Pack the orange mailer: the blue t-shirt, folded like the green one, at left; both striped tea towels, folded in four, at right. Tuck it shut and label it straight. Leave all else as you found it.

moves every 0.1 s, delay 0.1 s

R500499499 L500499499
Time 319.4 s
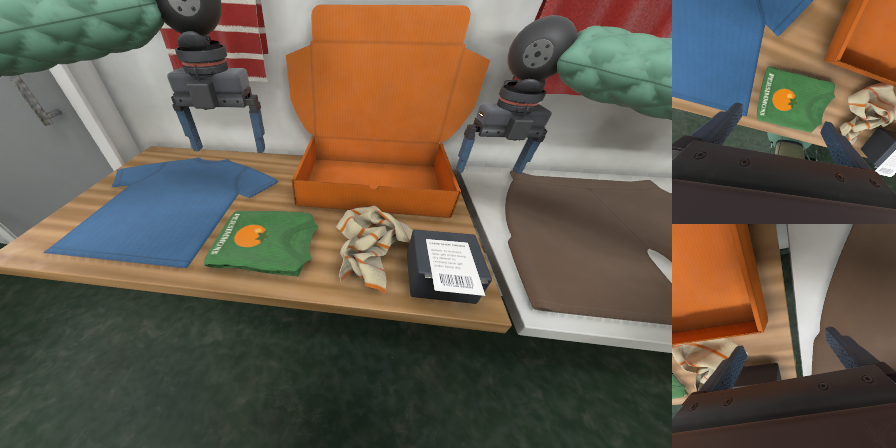C542 R580573376500600500600500496110e676535297 L448556367500600500600500496110e335521315 E503541

E499490
E497464
R499498499 E494431
E492403
E491392
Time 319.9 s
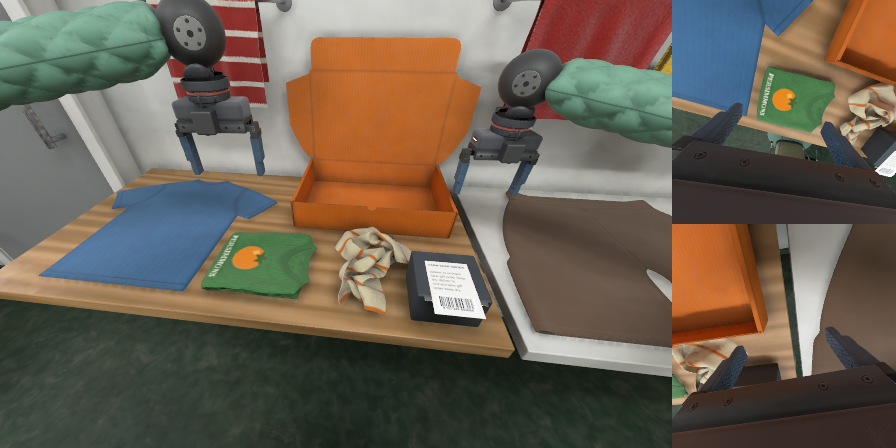C536 R579575376500600500600500497110e676538297 L447559365500600500600500497110e334524313 E502535

E492402
E494432
hold
hold
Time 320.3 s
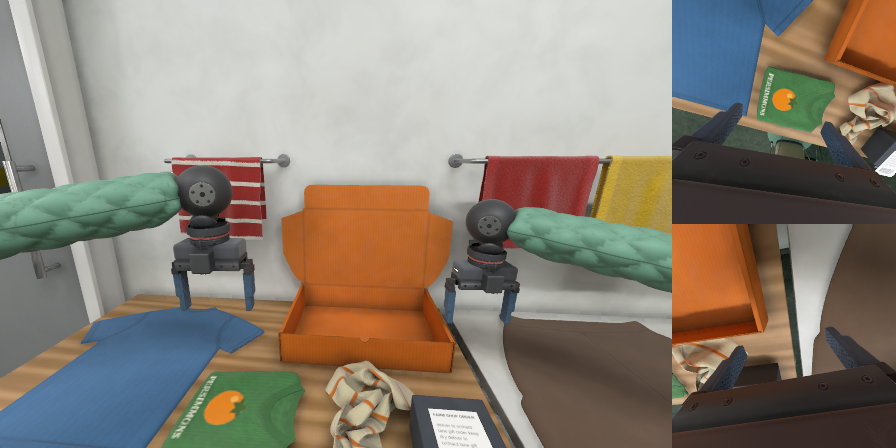C512 R574584377500600500600500500110e673547301 L443568361500600500600500500110e332533305 E500511

hold
hold
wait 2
E499501
E487506
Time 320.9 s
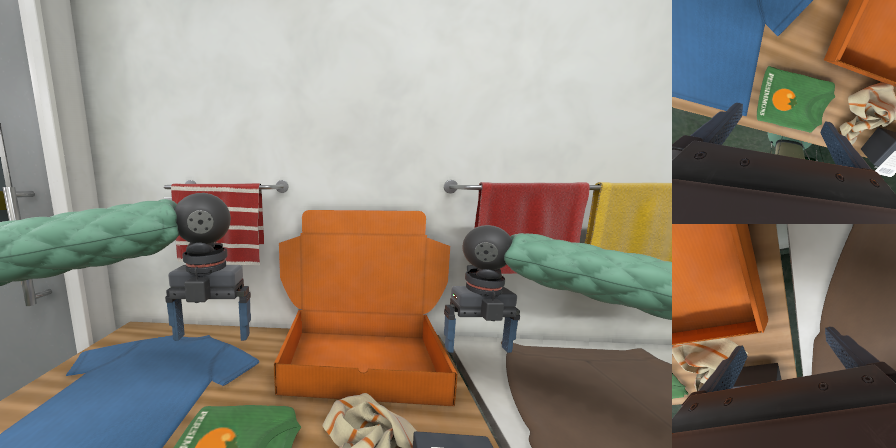C509 R573586377500600500600500501110e673548302 L442569361500600500600500501110e331534305 E500509

E460518
E424533
E392547
E373556
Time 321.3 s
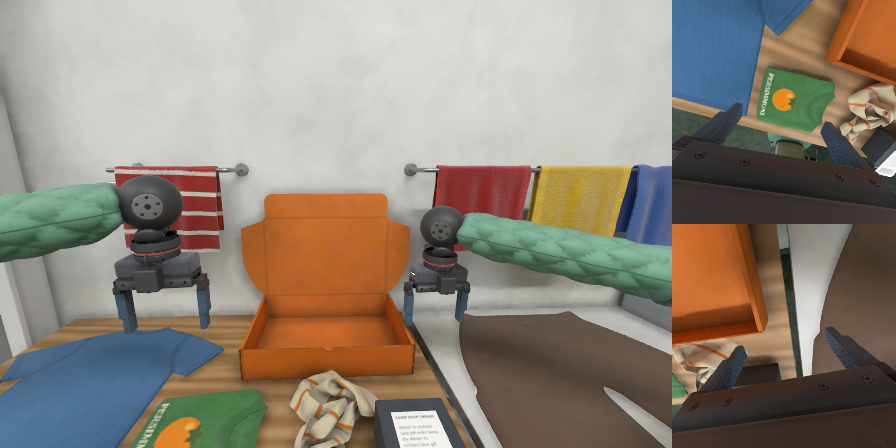C514 R545584388500600500598500518110e657546331 L419567349500600500598500518110e320532273 E490513

E371556
E388549
E420535
hold
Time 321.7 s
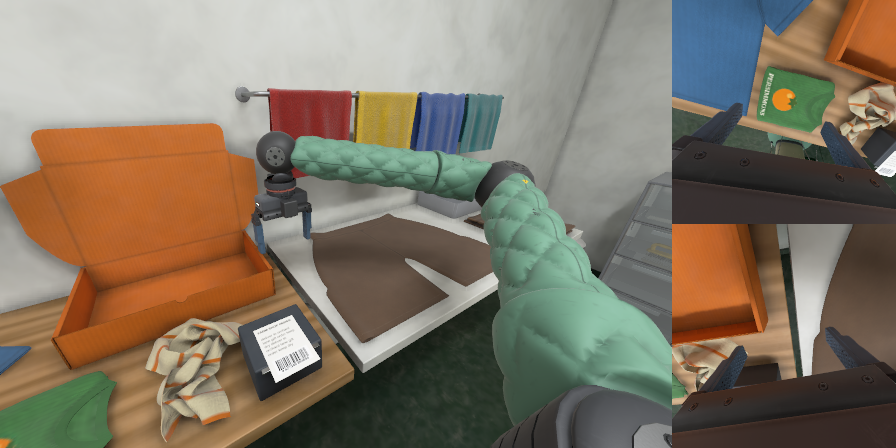C527 R460579390500600500576500564110e585541396 L369562294500600500576500564110e320527179 E460526

hold
hold
hold
hold
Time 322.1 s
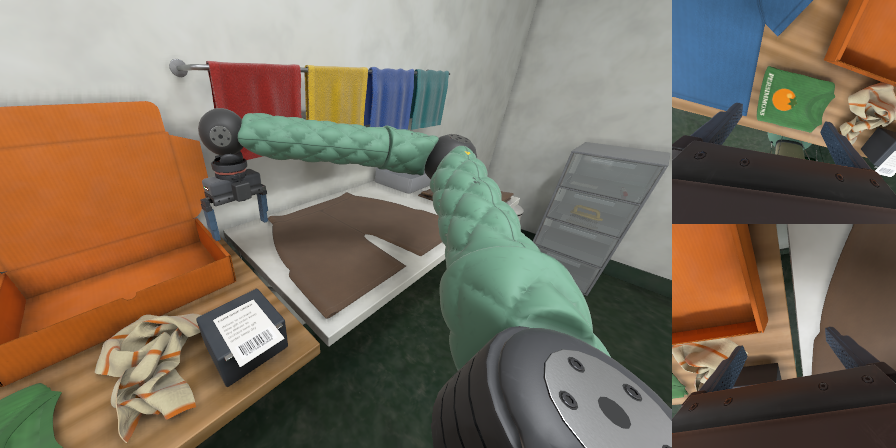C529 R443578385500600500569500572110e567540404 L363561280500600500569500572110e326526161 E454529

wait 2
E505501
E523504
E550508
E582512
E612517
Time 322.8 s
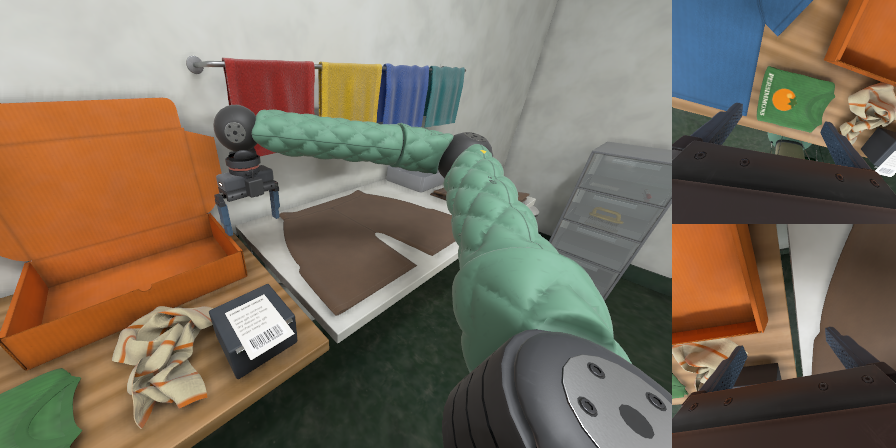C530 R455577389500600500574500567110e579540399 L367561290500600500574500567110e322526174 E458529

E639521
E657524
E667525
E670526
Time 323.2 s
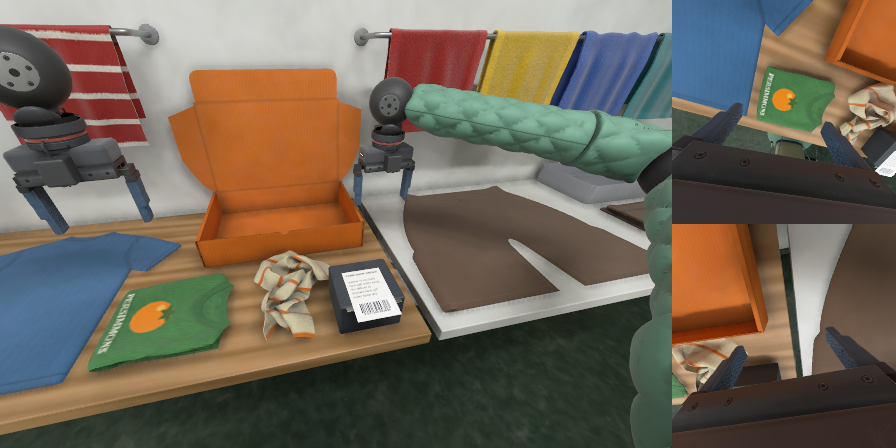C534 R540576391500600500598500522110e653538338 L415559347500600500598500522110e318524269 E488534

E663525
E648523
E626519
E599515
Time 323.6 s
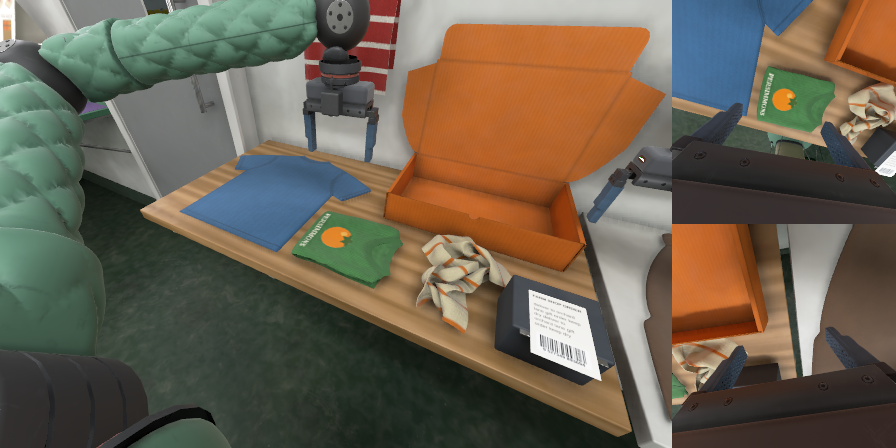C540 R634573328500600500589500454110e688536216 L511557375500600500589500454110e386522376 E528540

E566510
hold
hold
hold
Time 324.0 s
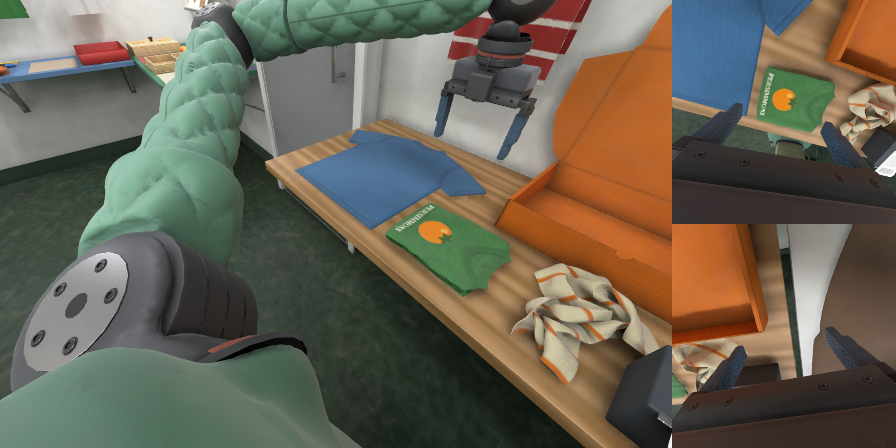C543 R660572277500600500568500427110e672535152 L560556363500600500568500427110e444521407 E548543

hold
hold
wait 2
B500502500
B500507499
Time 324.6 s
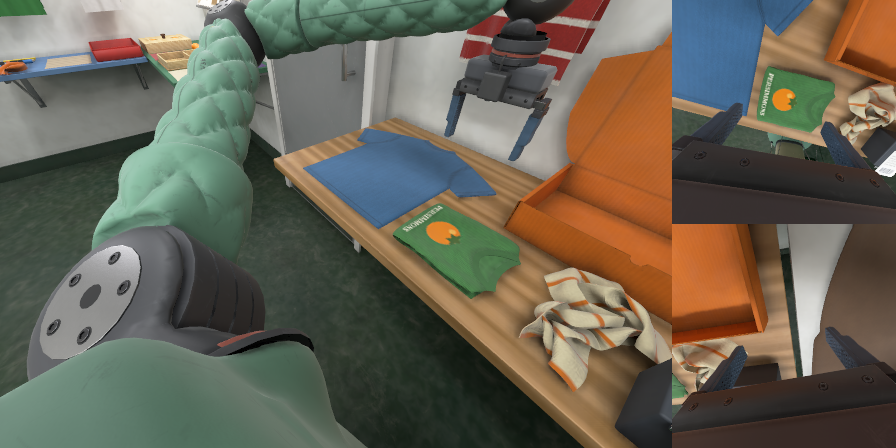C544 R661572274500600500567500425110e671535149 L563556362500600500567500425110e447521408 E549543

B500514499
B499522498
B499530497
L497499501 B499538497
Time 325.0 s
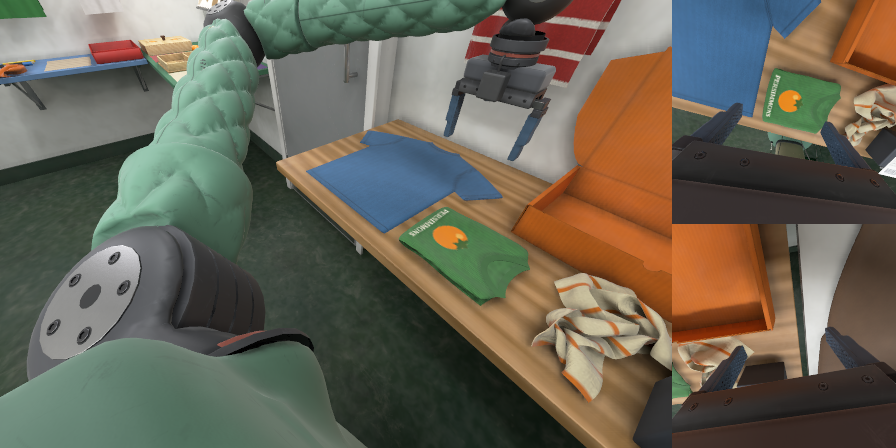C543 R661572274500600500567500425110e671535149 L562556362500600500567500425110e447521407 E549543

B499545496
B499551496
B499556496
B498561495
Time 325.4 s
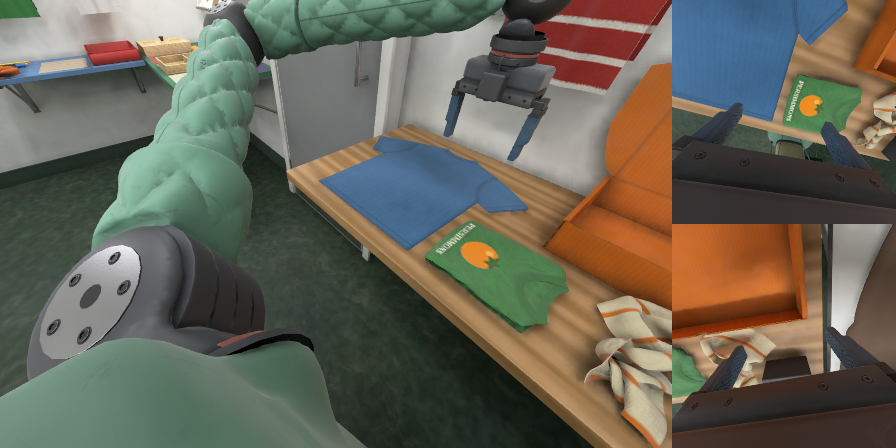C544 R661572274500600500567500425110e673535148 L562556362500600500567500425110e448521406 E549543

B498566494
B498569494
B498570495
B498573494
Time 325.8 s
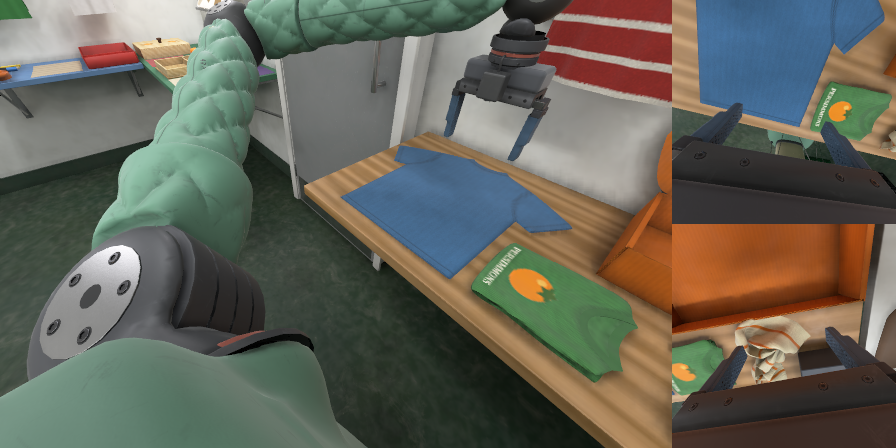C544 R661572274500600500567500425110e674535147 L562556362500600500567500425110e449521405 E549543

B499573494
B499571494
B498571494
B498569494
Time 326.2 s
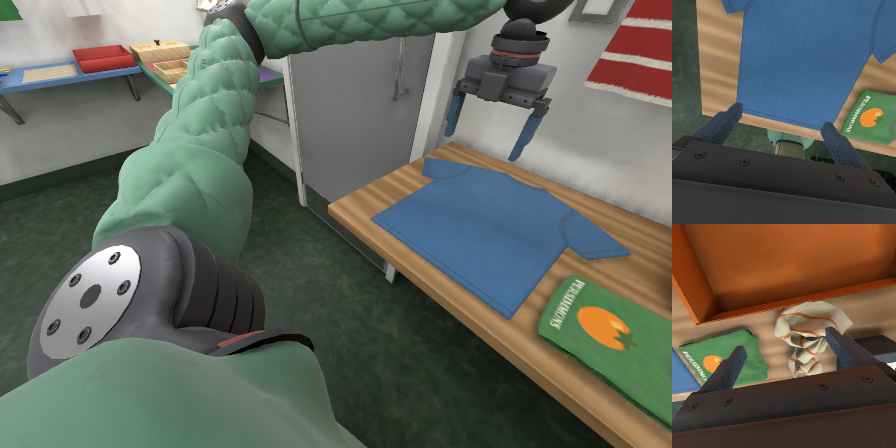C544 R661572274500600500567500425110e674535147 L563556362500600500567500425110e449521405 E549543

B498566495
B499562495
B499555495
B499550496
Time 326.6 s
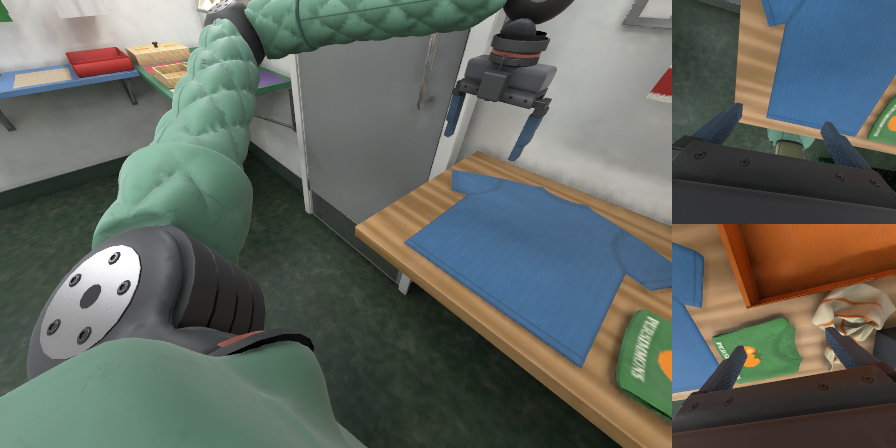C544 R661572274500600500567500425110e674535147 L563556362500600500567500425110e449521405 E549543

B499544497
B499537497
B499530497
B499523498
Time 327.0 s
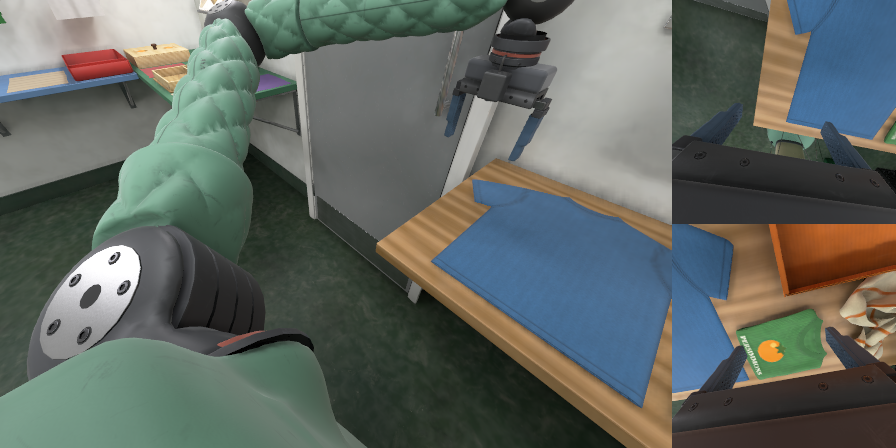C544 R661572274500600500567500425110e672535148 L563556362500600500567500425110e448521406 E549543

B500514499
hold
hold
hold
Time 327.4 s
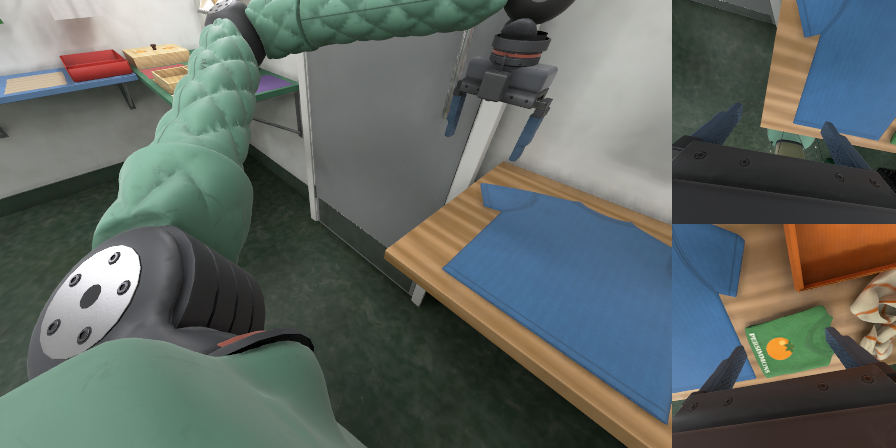C544 R661572274500600500567500425110e671535149 L563556362500600500567500425110e448521407 E549543

hold
hold
hold
hold
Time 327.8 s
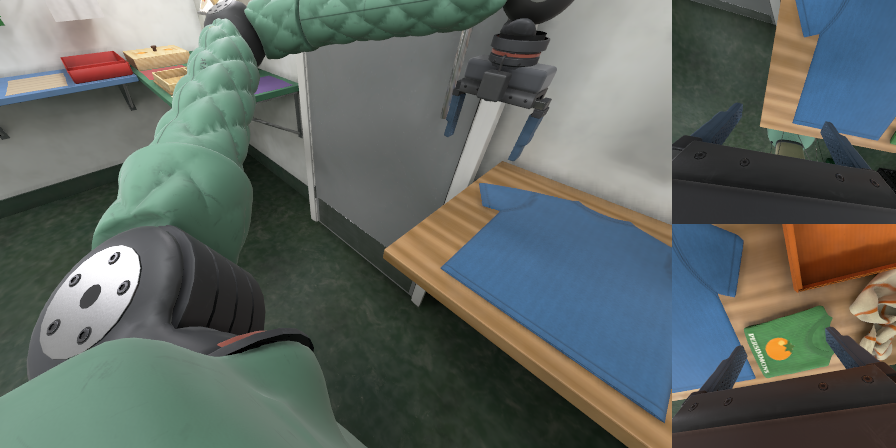C544 R661572274500600500567500425110e671535149 L562556362500600500567500425110e447521408 E549543

hold
E498500
E483501
E454503
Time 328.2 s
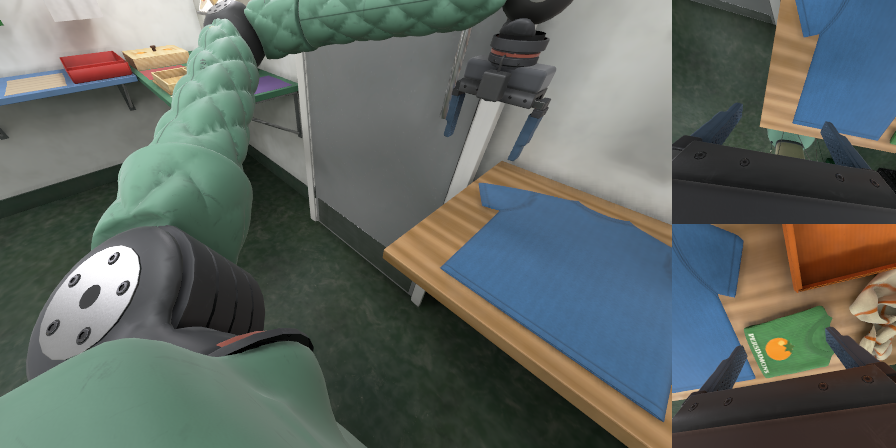C544 R661572275500600500567500426110e671535150 L562556362500600500567500426110e446521408 E548543

E419505
E389506
E370507
E368507
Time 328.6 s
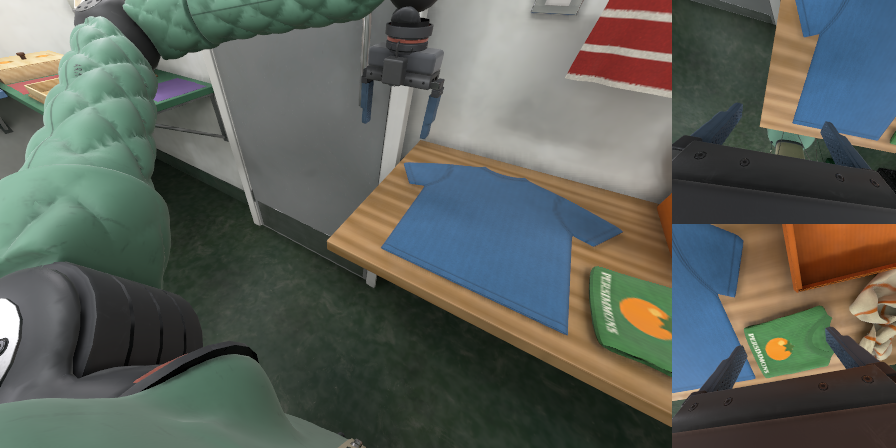C545 R638572324500600500587500451110e688534210 L516555375500600500587500451110e392520381 E530544

E383507
E412505
hold
hold
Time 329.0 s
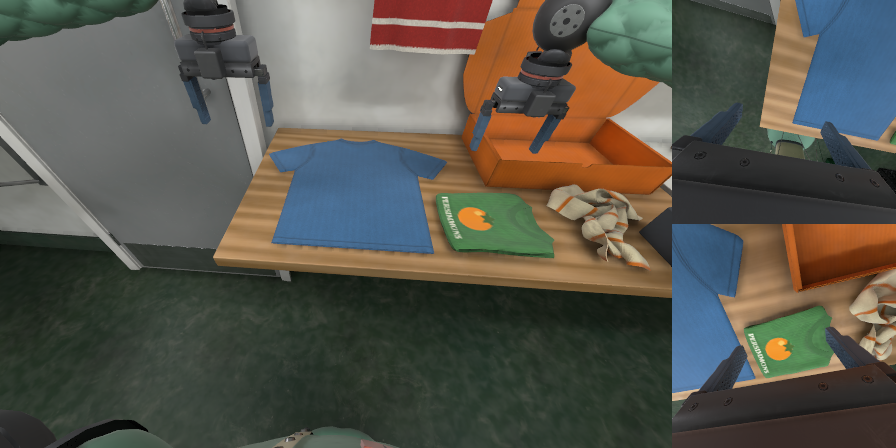C546 R580571377500600500600500496110e676534297 L449555368500600500600500496110e335520317 E503546

hold
hold
hold
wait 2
R496499504500500500495 L516503495500500500495
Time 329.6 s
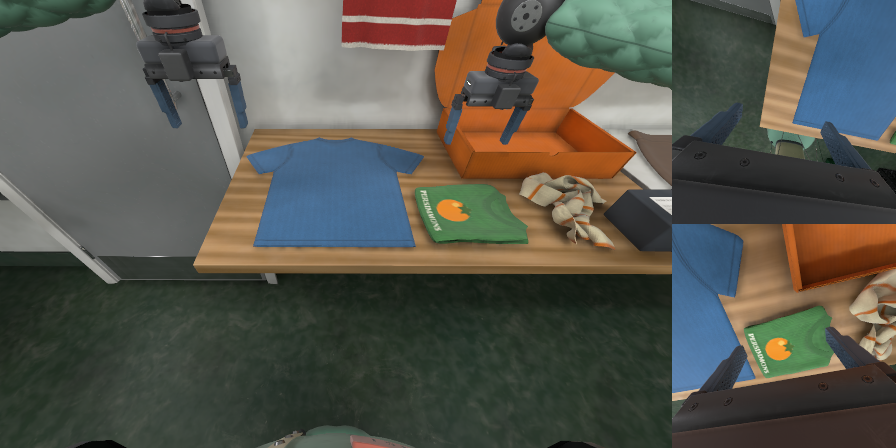C546 R573571381500600500600500501110e673534306 L442555365500600500600500501110e331520308 E500546

R493499509500500500489 L532507491500500500489
R491500514 L544510489
R492501515500500500482 L547511488500500500492e529493532
R490501515 L551512486e534490534
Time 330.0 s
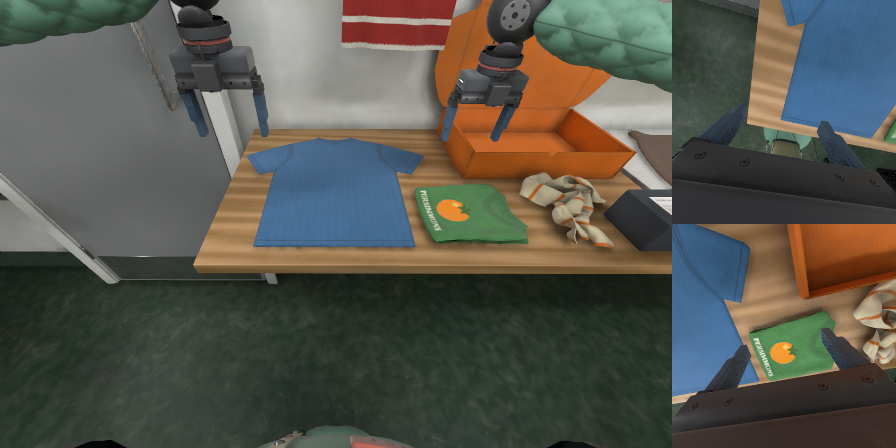C546 R570572385500600500600500501091e671533309 L455558362500600500600500501091e337518316 E500546

R489501515501500500492 L553513485500500499492
R489503516 L553513485
R488504517500500500491 L554515485500500499490
R489506517 L553516485e547497535
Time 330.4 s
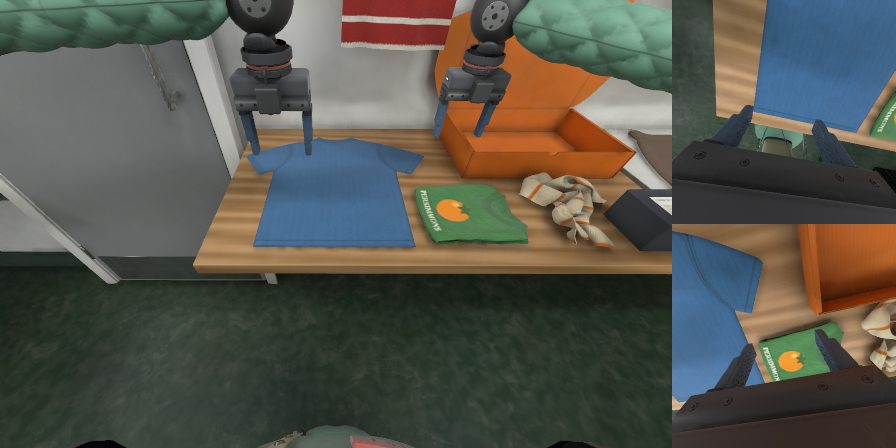C546 R566573392500600500600500501074e666533315 L477564356500600500600500501074e352514330 E500546

R489506517500500500490 L552517485501500500491
R489507516 L550517485
R489508515501500500491 L547518486500500499491
R489510516e486502516 L545519486
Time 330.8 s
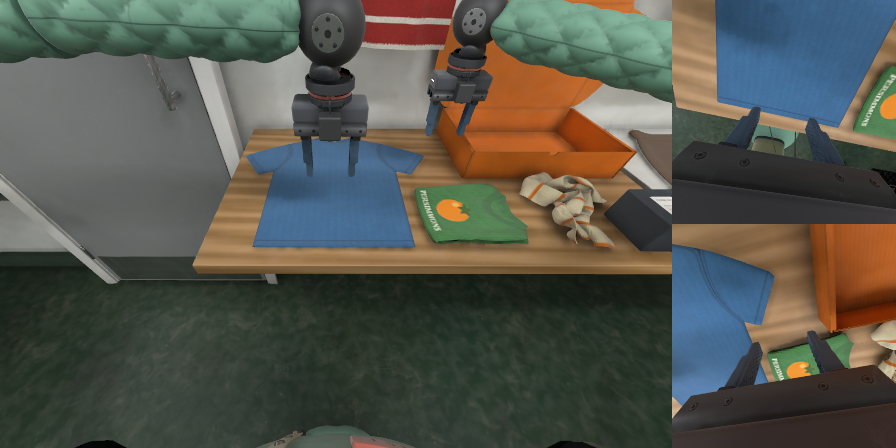C547 R561577399500600499600500501055e661534321 L499572351499600500600501501055e371512343 E500546

R490510515501500500490 L541519487500500499490
R491510514 L538519487e541506520
R492511513500500499491 L534519488500501500491
R492511512 L530518489
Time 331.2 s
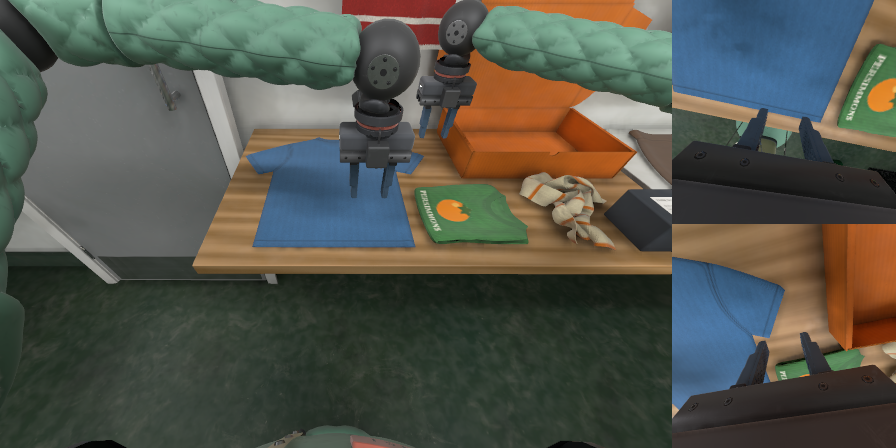C547 R558582406500600500600500501036e656535326 L516580346500600500600500501036e389514352 E500546

R493511511 L525519490
R493512510 L521518491
R495513509 L517517492
R496515508 L515516493
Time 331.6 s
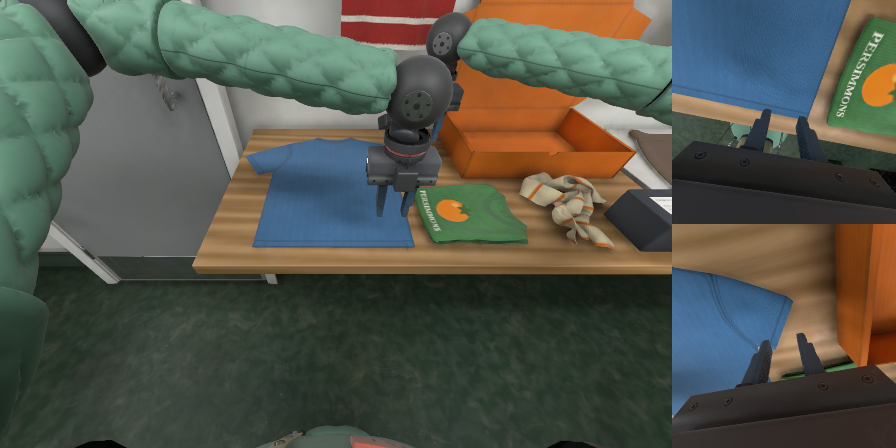C547 R555587411500600499600500501036e652537330 L526589342499600500600501500036e402517358 E500546

R496516507 L513516493501500499497
R496517506 L511515494500500499497
R496517505 L508514495
R497515504 L506512496500500500500e509508504
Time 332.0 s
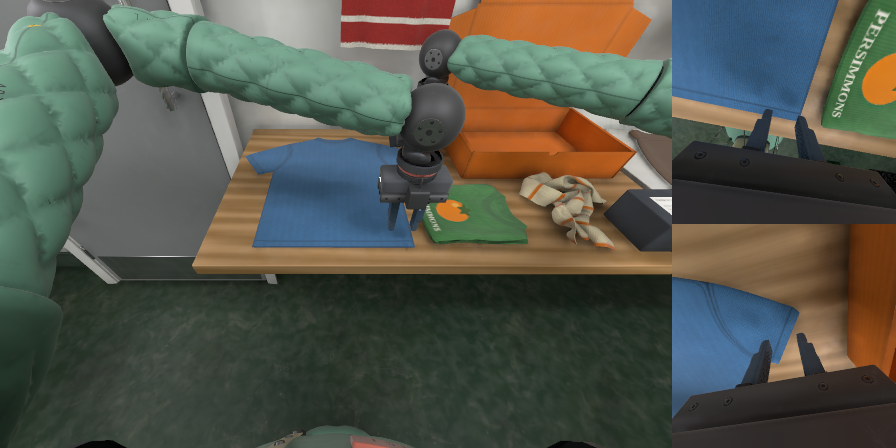C547 R554595414500600499600500501036e650540332 L531596340500600500600500500033e409521361 E500546

R498513502 L504510496
R499507500 L502505497
hold
hold
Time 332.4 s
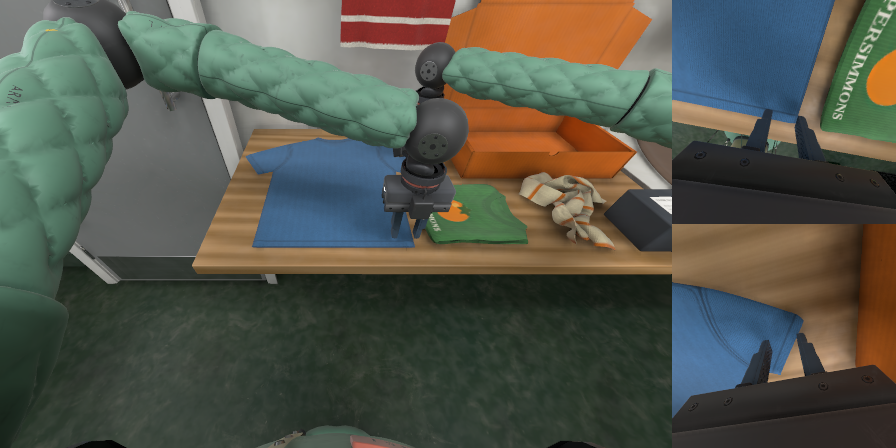C547 R553600415500600500600500501036e649543333 L533600339500600500600500500033e412522361 E500546

hold
R499498500 L499499499
L499499499
L498498498
hold
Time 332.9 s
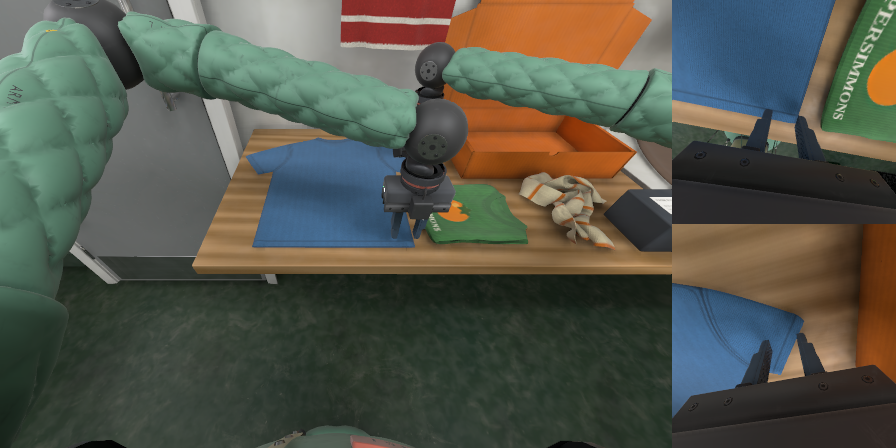C547 R553600415500600500600500501036e649543333 L533600339500600500600500500033e412522362 E500546

hold
hold
R499501499 L499501499
R499503499e498502502 L499503499
R498505500 L499505499
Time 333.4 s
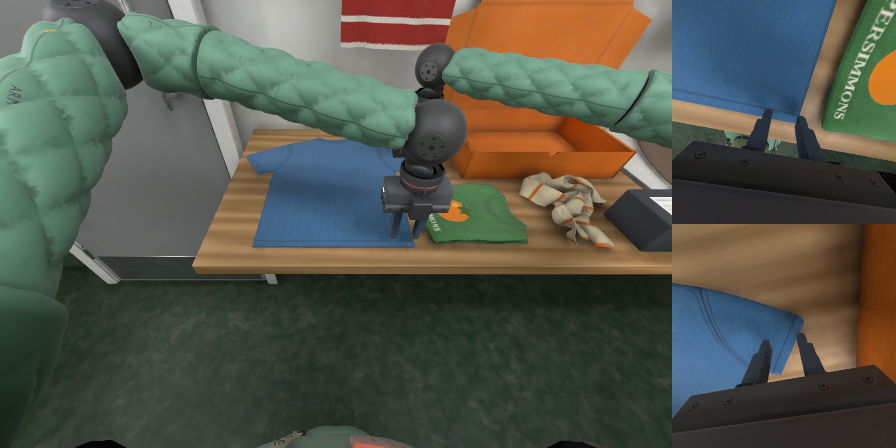C547 R553600415500600500600500501036e649543334 L533600339500600500600500500033e411522362 E500546

R498505500 L499506499
R498506500 L499506499
R499506500 L499506499
R499505500 L499505499
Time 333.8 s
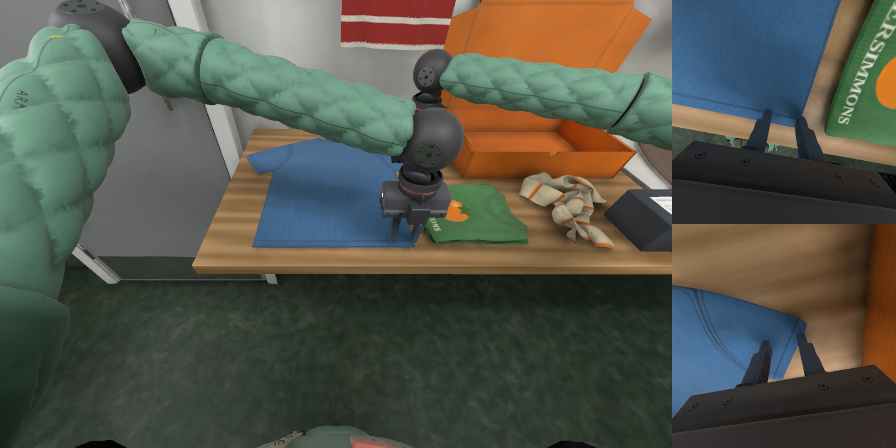C547 R553603416500600500600500501036e649543334 L533603339500600500600500500033e412524362 E500546

R499504500 L499504499
R499501500501500500497
L499500499
hold
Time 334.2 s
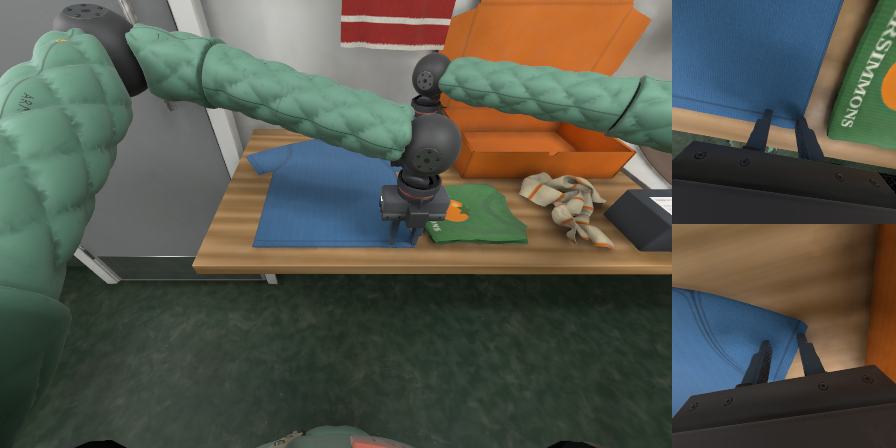C547 R553605416500600500600500501036e649544334 L533604339500600500600500500033e412525362 E500546

hold
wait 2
R498501499500500500493 L499500499500500500493
R498501499500500500490 L498500499500500500490
R497501499 L497500499
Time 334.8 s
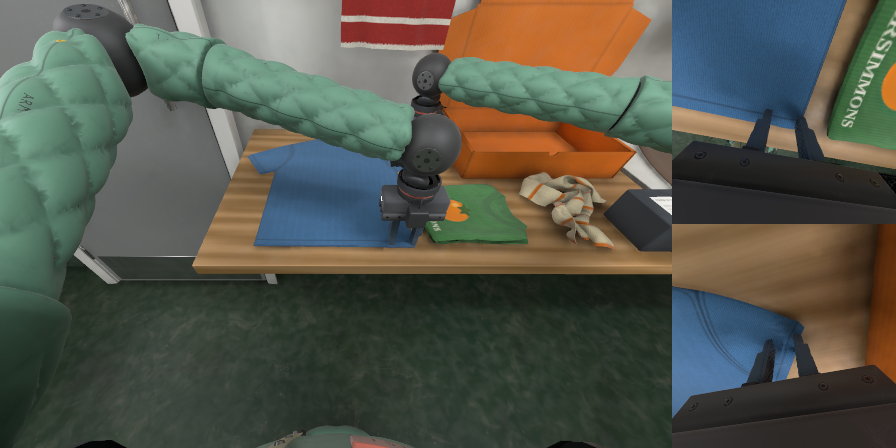C547 R553605416500600500600500501026e649544334 L532605339500600500600500500027e412525362 E500546

R497501499500500500490 L496500499500500500491
R496501499500500500490 L496500499
R496501499499500500497 L496500500500500500496
R495501499 L496500500
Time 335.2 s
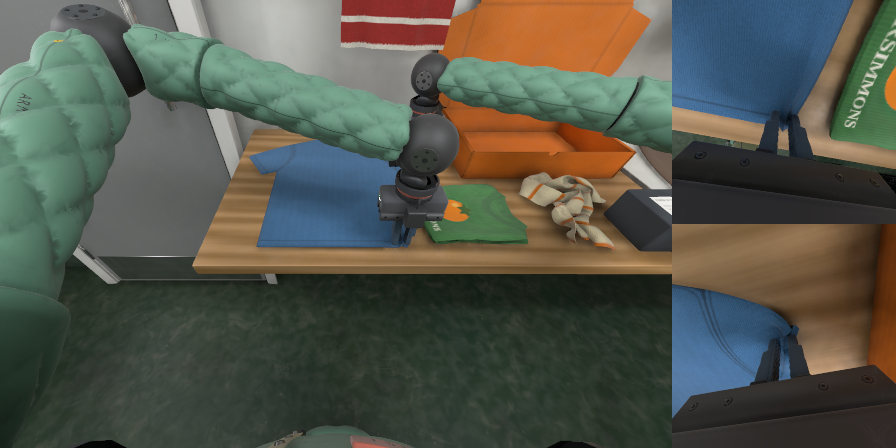C547 R552605416500600501600500501013e648545335 L532605339499600500600501500014e411525362 E500546

R495501499500500501496 L496500499500499499497
R495501498 L496500499
R496501498 L495500499501500500500
R495501499 L495500499
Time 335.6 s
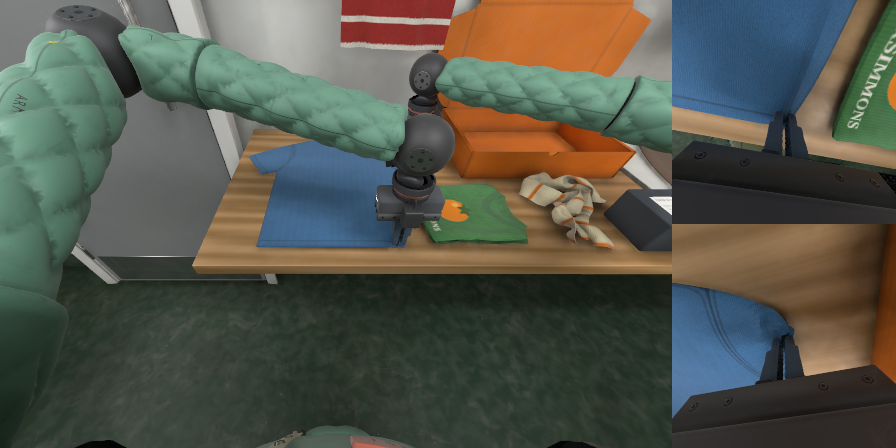C547 R551605416500600500600500501005e648545335 L530605339500600500600500501006e409526362 E500546

R495501499 L496500499
L496500500
R496501499
hold
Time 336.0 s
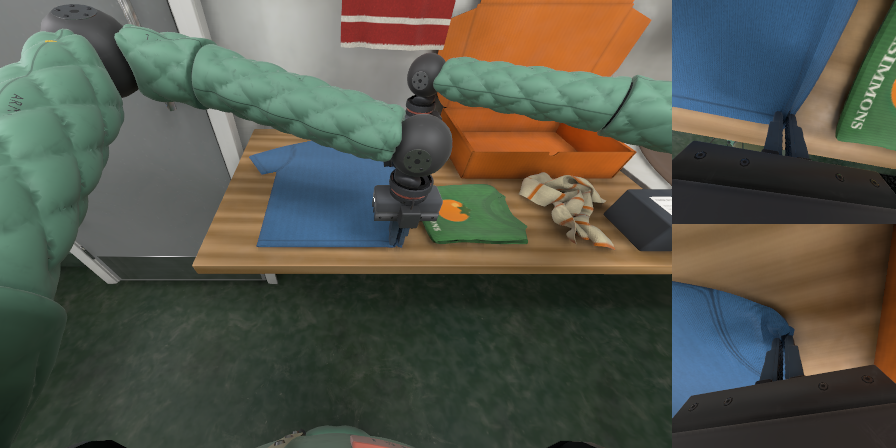C547 R550605416500600500600500501005e647545336 L529605339500600501600500500006e408525362 E500546

hold
R499501498
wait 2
R498497499501500499500 L498498499500500499500
R497492498502500498500 L498496499500500498500
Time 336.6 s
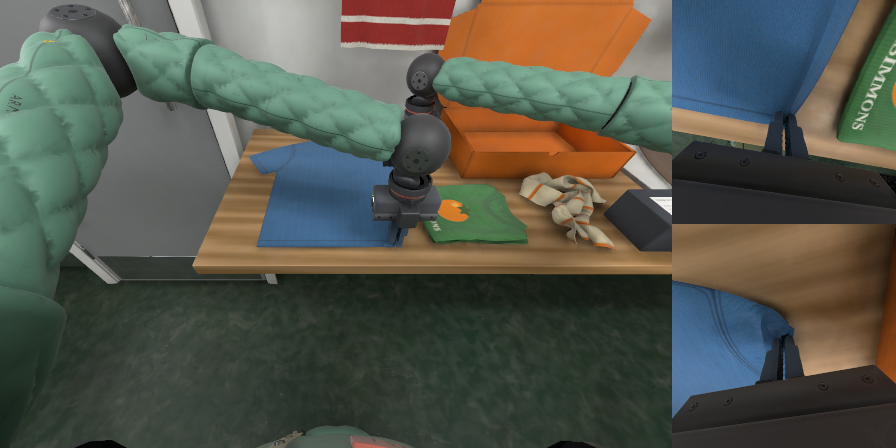C547 R549605416500600500600500501005e647545336 L529605339500600500600500500006e408525362 E500546

R495487498503500497500 L497493499500500497500
R494484498504500497500e493490505 L497492498500500497500
R493483498504501496500e493490505 L497491498500500497500
R493483498504501496500e492493506 L497491499500500496500
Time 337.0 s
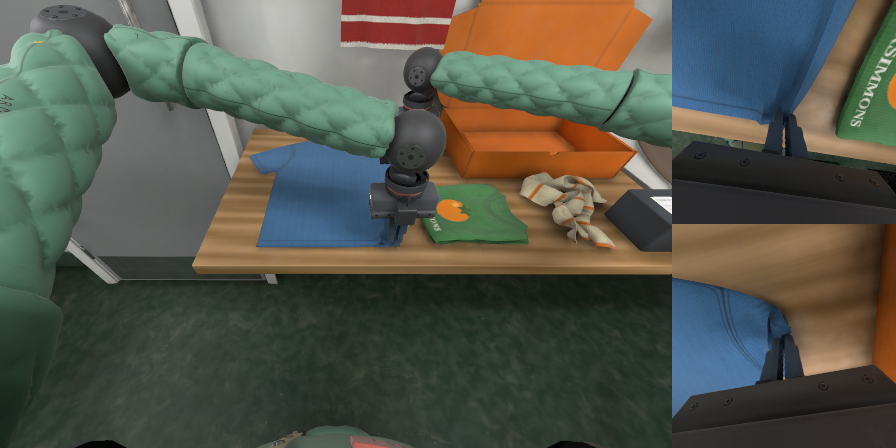C547 R548601416503600504600497501005e646542336 L528603339503600500600497500006e405525360 E500546

R491483499504500496500e491494507 L497492500500500496500
R489483499505500496500e489492508 L497493500500500496500
R486483498504500494500 L496493499500500494500
R484483498503501492500 L495493498500500492500
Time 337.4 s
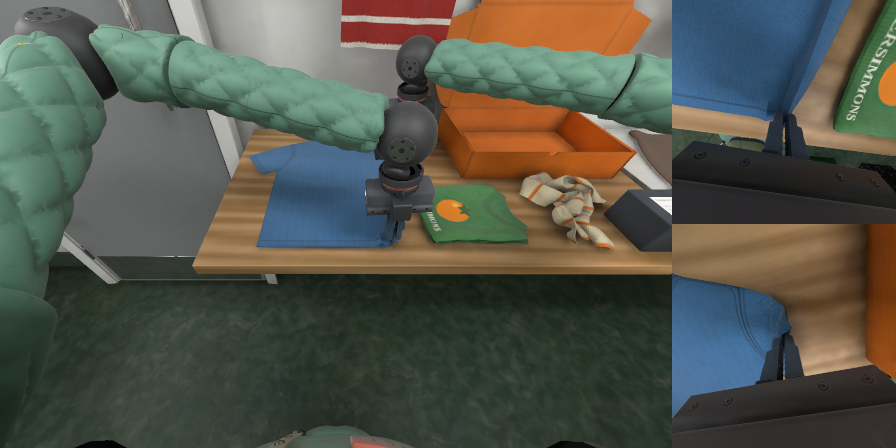C547 R545594415509599510600491499005e644537338 L527600339509600500600491500005e400526359 E500546

R481482499502501491500 L494493499500500491500e475511494
R477483498501502490500 L493494499500500490500e474511492
R474482498502502490500 L493494499500500490500e471515492
R472483498502501490500 L493494499500500490500
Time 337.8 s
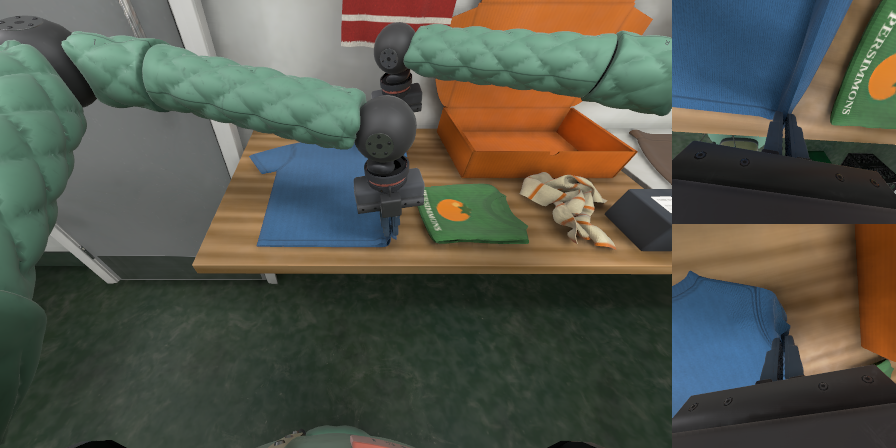C547 R537587415521597513598479497005e634530344 L525597339521598500598479500005e391528357 E500546

R472486499502501489500 L493495499500500489495
R471490499501502489500e456478519 L492497499500500489500
R471495499501502489500e452471517 L492498499500500489500
R473497499500501489500e451468514 L493499499500500489500
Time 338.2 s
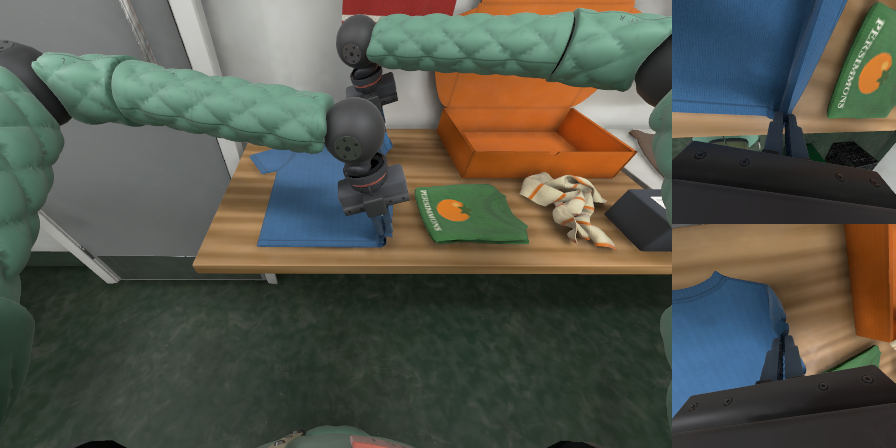C547 R526583415535592515594465495005e619523351 L523596339535594500594465500005e379535353 E500546

R474504498499501489500e445468513 L493500499500500488500
R474507499498502489500e443470511 L493501499500500488500
R475510500498502489500e444484512 L494502499500500489500
R477512500498501489500e449498513 L495502499500500489500
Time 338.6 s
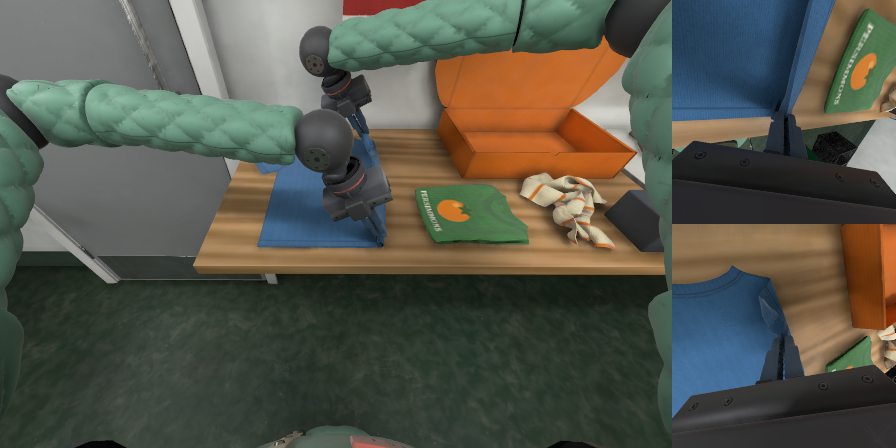C547 R515584415550586513587451493005e600508355 L520596339550587500587450500004e368543347 E500546

R480514500499501490500e451502512 L496502499500500489500
R481513500499501491500e451496508 L496502499500500490500
R482511500498501492500e455500507 L497502499500500492500
R484511499497501494495 L497503498500500494500
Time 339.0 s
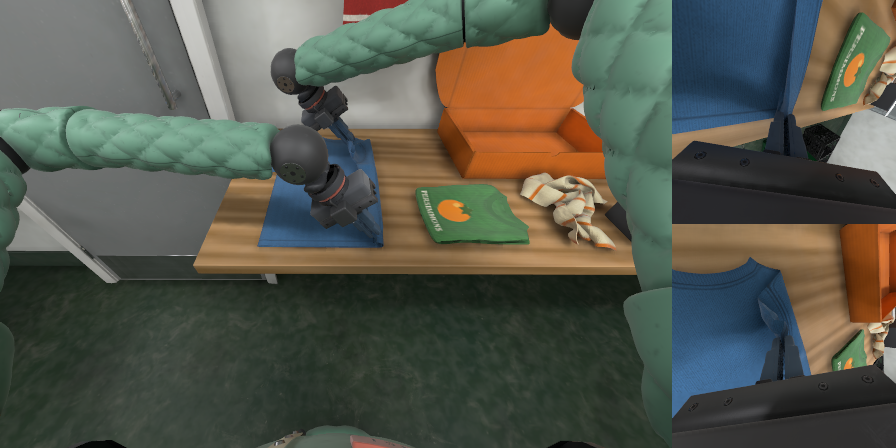C547 R507590415562577510578438493005e580504358 L518597339562578500578438500003e359551341 E500546

R487512500497501496500 L498503499500500495500
R489513500498500497500 L499504499500500496500
R490513500498500497500 L499504499500500496500
R491511499498500496500 L498504499500500497500
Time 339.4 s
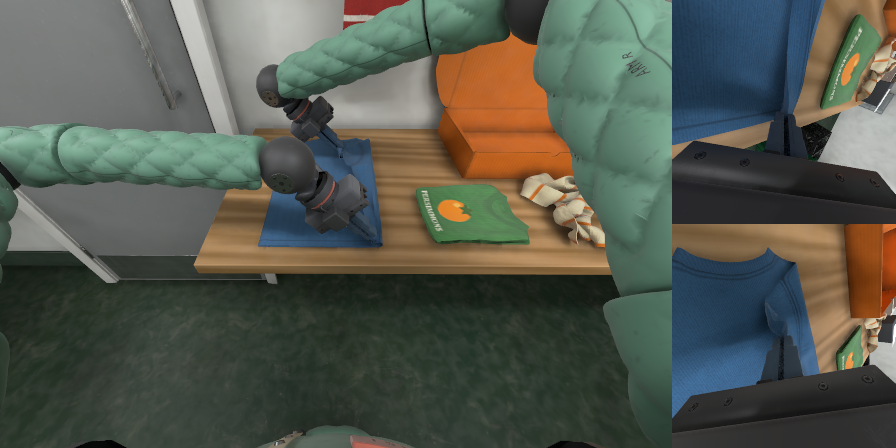C547 R500596415568573506573432495003e569507360 L517599339568573500573432500003e355557337 E500546

R491510499498500497500 L499503499500500497500
R493509499498500497500 L500502499500500497500
R497506499 L501501499
L501500499
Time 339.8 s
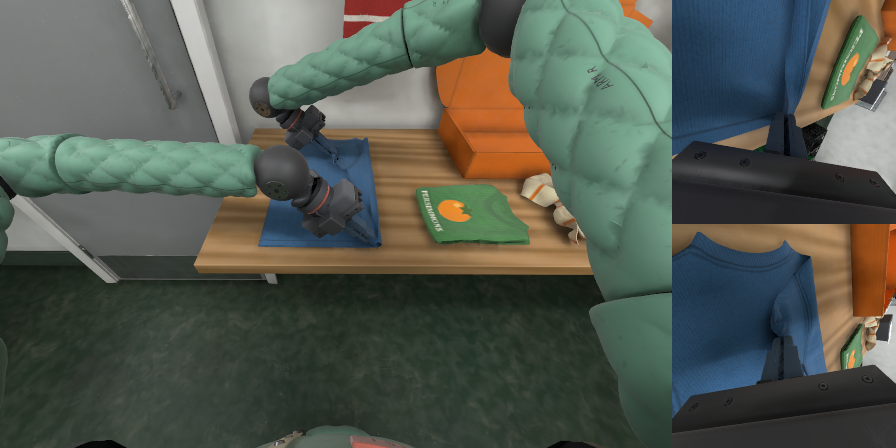C547 R497600415571570504570429497003e563511362 L516601339571570500570429500003e352560335 E500546

hold
R501498499
hold
hold
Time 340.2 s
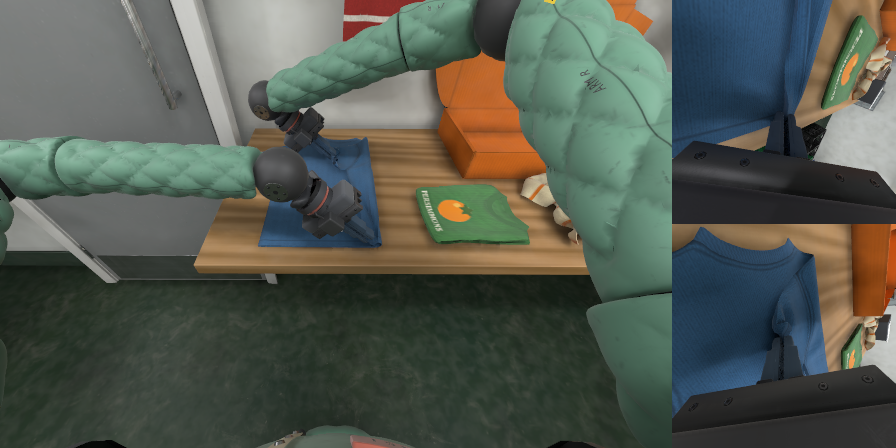C547 R496601415572569504570428497003e562512362 L516601339572570500570428500003e352560335 E500546

R501498499
R501497499 L502499499
hold
L502499498
hold
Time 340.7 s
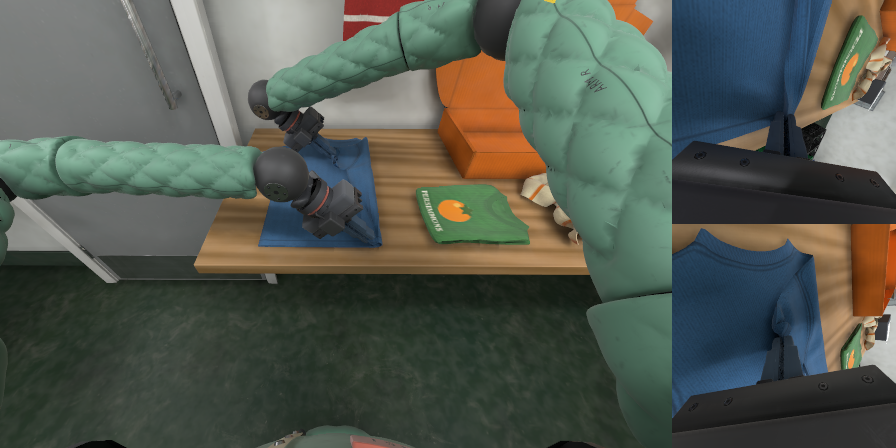C547 R496601415572569504570428497003e562512362 L516601339572570500570428500003e352560335 E500546

hold
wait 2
R500498499500500500510 L501499499500500500510
R499497499 L500498499
R499497499 L499497499
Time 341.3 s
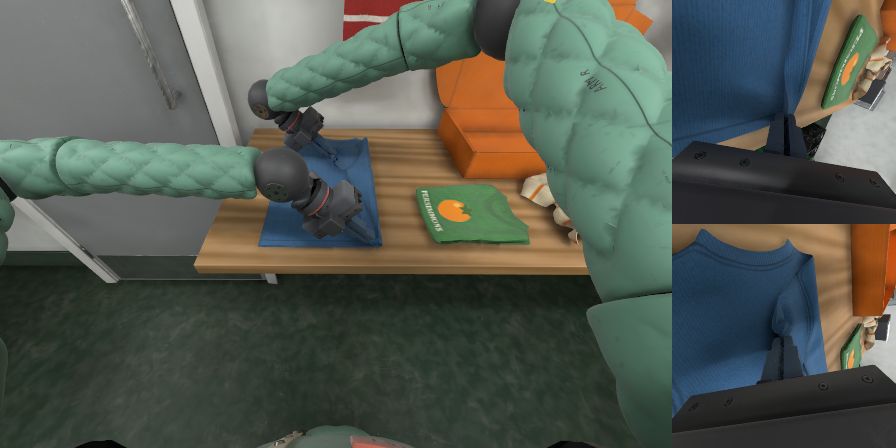C547 R496601415572569504570428497006e562512362 L516601339572570500570428501010e352560335 E500546

R498497499500500500503 L498497499500500500503
R497497498 L497498499
R495497498e489503501 L496498499
R493497499e484500500 L494497499
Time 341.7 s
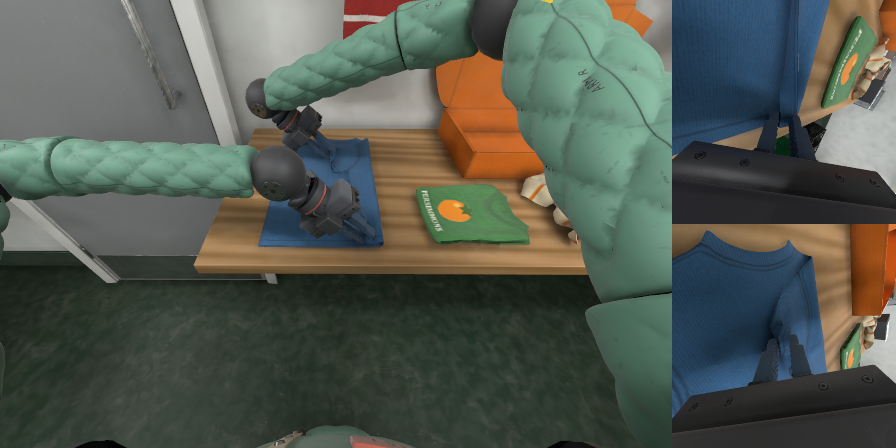C547 R495600415572569504569428497016e561512362 L515600339572570500570428500016e351560334 E500546

R490496499500500500503e481499499 L491497499
R488497499e480503500 L488497499
R486497499 L486497499501500500503
R483497499 L484497499
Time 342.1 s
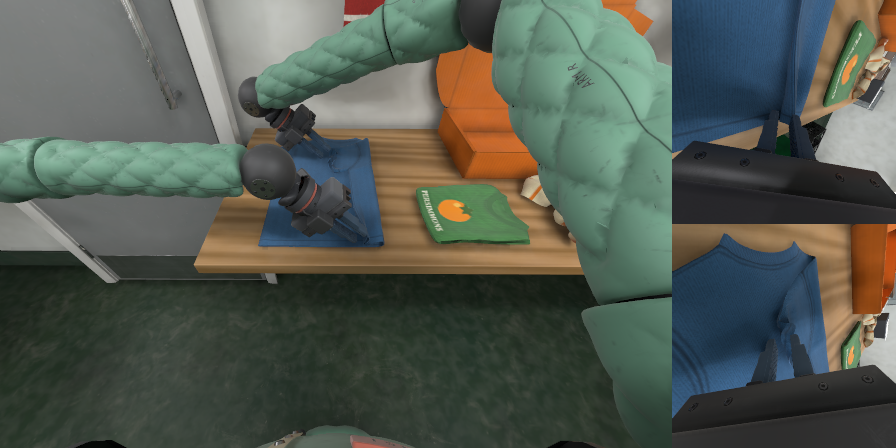C547 R490599415572569504569428497019e556509361 L510600339572570500570428501016e347559331 E500546

R483497499 L484498498
R489498499 L490498499
hold
hold
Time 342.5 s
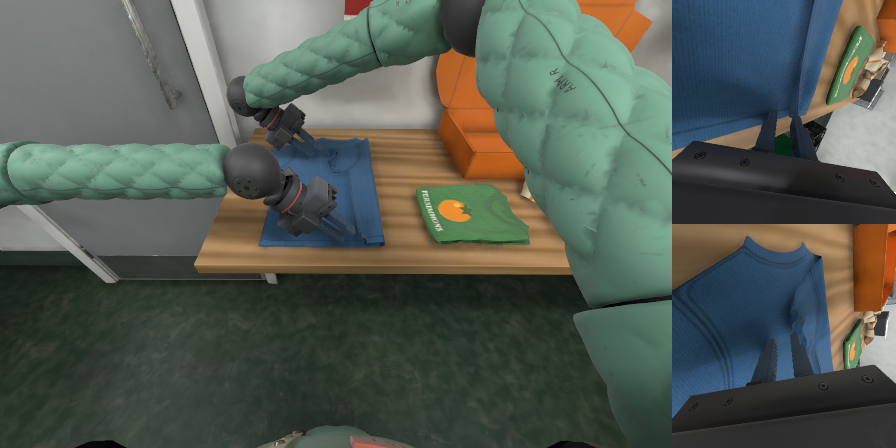C547 R485599415572569503569428497019e551511362 L505599339572569501569428500019e342559325 E500546

L501499499
R500498499 Le499499498
hold
hold
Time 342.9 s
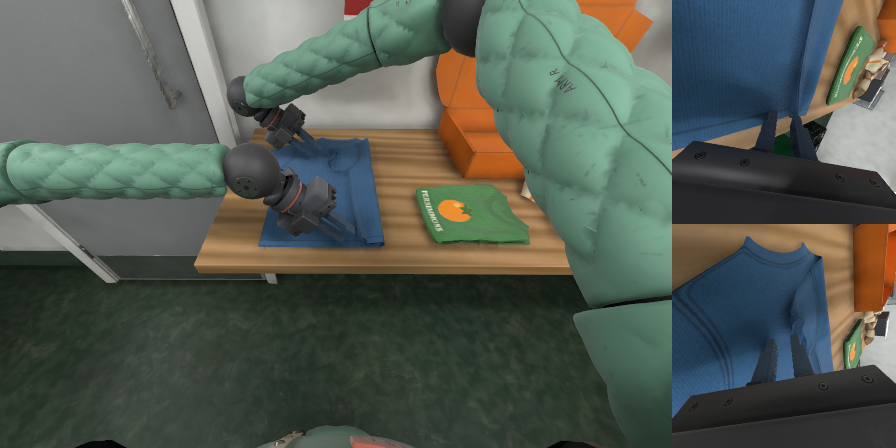C547 R484599415572569504569428497019e550511361 L505599339572570501570428500019e342559325 E500546

hold
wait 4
R502498499
hold
hold
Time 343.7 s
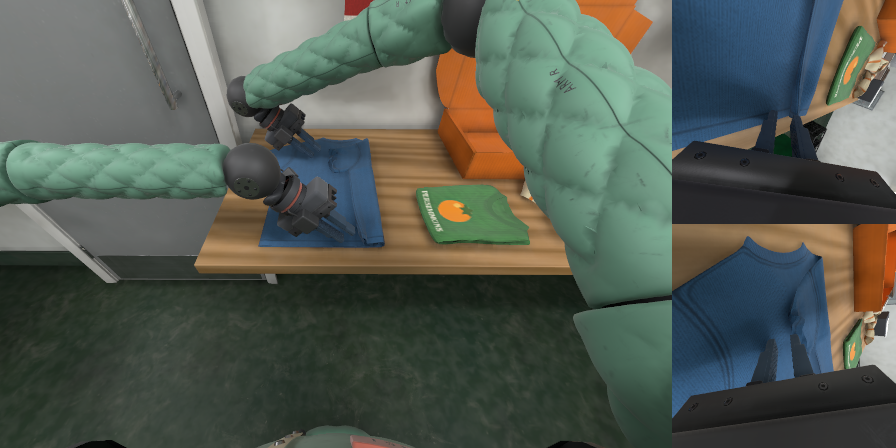C547 R485599415572569504569428497019e550511362 L505599339572570501570428500019e342558325 E500546

hold
R501493499501500504497 L502493499500500504497
R503488499501500508500 L502488500500500508500
R507483499502499511500 L504484500500500510500
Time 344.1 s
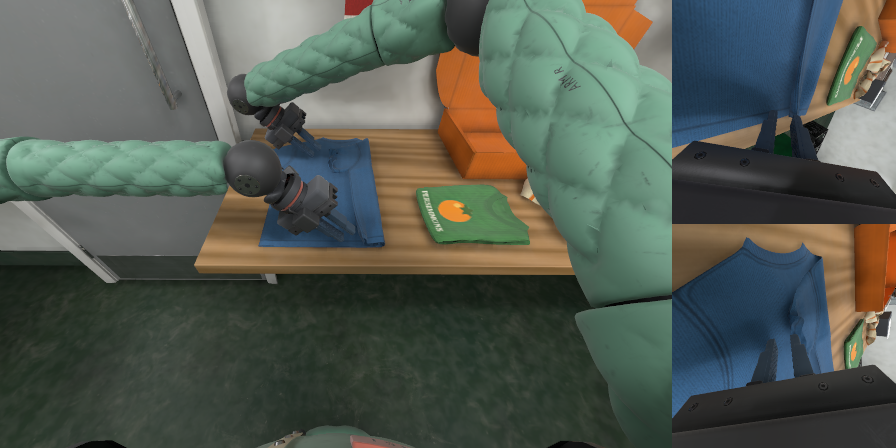C547 R485597415570572504572430497017e552510361 L505598339570572501572430500018e343557325 E500546

R509485498502499512493 L506485499500500511492
R511487498502499513500e529495498 L507486499500500513500
R515491499501499513500 L508490500500500515500
R524494499501499515500 L513495500500500516500e536472527
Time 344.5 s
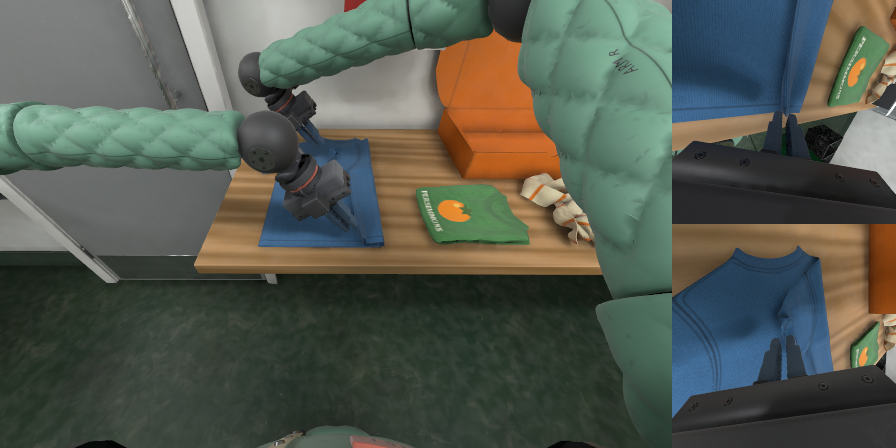C547 R488592415557582507582444496009e564506360 L507592339557582500582443500007e350548333 E500546

R534499499501499518491 L520498500500500518493
R542502499501499519500 L526501500500500519500
R544503499501499519500e571515489 L527502500500500519500
R534505499501498517500e558517489 L520503500501500517500
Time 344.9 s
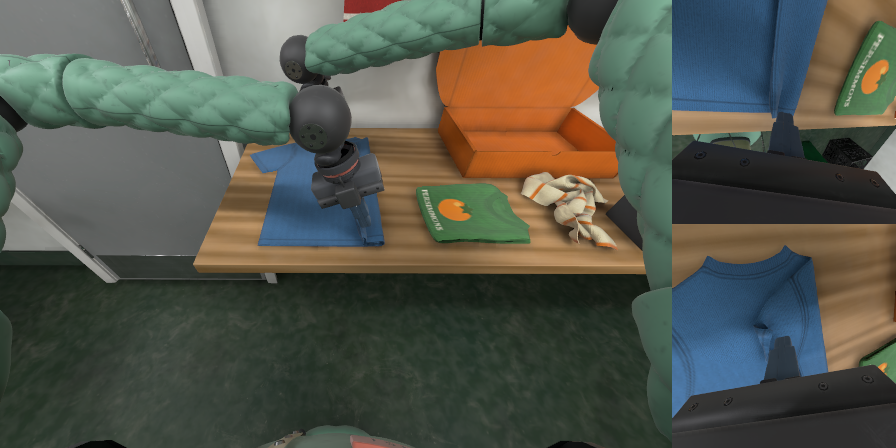C547 R502592415534594509594466497000e589506357 L515592340534594500594466501000e369534346 E500546

R521505499500498516500e545519491 L510503499501500516500
R510508498500499513500 L503506499500500513500
R505509499499500511500 L500508499500500511500
R502511499499499509500 L498511499500500509500
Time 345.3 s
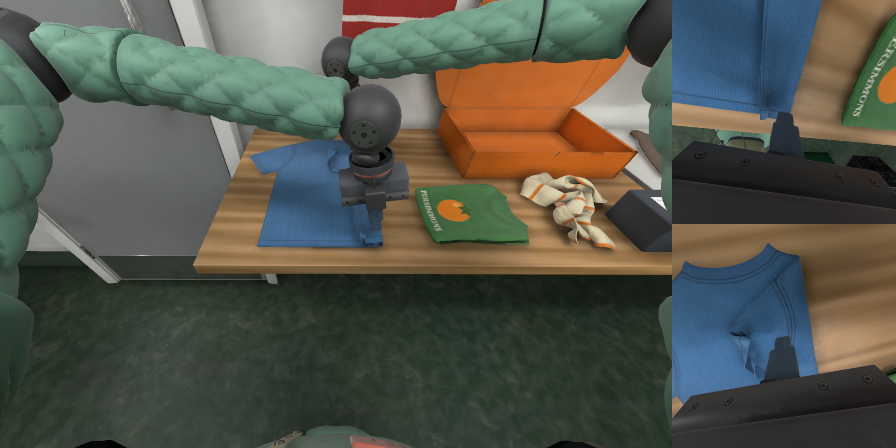C547 R510596415514599510599486499000e610512352 L518595340514599500599486501000e386525354 E500546

R503511500499499509500 L499511499500500508500
R501511499499499507500 L499510499500500507500
R500510499499500506500 L499509499500500507500
R495505499500500504500 L497506499
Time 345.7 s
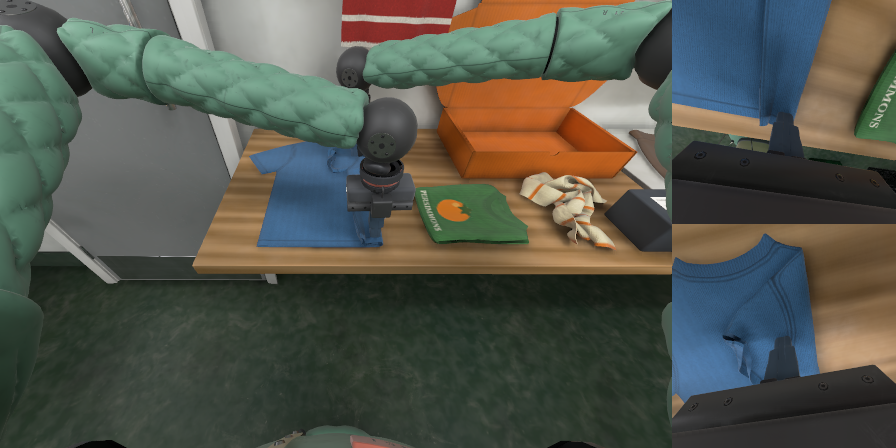C547 R511601415502600508600498500000e617519351 L518600339502600500600498500000e394524357 E500546

R491502499 L495502499
R486499499499500500500 L492500499
R485498499 L492500499
R484499499499500500500e482503509 L492501499
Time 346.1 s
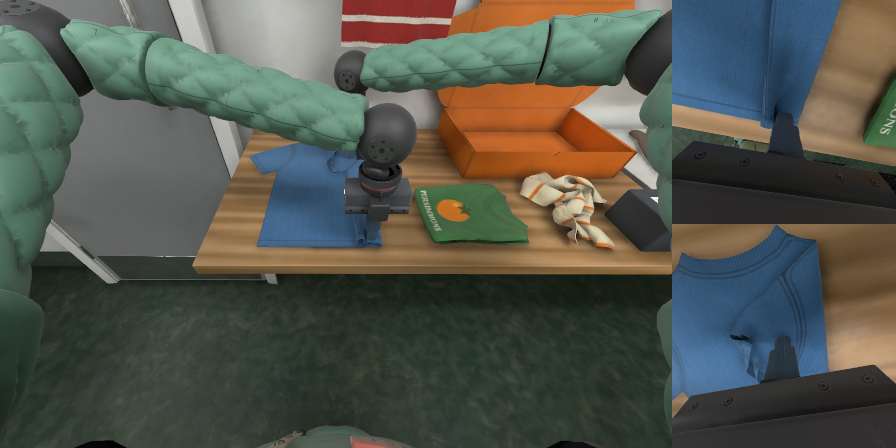C547 R507602415500600507600500500000e617521352 L516601340500600500600500501000e395524357 E500546

R483499499499500500500 L491501499
R481498499499500500500 L489500499
R480499499499500500500 L488500499
R480499499499500500500 L487500499
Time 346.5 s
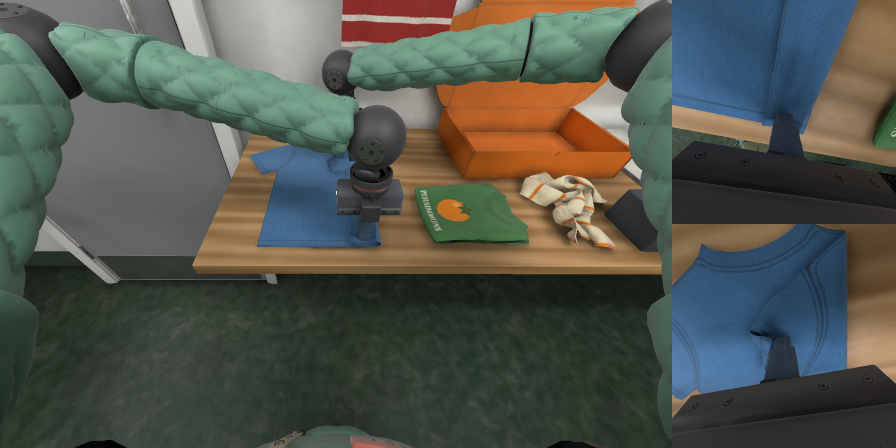C547 R500602415500600505600500500000e611521354 L512602339500600500600500501000e391524356 E500546

R480499499498500500500 L487500499
R480499499 L487500499e486503495
R480499499499500500500 L486500499e486502494
R480499499499500500500 L486499499
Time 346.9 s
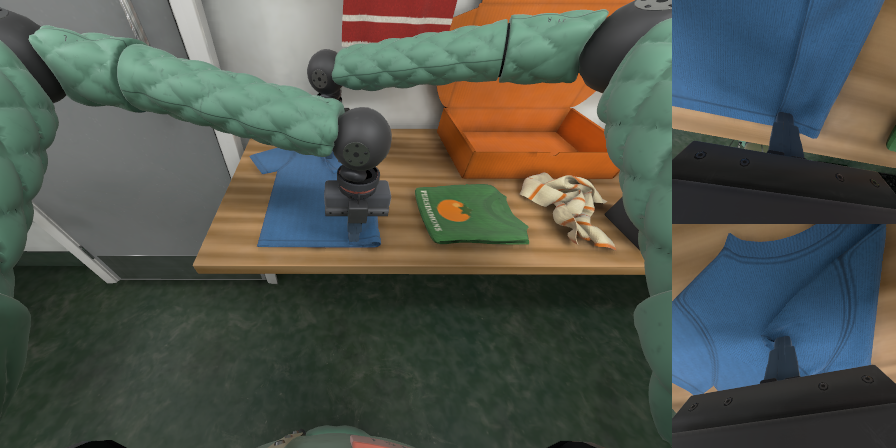C547 R492603415500600503600500500000e604522357 L507603339500600500600500501000e386525353 E500546

R481499499499500500500e478506508 L487499499
R482499499499500500500e480505507 L487499499
R484498499499500500500e481506507 L488499499
R485499499e482508507 L489499499
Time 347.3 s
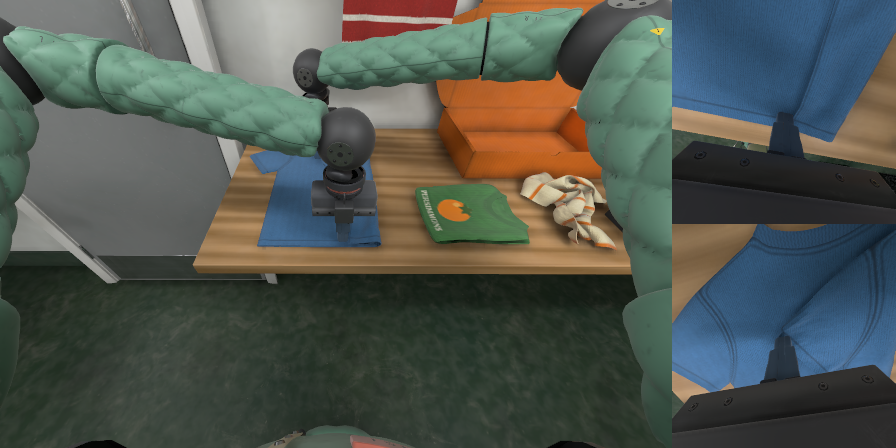C547 R484602415500600501600500500000e597522360 L501603339500600500600500501000e380525351 E500546

R488498500499500500500e485506505 L491499499
R493498499 L494499499
hold
hold
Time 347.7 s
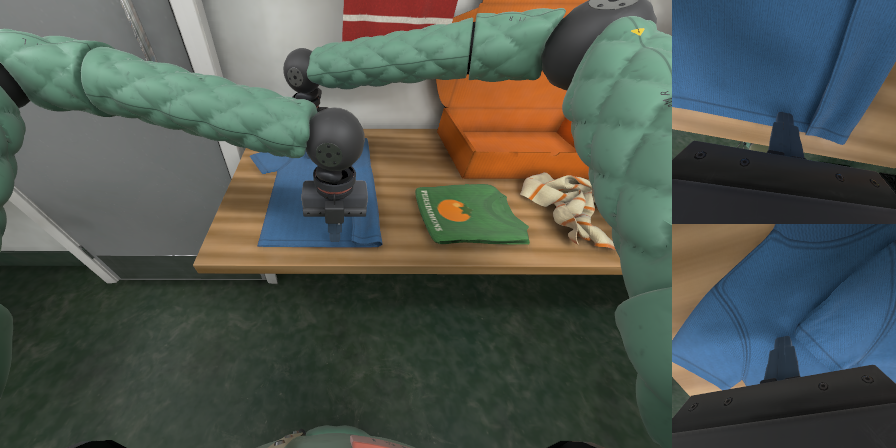C547 R480602415501600500600499500000e592522361 L498603339500600500600500501000e376525348 E500546

hold
R502494499 L495494499
R503489498500500501510 L489489499500500500510
R504485497500500501507 L485486499501500500507
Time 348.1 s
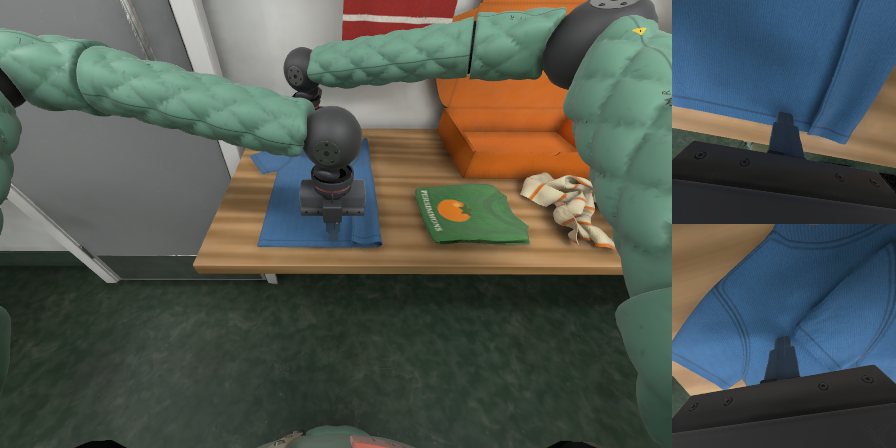C547 R480601415500600500600500500000e592522361 L496602339500600500600500501000e374525348 E500546

R504484496500500500504 L484486498501500500509
R505484495 L482485499
R506484494500500500505 L480485500500500500507
R507485493 L479486501
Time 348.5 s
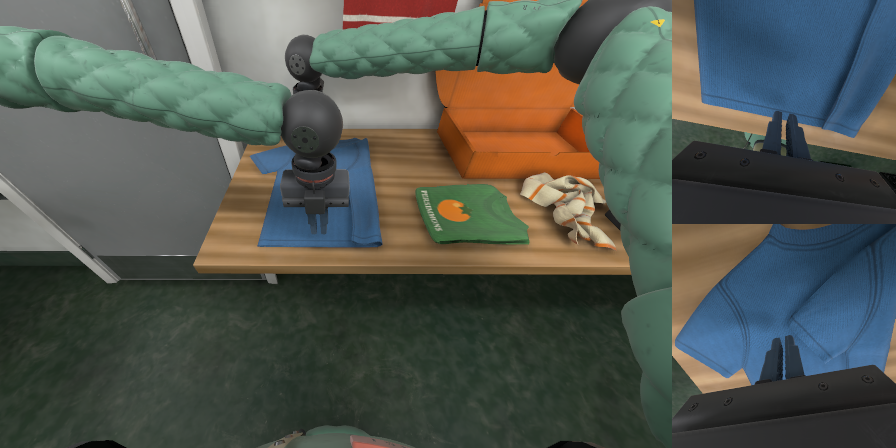C547 R482596414500600500600500500008e594519360 L489596339500600501600500501011e367523343 E500546

R507485491500500500505 L478486501500500501503e476497483
R507488489 L477487501e476497482
R508489488500500500504 L475487502500500501504
R510490485e508495496 L473490505
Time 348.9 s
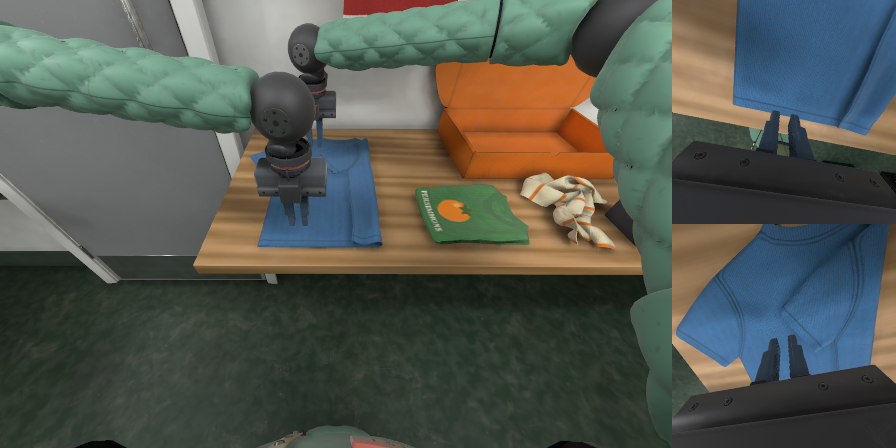C547 R485590410500600500600500500017e598517358 L479591340500600500600500501018e357521335 E500546

R511490482500500500504 L470491507500500500503
R513490478 L465492511
R513492474500500500505 L462492515500500500504
R514492472 L460492521e470510470
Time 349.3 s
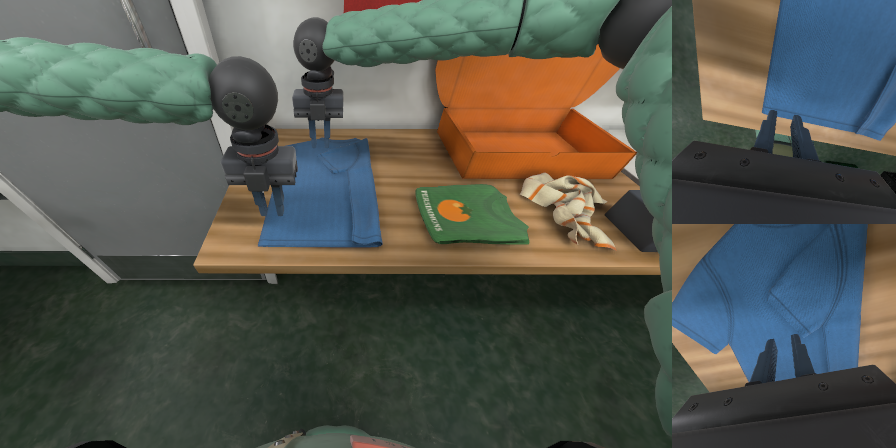C547 R489587403500600500600500500026e604513355 L466588344500600500600500501025e345523324 E500546

R513493470500500500505 L459493525500500501504e472509471
R512494468 L460494529e477510475
R510495466499500500503 L463495531500500501503e483511481
R508496467 L469496533e489507488
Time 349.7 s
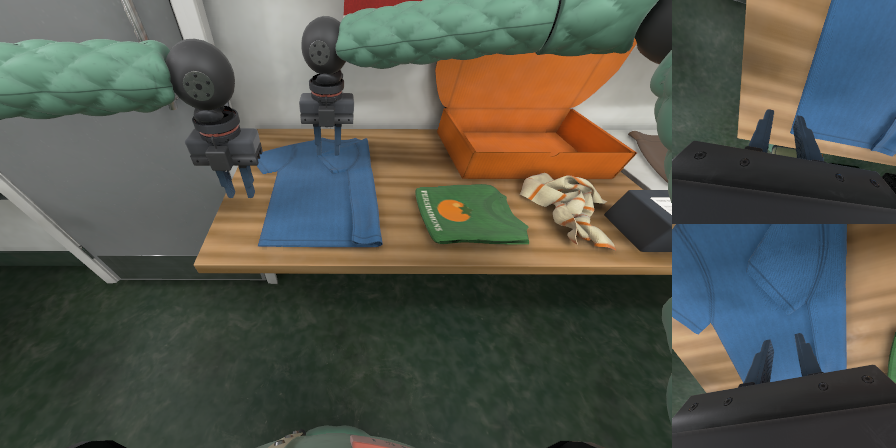C546 R494585391500600501600500500034e612510351 L449586355500600500600500500032e333526312 E500546

R505497466 L476497536e497505497
R497499463 L485498537e502505505
R489501459 L493499539e508503513
R480503456 L500501544e515500521
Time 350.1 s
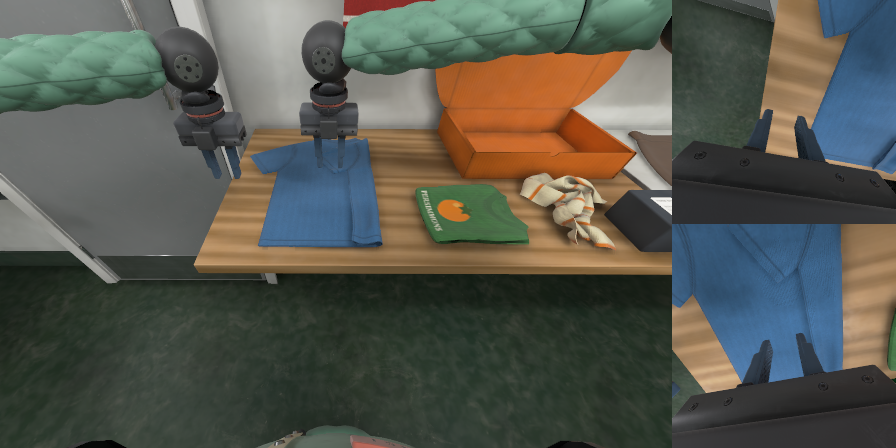C546 R494585376500600500600500500034e616508349 L440585370500600500600500500032e330528308 E500546

R474504455 L503504549501500500503
R470506454e470498512 L506506552
R469507457e467497512 L507508552
R469507460e465498512 L509509549
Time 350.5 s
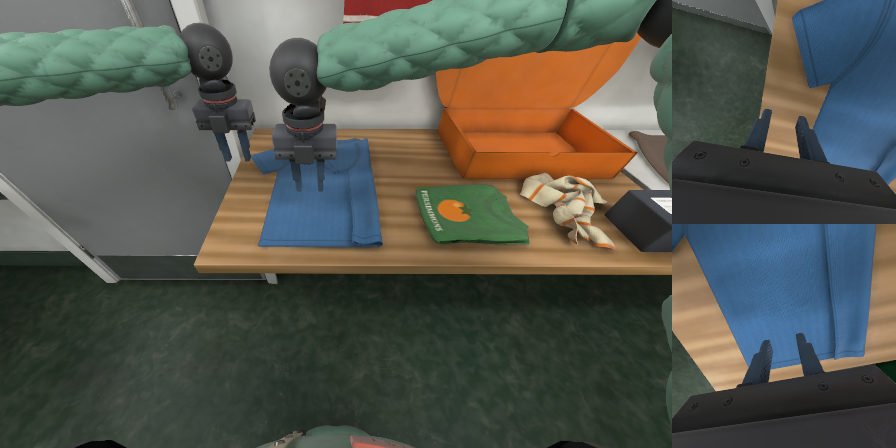C547 R483587358500600500600500500034e608506351 L440588391500600500600500500035e336528317 E500546

R472507465e466500511 L509510544
R476507471e470502510 L508510535
R481508477e475506509 L506510527
R485509482 L506509519
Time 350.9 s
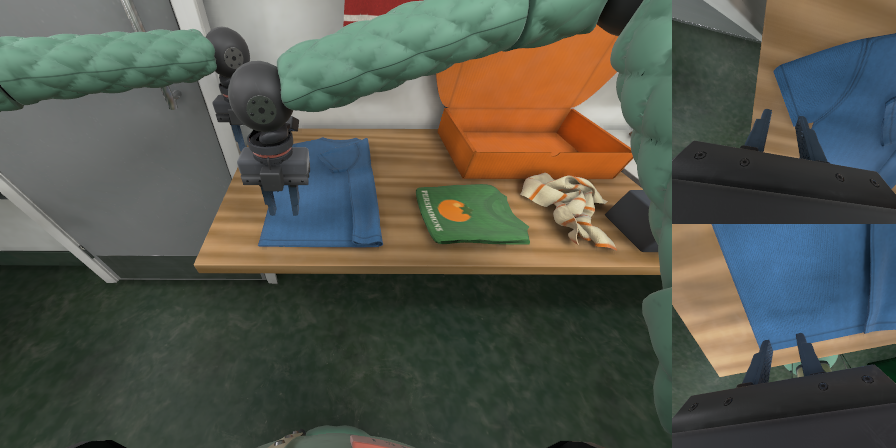C547 R472591344500600500600500500034e595503355 L443592408500600500600500500035e345530327 E500546

R488509487 L505509513
R491510491 L504509509
R493512493 L503509507
R495512495 L503509504
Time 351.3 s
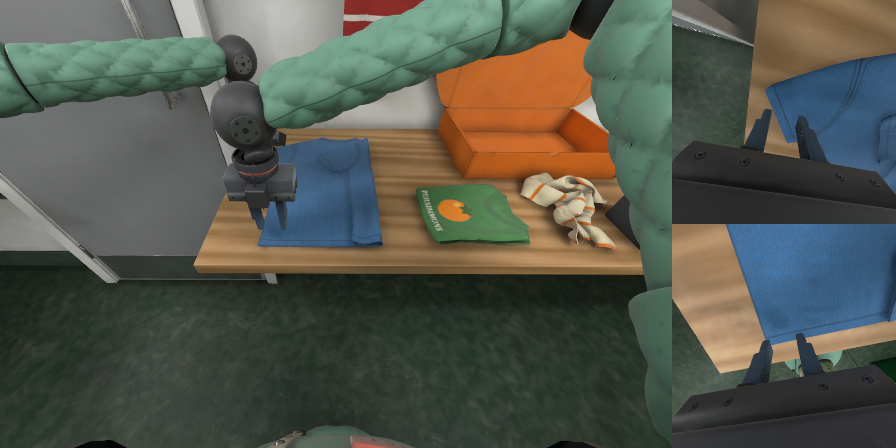C547 R467595339500600500600500500034e587505357 L444597414500600500600500501035e349532331 E500546

R496510496 L503507502
R498505497 L502503500
L502500499
hold
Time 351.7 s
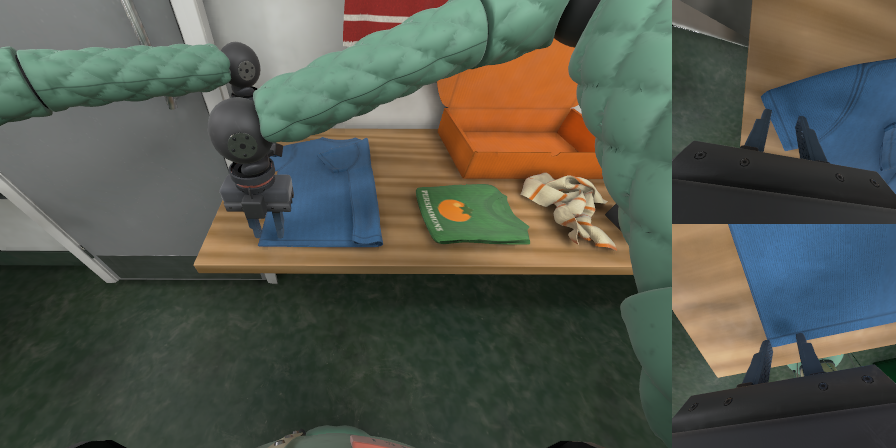C547 R466599338500600500600500500034e584507359 L445600415500600500600500500035e350533332 E500546

hold
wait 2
R500501500 L500501500
R500503500 L500503500
R500505499 L500504500
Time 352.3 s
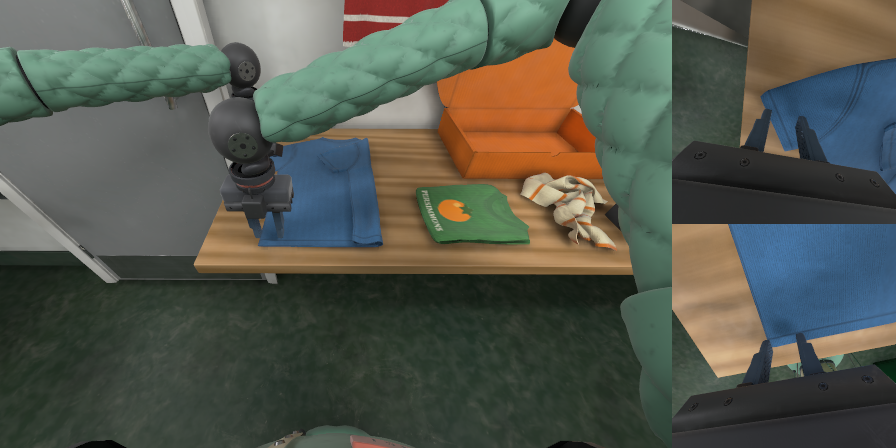C547 R466599339500600500600500500034e584507359 L445600415500600500600500500035e350533332 E500546

R500506499 L501504500
R499506499 L501505500e505503505
R499506500 L501505500
R500505499 L500504500
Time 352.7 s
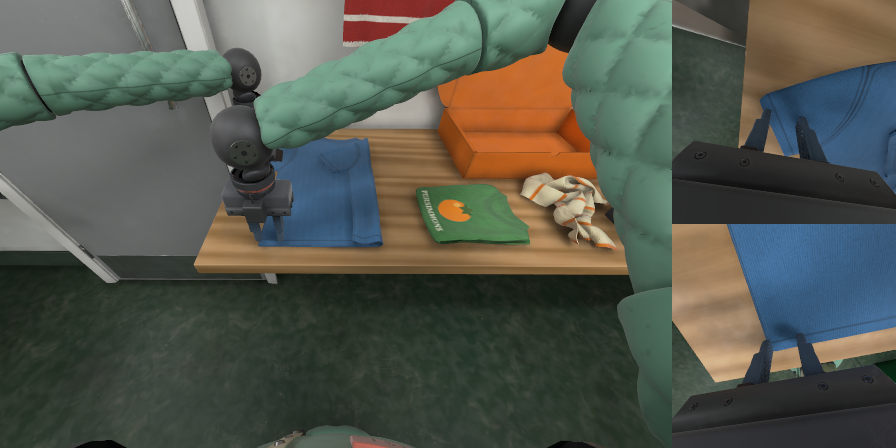C547 R465602339500600500600500500034e583509359 L445603415500600500600500500035e350534332 E500546

R501504499 L500504499
L500501499500500500497
R501500500500500500492 L501500499500500500490
R502500500 L503500499500500500490
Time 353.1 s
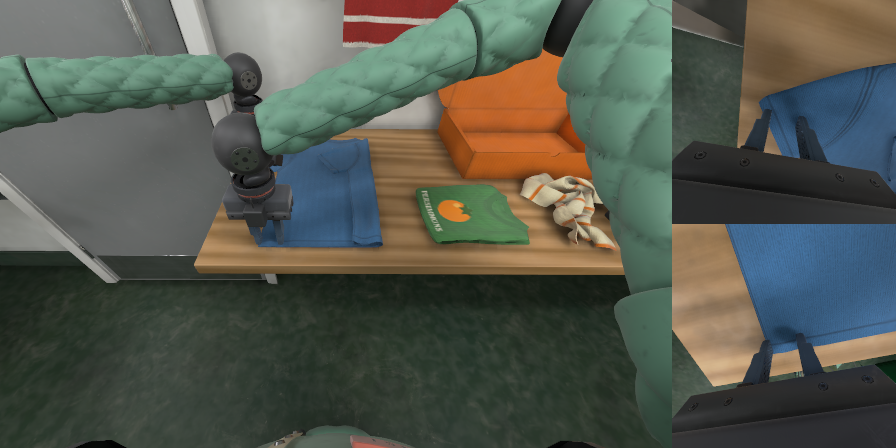C547 R465604339500600500600500500034e582510360 L445604415500600500600500500035e350535332 E500546

R504499499500500500490 L504500499500500500490
R505499499501500500495 L505500499
R505499499501500500490 L505500499500500500493
R504499499 L504500499
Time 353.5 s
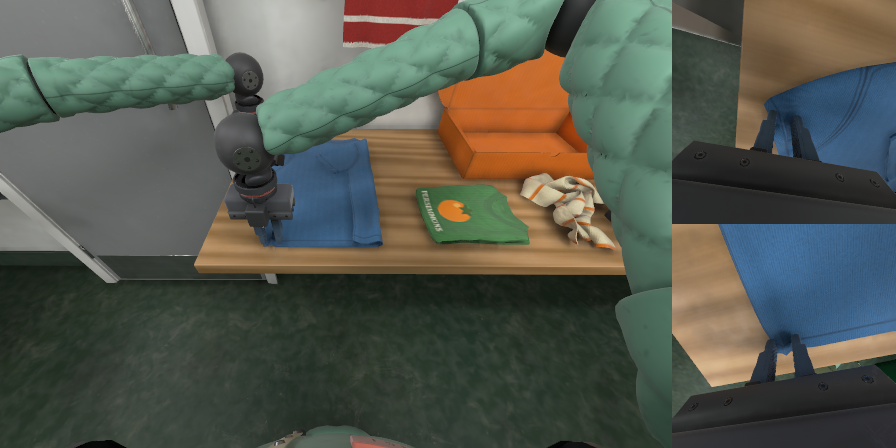C547 R466604339500600500600500500021e583510360 L446604415500600500600500500022e351535333 E500546

R504500499500500501496 L504500499500500500495
R504500499 L504500499
R504499499500500500497 L505500499500500500497
R504499499 L504500499
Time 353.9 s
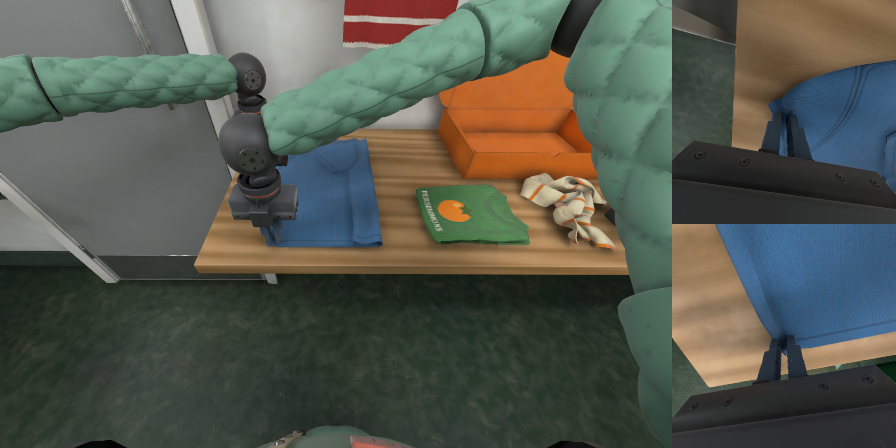C547 R467604339500600500600500500010e585510360 L447604416500600500600500500010e352535334 E500546

R504500499 L504500499
R504499499 L504500499
R503499499 L504500499
hold
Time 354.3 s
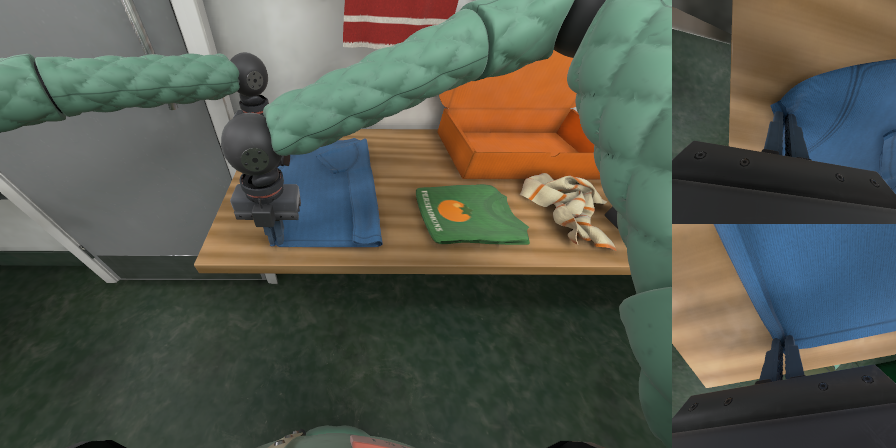C547 R468604339500600500600500500006e586510359 L448604416500600500600500500005e352535334 E500546

hold
hold
R502497499500500501500 L503495498501500501500
R502494499500500502500 L504490498502500502495
R503492499500500503500e509501498 L506486498503500503500
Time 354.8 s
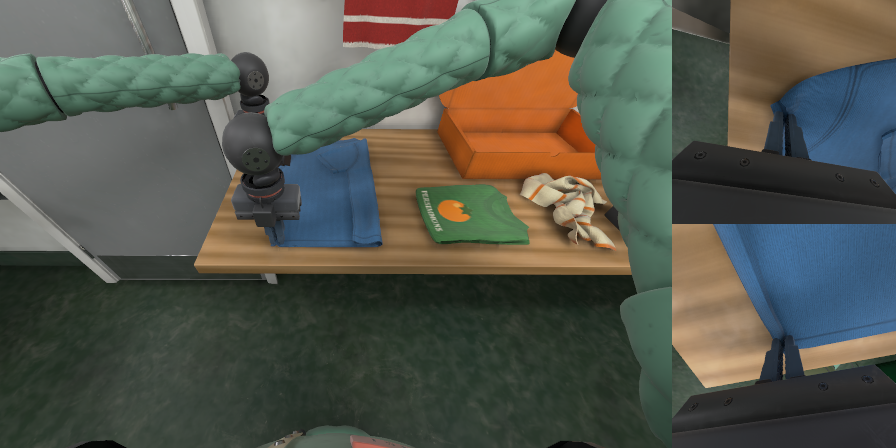C547 R469604339500600500600500500006e587510359 L449604416499600501600500500005e353535334 E500546

R503491499500500504500 L506483498504500503500
R504490499500500504500 L508482497505499504500e508491505
R504490499500500504500 L509482498505499504500e510488506
R504491499500500504500 L512482498505500504500
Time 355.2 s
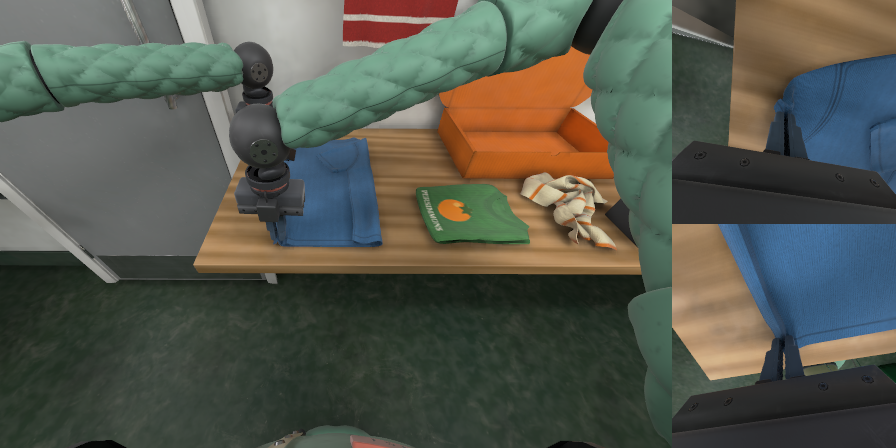C547 R470601339495600500600505500006e591509358 L451598415495600506600505501003e354531335 E500546

R505492499500500505500 L513483498504500505500
R506491499500500506500 L516483498504500506500
R507491499500500506500 L520482498503499507500
R508492499500500507500 L524481498502499507500
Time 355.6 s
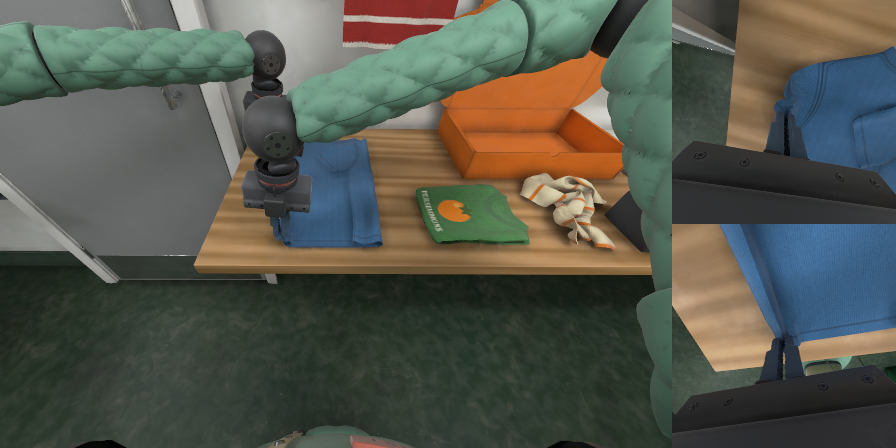C547 R472598339488599500599512500005e598510356 L456592415488599512599512502003e359525337 E500546

R509492499500500507500 L528480498502499507500e534486519
R510492499500500508500 L531482498502499508500e537485519
R510493499500500508500 L532485498502499508500e539486519
R510496499500500507500 L531489499501499507500e539491519
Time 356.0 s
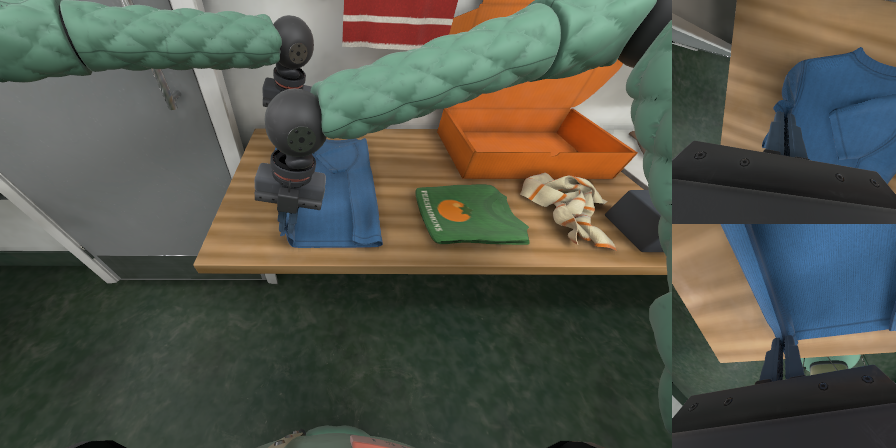C547 R475595339478598500598522500005e608513354 L467585414478596515598522504003e370518343 E500546

R510497499500500507500 L531493499501499506500e539495519
R509499499500500506500 L529500499500499506500e537500518
R509501499500500505500 L528505499499499505500e536503517
R509502498500500504500 L527509499498499504500e535506516
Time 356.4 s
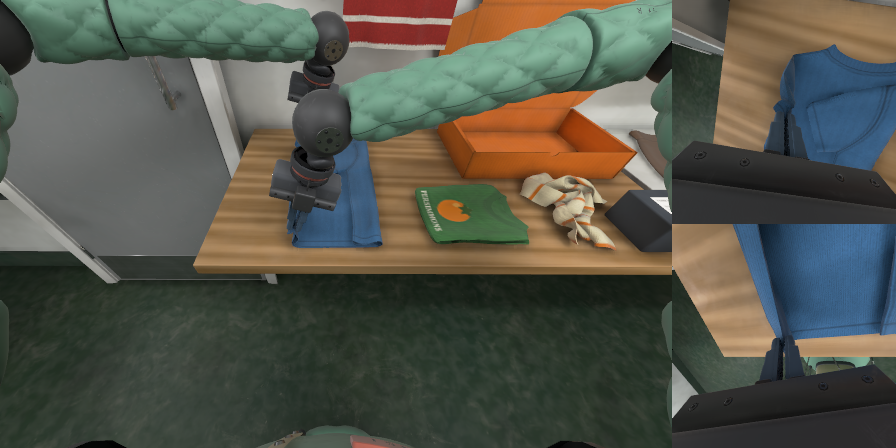C547 R478594339469595500595531500005e618517350 L479582414469594515595531505003e384514350 E500546

R509503499500500504500 L526511499498500504500e533508515
R507503499500500504500 L524512500498500504500e533510515
R507503499500500503500 L522513500499500503500e531509513
R506504499500500502500 L520513500498499502500e528512512
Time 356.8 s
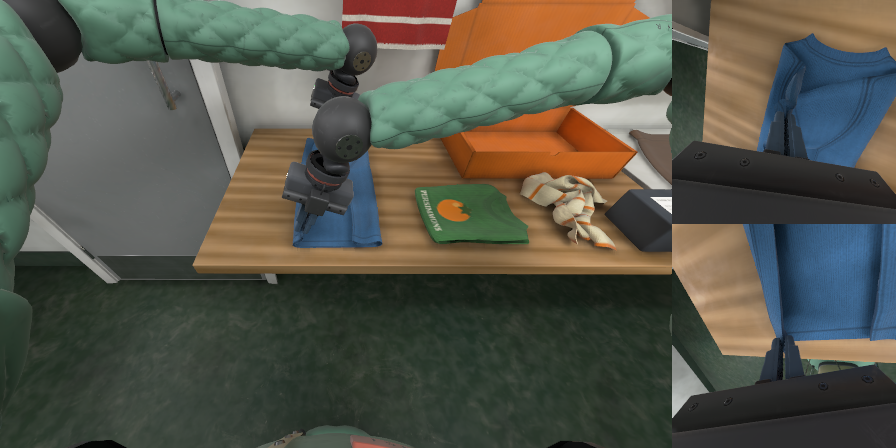C547 R482596339463593500593537500005e624521348 L489587415463592512593536505003e396515355 E500546

R505504499 L517512500498500502500
R504504499501500501500 L515512500497500501500
R503505499 L513513499497500500500
R503505499500500500500 L511512499
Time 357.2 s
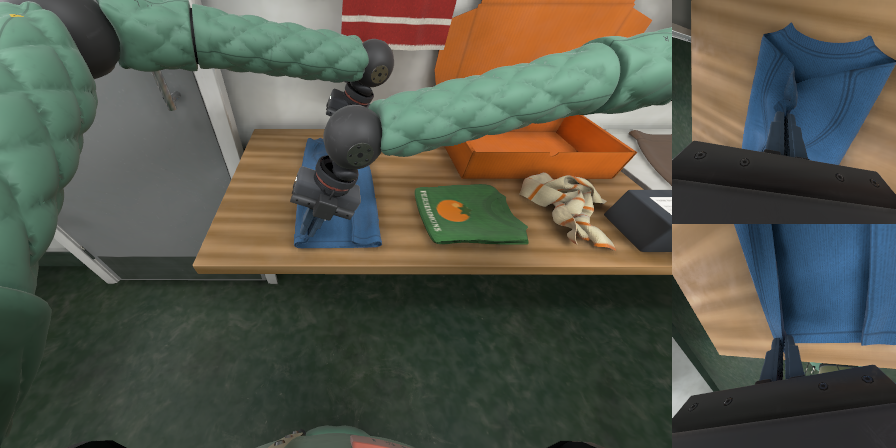C547 R484598339461592500592539500005e628524346 L497593415461592509592539504003e405518359 E500546

R503505499 L510512499498500500500
R502504499 L508512500498500500500
R501504499 L507510499498500500500
R500502499 L503505499
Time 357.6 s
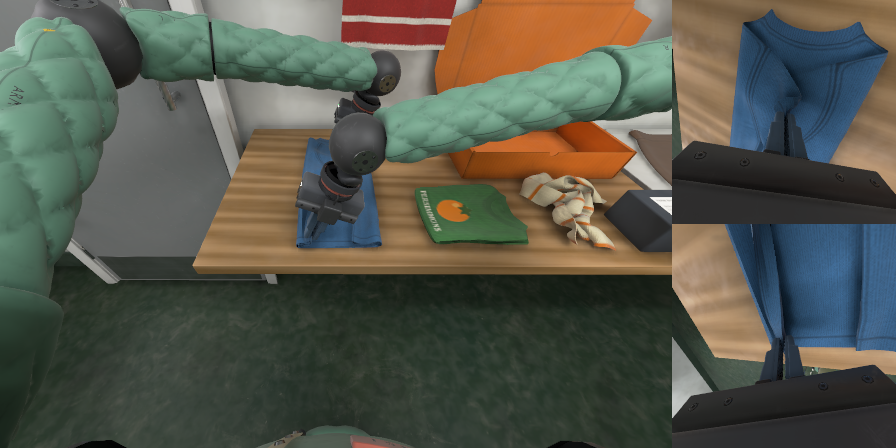C547 R486600339461592500592539500005e630525346 L502599415461592505592539503003e410522361 E500546

hold
hold
hold
hold
hold
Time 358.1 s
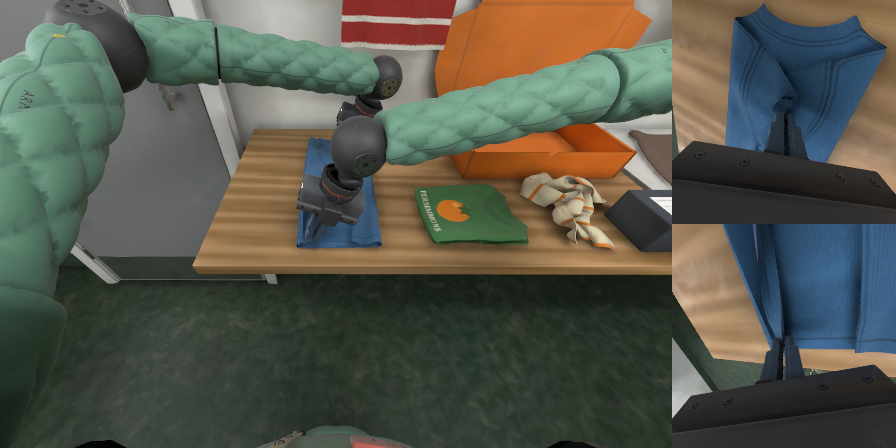C547 R486601339461592500592539500005e630526346 L503600415461592505592539503003e411524361 E500546

R498499499 L498498500
hold
R498500499
L499499499
R499499499
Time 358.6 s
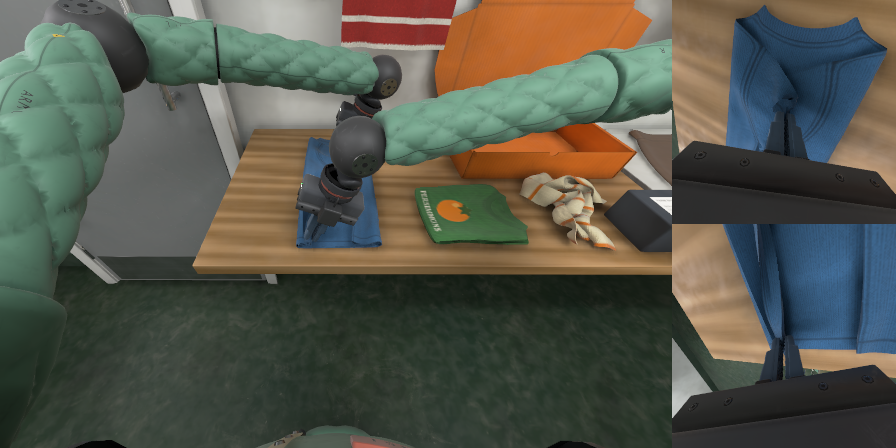C547 R486601339461592500592539500005e629526346 L502600415461592505592539503003e411524361 E500546

R499498499500500500503 L499499499500500499510
R498498499500500495500 L497498499500500494500
R497498499500500490507 L494497498500501487522e474511496
R495497499500500486500 L490497498500501482500e463514493
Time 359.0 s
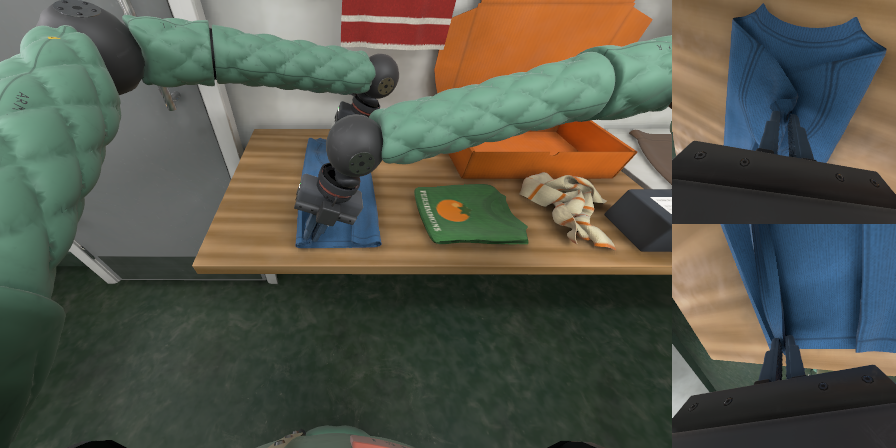C547 R485601339465594500594535500012e627525347 L501600415466594505594534502023e408524361 E500546

R495497499500500486506 L491497498500501480512
R497497499500500486500e468480510 L493496499500501480500
R498498500500500486506 L493496499500501481513
R497497500500500486500 L493497498499501481500
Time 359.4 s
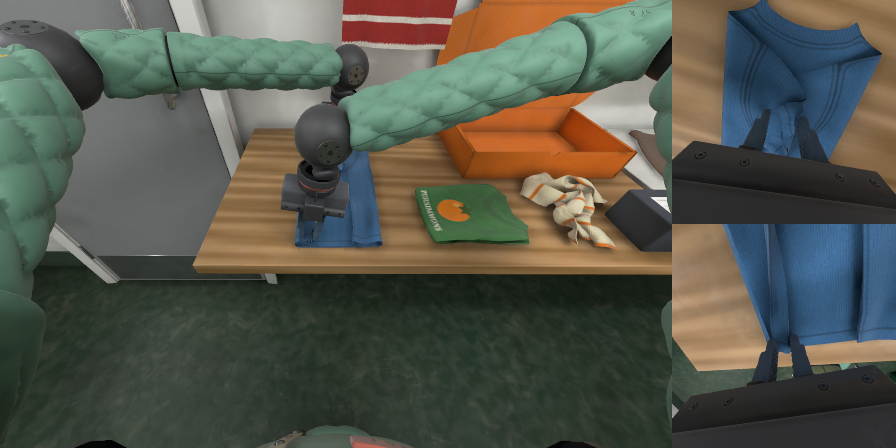C547 R484600339484599500599516500024e616516351 L499599415493600505600507501047e392529357 E500546

R497497499500500486500 L493497498499501481500
R498498499501500490500 L495498499500501487500
R499499499
L502498499500500499500
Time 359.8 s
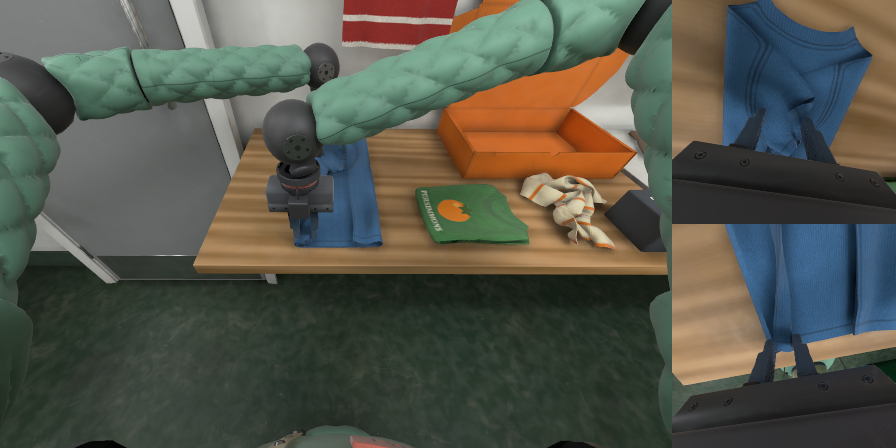C547 R484600339500600500600500500024e603508354 L497599415515599505599485499050e379537352 E500546

hold
hold
hold
R501499499500500498500 L501499499500500497500
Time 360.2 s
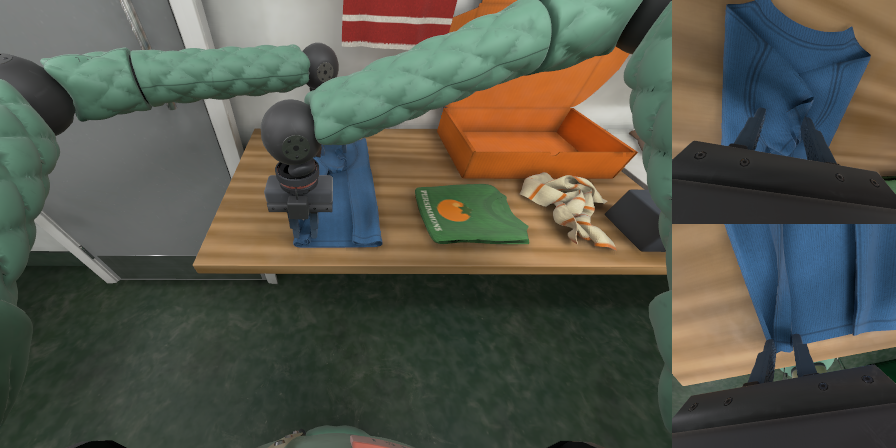C547 R483600339500600500600500500024e602508354 L497599415515599505599485500050e378538352 E500546

R502500499500500495500 L503500500500500495500
R502500500500500493500 L504500501500500493500e496511499
R502500500500500492500 L505500501501500492500
R504500499500500492500 L506500500501500493500
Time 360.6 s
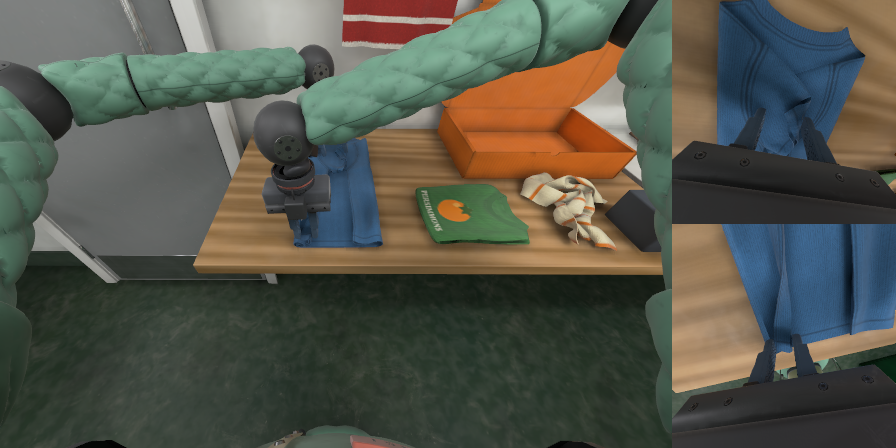C547 R484600339508600500600492500024e599507355 L498599415522597505597478500050e376540351 E500546

R505501499500500493500 L508500499500501494500
R508501499500500495500 L512499500500501496500
R510501499500500497500 L515499500
R511500499500500498500 L519499499
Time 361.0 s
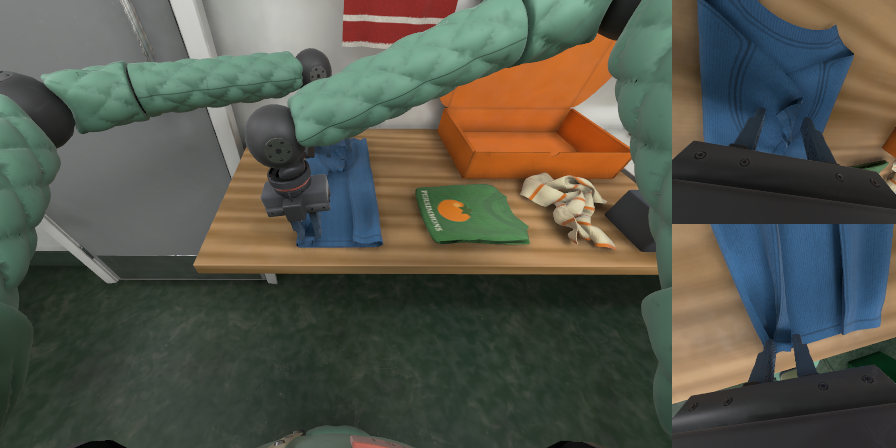C547 R487601339516599500599484500024e595504355 L502599416529595505596471499050e375543351 E500546

R512500499500500497500e505500499 L520499499
R513500499500500497500e505499498 L522499499
R513499499500500497500 L522498499
R513499499500500498500 L522498498e522502510
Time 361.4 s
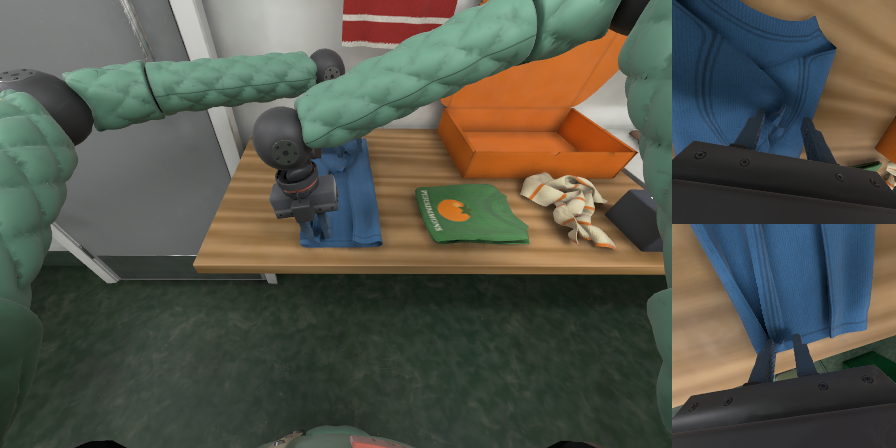C547 R491601339520598500598480500024e596503354 L510600416529595505596471499050e381543354 E500546

R513499499500500498500 L522499498e521501509
R513499498500500498500 L521499499
R513499498500500498500 L519499499
R511499499500500498500 L516498499
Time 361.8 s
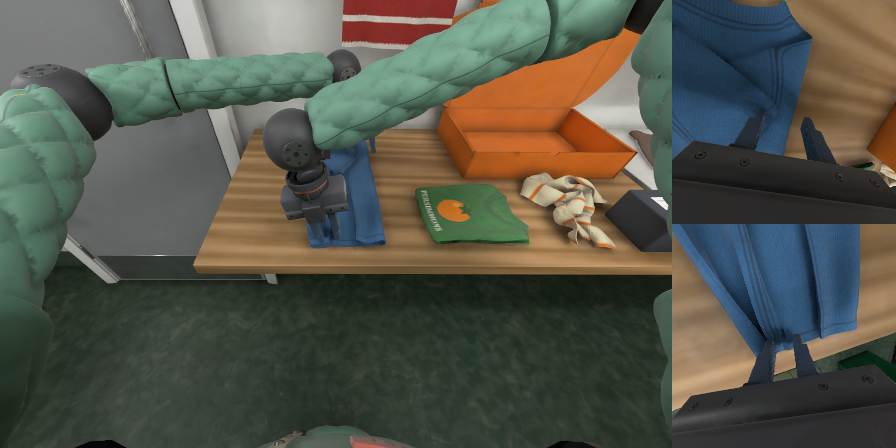C547 R496601339523597500597477500024e599502353 L518600416529595505596471499050e388542357 E500546

R509498500500500498500 L514498498
R506496499 L511496499
R504493499 L509493499
R503491499 L507491499
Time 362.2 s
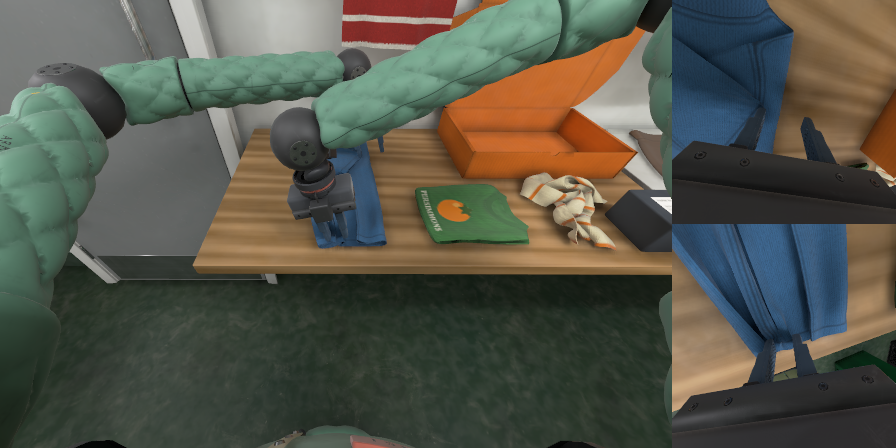C547 R499601339525597500597475500024e602502352 L523599416529595505596471499050e393542359 E500546

R503490499 L505491499
L503494499
hold
hold
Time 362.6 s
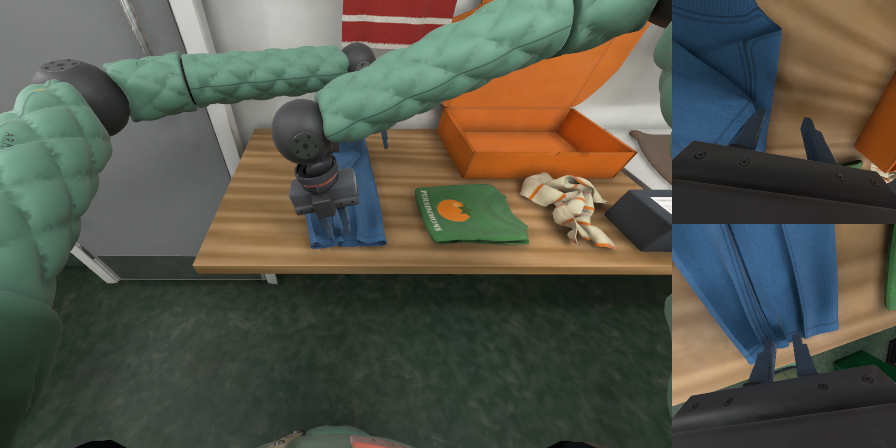C547 R500598339525597500597475500024e603500350 L525597416529595505596471499050e395541360 E500546

hold
R500495499500498501500 L498494499501502501500
R500491499500497502500 L497489498501504501500
R501488499500496503500 L497486497502506502500e502494500
R501488498500495503503 L496486496502506502497
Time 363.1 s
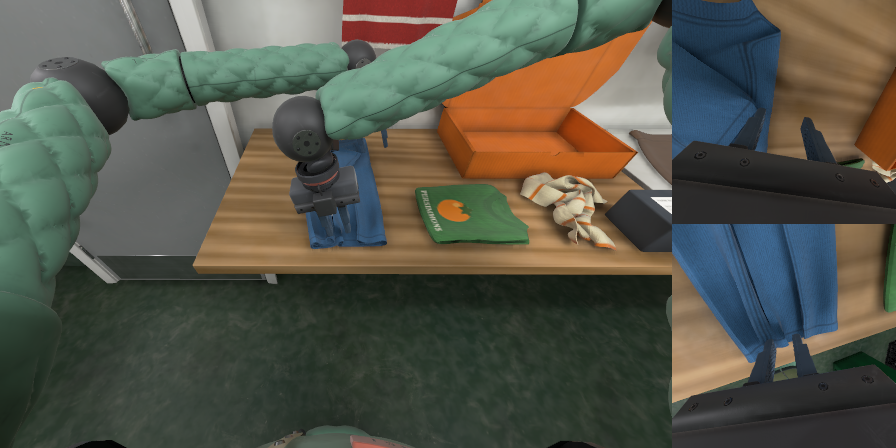C547 R500597339523597500597477502024e605500350 L525595415529596505596471496050e395540359 E500546

R501488499500494504500 L495486496503507502500
R501489499500494504500 L494489496503508502500
R502491500500494504500 L493493496503510502500
R502493499500492504500 L492495495502512502500
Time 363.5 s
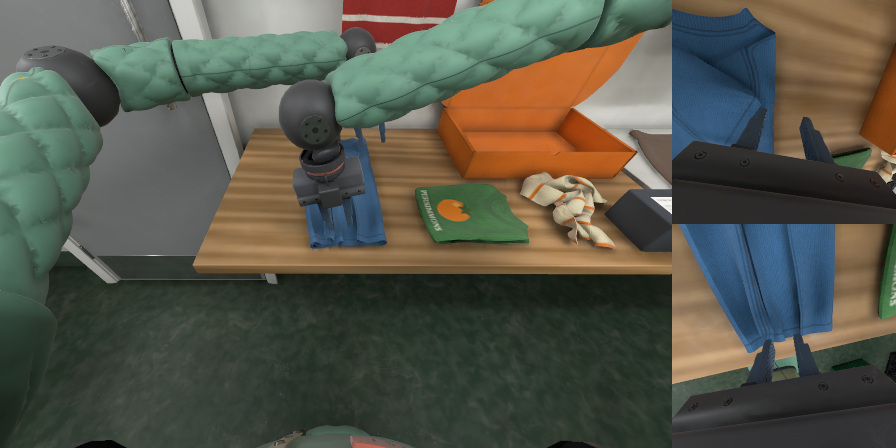C547 R501592339518598502598482510027e610500348 L523590414527596506596475485047e393537359 E500546

R502495499499489503500e512507498 L491496494502514502500
R502497499499485502504e510507499 L491496494502515502500
R503498499499483502500 L489496494502516502500
R504498499500482503505 L488497493503516502500
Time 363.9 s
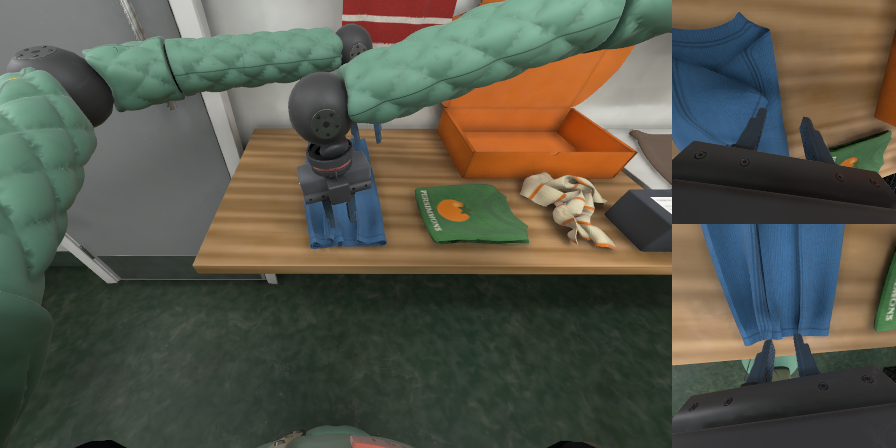C547 R502590339513599503596486526027e614501346 L519589412525597504592478466047e391537358 E500546

R505498499500482503500 L488497492503516502500
R505498499499482502500 L487497492503517503500e495500498
R506498499499482502500 L486497492502517503500
R506498499500481502503 L485497491502517502500
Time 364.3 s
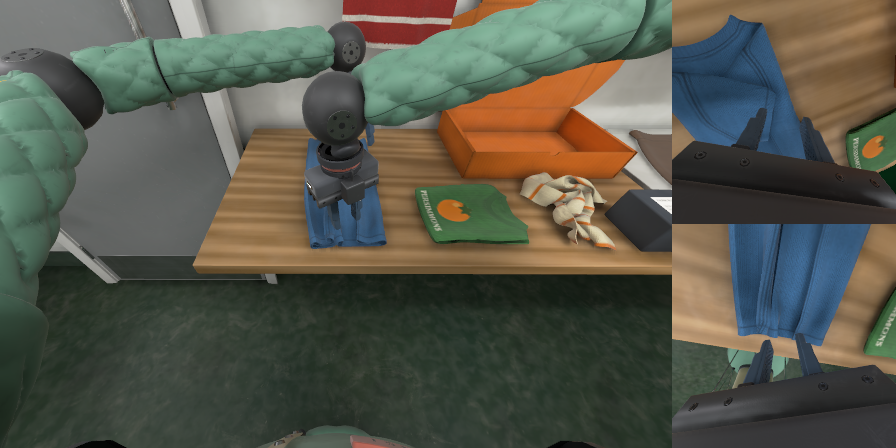C547 R504590339508600505586490549032e620504345 L514588410522597502582483445047e387537356 E500546

R507498499500481503500e517510494 L484498490502517502500
R507498499499482503500e518511494 L483497490502517502500
R508498499499481502500 L482497490503518503500
R509499499499482502503 L483498490503517502497
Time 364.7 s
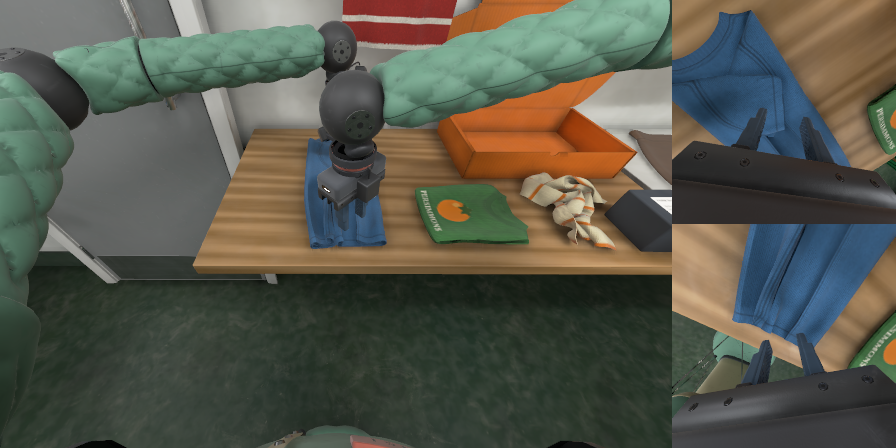C547 R507590339503600506570494571035e627508342 L508588406520598500566487426047e382537354 E500546

R509499499500482502500 L482498489502517502500
R509498500500482503500 L481498489502516502497
R509498499499482502500 L481498489502516502500
R510498499499483502503 L481498489502516502500e489501494
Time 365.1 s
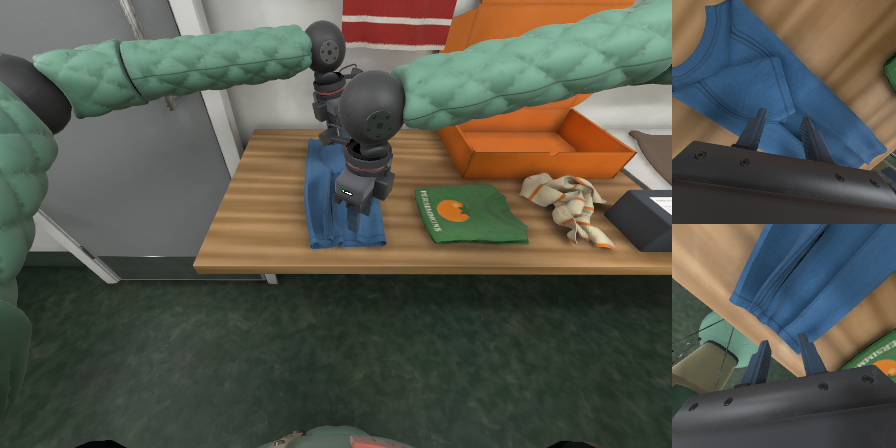C547 R510590340498600505549496587038e634513339 L500588402517599500546492412047e376537351 E500546

R510499499499484502500e516511491 L481498489502515502500
R510499499500484502500 L481498489502514502500
R509498499500485502500 L482499489502513502500
R508499499500486502500 L483499489502513502500
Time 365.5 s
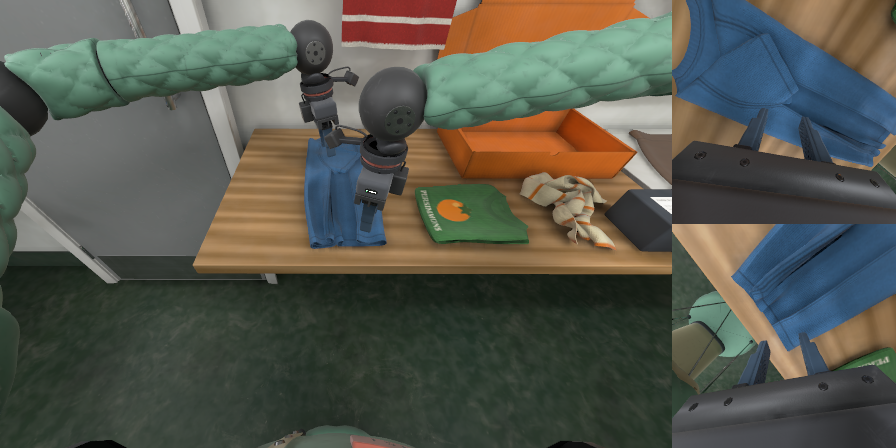C547 R515590340494600503527499596041e642516335 L493587398514599499526496404044e370536348 E500546

R508499500499488502500 L484499489502512502500
R508499500499488501503 L484499491502511502500
R508499499500489501500 L485499491501510502500
R507499499500491501500 L486498492501509501500
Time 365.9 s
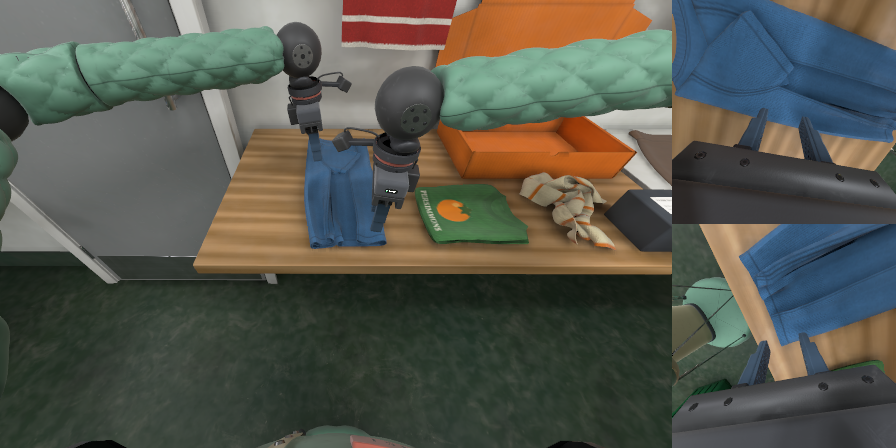C547 R518590340491600501509500600041e647520332 L486587394511599500509499400044e364537344 E500546

R504499499500494501500 L491498495
L497498497500502500500
L500499499
hold
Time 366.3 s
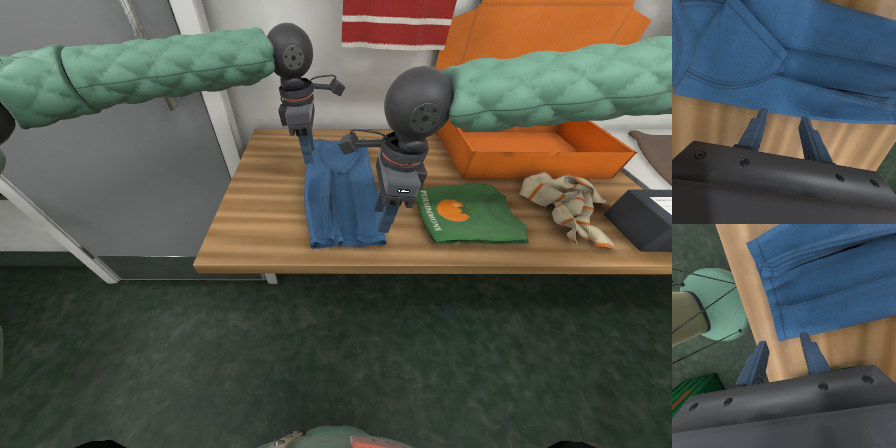C547 R520590340490599500499500600044e650522330 L482587392510599500501500400044e361537342 E500546

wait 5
L500498499
hold
hold
hold
hold
R500498500 B499500500
R500498502 B497500500
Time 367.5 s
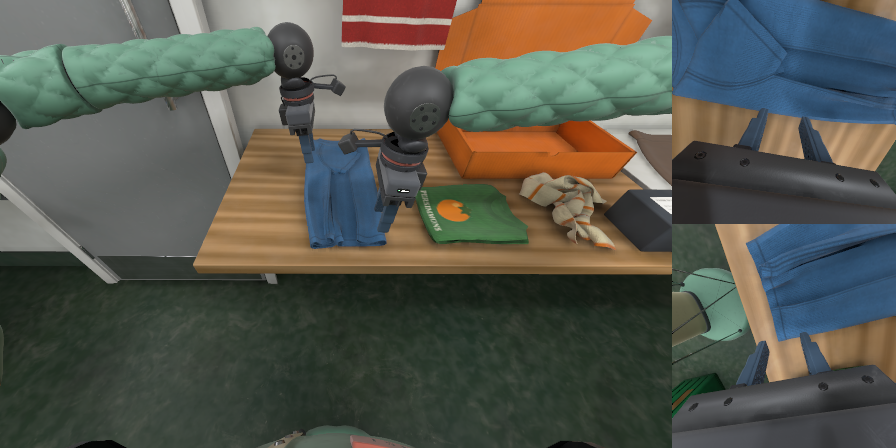C547 R520590340490599500499500600044e650522330 L482587392510599500501500400044e361537342 E500546

R500498503 B496500500
R500499504 L500498498 B495500500
R500499506e498501502 B494500500
R499499507 B492500500
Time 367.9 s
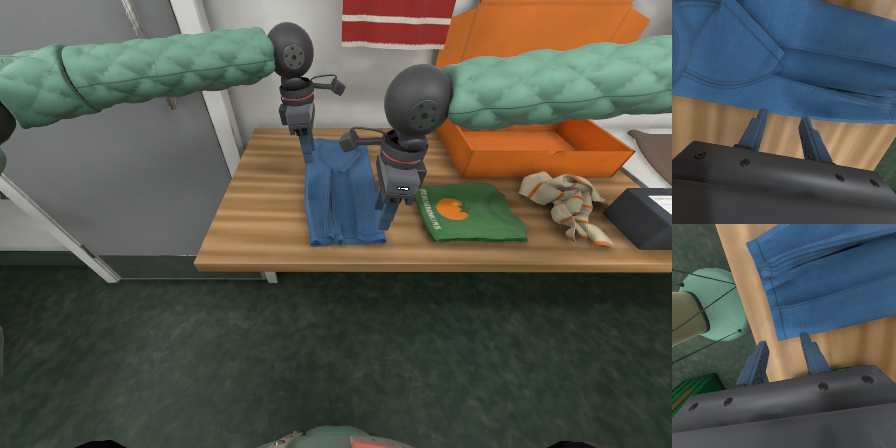C547 R520589342490599500499500600044e650522330 L482587392510599500501500400044e361537342 E500546

R499498509 B491500500
R500499509 B490500500
R500499511 B489500500
R500499512 B487500500
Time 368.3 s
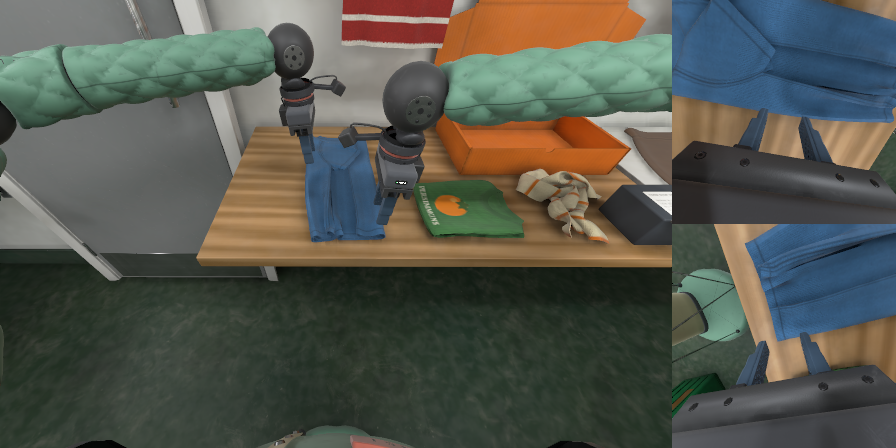C547 R520590345490599500499500600044e650522330 L483587392510599500501500400044e361537342 E500546

R499498513 B486500500
R499498513 B486500500
R500499514 B485500501
R500499516e496502504 B485500501
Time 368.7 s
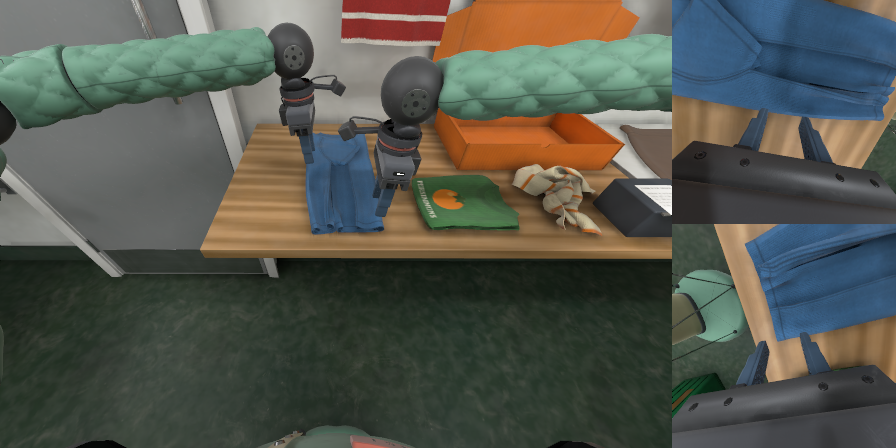C547 R520590351490599500499500600044e649523331 L483587392510599500501500400044e361537342 E500546

R500499516 B484500500
R499498517 B483500500
R500499517 B482500500
R499499517 B482500500
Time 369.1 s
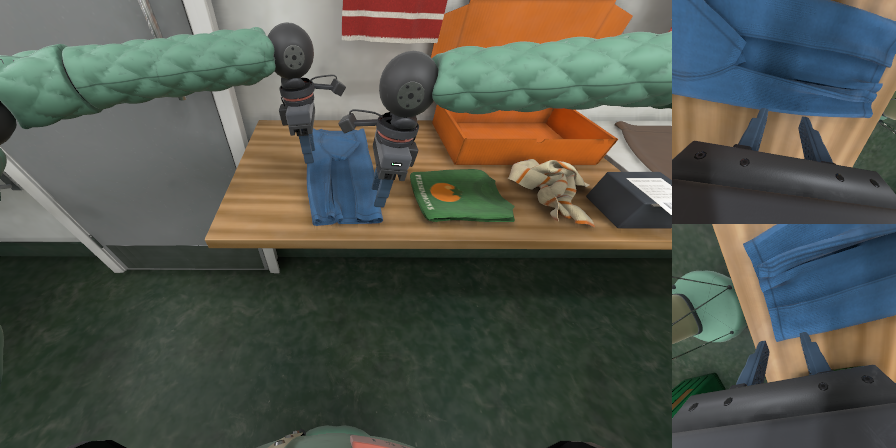C547 R520590358490599500499500600044e648523332 L483587392510599500501500400044e361537342 E500546

R500498517 B483500500
R500499518 B482500500
R500499518e493502506 B482500500
R499499517e493501506 B482500500
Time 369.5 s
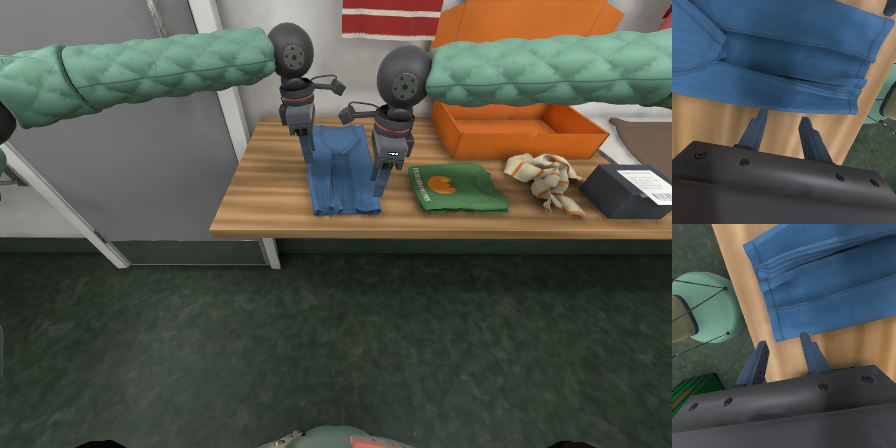C547 R520590366490599500499500600044e647524333 L483587392510599500501500400044e361537342 E500546

R499498516 B483500500
R500499517 B483500500
R500498517 B483500500
R500499516 B483500500
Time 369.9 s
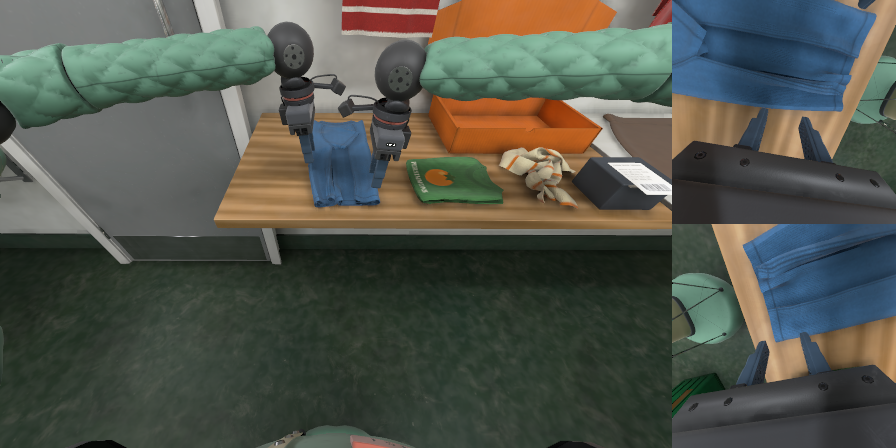C547 R520589373490599500499500600044e645524335 L483587392510599500501500400044e361537342 E500546

R499498514 B484500500
R500498514 B485500501
R500499515 B486500501
R500499513e493501506 B487500500
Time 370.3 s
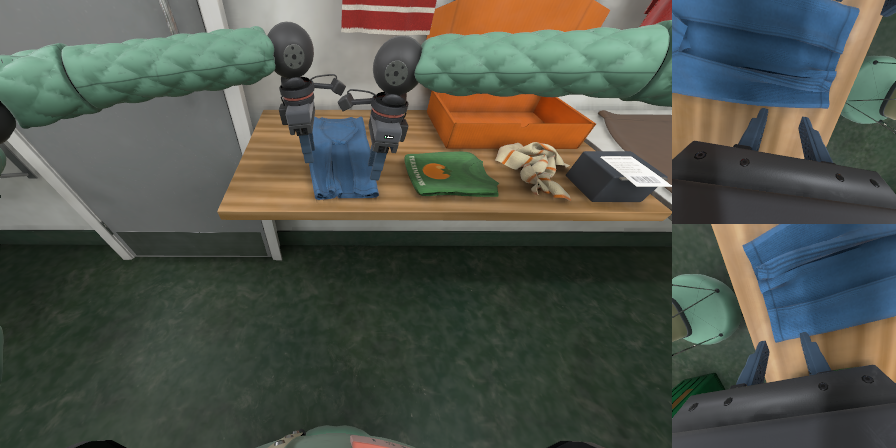C547 R520589380490599500499500600044e643525336 L483587392510599500501500400044e361537342 E500546

R500499512 B488500500
R500498511 B488500500
R499498509 B490500500
R499498508 B491500500
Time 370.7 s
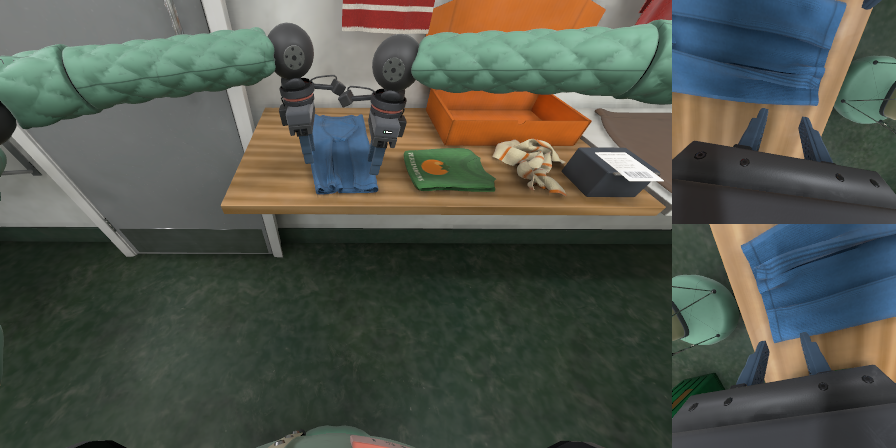C547 R520590385490599500500500600044e642525337 L483587392510599500501500400044e361537342 E500546

R500499507 B492500500
R500499506 B493500500
R500498504 B495500500
R500498503 B496500500
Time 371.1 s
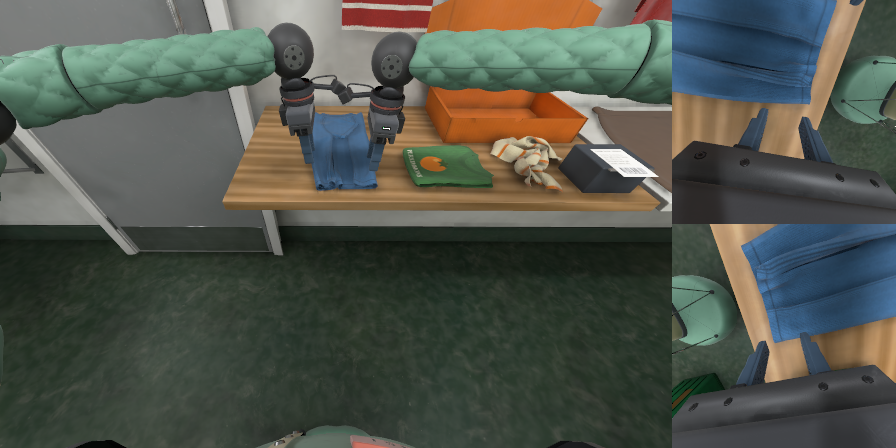C547 R520590389490599500499500600044e641525338 L483587392510599500501500400044e361537342 E500546

R500499502
hold
hold
hold
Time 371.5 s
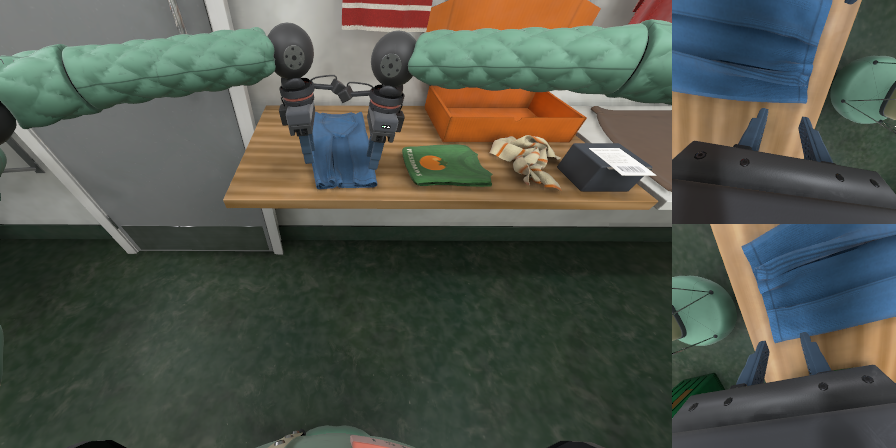C547 R520590390490599500499500600044e641525339 L483587392510599500501500400044e361537342 E500546

hold
hold
R500502499 L504503497
R501505500500500500497 L507508495500500500497
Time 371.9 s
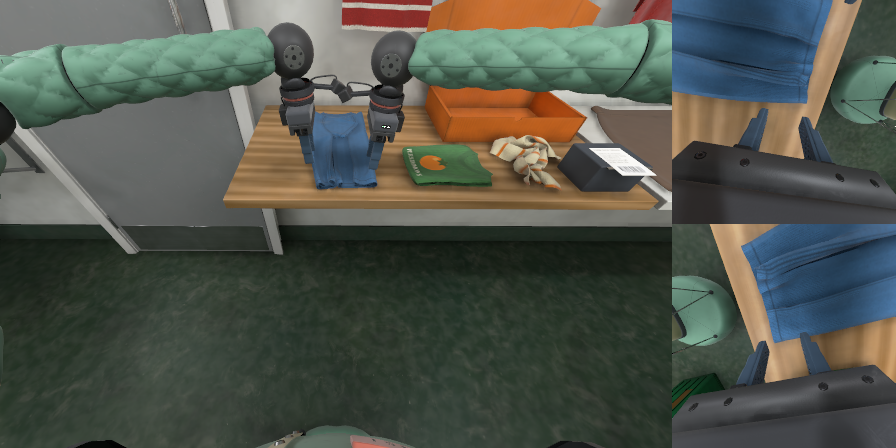C547 R520590390490599500499500600044e641525338 L483587392510599500501500400044e361537342 E500546

R501508501 L510512494
R501509501 L511512494
R500510501 L510514494
R501511500 L509515494
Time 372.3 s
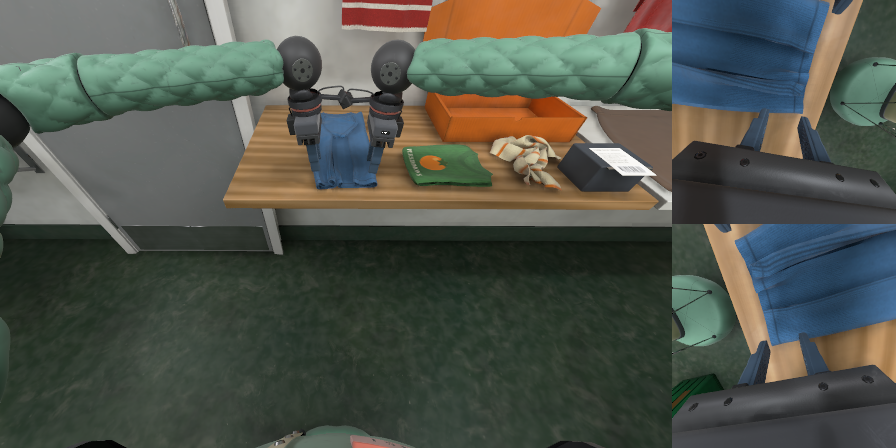C547 R520594390490599500499500600041e641527339 L487593390510599500501500400041e363539344 E500546

R500512500 L506515495
R500513500 L504515496
R500513499 L502514498
R500512499e496507504 L501513499e503507503
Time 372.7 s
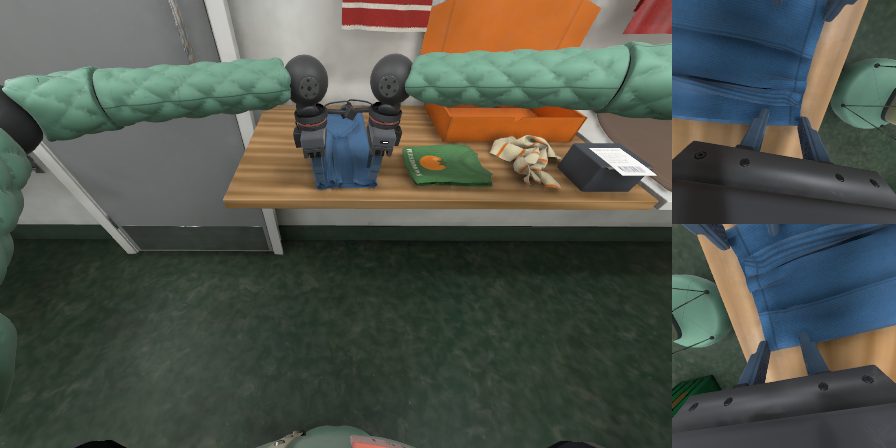C547 R520599391490599500499500600041e641530339 L489600388510599500501499400041e365543345 E500546

R500511499 L500510499501501500497
R500508499500501500497 L499508499501501500508
R500505499 L500505499500500500500
R500501500500500500490 L500501499500499500494
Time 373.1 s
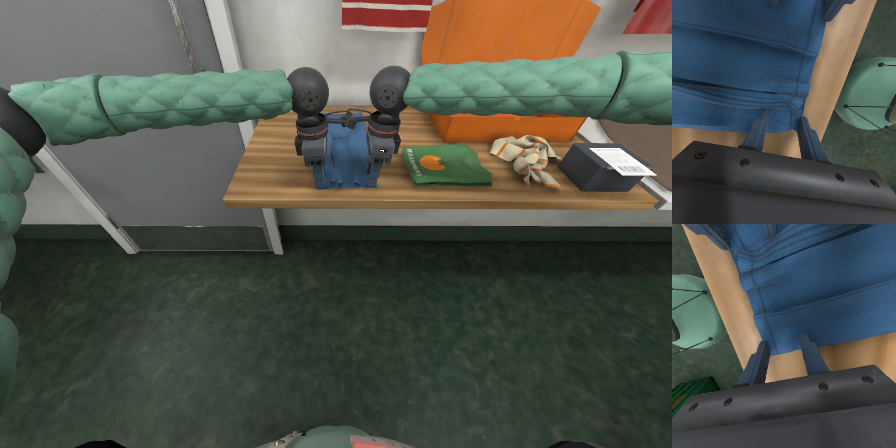C547 R521604391490599500500500600041e641532340 L489604389510599500500500400039e365545345 E500546

R500501501 L500501500
R500501502500500500496 L500501502500500500490
R500500502 L500501503500500500494
R500500502500500500493 L500500503500500500490
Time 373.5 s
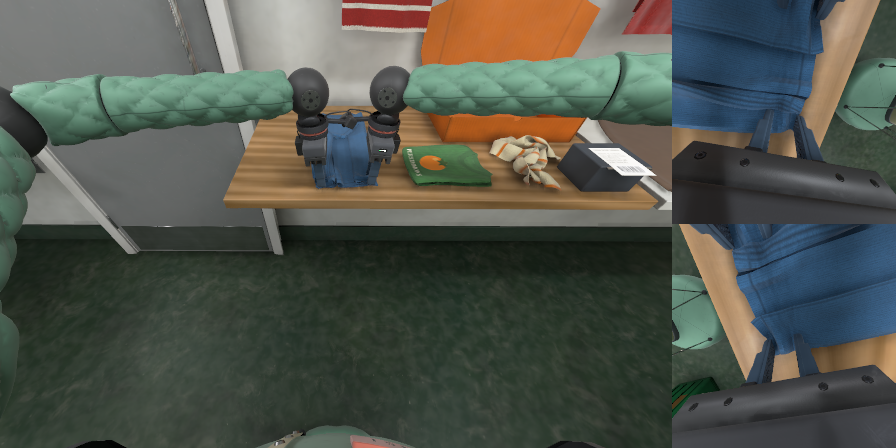C547 R521604392490599500500500600028e640532340 L489604389510600500500500400027e365545346 E500546

R500501502 L500500502500500500494
R499501502500500500494 L500501502500500500497
R500500502 L500501503
R500500502500500499494 L500500503500500500490
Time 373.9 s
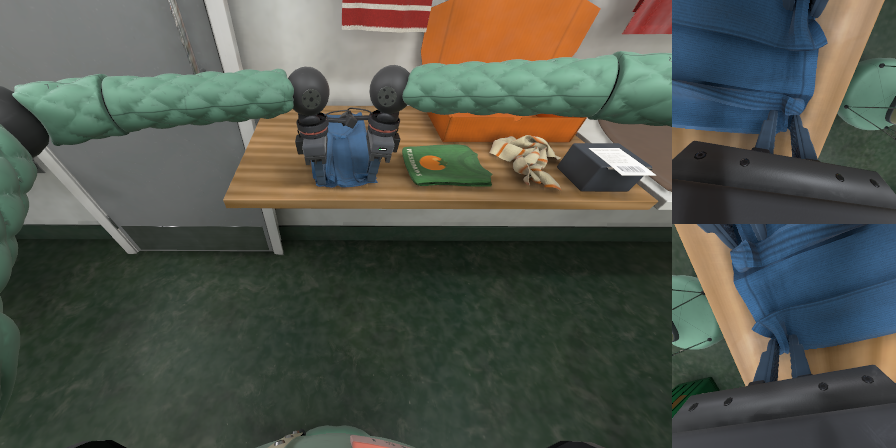C547 R521604393490599500500500600016e640532341 L489604390510600500500500400019e366545346 E500546

R500501502 L500500503500500500490
R499501502500500500497 L500501502500500500497
R500500502 L499501502
R500500502 L499501502
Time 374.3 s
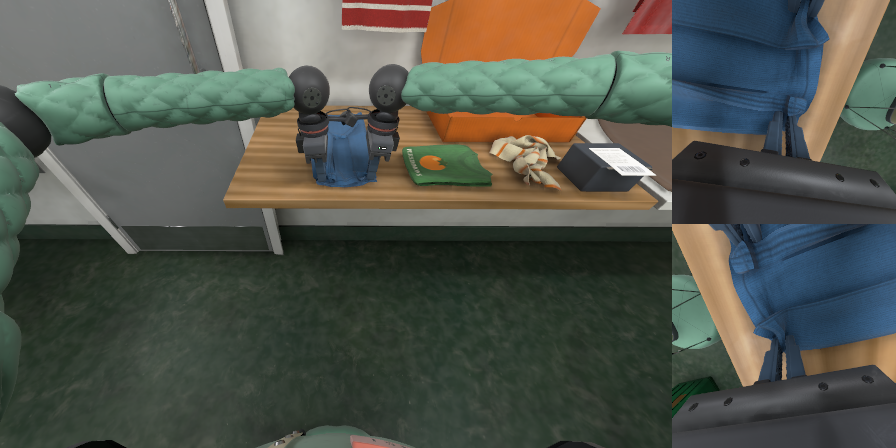C547 R521604394490599500500500600007e639532341 L489604392510600500500500400006e366545347 E500546

R500501502 L500501502
L500501501
hold
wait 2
R499499500 L497499500
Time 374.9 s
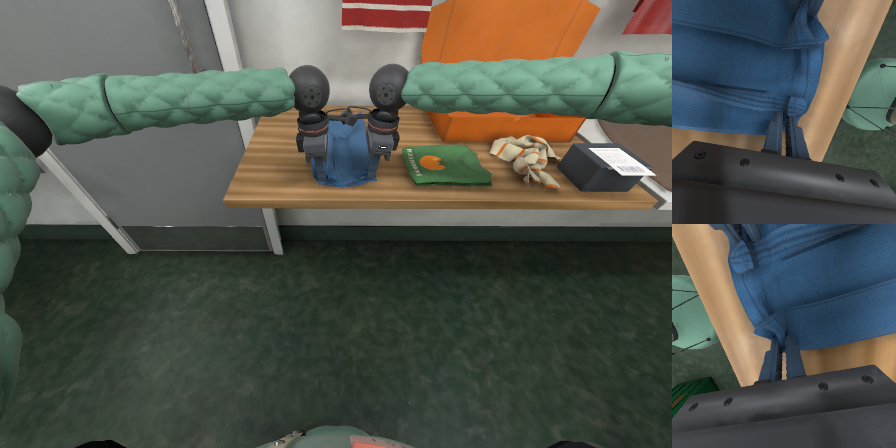C546 R521604395490599500500500600007e639533341 L489604393510600500500500400006e367545347 E500546

R499497499501500499500 L494497500
R499495498 L492495499
R498492497500500499500 L492492498500500501500
R498490497500500499500 L492490497
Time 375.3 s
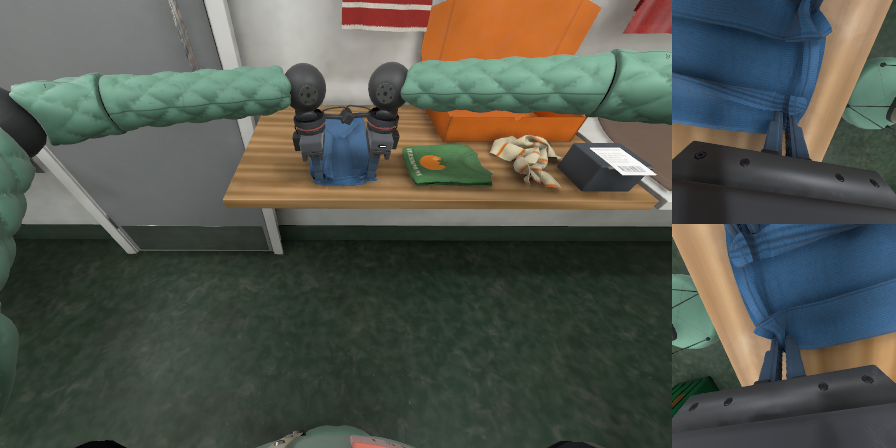C547 R521603394491600500500500600007e639532341 L487603392510600500500500400006e365545345 E500546

R498489496 L492489497501500501500
R498489494503500499500e497493501 L492489497503500501500
R498488493506500499500 L493488496506500501500
R498486490508500499500 L494487492508500501500
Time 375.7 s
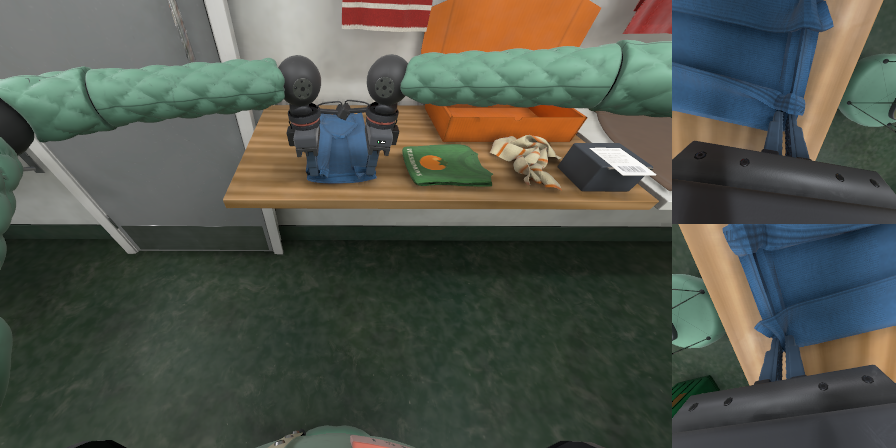C547 R520599393492600503500497600007e639529341 L484599391508600503500503400006e363543344 E500546

R498486487510500499500 L495485489510500501500
R498485485510500499500 L496485486510500501500e493490494
R499485483510500499500 L496485484510500501500
R499485482509500499500 L497485483509500501500
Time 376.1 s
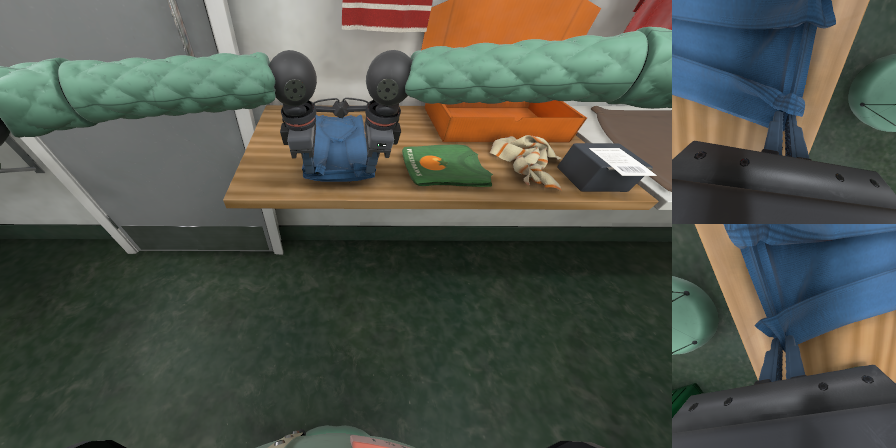C547 R519594388493598516500484599007e641525338 L482594387507598516500516401006e359539341 E500546

R498486482508500499500 L497486483508500501500
R498487484507500499500 L498488485507500501500
R499489486506500499500 L499489487506499501500
R499492491504501499500 L500492491
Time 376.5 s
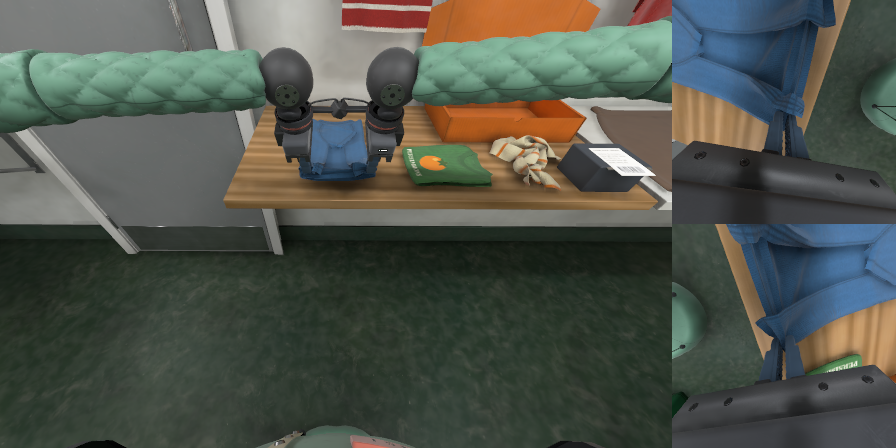C547 R519589382494596527500473596007e643521336 L481589381506596527500527404006e356535338 E500546

hold
R500499499
hold
hold
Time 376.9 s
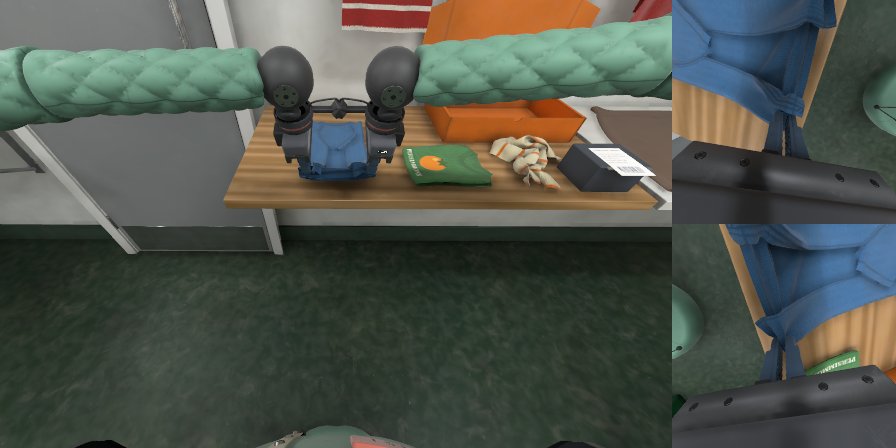C547 R518588380495595529500470596007e643520335 L481588380505596529501529404006e356534338 E500546

L500499498501500500500
hold
R501498498
hold
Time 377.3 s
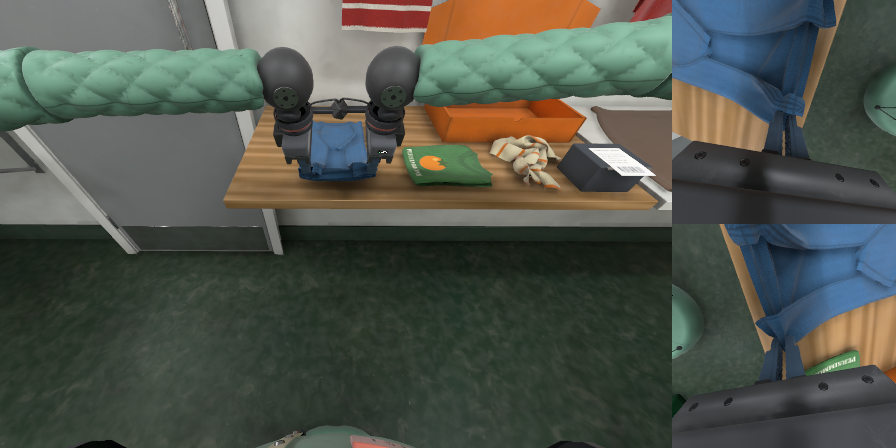C547 R518587380495595529500471596007e643520335 L481588379505595530501530405006e356534338 E500546

R501499499
hold
hold
R500496493e499498500 L500496493
R500493486501500500500e501496498 L500493486
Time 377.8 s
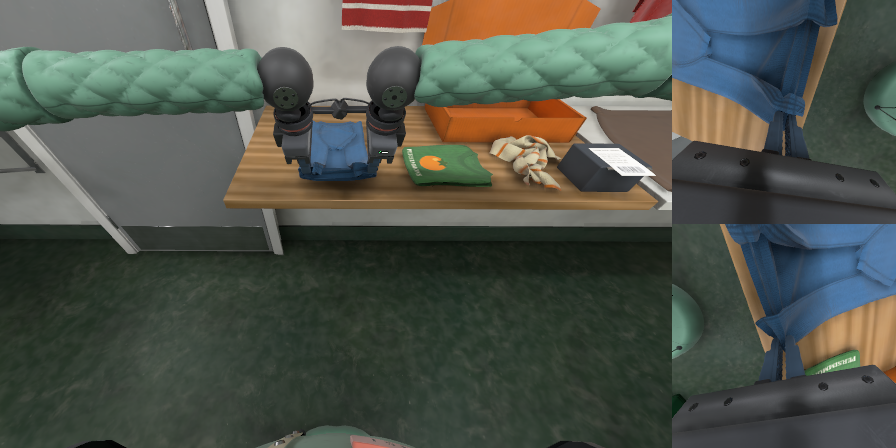C547 R519587380495595529500471596007e643520335 L481588379505595530501530405006e356534337 E500546

R500491480e502496497 L500491480
R500490479 L499490478501501500500
R500490477 L499490477
R500490475501500500500 L499490476501500501500e499492498
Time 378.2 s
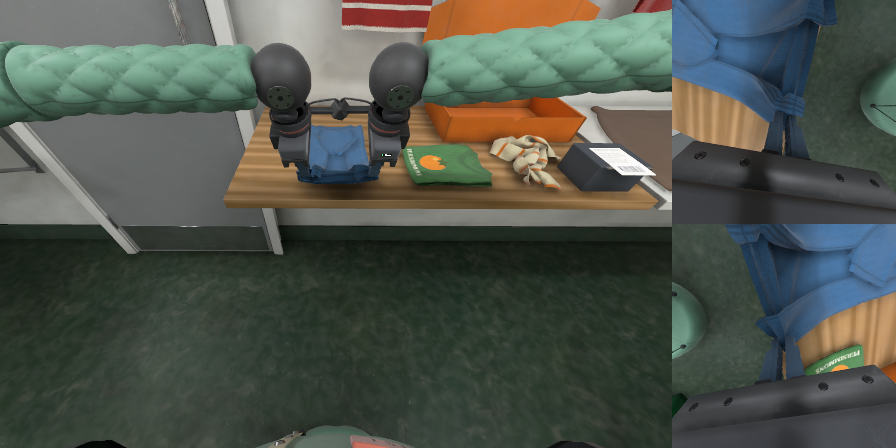C546 R519584372495595530500470595007e644517333 L481584372506595531500531405005e354532337 E500546

R500490473 L500489474
R500489473 L500488473501500500500
R499488473501500499500 L500488471
R499488472e500490497 L499489472501500500500
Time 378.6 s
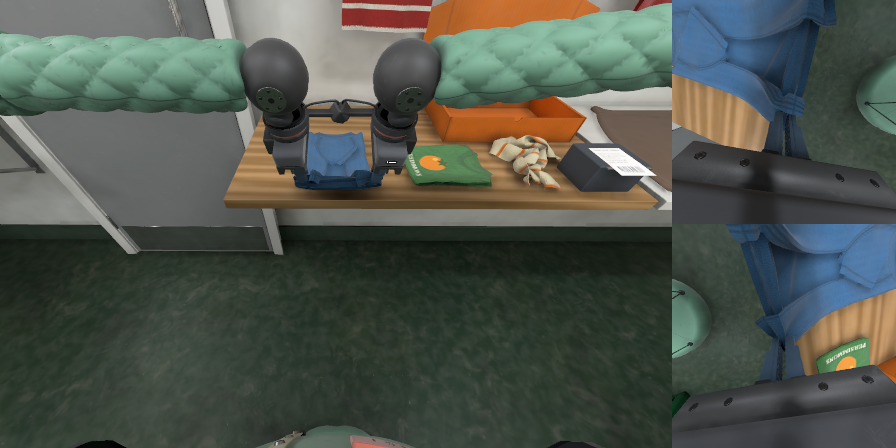C546 R519580362495595532500468595007e646515331 L481580361505595532500532405005e354528335 E500546

R500488471501500500500 L499489472
R500488472 L500489472
R500489473 L501488472501500500500
R500490475501500500500 L500489474
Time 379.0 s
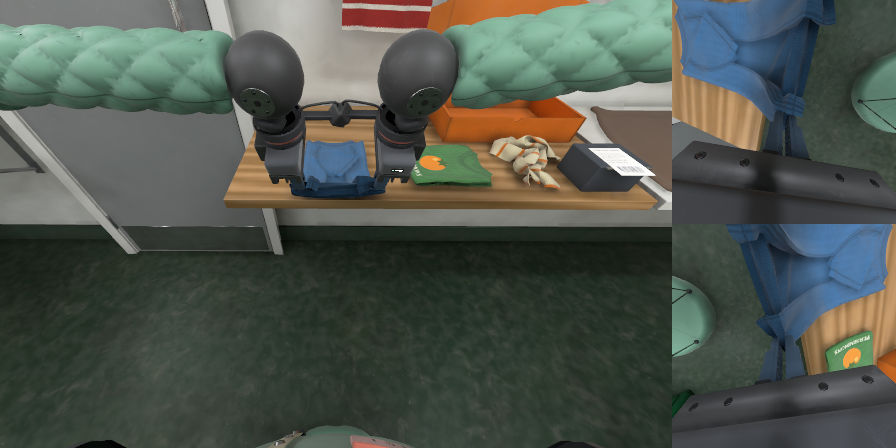C546 R519576350495594533500467594007e646510329 L481576350505594533500533406005e353525334 E500546

R500490477 L499490476e501491498
R500491478 L499491478
R500491480 L500491481
R500493483 L500493483501500501500
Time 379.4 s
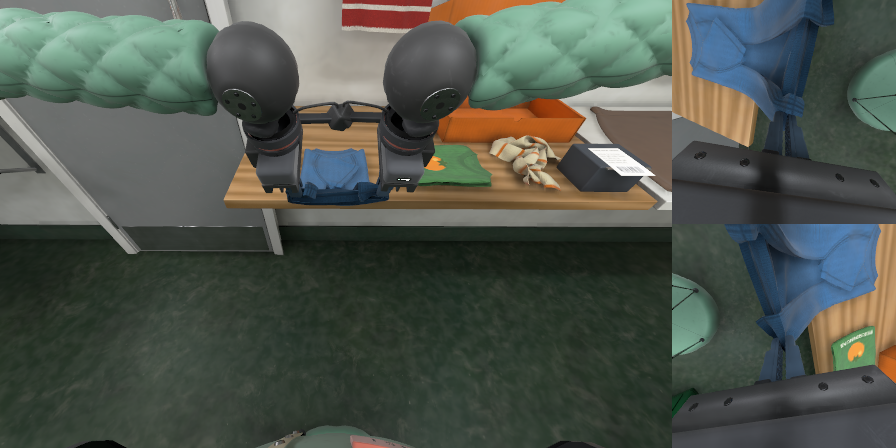C546 R519573341495594534500466594007e646507328 L481573341505594534500534406005e354521334 E500546

R500495490500500499500 L500496489
L500498496500500500500
hold
hold
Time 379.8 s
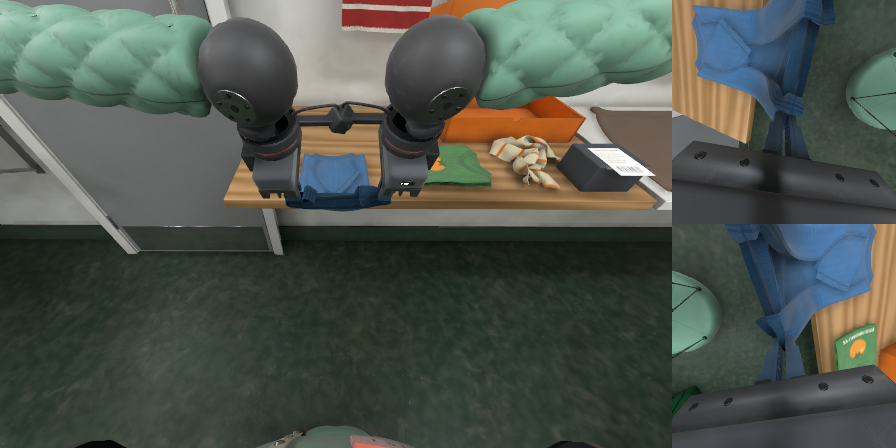C546 R519571338495594534500466594007e645505328 L481571338505594534500534406005e355519334 E500546

hold
hold
R500498495499500500500e501499499 L500498495498500500500
R500498492496500500500 L500497493496500500500
R499497491495500500500 L500497492495500500500
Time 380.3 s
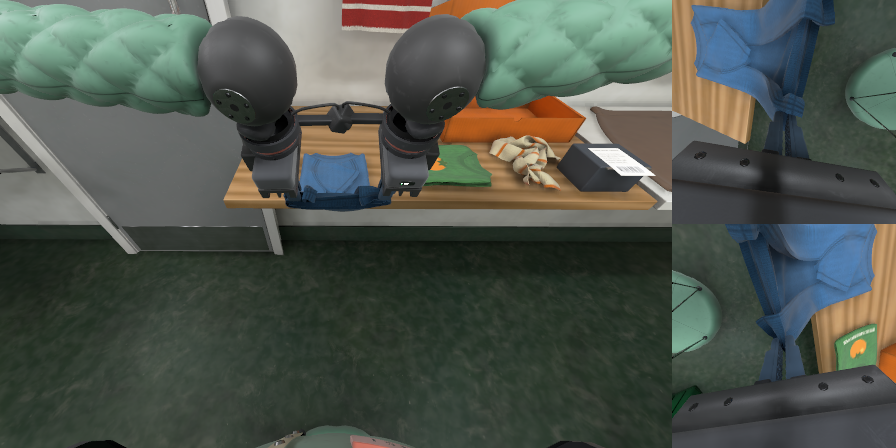C546 R519571338495594533500467594007e645505327 L481571337505594533500533406005e355519334 E500546

R499497492494500500500 L500497494494500500500
R500497494494500500500 L500497495493500500500
R500497495493500500500 L500497496493500500500
R500496496493500500500 L500497496493500500500
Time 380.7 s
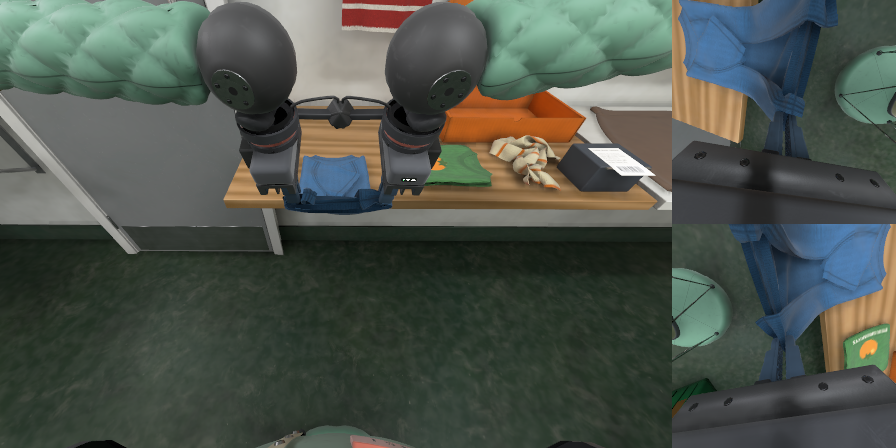C546 R519570335495597526500474597007e646505327 L481570335505597525500525403005e354519333 E500546

R500496497493500500500 L500496497493500500500
R500496499493500500500 L500495500494500500500
R500495503494500500500 L500495503495500501500
R500494508496500500500 L499495507495500501500
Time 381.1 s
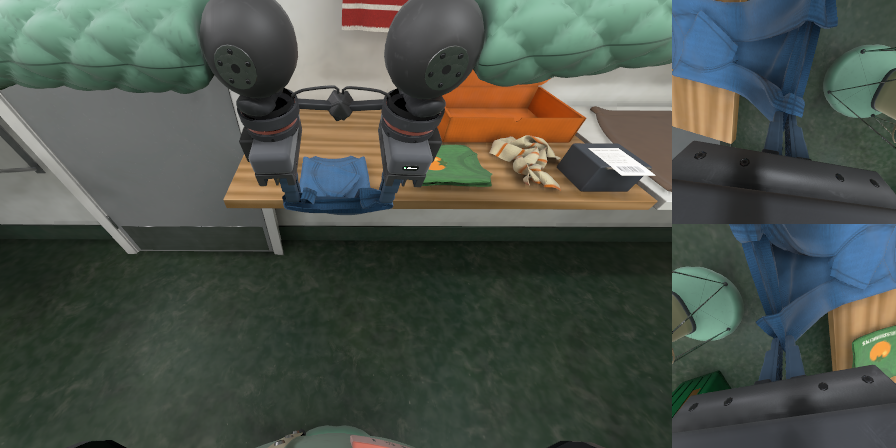C546 R519569334495599516500484599007e646506327 L482569334506599516500516401005e354521333 E500546

R500493512497500500500 L499493512496500500500
R500492518496500500500 L499492518496500500500
R499492523496500500500e499504503 L499491523497500500500e500503501
R499492527496500500500 L500492527497500500500e501503502
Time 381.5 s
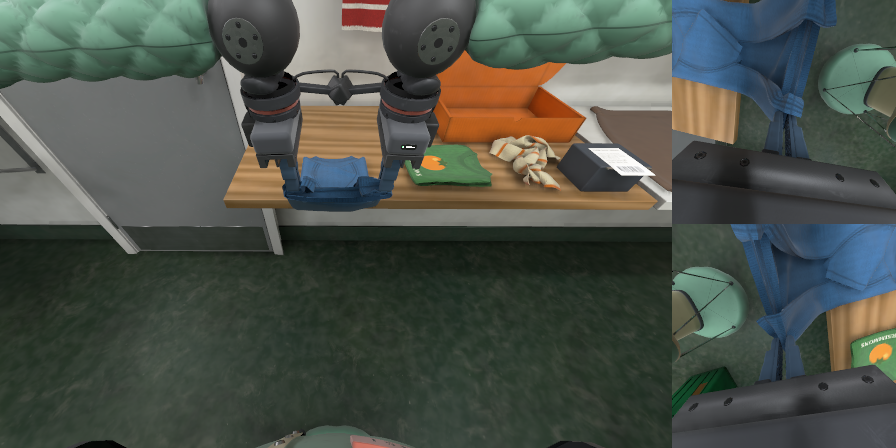C546 R519567339495599510500490600007e646507328 L481567339505599509500509400005e354522334 E500546

R499491530497500500500 L499492530496500500500e502505503
R500493530496500500500 L499493530496500500500
R499495531496500500500 L499494530496500500500
R499496530496500500500 L499495530496500500500
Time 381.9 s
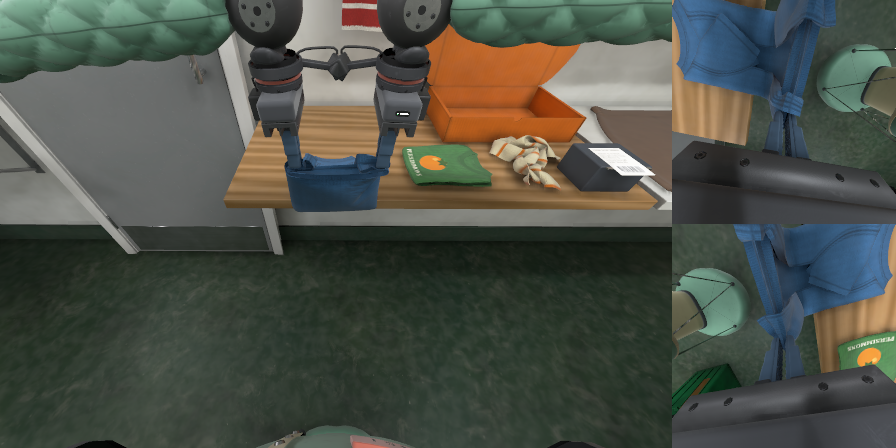C546 R518564351495600504500496600007e645508329 L481564351505600503500503400005e354522334 E500546

R499497528495500500500 L499498529495500500500
R499500528494500500500e490508512 L499500528494500500500
R499502528493500500500e488508513 L499502528493500500500
R499504528493500500500e487509514 L499504529493500501500
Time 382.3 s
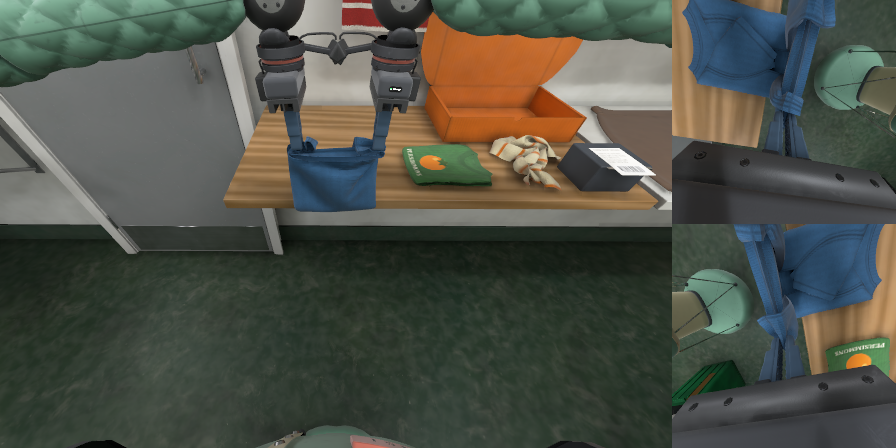C547 R518564364495600495500505600007e642511333 L480564364505600495500495400005e357525337 E500546

R499505529492500500500 L499506529492499501500
R499507530492500500500 L499507529492499500500e512510511
R499508529493500500500 L498508529493500500500e513510511
R498509527493500500500 L498509527493500500500e513511511
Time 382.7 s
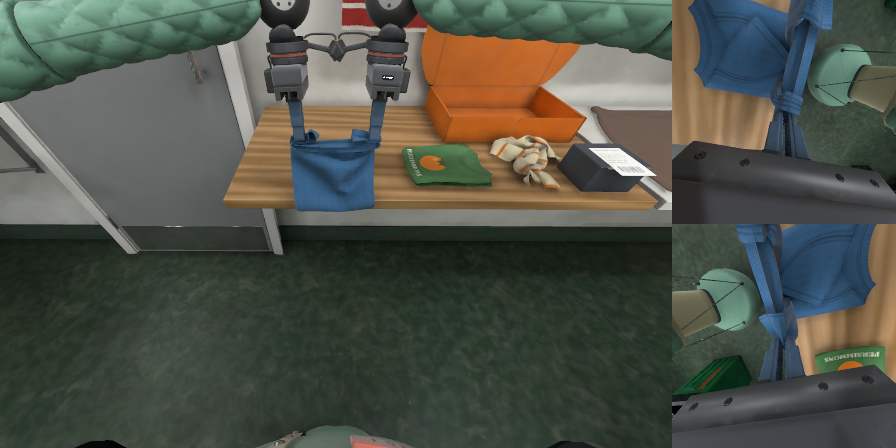C547 R517566376495599484500516599006e637514338 L480567376505599484501484401005e361528340 E500546

R499509524493500500500 L499509524493500500500
R499512524492500500500 L499511524492500500500
R499514524491500500500 L499514524492500500500
R499517523491500499500e480516517 L499518523492500500500
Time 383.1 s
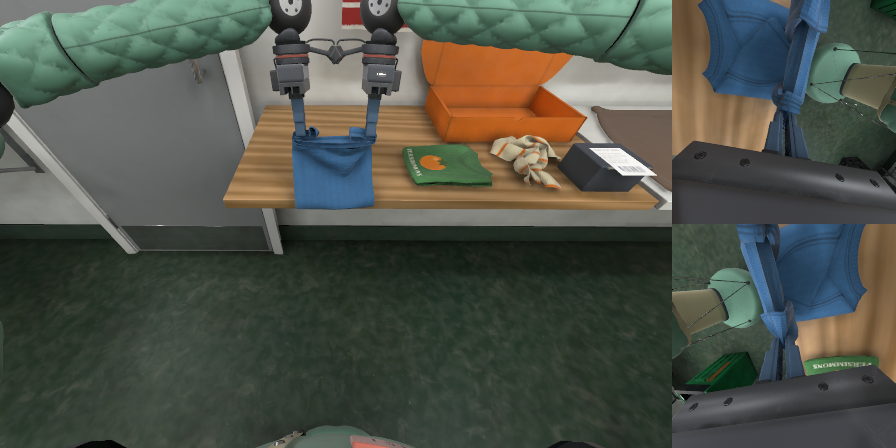C547 R517571387495596473500527596006e632519343 L479571387505596473500473404005e365532344 E500546

R499520521492500499500e480516516 L499519521492500501500
R499521519492500500500e480519516 L498521520492500501500
R499521517492500500500e481521515 L499521517492500500500
R499519515493500500500e481519514 L499520515492500500500
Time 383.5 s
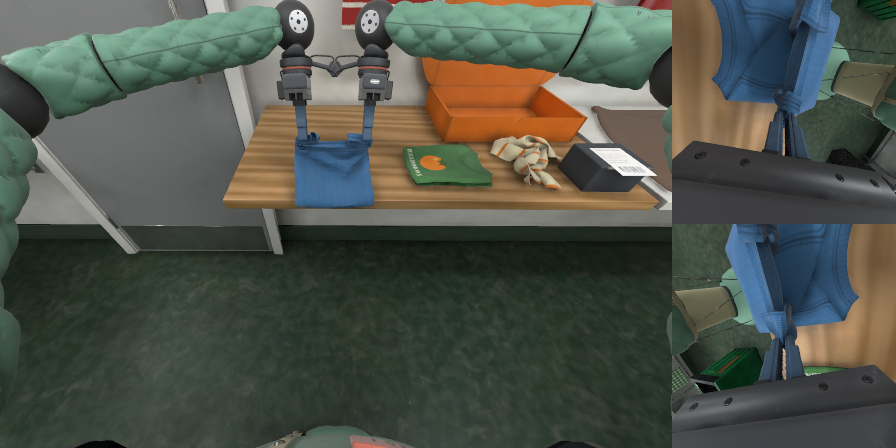C547 R516580396495592461500539592006e625525348 L479580397505592461500461408005e371538348 E500546

R499519513493500500500 L499519512493500500500
R499517511494500500500 L500517510494500500500
R500516508496500500500 L500515509496500500500
R500514507497500500500 L500514507497500500500e513510507
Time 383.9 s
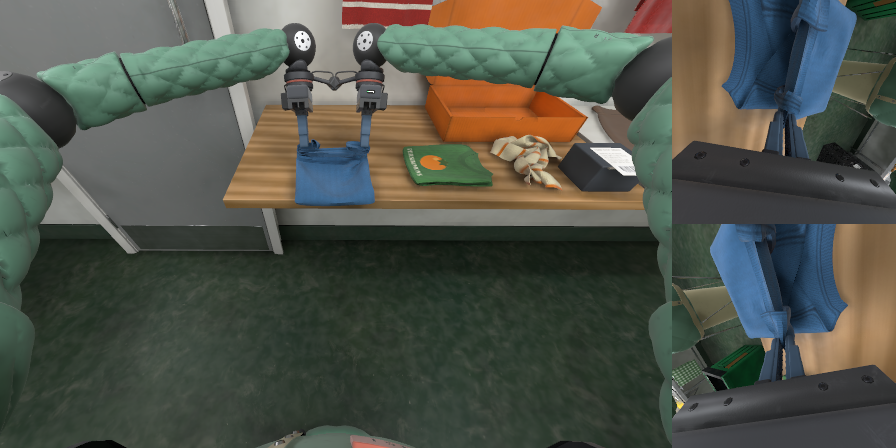C547 R516588402495587451500549587006e619532352 L478588402505587451500451413005e376544351 E500546

R500513506497500500500 L499513506497500500500
R500512505497500500500e487513508 L500512505497500500500
R500511504497500500500e487512508 L500512504497500500500
R500511503497500500500e488512507 L500511503497500500500
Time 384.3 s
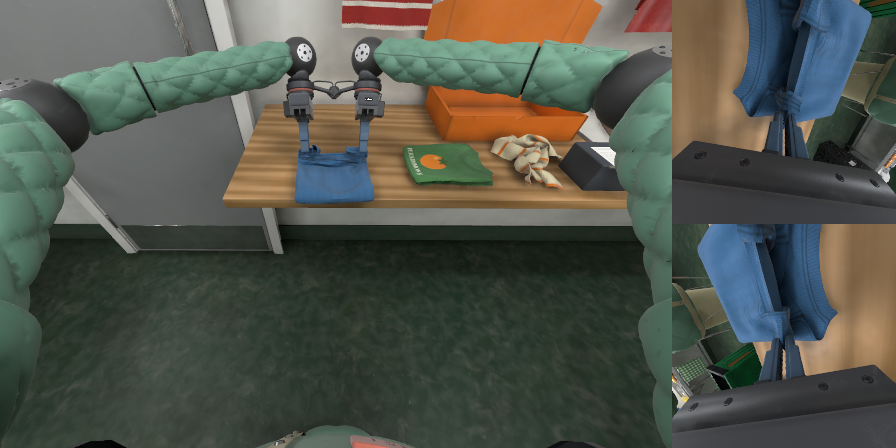C547 R516594405495585447500553585006e617536354 L478594405506585447500447415005e378546352 E500546

R499511501498500500500e488512507 L499510502497500501500e513504506
R500505501499500500500 Le509500504
L500499499
hold
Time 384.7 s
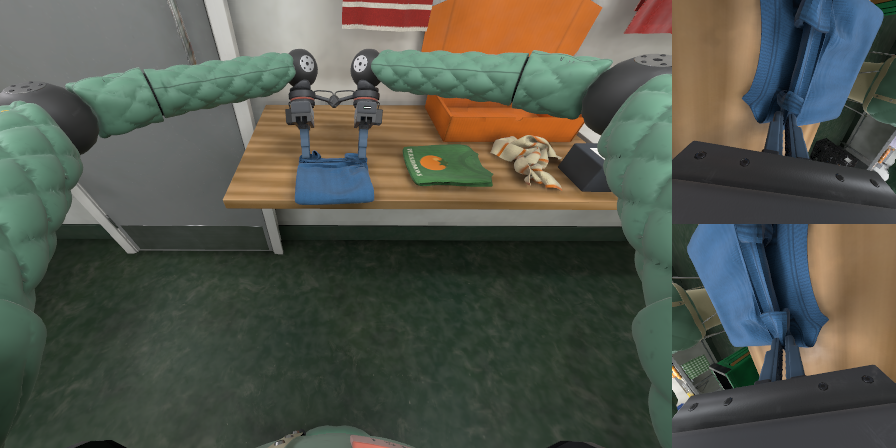C547 R515599406495583444500556583006e615539355 L478599407505582444501443418005e380548353 E500546

hold
L500499500
hold
L501499499
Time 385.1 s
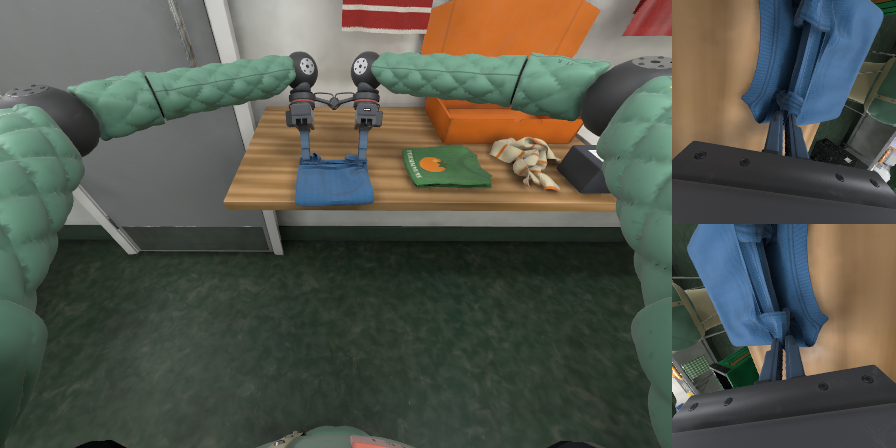C547 R516600407495583444500556583006e615539356 L478600407505583444501444417005e380549353 E500546

R500498500 L501499499
hold
L500498500
hold
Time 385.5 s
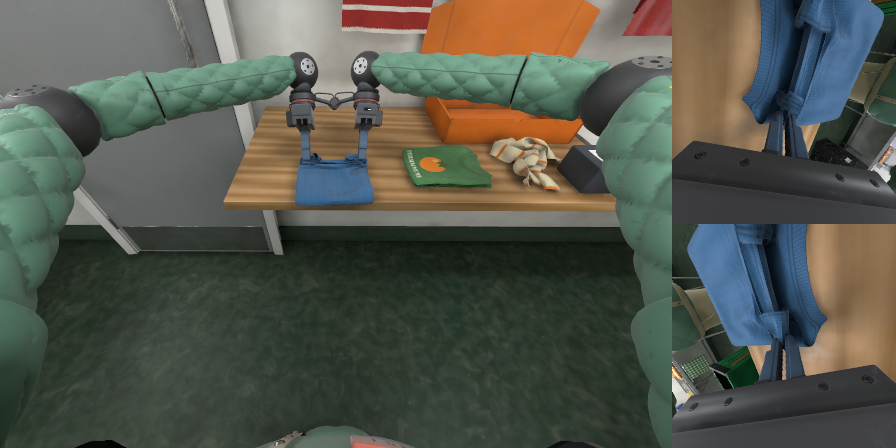C547 R516600407495583444500556583006e614539356 L478600407505583444501444417005e380549354 E500546

hold
R500499499498500500505e493506503 L500498499498500499503e509502504
R500498499496500500507e489509506 L500498499496500499508e511499504
R500498499494500500500e489510505 L500498499495500500500
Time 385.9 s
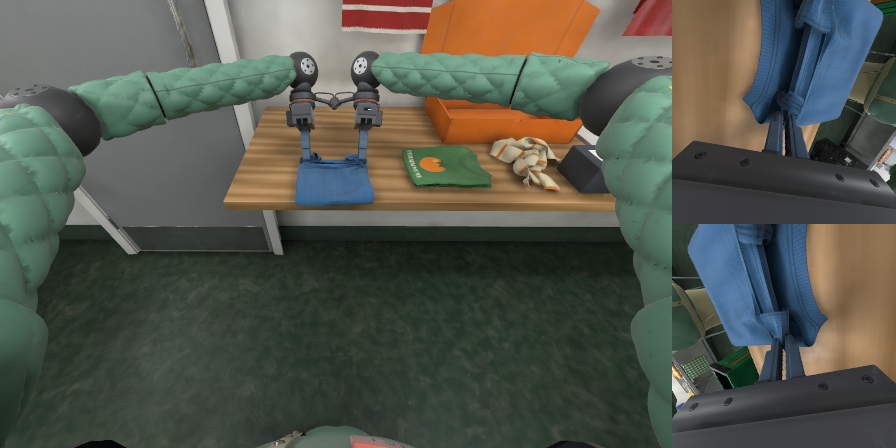C547 R516600407495582443500557582006e614539356 L478600407505582443500443418005e381548354 E500546

R500498499494500500505 L500498499495500500505
R500498499495500500500 L500499499495500500500e513503506
R500497500496500500500e490506504 L500497500496500500500e513498506
R500497503497500500500e487508506 L500496503497500500500e516499507
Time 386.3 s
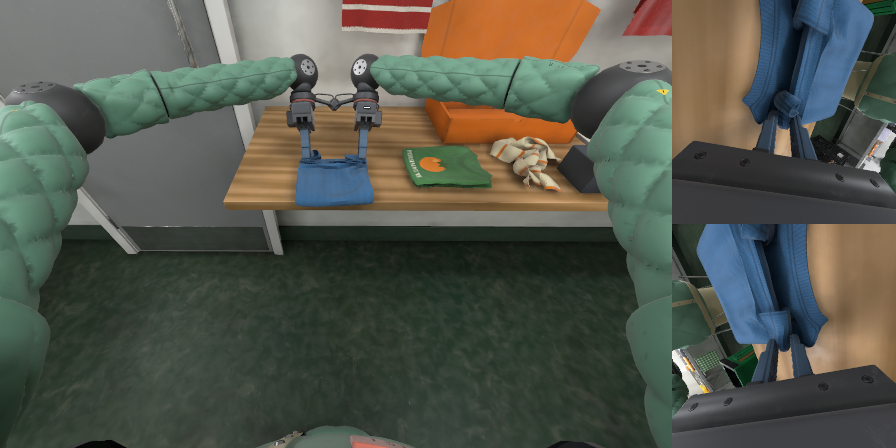C547 R516599407495577437500563577018e612541357 L478600407506577437500437423018e383548354 E500546

R500498507498500500503 L500497507498500500503
R500498511498500500500 L500498512498500500500
R501497514 L501497514498500500500e521499508
R500497514498500500500 L501497513e522498509
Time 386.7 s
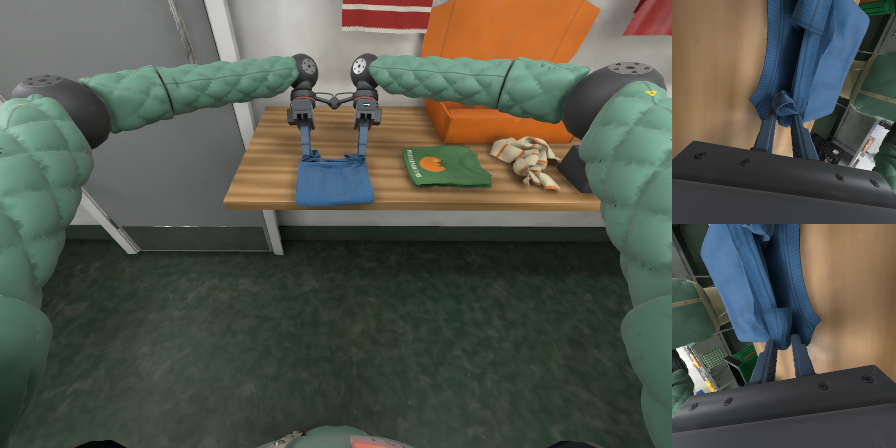C547 R516599410495575434500566575021e609542358 L478599410506575434500434425021e386546356 E500546

R500496512 L500495512e520500508
R500495509502500499500 L500495510502500500500e516501506
R500493507505500499503 L500494508505500500503e511499504
R500488505508500500500 L500489505508500500500e505496502
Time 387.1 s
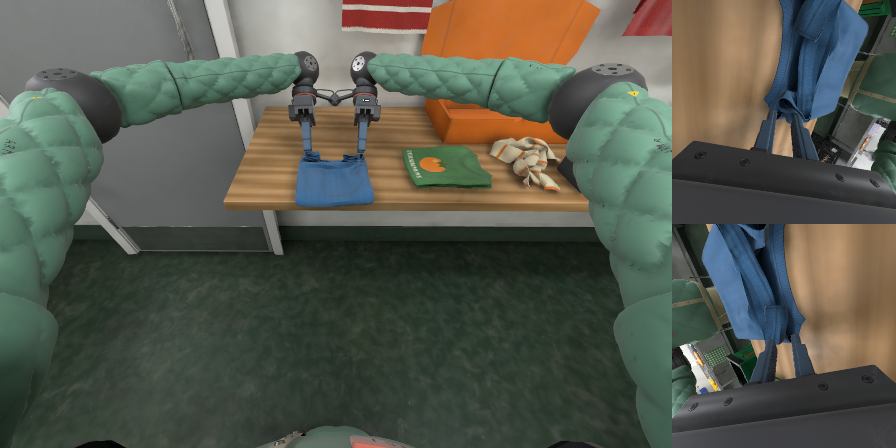C547 R516598415495574433500567574021e605542359 L478598416506574433500433426021e391544357 E500546

R500487504510500500500 L499487503510500500500e501493500
R500484503511500500500 L500483503510500500500e500491499
R500483502510500500500 L500483502510500500500
R500488501506500500500 L501489501
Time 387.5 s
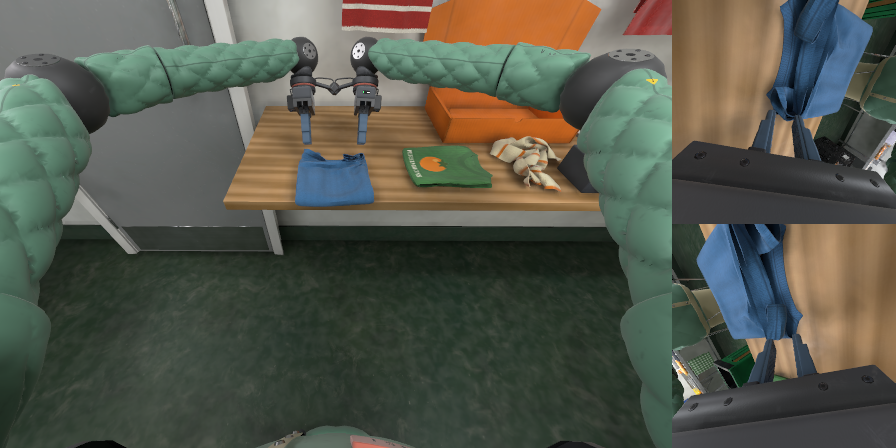C547 R515593418495582443500557582024e607537358 L478593418505582443500443418024e388538356 E500546

L500495500
hold
hold
L500498498501500500500
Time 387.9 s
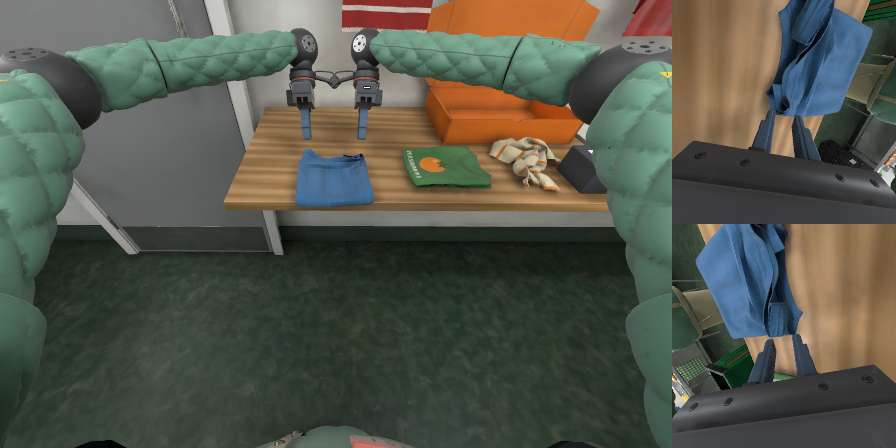C547 R515591419495585448500552585024e608535358 L478591419505585447500447415024e387537356 E500546

hold
R500497497
hold
hold
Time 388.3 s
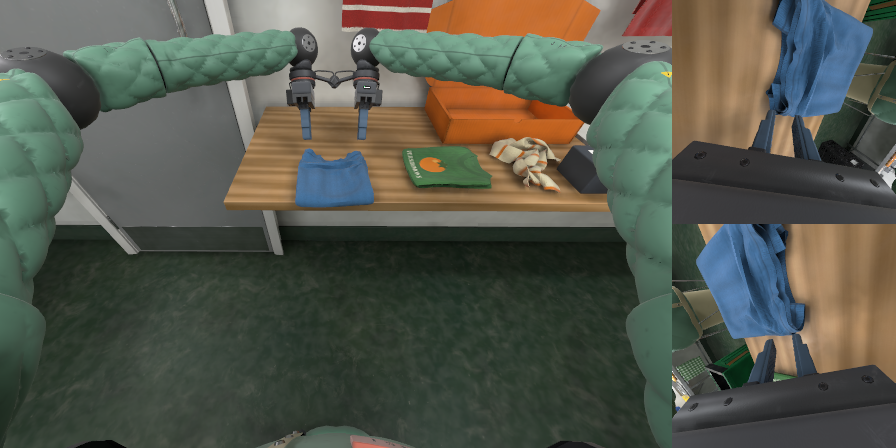C547 R515591418495585448500552585024e609535357 L478591418505585448500448415024e387537355 E500546

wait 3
L500499499
hold
Re493501504 Le509502504
R500499499e493499504 L500499499e509500505
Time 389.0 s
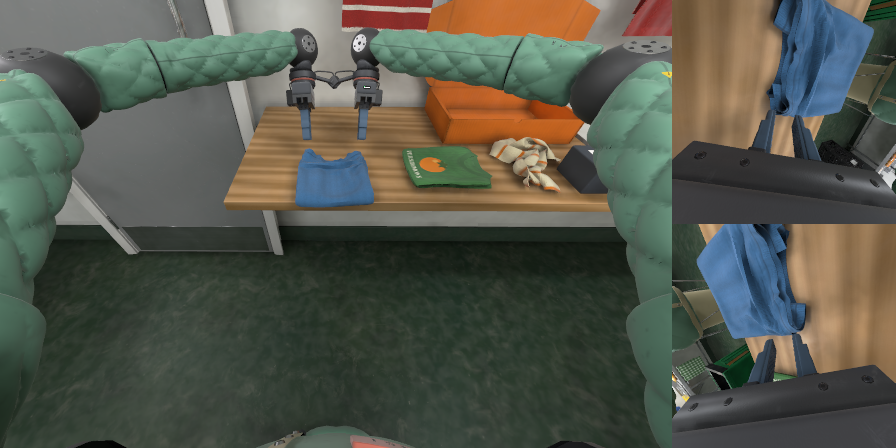C547 R515591418495585448500552585024e609535357 L478591418505585448500448415024e387537355 E500546

Re493498504 Le509499505
Re493500504 Le509499505
R500500499e492498504 Le509498505
Re492497504 Le509497505
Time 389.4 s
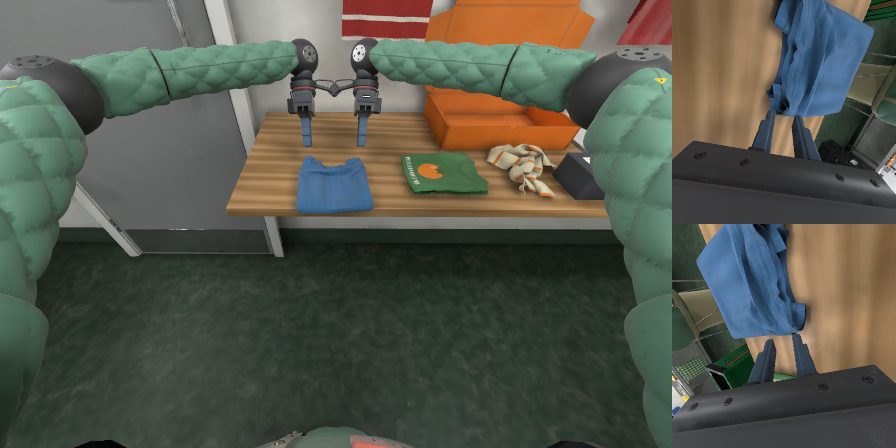C547 R515597418495585448500552585024e609538358 L478597418505585448500448415024e387540356 E500546

Re492497504 Le509497505
Re492496504 Le509496505
Re492496504 Le509496505
Re492496505 Le510495505
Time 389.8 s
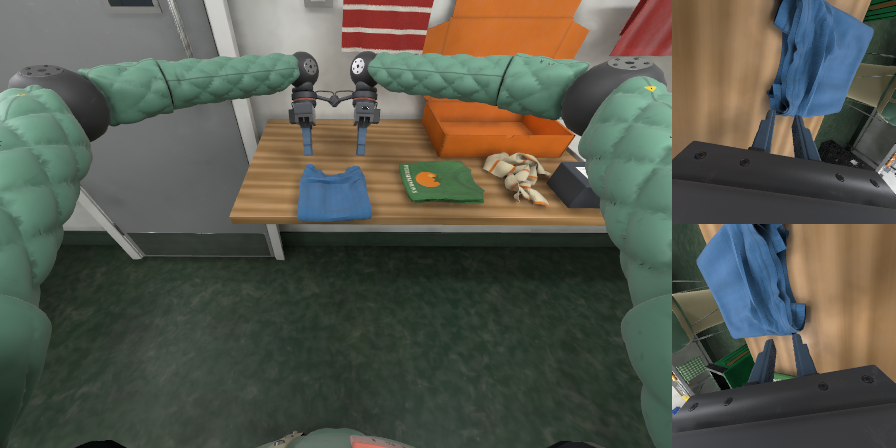C547 R515604418495585448500552585024e609541358 L478605418505585448500448415024e387544356 E500546

Re491495505 Le510494505
Re491494504 Le510494505
Re491494504 Le511494505
Re490494504 Le511494505
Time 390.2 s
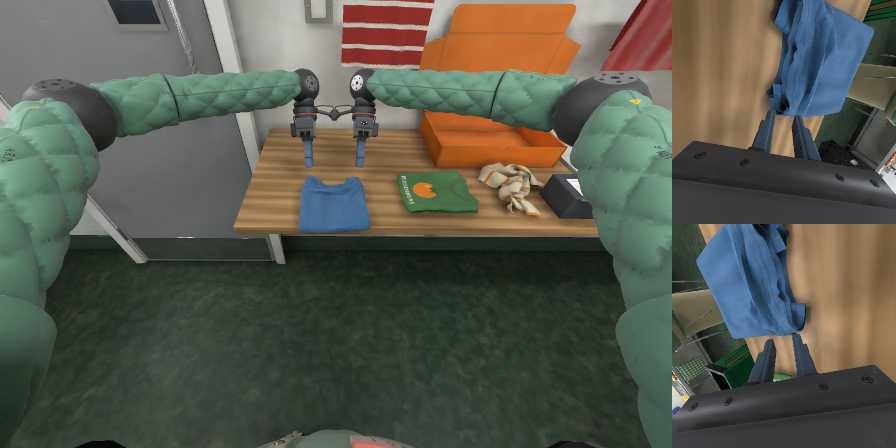C547 R515614418495585448500553585024e608546358 L478615418505585448500448415024e387549356 E500546

Re490494504 Le511494504
Re490495504 Le511495504
Re490496504 Le511496504
R501498498e490498504 Le511498504
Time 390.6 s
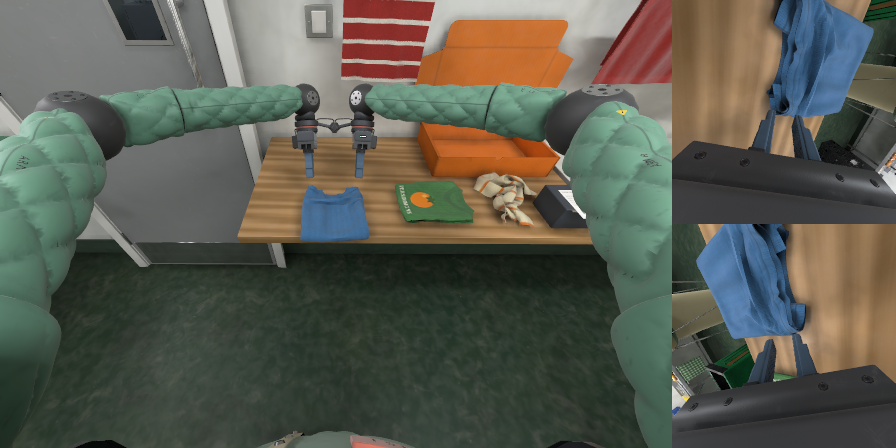C547 R515624417495585447500553585024e607551358 L478624418506585448500448415024e388553356 E500546

Re491499503 Le511499504
Re490500504 L500497499e511499504
R500498499e490501504 Le511501504
Re490503504 Le511503504
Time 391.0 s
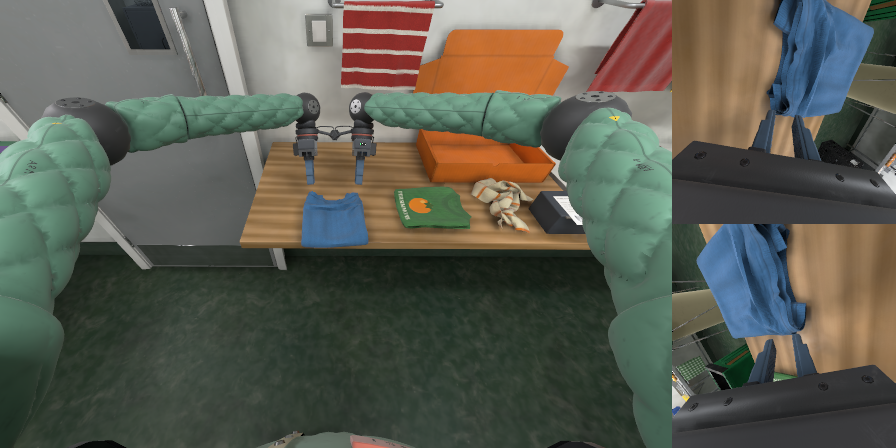C547 R516629417495585448500553585024e607553359 L478629418505585448500448415024e389555356 E500546

hold
L500497499
hold
hold
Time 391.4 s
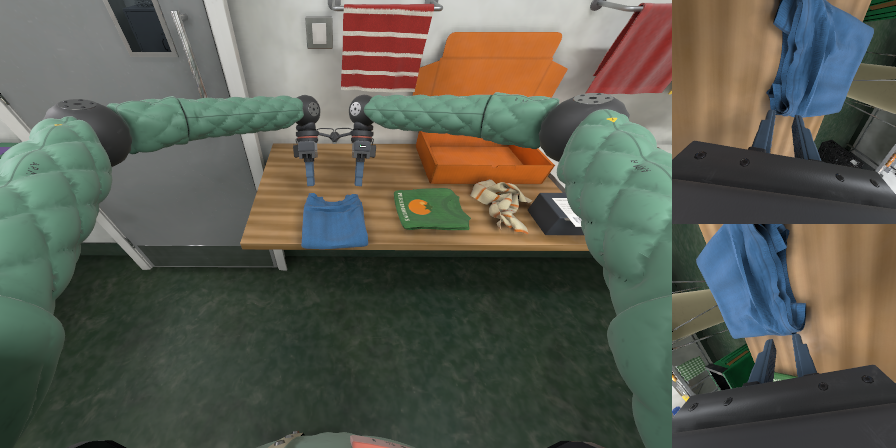C547 R516630417495585448500552585024e607553359 L478630418505585448500448415024e389556356 E500546

hold
R500498499
R500498498501500500500 L500498498501500500500
R500496493505500500500 L501496492504500500500
R500493487509500500503 L501493487508500500503
R499491483511500500500 L501491483511500500500
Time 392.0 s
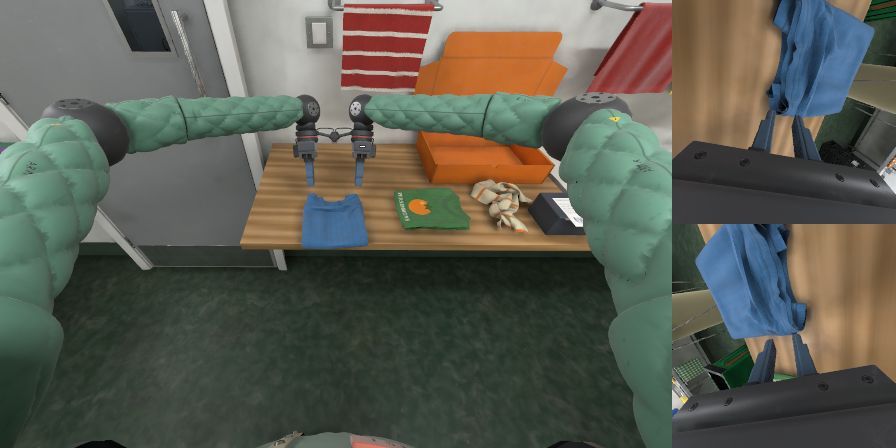C547 R516630416495586450500550586024e608552358 L478630417505586450500450414024e387555355 E500546

R499491481512500500500 L501491481513500500505
R499492481514500500500e515489493 L501492480514500500500e483491493
R499494480514500501505 L501493480514500500503e484489492
R499493479515500501500 L501492479515500500500
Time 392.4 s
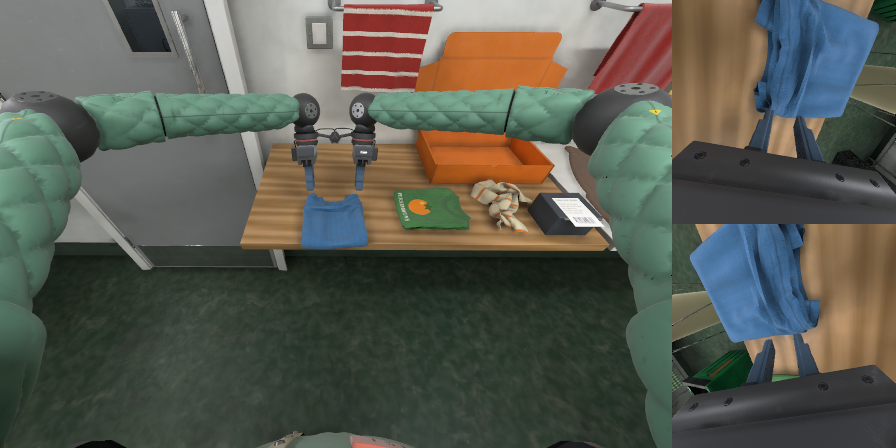C547 R515627410495594466500534594027e618547354 L479628410505594466500466406029e378550352 E500546

R500494478516500500500 L501493477515500500500
R500493477517500500500 L501493476516500499500
R499494476517500500505 L501493476517500499505
R499495475517500500500e514491491 L502495475518500499500
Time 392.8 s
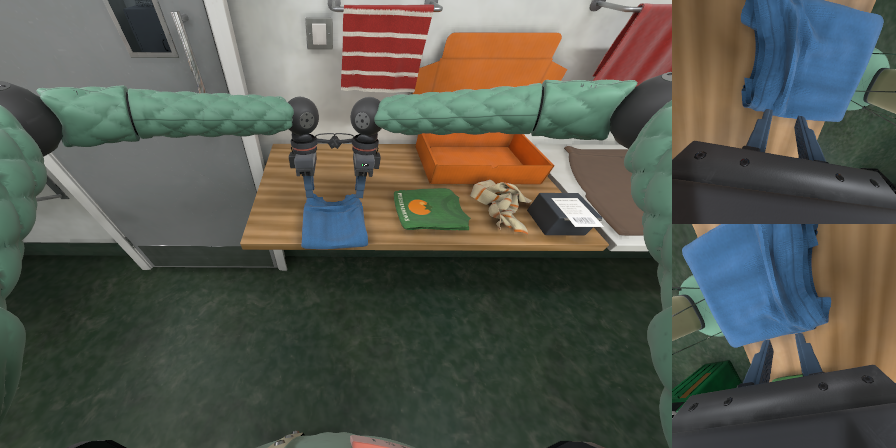C547 R515625401495599488500512599032e627542349 L479625401505599487500487401032e368545347 E500546

R498495474518500500504e512491492 L502495474518500500504
R499496474518500500500e510494493 L502496474518500500500
R499499473519500501504e510499493 L501498472519500500504
R499499472519500501500e508500494 L501500471518501499500
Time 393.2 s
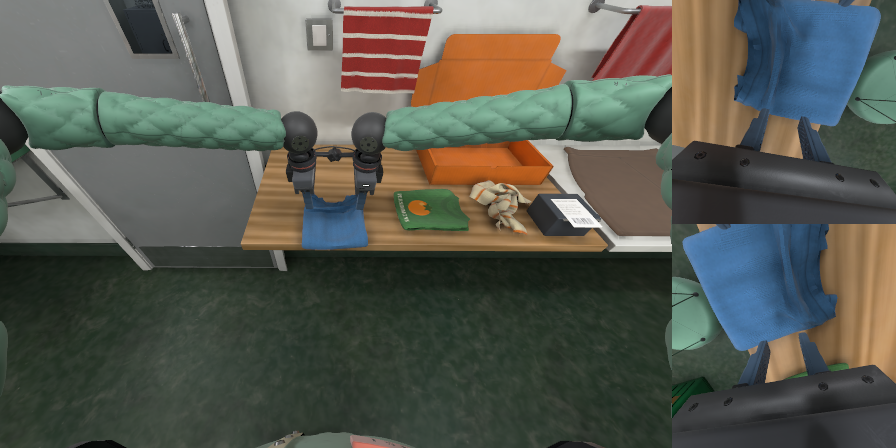C547 R515625391495599514500486599041e634537345 L480624391505599514500514401041e361542342 E500546

R499500470519499500504 L501500470518501499504
R499502468519499500500 L501502468518500500500
R500503469518500500504 L501503468519500500504e499508500
R500505469518500500500 L502505468519500499500
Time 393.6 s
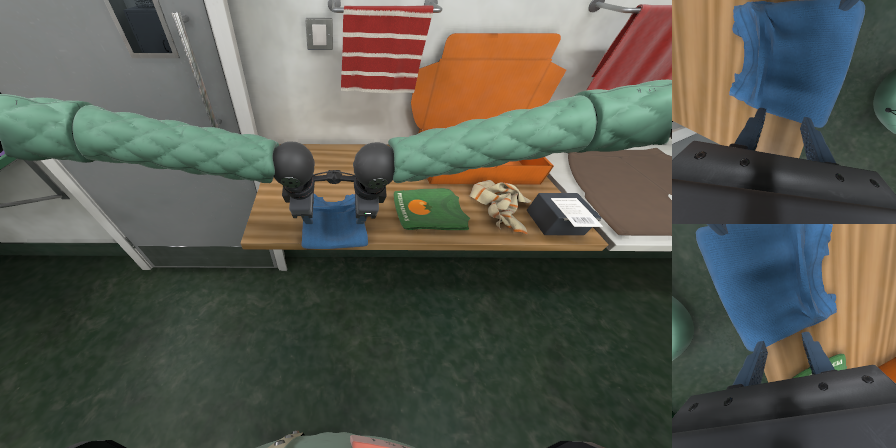C547 R514624380493592540499460592049e637537343 L481624380506592539500539408049e357542339 E500546

R499505471518500500504 L502505470518501499504
R499506474518500500500 L501506473518500500500
R499506478518499501500 L501506478518500500500
R500507482519499500500 L501507482518500500500
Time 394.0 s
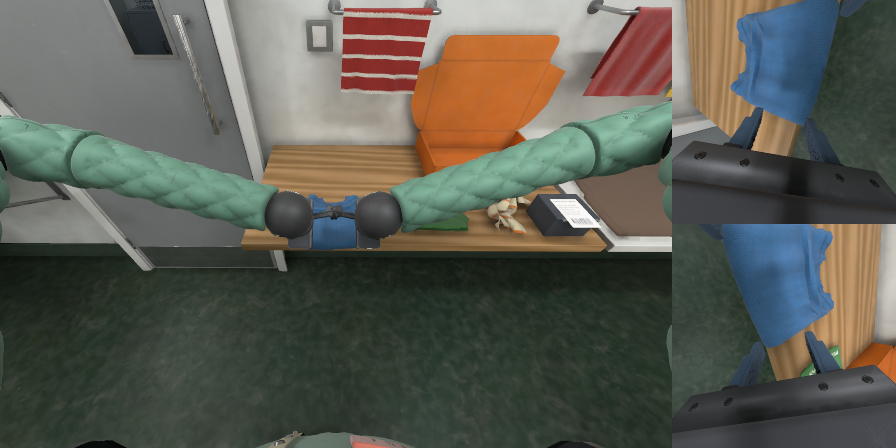C546 R514628368493578562500438578057e636544345 L481628368507578562500562421057e357549340 E500546

R500509486518500500500e487524509 L501509486518500500500e511525507
R500515490518500500500e485527510 L501515489518500500500e512526508
R500520492518500500503e484531509 L501520491518500500503
R500521494517500500500 L501521493517500500500
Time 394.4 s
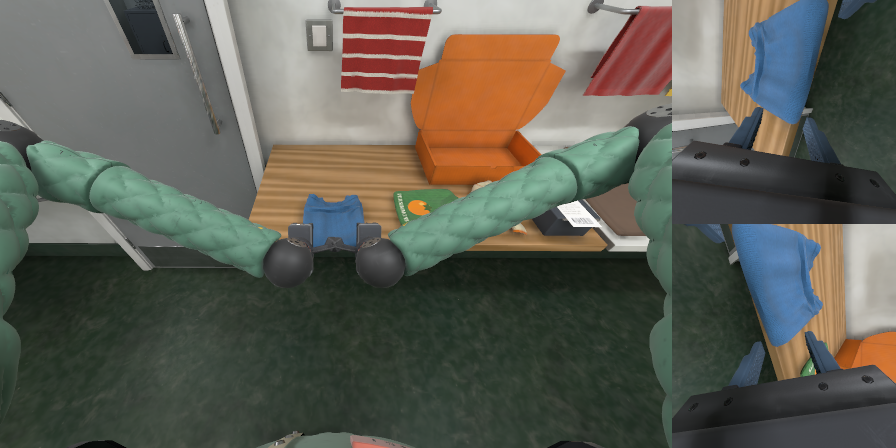C546 R514632363492560580500420560057e632554348 L481632362507560579500580440057e362559343 E500546

R500519495516500500500 L500520495516500500500
R499514497512500500500e493527502 L500514498512500500500
R500509501508500500500e499523497 L500509501509500500500
R500505508505500500500e507521492 L501505507
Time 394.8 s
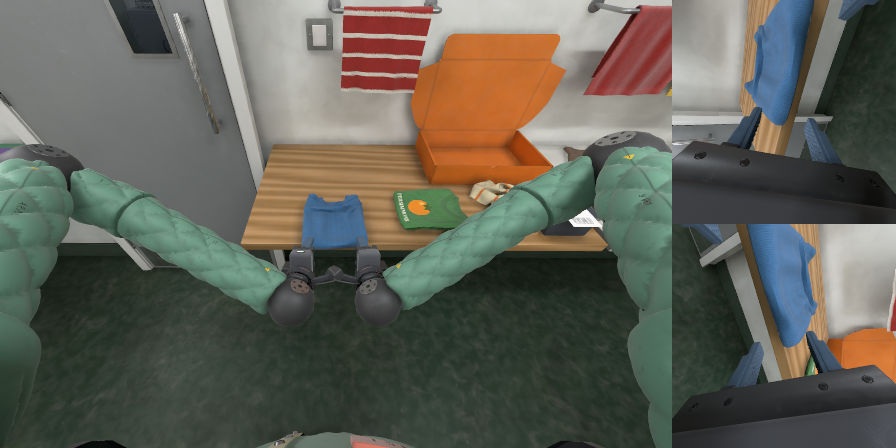C547 R514640361492541591500409541060e626567350 L482640360507542591500591458060e367571345 E500546

R501504513 L501504513502500500500
R501503517501500500500 L501502518501500500500
R500501519501500500500 L500502519501500500500e498494500
R499500519501500500500 L499500519501500500500e498493500
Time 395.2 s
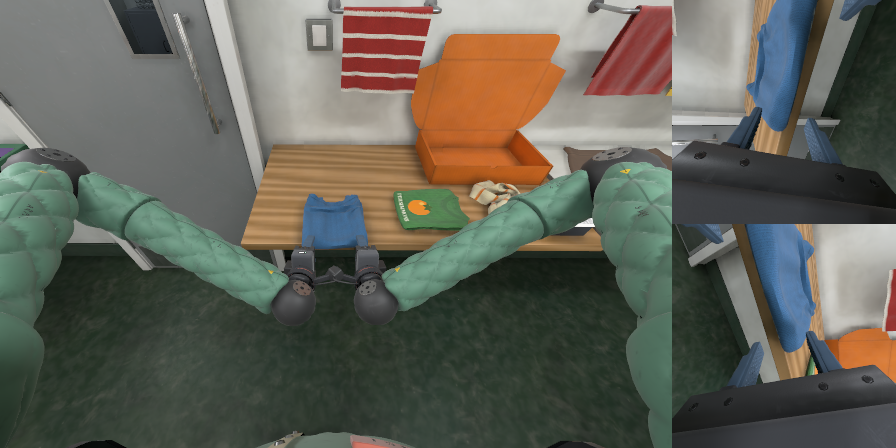C546 R514642366492537592500407537060e628572348 L482642365507538592500593462060e367572345 E500546

R500499517501500500500 L500499518e499494500
R500499509 L500499510e498496500
hold
R500499499
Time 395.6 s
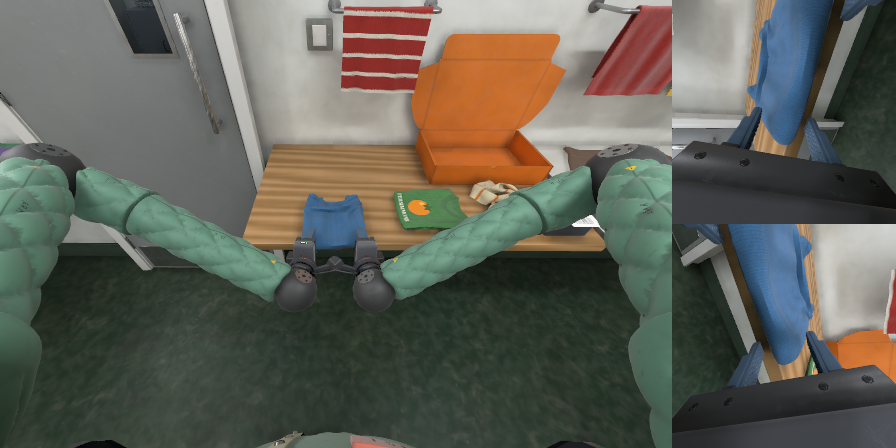C547 R514643373492536593500407536060e629570348 L482643372507537593500593463060e367569345 E500546

L500498499501500500500
hold
hold
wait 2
R500499499 L500499498
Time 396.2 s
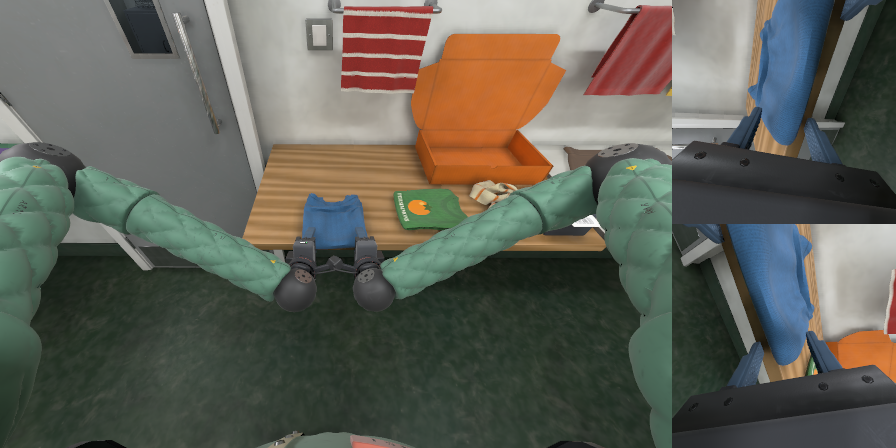C546 R514643373492536593500407536060e629570348 L482643372507536593500593464060e367569345 E500546

R499500500
hold
hold
R500499499500500500490 L500499499500500500490
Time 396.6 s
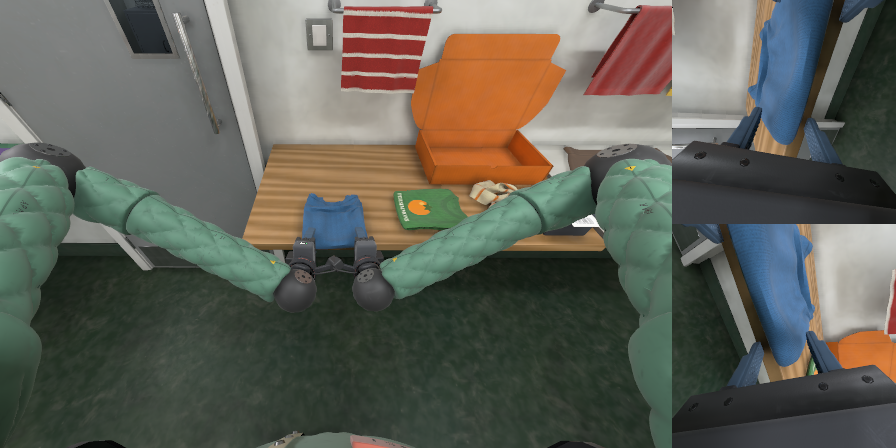C546 R514643373492536593500407536060e629570348 L482643372507536593500593464060e367569345 E500546

hold
R501498499500500500486 L500498500500500500480
R500498500 L501498501
R500498500501500500490 L501498501500500500490
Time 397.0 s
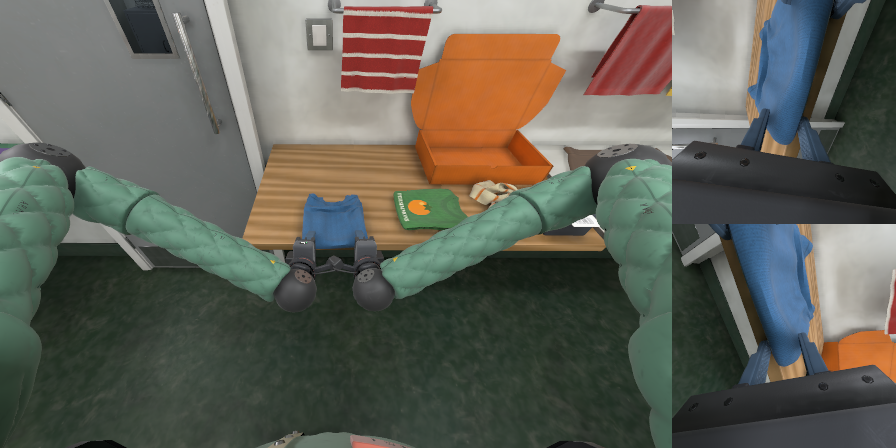C546 R514643373492536593500407536041e629570348 L482643372507536593500593464040e367569345 E500546

R500498500 L500498501
R500498501500500500490 L500498501500500500490
R500498501
R500497502500500500490 L500499500500500500490
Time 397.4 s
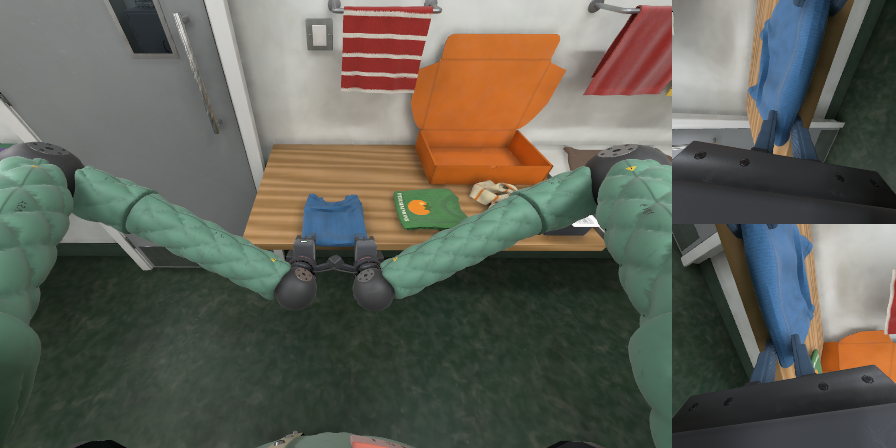C546 R514643373492536593500407537021e629570348 L482642373507536593500593463020e367569345 E500546

R500498502501500500490 L500499501
R500498502501500500494 L500498501500500500494
R500498502501500500494 L500498501500500500494
R500498501
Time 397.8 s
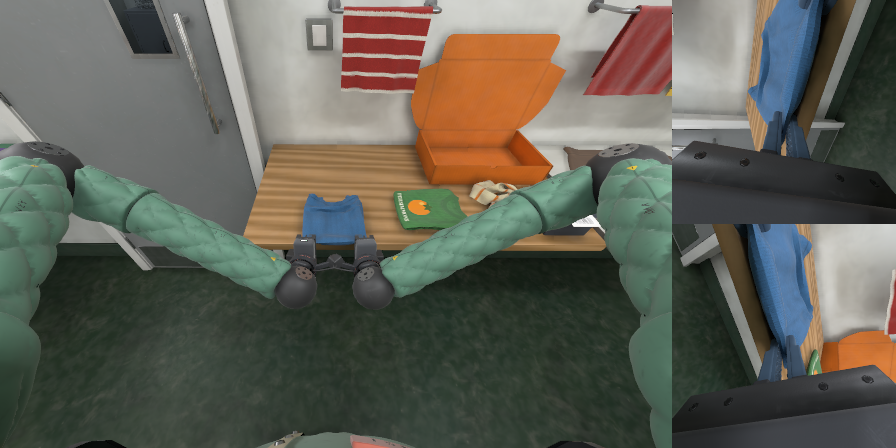C546 R514643374492536593500407536008e629570348 L482642374507537593500593463008e367569345 E500546

hold
L500498499
hold
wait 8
R500494502497500500500 L500494502497500500500
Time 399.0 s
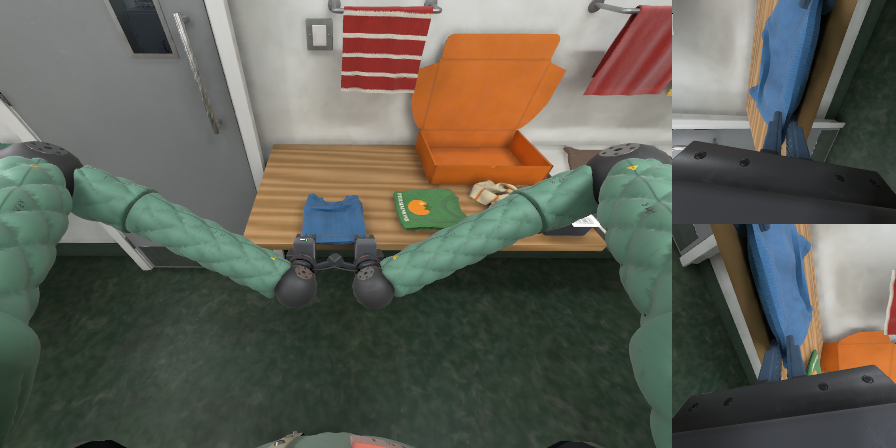C546 R514643374492536593500407536008e629570348 L482642374507537593500593463008e367569345 E500546

R500489506493500500500e505484499 L500489506494500500500
R500485508491500500500e507477499 L500485508491500500500
R501484509490500500500 L500485509490500500500
R501482511488500500500 L500482510488500500500e492474497
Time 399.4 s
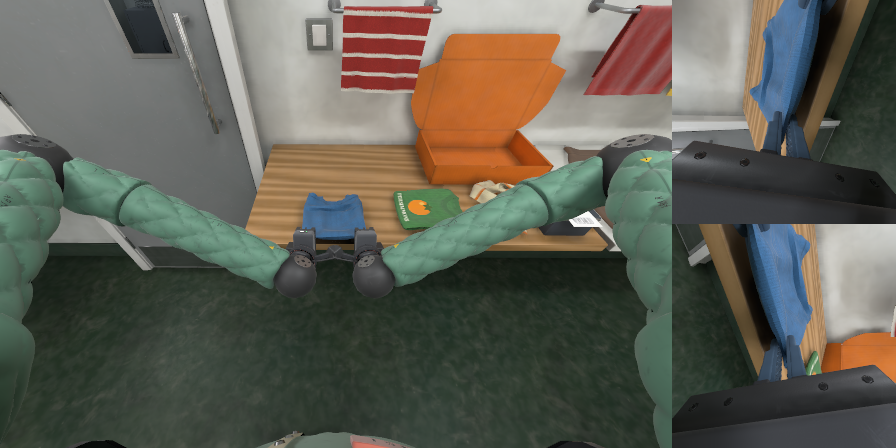C547 R514639376492543590500410543008e631564347 L482639376507543590500590457008e365564344 E500546

R500482511488500500500 L500481511487500500500e493471497
R500479512487500500500 L500479512487500500500e494470497
R500477513486500500500 L500477513486500500500
R500474514486500500500 L500475513485500500500
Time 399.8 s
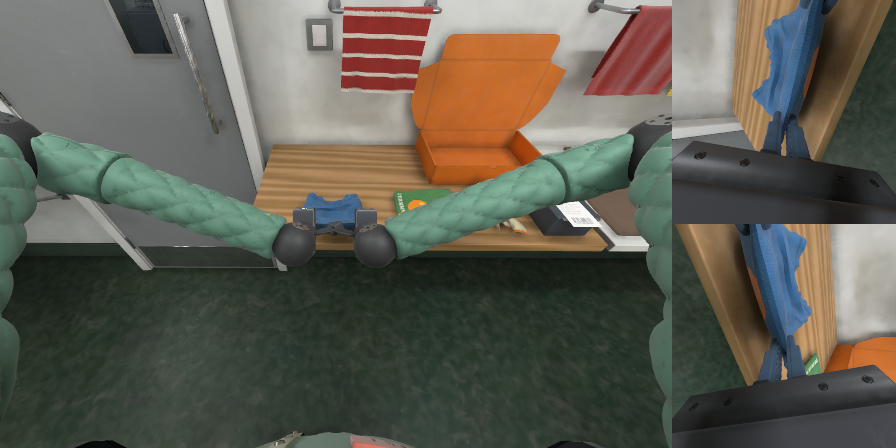C547 R514633381492558581500419558008e635554346 L482632381507558581500581442007e362553343 E500546

R500474515485500500500 L500473515485500500500
R501471517485500500500 L500471517485500501500
R500469519484500500500e500468497 L501469519485500501500e501468497
R500468519485501500500e497469498 L501469519485500501500e502469498
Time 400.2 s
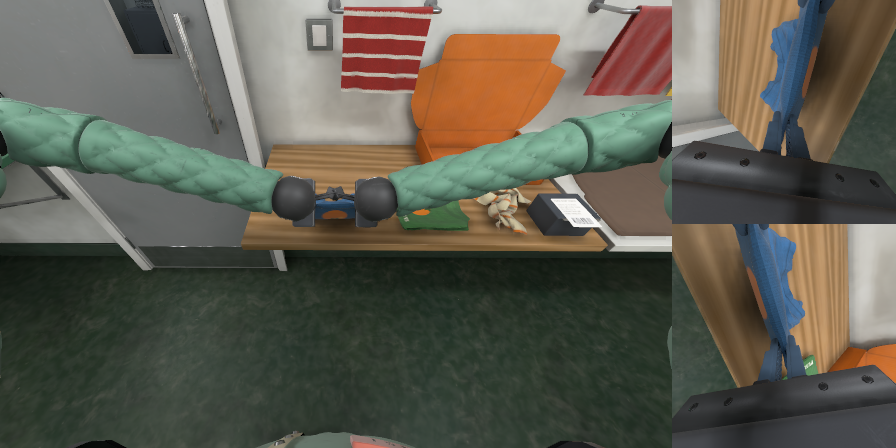C547 R514622388492574567500432574008e637542343 L482622388507574567500567426007e359540341 E500546

R500466520484501499500 L500466520484500500500e505471498
R501465518484500499500 L500465518484499500500
R500465516484500500500 L500465516484499501500
R500466511485500500500 L501466511484500501500
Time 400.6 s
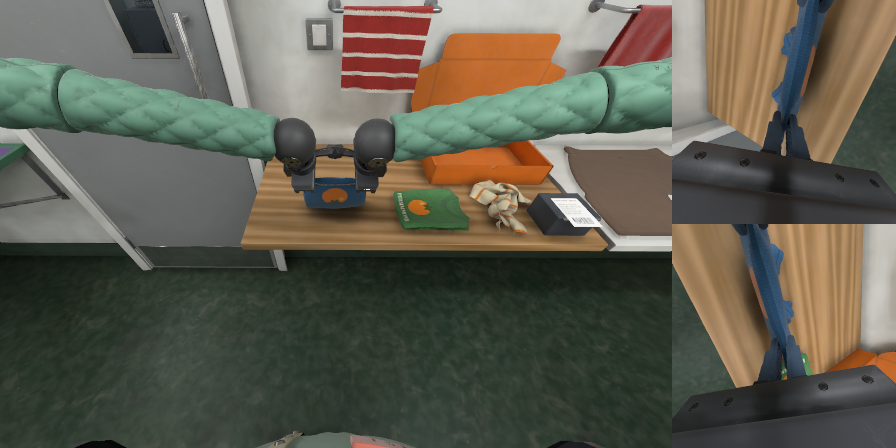C547 R514609396493587550499450587008e637528342 L482609396506587550500550413007e360527339 E500546

R500468506486500499500 L501467506486500500500
R500468503489500499500 L500468503489500500500
R500468502491501500500e493488502 L499468501491500501500e506488501
R500470500492501500500 L500471500492500501500e509489503
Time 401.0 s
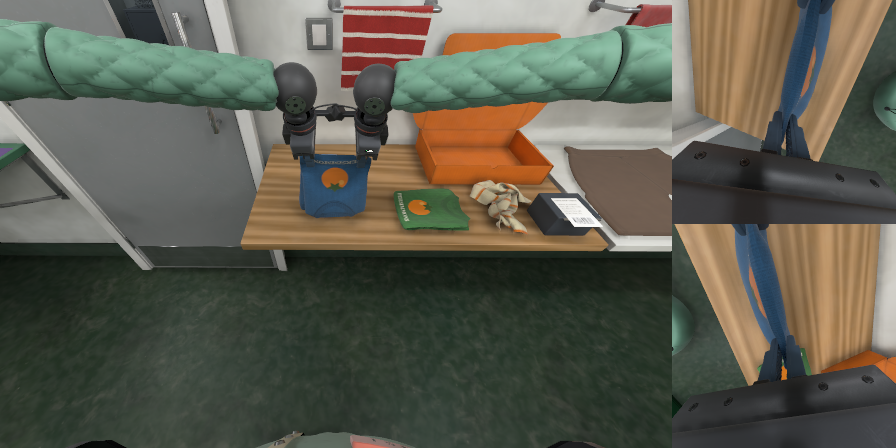C547 R514596400494595532499468595008e635522341 L482595399506595532500532405007e362520338 E500546

R500470500492500500500 L501470500492500501500e508491503
R500473500493500500500 L500473500492500500500e508496504
R500475500493500499500 L500474500493500500500e507495503
R500476499494500499500 L500476499494500500500e508496504
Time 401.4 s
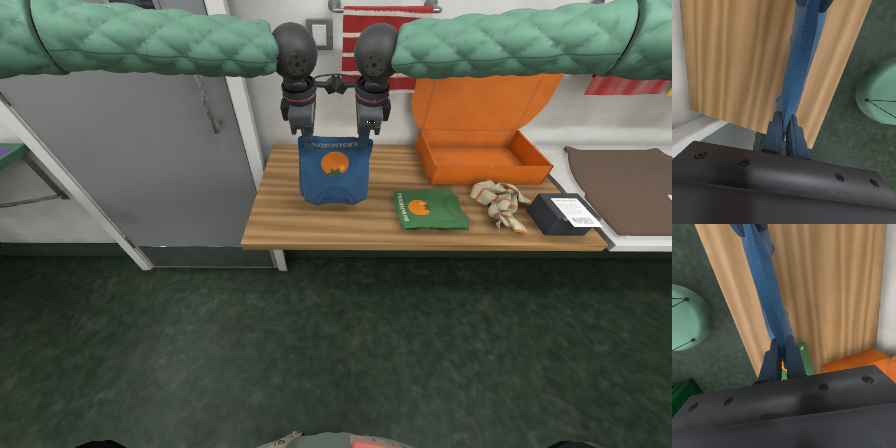C547 R514584400494598521500479598008e633516341 L482584400505598521500521402007e364515338 E500546

R500476499494500500500 L500477499494500501500e508496504
R500479499495500500500 L499480499494499501500e507497504
R500483499495500500500 L500482499495500500500
R500489499 L500488499
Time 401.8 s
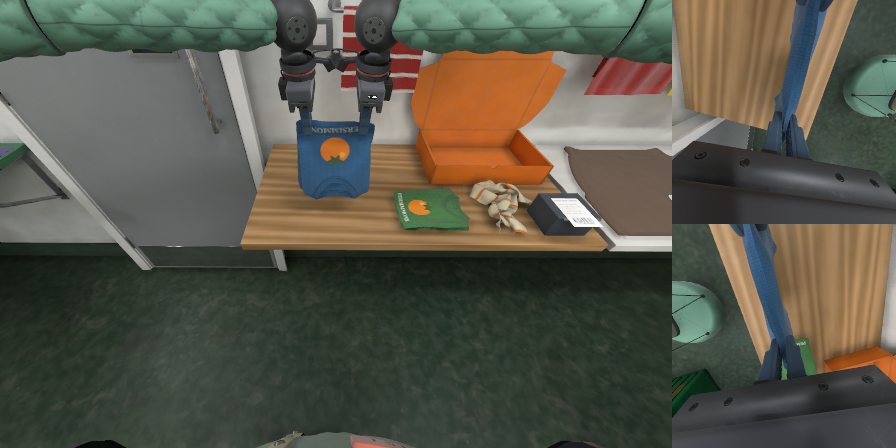C547 R514575400495599513500487599008e632513340 L482575400505599512500512401007e365512338 E500546

L501495499499500500500
hold
hold
hold
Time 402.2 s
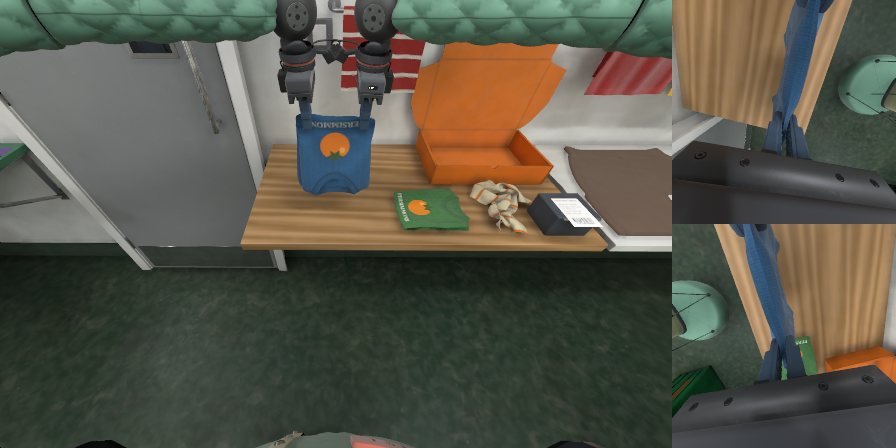C547 R514573401495599510500490599008e631512341 L482573400505599510500510400007e366511338 E500546

hold
hold
hold
hold
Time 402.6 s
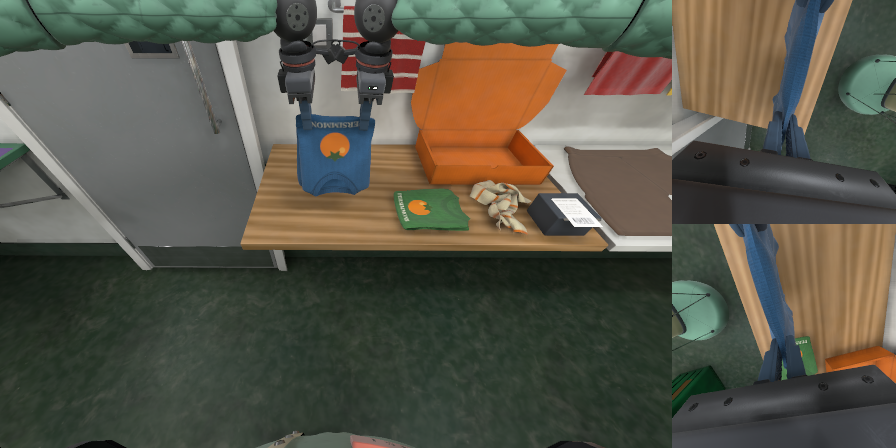C547 R514573400495599510500490599008e631512341 L482573400505599510500510400007e366511338 E500546

hold
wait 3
B500499500
B502495500
B506488500
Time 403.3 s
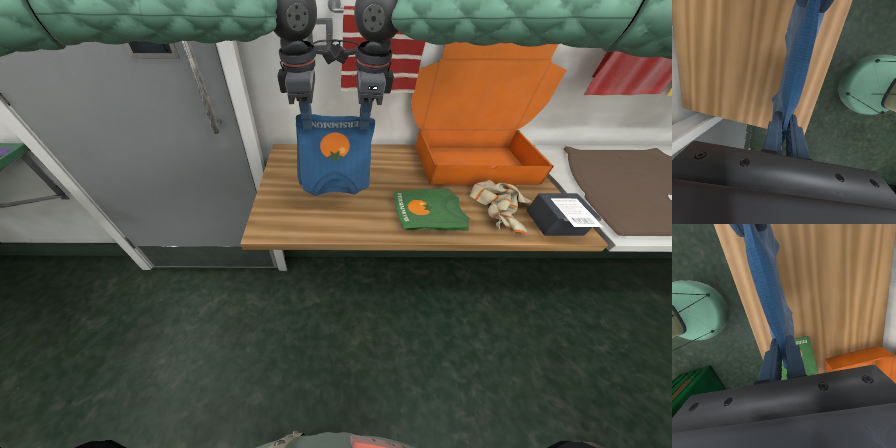C547 R514573401495599510500490599008e631512341 L482573400505599510500510400007e366511338 E500546

B509480501
B512472501
B516464501
B519458501
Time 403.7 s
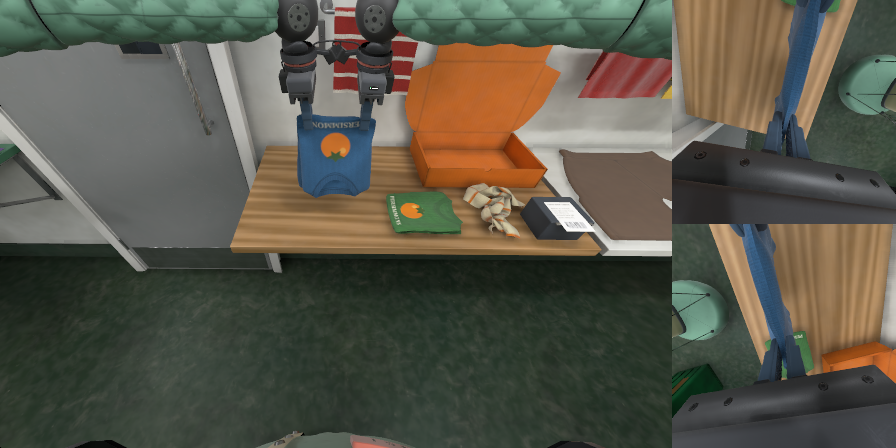C546 R515573401495599510500490599008e631513340 L483573400505599510500510400007e366511338 E500546

L501498499 B522453501
B524448501
B526443501
B527440500
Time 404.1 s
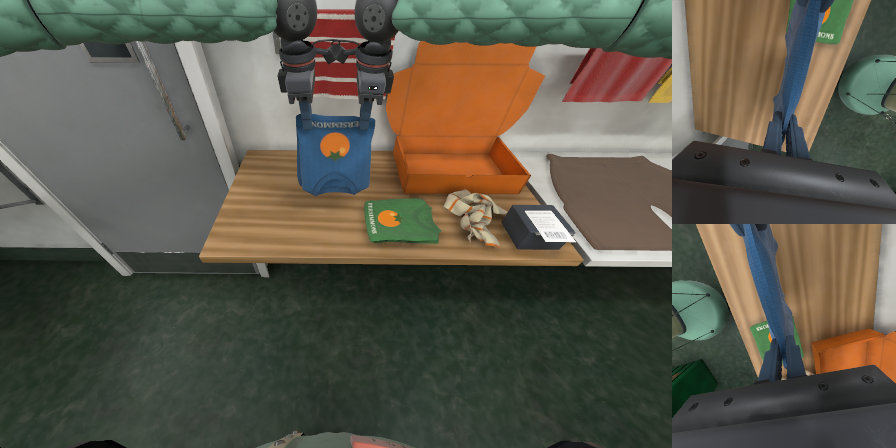C547 R514573401495599510500490599008e629512339 L482573400505599510500510400007e364511337 E500546

B529436501
B531433501
B531433501
B530433501
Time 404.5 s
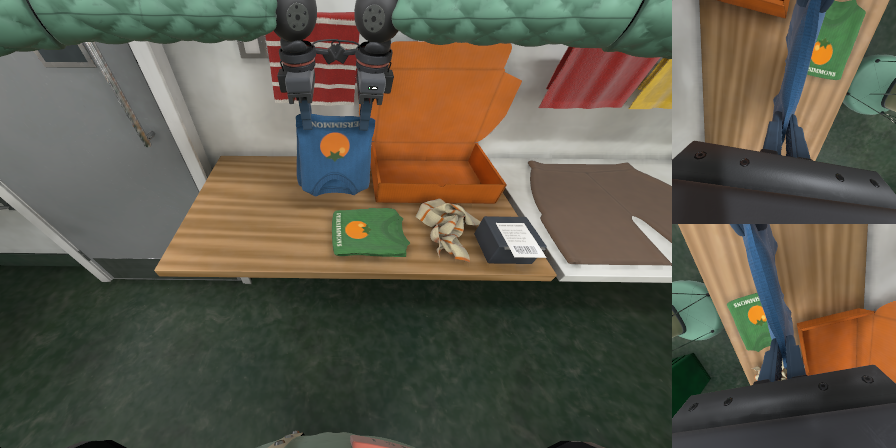C547 R514573401495599510500490599008e628512339 L482573400505599510500510400007e363511337 E500546

B529434501
B529436501
B528439501
B526443501
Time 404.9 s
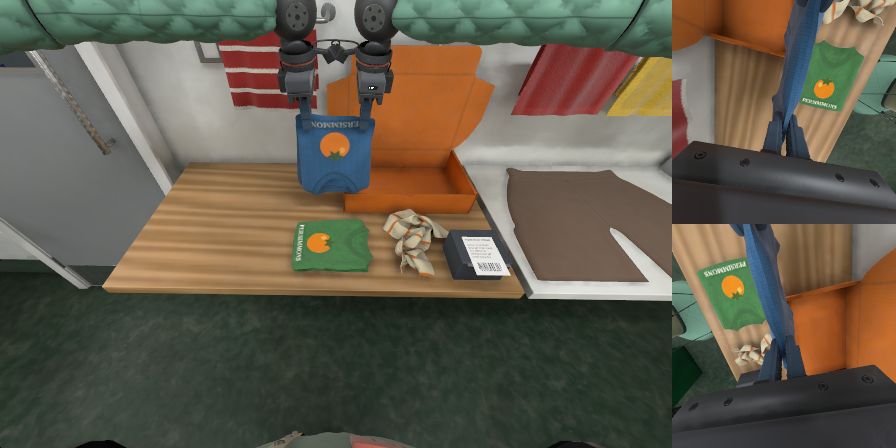C547 R514573400495599510500490599008e628512339 L482572400505599510500510400007e362511337 E500546

B524447501
B522452501
L498498498 B519458500
B516465500
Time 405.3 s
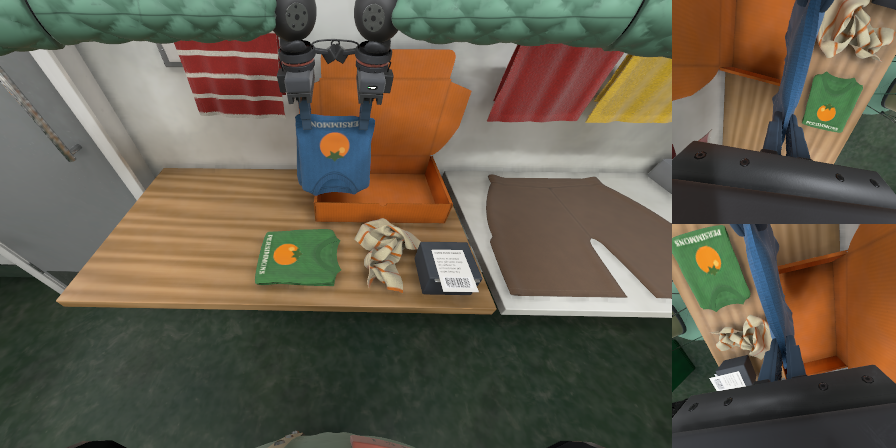C547 R514573400494599510500490599008e628512339 L481573400505599510500510400007e363511337 E500546

B513471501
B510479501
B506487500
hold
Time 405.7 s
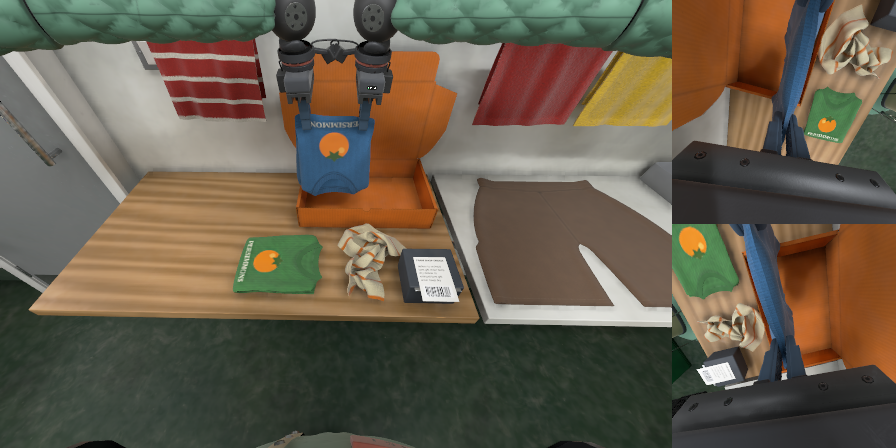C547 R514573400495599510500490599008e629512340 L481572400505599510500510400007e364511337 E500546

hold
hold
R500499499
hold
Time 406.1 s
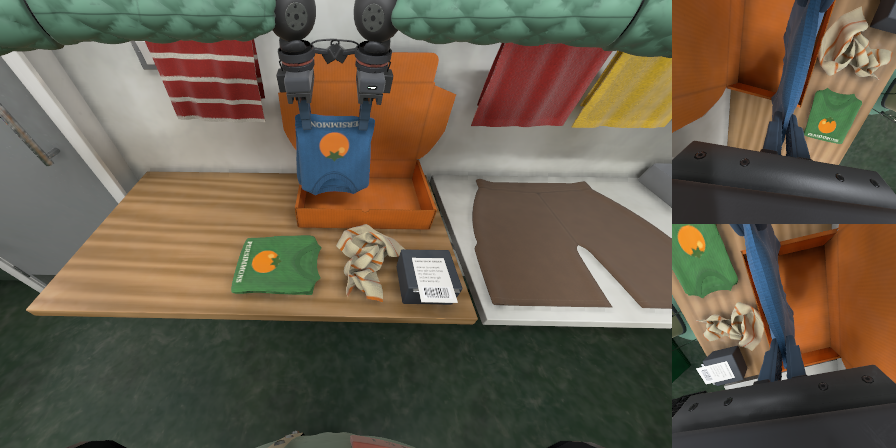C547 R514573400495599510500490599008e632512341 L482572400505599510500510400007e366511338 E500546

hold
hold
hold
hold
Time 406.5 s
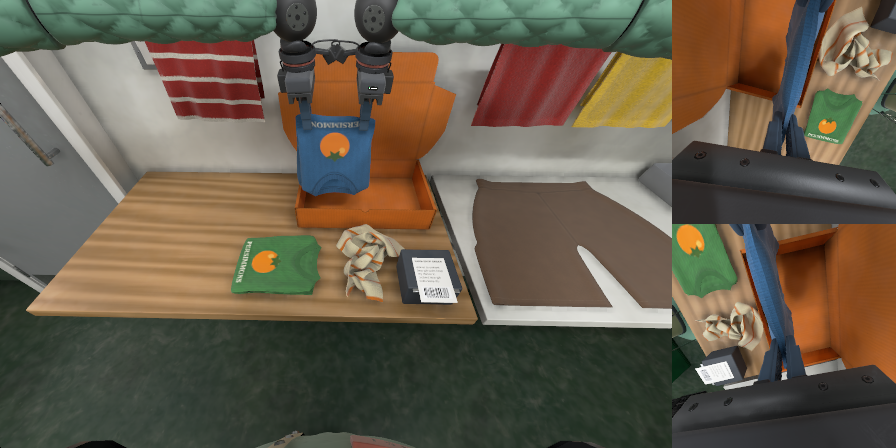C547 R514573401495599510500490599008e631512340 L482573400505599510500510400007e366511338 E500546

hold
hold
L500499499
hold
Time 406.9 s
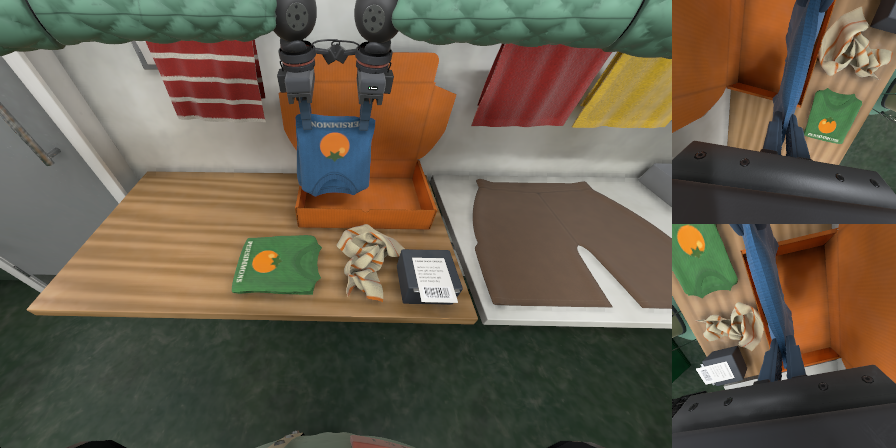C547 R514573401495599510500490599008e631512341 L482573400505599510500510400007e366511338 E500546

hold
hold
hold
hold
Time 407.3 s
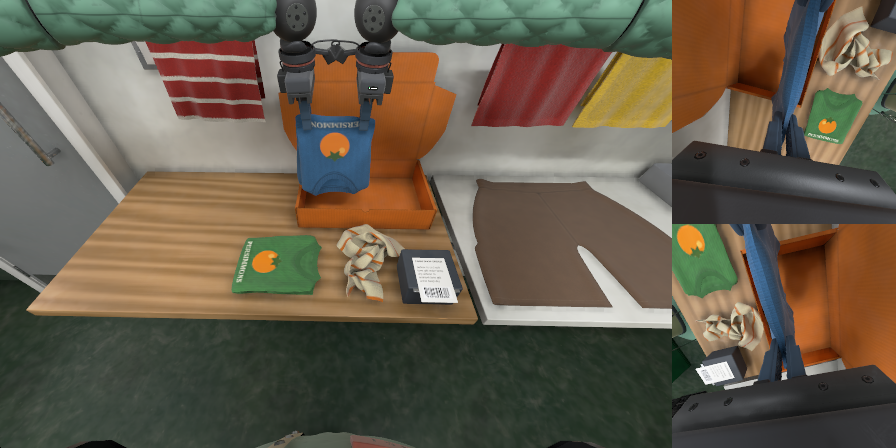C547 R514573401495599510500490599008e631512341 L482573400505599510500510400007e366511338 E500546

hold
hold
hold
hold
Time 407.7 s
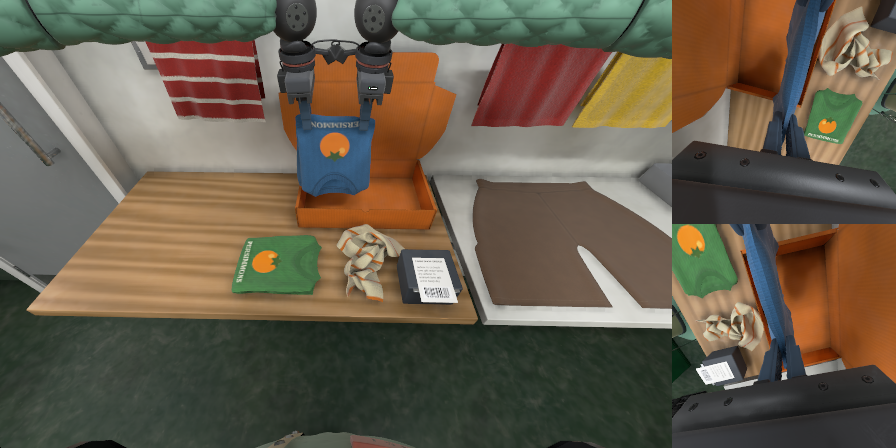C547 R514573401495599510500490599008e631512341 L482573400505599510500510400007e366511338 E500546

R503499499 L503499499
R505500498 L505501499
R507502498500501500500 L507502499500501500500
R507503498 L506503499
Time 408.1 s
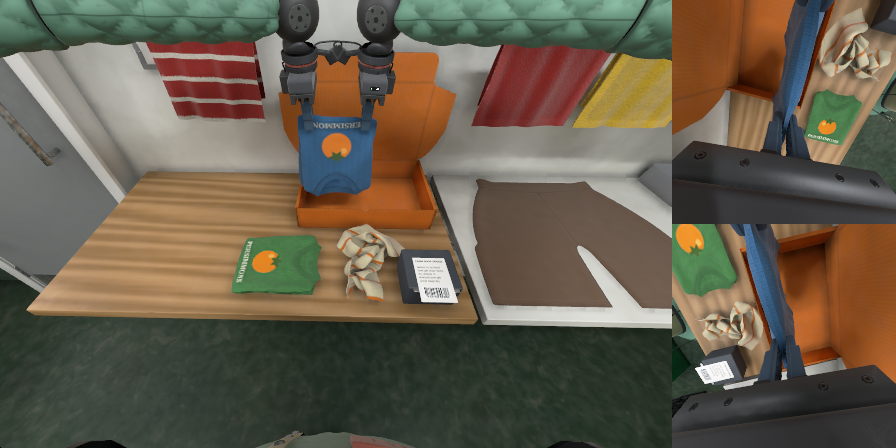C547 R515573400495599510500490599008e632513340 L483573400505599510500510400007e367511339 E500546

R506504497 L506504499
R505505496 L504506498
R502506495500501500500 L502507497
R501508494 L501509496
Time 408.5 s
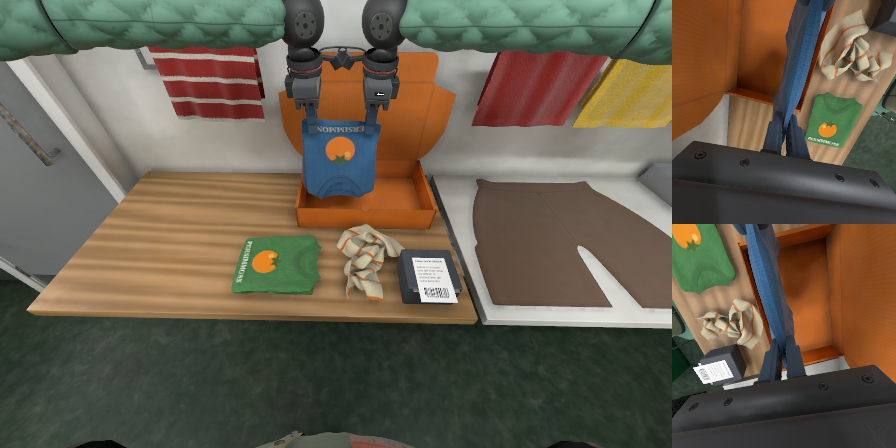C547 R518576400495599510501490599008e634514339 L485576400505599510499510400007e368512340 E500546

R499511492 L500511493
R499514491 L499514490500501500500
R499516489e498508504 L499516489e499509503
R500517489 L499517489e500509503
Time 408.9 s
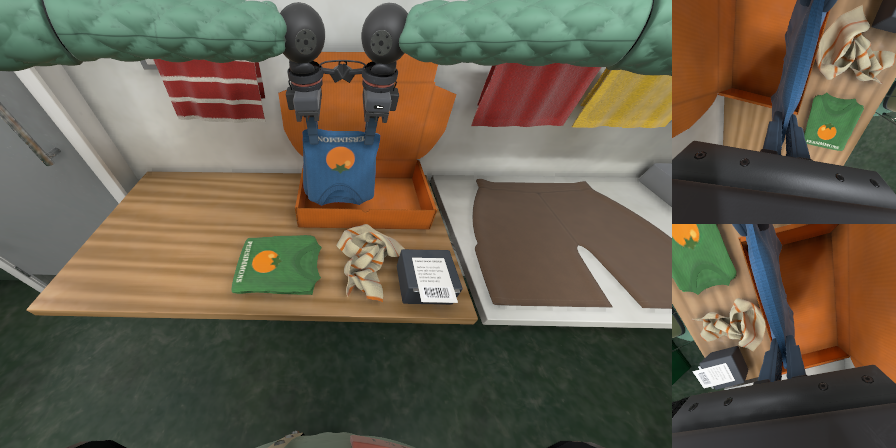C547 R518581397495599510502490599008e635516339 L485582397505599510498510401007e367515341 E500546

R499517491 L499517491e501511504
R499518495 L499518494e502513505
R499518499 L499518499e501513505
R499518502 L499518501e503514506
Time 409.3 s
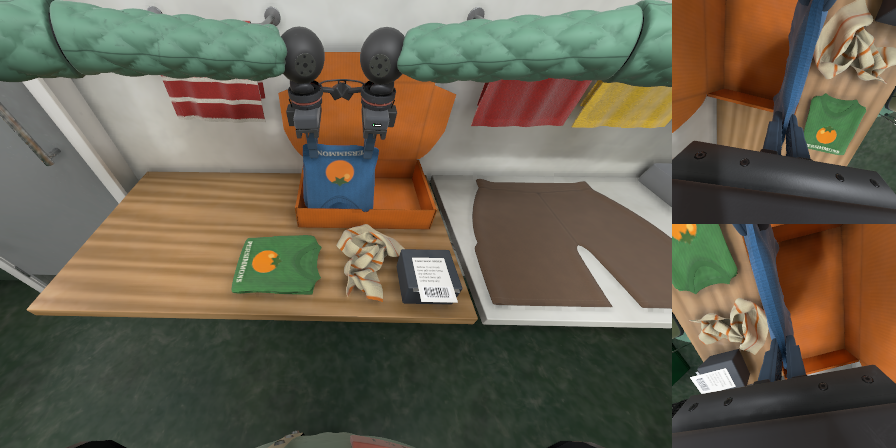C547 R517589394495599511502490599008e636519340 L485589395505599510498510401007e366517341 E500546

R498516504499500500500 L499516503e503513506
R498515505 L498516505499500500500e505513507
R498515509498500500500 L498515509498500500500
R498514513498500500500 L498515513497500500500
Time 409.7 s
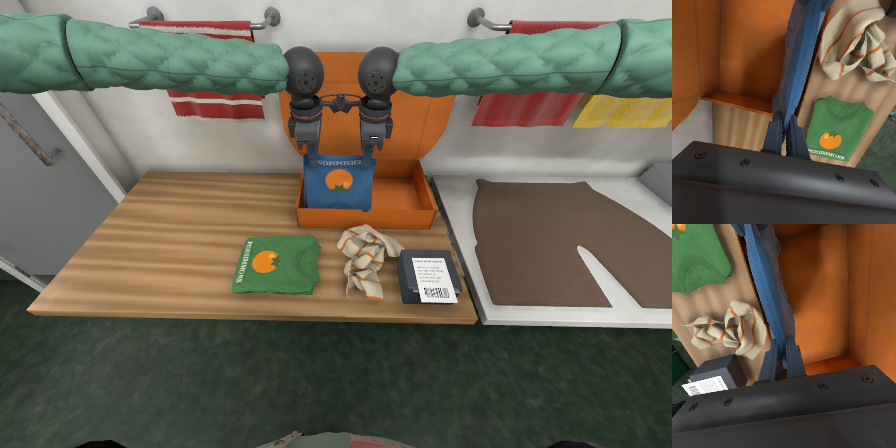C547 R517597396495599509502491600008e635523341 L484597397505599509498509400007e367521342 E500546

R498514516497500500500 L498514516497500500500
R499515517497500500500 L498514518498500500500
R499515516 L499515516
R499515515 L499515515
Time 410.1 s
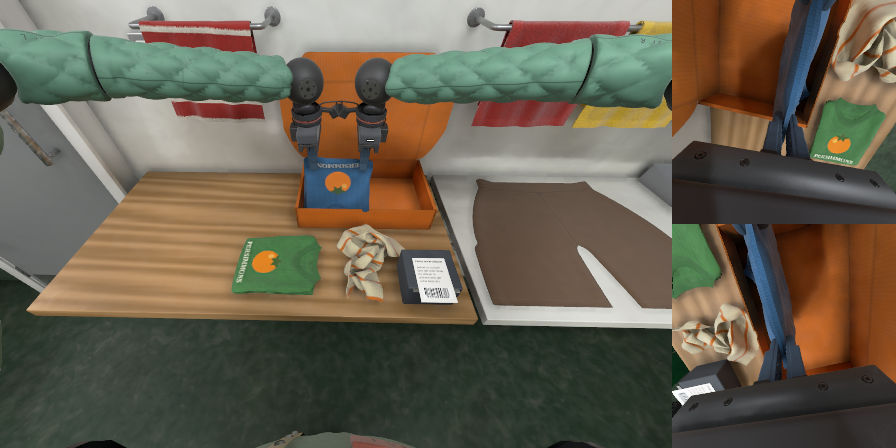C547 R516604404495600505502495600008e631527345 L484604404505600505498505400007e369526344 E500546

R499516514e487512510 L499516515e511513509
R500517515e487512510 L499517515e512512509
R499517515e487514510 L499517515
R499518515e487516510 L499518515
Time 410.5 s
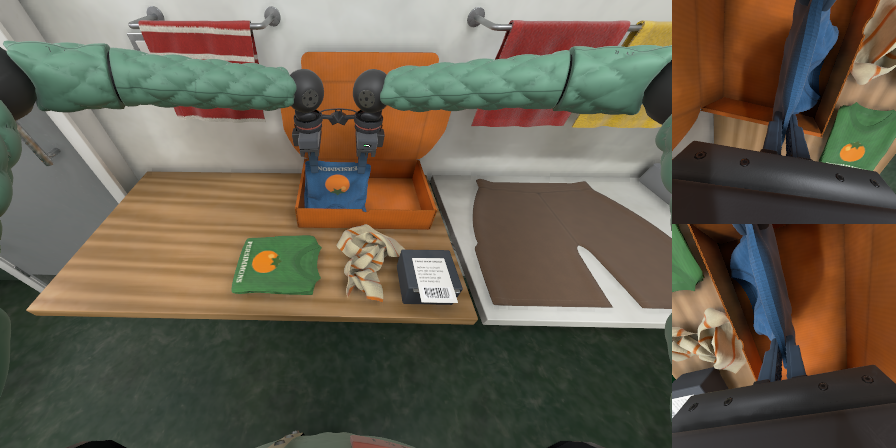C547 R516611410495600505502495600008e628531347 L483611411505600505498505400007e372529347 E500546

R499517515 L500517514
R500517515 L499517514
R500515514502500500500 L499515514501500500500
R499516513503500500500 L499515514502500500500
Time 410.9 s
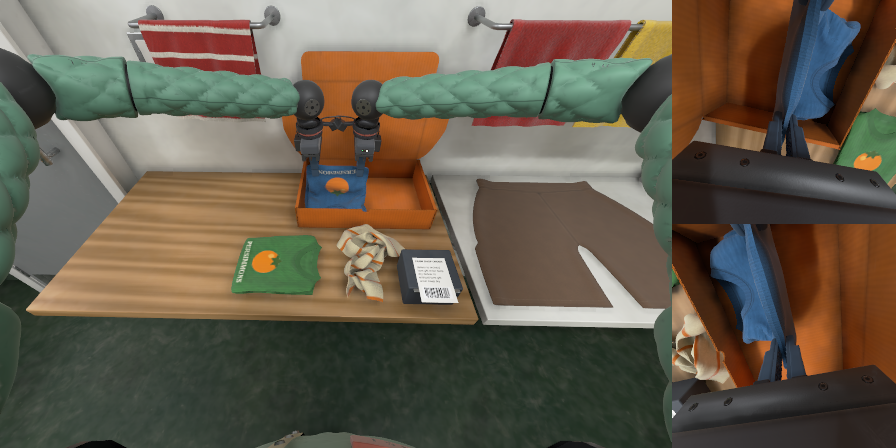C547 R516618417495600505501495600008e625535350 L483619417505600505498505400007e374534349 E500546

R499514513504500500500 L500514513504500500500
R499513513505500500500 L499513513505499500500
R500513513505500500500e489509507 L499513513505500500500e510510506
R500513513505500500500 L500513512505500500500
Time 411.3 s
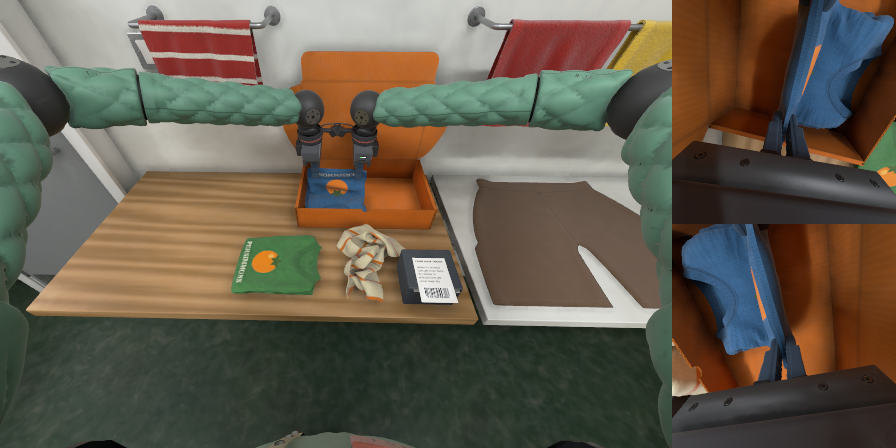C547 R515625423495599511501489599008e623539351 L482625423505599511499511401007e376538350 E500546

R500511512505500500500 L500512511505500500500
R500512510505500500500 L500512511505500500500
R500510510505500500500 L500510511505500500500
R500509510505500500500 L500509510505500500500
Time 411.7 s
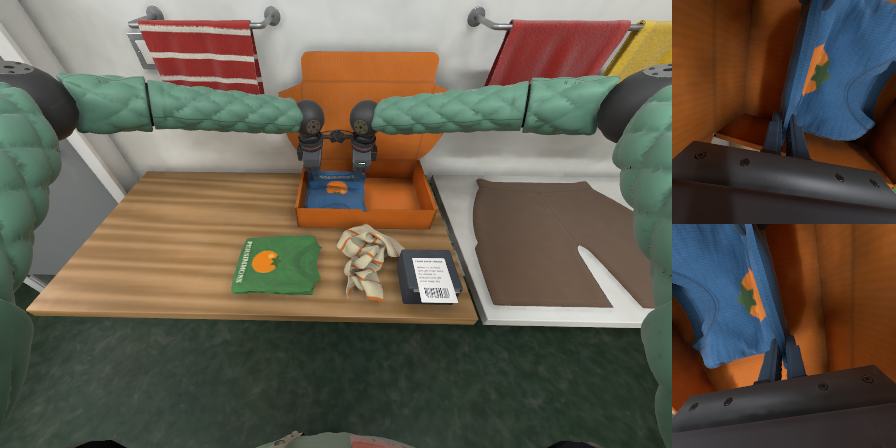C547 R515631428495598517501483599008e621541352 L483631428505598517498517402007e378540351 E500546

R500509509505500500500 L500508508505500500500
R500508508506500499500 L500508507505500499500
R500507507506500499500 L500508507506500499500
R499506506506500500500 L499507507506500500500
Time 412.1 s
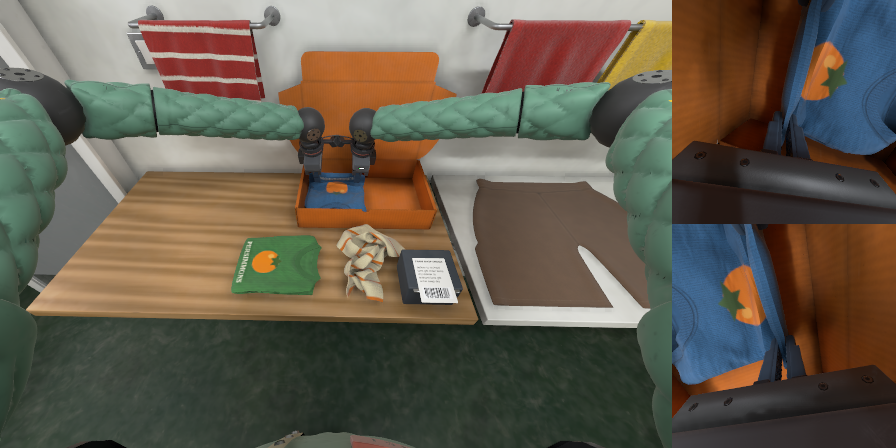C547 R515635432496597525501475597008e620543353 L483635432506597524499524403007e378542352 E500546

R500506505505500500500 L500506506505500500500e508505504
R500506505505500500500e493507504 L500505505505500500500e508505504
R501505505505500500500 L501504505505500500500e507509504
R501503504505500500500 L500504504505500500500e505510503
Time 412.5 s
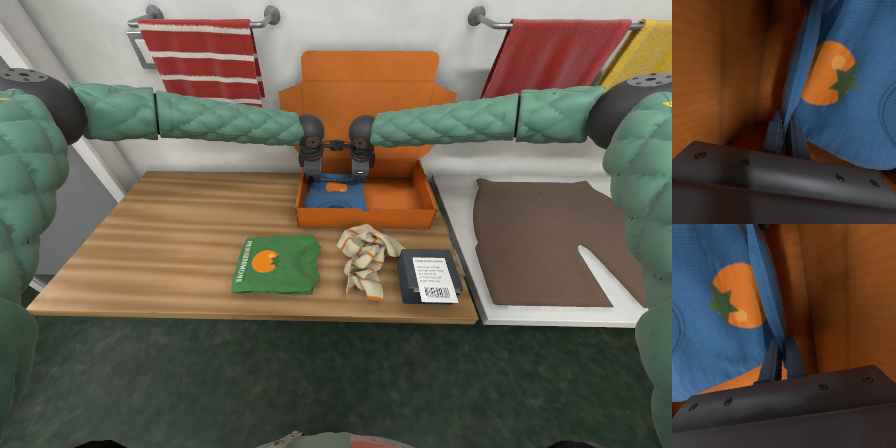C547 R515638434496595531501469595008e619544353 L483638435506595531499531405007e379543352 E500546

R500502502
L500499500
hold
hold
hold
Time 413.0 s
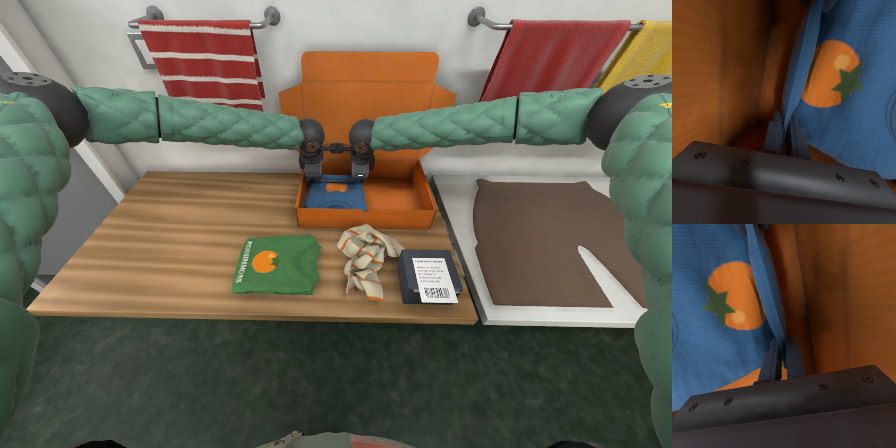C547 R515639436496594534501466594008e619545353 L483639436506594534498534406007e379544352 E500546

hold
R501498500
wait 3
R500498499501500500505 L500498499501500500505
R500497500502500500511 L500498500502500500512
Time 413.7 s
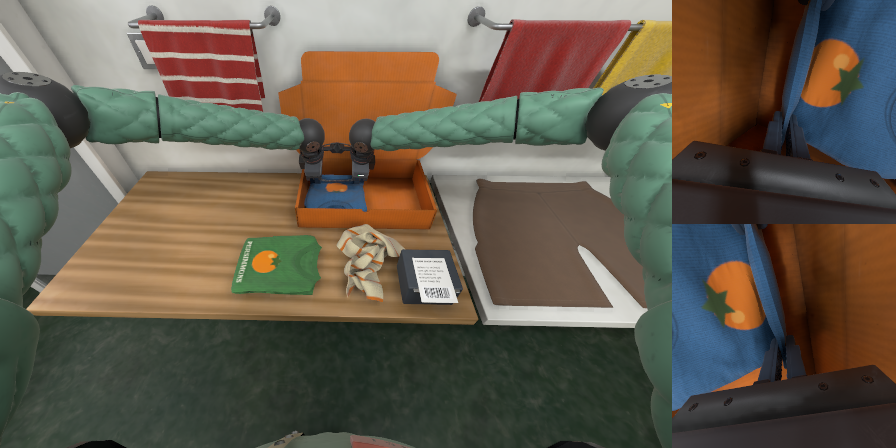C547 R515639436496594534501466594008e620545353 L483639436506594534498534406007e379544352 E500546

L500497501
R500496501502500500505 L500496501502500500505
R500496501502500500500 L500495501502500500500
R500494501502500500500 L500495500502500500500
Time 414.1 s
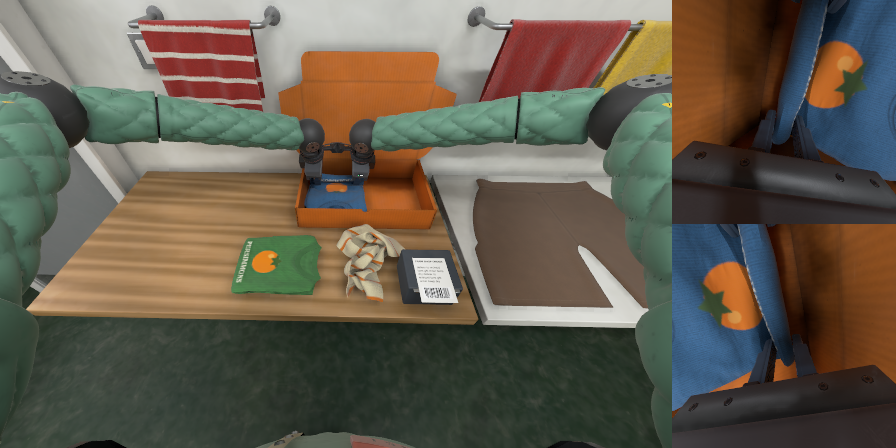C547 R515638437496593537501463593024e620544353 L483638437506593537499537407024e379544352 E500546

R500493501502500500500 L499493501503500500500
R500490502503500500500 L499491502503500500500
R500489502503500500500 L500488503503500500500
R499487502503500500500 L500487502503500500500
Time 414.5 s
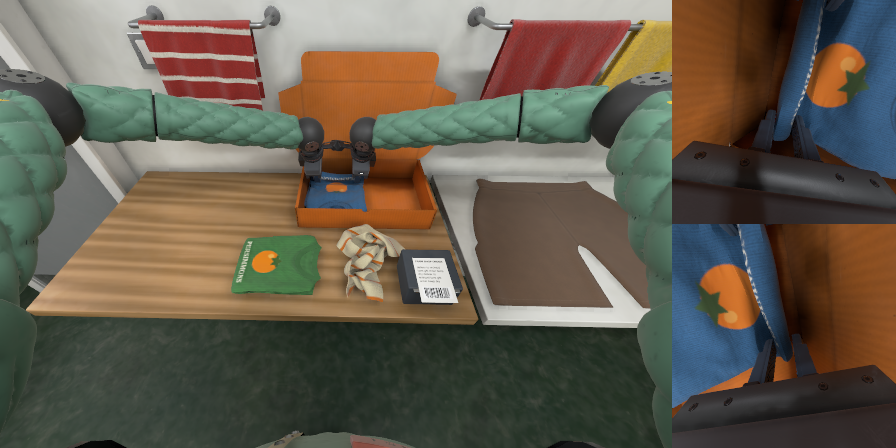C547 R516636438496592540501460592024e620544353 L483636438506592540498540408024e378543352 E500546

R500486501503500500500 L500486501503500500500
R500486500502500500503 L500486500502500500503
R501485499 L500485499500500500500
R501484497498500500504e495495502 L500484497498500500500e505494502
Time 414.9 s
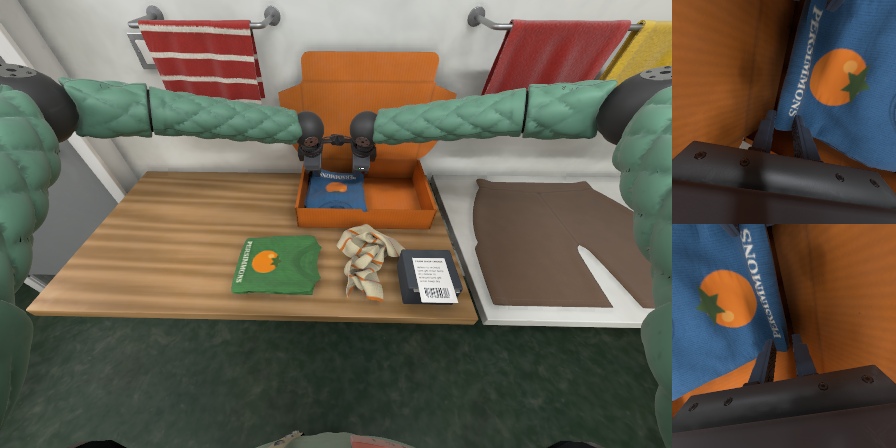C547 R515630438495590543501457590024e621541352 L482631439506590543498543410024e377541351 E500546

R501482494497500500500 L499482494497500500500
R501480492497500500500 L499480491497500500500
R502480489496500500500 L497480489496500500500
R503478487496500500500 L497478488496500500500
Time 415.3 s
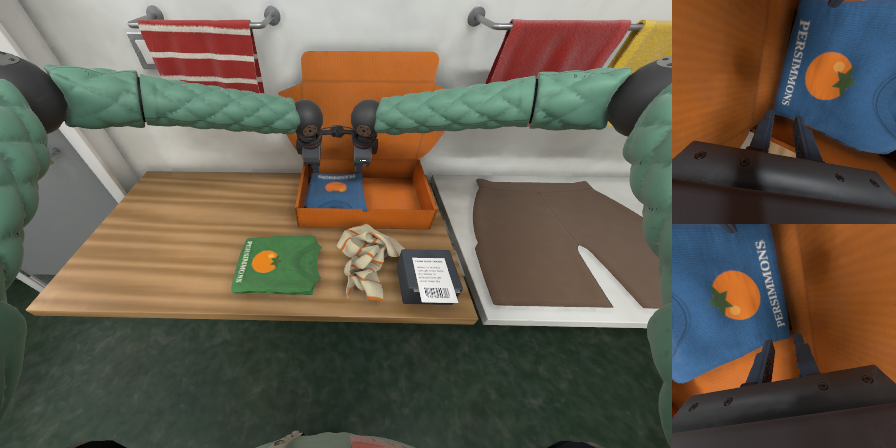C547 R516624436495592540501461592028e622537351 L482624436506592539499539408027e376536350 E500546

R503477485496500500500 L497477485496500500503
R502479485497500500503 L497479484497500500500
R501485489e497495501 L498484490498500500500
hold
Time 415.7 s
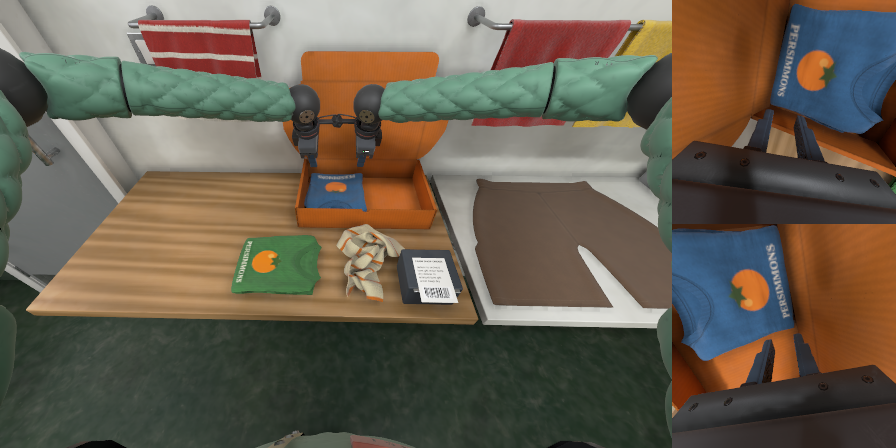C547 R517615431495594535501465594028e626533349 L481615431506594535499535406030e373532348 E500546

hold
hold
hold
hold
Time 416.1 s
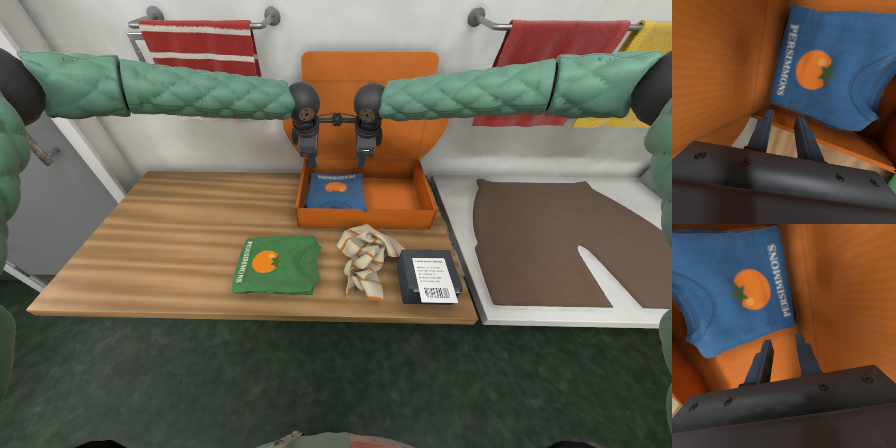C547 R517615431496594535501465594031e626532349 L481615431506594534499534406030e373532347 E500546

R500497498500500500500
L500498498
hold
R502498494499500500500 L501498493499500500500
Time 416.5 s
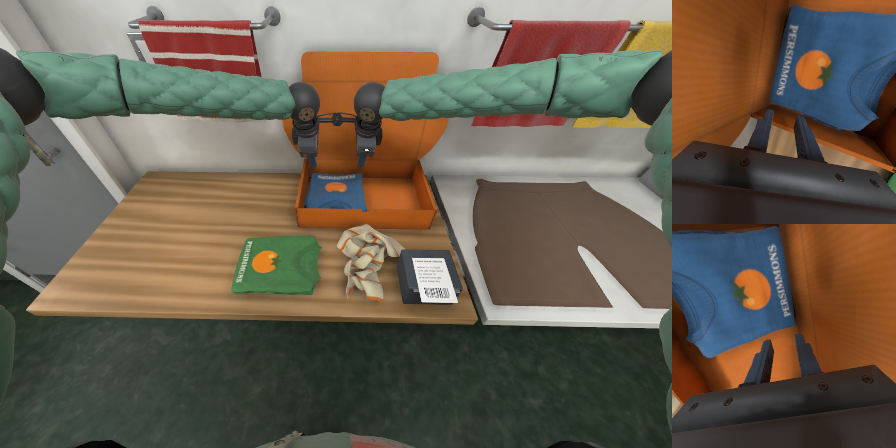C547 R517615430495594535501465594031e626532349 L481615431506594534499534406030e372532348 E500546

R506497484497500500500 L503496483498500500500e504499502
R510495475496500500500 L506494472496500500500
R512494468495500500500 L508493466495500500500
R512494465494500500503 L508494462494500501503
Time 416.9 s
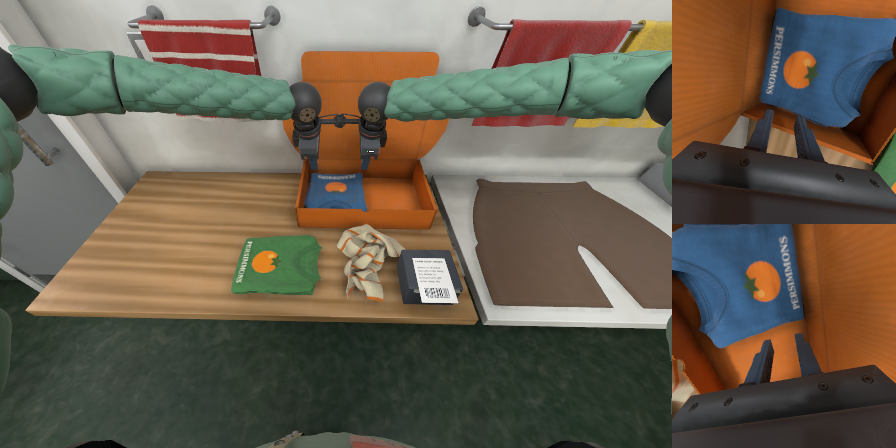C547 R520614423496595531501469595031e629531346 L483614423506595530499531405030e372530347 E500546

R513496463494500500500e514500491 L508495460494500501500e502500501
R514497462493500500504e515500490 L509497459493500500500e503498501
R515497460492500500500e516502489 L510498457492500500500
R514498458492500500500e517502488 L510499456492500500503
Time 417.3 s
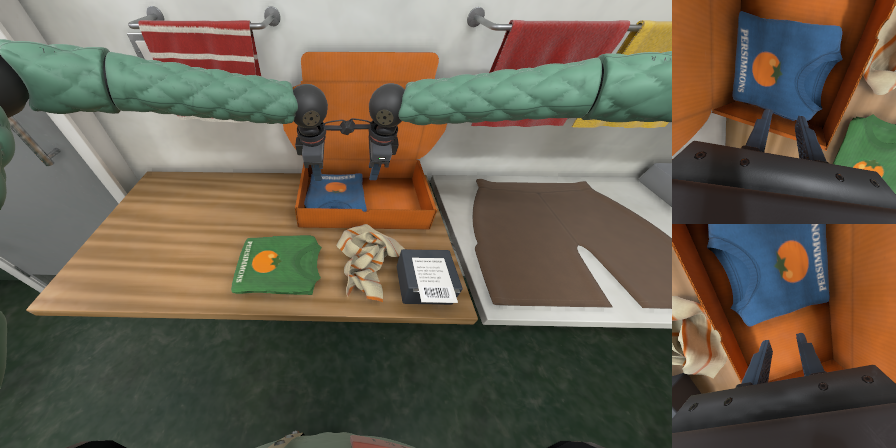C547 R526613409495597522501478598035e637530341 L486612407506597522498522403033e371528346 E500546

R513498457493500500500 L510499456493500500500
R513499458493500500503 L510500457493500500500
R513500458493500500500 L510502457493500500500
R512502461494500500500e514505489 L510505460494500500500e507506505
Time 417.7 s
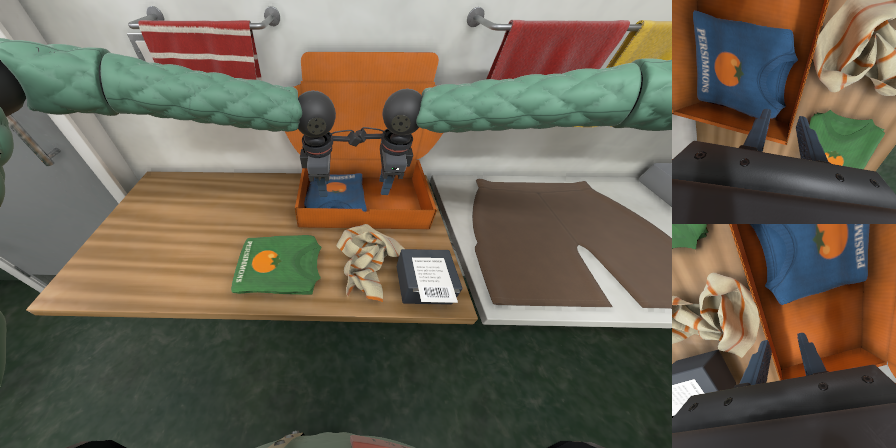C547 R531612392495599513501487599038e646530335 L491613390505599513498513401036e370527346 E500546

R511503462494500500500e513504489 L509506462494500500500e507505505
R510503465495500500500e510505491 L509506465495500500503
R509504467495500500500e509507492 L508508467495500500500
R507504471495500500503e507506494 L507507472496500500500
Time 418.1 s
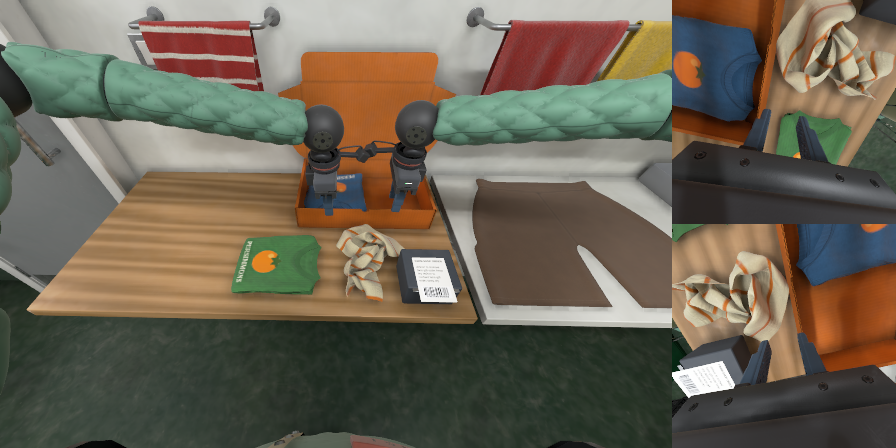C547 R536614377495600505502495600038e652531329 L495616375505600505498505400039e372528347 E500546

R506504475496500500500 L506507476496500500500
R503502482 L504505482497500500500
R501500491
R500499497499500500500 L499499497
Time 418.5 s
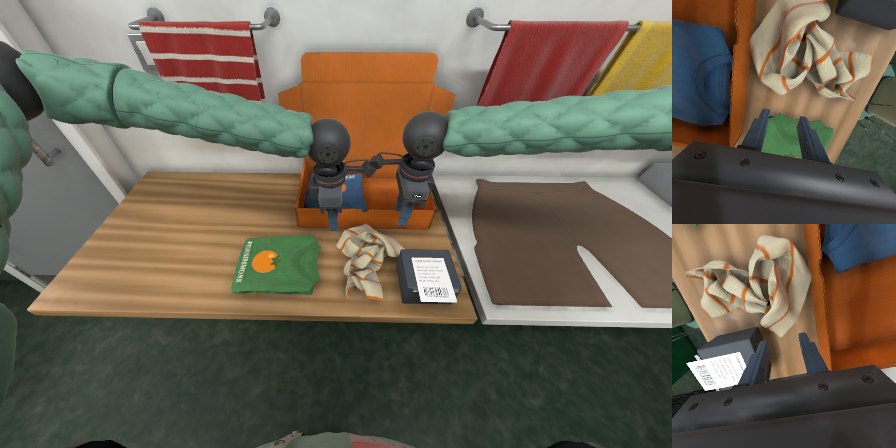C547 R539616368495600501502499600041e656532325 L497619366505600500499500400039e374530349 E500546

R499499499
hold
hold
hold
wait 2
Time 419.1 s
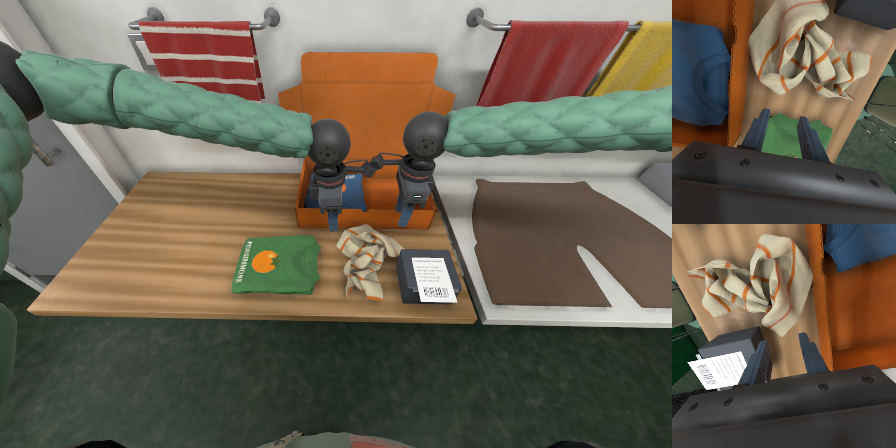C547 R539616368495600500502500600041e657533325 L497619366505600500499500400039e374530349 E500546

R498498499
hold
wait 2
R499499497 L500499493500496499500
R500499495 L500499487501492499500
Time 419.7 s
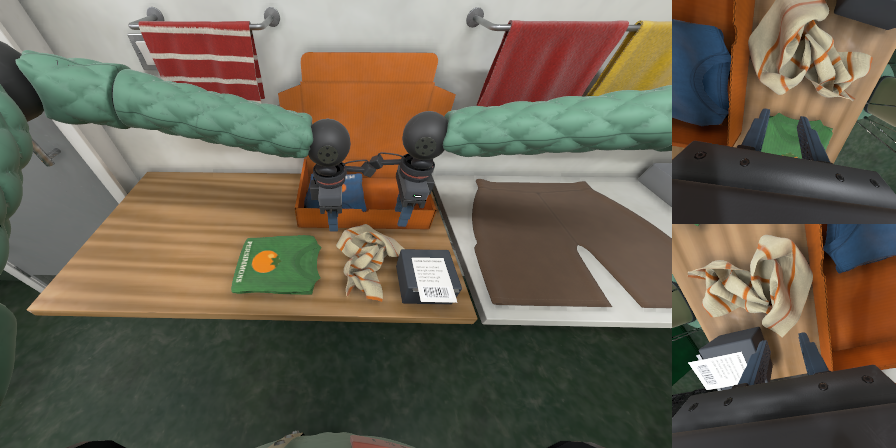C547 R538616368495600500502500600041e656533325 L497619366505600500499500400039e374530349 E500546

R500499493 L500499484502489498500
R500499493 L500499483502489498497
R500499493 L500499482501488498500
R500500494500500500497 L500499482501488498500
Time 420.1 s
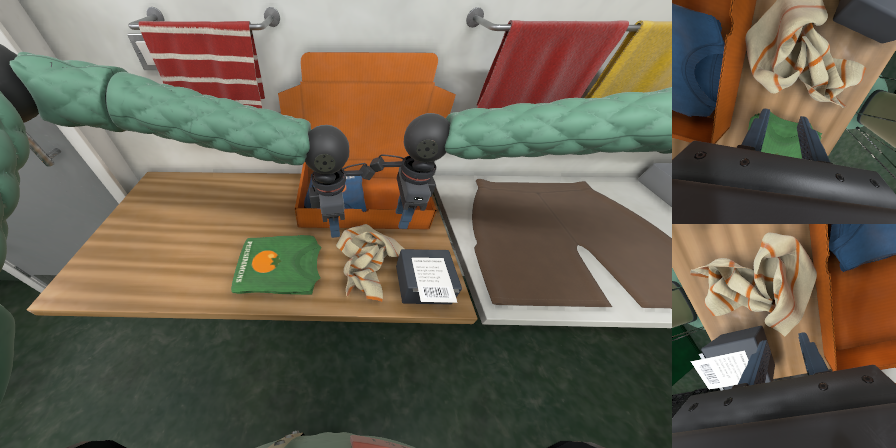C547 R539616366495600500501500600041e657533325 L497619361507600503512502401037e372531348 E500546

R500500493 L501500482501487498500e499501500
R500500492 L501500481502486497500
R501499492 L501500480502485497500
R501499492e501501500 L501500480502484497497
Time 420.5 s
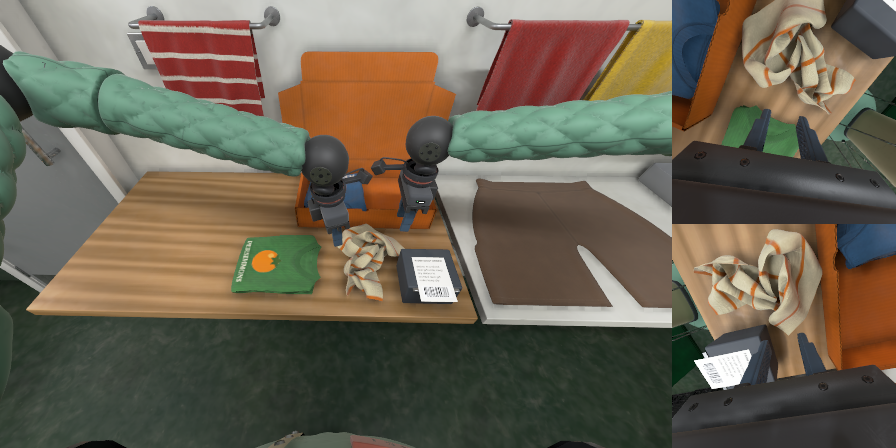C547 R539616364495600500502500600038e658533324 L498619353509599506531503405036e372530348 E500546

R501499491e500500500 L501501480502484498500
R501499491500500501500e502501498 L501502481502484498500
R501500491 L501503481502483497500
R501499491 L501502482502482497497
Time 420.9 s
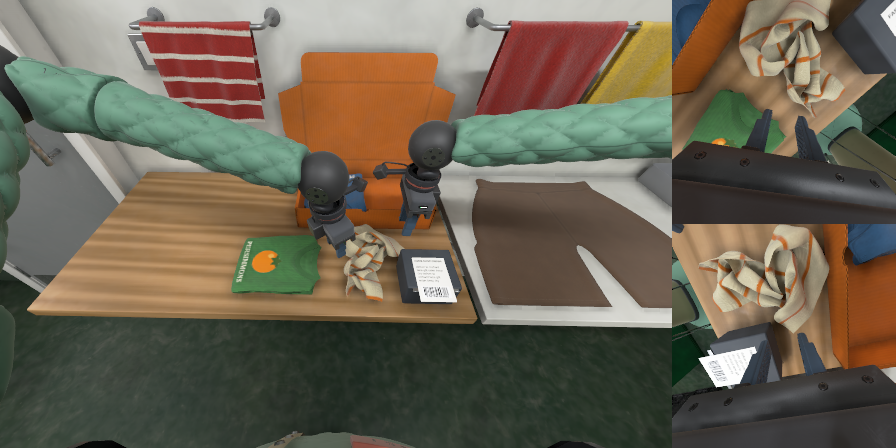C546 R540617361494600500502500600038e660533322 L499620346511599512552505415033e373531349 E500546

R500500490 L501502482502482497500
R500500490500500500497 L502502483502482497500
R501500490 L502503484502482496500
R501499490 L502503486503481496500e508510505
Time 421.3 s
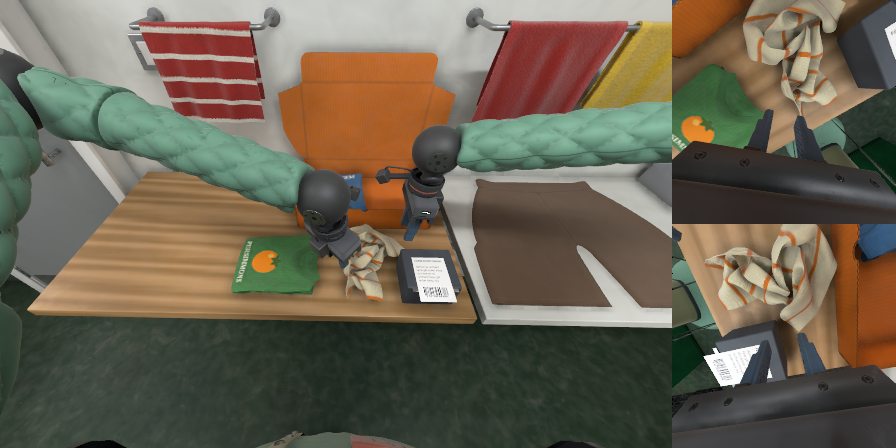C546 R541618357493600500501500600038e661534321 L500621339511598518572504431030e375535350 E500546

R501499490 L501503487503481497500
R501500490500500501500 L501503487502481497496
R501500490 L501504489502481497500
R501500490 L502504491502481497495
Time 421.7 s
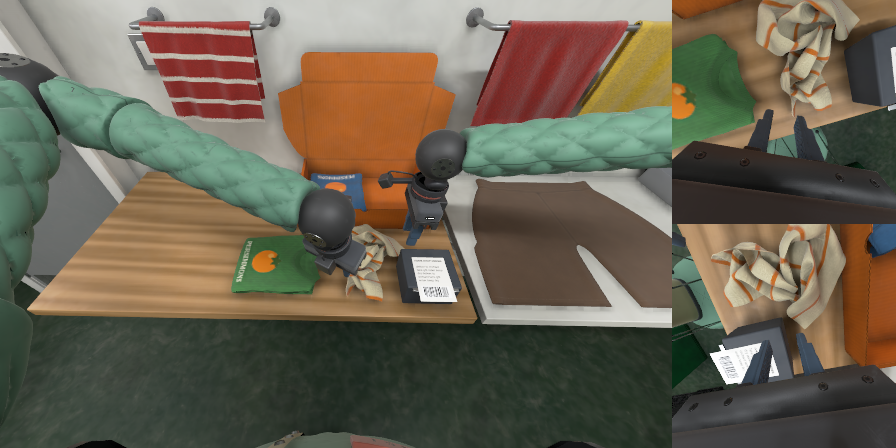C546 R542618354493600500502500600035e663535319 L501623334510597524588502453030e378539353 E500546

R501500490 L502505493503484497500
R501500490 L502506493503487498500e511511506
R501499490 L502508494504489499500
R501499490500500501497 L503509495504491499497
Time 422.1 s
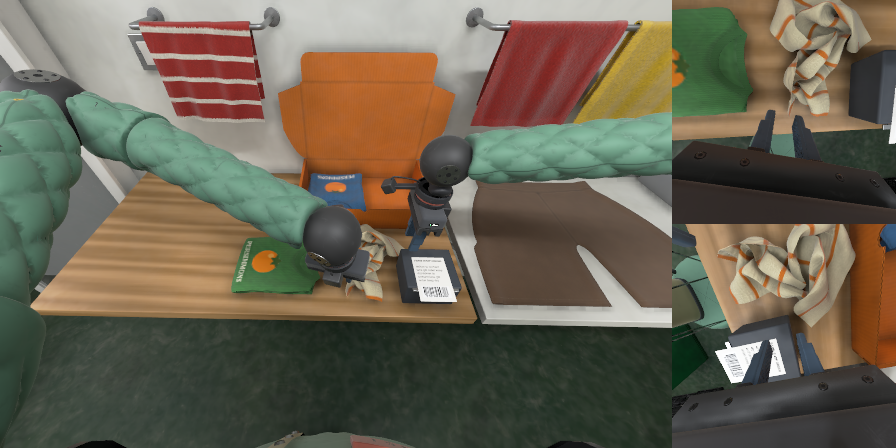C546 R542618350492600500501500600035e664535317 L502626331507595530597500475025e383544356 E500546

R501500490 L504511495504492499500
R501500490 L503512496504493500500
R500500490e501499499 L503513496504493500500
R500500490 L503513497504493499500
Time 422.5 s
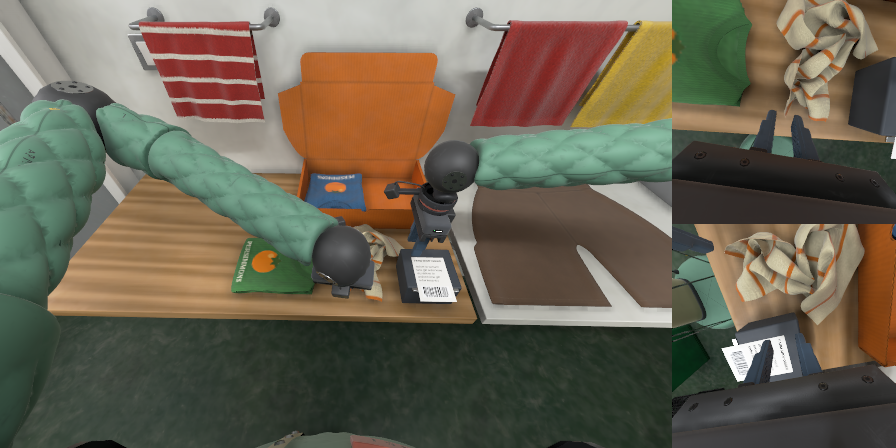C546 R543619346491600500502500600032e666536315 L503630330504593536599501487022e390549359 E500546

R500499491 L503511497504493499500e513514504
R501499491 L502510498503494499497e510510503
R501499491 L501509499502496500500
R501500491500500501500 L500509500
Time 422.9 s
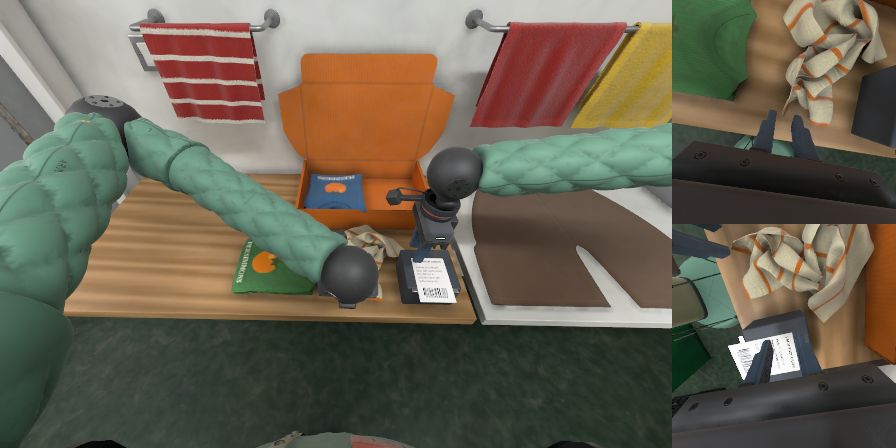C546 R544619343491600500501500600032e667536314 L505636329501591541600500497022e396555361 E500546

R500498492 L500507502501500500500
R500500492 L499508503501500500500
R500500492 L499507503501500500500
R500499493 L499506503501500500500
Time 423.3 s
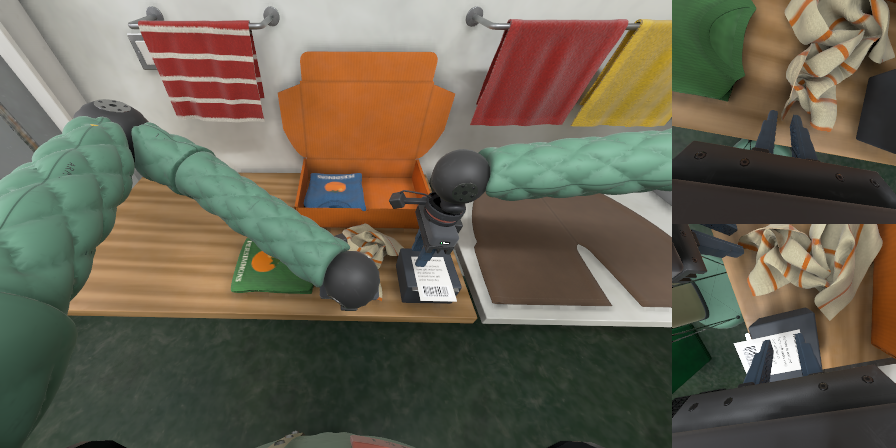C546 R544619340490600500502500600032e668536312 L505639330500591542600500499019e397557361 E500546

R500499493 L500506503
R501499493 L500505504501500500500
R501500494 L499504504
R500499495 L499504504501500500500
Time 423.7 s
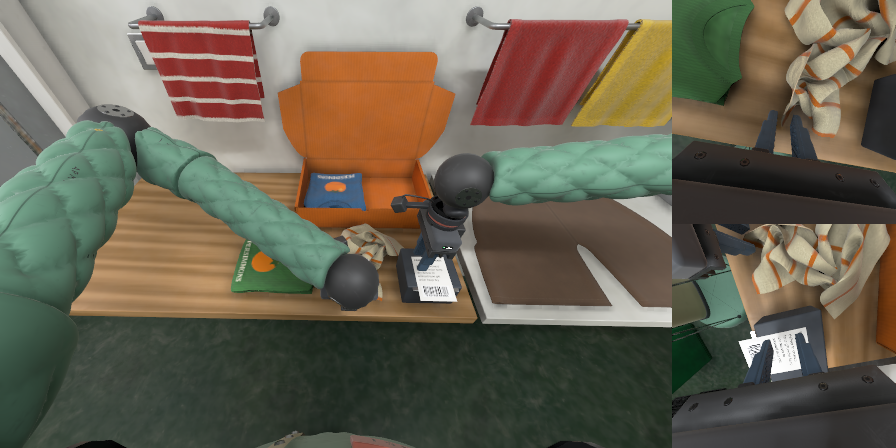C546 R545619337490600500501500600032e669537311 L505642332500590543600500499019e397559361 E500546

R499499496
hold
hold
hold
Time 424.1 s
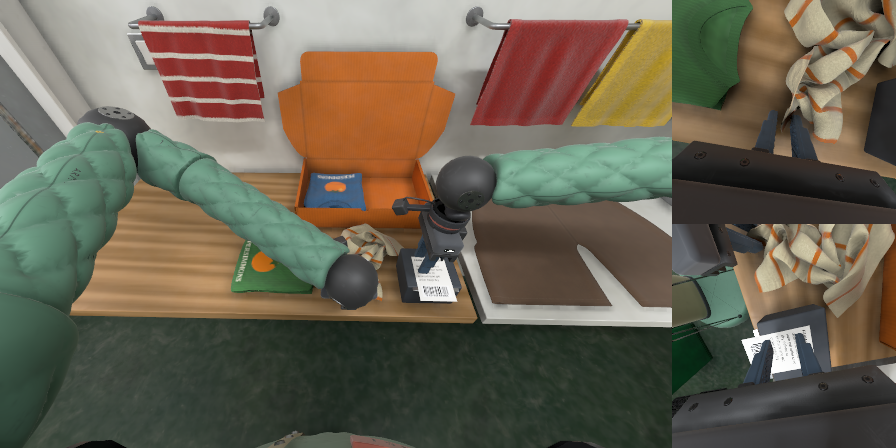C546 R545619336490600500501500600032e670537310 L505643333500590543600501499019e396560361 E500546

L499499499500500499495
hold
L499499499500500500500
hold
L500499499500500500495
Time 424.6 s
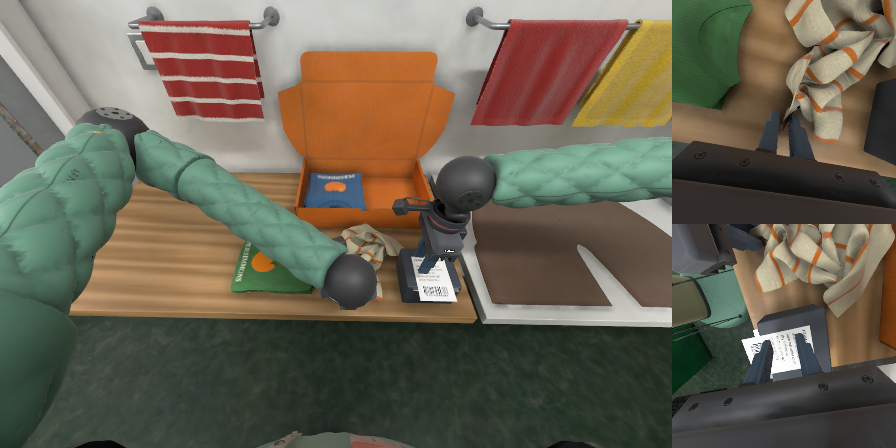C546 R545619336490600500501500600032e670537310 L505643333501590543600500499014e396560360 E500546

hold
L499498499500500500497
hold
L499499499501500500505
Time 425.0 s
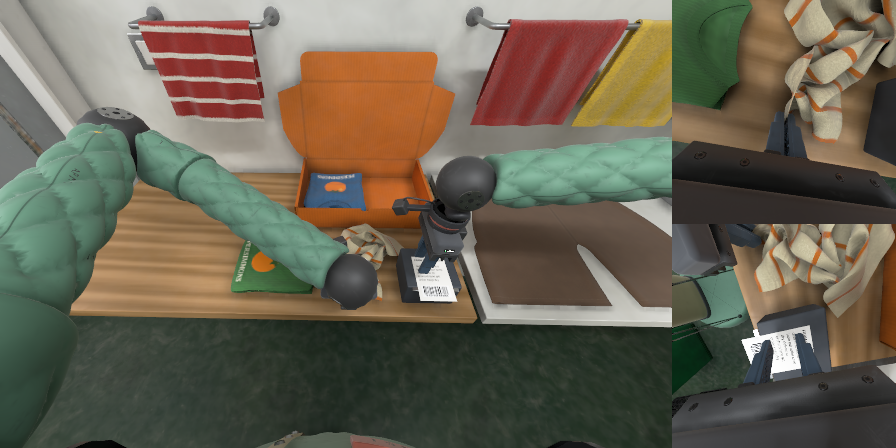C546 R545619336490600500501500600032e670537310 L505643333500590543600500499002e396560361 E500546

hold
L499499499500500500495
Le497496500
hold
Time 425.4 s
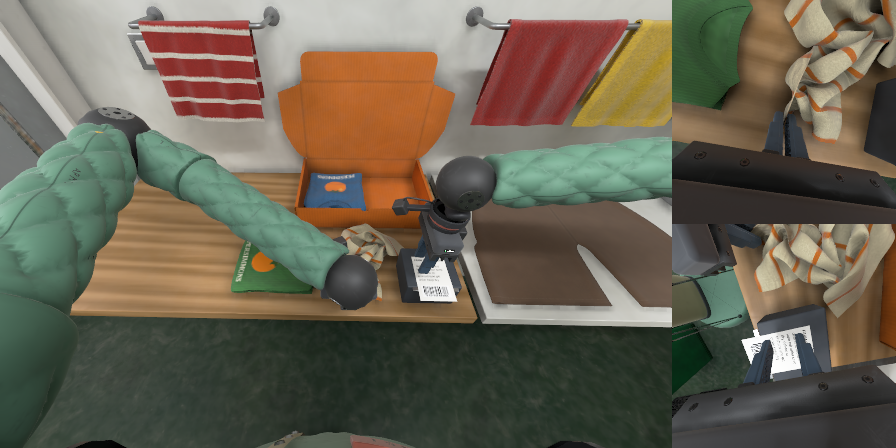C546 R545619336490600500501500600032e670537310 L505643333500590544600500499004e396560361 E500546

hold
hold
hold
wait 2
L498498499500504501500
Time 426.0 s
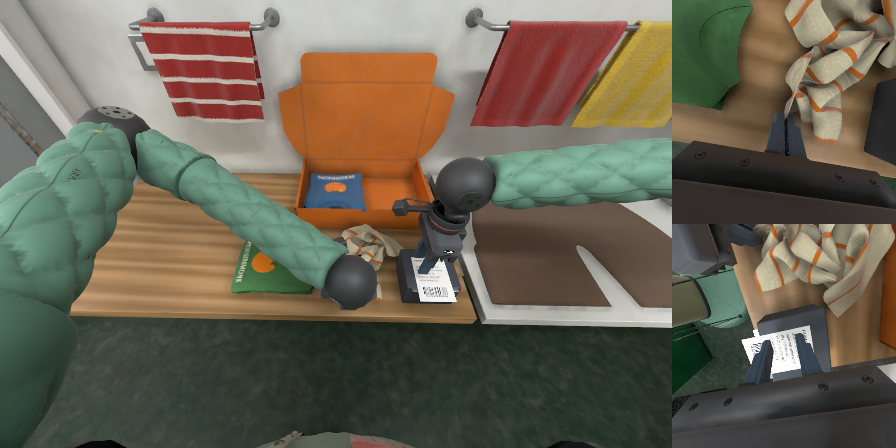C546 R545620336490600500501500600032e670538310 L505644333500590543600500499002e396560361 E500546

L497498499499508501500
L496497499498511501500
L496497499498512502500
L496497499498513502500e488485497
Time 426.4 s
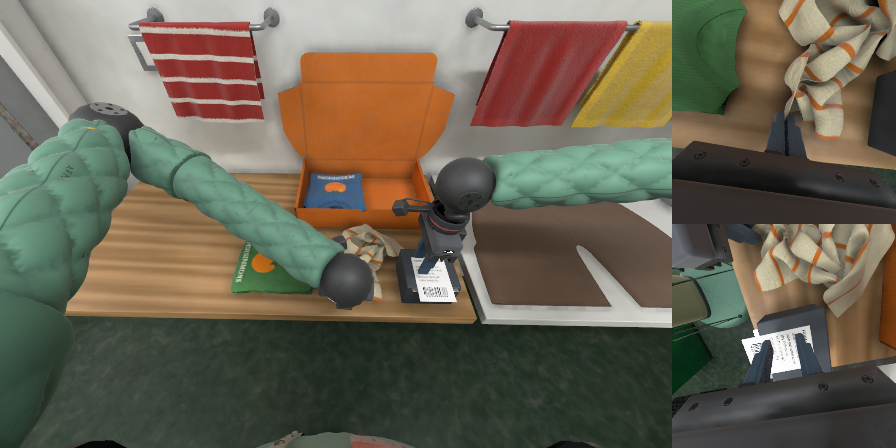C546 R545620336490600500501500600032e670537310 L504644333503591542599502489002e394557360 E500546

L495497499498514502500
L495497499497515503500
L495497499497516503500
L494497499497517503500
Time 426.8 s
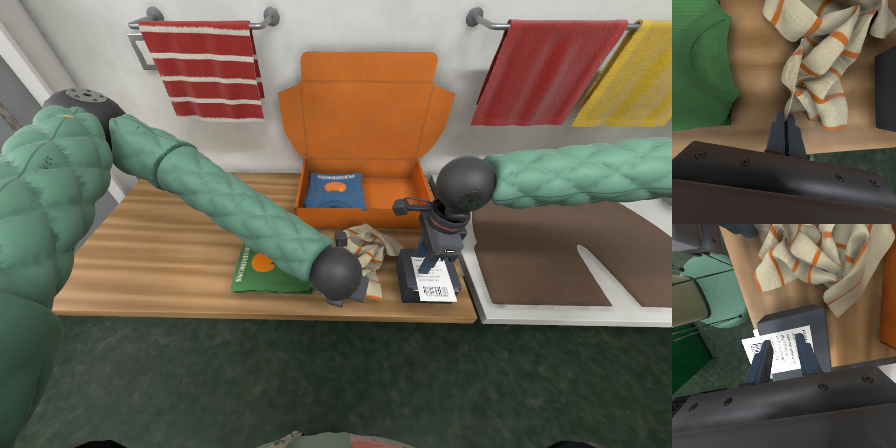C546 R545619336490600500501500600032e670537310 L503642333508592538595504470002e389551359 E500546

L494497498497518502500e485480494
L494496498497518502500e487478494
L494496498497518503500e489481494
L493497499497518504500e489483494
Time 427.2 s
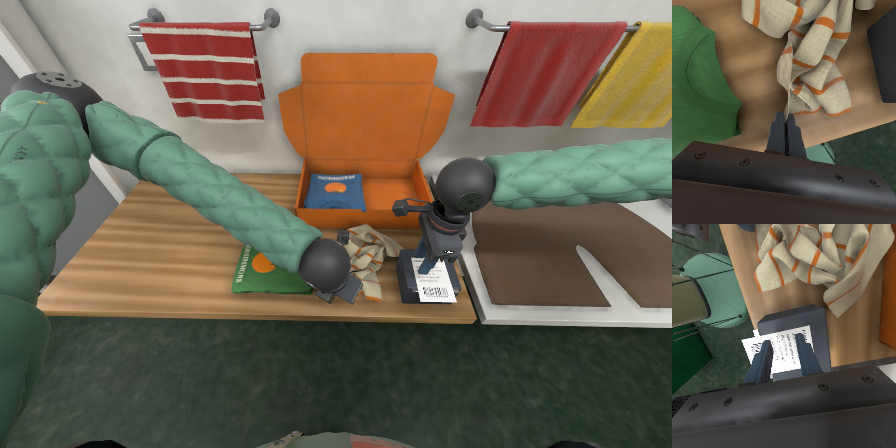C546 R545620336490600500501500600032e670538310 L501642333513594532584506447002e385544356 E500546

L494496499497519503500e490483493
L494496499497519503500e492481494
L494496498497519503500e493480495
L493496499497519503500
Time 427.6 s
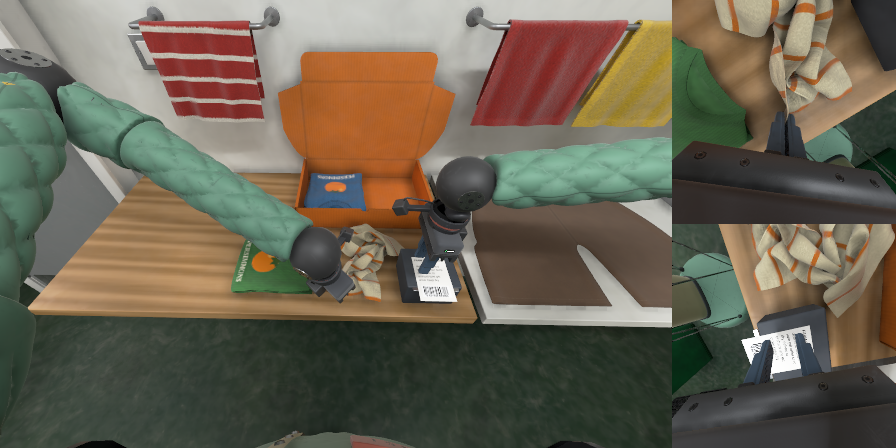C546 R545620336490600500501500600032e670537310 L498641333516596524567507426002e381536354 E500546

L494497499497518503500
L494497499497518503500
L494496499497518503500
L494496499497517503500
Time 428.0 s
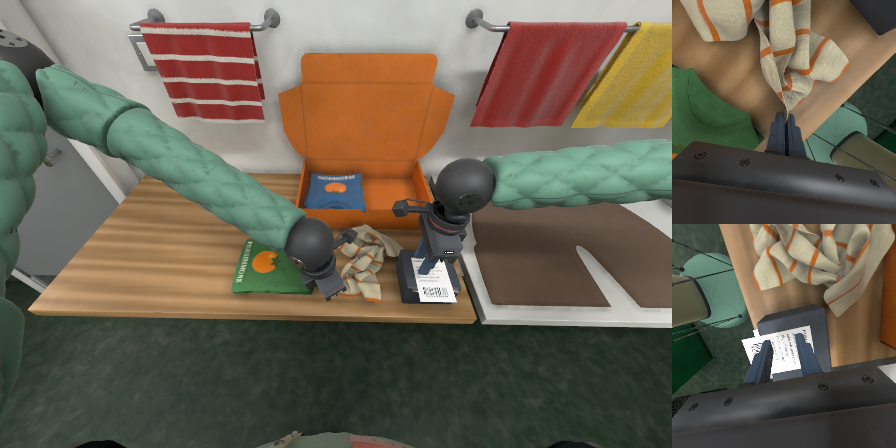C546 R545620336490600500501500600032e670538310 L496640332517597515545506411002e379529352 E500546

L494497498497516503500e503484497
L495497498497515503500e505484498
L495497498498515503500
L495497499498514503500
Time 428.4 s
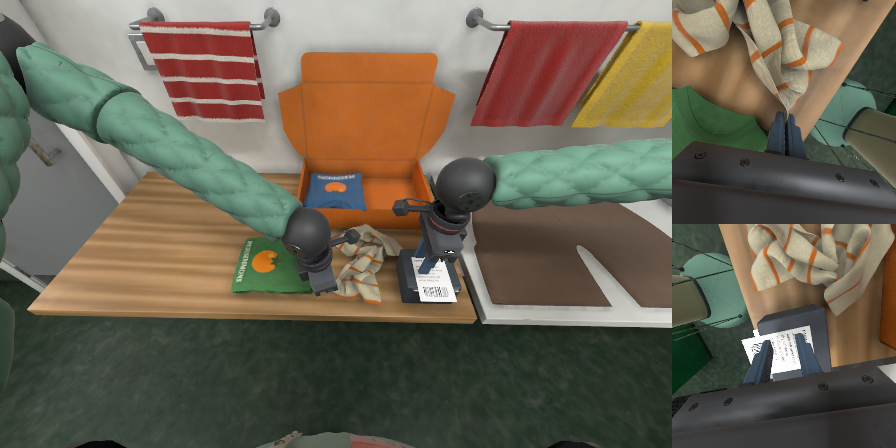C546 R545620336490600500501500600032e670537310 L494639332515599507523503403002e379521350 E500546

L495498499498513502500
L496497499498512502500
L496497499498510502500
L498498499499506501500
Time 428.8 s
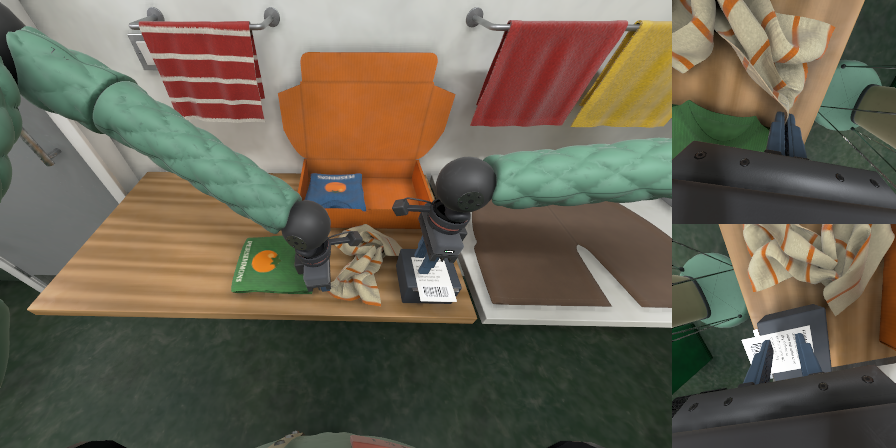C546 R545620336490600500501500600032e670537310 L492638332513599501504501400002e380517350 E500546

hold
hold
hold
R488500495
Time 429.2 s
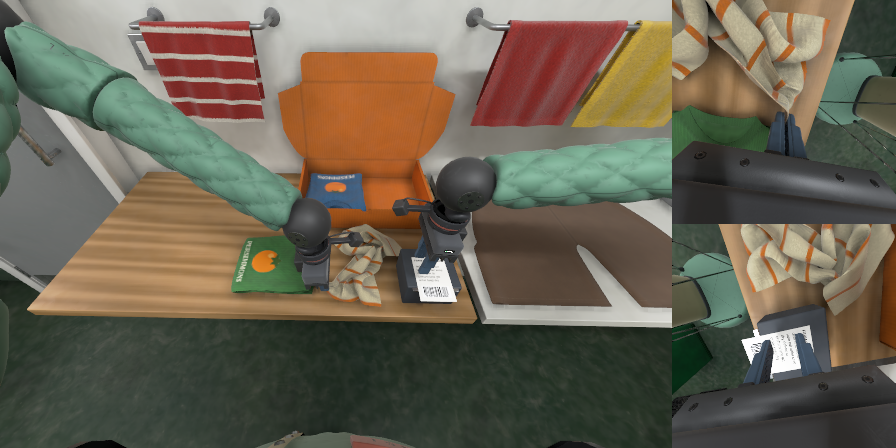C546 R545620336490600500501500600032e670537310 L492638332512599500499500400002e381516350 E500546

R477501491
R468502489e474498534 L498499499
R466504489e473499535
R467506488e472502534
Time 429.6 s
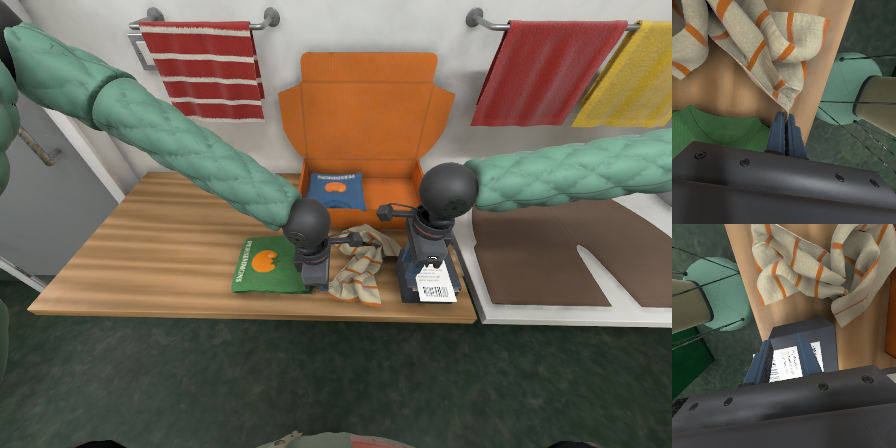C546 R536621333491600500501500600032e664537318 L492638332512599500499500400002e380516349 E500546

R471509489e474506530
R478511491e478507524
R483512493
R489514496
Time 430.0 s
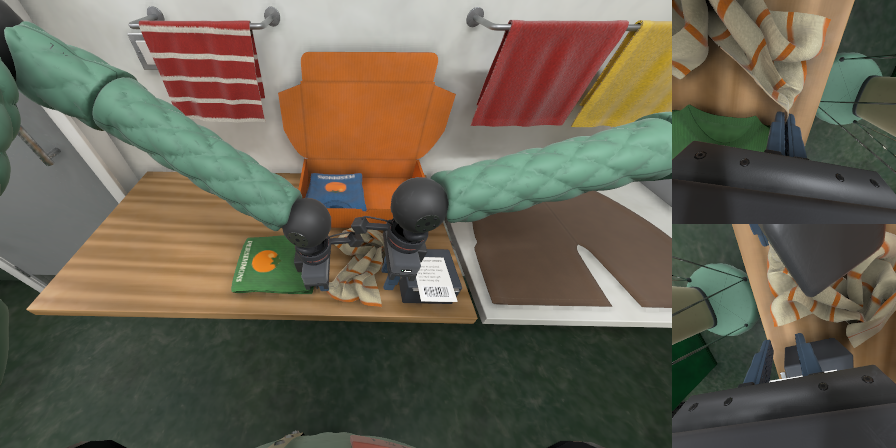C546 R526625329491600500501500600032e653538330 L492638332512599500499500400002e381517349 E500546

R492517496500500499500
R495519497500500498500
R496519498500500498500
R497518498500500498500
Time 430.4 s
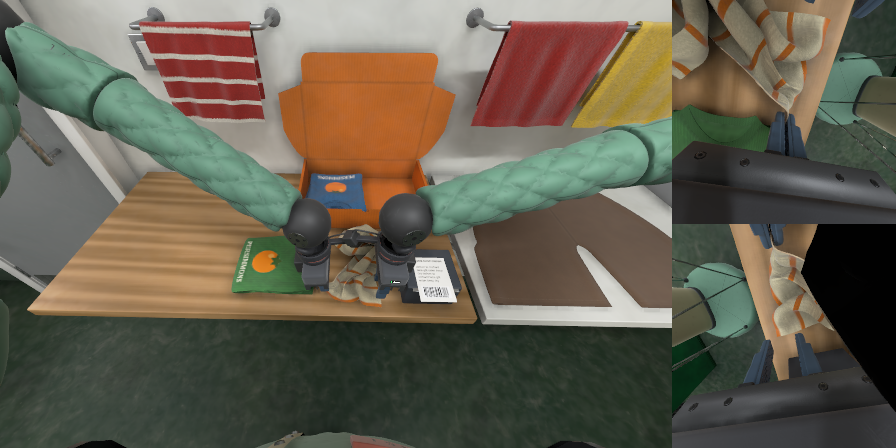C546 R523633328492600500501500600032e647542336 L492638332512599500499500400002e381517349 E500546

R498515499
R499509499e497504503
R500503499
hold
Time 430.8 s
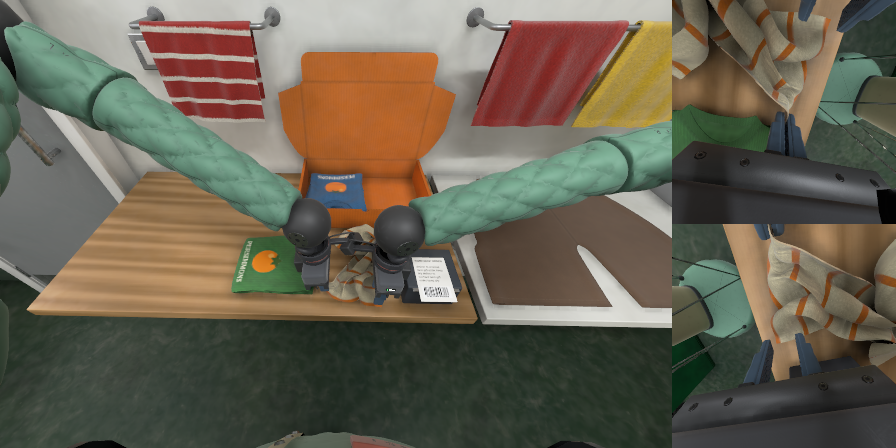C547 R523638328494600500501500600032e645546338 L492638332512599500499500400002e381516349 E500546

hold
R499502500500500499500
R499506501
R499508501
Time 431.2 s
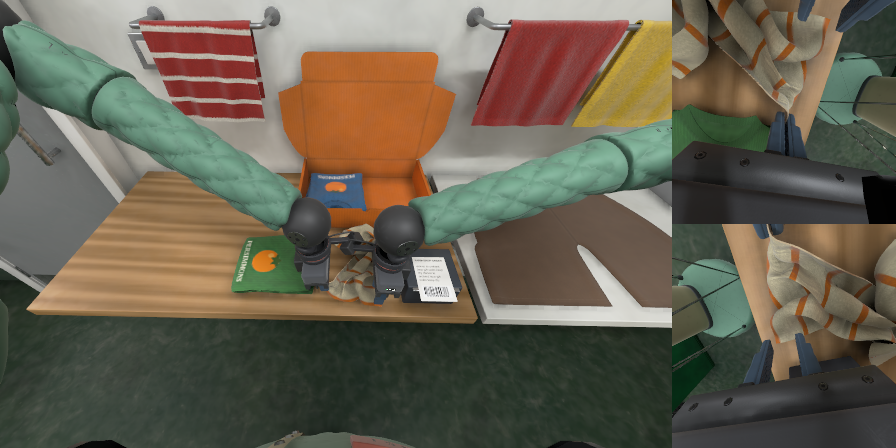C546 R523639328494600500501500600032e645545338 L492638332512599500499500400002e381516349 E500546

R500509501500500499500
R500509501
R500509501
R500508501501500499500
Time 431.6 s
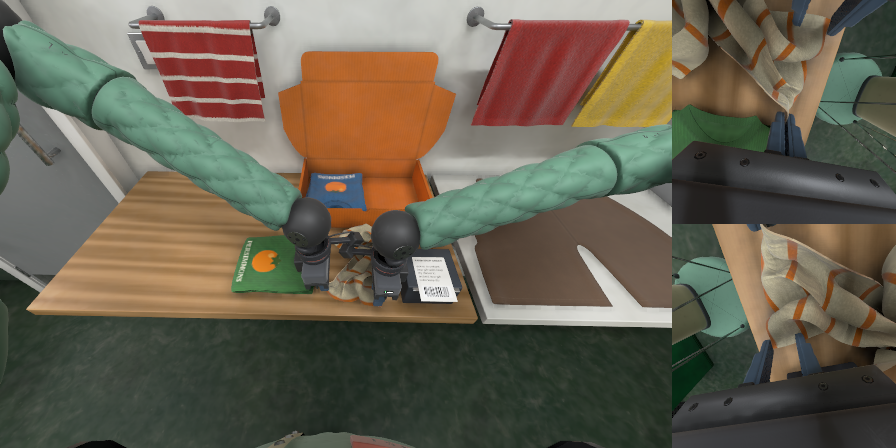C546 R523643329495600500501500600032e644548339 L492638332512599500499500400002e381516349 E500546

R500507501
hold
R499500500500500500490
R499500501500500500490
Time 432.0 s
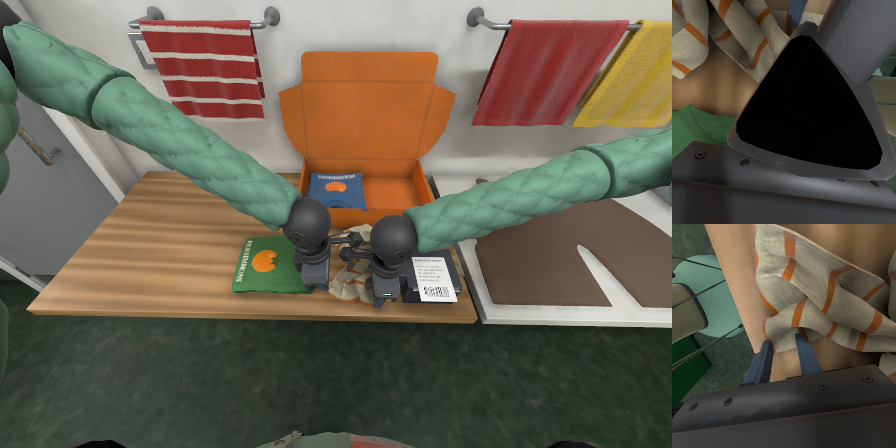C546 R523645329496600500501500600032e643550340 L492638332512599500499500400002e381516349 E500546

R499499502500500500490
R499499502500500500490
R500499502500500500490
R500499501
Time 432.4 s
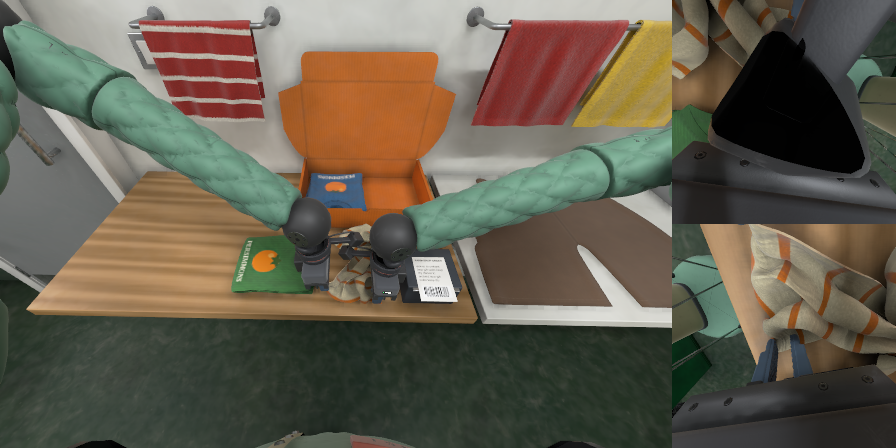C546 R523646330496600500501500600013e643550340 L492638332512599500499500400002e381516349 E500546

R499500501500500500497
R499499501
R499499501500500500494
R500500502500500500494
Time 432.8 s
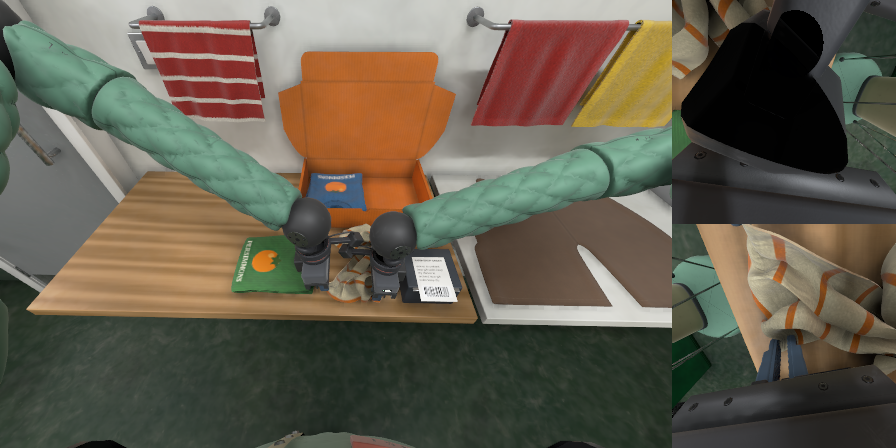C546 R523645331496600500501500600008e643550340 L492638332512599500499500400002e381516349 E500546

hold
R499500501
R499500501
hold
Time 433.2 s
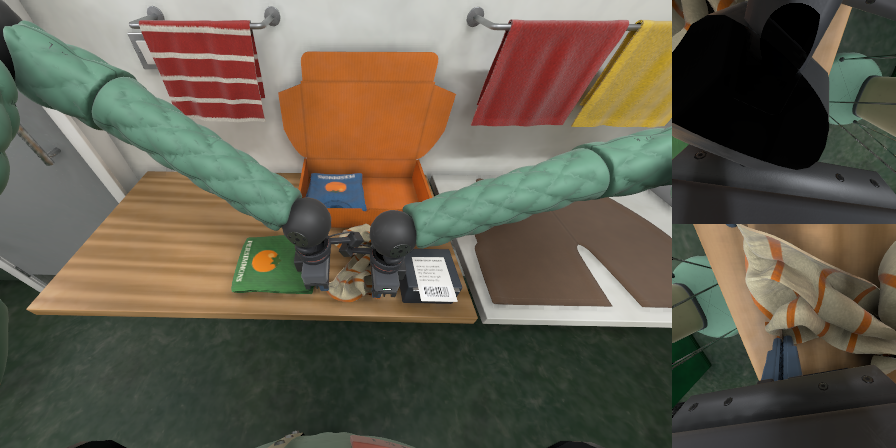C546 R523645332496600500501500600002e643550339 L492638332512599500499500400002e381516349 E500546

hold
hold
R500493502502500500500 L500494501502500500500
R500485504503500500500 L499489504503500500500e501490498
R501479505504500500500 L499484505504500501500e501486497
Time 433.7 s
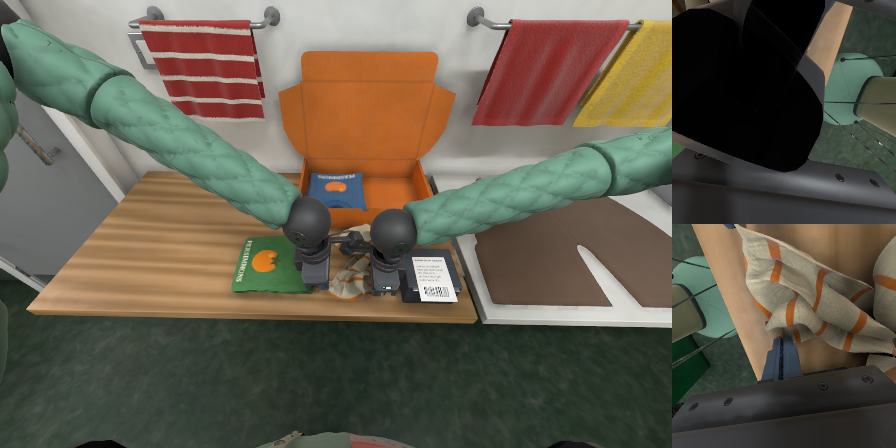C547 R523644333496600501501499600002e644549339 L492637332512599501499501400002e381516349 E500546

R501477505504500500500 L498482506504500501500e500487495
R501475506504500500500 L498481507504500501500
R500472507505500500500e503482496 L498479508504500501500
R500470508505500500500e501480496 L497477508505500502500
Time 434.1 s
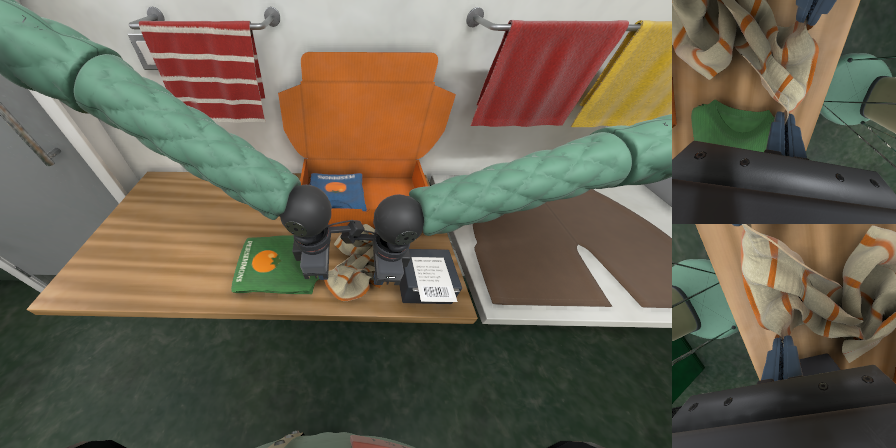C546 R524635336495600507501493600002e645543338 L492630336511599507499507400002e380509347 E500546

R501468508505500500500 L497474509506500502500
R501465508505500500500 L497471510506500501500
R502464509506500499500 L497470510505500501500
R502460512505500499500 L495466512505500501500e492478485
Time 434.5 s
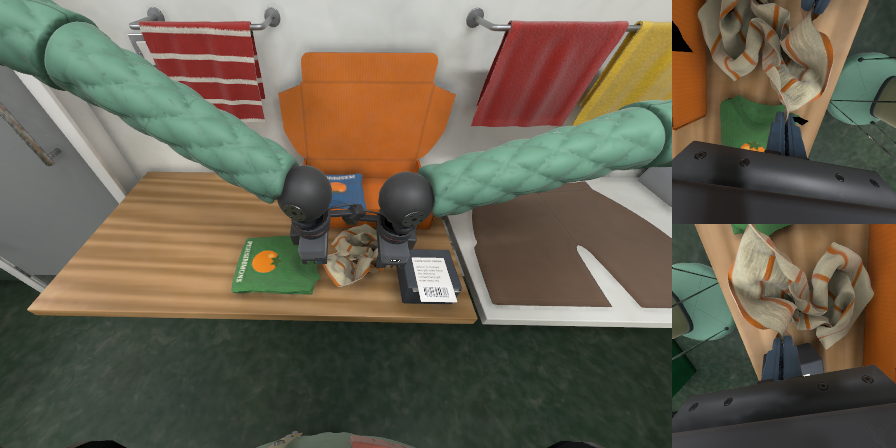C546 R524622340495599514501486599002e647535335 L491619340509599514499514401002e379501343 E500546

R502458513504500499500 L494463513505500502500e491476483
R503455514504500499500 L493458514505500501500e488476480
R502455513505501499500 L492457513504500501500e486479479
R502454514505501499500 L491456514504499502500e486480479
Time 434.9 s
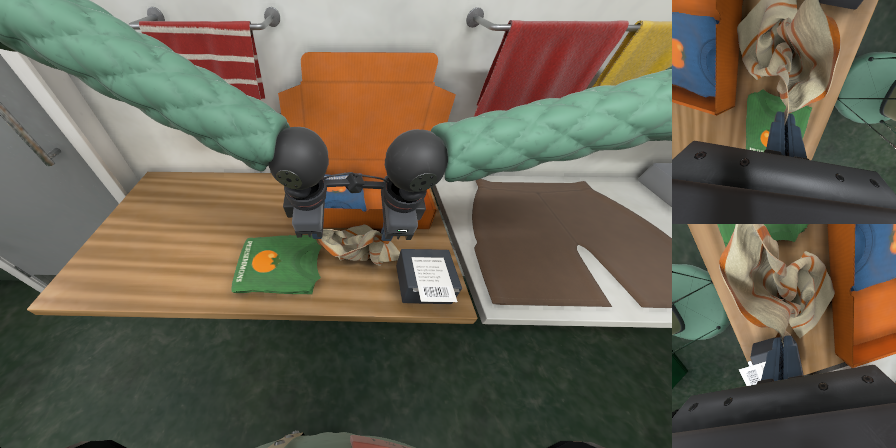C546 R526605345496598520501480598002e650525331 L488604346507598521498521402002e375491335 E500546

R503453514505500499500 L492455514505499502500e487481479
R503454512504500500500 L493456512505500501500e489482479
R503454510505500499500 L494456510505500501500
R502456507505500499500e501480490 L495457508505500501500
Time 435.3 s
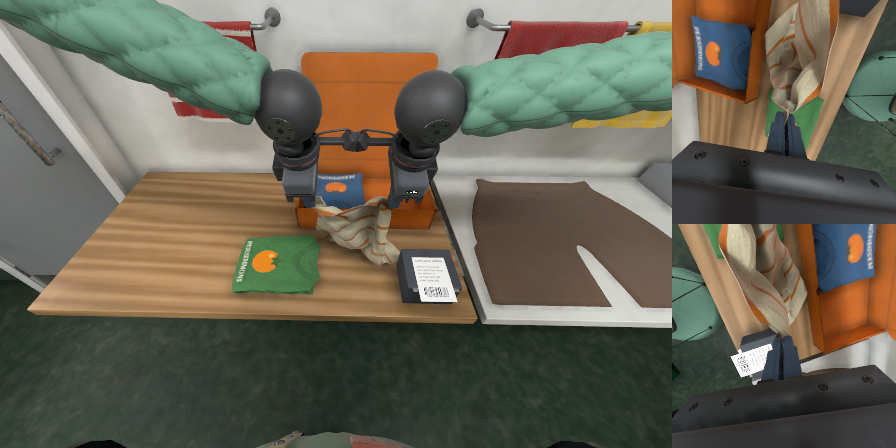C546 R527586351497596527502473596002e652515325 L485586351505596527498527404002e370481325 E500546

R501458505504500499500e501481491 L496459506505500501500
R501461504504500499500e500484492 L496463504504499501500
R501463504504500499500e500486493 L497463504504499501500
R501465504504501499500e501486493 L497465504504500501500
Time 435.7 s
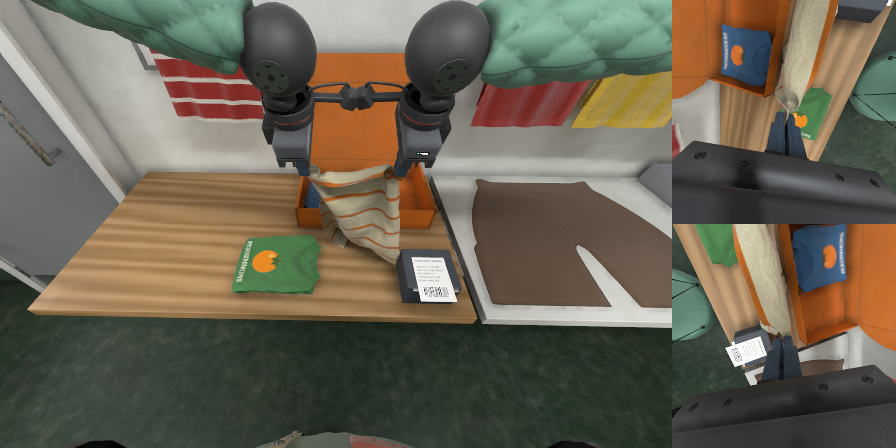C546 R528569354498594533501467594002e653506321 L484570354503594533499533405002e366474317 E500546

R501465504504501499500 L497466503504500501500
R501467503504500499500 L498467502504500501500
R500468501503500499500 L498469502503500501500e498492490
R500471501503500499500 L498471502503500500500e499492490
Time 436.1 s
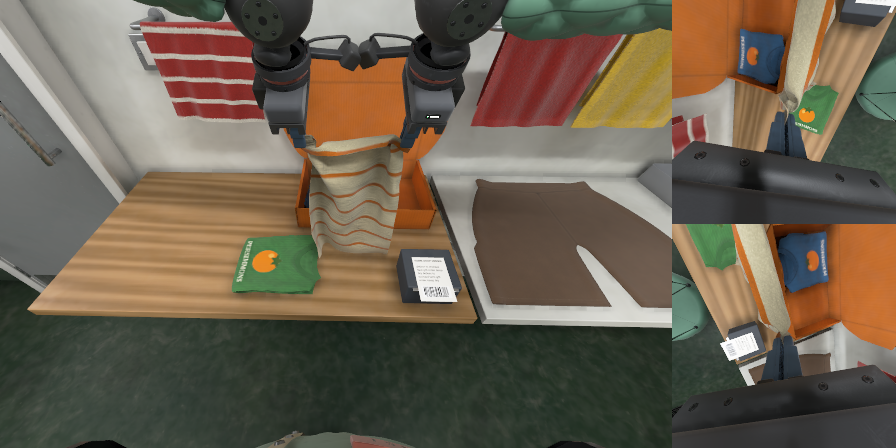C546 R529556356499593538501462593002e653500317 L483556356502593538498538407002e364469310 E500546

R500474501503500499500 L498473501503499500500
R500476501503501500500 L499475500503499500500
R500478500503501500500 L499477500503500500500
R500480500503500499500e498493497 L499480500503500501500
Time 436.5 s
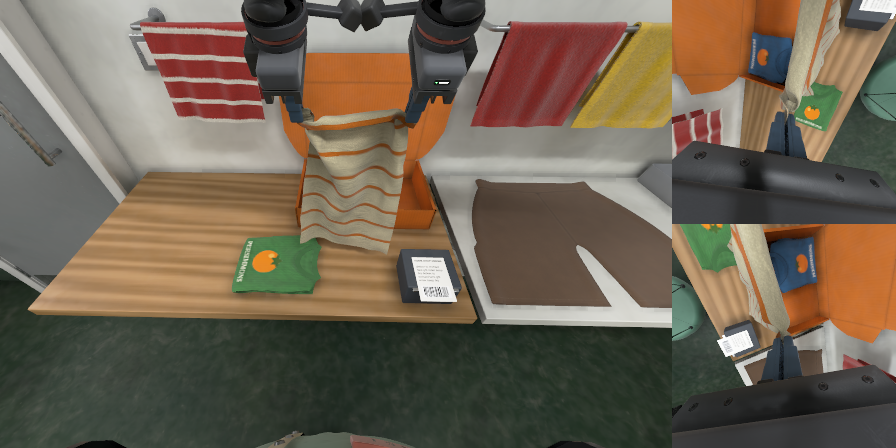C546 R529545356500591541502459591002e653496315 L483546357501591541499541409002e363466305 E500546

R500482499e498493497 L499483499503500501500
R499488499 L500489499
L500495499
R499499499501500500500
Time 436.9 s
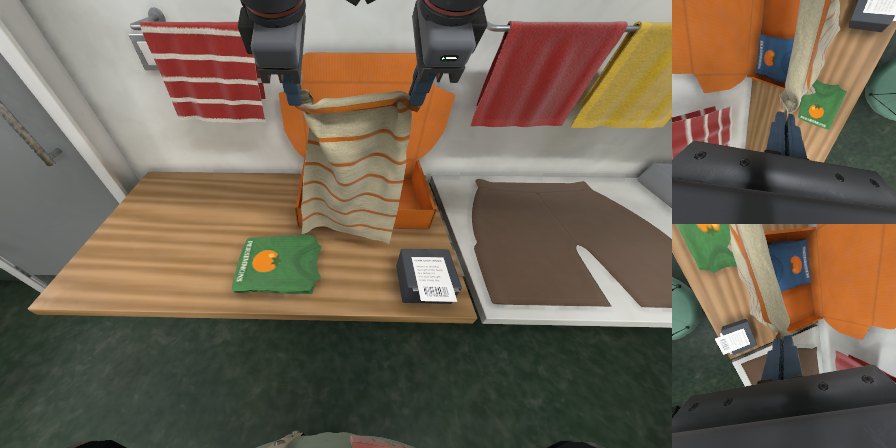C546 R529540357501590543501457590002e652493313 L483540357500590544498544410002e363464303 E500546

hold
hold
hold
hold
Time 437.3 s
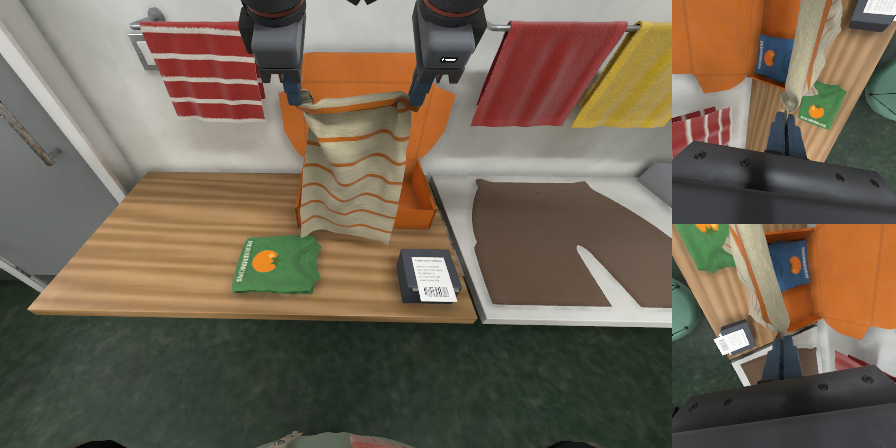C546 R529540357501590544501456590002e652492313 L483540357500590544498544410002e363464302 E500546

hold
R505498500 L503501500
R512498502 L507504502
R518498503 L511506503e513499513
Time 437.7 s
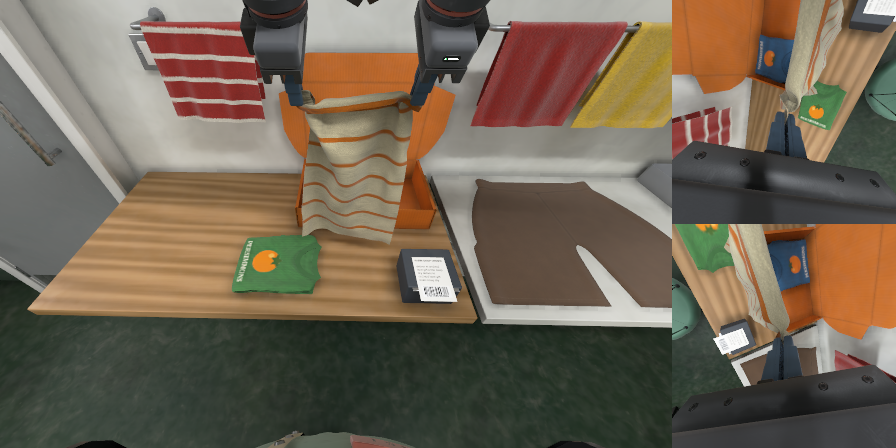C546 R531540357501590544501456590002e653493312 L484541357501590544498544410002e364463303 E500546

R520498503 L513507504e515498514
R520498503 L514507504e516499514
R519497503 L513507503e515501515
R517497503 L510506503e514502514
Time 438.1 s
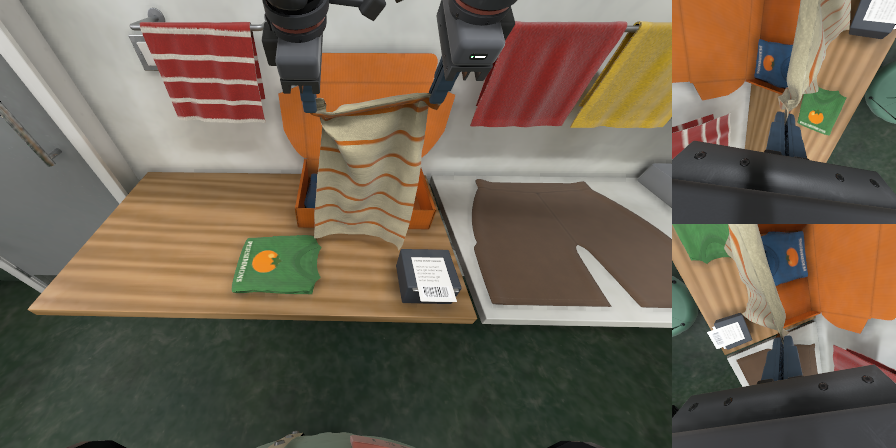C546 R538540359501590544501456590003e659497307 L489544359500590544498544410002e369462307 E500546

R514497502 L508505502e511502512
R507499501 L503504501e507503509
L500501499
R499498499
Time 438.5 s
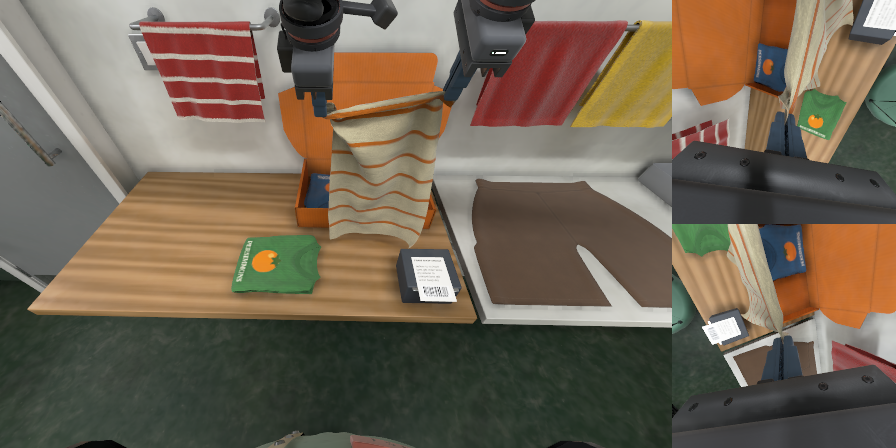C546 R543539360500590544501456590003e663500303 L492546361501590544498544410002e373462310 E500546

hold
hold
B499502500
B497508500
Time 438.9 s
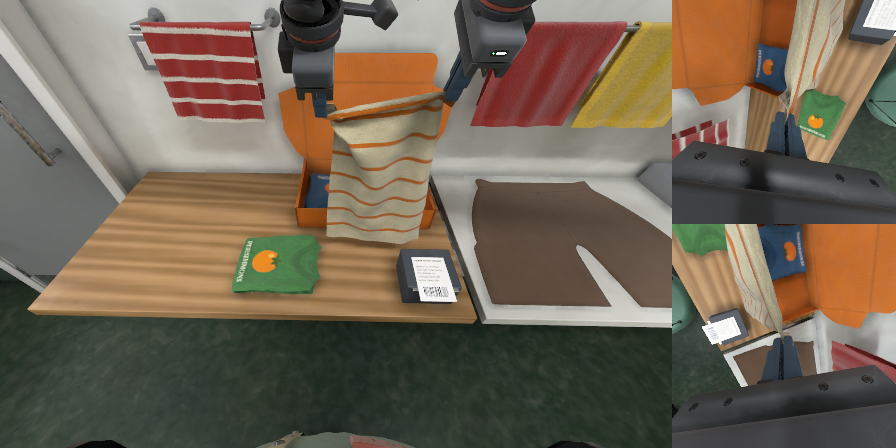C546 R544539360501590544501456590003e664500303 L492546361501590544498544410002e373462310 E500546

B495517499
B492525499
B489533499
B486540498
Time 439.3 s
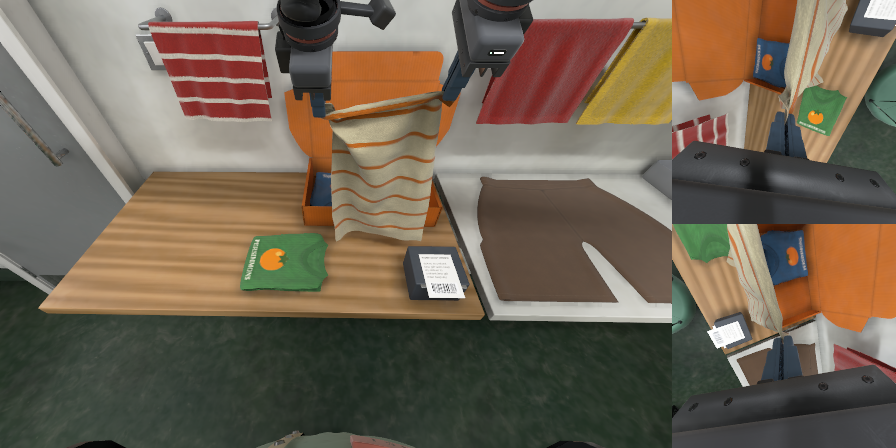C546 R542539360500590544501456590003e663500304 L491546360501590544498544410002e373462310 E500546

B484547498
B483552498
B481558498
B479561498
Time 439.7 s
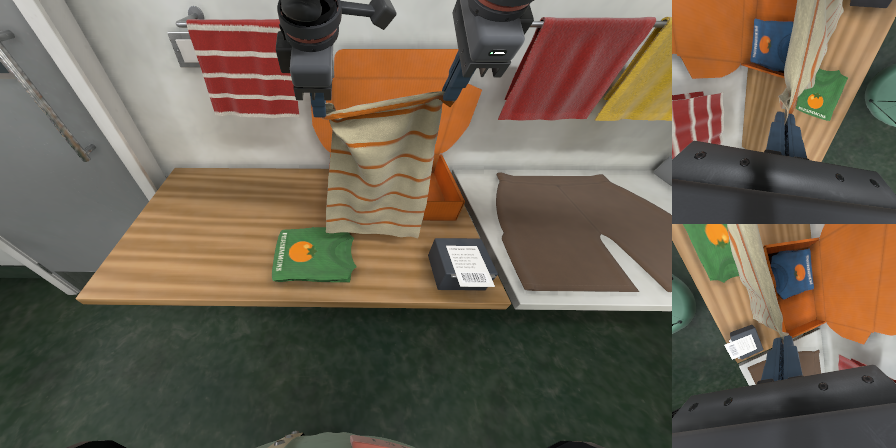C546 R543539360501590544501456590003e665500305 L492546360501590544498544410002e375462311 E500546

L498499499500500500500 B477567497
B477569497
B477571497
L498499499 B477571498
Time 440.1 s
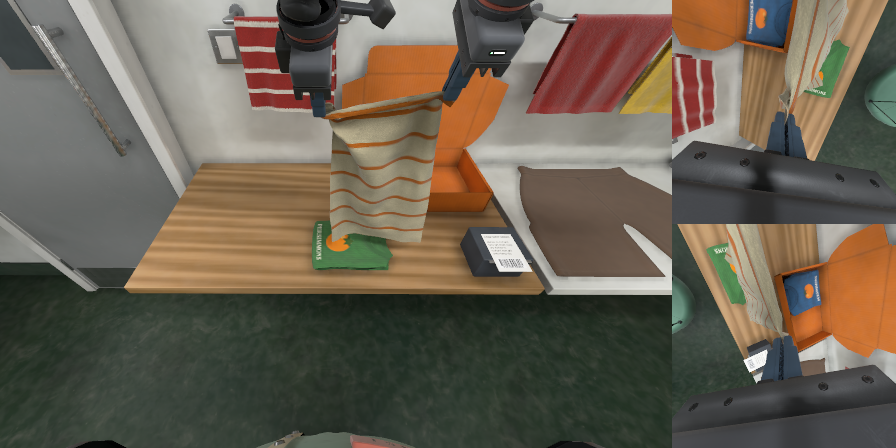C546 R543539360501590544501456590003e667500305 L492546360501590544499544410002e376462311 E500546

B476571498
B476569497
B478566497
B479564498
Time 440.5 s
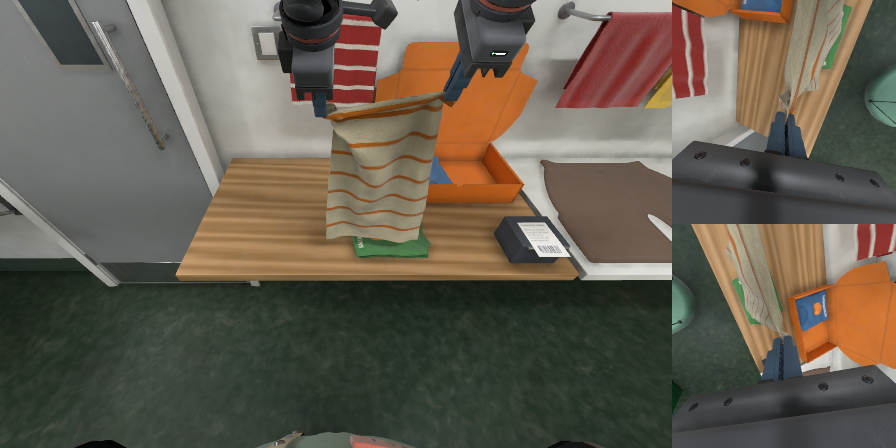C546 R544539360501590544501456590003e667500305 L492546361501590544499544410002e377462311 E500546

B480561498
B481556498
B483551498
B485545498
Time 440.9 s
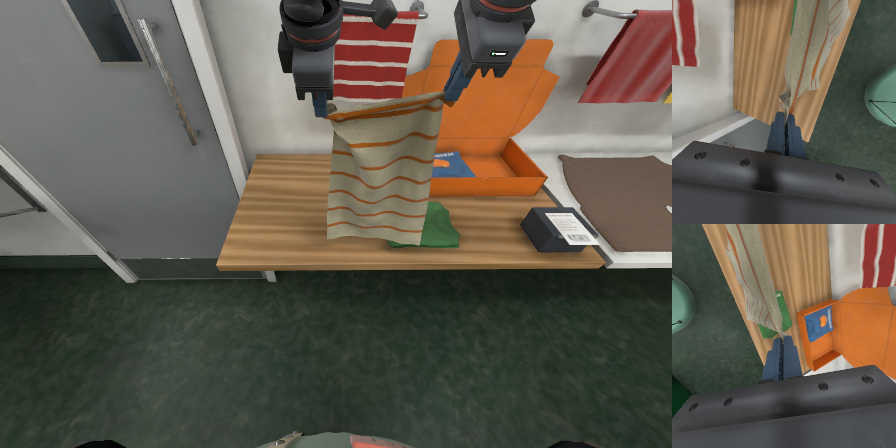C546 R544539360501590544501456590003e667500304 L492546361501590544499544410002e376462311 E500546

B487538498
B490530499
B492523500
B495515500
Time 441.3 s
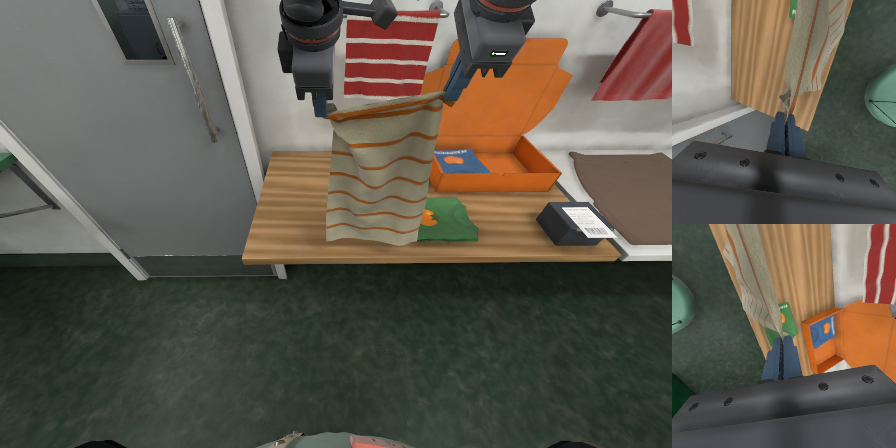C546 R544539360501590544501456590003e666500304 L492546361501590544499544410002e375462311 E500546

hold
hold
hold
hold
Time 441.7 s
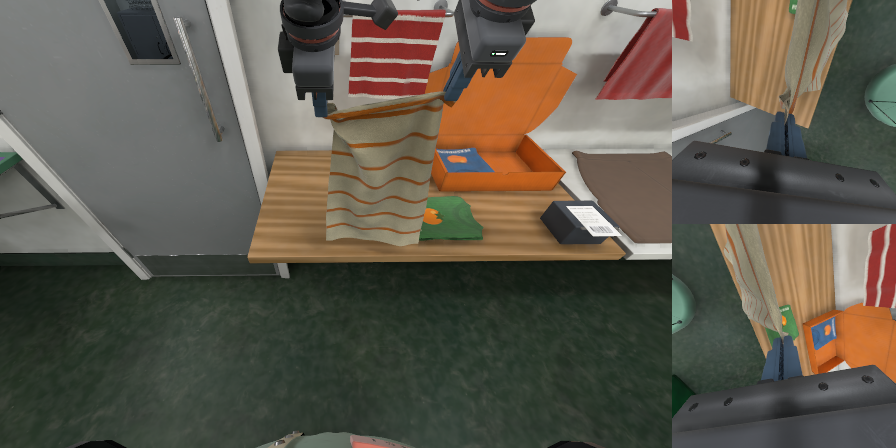C546 R544539360501590544501456590003e664500303 L492546361501590544499544410002e374462311 E500546

hold
hold
hold
hold
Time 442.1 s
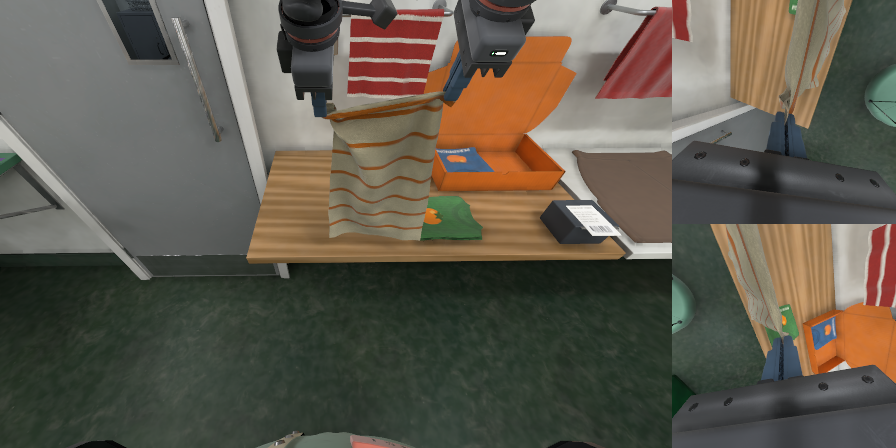C546 R543539360501590544501456590003e664500303 L492546361501590544499544410002e373462310 E500546

hold
R500499499
hold
hold
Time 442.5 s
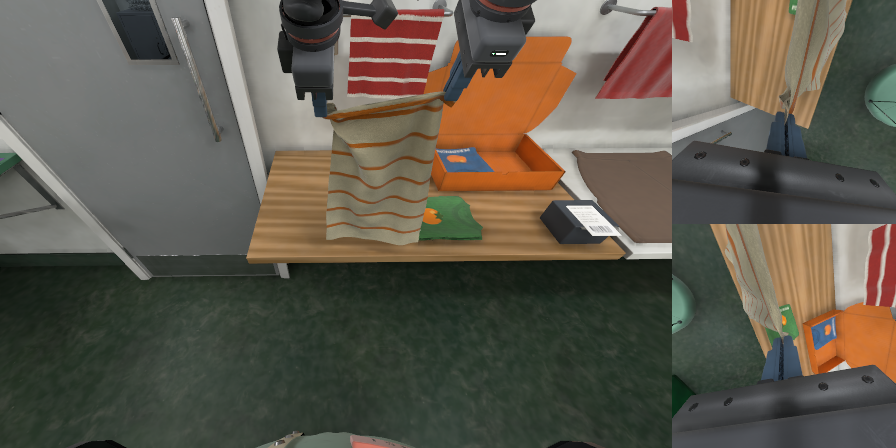C546 R543539360501590544501456590003e664500303 L492546361501590544499544410002e373462310 E500546

R496503500 L496504499
R494509502499499500500 L494509500499499500500
R494513504 L493514502
R494515505498499500500 L493515504498499500500
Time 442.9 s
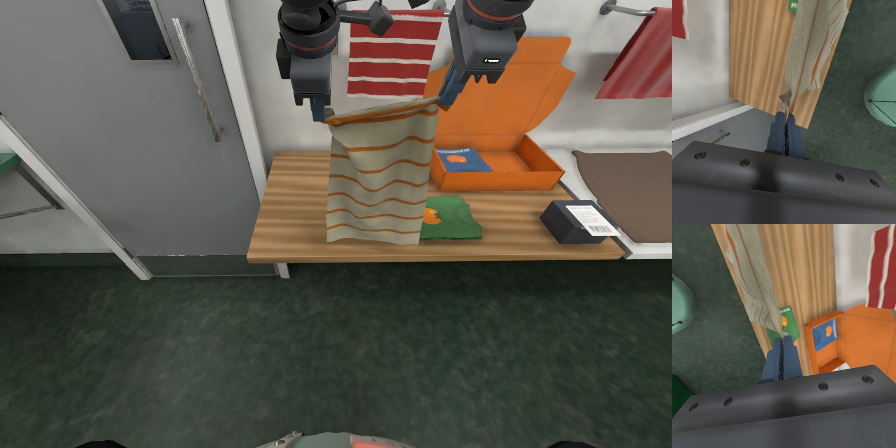C546 R542542361500590543500457590003e663501305 L491549361501590543499543410002e373463311 E500546

R494515506498499500500 L493516504498499500500
R494516507498499500500 L493516505498498500500e502509511
R495517509498499500500 L494516506e504508511
R496517510498499500500 L496517508499499501500e505510513
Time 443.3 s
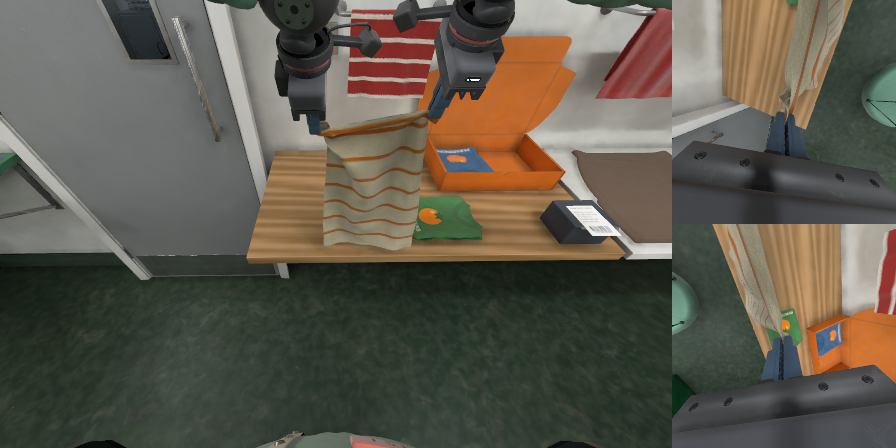C546 R540549364499591541499459591003e662504308 L489556363500591540501540409002e372467314 E500546

R498518512 L497518510499499501500e505512515
R499518514 L497518513e505513516
R499517516 L498517516500500500500e505512516
R498518517 L498518518e506514517
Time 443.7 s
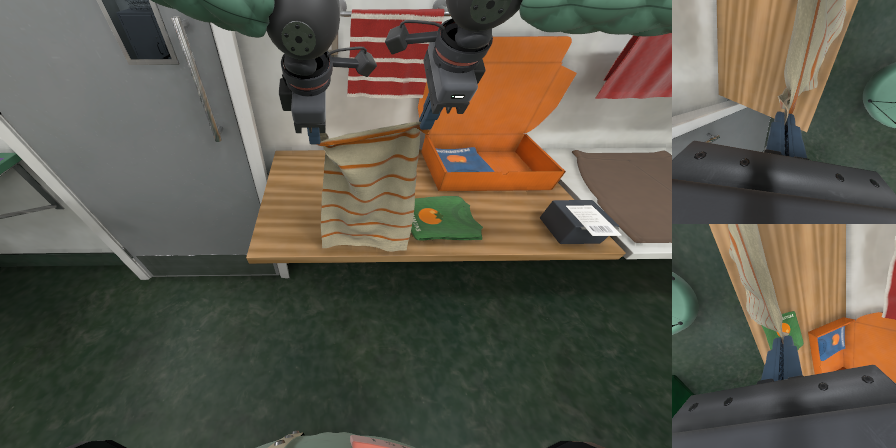C546 R539557370499592539499461592003e660507312 L488564368499592539502539408002e373470318 E500546

R499518520 L498518521500500500500e506515517
R499520521499500499500 L498519522e506516518
R499521523 L498521523499500500500e507518519
R499523525499500500500 L498523524498500500500e508519520
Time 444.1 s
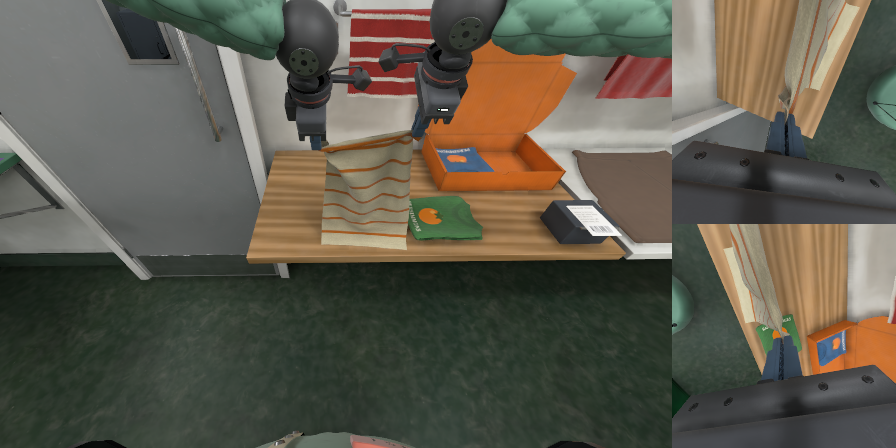C546 R539565378499593538498462592003e659510316 L488572377499592539502539408002e375474323 E500546

R500525525498500500500 L498523525e508520520
R499525526498500500500 L499524526499500500500e509521521
R499525526 L498524526499500500500e509522521
R499525525499500500500 L498524526498500500500e509522520
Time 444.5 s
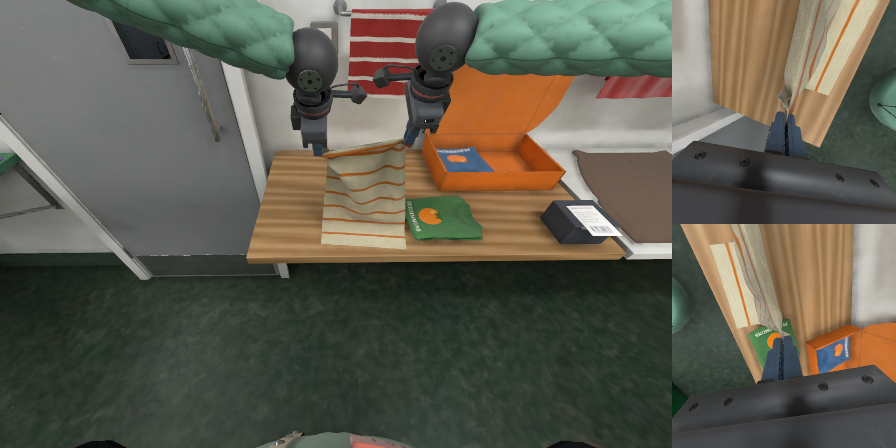C546 R539575389499593536498464593003e656515321 L488583388499593536502536407002e377481330 E500546

R499523524498500500500 L498522524498500500500e509521519
R499522522497500500500 L498521523498500500500e509521518
R500521521497500500500 L498519522497500500500e509521517
R500522521497500500500 L499519521497500500500e510522517
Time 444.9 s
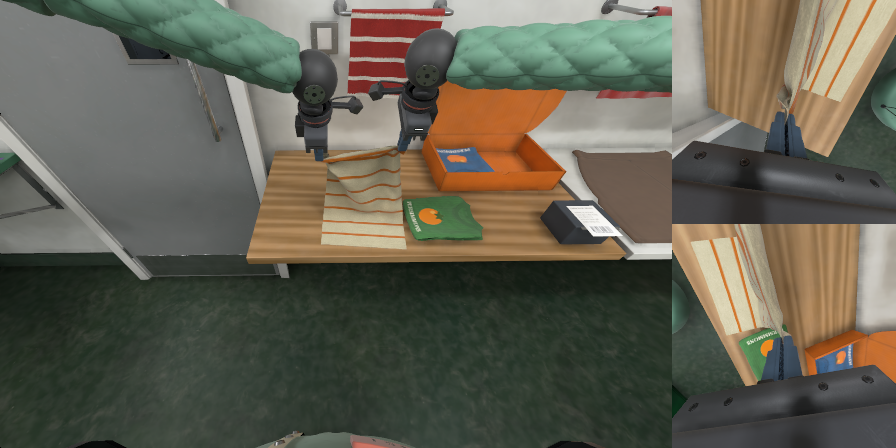C547 R539586399499595532498468595003e652520326 L488592398499595532502532405002e380488336 E500546

R500520520497500499500 L499519520497500500500e509522517
R499519519497500499500 L499518519498500500500e509520516
R499517517498500500500 L498516517498500500500e509520515
R499516515498500500500 L498514515498500500500e509519513
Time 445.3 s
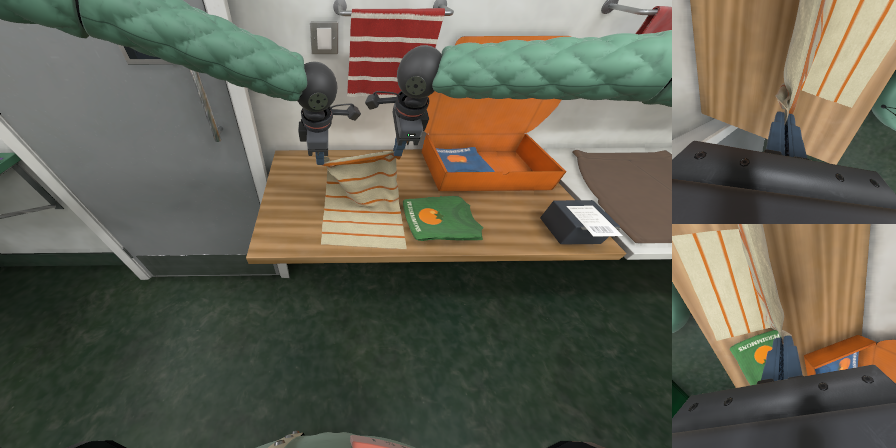C547 R539595407500596527498473596003e649523331 L488601406499596528502528404002e383494341 E500546

R499513513498500500500 L499512513498500500500e508518512
R499512511498500500500 L499510512498500500500e508516511
R500506507 L498506507e506513509
Le504509506
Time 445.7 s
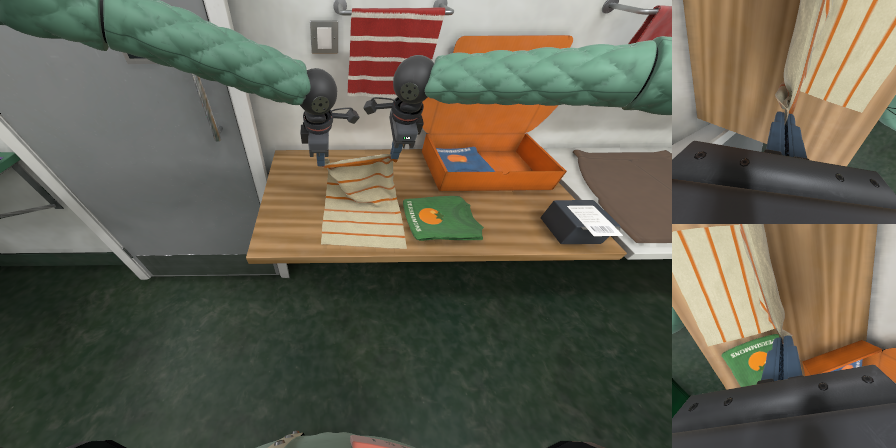C547 R539601413499597525498475597003e646526334 L487606412499597525502525403002e385499344 E500546

R499498499
L499498498
hold
hold
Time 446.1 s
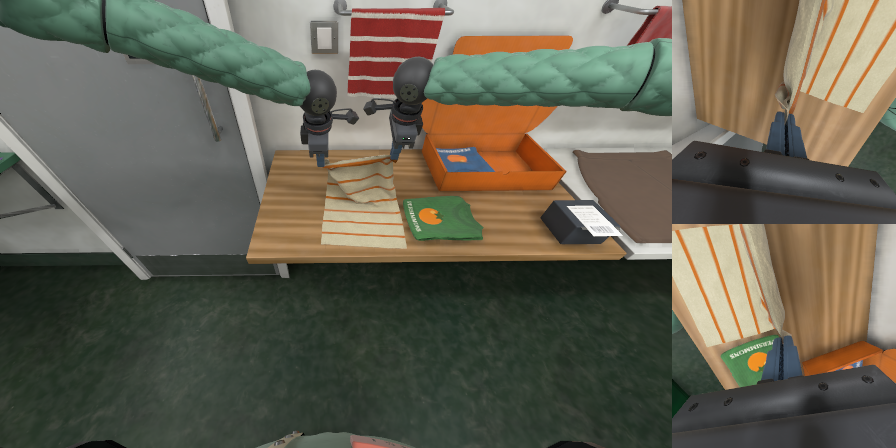C547 R539601413499597525498475597003e646527334 L487606412499597525502525403002e385500345 E500546

hold
hold
hold
R500500495499500500500 L499498497498500500500
R501502492498500500500 L500498496496500500500
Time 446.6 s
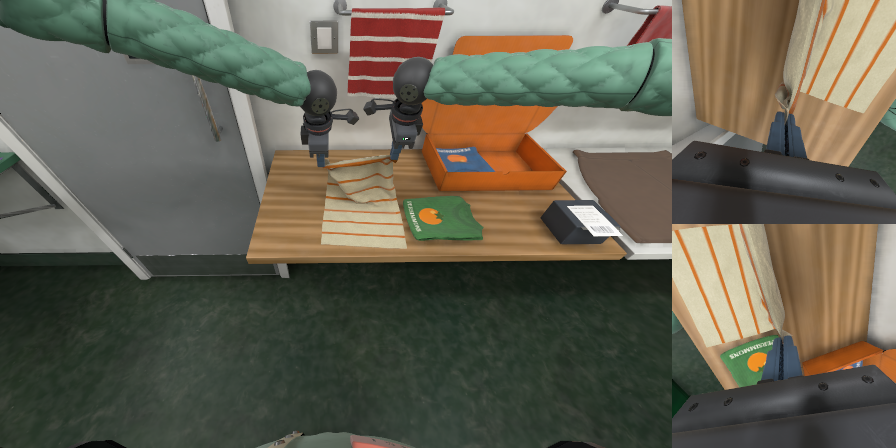C547 R539601413499597525498475597003e645527334 L487606412499597525502525403002e385500345 E500546

R502504491498500499500 L501499494495500500500
R502505490498500499500 L502499493494500500500
R502507487497501500500e499505502 L501499490493500500500
R502508485497501500500e500504501 L500500488493501500500
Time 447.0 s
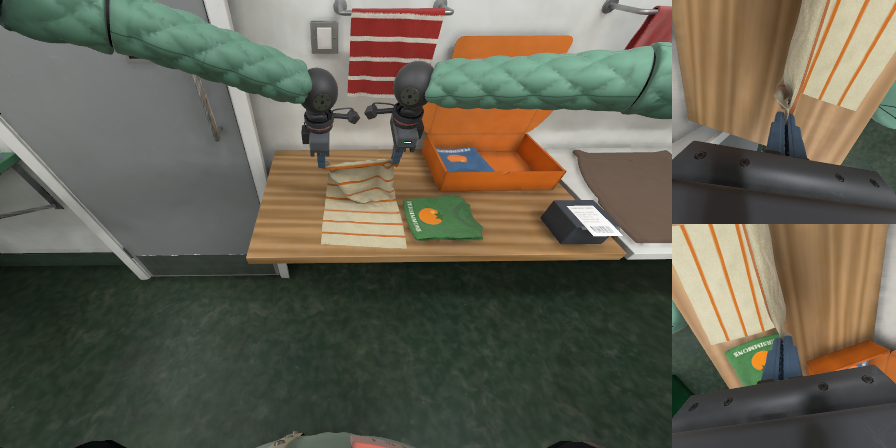C547 R539603410500598522498478598003e646528334 L488606410499598519502519402002e385501345 E500546

R502508482498501500500 L500502485493501500500
R502508480498501500500 L500504482492501500500e503512506
R502510478498502500500 L501507478491501500500e503513507
R502511477498502500500 L501509477490502500500e502515507
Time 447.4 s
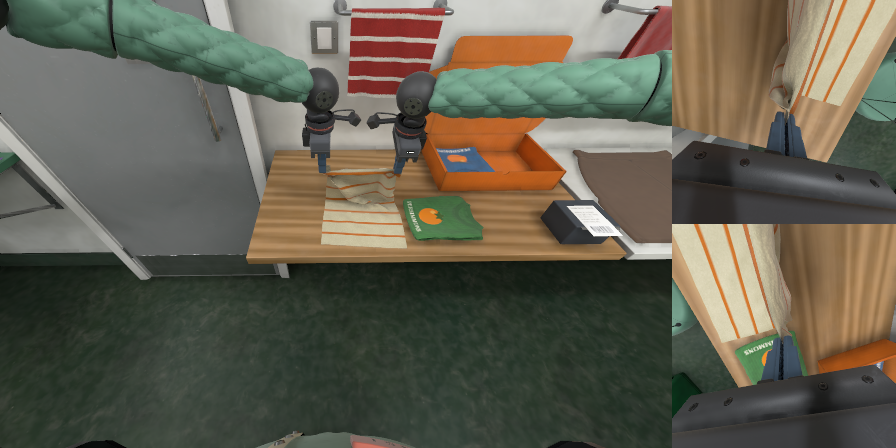C547 R541607403500598519499481598003e649529332 L489608405500600508501508400002e385503346 E500546

R502512476498502500500 L501512476490502500500e503517508
R502513477498502500500 L501514476490502500500e502519508
R502514478497501500500 L501515476490502499500e503520509
R502516479497501500500 L500515478490501499500
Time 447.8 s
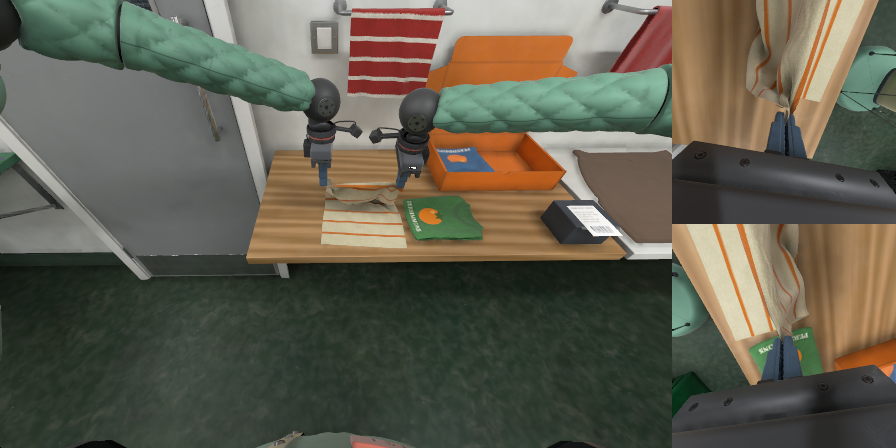C547 R542613394500599516503484599003e652531329 L490613395500600494498494400002e384507348 E500546

R501519480496501500500 L500518479489501500500
R501520481496501500500 L500520480490501500500
R501521482496501500500 L501522481490501500500
R501522483496501500500 L500523482490501500500e507525510
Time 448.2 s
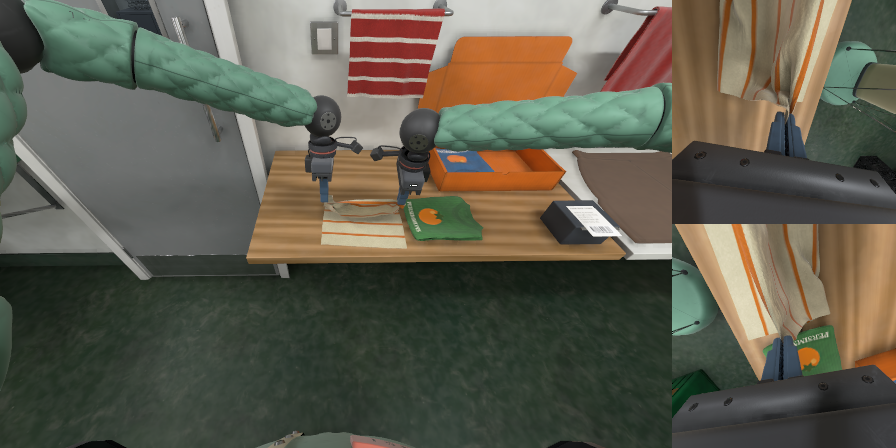C547 R543621387500599511504489599003e654535328 L490621387500598480496480402002e384515350 E500546

R501522485496501500500 L500523483491501500500e507524509
R501521486496500500500e497511504 L500521485492501499500e505525508
R500521488497500500500e496511505 L499520487493500500500e506525508
R500521489497500500500e496512505 L499520489494500500500e507523508
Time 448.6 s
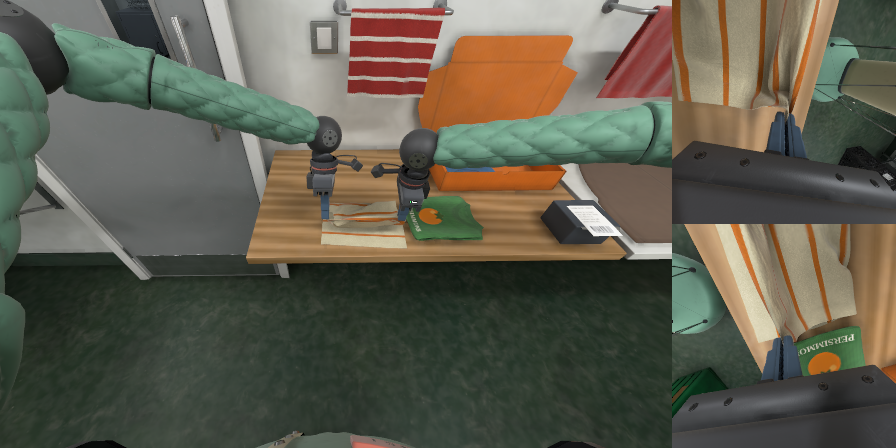C547 R543630380500600505505495600003e654540328 L491630380501594467495467406002e385523353 E500546

R500521491e496513505 L499519490495500500500e507521507
R500520492498500500500 L500518492495500500500e508521507
R500518493498500499500 L499516493496500500500e507520506
R500515495498500499500 L499513494497500500500e506517505
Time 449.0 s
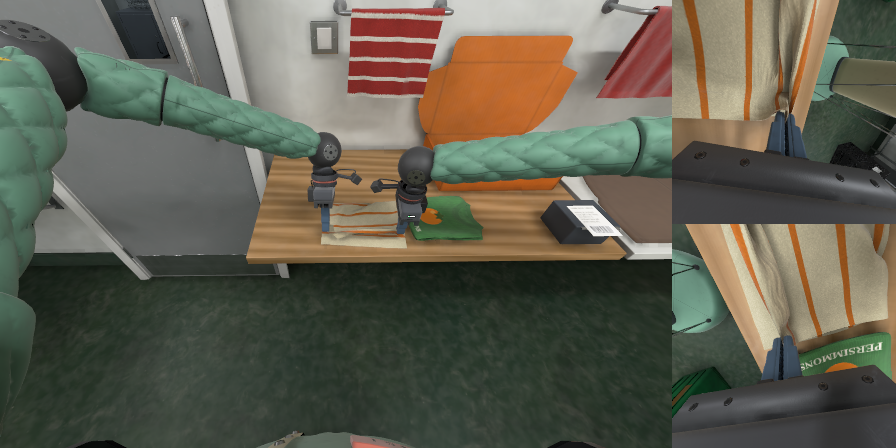C547 R544640377499600502505498600003e654544329 L491639377501591460495460409002e387530355 E500546

R500509496 L499507496
L499502498
hold
hold
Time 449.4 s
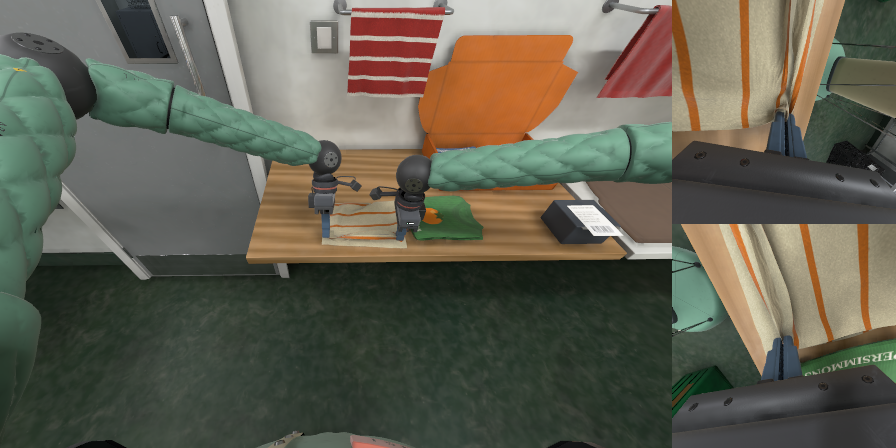C547 R544644375500600500505500600003e653546330 L491643375501590457495457410002e387532355 E500546

R499498500 L499496501500499501500
R499496502 L499494503501496502500
R499494502 L499492504502495503500
R498493502 L498492504503495503500
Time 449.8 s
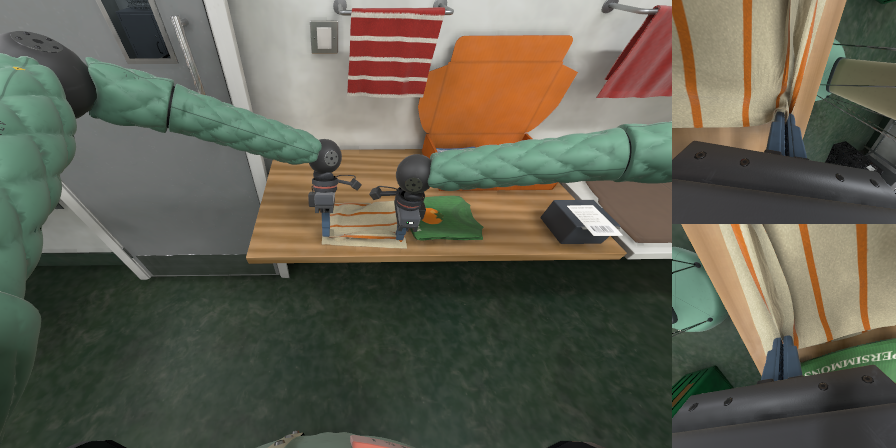C547 R544643376500600500505500600003e653545330 L491642376501591458498458409002e388532355 E500546

R498493502 L498491504503494503500
R498493502 L498490504503494503500
R498493503 L499490505502494503500e507494502
R498492503 L499491505502493503500e508493502
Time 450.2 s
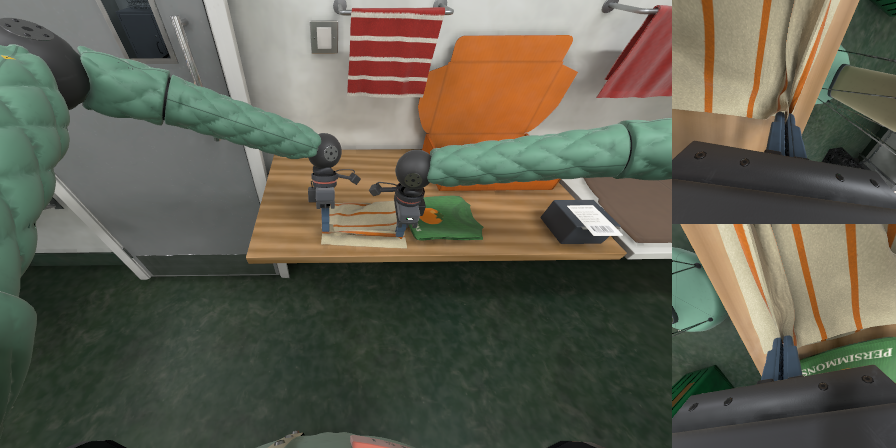C547 R543641377500600500505500600003e653545330 L491638378500592461507461408002e388528355 E500546

R499492503 L499491505503493503500
R498492503 L498490505503493504500
R498491503 L499489506503493504500
R498491503 L499489506503492504500
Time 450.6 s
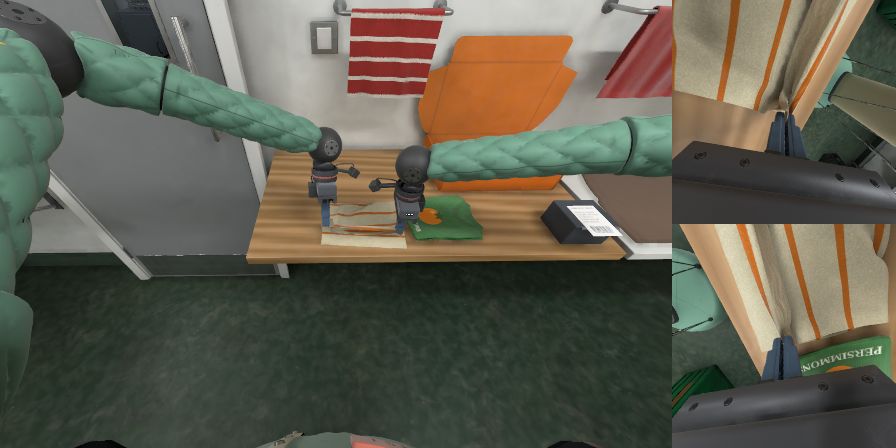C547 R543639379500600500505500600003e652544330 L491635381499594465518465408002e389523354 E500546

R498492504 L499489506504492504500
R498491504 L499489506504492504500
R498491504 L499490507504492504500
R499491505 L498489507504491504500
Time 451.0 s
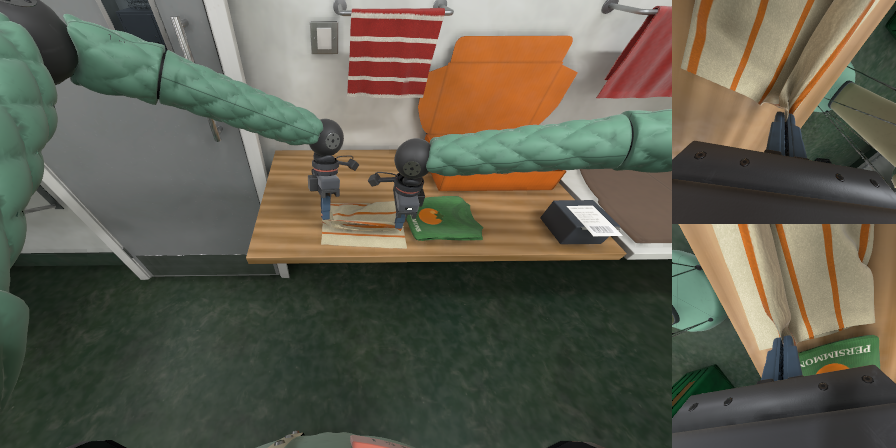C547 R543636381500600500505500600003e652542331 L491632384498595469530471409002e391518354 E500546

R499491505 L498489507504491505500e510491501
R498491505 L499489507504491505500e512490501
R498490505 L499488508504491505500e512490501
R498490505 L498488507504491504500e511492501
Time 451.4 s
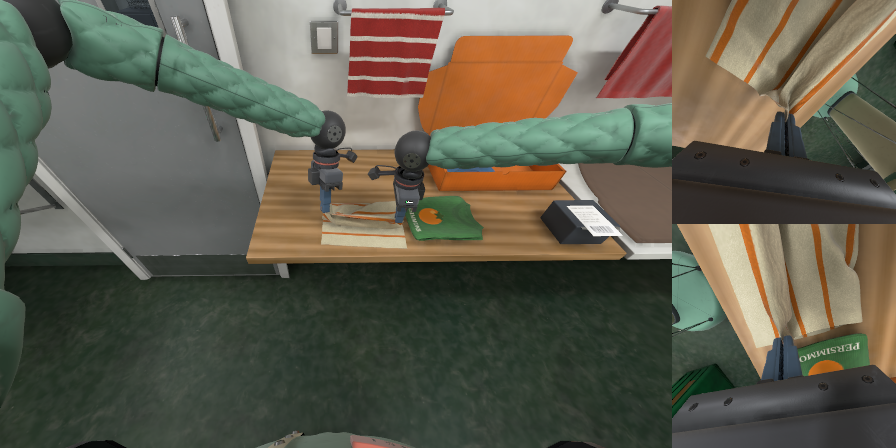C547 R542633383500600500505500600003e652541331 L490627387495596474543478412002e393512353 E500546

R498489505 L498488508504491504500e510494502
R498489505 L499488508504490504500e505503503
R498490506 L499489508504490503500e498513504
R498490507 L498490508503489501500
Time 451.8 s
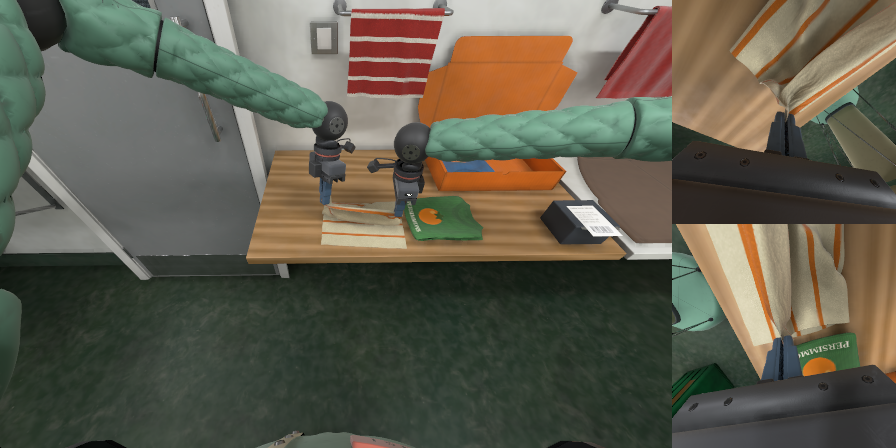C547 R542629386500600500505500600003e651539332 L490623391492597478556486418002e395508352 E500546

R499489508 L498488509502486496500
R499488507 L498487509501484492500
R499487508 L498486510500484490500
R499486509e494496505 L499486511500484490500
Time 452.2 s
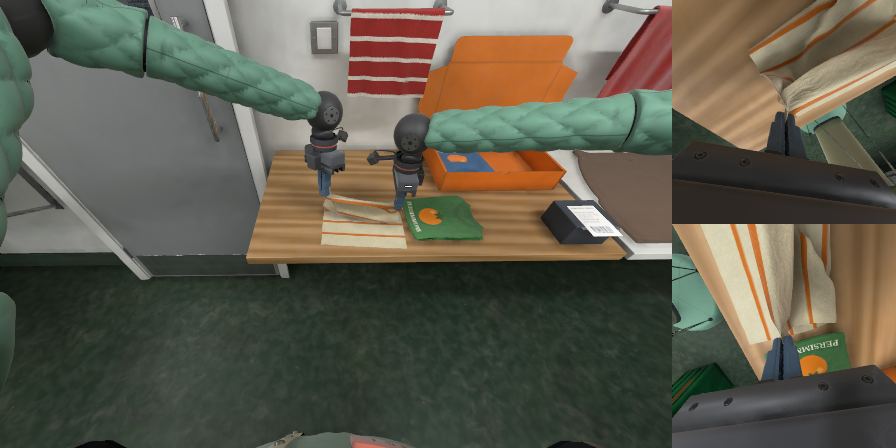C547 R541626389500600500505500600003e650538332 L490619395500598480570486430002e389509350 E500546

R499486511e494495505 L499486512501484490500
R499486511e493497506 L498486511501484490500e482508494
R499486511e493498506 L498486511501483489500e482509494
R500486511e493498506 L499486512501483489500e482510494
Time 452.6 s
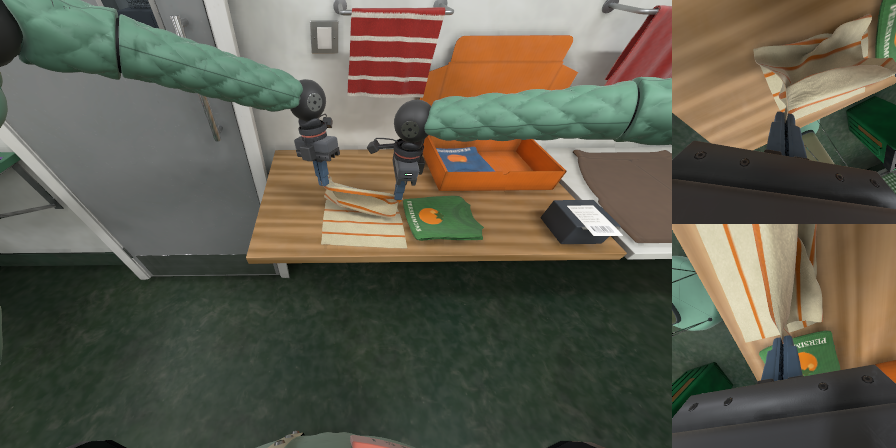C547 R541620393500600500505500600003e649535333 L490614400518597483581476446002e380511347 E500546

R499487510e492498506 L499487511500483489500e483512495
R499487510 L498487510500483489500
R499488509 L498489509501483490500
R500489507 L498490508501483490500
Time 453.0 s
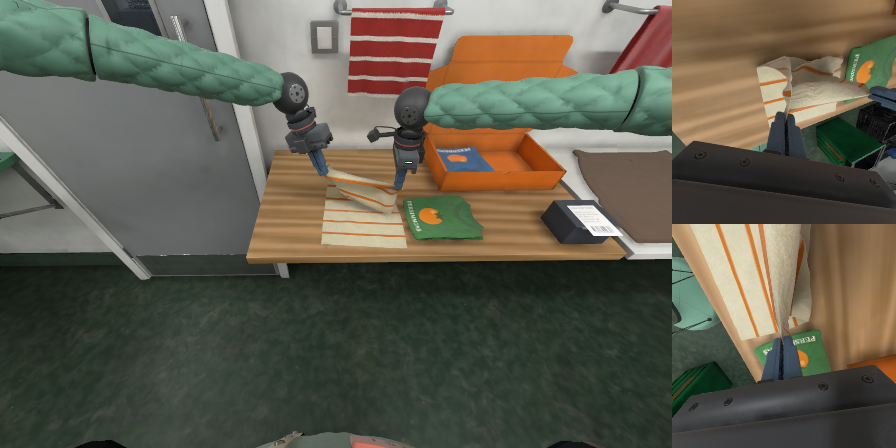C547 R541615398500600500505500600003e647533334 L490609405536593490587463467002e371513342 E500546

R501491506 L498491507501483490500
R501492505 L499493505501484489500e486508494
R500495503 L499495503501485490500
R500497500 L498497501501486491500
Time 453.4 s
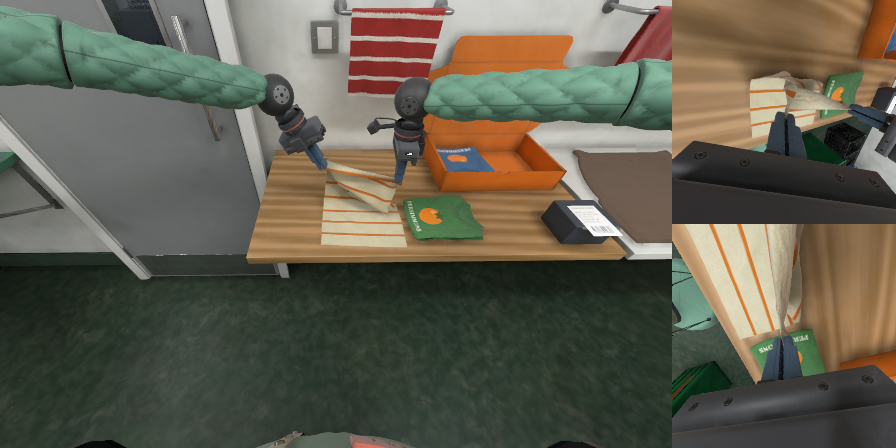C547 R542612401500600500505500600003e646532335 L490606408550586501586450487002e364514338 E500546

R501500497 L498500497502489493500
R501502494 L498502494504493496500
R502505491 L499505489504496497500
R502508488 L499509486504497497500
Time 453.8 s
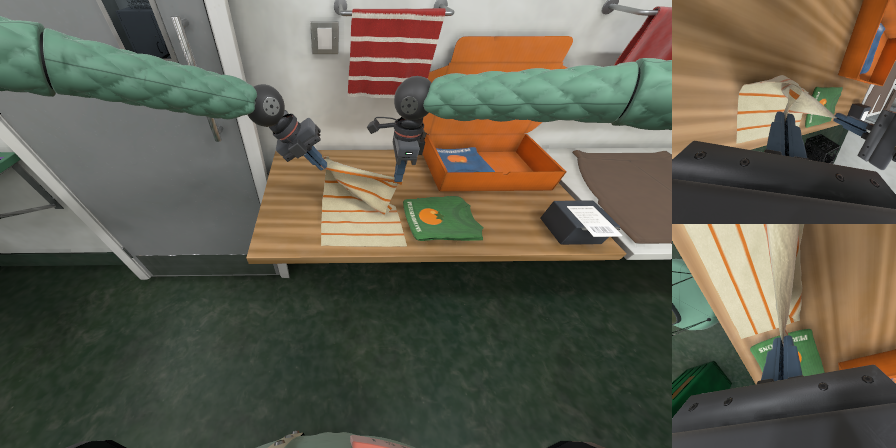C547 R541612401500600500505500600003e647532334 L490606407558580511581442498002e360514335 E500546

R503510486 L499511482504497497500
R502511485 L498512481504497498500e498501499
R502512484 L498514480504496498500e498506500
R502514483 L498517478504496498500e495511500
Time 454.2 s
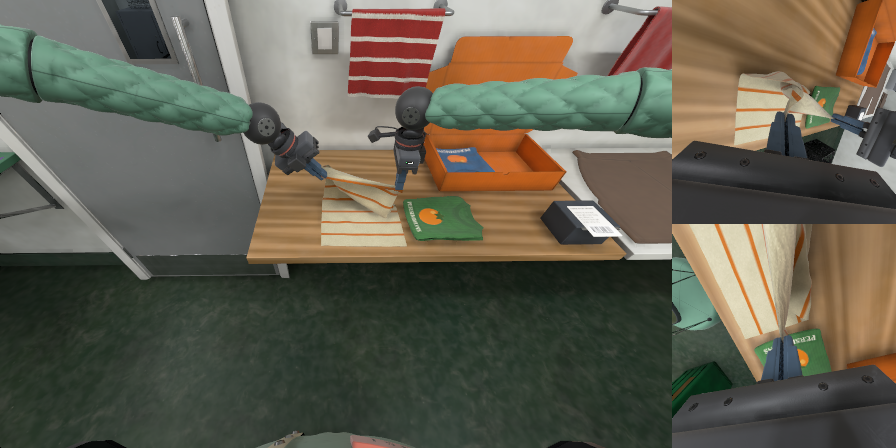C547 R542616397500600500505500600003e649534333 L490610401561577518578438498002e358513333 E500546

R503515483 L498517478504497498500e495515501
R503515483 L498516478504497498500e491520500
R503514483 L498516479504497498500e489529500
R502514484 L498516480504496497500
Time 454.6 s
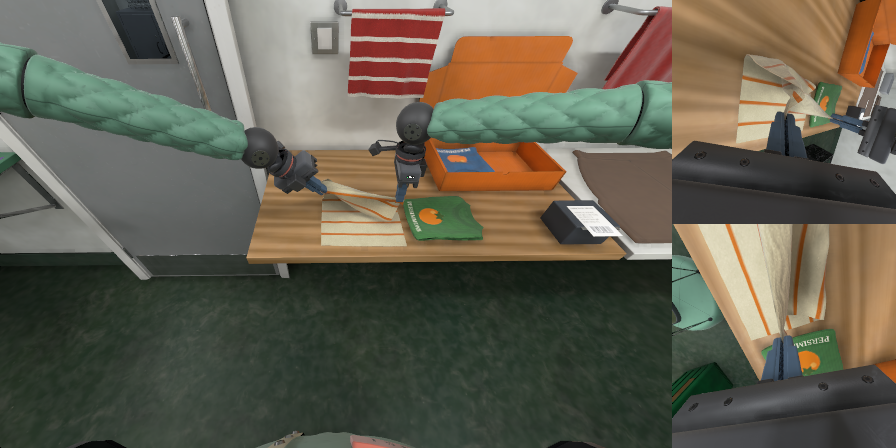C547 R542622391500600500505500600003e651536332 L490617393563574524576435498002e354516332 E500546

R502513486 L498516482503496497500
R502513487 L498515484503497498500
R502511489e499505502 L498513487503497498500
R503511490e497505503 L499512488503497499500
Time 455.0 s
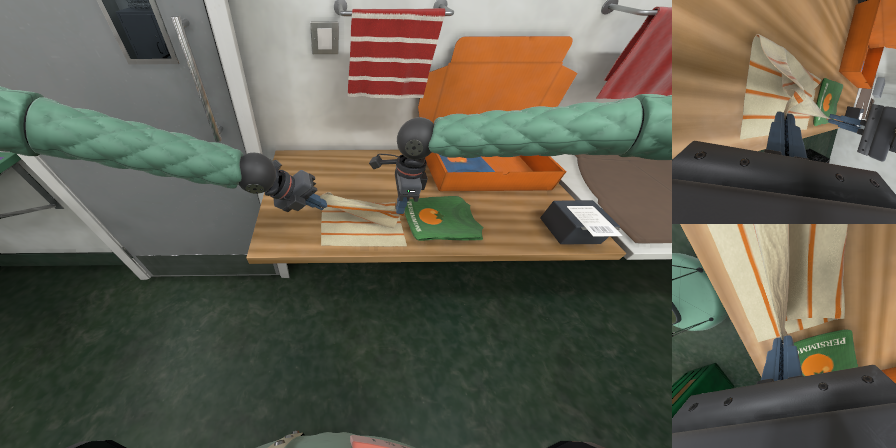C547 R543628385500600500505500600003e653539331 L490624386565570530574432498002e347531329 E500546

R503511491e497506503 L498513489502497499500
R502511491 L498512490502498499500
R502510492 L498512491502498499500
R503510493 L498512491502498500500
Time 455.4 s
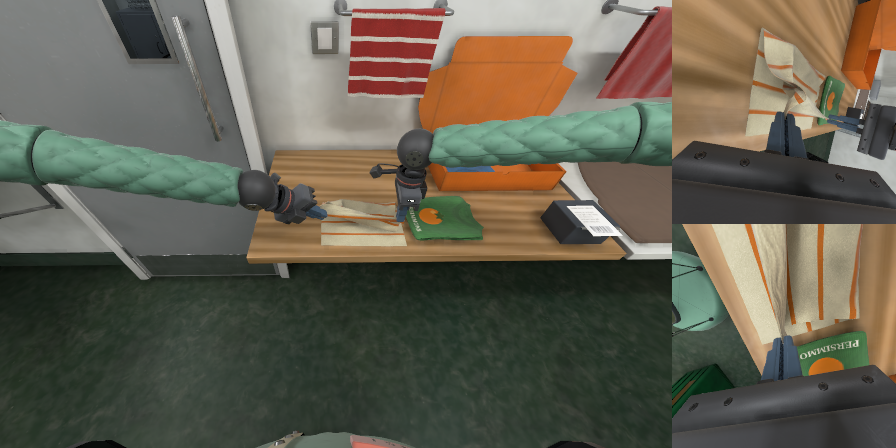C547 R543632382500600500505500600003e653540330 L490629382566567534572431498002e343543327 E500546

R503510493 L498512492502498500500
R503510493 L499510493502498500500
R502510493 L499510492502498500500
R502510493 L498510492502498499500
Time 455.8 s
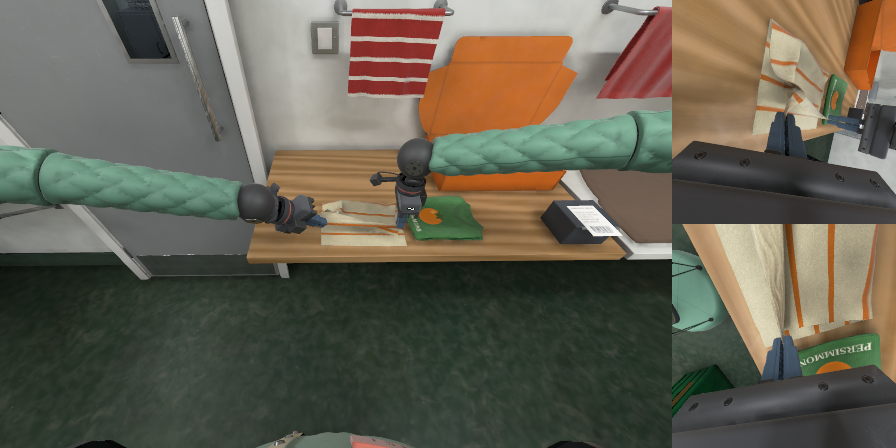C547 R544636380500600500505500600003e654543330 L490634379566566537571430498002e341553325 E500546

R502509494 L498510494e499516498
R502508495 L498510495501498500500e501513500
R502508495 L499509495501498500500e501513500
R503508495 L499510494501498500500
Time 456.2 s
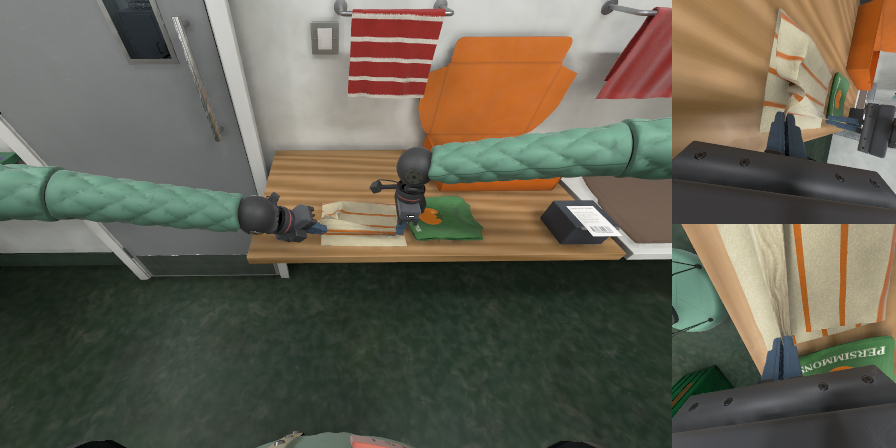C546 R544640378500600500505500600003e654545330 L490638377566564539570429498002e340560324 E500546

R502507495 L498508496502498500500
R502507496 L498508496
R502504497 L498504497
hold
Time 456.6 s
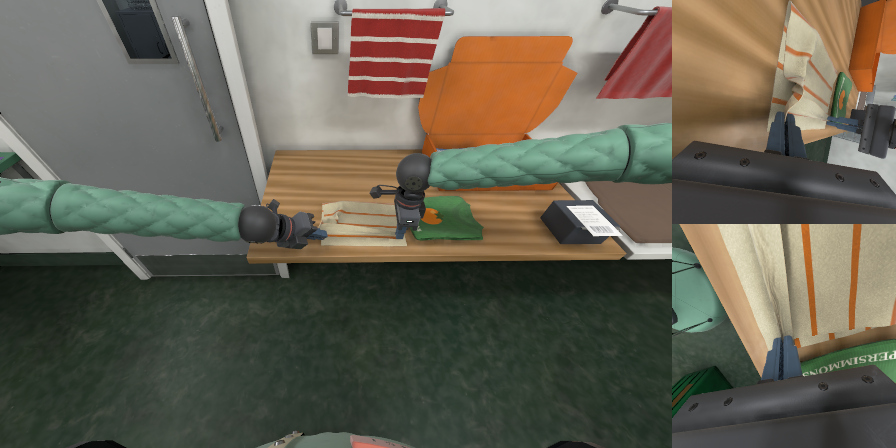C546 R544644377500600500505500600003e654546330 L490642375566563541570428498002e339566322 E500546

R502500498
hold
R502499499 L499498500
R501493502 L499493503501501501500
R500486505e496494504 L499487507502502502500
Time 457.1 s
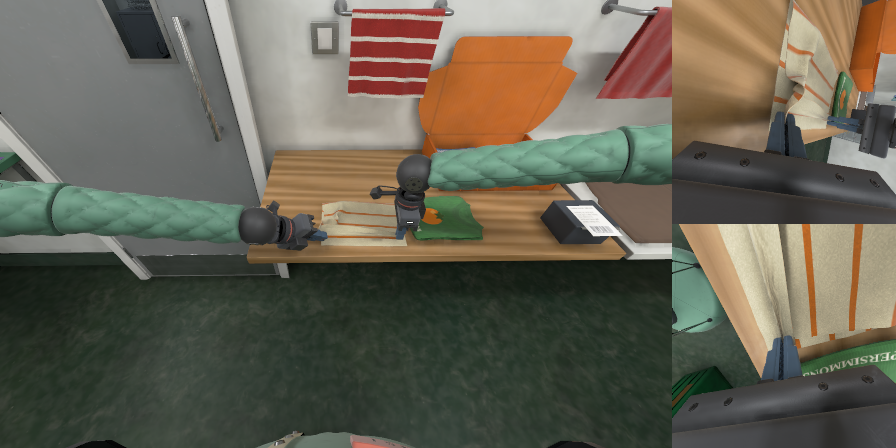C546 R544644377500600500505500600003e654547330 L490642375566563541570428498002e339567322 E500546

R500481508500499500500e495490504 L499483510502503503500
R499479510 L500481511502504504500
R499477513 L501480513502505504500e513461516
R499476515500499499500 L501478515502505504500
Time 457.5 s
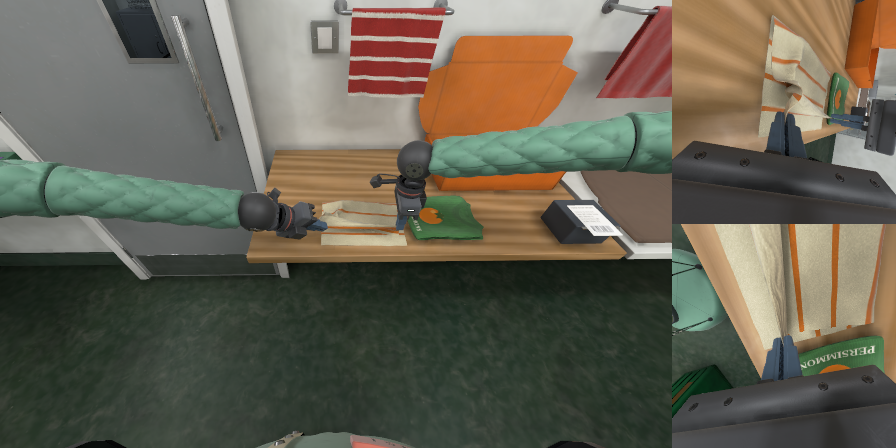C547 R544636381499600500504500600003e653542330 L490635380566564539572431492002e340558324 E500546

R499477517 L501479517502505504500
R498478518 L502480519502506504500
R497478521500499500500 L501479522502505504500
R497479524499499500500 L501479524502504503500e526449515
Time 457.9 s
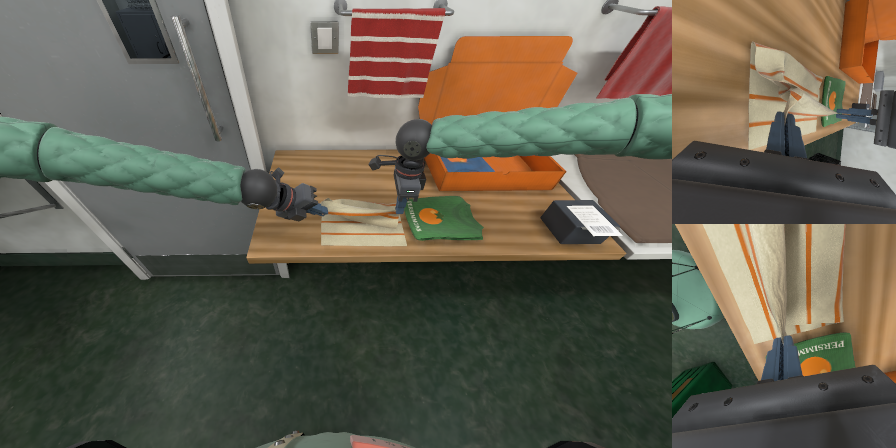C547 R543627388500600500503500600003e651539332 L491627387566566536574435485002e345541329 E500546

R499479530498500500500 L501480529e531448516
R499478536498500500500 L501479536501501501500e533453516
R500479540497500500500 L501480540e528468514
R500481542497500500500 L500481542e520489512
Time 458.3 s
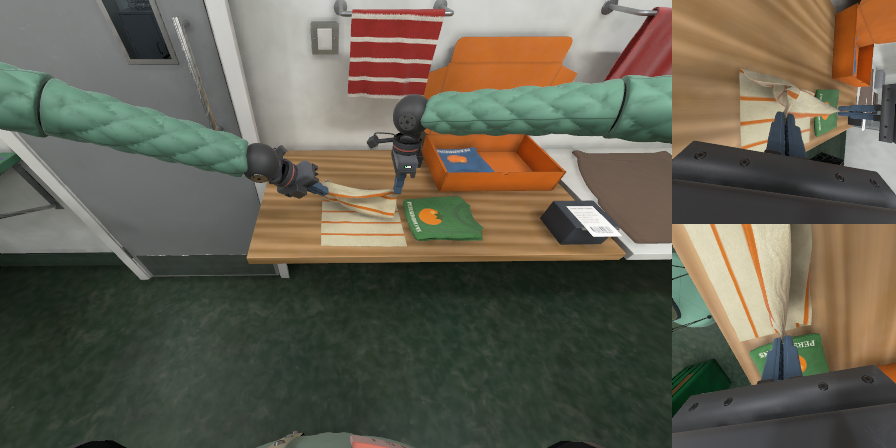C547 R542620402500600497502503600003e646536335 L491620401565567535575437482002e354522333 E500546

R500482541497500500500 L500482540e509512510
R500485535497500500500 L500485534e500529508
R500489522497500500500 L500490521500500500500e499528507
R500495509496500500500 L499495508
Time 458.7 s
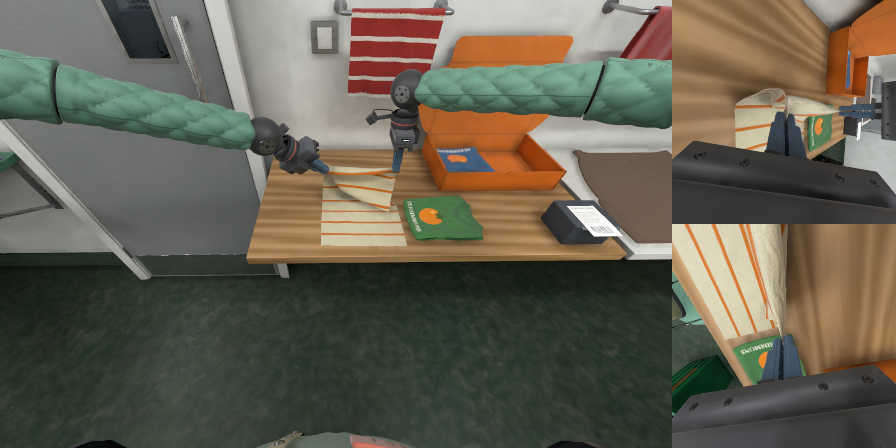C547 R542614417500600491502509600003e639534341 L491614416565568535576437482002e357522335 E500546

R501502492495500499500 L500502491
R502509479495500499500 L501509478e495517500
R501515469495500500500 L501515468e489526497
R501519464494500500500e505513498 L500520462
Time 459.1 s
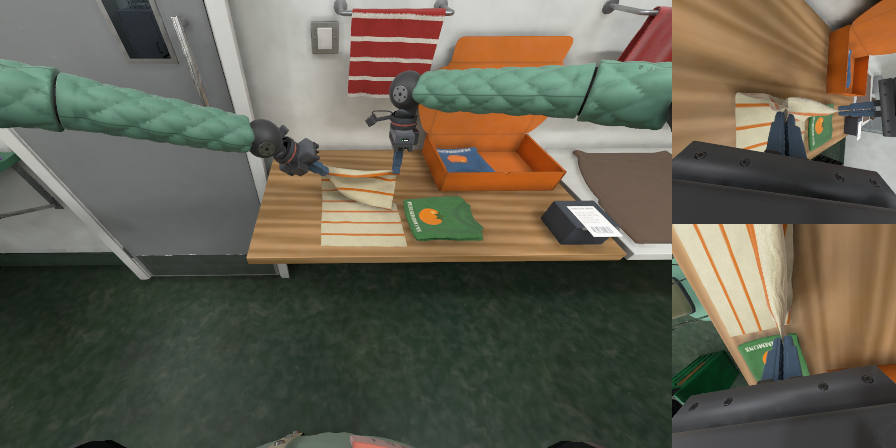C547 R543616413501599484502516599003e637535342 L491616413565568535576437482002e355526335 E500546

R500521463494500500500e503511499 L500521462
R500521465494500500500 L500521464
R501521469494500500500 L500522468
R501521472495500500500 L500521472
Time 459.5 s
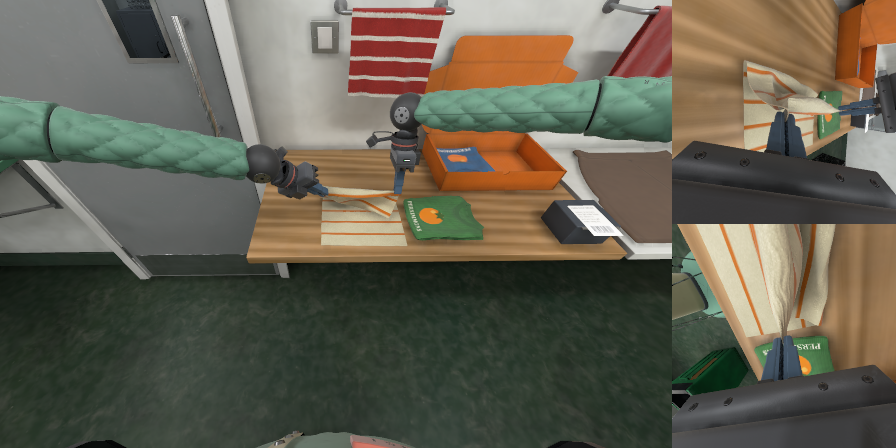C547 R543624399501597476502524597003e642538340 L491624398565568535576437482002e349537332 E500546

R500521475495500500500 L501520475
R500521476496500500500 L500520477
R501521479496500500500e499514502 L500520479
R501521481496500500500e497511503 L500520480
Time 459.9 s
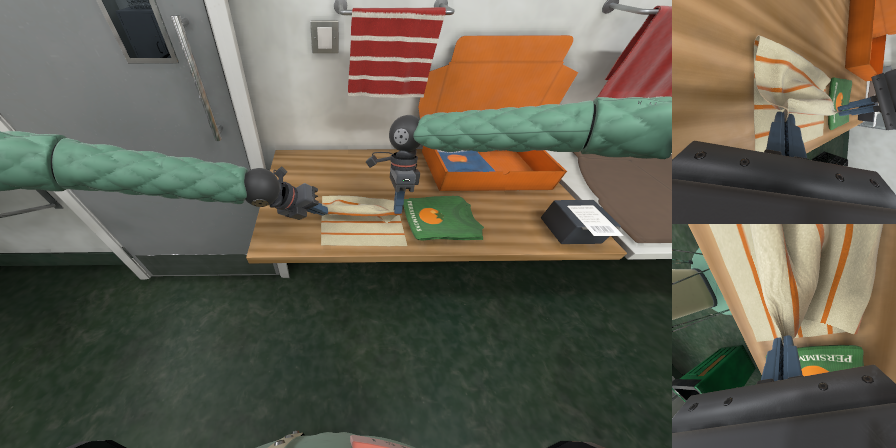C547 R543634389501596470502530596003e644544339 L490633389565568535576437482002e345549329 E500546

R500520482496500500500 L500518483
R500518484497500500500 L499518485e501517500
R500509491 L500508490
L501503495
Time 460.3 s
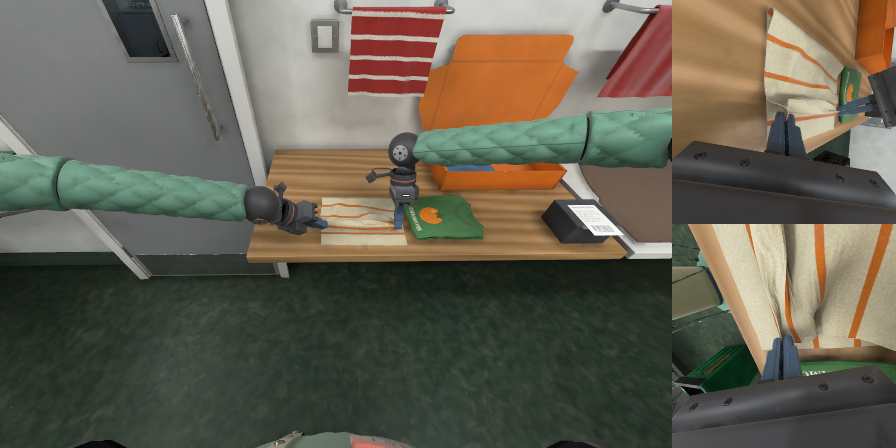C547 R543642383501594466502534594003e644547338 L490640383565568535575437482002e343557327 E500546

hold
hold
R501498496503500500509
R500498492505500500520
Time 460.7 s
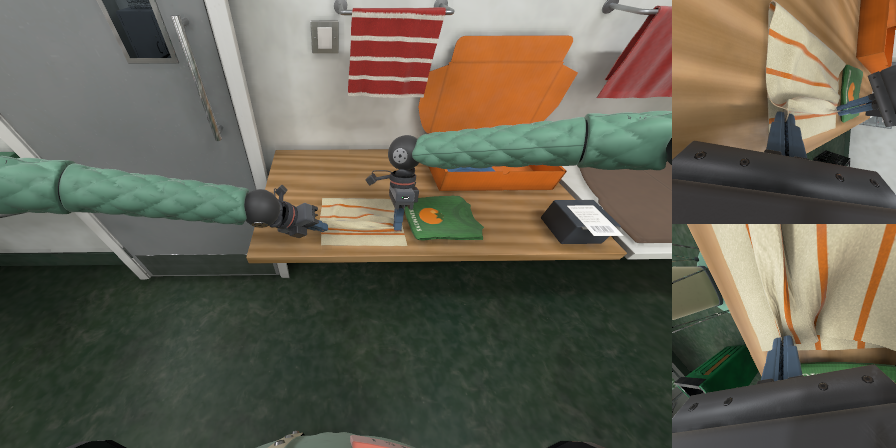C547 R543642383501594466502534594003e644548338 L491641382565568535576437482002e343558327 E500546

R500498491506500500500
R500498493507500500526
R500498495507500500500
R500497496507500501500
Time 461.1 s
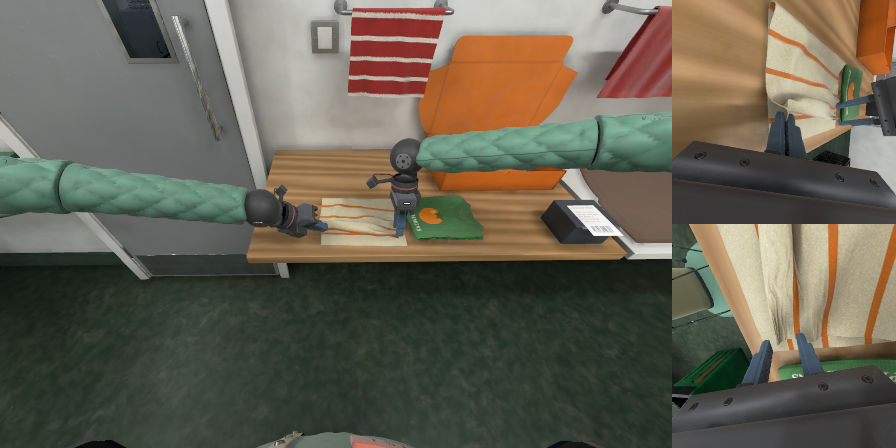C547 R543642380501597475502525597034e647547336 L490641382565568535576437482002e343558327 E500546

R500496498507500501500
R500494499507500500500
R499491500507500500500
R499487501507500500500
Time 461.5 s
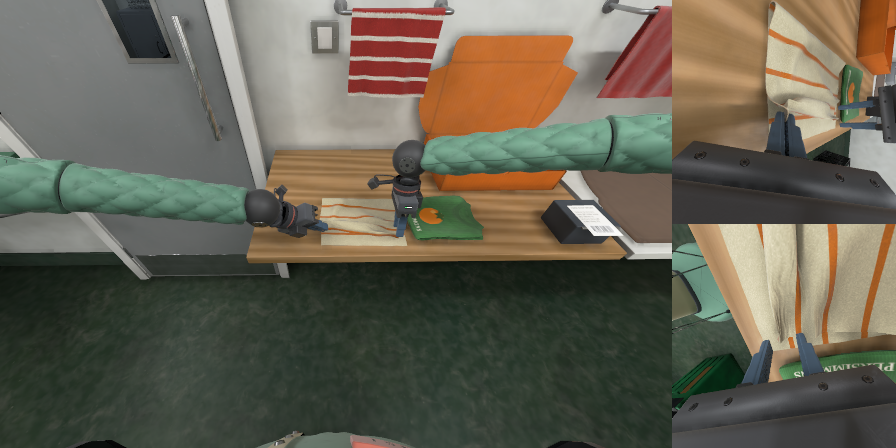C547 R543641380500599484502516599034e650545334 L490641382565568535576437482002e343558327 E500546

R499484502507500500500
R499481503508500500500
R499478504508500500500e500489499
R499478505507500500500
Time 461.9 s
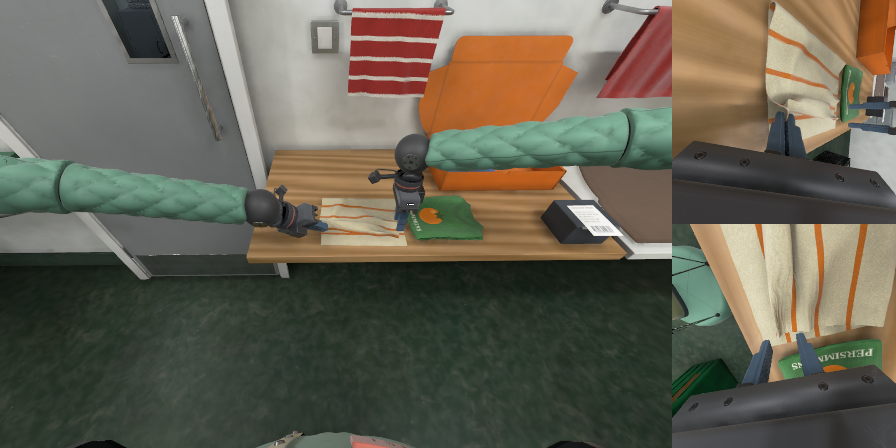C547 R543634381500600495502505600034e652543332 L490641382565568535576437482002e343558327 E500546

R499486503
R499495501
R500498500
hold
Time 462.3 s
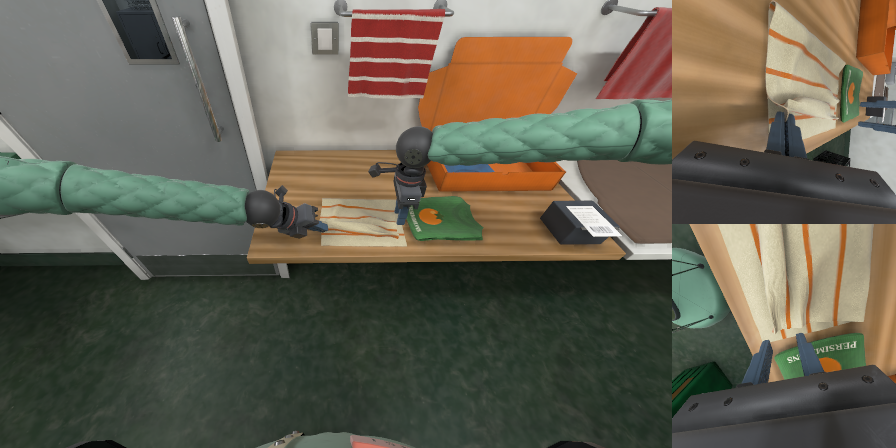C547 R543630383500600500502500600034e653540331 L490642382565568535576437482002e343559327 E500546

R498498500
R486499509
R473499518500499501500
R463500525500499502500e465504530
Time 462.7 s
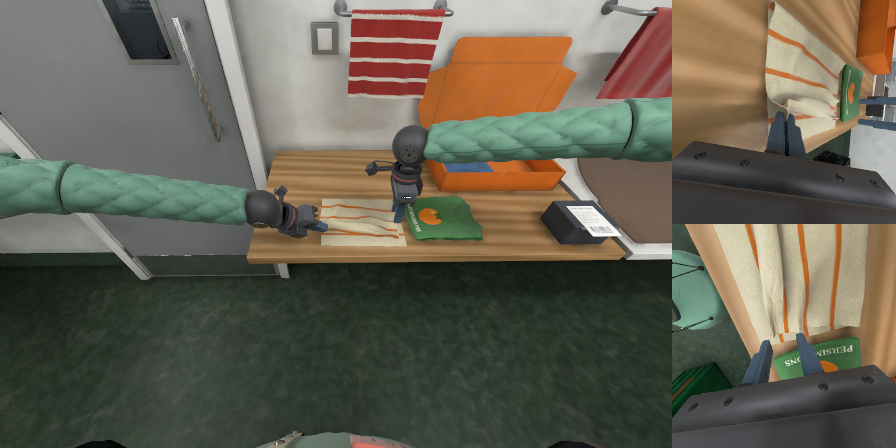C546 R539630385500600500502500600034e650540333 L490642382565568535576437482002e342559327 E500546

R460501529501499503500e463506530
R460502529501499503500e462508529
R460502527500499503497e460509528
R462503525501499503500
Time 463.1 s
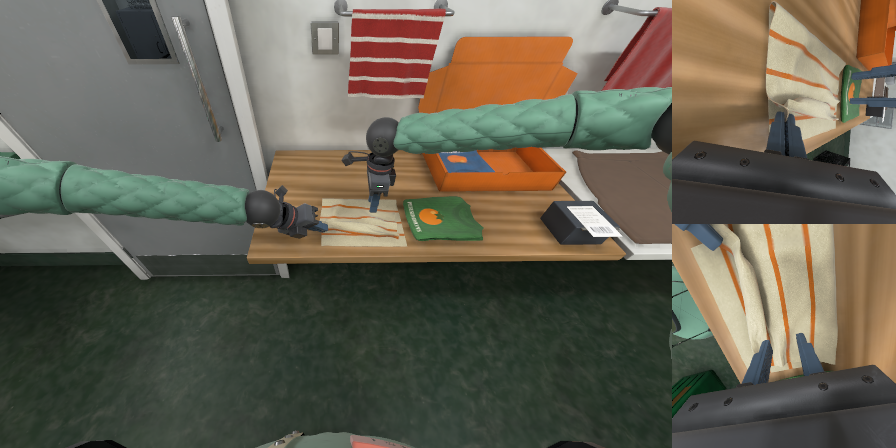C547 R523632397496600499500501600034e637541343 L491642382565568535575437482002e343559327 E500546

R466504522501499503500
R471505517501499503500
R477507511500499503500
R483509506501499503500
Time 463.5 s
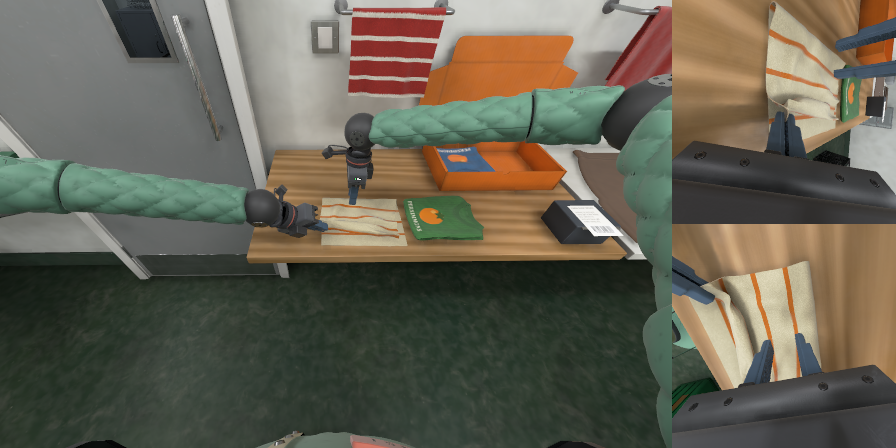C547 R509633405492600499499500600031e625544351 L491641382565568535575437482002e343558326 E500546

R488511502501499502500
R491516499e487513507
R493519499e487514507
R496519499e490514505
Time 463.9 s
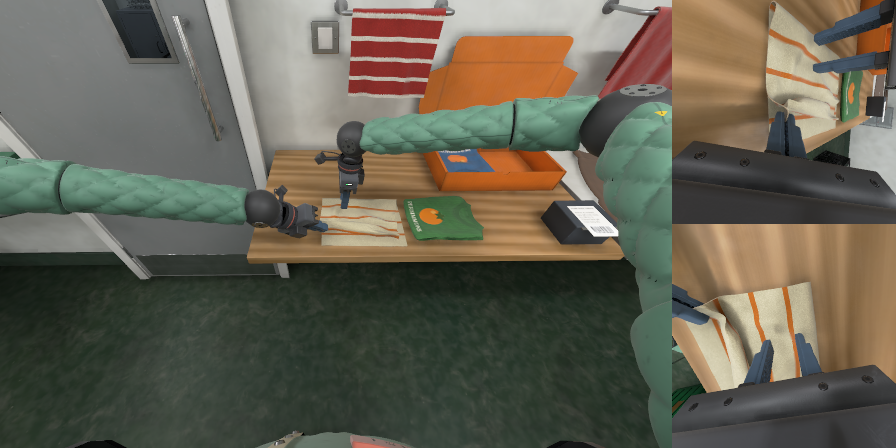C547 R504640406490600500498500600031e620549354 L491642382565568535575437482002e343559326 E500546

R498518498e492514504
R500510499 L501498497500499500500
L501498495500498499500
R501500499500500500497 L501499493500497499500
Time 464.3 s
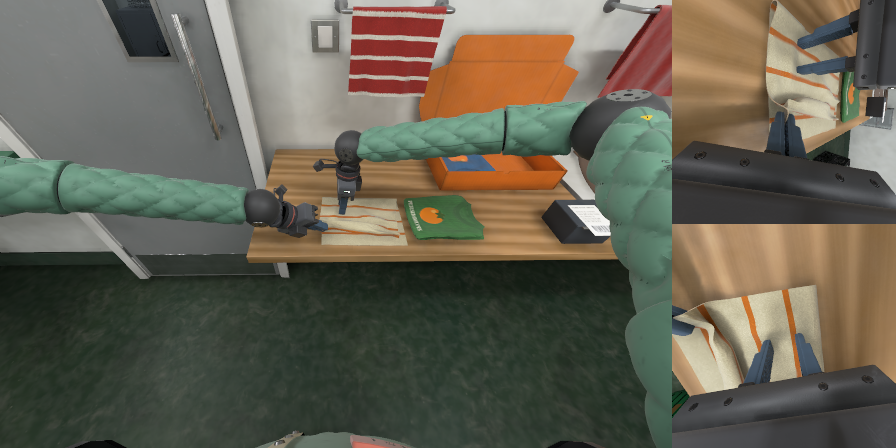C547 R503645406490600500498500600031e617550355 L491640382565568535576437483002e343559326 E500546

R500499499500500500509 L501500491500496498500
L501500491499495498500
L500500491499495498500
L501499491500495499500
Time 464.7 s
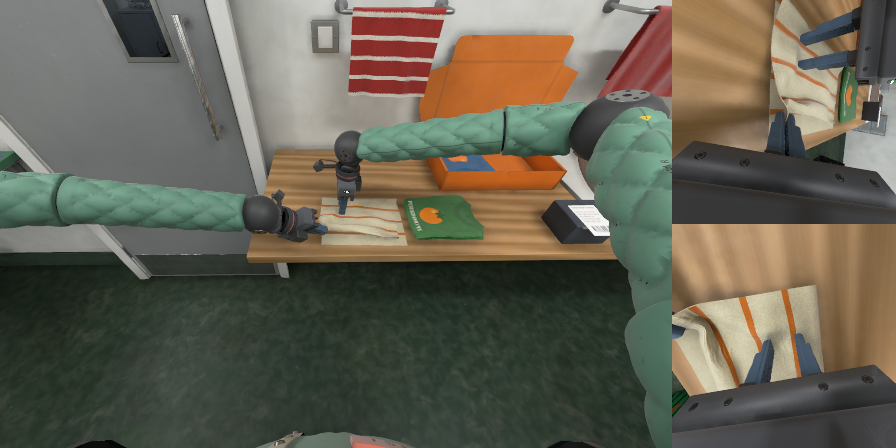C547 R503645407490600500498500600030e617551355 L491641379564566539575435488002e341564324 E500546

L501499491500495499500
L501499492500495498500
R501500499 L500500492500496498500
L501499492500496498500
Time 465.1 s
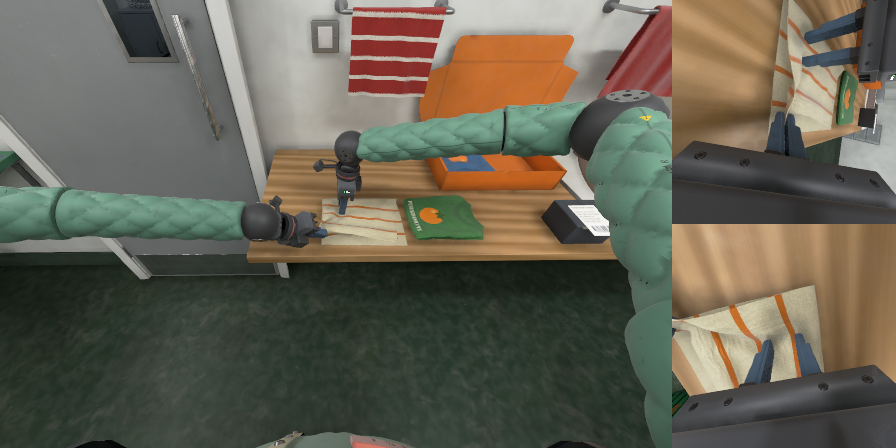C547 R503645407490600500498500600030e617551355 L491641376563565543574433494002e339571321 E500546

L501499494500497499500
L501499496500498500500
hold
hold
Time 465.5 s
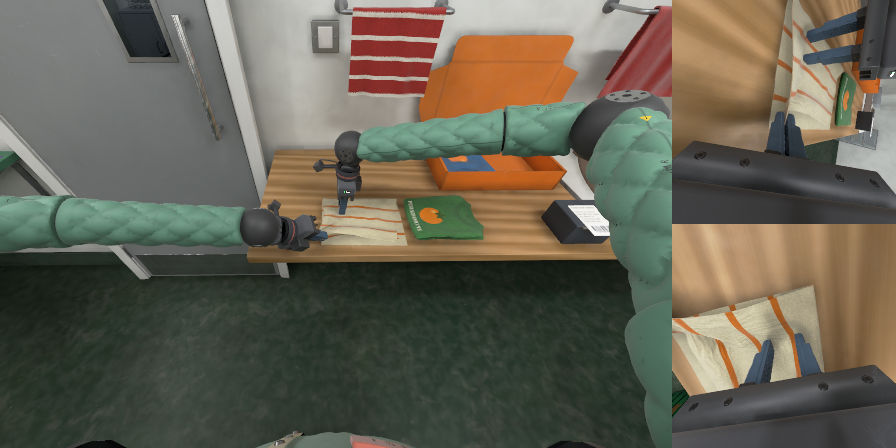C547 R503645407490600500498500600030e617551355 L491641374562564545573432496002e339575319 E500546

hold
R501493499
R502486499 L500498499
R503479499 L500496498
R505477498 L500494498
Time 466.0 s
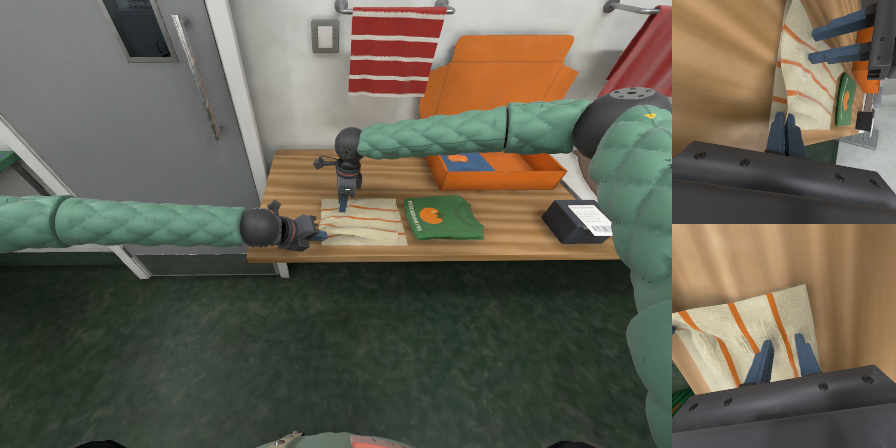C547 R503642406490600500498500600030e618550355 L491641374562564545573432496002e338575319 E500546

R507476499 L501493499499499499500e502494503
R511477499 L501492500498497498500
R518477497500500499500 L501490501498496497500
R526479494e516491491 L500489502498495497500
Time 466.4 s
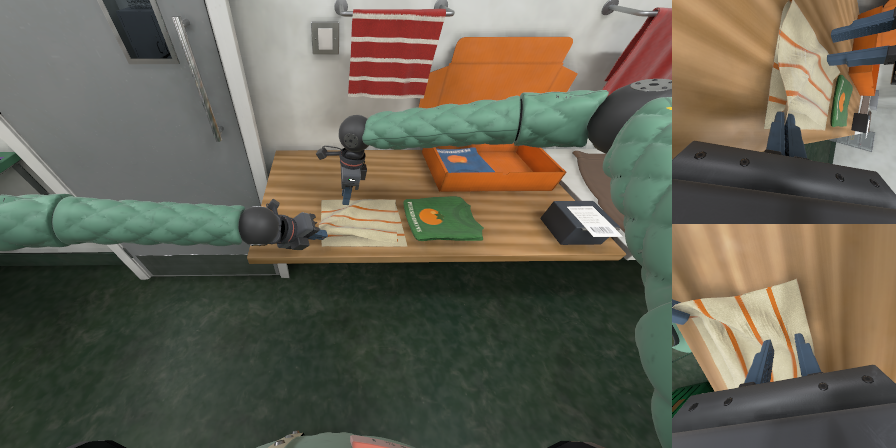C547 R506634406490600500498500600030e621546353 L490639374562564545572431499002e338574319 E500546

R535479491500500498500e524490486 L501485503498495497500
R543480489500500498500e529491482 L501483503498496497500
R548484487500500498500e533493478 L502483504498496497500
R550485487e535495475 L501483506498496497500
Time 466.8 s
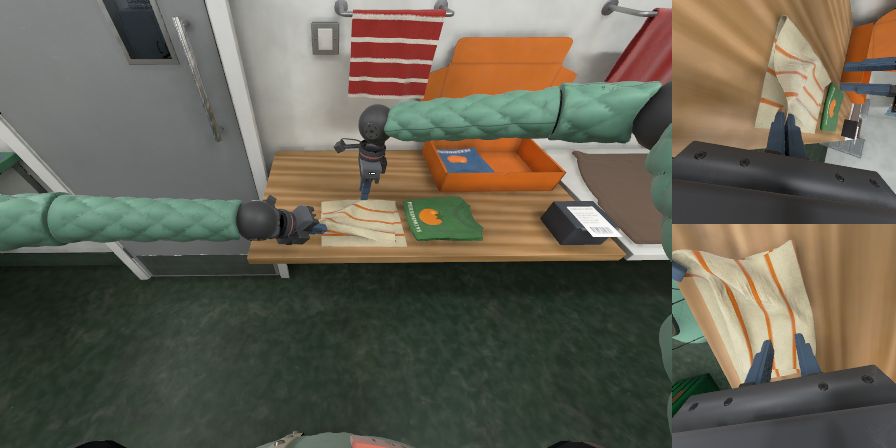C547 R521626403493600500498500600030e632541347 L490634376562563547569428506002e337574318 E500546

R548487488499500498500e532497476 L501484505498496497500
R541490489e525499480 L501486504498497498500
R525494493 L500491502499498498500
L500496501
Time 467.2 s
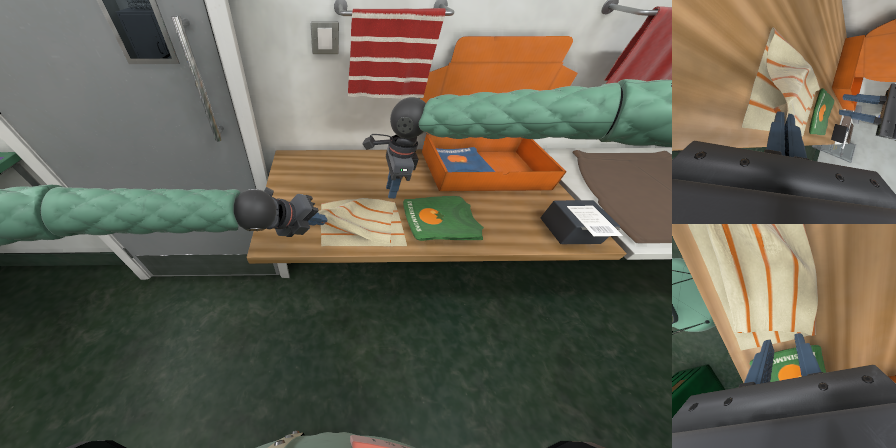C546 R539621399495600500498500600030e646538336 L490628378562562549566426511002e337572318 E500546

R500499499
hold
hold
L501505509
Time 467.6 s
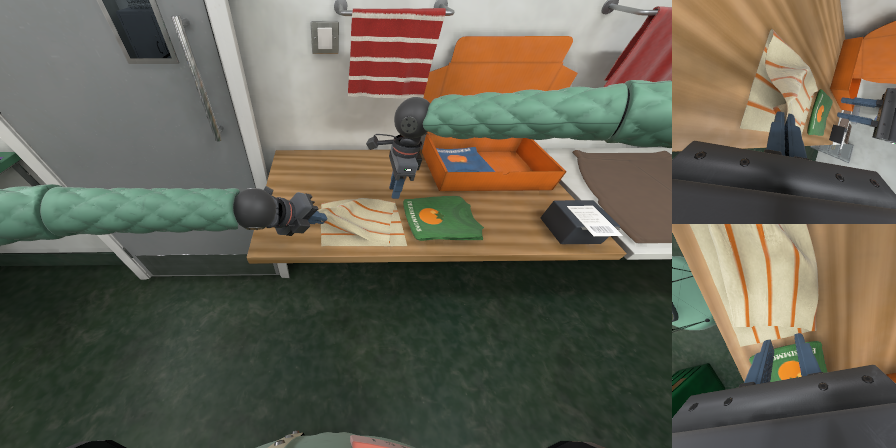C547 R540621399495600499498501600030e648538334 L490628378562561549565425511002e337572318 E500546

L502511521
L502514526e512501513
L501513524
L500510520
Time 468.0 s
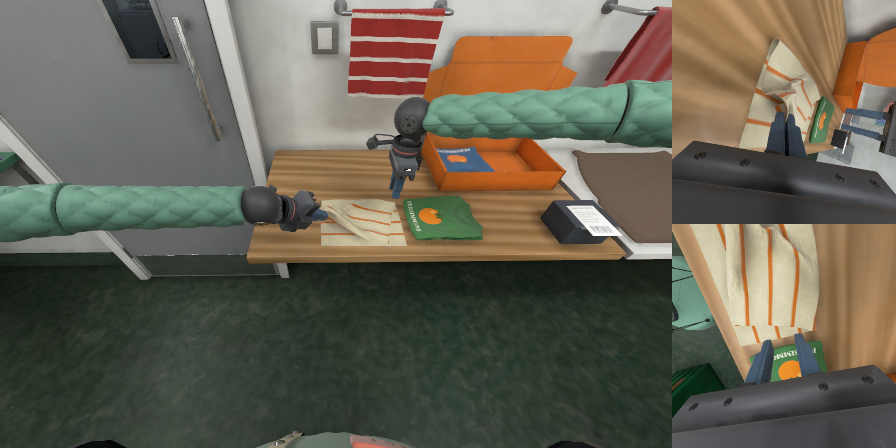C547 R540621399495600499498501600030e648538335 L490632387562561549565425511002e339573321 E500546

L500509516
L500506513
L499504510500500501510
L499502507500500501507
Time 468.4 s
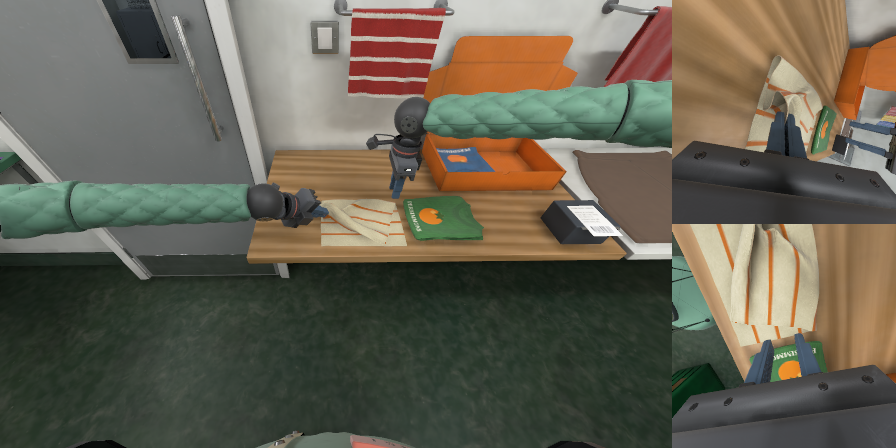C547 R540621398495600499498500600030e648537334 L491636393562561549565425511002e341574323 E500546

L499500504500500500520
L498499501
L496498499500500500517
L493495497
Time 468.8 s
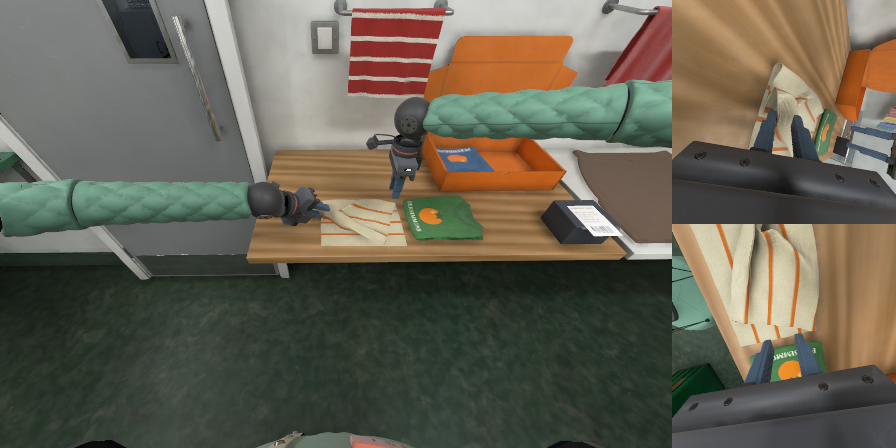C547 R540621398495600499498501600030e648537334 L490637395562562549566425511026e342573323 E500546

L490492495500500500504e495493496
L486487492e490488492
R500498499501500500500 L484483490501500500500e490485491
R500499497502500500500 L489487492502502503500
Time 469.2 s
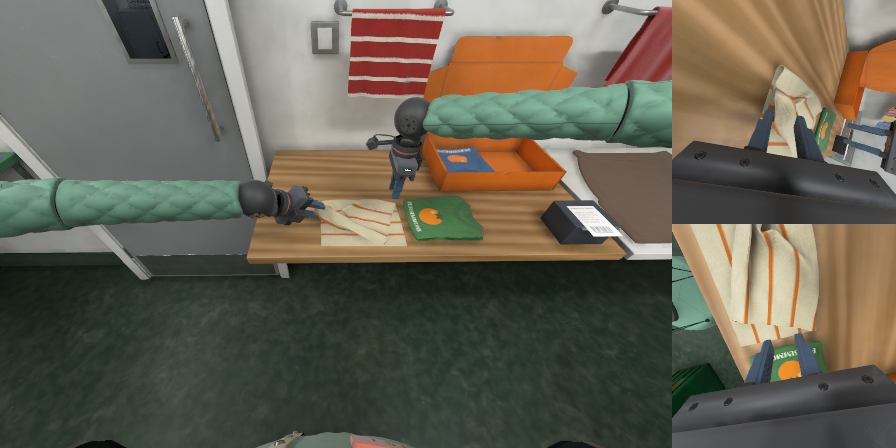C547 R540621398495600499498500600030e648538334 L485633393562562549566425511030e338570320 E500546

R501499496503500500500 L497495494503504506500
R502500496504500500500 L501498496504505508500
R502500496505500500500 L502499496504505509500
R501499495505500500500 L502498495504506509500
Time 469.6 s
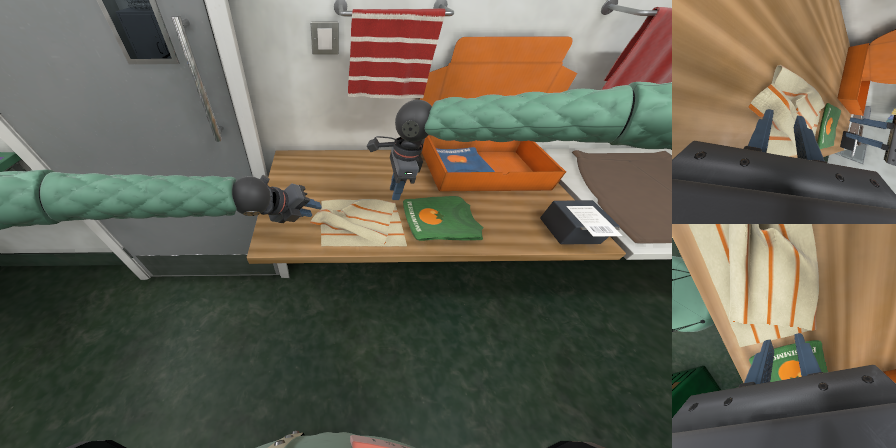C547 R540622398495600504498496600030e649538333 L483631391559565548572431504030e337565319 E500546

R501499494505500500500 L502498494505506510503
R502499494506500500500 L502498494505506510500
R501499494506500500503 L502499494505507511500
R501500494506500500500 L502498495506508511500e511482513
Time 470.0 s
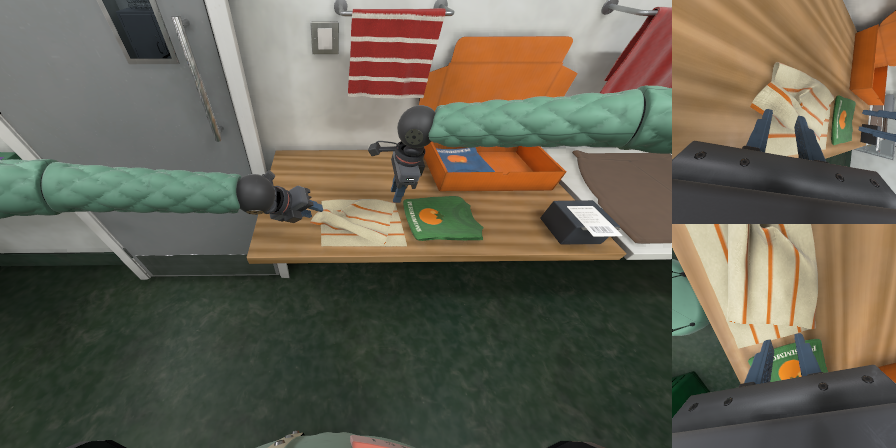C547 R541622396495599512498488599030e652538331 L484631389554569548581442493033e339560323 E500546

R501500494506500500500 L502499495506507511500
R502500495506500500500 L502498495506507512500
R502500495507501500500 L502499494506508513500
R502500494507501500500 L502498494506509513500
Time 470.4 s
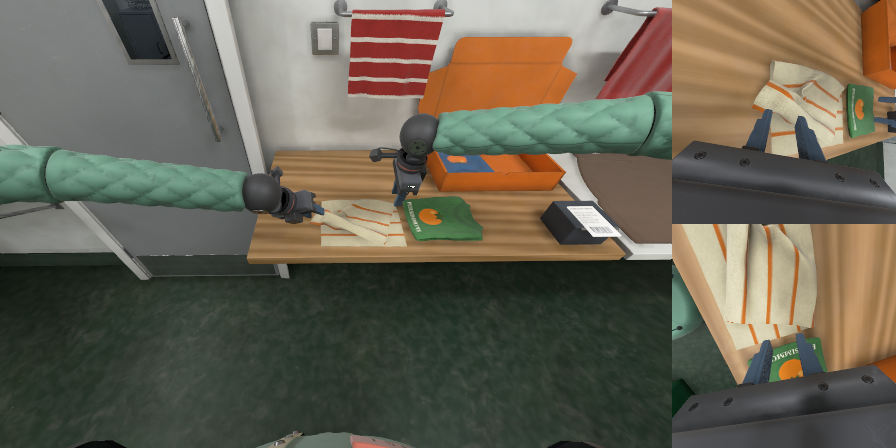C547 R541623394495598520498480598033e654538329 L484631388547573549588457480033e342554327 E500546

R501501493507500500500 L502499494506508513503
R501501494507500500500 L502498494507508513500
R501501494507500500503 L502499494507509514500e518484515
R501501494508500500500e502502498 L501498495507509514500e519480515
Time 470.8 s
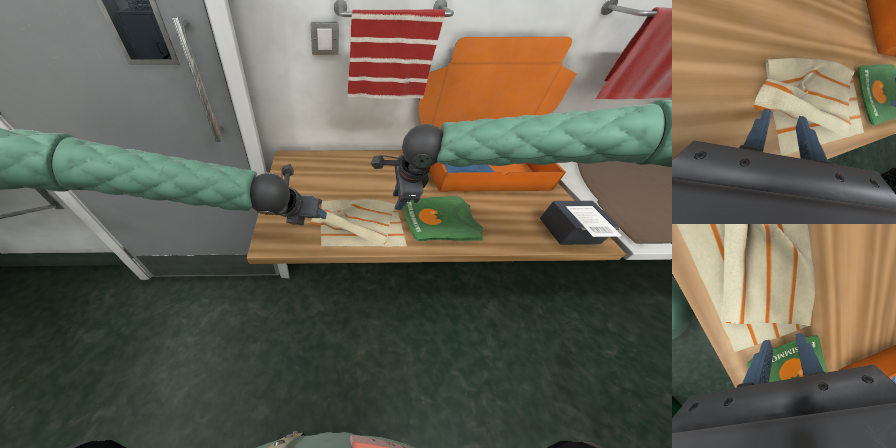C547 R542624392495595530499470595033e656539327 L485631386539577550591476465036e347548331 E500546

R501501494508500500500 L502499495507509514500
R501501494508500500500 L502498495507509514500
R501501494507500500500 L502499495507509514500
R501501494508500500500 L501499495507509515500
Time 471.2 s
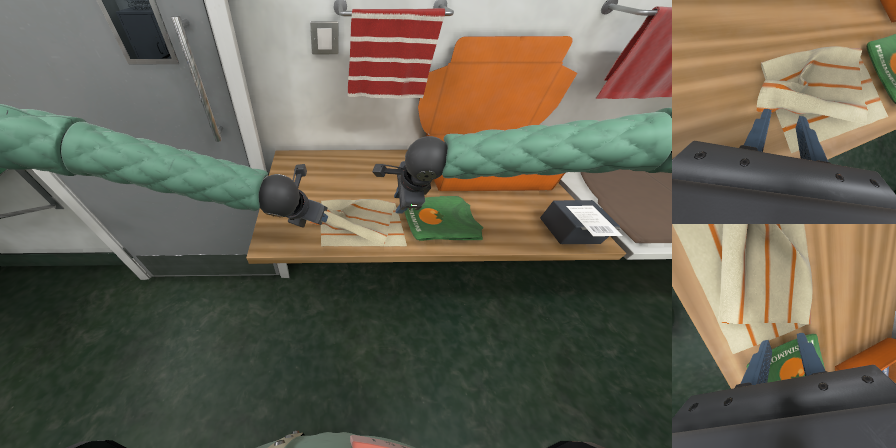C547 R542624390495591540499459591036e658540325 L486631384531579553588498452036e353541336 E500546

R501502494508500500500 L502498495508510515503
R501502494508500499503 L502499495508510515500e523483514
R501502495508500499500 L502498495508510515500
R501502495509500500500 L501499496508509516500
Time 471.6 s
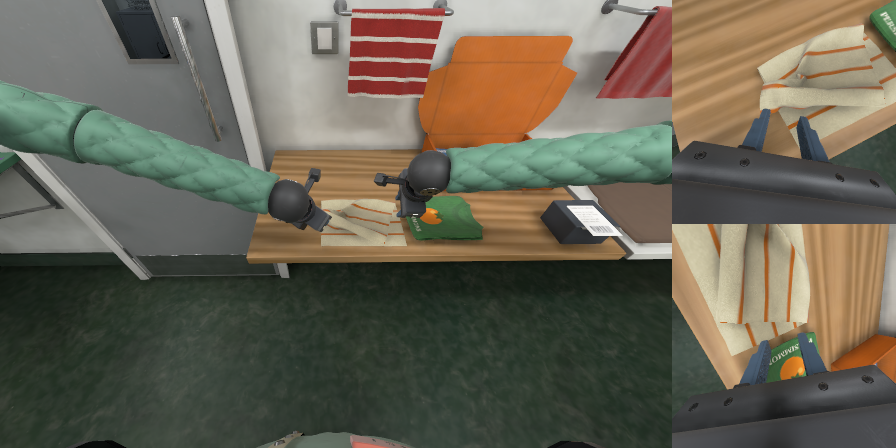C547 R543625388495586550498450586040e660542323 L487631383522578558578522442039e361534341 E500546

R501502495509500500500 L501498496508509516500
R500502495508500500500 L502499496507510516500e528484514
R500502496508500500500 L501499497507510515500e527483512
R500502496508500500500 L501499497508510515503e523492511
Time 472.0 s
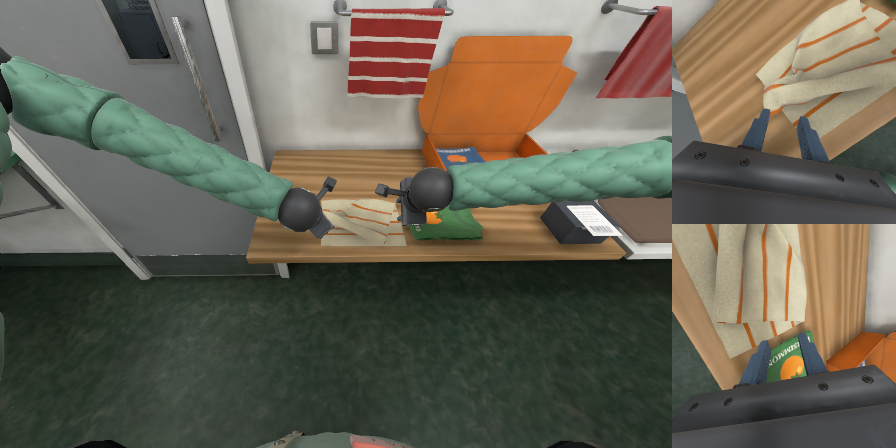C547 R543627386495580560499440580039e662546321 L488631381513576564562545435039e370527346 E500546

R500503495508500500503 L500500496508510515500e515507509
R500501496509500500500 L501498497508510515500e516506509
R499502496509500500500 L500499497508509515500e515507509
R500503497508500500500 L501499498508509515500e513510508
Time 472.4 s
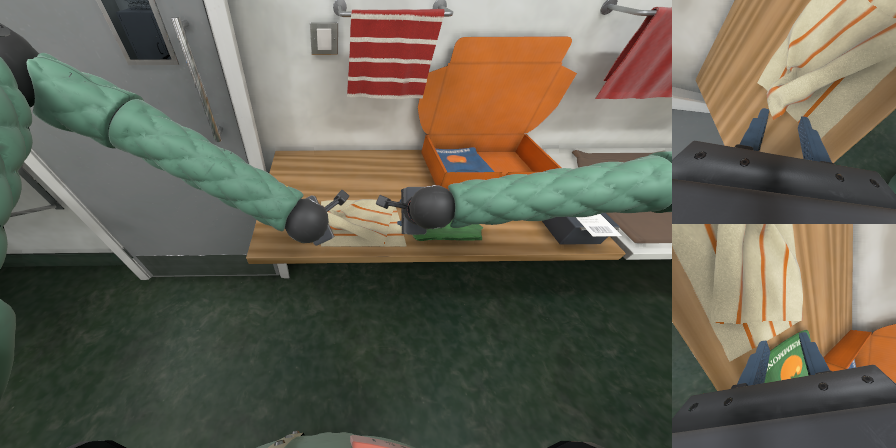C546 R544629385495572569499431572042e663550320 L488631381507570571540563434042e377526350 E500546

R500502497508500500500 L501499498508510515500e509515507
R500503497508500499500 L501498498508510515500e511510507
R499502497508500499500 L501498498508509514503e511508507
R499503497507500500500 L501499498507508513500e511507506
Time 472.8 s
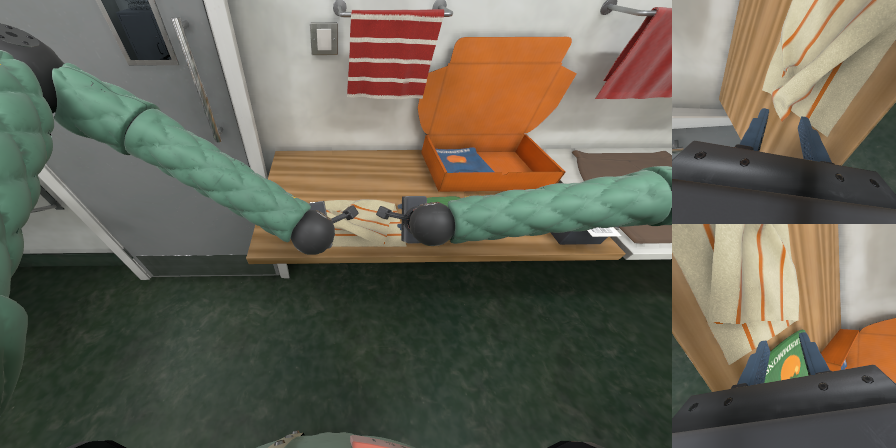C546 R544630384495564577498423564042e663554320 L489631380503563578516577438042e382529353 E500546

R500502497506500500500 L501500499505506510500e506511504
R500502498504501500500 L501499500504503506500e500514503
R500502498503501500500 L500500500e496518501
R499503499 L500501500e499513501
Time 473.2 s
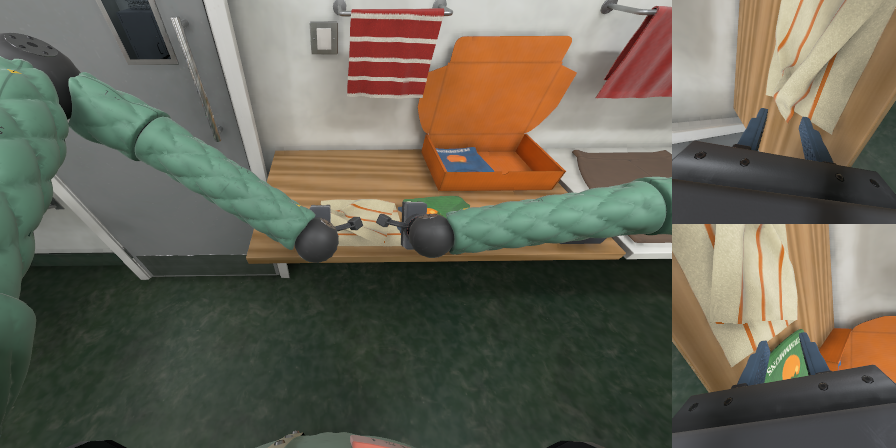C546 R544632384496558581499419558042e663558319 L490631380501557582501582443045e384533355 E500546

R500504498501500499500 L500503499501500500500e502511501
R500503498e498501503 L501502499
R500503498501501500500 L501504499501499501500
R499502499501501500500 L501503500
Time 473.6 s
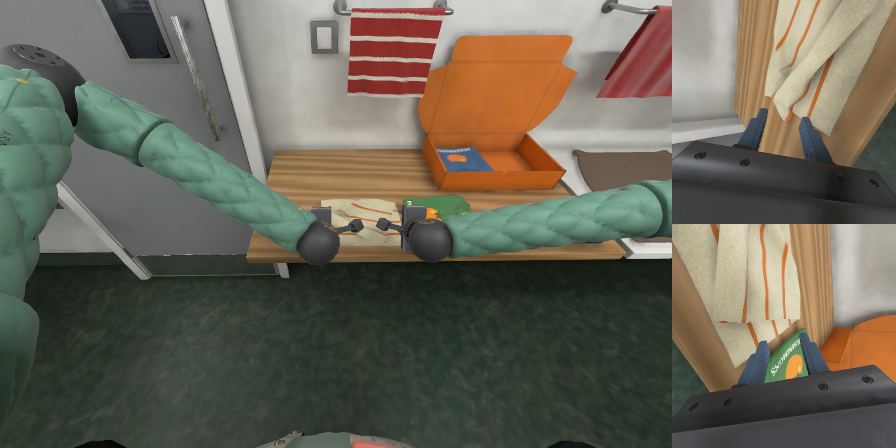C547 R544633383496557582499418557042e663559320 L490632380501557582501582443045e384536355 E500546

R500504498 L501505499501500500500
R500503499501500499500 L500504500501500500500
R499503499 L500504500
R499503498 L500504500501499500500
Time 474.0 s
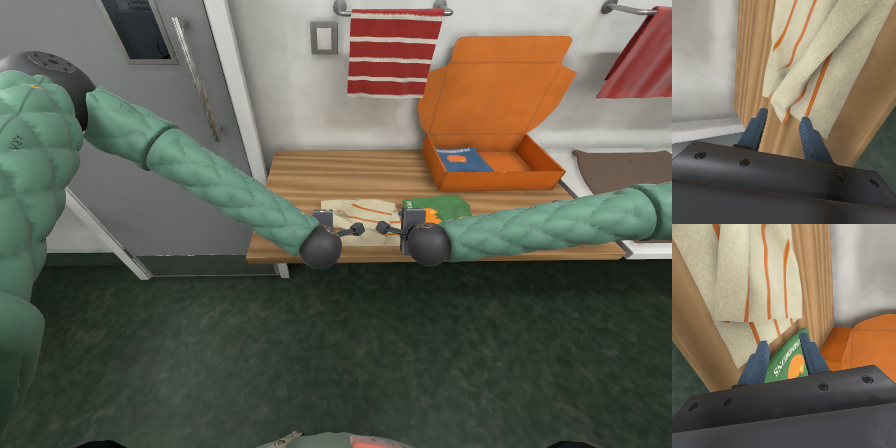C546 R545635383497556583499417556042e663560320 L491635381499556583501583444045e386538356 E500546

R500503498501501500500 L500504500
R500503498 L501503500501500500500
R499503499 L500503500
R499502499501500499500 L500504500501500500500
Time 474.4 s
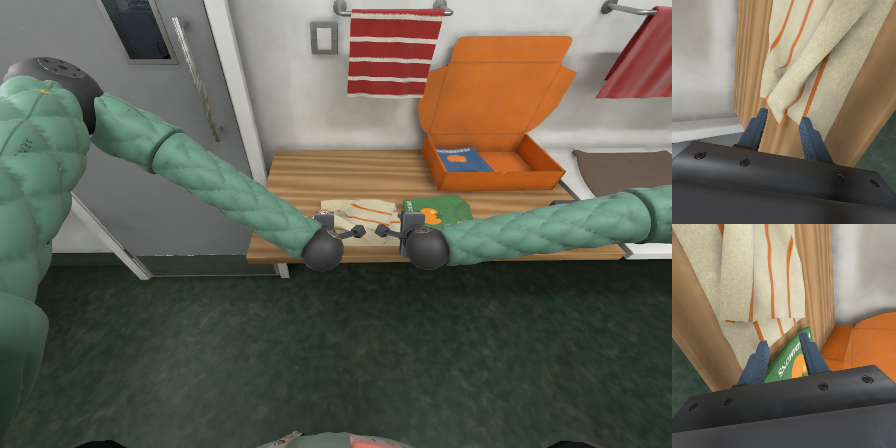C546 R545637383498555583499417555042e662562320 L491637381499555584501584445045e387540357 E500546

R499502499 L500504500
R499502499 L500503500
R500502499 L499502500
hold
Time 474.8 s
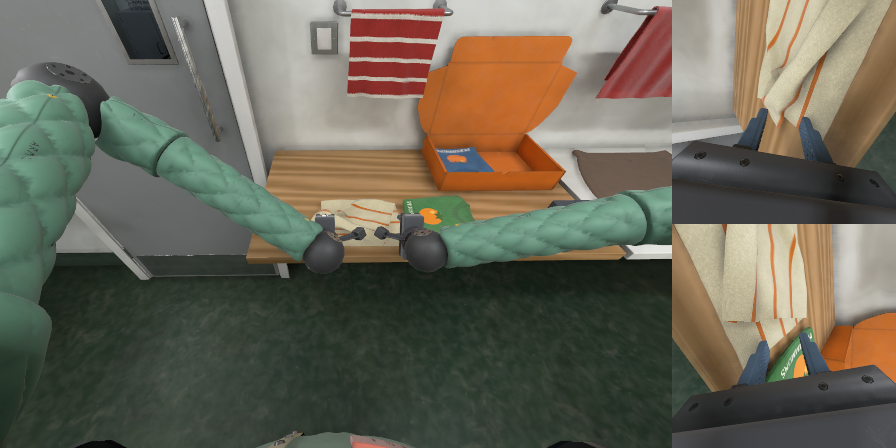C547 R545639383498554584499416554042e662563321 L491639382499554584501584446045e388542357 E500546

hold
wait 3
R498499499 L498499500
hold
hold
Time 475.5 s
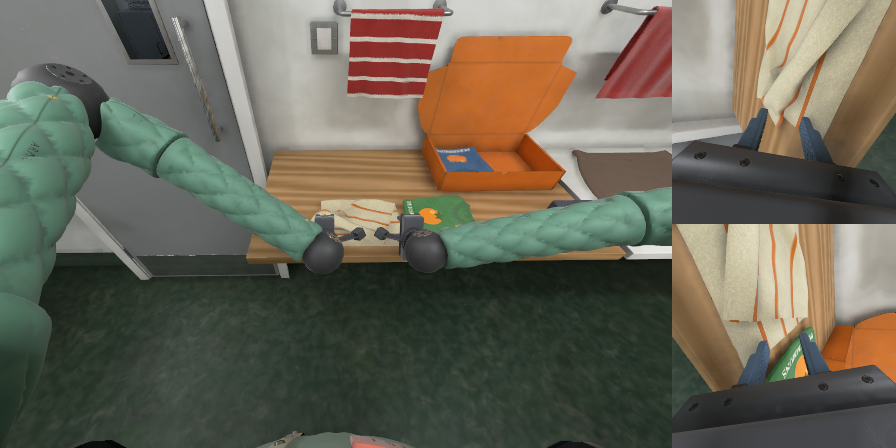C546 R545639383498554584499416554042e662564321 L491639382499554584501584446045e388542357 E500546

hold
R499499499 L500500499
R499501499 L500502499
R499502499 L499503499
R499502499501500500503 L499504499
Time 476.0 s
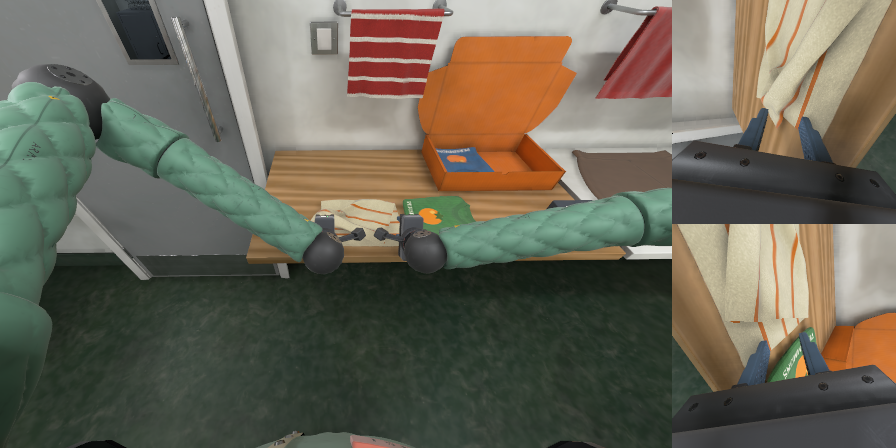C546 R545640383498554584499416554042e661564321 L491639382499554584501584446044e388542357 E500546

R499502500500500500503 L499504499500499500500e503502502
hold
hold
hold
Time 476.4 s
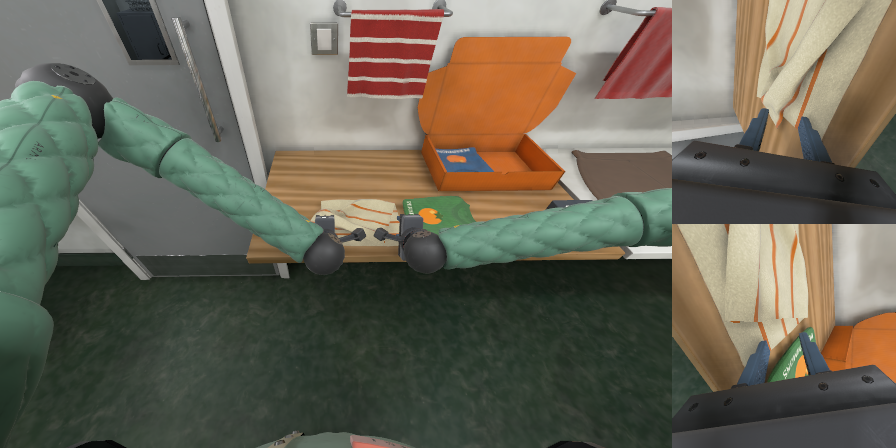C546 R545639383498554584499416554043e661564322 L491639382498553585501585447042e389542358 E500546

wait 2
R499502496e498500502 L499503497
R499502493e499501501 L499503494
R499502490e499503500 L499503490
R500502488e500503499 L499503487
R500502486e500502499 L499503486
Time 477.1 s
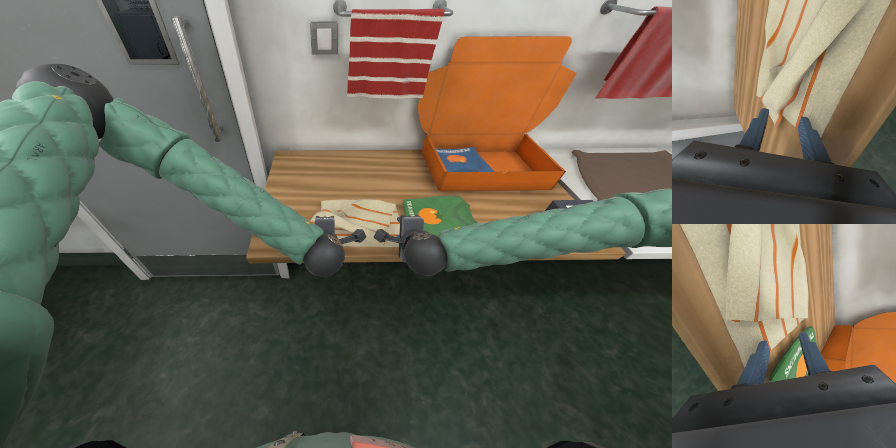C546 R545639381498554584499416554043e662564321 L491639381498553585502585447042e389543358 E500546

R500502486e500502499 L500503485
R500502486 L500503485
R499502486 L499504486
R499502486 L499504486
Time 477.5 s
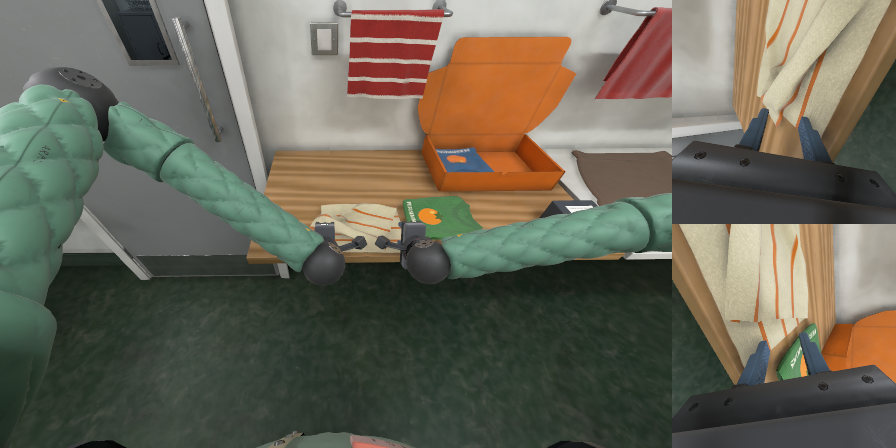C546 R545640377498554584499416554043e662565320 L491640376498553585501585447043e390544359 E500546

R499502487 L499503486
R500502489 L500503488
R500502491 L500503490
R499502494
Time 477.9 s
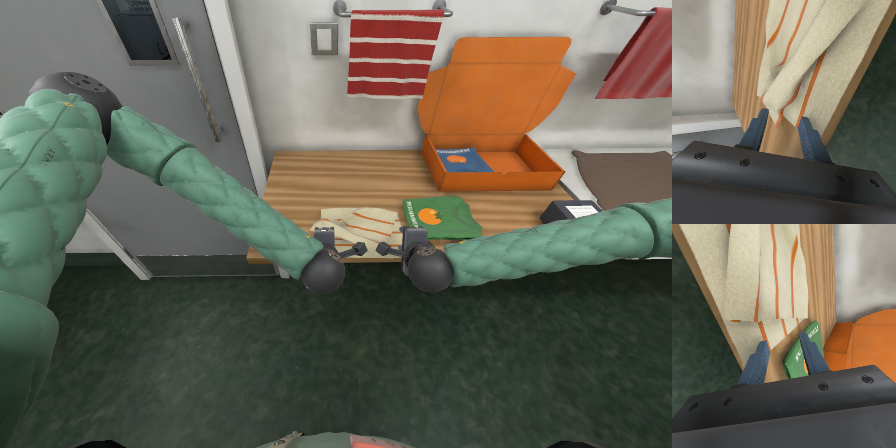C546 R545640372498554584499416554043e663566319 L491640371498553585501585447042e391546359 E500546

R499502496 L499503496
hold
hold
R499502497 L499503494
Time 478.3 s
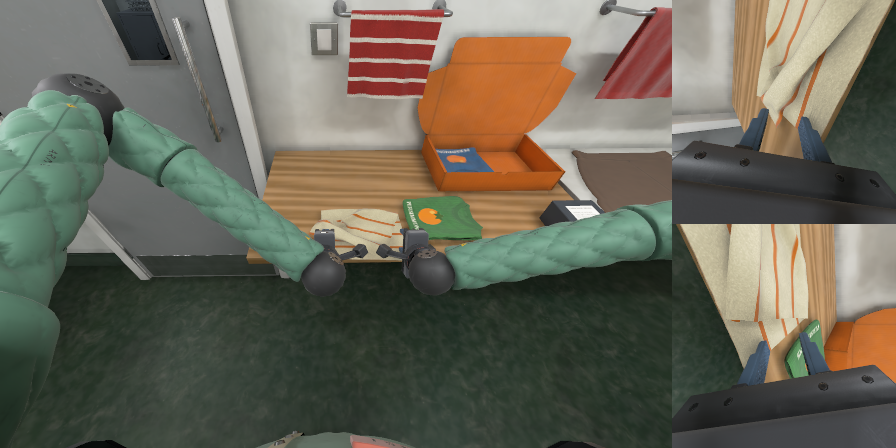C546 R545640371498554584499416554043e663567319 L491640370498553585501585447043e391546359 E500546

R499502495 L499503491
R499502494 L499502489e503502501
R499501494e500500501 L499502490
Re498499502 L499502492
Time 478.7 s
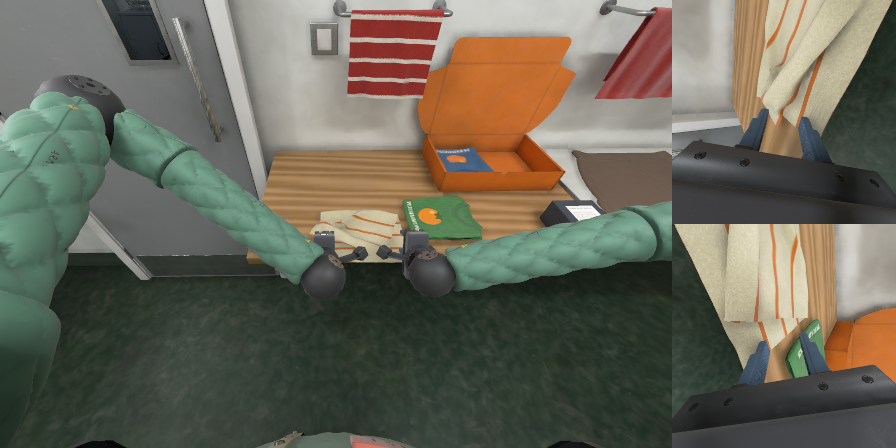C546 R545640370498554584499416554043e663567319 L491640368498553585502585447043e392546359 E500546

hold
R499499498500500500500 L499499497500500500500
R499496497501500500500 L499496497
R499494496502500500500 L500494497501500500500
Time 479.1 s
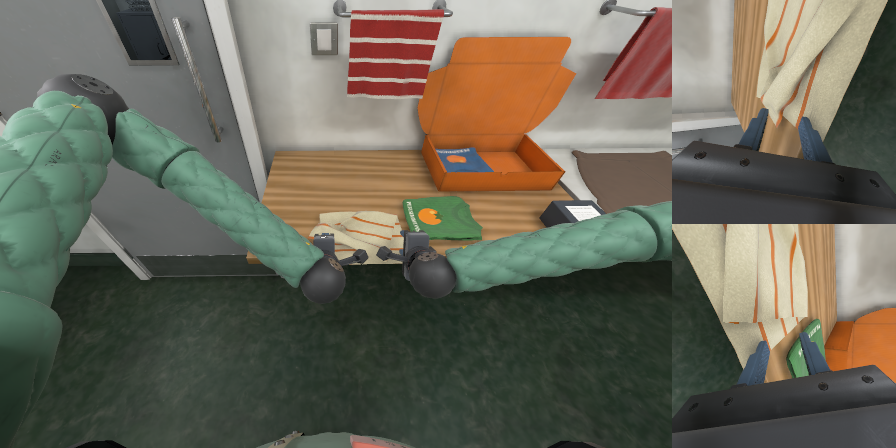C546 R545640369498554584499416554044e663567319 L491640366498553585501585447044e392546360 E500546

R499493495502500500500 L500493496502500500497
R499495493503500500500 L499495492504500500500
R499497490505500500497 L499498489505500500500
R500500484507500500500e499510499 L499501484506500500500
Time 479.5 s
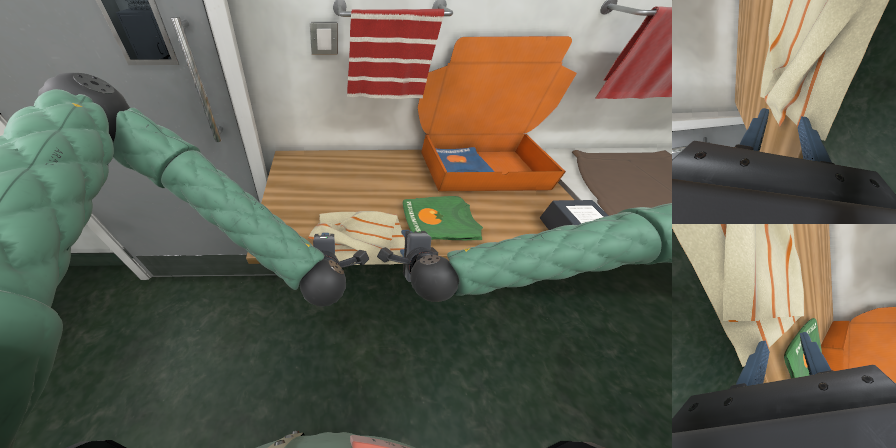C546 R545638367498551586499414551045e664567318 L491638364498550586501586450042e393546360 E500546

R500501479507500500500e498512499 L499502481507500500500
R500502477507500500500e499514498 L498503478507500500500
R500503479507500500500e498515498 L498503479507500500497
R500506484508500500500 L498506484508500500500
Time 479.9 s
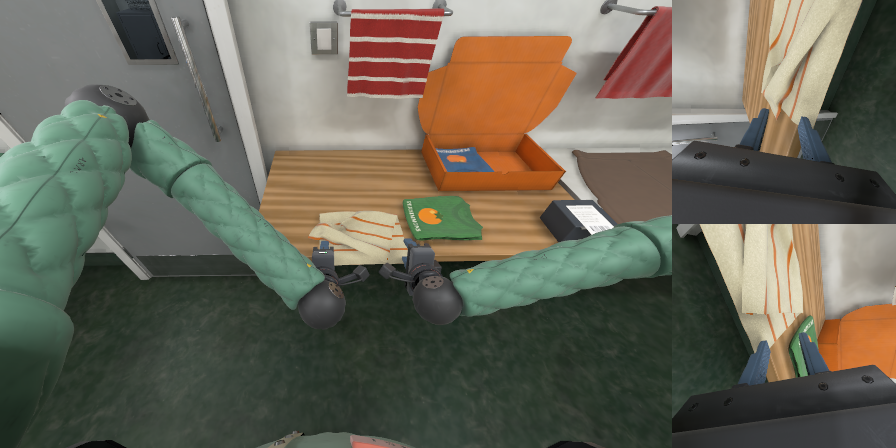C546 R545638360498543590499410543042e664572317 L491638357498542591501591458042e398552362 E500546

R500509489508500500495 L498509489508500500500
R500514493507500500500e498523494 L498513494507500500500e507525500
R499516496507500500500e500528490 L499517496507500500497e496536496
R500514498506500500500e500523491 L499515498506500500500e482544490
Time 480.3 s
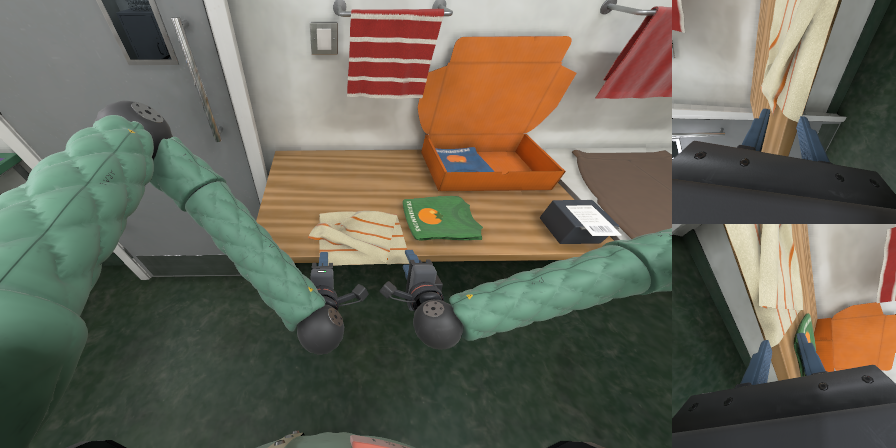C546 R545642355498533594500406533037e663580316 L491642353498533595501595467039e404560363 E500546

R500508500505500500500 L499508500504500500500e473543486
R499502503 L498502504502500500500e474530486
R499500507 L498501507e482514491
R500499510 L499499510e485506493
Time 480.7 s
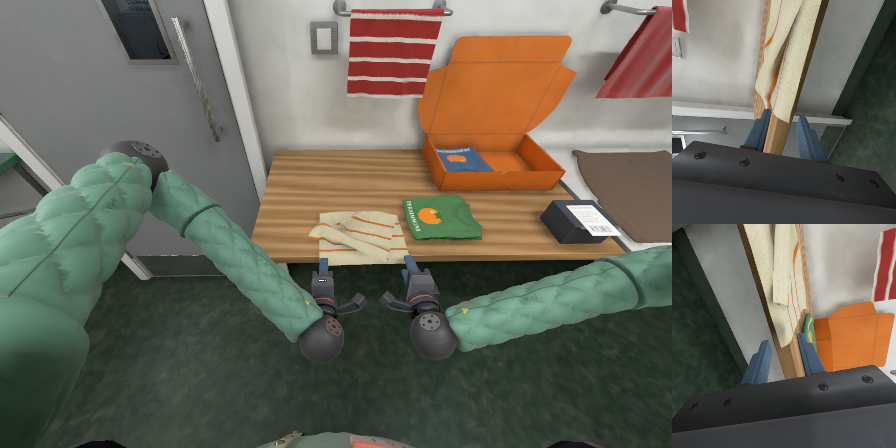C546 R546646355498527596500404527037e663586314 L490646353498527596501596473036e396576358 E500546

R500500512 L500499512e485506493
R499499513 L499499512e485506493
R499498512 L499499511e487506493
R499498507 L499499507
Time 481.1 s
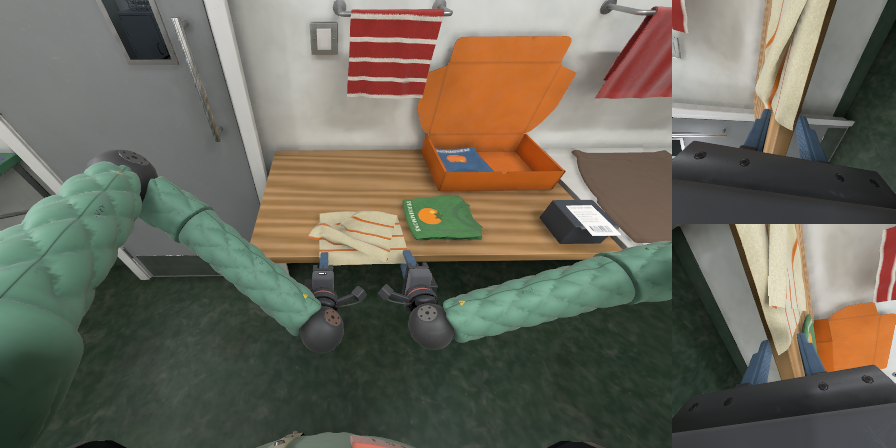C546 R546647360498527596500404527037e662584315 L490647358498527596500596473036e390579356 E500546

L499499502
hold
hold
R499498498500500500494 L499498498500500500494e496505497
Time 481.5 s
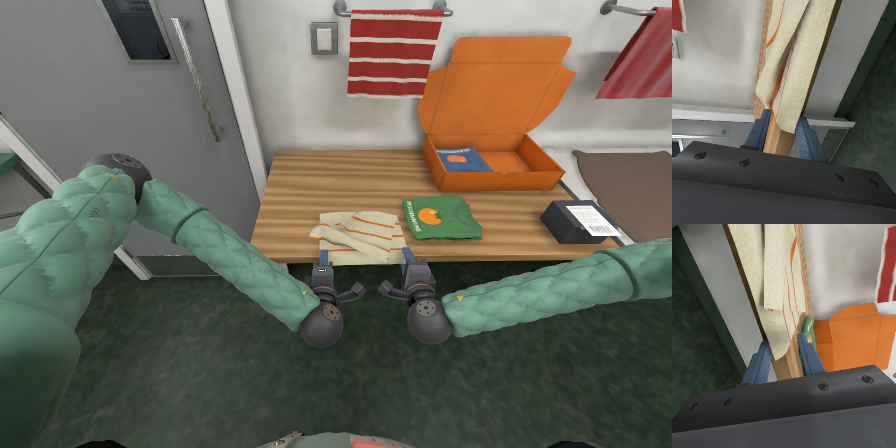C546 R546647362498527596500404527037e662584315 L490647360498527596501596473036e388580355 E500546

R499498497500500500487 L499498497500500500488e493509495
R499497497 L499498497e491514492
R499497497500500499494 L500497497501500500494e491513493
Le492513493
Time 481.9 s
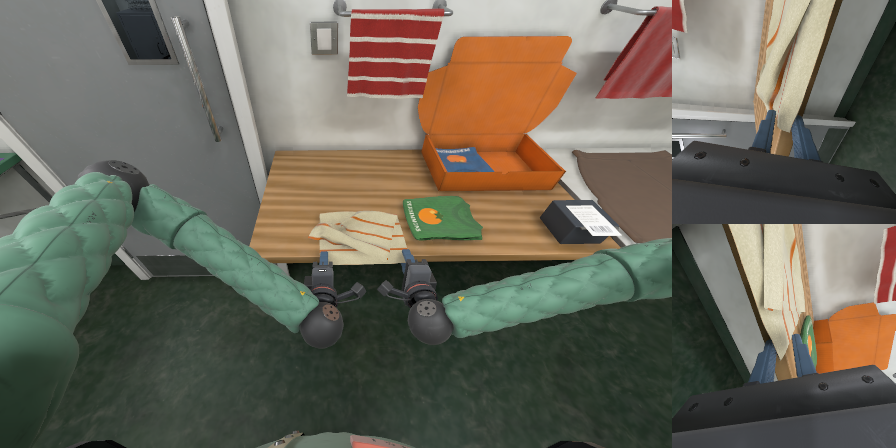C546 R546646362498527596500404527018e662584315 L490646359498527596500596473018e386583353 E500546

R499498498 L500498498e492510494
L499498499e494506496
hold
hold
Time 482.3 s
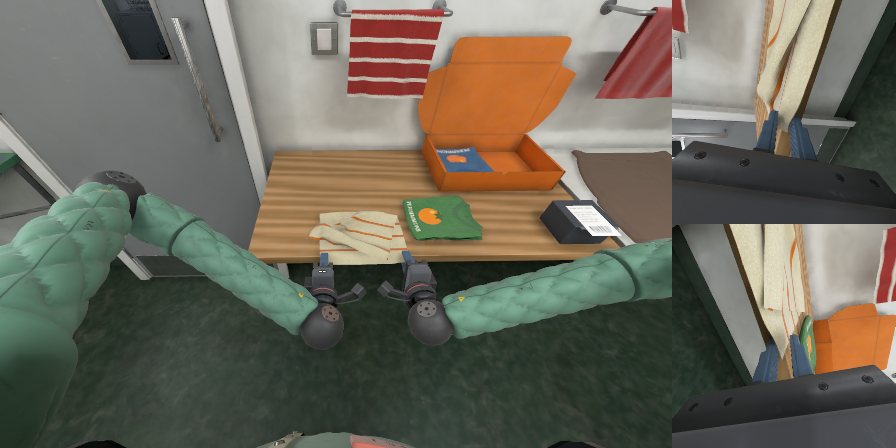C546 R546646361498527596499404527018e662584315 L490646359498527596500596473018e383587351 E500546

R499498499500500500494 L500498499500500500494
R499498499 Le496504497
L499498499e493508494
Le494506495
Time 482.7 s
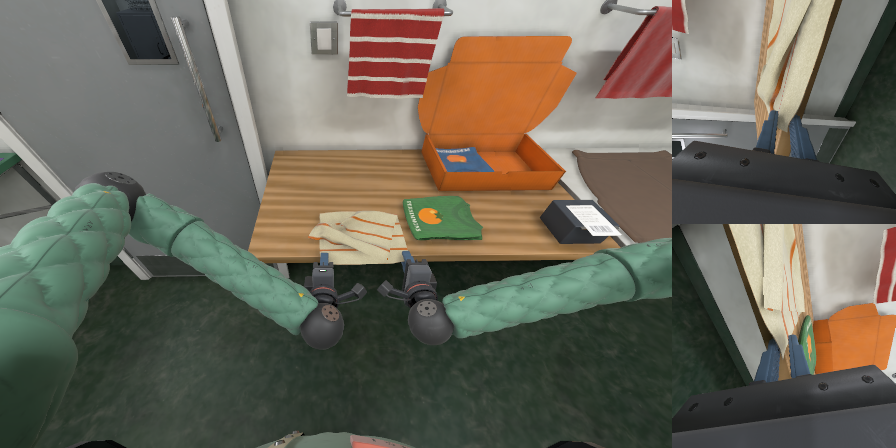C546 R546646361498527596499404527012e662584315 L490646359498527596500596473018e383588350 E500546

hold
hold
R500498499500500500496 L500499499500500500496
Le496506496
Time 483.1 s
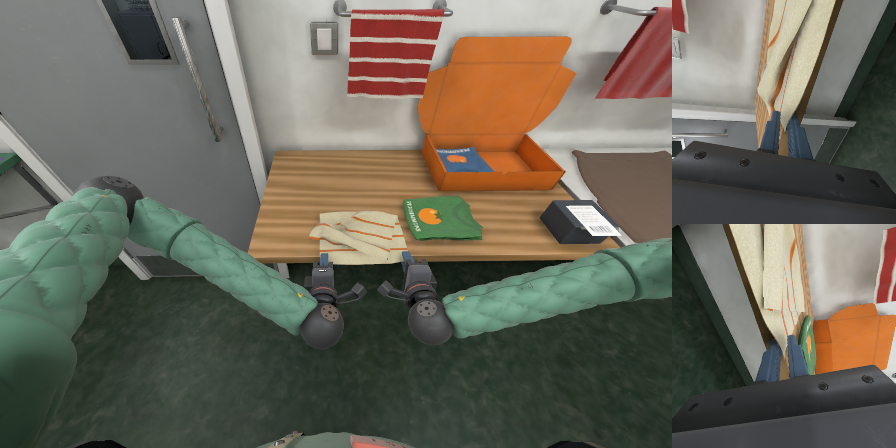C546 R546646361498527596499404527006e662584315 L490646359498527596500596473006e382589349 E500546

L499498499
Le494506495
hold
hold
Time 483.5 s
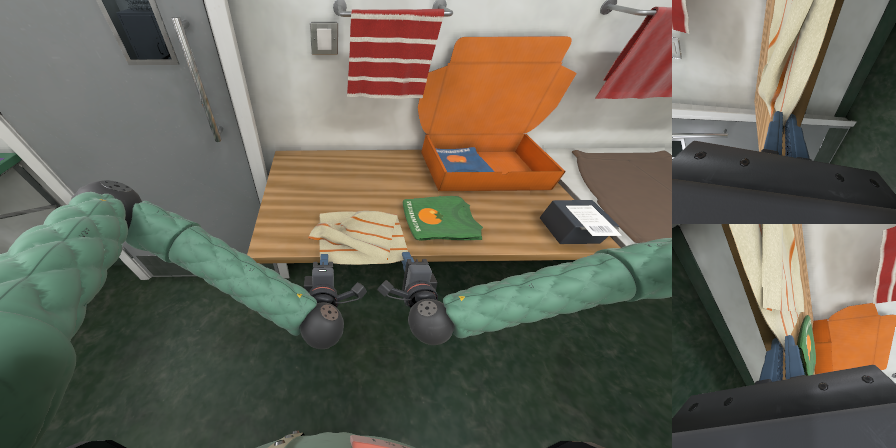C546 R546646361498527596499404527006e663584315 L490646359498527596500596473006e381591348 E500546

R499499500501500500494 L500499499500500500494
R499498500 Le496506496
R499498500500500500500 L499498500
Le494506495
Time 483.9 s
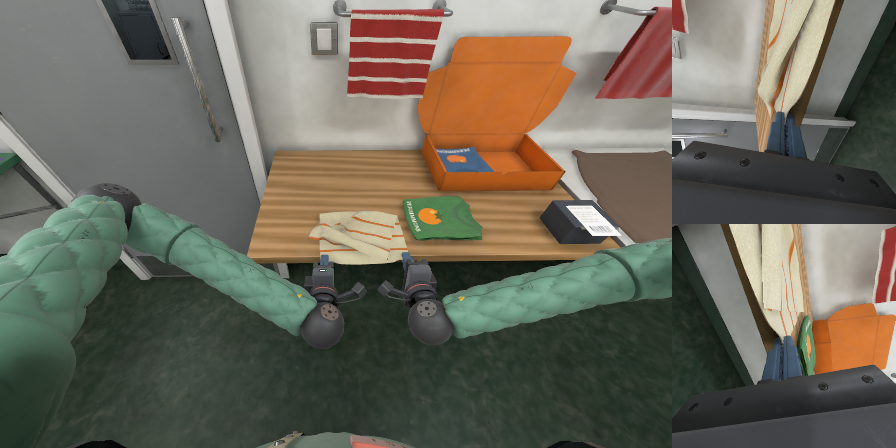C546 R546646362498526596499404526002e662584315 L490646359498527596500596473002e380593347 E500546

R499498499
hold
hold
hold
R499492503497500500500 L499492503497500499500
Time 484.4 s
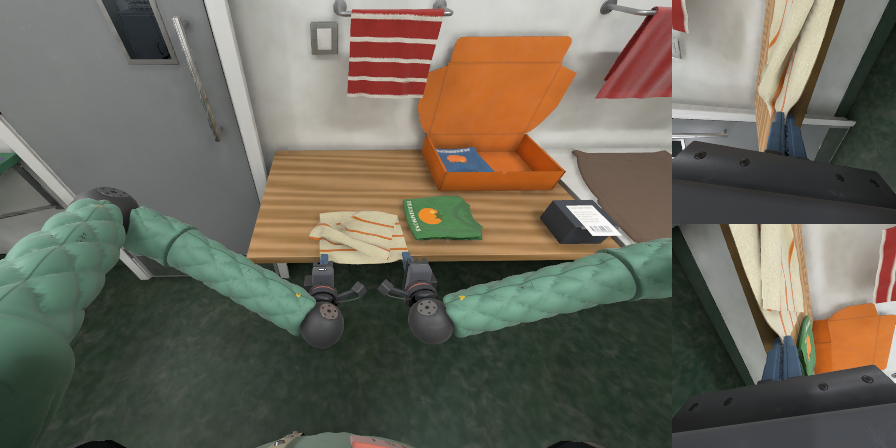C546 R546645362498527596499404527002e663583315 L490645359498527596500596473002e379594346 E500546

R499484507494500500500 L499484508494500499500
R498478510491500500500 L499478511491500500500
R498476511490500500500e504474503 L499477512490500500500e488478501
R498473511489500500500e504470504 L499474513489500500500e487475501
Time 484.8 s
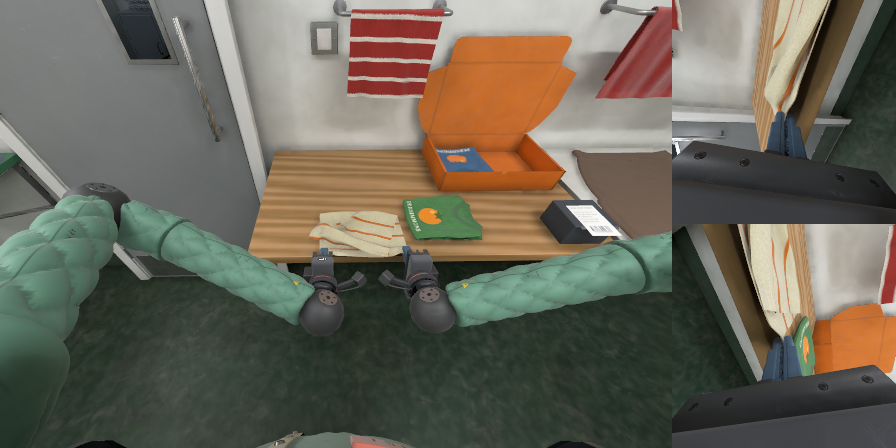C546 R546640364498534594499406534002e664579315 L490640362498534594501594466002e376590346 E500546

R499472512488500499500 L498472514489500500500e486474500
R498470512487500499500 L498470514488500500500e486475499
R497468513487500500500 L498468514487500499500e487473499
R498466513487500500500 L498466513486500499500e488472499
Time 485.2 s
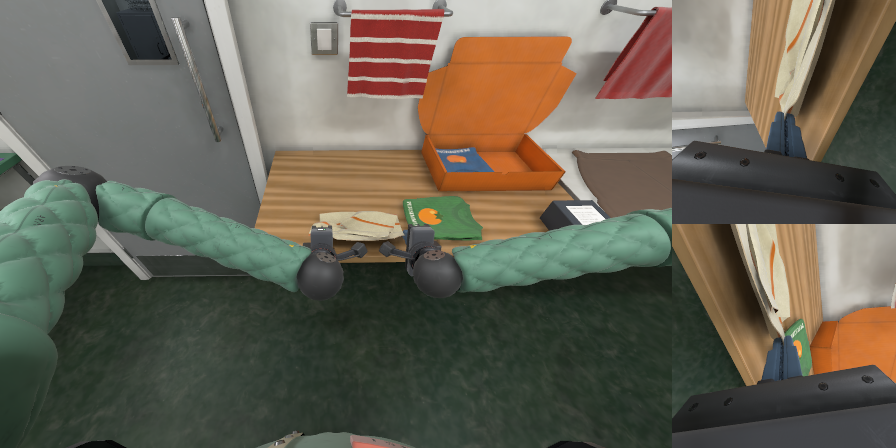C546 R545630370498549587499413549002e666566316 L490630368498549587501587451002e371580346 E500546

R498465512486500500500 L498465512486500500500e489472499
R498462512486500500500 L499462512487500500500e491471500
R498461512487500500500 L498461513488500500500
R497458512489500500500 L497459513489500499500
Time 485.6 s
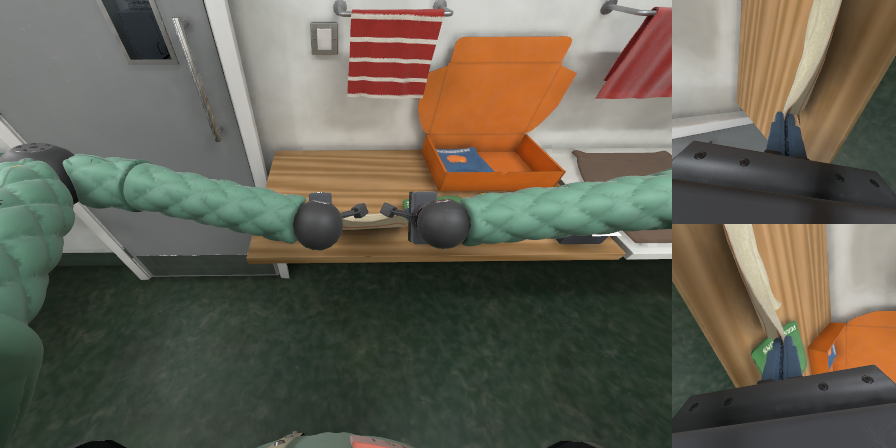C546 R545616375498565576499424565002e667552316 L490616374498565576501576435002e367568346 E500546

R497456513489500500500 L497456513489500499500
R496456512489500499500e495469505 L497456512490500500500
R497454512489500499500e491468506 L497454513489500500500
R496455510490500500500 L497456511489500500500
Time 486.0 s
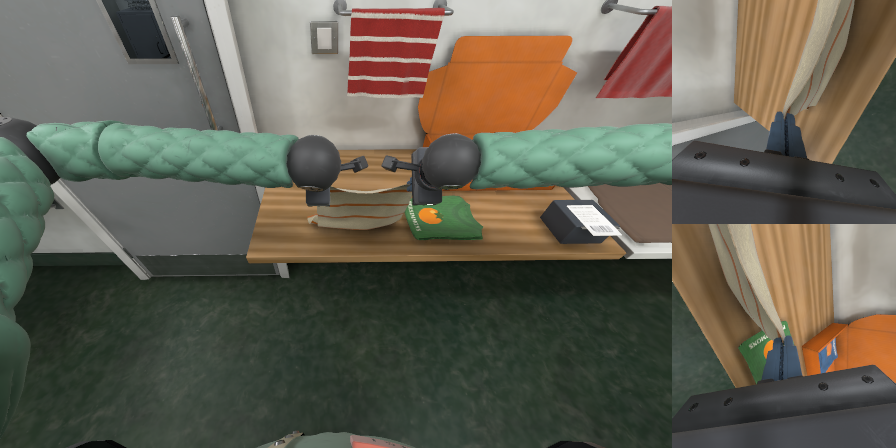C546 R544598381498576565498435576002e666540316 L489598379499576565502565424002e364556345 E500546

R496455509490500500500 L497456509489500500500
R497458506489500500500e494489506 L497458506490500500500e501478500
R497458503490500500500e490479506 L497458503490500500500
R497462500492500499500e491477505 L497462499492500500500
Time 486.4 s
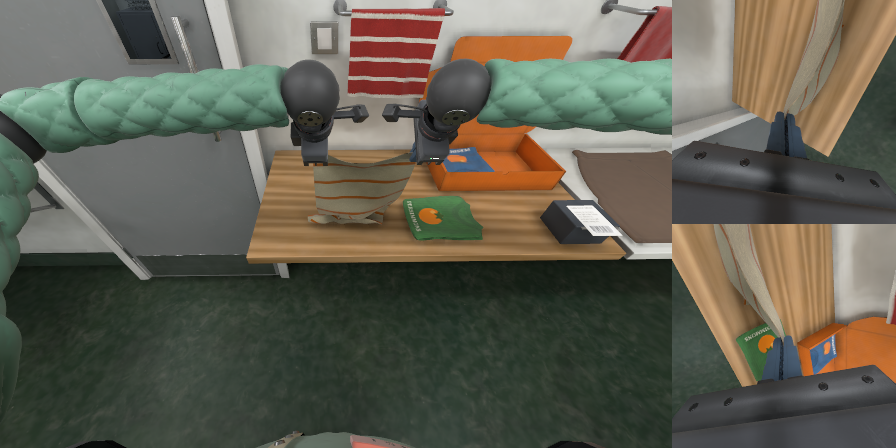C546 R543580384498585553498447585002e663530317 L488581384499585553502553415002e364546345 E500546

R496461498494500499500e492476504 L497462497494500500500
R497467494495500500500 L497468494496500500500
R497467493496500500500 L498466493496500499500
R498470491496500500500 L498470491496500500500
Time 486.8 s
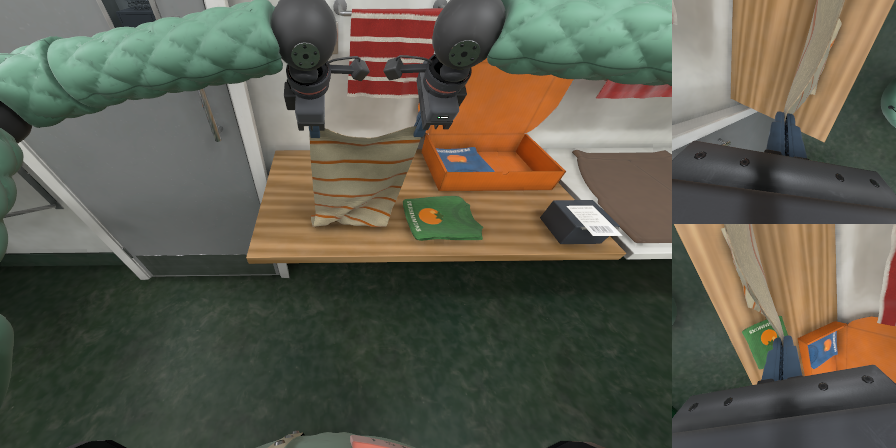C547 R542566384499590544498456590002e661521317 L487566383499590545502545410002e365537345 E500546

R497470490496500500500 L498470490496500500500
R498473488496501500500 L498473489497500500500
R498475487497500499500 L498475488497500500500e499479496
R498477487497500499500 L497478487497500500500e499472493
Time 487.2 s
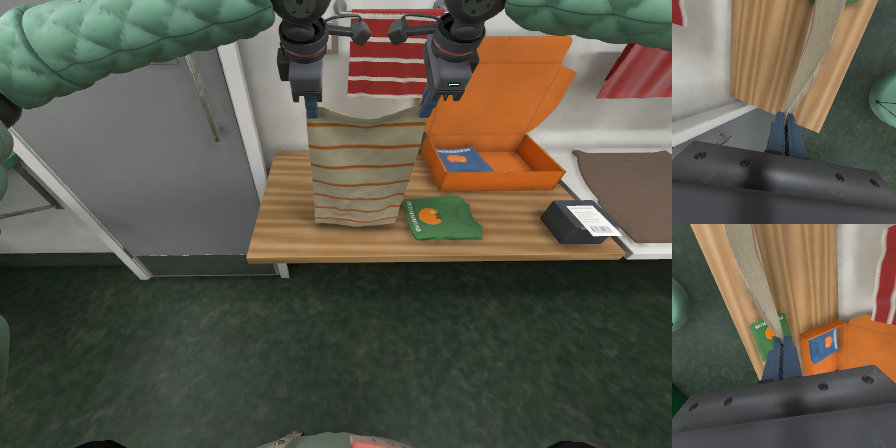C547 R542554380499592539498461592002e660516316 L487554379499592540502540408002e365532344 E500546

R497478487497500500500 L497478486497500500500e499477494
R498481487497500500500 L498481486497500500500e501489498
R498484489 L499484489497500500500e502494500
R498491493498500500500 L499490493
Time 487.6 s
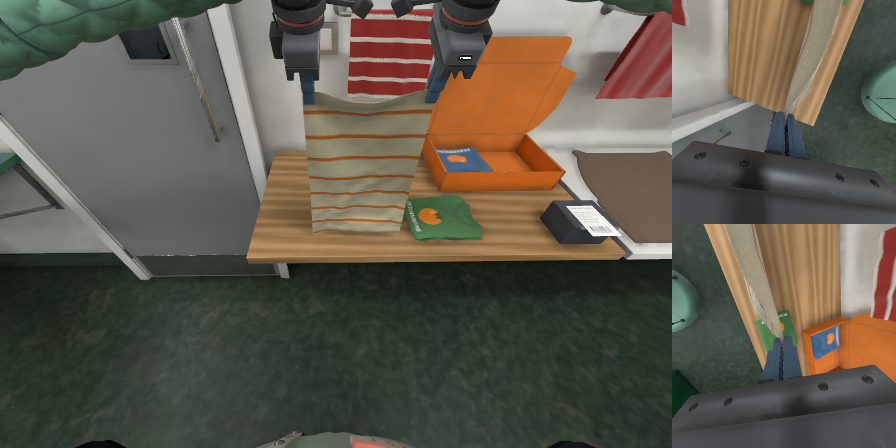C546 R541546375499593536498464593002e659512316 L486546374499593536501536407002e365522342 E500546

R498496496
hold
R499498499
hold
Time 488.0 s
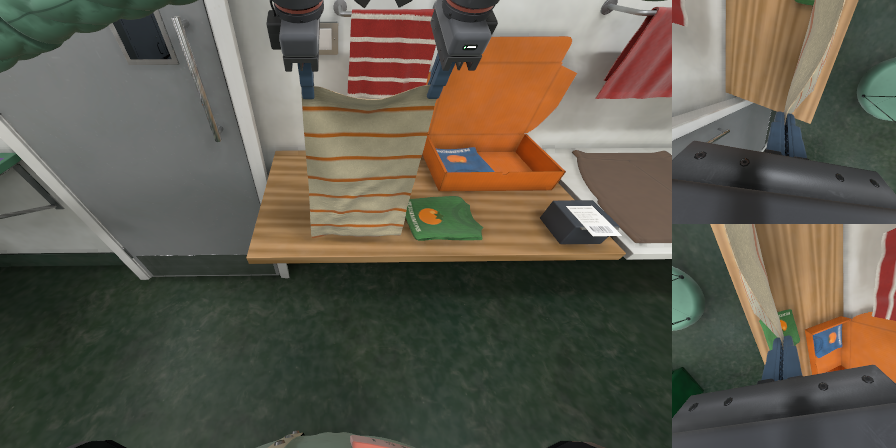C546 R541544374499594534498466594002e659511315 L486544373499594534501534406002e365520341 E500546

hold
hold
hold
hold
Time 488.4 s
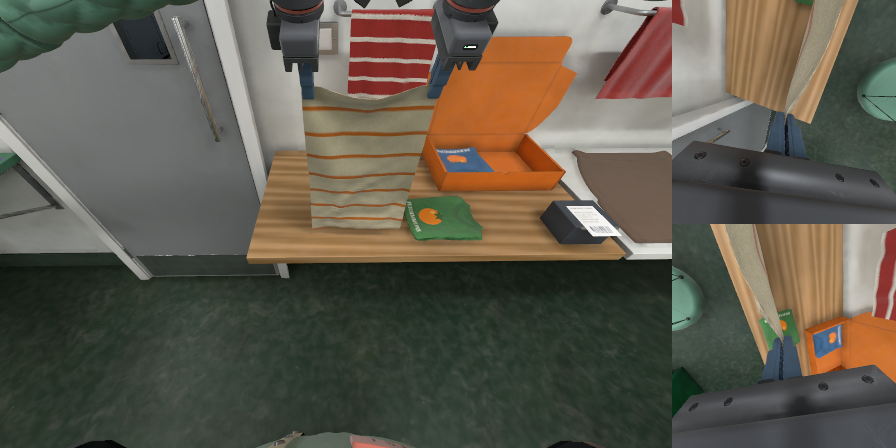C546 R541544374499594534498466594002e659511315 L486544373499594535501535406002e365520341 E500546

hold
hold
hold
hold
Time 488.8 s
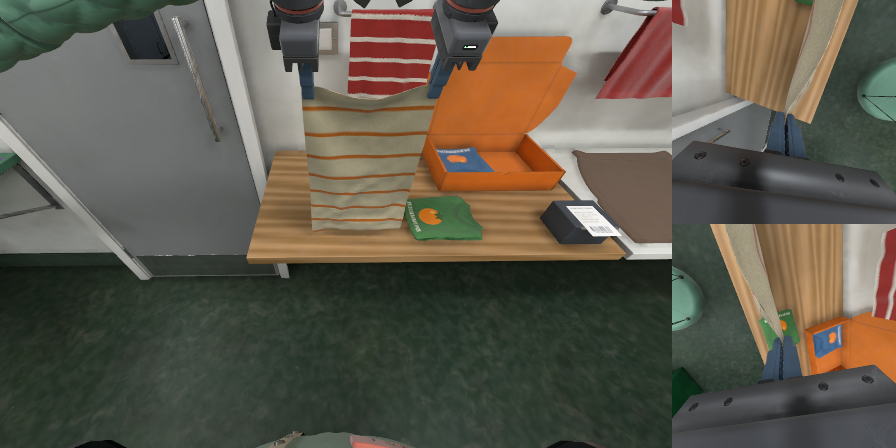C546 R541544374499594534498466594002e659511315 L486544373499594535501535406002e365520341 E500546

hold
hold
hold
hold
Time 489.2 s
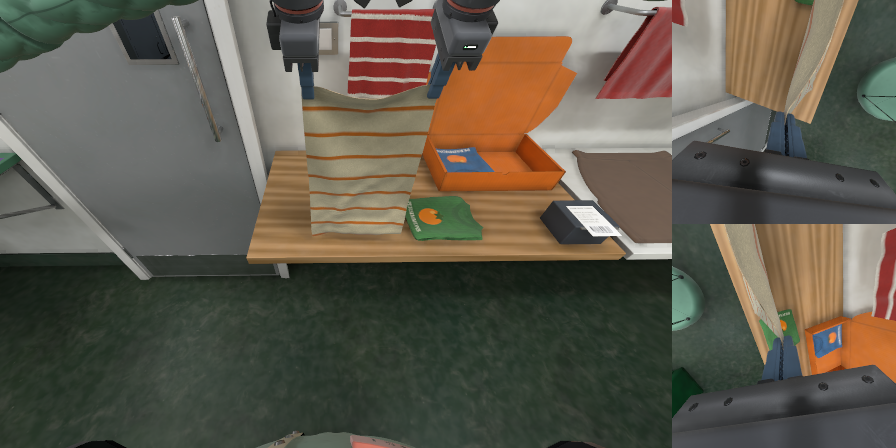C546 R541544374499594534498466594002e659511315 L486544373499594535501535406002e365520341 E500546

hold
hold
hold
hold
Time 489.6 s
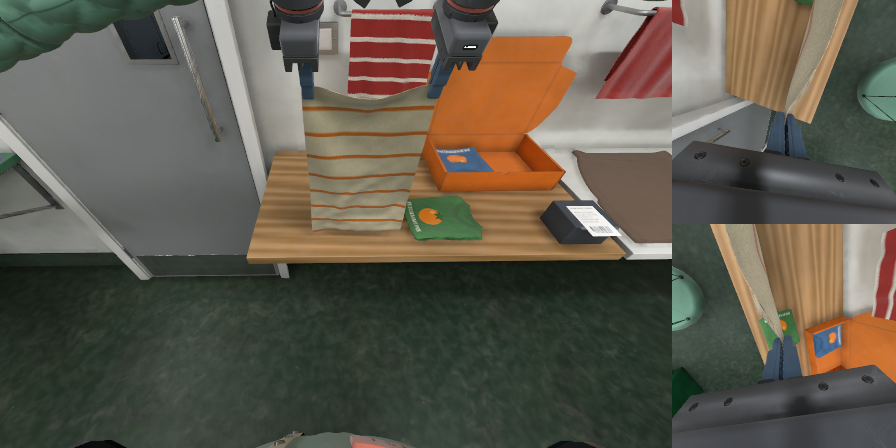C546 R541544374499594534498466594002e659511315 L486544373499594535501535406002e365520341 E500546

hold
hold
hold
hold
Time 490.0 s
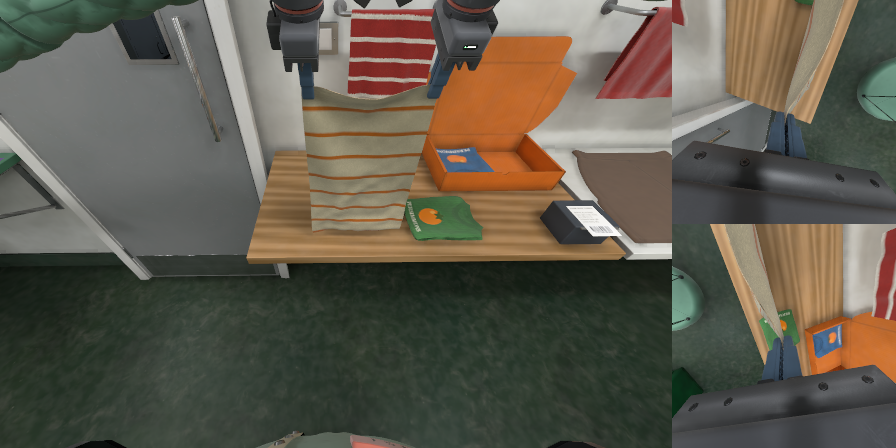C546 R541544374499594534498466594002e659511315 L486544373499594535501535406002e365520341 E500546

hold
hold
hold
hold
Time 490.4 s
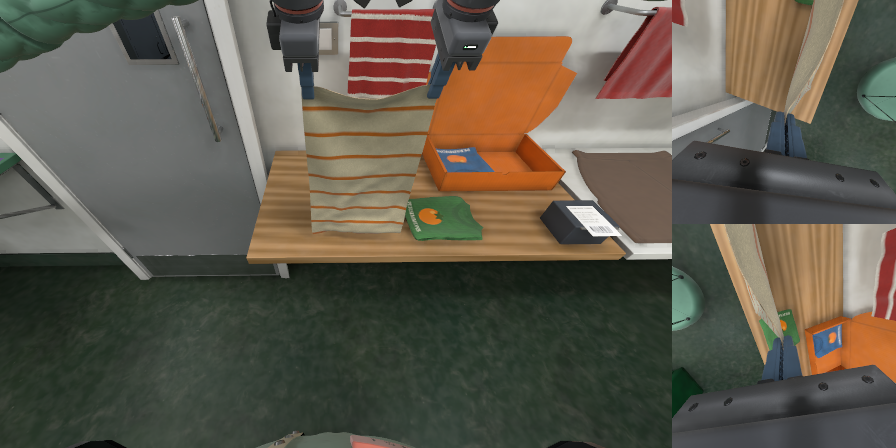C546 R541544374499594534498466594002e659511315 L486544373499594535501535406002e365520341 E500546

R499498511 L499499511499500500500
R499498524499500500500e489501512 L499499525498500500500
R498500533497500500500e486501516 L498499534
R498500535497500500500e485502517 L498499535498500499500
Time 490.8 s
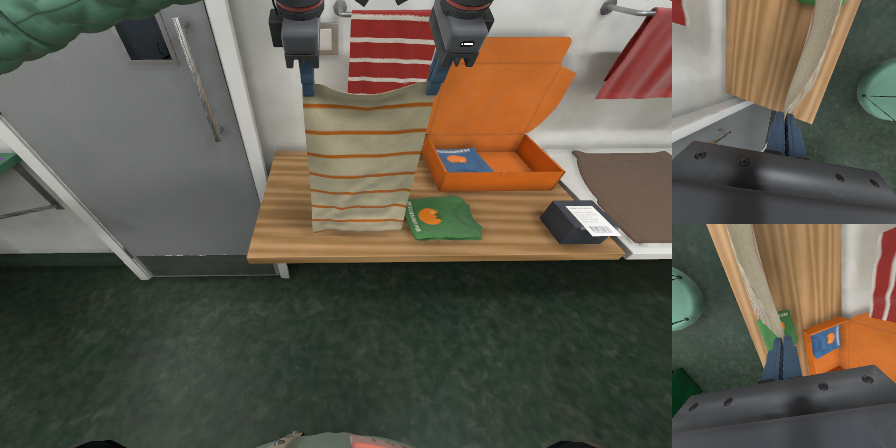C546 R541544379499594533498467594002e658511317 L486544378499594533501533406002e366521343 E500546

R498499534498500499500 L498499534498500499500
R499498534498500500500 L498499534497500500500
R498499533498500500500 L498499533497500500500
R499500533497500500500 L499500532497500500500e511505508
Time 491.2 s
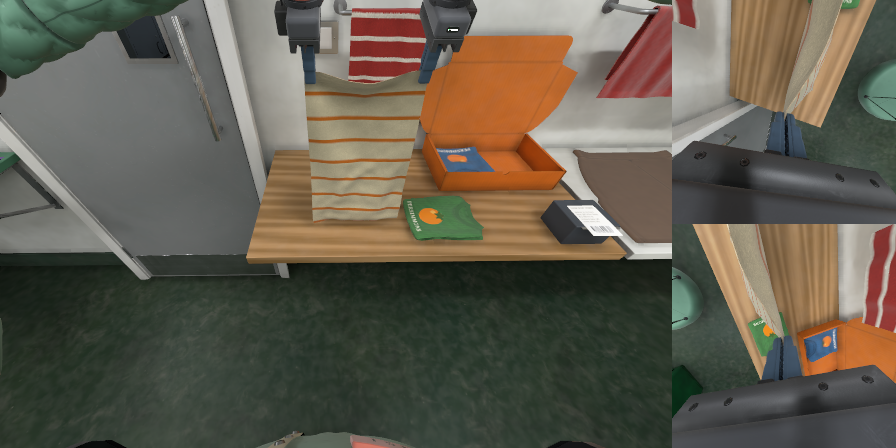C547 R541544393499596529498471596002e653511322 L486544392499596529502529404002e369523344 E500546

R499500530497500500500 L499501530498500500500
R499500528497500500500e483502517 L499500528497500500500
R498501523497500500500e484501515 L499501523497500500500
R498501519497500499500 L499501519497500500500
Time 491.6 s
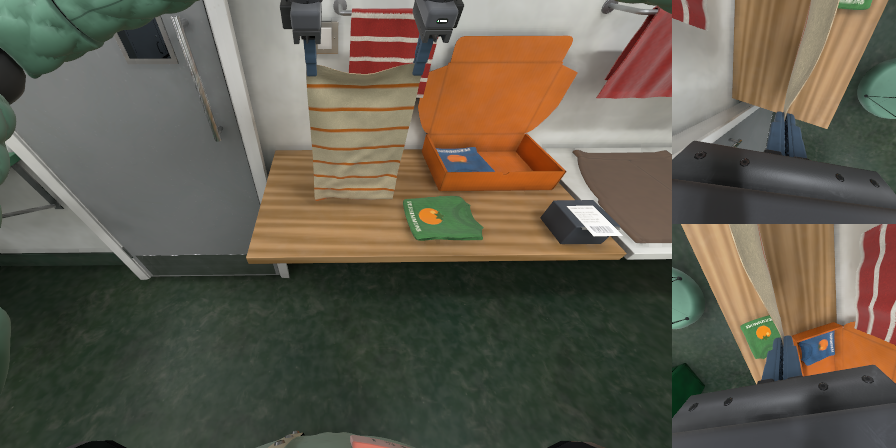C547 R541545406499597524498476597002e647512328 L486545405499597525502525403002e373524347 E500546

R499503513496500500500 L498503513496500500500
R499505509495500500500 L499506509495499499500
R499514506494500500500 L499514506494500499500
R499522503493500499500 L499521502493500500500
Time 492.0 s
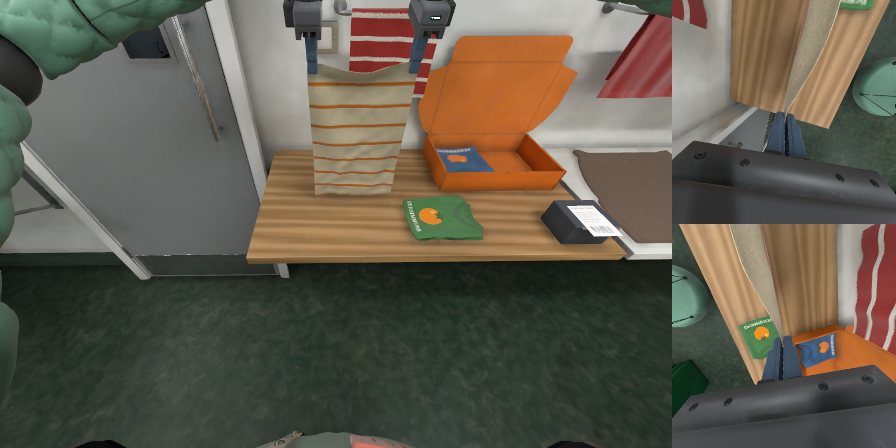C547 R540547413499598518498482598002e643512331 L485547412500598519502519402002e376526349 E500546

R499526498493500500500 L499525498493500500500
R499525493494500500500 L500525493494500500500
R499524484496500500500e501512503 L499525484495500500500e498515502
R499522475496500500500 L499523475496500500500
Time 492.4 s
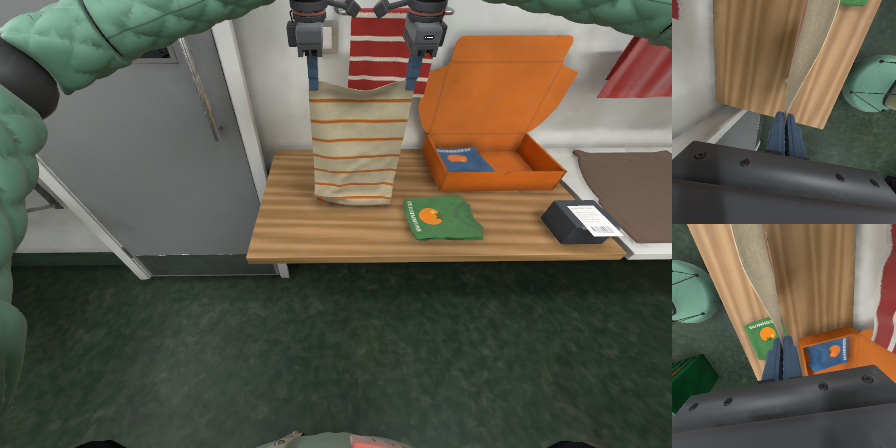C547 R540557413500600509498491600002e642517334 L485557412500600509502509400002e377532350 E500546

R499521472497500500500 L499521472497500500500
R500522473497500500500 L500522473
R499523475497500500500 L500523475498500500500
R500522476e504510499 L500523476497500500500
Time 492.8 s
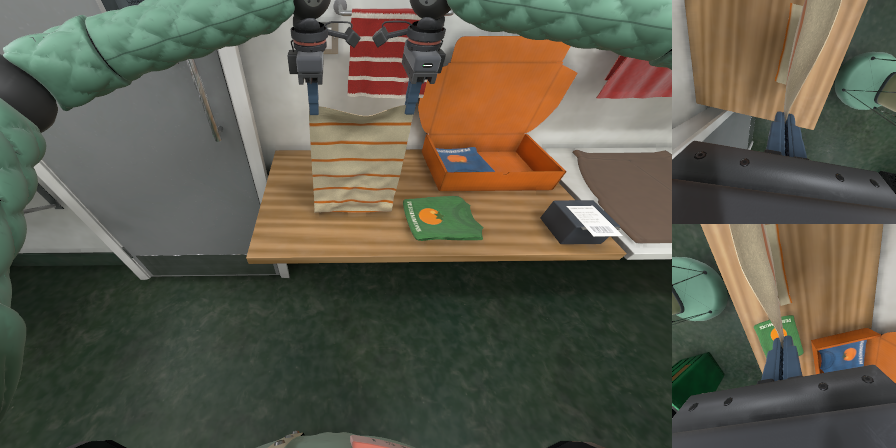C547 R540567403500600505498495600002e647521332 L486567402500600505502505400002e373537349 E500546

R499522476498500500500 L499522476
R499521474498500500500 L499521474498500500500
R499520474498500500500 L499519474498500500500
R500519475498500500500 L500519475e495511498
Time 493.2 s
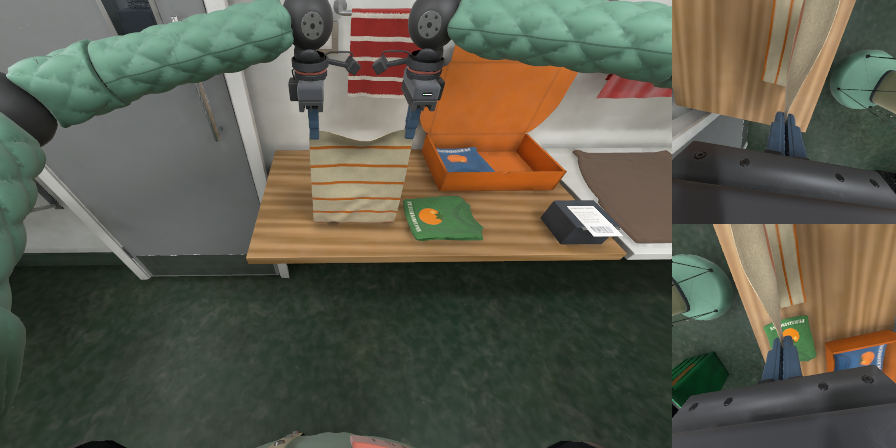C547 R541577394500600502498498600002e650525329 L486577393500600503502503400002e369542347 E500546

R499519476498500500500 L500519476498500499500
R499518477498500500500 L499518478498500499500
R500517478498500500500e503508499 L499518478498500500500
R500517479 L499518478498500500500
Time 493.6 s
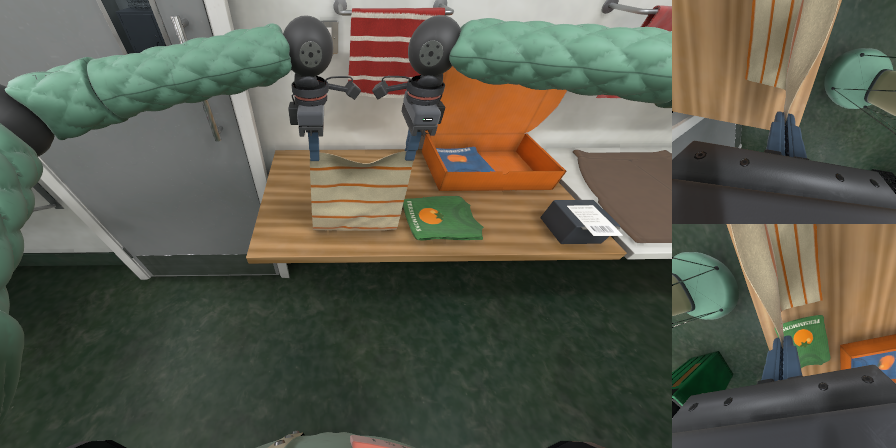C547 R541585384500600500498500600002e654529327 L486585383500600500502500400002e366546346 E500546

R499516479498500500500 L500517479498500500500
R499516479 L499516480498500500500
R499515481 L499515481498500500500
R500515481498500499500 L499514481
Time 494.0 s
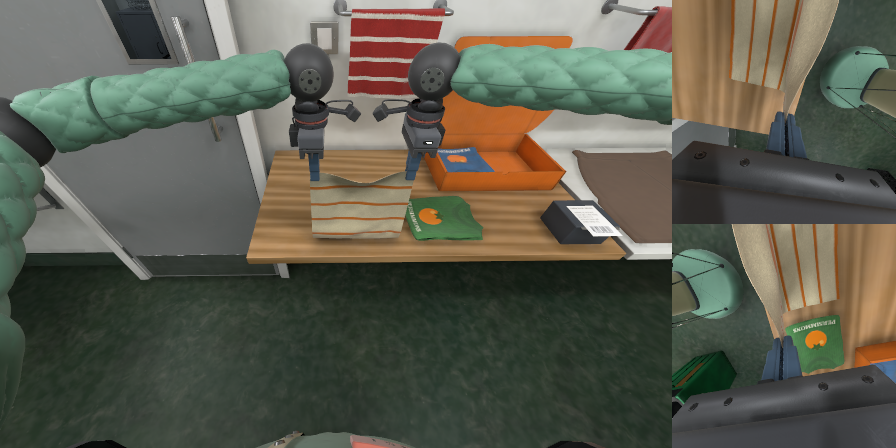C547 R541593376500600498498502600002e656532326 L486593375500600498502498400002e365550345 E500546

R500513483 L500513483499500500500
R499511484499500500500 L500512484498500500500
R499510486499500500500 L499511485
R499509487 L499509486
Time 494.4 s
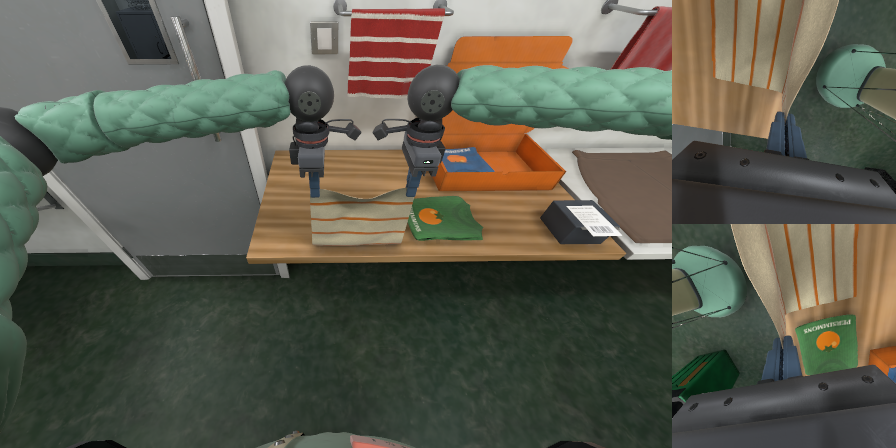C547 R541599369500600496498504600002e658535325 L486599368500600496502496400002e364554345 E500546

R499505491499500500500 L499505491
hold
L499499499
hold
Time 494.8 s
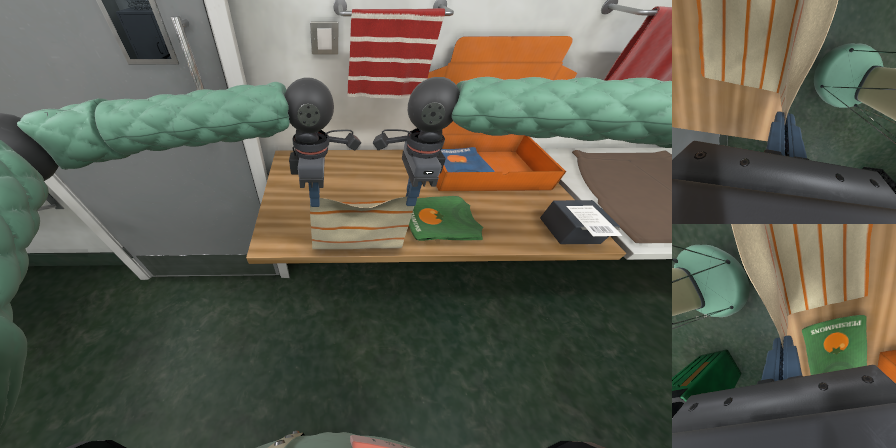C547 R541602366500600495498505600002e659537324 L486602365500600495502495400002e363556344 E500546

hold
hold
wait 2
R499499499
R499499500e496500504 L499499500499500500500
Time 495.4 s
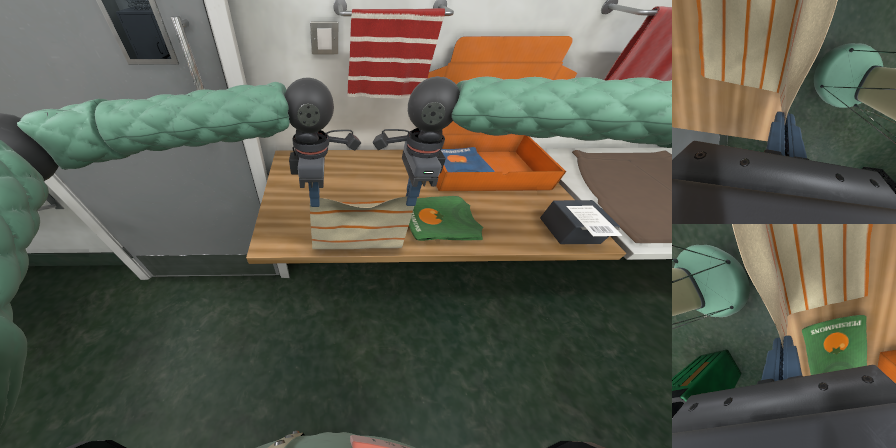C547 R541602366500600495498505600002e659537324 L486602365500600495502495400002e363556344 E500546

R498499505497500500500e494500507 L499499505497500500500
R498499511494500500500e490502511 L498499511494500500500
R498500516492500500500e487504514 L498500515492500499500
R498501518491500500500e486504515 L498502517491500499500
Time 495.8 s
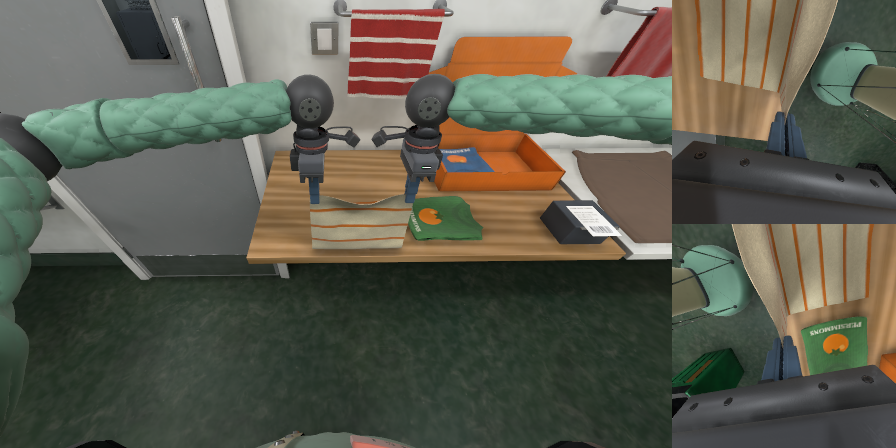C546 R541602369500599489498511599002e657536326 L486602368500599489502489401002e364556345 E500546

R498502518491500500500 L497502518491500500500
R498502519490500499500 L497502519491500500500
R498503521490500499500 L498503520490500500500e512506507
R498505523489500500500 L498505521489500500500e514507508
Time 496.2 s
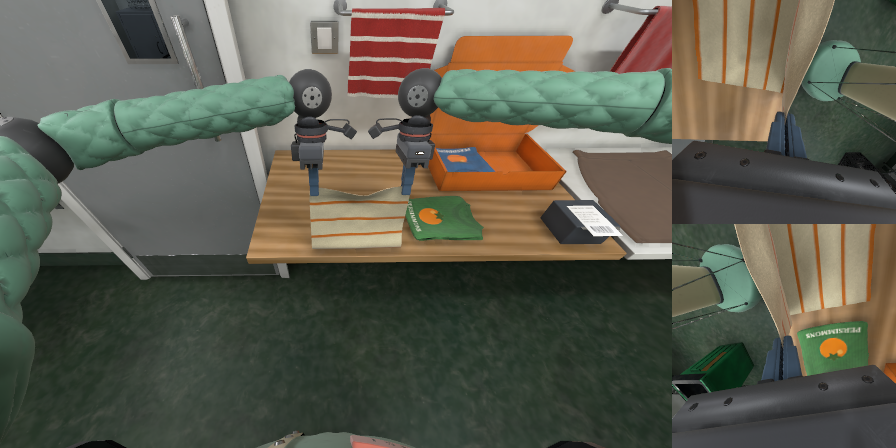C547 R540603378501597475498525597002e652537331 L485603376501597476502476403002e366558346 E500546

R498507523489500500500 L497506523489500500500e517510509
R498508524488500500500 L498508524488500500500e517511509
R498511525488500499500 L498512525488500500500
R499515526488500499500 L498516525487500500500e523504512
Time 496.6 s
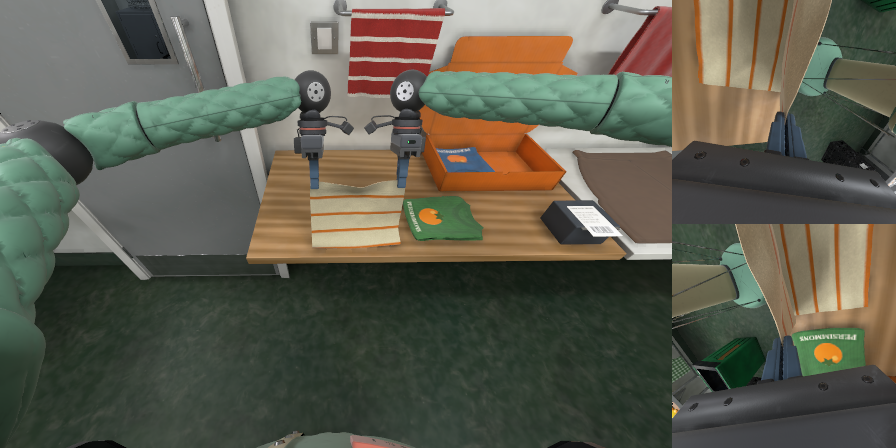C547 R540607388500591459498541591002e644540337 L485607386501591460502460409002e372561349 E500546

R499518526487500499500 L499519526487500500500e526500513
R499520524488500500500 L499519525488500500500e528503513
R498521522489500500500 L500521522489500500500e529501513
R499524521490500500500 L499523521490500500500e529504512
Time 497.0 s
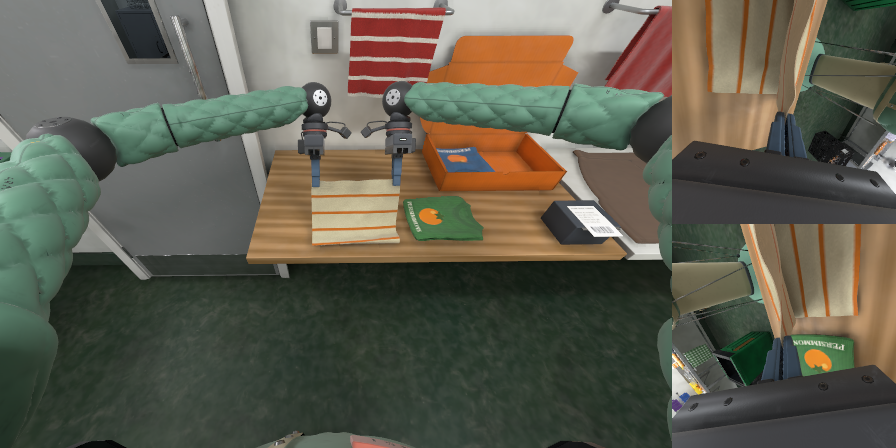C547 R540615398501583444498556582002e634547345 L484616397501582443502443418002e380562353 E500546

R499525520491500500500 L498525521492500500500e531512512
R499527519492500500500 L498527519493500500500e530518510
R498527517493500499500 L499528515493500500500e532511511
R498527514494500499500 L499527513494500500500e531508510
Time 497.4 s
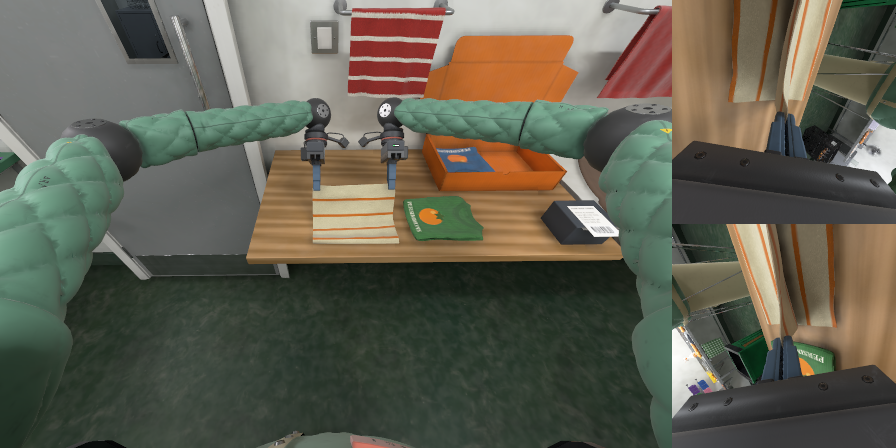C547 R539627407501574433498567574002e624554351 L484626405501574433502433426002e389564356 E500546

R499523510496500500500 L499523510495500500500e527512507
R500522506497500500500 L499521507497500500500e523517505
R500518505 L500518505e522517505
R499516504 L500516504500500500500e520516504
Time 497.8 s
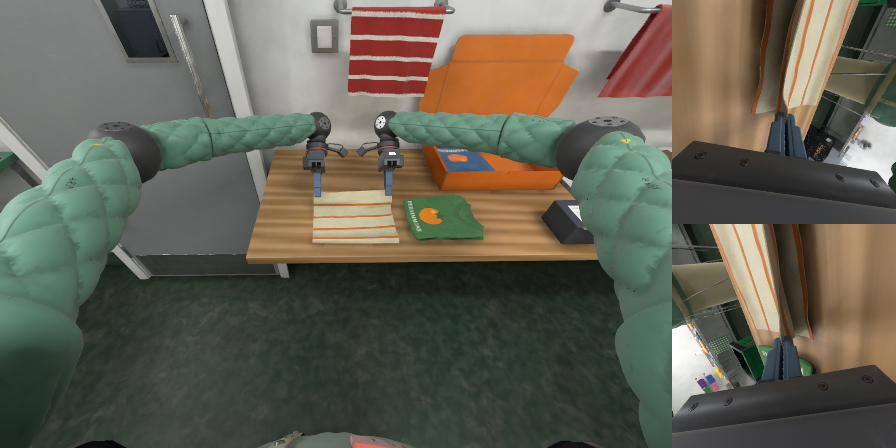C547 R539636411501570428499572570002e616561354 L484636409501570428502428430002e397566358 E500546

R499513503 L499514502e518514504
R500511501 L499512500
R499506499 L499505500
hold
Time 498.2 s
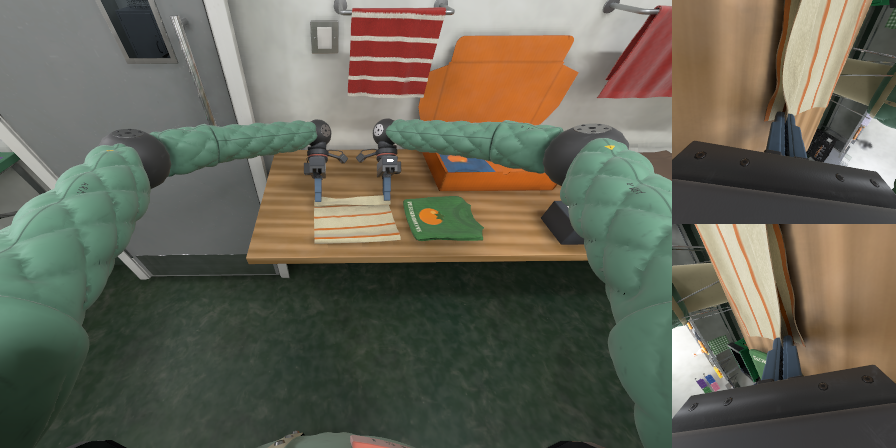C547 R539642413501570428499572570002e613565355 L484642411501569428502428431002e400570359 E500546

hold
hold
R500490492503500500500 L500492491504500500500
R500481485507500500500 L500484483508500500500
R500474479510500500500 L500476476511500500500
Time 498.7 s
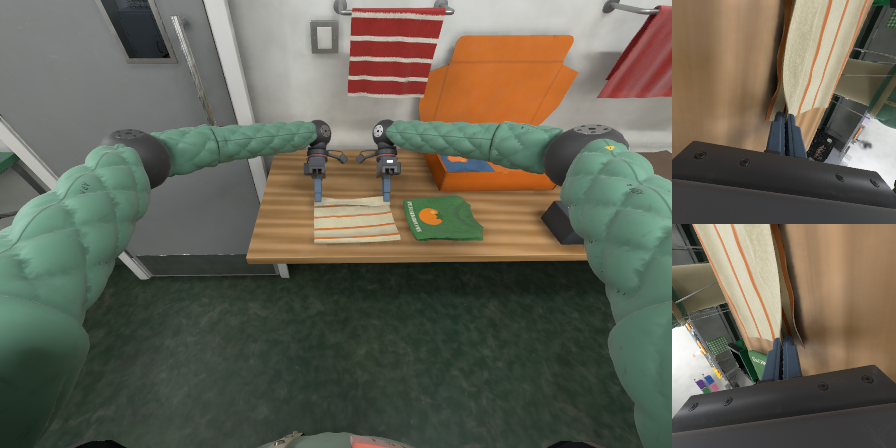C547 R539642412501571429499571571002e614565354 L484642410501570429502429430002e398570358 E500546

R499472475511500500500e522482490 L500472473511500499500e475480493
R499470472512500500500e524480488 L500470471512500500500e475479492
R500470470513500500500e525480486 L499469469513500500500e473479490
R500471468513500500500e526484485 L500470466514500500500e474481489
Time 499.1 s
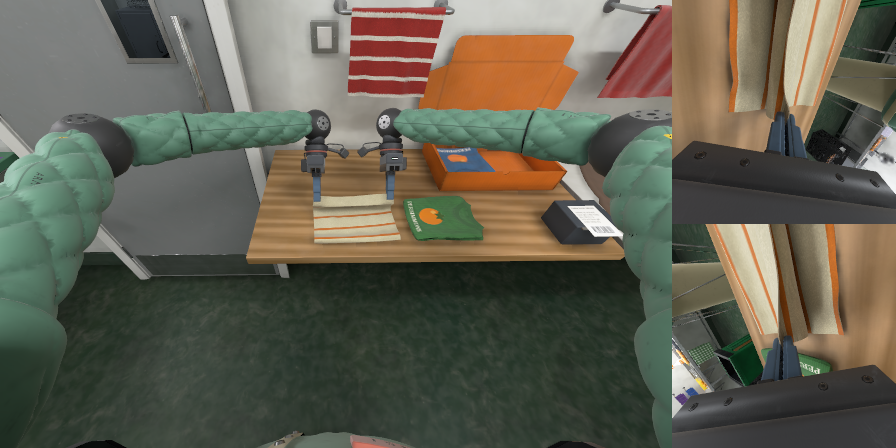C547 R539631402501581442498558581002e628555349 L484631400501581442502442419002e385560355 E500546

R500471466514500501500e527483482 L500470465514500500500e475480489
R499472465514500501500e526484481 L500472464513500500500e478482490
R500473464513500500500e523486482 L500473463513500500500e480483489
R500475464512500500500e520487483 L500475463512500500500e483484490
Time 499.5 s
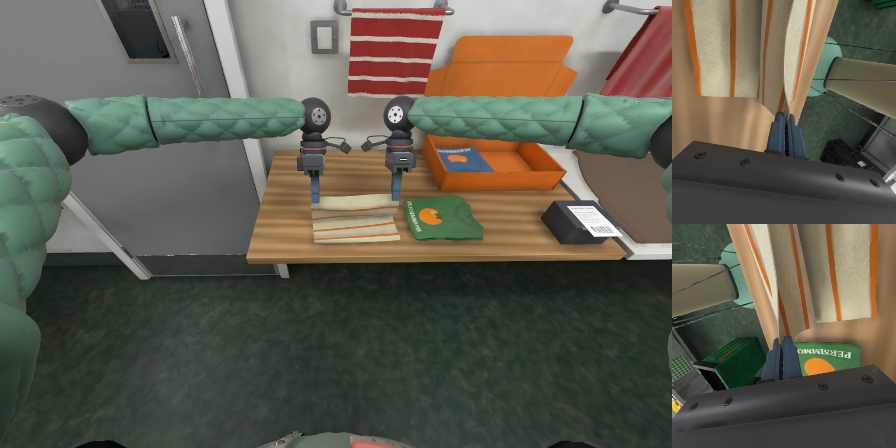C547 R539620389501591459498541591002e641546340 L484620386500591459502459409002e373551350 E500546

R500478464511500500500e519489483 L500477463511500500500e485486491
R499479465510500500500e517491484 L500479465510500500500e489487493
R499481467509500500500e514492486 L500482468510500500500e491488494
R500486471508500500500e512494488 L499486472509500500500e494491495
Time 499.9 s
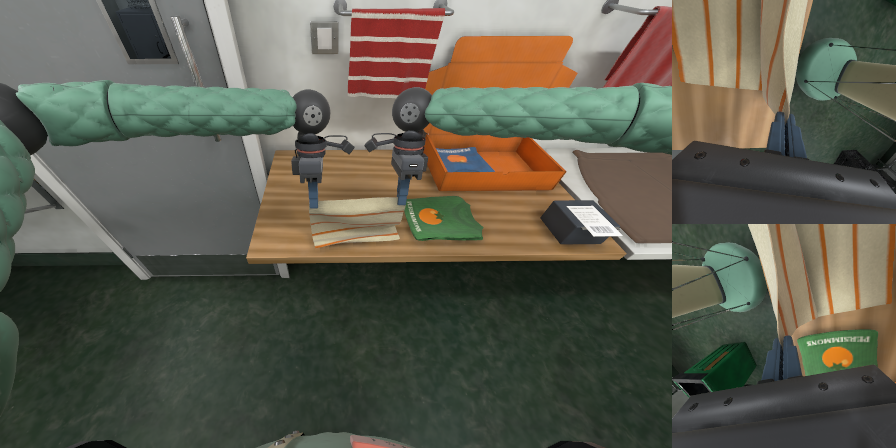C547 R539611375501597475498525597002e651540332 L485611372500597475502475403002e365543345 E500546

R500488477507500500500 L499488477507500500500e495493496
R499494491502500500500 L499494491502500500500
R499500506497500500500 L499500505497500500500
R499505515494500500500 L499505514493500500500
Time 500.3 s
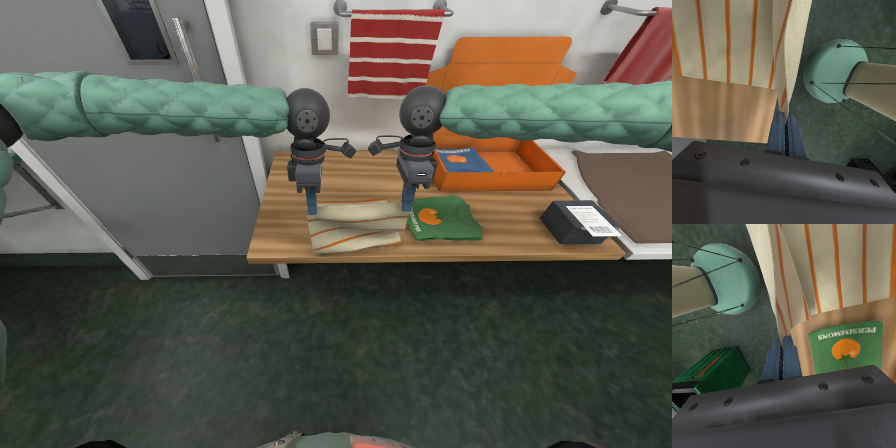C546 R540607367500599484498516599002e655538328 L485607364500599485502485401002e362539344 E500546

R499507519493500500500 L499507518492500500500
R499508519492500500500 L499508518492500500500
R499508519492500500500 L499509518493500499500
R499510520492500500500 L499510520492500499500
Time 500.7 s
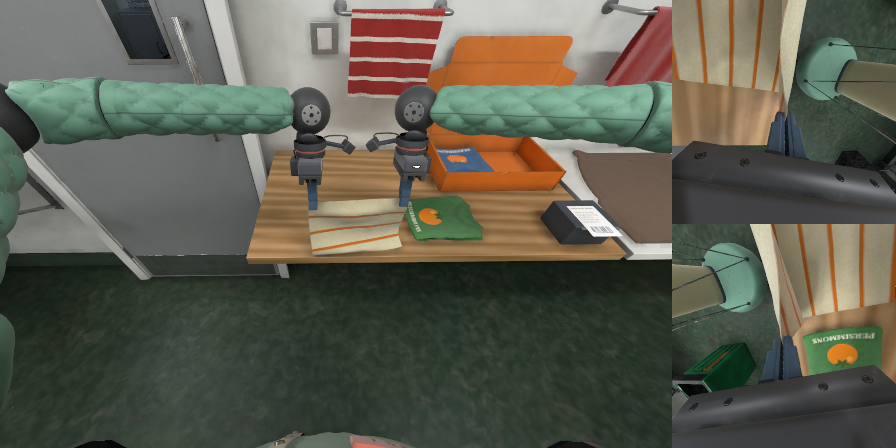C547 R540610374500596474498526596002e651540331 L484610370500596474502474404002e365543345 E500546

R499512523491500499500e479510519 L499512522491500500500e517513511
R499515524490500499500e477511520 L499515524490500500500
R499517525490500500500e475516521 L499517525490500500500
R499520525489500500500e474520521 L499520525489500500500
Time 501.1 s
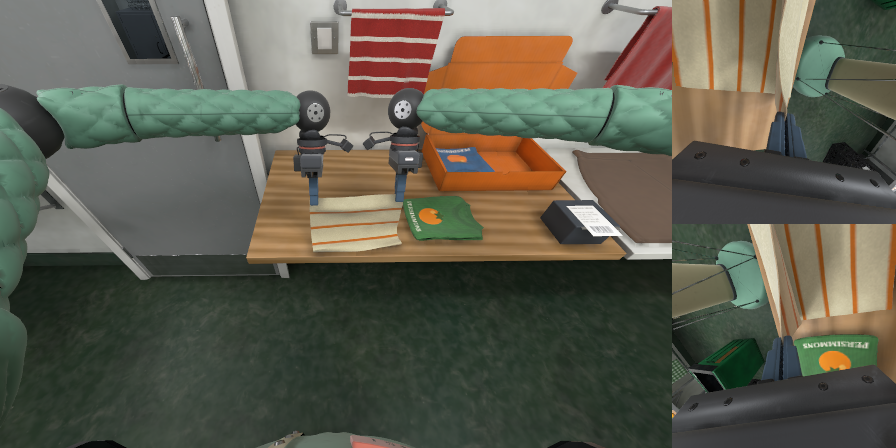C547 R539615383501592461498539592002e644543338 L484615380501592461502461408002e370547348 E500546

R499521525489500500500e471519522 L499522525489500500500
R499524524489500499500 L500525524489500500500
R499524525489500499500 L499524524489500500500
R499523524490500500500 L499522524490500500500
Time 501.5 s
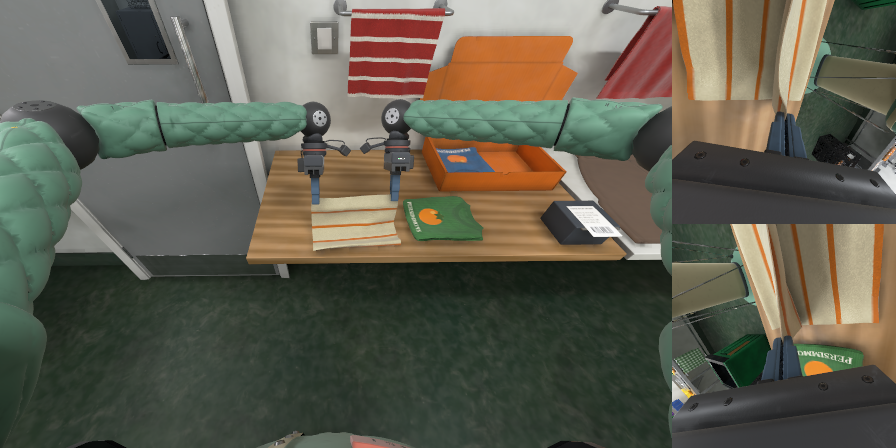C547 R539625394501584446498554584002e635551345 L484625390501585447502447415002e378555352 E500546

R499520523491500500500 L499520523491500500500
R500518522492500500500e465520519 L499519522491500500500
R499517520492500500500e463519519 L500517521492500500500
R499514518493500499500 L499515518493500500500
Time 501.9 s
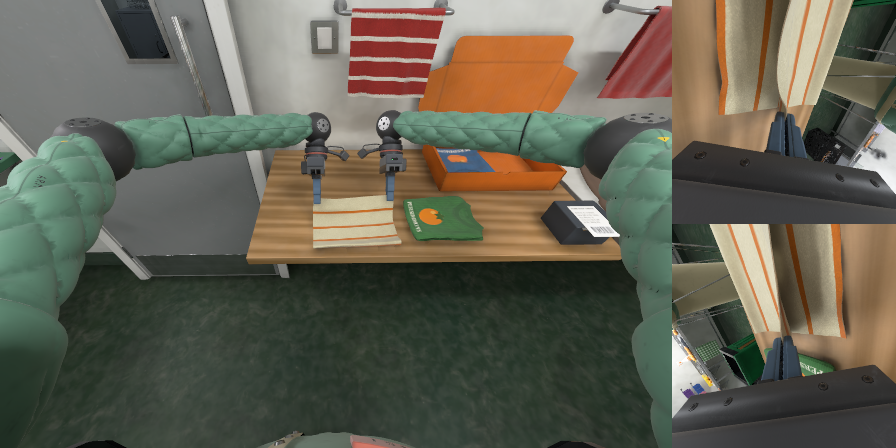C547 R539634404501576435498565576002e624558351 L484634400501576435502435424002e388564356 E500546

R499512516494500499500 L499512515494500500500
R499511513 L499511513e527513507
R499509511499500500500 L499509511e523509506
R500505508 L500505509
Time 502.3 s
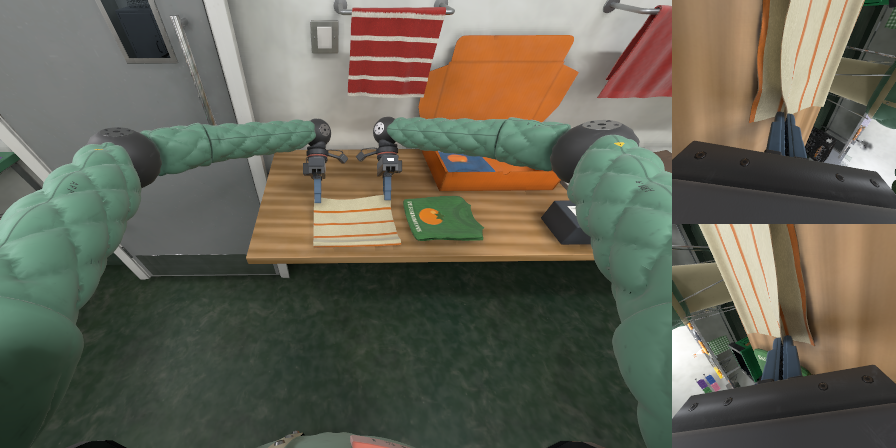C547 R539640411501570428499572570002e615563355 L484640407501570428502428430002e396569358 E500546

R500504506 L500504506
R500502503 L499502503
hold
hold
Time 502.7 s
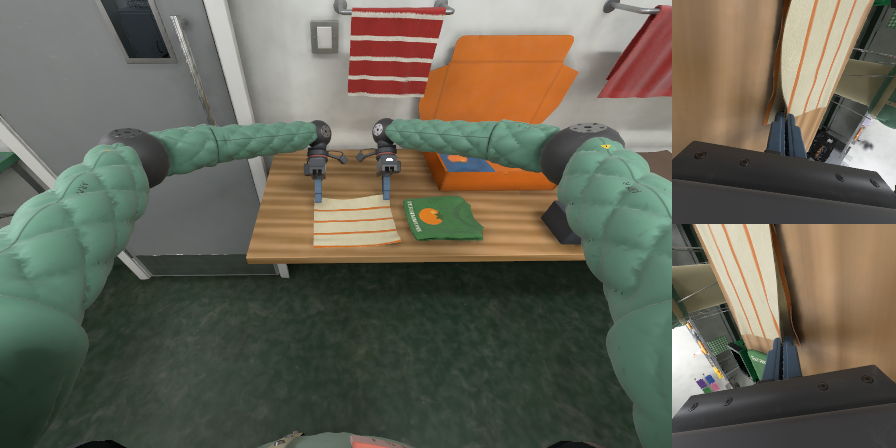C547 R539642414501570428499572570002e612565356 L484643410501570429502429430002e399570359 E500546

R499498499
R499498499500500500510 L500498499500500500510
R499498499500500500506 L500498499500500500506
hold
hold
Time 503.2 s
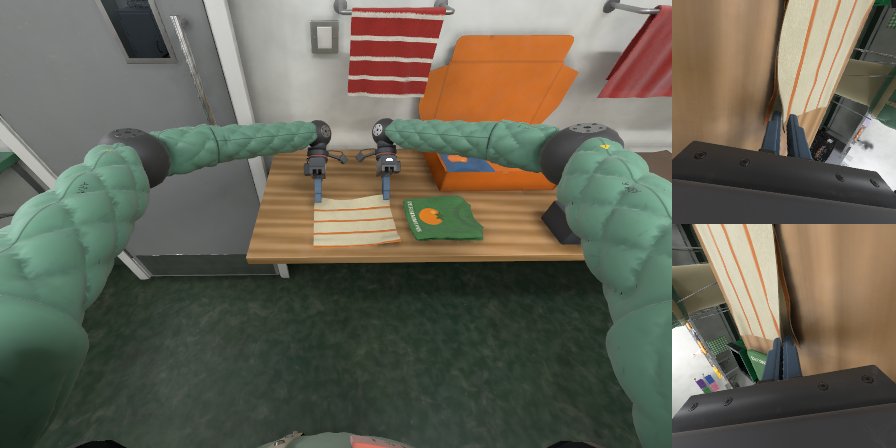C547 R539642414501570429499571570002e612565356 L484642411501570429502429430007e399570359 E500546

hold
hold
R500498499500500500507 L499498499500500500507
R500498500 L499498500
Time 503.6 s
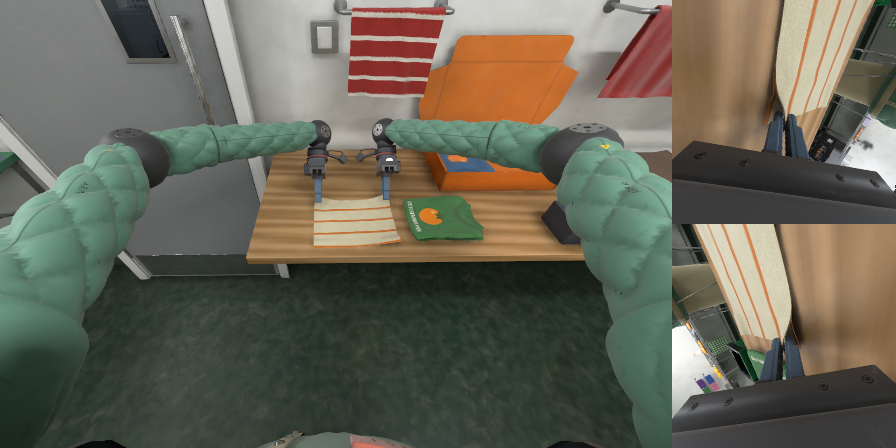C547 R539642414501570428499572570006e612565356 L484642411501570429502429430006e399570359 E500546

R499497501500500500505 L500498501500500500509
R499497503 L500497503
R499497506 L499497506
R500497510 L499497510
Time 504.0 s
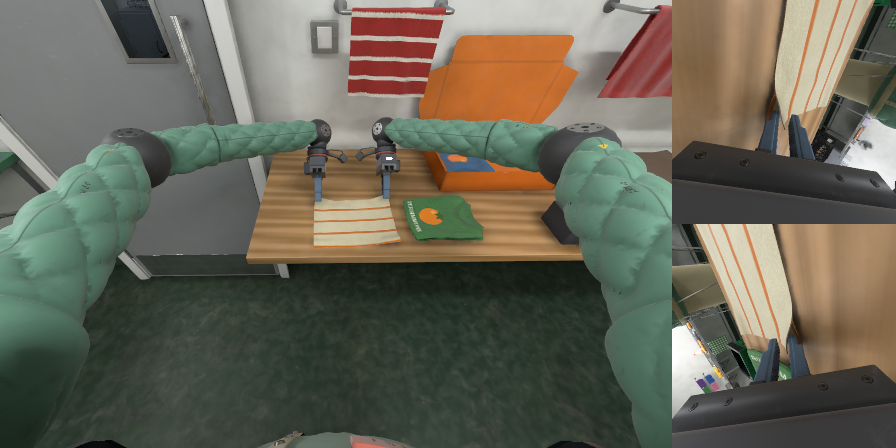C547 R539642416501570428498572570014e611565356 L484642412501570428502428430015e400570359 E500546

R499496513 L500496513
R499494513501500500500 L499494512501500500500
R499492509503500500504e482497507 L499492510503500500503
R500486506506500500500e492491503 L499487506506500500500
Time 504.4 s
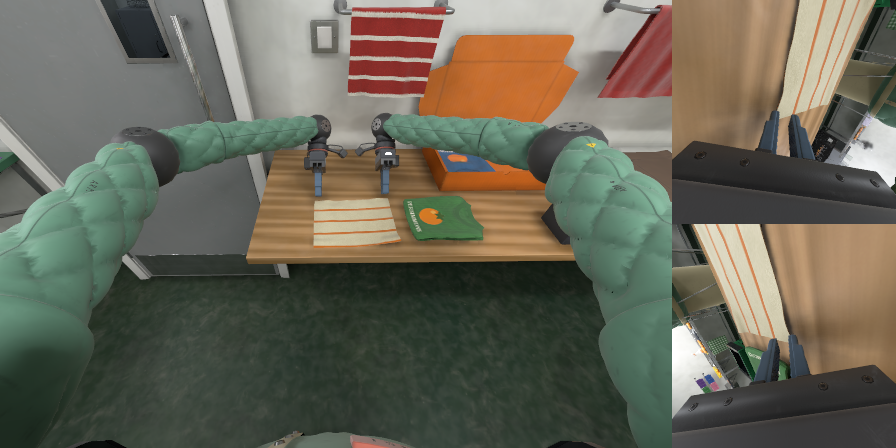C547 R538641421501570429498571570014e607565358 L483641417501570429502429430015e404570360 E500546

R500479504509500500500 L500480503509500500500
R500483501 L499484501
R499492499503500500500 L499492500503500500500
R499499500
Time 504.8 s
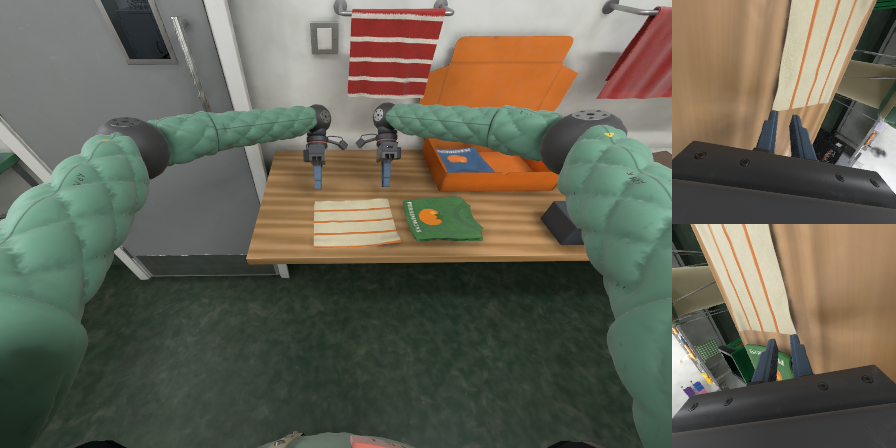C547 R539635423501576435498565576018e610560358 L484635419501576436502436424018e401565360 E500546

hold
hold
hold
hold
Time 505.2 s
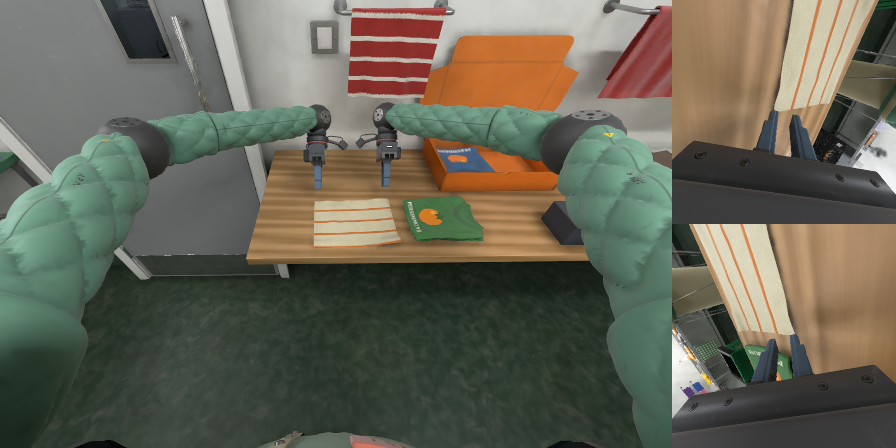C547 R539636423501576435498565576018e610560357 L484636419501577436502436424018e401565360 E500546

hold
R500496499503501497500 L500496497503499502500e506498501
R500494499505503495500 L500493494505497504500e503494502
R499491499507504495500 L500490492507496505500e498492500
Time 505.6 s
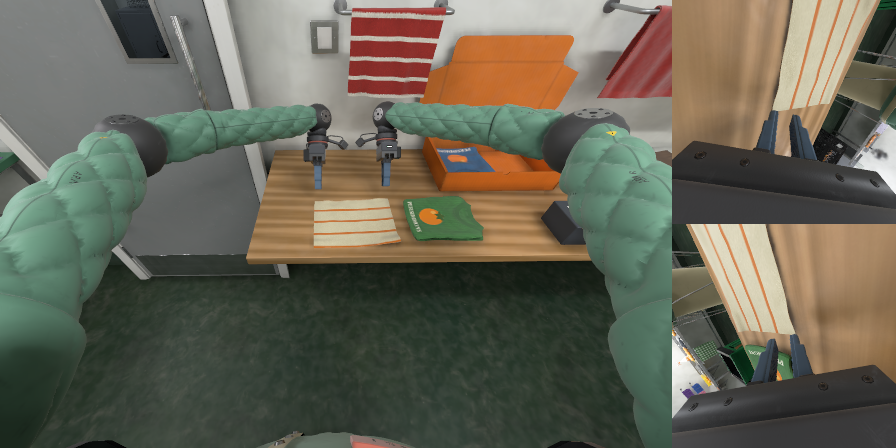C547 R539635423502578437501563578018e610559357 L484635418500578438504438422018e400563360 E500546

R499490499508504495503 L500490491507495505503e498492500
R499490498508505494500 L500491491508495506500
R499490499509505493500 L500491491509495507504
R500491499509506492500 L501490490509495507500
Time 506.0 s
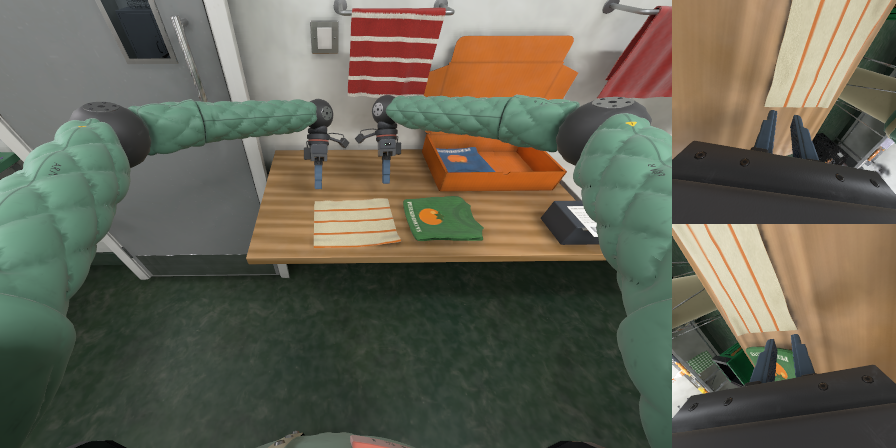C547 R538631423504584446511553584021e614554356 L484632415497584446514447416022e396558359 E500546

R500491499509506492500 L501490489509494507500
R499490499510506492500 L501490488510493508500
R498490499511506492500 L501490488511494508500
R499491498511506492503e496487501 L500492487510494509503
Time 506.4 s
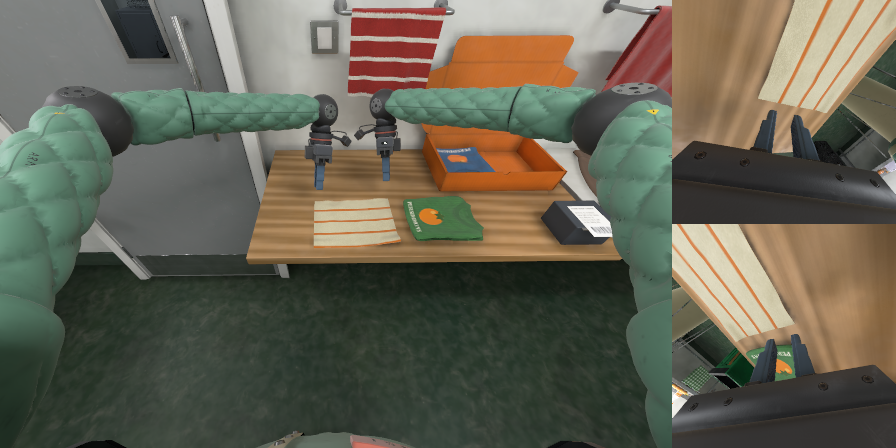C547 R538628423510590458523539589021e616548355 L485628411492590458527461412022e391551358 E500546

R499492499512507492504 L500492486511493509500e503487501
R498493499512507491500 L501494485511493509500e505484501
R498494499512507491500 L501494485512493509500e505485501
R498496498510509493500 L502496485510491507500
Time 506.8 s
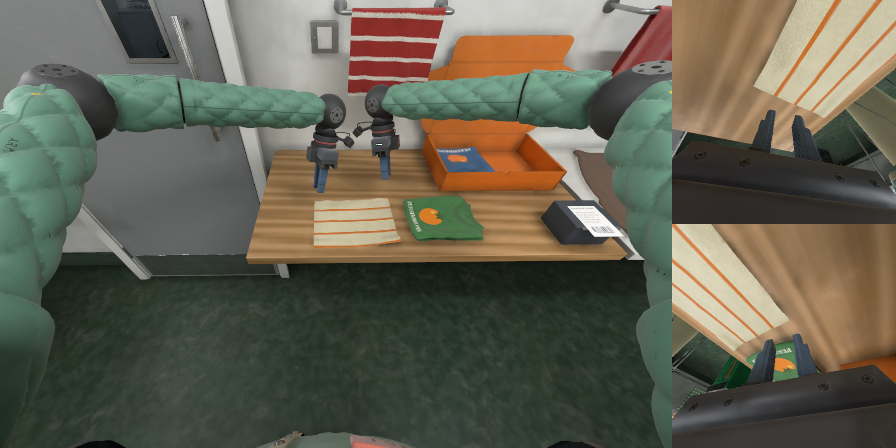C547 R538625423518594472536520591025e618540354 L485625406483594471539480410025e389542357 E500546

R498497498509512495500 L503497484510488504503
R495500497507515498500 L505499482508485501500
R491499497506517500503 L507499481507483499500
R487499496506518501500 L510499479507482498500
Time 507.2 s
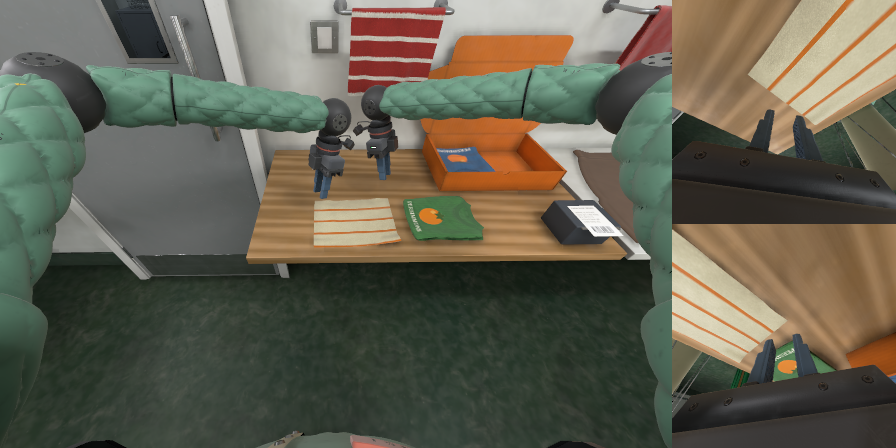C547 R537625422519596480553507585025e619537353 L487625399482596481556494417028e387538356 E500546

R485500494506518502503 L513499478507482497500e495500498
R482500493505518502500 L515500478507482497500
R481500492505519502500e493505504 L517500478507481497503
R478501492505519502500e491505505 L518502478507481497500
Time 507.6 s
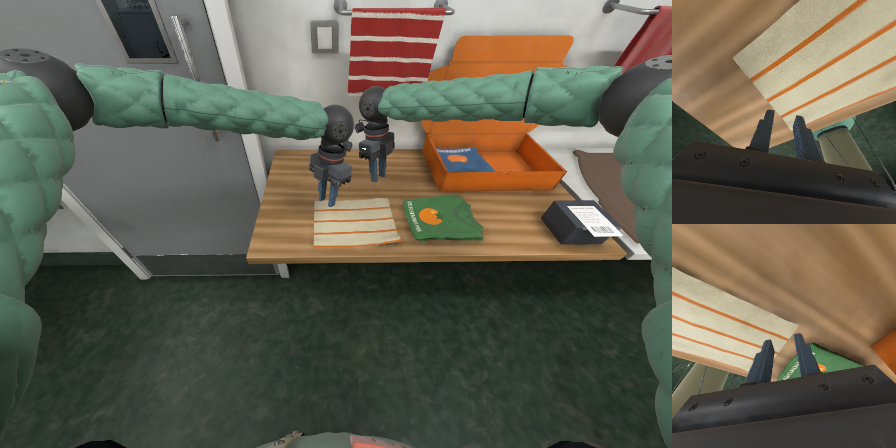C547 R530626421512598483573502569030e620538353 L492626391490599487575500434028e384537354 E500546

R479501493506518502500e493506504 L518501479507482496504
R479501493506518502500e493506504 L518502480507482496500
R480501492505517502503e491505505 L517502482507483497500
R481502493505518502500e491505505 L516502483507482497500
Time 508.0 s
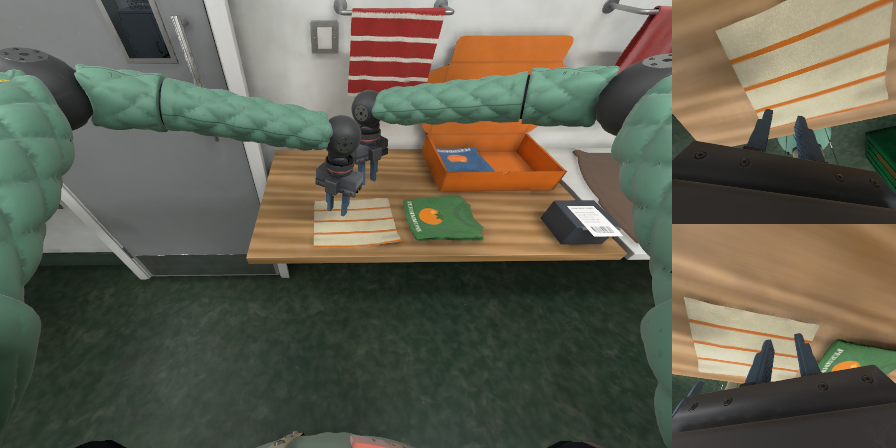C547 R522627418506599489588500547030e619538353 L500627383497600496590501456032e384537354 E500546

R484502493505517502500 L514502486506483497500
R487502494505517502500 L512502489506483497503
R488502495505516502500 L511503490506484497500
R491503496504512501500 L509503493505488498500
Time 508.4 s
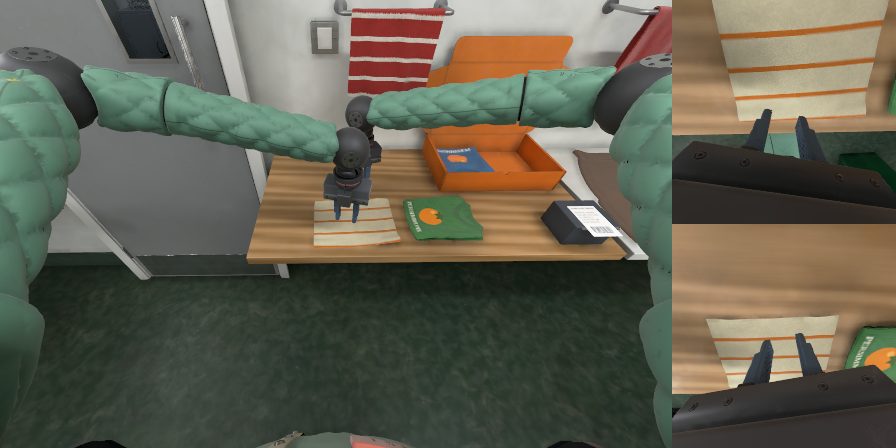C547 R515628415502600495597500524033e618538354 L506628378500600505598501480035e386537355 E500546

R493505496502509501500 L507505494503492499500
R495507496501506500500 L506507496501493500500
R495509497501505500500e491508505 L505509496501494500500
R495510497501505500500e491508505 L504510497501495500500
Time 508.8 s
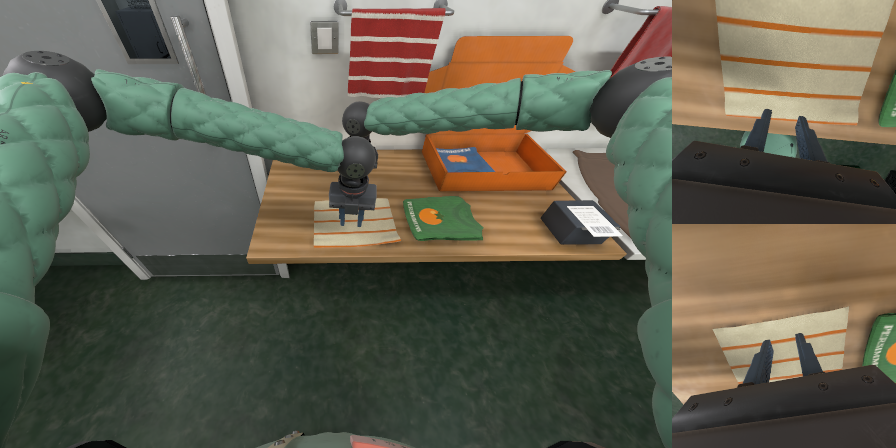C547 R513631414500600498599500512033e618539354 L509631376500600508600500493035e389538357 E500546

R496510497501504500500e493509504 L503510497501496500500
R497510497501504500500e493509504 L503510497500496500500
R497510497501504500500 L504511497501497500500
R497509498501503500500 L503510499501497500500e506508503
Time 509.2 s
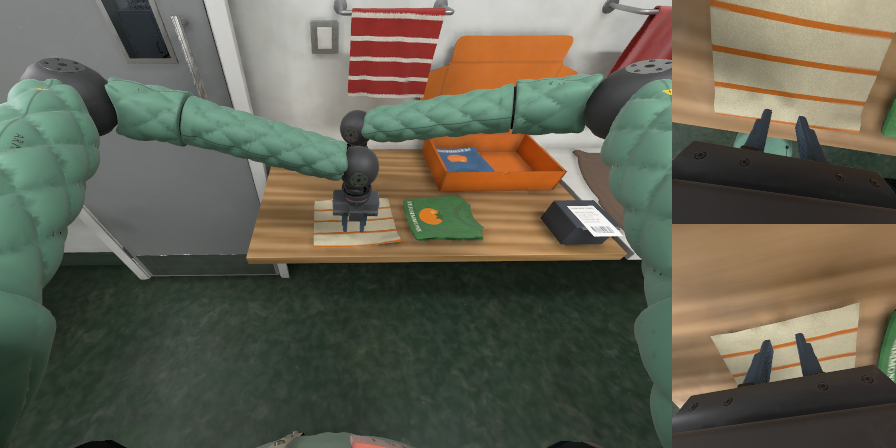C547 R511636414500600499600500505033e616540355 L510636375500600509600500499035e391541358 E500546

R498508498501503500500 L502508499500497500500
R499504498 L501504499500498500500
L500501498
R500499499
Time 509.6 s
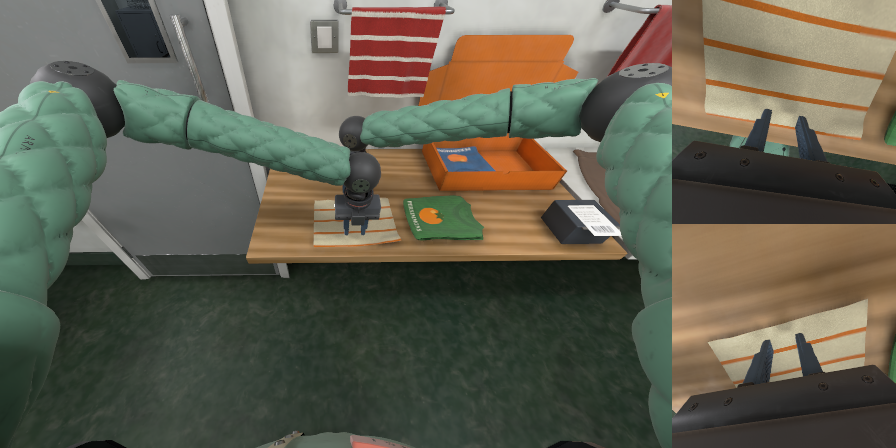C547 R511639413500600500600500502033e616541355 L511639375499600510600501502035e393542358 E500546

hold
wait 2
R499501499 L500501499
R500504499 L501504499499500500500
R500507498 L501507498
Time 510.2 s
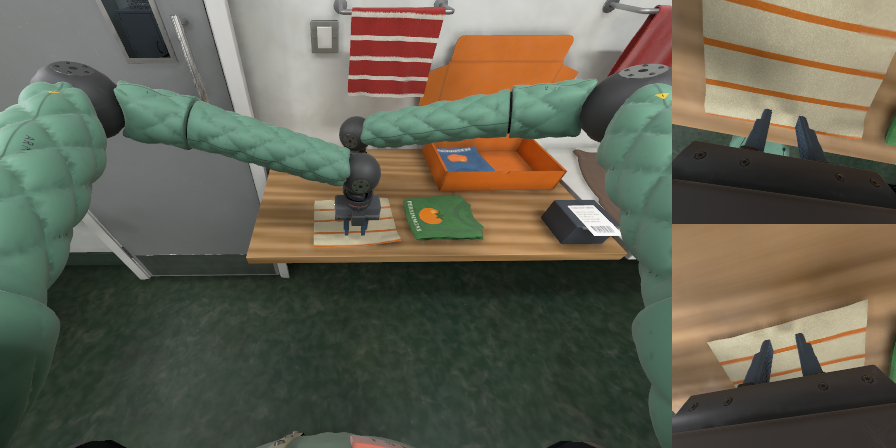C547 R511639413500600500600500502033e616542355 L511639375499600510600500502035e394542359 E500546

R500508498 L501508498499500500500
R500509498 L501508498498500500500
R500508498 L502508499
R500507498 L502507499499500499500
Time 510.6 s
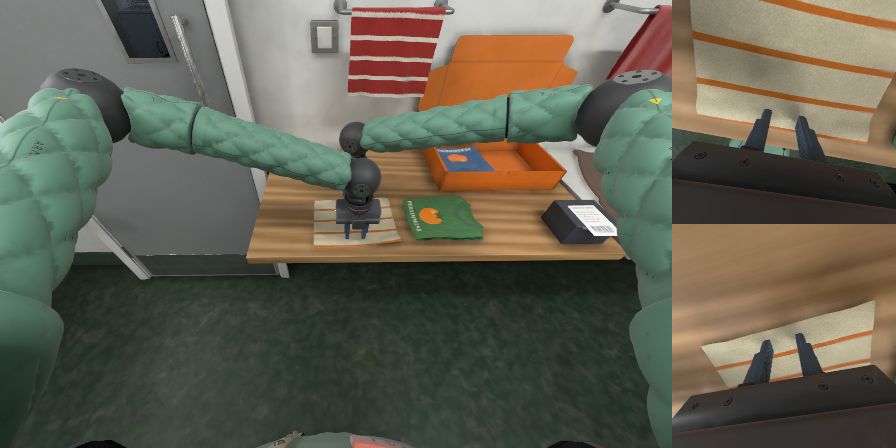C547 R511643413500600500600500502033e615544355 L512643375499600507600501502035e394545359 E500546

R500505499 L501506498499500499500
R500502499
L500500499500500500497
R500501499500500500494 L500500499500500500490
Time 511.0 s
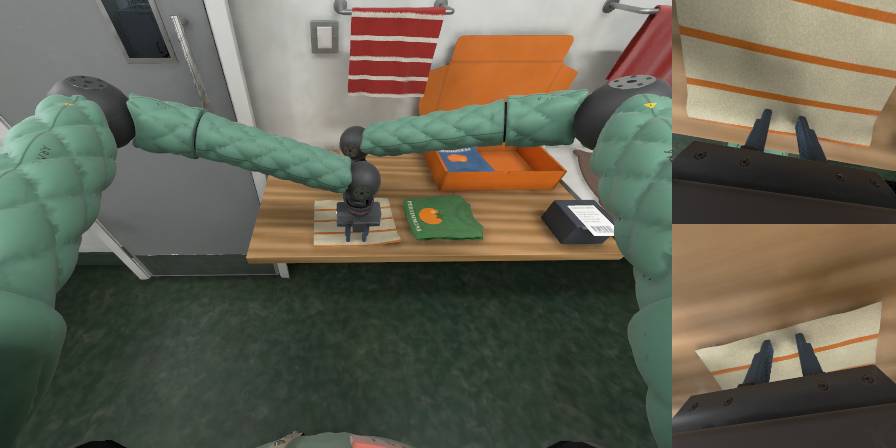C547 R511645413500600500600500502033e615545355 L513645375500600506600500502035e395547359 E500546

L500500499500500500490
hold
L499500499500500500503
R500501499500500500494 L499500499500500500496
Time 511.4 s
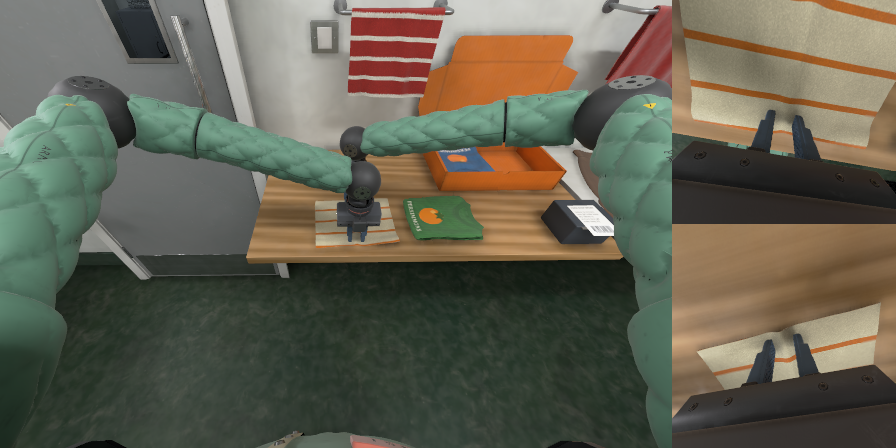C547 R511645413500600500600500502027e615546356 L513645375500600506600500502025e395548360 E500546

hold
hold
hold
R500501498500500500494 L500500499500500500493
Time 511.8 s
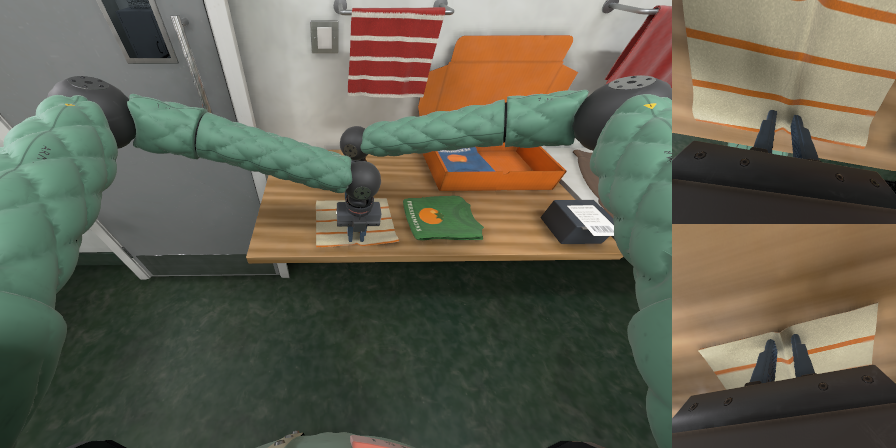C547 R511645413500600500600500502021e615546356 L513645375500600506600500502021e395548360 E500546

hold
hold
R499501499500500499494 L499500499500500500495
hold
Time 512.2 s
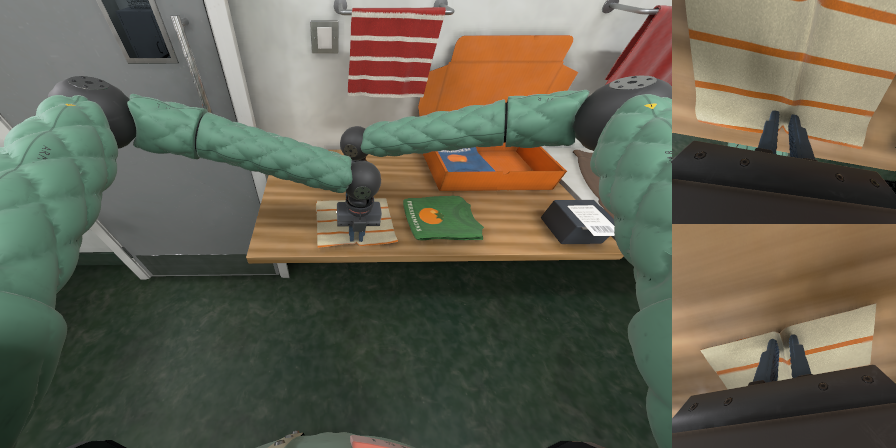C547 R511645413499600500600501502016e616546356 L513645375500600506600500502015e395548360 E500546

hold
hold
R500501498500500500497 L499500499500500500496
hold
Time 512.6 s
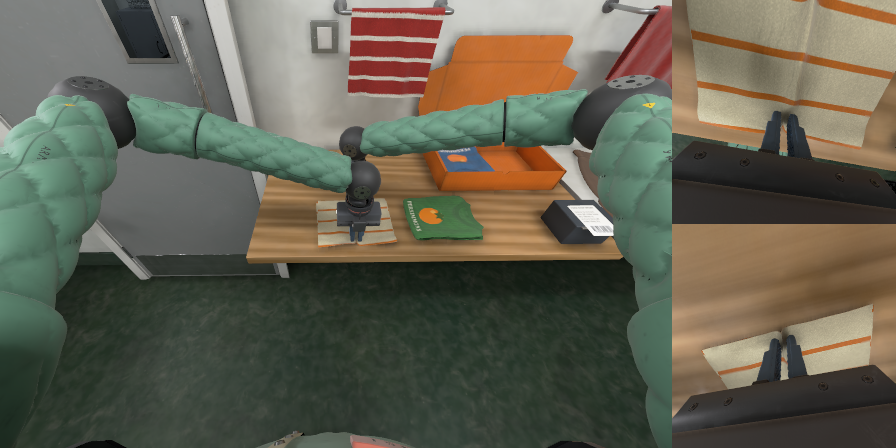C547 R511645413500600500600500502010e615546356 L513645375500600506600500502010e395548360 E500546

R500501499500500500504 L500500498501500500504
hold
R500500499499500500495 L500500499500500500495
L499500499
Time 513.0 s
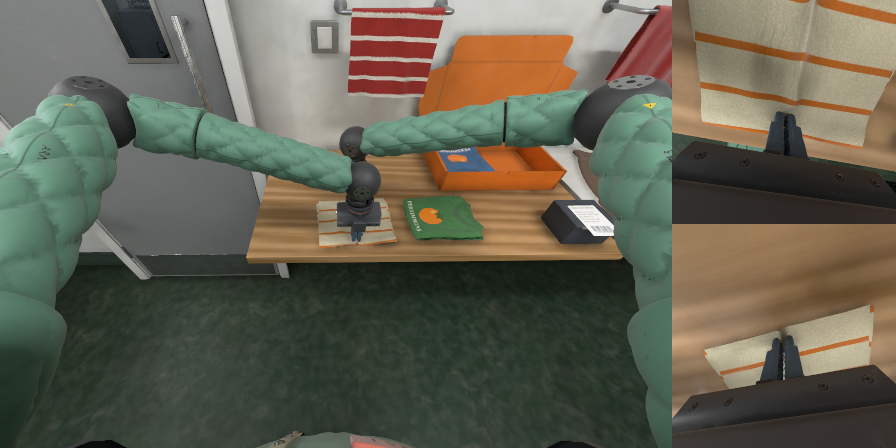C547 R511645413500600500600500502006e615546356 L513645375500600506600500502005e395548360 E500546

R500501499500500500500
hold
hold
hold
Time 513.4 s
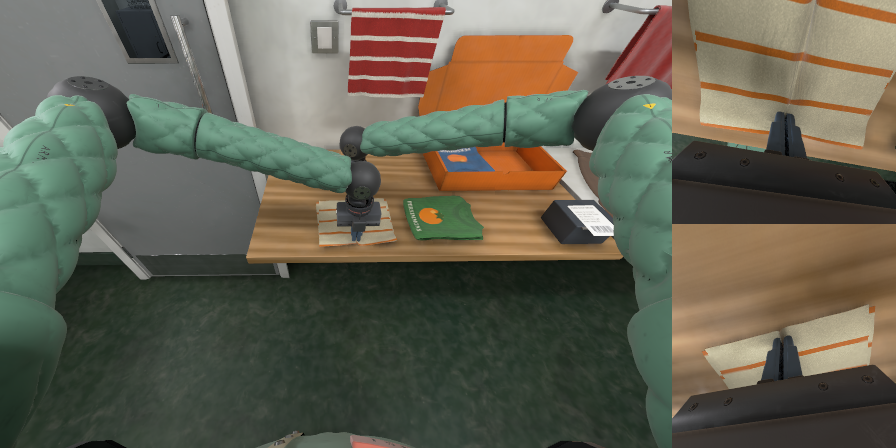C547 R511645413500600500600500502003e615546356 L513645375500600506600500502002e395548360 E500546

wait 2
R500496499e495500502 L500496498e502498501
R500491499 L500491498
R500486498 L500486499
R500483498 L499483499
R499482499 L499482499
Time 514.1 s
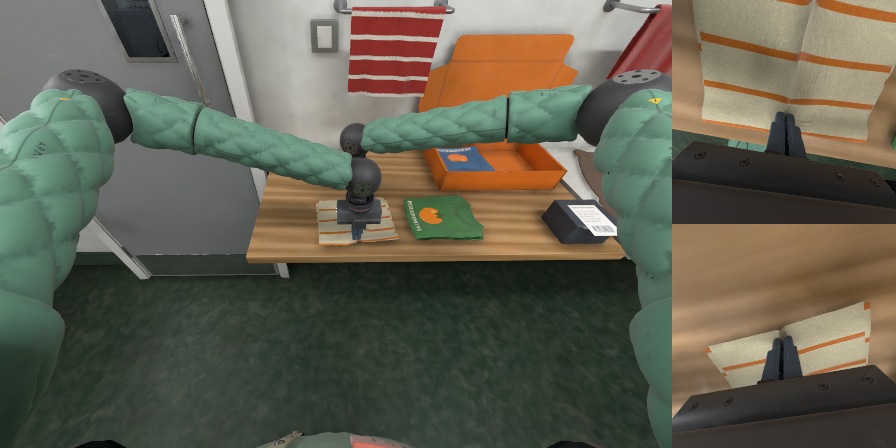C547 R511643413500600500600500502003e616543355 L513643375500600506600500502002e395545359 E500546

R499483499 L499483499
R499485499 L500486499
R500487500 L500488499
R499491499 L500492499
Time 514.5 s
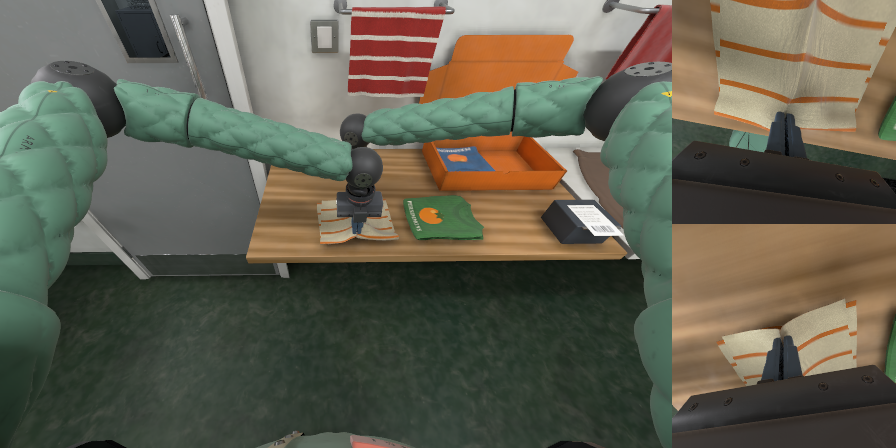C547 R511636413500600500600500502003e617540355 L513636375500600506600500502002e394542359 E500546

R499496499 L499496499
hold
hold
hold
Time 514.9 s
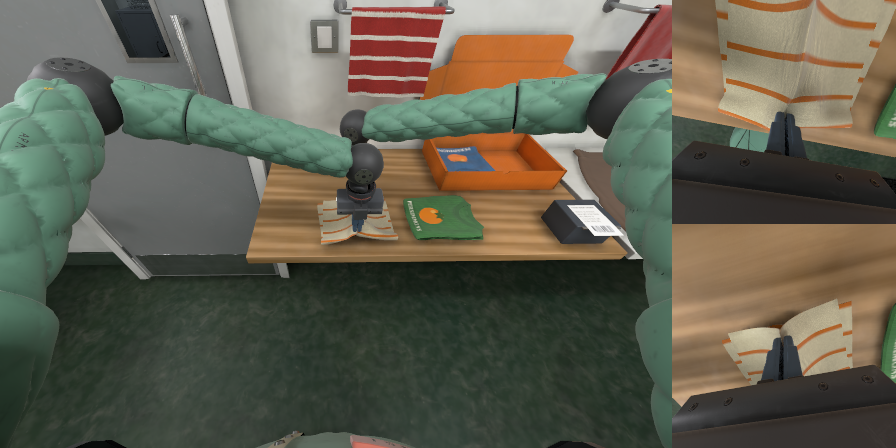C547 R511635413500600500600500502003e617540354 L513635375500600506600500502002e393541358 E500546

R500501498 L500502498
R500505497 L500505497
R500508497e493506504 L499508497
R499510497e493507504 L499509497499500500500
R499510497 L500511497
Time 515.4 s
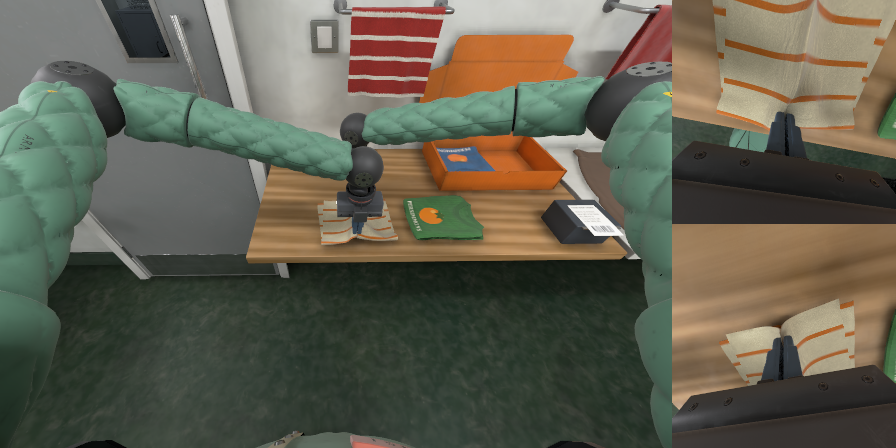C547 R511637412500600500600500502003e617541354 L513637374500600506600500502002e394542359 E500546

R499512496 L500511497
R500511497 L500511497
R500510496 L499510496
R500508496 L499509496499500500500
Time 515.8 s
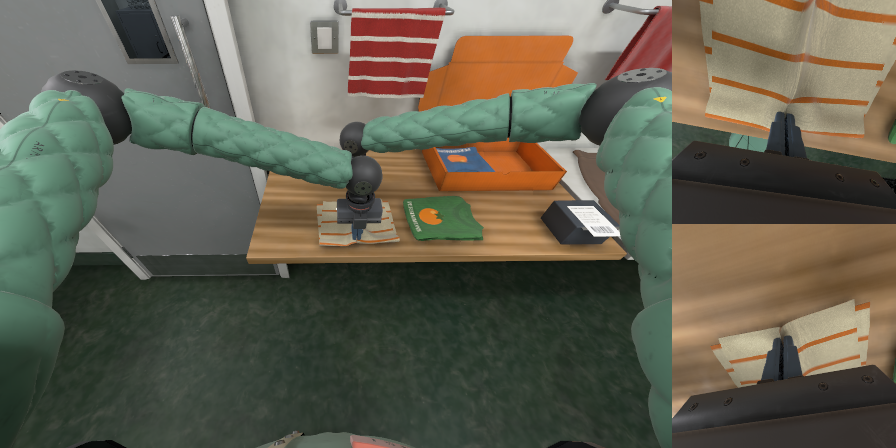C547 R511642411500600500600500502003e616543355 L513642373500600505600500502002e394546359 E500546

R499507497 L499507497e503507501
hold
R499501499500500500510 L500500499500501500510
R500499499500500500508 L500499499500500500508
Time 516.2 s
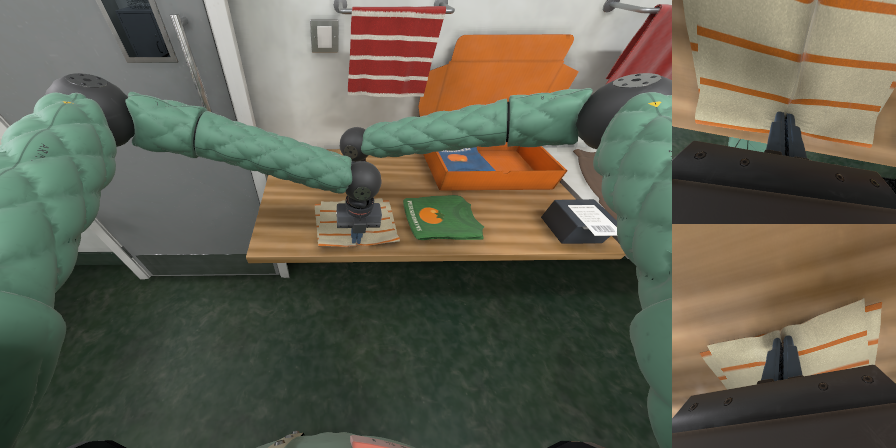C547 R511645411500600500600500502003e616545355 L513645373500600504600500502002e395546359 E500546

L500500499500500500500
hold
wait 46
R499499499500500500509 L499498499500500500510
hold
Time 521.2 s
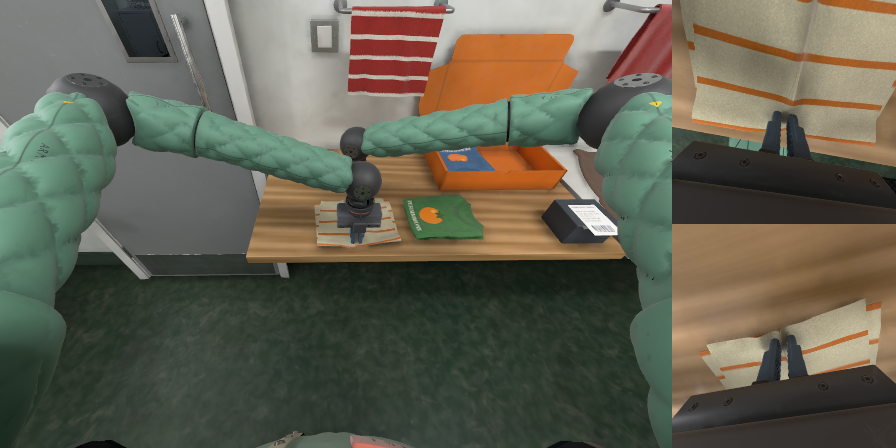C547 R511645411500600500600500502010e616545355 L513645373500600504600500502009e395546359 E500546

hold
L500499499
R500499499500500500510 L500499499500500500509
hold
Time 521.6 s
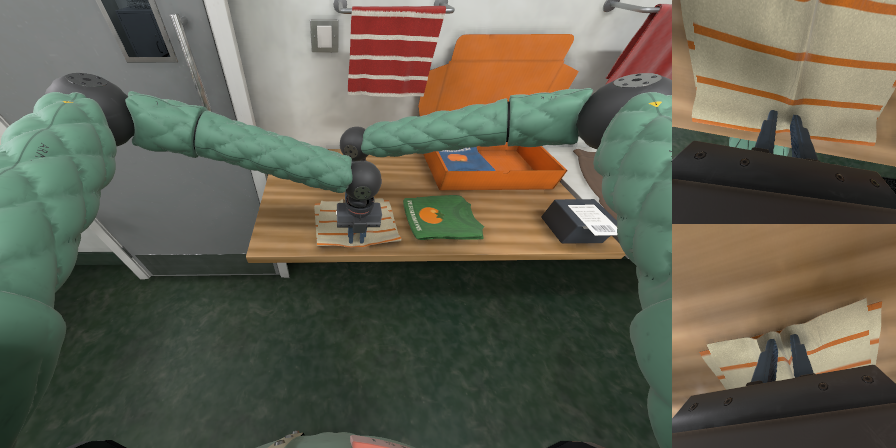C547 R511645411500600500600500502019e616545355 L513645373500600504600500502019e395546359 E500546

R500499499500500500509 L499499499500500500510
hold
R499499499500500500510 L500499499500500500509
hold
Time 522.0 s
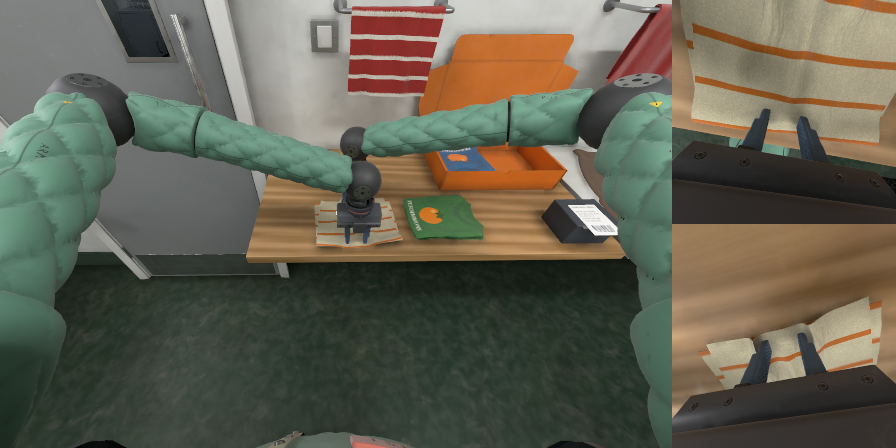C547 R511645411500600500600500502038e617545355 L513645373500600504600500502038e395546359 E500546

R499499499500500500510 L500498499501500500510
hold
R499499499500500500510 L499499498500500500509
L499499499
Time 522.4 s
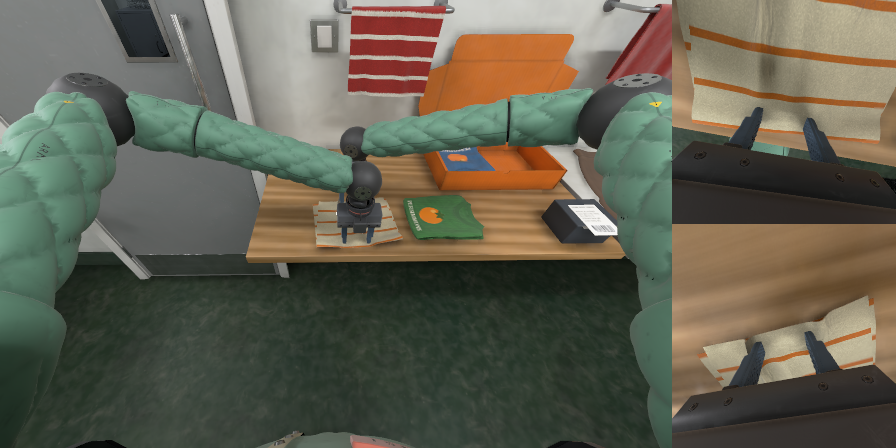C547 R511645411500600500600500502057e616545355 L513645373500600504600500502057e395546359 E500546

R500499499500500500510 L499499499500500500510
hold
hold
hold
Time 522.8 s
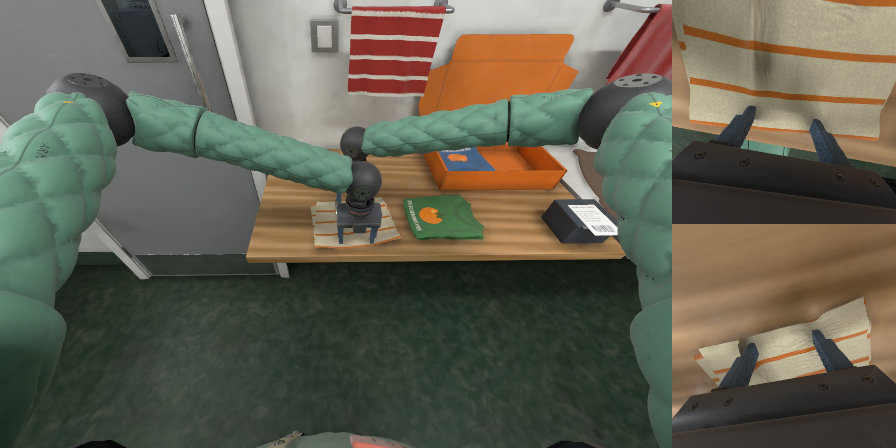C547 R511645411500600500600500502076e617545355 L513645373500600504600500502076e395546359 E500546

R499496498500500500497 L500496500500500500497
R498494498500500500492e494500503 L499494500499500500490
R497494498 L499494500499500500495
R497496498501500500487 L499496499500500500497
R496498498 L499498499
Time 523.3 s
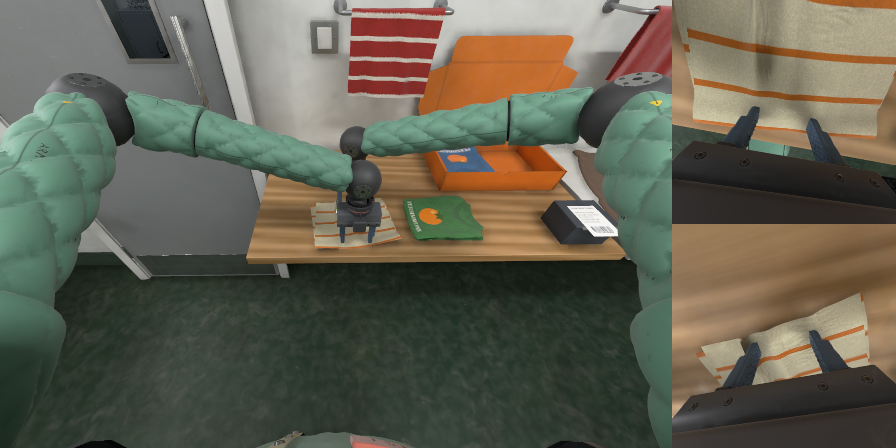C547 R511644410500600500600500502068e616544355 L513645373499600503600500502069e395546359 E500546

R496498499500500499497 L499498500500500500496
R496499499 L499499500
R498501499500500500500 L499501499
R499504499 L499504499
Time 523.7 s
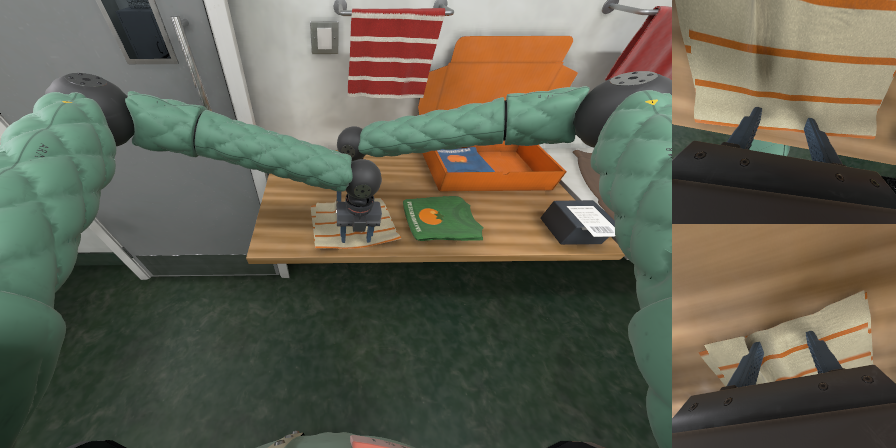C547 R510644410500600500600500502060e615544356 L513644373499600503600501502060e395546359 E500546

R500506499 L500507499
R500504499 L500505499
R500502499
R500502499500500500490 L499502499500500500490
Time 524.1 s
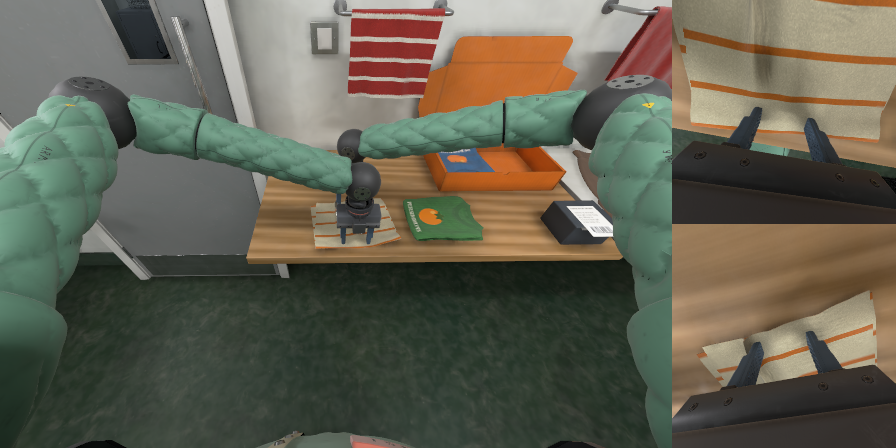C547 R509646410500600500600500502060e615546356 L513646373500600503600500502060e395548360 E500546

R500502499500500500490 L499502499500500500490
R500502499500500499490 L499502499500500500490
R499502499500500499504 L499502499500500500503
R499502499500500500497 L499502499500500500496
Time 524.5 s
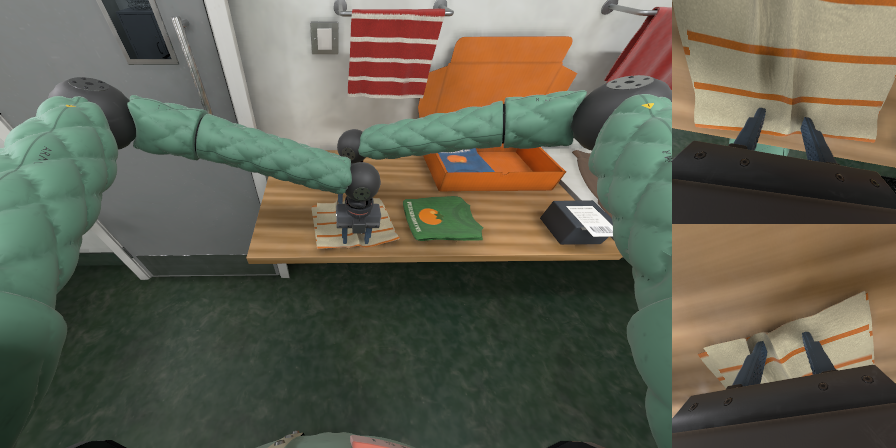C547 R509646410500600500600500502051e615546356 L512646374500600503600500502050e395548360 E500546

hold
hold
hold
hold
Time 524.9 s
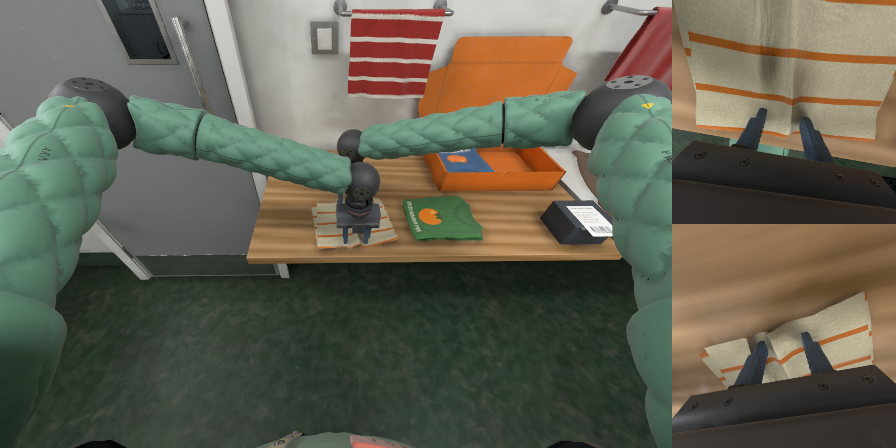C547 R509646411500600500600500502048e615546356 L512646374500600503600500502047e395548360 E500546

hold
R500502499499500500492 L499502499500500500493
hold
L500502499500500500493
hold
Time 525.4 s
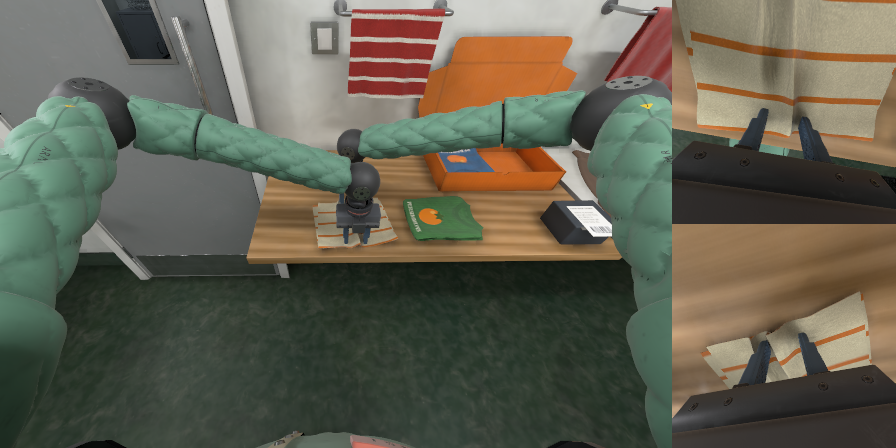C547 R509646411500600500600500502040e615546356 L512646374500600503600500502040e395548360 E500546

hold
hold
R500502499500500500494 L499502499500500500494
hold
hold
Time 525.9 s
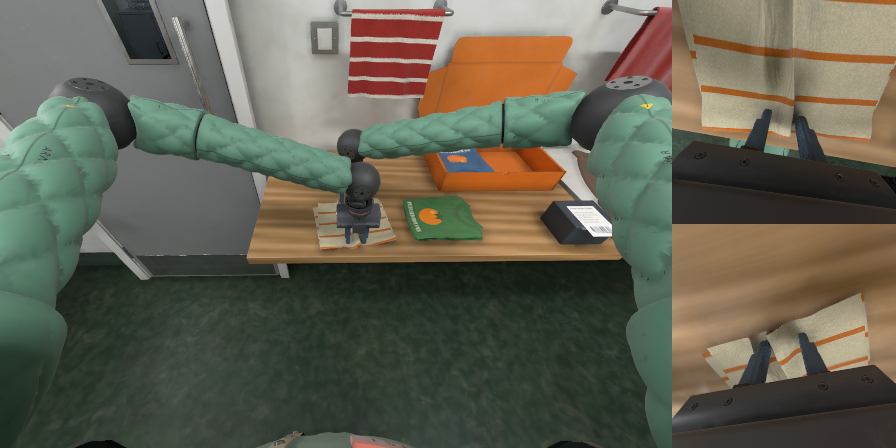C547 R509646411500600500600500502040e615546356 L513646374500600503600500502035e395548360 E500546

hold
R501502498500500499494 L499502498501500500493
hold
R500502499
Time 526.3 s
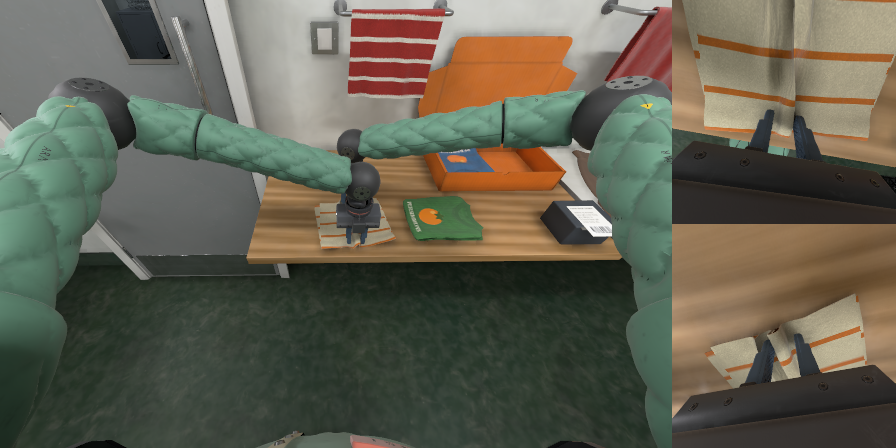C547 R509646411500600500600500502029e615546356 L513646374500600503600500502028e395548360 E500546

hold
R500502499500500500493 L499502499500500500494
hold
hold
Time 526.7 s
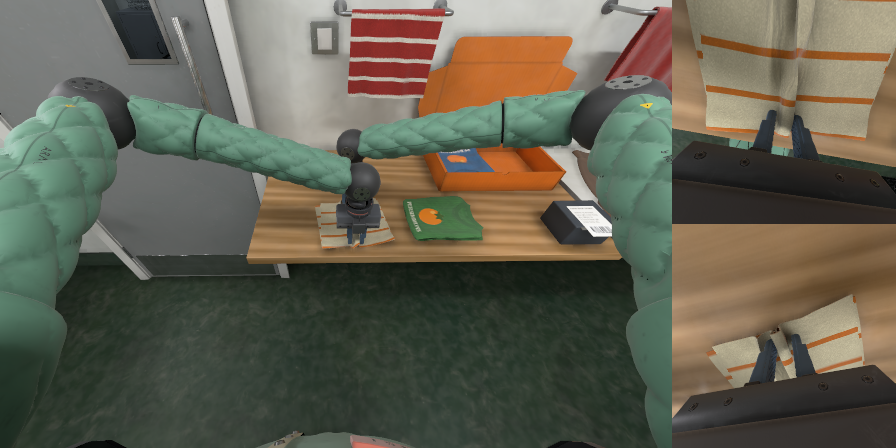C547 R509646411500600500600500502022e615546356 L512646374500600503600500502023e395548360 E500546

hold
R501502498500500500494 L500502499500500500493
hold
hold
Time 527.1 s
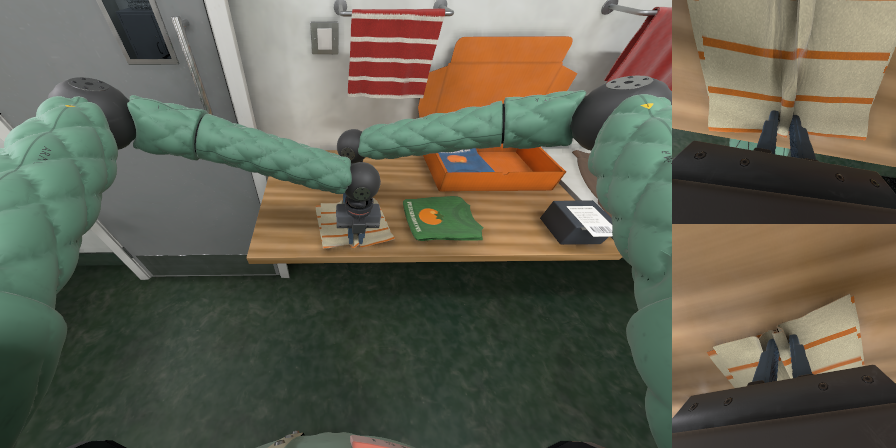C547 R509646410500600500600500502017e615546356 L513646374500600503600500502017e395548360 E500546

R500502499
R500502499499500499493 L499502499500499500493
hold
R501502499500500500500 L499502499500500500500
hold
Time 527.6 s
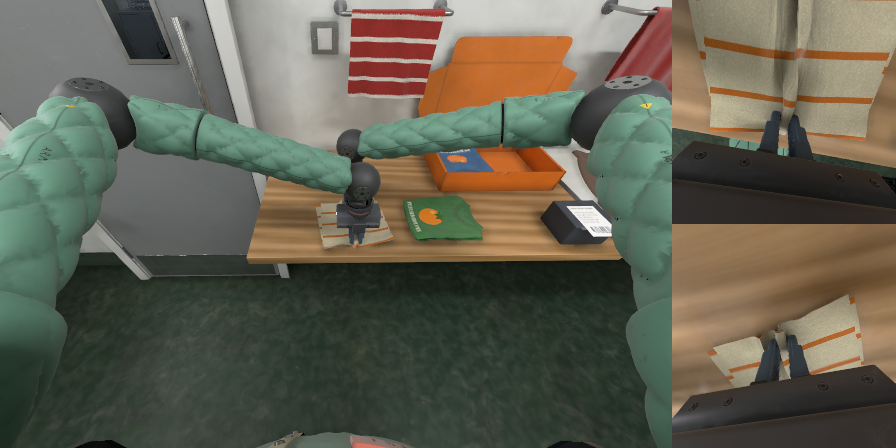C547 R509646411500600500600500502013e614546356 L513646374500600503600500502013e395548360 E500546

R501502499500501500493 L500502499500500500494
R500502499500501499493
hold
hold
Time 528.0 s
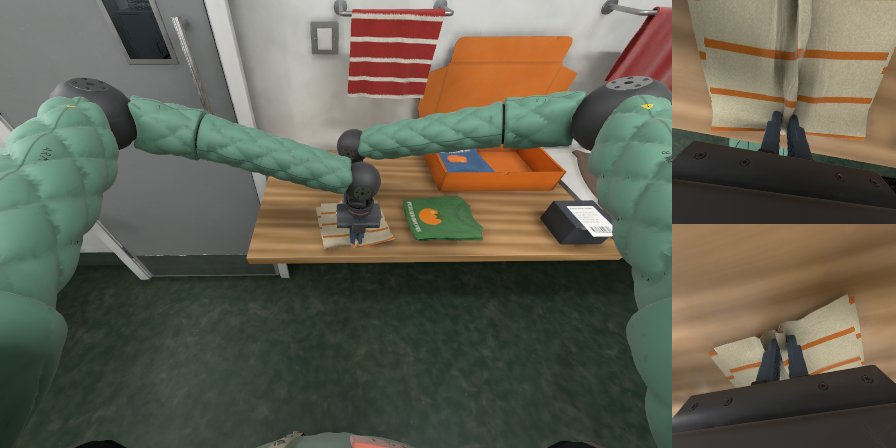C547 R509646411500600500600500502011e615546356 L513646374500600503600500502011e395548360 E500546

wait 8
R501501499 L499501499
L499500499
R501500499
R500498499500500500500 L499498498
R500497499 L499497498
R500495498 L499495499501500500500
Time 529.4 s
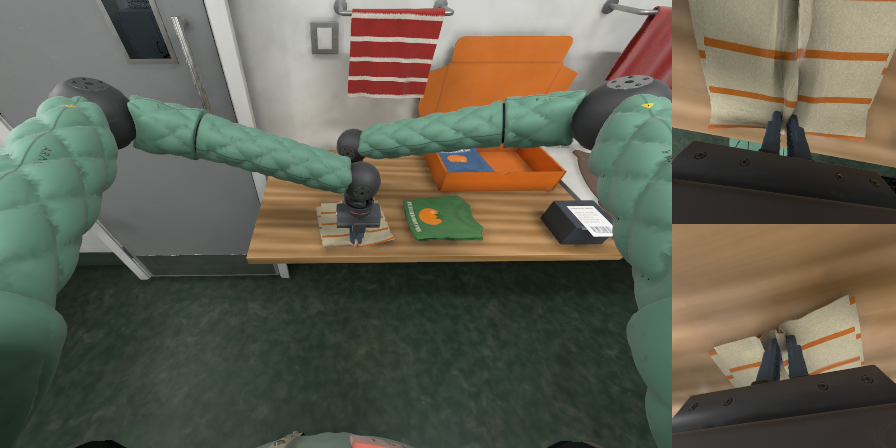C547 R509646410500600500600500502011e615546356 L513646373500600503600500502010e395548359 E500546

R500492498 L499492499501500500495
R500488499e495497502 L500488499
R499486499 L500486499
R499484499 L499485499501500500500e501493500
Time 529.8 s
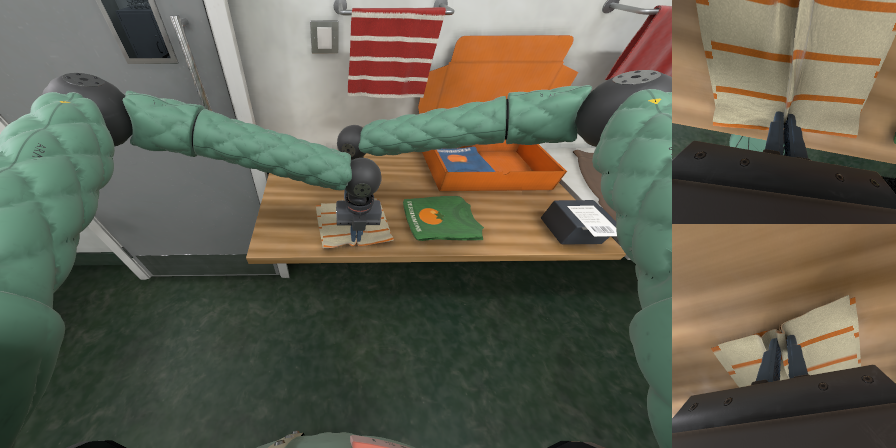C547 R510642410500600500600500502011e615543355 L513642373500600504600500502004e394546359 E500546

R499483499 L499483499
R500481499 L500481499501500500490
R500482499 L500482499
R499487500 L500487499
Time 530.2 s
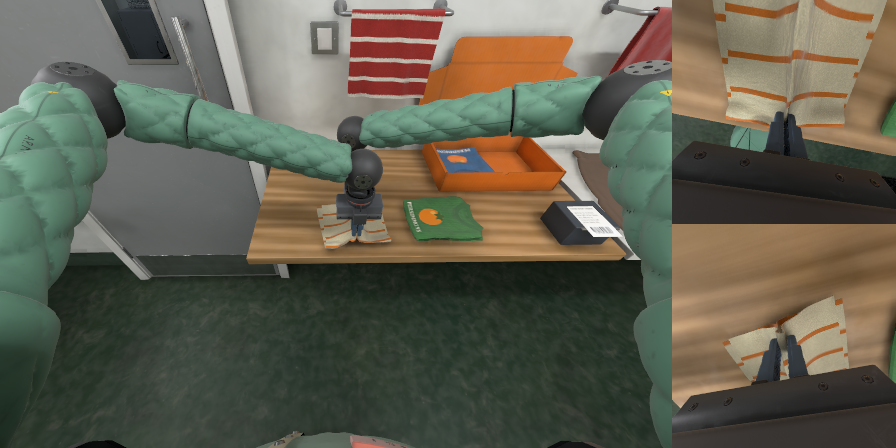C547 R510636410500600500600500502011e616540355 L512636373500600505600500502003e394542359 E500546

R499494499
hold
hold
hold
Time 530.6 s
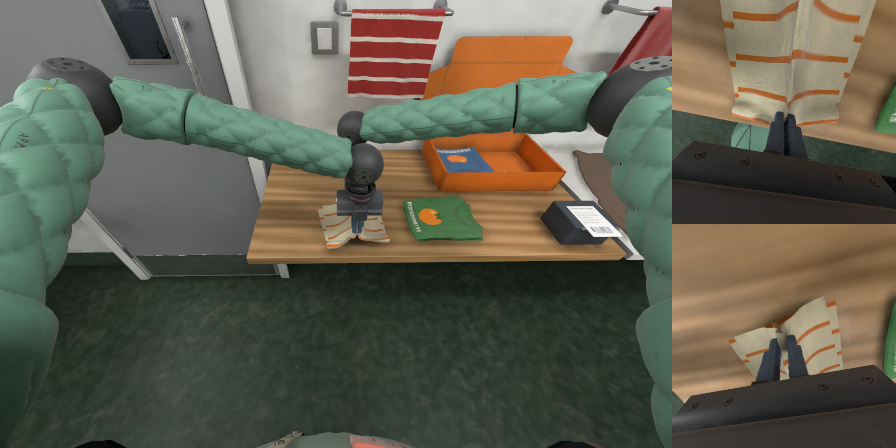C547 R510634410500600500600500502011e617539354 L513634373500600505600500502003e393541358 E500546

R499503499 L499502498
R499507498 L499506498
R500510498 L499510498
R500511499 L500512499499500500500
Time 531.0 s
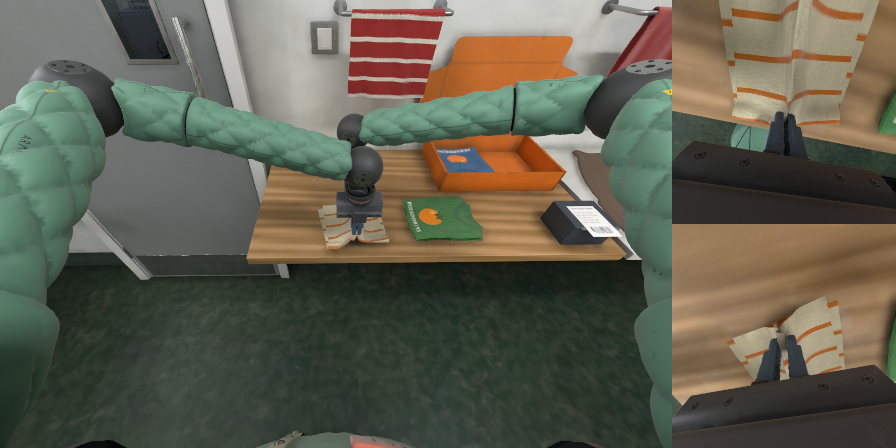C547 R509636410500600500600500502011e616540355 L512636373500600505600500502003e393542359 E500546

R500512499 L500512499
R499513498 L500512498
R499512498 L500512498e505509502
R499512498 L500512498
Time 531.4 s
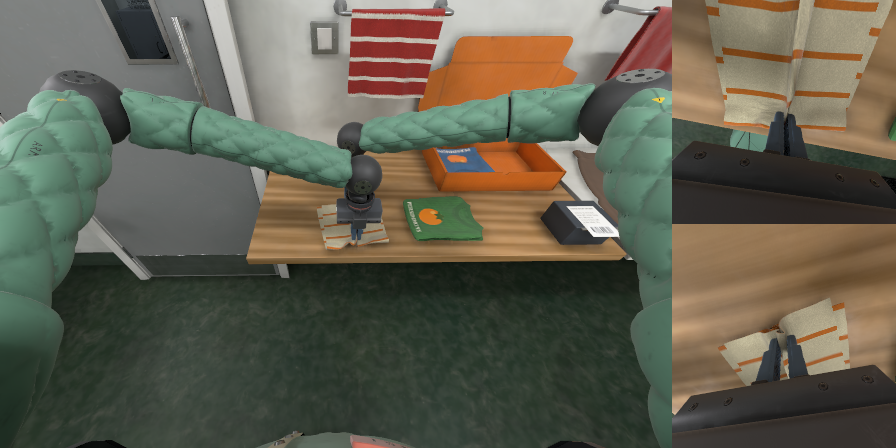C547 R509642409500600500600500502011e616543355 L513642373500600504600500502003e394545359 E500546

R500509498 L499510498499500500500
R500509498e494509503 L499509498
R500510499e492508504 L500509499
R501509500499500499510 L500506500499500500512
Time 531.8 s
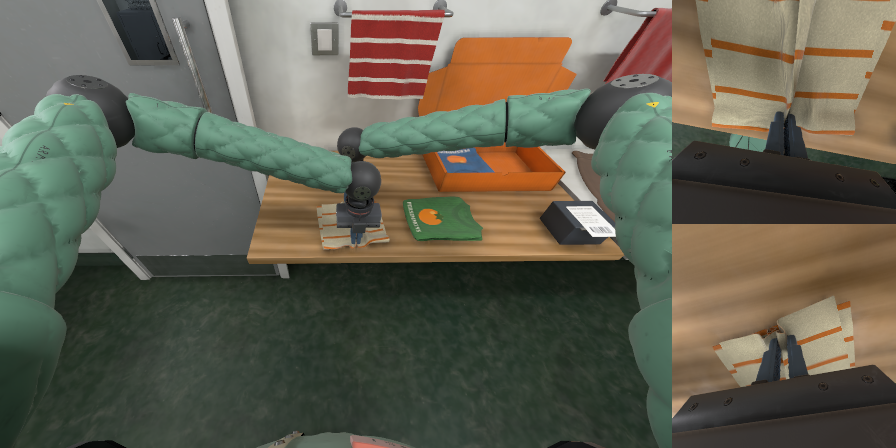C546 R509644410499600501600501502011e616545356 L512645373499600503600501502003e395547360 E500546

R500502500500500500505
hold
hold
R500501499500500499497
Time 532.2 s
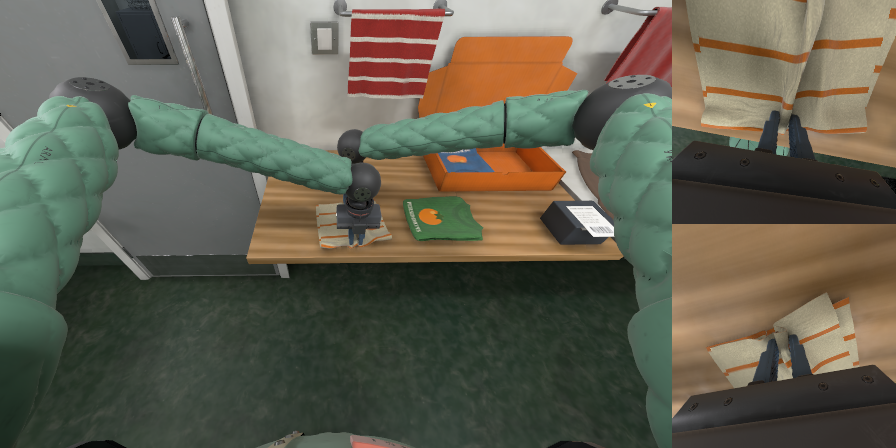C547 R509646410499600500600501502017e615545356 L512646373499600503600501502015e395548360 E500546

R500501499500500499492
R501501499500500499511 L500499498500501500510
hold
hold
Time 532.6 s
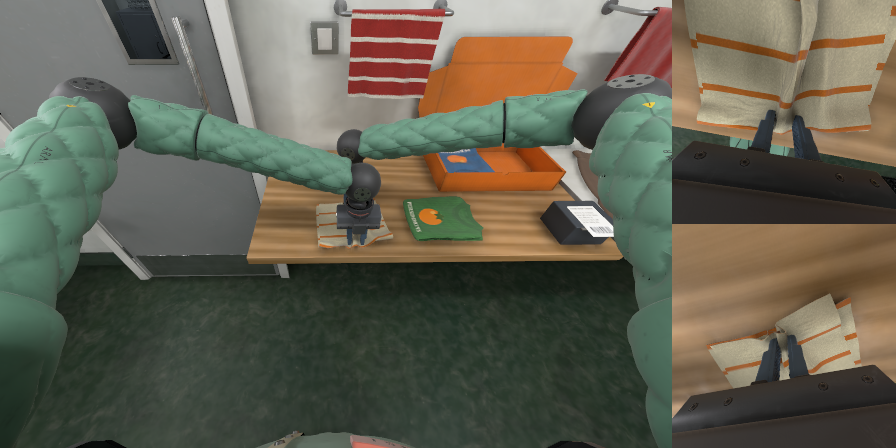C547 R509646410500600500600500502012e615545356 L513646373499600503600501502025e395548360 E500546

hold
R500501498500500500510 L499499499500500500510
hold
R499501498500500500510 L500499499500500499509
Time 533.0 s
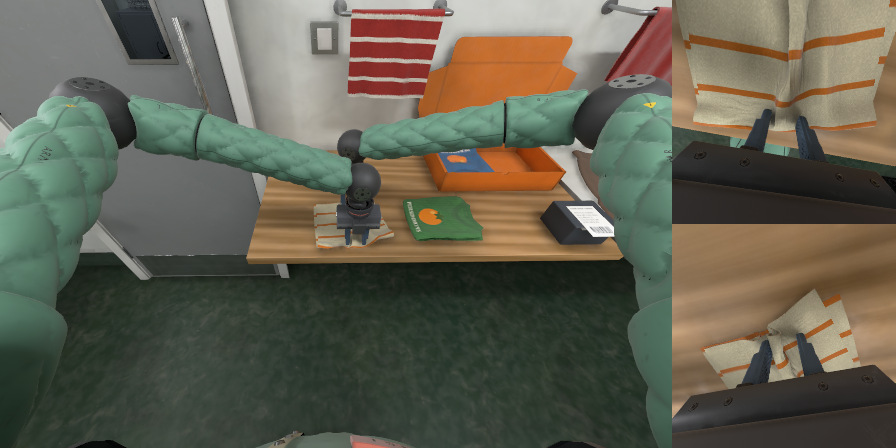C547 R510646410499600500600501502035e615545356 L512646373499600503600501502035e395548360 E500546

hold
R499501499499500499510 L499499499501500500510
hold
R500501498500500499510 L499499499500500500510
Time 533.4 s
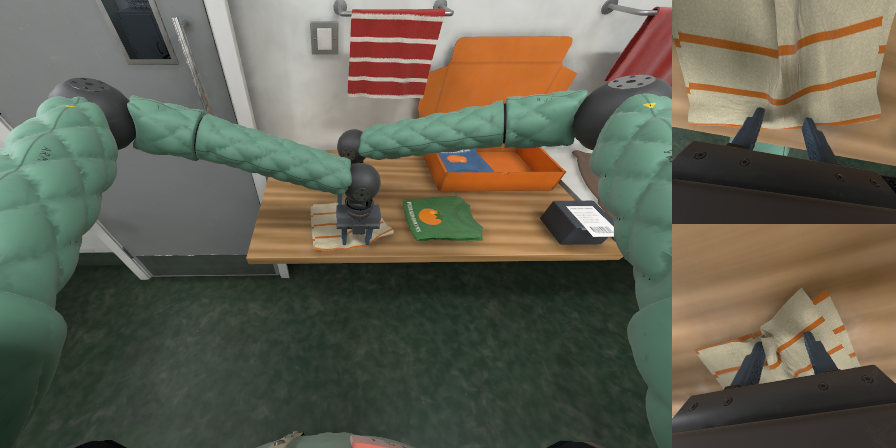C547 R509646410500600500600500502054e615545356 L512646373500600503600500502054e395548360 E500546

R500501498
R500501498500500500509 L500499499500500500509
hold
R500501499500500499510 L500499499500500500510
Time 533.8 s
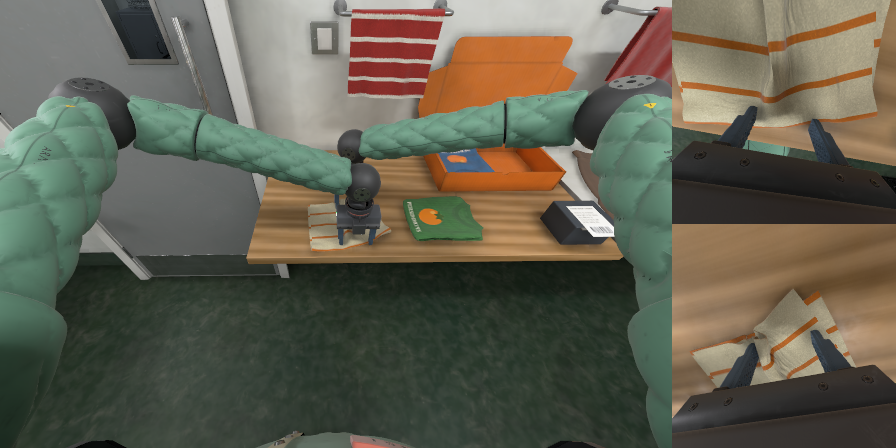C547 R510646410499600500600501502073e615546356 L513646373500600503600500502073e395548359 E500546

L499499499
R499501498500500499510 L499499499500500500509
hold
hold
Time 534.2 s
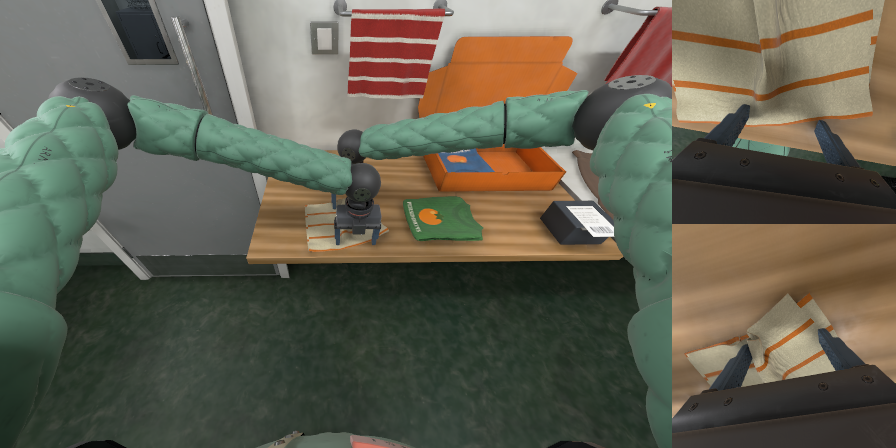C547 R509646410499600500600501502091e615546356 L513646373499600503600501502091e395548359 E500546

hold
R500497498 L499496498
R500493499 L499492498
R500489499 L499489498499500499500
R500486499 L500489498499500500503
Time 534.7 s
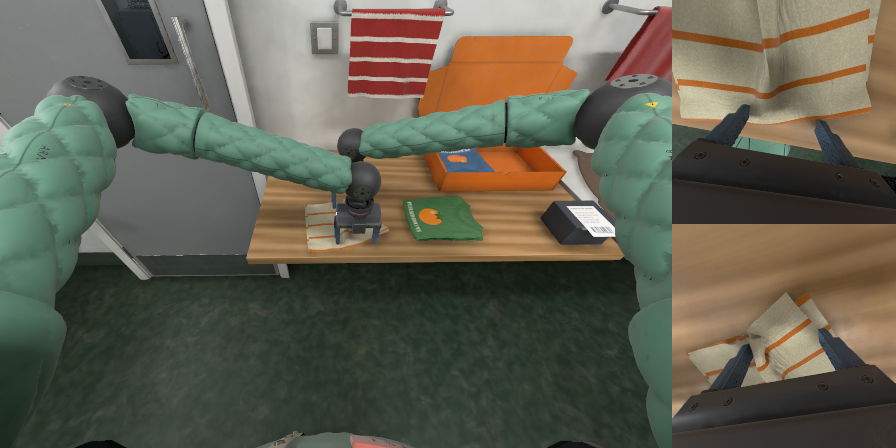C547 R509645409500600500600500502092e616545355 L512645372500600503600500502091e395547359 E500546

R500485498 L499489498499500500500
R500486499 L499489499
R501486499e497496501 L498490499499499500500
R501486499500499500497 L499491499499500500500
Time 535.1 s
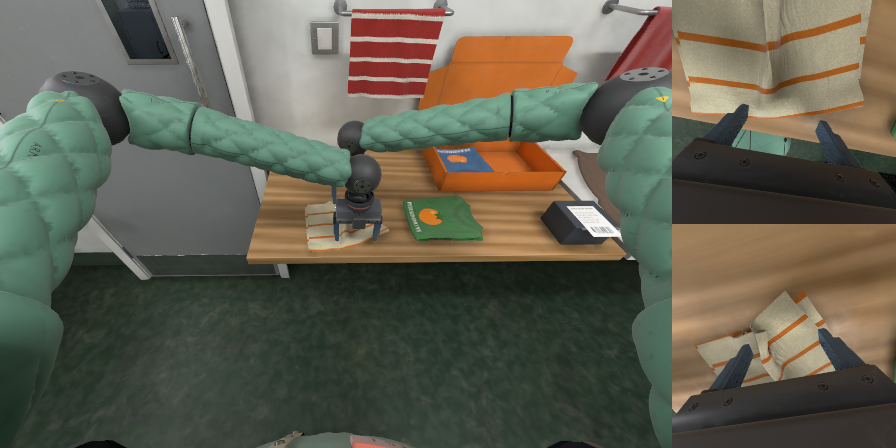C547 R510639409500600500600500502092e616543355 L512640372500600501600500502094e393546359 E500546

R502487499500496500500 L497493499499504500500e500498500
R505487499501492500496 L494493500499509500504
R510487499502489500500 L488494500500513500500
R516488498502487501497 L483495500500515500506
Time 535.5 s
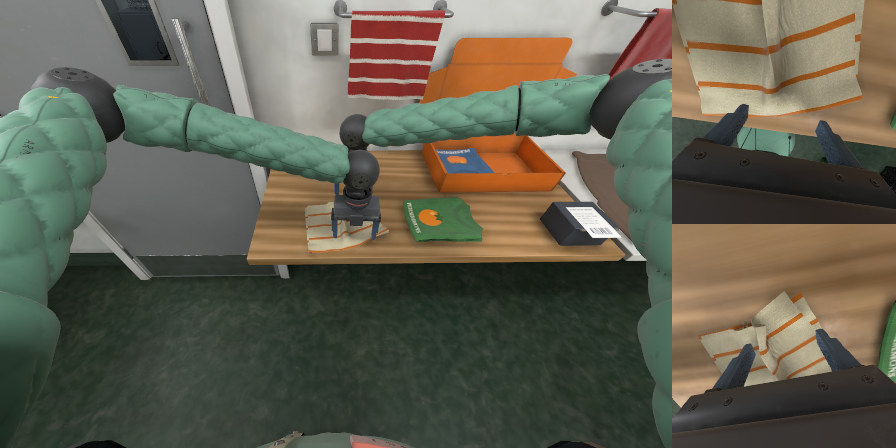C547 R512635409500600501600500510086e618540354 L511639372500600500600500494096e392544358 E500546

R521487498502486501500 L477494502500517500500
R525487498502486501496 L473494503500517500500
R528487498503486500500 L471495503500517500500
R529488498503486500496 L472496504500517500504e477499489
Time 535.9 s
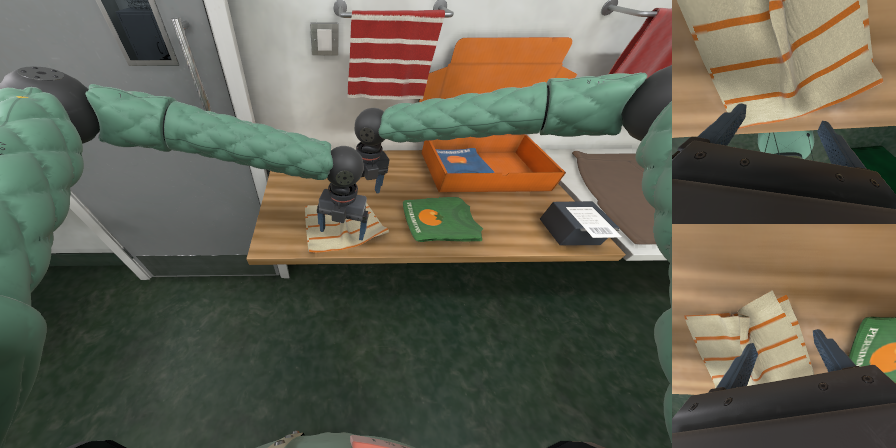C547 R521630409498600504596501529079e627538349 L501637373500600500595500470100e384543355 E500546

R527489496502485501500e520499486 L475497505500517500500e482499491
R525490495502485501495 L479498505500518500500e487501493
R519489495503485501500 L485497507500519500500
R512493493503485500500 L491500507500519500500
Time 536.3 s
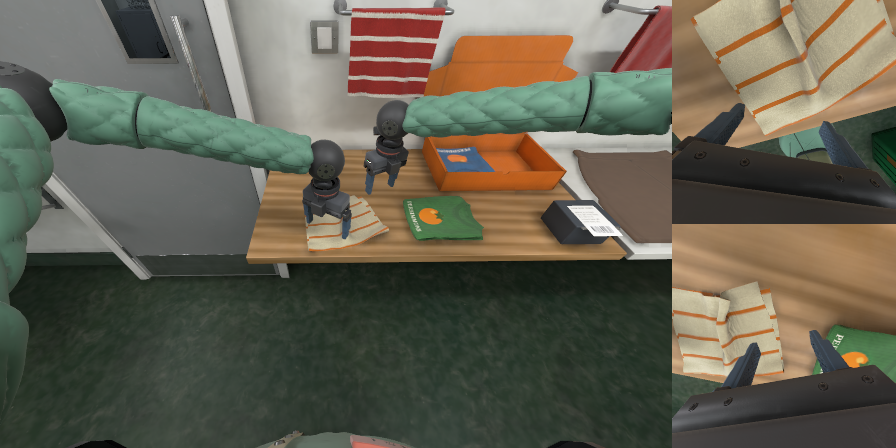C547 R532625408495600507587501549070e638535342 L491635376500600500585500447104e375540350 E500546

R506493492504484497500 L493501508500519500500
R502493491507485495494 L494501509500518500500
R500494489508485494500 L493502510500518500500
R500494487509485493500 L494503510501519500500e501503501
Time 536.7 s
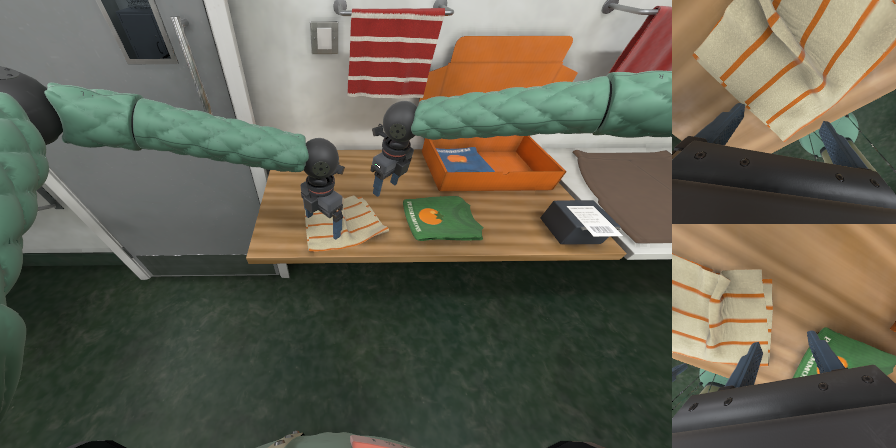C547 R534623405497599514574493566064e642534338 L489636380500600500567500426104e373541349 E500546

R500494485509485493500 L495504510501519500500
R500494483508485494495e501493498 L496503510500519500500
R501495481508485494500e500493498 L495504510500518500500
R501495481508486494497 L496504510500518500500
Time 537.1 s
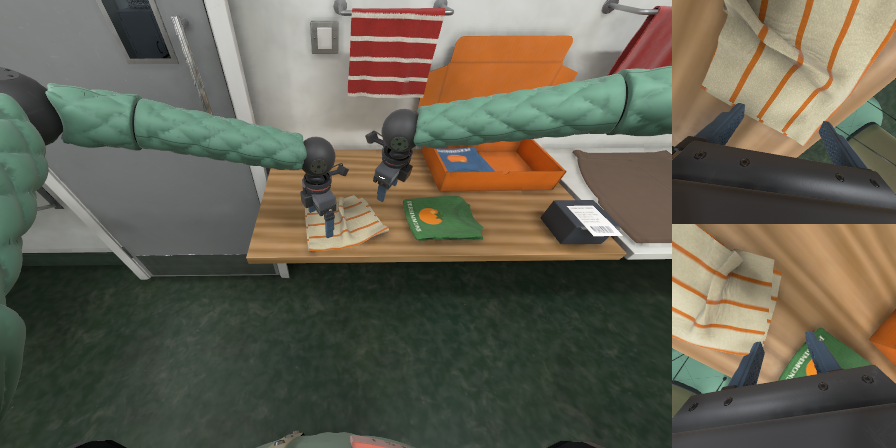C547 R535621399501597526557478579059e644530336 L487638384500600500545500411104e372541349 E500546

R500496480508486494500 L496505508500517500500
R499496480508486494497 L497505507500517500500
R500496479507486494500 L497505505501517500500
R500496478507487494500 L498505503501516500500e505504503
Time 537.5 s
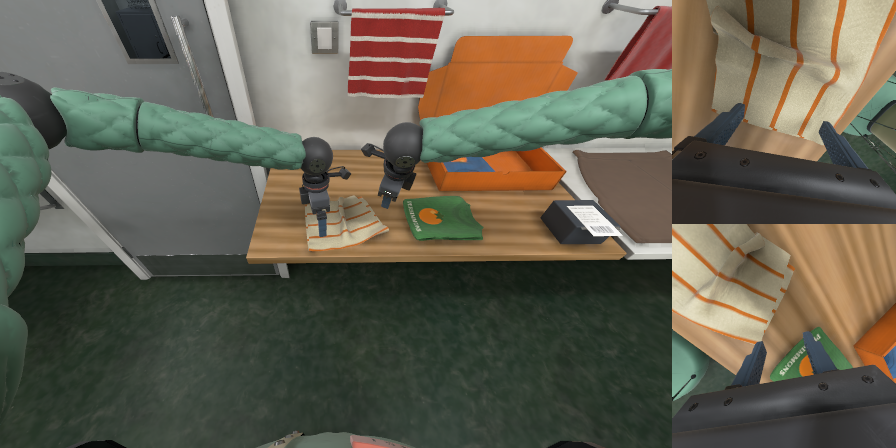C547 R535620391503593537538464585053e646527334 L485640388500600500521500402104e372543349 E500546

R499497479507488495500 L499504502500513500500
R499498479507488495496 L500504501500511500500
R499498479506489496500 L499505500500507500500
R499498479506490496500e501498498 L499505499
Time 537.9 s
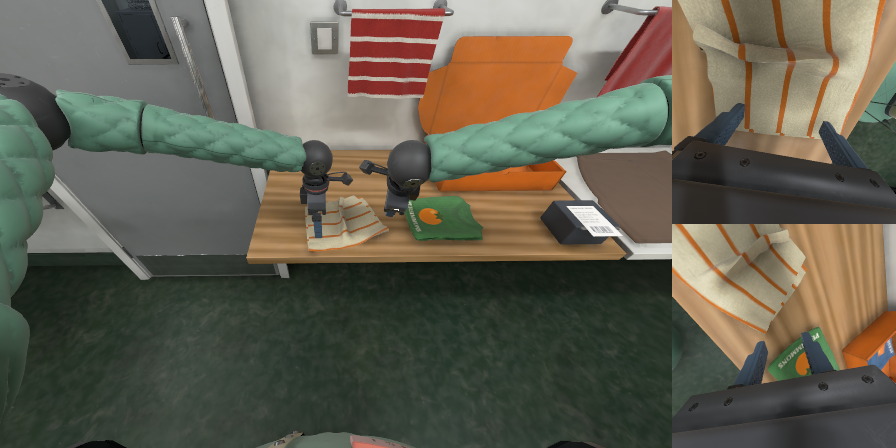C547 R535619383502588547519454586049e649527331 L485643389500600500503500400104e373544350 E500546

R499498480505490496500 L499504499
R498498482505490496497 L499504499
R498498483505491496500 L499504499
R498499484504493496500 L500504499
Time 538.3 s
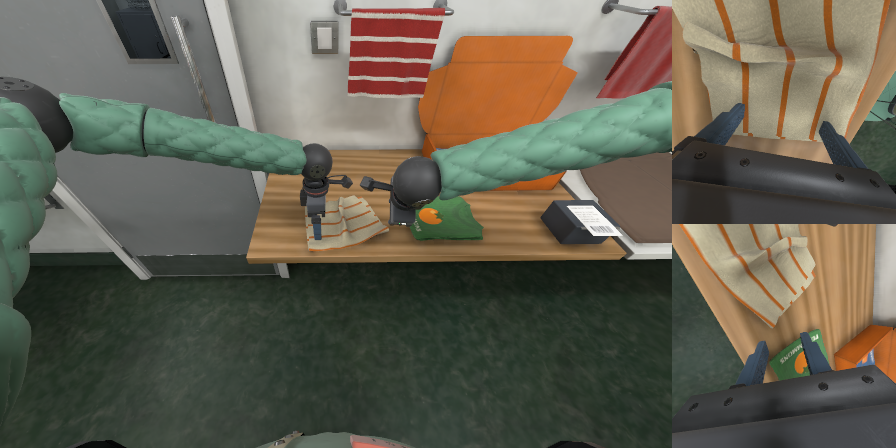C547 R535619375500584554504446584046e651525329 L485645389500600500502500400104e373545350 E500546

R499499490502496498500
hold
L499500499
hold
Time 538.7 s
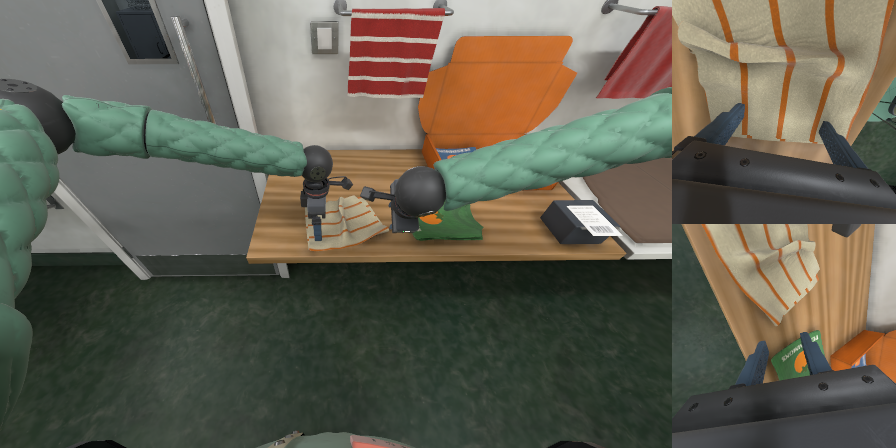C547 R535619372499583556498444583046e651526329 L485646389500600500502500400104e373546350 E500546

hold
L498500500500497500500
L496500500500494500500
L494500501500492500500
L494500500500491500500
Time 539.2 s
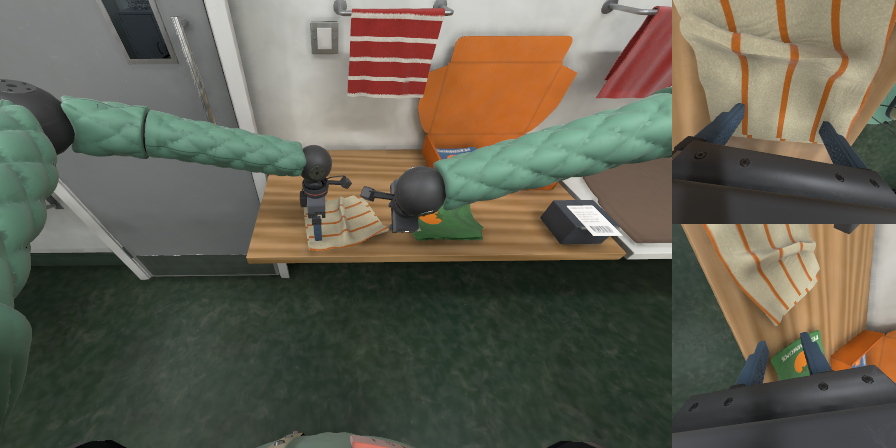C547 R535619372499583556498444583046e651526329 L484646390500600500507500400104e373546350 E500546

L493500500500490500500e500503500
L493500500501489500500e500501500
L493500500501488500500
L494500499500488500500
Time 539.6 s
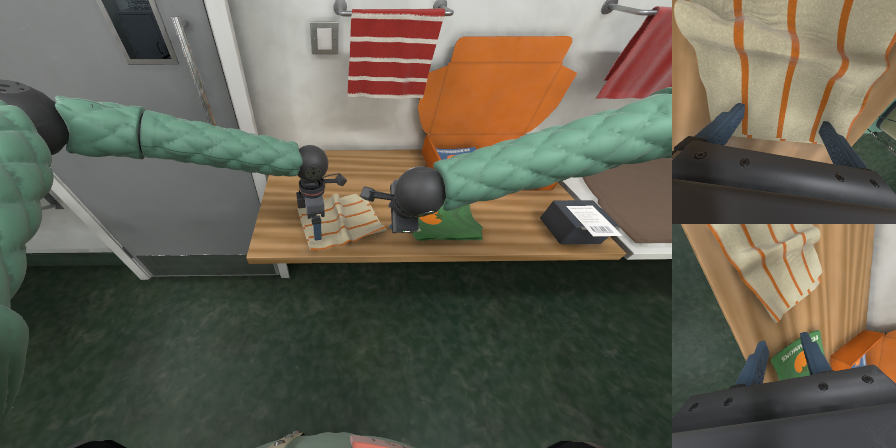C547 R535619372499583556498444583046e651526329 L482646390500600500522500402105e371546349 E500546

L494500499500487500500
L494500500500486500500
L494500499500486500500
L494500499500486500500
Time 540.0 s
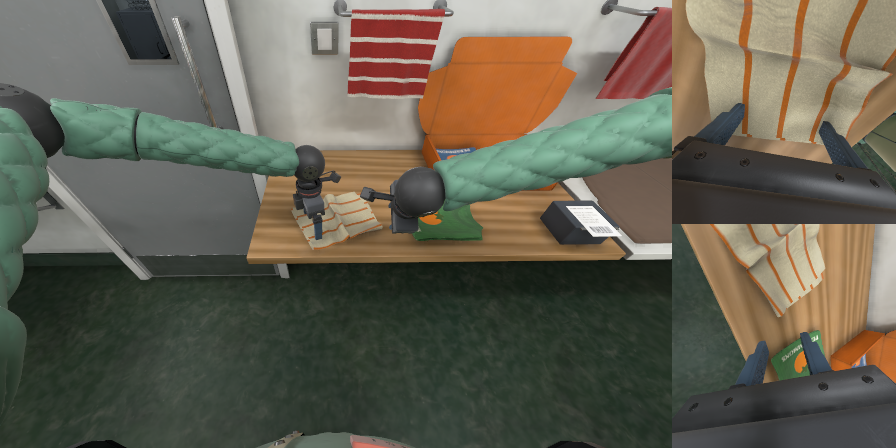C547 R535619372499583556498444583046e651526329 L480646390500600500539500408104e370546348 E500546

L494500498501484500500e498504499
L495500498501483500500e500503500
L495500497500482500500e500502500
L496500496500482500500
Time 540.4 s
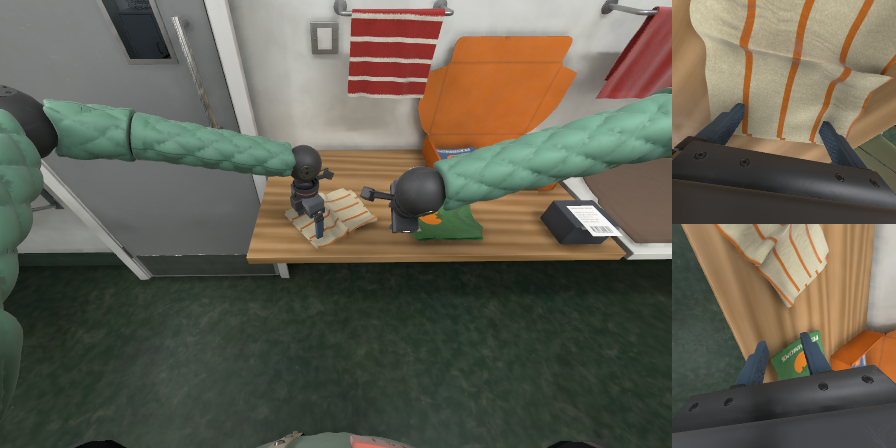C547 R535619372499583556498444583046e651526329 L478646390500600500558500419104e368546347 E500546

L496500495500482500500
L497500494500482500500
L497500493501482500500
L498500492501481500500
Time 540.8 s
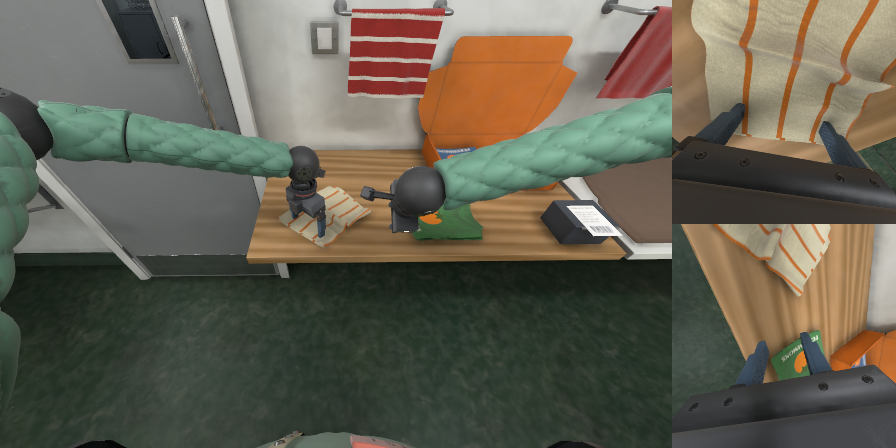C547 R535619372499583556498444583046e651526329 L477646388500600500577500436104e366546346 E500546

L499500492500482500500
L500500491500483500500e501502501
L501500489500484500500
L502500487500484500500
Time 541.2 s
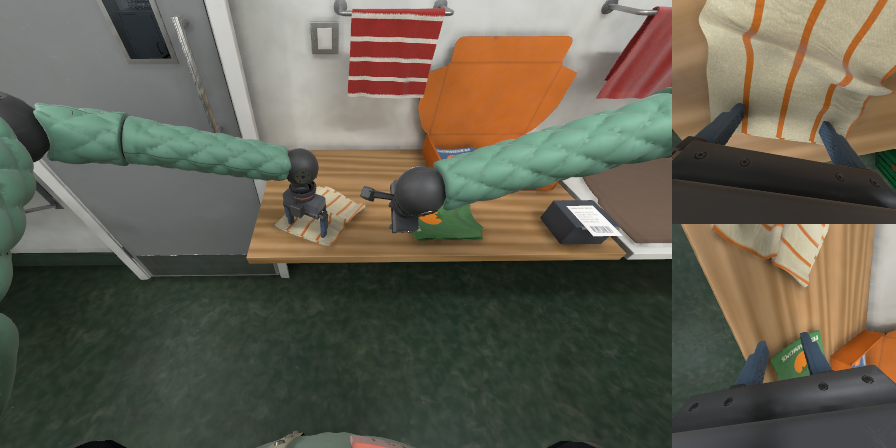C547 R535619372499583556498444583046e651526329 L477646385500600500590500456104e365547345 E500546

L503500485500485500500
L503500485500486500500
L503500484500487500500
L503500483500488500500
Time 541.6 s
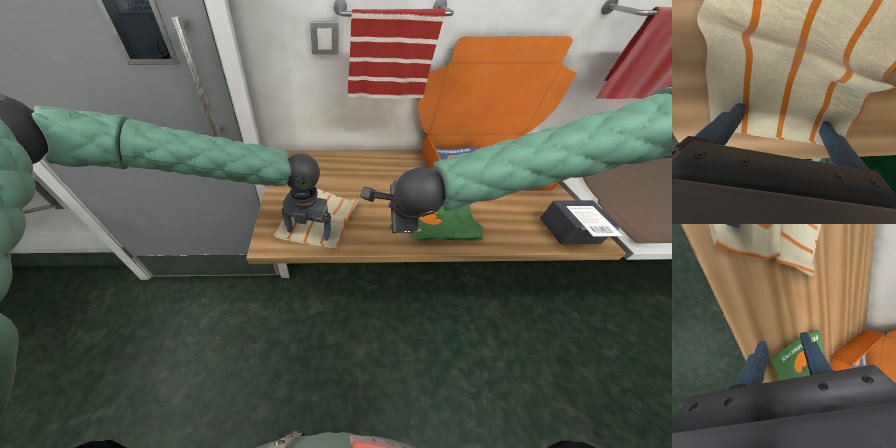C547 R535619372499583556498444583046e651526329 L478646380500600500597500476104e364548345 E500546

L502500483500491500500
L502500482500495500500e504501502
L502500482500497500500
L503500482500498500500
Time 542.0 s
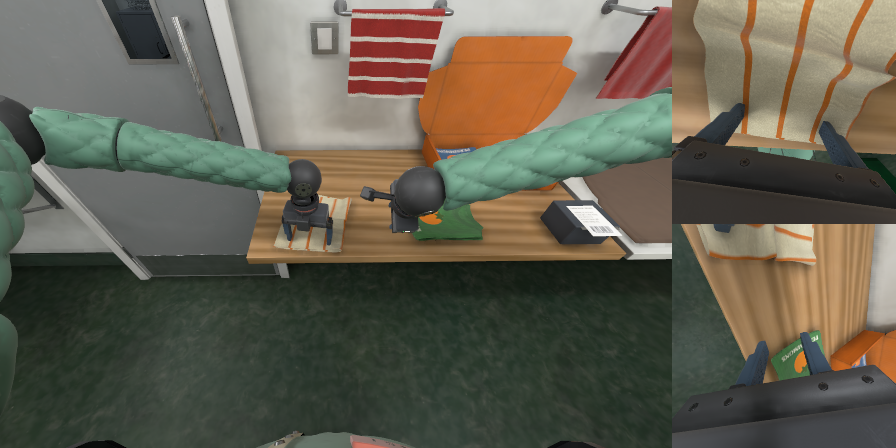C547 R535619372499583556498444583046e651525329 L479646373500600500599500486104e364548345 E500546

L503500482500498500500
L503500482500498500500
L502500483500498500500
L501500485500498500500
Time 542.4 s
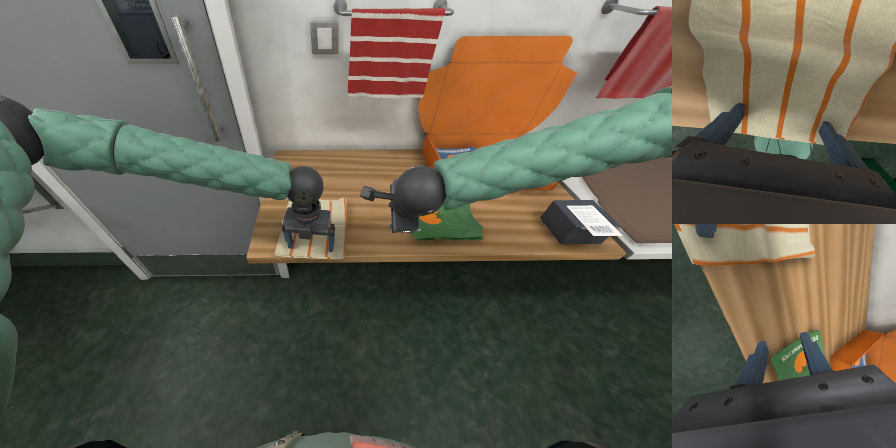C547 R535619372499583556498444583046e651525329 L481646367500600500599500490104e364548345 E500546

L501500490
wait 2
L499500499
hold
L499500498500499500500
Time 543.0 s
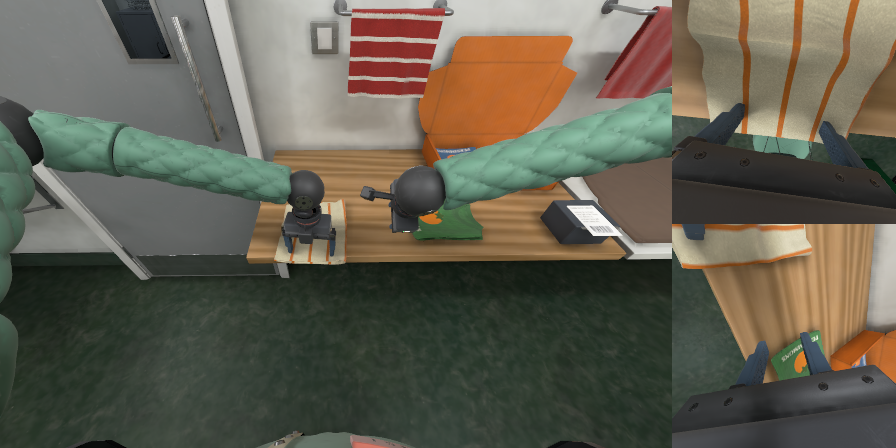C547 R535619373499583556498444583046e651525329 L481646364500600500600500491104e364548345 E500546

L499500497
L499500496500498500500
L499500495500497500500
L500500495
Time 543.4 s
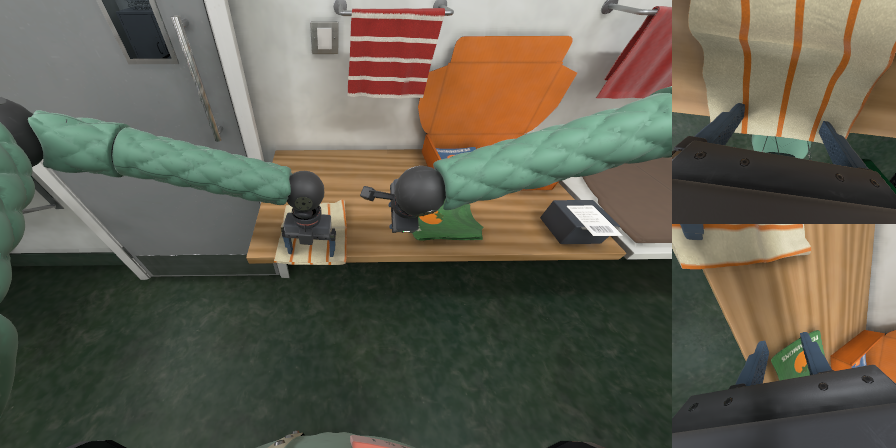C547 R535619372499583556498444583046e651525329 L481646363500600500600500493104e364549345 E500546

L500500496500498500500
L499500497
L499500498
hold
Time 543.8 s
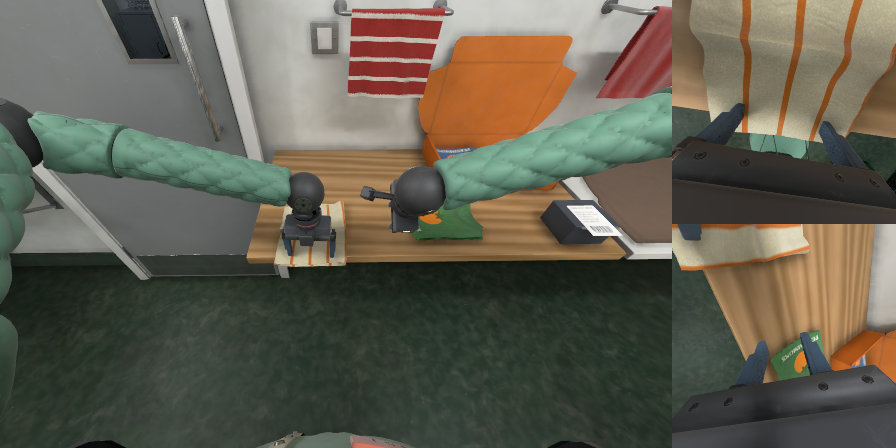C546 R535619372499583556498444583046e651525329 L481646362500600500600500496104e364549345 E500546

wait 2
R499495499e498497502 L499496499e503496502
R499487499e498490502 L499488499e503489502
R499478498e499483502 L500479499e502483501
R500475498e499479502 L500475499e502481501
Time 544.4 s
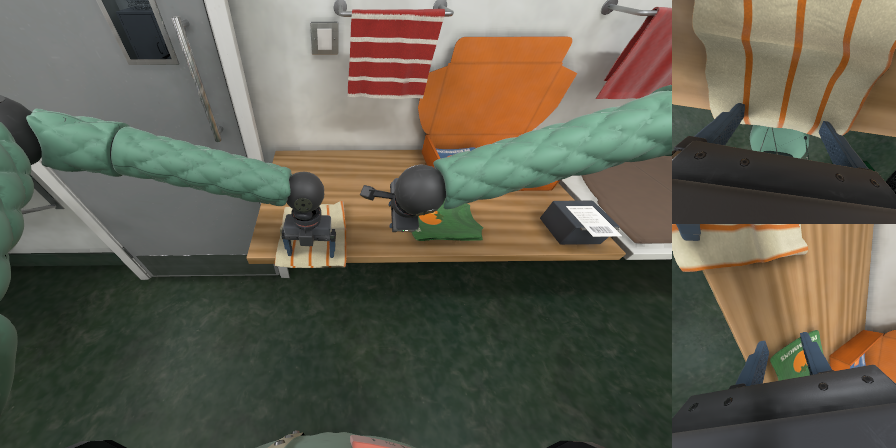C547 R535618372499583556498444583046e651525329 L481645362500600500600500496104e364548344 E500546

R500477498e498479503 L499477499e502480502
R499483499e497484503 L499483499e502485502
R499491500e497493503 Le502493502
hold
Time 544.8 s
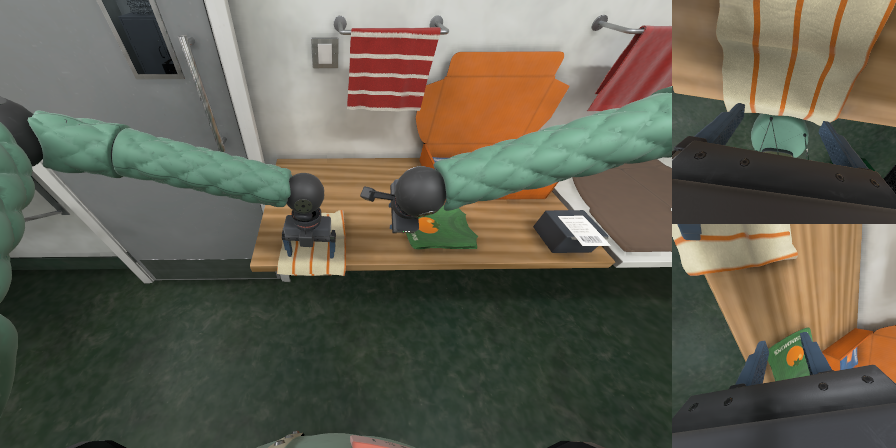C546 R535619372499583556498444583046e651525329 L481646362500600500600500496104e364548345 E500546

hold
hold
hold
hold
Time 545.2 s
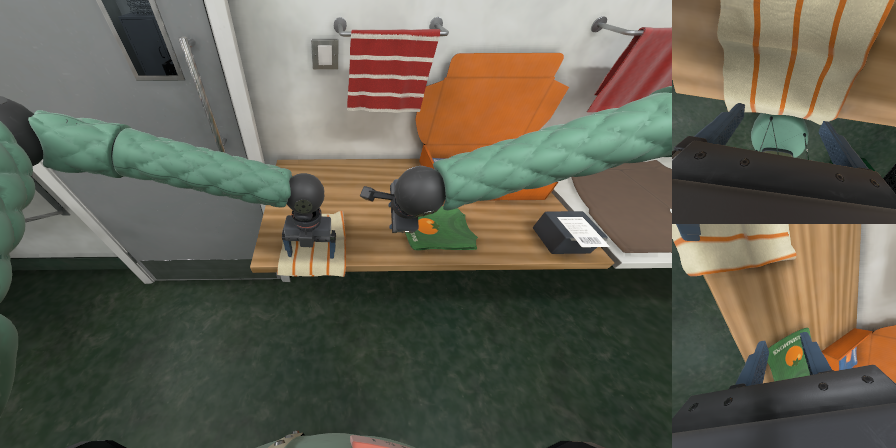C547 R535619372499583556498444583046e651525329 L481646362500600500600500496104e364548344 E500546

R497501496502500500500 L497498498502503501497
R494505493503500500500 L495498496504506502493
R493507492503500500500 L493498495505508502500
R492507492503500500500 L492499494506508502488
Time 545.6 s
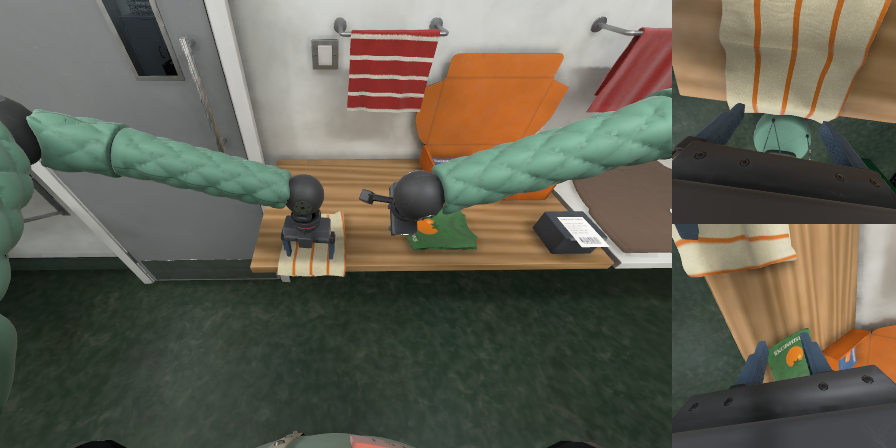C547 R534620371499582558499442582046e650527330 L480646361499600503600502492104e364548345 E500546

R492508491504500500500 L492499494507509502500
R491509490504500500497 L492499494507510503483
R491509490504500500500 L492499493507511503500
R491510490505500500500 L491499493508511503493
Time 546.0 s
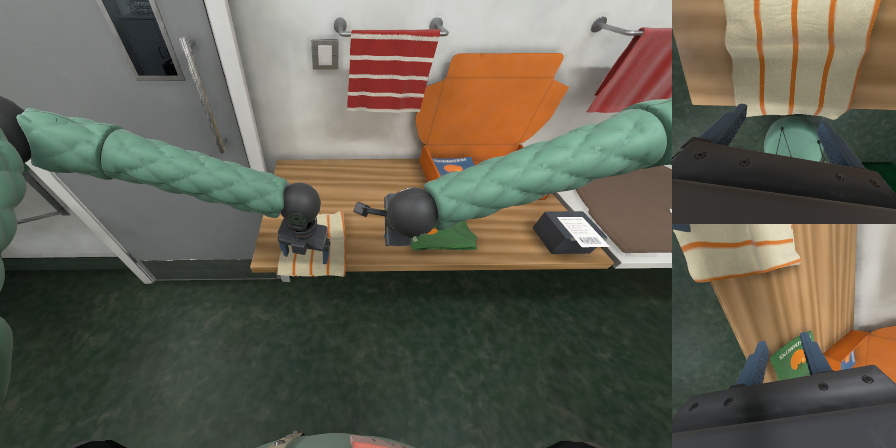C547 R531624368499579562499438579043e647531334 L477646359496599512598506479088e362546344 E500546

R491510490505500500500 L491499493509512503500
R490510490505500500500e485513514 L491499494509512503494e498495498
R490510490505500500500 L491499494508512503500
R489511489505500500500 L491499493509513504494
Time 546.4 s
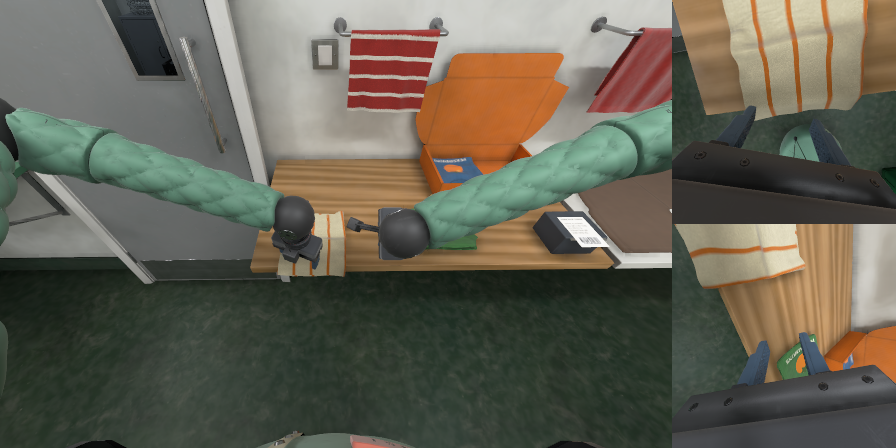C546 R528628365499574567499433574043e642536339 L474646357495597524593514465075e361544342 E500546

R490512490505500500500 L491500493509513504500
R490511490506500500500 L492499493510514504493
R490512490506500500500 L492499494510514504500
R489512490506500500497 L493499494510514504496
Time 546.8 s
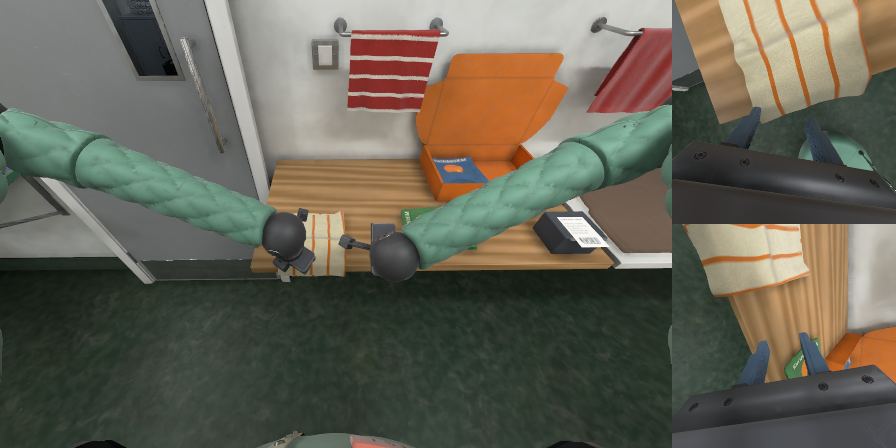C546 R523633361498569572499428569043e635543345 L470647354496593537583524450062e359543341 E500546

R489511491506500500500e479516514 L493500494510513505500e497502498
R488511491506500500500 L493500494511512507497e500508500
R488512492506500500500 L493501495512511510500e501518502
R489512492506500500500 L493503495512509511497
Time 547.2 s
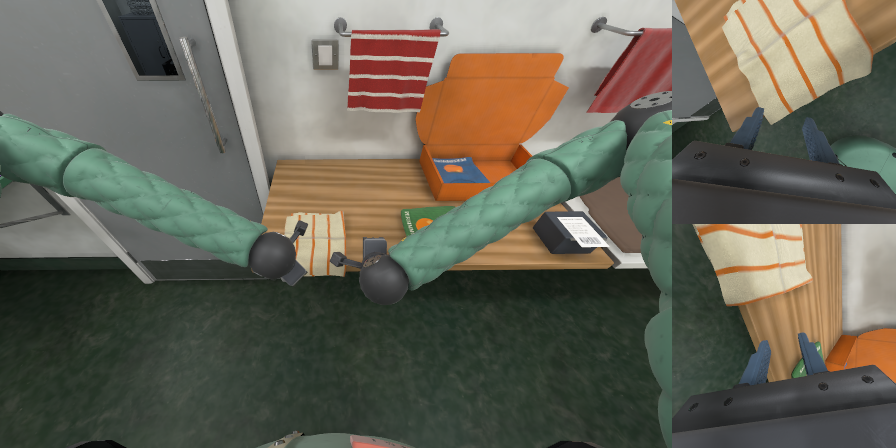C546 R519638357498563578499422563040e627550351 L467647352498586551570538440055e357544340 E500546

R487512492507500500500 L493505494513509511500
R487513491508500500500 L494506494513510511497e496538496
R487513491508500500500 L494506495513509511500e489547491
R486513491508500500500 L492507494512509511497e490542490
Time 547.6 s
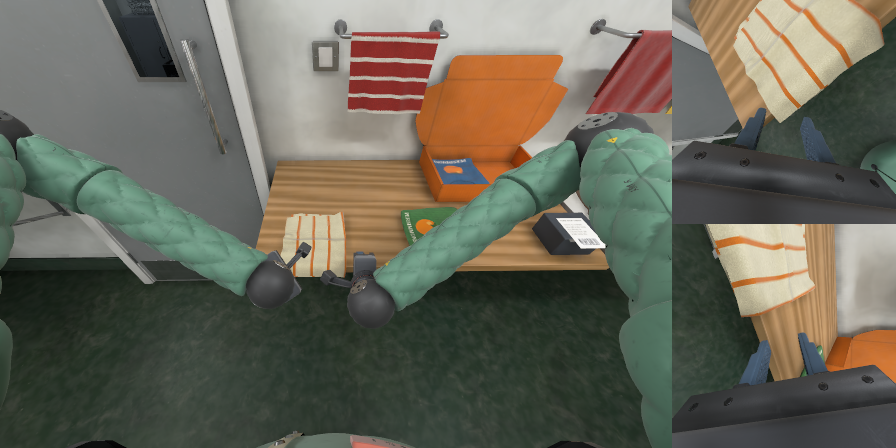C546 R514645354498555583499417555040e616560355 L465650351493575566554559439049e359554341 E500546

R486512492507500500500 L494505495513510511500e495531493
R488512492507500500497 L495507495513509511497e497529494
R489511493507500500500e485529501 L496507496513509511500e496528492
R490510494507500500500e495536495 L497506497512508510497e495526492
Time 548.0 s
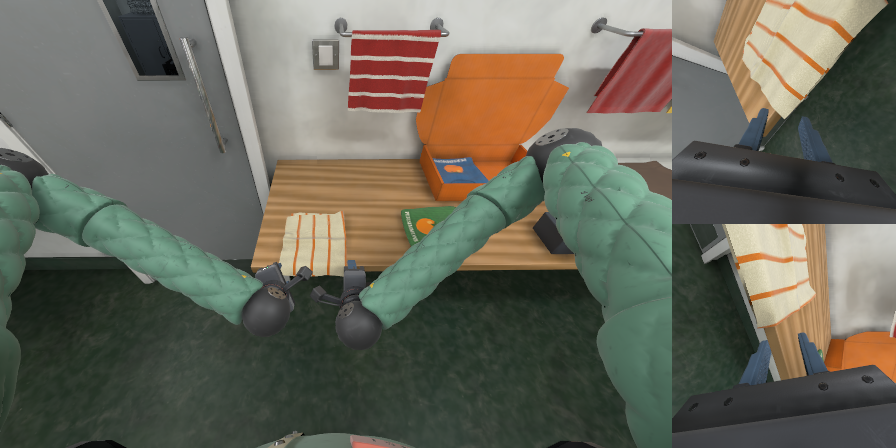C546 R508650351498546589499411546038e606569359 L462652349492561579535576445043e357569338 E500546

R492509495507500500500e498535494 L497506497512508510500e493525489
R494508496507500500500e497528495 L498505497511509510500e493522488
R495506496507500500500e497522495 L498504497511509510500e492520488
R496505497507500500500e499520495 L499503498511508509497e493519488
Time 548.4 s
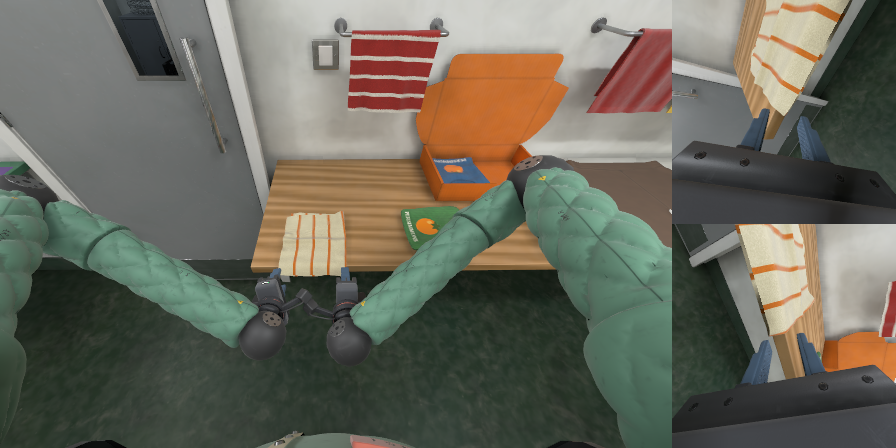C546 R504654350499537593499407537037e603583357 L460655348495546589517588455040e354580334 E500546

R498503499505500500500e503516494 L500502499509505506500e494515491
R500503500503500500500e507513494 L501502500506503504500e496513492
R500503501503499501500e509512493 L501501501505502503500e496511493
R500502502e509511493 L501500502504501502500e496510492
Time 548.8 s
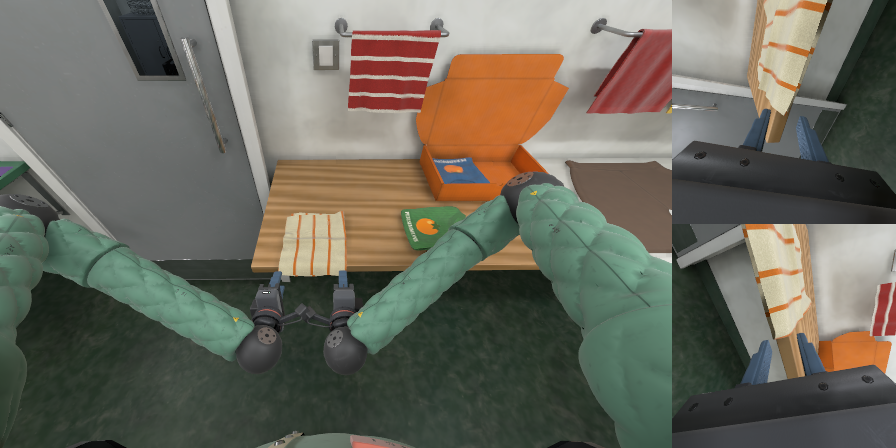C546 R503656349499531595499405531037e603591355 L460657348498535594505594466037e352587330 E500546

R500501502502500500500e509511493 L501500503504500502500e496510492
R500500503502500500500e509510492 L501500503504500502500e496510493
R500500503502500500500e509510493 L501500503503501501500e496508492
R501500502e509509493 L501500502503501501500e495507493
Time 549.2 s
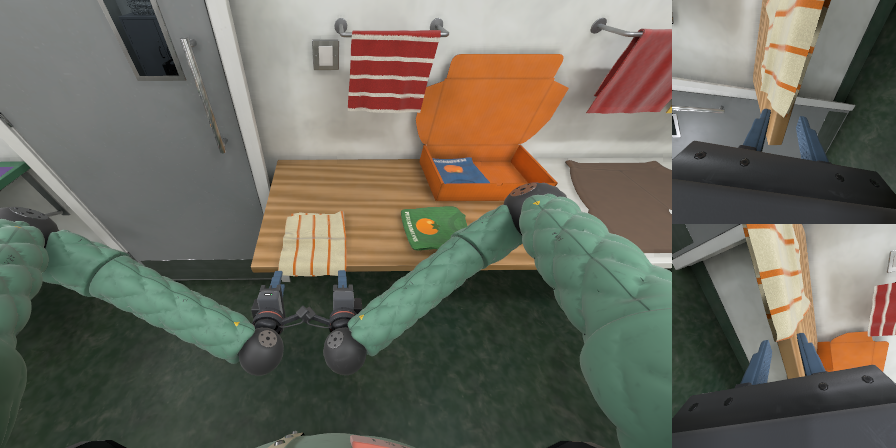C546 R503657351498528596499404528037e606596353 L460657350498529596502596471037e351591327 E500546

R501499501501500500500e506505495 L501499501e497504495
hold
hold
hold
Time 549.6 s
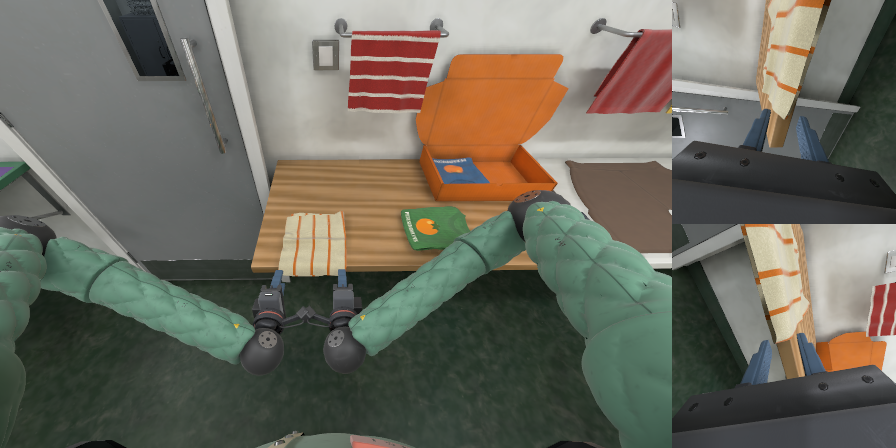C546 R503658352498526596499404526037e608598351 L460658351498527596501596473037e350594324 E500546

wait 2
R502499499
L502498499
R502499499
hold
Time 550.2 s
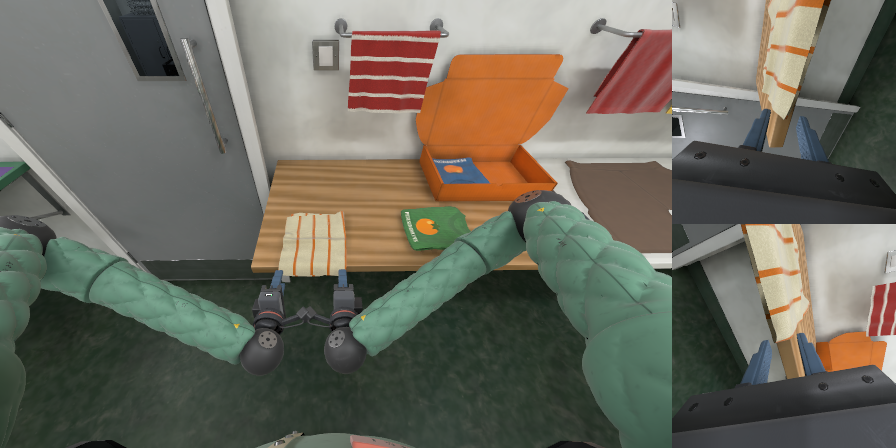C546 R503658352498526596499404526037e608598351 L460658350498527596501596473037e350594324 E500546

hold
hold
R501501500500500500506e505505496 L501500501500500500503e499502498
R501504502500500500514e508510493 L502502504500500500507e496506494
R501505504e510511491 L502502507e495508492
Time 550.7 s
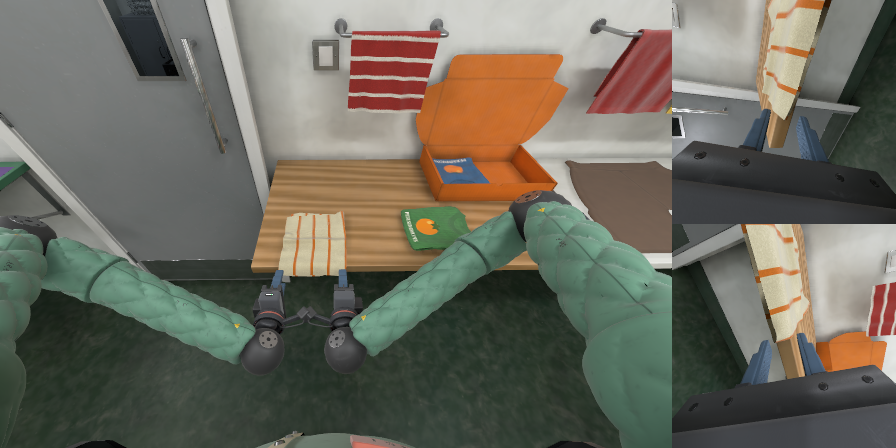C546 R503658352498526596499404526040e609599350 L461658351498527596501596473037e350594324 E500546

R500502507e510508492 L501501509e495506492
R500500510e511506492 L501500511e495504492
R501500512e512505492 L501499512e495503493
R501498514e512504492 L501498511
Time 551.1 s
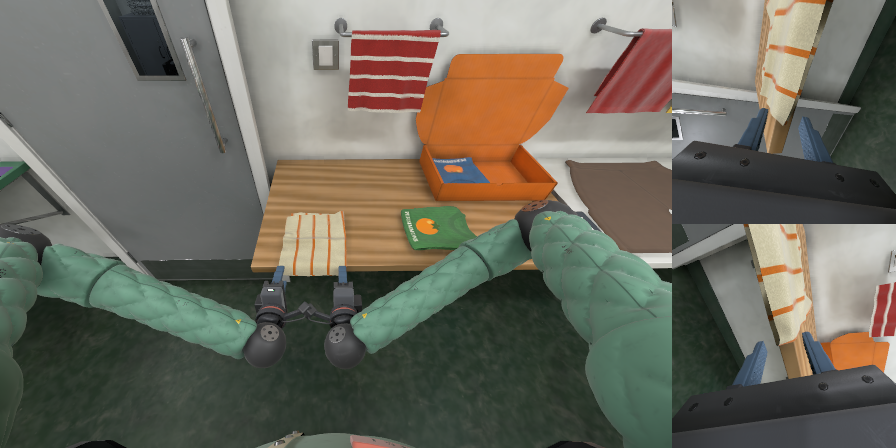C546 R503660355498527596499404527051e613603347 L461659355498527596501596473044e348597321 E500546

R501498513500500500487e511504493 L500499509500500500489
R501496508e510506492 L500497506
R501496501500500501475e508508492 L500496501500500501479
R500494498e505505495 L501495498
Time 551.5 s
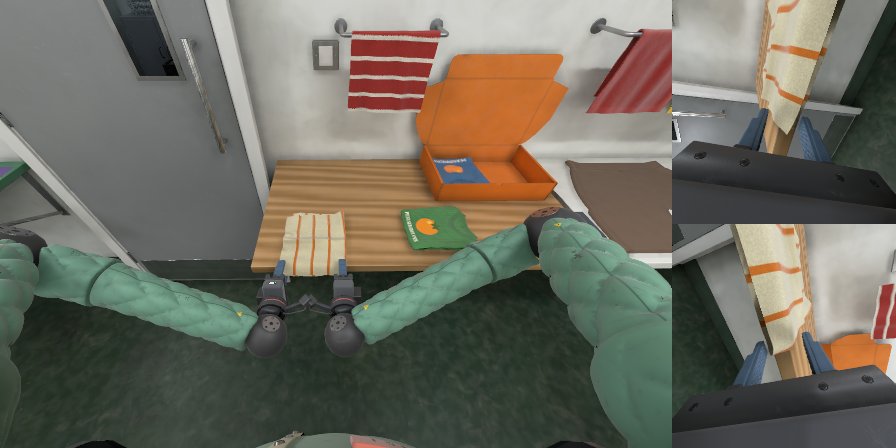C546 R503659360499527596499404527040e617605344 L461659359498527596501596473034e347597320 E500546

R500494498501499500490 L501495498500500500491
R500495499 L501495499
R501496499500500500492 L501496499501500500494
R501496498500500500492 L501497498
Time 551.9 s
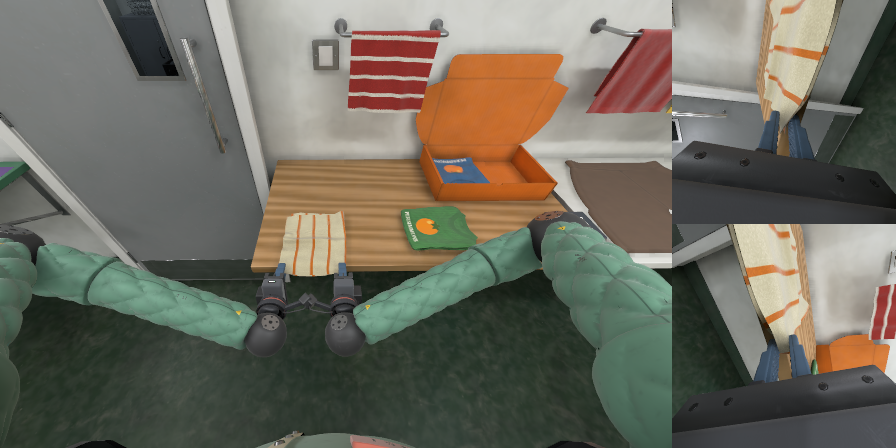C546 R503658360498526596499404526016e618606343 L461657359498527596501596473014e346596320 E500546

R501496498500500500494 L501497498500500500495
R501497498500500500494 L501497498
R501497498500500500494
hold
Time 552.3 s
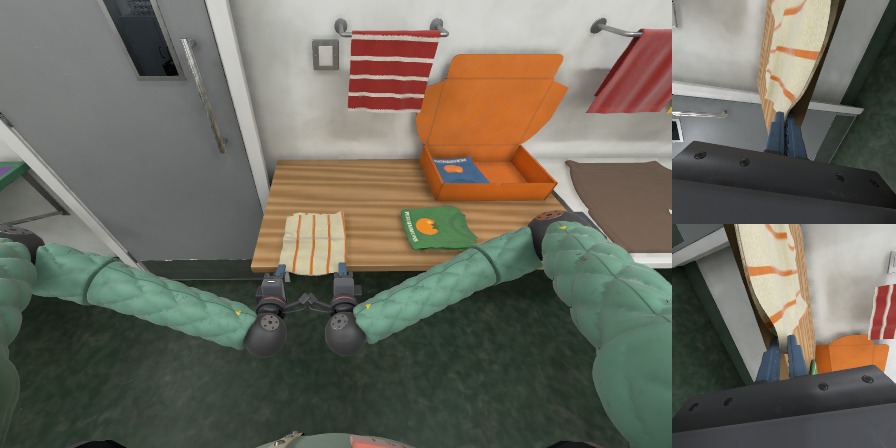C546 R503657360498527596499404527011e618606343 L461656358498527596501596473003e346596320 E500546

L501498499
hold
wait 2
R500495500498500500500 L501495501498500500500
R500491502496500500500 L501491502496500500500
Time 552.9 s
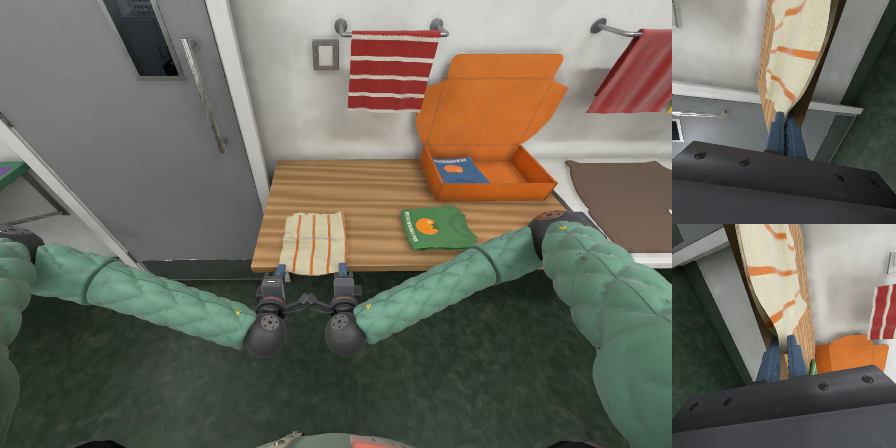C546 R503656359498527596499404527011e618606343 L461656358498527596501596473003e346596320 E500546

R501488503495500500500 L501488503495500500500
R501488504494500500500 L501488504494500500500
R501487505493500501500e507487502 L501487505493500500500
R501485505492500501500 L501484506492500500500
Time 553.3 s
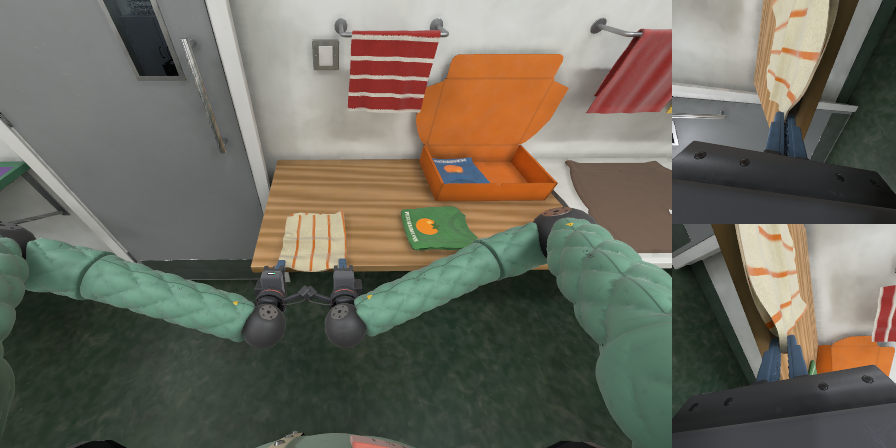C546 R503653361498533594499406533011e620603343 L461653360498533594501594467003e345592320 E500546

R500483506492500500500 L501483506491500500500
R500482507491500500500 L501483507491500500500e495479504
R500480508490500500500 L501480508490500500500
R501480508489500500500 L501479509489500500500
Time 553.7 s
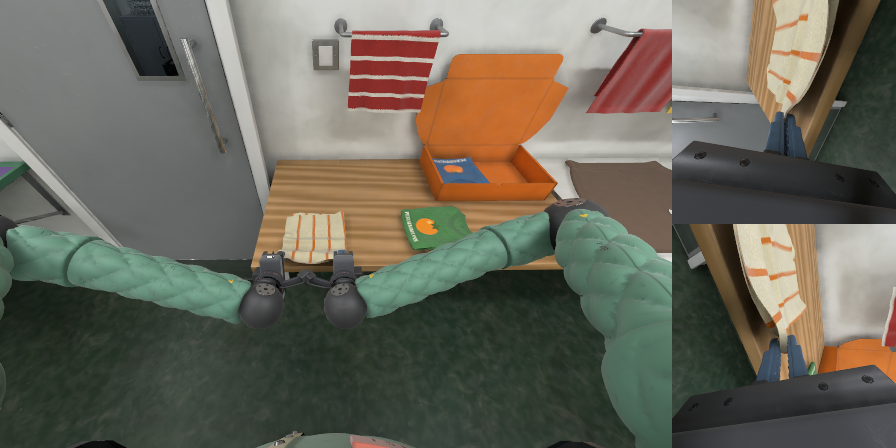C546 R503647364498544590499410544011e623597344 L461646363498545590501590455003e342585320 E500546

R501477510488500500500e507477504 L501476510487500500500
R501475511487500500500e507475504 L501475511486500500500
R501472514485500500500 L501472514485500500500
R501471515483500500500 L501471515484500500500
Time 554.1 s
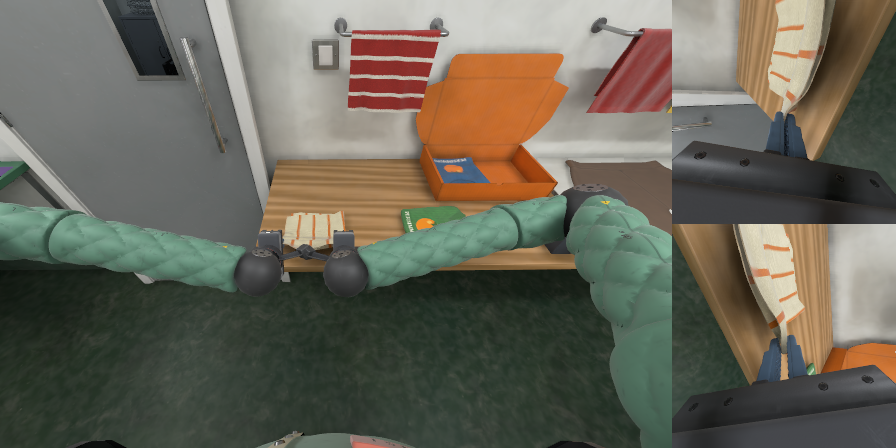C546 R503638368498559581499419559010e626589345 L461638367498559580502580441003e340575321 E500546

R501469517482500500500 L501469516483500500500e499465505
R501467516482500500500 L501467517482500500500e501463506
R501466515482500500500 L502466516481500500500
R502467513482500500500 L502467513481500500500
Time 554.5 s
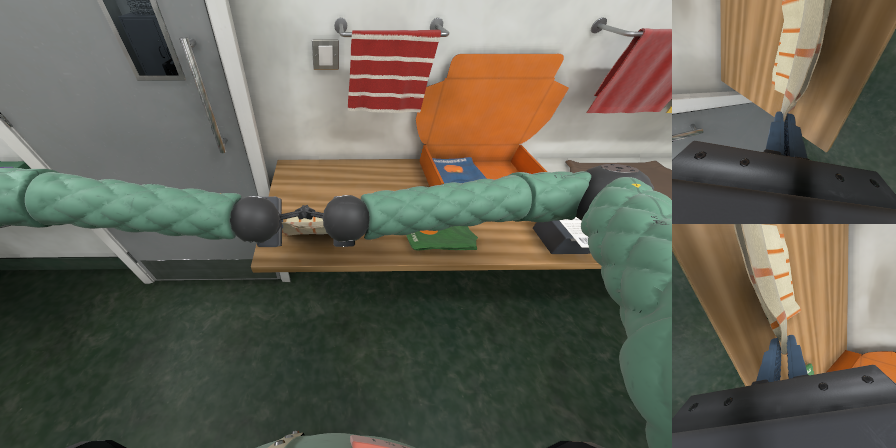C546 R503626375499577564498436577010e629578347 L461625374499577564502564423003e339560323 E500546

R502467510482501500500 L502467511482501500500
R502467507483502500500 L502467509482502500500
R502467504483503500500 L503467509482503500500
R503465503482505500500 L504465510482505500500e511480510
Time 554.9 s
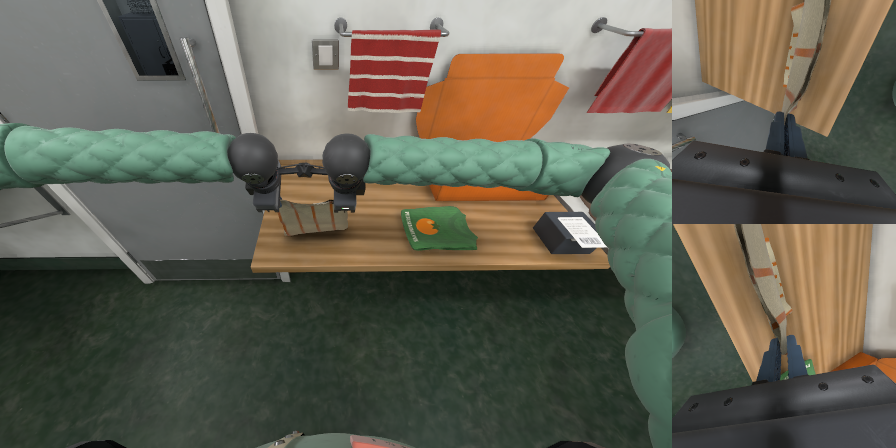C547 R503613379500591542499458591011e628569348 L461612379500591542501542409003e340549324 E500546

R504466501482507501500 L505466511483508501500e512480511
R505468499484509501500e494488505 L505468511484509501500
R505477496488510501500 L506476510487510501500
R504481494491511501500 L506481509491510501500
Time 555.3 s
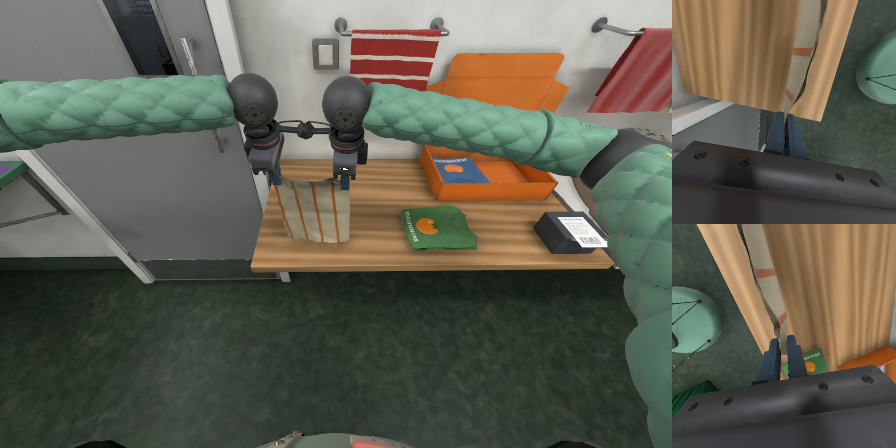C547 R504599380502598519508481598011e626563350 L462599384502598519491519402003e344540328 E500546

R503489492494511501500 L506490507494511502500
R503493491496511501500e501490500 L507493507496512502500
R503496490497512501500e504482499 L508495508497512501500
R502496489497514501500e501486500 L509496508498513501500
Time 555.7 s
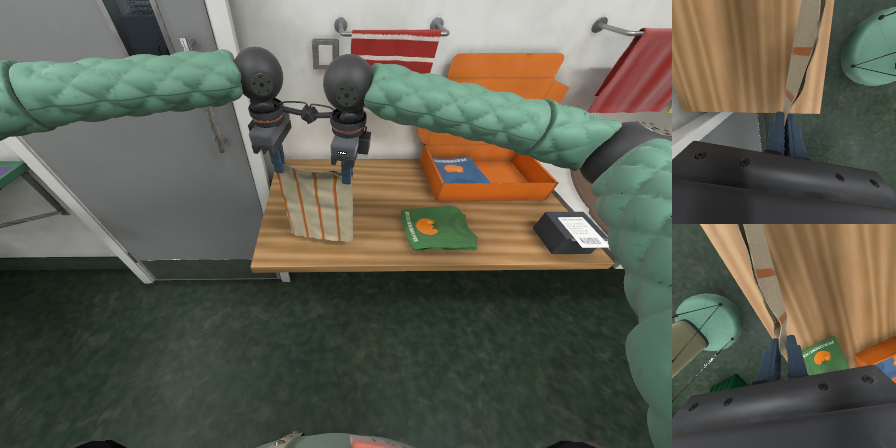C547 R505595378502600509524491597011e626560350 L464594388502600508475508403003e349538331 E500546

R501497488498515501500 L509497509498515501500
R500496487498516501500 L510496509499516501500
R500496487498517501500 L511496510499517501500
R499497487498517501500 L513497509499518501500
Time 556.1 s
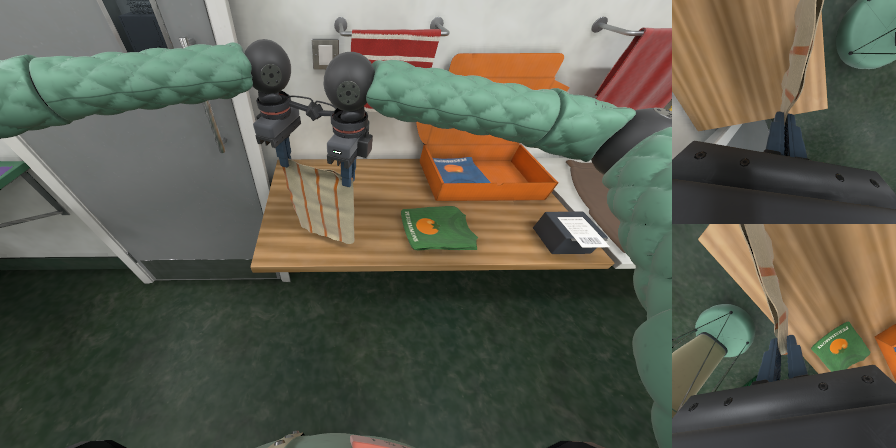C547 R506593373502600505544494590011e627556350 L468593392502600504456505410003e353538335 E500546

R498497487498518501500 L513497509499519501500
R497497487499519501500 L514497508499519501500
R496498487499519501500 L515497507499519501500e519502514
R495498486499520501500 L516497507499520501500e520500514
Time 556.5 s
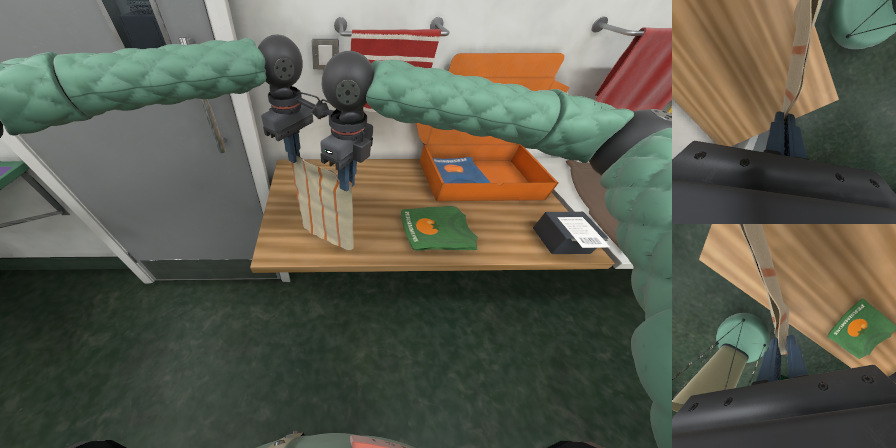C547 R505592368502600502566497575010e626556350 L473592396502600502434502425003e358538339 E500546

R494497487499520501500 L517497506500520501500
R493497488500519501500 L517498505500519500500
R492498489500520501500e495500503 L518498504500520500500
R492498490500519501500 L518498503500519500500
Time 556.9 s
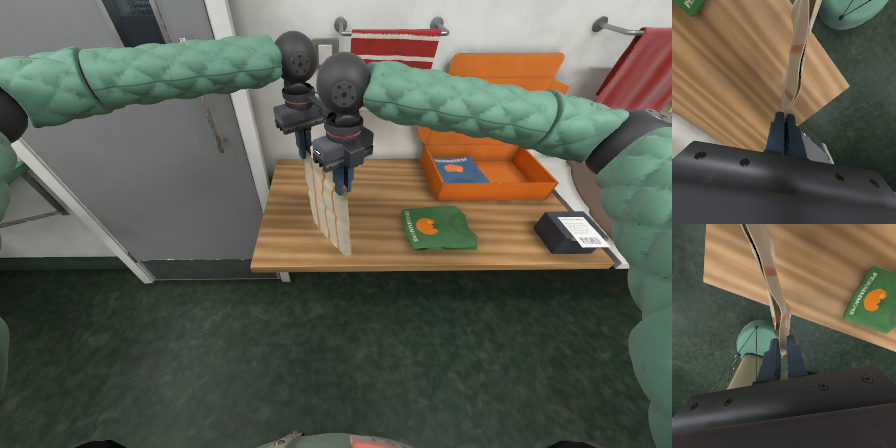C547 R502592363501600501584499554010e624557351 L479592399501600500415501447003e365538344 E500546

R492498490499519500500 L518497501500519500500
R492499491499519500500 L517498500500519500500
R491499492500518500500 L518498499500519500500
R492498493500517500500 L517499498501517501500
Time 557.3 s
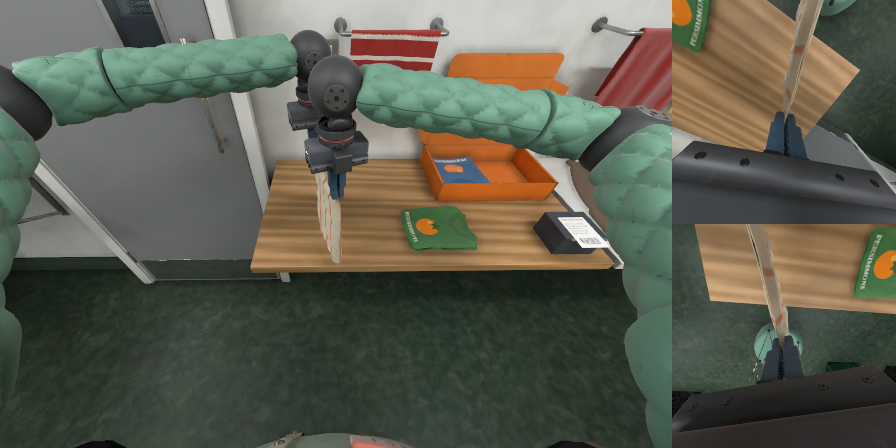C547 R499592360501600500596499528004e622556353 L487592401501600500404501472003e371539348 E500546

R492498494500517500500 L516499497501516500500e517501509
R493498495500515501500 L514498497500515500500
R495499496500509501500 L509498498500509500500
R498499498500503500500
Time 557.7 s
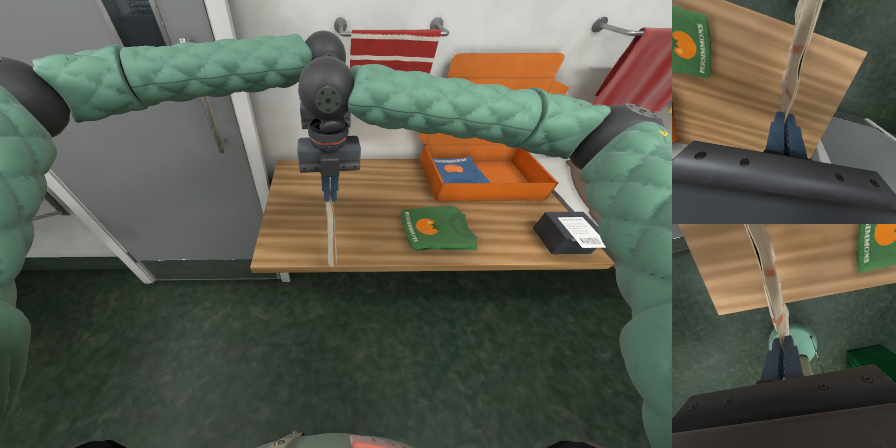C547 R495592358501600499600499505004e618556354 L493592400500600500400500495003e377538351 E500546

hold
hold
hold
L500498499500501500500
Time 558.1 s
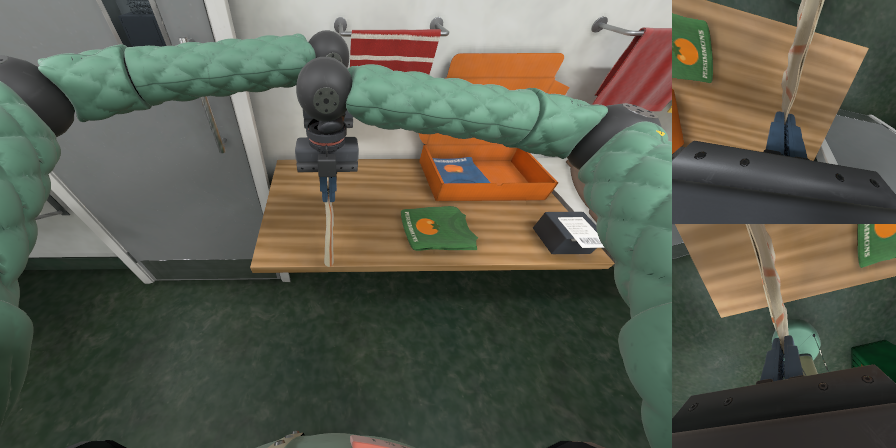C547 R495592358501600499600499502004e618556354 L494592400500600500400500498003e377538351 E500546

R500498498
hold
hold
hold
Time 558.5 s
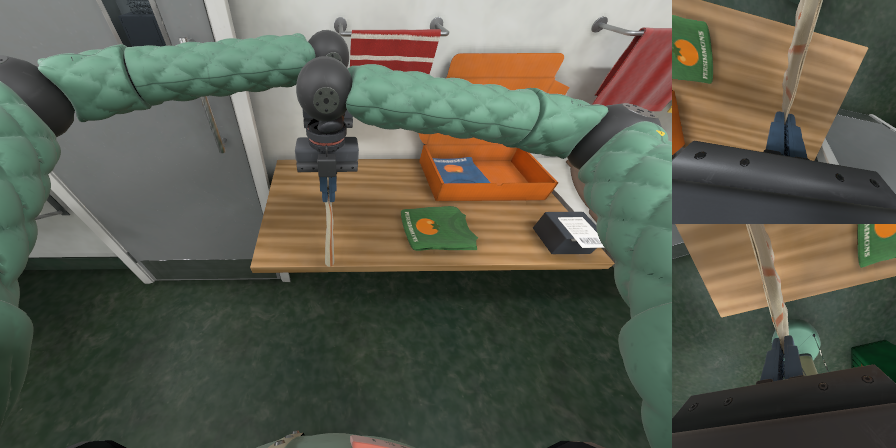C547 R495592357501600499600499502004e618556354 L494592400500600500400500498003e377538351 E500546

hold
hold
hold
hold
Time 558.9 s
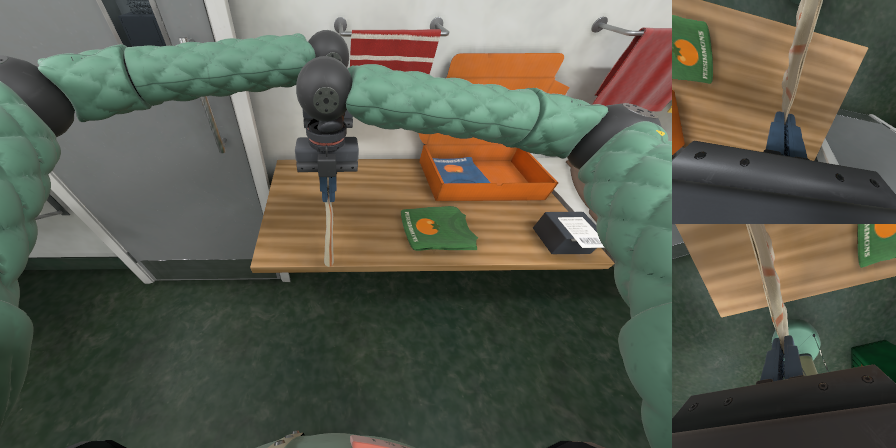C547 R495592357501600499600499502004e618556354 L494592400500600500400500498003e377538351 E500546

hold
R502504498500500501500 L503504498500500501500
R505510498500500502500 L506510498500500502500
R509515499500500502500 L509515498500500503500
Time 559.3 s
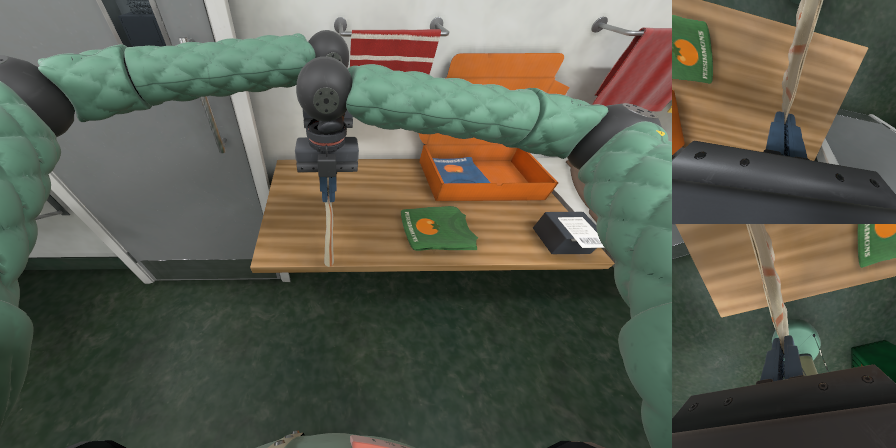C547 R495593357500600500600500502004e618556354 L494592400500600500400500498003e378538351 E500546

R510515499500500503500 L510515499
R511516498 L511516499500500502500
R513518498500500502500 L513517498500500503500
R516519498500500502500 L516518499
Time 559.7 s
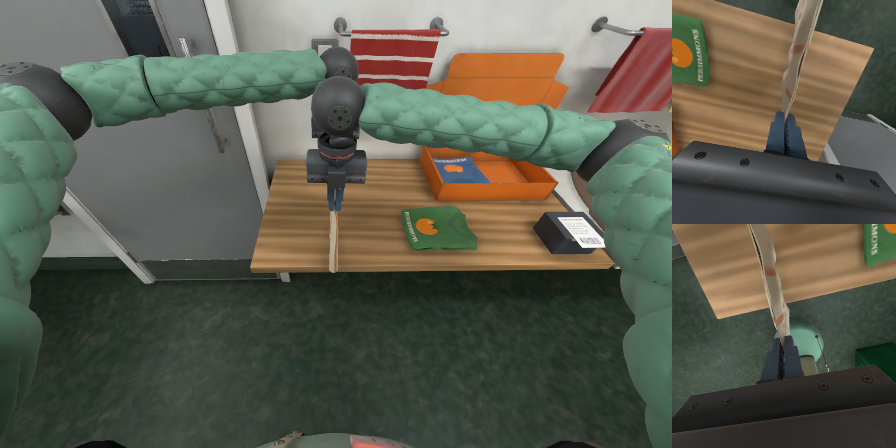C547 R498599357497600499600503502004e624561351 L498599400497600499400497498003e382541354 E500546

R518519499500501502500 L518519499501500502500e523510510
R520518499500500502500 L520519499e525508510
R522519499500500502500e524511482 L522519499501500501500e526511510
R522519499 L522518499500500501500
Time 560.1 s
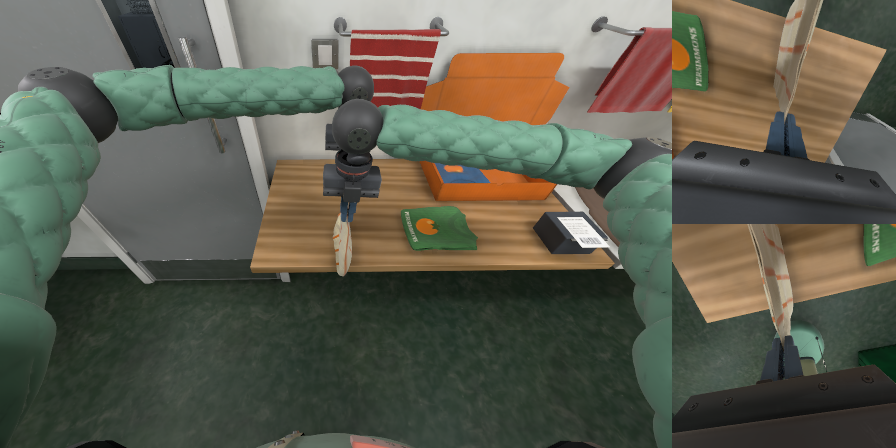C547 R506608357494600499600506502004e633567345 L505607400493600500400493498003e390544357 E500546

R521518499 L522518499
R520519499 L520519499
R519517499500500499500 L519518499501500499500
R518517499501500498500 L518517500501500498500
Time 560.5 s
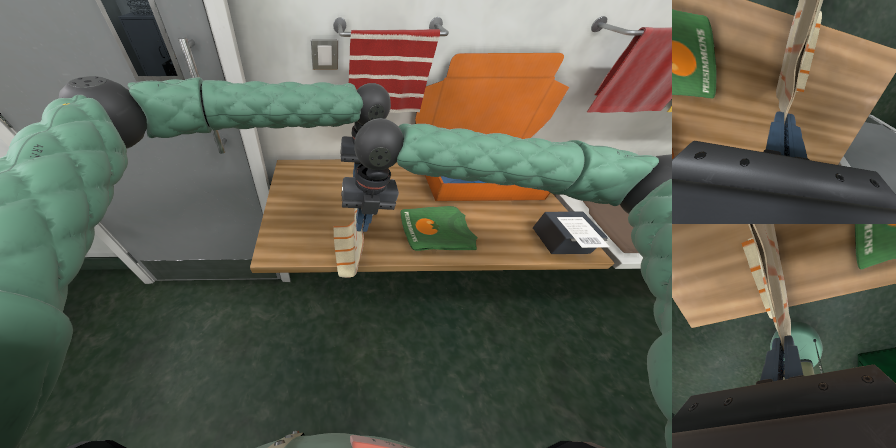C547 R515616358493600499600507502004e642571338 L514616400492600499400492498003e399548361 E500546

R517516499501500497500 L517516499500500497500
R515515499500500496500 L515515499500500496500
R515514499500500496500 L514514499500500496500e513513503
R513512499500500496500 L513511500501500496500
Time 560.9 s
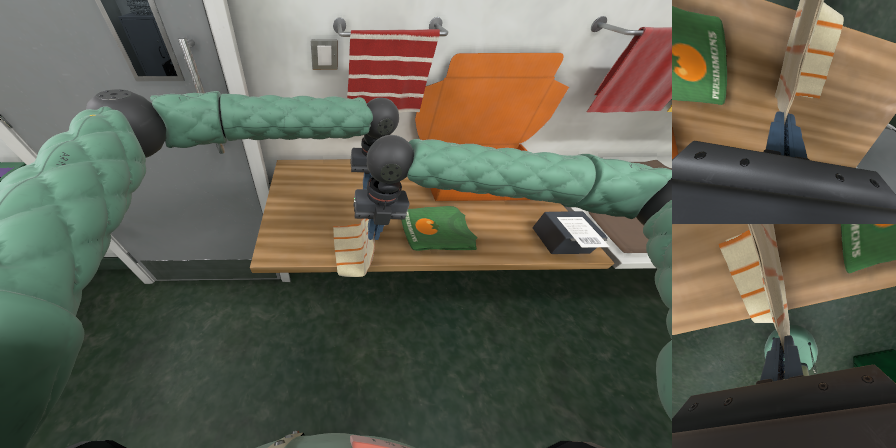C547 R522623358496600500600504502004e647573333 L521623400496600499400496498003e404554362 E500546

R511509499500500497500 L511509499501500497500
R505505499 L506505499
R501501499 L501501499500501499500
hold
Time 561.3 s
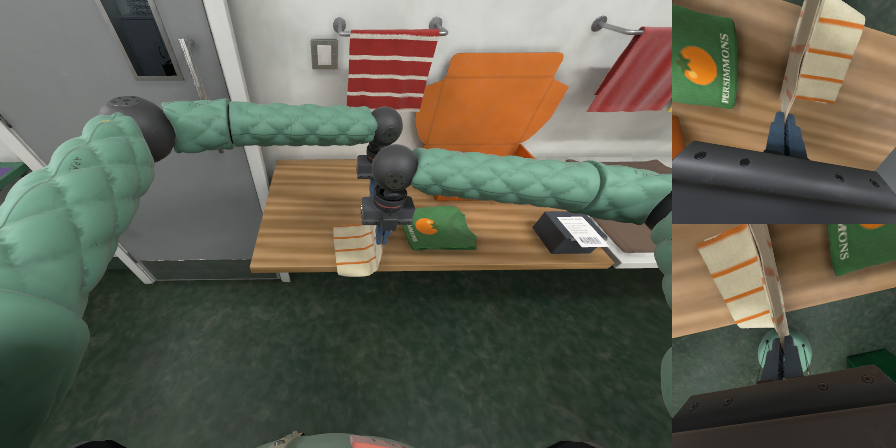C547 R527628358500600500600500502004e649574331 L526628400500600500400500498003e406557363 E500546

R499498499
hold
hold
L499498499
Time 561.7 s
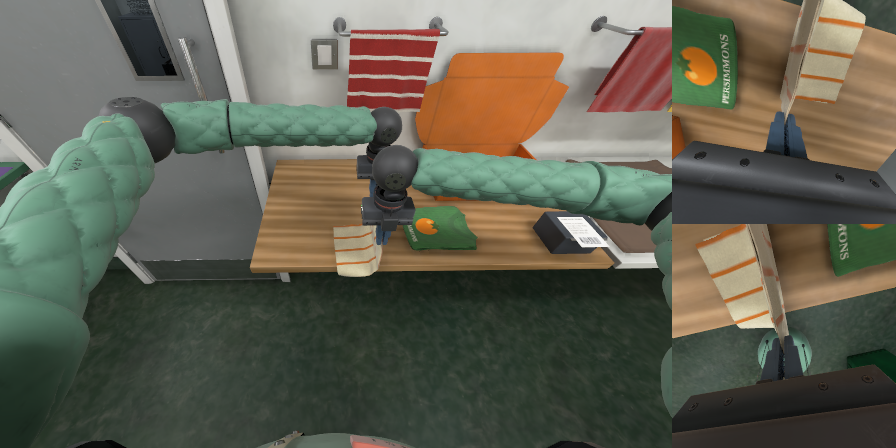C547 R527628358500600500600500502004e649574331 L526628400500600500400500498003e406557363 E500546

R498498499 L498498499
hold
hold
R499499499
hold
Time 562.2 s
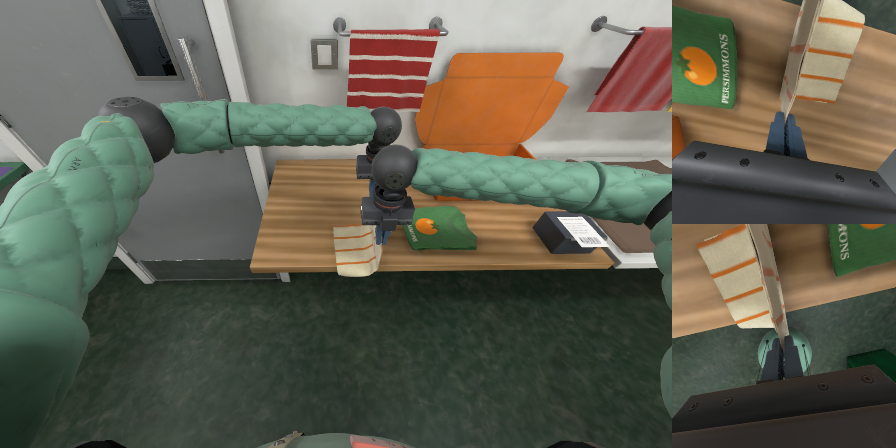C547 R527628358500600500600500502004e649574331 L526628400500600500400500498003e406557363 E500546

R498501499500500498500 L497501499500500498500
R495504498500500495500 L494504498500499495500
R492508497500500492500 L491508497500499492500
R489510497500499490500 L490510497500499491500
R489511497501499489500e473501521 L488512497500499490500
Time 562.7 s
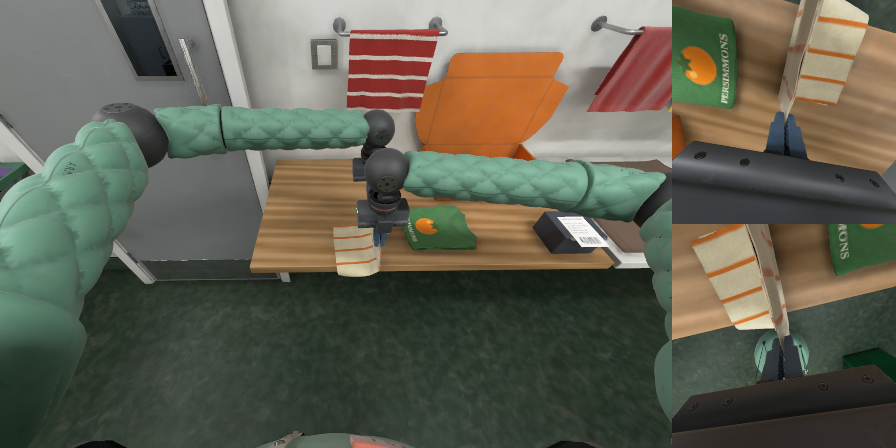C547 R525630358506600500600494502004e644575335 L524630400506600500400506498003e401560361 E500546

R489512497501499489500 L489512497501500488500
R489513496500499488500e468497523 L487513496501500487500
R487514495500499487500e464489526 L486513496500499487500
R486513496501499487500e459479528 L485513496500498487500
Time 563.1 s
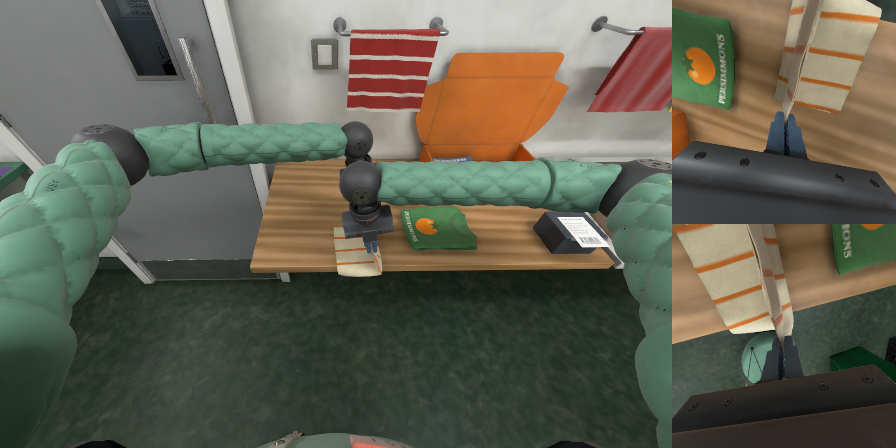C547 R521636357522598500598478504004e633574343 L520635399522598501402522497003e389568356 E500546

R485514496501499486500e457478528 L484514496501499486500
R485514495501499485500e452478528 L483515496501499485500
R485513495501499486500e449479525 L483514496501499485500
R485512496501499486500e446475524 L483513496501499486500
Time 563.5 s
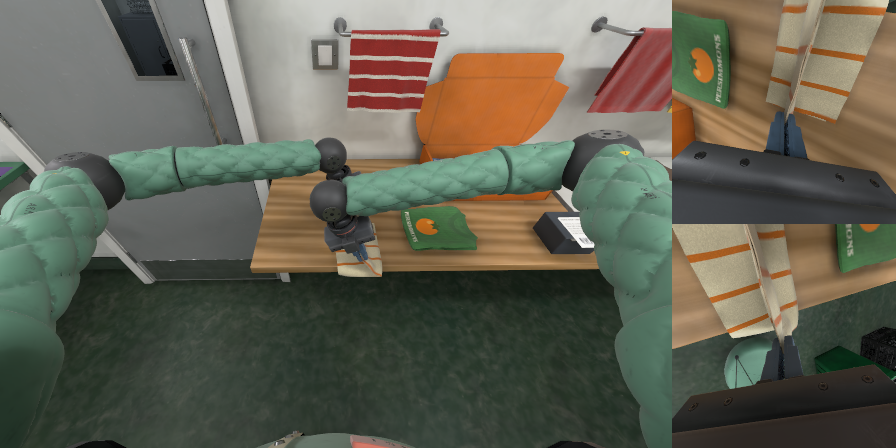C547 R516642355541591502591459505004e616565354 L514642398540592502408540495003e376578348 E500546

R486511497500499487500e446478520 L484512496501499486500
R487511496500499488500e447480517 L486512496501499487500
R487510496501499489500e447479515 L487510497501499488500
R488510497501499489500e447481512 L489511497500499489500
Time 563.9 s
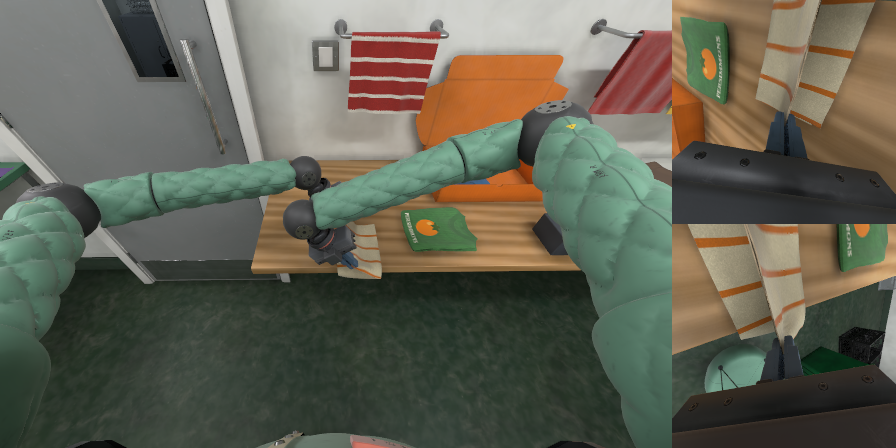C547 R510649354557582503582443506004e595556363 L507648397557582504418557495003e364588338 E500546

R490506499500500490500e451482508 L490506499501499490500
R492506498500500492500e458487506 L491506498501500491500e490515485
R492506497501500493500 L492506497501500492500
R494502498501500495500 L494502499501499494500
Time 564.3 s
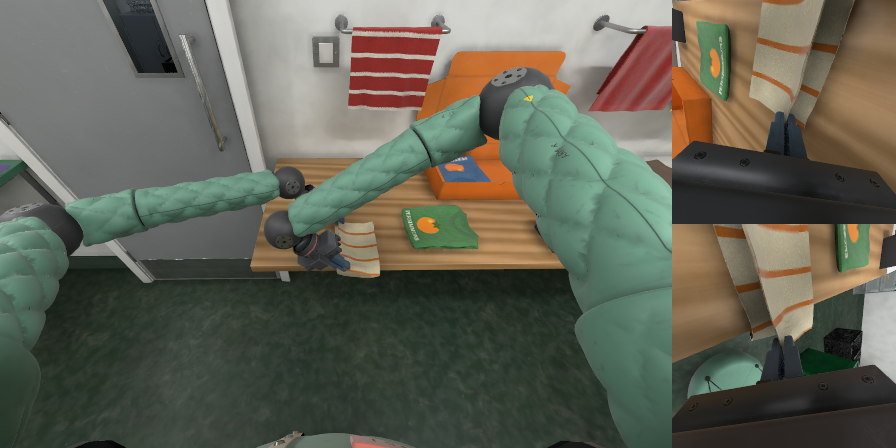C547 R506650354569573505572431506004e575545367 L503650396568573505427568495003e358593330 E500546

hold
hold
hold
hold
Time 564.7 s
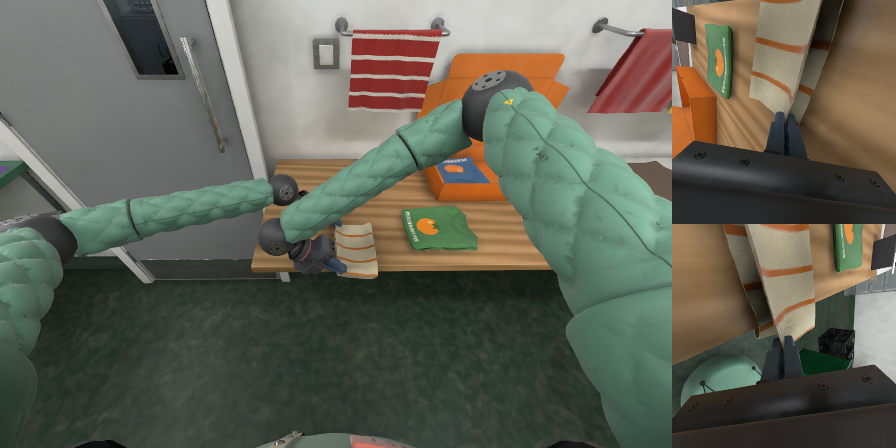C547 R505653353572569505569428505004e570547367 L501652396572569506431572495003e356596327 E500546

hold
hold
R502499499 L502498498
hold
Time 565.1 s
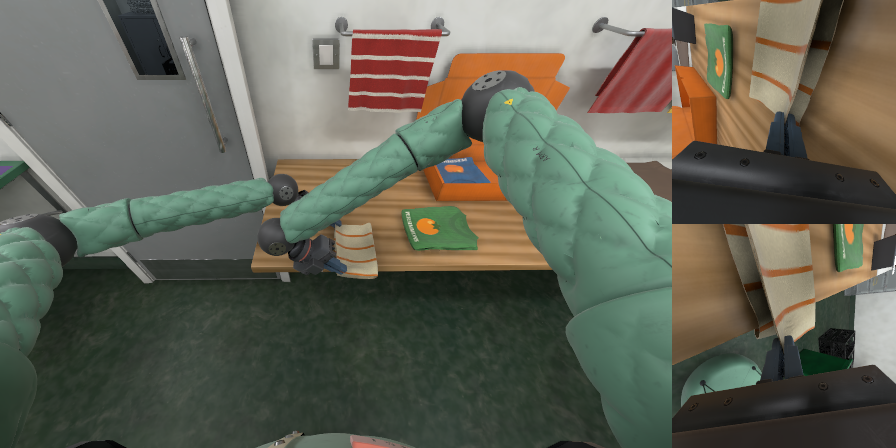C547 R504653353572569505569428505004e570547367 L501652396572569506431572495003e355596327 E500546

hold
hold
hold
R500499499500500500505 L501499499500501500510
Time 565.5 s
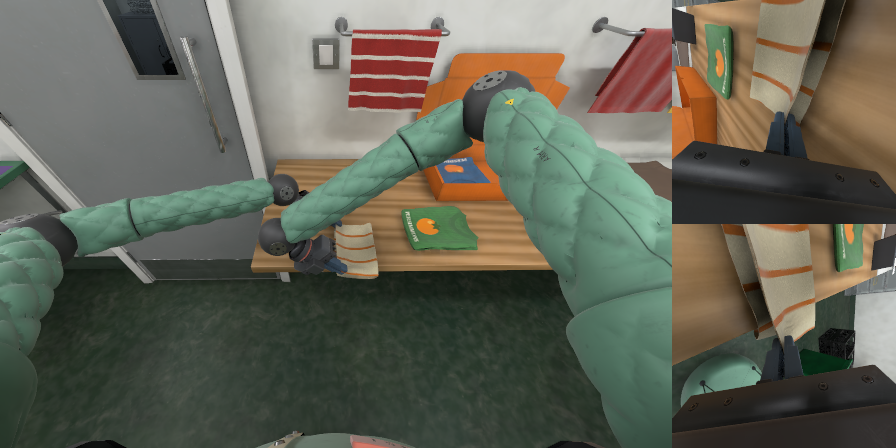C547 R505653353572569505569428505004e570547367 L501652396572569506431572495003e355596327 E500546

L501499499500501500506
hold
R501498499500500500497 L501498499
hold
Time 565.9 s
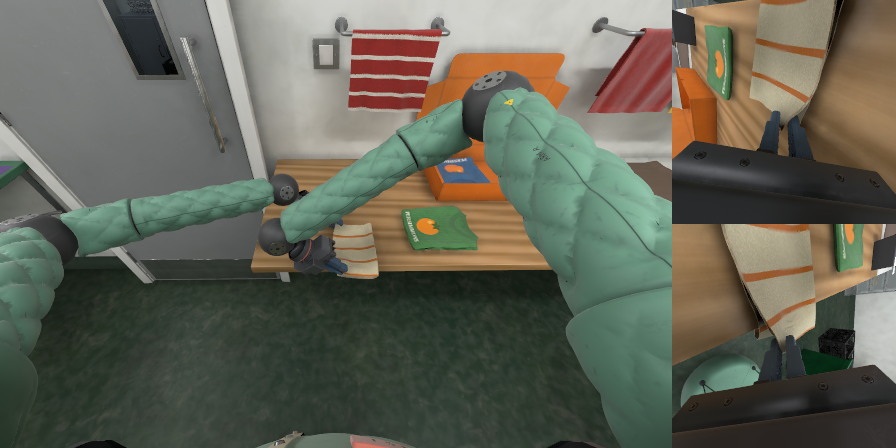C547 R505653353572569505569428505008e570547367 L501652396572569505431572495007e356596327 E500546

R501499499500500500505 L501498499500500500497
hold
L501498499500500500506
hold
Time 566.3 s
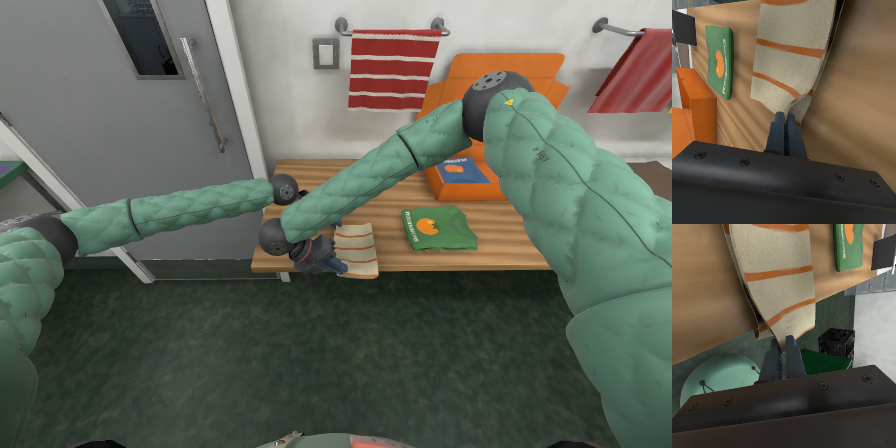C547 R505653353572569505569428505007e570547367 L501652396572569505431572495003e355596327 E500546

hold
L501499499
L501499499500499501497
hold
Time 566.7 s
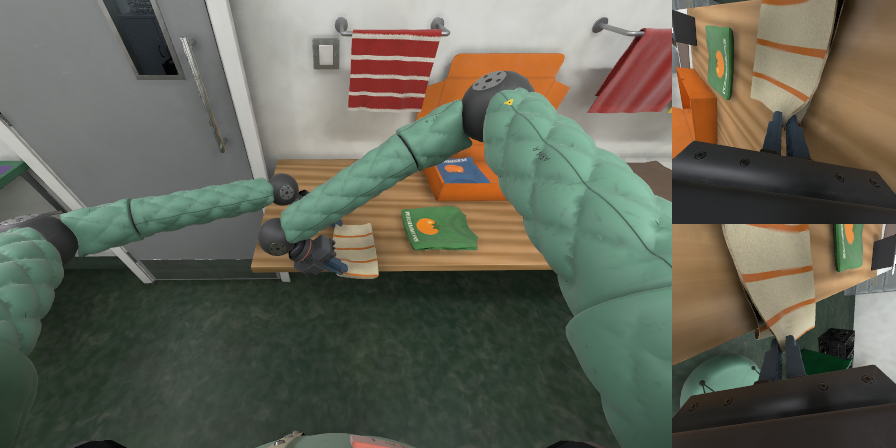C547 R505653353572569505569428505007e570547367 L501652396572569505431572495008e355596327 E500546

L501498499500500500500
L501499499500500500506
L501499499500500500500
hold
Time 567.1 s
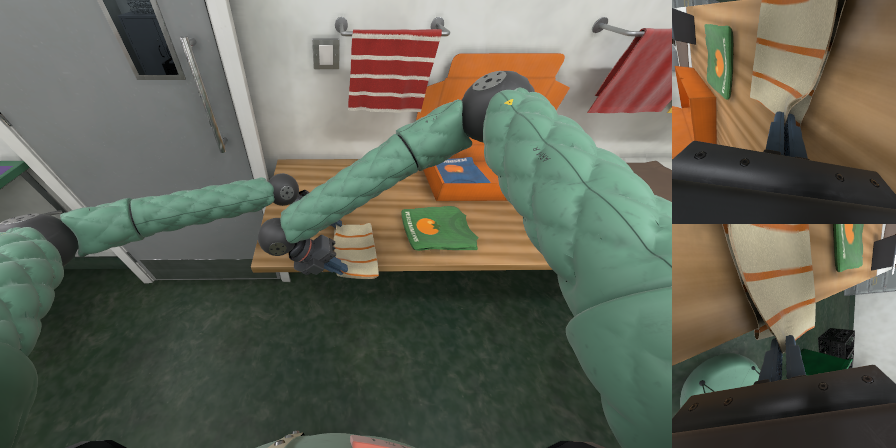C547 R505653353572569505569428505007e570547367 L501652396572570505431572495004e355596327 E500546

hold
L501498499500500500497
hold
hold
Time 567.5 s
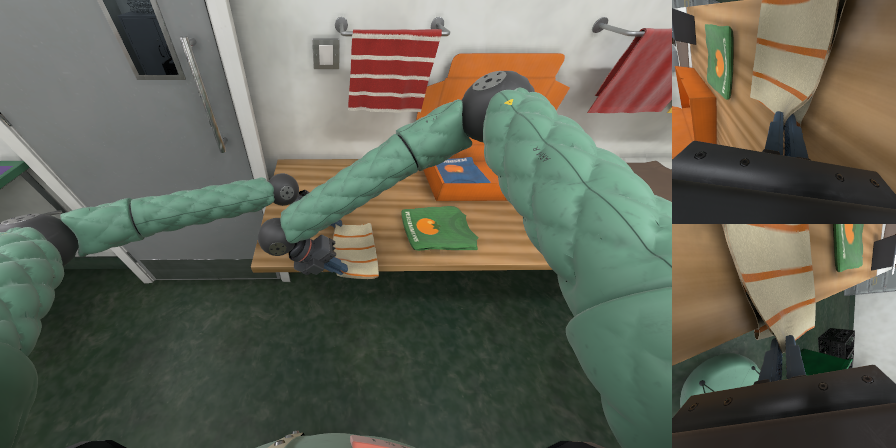C547 R505653353572569505569428505007e570547367 L502652396572569505431572495003e356596327 E500546

L501499499500500500506
hold
hold
hold
L501498499500500500497
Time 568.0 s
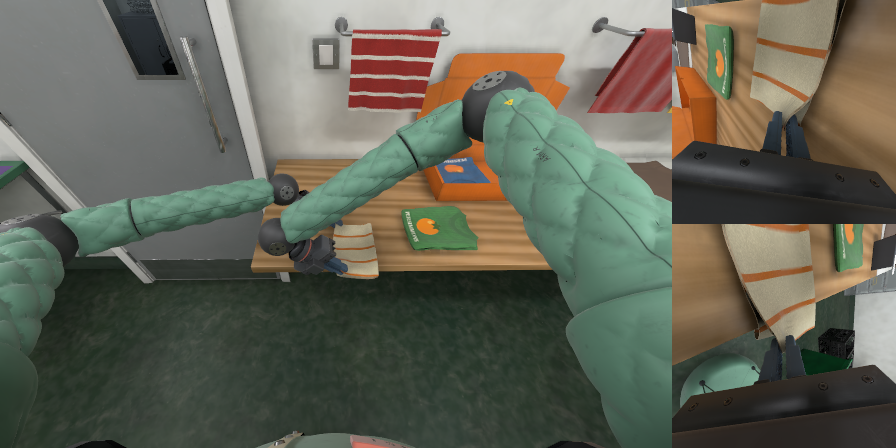C547 R505653353572569505569428505007e570547367 L502652396572569505431572494008e356596327 E500546

hold
hold
L501499499501500501506
hold
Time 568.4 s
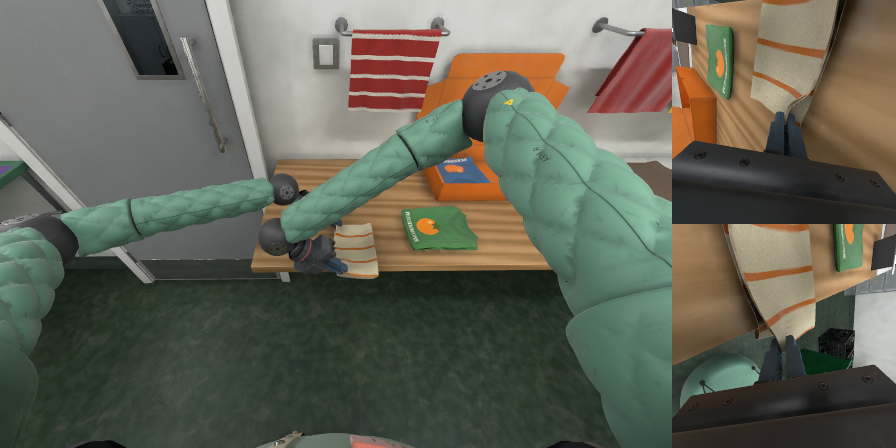C547 R505653353572569505569428505007e570547367 L502652396572569505431572494003e356596327 E500546

L501498499500500500500
L501498498500500500497
hold
L501499499
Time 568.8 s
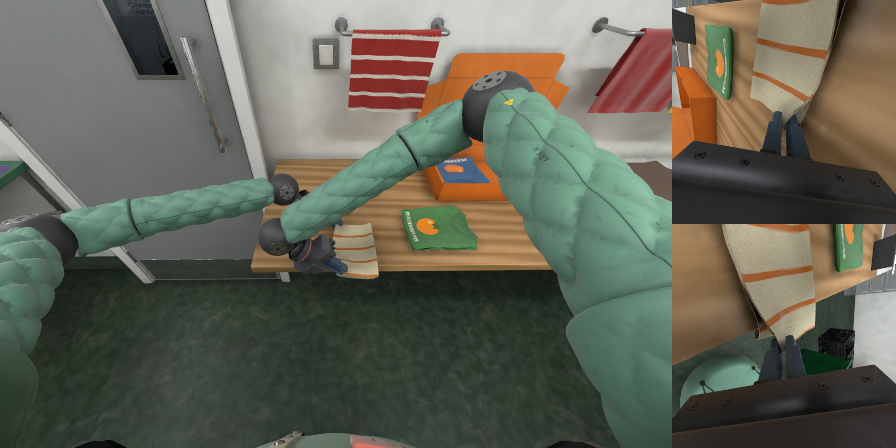C547 R505653353572569505569428505007e570547367 L502652395572570505431572495005e356596327 E500546

L500499499500500500506
L501499499
hold
L501498499500500500497
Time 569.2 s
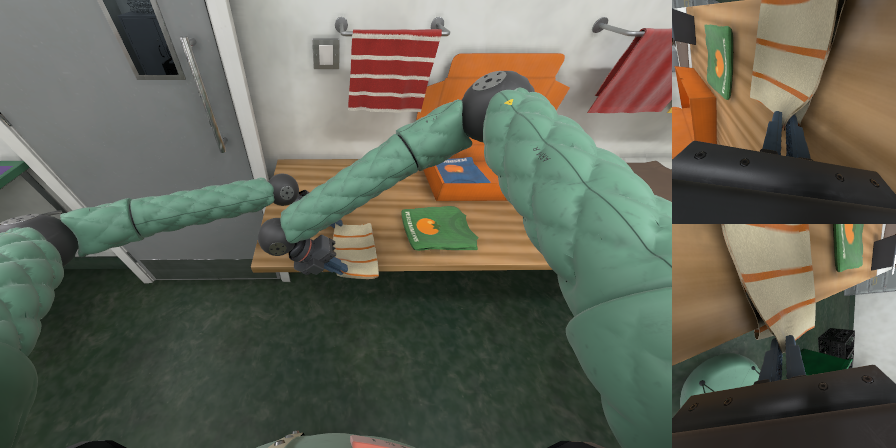C547 R505653353572569505569428505007e570547367 L502652396572569505431572495008e355596327 E500546

hold
hold
L501499499500500500506
hold
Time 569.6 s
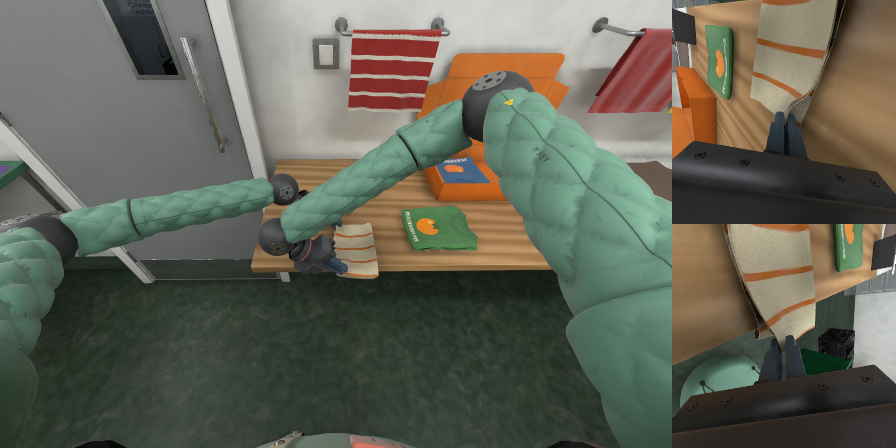C547 R505653353572569505569428505007e570547367 L501652396572569505431572495003e355596327 E500546

hold
hold
L501498499500500500497
hold
hold
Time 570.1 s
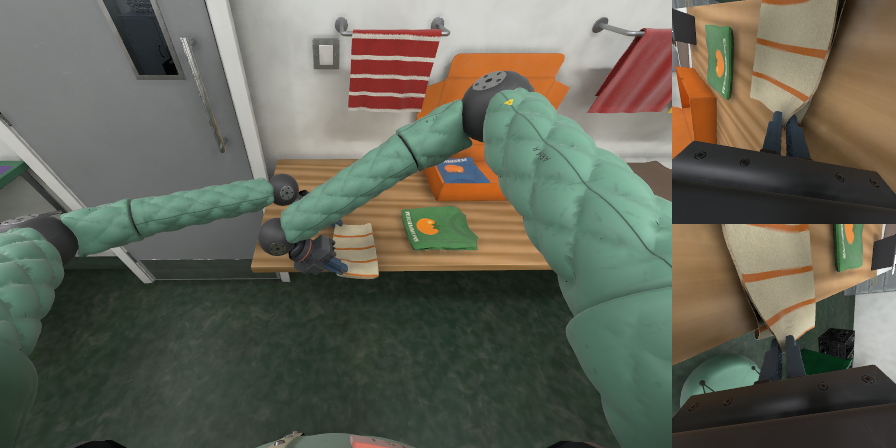C547 R505653353572569505569428505007e570547367 L502652396572569505431572495008e355597327 E500546

L501499499500500501506
hold
hold
R501498499500500500507 L501498499501500500506
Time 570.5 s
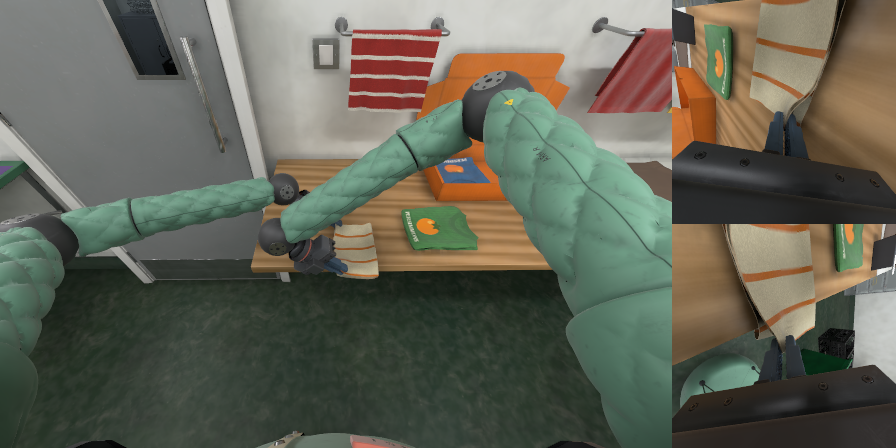C547 R505653353572569505569428505007e570547367 L502652396571570505430572494008e356596328 E500546

R500498499
L500498499500500500500
hold
R499498499 L499498499
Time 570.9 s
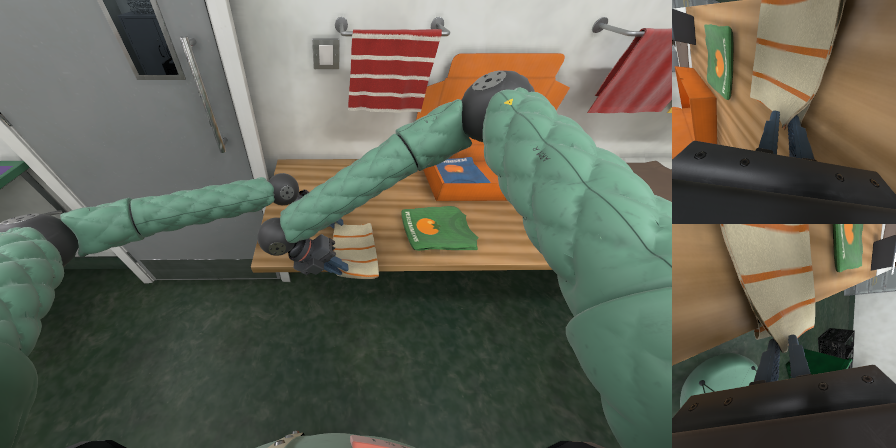C547 R504652353572569505569428505014e570547367 L501652396572570505431572495014e356596327 E500546

R497497499 L498497499
R494495498e491498501 L494495498
R491494498e485492500 L490493498
R487492498e480492500 L487492498500500500503
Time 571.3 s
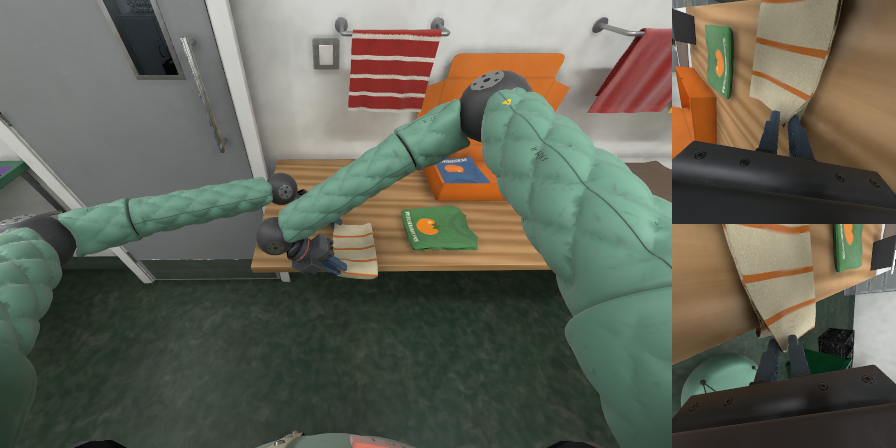C547 R503653353572569505569428505014e569547367 L500653395572570505431572495014e355596326 E500546

R484493497e484499500 L485494497e491502494
R486490499e487498500 L487490499
Re494502501
R500499499 L500500498
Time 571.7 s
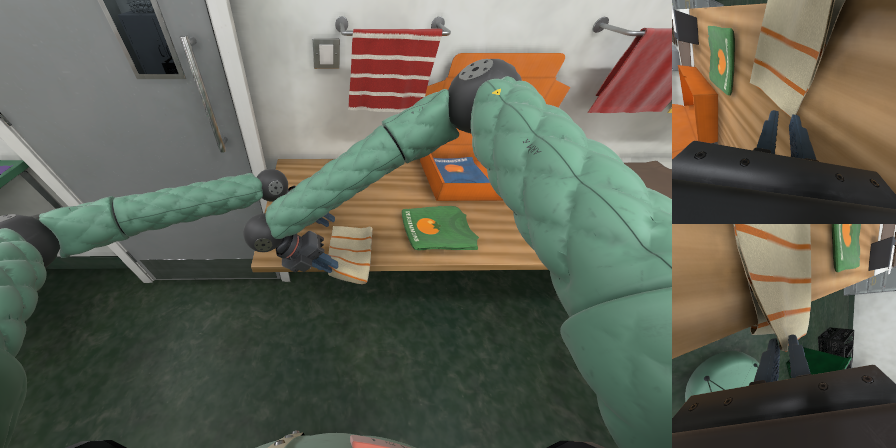C547 R497649353572569505569428505014e563542367 L494648395572569505431572495017e350593324 E500546

hold
hold
hold
hold
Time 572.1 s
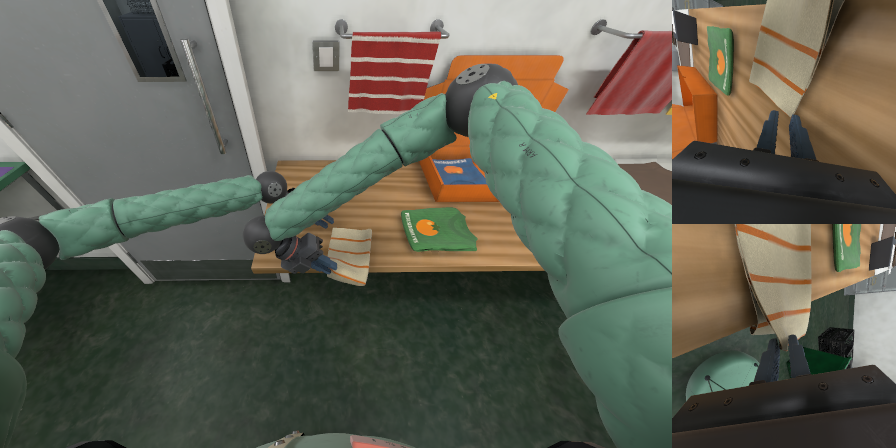C547 R497650353572569505569428505014e562545367 L494650395572570505431572495017e350594323 E500546

hold
hold
hold
hold
R499497497500496501503 L499496499
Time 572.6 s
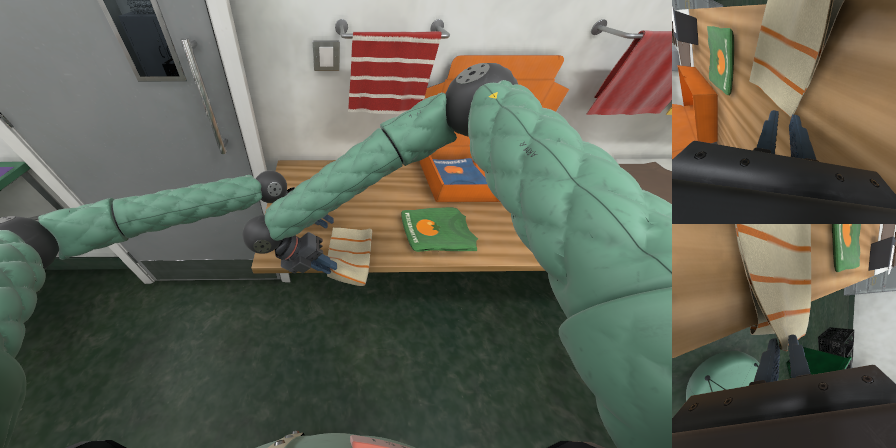C547 R497650353572569505569428505014e562544367 L494650395572570505431572495017e350594323 E500546

R498496496500493501505 L497494498500500501500
R497494495500491501500 L495492498500500502500
R497494495500489501507 L494492498500500502503
R497494495500488501500 L494492499500500502500
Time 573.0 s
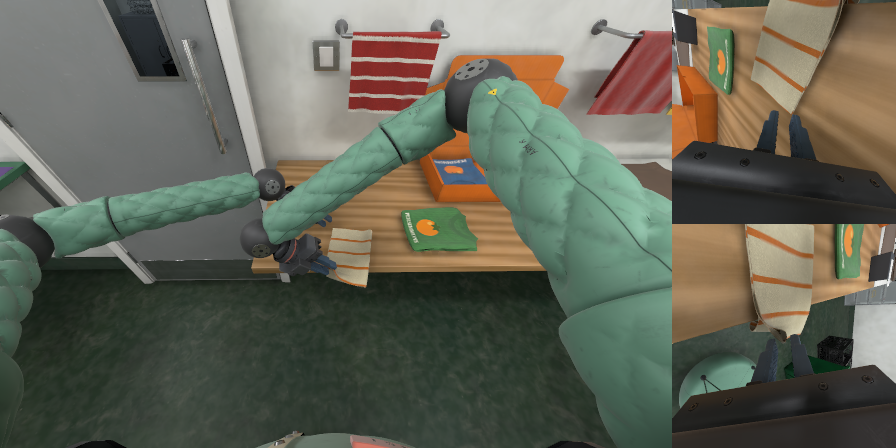C547 R496649352570570512569429512023e561543367 L492648395571571505429571495017e349593323 E500546

R498495494500488501500 L494491499500500502504
R499495494500487501500 L494490499500500503500
R499496494499486501505 L493490499500500503500
R499496495499486502500 L493490498500500503500
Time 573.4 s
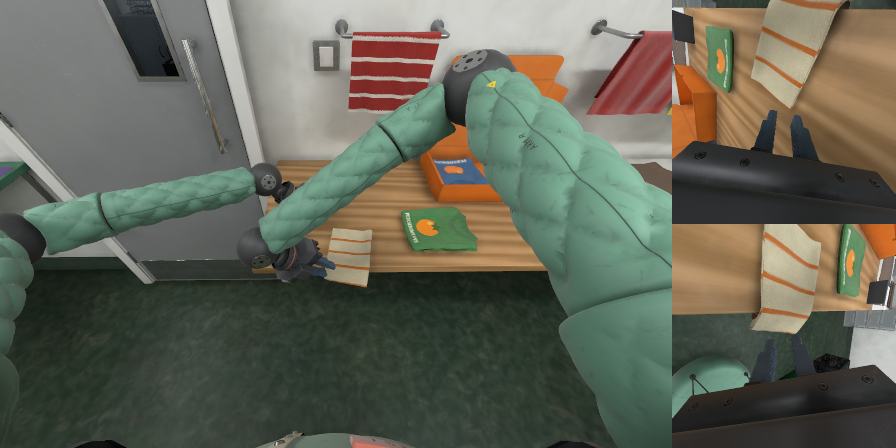C547 R495647350566571525566430525028e559540367 L489645395568573505427568494021e348590323 E500546

R500497495500486502503 L493491498500500503504
R502498494500485501500e496490499 L494491498500500503500
R502499494501483500504 L494490499500500503500
R503499495502483499500 L494490499500500503500
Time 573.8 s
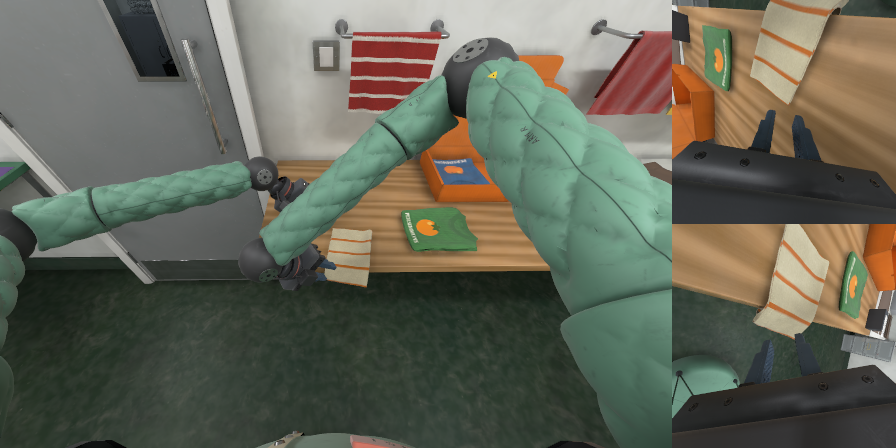C547 R495647348558572537561431539035e558536367 L486642395565576505425566494025e346587322 E500546

R505501494503482498503 L494491499500500503504
R507502494504482498500 L495492499500500503500
R509504494504481498504 L496492499500500503500
R512506495504481497500 L496492498500500503500
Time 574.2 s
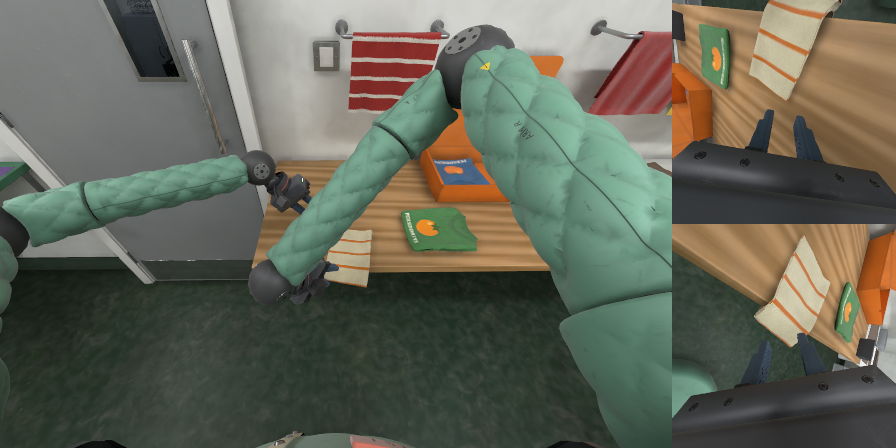C547 R497648346548569555547427550042e555532366 L483639395562578505422562494029e345584322 E500546

R513506495504482497503e490493498 L497492498500500503500
R514507495504481497500 L497492499
R514507496504481498503 L497493499499500502503
R514507496504481498500 L497493499499500502500
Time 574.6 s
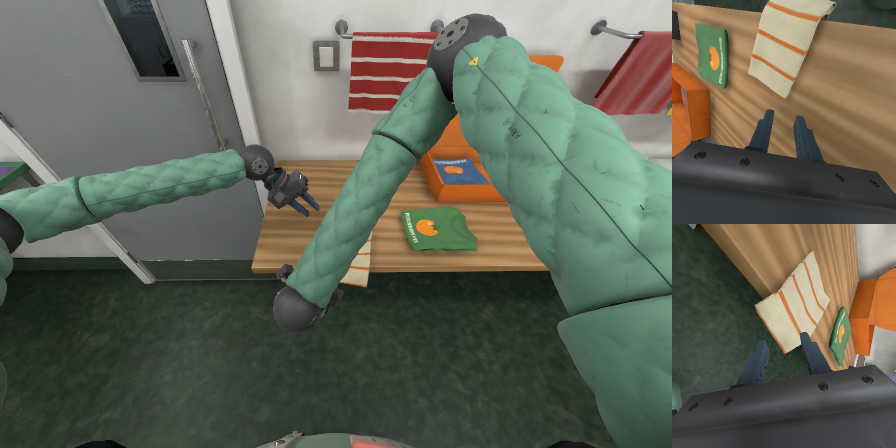C547 R502651345534563570529423556048e550528365 L481636395560580505420560494029e344582322 E500546

R513507497504482498503e490495498 L498493499500500502500e502494504
R512507498505483497500e487498498 L498493499500500502500
R511506500506485498500e498505501 L498494499500500502500
R510506500507488499500e522525506 L498495499500500502500
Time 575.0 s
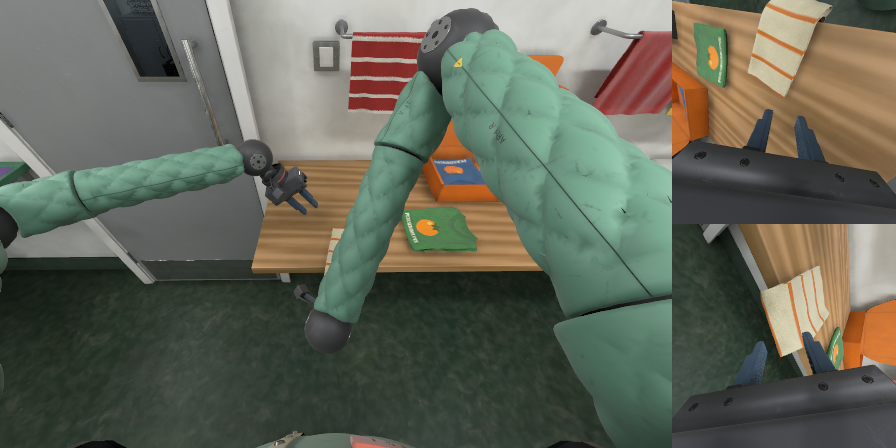C547 R506654344517558580512418556051e546527365 L480633394557582504418558493032e344579323 E500546

R510506501508491499505e544542509 L499495500500500502503
R511507500508492499500e554551507 L500495500500500502500
R510506501508493500500e551546503 L500495499500500502500
R509506500508493500500e549543500 L499495498500500502500
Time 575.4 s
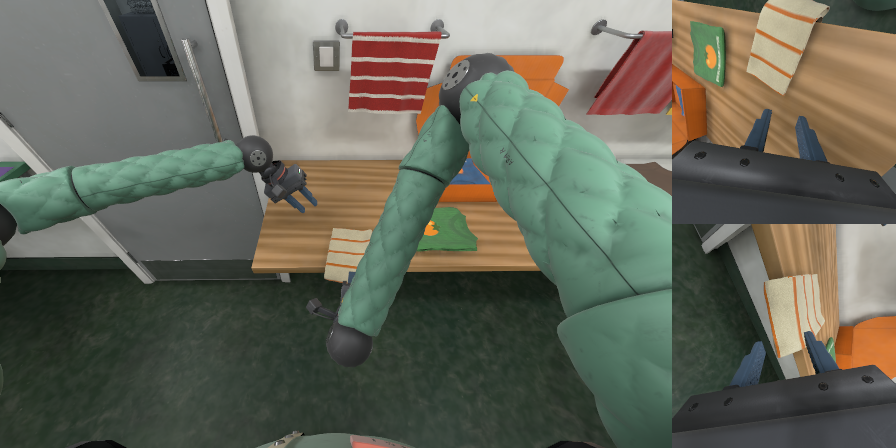C547 R510657345506549587504413549056e559541367 L479632395555583504417555493035e344577323 E500546

R507505500508493500503e545538497 L499496498
R507505501507493500500e544534494 L499497498500500502500
R507504502507494500500e541529493
R507505502506494500500e535526491 L501498499
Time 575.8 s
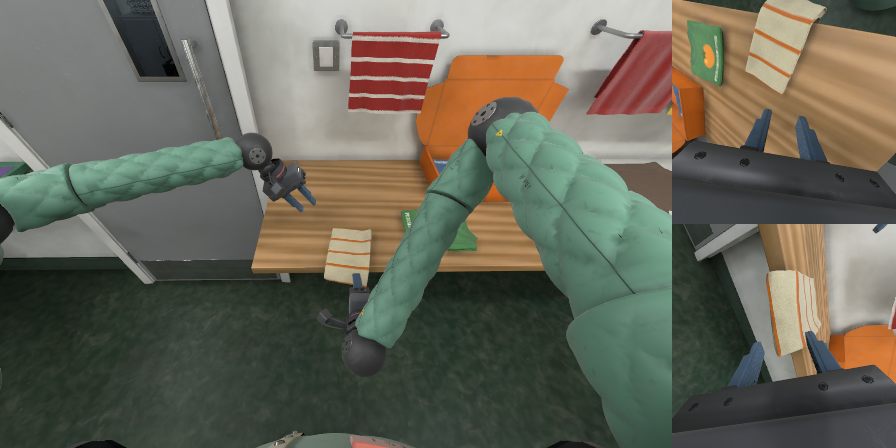C547 R513660346498540592499408540059e578558367 L478631395553585504416553493035e343576324 E500546

R506504501505495500500e530520492 L501497499500500501500
R504502500503497500500e518512494 L501497499
hold
hold
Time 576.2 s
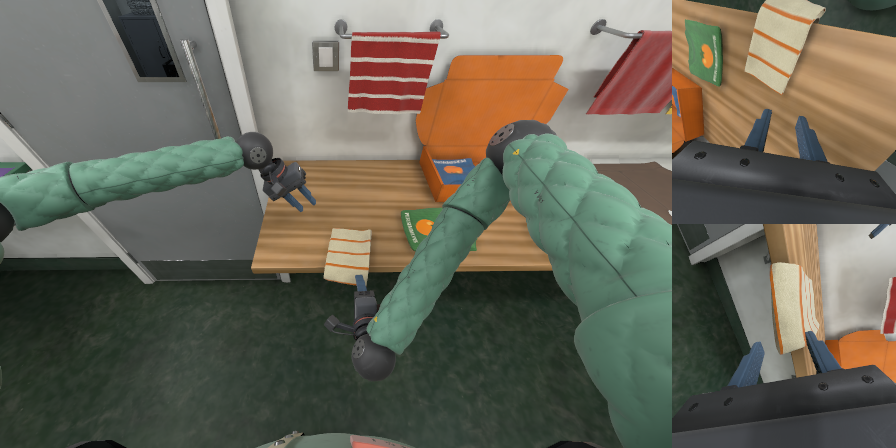C547 R514662346493534594497406534059e589567364 L478631394552585504415552493035e343575324 E500546

hold
L510503497500502503505
L519508494500503507511
L526512492500503509500
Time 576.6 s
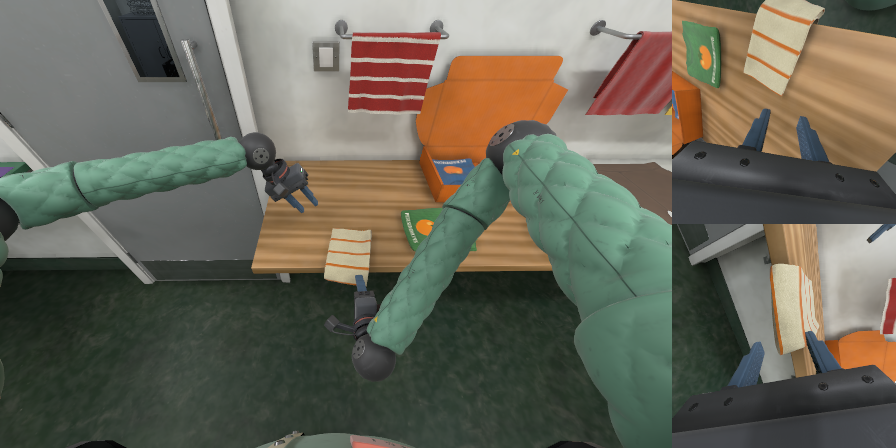C546 R515662347493534594497406534059e590567364 L481632394550586503414550495046e345576325 E500546

R501499499 L527514492500503510507
L528516491500504512500
L528516491500504513508
L526516491500504513500
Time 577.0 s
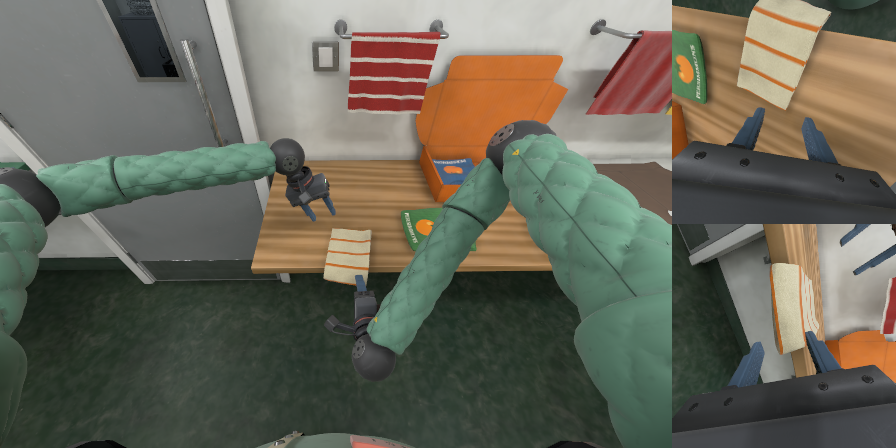C547 R514662346493534594497406534059e589567364 L491639391537593500407537499061e356576335 E500546

L525516490500505513503e541497528
L525516490501505512500
L524515491501504512503
L521514491501503511500
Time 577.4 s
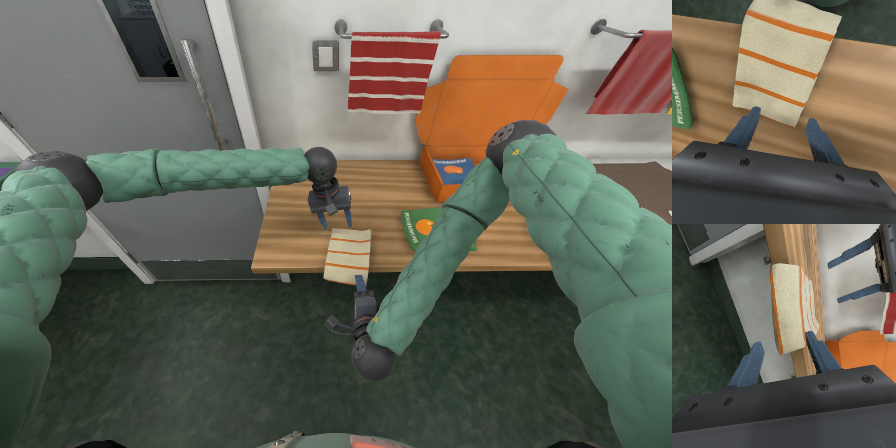C547 R514661346493534594497406534059e589567364 L501646387520598499402520505067e371574346 E500546

L519514491501503510500
L515514493501504510500
L511512495501504509503
L506510497501502506500
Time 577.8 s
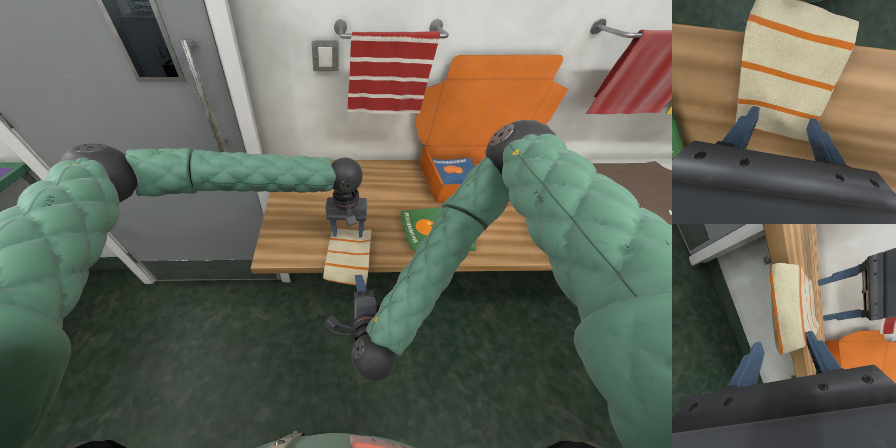C547 R514661346493534594497406534059e589567364 L508652385505600499401505511070e384574353 E500546

L502509498501501504500
L500508499
L500507498
L499504499
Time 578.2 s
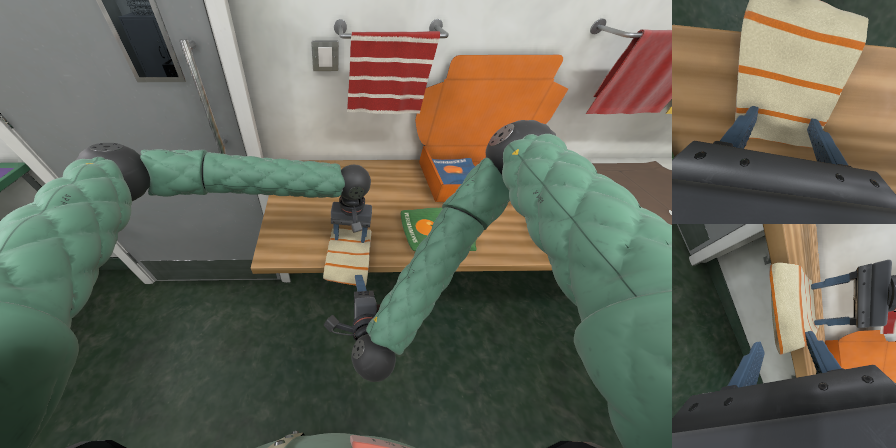C547 R514661346493534594497406534059e589567364 L509657384500600500401500512070e389575355 E500546

hold
R499498500501500500500e507501499 L500499501500499500500
R498498501e512505497 L501499503500498500500
R497498501e515509495 L501499504500497500500
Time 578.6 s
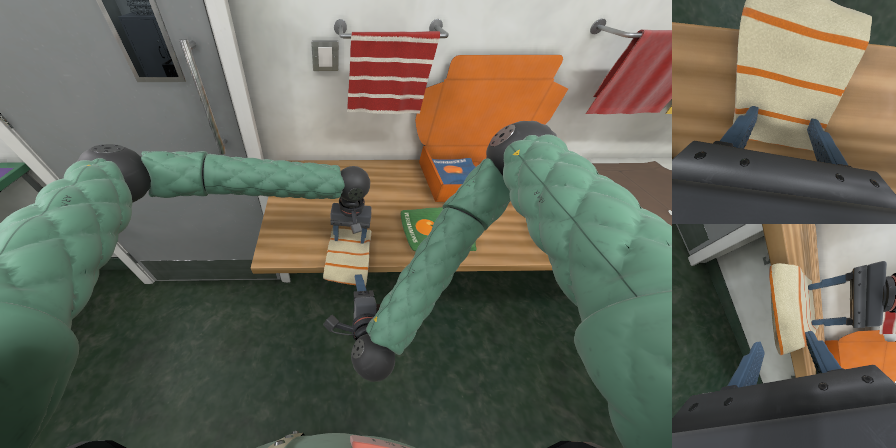C547 R514661347493534594497406534059e589567364 L509657385500600500401500511070e389575355 E500546

R497497501501501500500e514508496 L500498505500497500500
R496497501e512510495 L499499506500496500500
R495497502501501500497e512510495 L499499507500496500500
R495497502e512509495 L500499507500496500500
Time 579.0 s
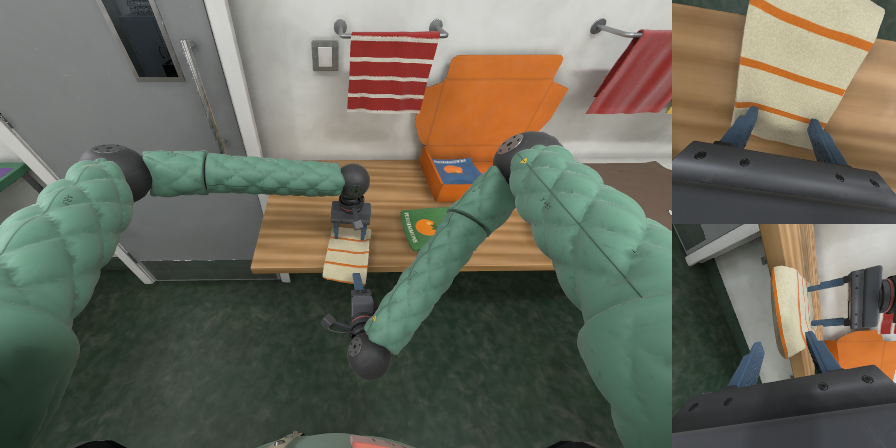C547 R512661347494533594498406533059e594571362 L509657387500600500400500506070e390576355 E500546

R496497502501500500496e511508495 L500498507500496500500
R496497502501500500500e511508495 L500498506500497499500
R496497501501501500500e511510495 L500499505500497499500
R496497501e511509495 L500499505501497500500
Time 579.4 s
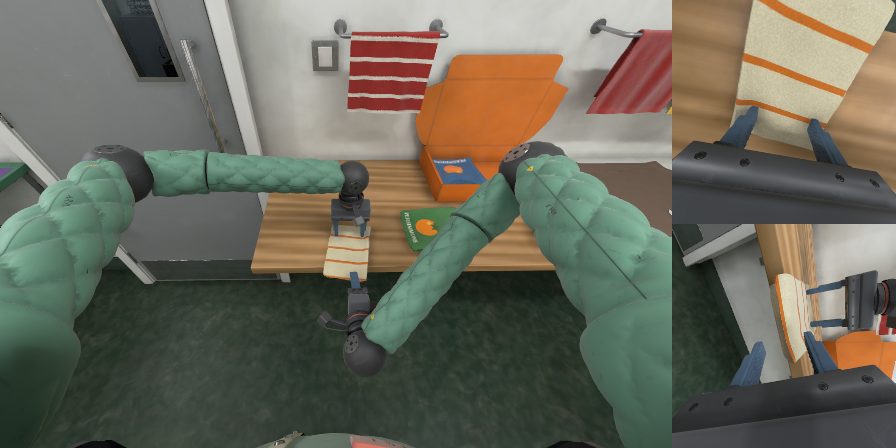C547 R510660349495532595498405532055e597576360 L509657390500600499400500501070e390576355 E500546

R497498501e511509494 L500499504501497500500
R499498500501500500500 L500498502
hold
hold
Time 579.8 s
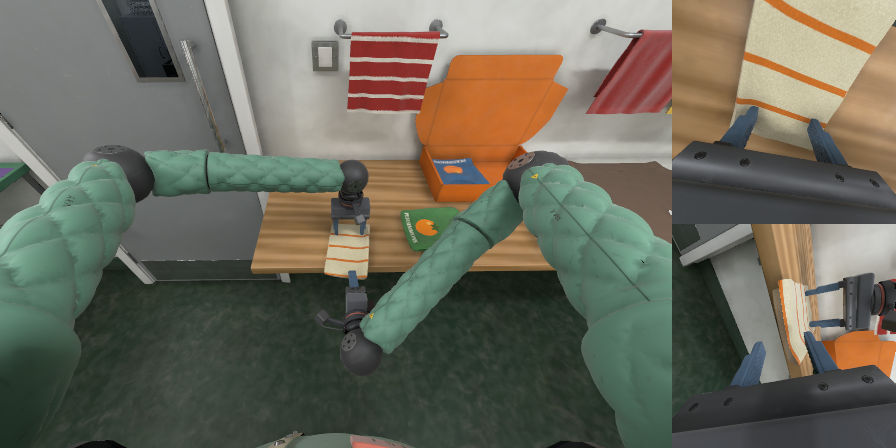C547 R510660349496531595498405531055e601580358 L509657392500600500400500498070e390576355 E500546

R499499499
hold
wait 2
L499499499
R499499499
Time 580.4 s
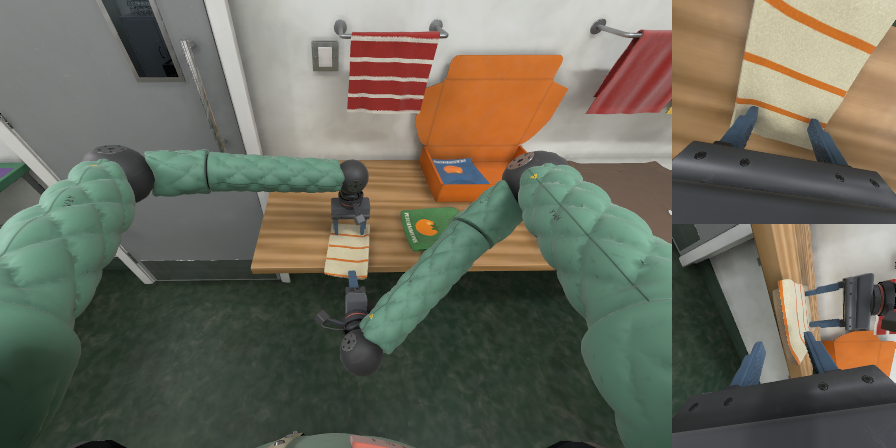C547 R509660349496531595498405531055e600580358 L509657392500600500400500498070e390576355 E500546

hold
hold
hold
R496498502500501500497e505505497
R492498504499503500500e507512495
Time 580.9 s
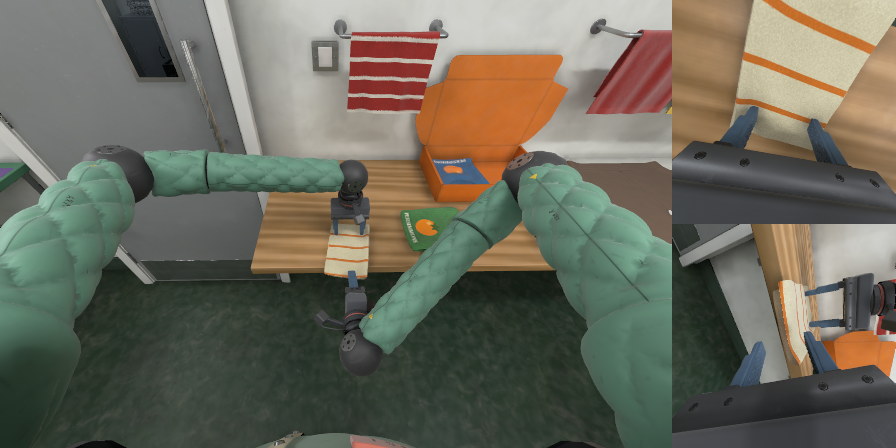C547 R509660349496531595498405531055e600580358 L508657392500600500400500498070e390576355 E500546

R491498506498504500500e507514494
R491498508498505500500e506515494
R493497510499505500500e508513494
R496498510499505500496e509512494
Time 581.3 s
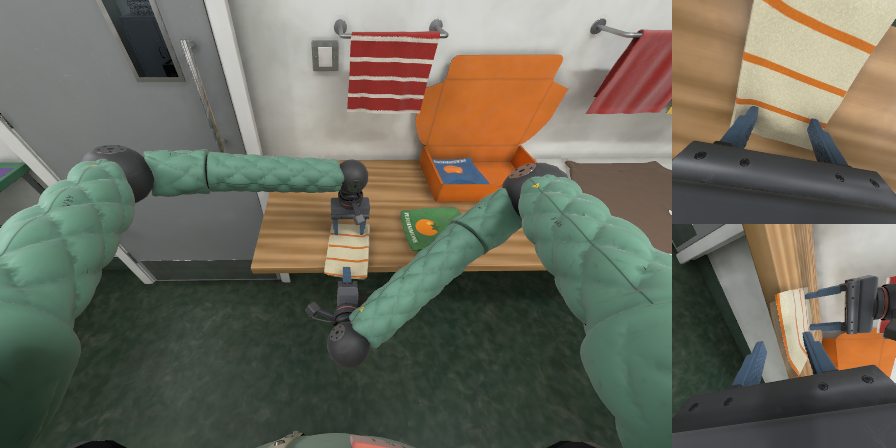C547 R505659353502534594500406534052e602586356 L509657392500600500400500498070e390576355 E500546

R499497511499504500500e511510493
R500498512499504501500e512509493
R501498511499504501500e509505495
R501498509499503500488e506501497
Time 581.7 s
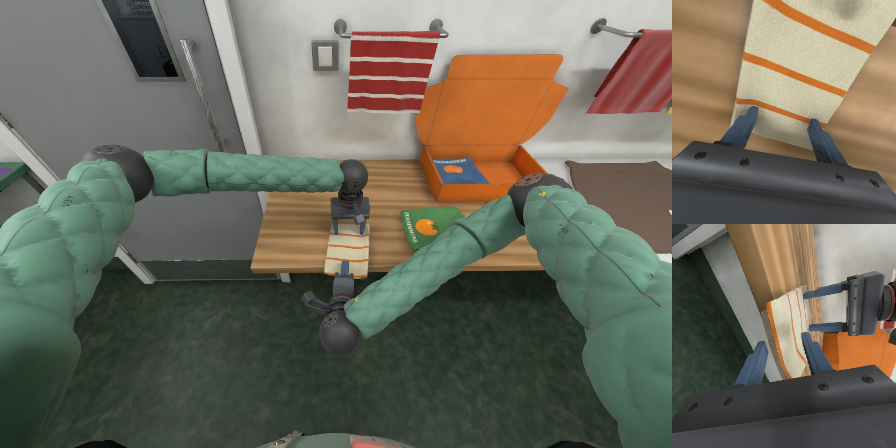C547 R505658358507535593503406535048e605590354 L509657392500600500400500498070e390576355 E500546

R501497504
R500497501500500500490
R500497499
R500497498500500500490
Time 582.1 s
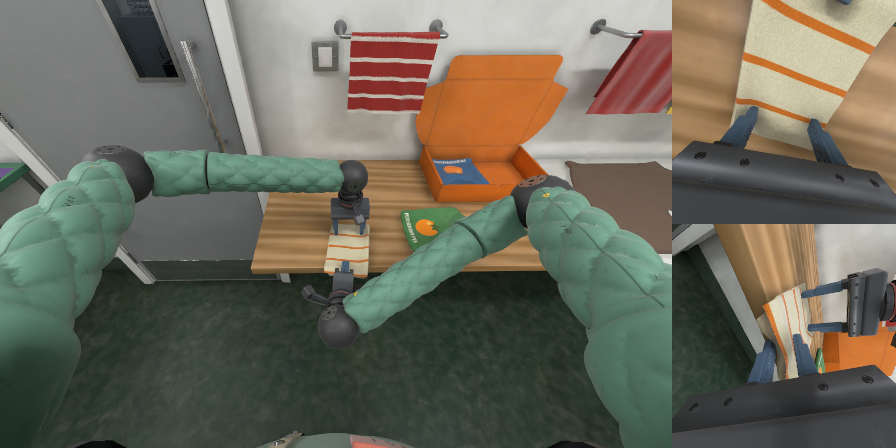C547 R505658360509536593503407536026e607591353 L508658392500600500400500498070e390576355 E500546

R500497498
R500497498501500500492
R500497498
R499498498500500500494
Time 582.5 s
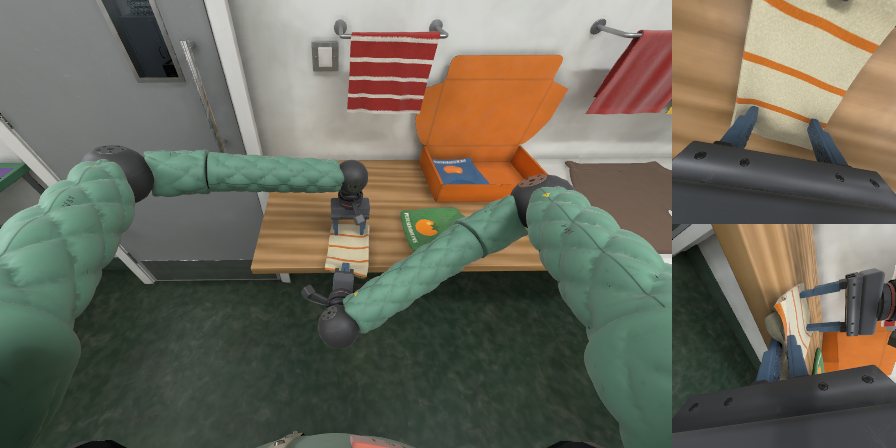C547 R505658359509536593504407535011e607591353 L508658392500600500400500498070e390576355 E500546

R499498498500500500494
R500498497
hold
hold
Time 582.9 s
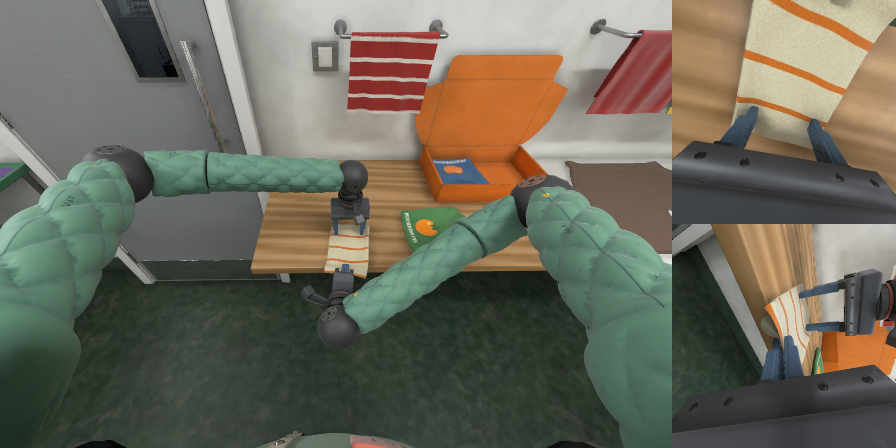C547 R505657359509536593504407535004e607591353 L509658392500600500400500498070e390576355 E500546

hold
L500499500
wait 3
L500497499
L500495499
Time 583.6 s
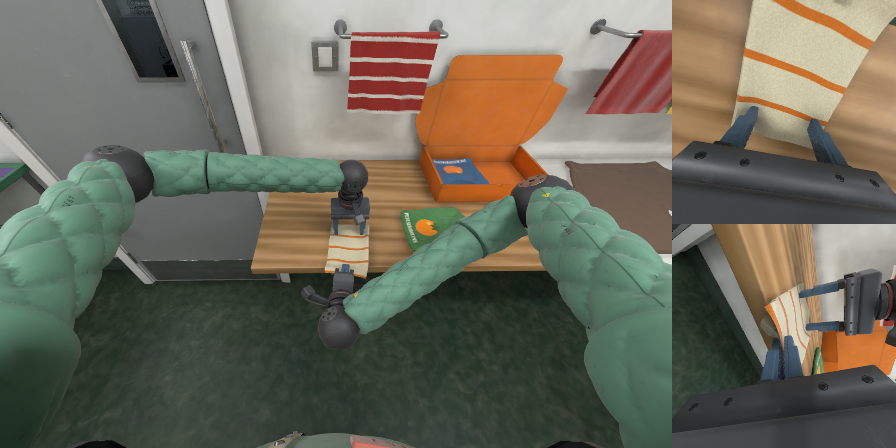C547 R505657359509536593504407535004e607591353 L509658392500600500400500498070e390576355 E500546

L500493499
L499493499
L499492499
L499492499
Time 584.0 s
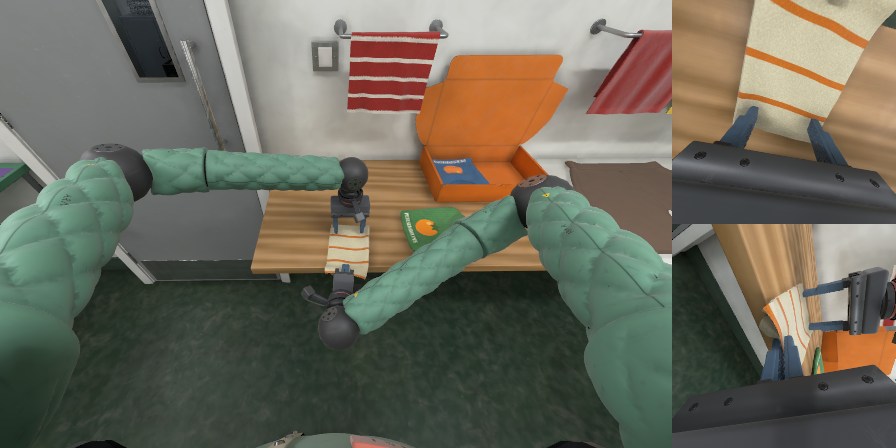C547 R505657359509536593504407535004e607591353 L508655392500600500400500498070e390575355 E500546

L499492499
L498492499
L498491499e503496502
L498491499
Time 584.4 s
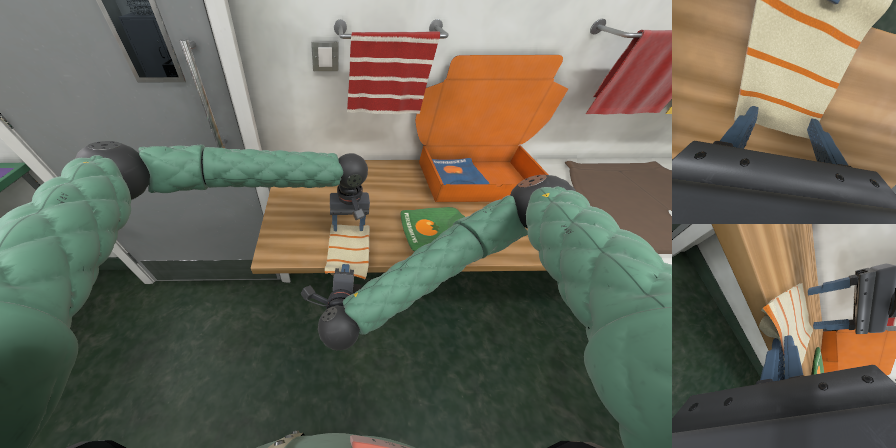C547 R505657359509536593504407535004e607591353 L508653392501600500400501498070e389574355 E500546

L498491500
L498491500
L496490500500497499500
L494490499500494497497
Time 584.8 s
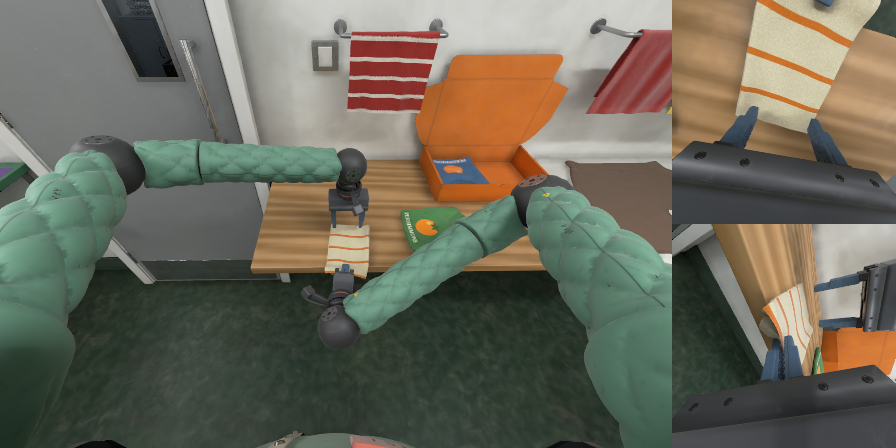C547 R505657359509536593504407535004e607591353 L507649392501600500400501498070e388571355 E500546

L490489500501492496500
L487488500501492496500
R499498500498500500500 L484487501501492497500
R500497500497500500500 L481488502501492497500
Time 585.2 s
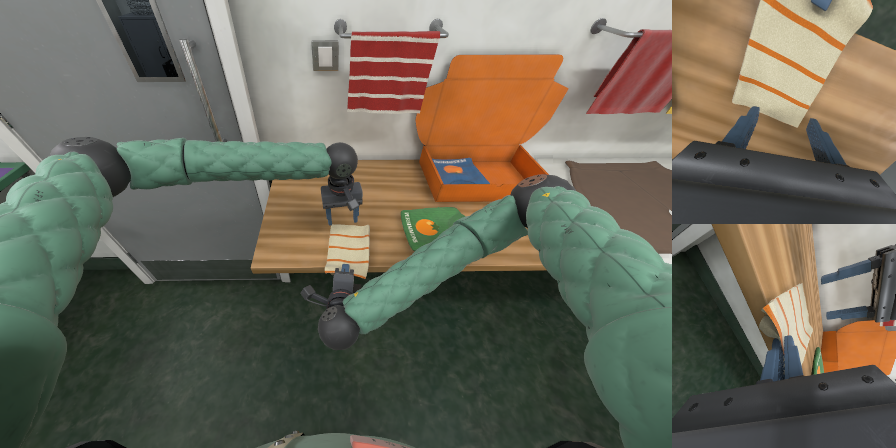C547 R505657359509536593503407536004e607591353 L503645393506600502401506487067e382571353 E500546

R500494502496500501500 L479487503501492496500
R501492503495500501500 L477487503501492496497
R501488506494500500500 L475487502501491496500e474497486
R501486508494500500500 L474487503501491496500
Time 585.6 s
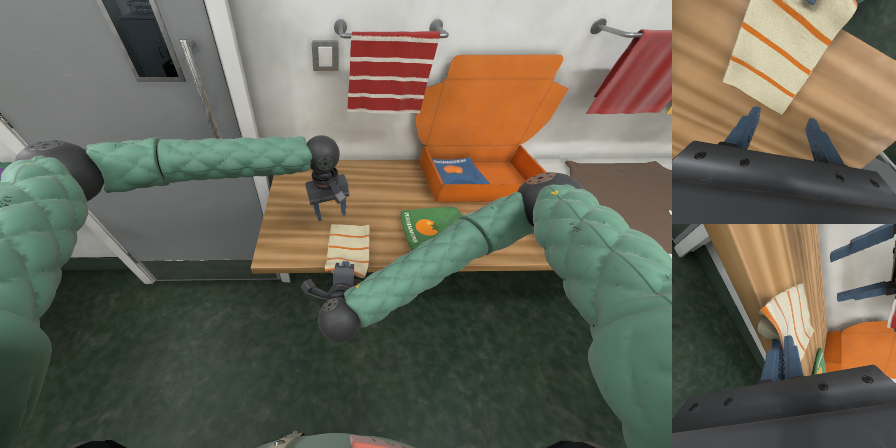C547 R506655360509542590504409542004e609589353 L494640394510599504404511476064e372570348 E500546

R501483510495500501500e511483500 L474486504501491496500
R501482510495500501500e512482500 L475487504501491496500
R502480511494500501500e512483498 L477488504502491496500
R502480512494500501500e513482498 L479488504502491496496
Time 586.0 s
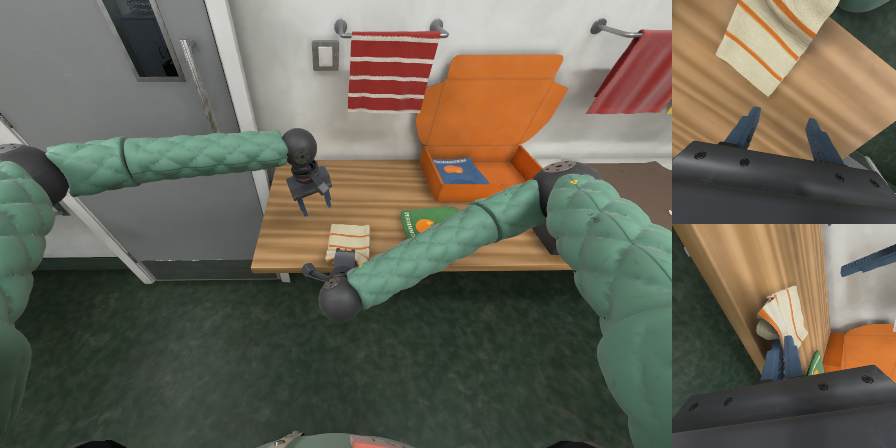C547 R506648364509549587505413549004e614583353 L483635396516598507409517463064e361568341 E500546

R503479512494500501500 L482489503501491496500
R503478512494500500500 L485489504501491495500
R503479512493500501500 L490490504502491496500
R503479512493500501500 L493491503503491497500
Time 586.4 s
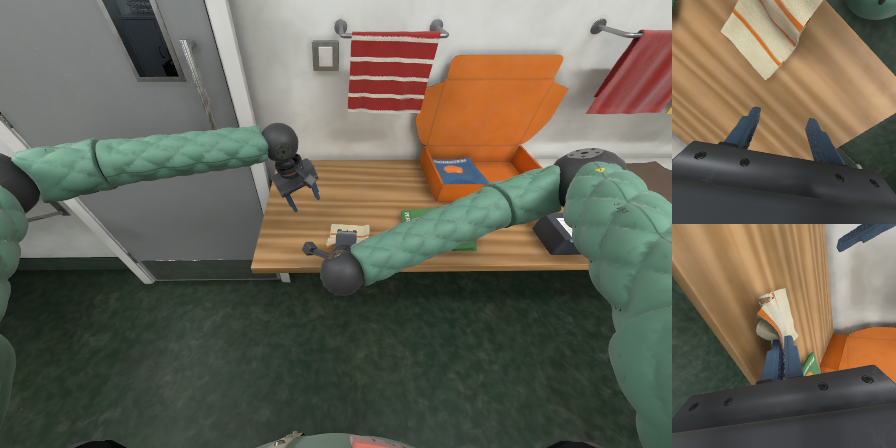C547 R507640370508557582505418557004e619575352 L476631398521597512416524452064e353567335 E500546

R504478512493500501500 L496491503504491497500
R504476513492499501500e512478496 L496491503504491497500
R505475514492499501500 L496492504504491497500
R506473514492499501500 L496492503504491497497
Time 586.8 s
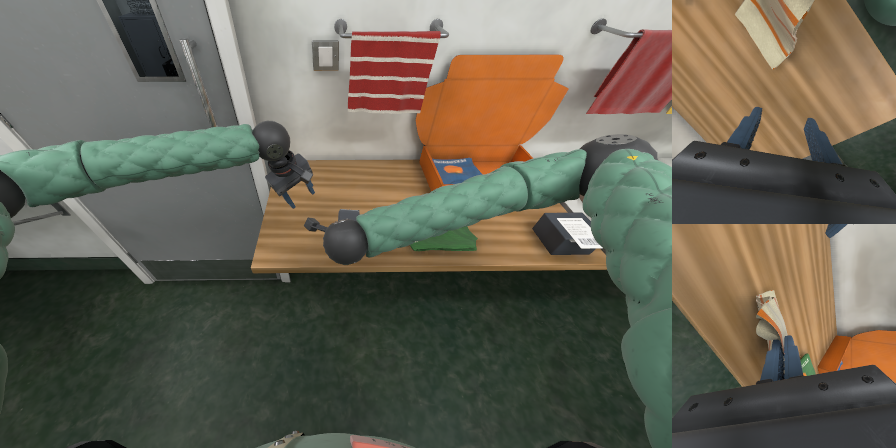C547 R508631375507566575506425565004e624568351 L473628400523595520424530443060e349567331 E500546

R507474514492500501500 L497492503504491497500
R509473515491500501500 L497492503505490497500
R509474515491500501500 L497492504505490497500
R510475515492499501500e514482492 L497492503504491497500
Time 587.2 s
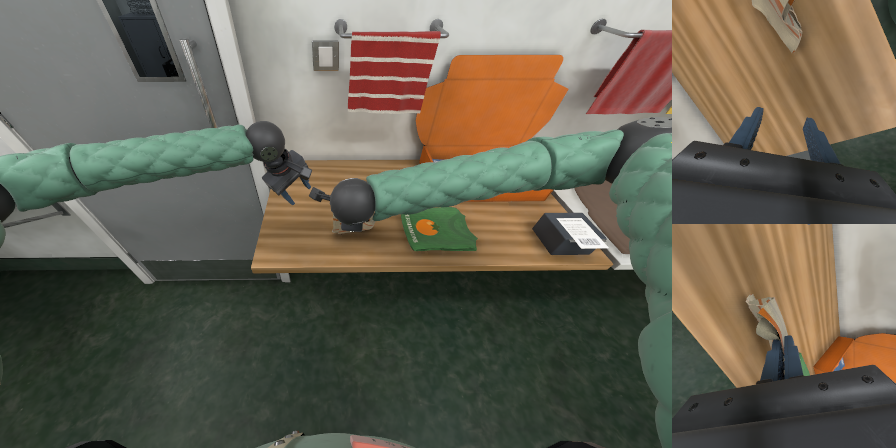C547 R511621382506575566506433574004e630559348 L471626402524593529433537435057e346568329 E500546

R511475516492499501500e513481492 L497492503504491497500e501500500
R512476515492500501500 L497493503504491497497
R515478515493500501500 L497494503505491497500
R518478514495499501500 L497492504505491498500
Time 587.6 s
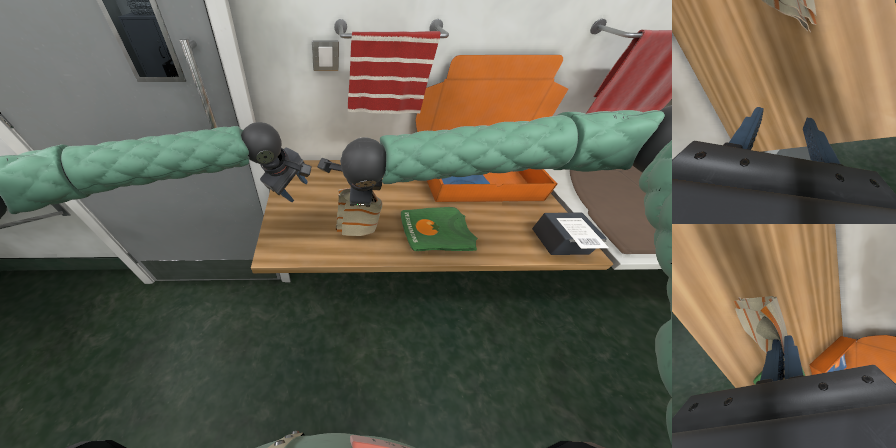C547 R515611389505582557507442582004e636551345 L470623403524590537444544430054e344567327 E500546

R523479515496499500500 L498493503504490498500
R528480515497500500500 L499494503504490497500
R533479515497500500500 L499494503505491497500
R537479516497500501500e524491479 L498494502505491497500
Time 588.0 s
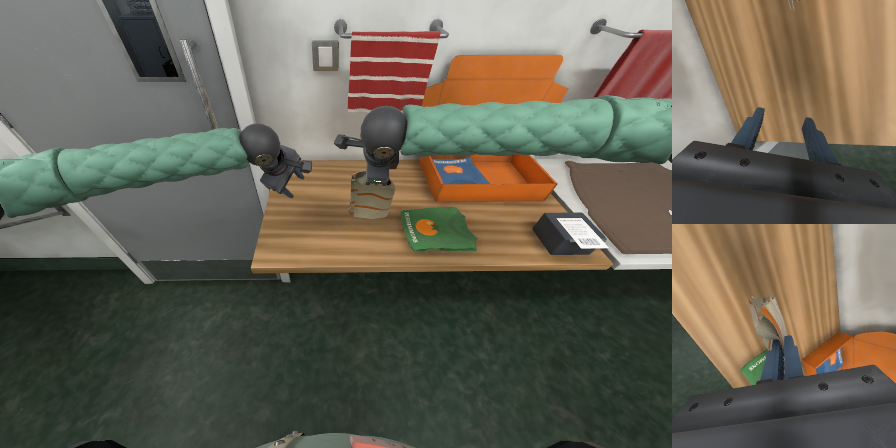C547 R525603395504585553506447585004e643546339 L469621405521586546456550425054e343568326 E500546

R540481516497500501500 L499494502504491497500
R542482517497500500500 L499494502504490497497
R543484517496499500500 L499494503505490497500
R543485517496499500500 L499495503505491497500
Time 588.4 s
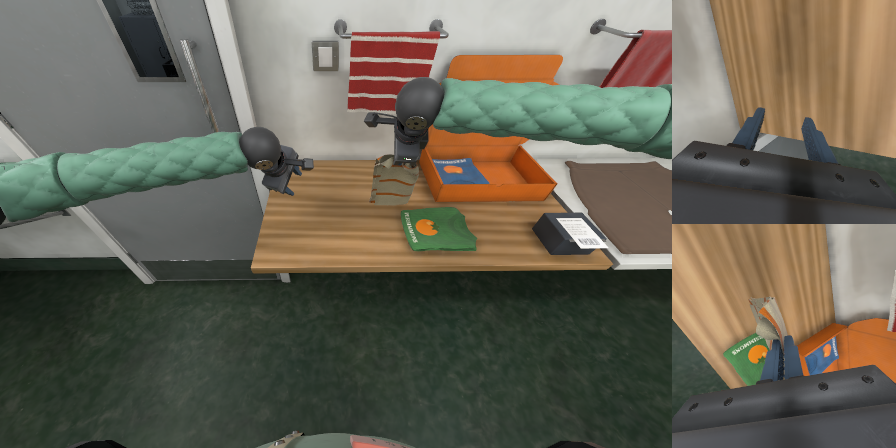C547 R541596403503587549506451587004e654543329 L468619407518582554469557424051e343570325 E500546

R545487518497500500500e518498480 L499496502504491497500
R542490518497500500500e515498483 L499495501504491497500
R543491519e512500485 L499495501505491498500
R544493520499499500500e512502485 L499495501505492498500
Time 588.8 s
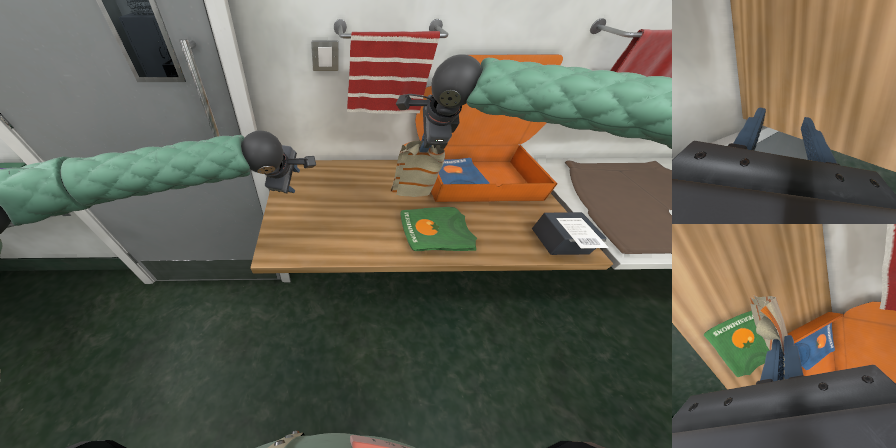C547 R559592411503590544505456590004e663541320 L467617408514578561481562424051e343572325 E500546

R546494521 L500495502504494498500
R548494523501499500500 L499495502504496499500
R549495523 L499496501504498500500
R550495523501499499500e508504489 L500496501505498500500
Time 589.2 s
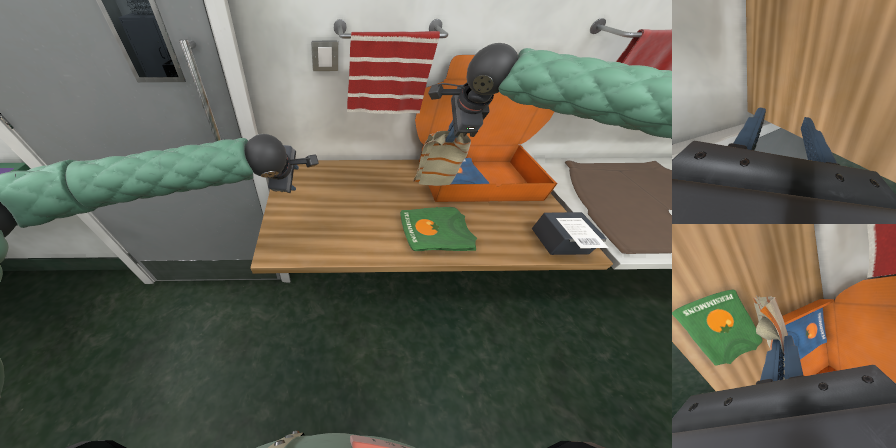C547 R578590421502590544504456590004e670542311 L467616409510574566488567427051e344574326 E500546

R550494524e507501490 L500496501505498499500
R551494525501499500500e504502494 L500496501504498499500
R549495524501499500500e503505496 L500496501504498500500
R547495523e501504499 L500495501504498500500
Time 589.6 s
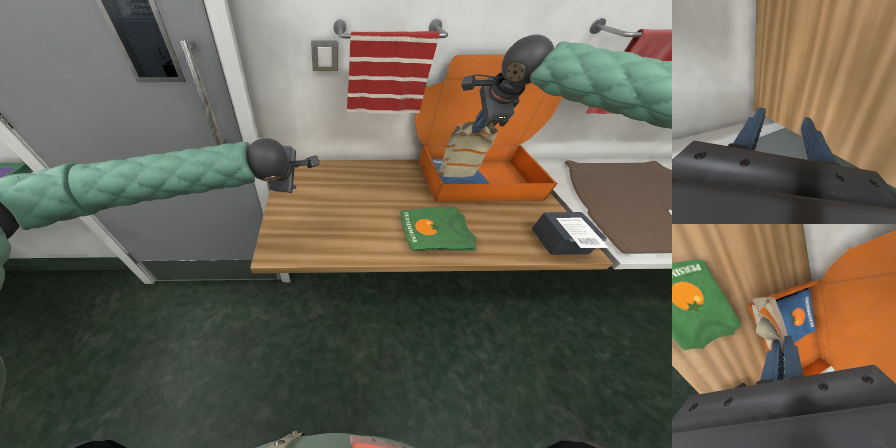C547 R599588431501589545503455589004e674543305 L467615410509570571491571431051e344575326 E500546

R546496522e500502500 L501496501504498500500
R544496522501499500500e498501503 L501496501505498499500
R540496521 L501496501504498499500
R537496521502499499500 L500496501504498500500
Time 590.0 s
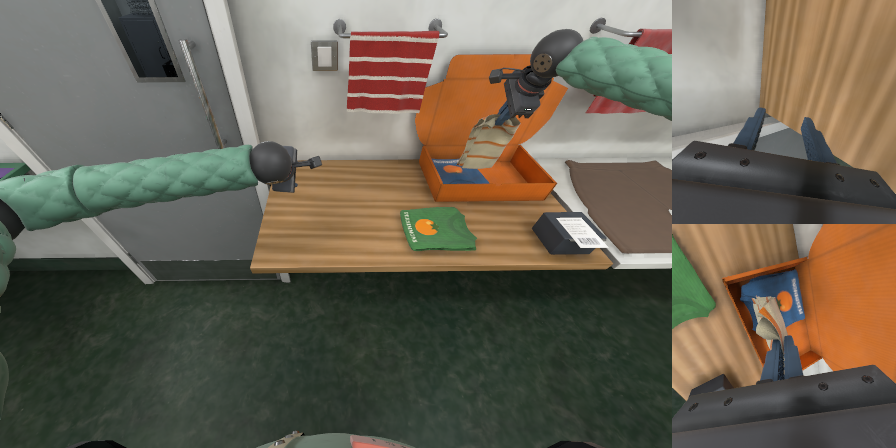C547 R618587441500589545502455589004e675543302 L468613411507565575493576435051e345576327 E500546

R533497520 L501496501504498500500
R529497518 L502497500504498500500
R526497517502500500500 L502497500504498499500
R525498516 L501497500504498499500
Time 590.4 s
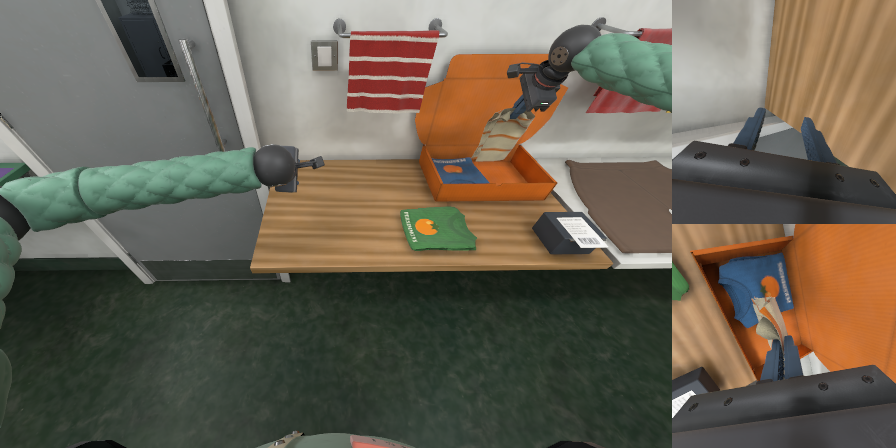C547 R632587450501589547501453589004e674544304 L469612411505561579494579439051e346577327 E500546

R523500514503500500500 L501497501504499500500
R522499514503499500500e493502511 L502497501504499500500
R521500514 L502497500503498500500
R520499514502500499500 L502497500503498499500
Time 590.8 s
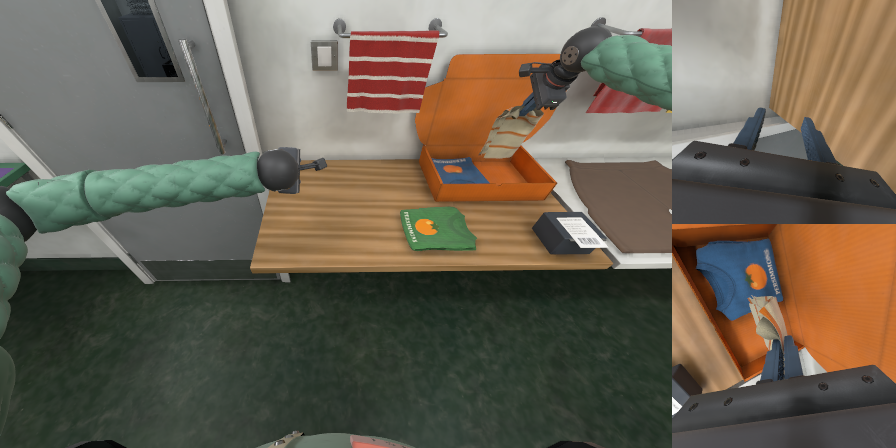C547 R642588456500587549500451587004e674545305 L470612412504557582496582443051e347579328 E500546

R518501513503500499500 L502497500503498499500
R517500513 L502497500504499500500
R516500512502499500500 L502497500504499500500
R514501511502499500500 L502498500503499500500
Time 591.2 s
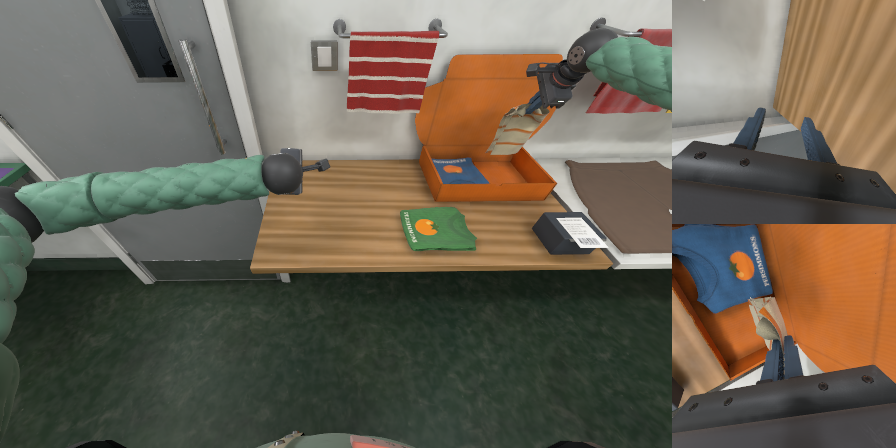C547 R650589463500586552500448586004e672546308 L471611412502553585497585447051e349580329 E500546

R514502510502500500500 L502498500503498499500
R511502509502500500500 L502498499
R507500506 L501498499502499500500e506500505
R501498501501500499500
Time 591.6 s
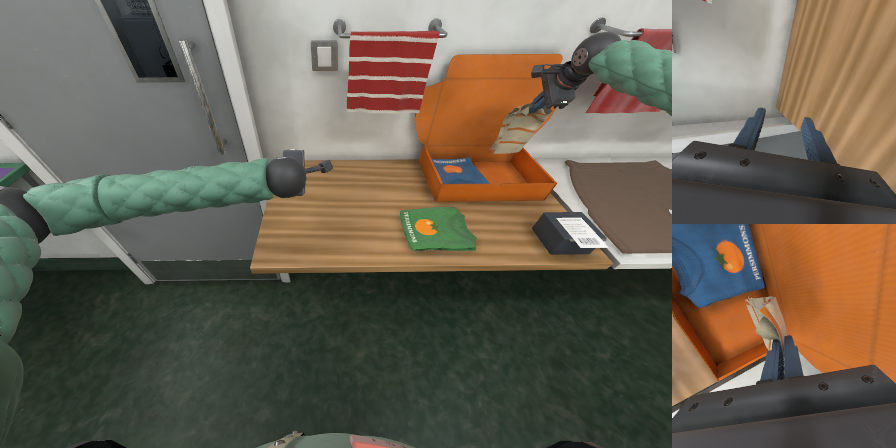C547 R655591467499584554499446584004e670548310 L472611413501550586499586450051e350582330 E500546

L499498499
hold
hold
hold
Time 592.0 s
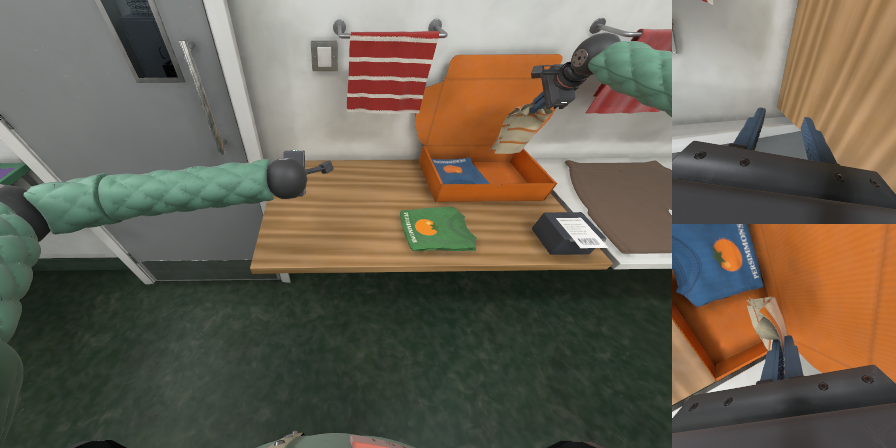C547 R655591467500584554499446584004e670548310 L472611413500550587499587450051e350581330 E500546

R498497499
L498499499
hold
hold
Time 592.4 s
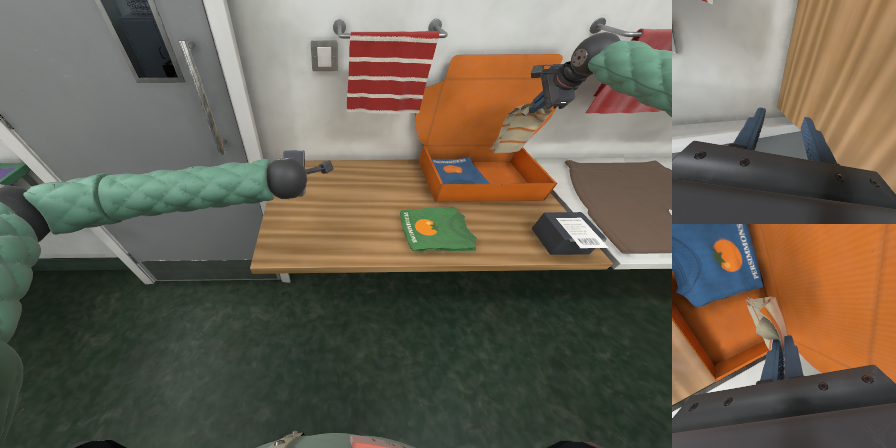C547 R655591467500584554499446584004e670548310 L472611413500550587499587450051e350581330 E500546

R499497499 L499498499
hold
R501498501
R505500504501500500500 L501498499501499500500
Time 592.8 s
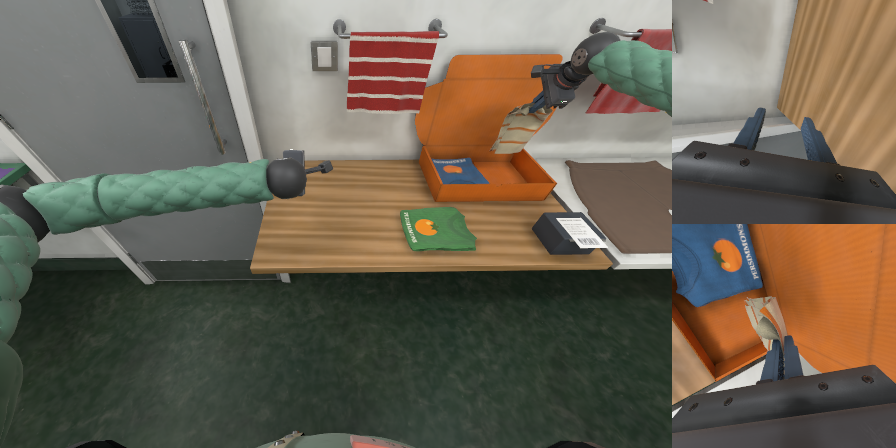C547 R655591467500584554499446584004e670548310 L472611413500550587499587450051e350581330 E500546

R507501507502499500500 L502498500502499499500
R508502508 L503498500503499499500
R508502508502500500500 L502498499503499500500
R506501507 L502498499502499500500
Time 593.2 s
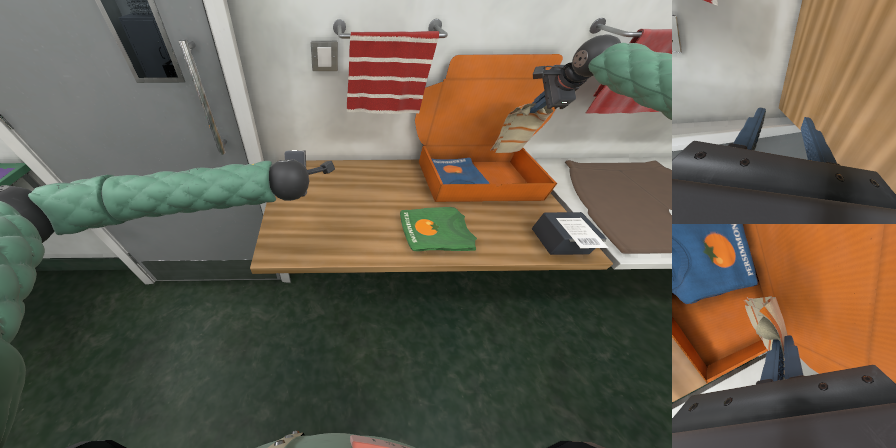C547 R659592471499583556498444583004e669549312 L473611413499547588500588453051e351582331 E500546

R504500505 L501498499502499500500
Re490501512
L499499499
hold
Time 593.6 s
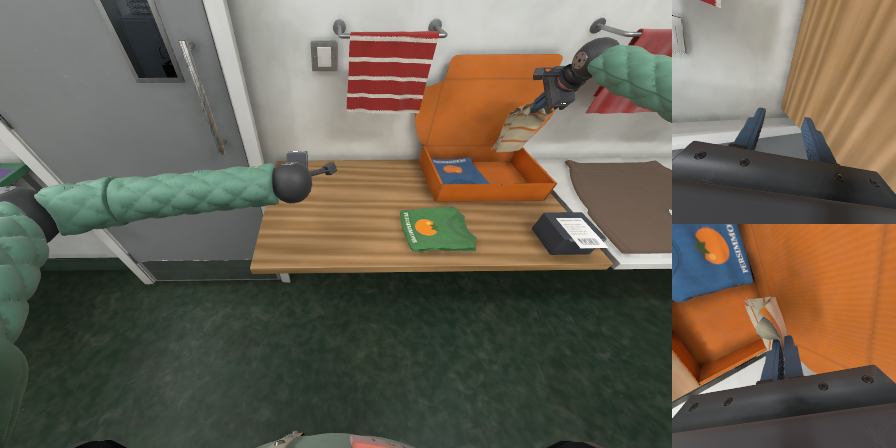C547 R660593473499583556499444583004e667550314 L474611413498545589500589455051e352583331 E500546

hold
R500498499
hold
hold
hold
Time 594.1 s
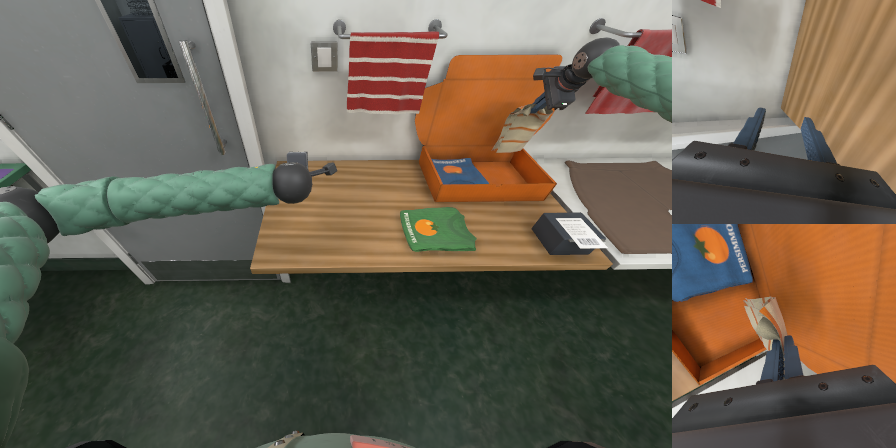C547 R661593473499583556499444583004e667549314 L474611413498545589500589455051e353583331 E500546

hold
hold
hold
hold
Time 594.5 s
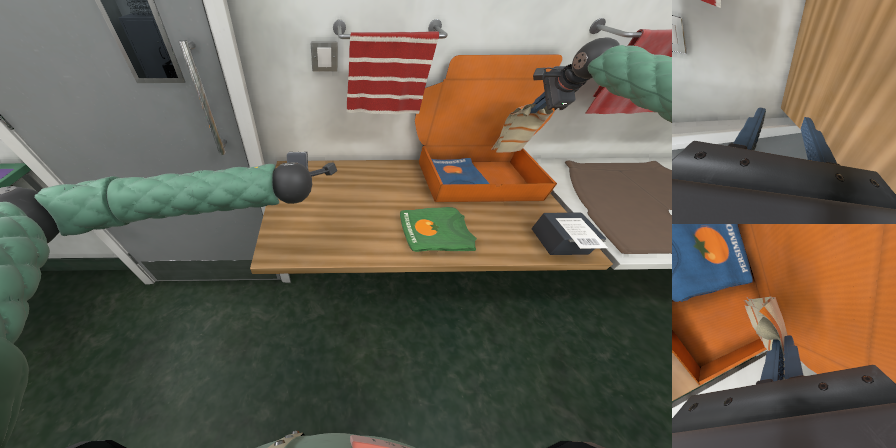C547 R661593473499583556499444583004e667549314 L474611413498545589500589455051e353583331 E500546

hold
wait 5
R498498499
R498503505501499500500
R498508512
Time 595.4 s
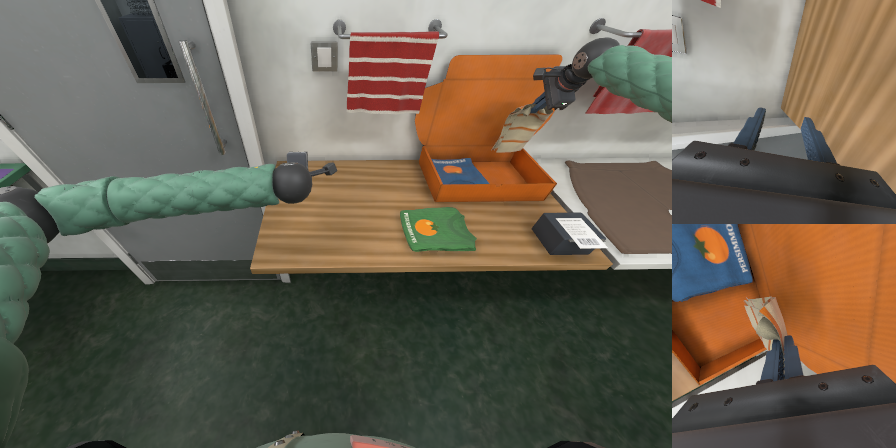C547 R661593473499583556499444583004e667549314 L474611413498545589500589455051e353583331 E500546

R499512516501500500500
R499513516502500500500
R499514514
R498514512502500500500
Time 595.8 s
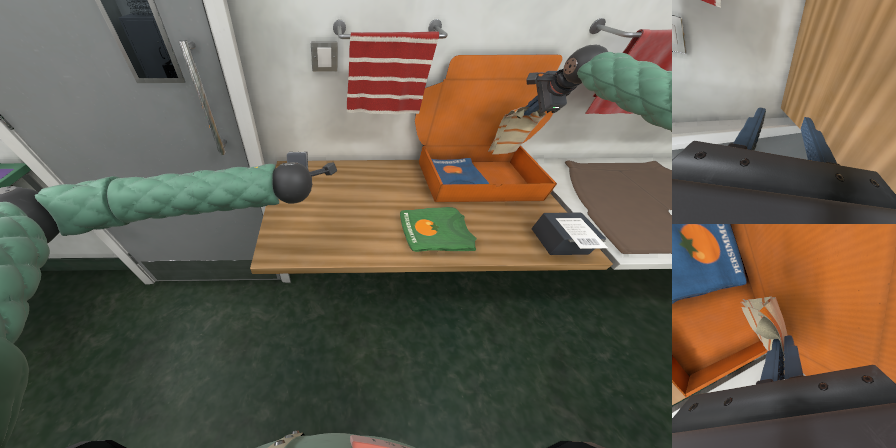C547 R661599479498582558498442582004e663552319 L474611413498545589500589455051e353583331 E500546

R497514510
R499516508502501499500e483510517
R499516507503501499500
R499517504503500500500
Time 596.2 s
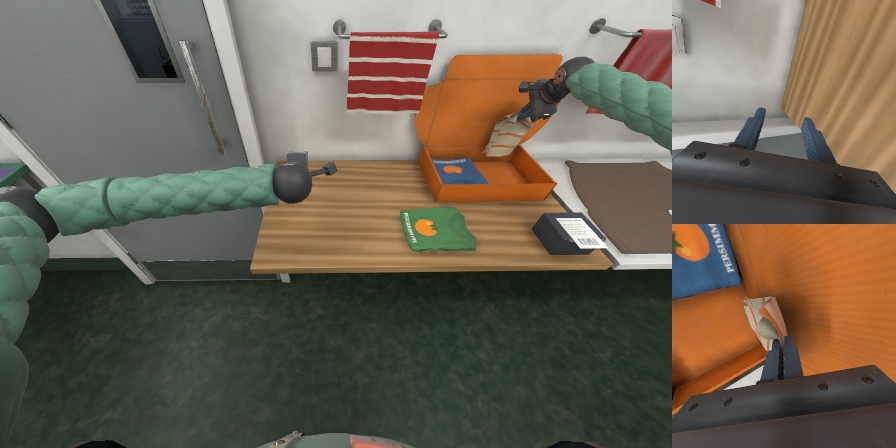C547 R660606484499580559498441580004e659555323 L474611413498545589500589455051e353583331 E500546

R499518499503500500500
R499518495503500500500
R499519490503500500500
R499518486503500500500
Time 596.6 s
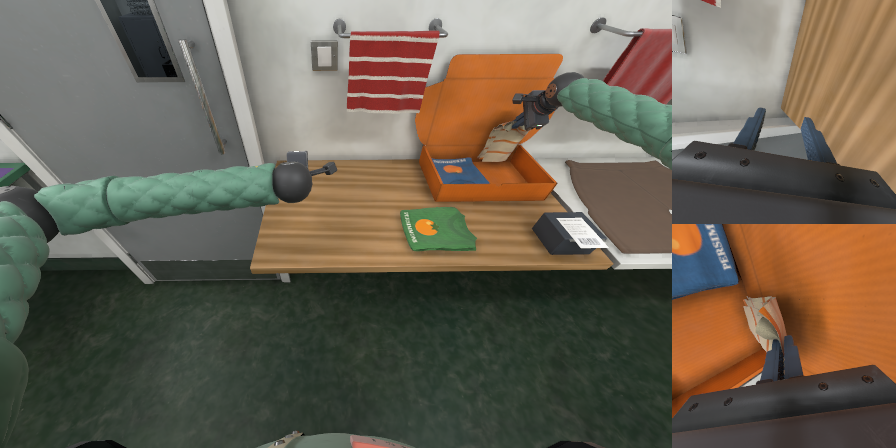C547 R660614485499578563499437578004e660559323 L474611413498545589500589455051e353583331 E500546

R499519483
R499518482502500500500e504509495
R498520480
R500519479
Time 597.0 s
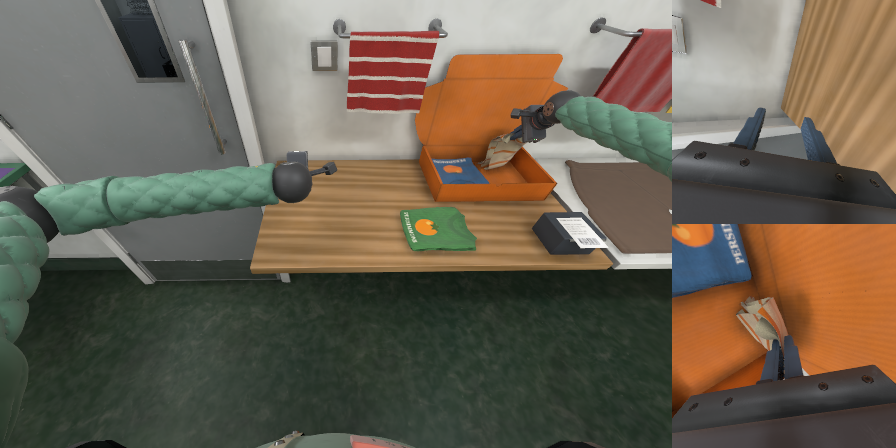C547 R660623479499576565499435576004e665562317 L474611413498545589500589455051e352583331 E500546

R499519478
R499519477501500500500
R499518478
R500518478
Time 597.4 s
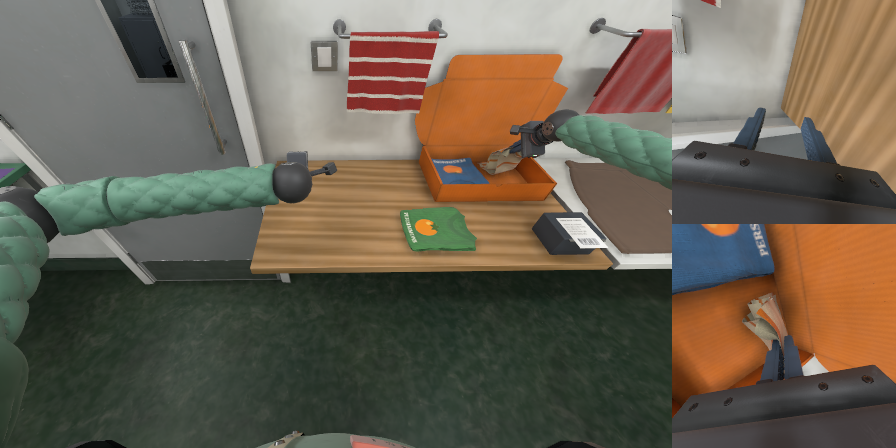C547 R660632471499575566499434575004e670565309 L474611413498545589500589455051e352583332 E500546

R498517480497499500500
R499517480494499500500
R498514482493500500500e496502506
R499514482493500500500
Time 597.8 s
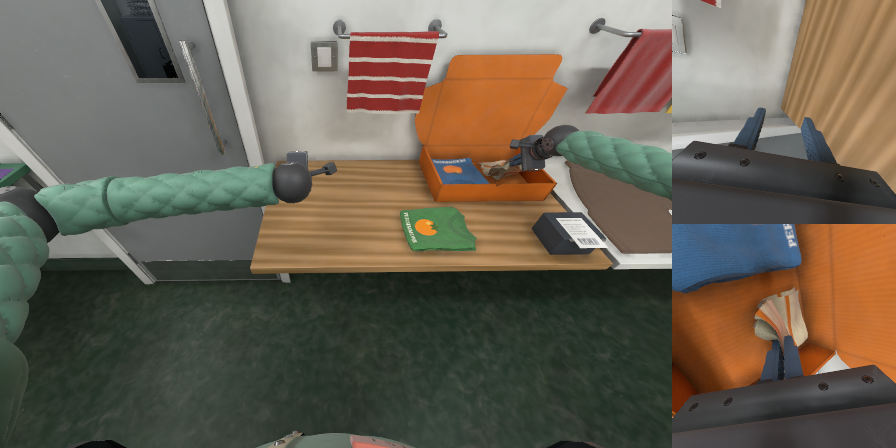C547 R661640463499578563498437577004e673567304 L474611413498545589500589455051e352583332 E500546

R499513482493500500500
R500514482493500500500
R500512484494500500500
R499510486495500500500
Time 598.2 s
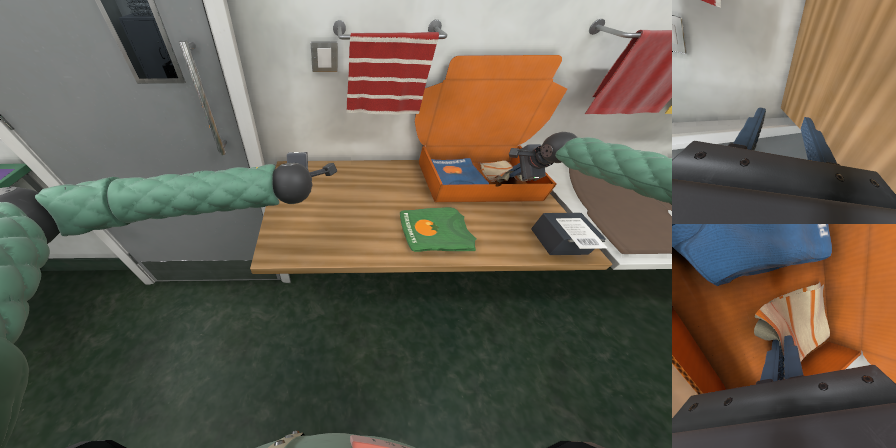C547 R661647456499583555498445583004e674567303 L474611413498545589500589455051e353583332 E500546

R499509487495500500500
R498508488495500499500
R499504492
hold
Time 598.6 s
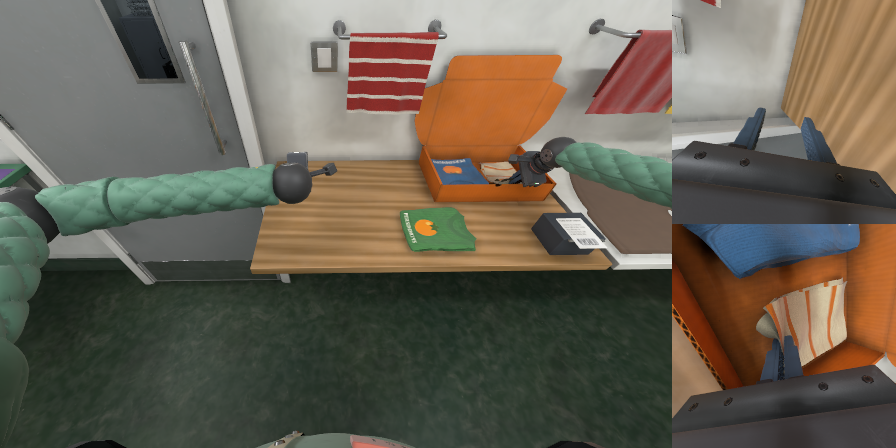C547 R661652451499587549498451587004e674567302 L474611413498545589500589455051e352583332 E500546

hold
hold
R499497498500500500505
R499496497500500500512
R499496497
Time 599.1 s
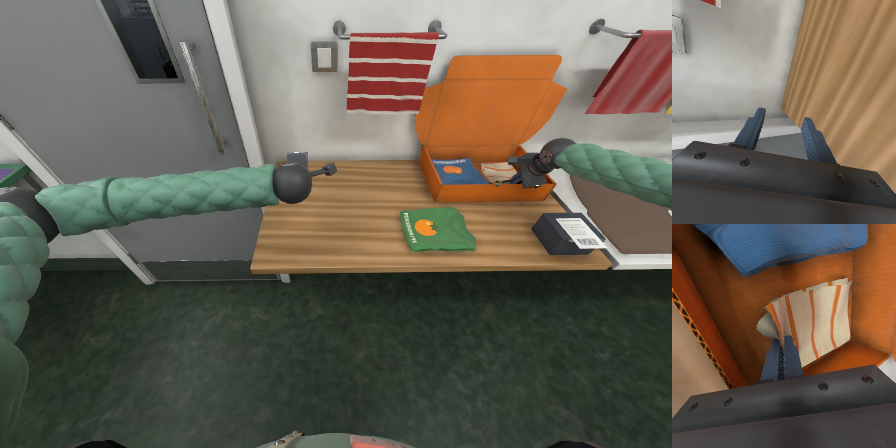C547 R661652450499587548498452587008e675567302 L474611413498545589500589455051e352583332 E500546

R499496497
hold
R499496498
R499494495
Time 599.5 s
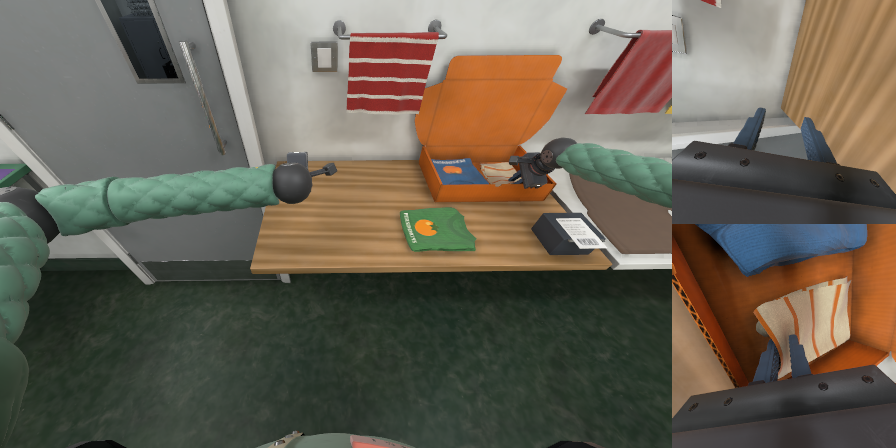C547 R661652450499587548498452587016e675567301 L474611413498545589500589455051e352583332 E500546

R499490492
R499486489
R500483489500500500503
R500480489
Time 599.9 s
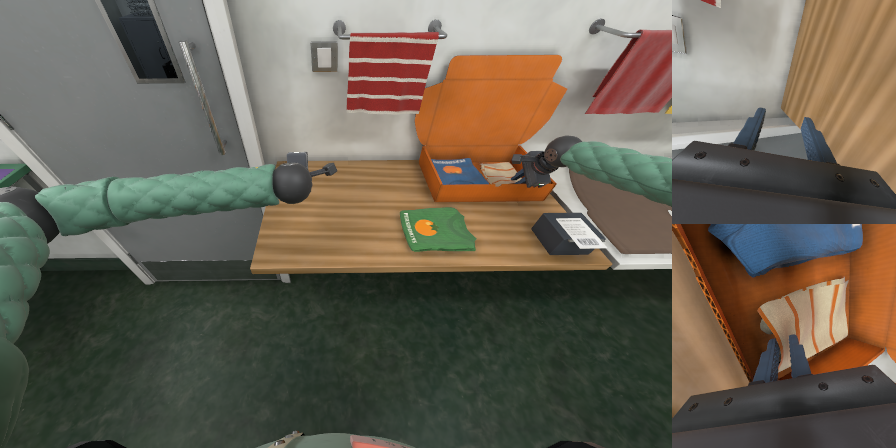C547 R661648446499587548498452587016e677566298 L474611413498545589500589455051e352583332 E500546

R498478491500500500505
R497475493501500500500e501494500
R495474495503500500506e501494500
R492471496504500500500e502492497
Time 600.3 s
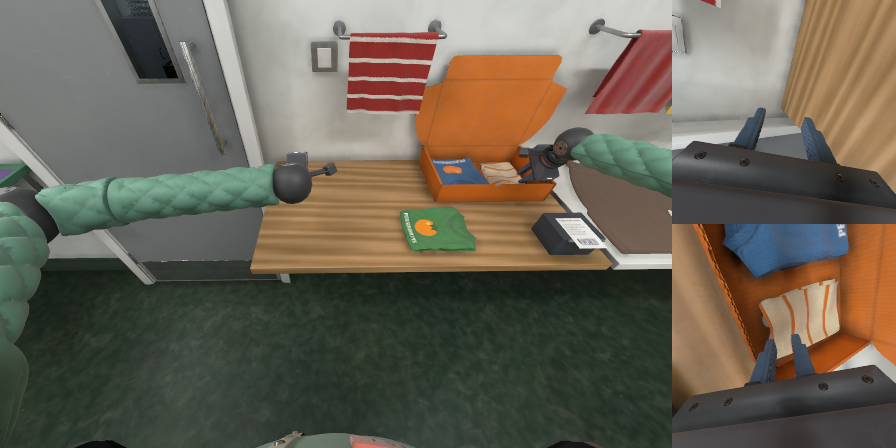C547 R661639444499587549498451587028e679563294 L474611413498545589500589455051e352583332 E500546

R490471496504500500505
R488471496504500500500
R486472497503500500503
R487475497503500500500
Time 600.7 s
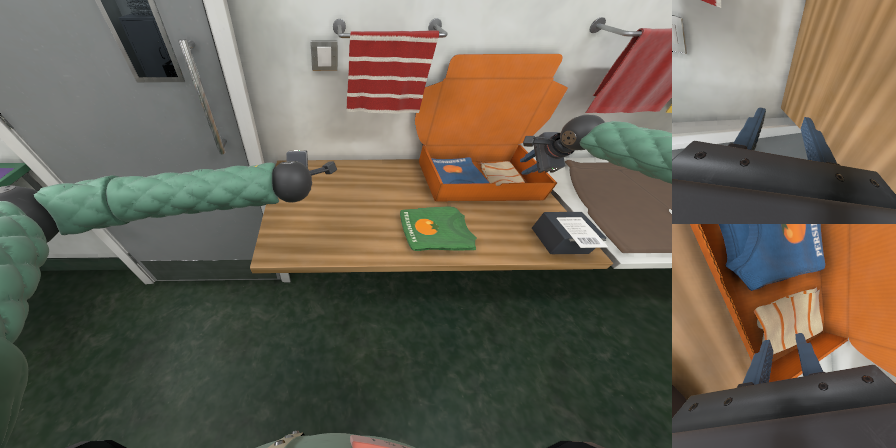C547 R657627442499584554498446584036e682558290 L474610414498545589500589455051e352583332 E500546

R488477498503500500500
R493485498
hold
hold
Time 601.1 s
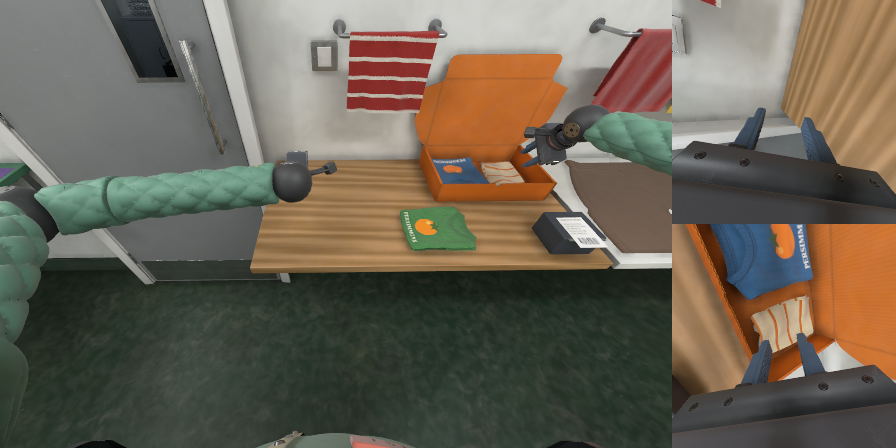C546 R653620442500582557498443582036e683557288 L474610414498545589500589455051e353583332 E500546

hold
hold
R494495497503500500500 L502496502502500500500
R489491496506500500503 L506494505505500500500
R485488495508499500500 L509492508506500500500
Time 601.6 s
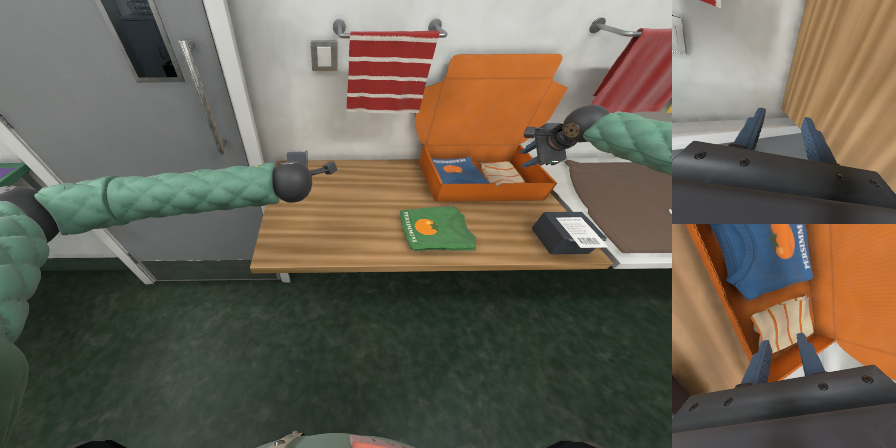C547 R653620442499582558499442582036e683557287 L474610414498544590500590456051e353583332 E500546

R484488495509500500504 L510492509507500500500
R481487495510500500500 L510491510508500500500
R479487496510500500500 L510492510508500500500
R477486496510500500500 L510491511509500500500
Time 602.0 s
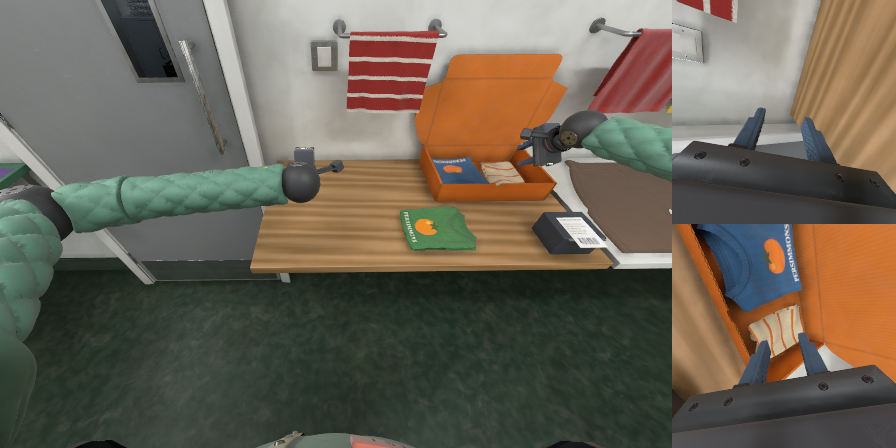C546 R646616440499574568498432574040e685557283 L478607418498536593500593464051e357585335 E500546

R475486496511500500503 L512491511509500500500e515503510
R473486496512500501500 L512491512510500500500e518503511
R472486496512499501500 L512490512510500500500
R469486496513499500500 L513491512510500500500
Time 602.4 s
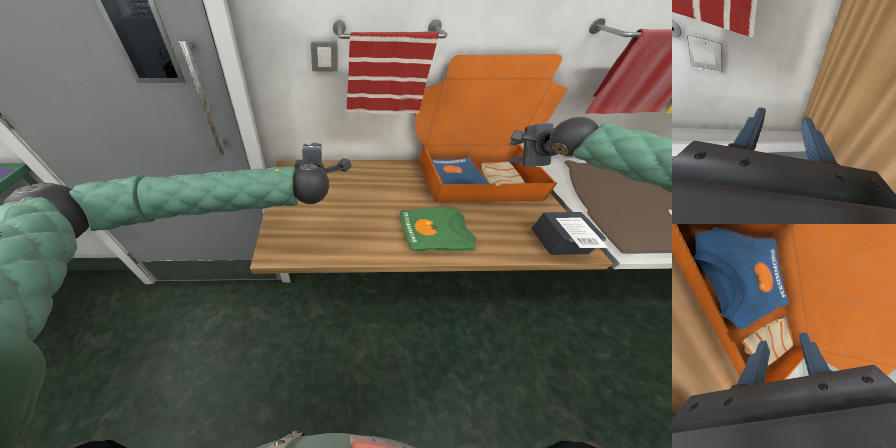C546 R637612439499563578499422563043e686558280 L483605423498524597500597476051e362586338 E500546

R467485496514500500503 L512491513510500500500
R462486496515500500500 L512491513511500500500
R458486497516500500500e494513513 L512492514511500500500
R453486498517500500500 L512492514511500500500
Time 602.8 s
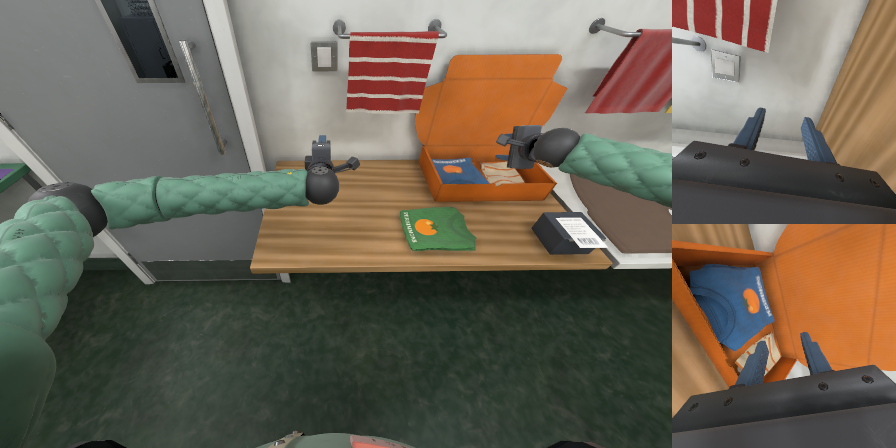C546 R623606438499547588499412547046e686562279 L489601429498509600500600491051e368588342 E500546

R448485499518500500500 L512492514512501500500
R445485501518500500500 L511493513512500500500
R444485502518500500503 L511494513512500500500e519505509
R447487504518500500500 L511495513511500500500e519504509
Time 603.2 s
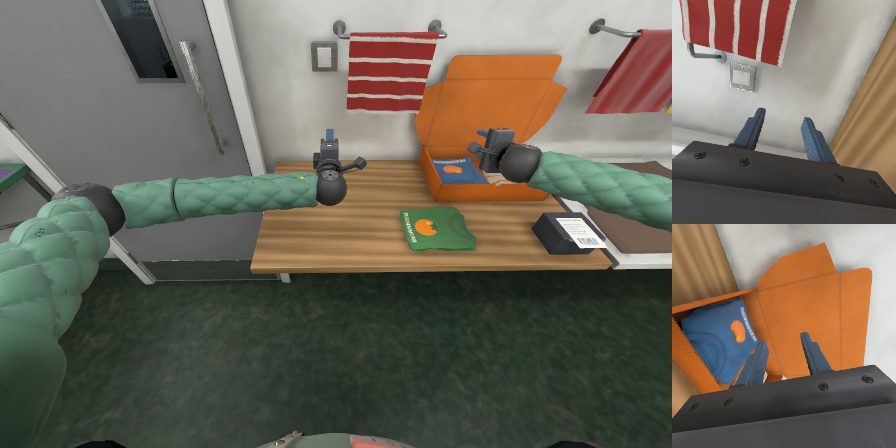C546 R603601437498524597499403524046e682570286 L494599436498493600499600507051e374591345 E500546

R449488504519500500504 L510495513511500500500e521505509
R456489505519500500500 L510495513511500500500
R463492506518500500500e476531528 L509495513511500500500
R471494508517500500500 L510495512511501500500
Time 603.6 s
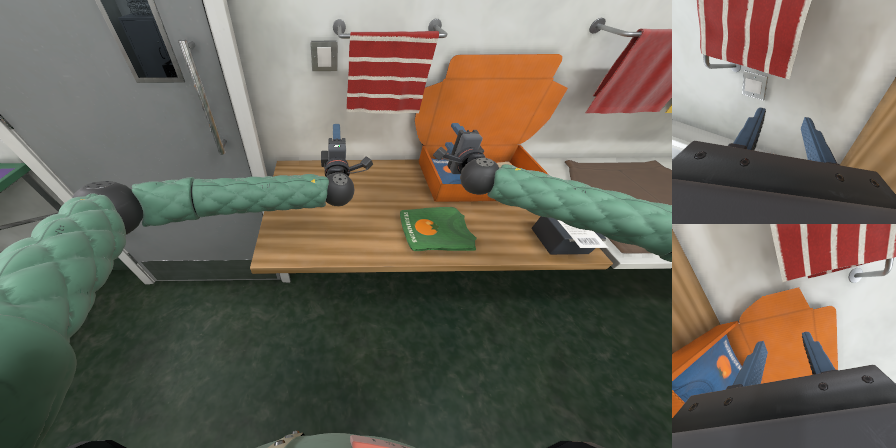C547 R583597439498499600500400499050e674582297 L498597441498478597499597522051e381592347 E500546

R477496509516500500500 L509495511511500500500
R483497510515500500500 L508496511510500500500
R484497511515500500500 L508496511510500500500
R485497512515501500500 L507496511510500500500e521502507
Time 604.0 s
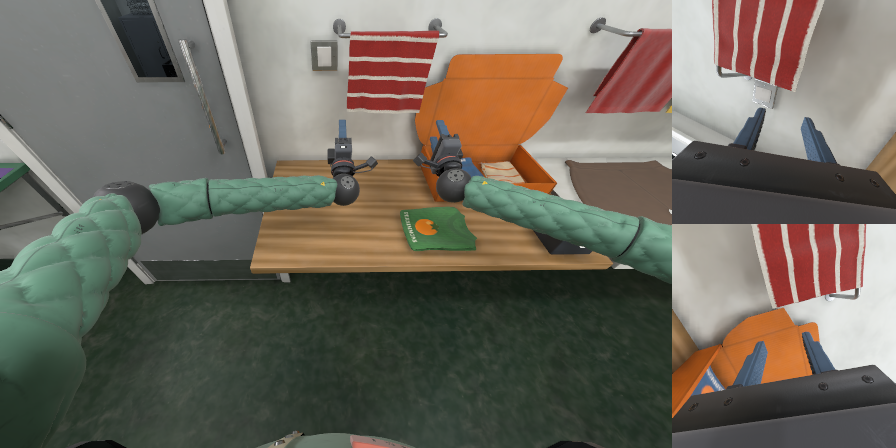C547 R573595443498477597501403477050e667592304 L503596447498463593499593537051e388594350 E500546

R485498512514500500500 L507496511510500500500
R487497513513500500500 L506496510509500500500
R489498513513500500500 L506497508509500500500
R490498513512500500500e475514521 L504497508508500500500
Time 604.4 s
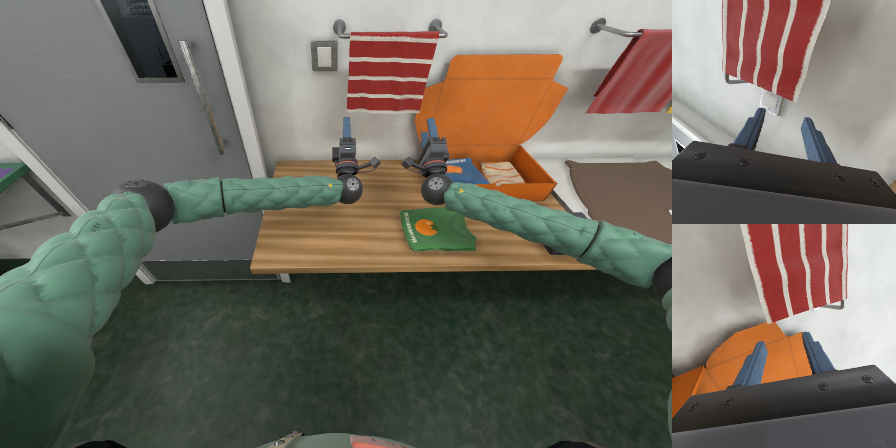C547 R568595449498458591501409458050e658601310 L506595452498450587499587550051e395594352 E500546

R491497513512500500500e476511521 L504498508508500500500
R493496513511500500500 L504498507507500500500
R495498513510500500500 L504498506507500500500
R496498512509500500500 L504497506506500500500
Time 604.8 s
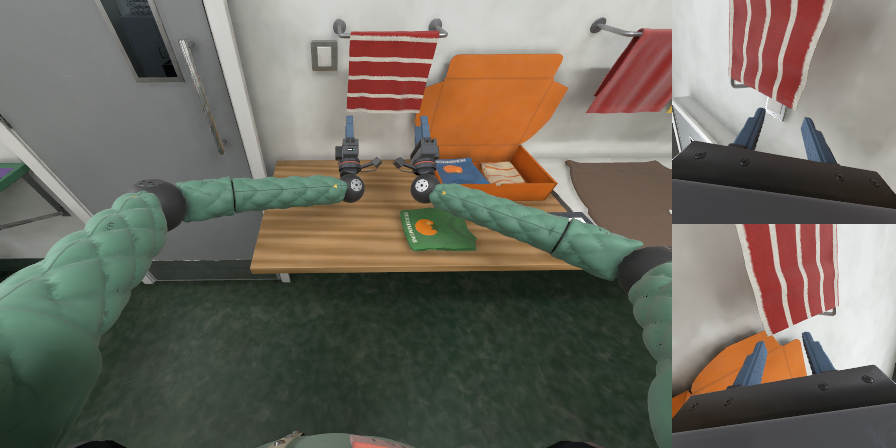C547 R564595455498443582501418443050e650605317 L508595456498441581498581559051e400595354 E500546

R497498510507500500500 L502498505506500500500
R498498505504500500500 L501498502
L500498500
hold
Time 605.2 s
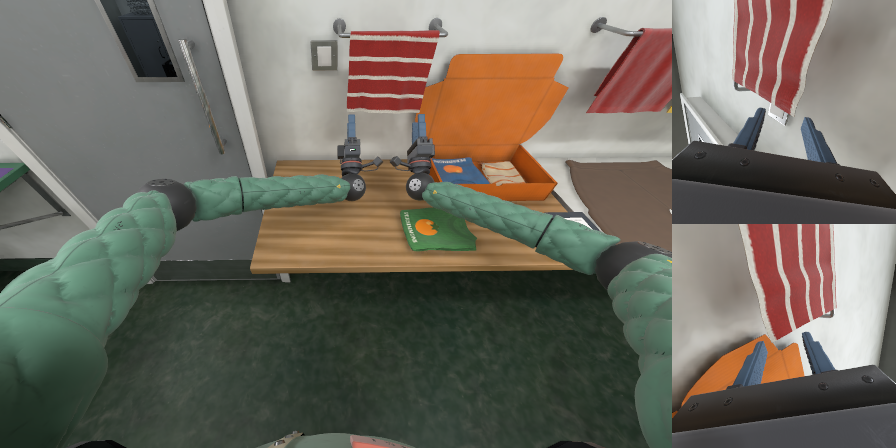C547 R563595459498435576501424435050e645607321 L510595458499435576499576565051e405596354 E500546

hold
R499497503501500500500 L499497502501500500500
R499497507503500500500 L498496506502500500497
R498495510504500500500 L498495509504500500500
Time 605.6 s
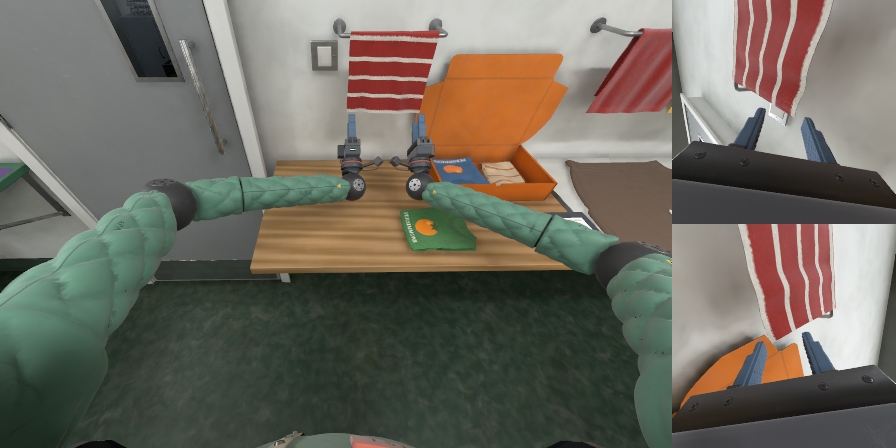C547 R563594459498434576501424434050e644607322 L510594458499434576498576566051e405596355 E500546

R498494511504500500497 L498495510504500500500e517498505
R499492511504500500500 L499493510504500500500
R499491510504501500500 L499491510504500500500
R499491509504501500500 L499490509504500500500
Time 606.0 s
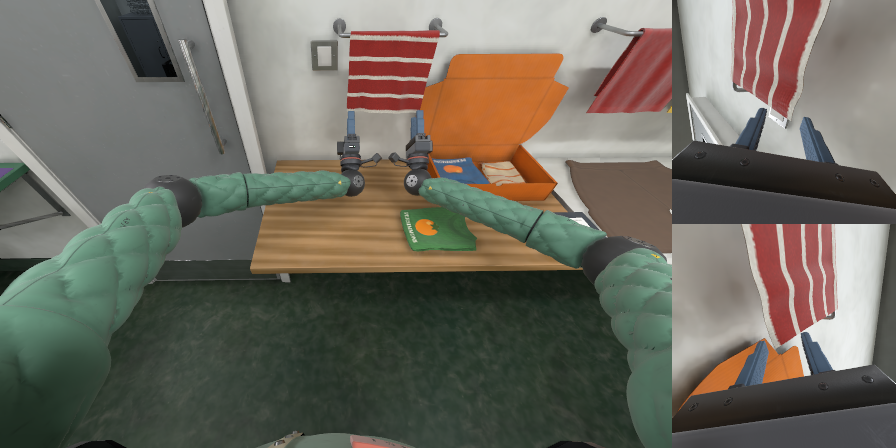C547 R563593464498430572502428430047e640607325 L509593463499431572498572569048e408594356 E500546

R499491508503500500497 L499490509504500500496
R499491507503500500500 L498491507
R499491505 L499492505502500500500
R499494502501500500500 L499495502
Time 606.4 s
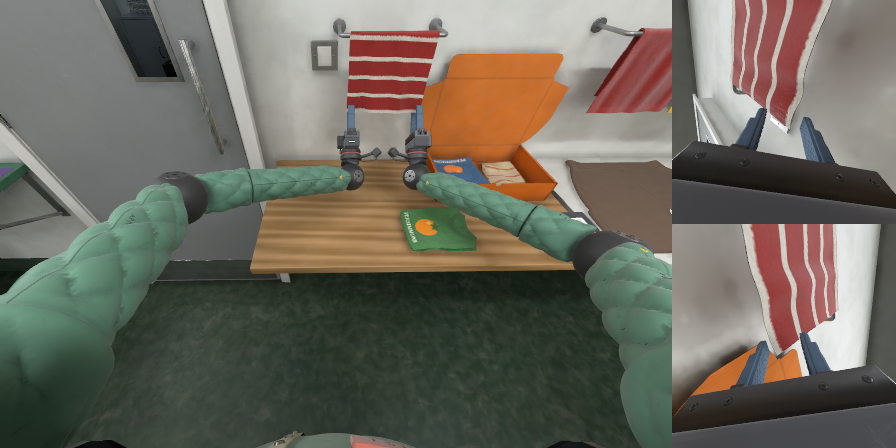C547 R563590468499427568501432427044e636607328 L509590467499427568498568573048e412593357 E500546

R499496500
hold
R499498499500500500489 L499498499500500500489
hold
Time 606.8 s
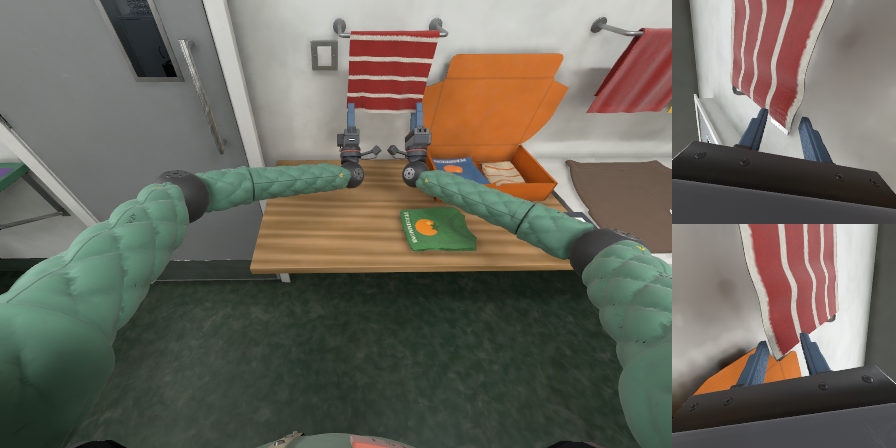C547 R563589469499426567501433426044e636606329 L509589468499426568498568574044e412592357 E500546

R499498498
L499498498
hold
R499497499
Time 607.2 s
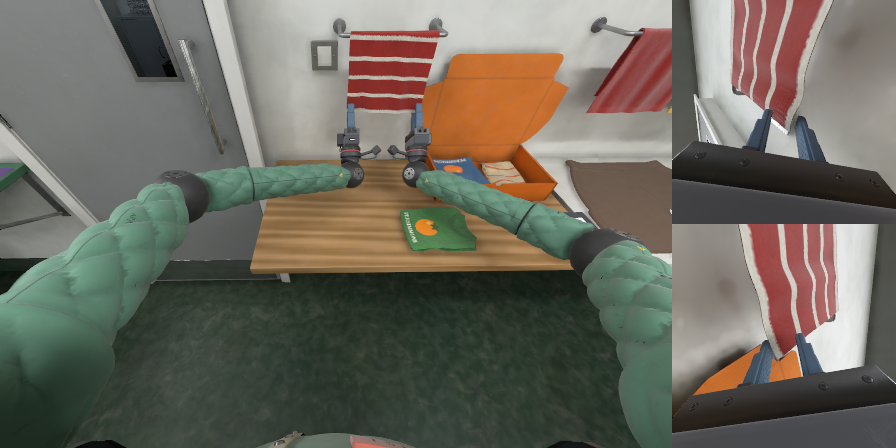C547 R563589469499426568501432426033e636606329 L509589468499426568498568574033e412592357 E500546

R499497499501500500489 L499498499500500500489
hold
R499498499500500500500
hold
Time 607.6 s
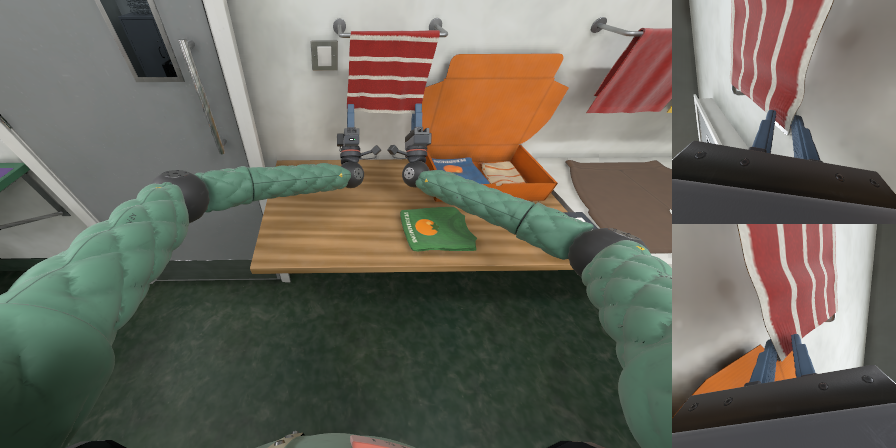C547 R563589469499426567501433426022e635606329 L509589468499426568498568574022e412592357 E500546

hold
R498498498500500500490 L499497498500500500489
hold
hold
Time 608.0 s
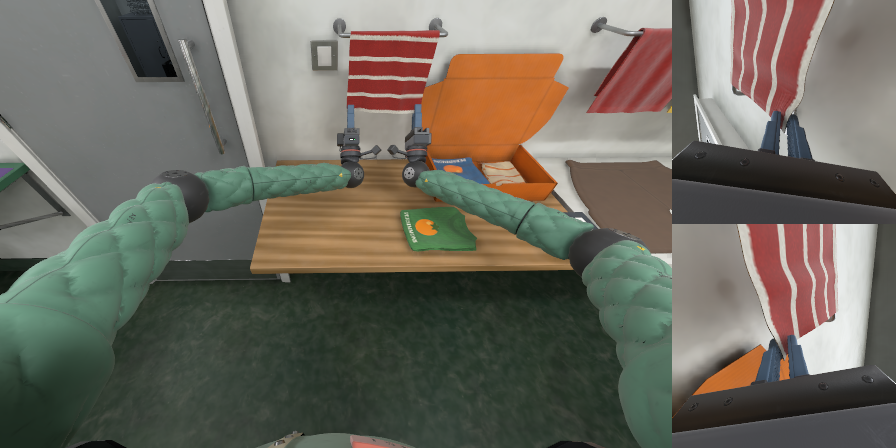C547 R563589469499426567502433426012e635606329 L509589468499426568498568574011e412592357 E500546

R499497499500500500494 L499498499501500500489
R499497499500500500494
R499497499500500499495
hold
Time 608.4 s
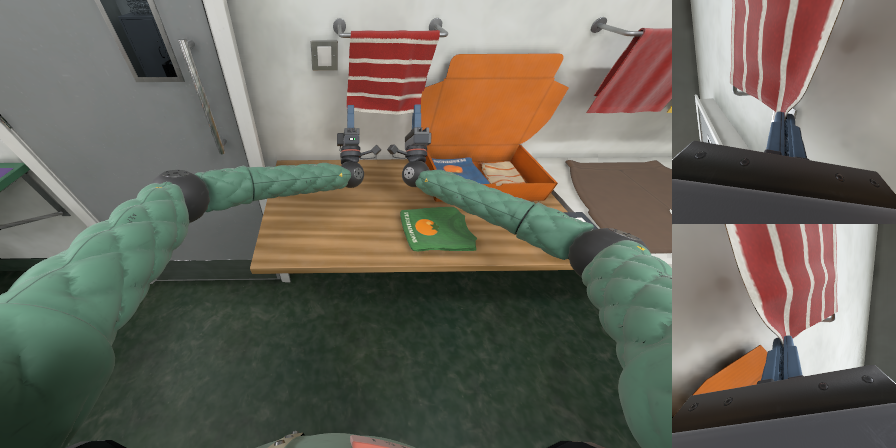C547 R563588469499426567502433426002e635606329 L509588468499426567498567574002e412592357 E500546

hold
hold
hold
hold
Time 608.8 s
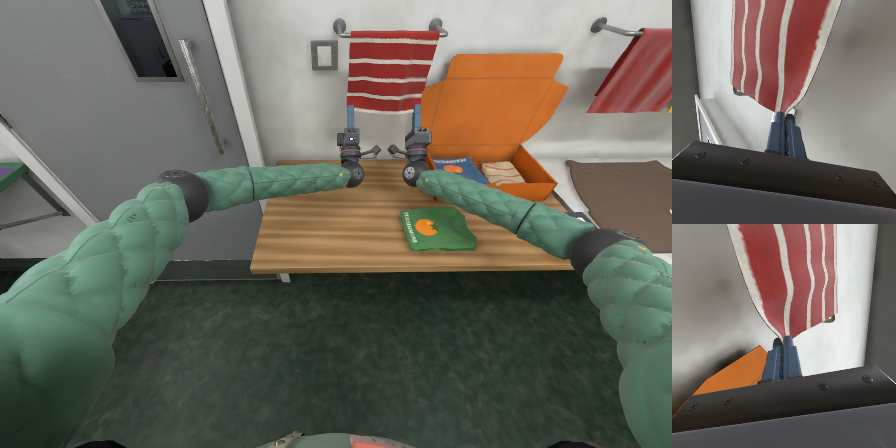C547 R563588469499426567501433426002e636606329 L509588468499426567498567574002e412592357 E500546

hold
hold
hold
hold
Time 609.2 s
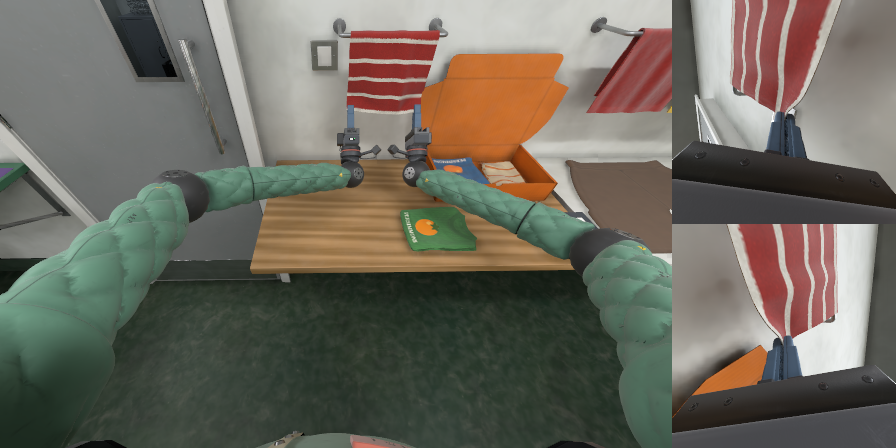C547 R563588469499426567501433426002e636606329 L509588468499426567498567574002e412592357 E500546

L499498498
hold
hold
hold
R499493496499500500500e497497504 L499493495498500500500
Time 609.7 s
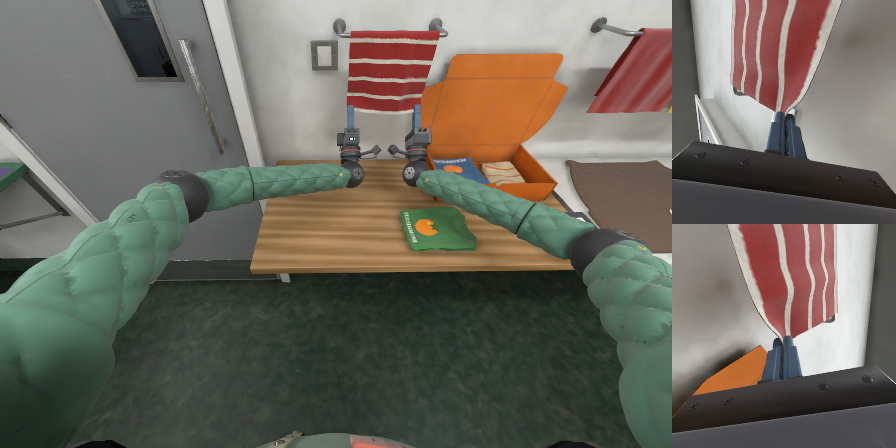C547 R563588469499426567501432426002e636606329 L509588468499426567498567574002e412592357 E500546

R499489493497500500500 L499488492496500500500
R500485490496499500500 L498485491496500499500
R499486489495499500500 L498485491496500499500
R499484490495500500500 L500484490495500500500
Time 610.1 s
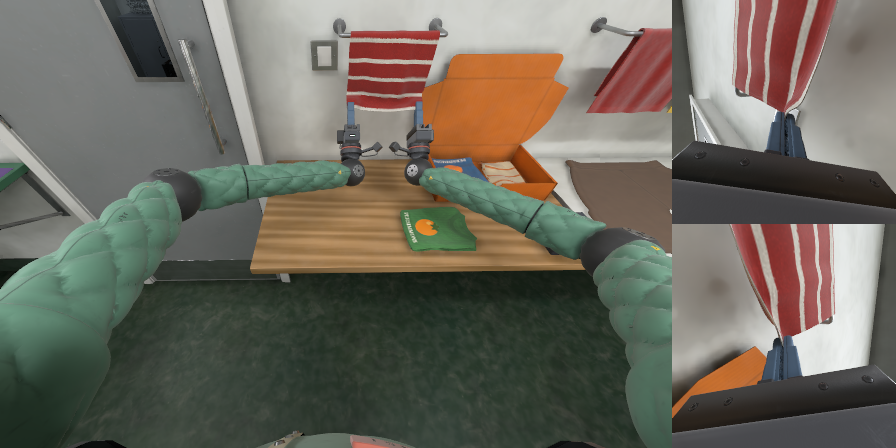C547 R563585466498429571502429429002e639604328 L509585465498429571498571571002e409591357 E500546

R499484490494500500500 L500484490494500500500e495493501
R498484490494500500500 L499484489494500500500
R499483489493500500500 L499483489494500500500
R499482487493500499500 L499483488493500500500
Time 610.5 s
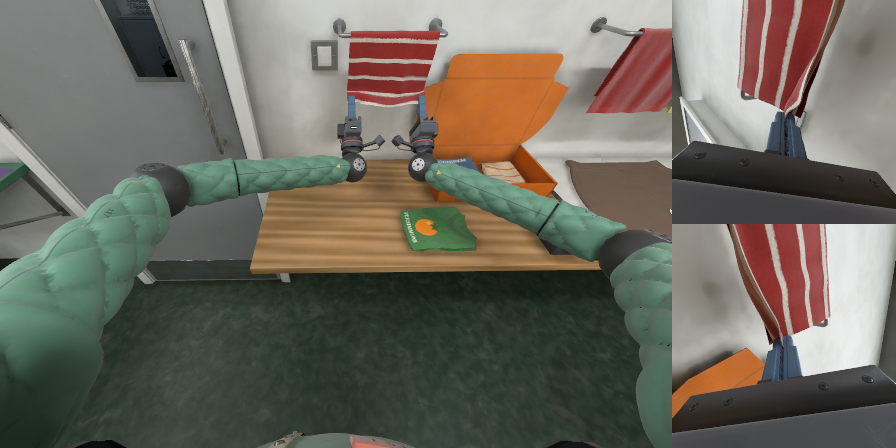C547 R563579463499436577502423436002e645602324 L509578461498436577498577564002e403587357 E500546

R500481486493500499500 L499482487492500500500
R499481486492500500500e510489496 L499480486492500500500
R498481486492500500500 L499481486492501499500
R499480486491500500500 L499480486491500499500e494491500
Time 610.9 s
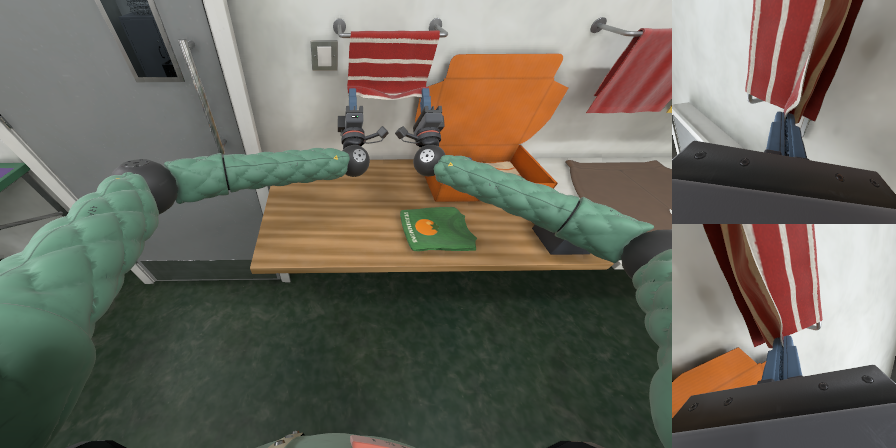C547 R563572458498444583501417444002e651598321 L510572457499445583498583555002e398585356 E500546

R500479485490500500500 L499479485491500500500
R500478484490500500500 L500479483491500500500
R499478484490500499500 L499480483490500500500
R499477483489500499500 L499478483489500500500
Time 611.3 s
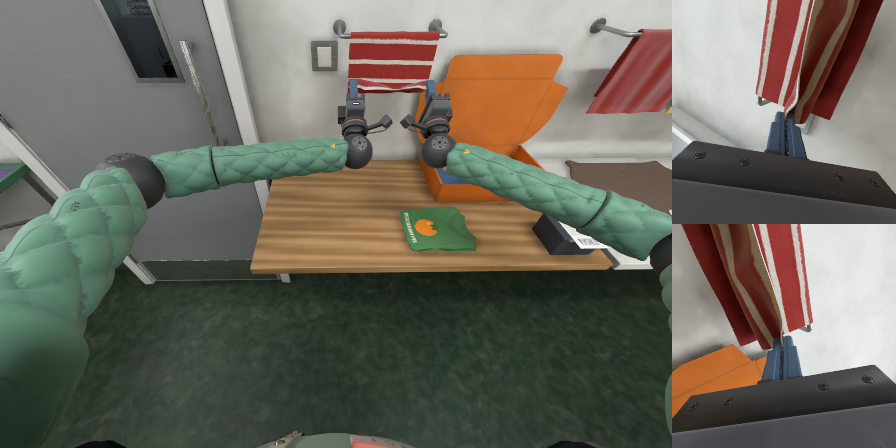C547 R564565452498456590501410456002e657591317 L510565451498456590499590544002e393581356 E500546

R498478482489500500500 L499478483488500500500e495488501
R499476481488500500500 L499476481488500499500e497485502
R498476481487500500500 L499475480487500499500e498486502
R500473480486500500500 L499473480487500499500e498485502
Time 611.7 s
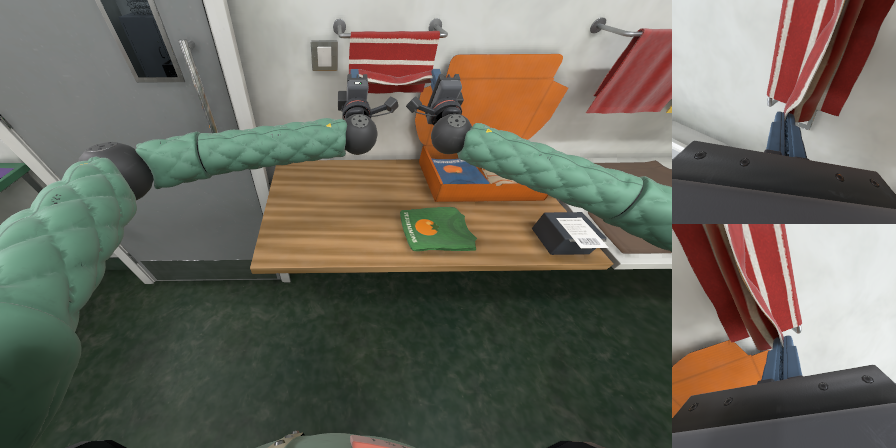C547 R564556445498471596501404471002e662583314 L510556444498472596499596528002e390575355 E500546

R499472478486500500500 L499473478486500500500e500482503
R499470477485500499500 L499471477485500500500
R498470477484500499500e505466500 L499470477484500500500
R499470476483500500500 L499470476483500500500
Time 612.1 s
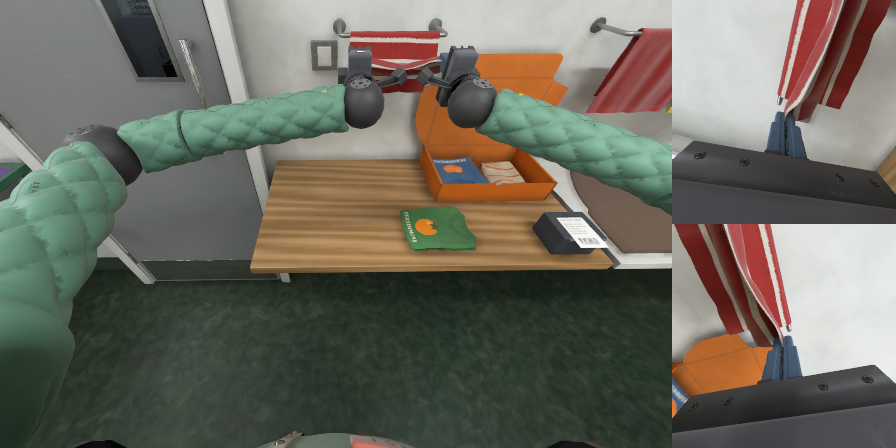C547 R564545437498492600500400492002e667570312 L510545435499492600500600508002e388567356 E500546

R499471475483500500500 L499471475483500500500
R499474475482500500500 L500474475483499499500
R499475475482500500500 L499475476482499499500
R499480476482500500500 L499480476482500500500
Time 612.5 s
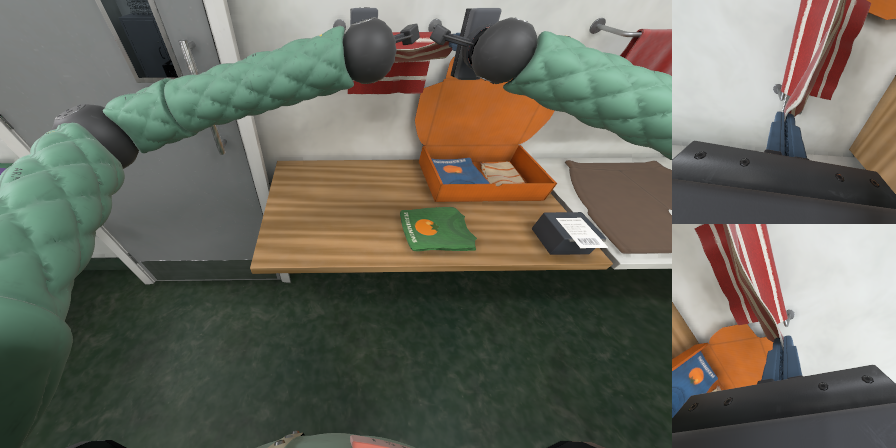C547 R564534427498516599500401516002e670556310 L510534426498516599500599484002e390558358 E500546

R498483476482500499500 L499483475482500500500
R498487476481500499500 L499488475482500499500e512488505
R498491475481500500500e496480504 L498490476482499500500e511490505
R498493475481500500500 L498493475481500500500
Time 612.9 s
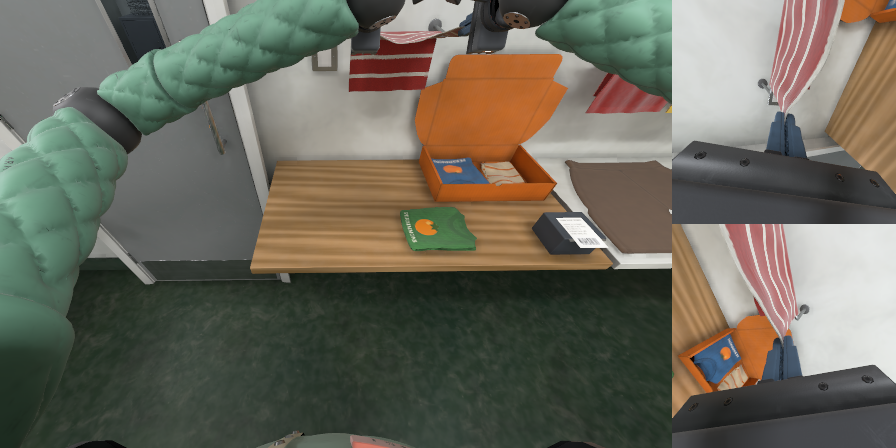C547 R564528417498541591499409541002e670546311 L510528416499541591501591459002e394551360 E500546

R498494474481500500500e496491506 L499495474481500500500e510487503
R498496474480500500500e493487508 L498496474480500500500e501473499
R497495473479500499500 L497494474480500500500e498463497
R496494473479500499500 L496494473479500499500e496462495
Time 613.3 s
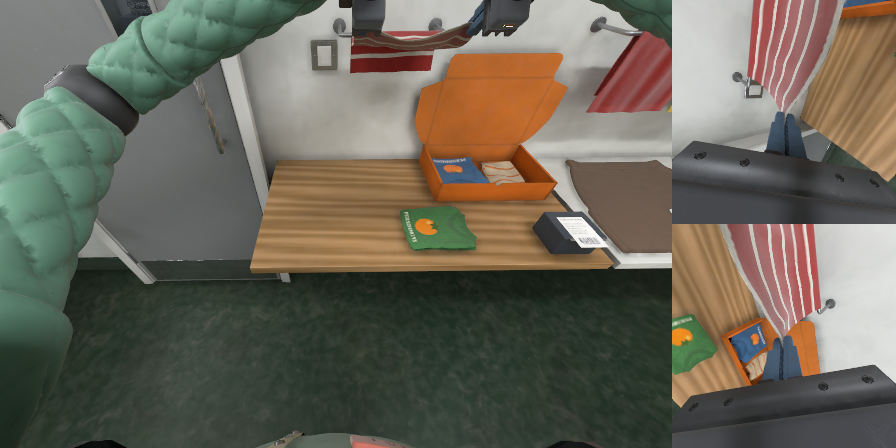C547 R564527407498564577499423564002e668539311 L510527406499564577501577436002e396544360 E500546

R496496475480500500500 L496496474480500499500e496465494
R497497478481500500500 L496497477480500499500e497470494
R496498480481500500500 L496497480481500500500e498476495
R495499482482500499500 L496499482482500500500e498480495
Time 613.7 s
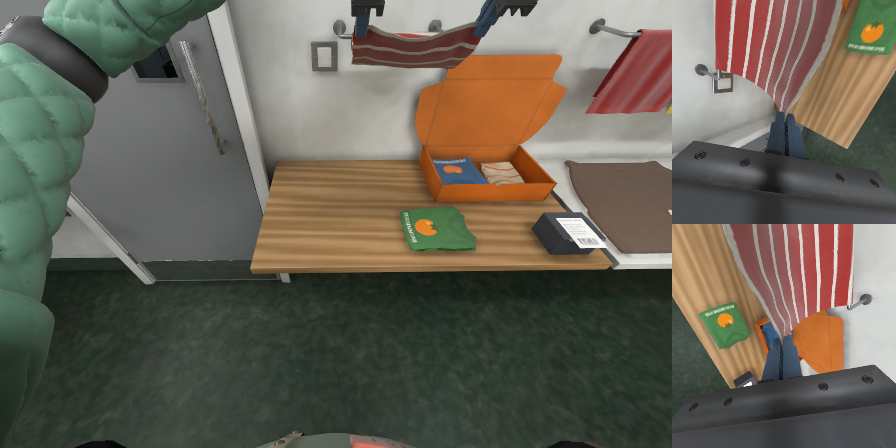C546 R563526398499583556498444583002e666533315 L509526397499583556501556417002e394528358 E500546

R494499483483501499500 L494500485483501500500e496481494
R492504482483504500500e489490511 L492504488483504500500e492487494
R489508480483507500500e490484507 L489508492483506500500e490492495
R486512479484510501500e491482505 L487513496484509500500e489496495
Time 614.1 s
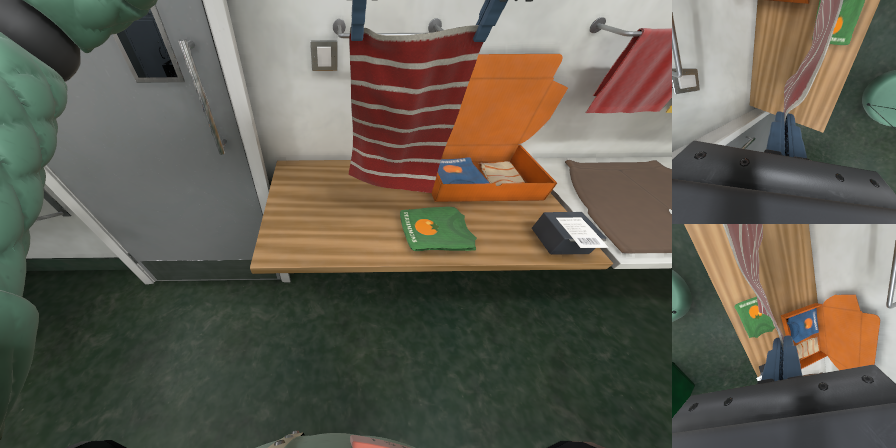C547 R561527390500594534501466594002e661529318 L507527391500594534498534406002e390519354 E500546

R484515478485511501500e492484505 L486515500485511500500e488497494
R483515480488512501500e492484504 L487515503488513501500e490497495
R483514481491513502500e492485503 L487515506491513502500e491495495
R483512484494513502500e492491505 L487512507494513501500e493496496
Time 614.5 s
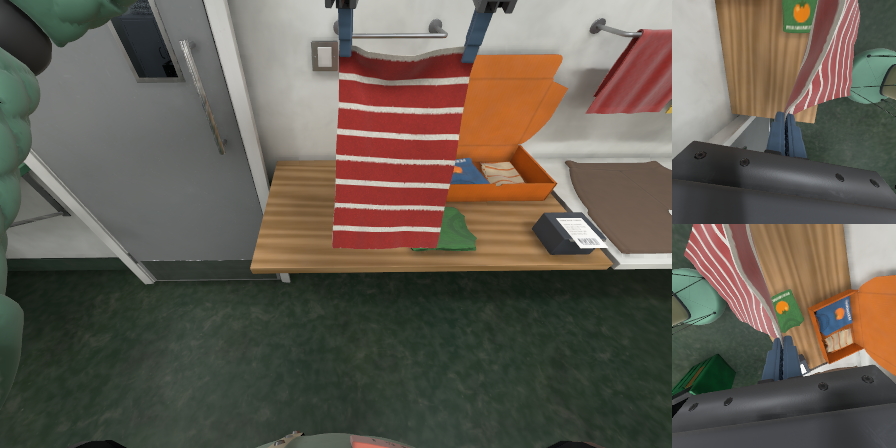C547 R555534382503599515517484597002e659521319 L502534392503599515482515403002e385516351 E500546

R482510485496513501500 L488509508496513501500e495502498
R481509486497513501500 L489509509497513501500e497511502
R479508486497513501500 L489509509498513501500e499514504
R479508486497514501500 L489509510498513501500e500513504
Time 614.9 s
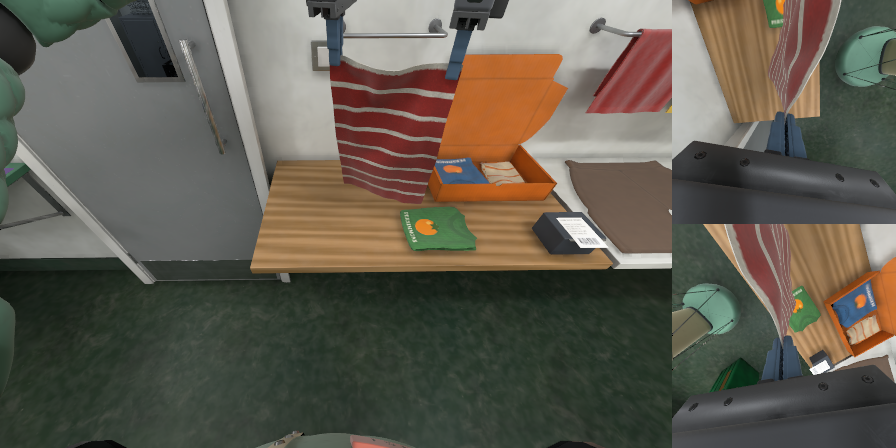C547 R548539377504600509536490593002e656517321 L498539396503600508464509407002e381515349 E500546

R479508486498514501500 L490508509498514501500
R478508485498514502500 L491508509498515501500
R477507486498514502500 L492507509499515501500
R476507487498515501500 L493507509499515501500
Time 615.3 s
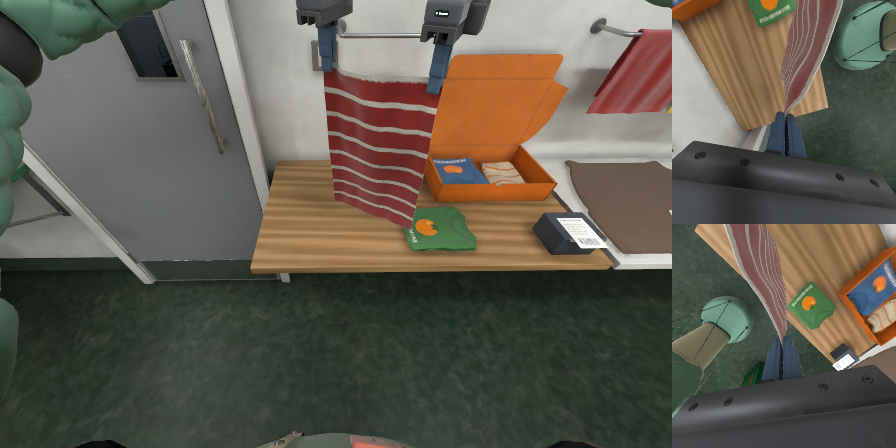C547 R540543371503600505553494584002e653516324 L494543400503600504446505416002e380519349 E500546

R475506487499515501500 L493506509499515501500
R475506487499515501500 L494506508499515501500
R475505488499515501500e484495513 L494506508499515501500
R474505489499515501500e483494513 L495506507500515501500
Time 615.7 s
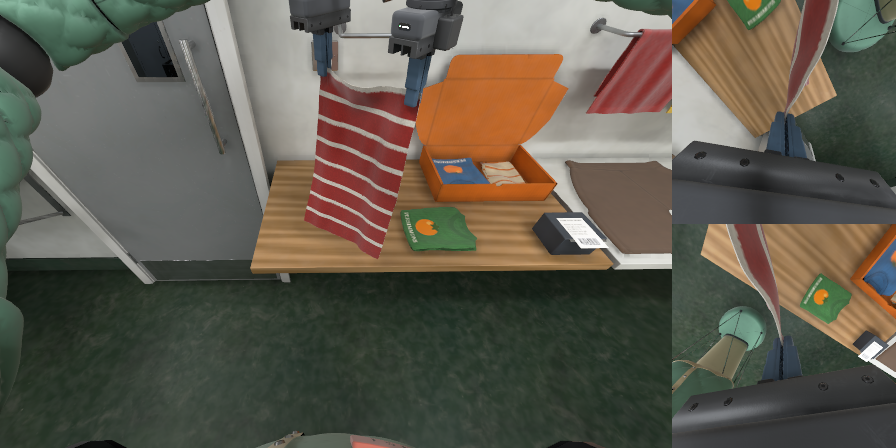C547 R530546366503600502570496571002e647514329 L492546404502600502429503430002e380523350 E500546

R474505489500515501500 L496505507500515501500e506505504
R473505489500515501500 L497505506500515501500e504497501
R473504490499515501500 L497503506500515501500e504491500
R473504491499515501500 L497503505500514500500e504496501
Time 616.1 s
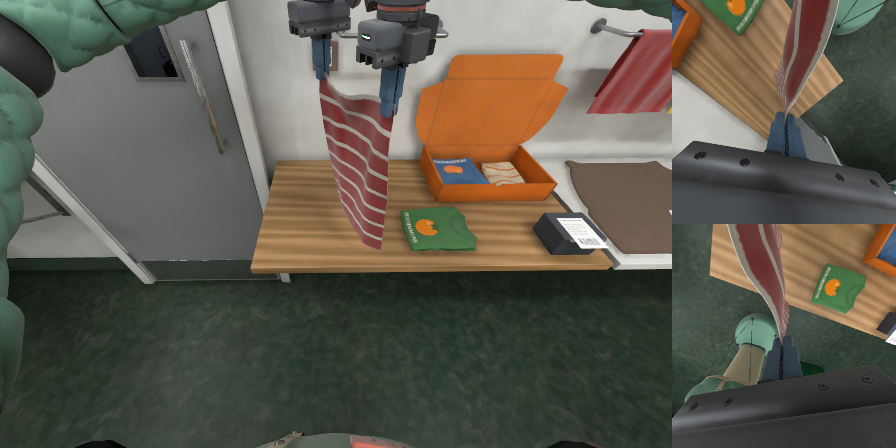C547 R519549362502600501584498554002e640510333 L491549408501600501415501447002e381523350 E500546

R473504492500515501500 L498503505499515500500e505503503
R473503493500515501500 L499504504500515500500
R473502494500515501500 L499503503500515501500
R474502495500515501500 L499503502500514501500
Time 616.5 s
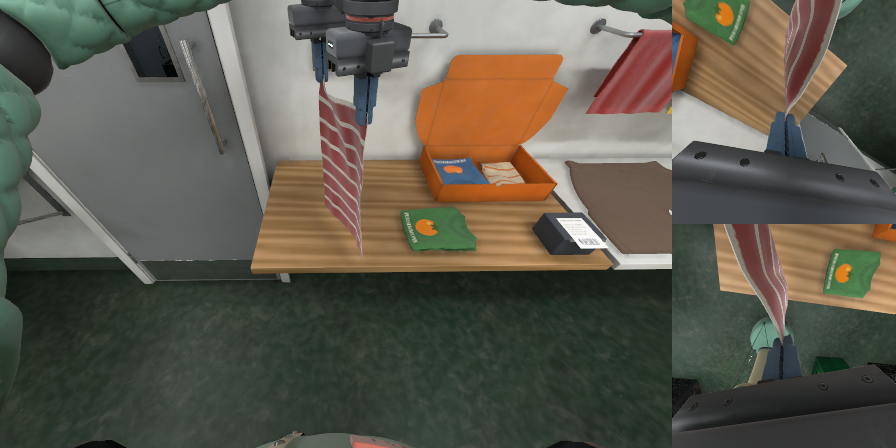C547 R509551360501600500594499535002e632507338 L490551410501600500406501466002e381522350 E500546

R475502495500514501500 L500502501500514500500
R476502495500513500500 L500502501500514500500
R476502496500513500500 L500501500500513500500
R476501497500513500500 L500501500500512500500
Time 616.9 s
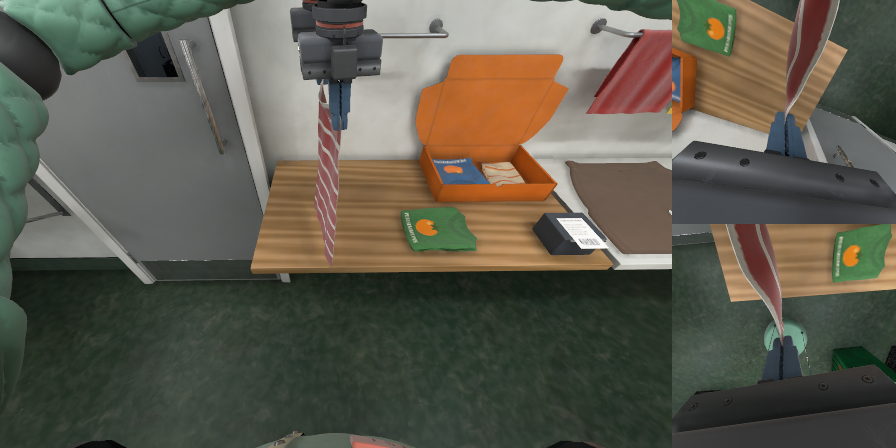C547 R499552358501600500599499515002e624504342 L490553411500600500401500485002e382524351 E500546

R479501498501511501500e481496508 L500500499500511500500
R487500498501507500500 L501500499500507500500
hold
hold
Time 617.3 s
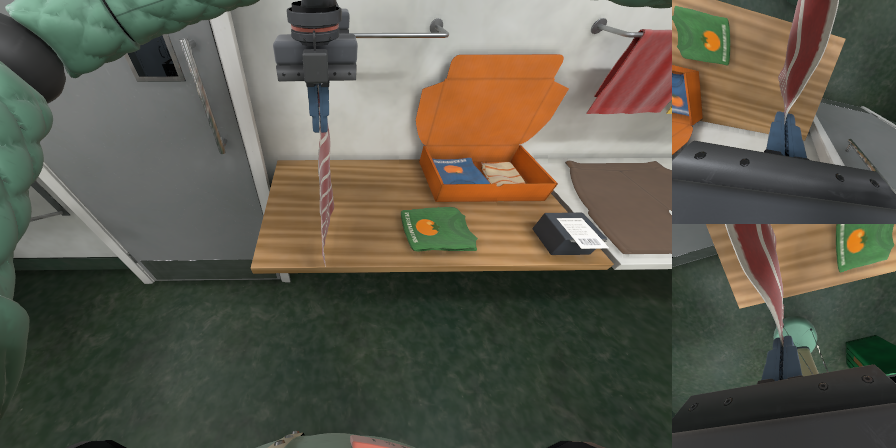C547 R492553358501600500600499502002e617500344 L491553411500600499400500498002e383525352 E500546

R501498499500500501500
hold
hold
R501499498
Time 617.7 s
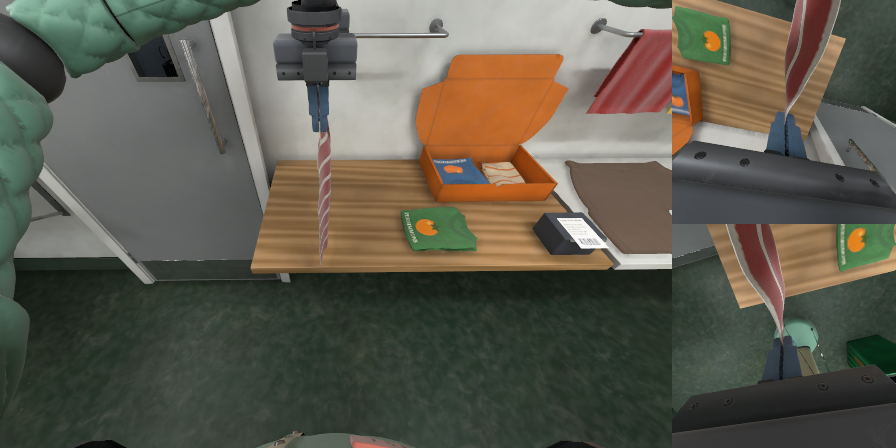C547 R492553358500600500600500502002e616500344 L491553412500600500400500498002e383525352 E500546

L501499499
hold
hold
hold
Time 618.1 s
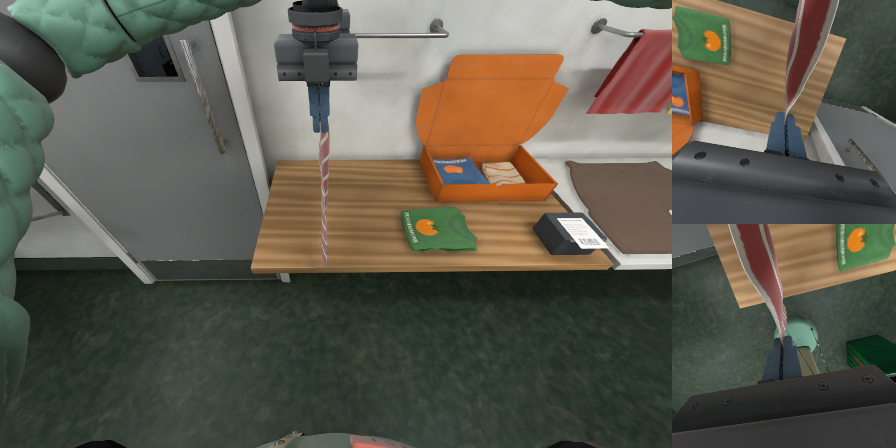C547 R492553358500600500600500502002e617500344 L491553412500600499400500498002e383525352 E500546

R500499499 L500498498
hold
hold
hold
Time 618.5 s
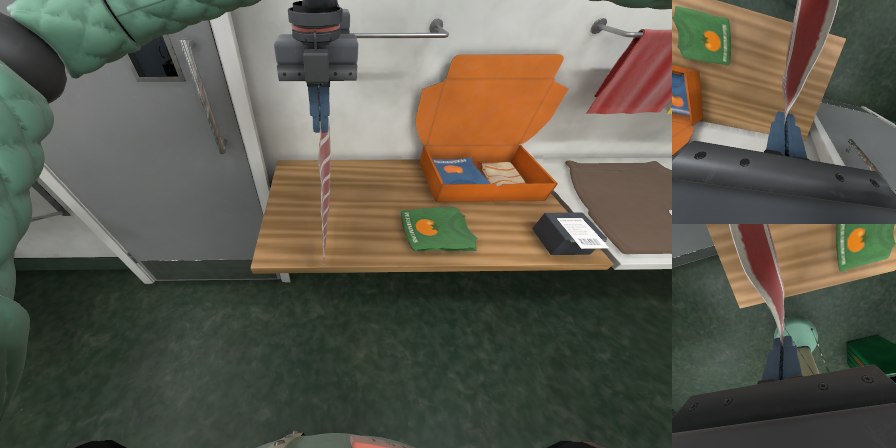C547 R492553358500600500600500502002e617501344 L491553412500600500400500498002e383525352 E500546

hold
hold
hold
hold
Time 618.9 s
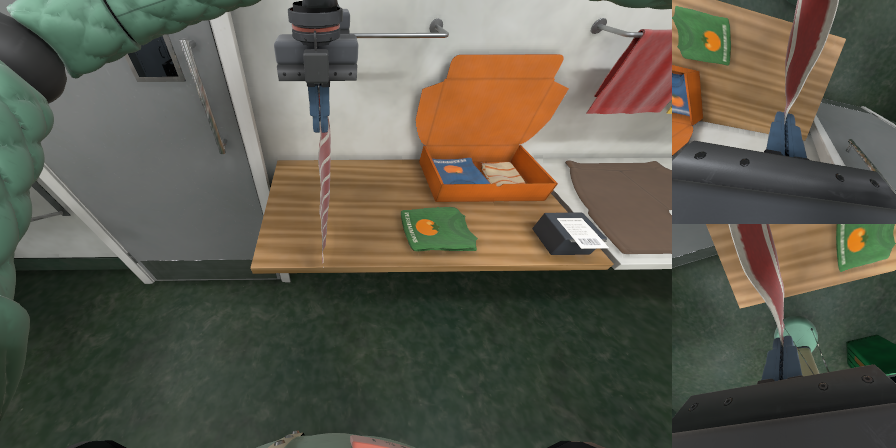C547 R492553358500600500600500502002e617501344 L491553412500600500400500498002e383525352 E500546

hold
hold
hold
hold
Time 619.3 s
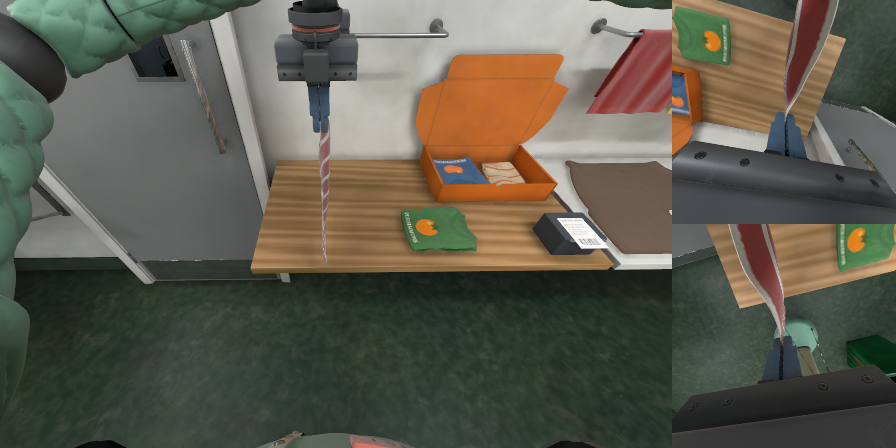C547 R492553358500600500600500502002e617501344 L491553412500600500400500498002e383525352 E500546

hold
hold
hold
hold
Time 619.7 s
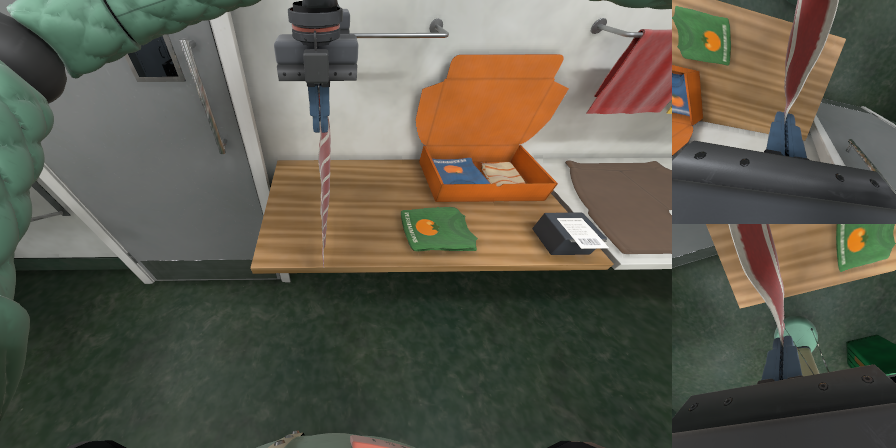C547 R492553358500600500600500502002e617501344 L491553412500600500400500498002e383525352 E500546

R500499499 L500499499
R501503500500500501500 L502503501500501501500e506502503
R503508501 L503508502500501502500
R505512503500500502500 L505511503
R507514504500500503500 L506514504501500502500
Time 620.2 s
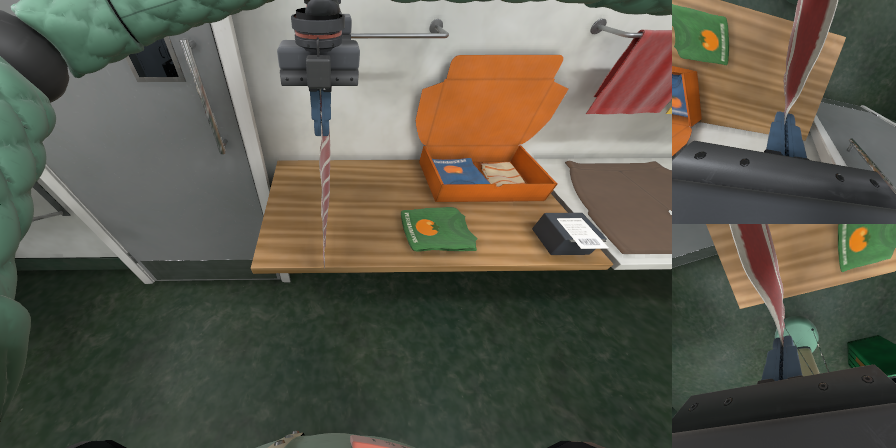C547 R493556359499600500600501502002e618502344 L492556413499600499400499498002e384525352 E500546

R508515503 L508515504501500503500
R509516501500500502500 L510516502500500503500
R511518499500500502500 L512517500500500502500
R515519499 L514519499
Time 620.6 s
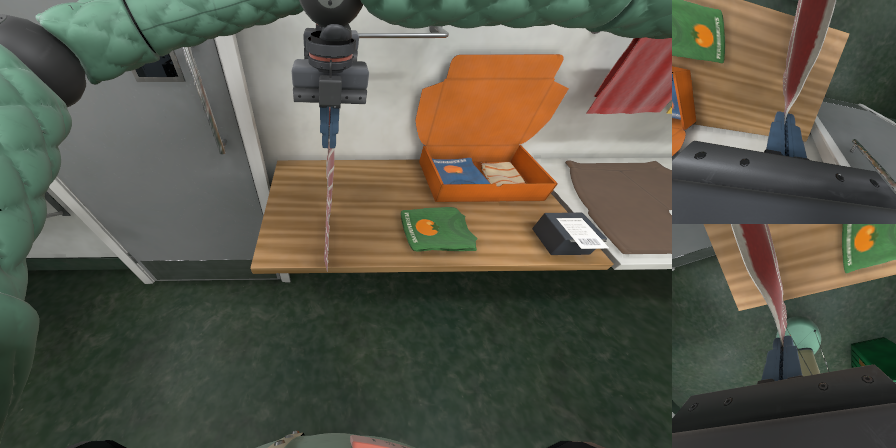C547 R496563360496600500600504502002e622507344 L495563414495600499400495498002e387527354 E500546

R518520499500500502500 L518521499500500501500e519511509
R522522499e522519493 L522522499500500501500e523510510
R526524499e525519490 L526523499500500501500e527512512
R528523499500501501500 L529524498e528514511
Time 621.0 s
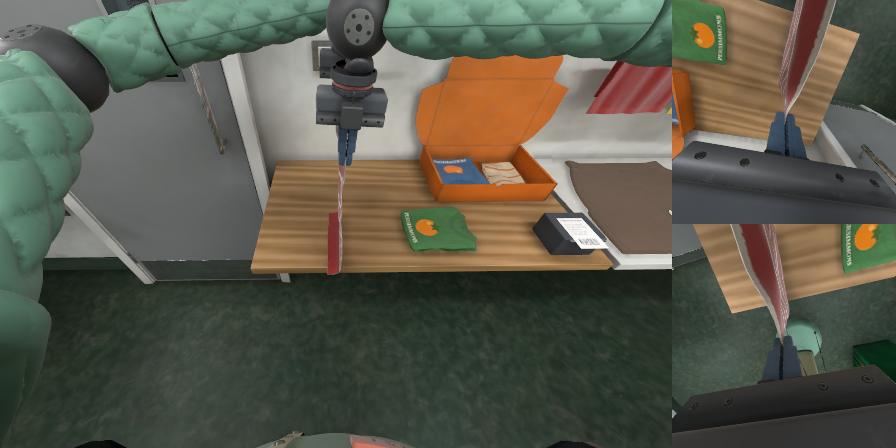C547 R504573360494600499600506502002e630514342 L503572415494600499400494498002e393530357 E500546

R529524499 L529524499501500501500
R529525499500500501500 L529524499
R527524499 L527524499
R525524499 L525524499500500500500
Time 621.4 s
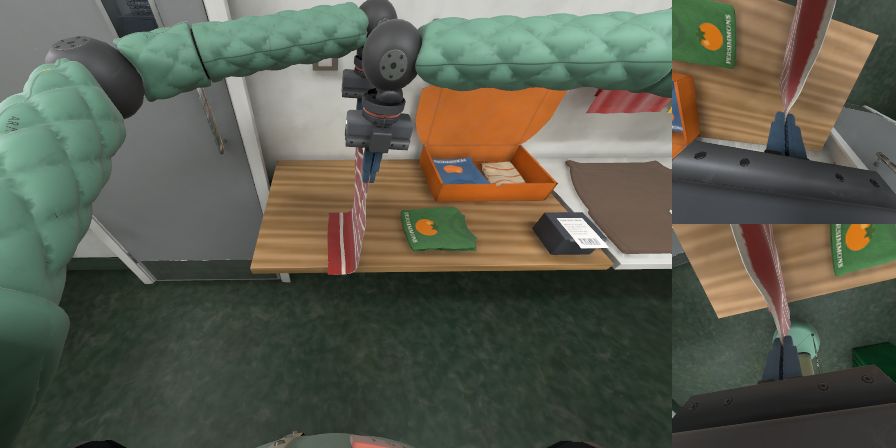C547 R516583361492600499600508502002e641522336 L515583415492600500400492498002e403534361 E500546

R524524499500500499500 L525524499
R524523499500500498500e518514488 L524523499500500499500
R523523499500500498500 L524523498500501498500
R522521499501500498500 L522521499501501497500
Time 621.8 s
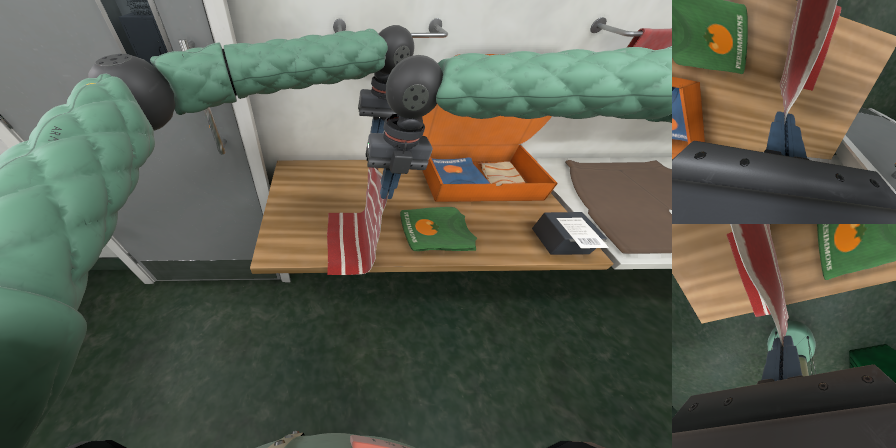C547 R526593361493600499600507502002e650528330 L525593415493600499400493498002e412541364 E500546

R521521498501500497500 L521521499500500497500e521517504
R520520499500501497500 L519519499500500497500e519513503
R518518499500500497500 L518518498500500497500e519515503
R517517499500500497500 L517518499501500497500
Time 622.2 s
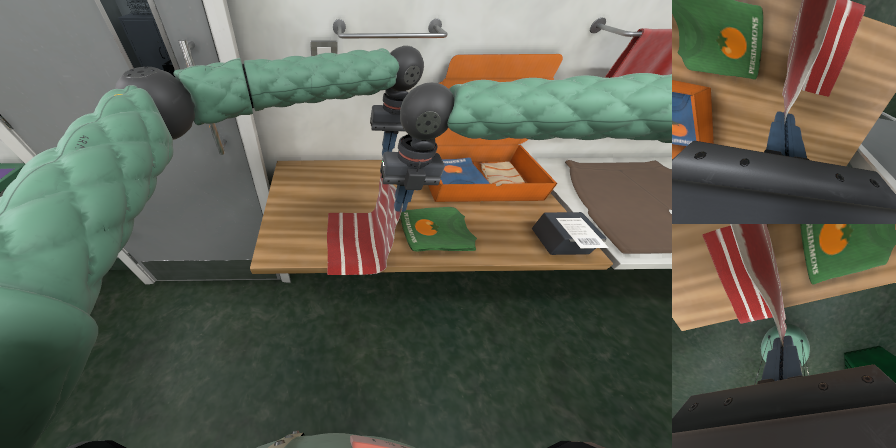C547 R535603361497600500600503502002e656533325 L534602415497600499400497498002e419545365 E500546

R515514499500500497500 L516515499
R513513498 L513513498500500498500
R508507499 L507507498500500498500
R502502499501500499500
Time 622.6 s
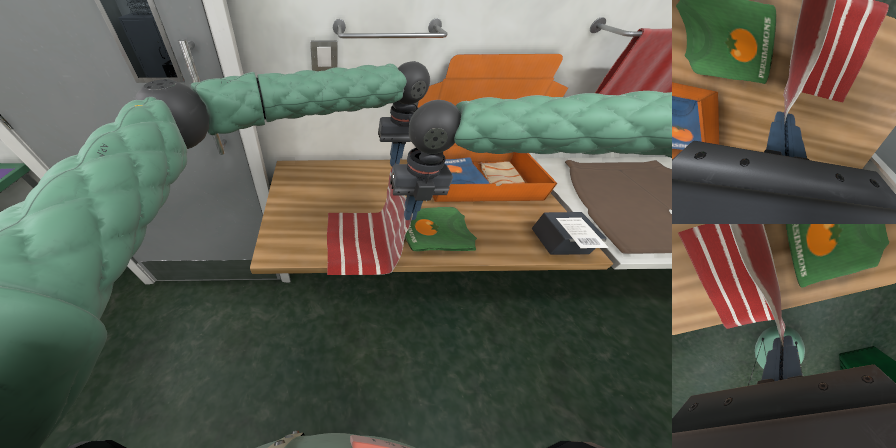C547 R542609361500600499600500502002e659536322 L541609415500600500400500498002e423551366 E500546

hold
L498498499
hold
hold
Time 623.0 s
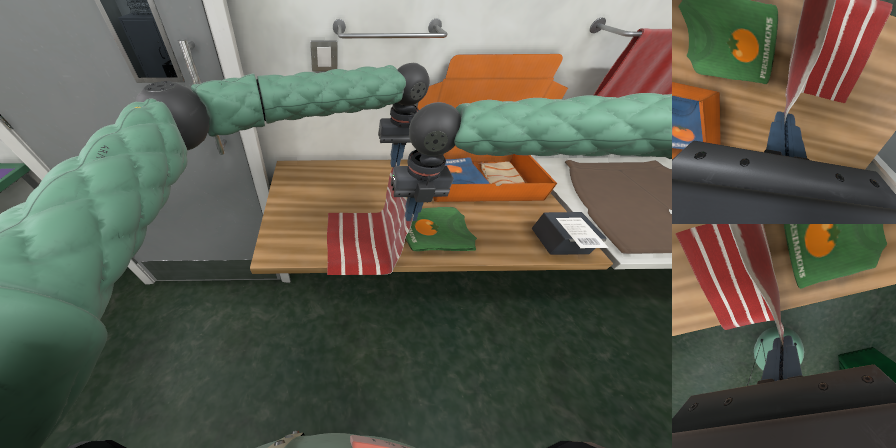C547 R542609361500600500600500502002e660537322 L541609415500600500400500498002e423551366 E500546

hold
R498498499
hold
hold
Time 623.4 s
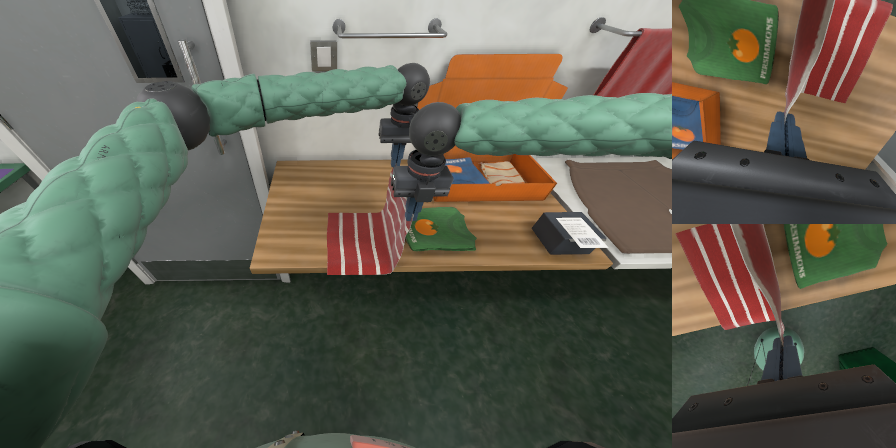C547 R542609361500600500600500502002e660537322 L541609415500600500400500498002e423551366 E500546

hold
hold
hold
R495504498500500498500 L495503498500500498500
R491508498500500496500 L491508498500500496500
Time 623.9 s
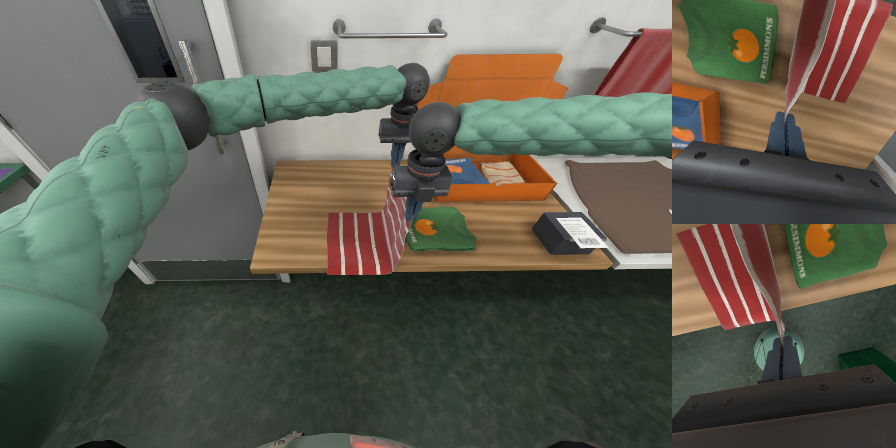C547 R542609361500600500600500502002e659537322 L541609415500600500400500498002e423551366 E500546

R487511499500500494500 L487511499500500494500
R486512499500500493500 L486512499500500493500
R485514498500500493500e475500524 L485514498500500493500
R484515497500500492500 L485515497500500492500
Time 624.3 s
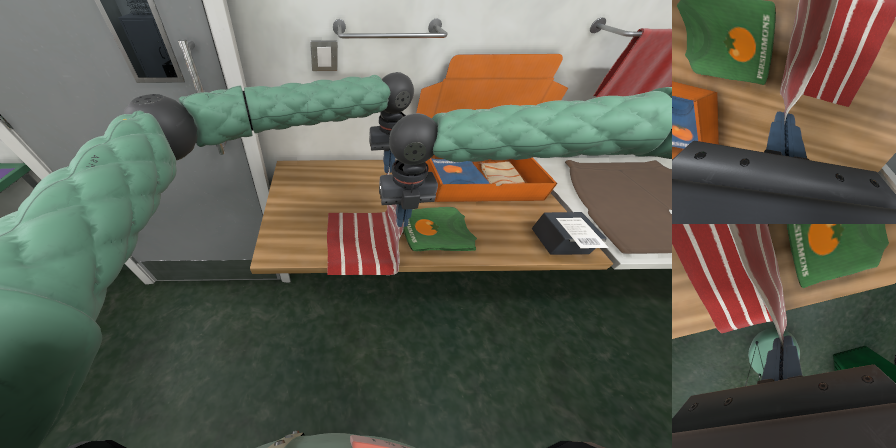C547 R537615360509600500600491502002e653537329 L536615415508600500400508498002e416556365 E500546

R484515498501500492500 L484515497500500491500
R482517497501500491500 L482517497500500491500
R481518498500500491500 L481518498500500491500e474523491
R480519498500500490500 L480519498500500490500e473522490
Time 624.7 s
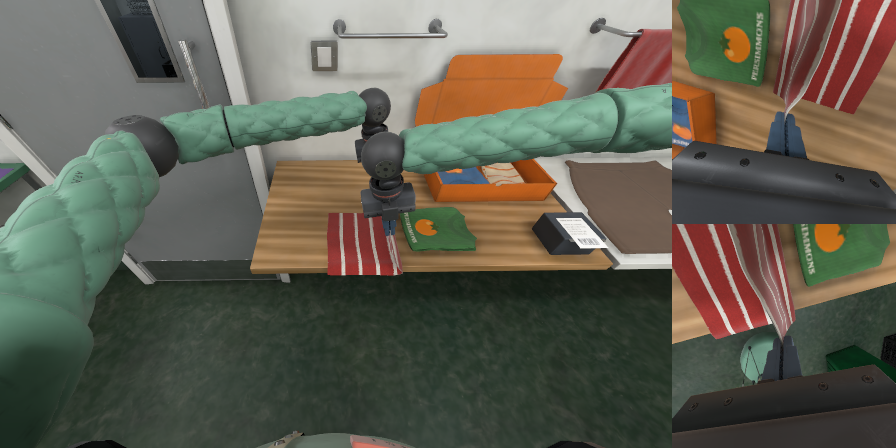C547 R531622360520598500598479502002e641537339 L530622414520598500402520498002e405564362 E500546

R479519498500500489500 L480519498500500489500e473527488
R478520497501500488500 L479520498500500488500e470530485
R478519498501500489500 L478519497500500488500e472531484
R479520497500500489500 L478520497501500488500
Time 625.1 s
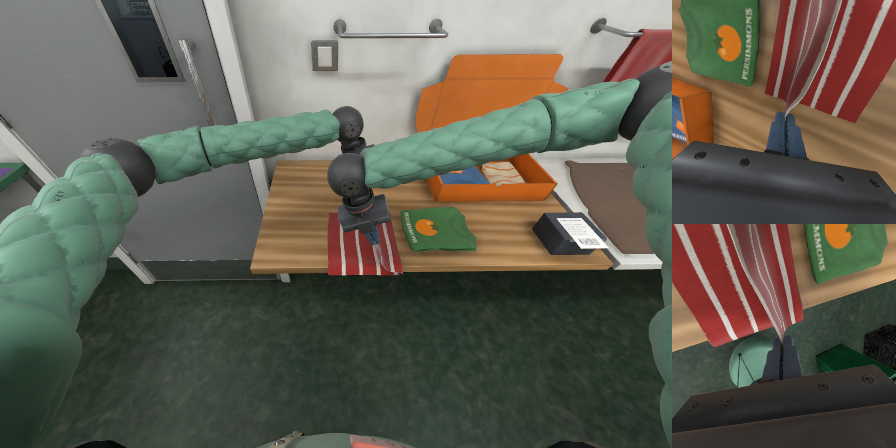C547 R523631359535594501593465502002e624539350 L522631414535594500406535498002e392573356 E500546

R478520497500500488500 L478520498501500488500
R478520497500500488500 L478520498500500489500
R478519498501500490500 L478519498500500490500
R479518498501500491500e454512515 L480518498500500490500
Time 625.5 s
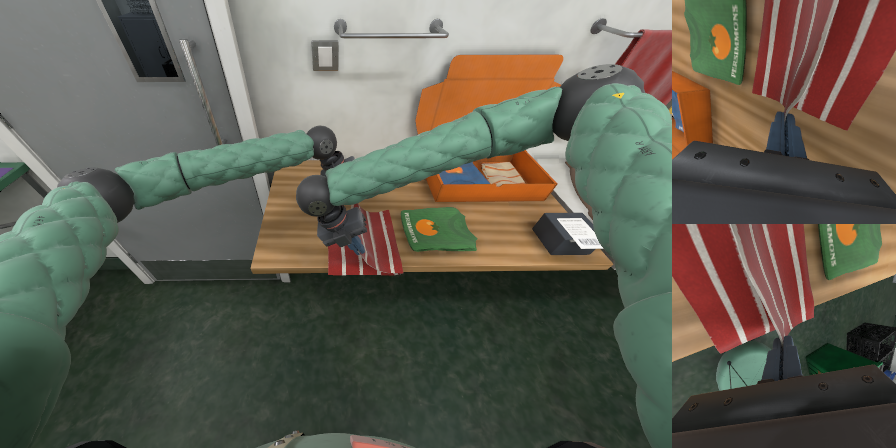C547 R514640359550587500587450502002e605543360 L513639413549587500413549498002e379584348 E500546

R480517498500500491500 L480518498500500491500
R481516498500500492500 L481516498500500491500
R483518497500500493500e457507508 L482517497500500492500
R483514499501500493500e454494507 L484514499501500493500e487521487
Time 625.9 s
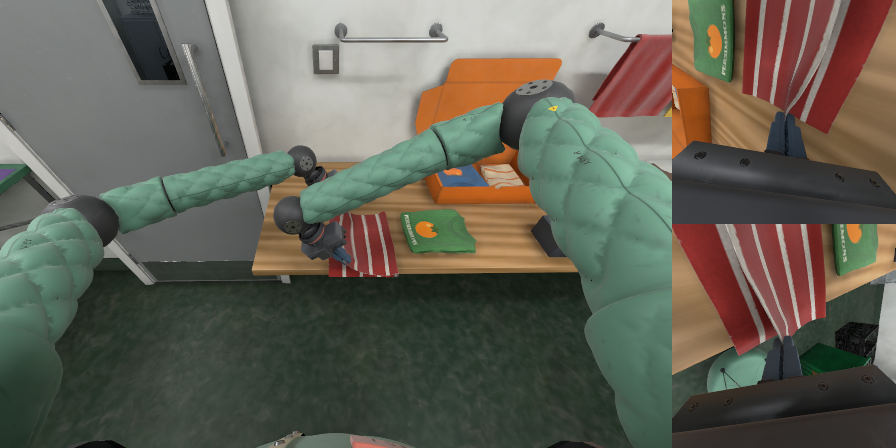C547 R506650358560580501580440502002e588550365 L505649412560580501420560498002e370594340 E500546

R484511499501500494500e458498505 L485512498500500494500
R486510499500500495500e468507504 L486509499500500494500e493513488
R488511498500500496500 L488511498500500495500
R490508499500500496500 L490508499501500496500
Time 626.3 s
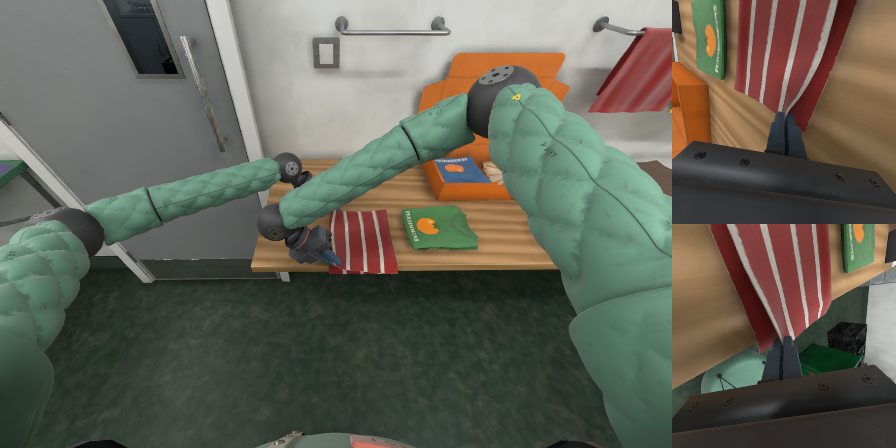C547 R500652358567574501574433501002e572546367 L499652412567574501426567498002e364599333 E500546

R494507498 L494507498
hold
hold
hold
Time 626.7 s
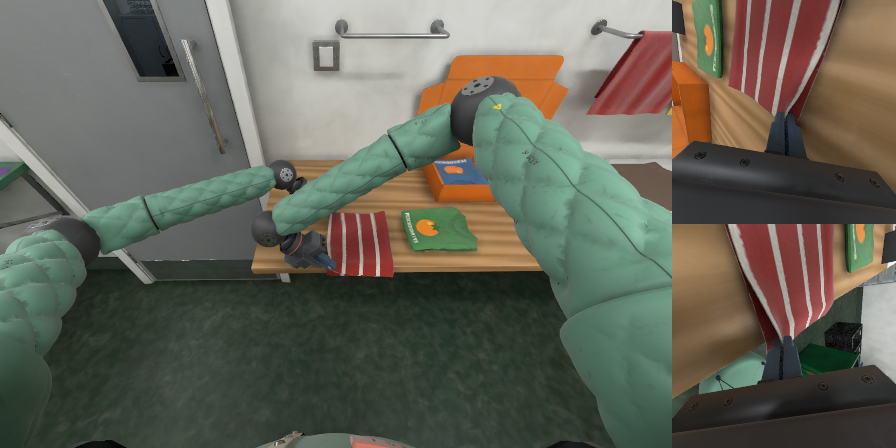C547 R497655358569572501572431501002e566549367 L496655412569572501428569499002e362601330 E500546

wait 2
R501498499
R502498499
hold
R502499499
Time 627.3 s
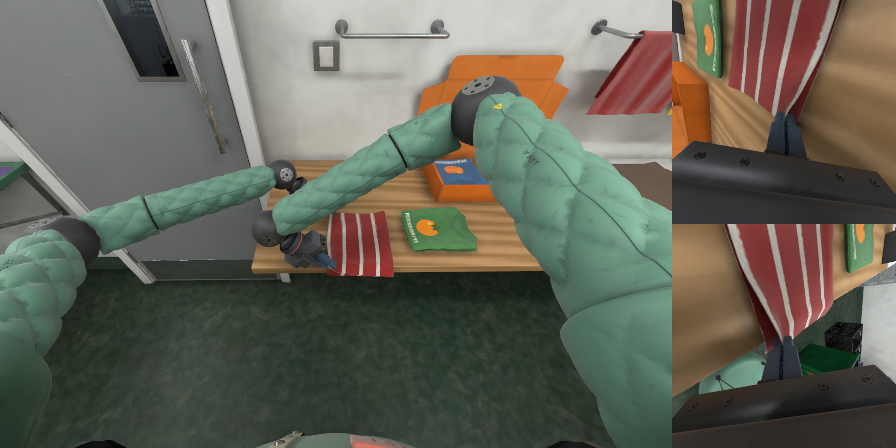C547 R497655358569572501572431501002e566549367 L496655412569572501428569499002e362601330 E500546

hold
hold
R501499499500500500510 L501498499500500500510
R500498499500500500507 L501498499500500500507
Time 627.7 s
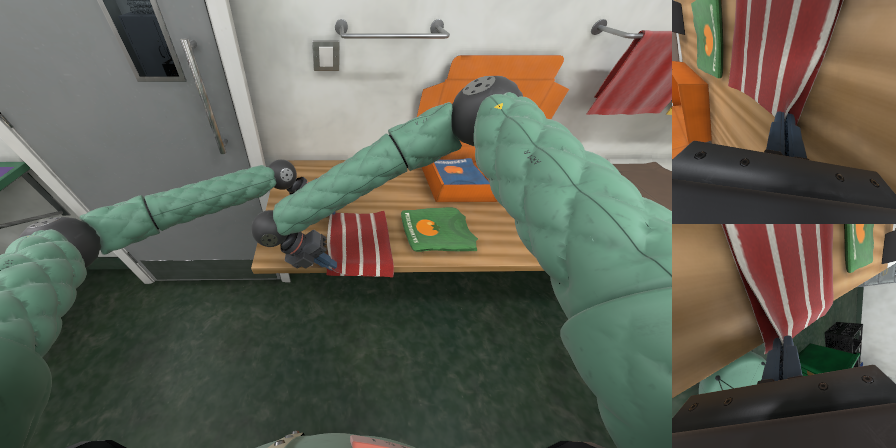C547 R498655358569572501572431501002e567549367 L496655412569572501428569499002e362601330 E500546

hold
L501498499
hold
hold
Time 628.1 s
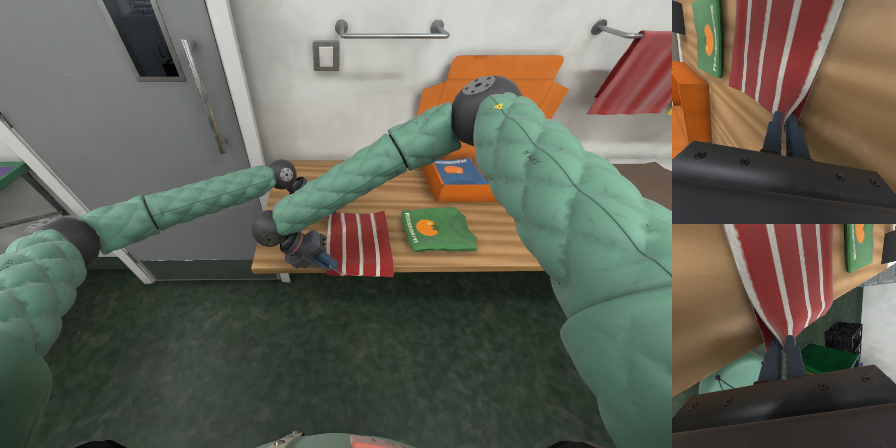C547 R497655358569572501572431502008e567549367 L496655412569572501428569499008e362601330 E500546

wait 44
R501498499500500500507 L501498499500500500507
L500498499
R500497499 L500497499
R499496499 L499495499
R497495499 L497494499
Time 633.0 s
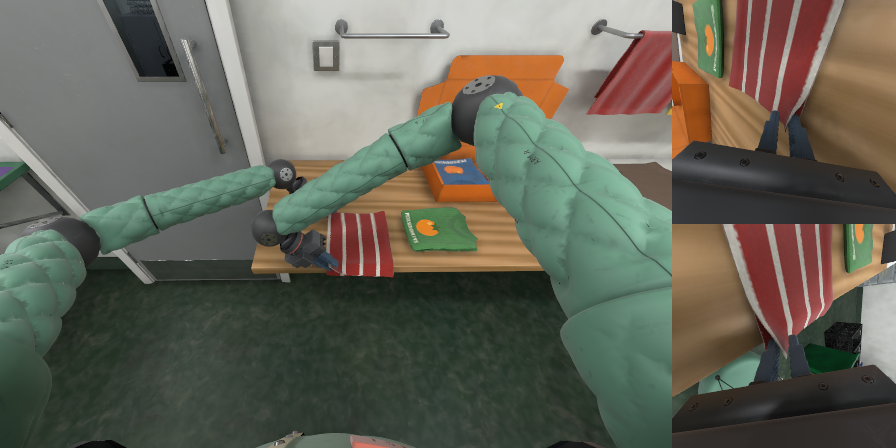C547 R497655358569572501572431502015e567549367 L496655412569572501428569499015e362601330 E500546

R493494499 L493493499
R490493498 L490493499
R487491498 L487492499
R485491499e481493500 L486491498
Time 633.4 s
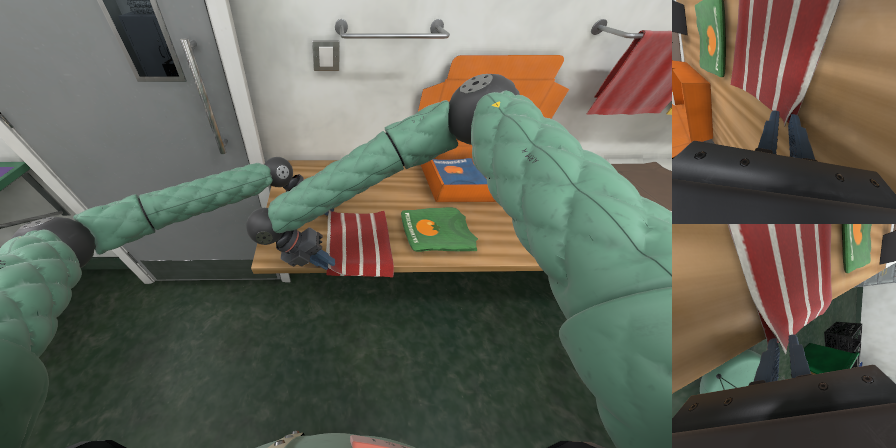C547 R494653358569572501572431502015e564548367 L493653412569572501428569499015e360600329 E500546

R489493499e483489500 L490492499
L495495499
hold
R502499499
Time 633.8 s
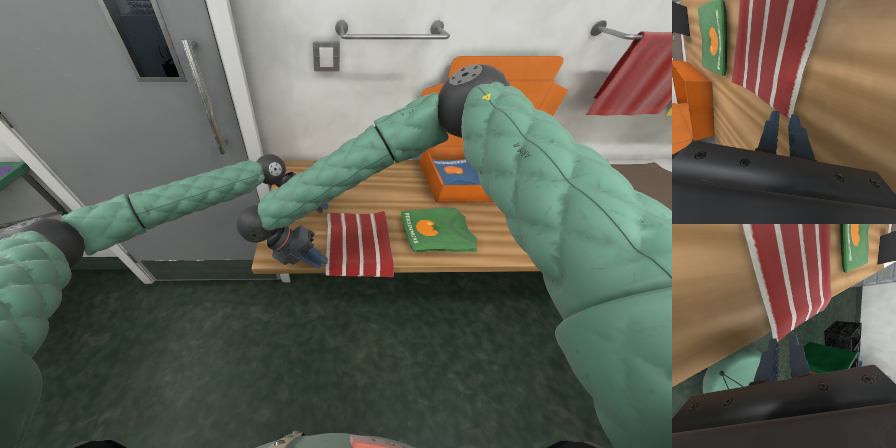C547 R490651358569572501572431502015e560545367 L489651412569572501428569499015e358599327 E500546

hold
hold
R502497497500496500503 L497495497500497500503
R504495495500492501504 L493493495500494500500
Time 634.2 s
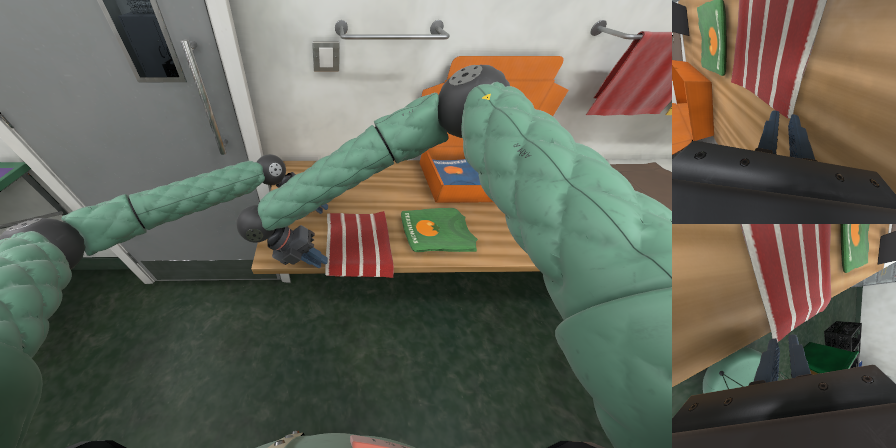C547 R490651358569572501572431502015e559545367 L489651412569572501428569499015e357599327 E500546

R506494493500490501500 L491491494500492500500
R507494493500489501500 L491491493500492501500
R508495493500488501500 L491491491500492501500
R508496494500488501504 L491491490500491500503
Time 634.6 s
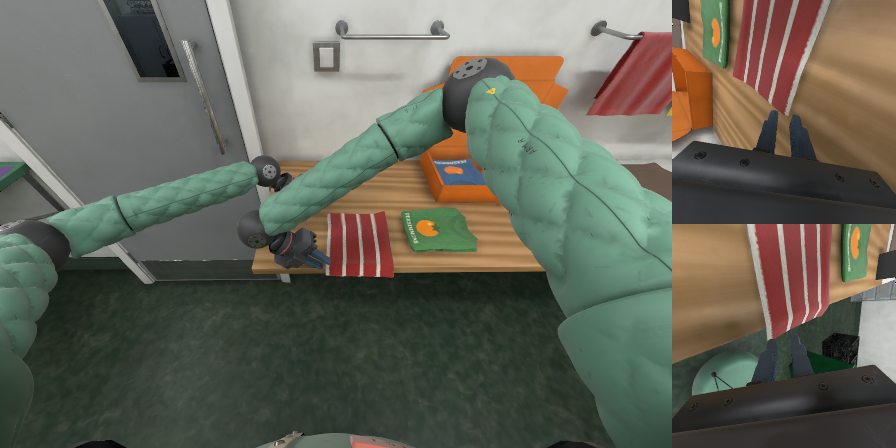C547 R492649356568573510572431511019e561542367 L485648410568573508428569492018e352597324 E500546

R509496494500487501500 L491491488500490500500
R510496493500486501503 L492491486500490500500
R513496492500485501500 L493492484500489500500
R514497492500485501500 L495494483500489500504
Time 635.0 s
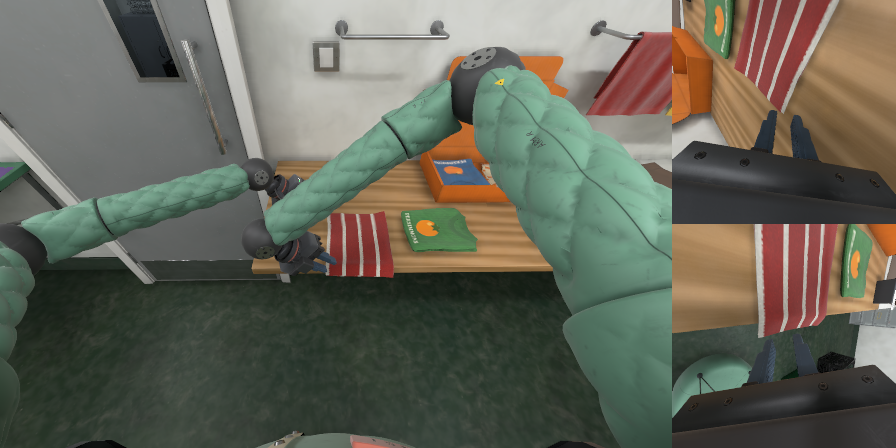C547 R495648354564574522570433525026e563538367 L481645406567573517430569482021e346594319 E500546

R515497493500484501500 L497495482500488501500
R515498494500484501505 L499496482500488501503
R517500494501483499500 L501498479501485499500
R520501493503482498503 L503500475502483498500
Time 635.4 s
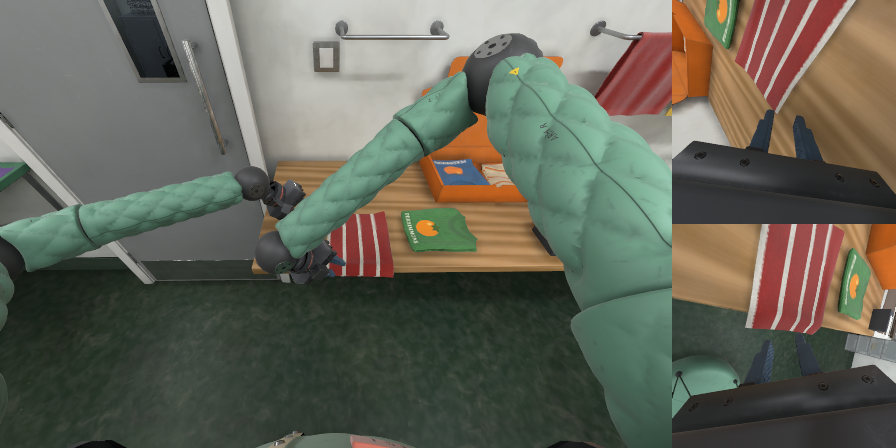C547 R501647351556575536563433540031e567534367 L480643399562573528433568470028e341593314 E500546

R523502493504481497500e502487497 L505501469503482497500
R525504493504481497503 L505500467503481497505e496525484
R527506494504482496500 L507501464503481497500
R528507495504482496503 L508500463503481497503
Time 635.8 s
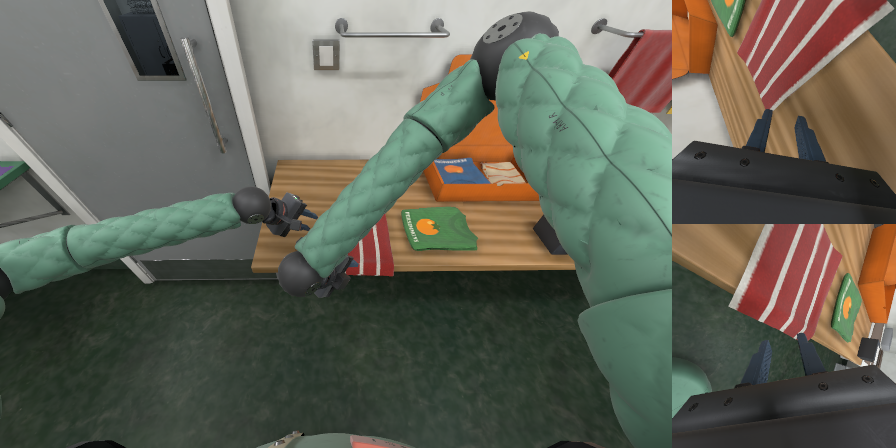C547 R510647349547571553548429551037e568527366 L481642388556570545445572457033e338599307 E500546

R528509496504481497500 L509503462503481496500
R526508497504481497500 L508503464504481497503
R525508498505481497500e512503500 L508504465504481497500
R522508498506483497504e522516501 L509504467505481497500
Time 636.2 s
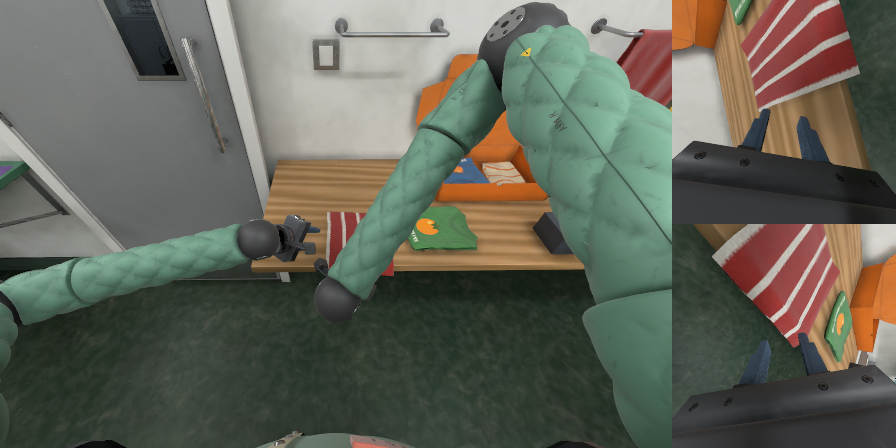C546 R521651348534565568530424558040e570525365 L483643373544565562462576448039e340614300 E500546

R519508499508485497500e541536501 L510505469507482497500
R518508501510487498500e558552497 L513507468509483497504
R518508501511488498500e568558492 L515508470510483498500
R517507500511489498503 L516509472510483498500
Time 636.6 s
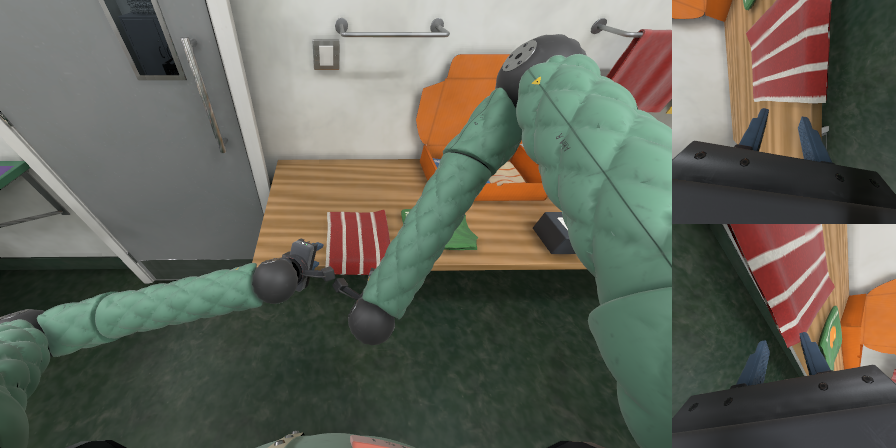C546 R529654349520556580514417554044e585537366 L487645360530557577479582447043e350631294 E500546

R514505500511489498500 L516510476509484498500
R510505500511489498500e561547478 L513512481509485498503
R508504500510491499500e557541477 L511511488509487499500
R507502501508493499500e539529480 L509510495508490499500
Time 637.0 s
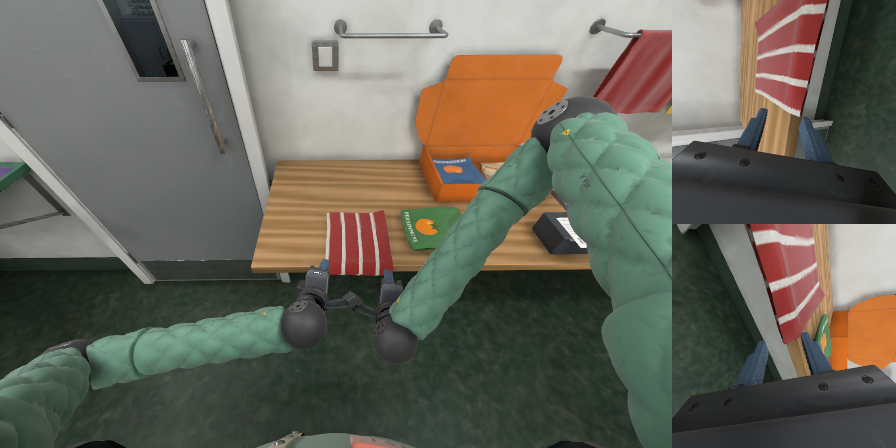C546 R534658349508543590504410543047e608558360 L492650351512545588494589455046e364650287 E500546

R503500502507495500500e523514489 L506509498507493499500
R502501501505497500500e514511492 L503510500506495500500
R501500501505497500500e511509493 L503509500506497500500
R501500501504498500500e511507494 L503509500505497500500
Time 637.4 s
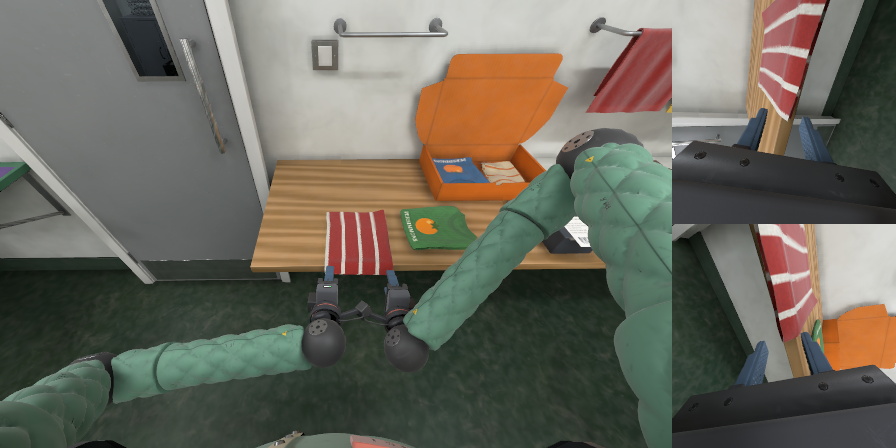C546 R535658350501534594501406534047e619566354 L495654350502536593499593464046e371657284 E500546

R501500501504498500500e511507494 L502509499505497500500
R500499502503498500500e511505494 L502507500504498500500
R500499501502499500500e507505495 L501504500
L500501499501499500500
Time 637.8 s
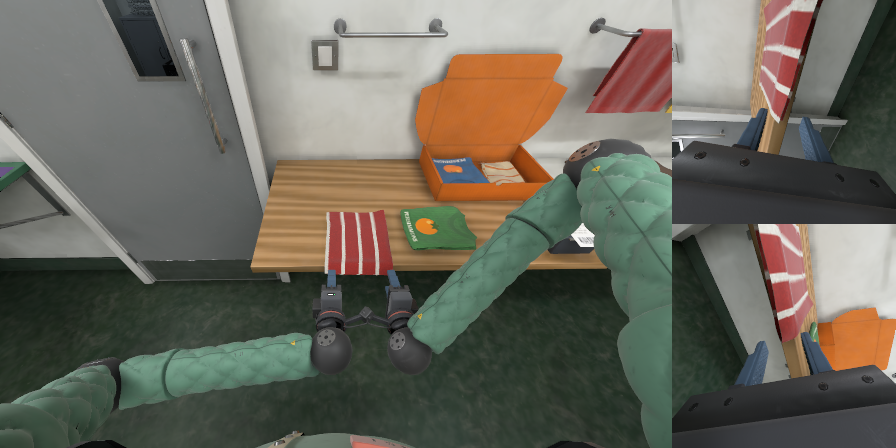C546 R536659351499529596499404529047e623570352 L496658350499529596500596471046e373659282 E500546

L499499499
L500499499500500500500
hold
hold
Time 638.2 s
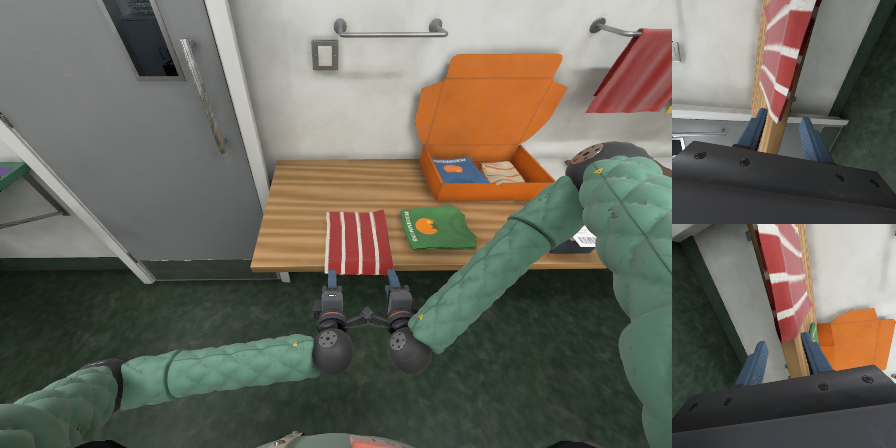C546 R536659351498529596500404529047e624570351 L496659350498529596500596471046e374660282 E500546

R499499499
L499499500
R499499499
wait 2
R499499502501500500503e505501498 L498499502
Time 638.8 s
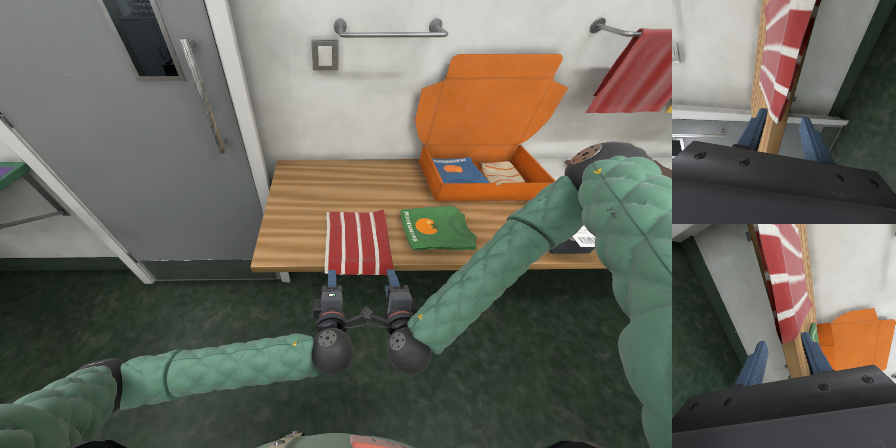C546 R536659351498529596500404529047e624571351 L496659351498529596500596471046e374659282 E500546

R498500506e509504495 L497499506501500500500
R498500510502500500500e511506493 L496499510502500500500
R499499512e512505492 L497498512
R499499513e515507489 L497498513
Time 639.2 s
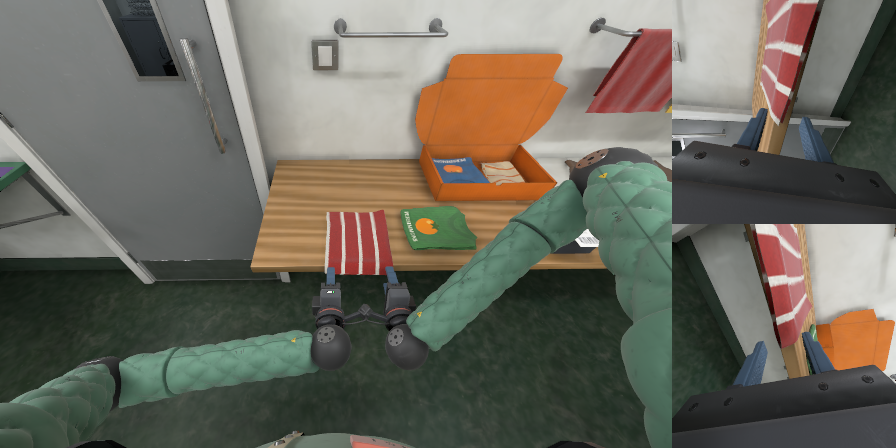C546 R535659355498527596500404527050e626573350 L495659354498527596500596473046e373659283 E500546

R499499514e520508486 L498498513
R500499514e519508486 L499499512
R500498512501500500488e514504491 L501499510501500500489
R499497507e512505492 L500498506
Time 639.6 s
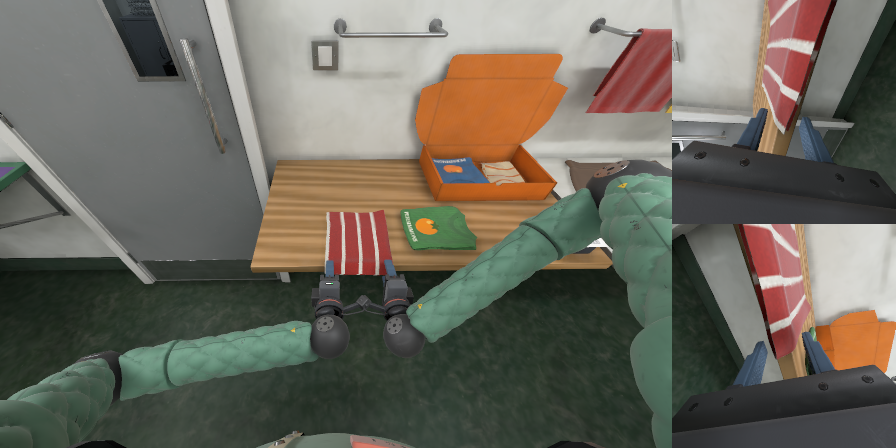C546 R535659361499527596500404527050e633576345 L494659359498527596500596473046e372657285 E500546

R499495502500499500476e511506490 L500495501500500500481
R500495498e511506490 L500495498
R500495497500500500490e510507491 L500495498500500500491
R499495498e509509491 L499496499
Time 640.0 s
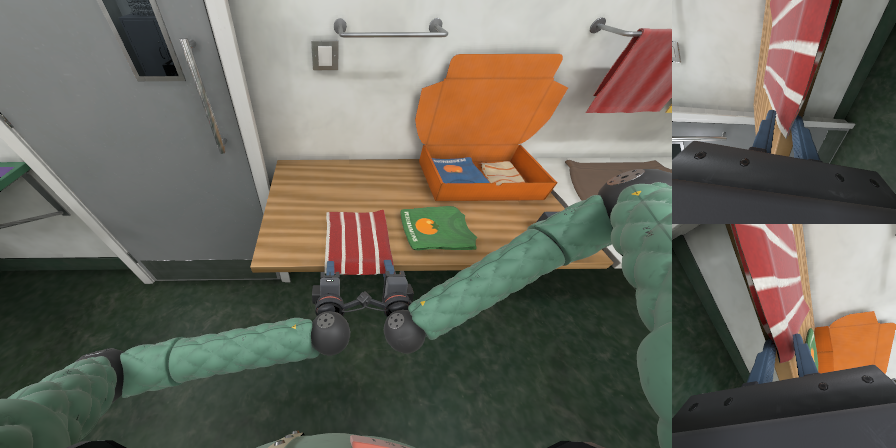C546 R535658362498527596499404527017e638578341 L495658360498527596500596473015e373657286 E500546

R499495499500500500492e508508491 L499496499500500500494
R500496499e508507491 L499497498
R500497498501500500495e508509491 L499497498500500500493
R499497498e508510491 L499497498
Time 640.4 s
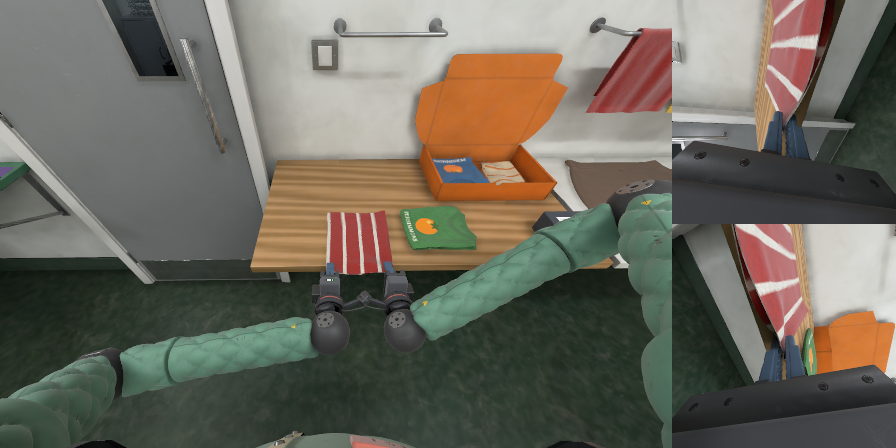C546 R535657361498527596500404527003e641581337 L494657360498527596500596473003e372657286 E500546

R499497498e507508492
R499498498e506504495 L500498499
hold
hold
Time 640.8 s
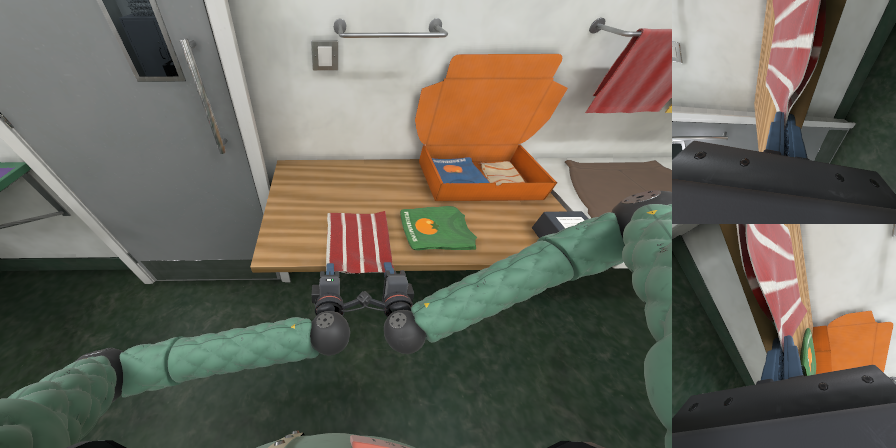C546 R535656361498526596500404526003e644585334 L494656360498527596500596473003e372657287 E500546

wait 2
R500495500498499499500e506497496 L499495500498499500500
R499491502496498499500e512496491 L499491502496499500500
R500488503494499500500e513494490 L500488504495499499500
R499487503494500500500e512494492 L500487505494500499500
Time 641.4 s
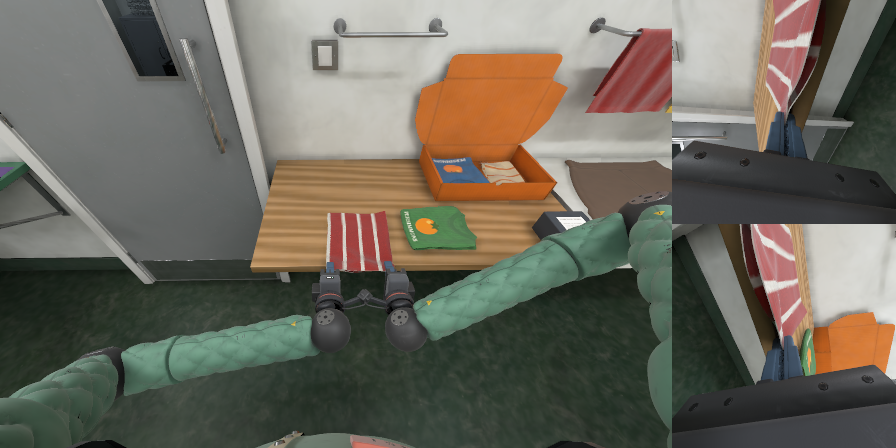C546 R535655362497529596499404529003e646584332 L494655360497530595500596470003e373657287 E500546

R499486504493500500500 L499486505493500500500
R499485505492500500500 L499485506492501500500
R499483506491501500500 L499484506491501500500
R499482506491501500500 L499482507491500500500
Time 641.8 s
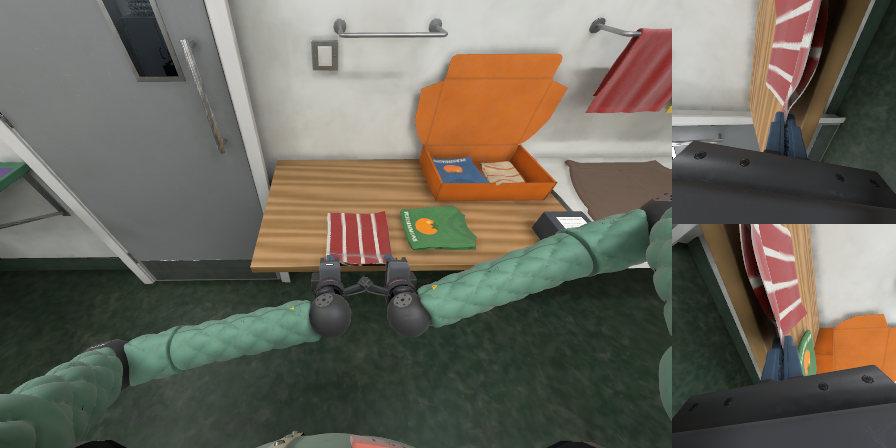C546 R535650364497538592499408538003e650580330 L494650363498539592501592461003e375655291 E500546

R499480508490500500500 L499481508490500500500
R499479509489500500500 L499480509489500500500
R499477510488500499500e503471502 L499477511488500499500
R499477511486500499500e503468502 L499476511486500500500
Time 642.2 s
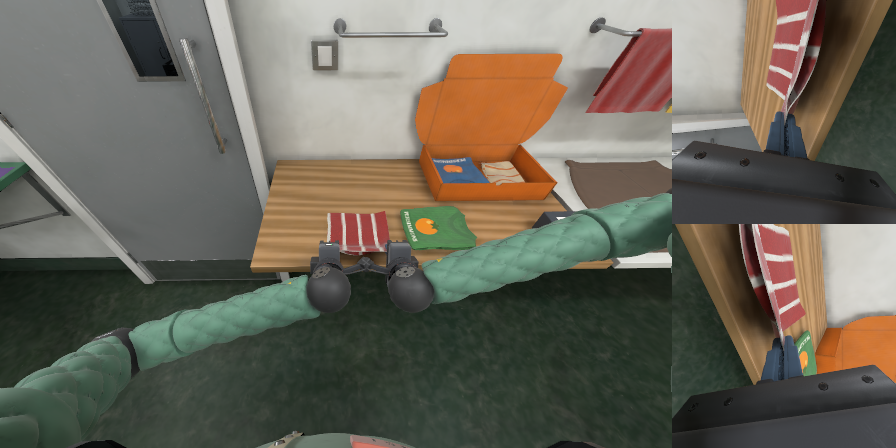C546 R535643367498551586499414551003e653572329 L494643366498551586501586449003e378654298 E500546

R498474514485500500500e502464502 L498473513485500500500
R498472515483500500500e502463501 L498471515484500500500
R498469516482500500500 L497470517482500500500
R497469516482500500500 L498470516482500500500
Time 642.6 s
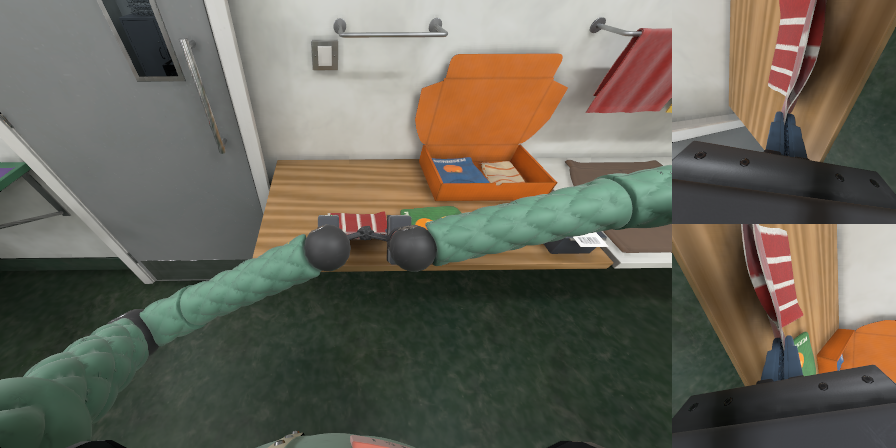C546 R534633373499568573498427568003e655558329 L494632372499568573501573432003e384650308 E500546

R497469515482500499500 L497469515482499499500e521483533
R496470513482500499500 L497470513483500499500e505465541
R496469510483501500500 L496469511483501500500e488443548
R495468508483502500500 L495468510483501500500e480432547
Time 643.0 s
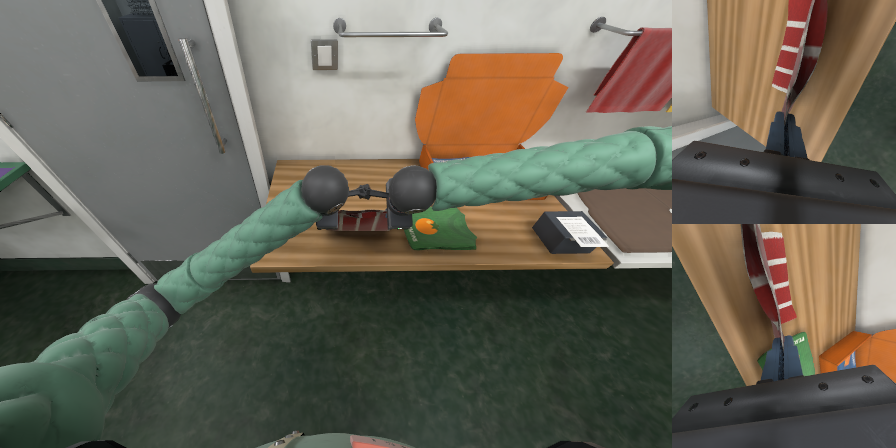C546 R533621379499584554498446584003e654544330 L493621378499584554501554416003e391641322 E500546

R495467505483503500500 L494466510482503500500e482434540
R493465503482505500500 L493465511481505500500e486441533
R492465500482507501500 L492465511482507500500e489447526
R490467499483508501500 L491467511484508501500e491452521
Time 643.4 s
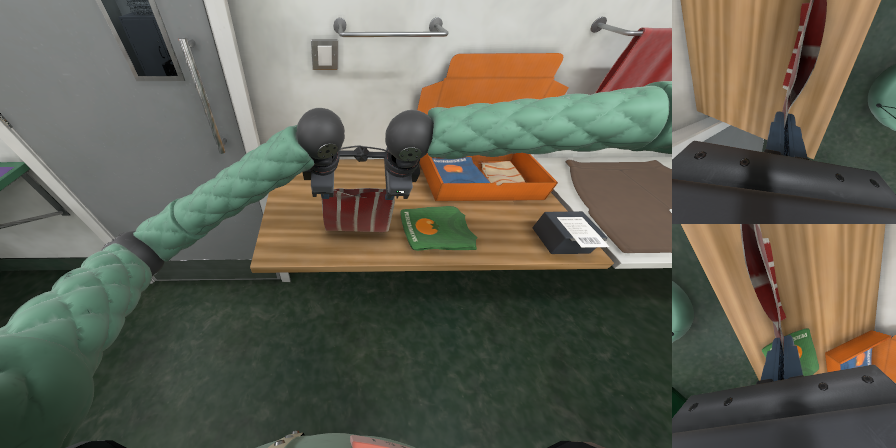C547 R532608382501595532502468595003e651534331 L491607383500595531497531405003e384615338 E500546

R490474497487509501500 L491475510487509501500e491458515
R489481495490510501500 L492480509490510501500e489462511
R489489492493511501500 L492488508493511500500e486466506
R489493491495512501500 L492493507495512500500e485469503
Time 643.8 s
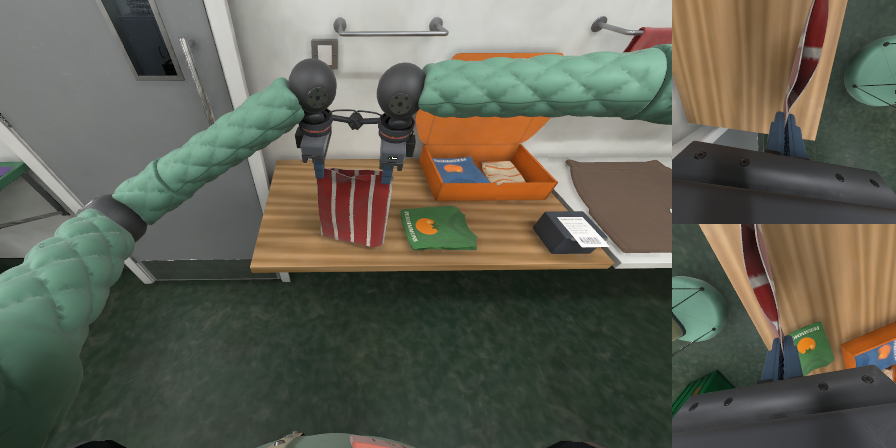C547 R528597381502599512515487598003e646529334 L488597387501599512485512402003e380596345 E500546

R488496490497513501500 L492497507497513501500e486470502
R487497490497514501500 L493497507498513501500e487471502
R486498489498515501500 L494497508498514501500e489471502
R486497488498515501500 L494497509498515500500e492472502
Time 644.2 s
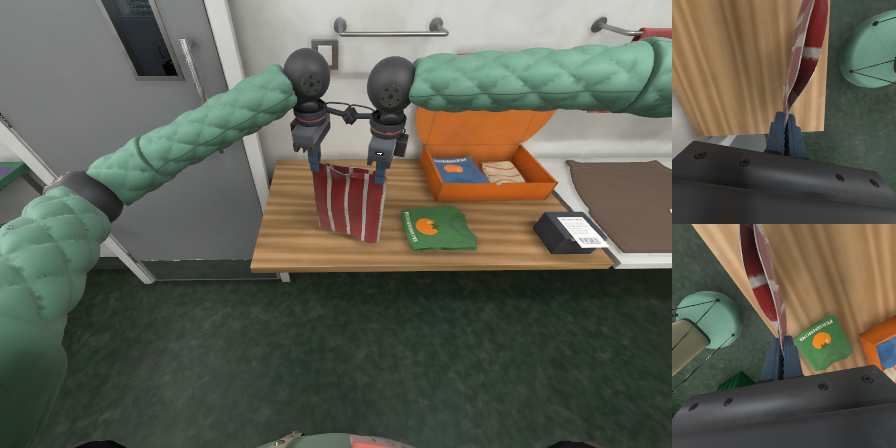C547 R524595377502600506533493594003e642528337 L485595391502600506467507406003e374583346 E500546

R484497487498516501500 L495497509498517500500e493472502
R484498487498518501500 L496497509498518501500e496473503
R483498487498519501500 L497497508499518501500e498473503
R482498487499519501500 L498497508499519501500e499474503
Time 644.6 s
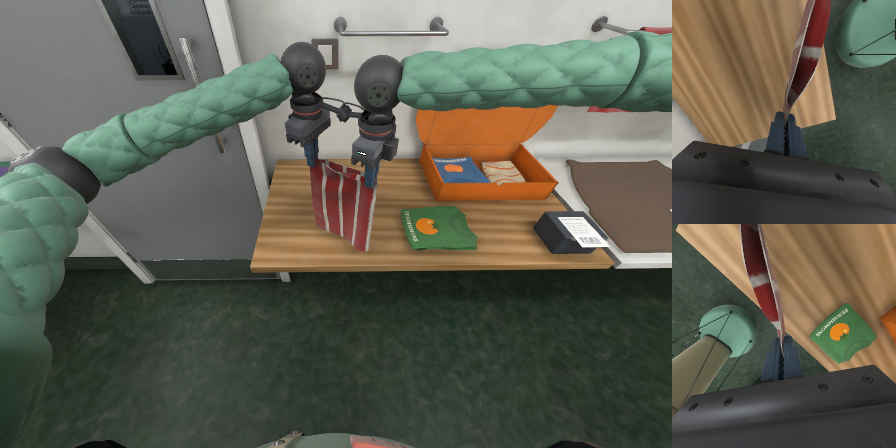C547 R518595373502600503554496584003e638526340 L483595395502600502446503416003e370570346 E500546

R481498488499519501500 L499498507499519500500e502484503
R480498488499519501500 L500497507499520500500e506494504
R479497488499520501500 L501498506500520500500e507499504
R479498488500520501500 L502499505500520501500
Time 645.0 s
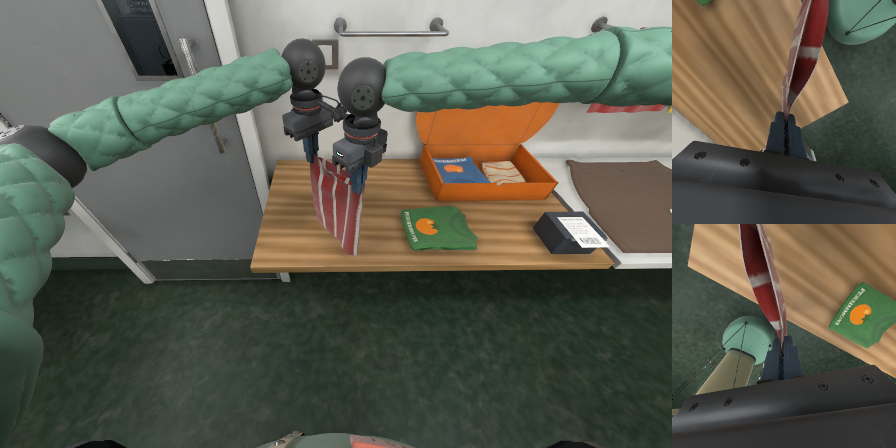C547 R510595368502600501575498566003e632525344 L483595399502600500425501434003e369562347 E500546

R478498489500520501500 L503498504500520501500
R479498490500520501500 L503497503500520501500
R479499490500519501500 L503498501501519500500
R478499491500519500500e478497511 L504498500501519500500
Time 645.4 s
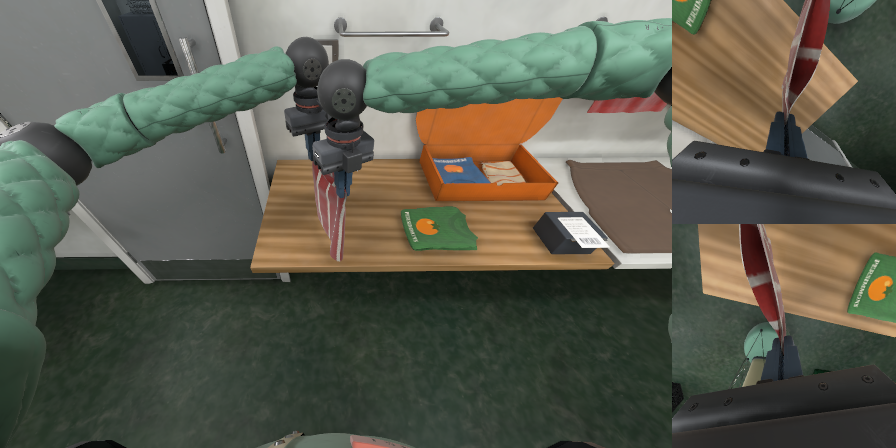C547 R501594364501600500590499543003e625523348 L484594401500600500409500458003e371561348 E500546

R479499492500518500500e478496510 L504498499500518500500
R480498493500518500500 L504498499500518500500
R481498494500517501500 L505498498500517500500
R483498495500515501500 L505498497500515500500
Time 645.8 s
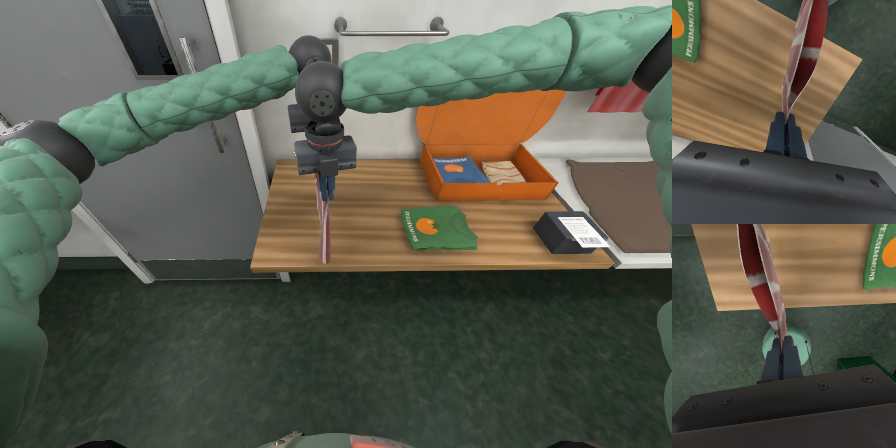C547 R493594361501600500599499517003e616520351 L485594401500600500401500483003e373561349 E500546

R489498497500510501500 L504498497500510500500
R495498498500505500500 L502499498500505500500
hold
hold
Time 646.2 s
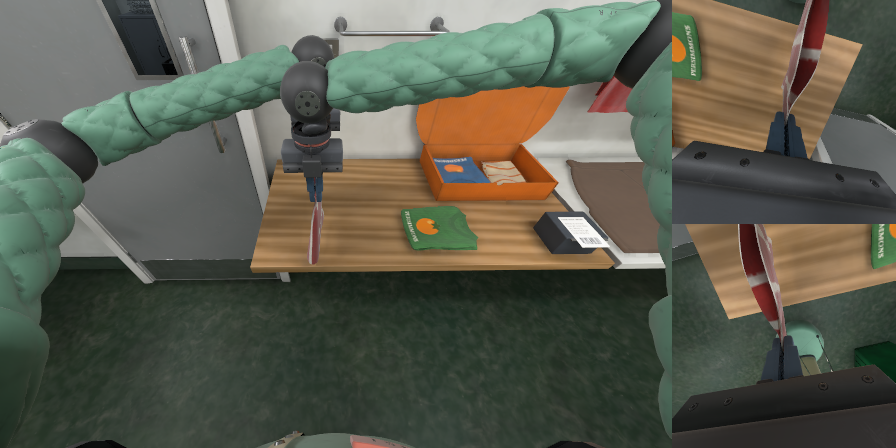C547 R488594360500600500600500502003e611519353 L487594401500600500400500498003e374561349 E500546

L501498499
hold
hold
R502499498 L502497498
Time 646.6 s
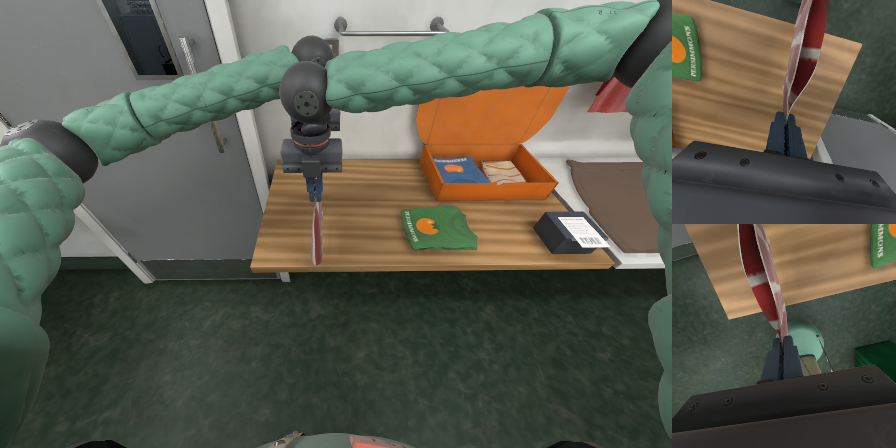C547 R488594360500600500600500502003e611519353 L487594401500600500400500498003e374561349 E500546

hold
hold
hold
R500498499
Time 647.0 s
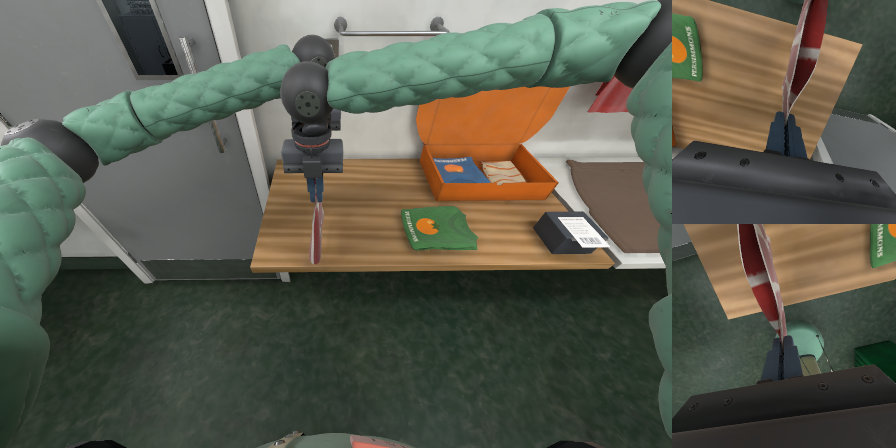C547 R488594360500600500600500502003e612519353 L487594400500600500400500498003e374561350 E500546

hold
hold
hold
hold
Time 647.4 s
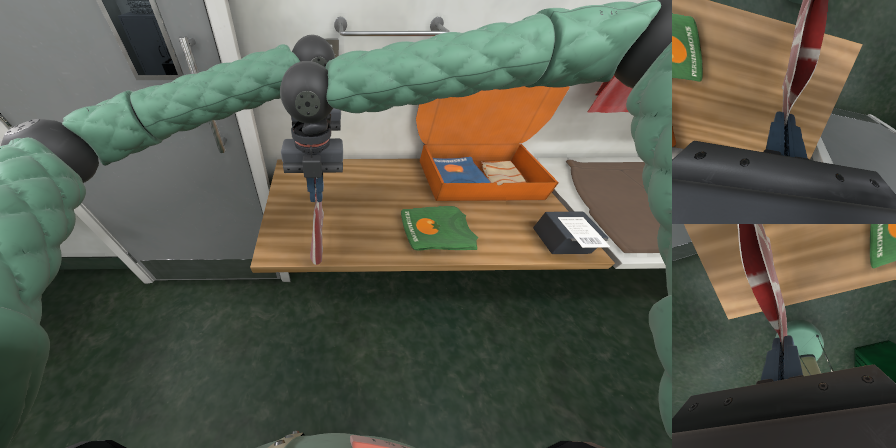C547 R488594360500600500600500502003e612519353 L487594400500600500400500498003e374561350 E500546

hold
R503504499500500501500 L503504499500500501500
R506510500500500502500 L505510500500500502500
R509515500500500503500 L508514500500500503500e512503506
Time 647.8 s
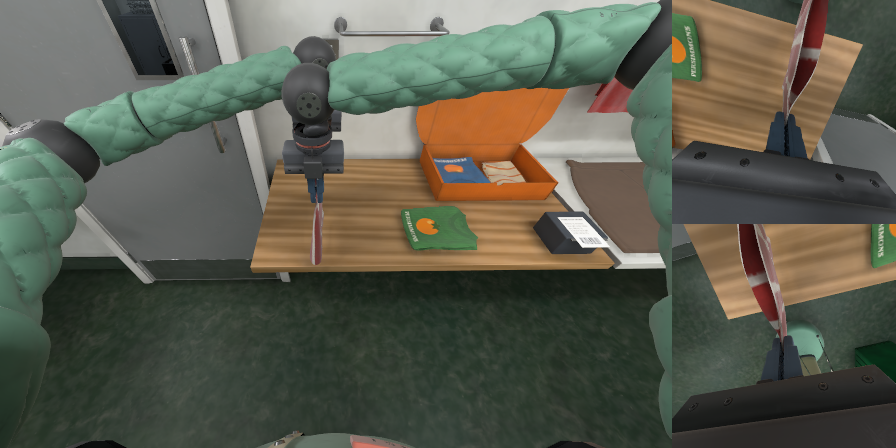C547 R489595360500600500600500502003e612520353 L488595401500600499400500498003e375561350 E500546

R510515500 L510515500500500503500e513505506
R511517500500500503500 L512517500e516508507
R512517500 L514518499501500502500
R515519499500500502500 L515518499501500502500
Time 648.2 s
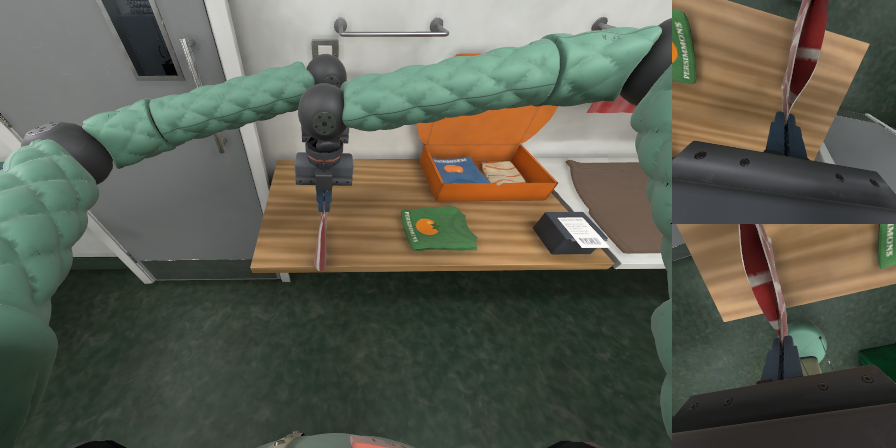C547 R492603360496600499600504502003e617525352 L492603401496600499400496498003e378563352 E500546

R518518499500500502500e519514493 L518518499500500502500
R521519499500501502500e522514491 L521519499500500502500
R522518499 L522519499
R522519498500500501500 L522518499500501501500
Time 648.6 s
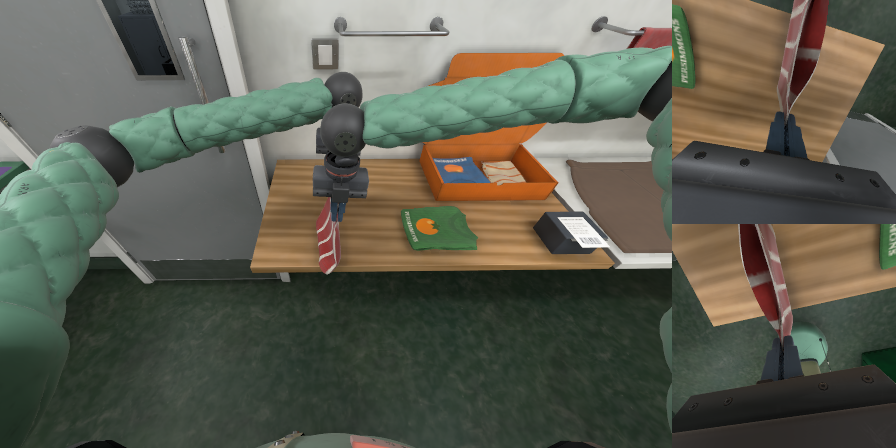C547 R500611361493600499600507502003e625530349 L499611401493600500400493498003e385566355 E500546

R522519499 L522518499
R521518500 L521518499
R520518499500500499500 L519518499501500499500
R518517499500500498500 L518516499501500498500
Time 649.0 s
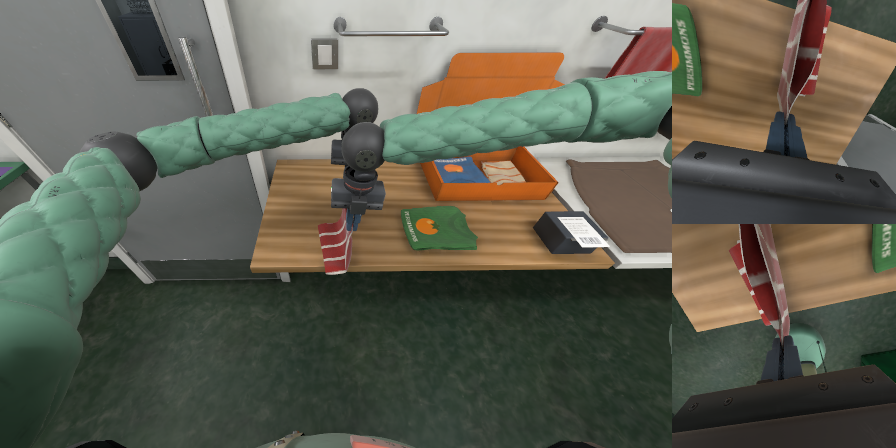C547 R509619361493600499600507502003e633536345 L508619401492600499400492499003e393570357 E500546

R516515499501500497500 L516515499500500497500
R515514499501500496500 L515514499500500496500
R514513499500500496500e502505499 L514513499500500496500
R512511499500501496500e500504500 L512511499500500497500
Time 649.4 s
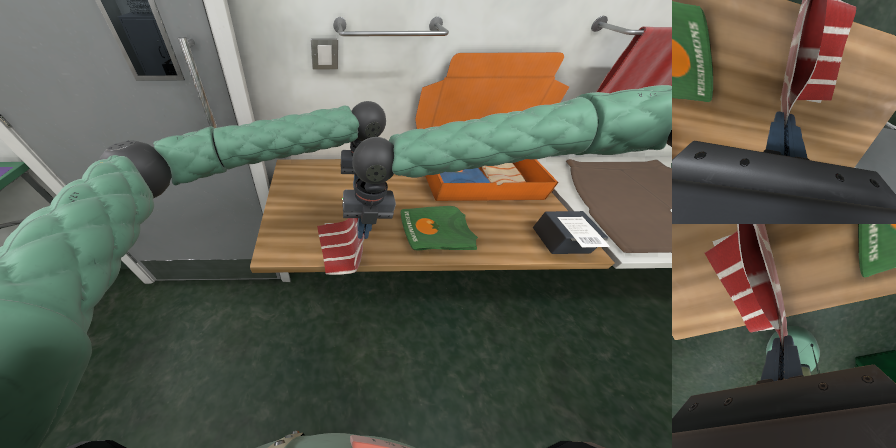C547 R516626361497600500600503502003e637539342 L515626401497600500400497498003e398575358 E500546

R510509499500501497500e500504500 L510509499500500497500
R505505498500500498500 L506505499
R501500499
hold
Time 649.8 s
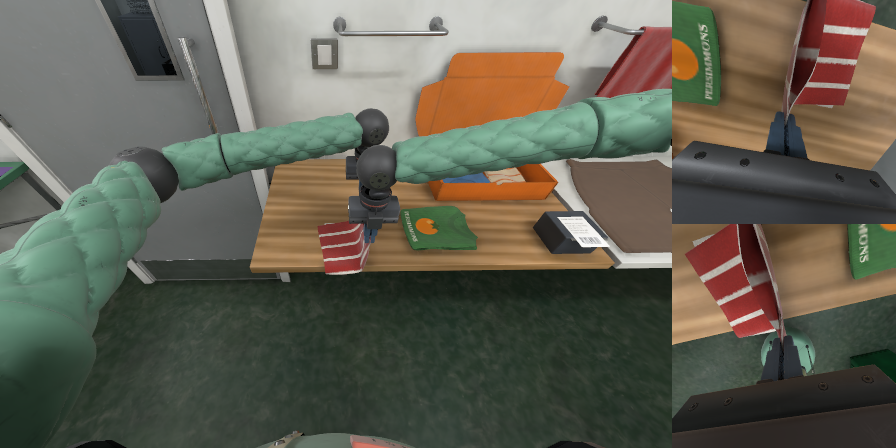C547 R520630361500600500600500502003e638539341 L519629402500600499400500498003e400579358 E500546

hold
hold
L499499499
R498499499 L498499499
R497499499 L497499499
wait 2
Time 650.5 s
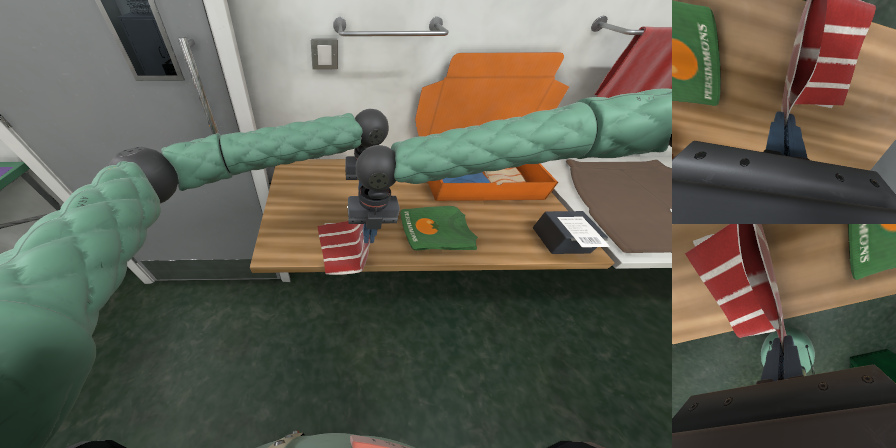C547 R519630361500600500600500502003e638539342 L518629402500600499400500498003e400579358 E500546

hold
R497502499500500497500 L496502498501500497500
R494505498500499494500 L493505498501499493500
R491508498501499491500 L488508498500498491500
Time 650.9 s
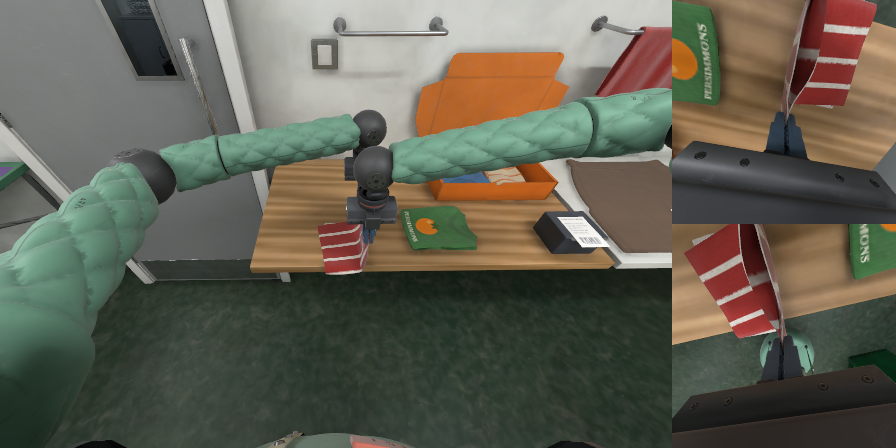C547 R518631361503600499600497502003e636539343 L517630401502600500400502498003e398579358 E500546

R490509498501498490500 L487509498500498490500
R490510498501498489500 L487511497500498489500
R490511497500498488500 L488511497500498488500e475519484
R489512497500498487500 L487511497501498487500
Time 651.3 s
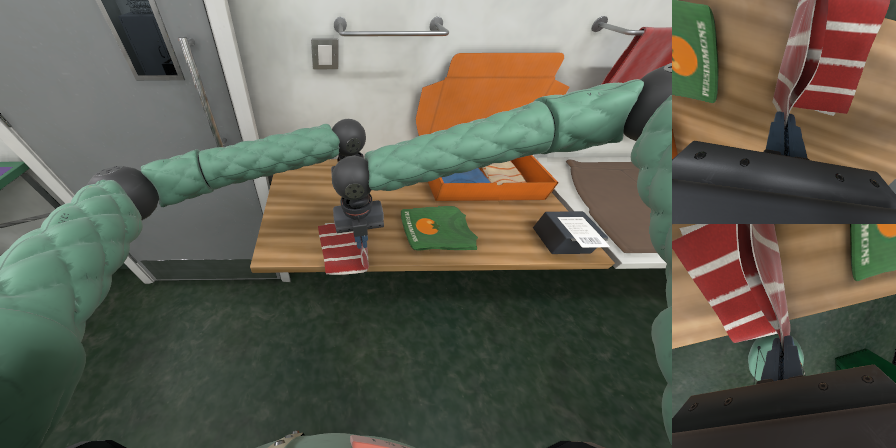C547 R515635360517599501598483505003e626538350 L513635401517599500402517495003e389586352 E500546

R488512497501498487500 L485512497501498486500
R487513497501498486500 L484514496501498486500
R487513497501498486500 L484513497501498486500
R487512497502498486500e450503517 L484513497501498486500
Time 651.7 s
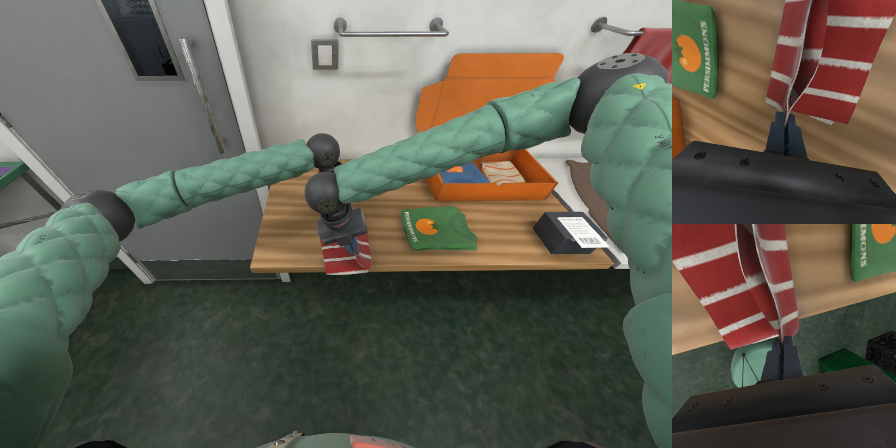C547 R510641360536593502593464508003e609539358 L507641400535594502407535493003e377594343 E500546

R488512497502498486500e449504515 L484512498501498486500
R487511497502498486500 L485511497502498486500
R488511497501498487500 L486510497502498486500
R489510498501498488500 L486510497502498487500
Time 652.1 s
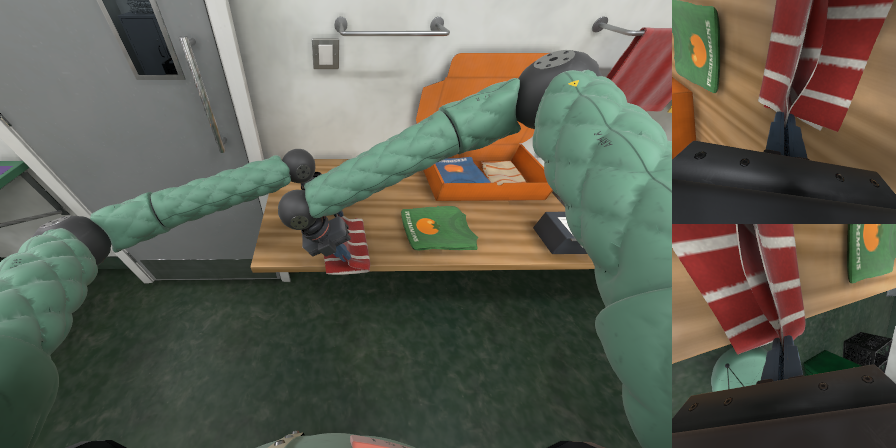C547 R505646359553585506584447509003e589539364 L501646399552585506415553491003e366602333 E500546

R490509498501498489500 L487510498501498488500
R490508499502498490500 L489508498501498490500
R491507499502498490500 L490507498501498491500
R492506498501498491500 L490506498501498492500
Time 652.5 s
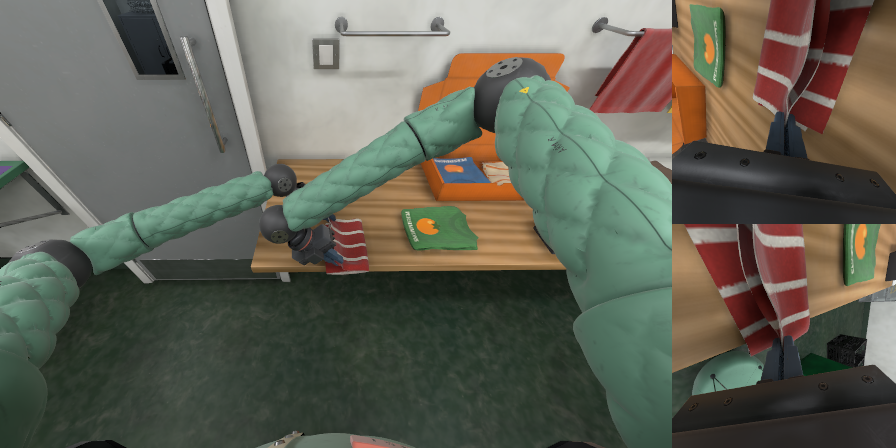C547 R501650359565575509574434510003e574542367 L496650399565575509425566490003e358609322 E500546

R493504498501499493500 L491504498501499493500
L495502499501499496500
L499500499
hold
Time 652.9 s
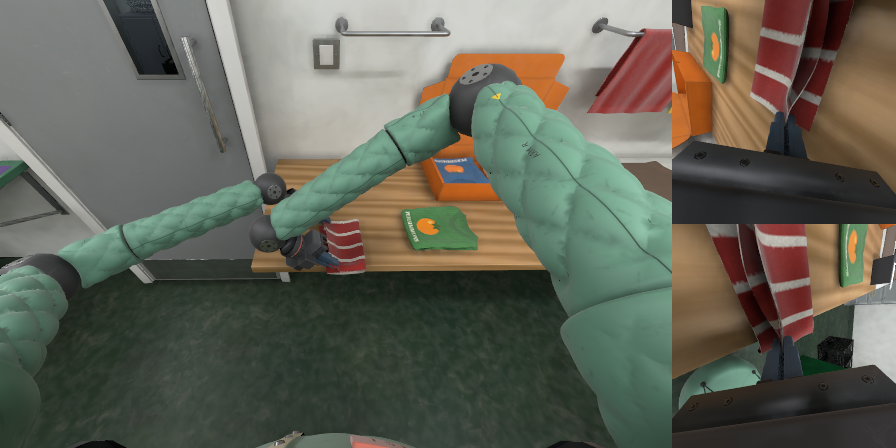C547 R499652358571569510569428510003e564545368 L493652399571570511431572489003e354612316 E500546

R501499499
hold
hold
R501499499 L501499499
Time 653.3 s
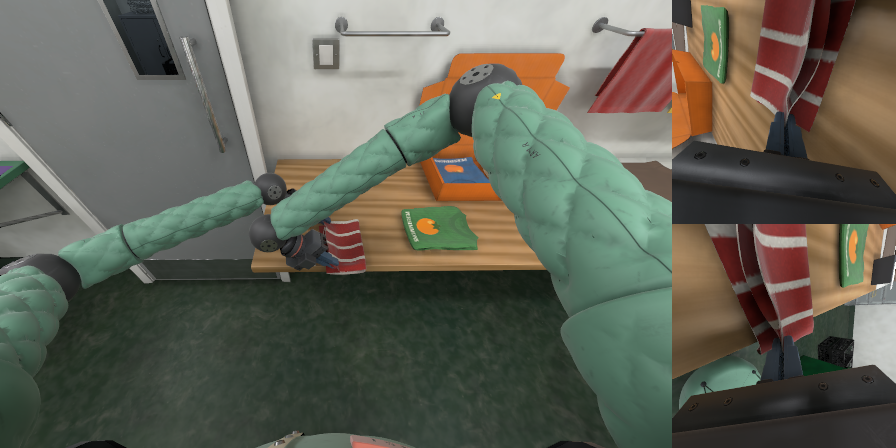C547 R499652358571570510569428510003e564545367 L492652399571570511431572489003e353613316 E500546

R502499499 L503499499
hold
hold
hold
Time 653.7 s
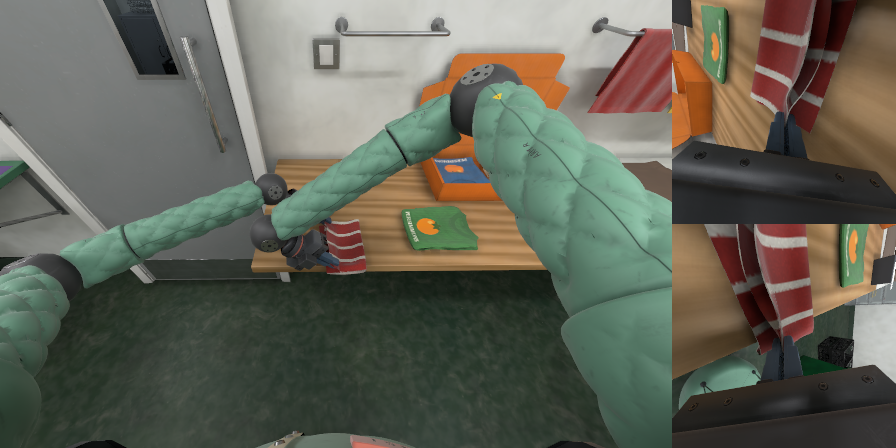C547 R499652358571570510569428510003e564545367 L493652399571570511431571489003e354613316 E500546

L500498499500500499500
R501498499500500500510 L501498499500500499510
R501498499500500500507 L501497499500500500508
R501497499500500500518 L501496499500500500518
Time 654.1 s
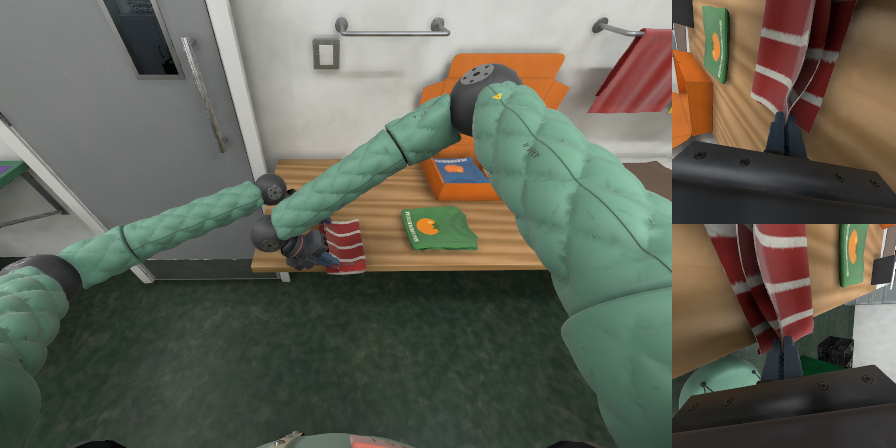C547 R499652358571570510569428510012e564545367 L493652399571569511431572489007e354613316 E500546

R500496499 L501495499e502497503
R500495499500500500518 L500495498500500500516
R500494499 L500494499
R498494498 L498495498
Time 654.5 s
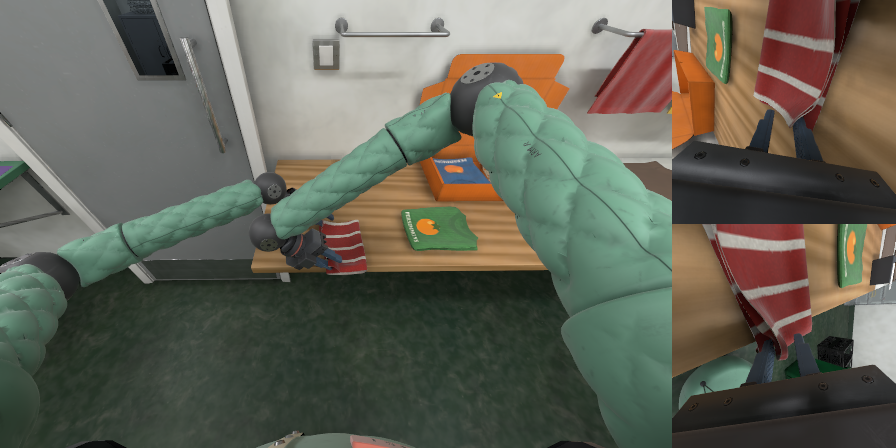C547 R499651358571569510569428510028e564544367 L493651398571569511431572489028e353612316 E500546

R494494498 L495493498
R490494497 L490493497
R486492497 L486492497
R482491496e477492499 L482492497
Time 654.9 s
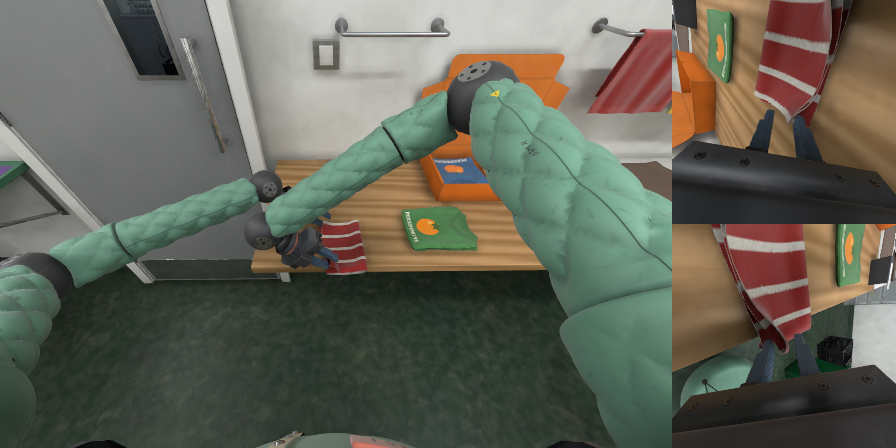C547 R496649358571569510569428510028e562544367 L490649398571569511431572489028e351610315 E500546

R479491496e468483498 L479491497
R482492496e472484498 L483492496
Re486493499 L492494498
hold
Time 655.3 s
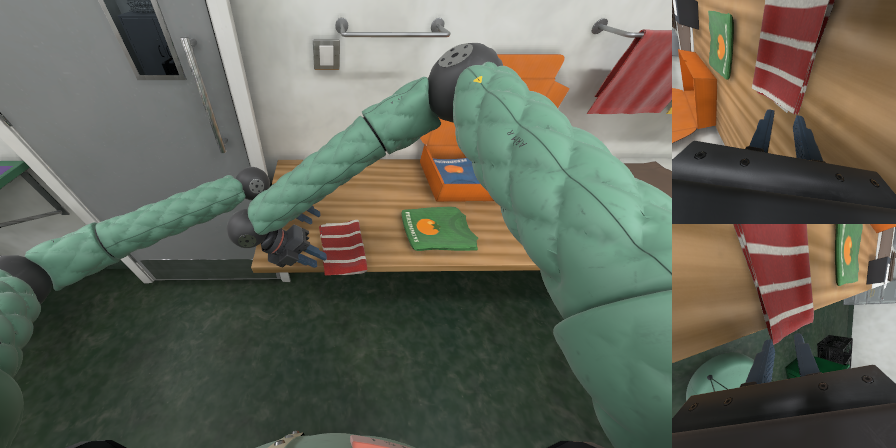C547 R488647357571569510569428510028e553538367 L482646397571569511432572489028e346608311 E500546

hold
hold
hold
L499498498
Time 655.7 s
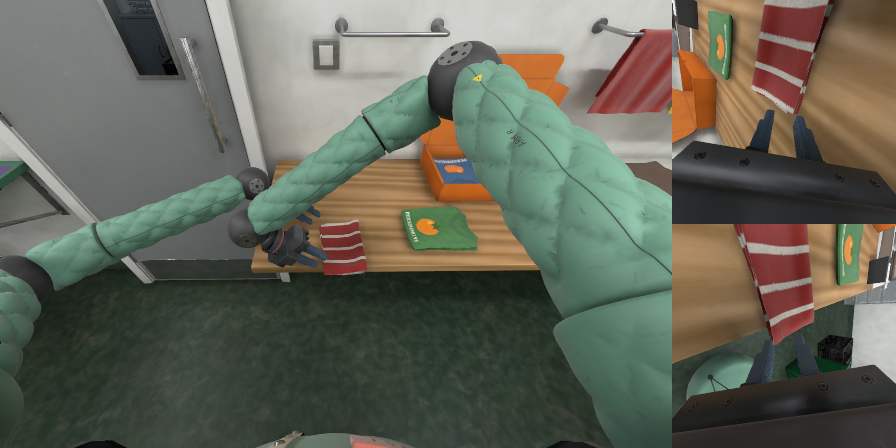C547 R488647357571570510569428510028e552537366 L482646397571569511431572489028e346608311 E500546

R500498498
R500498499
hold
hold
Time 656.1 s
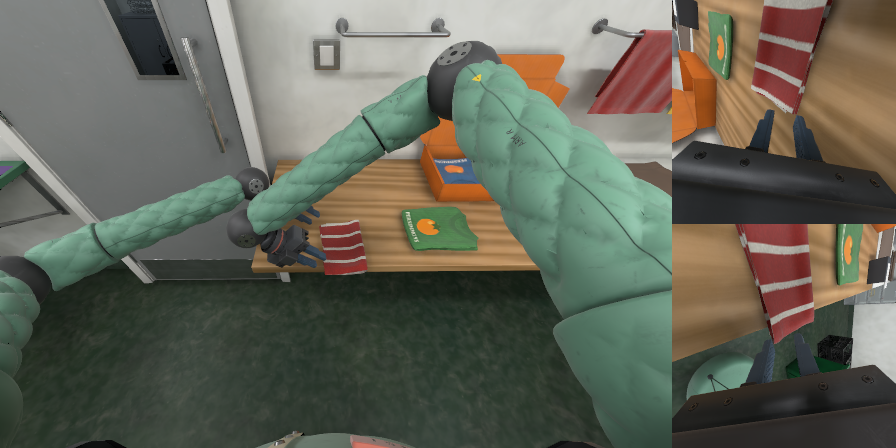C547 R488646357571569510569428510028e552537367 L482646397571569511431572489028e346608311 E500546

hold
R502498497500497500500 L497496498500499501500
R502498494500494500500 L494494497500497501500
R502497493500492501500 L492492497500495501500
R502497493500491501500 L492493497500494501500
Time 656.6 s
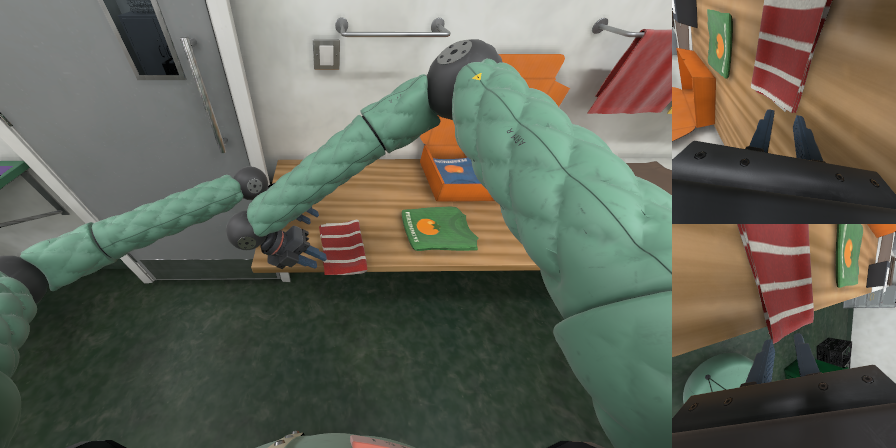C547 R489646356571569513568428513028e552536366 L481645396571570512431572488028e345607310 E500546

R504498493500491501500 L493493496500494501500
R504498493500490501500 L493493495500494501500
R504498493500490501500 L492493494500494501500
R505498492499489501503 L492493493500493501500
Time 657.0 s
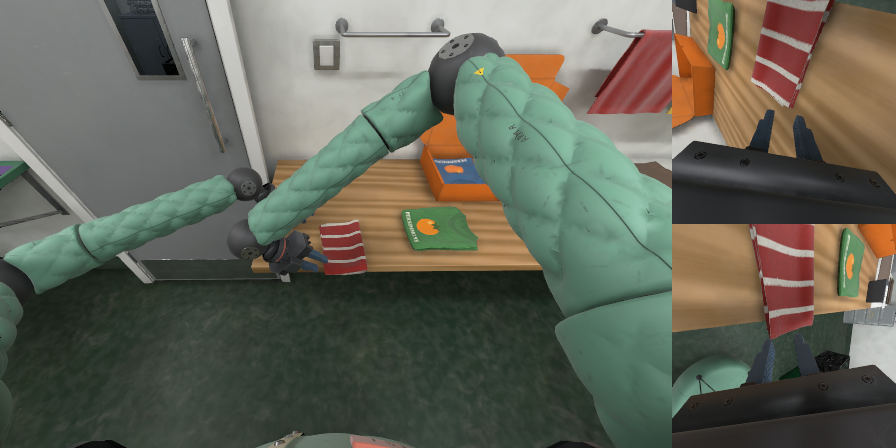C547 R490646353567570522567429522028e552534366 L477643395568571518432571482028e341605307 E500546

R505498493499489501500 L492493492500493501500
R506498493500488501500e500493499 L494493491500493501500
R507498493500488501500e501492499 L495494491500492501500
R507499493499487501500e502493499 L496495490499492501503
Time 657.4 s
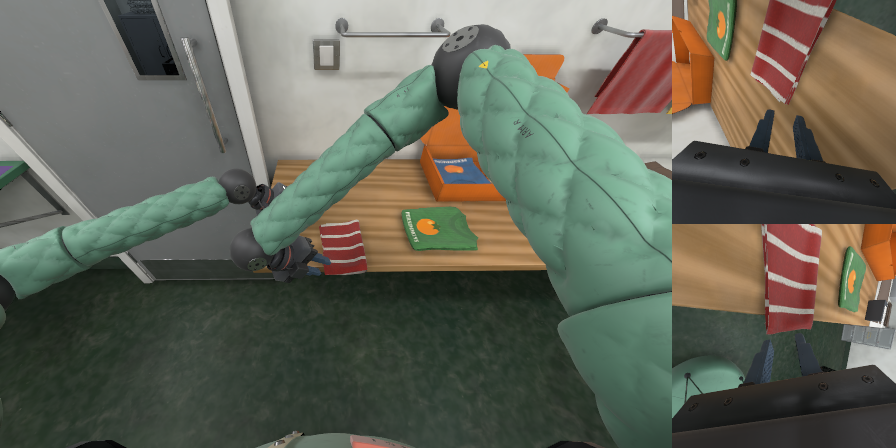C547 R491645351562572532563430533031e553531366 L474641393565572524433570475028e337603304 E500546

R507499494499487501500 L497497489499492501500
R508499494500486501503 L499498489500491501504
R509499495502485500500 L501498487501490500500
R510500494503483499500 L503499485502489499500
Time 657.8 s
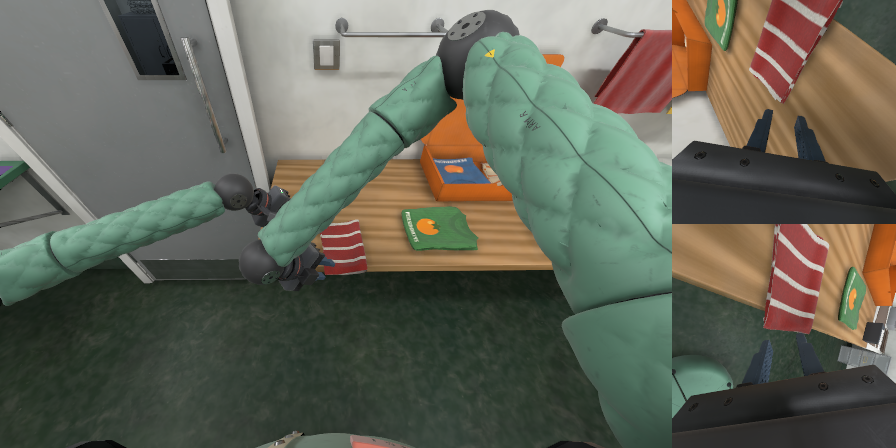C546 R494645349554572542556431545034e554527366 L472640389561573531436569467032e335602300 E500546

R511501494503482498500 L504500481502488498500
R512503495503482498504 L504500479503488497503
R514504496504481498500 L505502475503487497500
R515505496504482498500e494491498 L506502474503488497500
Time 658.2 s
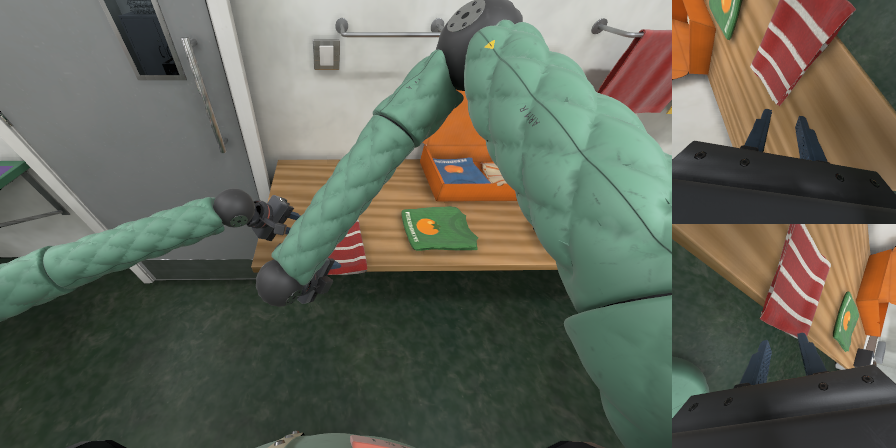C546 R498646347543569558542428555038e553523365 L473640382557570543444571458035e334606295 E500546

R517506496504481498500 L507502472502487497500
R516506497504481498504 L506503472502487497504
R516506498504481498500 L507504473503487498500
R515506498504482498500e508505502 L508504474503488498500
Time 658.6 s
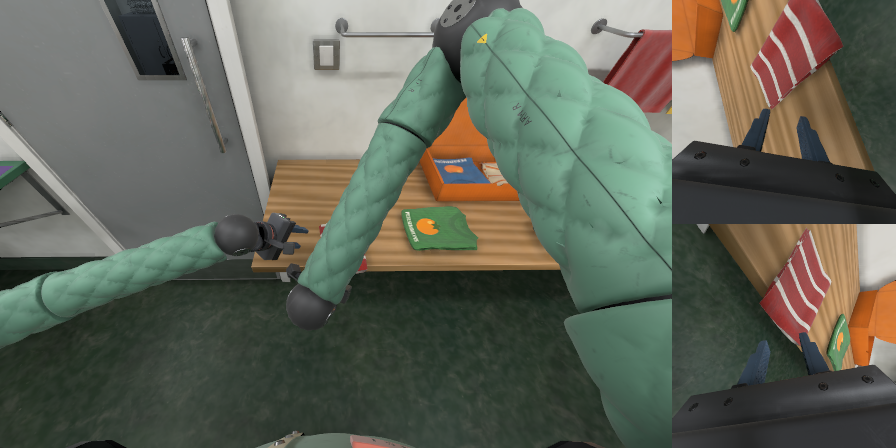C546 R504649346527565571524424560042e550520364 L475641371551566555455575451039e334615288 E500546

R513506498504483499500e520516504 L509504476504488496500
R513506499505485500504e527522505 L508505478504489495504
R512506501507487501500e540531506 L511506478505489494500e512529479
R511506501508490501500e554543506 L513507478506489493500e515532477
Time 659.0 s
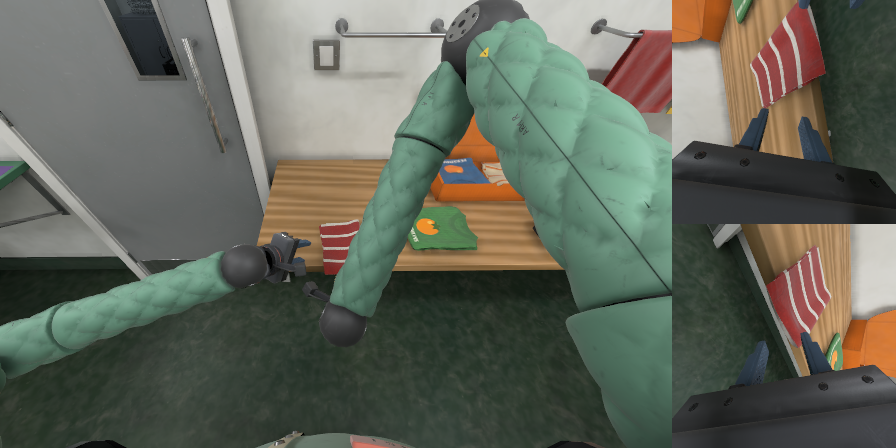C546 R510652346510560580508420559046e556525366 L478644362544560566468580449043e338627281 E500546

R512506501508491502500e563549502 L515509479506490492500
R511505501508491502504e563547497 L516510480506491492503
R510504501508491502500e559542493 L516509482507491492500
R508504501508491502500e555538490 L515509485507490493500e514522483
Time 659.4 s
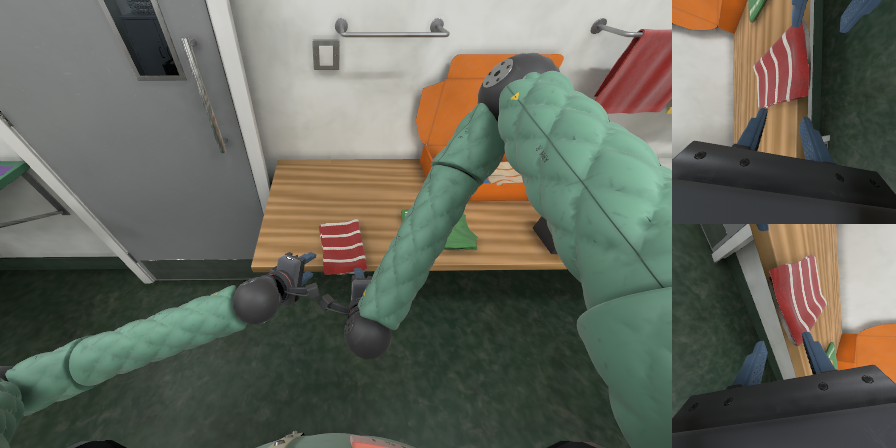C546 R514654347497551586502414551050e579543367 L483647354540550577484586452046e345641270 E500546

R506503501508491502500e549532488 L512509490506491493500e525530473
R505503501507493502500e540526488 L510508495505492494503e526532469
R504503501506495502500e527521491 L508511496505495496500e520526475
R503500502505498501503e515512494 L506506500506498498500e510510490
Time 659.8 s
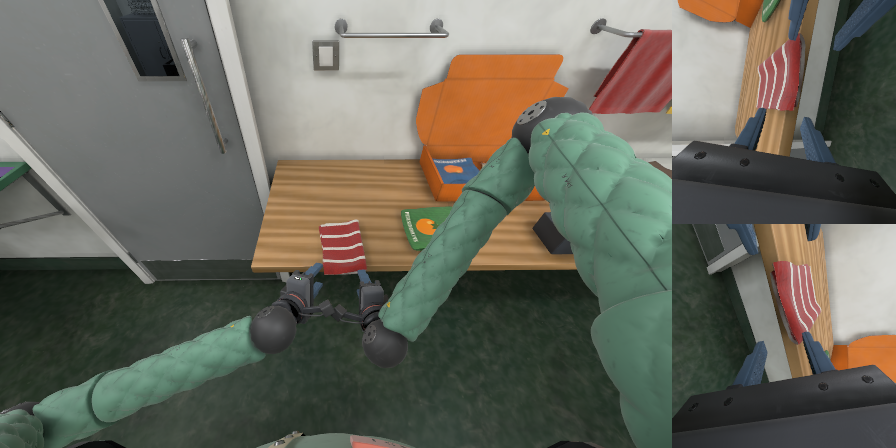C546 R516657348486542590499409542050e599557363 L488652349534540585499591458049e354654259 E500546

R501501502505499500500e510512496 L506508500505499500500e507507493
R500501503504500500500e510512496 L505507500505500500500
R501500503504500501500e510512495 L504506500505500500500
R502500502504500501500e511513494 L504506500505500500500
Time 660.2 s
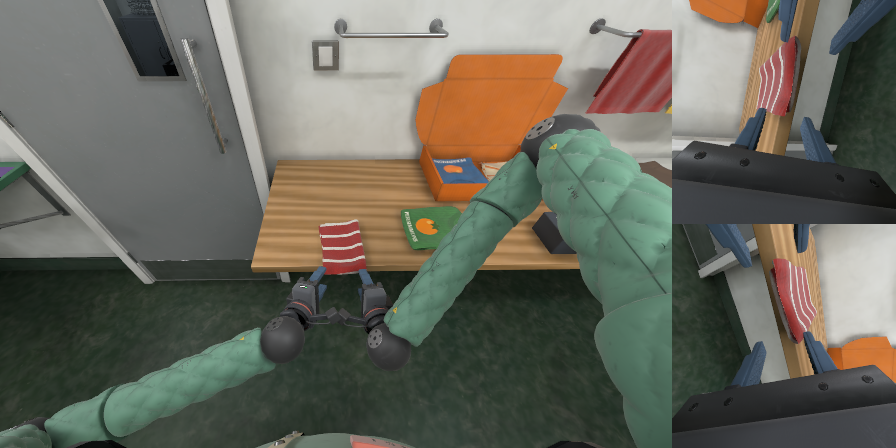C546 R516657349484535592499407536053e604563361 L490655350533533589501594465049e358658254 E500546

R501499501504500500500e512513494 L503505500504500500500
R501499501503500500500e512511494 L503505500503500500500
Re508506496 L502503500502500500500
L501500500
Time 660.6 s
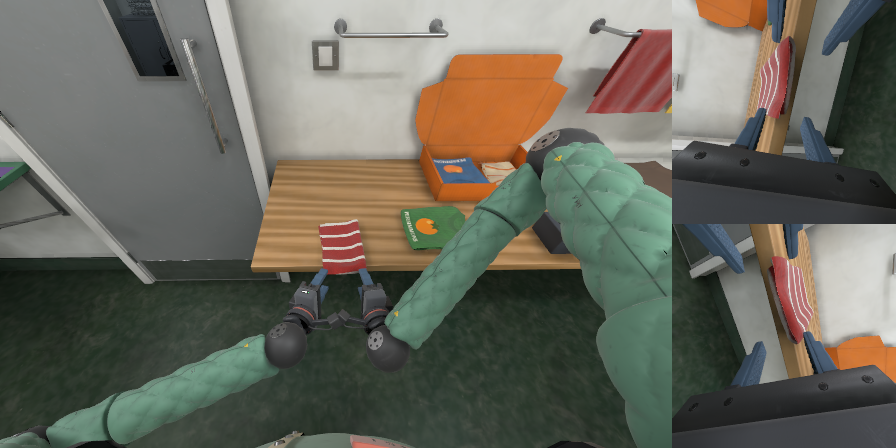C546 R517658350484531594499405531053e608569359 L491658350533528590501596470049e359659252 E500546

hold
hold
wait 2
R501499500 L501499500
hold
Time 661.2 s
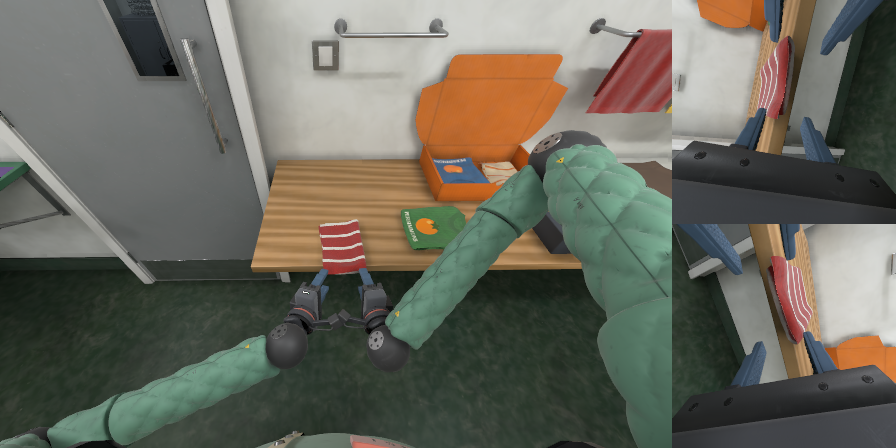C546 R517658351484530594500405531053e609569359 L491658350533527591501596471049e359659251 E500546

hold
R501499499
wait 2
R499499503e506502497 L502499503
R498498508e511504494 L503499507
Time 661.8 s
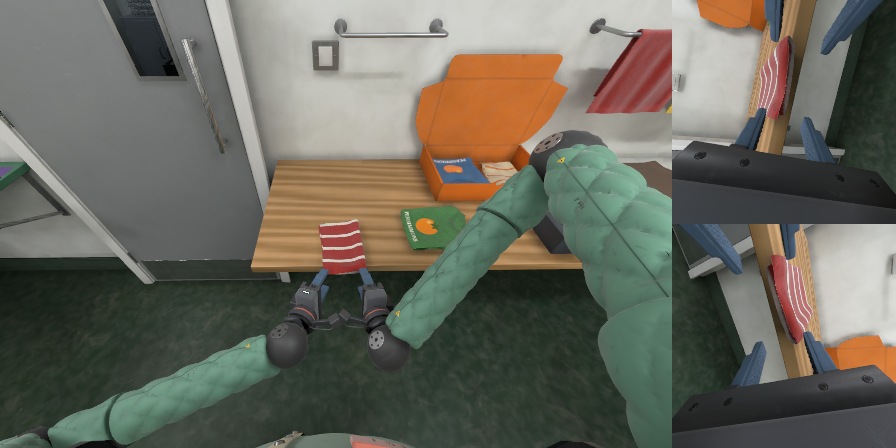C546 R517658351483530594499405531053e609569359 L491658351533527591501596471049e359659252 E500546

R497497511e513503494 L504498510
R497497512e514502494 L504497511
R496497513e512503494 L503497512
R496497513e511504494 L503497512
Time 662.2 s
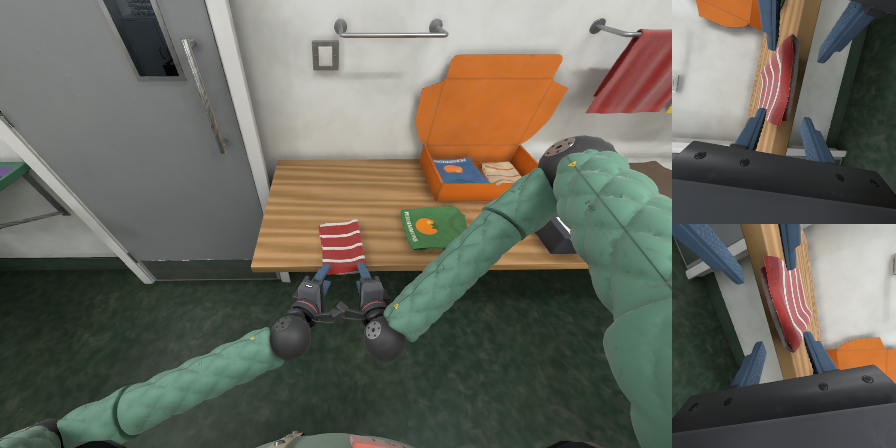C546 R515657356484530594500405531053e613571357 L493658355533527591501596471049e361660255 E500546

R496497511e511503495 L503498510
R497497509501500500487e512506494 L503497508500500500488
R499497505e512508493 L502497504
R500496501500500500475e512509492 L501496501500500500480
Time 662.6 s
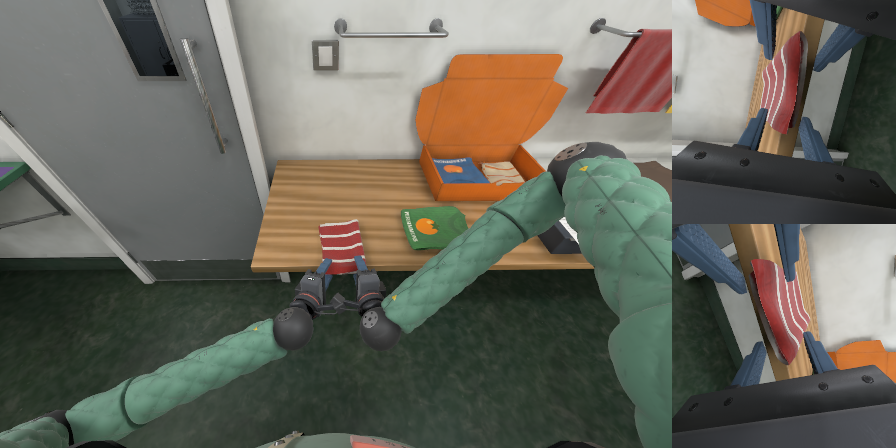C546 R514656361484530594499405530053e618572354 L494657360533527591501596471037e362660258 E500546

R500495499e512506493 L500495499
R500496499500499500489e512509491 L500496499501500500490
Re512510491 L500497499
R500498499500500500491e511510492 L501497499500500500492
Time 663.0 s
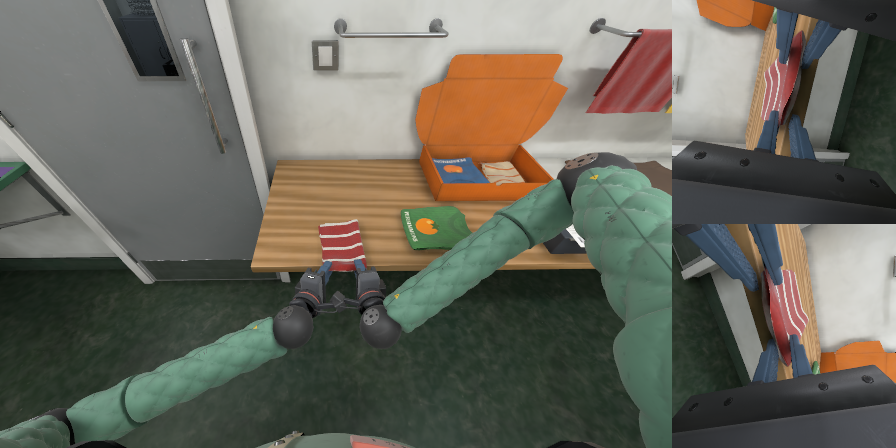C546 R514655361483530594499405531017e622576351 L494656360533526591501596472016e362660259 E500546

Re509509493
R500498499501500500503e510509493 L500497499
hold
R500498499 L500498499500500501495
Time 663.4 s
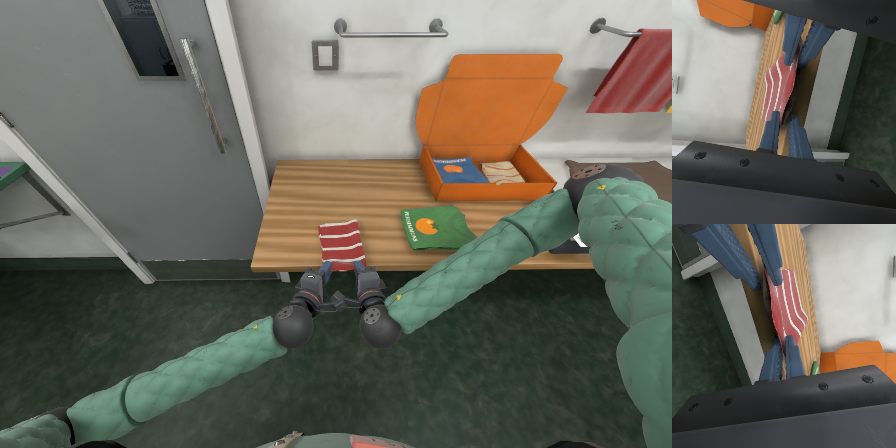C546 R514655361484530594499405530007e626580348 L494655360533527591501596471013e362660259 E500546

hold
R500499500500500501495 L500499500500500500500
R500499499500500501495e505504496
R500499499500500500495e508509493
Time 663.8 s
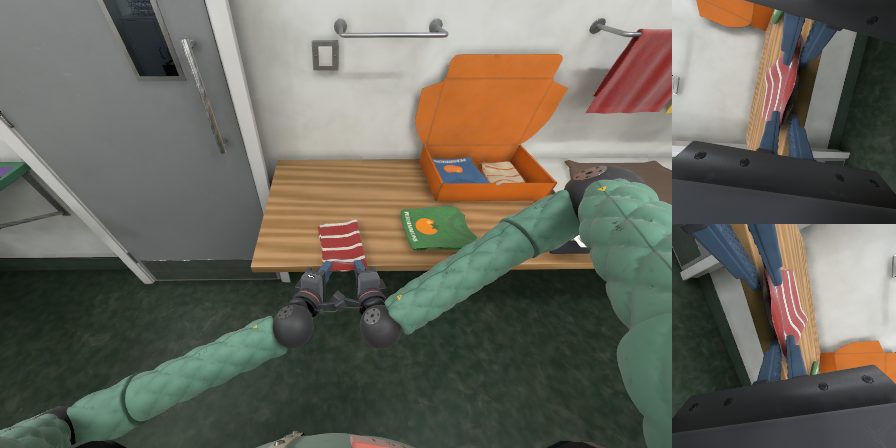C546 R514655361483530594500405530009e627581348 L494655360533527591500596471013e362660260 E500546

hold
R501499499
L500498499
hold
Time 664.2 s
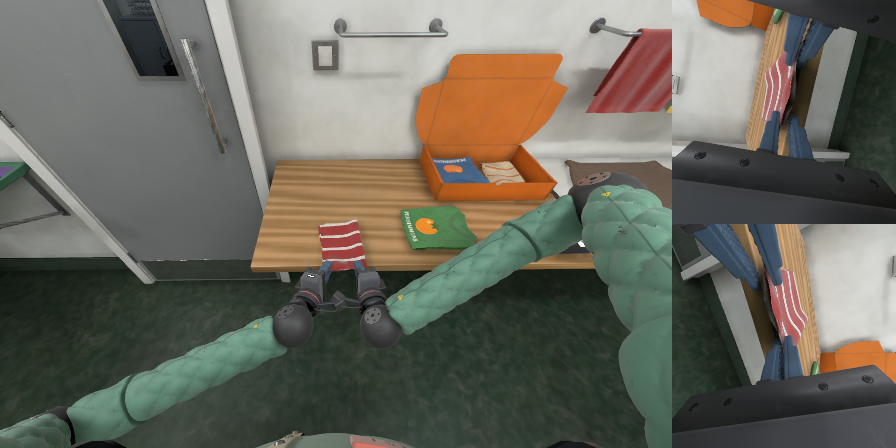C546 R514655361483530594499405530004e629583346 L494655360533527591500596471013e362660260 E500546

R500499499500500500490
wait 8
R500494502498500500500e507497497 L500495502498500500500
R499489505495500499500e513497493 L500490505495500500500
R499486507493500499500e516496491 L500486508493500499500
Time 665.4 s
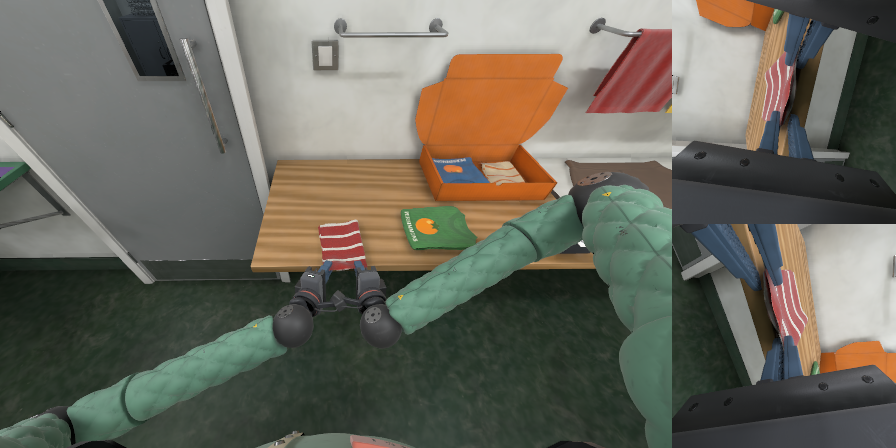C546 R514654361483531594499405531004e630583345 L494655360533528590501596471013e362660260 E500546

R500485509492500499500e514491493 L499484509492500499500
R500482511491500500500e512481497 L499482510491500499500
R499479512490500500500e507475500 L499480511490500500500
R499478512490500499500e506471502 L500478512489500500500
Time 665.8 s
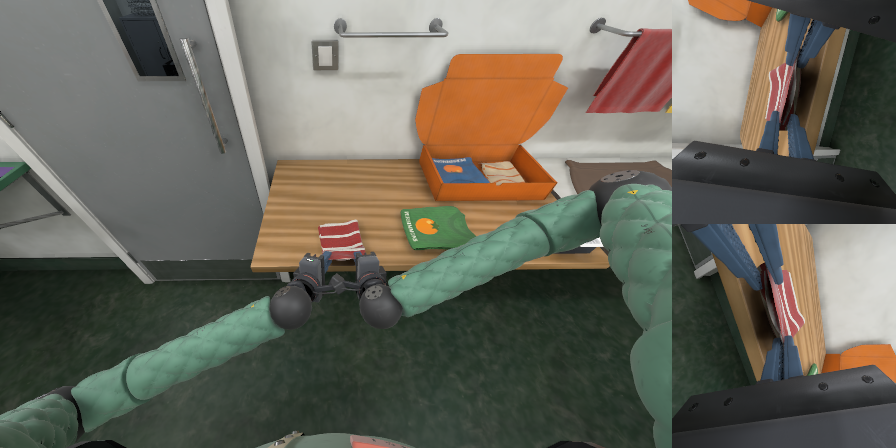C546 R513648365484542590498409542004e635579343 L493649364533537587502592460013e362657269 E500546

R499476514489500499500 L500476514488500499500
R500473516488500499500 L500473516488501499500
R500471517487500499500 L500471517487501499500
R501468518486501499500e504459500 L500468518486501499500
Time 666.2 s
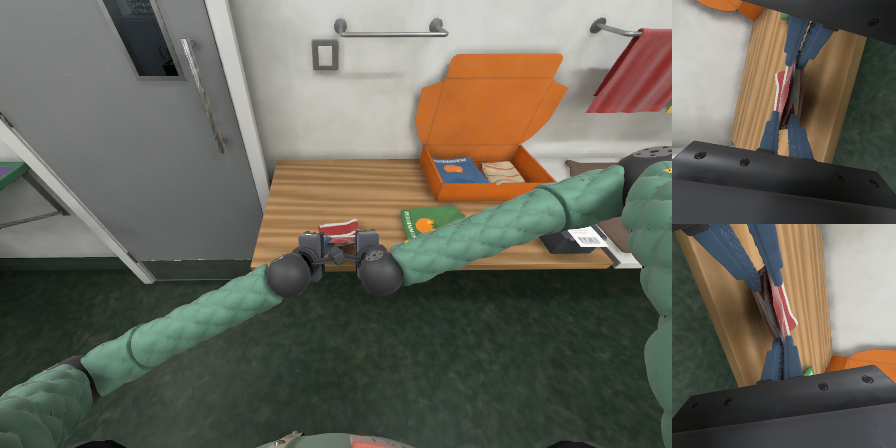C546 R513639371485555582497417555004e638567343 L493640370534550580503584446013e364652283 E500546

R501464519484501499500e504457499 L500465519484501499500
R500462519484501499500 L500462520484501499500
R501461520484502499500 L501461521484502499500
R502459522484502499500e499459498 L502459523484502499500
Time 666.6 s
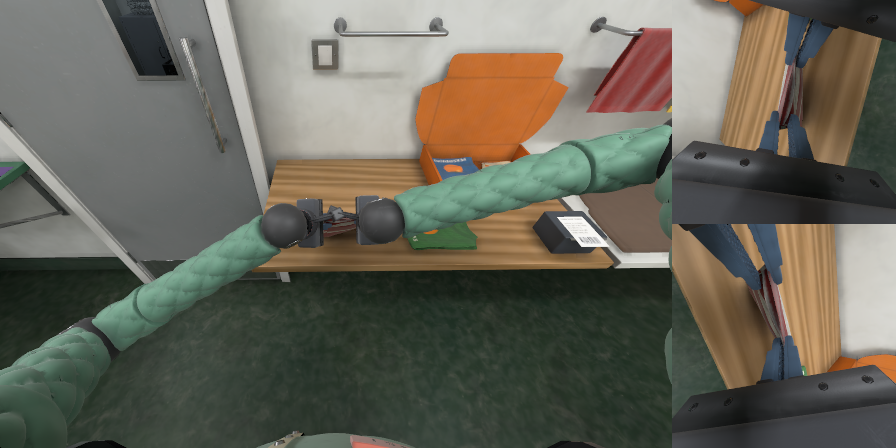C546 R513625379487571569497430572004e640550342 L493626378536565567503571429013e368644301 E500546

R502462522485502499500 L502461524485502499500
R502464523487501499500 L502464524487501499500
R503467524488501499500 L503467525489501499500
R504468525490501500500 L504469526491501500500
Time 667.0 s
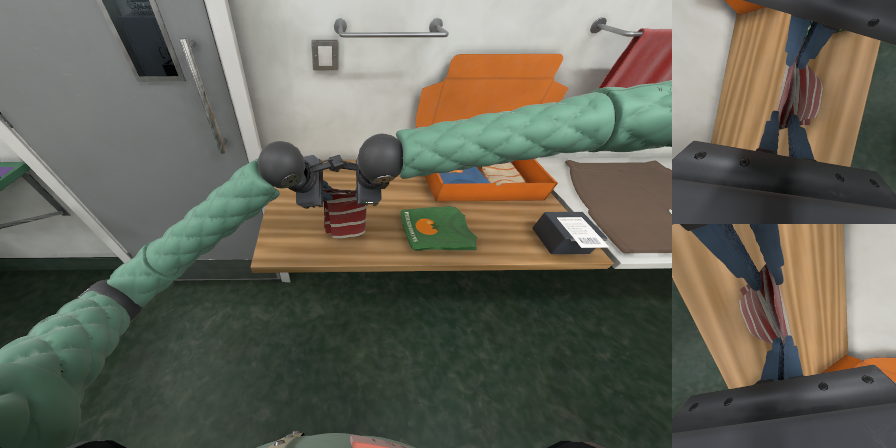C546 R514611389490584553498447585004e640535340 L494611388539577551502554416013e374634318 E500546

R505471525491501500500 L505470526491501500500
R506472526492501500500 L506471526492501500500
R506474526492501499500 L506473526493501500500
R506476525493501499500e490491505 L506476525494501500500
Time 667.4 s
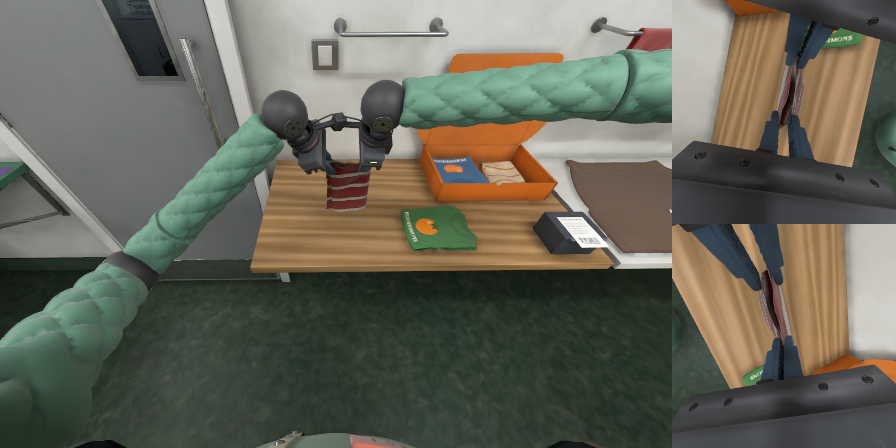C547 R516599400490591540499459591004e640529339 L496599399540583539501542409013e382624331 E500546

R506477524495501500500e490493505 L506478524495500500500
R506479523496501500500e491495505 L507479523496500499500
R507481522496501500500 L507480523496500499500
R506483520497500500500 L506483521497501500500
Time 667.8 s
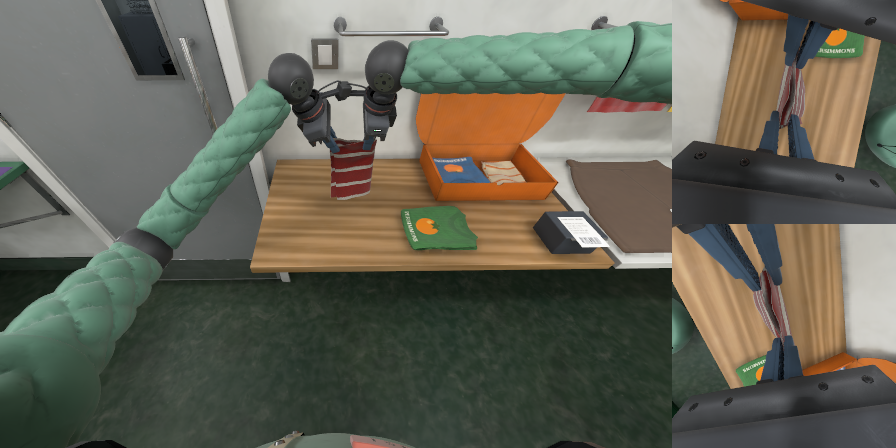C547 R518590410491594533500467594004e638524340 L499590410540586532500535406013e390617339 E500546

R505486517498500500500 L505486518498501500500
R503491510 L503490510499500500500
hold
R499498498500500499500
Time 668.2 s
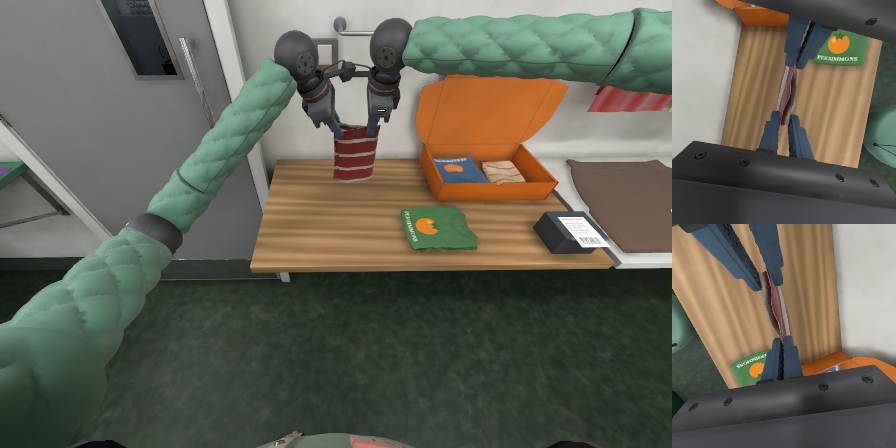C547 R521584417491595529500471596004e636523340 L501585417541587528499531405013e395611345 E500546

hold
hold
hold
hold
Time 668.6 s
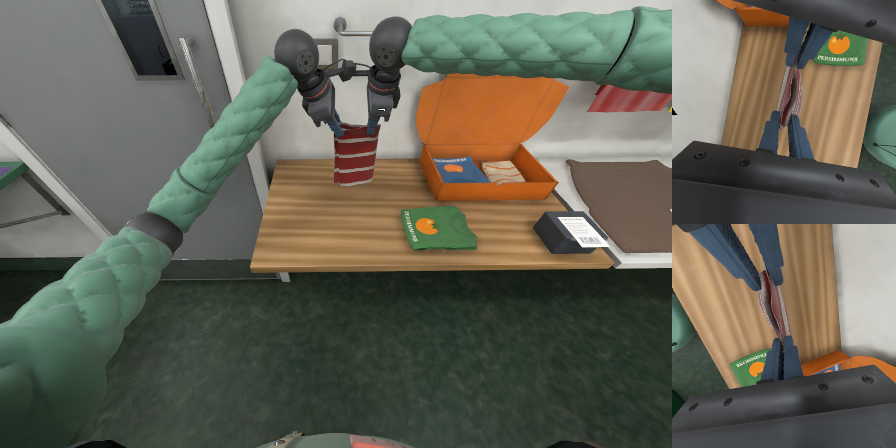C547 R521584417492595529500471596004e636523340 L501584417540587528500531405013e395611345 E500546

L498499499
R498498499
hold
hold
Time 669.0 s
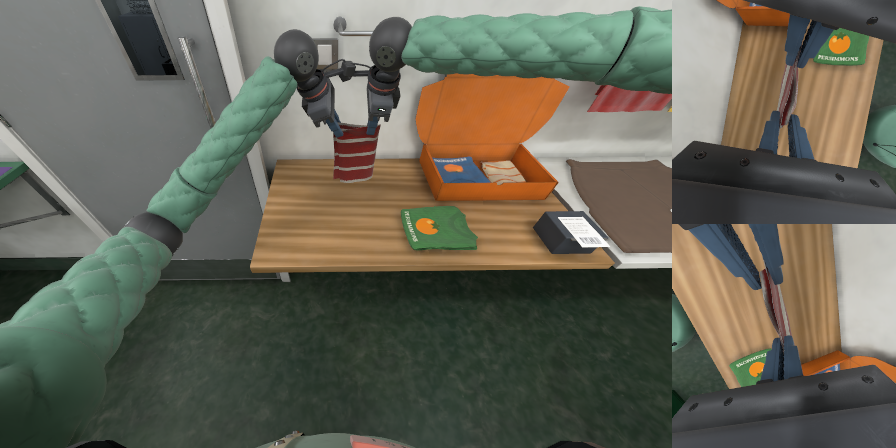C547 R521584417492595529500471596004e636523340 L501585417540587528500531405013e395611344 E500546

hold
hold
hold
hold
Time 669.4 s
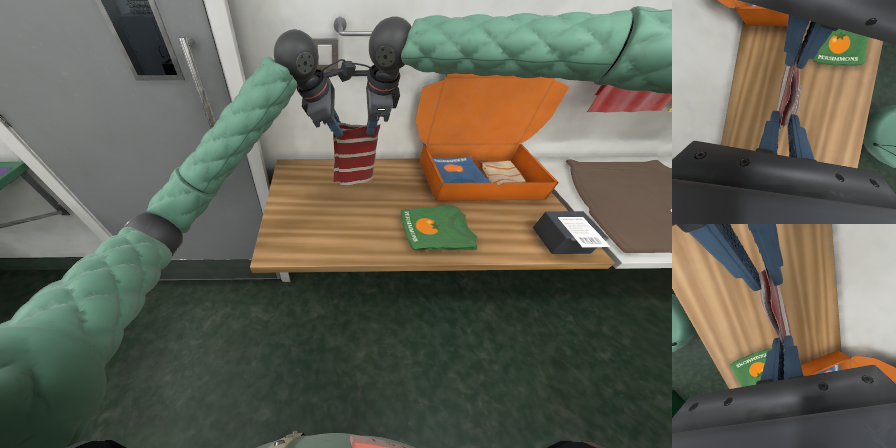C547 R521584418492595529500471596004e636523340 L501585417540587528500531405013e395611345 E500546

hold
hold
hold
hold
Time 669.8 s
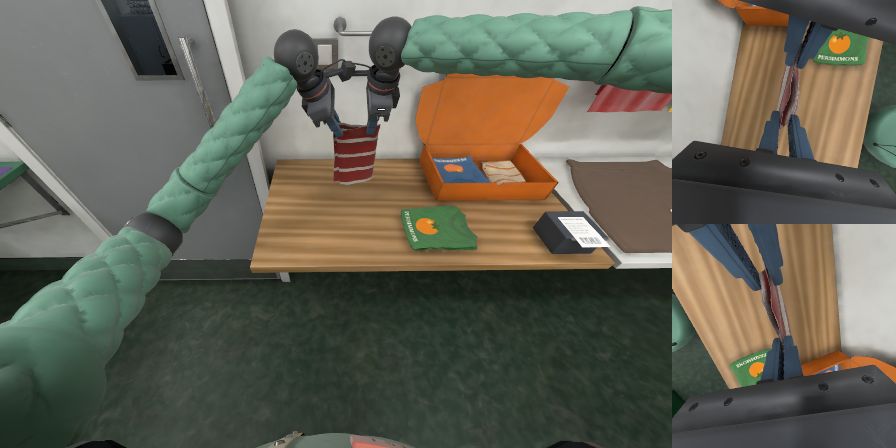C547 R520584418492595529500471596004e636523340 L501585417540587528500531405013e395611345 E500546

hold
hold
hold
hold
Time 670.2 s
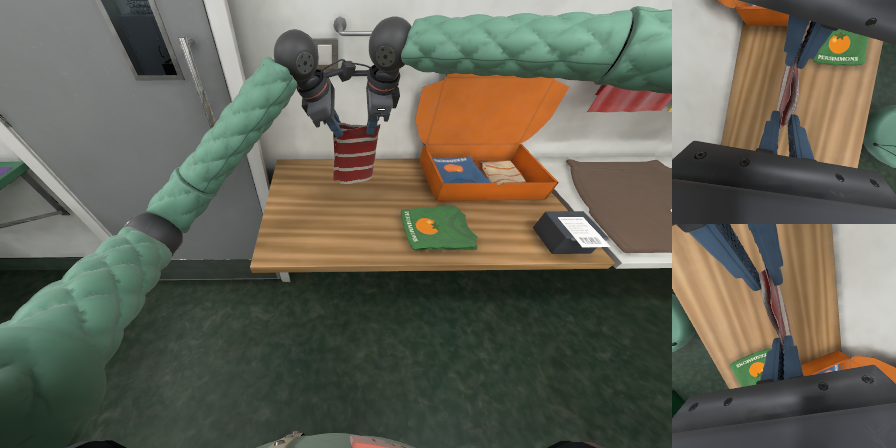C547 R520584418492595529500471596004e636523340 L501585417540587528500531405013e395611345 E500546

hold
Le495493501
Le483480503
Le475470504
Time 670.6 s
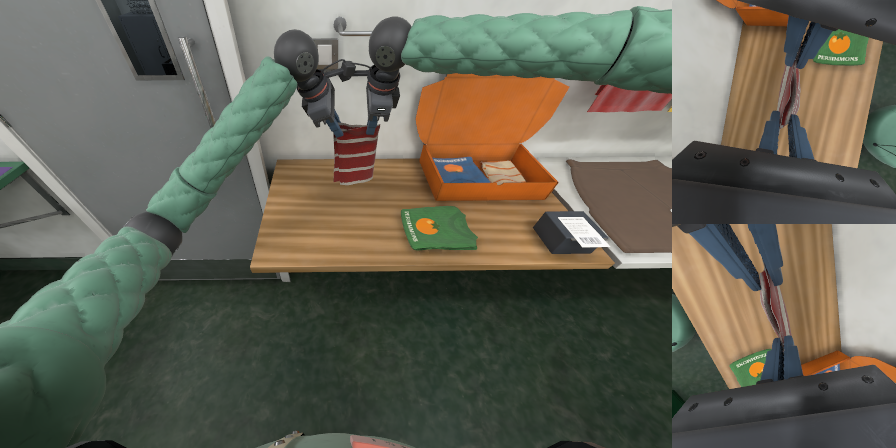C547 R520584418492595529500471596004e636523340 L501585417540587528500531405013e394610345 E500546

Le475467504
Le477466504
Le478465503
Le480464503
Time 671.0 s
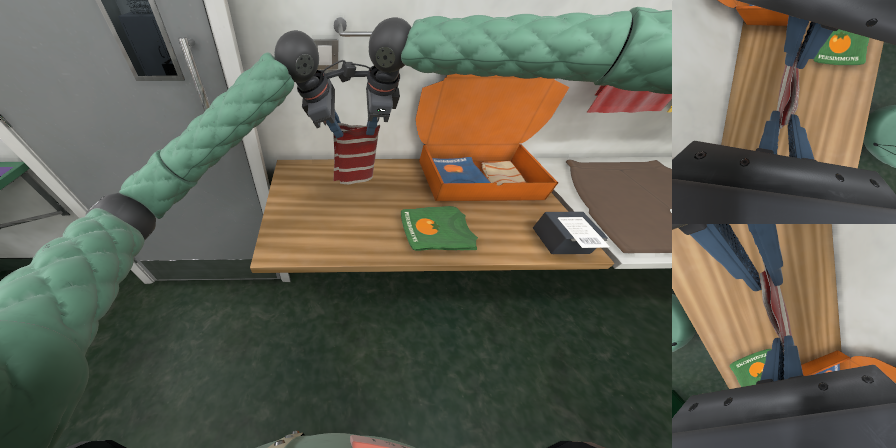C547 R521585417492595529500471596004e636523340 L501585417540587528500531405013e383597346 E500546

Le482465502
Le485466502
Le488465502
Le490464502
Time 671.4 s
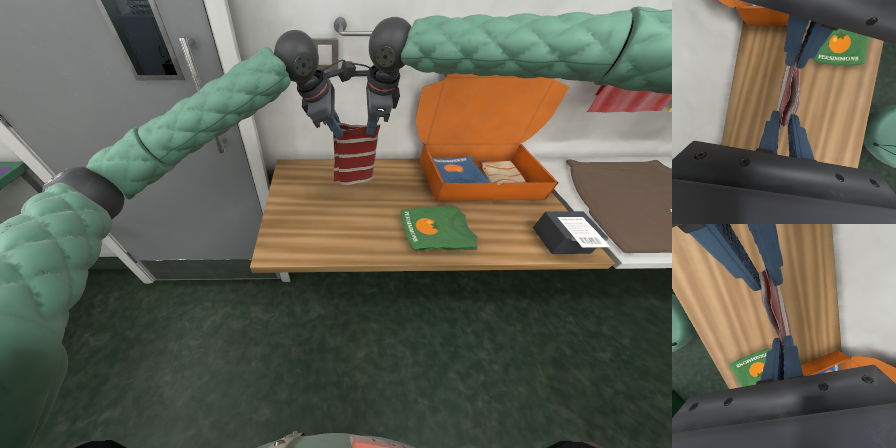C547 R521584417492595529500471596004e636523340 L501585417540587528500531405013e374581346 E500546

Le491466501
Le493466501
Le496473501
hold
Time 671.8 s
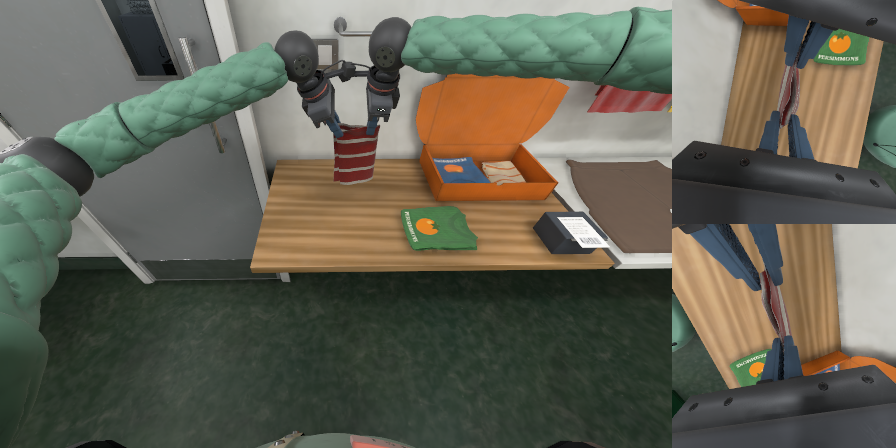C547 R521585417492595529500471596004e636523340 L501585417540587528500531405013e369565346 E500546

hold
hold
B500499500
B501495500
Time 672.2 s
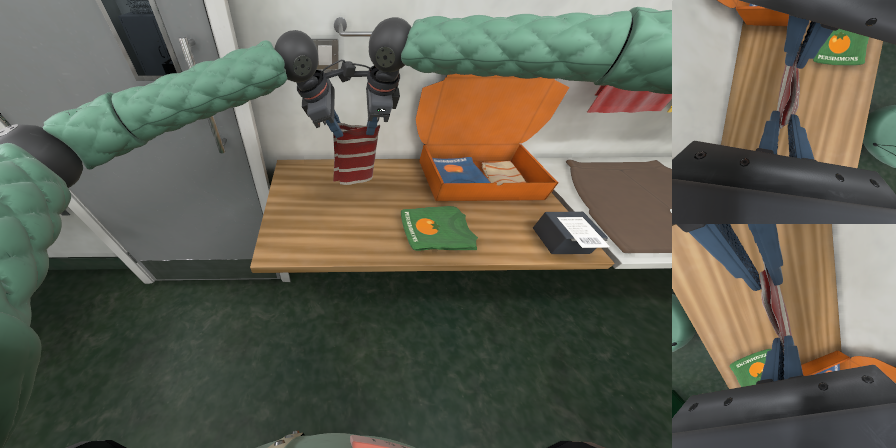C547 R521585418492595529500471596004e636523341 L501585417540587528500531405013e368562346 E500546

B502489500
B502482500
B503475500
B504469499
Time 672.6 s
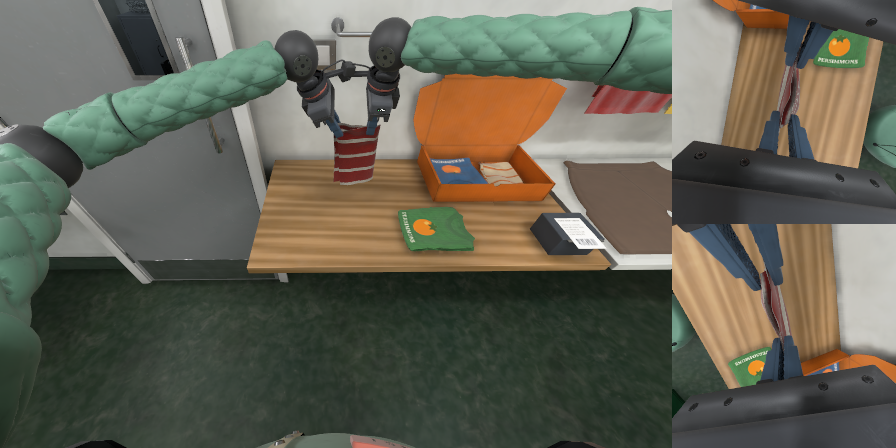C547 R521585418492595529500471596004e637523341 L501585417541587528500531405013e369562346 E500546

B505464499
B505459499
B506454500
B507449499
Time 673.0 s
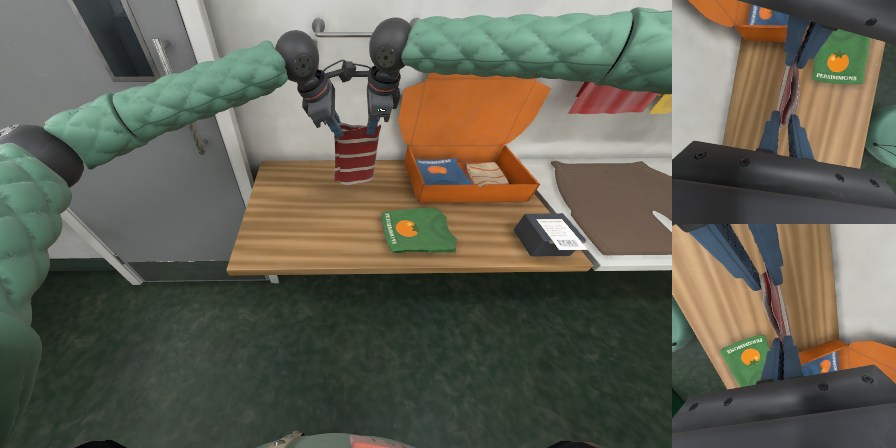C547 R521585418492595529500471596004e636523340 L501585417540587528500531405013e368562346 E500546

B507445499
B507442499
B508437499
B509437498
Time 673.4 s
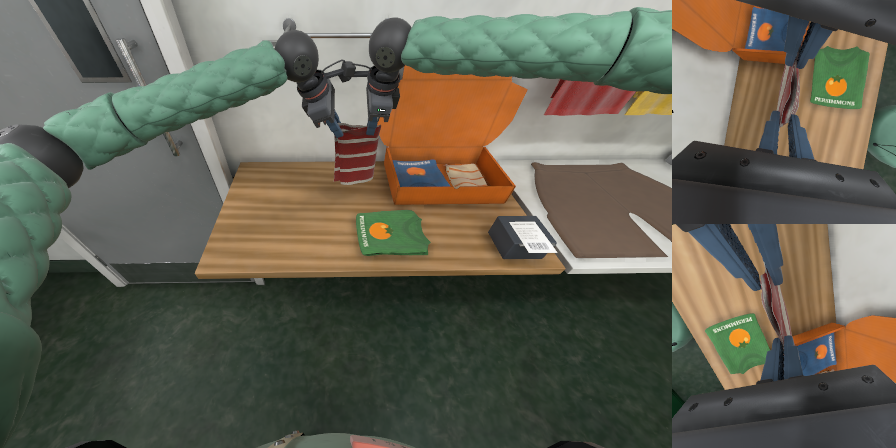C547 R521585418492595529500471596004e637523340 L501585417541587528500531405013e369562346 E500546

B509433498
B509434499
B509431499
B509432499
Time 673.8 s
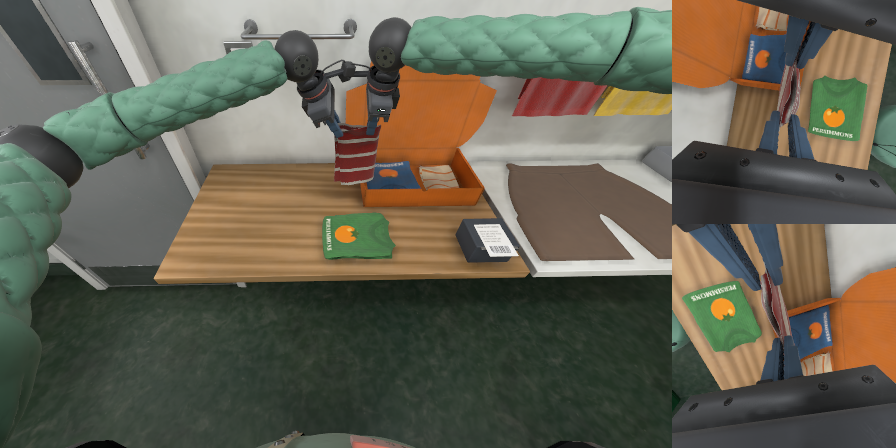C547 R521585418492595529500471596004e636523340 L501585417540587528500531405013e368562346 E500546

B509434499
B509434498
B508436498
B508439499
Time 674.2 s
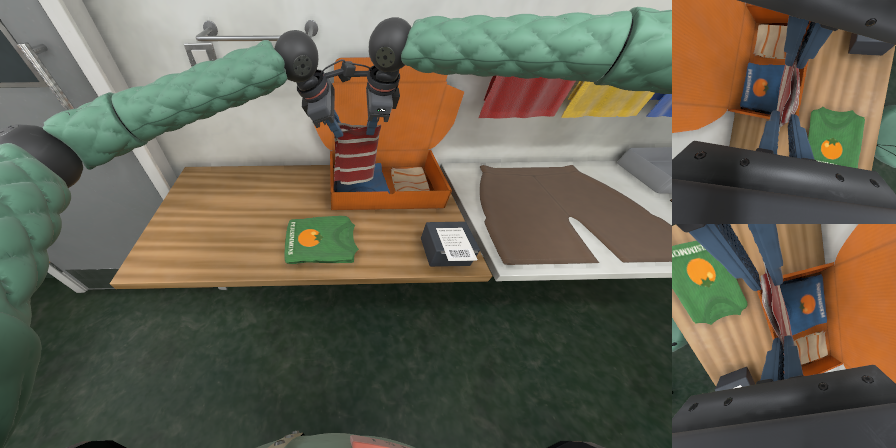C547 R521585417492595529500471596004e636523340 L501585417540587528500531405013e368562346 E500546

B507442499
B507446499
B506452499
B506455499
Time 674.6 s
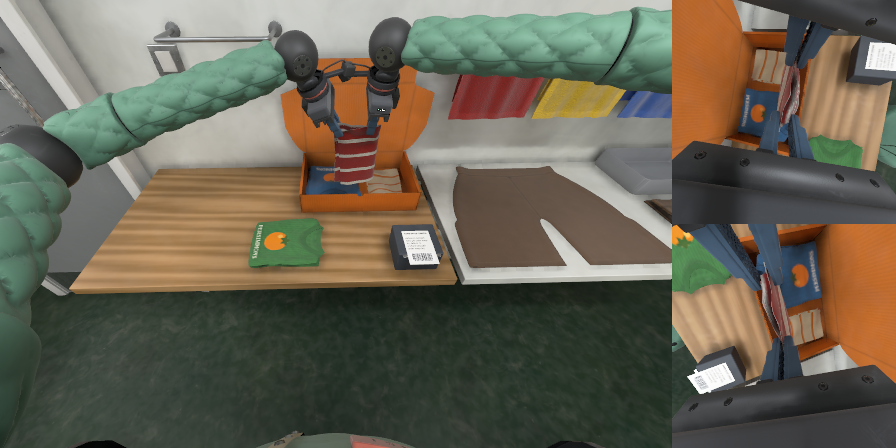C547 R520585417492595529500471596004e635523340 L500585417540587528500531405013e367562346 E500546

B506460500
B505466500
B503472499
B503478499
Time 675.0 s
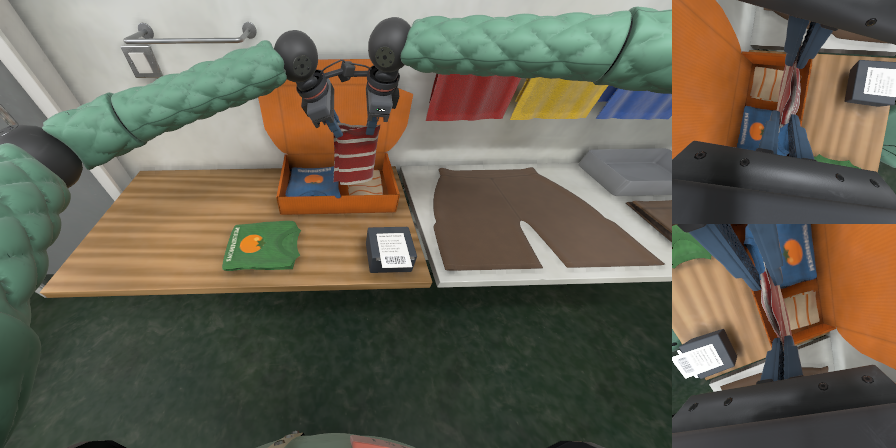C547 R520585417492595529500471596004e635523340 L500585417540587528500531405013e367562346 E500546

B502484500
B501491500
hold
hold
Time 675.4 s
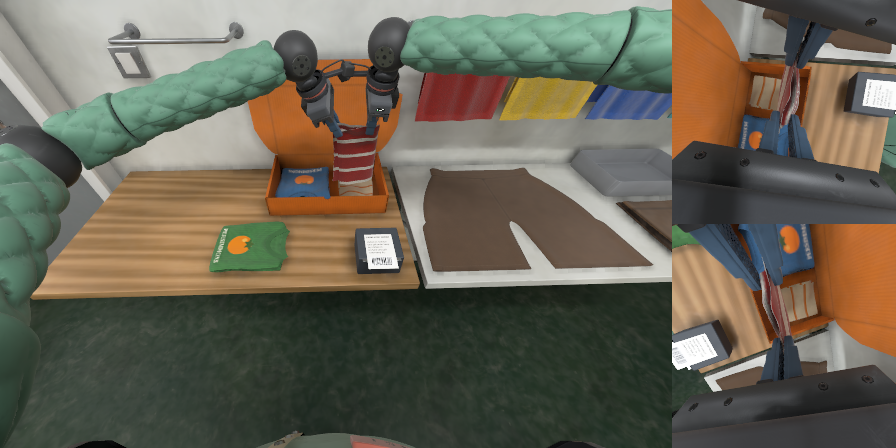C547 R520585417492595529500471596004e635523341 L500585417540587528500531405013e367562346 E500546

hold
R500499499
hold
hold
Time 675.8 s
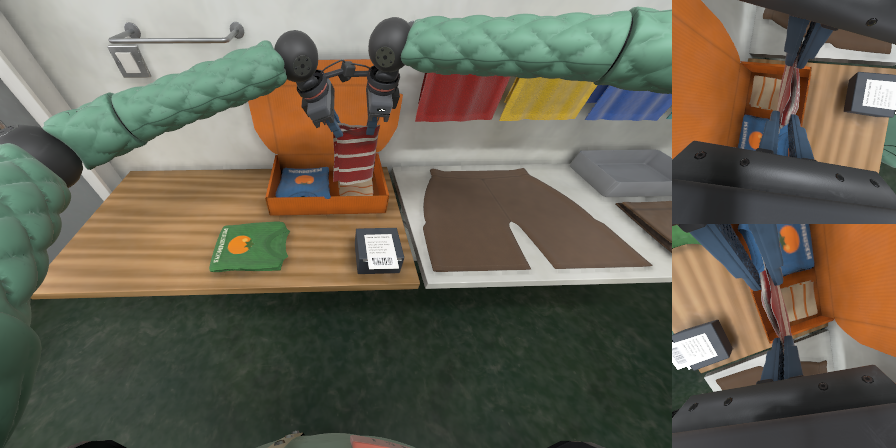C547 R521585417492595529500471596004e636523340 L501585417540587528500531405013e368562346 E500546

hold
hold
hold
hold
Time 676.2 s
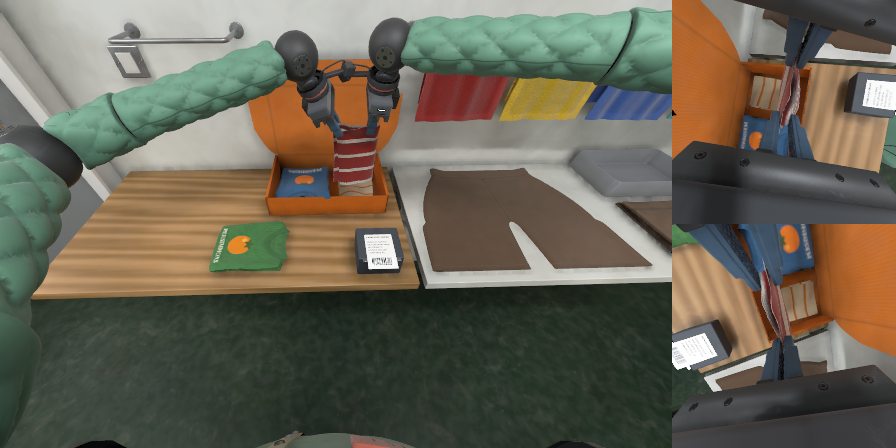C547 R520585418492595529500471596004e636523340 L501585417540587528500531405013e368562346 E500546

R501499509501500500500 L501499509501500500500
R503499519502500500500 L502499519503500500500
R503500525503500500500 L503500525503500500500
R503501526504500500500 L503501526504500500500
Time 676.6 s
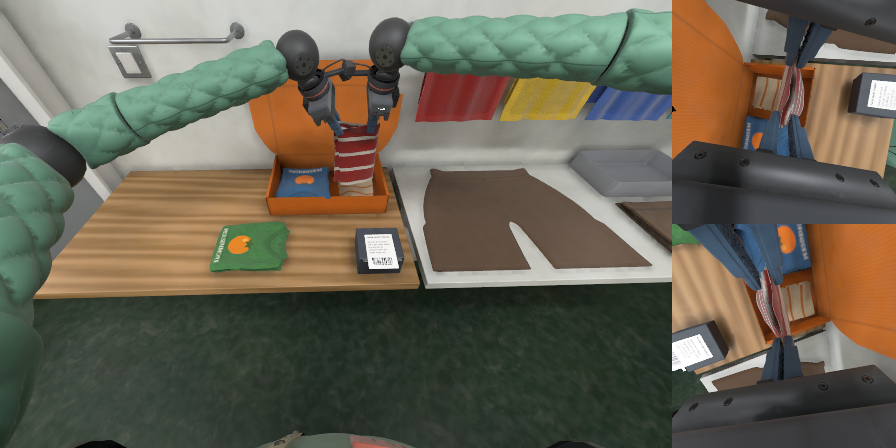C547 R521585422492595530500470595004e635524342 L501585421540587530500533405013e370562347 E500546

R503501527505500500500e489506509 L503501527504500500500
R503501528505500500500e488505509 L503501528505500500500
R503501528505500500500 L504501528505500500500
R503504528505500500500 L503503528505499500500
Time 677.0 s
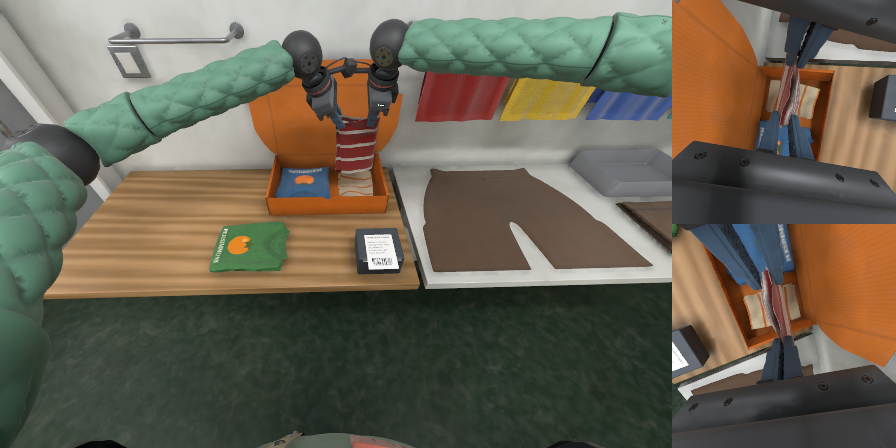C547 R522586433492593536500464593004e632524343 L502586433540585534499537407013e374563349 E500546

R503505529505500500500 L503504529505499500500e517504508
R503506529505500500500 L503506528505500500500
R503506527505500500500 L502506527506500500500
R502507526506500500500 L501508526506500500500
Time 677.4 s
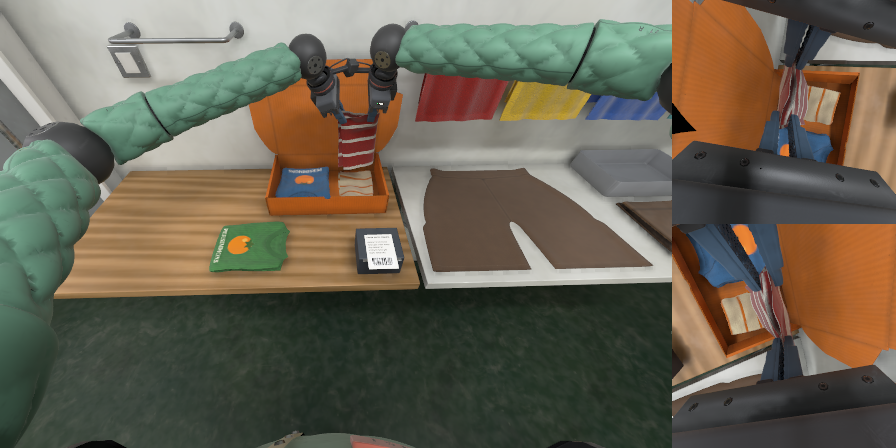C547 R523588445492591541500459591004e629527346 L504588445540583539500543410013e379563352 E500546

R501509524507500500500e487513510 L501509525506500500500
R500512524507500501500e486512510 L501512524506500500500
R500517524506500501500 L500516524507500500500
R500522524506500500500 L500521524507499500500
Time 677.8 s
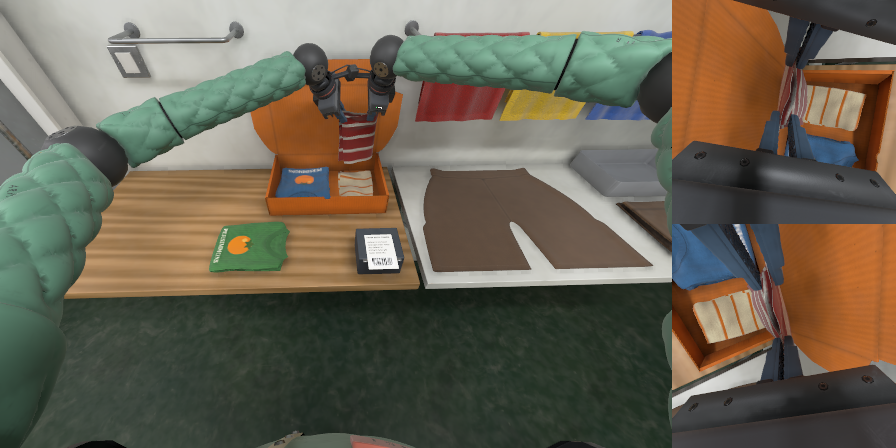C547 R524593456491587549500451587004e626530348 L504593456540579546499550414013e383566353 E500546

R500526522507501500500 L500526522507499500500e515516504
R500527517507500500500 L500528517507500500500
R500526509507500500500 L499525510506500500500
R500521502507500500500 L500522501506500500500
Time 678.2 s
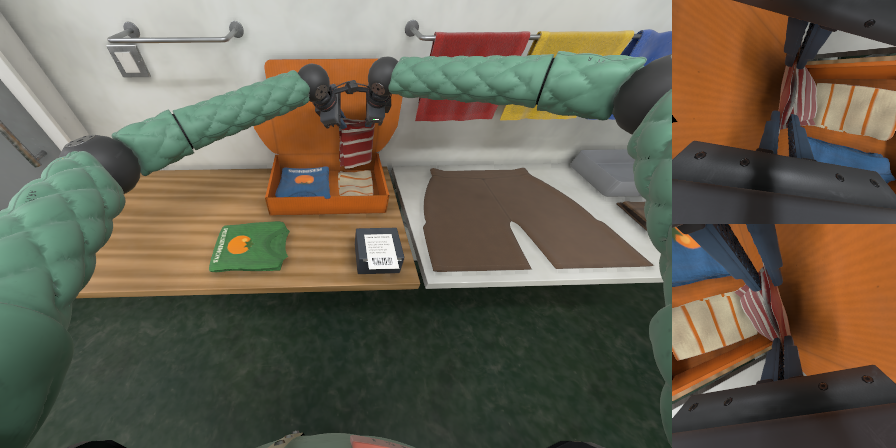C547 R524604466491582556500444583004e623537350 L504604466540575553499558419013e386571354 E500546

R499519493506500500500 L500519493506500500500
R499517487505500500500e500514501 L499517487505500500500
R500517485504500500500 L499516485503500500500
R500517484 L501517484502500500500
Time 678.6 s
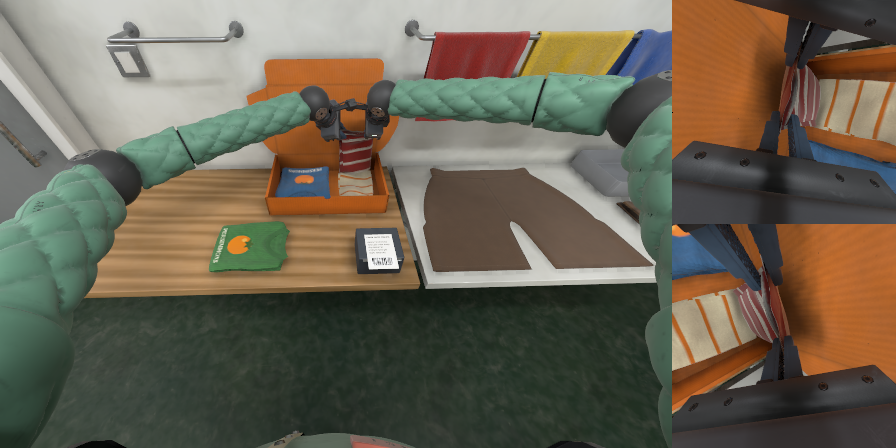C547 R524612464491577563501437578003e625542350 L504613464539571559499564423013e384578352 E500546

R500517483501500500500 L501517484
R501516483501500500500 L500518482501500500500
R500517482 L499517481
R500516482501500500500 L500516481501500500500e499511496
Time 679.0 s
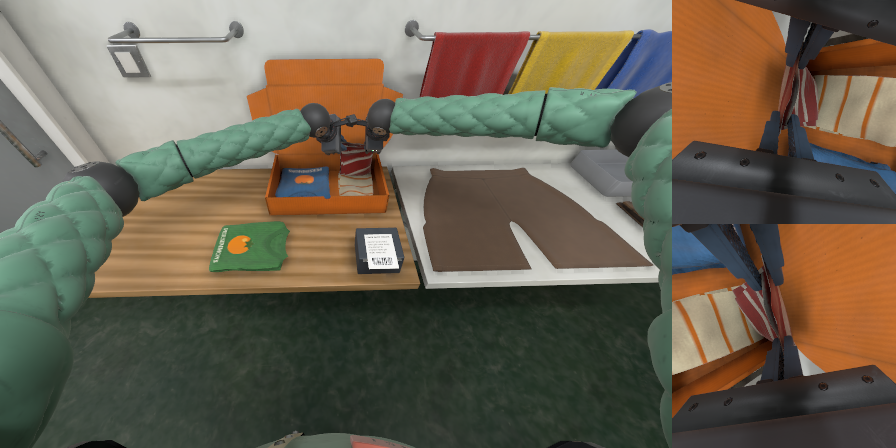C547 R525620458491576565501435576003e628546348 L505620458539569561499566425013e381583349 E500546

R500516481 L501515481
R500515481 L500514482
R500515481 L500515481
R500515482e500510500 L500516482
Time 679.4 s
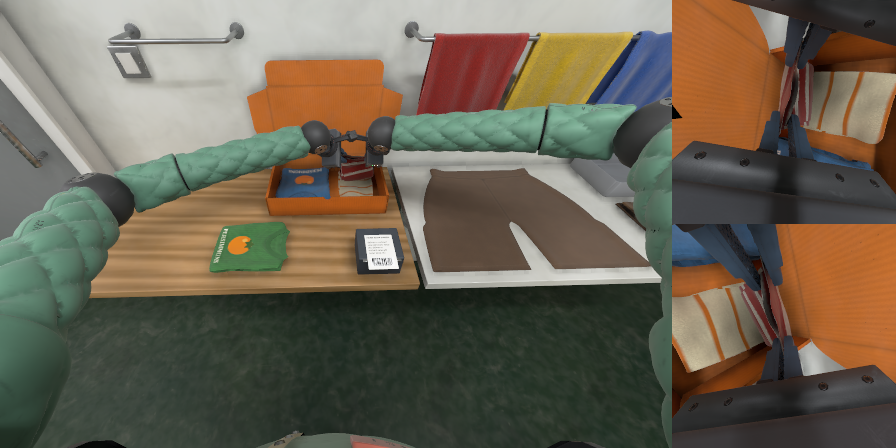C547 R525628451491575565501434576003e631551347 L505628451539569561499567426013e378587347 E500546

R500514483 L501514483
R500514483499500500500 L500514483499500500500
R500513483497500500500 L500513483497500500500
R501513484496500500500 L500513483496500500500
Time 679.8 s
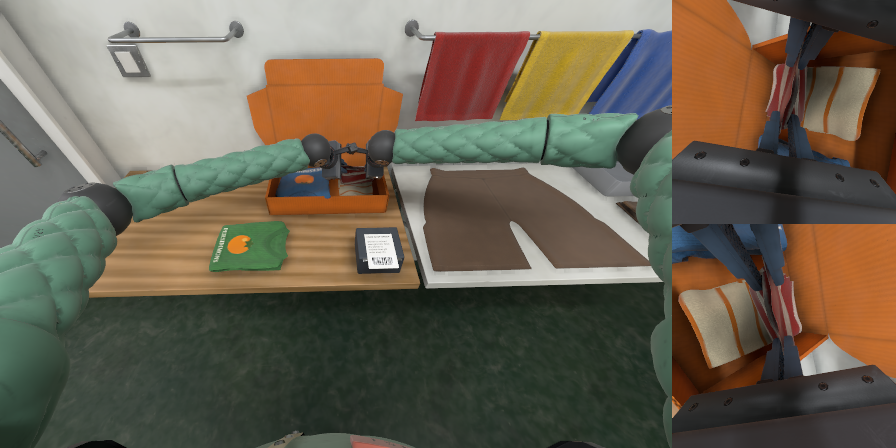C547 R525634444491575565501435576003e634553345 L505634444539569561499567425013e376591344 E500546

R500513484495500500500 L500513484495500500500
R500512485494500500500 L500512485494500500500
R499511485494500500500 L500511485493500500500
R500510486494500499500 L500510486493500500500e504501501
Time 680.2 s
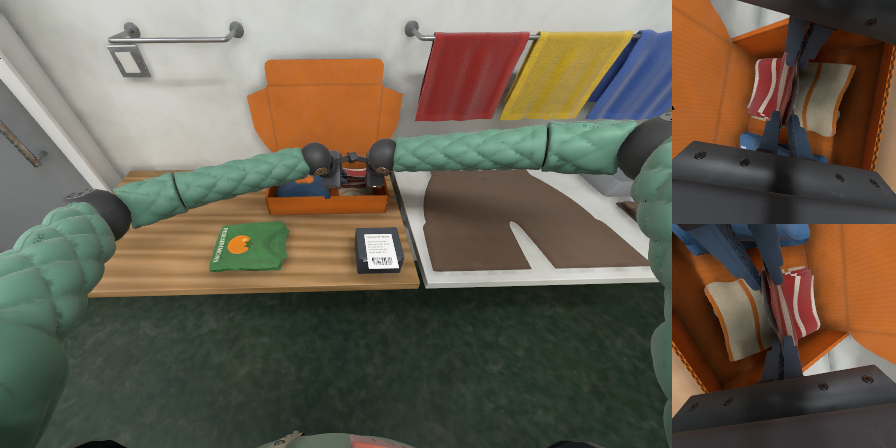C547 R525640438491580559501440580003e635555345 L506640438539573556499561421013e375594343 E500546

R500509487493500499500 L500510487494500500500e504501501
R499508488493500500500 L500509488494500500500
R499508488494500500500 L499508488494500500500
R500507489495500500500 L500506489494500500500
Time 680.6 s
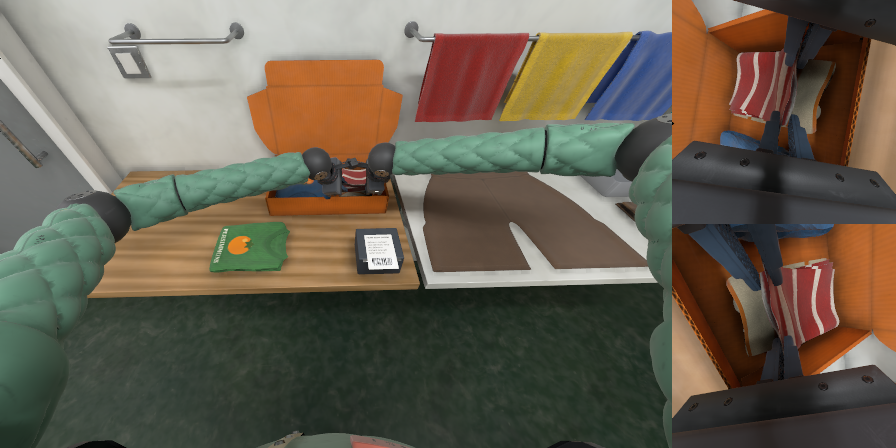C547 R526645433491585552500448585003e634556345 L506645433539578549499554416013e375594342 E500546

R500503493497500500500 L500503493
hold
L499499499
hold
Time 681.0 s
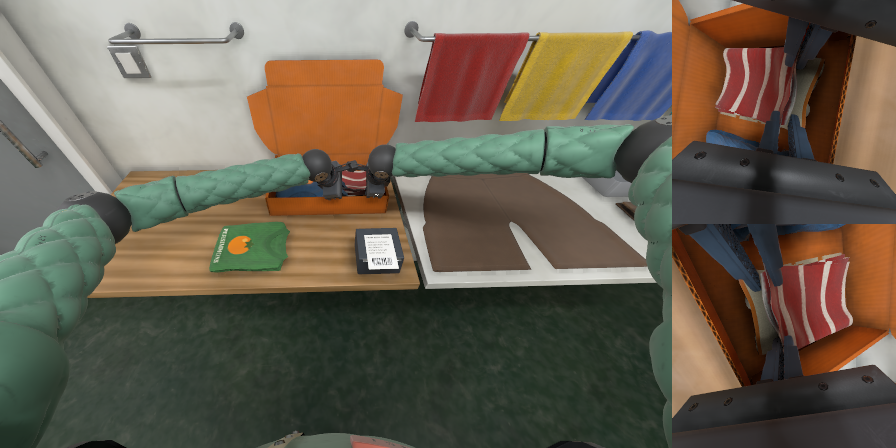C547 R526647430491587548501452588004e635556345 L506647430539580545499549413013e375595342 E500546

R500499499
hold
R501499499 L500498499
L501498499
R501498499
hold
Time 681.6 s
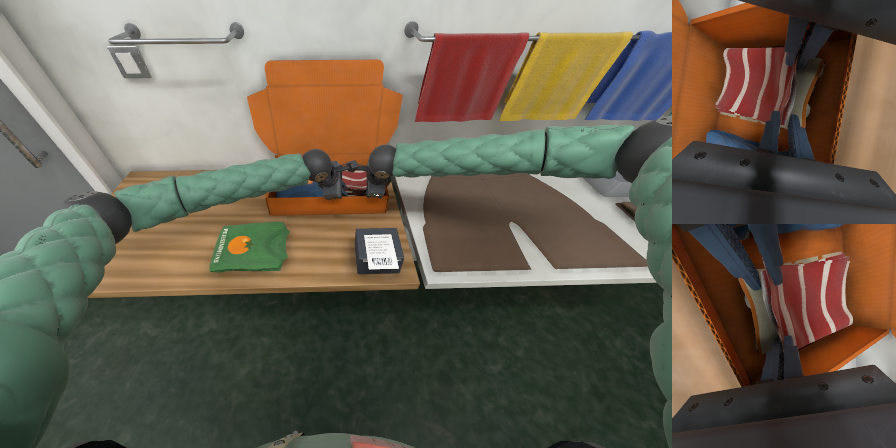C547 R526647430491587548500452588004e635556345 L506647430539580545499549413013e375595342 E500546

hold
hold
R499498498500500500510 L499498499500500499510
R499498498500500500521 L499498498500500499517
L499497498500500500500
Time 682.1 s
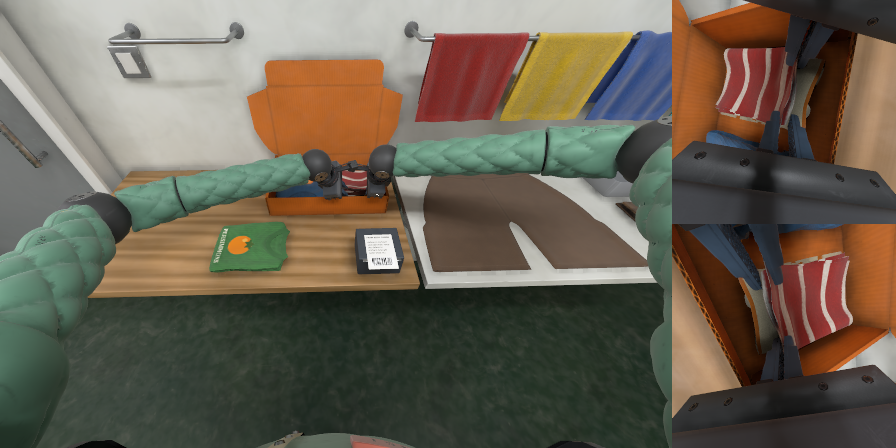C547 R526647430491587548501452588006e635556345 L506647430540580545500549413020e375595342 E500546

R500497499e494500504
hold
R500497498 L499498498
R500495495 L499495496
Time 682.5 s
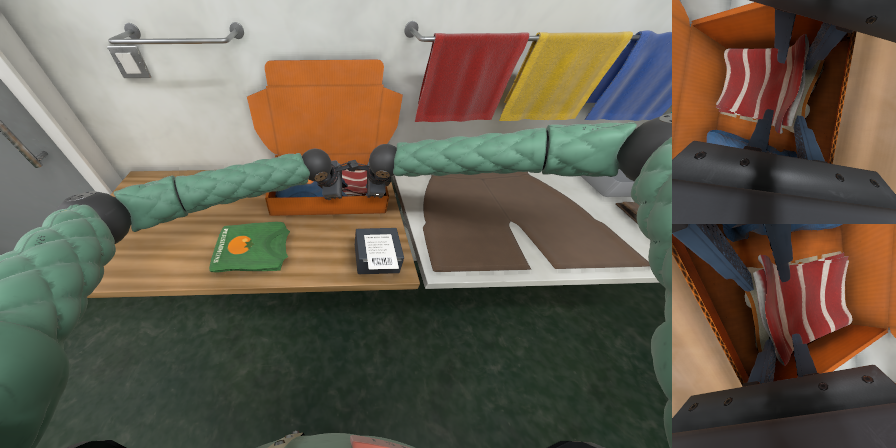C547 R526647430491587548501452588025e635555345 L506647430540580545500549413030e375595342 E500546

R500491492 L498492493
R500487490 L497488491
R501484489 L495486489
R502482490 L493484490
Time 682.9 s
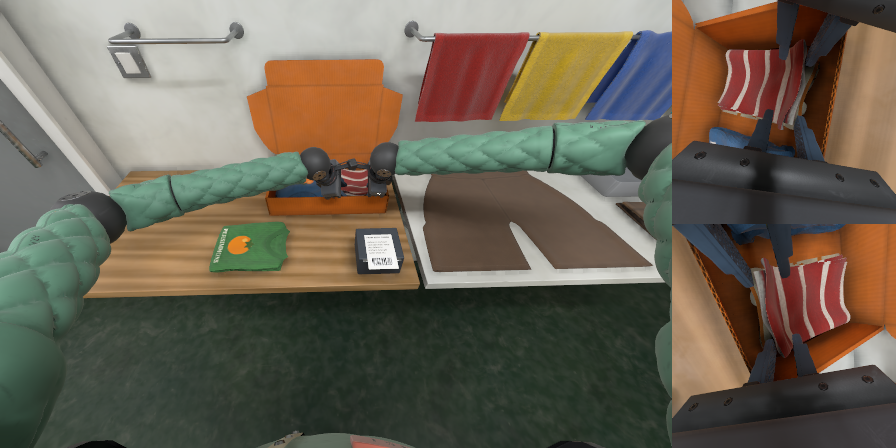C547 R526643427491587548500452588025e636554344 L505644428540580545500549413030e373594341 E500546

R502481490 L490482491
R501479493501500500500 L486480493501499501500
R500477495503499500503e501491499 L484478495503498503500
R501475497505499500500e503490498 L480475496505496505500e490486499
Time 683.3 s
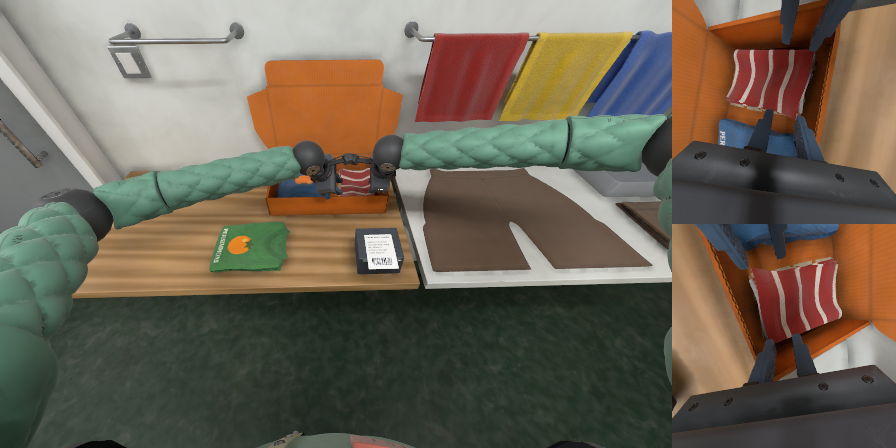C547 R527635424491587549500451587025e639551342 L501636425538580547500550414030e368591340 E500546

R502474497507499500500 L476474496506495506500e489484498
R503474497507498500500 L472473496506494506500
R503474498507498500500 L469472496506495505500
R503474499507499500500 L468473496506495505500
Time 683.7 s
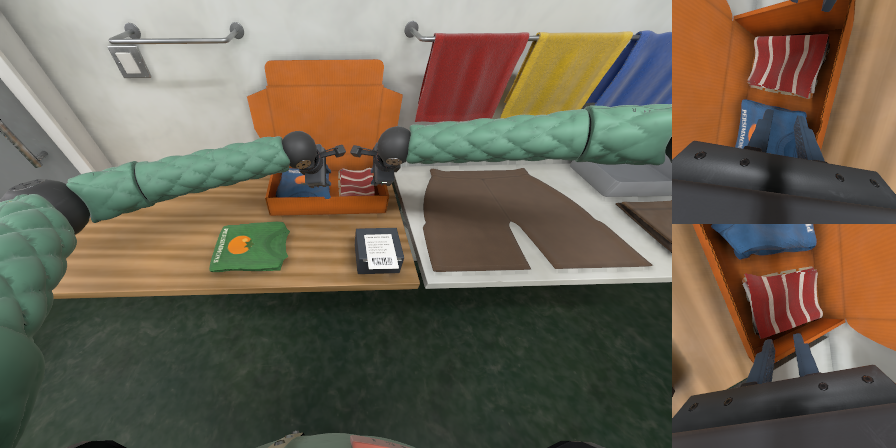C547 R528625424489582556498443582028e643546339 L490626423528578556502558418030e362584338 E500546

R503474499506499500500 L467474496505495505500
R502478499505499500503 L471476496504496505500
R503481500504499500500 L474478497504496504500
R502489499503499500500 L485487498
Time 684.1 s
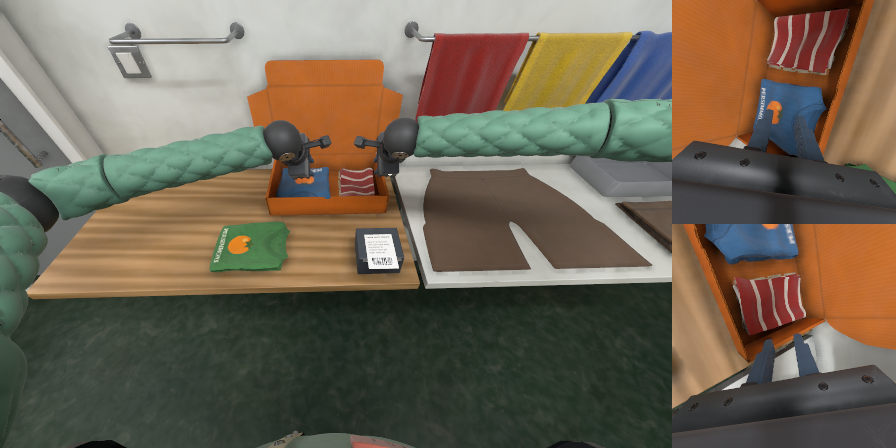C547 R530616424488577563498437577030e647543336 L478616422519576563503563423030e354578333 E500546

R501494499 L494494499501499501500
hold
L500499499
hold
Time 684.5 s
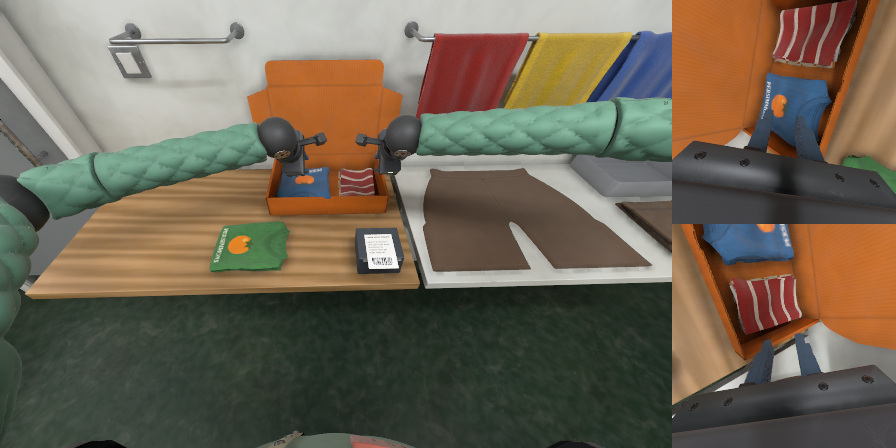C547 R530614424488576564497435576031e648543335 L475614422517575564503564424030e352577332 E500546

hold
hold
hold
R504489507499500501500 L491488506
R508478514499499502500e499490500 L481478514499501499500e493487497
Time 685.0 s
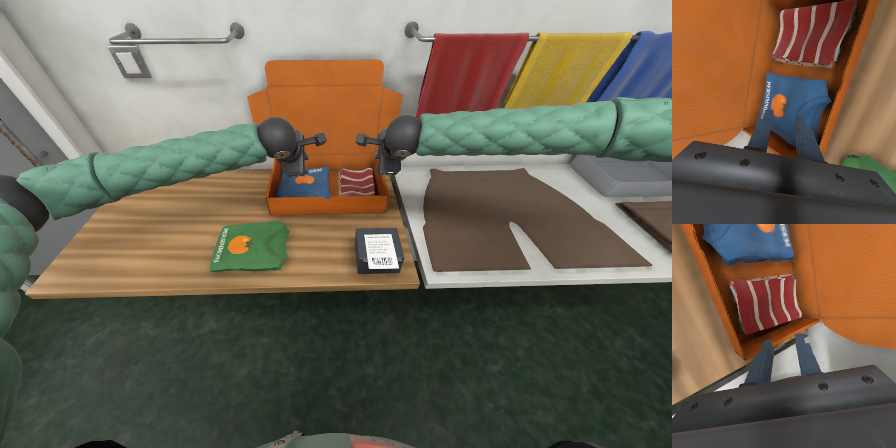C547 R530614424488576564497436576031e648543335 L475614422517575564503564424030e352577332 E500546

R511469520e500486499 L474470519e489482495
R512467521499498502497e499487499 L471468520499501499497
R513465525499498502500 L469465523
R514465527499498502500 L468465525499501499500
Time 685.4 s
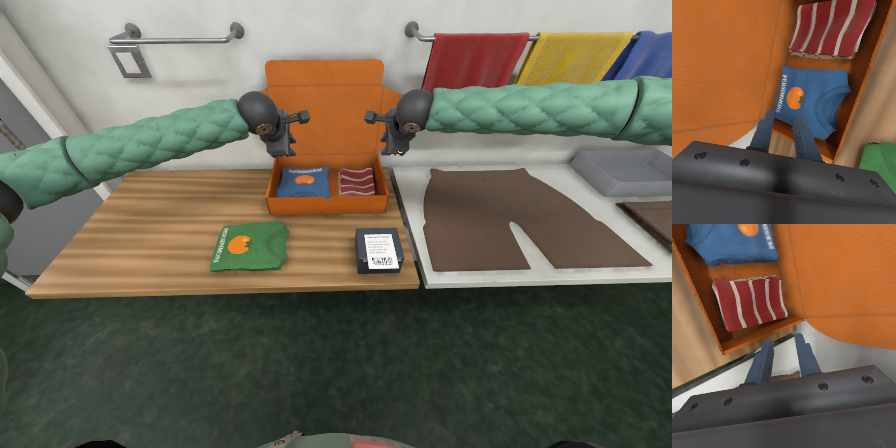C547 R535602433484577562497437577031e649537333 L464602430519576563503563423027e347570329 E500546

R513467528499498502500 L470467526499501499500
R513468530499498503500 L469467529499501498500
R512471530499498503500e491494507 L470471529499501498500
R512473530499498503500e489495509 L471473530499501499500
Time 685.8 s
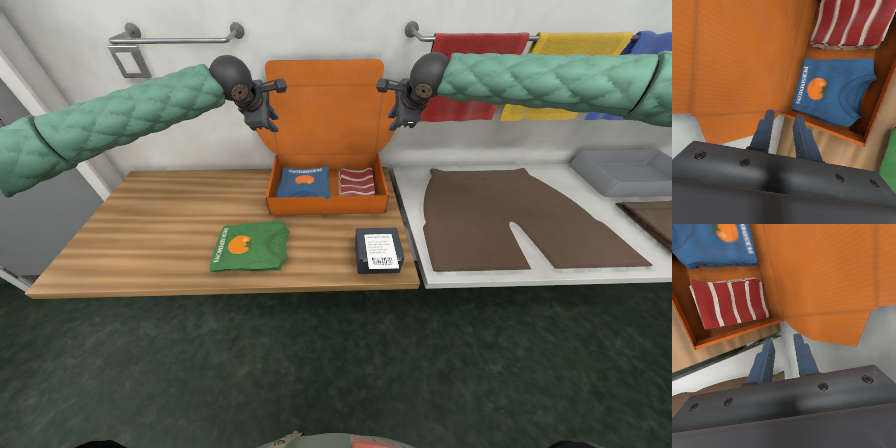C547 R540589445480577560497438579028e650533332 L451589442522576561503562422027e344564327 E500546

R510478529499498502500e487498511 L475478529499501499500
R509483529499498502500e484502514 L478483528499501499500
R508486530498499502500 L480487529498500499500
R507488529498499502497 L482488528498500499497
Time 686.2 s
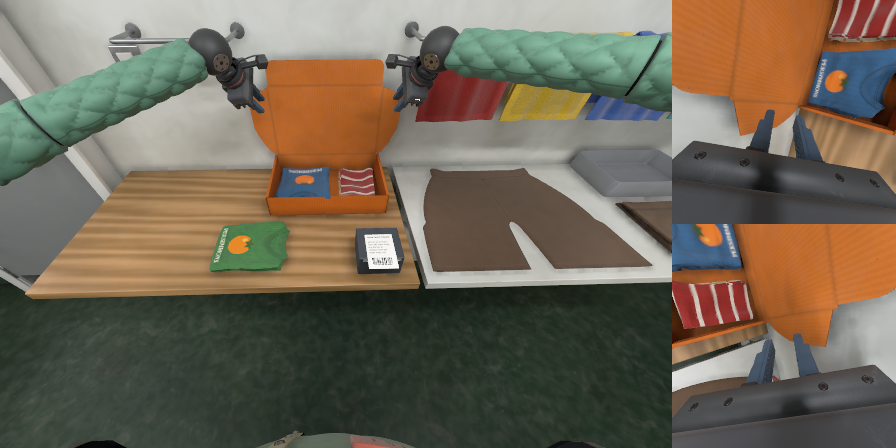C547 R544581458476578558497440580028e647530334 L441581454524577559502560420027e344560328 E500546

R505491526499499502500 L484490526
R505492524499499502500 L486491524499500500500
R504492522499499502500 L489492522499500500500e517496515
R503494521499499502500 L491493520499500499500
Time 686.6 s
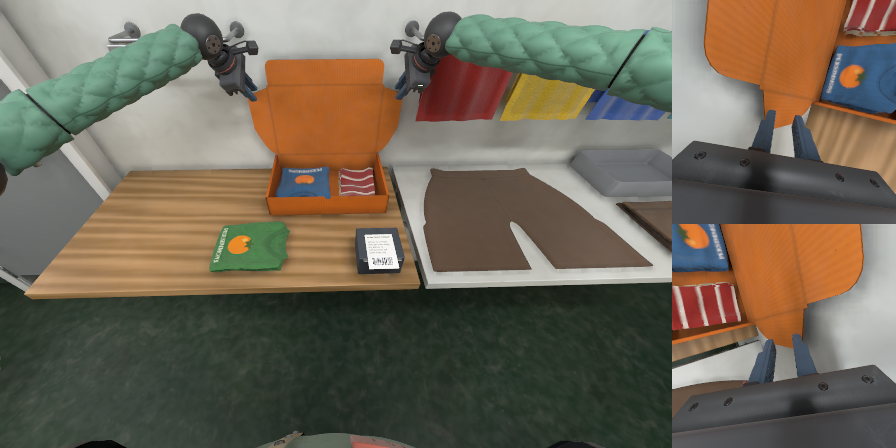C547 R546578469473579555497442581025e642531338 L434578465525579557503558418024e348558331 E500546

R503497518499499501500 L493496517499500499500
R500500502499500500500 L501499494497501500500
hold
L502503494
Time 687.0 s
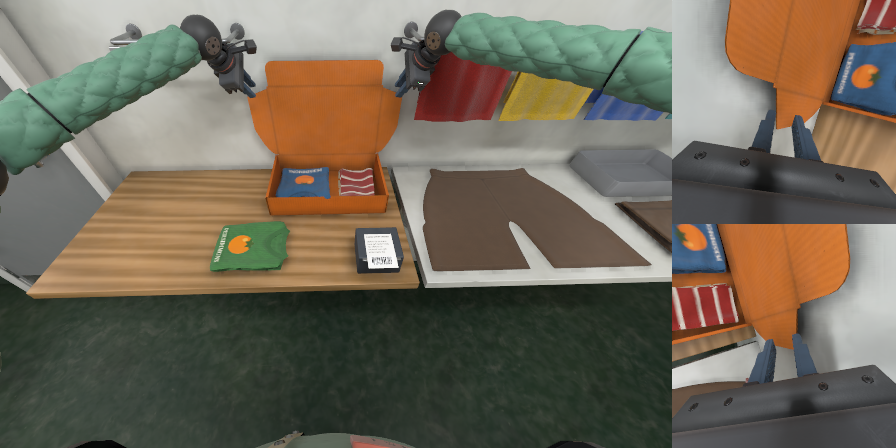C546 R546577471472578555498442581025e640532340 L433577468524575561504562422024e348558332 E500546

hold
hold
hold
hold
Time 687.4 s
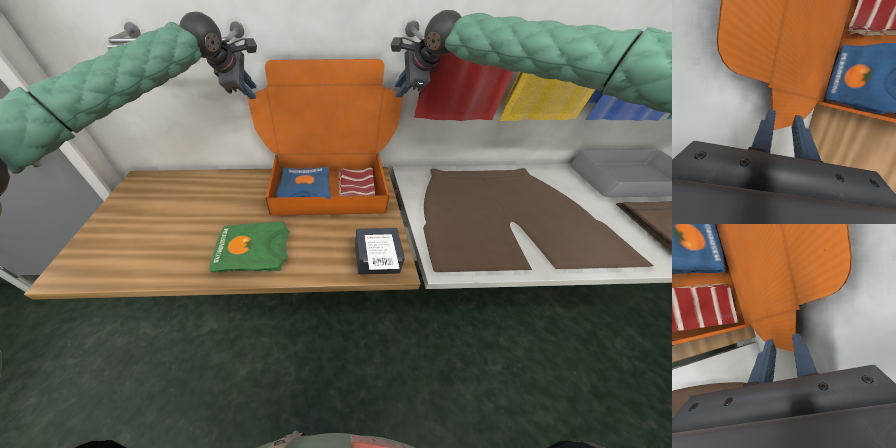C547 R546578471472578555498442581025e640532339 L433578467525578558503559419024e349558332 E500546

hold
hold
hold
hold
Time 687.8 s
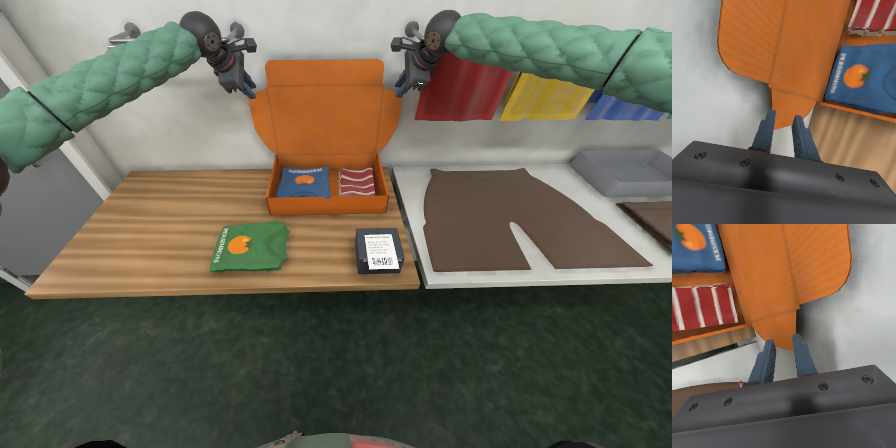C547 R546578471472579555498442581025e640532339 L433578467525578557503558419024e349558332 E500546

hold
hold
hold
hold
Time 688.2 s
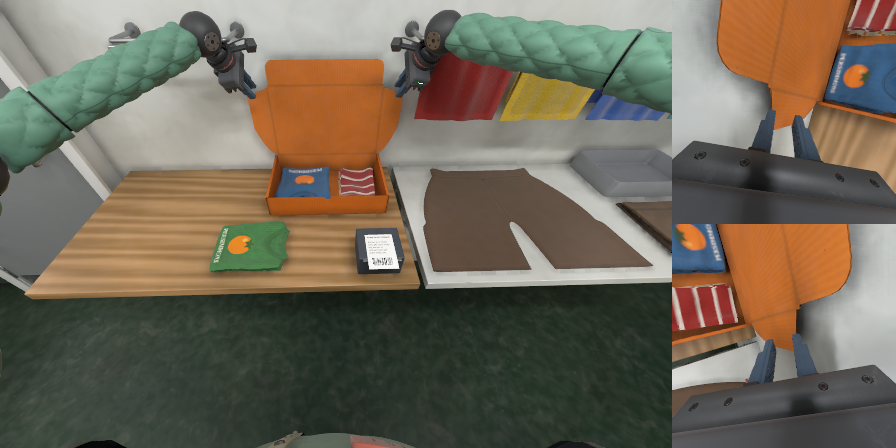C547 R546578471472579555498442581025e640532339 L433578467525578557503558419024e349558332 E500546

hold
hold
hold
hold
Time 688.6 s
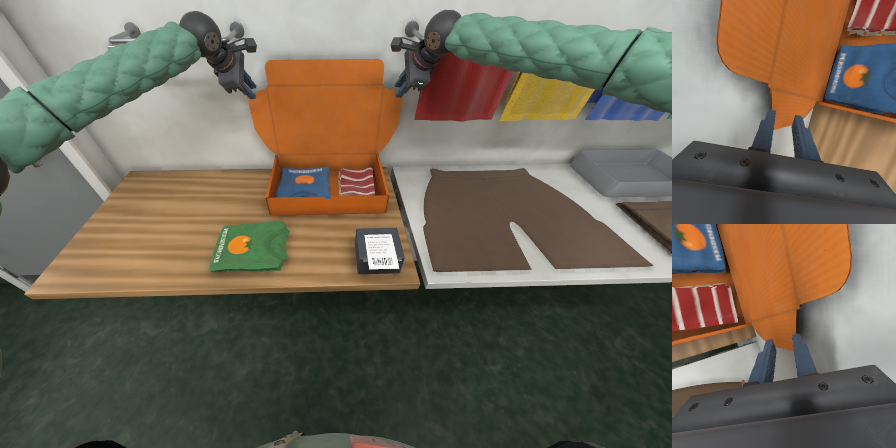C547 R546578471472579555498442581025e640532339 L433578467525578557503558419024e349558332 E500546

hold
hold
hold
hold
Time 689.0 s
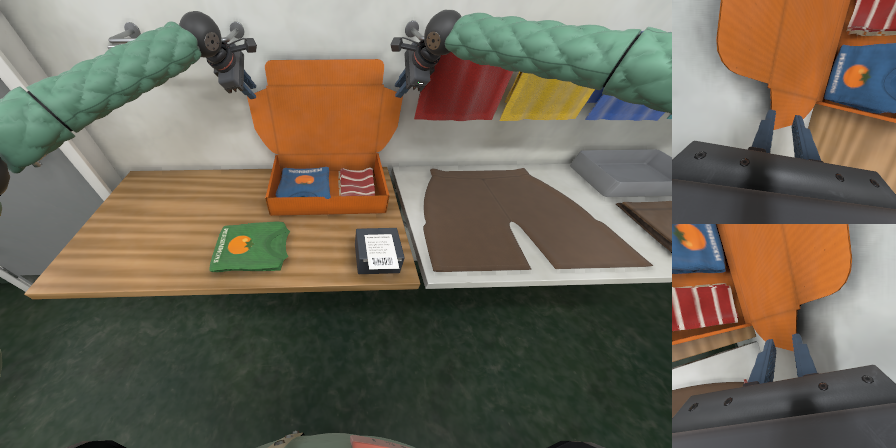C547 R546578471472579555498442581025e640532339 L433578467525578557503558419024e349558332 E500546

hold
R500500492502500500500 L501500496503500501500
R500502485504500500500 L501501493507500501503
R500504480506500500500 L501501491509500500500
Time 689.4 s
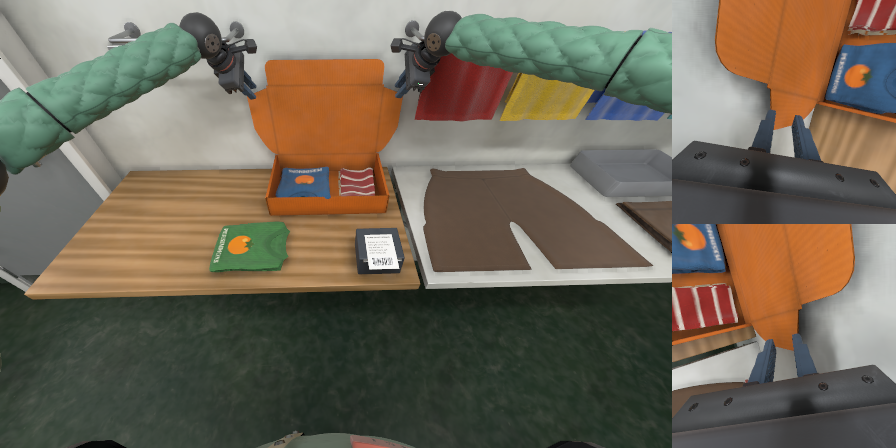C547 R546578469472578557498441580025e641532338 L434578466525577559503560420024e348558331 E500546

R499503480506500500500 L500500491510500500506
R500504481507500500500 L500501493512500500500
R500504484508500500503 L500503496512498500503
R502505486509503499500e506507496 L499503499511495498500
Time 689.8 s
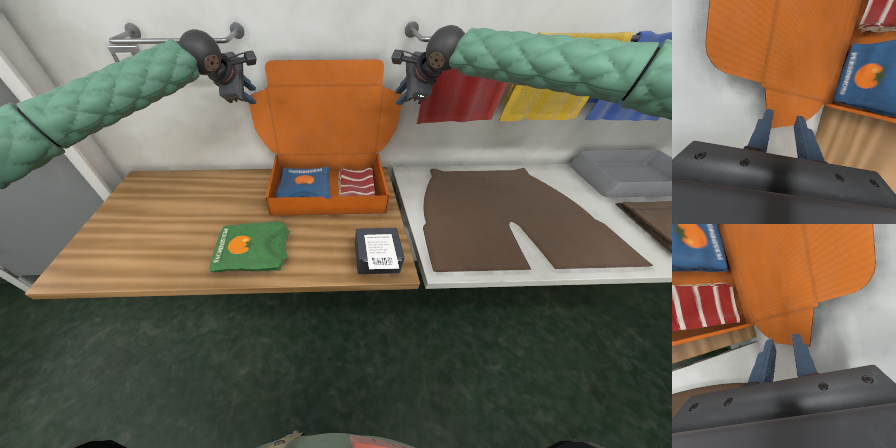C547 R546580462472572564498433574025e647533334 L434579463524567570503572431033e343561327 E500546

R501502489509506498504e502505499 L500502500509492496500
R502501490510507498500e500506501 L498503502509491494500
R502501491510507498500 L498502504509491494505
R502500492509506498500 L497502506508491495500
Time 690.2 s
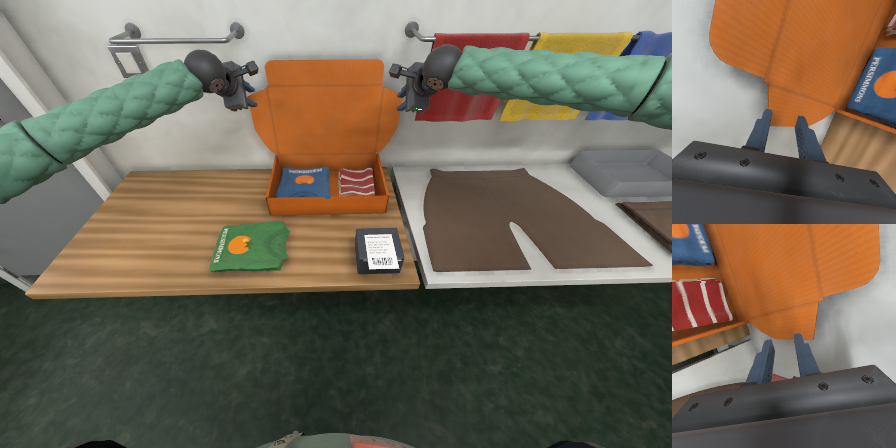C547 R547582458480563575502424565029e651535331 L433581464520555581515580442038e341567324 E500546

R502500494508506497500 L498501507507491496500
R502500496507505498500 L498501507506492496500
R502500498506504498500 L498500507505494497500
R502499498504503499500 L499499504504497498500
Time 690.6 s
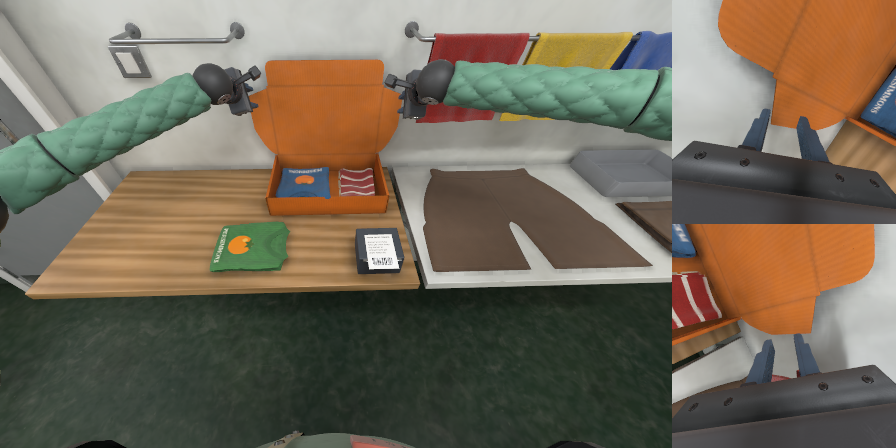C547 R547582456487555583504417556029e652538330 L432582468513547588526584452038e342572324 E500546

hold
hold
L500498498
hold
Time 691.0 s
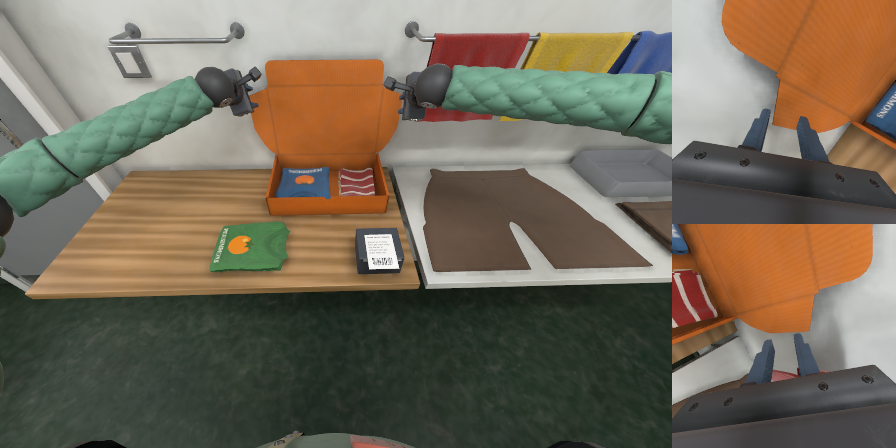C547 R548582456489553584504416553029e653539330 L431582469512544589528585454038e343574324 E500546

hold
hold
hold
hold
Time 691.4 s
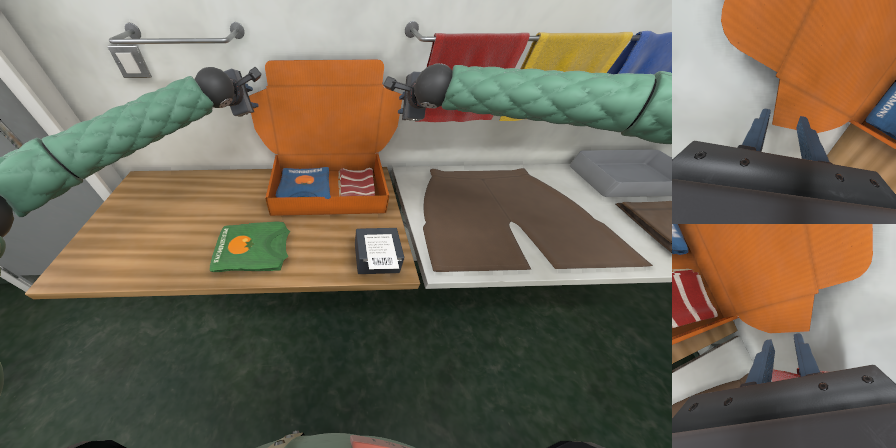C547 R548582456489553584504416553029e653539330 L431582469512544589528585454038e343574324 E500546

R500498499 L500500502500499500500
L500502505e509500509
L500503506
L500503507
L500503507
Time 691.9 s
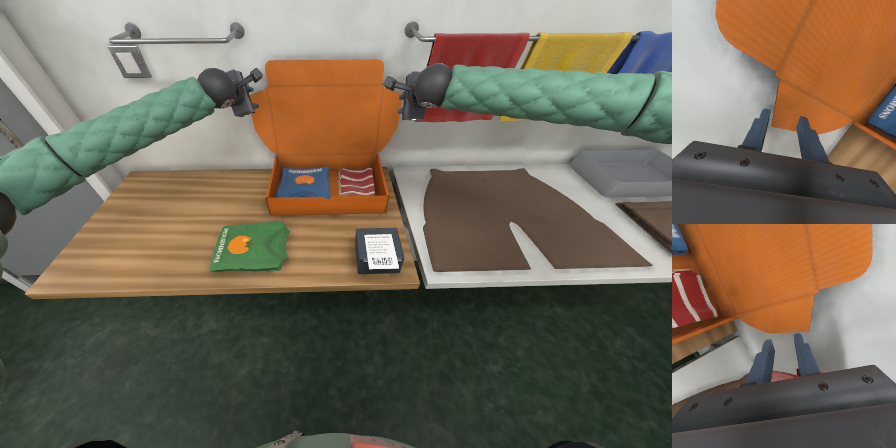C547 R548582456489553584504416554029e652539331 L431583471511544589528585454038e344574325 E500546

L500502507
L500501505
L501501503
L501500500500501500500
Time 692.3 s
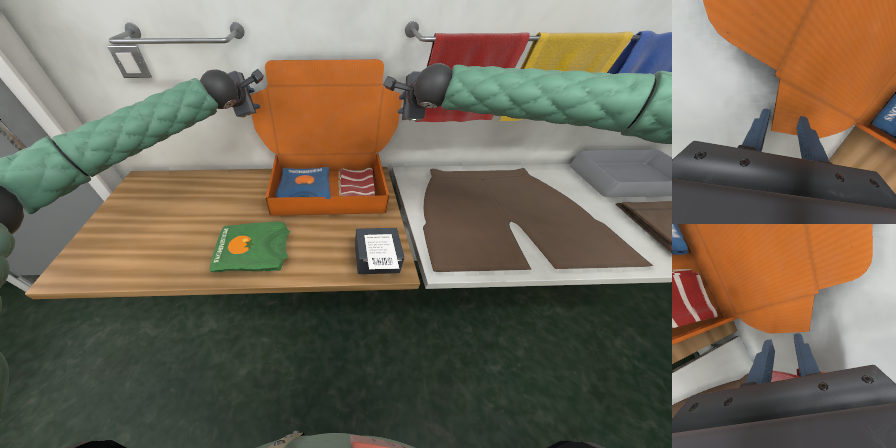C547 R548582456489553584504416554029e652539330 L431585474511544589528585454038e346574326 E500546

L500499496499501500497
L500498491499502500500
L501498486498503500500
L501499483498503501496
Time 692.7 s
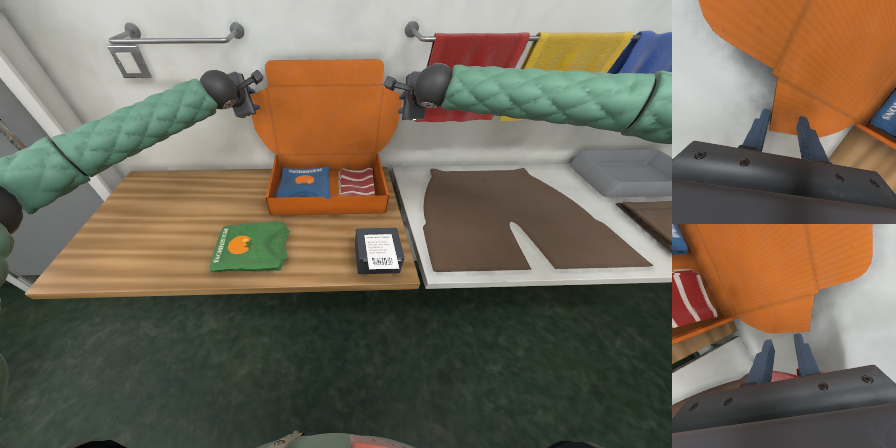C547 R548582456489553584504416554029e652539330 L431586473512545588527584453035e345574326 E500546

L501500480498503501492
L501502480497504501500
L501504481497504501496
L501504482497504501500
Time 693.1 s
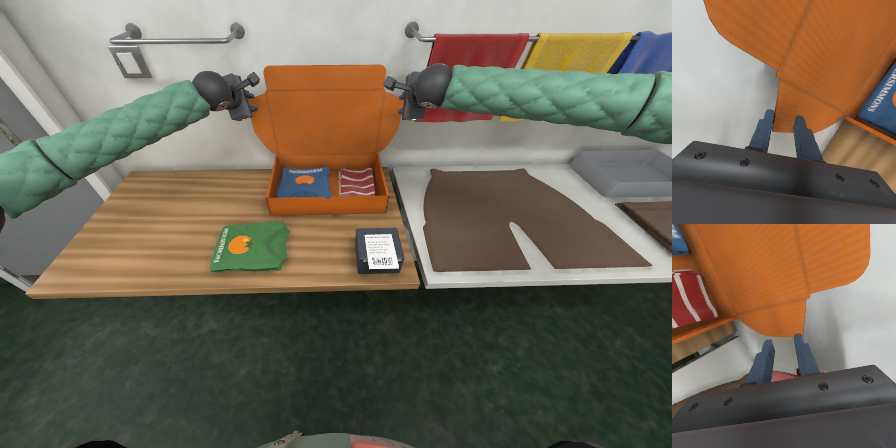C547 R548582456489553584504416553029e652539331 L431586466516548586524583450029e341573322 E500546

L501505484497503501500
L502503489498502500500
R501499500 L502503492
R501501502 L501502495499501501500
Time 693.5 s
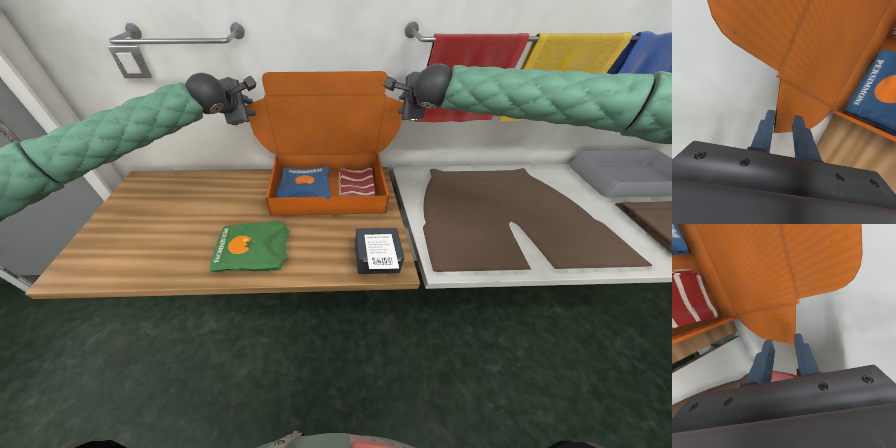C547 R548582456489553584504416553029e652539331 L432587460519550584522582447025e338572319 E500546

R501503505 L501501498499501501500
R500504507
R500505508
R500505508
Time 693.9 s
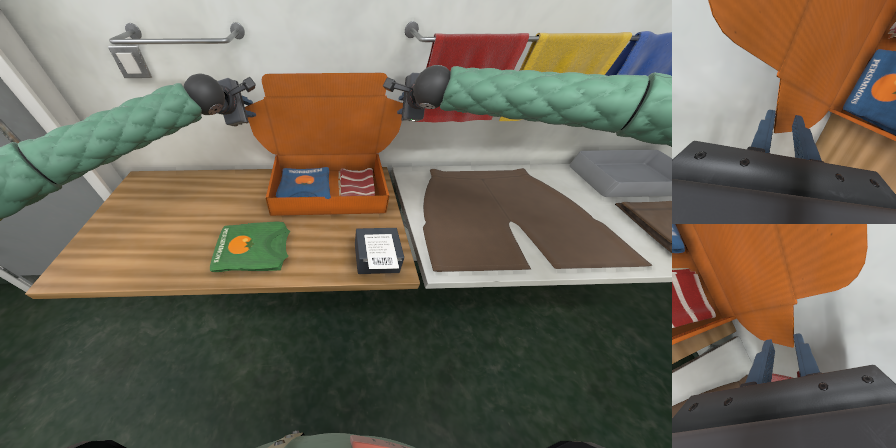C547 R548584459489553584504416554029e651540332 L431587459520550584521582446025e337572318 E500546

R500505509
R500504508e489502510
R500503506
R501503504
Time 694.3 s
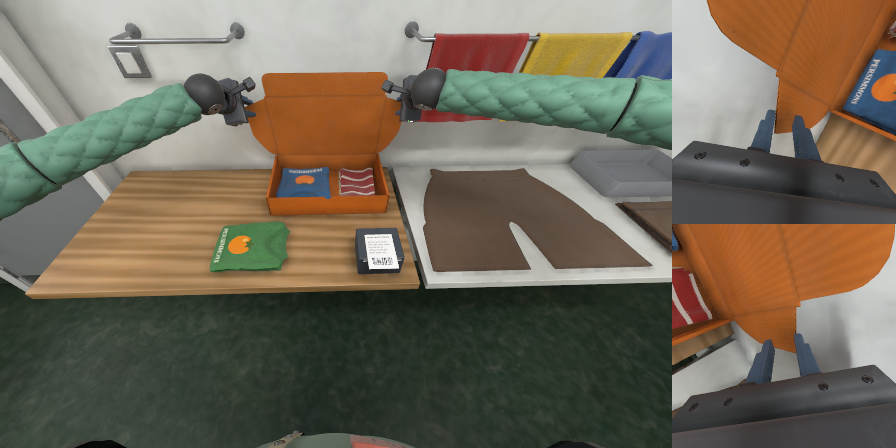C547 R547586462489553584504416553029e649541334 L432587459520551584521582446025e337572318 E500546

hold
hold
hold
R501497495499500500504
R501493491499500500506
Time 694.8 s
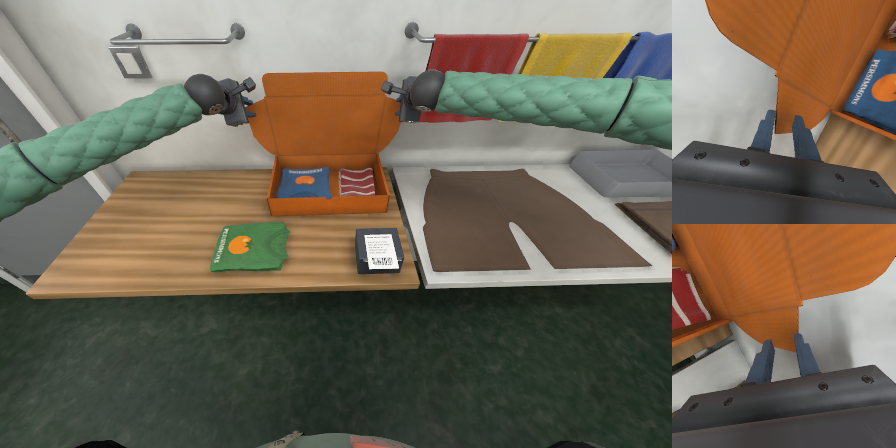C547 R547587464489552585504415553029e649541335 L432587459520550584521582446025e337572319 E500546

R501490489 L501500498500499500500
R501490489 L501500497500498500500
R501492491 L501500496499496499500
R501493493 L501500495499493498500
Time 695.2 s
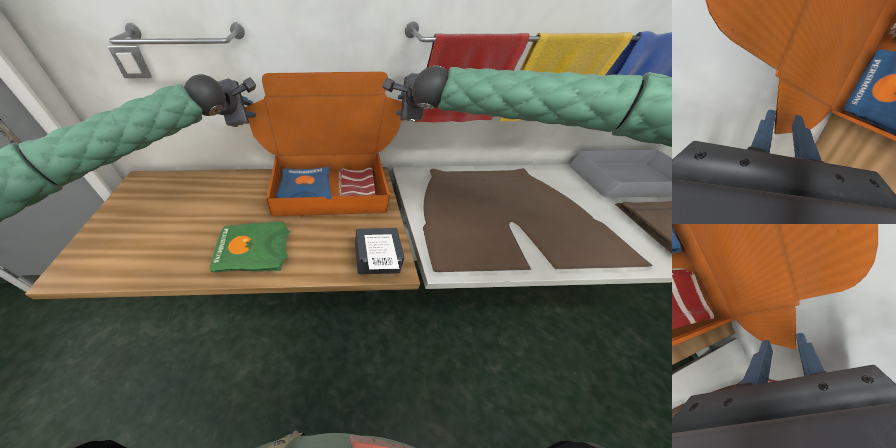C547 R548584460489553584504416554035e651540332 L432587459519550584522582447025e337573318 E500546

L502500495500492497500
R500497497 L502500495500492497500
L501500496500493498500
L501500497500495499500
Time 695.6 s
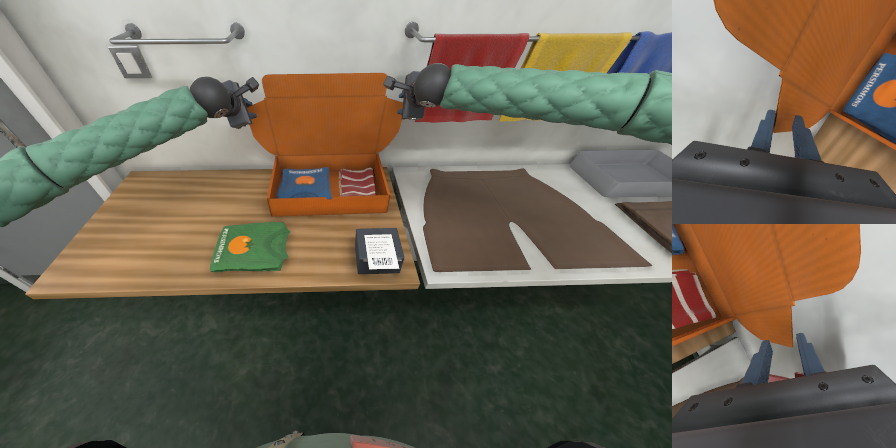C547 R548583458489553584504416554035e651539332 L432588457512550586531580449025e338575319 E500546

hold
R500499499
R500500501
R500502503
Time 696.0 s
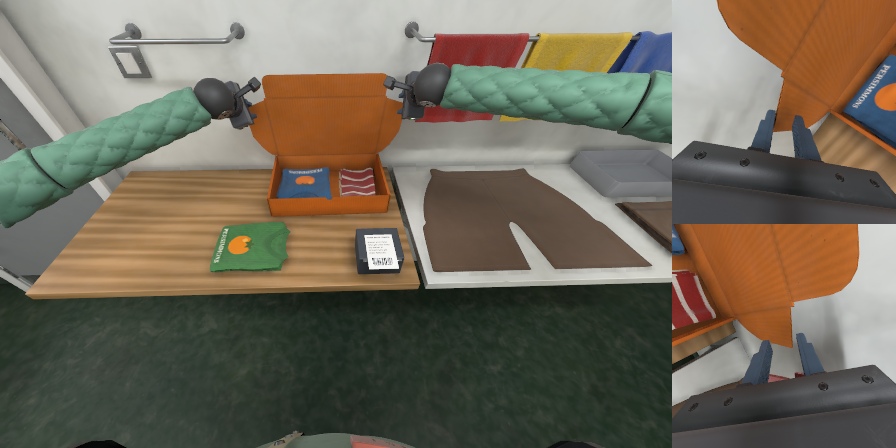C547 R548583458489553584504416554035e651539332 L432588457509550586534580451025e339576319 E500546

R500504505
R501506507
R501507508
R500507508
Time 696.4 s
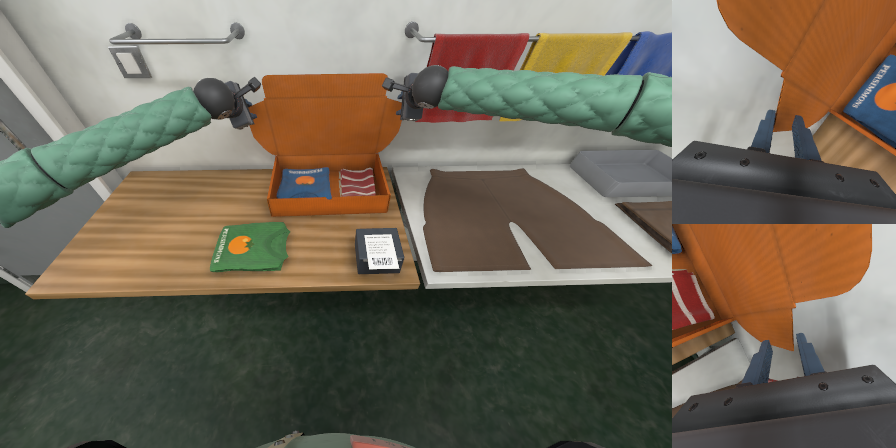C547 R548585461489553584504416554035e650541333 L432588457509550586534580451025e339576319 E500546

R500503505
hold
hold
hold
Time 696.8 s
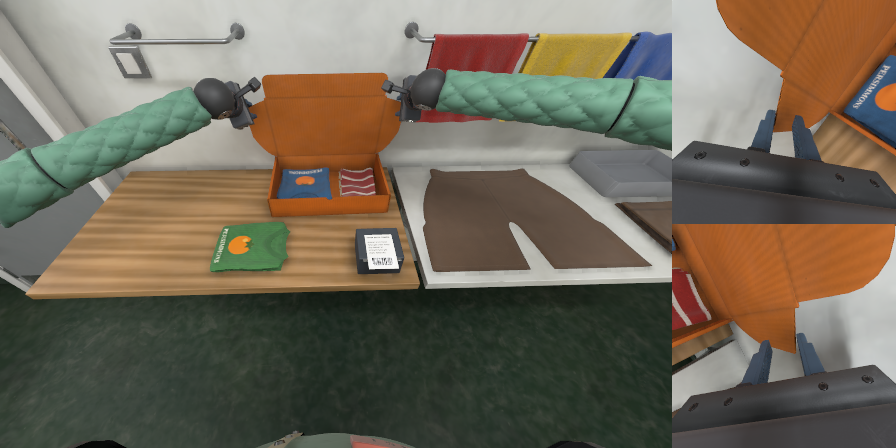C547 R548586463489553584505415553036e649542334 L432588457509550586534580451025e339576320 E500546

R501497500498503501500 L501500500499500500500
R502492501496506502500 L501499500498500500500
R501489501496507503500 L502499501498500500500
R501489499496508504500e488492509 L502499501498500500500
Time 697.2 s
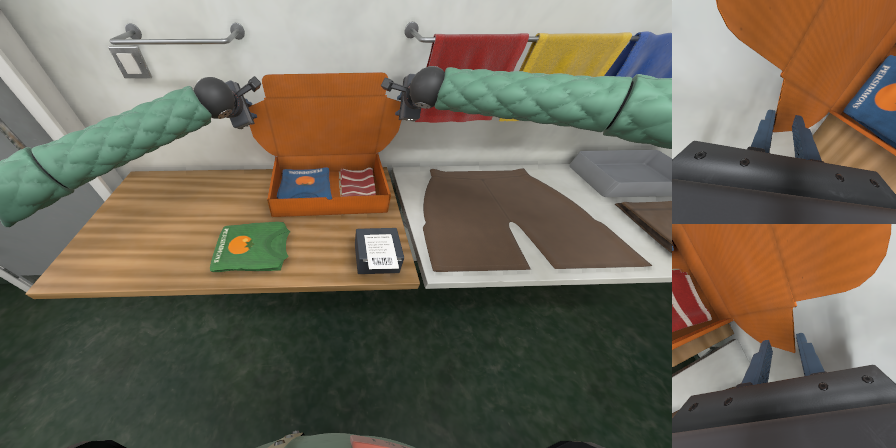C547 R548586464491555583508417555035e648541335 L432588457509551586534580450025e339576320 E500546

R502493499496507503500e489496509 L502499500498501500500e506496508
R501495500497506503500e489500509 L502499500497501501500e506495508
R501498502 L502498501
R501500503500502501500 L502499500498501500500
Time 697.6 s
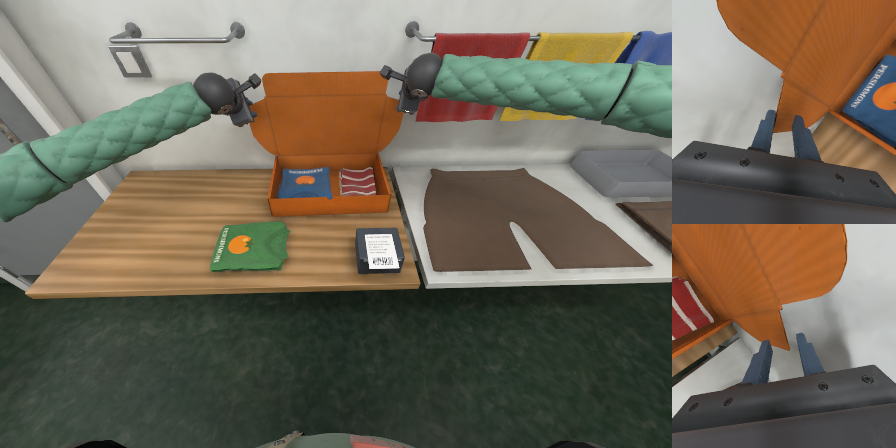C547 R548582464497559581517421558035e646538336 L432587458509553584533578447025e340573321 E500546

R501502504500502500500 L502499500498501500500
R500504505500502500500 L502499500498501500500
R500507506 L501499499498500500500
R500508506500501501500 L501499499
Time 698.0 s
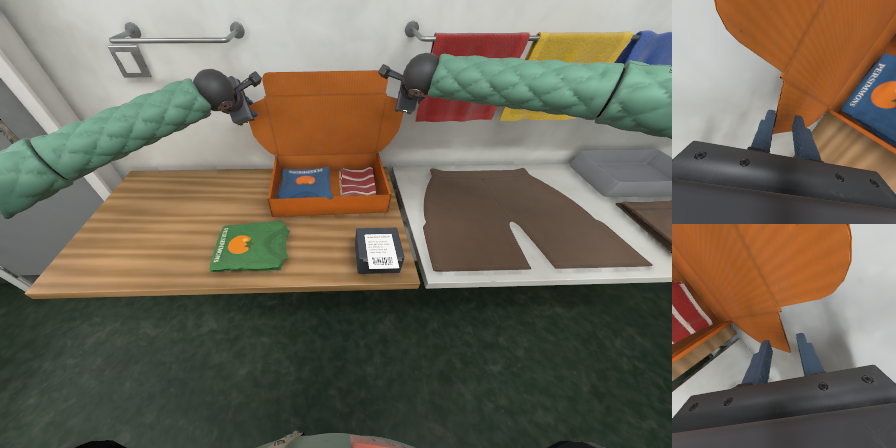C547 R548584466499559581520421558035e644539338 L432587458510555583533577445025e340572322 E500546

R501506503
hold
hold
hold
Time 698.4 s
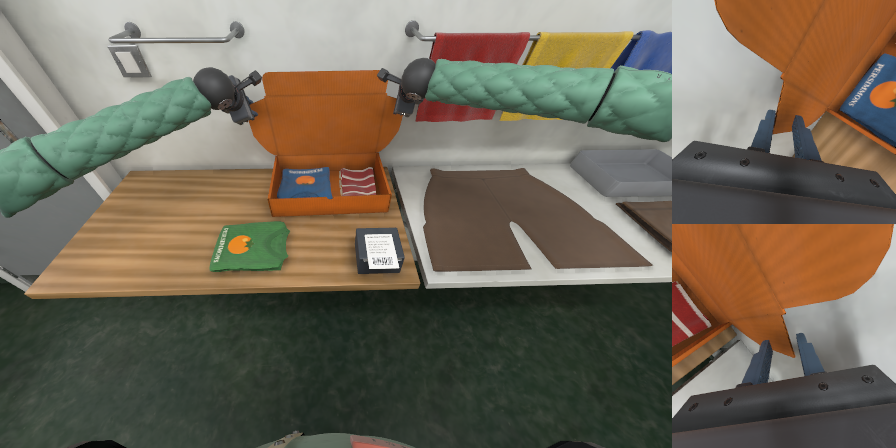C547 R548587468499559581521421558035e643540339 L432587458509556582533576444025e341572322 E500546

R500498499
hold
R500498499
R500498499
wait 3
R501498498500499499492 L501497499499501501494
R501497498500498499483 L501497500499501501487
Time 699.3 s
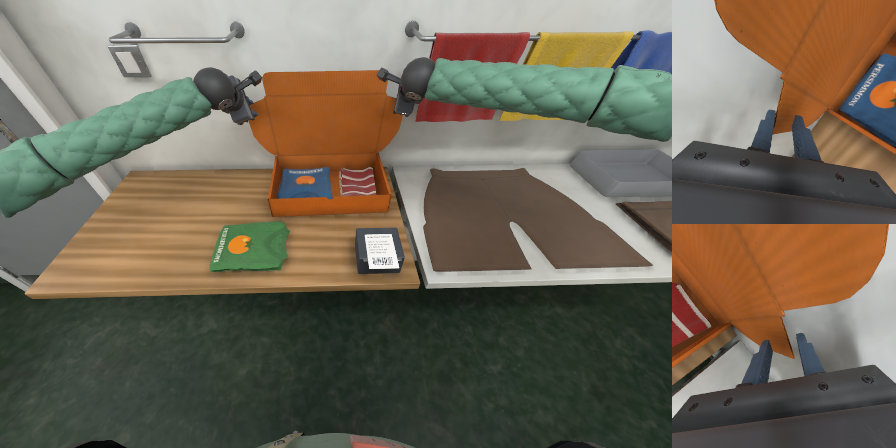C547 R548586468499559581521421558035e643540339 L433587458509556582533576444025e341572322 E500546

R501497498499497499500 L501496500
R501498498499497500492 L501497500499500500486
R501498499499497500500 L501498501
R501498499500497499493 L501497501500500500493
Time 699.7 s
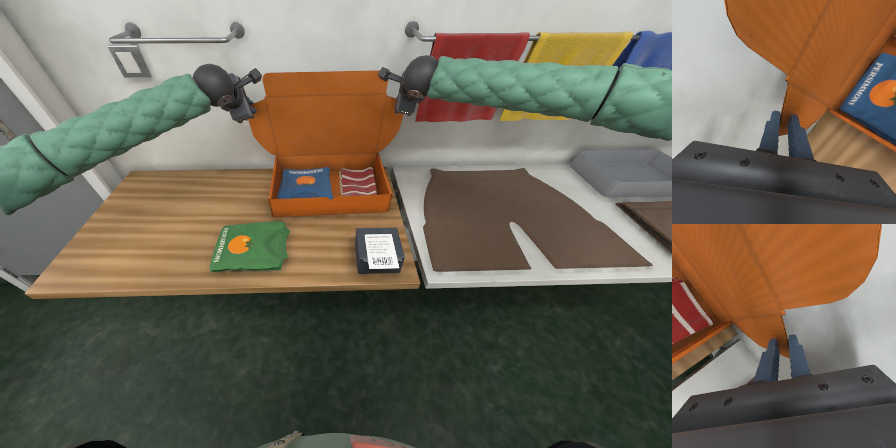C547 R548586468496560580517422560015e643539339 L433586459510558581532575442013e341571323 E500546

R500498498500497499493 L500497501500500500494
R500497498501498499494 L500495501501500500494
R500497498501499500494 L500495500501500500495
R500498498501499500494 L501496499501500500495
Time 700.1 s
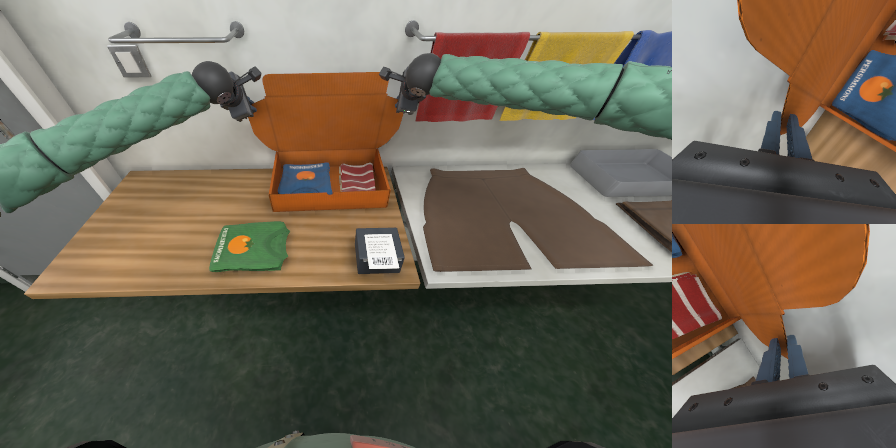C547 R548585468495561579514422561011e644539338 L432586459510559580532575441010e341571323 E500546

R500498499501500500494 L501497499501499500495
hold
hold
hold
hold
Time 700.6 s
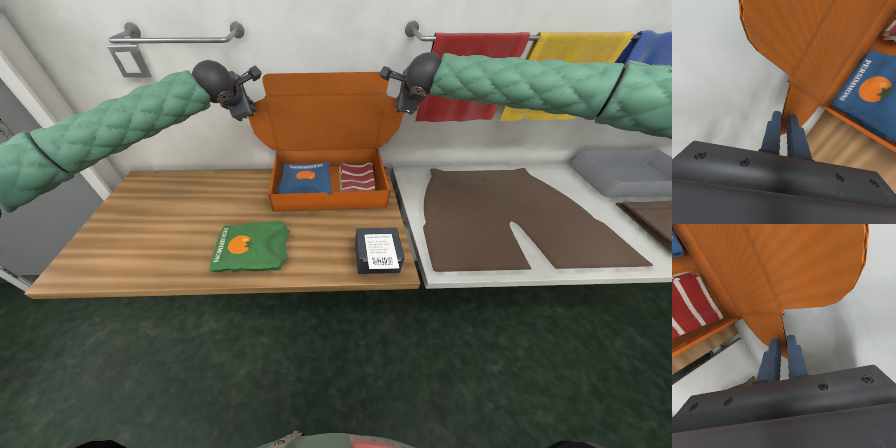C547 R548585467494562579514423562011e644539338 L432586460510559580532574441010e341571323 E500546

hold
R500499498501502502500 L500497498501497500500
R500499497501505503500 L501498497501494499500
R500500497500507504500 L501498496500492498500
R500500496499508505500 L501499495500491497500
R500500496499509505500e490503508 L501499496499491497500
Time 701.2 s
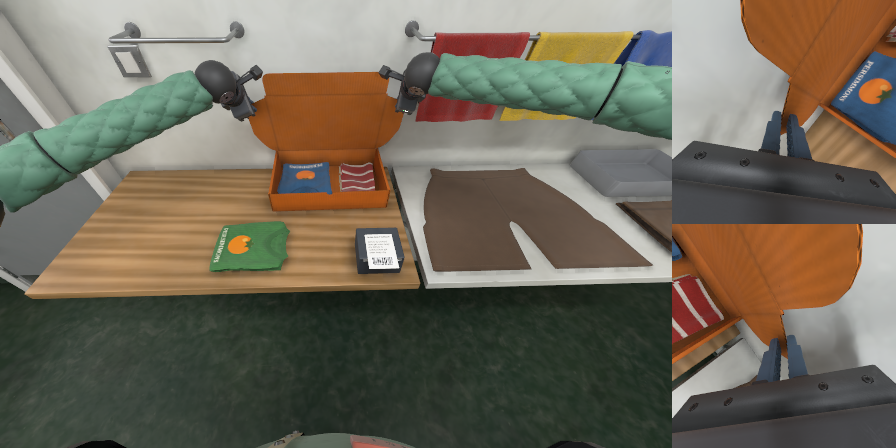C547 R548585467497562578520424562011e644539338 L433586459506560580537573443010e342571324 E500546

R499500495499509506500 L501499495498490497500
R499500495499510506500 L502499495498489496500
R499500495498511507500 L502499495498488496500
R498500495498511508500 L503500495497488495500
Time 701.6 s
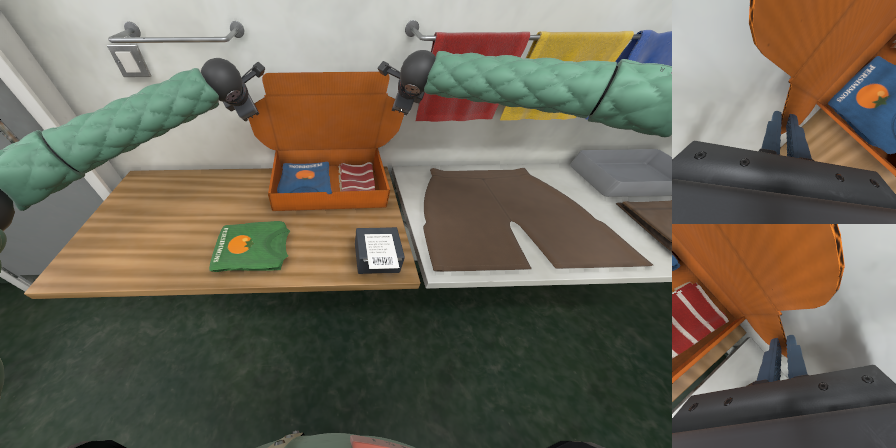C547 R548586465502565576533428561010e642539339 L433586457499562578548569446009e345572326 E500546

R498500495498511509500 L503499494497488494500
R498500494498512509500 L504499494497487494500
R497500494497512510500 L504499494496487493500e516504513
R497500494497513511500 L504500494496487492500e515503512
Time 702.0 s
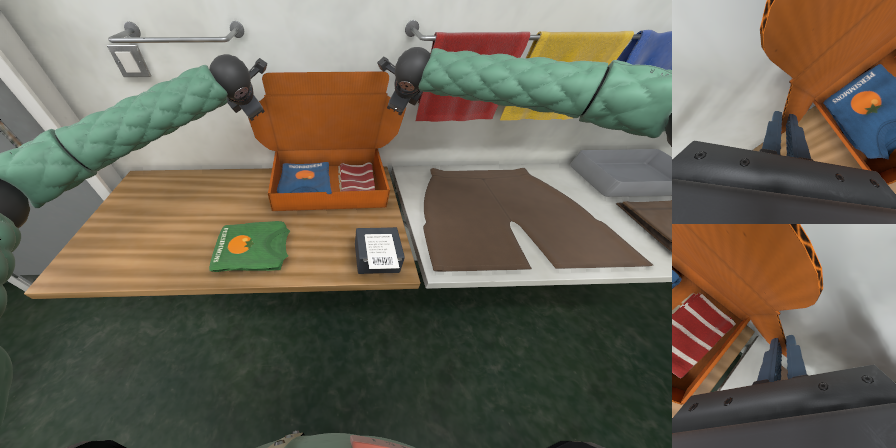C547 R547586463507569572550435557009e640540341 L434587455491566574561562452008e348573329 E500546

R496500494497513512500 L505499494496487491500e515504512
R496501494497513513500 L506500494496487490500e516507512
R496500494497513513500 L506499495496487489500
R495500495497513513500 L506499495496487489500
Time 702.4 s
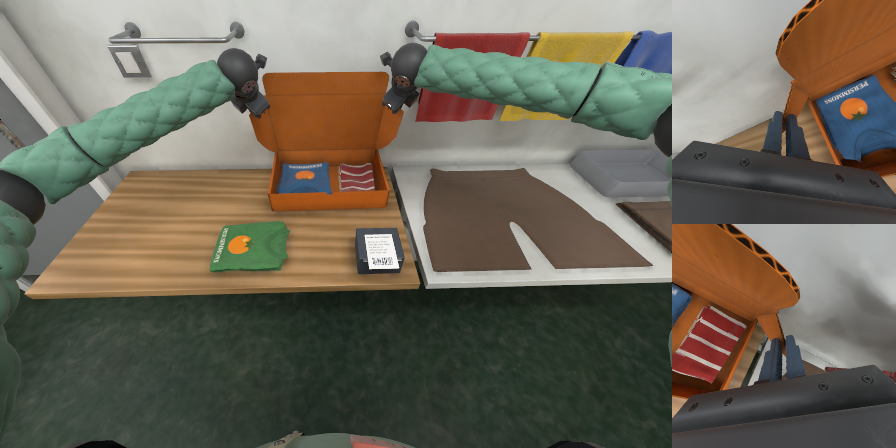C547 R546588461508574566569448550007e638543342 L435588453486573567577551460007e352574332 E500546

R495500495498513513500 L506499495496487489500
R495500495498512512500 L506499496497487489500
R495499494498512511490 L507499496498487489490
R494499495498512511500e490506507 L507498496499488490500
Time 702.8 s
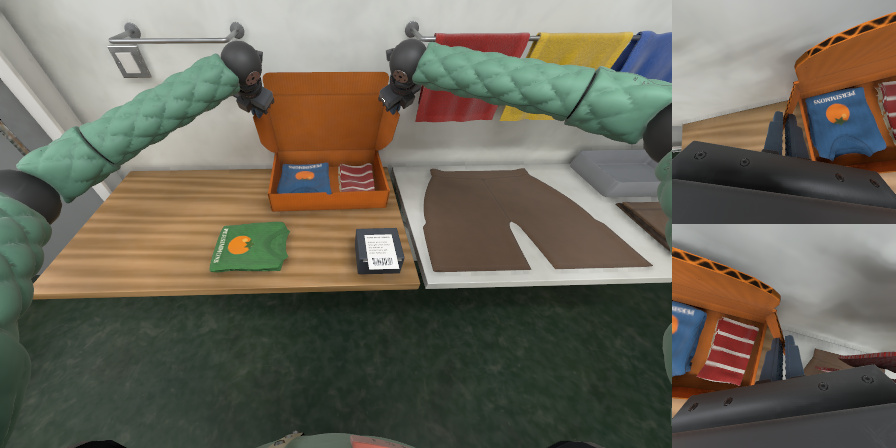C547 R543588459506579561585463539006e637546343 L438588452487579560589535473005e356577335 E500546

R494499495499512511500e491507506 L507498496500488490500e511509506
R494499496500512510500 L506498496501488490500e511508506
R495499497500512509500 L506497497501488491500e510506505
R495501497500511509500 L506500497501488491500
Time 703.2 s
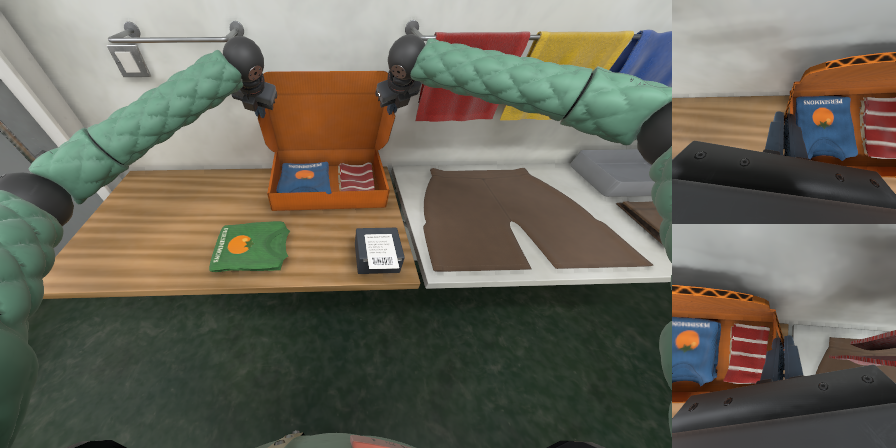C547 R541588458504581558594478525004e636547344 L441588451489582556597521488003e358579336 E500546

R495499497501510509500 L506499498502489492500
R495499497501510508500 L506499498502490492500
R495499497501510508500 L506498498502490493500
R495499498501509507500 L505498498502491493500
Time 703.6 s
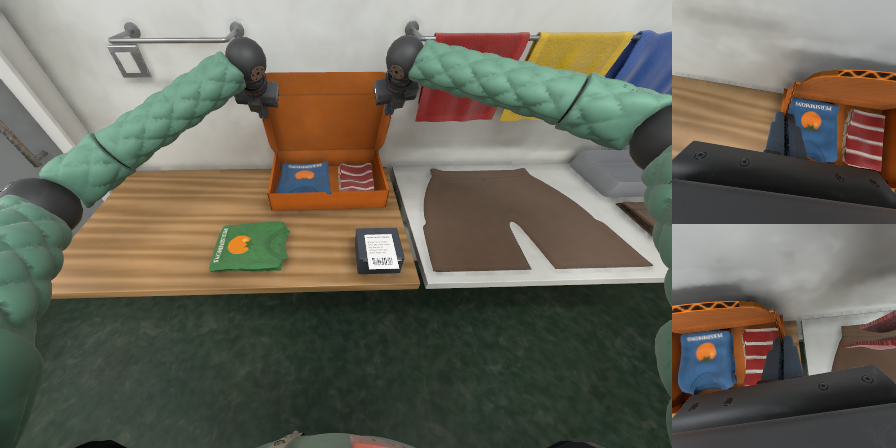C547 R539589457501582557599491511003e636550344 L443589450492582556600508503002e360583337 E500546

R496499498501508506500 L505498498503492494500
R496499498501507506500 L504498498503493494500
R497499498501507505500 L504497498503494495500
R498499498501504503500 L503497499502496497500
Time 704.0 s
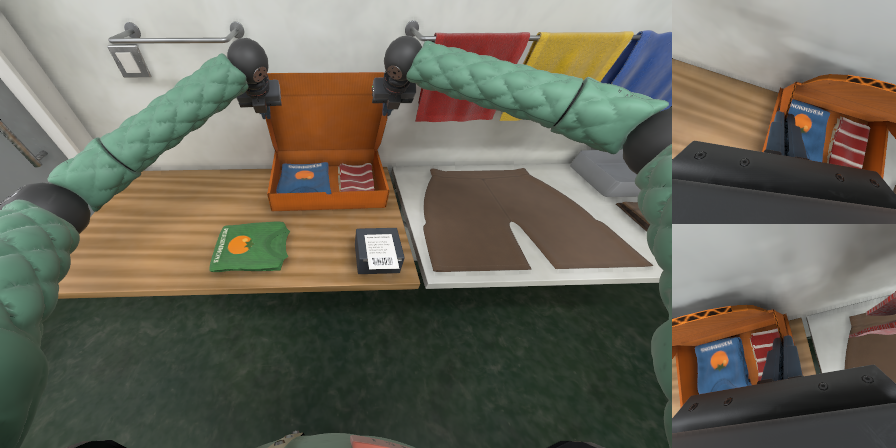C547 R537589456500582557600500499002e635552344 L445589450493582557599499514002e362586337 E500546

hold
hold
hold
R499501496502501500500 L500500496503500500500
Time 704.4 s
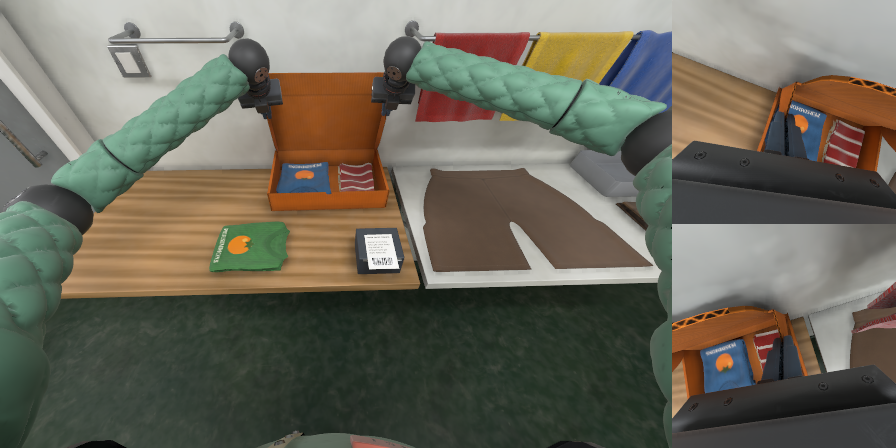C547 R536589456500582558600503496002e635553345 L445589450493582557598496518002e362586337 E500546

R499503493504501500500 L501502492505500500500
R500505490506500500500 L501504490506500500500
R500506489506500500500 L501505490507500500500
R500508489507500501500e504507497 L501507490507500500500
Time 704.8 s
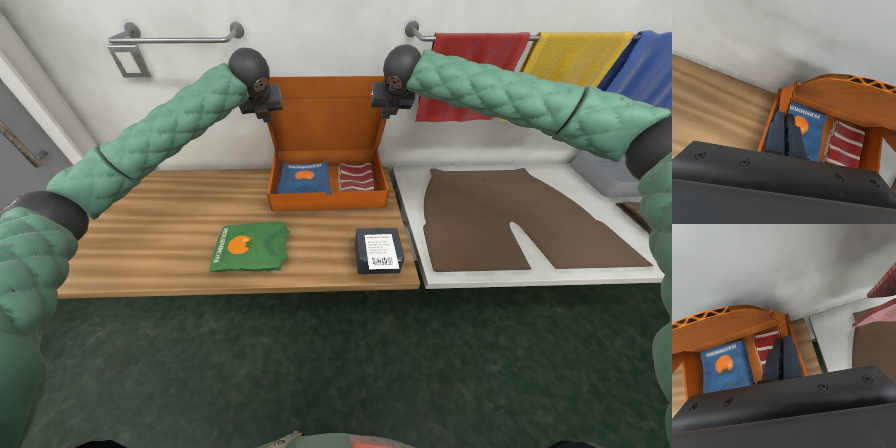C547 R536590454500578563600504496002e637554343 L446591447492578562598496518002e360588335 E500546

R500509489507500501500e505509496 L501508489507500500500
R500509488507500500500 L501508488507501500500
R500509487507500500500 L501508488508501500500
R500511486508500500500 L500511487508501500500
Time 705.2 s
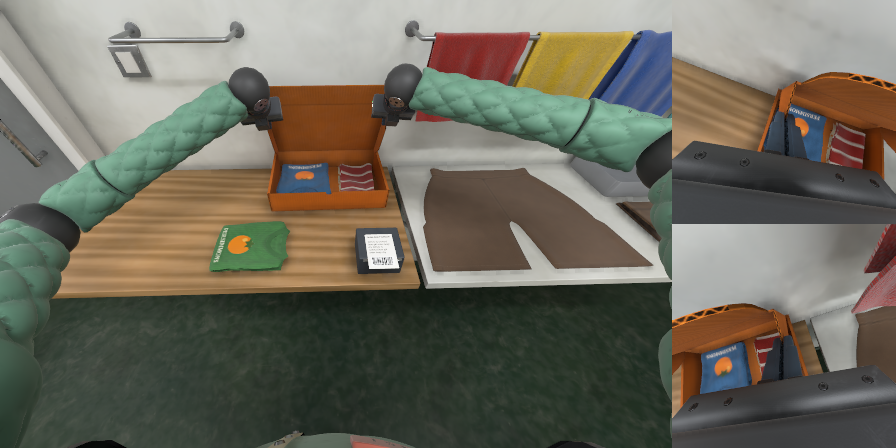C547 R536594450499571570600505496002e641557340 L446594443492571570598494517002e356592330 E500546

R500512486508500500500 L500511487509500500500
R500512487508501500500 L501511487509500500500e493512488
R500512488508501501500 L501510488509500500500
R500512488508500501500 L500511489509501500500
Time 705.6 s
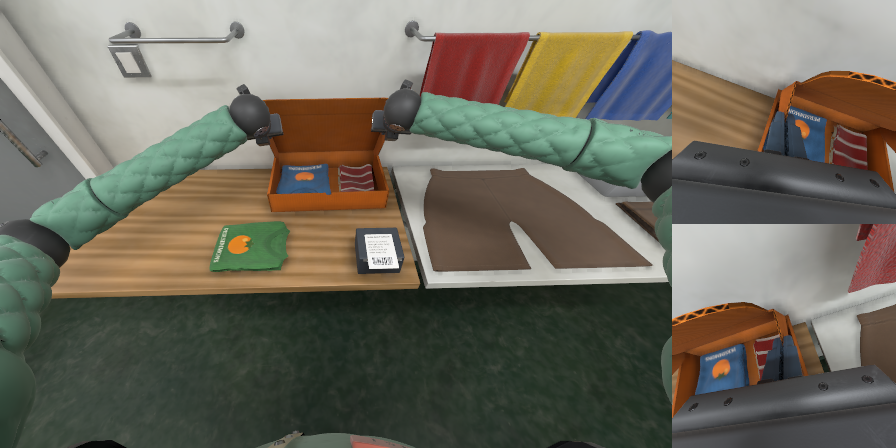C547 R536599445500562578600506496002e645562337 L446600439492562578598493516002e352597324 E500546

R500513487509500500500 L500511489509501500500
R500513488509500500500 L500511489509500500500
R500513489508500500500e500515497 L501511490508500500500
R500513490508500500500 L501512490508500499500
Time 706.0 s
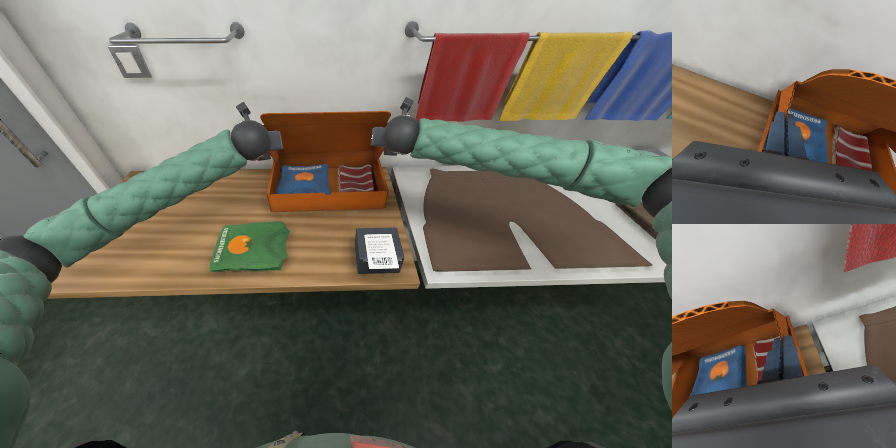C547 R536604440499551586600507497002e648568334 L445605435492551585599492515002e348602319 E500546

R500513490507501500500 L501512491507501499500
R500512491507501501500 L500511491507501500500
R500512492506500500500 L500511492507501500500
R500512492506500500500 L500510493506500500500
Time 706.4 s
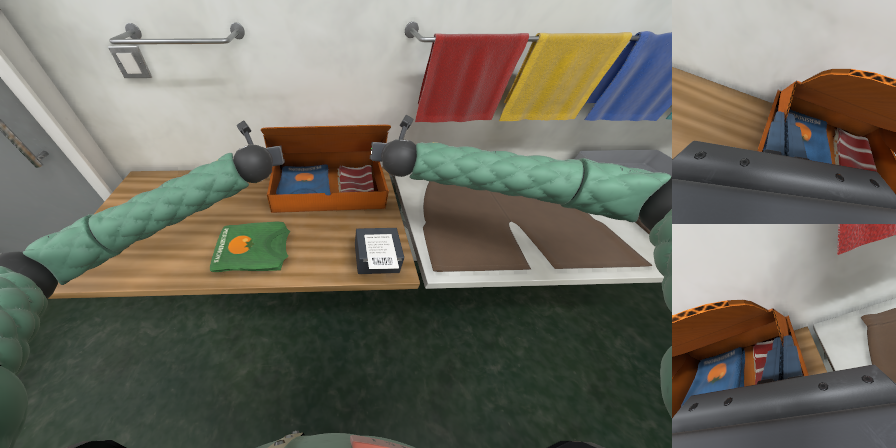C547 R536609437499541591600508497002e649574332 L445610432492541591599490513002e347607313 E500546

R500511493505500500500 L500509494506500500500
R500509494505500500500 L500508495505500500500e500507495
R500508495504500500500 L501507495504501499500
L501503496502501499500
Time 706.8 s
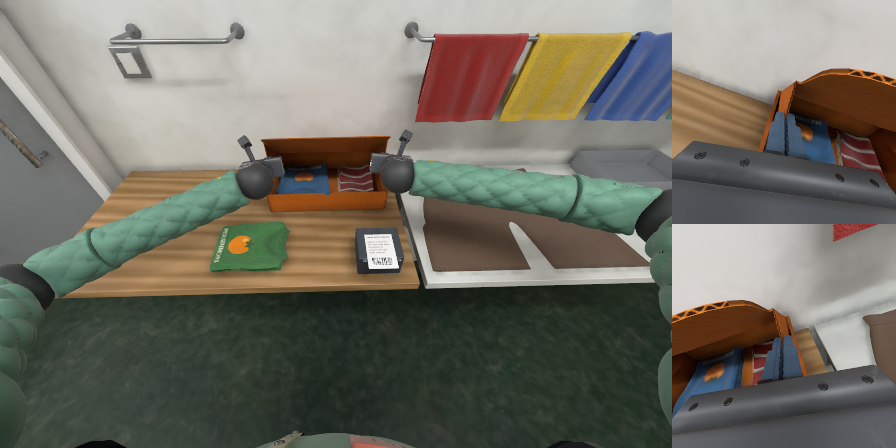C547 R536614435499533594600508498002e650580330 L445615430492533594599490512002e345611309 E500546

hold
R500500499
L501499499
L501499499500500500510
L501498499500500500508
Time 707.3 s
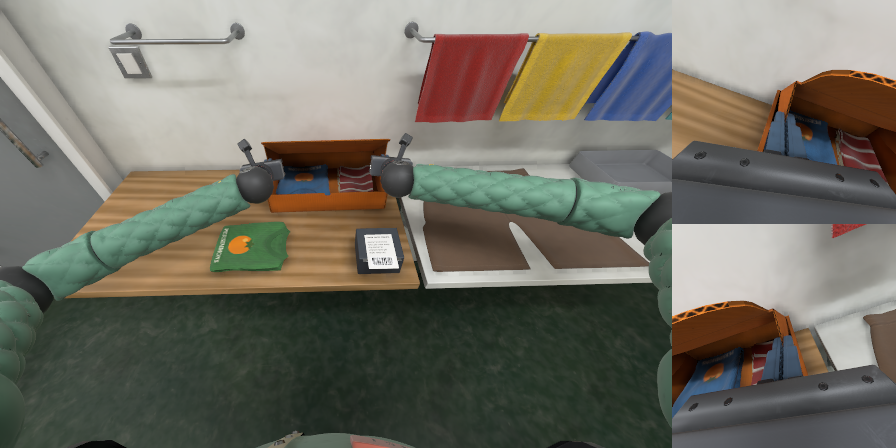C546 R536615435499532595600508498002e650581329 L445616429492532594599489512002e345612308 E500546

hold
hold
L501499499500500500507
hold
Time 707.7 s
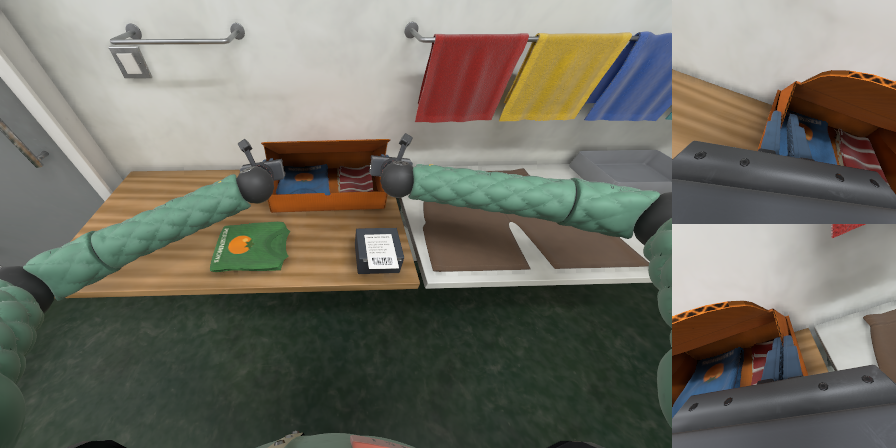C546 R536615435499532595600508498002e650581329 L445616429492532594599489512010e345612308 E500546

hold
R500499499 L500498499
Re496499504
L500498496
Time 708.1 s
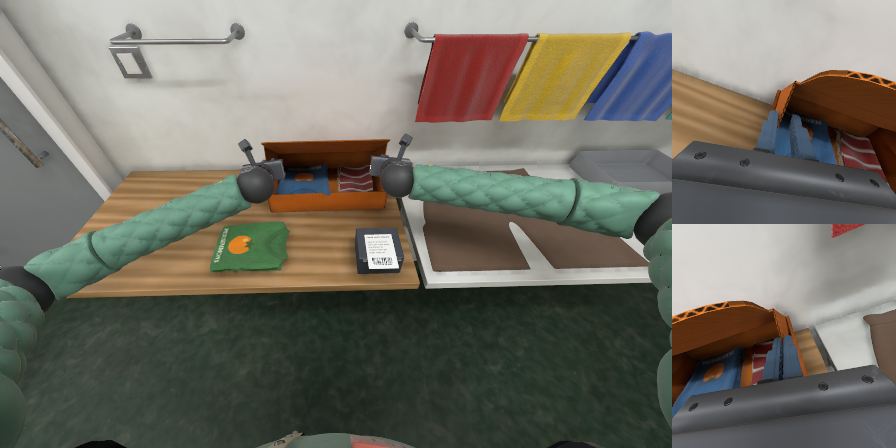C546 R536615435499532595600508498002e650581329 L445616429492532594599490512018e345612308 E500546

L501497493
L501497491
L501496490
L501496489
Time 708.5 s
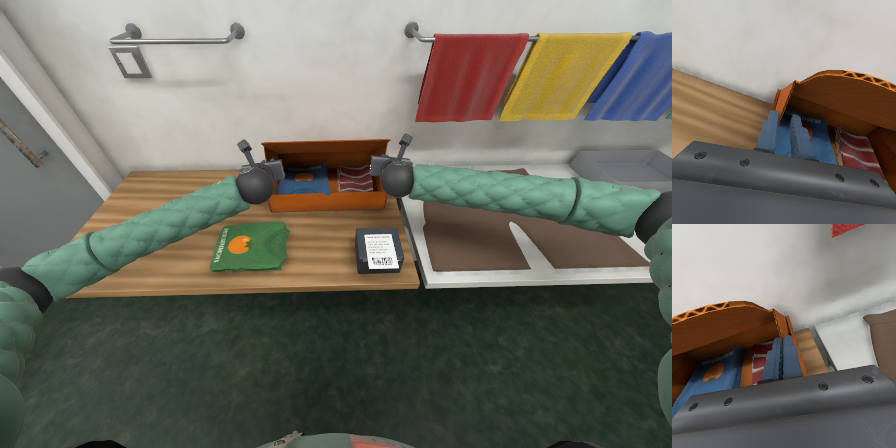C547 R536615434499532595600508498002e650581329 L446615427492532594599489512018e345612308 E500546

L502495488
L501494488
L500494489
L501493488500501500500e498496500
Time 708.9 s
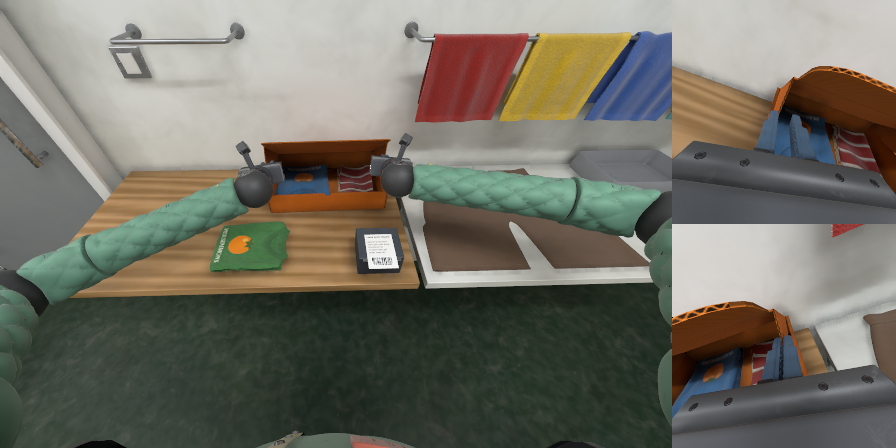C546 R536615435499532595600508498002e650581329 L446614423492532594599489512017e343612306 E500546

L501493488499502502500
L502492488498504507500
L503493487497506512503
L503491486497508515500
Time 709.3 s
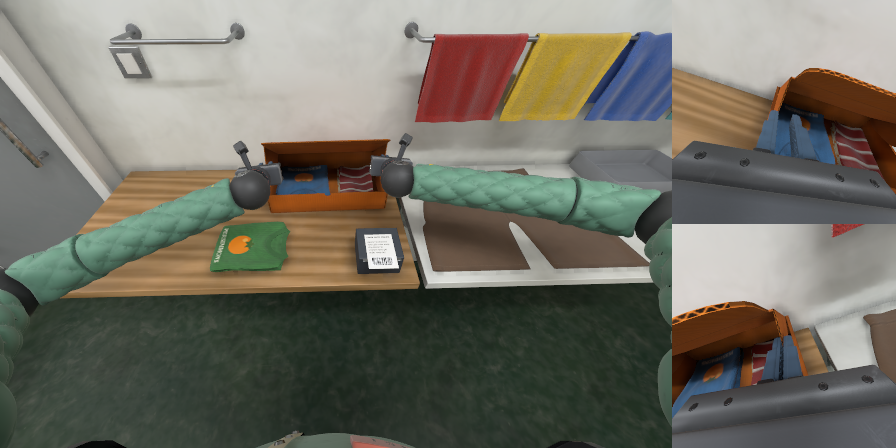C546 R536615435499532595600508498002e650581329 L447612418494533594599494509017e341610305 E500546

L504489486497508516504
L505489486497509517500e496481507
L506488487497509517500e496480508
L506487487496509517500e497480509
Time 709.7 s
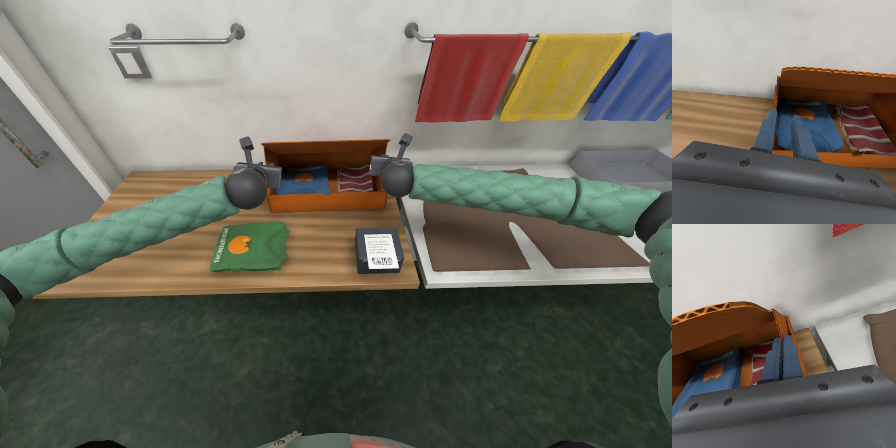C546 R536615435499532595600508498002e650581330 L448608413496536593599516498021e338602307 E500546

L507487488496509517503e500482510
L508486490496509517500e501482511
L508486492496509517500e502482512
L508485493496509517500e503482513
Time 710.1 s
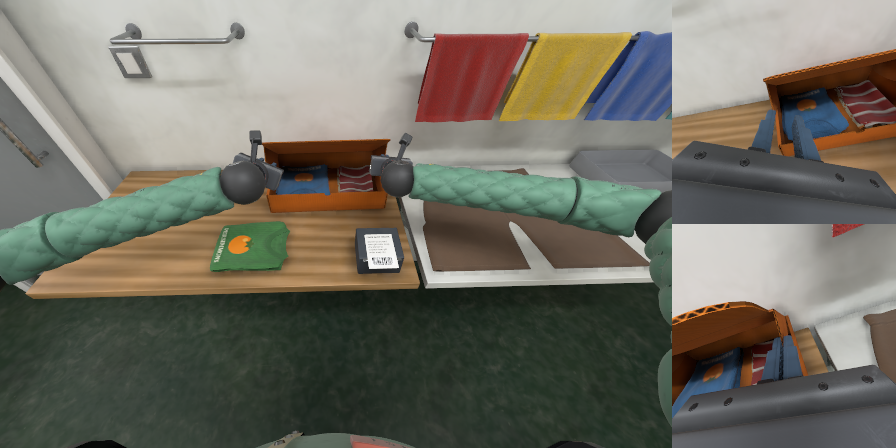C546 R536615435499532595600508498002e650581330 L451603409499540591591539484024e336594309 E500546

L509485494496508516503e505482515
L511482495496508516500
L512482495496509516500
L512483495497509517500
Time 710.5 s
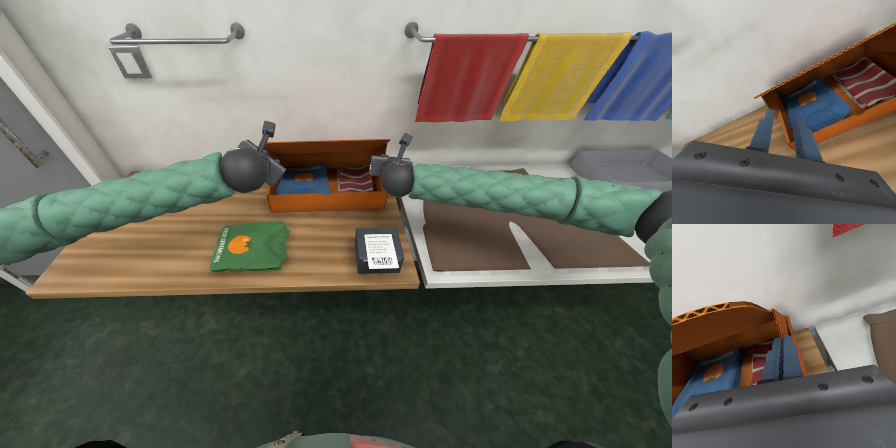C546 R536614435499532595600508498002e650581330 L455597407500545589576558471027e337586315 E500546

L512484496497509516504
L511485498497508516500
L510487499496508515500
L509491499496507515500
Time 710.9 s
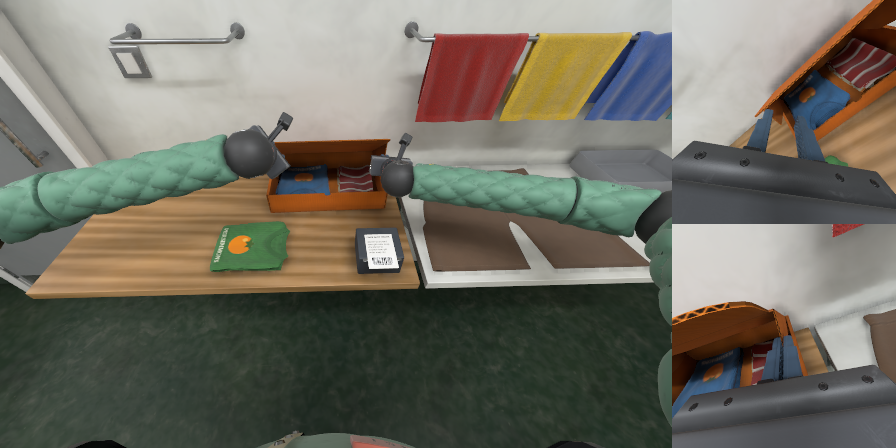C546 R536614435499532595600508498002e650581329 L459591406500550587556572459031e340578321 E500546

L508494499497507513500
L507495500498507512500e509487511
L506495502498506511503
L506495503498505511500
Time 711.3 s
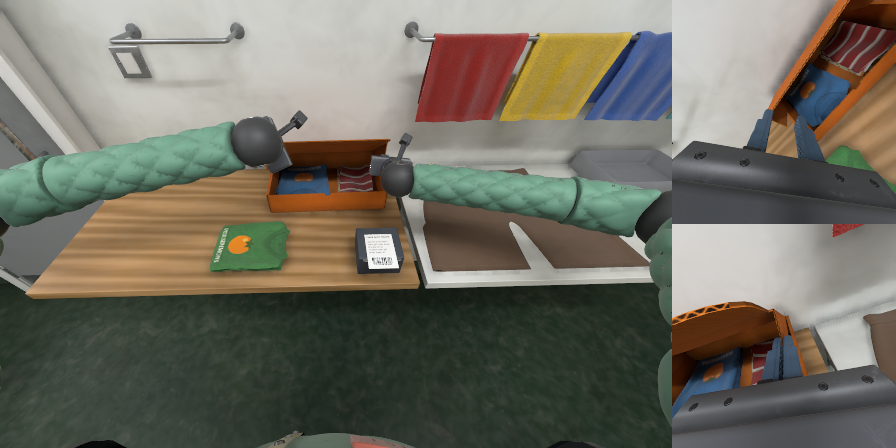C547 R536614434499532595600508498002e650581329 L463589406499553585537579451031e343573325 E500546

L505496504498505510500
L504496505498505510500
L504497505498505509500
L504497504498505508500
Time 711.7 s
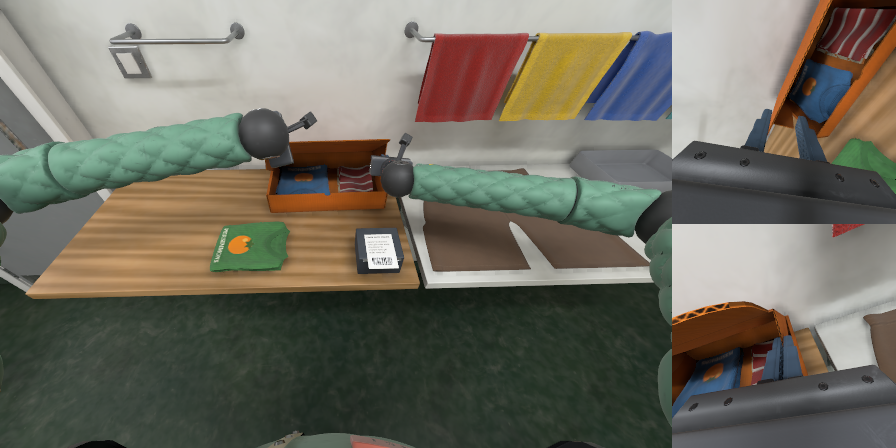C547 R536615434499532595600508499002e650581329 L465588408497556583521582446034e346568329 E500546

L503498504498504508500
L502498505498504508500
L502498504498503507500
L501498502499502504500
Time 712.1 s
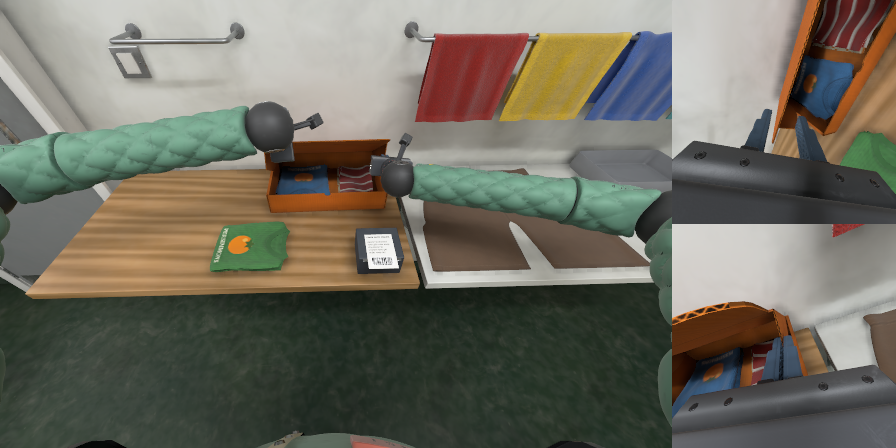C547 R536615434499532595600508499002e650581329 L466587410495558582508582443034e348565331 E500546

hold
hold
hold
L500501502
L499503506
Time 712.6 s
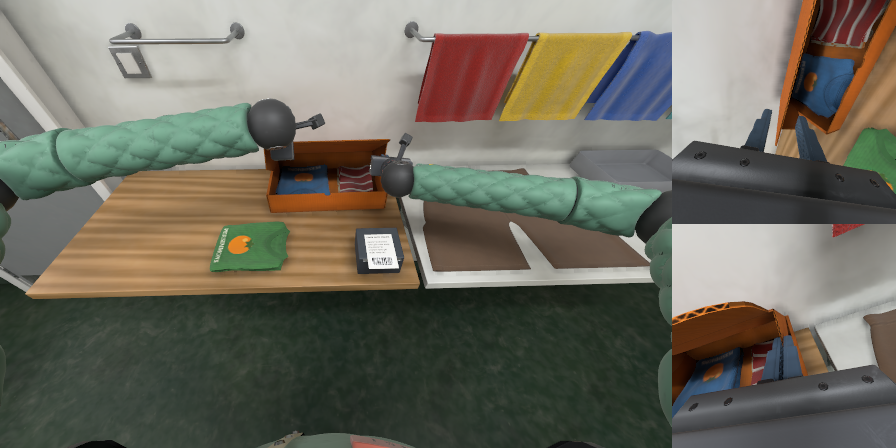C547 R536615434499532595600508499002e650581329 L466587411495558581504581442034e349564332 E500546

L499505509
L499506510501500500497
L499507511e504503503
L499508512
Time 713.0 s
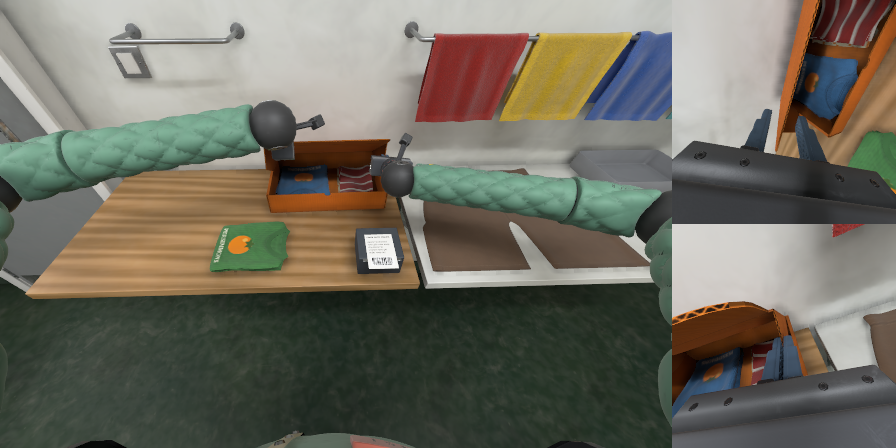C547 R536615434499532595600508499002e650581329 L466589415494558581504581442034e349565332 E500546

L499507512
L499507511
L498505509
L499504507
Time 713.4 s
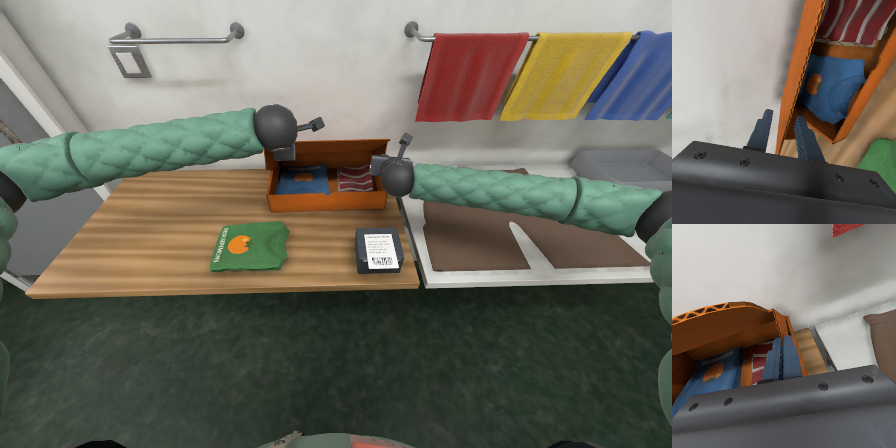C547 R536614434499532595600508499002e650580329 L465593420494558581504582442031e350566333 E500546

L500502504
hold
hold
L499498499501500500488
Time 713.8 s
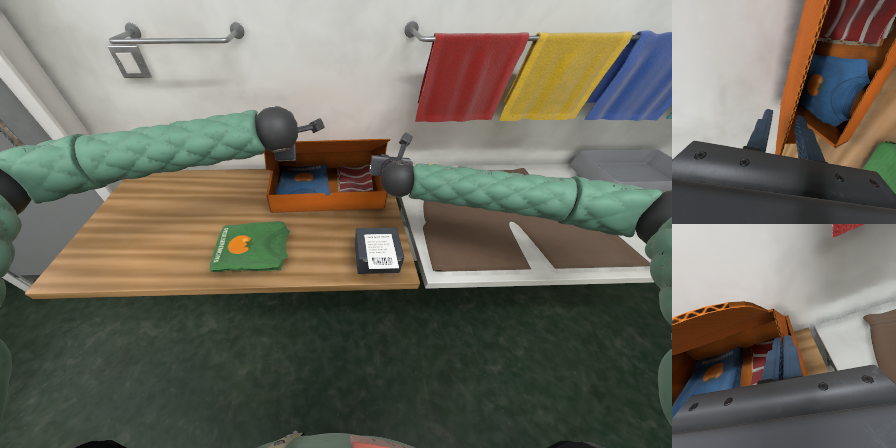C547 R536614434499532595600508499002e650580329 L465595422494558581504582442031e350567333 E500546

hold
hold
hold
L500498499500500500490
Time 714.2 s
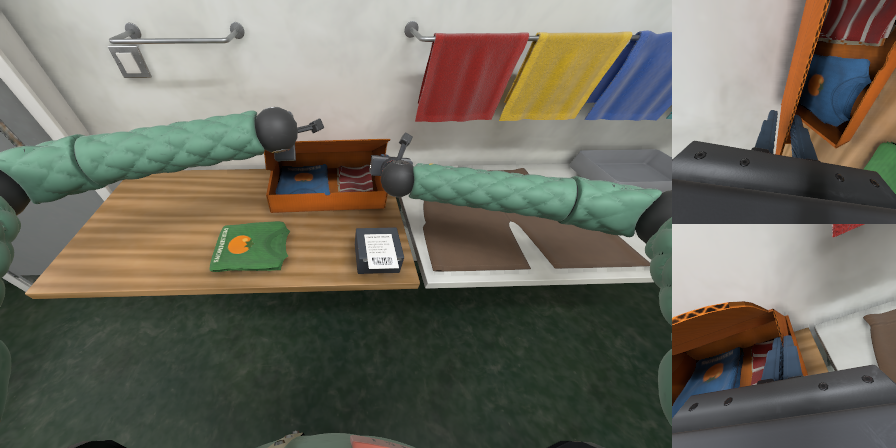C547 R536614434499532595600508499002e650580329 L465595422494557582504582443019e350567333 E500546

hold
L500498499500500500491
hold
hold
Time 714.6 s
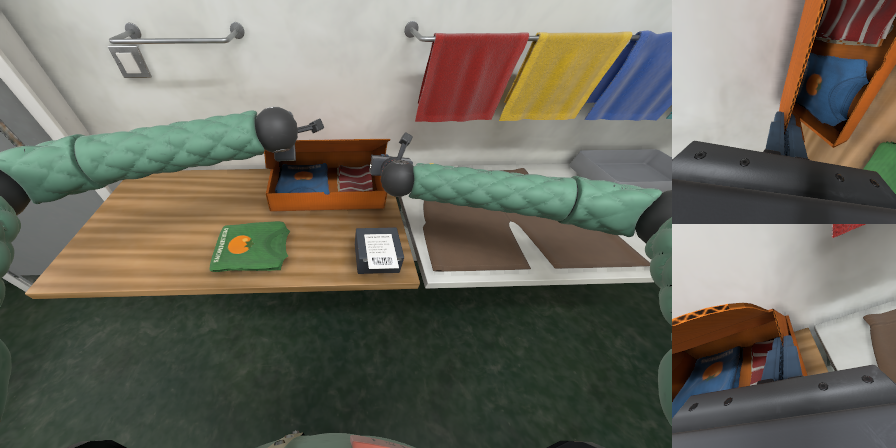C547 R536614434499532595600508498002e650580329 L465595422494557582504582443002e350567333 E500546

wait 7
L500497498
hold
hold
hold
R500500499500501500510
R500500499500501500508
hold
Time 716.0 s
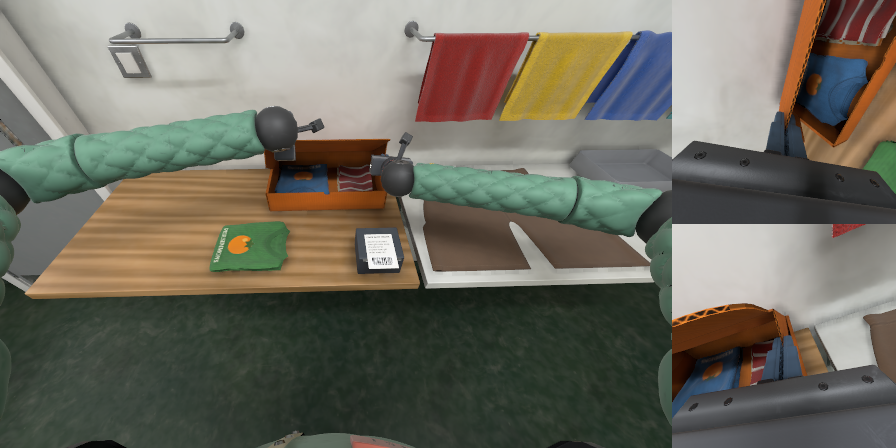C547 R536614434499533595600508498002e650580329 L465595422494558582503582442002e350567333 E500546

hold
R499498499500500500508
hold
hold
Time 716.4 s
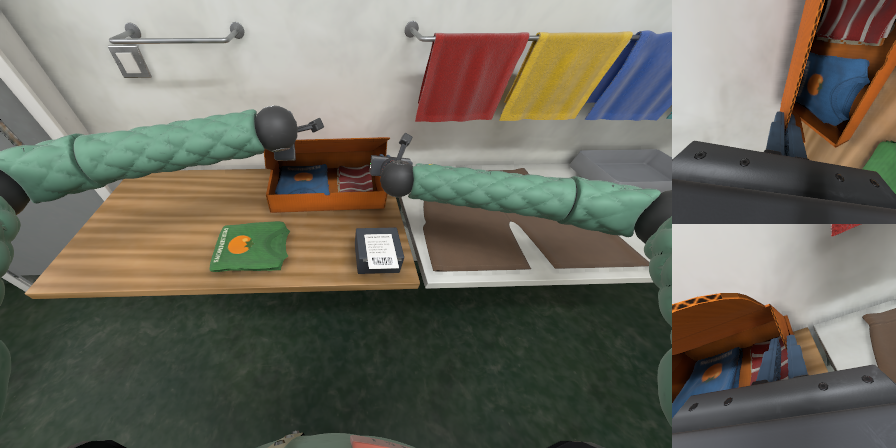C547 R536615434500533595600508498011e650581329 L465594422494558582504582443002e350567333 E500546

hold
R500498497
R501497494
R501496491
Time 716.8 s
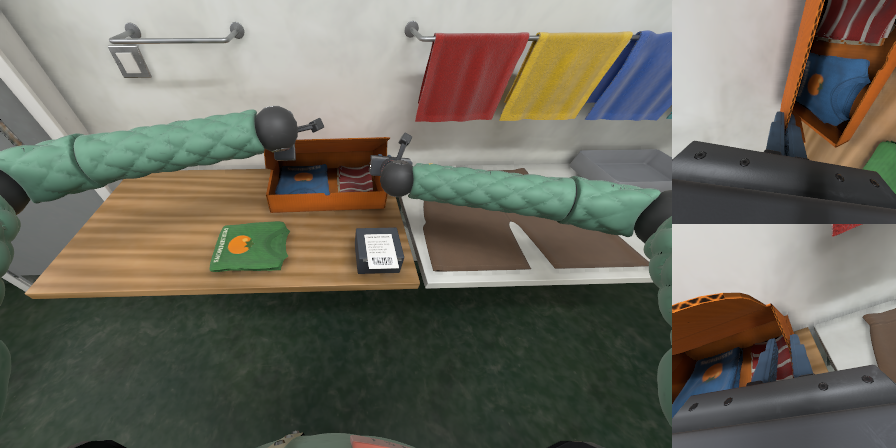C547 R536614434499533595600508498019e650581329 L465594422494557582504582443002e350567333 E500546

R501496489
R500496489e500499500
R500495489e500499500
R499494488e500499500
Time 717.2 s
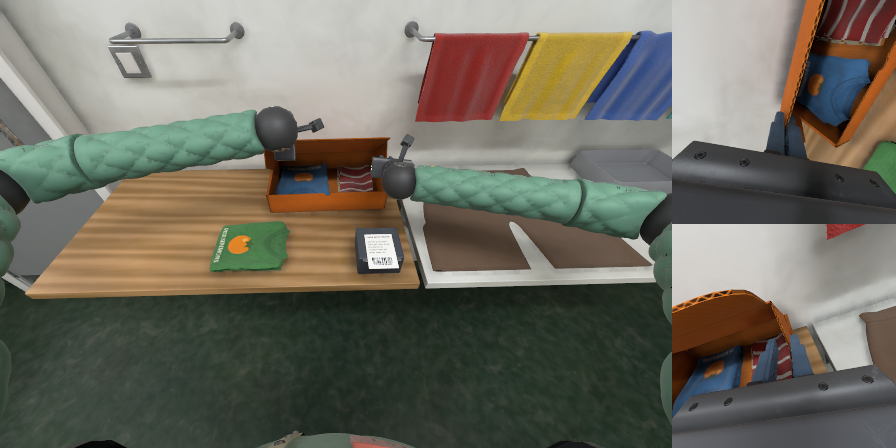C547 R536614430500533595600508498019e651580328 L465594422494557582504582443002e350567333 E500546

R499495488e500501500
R500494488e500500500
R500494487500499499500e501499499
R499493486499497496500e503494499
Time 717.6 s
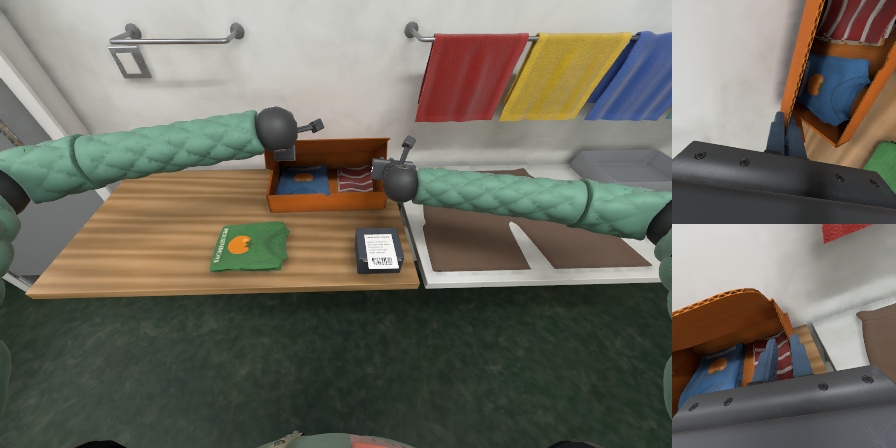C547 R536612426499533595600508498019e653580327 L465594422494557582504582443002e350567333 E500546

R499492485497493492500
R498492484496490489497
R499492485495489487500
R498491484495489486500
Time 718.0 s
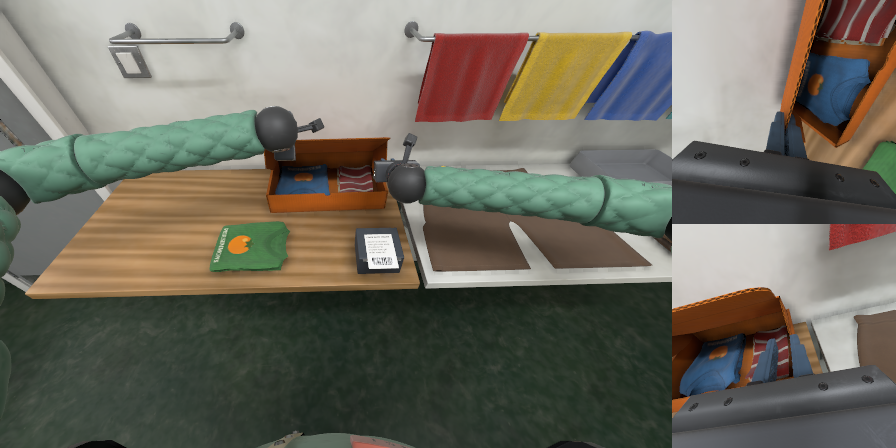C547 R536609420495536593600498506019e656575325 L465594422494557582504582443002e350567333 E500546

R497490484495489486500
R496490484494489486500e503476501
R496489486494488486500e502475501
R495489487495488486500e501475502
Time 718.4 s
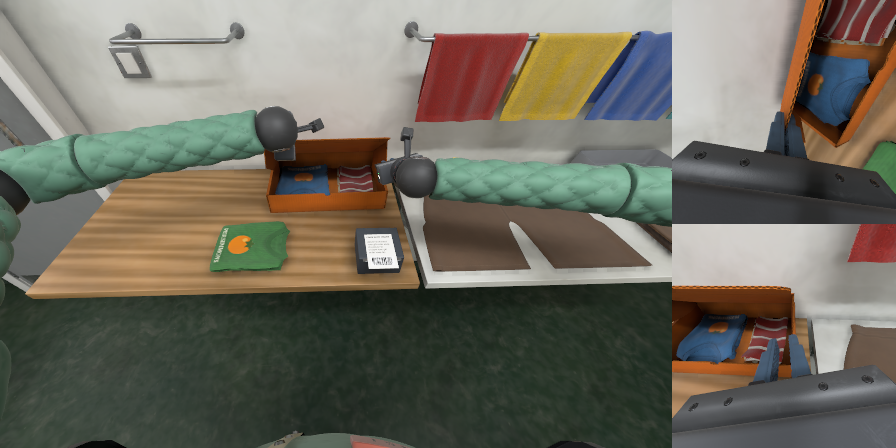C547 R535606414488544589595479523016e659566323 L465594422494557582504582443002e350567333 E500546

R494490489495488486500
R493488492494488485495
R491487494494488485500 L500499499
R488486495494488485500
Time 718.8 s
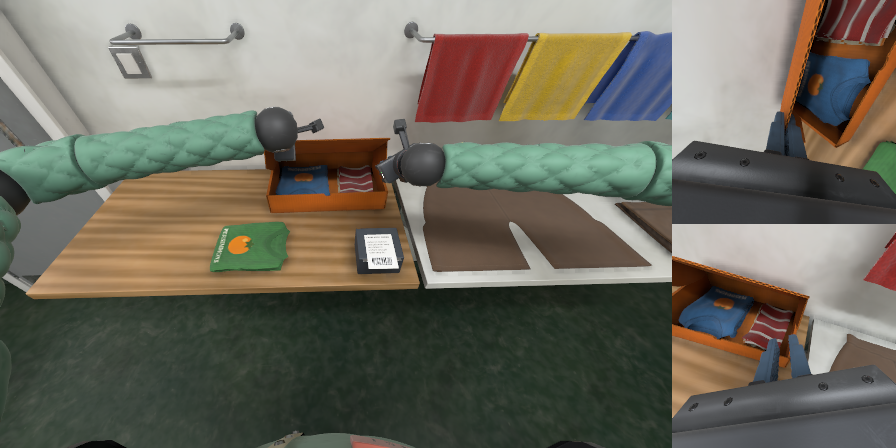C547 R533603410484553583584463540011e660555324 L465595422494557582504582443002e350567333 E500546

R486486495494488485500
R485485495495488485497e484472515
R483485495495488486500e481472516
R483485495495489486495e480472516
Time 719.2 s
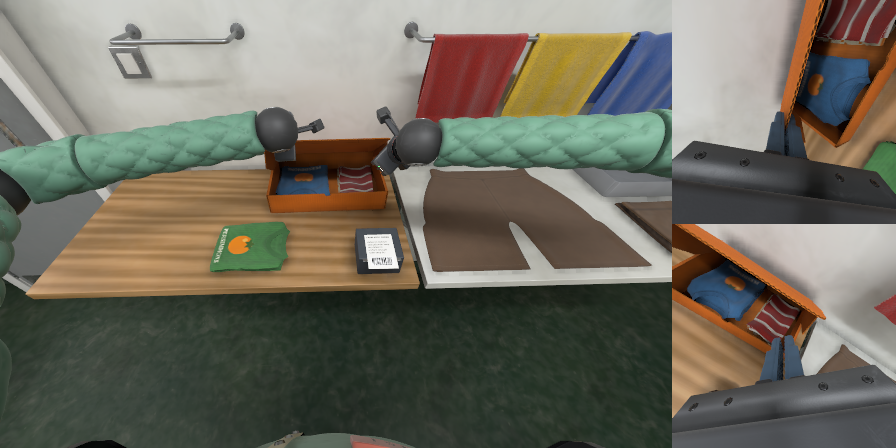C547 R528597408482563575565450557005e656544328 L465595422494557582504582443002e350567333 E500546

R482485495494489486500
R483485496494489486500
R483486497495489487500
R484486498496490488500
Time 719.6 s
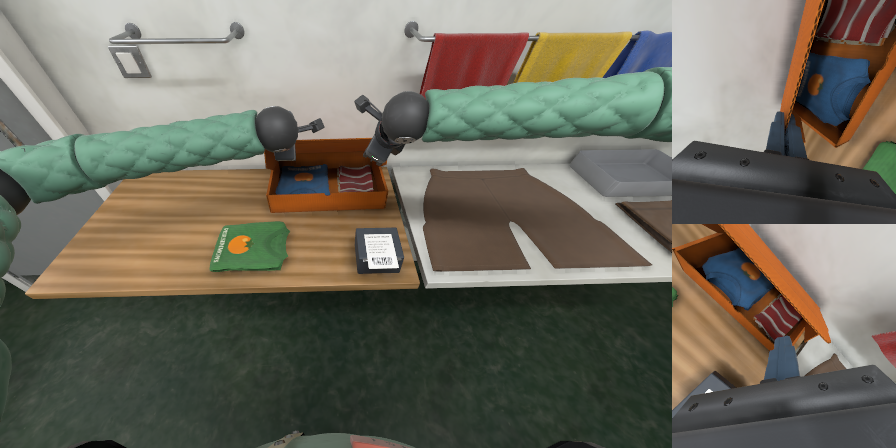C547 R521591407484572567544444570000e648532333 L465594422494557582504582443002e350567333 E500546

R485487500496491488500
R485487503496491489500
R485488505496491490500
R487489507496492490500
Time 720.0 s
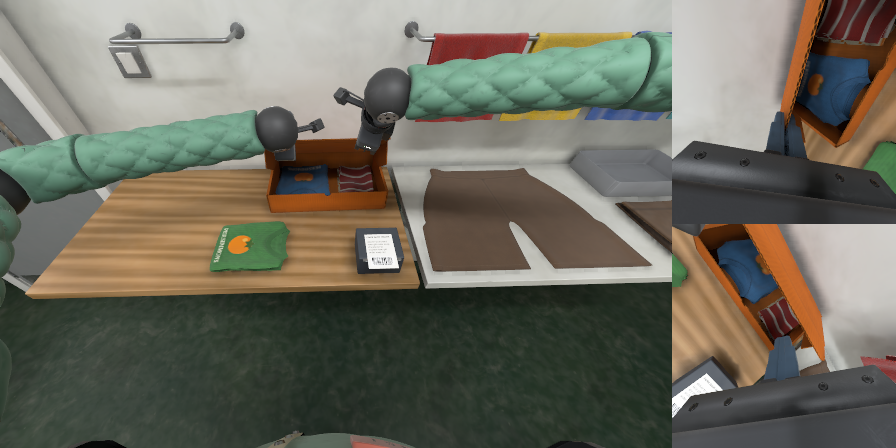C547 R514587407488578561524442578000e640523338 L465594422494557582504582443002e350567333 E500546

R487489508497493491500e475485513
R487489509497493491500
R487490509497493492500
R488490508497494492500
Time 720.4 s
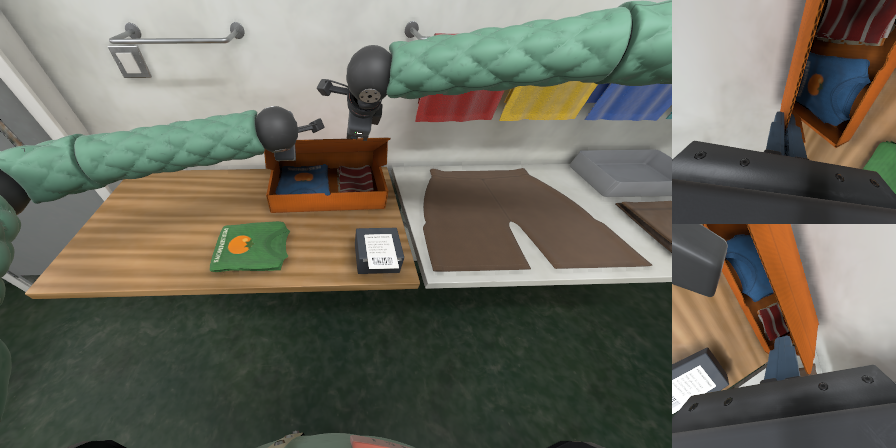C547 R509583411493582556508444583000e632516342 L465594422494557582504582443002e350567333 E500546

R490491508498495493500
R493493505498496495500
R497496502
hold
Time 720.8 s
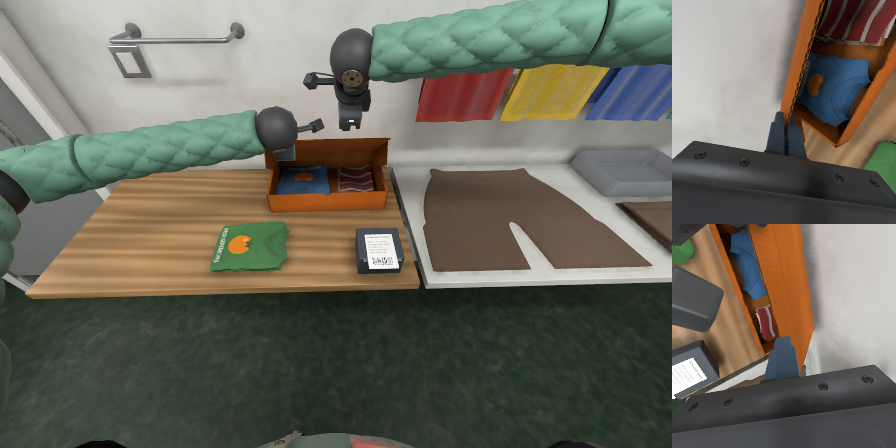C547 R504580414497585552495447585000e624512345 L465594422494557582504582443002e351567333 E500546

hold
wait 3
R502499499
hold
hold
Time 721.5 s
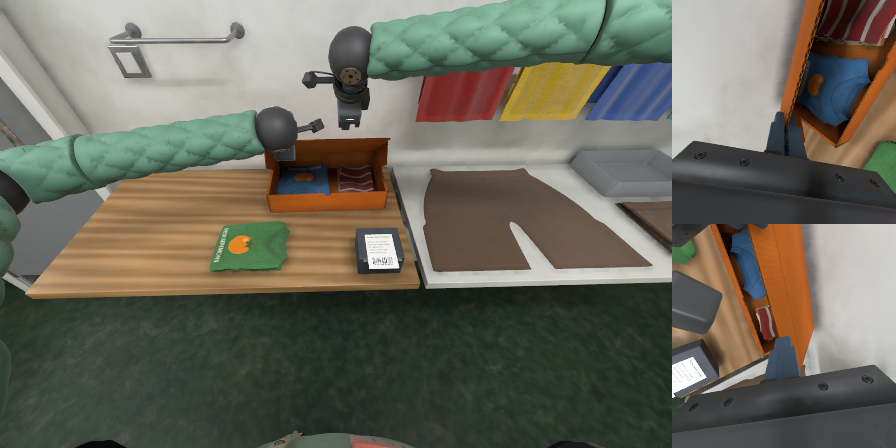C547 R504580414497585552495448585000e624512345 L465594422495557582504582443002e351567333 E500546

hold
L501498499503500500500
R500498499 L501498499506500500500
R500497500 L501499499509500500500
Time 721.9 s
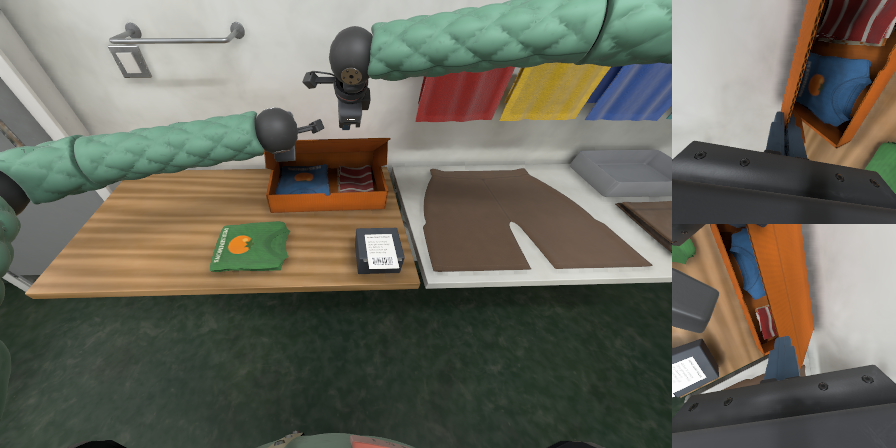C547 R504580414497585552495448585000e624512345 L465594422494555583504583445002e350567332 E500546

R500496500 L501498499510500500500
R500497500 L501498499512500500500
R500497501 L501498499513500501500
R500498502 L501499500514500501500
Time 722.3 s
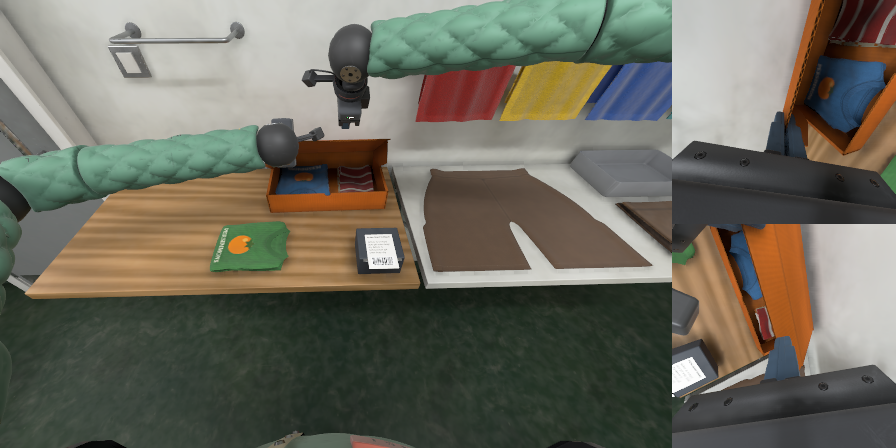C547 R504579415497585552495448585000e624512345 L465594422494544590503590456002e350570331 E500546

R500498502 L501498500514500501500e502512499
R500498502 L501499500515500501500
R500498502 L501499501516500501500
R500499503 L501499501517499501500
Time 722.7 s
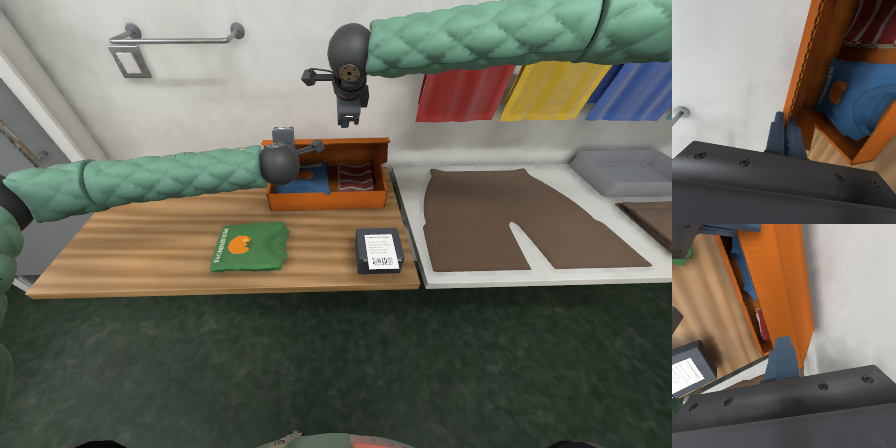C547 R504579416497585552495448585000e623512345 L465595422495527596502596473002e349574330 E500546

R500499503 L501498502517499501500e505514501
R500500503499500500500 L501499502517499501500
R500501503498500500500 L500499503517499501500
R500503504498500500500 L500499503517499501500
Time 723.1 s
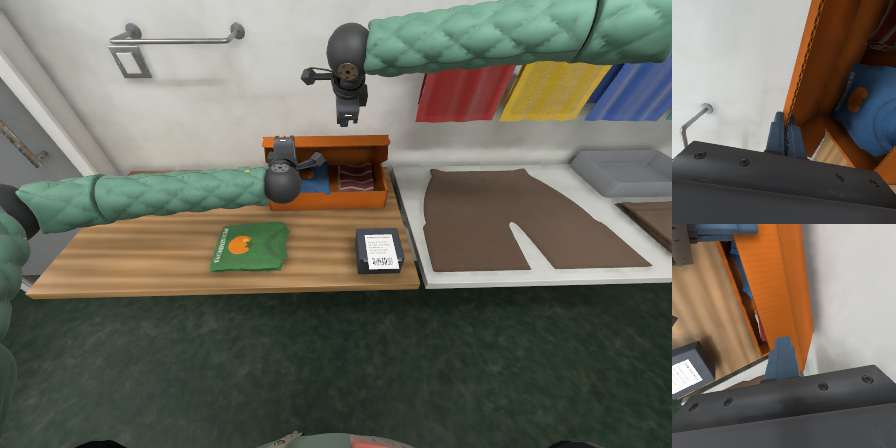C547 R503579418497586551495448586000e622512346 L465595423495506600501600494002e349579329 E500546

R499504505498500500500 L500499503517499501500
R499506505497500500500 L501499502517499501500e510514504
R499508505497500500500 L500499503517499501500
R500509505498500500500 L500498504516499501500
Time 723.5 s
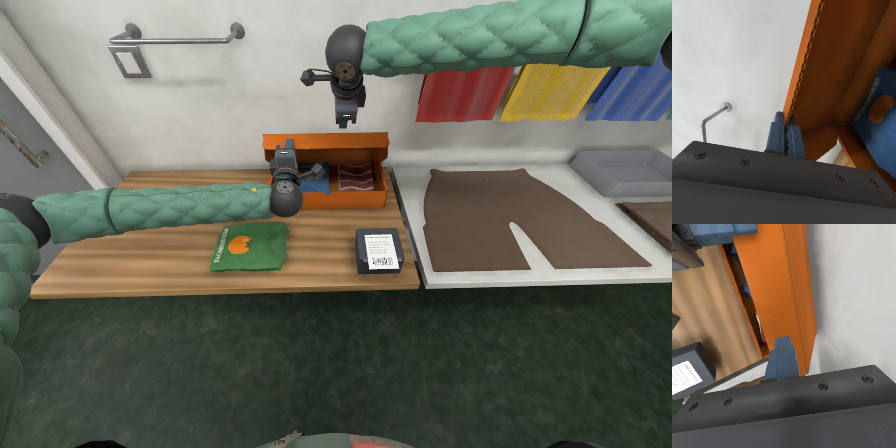C547 R503582421497588548495452588000e621514347 L465596425495484599499599516002e351584328 E500546

R499510505498500500500 L500499504516498501500
R499511505498500500500e489509508 L501499503516498501500
R499512506498500500500 L500499503515499501500
R500511506498500500500 L500498504514499501500e513508508
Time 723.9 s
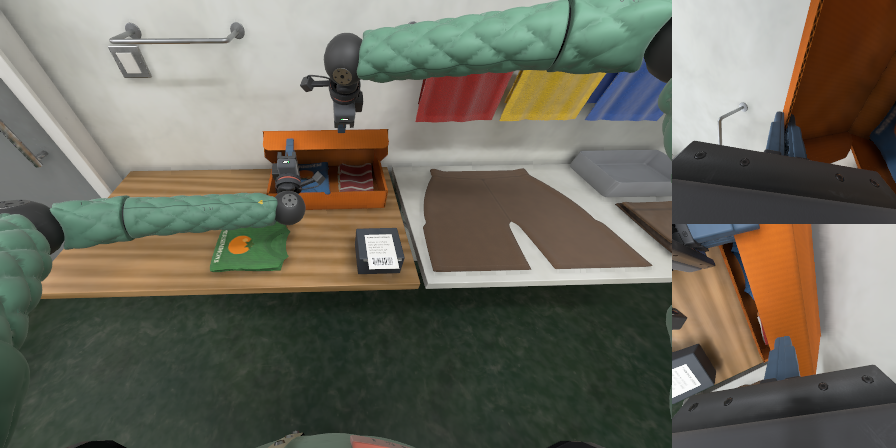C547 R502587423497589545495455589000e619516349 L465596427495465593498594535002e353589329 E500546

R499511505498499500500 L500498504513499501500e513507508
R500510505498500500500 L501498504513499501500e514508508
R500510505 L500499503512499500500e513509507
R499509504499500500500 L501499502510499500500
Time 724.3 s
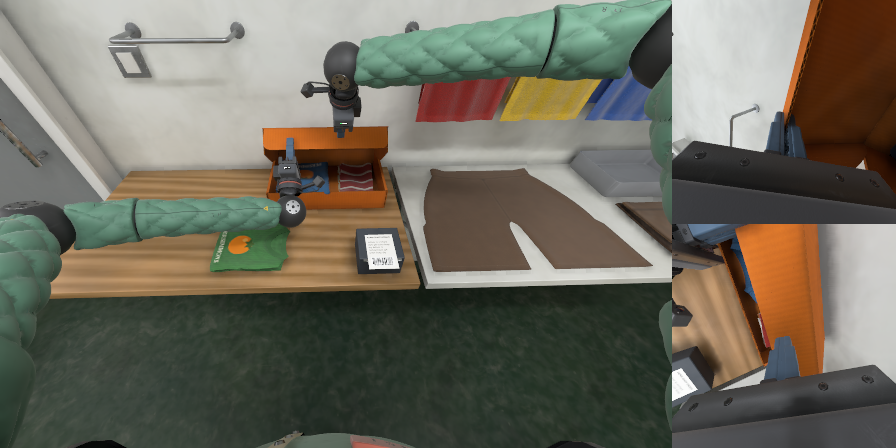C547 R501592426497591542495458590000e617519351 L465597429495449586497586551002e356591330 E500546

R499508503499500500500 L500498502509499501500
R500504502499500500500
L501497500504499500500
L501497499502499500500
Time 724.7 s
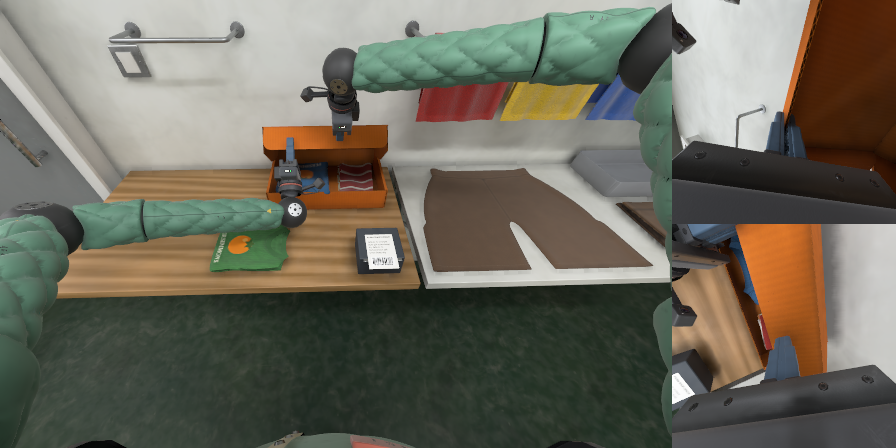C547 R501595428498591541494459591000e615521352 L465597430496442582497582558002e358592331 E500546

hold
hold
L501498499
L502498499
hold
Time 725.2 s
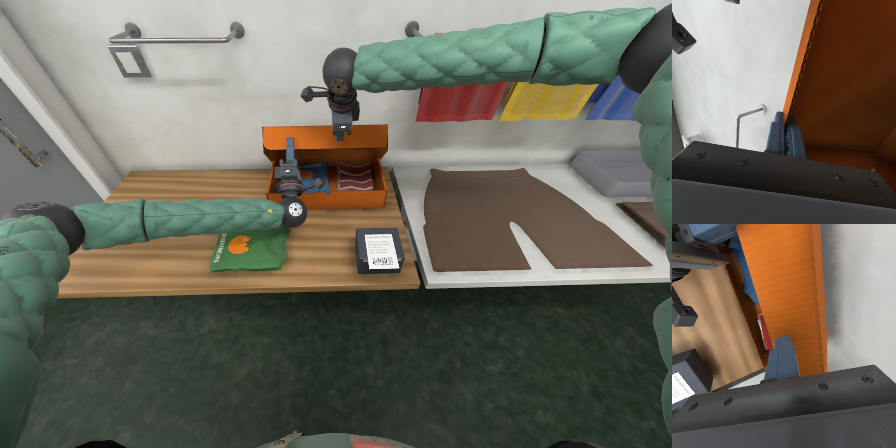C547 R501595428498591541494459591000e615521352 L465597430495442581497581558002e358592332 E500546

L502498499
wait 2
R501500499 L501498499
R501502500
R501504501500501500500
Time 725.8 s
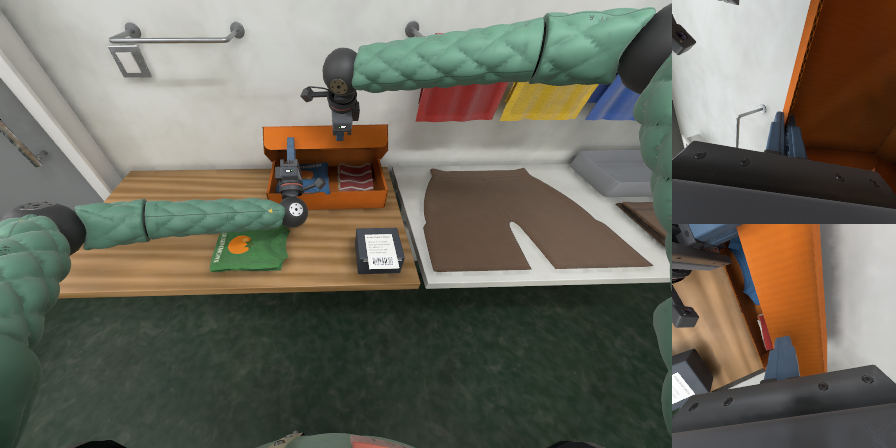C547 R501595428498591541494459591000e615521352 L465597430495442581497582558002e359593332 E500546

R501505501
R501504501
R501503501500501500500 L501498499501500500510
R501502501 L501498498501500500508
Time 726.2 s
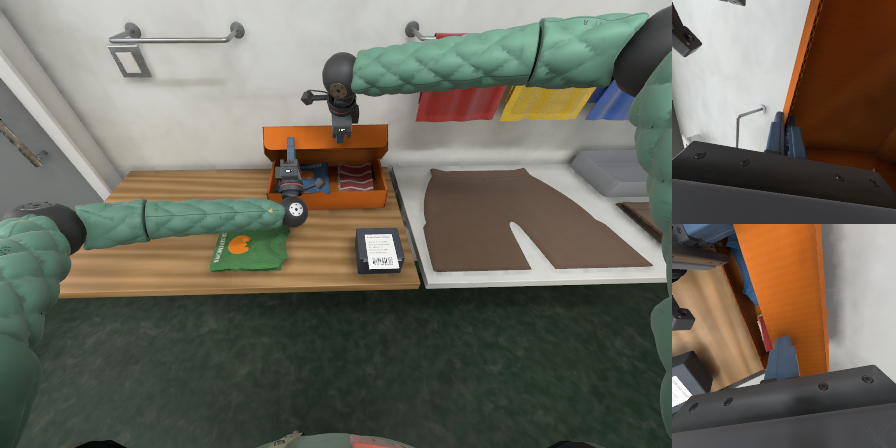C547 R501597429498591541495459591000e615522353 L465597430495442581497581558002e359593332 E500546

R501501501501500500500 L501498498502500500520
R501501501
R501502502501500500500 L501499499501500501518
R501503503501500500500
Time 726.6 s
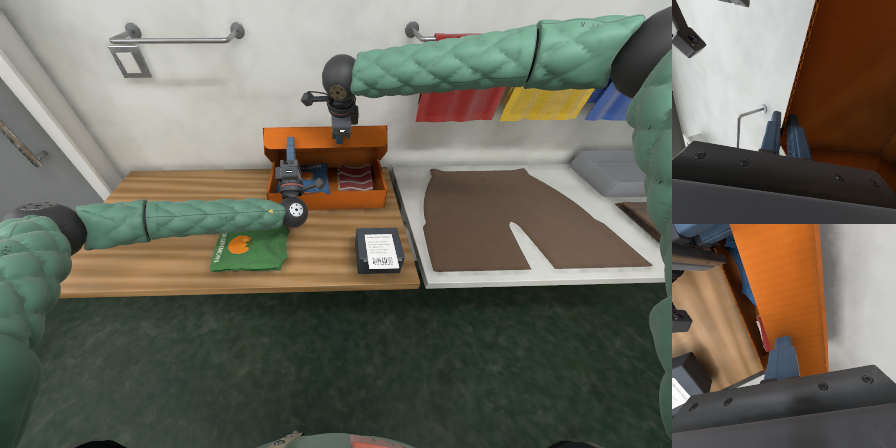C547 R501598429498591542496458591000e614523353 L465597430495441581497581559016e359593332 E500546

R501503503
R502503502501500500500 L502501498498500500500
L502504495496500500500
L502506491494500500500
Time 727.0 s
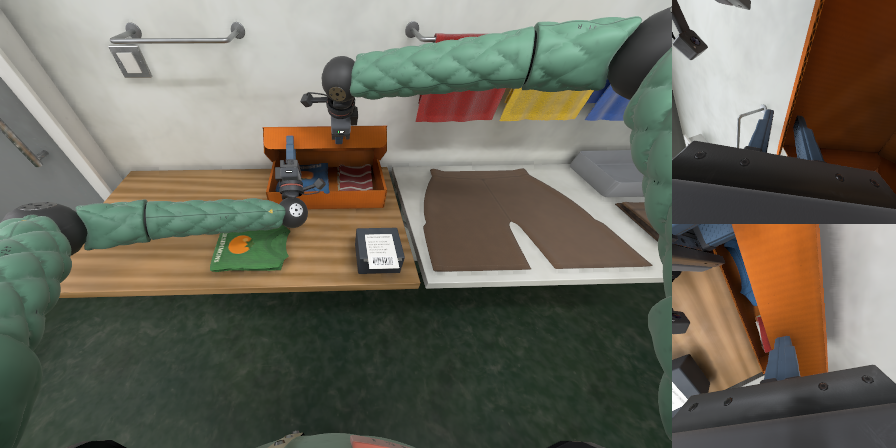C547 R500599430498590543496457590000e614523354 L465597430495442581496581558029e359593332 E500546

L502507489494500500503
L502507487493500500500e499502498
L501507485492500500500e497501497
L501505483490500499500e494500495
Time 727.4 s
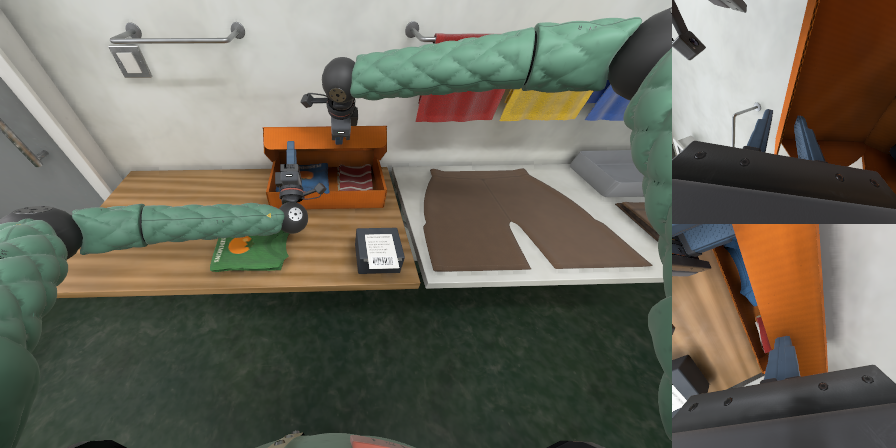C547 R500599430498590543496457590000e614523354 L465601426495449586497586551032e357594330 E500546

L502505481488501499495e493500494
L502504480485501499500e491497493
L501503479484501499497e490495493
L501501479485501499500
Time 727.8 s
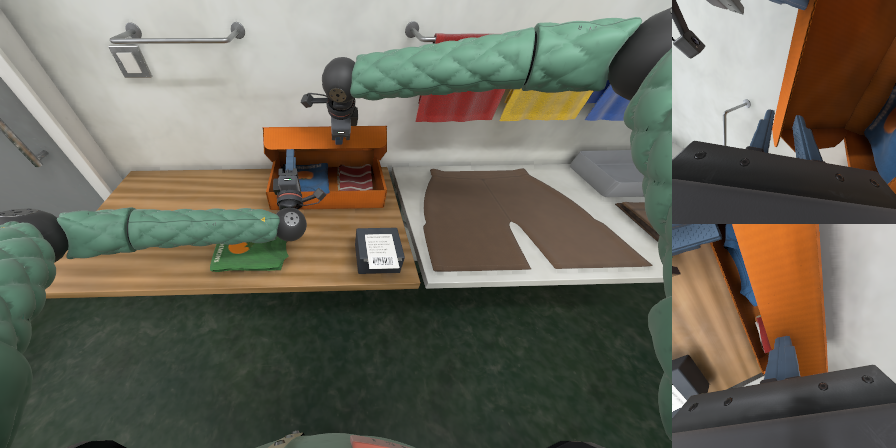C547 R500599430498590543495457590000e614523354 L466603419495465593498594535027e353593327 E500546

L502501482488502500500
L502500489493501500500
hold
hold
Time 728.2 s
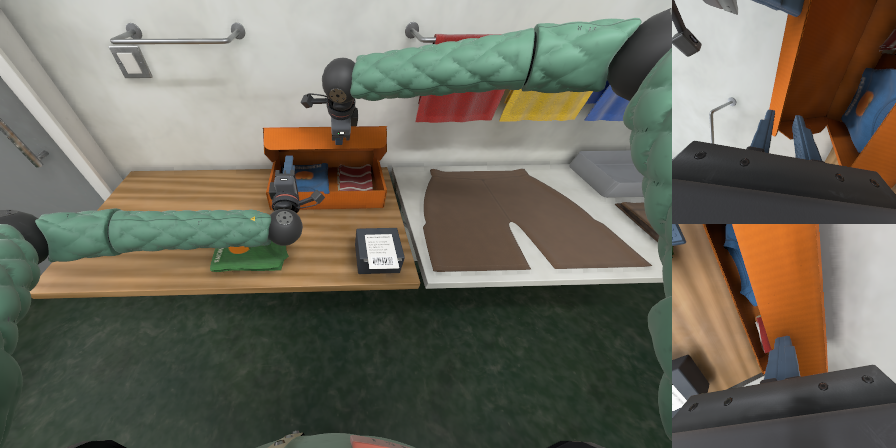C546 R500599430498590543495457590000e614524354 L466604412497482598500598518026e349591325 E500546

hold
R503505499502501500500 L501497498496500500497
R503510497505501500500 L501496498493500500496
R503514495506501500500e499508502 L502495497490500500500
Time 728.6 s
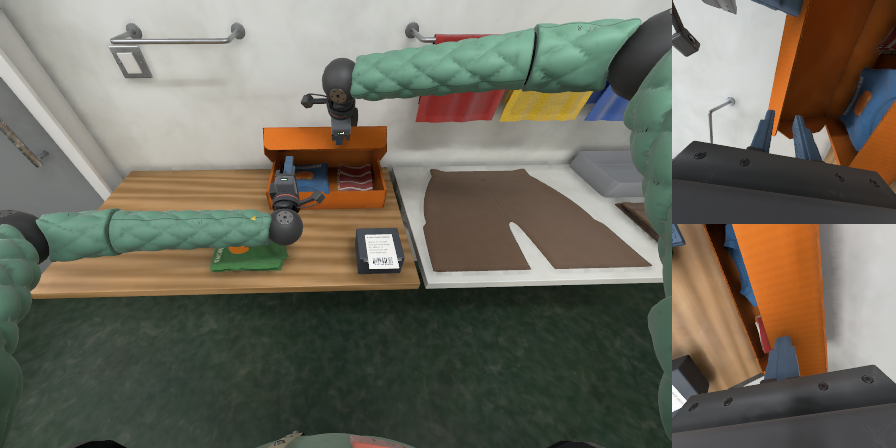C547 R500599430498590544496456590000e614524354 L466605412496484599500599516026e349591325 E500546

R503515495507500500500e499508502 L503495497489500500500
R503515496508500500500 L503495498488500500497
R502516495508500500500 L502496498487500499494e500488504
R502517496509500500500 L502496499486500499500
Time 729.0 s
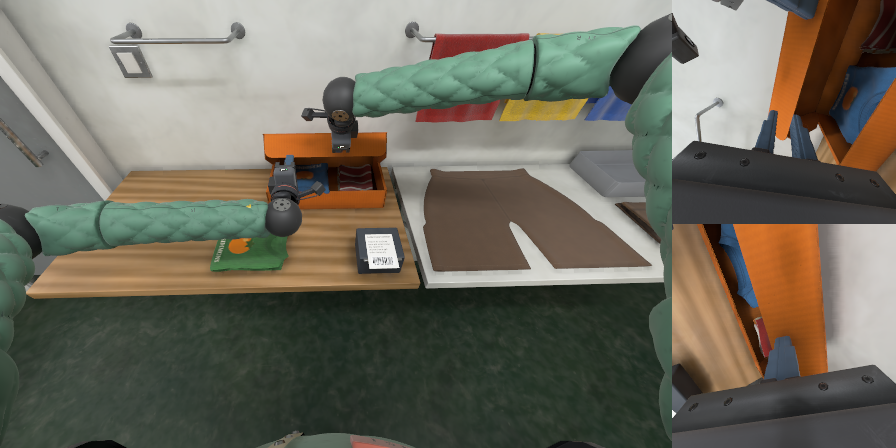C546 R500605428497585552496448585000e616525354 L467603412496499600500600501019e348587325 E500546

R502516496510500500500 L502496499485500500497
R502517497509501500500 L503497499484500500500
R502516498509501500500 L503497500484500500497
R502515498509500500500 L503498501483500500500e504485508
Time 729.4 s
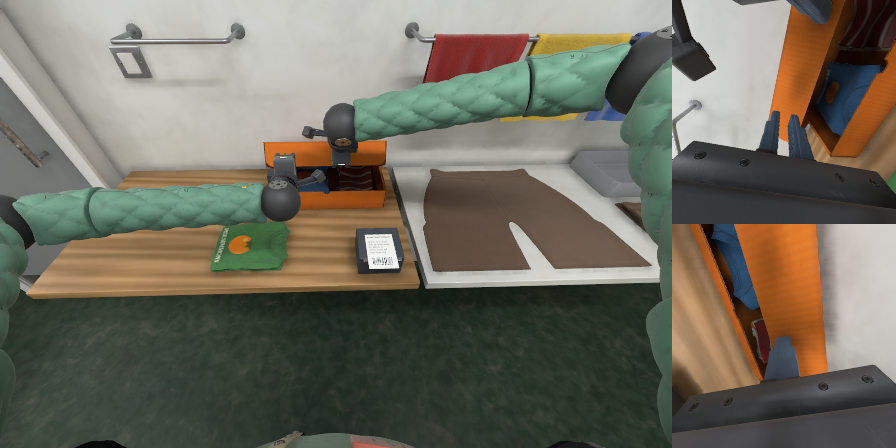C546 R500611426497578563496437578000e617530354 L467602412496520598501598480013e348582327 E500546

R502515498510500501500 L503499503482500500500
R503515499509500500500 L504499505481500499500
R503514500509500500500e495516504 L504500507481500499496
R502513501509501500500e496515504 L503499509481500499500
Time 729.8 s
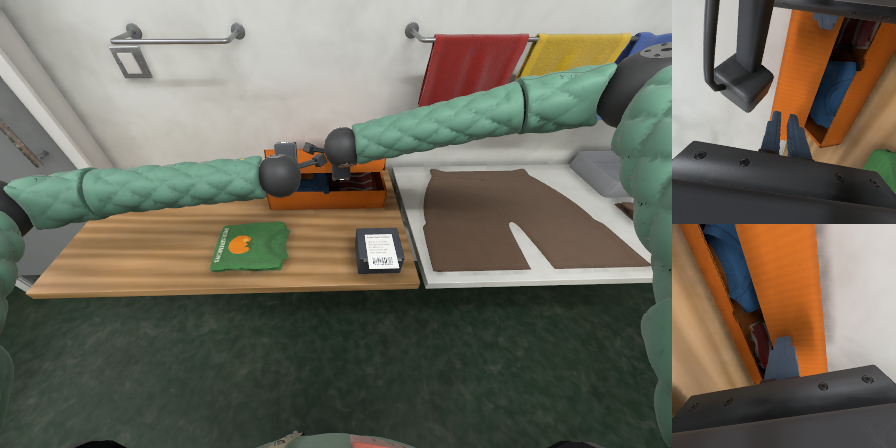C546 R500617425496569572497428569000e617535355 L468602413497543590502590457010e349576330 E500546

R502512501509501500500e496517504 L502500510481500500495
R502511501507501500500e495517504 L502500511482500500500
R502511501506500500500e497515503 L502501510483500500500
R502510501505500500500e496514503 L502501510484500499500
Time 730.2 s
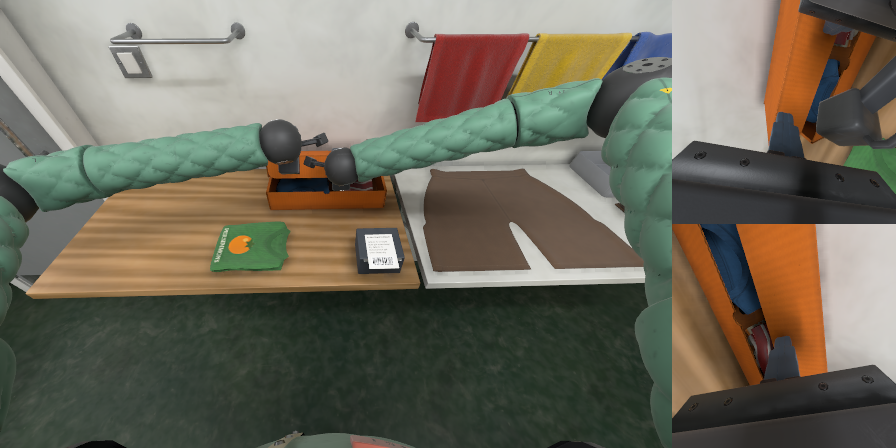C546 R500622425496560580497420560000e617540355 L468603417497566575503575434000e352571333 E500546

R502508501505500500500e495513503 L502503510484500499500
R502508501505501500500e495514503 L501505511485500499500
R502508501504501500500e495512503 L501505511486500500500
R502507502503501500500 L501505511487500500500
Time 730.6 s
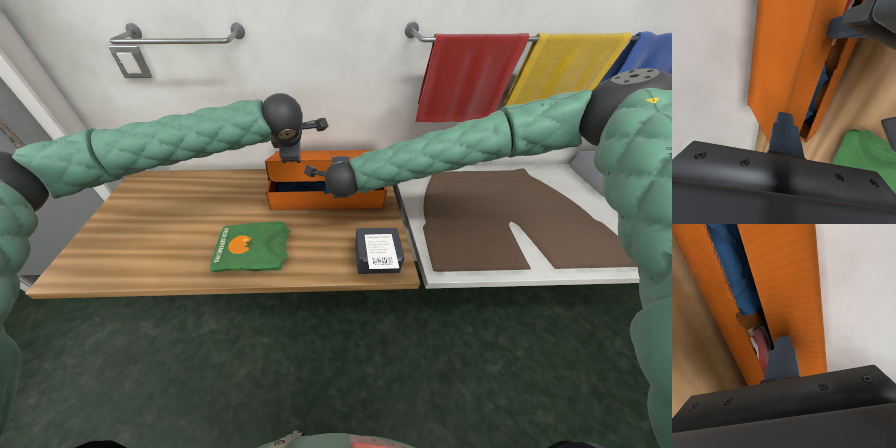C546 R500625424496555584497416555000e616544356 L469605422498581559504559419000e356568337 E500546

R502504502503500500500 L501505511488500500500
R502504501 L500506510489500500500
L501505508491500500500
L501502504495500500500
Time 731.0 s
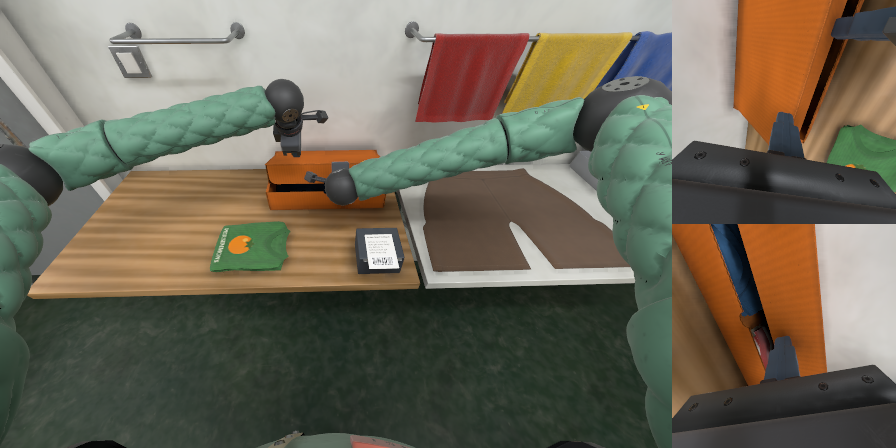C547 R500628424495551586498414551000e616546356 L468608427498590543504543410000e360567340 E500546

R502499502
hold
hold
R502502502501501500500 L501504500499500500500
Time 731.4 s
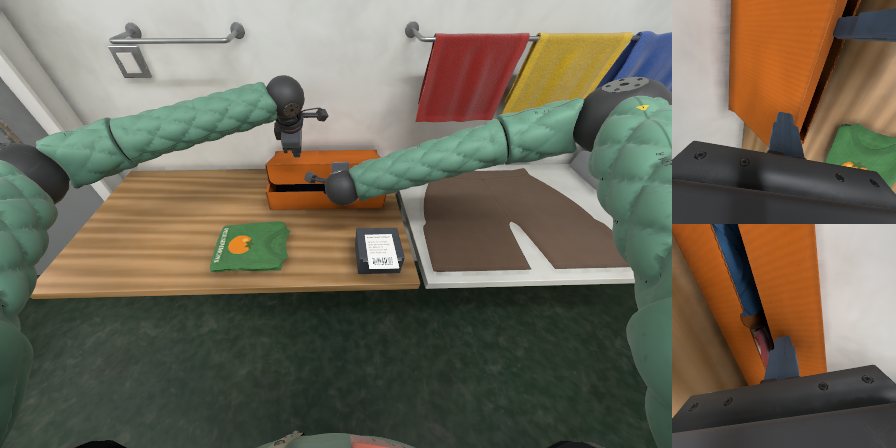C547 R500628424495551586497414551000e616546356 L468609428499592539504539408000e362567341 E500546

R502505502502501500500 L501510501498500500500e507505504
R502508502503500500500 L501514502497500500500e507506504
R502508502503500500500 L501513502497500500500e506507503
R502508501503500500500 L501514501497500500500
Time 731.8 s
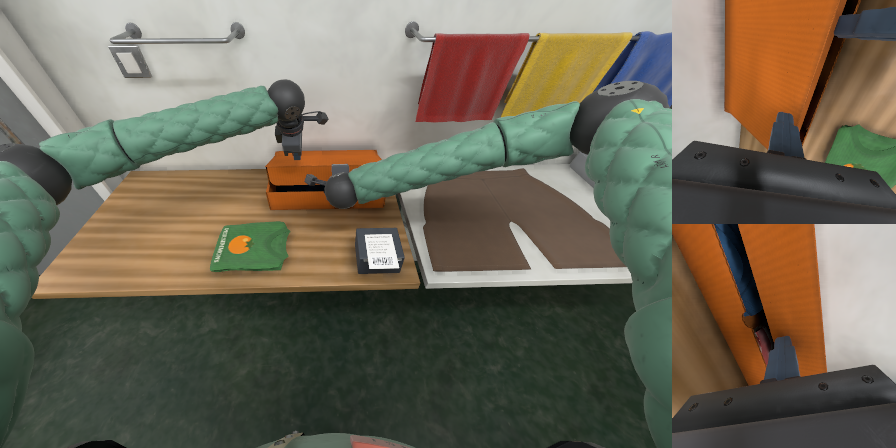C547 R500629424496549587498413549000e615548356 L468612429499593537504537407000e362568342 E500546

R502507501 L501513501497500500500
R502508501502501500500 L501514501
R503507502503501500500 L501513501498500500500
R502505501 L501511500497500500500
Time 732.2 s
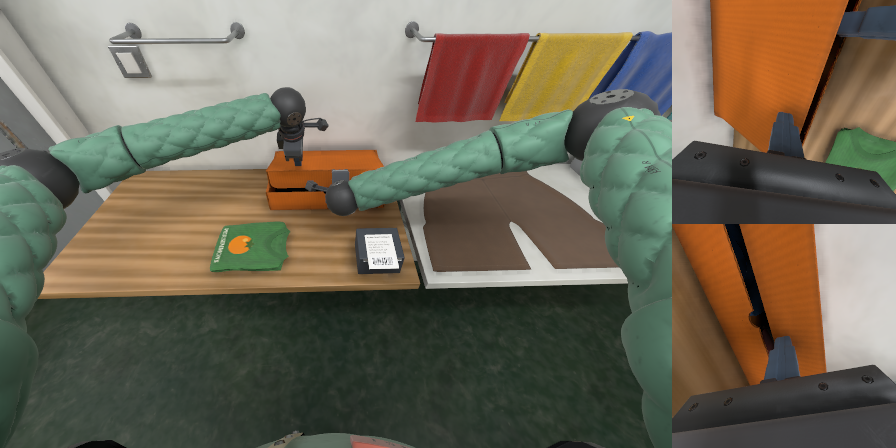C547 R500633424495546588498411546000e615551356 L468619430499594533504533406000e363571342 E500546

L501508499
R502499500 L501507498498500500500
R502497500 L501508498498500500500
R502496500 L501510498497500500500
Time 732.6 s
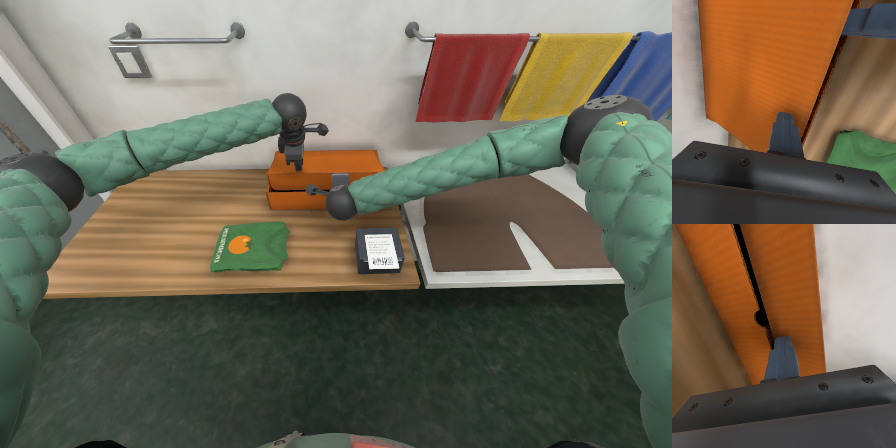C547 R500635424496545589498411545000e614553356 L468622430499595530504530405000e364573342 E500546

R502495499 L501512498
R502494496 L501511498498500500500
R502492493 L501509498498500500500
R502490489e501497499 L501508498497500500500e506505503
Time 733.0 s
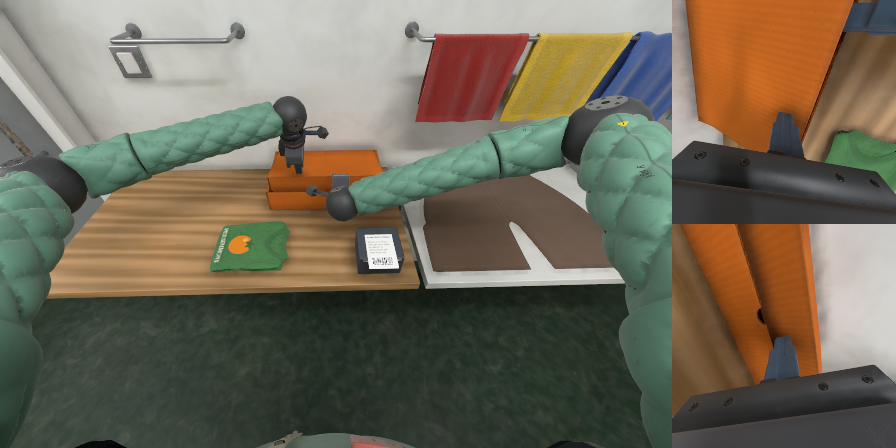C547 R501635422496546589498411546000e615553356 L468625429499596527504527404000e365574343 E500546

R503489486e502496499 L501509498496500500500e508505504
R503491481e503497499 L501507498496500500500e508505504
R504490479500500500510e504500498 L501507498495500500500
R505489478500500500509e505497497 L501509497495500500500
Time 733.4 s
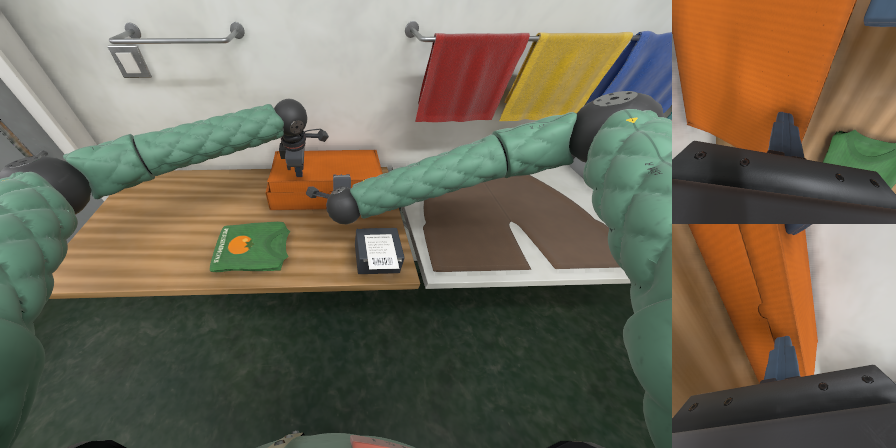C547 R502632417496545589498411545000e617551355 L468629429499598522504522402000e366575343 E500546

R506487478500500501512 L501510498495500500500
R507487478 L501510498495500500500
R509486478500501500508 L501509498495500499500
R510486479 L501508498495500499500
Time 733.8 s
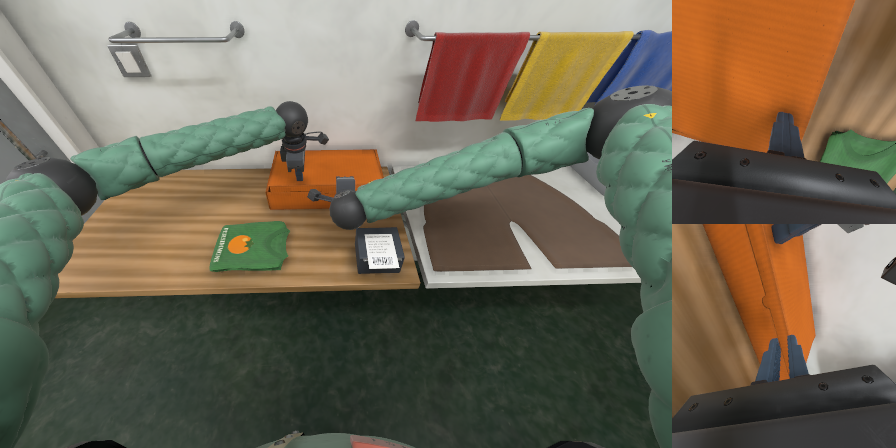C547 R504626408495545589499411545012e620548353 L468632428499599514504514401000e368576344 E500546

R509486480500501500503e507494496 L500507498496500500500
R509487483 L500506498496500500500
R508489485 L500505498496500500500
R505493491
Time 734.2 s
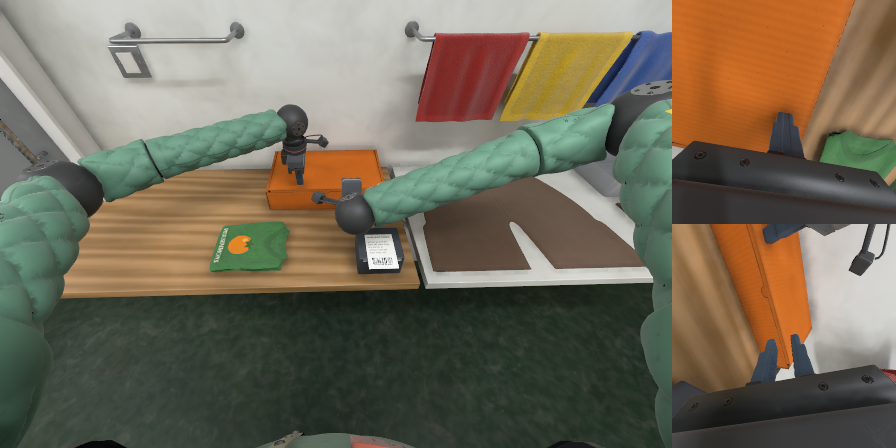C547 R508622400497545589499411545020e624546351 L468636428500600507504507400000e369578344 E500546

L501501499
hold
hold
hold
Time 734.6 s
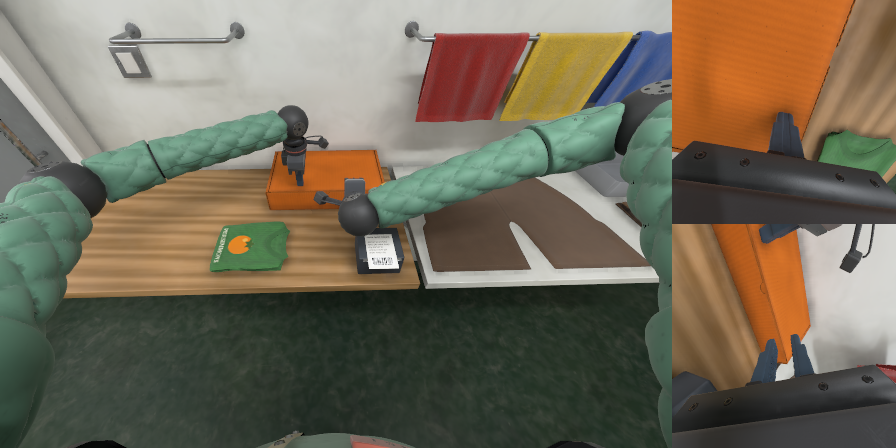C547 R509620398497545589499411545020e626545350 L468637428500600505504505400000e370578345 E500546

hold
L500500499
L500501499
L500502499
L501502499
L501502499
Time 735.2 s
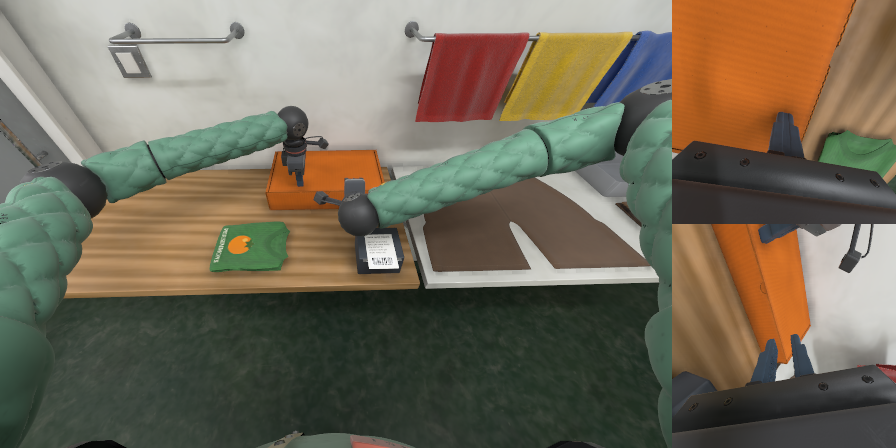C547 R509620398497545589499411545020e626545350 L468637428500600505504505400000e370579345 E500546

hold
hold
hold
hold
R500495498e498498501 L500495499e506498503
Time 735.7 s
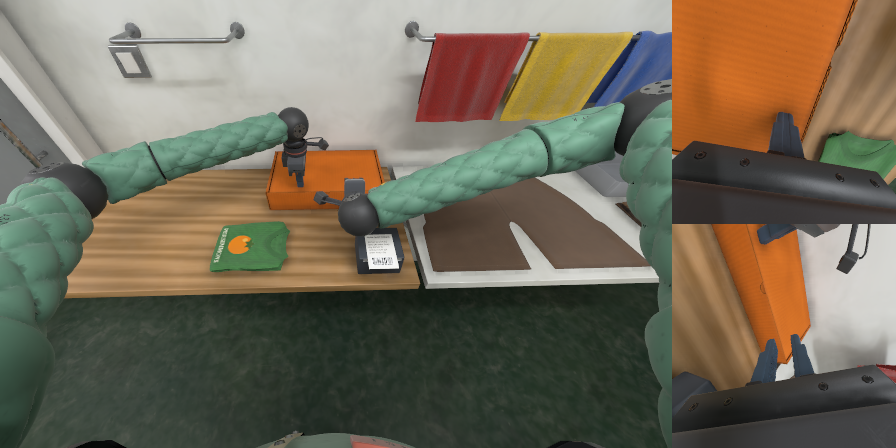C547 R509620398497545589499411545020e626545350 L468638428500600505504505400000e370579345 E500546

R500488498e498491501 L500488499e506491503
R500479499e499483501 L500479499e506483503
R500474499e499479500 L501474498e506480503
R500471498e500478500 L501470499e506478504
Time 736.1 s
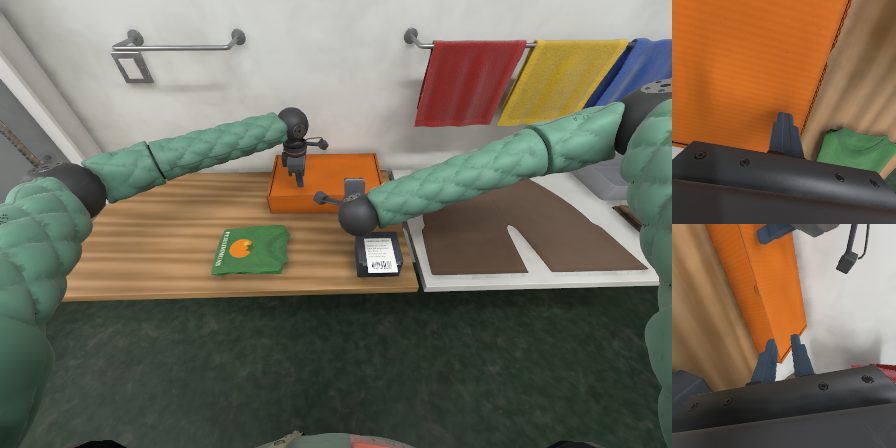C547 R509620398497545589499411545020e626546350 L468638427500600505504505400000e370580344 E500546

R500475498e500482500 L500475499e507482504
R501478499e499483501 L500478499e507483503
R501479500e499482501 L500479499e507483503
R500476499e499479501 L501475500e507480503
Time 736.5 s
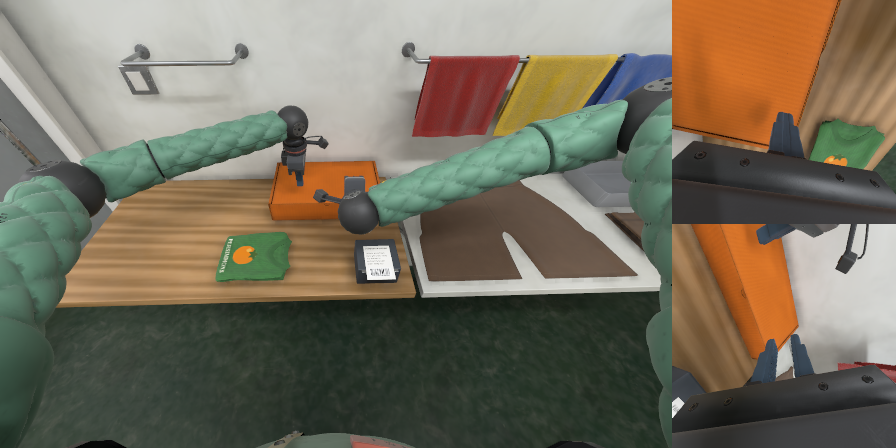C547 R509619398497545589499411545020e626546350 L468637428500600505504505400000e370579344 E500546

R500476498e499479501 L500475499e507480503
R500475498e499479501 L500474498e507479503
R500476499e499480501 L500476498e507480503
R500482499e497483502 L501481499e507482503
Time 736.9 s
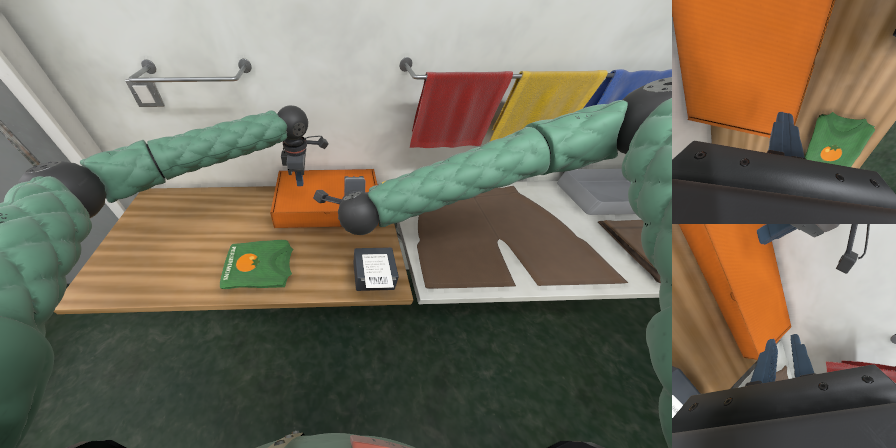C547 R509619398497545589499411545020e626546350 L468637427500600505504505400000e370580344 E500546

R500489499e497490502 L501489499e507490503
hold
hold
hold
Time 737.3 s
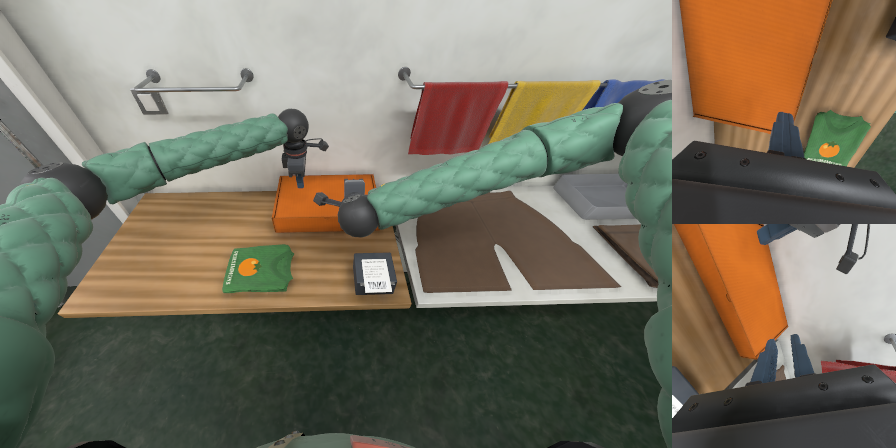C547 R509621398497545589499411545020e626545350 L468639428500600505504505400000e370579344 E500546

hold
hold
R505503487501500500500
R510509476502500500503
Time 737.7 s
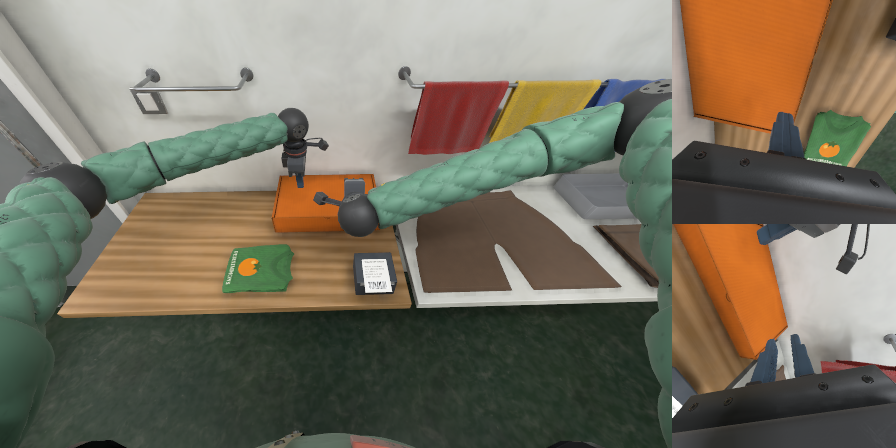C547 R509620397497545589499411545020e626545350 L468638427500600505504505400000e370579344 E500546

R513514468503500500500e507517497
R515515466504500500504e507516497
R515517463504500500500e507518496
R515520461504500500500e506522496
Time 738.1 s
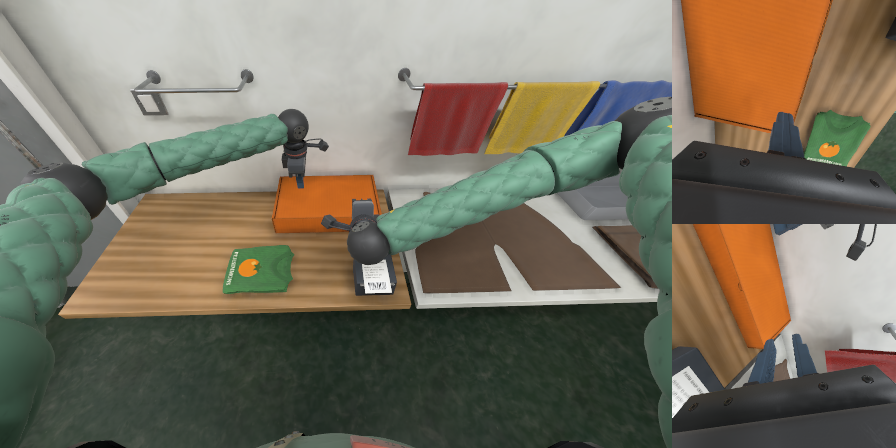C547 R514627385497541591499409541024e629550349 L468639427500600505504505400000e370579344 E500546

R514520460504500499500
R514522460504500499503
R514522461504500500500e514545486
R514523461505500500500e519554480
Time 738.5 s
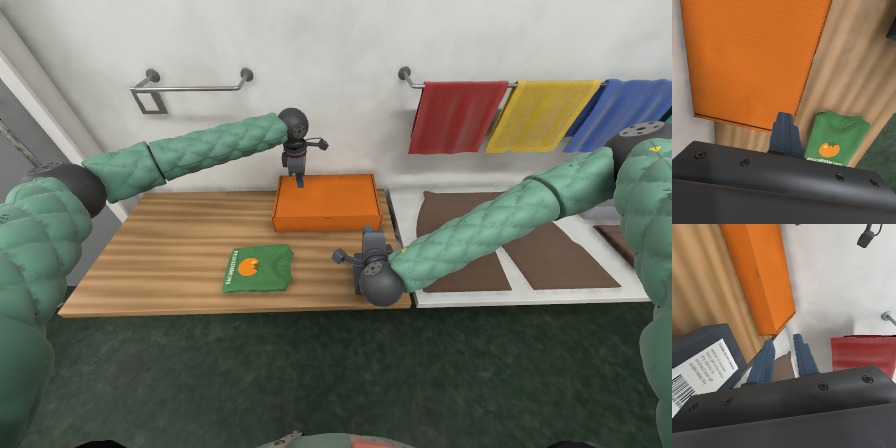C547 R520635369496536593498407536027e631560347 L468638428500600505504505400000e370579344 E500546

R514525461506500500500e513550482
R512526460506500500503e503539489
R510526461506500500500e503541486
R509525463507500500500e513552473
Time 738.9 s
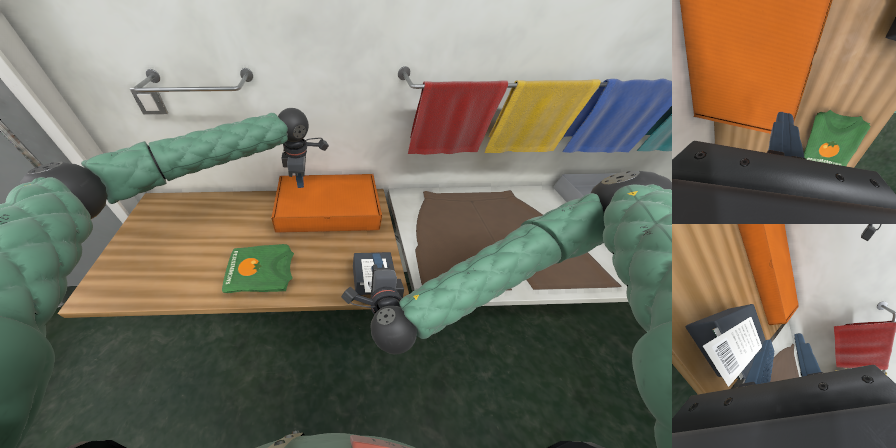C547 R525646353496529596499404529030e635580341 L468638428500600505504505400000e369579344 E500546

R509524468507500500500e519556463
R507524474506500500500e519551461
R504523484505500500500e515540466
R502522492e511531471
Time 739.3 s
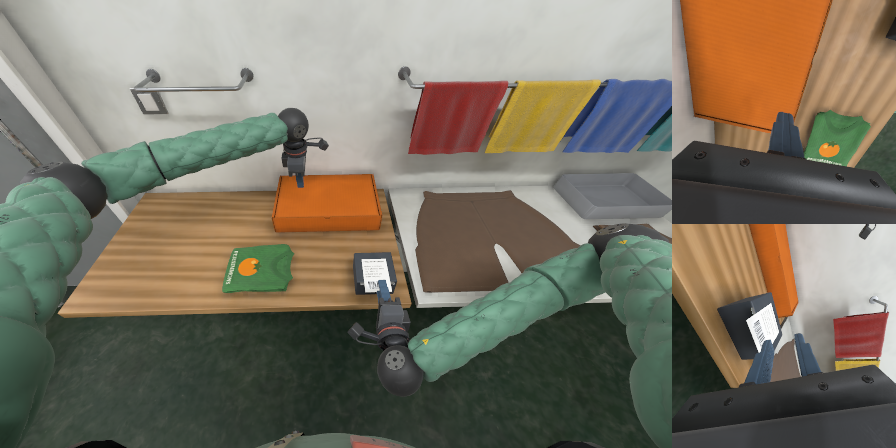C547 R529656342497521598499402521030e641602328 L468638428500600505504505400000e370579345 E500546

R500520498502500500500e510523477
R499519500e508521478
R499516500e507517481
R500514499e505512486
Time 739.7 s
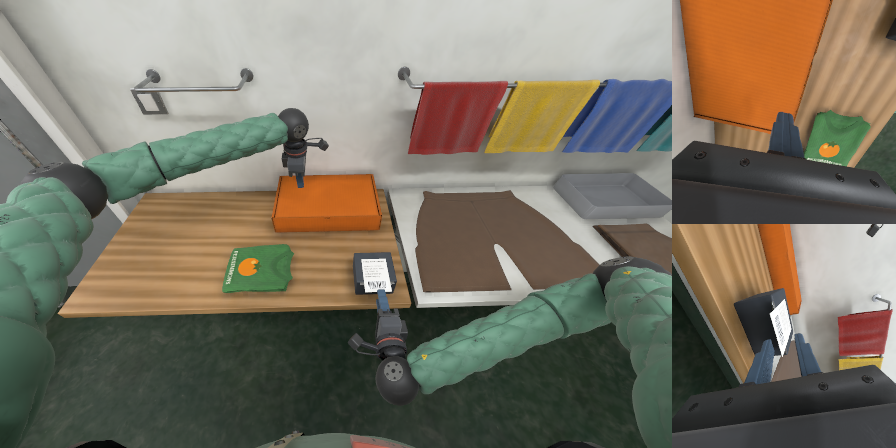C547 R529665341497519598499402519030e645614317 L468638428500600505504505400000e370579345 E500546

R500508499e503505493
hold
hold
hold
hold
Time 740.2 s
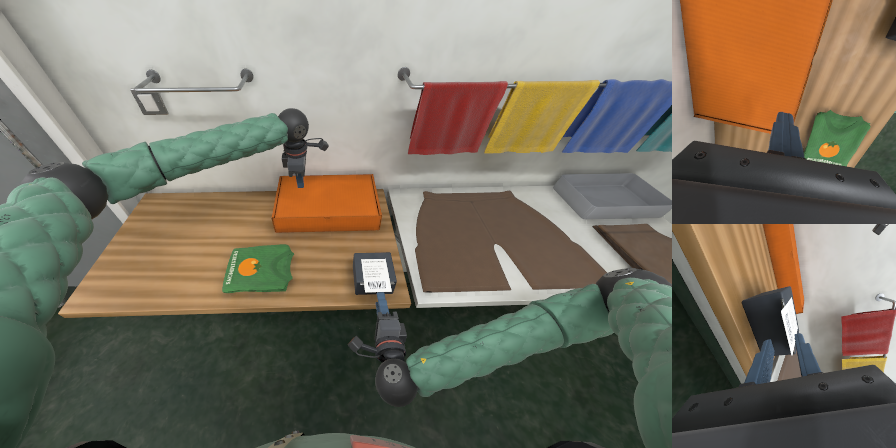C546 R529669341497519598499402519030e646618313 L468639428500600505504505400000e370579345 E500546

hold
R498498499
hold
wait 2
R500499505
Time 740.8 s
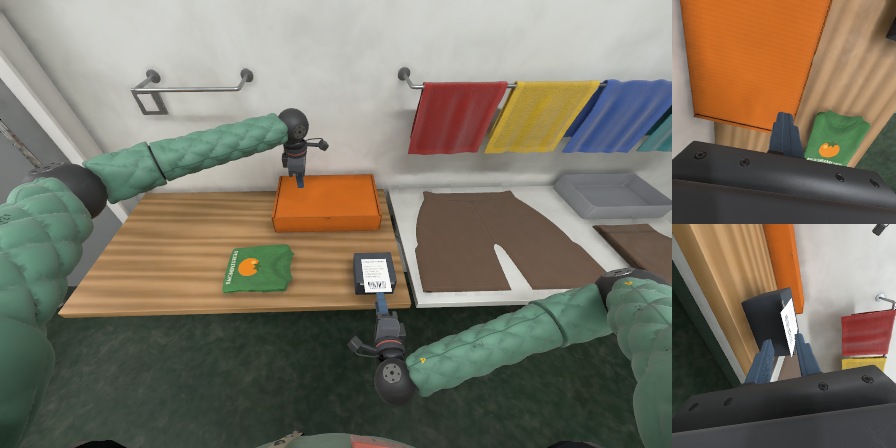C547 R529668341497519598499402519030e646618313 L468639428500600505504505400000e370579345 E500546

R500499511500500500495
R500498515
R499497516500500500493
R499497516e500492507
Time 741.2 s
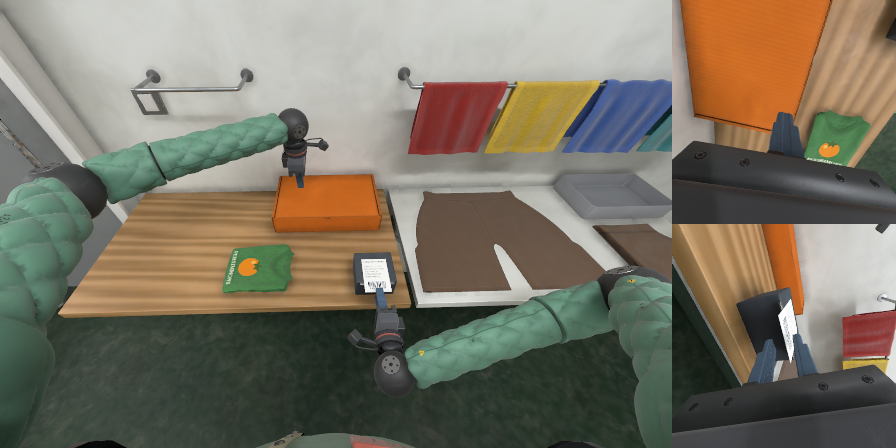C547 R529668346497519598499402519022e646617314 L468639428500600505504505400000e370579345 E500546

R500498513e500492507
R500499507
hold
hold
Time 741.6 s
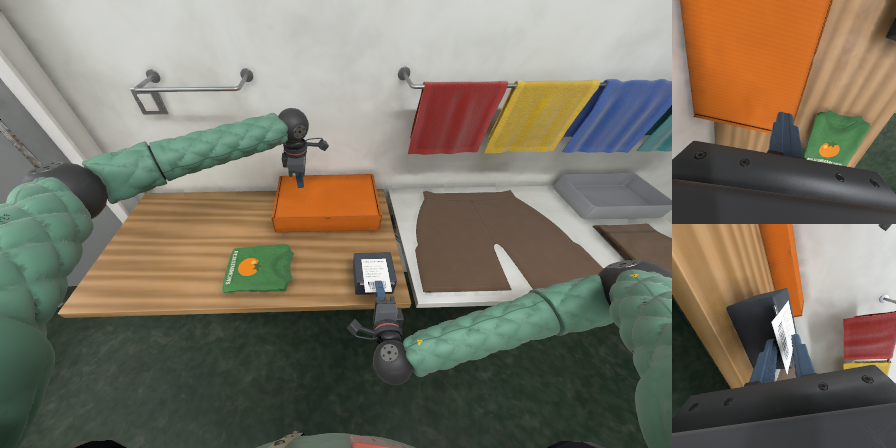C547 R529668351497519598499402519022e646614315 L468638428500600505504505400000e370579345 E500546

R500498498500500500478
hold
R499499499
hold
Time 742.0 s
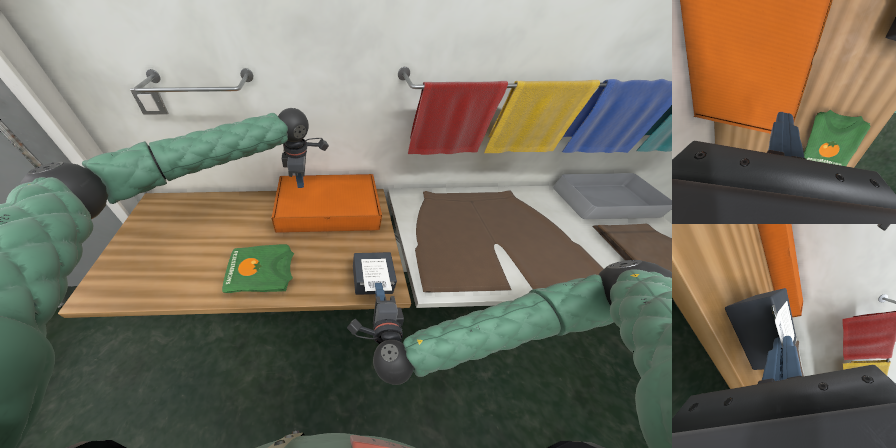C546 R529667351497518598499402518000e646614315 L468638428500600505504505400000e370579345 E500546

hold
hold
R499500499498499500500
R499498499496499500500
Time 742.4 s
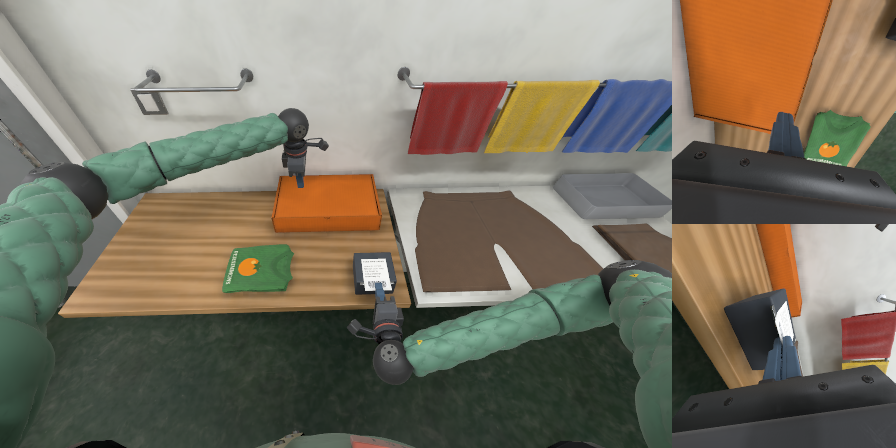C546 R529667351497517598499402517000e646614316 L468639428500600505504505400000e370579345 E500546

R499496500495500500500
R499493500496500500500
R499491501496499500500
R499491501496499500500
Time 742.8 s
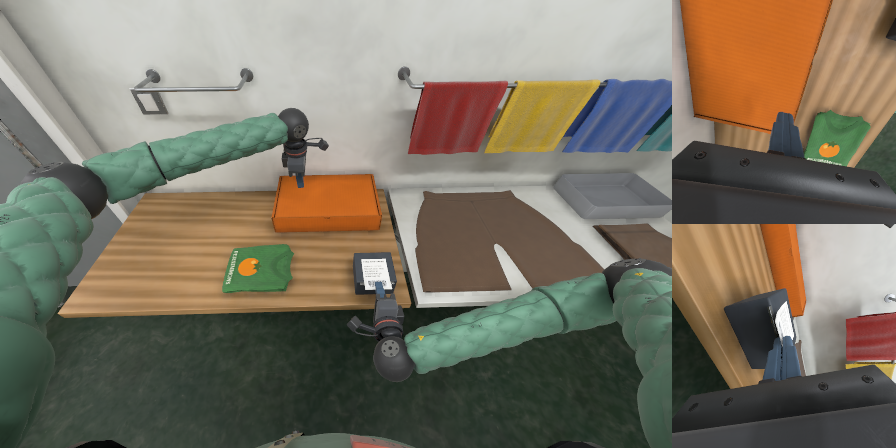C547 R529666351497523597499403523000e647613315 L468638428500600505504505400000e370579345 E500546

R499491501495500500500
R499492500495500500500
R500491500496500500500
R500492500497500500500e502490505
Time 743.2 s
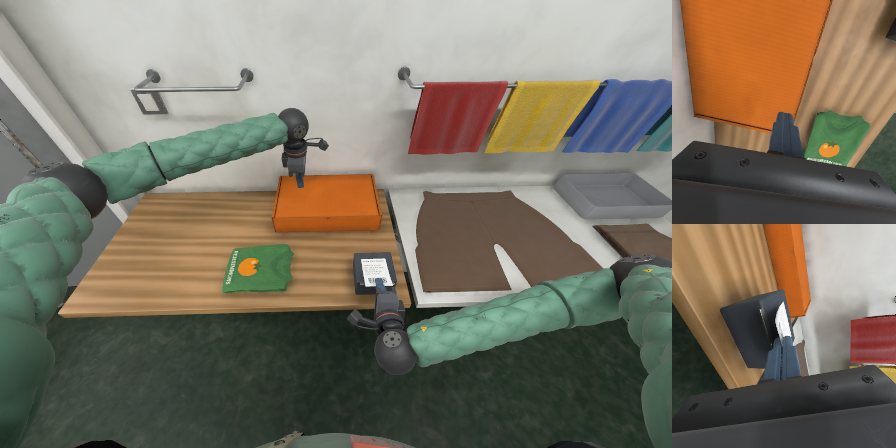C547 R529663352497530595499405530000e649610316 L468638428500600505504505400000e370579345 E500546

R500493500497500499500
R499494499497500499500
R499496499498500500500
hold
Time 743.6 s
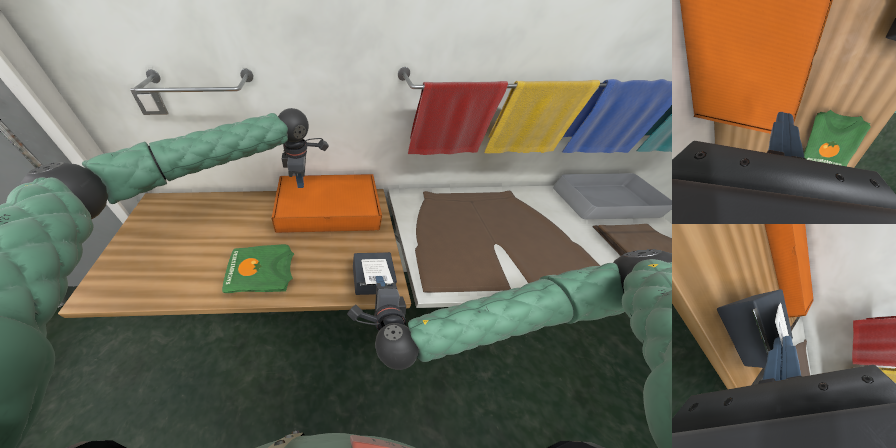C547 R529661352497534594498406534000e649608317 L468639428500600505504505400000e370579345 E500546

hold
hold
R500496499
R499492500501500500500
R499488500
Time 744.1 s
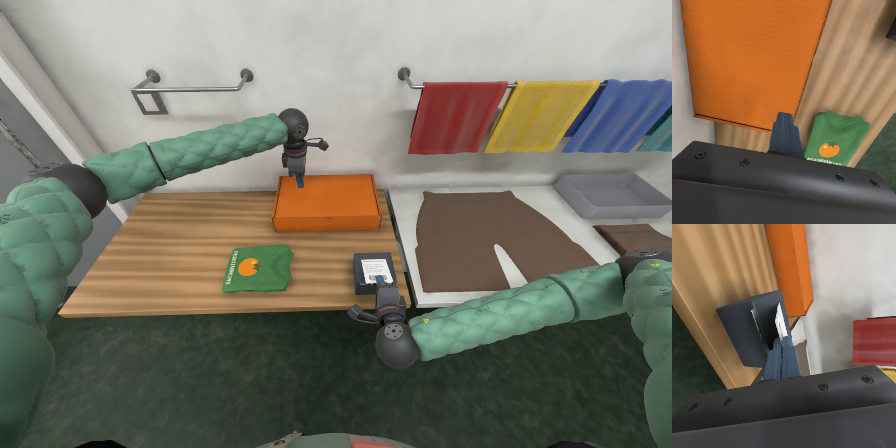C547 R529660352497534594499406534000e650607317 L468639428500600505504505400000e370579345 E500546

R499487500502500500500
R498486500502500500500
R498486500502500500500
R498485501502500500500e499493506
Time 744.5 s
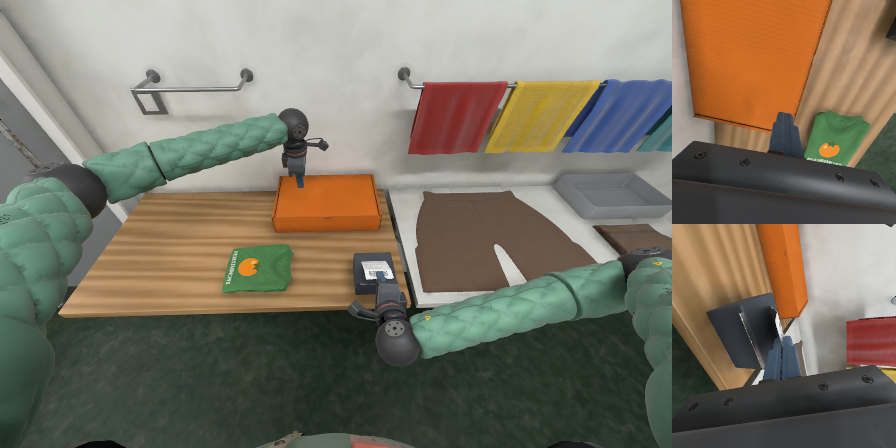C547 R528655353497532595499405532000e650606317 L468639428500600505504505400000e370579345 E500546

R499486501502500500500
R499488500
R499490500501500500500
R499493499
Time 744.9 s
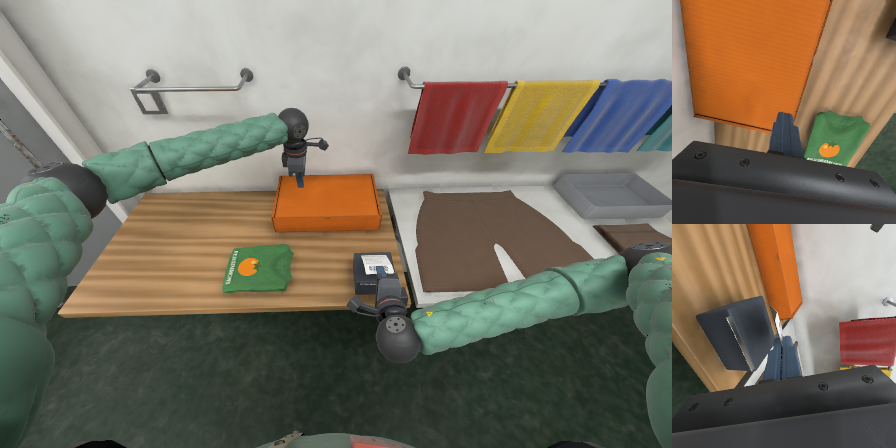C547 R528650353497530595499405530000e650604318 L468638428500600505504505400000e370579345 E500546

hold
hold
hold
R497497505 L502499505
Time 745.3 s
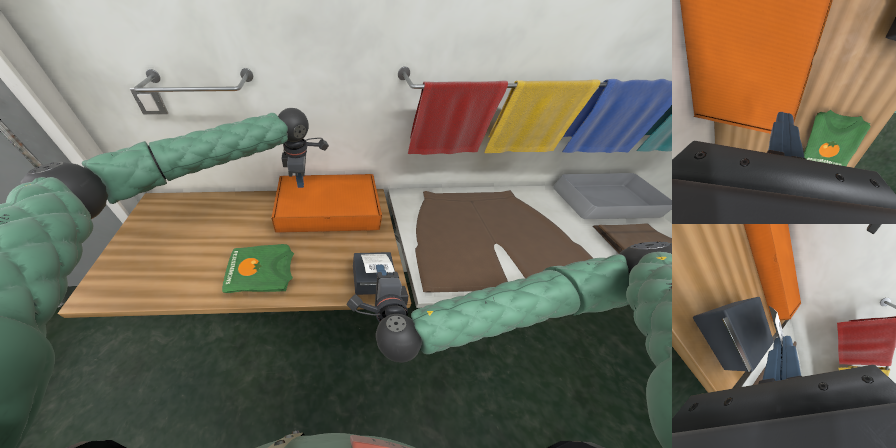C547 R528649353497530595499405530000e650604319 L468638428500600505504505400000e370579345 E500546

R494495511 L505499511
R492493515 L507499515
R491492516499500500500e492492512 L507499516
R489492519e491490515 L509499517501500500500
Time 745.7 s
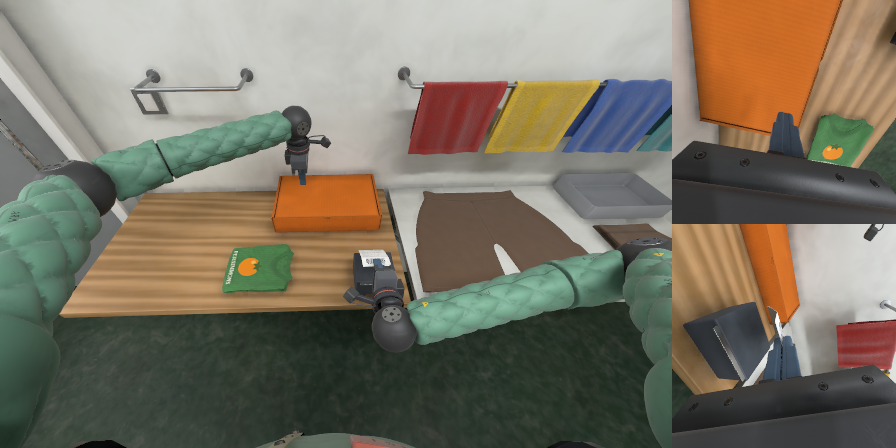C547 R526647358497530595499405530000e649603320 L470639433500600505504505400000e373579347 E500546

R488493522 L508499518
R487495525 L508499518
R486496527499500500500 L508499518
R484497531e485493517 L509500519501500500500
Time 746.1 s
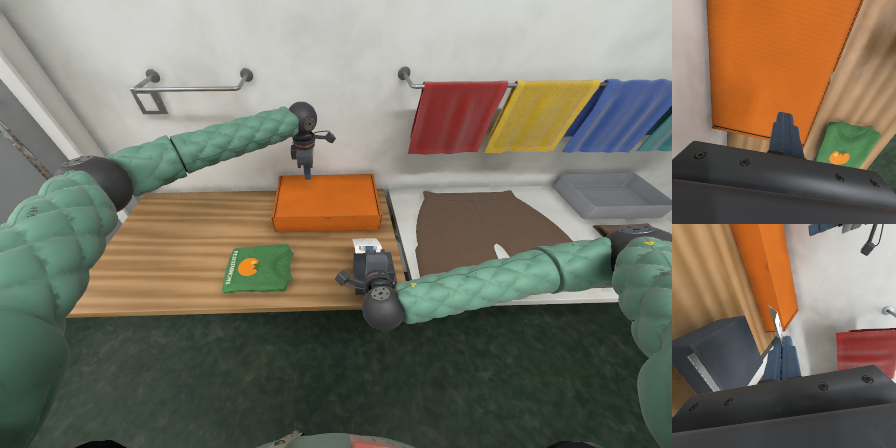C547 R521645368497531595499405531000e645601325 L474639441500600505504505400000e380579350 E500546

R481498536e482493519 L509501519
R478498541e479494520 L509500518
R477499543499499499500e478495519 L509501517501500500500
R475498546e475495521 L509501516
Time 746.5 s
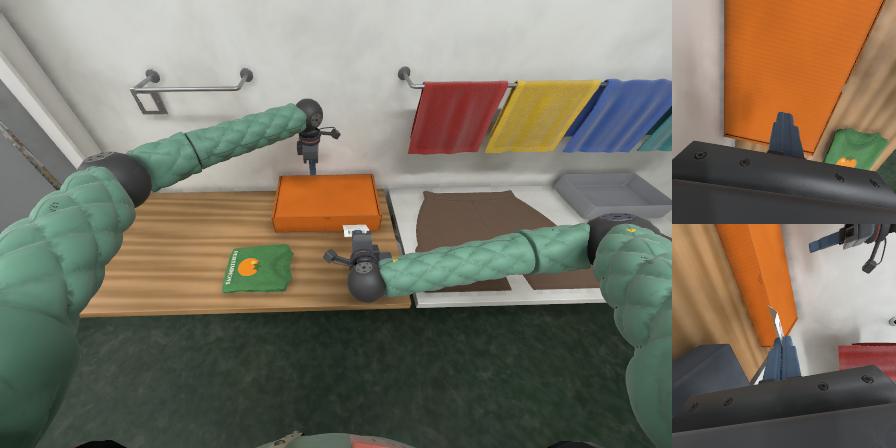C547 R513645384497531595499405531000e637599332 L478640449500600506504506400000e388579353 E500546

R474498548499500500500e473496521 L508501515502500501500
R474498549e470496521 L508501514
R475497548499500500500e472496519 L508501512
R478498546e473497517 L507502509
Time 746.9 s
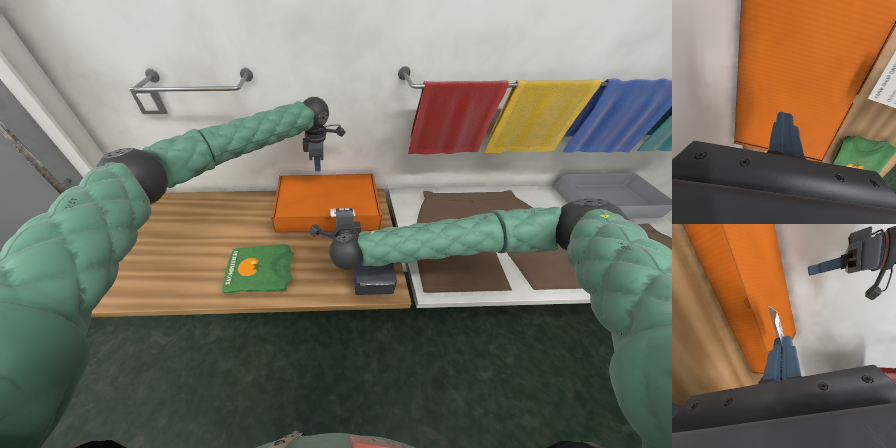C547 R502645404497533594498405533000e627596340 L481641455499600507504507400000e396579356 E500546

R480498543e475497515 L506502507
R484499540e477497513 L506502505501500500500
R486499536499499500500e479496512 L506502504
R490499531 L506502503
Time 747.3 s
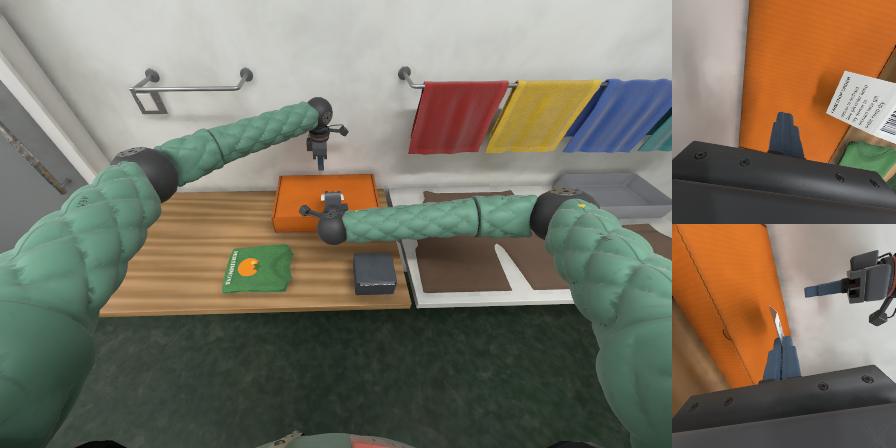C547 R495645422497533594498406533000e617595346 L484643458499600508504508400000e401579357 E500546

R492500527499500500500 L505503502
R494502525 L504504501
R494504523 L504504501
R495505521499500500500e485501506 L503504501
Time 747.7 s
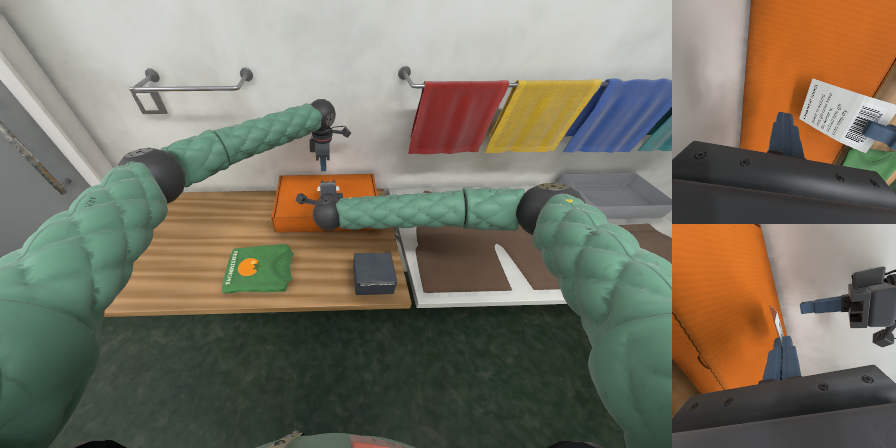C547 R491646434497535594498406535000e611594349 L486645460499600508504508400000e404580358 E500546

R496505519e485501506 L503504500
R496504516e486502505 L502504499
R497505513e488504503 L502503499
R498504511 L502503499
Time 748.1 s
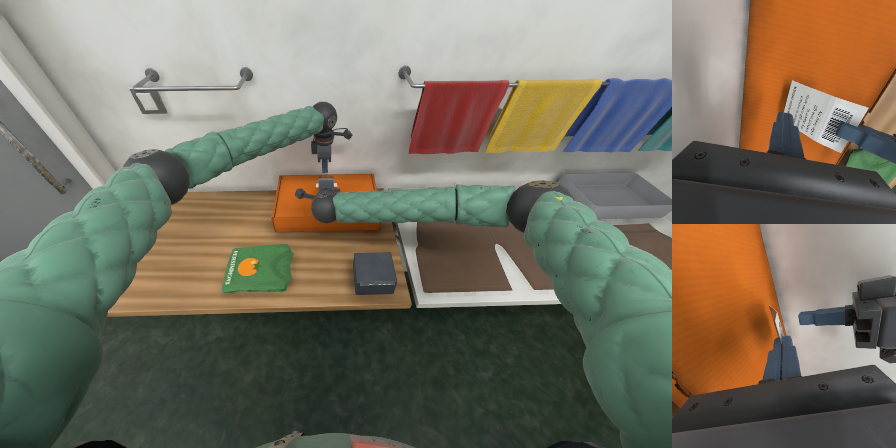C547 R489649442497536593498407535000e607594351 L487647460499600508504508400000e406581358 E500546

R499504510 L502503499
R499502505
hold
hold
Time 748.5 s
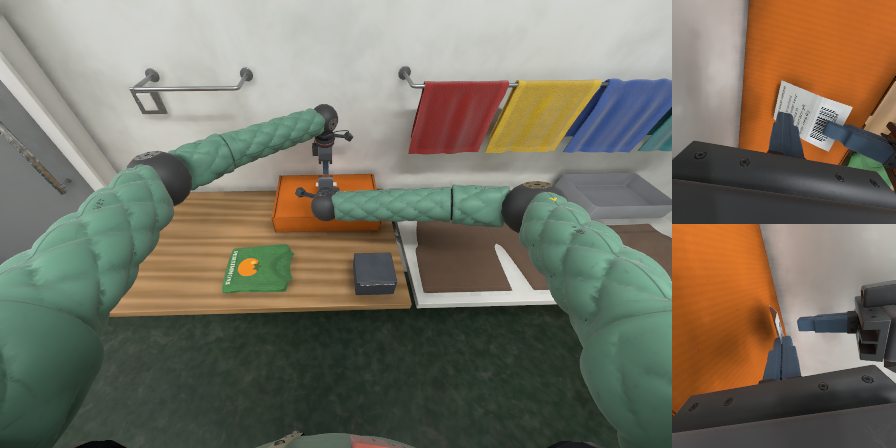C547 R489651446497535593498407535000e604594352 L488649460499600508504508400000e407582358 E500546

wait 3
L499498499
L499498498
hold
hold
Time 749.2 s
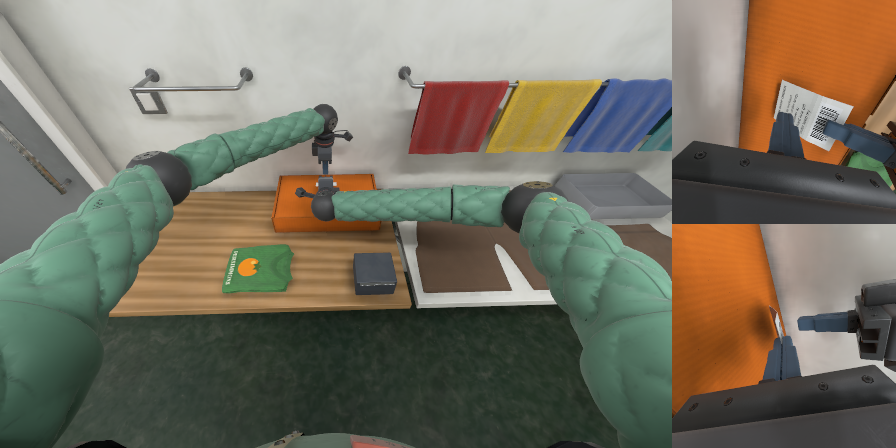C547 R489651445497535593498407535000e604594352 L488649460499600508504508400000e406581358 E500546

hold
R500500499 L500499499
R500502499
R500504499 L500500499499500500500
R500505499 L500501499
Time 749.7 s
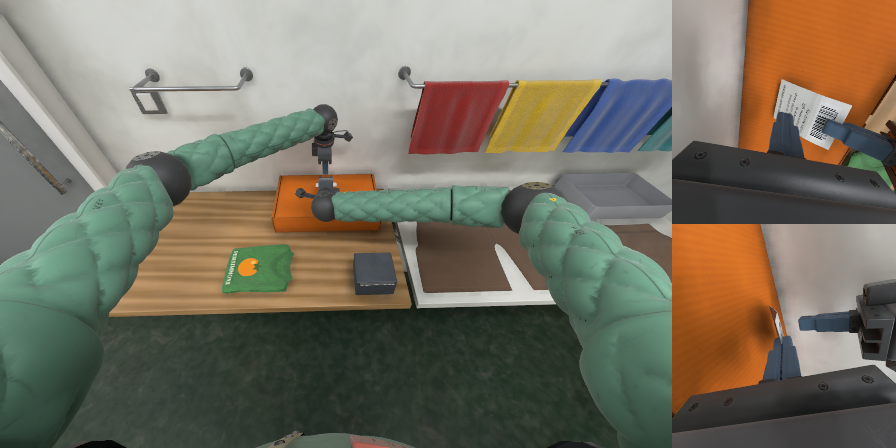C547 R489651446497535593498406535000e604595351 L488649460499600508504508400000e406582358 E500546

R500506499 L501502498499500500500
R500507498499500501500 L500503498
R500508496498500501500 L500504499499500500500
R500508494497500500500 L500505499
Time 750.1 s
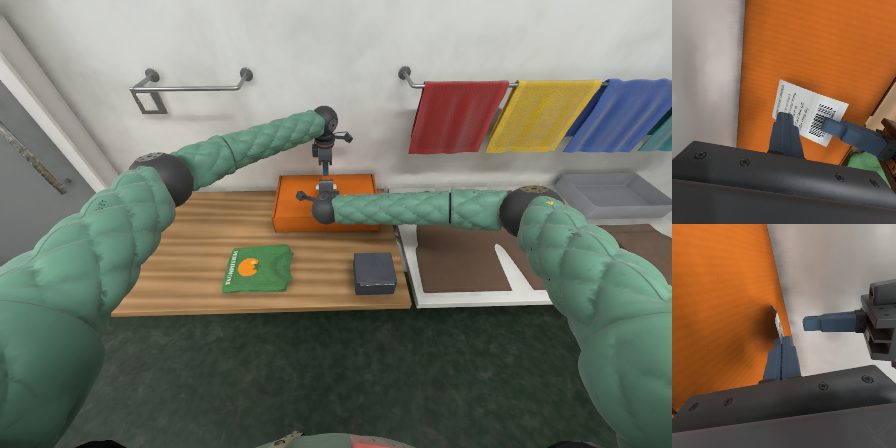C547 R489655445497536593499407536000e604597351 L488651460499600506504506400000e407582358 E500546

R500508492496500499500 L501507499499500500500
R500509492496500500500e495502501 L501509498
R500508494496500500500 L501510498499500500500
R500507496496500500500 L500511499
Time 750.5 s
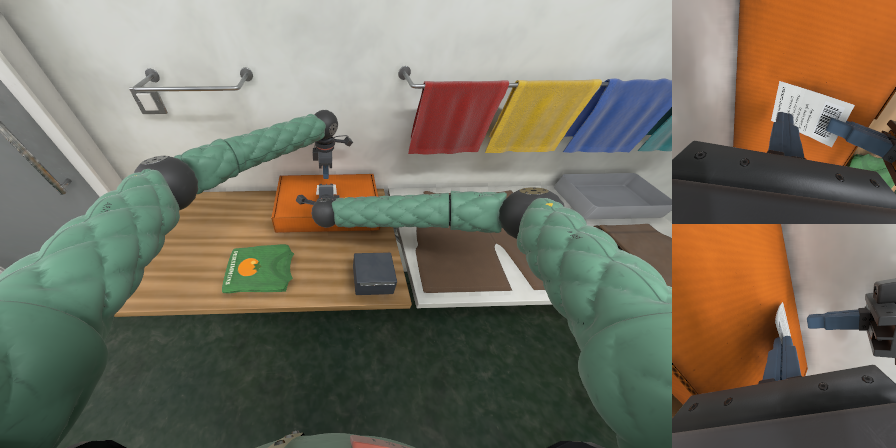C547 R489659443497541591499409541000e604598351 L488655460499600505504505400000e409584358 E500546

R500506497496500500500 L500511499
R500506497496500500500 L500512499499500500500e518506501
R500504498497500500500 L500511499
R500503498498500500500 L500508499
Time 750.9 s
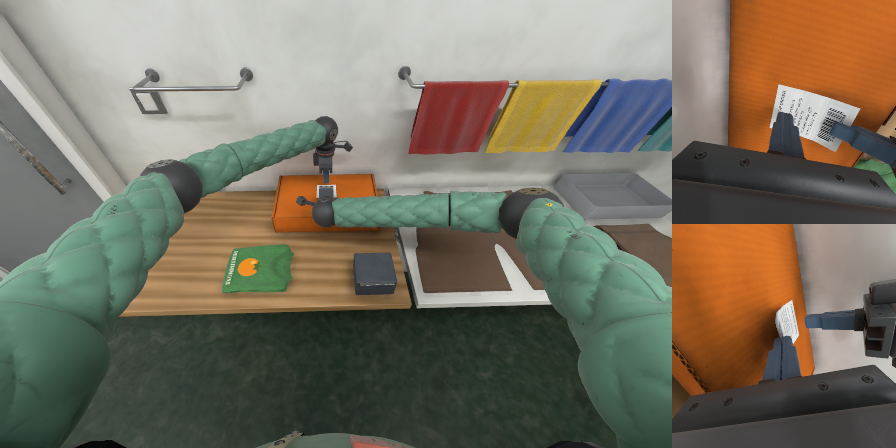C547 R489662442497546589499411546000e604598351 L488660460499600503504503400000e411586358 E500546

L500504498
hold
hold
L500502498499500500500
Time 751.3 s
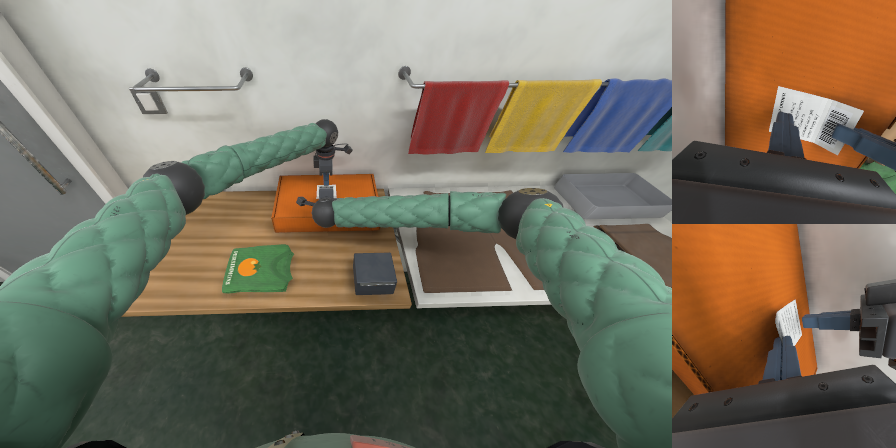C547 R489663442497547588499412547000e604598350 L488662460499600503504503400000e412587358 E500546

L500506497498500500500
L500508497
L500507498
L500504499
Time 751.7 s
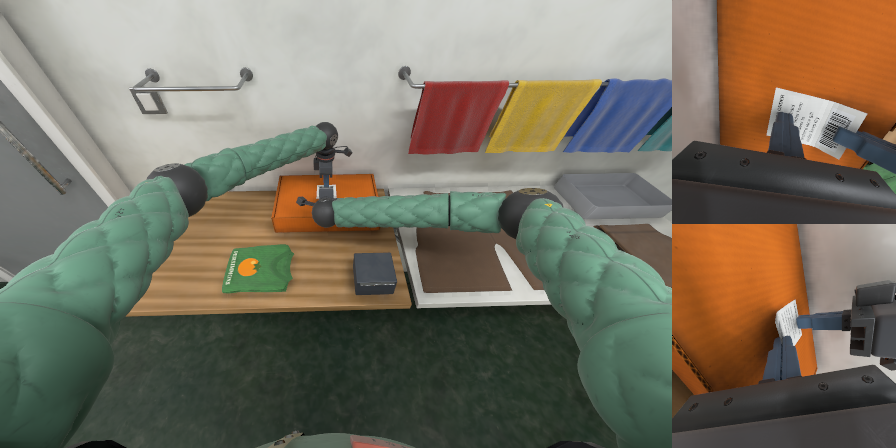C547 R489663442497547588499412547000e604598350 L488665460499600501504501400000e413589358 E500546

L500503499
L500502499
hold
L500501498
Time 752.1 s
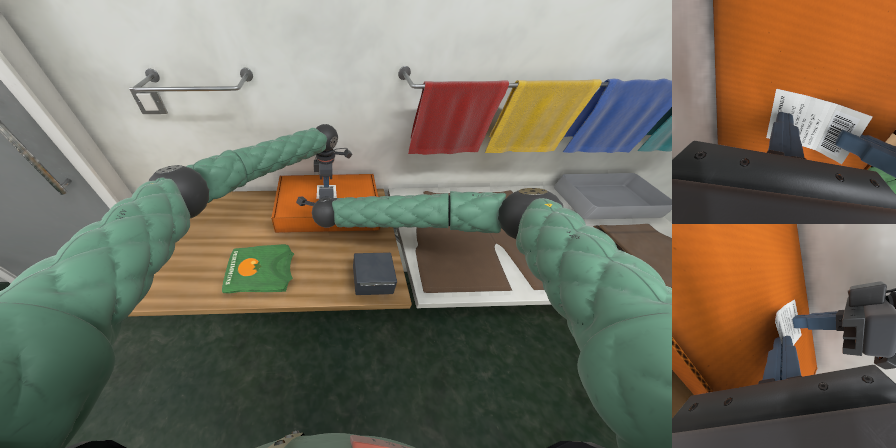C547 R489663442497547588499412547000e604598351 L488667460499600501504501400000e413590358 E500546

hold
hold
hold
hold
R500497499500500500513
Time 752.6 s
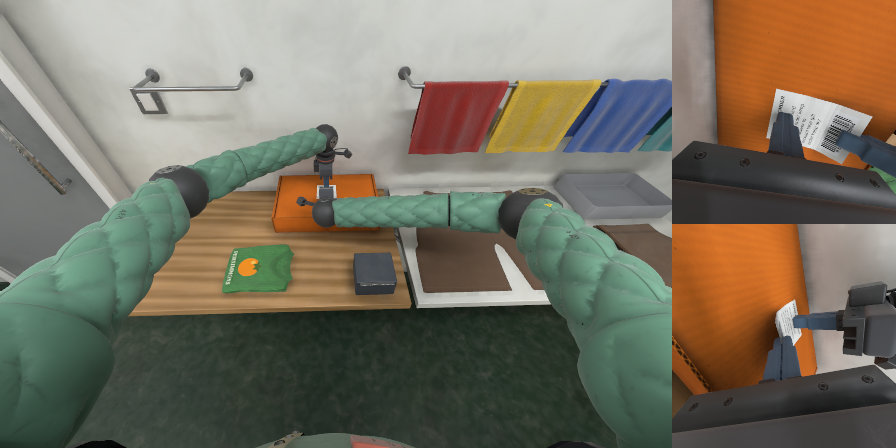C547 R489663442497547588499412547000e604598351 L488667460499600502504502400000e413590358 E500546

R500496499
R500496499
hold
hold
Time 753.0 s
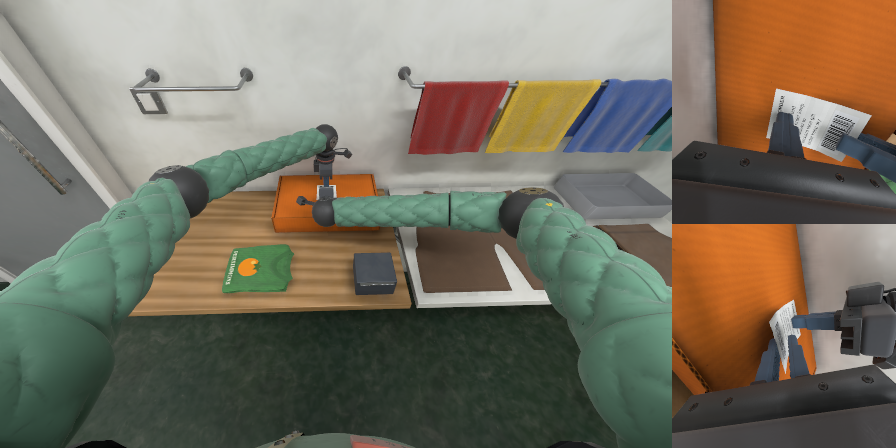C547 R489662442497547588499412547013e604598351 L488667460499600501504501400000e413590358 E500546

R500498498
R499497496
R499496493
R499495490
R500493487500500500503
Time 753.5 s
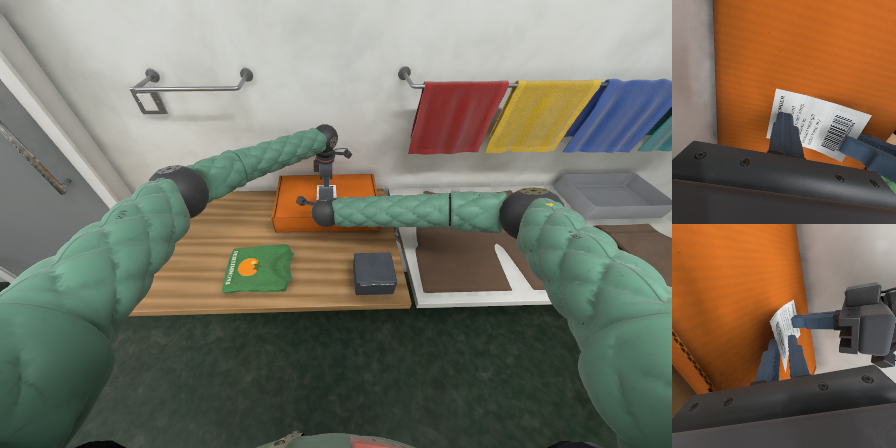C547 R489662441497547588499412547013e604598351 L488667460499600501504501400000e413590358 E500546

R501491483
R502489481500500500508e504497500
R504486477499500499500
R507483474498500499506
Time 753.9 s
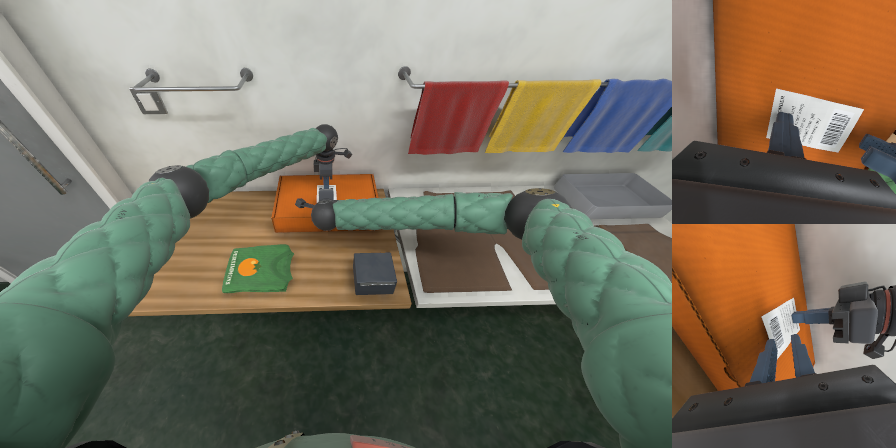C547 R489659435497548588499412548021e607597350 L488667460499600501504501400000e413590358 E500546

R511481468498500500500
R515478465498500500505e521492493
R519475462498500500500e524488492
R521472462498500500505e526486491
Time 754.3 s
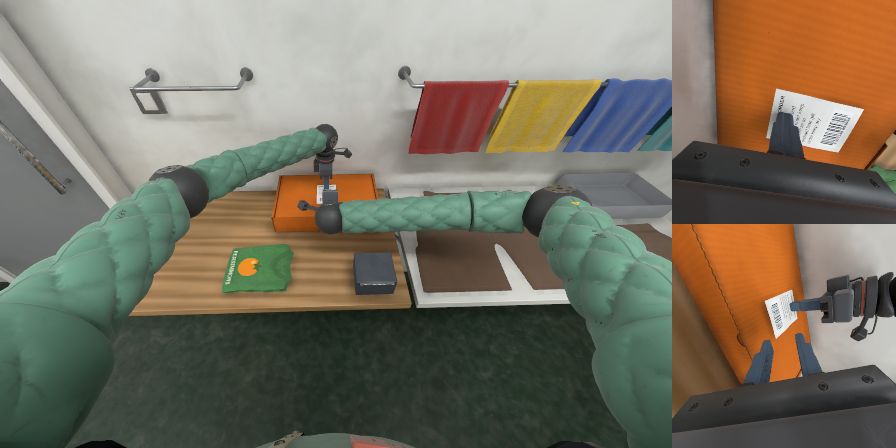C547 R494651422497550587498413550032e615594348 L488667460499600501504501400000e413590358 E500546

R522473461498500499500e527488490
R522473462498500499503e526489489
R520475465498500500500e523490489
R517477470e520490490
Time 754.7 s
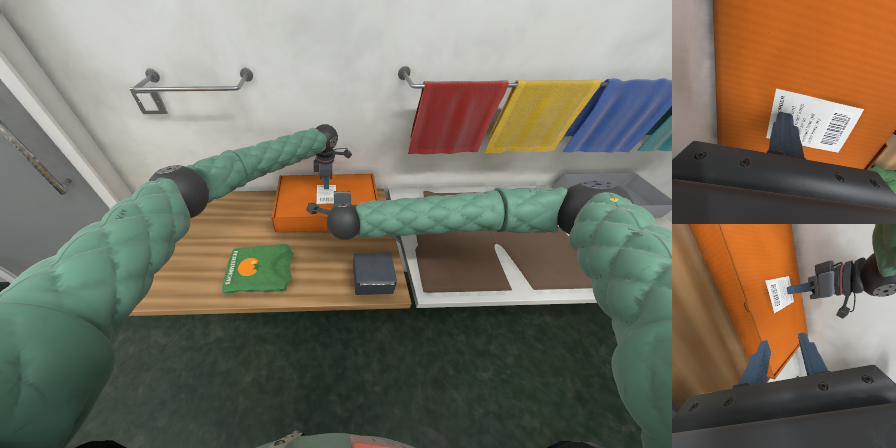C547 R503641407497552585498415552040e627588343 L488667460499600501504502400000e413590358 E500546

R511486481
hold
hold
hold
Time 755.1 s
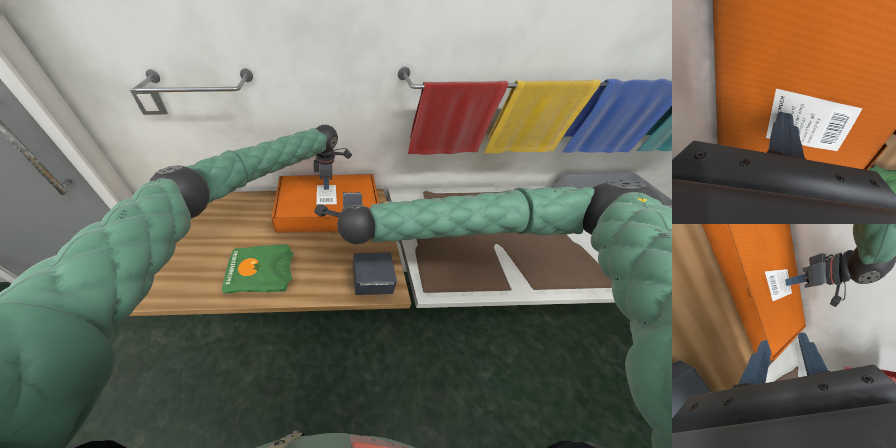C547 R508635399496553585498415553040e633585341 L488667461499600502504502400000e413590358 E500546

R499498499
hold
hold
R499498499
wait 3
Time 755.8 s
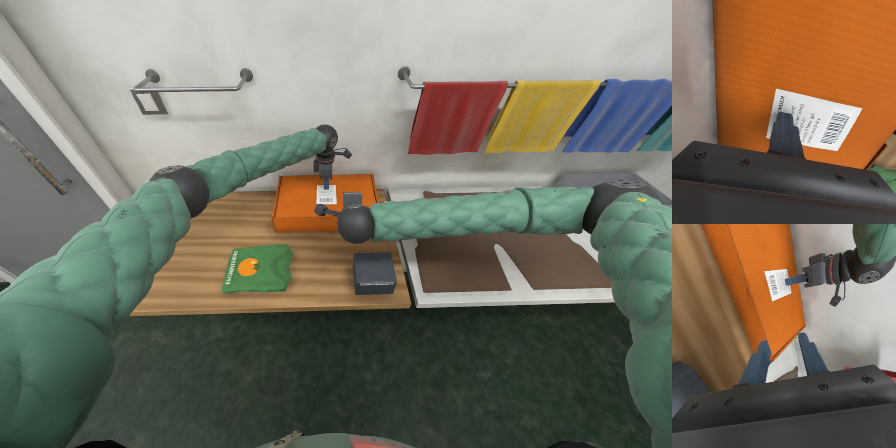C547 R508635399497553585498415553040e633585341 L488667460499600501504501400000e413590358 E500546

L500497498
L501493496
L501491489
L500492480
L499496476
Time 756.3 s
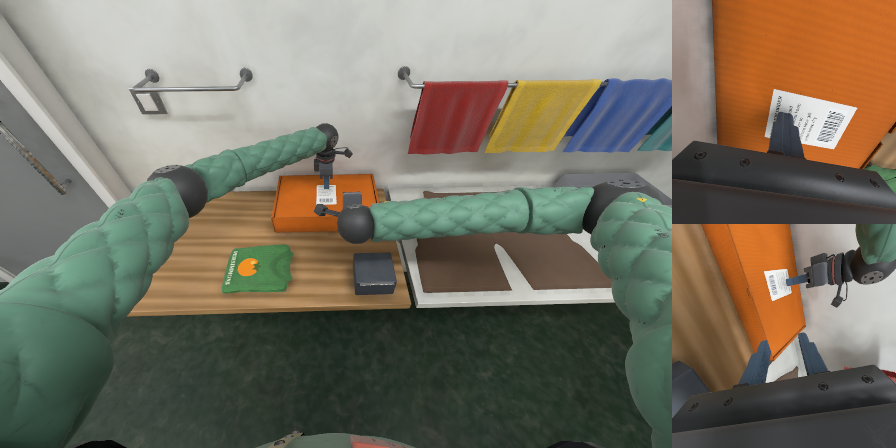C547 R508635399497553584498415553040e633585340 L488665458499600501504501400000e411589358 E500546

L498500478e494505497
L500504486e502506498
L499506494e508505500
L501506497
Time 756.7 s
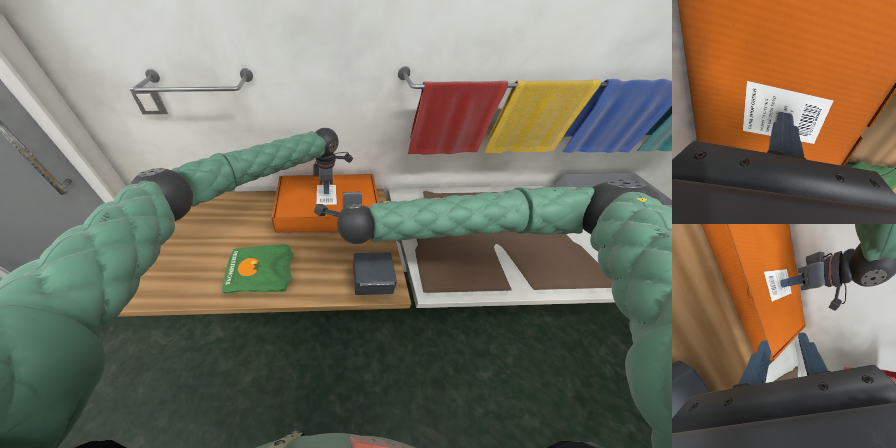C547 R508635399497553585498415553040e633585341 L488665451499600502504502400000e405590356 E500546

L500502499
L500500498
L499500498
hold
hold
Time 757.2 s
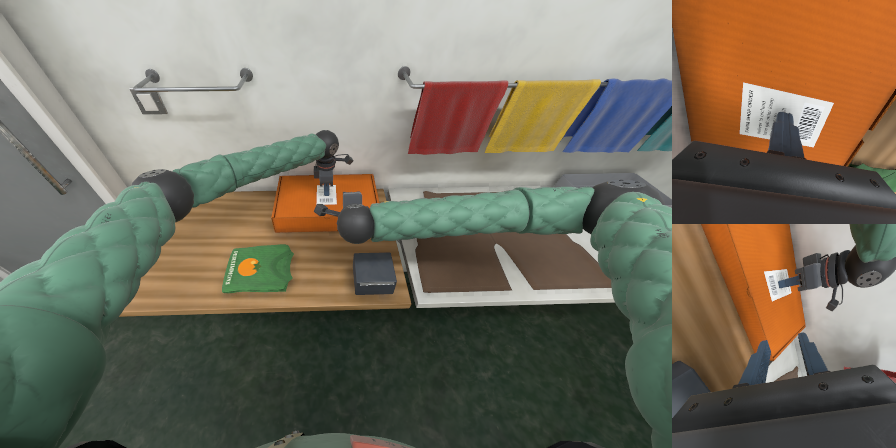C547 R508635399497553585498415553040e633585341 L489667451499600502504502400000e405591356 E500546

hold
L499496498
L499492496
L499491489
L500493482
L499497478
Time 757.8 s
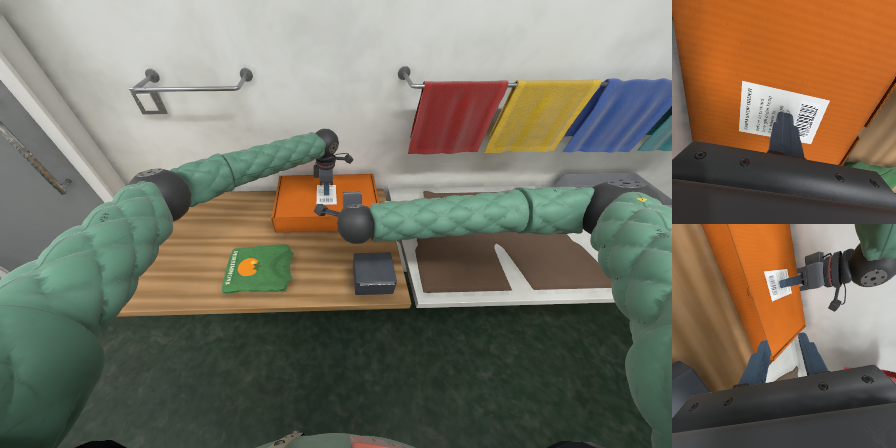C547 R508635399497553584498415553040e633585340 L489665449499600501504501400000e403590355 E500546

L499500479
L500504486
L500505494
L500504498
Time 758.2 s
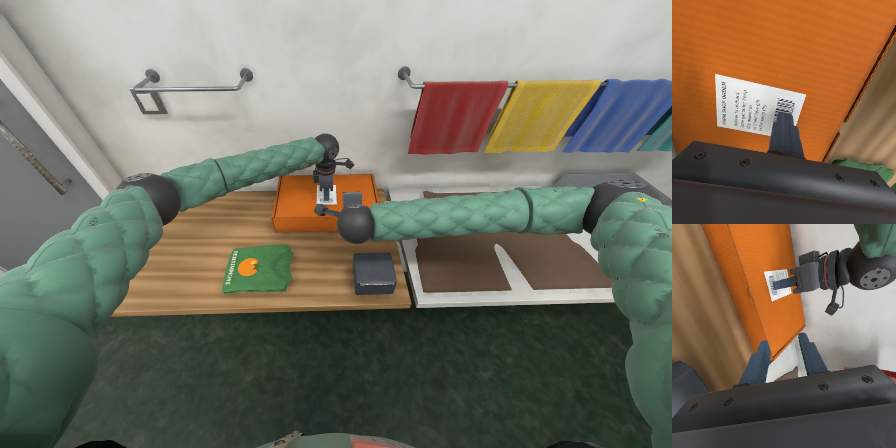C547 R508635399497553585498415553040e633585341 L489665442499600502504502400000e398592354 E500546

L499503499
hold
hold
hold
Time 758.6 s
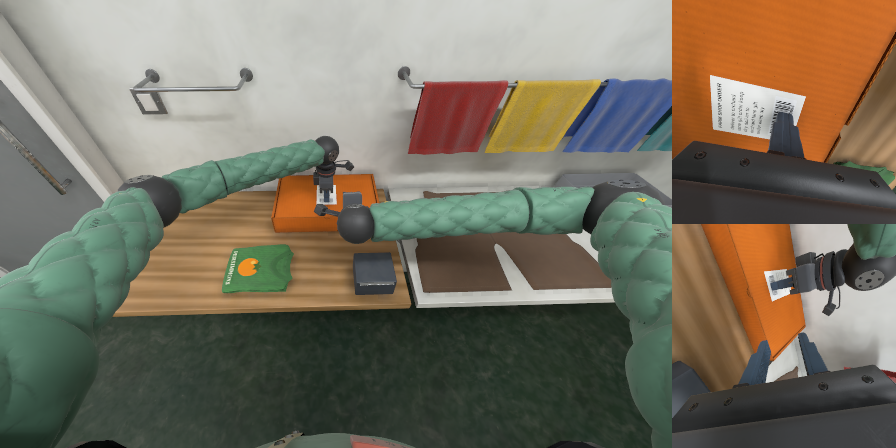C547 R508635399497553585498415553040e633585341 L489667441499600501504501400000e398593353 E500546

L499500499
hold
hold
L499501499
L499502499
hold
hold
L499503499
hold
L499503499500500500500
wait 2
L499498499
L499493500500500500514
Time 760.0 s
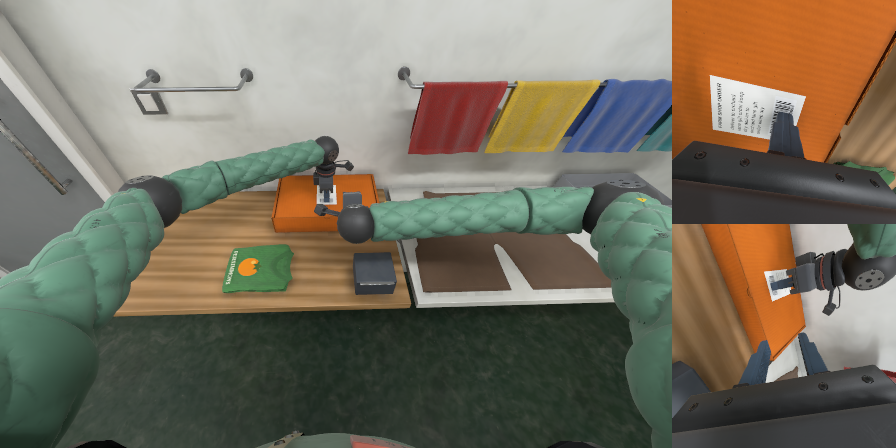C547 R508635399497553585498415553040e633585341 L489667442500600501504501400000e398593354 E500546

L499489506
L499489512500500500524e517494507
L499492520e524495508
L499495526e530498508
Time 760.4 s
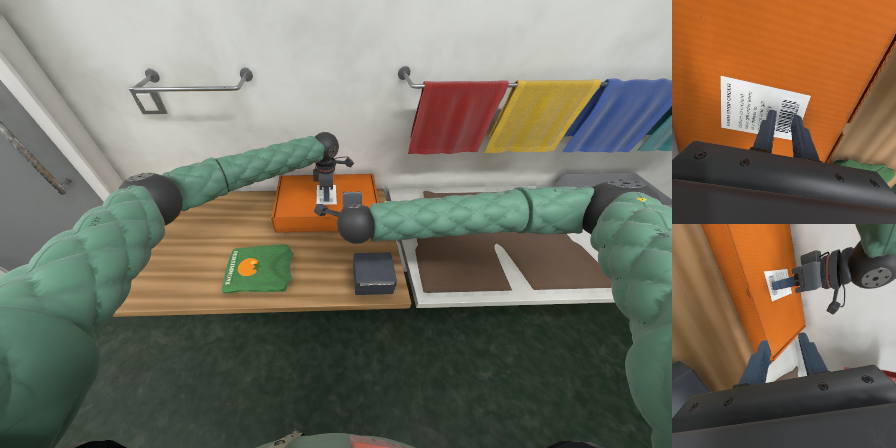C547 R508635399497553584498415553040e633585340 L489665444500600501504501400024e400591354 E500546

L499499525e532500508
L499502519e528501506
L499505510
L498506504501500500503
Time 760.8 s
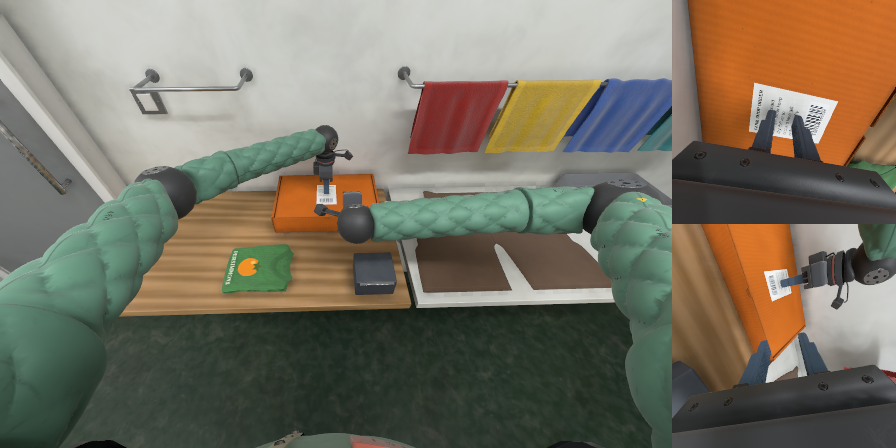C547 R508635399497553584498415553040e633585340 L488664454500600501504501400024e407589357 E500546

L499506500
L499505499
L500504498
L500505498
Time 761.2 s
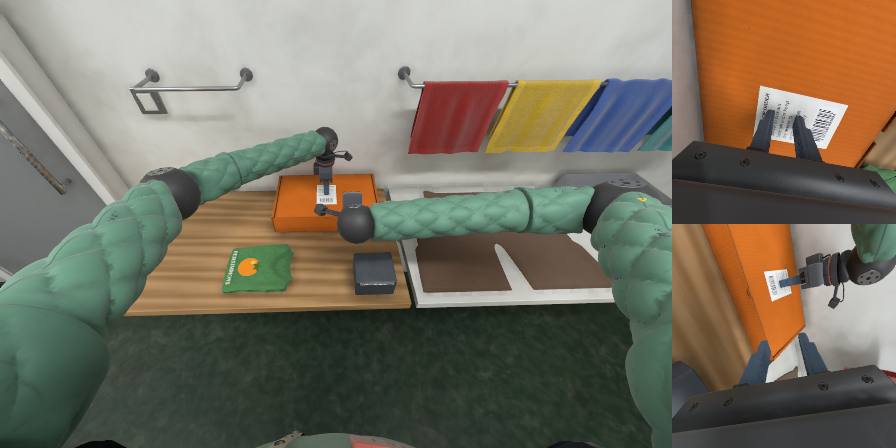C547 R508635399497553585498415553040e633585341 L488667456500600501504502400027e409590357 E500546

hold
hold
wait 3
R500498498499500500503 L500498498
R501498498499500500507 L500491498500500500503
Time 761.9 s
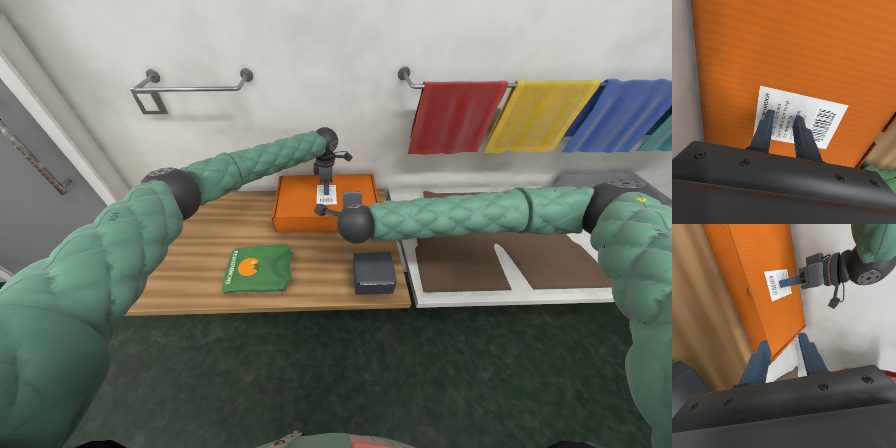C547 R508635399497553585498415553040e633585341 L488667456500600502504502400027e409590358 E500546

R502497497 L499482498
R501497495500500499505 L498476497501500500506
R501496494 L498474495
R501497495499500500505 L497475495501500500507
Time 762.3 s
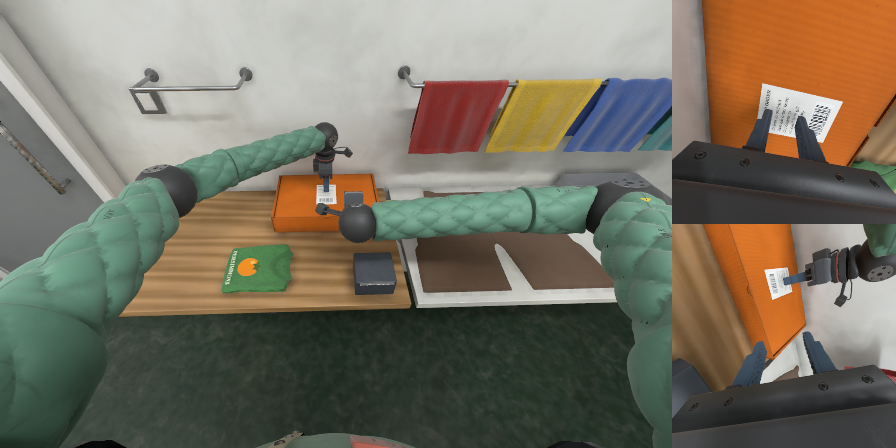C547 R509634398497554584498416554052e634584340 L488661455499600502504502400033e407588357 E500546

R502498496 L496476494503500500500e497491502
R502498497499500500506 L496479492504500500509e493492500
R502498496 L493479488505500500500e486494497
R502497496500500500505 L489478483506500500508e479494495
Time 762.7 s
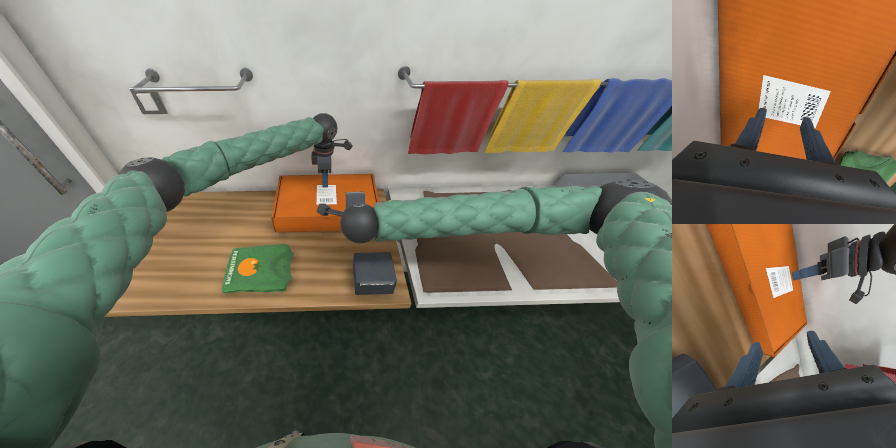C547 R510634397497555583498417555063e635584339 L487652453499600506504506400049e401584357 E500546

R502498495 L486478477507500500500
R502497495499500500506 L483479472507500500508
R503497495 L481481467506500500500
R503497496499500499505 L478482463506500500508
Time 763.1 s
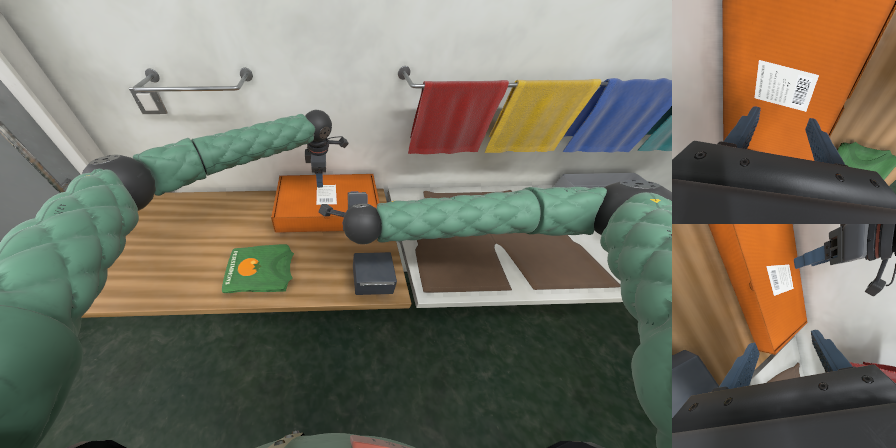C547 R511633395497556583498417556074e637583338 L482644445499599516504516401065e387580353 E500546

R503498496 L476483459506500500500
R502498496499500500504 L475484457505500500507
R502498496 L474487455505500500500e462496478
R503498497500500500504 L474489455505500500505
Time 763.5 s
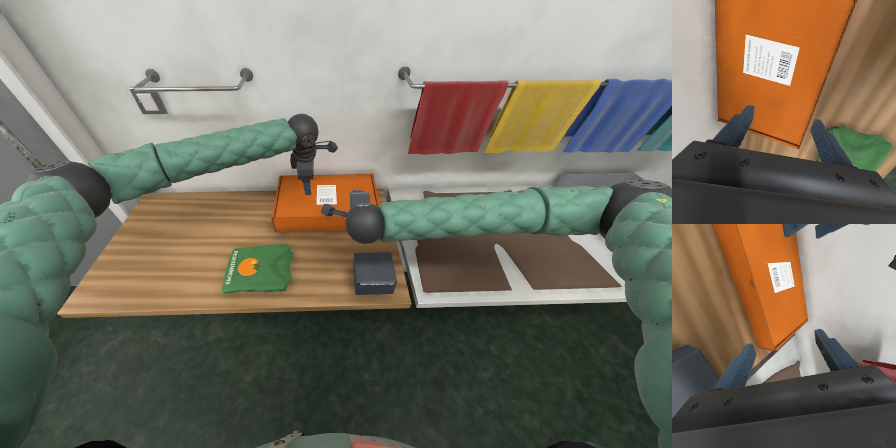C547 R513633394497557582497418557083e638583338 L473637429499597525504525403080e369579344 E500546

R503498497500500500500 L475490457505500500500
R503498497499500500503 L476492457504500500505
R502498497 L478494460503500500500
R502498497 L480495465503500500500
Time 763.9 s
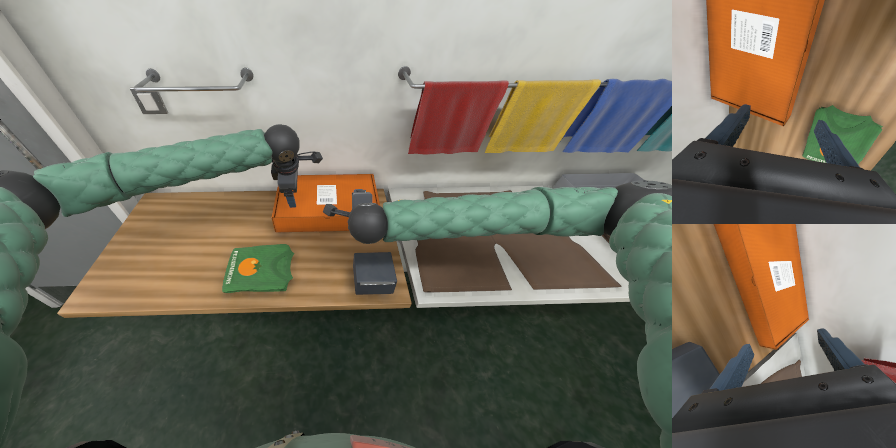C547 R514632394497558582498418558090e640583337 L463633411499595532504532405090e353577333 E500546

L488496478
hold
hold
hold
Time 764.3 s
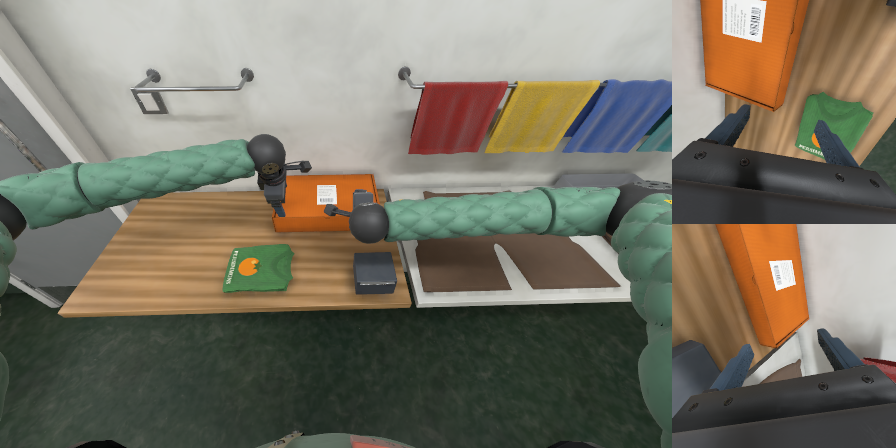C546 R515632394497558582497418558090e641582337 L458632402499594535504535406090e346577327 E500546

hold
hold
R501498498
hold
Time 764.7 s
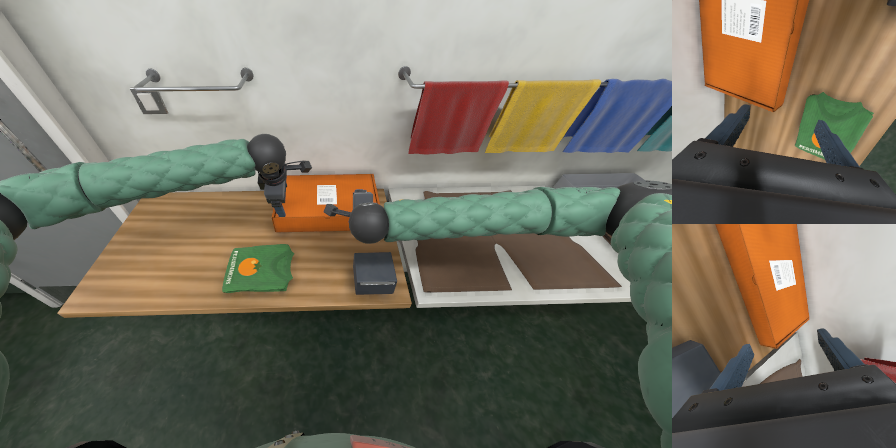C547 R515632393497558581497418558090e640582337 L458632402499594534504534406090e346577326 E500546

R501499498
hold
hold
R501499499
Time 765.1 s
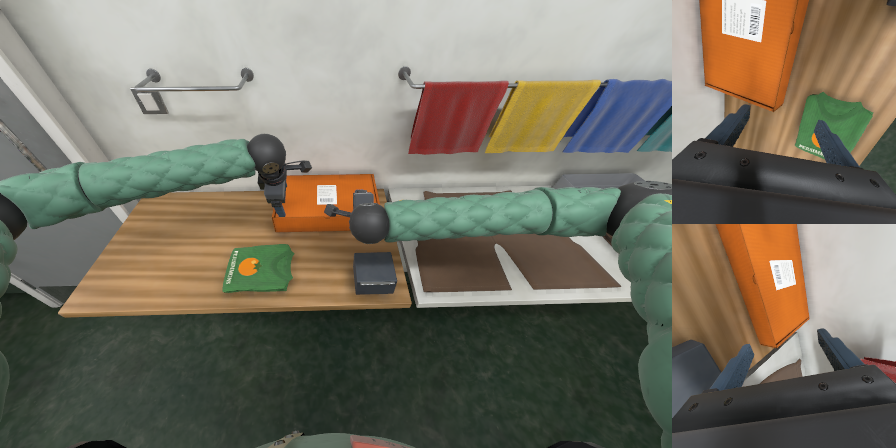C547 R515632393497558581497418558090e640582337 L458632402499594534504534406090e346577327 E500546

hold
hold
hold
hold
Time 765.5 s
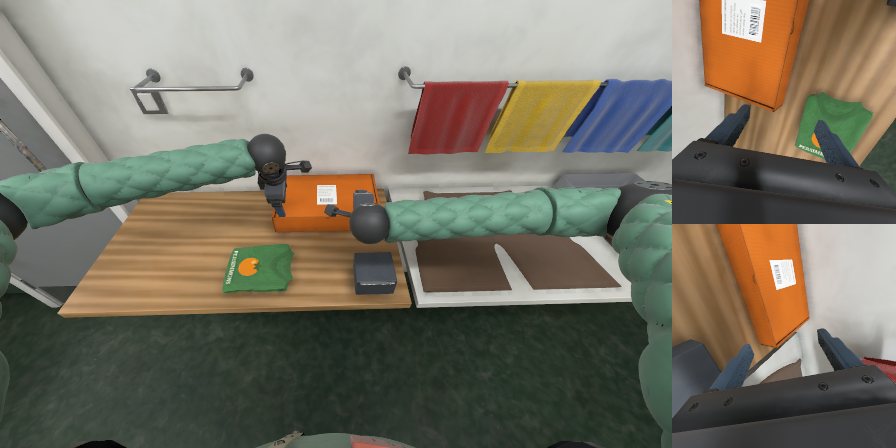C547 R515632393497558581497418558090e641582337 L458632402499594534504534406090e346577326 E500546

hold
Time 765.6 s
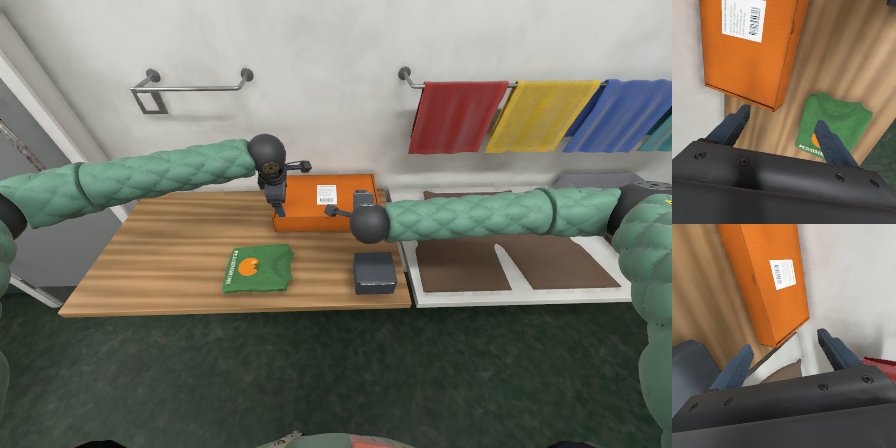C547 R515632393497558581497418558090e641582337 L458632402499594534504534406090e346577326 E500546

hold
hold
hold
hold
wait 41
done
